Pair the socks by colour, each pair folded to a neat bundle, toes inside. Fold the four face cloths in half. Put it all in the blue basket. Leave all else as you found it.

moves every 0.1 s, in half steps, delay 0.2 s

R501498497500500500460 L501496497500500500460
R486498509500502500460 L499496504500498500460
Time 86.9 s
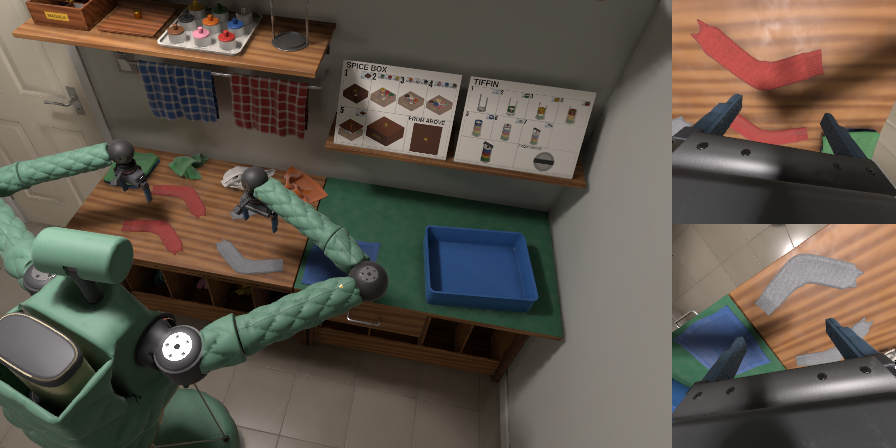C548 R441834537500600500412500547110e530794448 L317847583500600500411500547110e198810545

R465498528500504500460 L500496519500496500460
R442500548500508500460 L498500532500494500460
R425502562500510500466 L499502542500492500460
R417504569500510500500e442494601 L498502547500492500471
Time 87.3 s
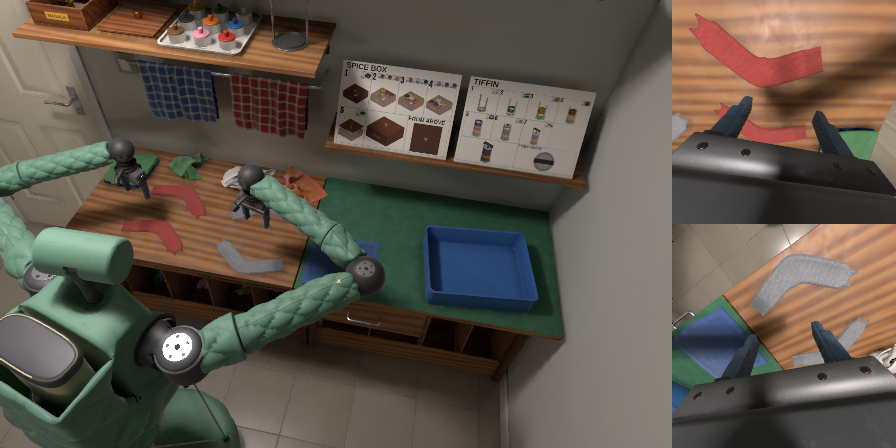C548 R436834541500600500413500548070e528794453 L317846586500600500411500545074e199810545

R418506566502512499500e440496595 L500500544502492499500
R422508563503512501500e438500589 L501502542502490499500
R429512559503512501500 L500504540503490501500
R432514557502510499500 L500506540501490502500
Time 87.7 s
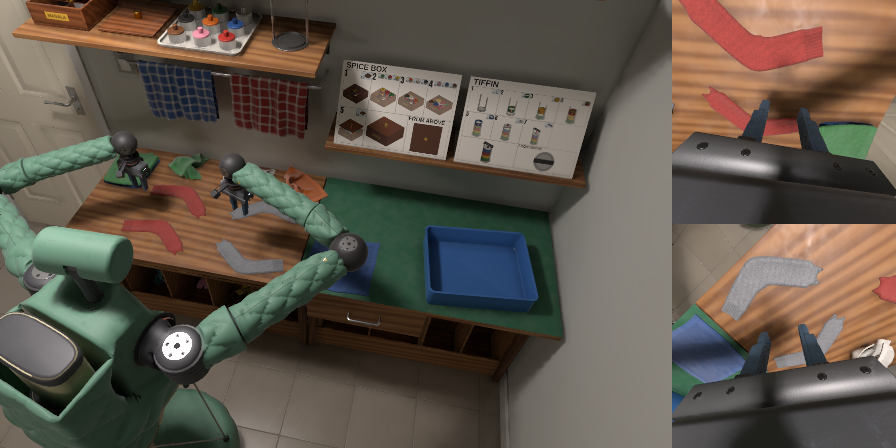C548 R419836556500600499417501556040e516793473 L317848596500600499408501539039e201810548

R432516556500510500500 L500508538500490500500
R432520556501512502500 L502510537502492499500
R437522552503512501500 L501510535502492499500
R440524549502512499500 L503512535500490500500
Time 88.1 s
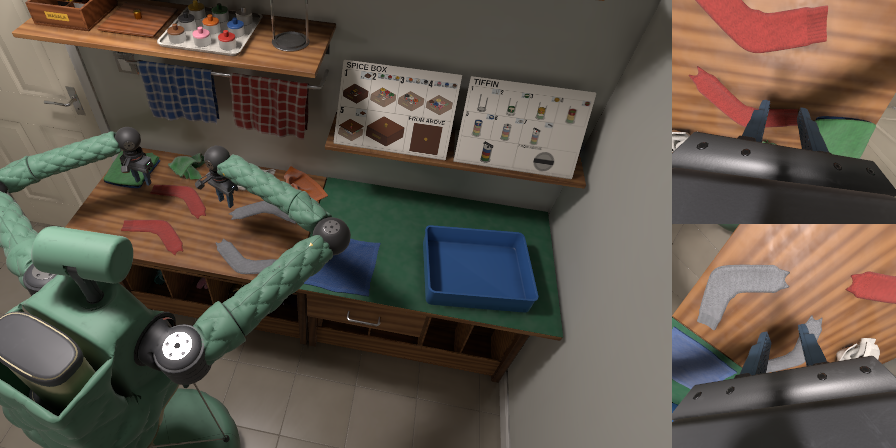C548 R404840569500600499422501562040e504793489 L316850605500600499405500532039e203811550

R445524545502512499500e438512556 L502512531500490500500
R447526544503510501500e441514551 L502514531502492499500
R448526542503510501500 L501516529502492499500
R450530541500512500500 L503518528503490501500
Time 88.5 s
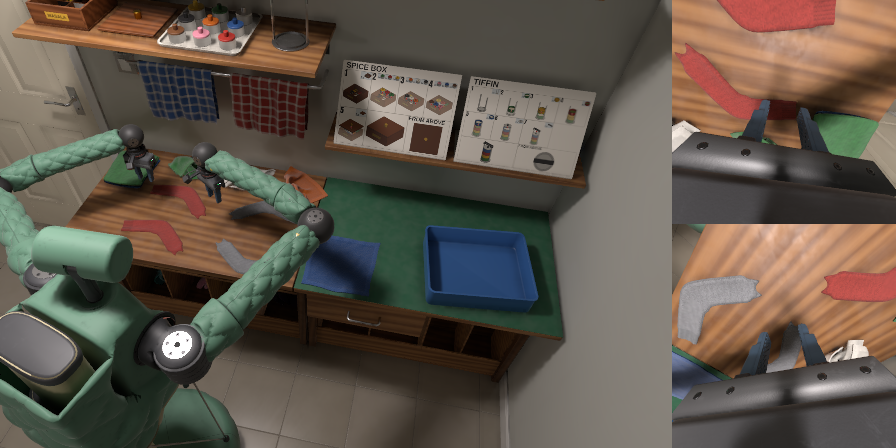C548 R391846580500600500428501569040e491795501 L316854613500600499403500526039e206812553

R453532538500512500500 L502518527501490502500
R457534535503510501500 L502520527500492500500
R460534534503510501500 L504520524502492499500
R462534531502512499500 L505522522502490499500e520504517
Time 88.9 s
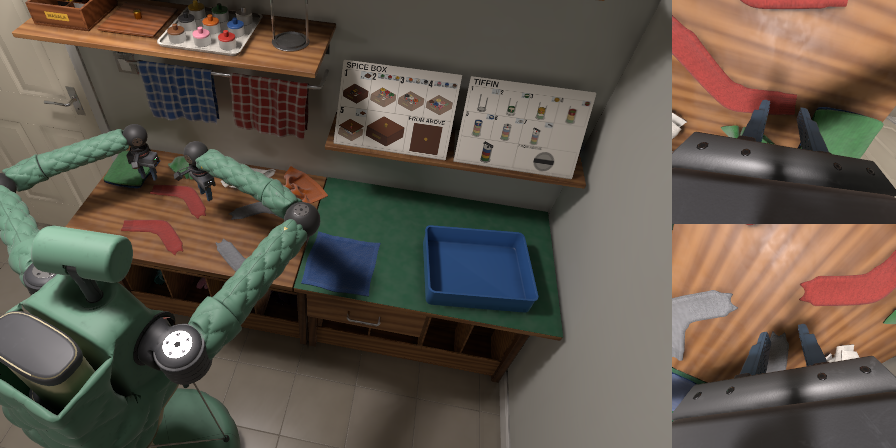C548 R380853589500600499434501575040e480798509 L317858620500600500402500519039e209814555

R465536528500512500500 L505522522500490500500
R467542527500512500500 L505528522500492500500
R471548526502510499500 L504536520502494499500
R474560523502508499500 L503550516502494499500
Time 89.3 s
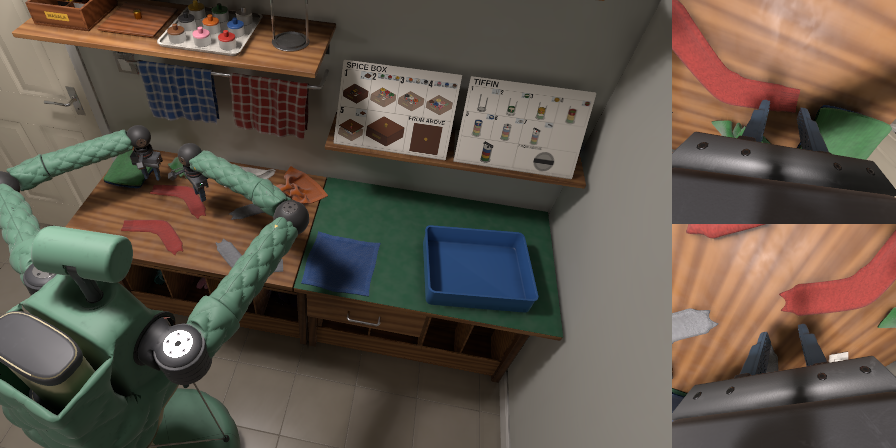C548 R372861597500600499440501580040e471802515 L317864626500600500401500512039e211814557

R476572518501508502500 L502562514500494500500
R483568514501508502500 L504558511
R487552511 L504546507500498500500
R495528504502502499500 L503522503
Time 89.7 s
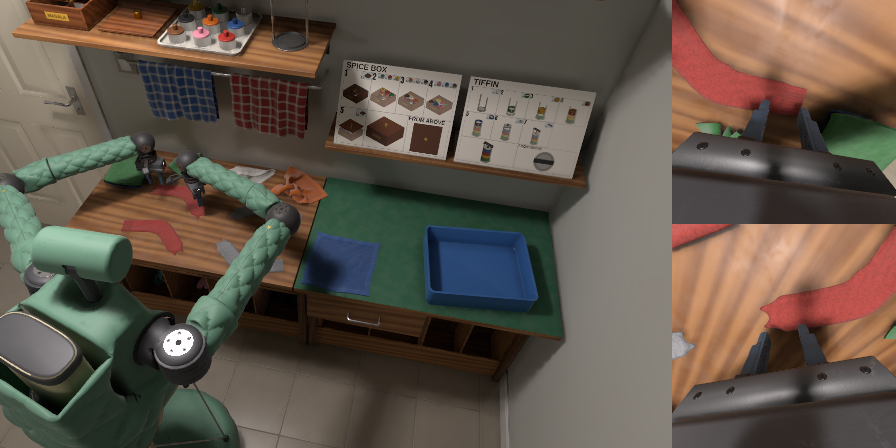C548 R367876602500600499446500584040e464810519 L318876630500600500400500508039e213818558

L501506497
hold
hold
hold
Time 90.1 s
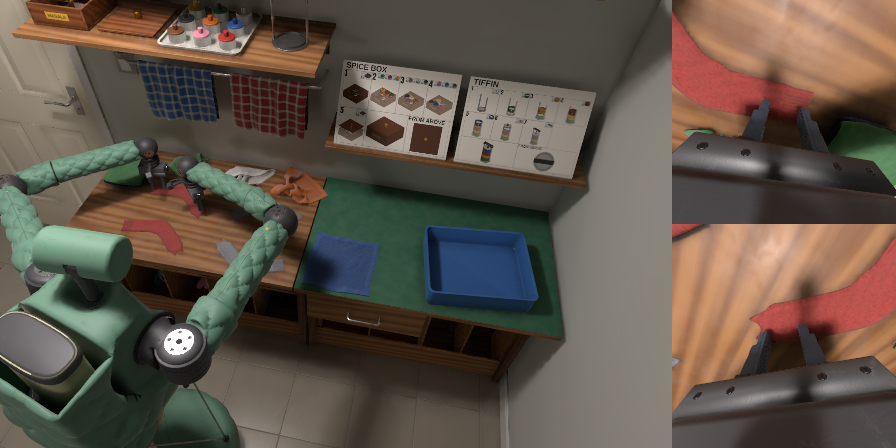C548 R365881603500600500447500585040e461814520 L318882630500600500400500508039e214820559

R499498498
hold
R501496496 L501492497
R501494496 L503492495
hold
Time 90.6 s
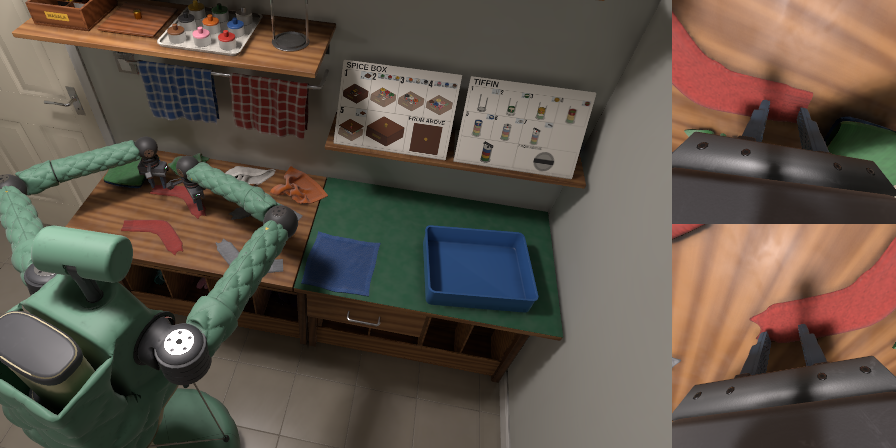C548 R365882603500600500447500585040e461814520 L318882631500600500400500508039e214820559

hold
hold
R501502497 L499500498
R501506497 L499506498
R501512497 L501512497
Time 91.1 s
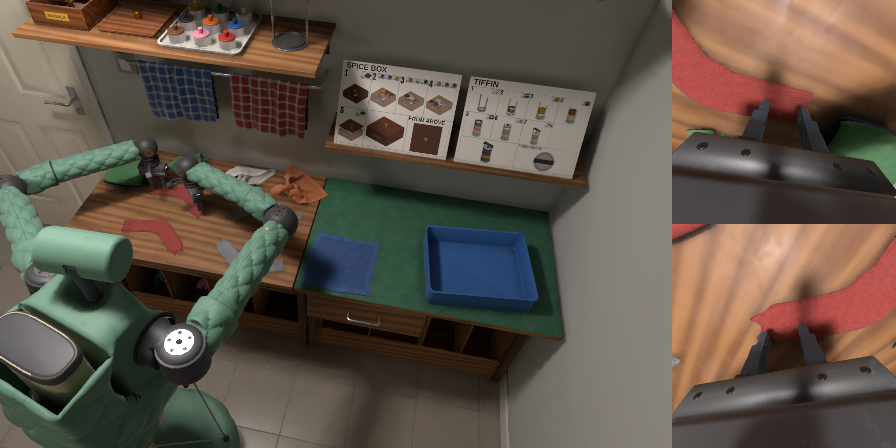C548 R365881603500600500447500585040e461814520 L319881630500600500400500508039e214820559

R499514496 L501514497
R499516496 L501514497
R501514497 L499514498
R501510497 L501510497
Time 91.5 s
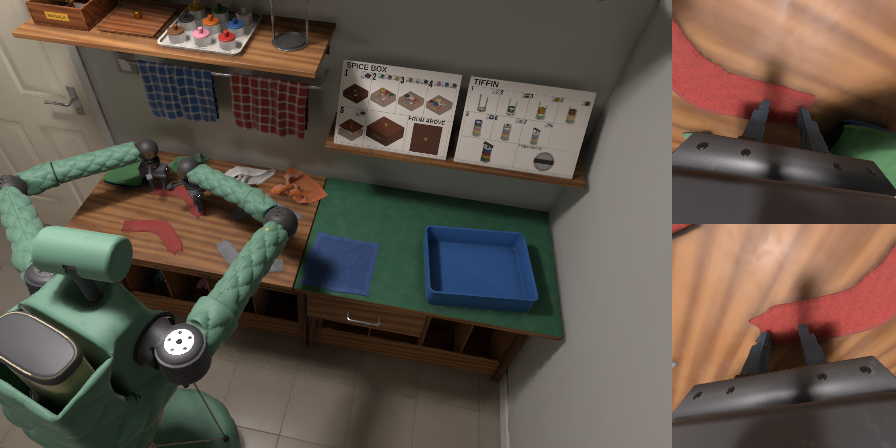C548 R365884603500600500447500585040e461815520 L319884630500600500400500508039e214821559

R501506497 L501506497
hold
hold
hold
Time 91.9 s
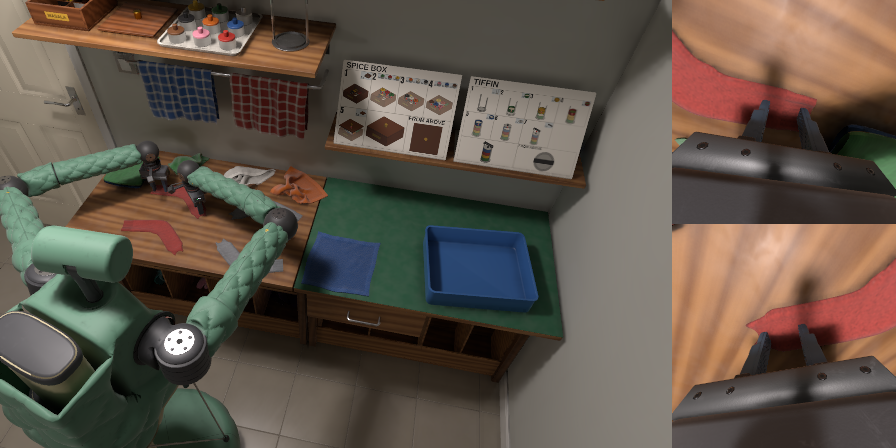C548 R365887603500600500447500585040e461817520 L319887630500600500400500508039e214822559

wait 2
R501498497500500500497 L501496497500500500497
L501496497500500500508
hold
R501498497500500500497 L499498498502500499497
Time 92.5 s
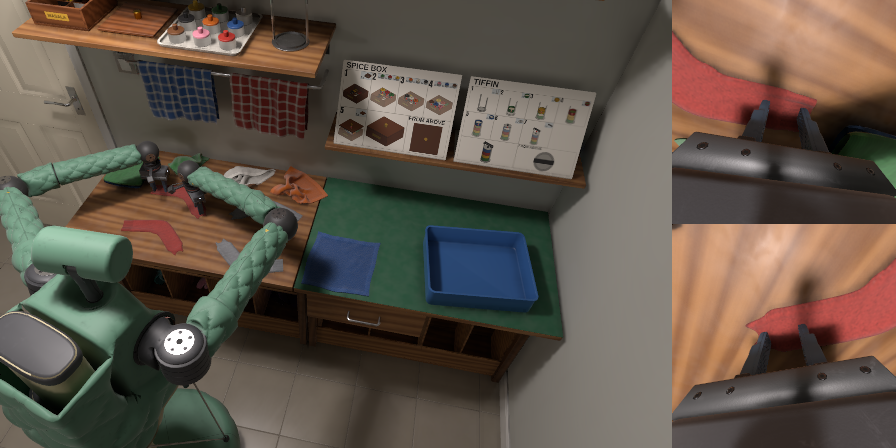C548 R365887603500600500447500585037e461817520 L319887630500600500400500508037e214822559

Le508500506
R501498497500500500497 L501496497500500500497
L501496497
R499498498500500500497 L501498496501500502497
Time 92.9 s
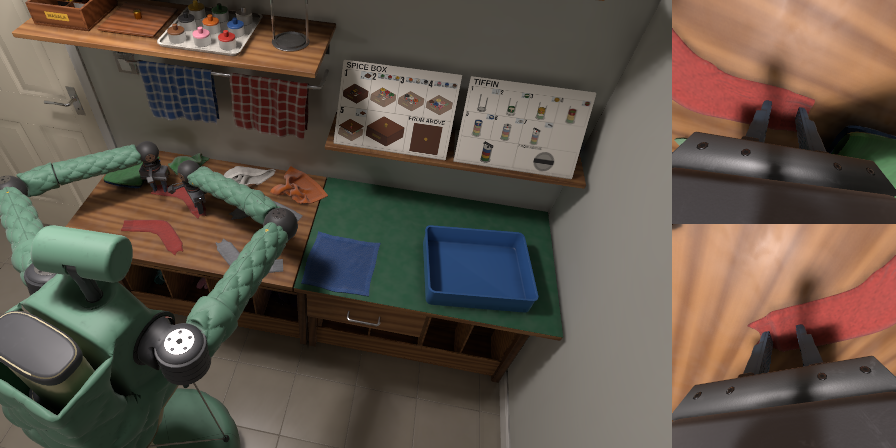C548 R365887603500600500447500585031e461817520 L318887630500600500400500508031e214821559

hold
R501498496500500500497 L499496498500500500497
hold
R501498497500500500497 L501498497500500500497
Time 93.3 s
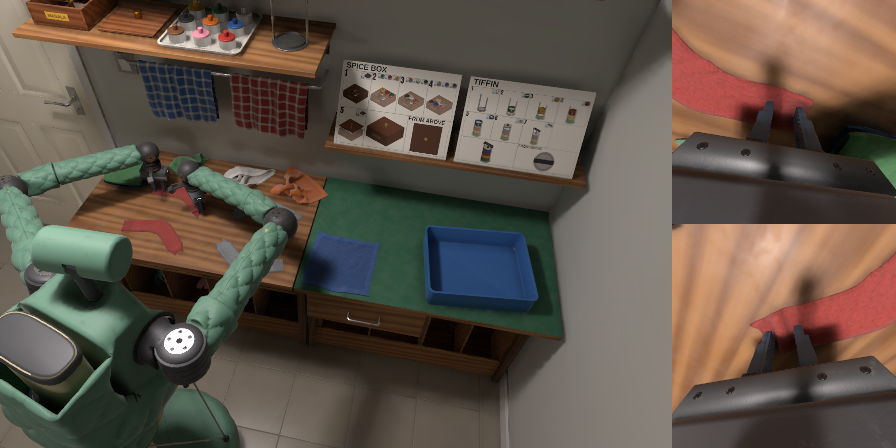C548 R365887603500600500447500585025e461817520 L319887630500600500400500508026e214821559

hold
R501498497500500500497 L501496497500500500497
hold
R501498497500500500497 L499496498500500500497
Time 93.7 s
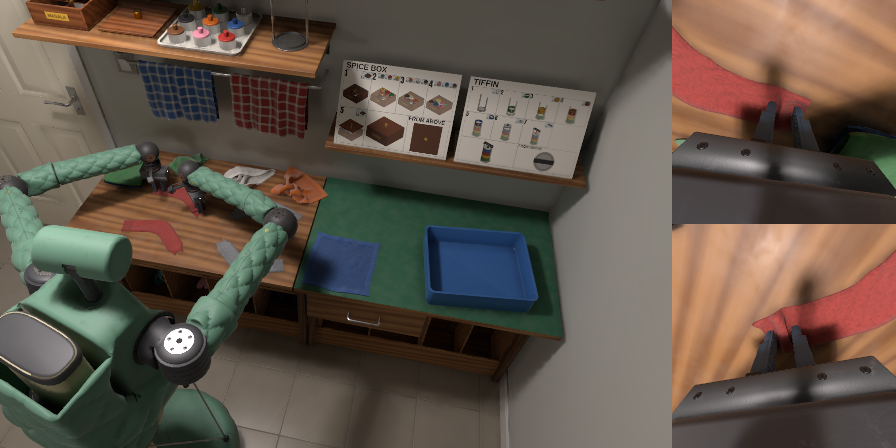C548 R365887603500600500447500585019e461817520 L319887630500600500400500508020e214821559

hold
R499498498500500500497 L501496497500500500497
hold
R501498497500500500497 L501498497500500500497
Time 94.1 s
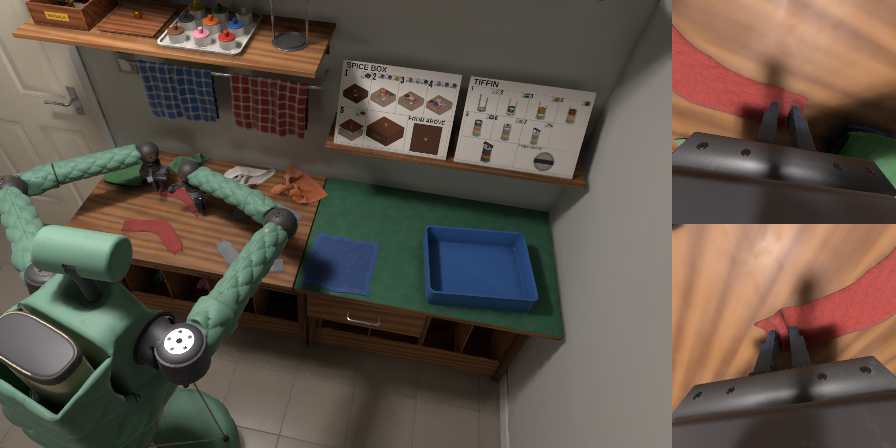C548 R365887603500600500447500585014e461817520 L318887630500600500400500508014e214821559

hold
R501498496502500499497 L499496498502500499497
hold
R501498497500500500497 L499496498500500500497
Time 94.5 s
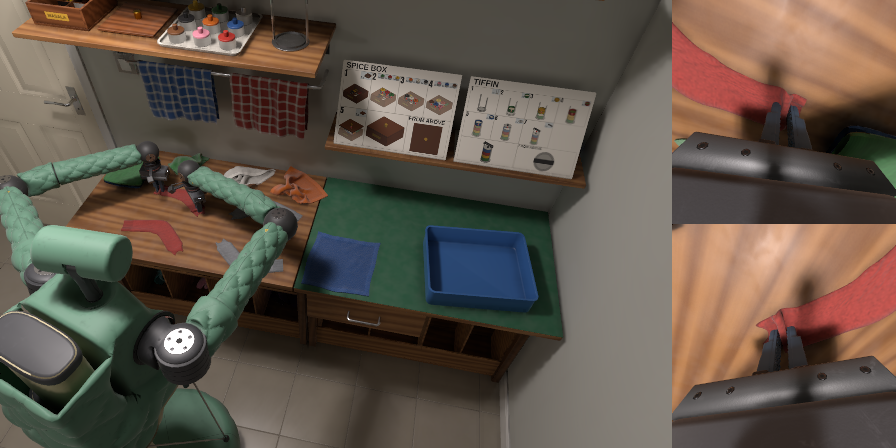C548 R365887603500600500447500585006e461817520 L319887630500600500400500508007e214821559

hold
hold
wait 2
R501498497500500500508 L501498497501500502508
hold
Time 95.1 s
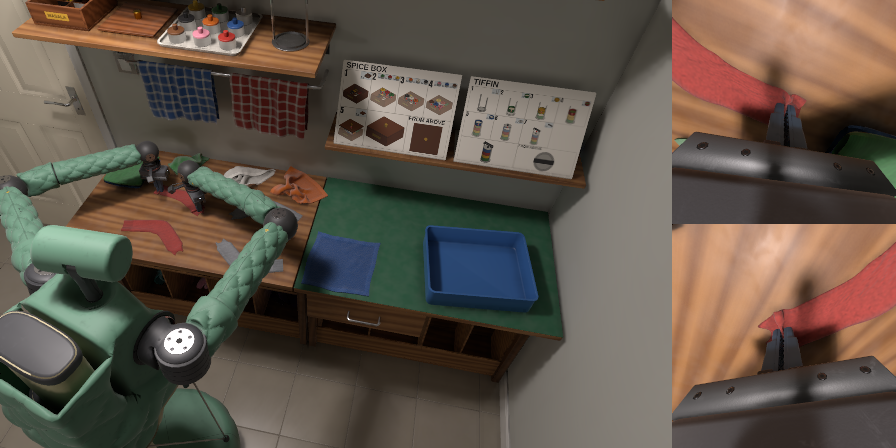C548 R365887603500600500447500585003e461817520 L318887630500600500400500508003e214821559

hold
hold
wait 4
R500480494500500500504 L498478494500500500504
R499462490 L497460490
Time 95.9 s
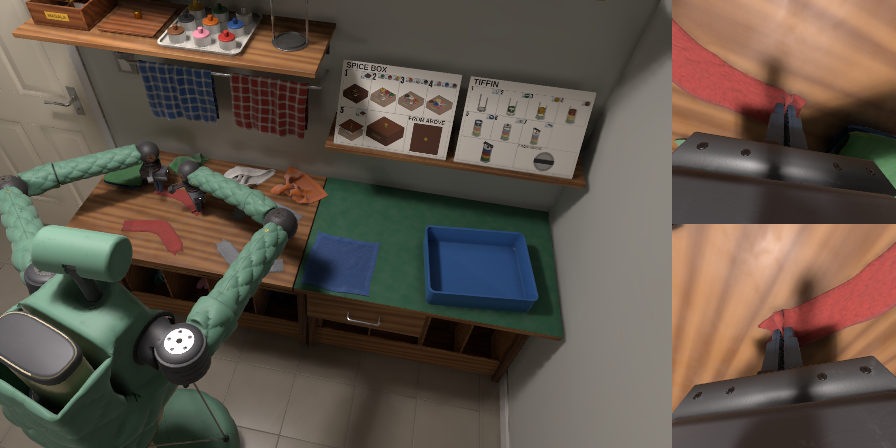C548 R365887603500600500447500585004e461817520 L319887630500600500400500508003e214821559

R495446485 L496444482
R493440477 L495440477
R493444471 L492446469
R493452465 L490452463500498500500
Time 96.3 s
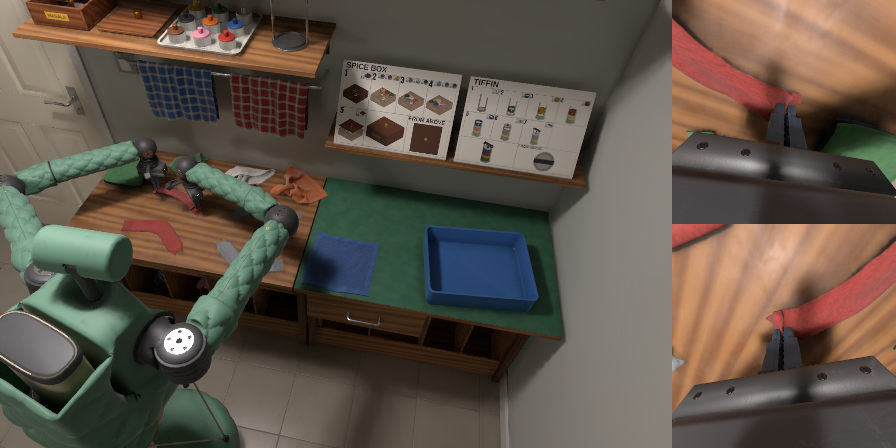C548 R364879601500600500447500585003e462813520 L318879628500600500400500508003e213819558

R488460456500498500500 L487458454
R485466448500496500500 L484466444500496500500
R484470442 L480470437
R485476440500498500500 L481476435500498500500
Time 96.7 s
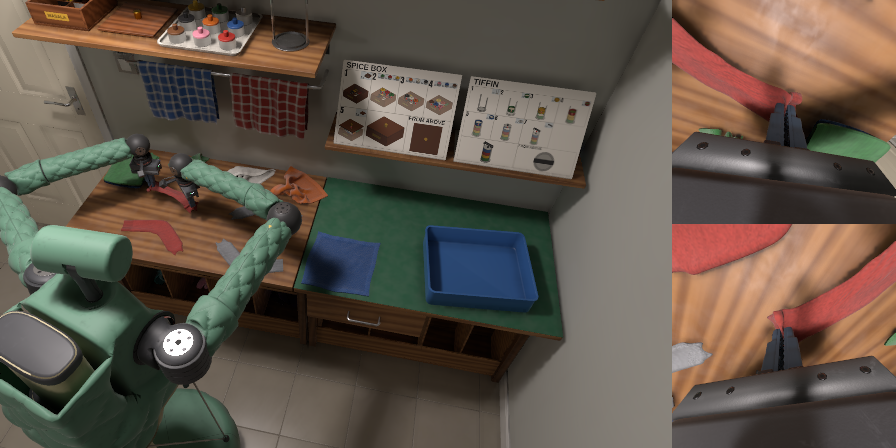C548 R362870593500600500446499584003e465808519 L315870620500600500400500506003e208817554

R484484438498496501500 L481484435500498500500
R483492440 L482492437498496501500
R484498444499496498500 L482498438498496501500
R484502442 L482500438
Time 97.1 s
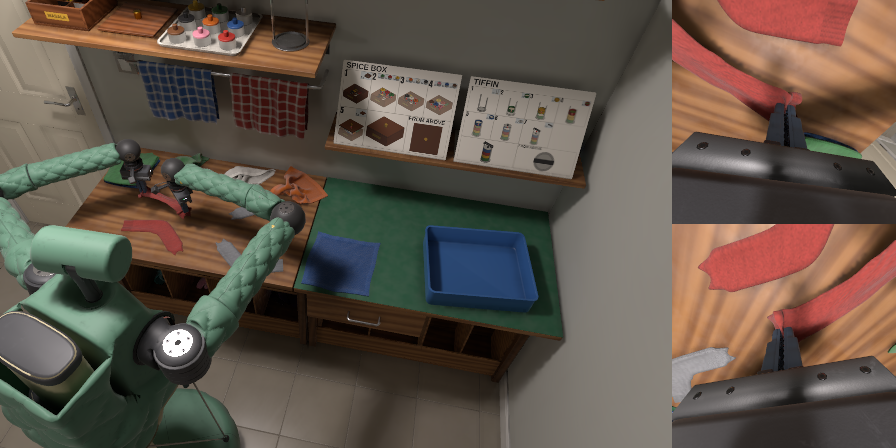C548 R359866580500600500444500583003e468805517 L311866606500600501400500504003e200815547

R485504442500498500500 L482502437500496500500
R486506444498498501500 L480506439
R489508453498498501500 L485508448
R491506467500498500500 L491506465500498500500
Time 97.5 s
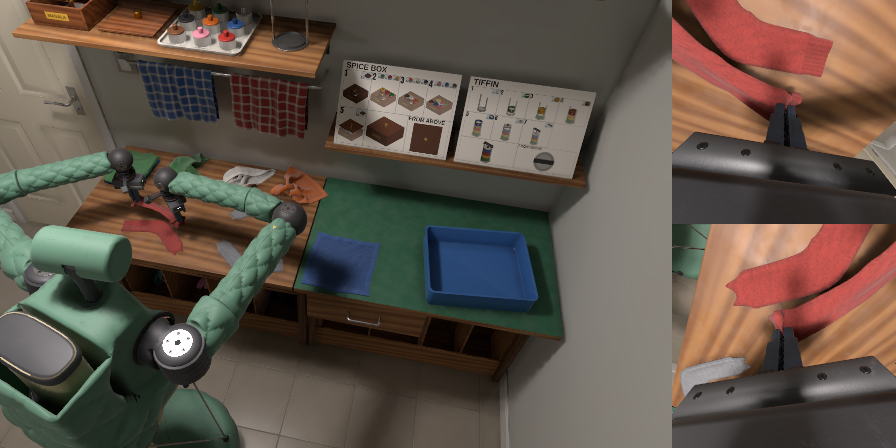C548 R355867569500600500443500582003e470805516 L307867593500600501400500501003e194814540

R496504482 L496502480
hold
hold
hold
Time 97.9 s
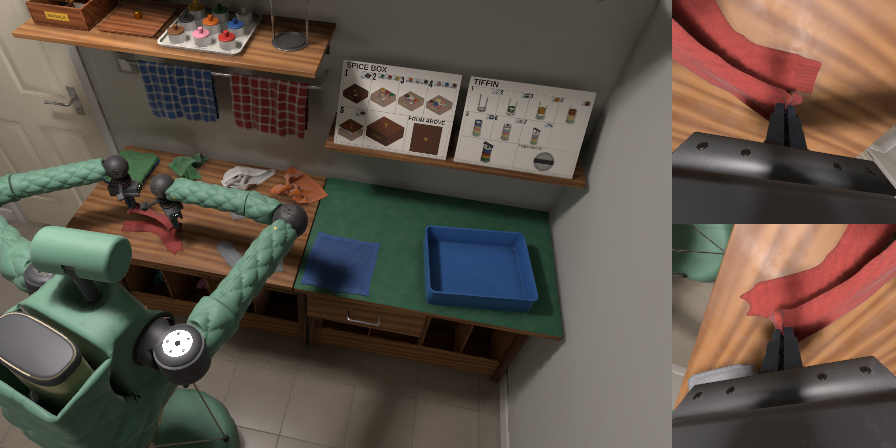C548 R353869563500600500442500581003e470807516 L305869587500600501400500500003e190813535

R501496496
hold
R501496496
R501496496
hold
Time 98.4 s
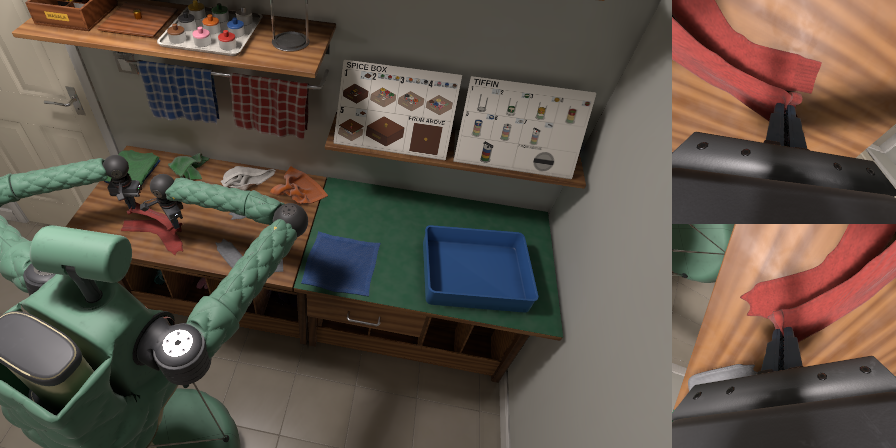C548 R353869563500600500442500581003e470807516 L305869587500600500400500500003e190813535

R501496497
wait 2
R495504491 L501504489
R489514485 L501514479
R483524480 L502522472
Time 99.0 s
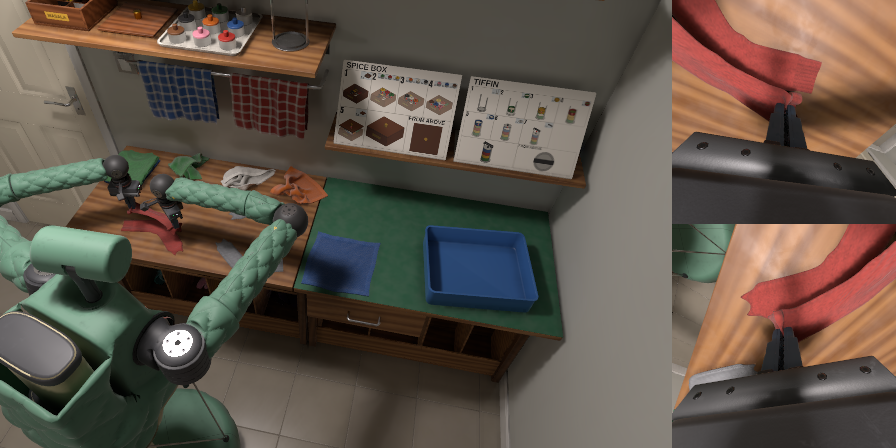C548 R353869563500600500442500581003e470806516 L305869587500600501400500500003e190813535

R483528480 L501528470
R486532482 L501534470
R490534482 L500534475
R494538483 L500536481
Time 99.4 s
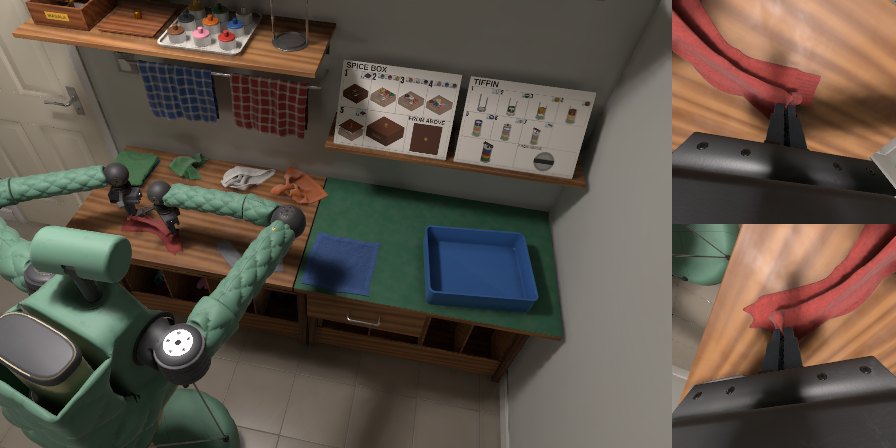C548 R350874559500600500442500581003e469809517 L305875582500600501400500500003e189813534

R495538485 L499536484
R498530488 L498530488
R499520492 L498520492
R501510496 L501508496
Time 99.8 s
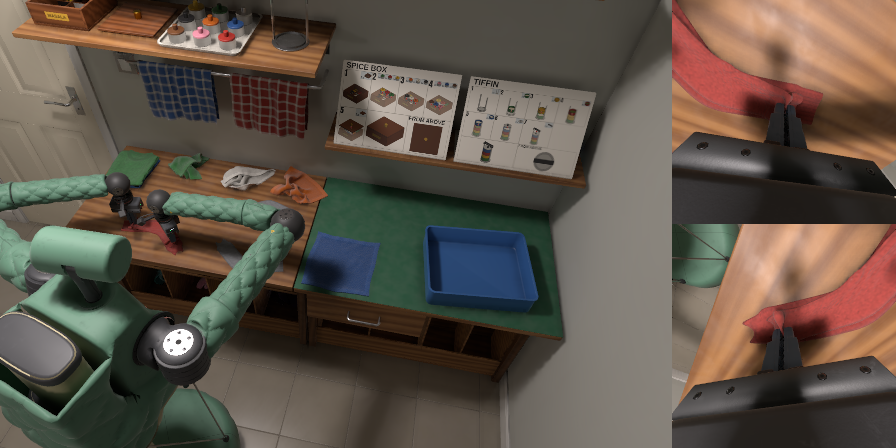C548 R348883556500600500442500581003e468814517 L305883578500600500400500500003e188814533

hold
hold
R501496497
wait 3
R502498499
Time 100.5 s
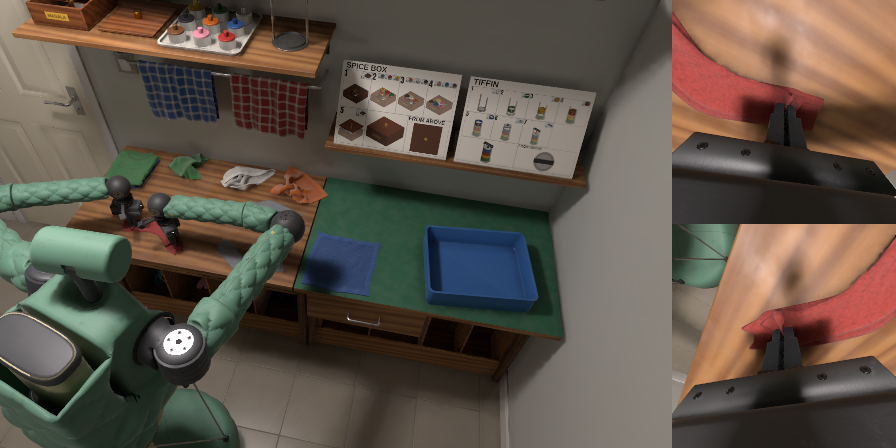C548 R348885556500600500442500581003e468816517 L305885578500600500400500500003e188815532

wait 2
R499496498
L499498498
R503496495500500500537 L497498499500500500537
R506498492 L493498498
R508498487 L489496497
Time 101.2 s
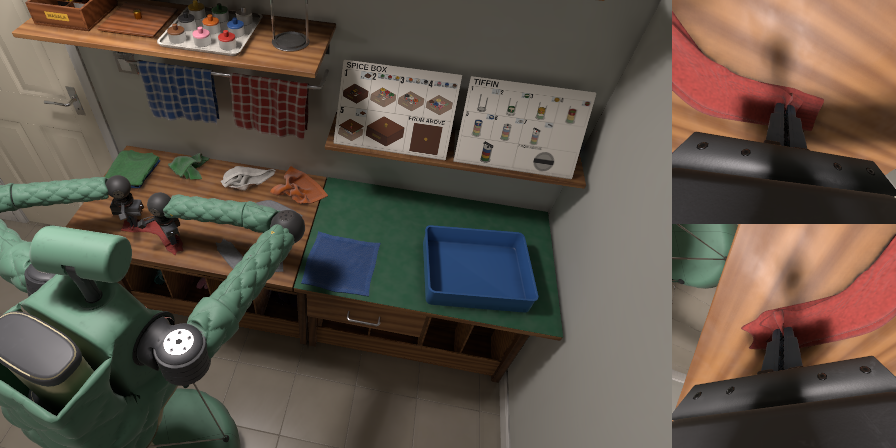C548 R348885556500600500442500581003e468816517 L304885578500600501400500500003e188815532

R510496484 L487496498
L489496497
R504494494 L495494497
R503492497 L499490498
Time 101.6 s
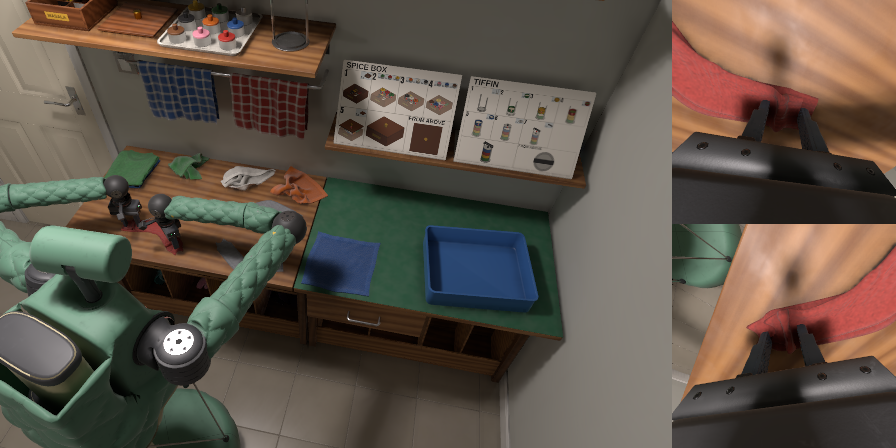C548 R350885554500600500442500581040e469816516 L302885578500600500400500500040e187814530

R501488497 L501486497
R501482497 L501482497
R501478496 L501478497
R501478497 L501478497
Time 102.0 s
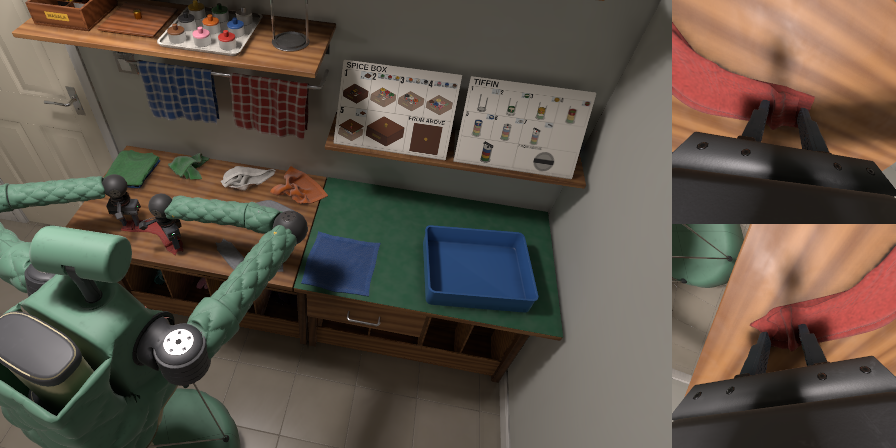C548 R350884554500600500442500581040e470815516 L302884578500600500400500500040e186813530

R499482498 L501480497
R499488498 L501486497
hold
hold
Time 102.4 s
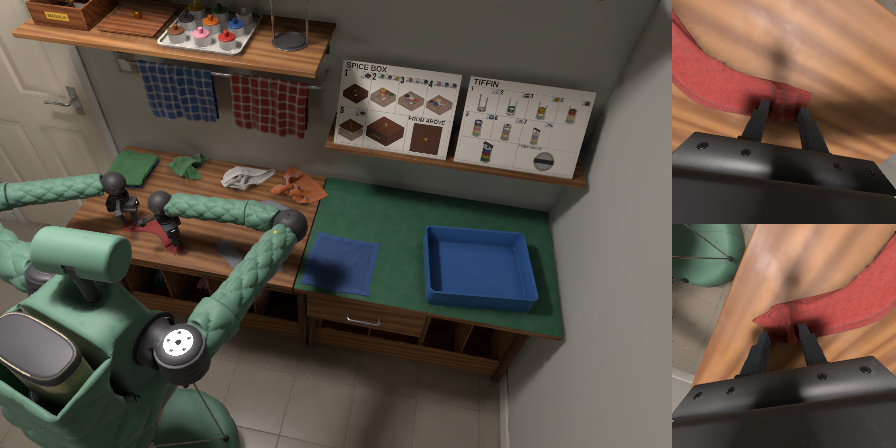C548 R350880554500600500442500581040e470813516 L302880578500600500400500500040e186813529

hold
R501502496 L493484498
R502508493 L487472498
R501512491 L479466499
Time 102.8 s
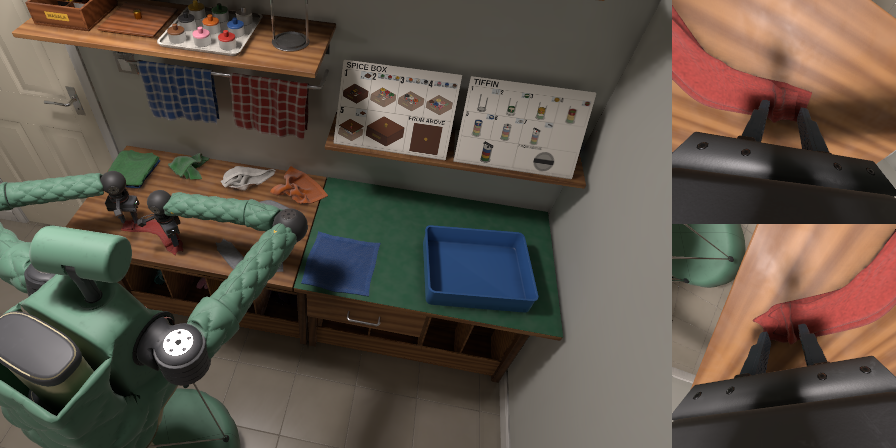C548 R350880554500600500442500581040e470813516 L301880578500600500400500501040e186813529

R502514493 L472464498
R503514495 L466466500
R501512497 L465472501
R501510497 L461476502e485496473
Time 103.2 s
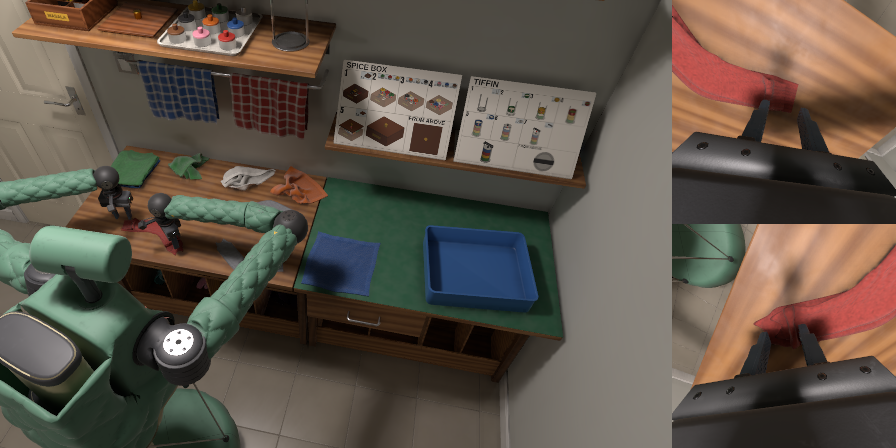C548 R350883553500600500442500581040e470814516 L296873578500600501400500501040e183811525

R501510497e494506502 L457478503e480498471
R501508497 L455482504e481498468
R499504498 L453484505e481494468
L461490502e486498475
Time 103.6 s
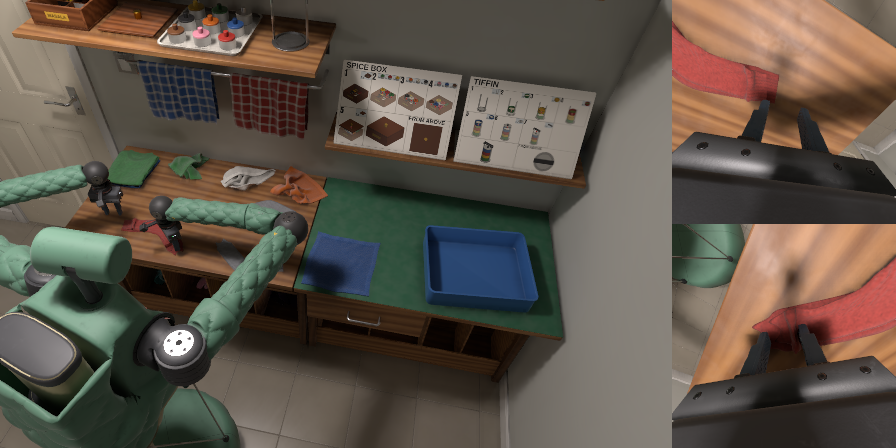C548 R351886553500600500442500581040e470816516 L287869579500600500400500500040e179809517

R501500497 L473494500
L485498500
hold
L501496497
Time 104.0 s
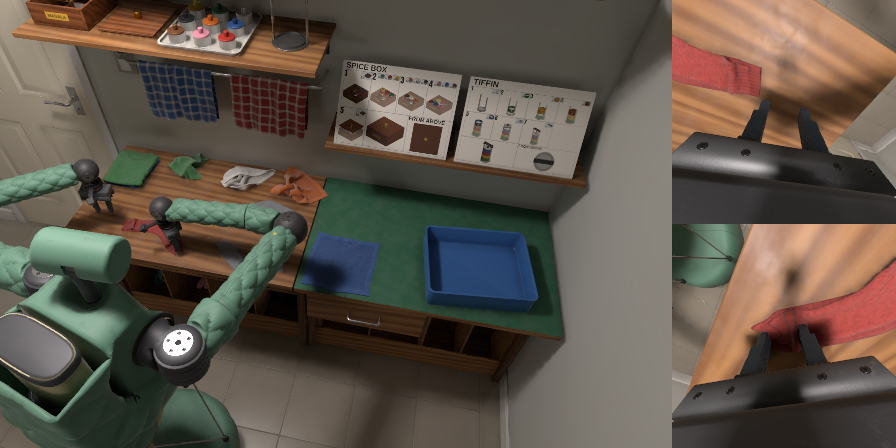C548 R351887553500600500442500581040e470816516 L280867580500600500400500501040e175808510

hold
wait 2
R498500501500500500497
R496500506
R494500508500500500497
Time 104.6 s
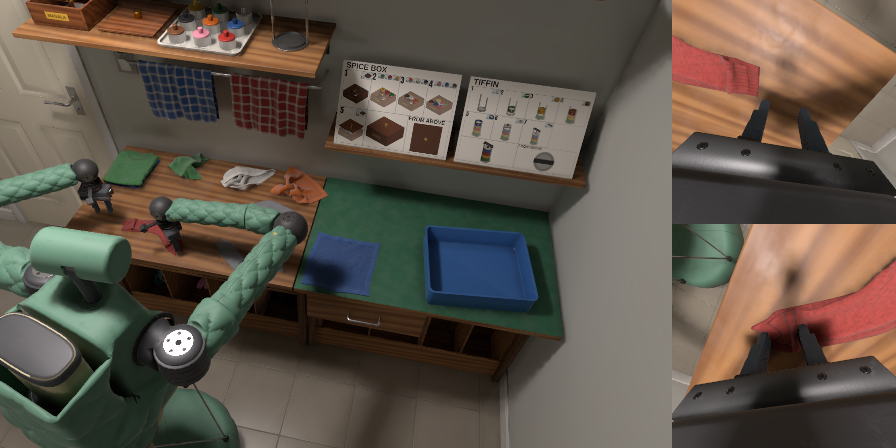C548 R350887553500600500442500581040e470816516 L280867580500600500400500500040e175808510

R492500509
R494500506500500500497
R494500506
R496500506500500500497
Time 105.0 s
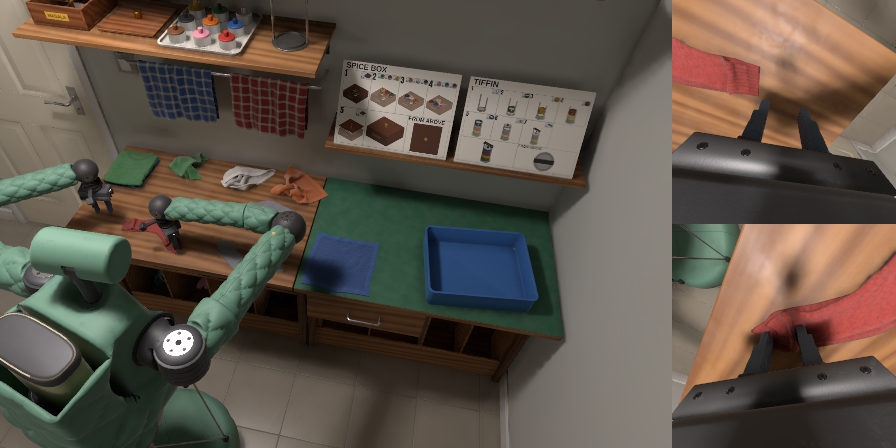C548 R349887555500600500442500581031e469816517 L280867580500600500400500500040e175808510

R497500503
R498500501500498500497
hold
R499500498500500500497
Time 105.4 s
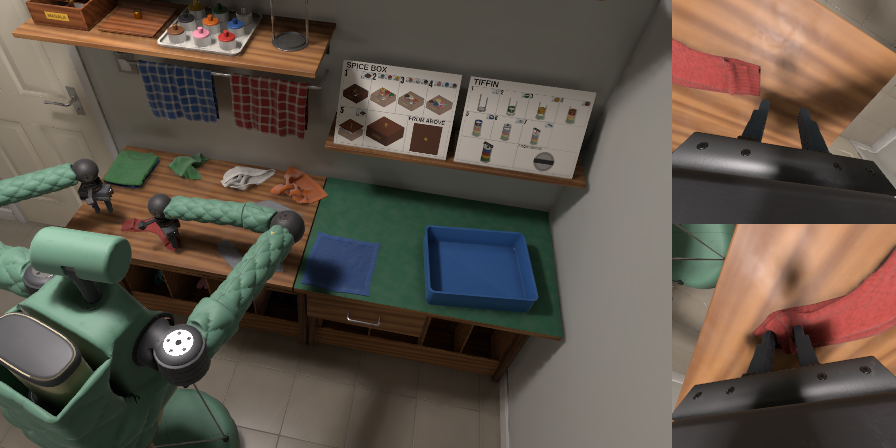C548 R348887556500600500442500581025e468816517 L280867580500600500400500500040e175808510

hold
R501500496500500500497
hold
R501500497500500500497
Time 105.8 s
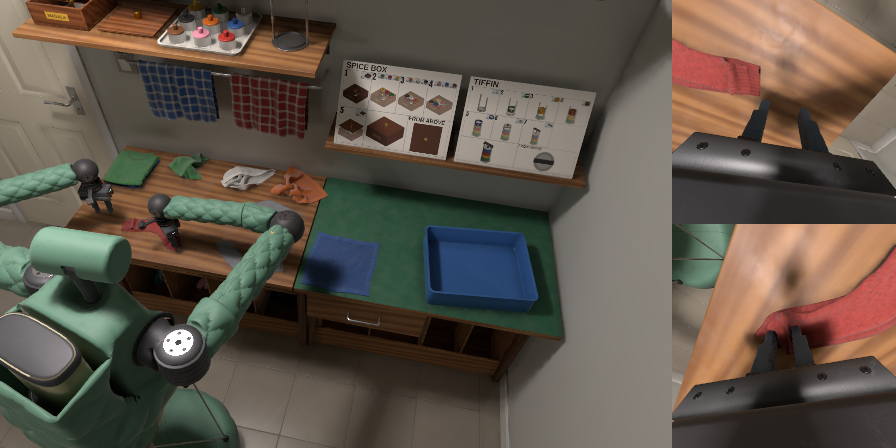C548 R348887556500600500442500581019e467816517 L280867580500600500400500500040e175808510

R501500497500500500492
hold
R501500496499500498495
hold
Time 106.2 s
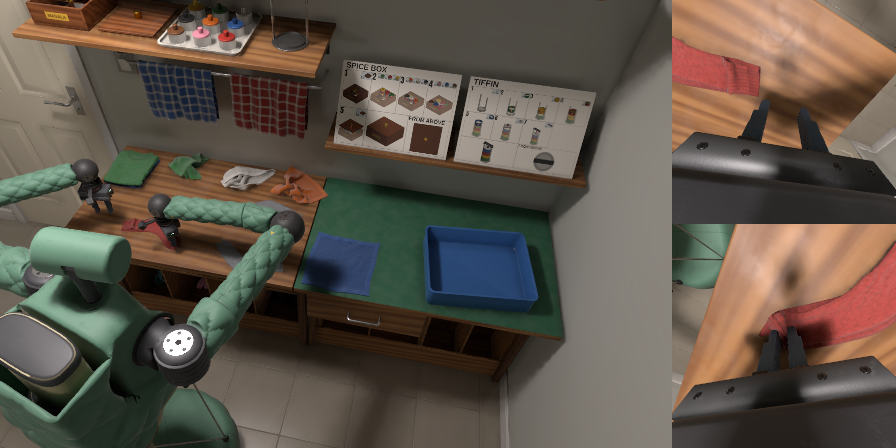C548 R348887556499600500442499581012e468816517 L280867580500600500400500500040e175808510

R499500498500500500497
hold
hold
R499490498500498500500
R498478501
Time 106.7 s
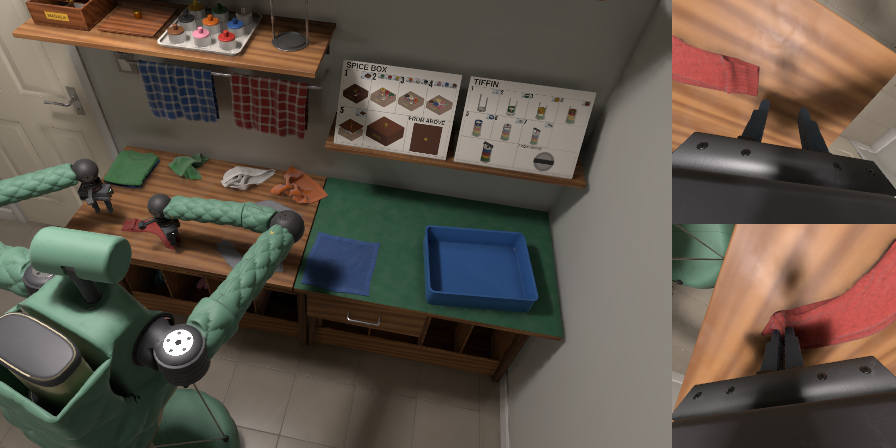C548 R348887556500600500442500581005e467816517 L280867580500600500400500500040e175808510

R497468503500496500500
R493462504500494500500
R492464507500494500500
R491468511500492500500
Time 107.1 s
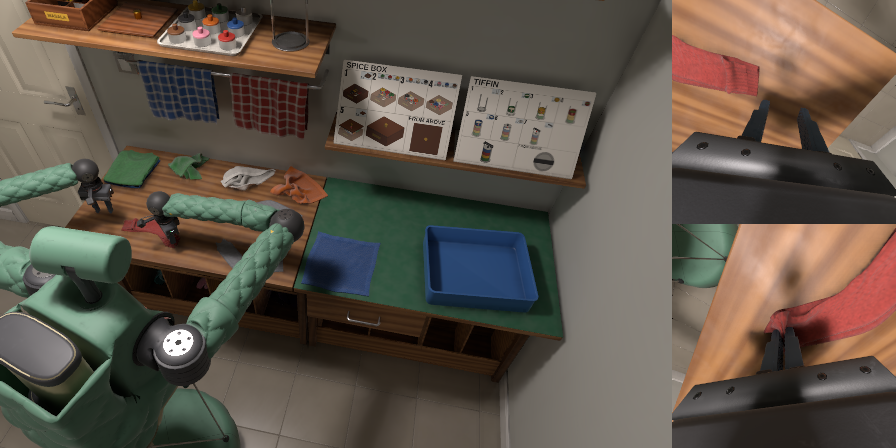C548 R348883557500600500441500580005e467814517 L280867580500600500400500500040e175808510

R490472516500488500500
R487474517500486500500
R481478521500486500500
R478480524500486500500
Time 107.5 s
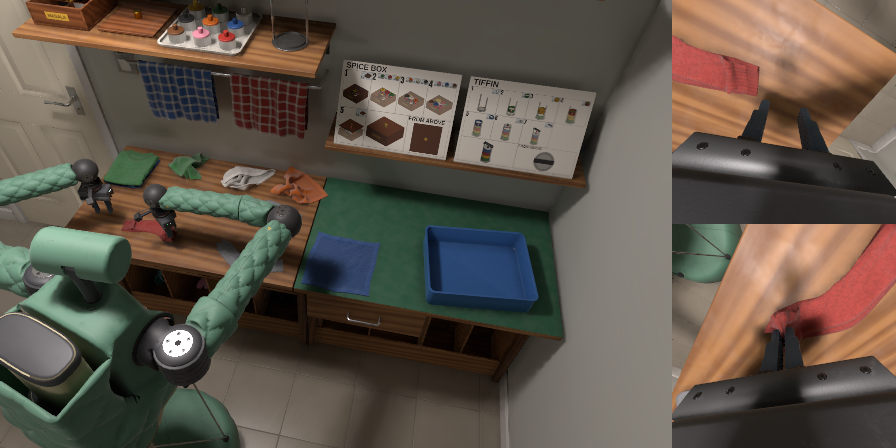C548 R345877560500600500436500577005e465811519 L280867580500600500400500500040e175808510

R483486520502488499500
R488490514502492499500
hold
R500494500500498500500
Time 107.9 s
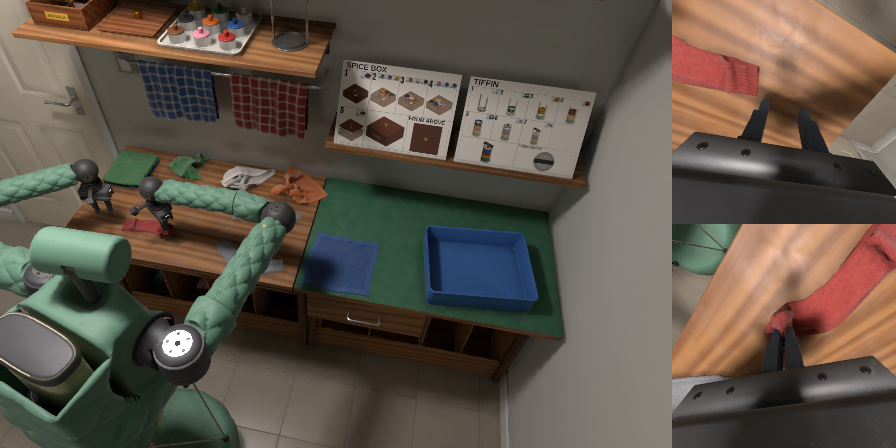C548 R341873565500600500429500570005e460809521 L280867580500600500400500500040e175808510

R501496497
hold
hold
hold
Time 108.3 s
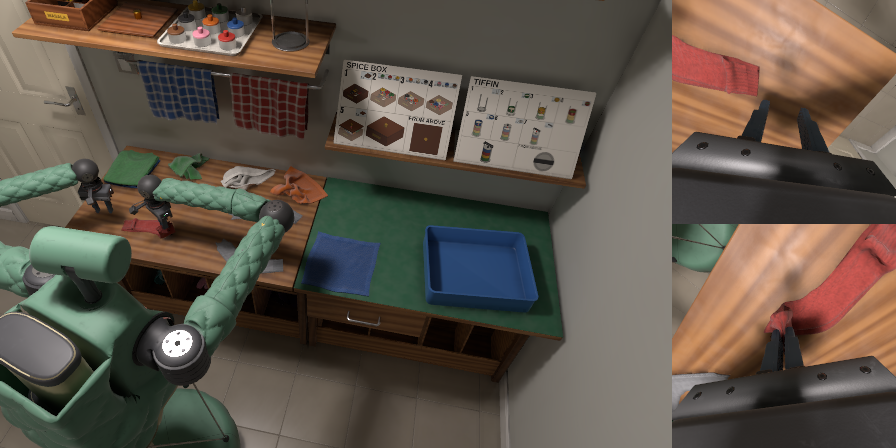C548 R340873566500600500427500569005e459808521 L280867580500600500400500500040e175808510

R494498506500494500500
R485498513500488500500
R477500520500484500500
R474502523500480500500
R471504522503480501500
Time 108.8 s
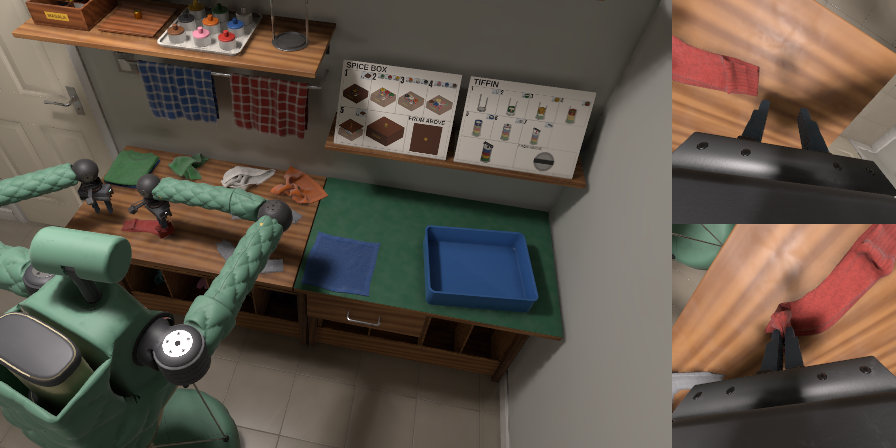C548 R339873567500600500424500566005e457809522 L280867580500600500400500500040e175808510

R473506521503482501500
R472512517500482500500
R473520519500484500500
R477526514502488499500
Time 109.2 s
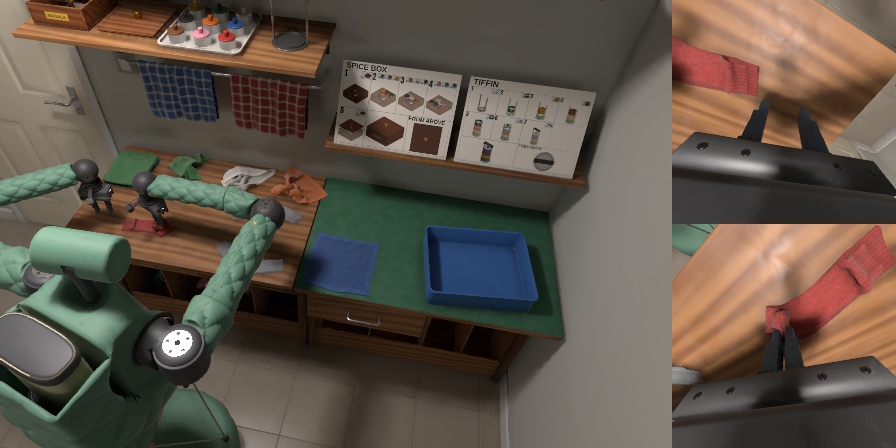C548 R333874573500600500416500555005e450810525 L280867580500600500400500500040e175808510

R484528509502490499500
R491522505
R496516499
hold
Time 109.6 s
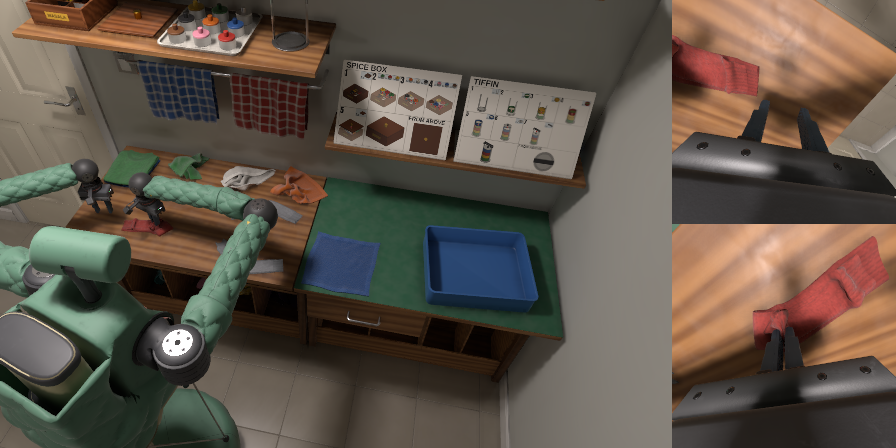C548 R328880576501600500411500546005e444813527 L280867580500600500400500500040e175808510

hold
R501498497
R501498497
hold
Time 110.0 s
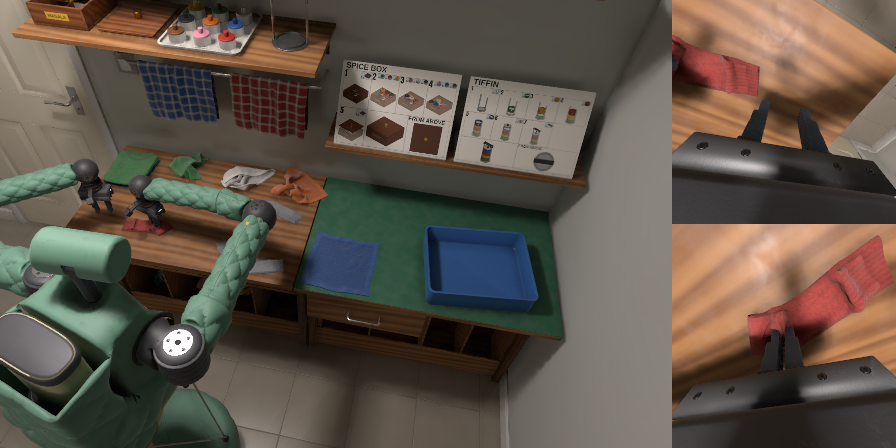C548 R327883577500600500411500546005e443814527 L280867580500600500400500500040e175808510

R501496497500500500520
R497492499
R492486502
R492480502
R494476502
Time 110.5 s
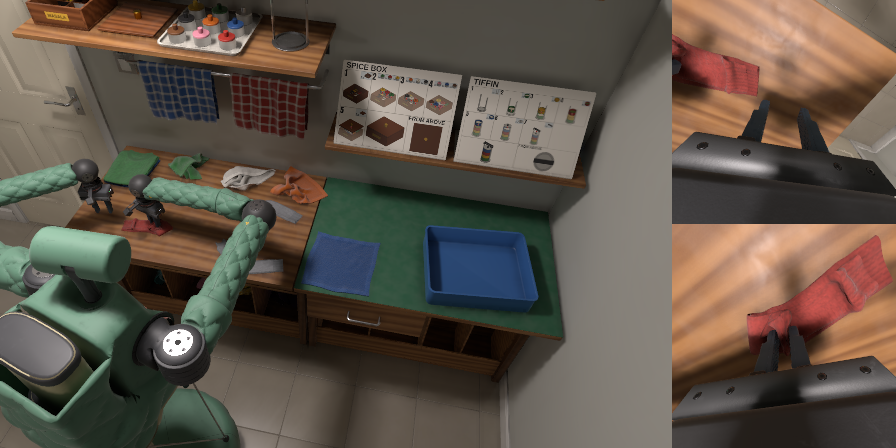C548 R327882577500600500411500546025e443814527 L280867580500600500400500500040e175808510

R496474501
R496472499
R497472499
R499472498
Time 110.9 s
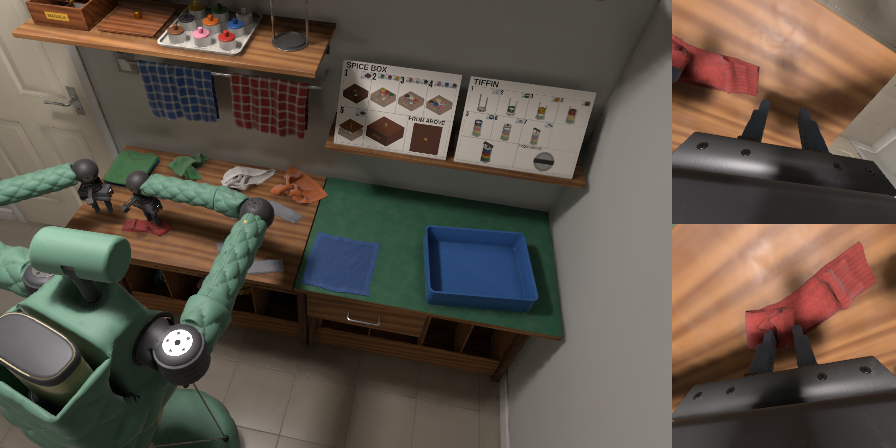C548 R325878578500600500411500546025e441812528 L280867580500600500400500500040e175808510

R501476497
R501482497
hold
R499494498
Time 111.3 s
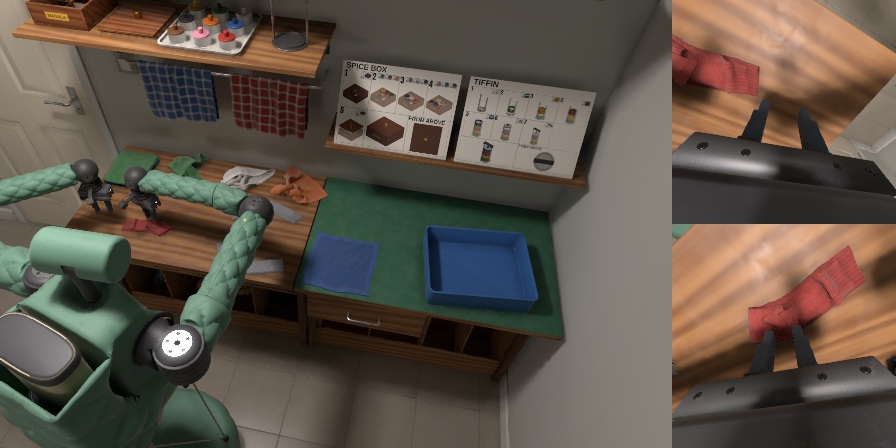C548 R325873578500600500411500546025e441809528 L280867580500600500400500500040e175808510

hold
hold
hold
R522482491500504500505 L510500497500500500495
R548468485500510500500 L518504496499500498500
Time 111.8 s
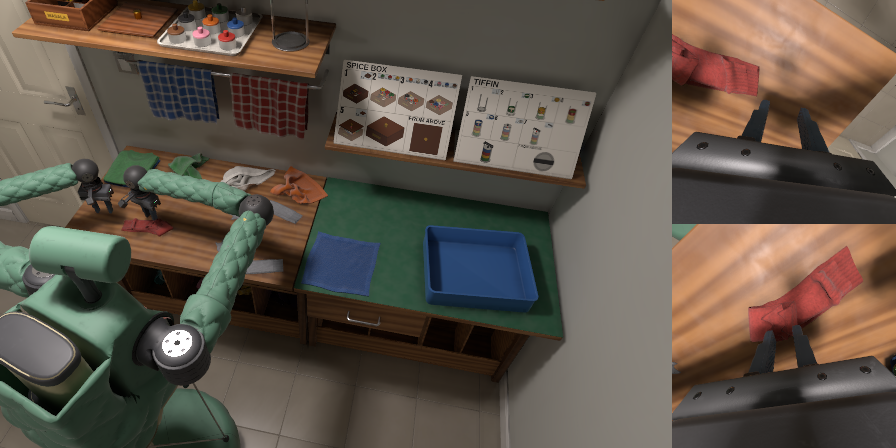C548 R325872578500600500411500546025e441809528 L280867580500600500400500500040e175808510

R571456479501516502500 L523506495499500498494
R584454473501520502500 L525508494
R589464471500524500500 L525508494501500497500
R591476471497526499500 L523508495
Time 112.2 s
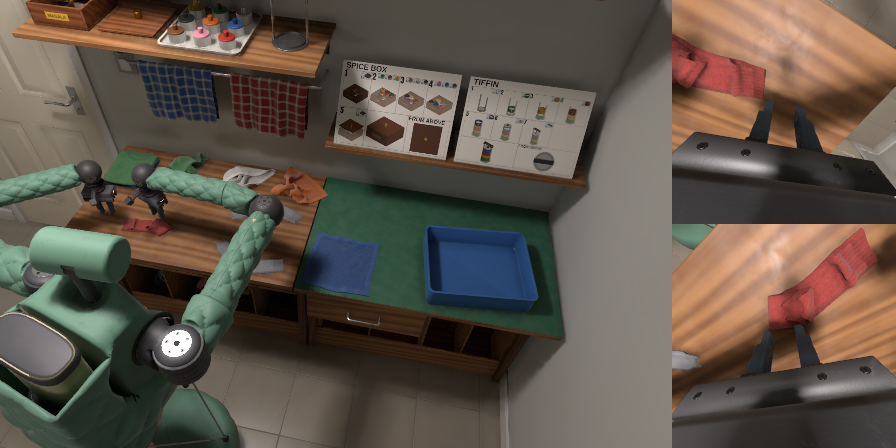C548 R336866575500600501416499554030e450806525 L283869580501600500400501500029e176808512

R593486470497528499500 L520508496499500498500
R593490470500530500500 L520508496499500498500
R597492469500530500500 L520506496501500497500
R598492466500530500500 L520506496501500497500
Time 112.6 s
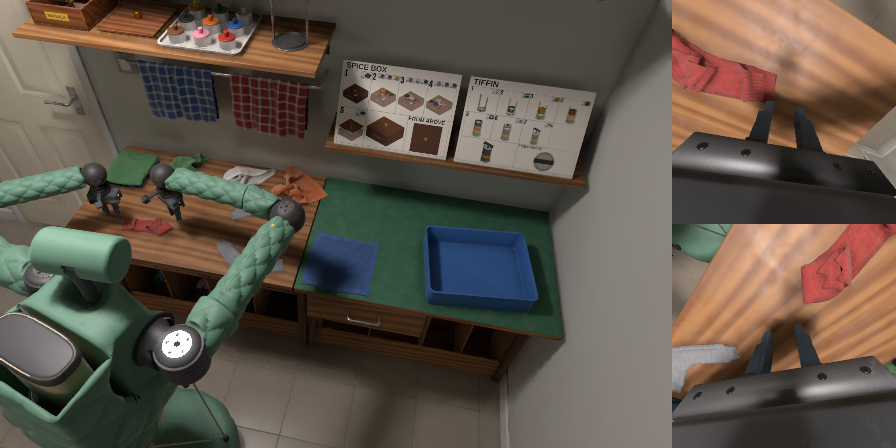C548 R356862569500600500428500569030e468803517 L288872579502600500400502500029e178809516

R600492466500532500500 L518506496
R601494468500532500500 L516506497499500498500
R601494468497530499500 L516506497
R598496466497530499500 L513506496501500497500
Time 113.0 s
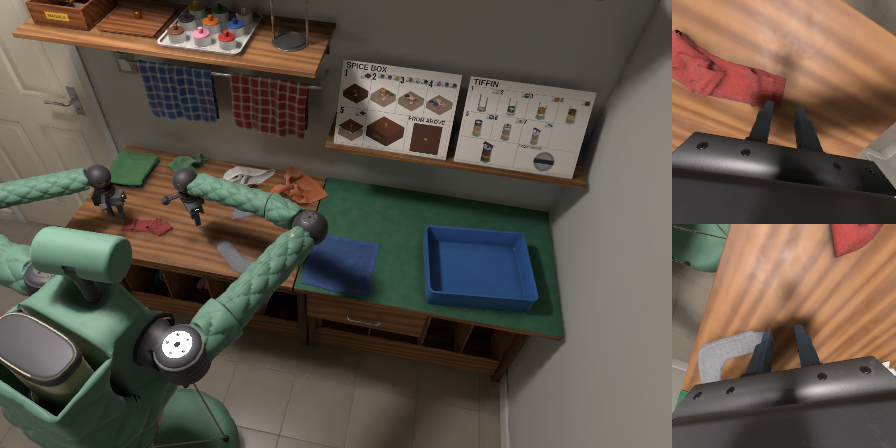C548 R377860562499600501446499584030e487802505 L292874579504600500400504501029e179809518

R598496466500530500500e565496435 L511506496
R596496467500530500500 L511506496499500498500
R596494467500532500500 L511506496499500496500
R597496469500532500500 L510508497
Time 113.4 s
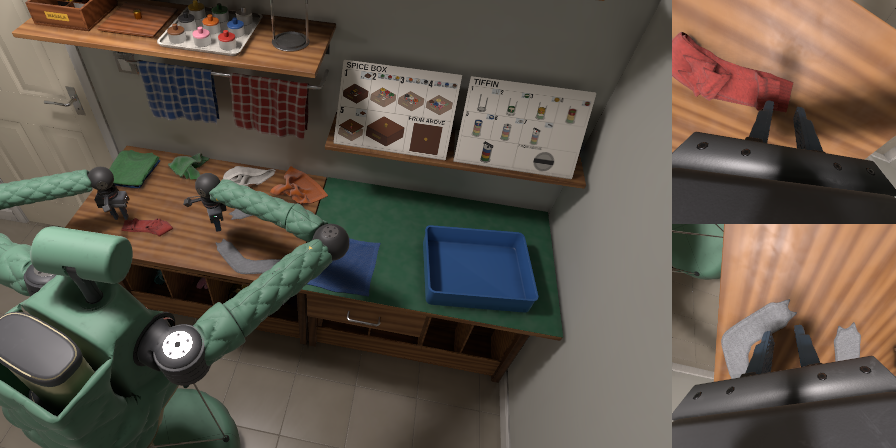C548 R399860556500600500466500594030e504802490 L295876579505600500400505500029e180810520

R593500470500530500500 L508508498
R591502471499532498500 L508506498
R589508471499534498500e542504434 L508506498501500497500
R589512471500534500500e541506430 L506506498
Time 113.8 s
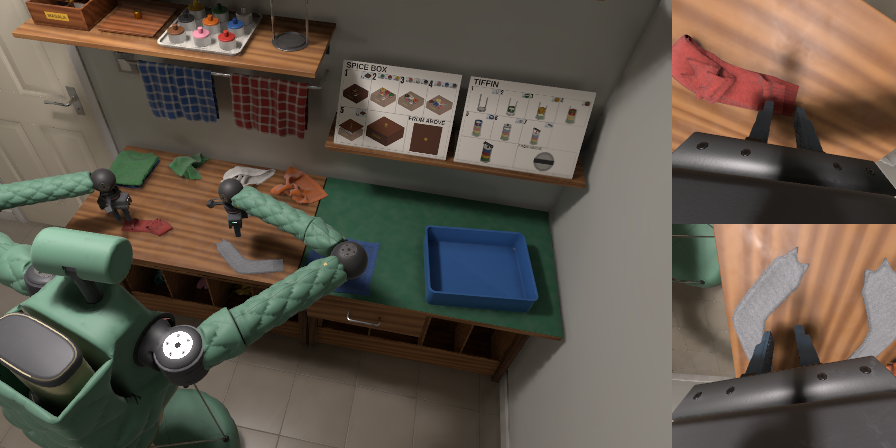C548 R419860549499600500489500599030e517802473 L297878579507600500400507500029e181810521

R586518472500534500500 L506506498
R588522472500534500500 L506506498
R584526473500532500500 L503508497
R582526474500532500500 L503508497499500498500
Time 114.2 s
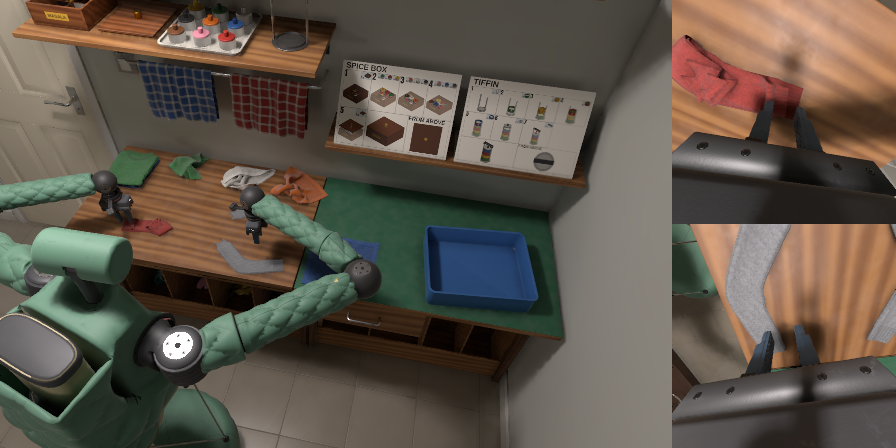C548 R438864544500600500515500599030e527803457 L298880579508600500400508501029e181811522

R567522479500528500500 L501506497
R545514483500518500500e511504469
R522506491499508498500e502500493 L499500498
hold
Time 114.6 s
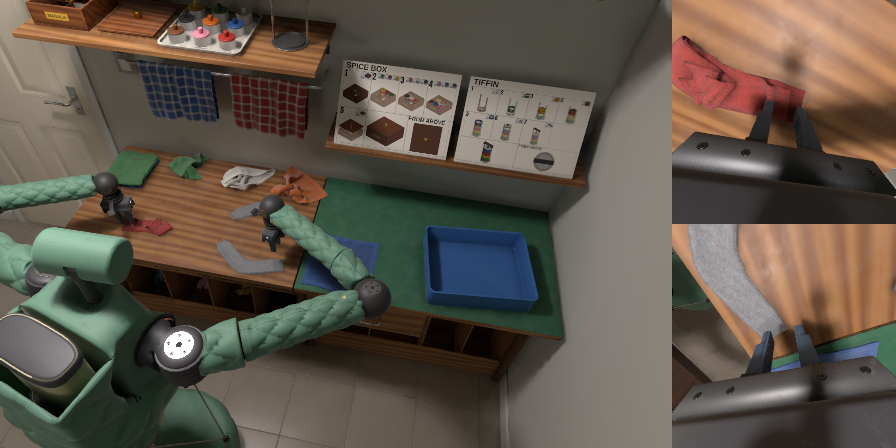C548 R453869539499600500536500593030e533807442 L298882578509600500400509500029e181811522

hold
hold
R501498497 L501502497
L501508497
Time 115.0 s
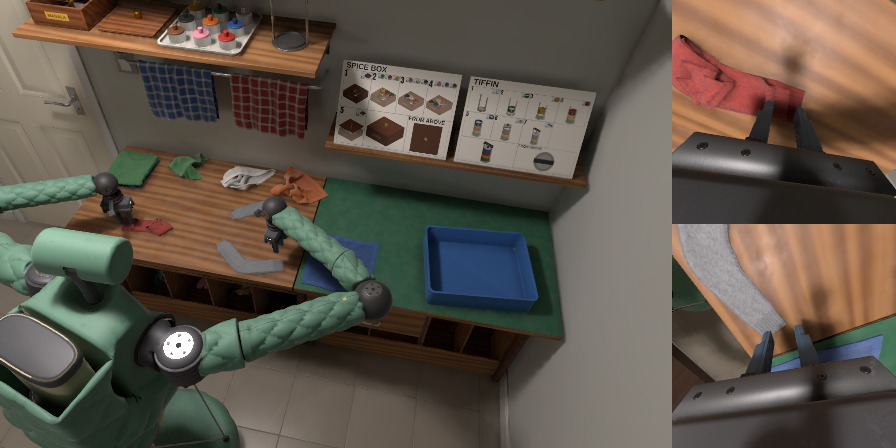C548 R455870539500600500538500593030e534807440 L298882579509600500400509500029e181811522

L501514497
L499516498
L499514498
L501508497
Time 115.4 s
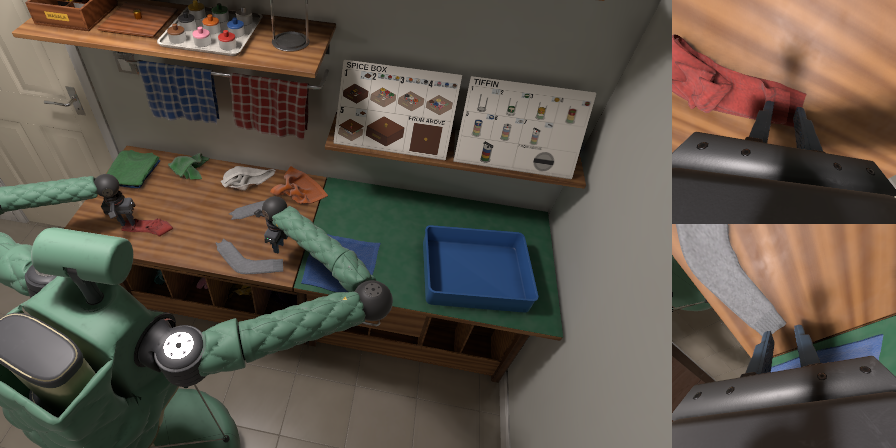C548 R455870539500600500538500593030e534807440 L299885578509600500400509501029e182812523

L501504497
L501500497
hold
hold
L505500496500500500492
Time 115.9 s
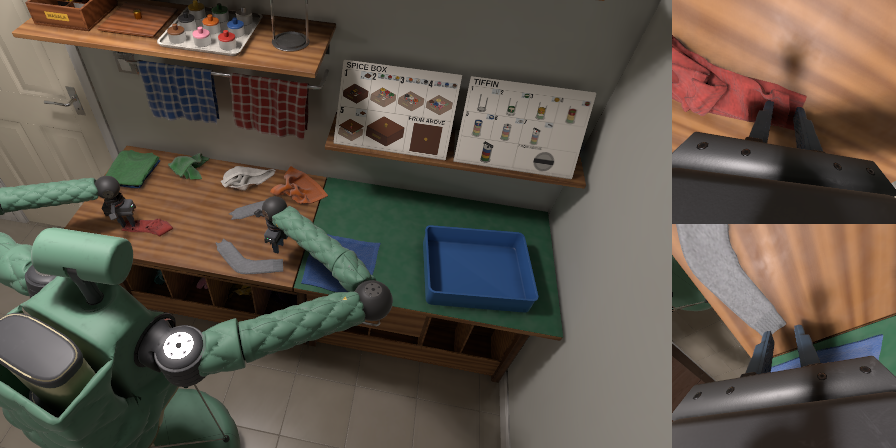C548 R455870539500600500537500593030e534807440 L298887579509600500400509500029e182812523

L510500497
L512500498
L510500499500500500492
L510500497
L510500497500500500494
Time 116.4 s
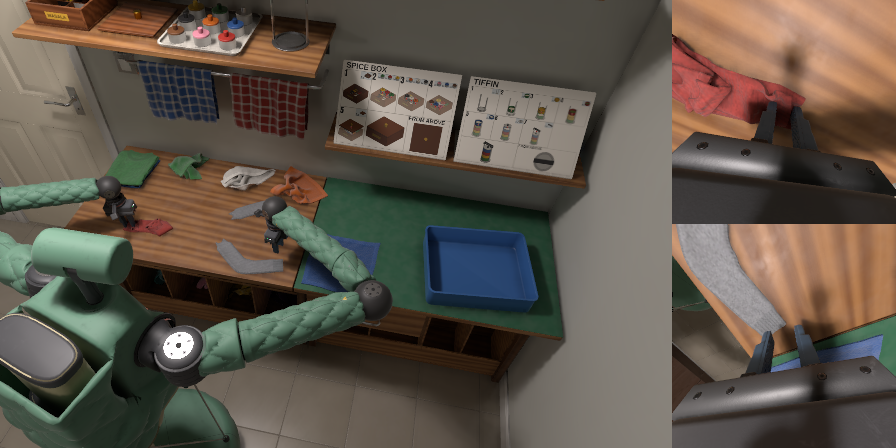C548 R455870539500600500537500593030e534807440 L300887579509600500400509500021e183812524

hold
L503500497500500500497
hold
hold
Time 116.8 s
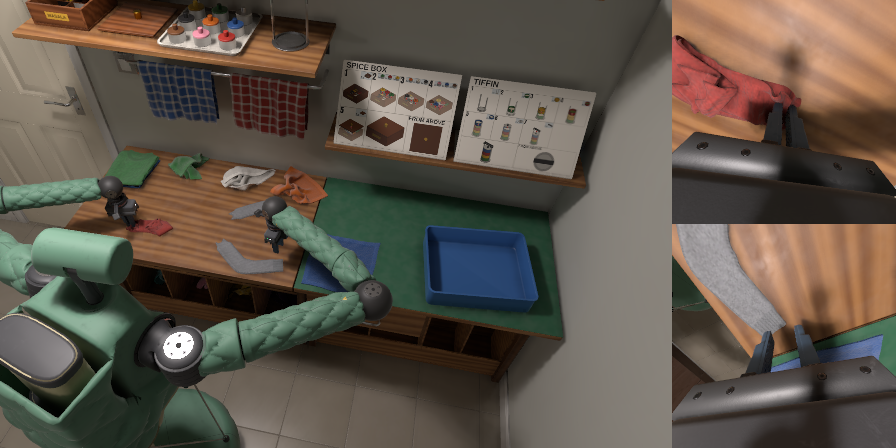C548 R455870539500600500537500593030e534807440 L301887579509600500400509500007e183813525

hold
L501500497500500500497
hold
hold
hold
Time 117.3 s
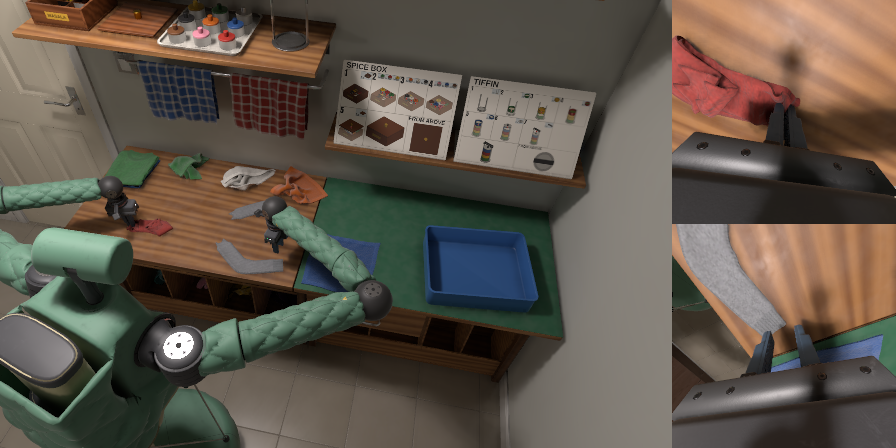C548 R455870539500600500537500593030e534807440 L302887579509600500400509500004e183813525

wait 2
L501488497501502504500
L503476497500502506500
L510464497501502508500
L514456498501502510500
L518456498502504512500
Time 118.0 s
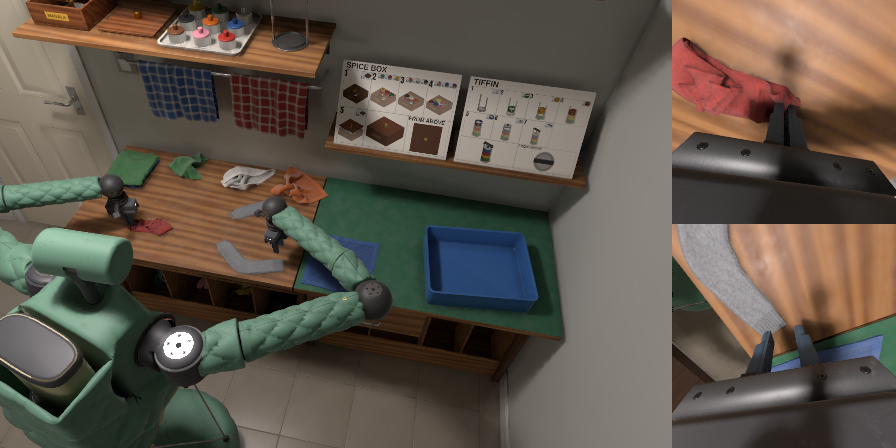C548 R455870539500600500538500593030e534807440 L302884578506600500400506501003e184813526

L522460497502506512500
L528464497502508512500e538500553
L533468498501510510500e544504553
L535470499501512510500e545506555
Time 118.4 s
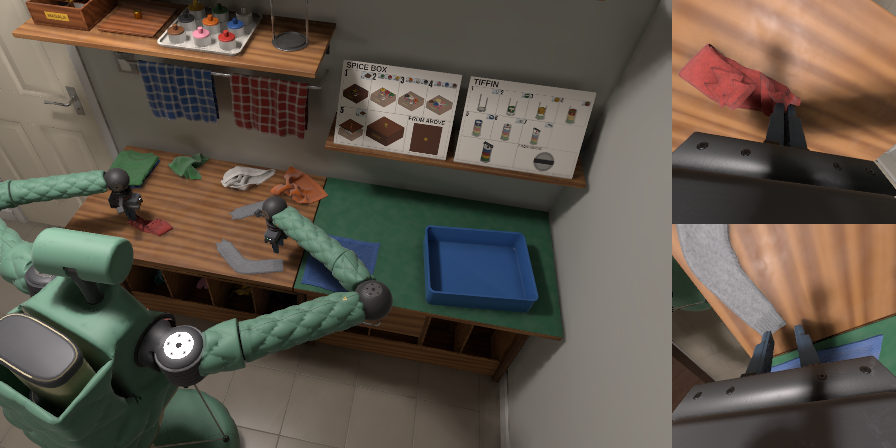C548 R455870539500600500537500593030e534807440 L306875578498600501400498504003e188814533

L537478497500512513500
L541480497502512512500
L541484495502512512500
L532488494501510510500
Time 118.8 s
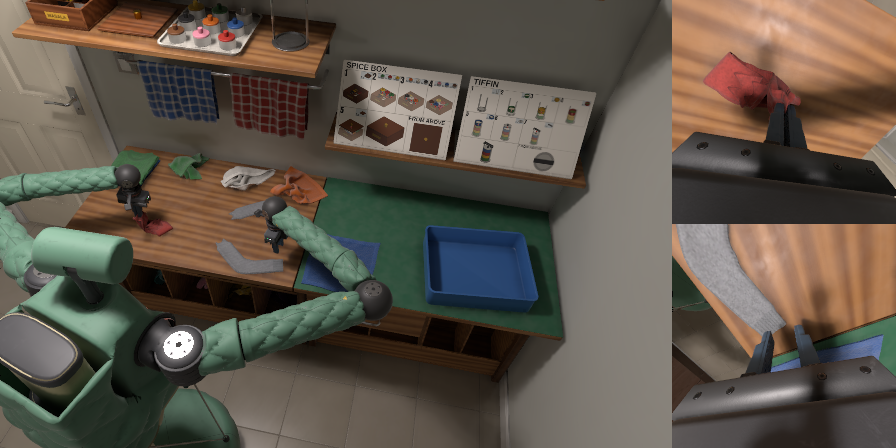C548 R455870539500600500537500593030e534807440 L314870579490599502401489513003e196814543

L523492495501508508500
hold
hold
hold
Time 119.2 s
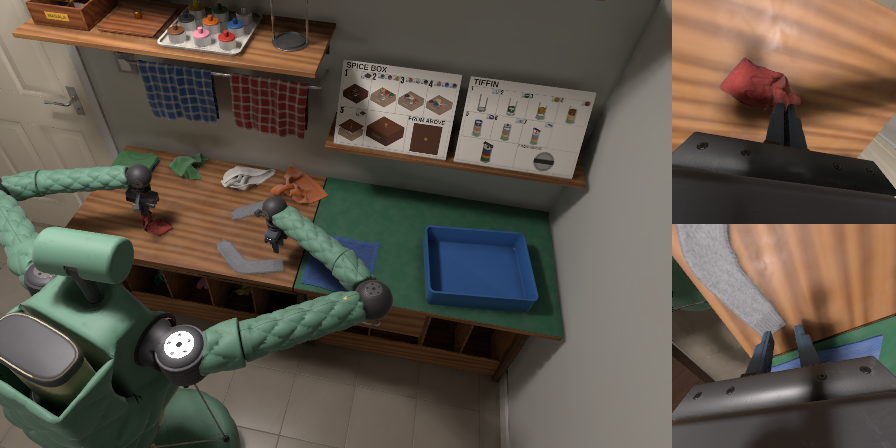C548 R455870539500600500537500593030e534807440 L320869578483599504403483519003e205815551

hold
L501498497
L503498497
L511498494501504504500
L521498493502508506500
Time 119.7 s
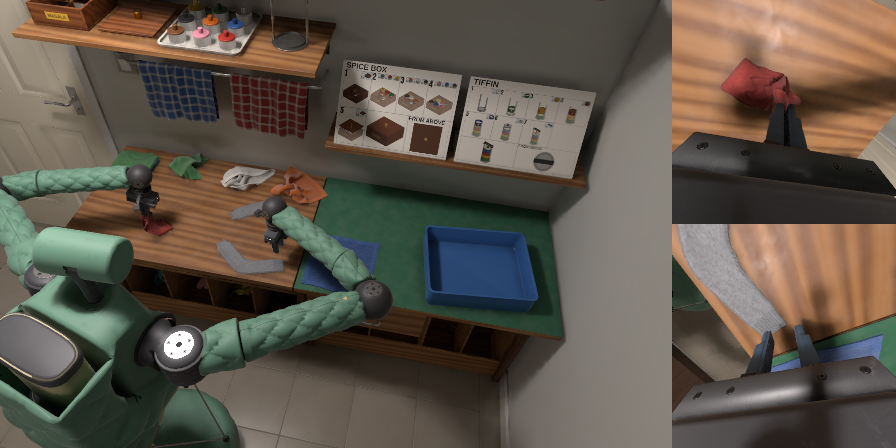C548 R455870539500600500537500593030e534807440 L320869578483599504403483519003e205815552

L533502491503512510500
L537506490504514511500
L538510488504516511500
L536512486504516511500e555510541
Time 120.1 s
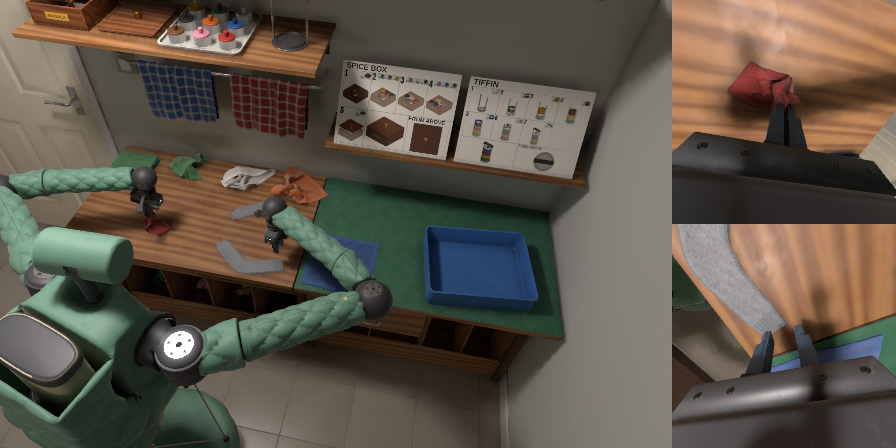C548 R455870539500600500538500593030e534807440 L324869577479598506405479524003e210816557

L534518487504514511500e555510539
L532520488504512511500e554510537
L527526487503510510500
L522526489505508509500
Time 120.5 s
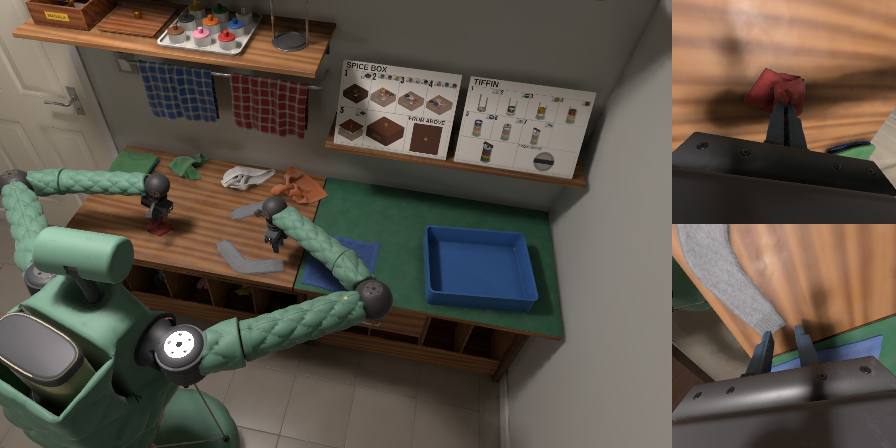C548 R455870539500600500537500593030e534806440 L332873575472595511411470534003e221818564

L514524491504504507500
L510518493
L503508497501502502500
L501500497
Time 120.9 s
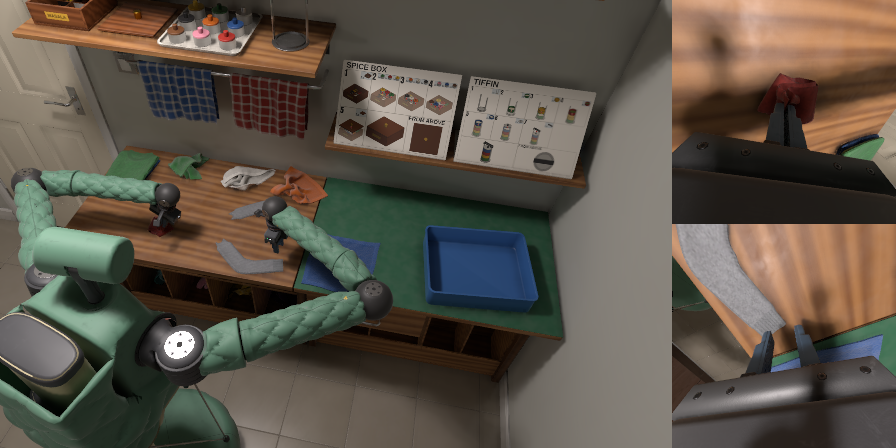C548 R455870539500600500537500593030e534807440 L336879573467593515415463538003e229821569

hold
hold
hold
hold
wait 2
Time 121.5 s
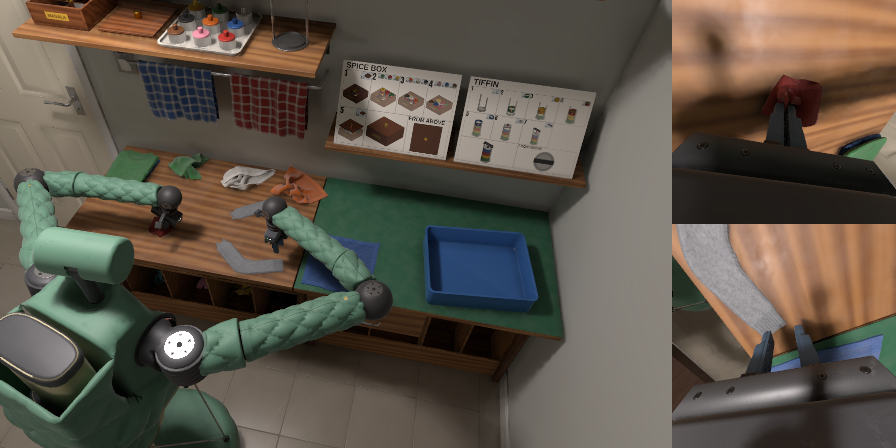C548 R455870539500600500537500593030e534807440 L337880573466593516416463538003e230822570

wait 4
L503500497500500500516e513496506
L509502495e518488511
L512502492e521490512
L514500491e523490514
L516496491
L516494491
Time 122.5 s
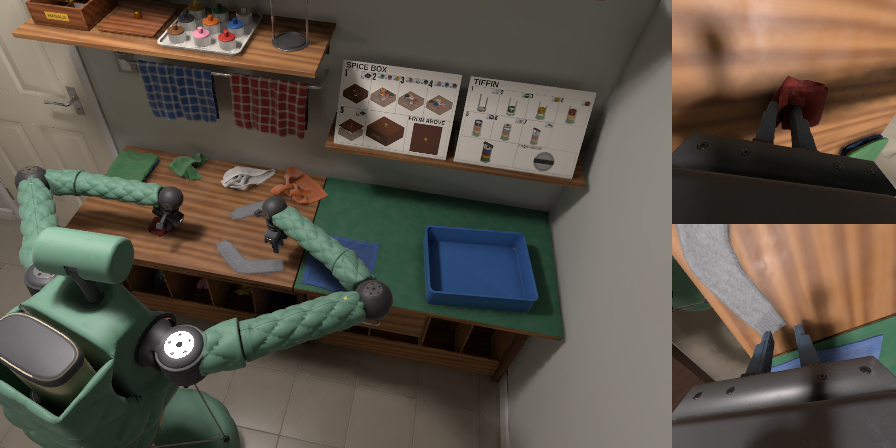C548 R455870539500600500537500593030e534806440 L338881572466593516416463538019e232820571

L512492492e518494511
L508492493e516486510
L505494496
hold
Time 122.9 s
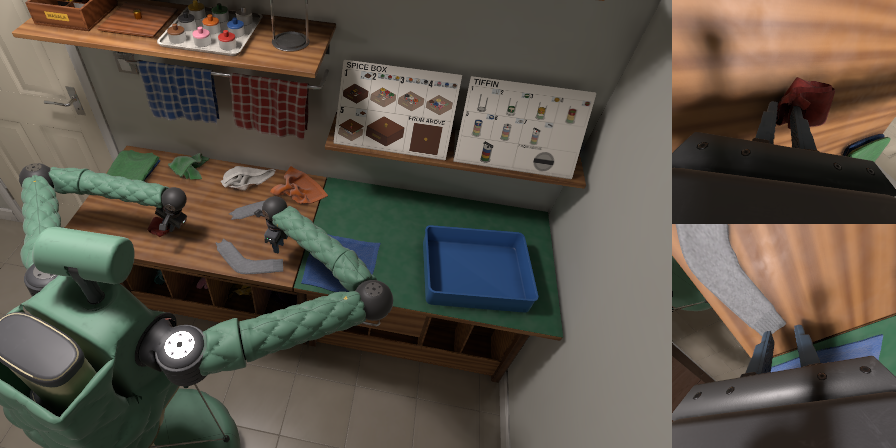C548 R455870539500600500537500593030e534807440 L341881571466593515416463538019e235818573

hold
hold
hold
L503486497497504497500
L505476496494508494500
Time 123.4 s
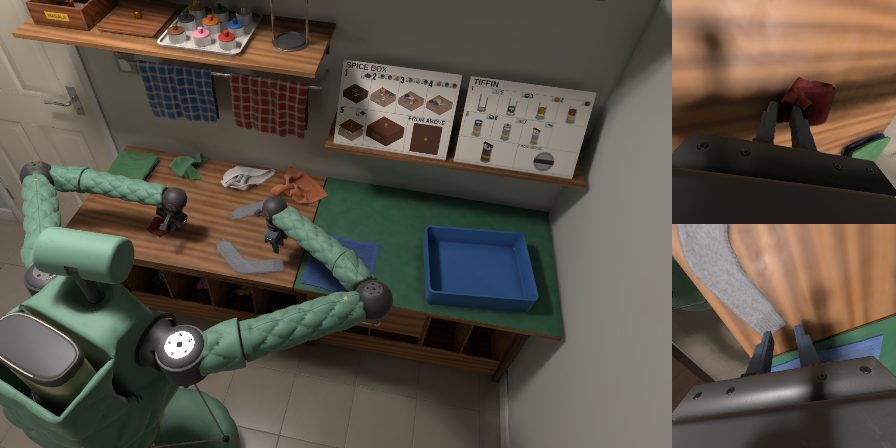C548 R455870539500600500537500593030e534807440 L342880571466593515416463538019e236817574

L506466494493514492500
L508462493491516490500
L511458494490518489500
L509458495490518489500
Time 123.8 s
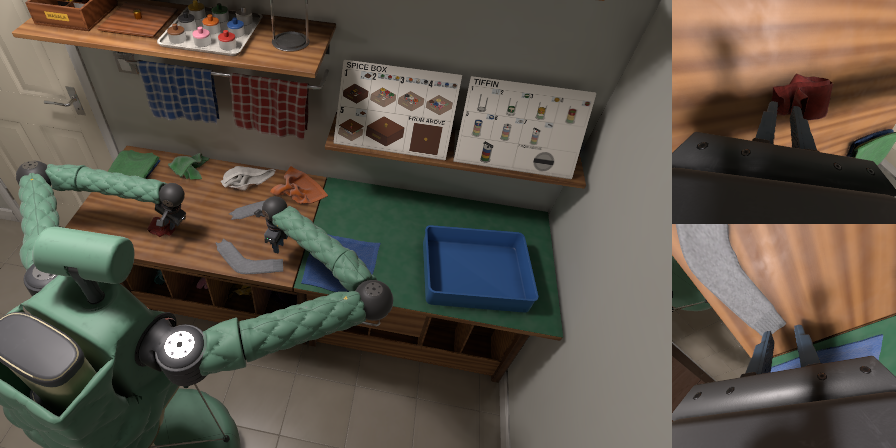C548 R455870539500600500537500593030e534807440 L343876570472595514417468546019e234815572

L506466494491514490500
L505476496494508494500
L503486497497504497500
hold
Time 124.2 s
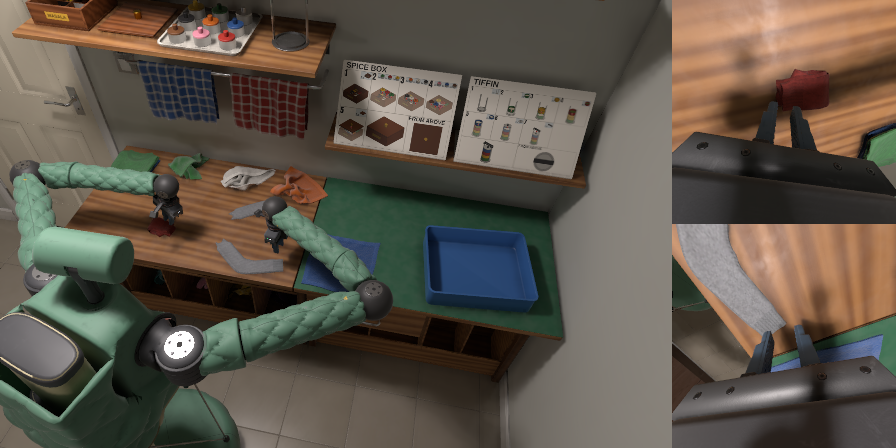C548 R455870539500600500537500593030e534807440 L345868570480598509421479557019e230813571

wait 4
L499498498
hold
hold
hold
R499498498501502502497 L513496494498510501507
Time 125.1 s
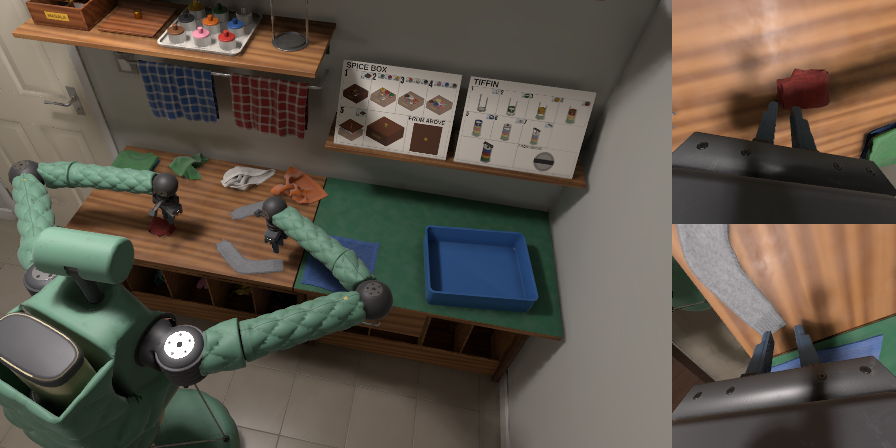C548 R455870539500600500537500593030e534807440 L345868570481598509421480558019e229813570

L527496491497520499500e528500516
R501500496 L539498490495528497500e536498520
L546498487495532497500
R499502496 L550496486493536498500
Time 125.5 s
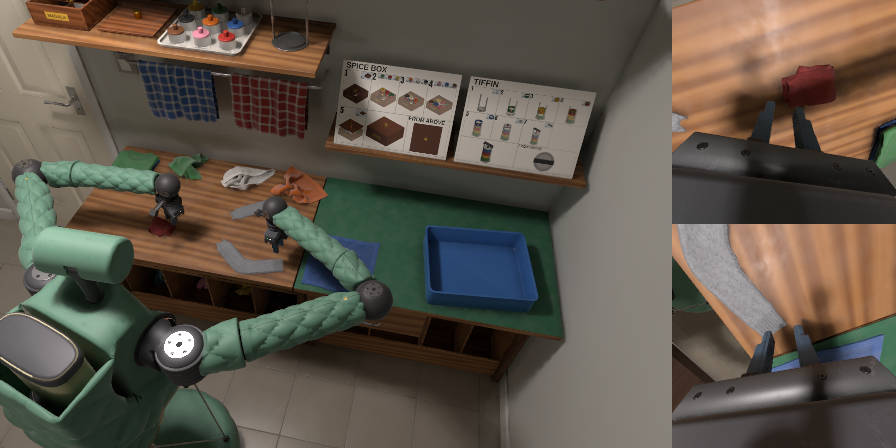C548 R455870539500600500538500592027e534807440 L349867569482598509427481566026e232812572

R499502496500502500500 L551496488492536496500
R498502494 L551498488494534496500
R498502494 L550498486494536496500
R496504495 L550496484495536497500
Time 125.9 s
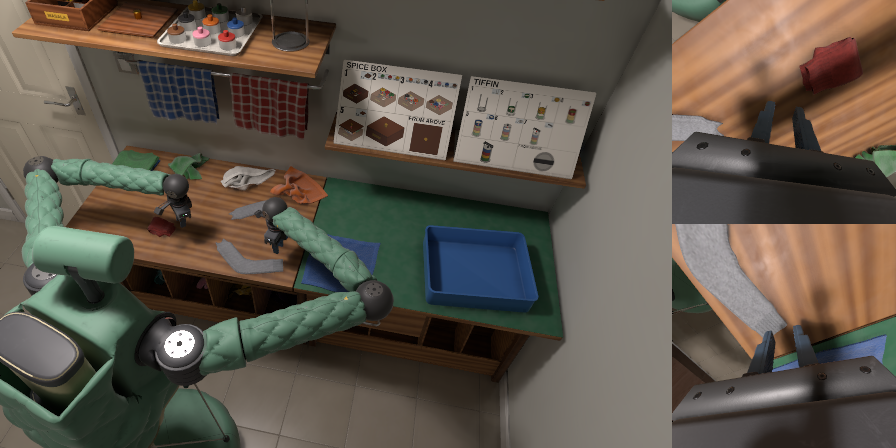C548 R455871538500600500539500592027e534807440 L359867567487599508446486583026e240812576

R496506495 L550496486495536497500e548500520
R499506496500502500500 L552498485492536496500
R499506496 L552498485492534496500
R496506495 L552498485495534497500
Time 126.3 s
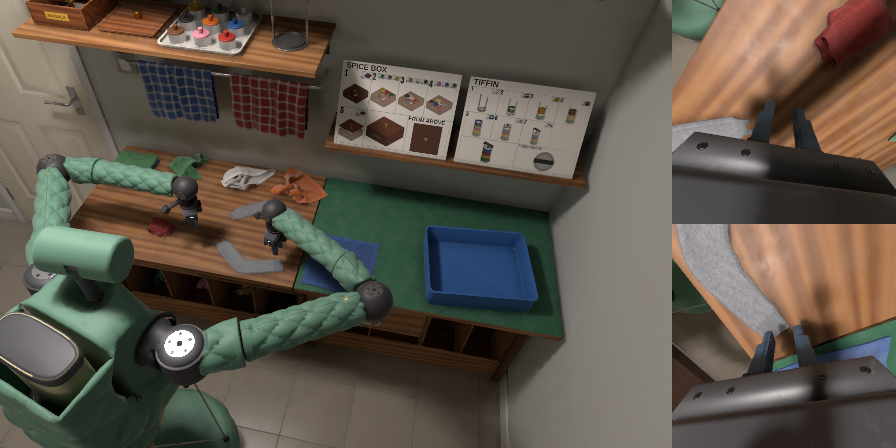C548 R454872538500600500539500592027e534807440 L370867564491599506470491595026e250813580

R496506495 L552498485495536497500
R496508495500502500500 L550500484494536496500
R496510493 L551504483494536496500
R494512494 L552516485497536497500e557512513
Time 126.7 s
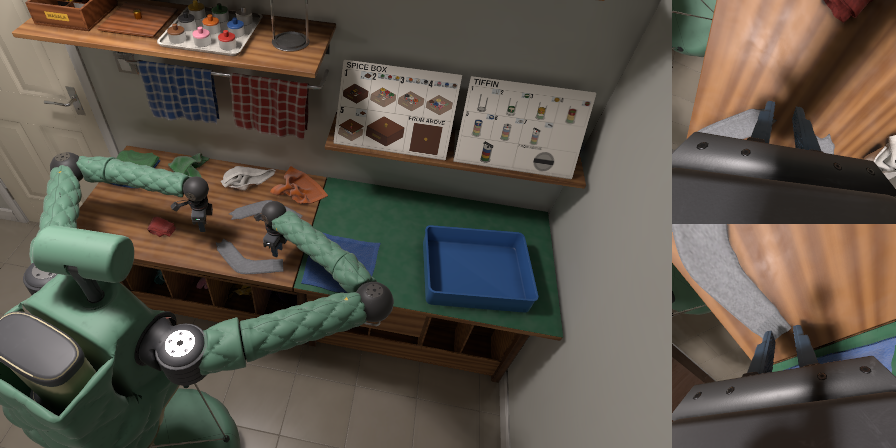C548 R454874537500600500540500592027e534808440 L382868561494600503496496600026e260814583

R496516493 L554532485497536497500
R494520494 L556546484496536495500
R494520494 L552552485496534495500
R494518494 L540546487499528496500
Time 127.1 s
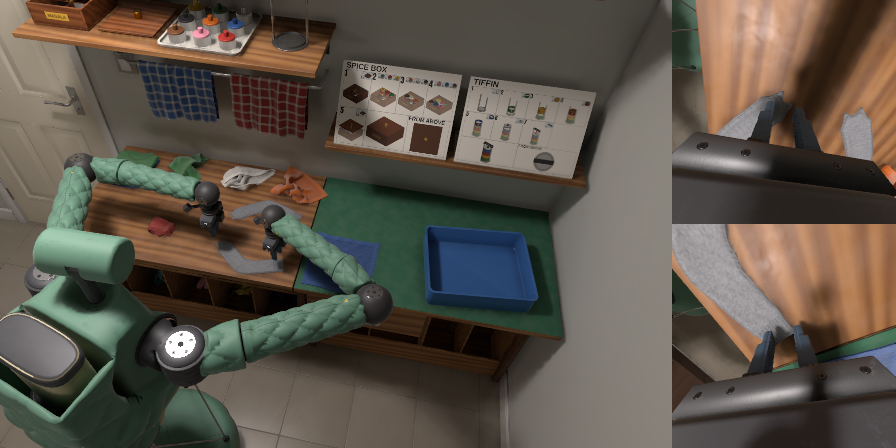C548 R453878536500600500541500591027e534811440 L393873558497600501523499597026e271816586

R496512493 L526530490499518498500
L515512495499510498500
L503502497
L497498499
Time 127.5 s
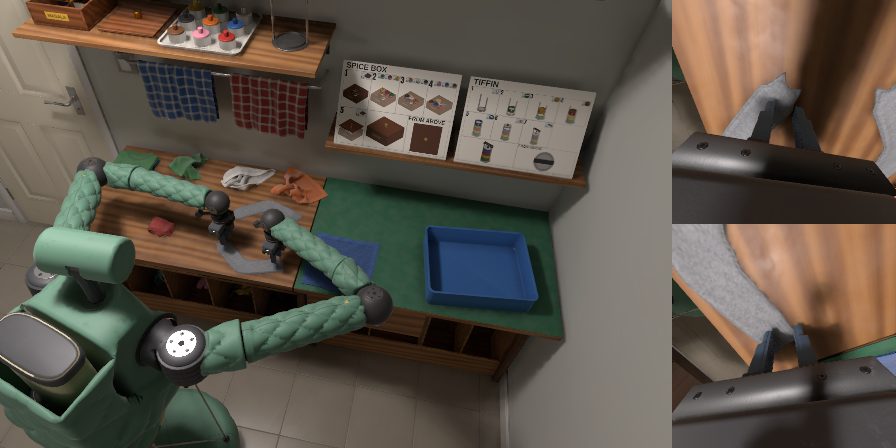C548 R452882535499600500541500591027e534813440 L401882556499600500540500592026e279822587

hold
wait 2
R496498501
L496496499
hold
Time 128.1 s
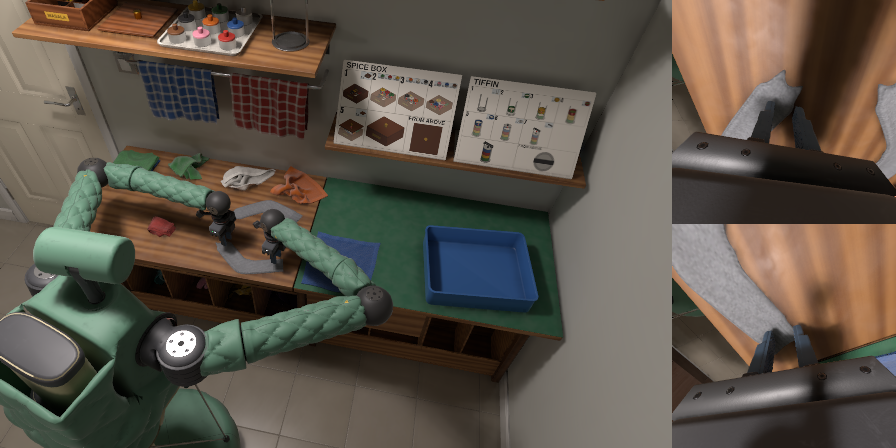C548 R452882535499600500541500591027e534813440 L402882556500600500541500591026e280823587

hold
hold
R497504497 L499504498
R497510497 L499512498
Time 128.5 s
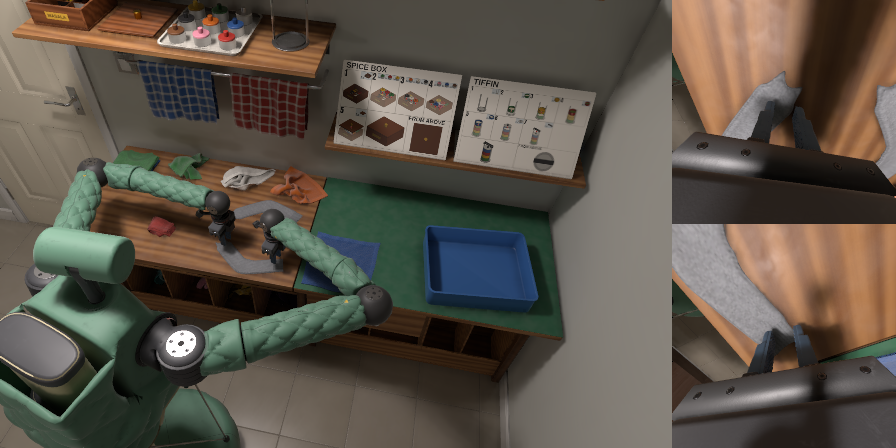C548 R452882535499600500541500591027e534813440 L401882556500600500541500591026e279823587

R497516497 L497518497
R497518497 L496518495
R497516497 L496516495
R497510497 L497510497
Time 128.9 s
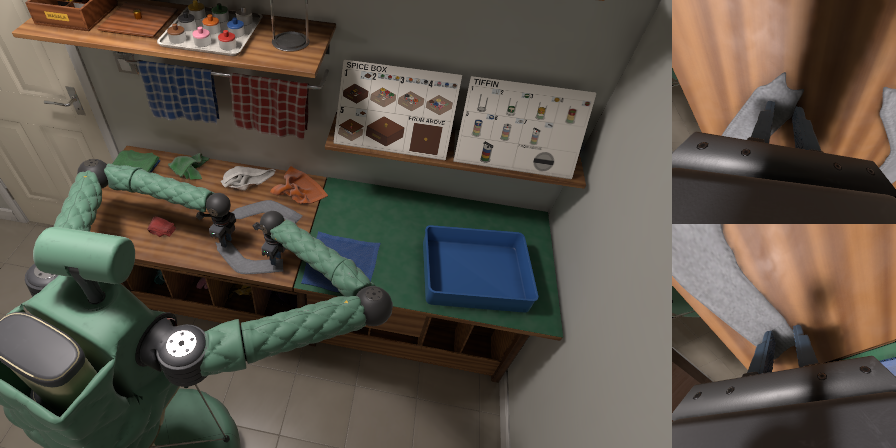C548 R452885535500600500541500591027e534814440 L401885556499600500541500591026e279824587

L497504499
R497500499
hold
hold
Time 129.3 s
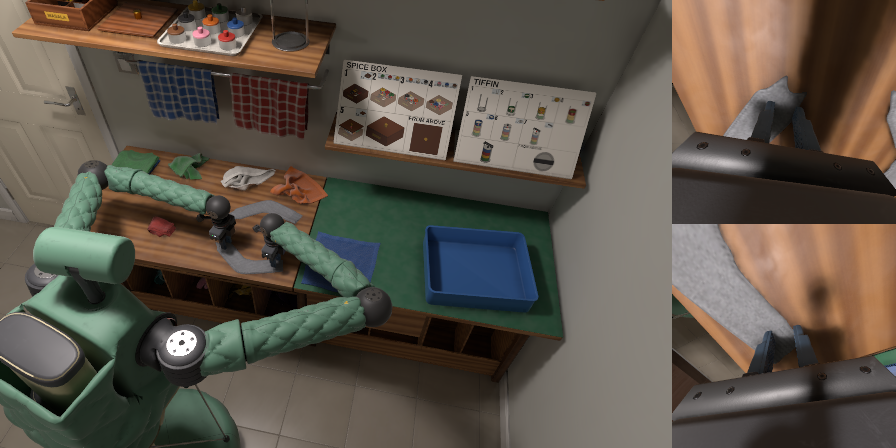C548 R452887534500600500541500591027e534815440 L401887555500600500541500591026e279826587

hold
R496498495502500499493 L499498496502500499493e503500501
R496498493 L496498493e504496501
R495500491 L495498491500500500500
R495500491500500500493 L495500491500500500493
R495498491 L495500491
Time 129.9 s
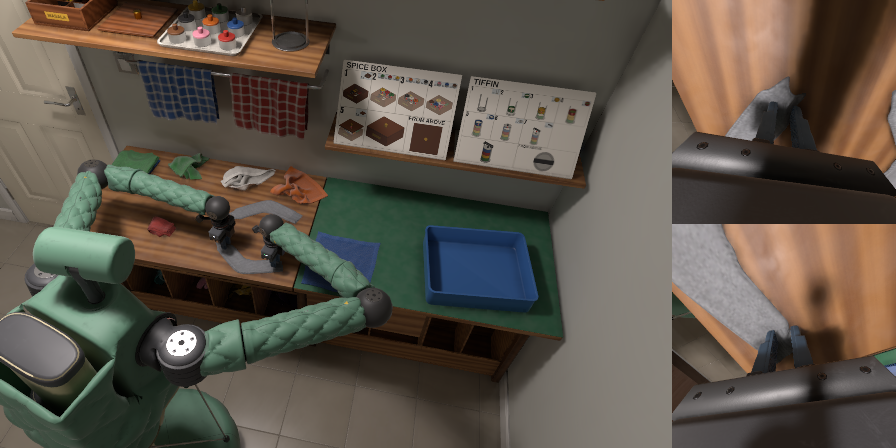C548 R451887534500600500541500591020e534815440 L400887555500600501541500591019e279825587

R498498492500500500495 L496498493500500500496
hold
R497500499500500500497 L499500496500500500497
hold
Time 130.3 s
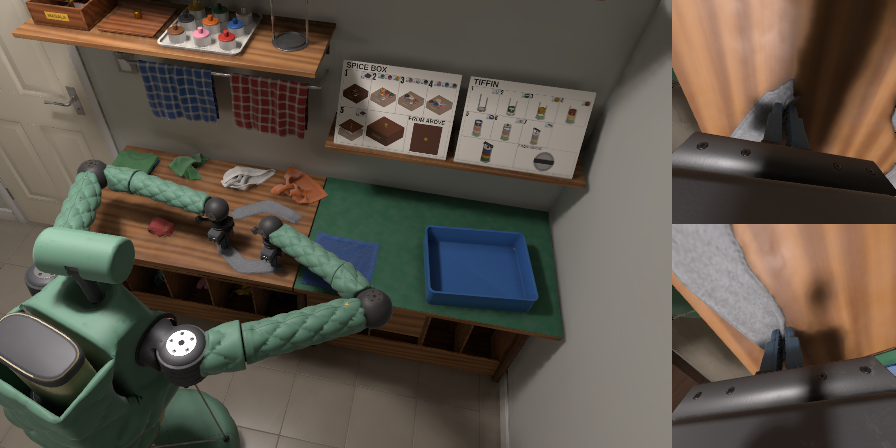C548 R451887532500600500541500591006e534816439 L400887553500600500541500591007e279825587

hold
hold
R496480495 L497480497500500500497
R496458493e497482505 L496460493
R496440493e501470502 L496440493
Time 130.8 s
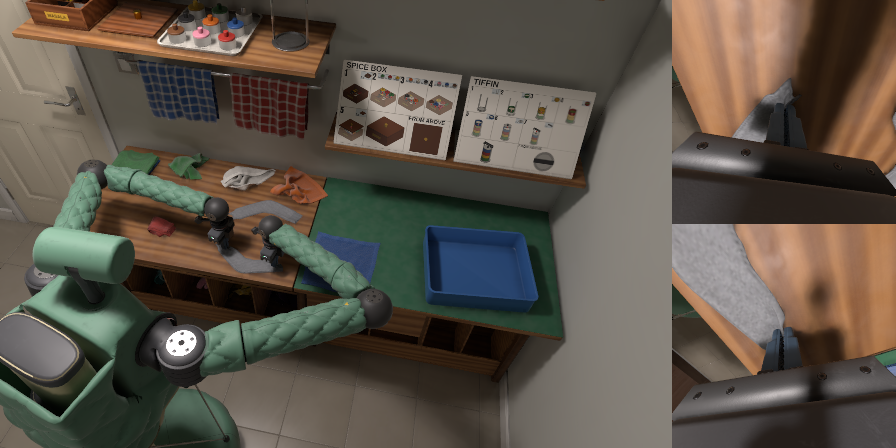C548 R451887532500600500541500591003e534816439 L400887553500600500541500591003e279825587

R496436495 L496436495499500498504
R500440506501498497500 L499440504502498499500
R505442522504496499500 L504442518504496499500
R508452539506494498500 L506452532506494498500
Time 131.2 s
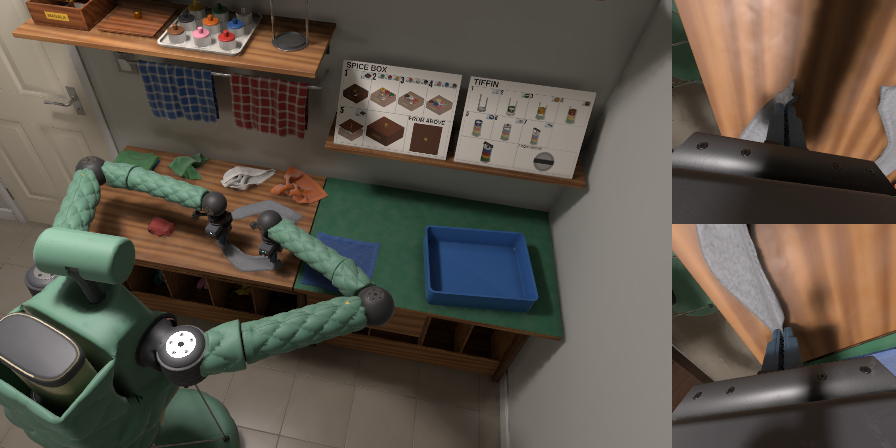C548 R450877531500600501541500591003e535810438 L399877552500600500541500591003e278820587

R514456556506492498500 L508456546508492498500e504472501
R515460567506494498500 L509460554508494498500
R517464572508494498500 L511464560508494498500
R514474571508492498500e482492543 L510474556506492498500
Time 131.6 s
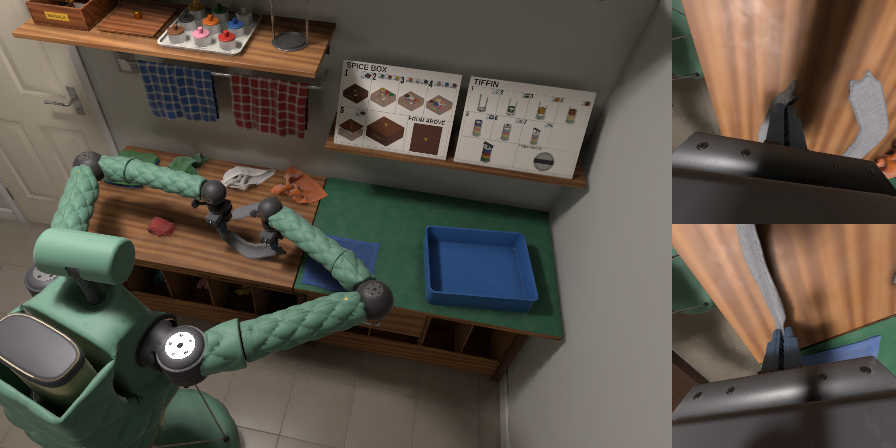C548 R452867539501600504536496593003e533806441 L401867559501600504537496593003e278814587

R515482567508492498500e485496538 L511482553508492499500
R515486567510490497500e486502536 L510486549510490499500
R514488565510488499500e484504537 L509488548510488497500
R513494565510488499500 L508494546510488497500
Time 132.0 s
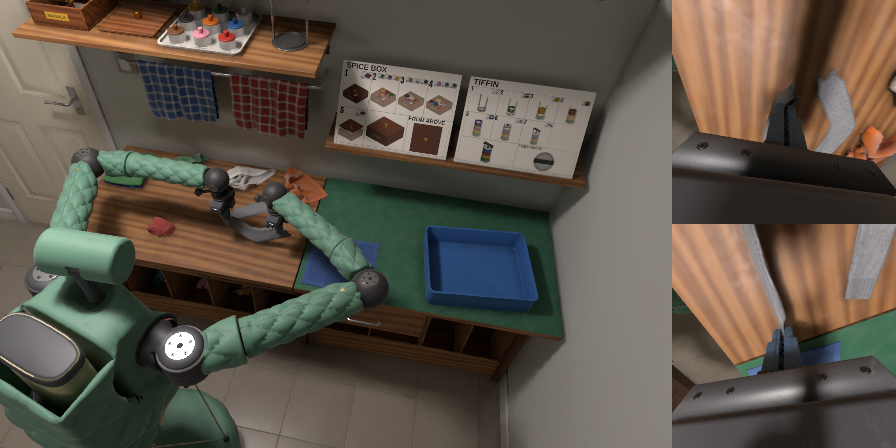C548 R456861555501600508531492595003e530803449 L404861571502600509532491594003e278810587

R513492567510488497500 L509492548510488499500
R511492568510488497500 L509490548508488499500
R512494570510488499500 L509492548508488498500
R512494570510488499500 L507494548510488497500
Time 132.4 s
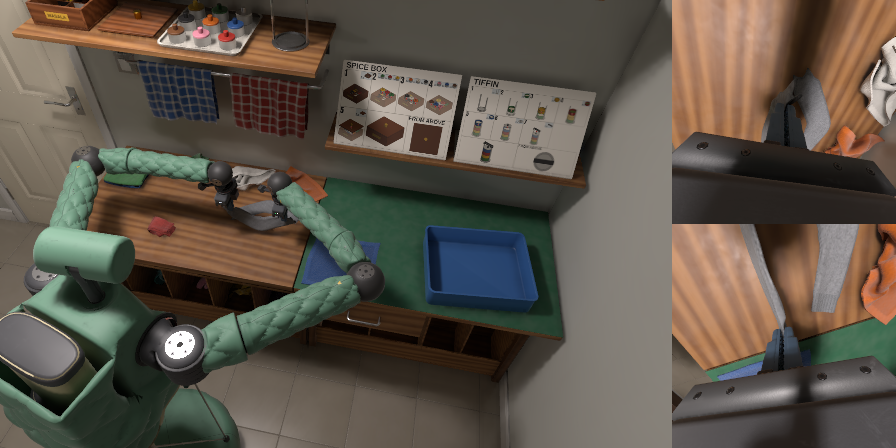C548 R459860569502599515523485596003e528803455 L406860582502599516523484596003e279809587

R513492572511488496500 L508494552510488497500
R509492568510488497500 L506496553510488497500
R507494569510488499500e474506544 L506496553510488499500e518500503
R507496569510492499500 L504496553510492499500e515494501
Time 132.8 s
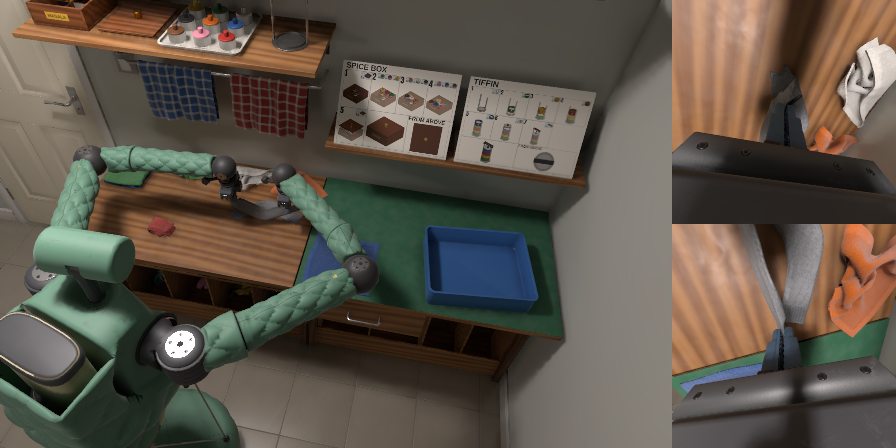C548 R462859585501598522514478597003e524804463 L408859593501598522514478597003e281808588

R507496569511496496500 L506496557510494499500
R503500568511496496500 L504498560510496497500
R501500569512496498500 L503500562511496496500
R501502569510496499500 L499502563512496498500
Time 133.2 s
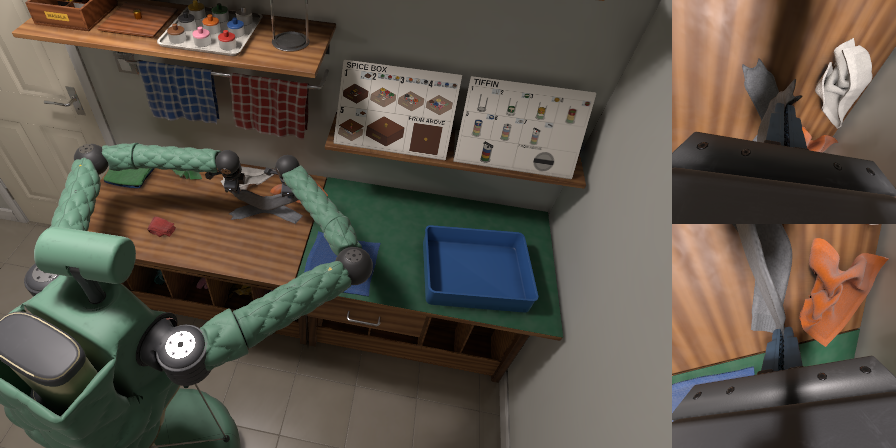C548 R464859600501596528508472596003e519805471 L409859605501596528508472596003e282807588

R501502567510496499500 L500502559510496499500
R498502551508496498500 L500502546508496498500
R500502534506498498500 L500500532506498498500
R500498515 L499498517
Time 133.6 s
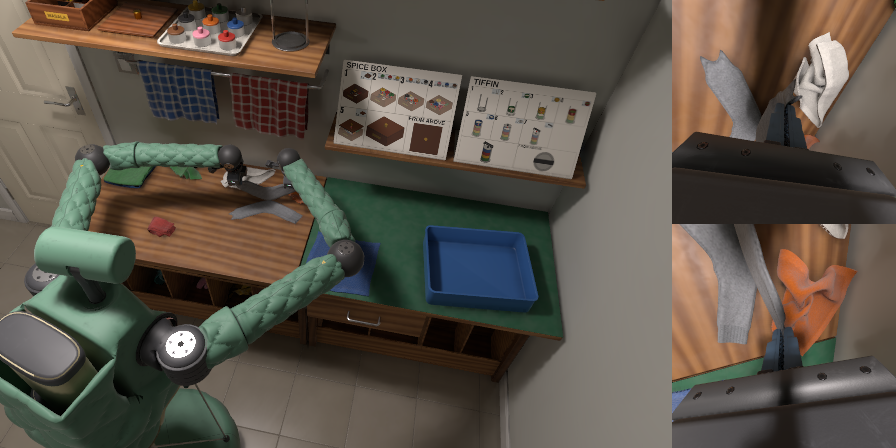C548 R464860616501594535504465594003e513807479 L410860619501594535504465593003e283808588

L501496502
R499496498502500499500
hold
hold
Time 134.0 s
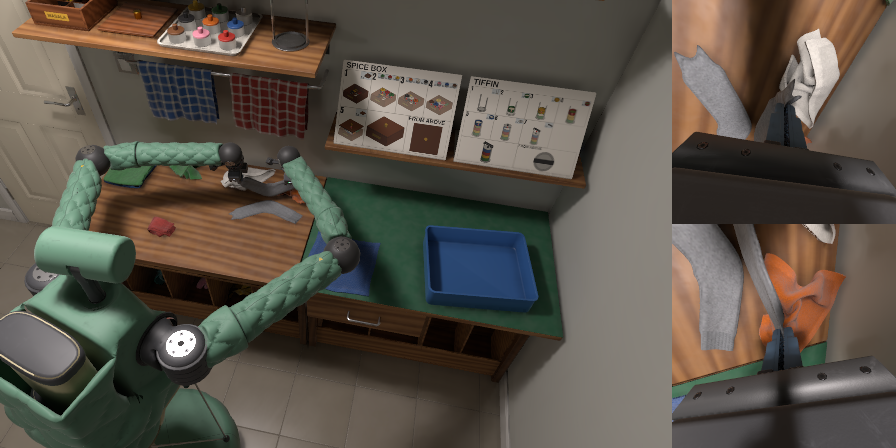C548 R464860620501593537503463593003e511808482 L409861624502593537503463593003e283808588

hold
R501496496
R503496495 L503496495
hold
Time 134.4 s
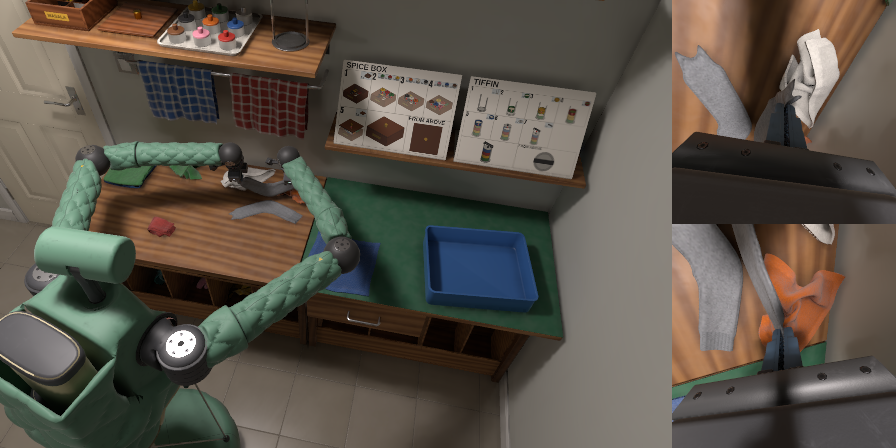C548 R464861621502593537503463593003e511808482 L409860624502593537503463593003e283808588

hold
hold
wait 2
R501508496 L501508497e513508502
R500520494 L500520494e515510501
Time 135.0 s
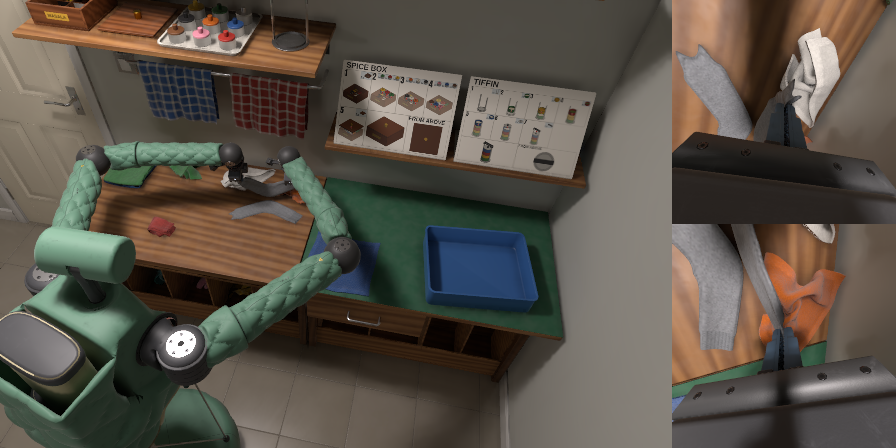C548 R464860620502593537503463593003e511808482 L410860623502593537503463593003e283808588

R500524487 L500524487
R500522479 L500522481
R498512469 L498512469
R497510459 L499510456
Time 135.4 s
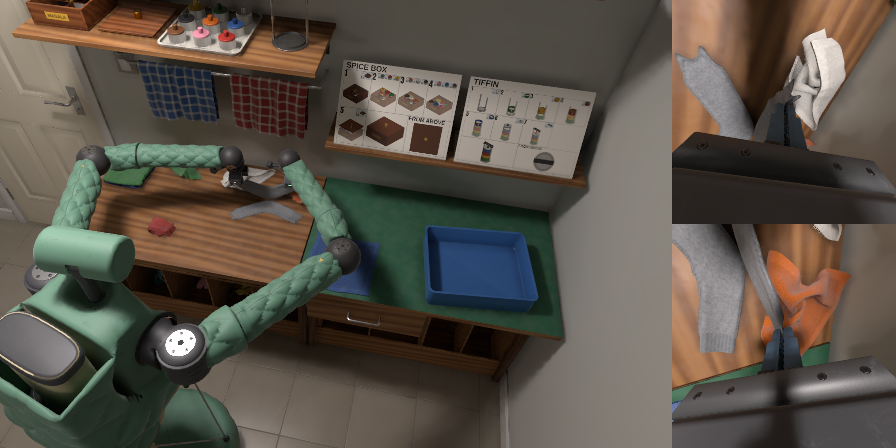C548 R464865619502593537503463593003e512809481 L410864622501593537503463593003e283809588

R497508453 L498510454
R500510454 L499510456
R498516461 L500516460
R499522465 L499520465
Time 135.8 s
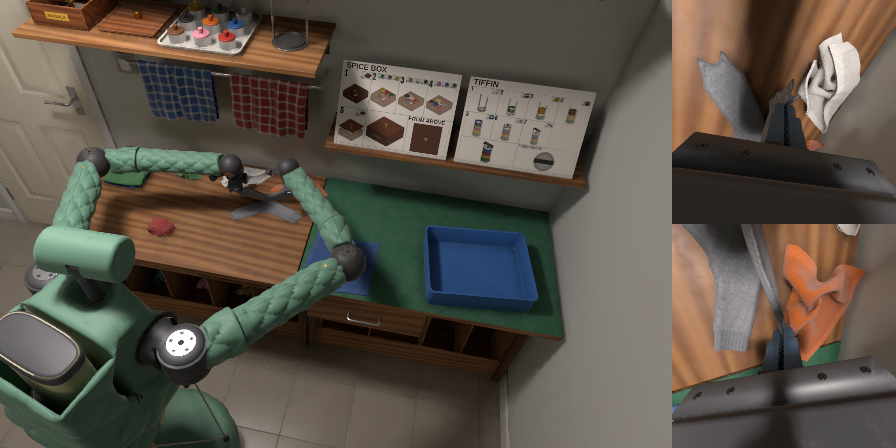C548 R464867612502593537503462593003e516810475 L410868615502593538503462593003e282811588

R498526467 L498526467
R498526469 L498528469
R500528473 L499530471e511518501
R498532475 L498530475e511514501
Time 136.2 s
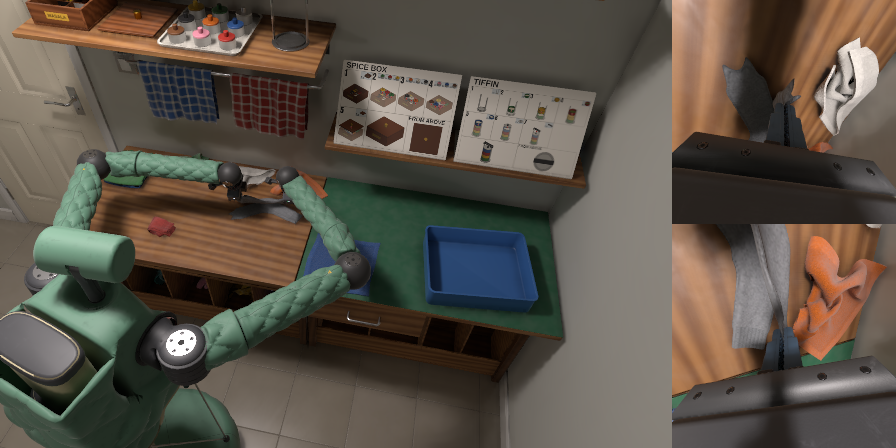C548 R464872604502593537503463593003e519813470 L409872607502593538503462593003e282814588

R498534480 L498530482
R499532484 L499532484
R498526488e497518503 L500530485
R499518492e496514506 L499520490
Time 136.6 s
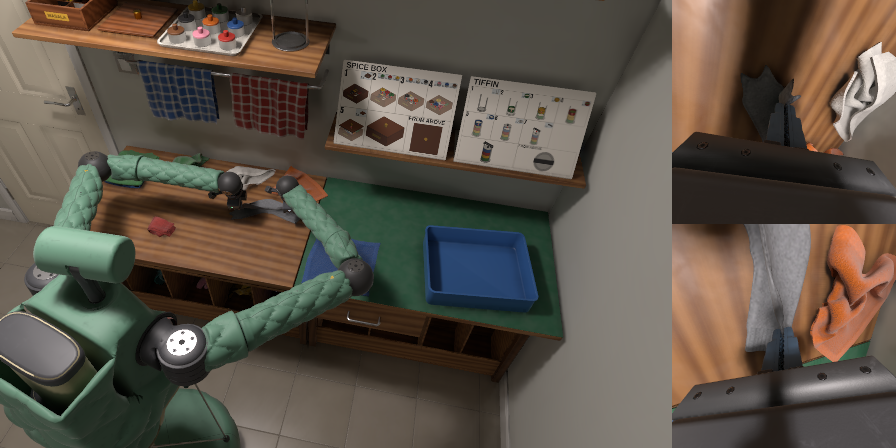C548 R464880599501593537503463593003e521816467 L409879602501593538503462593003e282816588

R498508494e494512508 L499508496
R499502496e494510508
Re493508511 L499496498
hold
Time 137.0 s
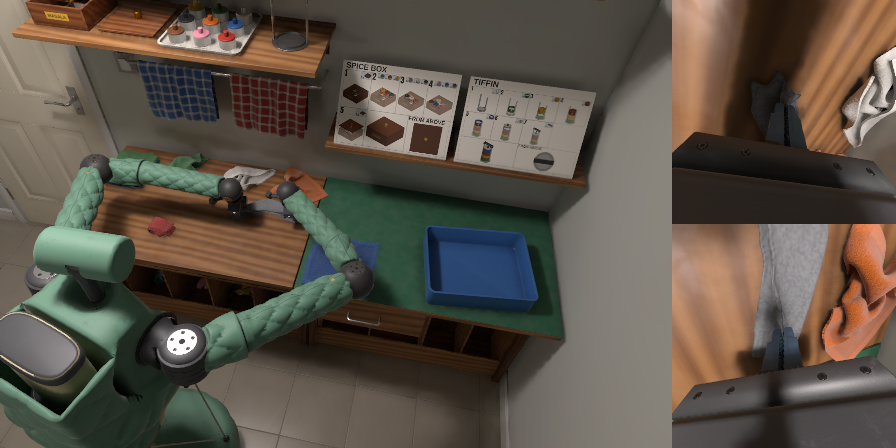C548 R464884597501593537503463593003e522818466 L409884601501593537503463593003e283819588

R499498498500500500515 L499498498500500500515
R499496492496500501500 L500496494496500501500
R498496486490500501500 L500496485490500501500
R498496480485500500500 L498498480485500500500
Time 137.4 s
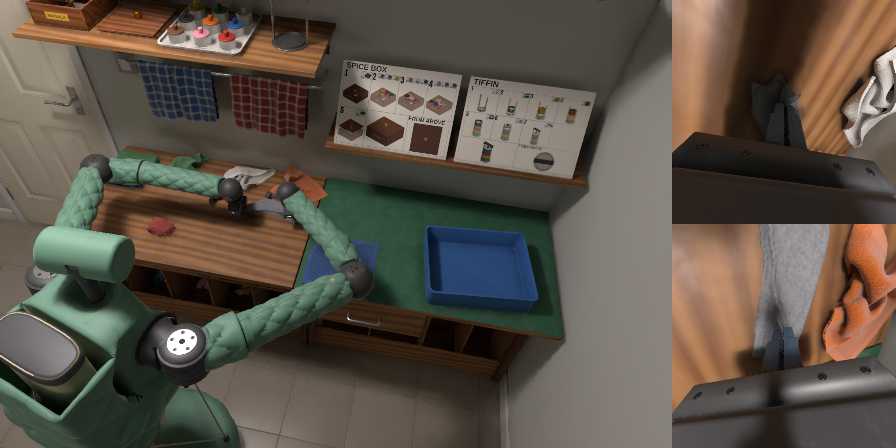C548 R464885597501593537503463593003e522818466 L409885601501593537504463593004e283819588

R496498476481500500500 L496500476481500500500
R498500475479500500500 L498498473479500500500
R498498475479500500500 L498498475479500500500
R500498479484500501500 L500498479482500502500
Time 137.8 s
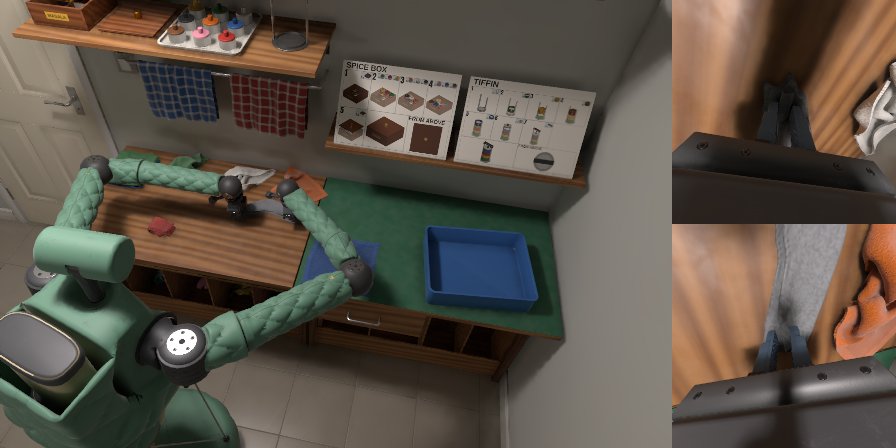C548 R463885593501597526504474597018e521817467 L409885596501597526504474597018e282820587

R500496485487500500500 L500498485487500500500
L499496492494500500500
hold
hold
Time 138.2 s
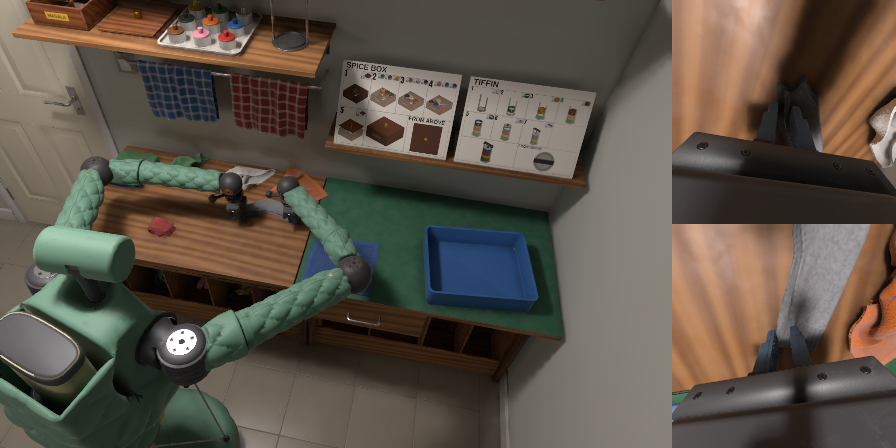C548 R464885590501599514504486599018e520815469 L409885593501599514504486599018e282822587

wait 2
R498480494494496500512 L500482494494496500512
R499464490487492500500 L499466490489492499500
R499456490487486500500 L499456490487484498500
R503460491489480499500 L495456491489478499500
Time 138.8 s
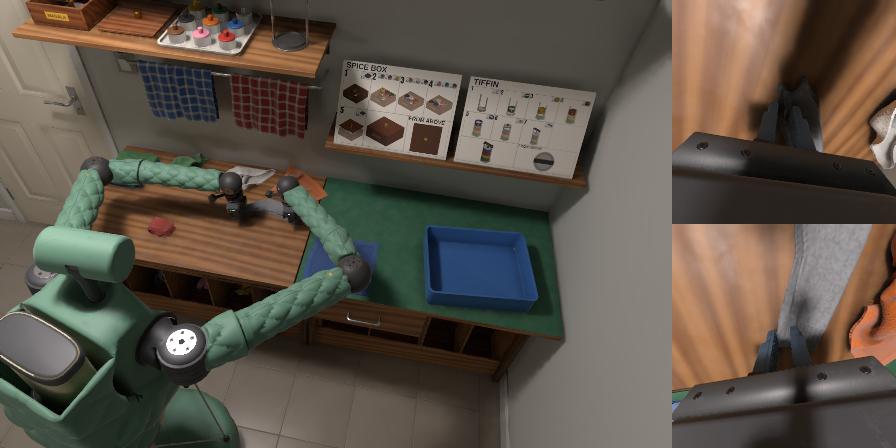C548 R463884589501599512503488599024e520814469 L409884592500599512503488599024e282821587

R508460493491476499500 L494460494491472499500
R511464494496476499500 L492464496496470499500e503492501
R513468496496474499500e494488508 L487468498496468499500e498490501
R518472496496474499500 L484472501496468499500
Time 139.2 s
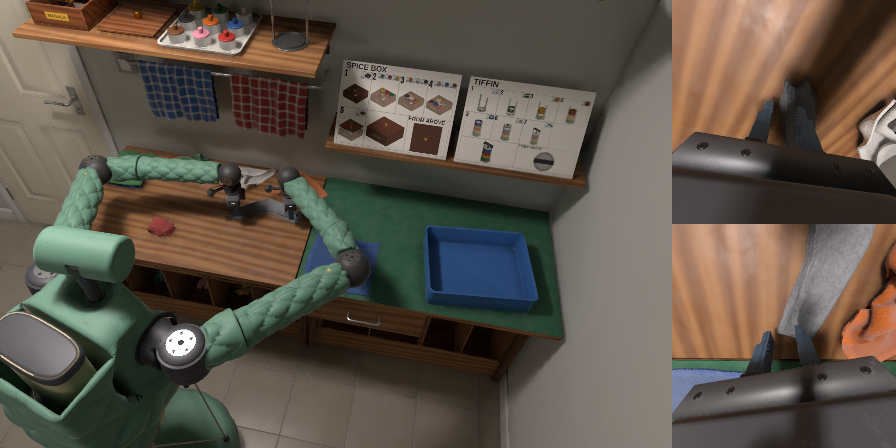C548 R464875588500600504489496599030e519810471 L408875591500600504488496599030e282820587

R520476498497474499500 L480478504497468499500
R521484500497476499500 L480484504497470499500
R519488500497480499500 L482488504498476501500
R515494500498486501500 L487492504498482501500
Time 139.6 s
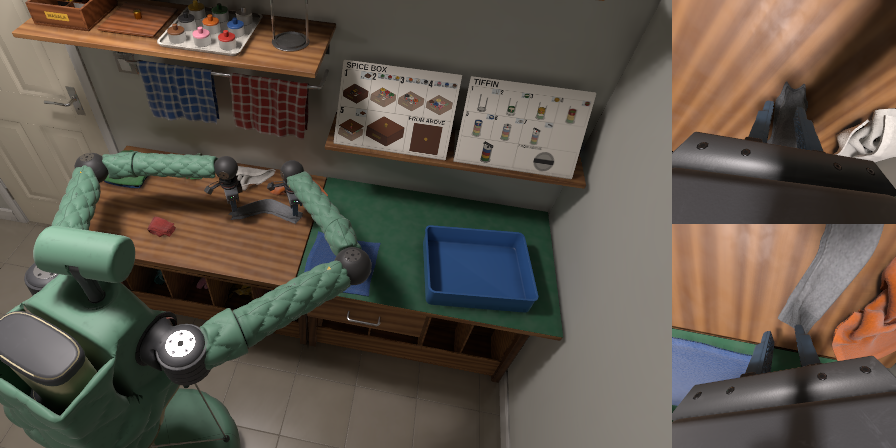C548 R468870587500600502470498595030e519806470 L405870591500600502464498593030e278817587

R508498499498492501500
R504498499500498500500 L497498499
L499498496500500500500
hold
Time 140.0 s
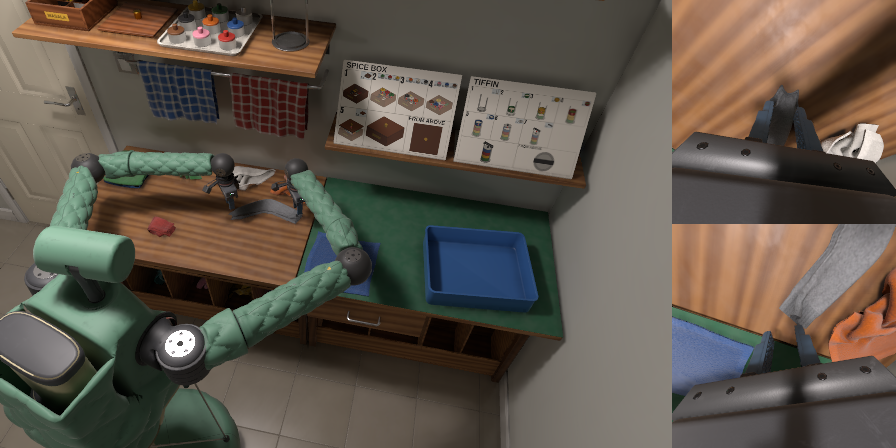C548 R471869588500600500460500592030e519806470 L402869593500600500452500588030e276817587

L499496498
hold
hold
L499496498
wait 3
R503494495500496500500 L500498500500490500506
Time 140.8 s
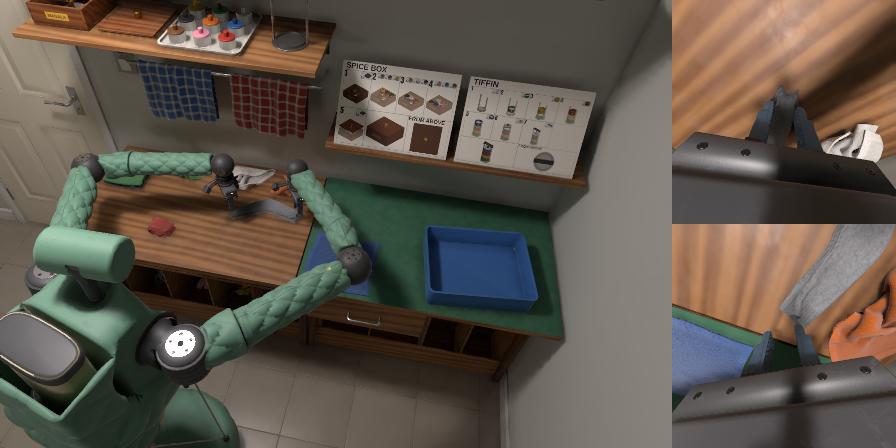C548 R471869588500600500460500592030e519806470 L402869593500600500452500588030e276817587

R506494492500490500500 L500498500499480498500
R510494491500486500500 L500498500499472498500
R509492489500484500500 L502498499501468497500
R511492488500484500500 L503500501501464497500
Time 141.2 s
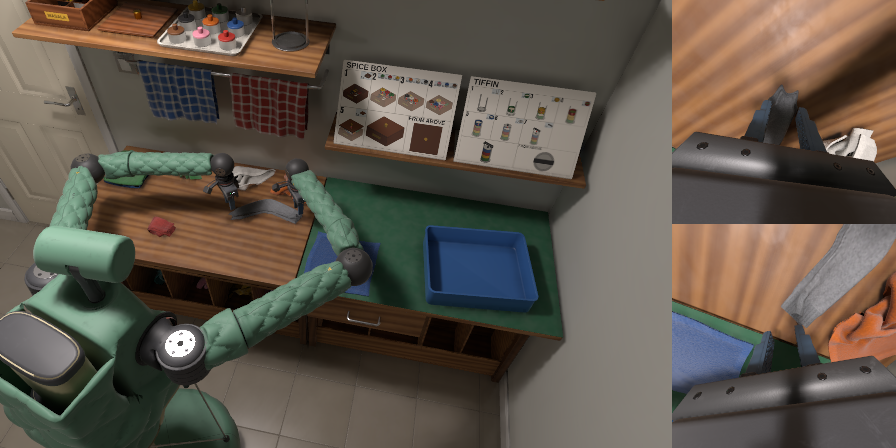C548 R472868587500600500456500590030e520806469 L402869593501600500444501583036e275818587

R513492487500484500500 L503500501499464498500e509504501
R513494489500484500500 L503502501499464496500
R513492489500484500500 L503502501501464496500
R513494489500482500500 L501504502499464498500
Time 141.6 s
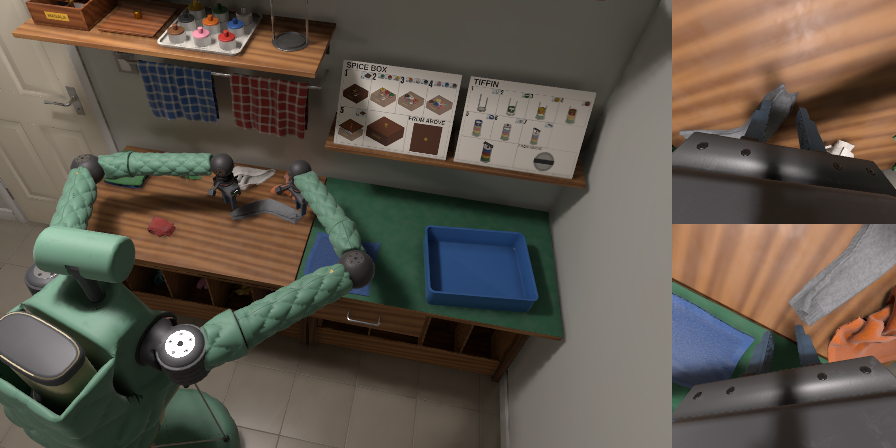C548 R475867585500600500445500584030e521806467 L403869594502600500424501565036e275818587

R511494490500482500500 L501504502499466498500
R511494490500484500500 L503504501501464497500
R513494489500484500500 L503504501501464497500
R513494489500484500500 L503504501499464496500
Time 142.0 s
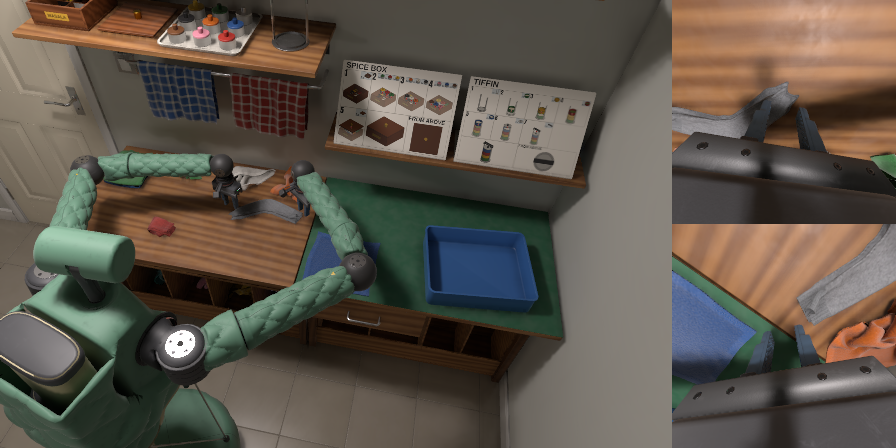C548 R477867583500600500435500576030e523806465 L403871594504600501410503543036e274820586

R513494489500484500500 L503504501499464496500e504506501
R513496489500482500500 L501506502501464497500
R515496489500482500500 L501506502501464497500
R514496491500484500500 L503510501499464496500
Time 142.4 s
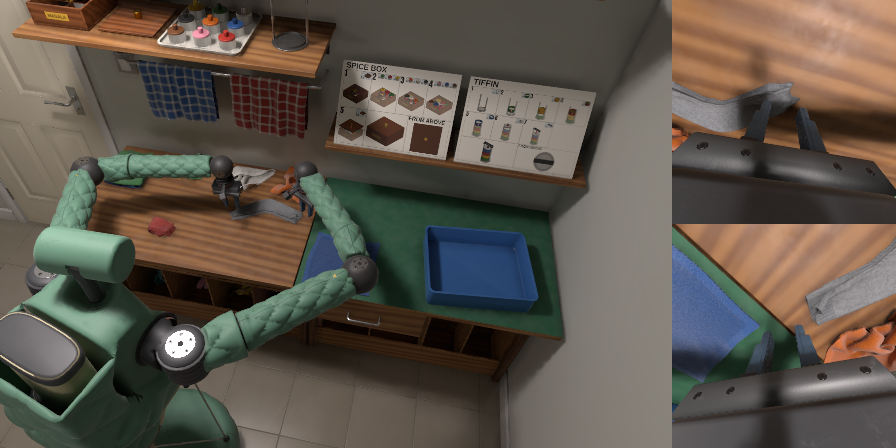C548 R481866581500600500426500567030e524806462 L404872595506600502402505517036e274821586

R514496491500484500500 L503512501499464496500
R514498491500484500500 L503516501499466496500
R516498491502484499500e500502500 L503518501499466496500
R518496490502482499500 L503522503499464496500
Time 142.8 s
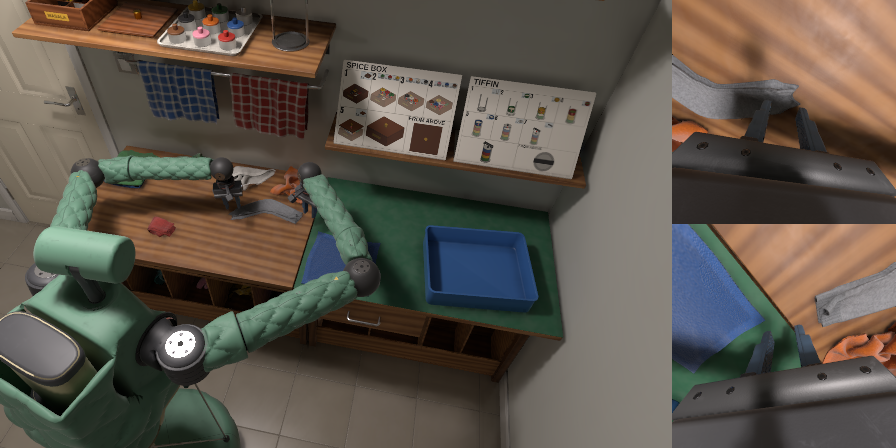C548 R484866580500600500418500557030e525806460 L404875596507600503401508490036e274823586

R516496491500484500500 L503522501499466496500
R513496494500486500500 L502518499499472496500
R507498496500490500500 L503512501499480498500
R503496497 L502506499499490498500
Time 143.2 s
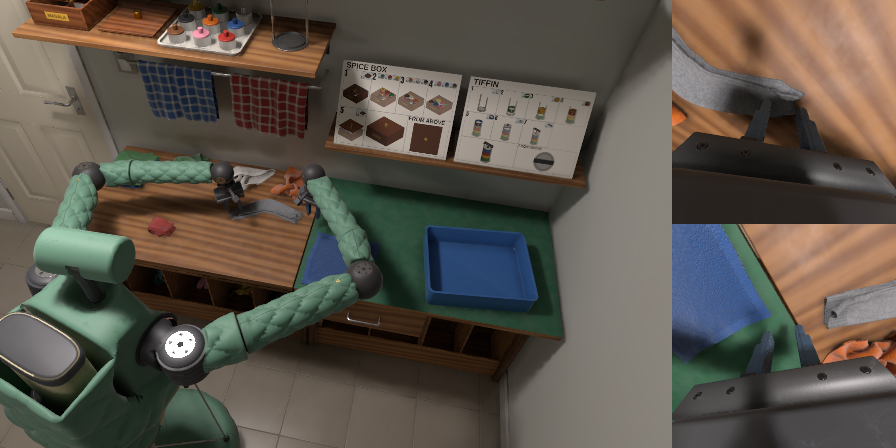C548 R487866578500600500412500547030e527805457 L405880596509600504407510465036e274827586

L499500498
hold
hold
hold
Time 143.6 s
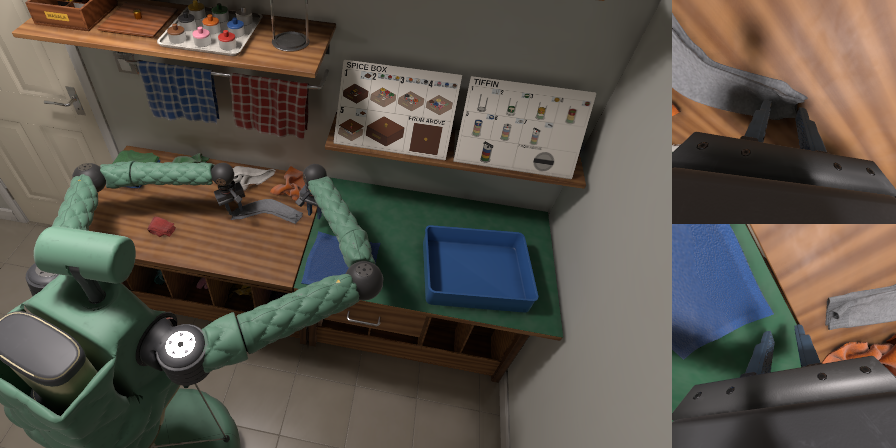C548 R488866578500600500410500544030e527806457 L405882597510599504409511459036e273828585

hold
hold
R497496499
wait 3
L500502500e509502501
L498510501e511506501
L498516501e511508501
L499518503e513514500
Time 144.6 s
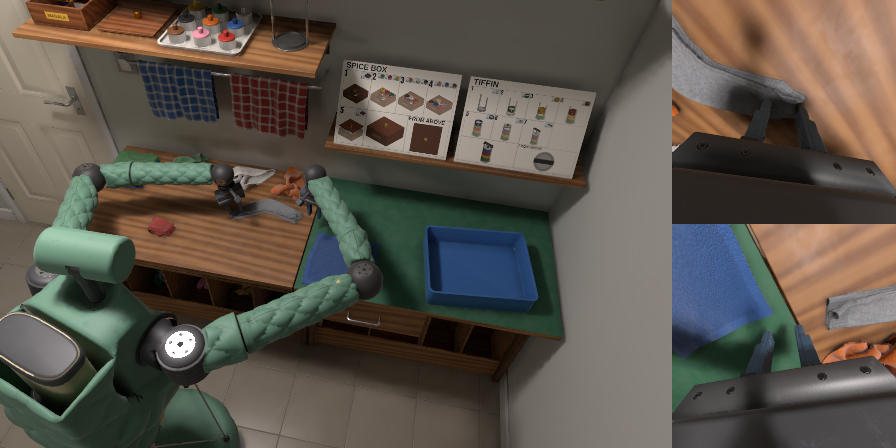C548 R488866578500600500410500544030e527805457 L405882597510599504409511459036e273828585

L499516503
L498510501
hold
hold
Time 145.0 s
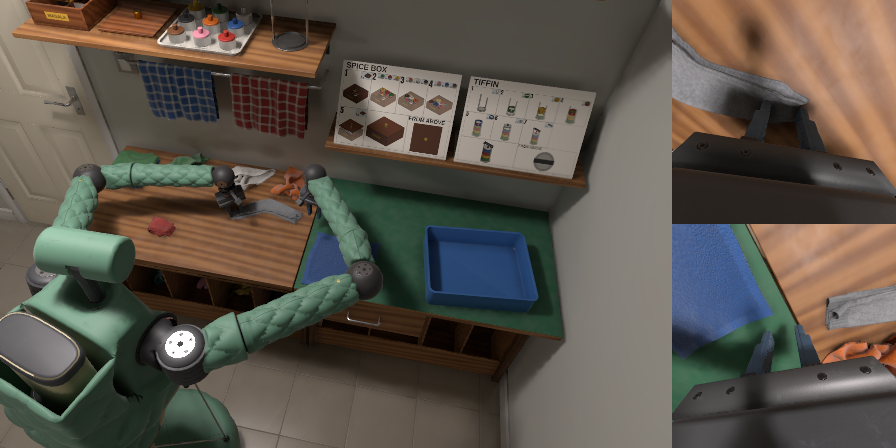C548 R488866578500600500410500544030e527805457 L405886598510599504409511459036e273829585

hold
hold
L503502501500500500492
L508502504
L509500503500500500492
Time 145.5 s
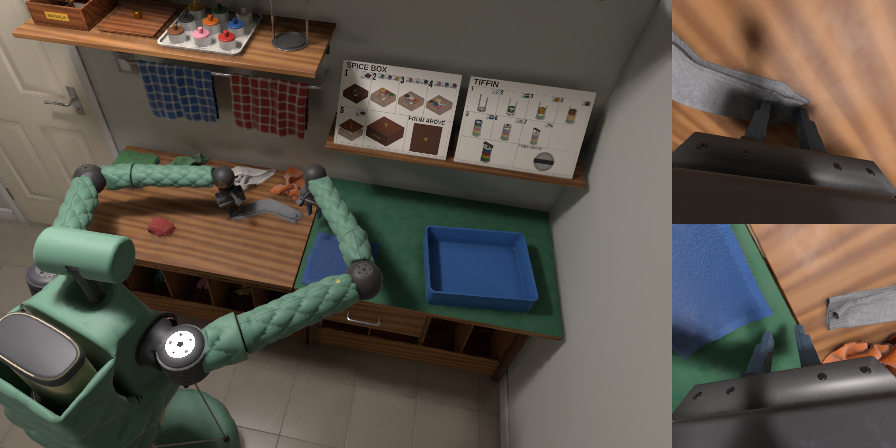C548 R488866578500600500410500544030e527805457 L405887598510599504409511459036e273829585

L511500503
L509500503502500499492
L508500504
L504498501500500500494
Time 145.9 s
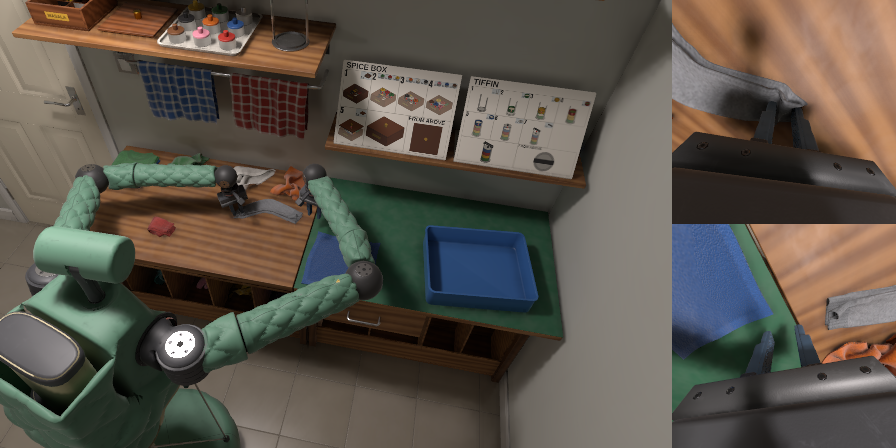C548 R488866578500600500410500544030e527805457 L407887599509599504409510459015e276830585

hold
L499500498499500498497
hold
L497498499500500500497
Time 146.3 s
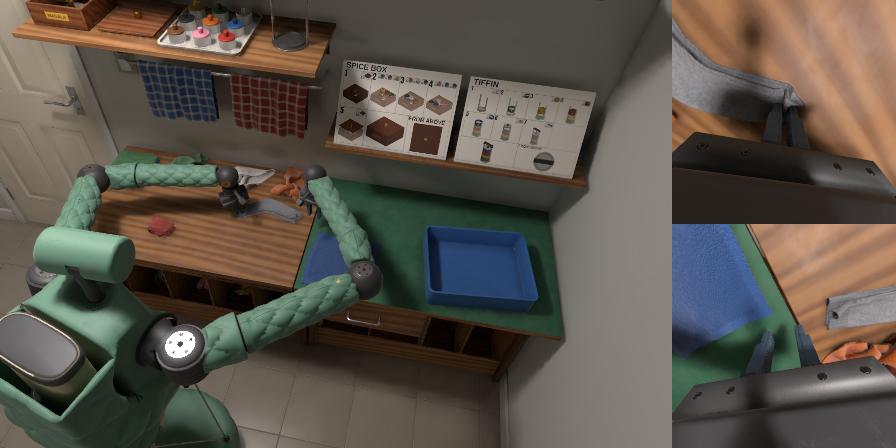C548 R488866578500600500410500544030e527805457 L408887599509599504409510459004e277830586

hold
L499500498
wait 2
L499488498
L502476499499502503500
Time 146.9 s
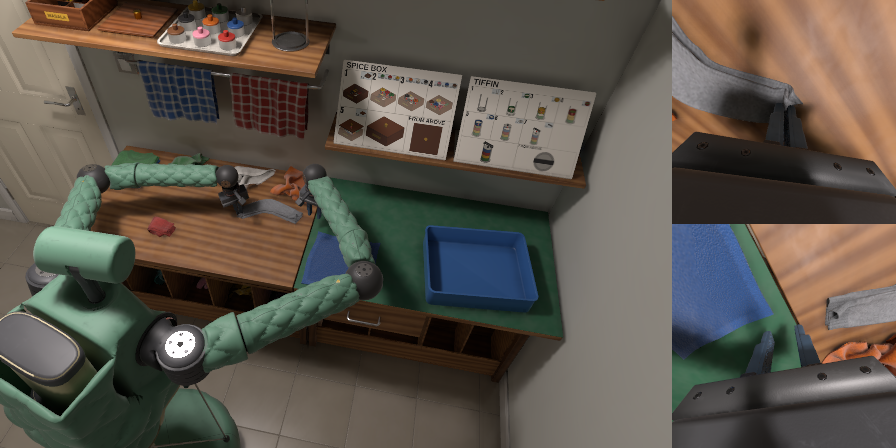C548 R488866578500600500410500544030e527805457 L408887599510599504409510459004e277830586

L504464501497502505500
L509458501498504507500
L512458505500504506500
L514462506500506506500
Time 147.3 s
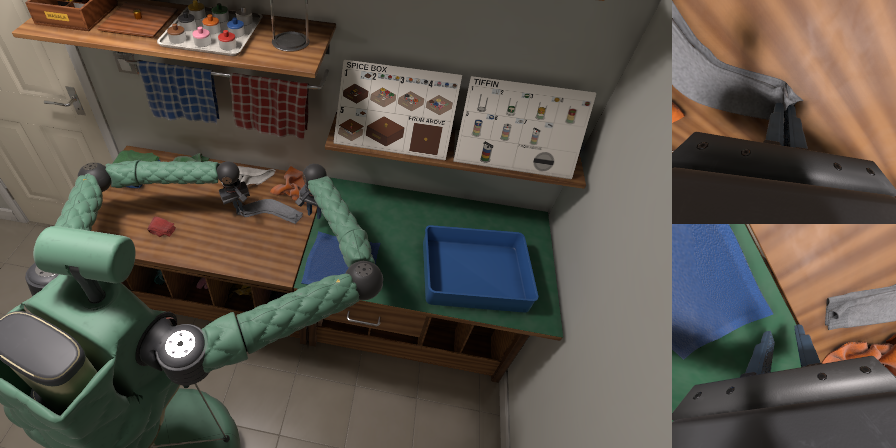C548 R488866578500600500410500544030e527805457 L409882599507600503409508460004e278828586

L517466507497508505500e540484506
L524470509497510505500e546484506
L527472512497510505500
L529476512499510504500
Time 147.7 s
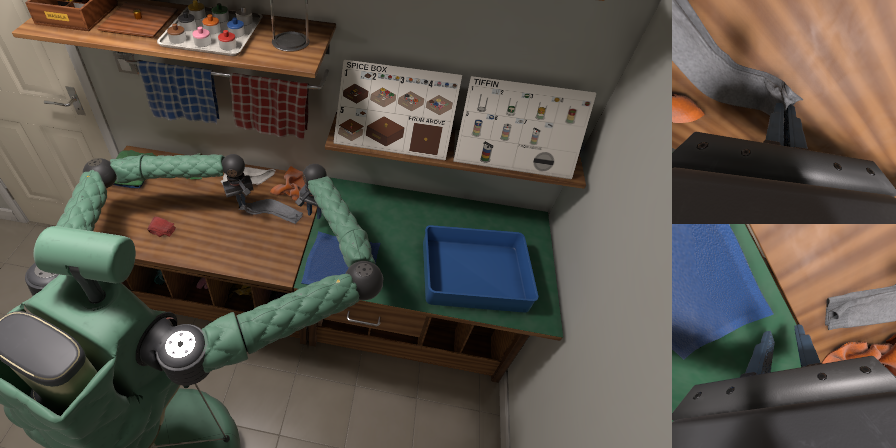C548 R488866578500600500410500544030e527805457 L413875601503600502407503465004e284824587

L526480510499508503500
L519484507
L509492501500502500500
L500496500
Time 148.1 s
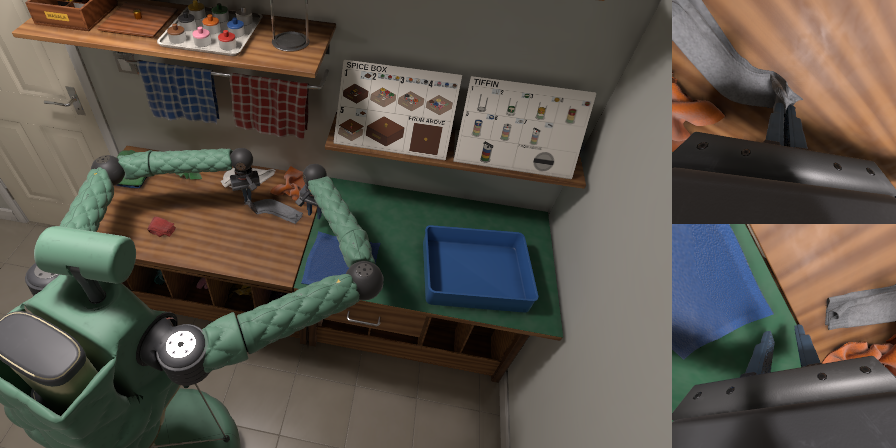C548 R488866578500600500410500544030e527805457 L419871604500600500404500471004e292821588

hold
hold
hold
hold
L511496503500504500500
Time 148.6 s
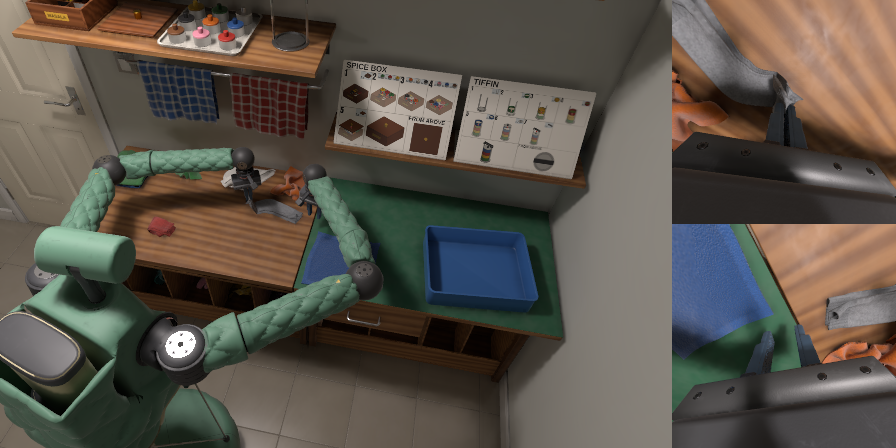C548 R488866578500600500410500544030e527805457 L420870604500600500404500471004e294820588

L525496507500510500500
L536498507500514500500
L540500508500516500500
L540500508502516499500
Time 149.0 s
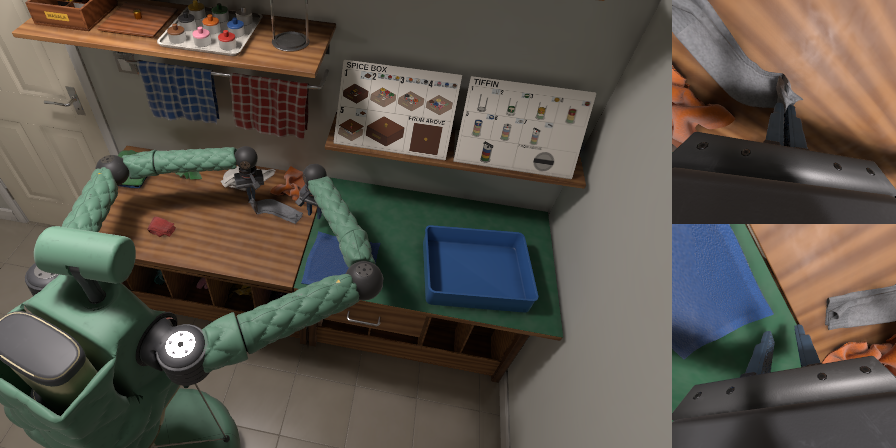C548 R488866578500600500410500544030e527805457 L423870605500600500403500476003e297820588

L540500506502516499500
L537504505500516500500
L536512501500514500500e553504496
L534522500500512500500e551510494
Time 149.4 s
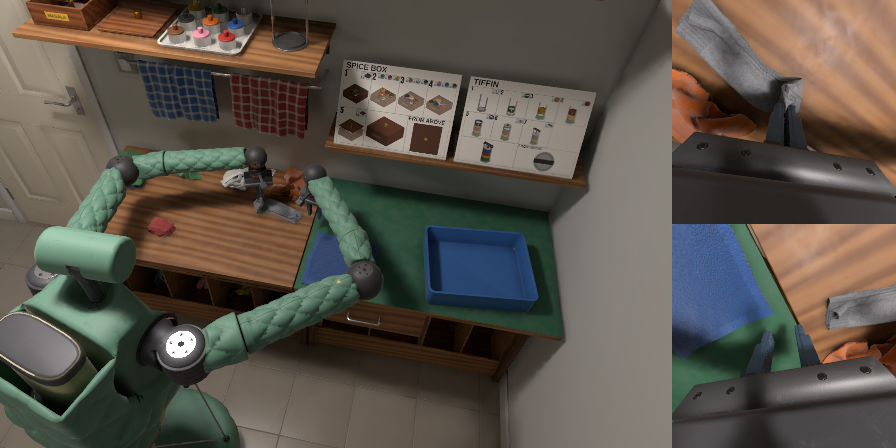C548 R488866578500600500410500544030e527805457 L433871607500600500401500487003e306820588

L532528500502510499500
L523536501502508499500
L517536501
L508528499499502498500
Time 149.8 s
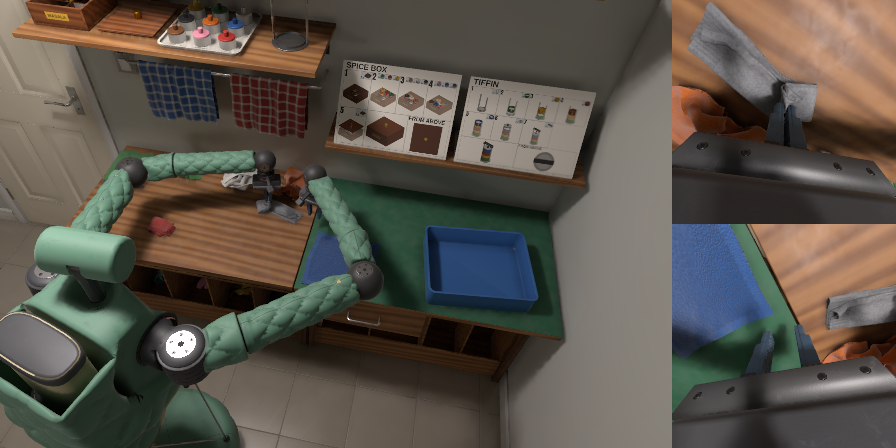C548 R488866578500600500410500544030e527805457 L440877607500600500400500495003e314821587

L502518499
L499508498
hold
hold
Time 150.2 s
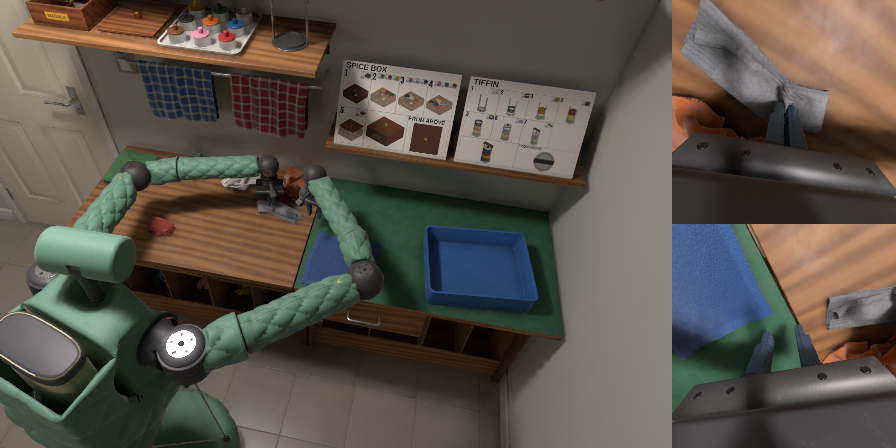C548 R488866578500600500410500544030e527805457 L442883608500600500400500497003e316825587

hold
L500492500500502500521
L504486499
L506478498500500500500
L504474499
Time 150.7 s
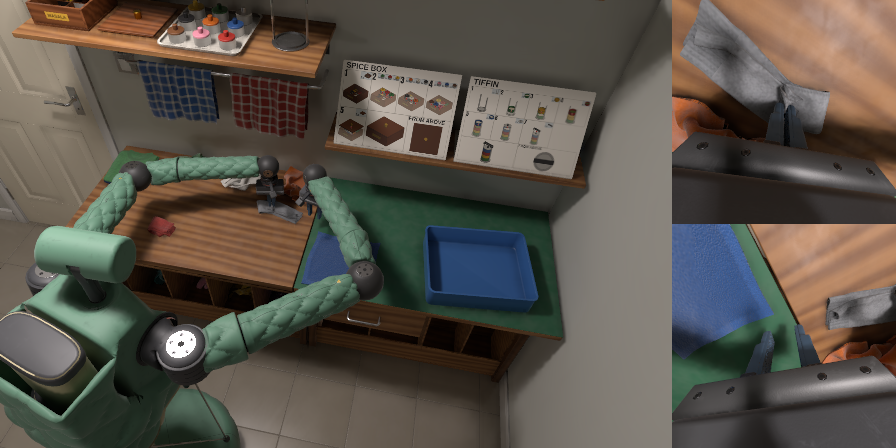C548 R488866578500600500410500544030e527805457 L442883608500600500400500497006e317825587

L501474497
L499474498
L499472498
L499472498e516486499
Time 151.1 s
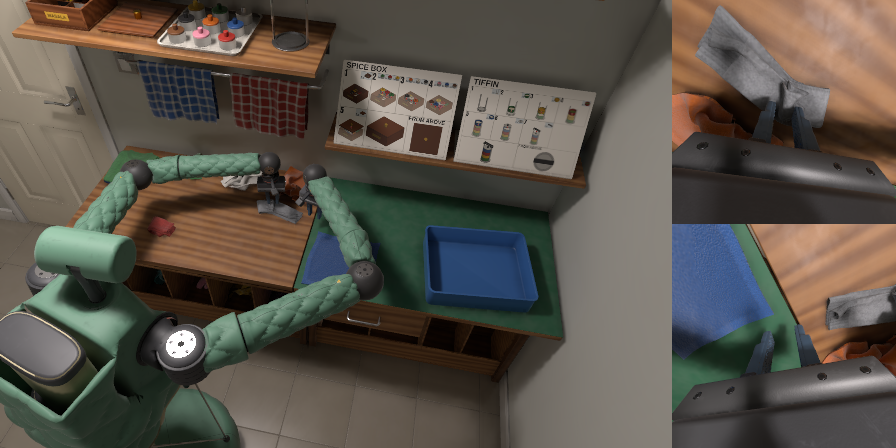C548 R488866578500600500410500544030e527805457 L444878607500600500400500497024e318823587

L499476498e518492498
L498480501e514498498
hold
hold
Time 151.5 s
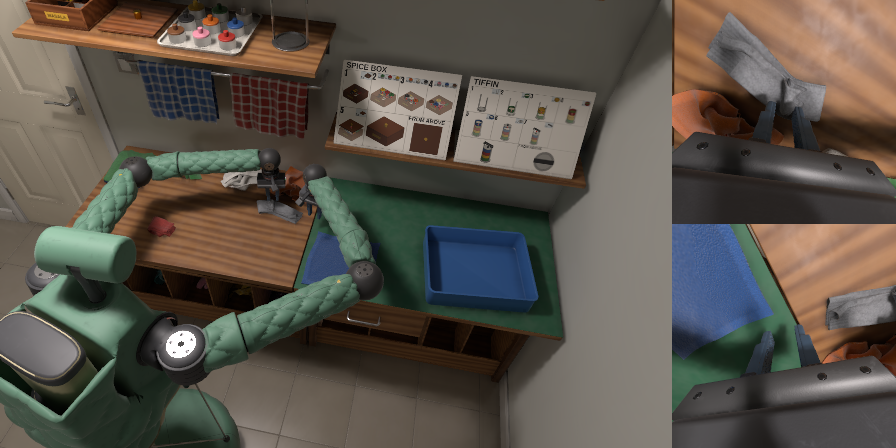C548 R488866578500600500410500544030e527805457 L444873607500600500400500497024e318820587

hold
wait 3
L497496497
hold
hold
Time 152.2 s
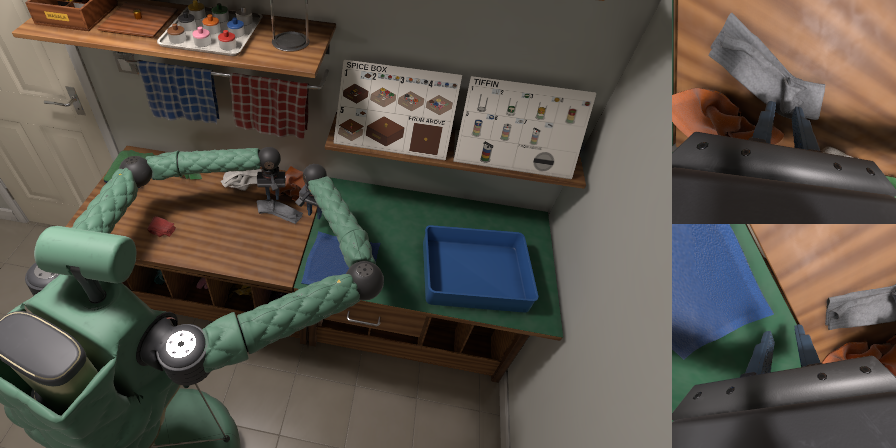C548 R488866578500600500410500544030e527805457 L444872607500600500400500497024e318820587

hold
R494498502500500500503 L477482501502510499511
R490498507 L456468501504520499500
R485498511 L436456504506526498500
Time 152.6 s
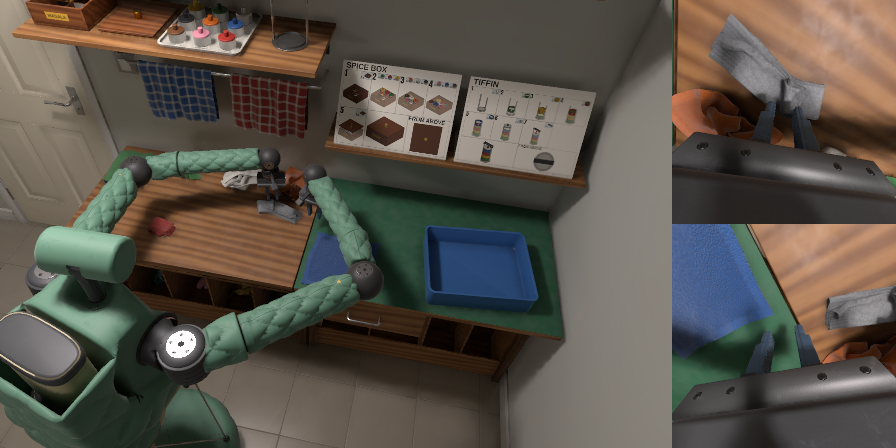C548 R488866578500600500410499544030e527805457 L444872607500600500400500498024e318820587

R483498512501502502500 L424454506506532500500
R481500512 L422460512507536502500
R483502514503502501500 L425472516507536502500e442488502
R482504514503502501500 L424478518507536502500e439486501
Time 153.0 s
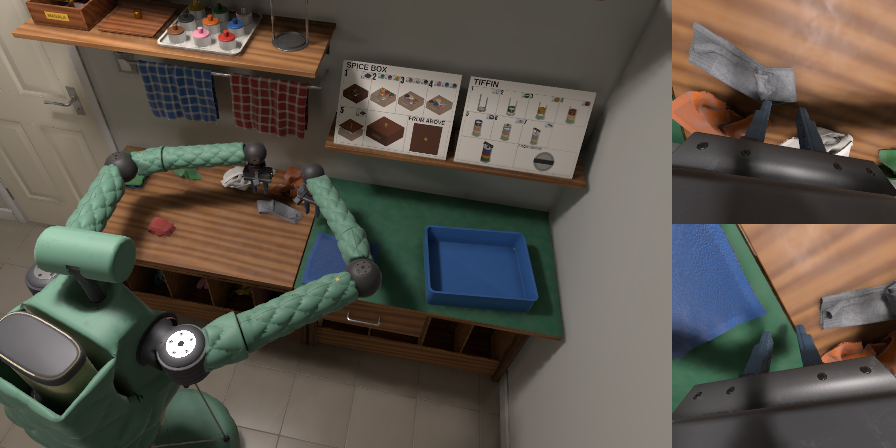C548 R486867580499600500411499545033e526806459 L430864609501600505402500519035e306816588

R480504515501502502500 L425480520508536504500
R476506516501502502500 L421482521508536504500
R476502518503502503500 L423484523506536504500
R478504516 L424486524506534504500
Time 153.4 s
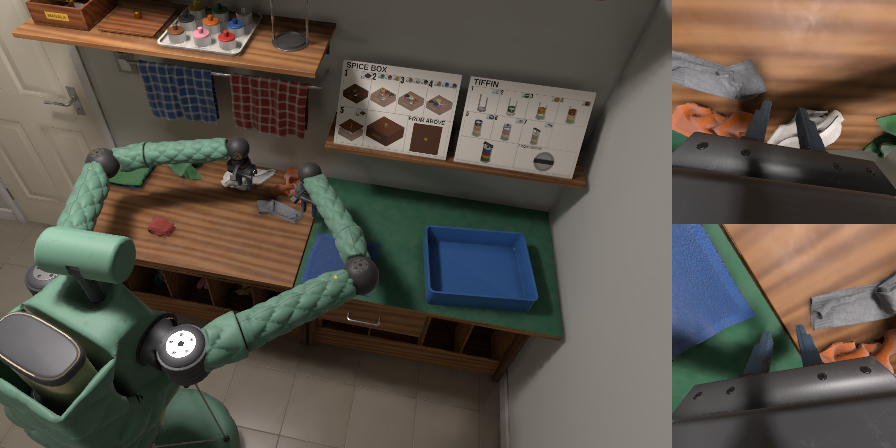C548 R482868584497600501411497546033e524807462 L414859613501599510411496545035e290812589

R479506513501502502500 L426488524508534504500e441492492
R478506516501502502500 L426488526509536503500
R480506515501502502500 L429488527508536504500
R481508512503502501500 L431492528508536504500
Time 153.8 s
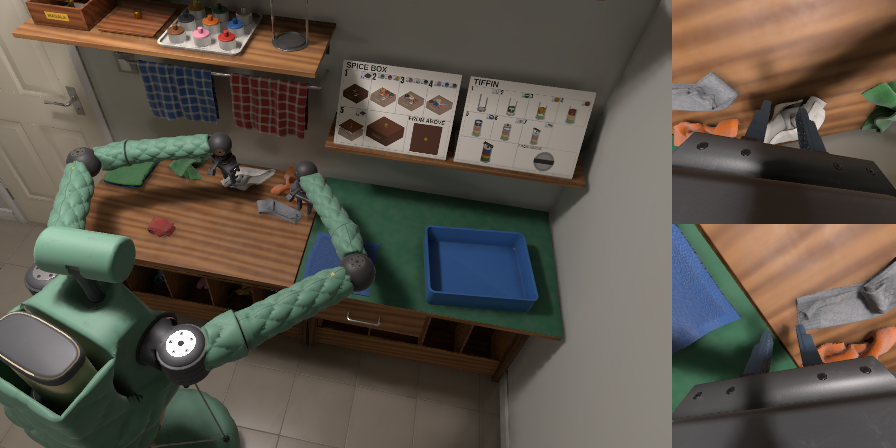C548 R477870588496600502412495547033e522808466 L397857618502599515426491566035e274810587

R483510512503502501500 L432494530508534504500
R485510511501502504500 L436494529508534506500
R486510509 L440496530508534506500e458498486
R489514506 L443498531511534507500
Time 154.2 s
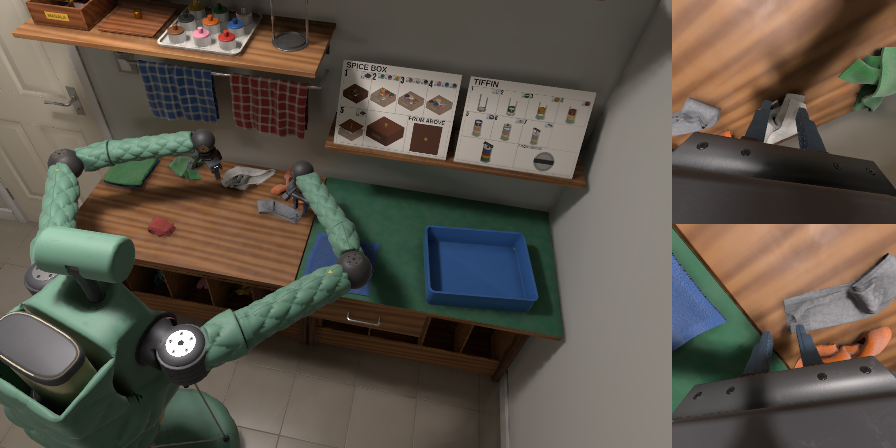C548 R473872591494600503413493549033e520810469 L383856625504598520446485583035e259810583

R490516507503500501500 L443498531511534509500
R490518507 L443502531511534509500
R490518507503502503500 L447502530511534509500
R491520505 L448504529511534509500
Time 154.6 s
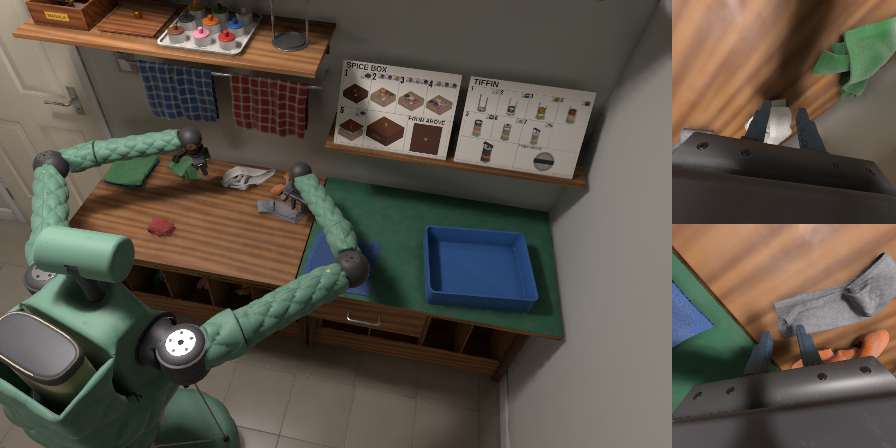C548 R470876593493600504413492549033e518812472 L370856632504596526470476592035e248809579

R493522504 L449504531511534507500
R492516502501500502500 L461504523508526506500
R496510501 L474502517506518504500e491500497
L488498508
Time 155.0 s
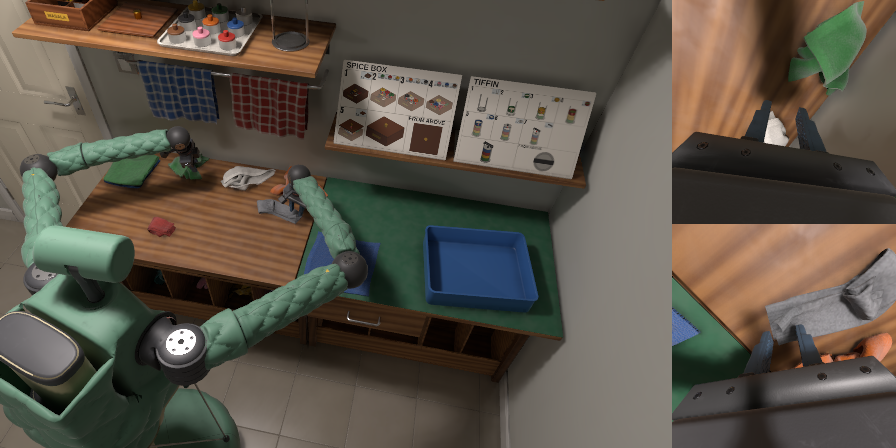C548 R468881595492600505414490549033e517815473 L359858639506594532495468595035e238809575

R501500497
hold
hold
hold
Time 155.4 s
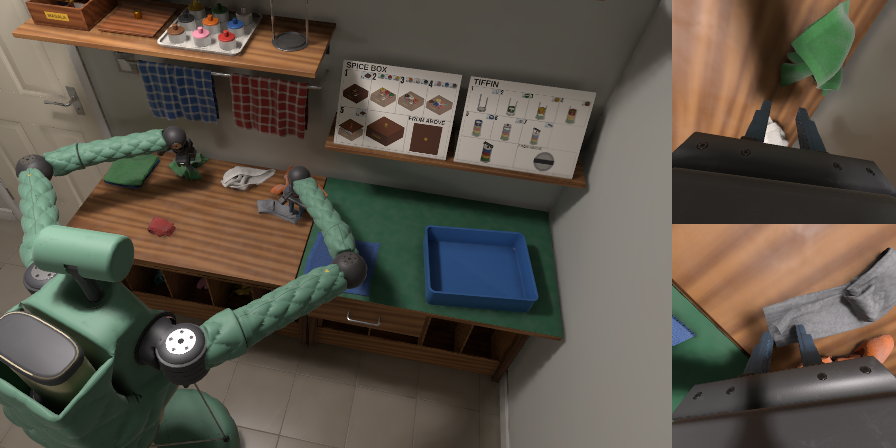C548 R468882595491599505414490549033e517816473 L356859641507594533501467594035e235809573

L501496496
L503496495
R503496495 L504496494
hold
hold
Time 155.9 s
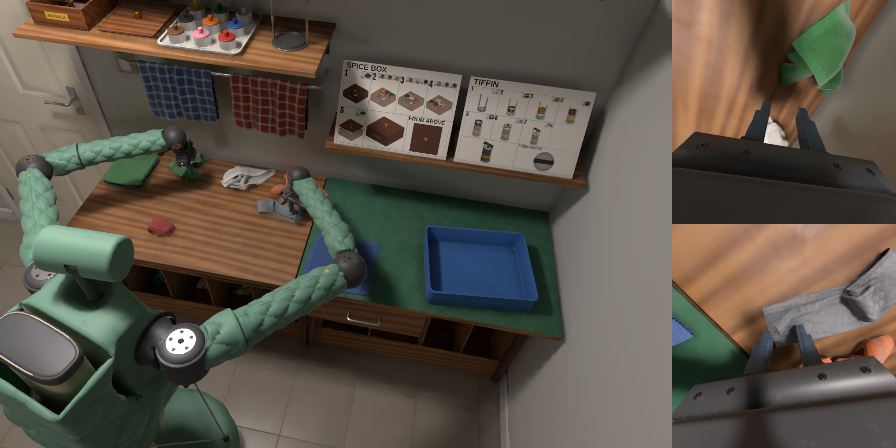C548 R468882595491599505414490549033e517816473 L356859641507594533501467594035e235809573

hold
R499502498
R502510499
R502516499
R502520499
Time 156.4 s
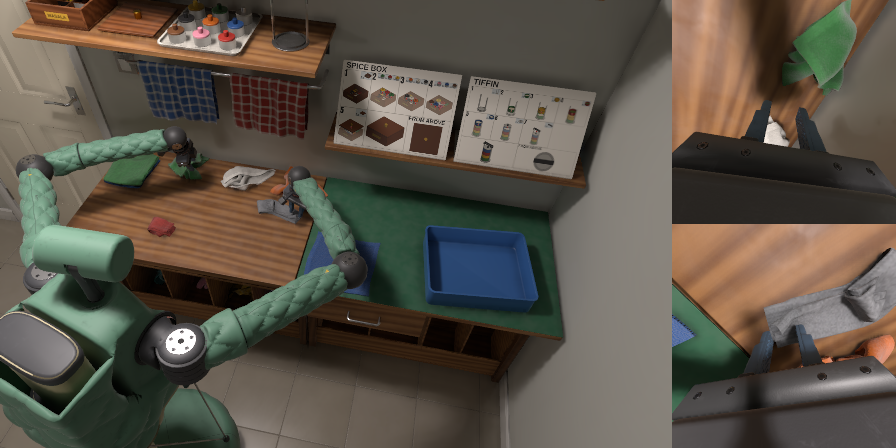C548 R468882595491599505414490549033e517816473 L357859641507594533501467594035e236809574

R502516499
R502510499
hold
hold
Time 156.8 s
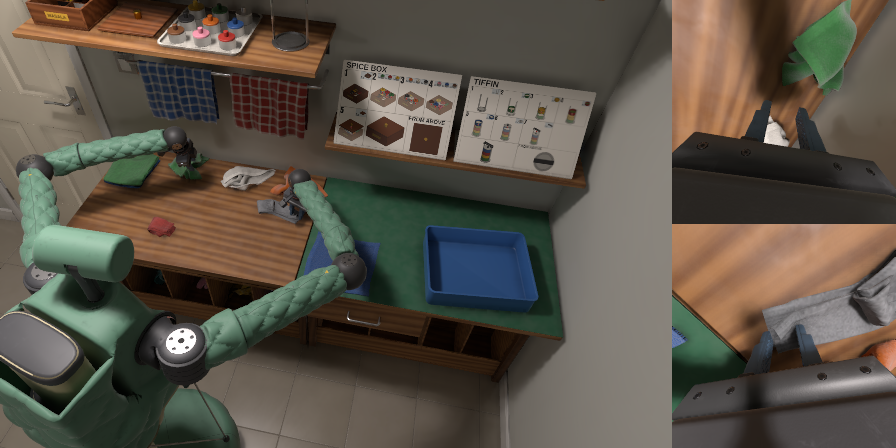C548 R468886595491599505414490549033e517818474 L357859641507594533501467594035e236809574

hold
R497502499500500500492
R494502502 L501496497
R490502503501500502492
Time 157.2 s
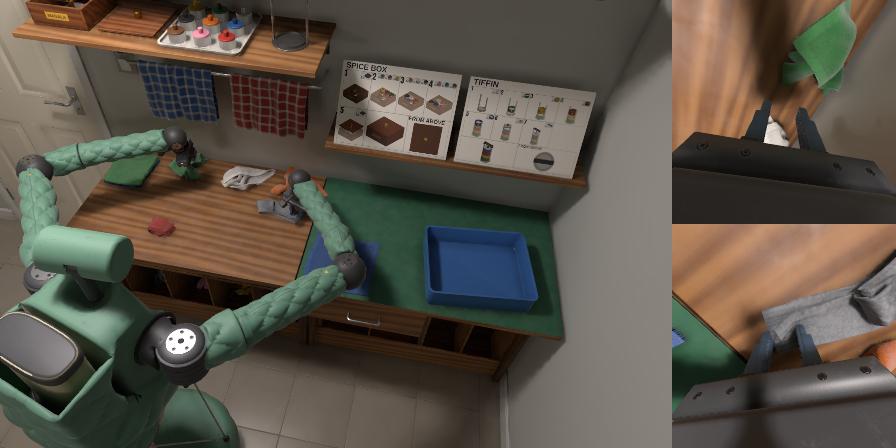C548 R468886596491599505414490549033e517818474 L357859641507594533501467594035e236809574

R489502504
R490502503502500499492
R490502503
R494500500501500502495
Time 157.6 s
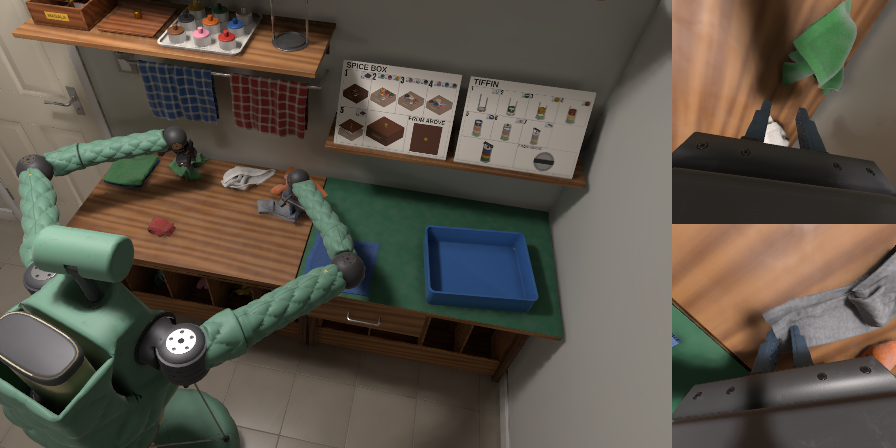C548 R467887597491599505414490550012e516818475 L357859641507594533501467594035e236809574

hold
R499500498500500500497
hold
hold
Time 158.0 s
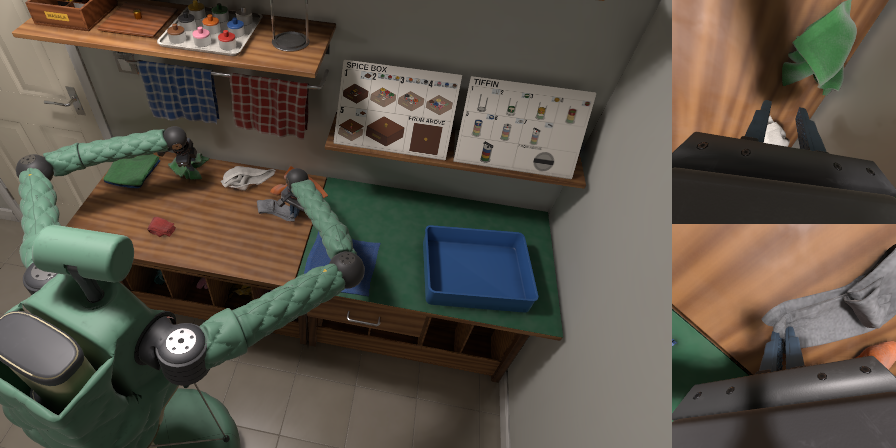C548 R466887597491599505414489549005e515819475 L357859641507594533501467594035e236809574

R499490498499500498500
R497478499499498496500
R494466500496498493500
R492460501495496491500
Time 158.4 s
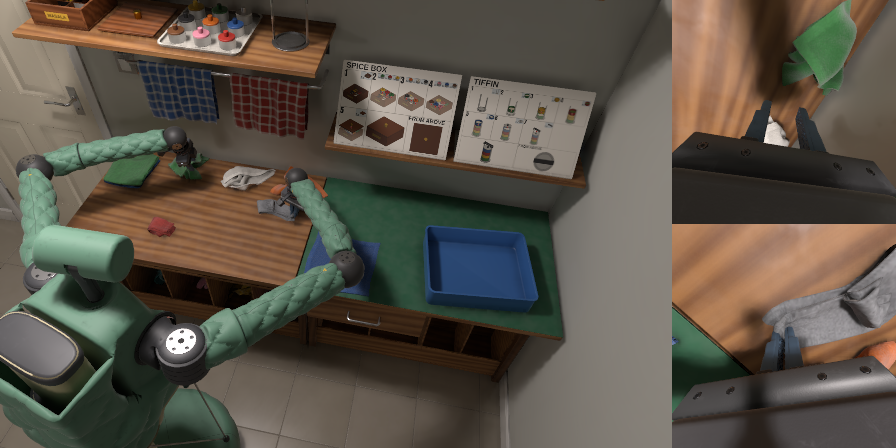C548 R466886597492600505413491549005e515818476 L357859641507594533501467594035e236809574

R490460503495496491500
R489462506495494491500
R483466507497492490500
R480468509497490490500
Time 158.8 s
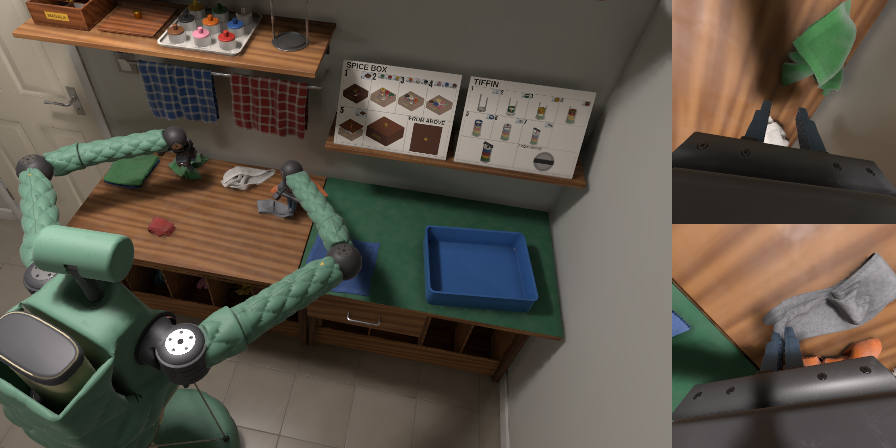C548 R464878598498600501412498547005e513813479 L357859641507594533501467594035e236809574

R478470509497488490500e468478538 Le513506508
R475474512497488490500
R473476513498488488500
R471480514496486489500
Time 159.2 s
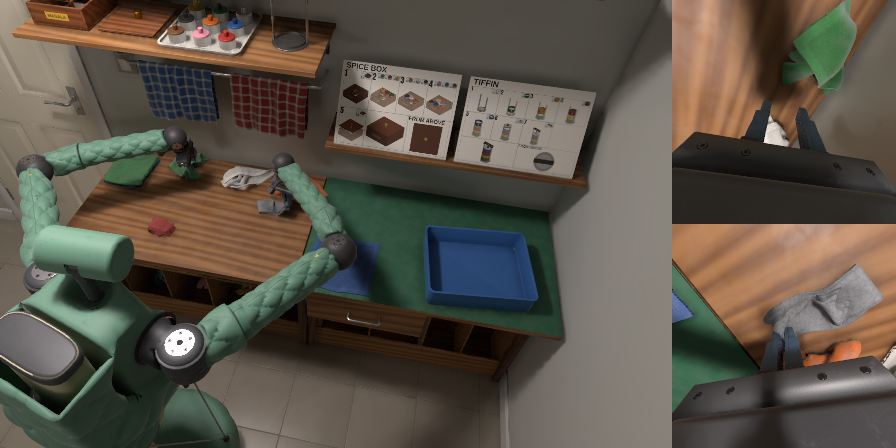C548 R459872601505600499408505540005e509807484 L357859641507594533501467594035e236809574

R470484512496486489500
R470488510497488490500
R475490508498490492500
R481494506498492494500
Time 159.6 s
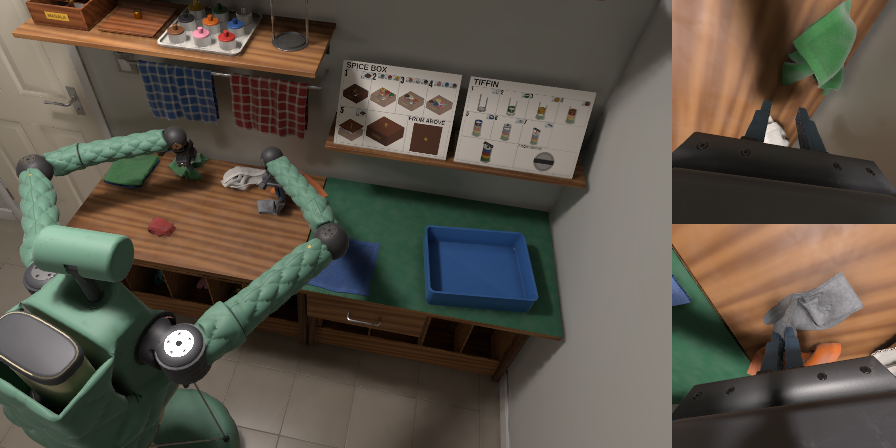C548 R453869604514599497406514531005e503803491 L357859641507594533501467594035e236809574

R492496501
hold
hold
hold
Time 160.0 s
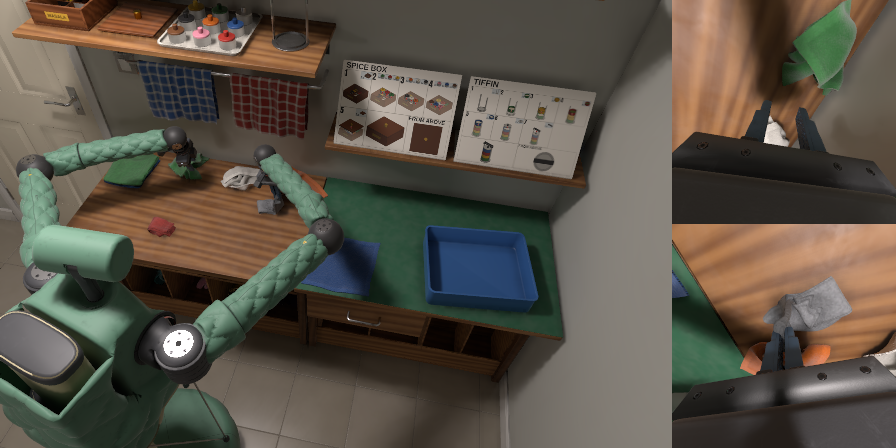C548 R450868606517598497405517526005e499801495 L357859641507594533501467594035e236809574

R490498503499496496500
R479500507498492494500
R470504510499490492500
R468506510499488490500
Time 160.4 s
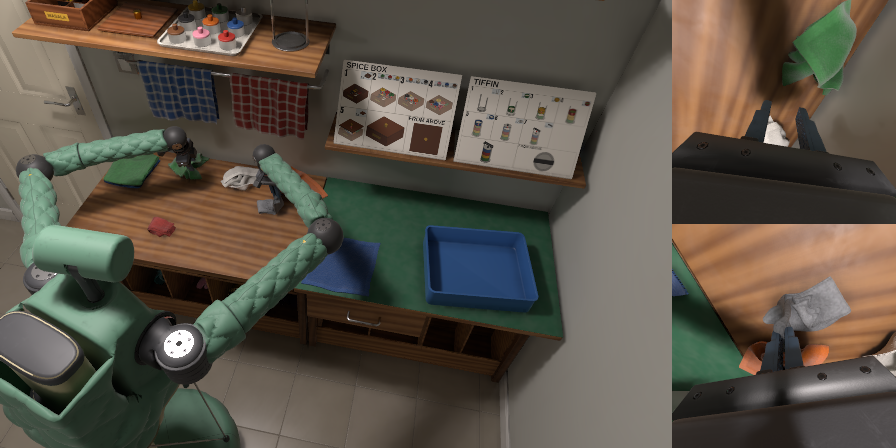C548 R448868606518598496405519524005e498801495 L357858641507594533501467594035e236809574

R468508510496486489500
R467512509498486488500
R468518504498486488500
R471522501498488488500
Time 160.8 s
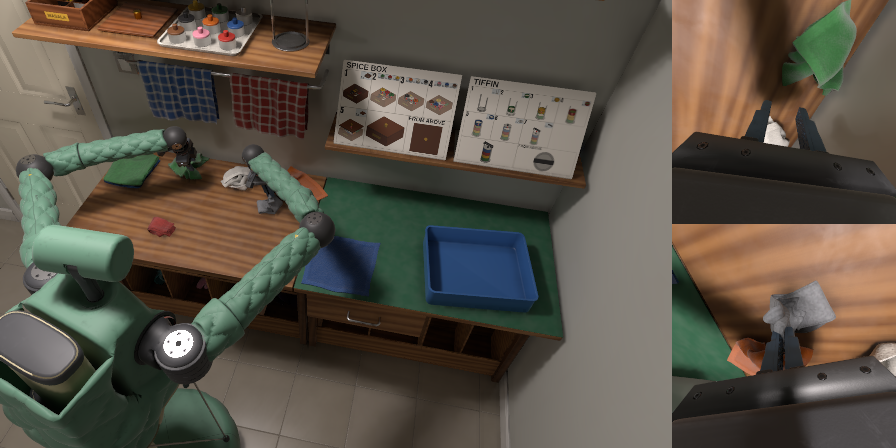C548 R441871609526596496405526515005e492800501 L357859641507594533501467594035e236809574

R475526500498490488500
R479530499499492490500
R487524498500496494500
R493518498499498496500
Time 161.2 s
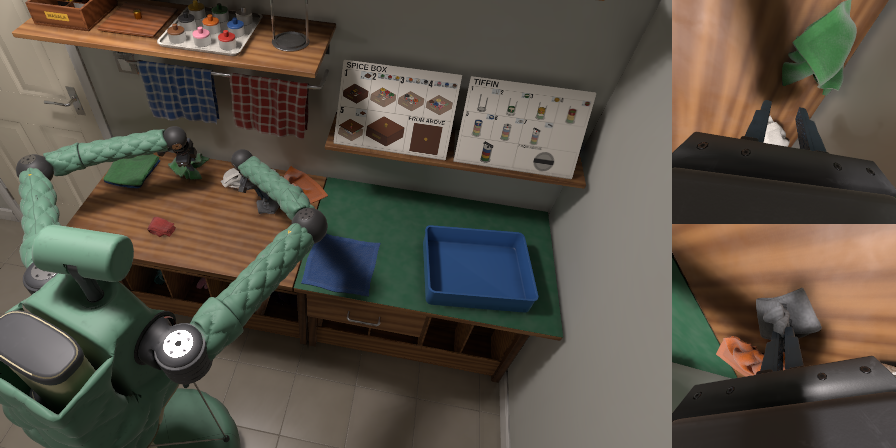C548 R435877610535594498407535507005e486801506 L357859641507594533501467594035e236809574

R499508498499498498500
R499502496
hold
hold
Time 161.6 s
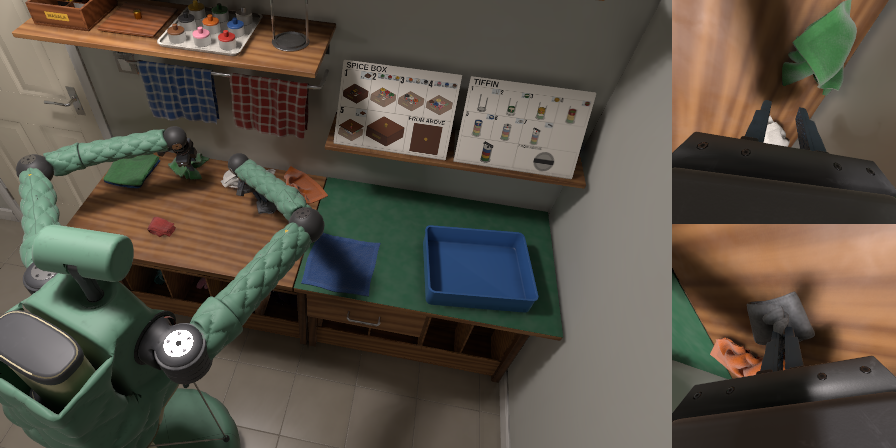C548 R434880610537593498407537505005e483803508 L357859641507594533501467594035e236809574

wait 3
R497498499500500500515
R494500500
R491502499
R489502497
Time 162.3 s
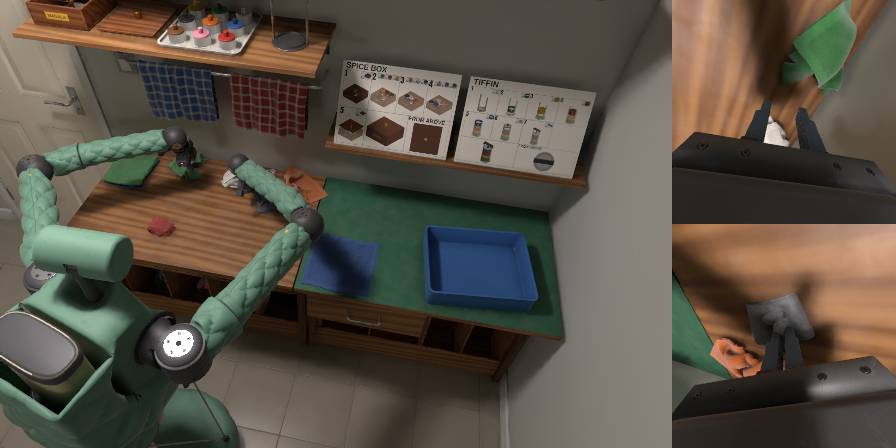C548 R433880610537593498407537505014e483803508 L357859641507594533501467594035e236809574

R487500498
R487496498
R487494498
R486494496
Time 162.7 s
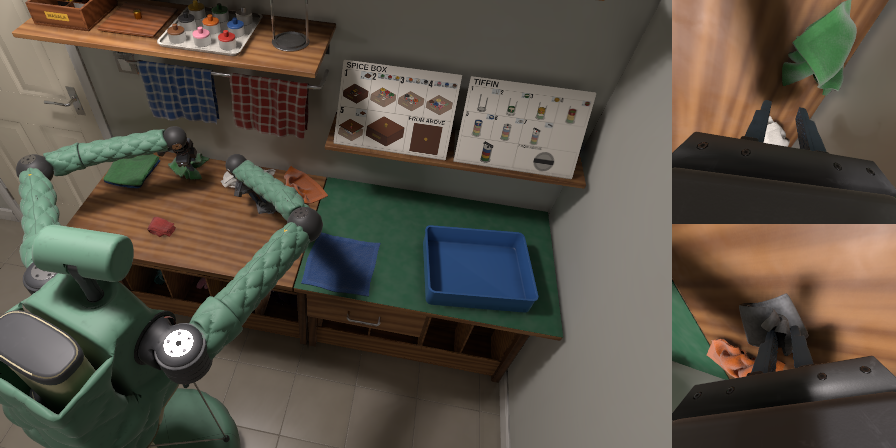C548 R431881610537593498407537505020e481803509 L357859641507594533501467594035e236809574

R491494497
R493494498
R497494497
hold
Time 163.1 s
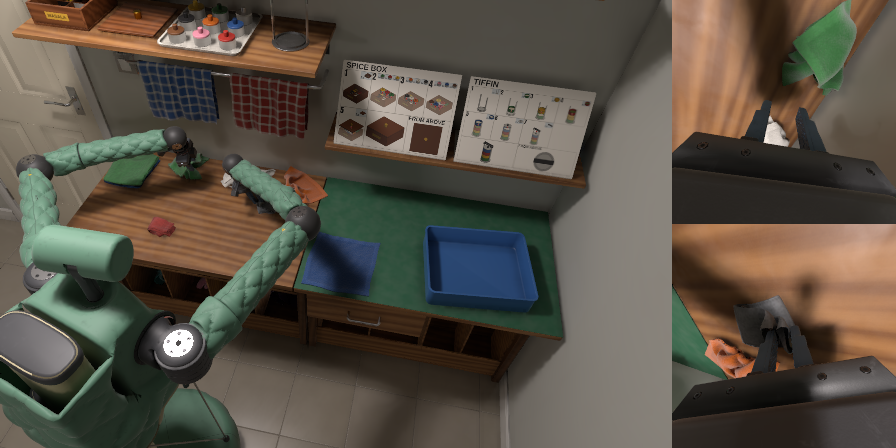C548 R428881610537593498407537505020e480803510 L357859641507594533501467594035e236809574

hold
hold
R496486495501500504500
R494474494501502508500
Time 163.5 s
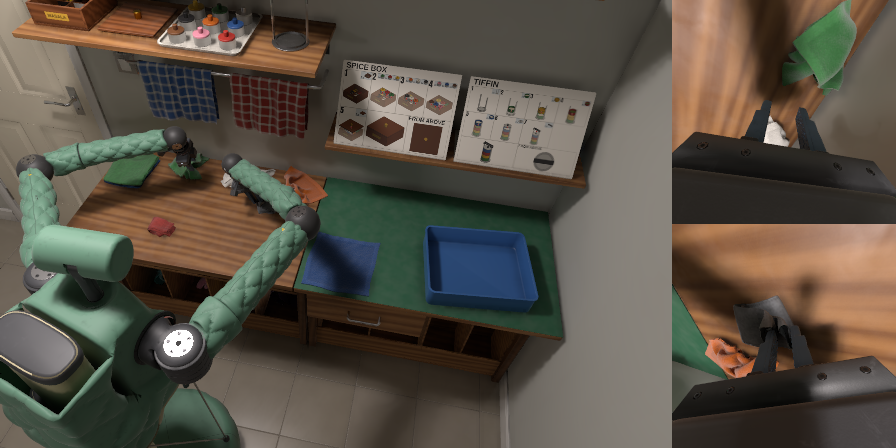C548 R428880610537593498407537505020e480803510 L357859641507594533501467594035e236809574

R491462490502504512500
R486456490502504514500
R486452490502504514500
R486454490502504514500
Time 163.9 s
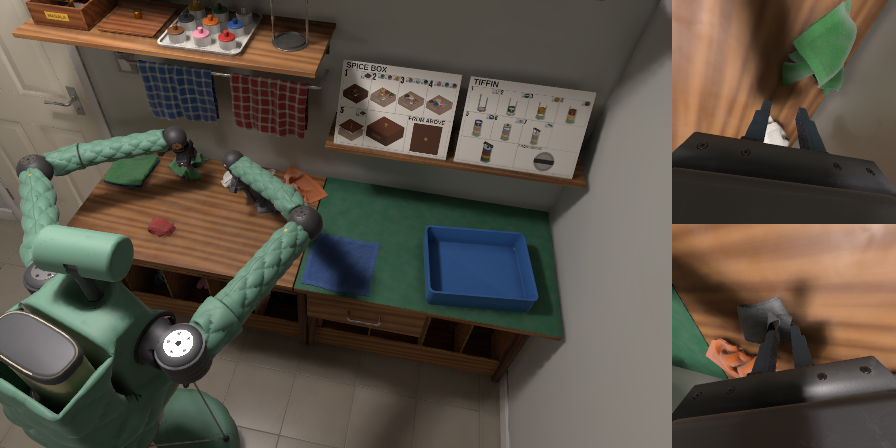C548 R426875609531595498405531507020e482802508 L357859641507594533501467594035e236809574

R489462491502504512500
R492472494501504510500
R497486497
hold
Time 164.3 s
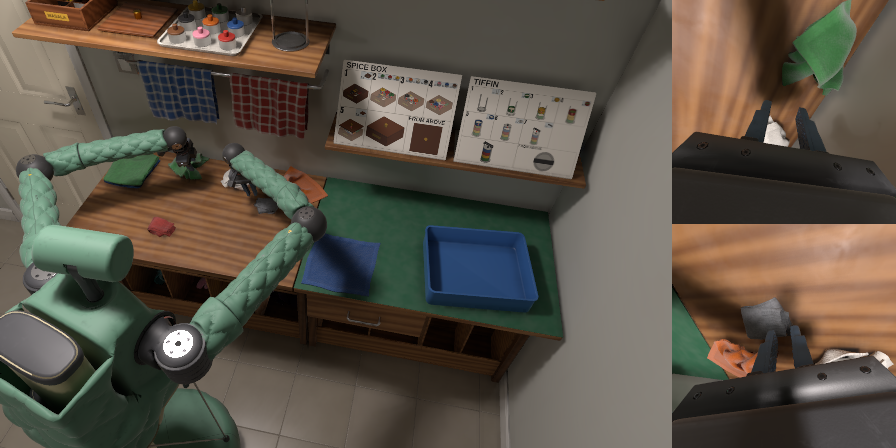C548 R423867608522598499403522510020e485800506 L357859641507594533501467594035e236809574

hold
hold
L500496500499494498496
R501496496 L501498502500484494500
L501502504499476490500
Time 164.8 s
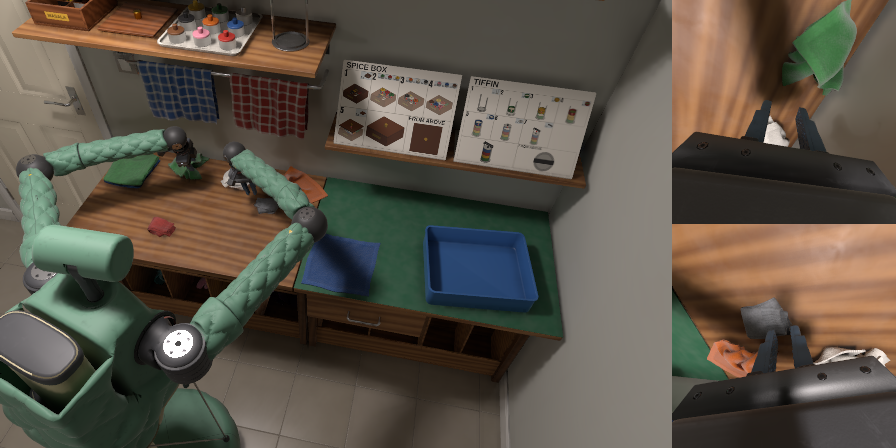C548 R423866608521598499403521511020e486800506 L357859641507594533500467594035e236809574

L499504504496470487500
L500506506496468487500
L500508506496470487500
L500510506496470487500e510510505
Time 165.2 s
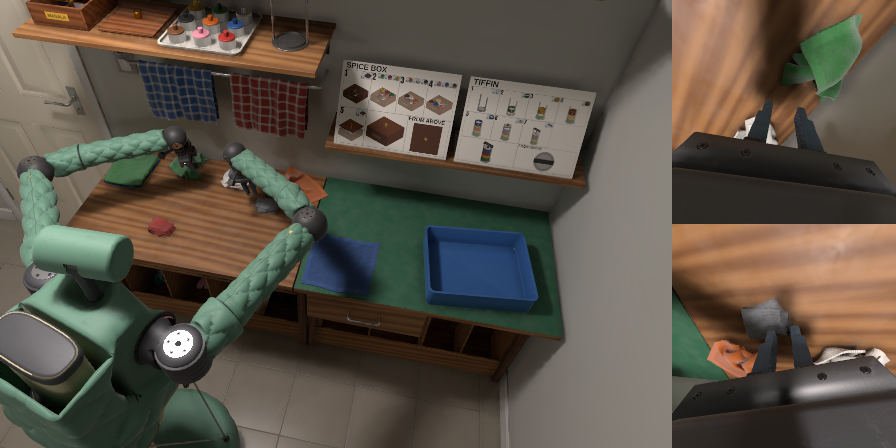C548 R423866607521598499403521511020e486799505 L357860642508594533480470593031e236810574

L500510506498468486500
L501512508498468486500
L498516507496468487500
L499516509496470487500
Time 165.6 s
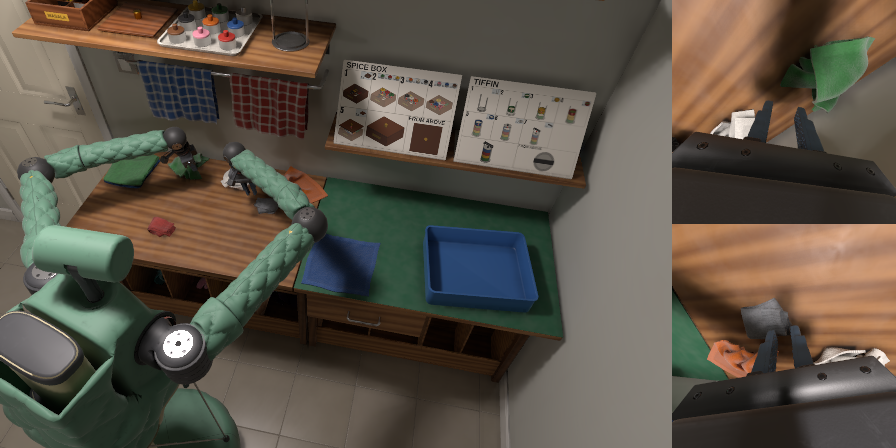C548 R423866607521598499403521511020e486800505 L357863644510594532456475586031e236812574

L501516508498470486500
L500518506498468486500
L498518507496468487500
L499522509494470487500
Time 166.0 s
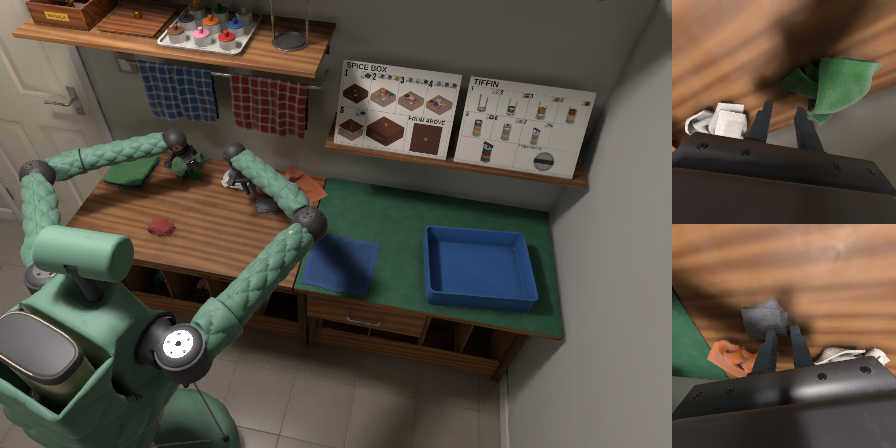C548 R423866607521598499403521511020e486800505 L356867647512594532435483574031e235815573

L499526509494470487500e514518506
L501528508496470487500e512518505
L500528506496470489500e512520505
L497524505497476490500e512520505
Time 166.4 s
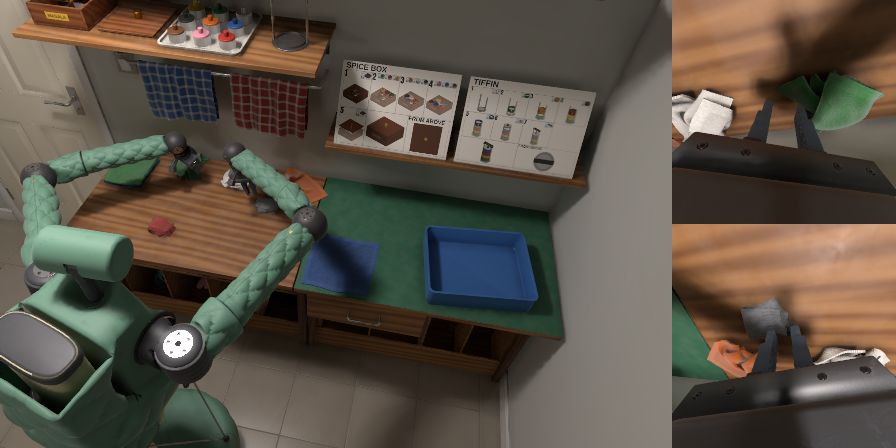C548 R423866608521598499403521511020e486799505 L356873649514594531419493558031e236818573

L499514504498484492500e512516505
L501506502499492496500e513508506
hold
hold
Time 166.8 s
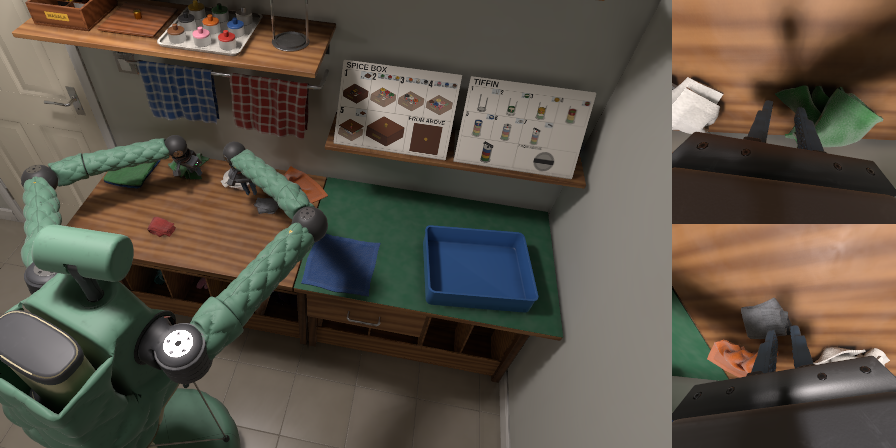C548 R423866607521598499403521511020e486799505 L355878651515594531410500544031e235821573

hold
L499496496
hold
L499496498
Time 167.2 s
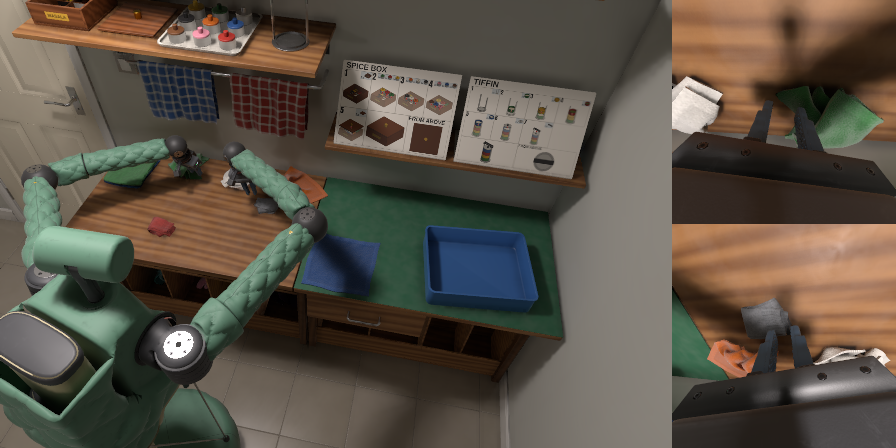C548 R423866607521598499403521511020e486800505 L356878651515594531410500544031e236820573

hold
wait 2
L500502500
L501508502
L501514502
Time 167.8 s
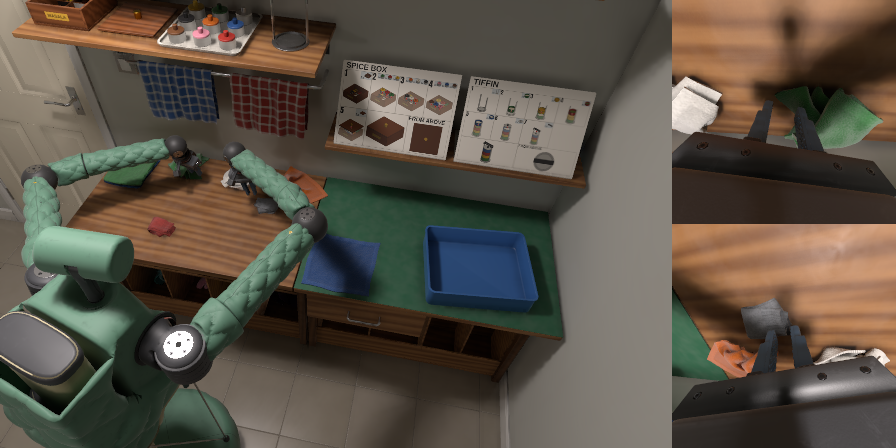C548 R423866607521598499403521511020e486800505 L355879651515594531410500544031e235820573

L503518503
L503520503
L501520504
L501514502
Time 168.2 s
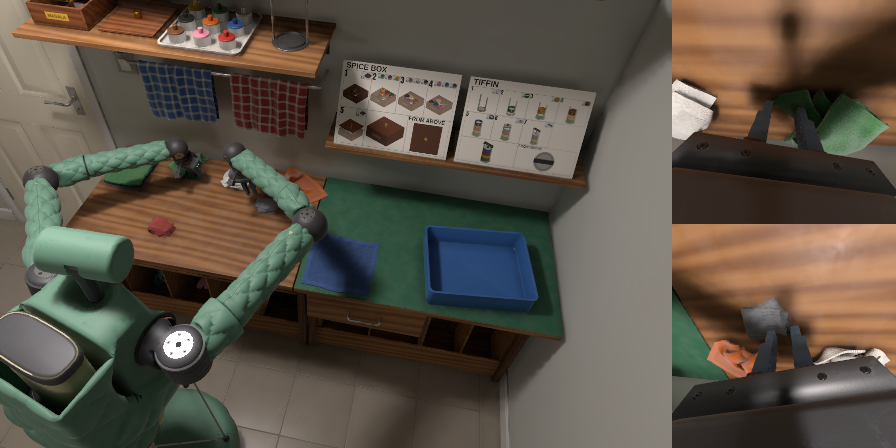C548 R423866607521598499403521511020e486800505 L356883652515594531410500544031e236822573

L501508502
L502504499
hold
hold
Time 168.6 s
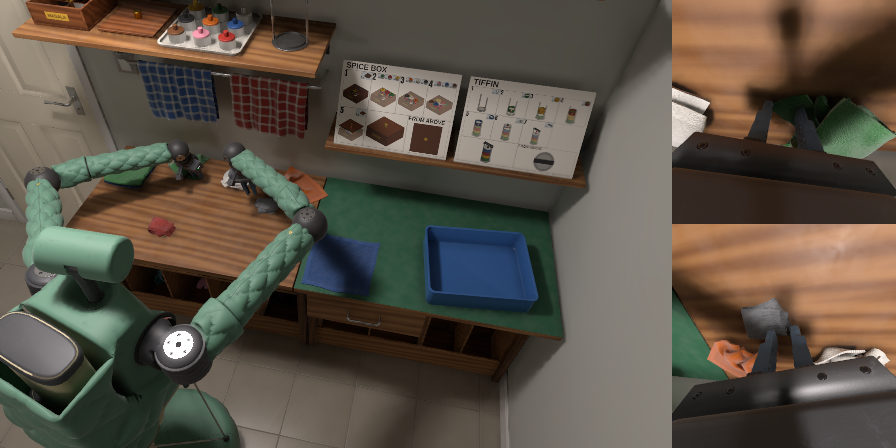C548 R423866607521598499403521511020e486800505 L356886653515594531410500544031e237823574

L497502499500500500492
L496500501
L494500502
L494502500
L496500499500500500492
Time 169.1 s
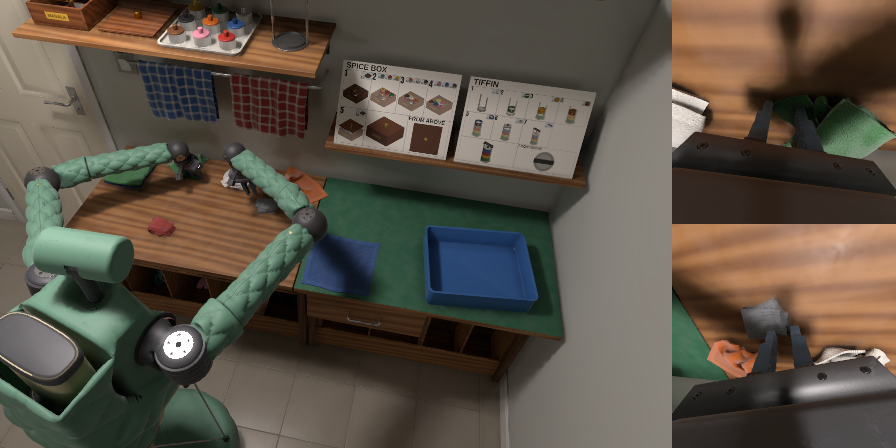C548 R423866607521598499403521511020e486800505 L355886653515594531410500544030e237823574

L496500499
L497500499497500499493
hold
L501500496500500500497
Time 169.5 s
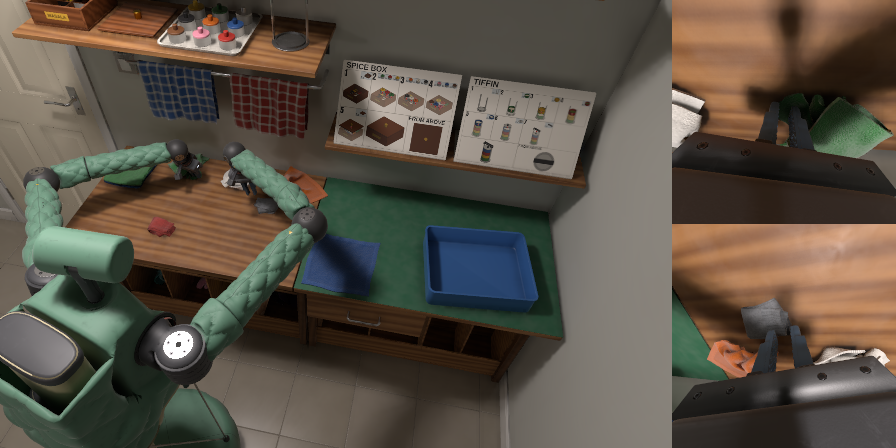C548 R423866607521598499403521511020e486800505 L354886654515594532410499544015e236823573

hold
hold
hold
hold
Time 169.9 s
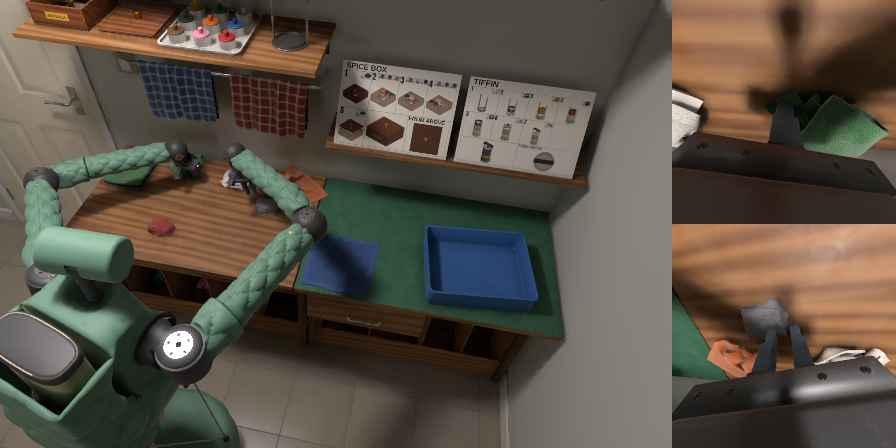C548 R423866607521598499403521511020e486800505 L354886654515594531410500543000e236823573

L503494497497500503500
L508488498495500504500
L510480499494500506500
L510474499492500509500
L510474499494500506500
L508482498496500506500
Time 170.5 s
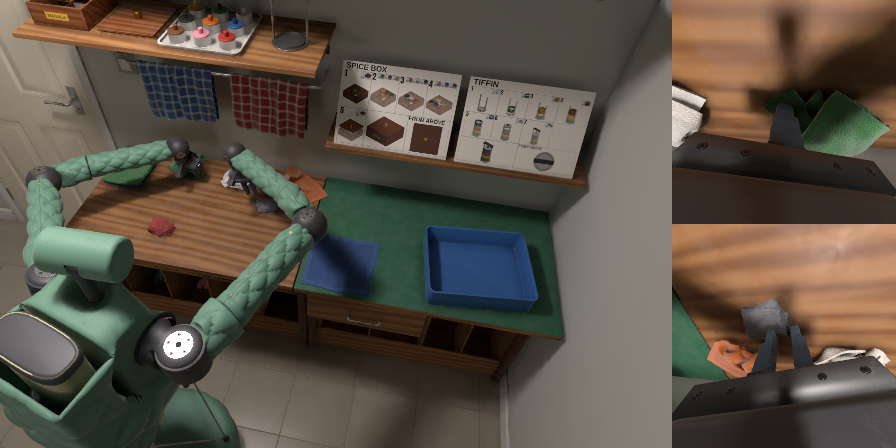C548 R423866608521598499403521511020e486800505 L355884654512595528410499544000e239823574

L503488497
hold
hold
hold
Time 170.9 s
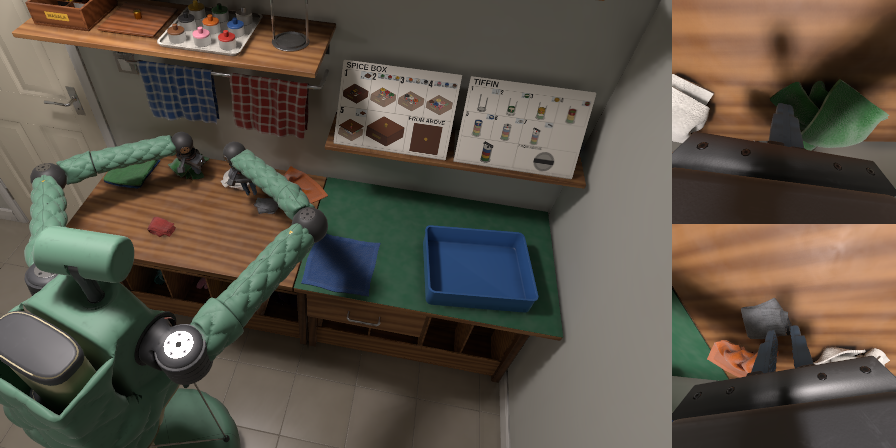C548 R423866607521598499403521511020e486800505 L356881654508597525410496544000e242821576

hold
hold
L502496499
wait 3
L503496497499500503531
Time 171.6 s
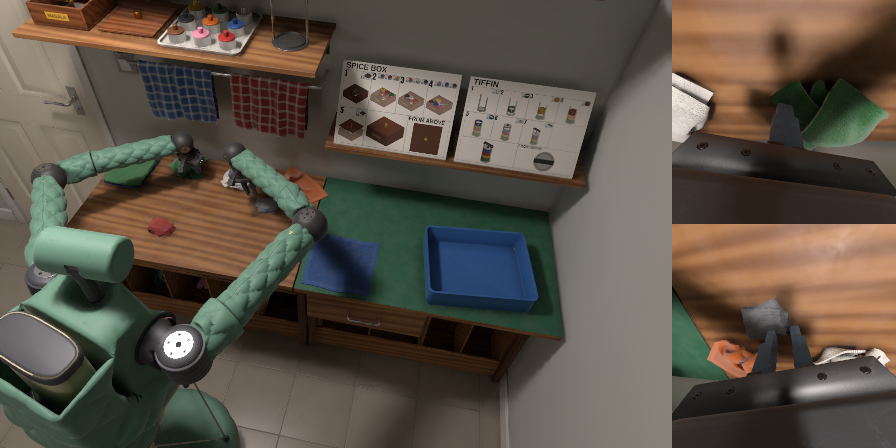C548 R423866607521598499403521511020e486800505 L356881655508597525410496544000e242821576

L508496498496500506500
L510496499494498506500
L510496499492498509500
L506498498491498511500
L506498498492500509500
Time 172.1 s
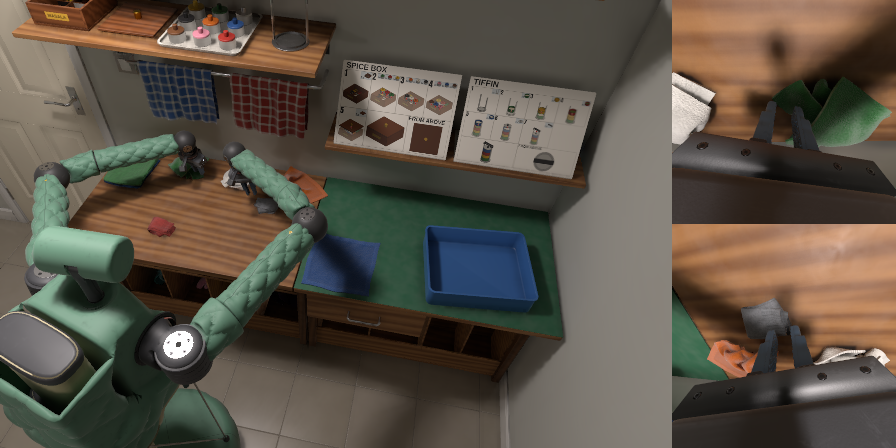C548 R423866607521598499403521511020e486800505 L358881655505597522410495543031e245821578

L501500497496500506500
L501504496
L501508497e519502507
L501510497e519506507
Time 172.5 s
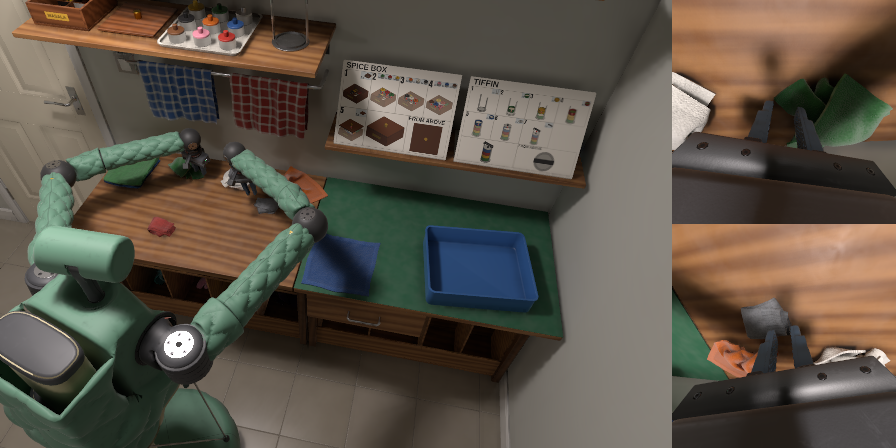C548 R423866608521598499403521511020e486800505 L359881655499599517410492543031e250820580

L501512497
L499516498
L499512498
L501508497
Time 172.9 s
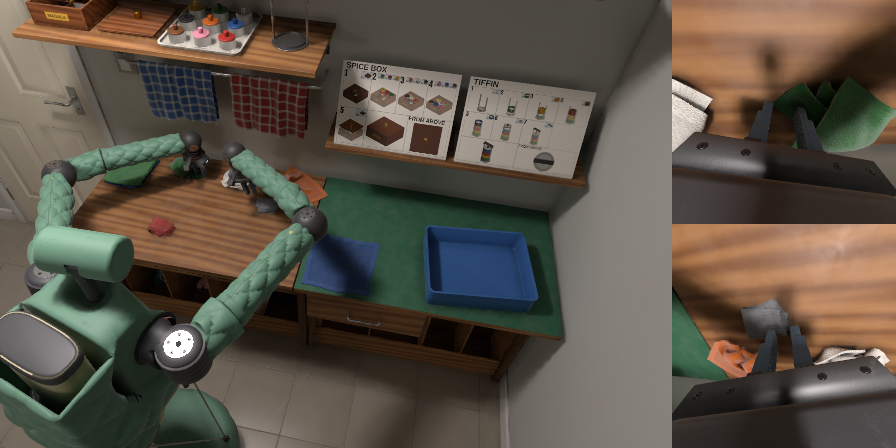C548 R423866607521598499403521511020e486800505 L359884655499599517410492543031e251821580

hold
hold
hold
L499500498500500500496
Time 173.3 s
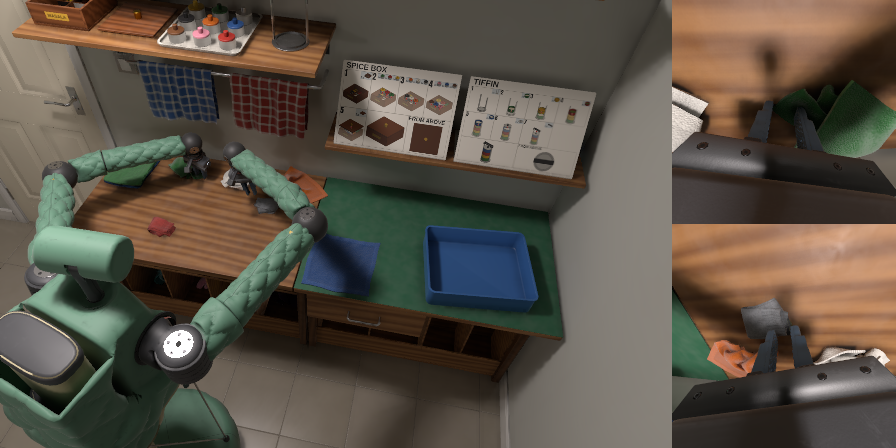C548 R423866607521598499403521511020e486800505 L359886655498599517410491543031e251822580

hold
hold
L501498497500500500496
hold
L501498497499500498496
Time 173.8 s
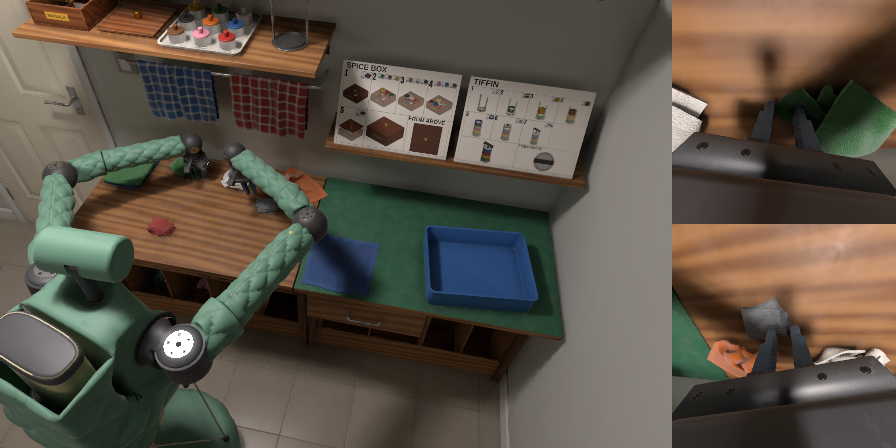C548 R423866607521598499403521511020e486800505 L359887655498599517410491543027e251822580

hold
L501498496500500500496
hold
L501498497500500500496
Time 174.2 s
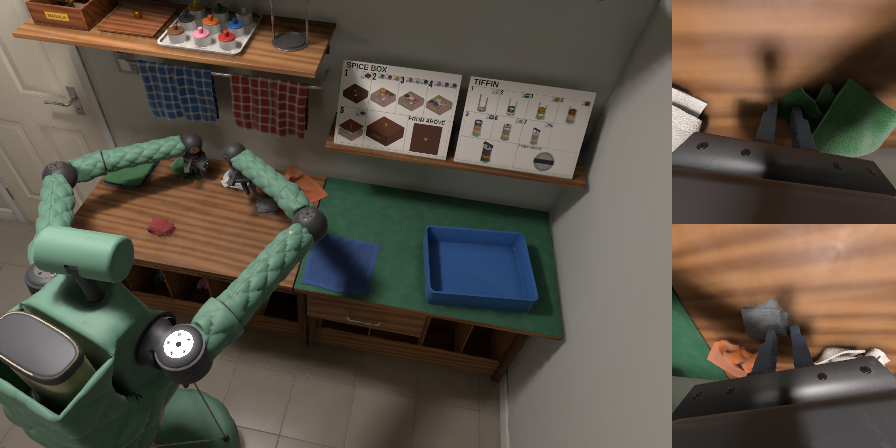C548 R423866607521598499403521511020e486800505 L359887655499599517410491543019e251822580

hold
L501498497499500498497
hold
L501498497500500500497
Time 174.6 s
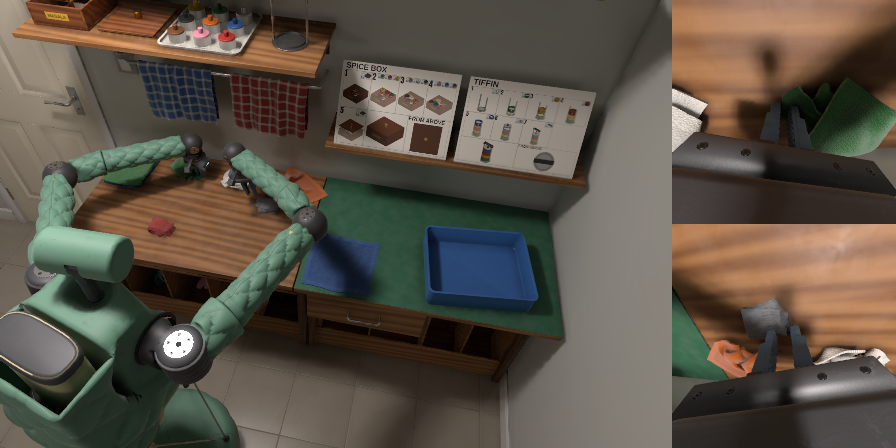C548 R423866607521598499403521511020e486800505 L359887655498599517410491543012e251822580

hold
L501498497500500500497
hold
hold
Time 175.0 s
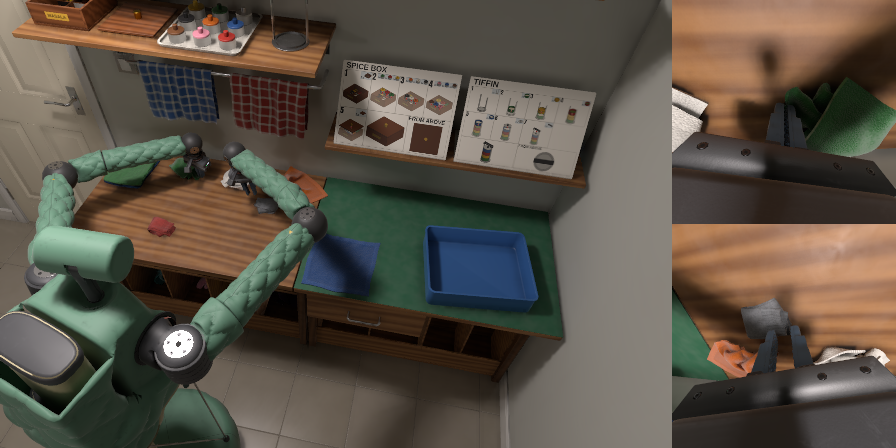C548 R423866607521598499403521511020e486800505 L359887655498599517410491543003e251822580

L501498497500498500506
hold
hold
hold
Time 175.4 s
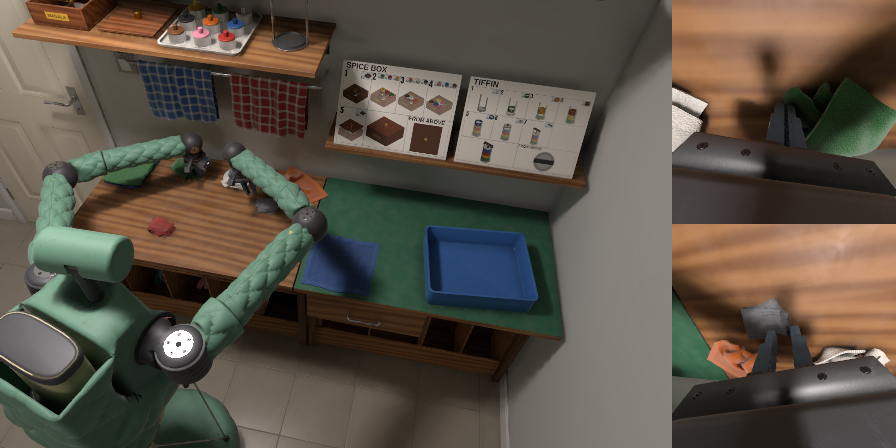C548 R423866607521598499403521511020e486800505 L359887655498599516410491543002e251822580

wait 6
R501492491502504506540 L498488494501500497504
R503488484502510514540 L499476490503500495500
R508484479502516520540 L499464484503502495500
R508482474504518524529 L500454479505502496500
R508482472504520526500 L497450478504500494500
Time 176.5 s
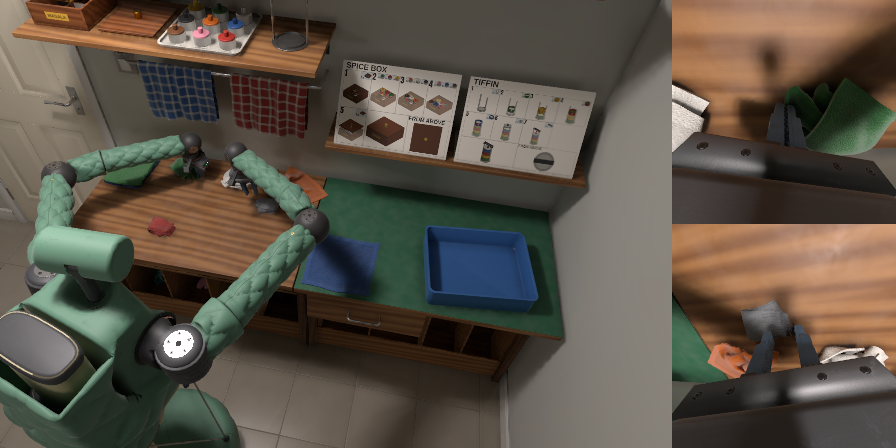C548 R423865606516599499402516515041e488801504 L358885654500598517410492543002e250821579

R507484470504520526500 L496450476503500495500e491488497
R508484472502522527500 L498448473503500495500e491486497
R510482472500522525500 L499444471504500494500e491486497
R511484469497524524500 L499442465
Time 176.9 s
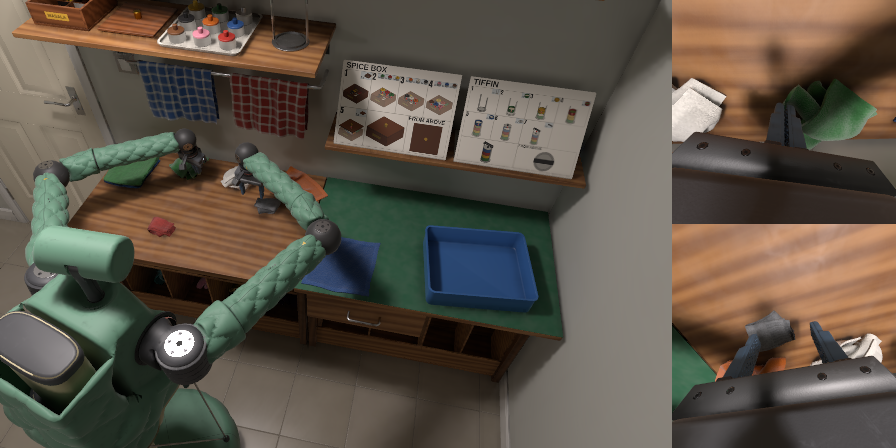C548 R425862601498600501404498529070e498805496 L358875650503598520410494543002e244818577

R511482469497524524500 L500440460503502497500
R515484468497524522500 L499438456503502497500
R512484467497524522500 L498436454504500494500
R512482467497524522500 L501434451503500495500
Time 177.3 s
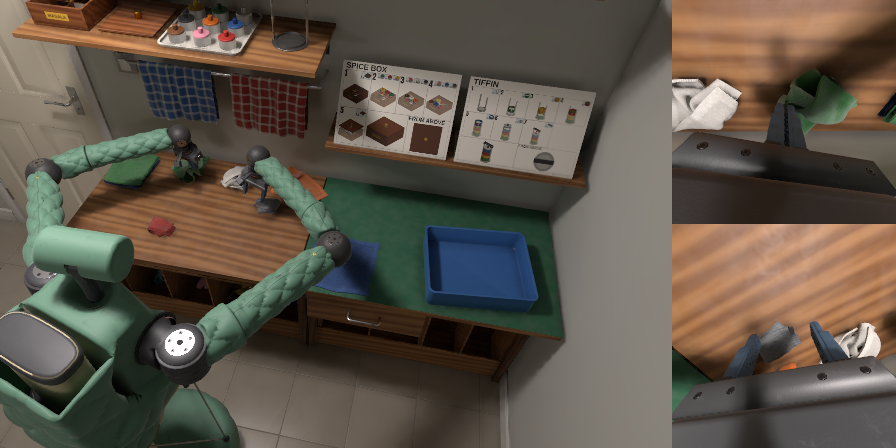C548 R427859595480598502413482545070e506810487 L358864643507597523410496544002e239814575

R513484469497524522500 L501436449503500495500e491480497
R514486470497524522500e528524462 L503436451503500495500
R512486471497524522500 L505436450503502497500
R512486471495524523500 L505436450503502497500
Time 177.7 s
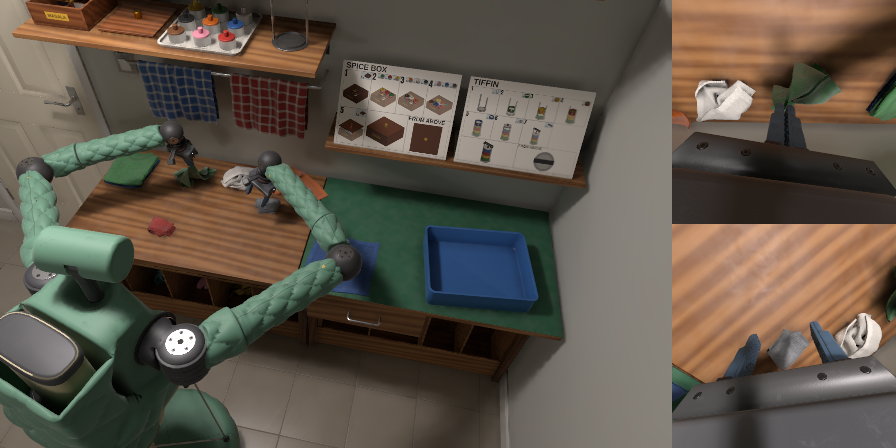C548 R429856589465594504426470561070e514814478 L357850633510596526410498544002e234810573

R510488472495524523500 L506438452501500497500
R509490470493522523500 L506440454
R507488470489518525500 L508440453496500501500e515478508
R507488470487518525500 L512440452494500502500
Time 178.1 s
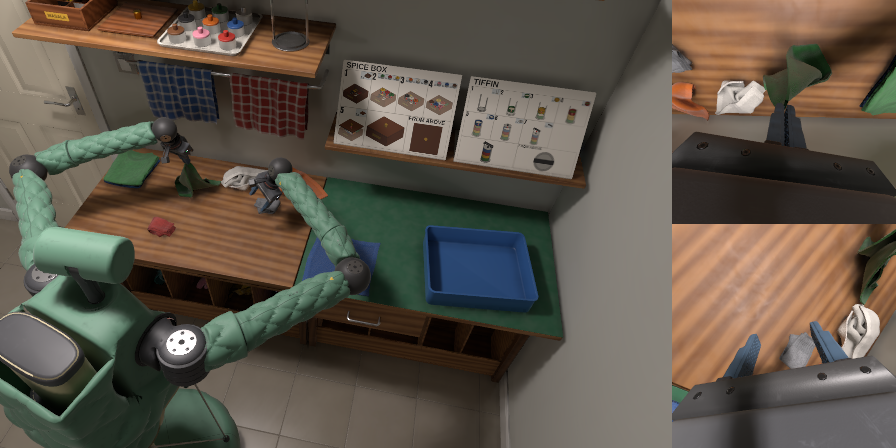C548 R432854583451587509445461574070e521819468 L358837623513595528410500544002e232807571

R507490470487518525500 L514438451494500502500
R508490472487518525500 L514440451
R506488473487518525500 L516436451496500501500
R505490471487518525500 L518440450495500504500
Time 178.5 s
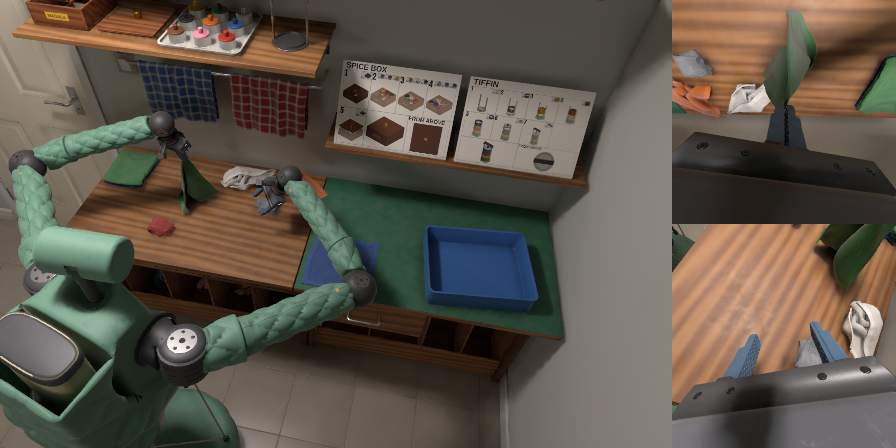C548 R433852577438578510463460584070e525824459 L360825613512596525410500544002e234802572

R506490473487518525500 L518442450495500504500e534472514
R505490475487518525500 L518444450494500502500
R502490474487516525500 L519444448496500501500
R504492473487516525500 L519448448495500504500
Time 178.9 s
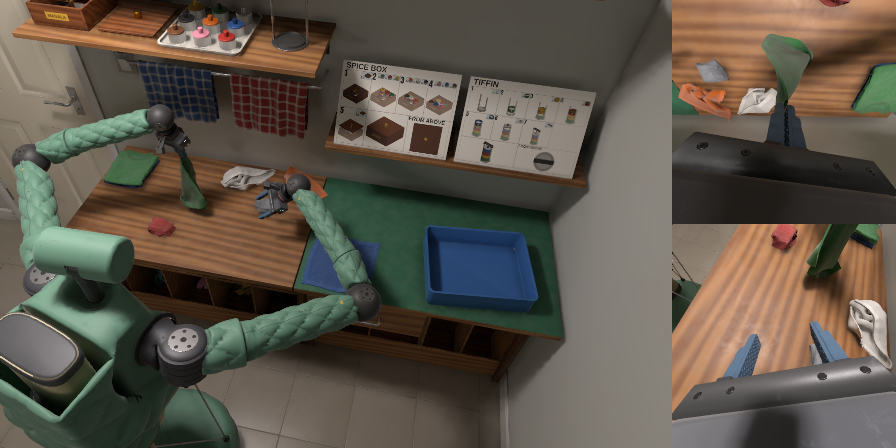C548 R434850572426566512482463591070e528829451 L364813603511597522410500544002e238796574

R503492476487516525500 L519450448493500504500
R501492477483514524500 L520452445491500505500e537466511
R500492479481512525500 L520456445487500506500e533448504
R501494479481510525500 L520458443485500507500e534442502
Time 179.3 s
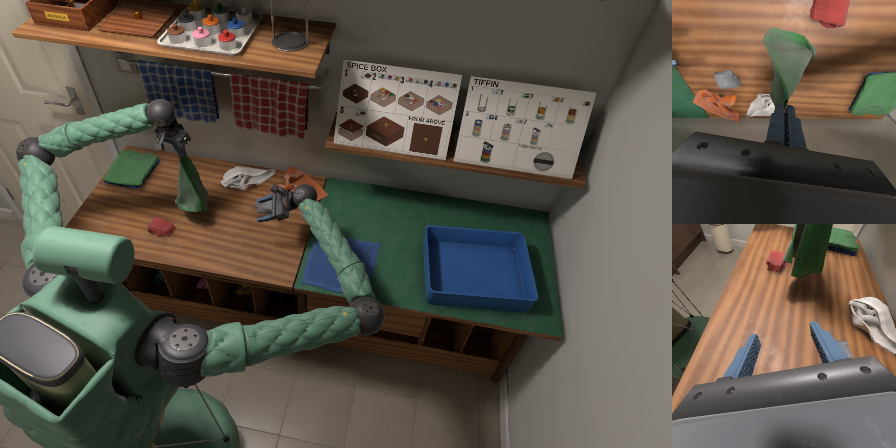C548 R435849567417553516500471596070e531835442 L368802593509598518410500544002e244790576

R501494477483510526500 L519458441485500507500e531440498
R497494478483510526500 L521458441487500506500e536448501
R498496480483510524500 L521462443487500506500e535452499
R498496486485508519500 L517472455489500504500e528454495
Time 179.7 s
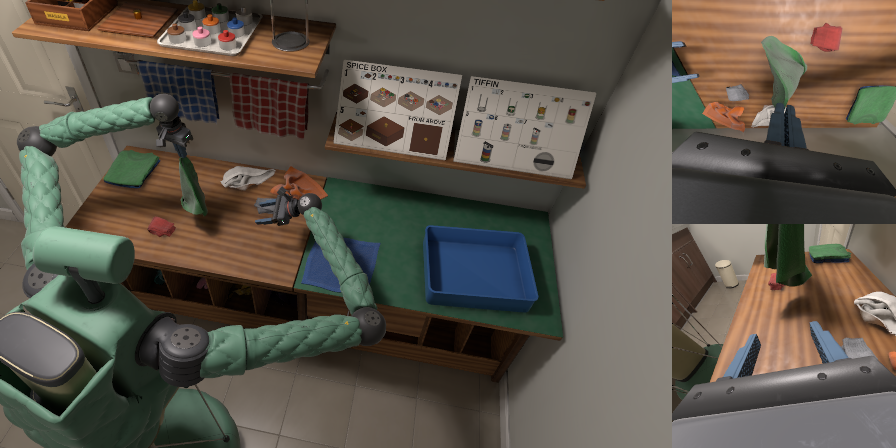C548 R435848562409539517512486598070e532840436 L372793581504600509410500544002e250777576

R499496490490506514500 L512478467490500503500e522468497
R498496494496502508500 L505488482
hold
hold
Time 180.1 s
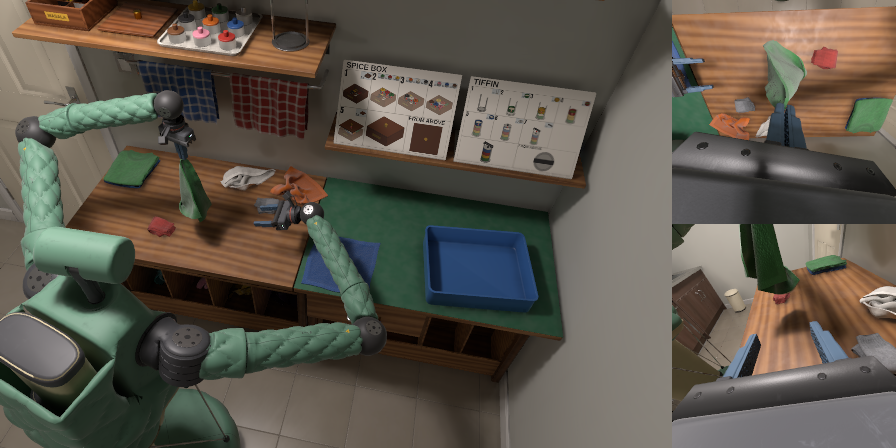C548 R435847559406527519520499598070e532844431 L376787571500600501410500544002e254767574

hold
hold
hold
R497498499
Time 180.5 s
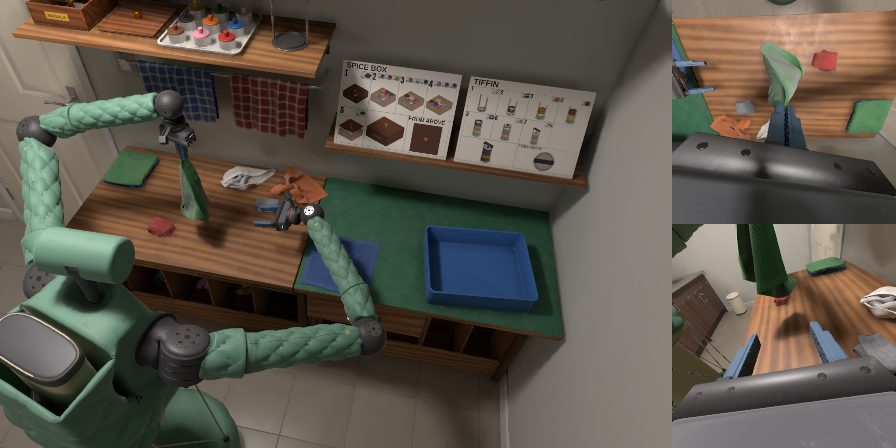C548 R435847559405526519520500598070e532844431 L376787571500600500410500544002e255767574

R496498499 L497498497
hold
hold
hold
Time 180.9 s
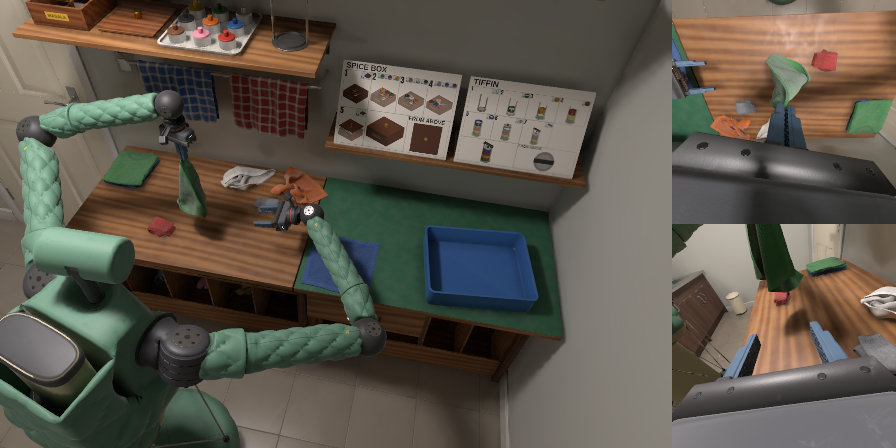C548 R435847559405526519520500598070e532844431 L376787571500600500410500544002e255767574

hold
hold
hold
hold
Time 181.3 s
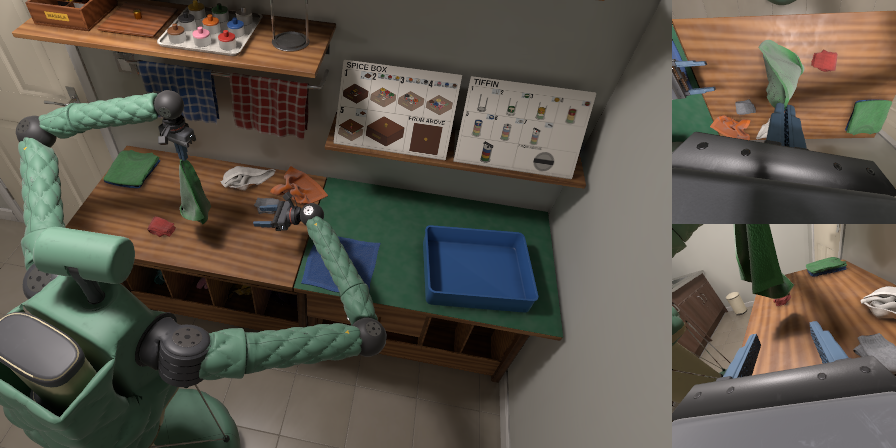C548 R435847559405526519520500598070e532844431 L376787571500600500410500544002e255767574

hold
hold
hold
hold
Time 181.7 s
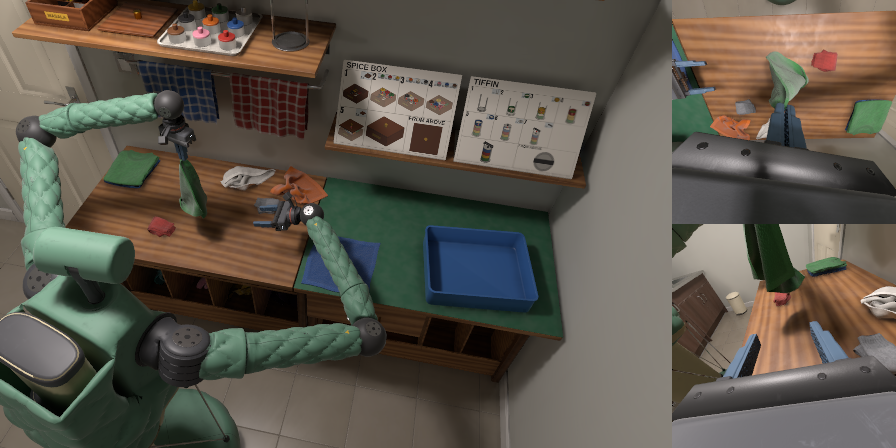C548 R435847559405526519520500598070e532844431 L376787571500600500410500544002e255767574

hold
hold
hold
hold
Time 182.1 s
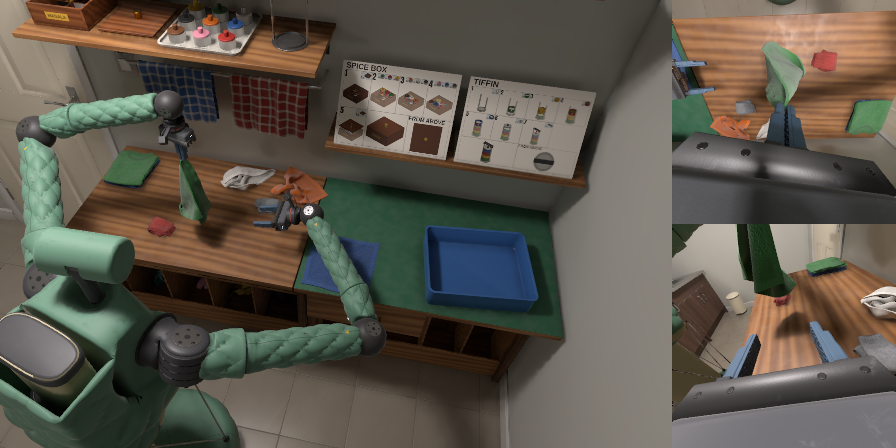C548 R435847559405526519520500598070e532844431 L376787571500600500410500544002e255767574

hold
hold
hold
hold
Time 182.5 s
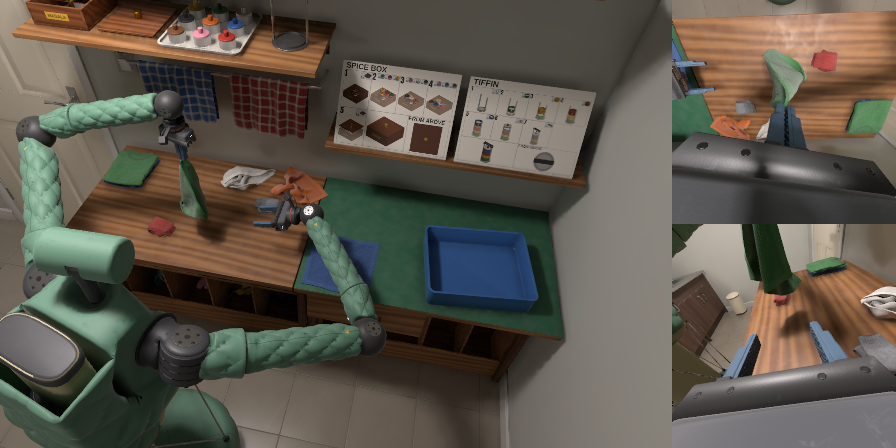C548 R435847559405526519520500598070e532844431 L376787571500600500410500544002e255767574

hold
hold
hold
hold
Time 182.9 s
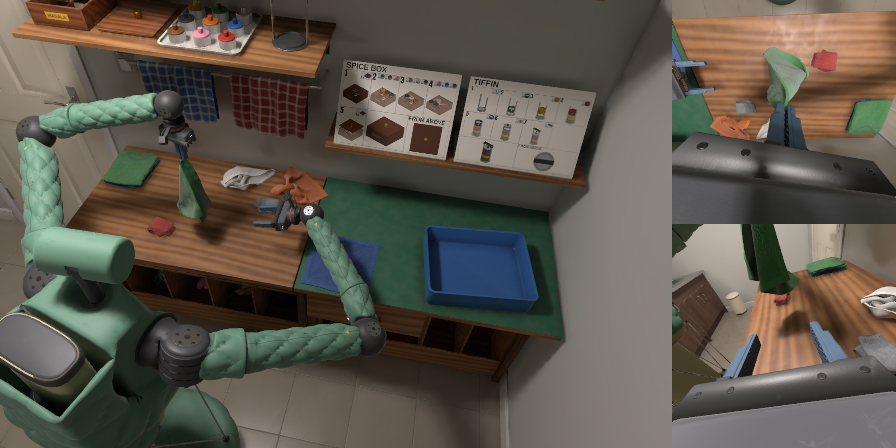C548 R435847559405526519520500598070e532844431 L376787571500600500410500544002e255767574

hold
hold
hold
hold
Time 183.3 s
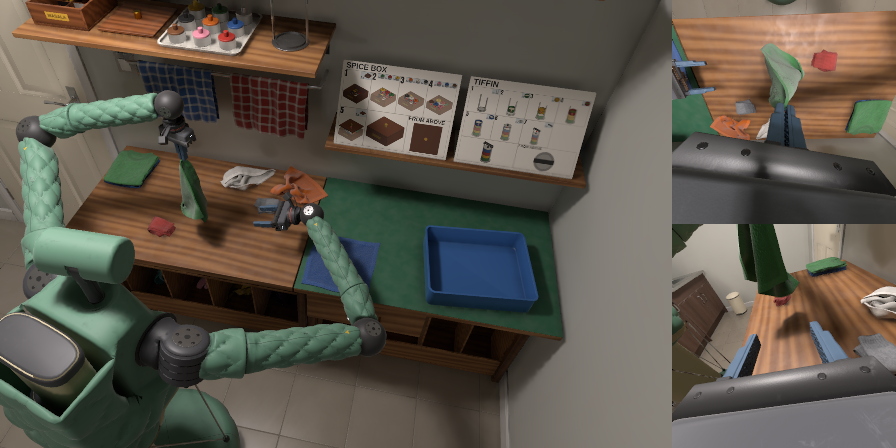C548 R435847559405526519520500598070e532844431 L376787571500600500410500544002e255767574

hold
hold
hold
hold
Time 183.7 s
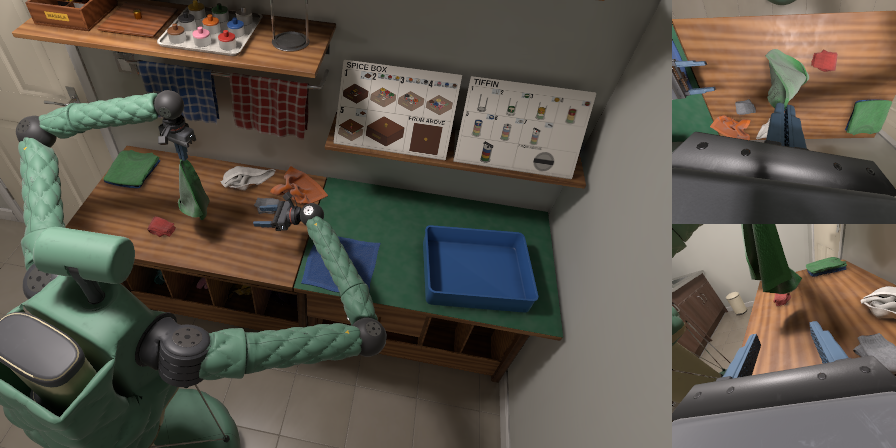C548 R435847559405526519520500598070e532844431 L376787571500600500410500544002e255767574

hold
hold
hold
hold
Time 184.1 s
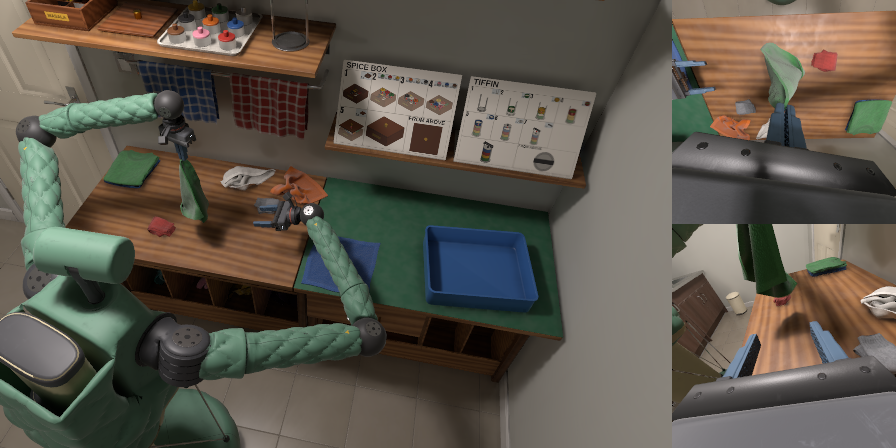C548 R435847559405526519520500598070e532844431 L376787571500600500410500544002e255767574

hold
hold
hold
hold
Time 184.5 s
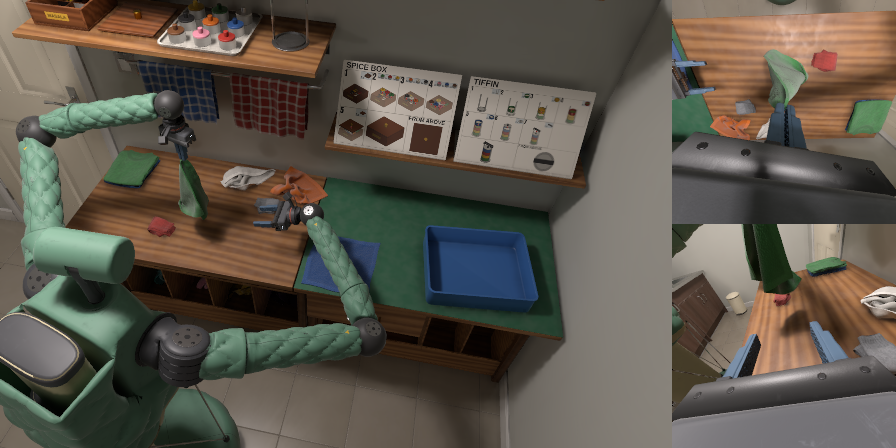C548 R435847559405526519520500598070e532844431 L376787571500600500410500544002e255767574

hold
hold
hold
hold
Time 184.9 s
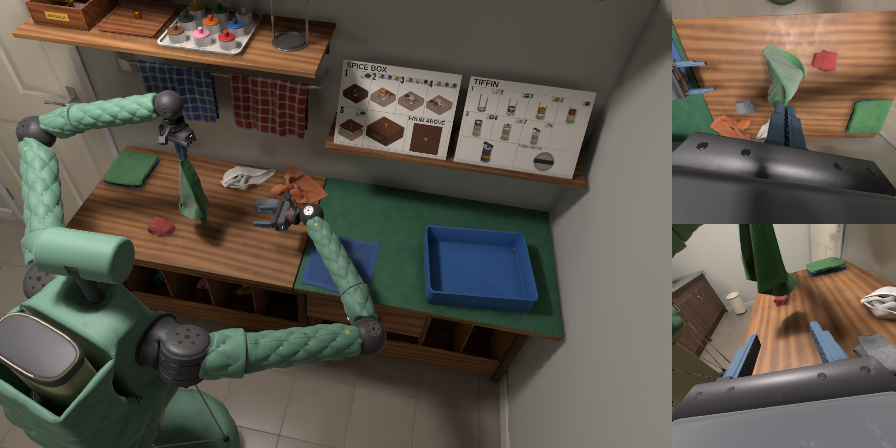C548 R435847559405526519520500598070e532844431 L376787571500600500410500544002e255767574

hold
hold
hold
hold
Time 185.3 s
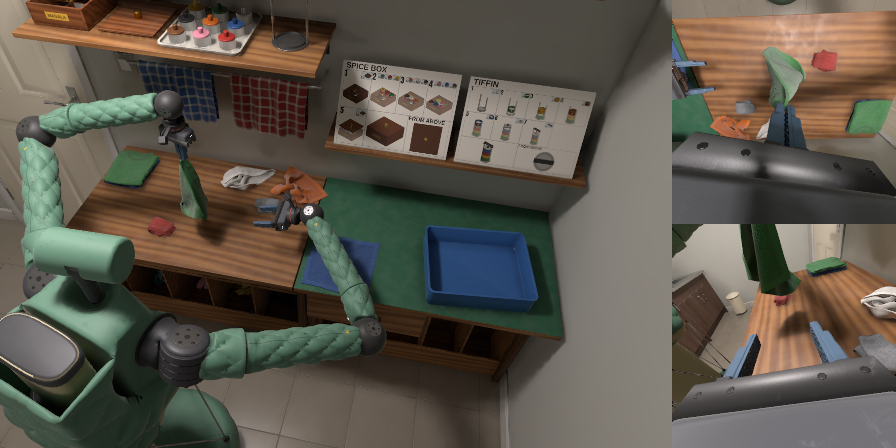C548 R435847559405526519520500598070e532844431 L376787571500600500410500544002e255767574

hold
hold
hold
hold
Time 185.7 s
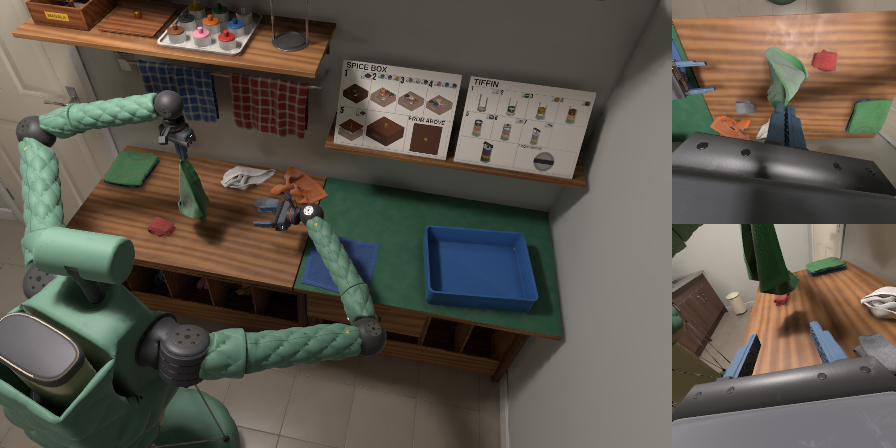C548 R435847559405526519520500598070e532844431 L376787571500600500410500544002e255767574

hold
hold
hold
hold
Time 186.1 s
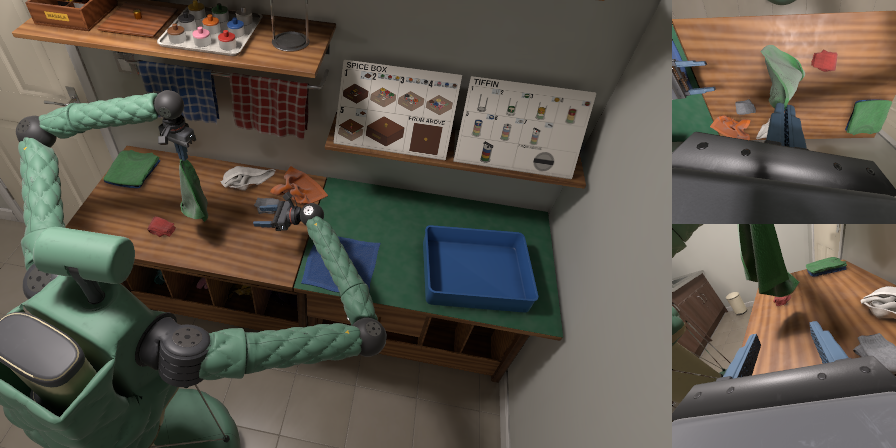C548 R435847559405526519520500598070e532844431 L376787571500600500410500544002e255767574

hold
hold
hold
hold
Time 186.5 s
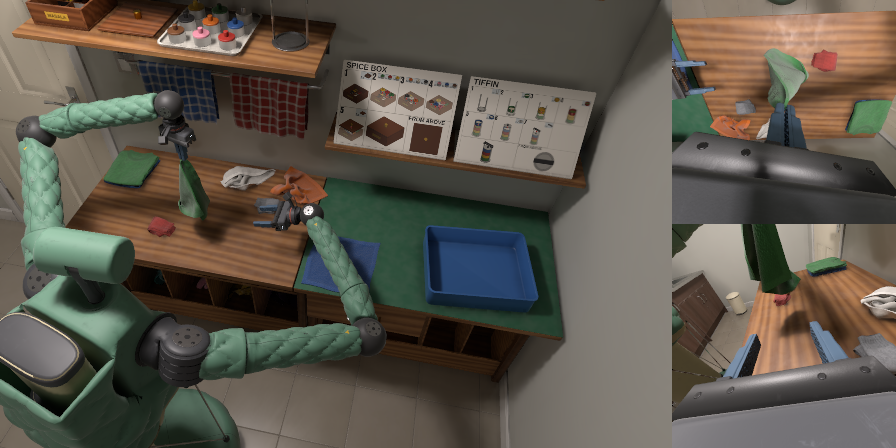C548 R435847559405526519520500598070e532844431 L376787571500600500410500544002e255767574

hold
hold
hold
hold
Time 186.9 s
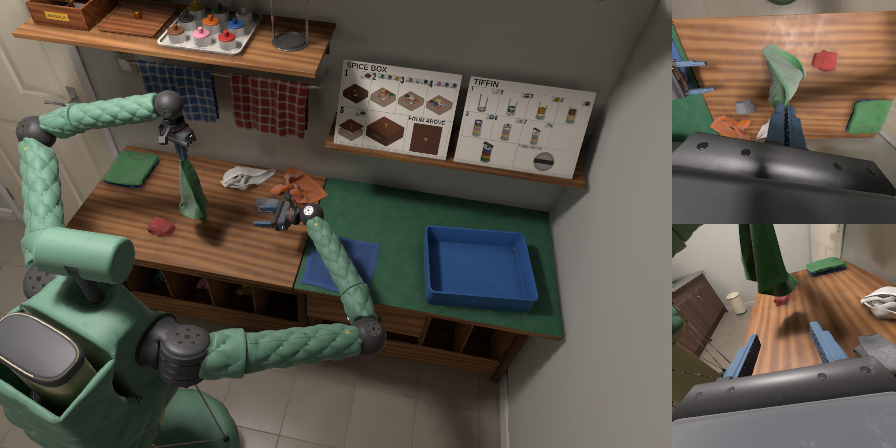C548 R435847559405526519520500598070e532844431 L376787571500600500410500544002e255767574

hold
hold
hold
hold
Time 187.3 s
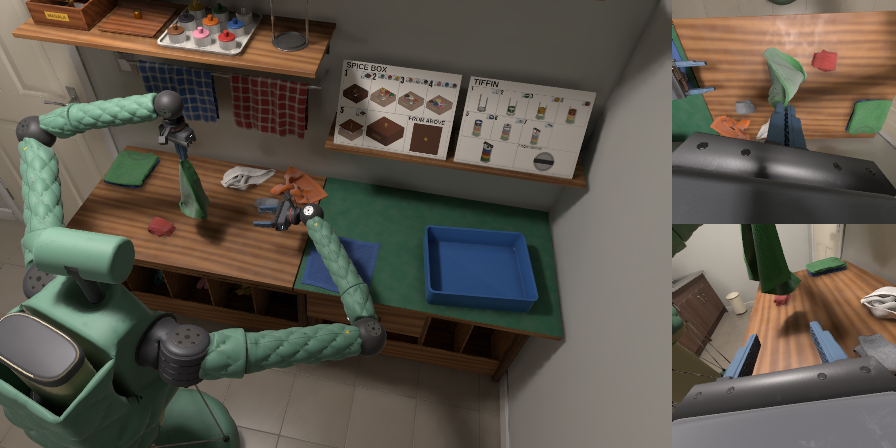C548 R435847559405526519520500598070e532844431 L376787571500600500410500544002e255767574

hold
hold
hold
hold
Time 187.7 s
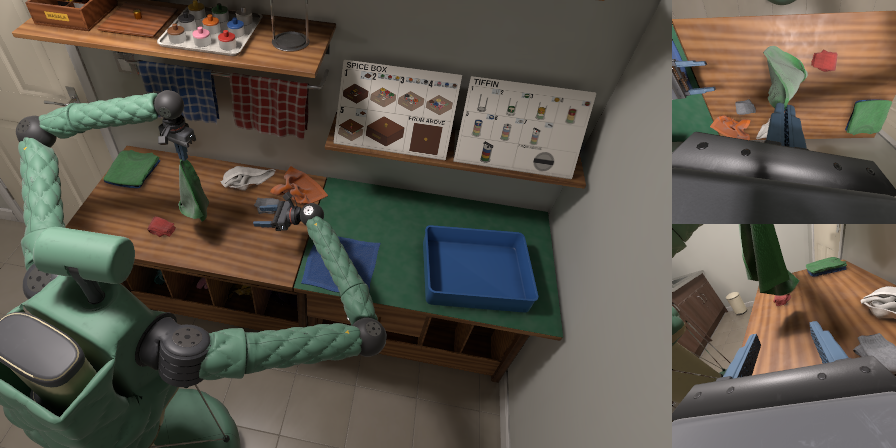C548 R435847559405526519520500598070e532844431 L376787571500600500410500544002e255767574

hold
hold
hold
hold
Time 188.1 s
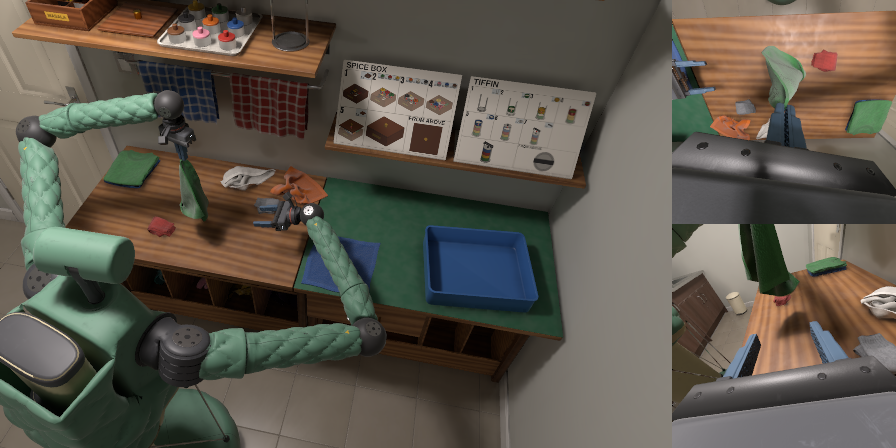C548 R435847559405526519520500598070e532844431 L376787571500600500410500544002e255767574

hold
hold
hold
hold
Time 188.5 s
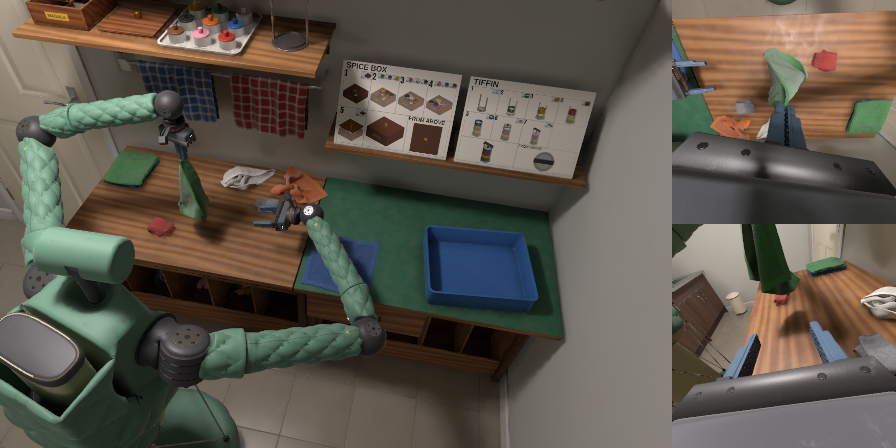C548 R435847559405526519520500598070e532844431 L376787571500600500410500544002e255767574

hold
hold
hold
hold
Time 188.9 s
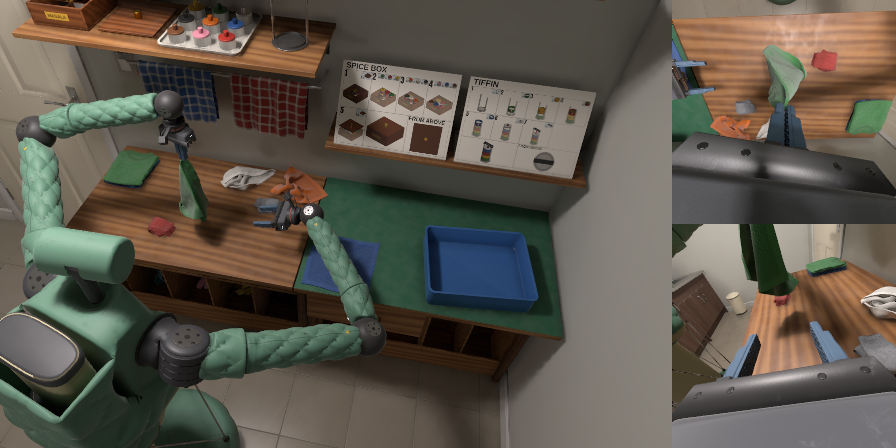C548 R435847559405526519520500598070e532844431 L376787571500600500410500544002e255767574

hold
hold
hold
hold
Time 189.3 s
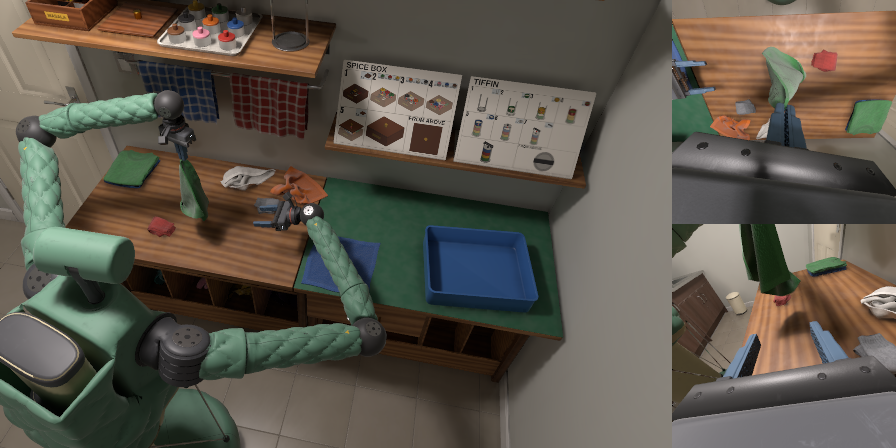C548 R435847559405526519520500598070e532844431 L376787571500600500410500544002e255767574

hold
hold
hold
hold
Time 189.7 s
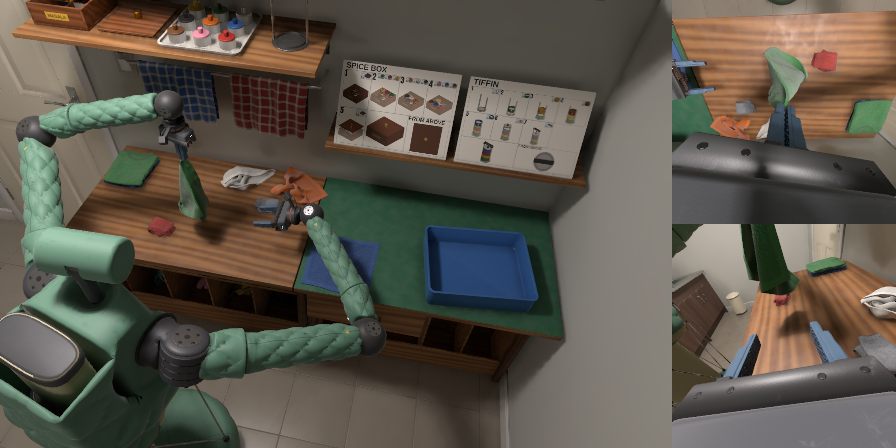C548 R435847559405526519520500598070e532844431 L376787571500600500410500544002e255767574

hold
hold
hold
hold
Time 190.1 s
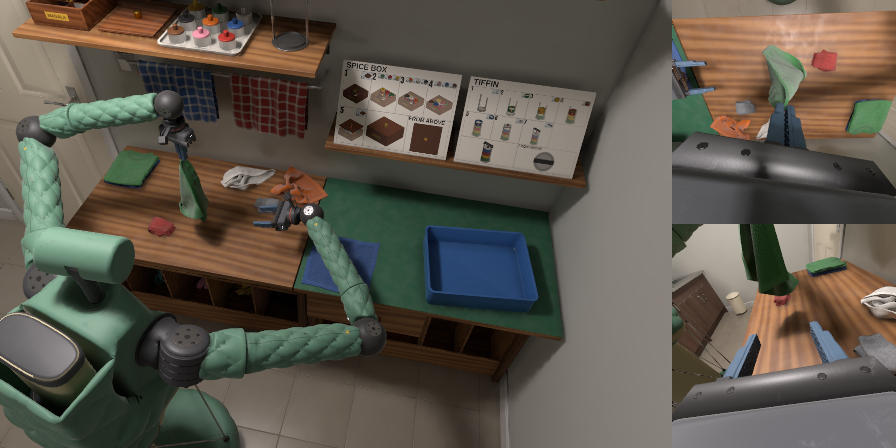C548 R435847559405526519520500598070e532844431 L376787571500600500410500544002e255767574

hold
hold
hold
hold
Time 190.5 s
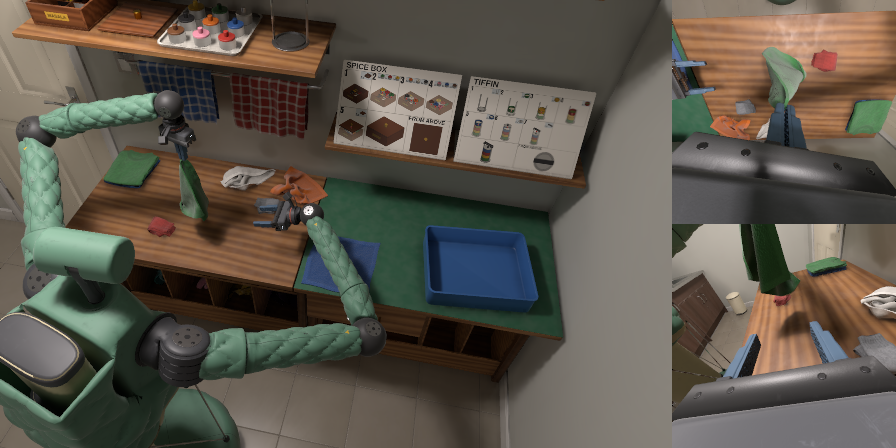C548 R435847559405526519520500598070e532844431 L376787571500600500410500544002e255767574

hold
hold
hold
hold
hold
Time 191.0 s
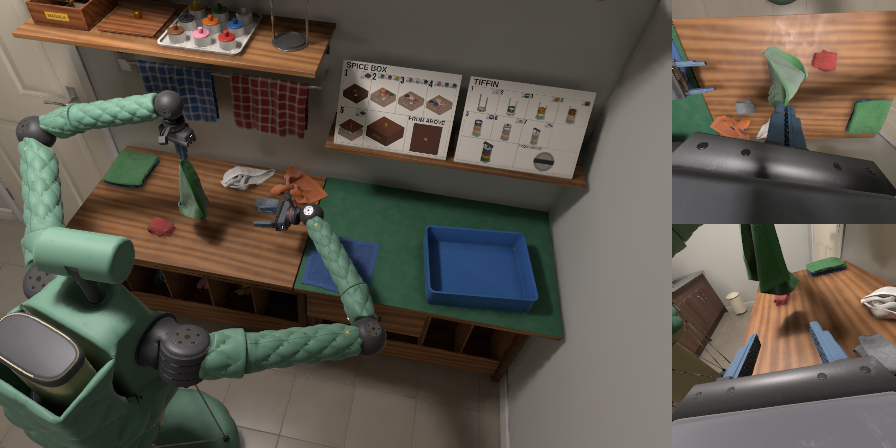C548 R435847559405526519520500598070e532844431 L376787571500600500410500544002e255767574

hold
hold
hold
R497498497500500500493 L497498499500502500500
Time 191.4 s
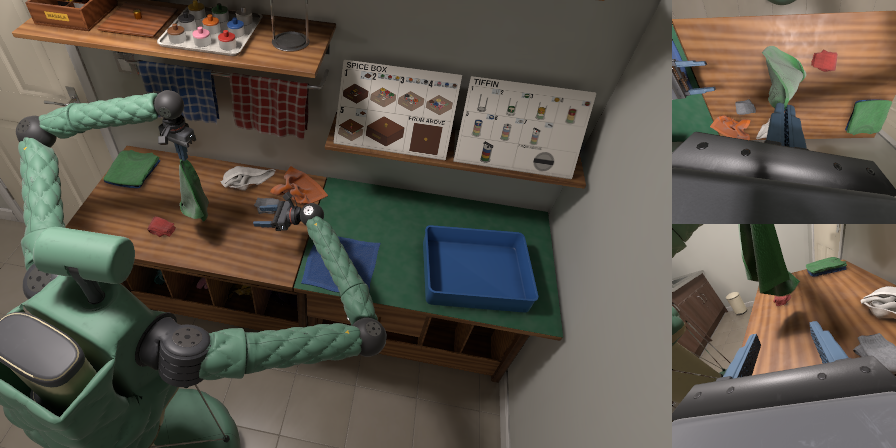C548 R435847559405526519520500598070e532844431 L376787571500600500410500544002e255767574

L497498499500504500500
R495496497 L499496498500506500500
R491496499500500500493 L499496498500508500500
R489496497 L499498496500512500500
R486496496500500500494 L497498497500516500500
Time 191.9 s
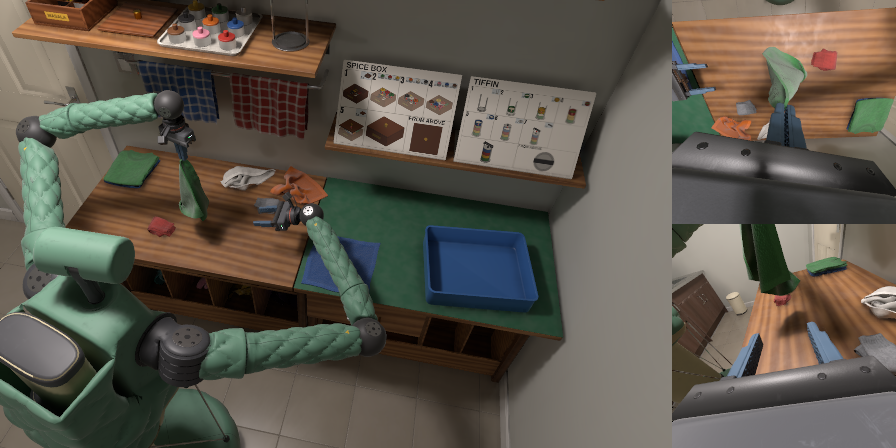C548 R434847559405526519520500598063e532845431 L376787571500600500412500547002e255767574

R484494497 L497496499500520500500
R482494497501500502500 L499496498500520500500
R480494496 L499498498500524500500
R480496496e496500514 L499498498500526500500e508506506
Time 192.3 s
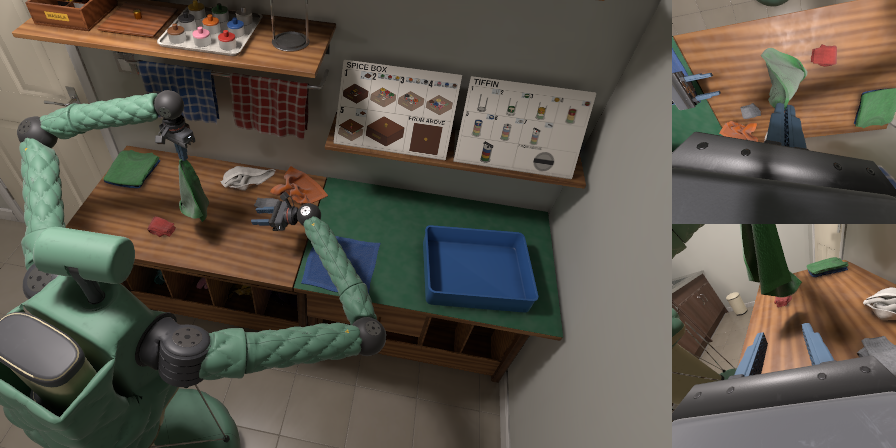C548 R432847559405526519520500598050e532845432 L376787571500600500417500556002e255768575

R478496497 L499496496500530500500e504492499
R475494495 L499496496500532500500e500482494
R473494494501500502500 L497496497502532499500
R473492496 L499496498502532499500
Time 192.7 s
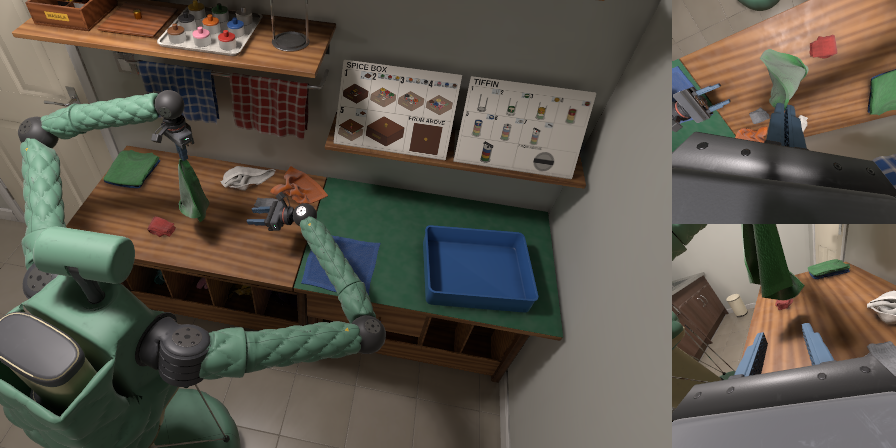C548 R427847559405525519520500598050e531844433 L376787571500600500430500571002e255768575

R474494498 L499498498500534500500
R473494496 L499498498500536500500e513510508
R471494495501500502500 L499498498500536500500
R471494495 L499496496500536500500
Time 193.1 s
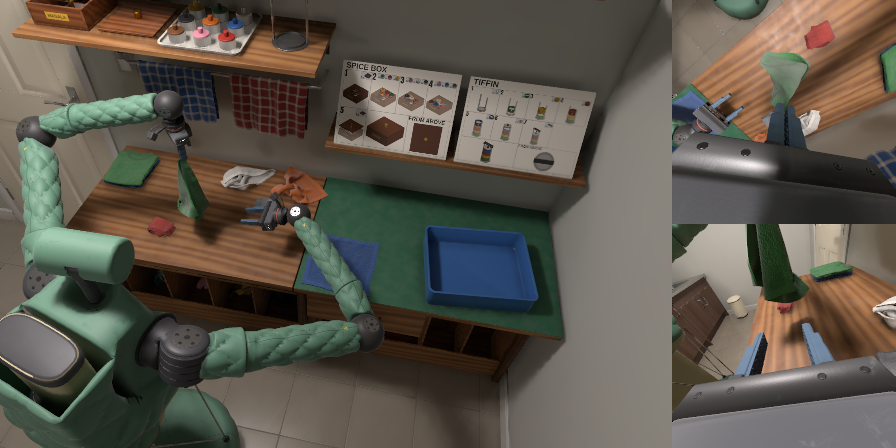C548 R422846558405524519520500598050e531845435 L376787571500600500449500586002e255767574

R471496495 L499498496500538500500
R473494496501500502500 L499496498500536500500e506496500
R472494497 L499498498500536500500e500482494
R473492494 L499496496500534500500
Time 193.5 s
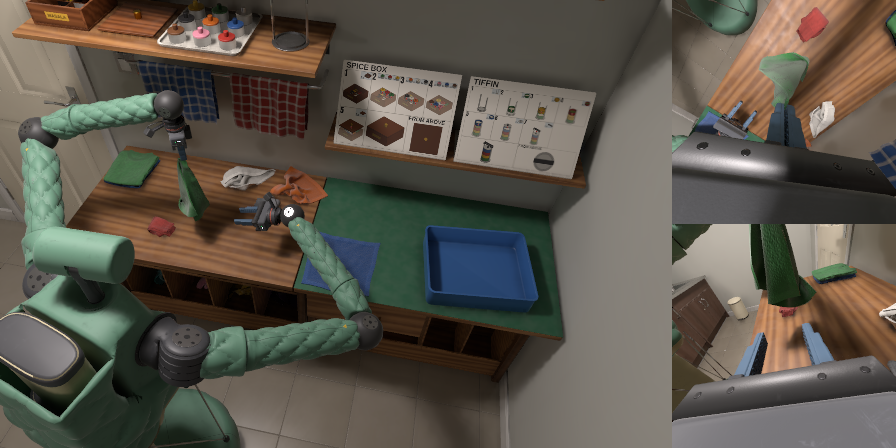C548 R416845557405523519520500598050e530845437 L376787571500600500474500597002e255769575

R475492495 L499496496500532500500
R478494497 L499498498500530500500e511510507
R478496497501500502500 L500498500500530500500
R477496495 L499496498502528499500
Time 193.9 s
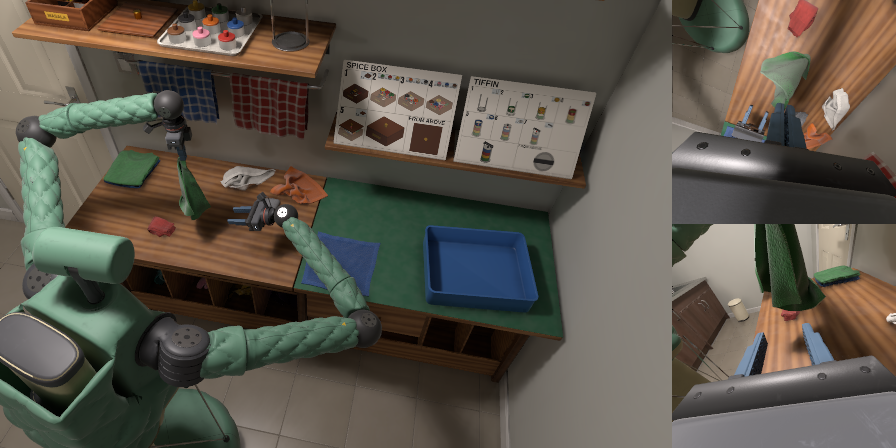C548 R410844557404522519520500598050e529846440 L376787570500600500500500600002e255767574

R479496494 L499496496502526499500
R482494495 L499496496500522500500
R484496497 L499498498500520500500
R489496497 L499498498500516500500
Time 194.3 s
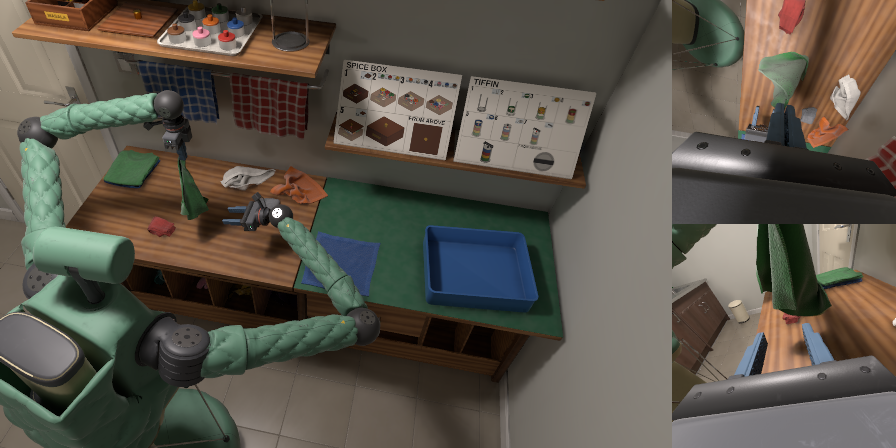C548 R406844556404521519520500598050e528846442 L376787571500600500520500598002e255769575

R491496497501500502500 L501498497500514500500e507498502
R491496497 L501496496500512500500e503486497
Le503484495
R497496497 L499496496500504500500e505486496
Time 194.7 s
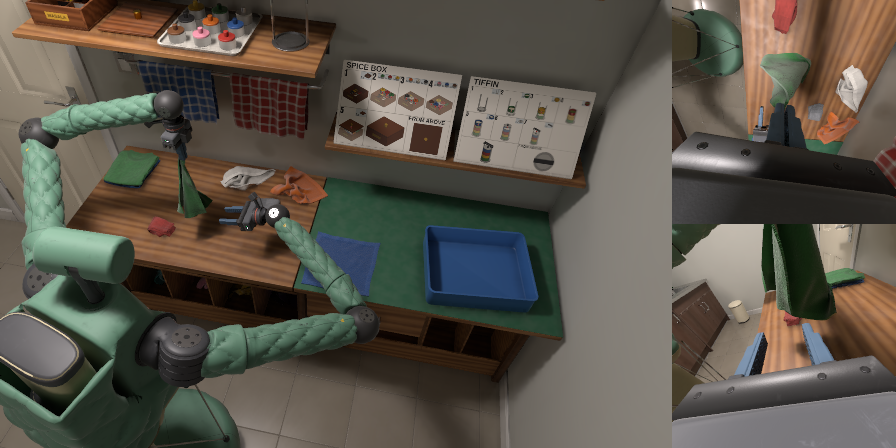C548 R403844556404521519520500598050e528846443 L376788571500600500533500595002e255769575

hold
hold
hold
hold
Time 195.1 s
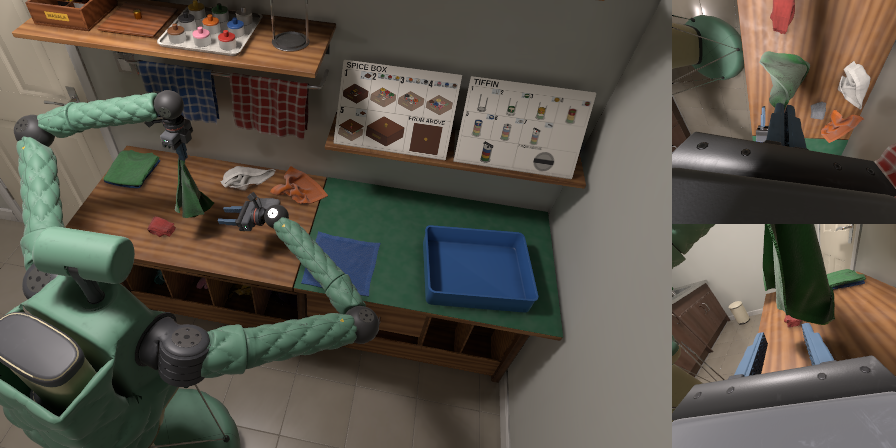C548 R402844556404521519520500598050e527847443 L376787571500600500536500593002e254765573

hold
hold
hold
hold
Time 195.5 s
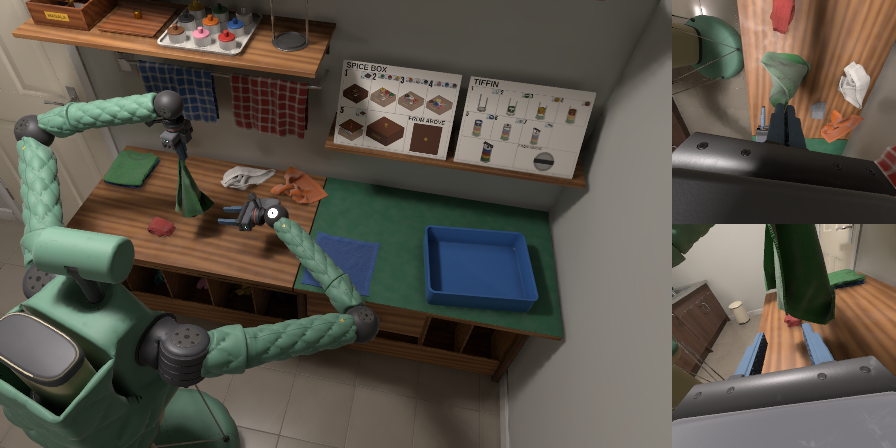C548 R402844556404521519520500598050e527847443 L376787571500600500536500593002e254765573

hold
hold
hold
hold
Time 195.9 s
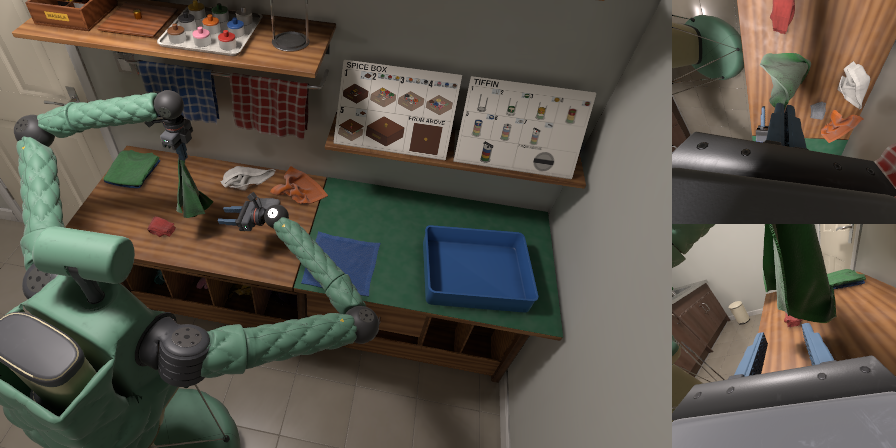C548 R402844556404521519520500598050e527847443 L376787571500600500536500593002e254765573

hold
hold
hold
hold
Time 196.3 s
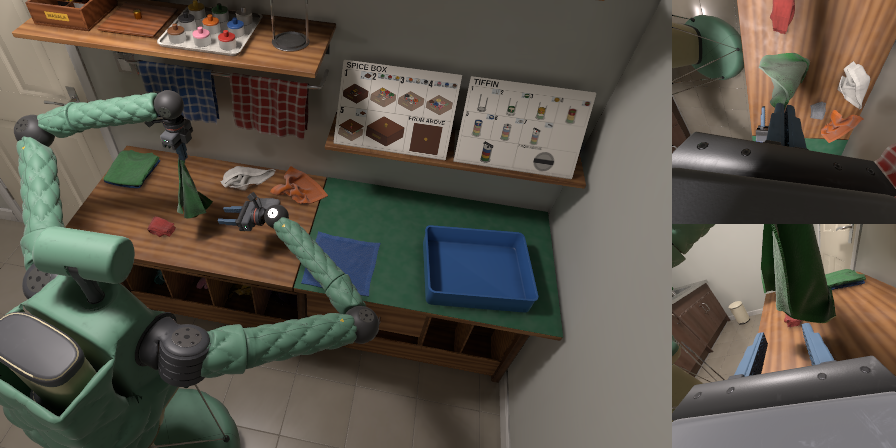C548 R402844556404521519520500598050e527847443 L376787571500600500536500593002e254765573

hold
hold
hold
hold
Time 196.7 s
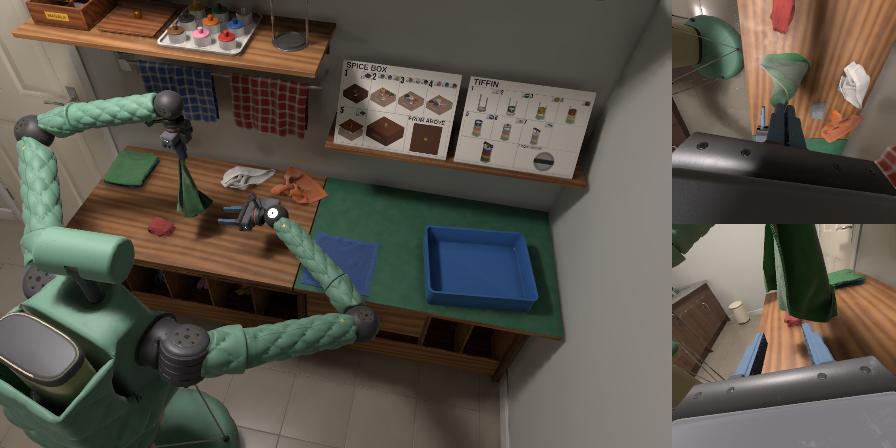C548 R402844556404521519520500598050e527847443 L376787571500600500536500593002e254765573

hold
hold
hold
hold
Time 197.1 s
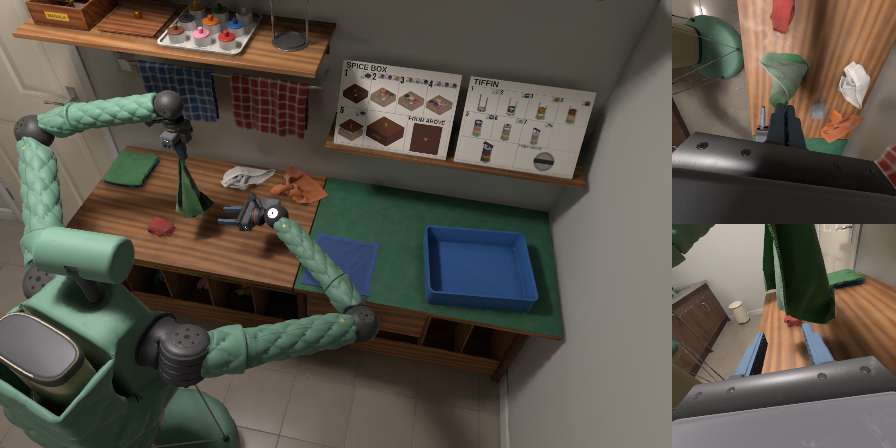C548 R402844556404521519520500598050e527847443 L376787571500600500536500593002e254765573

hold
hold
R489498504
R475498508
R462498512
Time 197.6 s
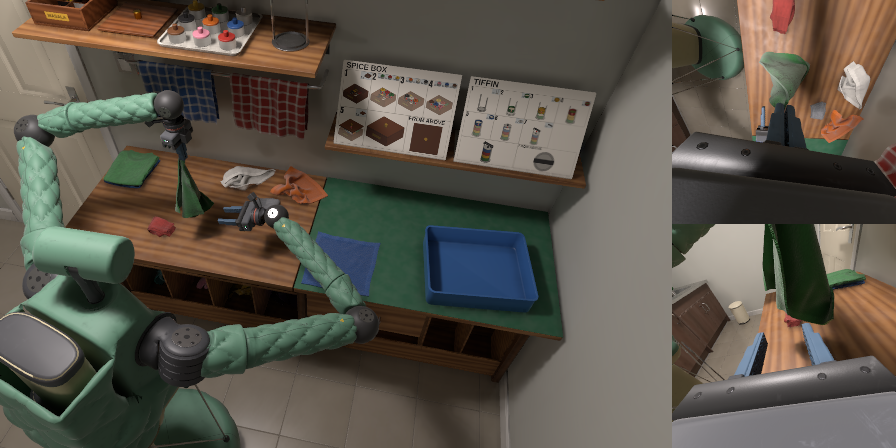C548 R402844556404521519520500598050e527847443 L376787571500600500536500593002e254765573

R457500516e481500544
R455500517
R454500515
R454500513
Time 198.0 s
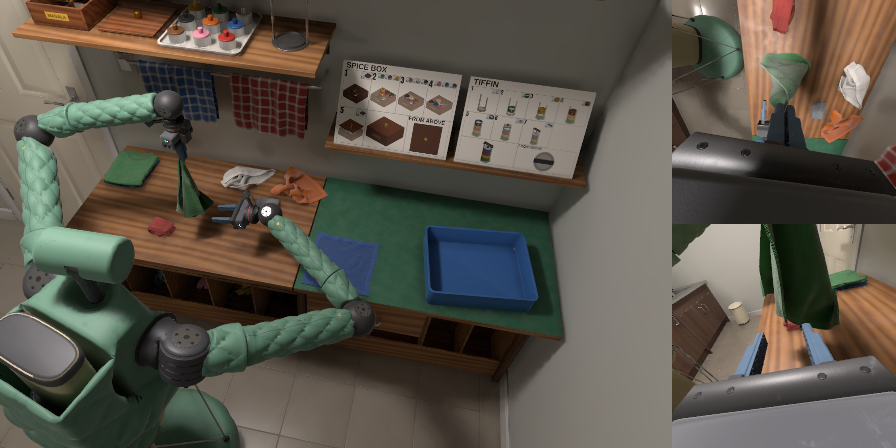C548 R395844559404521519519500598050e525846450 L376787571500600500536500593002e254766573

R453502511
R454504508
R454504506
R463502503
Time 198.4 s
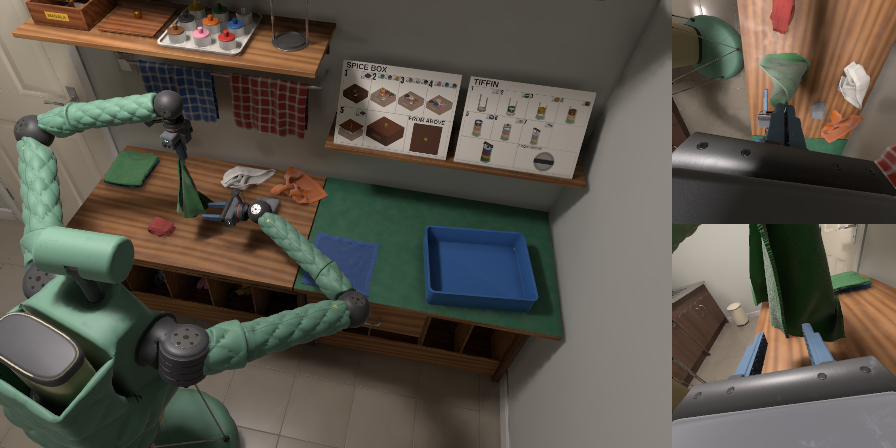C548 R385845562404521519520500598050e521846458 L376787571500600500536500593002e254765573

R475502500
R489500499
hold
hold
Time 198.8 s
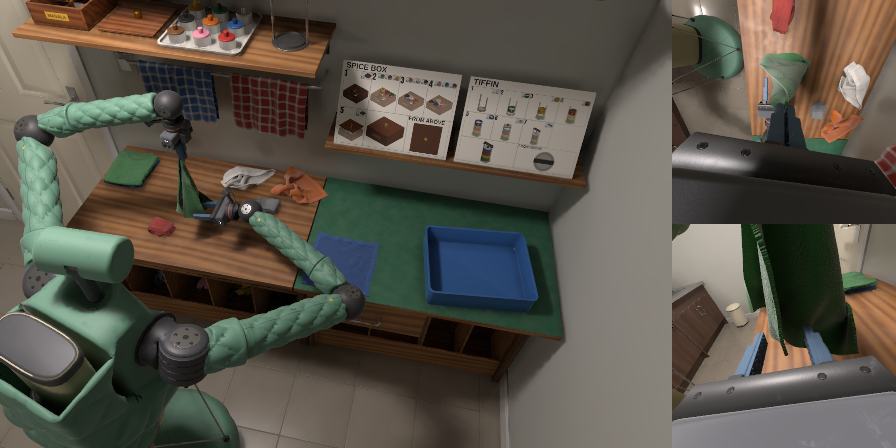C548 R377846564404521519520500598050e518846463 L375787571500600500536500593002e254765573

R501496496
hold
hold
hold
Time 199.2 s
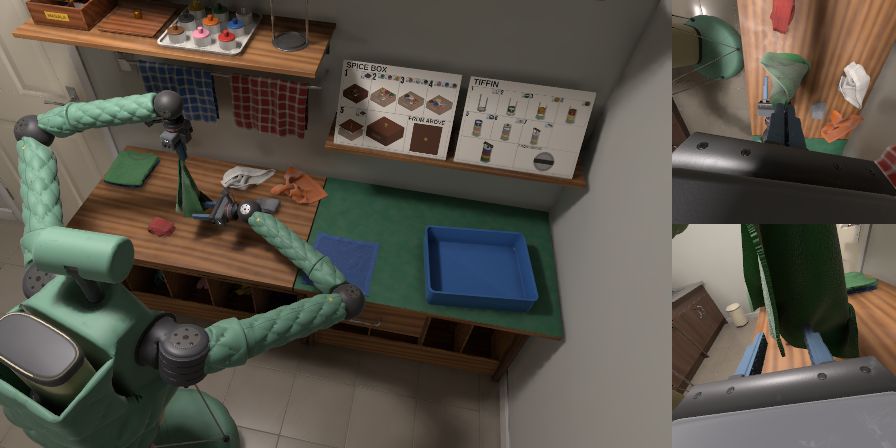C548 R377846564404521519520500598050e517846464 L376787571500600500536500593002e254765573

hold
R501496497500500500493
hold
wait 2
R499498498500500500493
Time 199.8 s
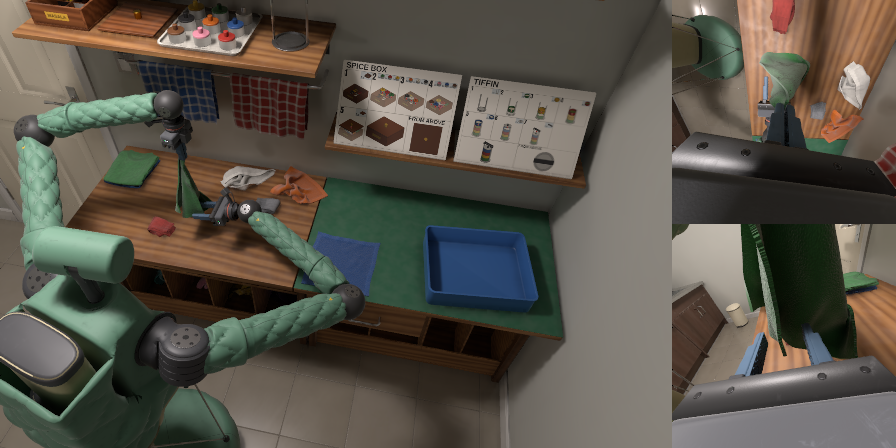C548 R377846564404521519520500598043e517846464 L376787571500600500536500593002e254765573

hold
R501498497500500500493
hold
R501496496500500500493
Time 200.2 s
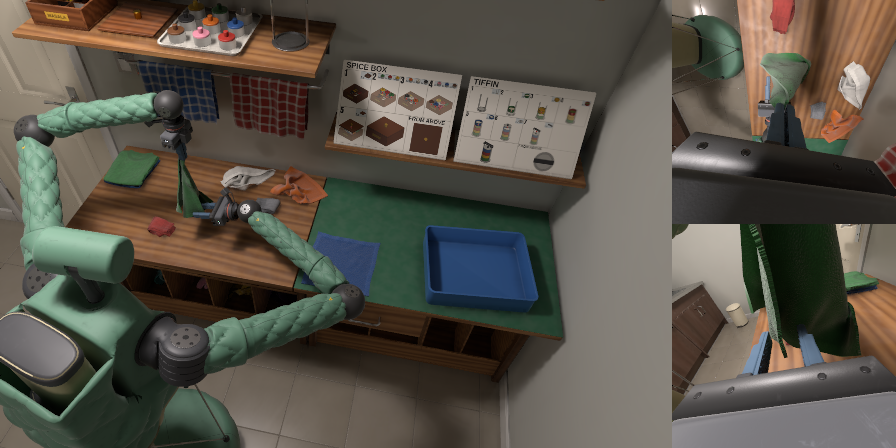C548 R377846564404521519520500598029e517846464 L376787571500600500536500593002e254765573

hold
R499496498500500500493
hold
R501498497500500500494
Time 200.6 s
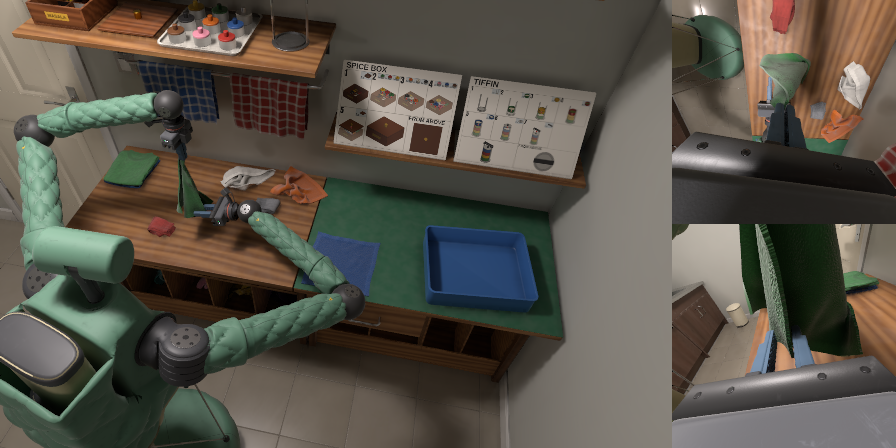C548 R377846564404521519520500598015e517846464 L376787571500600500536500593002e254765573

hold
R501496496500500500497
hold
R499496498502500499497
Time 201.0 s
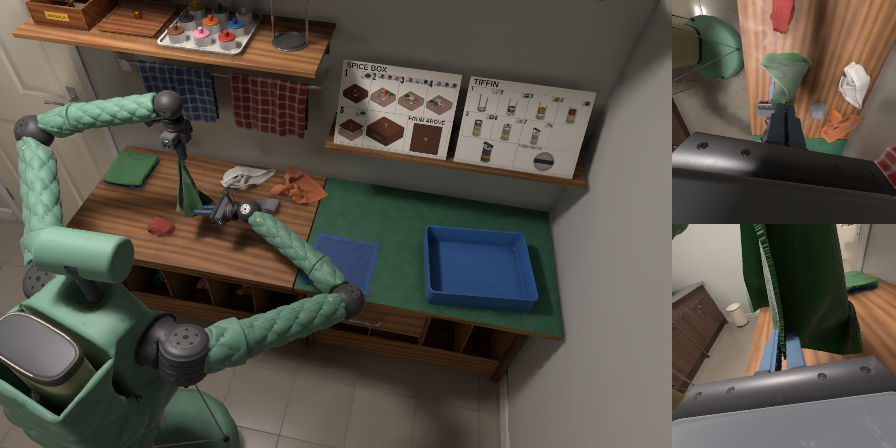C548 R377846564404521519520500598003e517846464 L376787571500600500536500593002e254765573

hold
hold
R501498497500500500504
hold
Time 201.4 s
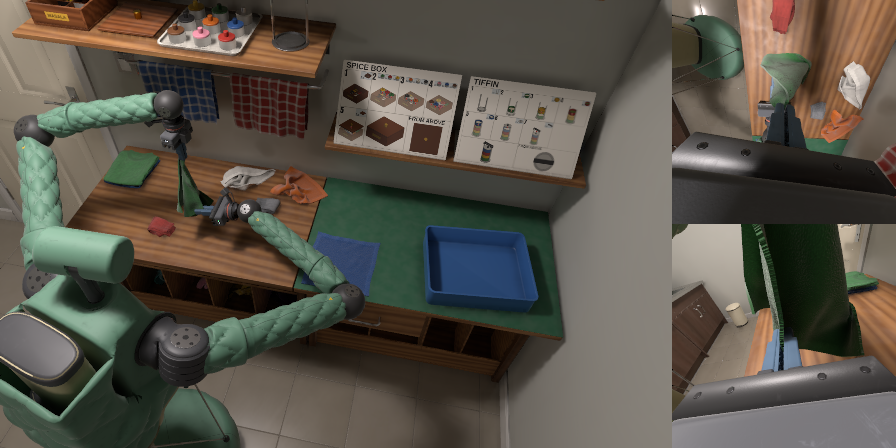C548 R377846564404521519520500598003e517846464 L376787571500600500536500593002e254765573

hold
hold
hold
hold
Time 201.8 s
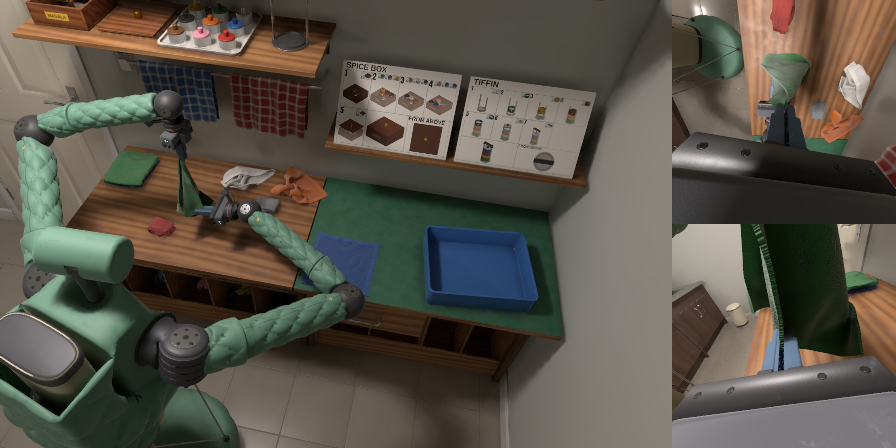C548 R377846564404521519520500598003e517846464 L376787571500600500536500593002e254765573

hold
hold
R503496497
hold
hold
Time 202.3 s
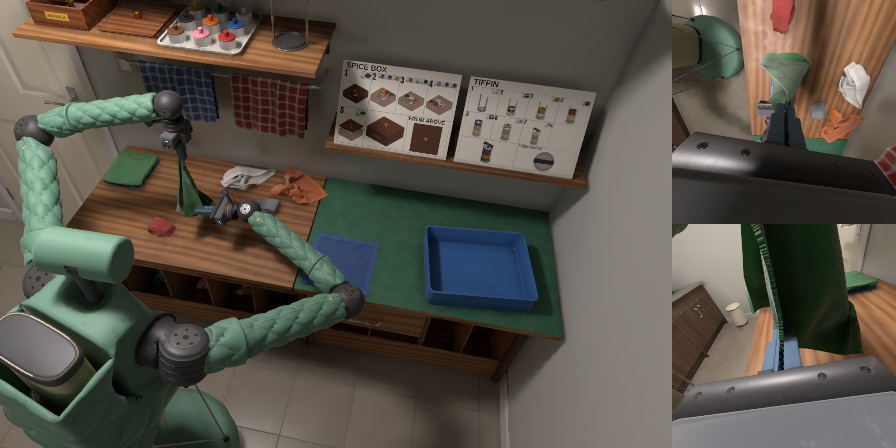C548 R377846564404521519520500598003e517846464 L376787571500600500536500593002e254765573

hold
hold
hold
hold
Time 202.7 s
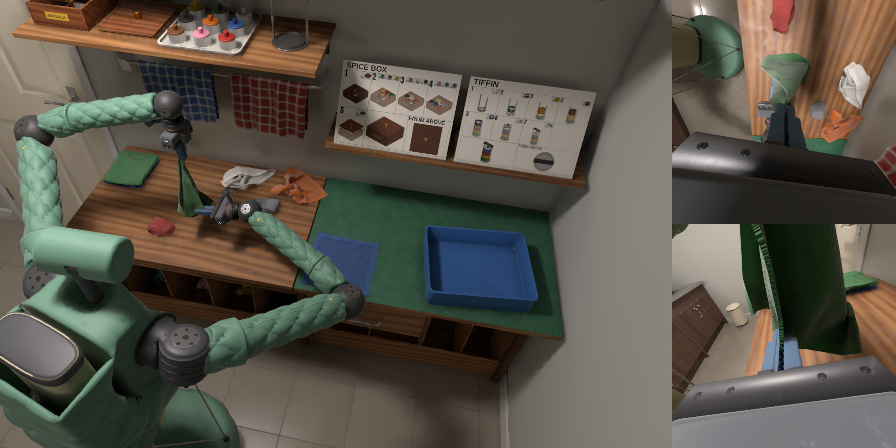C548 R377846564404521519520500598003e518846464 L376787571500600500536500593002e254765573

hold
hold
R503492497498500494500 L489494499499500498500
R509486495498500486500e509450510 L477492499498498494500
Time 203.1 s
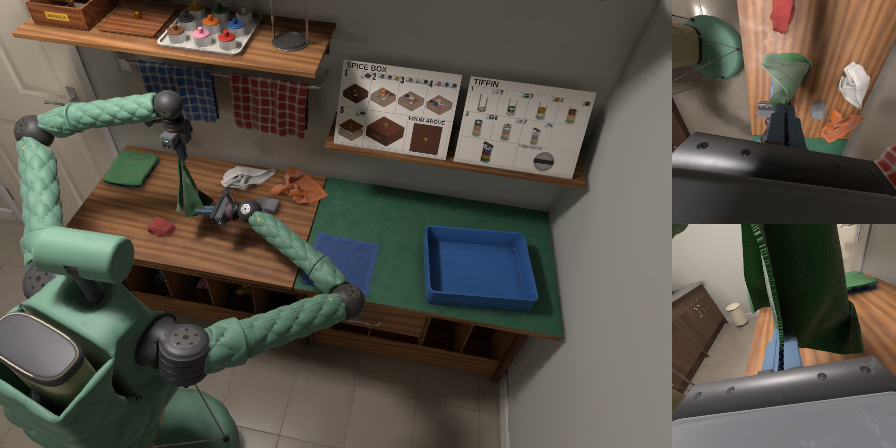C548 R377846564404521519520500598003e518846464 L376787571500600500536500593002e254765573

R511480496497500478500e511422515 L462492500497498490500
R511478496494500475500e508412518 L454492502496498489500
R512476498493500473500e504406520 L451492503496496489500
R512476498495500472500 L451494503496496489500
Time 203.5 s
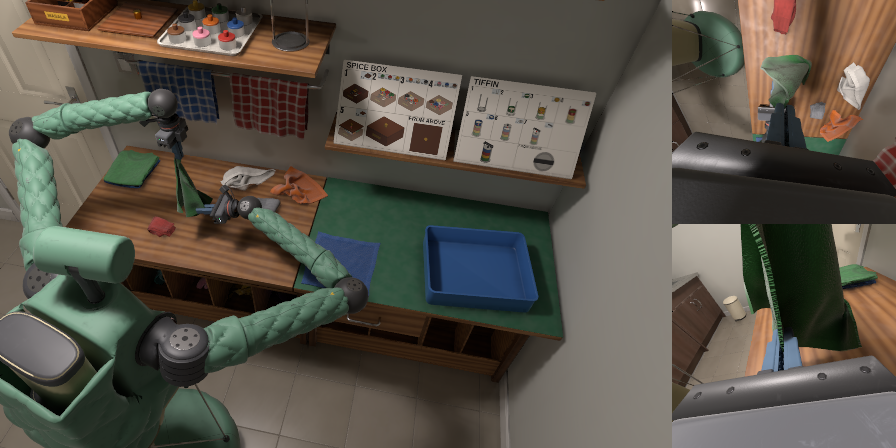C548 R379844564406529519520500598003e520836465 L371787571504600499535500594002e248768572

R510474497495500472500 L451496503496498489500
R505474496495500472500 L451498503496498489500
R501472497495500472500 L449500504496496489500
R497470499495500470500 L442502504496496489500
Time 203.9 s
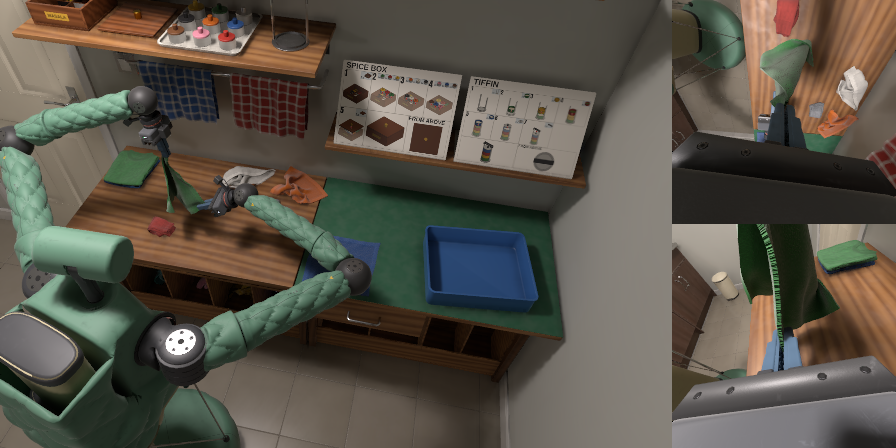C548 R381840564414549517520500598003e520814468 L360786573513599496533500594002e234774567

R494468500495500470500 L442506504496496489500e440536469
R490468501495500472500 L442508504496496489500e443532466
R490468501493500473500 L445510505496496489500e445534465
R489468499493500473500 L447512504496496489500e447536465
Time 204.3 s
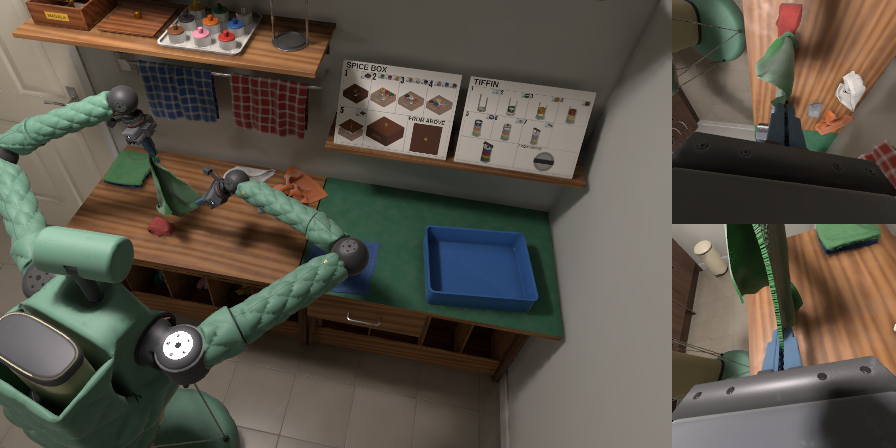C548 R380834564426566515520500598003e516795473 L348787574522597494530499595002e221781561

R490470501495500472500 L447514506496498489500
R487472504495500472500 L447516506496498489500
R485470505495500472500e443430537 L450518508496496489500
R485472505495500472500e441432534 L452522507496496489500
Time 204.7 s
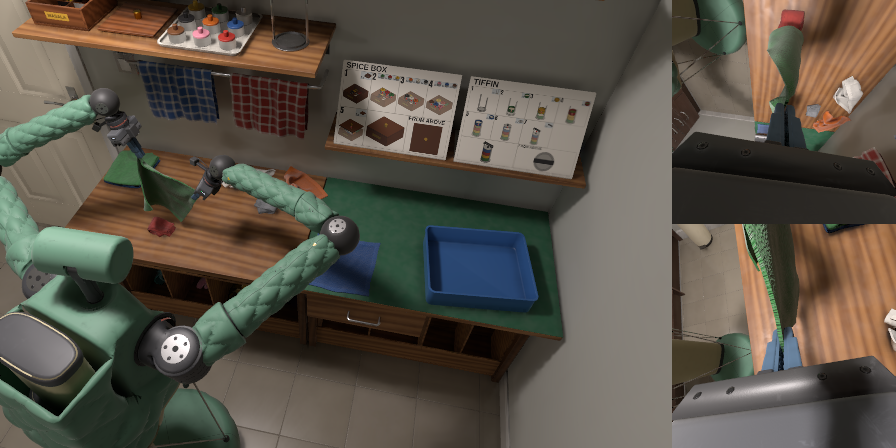C548 R378828565441580512520500598003e508778479 L336791576531595491528500596002e208788552

R485470505495500472500e438436535 L454524506498496488500
R485470505495500472500e436444535 L456524506498496488500
R485470505495500472500e431444535 L458524505496496489500
R483470506493500473500e427448534 L459526505496496489500
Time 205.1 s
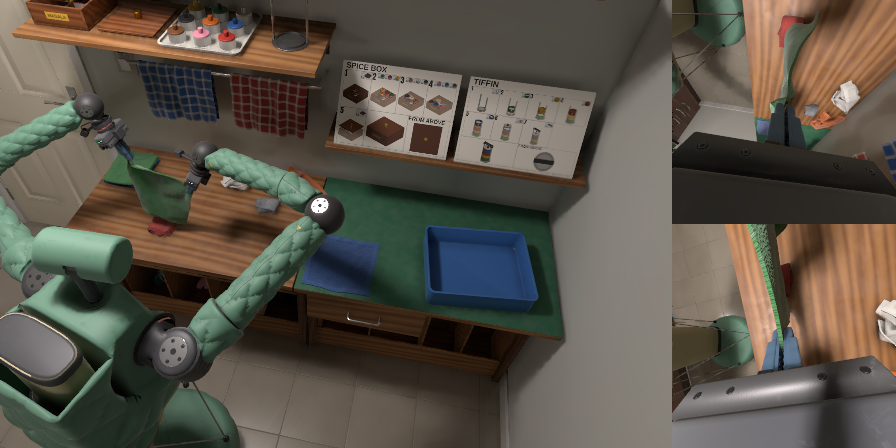C548 R374822567459591508520500598003e497762485 L325796578539591490525500597002e196796542

R481468506493500473500e422448533 L464526505498496488500
R479470507495500472500 L466528505498496488500
R479470507495500472500 L468528504498496488500
R478470505496500474500 L470528503498496488500
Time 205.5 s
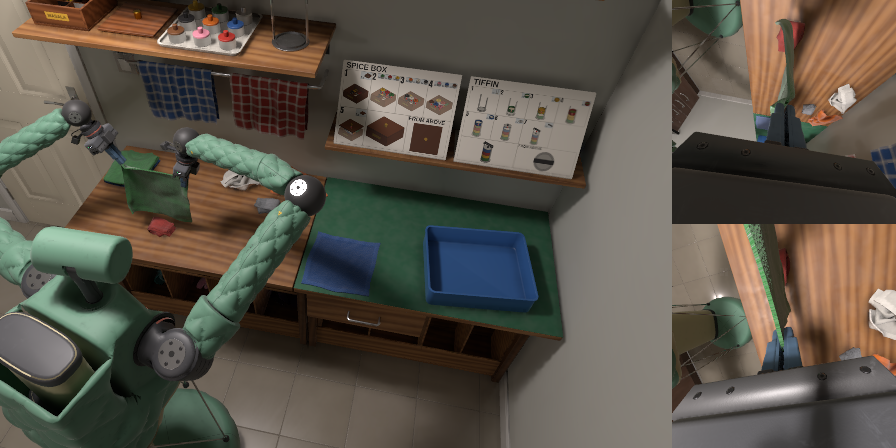C548 R370816569478597504520501598003e482749490 L316802580548587489522500597002e188802531

R482474504497500478500 L475524502497498490500
R488482502498500486500 L485516500498498494500
R496490499498500492500 L496504499
L501498497
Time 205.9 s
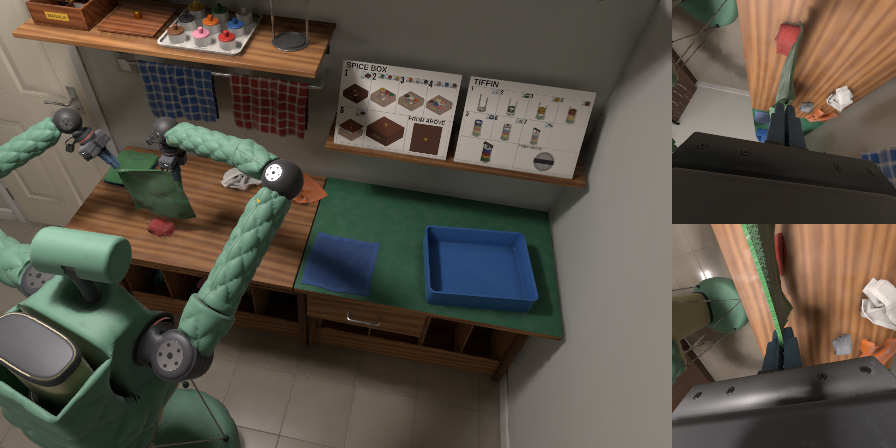C548 R365811570497600501520500598003e468739494 L310809581555583489520500598002e181807522

hold
hold
hold
hold
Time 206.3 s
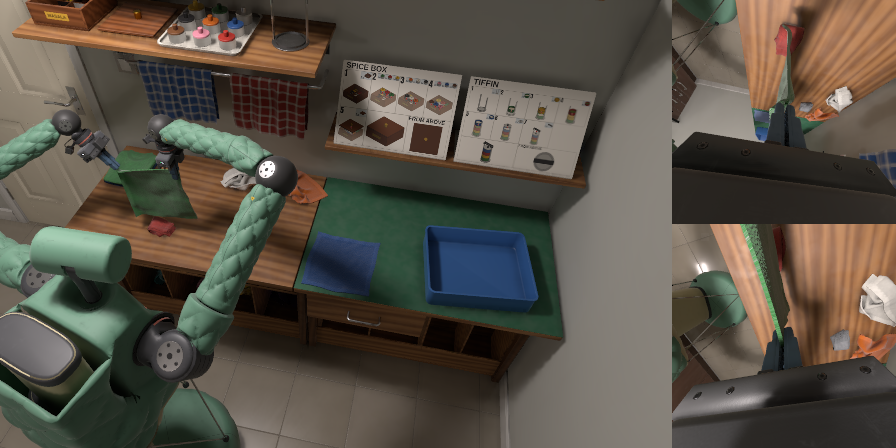C548 R365810571500600500520500598003e465737494 L309810582556582489519500598002e181807521

hold
R501496497
hold
hold
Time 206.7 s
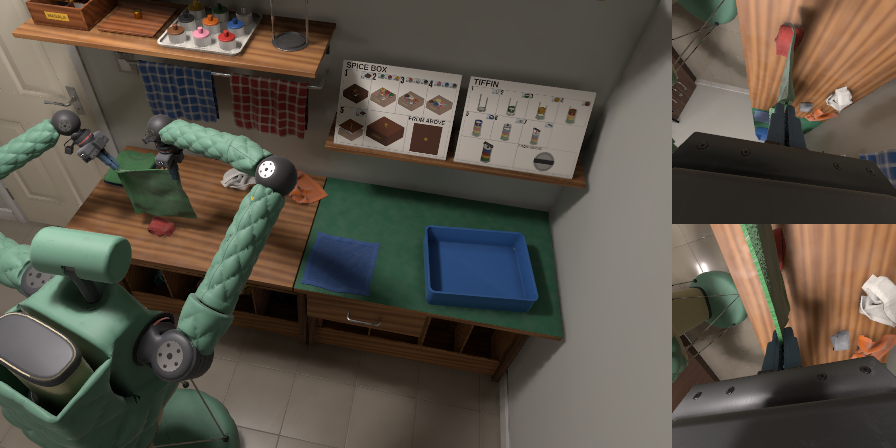C548 R364810571500600500520500598003e465737495 L309810582556582489519500598002e180808521

hold
hold
hold
hold
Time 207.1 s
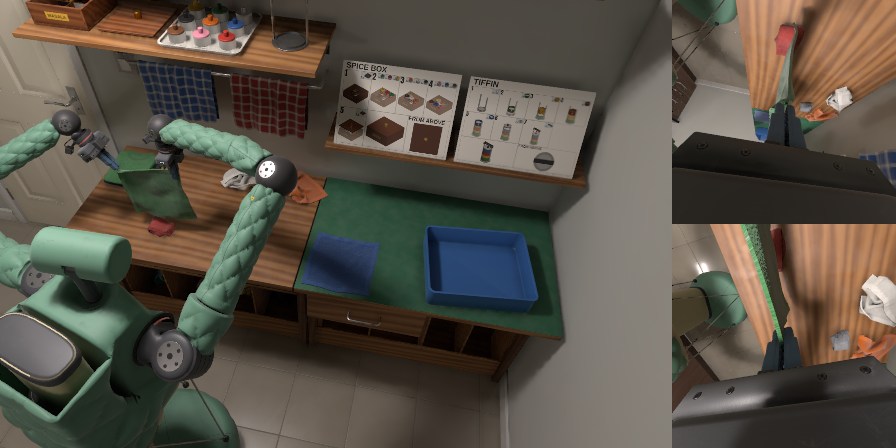C548 R364810571500600500520500598003e465737494 L309810582556582489519500598002e181807521

hold
hold
hold
hold
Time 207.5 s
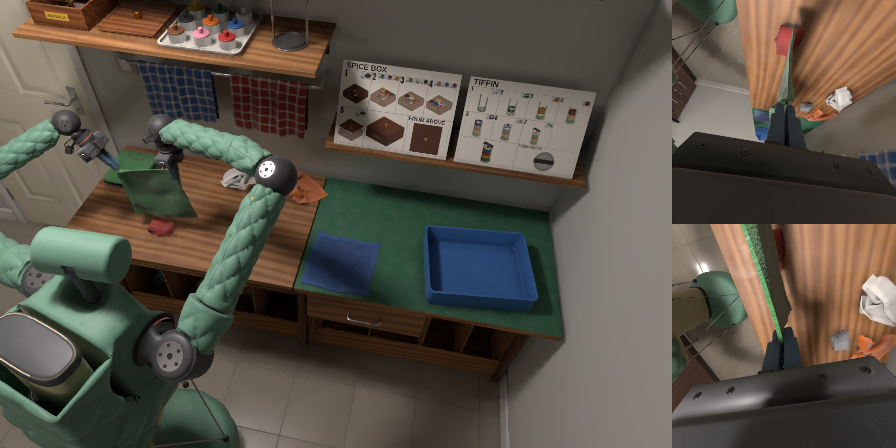C548 R364810571500600500520500598003e465737494 L309810582556582489519500598002e181807521

hold
hold
hold
hold
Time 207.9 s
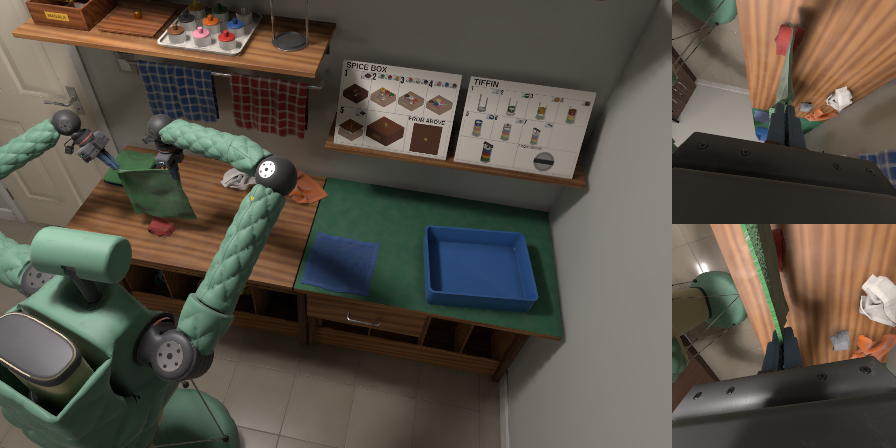C548 R364810571500600500520500598003e465737494 L309810582556582489519500598002e181807521

hold
hold
hold
hold
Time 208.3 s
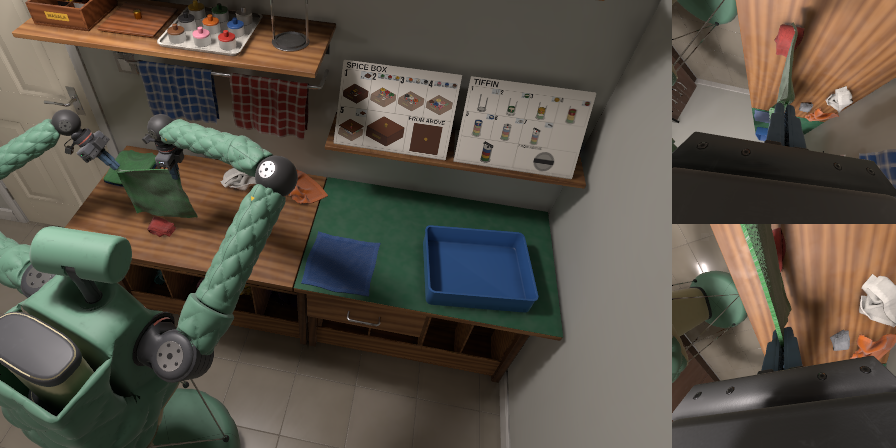C548 R364810571500600500520500598003e465737494 L309810582556582489519500598002e181807521

hold
hold
hold
hold
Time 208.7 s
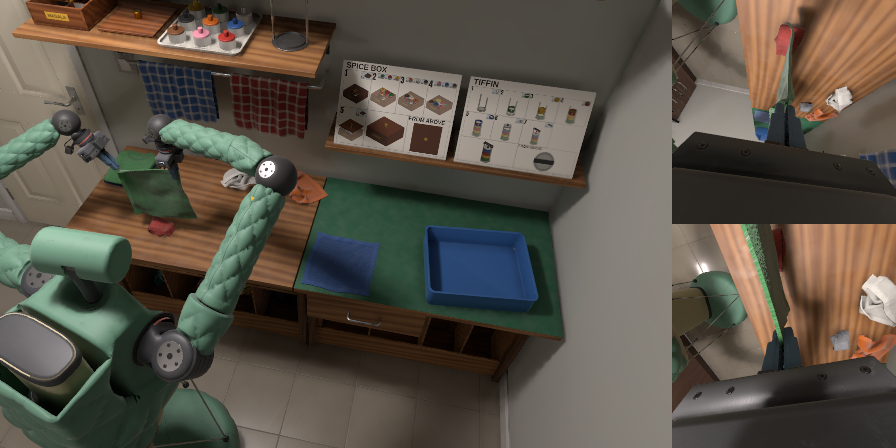C548 R364810571500600500520500598003e465737494 L309810582556582489519500598002e181807521

hold
hold
hold
hold
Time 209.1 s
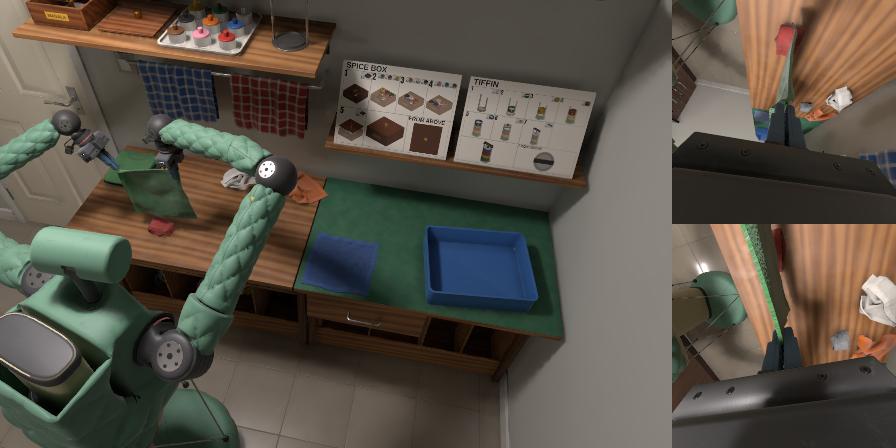C548 R364810571500600500520500598003e465737494 L309810582556582489519500598002e181807521

hold
hold
hold
hold
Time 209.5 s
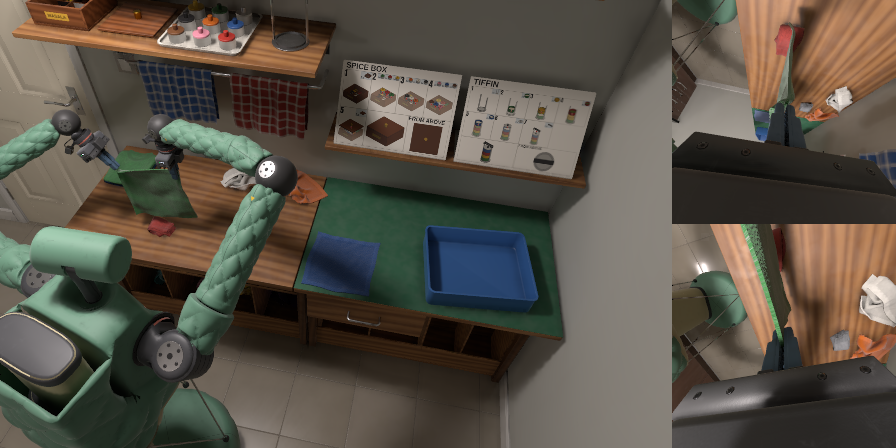C548 R364810571500600500520500598003e465737494 L309810582556582489519500598002e181807521

hold
hold
R486498494 L483496493
R465498490 L465498490
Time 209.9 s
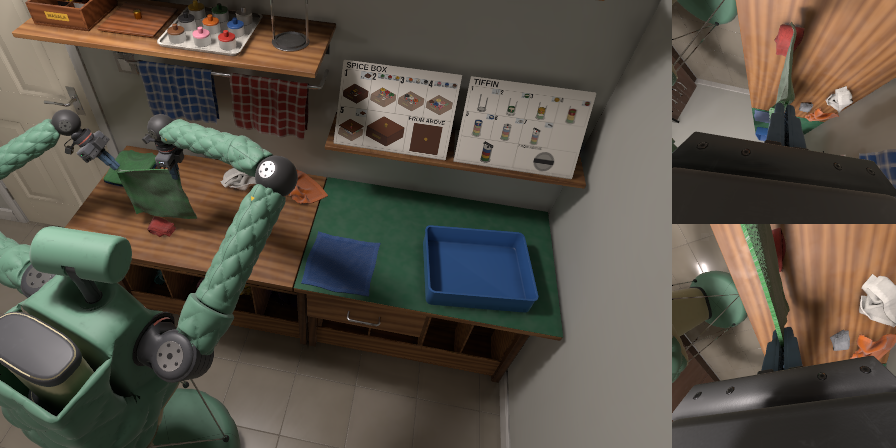C548 R364810571500600500520500598003e465737494 L309810582556582489519500598002e181807521

R447496486 L448498487
R438496484 L436498485
R436500485e447498525 L434498485501500502500
R439500486 L437498487
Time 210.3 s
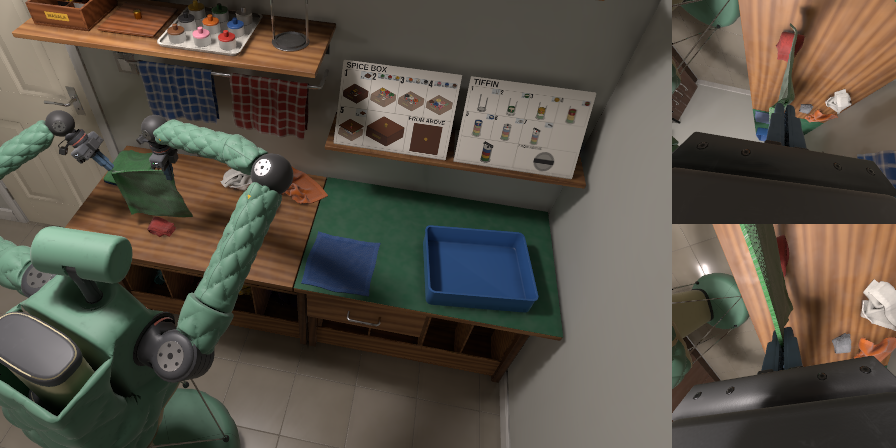C548 R358810569500600499520500598003e460737497 L302810580556582489519500598002e177809515

R441500485 L439498486501502504500
R443502487 L441498487e486518464
R443504487 L441500487499500503500
R441504487 L441500487
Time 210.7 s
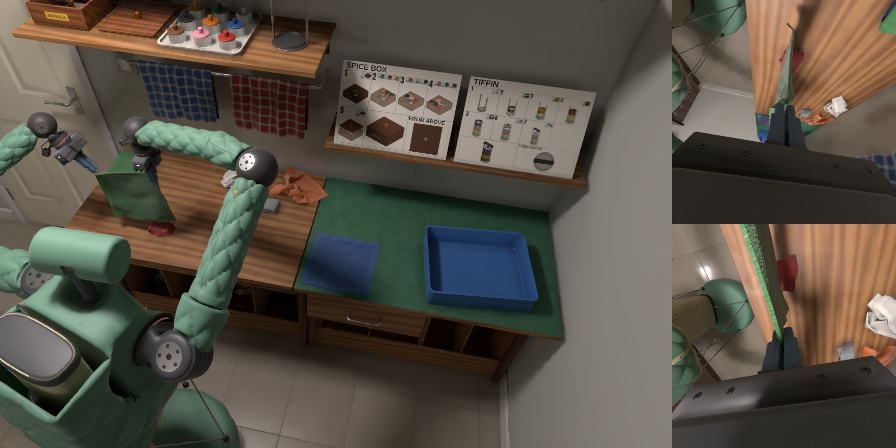C548 R344810567500600500520500598003e451735500 L288810578555583489520499598002e173813505

R443502487 L443500487501500502500
R443504487 L443500487
R446506488 L444502489501500504500
R448506489 L446502490
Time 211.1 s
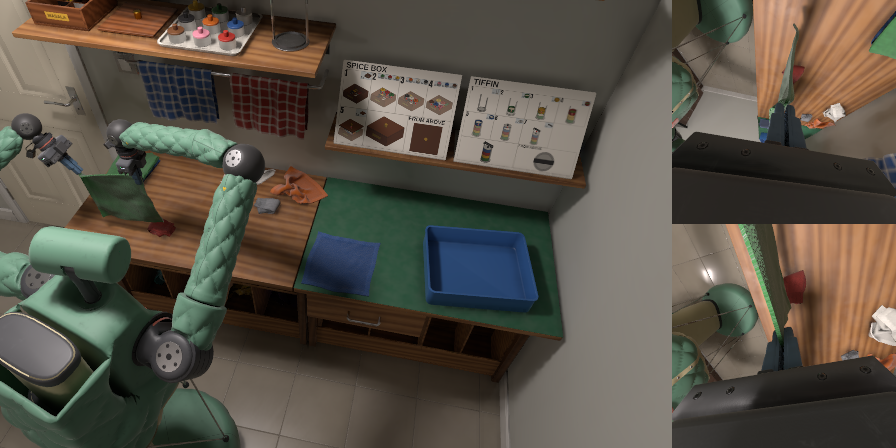C548 R331812565500600499520500598003e441735504 L275811576555583489520500598002e169816496

R448510487e443508518 L446506488e491516467
R445516486 L445514486e492518463
R445526486 L443524487e490520455
R446534488 L446532488
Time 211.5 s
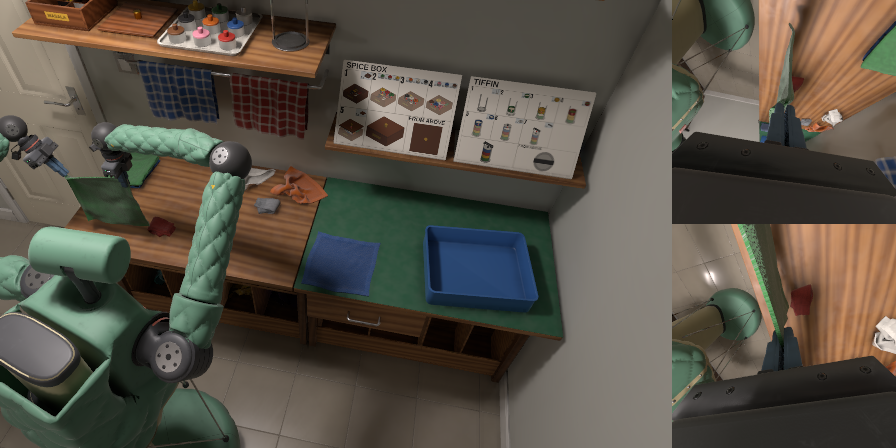C548 R319814563500600499520501598003e431735507 L263813574553584489520500598002e167819487

R453540492 L453540492
R463538497 L463540497
R480538509 L478538509
R493534523 L493534523
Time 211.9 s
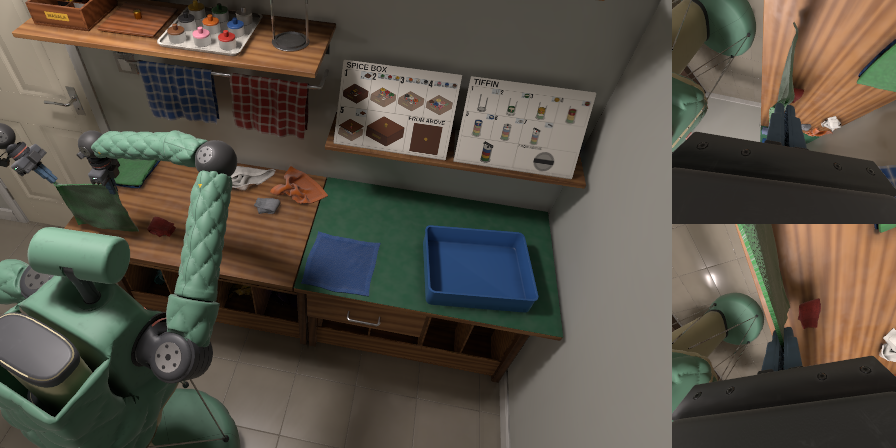C548 R308821561500600500520500598003e421738510 L252820572554584489520500598002e165823477

R506530538 L507530540
R514532550 L514530550e508492544
R518532555 L516532556
R518532555 L516532556
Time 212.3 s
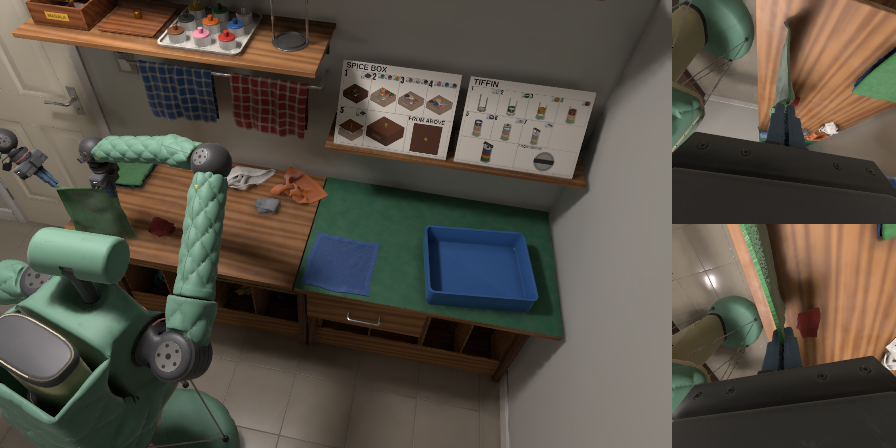C548 R305830566500600499520501598003e417743514 L249828577553584489520500598002e165822477

R514532550 L514530550
R511532547 L513530546
R510532545e475540521 L511530547
R513532546 L511532547
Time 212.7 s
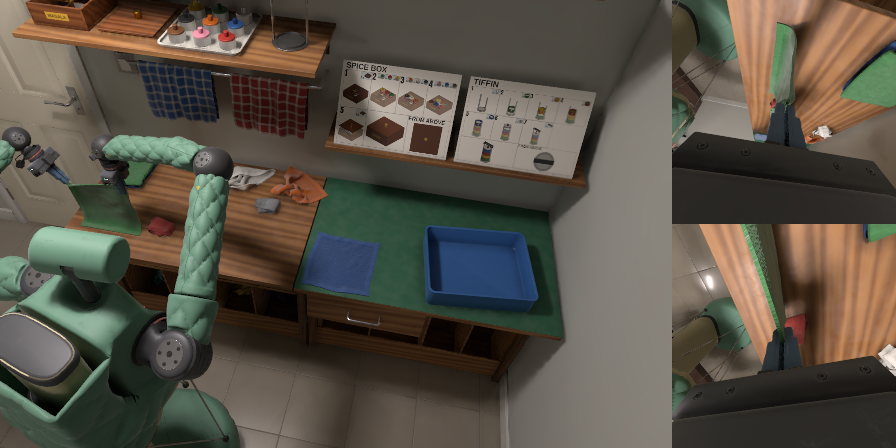C548 R308837579500600499520501598003e416751518 L252836590553584489520500598002e167819486

R512532544 L510532545
R513536546 L510534545
R510534545 L510534545e514494544
R510534543504500499500 L508534546504498501500e516496543
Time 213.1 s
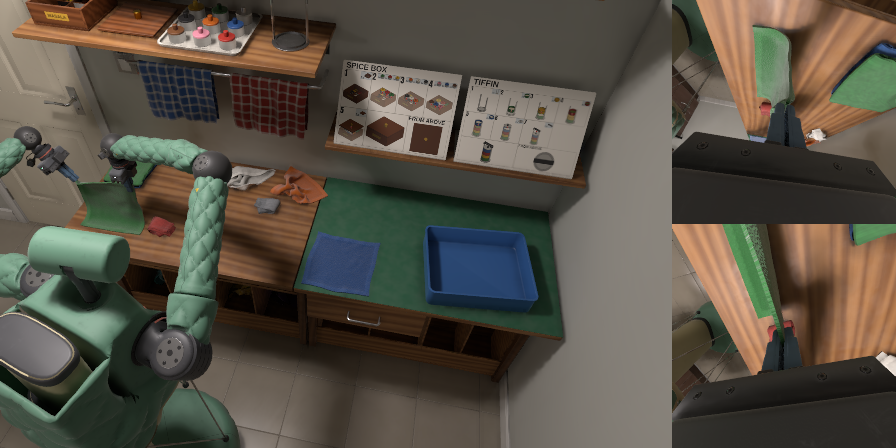C548 R310845589500600499520501598003e414758522 L254844600553584489520500598002e169816494

R510536543508500499500 L510534545506500500500e515496541
R510534543510500499500 L510532543508500499500
R512538542510500499500 L511538541508500499500
R512536542508500499500e476554518 L509536541510500499500
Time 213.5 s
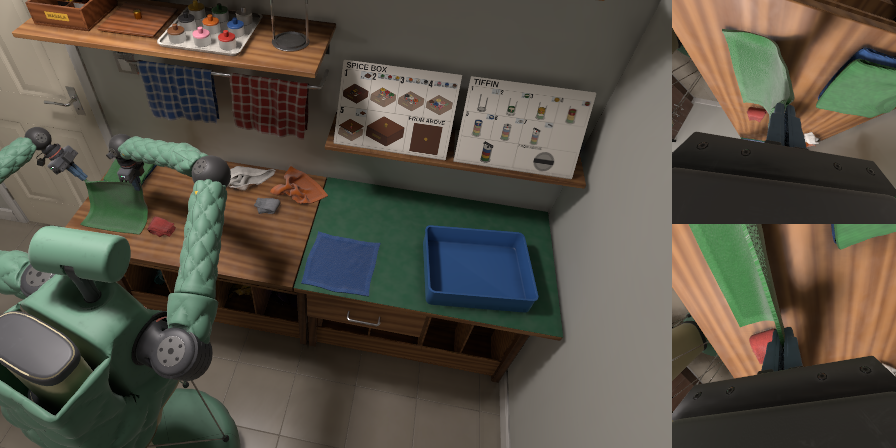C548 R312854599500600502520498598003e411765524 L256852611554584491520498598002e172815502

R509528533508498498500e483560518 L509528533508498498500
R507518521506500498500e488552514 L505518523506498498500
R502508508e487538511 L503506510
L500498500
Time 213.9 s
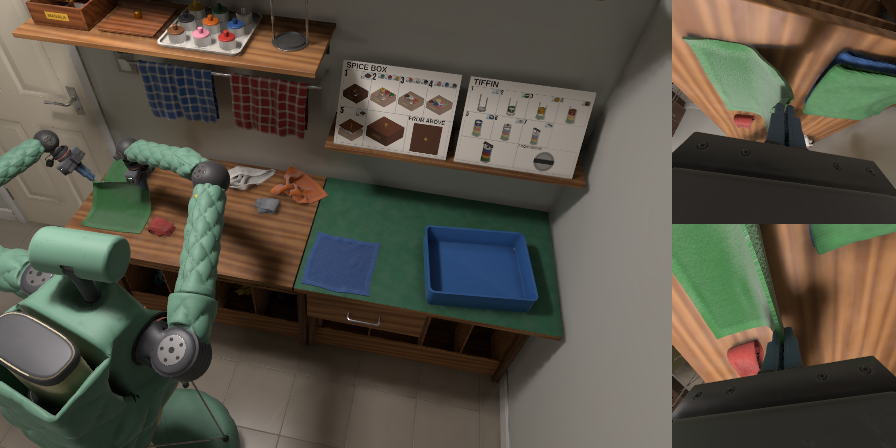C548 R314862609501600507519493598003e410772527 L258860620555584495520493598002e174814507

R501496497
hold
hold
hold
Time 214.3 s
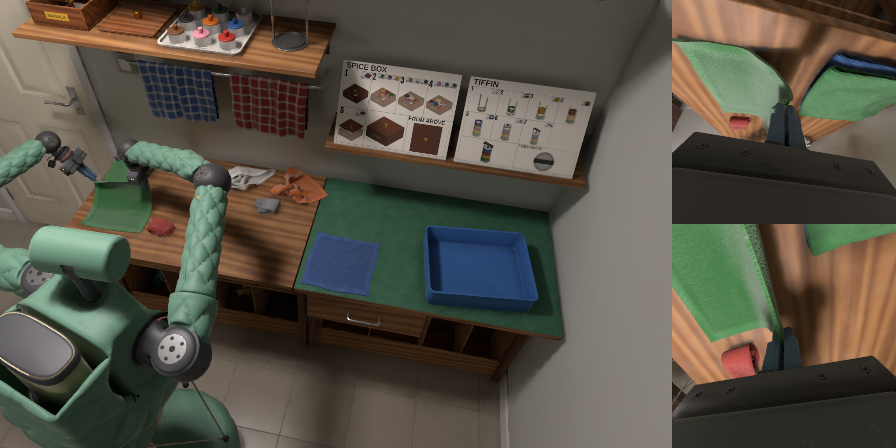C548 R315863610502600508520492598003e410775528 L259862621555584497519491598002e174814508

L503494497
L504494499
hold
hold
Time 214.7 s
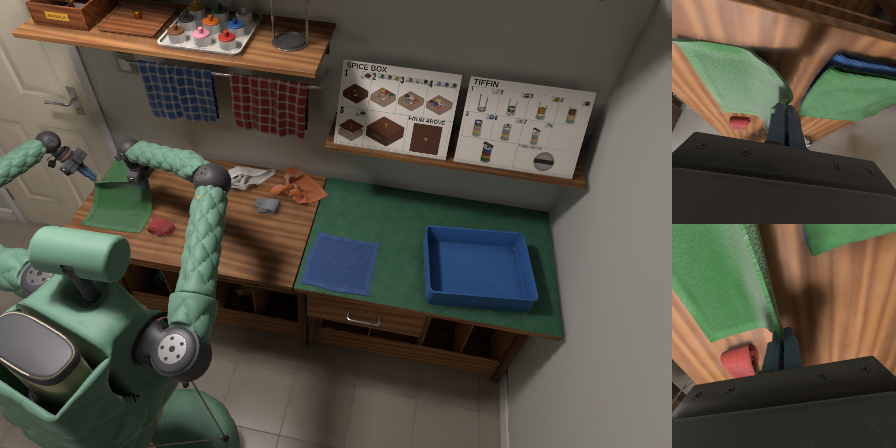C548 R315863610502600508520492598003e410775528 L259862621555583497519491598002e174814508

hold
R501498485506500498500 L500496485506500498500
R500498473512500498500 L500494473512500498500
R496496461518500496500 L498494461518500496500
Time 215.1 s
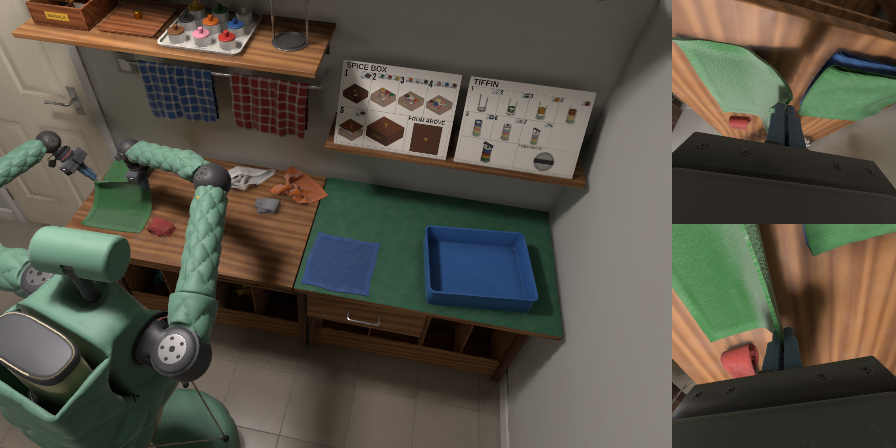C548 R315863610502600508520491598003e410775528 L259862621555583497519491598002e174814508

R496496455520500496500 L496494455520500496500
R498500454522500495500 L495498453520500496500
R499502456520500496500 L496500455520500496500e485522448
R497506459518500496500e494490496 L497504457520500496500e485522446
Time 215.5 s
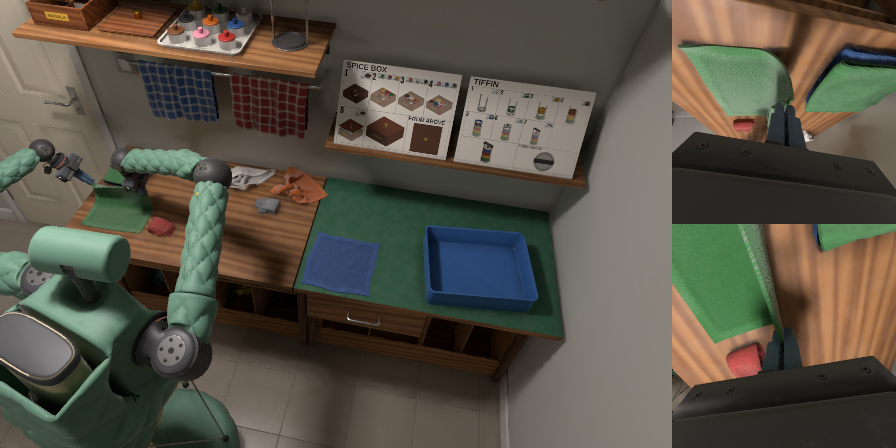C548 R314863602505598521519478596003e412767525 L258861613557582508519478596002e170816497

R497512459518500496500e504516505 L496508455520500496500
R497516459518500496500e507528510 L496516455518500496500
R497516459518500496500e503526510 L497518457518500496500
R496520461518500496500e492518507 L495522458518500496500
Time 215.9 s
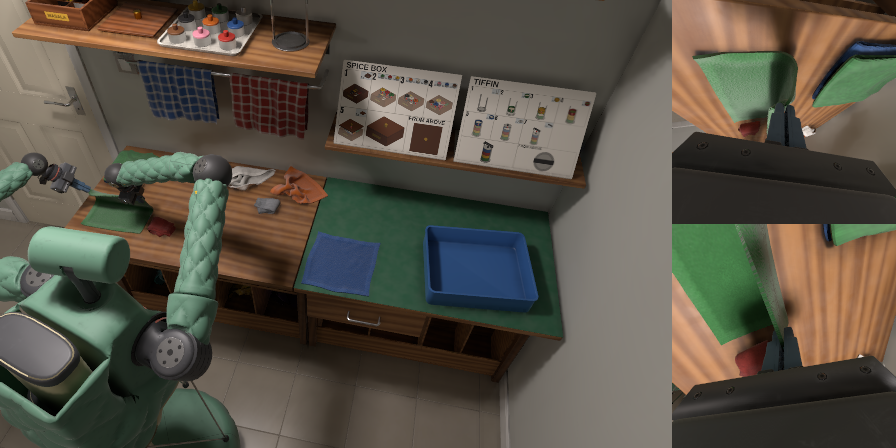C548 R313866593507594535518465592003e413762523 L257863604559578519518464591002e166820483

R496524461518500496500e490526509 L493522458518500496500
R495522464518500496500e496540514 L493522460516500497500
R497524465516500497500e502554518 L496524461514500498500
R498526469514500498500e502556518 L497526465514500498500
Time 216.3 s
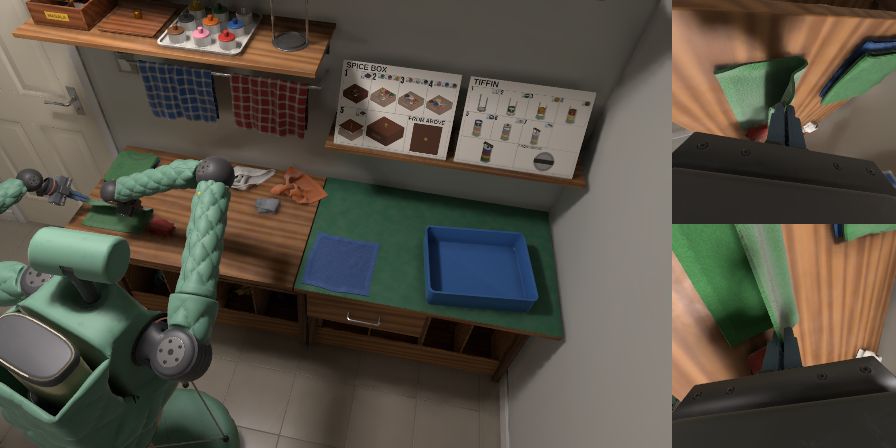C548 R312871585509588546517453586003e415764524 L256869596561573529517452586002e164824469

R498528469514500498500e492548515 L497530465514500498500
R497530472513500496500e490550514 L495532466512500498500
R495530472511500496500e492558515 L495532470512500498500
R497526478510500499500e500562515 L496528476510500497500
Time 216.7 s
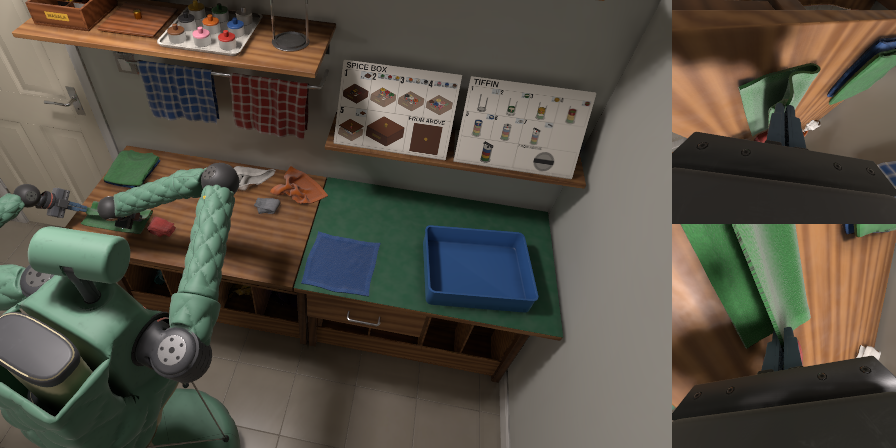C548 R311877579511583555516444581003e417773527 L255875588563569536516443581002e164827457

R500516485508500499500e499548511 L499516484508500498500
Re494528506 L501508489
hold
R501496497
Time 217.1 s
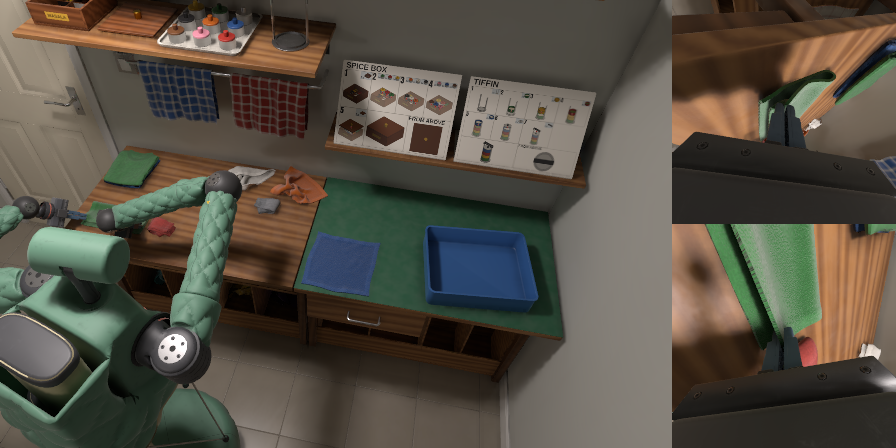C548 R311882576512579560515439577003e418783529 L254881584564566540515438577002e164831449

R501498497
hold
R501496497500500500511 L499496498500500500512
R499496492 L498494492
R500494485 L496494487
R498492480 L492492482
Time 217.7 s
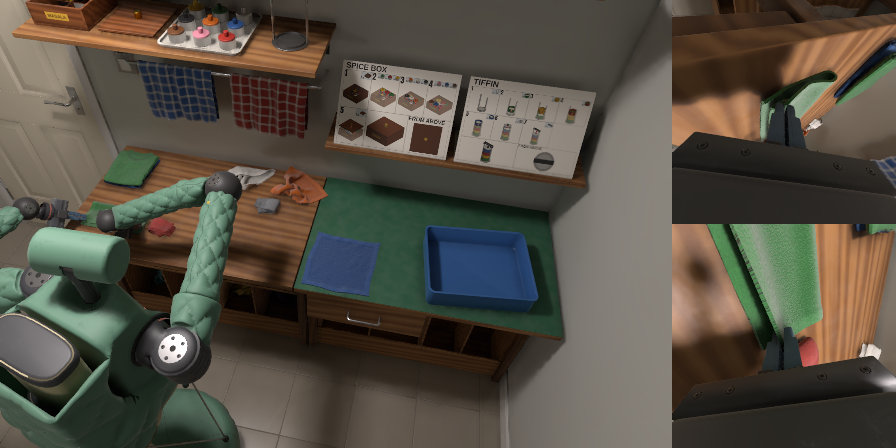C548 R311882576512579560515439577003e418784529 L254881584564566540515438577002e164831449

R497490478 L491490480
R496488476 L491488480
R497486478 L492486482
R497484478 L492486482
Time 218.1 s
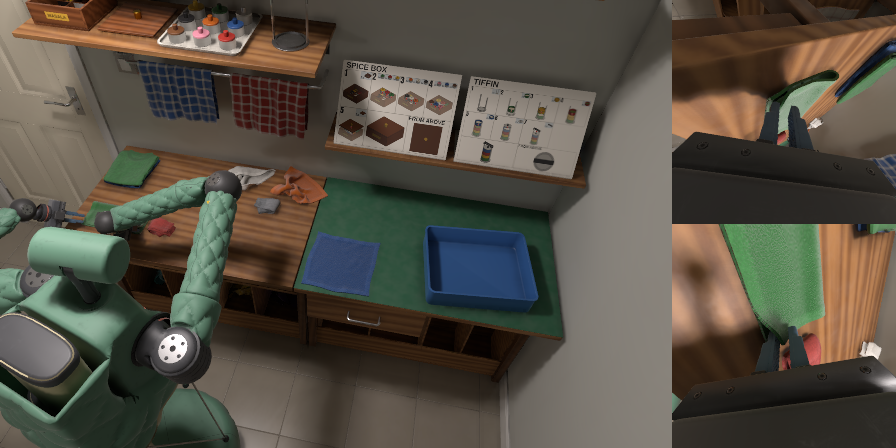C548 R310882572512579560515439577014e417783529 L253881581564566540515438577014e164831445

R497482478 L491484480
R495480478 L492482482
R495480478 L494480483e503508491
R496482482 L496484487
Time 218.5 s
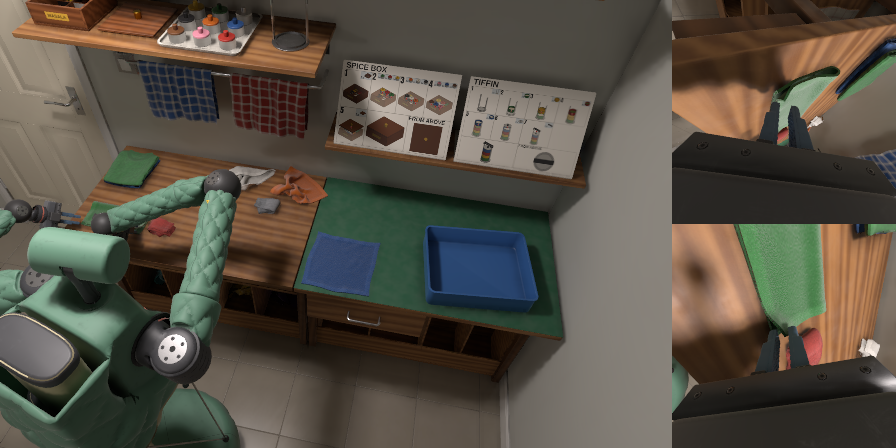C548 R309879568512579560515439577014e417781529 L251878577564566540515438577014e165831440

R498486488 L497488490
hold
R501494497 L501494497
hold
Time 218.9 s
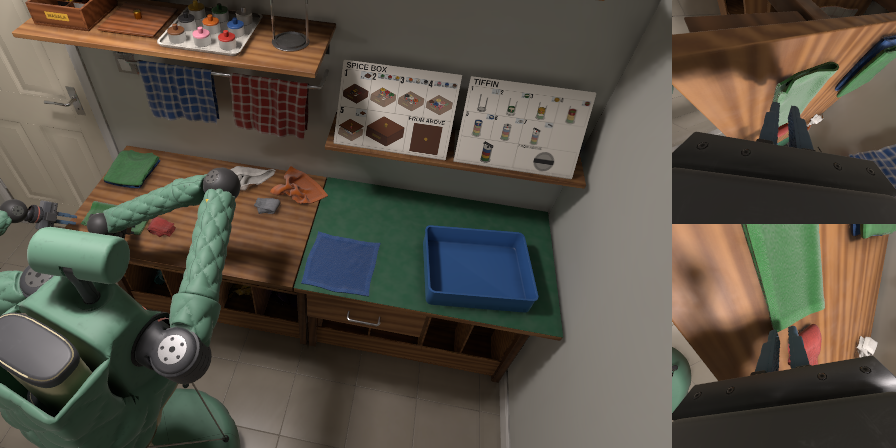C548 R308876565512579560515439577014e417779528 L249875575564566540515438577014e165831437

hold
R522480495497498503536 L511480503497498505512
R542462493492496509500 L523462507495494510500
R565446492490492514500 L538448513492492515500e490458562
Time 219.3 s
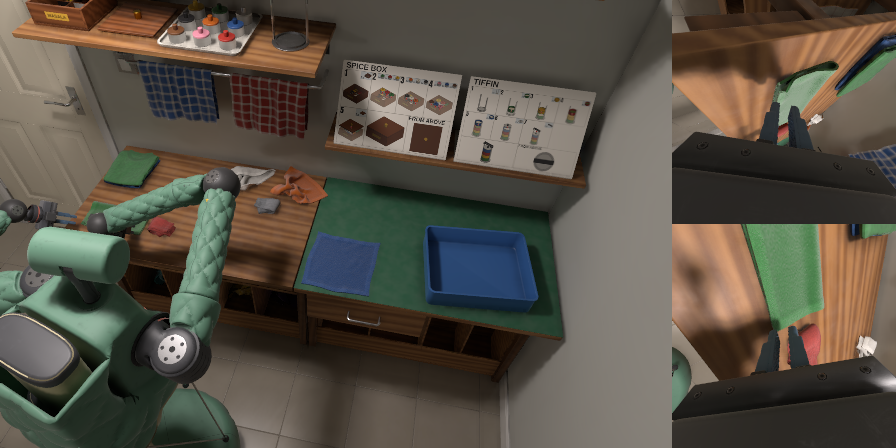C548 R308875565512579560515439577014e417779528 L249875575564566540515438577014e165831437

R575440491487490519500 L545442517491490518500
R581442491485490519500 L552446519490490520500
R582454488485490519500 L555462520489490518500
R584466488488490521500 L562474524492492515500e502476604
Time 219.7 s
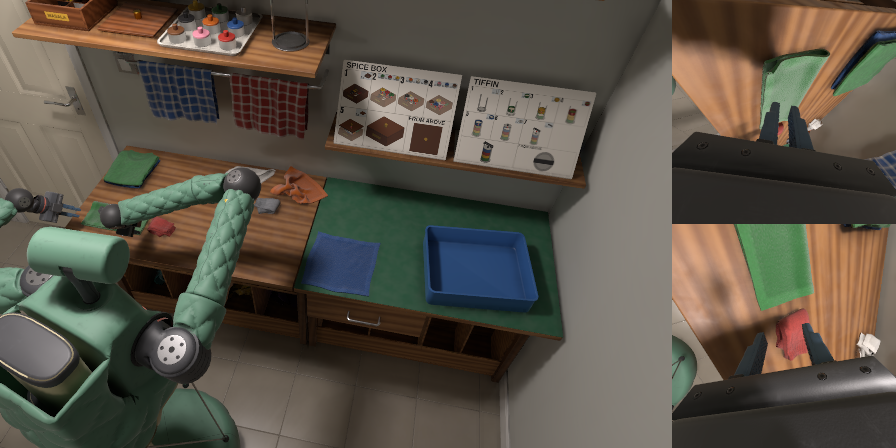C548 R320866563501584555517446582050e438776524 L256866578555574540516444581014e163823447

R586474487492492521500 L568482529495494512500
R592476487493492523500e629530437 L579486531497496509500
R594476486493492523500e627532430 L586488531496496508500
R598478485495492525500e624538420 L591488534496496508500
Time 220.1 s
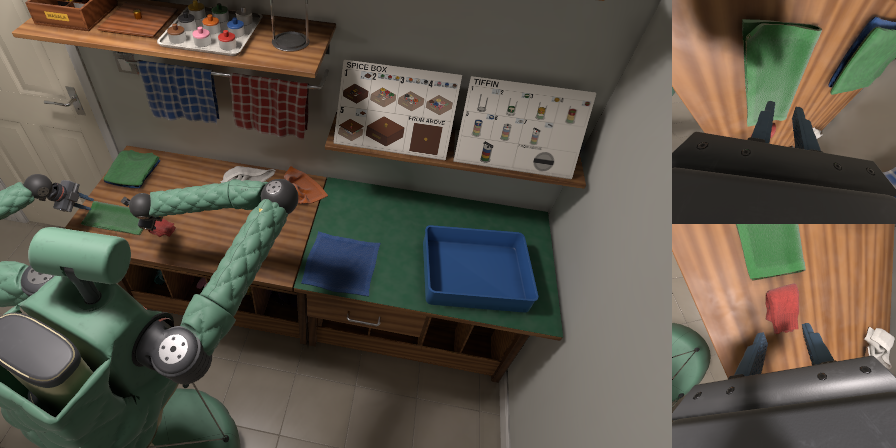C548 R338858561485587547518456588050e467779513 L269860584543582538517452586026e163816467

R596482486495492523500e616542416 L593488535497496509500
R596482486493492523500e610542410 L598490536497496509500
R596482486493492523500e602546406 L600490537497496509500
R596484486493492525500e595550402 L603492538496496508500
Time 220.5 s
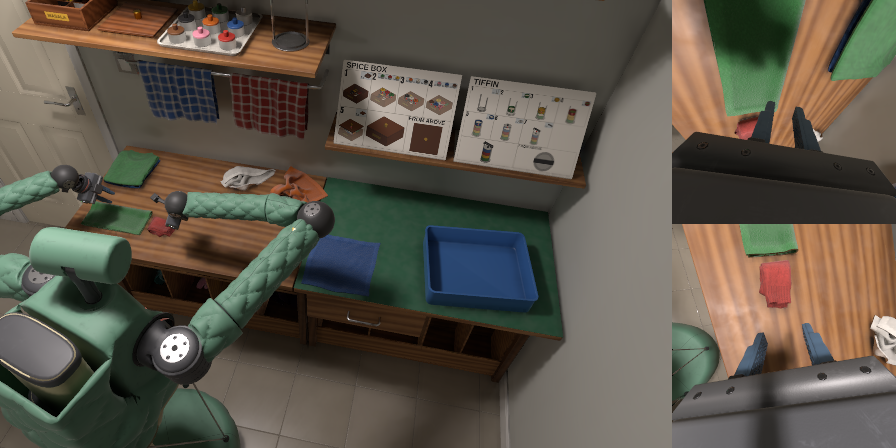C548 R359854559467585542520463591050e495786496 L288858592537586536518455588026e169813494

R594486486493492525500e583552404 L603494538496496508500
R584488488495492523500 L600494535497496509500
R578490488495492523500 L598494536497496509500
R576494488495492525500 L599496533497498509500
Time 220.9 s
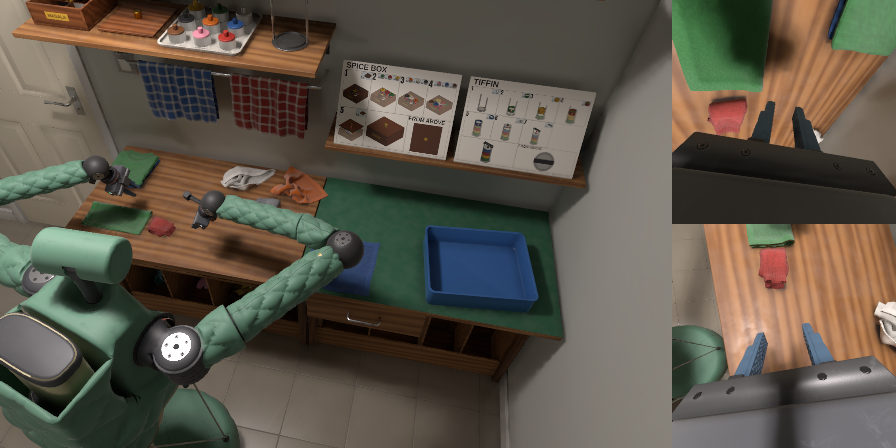C548 R380851556450579535520472594050e516795474 L310858600530589534518459590026e182810523

R571494492495494525500 L596498530498498507500
R567494493495496523500 L598498529498496507500e597486599
R563494492497496522500 L597500528499496509500e604484595
R563494492497496524500e521560443 L601502526499498509500e611486590
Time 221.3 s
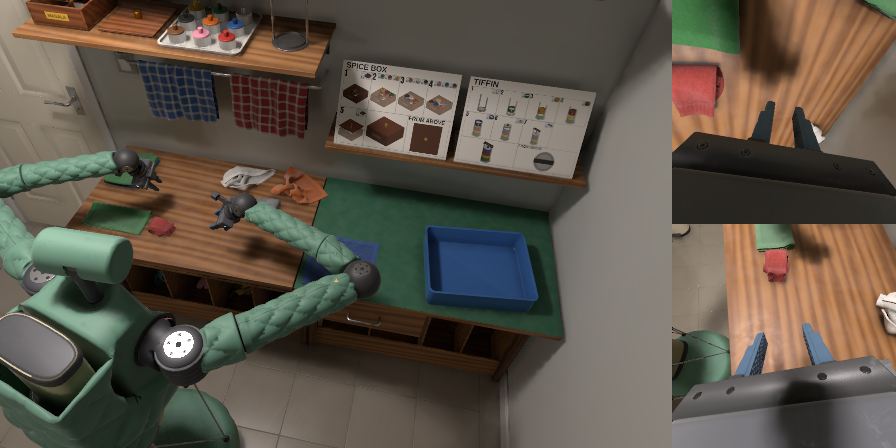C548 R396850555435570529520479596050e527808456 L332857608523592533519463591026e200808547

R560494491497496524500 L598506525499498509500
R557490494497498524500 L598506525500498506500
R553496494497498524500 L596510524500496506500
R553494496497496524500 L596510526501496508500
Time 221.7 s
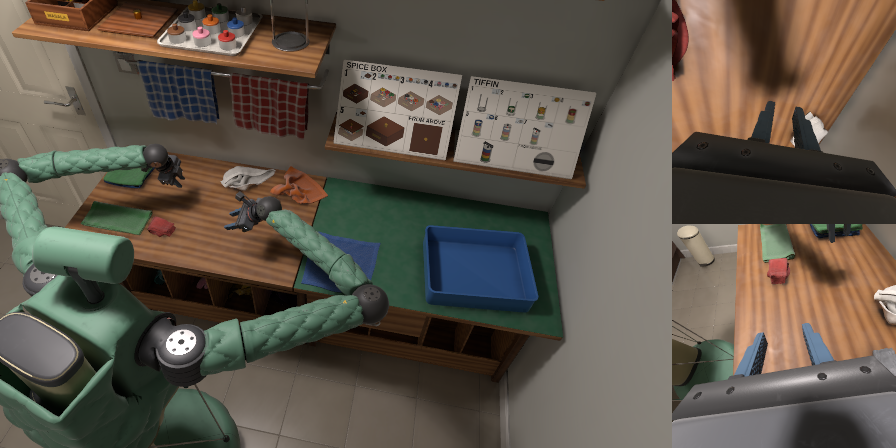C548 R410849554423558525520485597050e533819442 L353858615517594531519466592026e221805565

R553494496497496524500 L596512526499498509500e621494558
R549494497497498524500 L592514525498498507500
R545492496497498524500 L589514528500498506500
R543492497496498527500 L583526530
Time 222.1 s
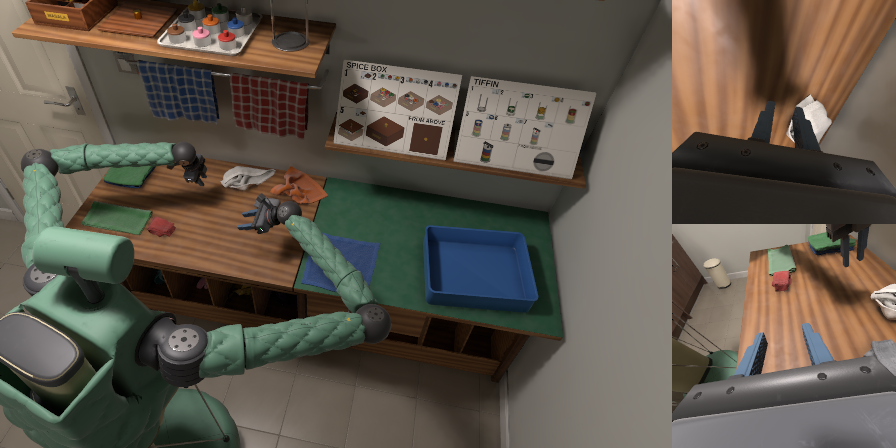C548 R421848553413545522520491597050e534830433 L374862621510595531519468593026e244804577

R539494498496498527500 L576536528501500502500
R529496499497498522500 L557538521
R517494501497498516500 L536530514e557514513
R506496498499500509500e496514506 L515516508
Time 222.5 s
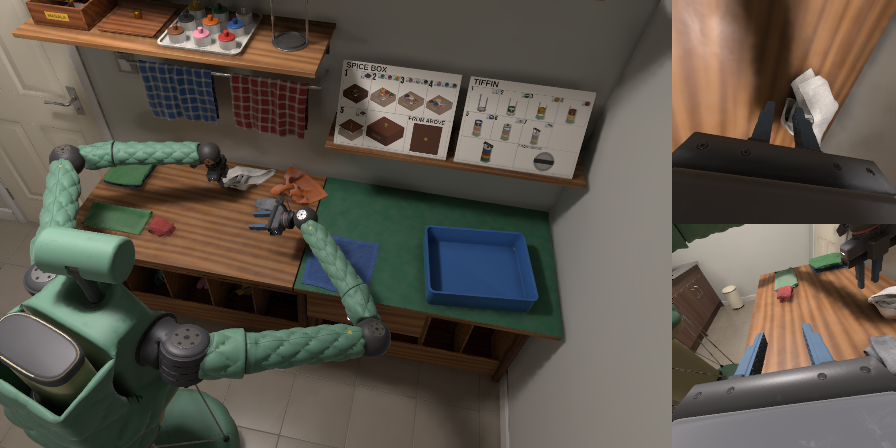C548 R431847553406528520520497598050e534840427 L392868627506595530519469593026e264806584

R499496498 L504502501
hold
hold
hold
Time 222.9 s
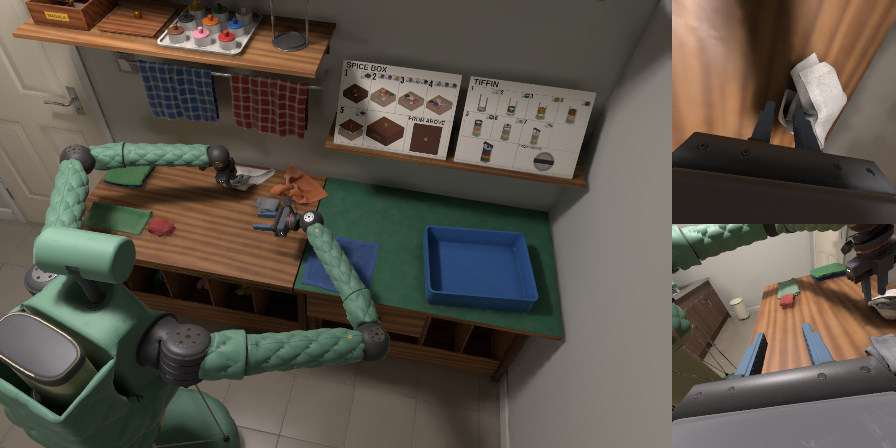C548 R434847553404521519520500598050e534842425 L397873629506595530519469593026e270807586

hold
R496498499 L496498499
R494498500 L496498499
hold
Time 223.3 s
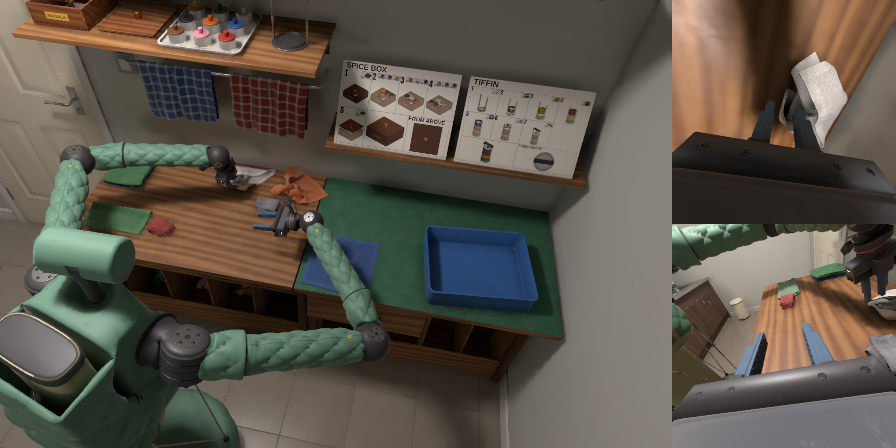C548 R434847553404521519520500598050e534842425 L397873629507595530519469593026e270807586

hold
hold
L498504501
L498510501
L500516500
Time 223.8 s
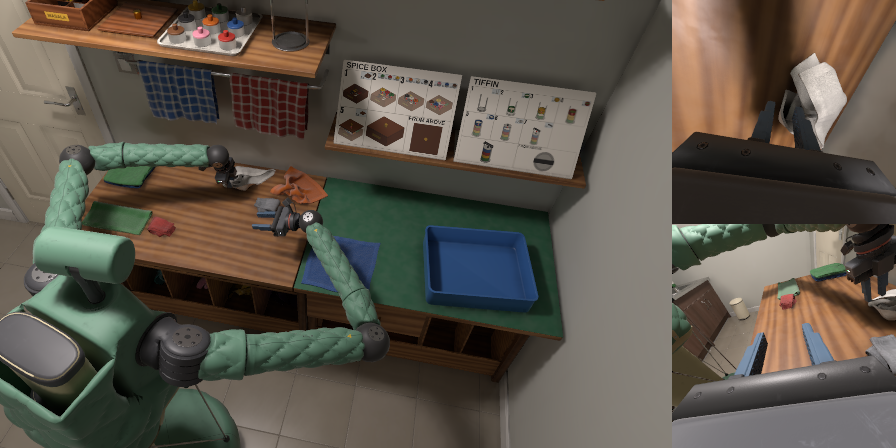C548 R433847553404521519520500598050e534843426 L397873629507595530519469593026e270807586

L501518502
L501522504
L501520504
L503520501
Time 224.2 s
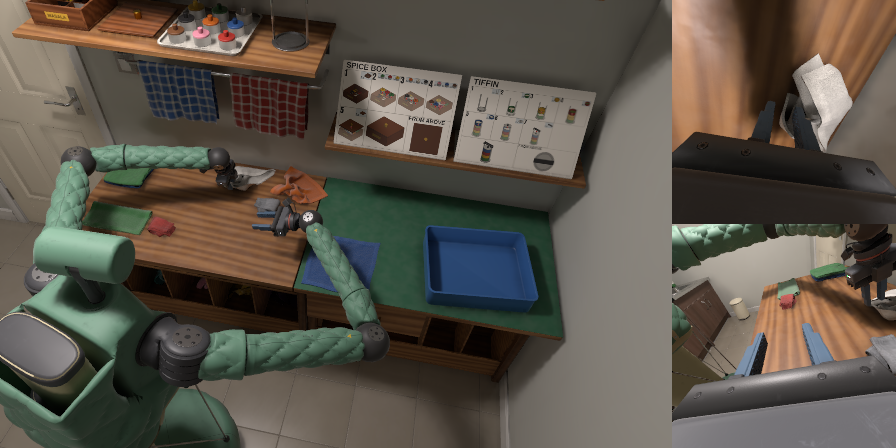C548 R433847553404521519520500598050e534843426 L397877630506595530519469593026e270809586

L501520502
L499520504
L500520506
L500514506
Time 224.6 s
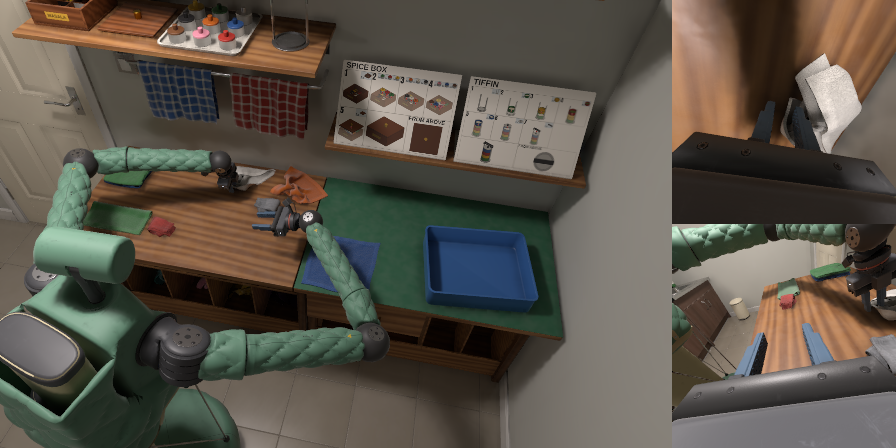C548 R433847553404521519520500598050e534843426 L398882631507595530519469593026e271811586

L499508504
hold
hold
hold
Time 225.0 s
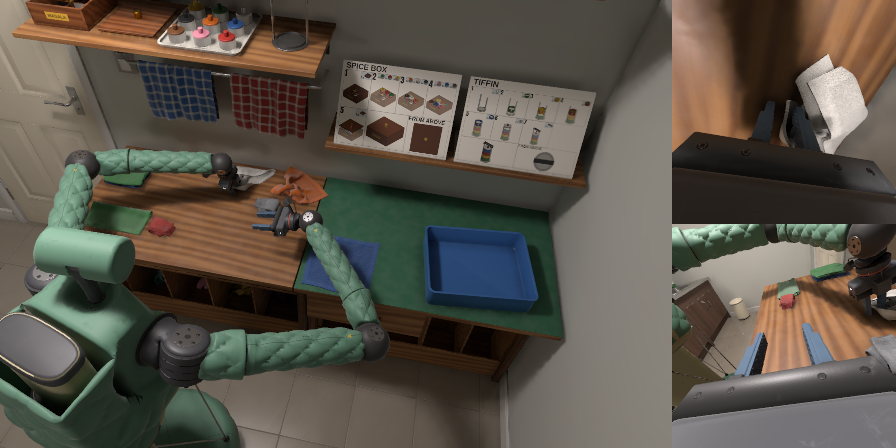C548 R433847553404521519520500598050e534843426 L398885632507595530519469593026e272813586

L497498499
L497498499500498500493
L498498501
L501498504
L501498504
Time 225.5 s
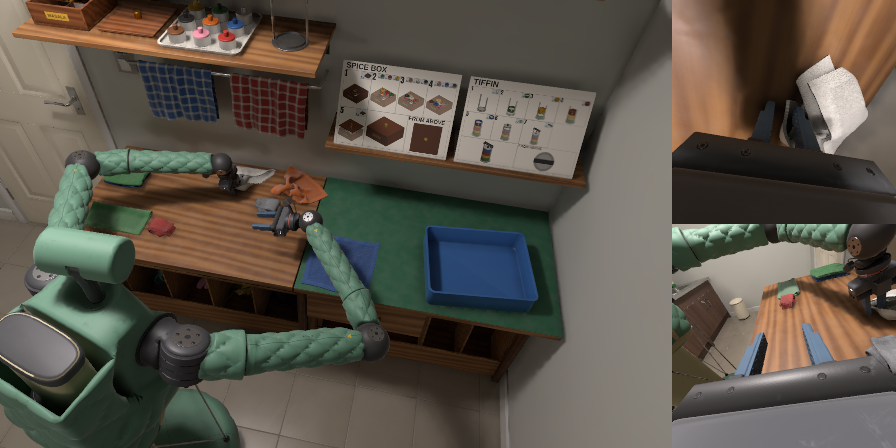C548 R433847553404521519520500598050e534843426 L398885632506595530518469593026e272813586

L499496504
hold
hold
L499498498500500500493
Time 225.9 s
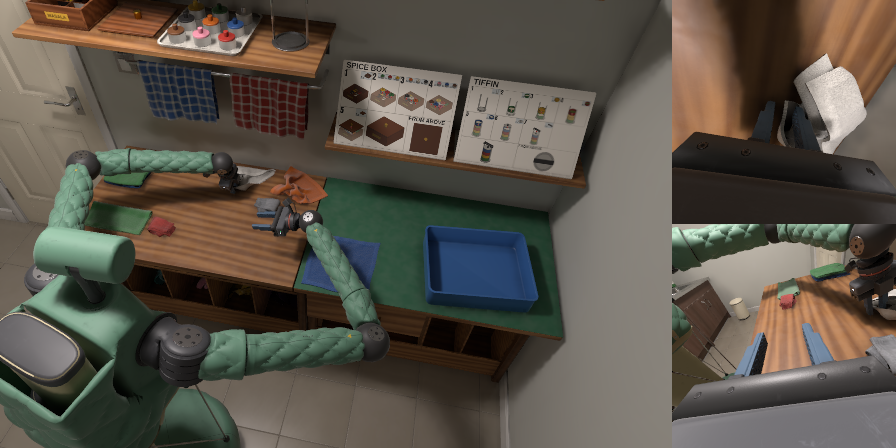C548 R433847553404521519520500598050e534843426 L398885634506595530518469593022e273814586

hold
L499498498500500500496
hold
L497496499500500500497
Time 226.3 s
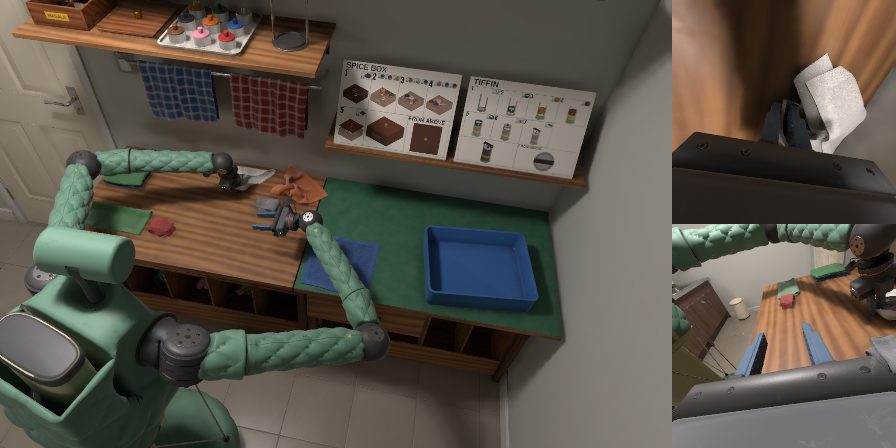C548 R433847553404521519520500598050e534843426 L398886634506595530518469593006e273814586

hold
hold
hold
L499492496
L496486493500500500504e509496501
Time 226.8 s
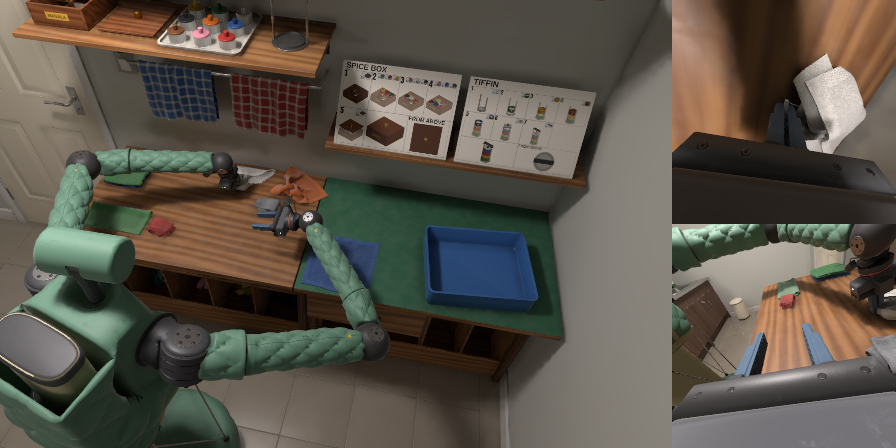C548 R433847553404521519520500598050e534843426 L398885634506595530518469593003e273814586

L492474488e507490502
L488464483e500490500
L486454477e494490500
R500492500 L485438473e489478497
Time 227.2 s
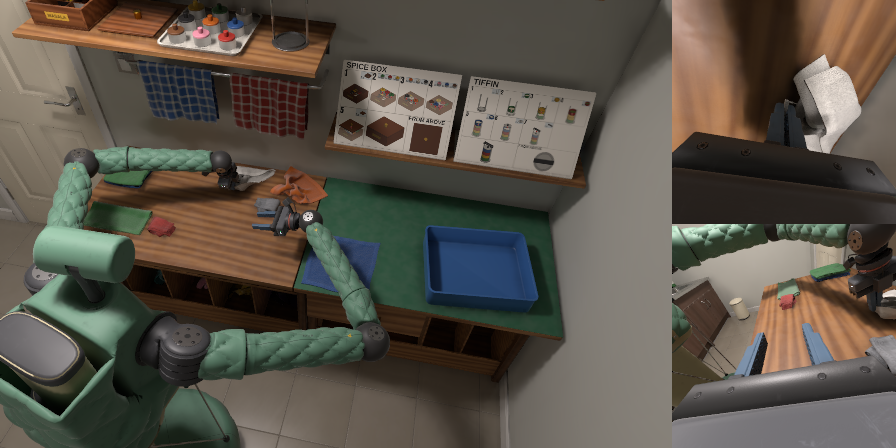C548 R433847553404521519520500598050e534842426 L397882632506595530518469593003e272811586

L483438466e489480497
L480432464e486478496
L480432462e486478496
L479434461e484478495
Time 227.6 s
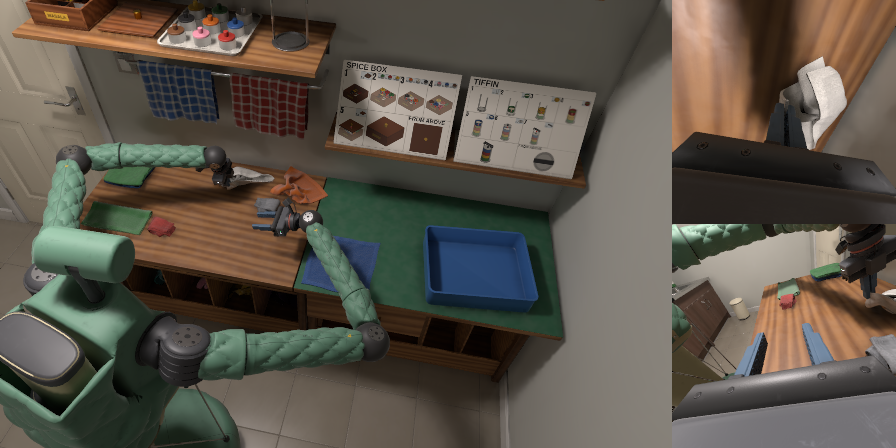C548 R433847553404521519520500598050e534842426 L394870626506595530518469593003e267807585

L478432459
L476434459
L479434461
L479434461
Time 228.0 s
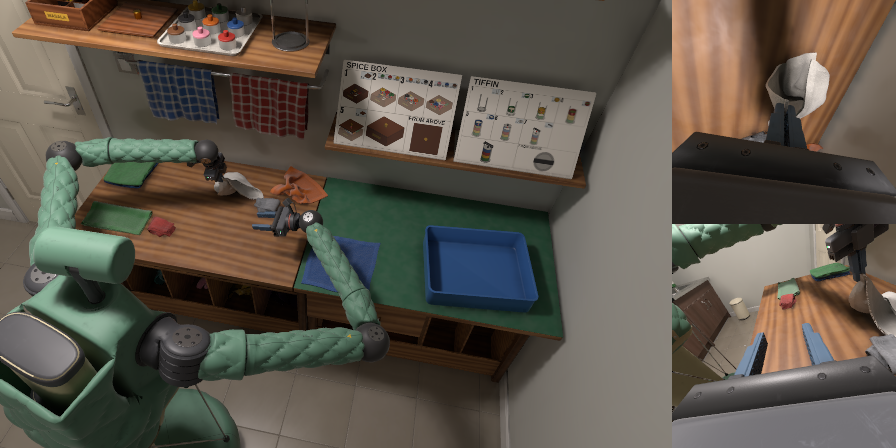C548 R433847553404521519520500598050e534843426 L390856618506595530518469593003e261801583

L478436459e487474494
L478432459
L480432458498500501500
L483434459494500502500
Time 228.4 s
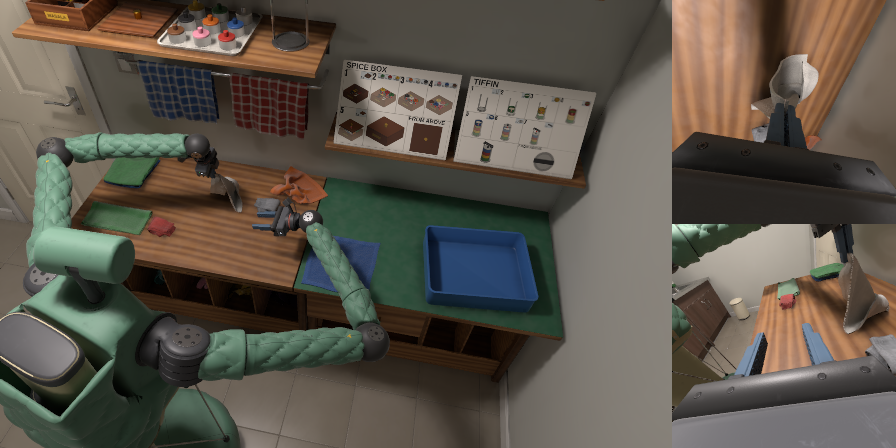C548 R433847553404521519520500598050e534843426 L385843610506595530518469593003e256795581

L483434459492500502500
L485432459492500502500
L486432456492500501500e501472496
L486432456492500501500
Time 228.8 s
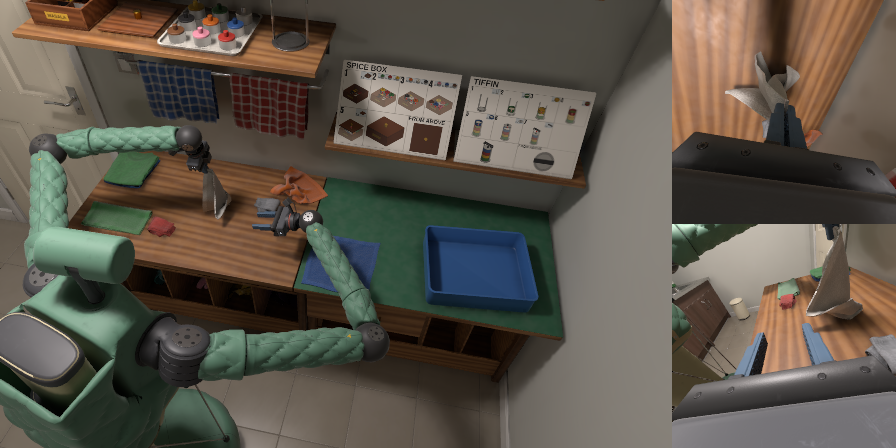C548 R433847553404521519520500598050e534843426 L382829601505596527519473594003e253790579

L486432456492500502500
L488432456490500503500
L490434455490500501500
L490434455490500501500e510474497
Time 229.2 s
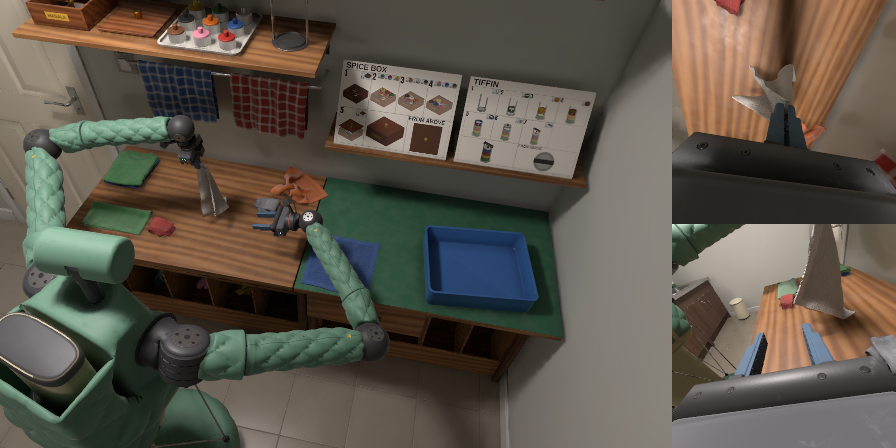C548 R433847553404521519520500598050e534843426 L379815592504598522519478596003e252783578

L490440457490500503500e512474498
L491444459489500504500e515478500
L494450462486500502500
L495456464488500502500
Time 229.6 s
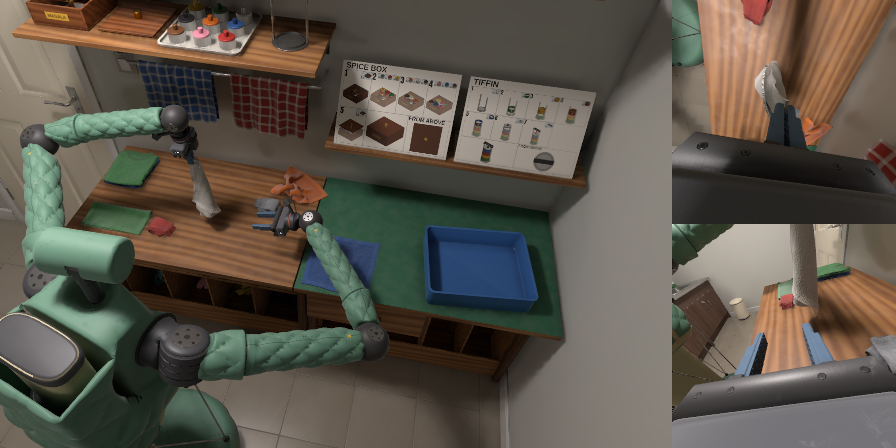C548 R433847553404521519520500598050e534843426 L377802583503599514519485597003e252777576

L496460468490500501500
L495464472490500501500
L496468474490500503500
L497474478492500502500
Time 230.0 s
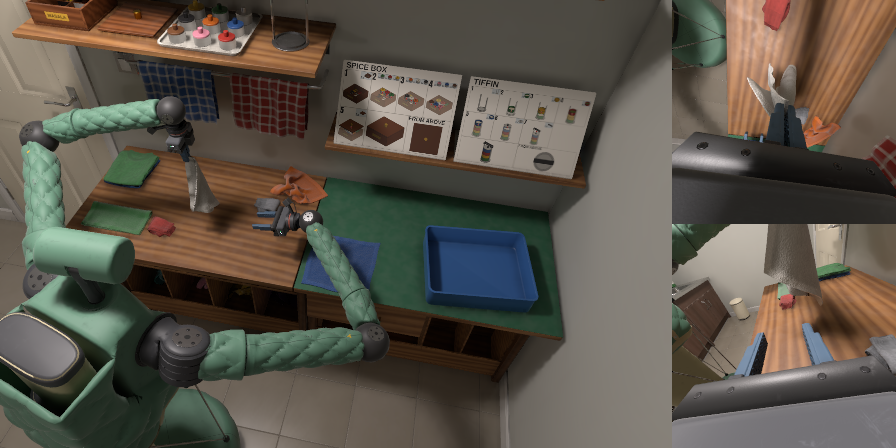C548 R433847553404521519520500598050e534843426 L376793576501600506519494598003e254773576

L498478482e510484499
L500482485496500499500e504478494
L498488488e503480495
L498492492498500501500e503486497
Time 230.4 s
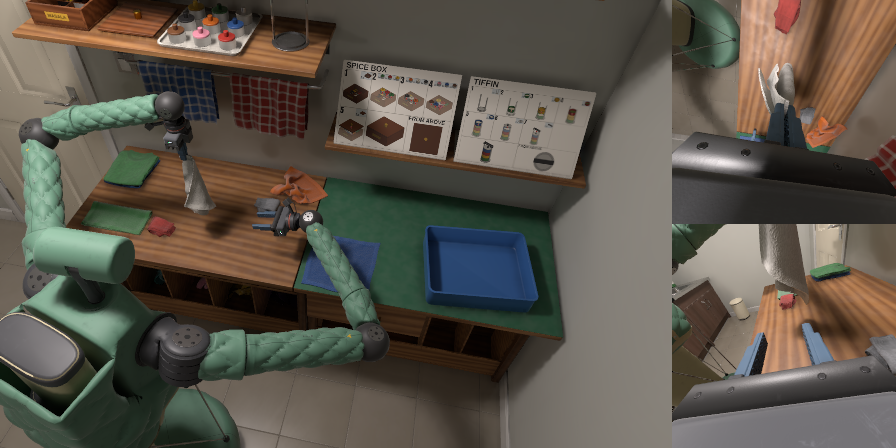C548 R433847553404521519520500598050e534843426 L376788572500600502519498598003e255770575

Le506492500
hold
hold
hold
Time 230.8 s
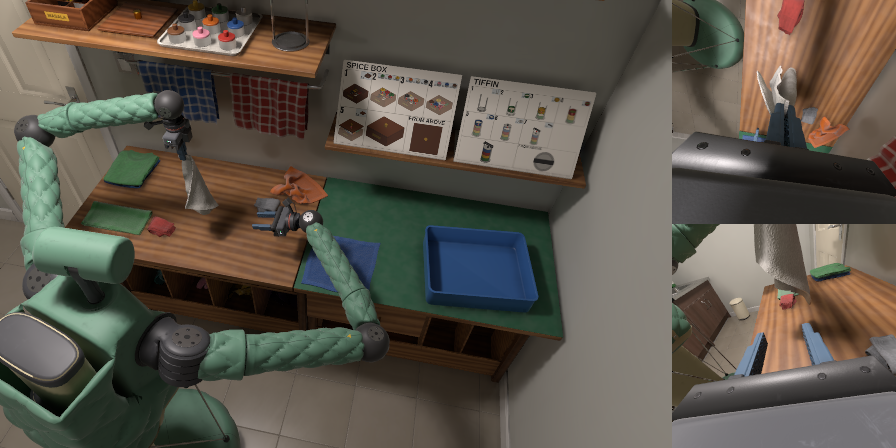C548 R433847553404521519520500598050e534843426 L376787571500600500519500598003e254766574

hold
hold
L497496497
hold
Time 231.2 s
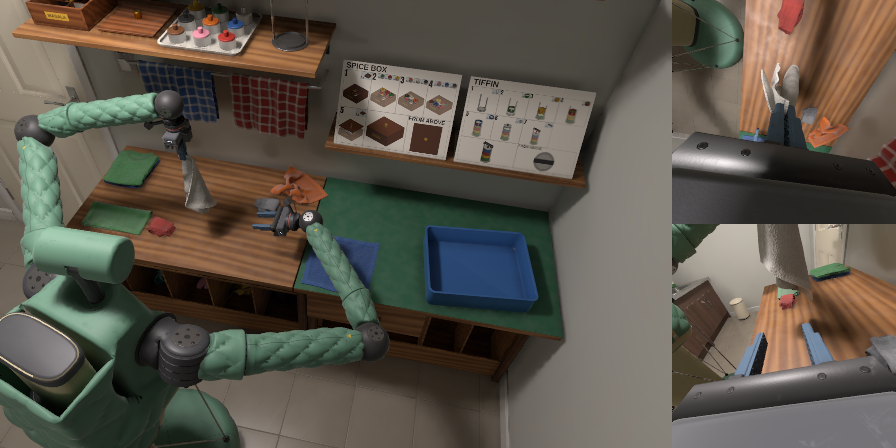C548 R433847553404521519520500598050e534842426 L376787571500600500519500598003e254766574

L499496496
hold
hold
hold
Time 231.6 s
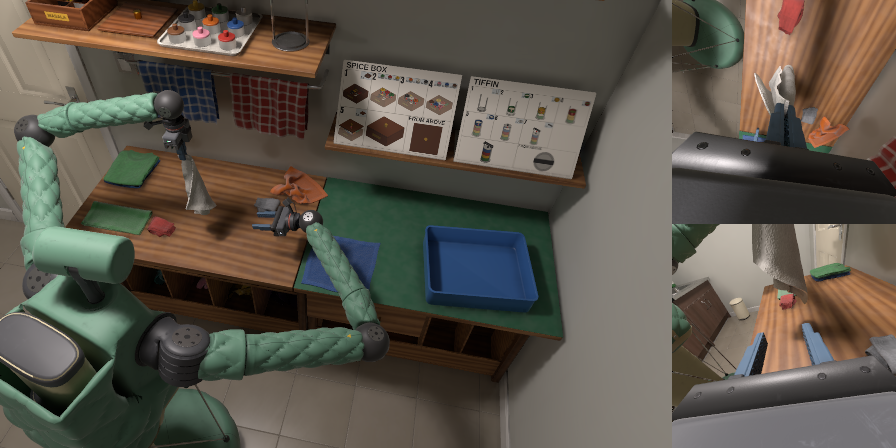C548 R433847553404521519520500598050e534842426 L376787571500600500519500598003e254766574

hold
hold
hold
hold
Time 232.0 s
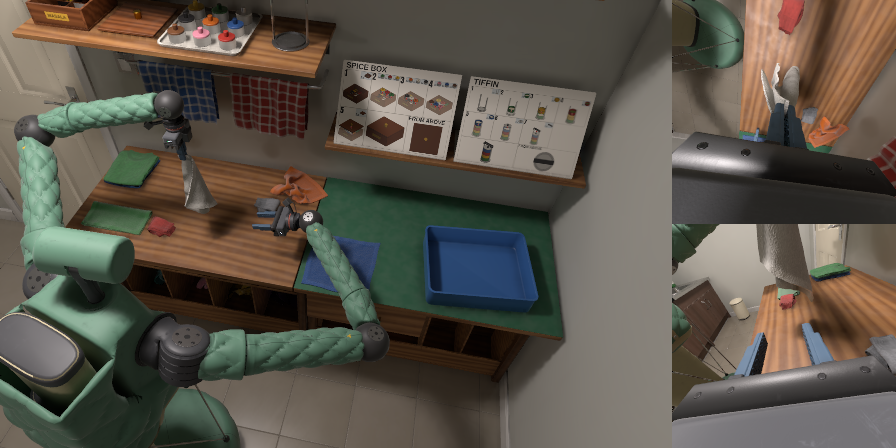C548 R433847553404521519520500598050e534842426 L376787571500600500519500598003e254766574

hold
hold
hold
hold
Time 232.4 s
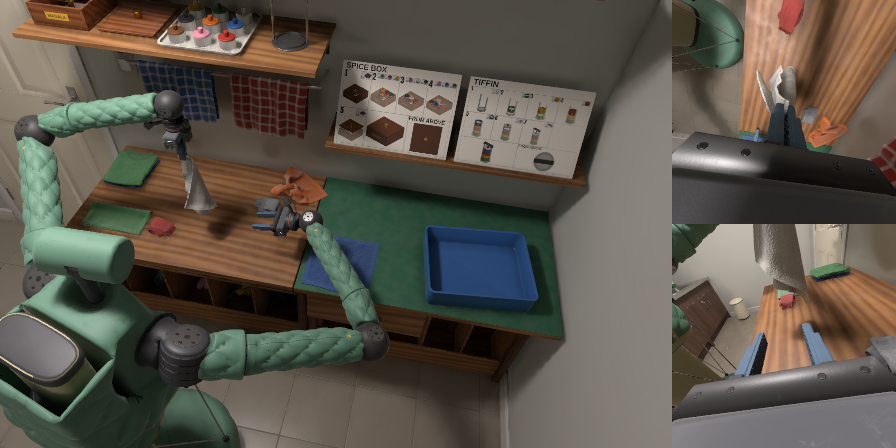C548 R433847553404521519520500598050e534842426 L376787571500600500519500598003e254766574

hold
hold
hold
hold
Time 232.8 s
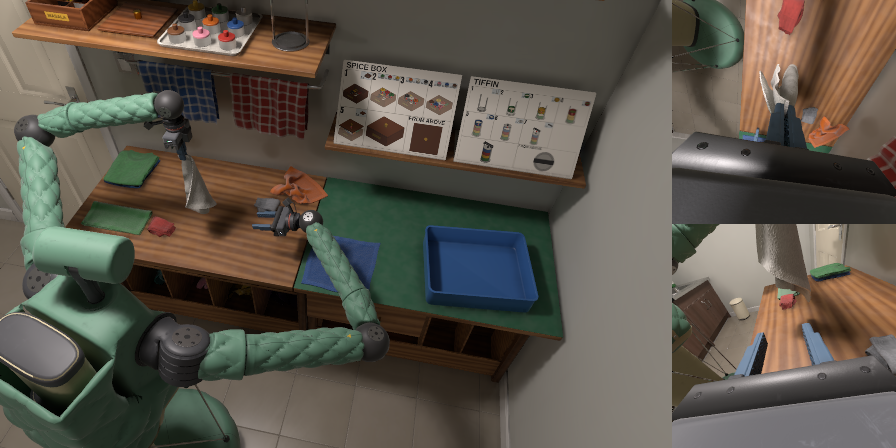C548 R433847553404521519520500598050e534842426 L376787571500600500519500598003e254766574

hold
hold
hold
hold
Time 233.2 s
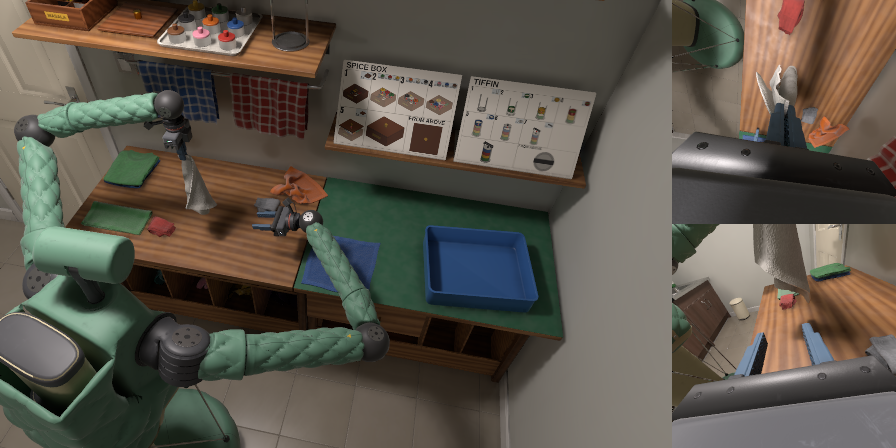C548 R433847553404521519520500598050e534842426 L376787571500600500519500598003e254766574

hold
hold
hold
hold
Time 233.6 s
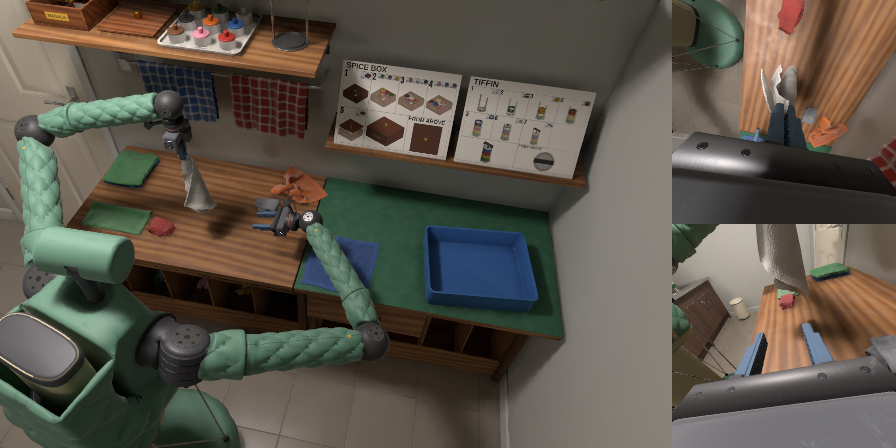C548 R433847553404521519520500598050e534842426 L376787571500600500519500598003e254766574

hold
hold
hold
hold
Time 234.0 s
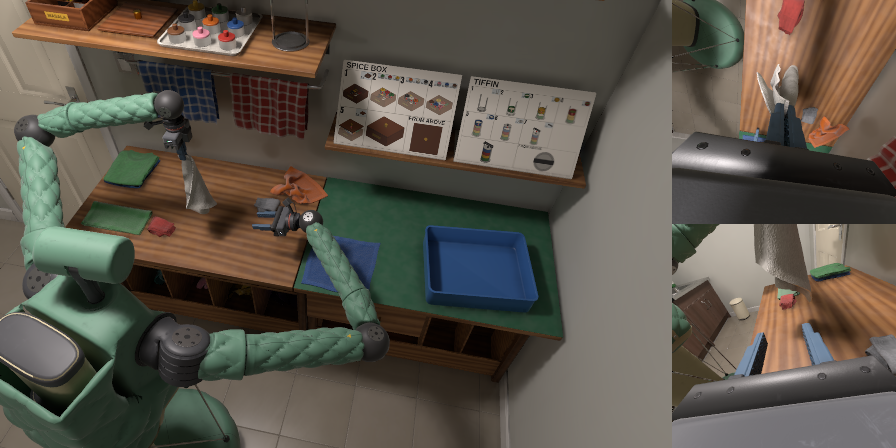C548 R433847553404521519520500598050e534842426 L376787571500600500519500598003e254766574

hold
hold
hold
hold
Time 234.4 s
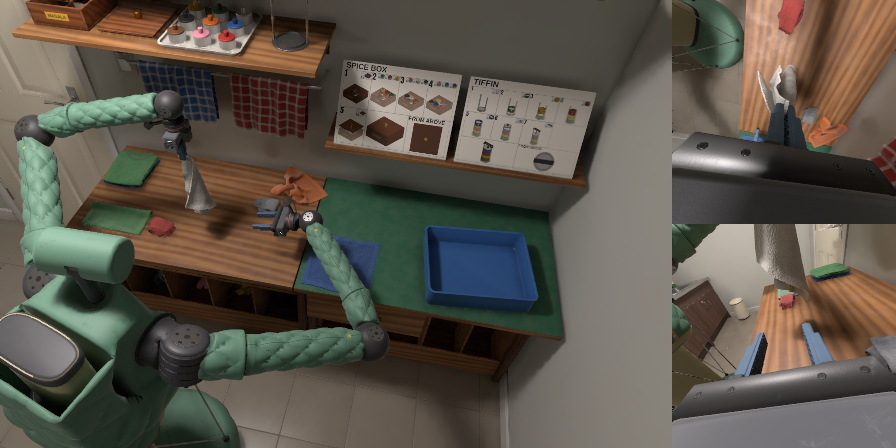C548 R433847553404521519520500598050e534842426 L376787571500600500519500598003e254766574

hold
hold
hold
hold
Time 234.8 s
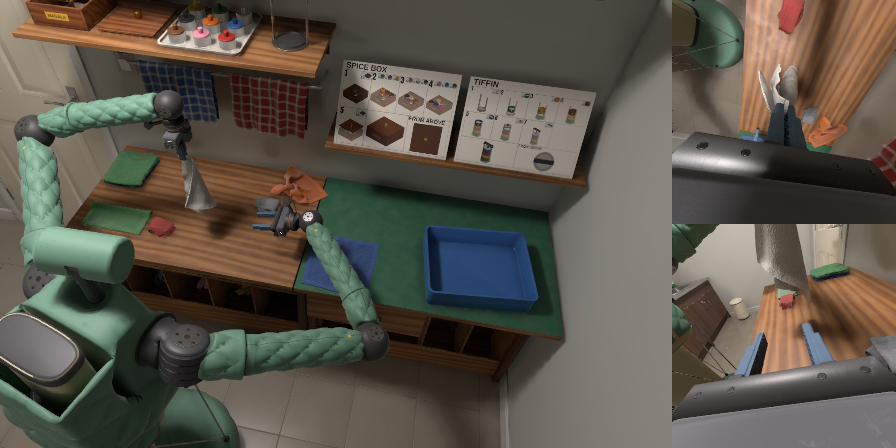C548 R433847553404521519520500598050e534842426 L376787571500600500519500598003e254766574

R497496499
L497498499500498500500
R496496499 L497498499500494500500
R496494501 L497496497500492500500
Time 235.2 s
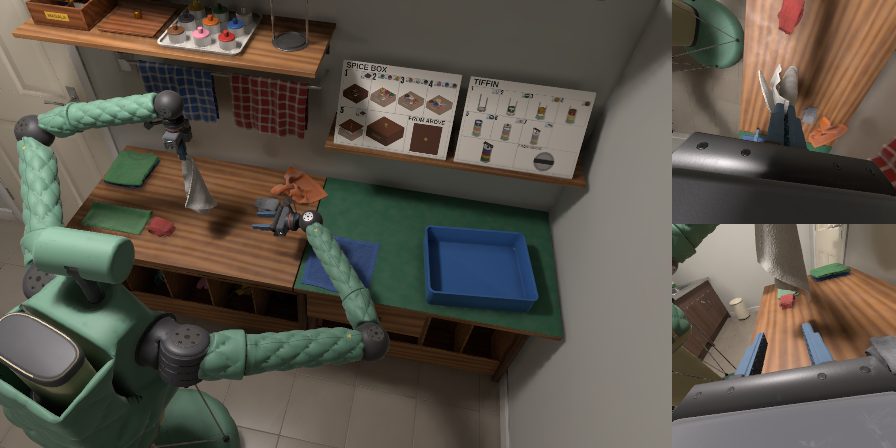C548 R433847553404521519520500598050e534842426 L376787571500600500519500598003e254766574

R494494502 L499496496500490500500
R494492502 L499498498500488500500
R492492501499502498500 L499498498499486498500
R492492502 L497498499499484498500
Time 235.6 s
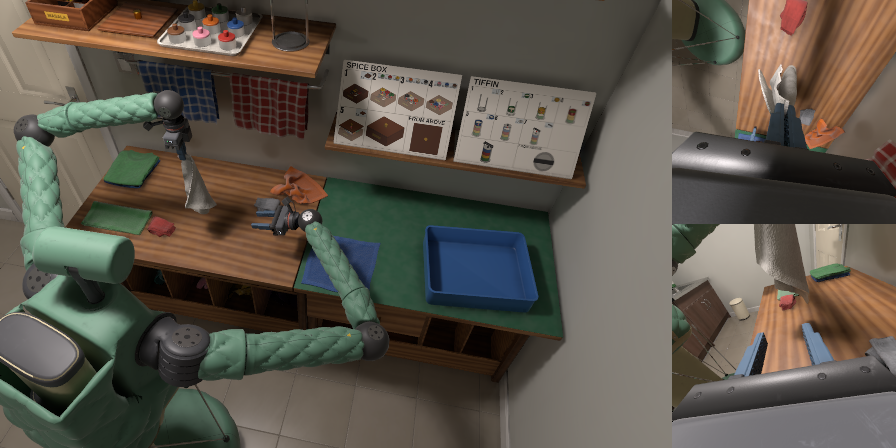C548 R432846554404521519520500598050e534842426 L376787571500600500513500599003e254765573

R490490503499502498500 L497496497500480500500
R490490503499502498500 L499496498500478500500
R489488504499502498500 L499498498500476500500
R489490504499502498500 L497498499500474500500e506494498
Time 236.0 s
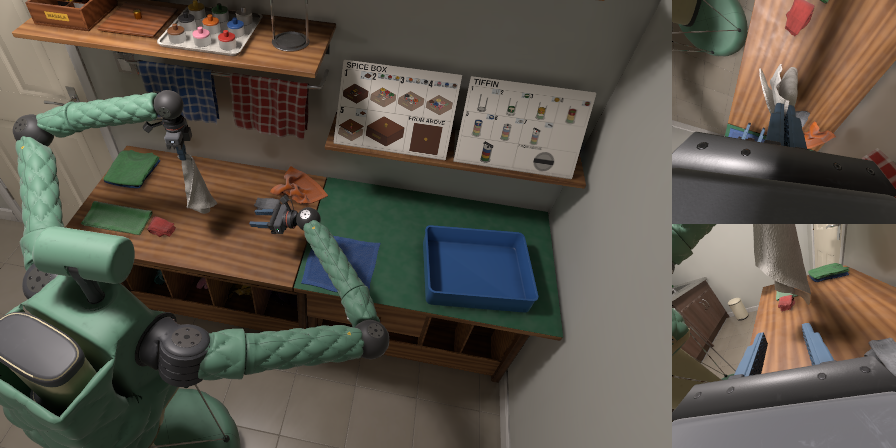C548 R431845555405522521521500598050e534841428 L376787571500600500500500600003e254765573

R487488504501502497500 L497496499500472500500
R487486506501502497500 L499496496500470500500
R485486507499502496500 L499498496500470500500
R485488507499504496500 L499498498500468500500
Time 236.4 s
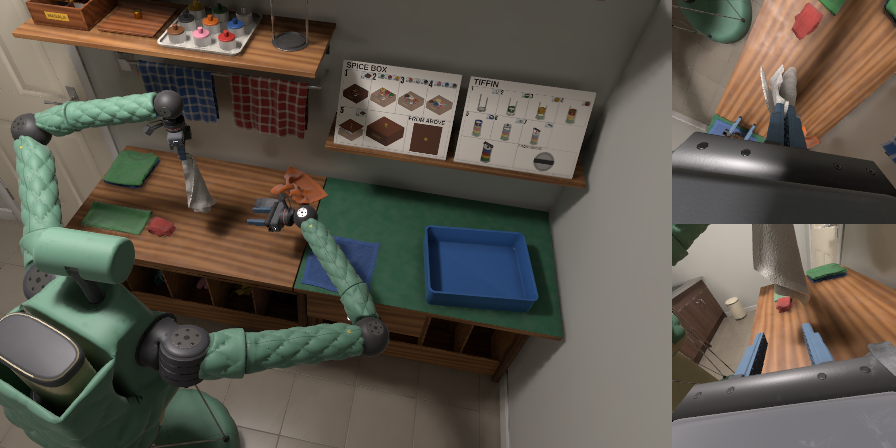C548 R429843556405524522523500597050e534840429 L376787571500600500480500598003e253763572

R485486507 L499496498499466498500
R485484507499502498500 L499496498499466498500e504492499
R485484507499504496500 L497496497500464500500
R485484507499504496500 L497496497500464500500
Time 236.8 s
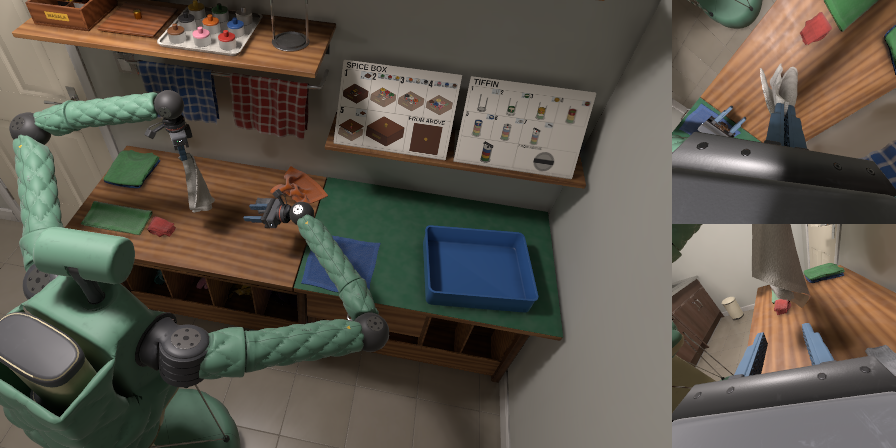C548 R426841558406526524524500597050e533838432 L376787571500600500457500590003e253762571

R485484507 L499498498500464500500
R483484507499502498500 L499498498500462500500
R483484507499504496500 L499498498500460500500
R483484507499504496500 L499496498500462500500e506490498
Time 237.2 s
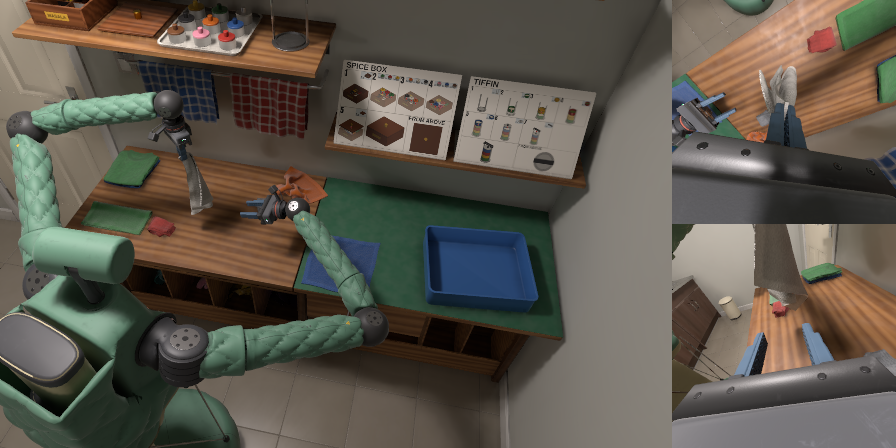C548 R423838560407528525526500596050e533835435 L376787571500600500435500576003e252760570

R483482507501504496500 L499496496500462500500
R483484507 L499496496502462499500
R485486507499504496500 L499496498502464499500
R485486507 L499496498500462500500
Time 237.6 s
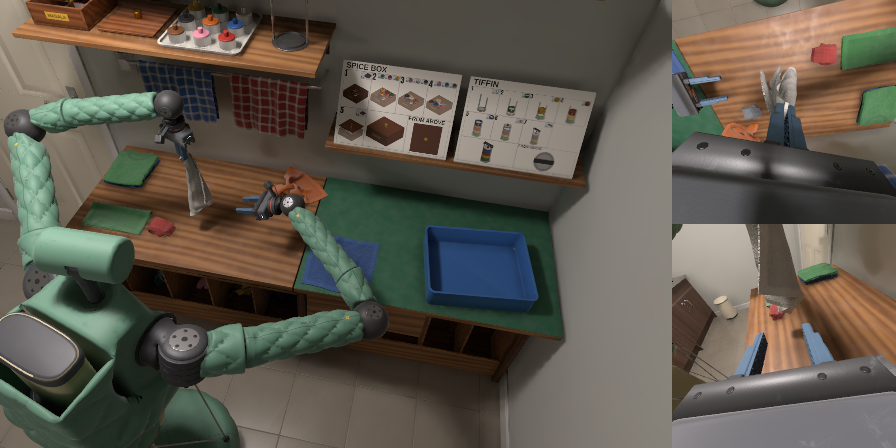C548 R420835562409530528529500596050e533831438 L376787571500600500416500554003e252757569

R485484507499502498500e494484521 L499498498500464500500e508490498
R485486507499502498500e496482520 L499498498500466500500
R485484507499504496500e494488521 L499496496500466500500
R485486505499504496500e492494521 L499496496500466500500
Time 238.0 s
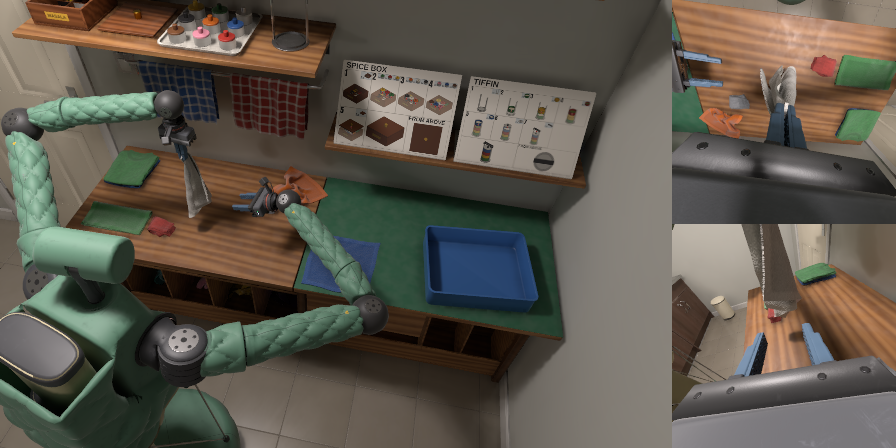C548 R417832564410532529531500595050e532827441 L376787571500600500405500530003e251755568

R487484506e495488518 L499498498499468498500
R489486506501502497500e493492519 L499498498499470498500
R489488506e493492519 L499496498500472500500
R489488504499502498500e495492516 L499494498500474500500
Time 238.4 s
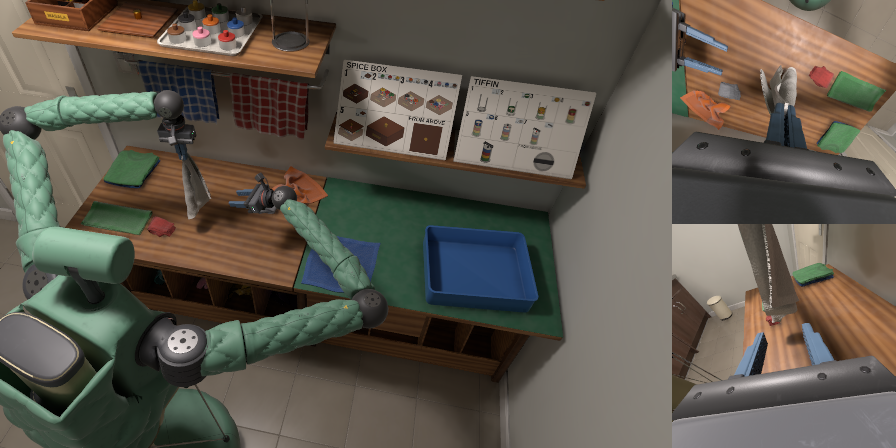C548 R414830566411534531533500594050e532823444 L376788571500600500400500505003e251752566

R490490503499504498500e493498517 L499498496500476500500
R490488503499504498500 L499496496500478500500
R490490503499502498500 L499496496502478499500
R492492501 L499498498500482500500
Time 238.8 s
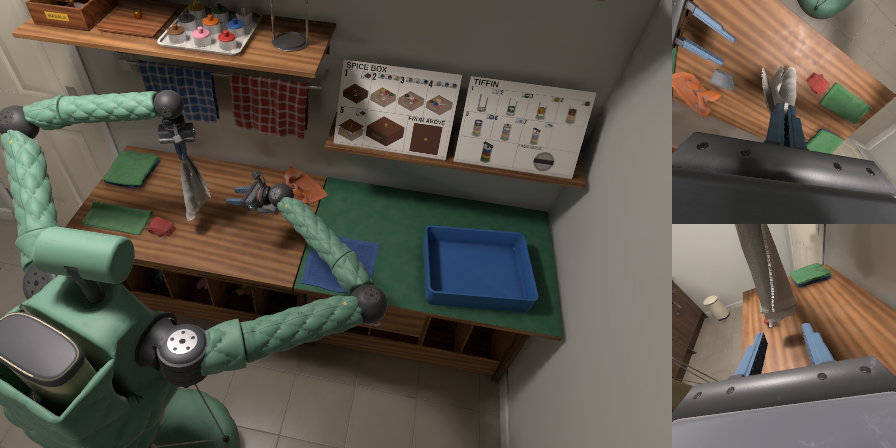C548 R412828567412536533535500594050e531820446 L376787571500600500401500487003e250751565

R494492502499500498500 L499498498500484500500
R494492502499502498500 L501498497500486500500
L499496496500490500500
R497494499 L499496496500492500500
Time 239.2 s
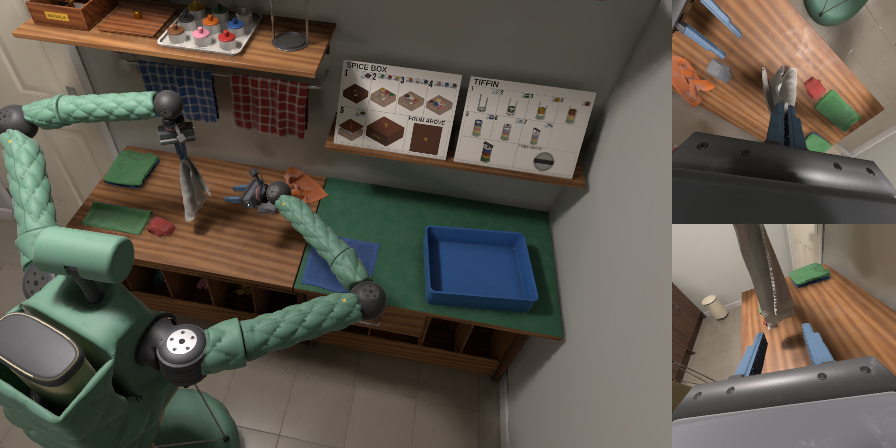C548 R410827568413537533536500593050e531818447 L376787571500600500404500473003e250750565

R497496499 L499496498500494500500
R497496499 L501496497500496500500
hold
hold
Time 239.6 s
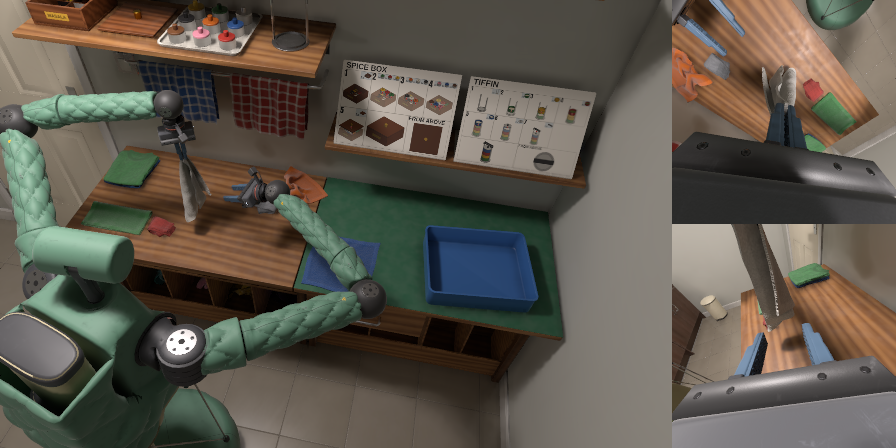C548 R409826568413537534536500593050e531817448 L375787571500600500405500468003e250749565

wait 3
R501496496
hold
R501496496 L501498496
hold
hold
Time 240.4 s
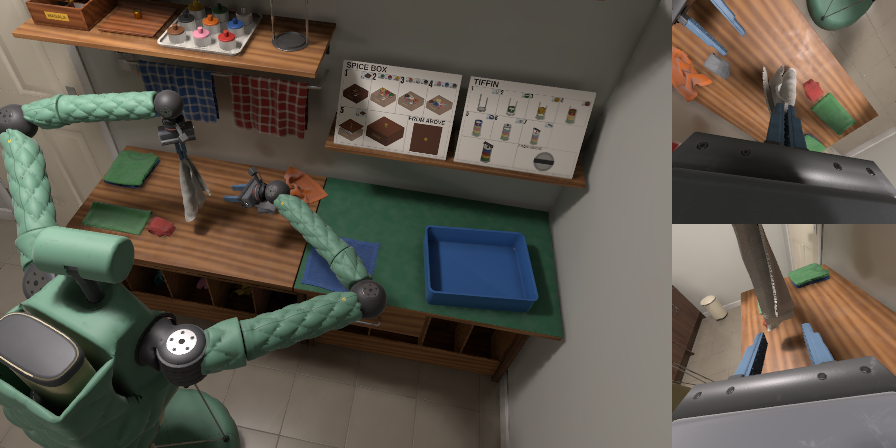C548 R409826568413537534536500593050e531817448 L376787571500600500405500468003e250749565

L499496498
hold
hold
hold
hold
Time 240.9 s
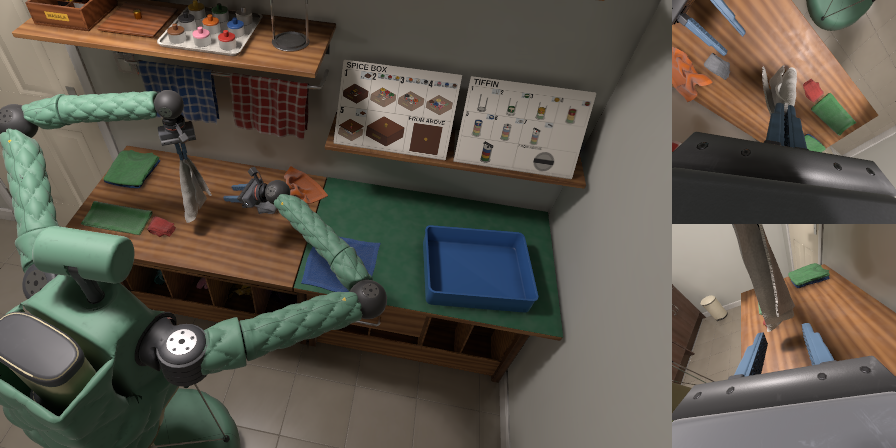C548 R410826568413537534536500593050e531817448 L376787571500600500405500468003e250749565

hold
hold
hold
hold
hold
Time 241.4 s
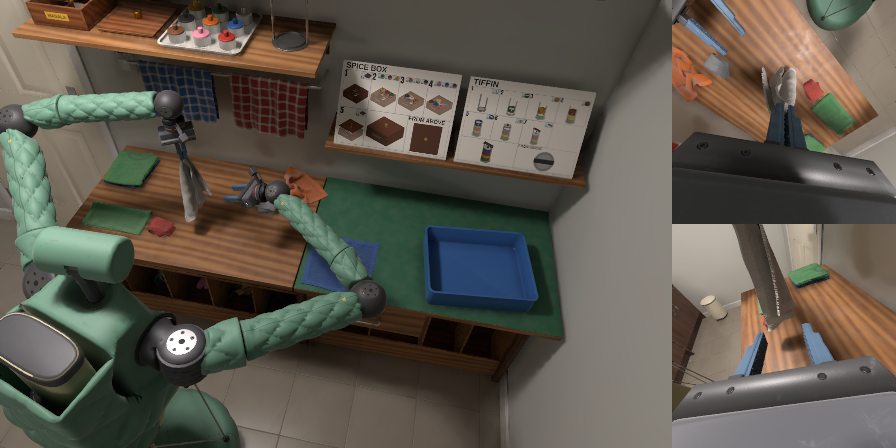C548 R410826568413537534536500593050e531817448 L376787571500600500405500468003e250749565

hold
hold
hold
hold
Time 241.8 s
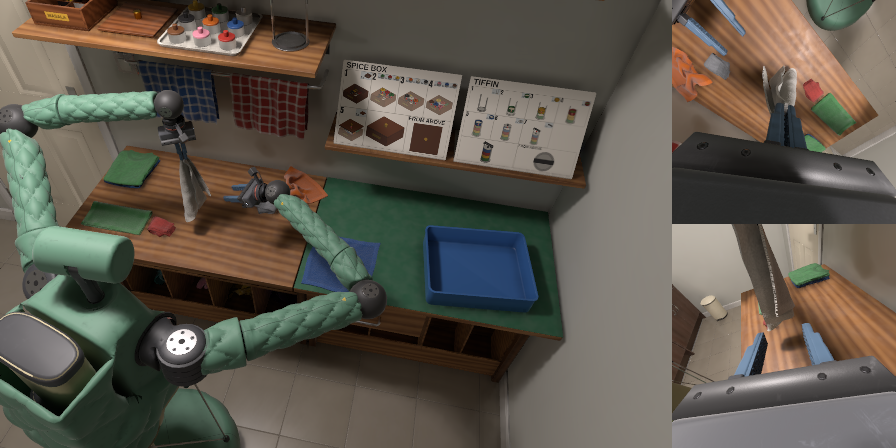C548 R410826568413537534536500593050e531817448 L376787571500600500405500468003e250749565

hold
hold
hold
hold
hold
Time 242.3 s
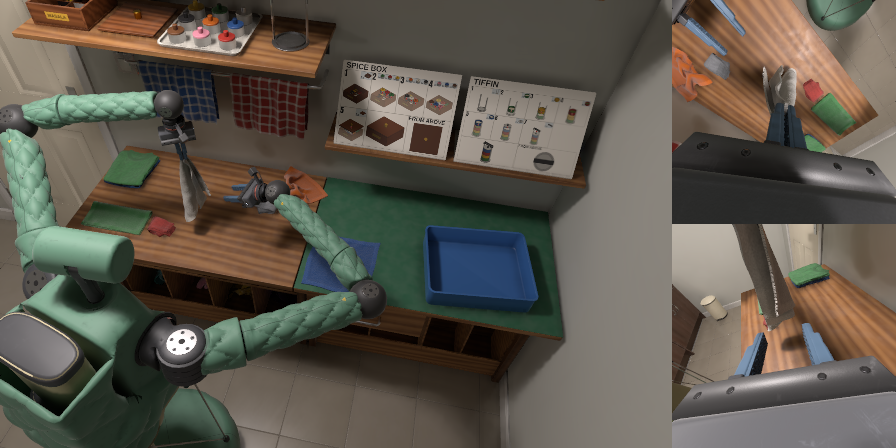C548 R410826568413537534536500593050e531817448 L376787571500600500405500468003e250749565

hold
hold
hold
R487498500499502498493
R473500502499504498500
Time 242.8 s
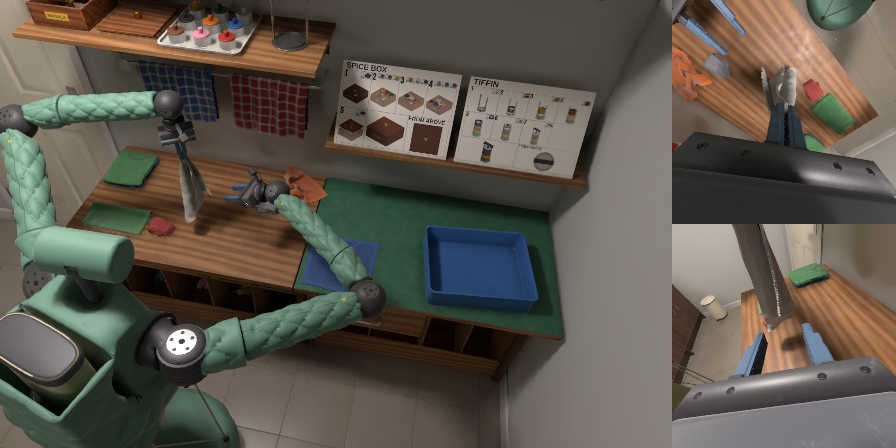C548 R410826568413537534536500593050e531817448 L376787571500600500405500468003e250749565

R461500504499506498500
R454504506499506498500
R452506509499506498500
R456506512500506500500e483478539
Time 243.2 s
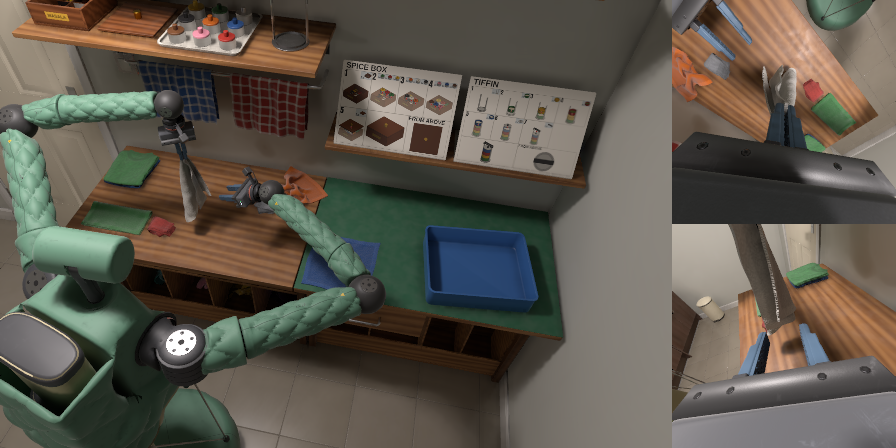C548 R404827569415538536539500592043e530814450 L376787571500600500405500468003e250749565

R456508514500506500500e481484540
R457510516e480498542
R457514516e478506543
R461516515e477504541
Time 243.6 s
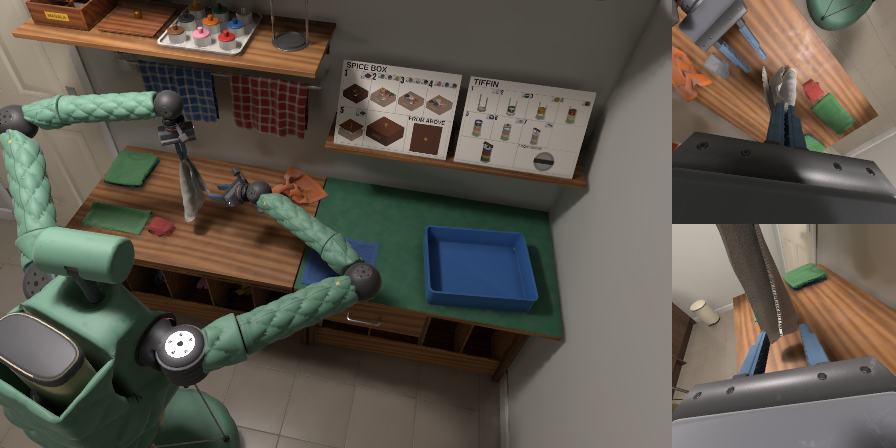C548 R394829572417539539543500590043e527809458 L376787571500600500405500468003e250750565

R468514510e481510533 Le511502503
R481506506
R490500501
hold
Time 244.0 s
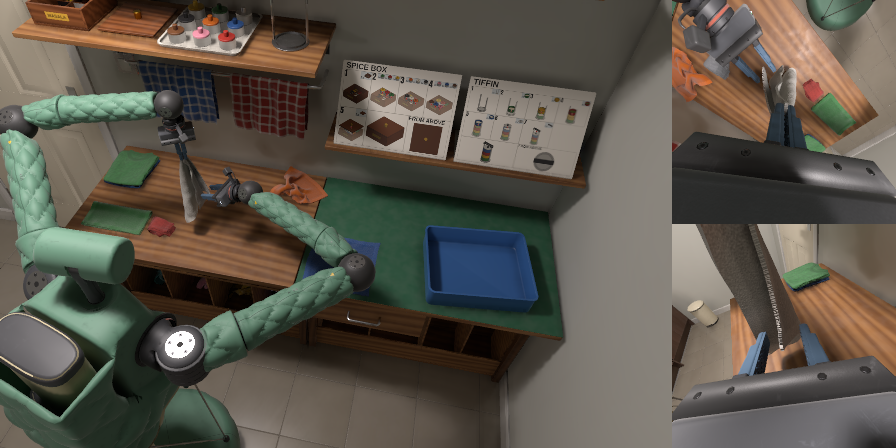C548 R386833576417539539543500590043e522807465 L376787571500600500405500468003e250750564

R501498497
hold
hold
hold
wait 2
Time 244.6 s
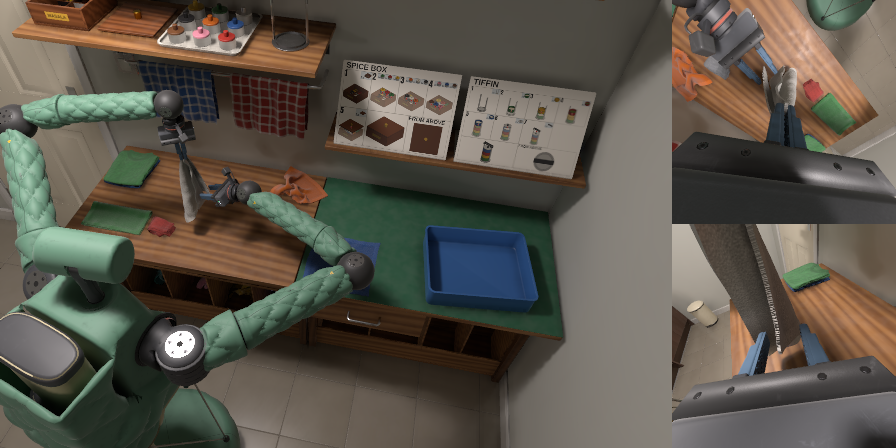C548 R386833576417539539543500590043e522807466 L376787571500600500405500468003e250749564

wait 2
R501498497502500499493
hold
R499496496500500500500
R499496496500500500493
hold
R501498497500500500493
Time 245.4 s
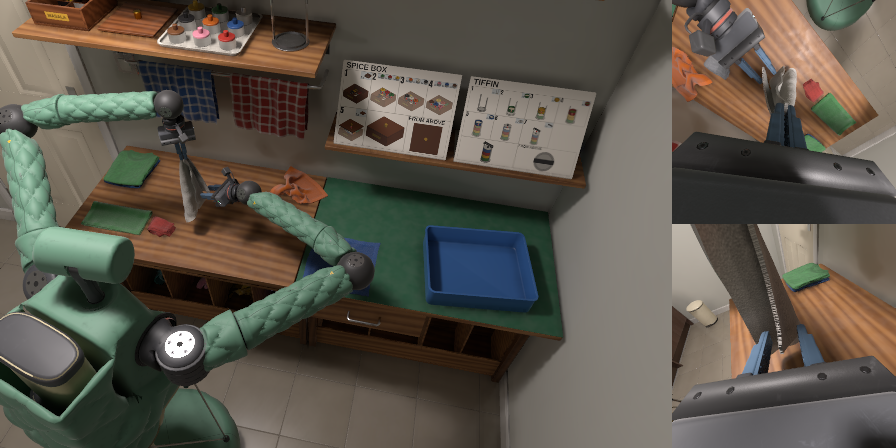C548 R385833576417539539543500590029e522807466 L376787571500600500405500468003e250749564

hold
R501496497500500500493
hold
R499496496500500500494
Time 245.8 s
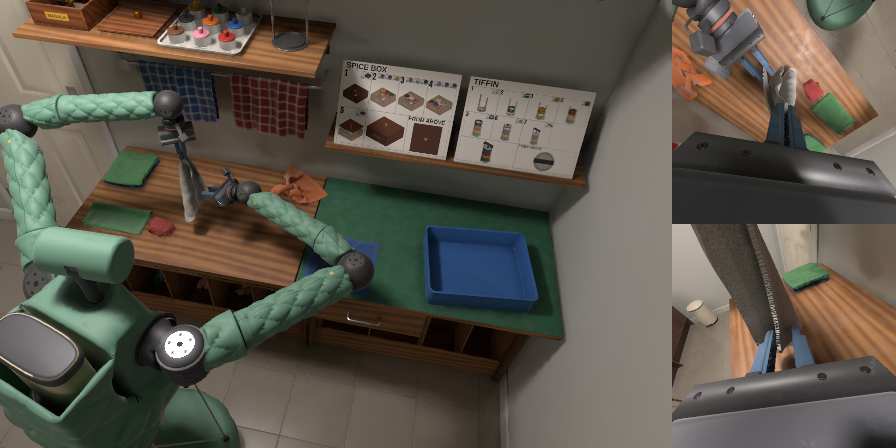C548 R386833576417539539543500590015e522807466 L376787571500600500405500468003e250749564

hold
R501498496500500500497
R501498497
R501496497500500500497
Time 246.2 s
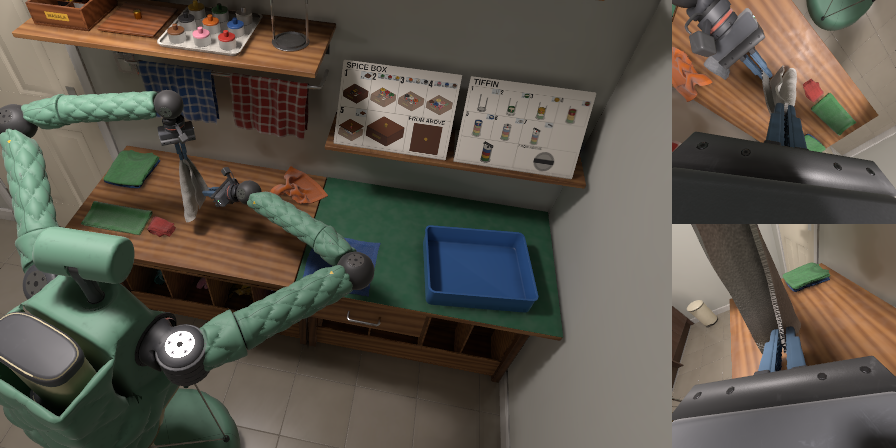C548 R385833576417539539543500590004e522807467 L376787571500600500405500468003e250749564

hold
hold
R499498496500500500504
hold
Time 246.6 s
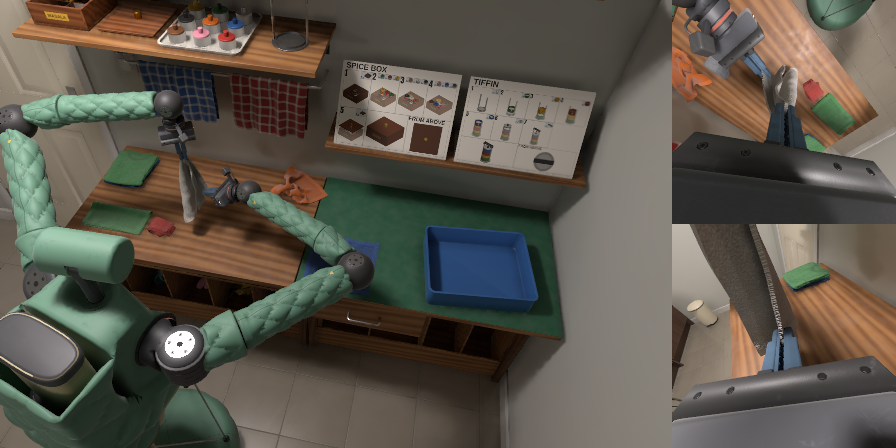C548 R386833576417539539543500590003e522807467 L376787571500600500405500468003e250749564

hold
R501496497
hold
hold
hold
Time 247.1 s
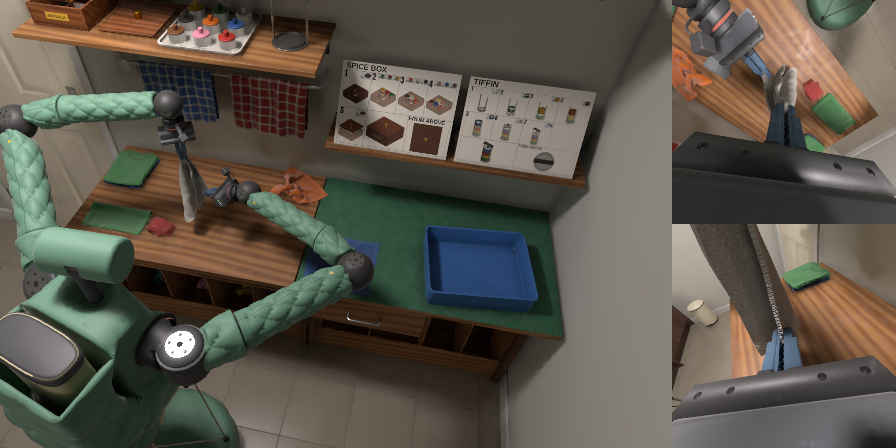C548 R386833576417539539543500590003e522807467 L376787571500600500405500468003e250749564

L501496496502502499500
R501496497499500498500 L499496496502504499500
R503494497499500496500 L497496499501508502500
R505492496498498494500 L496498499501514502500
R507492496497498490500 L495498497502520499500
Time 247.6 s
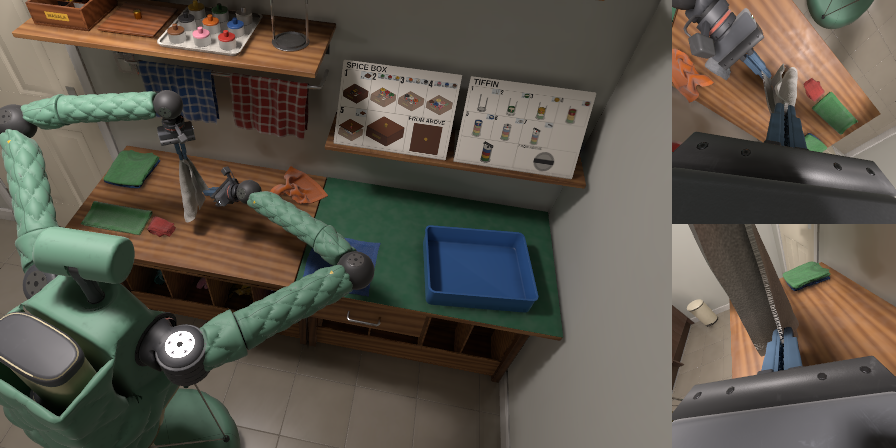C548 R386833576417540539543500590003e521806467 L375787571500600500404501470003e250749564

R509490495496498489500 L491496499502524499500
R509488495496496487500 L487496500503528501500
R509488495493496485500 L488496502503532501500
R510488497493496483500 L488496502502534499500
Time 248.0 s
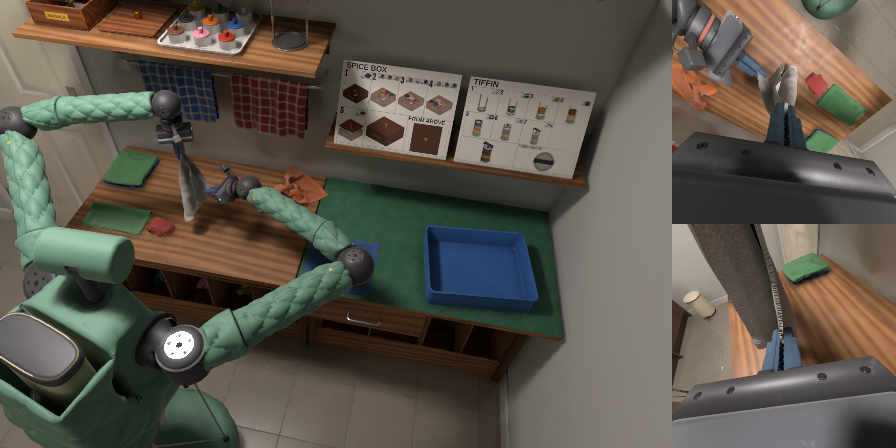C548 R387832576420547537541500591003e521801467 L374787572500600501401500485003e249751565

R510488497493496483500 L488498502502536499500e496514506
R510488497493496485500 L486498502503534501500
R509488495495498485500 L486496502503534501500
R511488496495498485500 L486498502502534499500
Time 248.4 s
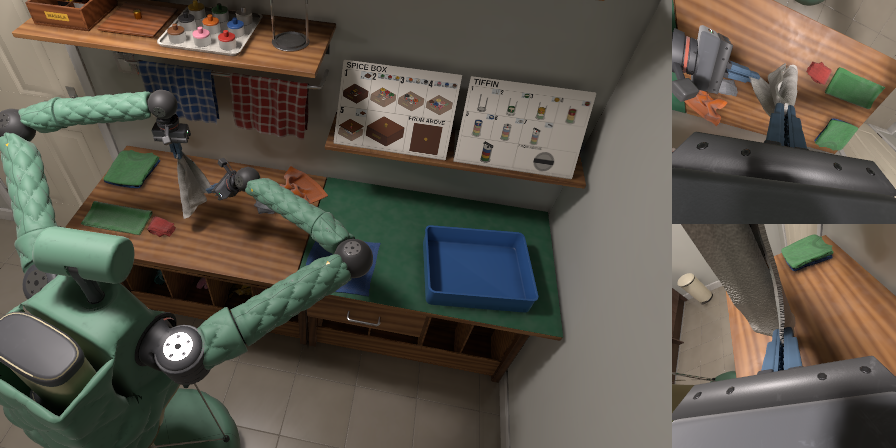C548 R389830576424558531538500592003e519794468 L371787573501600502401501511003e246754565

R510486497493496485500 L484498503502534499500
R510488497493496483500 L483498506502534499500
R510486497494496483500 L485500505502534499500
R507488496495496485500 L485502505502534499500e489518504
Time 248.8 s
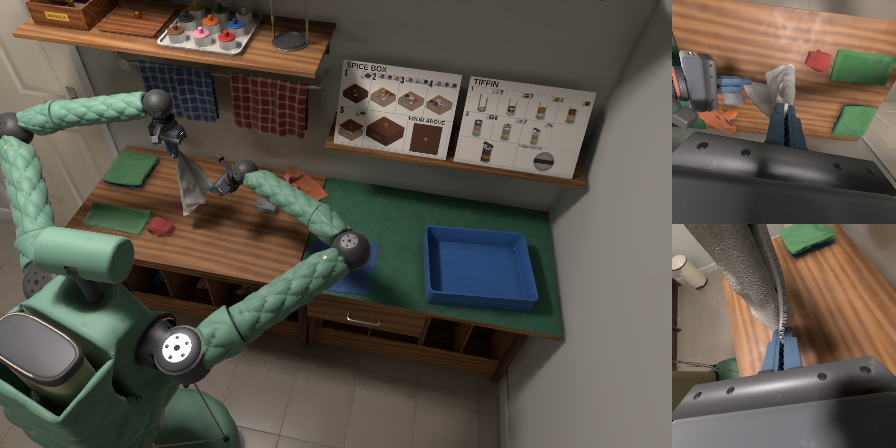C548 R391828576431567527536500593003e517786470 L367787574502600504407500536003e243757565

R509486495495496485500 L483504506504534499500
R510486497495496485500e480470517 L482506504504534499500
R508486498495496485500 L482508504502534499500
R508488498494496483500 L481508506502534499500
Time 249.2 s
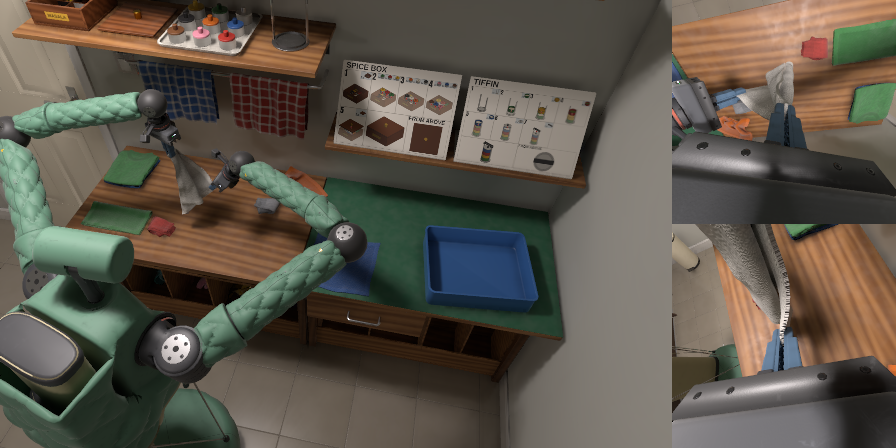C548 R393826576438576522534500594003e514779471 L363789576504600505418500558003e239761565

R508488498494498483500 L482506508502534499500
R506486500495498485500 L483506507502534499500
R506486498495496485500 L483508506502534499500
R506486498495496485500 L483508506501534497500e485522499
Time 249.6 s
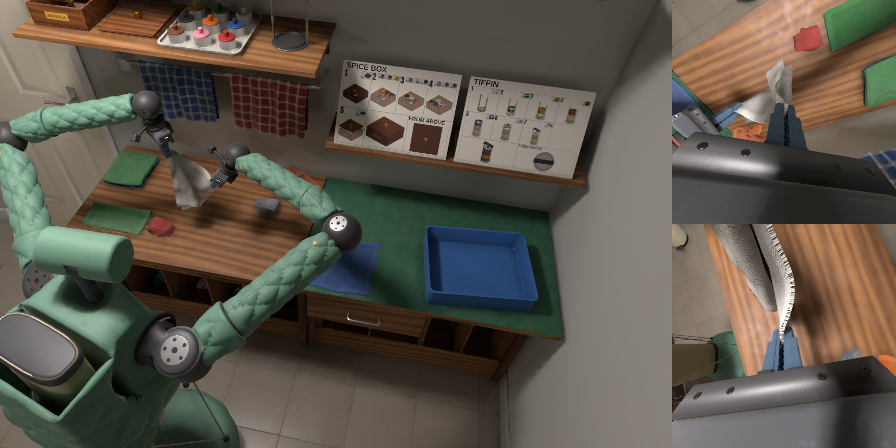C548 R394824576448583518532500595003e510771473 L359791578506600505436500577003e235766565

R506484498495496485500 L483508507501534497500e487520498
R506484498496496482500 L482510508501534497500
R506486498496496482500 L482512508502534499500
R504484501495496485500 L482516508500534500500
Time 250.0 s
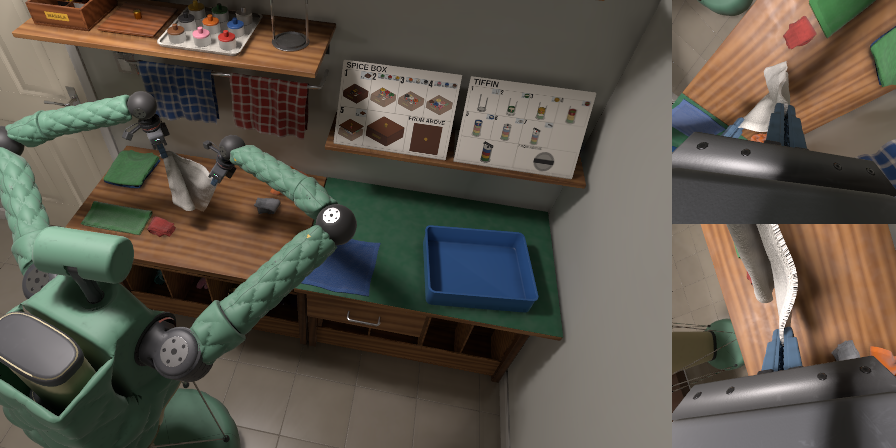C548 R395821576457589513529500596003e506765476 L355794580508600504457500590003e230770564

R504486501495496485500 L482516508500534500500
R504488499495498485500 L482518508501532497500
R503488497497498484500 L482518508501528497500
R503490495496496482500 L481520506501526497500e484520495
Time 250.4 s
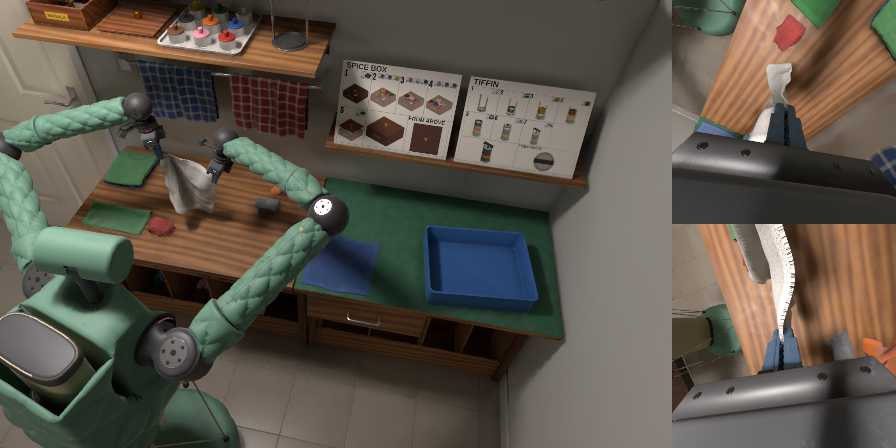C548 R396819577468594509526500596003e500759478 L351798583510600502481500598003e226776563

R503492497496494480500 L481524506501524497500
R501492497495494478500e458472526 L481526506501522497500
R499492498496496480500 L483530507499520498500
R499492498496496482500 L485528507499518498500
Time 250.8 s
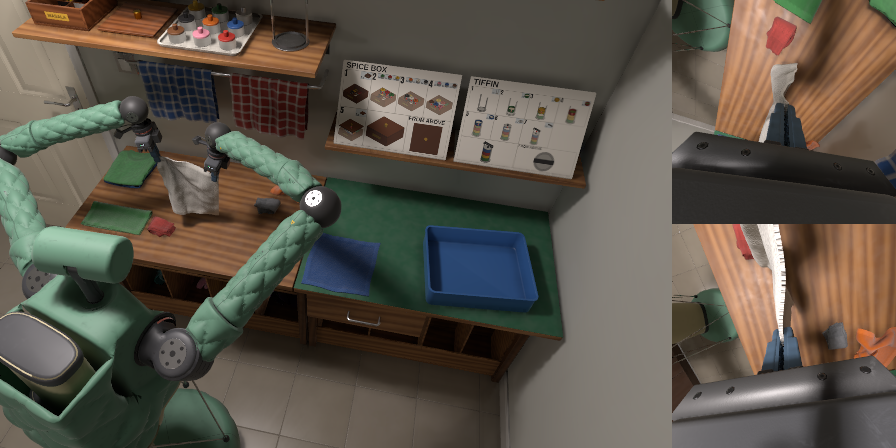C548 R397817577480598505524500597003e495753481 L347803585512599500500500600003e221780561

R499494498497496484500 L487528506499516498500
R499494498498498486500 L489522504502514499500
R499494498496498489500 L492518501502512499500
R499496498497498490500 L494514500499508498500
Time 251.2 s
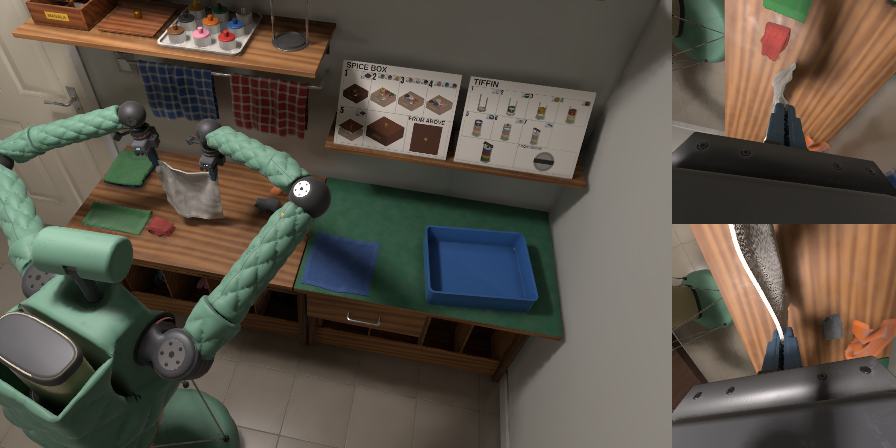C548 R396816577493600502521500598003e488746484 L343810587513599498513500599003e218785559

R499496498498498494500 L494510500499506498500
R499496498501498496500 L496506499500506500500
L497502499
hold
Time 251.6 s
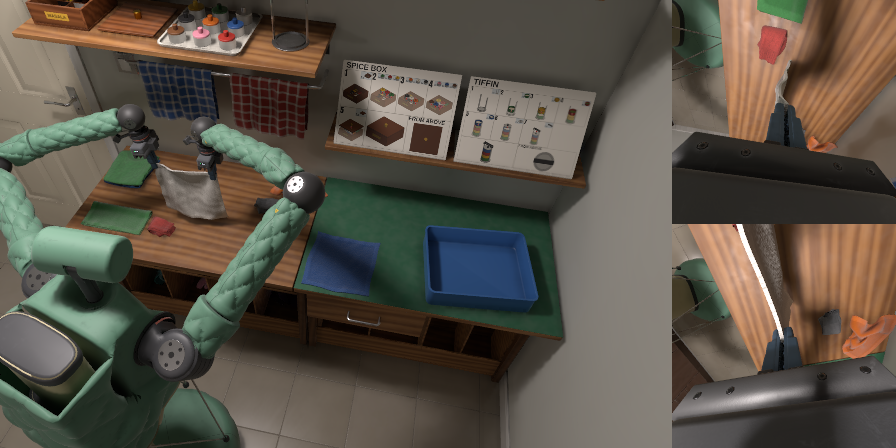C548 R396816577499600500520500598003e484744486 L341814588514599497519500598003e215788558

R501496496500500500500 L501498497
hold
hold
R501498497
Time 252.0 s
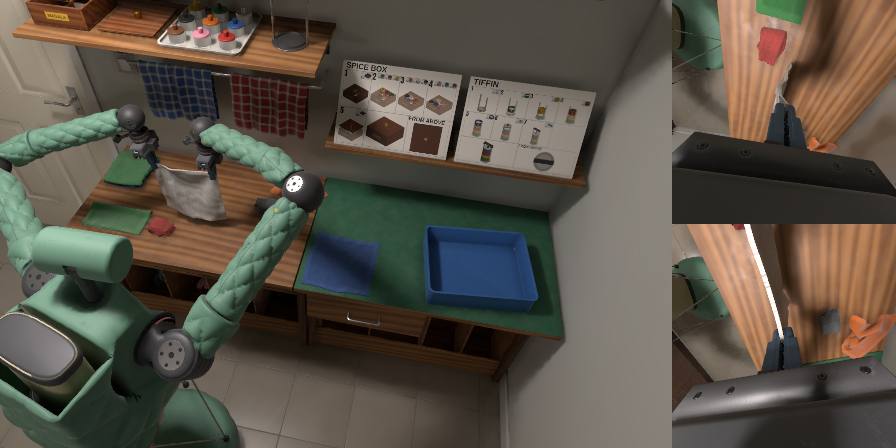C548 R396816577500600500520500598003e483743486 L341814588514599497520500598003e215788558

hold
hold
hold
hold
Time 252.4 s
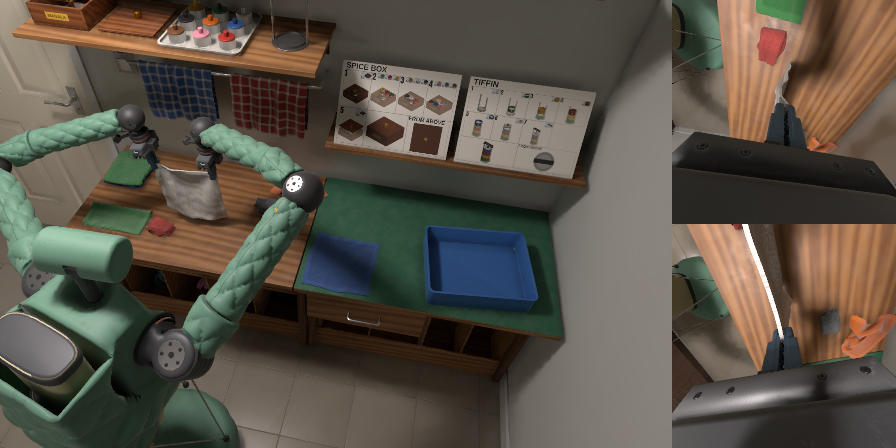C548 R396816577500600500520500598003e483743486 L341814588514599497519500598003e215788558

hold
hold
hold
hold
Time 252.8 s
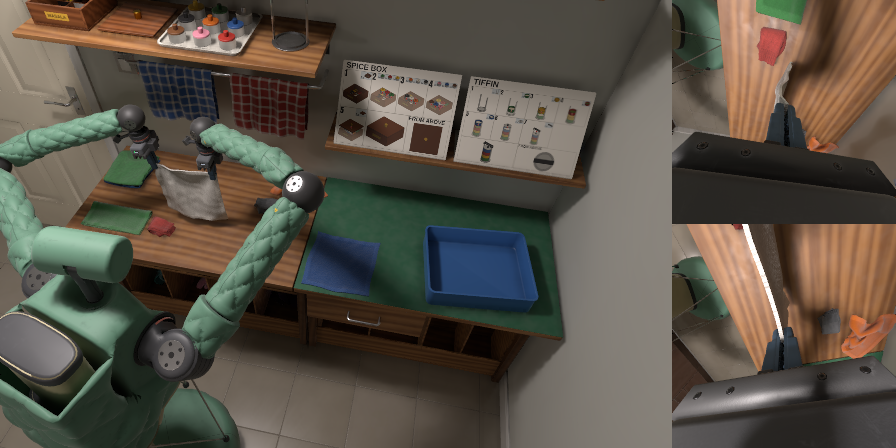C548 R396816577500600500520500598003e483743486 L341814588514599497519500598003e215788558

hold
hold
hold
hold
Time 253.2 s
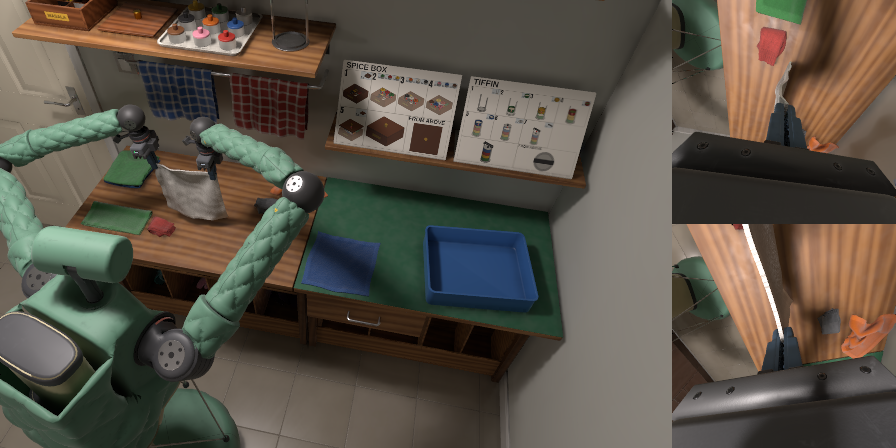C548 R396816577500600500520500598003e483743486 L341814588514599497519500598003e215788558

hold
hold
R501500497 L501498496
R502512499 L501512497502500499500
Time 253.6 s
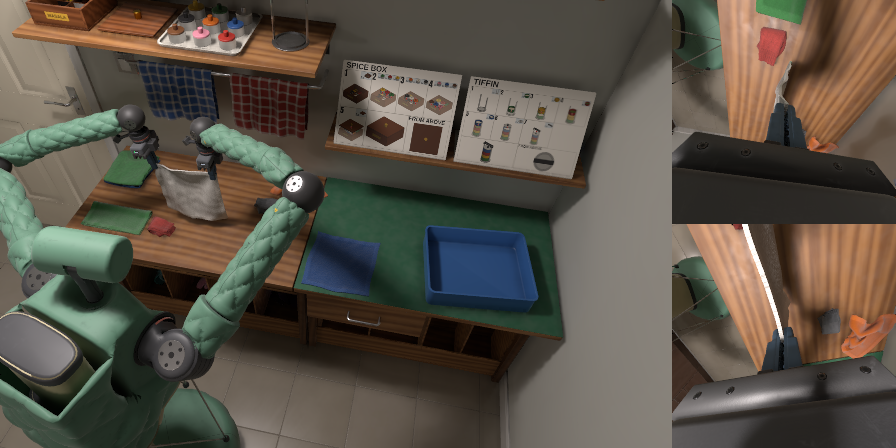C548 R396816577500600500520500598003e483743486 L341814588514599497519500598003e215788558

R503528503502500499500 L501530504504500499500
R505542509506500498500 L501542510504500499500
R507548517506500498500e495526523 L502546518506500498500e501514502
R510540526506500500500e491524524 L505540528506502500500
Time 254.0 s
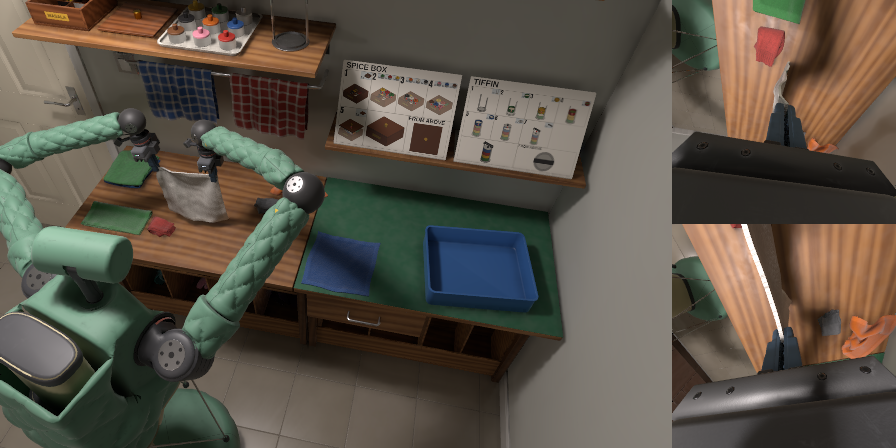C548 R396821578500600501520499598003e483745487 L341819589514599499519498598003e215789558

R511532534508500499500 L507530535508502499500
R510526545508500499500 L510526545508500498500
R511524553508498498500 L513522553508500498500
R511524555508498498500 L512524557508500499500
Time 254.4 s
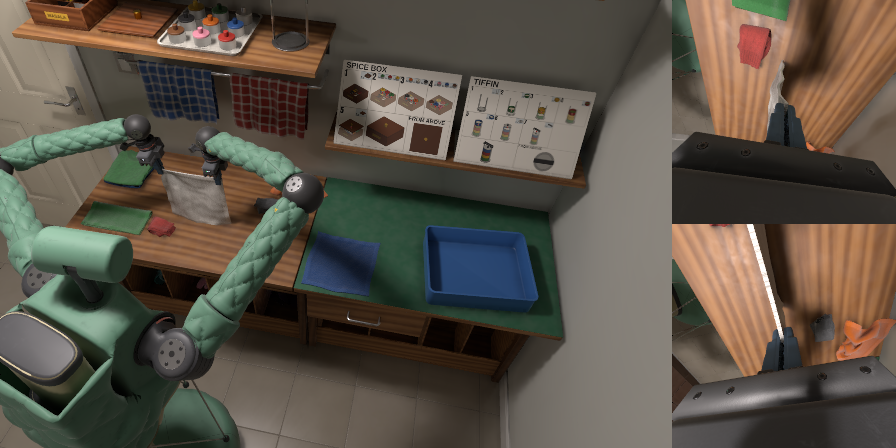C548 R398830585501600506520494598003e483748490 L342828596515599503520494598003e215792558

R513526553508500498500 L513526555508500499500
R511528549508500499500 L511528549508500498500e522506516
R511530547 L510530545506500498500
R510532543506500498500 L510530543506500498500
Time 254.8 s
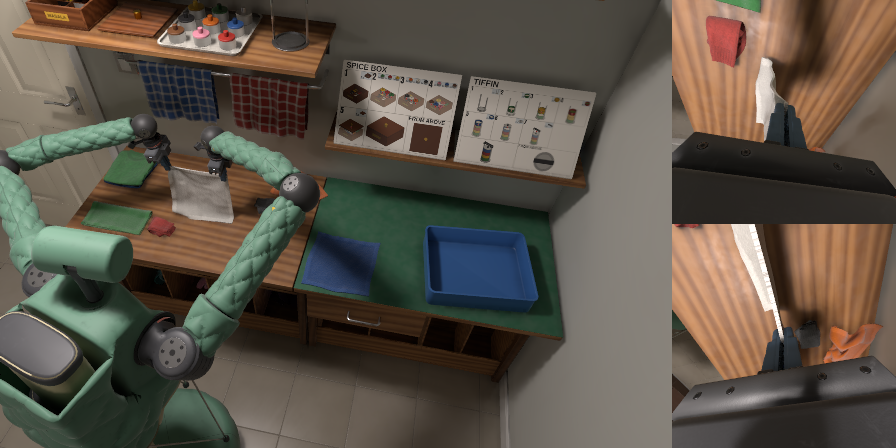C548 R400836597502599510519489598003e480754495 L345834608516598508520489597003e218794561

R510536543506500498500e476536535 L510534543506500500500
R510536543506500498500e475534533 L510534543506500500500
R510536543506500500500 L510536543506500498500
R510536543506500500500 L510536543506500498500
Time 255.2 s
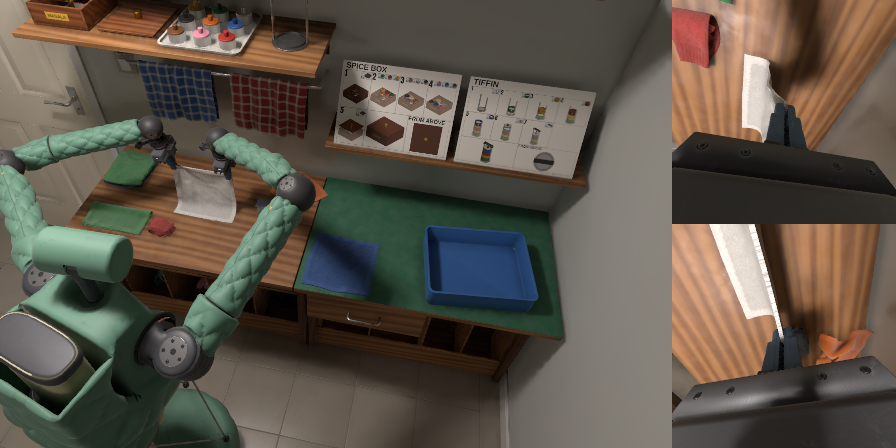C548 R402844607503599514519486597003e477759500 L347842618516598511520486597003e221795564

R509536541506500498500 L511534541506500498500
R510536539506500498500 L510536539506500498500
R510536539 L509538541
R508538539504500501500 L508538539504500501500e530512520
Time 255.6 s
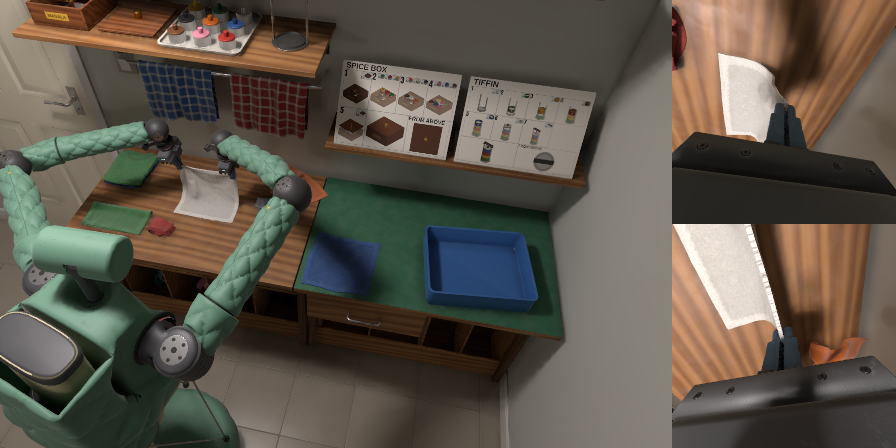C548 R404852617504598517519483597003e473765505 L349850628518597514520482596003e224798566

R508538539 L508536539e531506519
R508528531504500499500 L507528529504500499500e526512517
R506520519504500499500 L506518519504500499500e519516513
R502504506 L502504506e516506510
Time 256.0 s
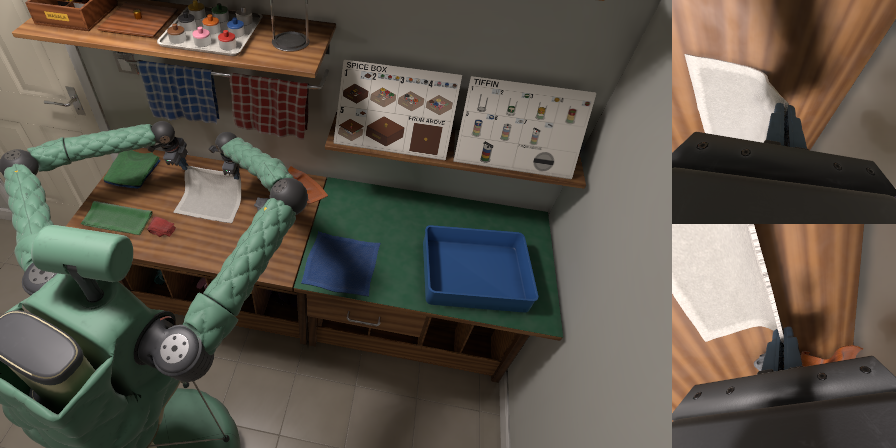C548 R406861626503598519519481596003e470773510 L351859637518597516519480596003e228799569

L500498500
hold
hold
hold
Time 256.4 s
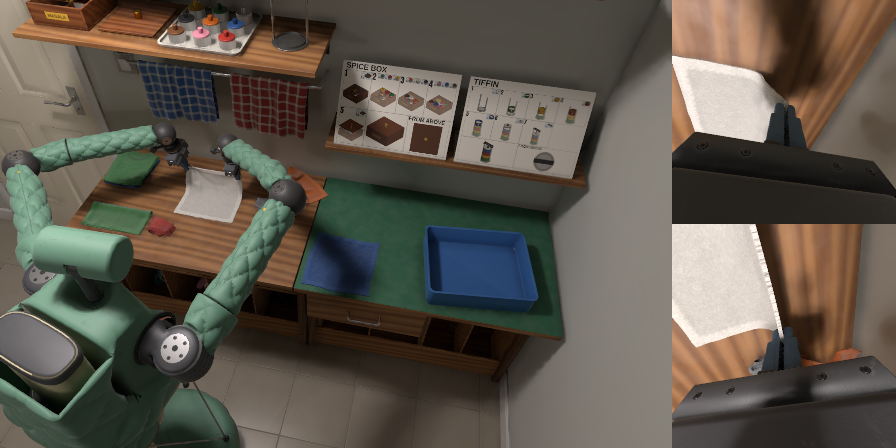C548 R406863628504598520519479596003e469775511 L351861639518597518519479596003e229800570

hold
L501496497
L503496497
R501496497
L501496497
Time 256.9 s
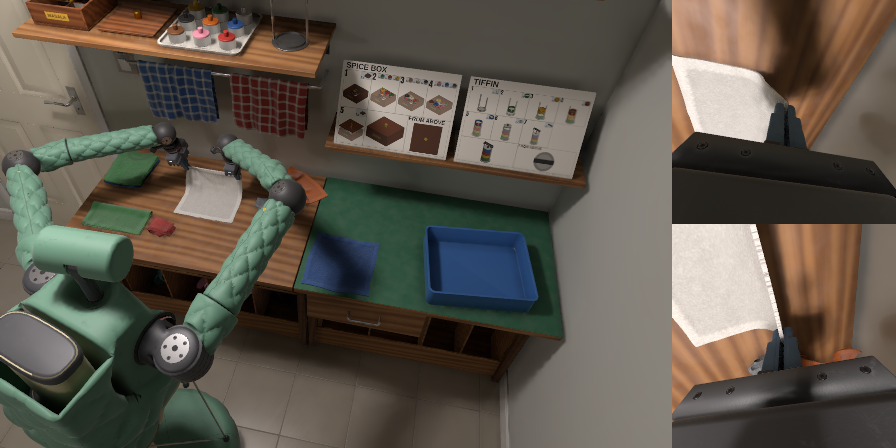C548 R407863628504598520519479596003e469775511 L351861639518597517519479596003e229800570

hold
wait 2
R498496486504500499500 L500496485502500499500
R497496472508500498500 L498496473506500498500
R495496459510500499500 L495496464508500499500
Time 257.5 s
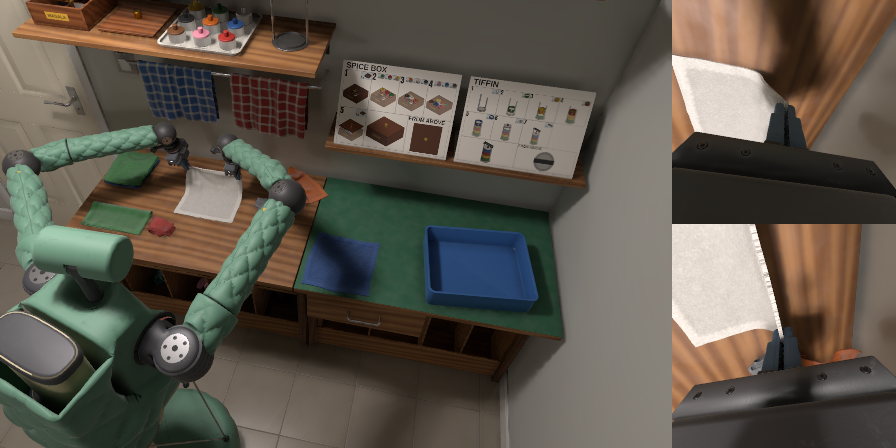C548 R407863628504598520519479596003e469775511 L351861639518597517519479596003e229800570

R494494454512500498500 L494496456508500499500
R495498453512500498500e511484488 L495498453508500498500
R494502456512500498500 L494500454508500498500
R495504458514500498500 L494506454508500498500
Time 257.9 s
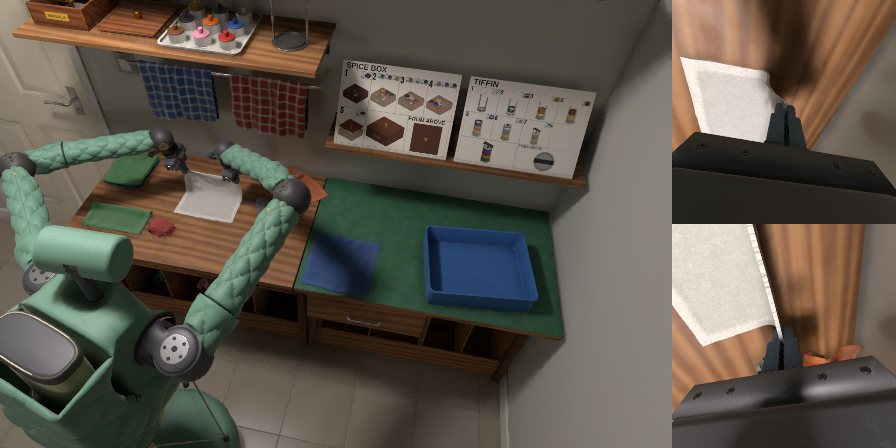C548 R405863621505596527519472594003e473770507 L350861633519596522519474595003e225801567

R494510456514500498500 L494510456508500499500
R494514456514500498500 L494516456508500499500
R495520458514500498500 L494520454508500499500e484510490
R495522459514500498500 L494524454508500498500e489508491
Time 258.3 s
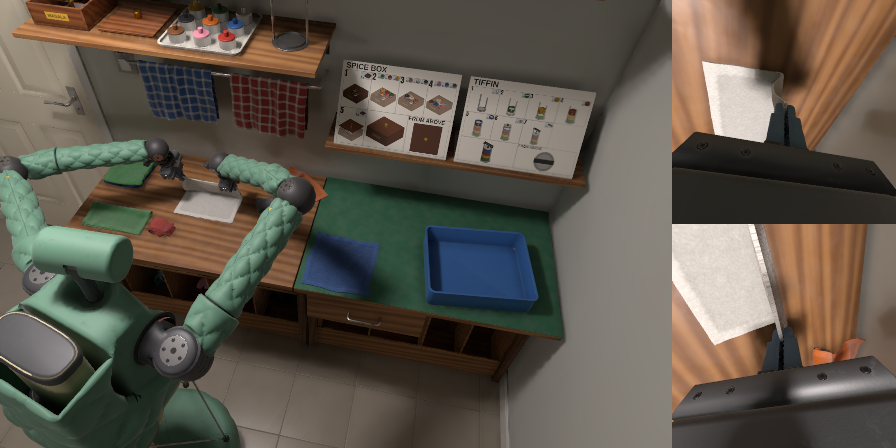C548 R404865612507593536518463591003e477764502 L349863623520594528519469593003e220803563

R495522459514500498500 L495524458508500498500
R494524462513500496500 L493526460508500499500
R495524466511500496500 L495524464508500499500
R495528466512500498500e499514509 L495530464508500498500
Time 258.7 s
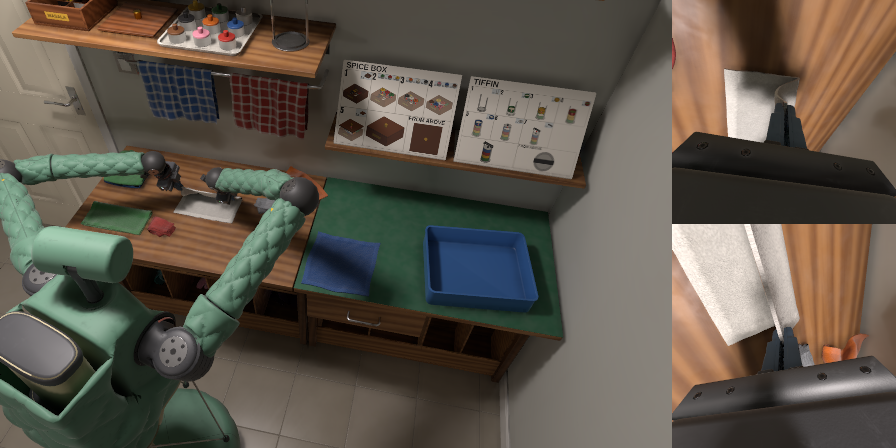C548 R403870603508588546517453587003e479762500 L347868614521592533518463591003e215805560

R496528468510500499500 L495532464506500498500
R497528470510500499500 L495532466506500498500
R497530472510500497500 L497534470506500500500
R498526480508500498500 L497528478506500500500
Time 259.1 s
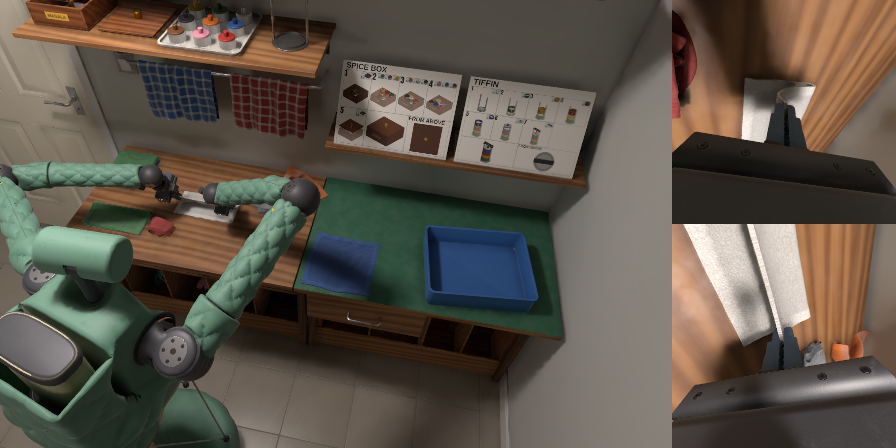C548 R402876597510584553516446583003e480763500 L346875607522590538518458589003e212807558

R500518485 L499520484504500499500
R499508492503500501500 L499508492
hold
R501496496
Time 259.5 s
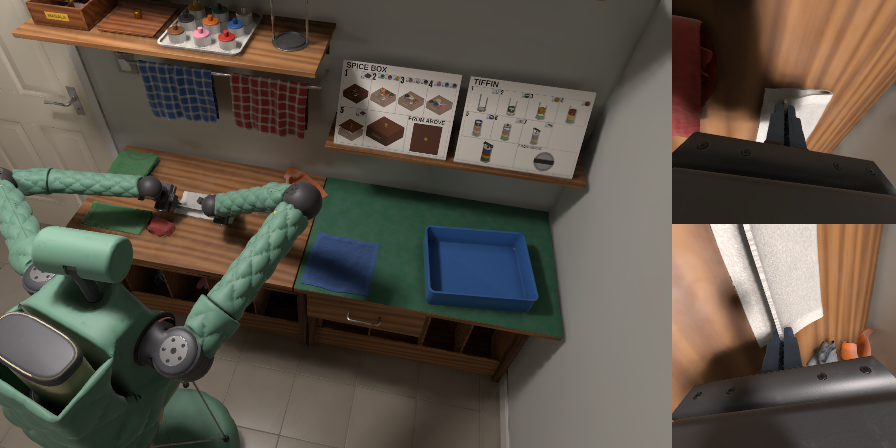C548 R401882593511581557516442580003e482767500 L345882602523588541517455588003e211810557

hold
hold
hold
R502498499
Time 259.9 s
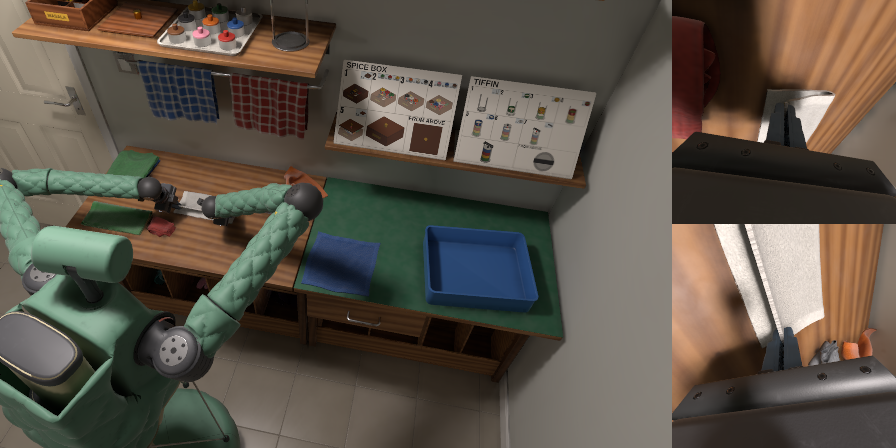C548 R401882592511581558516441579003e482768500 L345882602523588541517455588003e211810557

L501496496
hold
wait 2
R500498494 L496498495
R499498490 L492500494
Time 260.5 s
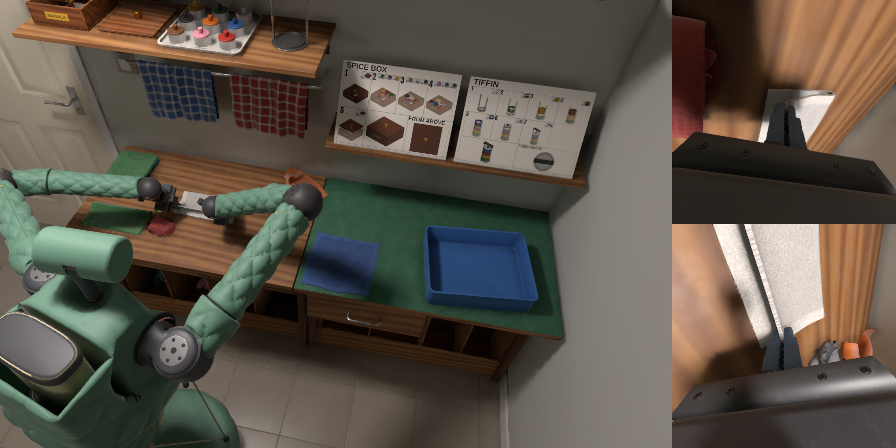C548 R401882592511581558516441579003e482768500 L345882602523588541517455588003e211810557

L494500494
hold
hold
R501498497
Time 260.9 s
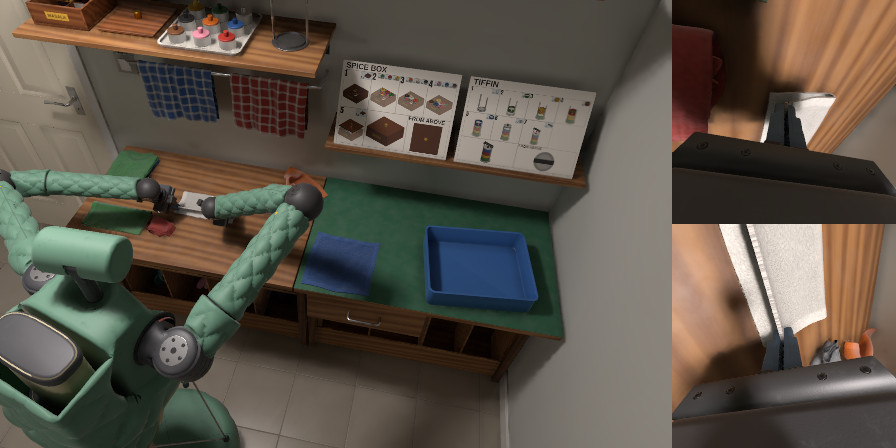C548 R401883591511581558516441579003e482768500 L344883601523588541517455588003e210810556

R501498497502502499511 L499496498503500501511
R499496492 L499496492
R498494486499500498500 L498494486500500500500
R498492480e494494502 L498490482
R497490478e496496501 L498488480
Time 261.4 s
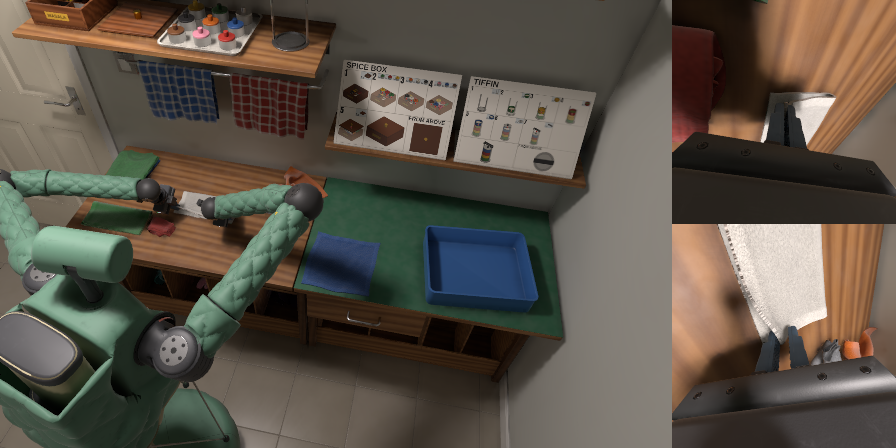C548 R401883591511581558516441579014e482768500 L344883601522588542517454587011e210810556

R496488476e500498500 L498486482
R497486478e500498500 L497484484
R495484478e499496498 L497482484
R495482478e499496498 L497478484
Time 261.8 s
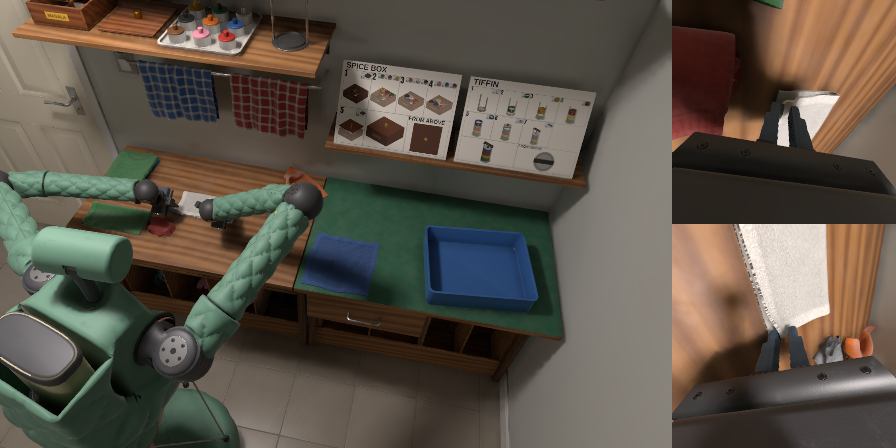C548 R400881587512581558516441579014e483766499 L343881597523588541517454587014e208810555

R496478480e501496497 L500474485
R498476482e499494498 L501472489
R500482485e497494499 L499478492
R499486490e496496501 L500484494
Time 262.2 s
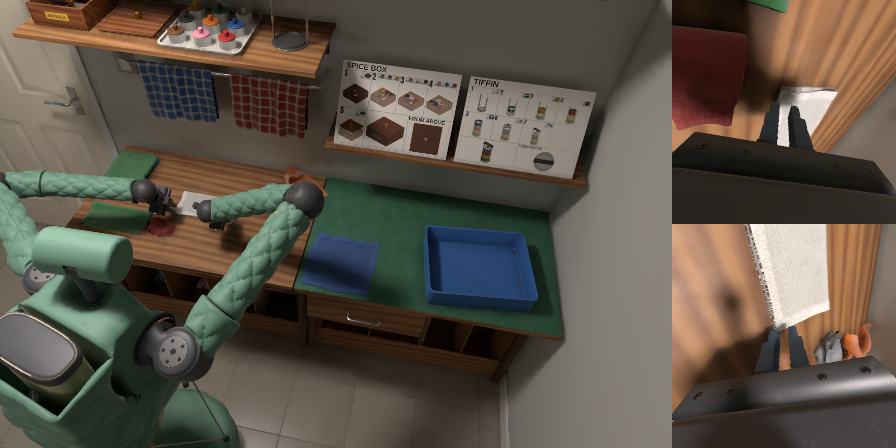C548 R399878583512581558516441579014e483763497 L343877595523588542517454587014e207809554

R498492494e499500503 L501490497
hold
hold
R501496497
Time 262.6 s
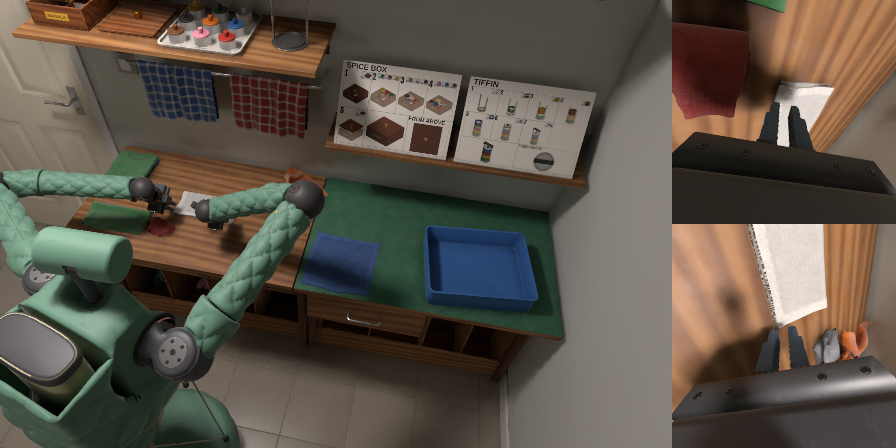C548 R399875581512581558516441579014e484761496 L342874594523588541517454587014e207808553

hold
hold
R517486493499494496518 L501486491499500496536
R536476486495486491500 L504476486495502491500
R555464482491480486500e514456464 L508464480493502485500
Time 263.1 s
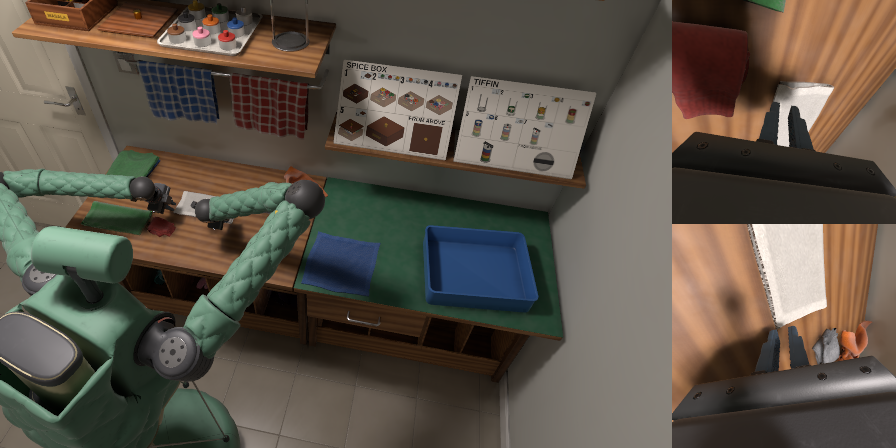C548 R399875581512581557516441579014e483761496 L343874594523588541517455587014e207808553

R565460481490476482500e512448458 L512458479493504483500
R568460484489476480500 L514460479491504484500
R572466487489476480500e531480459 L517462480490502482500
R573474491489474480500e544508461 L521464481490502482500
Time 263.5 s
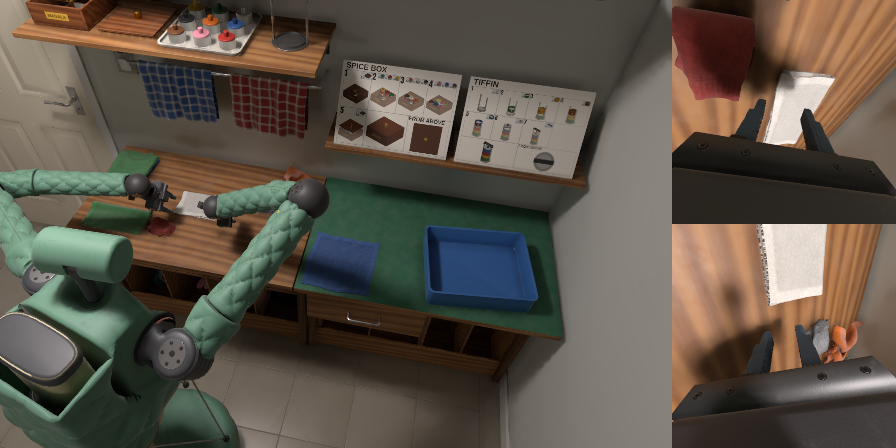C548 R409869578512583555499445583032e487751488 L344868591531587537515457589050e203808550

R573486493488474481500e552530464 L524466482490504482500
R576492494490474482500e554534464 L526466483490502482500
R575498497491474484500e545528469 L529466484489500480500
R577500498491472484500e548538468 L532466481489500480500
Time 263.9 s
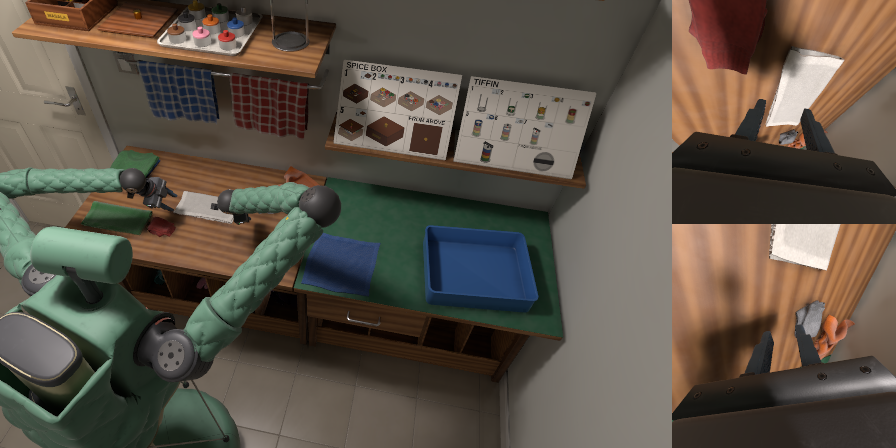C548 R424864577514585550475454585032e497750477 L348861587543585530511462592050e201807548

R582500501491472484500e548540466 L534466481489500480500
R587500503493472483500e548546466 L539468479489500480500
R590502507493472483500e544546467 L544468480489500480500
R587504510491472484500e531538478 L544470480489500480500
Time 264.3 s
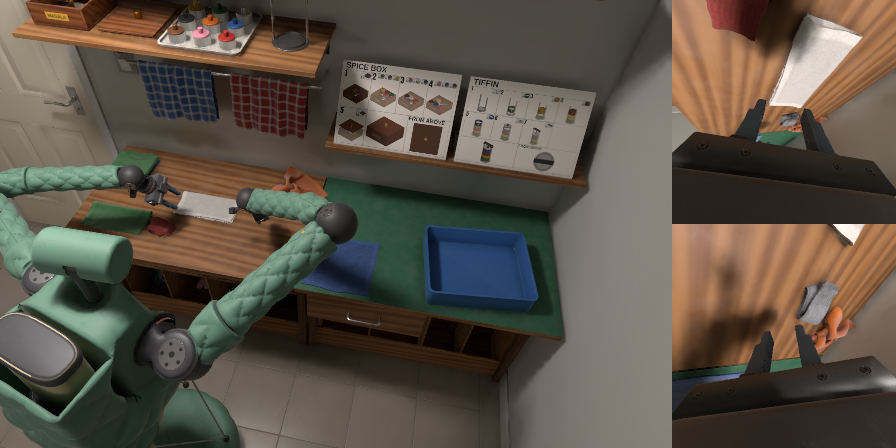C548 R441864577514587547454464581032e508756468 L355854584555580523506468595050e201807547

R585504517491472484500e529540480 L543470478488500481500
R578502521493472483500e525546488 L543472476488500481500
R579504523493472483500e517536494 L546474475489500480500
R574506529491470484500 L546476475489500480500
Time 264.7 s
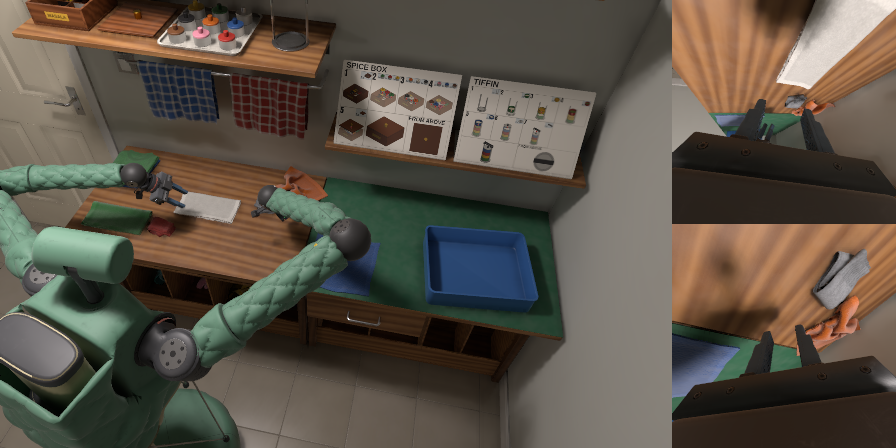C548 R459865580515588545434475571032e516764460 L364848580566573517502476597050e203806550

R567504533491472484500 L545478475489500480500
R557506540491472486500 L545482475489500480500e524500522
R553508546493472490500 L546480475491498480500
R550512551494472494500 L546482473491496480500
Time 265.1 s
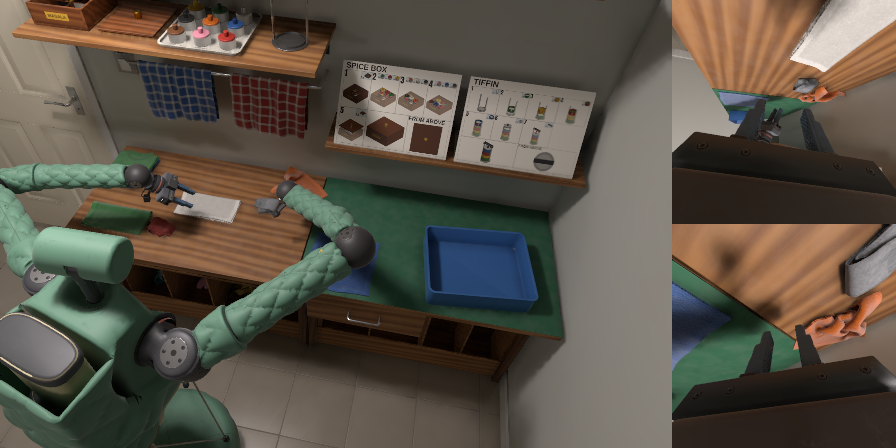C548 R475867586516589542418488556032e519768458 L373843575575565511499484599050e207807553

R551514555492472496500e490540541 L547484470493496479500
R551518559493472498500e486546549 L547484470494494481500
R551522566493472498500e482554554 L545486471492494482500
R552526571493470498500e477566564 L549486470491494480500
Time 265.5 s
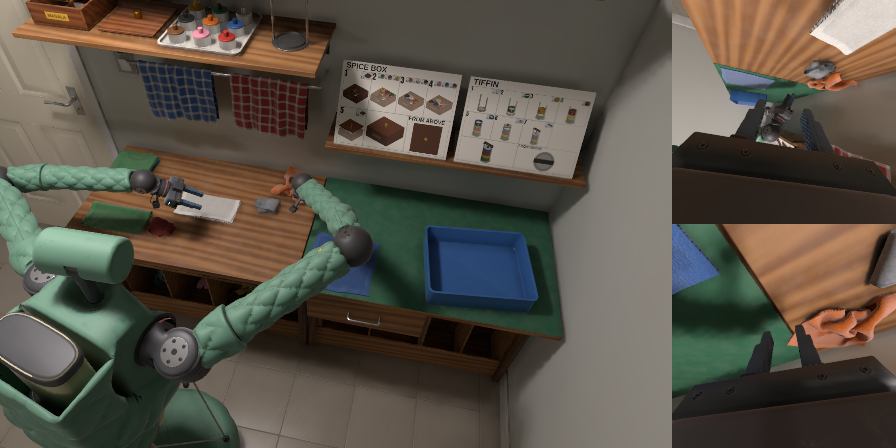C548 R487870598512591539408496538032e517773464 L383840570584553509495491599050e211807557

R546524571493472498500 L547488470494496481500
R537520557495478497500 L538490473495496485500
R523512539497486497500 L527492479496498489500
R512502519499492498500 L512492486
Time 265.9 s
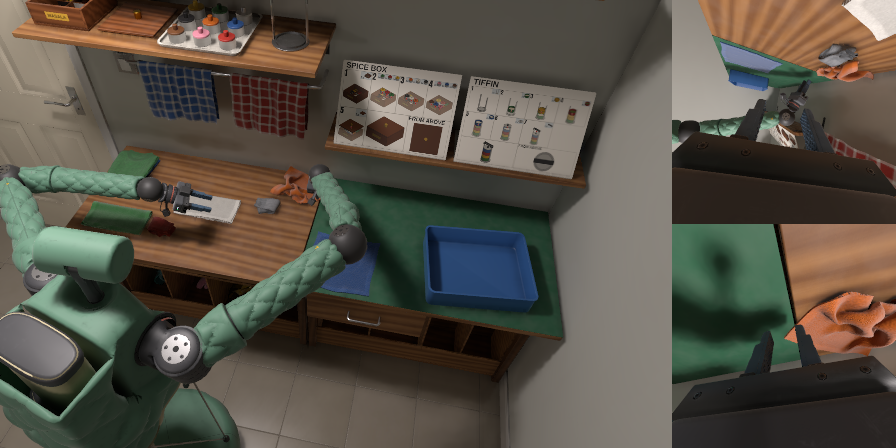C548 R497876613505593535402499518032e514784474 L393838564590542510490498599050e218812563

hold
L501496496
hold
hold
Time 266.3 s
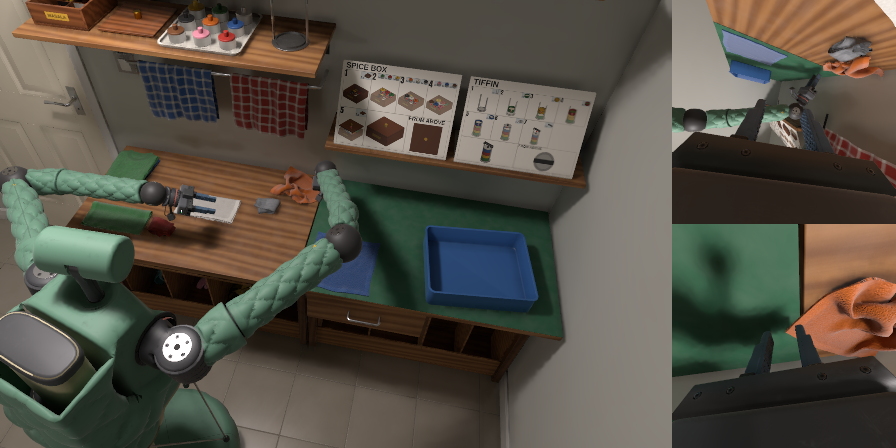C548 R501878619503594534401500511032e512789478 L397837562592537511489500599050e220815564

hold
L501500497
L501500497
hold
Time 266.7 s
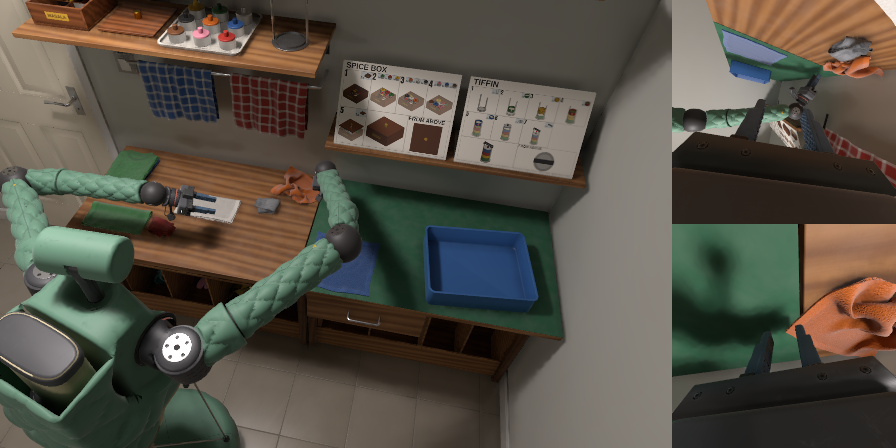C548 R501878619504594534401500511032e511789478 L397837562592537511489500599050e220815564

hold
R498498507
R497498518499502503500
R495502525495504504500
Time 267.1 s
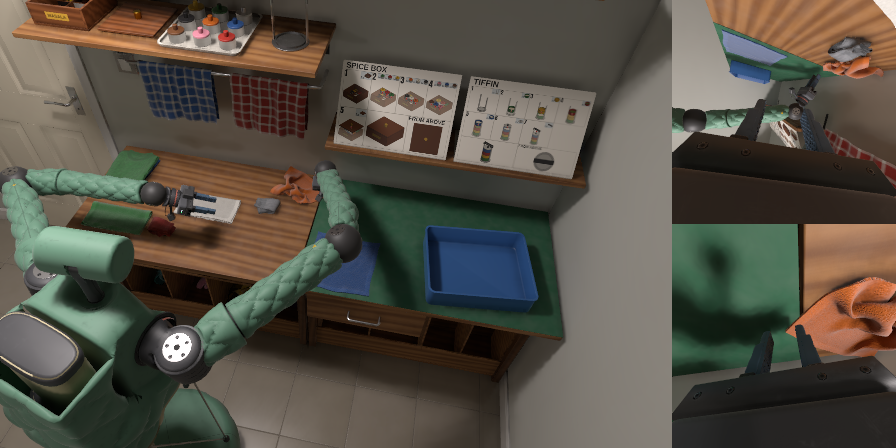C548 R501878619504594534401500511032e512789478 L397837562592537511489500599050e221815564

R496506527495504504500
R495508525496504506500
R497508522496504506500
R497510518497504503500
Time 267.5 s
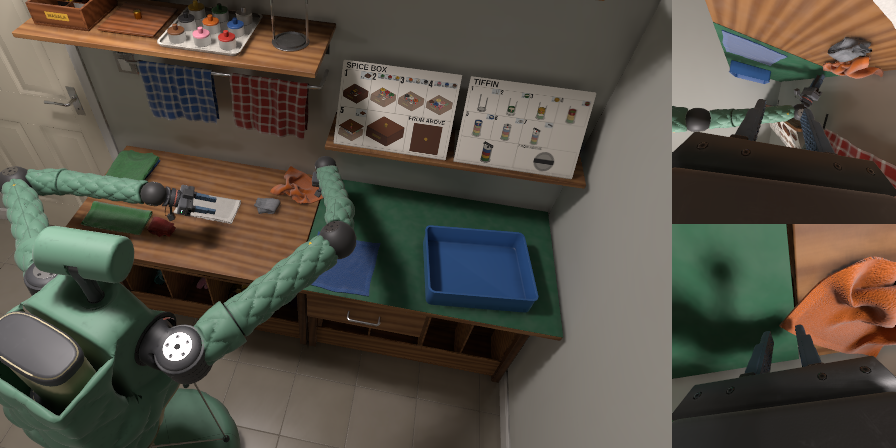C548 R500879625502595531401498513032e507792484 L397838562592537511489500599050e220815564

R498514513497504505500
R499518511496504506500
R501522508496502506500
R499520504497500505500
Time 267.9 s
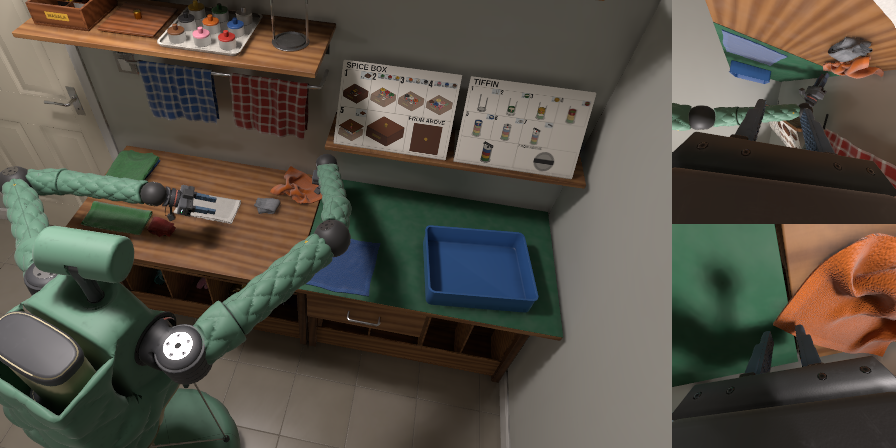C548 R499882629499596528402494516032e503796489 L397837562592537511489500599050e221815564

R500512500499500503500
R499504498
hold
hold
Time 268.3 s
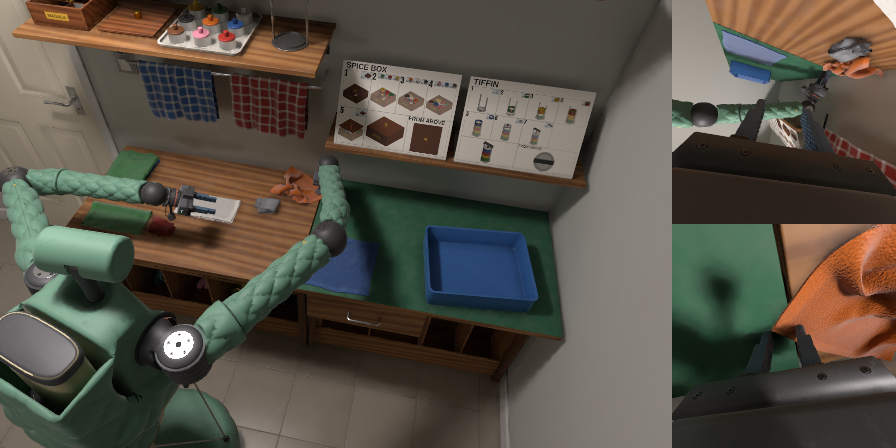C548 R499887631496597526402492517032e501801492 L397837562592537511489500599050e221815564

hold
R500496494497502499500
R499492492497502497500
R499494492
R499496492499500496500
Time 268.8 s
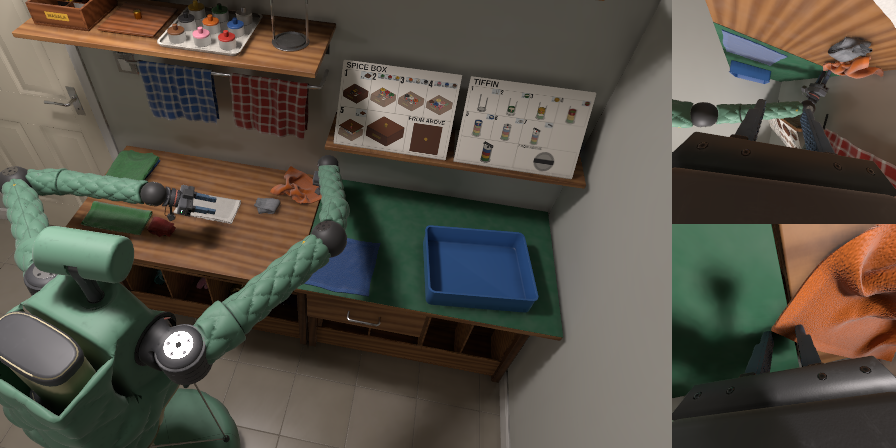C548 R499887630497597525402492518032e501801493 L397837562592537511489500599050e221815564

R501500491
R501502496
hold
hold
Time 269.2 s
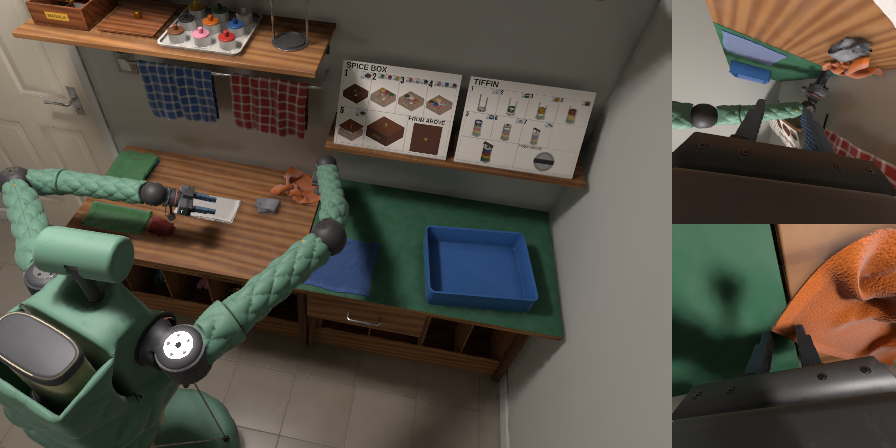C548 R498886629499597524402495518032e501799493 L397837562592537511489500599050e221815564

hold
R501500497500500500496
hold
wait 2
R501502497499500498496
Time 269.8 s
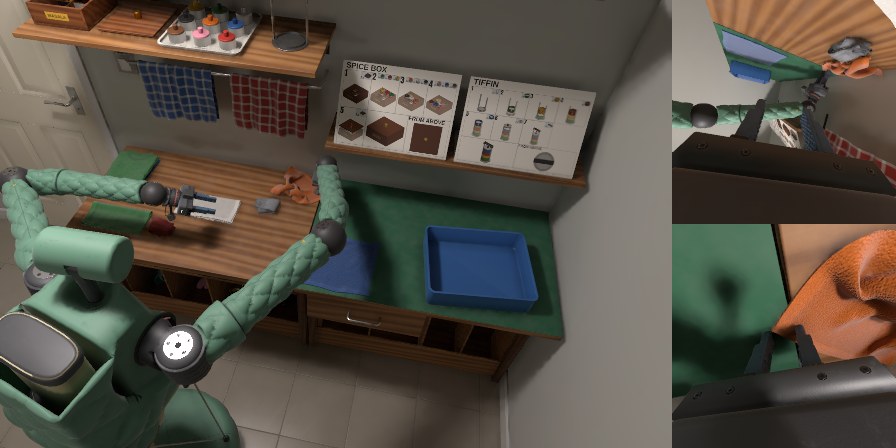C548 R499887629499597524402494518032e501800493 L397837562592537511489500599050e221815564

hold
R501500496500500500496
hold
R503500497500500500496
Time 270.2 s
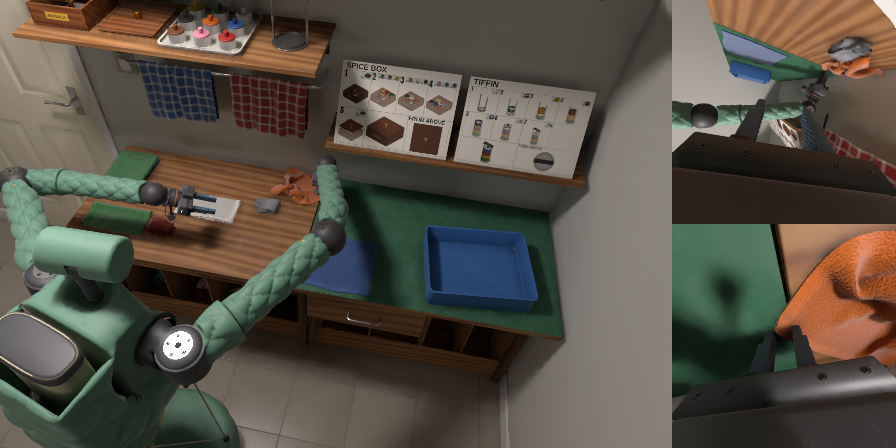C548 R498887629499597523402495518024e500800493 L397837562592537511489500599050e221815564

hold
R503502497499502498496
hold
R503500497499500498497
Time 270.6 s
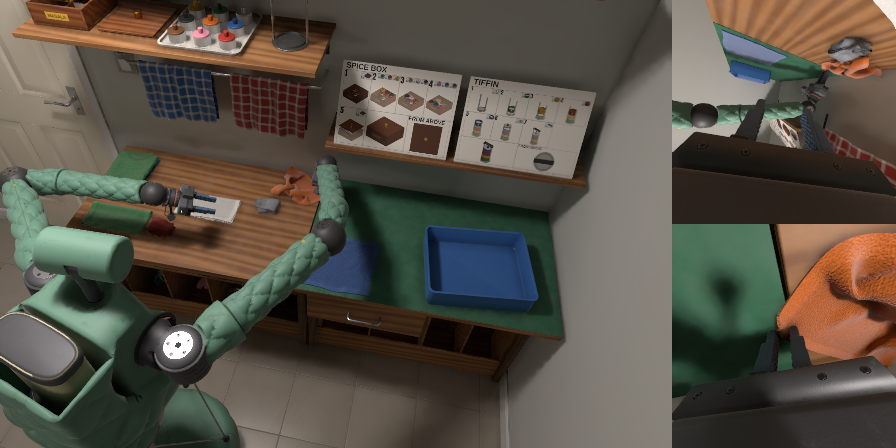C548 R498887629498597523402494518017e501800493 L397837562592537511489500599050e221815564

hold
R505502496502500499497
hold
R505502496499500498497
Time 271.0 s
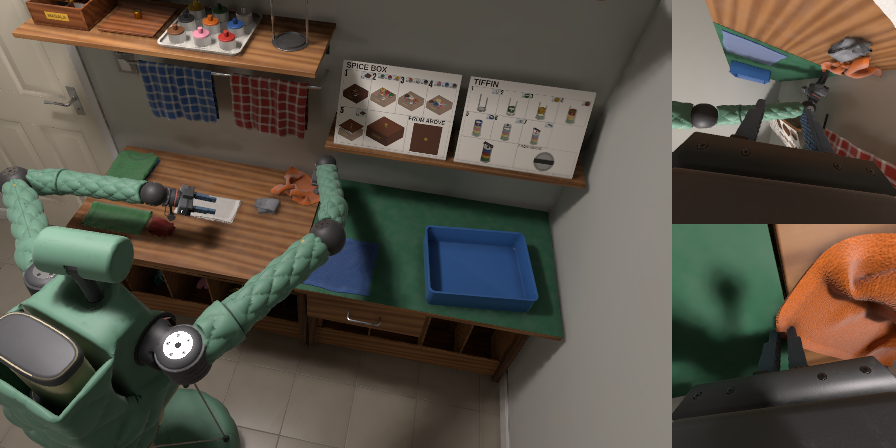C548 R498887629499597523402495518011e500800493 L397837562592537511489500599050e221815564

hold
hold
hold
hold
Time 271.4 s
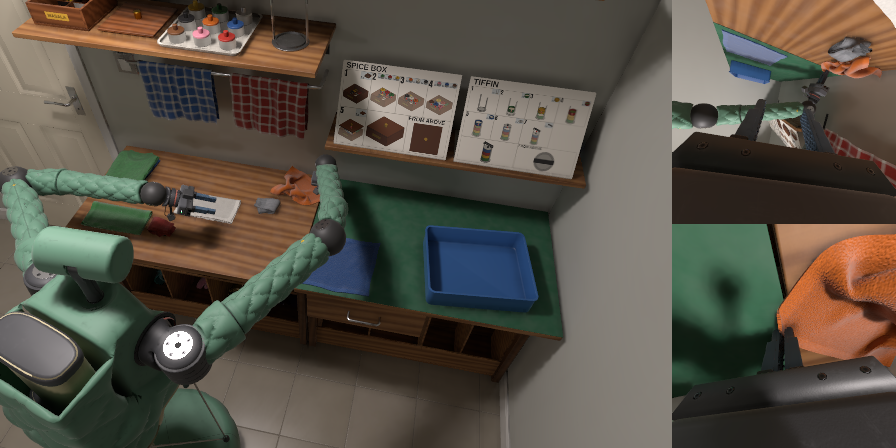C548 R498887629499597523402494518004e500800493 L397837562592537511489500599050e221815564

R505502496500500500506
hold
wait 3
R504498494501500497504
R505494490503500497500
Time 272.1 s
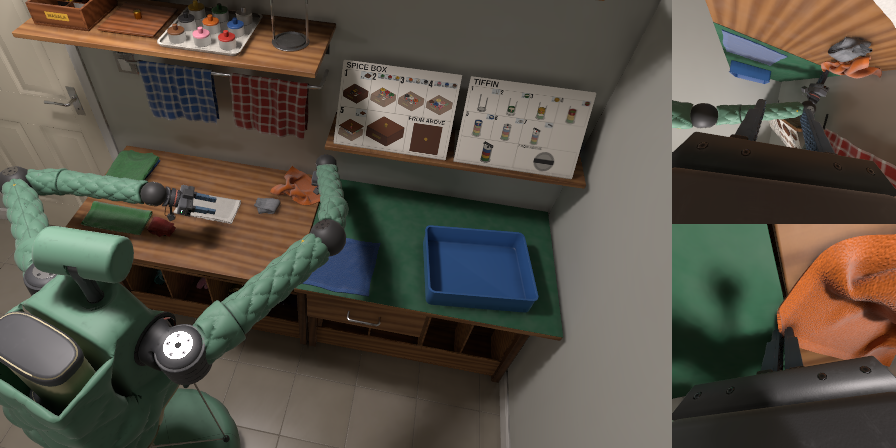C548 R498887629498597523402494518004e500800493 L397837562592537511489500599050e221815564

R503486484503500497500e498494501
R501476479505500496500
R498466473507500496500
R498462467510502497500
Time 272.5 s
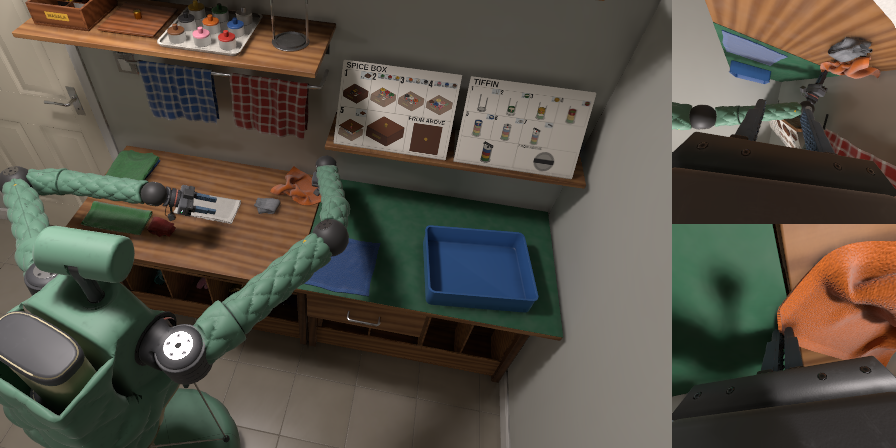C548 R499885628500597525402495518004e502798491 L397838562592537510489500599050e221815565

R500458456508506498500
R502456447505510496500
R502456441505512496500
R503458436505514496500 L501498497
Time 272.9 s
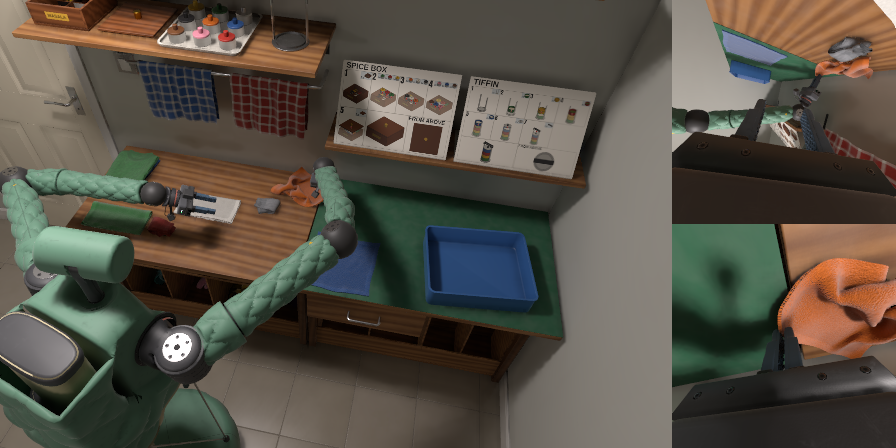C548 R498877620504595531402497521004e508789482 L397837562592537511489500599050e221815564

R504458434505514496500e520460458
R504456434505516496500
R499452439503516497500
R498450442499518498500
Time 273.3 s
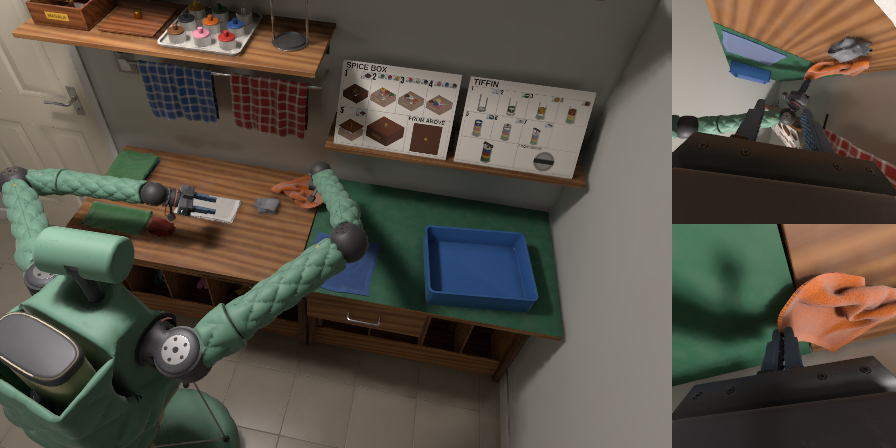C548 R499869607510593534405499531004e515778470 L397837562592537511489500599050e221815564

R495446445496522501500
R496444447495524504500
R494440449495526504500e496466482
R494438449493526504500e493464485
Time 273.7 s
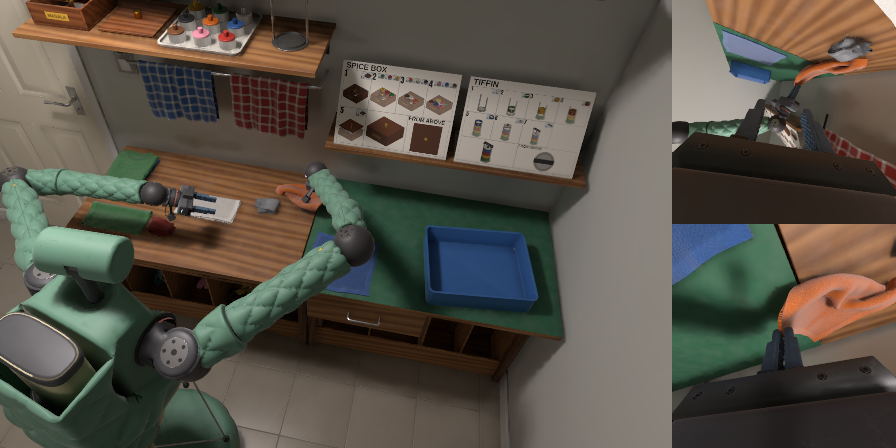C548 R498858595515593532410500544004e518769460 L397837562592537511489500599050e220815564

R493436452493526504500e493466485
R492438454493524504500e493472490
R490438457493526504500e491472490
R489438459493526504500e491474492
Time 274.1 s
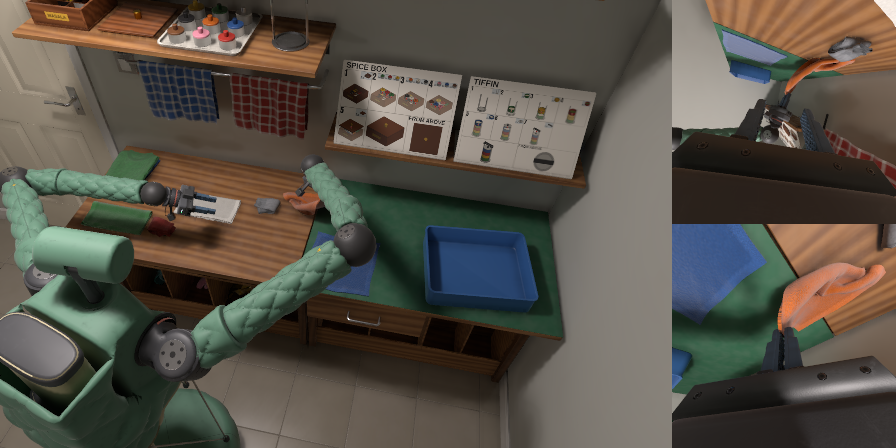C548 R497846585518595525420499560004e518759453 L397837562592537511489500599050e221815564

R486440463496526506500e490474495
R483442466496524506500
R481444468496524506500
R481444473496526508500
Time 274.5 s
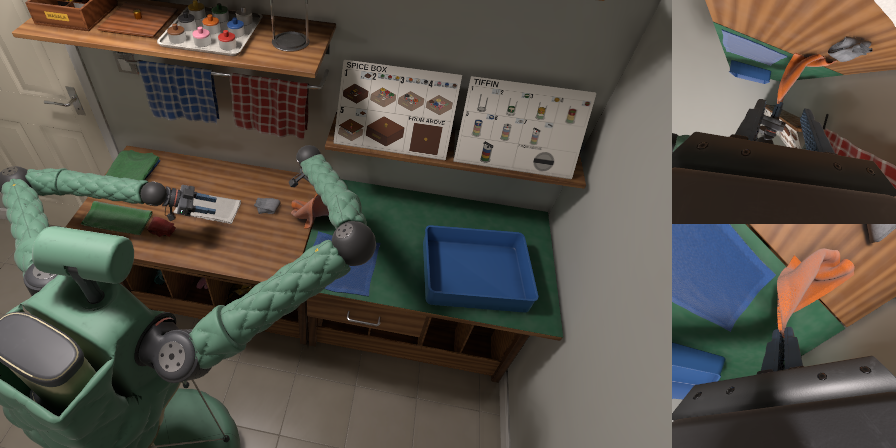C548 R494833577518597518433499574004e516752448 L397837562592537511489500599050e221815564

R477442474496526508500
R476444476496526508500e483476506
R474446479498526507500
R472446479498524507500
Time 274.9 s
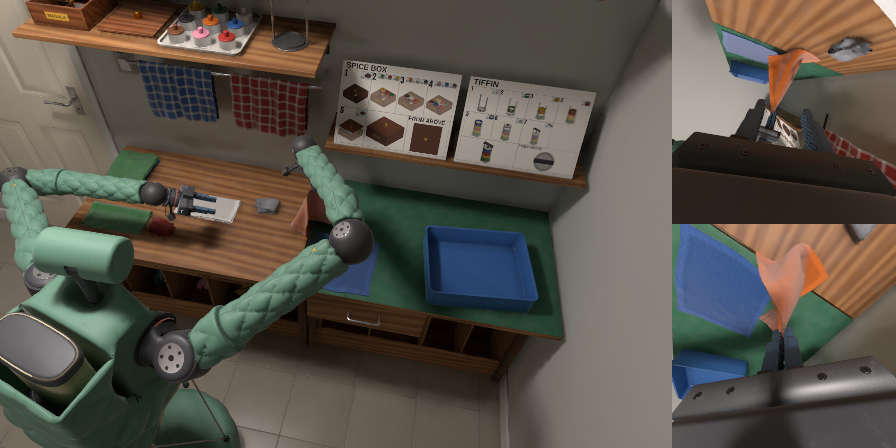C548 R489821572516598512448499585004e515746445 L397837562592537511489500599050e221815564

R470446480496524506500
R469448481496526506500
R465450482496526508500e479476513
R465452482498524507500
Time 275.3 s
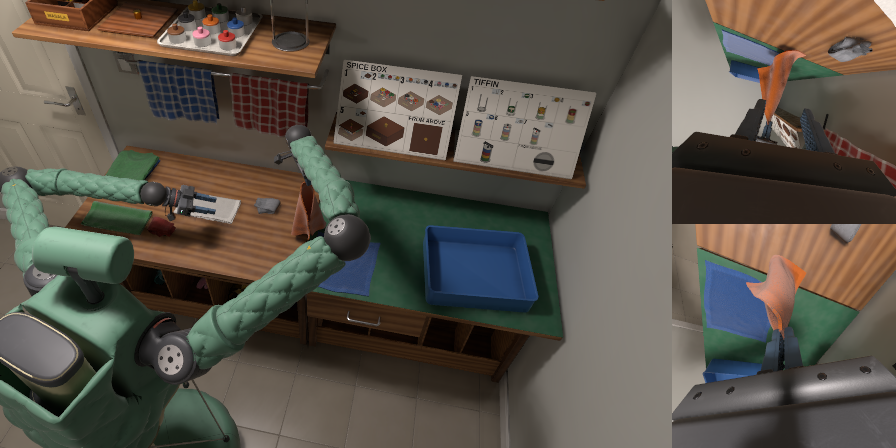C548 R483810568513599506465499594004e512740443 L397837562592537511489500599050e221815564

R465456482498524507500
R465460482498524507500
R463466484498522507500
R458466486498522507500
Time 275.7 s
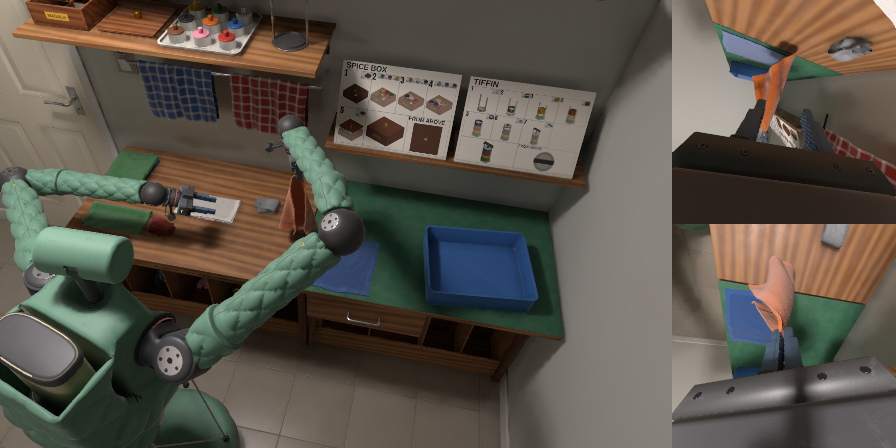C548 R475801565509600503482499598004e508734442 L397837562592537511489500599050e221815564

R456470489499520504500e478482516
R457472491501518504500e476482516
R457474491501518504500e480486517
R458478493499516504500e481490521
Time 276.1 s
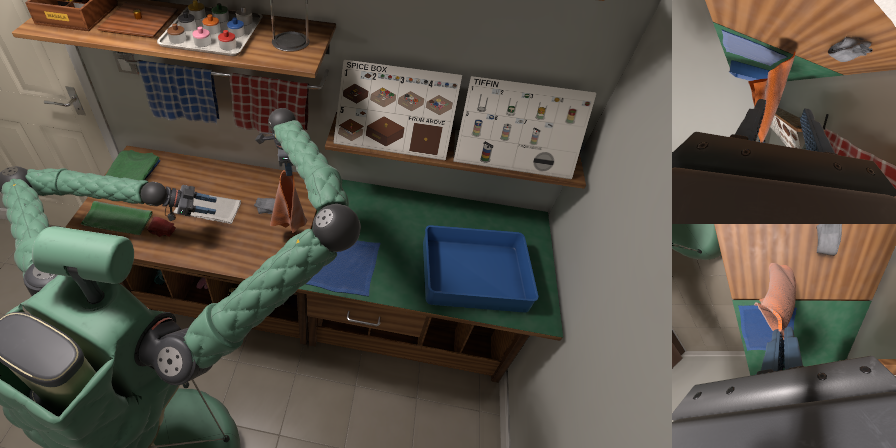C548 R466795563506600501498500600004e505730442 L397838562592537511489500599050e221815564

R461480496499514504500e482490523
R465484496499514504500e483494520
R467484496501512504500e485494519
R469486495501510504500e487496519
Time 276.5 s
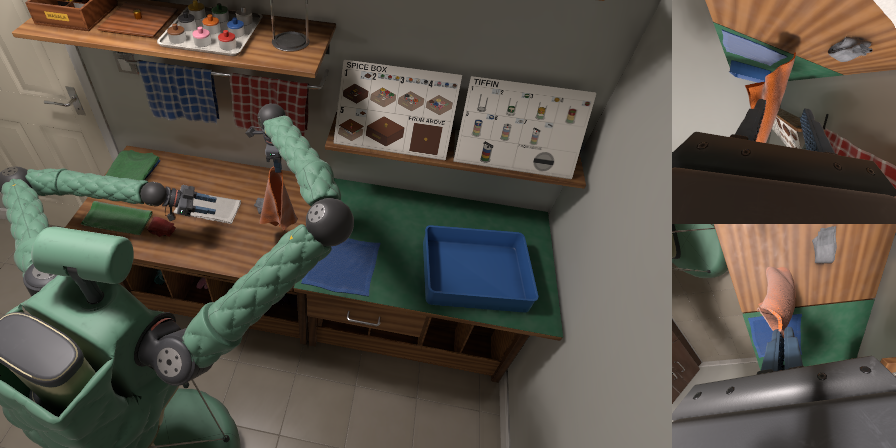C548 R457791562503600500509500600004e501726443 L397837562592537511489500599050e221815564

R473486496501508504500
R478490497501508502500
R484492497501506502500
R488494495501504502500
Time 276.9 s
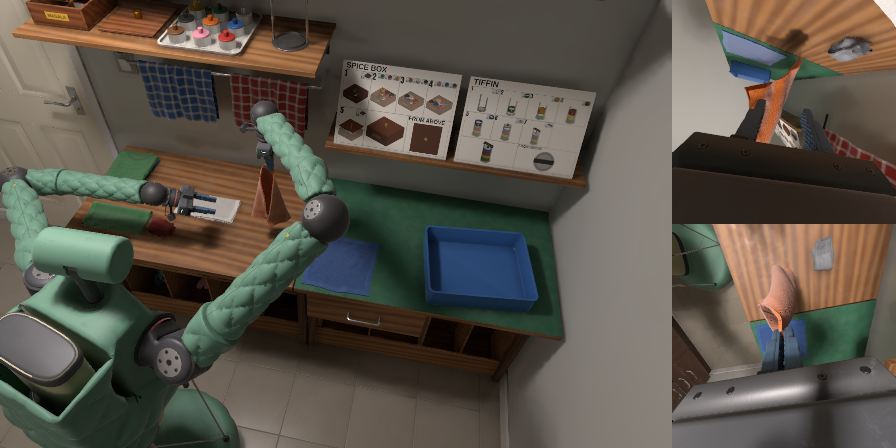C548 R451788562501600500516500599004e498723444 L397837562592537511489500599050e221815564

R492494496500504500500
R496496495
R499496496
hold
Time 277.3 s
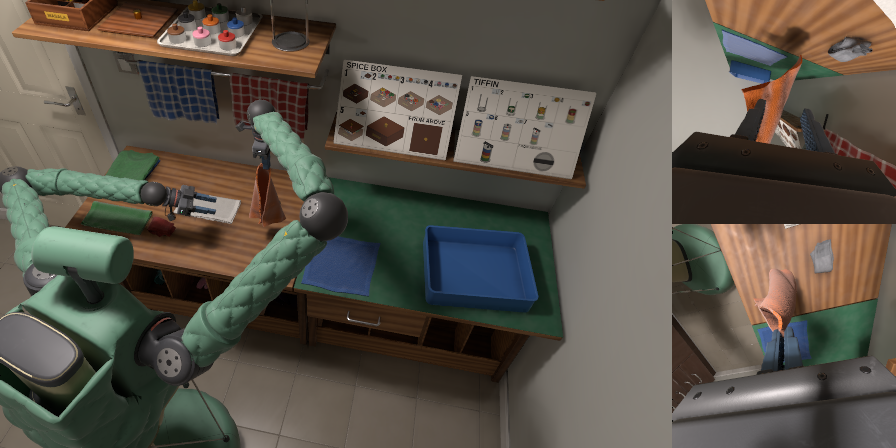C548 R448787562500600500519500598004e497722444 L397837562592537511489500599050e221815565

hold
hold
hold
hold
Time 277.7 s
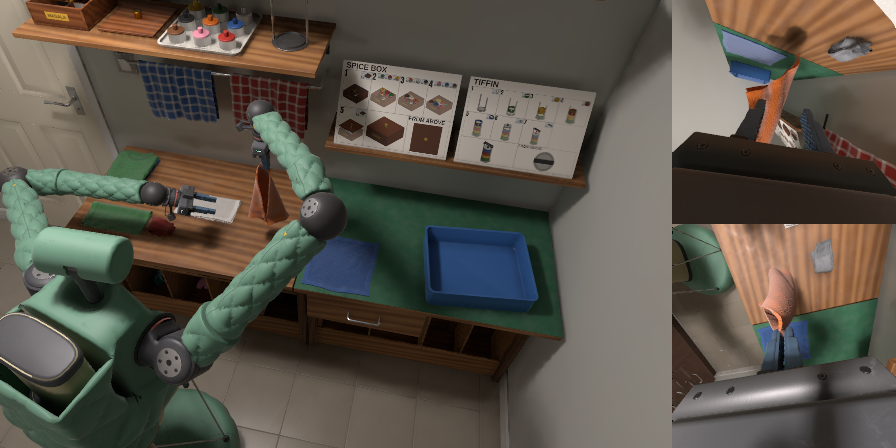C548 R448787562500600500519500598004e497722444 L397837562592537511489500599050e221815565

hold
hold
hold
hold
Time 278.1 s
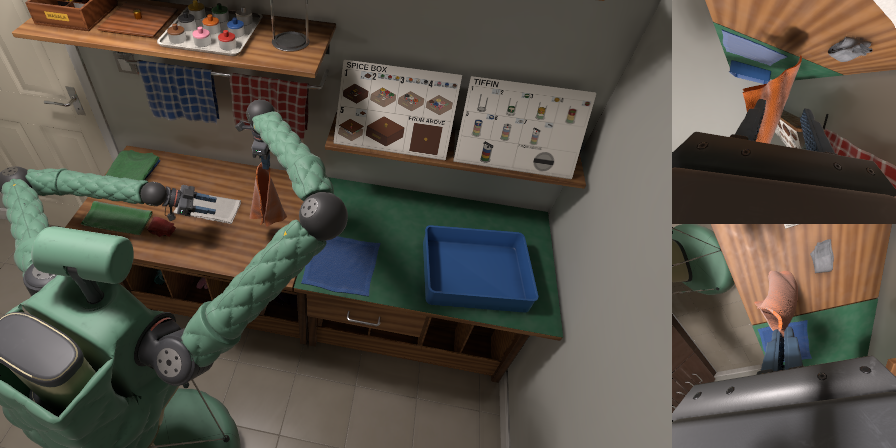C548 R448787562500600500519500598004e497722444 L397837562592537511489500599050e221815565

hold
hold
hold
hold
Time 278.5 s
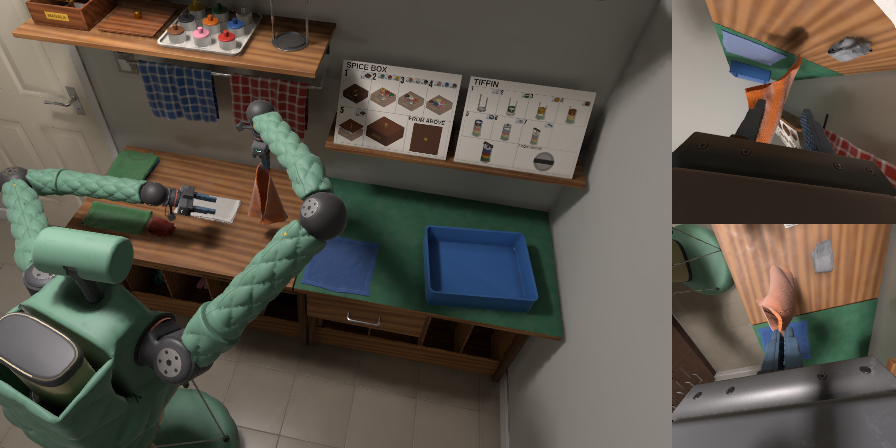C548 R448787562500600500519500598004e497722444 L397837562592537511489500599050e221815565

hold
hold
hold
hold
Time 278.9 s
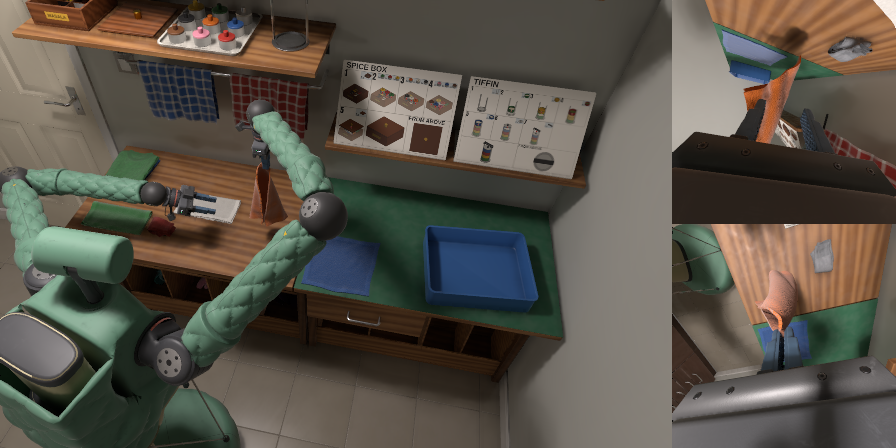C548 R448787562500600500519500598004e497722444 L397837562592537511489500599050e221815565

hold
hold
hold
hold
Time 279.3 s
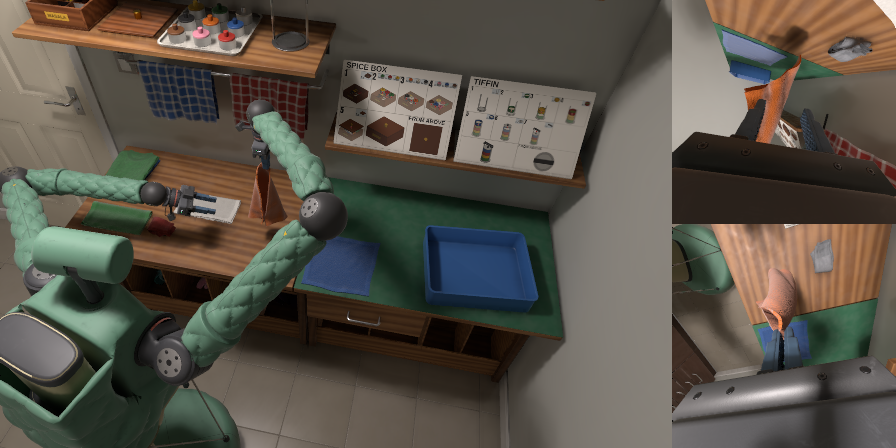C548 R448787562500600500519500598004e497722444 L397837562592537511489500599050e221815565

hold
hold
hold
hold
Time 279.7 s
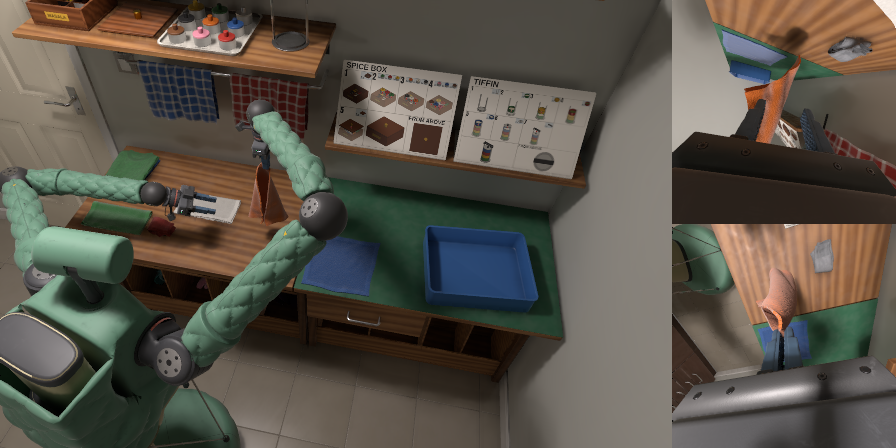C548 R448787562500600500519500598004e497722444 L397837562592537511489500599050e221815565

hold
hold
hold
hold
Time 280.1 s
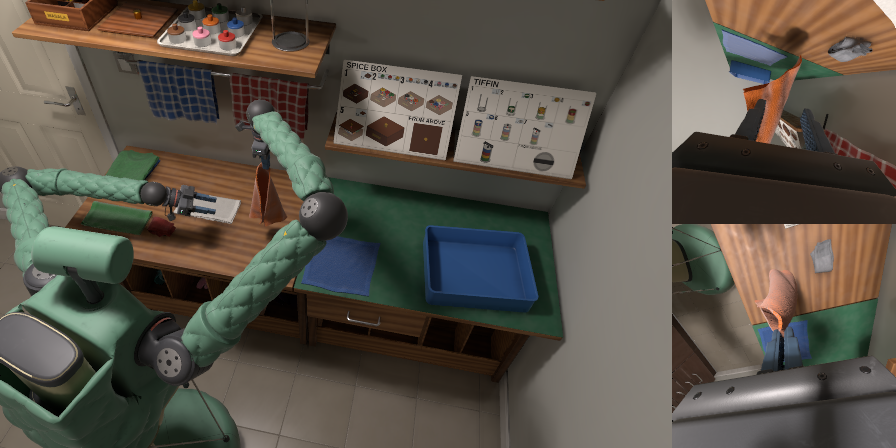C548 R448787562500600500519500598004e497722444 L397837562592537511489500599050e221815565

hold
hold
hold
hold
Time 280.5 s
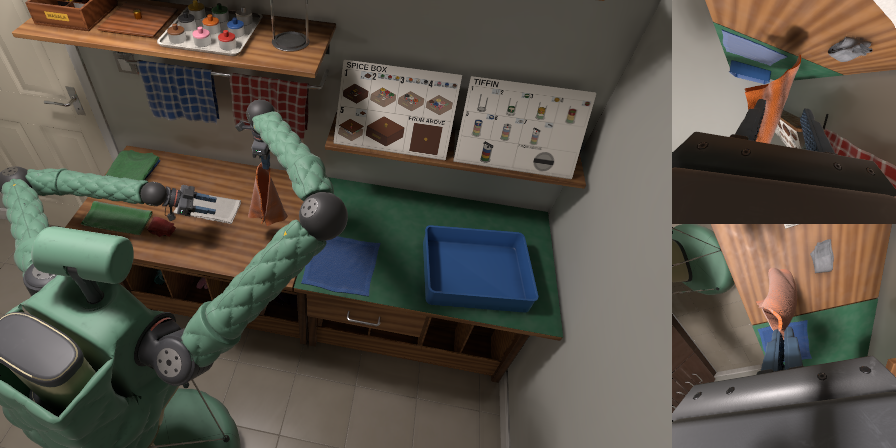C548 R448787562500600500519500598004e497722444 L397837562592537511489500599050e221815565

hold
hold
hold
hold
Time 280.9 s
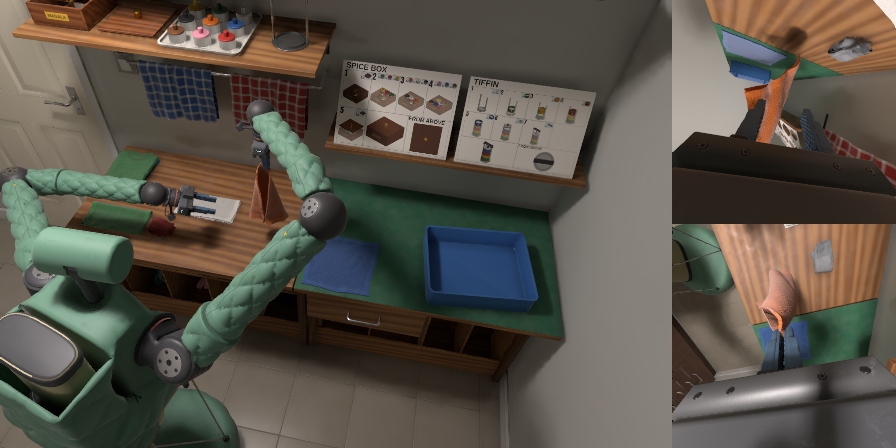C548 R448787562500600500519500598004e497722444 L397837562592537511489500599050e221815565

hold
hold
hold
hold
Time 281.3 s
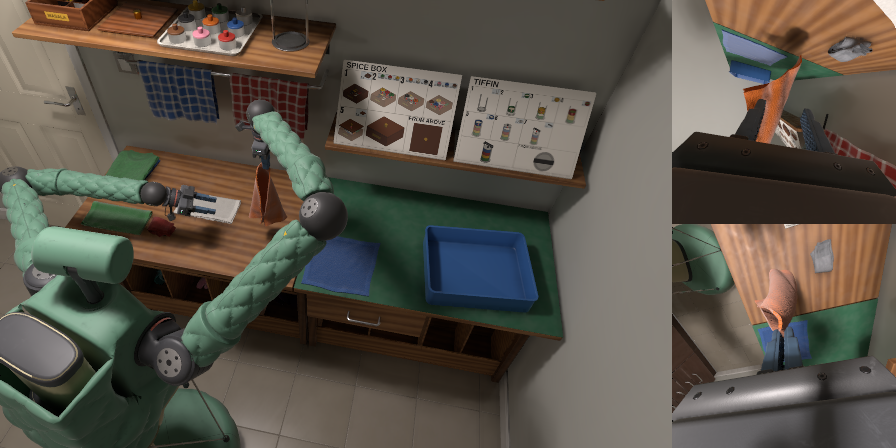C548 R448787562500600500519500598004e497722444 L397837562592537511489500599050e221815565

hold
R501498496500502500500 L501498497500500500493
L503496497
R501496496500506500500 L505496496500498500493
R501496497501508502500 L505496496
R501498497501510502500 L506496494500498500493
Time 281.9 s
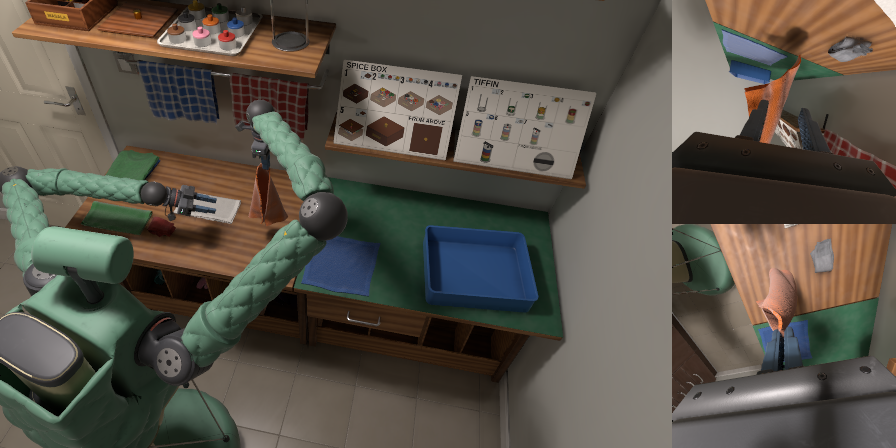C548 R448788562500600500520500598004e497722444 L397837562592537511489500599037e221815565

R501498497500512500500 L507494496
R501496496500514500500 L509494495
R499496496500516500500e487494513 L509494495
R501498496500518500500 L511494494500498500500
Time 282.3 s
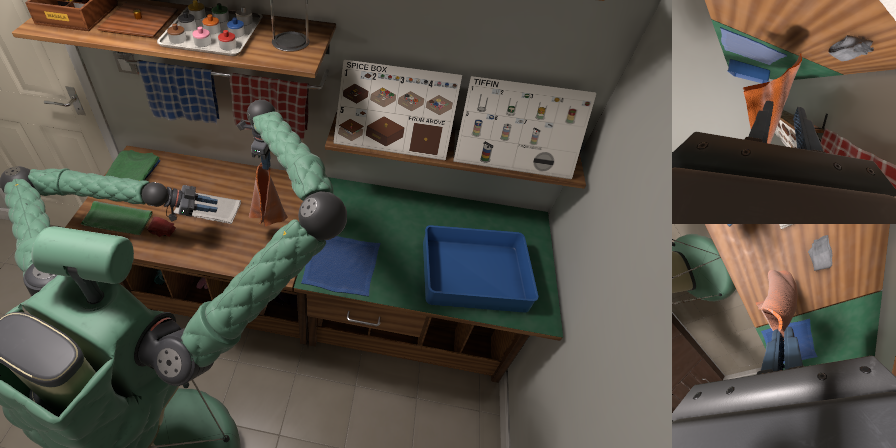C548 R448788562500600500528500596004e496721444 L398837562592537512487500599030e222816566

R501496497500520500500 L513494494
R501496497500522500500 L515492495502498499497
R501496497502524499500 L515492495502496499500
R501498496502526499500 L515494493500496500500
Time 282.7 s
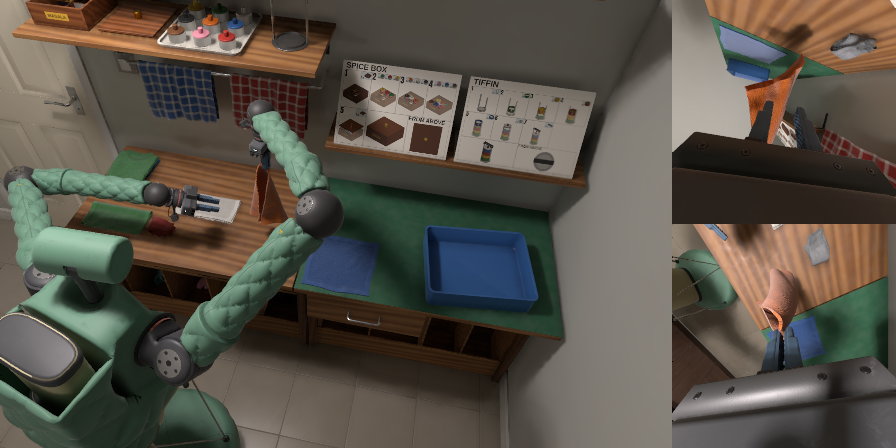C548 R448787562500600500541500591004e494719444 L401836561592537513486500599030e225817567

R501498496500526500500 L515494493
R501498496500526500500e483492514 L515492495500498500500
R501496497500528500500 L517490494500496500500
R499496496500528500500e499508517 L517490493e526500515
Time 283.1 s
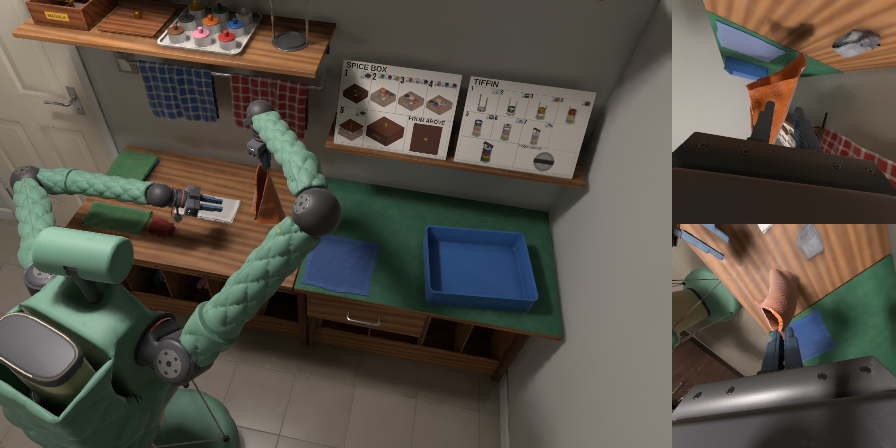C548 R448788562500600500557500582004e493717443 L404835561592537515484500599027e229818569

R501498496500528500500e515522520 L517492493500496500500e526498515
R503498497500528500500 L517492494e527502512
R501496497501528502500 L517494494500498500500
R499496496500528500500 L515492493500498500500
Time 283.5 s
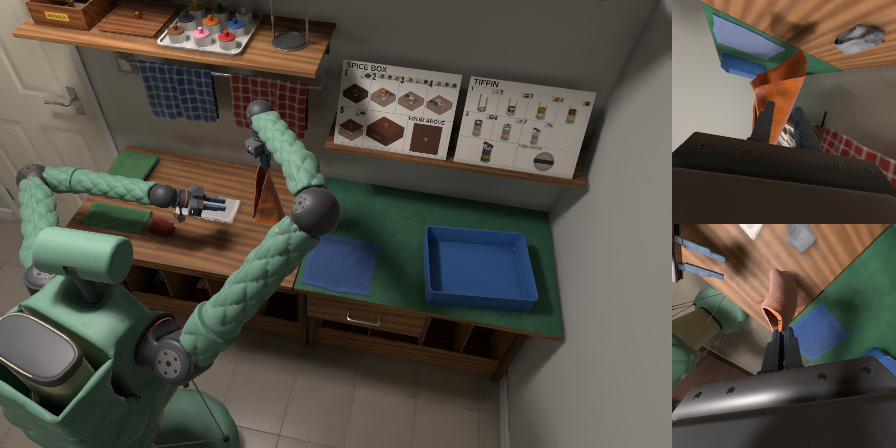C548 R448788562500600500573500568004e492717443 L407834560591537517481500598027e233818572

R499496496500526500500 L515492493500496500500
R501496496500524500500e506510517 L515492493
R503498497500524500500e517524520 L515492493502498499500
R503500497500522500500 L515492495502498499500
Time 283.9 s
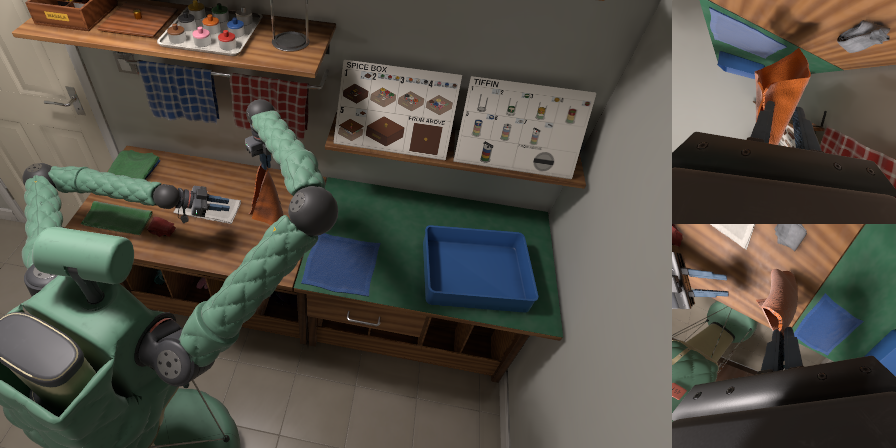C548 R448787562500600500585500552004e491716443 L410833559591537519479501598027e237819574

R501498497500520500500 L513494496501498502500
R499496496500520500500 L511492494500498500500
R498496494502518499500 L510492493500498500500
R499496496502516499500 L509496495500498500500
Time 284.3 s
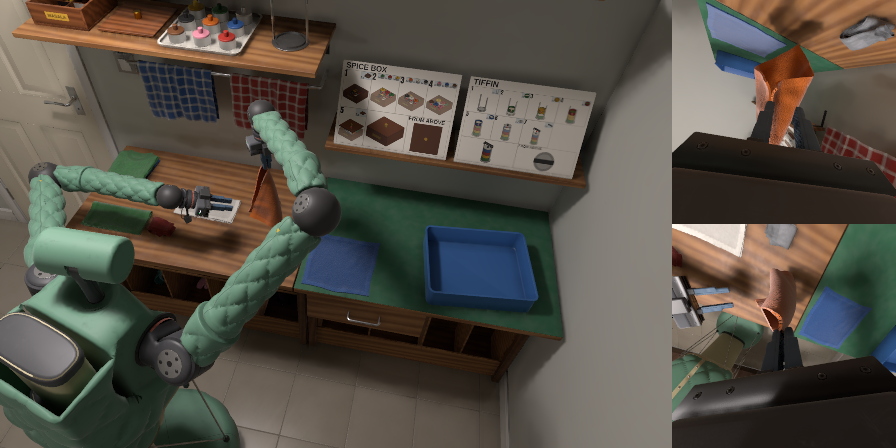C548 R448788562500600500593500538004e492717443 L413832559591537520478500598027e241820576

R501496497500514500500 L509496495500498500500
R503498497500510500500 L507496496
R501498497500508500500 L505496496
R501498497501506502500 L503496497
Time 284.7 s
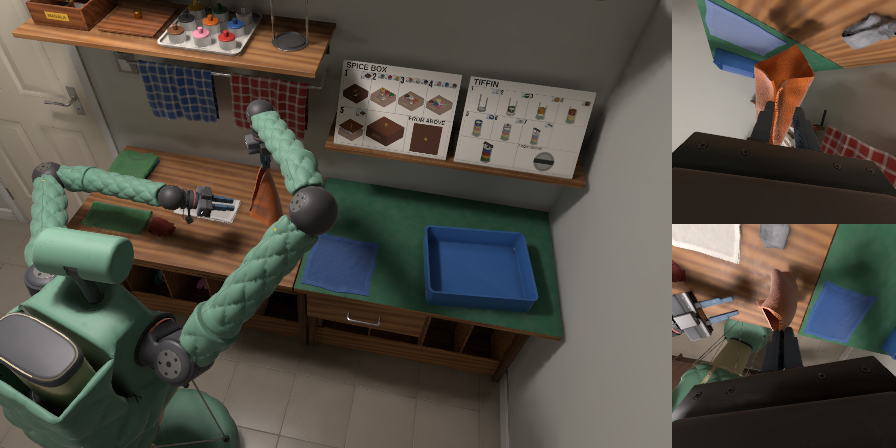C548 R448787562500600500596500527004e491716443 L415831558590537521477500597027e244820577

L503496497
R501496496500502500500
hold
hold
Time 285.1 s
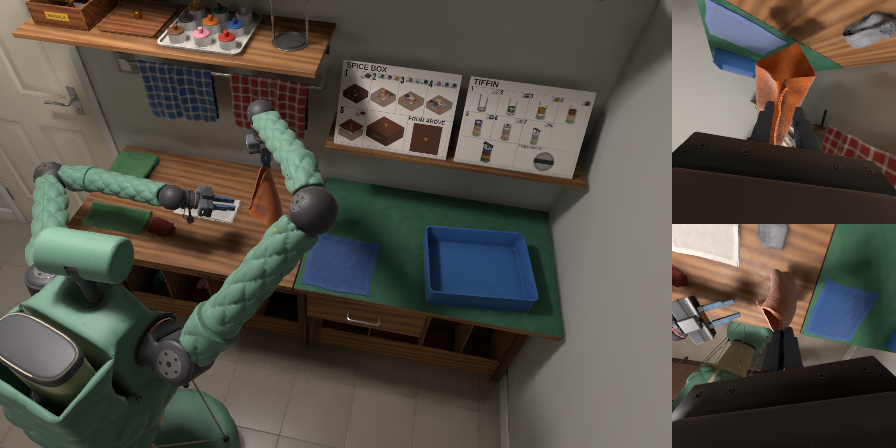C548 R448788562500600500597500524004e491716443 L416831558590537522477500597027e245820578

hold
hold
hold
R503498495 L501496496
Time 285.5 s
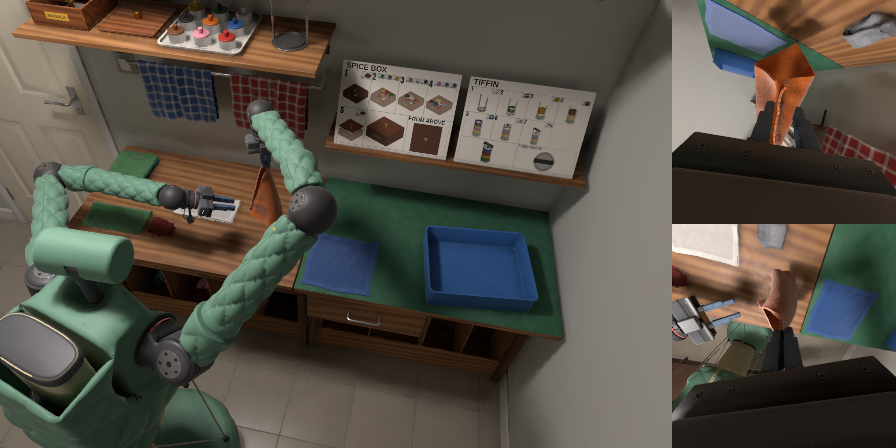C548 R448787562500600500597500524004e490715443 L416831558590537522477500597027e245820578

L500496494
hold
hold
hold
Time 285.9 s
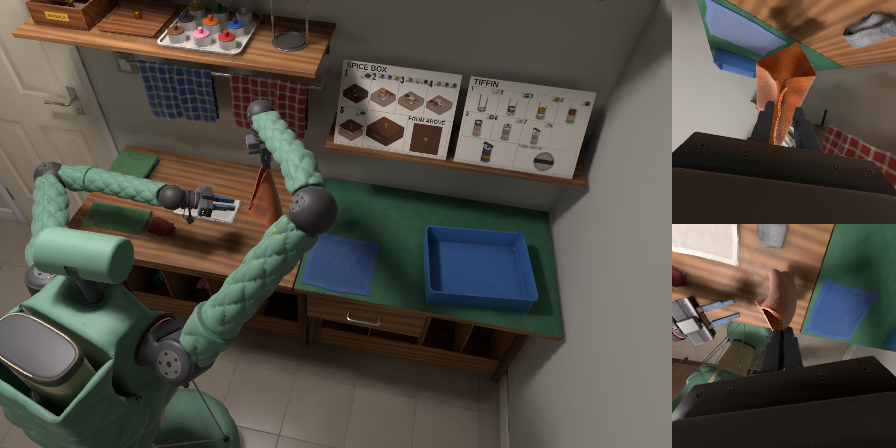C548 R448788562500600500597500524004e491715442 L416831558590537522477500597027e245820578

hold
hold
hold
hold
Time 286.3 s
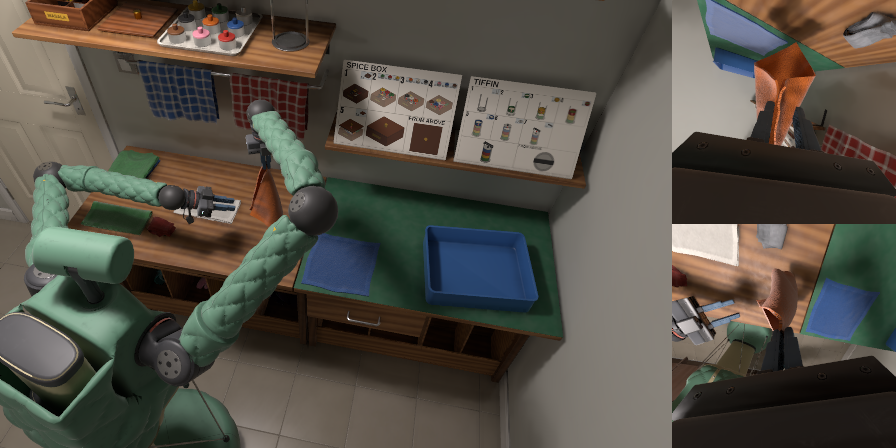C548 R448788562500600500597500524004e490715443 L416831558590537522477500597027e245820578

hold
hold
hold
hold
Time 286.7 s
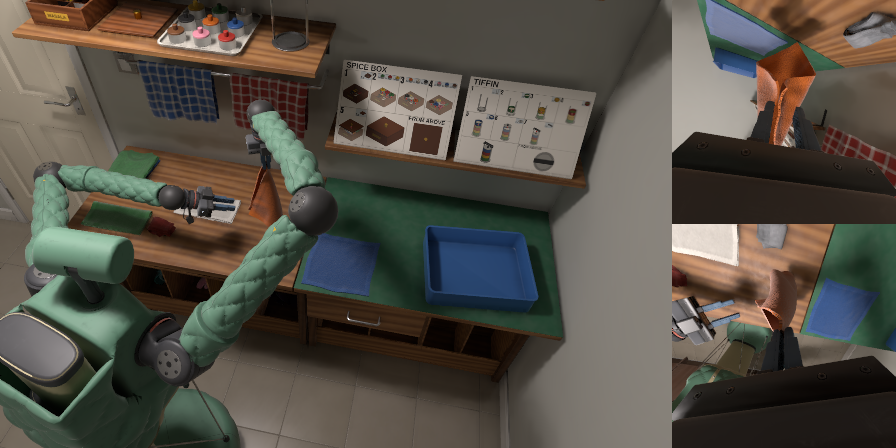C548 R448788562500600500597500524004e490715443 L416831558590537522477500597027e245820578

hold
hold
L504504501
L509512503
L514518506
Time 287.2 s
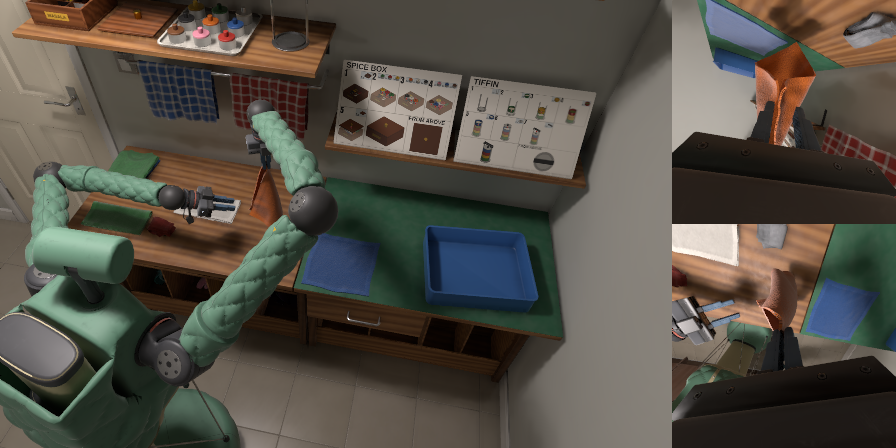C548 R448788562500600500597500524004e490715443 L416831558590537522477500597027e245820578

L517520507
L519522507
L519518507
L521516506
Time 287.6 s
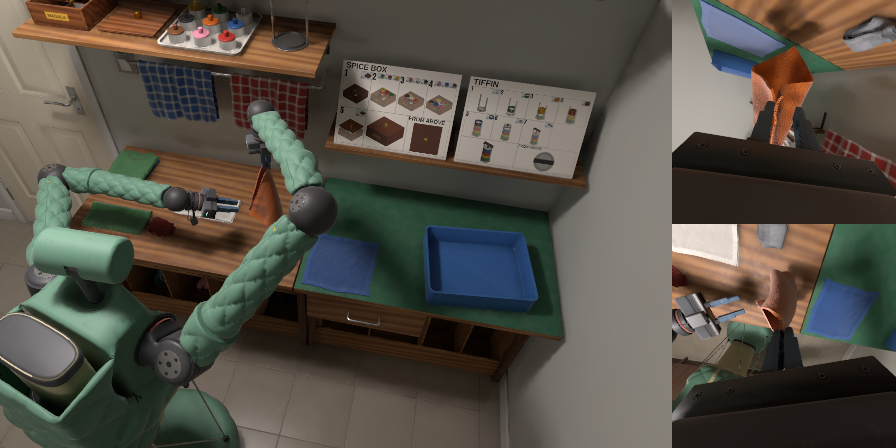C548 R448788562500600500597500524004e491715443 L419836560590537522477500597027e247823578

L523514505
L525514505
L527512504e532508509
L528508503
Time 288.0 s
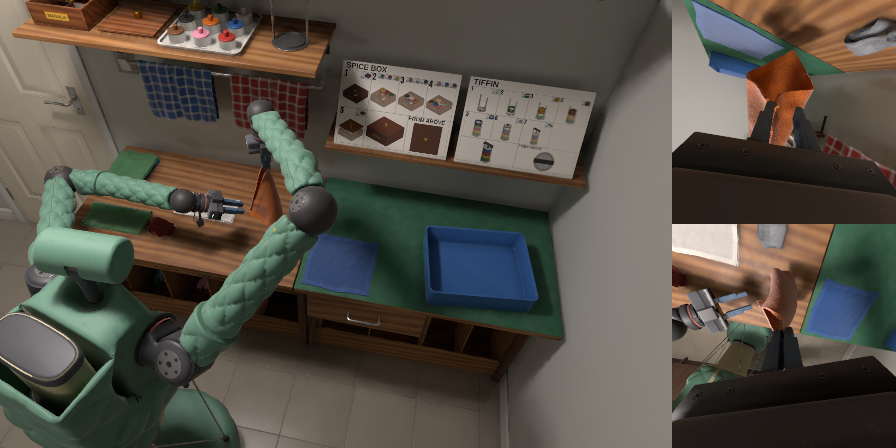C548 R448788562500600500597500524004e490715442 L423840562590537521477500597027e251826579

L530504503
L530500503
L529492505
L527484506
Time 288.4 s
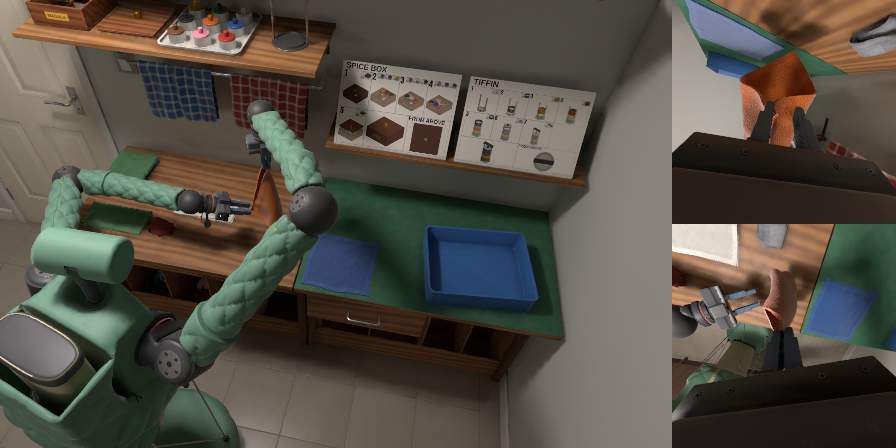C548 R448788562500600500597500524004e490715442 L429842563590537521477500597027e257828581

L522480503
L515480501
L509484501
L504490499
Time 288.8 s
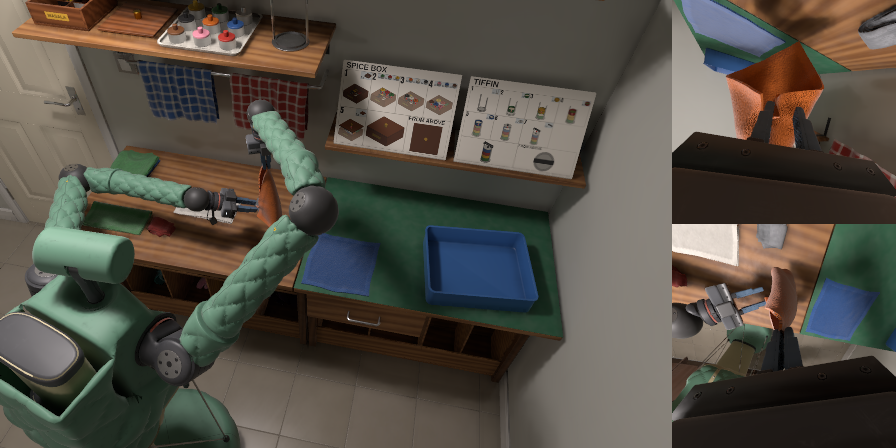C548 R448788562500600500597500524004e490715442 L434839565590537522477500597027e263827583

hold
hold
hold
hold
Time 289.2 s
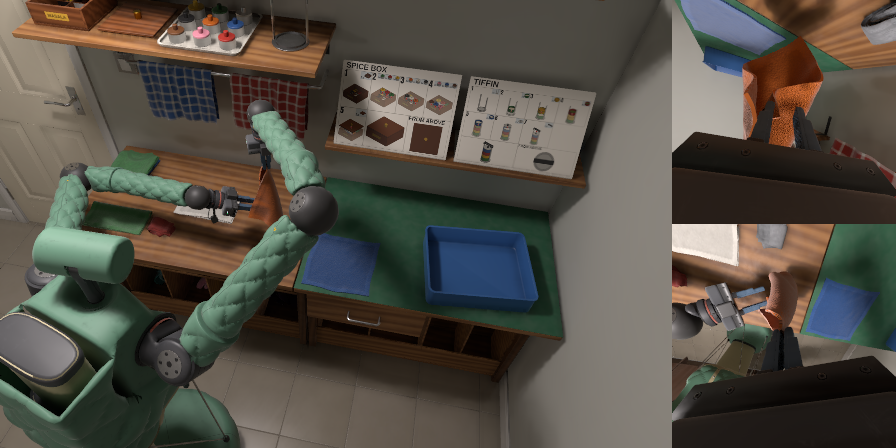C548 R448788562500600500597500524004e490715442 L435838565590537522477500597027e264826583

hold
hold
hold
hold
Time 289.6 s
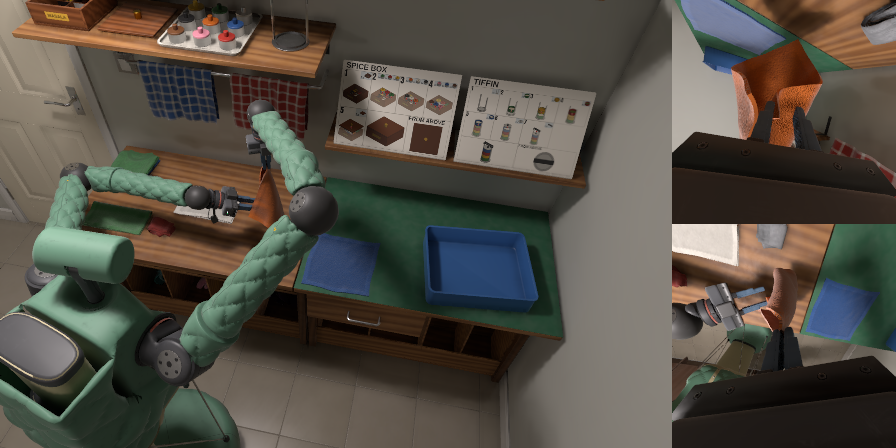C548 R448788562500600500597500524004e490715442 L435838565590537522477500597027e264826583

hold
hold
hold
hold
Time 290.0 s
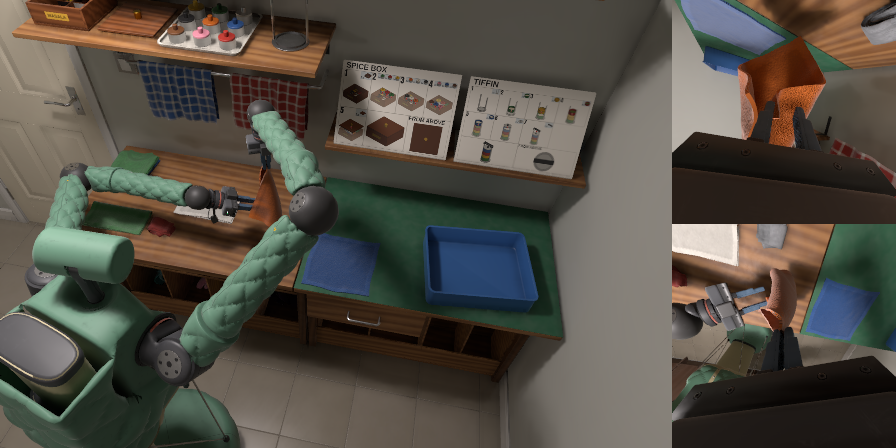C548 R448788562500600500597500524004e490715442 L435838565590537522477500597027e264826583

hold
hold
hold
hold
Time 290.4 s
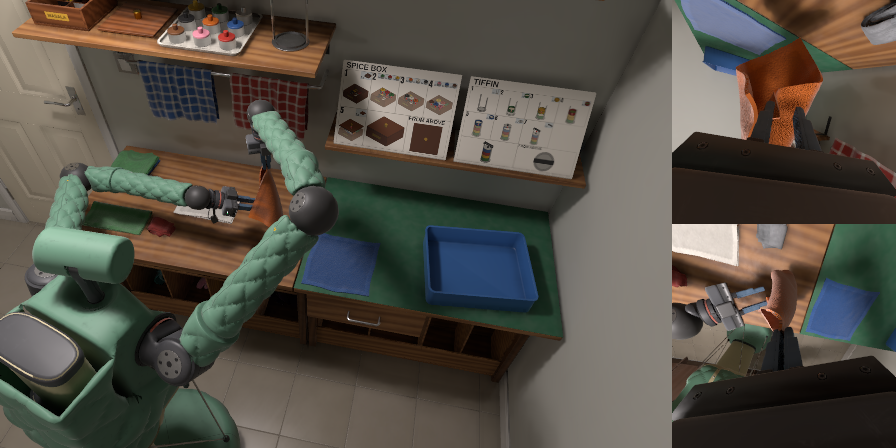C548 R448788562500600500597500524004e490715442 L435838565590537522477500597027e264826583

hold
hold
hold
hold
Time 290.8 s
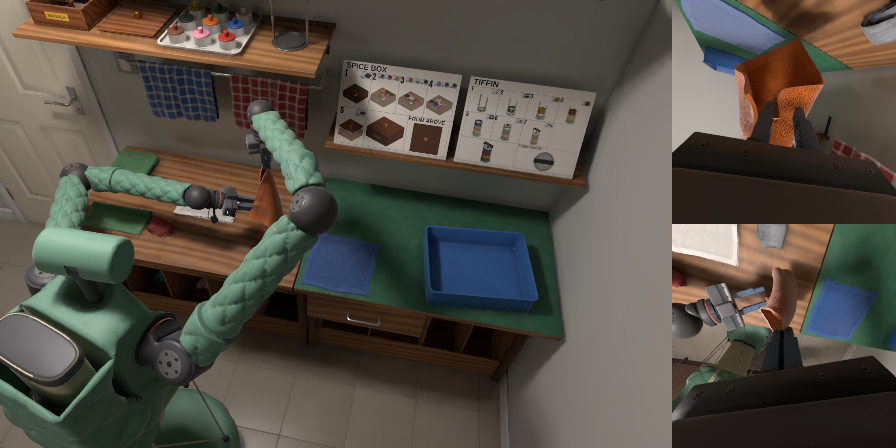C548 R448788562500600500597500524004e490715442 L435838565590537522477500597027e264826583

hold
hold
hold
hold
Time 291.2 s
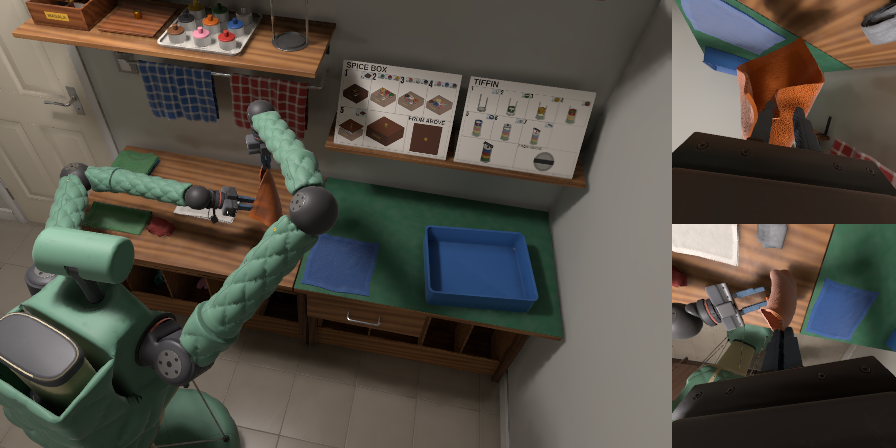C548 R448788562500600500597500524004e490715442 L435838565590537522477500597027e264826583

hold
hold
hold
hold
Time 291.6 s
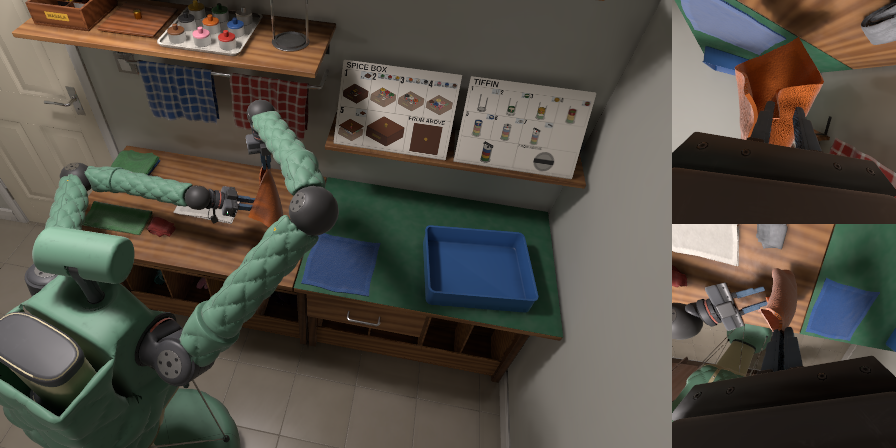C548 R448788562500600500597500524004e490715442 L435838565590537522477500597027e264826583

L496496495
L493494492
L493494490
L494494487
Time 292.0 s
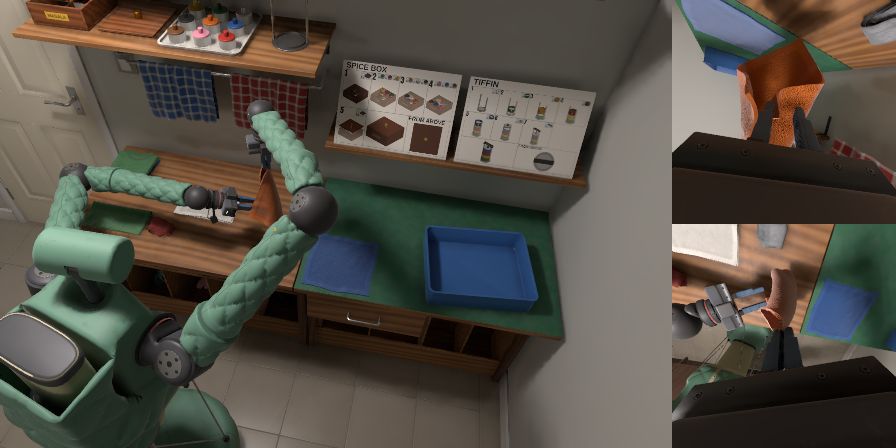C548 R448788562500600500597500524004e490715442 L435838565590537522477500597027e264826583

L494496487
L496496487
L499498484
L503498482e513498502
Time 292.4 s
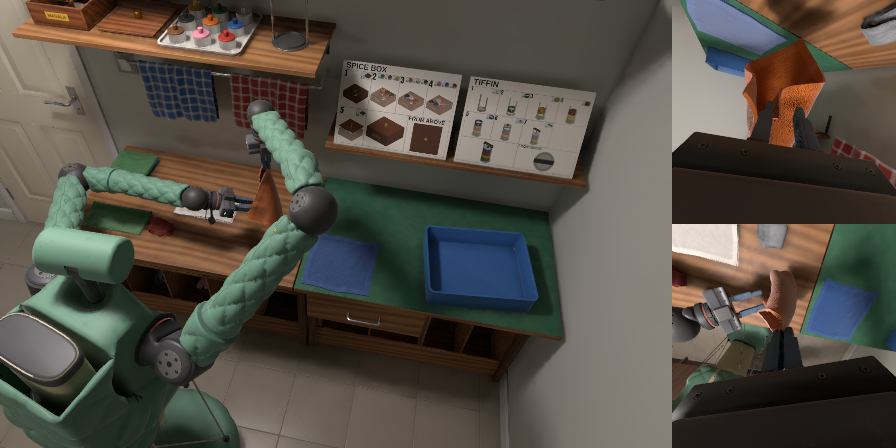C548 R448787562500600500597500524004e490715442 L433837563590537522477500597027e263826583

L505498484
L505498488
hold
hold
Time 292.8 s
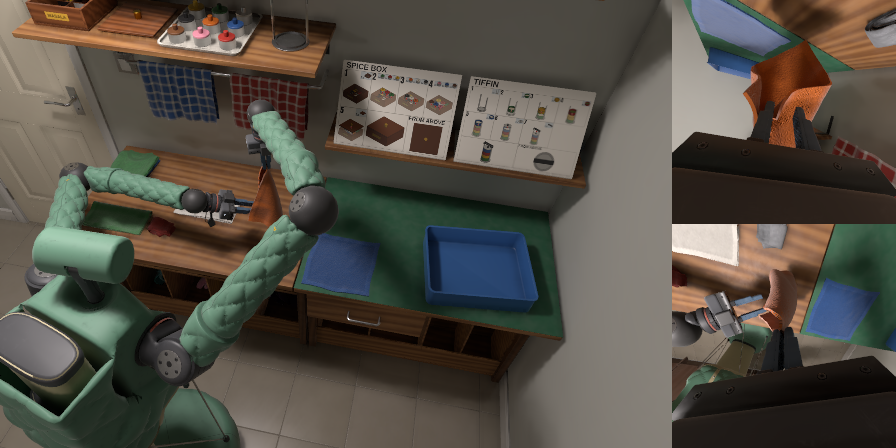C548 R448788562500600500597500524004e490715442 L434837560590537522477500597027e264826583

hold
hold
hold
hold
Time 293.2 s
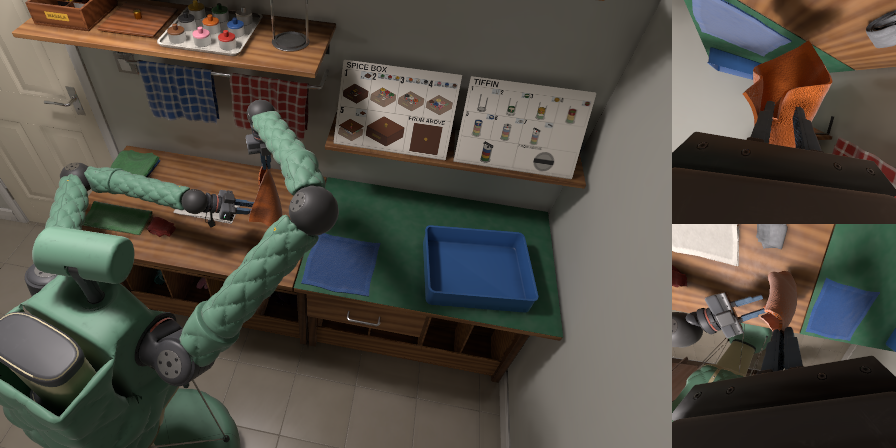C548 R448788562500600500597500524004e490715442 L434837560590537522477500597027e264826583

hold
hold
hold
hold
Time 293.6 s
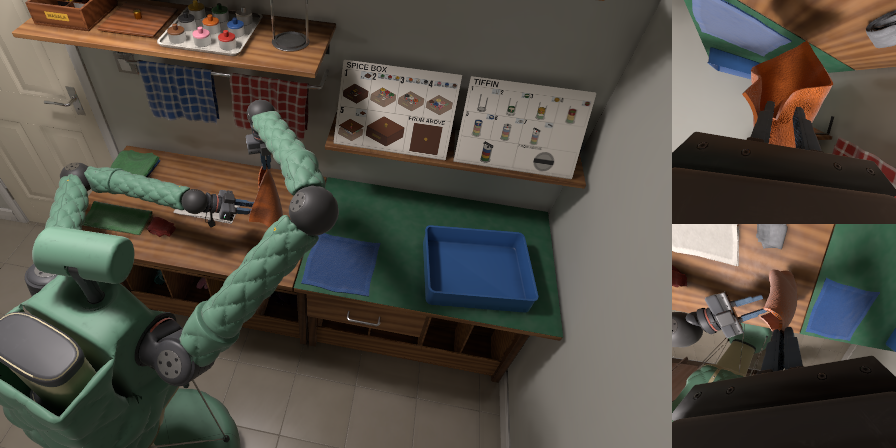C548 R448788562500600500597500524004e490715442 L434837560590537522477500597027e264826583

hold
hold
hold
hold
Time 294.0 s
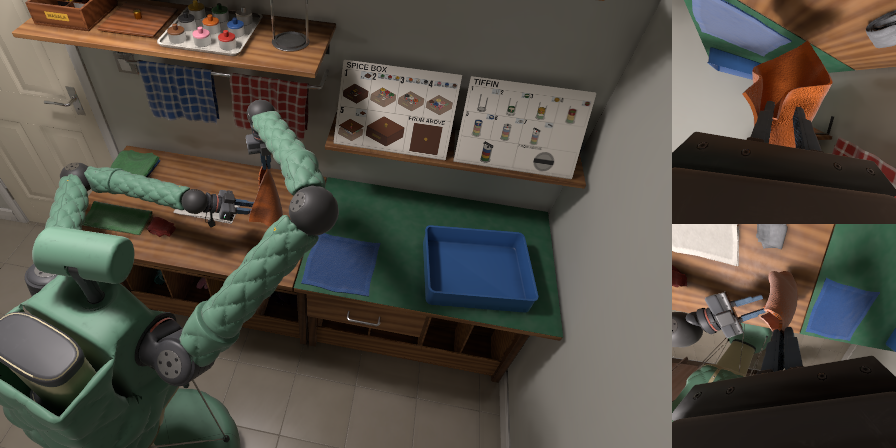C548 R448788562500600500597500524004e490715442 L434837560590537522477500597027e264826583

hold
hold
hold
hold
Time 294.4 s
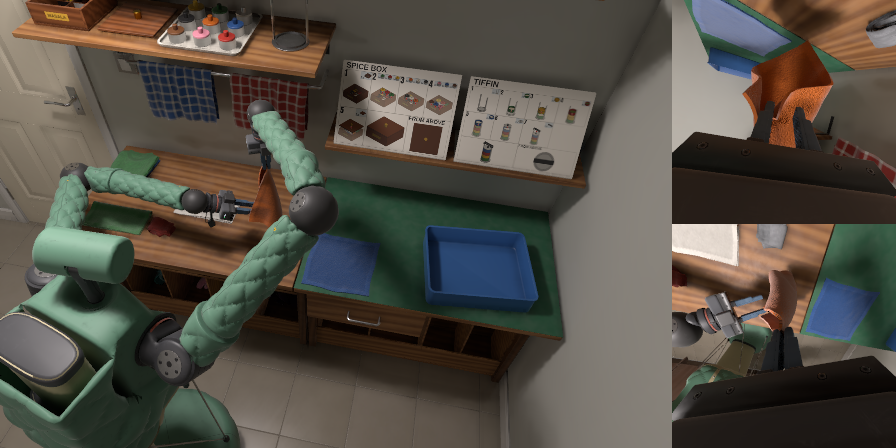C548 R448788562500600500597500524004e490715442 L434837560590537522477500597027e264826583

hold
L499498496500498500519
L496498495
L493498492
L493498492
L493498492
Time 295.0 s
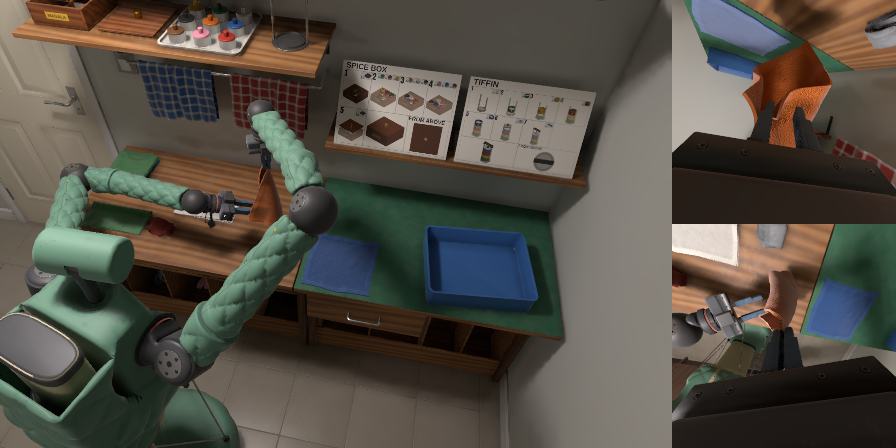C548 R448788562500600500597500524004e490715442 L433837559590537522476500597027e264827583

L493498492
L494498494
L496498495
hold
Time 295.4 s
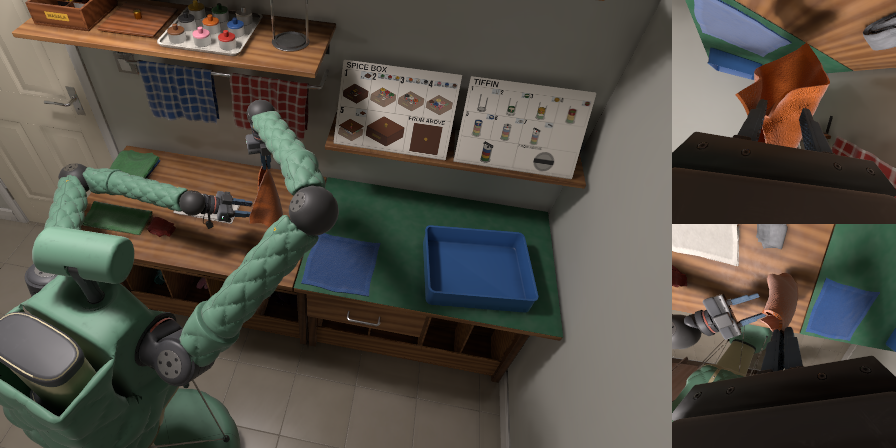C548 R448788562500600500597500524004e490715442 L432837558590537522476500597046e263827583

hold
hold
L501496496
hold
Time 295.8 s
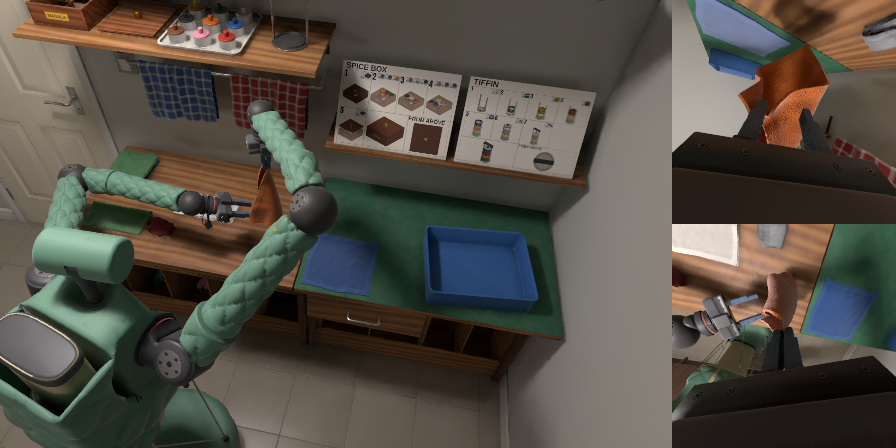C548 R448788562500600500597500524004e490715442 L431838558590537522476500597046e262827583

hold
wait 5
L499502496
L497506497
L495510497
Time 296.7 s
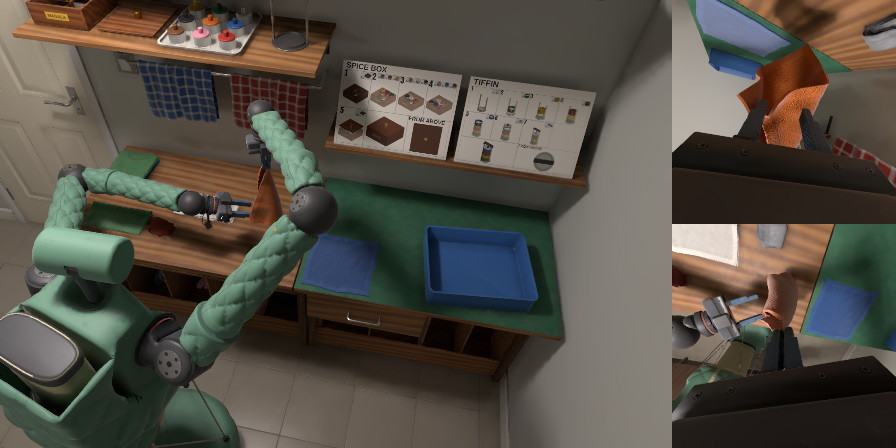C548 R448788562500600500597500524004e490715442 L431837558590537522476500597046e262827583

L494514496
L494516496
L494514496
L494510496
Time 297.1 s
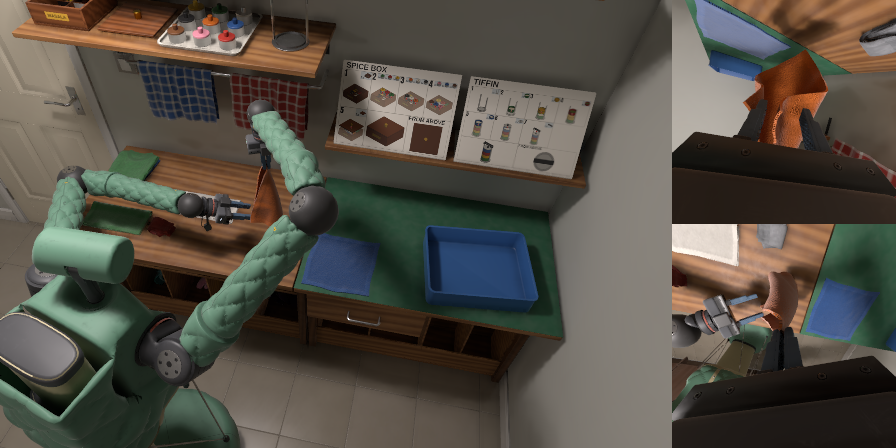C548 R448788562500600500597500524004e490715442 L430841558590537522476500597046e261829582

L497506497
hold
hold
hold
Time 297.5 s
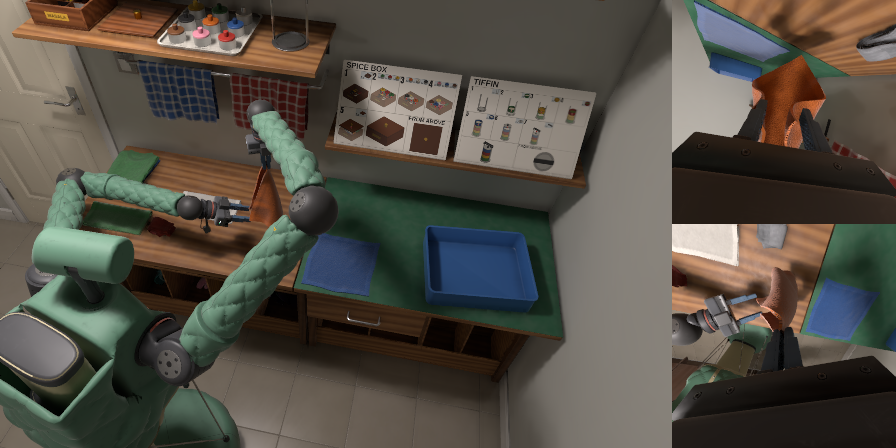C548 R448788562500600500597500524004e490715442 L429843557590537522476500597046e260831582

hold
hold
hold
hold
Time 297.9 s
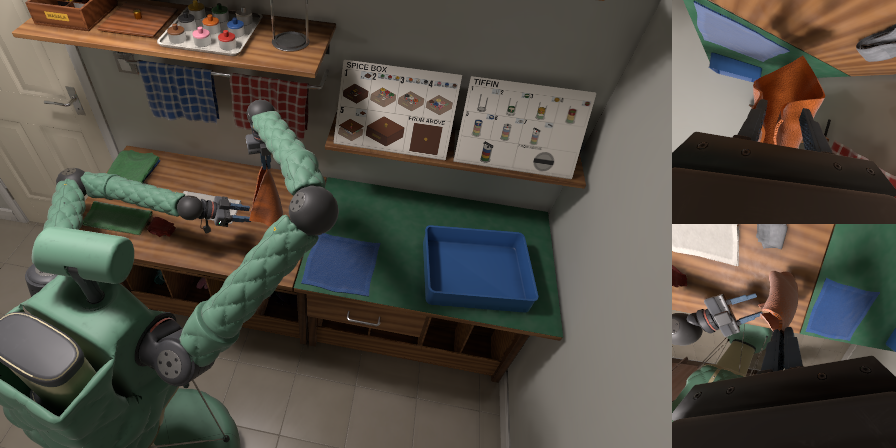C548 R448788562500600500597500524004e490715443 L429843557590537522476500597046e260831582

hold
hold
hold
hold
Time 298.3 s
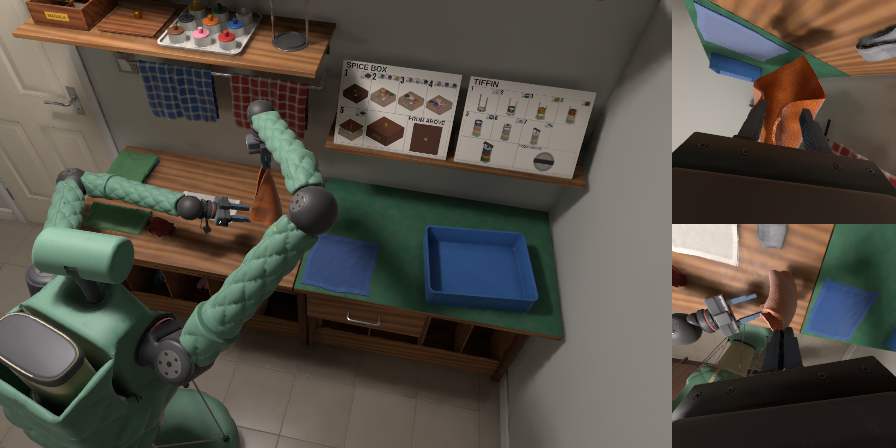C548 R448788562500600500597500524004e490715443 L429843557590537522476500597046e260831582

hold
hold
hold
hold
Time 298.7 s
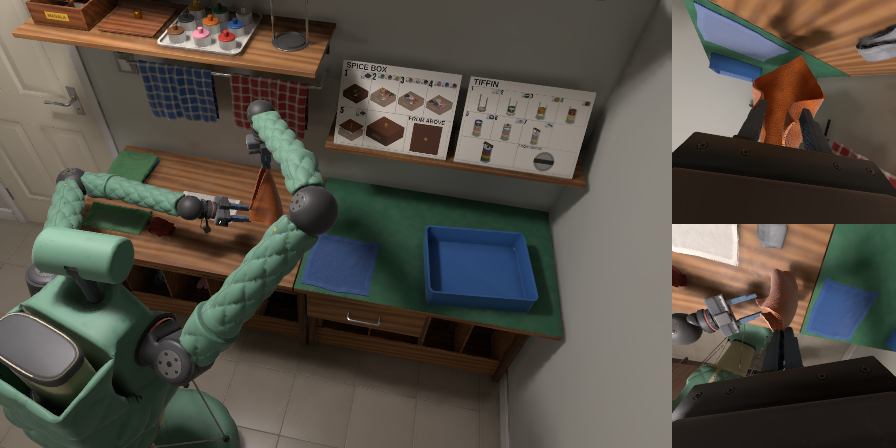C548 R448788562500600500597500524004e490715443 L429843557590537522476500597046e260831582

hold
hold
hold
hold
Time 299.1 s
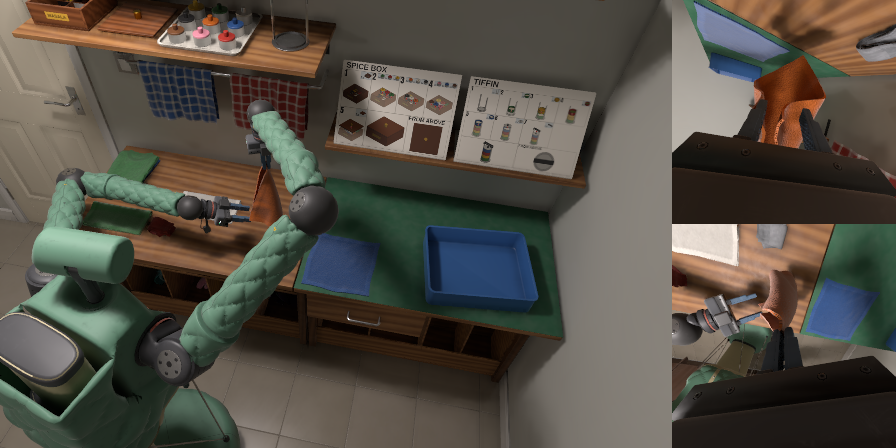C548 R448788562500600500597500524004e490715443 L429843557590537522476500597046e260831582

hold
L506498498
L514498498
L518498498
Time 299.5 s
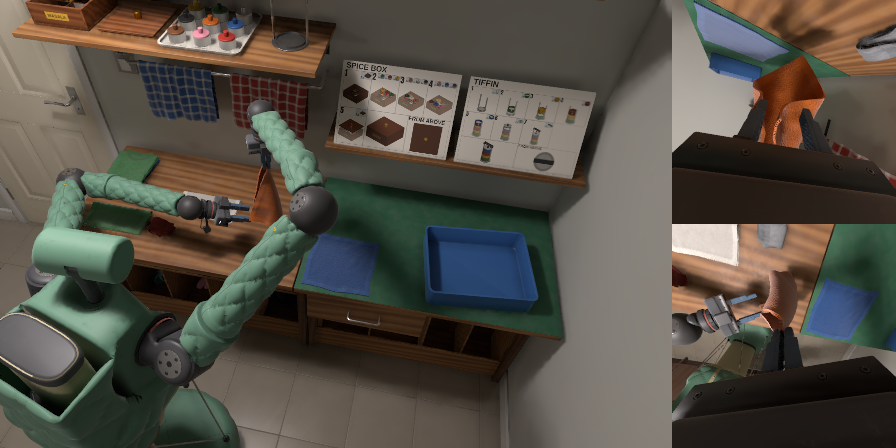C548 R448788562500600500597500524004e490715443 L429843557590537522476500597046e260831582

L523496499
L523494501
L521492500
L516488499e519490507
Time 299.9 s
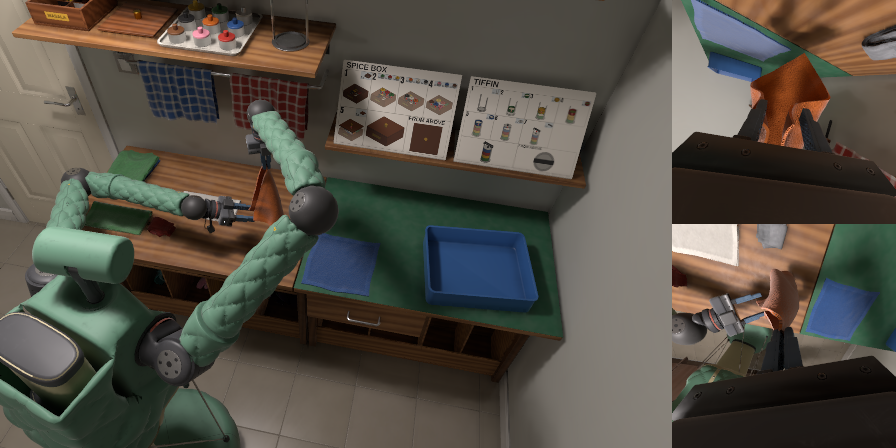C548 R448788562500600500597500524004e490715443 L433843558590537522476500597046e263832582

L516482499
L513482500
L508486499
hold
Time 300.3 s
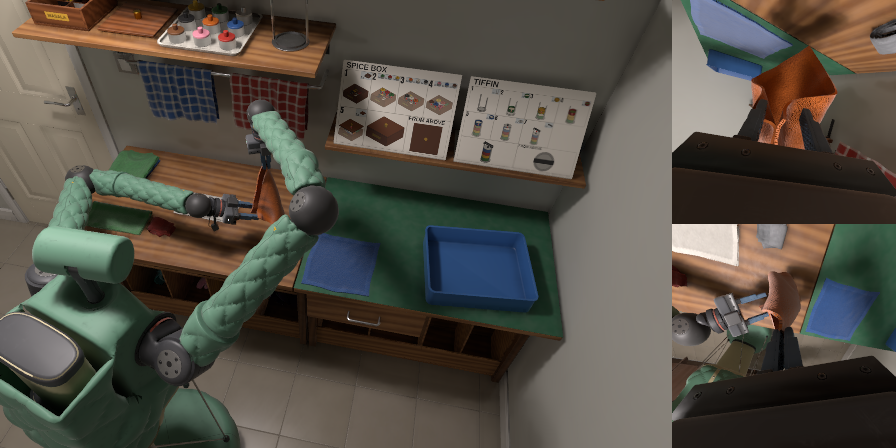C548 R448787562500600500597500524004e490715442 L437840558590537522476500597046e267830584

hold
hold
hold
hold
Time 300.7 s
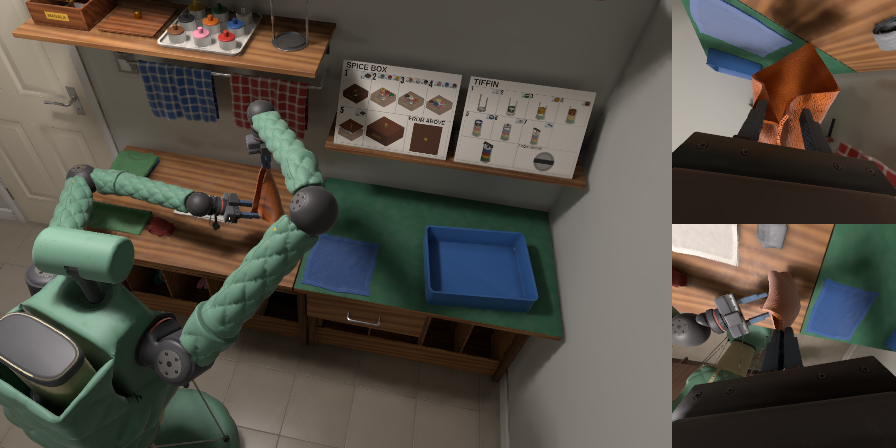C548 R448788562500600500597500524004e490715443 L437839559590537522476500597046e269829584

hold
hold
hold
hold
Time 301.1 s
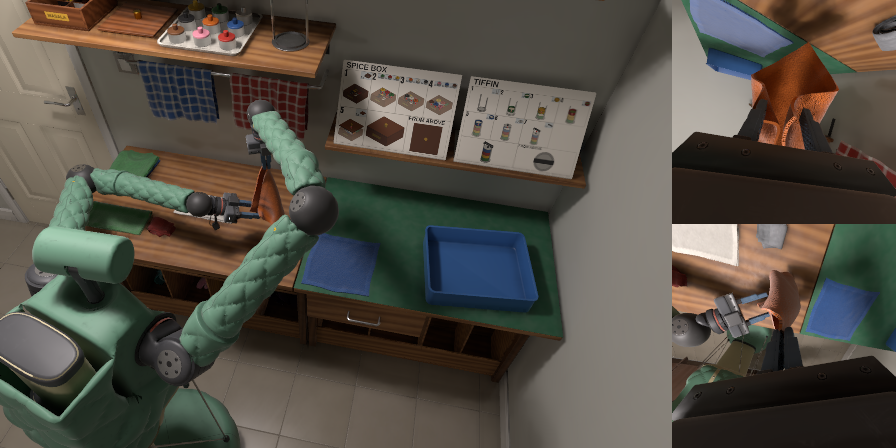C548 R448788562500600500597500524004e490715442 L437839559590537522476500597046e269829584

hold
hold
hold
hold
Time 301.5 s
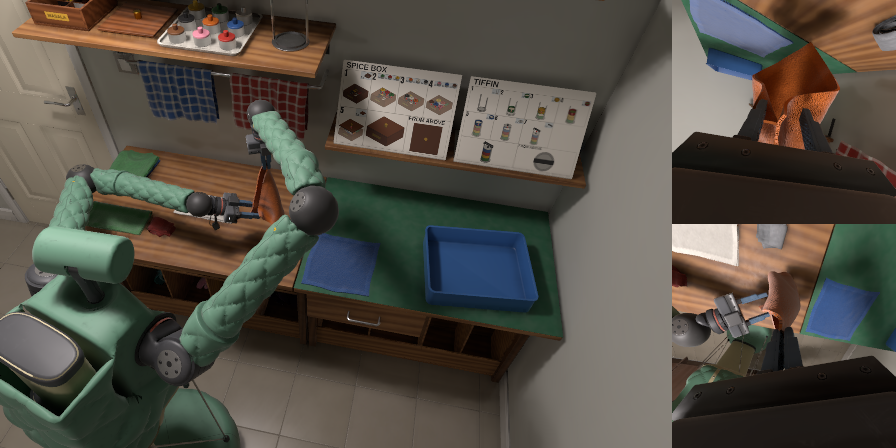C548 R448788562500600500597500524004e490715442 L437839559590537522476500597046e269829584

hold
hold
hold
hold
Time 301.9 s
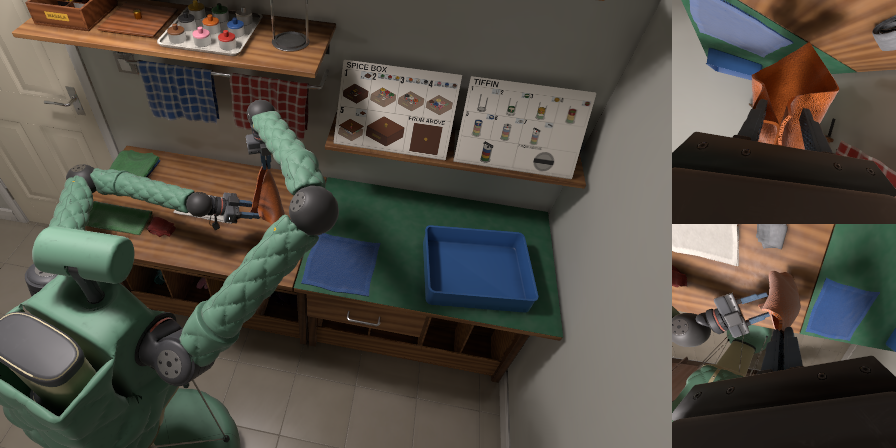C548 R448788562500600500597500524004e490715442 L437839559590537522476500597046e269829584

hold
L499496498500500500493
L500496500
L498496501
L498498501500500500493
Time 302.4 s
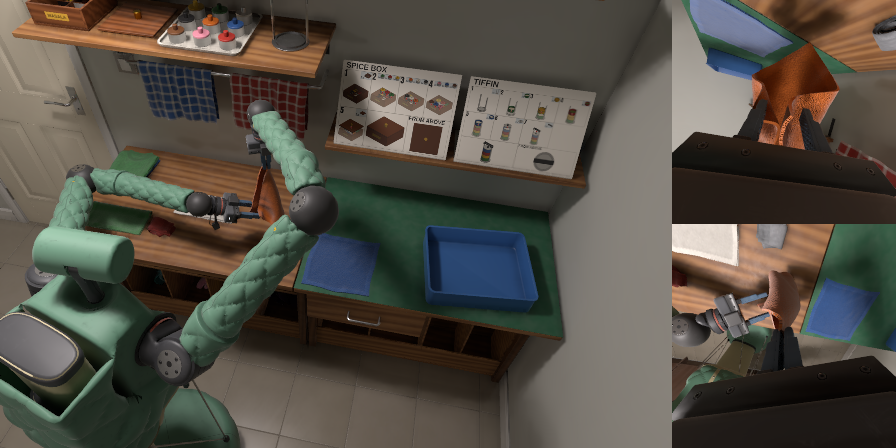C548 R448788562500600500597500524004e490715442 L437839559590537522476500597039e268829584

L498498501
L498496501500500500493
L499496498
L501498497503500501493
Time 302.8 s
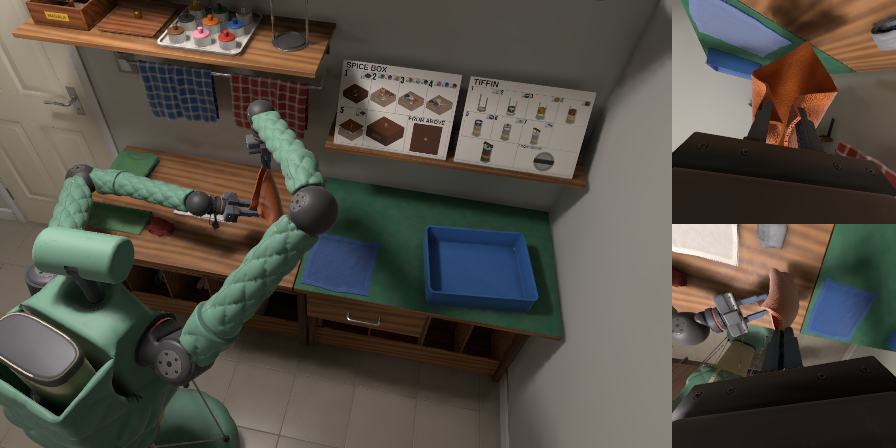C548 R448788562500600500597500524004e490715442 L437839560590537522476501597025e268829584

L501498496
L499496496500500500493
hold
L501498497500500500496
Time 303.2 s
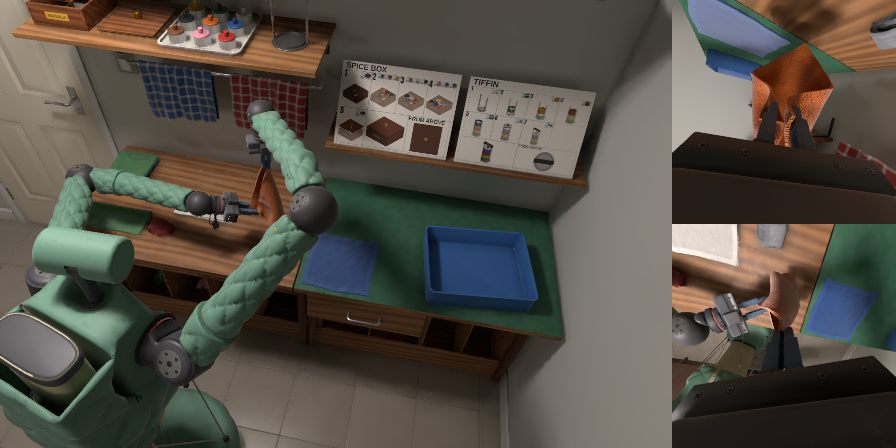C548 R448788562500600500597500524004e490715442 L437839559590537523476500597011e268828584

L501498497
L501498497500500500497
hold
hold
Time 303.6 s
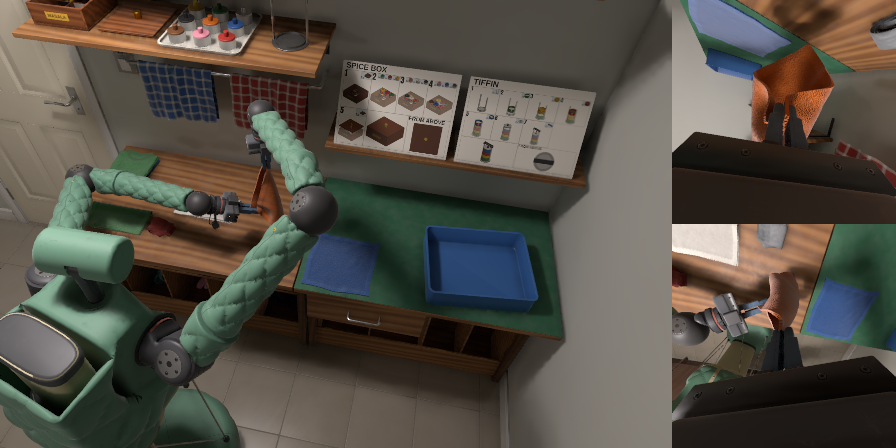C548 R448788562500600500597500524004e490715442 L437839560590537522476500597003e268828584

hold
hold
L499498498500500500504
hold
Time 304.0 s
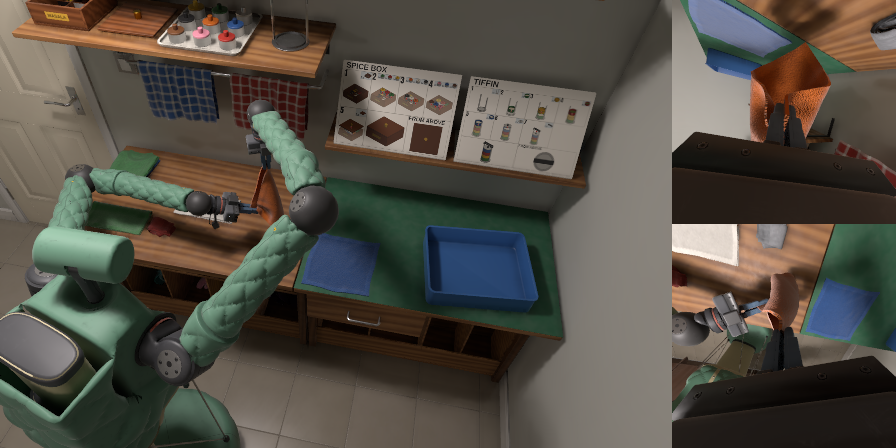C548 R448788562500600500597500524004e490715442 L437839560590537522476500597003e268828584

hold
hold
hold
hold
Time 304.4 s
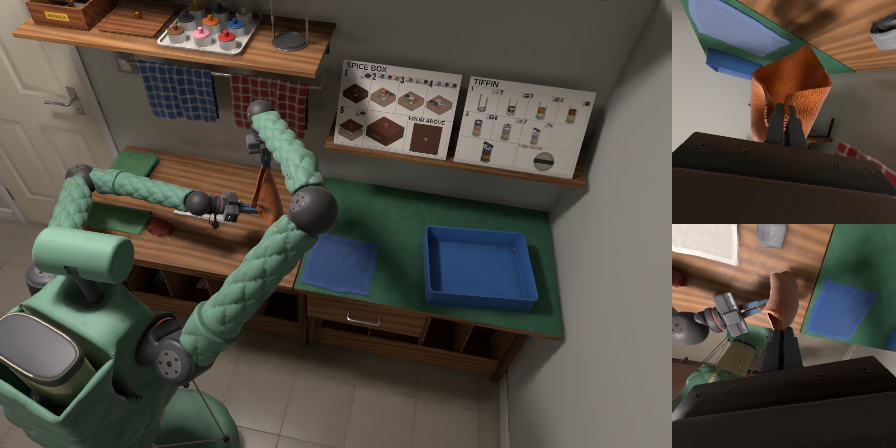C548 R448788562500600500597500524004e490715442 L437839560590537522476500597004e268829584

hold
hold
hold
R501498496502498499500 L497496497501502502500
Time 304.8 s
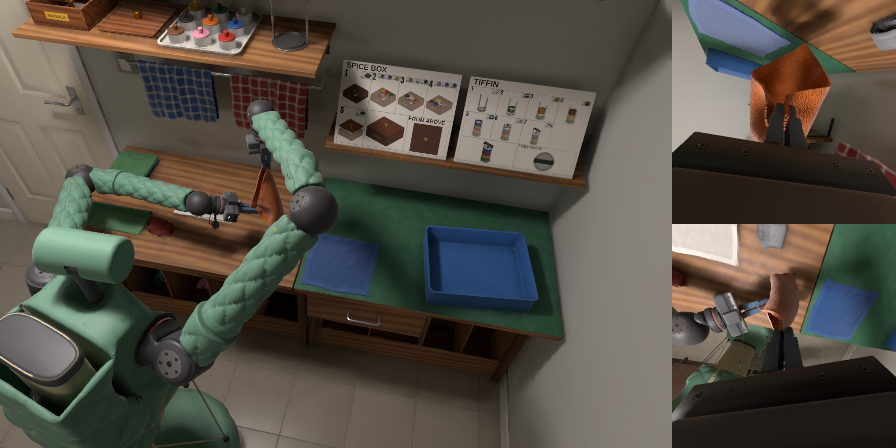C548 R448788562500600500597500524004e490715442 L437839560590537522476500597004e268829584

R503498495503496501500 L494494496499502504500
R506496492503492503500 L487490494498502507500
R509496489505488503500 L482488491497504511500
R512498486507482502500 L476484491499506515500
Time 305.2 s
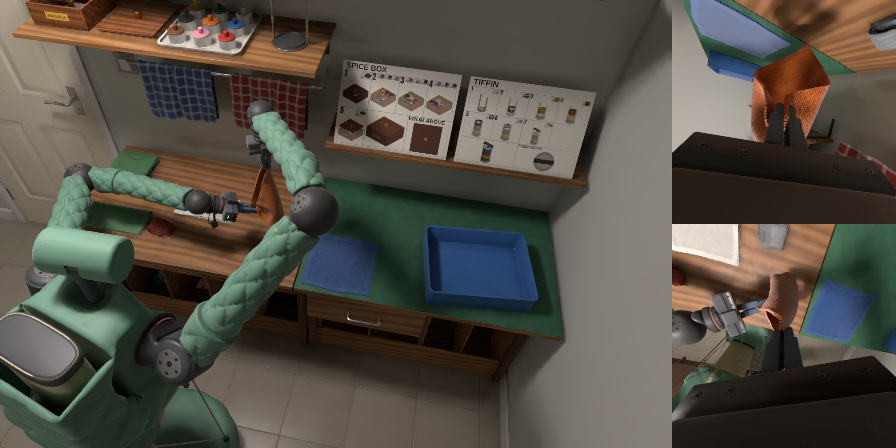C548 R448788561500600501597500526004e491715442 L436839559590539521477500597004e267827584

R513498481509478503500 L470480491498508520500
R513496481510476505500 L469480489497508522500
R513496481510474505500e523524499 L469480487495508525500e487428498
R514498479510472505500e533530485 L469482487495510525500e491432497
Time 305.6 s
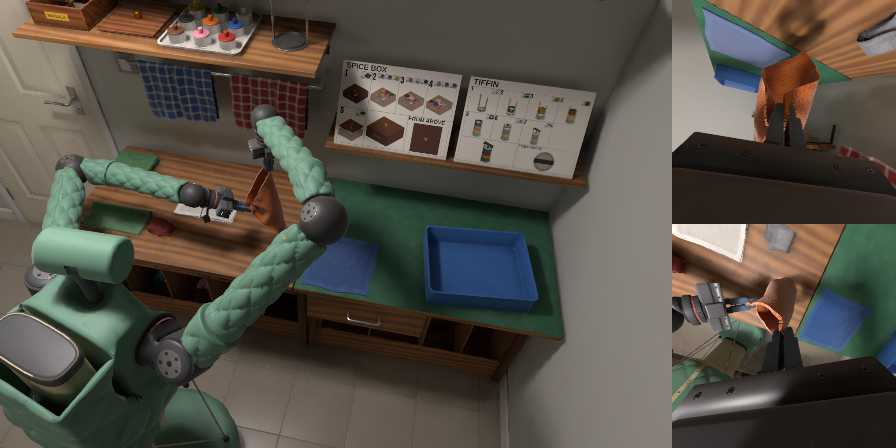C548 R451788559497600506592500539004e497718438 L430836558585549517481499598003e263817584

R512498479510472505500 L469480489495510523500e494444496
R512500477509474508500 L470480486497508522500e499456496
R509502476509474508500 L470482486499508523500e503458497
R509508476509474508500 L470484486499510523500e505464496
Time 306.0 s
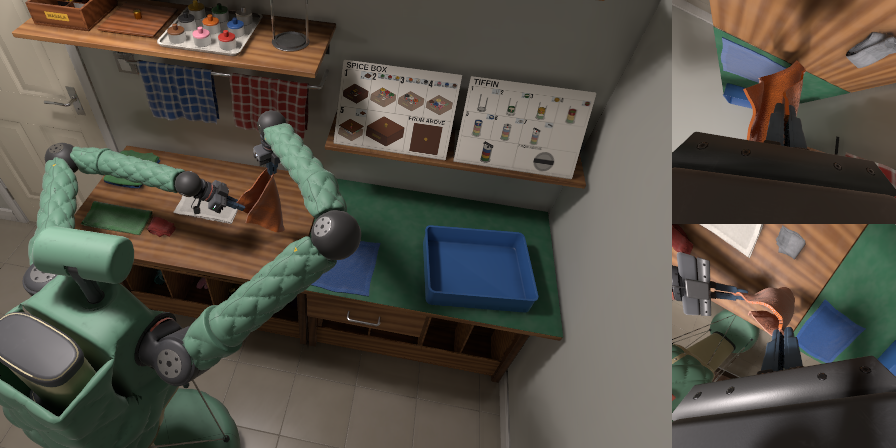C548 R453788555491599512582500557004e504723431 L423832556577564510487500599003e260803583

R509508476509474508500 L471480488497510524500e508468498
R508512474506474506500 L473482488497508524500e510468499
R508512474506474506500 L476480485499508523500
R507514475507474508500 L482482483501508523500
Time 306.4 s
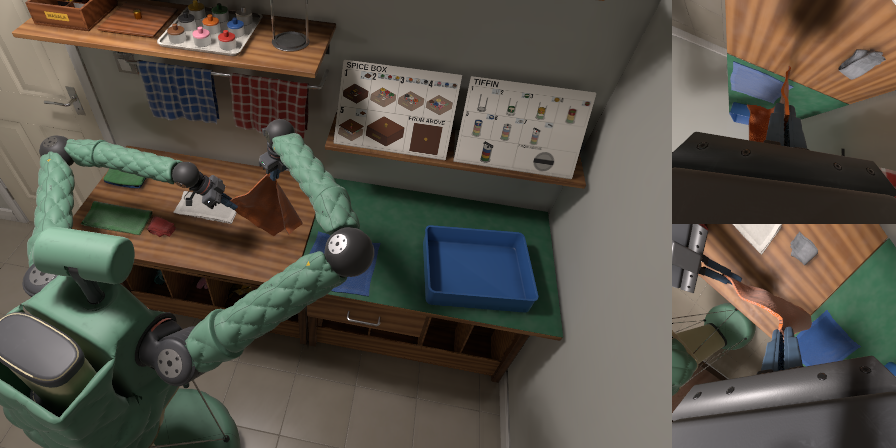C548 R456790550483597516570500571004e512731425 L417829554565576504494500600003e259794582

R508514474507474510500 L486480482499508523500
R508516474506474511500 L486480482499508523500
R510520474505474509500 L486478483501508523500
R508522474505474509500 L486480483501510523500
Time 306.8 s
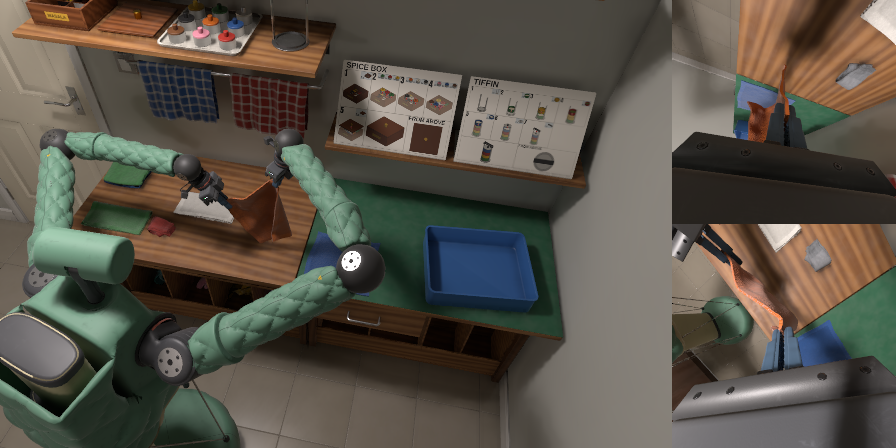C548 R457793545474595517555500584004e519740419 L413825550551586500500500600003e263786582

R508524474505474509500e523542495 L484480484501510523500
R508526474503474510500 L485480486501508523500
R505524477503478510500 L487482487501508523500
R503528478504482511500 L487484487501508523500
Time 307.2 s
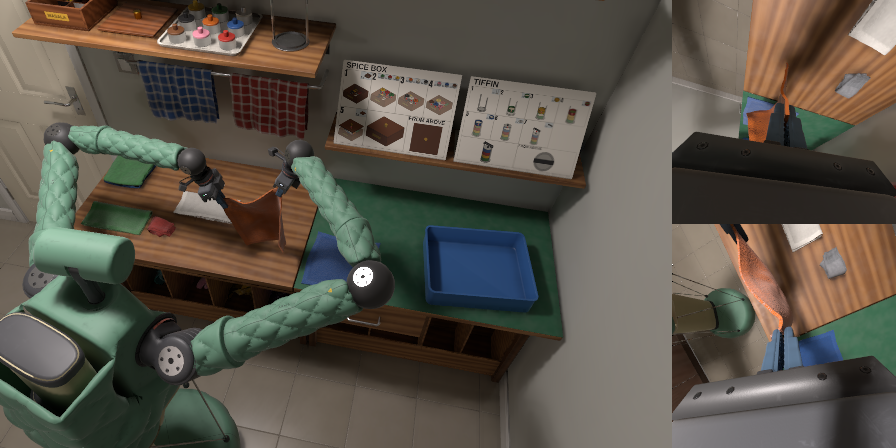C548 R460799540465593514538500593004e525750415 L411821547536593498506500600003e269779582

R504528480504488511500 L490486489503508522500
R503528482503492510500 L491486490505508522500e542474499
R501526485502492508500 L493486490504508520500e539474498
R500524487502492508500 L493490492501506516500
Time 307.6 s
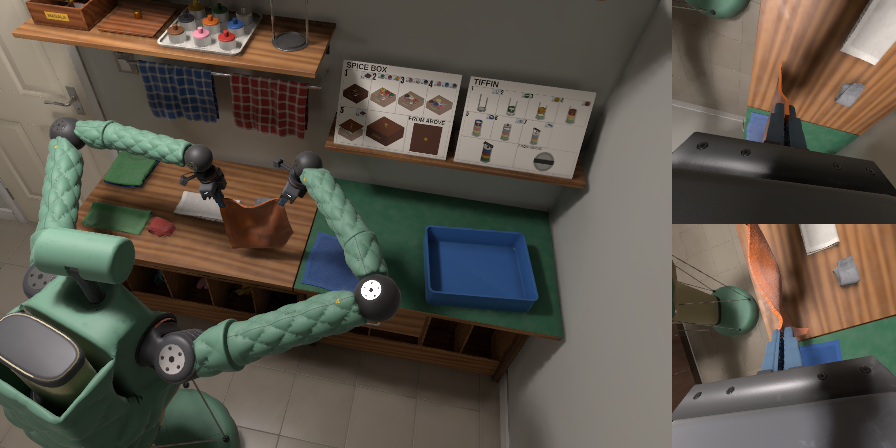C548 R462806536456589512527500596004e530758411 L409819545519598498512500599003e276773582

R499522490502494506500 L496490493500506515500
R497520490502496506500e506516504 L496492495502506512500
R497518490501496504500 L496492495504504511500
R499512492501496504500 L496494495503502510500
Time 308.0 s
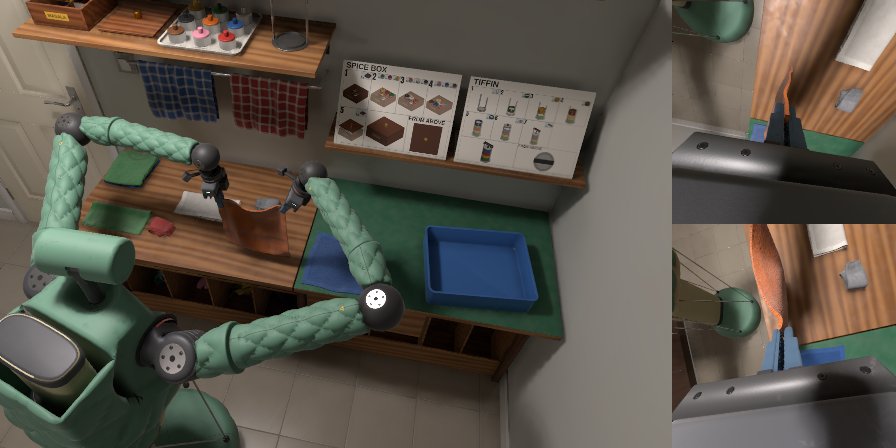C548 R462811533451586511522500598004e532764408 L408817543507600499517500599003e283768581

R500510494 L498494494502502506500
R499506496501498502500 L497496497501502504500
L497496499
hold
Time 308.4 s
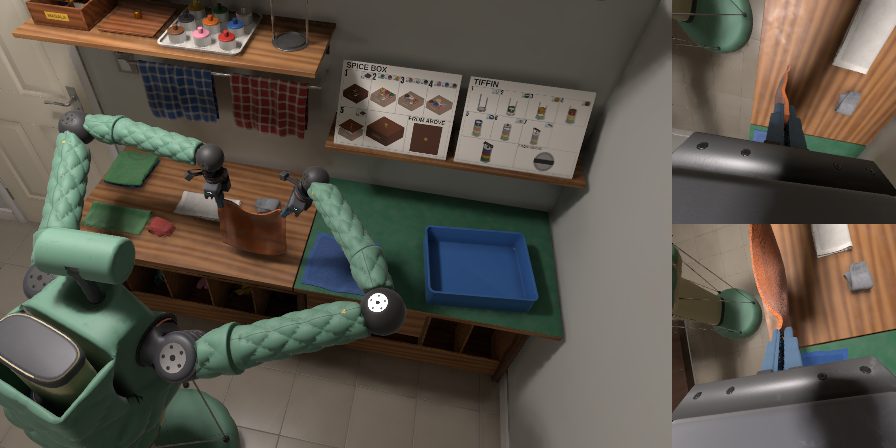C548 R463815532449585511520500598004e533767407 L408816543501600500519499598003e287765581

hold
hold
hold
R496498499
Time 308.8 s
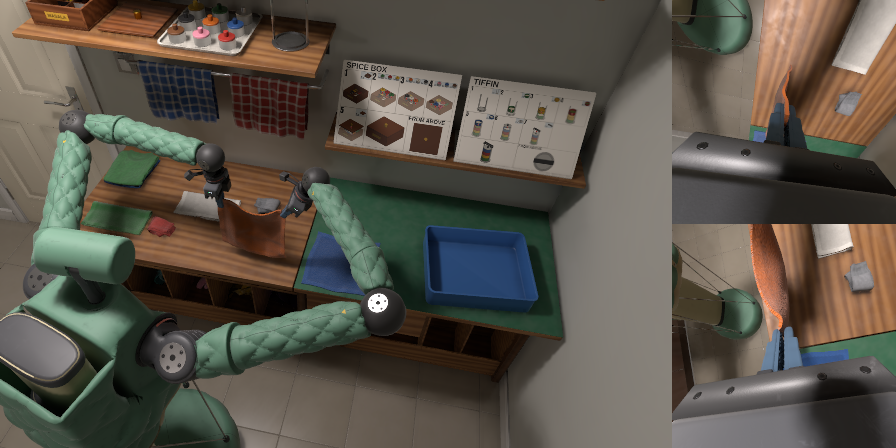C548 R463815532448585511520500598004e534767407 L408816543501600500519499598003e288765580

R494498500 L494496500
hold
R494496500 L494498500
R496496499
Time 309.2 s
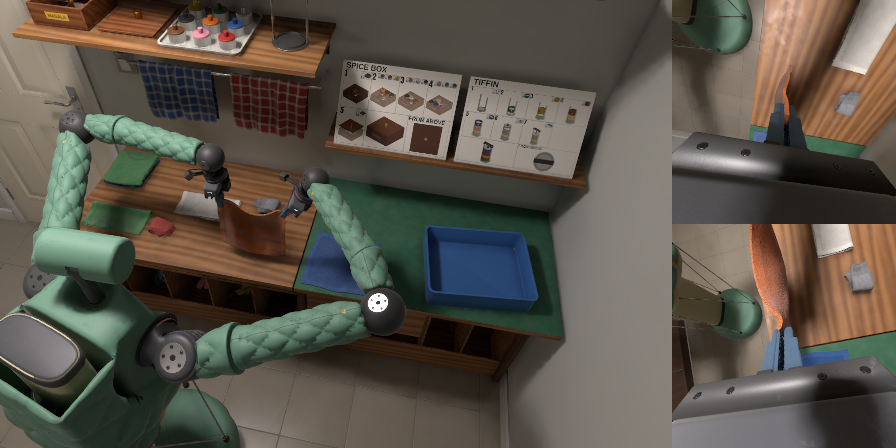C548 R462815532448585511520500598004e534767407 L408816543501600501519499598003e287765580

hold
hold
hold
hold
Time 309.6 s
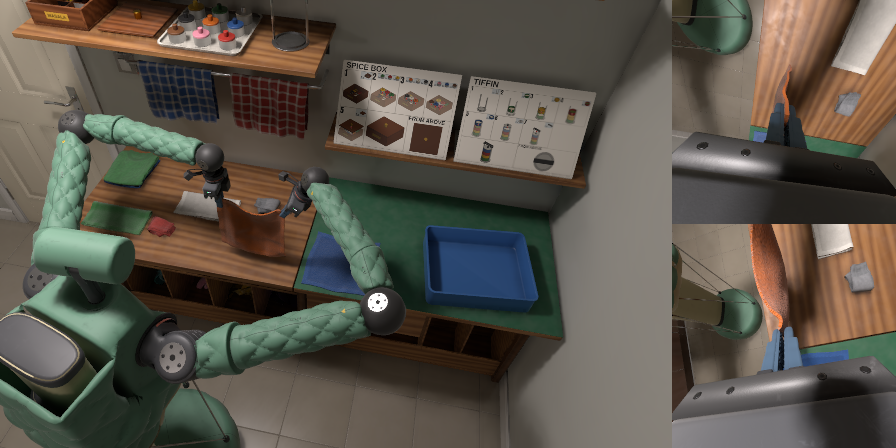C548 R462815532448585511520500598004e533767407 L408816543501600500519499598003e287765581

hold
hold
hold
hold
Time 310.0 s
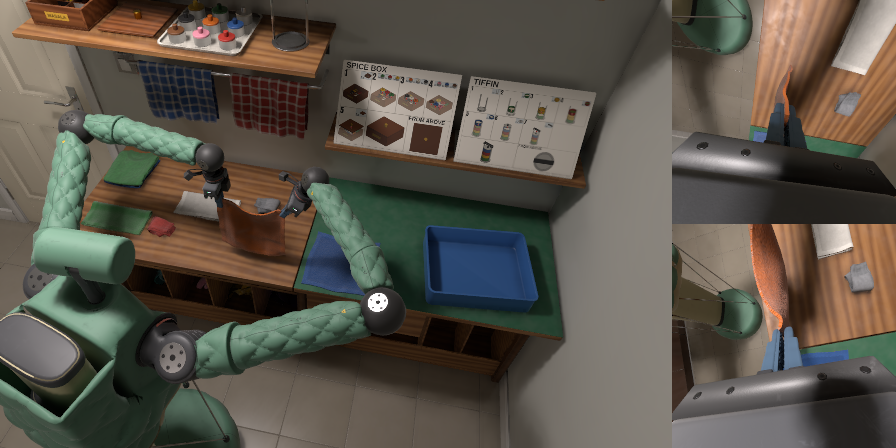C548 R462815532448585511520500598004e534767407 L408816543501600500519499598003e287765580

hold
hold
hold
hold
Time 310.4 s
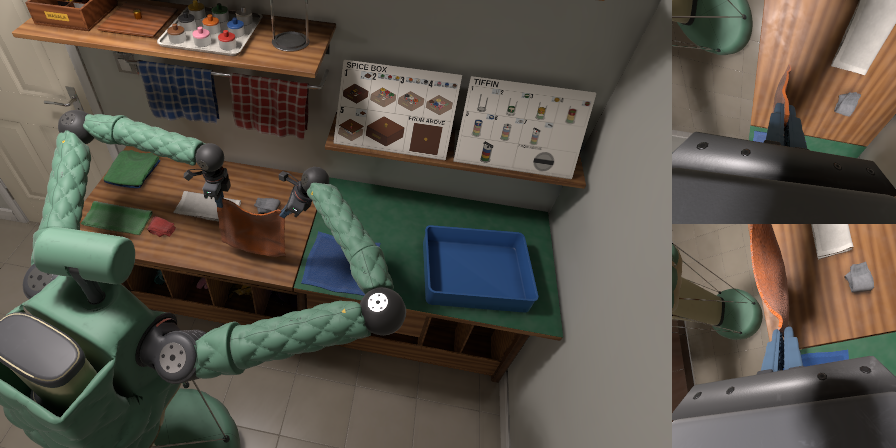C548 R462815532448585511520500598004e533767407 L408816543501600500519499598003e287765580

hold
hold
hold
hold
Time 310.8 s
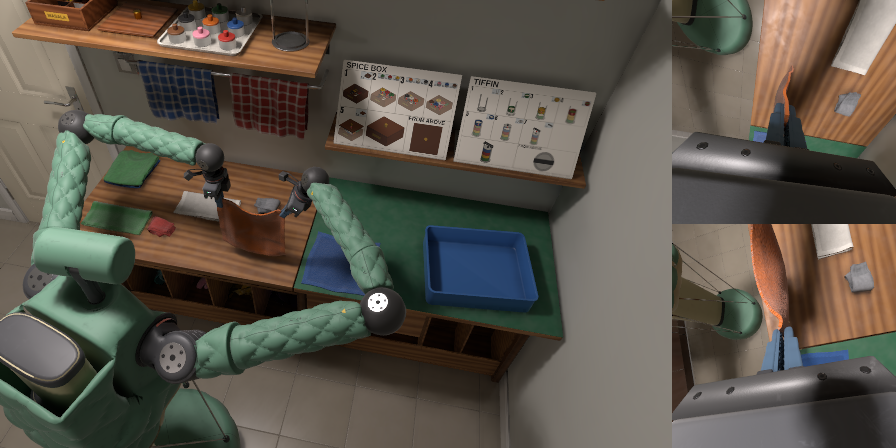C548 R462815532448585511520500598004e533767407 L408816543501600500519499598003e287765580

hold
R499514498 L496514499
R499532498 L496532501
R501544502 L495544504
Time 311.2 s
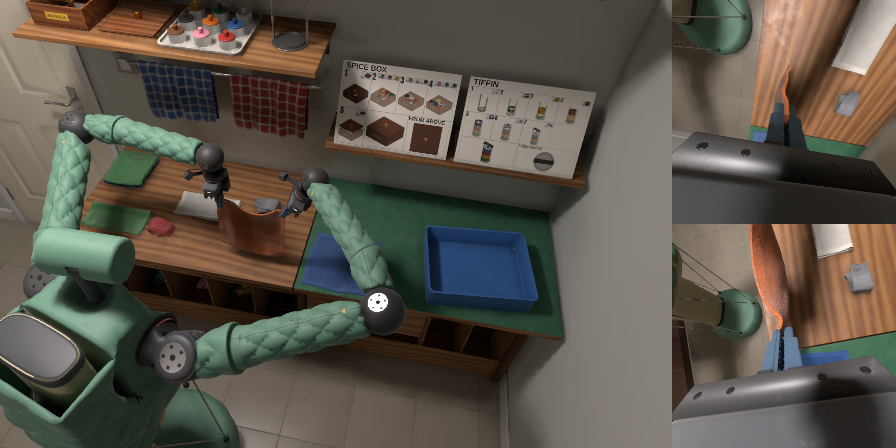C548 R462815532448585511520500598004e533767407 L408816543501600501519499598003e287765580

R502546506e502514520 L494548506e503528510
R503544516e501510529 L495544516e500524506
R504536526e498510540 L498534528e501528508
R505528542e496508554 L503528543e503532510
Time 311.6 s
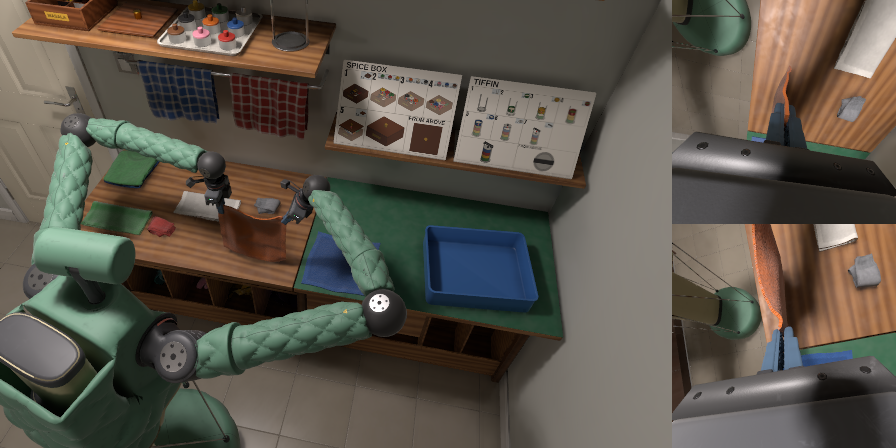C548 R463826533448585511520500598004e534770408 L407826544500600500519499598003e287769582

R507524554e493506563 L509526554e505530509
R508524558e492508568 L510526558e506528506
R510526556e491512564 L510528558e509528508
R508528552502500499500e492514559 L508528552
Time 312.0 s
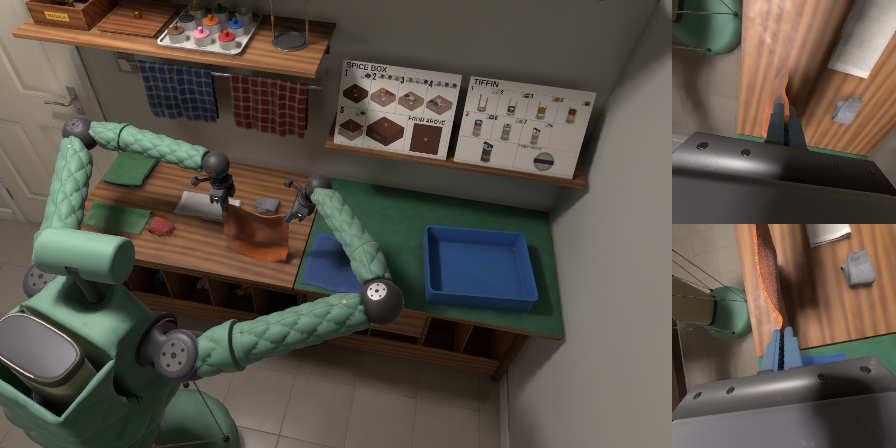C548 R465832543448585510520500598004e534771416 L409833554500600500519500598003e286774583

R507528548504500499500e492516555 L507528548504502499500
R506530544506500498500e493518551 L506530544506500498500
R506532544506500498500e492520553 L508532544506500498500
R506534544504500499500e492522553 L508534544
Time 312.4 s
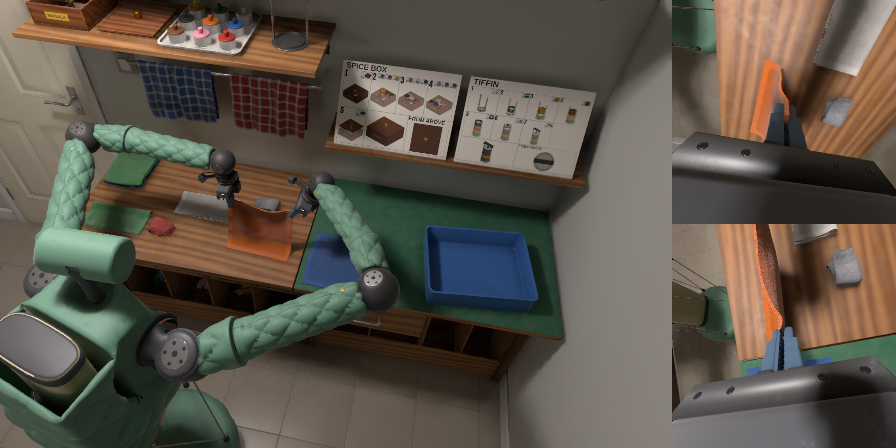C548 R467839555448585512519498598004e532773427 L411840566501600501520498598003e286778584

R506534546504500499500e491524556 L506534546504500499500
R506536546506500498500e490526554 L506536544506500500500
R508536544e489528552 L506536544
R507534542504500499500e489528552 L507534542506500498500
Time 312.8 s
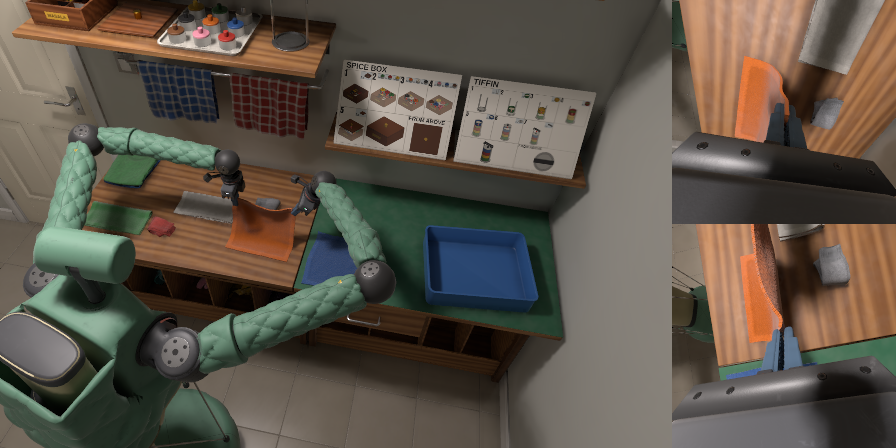C548 R469847565449585514519495598004e531776435 L413848576501600504519496598003e287782585

R507534542506500498500e489532552 L506536544
R505536541506500498500e488528548 L505538541506500498500
R505536541506500498500 L505538541506500498500
R504528532 L504526532
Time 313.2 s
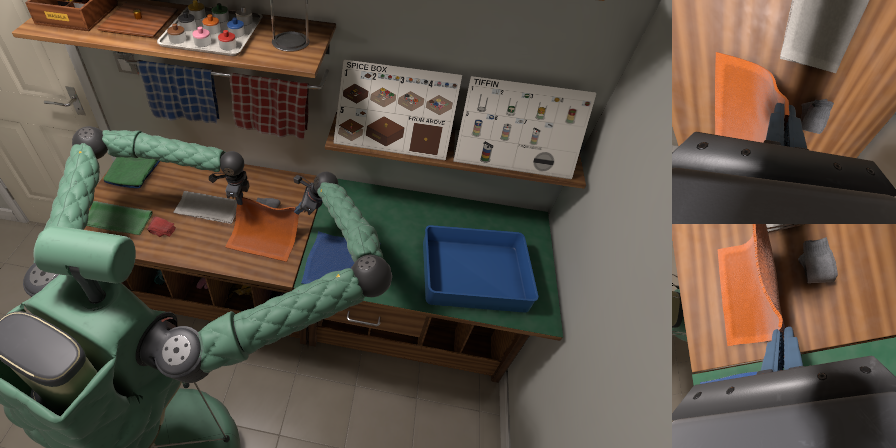C548 R471856574449585517519492598004e529781443 L415857585501600507519492598003e288786586

R501520523504500499500 L503518522504500499500
R501508510 L501508508
R498500501 L498500501
hold
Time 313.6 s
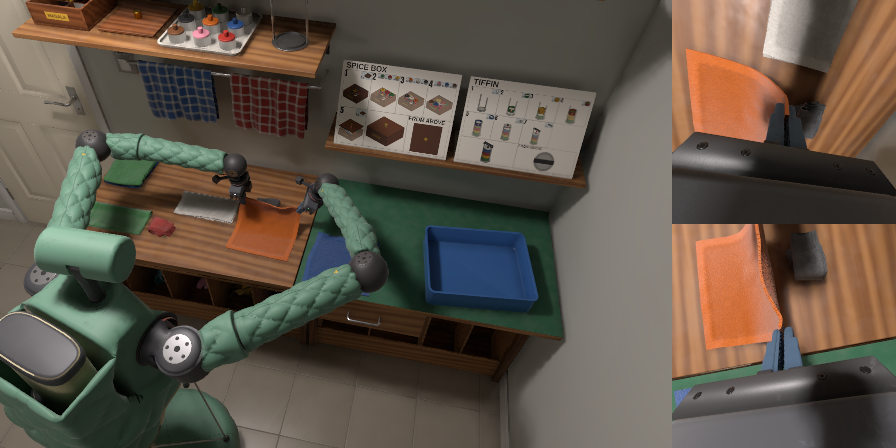C548 R472862581450584519519490598004e528784449 L416863592502599510519490598003e289790587

hold
hold
hold
hold
hold
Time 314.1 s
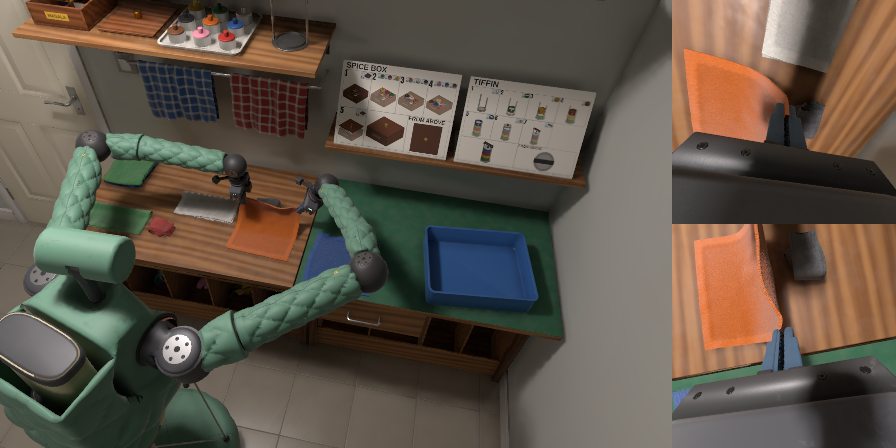C548 R472862581450584519519489598004e528785449 L416863592502599511519489598003e289790587

R494496487504500499500 L494496489504500499500
R490496476508500499500 L494496481510500497500
R488494464514500498500 L491496471514500498500
R487494458516500497500 L487496466516500497500
R488496458516500497500e514504464 L486498464518500496500
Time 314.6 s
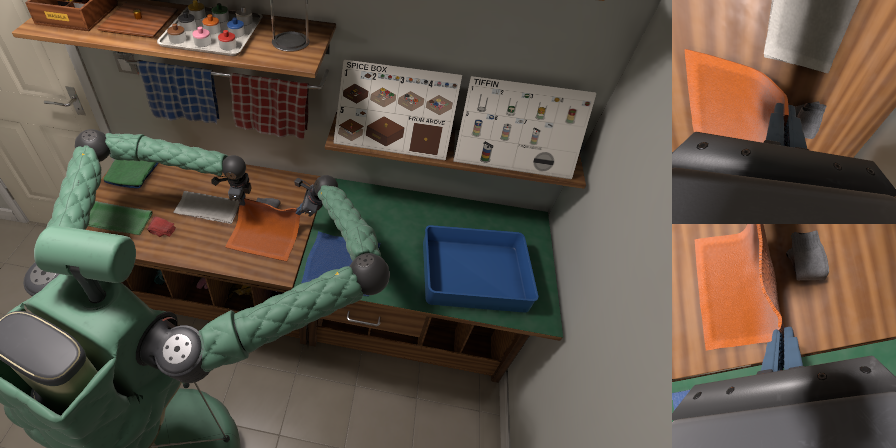C548 R472862578450584521519487597004e529785446 L416863590503599514519486597003e289790587

R487498458514500498500 L487500466518500496500
R487500458514500498500 L489502466516500497500e508492499
R487504460512500498500 L489504466514500498500
R487508460512500498500 L488508464512500498500
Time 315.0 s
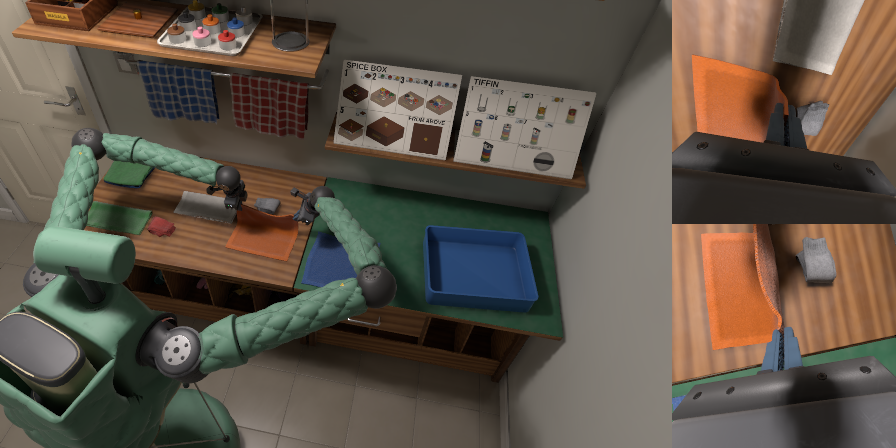C548 R469862570452582531519475595004e533784435 L414863583505596526519473595003e287788586

R487512458511500496500 L486514464512500498500
R487516460511500496500 L486518464511500496500
R485518461512500498500e507510475 L488520464513500496500
R488522462512500498500e507510475 L489522466514500498500
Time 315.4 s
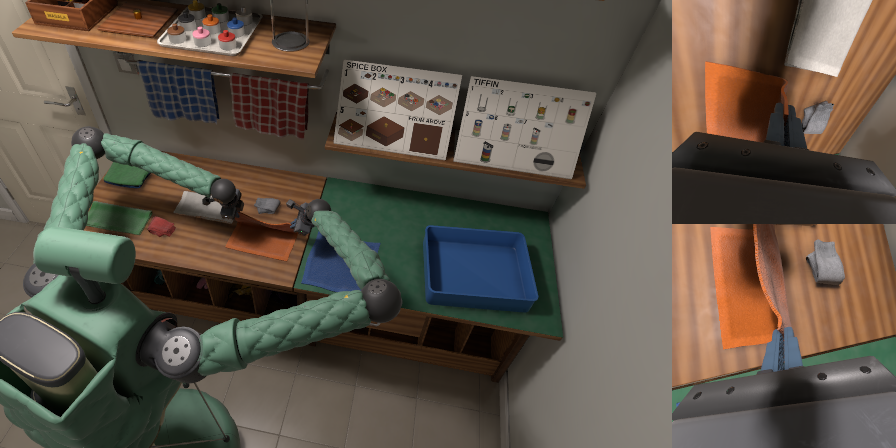C548 R467864561453580539519466592004e536786425 L412865575507593535518464592003e288786586

R488522464511500496500e507516477 L489522466512500498500
R488524464510500497500e508520479 L489522466512500498500
R488524464510500499500e506518479 L490524468512500498500
R490526468508500499500e505518484 L491526471512500498500
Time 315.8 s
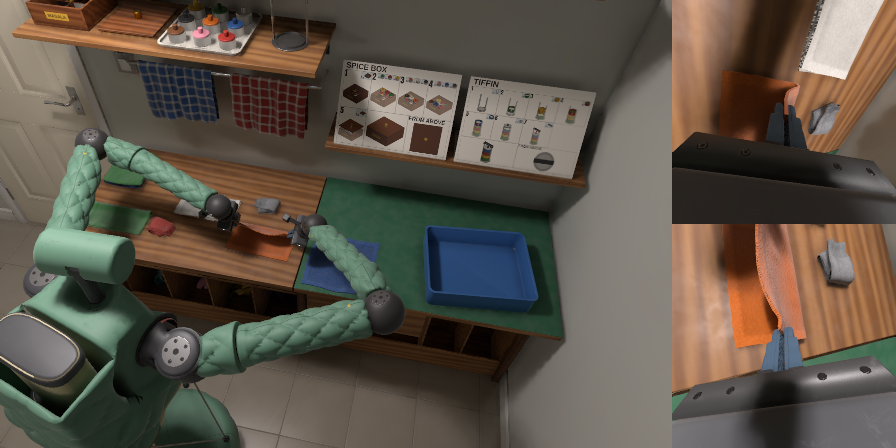C548 R465869553455577545518458589004e537787417 L410870568509589544517455588003e291788587

R490528468508500498500 L491528471510500497500
R488530470508498498500 L491530473510500497500
R491532471506500498500e506534487 L490530474510500497500e530520501
R493526477506500498500e506542487 L493524479508500499500
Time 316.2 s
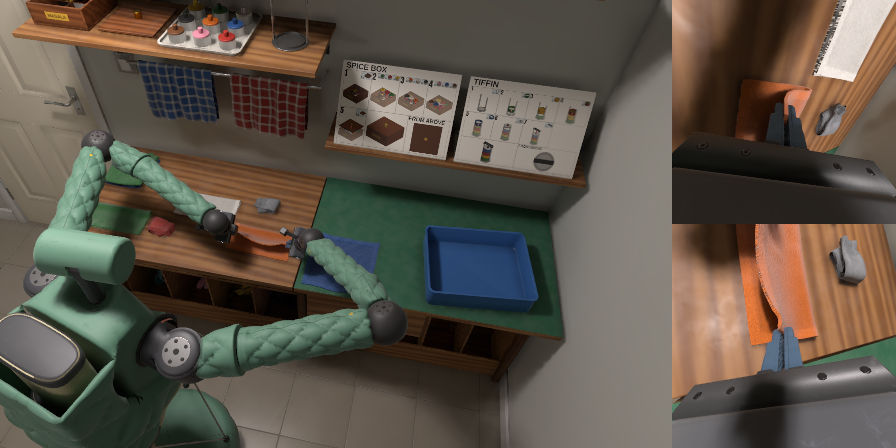C548 R463875546456574550517452586004e538789411 L408876561510585551517448584003e295791587

R494518483e504532494 L495516485506500500500
R495506491502500499500e501520504 L496506493
hold
L496500499
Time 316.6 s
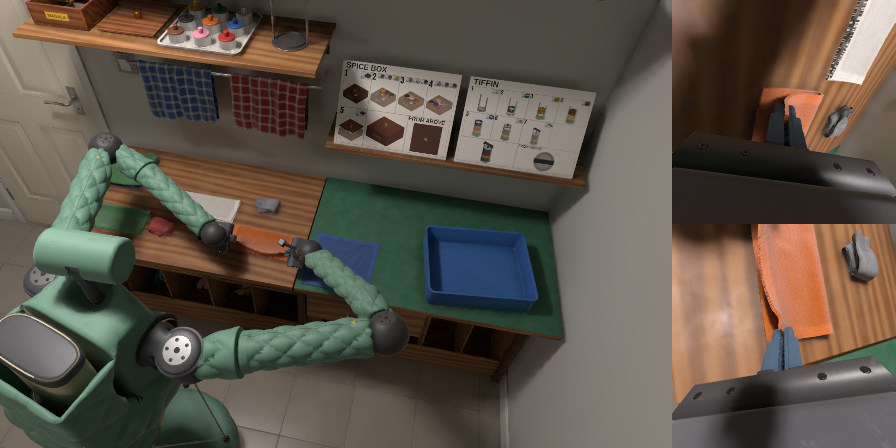C548 R462881541456573553517449584004e540795407 L407882557511582556516443581003e300793588

L497498499
R497498499500500500514 L499498498500500500512
R499496496 L498496494
R498494494 L496496489
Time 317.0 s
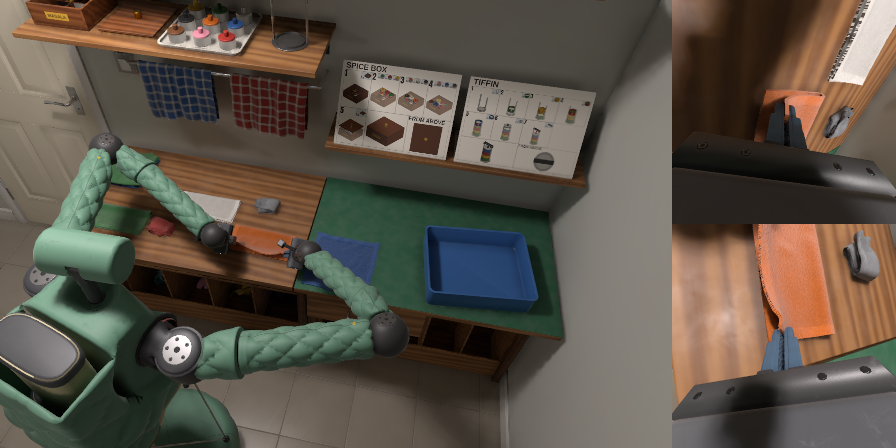C548 R462882541456573553517449584004e540796407 L407883557511582556516443580003e300794588

R499490490 L494494483
R498488488 L494492483
R500488487 L494488483
R502486487 L494486483
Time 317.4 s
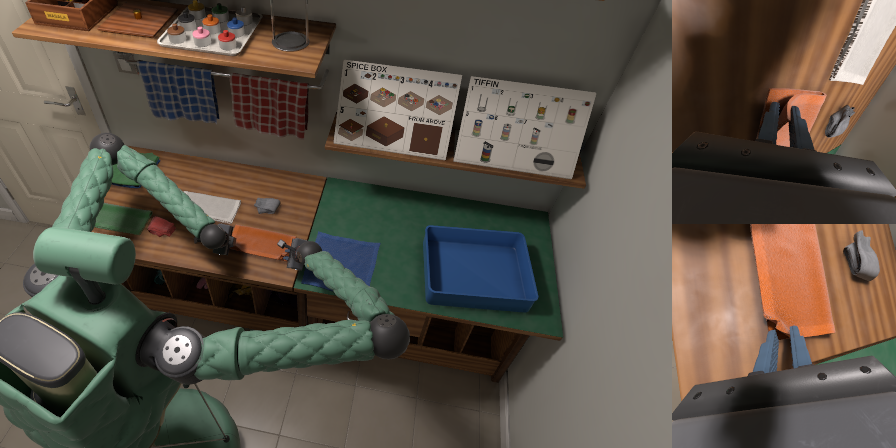C548 R462881540456573553517449584018e540796405 L406882555511582556516443580015e301794588

R502484487 L494486483
R500484487 L494484483
R500484487 L495482485
R502482487 L494482487
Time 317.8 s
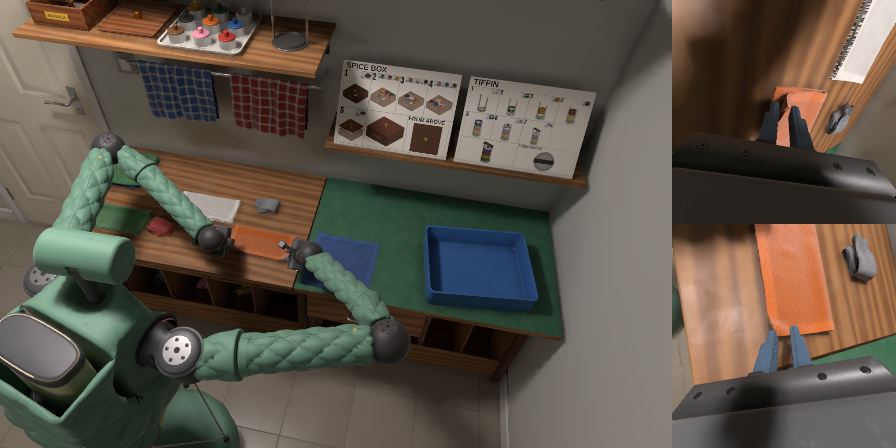C548 R463879537456573553517449584018e540796401 L406880551511582556516443580015e302793588

R505480488 L494480487
R505478488 L496478487
R503482489 L496480489
R501486491 L498484492
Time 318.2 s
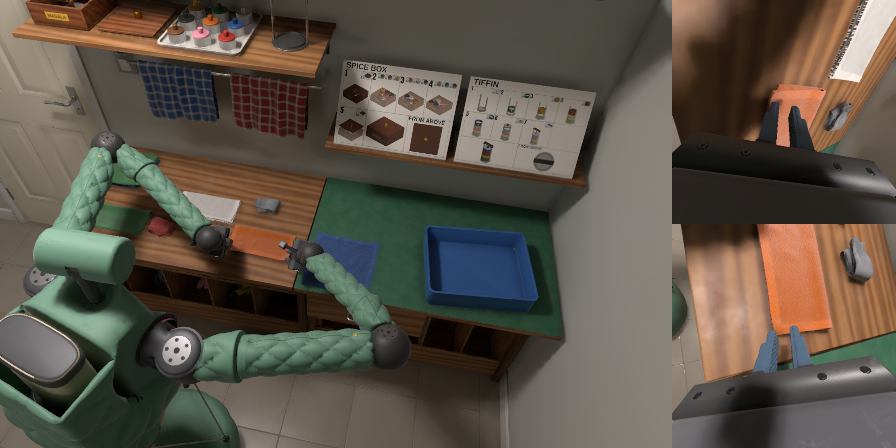C548 R464876534456573553517449584018e540796397 L405877549511582556516443580015e302791587

hold
hold
hold
hold
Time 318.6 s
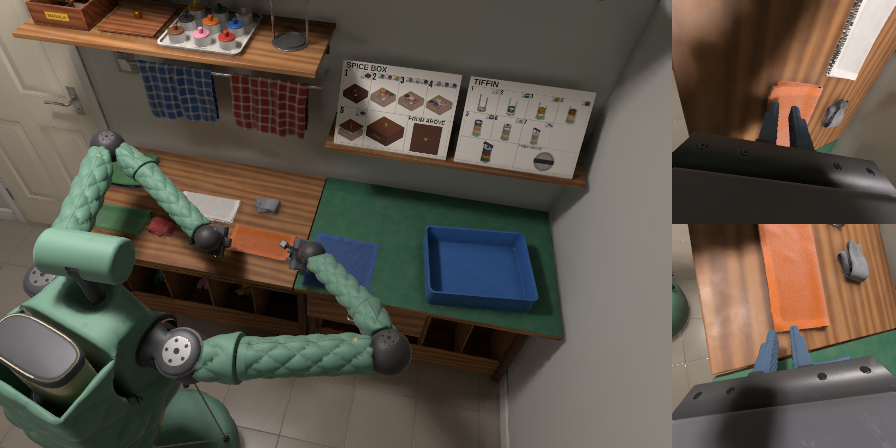C548 R465873533456573553517449584018e540796394 L405874547511582556516443580015e302790587

R513486502497502497514 L516486503497500499517
R532476507492504494500e498482513 L536474507492500501500e520488496
R550470513486506490500 L554466512488500502500
R560468516484508488500 L566464517486500502500
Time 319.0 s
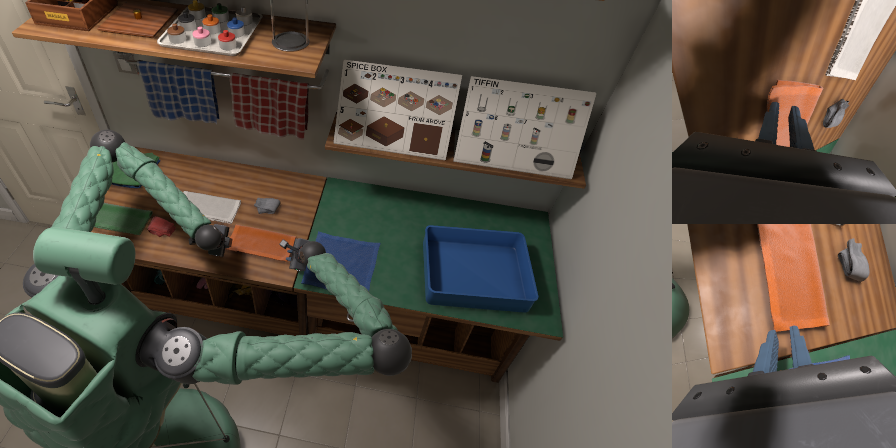C548 R466872533457573553517449585018e540796394 L406873548511582555516443581015e303789587

R565476519484508488500 L573472518484500503500
R567486518484506488500 L574482516484500503500
R571494519484504488500e496482533 L577492517484500503500e556512497
R573496518486504490500e496482535 L578498515485500500500e557514494
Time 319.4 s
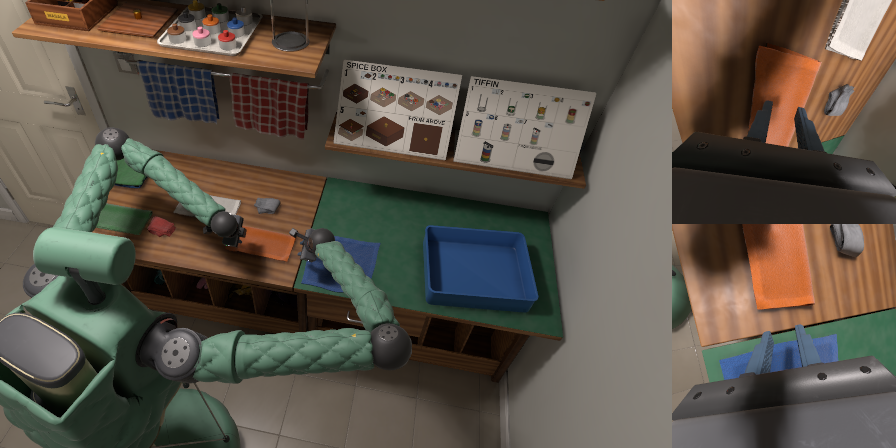C548 R478867537465581546518457589032e539790396 L420867551509588547517452586032e309787586

R578498519486504490500 L581498516485500500500
R578498519486504490500 L582498514486500502500
R578498519486504490500 L582498514486500502500
R582498520486504488500 L585498515485502500500
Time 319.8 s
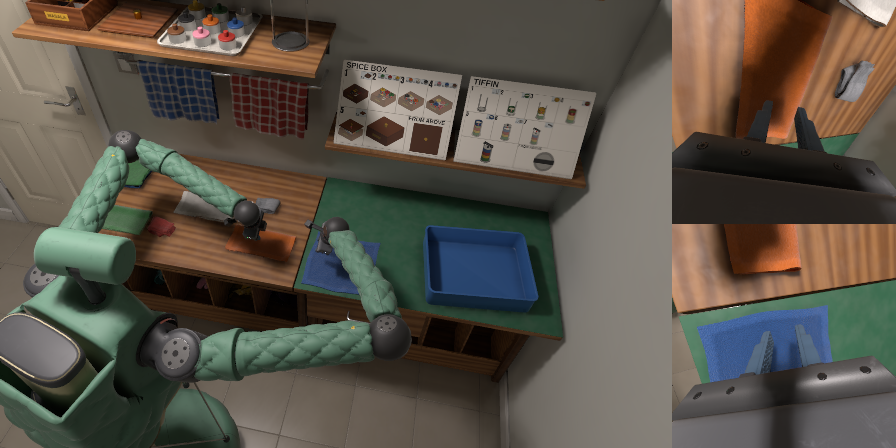C548 R495867541473589538518466592032e539787401 L438866555507593536518463591032e321788585

R583498522484502488500e493486557 L583498517487502500500
R579498525484502490500e492486559 L583498517488500502500
R577496524486504490500e492490559 L581498518486500502500
R579498523486504488500e490494562 L579500519486500502500
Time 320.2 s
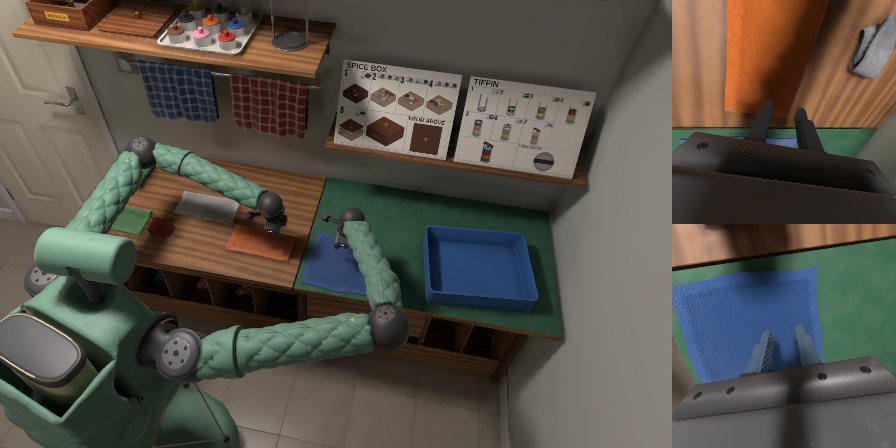C548 R513867546480594528518475595032e538784408 L456867558505596526519473594032e334793583

R575496524486504488500e489494569 L574498520485500500500
R569498524486504490500e487496571 L570498522485500500500
R565502525484502488500e485500578 L567502525486500502500
R563512526482502489500e483508590 L563512526484500503500
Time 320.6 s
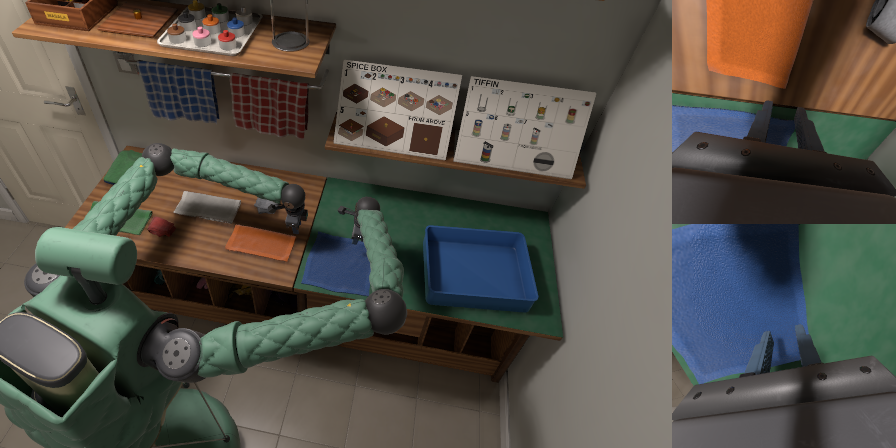C548 R530868551487598518519485597032e536781418 L474867562503599515519484597032e348798579

R559530527480502490500e481522597 L557530528484500501500
R555544527480500490500e483550598 L553546529482500502500
R540544521482500491500e485552583 L541544524486500502500
R527532512487500494500e485538564 L526532515492500501500
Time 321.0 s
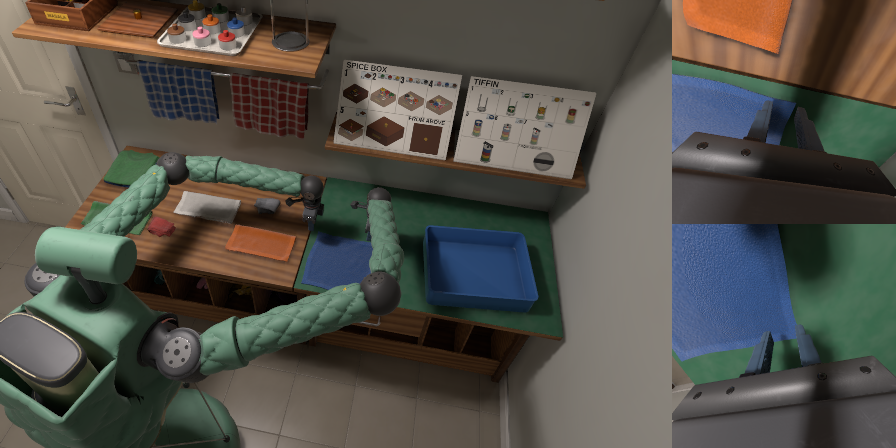C548 R544871557494600505519496598032e533781432 L488871568500600503519497598032e361804573

R511510507 L510510505496500499500
L498500501
hold
hold
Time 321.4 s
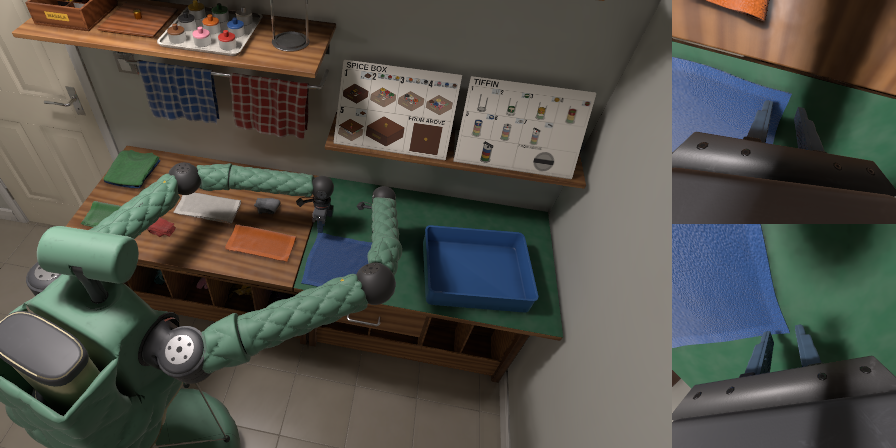C548 R551879560498600495519505598032e531787442 L495879572499600495519506598032e368811569

hold
hold
hold
R497496499 L497496499
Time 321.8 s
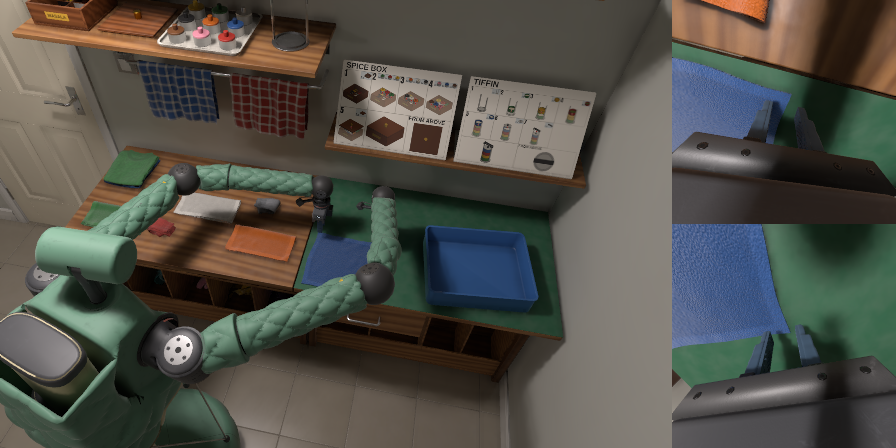C548 R551879560499600495519505598032e531787442 L495878572499600495519505598032e368811569

hold
hold
R499500492502500499496 L498500494502500499496
R500506485 L499504490504500499500
R500510481504500499500 L500510485504500499500
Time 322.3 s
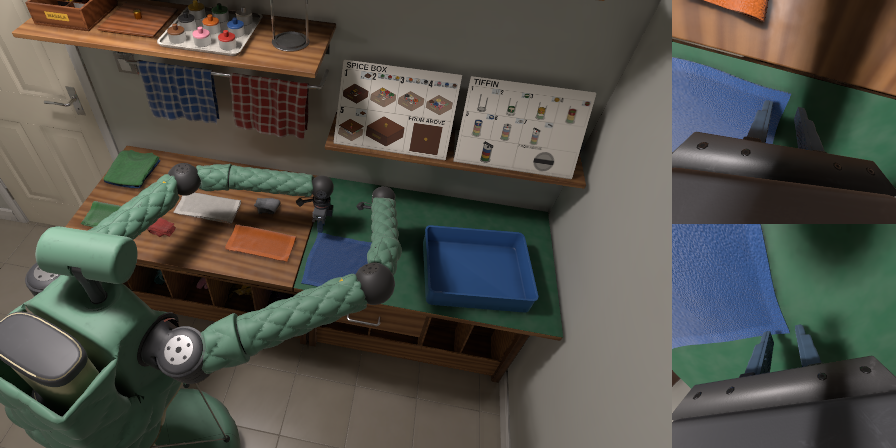C548 R551879560499600495519505598032e531787442 L495878572499600495519505598032e368811569

R500512481506500498500 L500512487504500499500
R500514485506500498500 L499516490506500498500
R499514490504500499500 L499518492506500498500
R499516496 L497520497
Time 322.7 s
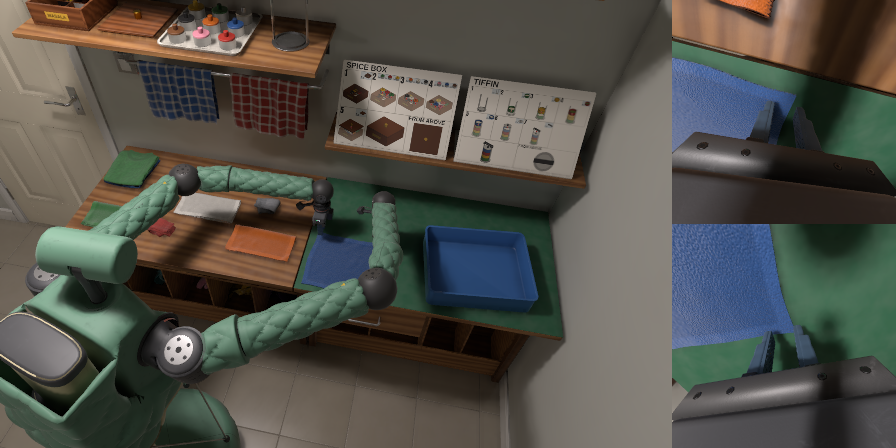C548 R552882557499600498519502598028e533788437 L495881570500600497519503598028e368812569

R497516499502500499500 L497520499
R496512499 L498516501e519516488
R497508499 L497510499
L497502499
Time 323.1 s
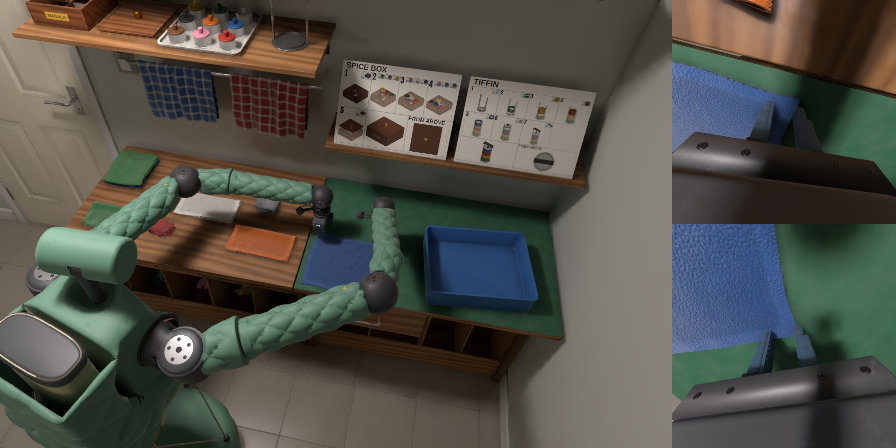C548 R552886556500600500519500598028e534790436 L495886569500600500519500598028e368814569

hold
hold
hold
R496502495500500500496 L497500497500500500496
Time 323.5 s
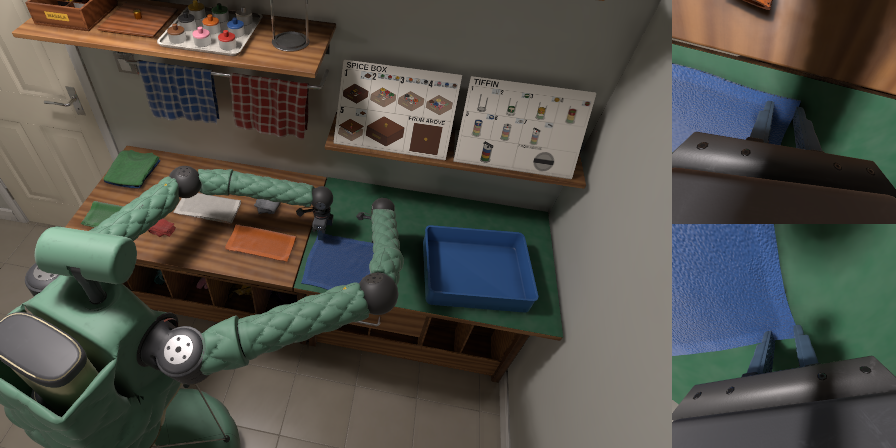C548 R552887556500600501519500598028e534790436 L496887569500600500519500598028e369814569

R496502493 L496500493
R497502490 L497500490
R497502490498500501496 L497500490500500500496
R495502491498500501496 L495500491
R495502491500500500496 L496502493500500500496
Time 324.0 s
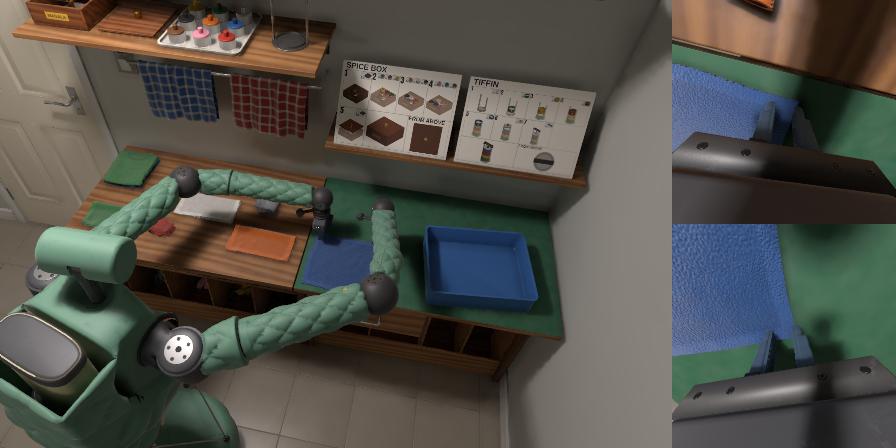C548 R552887556500600501519499598022e534790435 L495887568500600500519500598021e369814569

R495502491500500500496 L496500493
R498502492497502499496 L496500495500500500496
R496502495497502499496
R497502497500500500496 L497502497500500500496
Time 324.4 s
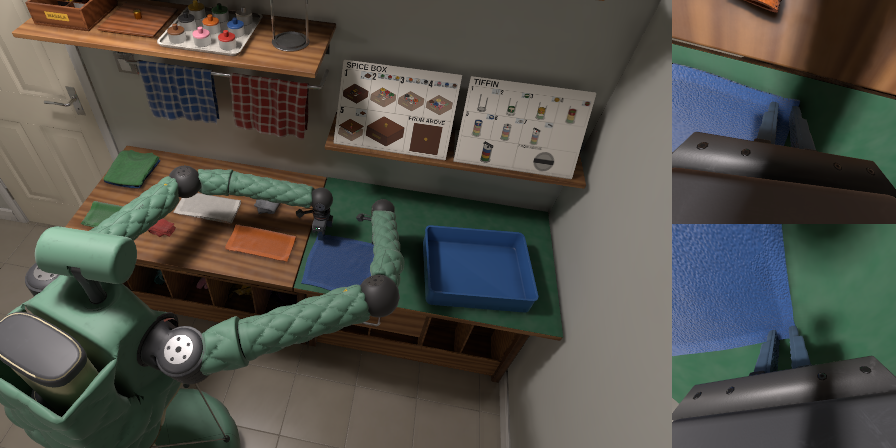C548 R552887555500600501519499598014e534790434 L495887567500600500519500598014e368814569

hold
R497502497498500501497 L497502497500500500497
hold
R497502499500500500497 L497502499500500500497
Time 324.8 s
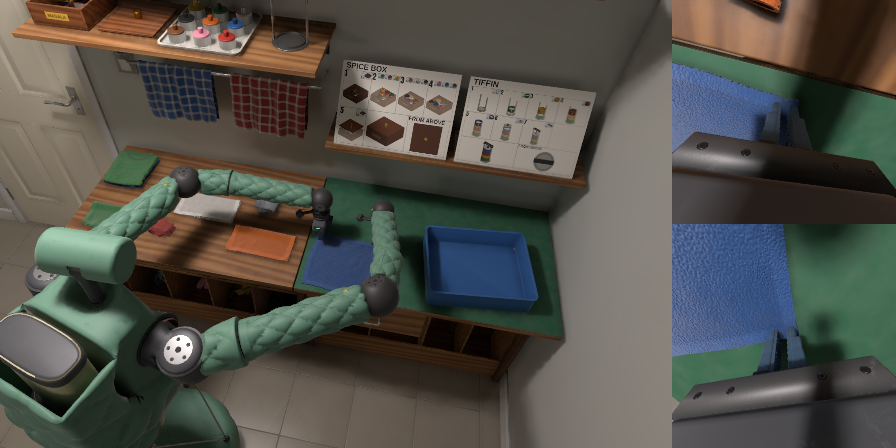C548 R551887554500600501519499598005e534790434 L495887567500600500519500598007e369814569

hold
L497500499
R497496499 L497494499
R497488499 L497486499
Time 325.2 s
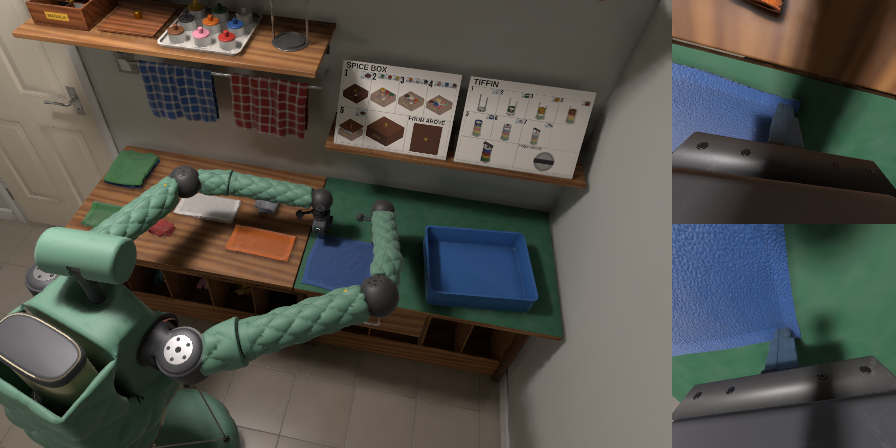C548 R551887554500600501519499598000e534790434 L495887567500600500519499598000e369814569

R497484499 L497480499
R497480499 L497476499
R497482497 L497482497
hold
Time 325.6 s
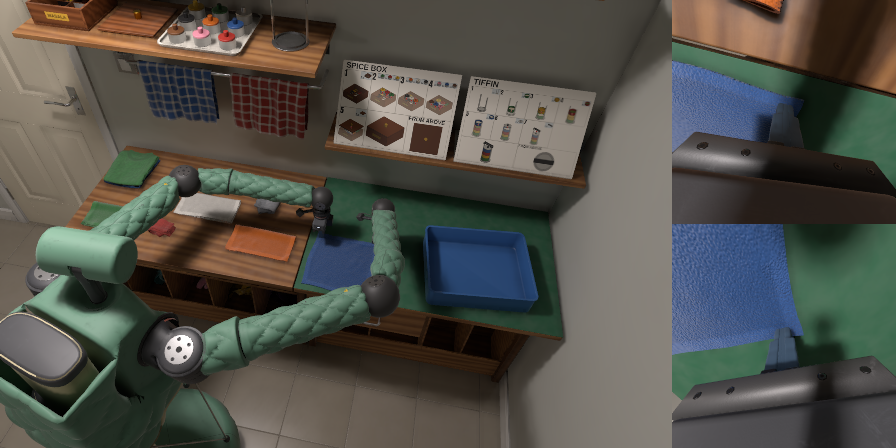C548 R552885554500600500519500598000e534790434 L495885567500600500519500598000e368813569

R497496499
hold
R497498499500500500534 L498498501500502500534
R498496501497500499500 L496496501498502501500
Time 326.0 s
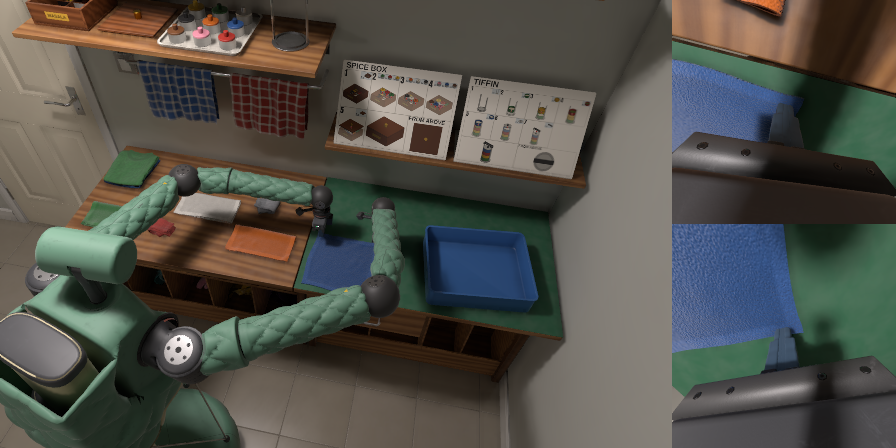C548 R552884554500600500519500598000e534789433 L495883567500600500519500598000e368812569

R498494501496500499500 L496496501496500501500
R497494503496500501500 L497496503496498501500
R497496505494500502500 L499498504494500500500
R500496506494500500500 L499496504494500500500
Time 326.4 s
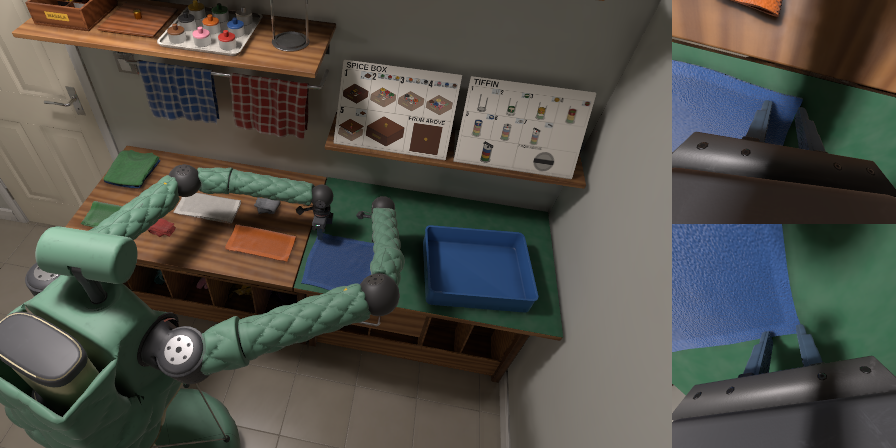C548 R552884554500600498519502598034e534789434 L495883568500600499520501598034e368813569

R497496505494500500500 L497498505494500502500
R499494503 L499498503496500501500
R499494503498500501500 L498496501
L498496501
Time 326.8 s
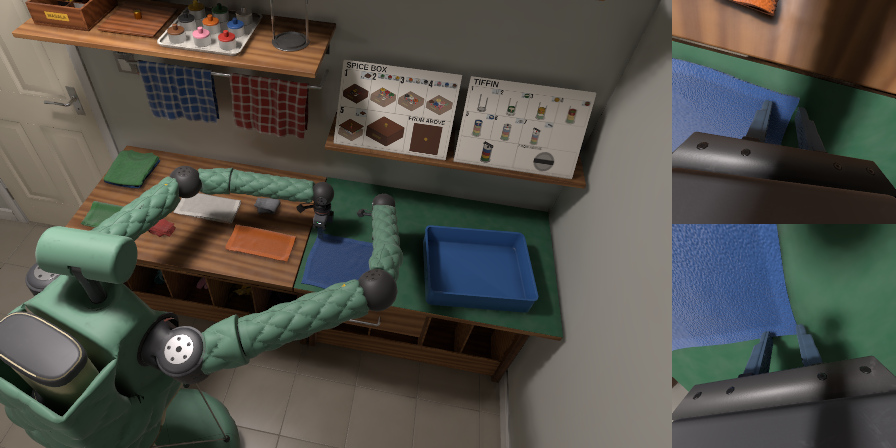C548 R552884556499600494520506598034e533789438 L495883569499600494520506598034e369814569

hold
hold
hold
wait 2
R497494497 L495494497
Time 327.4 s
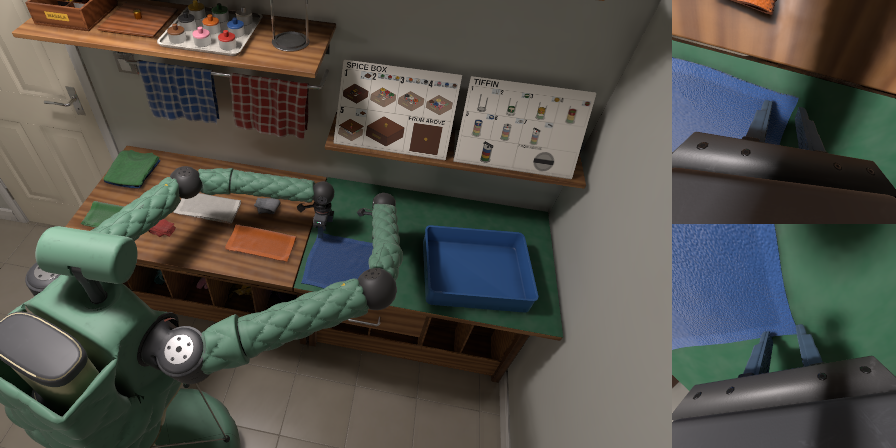C548 R552884556498600494519506598034e533789439 L496883569499600494519506598034e369814569

hold
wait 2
R498498501 L498500501
R497502503 L498504501
R497506505 L498508501
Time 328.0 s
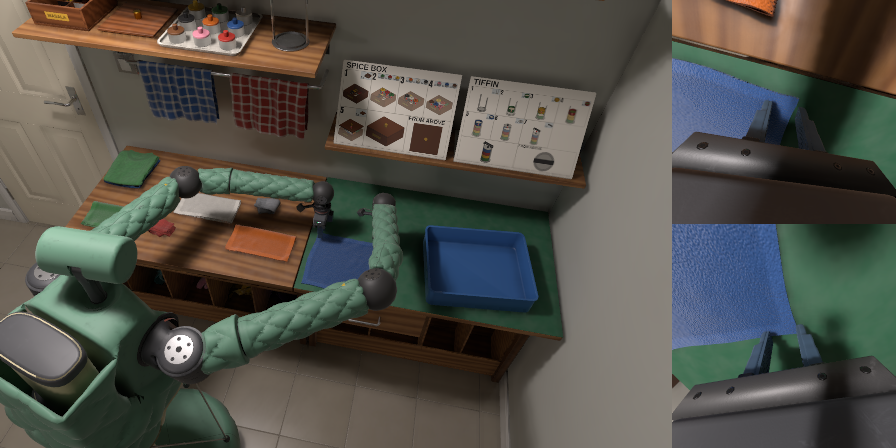C548 R552884556498600494520506598034e533789439 L495883569499600494520506598034e369814569

R499508503 L498508501
R498508501 L498510501
R497506499e493514530 L497508499
R497504499 L497506499e519512488
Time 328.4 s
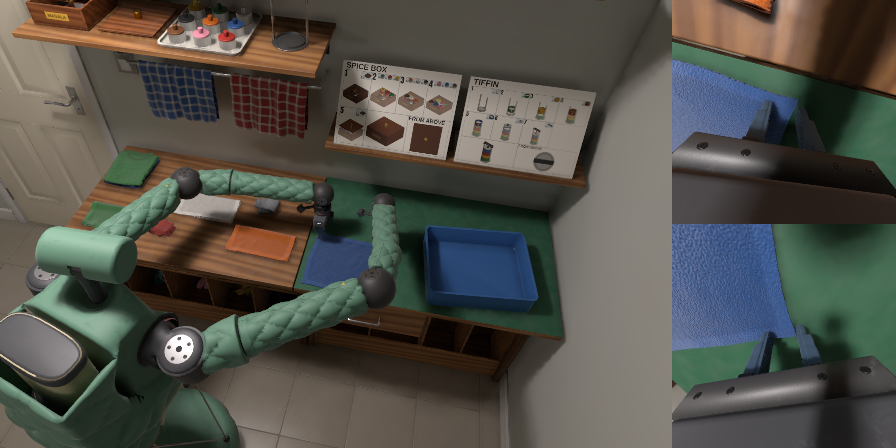C548 R552885557498600494519507598034e532790440 L495885569499600494519506598034e369816569

R498502501 L496502499e517508488
R499502498 L497500499
L497500499498500501500
hold
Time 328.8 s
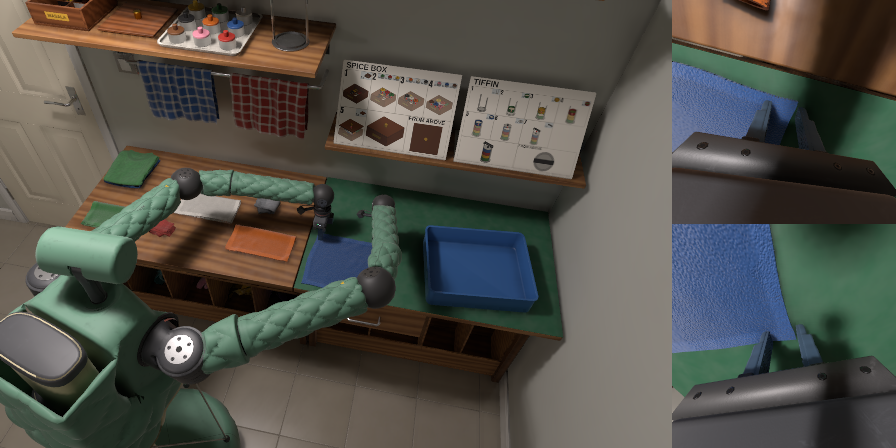C548 R552887557498600494519507598034e532790441 L496887569499600494520506598034e369816568

hold
R497500499500500500496 L497500499500500500496
hold
R497498499499500498496
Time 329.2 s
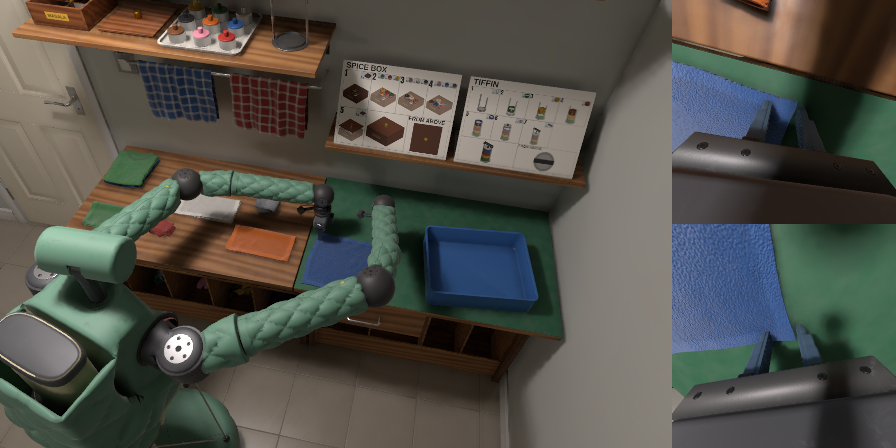C548 R552887557498600493520507598034e532790441 L496887569499600493520507598034e370816568

L496498501502500499496
R498500501502500499496
L497500503500500500496
R498500501500500500496 L498500501
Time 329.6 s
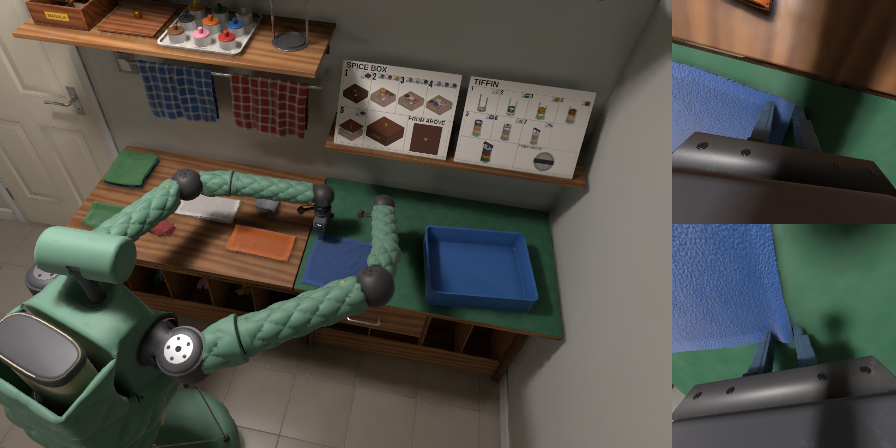C548 R552887557499600493520507598027e532790442 L496887569498600493520507598027e370816568

L498500501502498499496
R499500503502500499496
L497498503501500497496
R498500501501500497496
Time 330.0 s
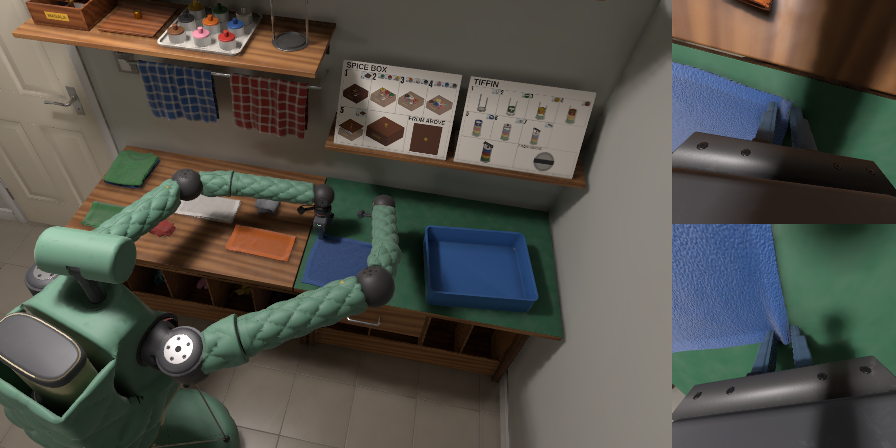C548 R552887557498600492520508598021e532790442 L496887569498600493520507598020e370816568

L497500503500500500496
R498500501502500499496
L496500501500500500497
R498500501502500499497
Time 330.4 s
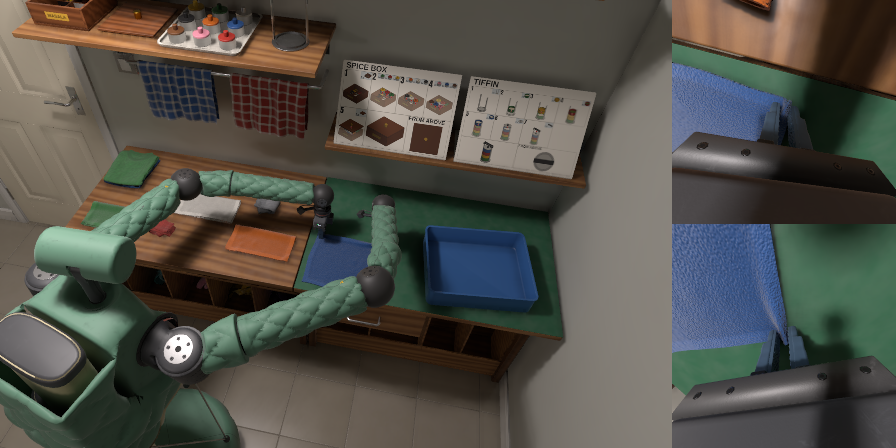C548 R552887557498600493520508598014e532790442 L496887569499600493520507598013e370817568

L497500503502500499497
R499500503502500499497
L496500501502498499497
R498500501
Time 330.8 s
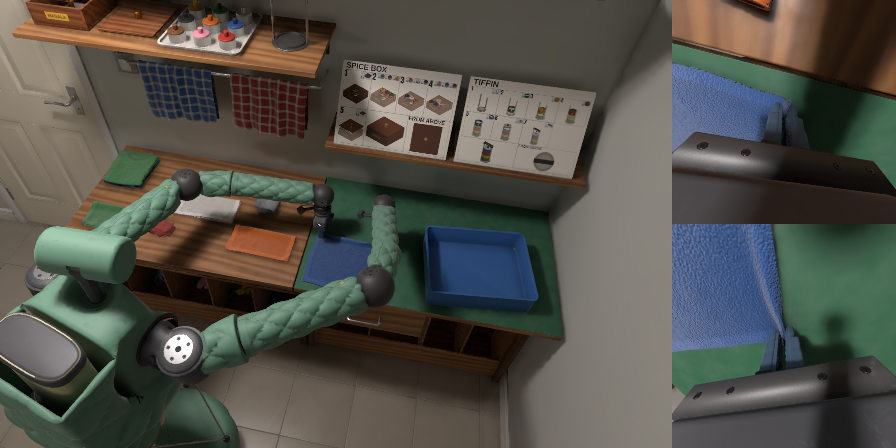C548 R552887557498600493520507598007e532790442 L496887569499600493520507598007e370817568

hold
hold
R498500501501500497506
L496500501500500500506
hold
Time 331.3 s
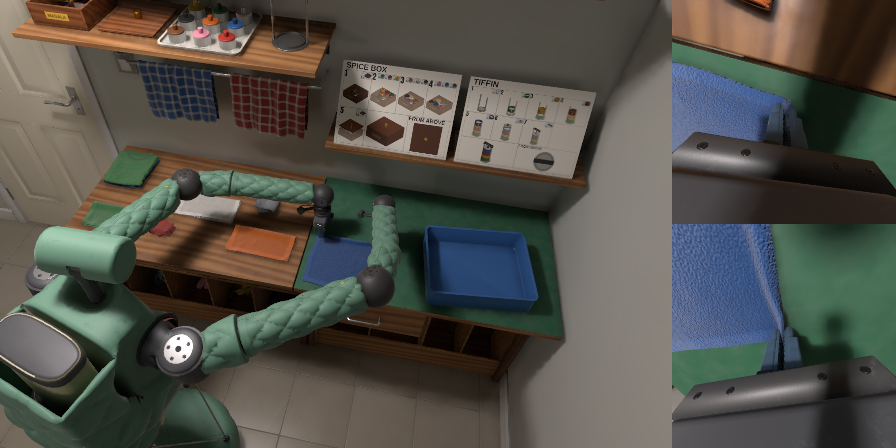C548 R552887557498600493520507598004e532790441 L496887569499600493519507598005e369816568

hold
hold
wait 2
R497486499502500499504 L497488499502500499504
R496472495 L496472495504500499500
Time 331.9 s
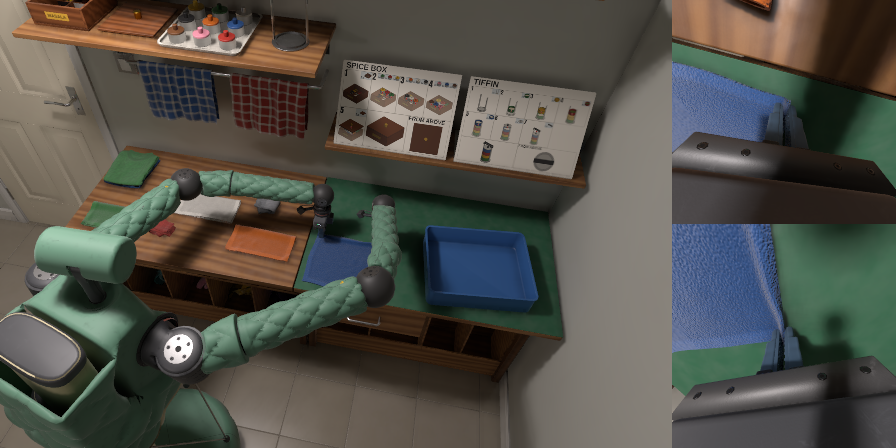C548 R552887557499600493520507598005e532790441 L496887569499600493519507598005e369817568

R496458489504500499500 L494458489506500498500
R494448483506500498500 L493448483506500500500
R491446478508498499500 L491448478506500500500e513474494
R491452473510500499500 L491452473508500498500
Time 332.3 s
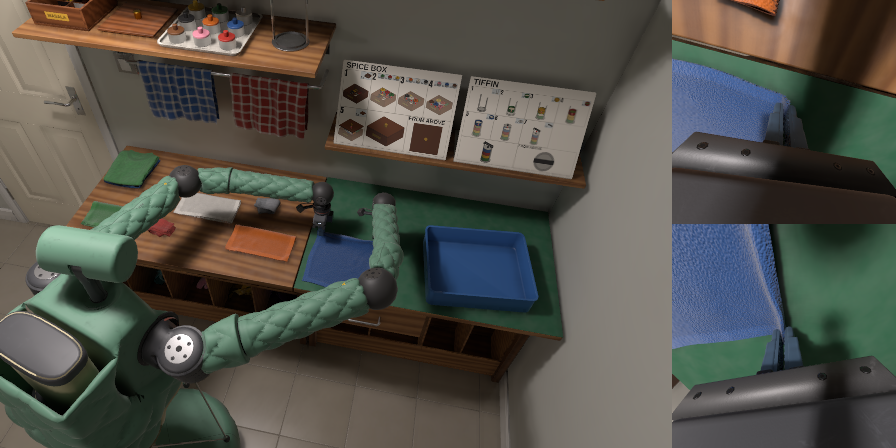C548 R552882556499600495520505598004e533788438 L495882568500600496519504598005e368814569

R492456469510500499500 L490456470511500496500
R491460467511500496500e509494462 L490460468512500498500
R490464463511500496500e509496455 L488464464512500498500
R489468459512500498500e509500449 L487468460512500498500
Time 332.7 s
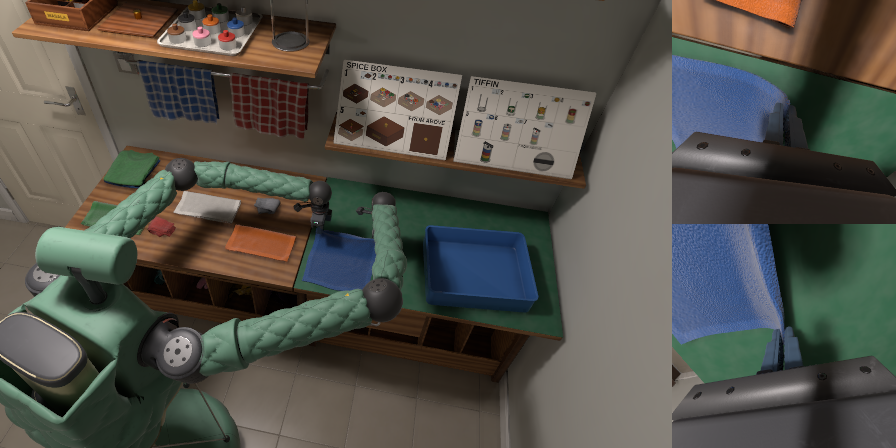C548 R550872550500600502520498598004e535785427 L494872562501600503519497598005e367806570

R487470458514500498500e509506444 L487472458514500498500
R488474456516500497500e510512438 L488476456516500497500
R488480456516500497500e508514441 L488478456516500497500
R488484456516500497500e506516441 L488484456516500497500
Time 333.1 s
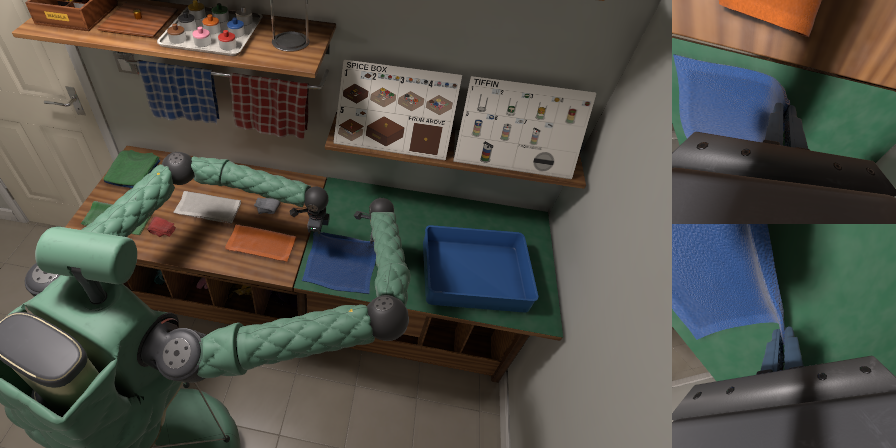C548 R548866541503599512520487597004e537783412 L492866554503599513519487597005e366799570

R488486464514500498500 L488488464512500498500
R491492473510500499500 L490492476508500499500
R494494487 L494494489
R495496497
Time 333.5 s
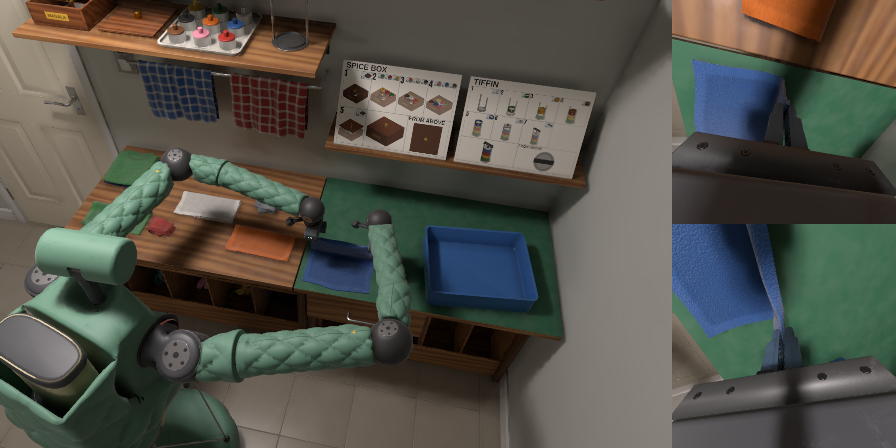C548 R546863533504597523519477595004e539785397 L490863545505597523519477595005e366793569

L496498499
hold
hold
L497496499502500499500
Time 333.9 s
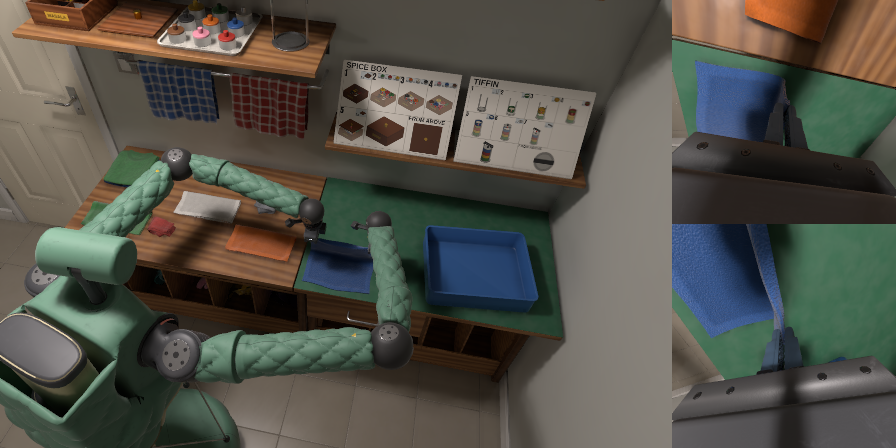C548 R546863532504597524519476595004e539786394 L490863544504597523519476595004e366793569

R499496498 L497496499
R499496498
hold
hold
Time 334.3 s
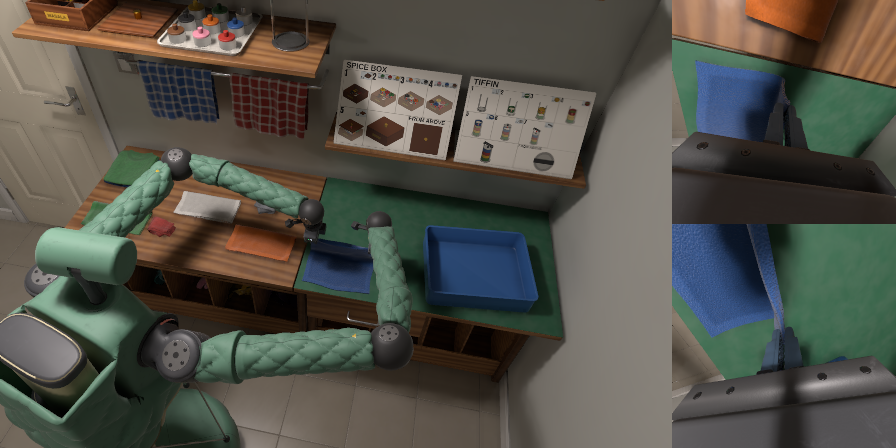C548 R546863532504597524519476595004e539786394 L490863544505597524519476595004e367792569

R494498487504500499500 L494500489502500499500
R492502475508500498500 L491504478506500498500
R491508465510500497500 L489508466510500497500
R490512461510500497500 L490512461512500498500e519500488
R490516461511500496500 L488516462512500498500e526496483
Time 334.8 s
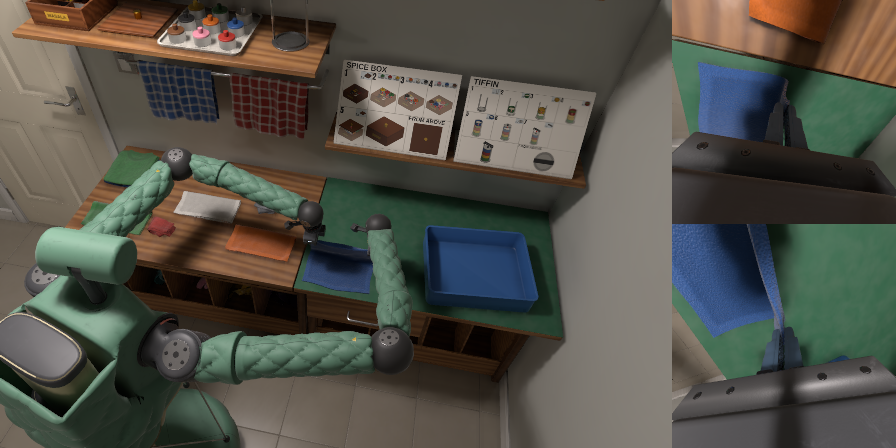C548 R546864529505596526519473594004e539788390 L489864542505596526519474595004e367792569

R490518463512500498500 L488518464510500499500
R489520466512500498500 L489520466512500498500
R489520466512500498500e497536459 L487522466512500498504
R490520468511500496500e497536463 L488520468510500497500
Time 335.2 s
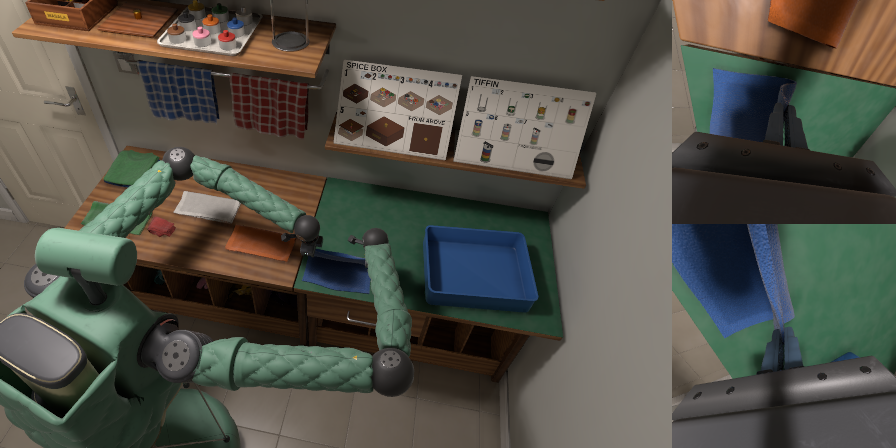C548 R544868522507594534518466592004e539793378 L487868534507594534518466592004e370790567

R491524467510500497500 L490524470510500497500
R491524471510500497500 L491528471510500499500
R491530471510500499500 L489530472510500499500
R493532473510500499500 L490532474510500499500
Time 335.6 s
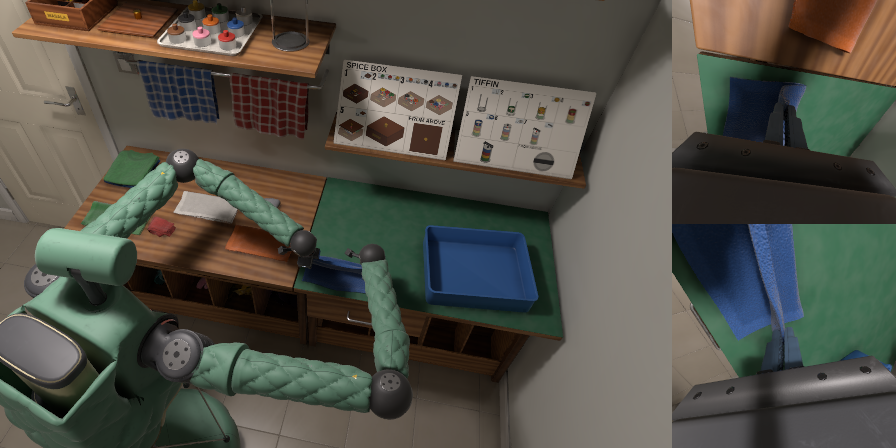C548 R542873515508591541518458589004e537800367 L485873528509591541518458589004e373790564

R493532477510500497500 L490532476510500499500
R494526481508500498500 L492526482
R494516489 L494516489504500499500
R496506495502500499500 L496508495
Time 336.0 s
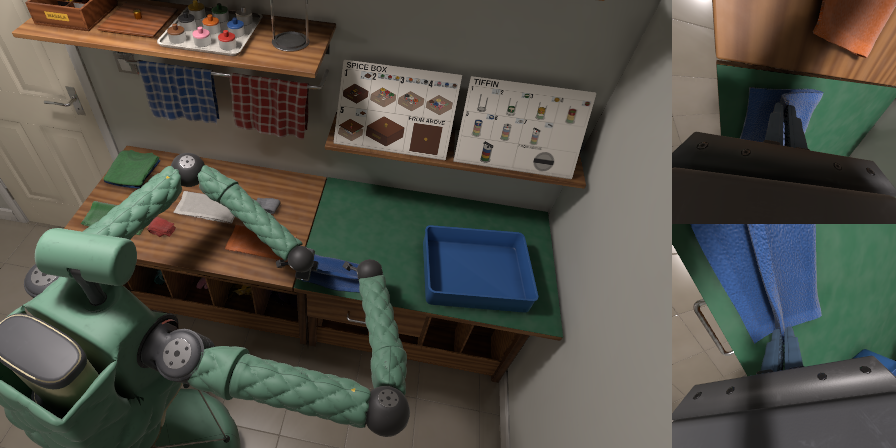C548 R541881509509588547517452586004e535805359 L484881522510587547517452586004e378793562

R497500499
hold
hold
R498496492500500500513 L496496493500500500513
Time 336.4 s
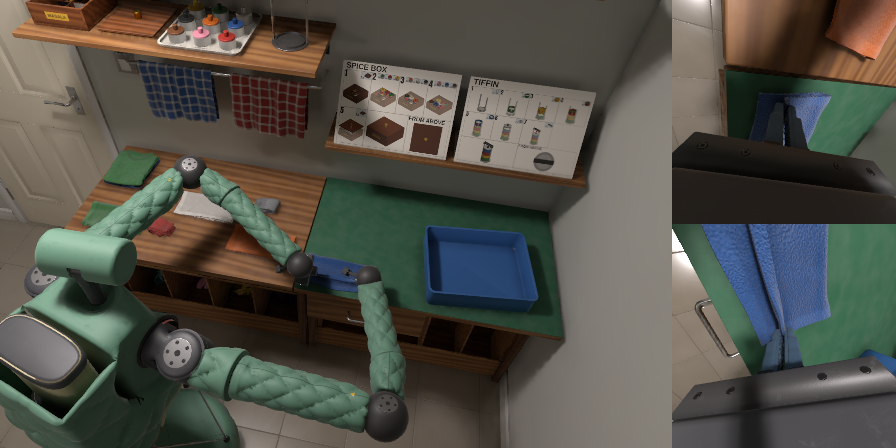C548 R540883508509587549517450585004e535806357 L484883521510587549517450585004e379794561

R496496487498500501500 L494496487e512504492
R494496481 L493496479498498501500e512506492
R493494477496500499500 L493494477496500501500e512508492
R492492475494500500500 L492494475494500502500e512510492
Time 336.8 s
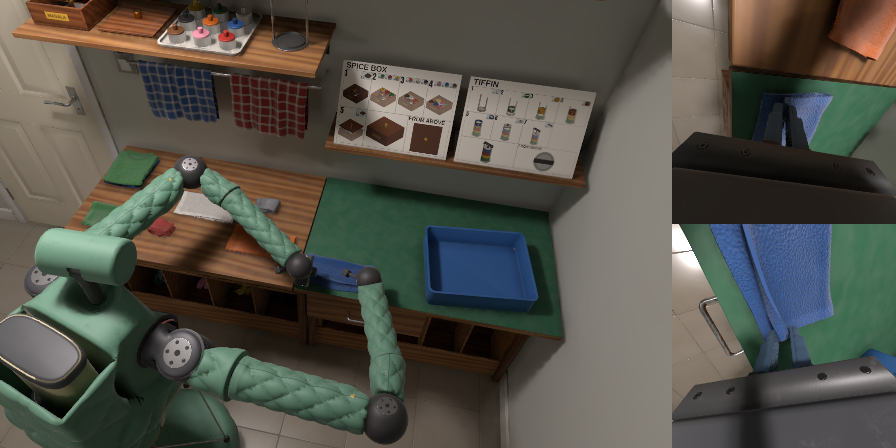C548 R540883506509587548517451585017e535807356 L483883519510587548517451585016e379794561

R493488477494500502500 L493490477494500500500e509512495
R494488483494500502500 L494488483494500500500e504512499
R494486489494500500500 L494488489494500502500
R496484493494500500500 L496484493494500502500
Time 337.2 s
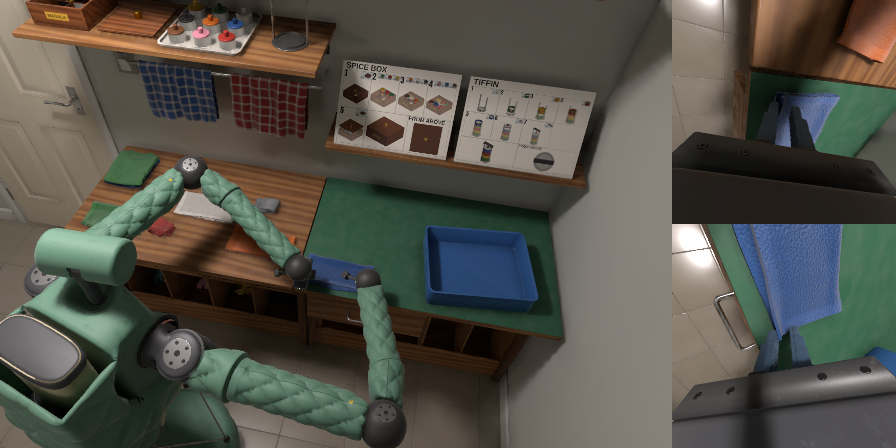C548 R539882501508589545518454587017e533808353 L482882514509589545517454587017e380794560

R496480495492500502500 L498480492492500501500
R496478495492500502500 L498478494492500501500
R496476495492500501500 L497476497492500502500
R496472495492500501500 L496472495492500502500
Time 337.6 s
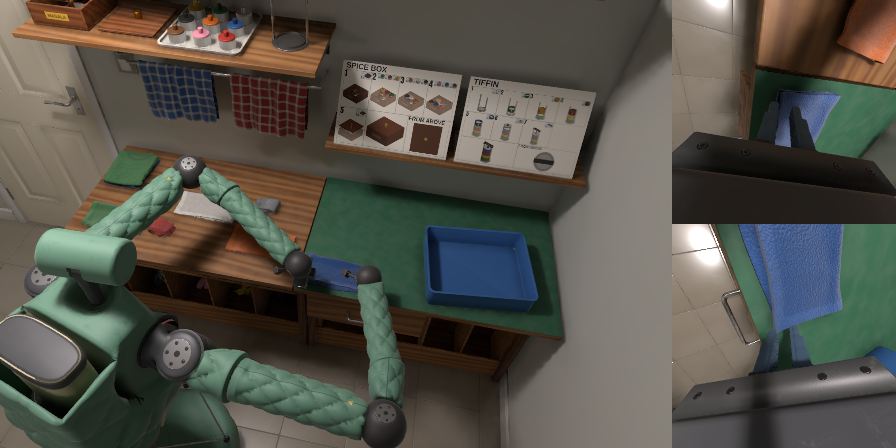C548 R539879500507591540518459589017e533807353 L482879512508591540518459590017e378794561

R497468497492500501500 L497470497492500501500
R497474497494500502500 L495476497494500500500
R497482499496500501500 L497482499
R497488499 L497488499498500501500
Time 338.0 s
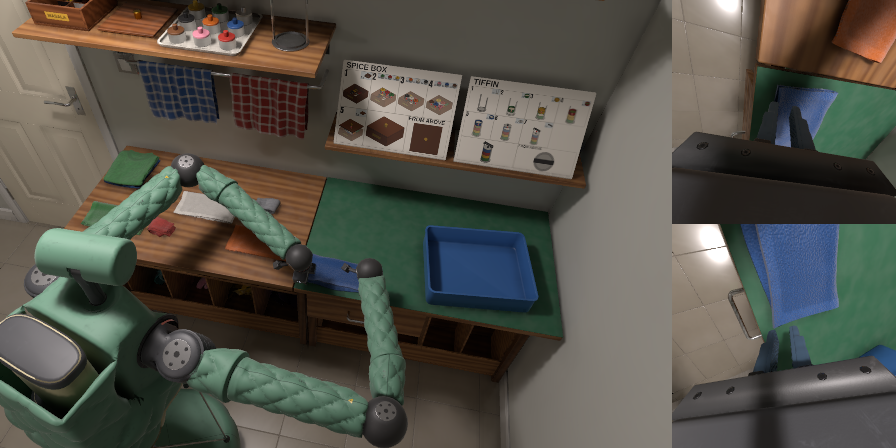C548 R539874499507593535518464592017e534806354 L482874512507593535518465592017e376793562

L497494499
hold
hold
hold
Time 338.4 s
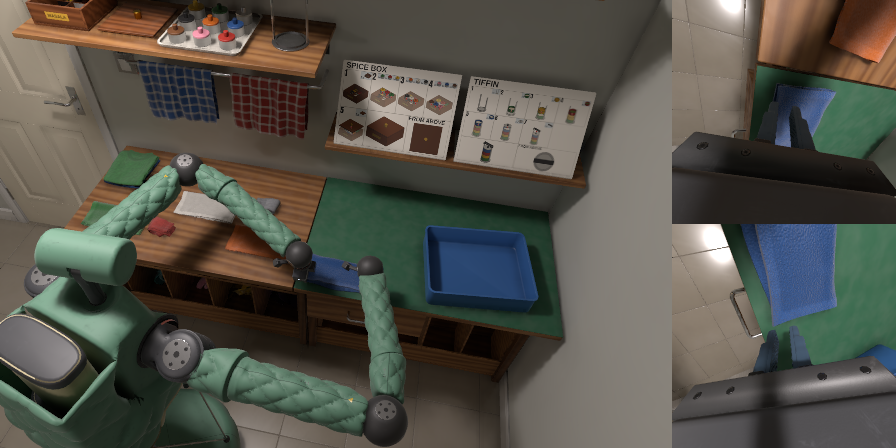C548 R539873499506594534518465592017e534806355 L482873512507594533518466592017e376793563

hold
hold
hold
R496496501
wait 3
R500502515492500501521 L501500516492500501521
R503506535484500503500 L507506535484500503500e489530512
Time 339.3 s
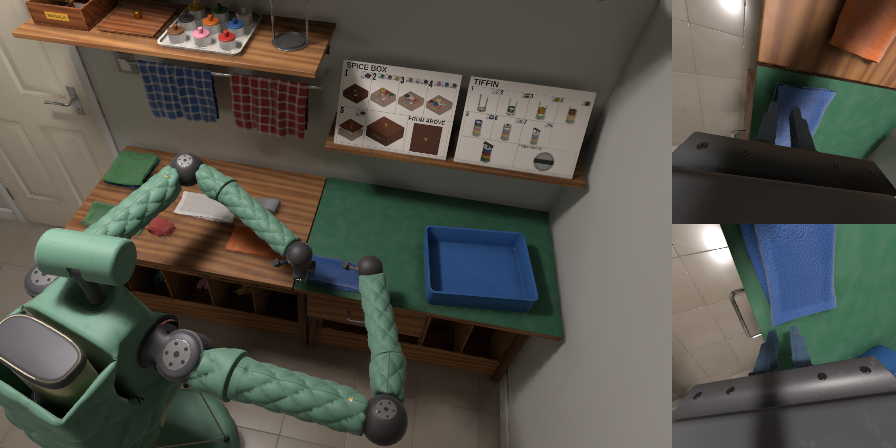C548 R539873499506594534518465592017e534805355 L482873512507594534518466592017e376793563

R505510555476500504500e526454613 L512512557478500505500e482540516
R506512563472500505500 L513512565474500504500e477548520
R506510565470500505500 L513510567470500505500e480552517
R506512563470500505500 L515510567470500505500
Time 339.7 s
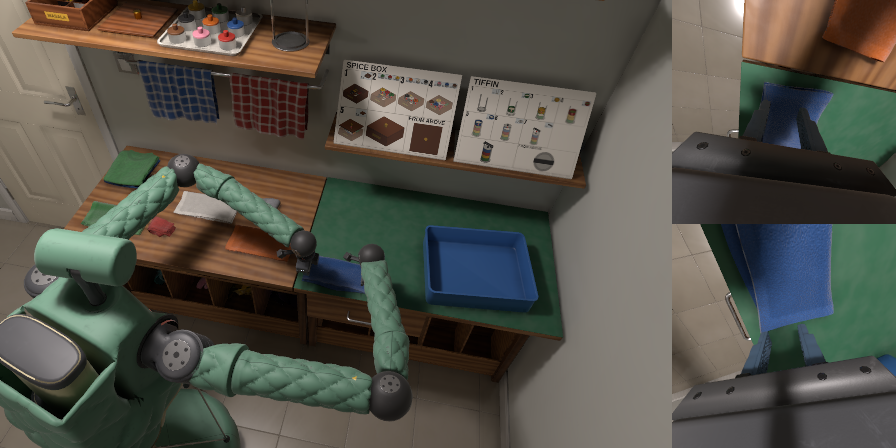C548 R540875508504598521519478596038e537800368 L484875521504598522519478596038e372797566

R508510565472500505500 L517510566470500505500
R508508563474500504500 L514510563472500505500
R506508551478500505500 L508508552478500503500
R503504535484500503500e493492588 L505504536486500502500
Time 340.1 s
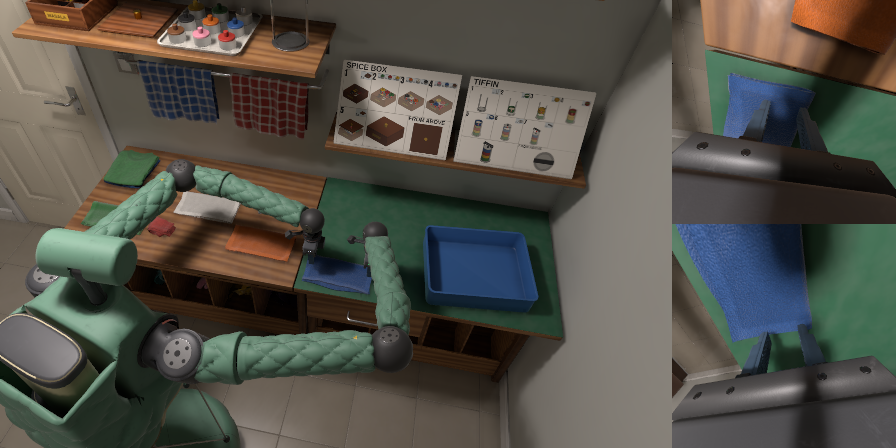C548 R542878522500600500520500598038e540792395 L488878535500600499520501598038e367807570

R499498515492500501500 L503498516494500500500
hold
L497496497500500500500
hold
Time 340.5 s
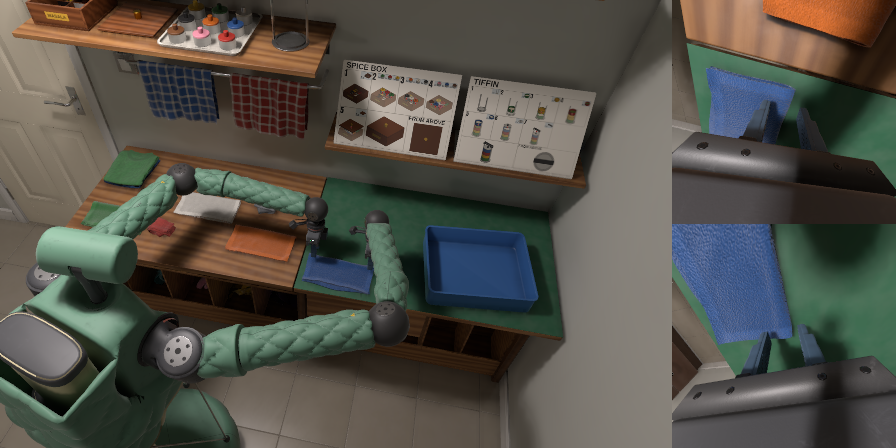C548 R543880529498599490519511598038e538789411 L489879542498599490520510598038e366813571

R498498501 L498500501
R497506499 L497508499
R499514496 L497516497
R498522494 L496524495
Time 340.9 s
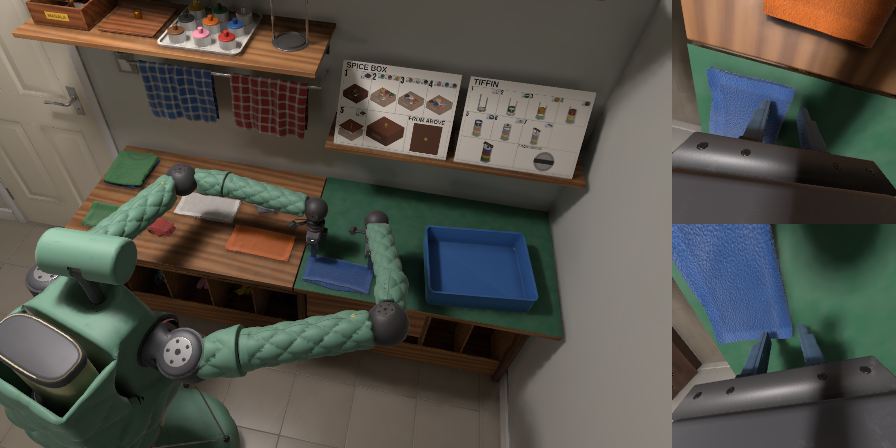C548 R543880529498599490519510598038e538790411 L489879542498599490519511598038e366813571

R497526497 L496528495
R497522497 L496524495e516516491
R497514497 L497514497e514512491
R497504497 L497504497
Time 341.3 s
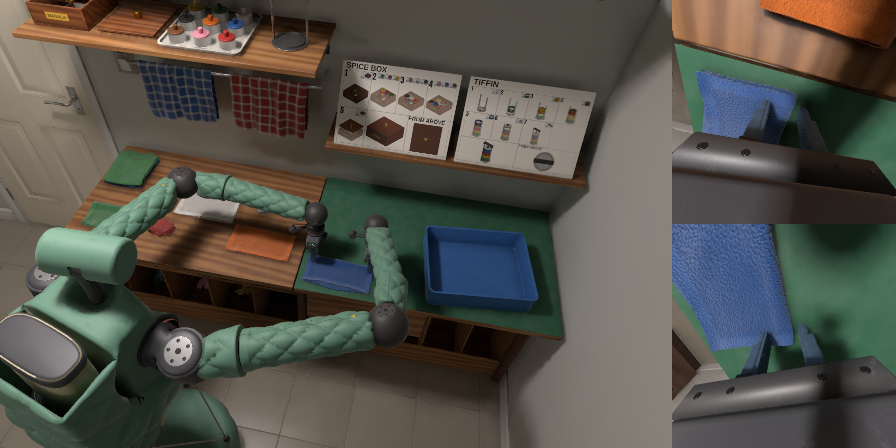C548 R543885528498599490519510598038e539792412 L489885541498599490520511598038e366816570

hold
hold
R498500494500500500493 L498500494500500500493
R496500489 L496500489
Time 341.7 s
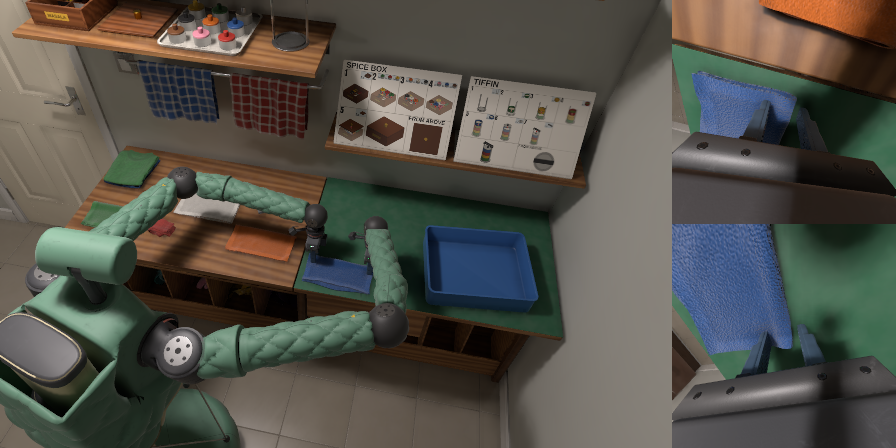C548 R543887528498599490519510598038e539792412 L489887541498599490520510598038e366816570

R494500483 L494500483
R494500481500500500493 L494500483500500500493
R495502485 L495500485
R494502489500500500493 L495500491500500500493
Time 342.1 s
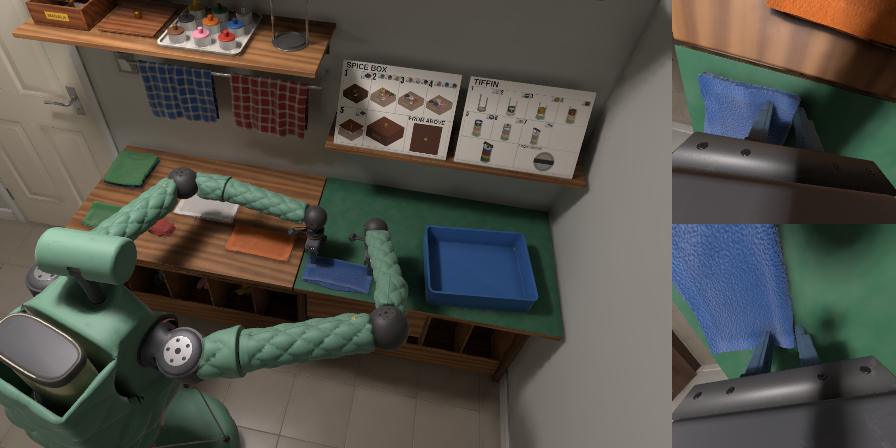C548 R543887526498599490520510598025e539792410 L489887538498599490520511597024e366817570

R496502493
R496502495500500500493 L497502497500500500493
R497502497
R497504497498500501495 L497502497500500500495
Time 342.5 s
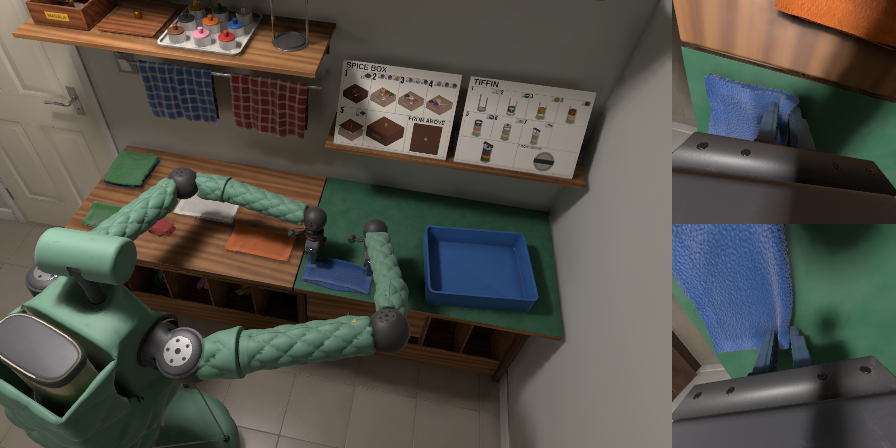C548 R542887524498600490520510598014e539793408 L488886537498599490520510598013e366817570

hold
R498504494
R498502494
R496496495500500500496 L496494495500500500496
R496484493500502500500 L496482493500502500504
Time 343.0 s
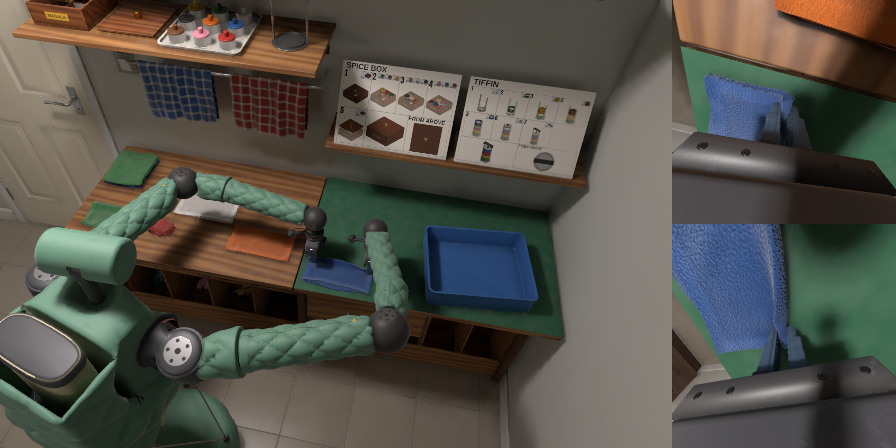C548 R542886525498599490520510598011e539793408 L488886537498599490520510598011e366817570

R497466490499504498500e498488507 L497462490500504500504
R497446490499504498500 L496442489500504500500
R494432487502502499497 L493432483502502499500
R493428483502498499500e500498500 L491430480502498499500e509466495
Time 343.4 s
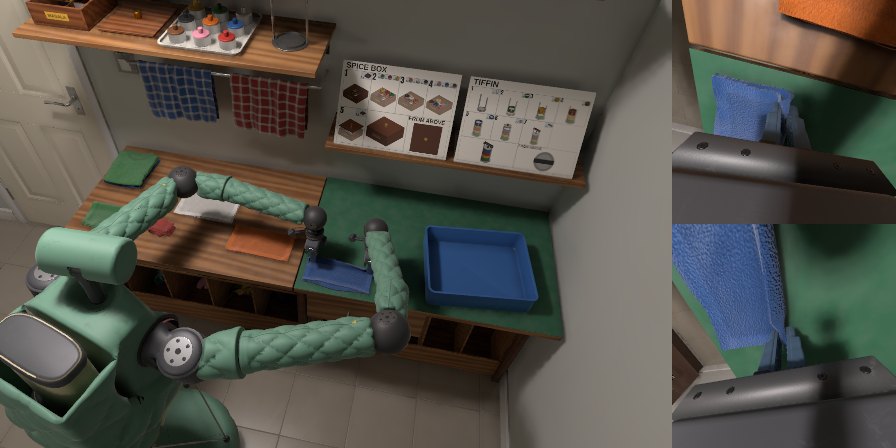C548 R542884523498600490521510597009e539791407 L489883536498599490521510597009e366815570

R494428481502496499497e499488484 L492430475504496499500
R494430483504496499504e498484482 L492432475504496499500
R495430485504496499504e498484486 L492430475504496499500
R495430491504494499500e498488492 L493430479504494499500
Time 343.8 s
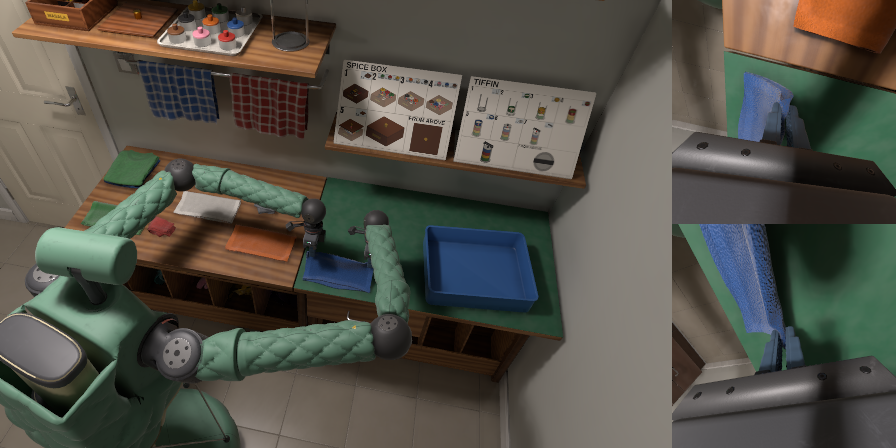C548 R542870521498600492521509597007e539788401 L487869532498600492521508597009e366806570

R496430493504494501504e498490494 L494430481502494499500
R496430495503494501500e497488499 L494430481503494501500
R496428495502494499500e497486499 L494428481504494501500
R496430495504492499500e497488499 L494432483504494499500
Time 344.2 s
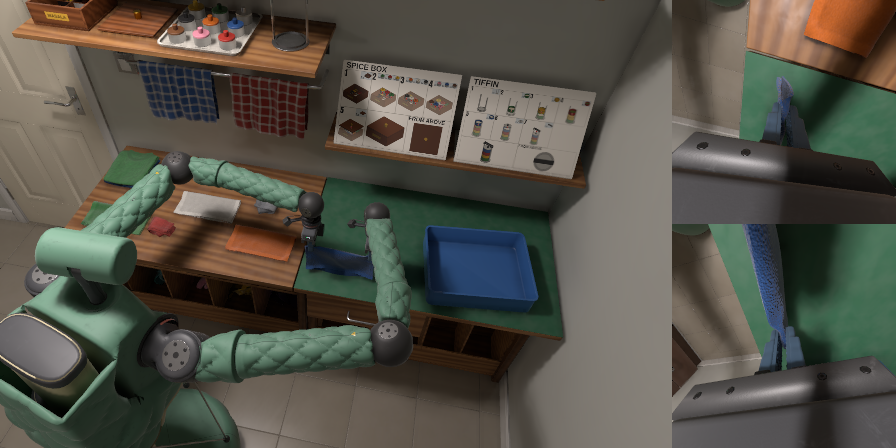C548 R541855518499600495517505598008e538785395 L486855528499600495517505598009e366797570

R496432495504494499500e497484503 L493432485504494499500
R497436497504494499500 L493436485504494499500
R497440499 L496440487502494499500
R497450499502496499500 L497452490502494499500
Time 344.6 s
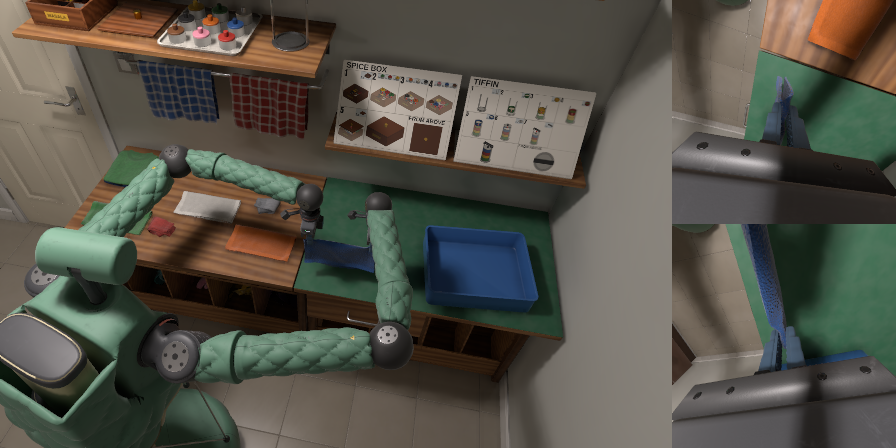C548 R541841517499600498513502599008e538781392 L486841524500600498513502599009e366788568

R497460499502496499500 L498460492
R497468499502496499500 L496468493502498499500
R496476499 L494476496
R496484499 L497486497
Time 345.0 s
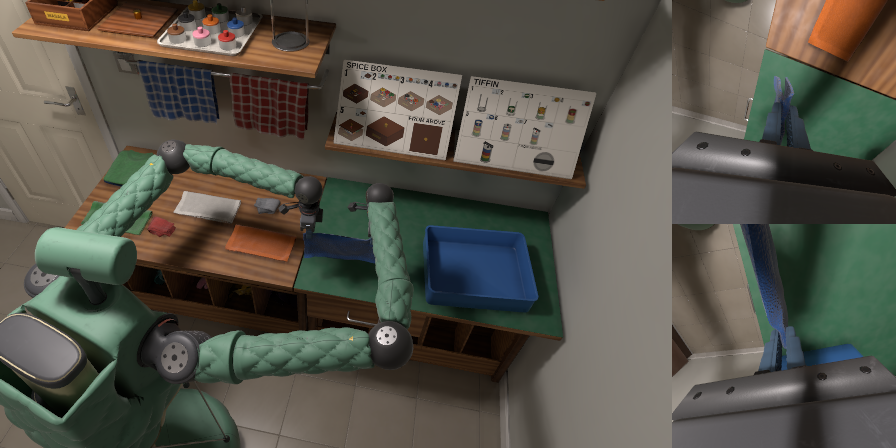C548 R541831517500600500509500600008e537779391 L486830522500600499509501600009e367782567

L497492499500498500500
hold
hold
hold
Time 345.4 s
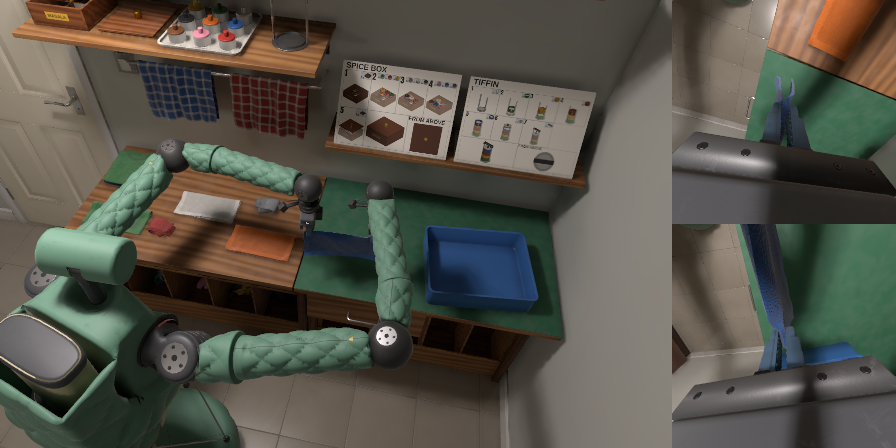C548 R541828517500600500508500600008e537778391 L485827522500600500508500600009e367781566

hold
hold
hold
hold
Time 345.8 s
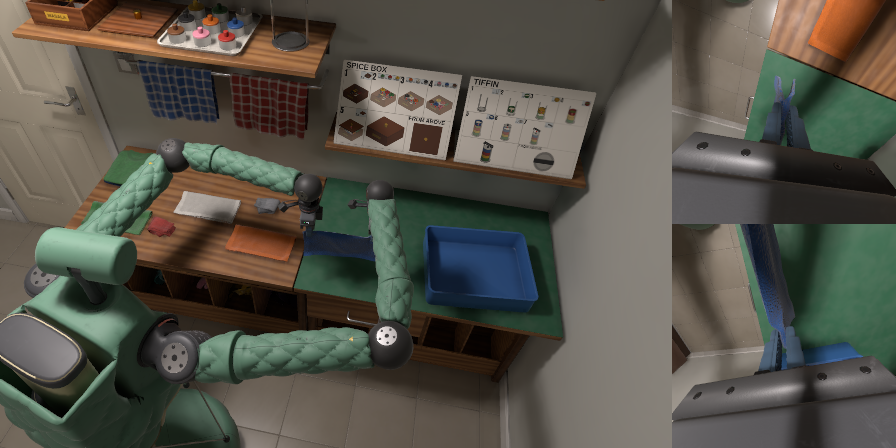C548 R541828517500600500508500600008e537778391 L485827522500600500508500600009e367781566

hold
hold
hold
hold
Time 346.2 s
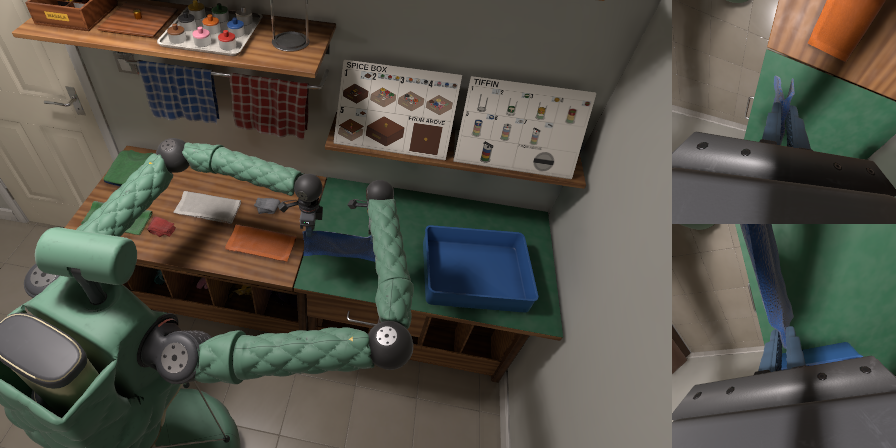C548 R541828517500600500508500600008e537778391 L485827522500600500508500600009e367781566

hold
hold
hold
hold
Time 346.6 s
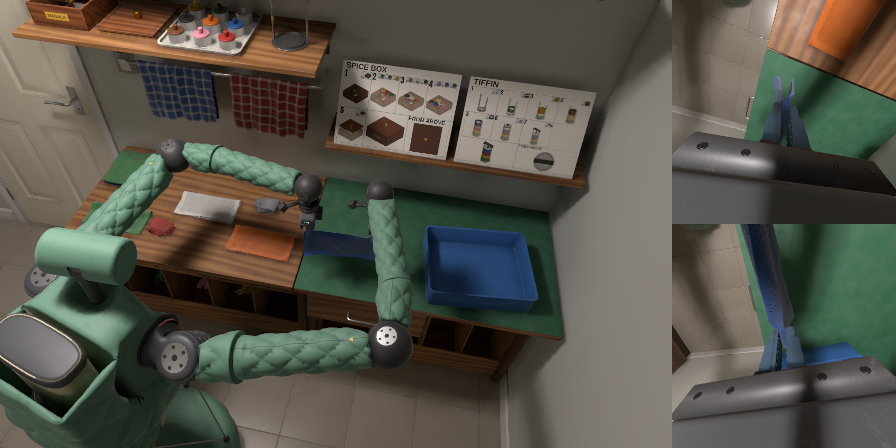C548 R541828517500600500508500600008e537778391 L485827522500600500508500600009e367781566

hold
hold
hold
hold
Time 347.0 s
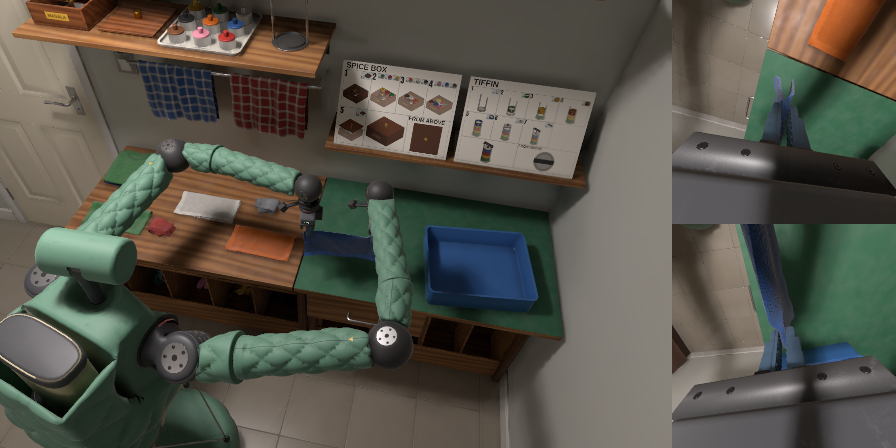C548 R541828517500600500508500600008e537778391 L485827522500600500508500600009e367781566

hold
B501497500
B502492500
B504487500
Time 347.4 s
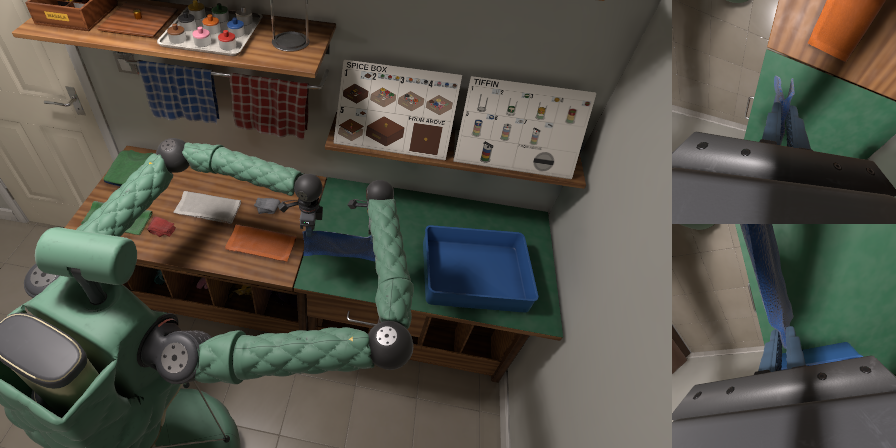C548 R541828517500600500508500600008e537778391 L486827522500600500508500600009e367781566

B505483500
B506479500
B507475500
B509471500
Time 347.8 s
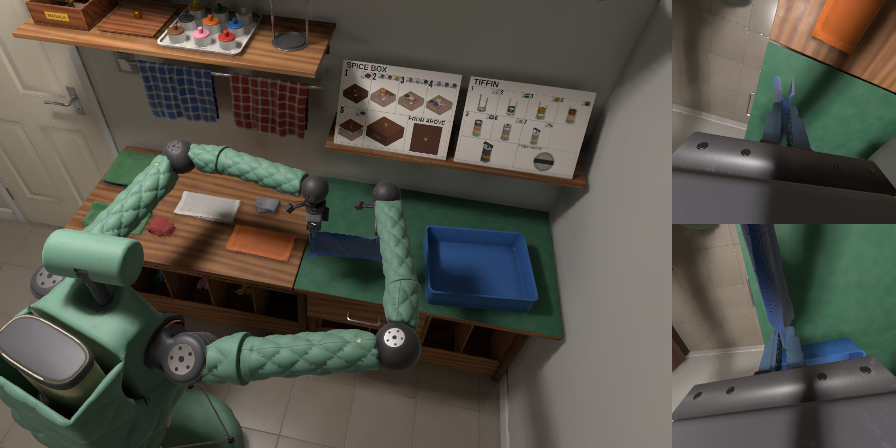C548 R547828516500600500508500600008e542779389 L492827520500600500508500600009e372781565

B510467500
B511464500
B511461500
B512457500
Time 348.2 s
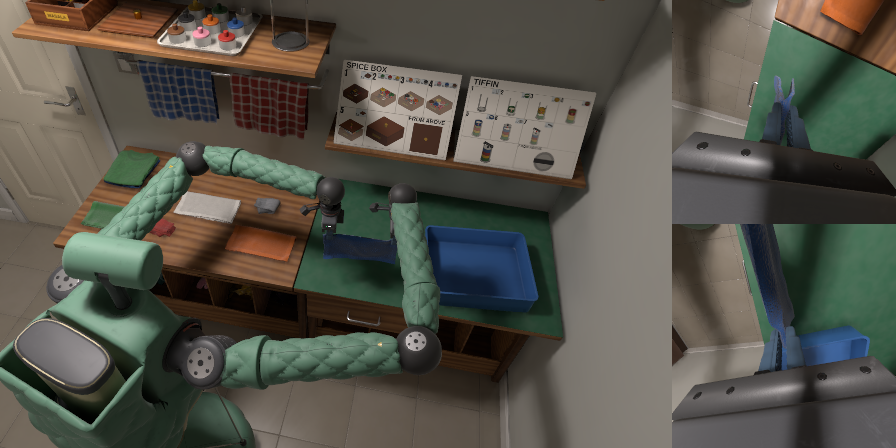C548 R560828514500600500508500600008e555779387 L505827518500600500508500600009e385781563

B513455500
B514453500
B514452500
B514451500
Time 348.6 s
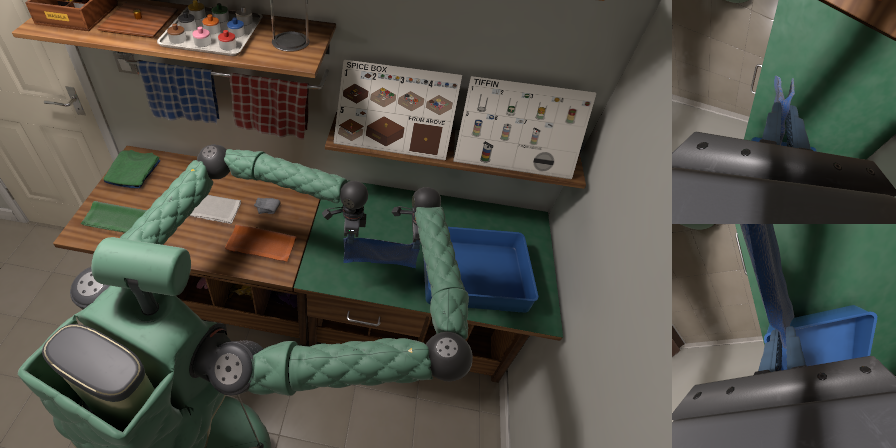C548 R579828510500600500508500600008e573779383 L524827514500600500508500600009e402781559

B515450500
B515451500
B515451500
B514451500
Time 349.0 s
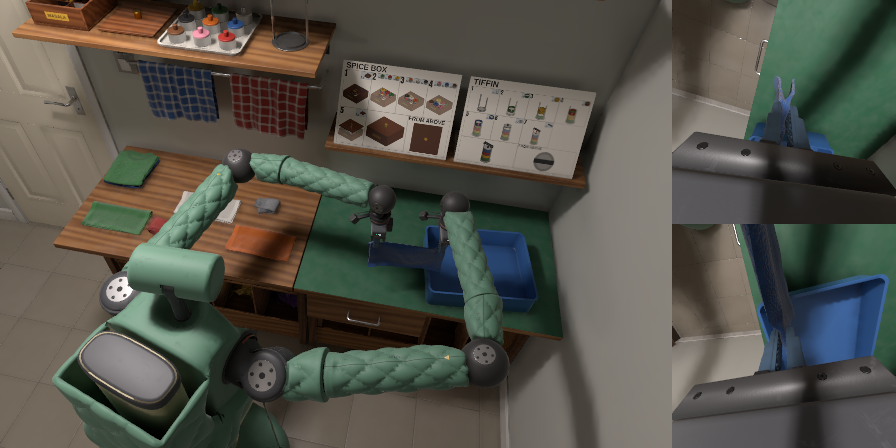C548 R600828506500600500508500600008e594778379 L545827510500600500508500600009e423781555

B514453500
B513454499
R496494499 B513456499
B512458500
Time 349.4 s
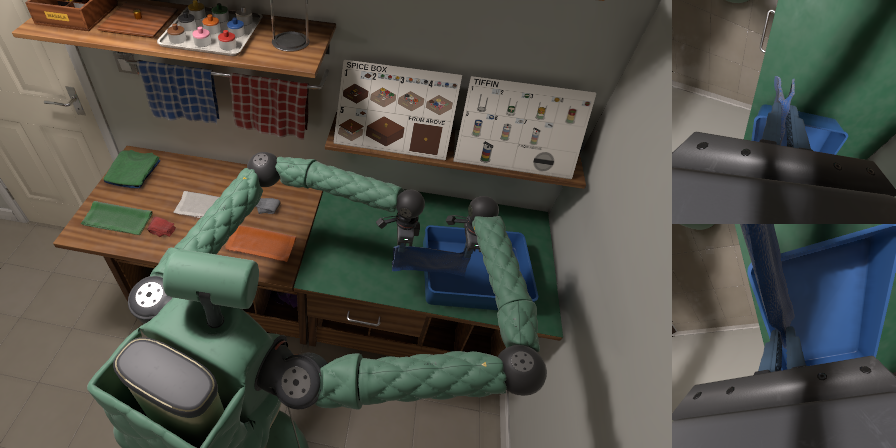C548 R621828501500600500508500600008e615778375 L566827506500600500508500600009e444781551

B512461500
B511464500
B509468500
B508472500
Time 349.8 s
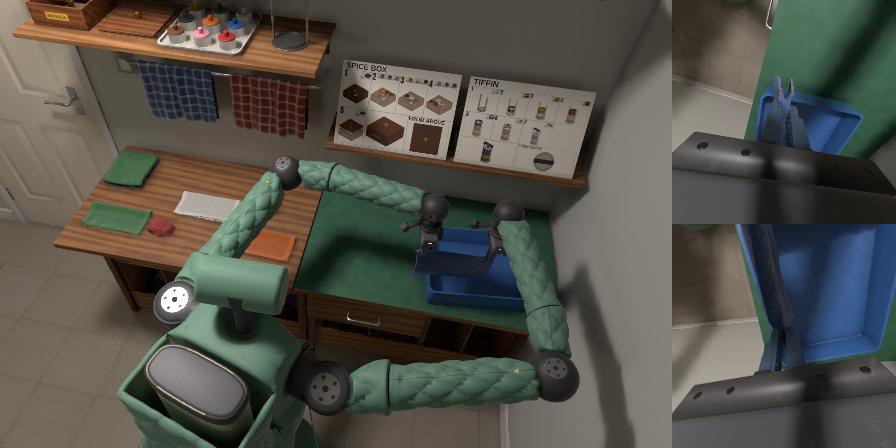C548 R639828498500600500508500600008e633778371 L584827502500600500508500600009e463780547

B507476500
B506481500
B505484500
B503489500
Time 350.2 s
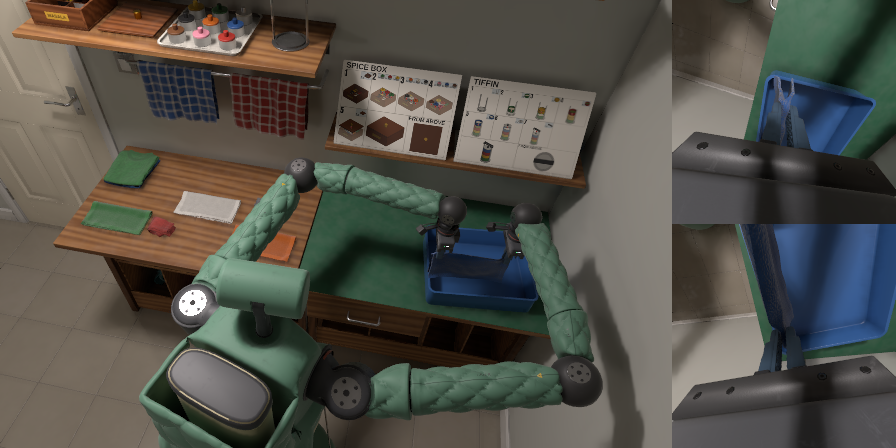C548 R651828495500600500508500600008e646778369 L596827499500600500508500600009e475780545

B501494500
hold
hold
hold
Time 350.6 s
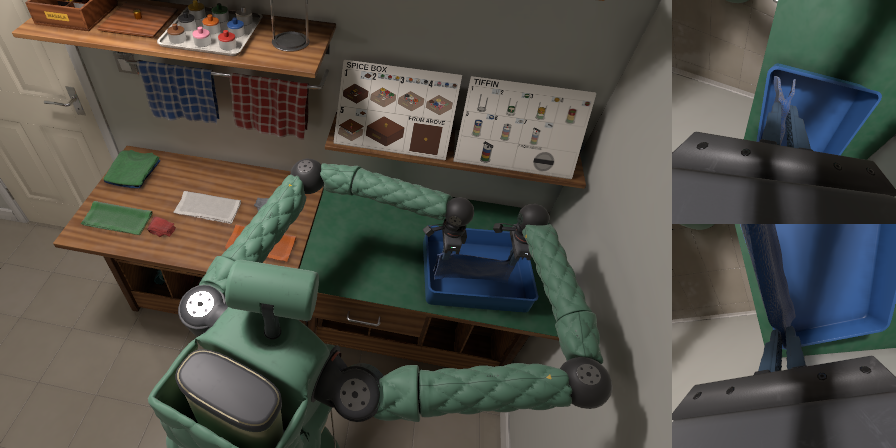C548 R655828494500600500508500600008e651778368 L600827499500600500508500600009e480780544

hold
hold
hold
hold
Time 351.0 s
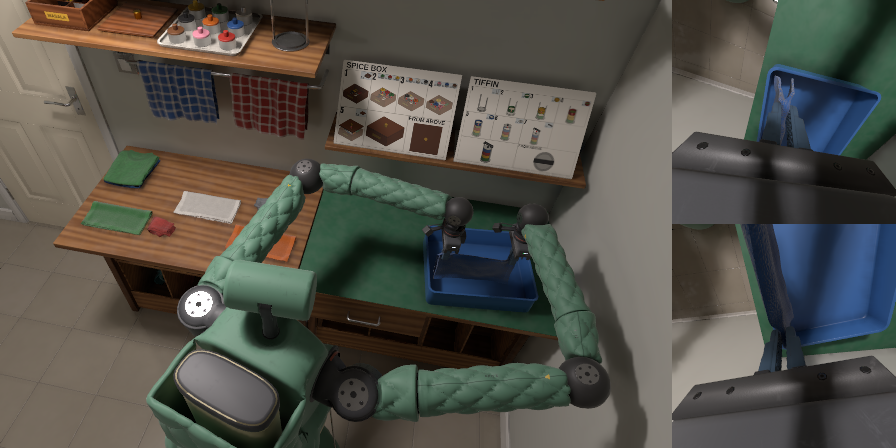C548 R655828494500600500508500600008e651778368 L599827499500600500508500600009e481781543

hold
hold
hold
hold
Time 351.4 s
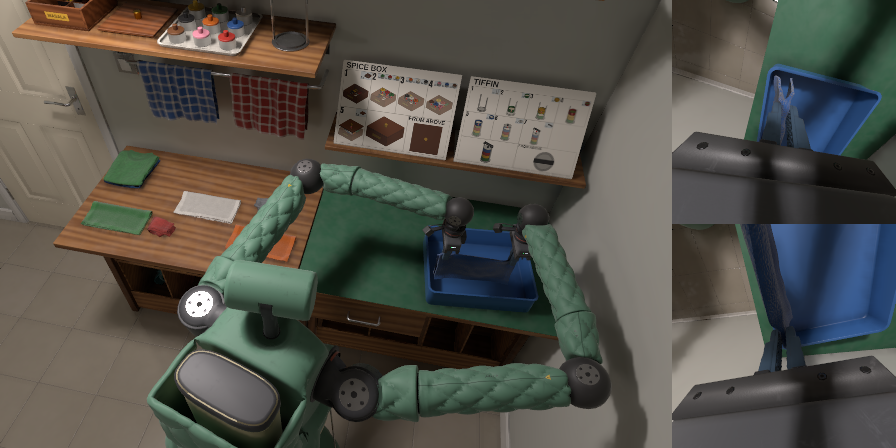C548 R655828494500600500508500600008e651778367 L600827499500600500508500600009e481781543

hold
hold
hold
hold
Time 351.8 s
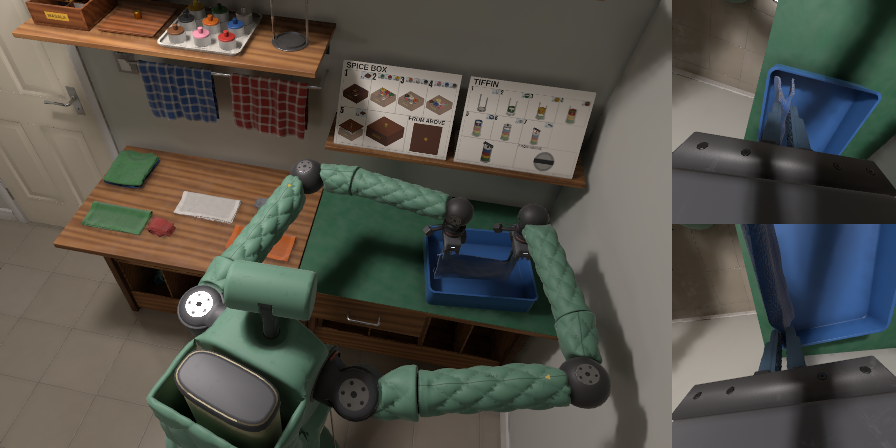C548 R655828494500600500508500600008e651778368 L600827499500600500508500600009e481781543

R497496499
hold
hold
hold
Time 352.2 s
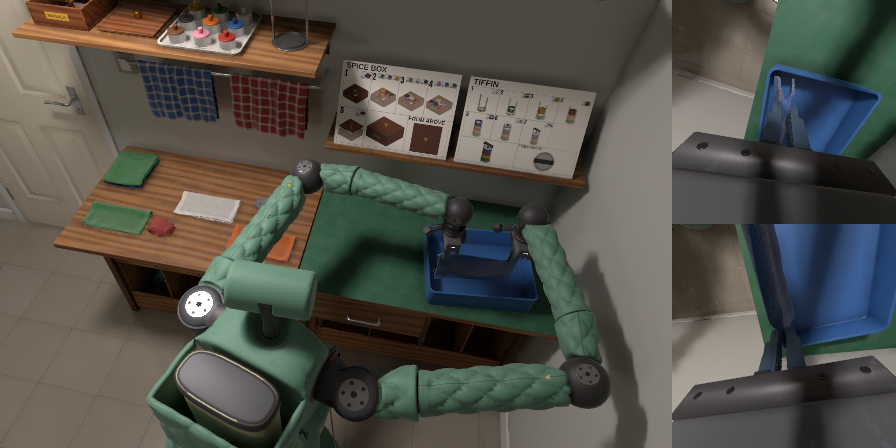C548 R655828494500600500508500600008e651778367 L600827499500600500508500600009e481781543

hold
hold
hold
hold
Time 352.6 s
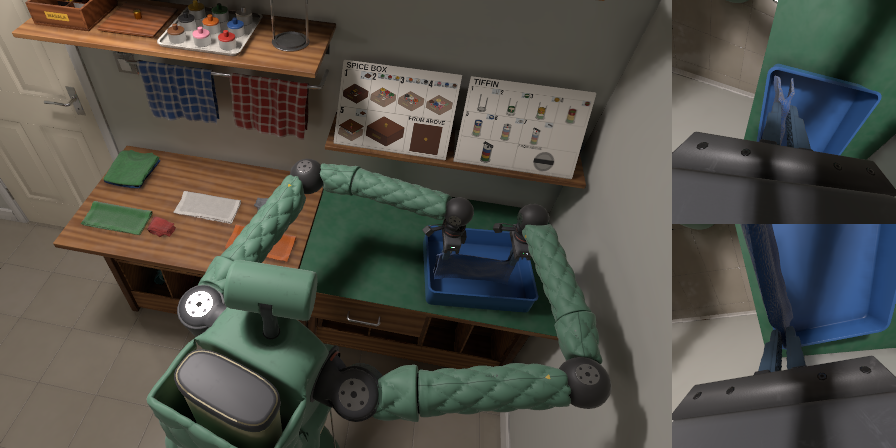C548 R655828494500600500508500600008e651778367 L600827499500600500508500600009e481781543

hold
hold
hold
hold
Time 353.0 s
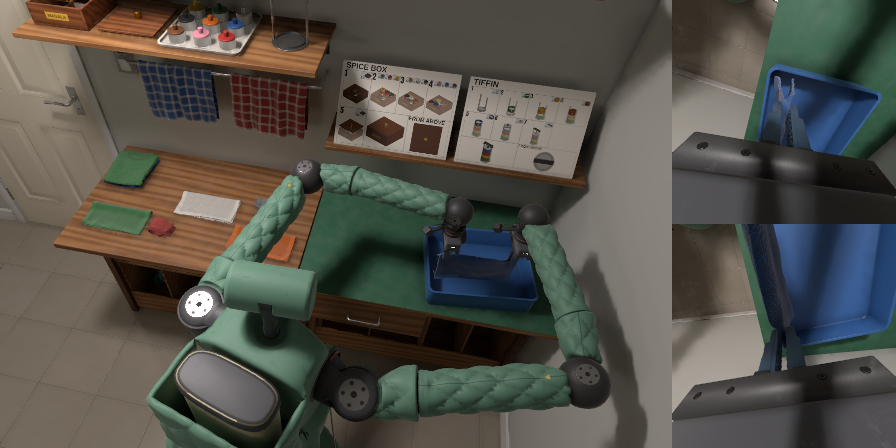C548 R655828494500600500508500600008e651778367 L600827499500600500508500600009e481781543

hold
R503498497 L504498499
R513500496 L514500498
R528506495 L528506495
R535512493500502500500 L536514495500502500500
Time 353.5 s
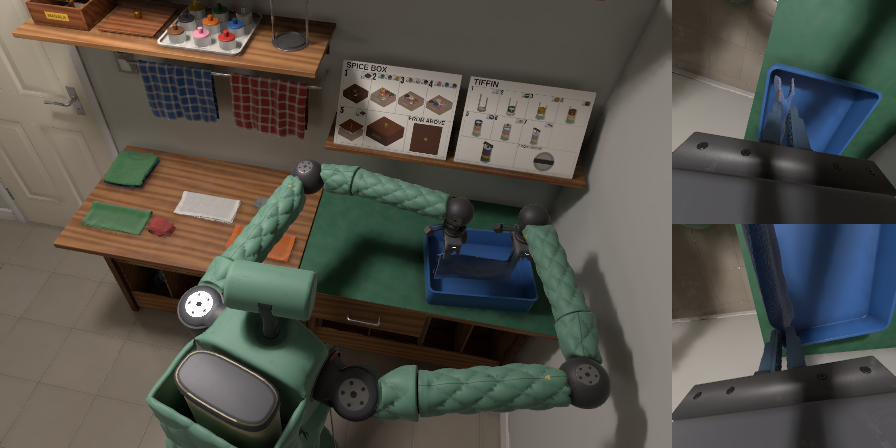C548 R656828494500600500508500600008e651779367 L601827499500600500508500600009e481781543

R531526492 L532526496
R520538491 L521538493
R512550492 L510552493e526534490
R505560490499500498500e504518507 L503562489e521540493
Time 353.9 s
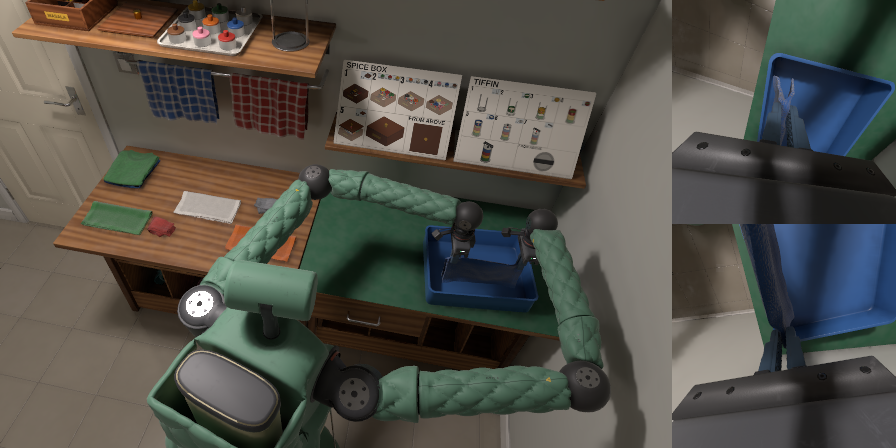C548 R663833493499600500509500600008e652781366 L608832498500600500509500600009e487783540

R499564484497500499500e503518503 L498562482497500499500e522544495
R495558478496500499500e504516505 L497558478496500499500
R494556483494500500500 L497556484494500500500
R497552497492500501500 L497556497492500501500
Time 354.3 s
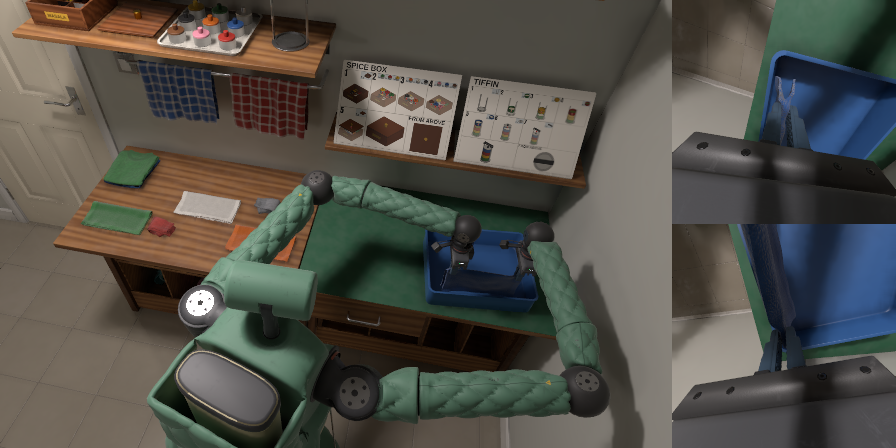C548 R664846490500600499509501600008e652785365 L609845495500600498509502600009e489790540

R497550518490500501500 L498552520490500501500
R501546535488500502500 L500546538487500500500
R501542544490500501500 L501542544487500500500
R502540546490500501500 L501542544490500501500
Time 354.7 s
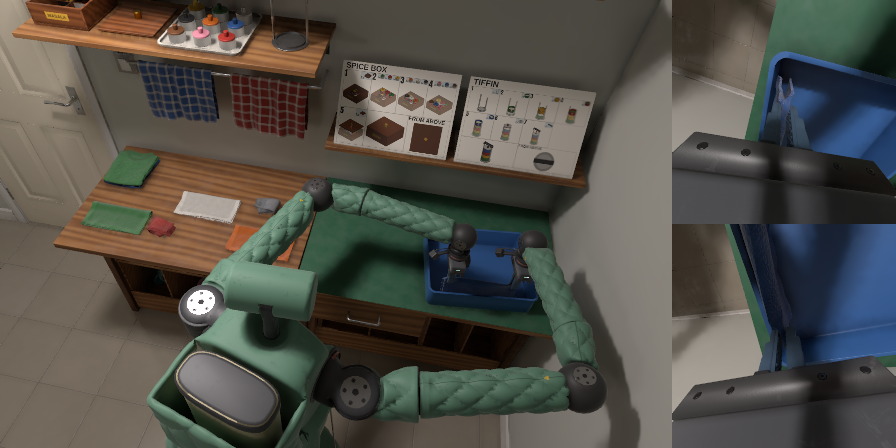C548 R664858491499600492509508599008e653787369 L609858497499600492509508599009e489799541

R501536544492500501500 L501536544492500501500e504540499
R502534546491500499500e492502593 L500536546492500501500e504536499
R502534546491500499500 L500536546492500501500
R501534550492500501500 L503538547492500501500
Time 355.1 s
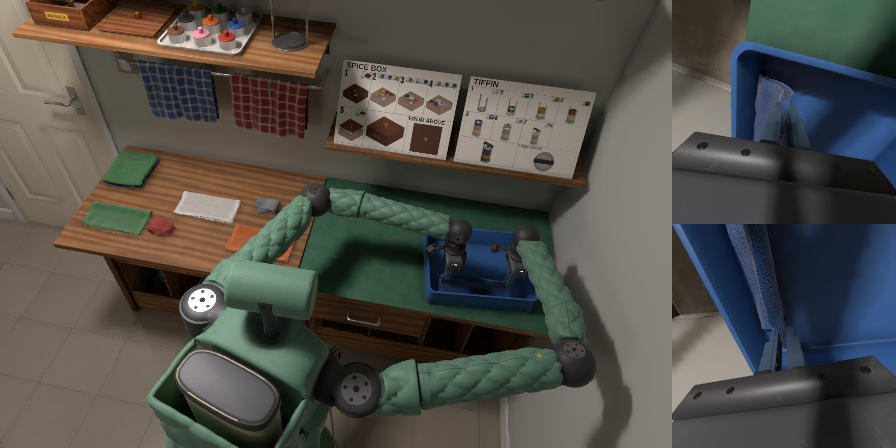C548 R666868501498599484509516598008e653787384 L610867506499599484509516598009e487808543

R500536546492500501500 L503534547492500501500
R501530544494500500500 L503528543494500500500
R502522539496500499500 L500524538496500499500
R503516535497500499500 L500516534496500499500
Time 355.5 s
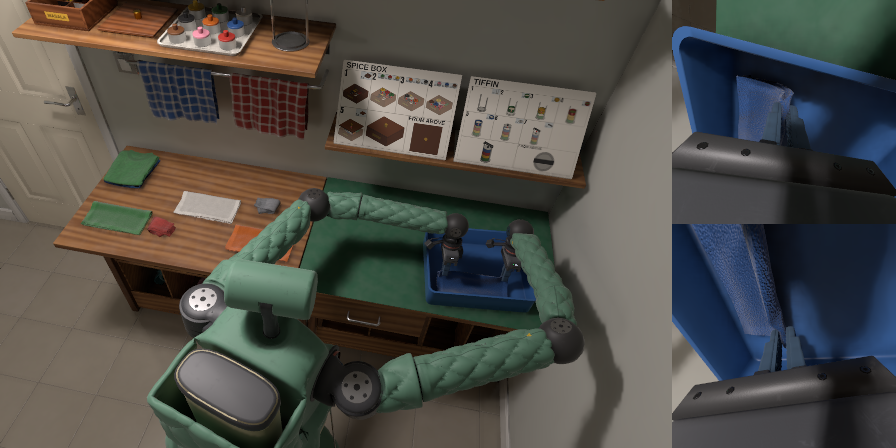C548 R666876512497597478509523597008e651788400 L611875517498597477509523597009e486815544

R501512529497500499500 L500512532
R498508528 L500510527e519510488
R499504521498500501500e486514553 L499506523500500500500
R499504517 L499502517
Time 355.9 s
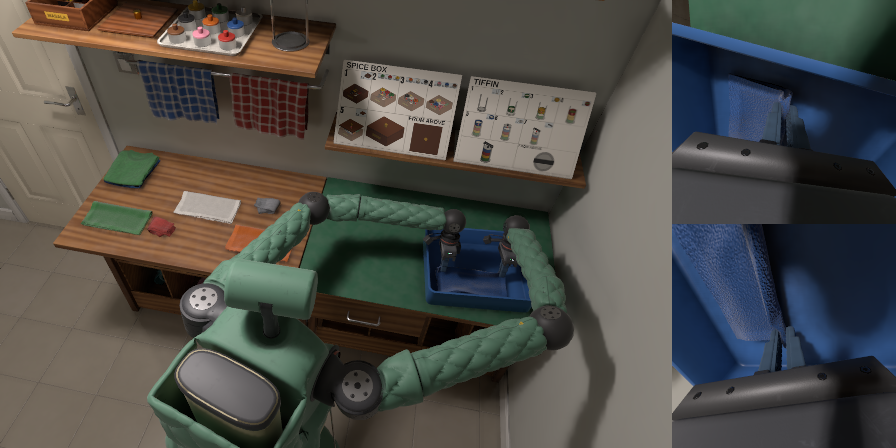C548 R667880519498597475510525596008e648791411 L612880524498597475509525596009e486819544

R500500513 L497502511
L497500505
R499496503 L499498503
hold
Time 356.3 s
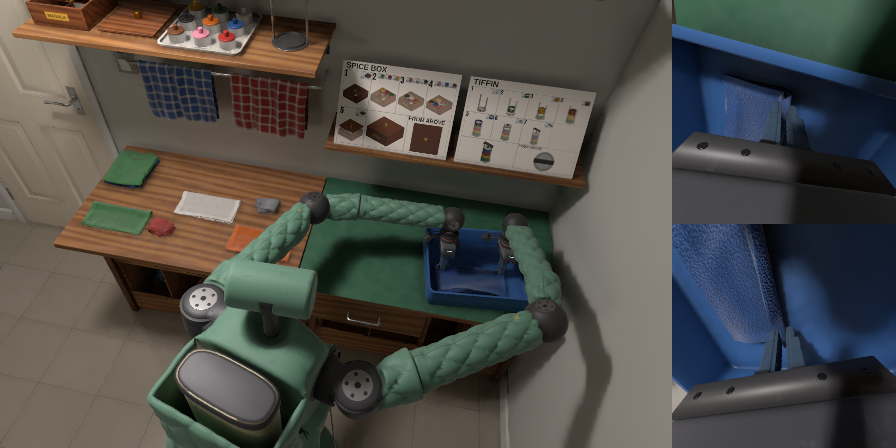C548 R668882523497597474509526596008e647791416 L612881528498597475509526596009e486819544

L497496499
hold
R496494499500500500518 L497496499498500501517
R496494501 L496496501
R497496505 L497496505
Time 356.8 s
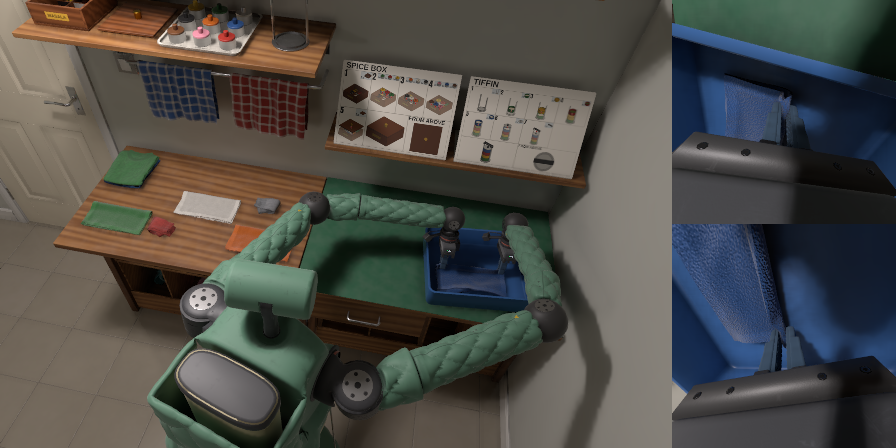C548 R668882523497597475509526596008e647791416 L612881528498597475509526596009e486819544

R498496507 L499494509
R499494511 L499494511
R500490515 L499492515
R500486519 L500488519502500499500
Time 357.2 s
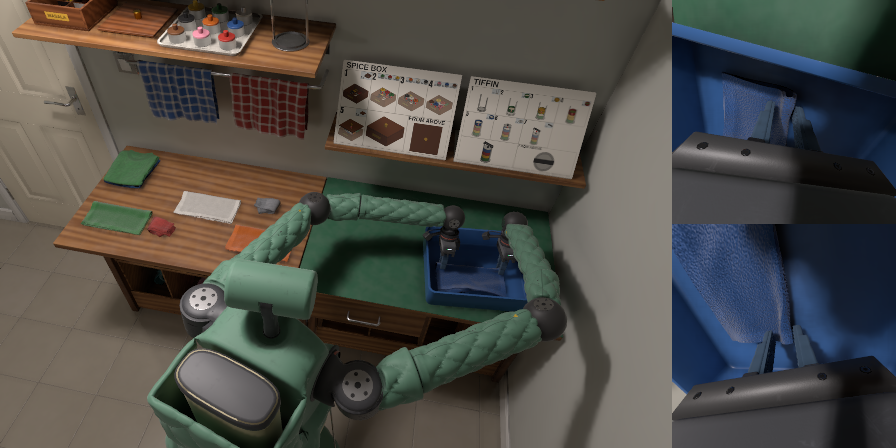C548 R667882525497597474509526596026e646791418 L612881530497596474509526596026e486819543

R500474519504500499500 L500474519504500499500
R499458515508500498500 L499458517508500498500
R497436511510500499500 L495438512510500499500
R494424508510500499500 L494426506510500499500
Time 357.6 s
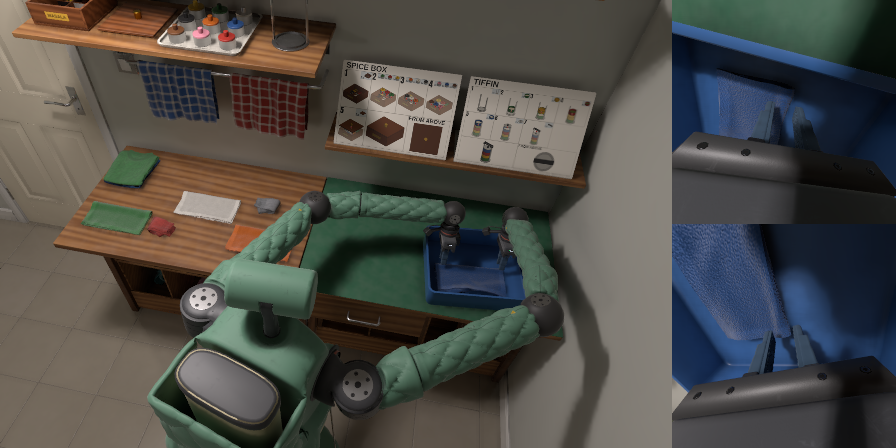C548 R668879529497597476509524597026e645791421 L613878534498597475509525596026e487818543

R493420504510500499500e496478501 L493418504510500499500e510454493
R492420501510500499500 L490420501510500499500e508452493
R490420495508500499500 L489420497510498499500e506460494
R489424491508500499500 L489426491508500499500e510468493
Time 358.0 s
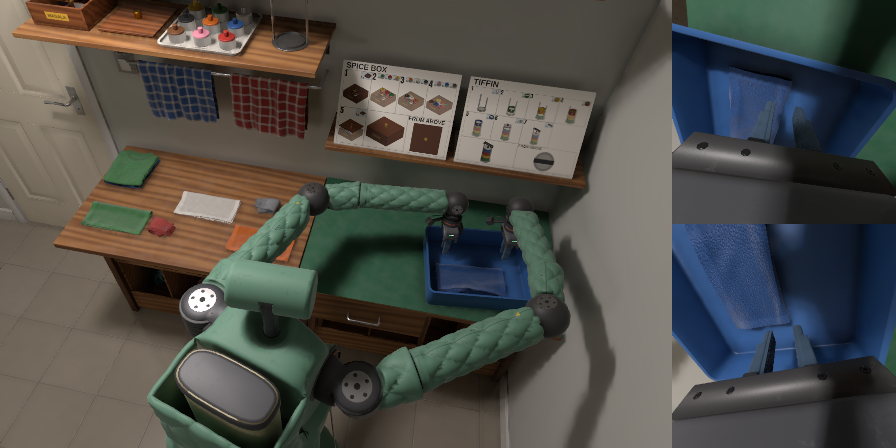C548 R667863531498599484510516598026e646785416 L612862535499599483509517598026e485808544

R489432491 L491436490506500500500e510468491
R490456489504500499500 L490456489504500501500
R494478494 L494478494502500499500
hold
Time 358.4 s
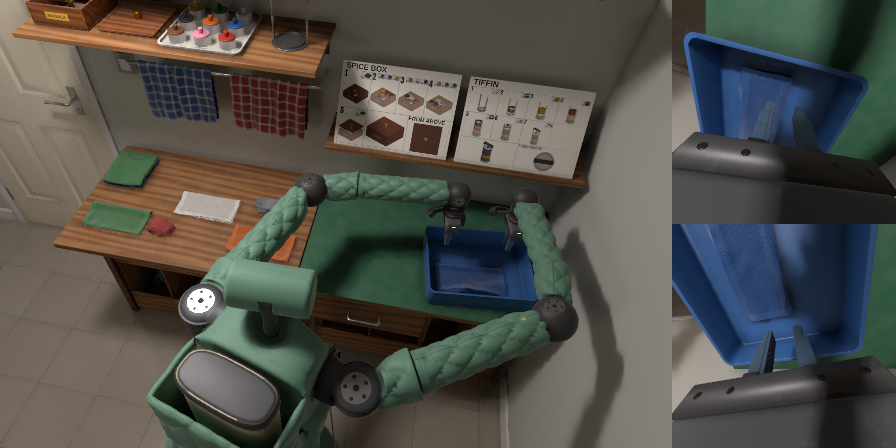C548 R666849529499599489510511599026e646779410 L610849534499599489509511599026e483798545

hold
hold
hold
hold
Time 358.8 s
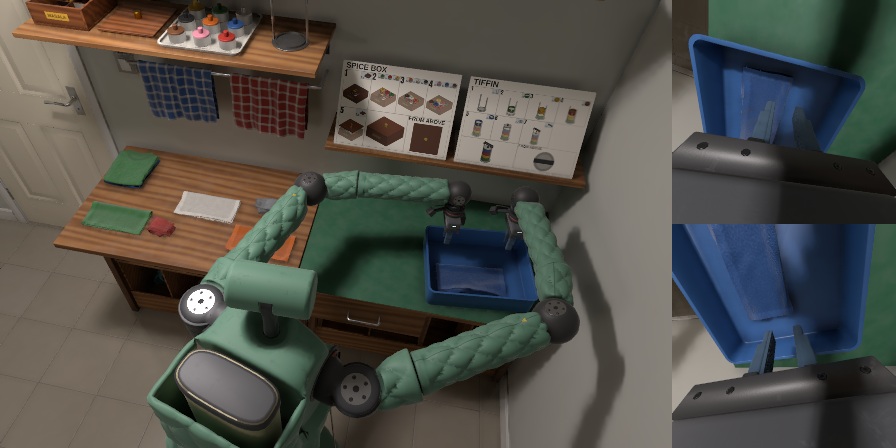C548 R666848529499599489510511599026e646778409 L610847534499599489509511599026e483796545

R497494497 L497494497
R497494497
L497496497
hold
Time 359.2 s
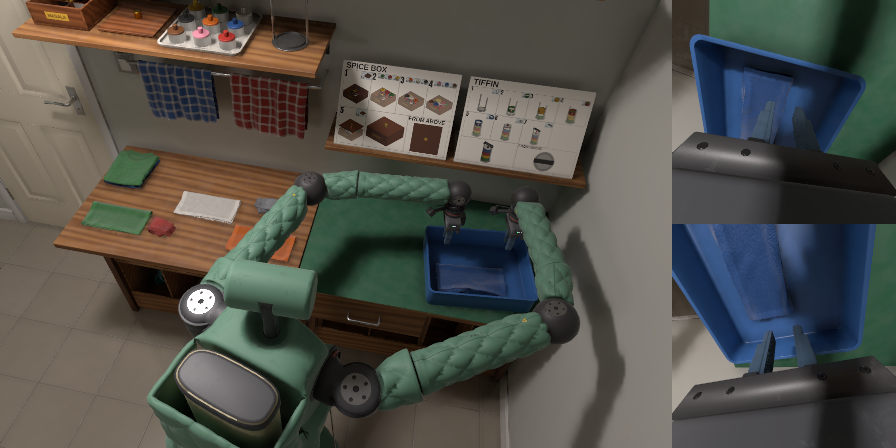C548 R666847528499599489510511599026e647778408 L610847533499599489509511599026e483796545

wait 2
R499512496500500500512 L499512496500500500512
R502528493 L502528493
R504544492 L506544492
R504552492 L506550492
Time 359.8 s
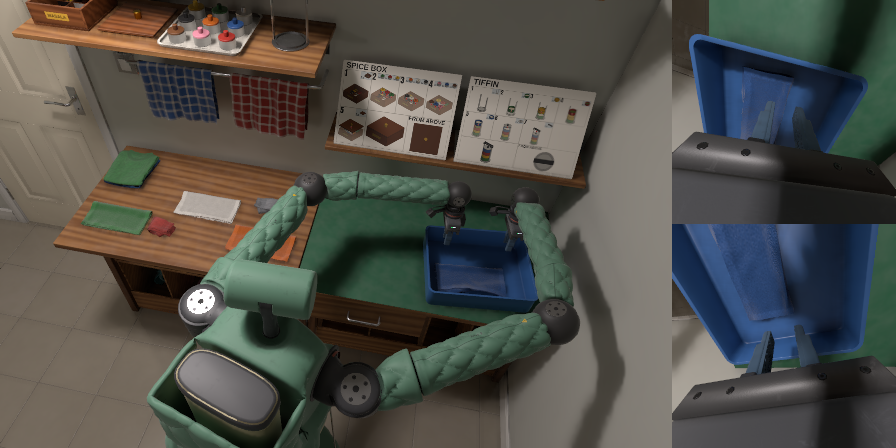C548 R666849528499599489510511599038e647779408 L610849533499599489509511599034e483797545

R504556492 L503556491e522538489
R502554493 L503556491e519536488
R500554494e499530523 L502556493e522540489
R501556496e499528523 L501556496e521544487
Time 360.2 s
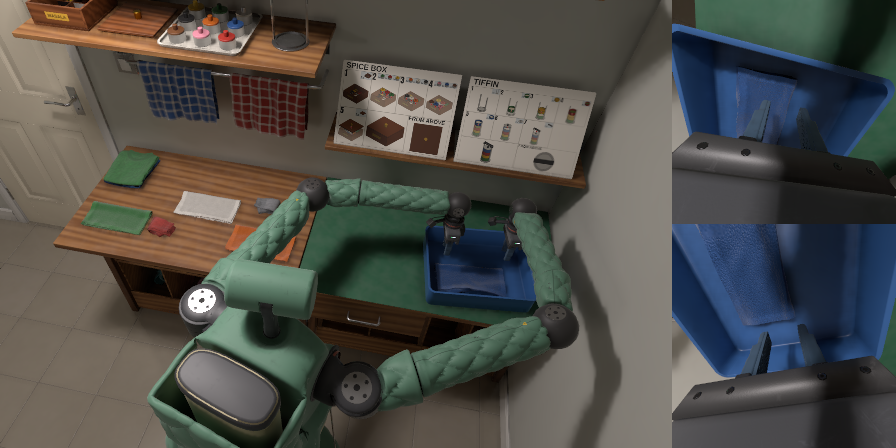C548 R667862527499599489510511599038e648784408 L612861531499599489509511599038e485803544

R499552498502500499500e499526530 L501554496
R499558496 L499560496
R497554499 L499556498
R497554499 L497554499
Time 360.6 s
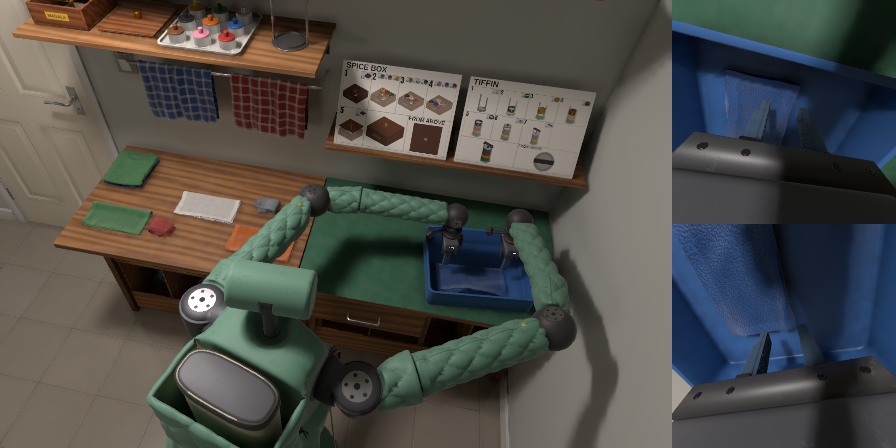C548 R668874526499599490510511599038e649788409 L613874530499599489509511599038e486809544

R497540499 L497542499
R497526499 L497530499e515524487
R497508499 L497512499
R497500497
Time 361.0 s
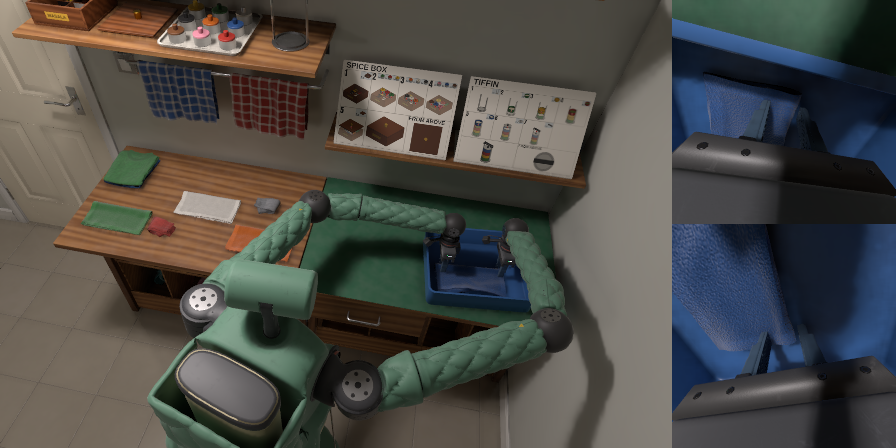C548 R668885526499599490510510599038e649793410 L613885530499599489509511599038e487817543

hold
hold
R496500495500500500493 L496500495500500500493
R497500490 L497500490
R497500484 L497498484
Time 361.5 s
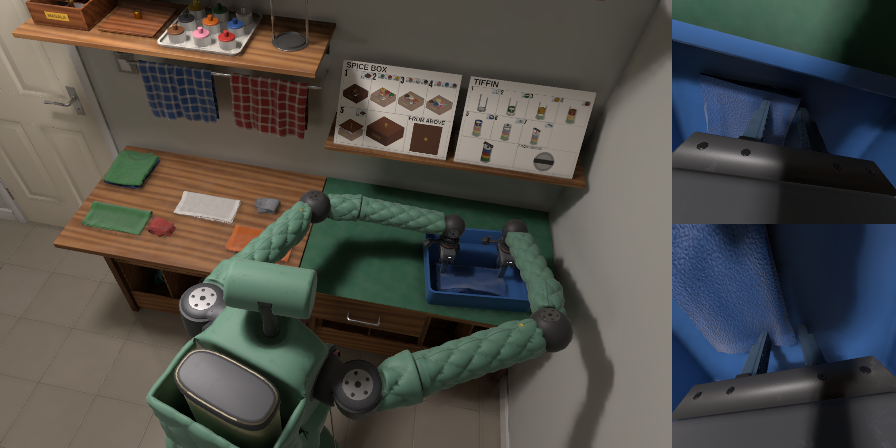C548 R668886526499599490510510599038e649793410 L613886530499599489509511599038e487817543

R496502480500500500493 L496500480502500499493
R497502484 L495500485
R497502490500500500493 L498500492500500500493
hold
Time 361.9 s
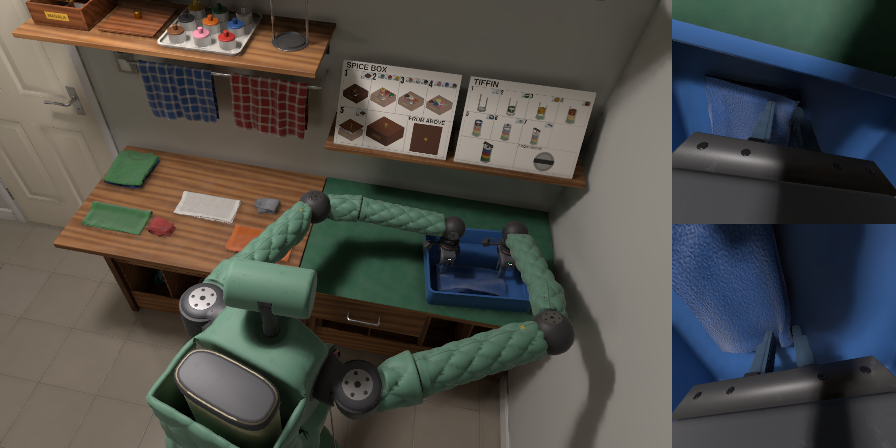C548 R667886523499599490510510599024e650793408 L613886527499599489509511599025e487817543

R497502497500500500493 L497500499500500500493
hold
R499504496500500500495 L497502499500500500496
hold
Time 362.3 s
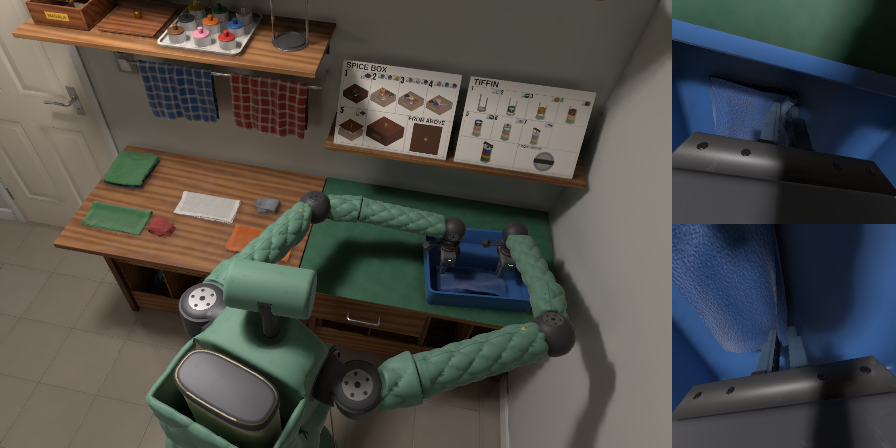C548 R667885522499599490509511599013e650793407 L613886526499599489509511599012e487817543

L497502499500500500497
hold
R499502496500500500496
R499496498500500500504 L496494501502500499500
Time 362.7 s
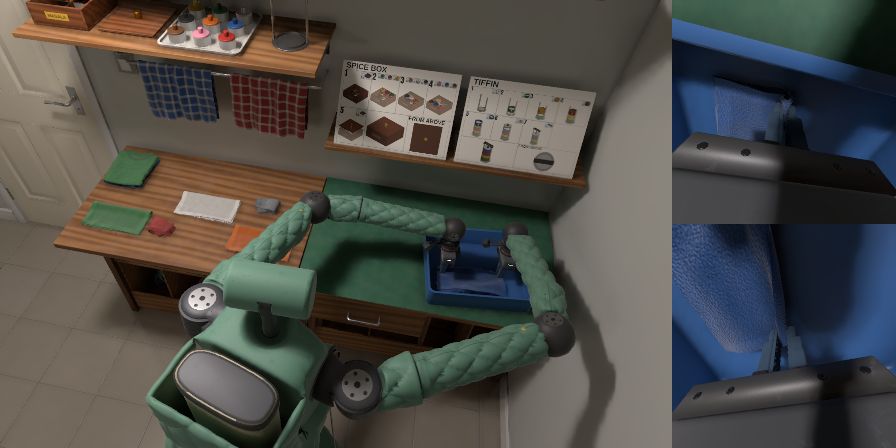C548 R667885522499599490509510599011e650793407 L613885526499599489509511599005e487817543

R499488498 L497486503502500499497
R499476503502500499504 L497472509502500499504
R498464507504500499500 L496460514504500499500
R499458515506500498500 L496456520506500498500
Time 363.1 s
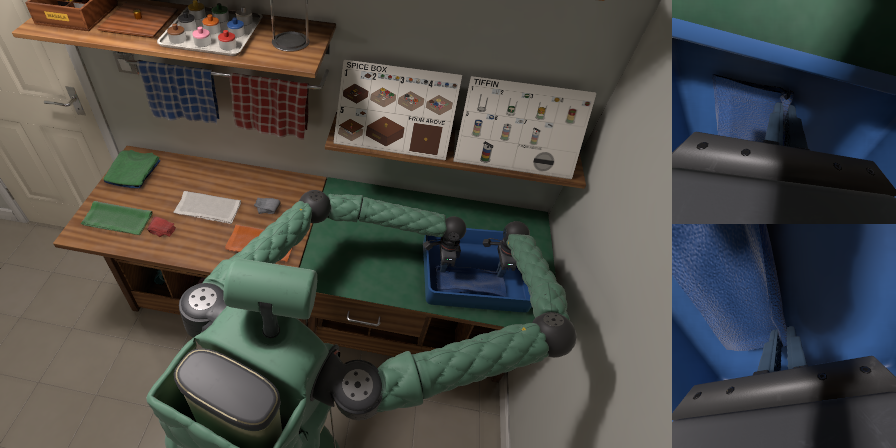C548 R668884522498599490509510599010e650793407 L613884527499599490509510599004e487816543

R500460525506500498500e493504523 L498462526506500500500e514482491
R501468535506500498500e488500540 L500470534506500500500e518486490
R502478539506500498500e486502547 L502478539506500500500e518492490
R503488543506500498500e485508551 L501490544506500500500
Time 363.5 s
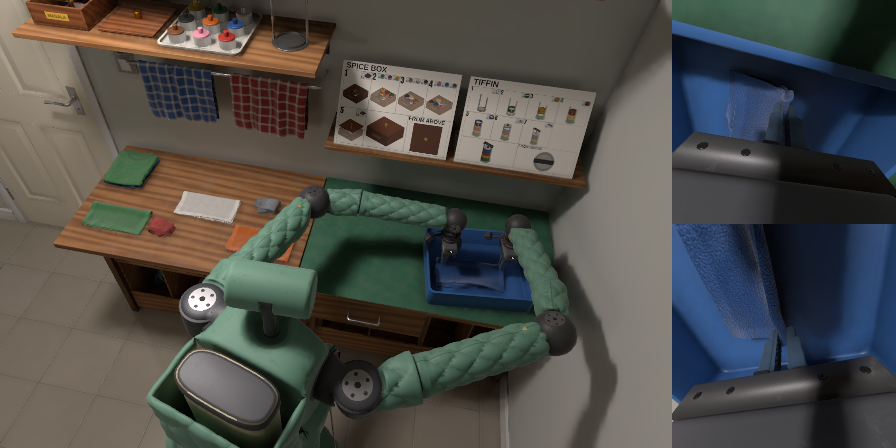C548 R668877527499600494509506599009e650791407 L613876532500600493509507599005e486811544

R503500541508500499500 L500502540506500500500
R502512537508500499500 L501512535508500498500
R502518531506500498500 L500518532508500498500
R500516525506500498500 L498518528506500500500
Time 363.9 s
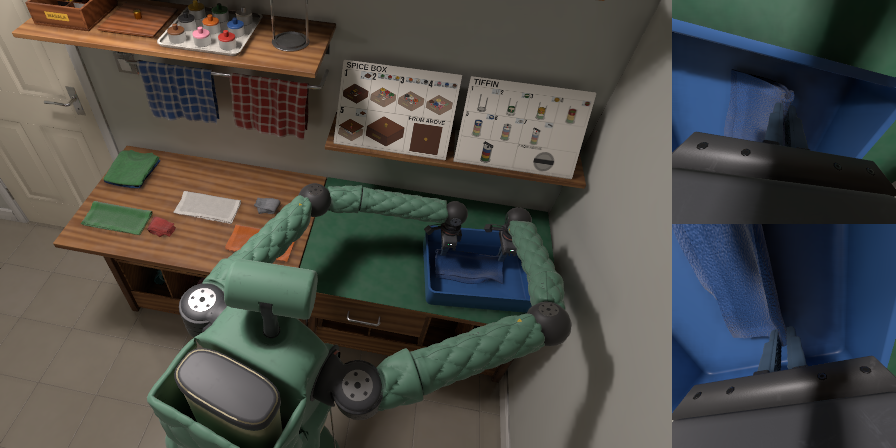C548 R669876536499600499510501600009e648790413 L614876541500600498509502600005e487809544

R498514520506500498500 L498516520506500500500
R499510511506500498500 L499510511
R498504507 L498504507504500499500
hold
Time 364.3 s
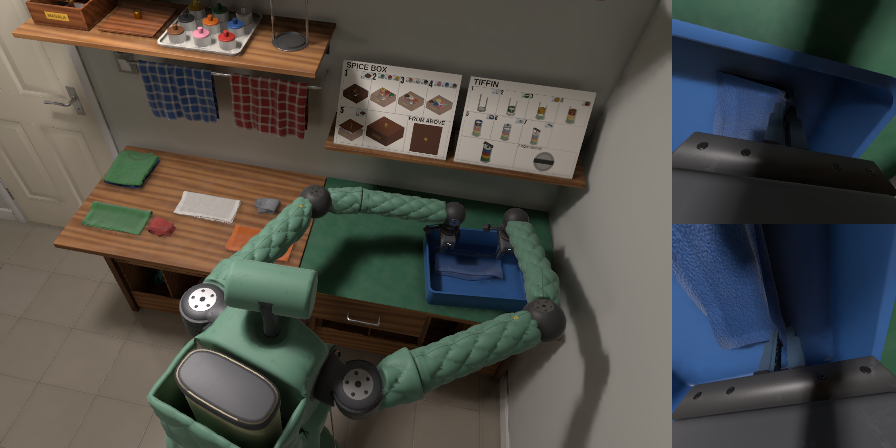C548 R669881541500600502510498600009e647793418 L614880546500600502509498600005e487811543

hold
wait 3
R499496498 L497498499
R500496500
hold
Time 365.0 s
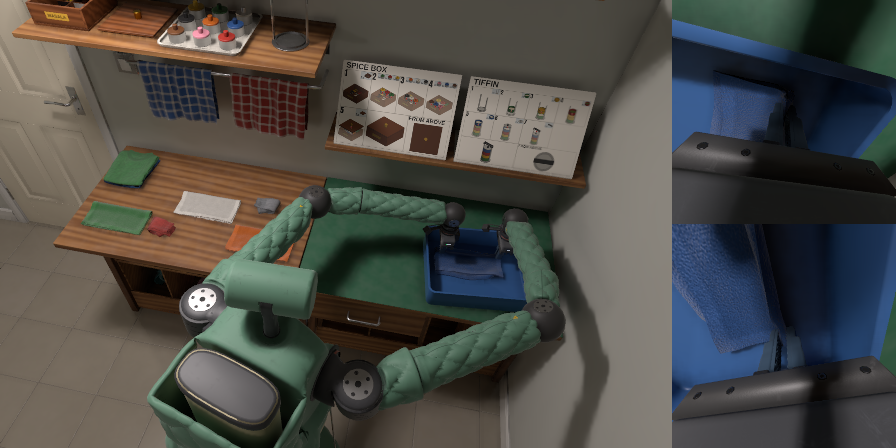C548 R669881542500600503510497599009e647794418 L614881547501600503509497600005e487811543

L498496501
hold
hold
R497486497 L497486497
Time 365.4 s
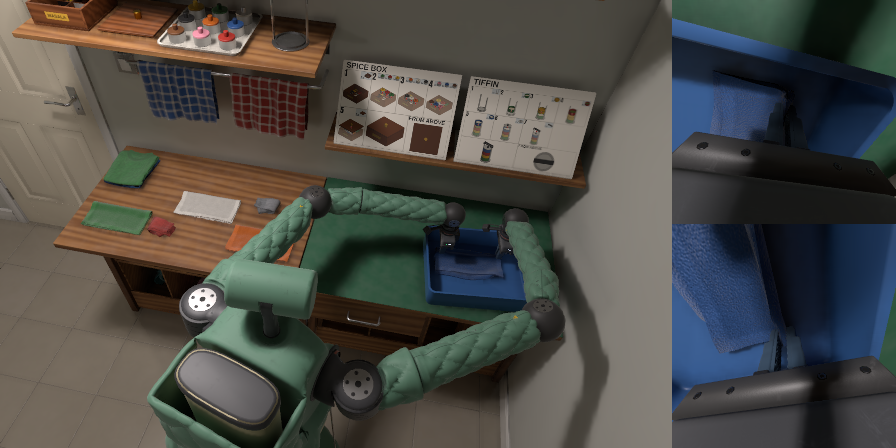C548 R670882542500600503509497599009e646794418 L615881547501600503509497600005e487811543

R496474495 L496474495
R496454489 L494454489
R496438482 L494440483
R496430476e499482492 L495432477e515472489
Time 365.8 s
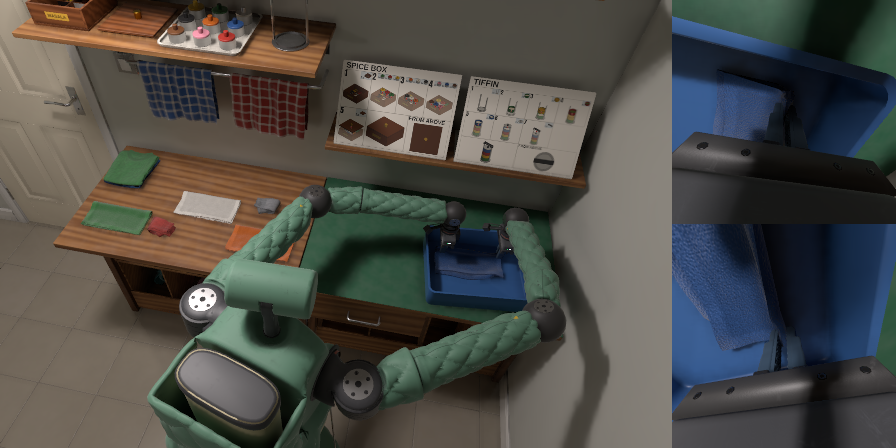C548 R670879542500600503510497599009e647793417 L615879547501600503509497600005e487810543

R495430470e500480487 L495430470e515468489
R494432462e502482480 L494432462e515474489
R494432456 L494432456e517478488
R494438447 L492440448e517482488
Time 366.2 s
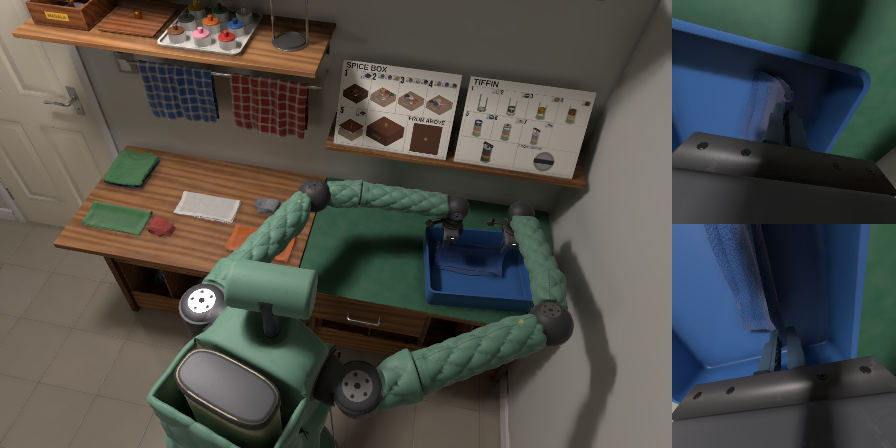C548 R669866537501600504509496599009e648787411 L614866542501600503509497600005e486802544

R492450444 L490450444e517486488
R491468440 L491468440e519496488
R491480440 L493480439e519500488
R492488435 L492488435e521502487
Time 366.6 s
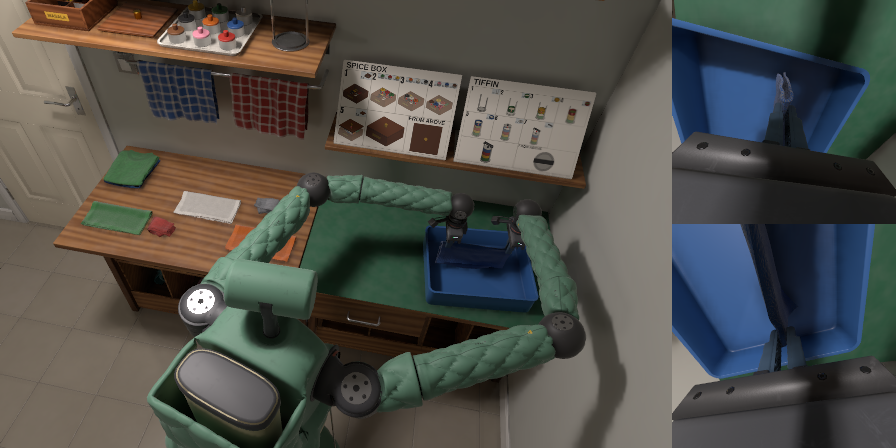C548 R668854526501600504509496599009e650782399 L613854531501600503509497600005e486795543

R491488433 L491490433e519504488
R491490432 L489490432e521504487
R491492432 L489492432e521506487
R492492435 L490494436e524502484
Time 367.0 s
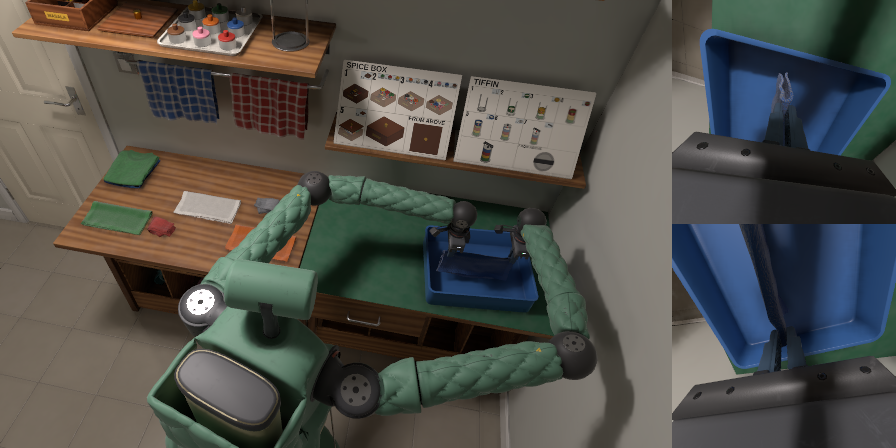C548 R667851513501600504510496599009e652782385 L612851518501600503509497600005e487793542

R492494444 L492496444
R492496456 L494496456
R493494466 L493494466
R494496475 L495496477
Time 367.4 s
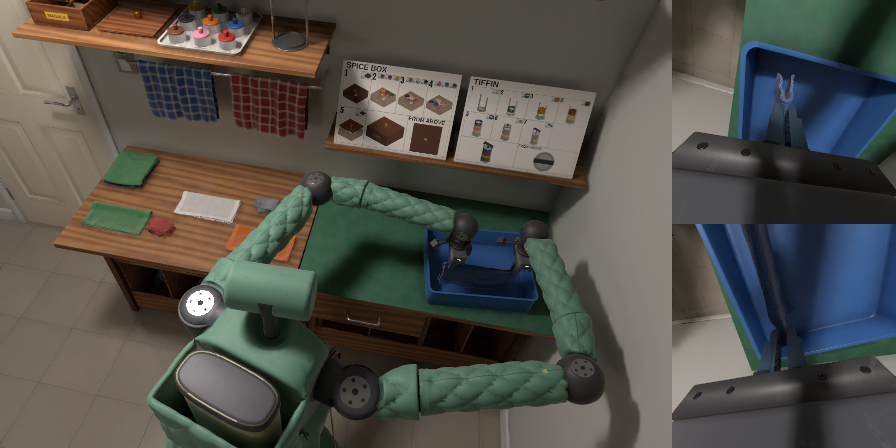C548 R666851499500600504509496599009e653785371 L610850504501600503509497600005e489792541

R495496485 L495496485
hold
L497496497
R497496499
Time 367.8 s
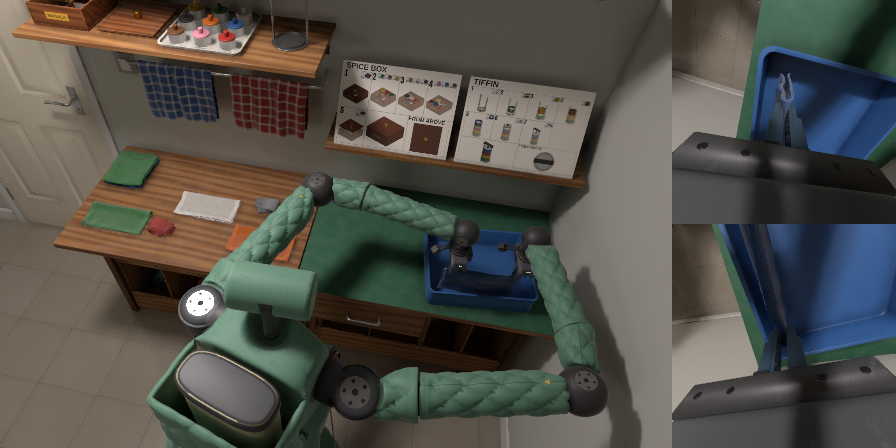C548 R665850494500600503509497599009e653787366 L610850499501600503509497600005e490792540

hold
hold
hold
hold
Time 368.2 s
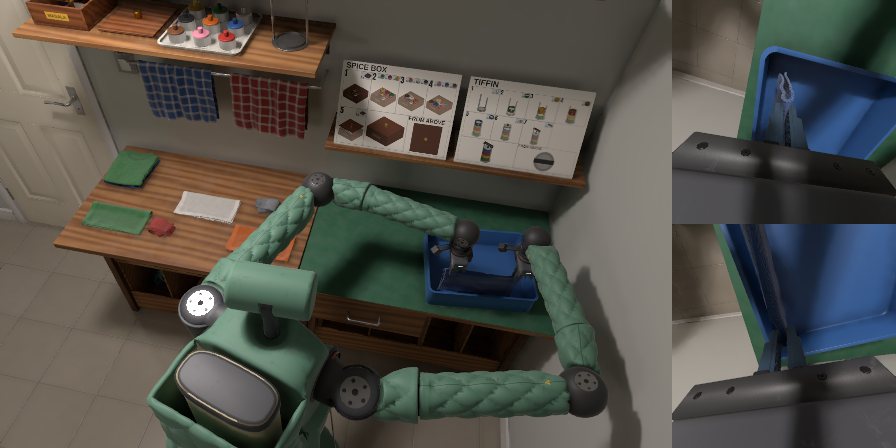C548 R665851494500600503510497599009e653787365 L610850499501600503509497600005e490792540

hold
hold
hold
hold
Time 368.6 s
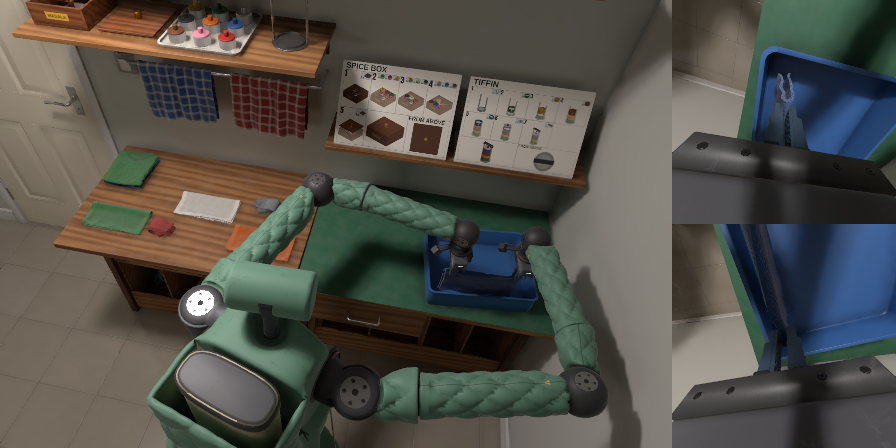C548 R665850494500600503510497599009e653787365 L610850499501600503509497600005e490792540

hold
hold
hold
hold
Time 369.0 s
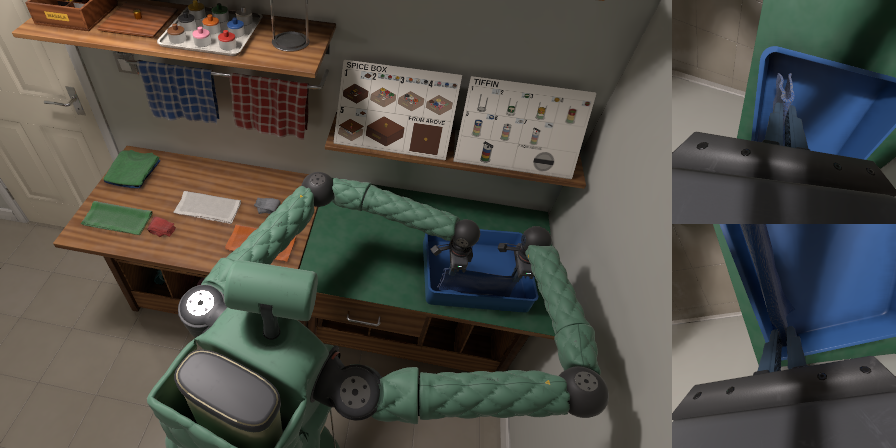C548 R665850494500600503510497599009e653787366 L610850499501600503509497600005e490792540

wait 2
R499496509502500499500 L497498511502500499500
R500496525 L500498525
R501498548504500499500 L501498548504500499500
R502498566506500498500e499488576 L502498566506500500500
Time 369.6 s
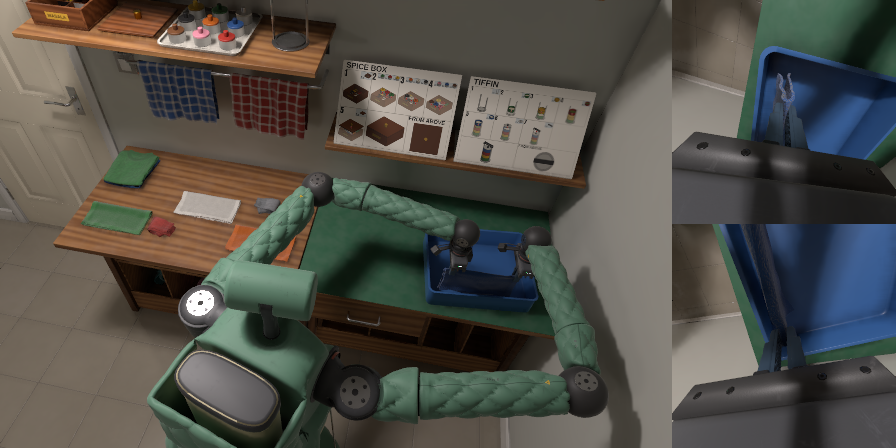C548 R665850495500600504510496599009e653787366 L610850500501600504509496600005e490792540

R505496574506500500500e497484581 L503498575506500500500
R505496574506500500500e496494579 L503498575506500500500
R504496572506500498500e494498580 L503496575506500498500
R504496572508500498500 L504496572508500498500
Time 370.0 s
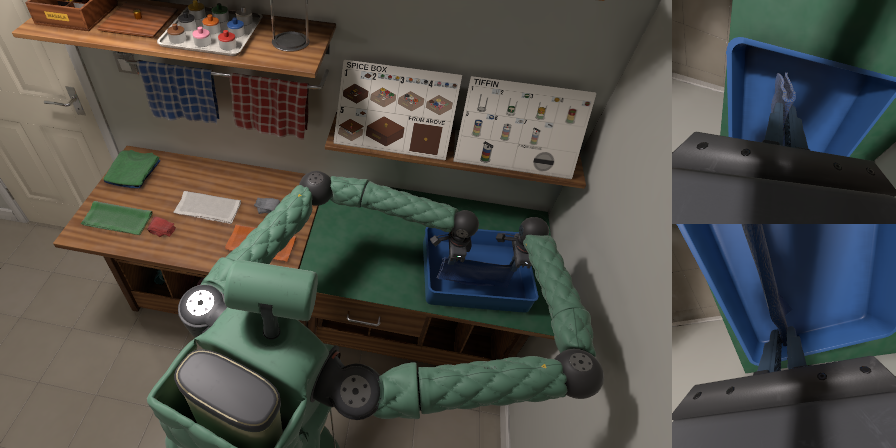C548 R666851508500600507509493599010e652784378 L611850512501600506509494599005e488792541

R505494574508500498500 L504496572508500499500e511508494
R504498572506500498500 L504498572506500500500e512506492
R505496574506500498500 L504498572506500498500e510506493
R505498574506500498500 L503498575508500498500
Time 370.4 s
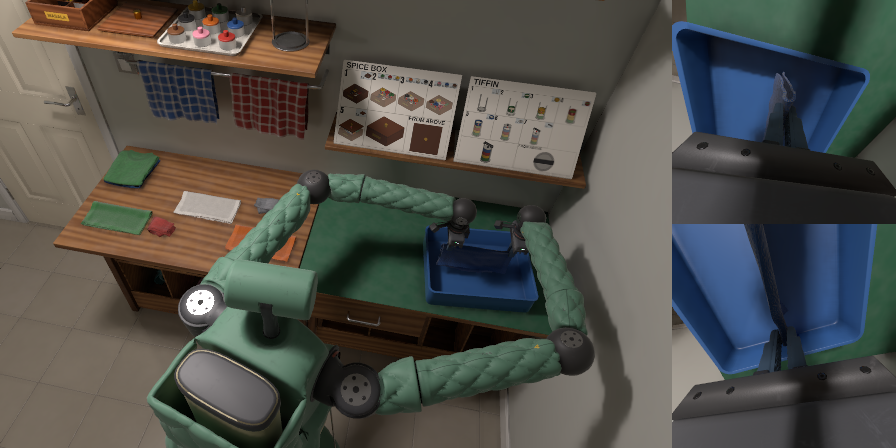C548 R668851523501599511510489599010e651783391 L613850529501599511509489599005e486791542

R503494568506500498500 L503494568
R502496558506500498500 L503496560506500500500
R503496547506500498500 L501496548
R503496537e486512555 L501496535504500499500
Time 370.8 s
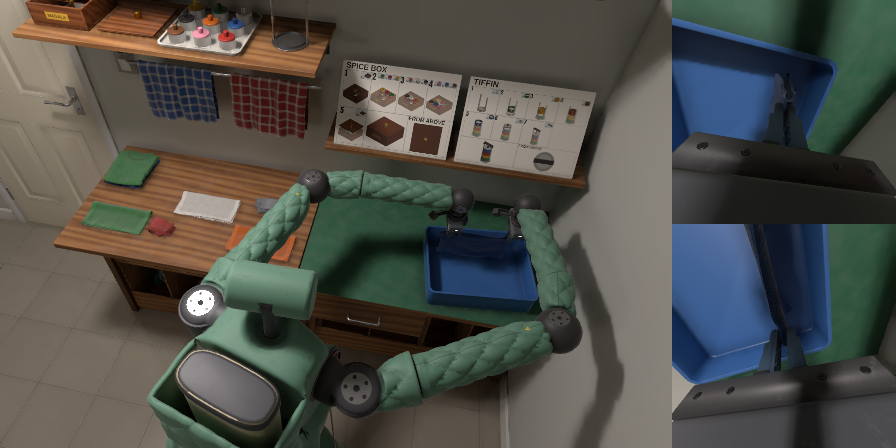C548 R669851539501599514509486599010e648783406 L614851544502599514509486599005e486791543

R502494525e487508546 L500496525504500499500
R499496515502500499500e491510537 L499496515
R497496505 L497496505
hold
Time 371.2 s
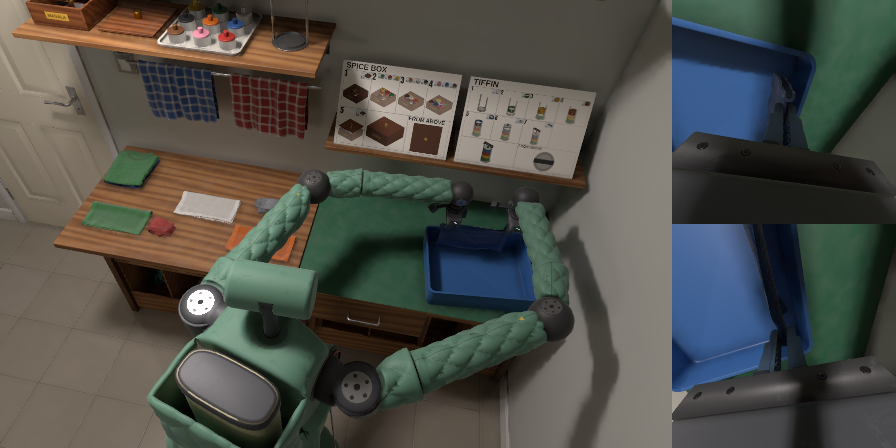C548 R670851548502599517509483598010e646783413 L615851553502599517509483598005e486791542

hold
R497496499
L496498499
hold
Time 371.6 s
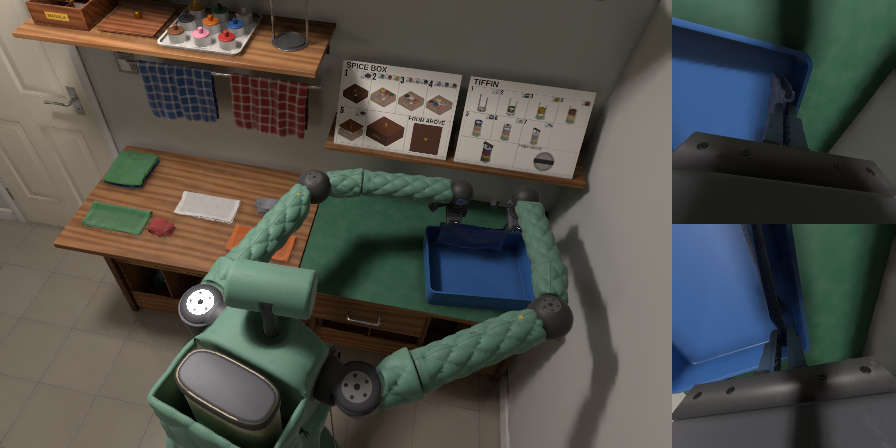C548 R670851549502598517509483598010e646783414 L615851554502598517509483598005e486791542

R497502497 L497502497
R496510495498500501500 L496510495498500501500
R497522484 L495522485
R496530474496500499500 L494532475496500499500
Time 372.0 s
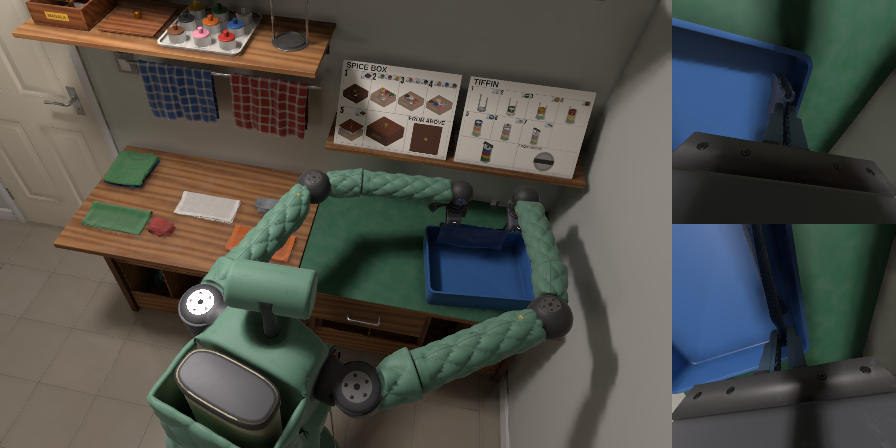C548 R670852549502598517509483598010e646783414 L615851554502598517509483598005e486792542

R495530459496500499500 L494534462
R493528452496500499500 L493530452496500501500e516524491
R492522448496500501500 L493522446496500501500
R491520446e508514480 L493520446
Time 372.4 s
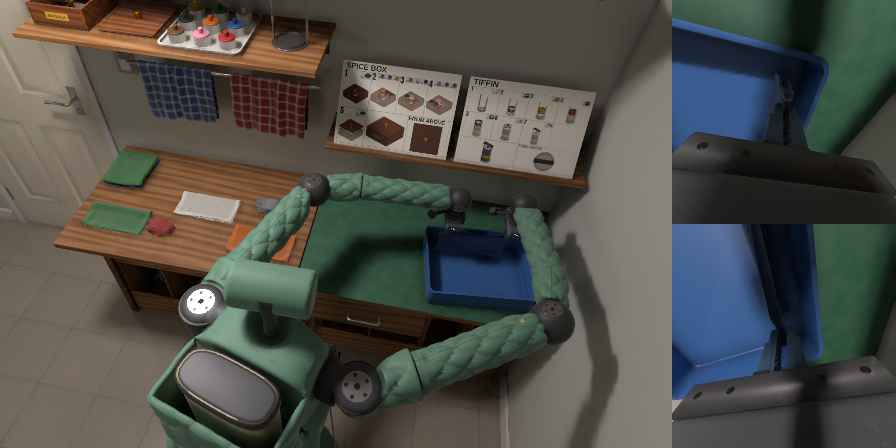C548 R670858544502599514509485599010e648786410 L615858549502599515509485599005e486796543

R492520448498500501500 L492522448497500499500
R492524448497500499500 L492526448496500499500
R492528450496500499500 L492528450
R493530452 L493528452498500501500
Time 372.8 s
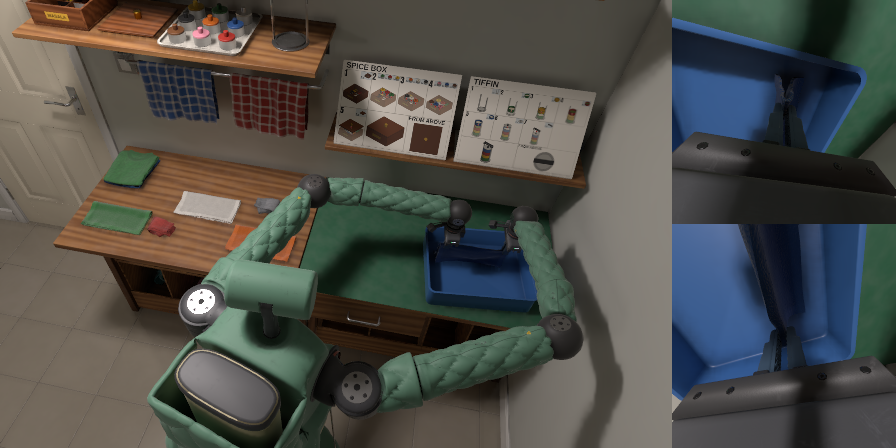C548 R669864532501599513509487599010e650787401 L614863537502599513509487599005e486798543

R494530449498500501500 L493530452498500501500
R492530450498500501500 L492532450496500501500e519524488
R493528452496500501500e505516484 L493530452e518524486
R494528456e504512486 L494526456498500501500
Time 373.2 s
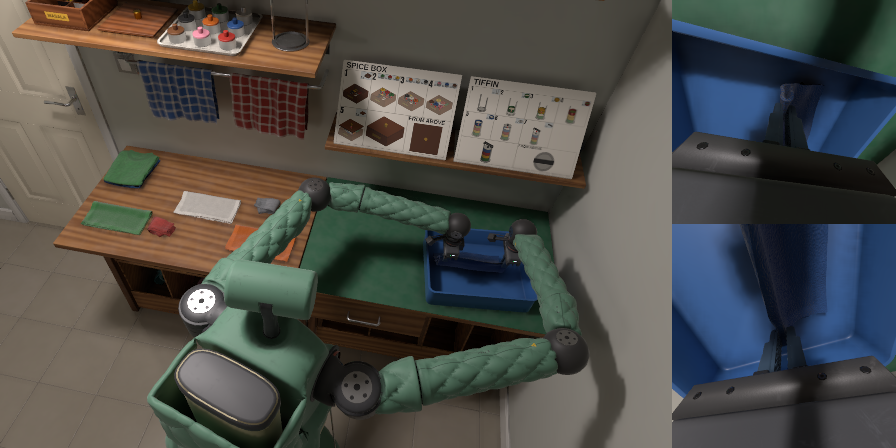C548 R668871522501599511509489599010e652790392 L613870527501599511509489599005e487802543

R494522462e503508491 L494524462
R493522466e503520491 L493524466
R495514472e503516495 L493514473
R495510478 L495510478
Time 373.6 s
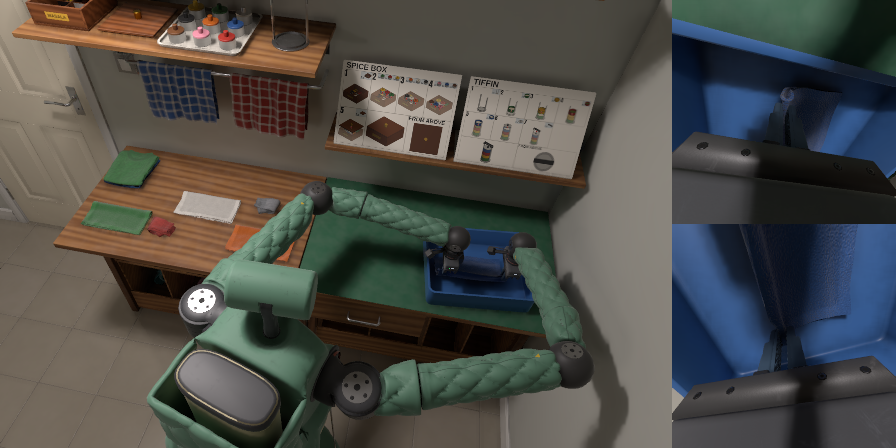C548 R667878513501600509509491599010e653792384 L612877517501600509509491599005e489805542

R495506485 L497506484
R496502489 L497502490
L496500495
L497498497
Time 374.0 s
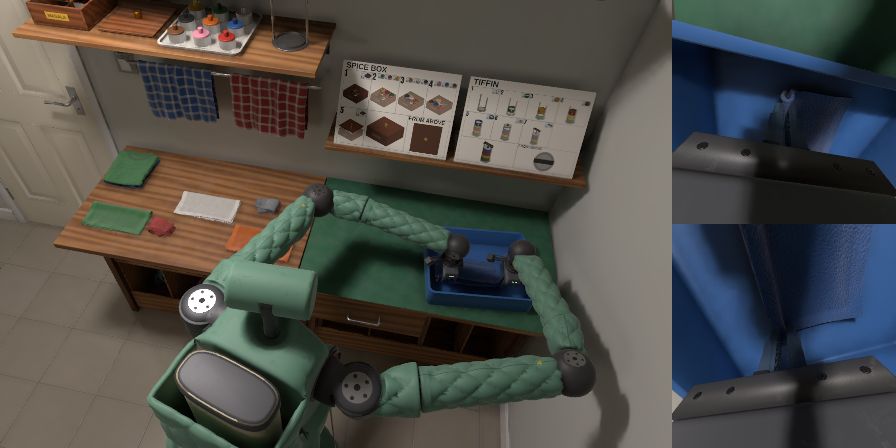C548 R666881508501600509509491599010e654794380 L611880513501600509509491599005e490807542

hold
hold
R499496496500500500516 L497496497499500498521
R498496492 L498496492
R496494489 L497494490
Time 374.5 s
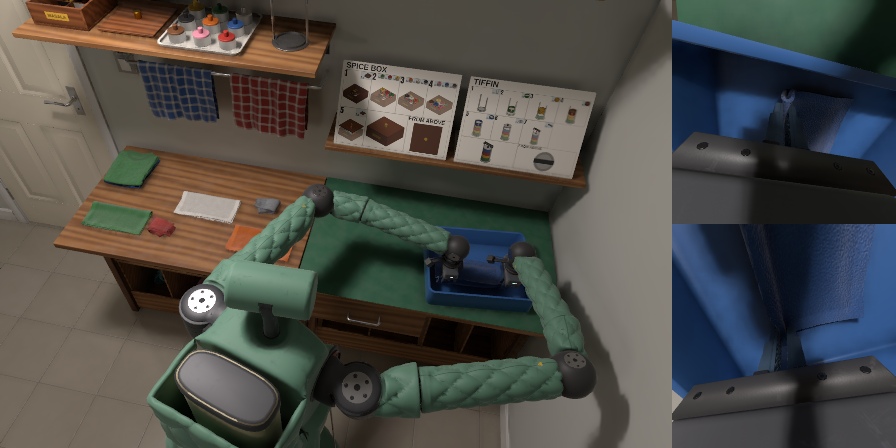C548 R666882507501600509509491599010e654794380 L611881512501600509509491599005e490807541

R496492487 L496492487
R494490483 L496492482
R496486480 L495488478
R496472480497500499500 L496474480498500501500
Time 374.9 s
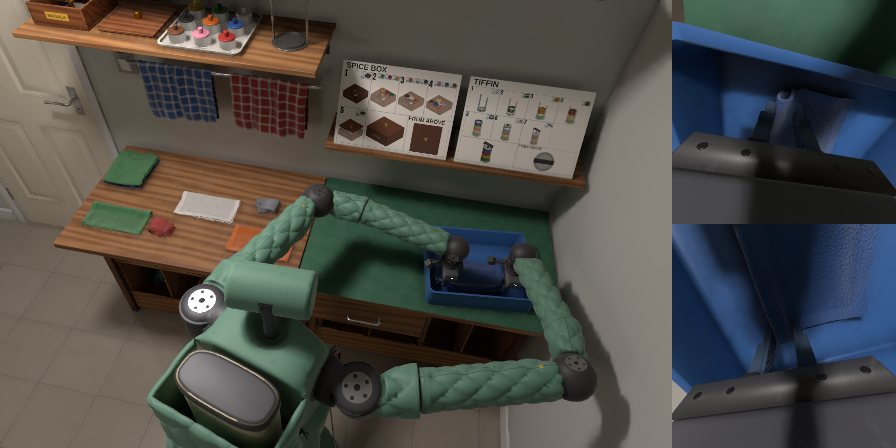C548 R666881505501600509509491599026e654794377 L611880510501600509509491599026e489807542

R495458485496500499500 L495458485496500501500
R494440489494500502500 L494440489496500501500e506484494
R496426493494500502500 L496426493494500500500e506472494
R494420496494500500500 L495420497494500500500
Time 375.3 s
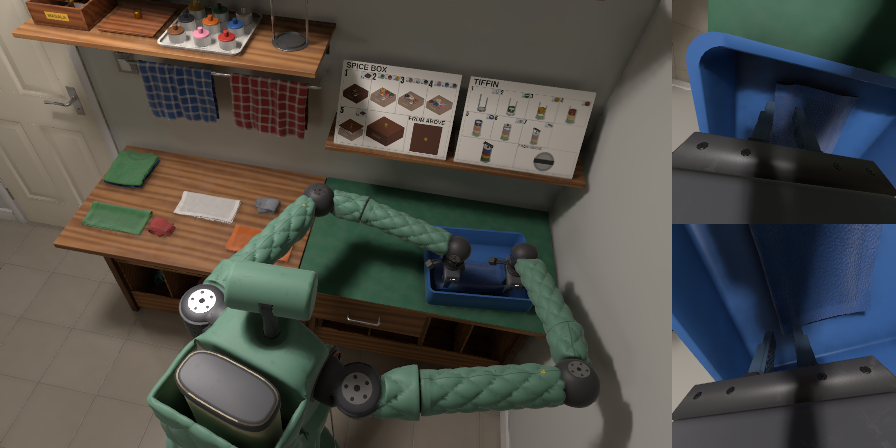C548 R666876502501600508509492599026e654793374 L611876507501600507509492599026e490805541

R492420501e496474520 L492422501494500500500
R491420505494500500500e495474525 L490420503494500500500
R489422506494500500500e495474531 L488424508
R487438506e497480528 L488438508496500501500
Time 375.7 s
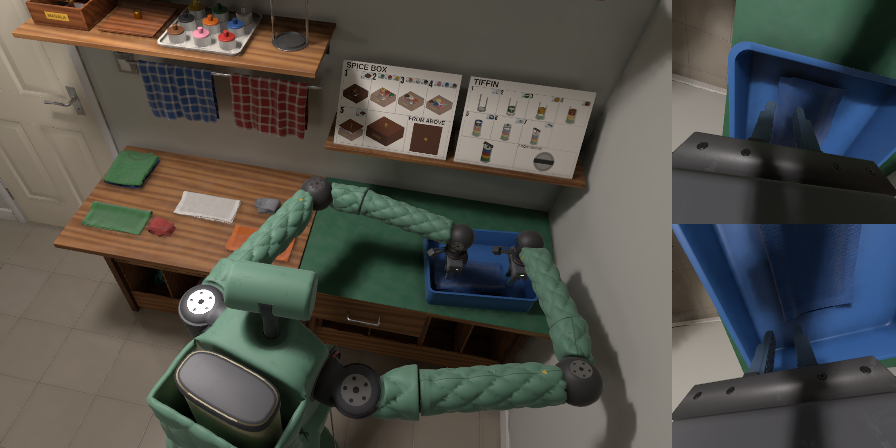C548 R665861501500600504509496599026e653788373 L610860506501600503509497600026e488798542

R491456505498500501500 L491456505
R494476502498500501500 L496476501
L497492499
hold
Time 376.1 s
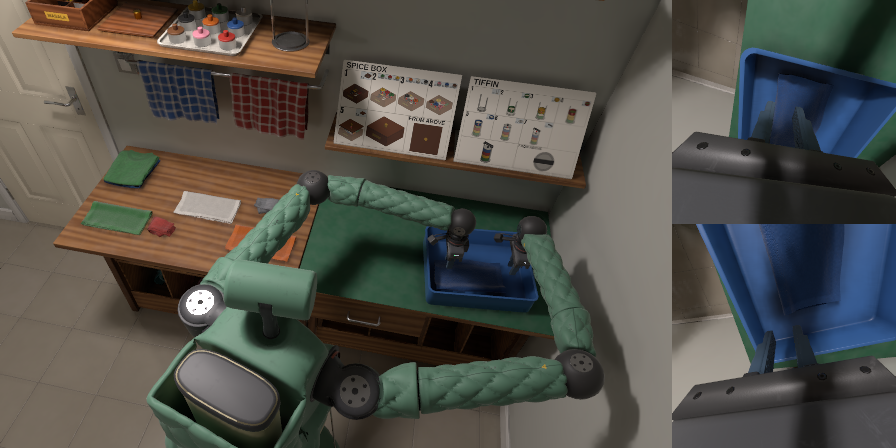C548 R663848502500600501509499600026e652783375 L608848507500600500509500600026e486792543

hold
hold
hold
L496496499
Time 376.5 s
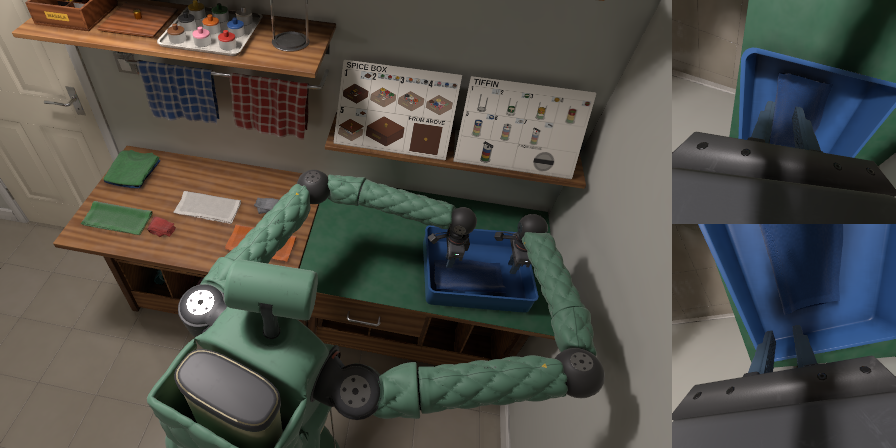C548 R663848502500600500509500600026e652783376 L608847507500600500509500600026e486792543

R496496499
hold
hold
hold
R474496510500500500512 L474498510498500501512
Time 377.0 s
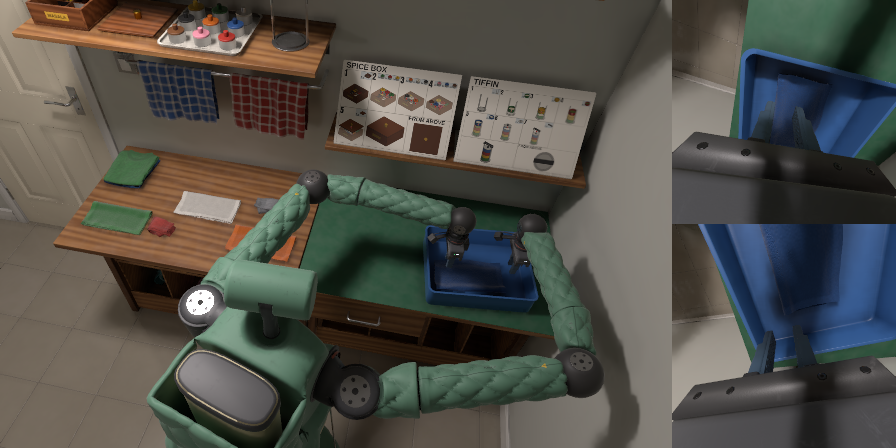C548 R663848503500600500509500600026e652783376 L608847508500600500509500600026e486792543

R449496523500502500500 L447498525
R424496537e494488554 L422498540499502498500e439512539
R410494541497502499500 L408498542e429508540
R402496542 L403498544498502501500e421510540
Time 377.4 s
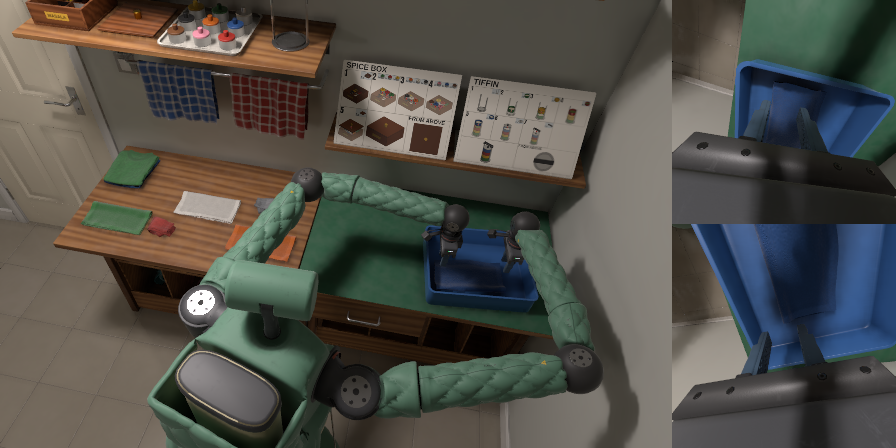C548 R656848506500600500510500599038e652782378 L601847511500600500509500600038e480793546

R403500539 L405498543e421510536
R405500539501502502500 L406500541
R405500539499502503500 L406502541498502501500
R403500539e485488572 L402500542
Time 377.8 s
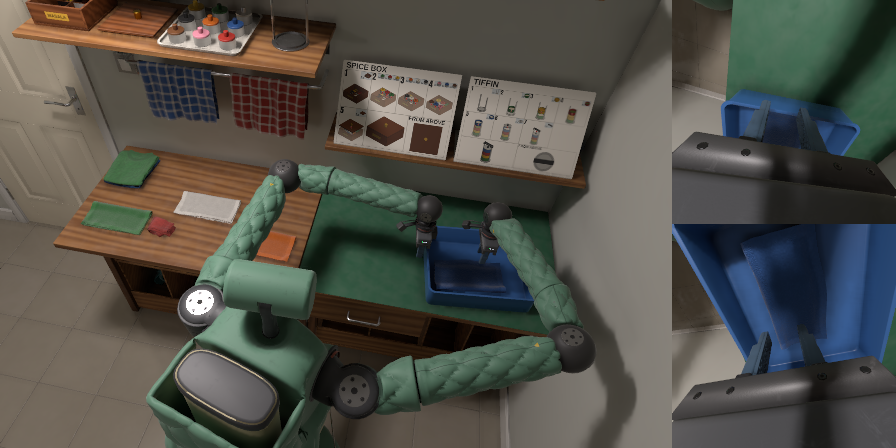C548 R636848515501600499511501599038e650778389 L581847521501600499511501599038e461792555

R399502539500502500500e482486575 L400502543498502501500
R400500536500502500500e480490576 L402502540
R404500535498502501500e478492576 L403502539
R404502535e476496581 L403502539499502503500
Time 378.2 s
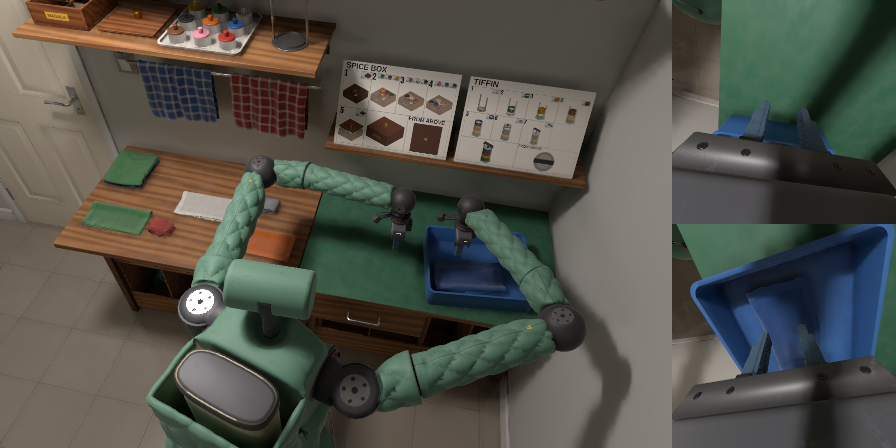C548 R616849524500600498513502599038e647775401 L561849530501600498512502599038e440794562

R404502535e473496580 L405502537
R402504536500502500500e471498581 L403504538498502501500
R402502536e468496582 L403502538500502500500
R400502534e464494583 L401504538500502500500
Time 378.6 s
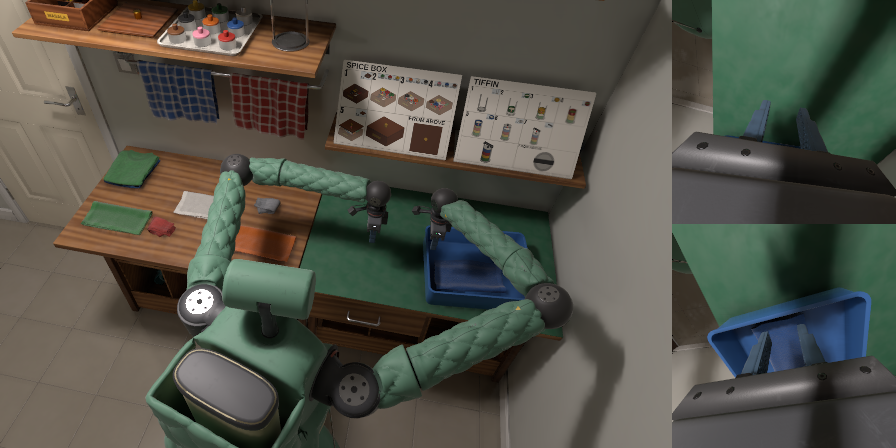C548 R595850532500600497513503599038e643772415 L540850538500600497513503599038e419796565

R402502534498502501500e462500584 L403504538498502501500
R405504533e459502582 L404504535
R405506531e455504584 L404506535
R402506529498500501500e453504582 L403508531498502501500
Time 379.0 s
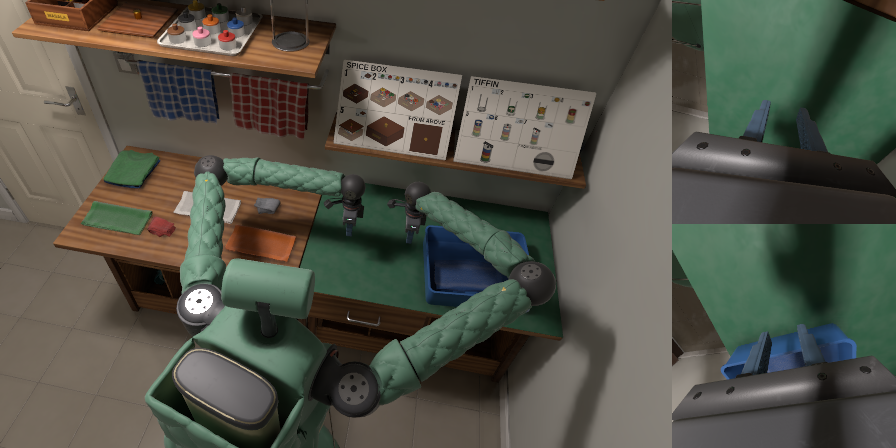C548 R574851539500600496515504599038e635769431 L520851547500600496514504599038e397798564

R398508531e449506584 L400510530
R400510528e447510582 L400512528
R399512526498502501500e445510578 L399512526499500503500
R400514524e443512577 L400512524
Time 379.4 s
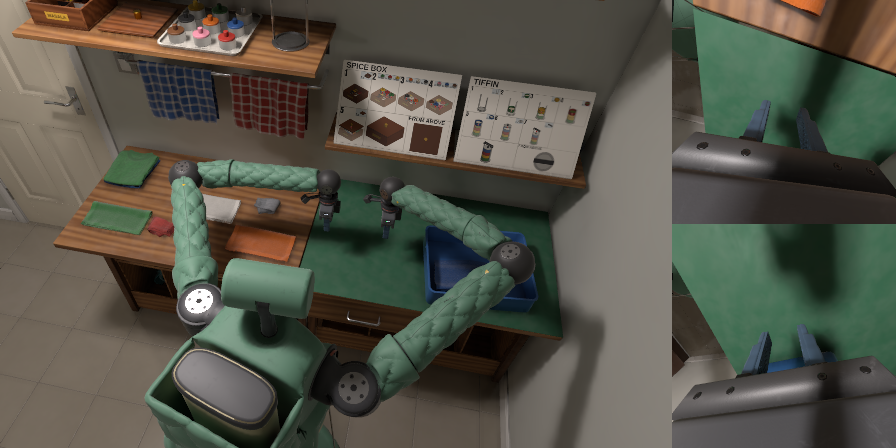C548 R553853546500600495515505599038e626768446 L499854554500600495515505599038e375800560

R400514524e438514577 L400514524498500501500
R402516521501500502500e439516572 L402516521498502501500
R402516521499502503500 L402516521
R401518519 L404516520498500501500
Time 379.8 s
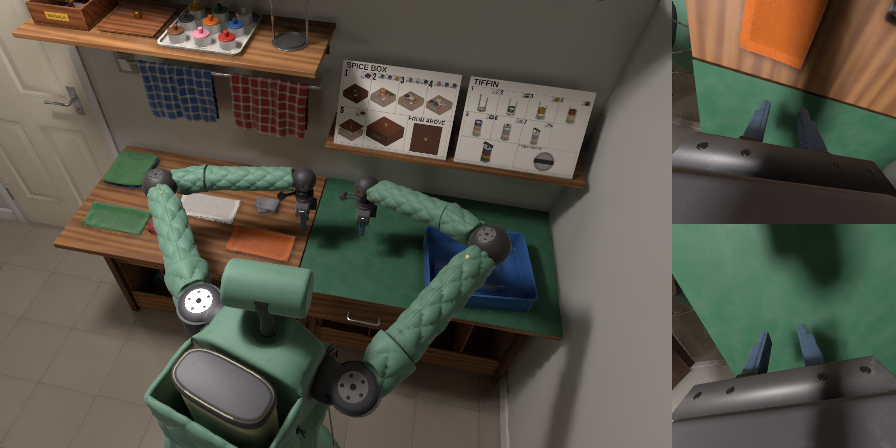C548 R532857552500600494516506599038e614768461 L477857560500600494515506599038e354803553

R403520519498500501500 L403520519498500501500e426510452
R402520517 L403520519499502503500
R402522517e422522565 L402520521499502503500
R404524516498502501500e423524561 L406522520
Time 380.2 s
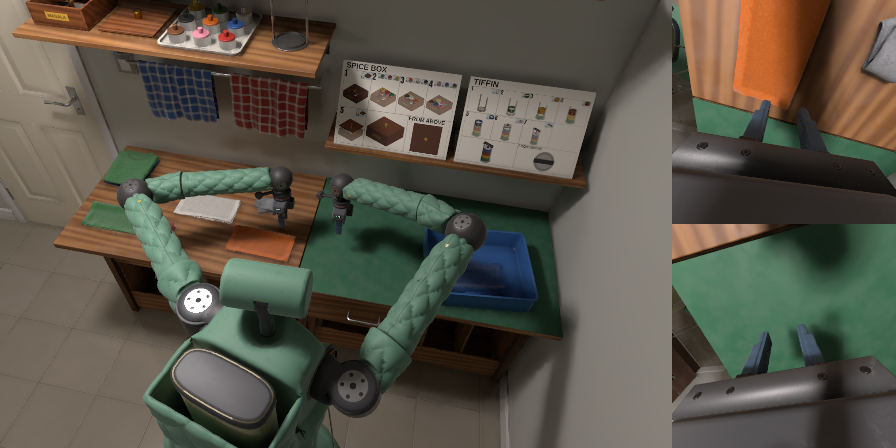C548 R510862557499600492516508598038e601770475 L455862565500600492516508598038e335806542

R404524516e420530559 L404526520498500501500
R406530514e420536557 L406530520498502501500
R407534511501502502500e420536553 L408534521
R406540509499504503500 L410538521498502501500
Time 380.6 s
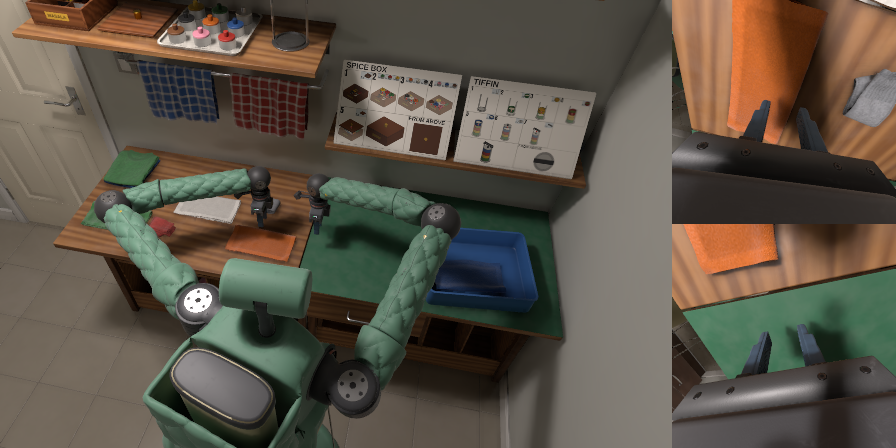C548 R489867561499600491517509598038e585773487 L435868570499600491517509598038e320808529

R412540507 L415542517498502501500
R430532506500502500500 L433534513
R452524501 L452522509501502502500
R479510499 L478508503
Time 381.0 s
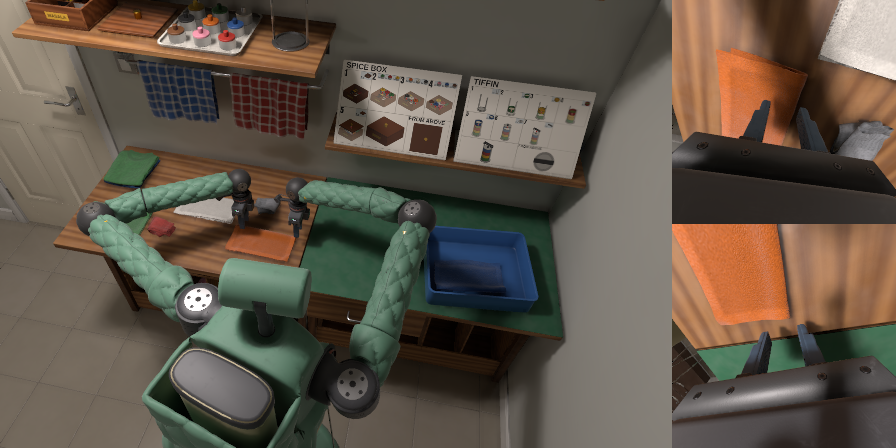C548 R470876563498599490519511598038e570780496 L416877574499599489519511598038e308811518

hold
hold
hold
hold
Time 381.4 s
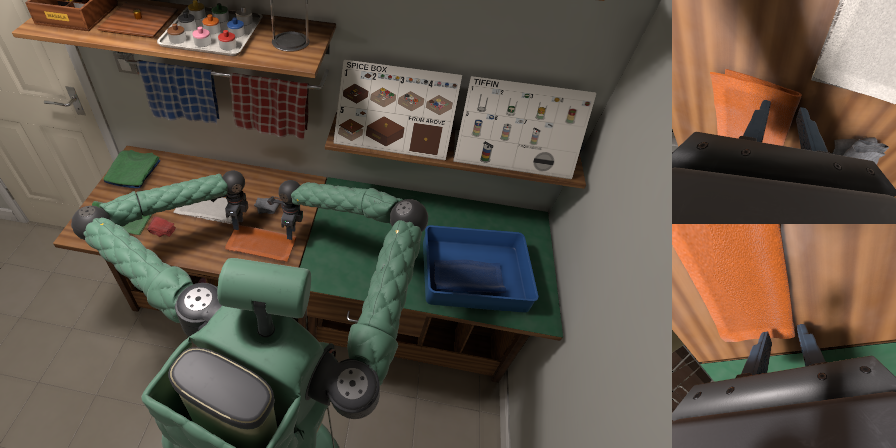C548 R465879563498599490520510598038e564782499 L411879575498599489519511597038e306811514

R501498497 L501496497
R503498497 L505496496
hold
hold
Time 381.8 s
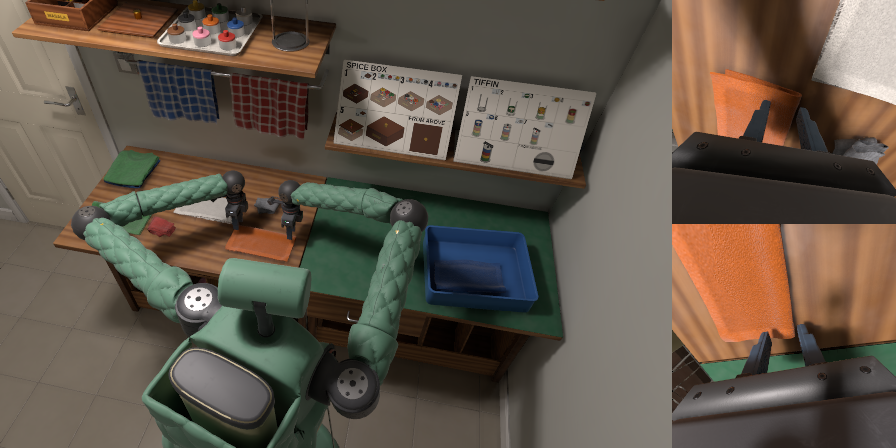C548 R465879563498599490519510598038e564782499 L411879575498599489519511598038e305811514

hold
hold
R501502497 L501502502502500499500
R501508497502500499500 L502508506
R501516497 L504516505502500499500
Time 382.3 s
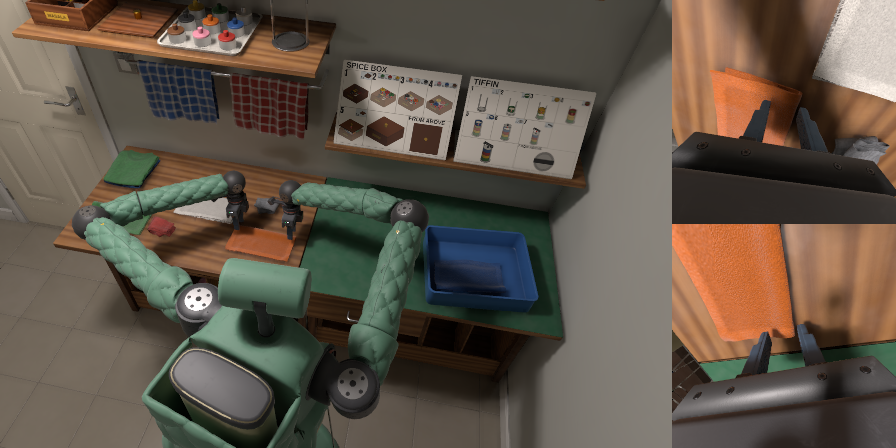C548 R466879563498599490519510598038e564782499 L412879575498599490519511598038e306811514

R501520496502500499500 L503520503502500499500
R501522496 L501522502
R501522497 L500520500
R501518497 L501516497
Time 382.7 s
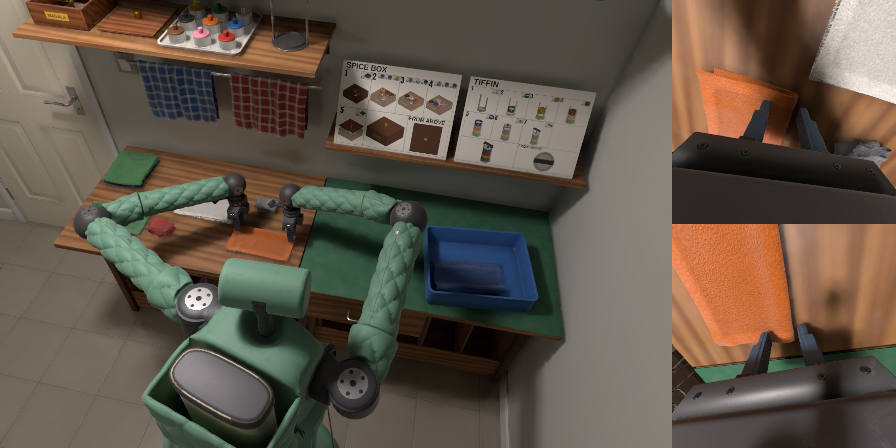C548 R466883563499600491519509598038e564784499 L412884577499600491519509598038e306812515

R501510497 L501510496
R501502497
hold
hold
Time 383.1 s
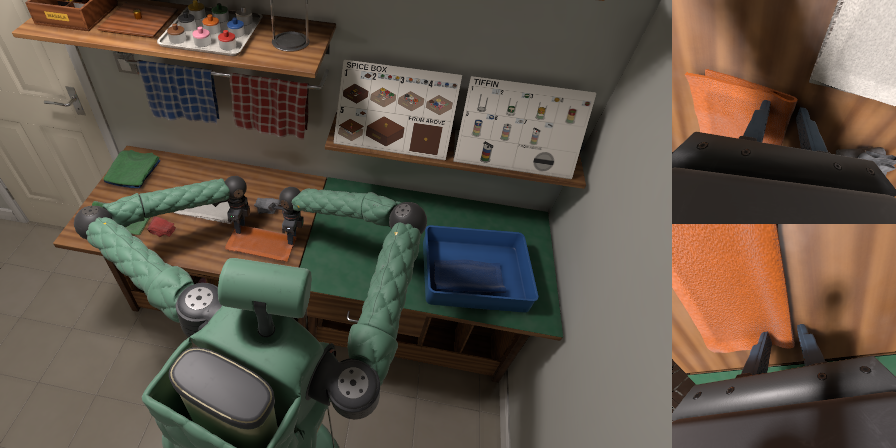C548 R466887563498600491519509598038e564786500 L412887577499600491519509598038e307813515

R500502494502500499493 L500502494502500499493
R499502490 L498502488
R496500482 L498502482
R498502480500500500493 L498502482500500500493
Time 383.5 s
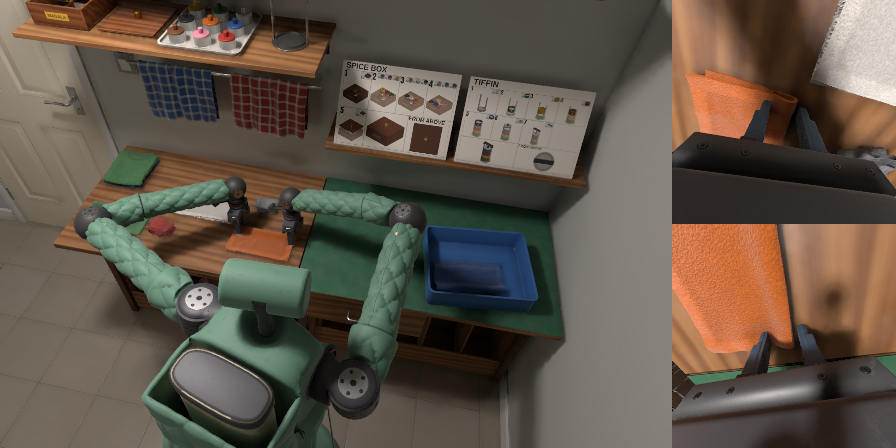C548 R466887563499600492520509598037e564786500 L412887576499600491520509598031e306813515

R499502484 L497502484
R501502489500500500493 L498504488500500500493
R500502494 L499502492
R501504496500500500493 L501504496500500500493
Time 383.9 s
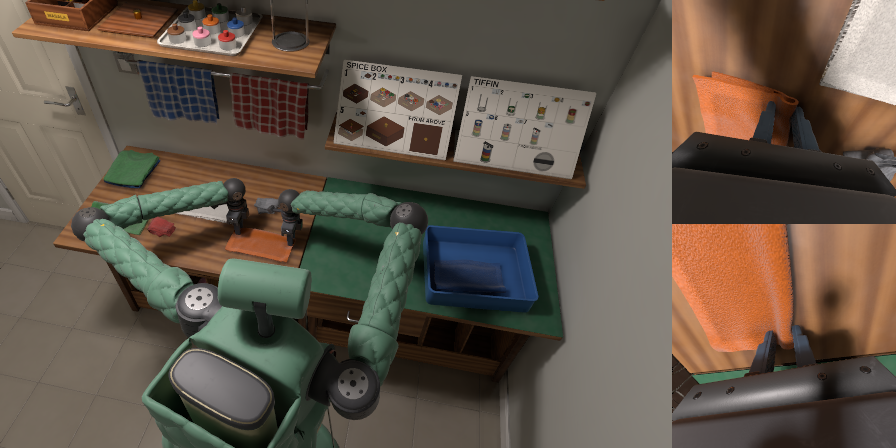C548 R465887560499600491520509598018e565786499 L412887573499600491520509598017e305813514

hold
R501504497500500500496 L499504498500500500496
hold
hold
R501500497502502499500 L499500498
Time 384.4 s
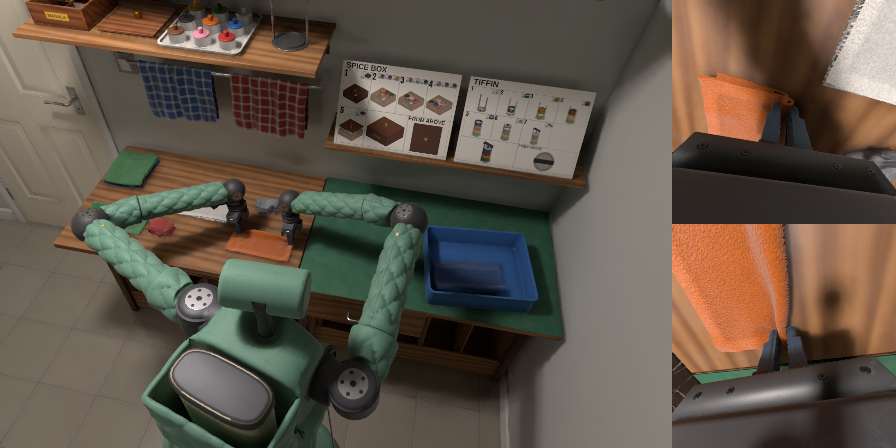C548 R465887560498600491520509598011e565786499 L411887573499600491520509598011e305813514

R501494497502502499496 L499494498503502501496
R501484497500502500500 L499484496503504501504
R501474496500504500500 L498474494502504499500
R501460496500506500500e492486501 L499460492500504500500
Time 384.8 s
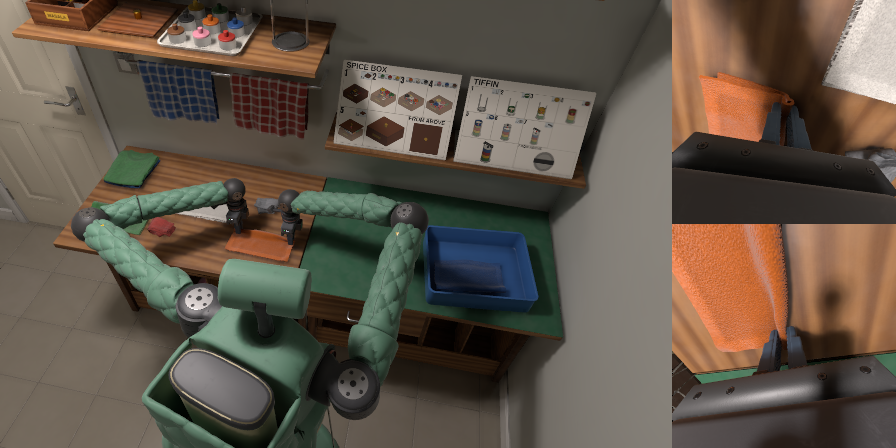C548 R465886560498600491521509597010e565785499 L411886573498600491520509597010e305813514

R501450496502506499497e495480497 L501450491500506500500
R503438497503504501497e497478497 L504440492502504499500
R505432496502500499497e498474494 L504430494502500499500
R510420497502496499497e499468492 L508418493502498499500
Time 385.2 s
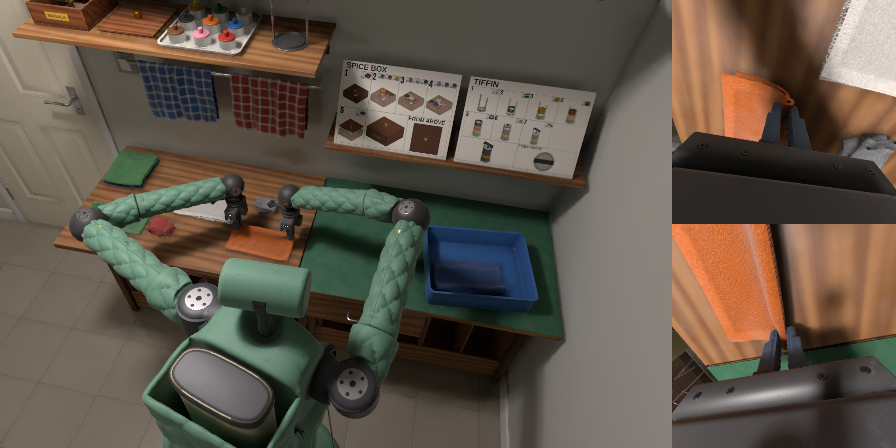C548 R465878559498600492524508597010e566780498 L411878572498600492524509597010e304812512

R514414498504496499497e505466488 L511414490502496499500
R520416496504498499497e512466484 L517416488504496501500
R523418495504498501497e513466483 L524418488504498501500
R539426492504496499497 L537426486504498499500
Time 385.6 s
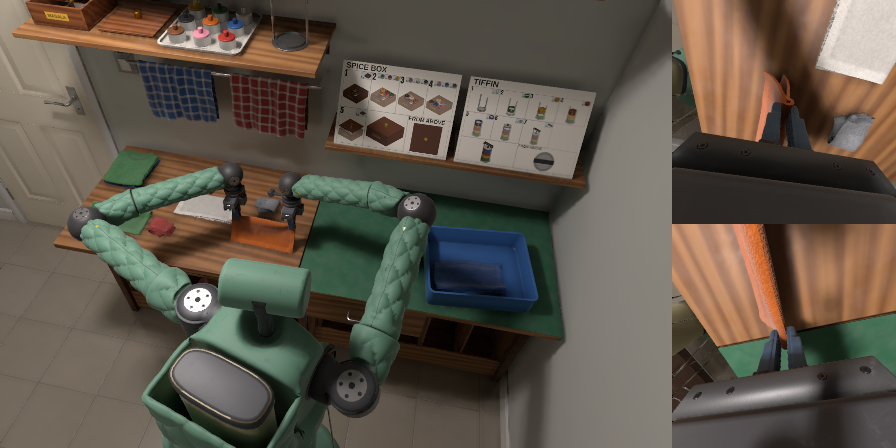C548 R467861559499600494523506597010e568771494 L413861571499600494522506597010e304810512

R553434489502496499497 L551432483
R569438486502498499500 L568436482502498499500e543478549
R584440486502498499500 L582440482502496499500e555474560
R593446481504498499500 L592444479504498501500e563476566
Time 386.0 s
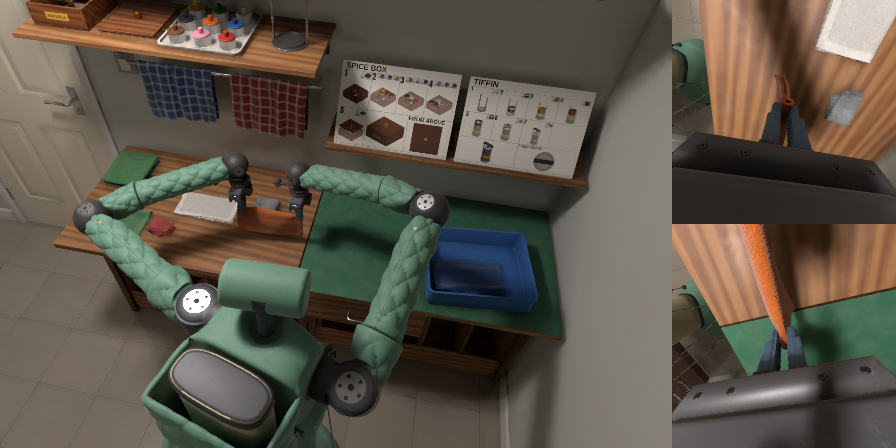C548 R476846558499600496520504598010e575762488 L422846568500600496521504598010e308807517

R596450480504498499500 L595452476504498499500
R595460476502498499500 L596460473504498499500
R595468476502498499500e562498453 L595468474502498499500
R589478476502498499500e555498455 L588476474502498499500
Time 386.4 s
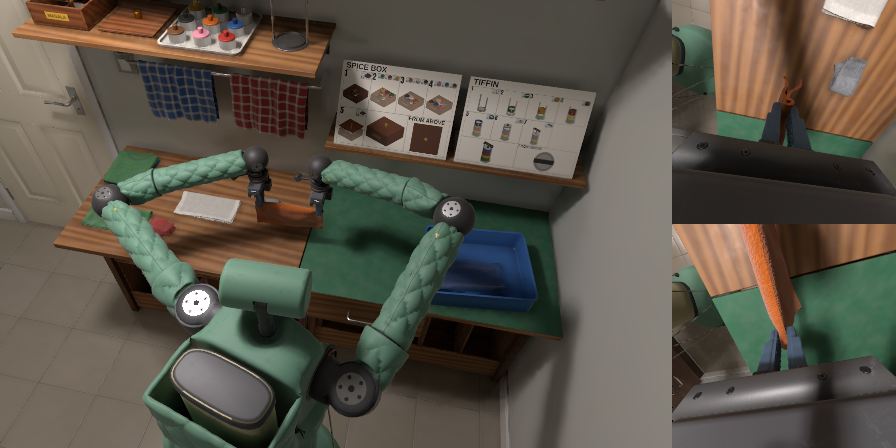C548 R496835555500600499519501598010e590757476 L441836564500600499518501598010e320801529

R586480474e553504456 L587482470
R586486472500498500500e552510458 L584484467500498500500
R588486472 L584484469
R589486469499498498500 L588486467499498498500
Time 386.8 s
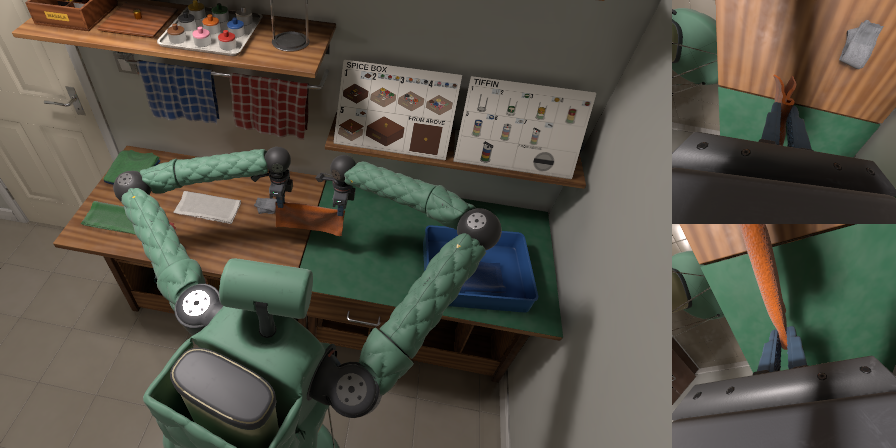C548 R515831550500600500518500598010e604755464 L460831558500600500517500598010e335797541

R586488468499498498500 L588488466
R588486467500498500500e550514446 L589486463500498500500e591484540
R592488466500498500500e549514442 L591488462e594480539
R591488464e547516443 L591488462502498499500e595484535
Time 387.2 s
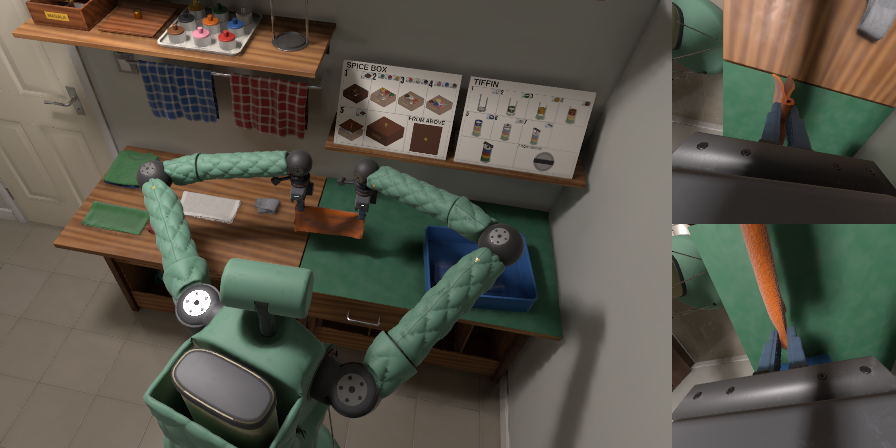C548 R534829544500600500516500599010e616756452 L479829552500600500516500599010e352793551

R591490464500498500500e545518444 L591490462e596488532
R590492465500498500500 L590490460499498498500e602490528
R590492465 L588492461e602492524
R588492466499498498500 L587492464500498500500e601490520
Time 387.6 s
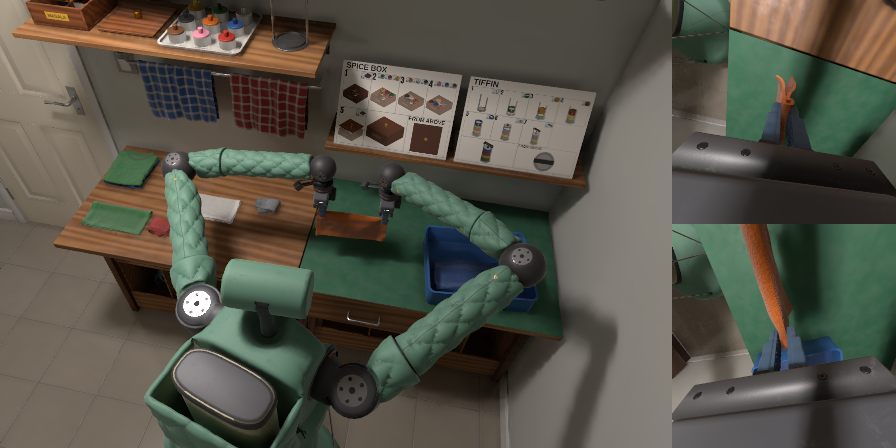C548 R554827537500600500515500599010e627758437 L499827544500600500515500599010e372788558

R590492465 L589494463e604490517
R588494466500498500500 L589494463e603494513
R587496464 L588496461499498498500e604498509
R587498464 L586496462e600496504
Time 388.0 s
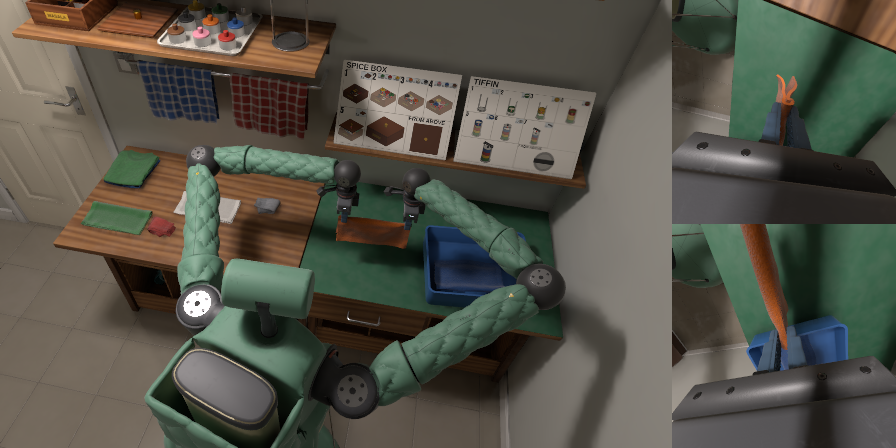C548 R573826530500600500514500599010e636761422 L518826537500600500514500599010e393784562

R590496465499498498500 L588496461
R591496464 L590496460502498499500
R593498464e523526446 L594496459
R597498461e520524445 L598498458
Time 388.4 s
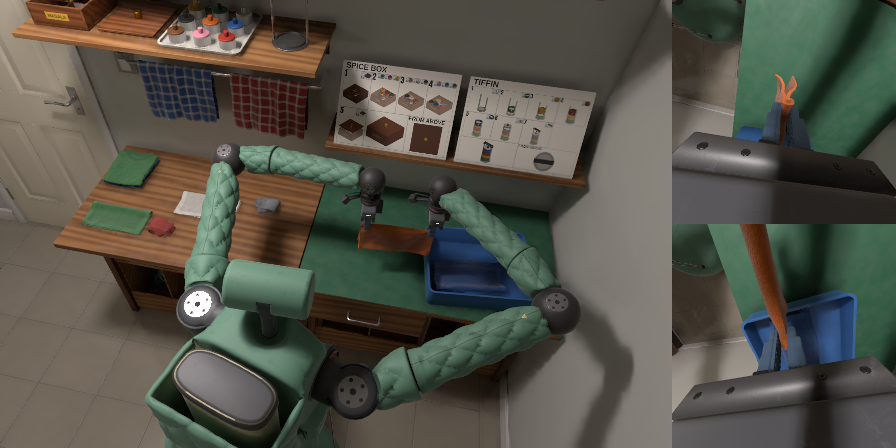C548 R593826522500600500512500599010e643766407 L538826529500600500513500599010e414782563

R600496459500498500500e518526446 L600498457
R600498459e517528448 L600498457499498498500
R599498462e513526456 L598498460
R597498462e512526458 L597498461
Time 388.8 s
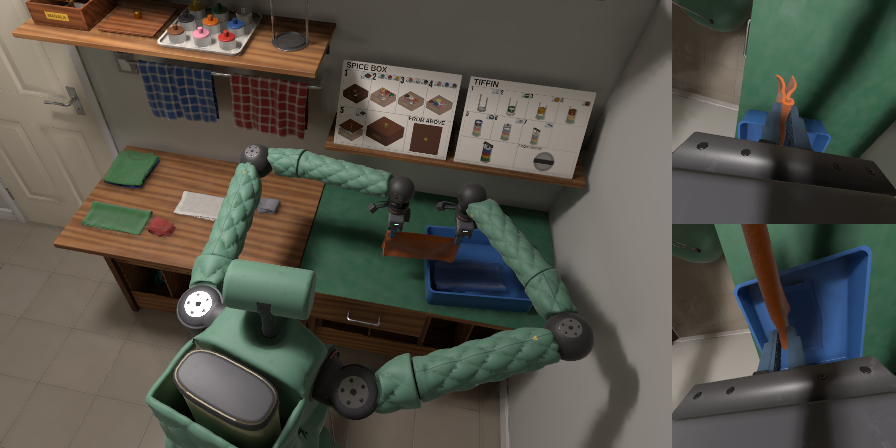C548 R615827514499600500512500599010e648771393 L560826520500600500512500599010e438780560

R593498462e511528461 L592500460
R585498464499498498500e507522470 L584500460
R579500466e506520473 L579500464499498498500
R568498470e504514480 L570498469
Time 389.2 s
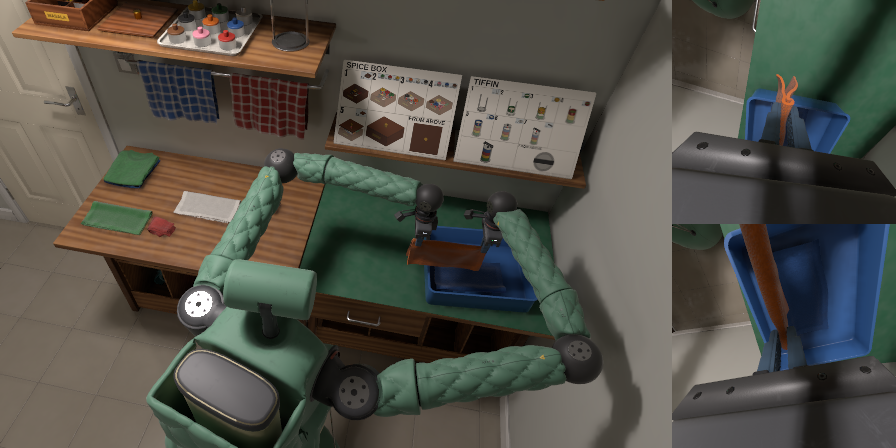C548 R636827506499600500511500599010e650776381 L581827511500600500511500599010e459779554

R559500475 L560500472
R553498477 L553500475
R544500480500498500500 L543500478502498499500
R536500482 L534500481e548504472
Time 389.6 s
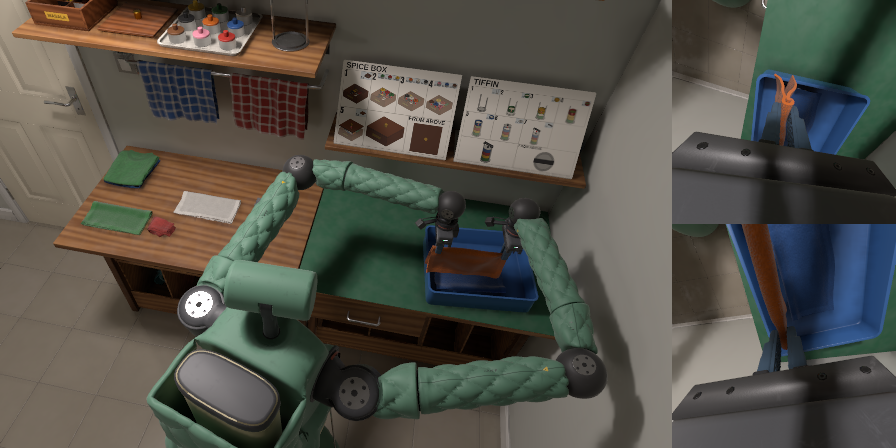C548 R651828500500600500511500599010e651779374 L596827505500600499510501599010e475779547

R529500484 L528500483e542502474
R523502486501500497500 L523502486
R517506488 L520508489
R513518489502500499500 L516518491502500499500
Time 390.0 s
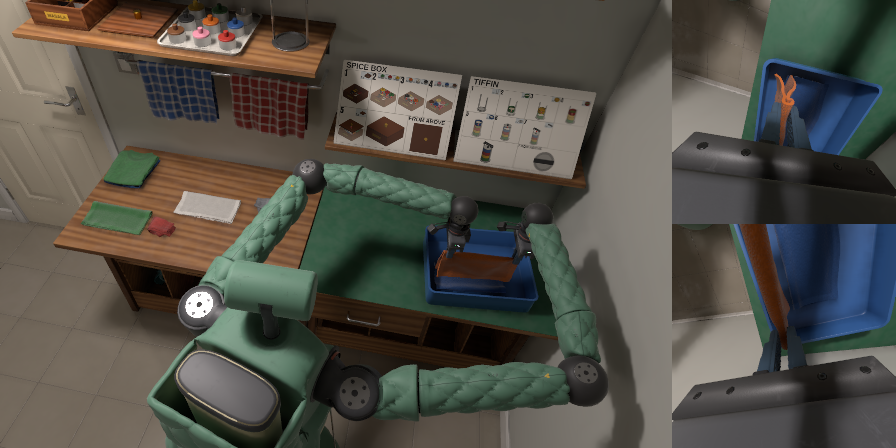C548 R660829496500600500510500600010e652781370 L604828501500600500509500600010e483779541

R512528492502500499500 L512528492
R510534493502500499500e503512501 L508534493502500499500
R506532494e503512501 L506532494502500499500
R501518496502500499500e502508506 L501518496
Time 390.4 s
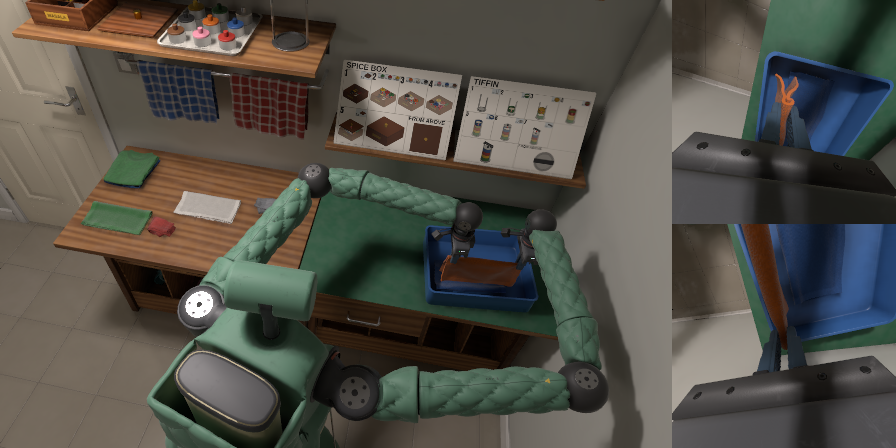C548 R663834494500600501510499600010e652784367 L608833499500600501509499600010e487781539

L497504497
hold
hold
hold
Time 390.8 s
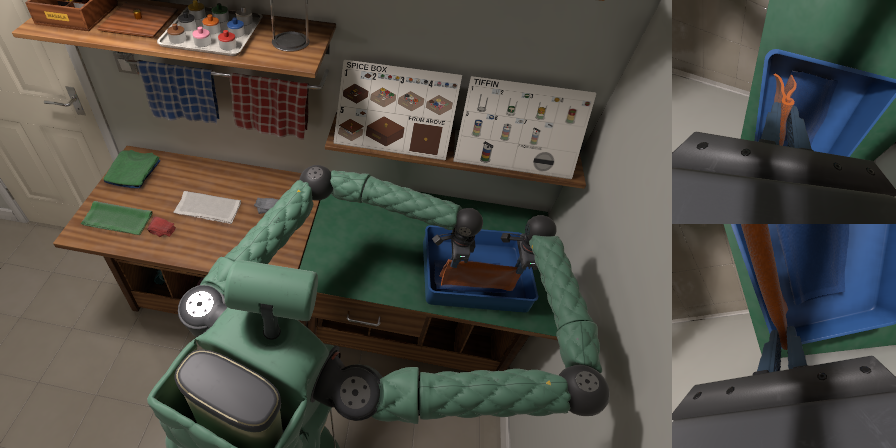C548 R664838494500600502510498600010e652785366 L609837498500600502509498600010e488783539

hold
L496498499
R496496499
R494496500
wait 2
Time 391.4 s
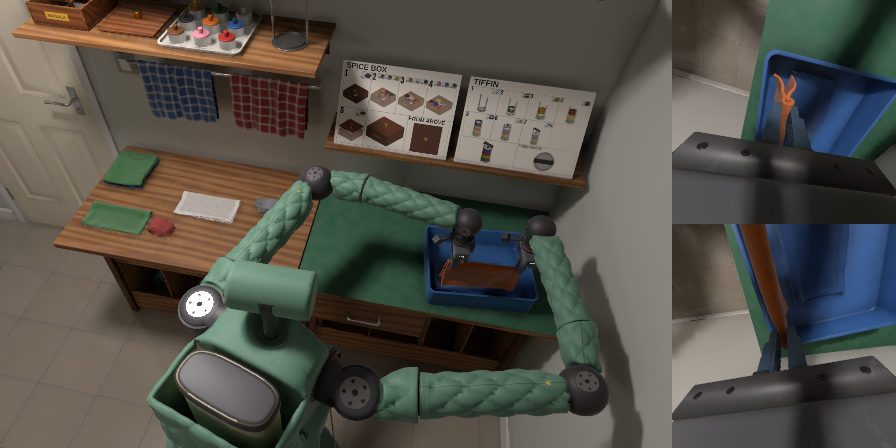C548 R664838494500600502510498600010e652785366 L609837499500600502509498600010e488783539

hold
R501510497 L499512498
R503524495502500499500 L501526496502500499500
R503528495 L503530495
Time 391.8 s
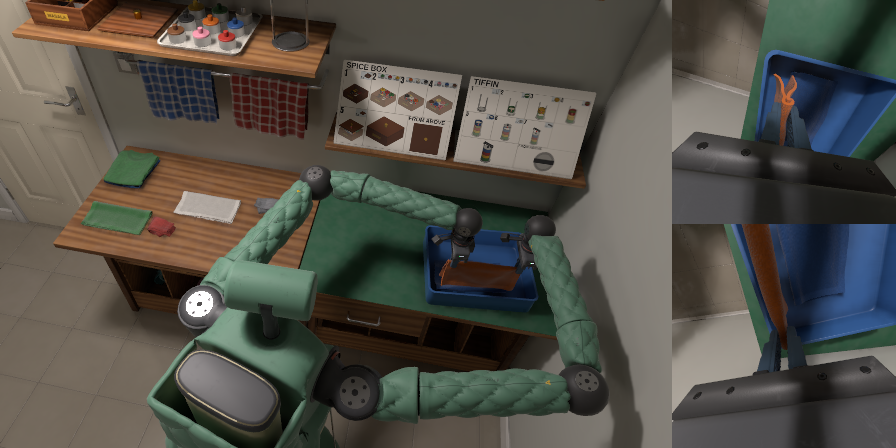C548 R664838494500600502510498600010e652785366 L609838499500600502509498600010e488783539

R501524496 L503522495
R499516498 L499514498
R497510499 L497510499502500499500
R497504499502500499500 L497506499
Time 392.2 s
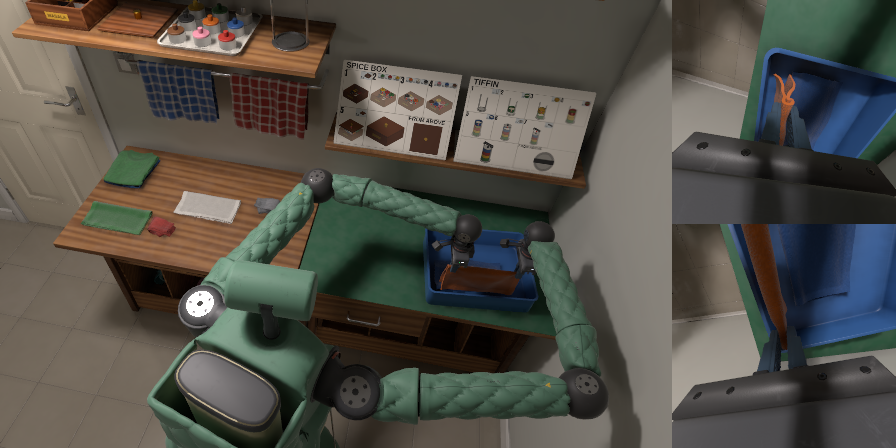C548 R665845493500600503510497599010e653788365 L610844498500600503509497600010e490787539

R497502499
L497500499
L497498499
hold
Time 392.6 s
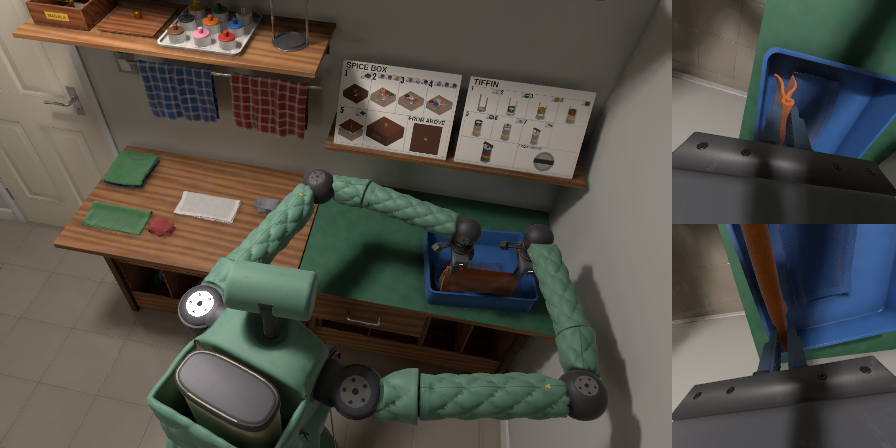C548 R665846493501600504510496599010e653789364 L610846498500600504509496599010e490788539

hold
hold
hold
hold
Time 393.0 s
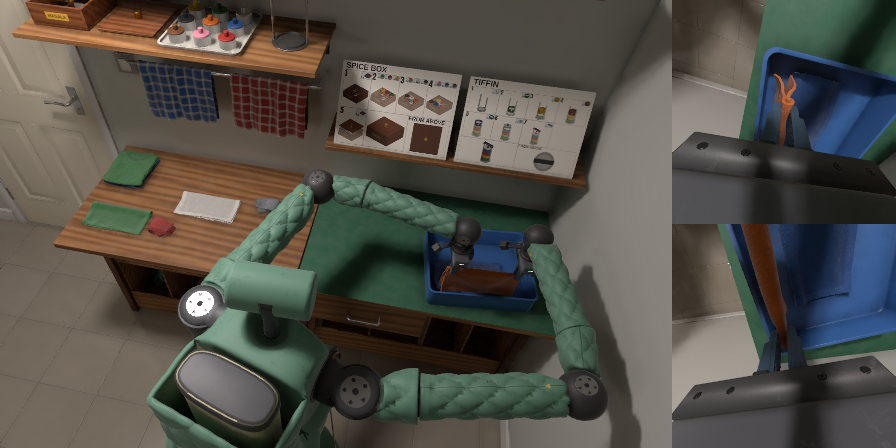C548 R665846493501600504510496599010e653789364 L610846498500600503509497599010e490788539

L496496499
hold
hold
L497496499
hold
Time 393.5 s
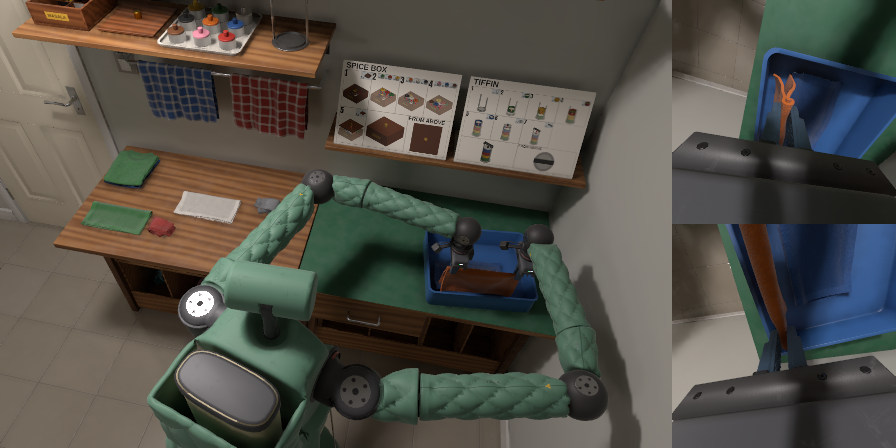C548 R665846493501600504510496599010e653789364 L610846498500600503509497600010e490788539

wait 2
R497504497 L497504497e509510495
R494514496 L494514496e511512494
R494528494 L494528496e510524497
R495538497 L493538498e510532499
R495540510 L495542510e510532499
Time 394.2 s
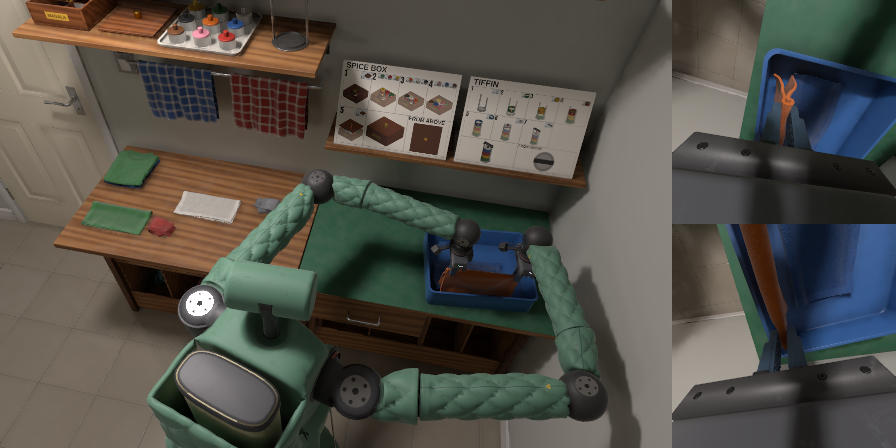C548 R665849492501600504510496599010e653789364 L609848497500600504509496599010e490788539

R496536527 L498538526
R500528540498500501500 L501528542
R502518552e500492573 L502520552497498499500
R501512554497500499500 L503514554496500499500
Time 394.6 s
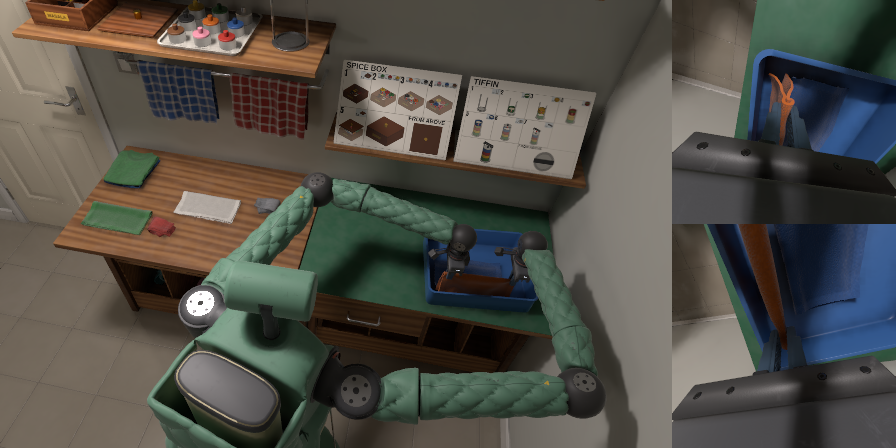C548 R664858496500600503510497599010e653791367 L609857501500600503509497599010e489792540

R502510552496500499500 L502510552496500499500
R504512551494500500500 L502512552496500499500
R504514551494500500500 L502516552494500500500
R501520550494500500500 L501522548494500500500e506530498
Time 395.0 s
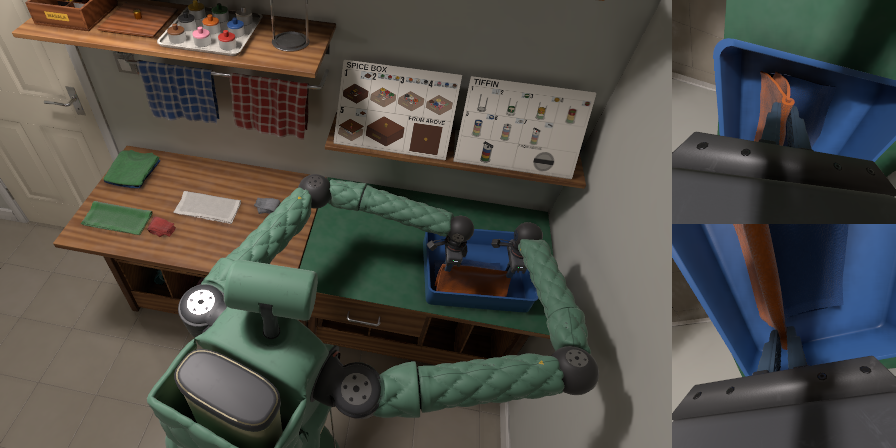C548 R666862508500600500510500600010e653789380 L610861513500600500509500600010e487797543

R503524547494500500500e490506585 L502524546494500500500e509530495
R501528544494498500500 L502528546494500500500e513538496
R501528542494498500500e486512582 L501528544492500501500e513540494
R500532538494500500500 L500534538492500501500
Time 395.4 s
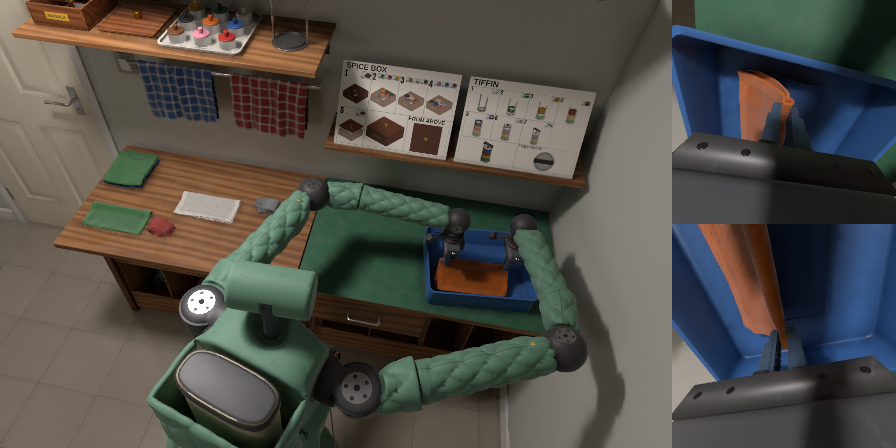C548 R667867518499600495510505599010e652789395 L612866523500600495509505599010e485802544

R502532531494500500500 L500532532494500500500
R501520529494500500500 L500522527496500499500
R499520521 L499522521496500499500
R497516516496500499500 L499518517496500501500
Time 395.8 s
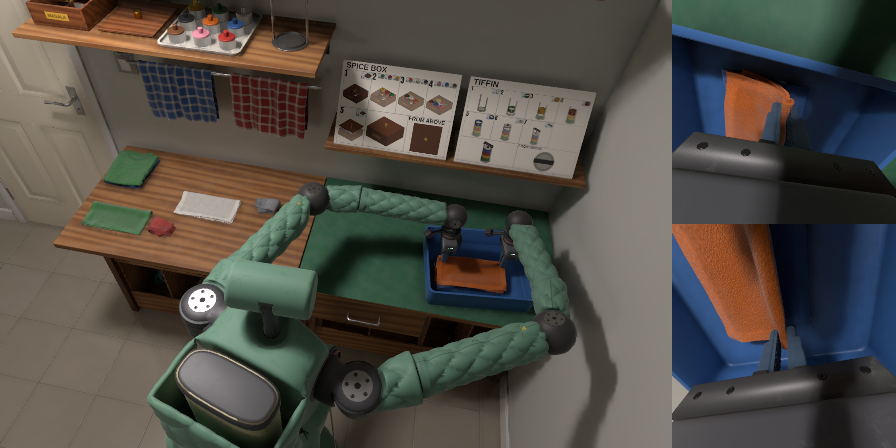C548 R668875527499599490509510599010e649791407 L612874531499599489509511599010e485808544

R499512511 L497514511496500501500
R499508509 L498508507
R499504504 L497502505
L498498501
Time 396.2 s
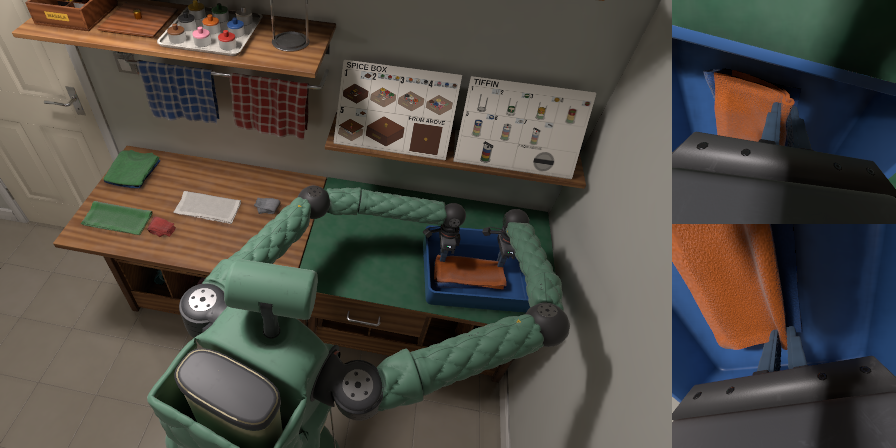C548 R668879530499599487509513599010e648793414 L612878535499599486509514599010e486812544

R497496499498500501500
hold
hold
hold
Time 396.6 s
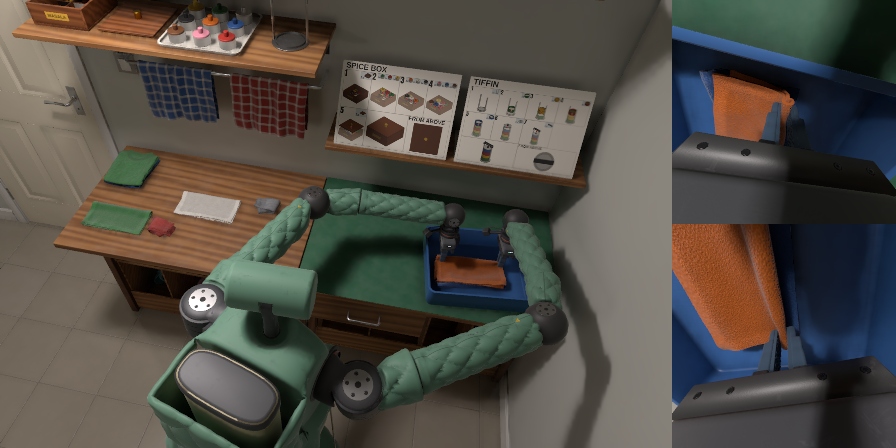C548 R668879531498599486509514599010e647793415 L612879535499599486509514599010e486813544

R498496501500500500516 L498496501500500500515
R497496505 L497496505
R499494509 L499496509
R497492511 L497494511
R499490515 L499490515
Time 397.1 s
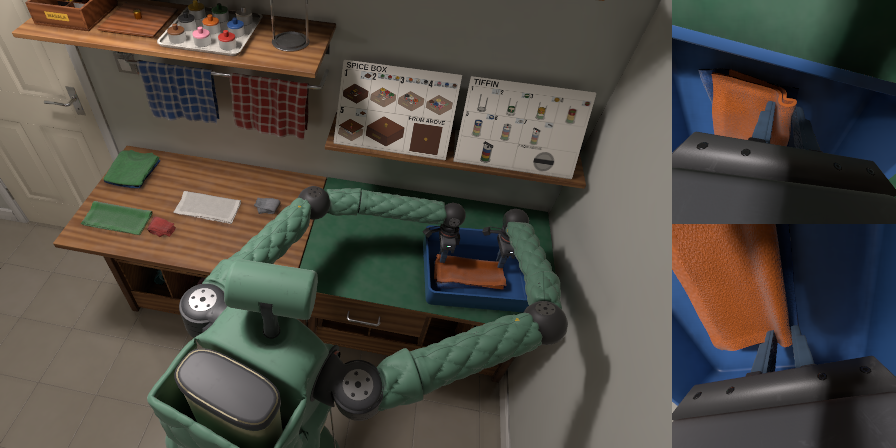C548 R668880531498599486509514599026e647794416 L613879536499599486509514599025e486813544

R500486519501500497500 L500486519
R499472517504500499500 L499474517502500499500e519494488
R499458511506500498500 L500460513504500499500e517482488
R498442507506500498500 L497442509508500498500
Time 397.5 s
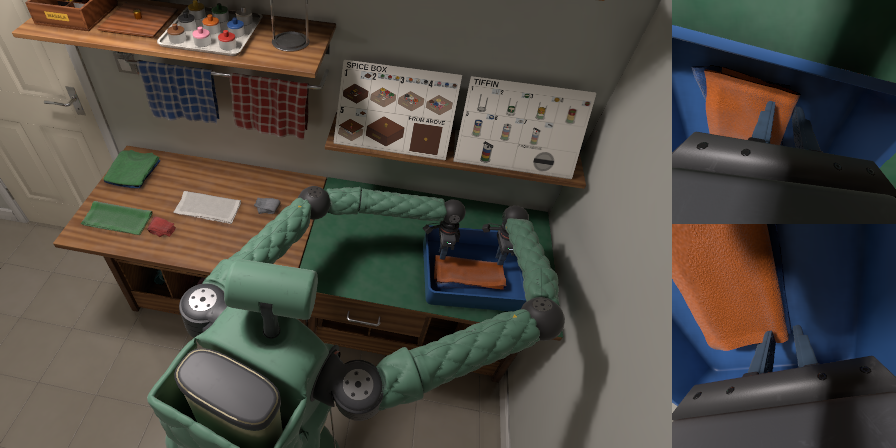C548 R668878535498599486509514599026e646793420 L613877539499599486509514599025e486812544

R496432506508500499500 L494432506510500499500
R494428506510500499500 L492428507510500499500
R493426504510500499500e495480504 L492428502508500499500e514466491
R490426503508500499500 L490426503508500499500e511462490
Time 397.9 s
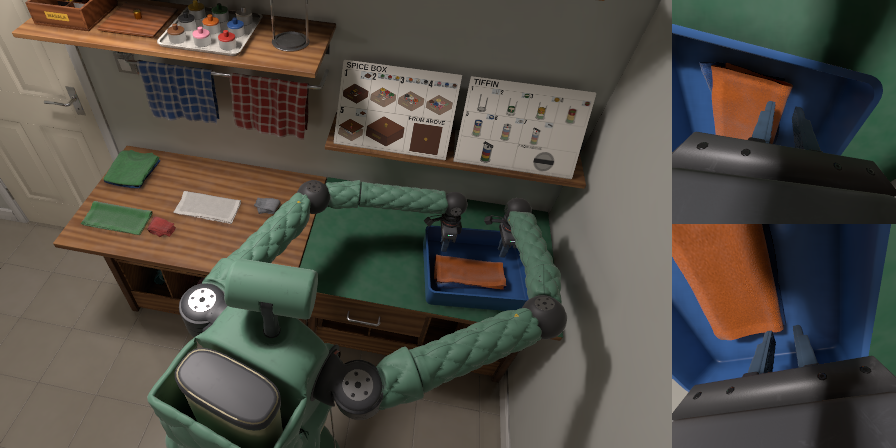C548 R668868537499600491509509599026e646789418 L613867542500600491509509599025e485805544

R490426501508500499500 L488428502508500499500e508468491
R489440499506500500500 L489442499508500499500e508478491
R491460497504500499500 L491460499e511488490
R493478498 L496478499502500499500
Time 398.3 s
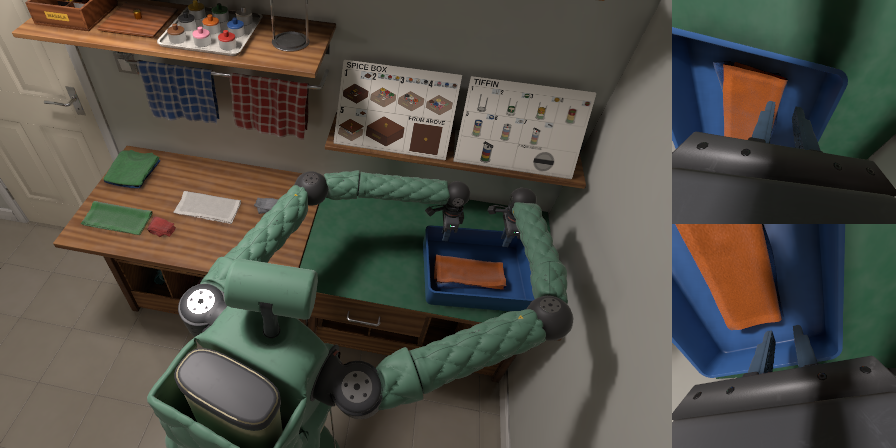C548 R667853538500600498509502600026e646783413 L611852543500600498509502600025e483795545

hold
L497496499
hold
hold
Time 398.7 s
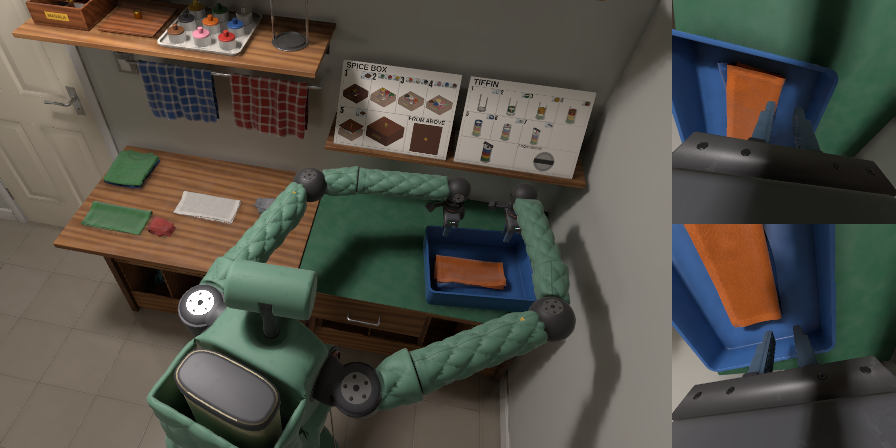C548 R666847538500600500509500600026e646781412 L611847543500600500509500600025e483791544

hold
hold
R497494497
hold
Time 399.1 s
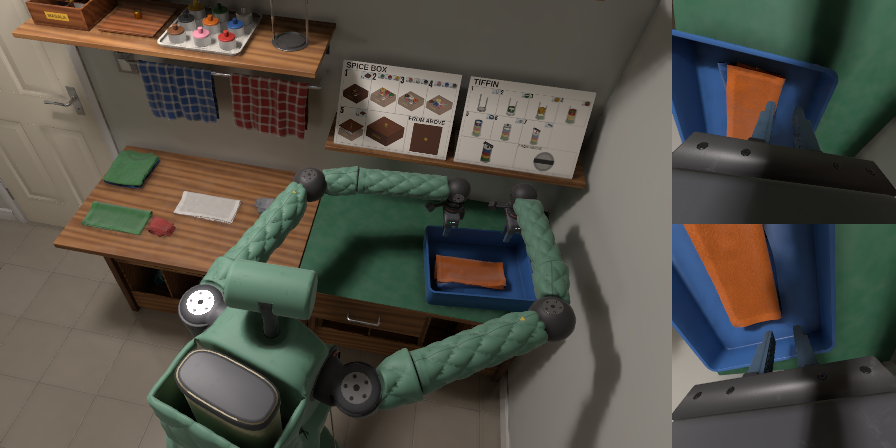C548 R666848538500600500509500600026e646781412 L611847543500600500509500600025e483791545

hold
hold
R498510492502500499516 L498510494500500500516
R500526485 L501526491502500499500
R502542480 L505540488
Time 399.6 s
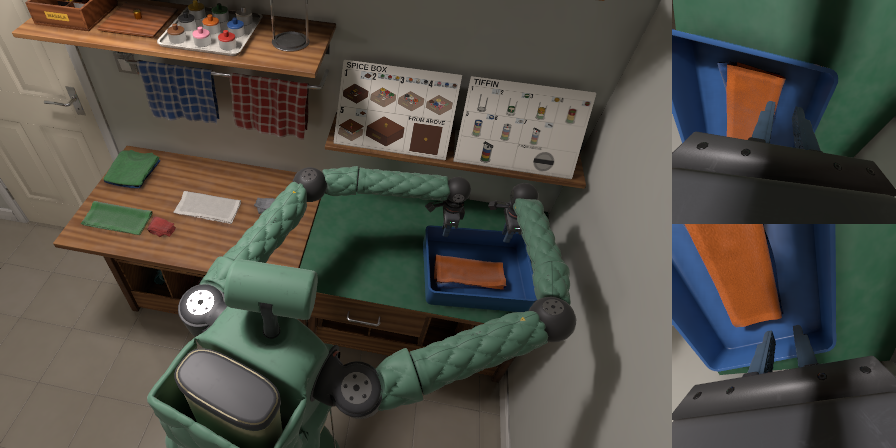C548 R666847538500600500509500600026e646781411 L611847543500600500509500600025e483791545

R504550480503500501500 L506548487
R504554480 L505554490502500499500
R502554480502500499500 L503554491e522532489
R500548485 L499552492502500499500e520530489
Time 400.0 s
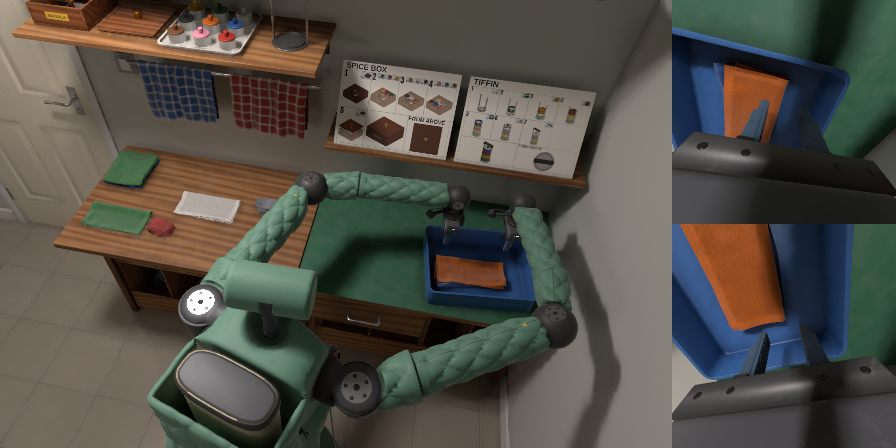C548 R667856534500600501509499600042e648785408 L612855541500600501509499600041e484796544

R500550485502500499500 L500552494
R497554490 L499556496502500499500
R499554496502500499500e499528521 L499556498
R497554499502500499500e497526524 L499556498502500499500
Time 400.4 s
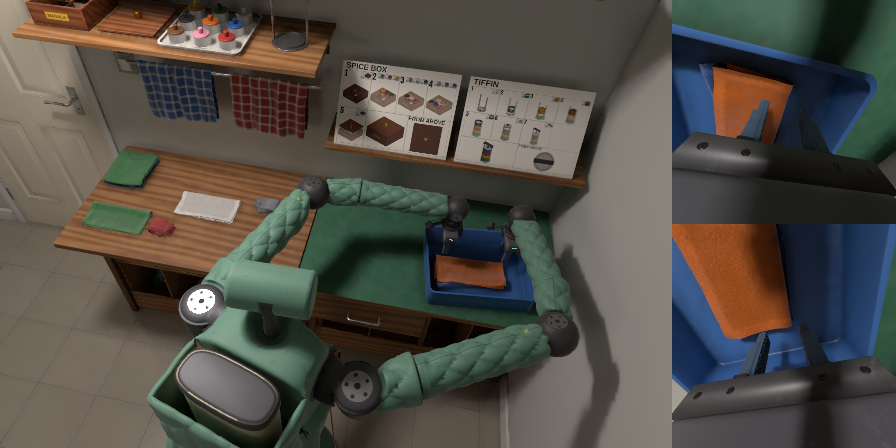C548 R668868531500600502509498600042e650790405 L613867539500600502509498600041e485801544

R498546501 L497550499
R497536499 L497540497
R497524499 L497528497
R497510497 L497512499
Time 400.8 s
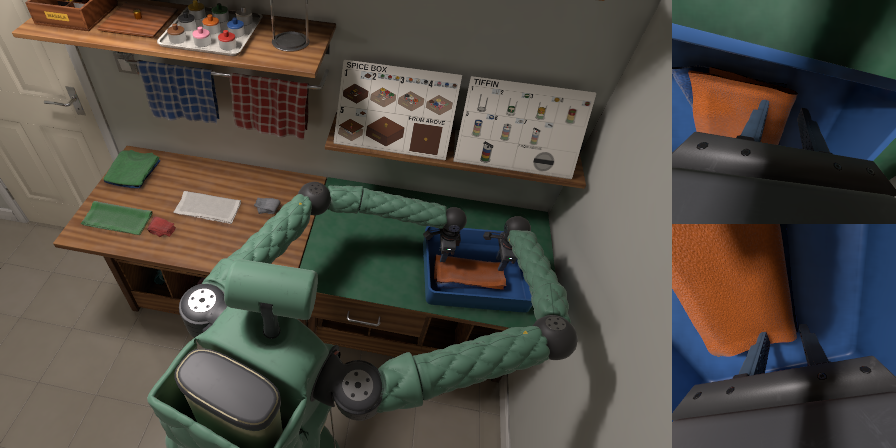C548 R668880531500600503509497600042e650794405 L613880539500600503509497600041e486808544

hold
R497502499
hold
hold
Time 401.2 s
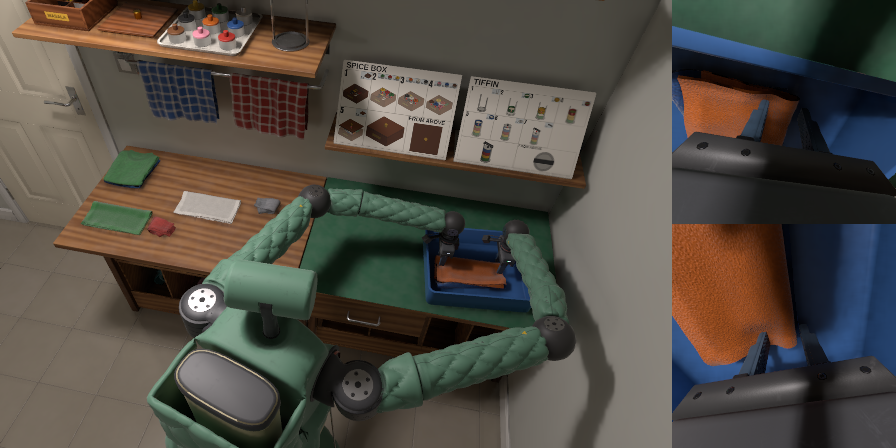C548 R668883530500600503509497600042e650796406 L613884539501600503509497600041e487810544

R498498501 L498498501
R498496501
R498496507 L498498507
R497498511 L497498511
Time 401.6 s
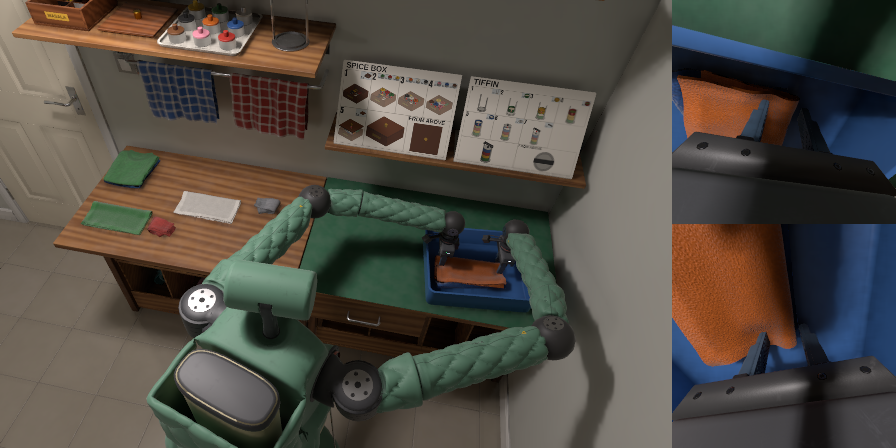C548 R668883531500600503509497600042e650796406 L613884539501600503509497600041e487811543

R498498513 L498498513
R500498513 L499498515
R500498513 L498498513
R497498511 L497498511
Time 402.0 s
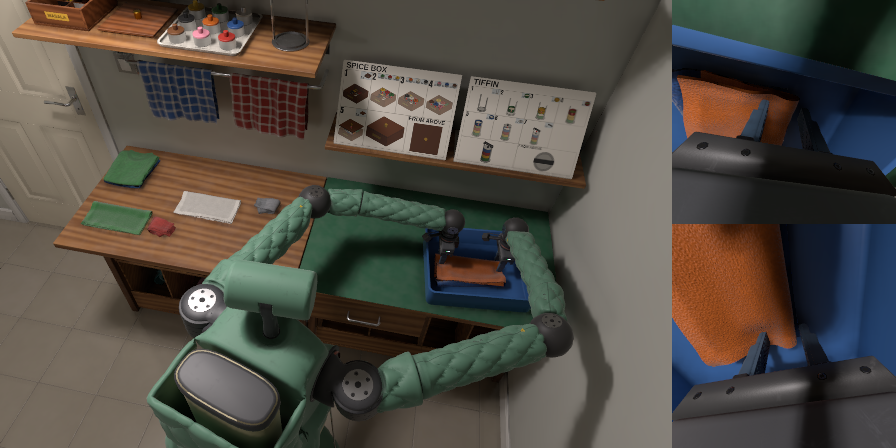C548 R668883533500600503509497600042e650796408 L614884541501600503509497600041e487811544

hold
L497498503
Le518504490
Re495508518
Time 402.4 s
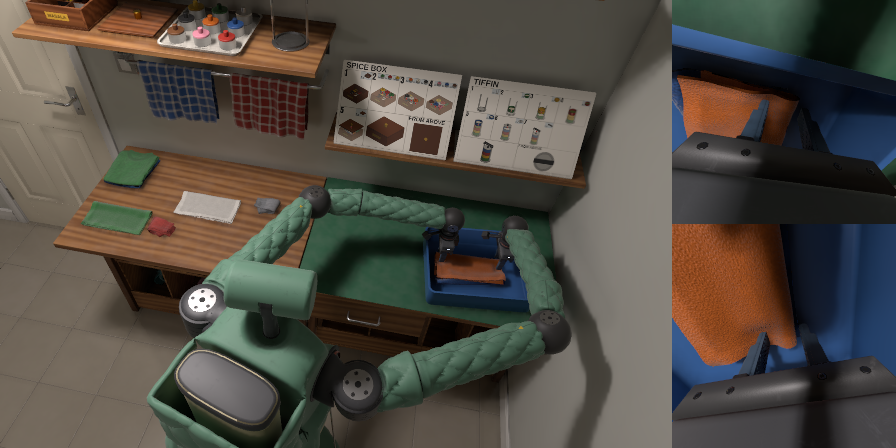C548 R668883535500600503509497600042e649796411 L614884543501600503509497600041e487811543

hold
hold
hold
hold
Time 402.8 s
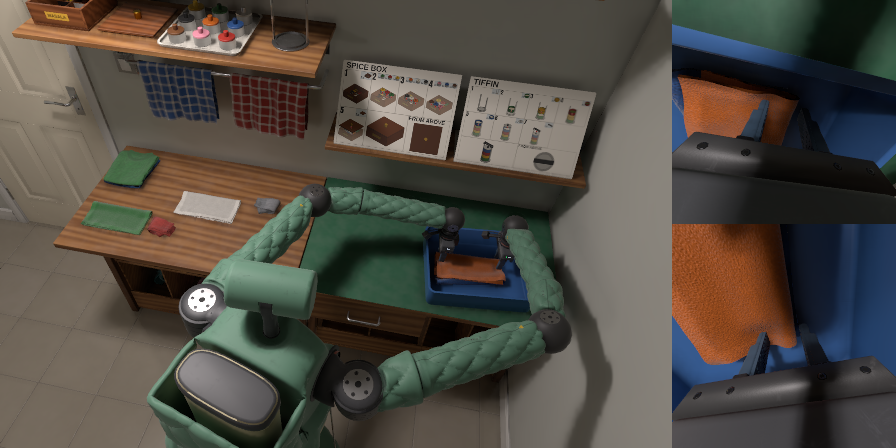C548 R668883535500600503509497600042e649795411 L614884543501600503509497600041e487809543

hold
R497500499492500501500 L497500499492500501500
R497502499484500501500 L497502499484500501500
R498502501485500500500 L496504501485500500500
hold
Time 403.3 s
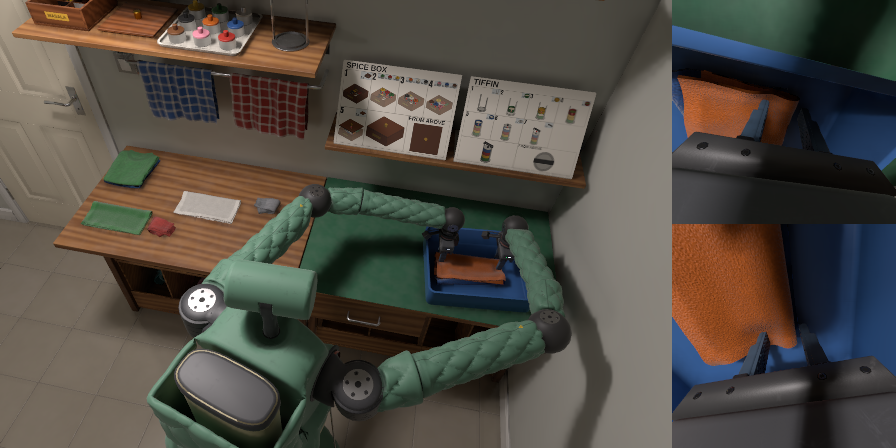C548 R668883535500600501509499600042e649796412 L614884543500600501509499600041e487810543

L497496499
hold
hold
R496498493500500500493 L496498495502500499493
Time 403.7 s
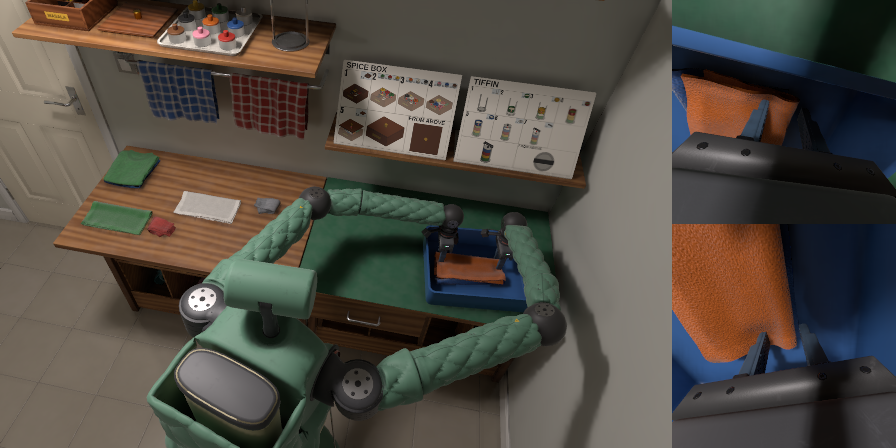C548 R668884535500600495509505599042e647795416 L614884543500600494509506599041e487812543

R496498489 L497498490
R496498482 L497498484
R496498480502500499493 L496498480500500500493
R496500482 L494498483
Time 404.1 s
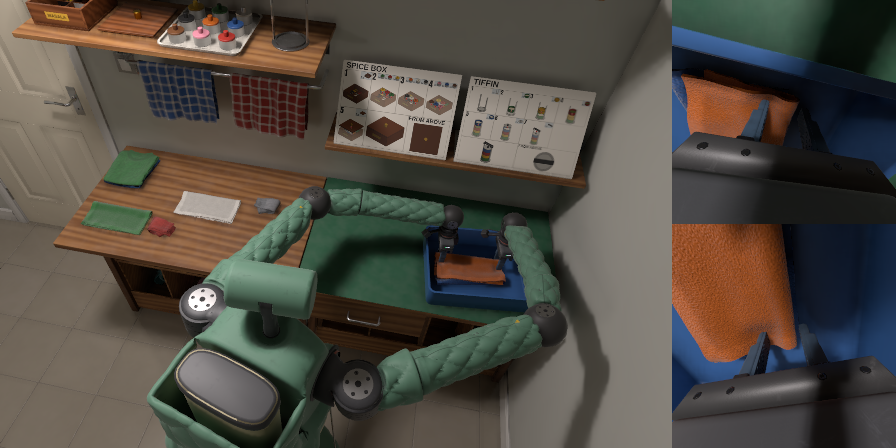C548 R668884534499600494509506599035e648795415 L614884543500600495509505599035e487812543

R497498490500500500493 L497498490500500500493
R498498494
R497500499500502500493 L497498499500500500493
hold
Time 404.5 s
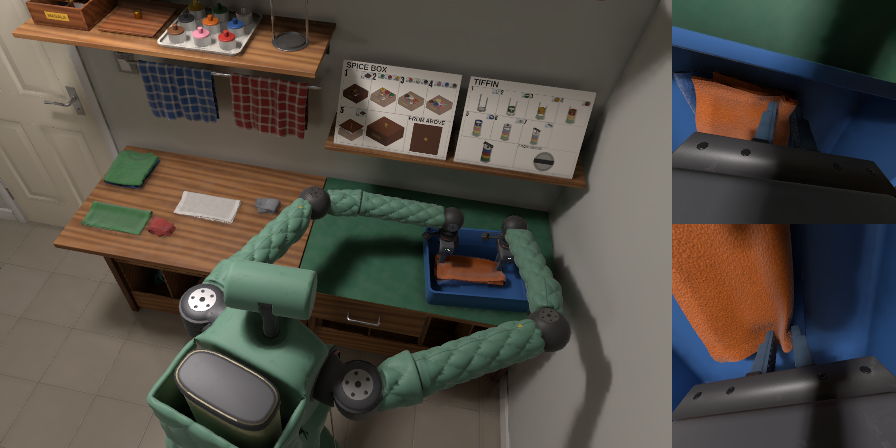C548 R668884531500600495509505599021e649795412 L613884539500600495509505599021e487812544

R497498499500500500494 L497498499500500500495
hold
R497500499500500500497 L498498501502500499496
hold
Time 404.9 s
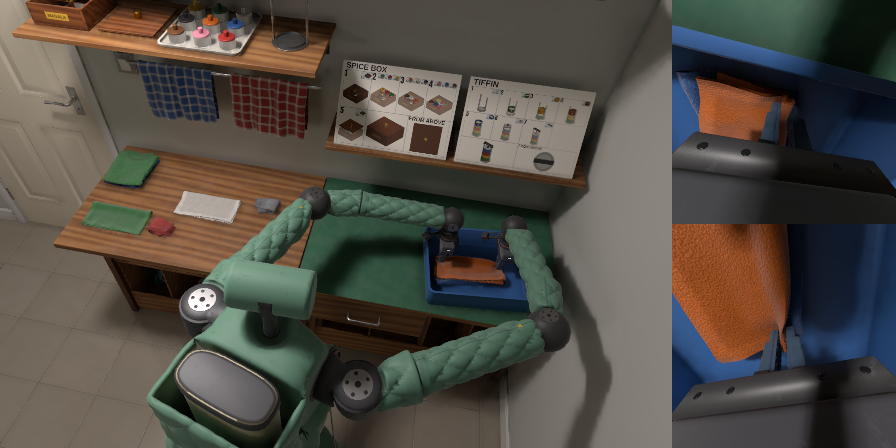C548 R668884531499600495510505599009e649795412 L613884539500600494509506599012e487813543

R497498499500500500497 L497498499500498500496
L497498499500498500504
hold
R497498499500500500504
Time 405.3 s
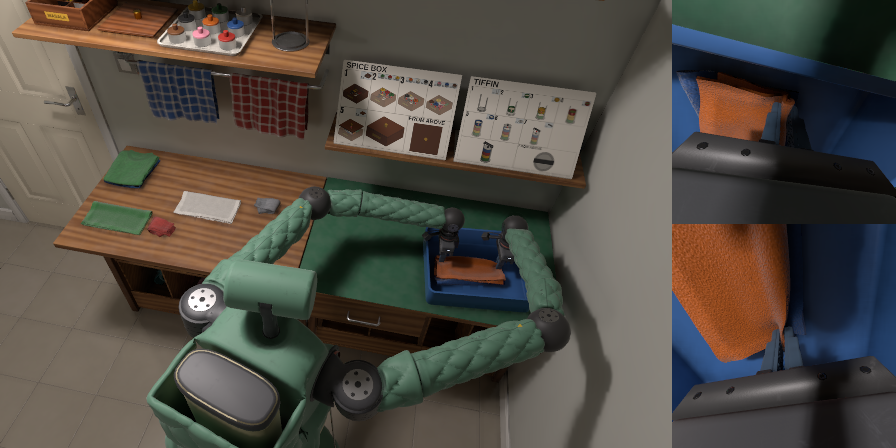C548 R668884531499600495510505599005e649795412 L613884539500600495509505599010e487812543

R497494499 L497492499500502500500
R497488499502502499500 L497486499
R497476497501504497500 L496472495500504500500
R499462496499506498500 L495458491500506500500
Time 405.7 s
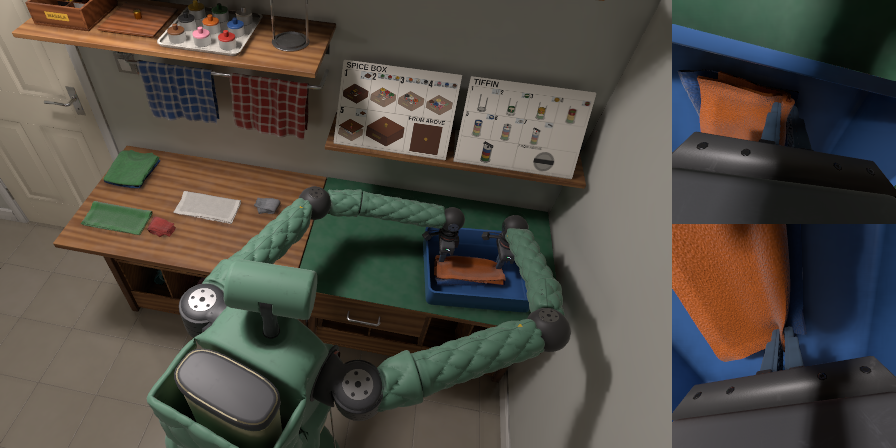C548 R668883531499600495510505599005e649795412 L613884539500600494510506599010e487812543

R498446494500504500500 L496444487502504499500
R497434490502502499500 L496434480502502499500
R498424480502500499500e500480487 L495422472502500499500e515466487
R495414472504498501500e501472483 L493414466504498499500
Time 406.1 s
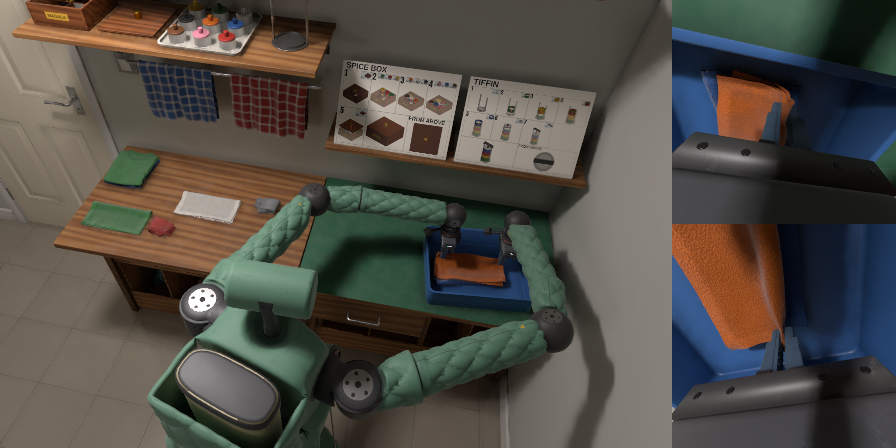C548 R668875530499600495513505599005e649793410 L613875537500600495512505599010e486809544

R495410470e501478477 L492412469504498501500
R490410476502498499500e500482485 L490410476503498501500
R483400487502498499500e496476495 L485400486502498499500
R476394497e492470509 L475396495
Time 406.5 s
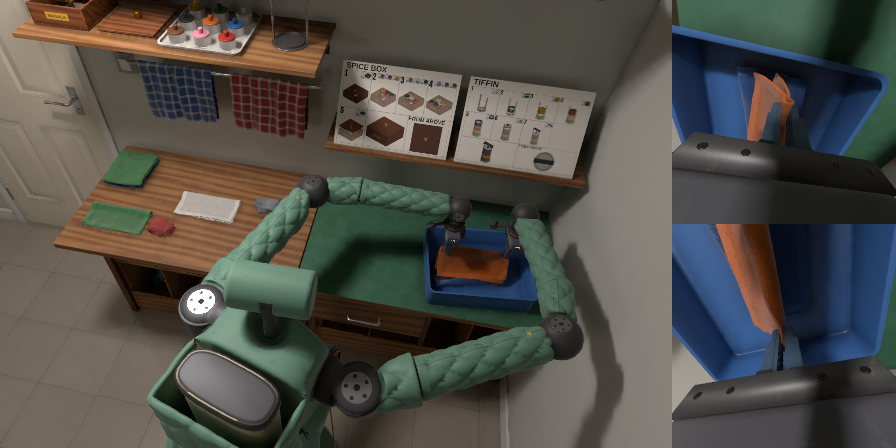C548 R667858525499600498512502599005e650786401 L612857531500600498511502599010e485798544

R467392502e490468514 L466392500
R461404504502500499500e490472516 L461404504500500500500
R458426505 L458430507503500501500
R456454508 L454456508
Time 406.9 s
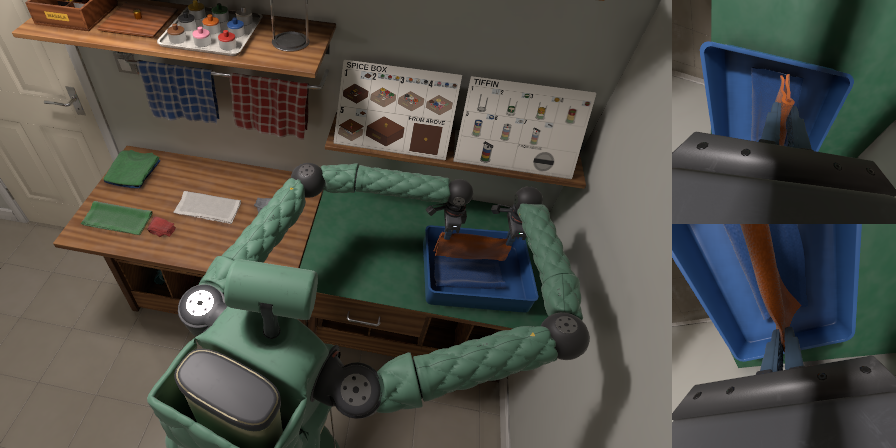C548 R662836524500600499511501599005e649778398 L607836530500600499511501599010e481786545

R449482510500502500500 L447480511502502499500
R437494514502502499500 L438492518
R424496518502502499500 L425498522502502499500e446506528
R416494521502502499500 L418498524e440504528
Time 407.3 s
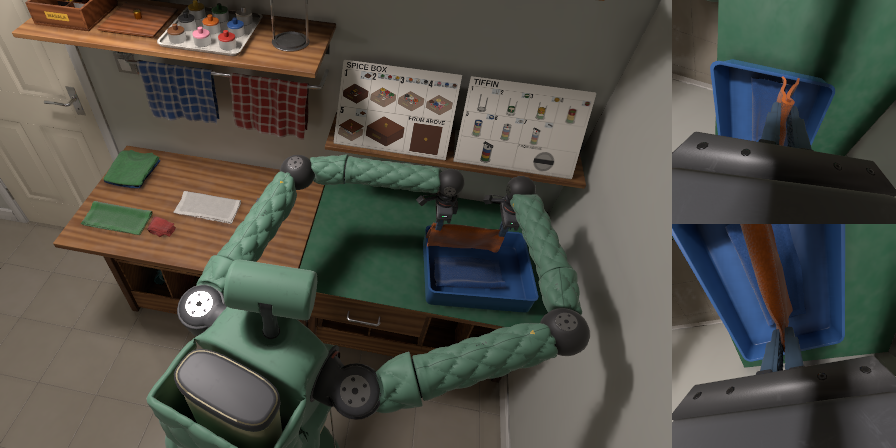C548 R652829526500600500512500599005e648774399 L597828532501600501511499599010e472781548

R405494524502504499500e488490542 L407496530502504499500e428508530
R402496527e486490547 L401498532e423512529
R398496531503502501500e484492554 L400496534501502502500e418512526
R395498532503502501500e482494556 L397498537501502502500e414512526
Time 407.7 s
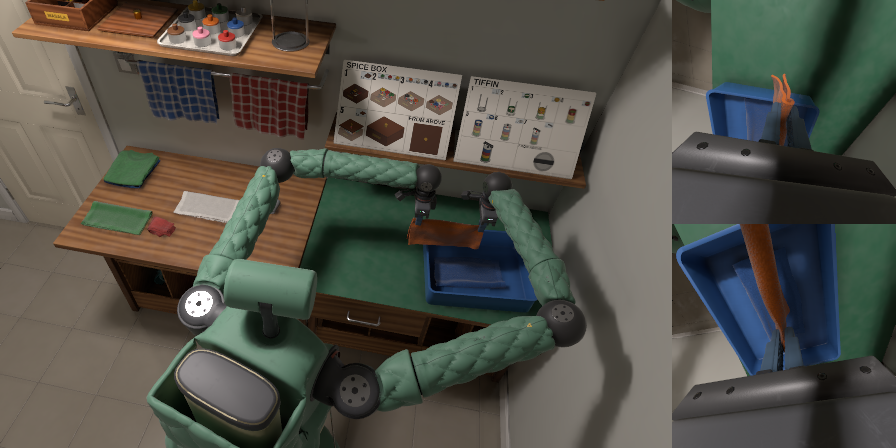C548 R634828531501600502514498599005e646772403 L579828539501600502513498599010e455780555

R395496532e480492561 L397498537503502501500e412514522
R397496531502502499500e477492564 L397498539503502501500e411514518
R401496532502504499500e475494565 L401498538e414514513
R407496532503504501500e475494565 L407498536500504500500e419514509
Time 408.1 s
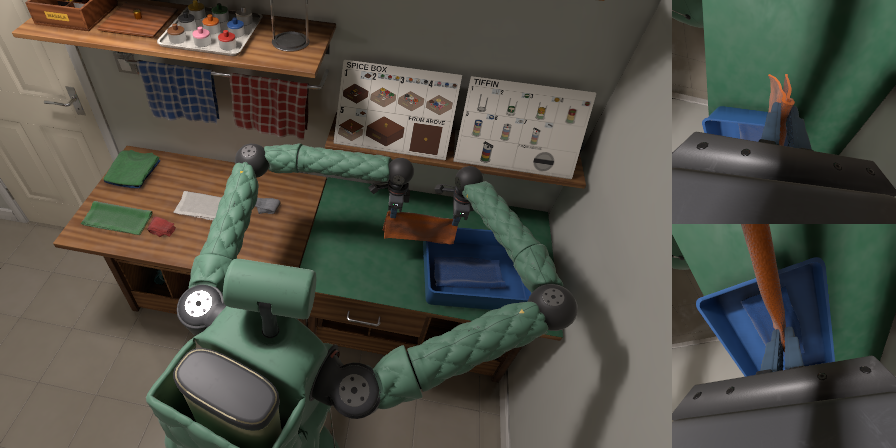C548 R612828539501600503515497599005e643768412 L557828547501600504515496599010e434781561

R416498531503502501500e472492564 L414496534502504499500
R423498529504502499500e473498561 L424498533
R435500527e476504556 L438500528503502501500
R449504525503502501500e479506551 L449504525
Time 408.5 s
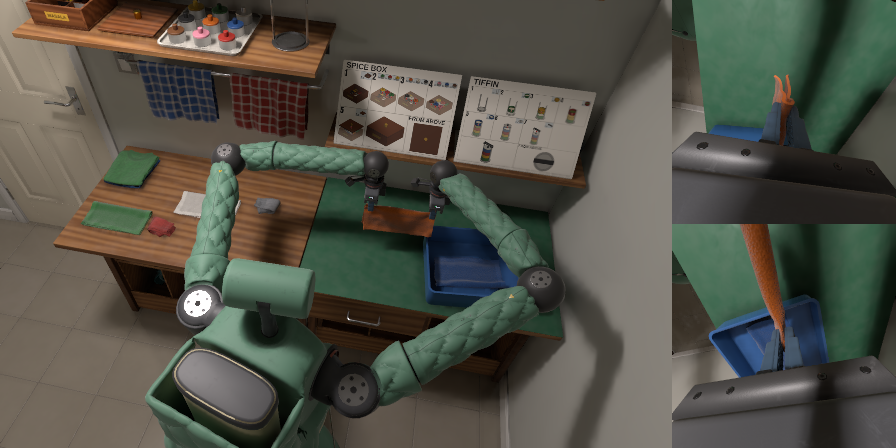C548 R593829546501600504517496598005e637765423 L538828555501600504517495598010e414782563

R464516524503502501500 L462518525502502499500
R470532524504502499500 L471532526502502499500
R476544524 L477542526
R480546521 L481546525504500499500
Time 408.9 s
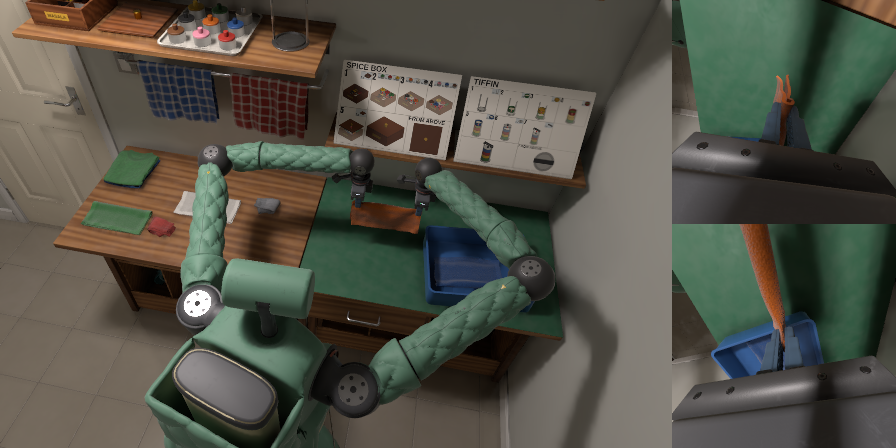C548 R583831551501600506518494598005e633764431 L528832561502600506518494598010e402784563

R483544520503502501500 L484544522
R487542517 L487544519
R492536515504502499500e489522531 L490536516502502499500e501522504
R494532513e488518529 L494530513
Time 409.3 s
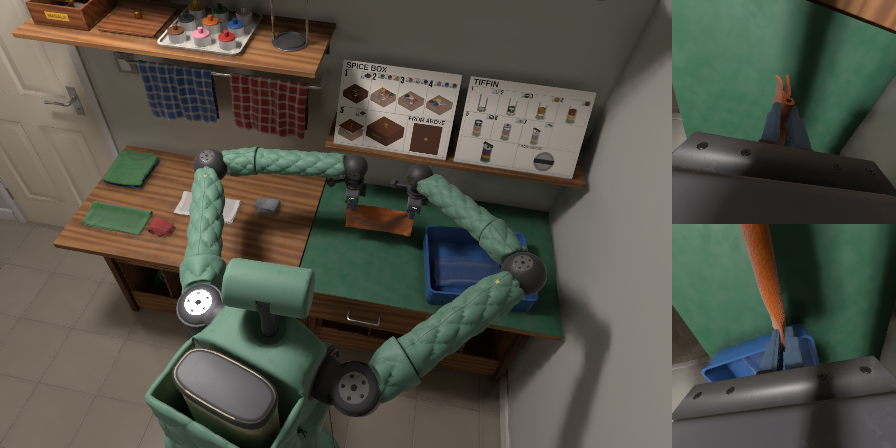C548 R579842557501600507519493598005e631768438 L525842567502600507518493598010e397790564

R494524508e490518526 L495524510
R496516508 L496518508
R497510505 L496510506503500501500
R498506501502500499500 L497504503
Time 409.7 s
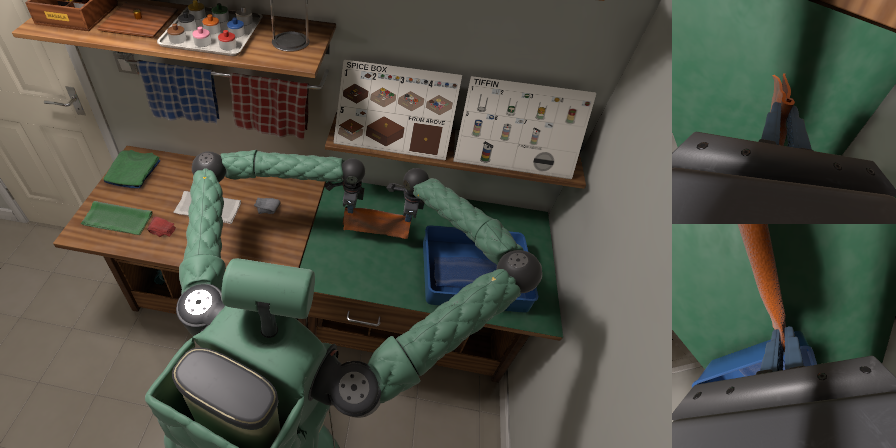C548 R578849559502600508520492598005e630771441 L523849570502600508519492598010e396793564

L499500498
hold
R499496498
hold
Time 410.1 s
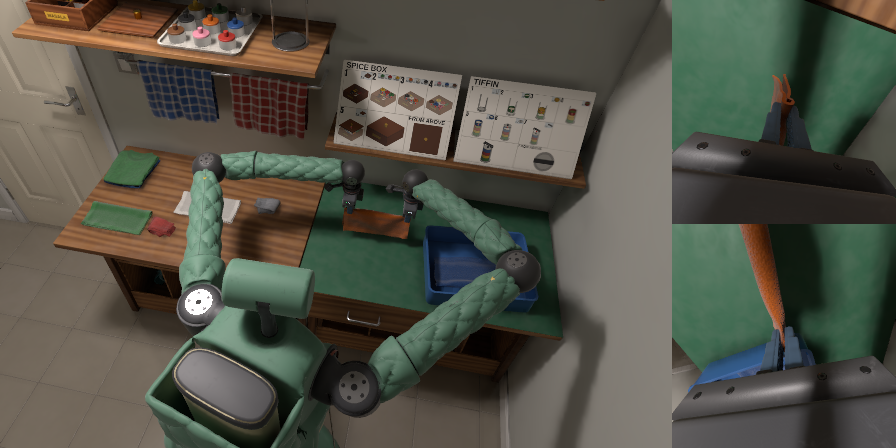C548 R577850560502600509520491598005e630772442 L523850570502600509519491598010e395794564

hold
hold
hold
R502498499 L501498497
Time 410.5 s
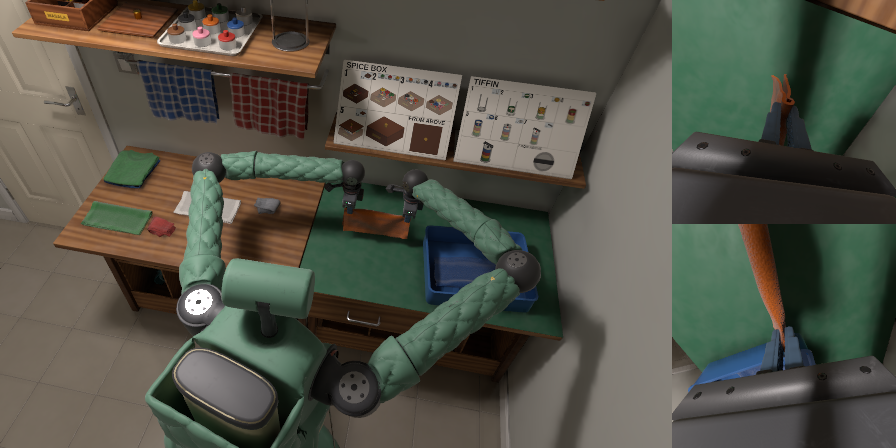C548 R577850560502600509520491598005e630772442 L523850570502600509519491598010e395794564

hold
hold
hold
hold
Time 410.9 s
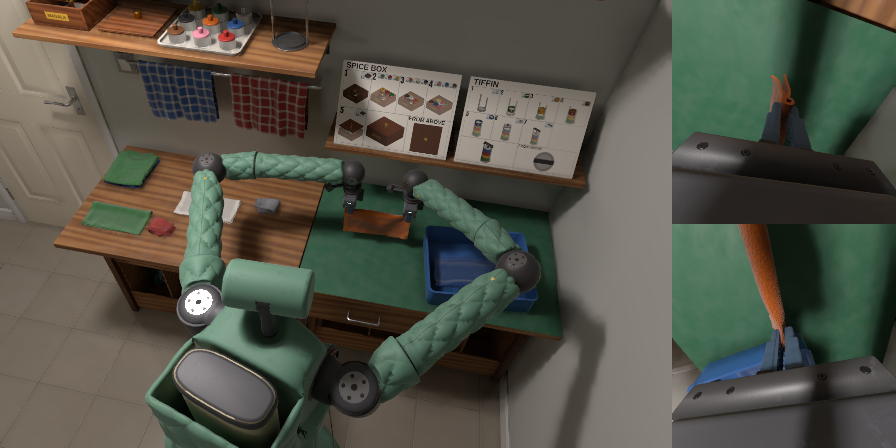C548 R578850560502600509520491598005e630772442 L523850570502600509519491598010e396794564

hold
L499496498
hold
hold
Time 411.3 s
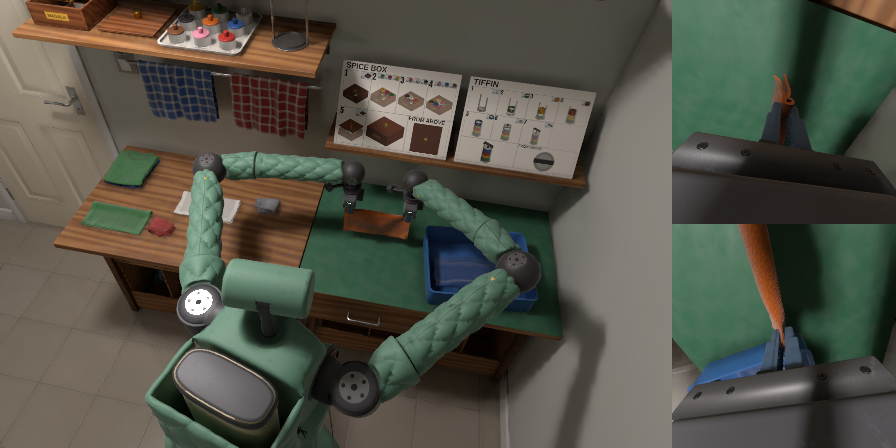C548 R578850560502600509520491598005e630772442 L523850570502600509519491598010e396794564

hold
hold
hold
R497498484 L497496484
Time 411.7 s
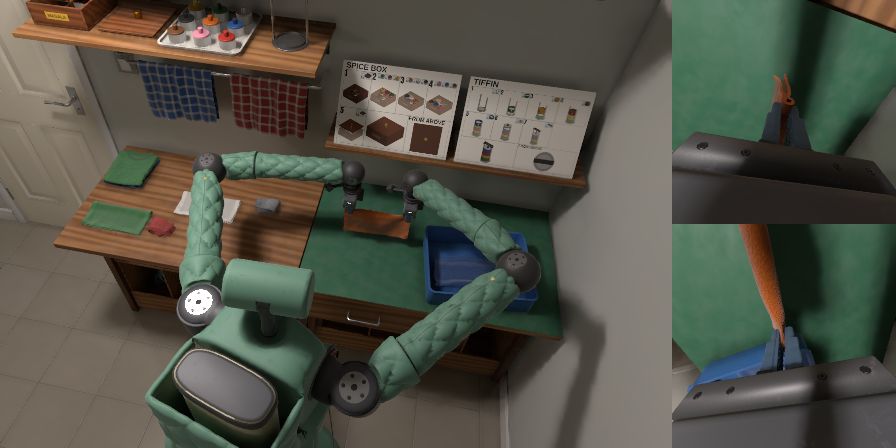C548 R578850560502600509520491598005e630772442 L523850570502600509519491598010e396794564

R494498468 L495498470498500501500
R491498452498500501500 L491498452
R487498441 L489498439498500501500
R487500435496500501500 L487500433496500499500e498504501
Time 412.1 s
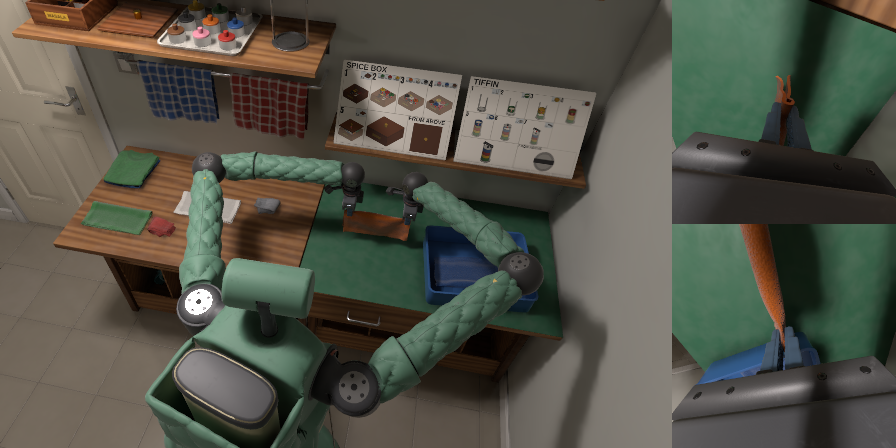C548 R577851556502600509520491598005e631772440 L523850567502600508519492598010e395794564

R487500433 L487500435
R486500435e513500475 L486500435496500501500
R487500433496502501500e514502472 L487502433
R487500435e513504475 L487500435496500501500
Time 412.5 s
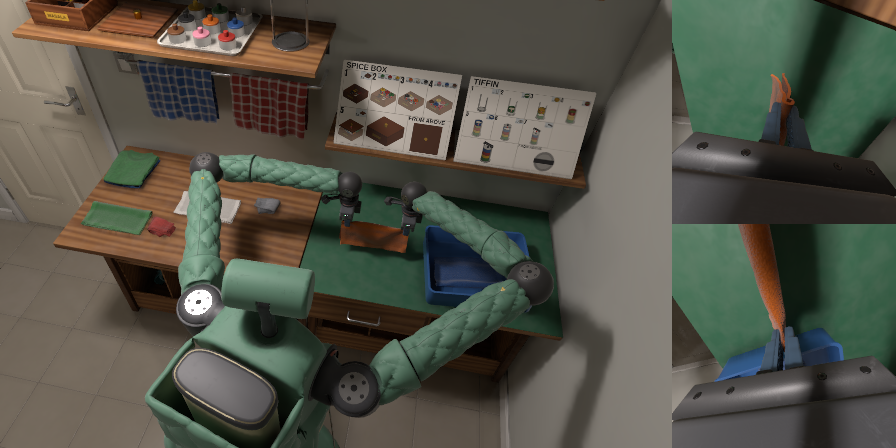C548 R574851542501600507519493598005e635771432 L520851553502600506519494598010e394794564

R486500435496500501500e513504475 L487500435
R489500445 L489498445
R490500455 L490498457498500501500
R492498469 L492498469
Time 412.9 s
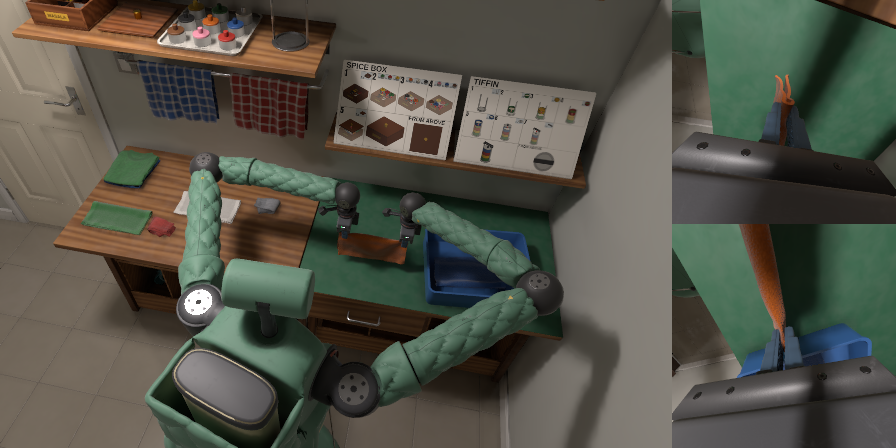C548 R571852529501600504520496598005e639770424 L517852539501600504519495598010e394794564

R494496483 L494498481
hold
hold
hold
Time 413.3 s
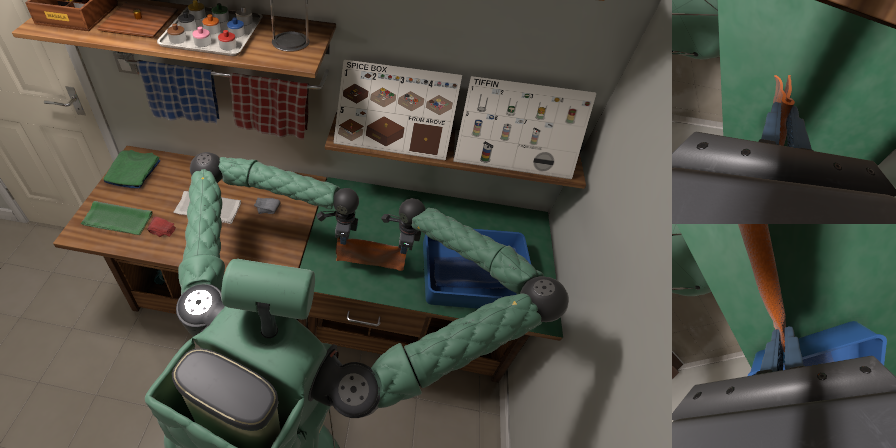C548 R570852523500600504520496598005e641770420 L516852533501600504519496598010e394794564

L499498498
hold
hold
hold
hold
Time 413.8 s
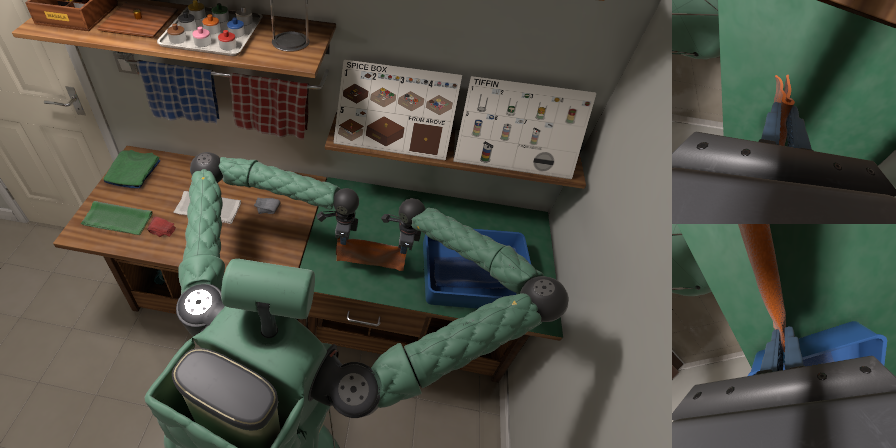C548 R570852523500600504520496598005e641770419 L516852533501600504519496598010e394794564

R498504501 L498504501
R499514504 L499514504
R501526516 L501526516
R502532527 L505532528
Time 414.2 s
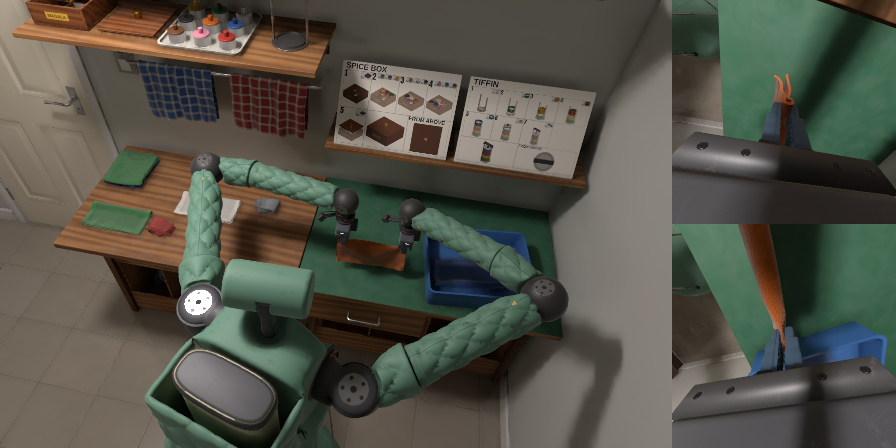C548 R570852524500600504520496598005e641770420 L516852534501600504519496598010e394794564

R506532538498500501500e486518547 L506532538497500499500
R509528548 L508530546
R508524550496500499500 L508524550496500501500e505516503
R509522548496502499500 L507522548496500501500
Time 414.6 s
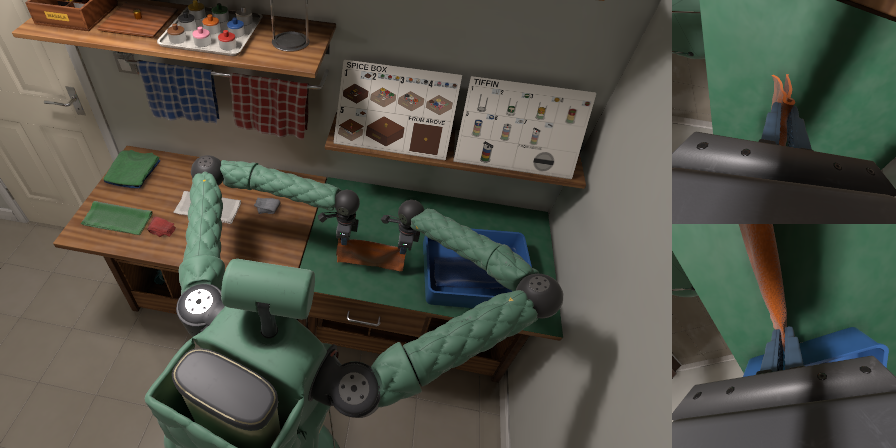C548 R571859529500600503520497598005e639773425 L518859539501600503519497598010e394798564

R510522549496500501500 L510522549496500501500
R509528548496500501500 L509528548496500499500
R508530546496500499500 L508530546496500499500
R508532544496500499500 L508530544496500501500
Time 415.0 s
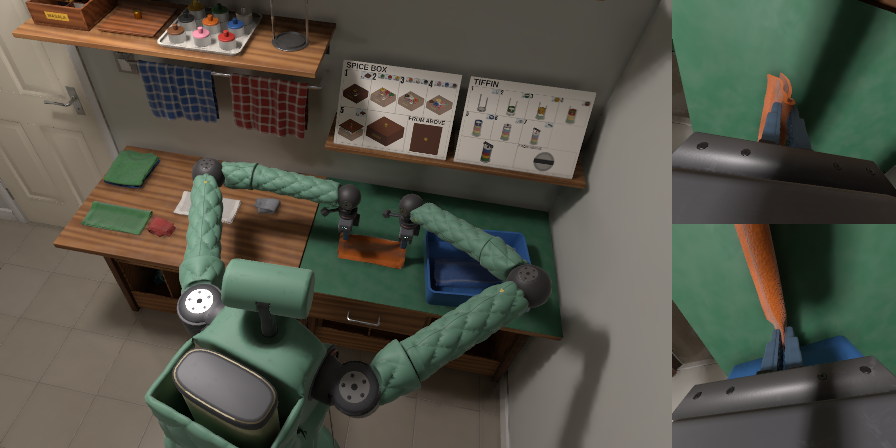C548 R574865540500600500520500598005e636777434 L520865550500600500519500598010e394801564

R508532544494500502500e473526555 L508532544494500502500
R507532542494502502500e473532555 L507532542494500502500
R507532540494500500500e472534555 L507532540494500500500
R507530535494500500500 L507532535494500500500
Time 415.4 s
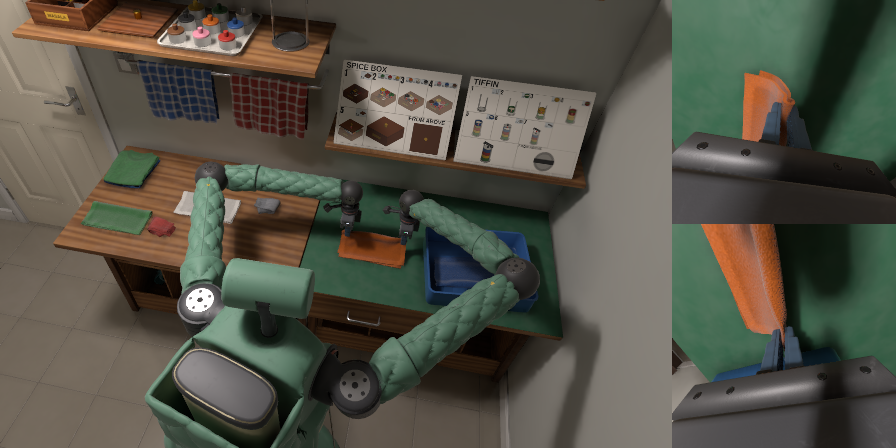C548 R576872550499600496520504598005e632781444 L522872560499600495519505598010e396806565

R508528531 L506528532496500501500
R504524526498500501500 L506524525498500501500
R504518520498500501500 L504518518498500501500e520512502
R502514514 L502514514
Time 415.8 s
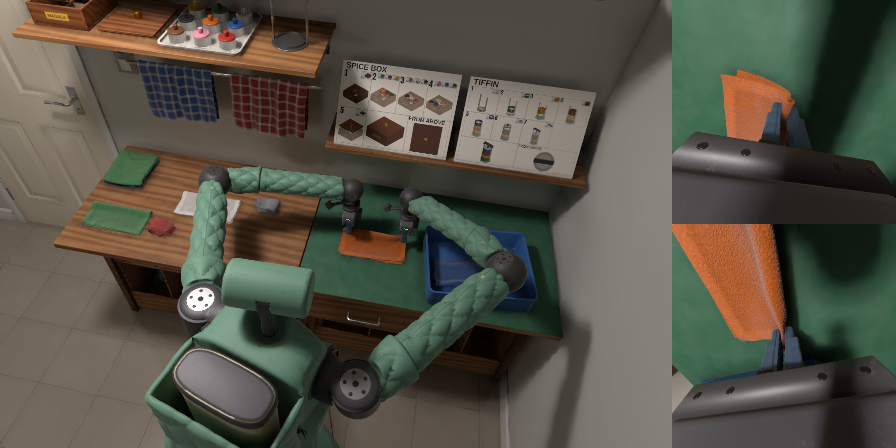C548 R577880559498600491520509598005e627786452 L523879569499600491519509598010e398811565

R502510508 L503508510
R501502504500500500500 L501504504
hold
L500498500
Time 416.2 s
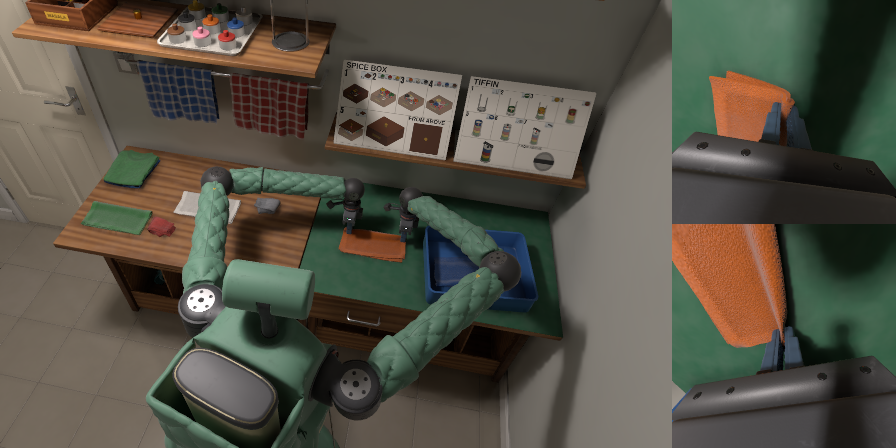C548 R578883562498600490520510598005e626790455 L524883572498599490519511598010e400812565

hold
hold
hold
hold
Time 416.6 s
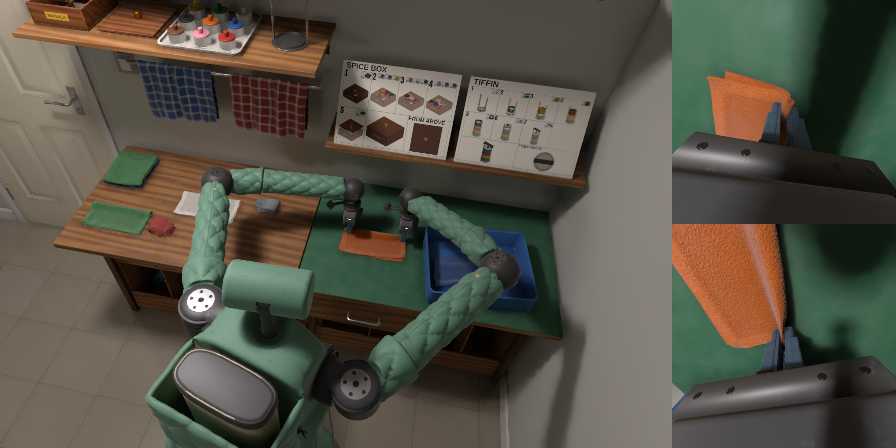C548 R578884563498599490520510598005e625790456 L524884573498599490519510598010e400812565

R501498497e492510515
Re492510515
R501498497
hold
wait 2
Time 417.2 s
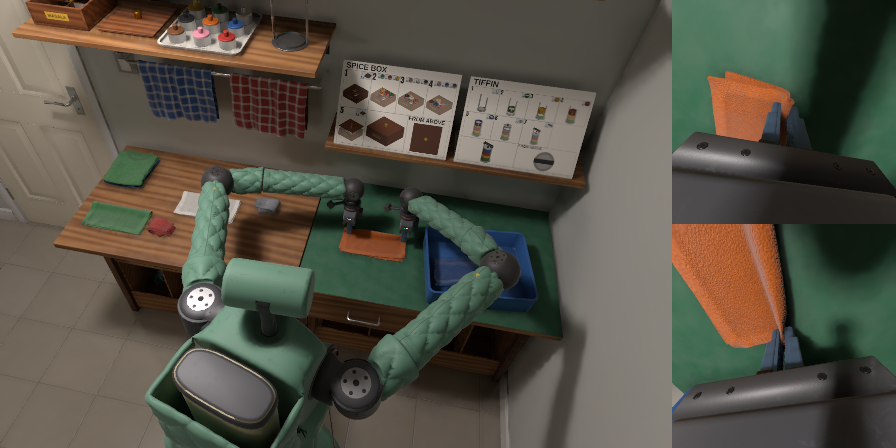C548 R578884563498599490520510598005e625790456 L524884573498599490519510598010e400811565

R500496500500500500521 L500496500500500500515
R501496504 L501496504
R502496506 L502496506
R501494510 L501494508
R502492514 L502490514
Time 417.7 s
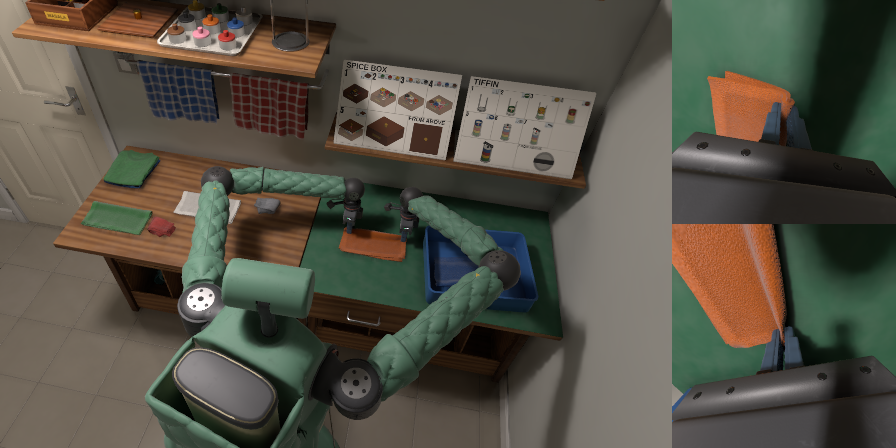C548 R578884563498600490520510598009e625790456 L524884574498599490519510598019e400811565

R504484518 L504484518
R502460514 L505460515502500499500
R502432508502500499500 L503432510504500499500
R504420501506500498500e494470500 L504420499504500499500
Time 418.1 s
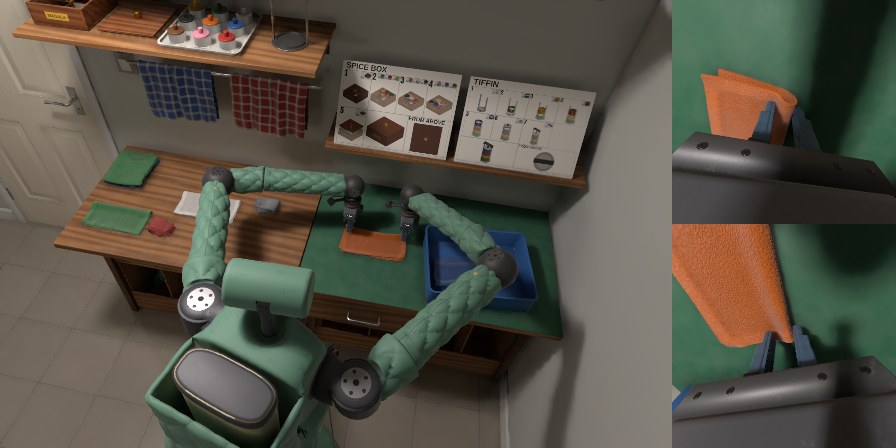C548 R579883567498599490520510598026e624790458 L525882577498599490519511598025e401811565

R508422491 L507424489504498501500
R514430479504498501500 L516430478506498500500
R526434469506498500500 L524432465e530474501
R536438455506498498500 L534438449504498499500e538472500
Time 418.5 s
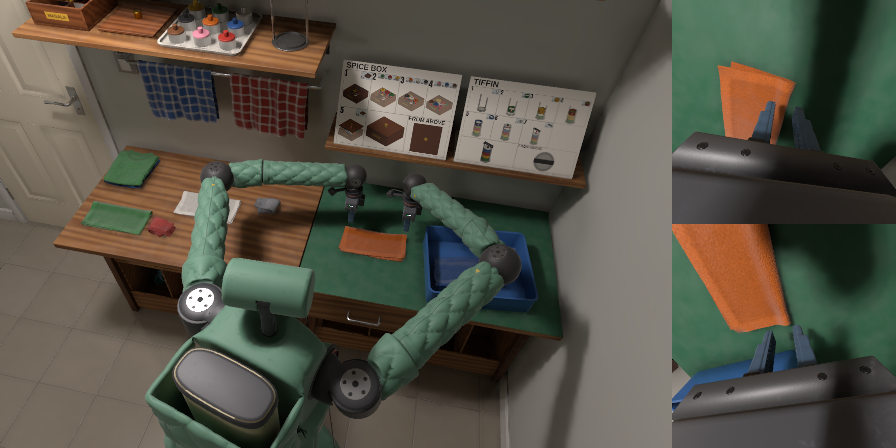C548 R580868567499600492520508598026e624782455 L526868577499600492519508598025e401805565

R535444447504498499500 L535444445506498498500e540474500
R523464461 L521464462
L508484485
R498498501
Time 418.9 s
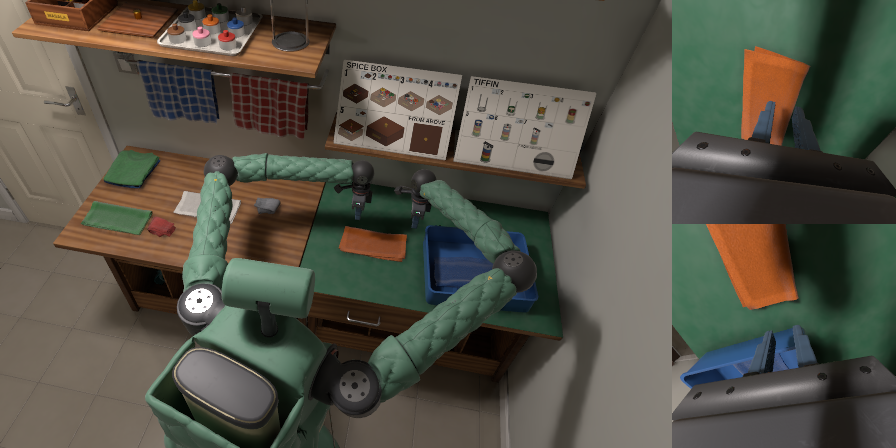C548 R586855559499600496518504598026e631776443 L532855568500600496518504598025e405797565

hold
hold
hold
L498494494
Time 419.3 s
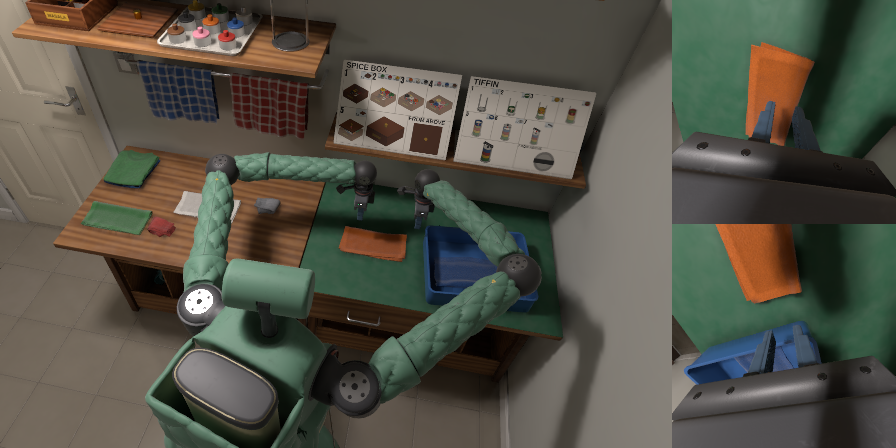C548 R587854558499600496518504598026e631775442 L533854567500600496518503598025e406796565

R499494496
hold
hold
R497498499
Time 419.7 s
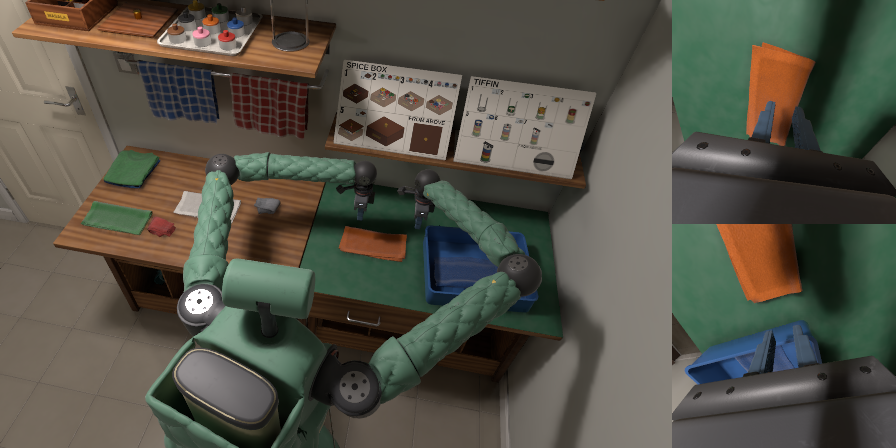C548 R588853557499600496518504598026e631775442 L533853566500600497518503598025e406796565

hold
R510494491502500499514 L510494491500500500514
R531490479 L531488479
R555486468502498499500e519504469 L557484467503498501500
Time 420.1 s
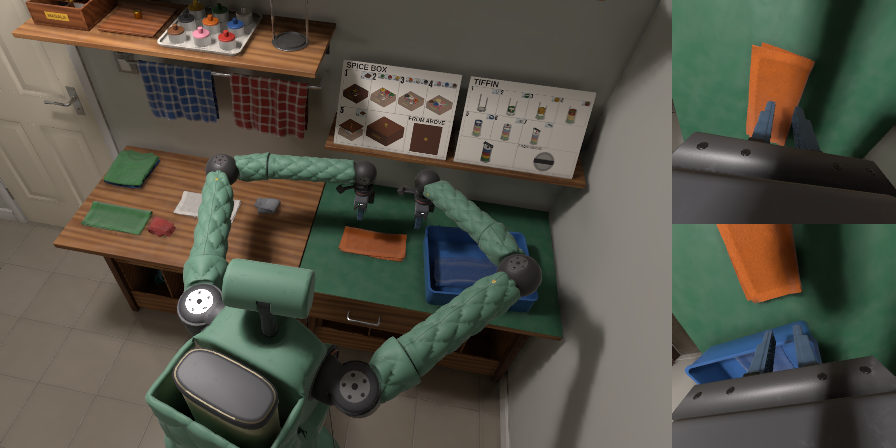C548 R587854557499600496518504598026e631775442 L533853567500600496518503598025e406796565

R575484459504498501500e527506453 L576484457504498501500
R584484454504498501500e530512448 L585484450506498498500
R587486451504498499500e530516444 L586486447506496498500
R581486453504496499500e526516450 L580488449
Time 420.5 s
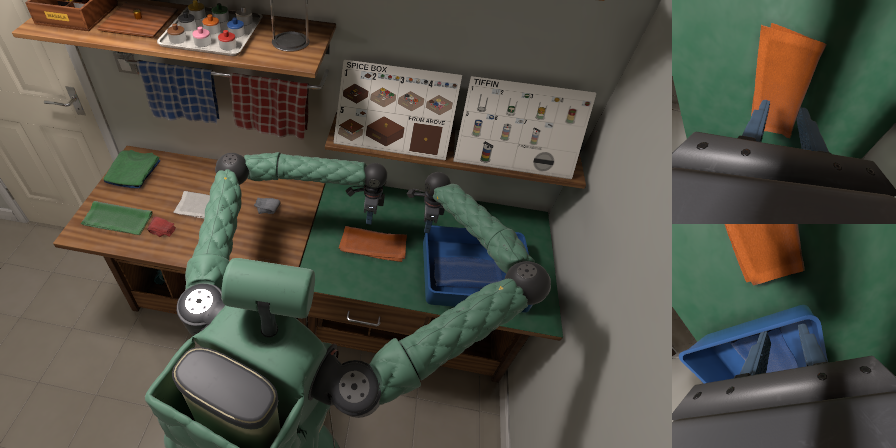C548 R598851552499600498517502599040e636774432 L544851561499600498517502599039e417795565

R580488453504496499500e524516450 L578490450504498499500
R576492455504498499500e522518451 L576490450504498499500
R575492453504498499500e520518452 L576492448504498499500
R579494452504498499500e520520450 L577494446504498499500
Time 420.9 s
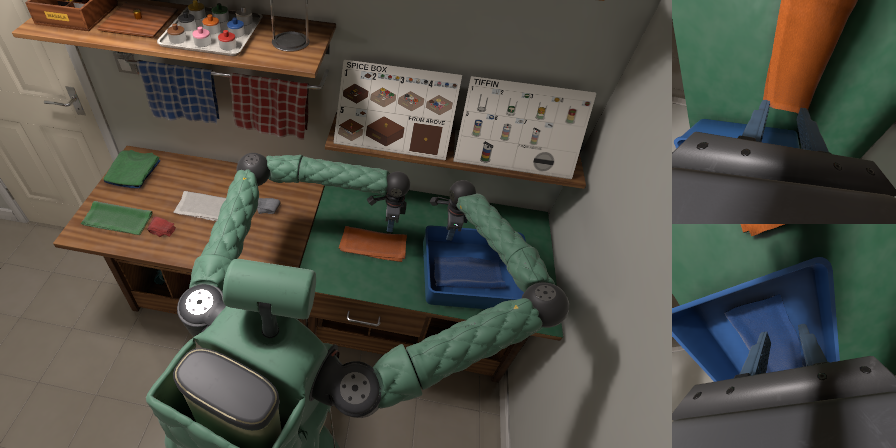C548 R617849541500600502515499599040e643776417 L562849550500600501515499599039e436792562

R579494452504498499500e517520455 L577494446506496498500
R579494452504498499500e515520455 L576494444
R575496453504498499500 L573494445504498499500
R573498453504498499500 L571498446506498498500e589504463
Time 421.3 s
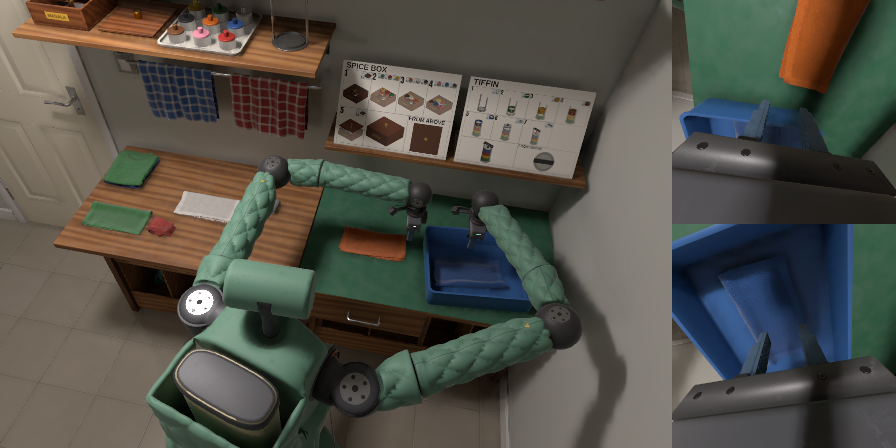C548 R634849531500600505513495599040e648779403 L580848538500600504512496599039e454790558

R575500451506496498500 L573502445506498498500e590502459
R571508448508496498500 L572510443508498498500e591510456
R568520444508498498500 L569520440508498498500e588514453
R557524450508500498500 L558524446508498498500
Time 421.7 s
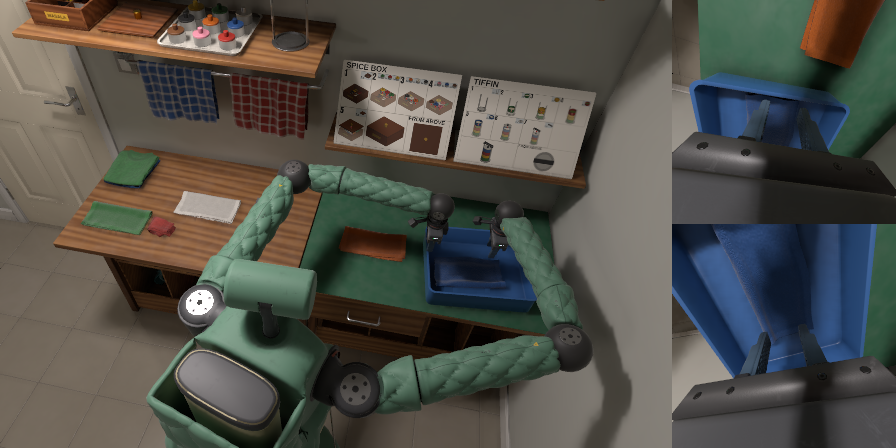C548 R651849521500600508511492599040e651782390 L596849527500600508511492599039e472789550

R540520462 L540520462506498498500
R522508478504498499500 L524510476504498499500
R508502491
R499498496500500500500 L497498497
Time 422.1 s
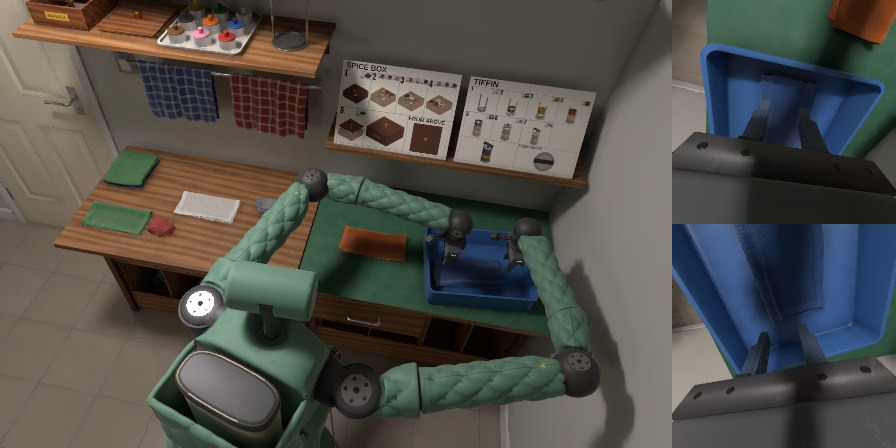C548 R664854511501599513510487599040e653788377 L609853516501599513509487599039e485790542

R496496499
R497496499
L499496498
hold
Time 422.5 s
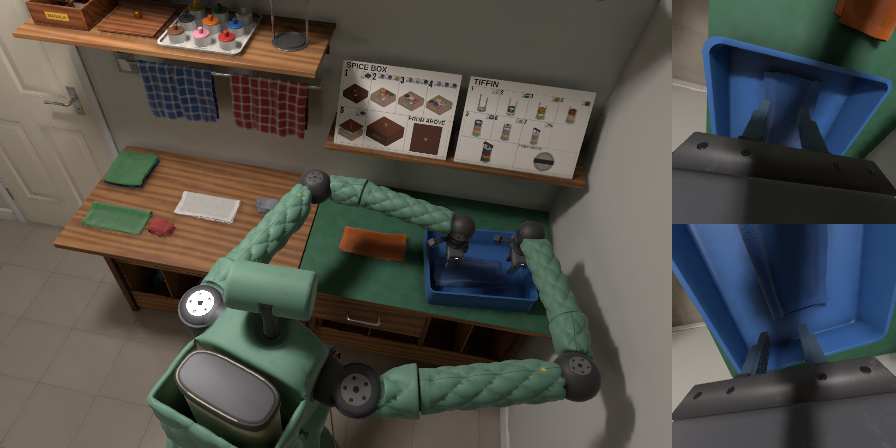C548 R665855510501599514509486599040e653789376 L610854515501599514509486599039e487790541

R496498501 L498498501
L497498503
hold
hold
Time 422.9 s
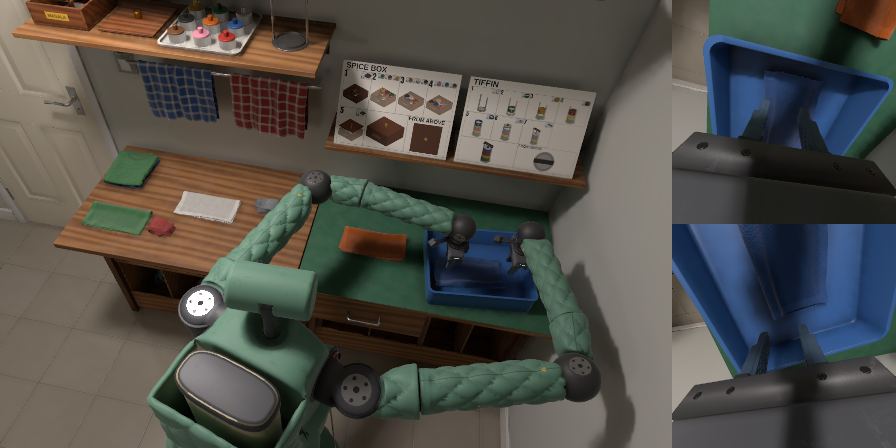C548 R665855510501599514510486599040e653789376 L611854515501599514509486599039e487790541

hold
R497510499498500501497 L496510495497500499500
R497526499494500500500 L497526490494500500500
R497542499490500501500e500508540 L496542489492500501500
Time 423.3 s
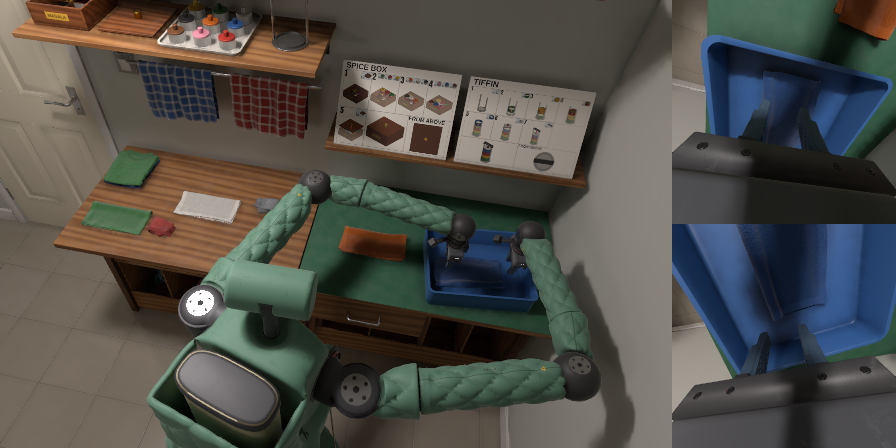C548 R665855510501599514510486599040e653789376 L611855515501599514509486599039e487790541

R498548501489500499500e500506544 L498548488490500501500
R497552499487500500500e500514544 L498554488488500502500
R497554497488500502500e499516542 L498554488487500500500
R497550497490500501500 L497552490487500500500
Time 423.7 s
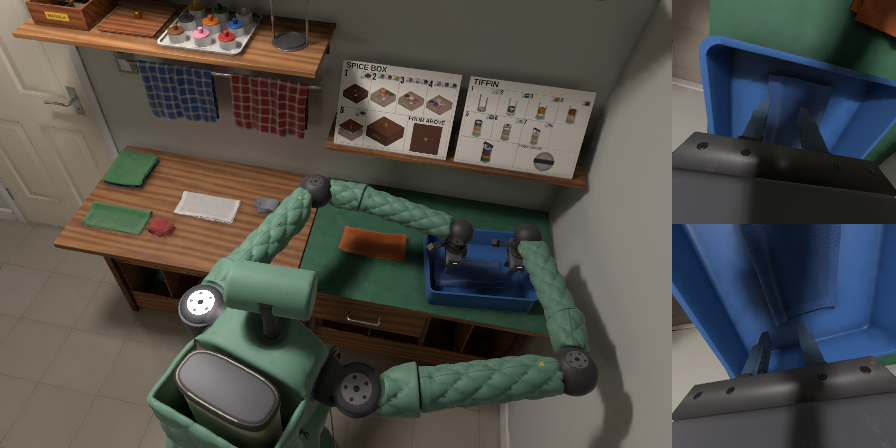C548 R665864510501600508510492599037e653790380 L610863513501600508509492599039e488797542

R497548497489500499500 L496552493490500501500
R497550497 L497554497e513546494
R497548499e499518523 L497550499e514538491
R497536497e500520525 L497538499e511532490
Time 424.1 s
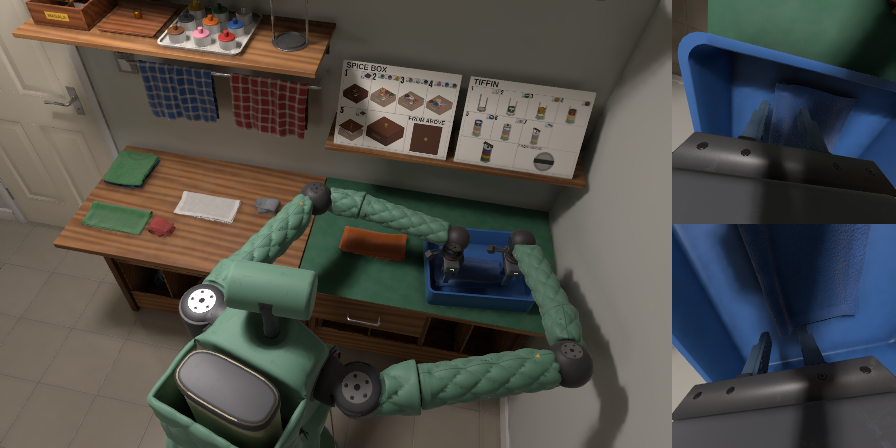C548 R665876510500600499510501600037e653792386 L610875511500600499509501600039e488807543

R497522499e499518523 L497526497e511528490
R498510501 L497512499e510520491
Re499506521 Le510514493
hold
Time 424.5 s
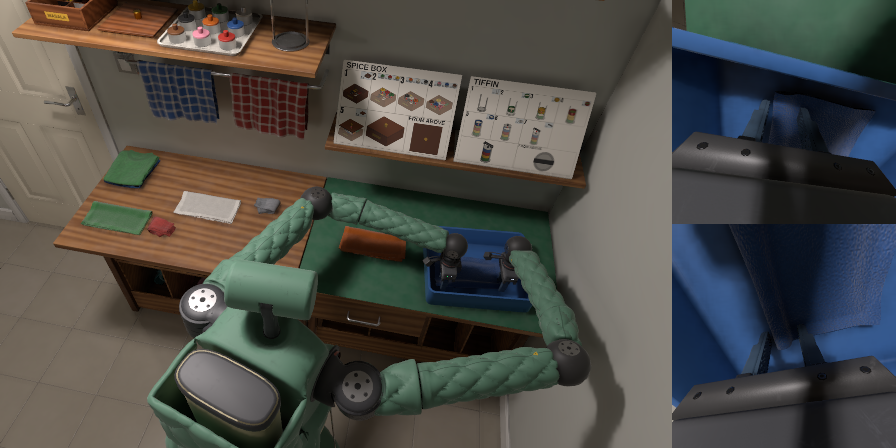C548 R665885509500600498510502600037e653795388 L610885511500600499509501600039e488812543

R497502497
hold
R497500499500500500493 L497500499498500501493
R498498501 L496498501
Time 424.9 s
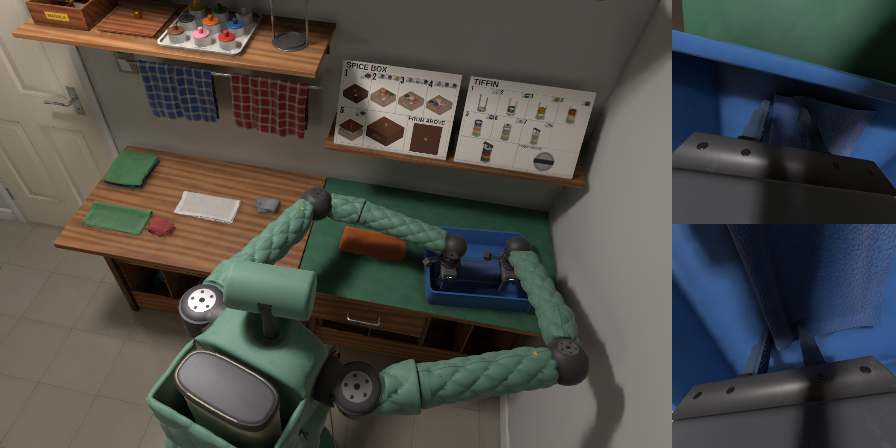C548 R665885510500600499510501600037e653795388 L610885511500600499509501600039e488812542

R499498503 L497498505
R498498507498500501493 L499498509499500498493
R499498511498500501493 L499498511
R499498509500500500493 L499498511500500500493
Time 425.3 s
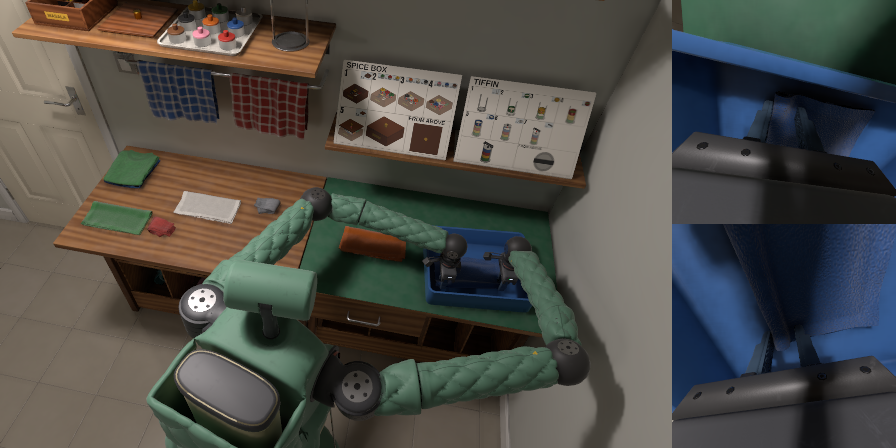C548 R665885510500600499509501600030e653795389 L610885511500600498509502600032e488812542

R497498505500500500493 L498498507
R498498501500500500493 L496498501500500500493
R497498499500500500494
R497498499500500500495 L497498499500500500496
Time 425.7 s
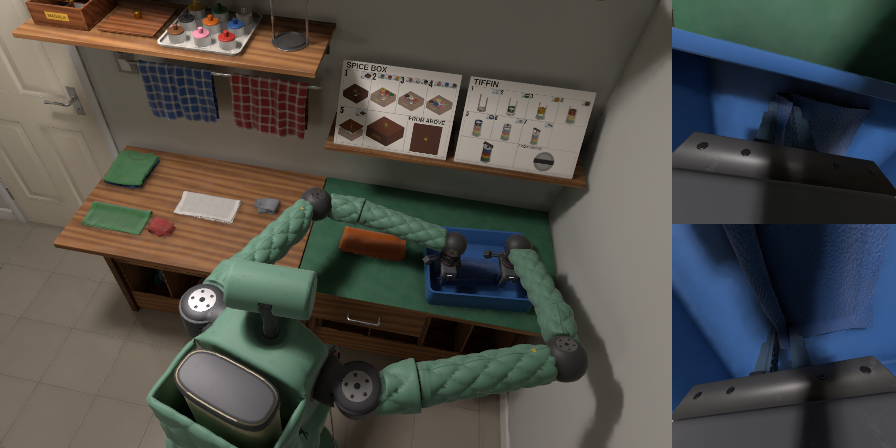C548 R666885512500600499509501600016e653795391 L611885513500600498509502600018e488813543

hold
R497500499499500498496 L498498501500500500497
hold
R497498499500500500497
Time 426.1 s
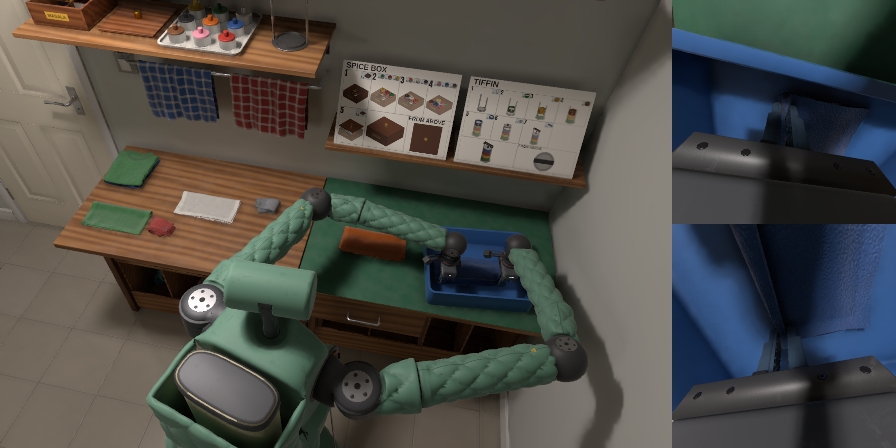C548 R665885512499600499509501600011e653795391 L611885513500600498509502600009e488813543

R497498499500500500519
R498498494 L496498499500500500497
R498496492
R497492490
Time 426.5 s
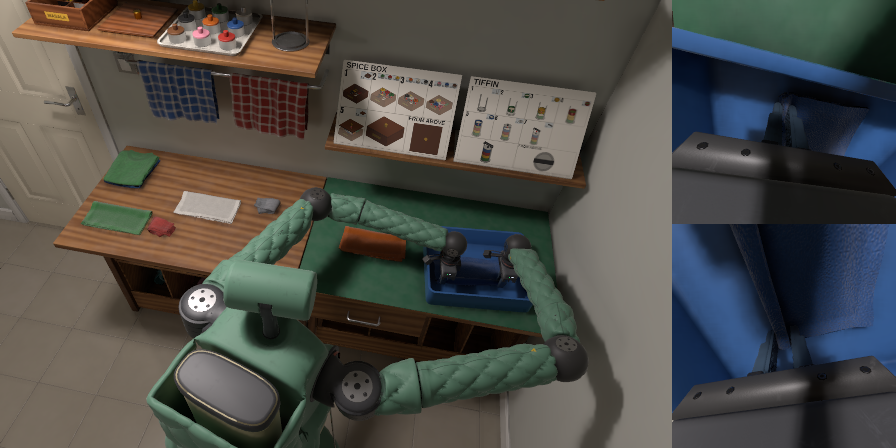C548 R665885512500600499509501600029e653795391 L611885513500600498509502600006e488813543

R496488489
R497488490
R498492494 L497498499500502500504
hold
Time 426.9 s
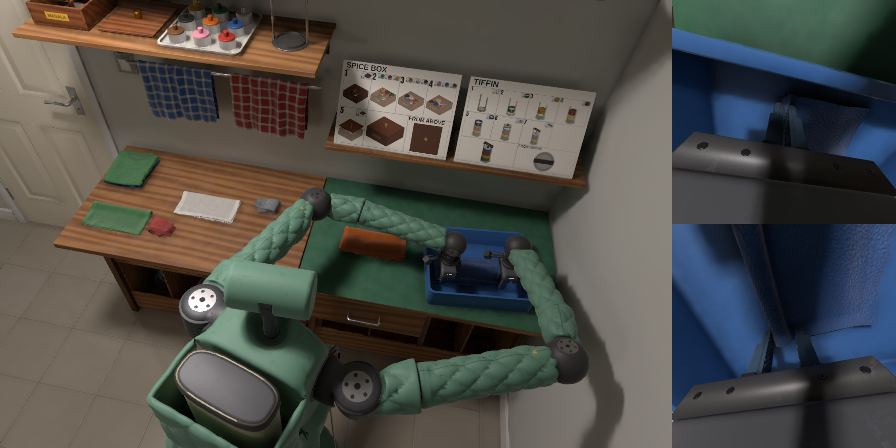C548 R665884511500600499509501600029e653795389 L611885513500600498509502600005e488813543

hold
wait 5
R496494501
hold
hold
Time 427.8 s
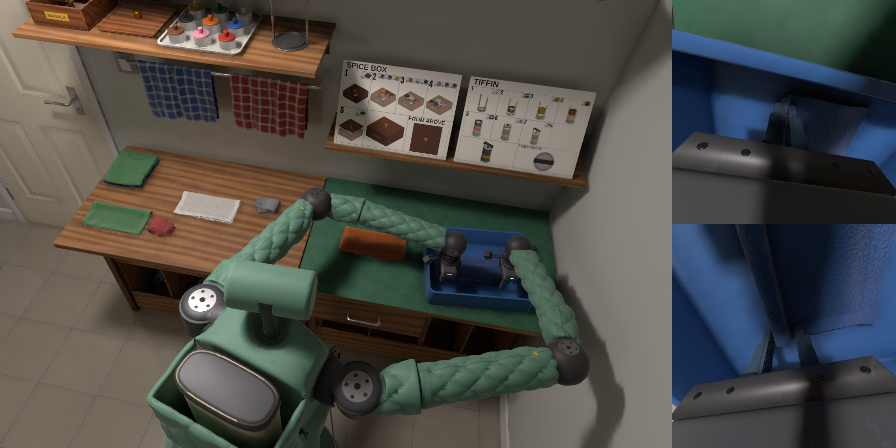C548 R665884510500600499509501600029e653795388 L611885513500600498509502600005e488813543

hold
R497496499500500500493
hold
R498496501
R498496501500500500493
hold
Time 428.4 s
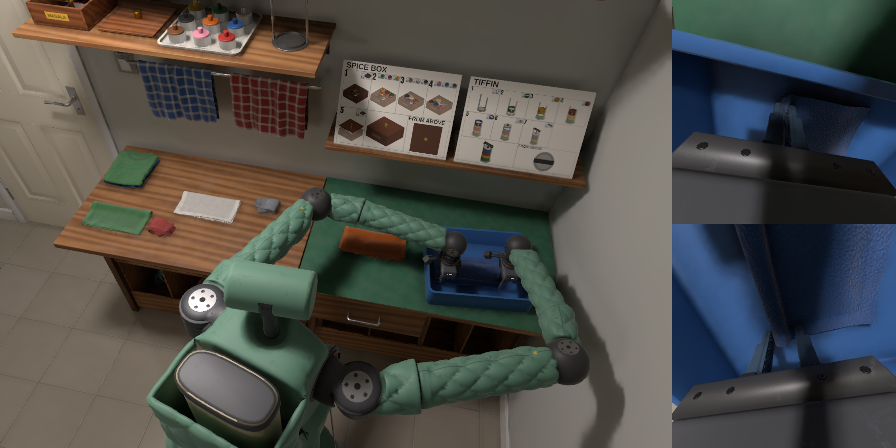C548 R665884510500600499509501600024e653794389 L611885513500600498509502600005e488813543

R497496499500500500494
hold
R497496499500500500496
hold
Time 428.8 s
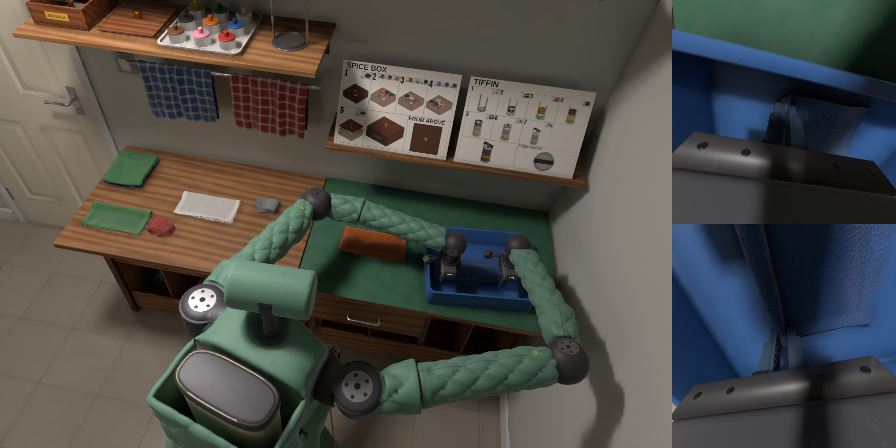C548 R665884511500600499509501600012e653794389 L611885513500600498509502600005e488813543

R497498499500500500497
hold
hold
hold
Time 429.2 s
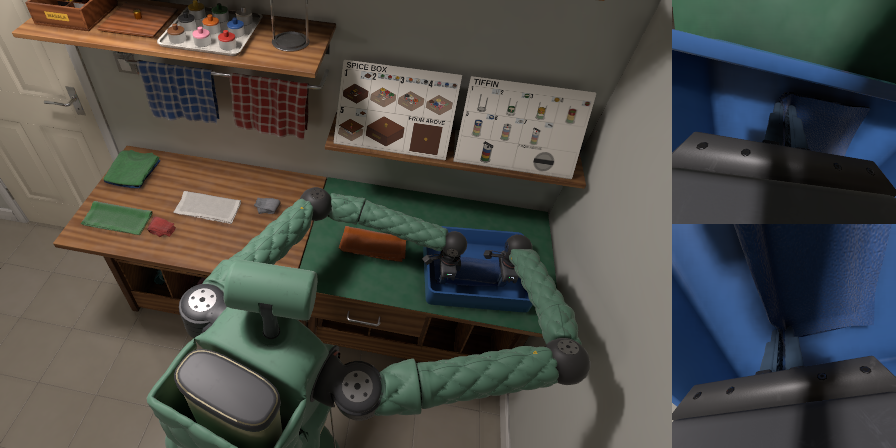C548 R665884511499600499509501600006e653795389 L611885513500600498509502600005e488813543

R497492499500500500497 L496492501
R498486501500500500504 L497484503502498499500
R498478501502498499504 L497472503
R498470501 L497460503502498499500e511484494
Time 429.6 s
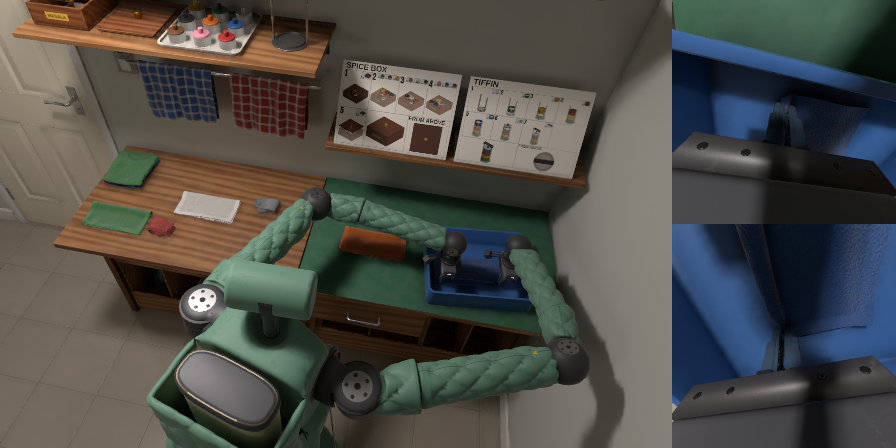C548 R665883511499600499509501600005e653795389 L611884514500600498509502600005e488812543

R497460499e499502517 L497450503502498499500e510478493
R497454499502500499500e497492511 L499448503e513482494
R497456499 L498454501e512490492
R497462497 L497464499
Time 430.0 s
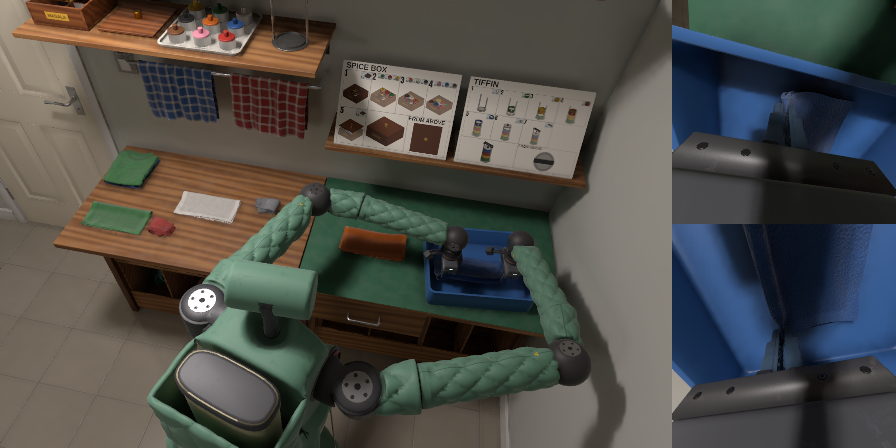C548 R665877511499600500508500600005e653793387 L611876515500600500508500600005e487807543

R496484487 L496486489500502500500
R495508472500502500500 L495508478
R496522468 L497520470
R496526468 L497526470
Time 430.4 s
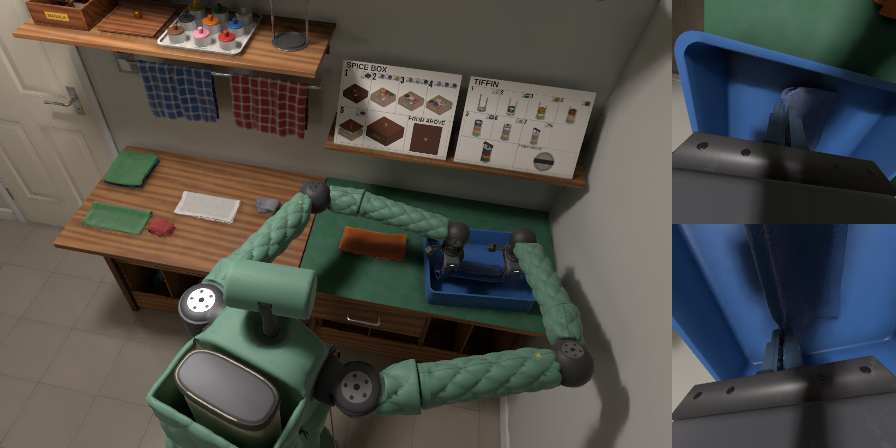C548 R665872509500600500509500600005e653790385 L610872513500600499509501600005e487804543

R494526475 L494528475
R496524480 L494526483
R496520489 L494522489
R496516493 L495516491e514514491
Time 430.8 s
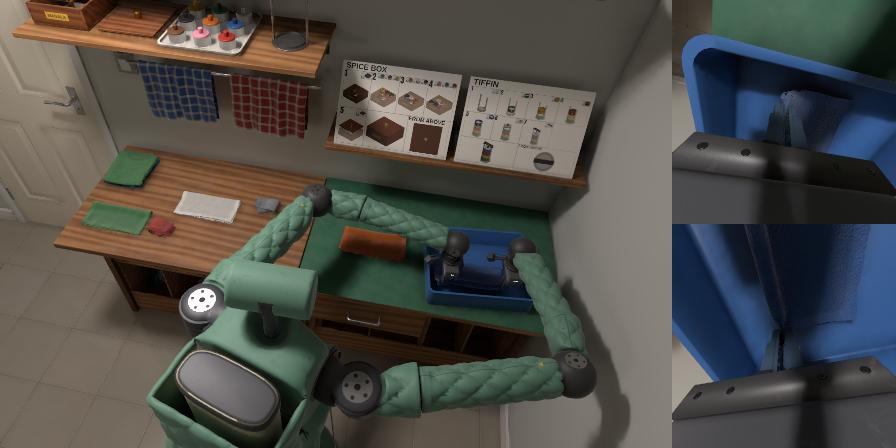C548 R665878503499600500509500600005e654793380 L610878508500600500509500600005e488808542

R496512495 L496510495
R496506495 L499504496
hold
R497498499
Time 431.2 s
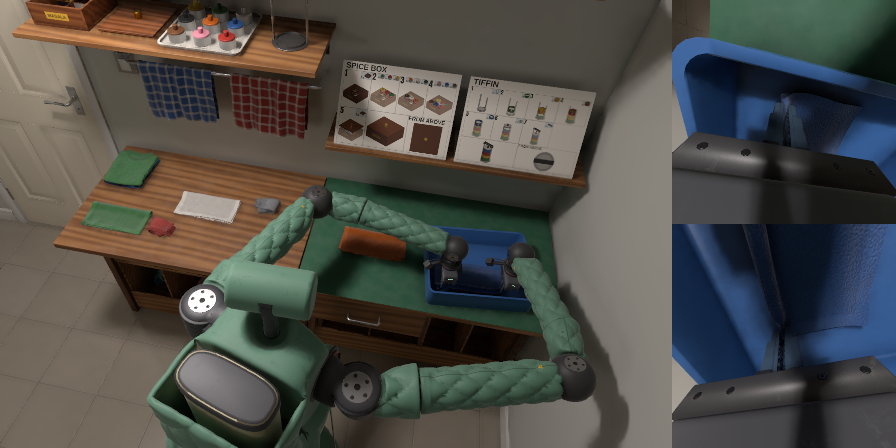C548 R665882502499600500509500600005e654796378 L610882506500600500509500600005e489809542

L497498499
hold
hold
hold
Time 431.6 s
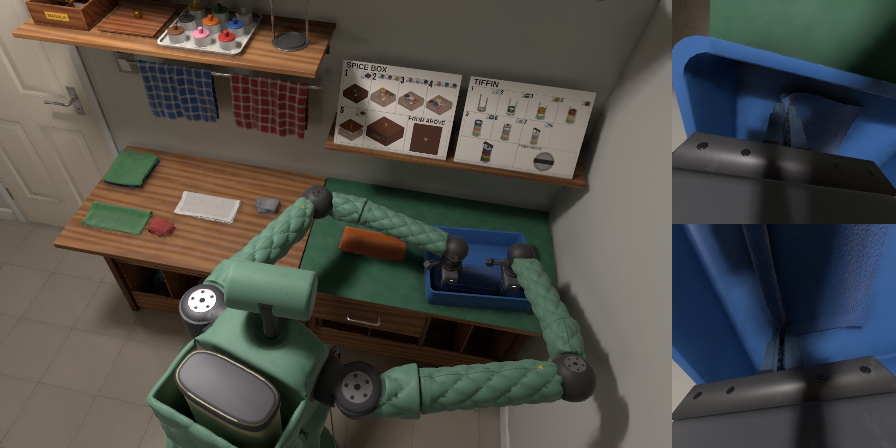C548 R664883502499600500509500600005e654796378 L610882506500600499509500600005e489809542

L496496499
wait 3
R499496496499500498521 L496498495500502500521
R498496492 L496498493
R496494489 L496496489
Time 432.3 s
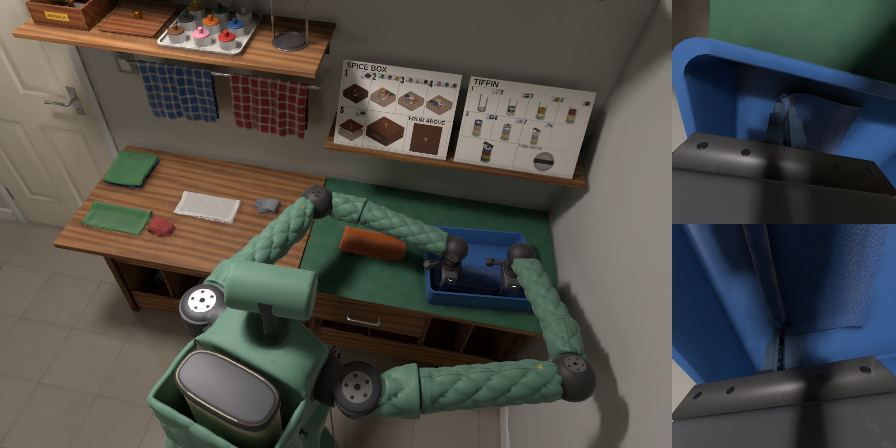C548 R664883502499600500509500600005e654796378 L610882506500600500509500600005e489809542

R495492485 L496492487
R496490480 L496490480
R495488477 L496486476
R495474478 L497474478
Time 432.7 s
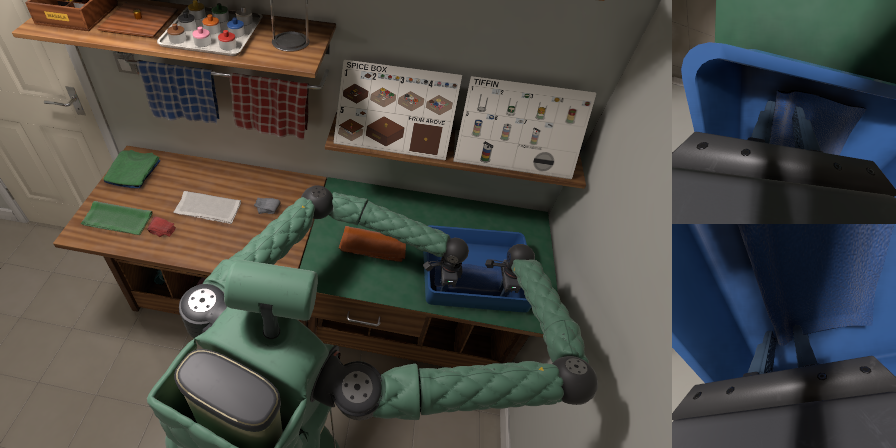C548 R664882499500600500509500600026e654796376 L609882504500600499510501600026e489809542

R497458484e499492498 L497460484
R497444490e499486503 L494444489
R495436497e498484507 L494436496
R494430506e498482520 L494432508
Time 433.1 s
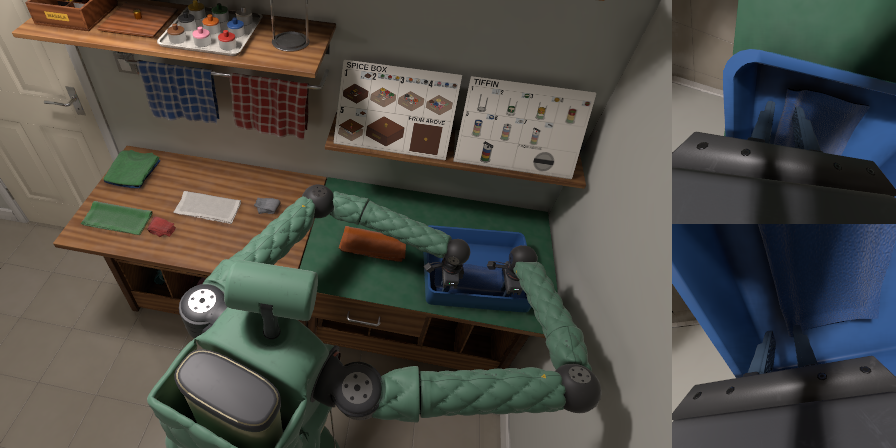C548 R664877495500600500509500600026e654795371 L609877500500600500509500600026e490807541

R493434519 L495434518
R493436532 L493436532e499472498
R492440540 L491442543
R494450540 L492450540
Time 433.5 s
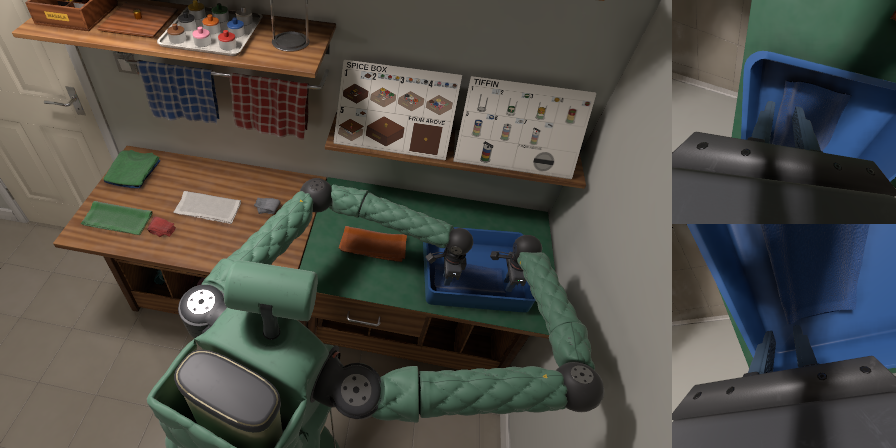C548 R663864497500600500509500600026e653790371 L609863501500600500509500600026e488800542

R493464532 L493466530
R496482514 L496482514
hold
hold
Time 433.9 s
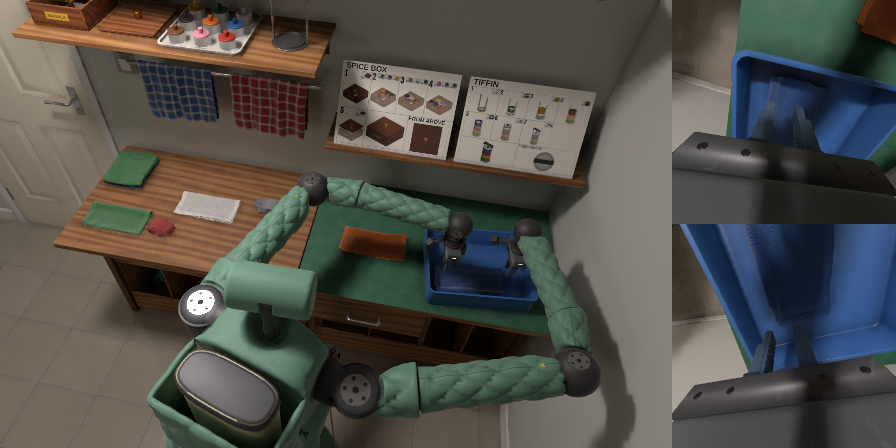C548 R663854505500600500509500600026e653787378 L608854509500600499510501600026e485795544

hold
R500504515498500501510 L501504516499500498510
R504512532494500502500 L507514534496500499500
R506524546492500501500e493502578 L509526548492498501500
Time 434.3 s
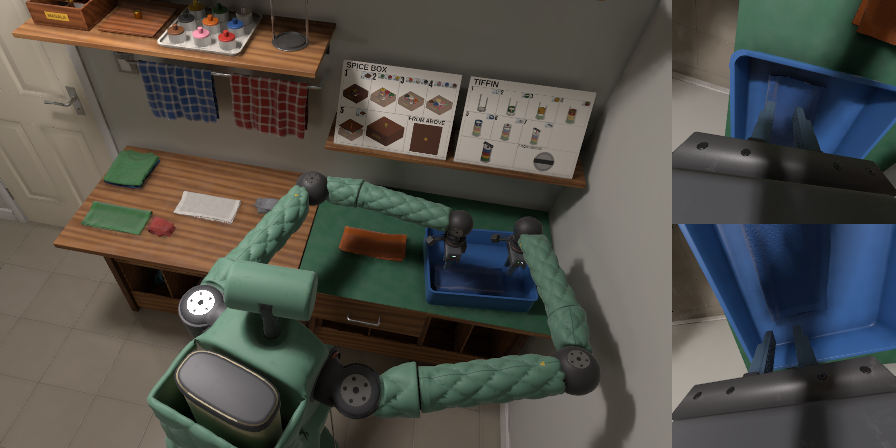C548 R663854505500600500509500600026e653786379 L608853510500600499509501600026e485794544

R508532550492500501500e491502589 L512534551492500501500
R506538546492500501500 L511538549492500501500
R505538541492500501500 L510538543492500501500
R503542535491500499500 L507542535492500501500
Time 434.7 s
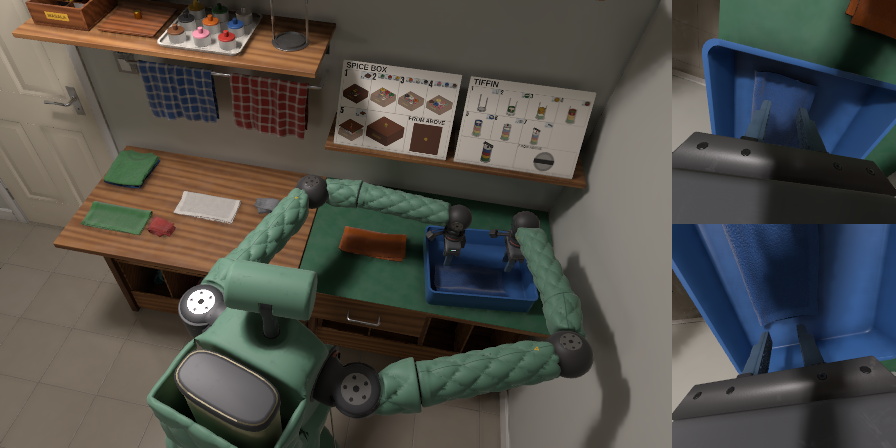C548 R664859514499600495509505599036e652786391 L610859519500600495509505599036e485800544

R502544533491500499500 L504544532492500501500e520546491
R501548529492500501500 L501550529492500501500e520542489
R500552525494500500500e487534569 L500554525494500500500
R500558515494500500500e488534561 L500560515494500500500
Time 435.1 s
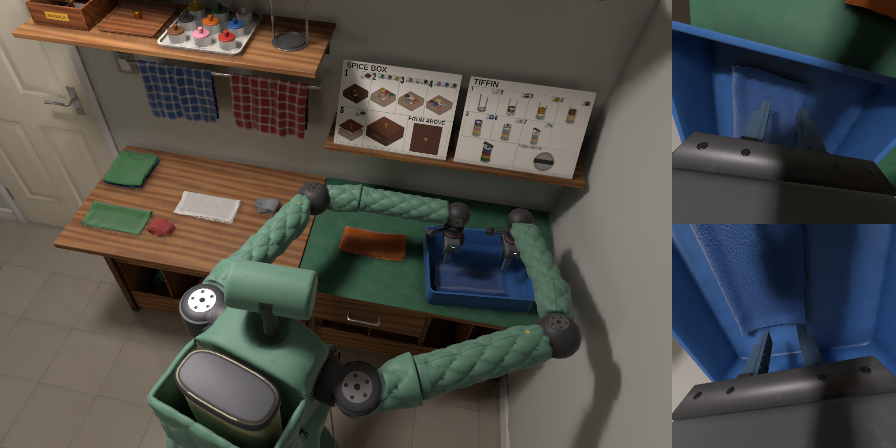C548 R666869523499599488509512599036e650788405 L612869528499599488509512599036e486808544

R499554504496500499500e491532549 L500556506496500499500
R497544499e493530536 L498548501
R496526499 L497530499
R497510499 L497512499
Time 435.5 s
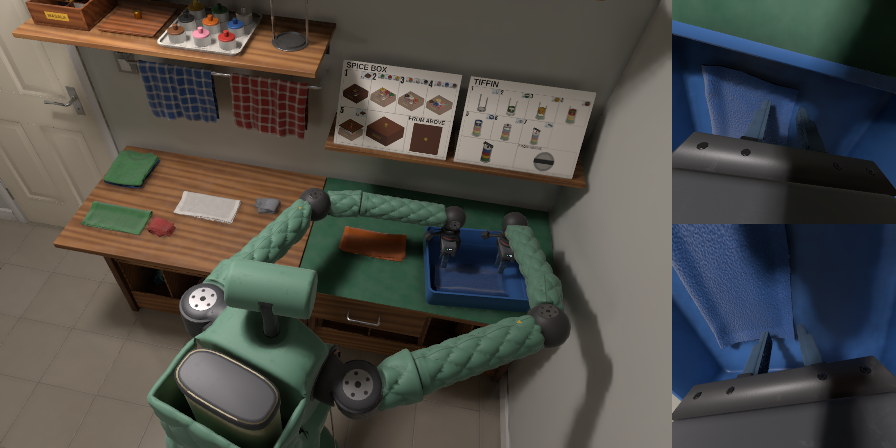C548 R666882526498599483509517598036e648793414 L613882532498599483509517598036e487815543

hold
hold
hold
R496502495498500501493 L496502495498500501493
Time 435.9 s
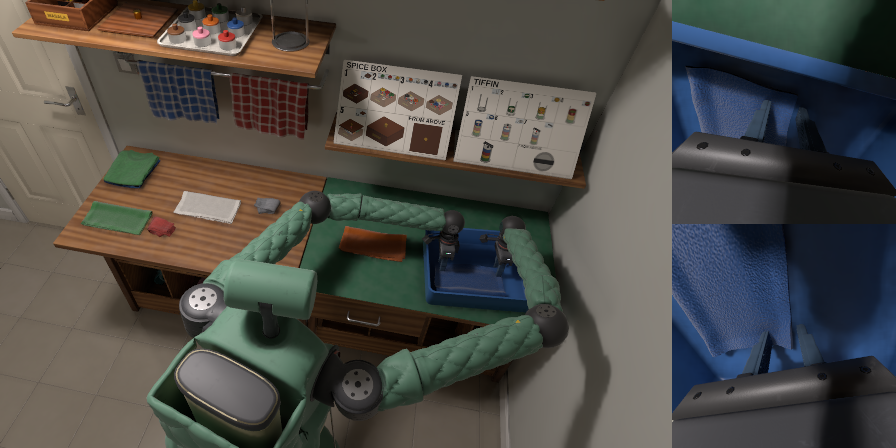C548 R666886527498599484509517598036e648795414 L613886532499599483509517598036e487817543

R496502489 L494502489
R494502483 L494502483
R495502477 L495502478500498500493
R496502482498500501493 L496502482
R499502490 L497500490498500501493
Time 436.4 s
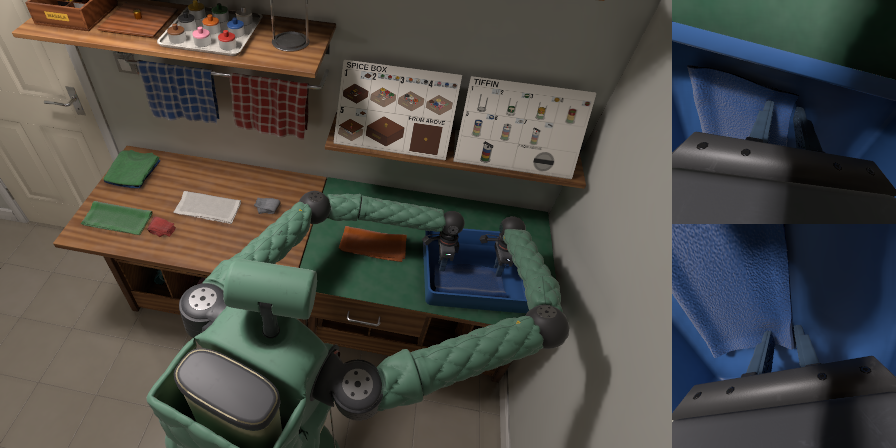C548 R666886525498599483510517598029e648795413 L613886531499599483509517598029e487818543

R498500494500500500493 L496500495
L497500499500500500494
R497502497500500500494
L497500499500500500497
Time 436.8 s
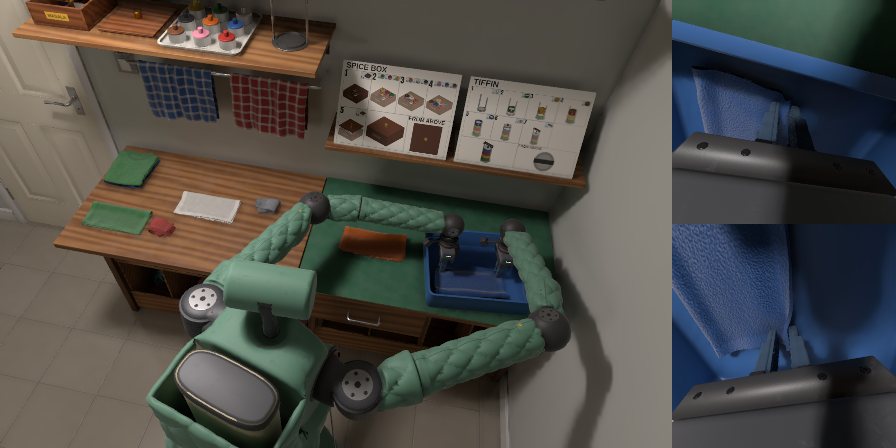C548 R666886523498599483509517598015e649795411 L612886528498598482509518598015e487818543

R497502497500500500497
L498502501500500500497
R499502498500500500497
hold
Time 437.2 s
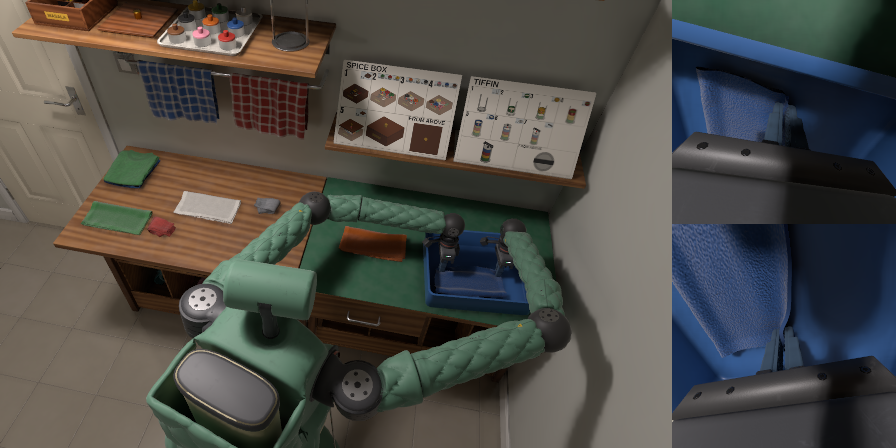C548 R666886523498598483510517598005e649795411 L613886528498598482509518598006e487818543

hold
R496492495 L497490497502500499500
R497480490502500499500 L496476493504502499504
R496462482504502499504 L495458485504502499500
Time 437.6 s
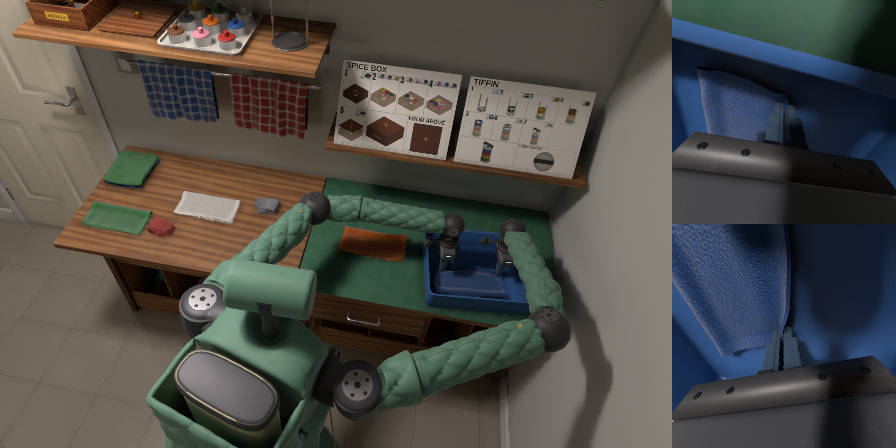C548 R666886523498598483509517598003e649795411 L613886528498598482509518598004e487818543

R495448477504502499500 L495446477504502499500
R493444471504502499500 L494442468504502499500
R495446464504502501500 L493446465504500501500
R493454460504500501500 L494454462506500500500
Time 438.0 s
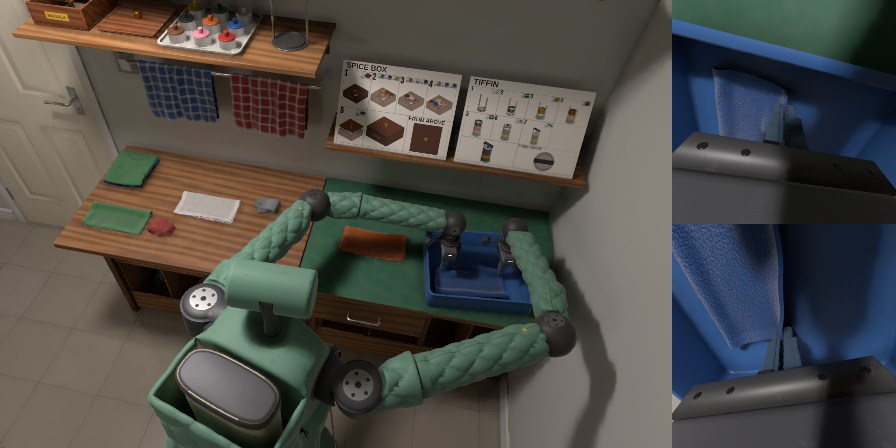C548 R666880520498599485510515598003e650792405 L612879525499599484510516598004e486814544

R494458456506500500500e506492460 L494458456e515478489
R493464452 L493464452504500499500
R492466450502500499500 L492468450
R492476456 L494476456
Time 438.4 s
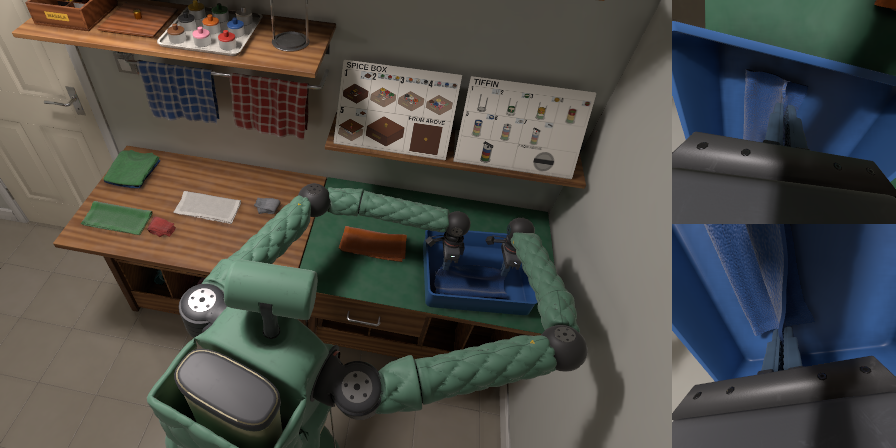C548 R665870512498599488511512599003e652789394 L611869517499599488510512599004e486808544

R494482462 L494484462
R496490474500500500500 L496490474
R497492484 L495494485
R496494493
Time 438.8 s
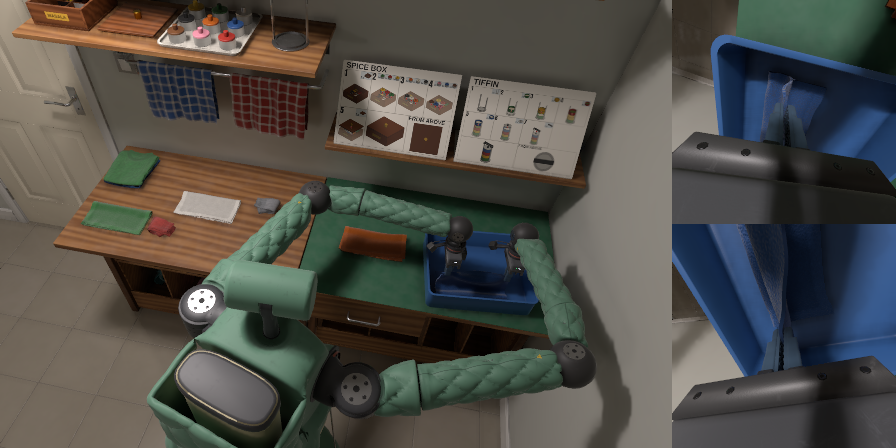C548 R664865502499599489511511599003e653788383 L611864508499599489510511599004e487805543

R497496497 L497496497
L497496499
hold
hold
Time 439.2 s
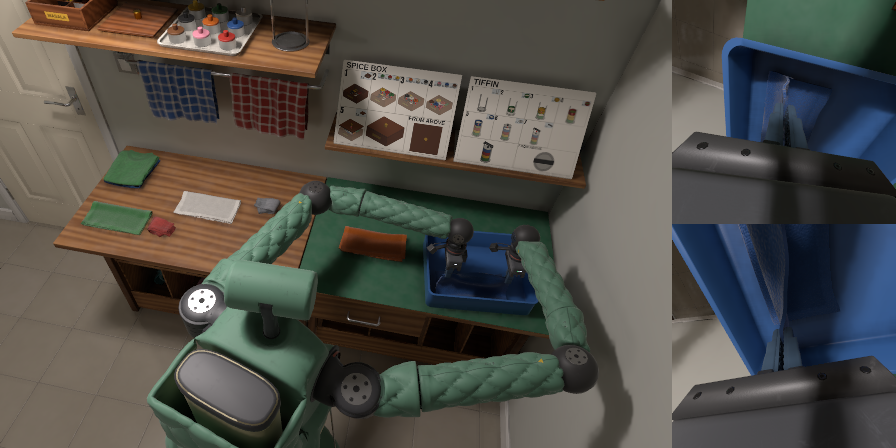C548 R664865500499599489511511599003e653789381 L610864506499599489510511599004e487805543

hold
R497504505498500501500 L497506505498500501500
R498514513494500500500 L497516511494500500500
R499526521487498500500 L498526520488500502500e508536498
R500532527485498500500 L500532525485498500500e507542496
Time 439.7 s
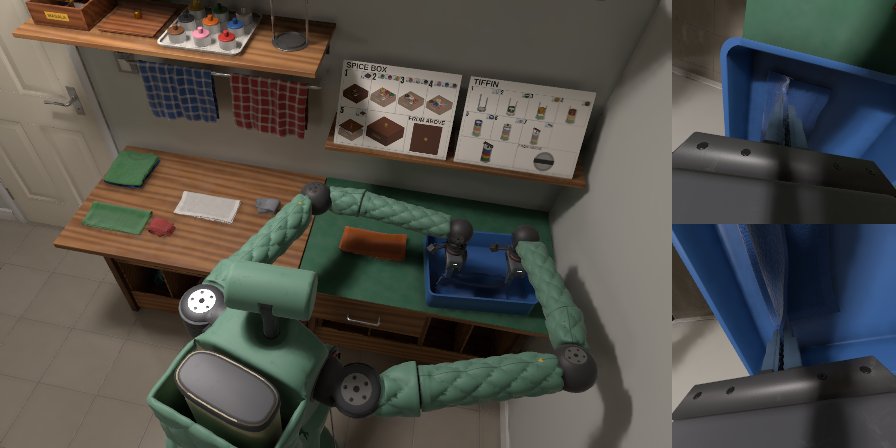C548 R664866501498599488511512599003e653789382 L610865506499599488510512599004e488806543

R501534529485498500500 L502534527485498500500e506548494
R500534527485500500500 L500534525485500500500e512550492
R498534528485500500500 L499532523485500500500e510548491
R500534525485498500500 L499534523485498500500e511548490
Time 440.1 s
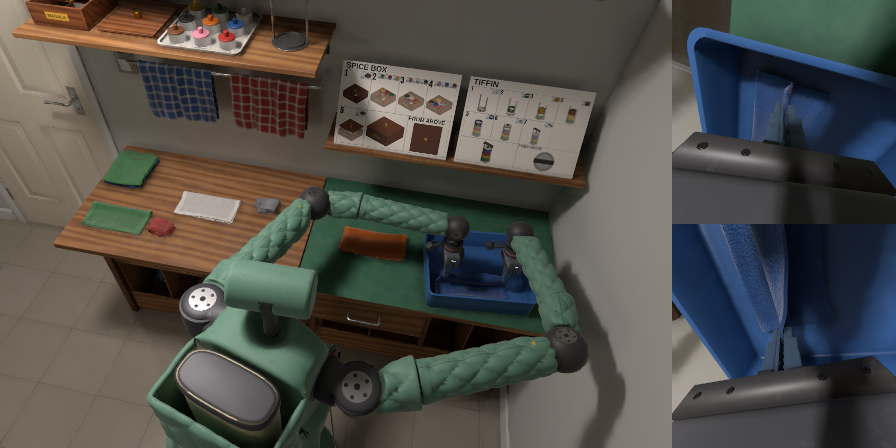C548 R665873507498597478510523597003e652789394 L611873512498597477509523597004e486813544

R499526523488498502500 L501528523490498501500
R499526517492500501500 L499528517492500501500
R500516513494500500500 L499516511494500500500
R498508507 L497510505
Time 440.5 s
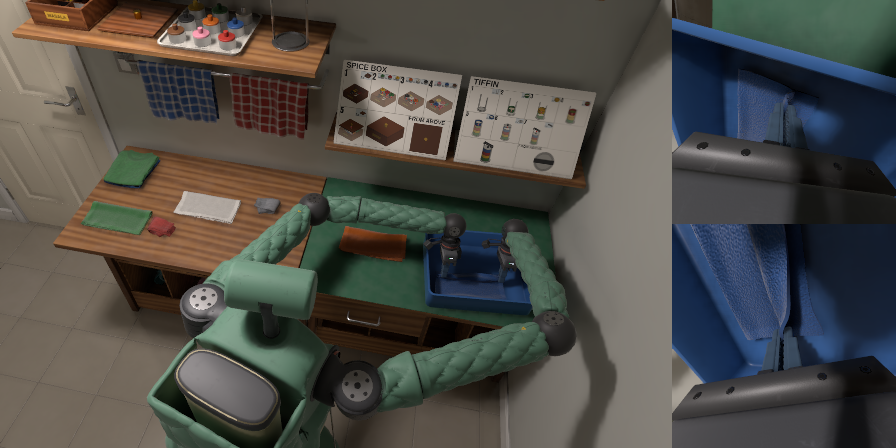C548 R665881513497595468509532594003e650792407 L612880517497595468508532594004e486820544

Re491506532 L496504501
hold
L497498499
hold
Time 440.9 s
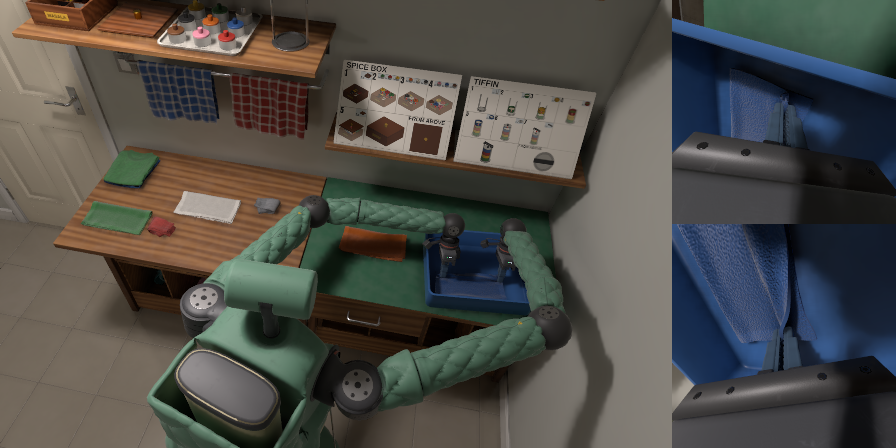C548 R665883514497594466509534594003e648793412 L612883518497594466508534594004e486823543

R497498499500500500519 L498498501498500501518
R498498501 L499498503
R497498505 L497498505
R497494509 L497494509
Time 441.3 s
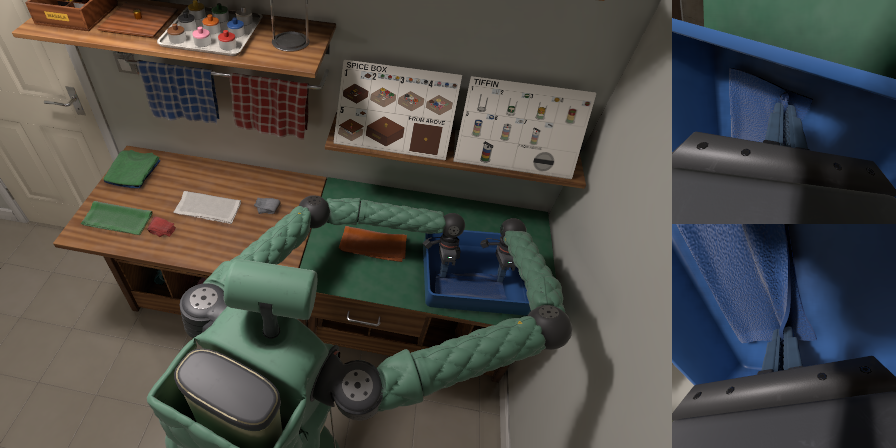C548 R665883514497594466509534594013e648792412 L612883519497594466508534594004e486823543

R499490515 L499490515
R499488521 L499488521
R500486525 L500486525502502499500
R500470521504500499500 L499470523506502498500
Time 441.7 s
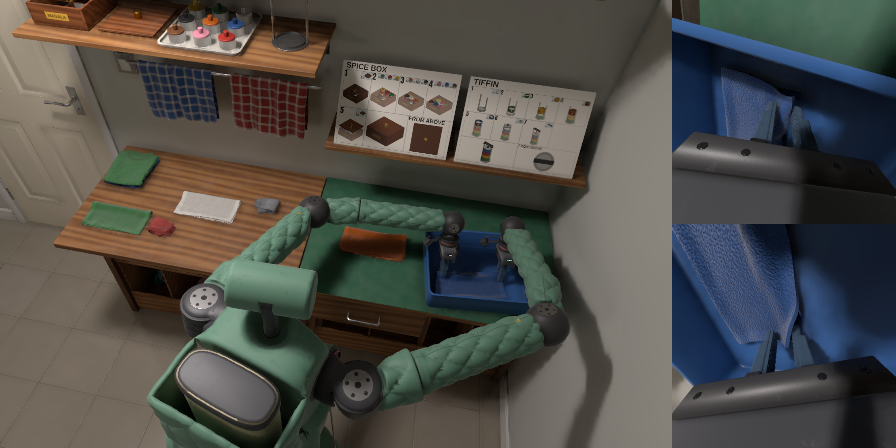C548 R665883517497594466509534594022e648792414 L612882521497594466508535593022e486823543

R499450515510500499500 L500452515510500499500e512468492
R498428513516500499500 L498430513516498499500e511450494
R495414518520500498500 L495414518520500498500e511440496
R492410521522500497500e499482492 L491410524522500497500
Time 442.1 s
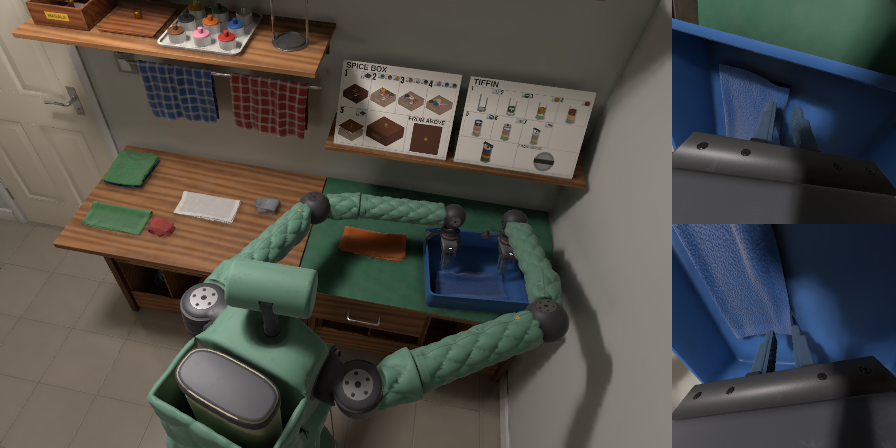C548 R666876522497596471509529595022e647791416 L612875526497596471509530595022e486819544

R490414526520500498500e497480497 L490414526520500498500
R490430522516500499500e497484503 L488430523516500499500
R490456514510500499500 L490456516513500500500
R494474508506500500500 L494474508
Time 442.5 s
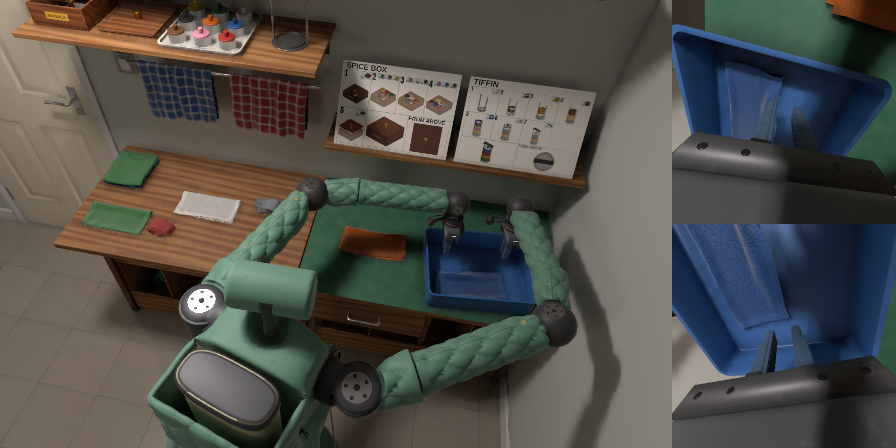C548 R664858527499599486509514599022e648784410 L611857531499599486509515599022e484803545

R499490503
R499496498
hold
hold
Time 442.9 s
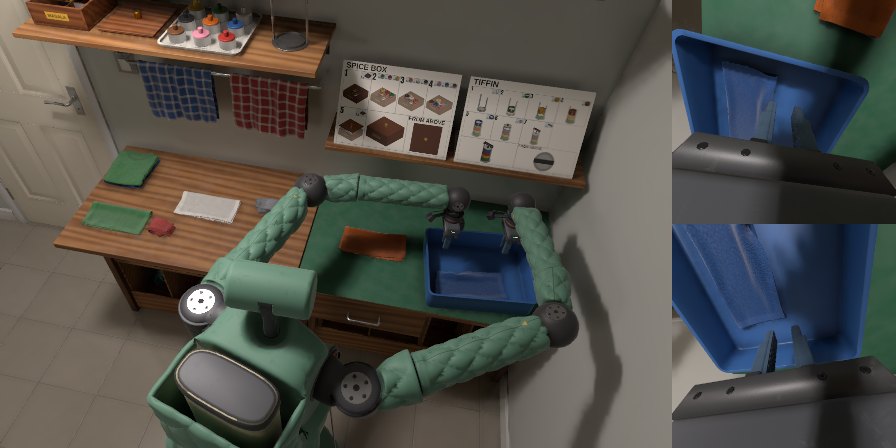C548 R664854528498599490509510599022e648782408 L610853533499599490509510599022e483798545

hold
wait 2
R496498499
hold
hold
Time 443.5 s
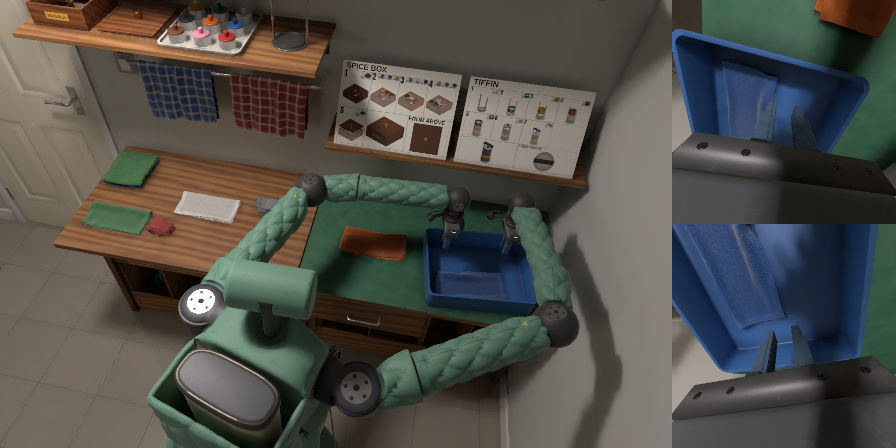C548 R664854528498599490509511599022e648782408 L610853533499599490509510599022e483798545

R497494497
R485494500502502499516 L485496505500500500512
R463496510 L463496514502502499500
R437496520502502499500 L438496524
R417496529502502499500 L416496533501502497500
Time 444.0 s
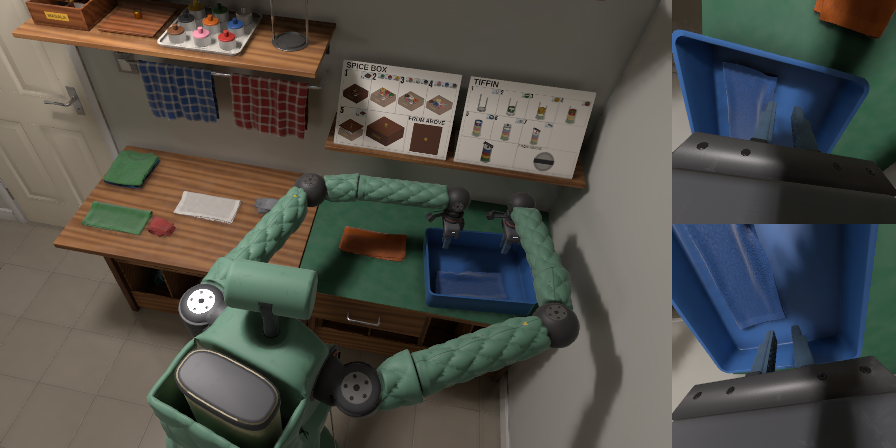C548 R663854528498599490510510599022e648782408 L609853533499599490509510599022e482798546

R409494531502504499500e486498547 L405498539502504499500
R405496533502504499500e482492550 L403498539502504499500
R405494533502504499500 L407498538503504501500
R409496531502504499500 L407496538503504501500e424502526
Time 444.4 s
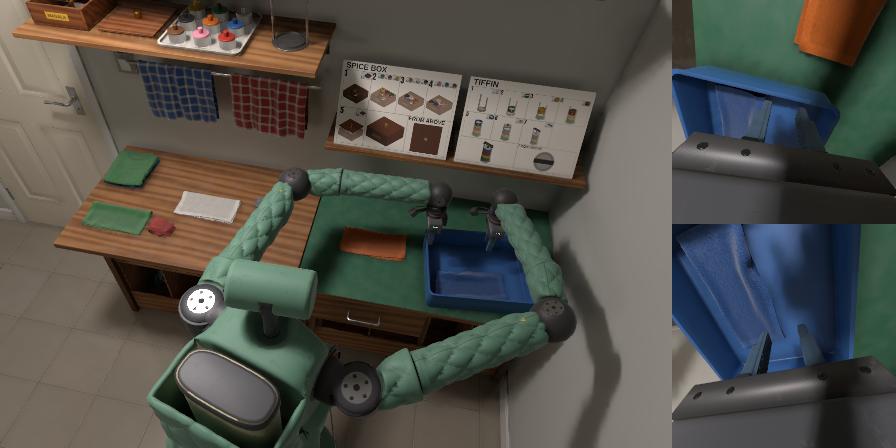C548 R648854534499600491512509599038e646781412 L594853540500600491511509599034e467799554

R408498534503504501500 L408498540e426504524
R403498538 L405498543502504499500e421510523
R402498540502502499500 L403502544e418512520
R398502541502502499500 L398502548e413512517
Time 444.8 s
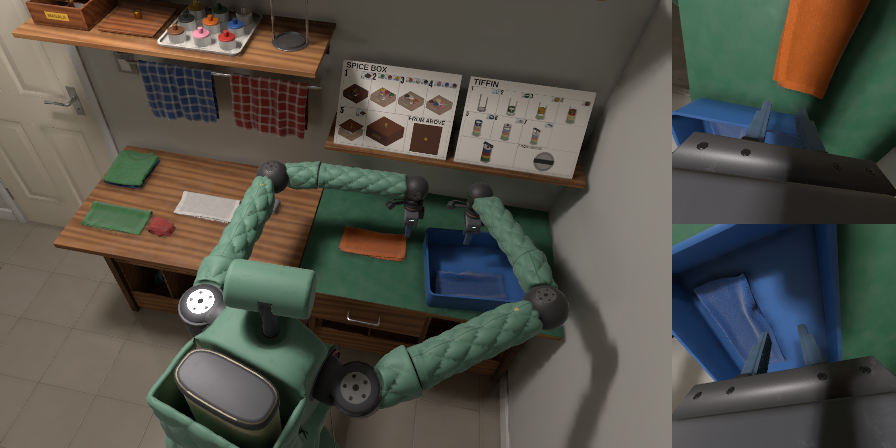C548 R628854541499600493515507599038e643778420 L574853548499600493514507599034e448798561

R402506540502502499500 L400504547500502500500e420512513
R405508539503502501500 L405508543
R409512538503502501500 L410512541503502501500
R413514536502504499500 L414516540503502501500
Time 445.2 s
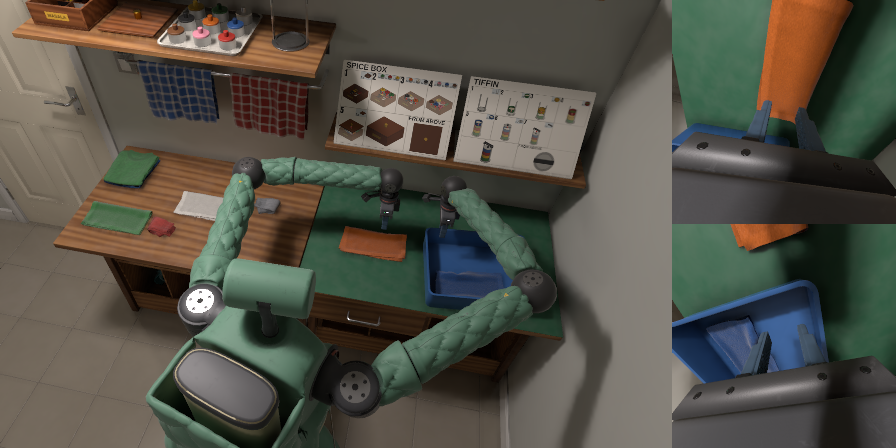C548 R607855550499600494516506599038e638777431 L553854558500600494516506599034e426799565

R423520535e462514571 L424522537e440518503
R436532531498502501500e463520569 L436534535502504499500
R448552529496502501500e465532566 L448552536
R455576529496502501500 L455576537504502501500
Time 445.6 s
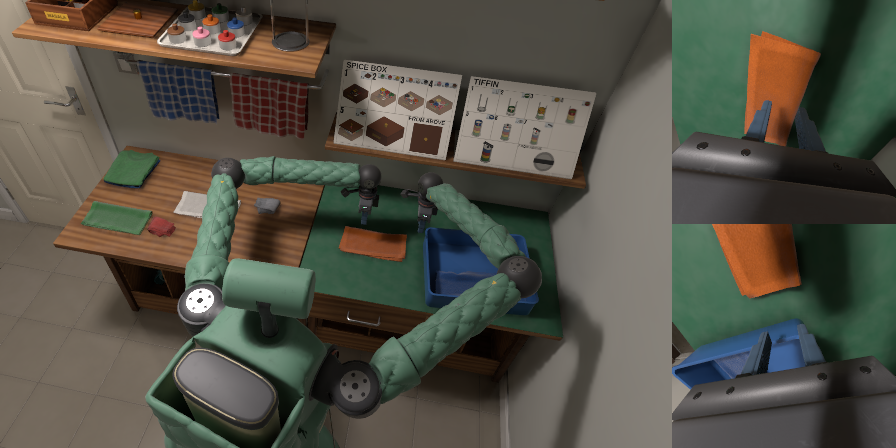C548 R589859558499600495518505598038e631777443 L535859567500600495517505598034e409801566

R464582526 L467582534
R478564517498502501500 L481562525504502499500
R488538508 L489538512
R496512501 L495514504
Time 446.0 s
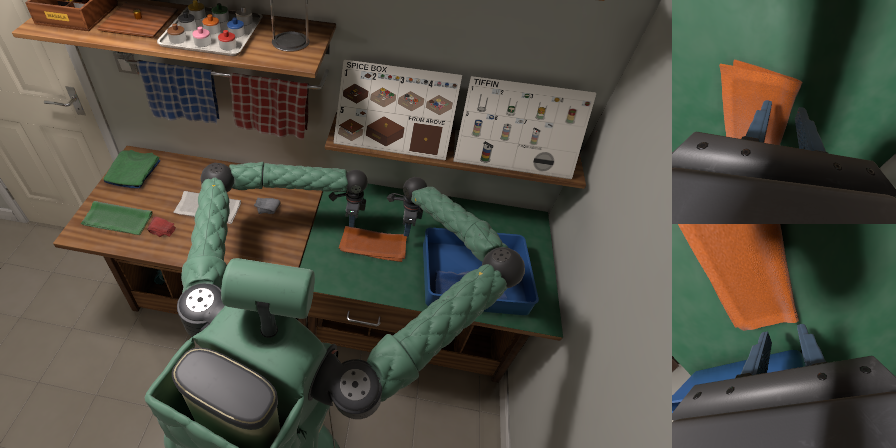C548 R579873565499600492519508598038e625784454 L526873575500600497519503598034e400808565

hold
hold
R501498497 L501496497
hold
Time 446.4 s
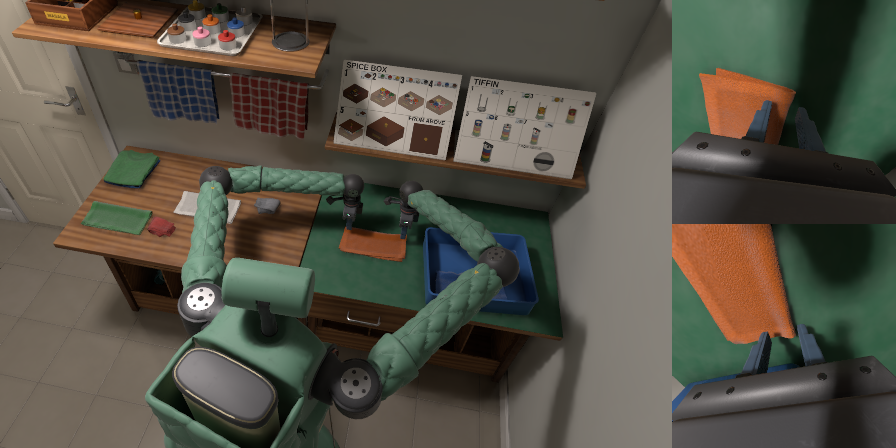C548 R578878566498600491520509598038e624787457 L524879577500600498520502598034e398811565

hold
R503498497 L503496497
R505500496 L503496497
hold
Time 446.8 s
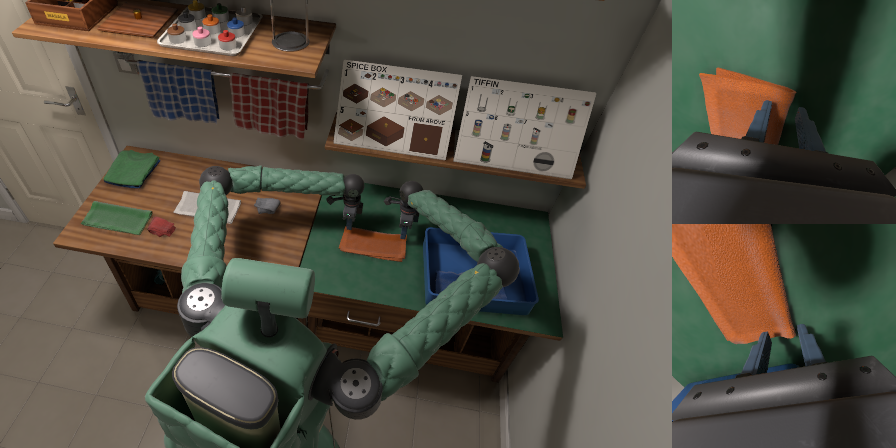C548 R578879566498600491520509598038e624787457 L524879577500600498520502598034e399811565

hold
hold
R499504498 L501504497
R499516498 L501512497e515510501
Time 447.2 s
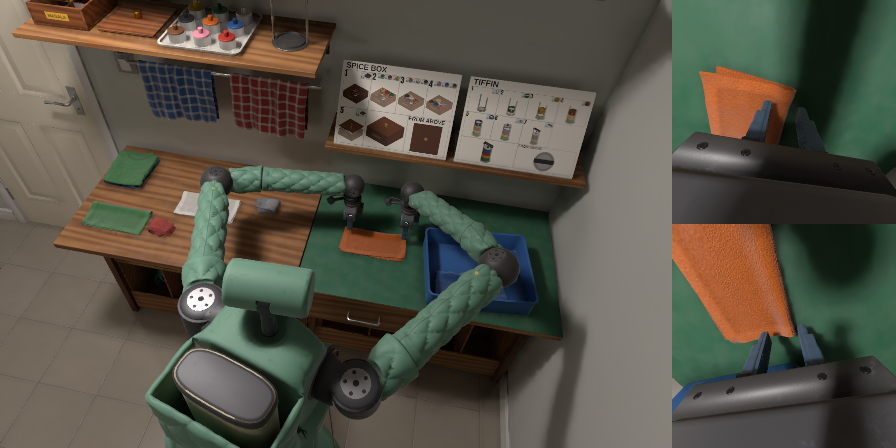C548 R579879566498600491520509598038e624788457 L525879577500600498520502598034e399811565

R499526498 L499520498e515510501
R499528496e491526518 L499522498
R499524496e491522518 L499520498
R499514496e492518515 L501510497
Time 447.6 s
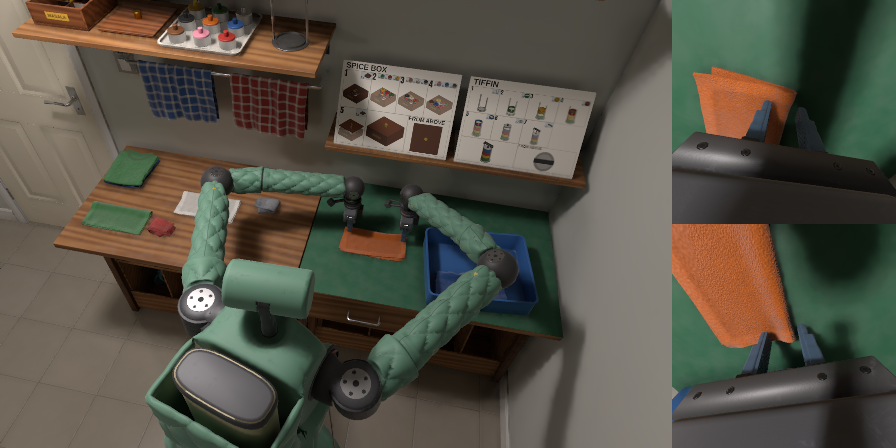C548 R579884566498600491520509598038e624790457 L525882577500600498520502598034e400811565

R499510496 L499506498
L499498498
hold
hold
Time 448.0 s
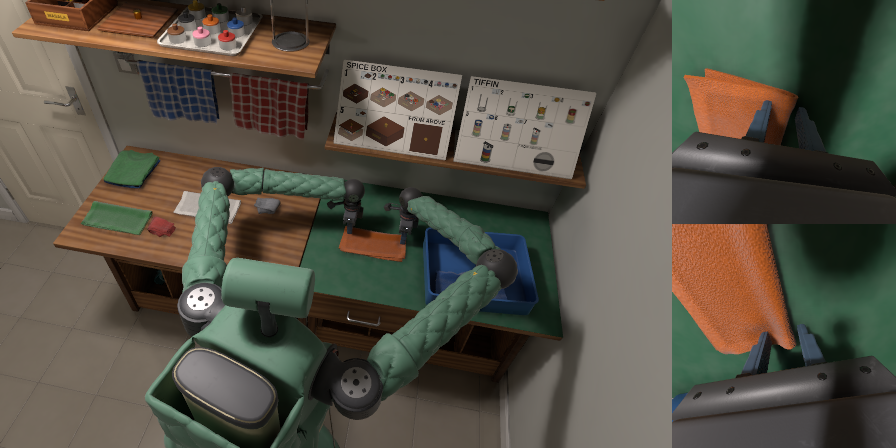C548 R579887566498600491520509598038e624791458 L525885577500600498520502598034e400812565

R500500494500500500493 L499498498500500500493
R499500490
R498502486 L501496497
R497502484501500502493 L501496497500500500493
R497502484
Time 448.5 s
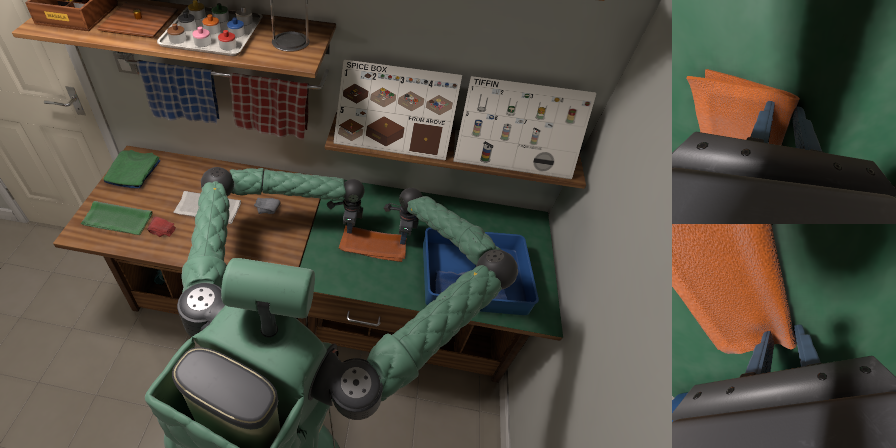C548 R578887565498600491520509598030e624791458 L525885577500600498520502598027e400812565

R499502490500500500493 L499496498501500502493
hold
R499504496502500499493 L500498500500500500495
hold
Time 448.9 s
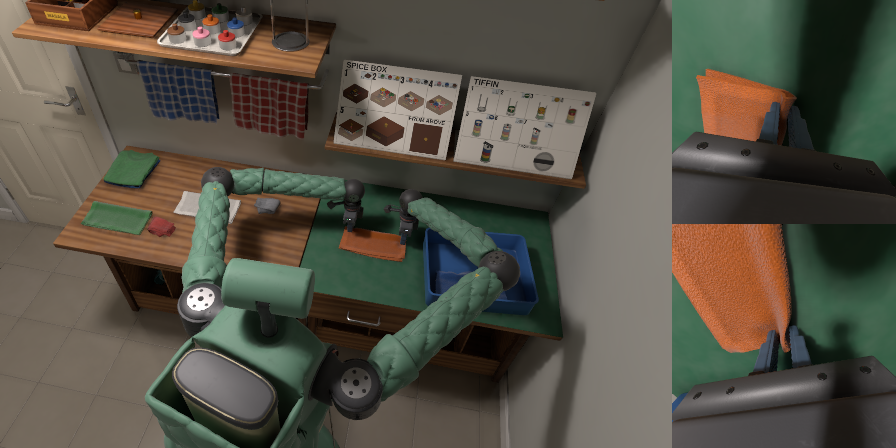C548 R578886563498600491520509598017e625791456 L525885577500600498520502598014e400812565

R498504494500500500496 L499496498500500500496
hold
R499504496500500500497 L501496497500500500497
hold
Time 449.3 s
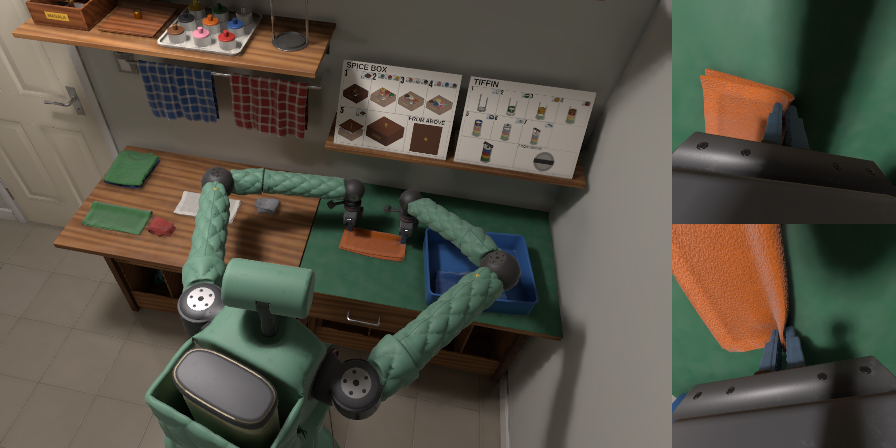C548 R578886563498600492520508598008e626790456 L525885577500600498520502598007e400812565

R499498498 L499492498
R499490496503504501500 L499484496500504500500
R499474496504508501497 L500470494498508501500
R498456494504510499504 L499456490496510501504
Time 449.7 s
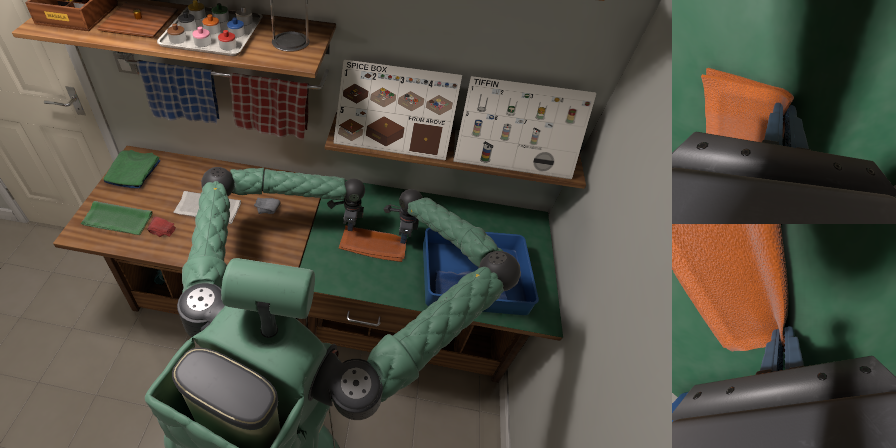C548 R578886563498600492520508598005e625790456 L525884577500600498520502598005e400812565

R499436490504506499500 L497440484496506501500
R498422486504502499500e501468489 L498428480
R500412481e501464485 L498414473
R501404477502498499500e503464482 L498404469500498500500
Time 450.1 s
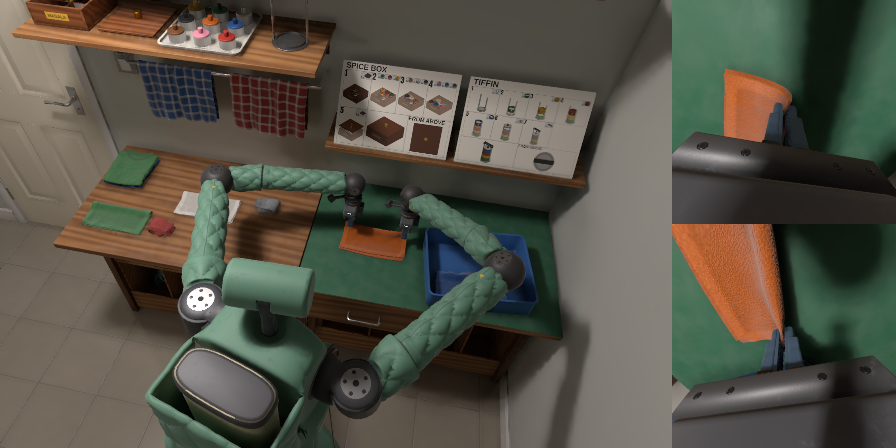C548 R578876562498600495525505597005e627786453 L525875575499600496525504597006e400809565

R504406473502496499500e505466477 L500406466502496499500
R506406473502496499500 L505406465502496499500
R515404468502496499500 L514404460502496499500
R524402463502496499500 L523402455502496499500e537460498
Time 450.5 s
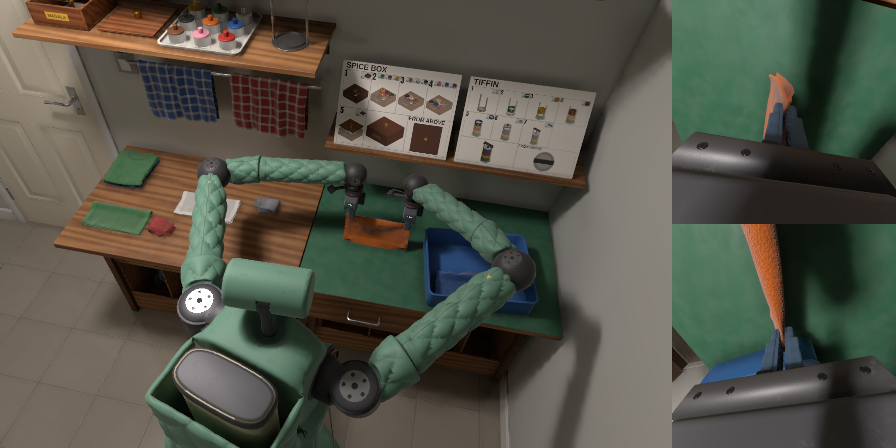C548 R578857557499600497524503597005e629776446 L525855569500600497523503597006e398800565

R537406457502496499500 L534404449502496499500e547454497
R544414454502494499500 L541414445503496501500e556458497
R550434452502496499500 L547434445503494501500e562466497
R553458456502496499500 L552456447502496499500
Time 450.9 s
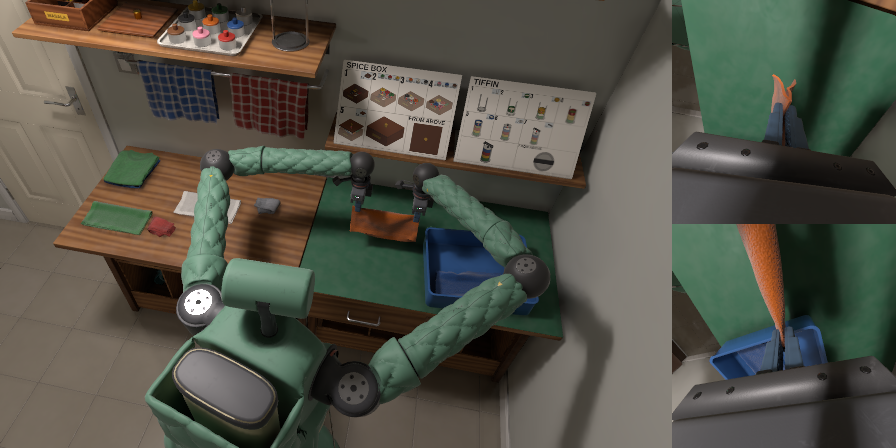C548 R584837549500600499521501598005e633768435 L531835559500600498520502598006e403790564

R557476456502496499500e523506453 L557474448502496499500
R563490454e523512455 L561488449
R570492450500498500500e524516450 L571494446499498498500
R578494448500496500500e525520448 L578496443499498498500
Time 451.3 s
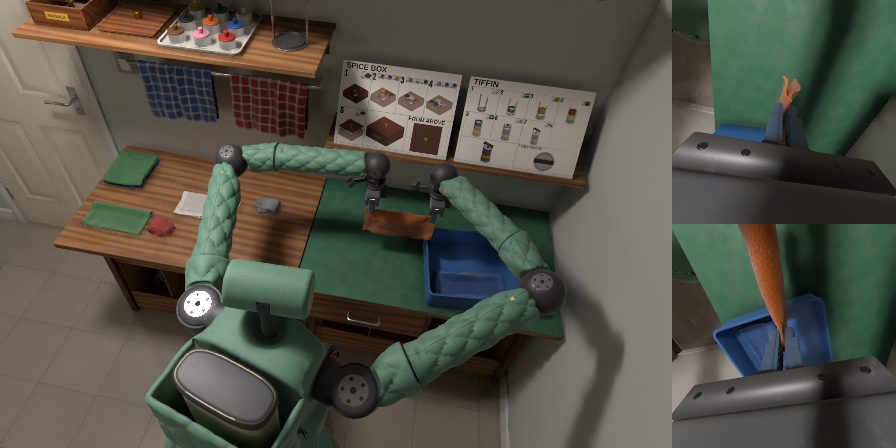C548 R597829540500600500518500598005e638765422 L542827548500600500517500599006e416783563

R582496446e523524448 L580496443500496500500
R585494445500498500500e523524446 L586494441
R589494444499496498500e520524445 L590496440499498498500
R591494443e518524446 L590496440499498498500
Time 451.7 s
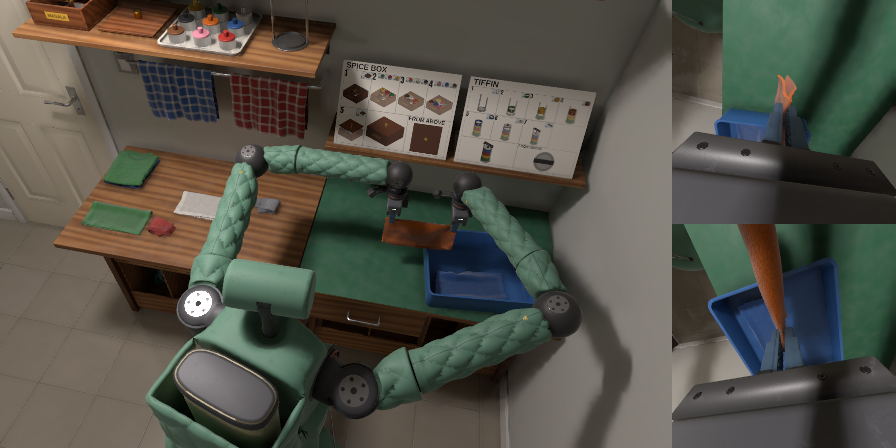C548 R614829528499600500516500599005e644768407 L560827536500600500515500599006e434781561

R589494444499498498500e516524451 L586496441499496498500
R589494444500498500500e514524451 L588494440
R584496448500496500500e511524456 L584496441502498499500
R580496449e511524461 L578496443502498499500
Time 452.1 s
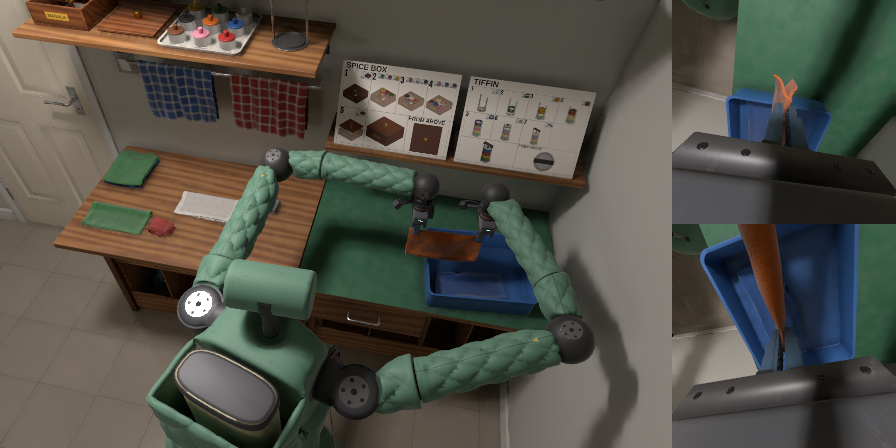C548 R634828517500600500514500599005e648772392 L580826523500600499513501599006e455779555

R567494453e508520466 L568496449
R558496458499498498500e506516473 L557496454499498498500
R543502465501496497500e505518482 L542502461499496498500
R533508471e505518482 L533510466
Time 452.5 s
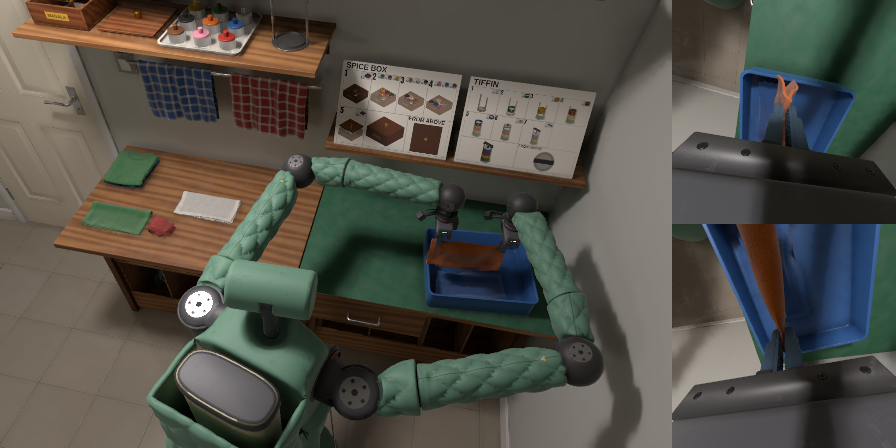C548 R651828506499600500512500599005e651777380 L597826512500600500512500599006e473778547

R526524471502498499500e505522484 L527526466502498499500
R523536474 L522536472504498499500
R517544476502498499500 L517544474
R512544479504498499500 L512544479502500499500
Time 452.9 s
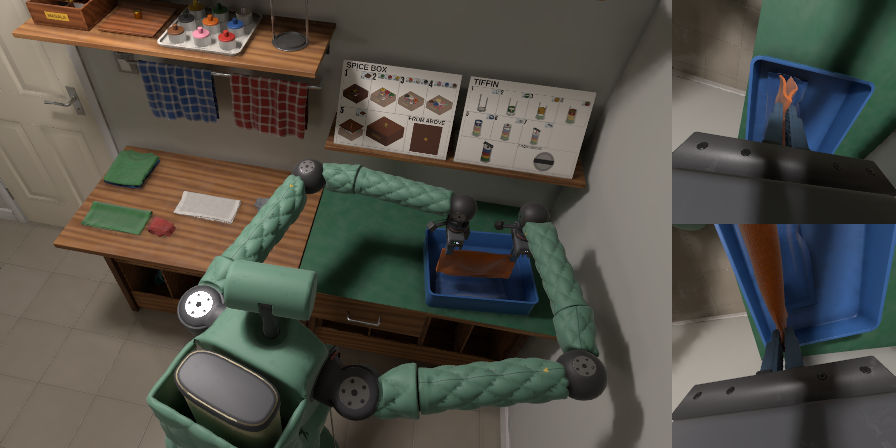C548 R659833500500600501510499599005e652780373 L605831504500600501510499600006e482779542

R509540482 L508540480502500499500
R508534485 L507534483502498499500
R505526488502500499500 L504526486502498499500
R501520489 L503520489e520516489
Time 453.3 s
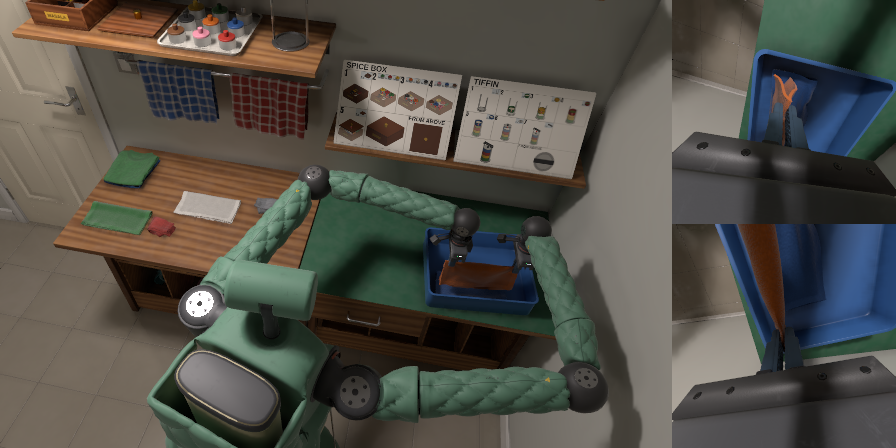C548 R663842495500600503510497599005e652785367 L608840500500600503510497600006e487784540

R500510494 L502510493e516512491
R499504496 L499504496e516510491
L497502499
R497496499 L497498499
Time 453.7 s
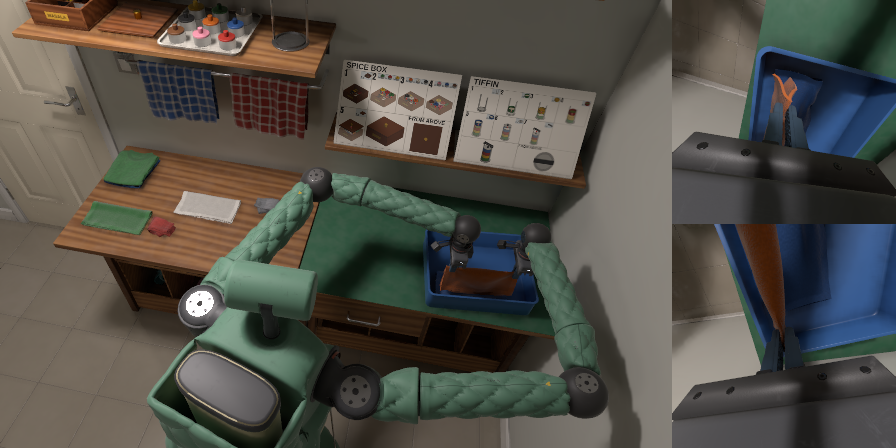C548 R664847494500600503510497599005e653788365 L609845498500600503509497600006e489786539

hold
hold
hold
hold
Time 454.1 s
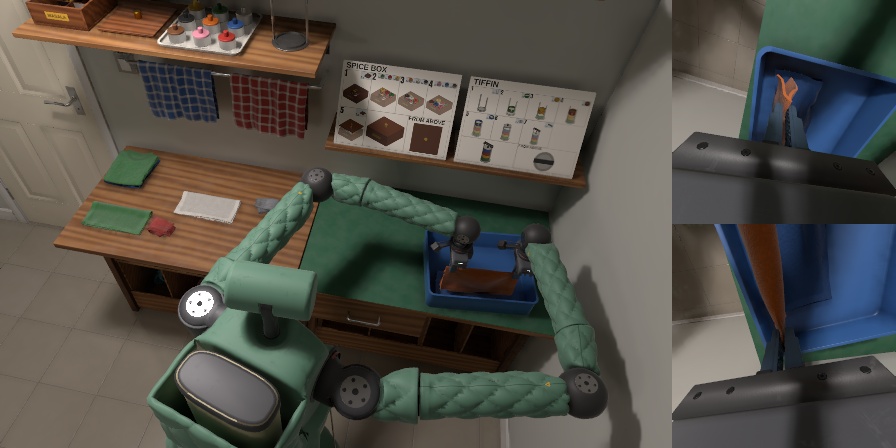C548 R664847494500600503510497599005e653788365 L609845498500600503509497600006e489786539

R494494500 L494496500
hold
R494494500
hold
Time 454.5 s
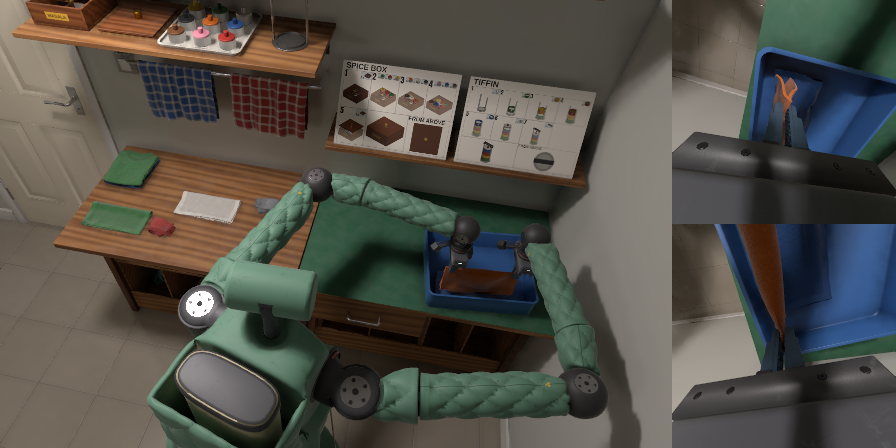C548 R663847494500600503510497599005e653788365 L609845498500600503509497600006e489786539

hold
hold
R497502497 L497504497
R497512497 L496514495
R497526497e502504512 L497528497
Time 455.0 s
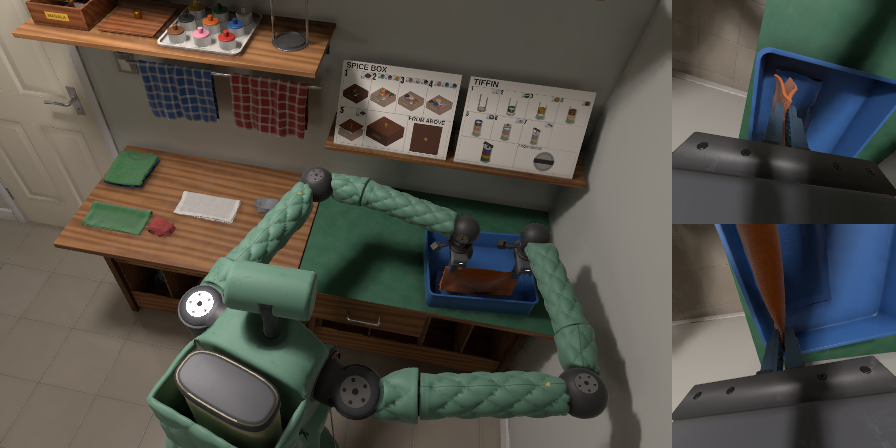C548 R663847494500600503510497599005e653788365 L609845498500600503509497600006e489786539

R498536501 L496538501
R499538517 L499542515
R500538532 L500540532
R500532540498500501500 L501532544497502499500
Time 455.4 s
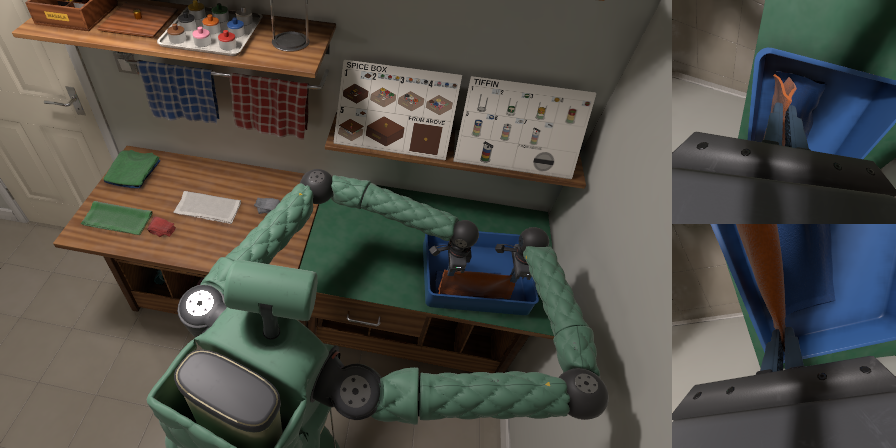C548 R663852494500600503510497599005e653789365 L609851498500600503509497600006e489789540

R501526542496502501500 L501526548496502499500
R500522540496502499500 L500522546494502500500e503534503
R500522540494502500500 L501522544494502500500e503532501
R502524539494502500500 L501526544494504500500e506536500
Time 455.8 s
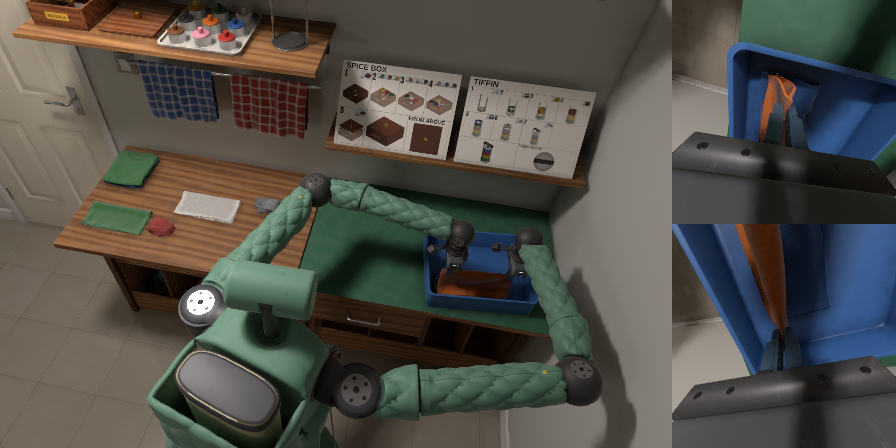C548 R664860502500600501511499599005e653789375 L609859506500600501510499599006e487795542

R502528537494502500500 L501530544494504500500e506538498
R502528537494502500500e492504578 L501528542494502500500
R501530535492502501500e490508581 L501530542492502501500
R501522535492502501500 L502526539492502501500
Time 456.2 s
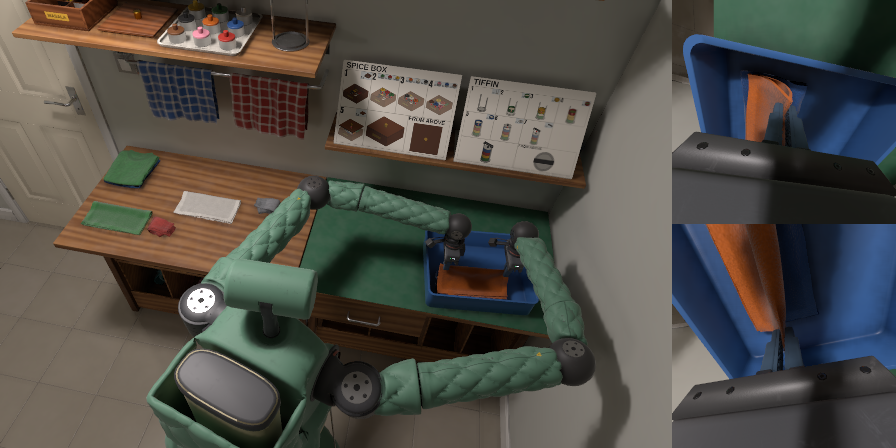C548 R665866510499600497512503599005e653789387 L610865516500600496512504599006e486800544

R499530530494502500500 L499532536492502501500
R500526527494502500500 L501526529
R499522521494502500500 L499524523496500501500
R497518516 L499518517496500501500
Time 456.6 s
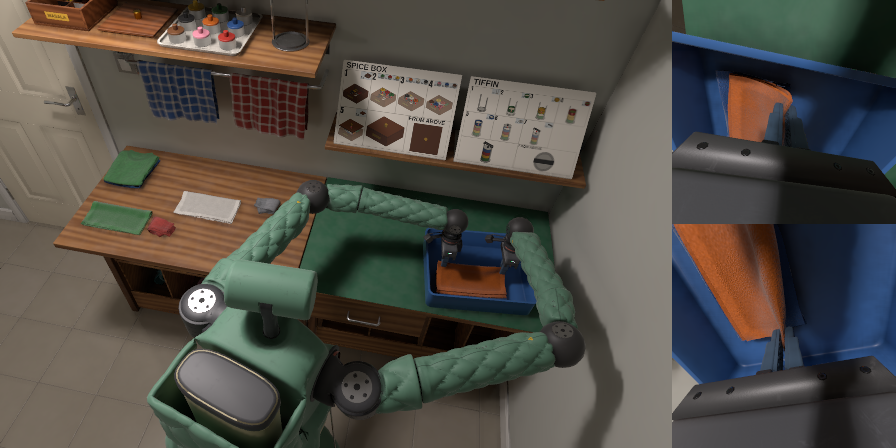C548 R665874518498600491514509599005e651790399 L611872525499599490514510599006e485806544

R500514513498500501500 L498514513496500499500
R499508509498500501500 L498508507
R497504505 L497504505
R498498501497500499500 L499500503
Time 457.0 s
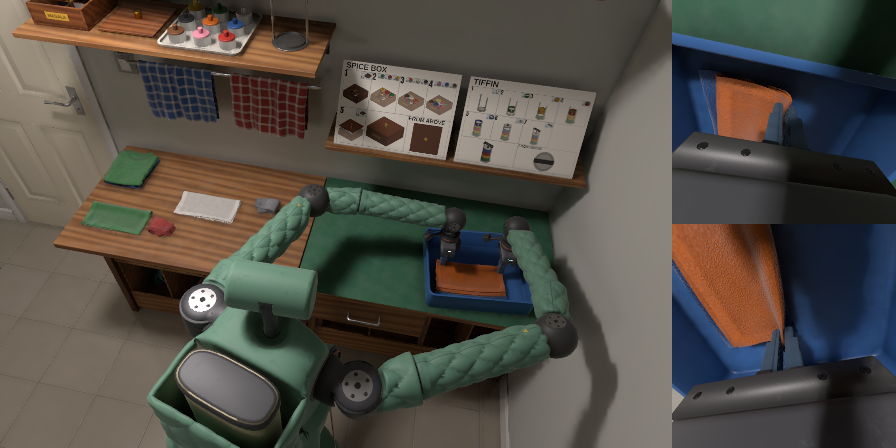C548 R666879522498599488515512598005e650792406 L611877529498599487514513598006e485811544

hold
L497496499
hold
R496496499500500500519 L497496499498500501518
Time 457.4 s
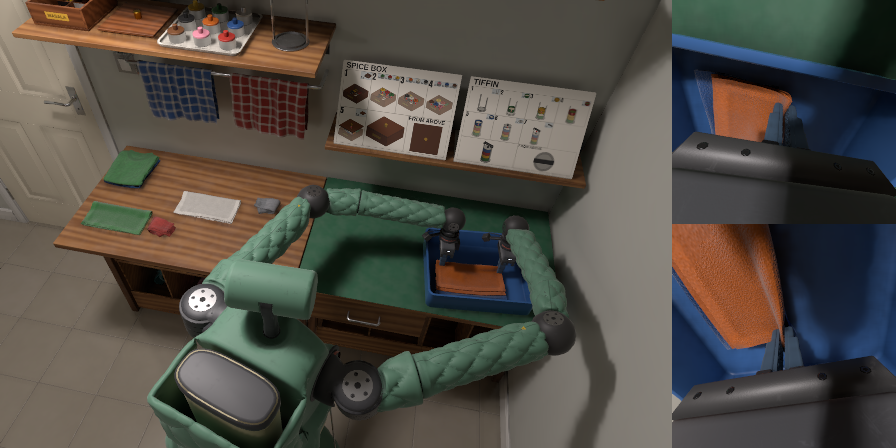C548 R666880523498599486515514598005e649792408 L612879530499599487514513598006e485812544

R496496501 L498496501
R497496505 L497496505500500500500
R499494509 L498494507
R499492509 L497492509
R500490513 L498490513
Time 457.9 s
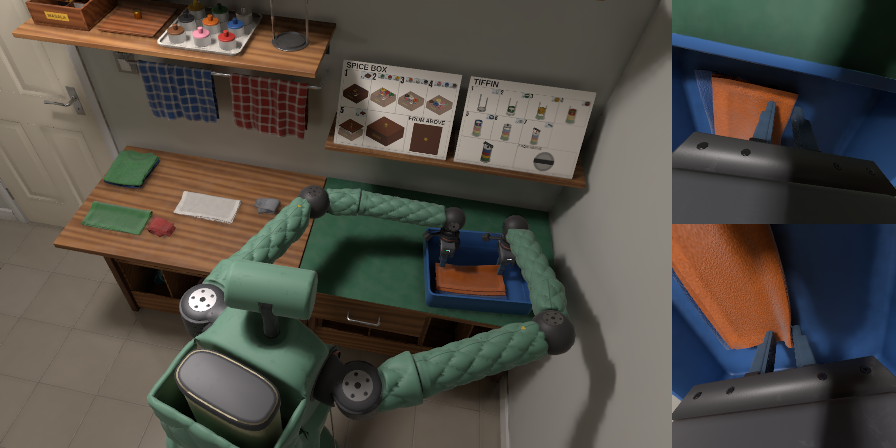C548 R666880523498599486515514598024e649792408 L612878531498599486514514598024e485812544

R499486515 L499486515
R498470513 L500470513
R499450511 L499450511
R500426513502498499500e490480520 L497430511502498499500e515470487
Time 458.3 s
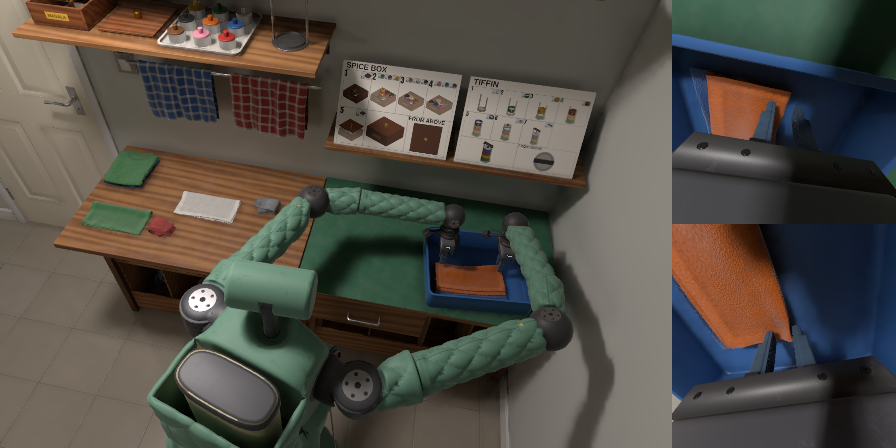C548 R666878526498599486515514598024e648792411 L612877533498599486514514598024e485811544

R497414516506496500500e490476522 L494418513506496500500e511460490
R494408521508494499500e488476523 L492410513508494499500e508458493
R493414523508494498500 L489418512508494499500e506462492
R492430521506496498500 L491434511506496498500
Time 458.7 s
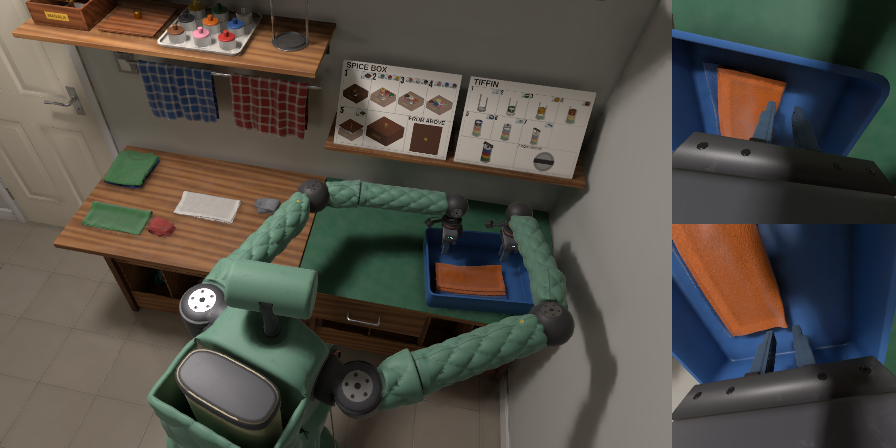C548 R666865529498599488513512598024e647786411 L612864536499599488513512598024e485803545

R494452514504496499500 L492454507504498499500
R496476508 L494478502
R499490503
hold
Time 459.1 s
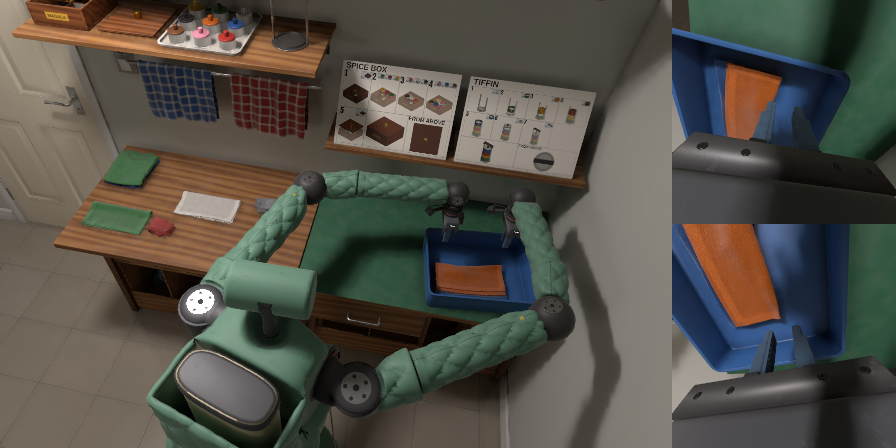C548 R665851534499600493510507599024e646781412 L610850539500600492510508599024e483795545

hold
hold
B498505500
B496515500
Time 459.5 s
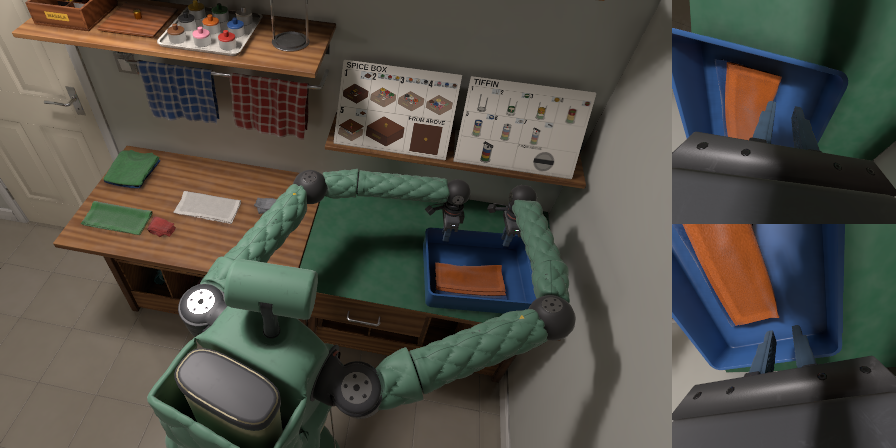C548 R665850534499600493509507599024e646781412 L610850539500600493510507599024e483794545

R493494498500500500500 B493525499
B491535498
B488544499
B485553500
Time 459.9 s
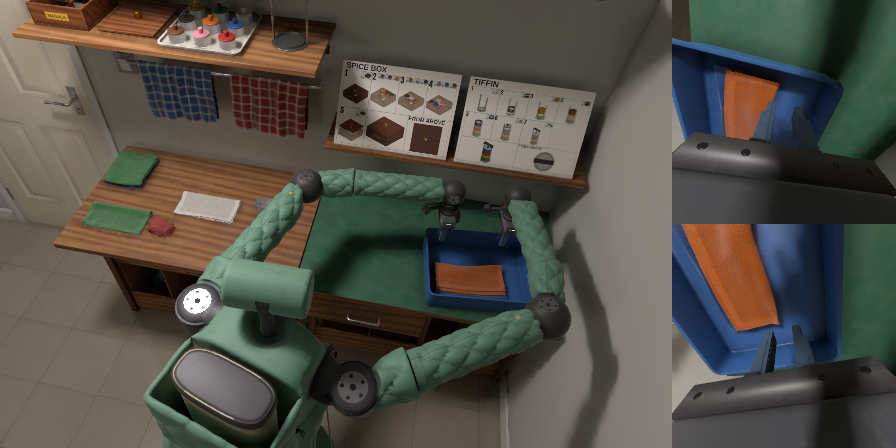C548 R660851535499600493509507599024e640780413 L605850540499600493509507599024e476794547

L496496499500498500500 B483559500
B482562500
B481565500
B481566500
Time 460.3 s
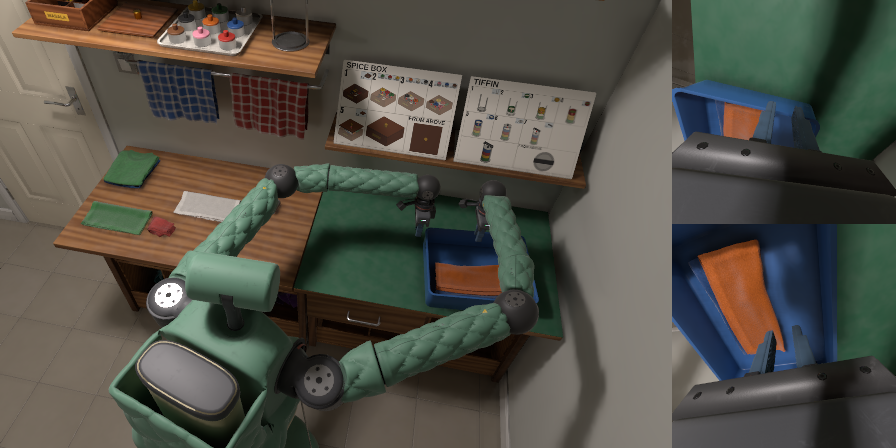C548 R637849539500600493509507599024e618780417 L582849544500600493509507599024e454794551

R500500500 B481564500
B481561501
B482558501
B485551500
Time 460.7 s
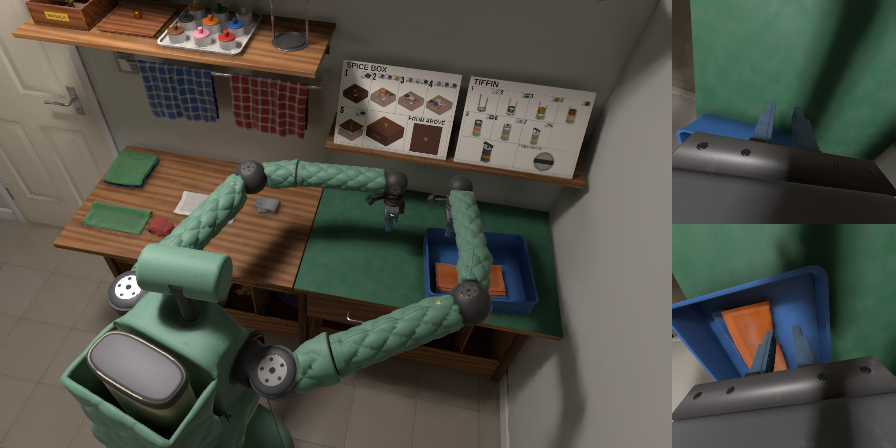C548 R610850545499600493510507599024e590781423 L555850550499600493509507599024e428795556

B487544500
B490534500
B493524501
B496514500
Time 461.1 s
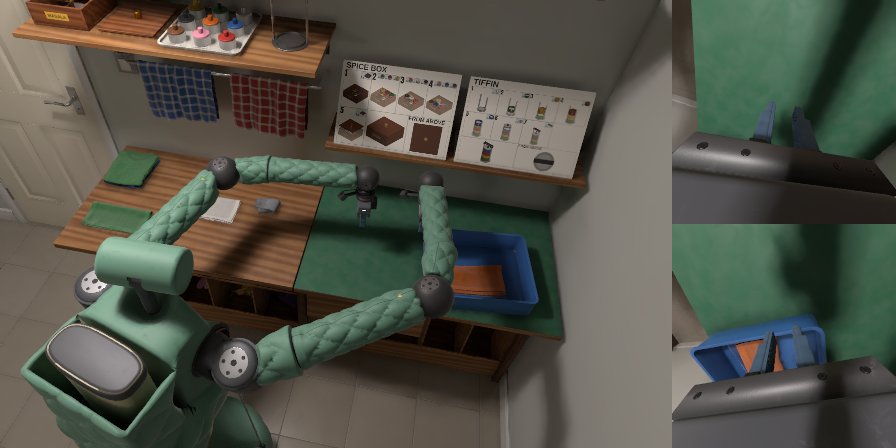C548 R587849550499600493510507599024e568781428 L532849554500600493509507599024e406795560

hold
hold
hold
hold
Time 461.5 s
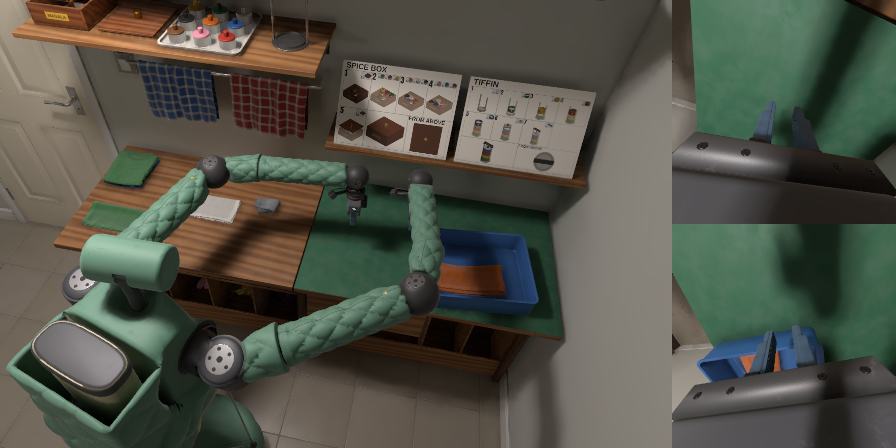C548 R580850551499600493510507599024e561781429 L525850556499600493509507599024e399795562

hold
R468494504500500500514 L468496504500500500514
R442498510 L442498510
R418498518500502500500 L418498520500502500500e440510534
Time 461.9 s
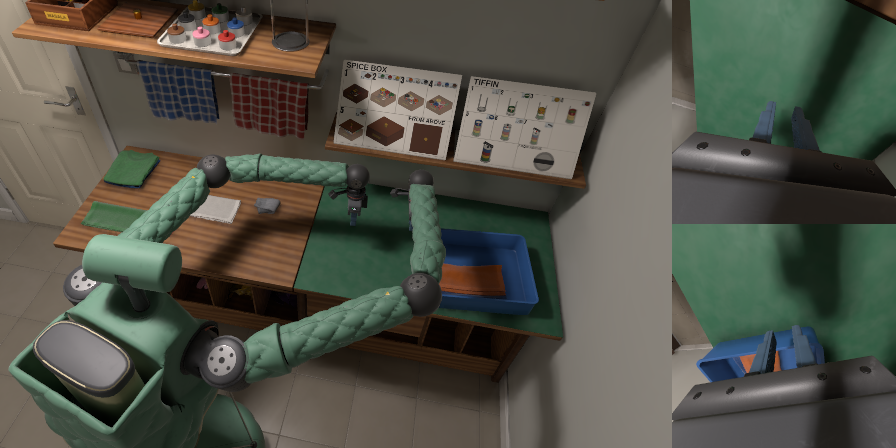C548 R580850551499600493510507599024e561781429 L525850556499600493509507599024e398794562

R404496522 L403498525e428506538
R394496524500502500500 L393498528500502500500e416508540
R395496525 L395498527e419512535
R397498525500502500500 L397498527500502500500e416512531
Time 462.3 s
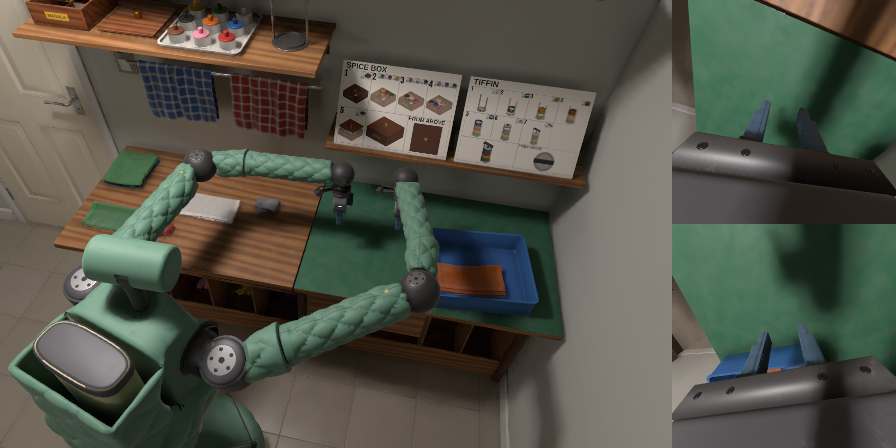C548 R565850555499600493511507599038e560779432 L510850560499600493510507599038e382794570

R397500527 L398500529e414512528
R397500527500502500500 L398500531498502501500e413512524
R396500529 L397500533e416514521
R398498531500502500500 L397500533501502502500e415514517
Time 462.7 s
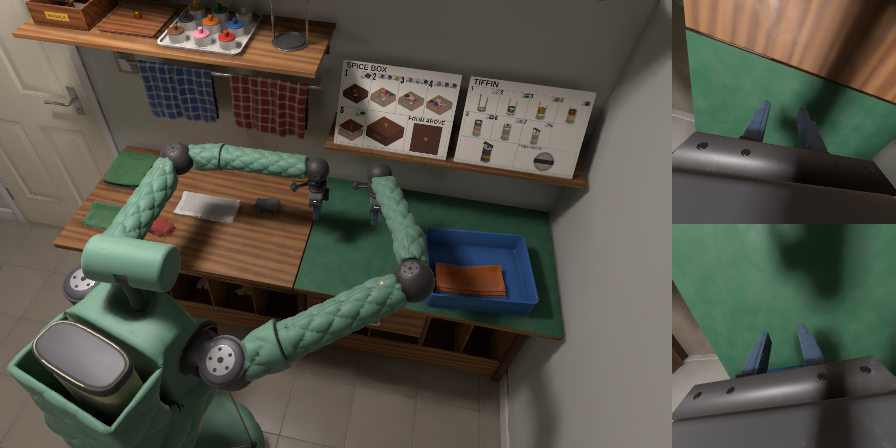C548 R543850560499600493512507599038e557777438 L488850566500600493511507599038e361794578

R398500531 L399502532501502502500e414514513
R399500532501502502500 L400502534e417516510
R402500534 L400500536498502501500e414516507
R404500535500502500500 L403500538e419512503
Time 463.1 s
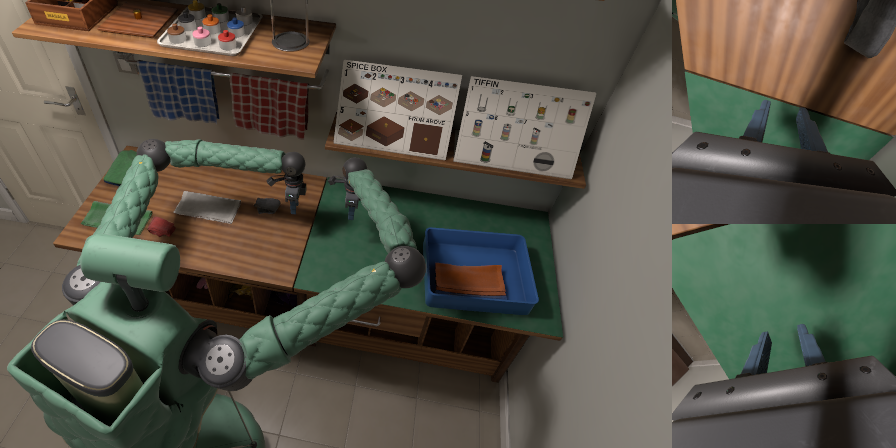C548 R522851567500600493513507599038e552775449 L467851573499600493512507599038e340795582

R400502536500502500500 L402502542500502500500e416512500
R401504538 L402504542500502500500e419514497
R403506539500502500500 L404506541e420518494
R405508539 L405508543498502501500e422520492
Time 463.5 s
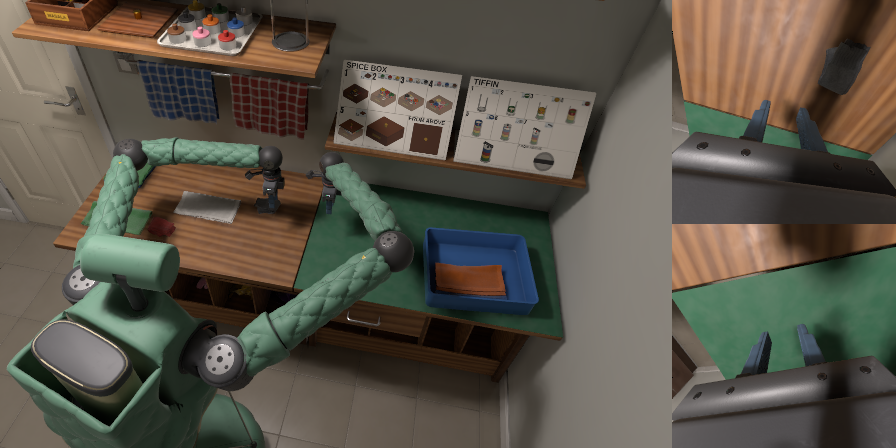C548 R501852575499600493515507599038e544774461 L446852582499600493514507599038e319796582

R404510541500502500500 L405512543e423520489
R406512541 L407514543e429520487
R406516541 L407516543501502502500e430518485
R408518540499502503500 L407518543e434520483
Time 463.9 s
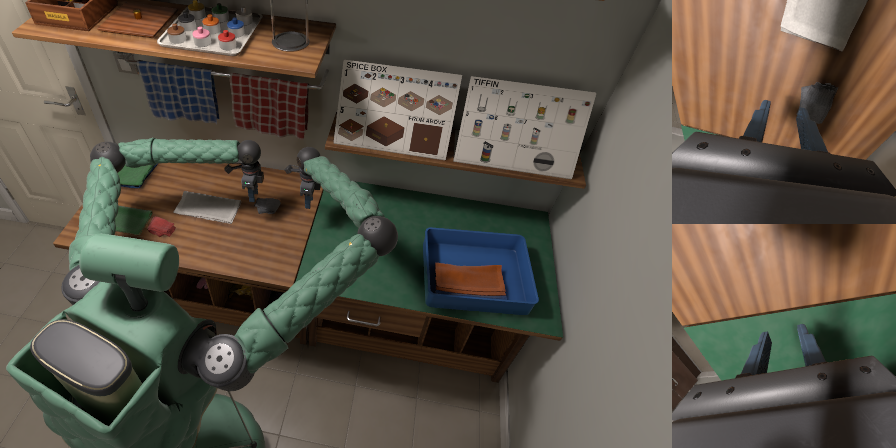C548 R480854584499600492516508598038e534774475 L425854591499600492515508599038e300799580

R410518540 L408518542500502500500e435520481
R410520540500502500500 L408520542e439518480
R407522538 L408520540499502503500e445518480
R409520536 L411520537e445518478
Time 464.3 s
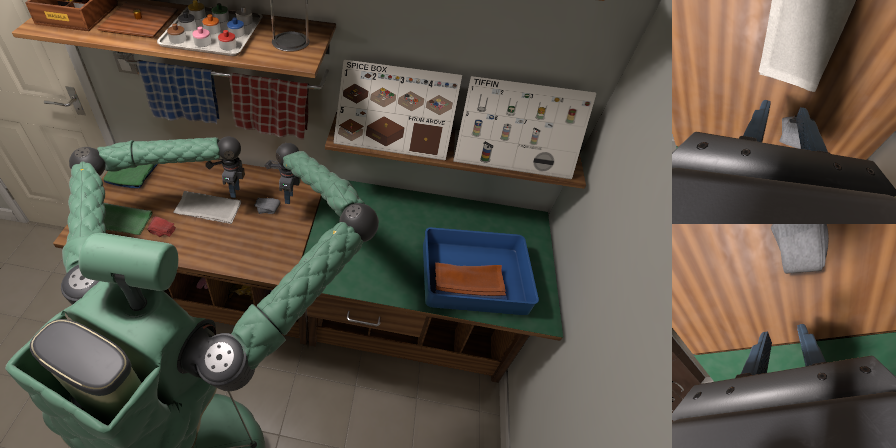C548 R460858593498600491517509598038e521776489 L405859601499600492516508598038e282801575

R410520535501502502500 L413520536500502500500e446520477
R410522533 L411522537e448518475
R409528531e416538559 L409526536e452516475
R407534530 L408532534e452520474
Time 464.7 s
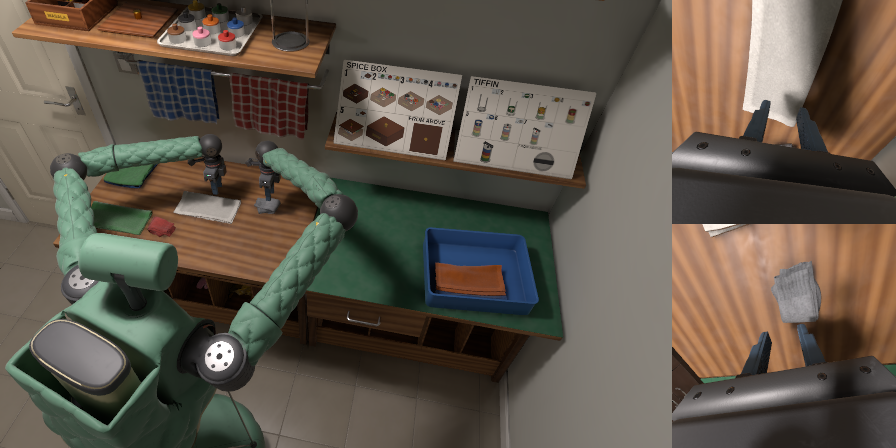C548 R440864602498600491518509598038e507780502 L385864610499600491518509598038e267804569

R407526532502502499500 L410528533
R405538526 L409538529501502502500
R410534527 L411534529
R431526520 L431526520
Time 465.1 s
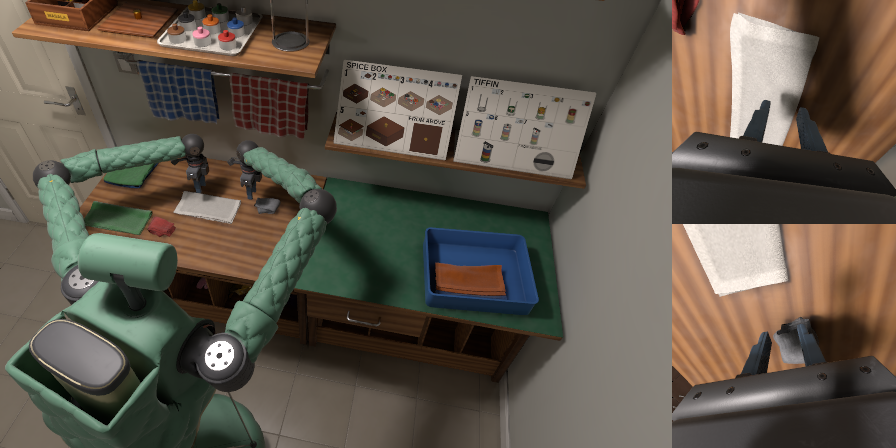C548 R420871609498600491519509598038e491785512 L365871618499600491518509598038e255807562

R451518511 L452516513
R478506503 L478506505
hold
R501498497
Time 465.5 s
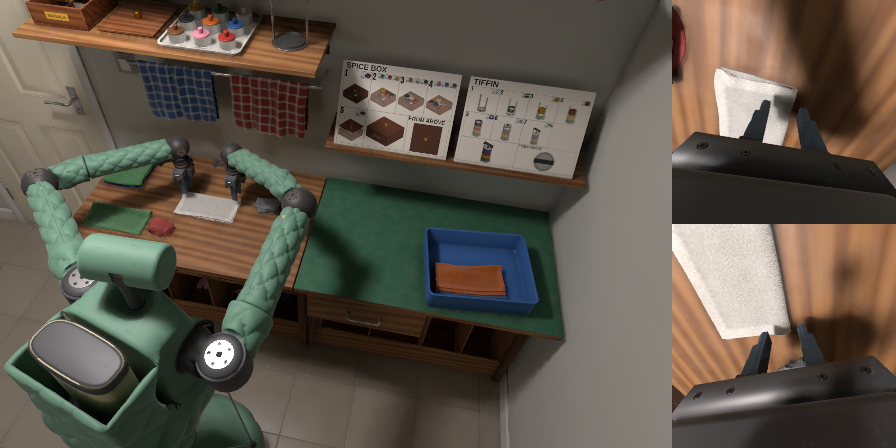C548 R404877614498600491519509598038e477791518 L350878623498600491519509598038e246810557

hold
R499496498500502500500
hold
R503500495 L503500497
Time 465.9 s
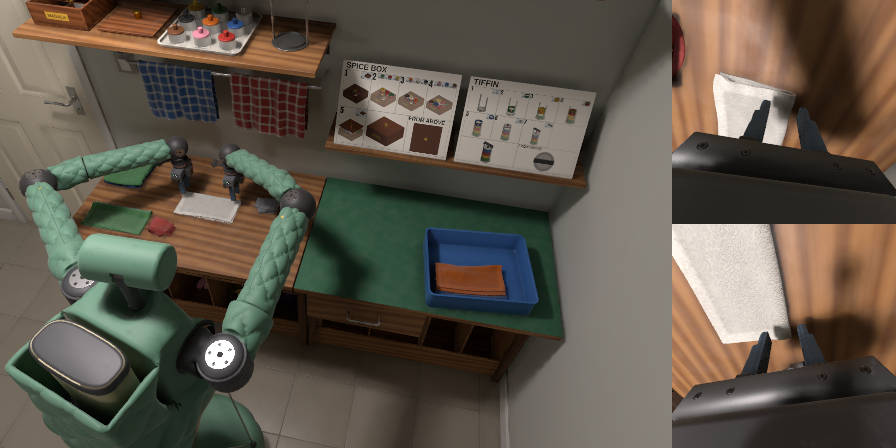C548 R403878614498600491519509598038e477792518 L349878623498600491519509598038e246810556

R505506490 L507506496e514500512
R506514487 L511512496
R505518488 L510516497
R504524492 L505524496
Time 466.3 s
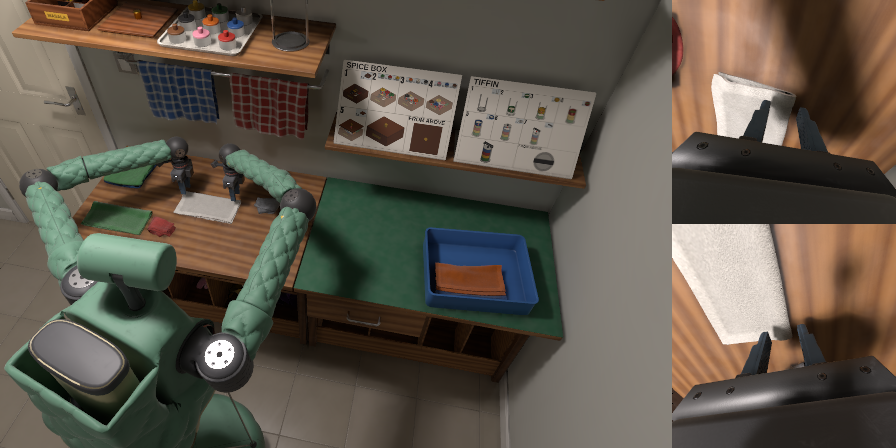C548 R403879614498600491520509598038e477792518 L349879623498600491519509598038e246810557

R503526495 L501524497
R501522497 L501522497
R501516497 L501516497
R501508497 L501508496
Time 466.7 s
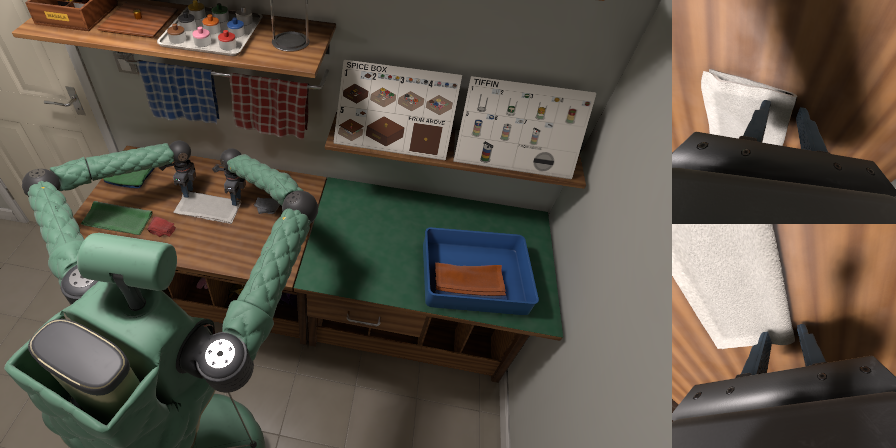C548 R404884613498600491520509598038e478795518 L351884623498600491519509598038e247811558

hold
hold
hold
R500500494500500500493 L500500494500500500493
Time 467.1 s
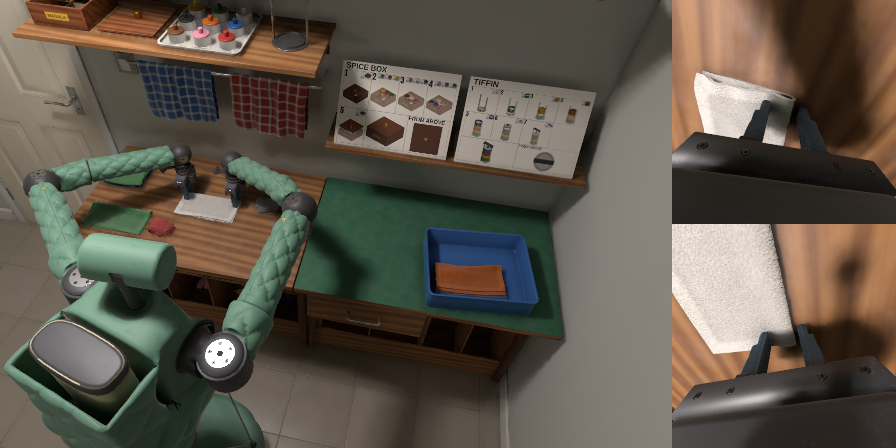C548 R404886613498600491520509598038e478796519 L351887623498600491519509598038e248812558

R501500489 L499500490
R499500484502500499493 L498500486
R498502482502500499493 L497502484502500499493
R498502486500498500493 L497502484
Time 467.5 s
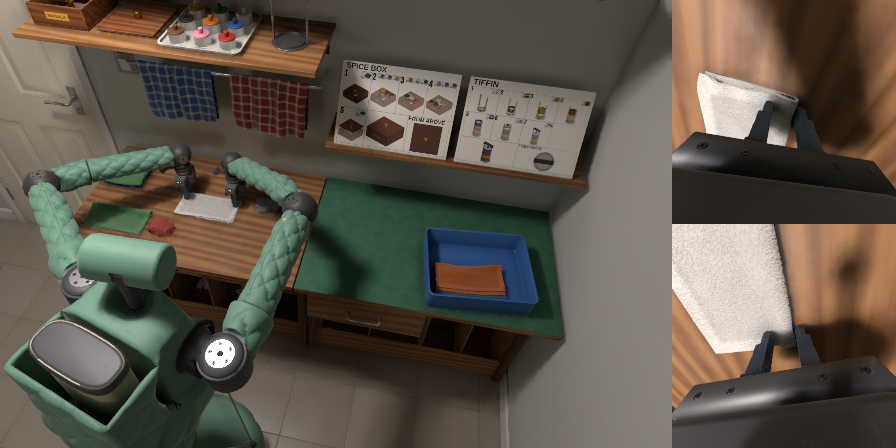C548 R404887612498600491520509598027e478796518 L351887622498600491519509598030e247812558

R499502490500500500493 L499502490500500500493
R500502494500500500493 L500502494
R501502496500500500493 L501502496500502500493
hold
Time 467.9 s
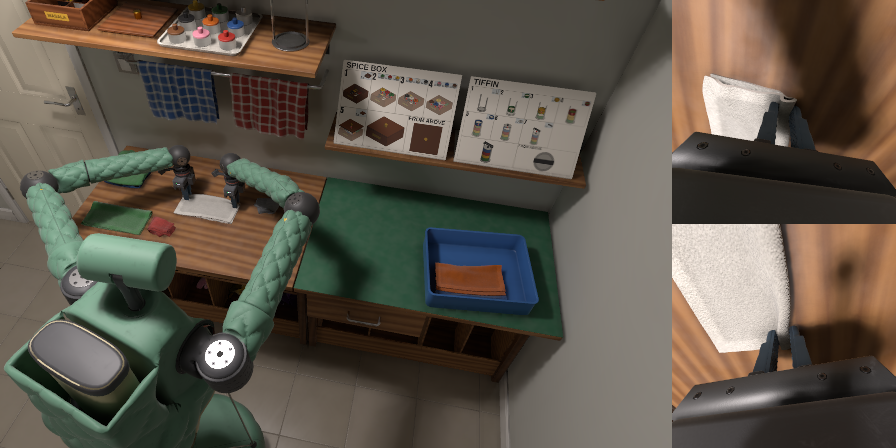C548 R403886610498600491520509598015e480795518 L350887620498600491519509598017e246812557

R501502496500500500495 L501504497500500500496
hold
hold
R501498496 L501498497
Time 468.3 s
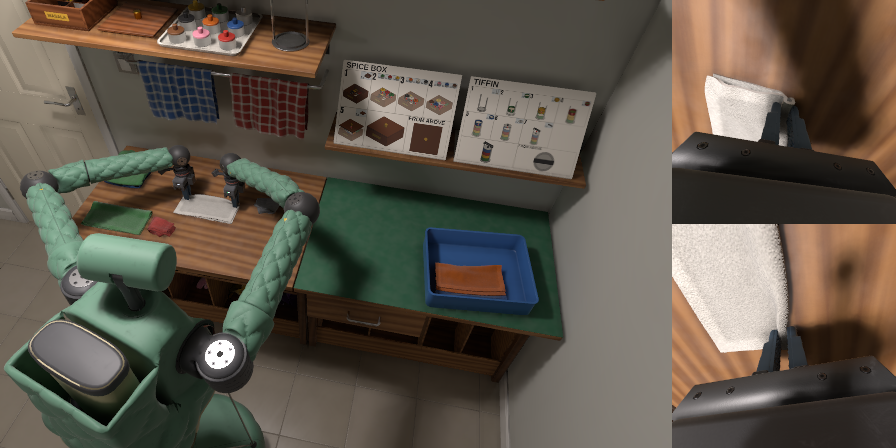C548 R403886610498600491520509598011e480795518 L350887620498600491519509598011e246812557

R500492494500500500496 L501492496502502499496
R499480492500502500500 L500482494
R501466489500504500500e489488504 L499468490500502500497
R500452487500504500497 L498452486500504500497
R499440484502502499497 L498440480502504499497e498484501
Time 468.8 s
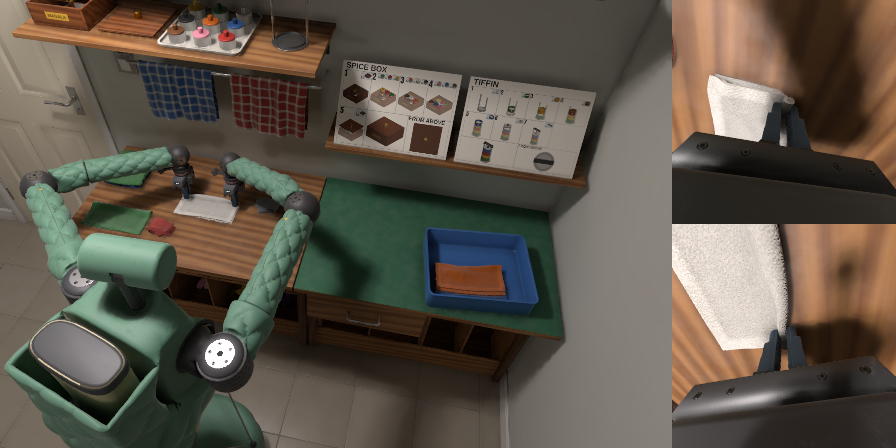C548 R403884609498600491521509597010e480794518 L350885620499600491520509598010e245812556

R498430475502500499497 L498430473502502499497e496480495
R498422469502500499497 L498420467502500499497
R500416462502500499497 L500414460503498501497
R503406457504498501497 L504408453503498501497
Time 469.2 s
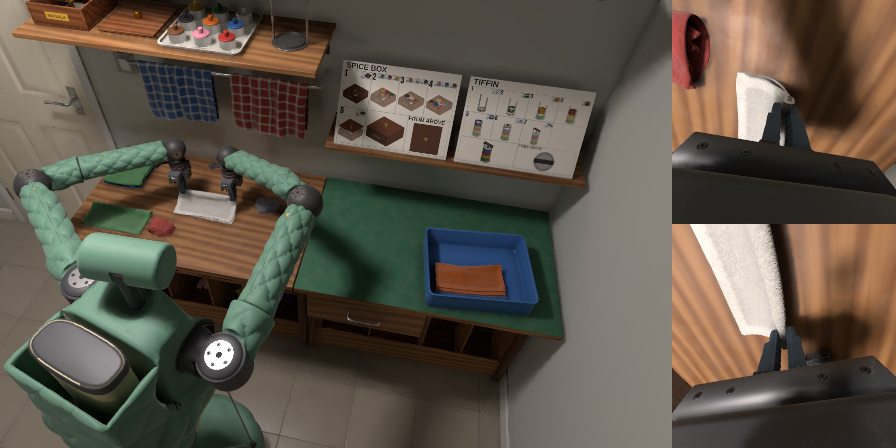C548 R403872605498600492522508597010e483785515 L349872615499600492522508597010e243808554

R511414456504498501497 L510414453504498499497
R523426459504498499497 L519424456
R537434459502498499497 L536432455502498499497e519482515
R551438456502498499500 L554438451502498499500e531478524
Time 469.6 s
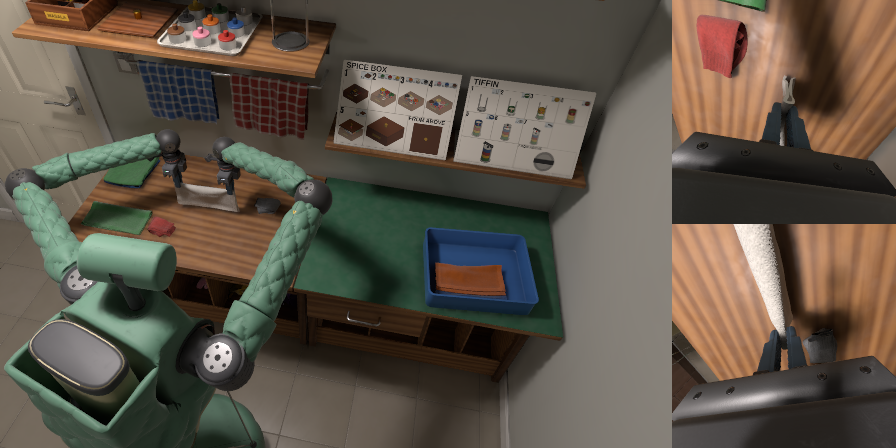C548 R404854597499600495521505598010e490773509 L351854606499600495520505598009e239805551

R569438448502498499500 L568440444502498499500e541476531
R578442443502498499500e561470449 L577444439503498501500e550478537
R584448441502498499500e566474443 L583448440e560478542
R589454442502498499500e567482441 L590454440504498499500e567478544
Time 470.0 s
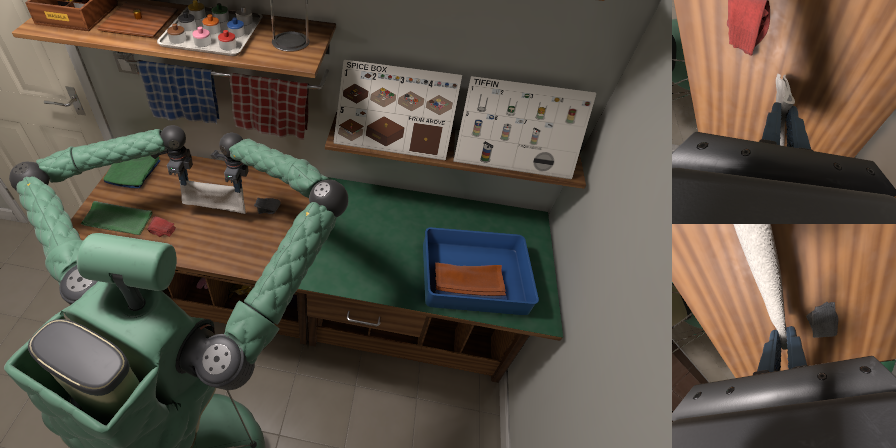C548 R416841587499600497519503598010e501764499 L362841596500600497519503598009e243800554

R588466447502498499500e564492444 L587464445e568480541
R587474449502498499500 L587472449e575482543
R585480452 L587480451500498500500e579480542
R584484454 L586486453
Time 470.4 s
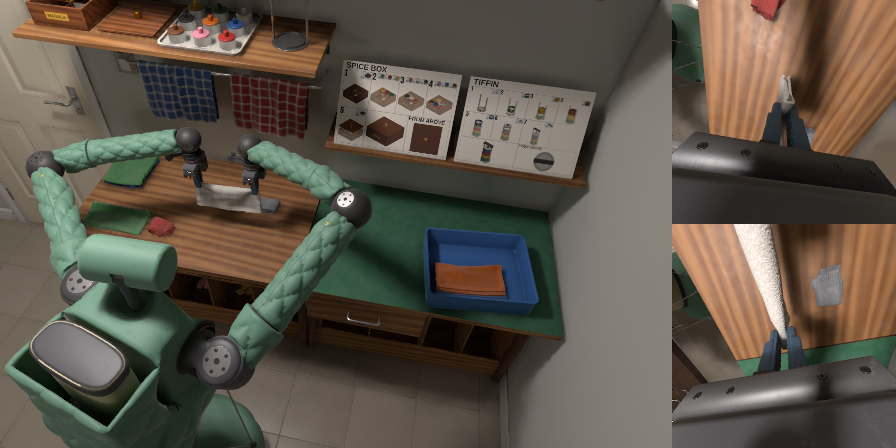C548 R435833576500600499518501598010e517758484 L381833584500600499518501598009e256794562

R586486455500498500500 L586486453502498499497
R589488457 L590486452
R589490457e547512445 L588486455e590484532
R591488456499498498500e546510441 L590488454499498498500e596482530
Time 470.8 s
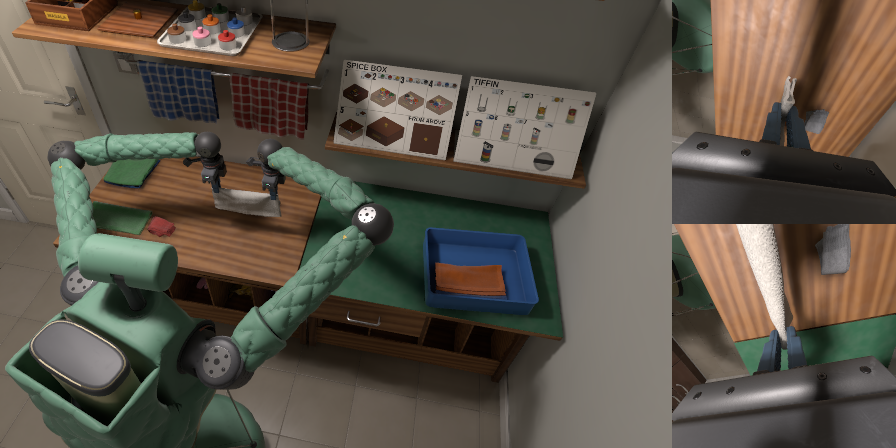C548 R453830567499600500517500599010e531757470 L400830574500600500516500599009e273790570

R592488458e544514442 L590488454e599486527
R593490457500498500500e544520440 L595490455e603490528
R594492459500498500500e542522440 L595492457500498500500e606490523
R597492461500498500500e540522441 L595492455e609490518
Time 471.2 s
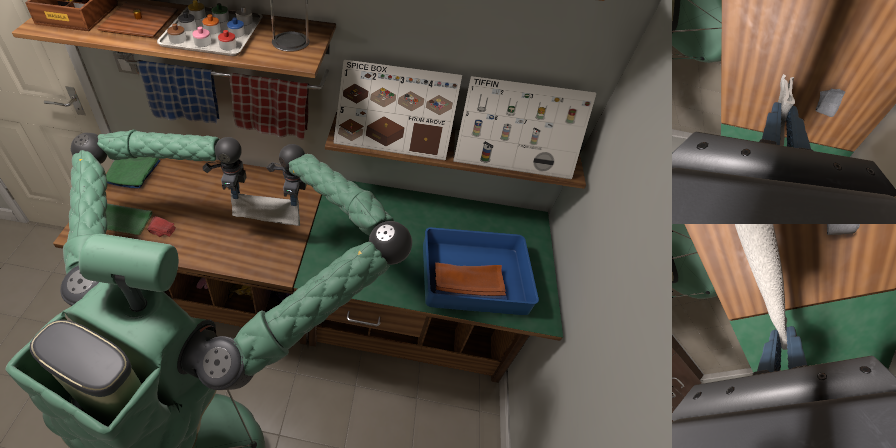C548 R473828558500600500516500599010e542759455 L419828565500600500515500599009e292785576

R594494459e536524442 L593492455500498500500e607492512
R594492459500498500500e534524441 L593492455e608494509
R590494460e529524447 L592494458499498498500e604496504
R591494462499498498500e527524447 L592496458499498498500e605496500
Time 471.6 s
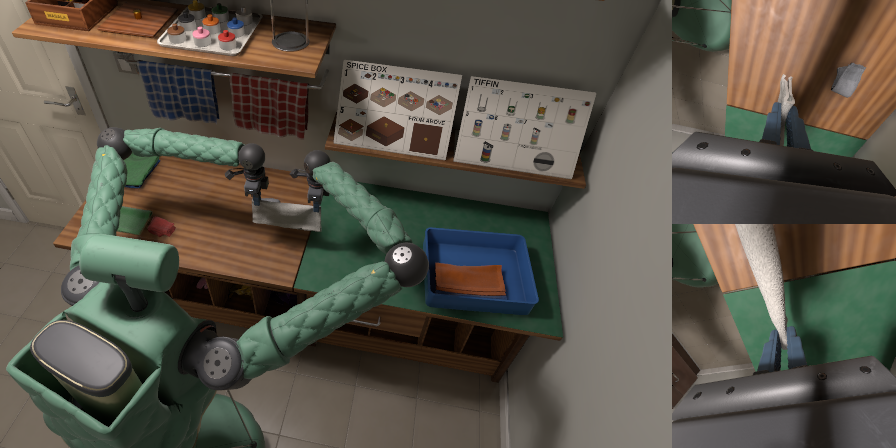C548 R494827550499600500514500599010e551762439 L440827556499600500514500599009e314781580

R591496462e526526450 L590498459e606498495
R589496463501498497500e524526450 L588496459502498499500e604500492
R588496466502498499500e521524453 L586496462e601500488
R588496466e517524455 L587496464e600502485
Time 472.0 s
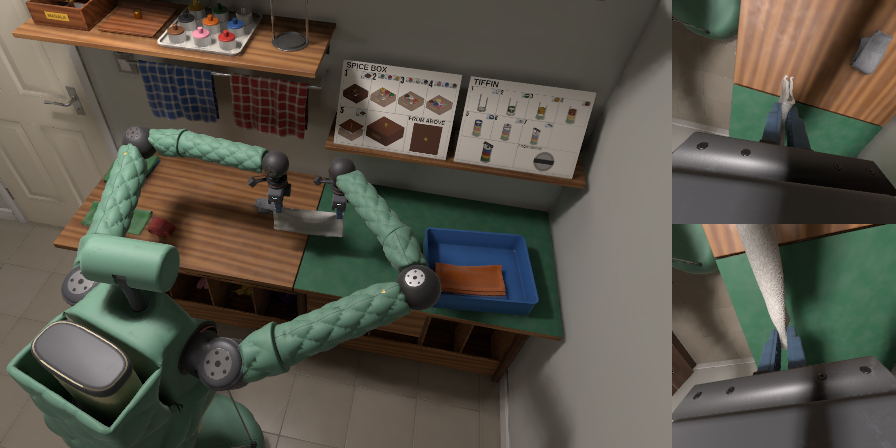C548 R514827541500600500513500599010e558766424 L460827547500600500512500599009e336778579

R588496467502498499500e516524457 L587496464e601502480
R586498468e513524462 L587498464501498497500e600504478
R581496470e511522469 L582496467e593504476
R575496472e508520474 L575498472e586506474
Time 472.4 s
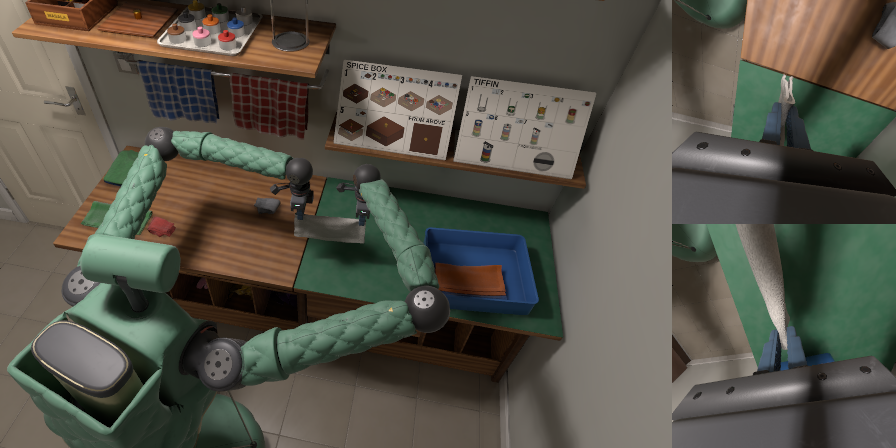C548 R534827534499600501511499599010e562771411 L480827539500600501511500599009e356777576

R570496475501498497500e507518477 L570498475502500499500
R569494478e507518481 L568496476
R562496478e506516486 L564496475502498499500
R560496479e505516488 L558498477
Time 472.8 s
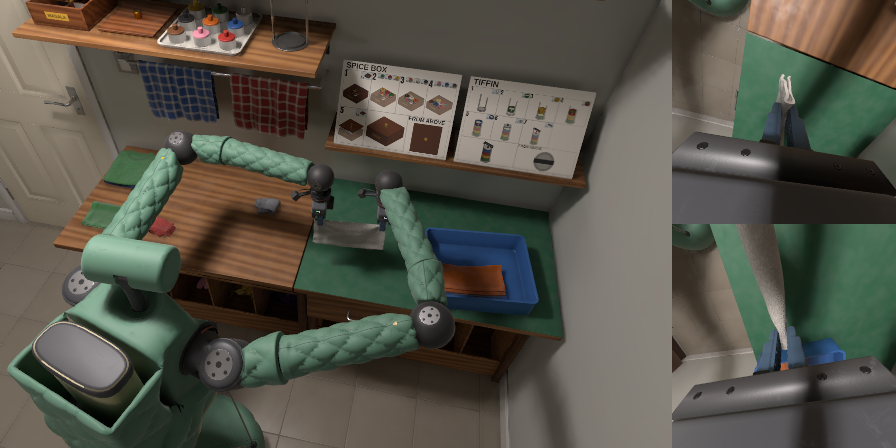C548 R551827529500600502511498599010e564774402 L496827534500600502511498599009e373776570

R555496480502500499500e504514492 L555496480
R550496484e503512497 L549496482501500497500
R546496485502498499500e503510497 L545496483
R539496485 L539498485
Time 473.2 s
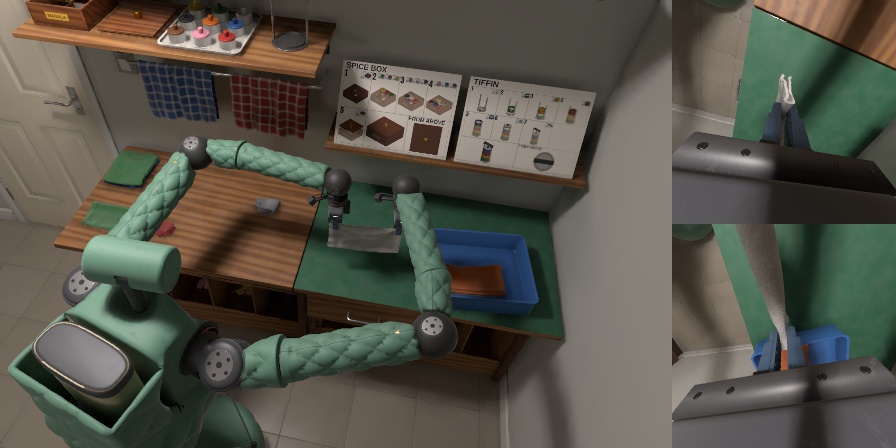C548 R564827524500600503511497599010e565777397 L510827529500600502510498600009e386775565

R534496487 L534496487
R530496490 L532496488
R527496491 L527496491502498499500
R520496491 L520498491
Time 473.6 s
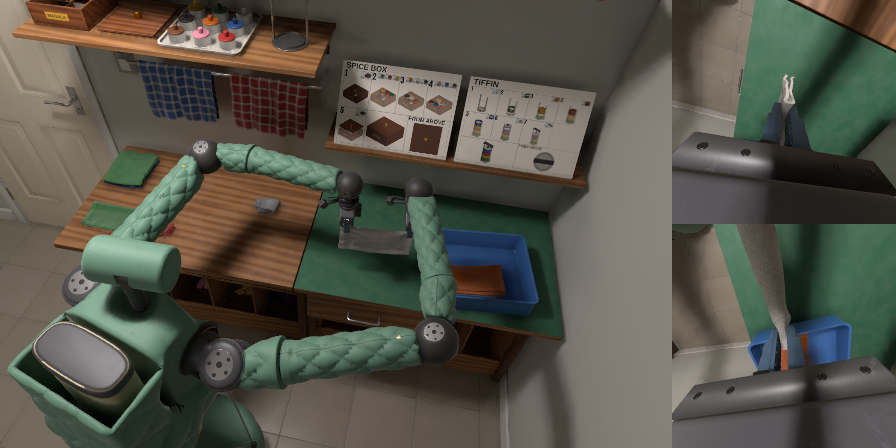C548 R573827522500600503510497599010e566778394 L519827526500600503509497600009e395775560

R517496493 L517496493
R513496494 L513496494
R507496496 L507496496
L501498497
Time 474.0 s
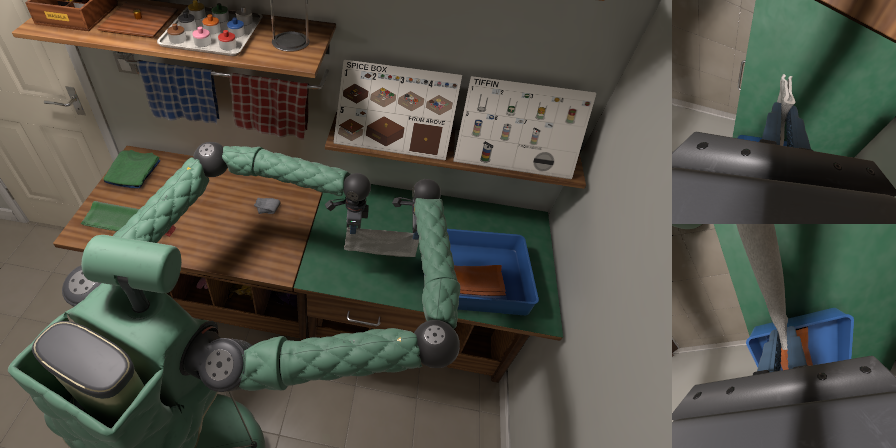C548 R578827520500600503510497599010e566779392 L524827525500600503509497600009e400776557

R497494499
L497496499
R497496499
hold
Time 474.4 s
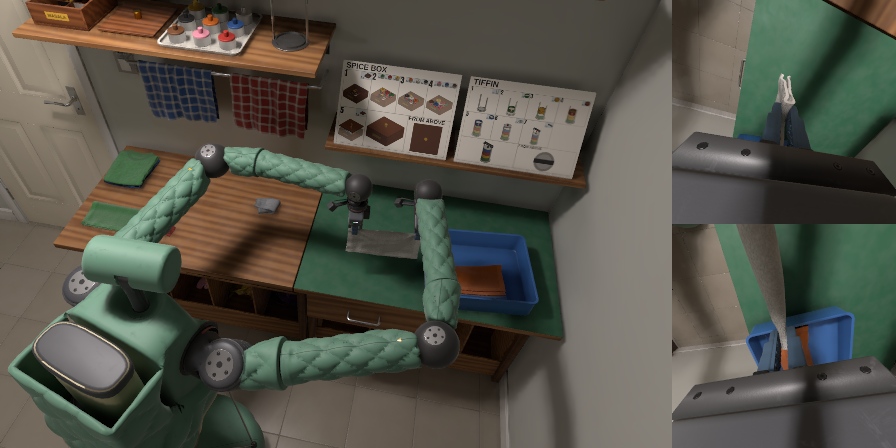C548 R579827520500600503510497599010e566780392 L525827524500600503509497600009e401776556

hold
hold
R496496501 L496496499
R494496502 L494496502
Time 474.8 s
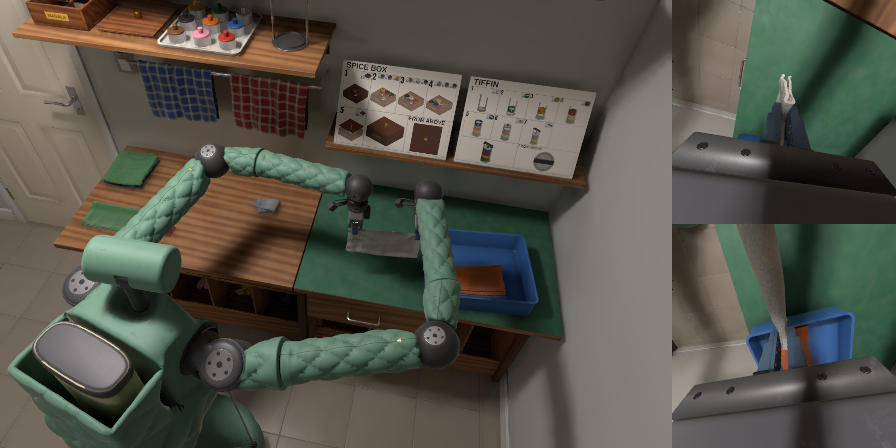C548 R579827520500600503510497599010e566780392 L525827524500600503509497600009e402776556

hold
hold
hold
hold
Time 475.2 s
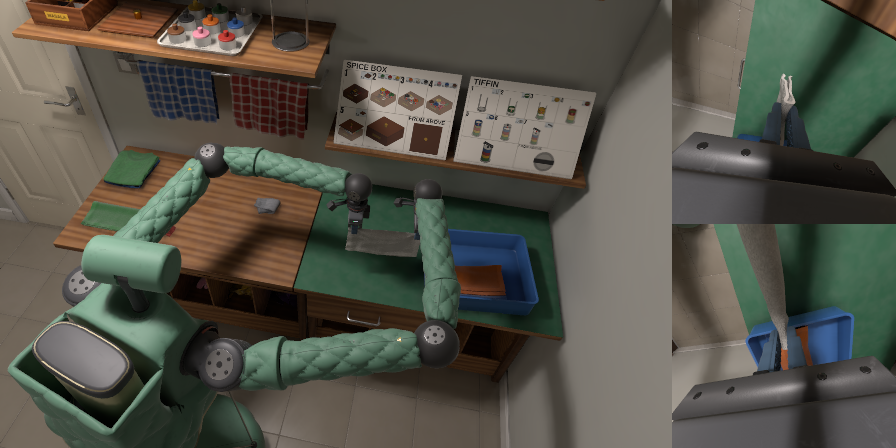C548 R579827520500600503510497599010e566780392 L524827525500600503509497600009e401776556

hold
B501498500
B502494500
R497496499 B503488501
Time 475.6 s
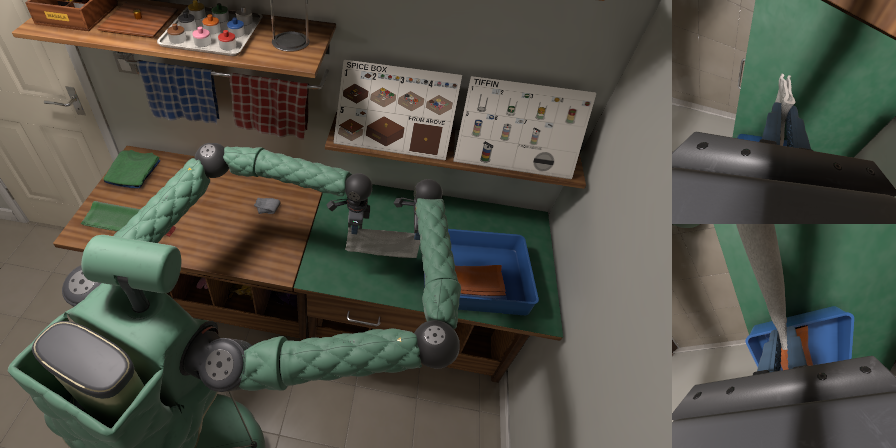C548 R579827520500600503510497599010e566780392 L525827525500600503509497600009e401776556

B505482501
B507477500
B509472500
B510468500
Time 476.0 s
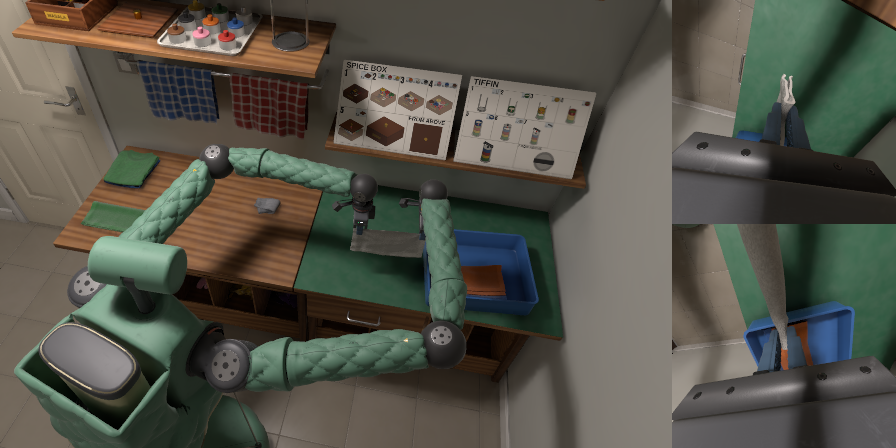C548 R584827519500600503509497600010e571780391 L530827524500600503509497600009e406776555

B511463500
B512460500
L497496497 B513457500
B513455500
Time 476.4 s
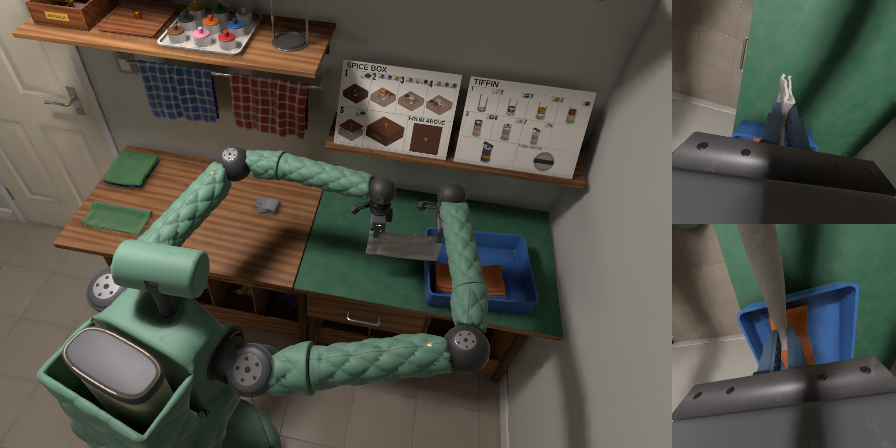C548 R599827517500600503509497600010e585780389 L545827521500600503509497600009e420776552

B514454500
B515452500
B514453500
B514454501
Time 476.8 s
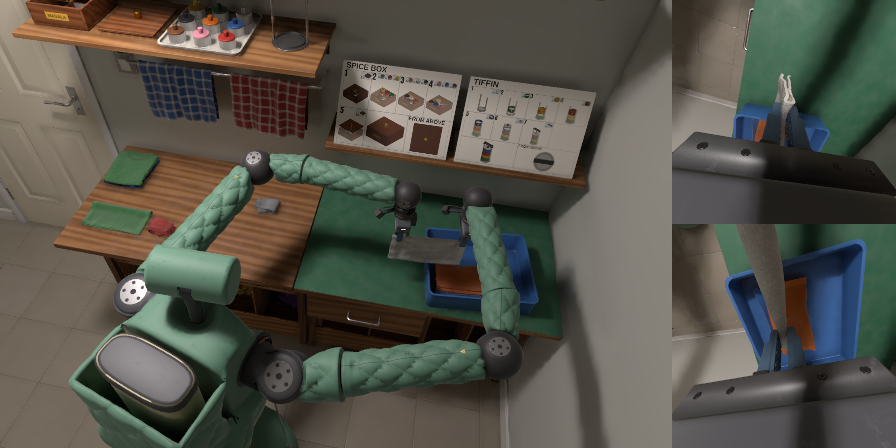C548 R619827513500600503509497599010e604780385 L565827517500600503508497600009e439776548

B514455500
B513457500
B511461500
B510464500
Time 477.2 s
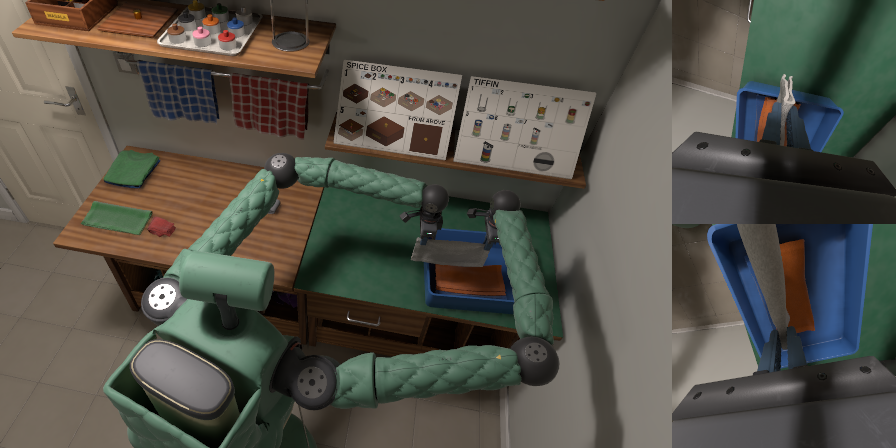C548 R639827509500600503509497600010e625780381 L585827513500600503508497600009e460776545

B510467500
B509472500
B507477500
B505481500
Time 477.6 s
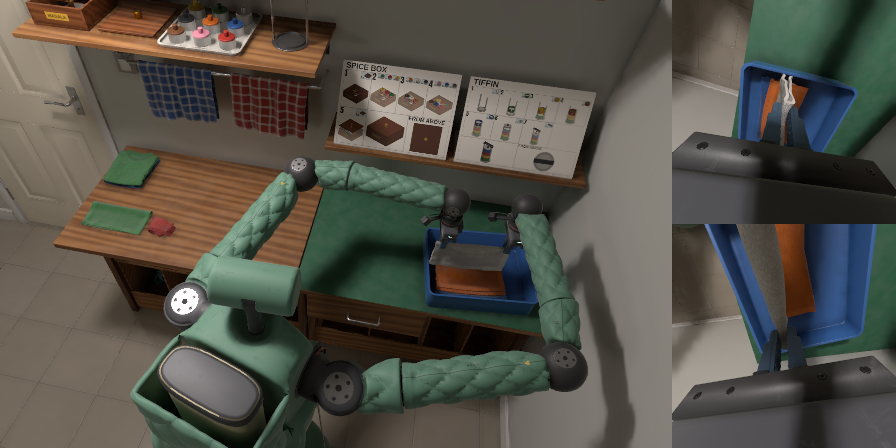C548 R655827506500600503509497600010e641780378 L601827510500600504508496600009e475776542

B504487500
B503493500
hold
hold
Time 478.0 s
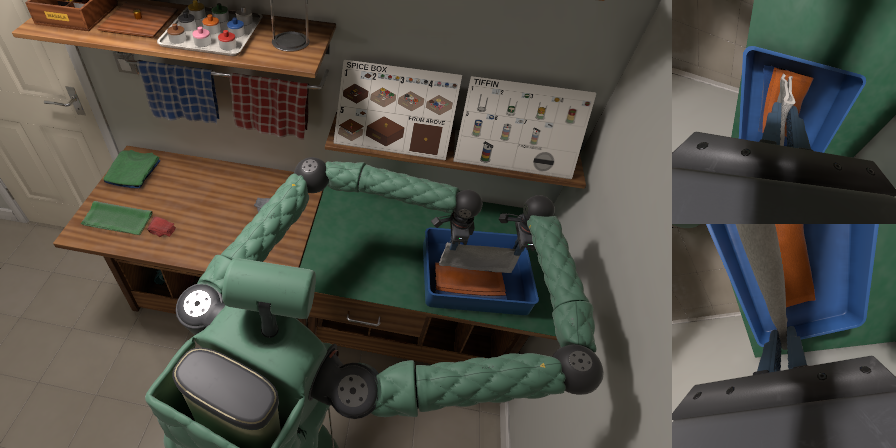C548 R662827505500600503509497600010e650780377 L608827509500600504508497600009e484776540

hold
hold
hold
L497498499
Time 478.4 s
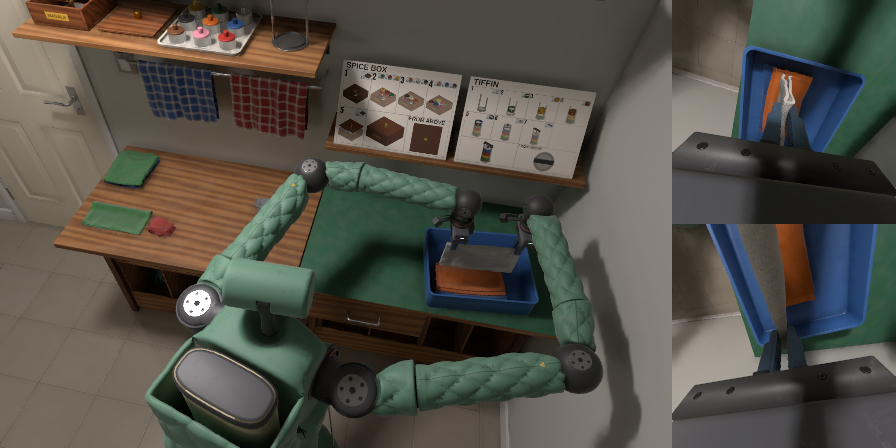C548 R662827505500600503509497600010e650780377 L608827509500600503508497600009e485776540

hold
R494494500
hold
hold
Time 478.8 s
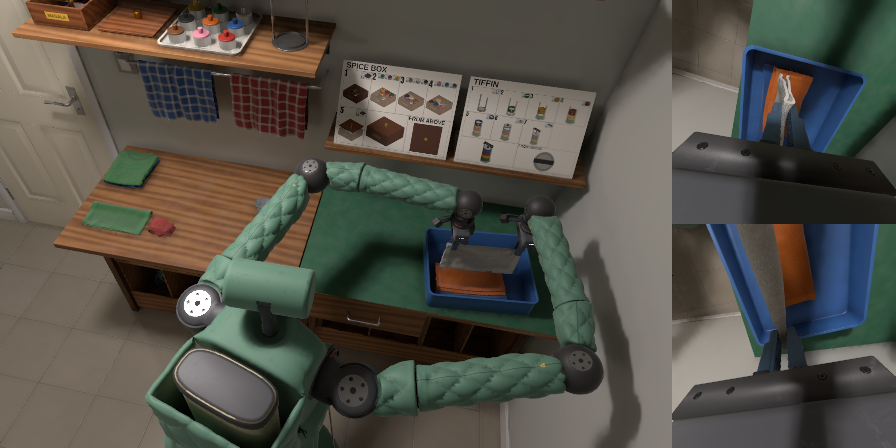C548 R662827505500600503509497600010e650780377 L608827509500600503508497600009e485776540

hold
hold
L497496499
hold
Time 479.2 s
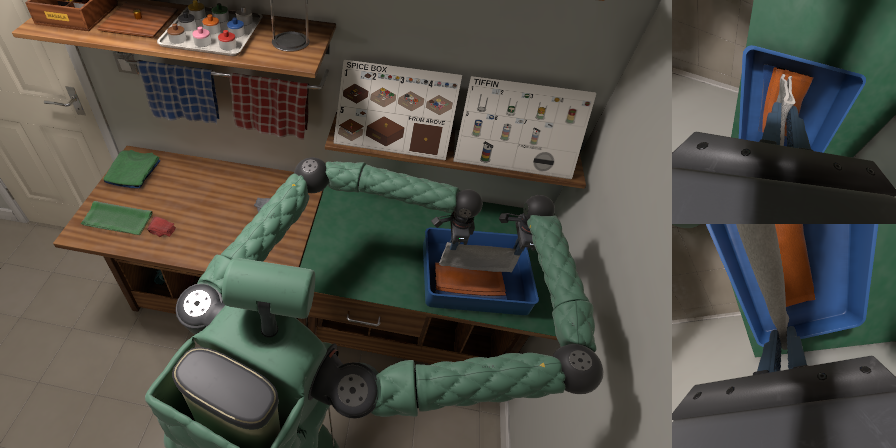C548 R662827505500600503509497600010e650780377 L608827509500600503508497600009e485776540

hold
hold
hold
hold
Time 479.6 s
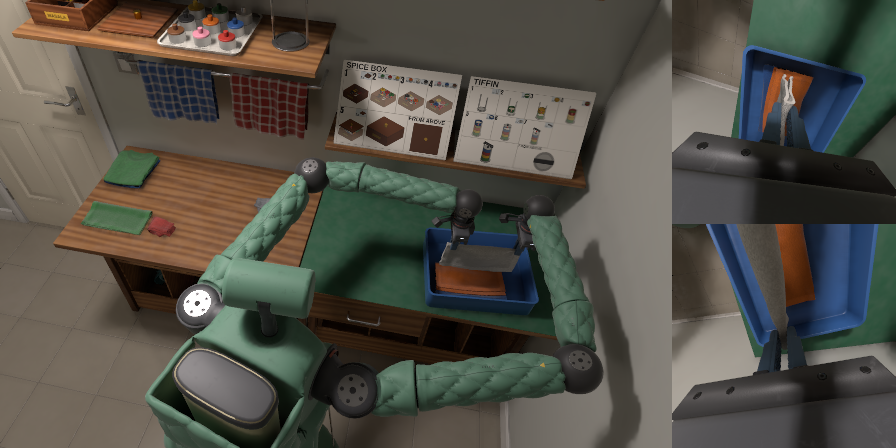C548 R662827505500600503509497600010e650780377 L608827509500600503508497600009e485776540

hold
hold
hold
hold
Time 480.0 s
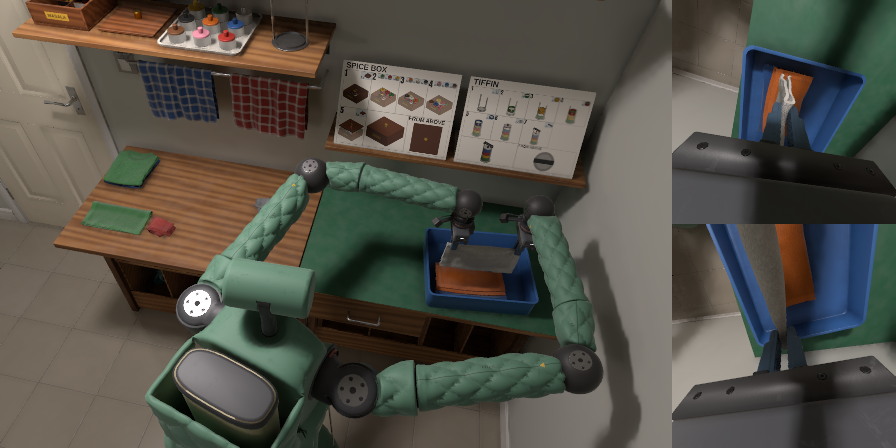C548 R662827505500600503509497600010e650780377 L608827509500600503508497600009e485776540

hold
hold
hold
hold
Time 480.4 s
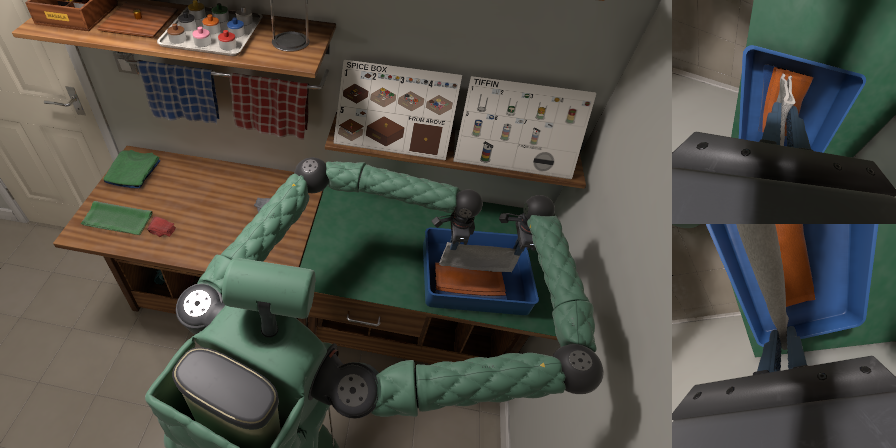C548 R662827505500600503509497600010e650780377 L608827509500600503508497600009e485776540

hold
R498500494 L499500496
R499506490 L499506492
R501516483 L501516483
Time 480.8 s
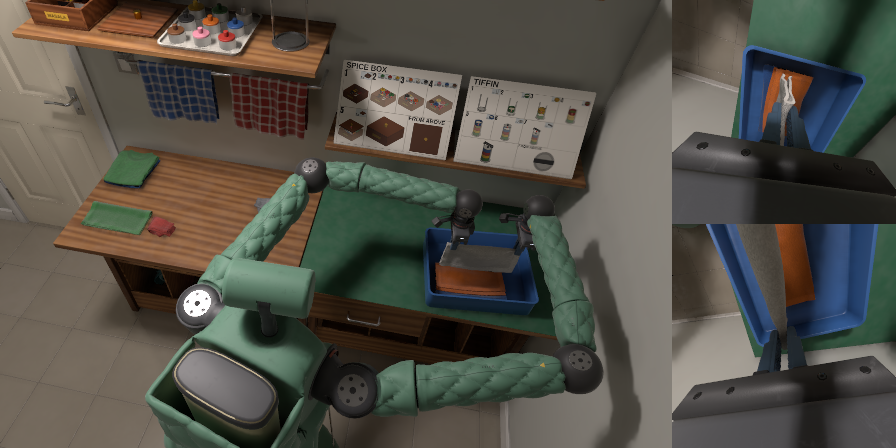C548 R662827505500600503509497600010e650780377 L608827509500600503508497600009e485776540

R503526478 L503526478
R504536473 L505536475
R504544473 L505544475
R502548480 L502548480e521534493
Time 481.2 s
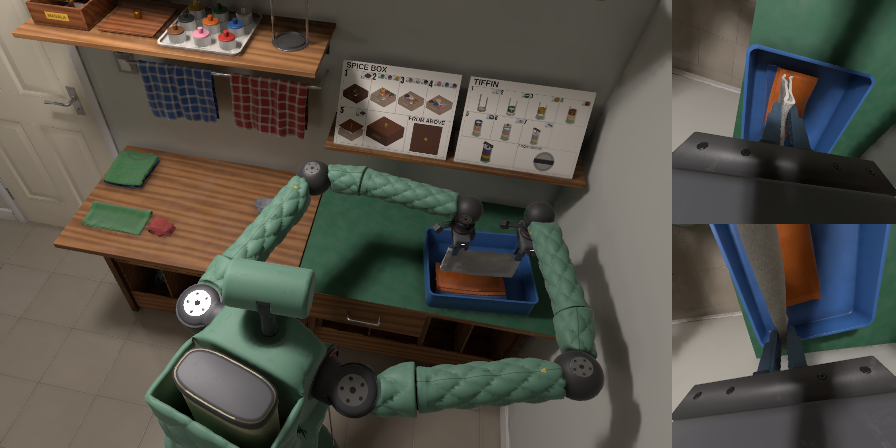C548 R663832501500600503509497600010e651782374 L609832506500600503508497600009e486778539

R500550485 L500548487e519532494
R497554490 L498552492e518538496
R497554497 L496554495e516538497
R497552505 L497554503
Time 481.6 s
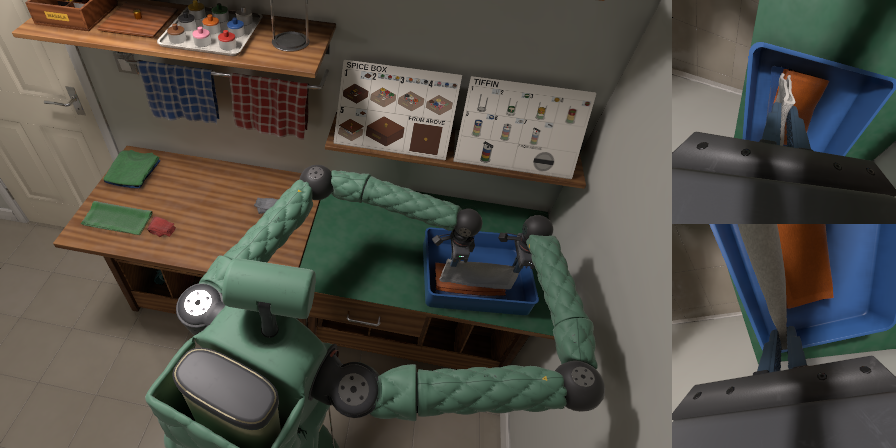C548 R664843497500600503509497600010e652787369 L610843502500600504508496600009e488783539

R498548513 L499548515
R500540527e501500550 L499540530497500499500
R502530539497500499500e500496565 L500532540496502499500
R501522548494500500500 L500526546494500500500
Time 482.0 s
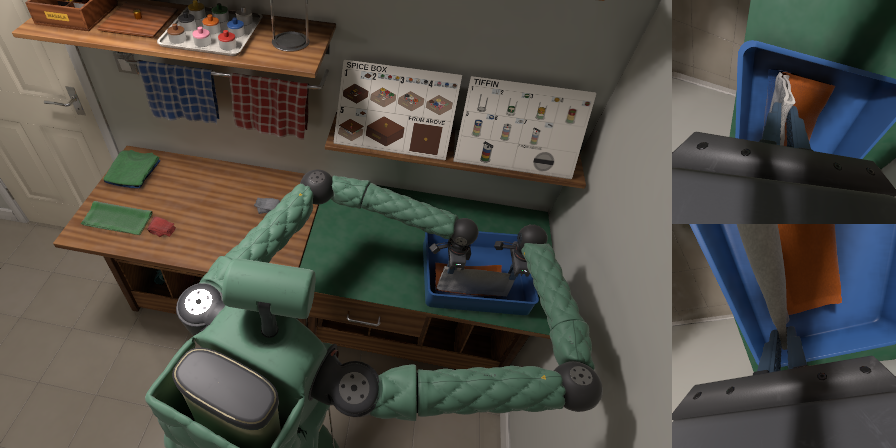C548 R664855499500600503509497600010e652790370 L610854504500600503508497600009e489789540

R501522548494500500500 L501522548494500500500
R501522548494500500500 L501522548494500500500
R502524546492502501500 L502522546494500500500
R502526546492500501500 L502528546492500501500e510536497
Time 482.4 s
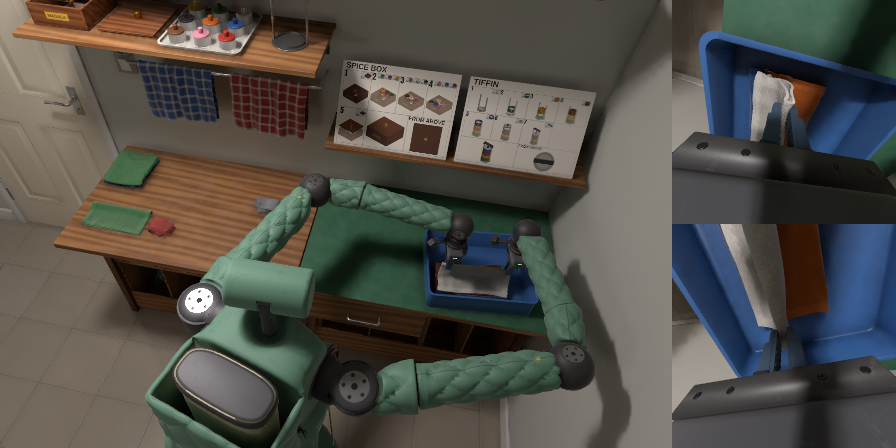C548 R665861509500600499509501600010e652789383 L611861514500600499509501600009e487796543

R501528544494500500497 L502530546494500500500
R500530540496500499497 L501528542496500499500
R501528535496500499497 L499530536496500499500
R502526531497500499497 L499526530496500501500
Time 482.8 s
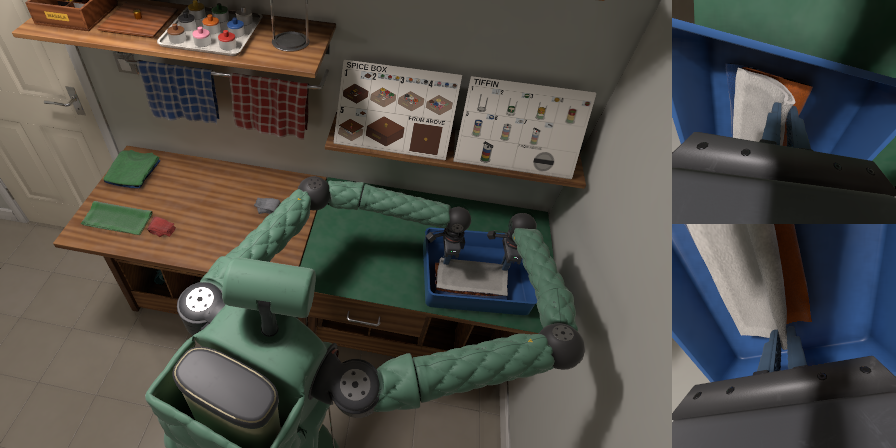C548 R666868519499600493510507599010e650790397 L612867524500600493509507599009e486801544

R500522527498500501497 L500524525498500501500
R500520519498500501497 L500520519
R497516518499500498497 L499518517497500499500
R498512513499500498497e489510539 L498512513
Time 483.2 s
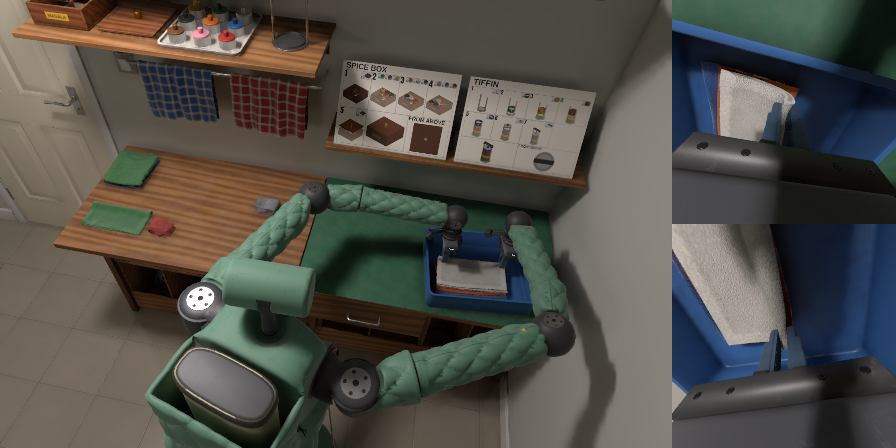C548 R667875526498599490510510599010e649792407 L612874531499600491508509599009e486806544

R497510509500500500497 L497510511
R498504507500500500497 L498506507
R499500503500500500497 L499502503
R498498501500500500497
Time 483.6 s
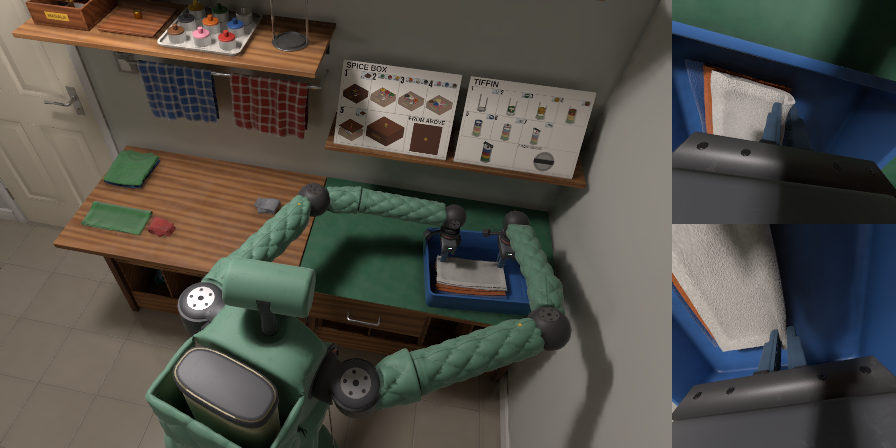C548 R667878529499599490510510599010e648793411 L613877534499599490508510599009e486809544

R499498498500500500497
R497496499499500498497
R497496499499500498497
R497496499500500500497
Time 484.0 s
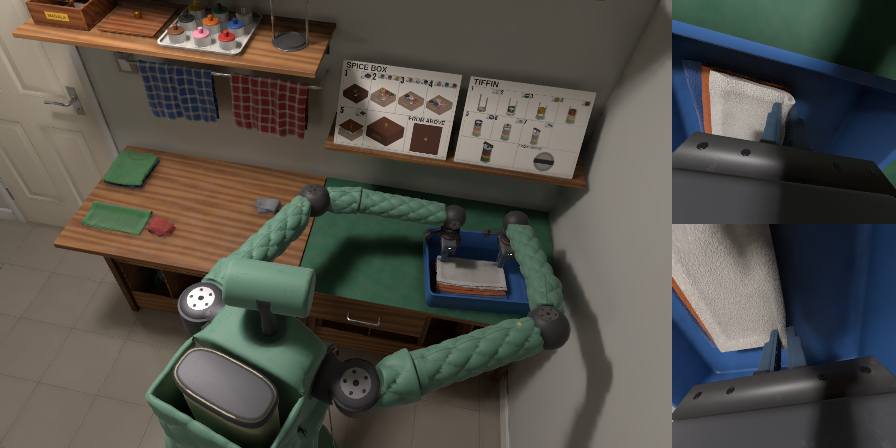C548 R667878529499599489510511599010e647793412 L613878534499599490509510599009e486810544

R497496499500500500497
R497496499500500500497
R499496498500500500497 L499498498
R501496496500500500497
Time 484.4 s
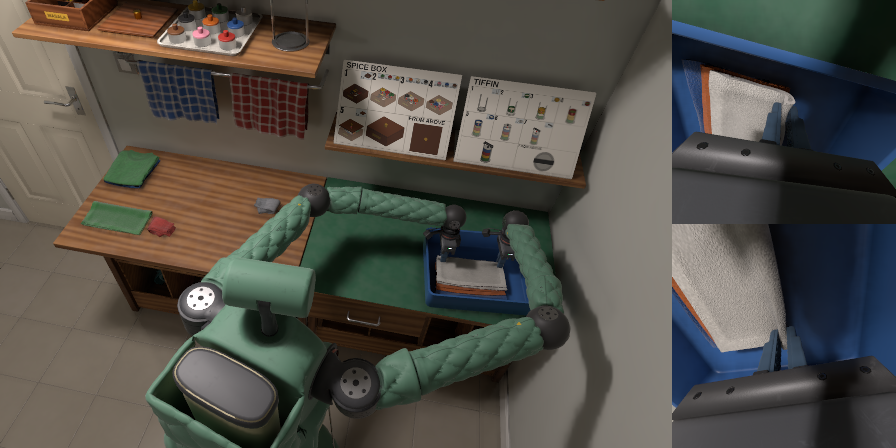C548 R667878529499599489510511599010e647793412 L613878534499599490508510599009e486810544

R499494498500500500497 L499496498
R497494499500500500497
R497496499500500500497
hold
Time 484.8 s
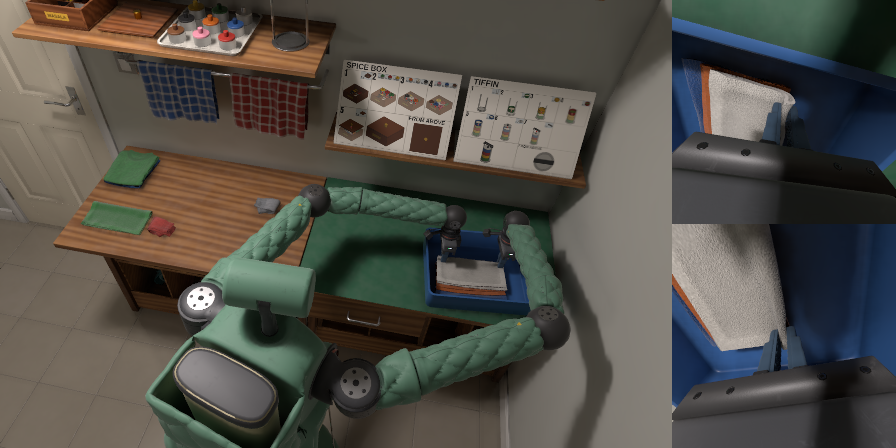C548 R667878529499599489509511599010e647793412 L613878534499599490508510599009e486810544

R497496499502500499497
R497496499502500499497
R498496501499500498514 L497496499500500500514
R497496503 L497496503
R498494507500500500500 L498496507
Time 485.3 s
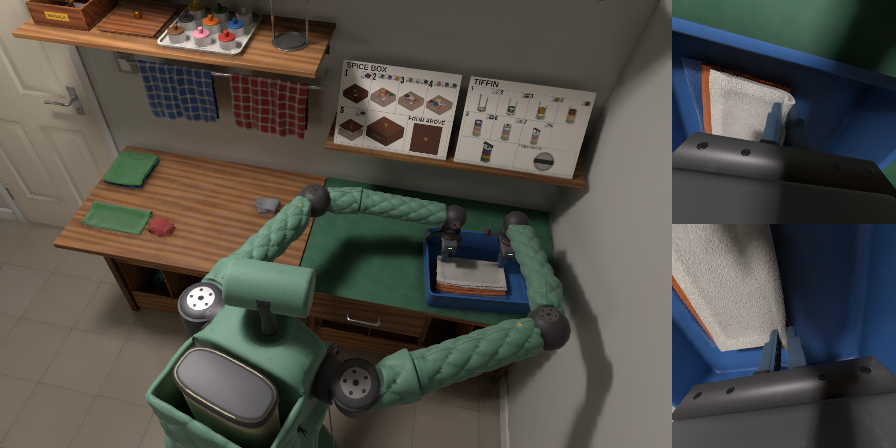C548 R667878529499599490509510599010e648793412 L613878534499599490509510599009e486810544

R498494507 L499496509
R499492511 L499492509e519504488
R499490515 L498490513
R499478515 L499480517
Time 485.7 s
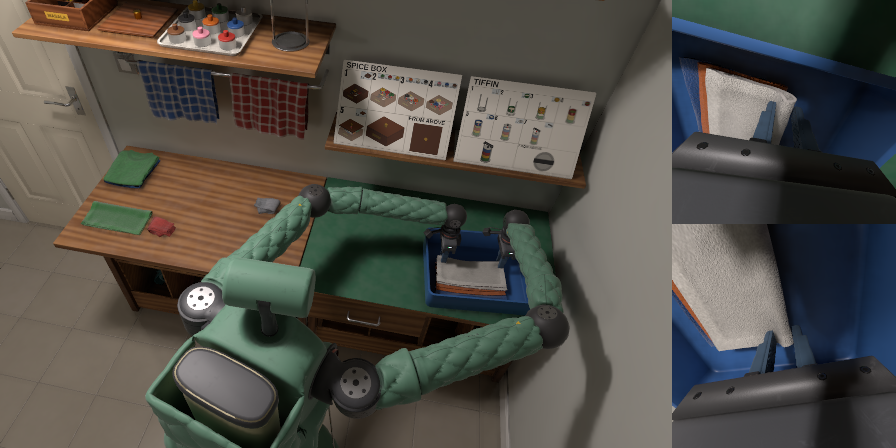C548 R667878530499599489509511599024e647793413 L613878535499599490509510599023e486810544

R498464513 L499466515
R497444509 L497444509
R494426508502500499500 L494426506502500499500e511470490
R494414508504500499500e490476520 L491416505
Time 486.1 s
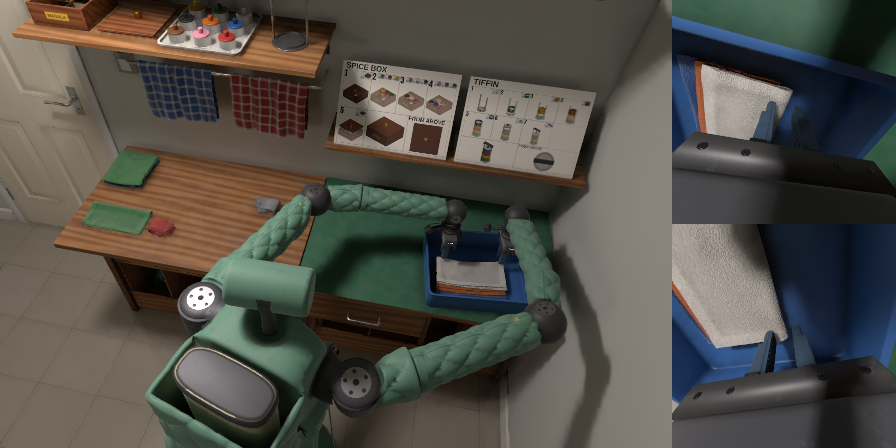C548 R668875533499599489509511599024e646792416 L614874538499599490509511599023e487808544

R490410507504500499500 L487412506504500501500
R488420508504500499500 L485422507504500501500
R489446506 L487444506
R493464504 L491466505502500499500
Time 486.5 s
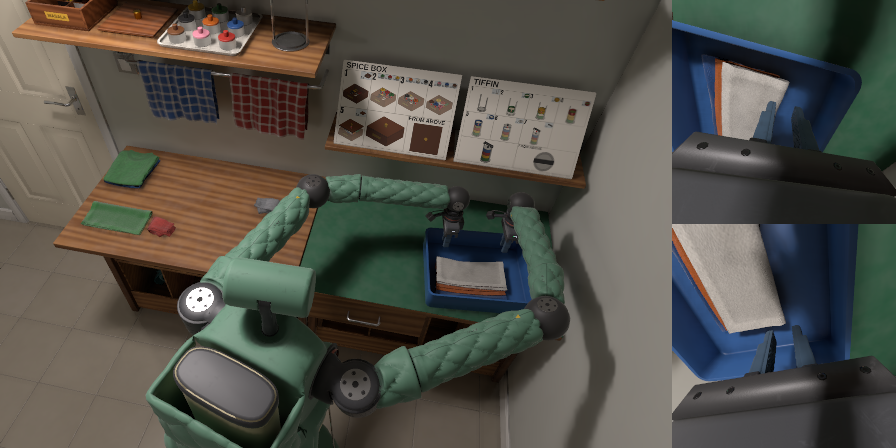C548 R667858536499600491510509599024e645785415 L612857540499600491508509599023e485797544

R496484501 L494482502
hold
L497496499
hold
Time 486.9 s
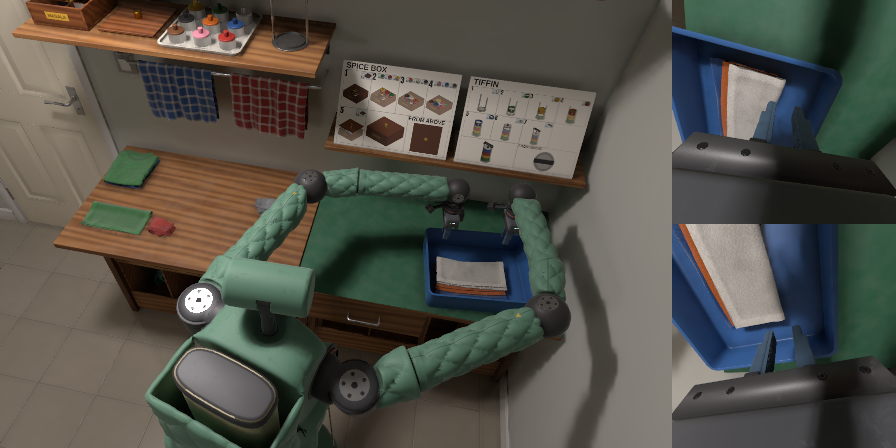C548 R666850537499600492510508599024e645782415 L611850541499600493508507599023e483794545

B500501500
B498507500
B495515500
B493524499
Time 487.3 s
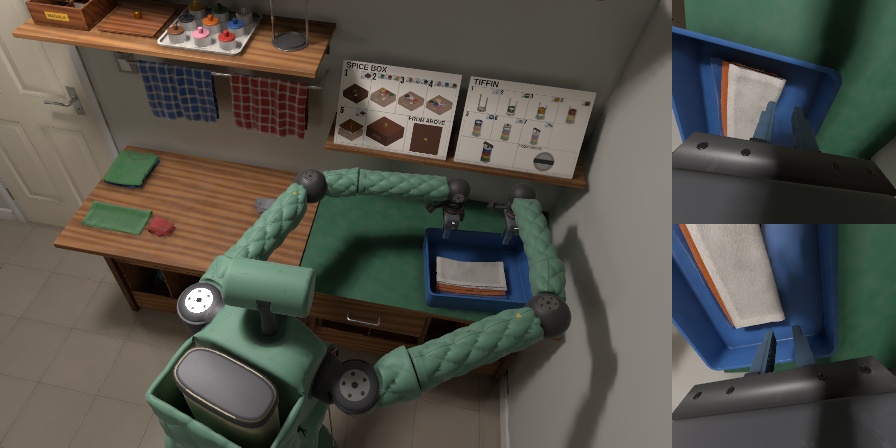C548 R666850537499600492510508599024e645782415 L611850541499600493508507599023e483793545

R489488499502500499500 B491533499
B489541499
B487547500
B484553500
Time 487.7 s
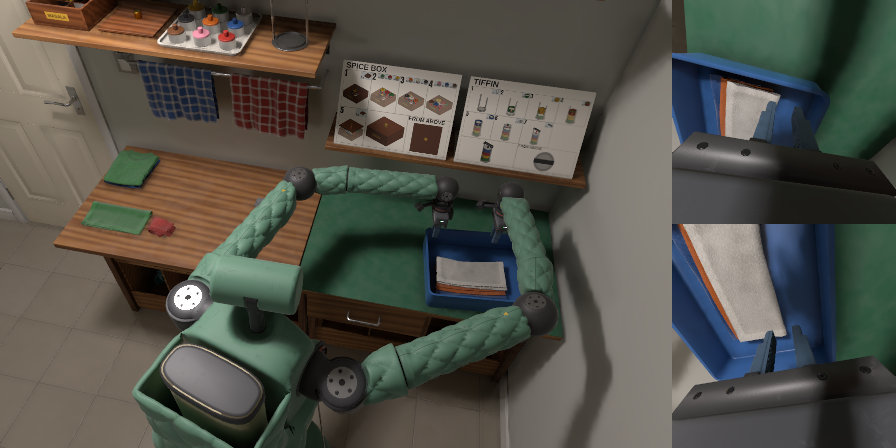C548 R654851539499600493510507599024e635782416 L599850544499600493509507599023e472793548

B482559500
B481563501
B481565501
B480567501
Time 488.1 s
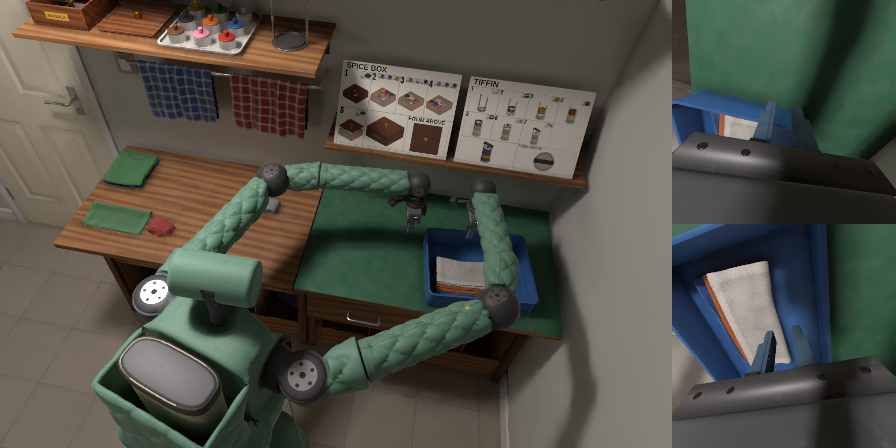C548 R630850543499600493510507599024e612782421 L575849548499600493509507599023e450793552

B479568501
B479568501
B480566500
B481564500
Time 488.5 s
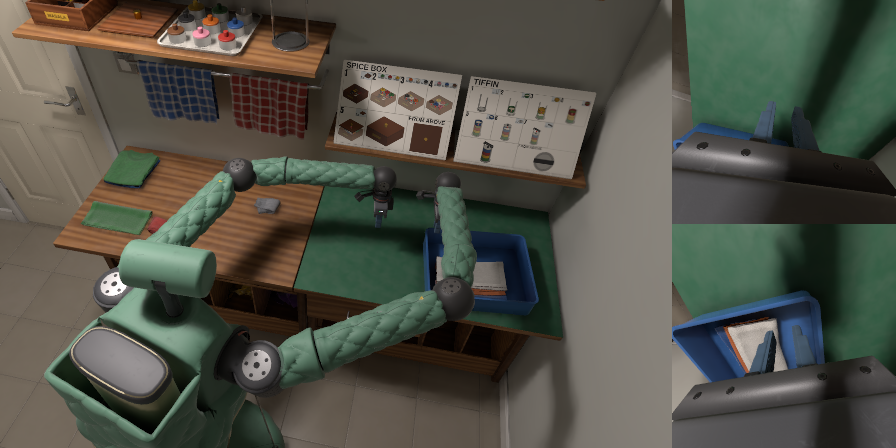C548 R600850550499600493510507599024e583782427 L545850554499600493508507599023e421793557

B482559500
B484554500
B486548501
B488541501
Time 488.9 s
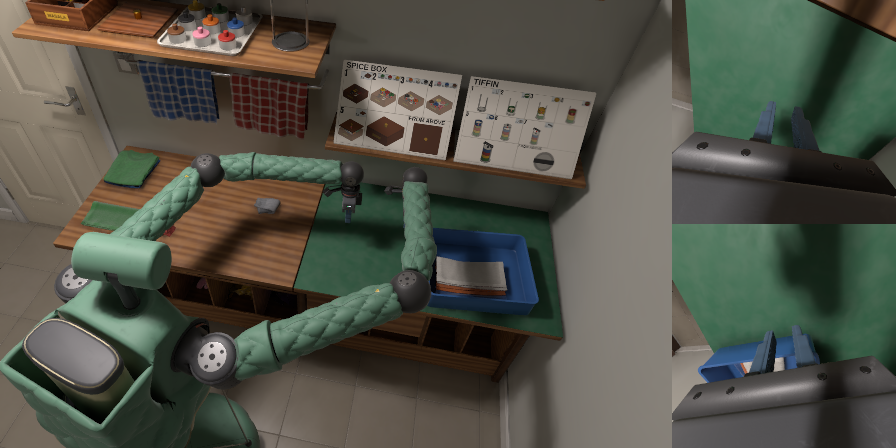C548 R573850555499600493510507599024e555783432 L518849560500600493509507599023e394794562

B490534500
B492526500
B494518500
B497509500
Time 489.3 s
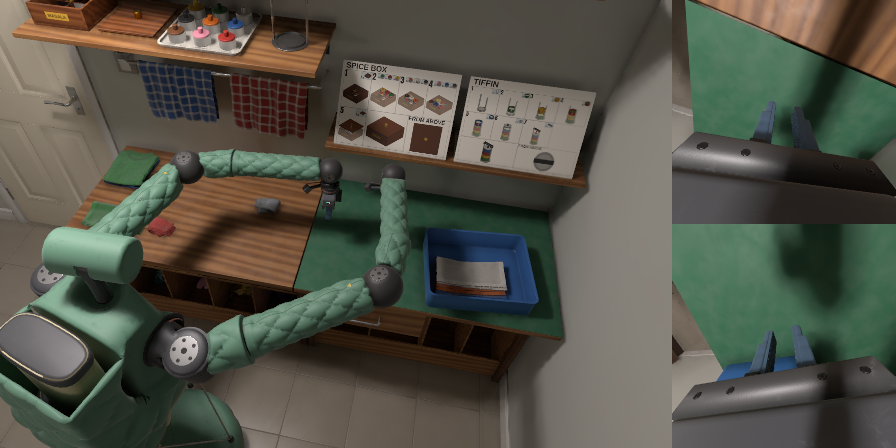C548 R556850558499600493510507599024e537783436 L501849563500600493508507599023e375794566

hold
hold
hold
hold
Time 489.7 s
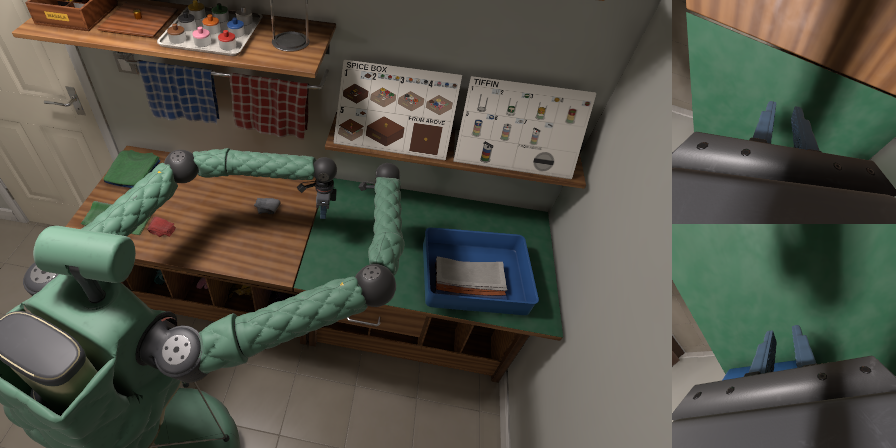C548 R553850559499600493509507599024e532783437 L498850564499600493508507599023e370794567

hold
hold
hold
hold
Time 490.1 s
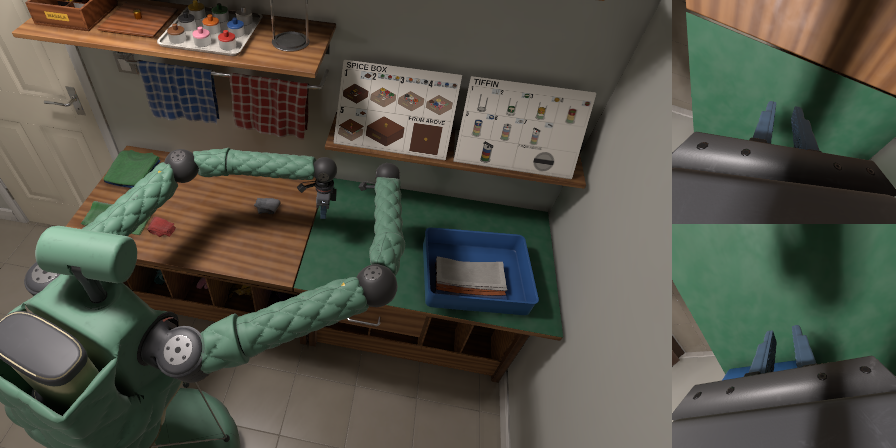C548 R552850559499600493509507599024e532782437 L497849564499600493508507599023e370793567

R472496503500500500514 L470498503500500500514
R440496509 L440496511
R410494514500502500500 L412494520499502498500e434506538
R396494517 L397496520e425506541
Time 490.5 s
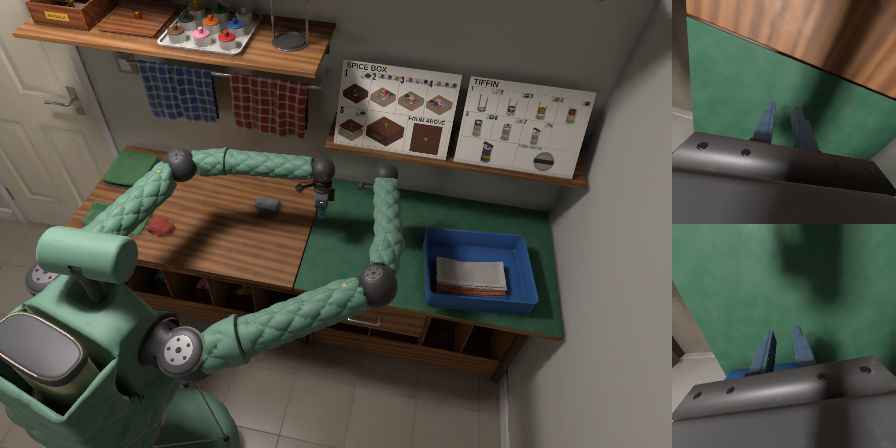C548 R549851560499600493509507599024e532782437 L494850564499600493508507599029e368794568

R390496518500502500500 L391498520500502500500e414510540
R390500518 L390502518e413510536
R396502517500502500500 L395502519499502503500
R395500515e482496548 L395500519
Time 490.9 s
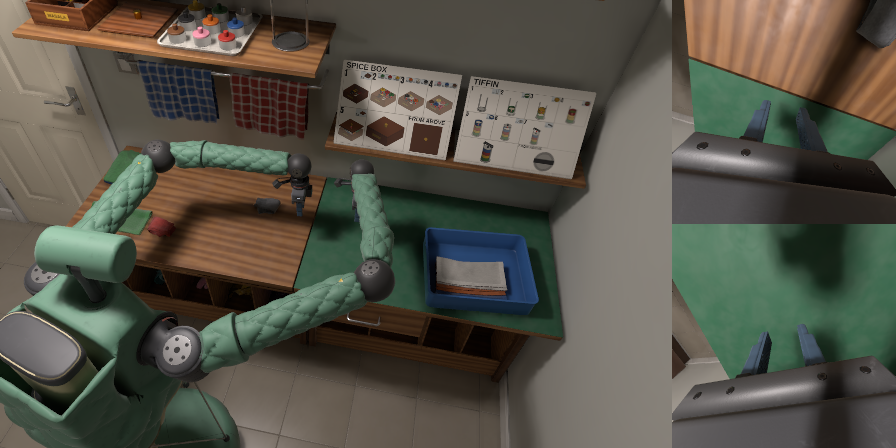C548 R527850563499600493511507599038e530780440 L472850569500600494510506599037e348793578

R392500516500502500500e480496548 L393502520500502500500
R388498517e479498551 L389500521500502500500
R388500517500502500500e477500554 L388500519
R392500516e475502559 L390502518498502501500
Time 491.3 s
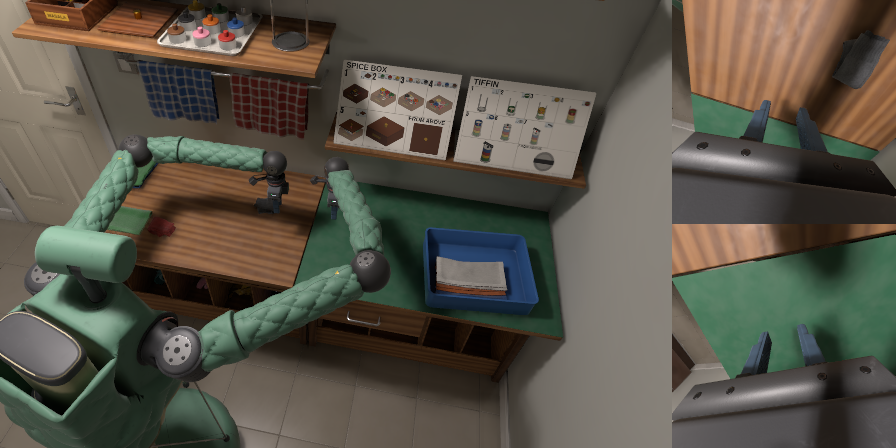C548 R505851567500600493512507599038e528778446 L450851573500600494511506599037e326793585

R392502516501502502500e473502559 L393504520
R394502517e471502560 L393502520501502502500
R392502516500502500500e466502565 L390500518501502502500
R392502516500502500500e465504566 L392502516
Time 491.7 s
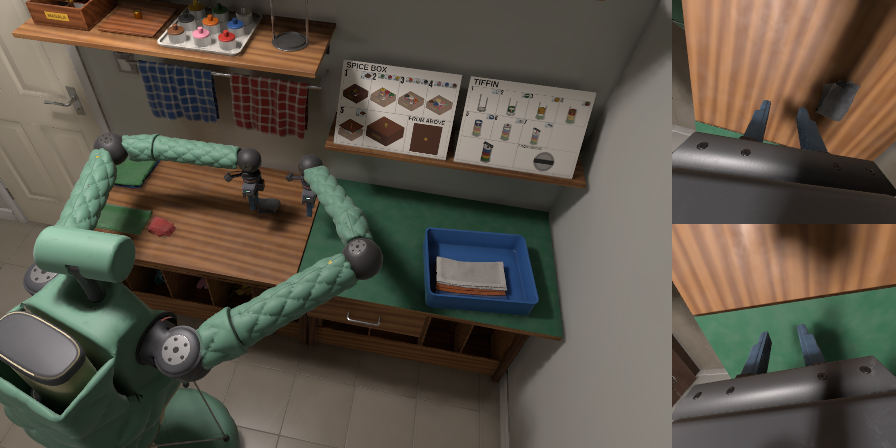C548 R482852571499600493514507599038e523776454 L427852578500600493512507599037e303794588

R390500517e461502567 L392504518500502500500
R390500517e459504568 L390502518
R392502516500502500500e455504569 L392502516498502501500
R391504514e451504570 L391504514
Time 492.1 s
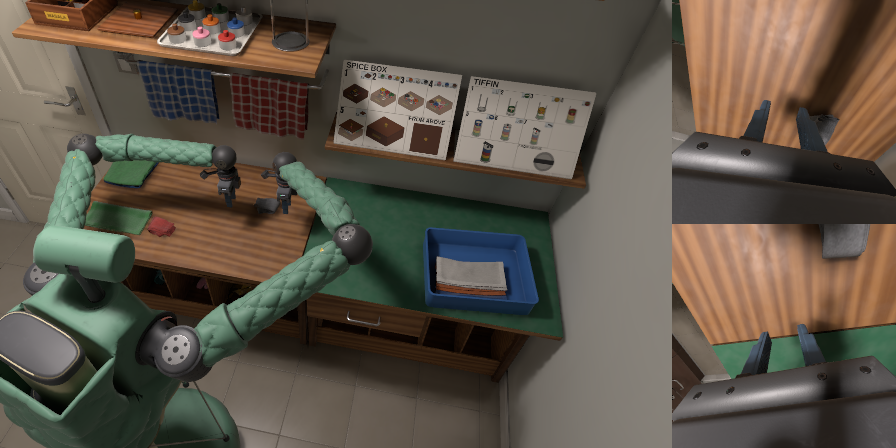C548 R459853575499600493515507599038e517774466 L404853582500600494514506599037e280795587

R391504514e447504572 L391504514
R395502513499500503500e448506567 L395504515
R395502513499502503500 L395504515
R395504513 L393504513499502503500
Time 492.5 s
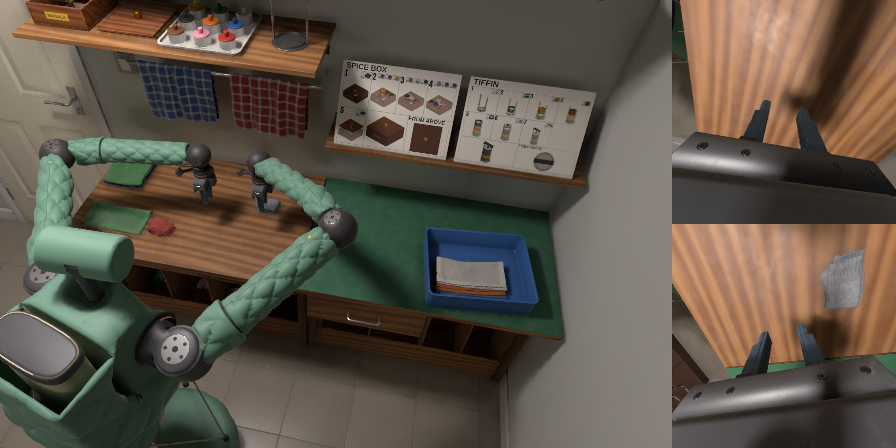C548 R435854578499600493515507599038e507772478 L380854585500600493514507599037e257797582

R393506513 L392504512e409512460
R395506513 L395506513e417508457
R392508512 L393506513
R395508513500502500500 L395506513
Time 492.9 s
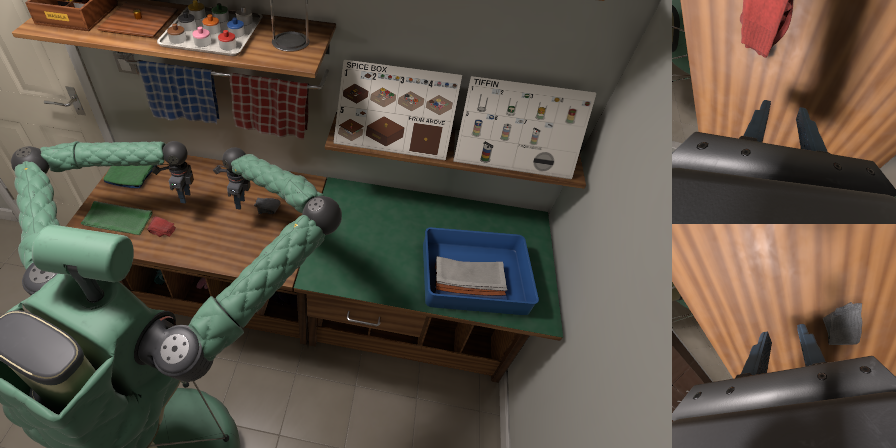C548 R412856582499600492516508598038e496772491 L357856589499600492515508598037e236800574

R395508513e423512562 L395508513500502500500
R395506513e419512562 L395508515
R397508512e420516557 L397508514
R397510512e417520556 L397508512
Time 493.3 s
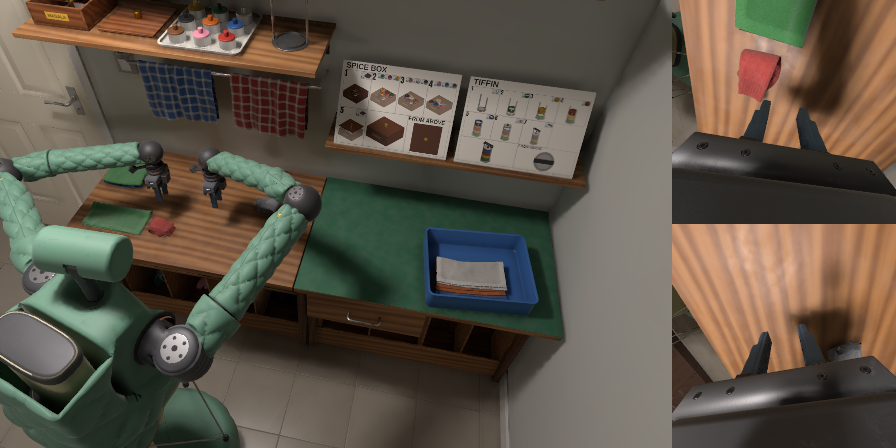C548 R389858585499600492517508598038e481773503 L334858592499600492516508598037e216803561

R397512512500502500500e415526555 L397510512501502502500
R399510513e413526551 L399512513
R399514513e410526548 L400514515
R399516512501500502500e409526544 L400514515
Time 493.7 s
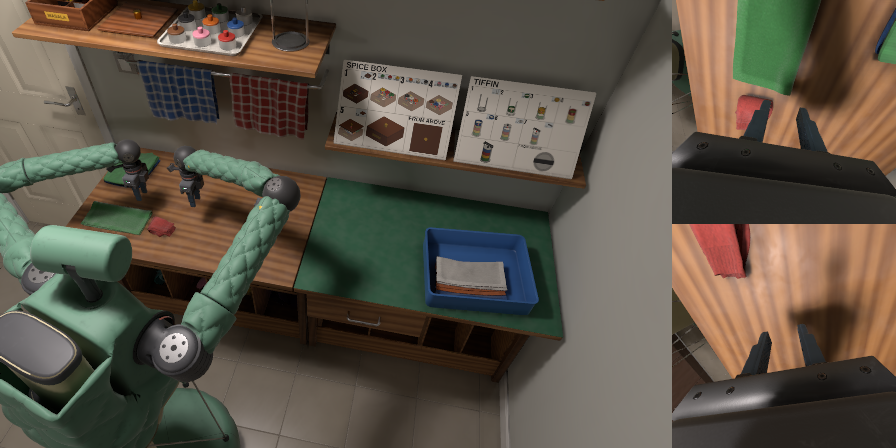C548 R366861588499600491518509598038e465774514 L312861596499600492517508598037e200806547

R399520512501502502500 L400520515
R401524513 L402526515500502500500
R401530513 L404530516
R401536513 L404534516
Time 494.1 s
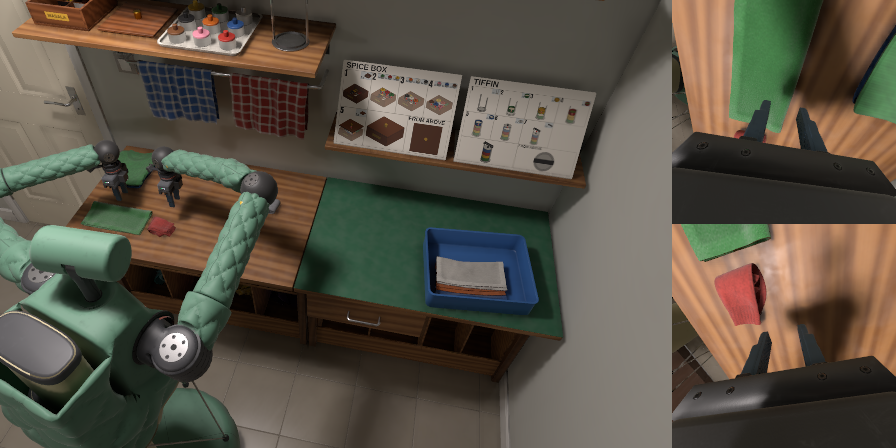C548 R344865592498600491519509598038e447778522 L290866600499600492517508598037e188809533

R401540513 L404538516501500502500
R405540512502502499500 L408540515501502502500
R425532507 L426532513
R449520506 L450520508
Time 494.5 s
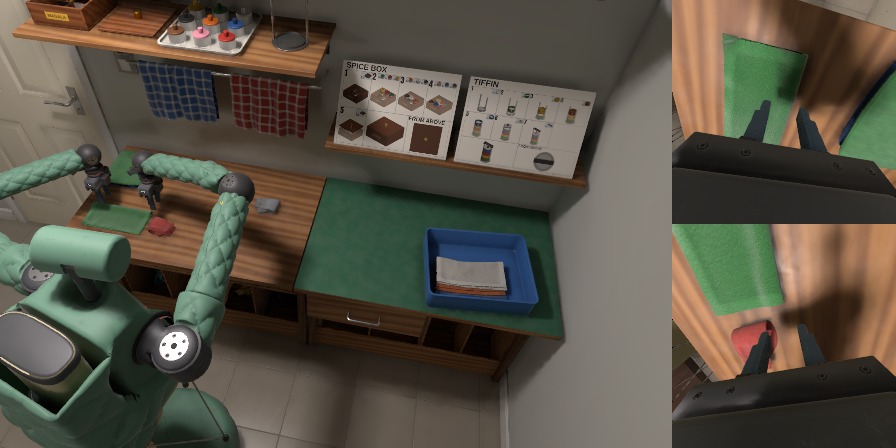C548 R323874595498600491519509598038e427785529 L269874603499600491518509598037e180811521

R479508500501500502500 L478506503
hold
R504496499
hold
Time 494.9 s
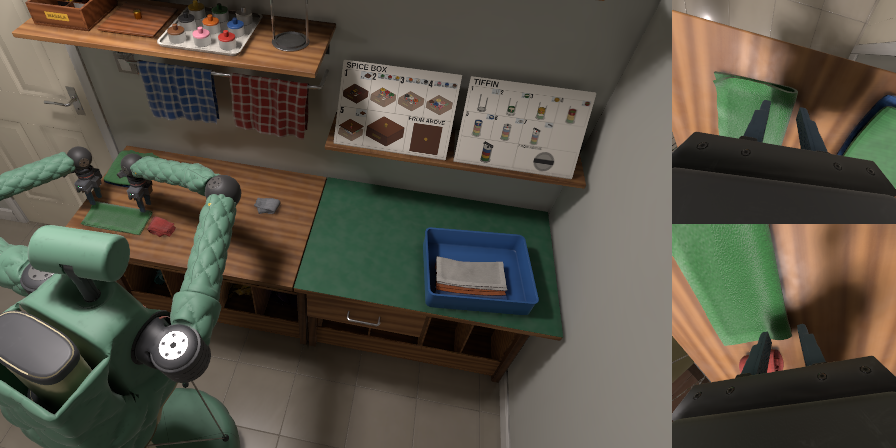C548 R313878596498600491520509598038e416790531 L259879605499600492519508598037e177811515

R499498496
R501502491 L499502498
R505508488 L502508499
R507516489 L502516499
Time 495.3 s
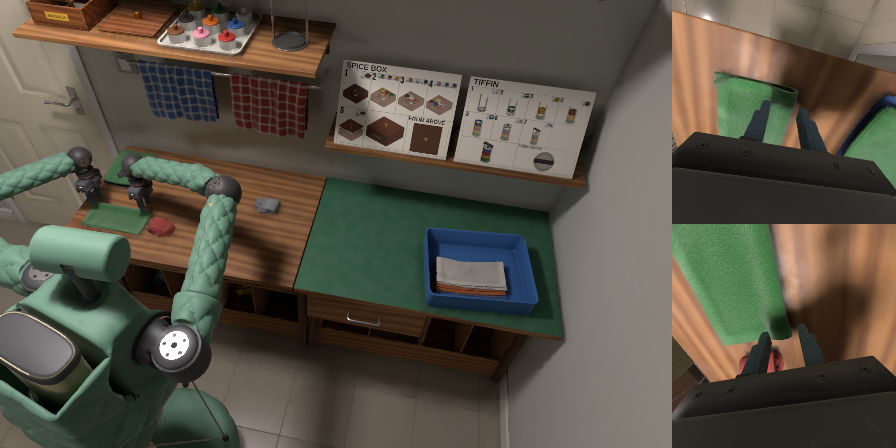C548 R313878596498600491520509598038e416790531 L259879605498600492519508598037e177811515

R506520492 L502520499
R502524493 L502522499
R501524496 L502522499
R499520496 L499518498
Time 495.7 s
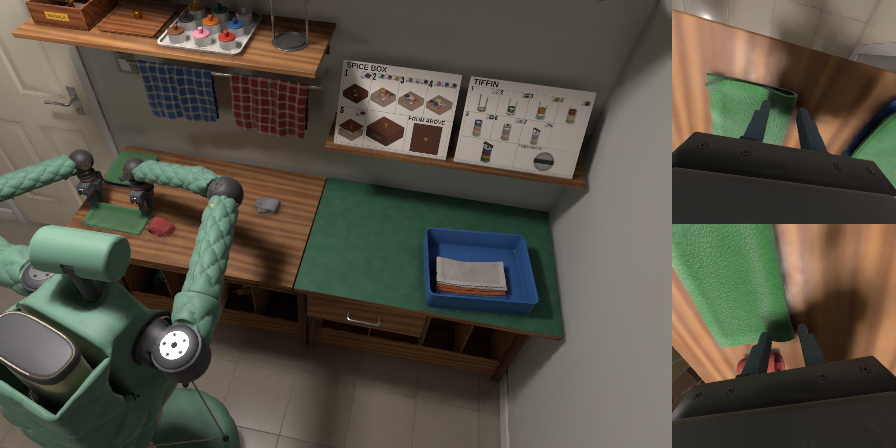C548 R314883595498600491520509598038e417792531 L260883606498600492519509598037e177811516

R501512497 L501512497
R501504497 L501504497
hold
hold
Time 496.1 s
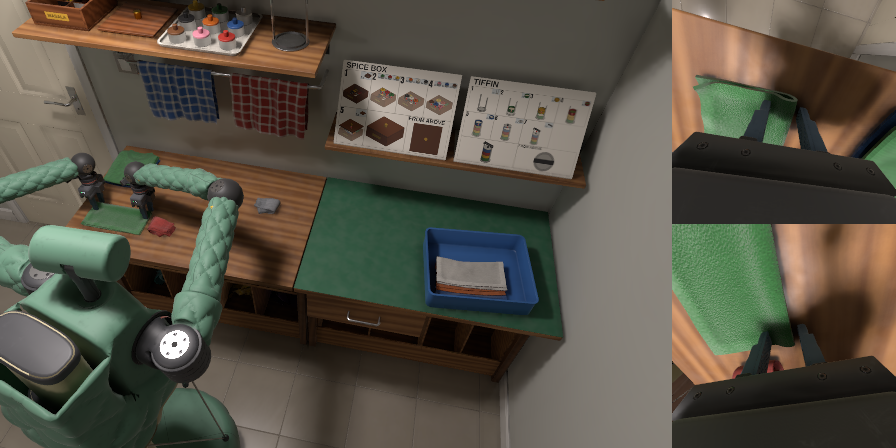C548 R314887595498600491520509598038e417795532 L260887606498600492519509598037e178811516

R500502494500500500493 L500500494500500500493
R501502489 L499500490
R500500485e488506502 L499502484500500500493
R499502484502500499493e486504502 L498502482500500500493
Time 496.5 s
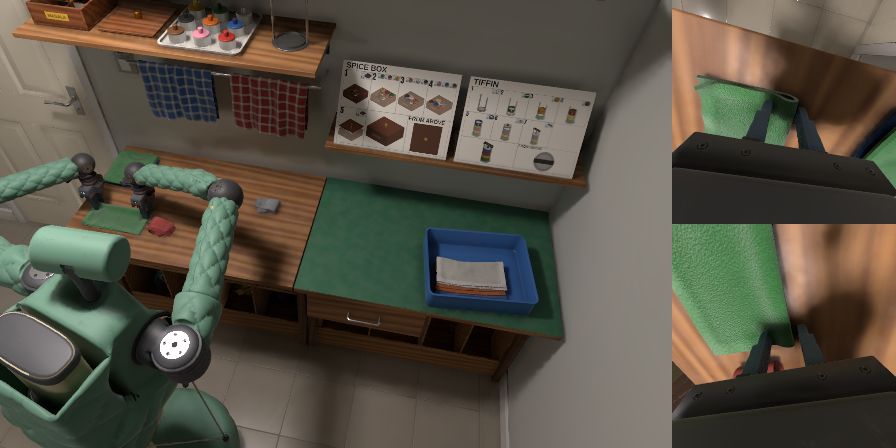C548 R314887594498600491520509598037e417795532 L260887605498600491519509598030e178811517

R500502485 L498502486500500500493
R501502489500500500493 L499502490502500499493
L500502494502500499493
R501504496500500500493 L500502494500500500500
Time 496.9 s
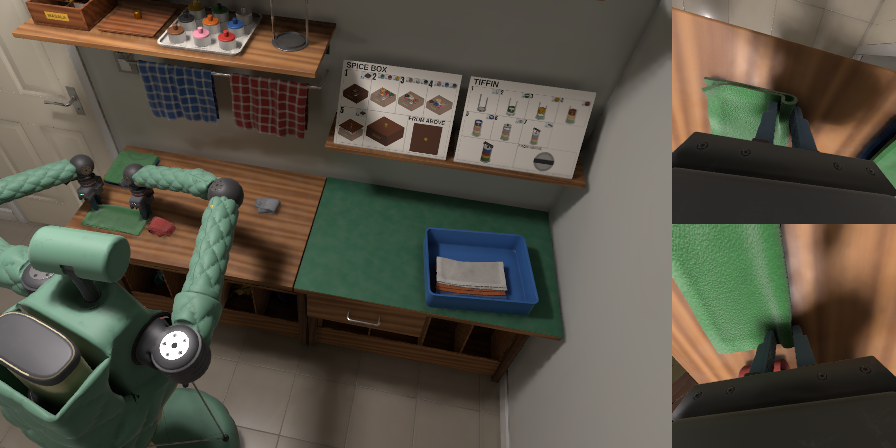C548 R314887592498600491520509598019e417793531 L259887603498600491519509598017e177811515

L501502496500500500494
R499504498502500499495
L499504496500500500496
hold
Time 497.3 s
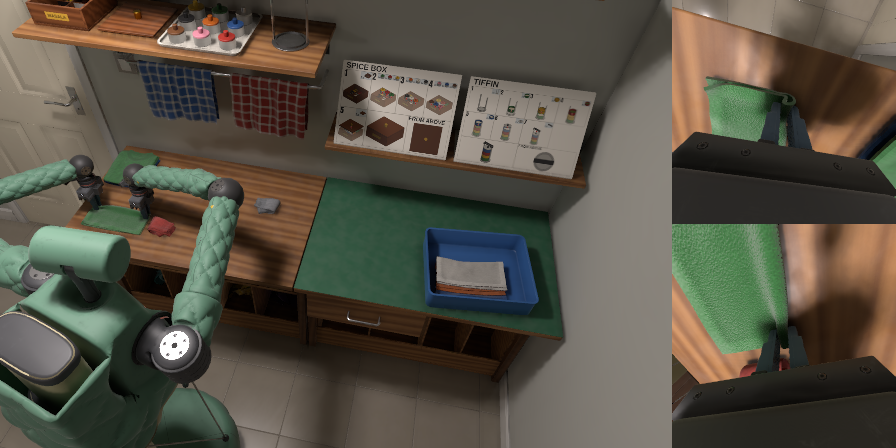C548 R314887591498600491520509598011e417793531 L259887603499600492519508598012e176811514

R501502497 L499502496500500500496
R501500497500500500496 L499500496
R501496497500502500504 L501496496
R499488496 L500488494500502500500
R500478494500504500500 L499478492500504500500e503506503
R500468494500506500500 L501466491501506502500e503506503
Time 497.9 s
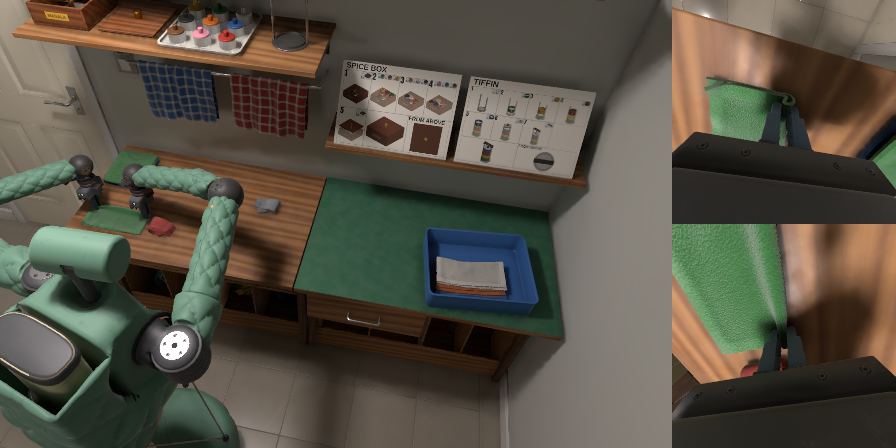C548 R313886591498600491520509597010e417793531 L259886603499600492519508598010e176811514

R500458494500506500500 L501458491501506502497e503502503
R499446492502504499500 L501448491500506500497e503498501
R499440492 L501442491
R498432494502500499500 L499430492502500499497
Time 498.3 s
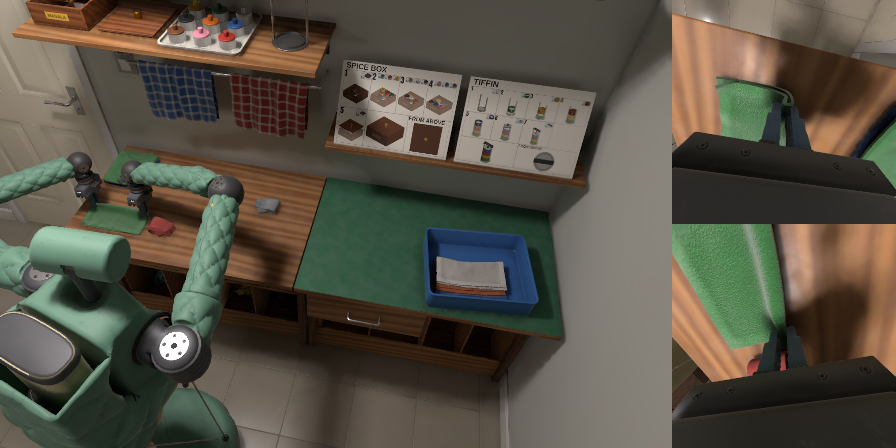C548 R313881591498600491524509597010e418789531 L259881602498600492522508597010e176812512

R498424494 L499422490
R499414492502500499500 L499412490502500499497
R501410491504500499500 L499412490504500499497
R504416492 L501416491504498499497
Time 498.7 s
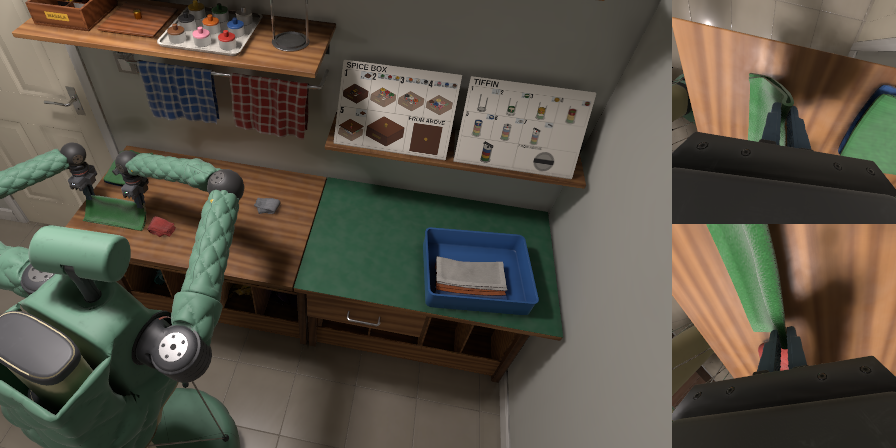C548 R313867590498600493524508597010e419781529 L259867600498600493523507597010e175811510

R506426494502498499500e493468492 L506426494
R524436496504498501500 L526434496502500499497
R545444496 L545444496504500501497
R572446496502498499500 L569446493504498501497
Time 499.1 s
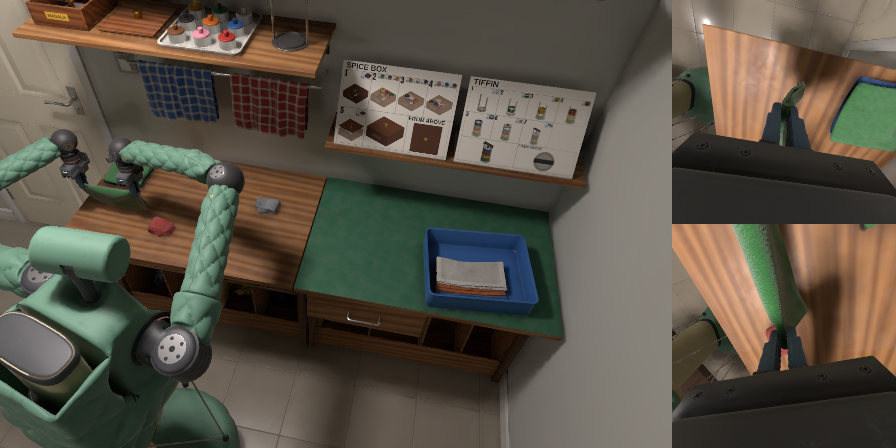C548 R313849589499600495524505597010e421771526 L259850599499600495523505597010e174811510

R588450493502498499500 L587450491
R598458492504498499500 L599456489502498499497
R604462490 L605462487504498499497
R603470488502498499500 L601470487504498499497e545484568
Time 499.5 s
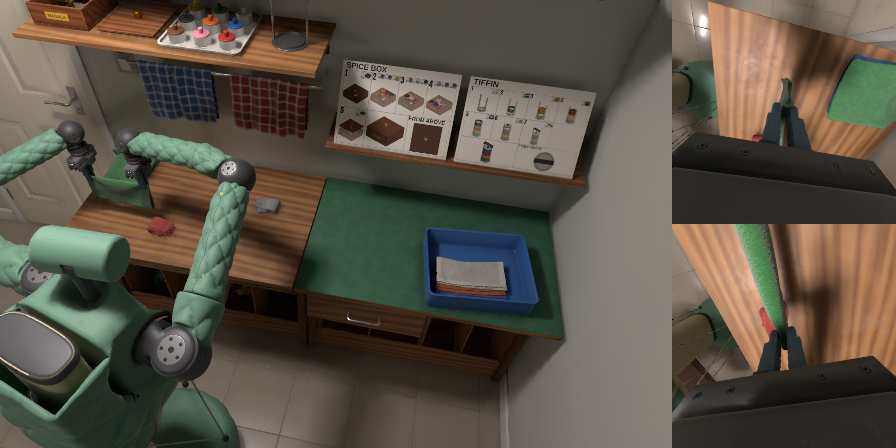C548 R327839588499600497523503597010e434764522 L272839598499600497522503598010e179809519

R601476487504498499500 L598476485504500499497e549480566
R594484485 L593482483502500499500e547478562
R589488482 L588486480499498498497
R586488481499498498500e557502473 L586488479499498498500
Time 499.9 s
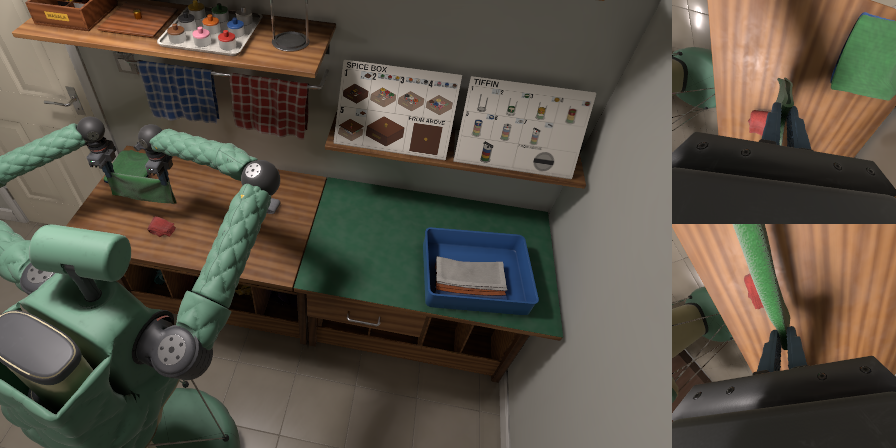C548 R348832587499600500521500598010e452759514 L294833596500600500521500598010e188805533

R584490481e556502471 L585490477500498500497
R586490479500498500500e557506469 L585490477500498500497
R588490478e560510466 L587490476500498500497
R591490477498498501500e560512466 L591490475500500500497
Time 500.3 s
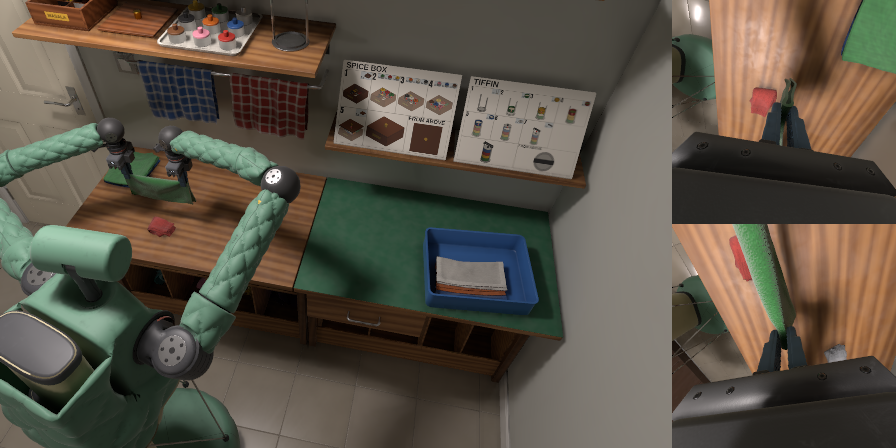C548 R367831583500600500520500598010e467758506 L313831592500600500519500598010e199801546

R591490477e558512465 L590490473499500498497
R587492476500498500500e555512463 L588492474499498498497
R587492476e555514461 L586492474502498499497
R590492473e556514459 L589490471502498499497
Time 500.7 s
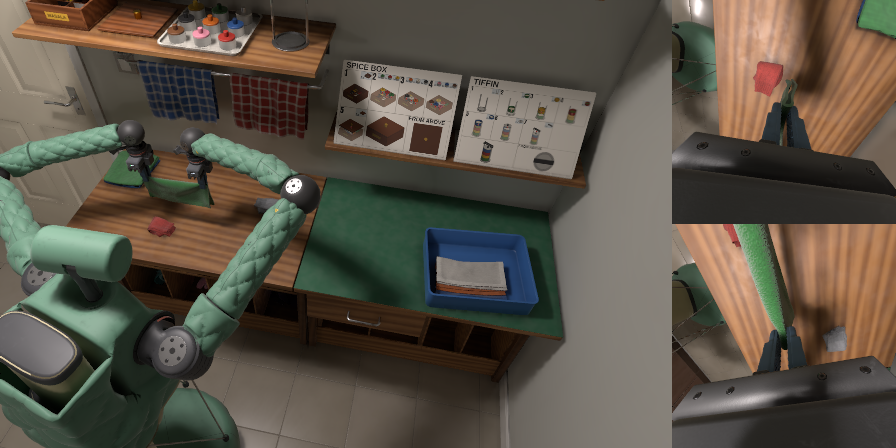C548 R387829579499600500519500598010e482758496 L332829587500600500518500598010e212797558

R590494473500498500500e554516458 L591492471500498500497
R588494474e549516457 L589492471500498500497
R589494476499498498500e549516455 L588494472500498500497
R590494473e548516453 L589494469499498498497
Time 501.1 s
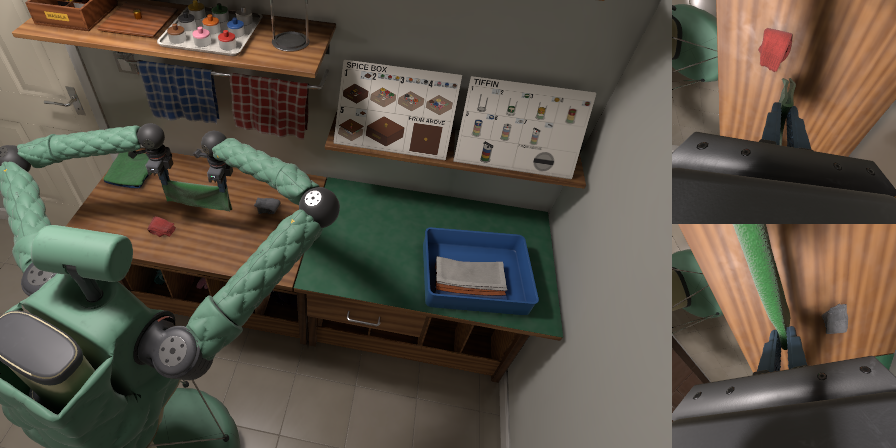C548 R406828574499600500518500598010e495759485 L351828582500600500517500599010e228792568

R589494471500498500500e546518454 L589494469499500498497
R589494471500498500500e545520452 L589494469500500500497
R591494471e545520450 L591494469500498500497
R588496472500498500500e539520452 L589496471502498499497
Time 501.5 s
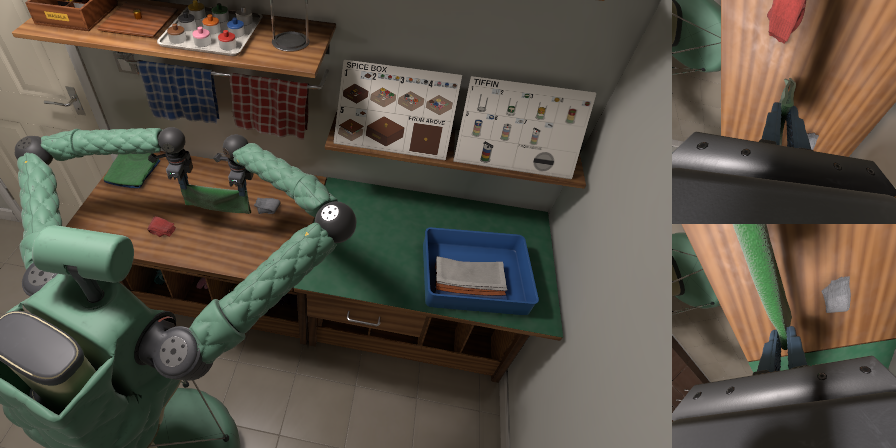C548 R425828569500600500517500599010e507761473 L370828576500600500516500599010e245789577

R588496472e537522452 L589496469502498499497
R588496472e535522453 L587496470500498500497
R586496472500498500500e533522454 L585496471499498498497
R586496472e531522452 L585498471501500497497
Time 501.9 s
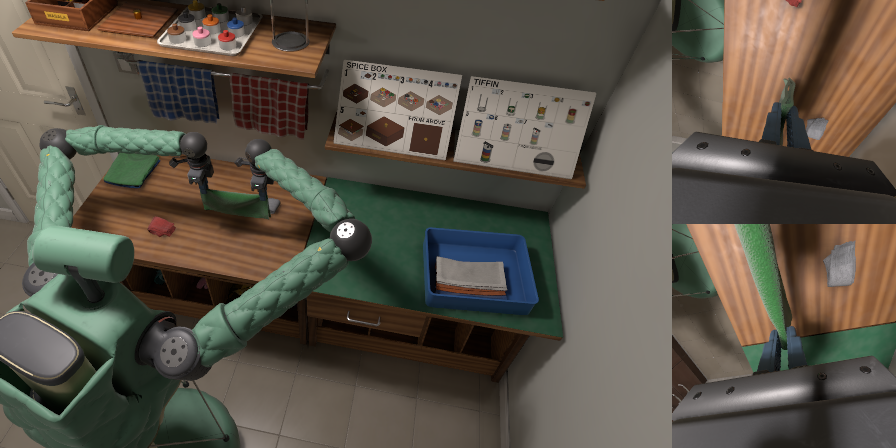C548 R444828563500600500516500599010e517764459 L390827570500600500514500599010e265785583

R588498472e530522450 L586498468502500499497
R588498472501498497500e527522453 L588496467500498500497
R587498470e525522454 L586496468500498500497
R585496471e523522455 L583498471502498499497
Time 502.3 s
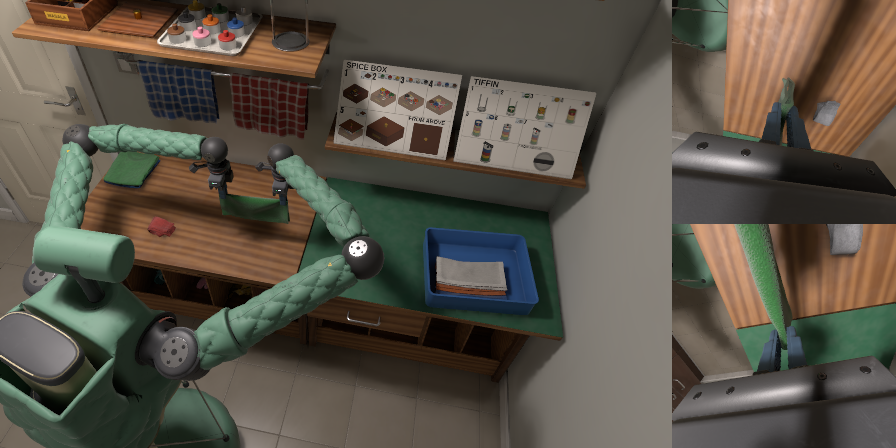C548 R463827558499600500515500599010e524767446 L408827564500600501513499599010e284783586

R584496473e522522457 L583498471502500499497
R584496473500498500500e519522460 L583496469501500497497
R581496472502498499500e517522461 L583496469501498497497
R577496473e514518464 L579498472501498497497
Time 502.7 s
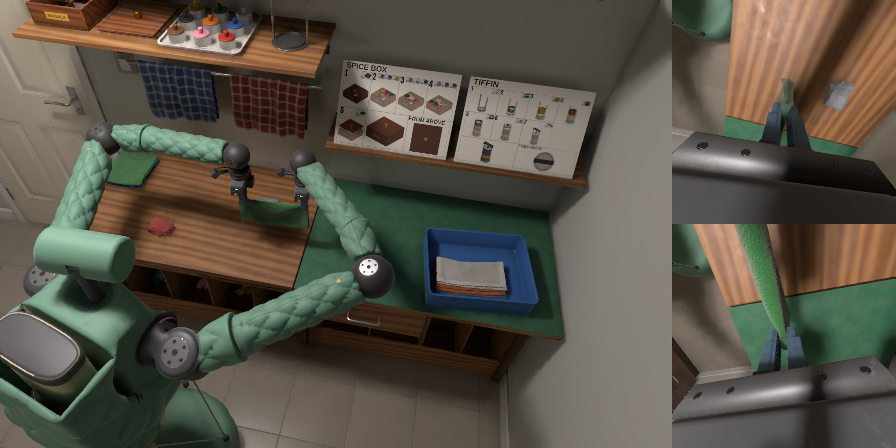C548 R482828552500600501514499599010e530771434 L427827558499600501512499599010e304780586

R577496473 L577496473502500499497
R574498474499498498500 L573496472502500499497e587500483
R570498475 L571496473500498500497e584504481
R566496477 L565498475499498498497e577502479
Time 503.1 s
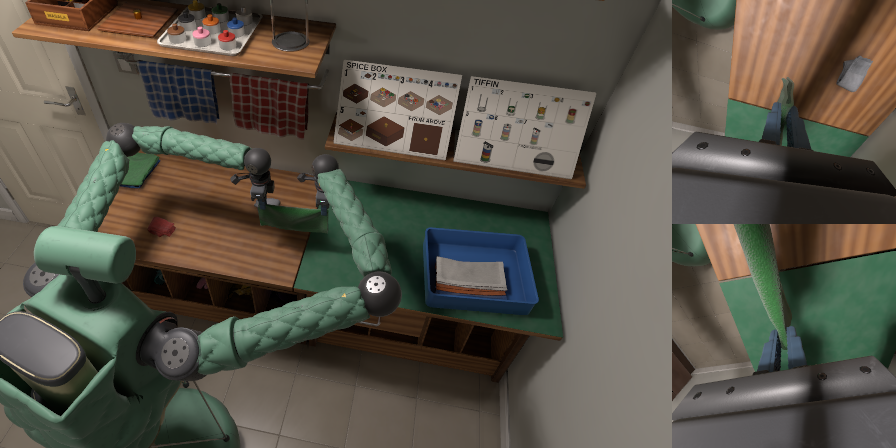C548 R500827546500600502513498599010e533774423 L445827552500600502511498599010e323779583

R562496476502500499500 L562498476501500497497e573504479
R560496477 L560496477501500497497
R555494480 L554494478502498499497
R532496488 L532496488502498499497
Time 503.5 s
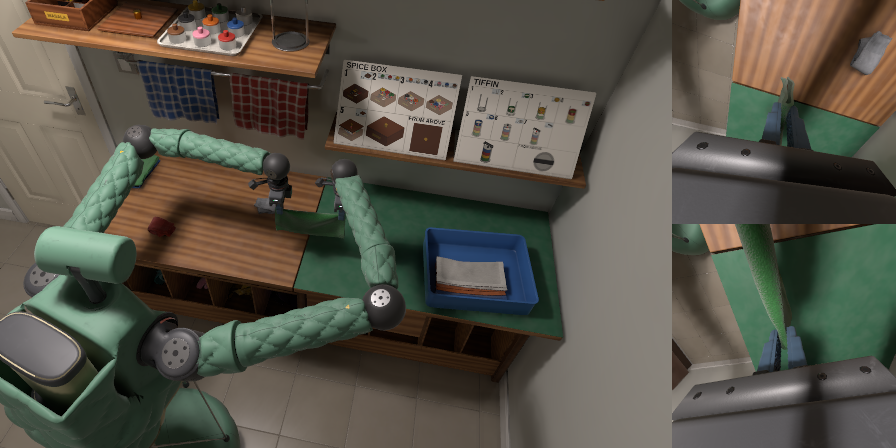C548 R515828541500600502512498599010e535777415 L460827547500600502511498599010e338778579

L509498495499500498497
R496496499499498498500 L494496502499500498497
L494496500500500500497
L497496499500500500497
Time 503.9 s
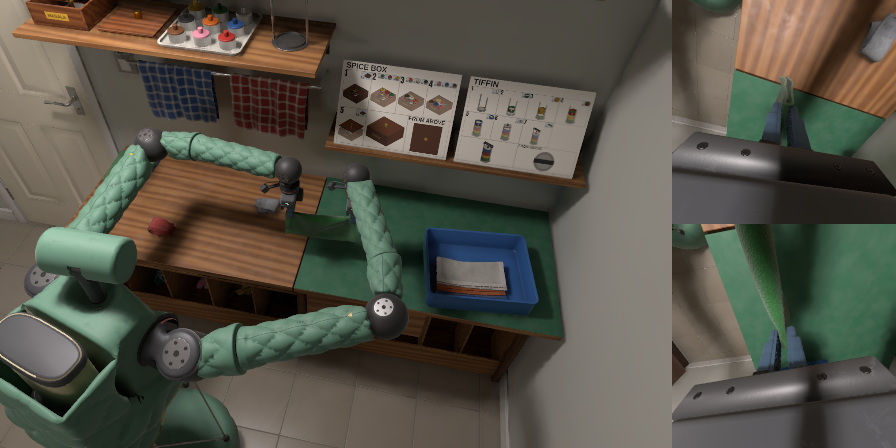C548 R523828539500600503512497599010e536779411 L468827544500600503510497599010e346778576

L499498496500500500497
L499498498500500500497
R515496493 L515496493502500499497
R536496486 L535496485502500499497
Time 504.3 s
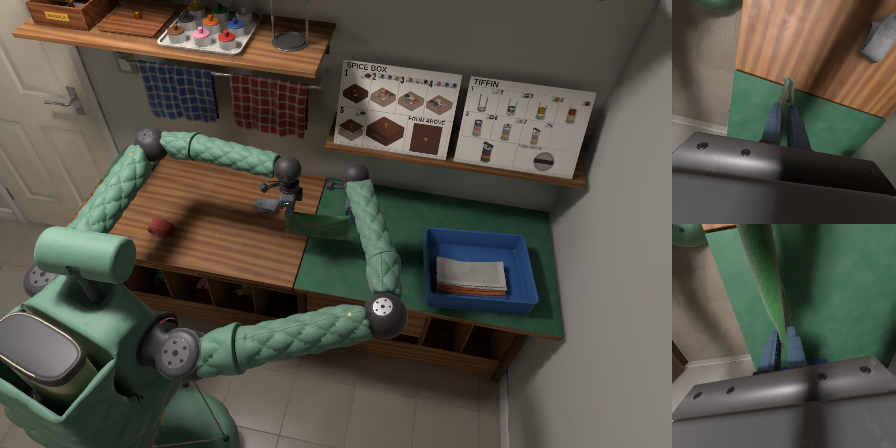C548 R523828538501600502511498599010e536779411 L468827544500600502510498600010e346778576

R548496480 L548496478500500500497e559504475
R548496480 L548498480
R543496482502498499500e502504493 L543496482501500497497
R537496486 L537496484501500497497
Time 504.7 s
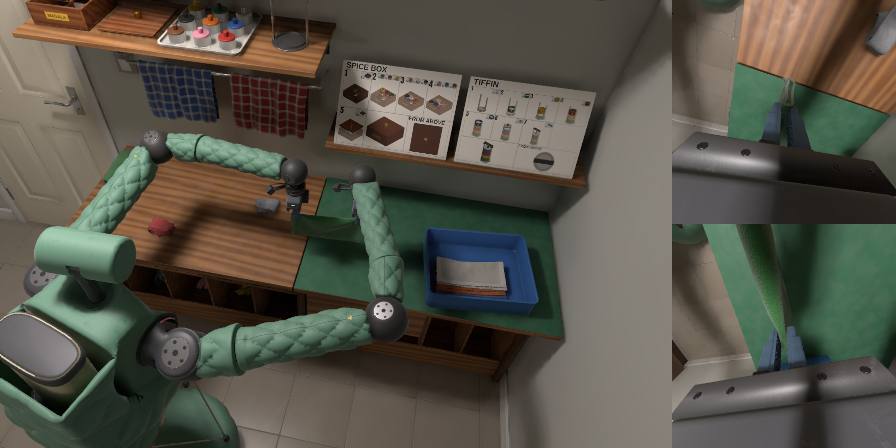C548 R530828536500600502511498599010e537780408 L475827541500600503510497600010e353777573

R533494485 L533494485502500499497
R531496486 L533498485500500500497
R530496488 L531498486
R526496490 L527496487500498500497
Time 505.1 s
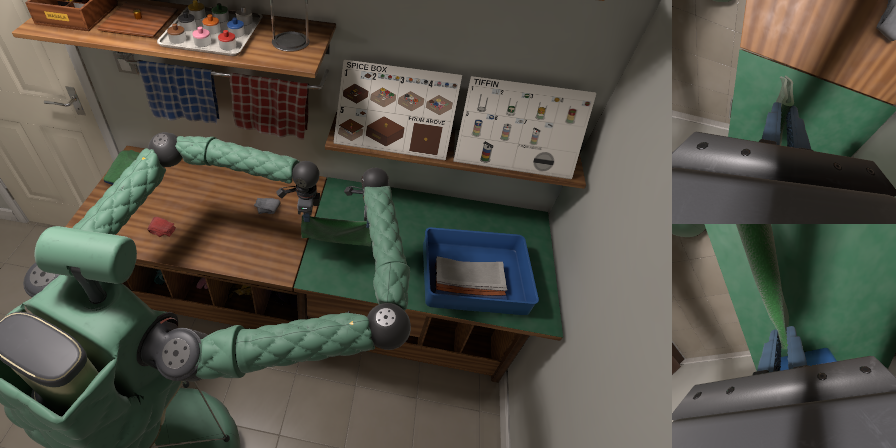C548 R539828533500600503510497599010e537781404 L484827538500600503509497600010e361777569

R522496491 L522496489502498499497
R520494489 L518496490501500497497
R516494491 L516496491499500498497
R513496494 L513496494500500500500
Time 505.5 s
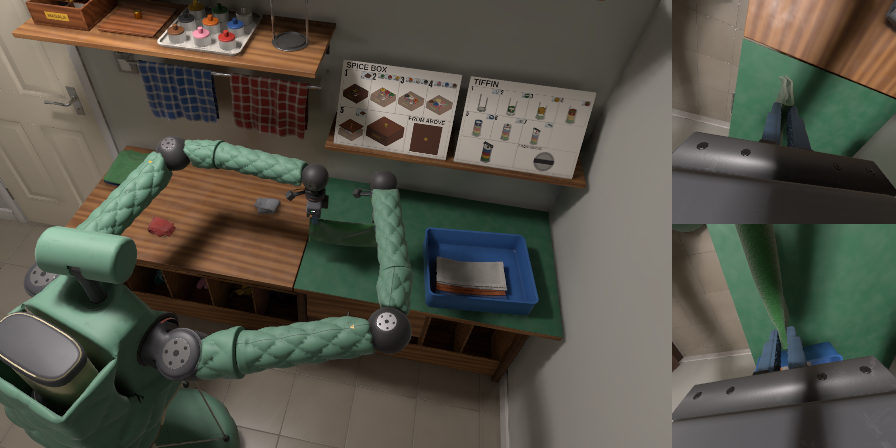C548 R546828531500600503510497599010e538782402 L491827536500600504508496600010e367778565

R511496494 L511498494500500500497
R509496495 L509498495500500500497e524504484
R505496496 L505496496500500500497
L501494496502500499497
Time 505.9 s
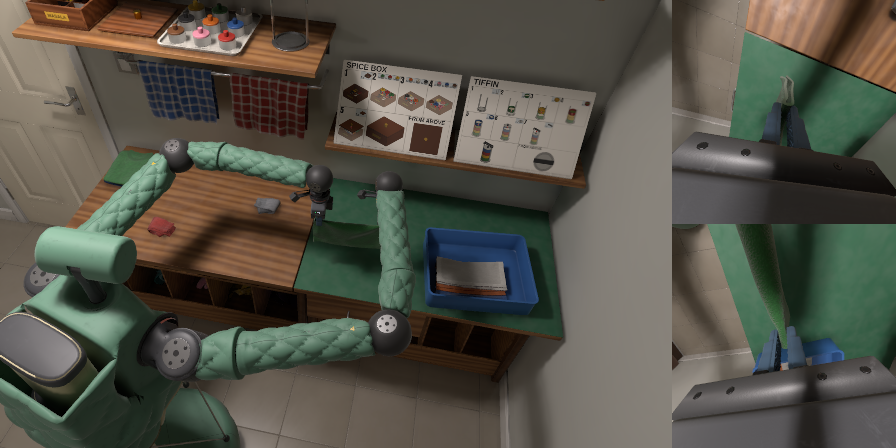C548 R549828529500600503510497599010e538783401 L494827534500600503509497600010e371778563

L497496499502500499497
R497496499 L497496499500500500497
R497496499
hold
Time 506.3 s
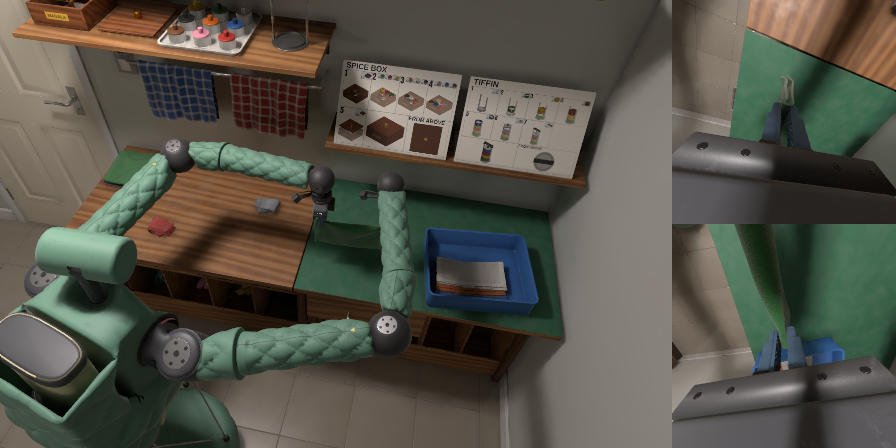C548 R550828529500600503510497599010e538783401 L495827533500600504509496600010e372777562

L497498499499500498497
L496498499499500498497
L496496499500500500497
R494494500 L497496499500500500497
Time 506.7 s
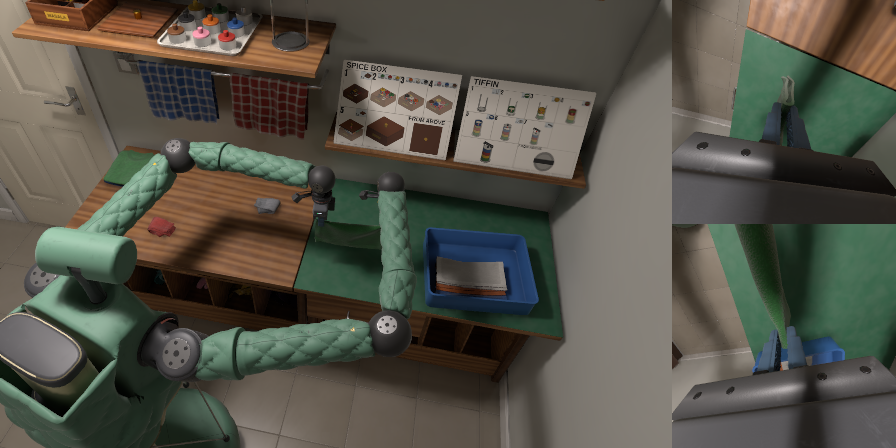C548 R551828529500600503510497599010e538783401 L496827533500600503508496600010e372777562

Re499496517 L497496499500500500497
L496496499500500500497
R497496499 L496496499500500500497
L497498499500500500497
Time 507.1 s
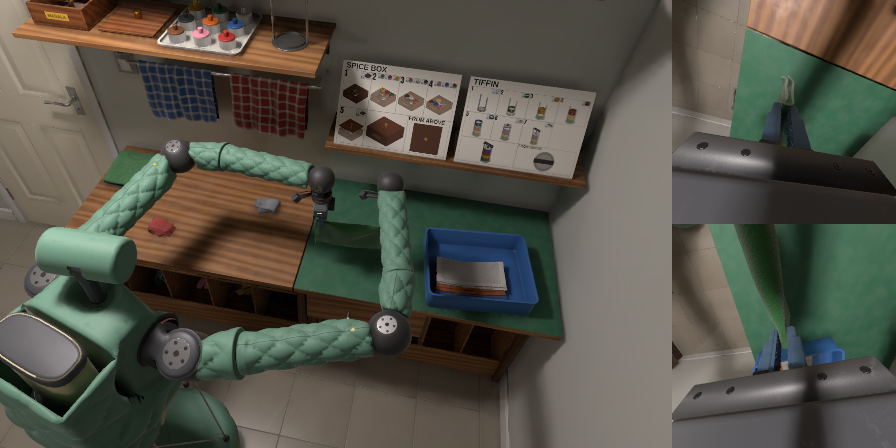C548 R550828529500600503510497599010e538783401 L496827534500600503508497600010e372777562

L497496499502500499497
L497496499502500499497
B501498500
B502494500
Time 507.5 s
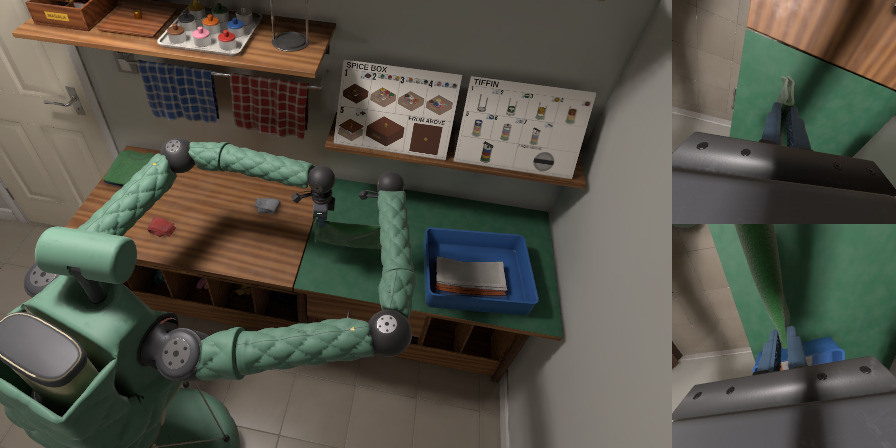C548 R550828529500600503510497599010e538782401 L496827534500600504508496600010e372777562

B503489500
B504484500
B506480500
B507476500
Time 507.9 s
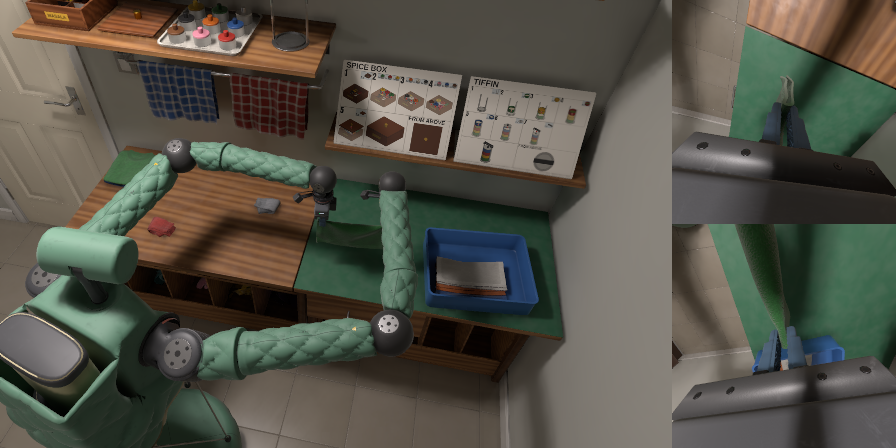C548 R552828529501600503510497599010e540782400 L498827533501600504508496600010e374777562

B508472500
B509469500
B510465500
B511462500
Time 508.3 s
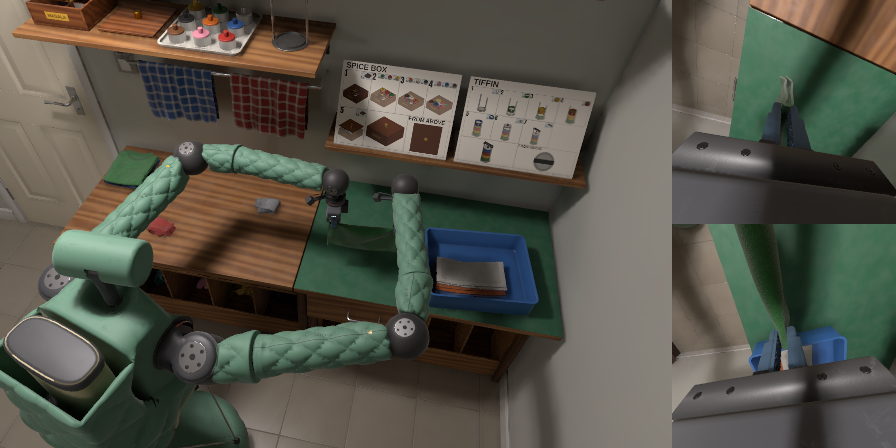C548 R563828526500600503510497599010e550782398 L508827531500600504508496600010e385777559

B512459500
B513457500
B513455500
B514453500
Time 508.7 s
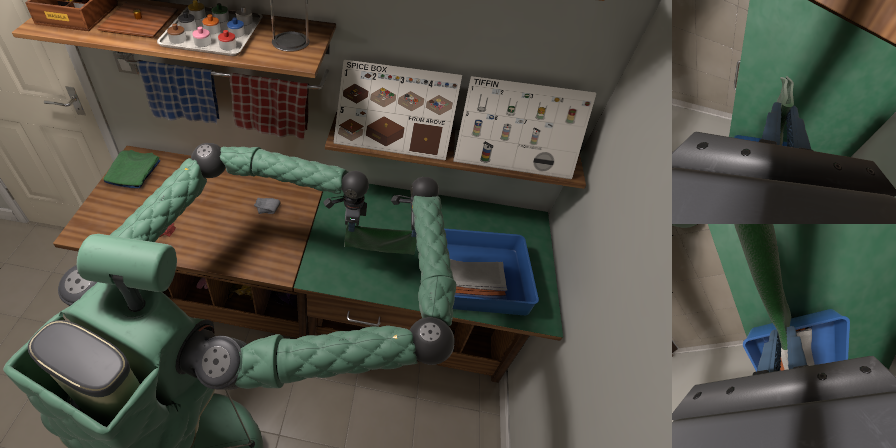C548 R579828523500600503510497599010e567782395 L524827528500600504508496600010e401777556

B514453500
L496496499500500500497 B514452499
B514451499
B514450500
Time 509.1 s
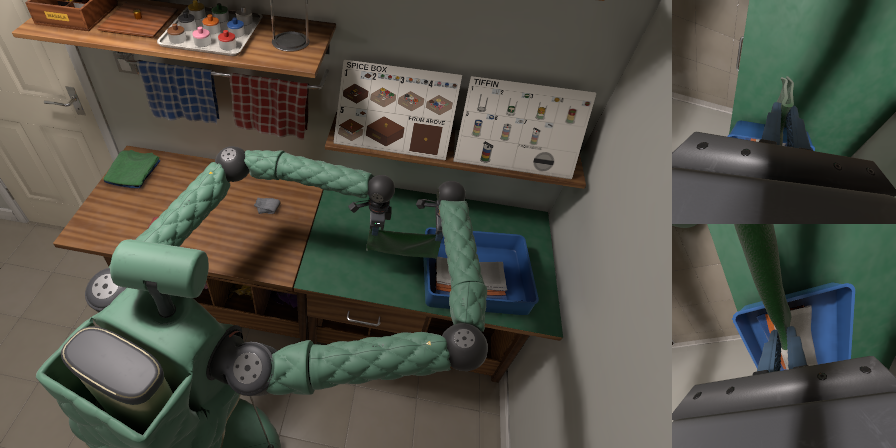C548 R600828519500600503510497599010e587782391 L545827524500600504508496600010e421777552

B514452500
B514452500
B514453500
B513455500
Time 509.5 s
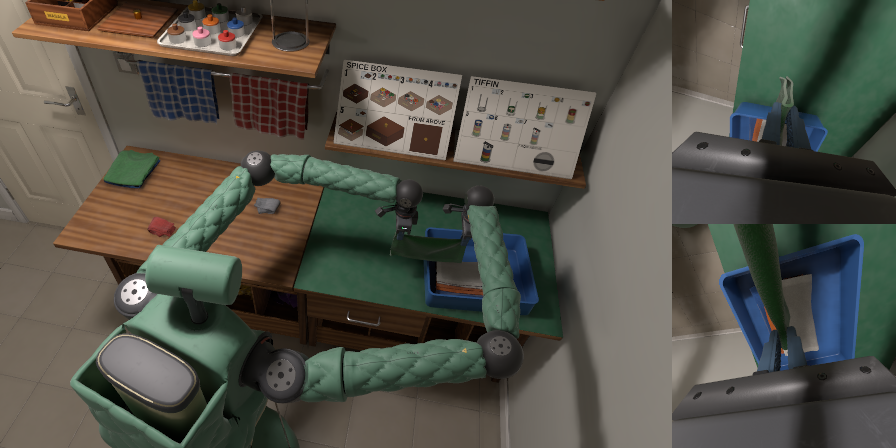C548 R621828514500600503510497599010e608782387 L566827519500600504508496600010e442777548

B512458500
B512460500
B511463500
B510466499
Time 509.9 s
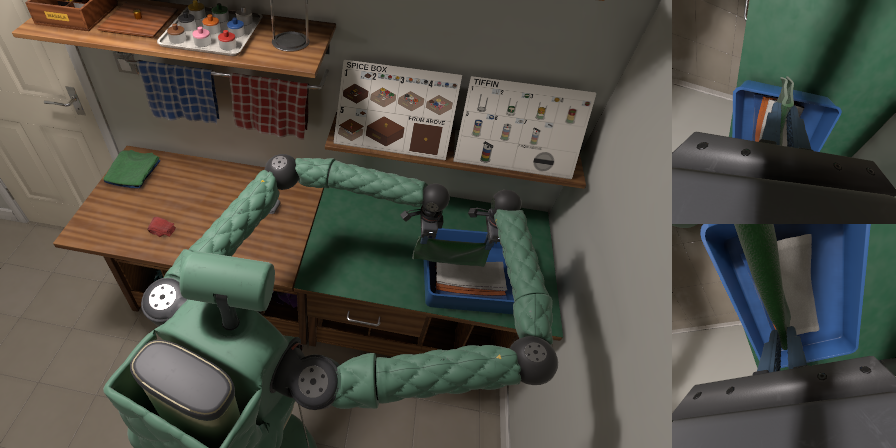C548 R641828511500600503510497599010e628782383 L586827515500600504508496600010e462777544

B508470500
B507474500
B507477500
B506482500
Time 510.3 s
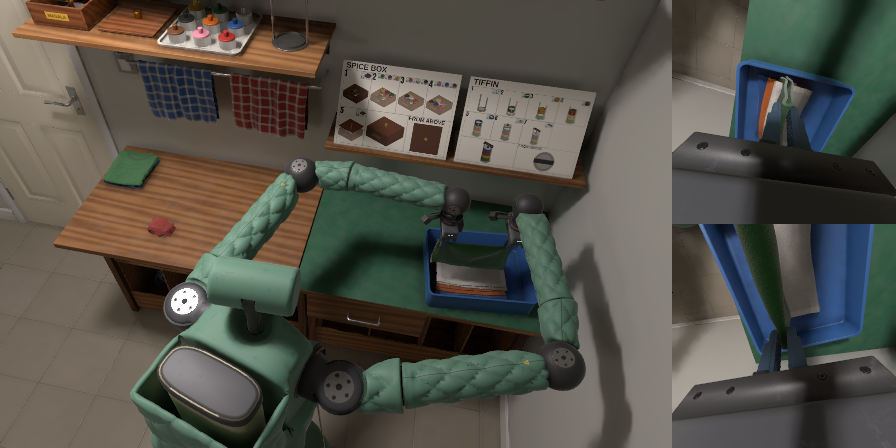C548 R656828507500600503510497599010e643782380 L601827512500600504508496600010e477777541

B504486500
B502490500
hold
hold
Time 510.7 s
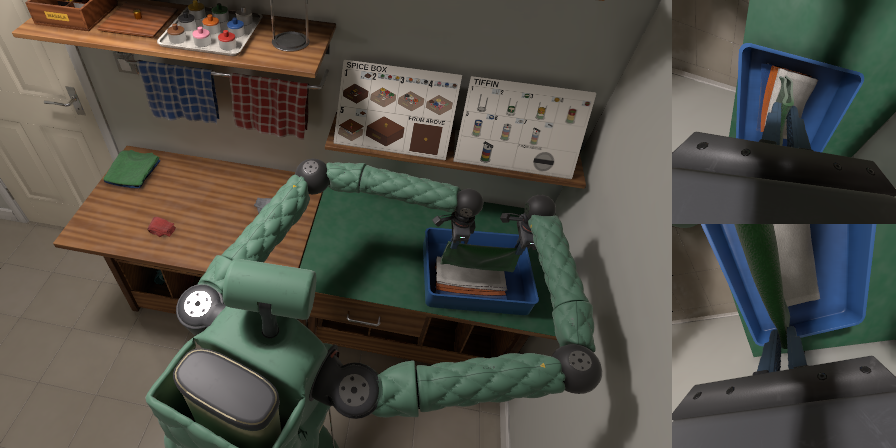C548 R664828506500600503510497599010e651782378 L609827511500600504508496600010e485777540

hold
hold
hold
hold
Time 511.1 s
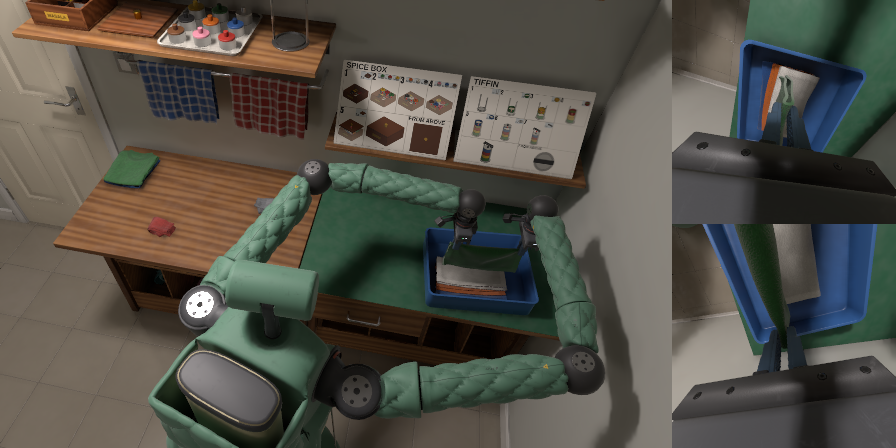C548 R665827505501600503510497599010e653782377 L610827510500600504508496600010e486777539

hold
hold
hold
hold
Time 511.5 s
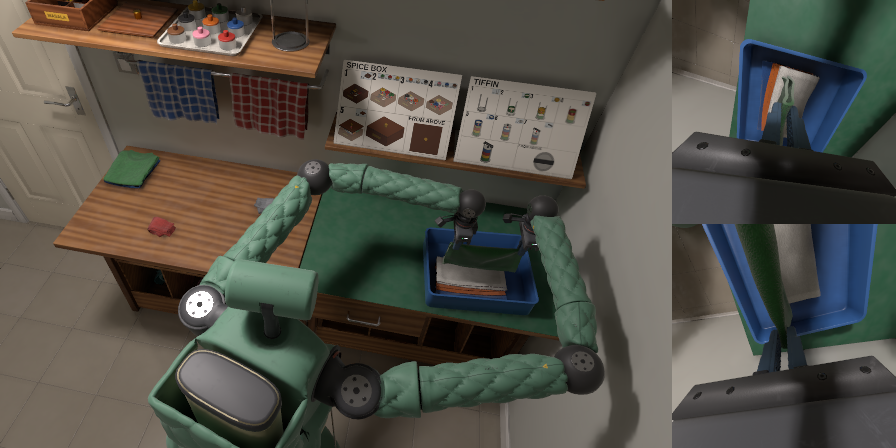C548 R665828505500600503510497599010e653782377 L611827510500600504508496600010e487777539

R497496499
hold
hold
hold
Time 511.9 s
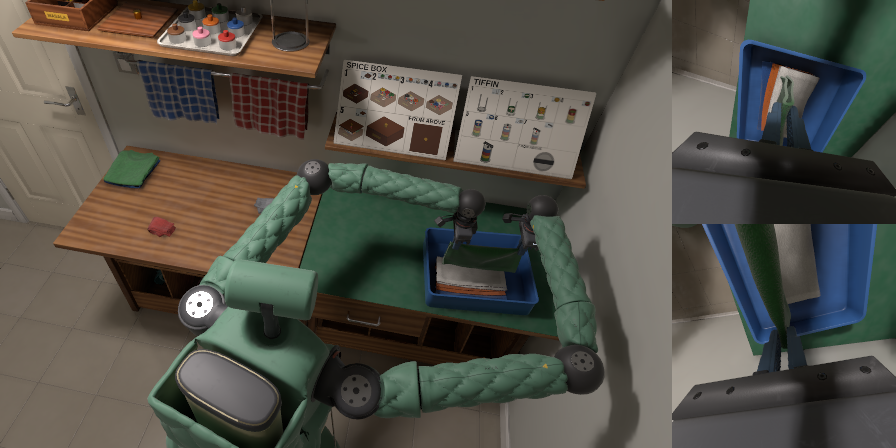C548 R665828505500600503510497599010e653782377 L610827510500600504508496600010e487777539

hold
hold
hold
hold
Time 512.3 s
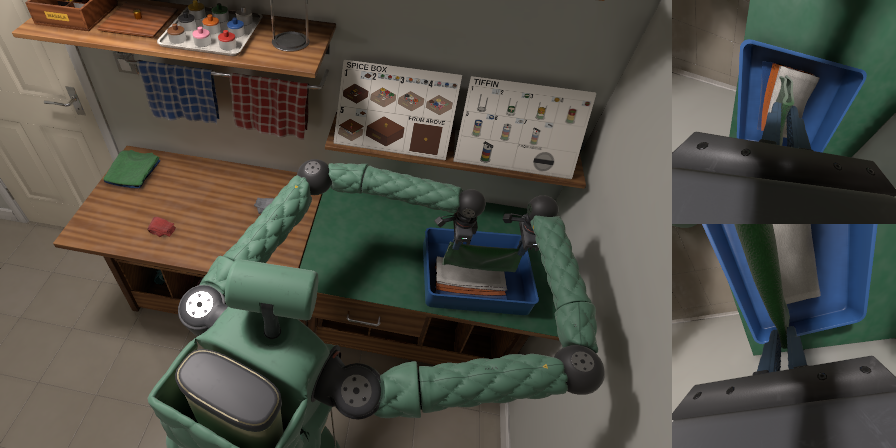C548 R665828505500600503510497599010e653782377 L610827510500600504508496600010e487777539

hold
hold
hold
hold
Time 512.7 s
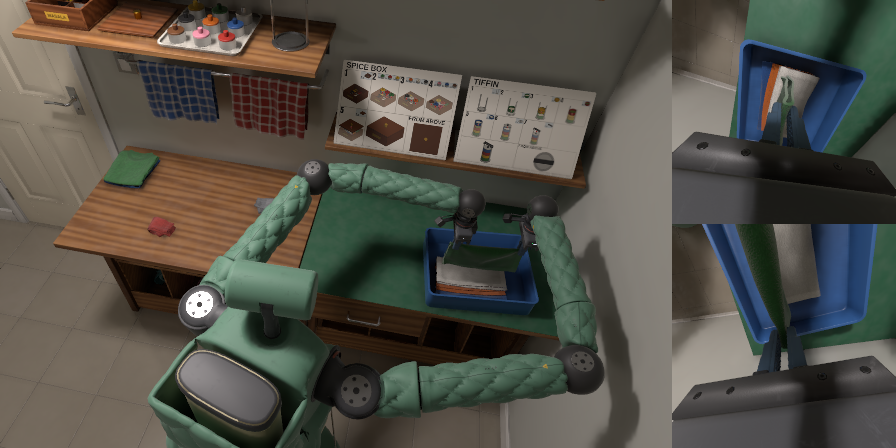C548 R665828505500600503510497599010e653782377 L610827510500600504508496600010e487777539

hold
hold
hold
hold
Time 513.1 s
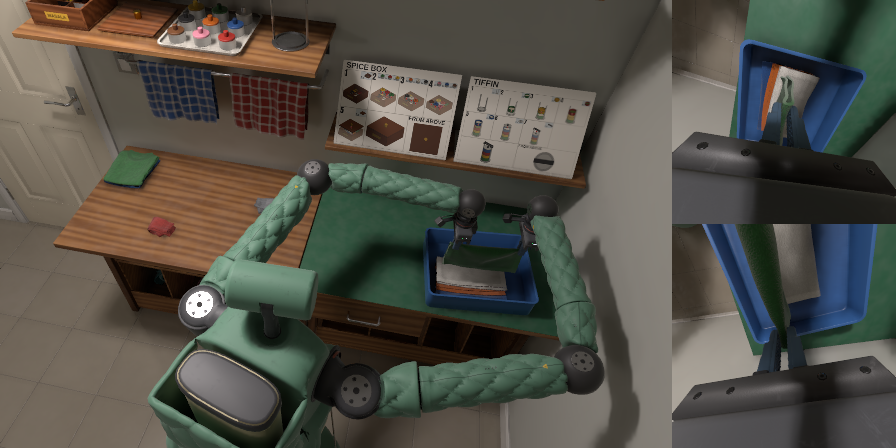C548 R665828505500600503510497599010e653782377 L610827510500600504508496600010e487777539

hold
hold
L497498499
R497500497 L497502497
R496508495 L494508496
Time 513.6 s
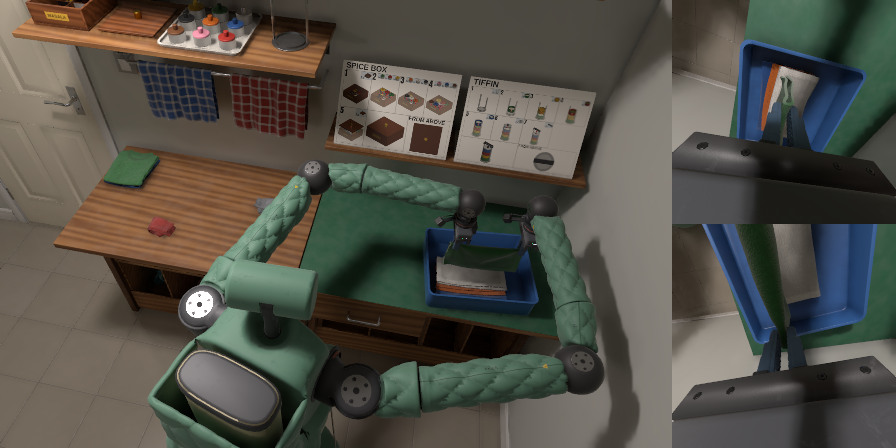C548 R665828505500600503510497599010e653782377 L610827510500600504508496600010e487777539

R496518493 L493516492
R493526490 L493526490
R494536487 L494538487
R494542487 L494546487
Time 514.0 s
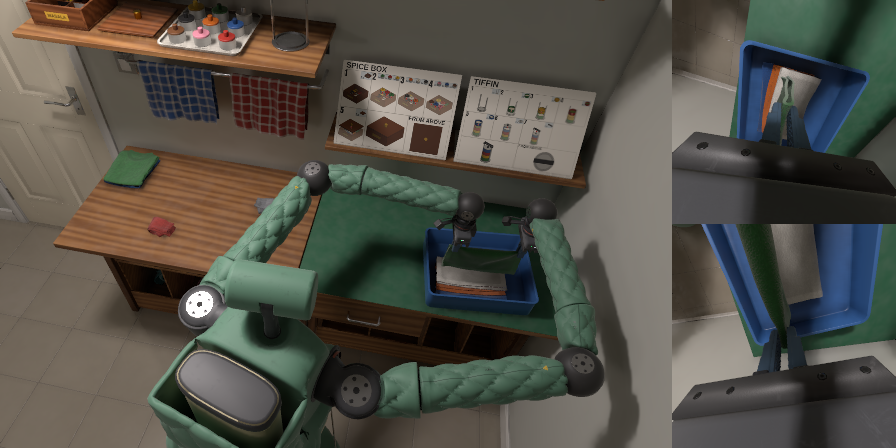C548 R665831504500600503510497599010e653783377 L610830509500600504508496600010e487778539

R496548489 L494548489e516530497
R495550491 L495548491
R496546495 L496548495
R498546501e502510518 L497548503
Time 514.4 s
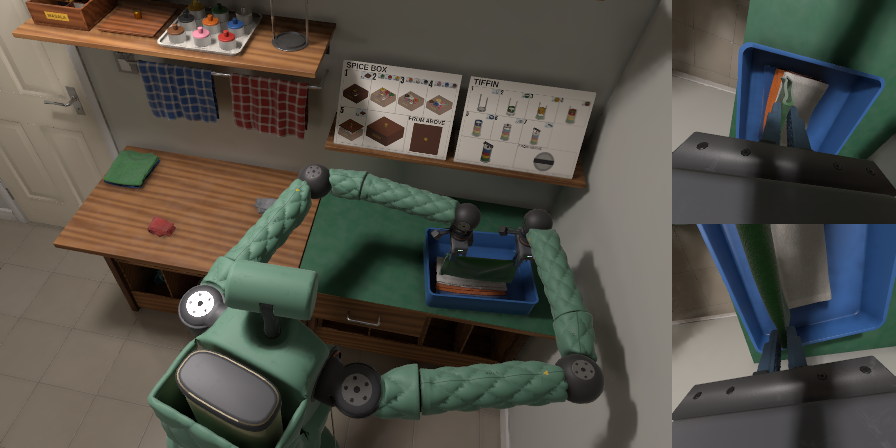C548 R665841502500600503510497599010e654787374 L609841507500600504508496600010e487783540

R499542515e501506535 L499540517
R500534532 L499534530
R500526540496500499500 L500528540496500499500
R501522544494500500500 L500524546494500500500
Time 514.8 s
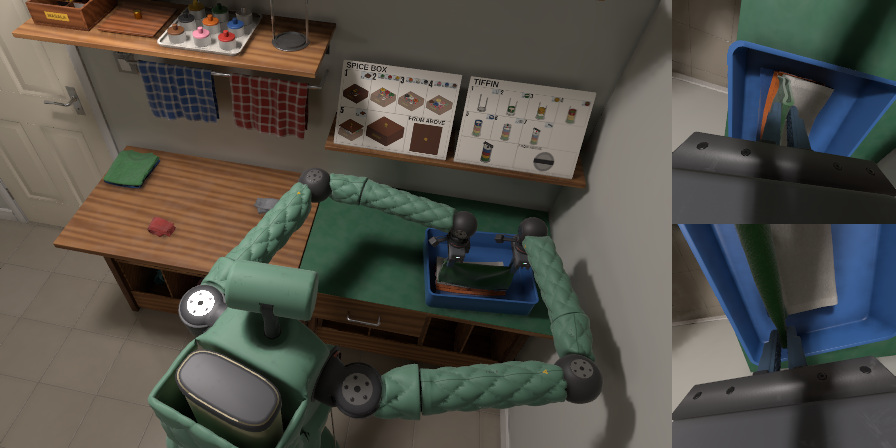C548 R665851504500600503510497599010e654789375 L610851509500600504508496600010e487788541

R502518546494500500500 L500520546494500500500
R501520544494500500500 L501520544494500500497
R501522542494500500500 L501520542494500500497e508528498
R502522539494500500500 L500522540494500500497
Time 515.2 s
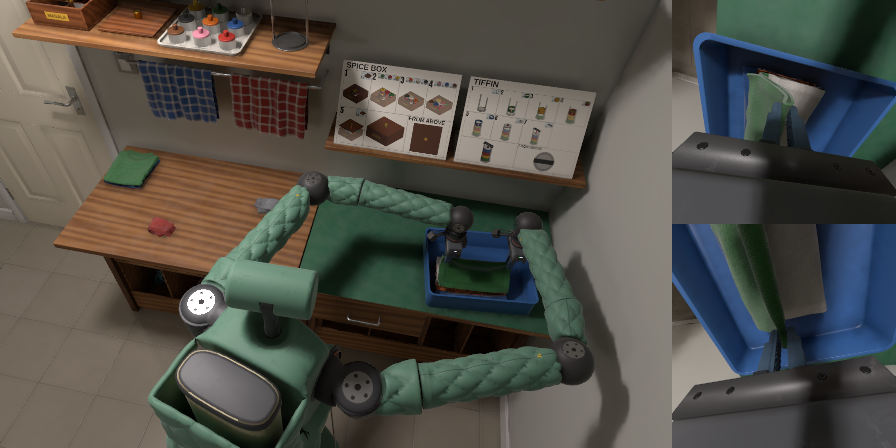C548 R666857514500600498510502599010e653790386 L610857519500600499508501600010e485794544

R502524539494500500500 L500526540494500500497
R502526537494500500500e487512571 L500528540496500499497
R501528535e487512571 L499528536496500499497
R500526532496500499500 L500526532496500501497
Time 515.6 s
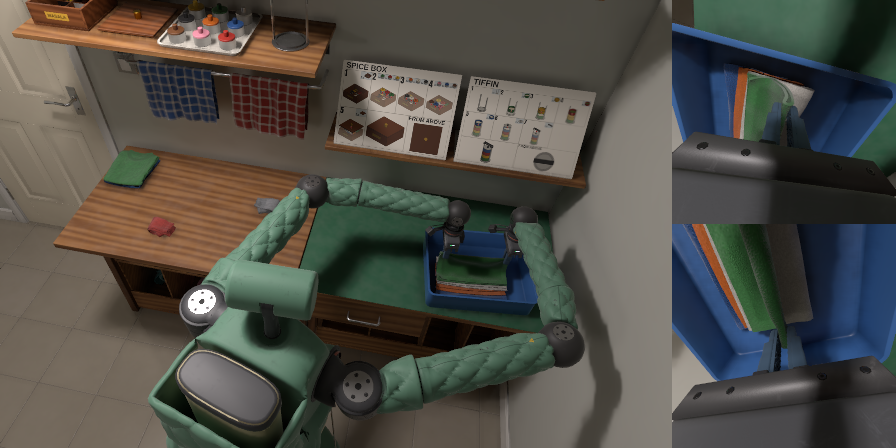C548 R667863523499600493510507599010e652791399 L611863528500600494508506599010e485799545

R500524525 L500526525498500501497
R500522521 L500522521497500499497
R499520517500500500500 L499518517497500499497
R499516515 L499516515500500500497
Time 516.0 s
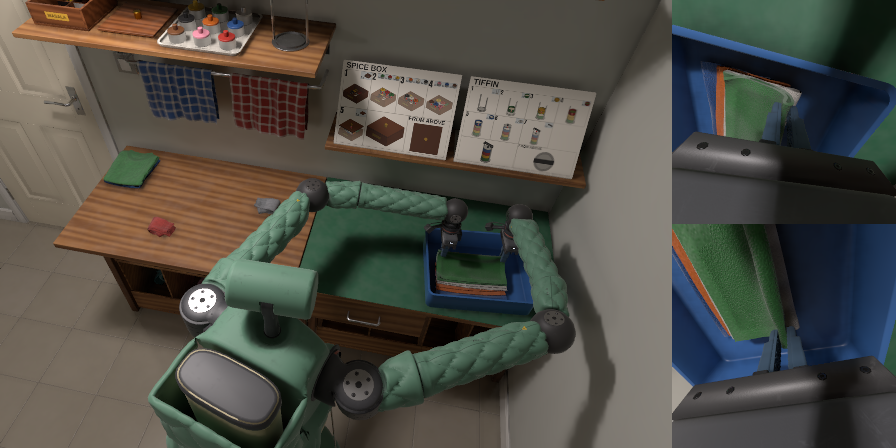C548 R667870529499600490510510599010e650792409 L612869534499600492508508599010e485804545

R499512511498500501500 L497514511500500500497
R498508507 L498510507500500500497
R497506505 L497506505500500500497
R497502503 L497502503500500500497
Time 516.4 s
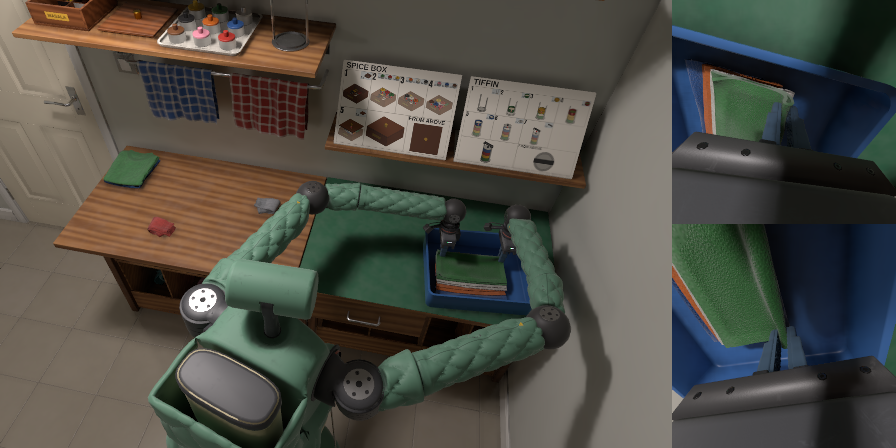C548 R668874532499599489510511599010e649794413 L612873537499600490508510599010e485807545

L496498501500500500497
L497496499500500500497
hold
L497496499500500500497
hold
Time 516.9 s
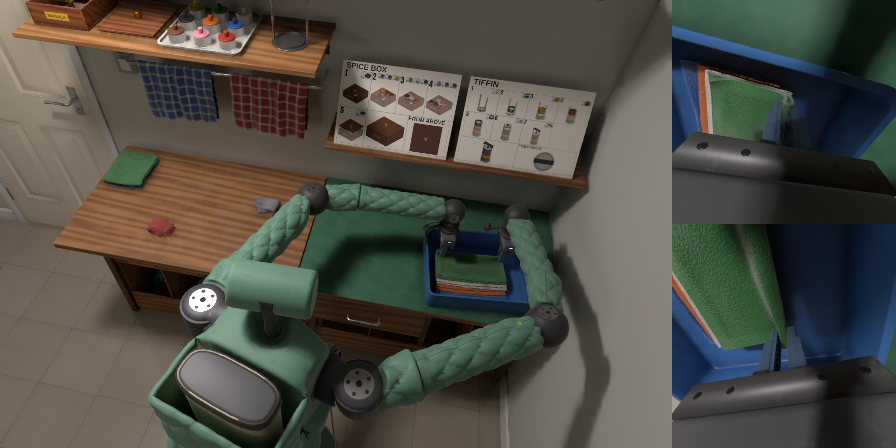C548 R668875533499599490510511599010e648795415 L612874538499600490508510599009e485808545

hold
R499496498
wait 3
R499496503499500498514 L497496503500500500514
R497496505 L497496505
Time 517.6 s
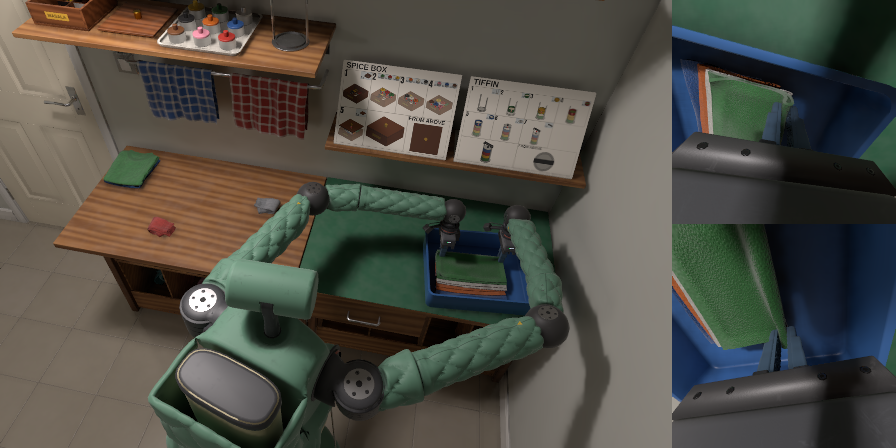C548 R668875533499599490510511599010e648795414 L612874538499600490508510599009e485808545

R498494507 L498496507
R499492509 L499494509
R500490513 L498490513
R499486515 L499486515
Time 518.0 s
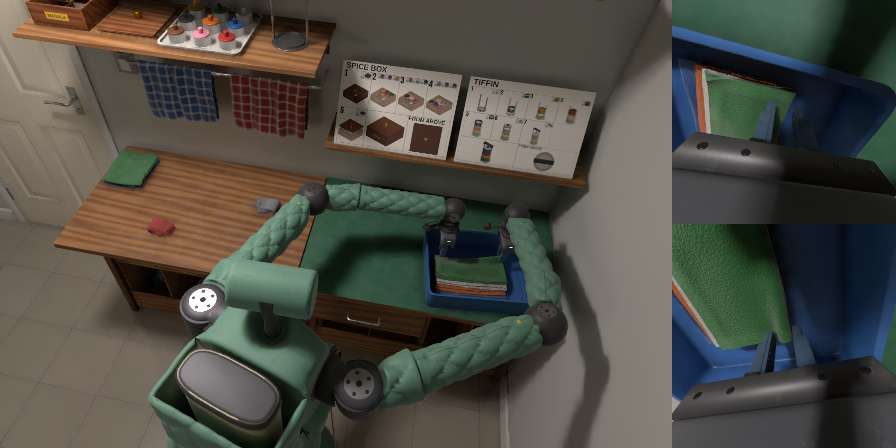C548 R668875534499599489510511599024e648795416 L612874540499599490508510599023e485808545

R499472515 L499472515e519496488
R497454511 L499454511e515484487
R496434508502500499500e489484525 L496434508e515476489
R493422504 L493424504502500499500e510474491
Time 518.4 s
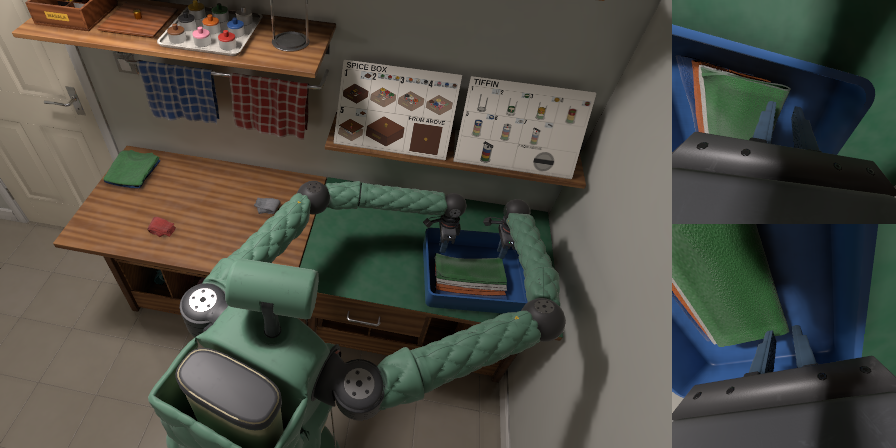C548 R668871538499599489510511599024e647794419 L612870543499599490508510599023e485807545

R490410507504500499500 L489414506504500499500e510468493
R485422505504500501500 L485424505504500499500e508474493
R487434506 L489434506504500499500
R489456506502500499500 L491456505
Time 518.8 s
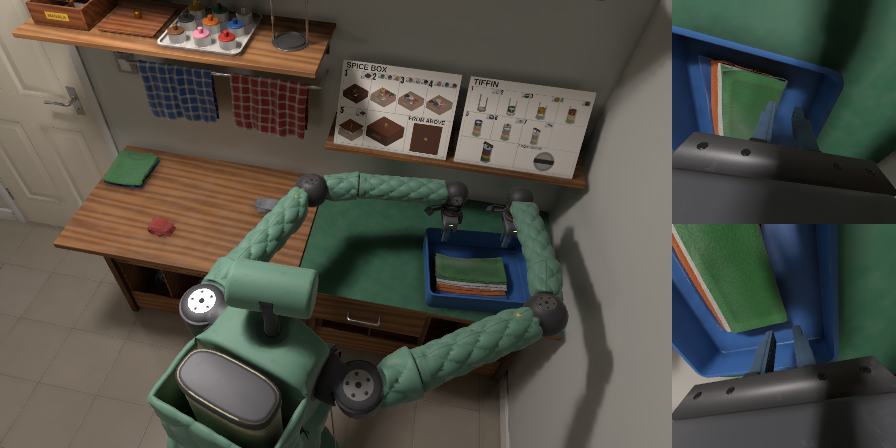C548 R667855539500600491510509599024e646788418 L611855544499600492508508599023e484798545

R493476504 L494476502
hold
hold
R497496497
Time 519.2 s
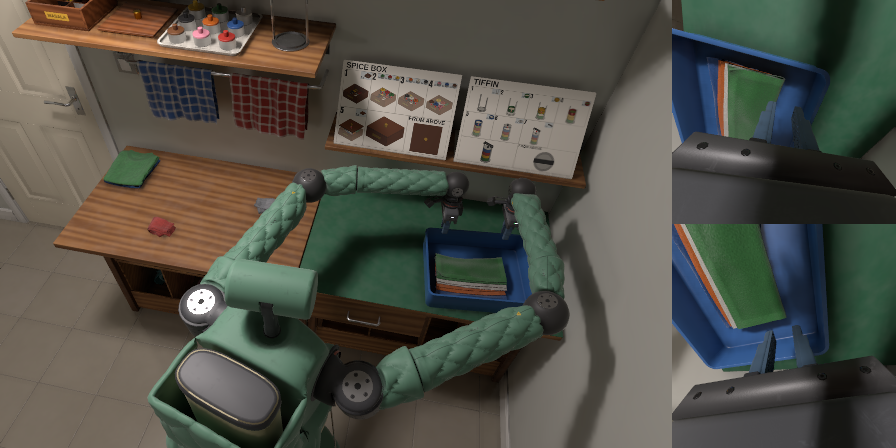C548 R666848540500600493510507599024e645784418 L610847545500600493508507599023e482793545

hold
hold
hold
hold
hold
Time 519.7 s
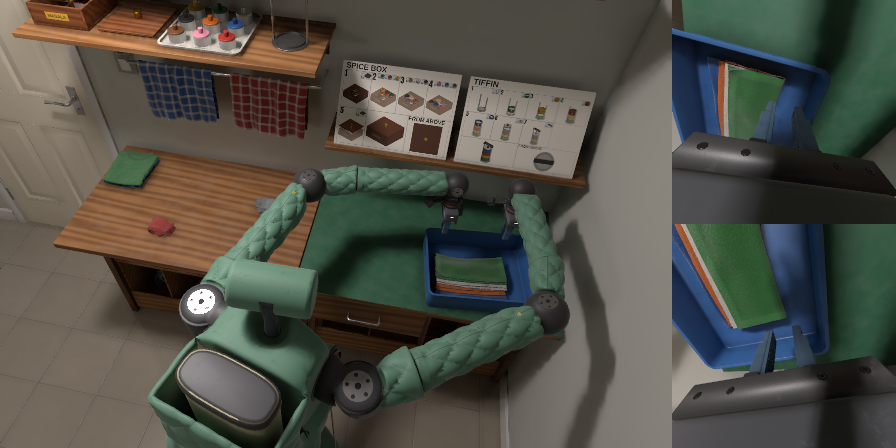C548 R666848540499600493510507599024e645784418 L610847545500600493508507599023e482793545

B499503500
B496514500
B492528499
L485492500 B488541498
B486550498
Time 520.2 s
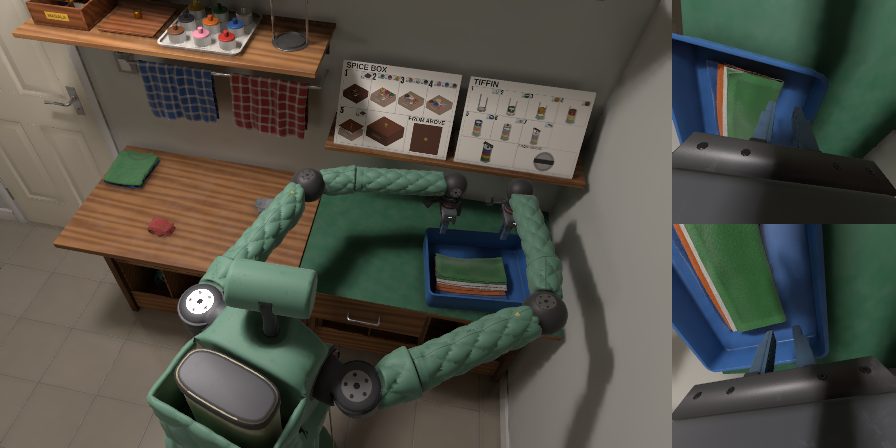C548 R663849541499600493510507599024e643784419 L607848546499600493508507599023e479793546

L485488499502500499500 B484556500
L492492496 B485555500
B485551501
B488540500
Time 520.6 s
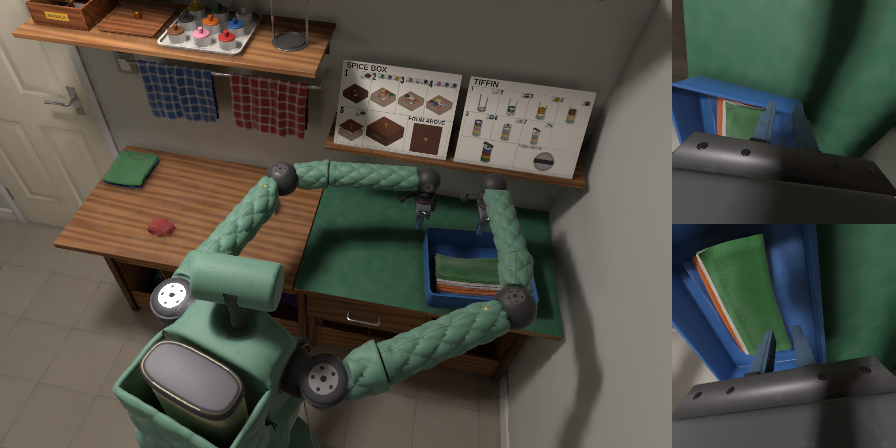C548 R638846545500600493510507599024e623783421 L582845550500600494508506599023e457792551

B491527501
B495513501
hold
hold
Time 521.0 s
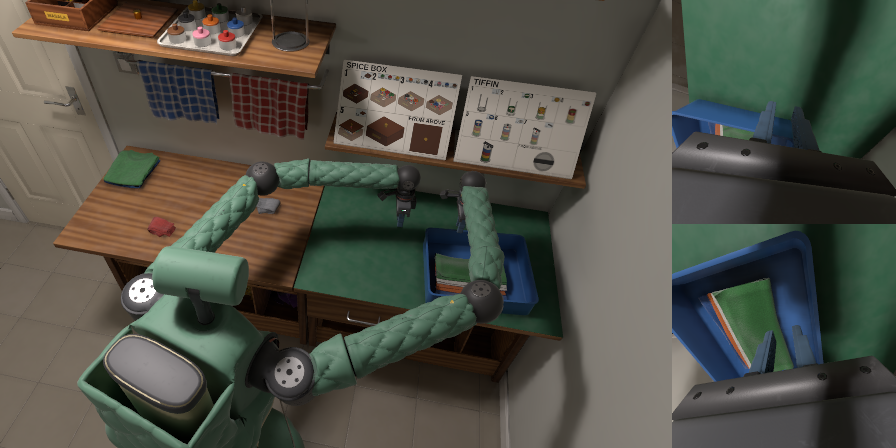C548 R624848548499600492510508599024e605785426 L569847553499600494508507599023e443793553

hold
hold
hold
hold
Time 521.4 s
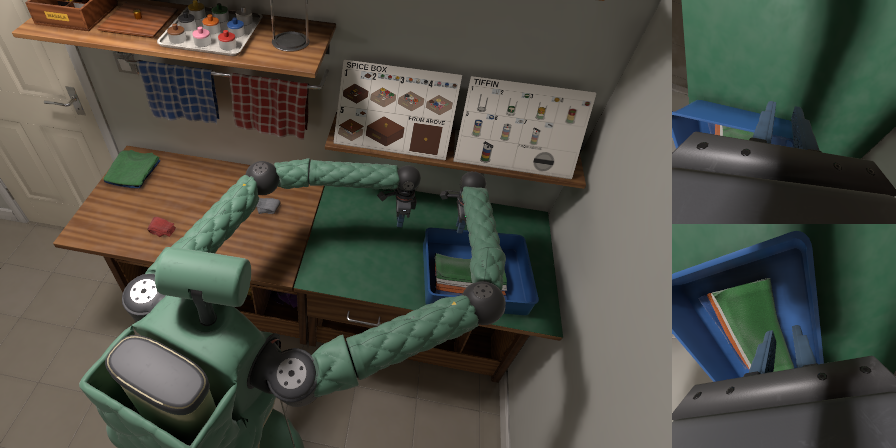C548 R625848548499600493510507599024e604784426 L569847553499600494508506599023e441793553

hold
hold
hold
R470496503500500500540 L470496505500500500540
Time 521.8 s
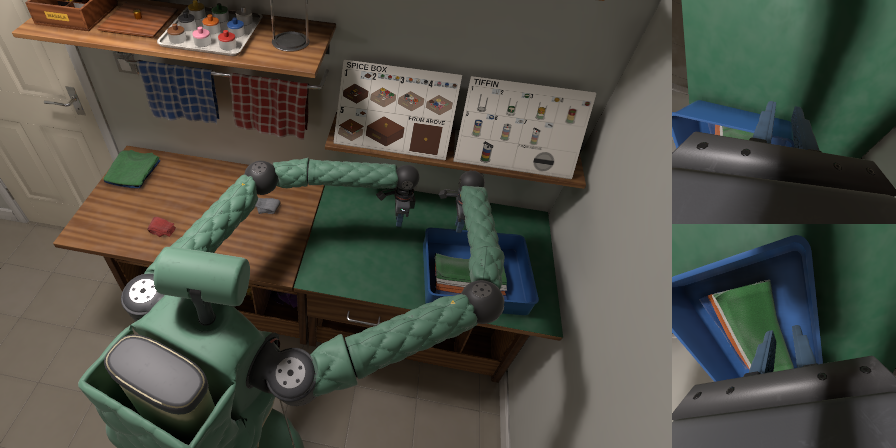C548 R624848548499600493510507599024e604784426 L568847553499600494508506599023e441793553

R438496509500500500540 L439496511500500500540
R409494517502500499540 L410496521500500500540e432508537
R397494519502502499540 L400496522502502499540e422504538
R392496518500502500540 L395496521502502499540e417508537
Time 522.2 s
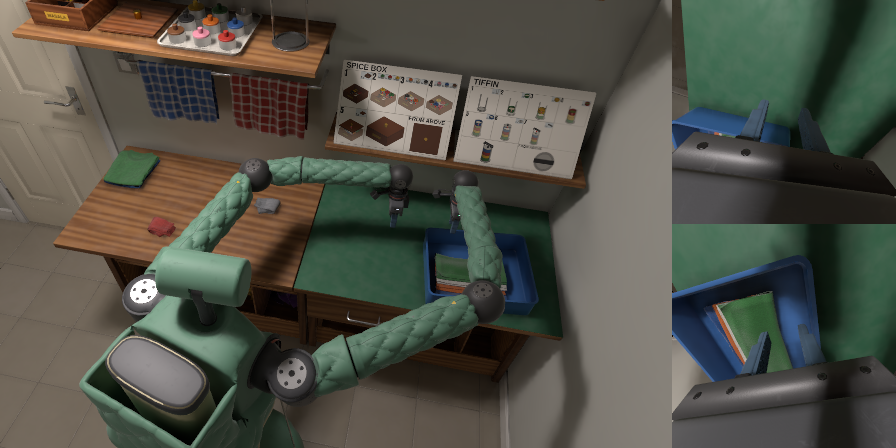C548 R616848550499600493510507599050e604784426 L560847555499600494508506599053e435793557

R394498517500502500527 L395498519500502500540e414508534
R395500519 L394498522500502500540
R397500519 L393498520500502500540
R399498520e479500547 L394498517500500500531
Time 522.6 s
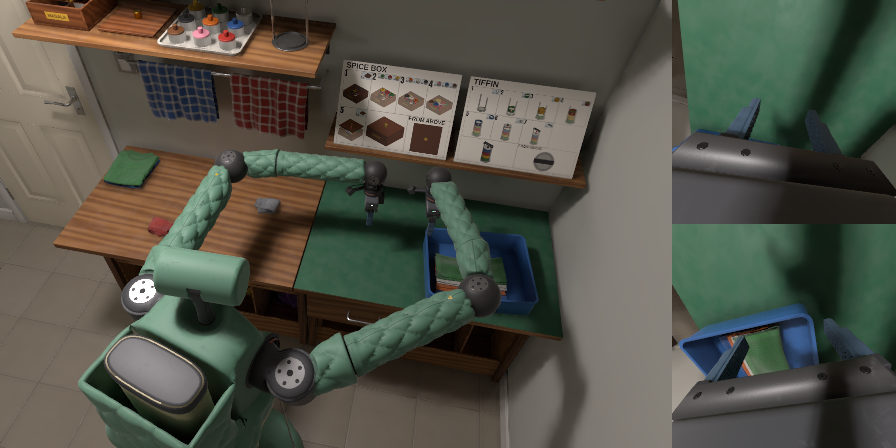C548 R594848554500600494512506599105e602782429 L538847559500600495510505599064e414792566

R399498520502502499500e476496550 L392498518e412508520
R399498520e475498552 L392498518501502502500e413506516
R399500520e473502555 L392498518e409510512
R406500520501502502500e472504557 L394498517e410512508
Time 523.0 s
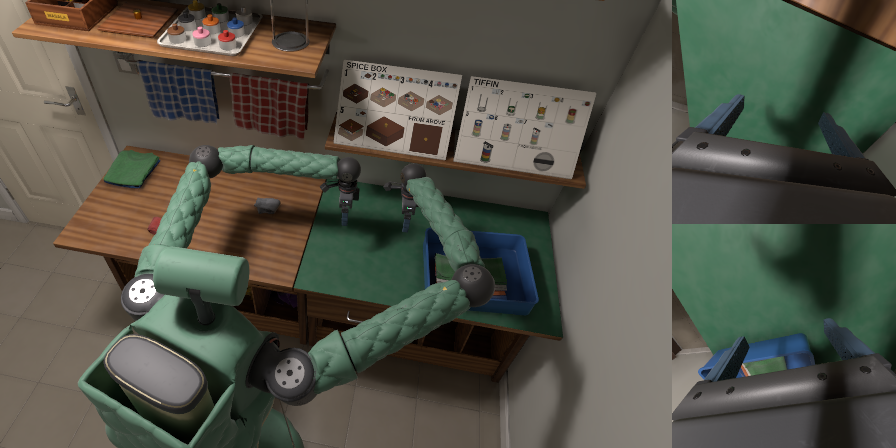C548 R572848558500600494513506599105e599780436 L515847564500600496510504599105e391792571

R406500522 L392500518e403510504
R408500521 L394500515500502500500
R406500522502500499500 L391498514
R411500522 L393500513
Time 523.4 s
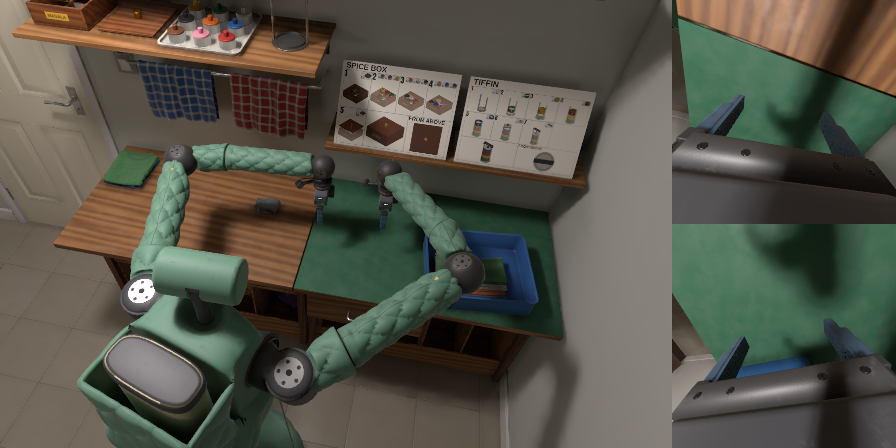C548 R552849563500600495514505599105e594778445 L493848568499600496511504599105e369792573

R413500524 L395500513501502502500e406512488
R415502523501502502500e459504562 L395500513e408508483
R415500523 L395500513e405512480
R419500522502502499500 L396500510500502500500e410512476
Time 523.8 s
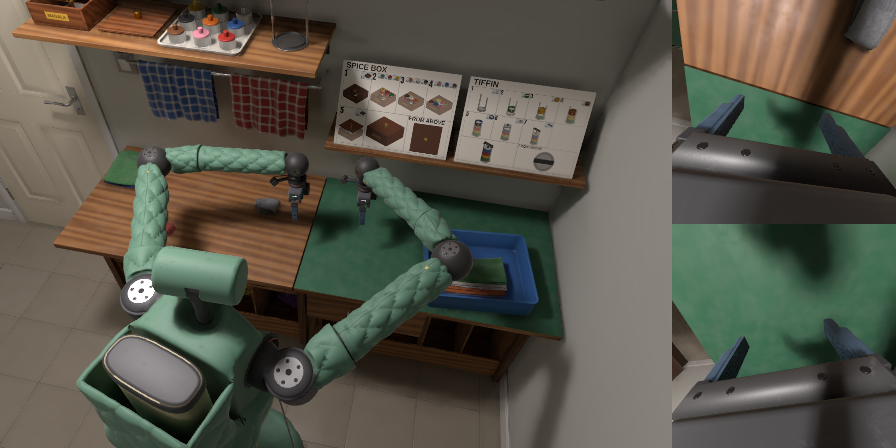C548 R533850568500600495514505599105e588778455 L470848571499600497513503599105e346794571

R421500523 L396500510502502499500
R423502523 L394500511
R425504522503502501500 L392502512
R429504521 L396502510
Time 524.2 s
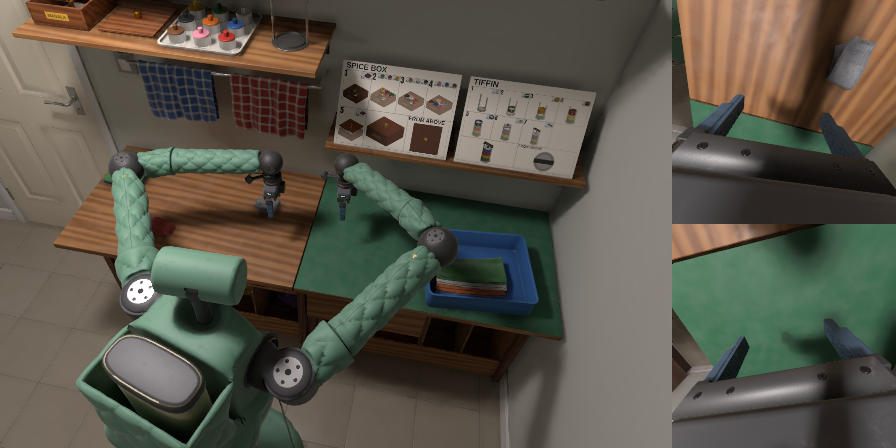C548 R515850574500600496515504599105e579776466 L447849574500600498514502599105e324796565

R429504521 L394502509503502501500e416512455
R431504520502500499500 L396504508e420510452
R431504520 L391504508e413518446
R435504521502502499500 L393506507e419520444
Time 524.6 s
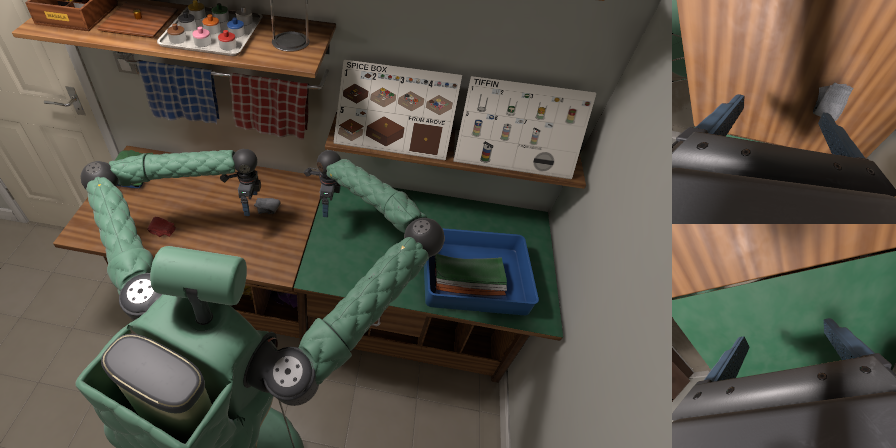C548 R499852579500600497516503599105e571777475 L424850577500600499515501599105e303799555

R435506521 L393506507e420516440
R435510521 L392506505503502501500
R434508523503500501500 L394506503
R434512523e441516546 L393510501
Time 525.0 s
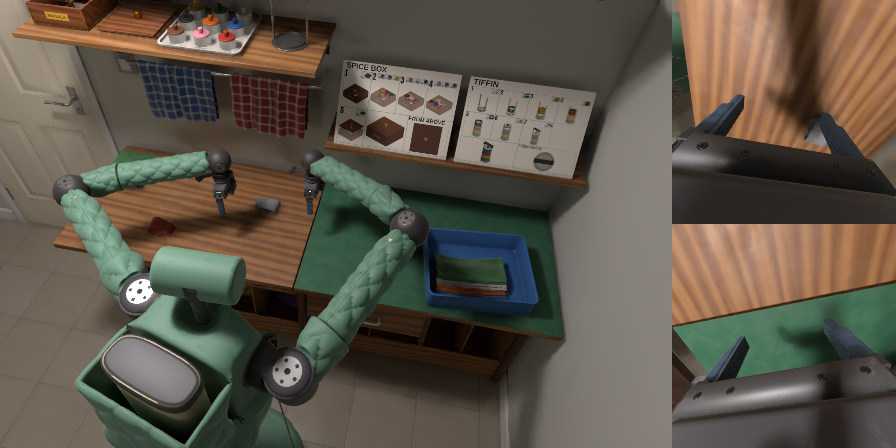C548 R485854584501600497517502598105e562778484 L401852579500600499515501599105e283802541

R434512523502502499500 L396510502
R435512527 L395510500502502499500
R434512530 L400510496
R433514532503502501500 L399514495
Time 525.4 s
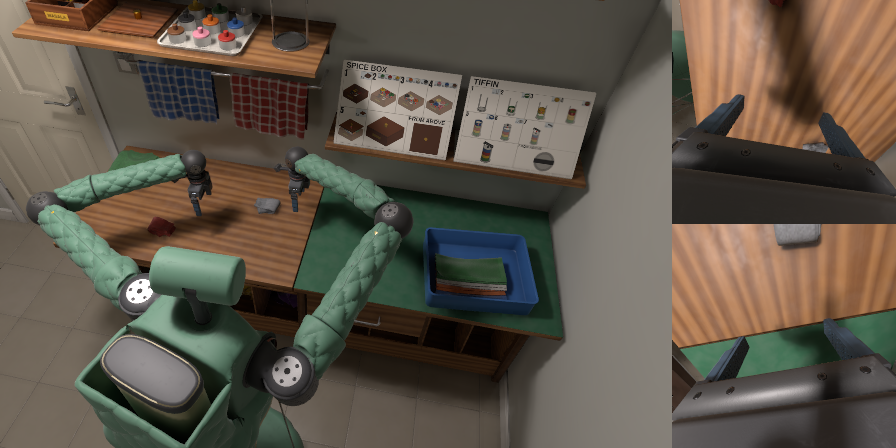C548 R470857590501600498518501598105e551778492 L378855580500600500516500599105e267806525

R431516533 L401516492
R431526535 L401524488501502502500
R428532538 L402530483
R427540540502502499500 L403538481e462516422
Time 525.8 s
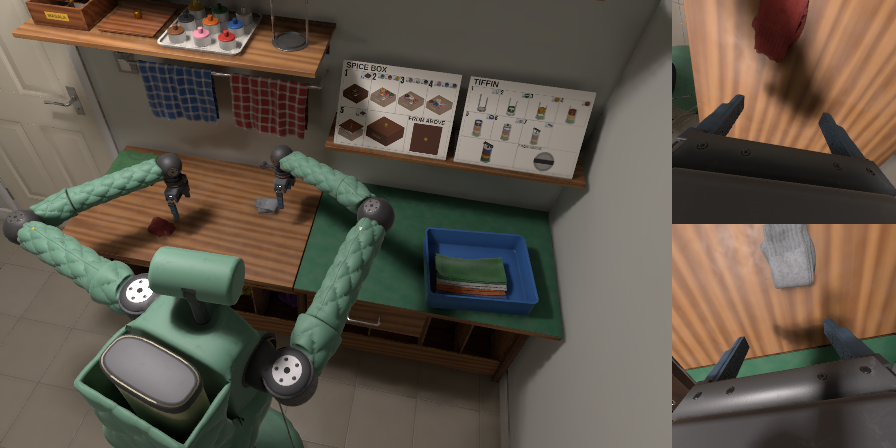C548 R456861597500600499519501598105e538782500 L356859579500600501517499599105e254810507

R431542539e405544543 L409540479500502500500e468518426
R447536530 L429532481
R463520522 L451520486
R482510510 L478510490
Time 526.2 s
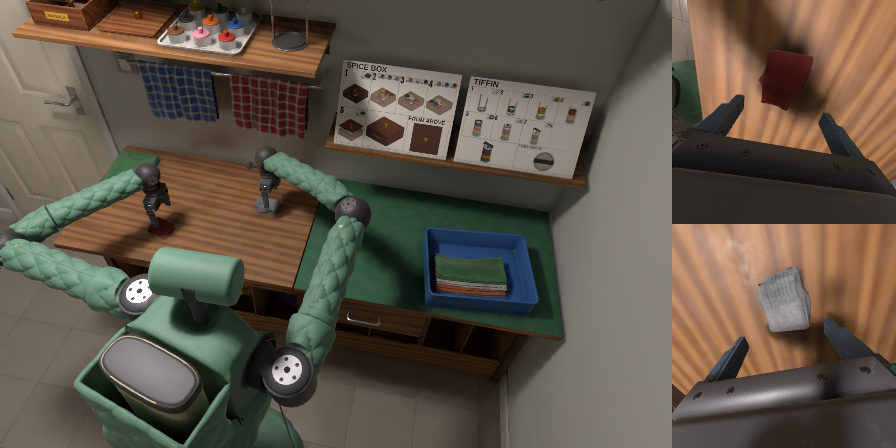C548 R440870606501600499520501598105e522790509 L336867575500600500519499598105e245813489

L494500496
hold
L501496497
hold
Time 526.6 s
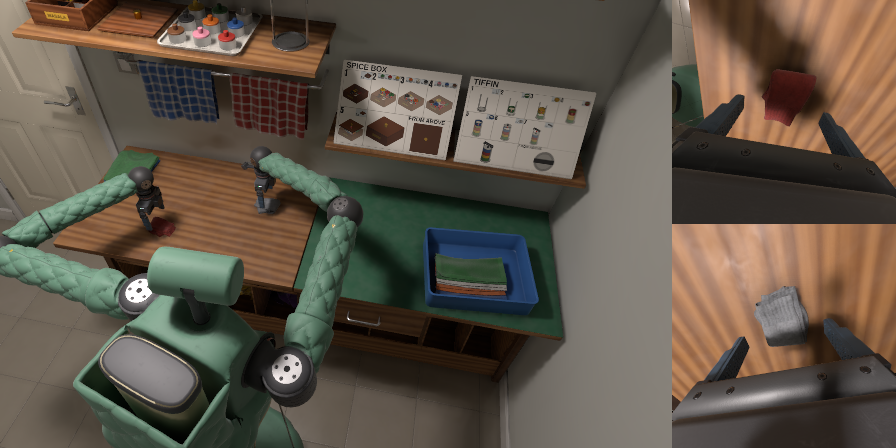C548 R437872608501600500520500598105e516792511 L331870574500600500519500598105e243814483

hold
L503496497
R503498497 L506496498
hold
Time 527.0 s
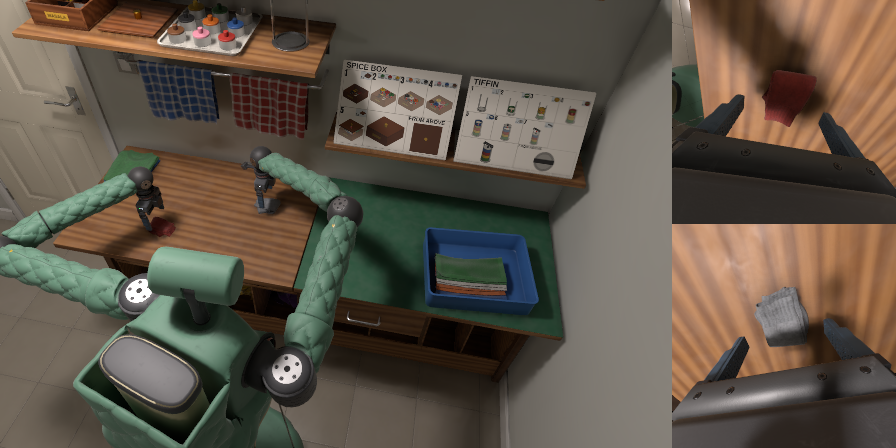C548 R437872608501600500520500598105e515792511 L331870574500600500518500598105e243814482

hold
hold
R501506496 L501506502
R503516495 L502516506
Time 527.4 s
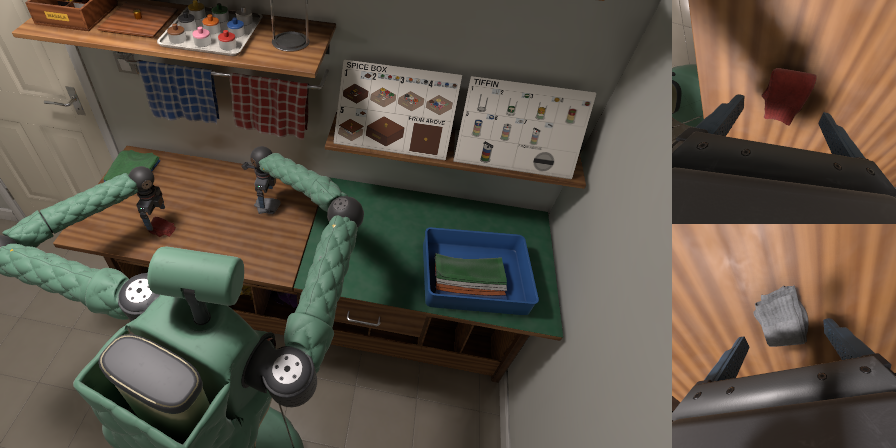C548 R437873608501600500520500598105e516792511 L331870574500600500519500598105e243814483

R503526497 L502526508
R501530497 L502532506
R501534497 L501536502
R501532497 L501536497
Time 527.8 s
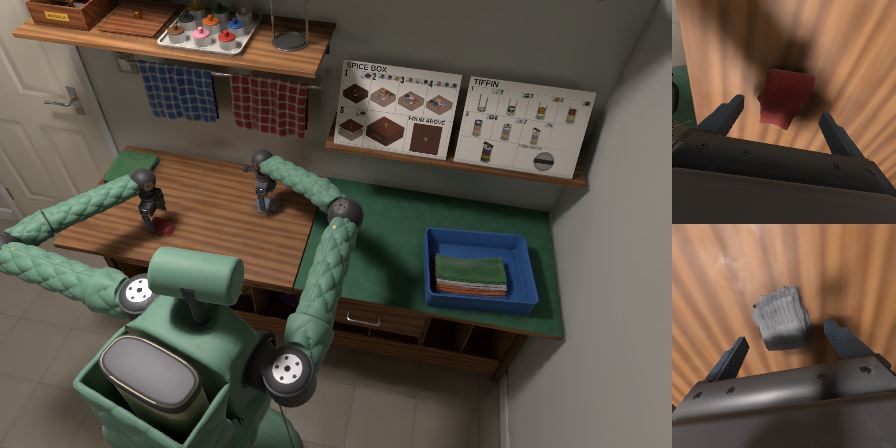C548 R437877608500600500520500598105e516794511 L332875576500600500519500598105e243813484

R503530497 L501538497
R501524497 L501534497
R501520497 L501528497
R501512496 L501518497
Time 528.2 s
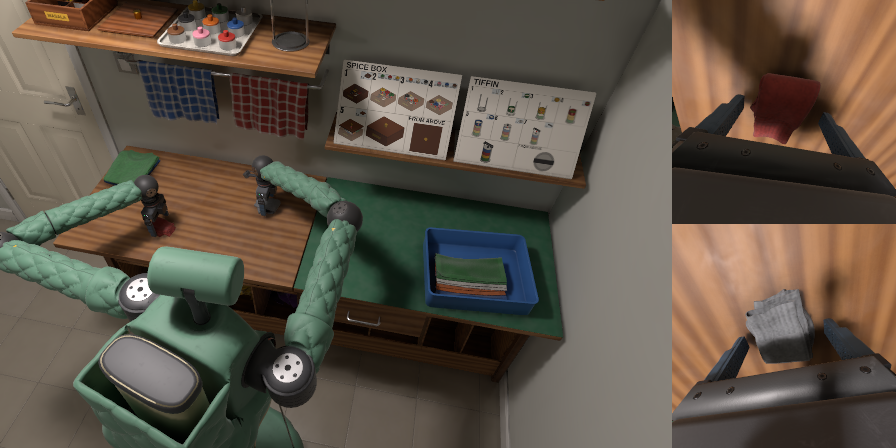C548 R437885608501600500520500598105e515799512 L332884576500600500519500598105e244813485

L501508497
R501498497
hold
hold
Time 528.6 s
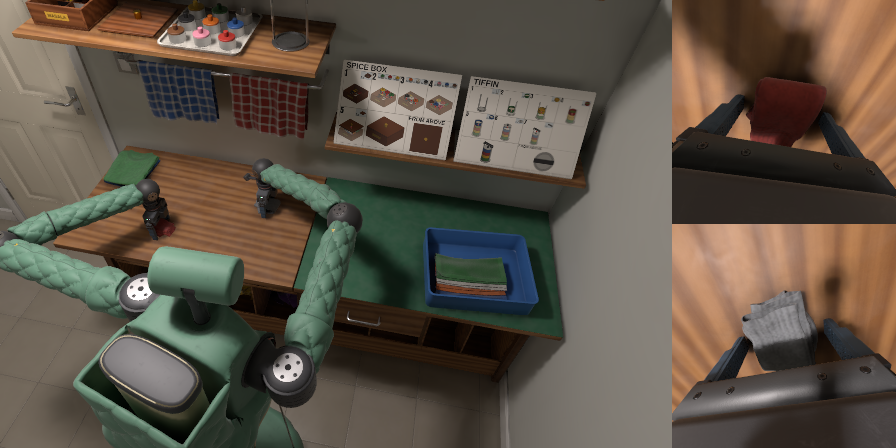C548 R437887608501600500520500598105e515801512 L332888576500600500519500598105e244812486

R501496497500500500497 L499496498500500500497
R501496497500500500496 L499496498500500500496
hold
R501498496500502500497 L501496497500500500497
hold
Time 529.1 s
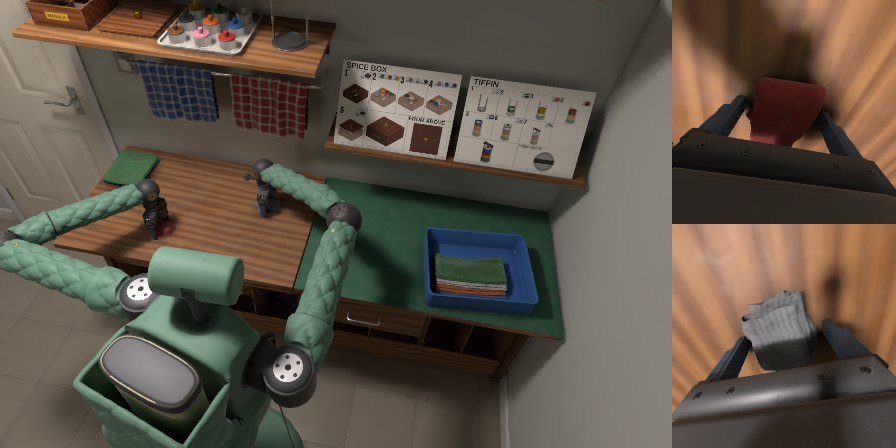C548 R437887608501600500520500598101e515801512 L332888576500600500519500598101e244812486

R501496497500500500497 L501496497500500500497
hold
R501496497500500500497 L501496497502500499497
hold
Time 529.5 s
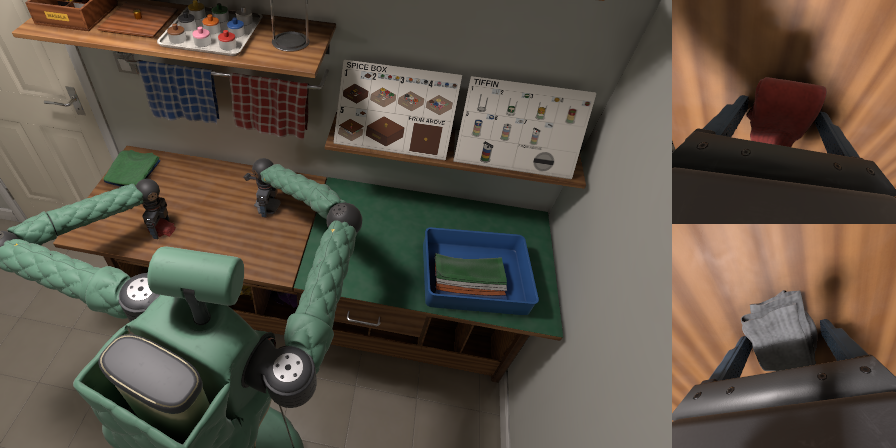C548 R437887608501600499521500598096e515801512 L332888576500600500519500598095e244812486

R499496498500500500497 L499496498501500502497
hold
R501496497500500500497 L501496497500500500497
hold
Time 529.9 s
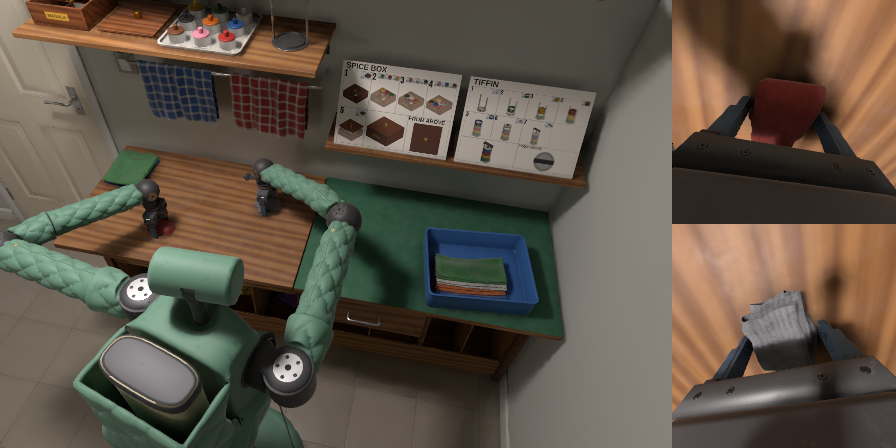C548 R437887608501600499521501598090e515801512 L332887576500600501519499598089e244812486

R501496496500500500497 L501496497500500500497
hold
R501498497502500499497 L501496497500500500497
hold
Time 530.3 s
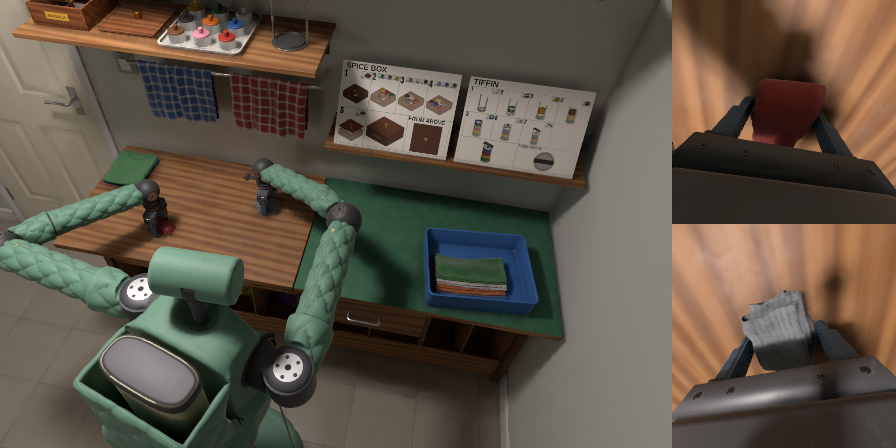C548 R437887608501600499521501598084e515801512 L332887576500600501519499598083e244812486

R501496497500500500497 L501496497500500500497
hold
R501496497501500502497 L499496498500500500497
hold
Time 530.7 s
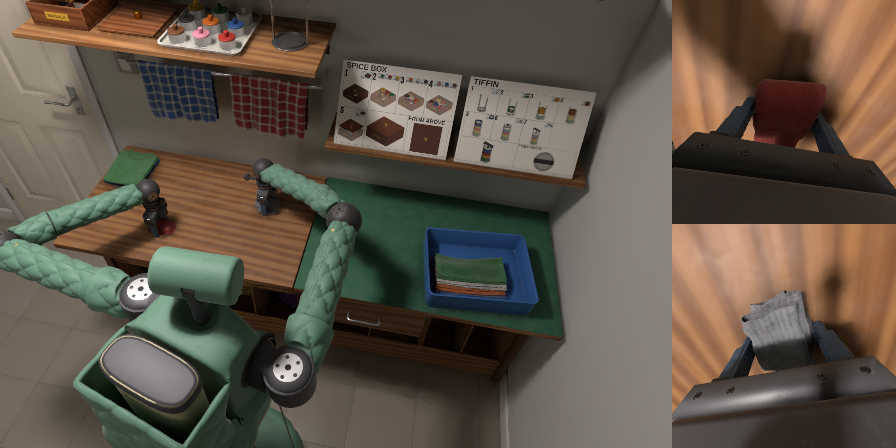C548 R437887608501600499521501598078e515801512 L332887576500600500519500598077e244812486

R501496497500500500497 L501496497500500500497
hold
R499496498500500500497 L501498497502500499497
hold
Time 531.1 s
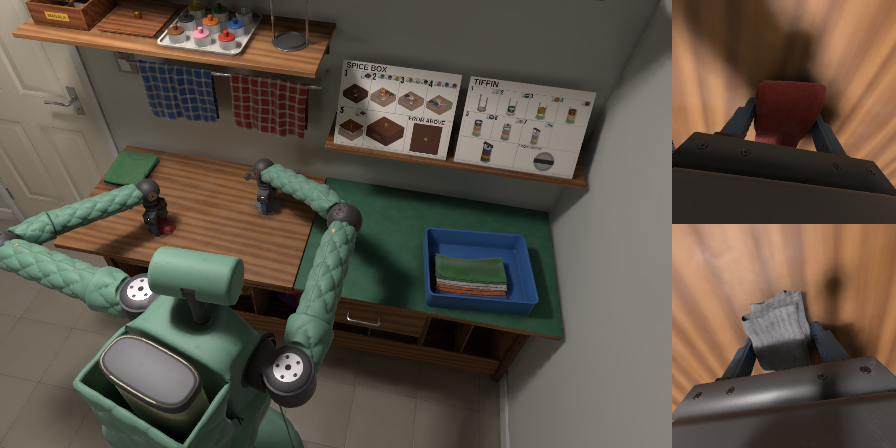C548 R437887608500600499521501598072e515801512 L332887576500600500519500598071e244812486

R501496496500500500497 L501496496500500500497
hold
R501498497500500500497 L499496498500500500497
hold
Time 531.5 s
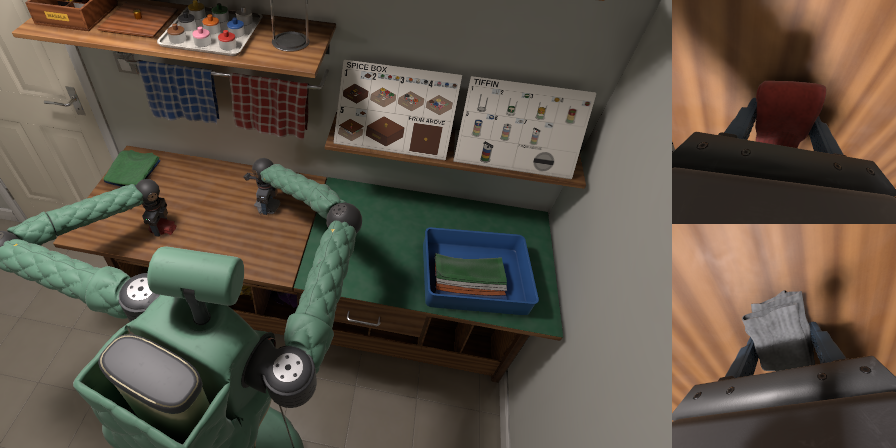C548 R437887608500600499521501598066e515801512 L332888576500600501519499598065e244812486

R501496497502500499497 L501496497500500500497
L501496497
R501496497500500500497 L501496497500500500497
hold
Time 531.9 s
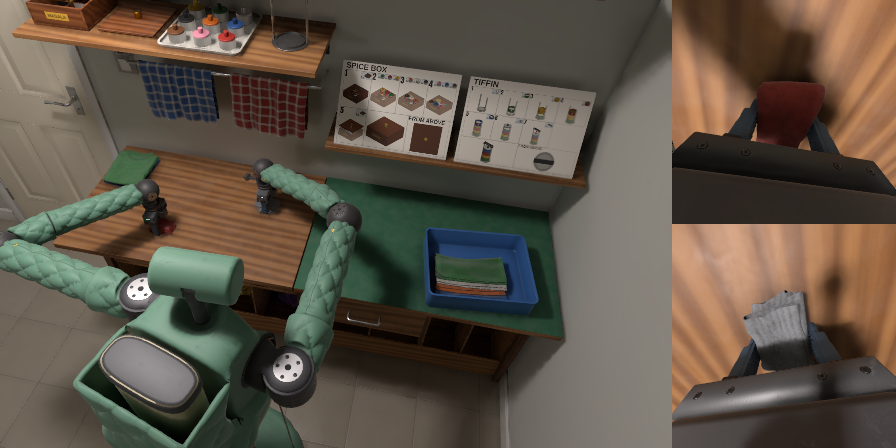C548 R437887608501600500521500598061e515801512 L332888576500600500519500598059e244812486

R499498498500500500497 L501496497500500500497
hold
R501496496500500500497 L501496497501500502497
Le506508511
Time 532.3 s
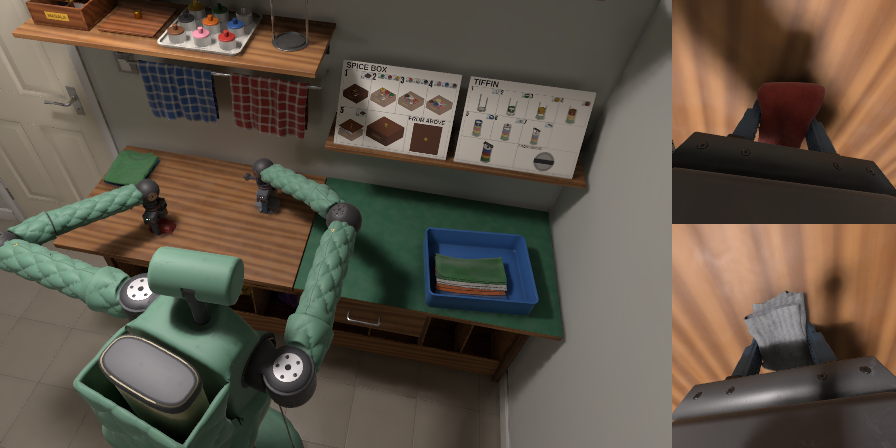C548 R437888608501600499521500598055e515801512 L332887576500600500519500598053e244812486

R501496497500500500497 L501496497502500499497
hold
R501496497500500500497 L499498498500500500497
R501496497
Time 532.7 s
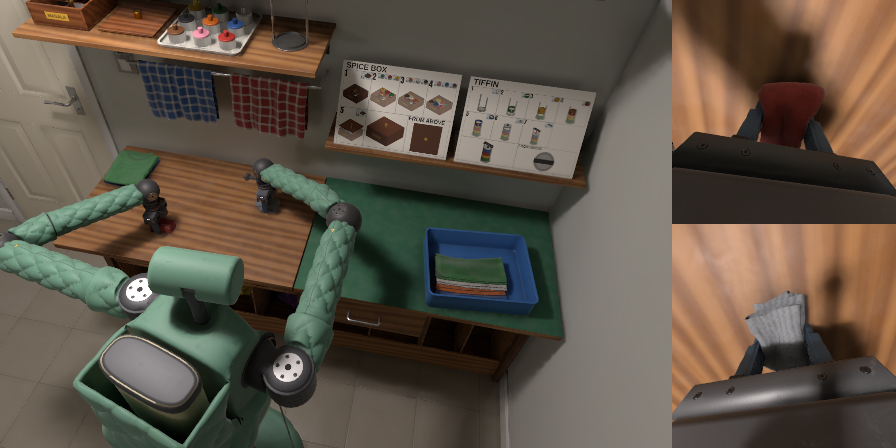C548 R437887608501600499521501598049e515801512 L332887576500600501519499598048e244813486

hold
hold
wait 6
R501496497500500500496 L501496496500500500496
hold
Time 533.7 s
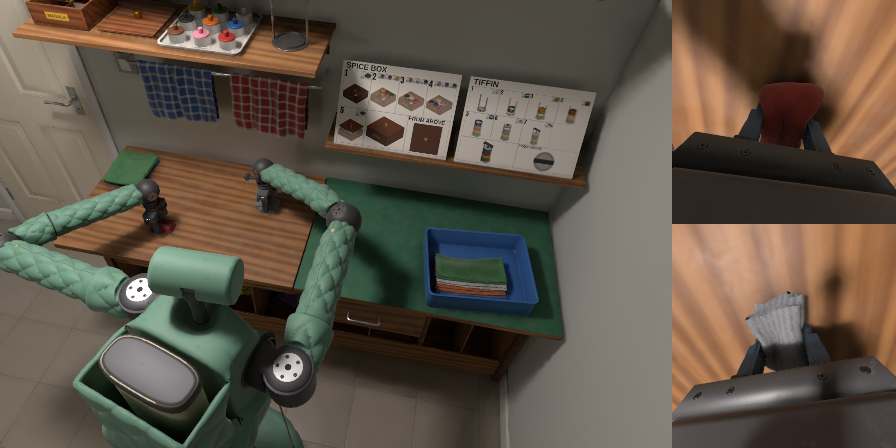C548 R437887608501600499521501598046e515801512 L332887576500600501519499598045e244813486

R501496496503500501497 L501496497500500500497
hold
R501498497500500500500
hold
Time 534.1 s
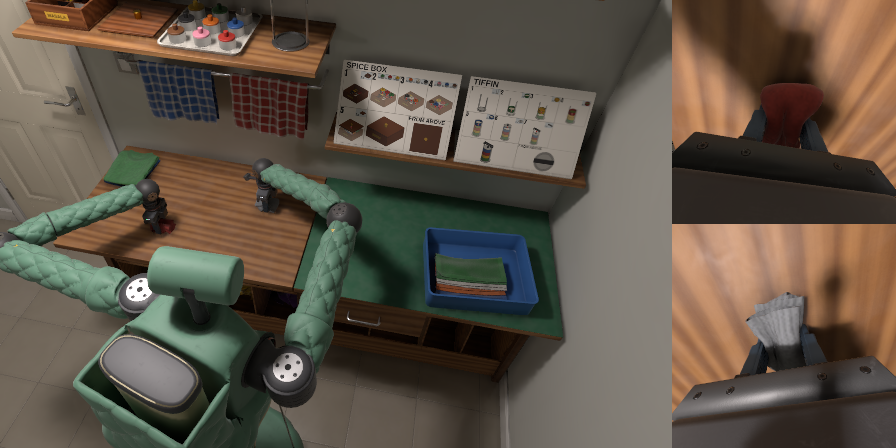C548 R437887608500600500521500598040e515801512 L332887576500600501519499598038e244813486

R499494498 L499496498
R501488497 L499490498
R501482497 L501482497
R501476497 L501476497
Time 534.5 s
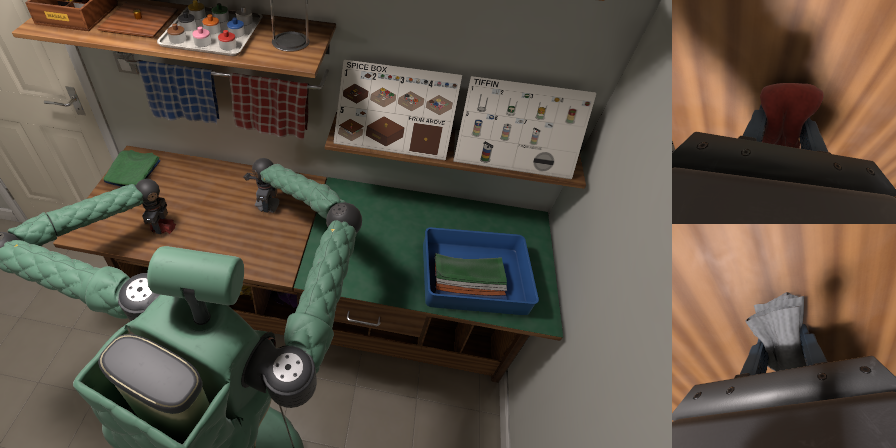C548 R437887608501600499521501598040e515801512 L332887576500600501519499598038e244813486

R501468497 L501468497
R501464497 L501464497
R501464497 L501464497
R501470497 L501470496
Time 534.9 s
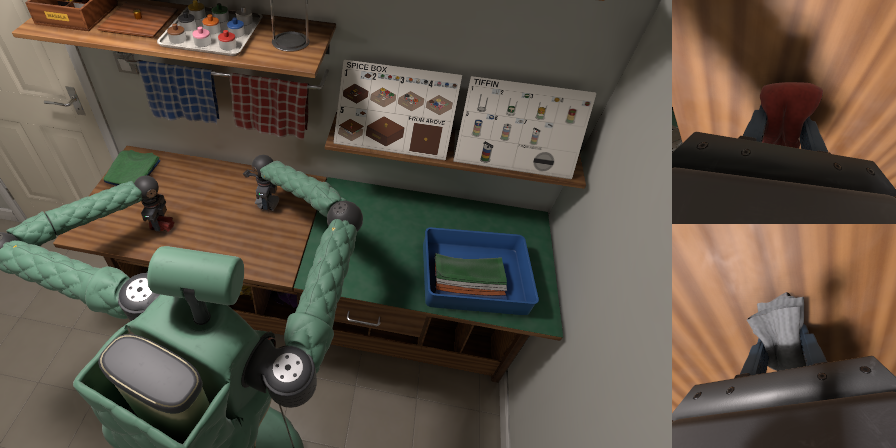C548 R437882608500600499521501598040e515798512 L332882576500600501519499598038e244813485

R501476497 L501476497
L501486497
hold
hold
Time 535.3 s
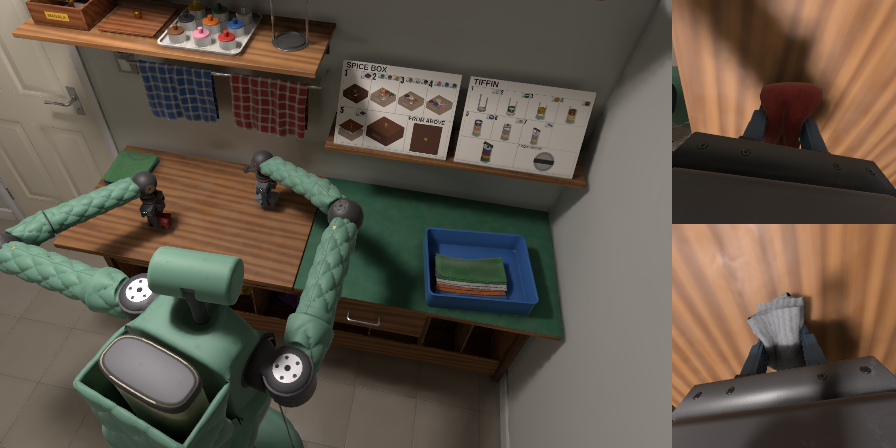C548 R438877608501600499521500598040e516795511 L332877576500600501519499598038e244813485

R499496496
hold
hold
hold
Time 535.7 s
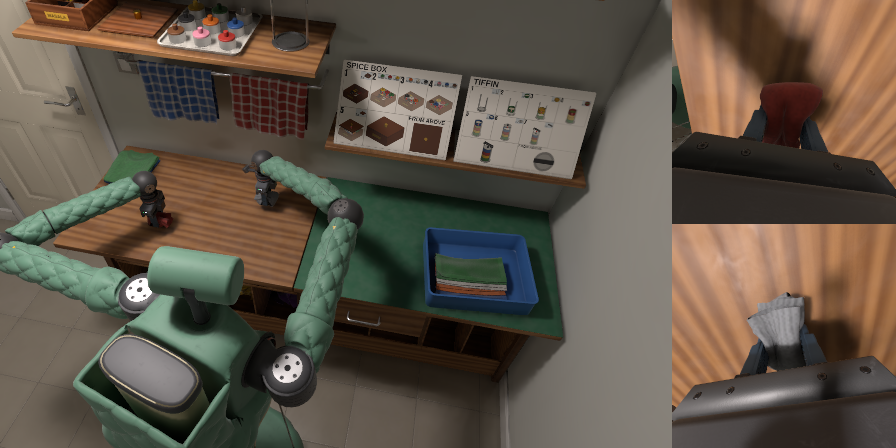C548 R437877608501600499521501598040e516795511 L332877576500600501519499598038e244813485

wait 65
R503492495 L504492499
R505486490 L509486501
R508478487 L516478503
R511470482500498500500 L523468505
R517458476 L532458509
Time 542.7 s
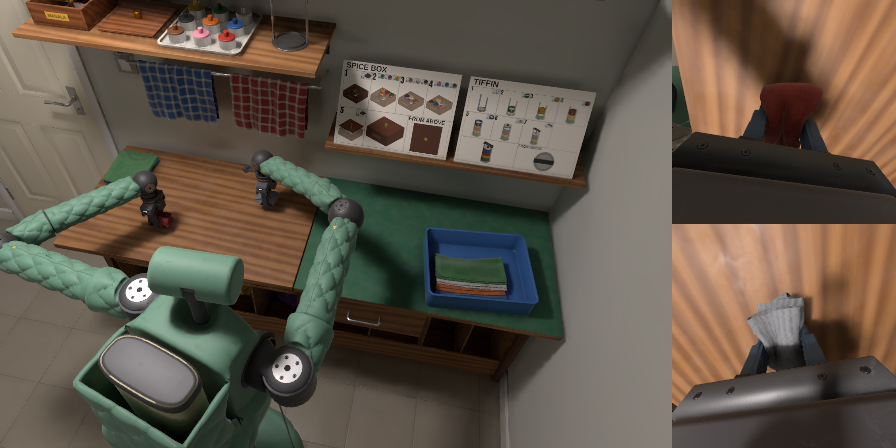C548 R438876607501600499521501598040e517794511 L332876576500600501519499598038e244813486

R524448469501498502500 L541450510
R529444466501498502500e529470484 L550444511500498500500
R534444462500498500500 L558444511
R544450461500498500500 L568452510
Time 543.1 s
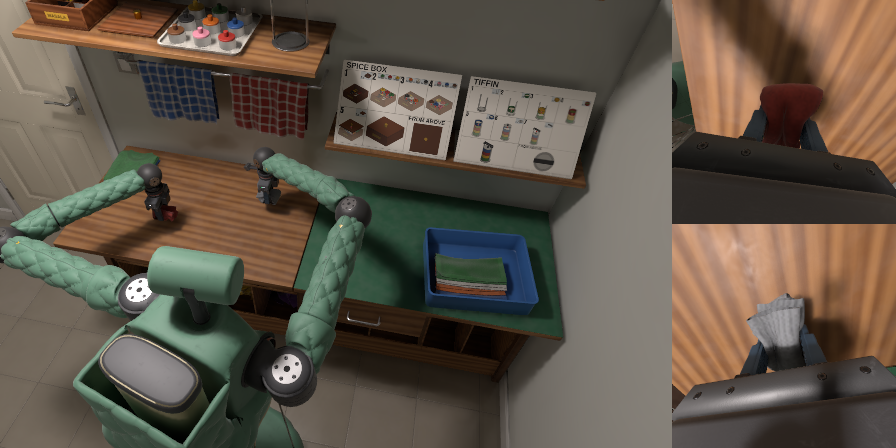C548 R441868603500600500519500598040e523789508 L339868579500600501519499598038e246812492

R555462463500498500500 L580462508
R562474465500498500500 L590472505500498500500
R565480467 L593478502
R567482466 L593482495
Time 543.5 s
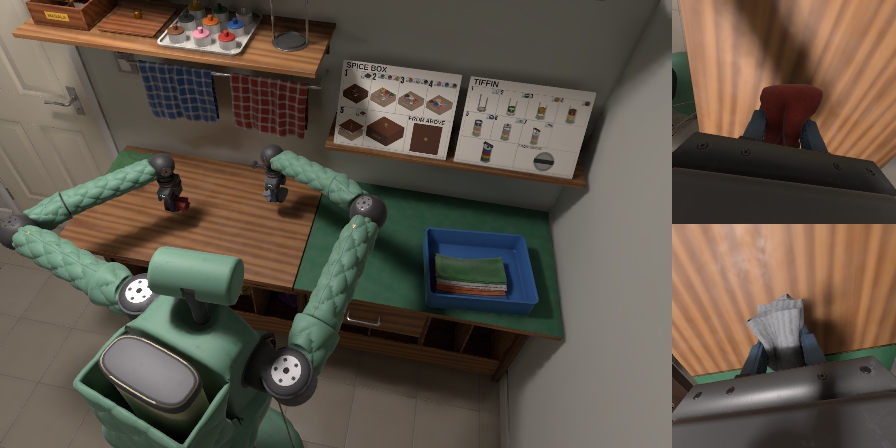C548 R450858595500600500518500598040e535781502 L353859581500600501518499598038e253810505

R569482465500498500500 L598484492e559484578
R569484465 L602484490e564482580
R575486465 L606484491500498500500e571482584
R576488467 L608488488e574484581
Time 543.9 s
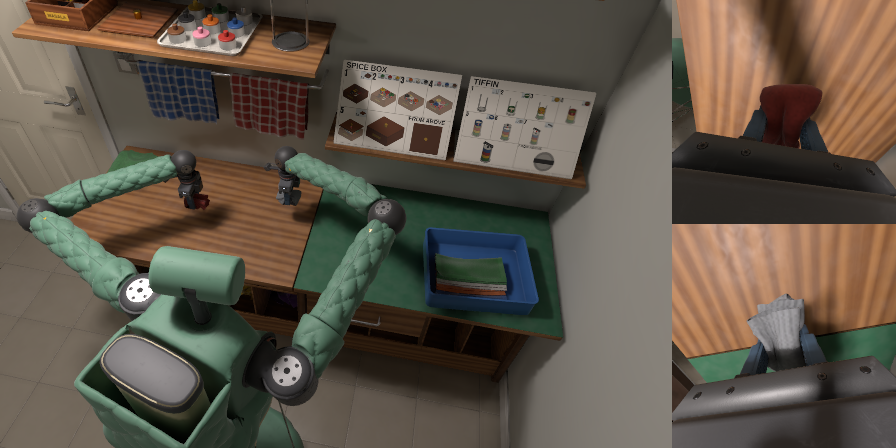C548 R464855589500600500517500599040e548778494 L373856581500600500517500599038e263808520

R578486467 L611488485e578486580
R578488467500498500500 L612488481e584488578
R579490466 L613488480e587484575
R579492466 L613492478499498498500e597484572
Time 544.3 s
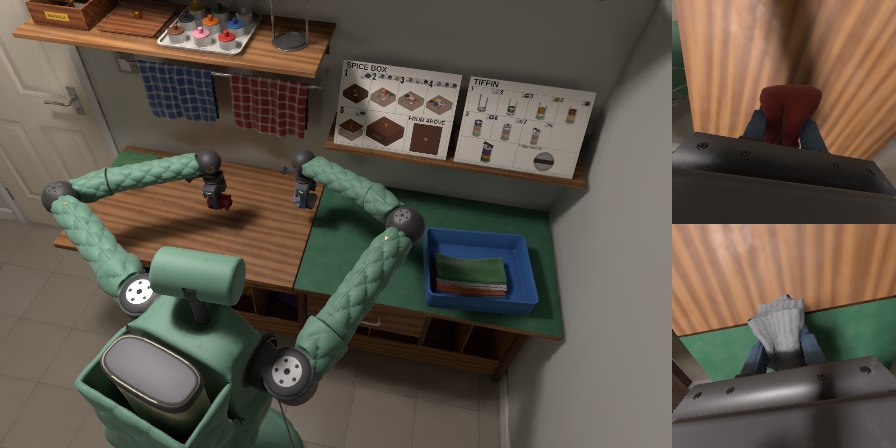C548 R480853582500600500516500599040e560777485 L397853579500600500516500599038e278803537

R581492465 L613492478e600490569
R579492466500498500500 L611492479e602490564
R578494467 L610492477e608492560
R578494467 L607494474e608492554
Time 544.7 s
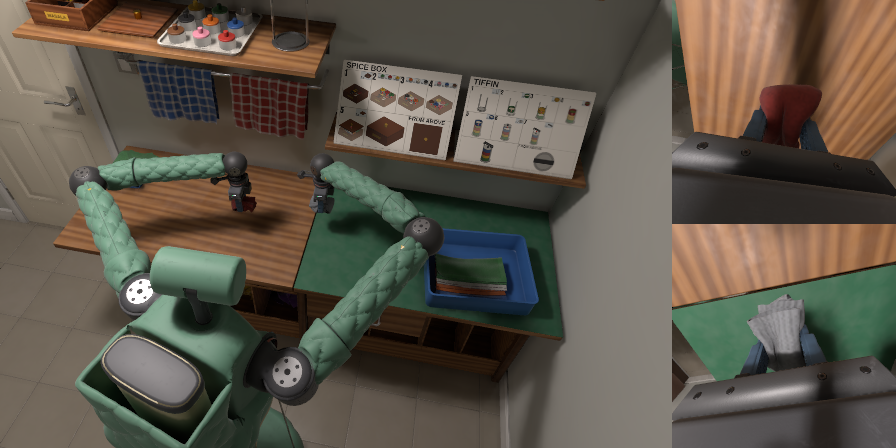C548 R498852575500600501515499599040e572776474 L421852575500600500515500599038e297800552

R578494469 L607496474500498500500e608492549
R578496467e532508462 L603496475e606494544
R579496466500498500500e533510460 L605496475e612498540
R579496466e533512460 L605496475e609498532
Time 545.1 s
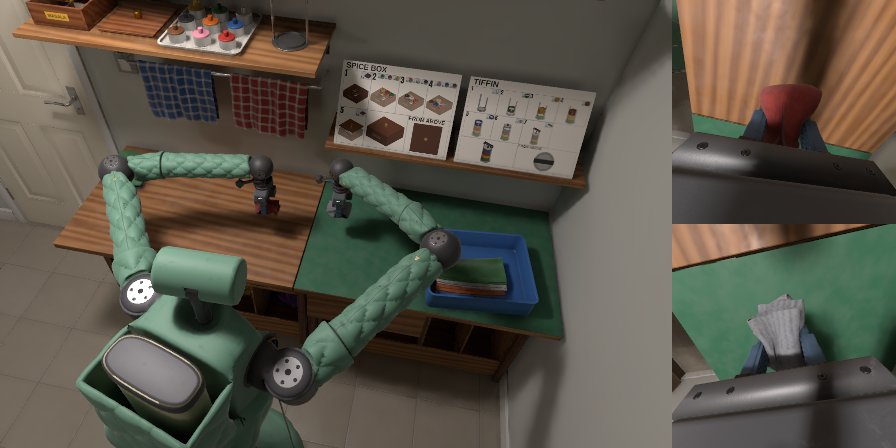C548 R514851569500600501514499599040e582777462 L444851571500600500514500599038e318797563

R576498467 L601496474502498499500e608500528
R578496467 L603496473e613500525
R578496467500498500500 L603496473e614502520
R578496469 L602496471e610502515
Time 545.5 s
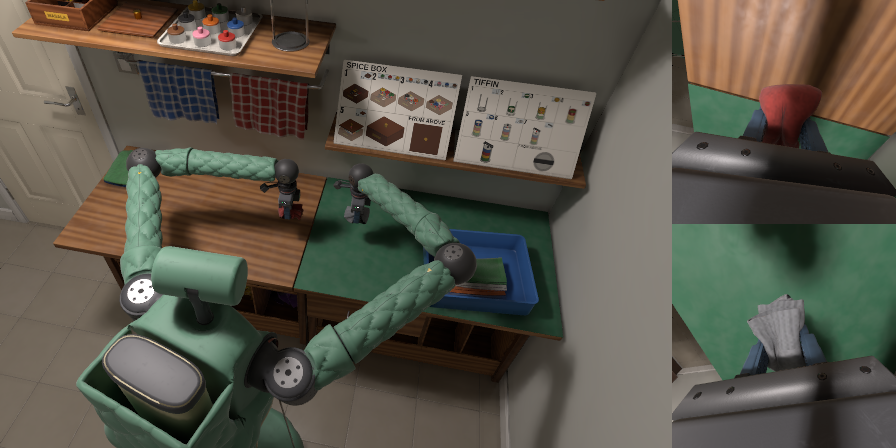C548 R531851562500600501514499599040e590777451 L467851566499600500513500599038e341795570

R578498469 L600496472499498498500e612504510
R578498467 L598496473e607504506
R578496467499498498500 L600496472e609502501
R576498469 L600498472
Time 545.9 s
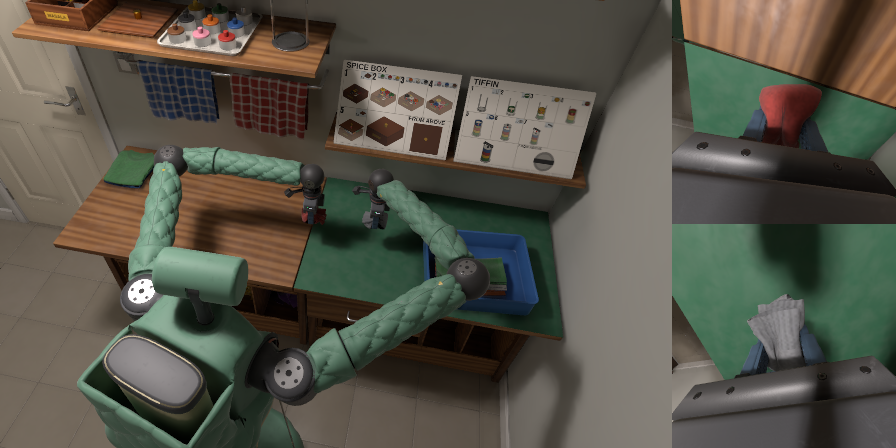C548 R549851556499600501512499599040e597779439 L489851560500600500512500599038e363794573

R576496469 L600496472
R576496469 L598498471502498499500
R576496469500498500500e514512470 L597498469e610506483
R572496470e510510474 L593496470e605506481
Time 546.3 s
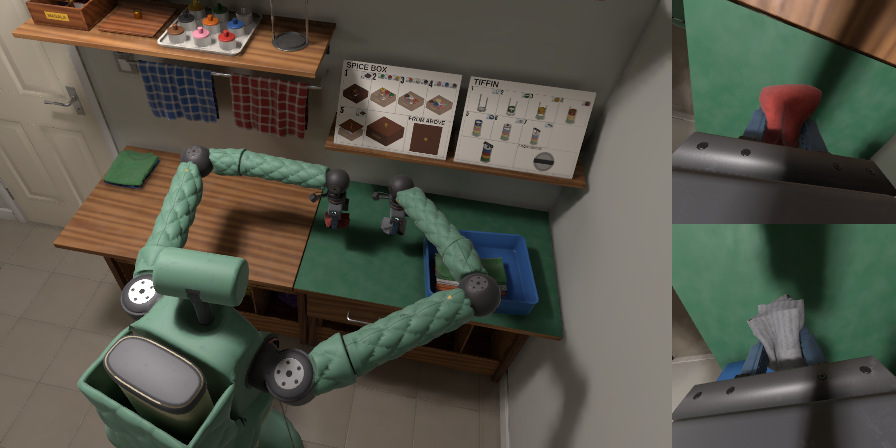C548 R566851549500600501512500599040e602781428 L511851554500600500512500599038e386793572

R571496471e509512476 L589496471499498498500e600510478
R569496472 L585498471e596510473
R564496475 L579496472e589508471
R560496477499498498500 L576496474e589512469
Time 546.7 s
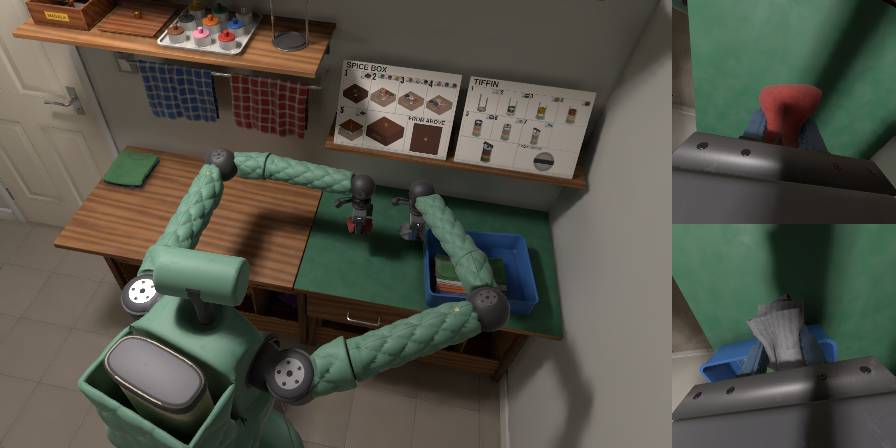C548 R583851543499600500511500599040e606783418 L533851548499600500511500599038e407793568

R556496478 L570496475e584516469
R552494479 L565496475e576510467
R548496480500500500500 L560496477
R544496481 L554496478
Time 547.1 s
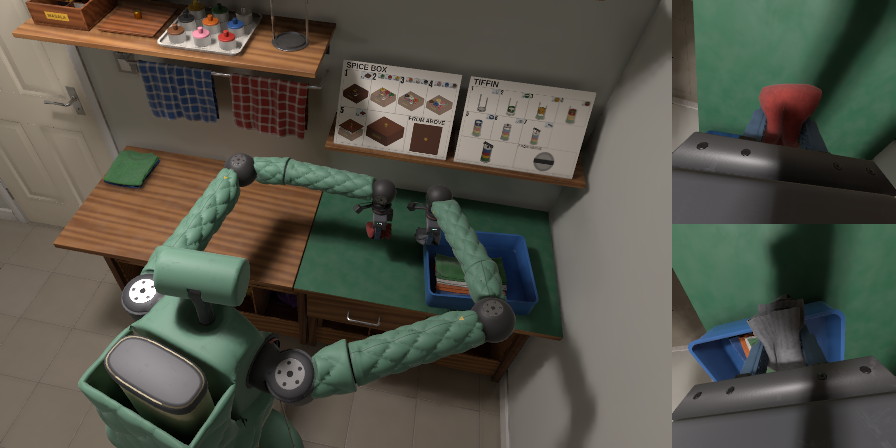C548 R596851538500600500510500600040e608784411 L550851543499600500510500599038e424793562

R543496482 L552496479500498500500
R537496486 L546498481
R532496488 L541496483
R527496487 L535496485501500497500
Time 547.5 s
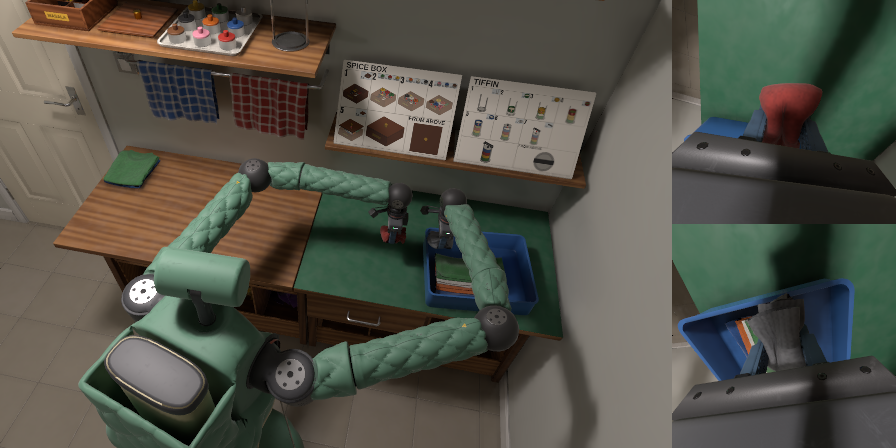C548 R607851534500600500510500600040e609786407 L562851538499600500510500600038e436793556

R525496488 L532496488e548510472
R522494491500498500500 L526496490e544508473
R518496492 L522496489e538508475
R513496494 L518498490
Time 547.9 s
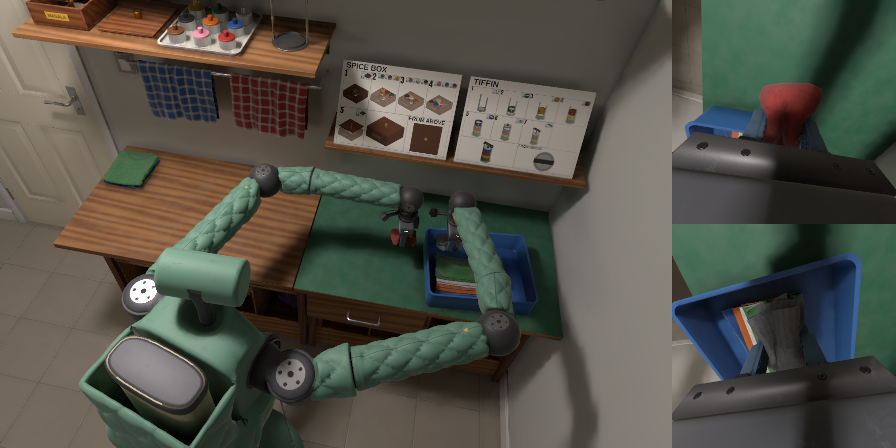C548 R614852531500600500510500600040e610787404 L571851535500600500509500600038e444794551

R509496495 L513496494
R505496496 L507496496
R503496497 L503496495
hold
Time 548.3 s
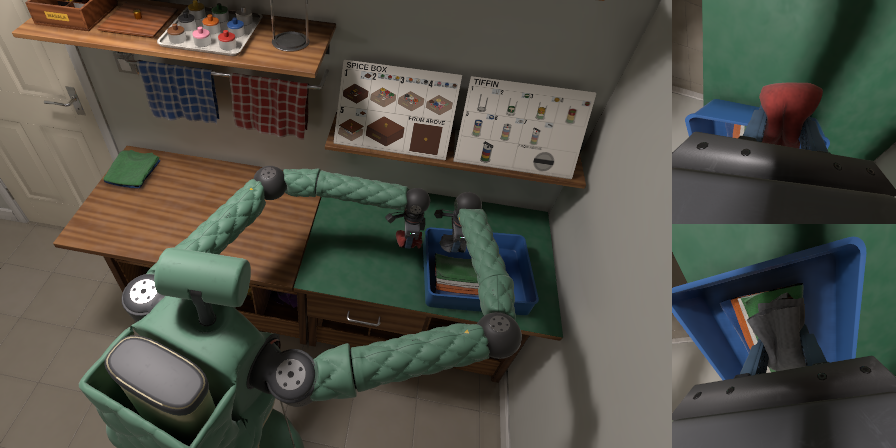C548 R618851530499600500509500600040e610787403 L576851533500600500509500600038e449794548

L497496499
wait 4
R494496502 L494496500
hold
L494496500
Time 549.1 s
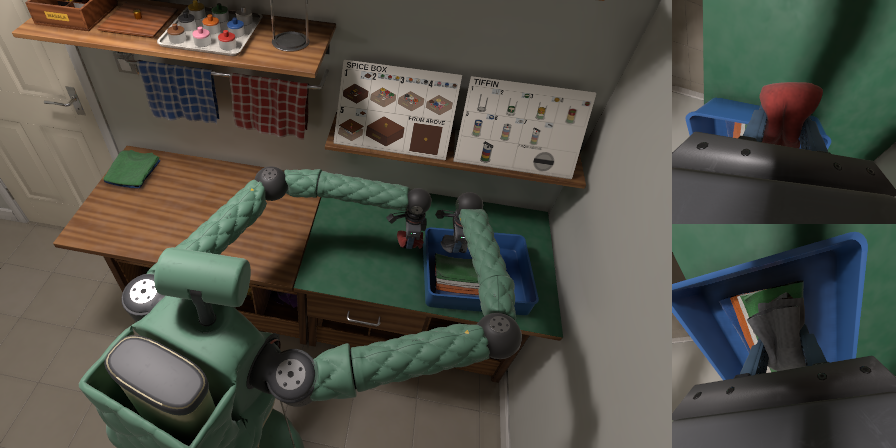C548 R618852530499600500509500600040e610787403 L576851533500600500509500600038e449794548

hold
hold
hold
hold
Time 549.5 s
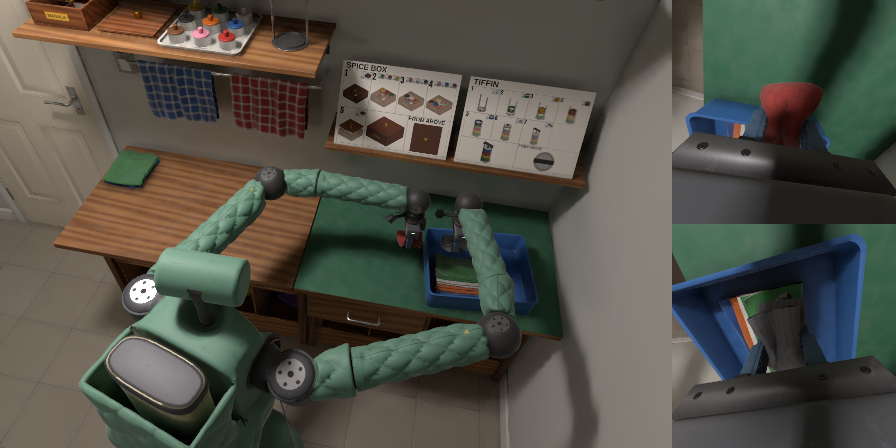C548 R618852530499600500509500600040e610787403 L576851533500600500509500600038e449794548

B501497500
B503489500
B506480500
B508475501
B507478500
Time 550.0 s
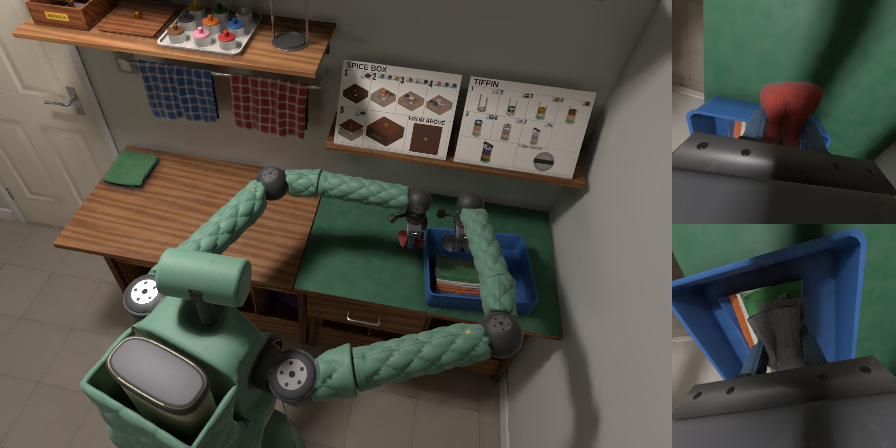C548 R620851530500600500509500600040e612787402 L578851532500600500509500600038e451794548

B504486500
hold
hold
B501499499
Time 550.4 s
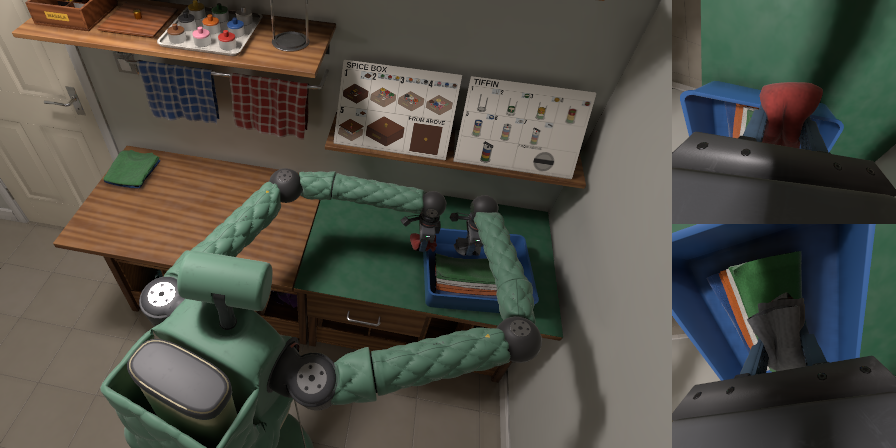C548 R631853528499600500509500600040e621787401 L588852531499600500509500600038e459794546

B501498500
B500497501
B501496500
B502494500
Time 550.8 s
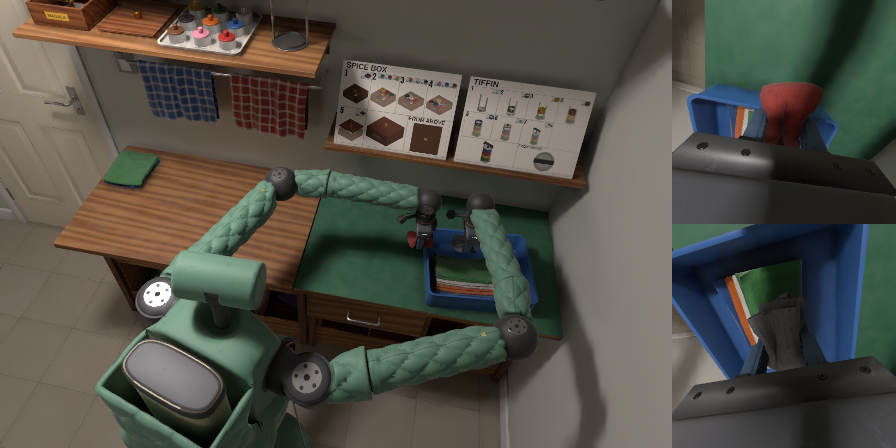C548 R628850528500600500508500600040e622787401 L585850531501600500509499600038e459793547

B502494500
B501494500
B502494500
B502493500
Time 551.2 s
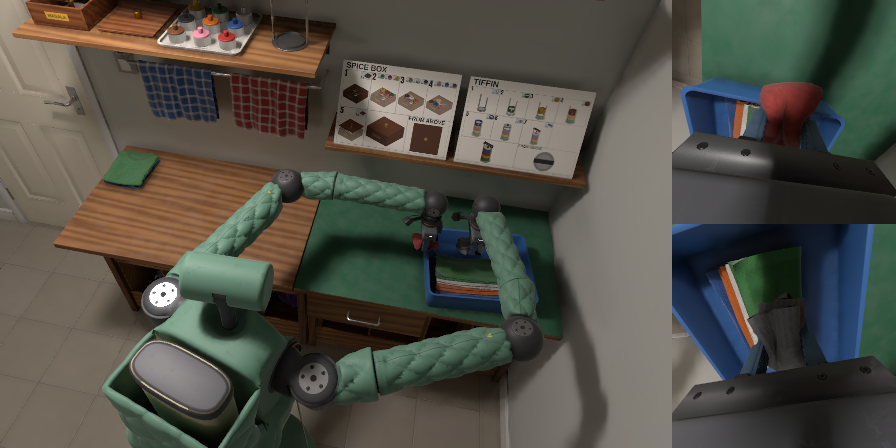C548 R632852528499600500509500600040e624787401 L590852530500600500509500600038e463794546

B502492500
B502491500
B503491500
B503491500
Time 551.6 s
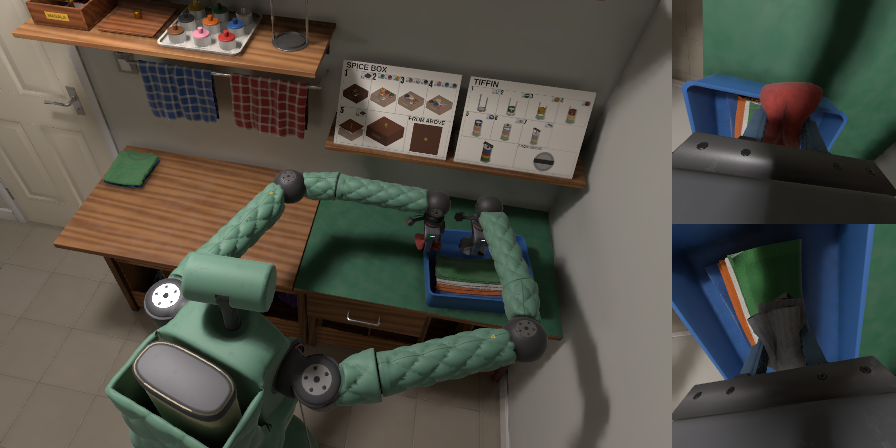C548 R635852527499600500509500600040e627787400 L593851530500600500509500600038e466794545

B503491500
B503490500
L497496499 B503489500
B503489500
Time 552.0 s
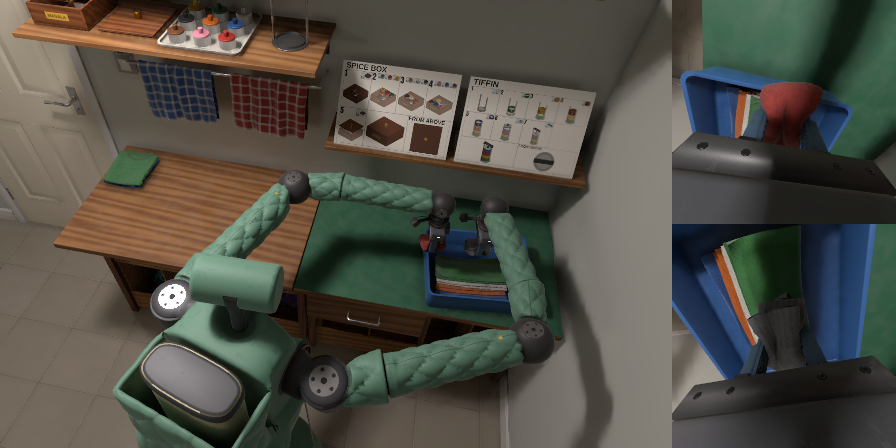C548 R639851526499600500509500600040e631787399 L597851529500600500509500600038e469794544

B503490500
B503490500
B503489500
B504489500
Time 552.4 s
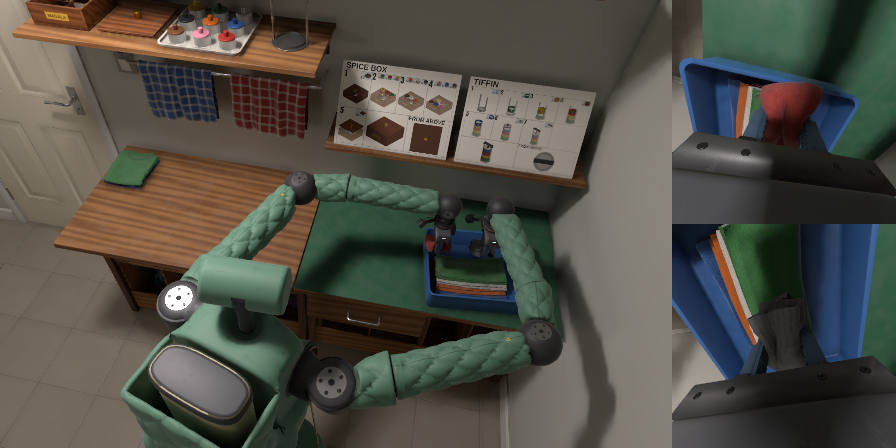C548 R644852525499600500509500600040e635787398 L602851528500600500509500600038e474794543

B504490500
B503490500
B502490500
B503490500
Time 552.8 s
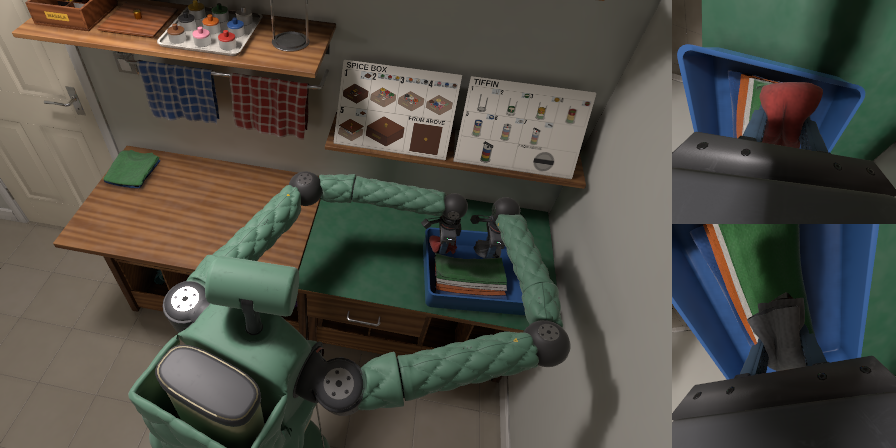C548 R649852524499600500509500600040e640787397 L606851527500600500509500600038e479794542

B503490500
B503491500
B502492500
B502492500
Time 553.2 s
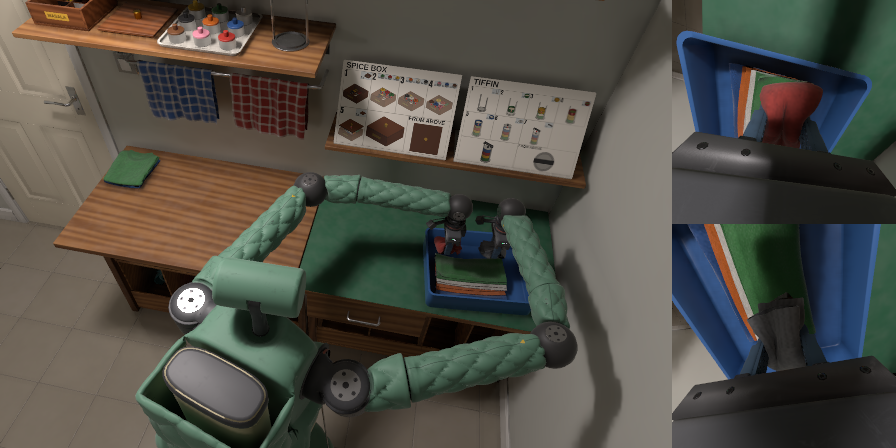C548 R653851523499600500509500600040e645787396 L611851526500600500509500600038e483794542

B502493500
B502493500
B502494500
B502495500
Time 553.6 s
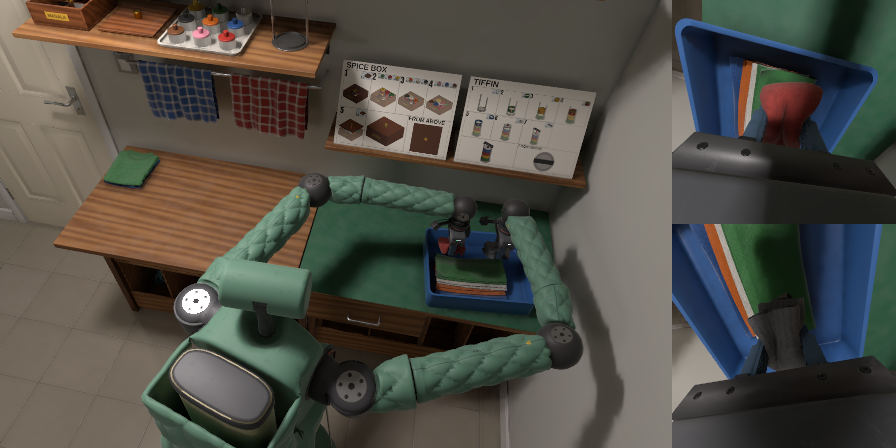C548 R656851523499600500509500600040e648787396 L614851526500600500509500600038e486794541

B502495500
B501496500
B501497500
B501498500
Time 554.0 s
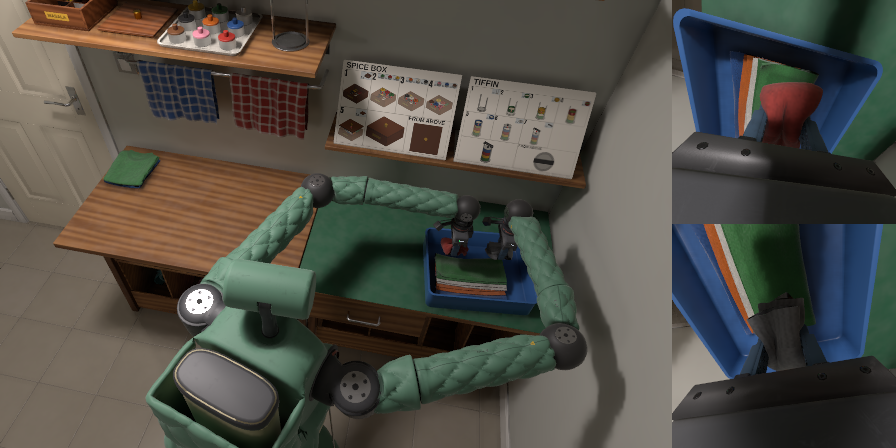C548 R659852523499600500509500600040e650787395 L616851525500600500509500600038e489794540

B500498500
hold
hold
hold
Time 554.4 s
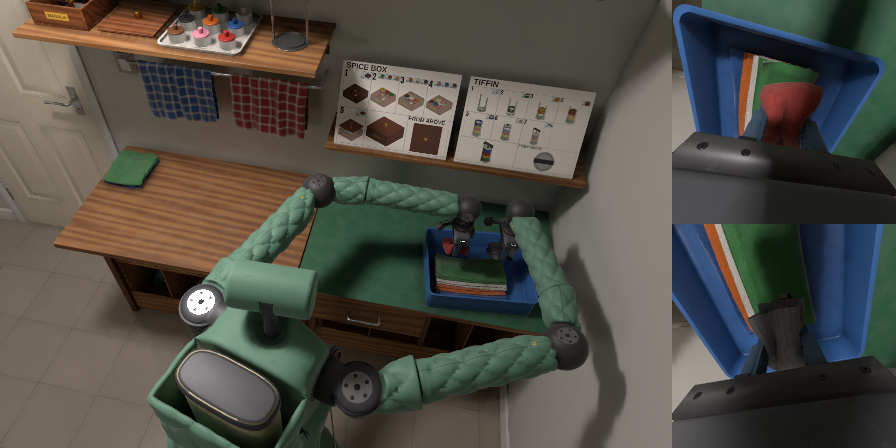C548 R659852522499600500509500600040e651787395 L617851525500600500509500600038e490794540

hold
R495508497 L497508499
R494520494 L499522496
R496534493 L503534495
R494540494 L503540497
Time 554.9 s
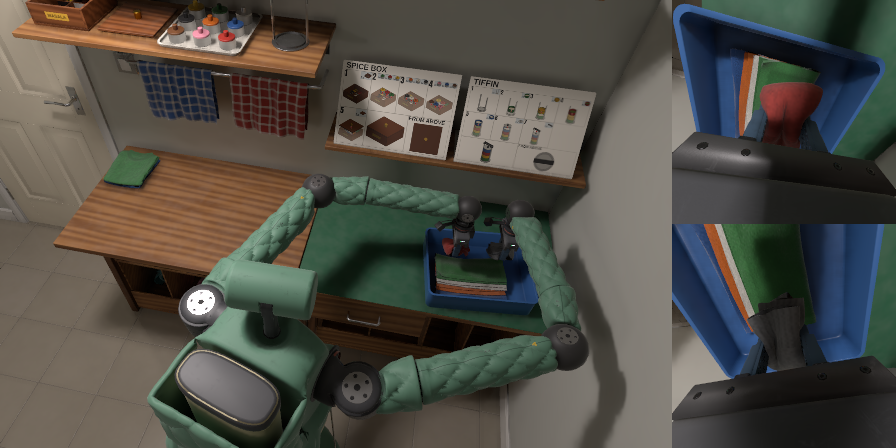C548 R659852522499600500509500600040e652788395 L617852525500600500509500600038e490794540

R494546494 L501546497
R494548496 L497548499e514534491
R496544499e499520523 L496546501
R497542499 L496544501
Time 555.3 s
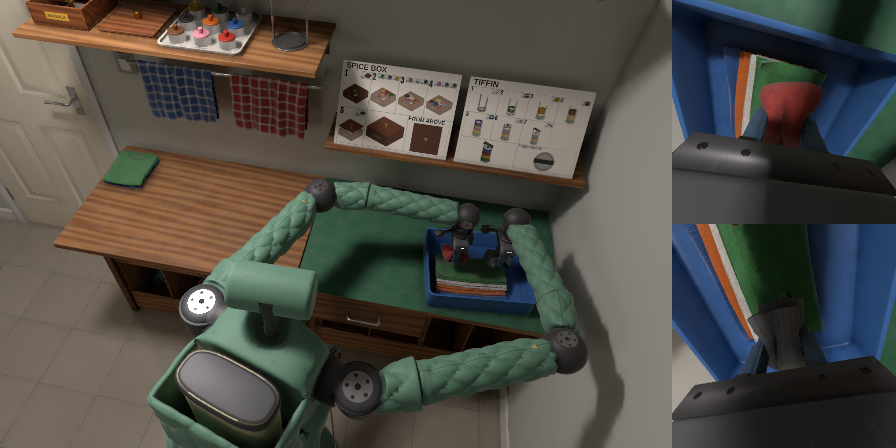C548 R658862521499600500509500600040e652791394 L618861524500600500509500600038e491800540

R497540499 L497540499
R497534499 L497534499
R497520499 L497520499
R497512499 L497512499
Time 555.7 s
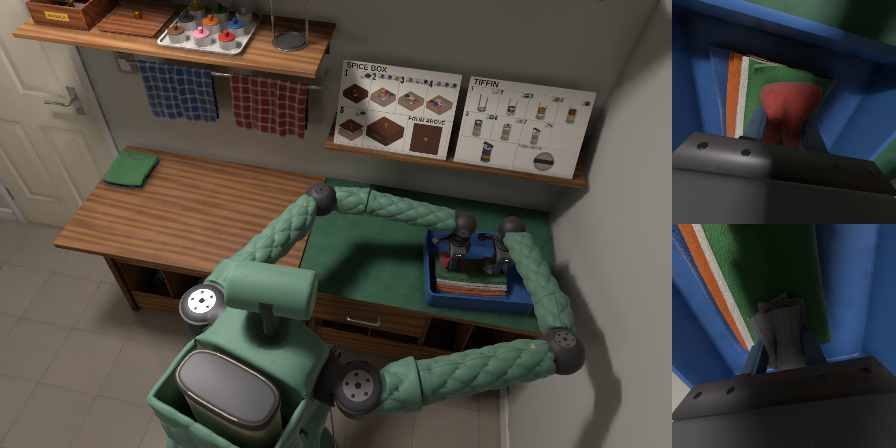C548 R658872521500600500509500600040e653795395 L618872524500600500509500600038e492805540

hold
R496498499
hold
hold
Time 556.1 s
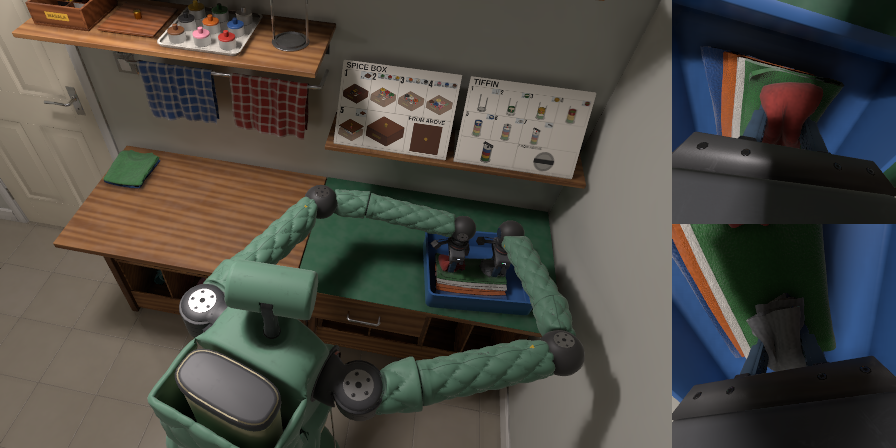C548 R658876521499600500509500600040e653796395 L618875524500600500509500600038e492807540

hold
hold
R499496498
hold
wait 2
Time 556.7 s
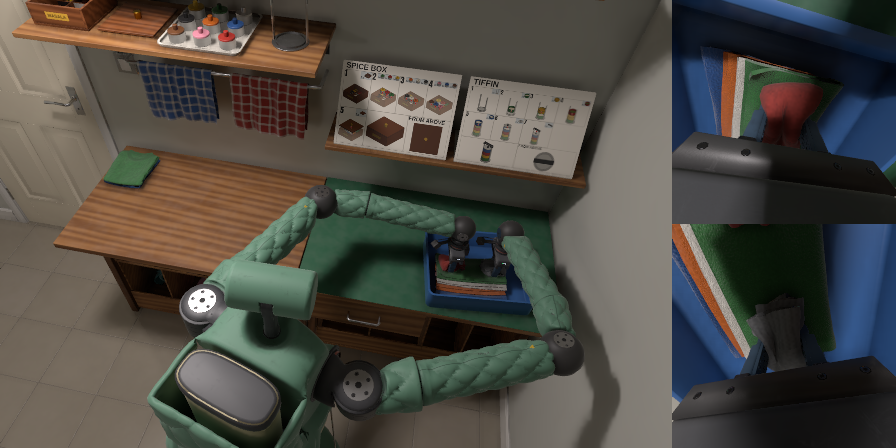C548 R659876521499600500509500600040e653796395 L618875524500600500509500600038e492807540

R497496499500500500540 L497496499500500500540
R497496499500500500540 L497496499500500500540
R497496499500500500540 L497498499500500500540
R497496499500500500540 L497498499500500500540
R497496499500500500531 L497496499500500500525
hold
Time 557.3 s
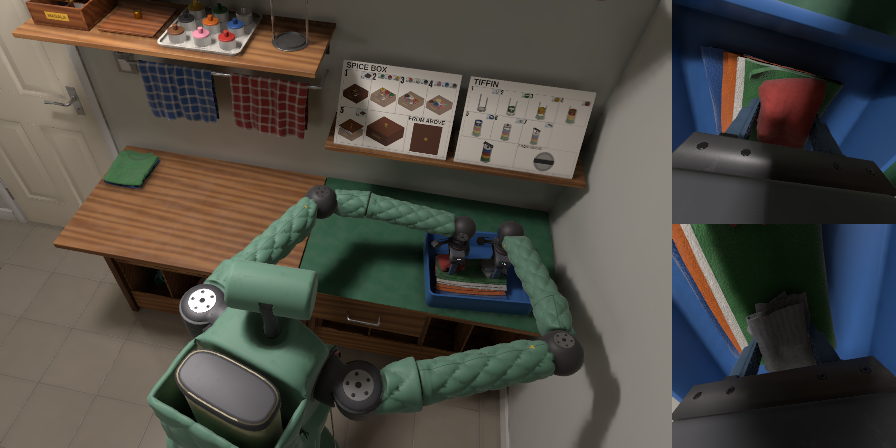C548 R659876521499600500509500600069e653796395 L618875524500600500509500600075e492807540

L497496499
hold
hold
hold
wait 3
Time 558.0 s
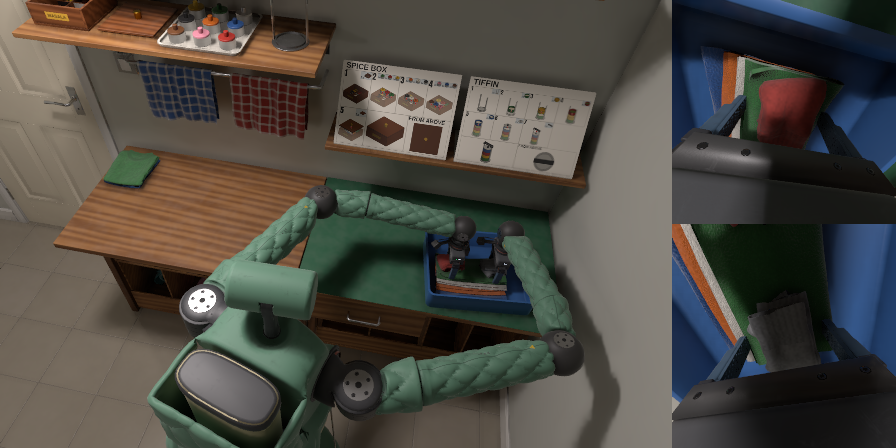C548 R659876521499600500509500600100e653796395 L618875524500600500509500600100e492807540

R497472499500500500510 L497474499500500500510
R497446499 L497448499
R496422499e495478510 L496424499e512472492
R497414497e495474510 L492414496e510464491
R498408494e496474506 L489408493e505460490
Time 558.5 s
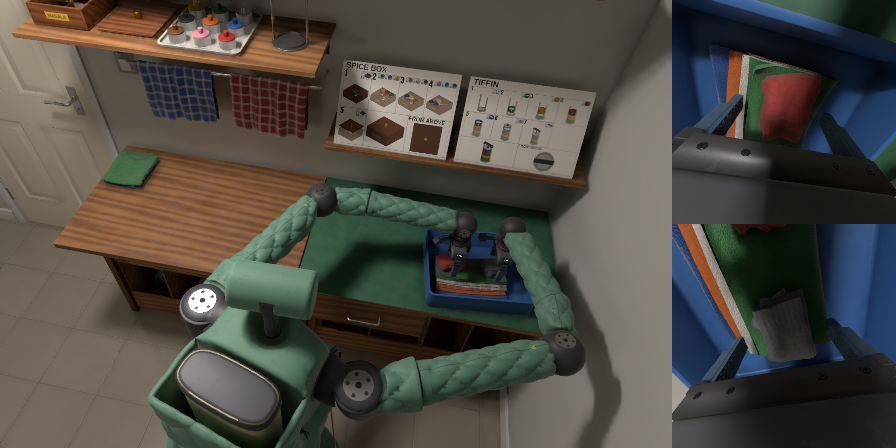C548 R659869521499600500509500600110e653795395 L618869524500600500509500600110e492805540

R500410485 L481410487
R501412477 L472412478
R503414470 L464414467
R501420464502500499500 L464422461502500499500e490468501
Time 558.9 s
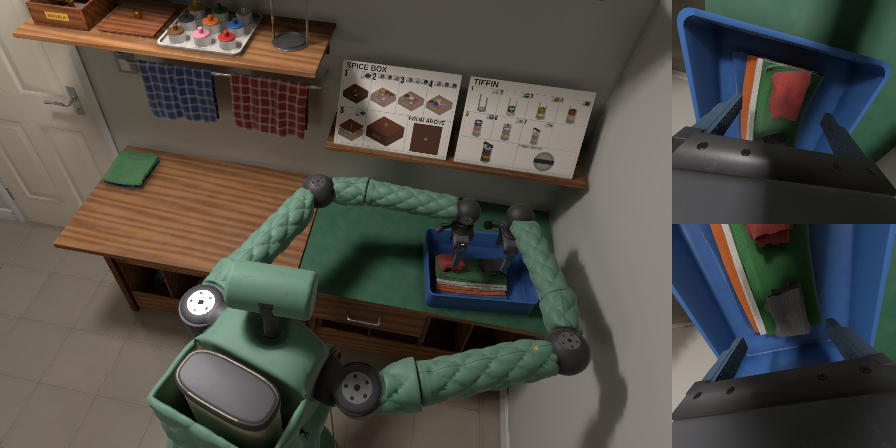C548 R659850519499600500509500600110e652788392 L616850523500600500509500600110e490794540

R499426458 L468424458e494460496
R499430450504500499500 L471432448504500501500
R499438444506500498500 L473438443506500500500
R498450448506500500500e501498458 L480452450506500498500
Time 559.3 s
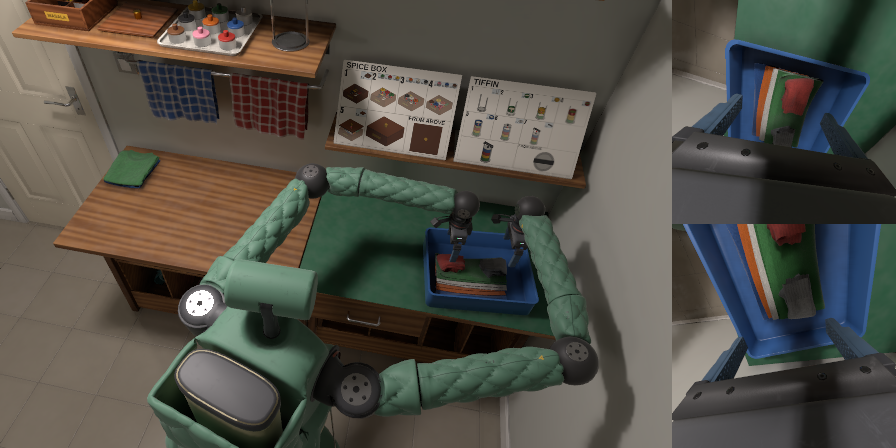C548 R659834510500600502509498600110e652784384 L609834514500600502509498600110e485784542

R498466461 L484466463504500499500
R496482480502500499500 L490482482
R496494495
hold
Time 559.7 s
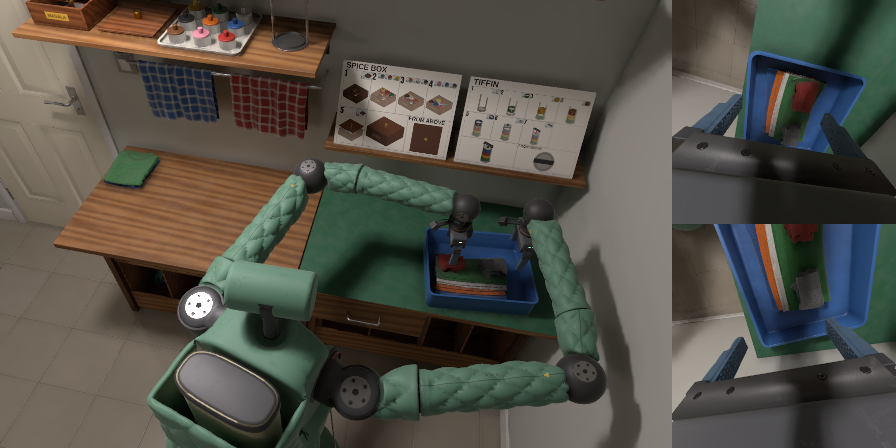C548 R660825501500600506509495599110e652783373 L605825505501600506509494599110e484777541

L497498499
R497494497
hold
R497494497 L497496497
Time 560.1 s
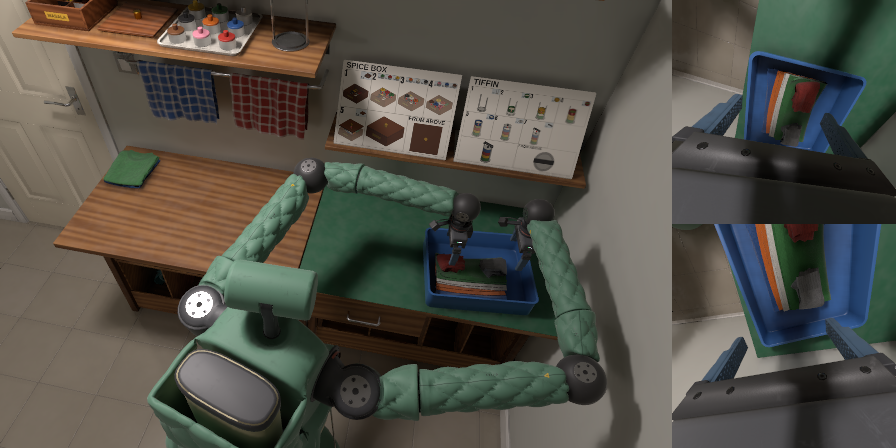C548 R660826501500600506509494599110e652784372 L605825505501600506509494599110e484777540

R495494497 L497496497
hold
hold
R497496499
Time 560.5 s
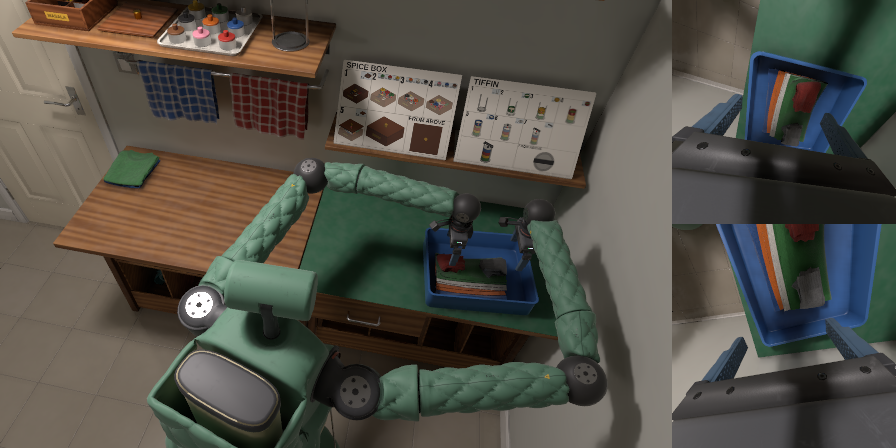C548 R660825500500600506509494599110e652784371 L605825504501600506509494599110e484777540

hold
hold
hold
hold
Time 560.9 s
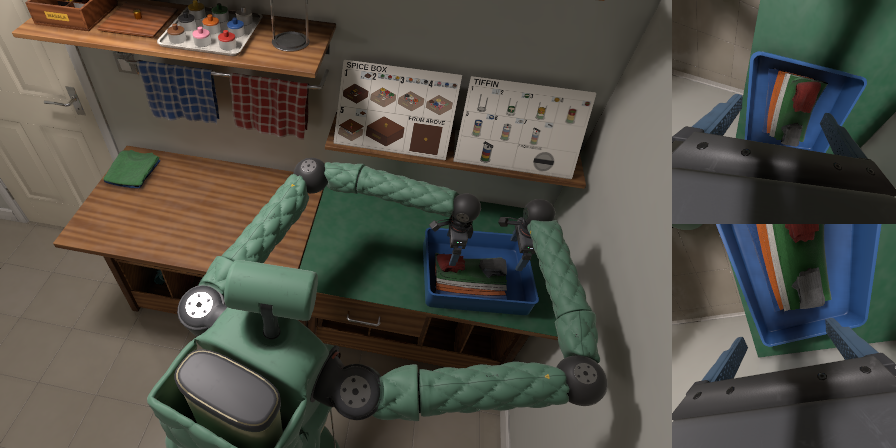C548 R660825500500600506509494599110e652784371 L605825504501600506509494599110e484777540

hold
hold
hold
hold
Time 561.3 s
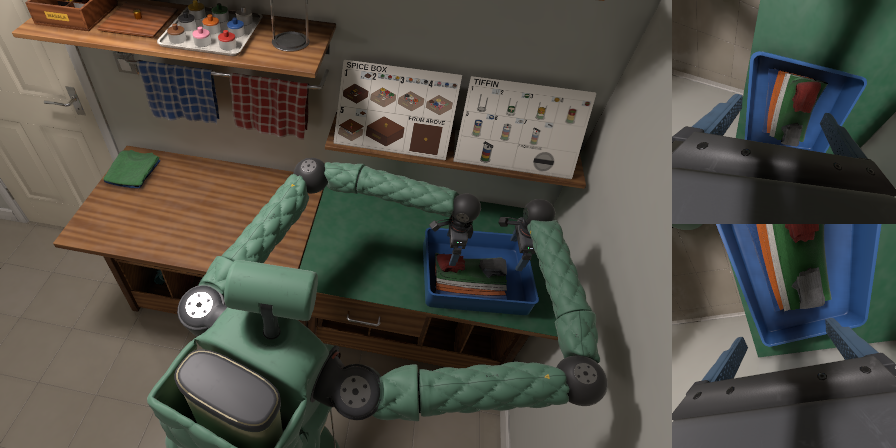C548 R660825500500600506509494599110e652784371 L605825504501600506509494599110e484777540

done
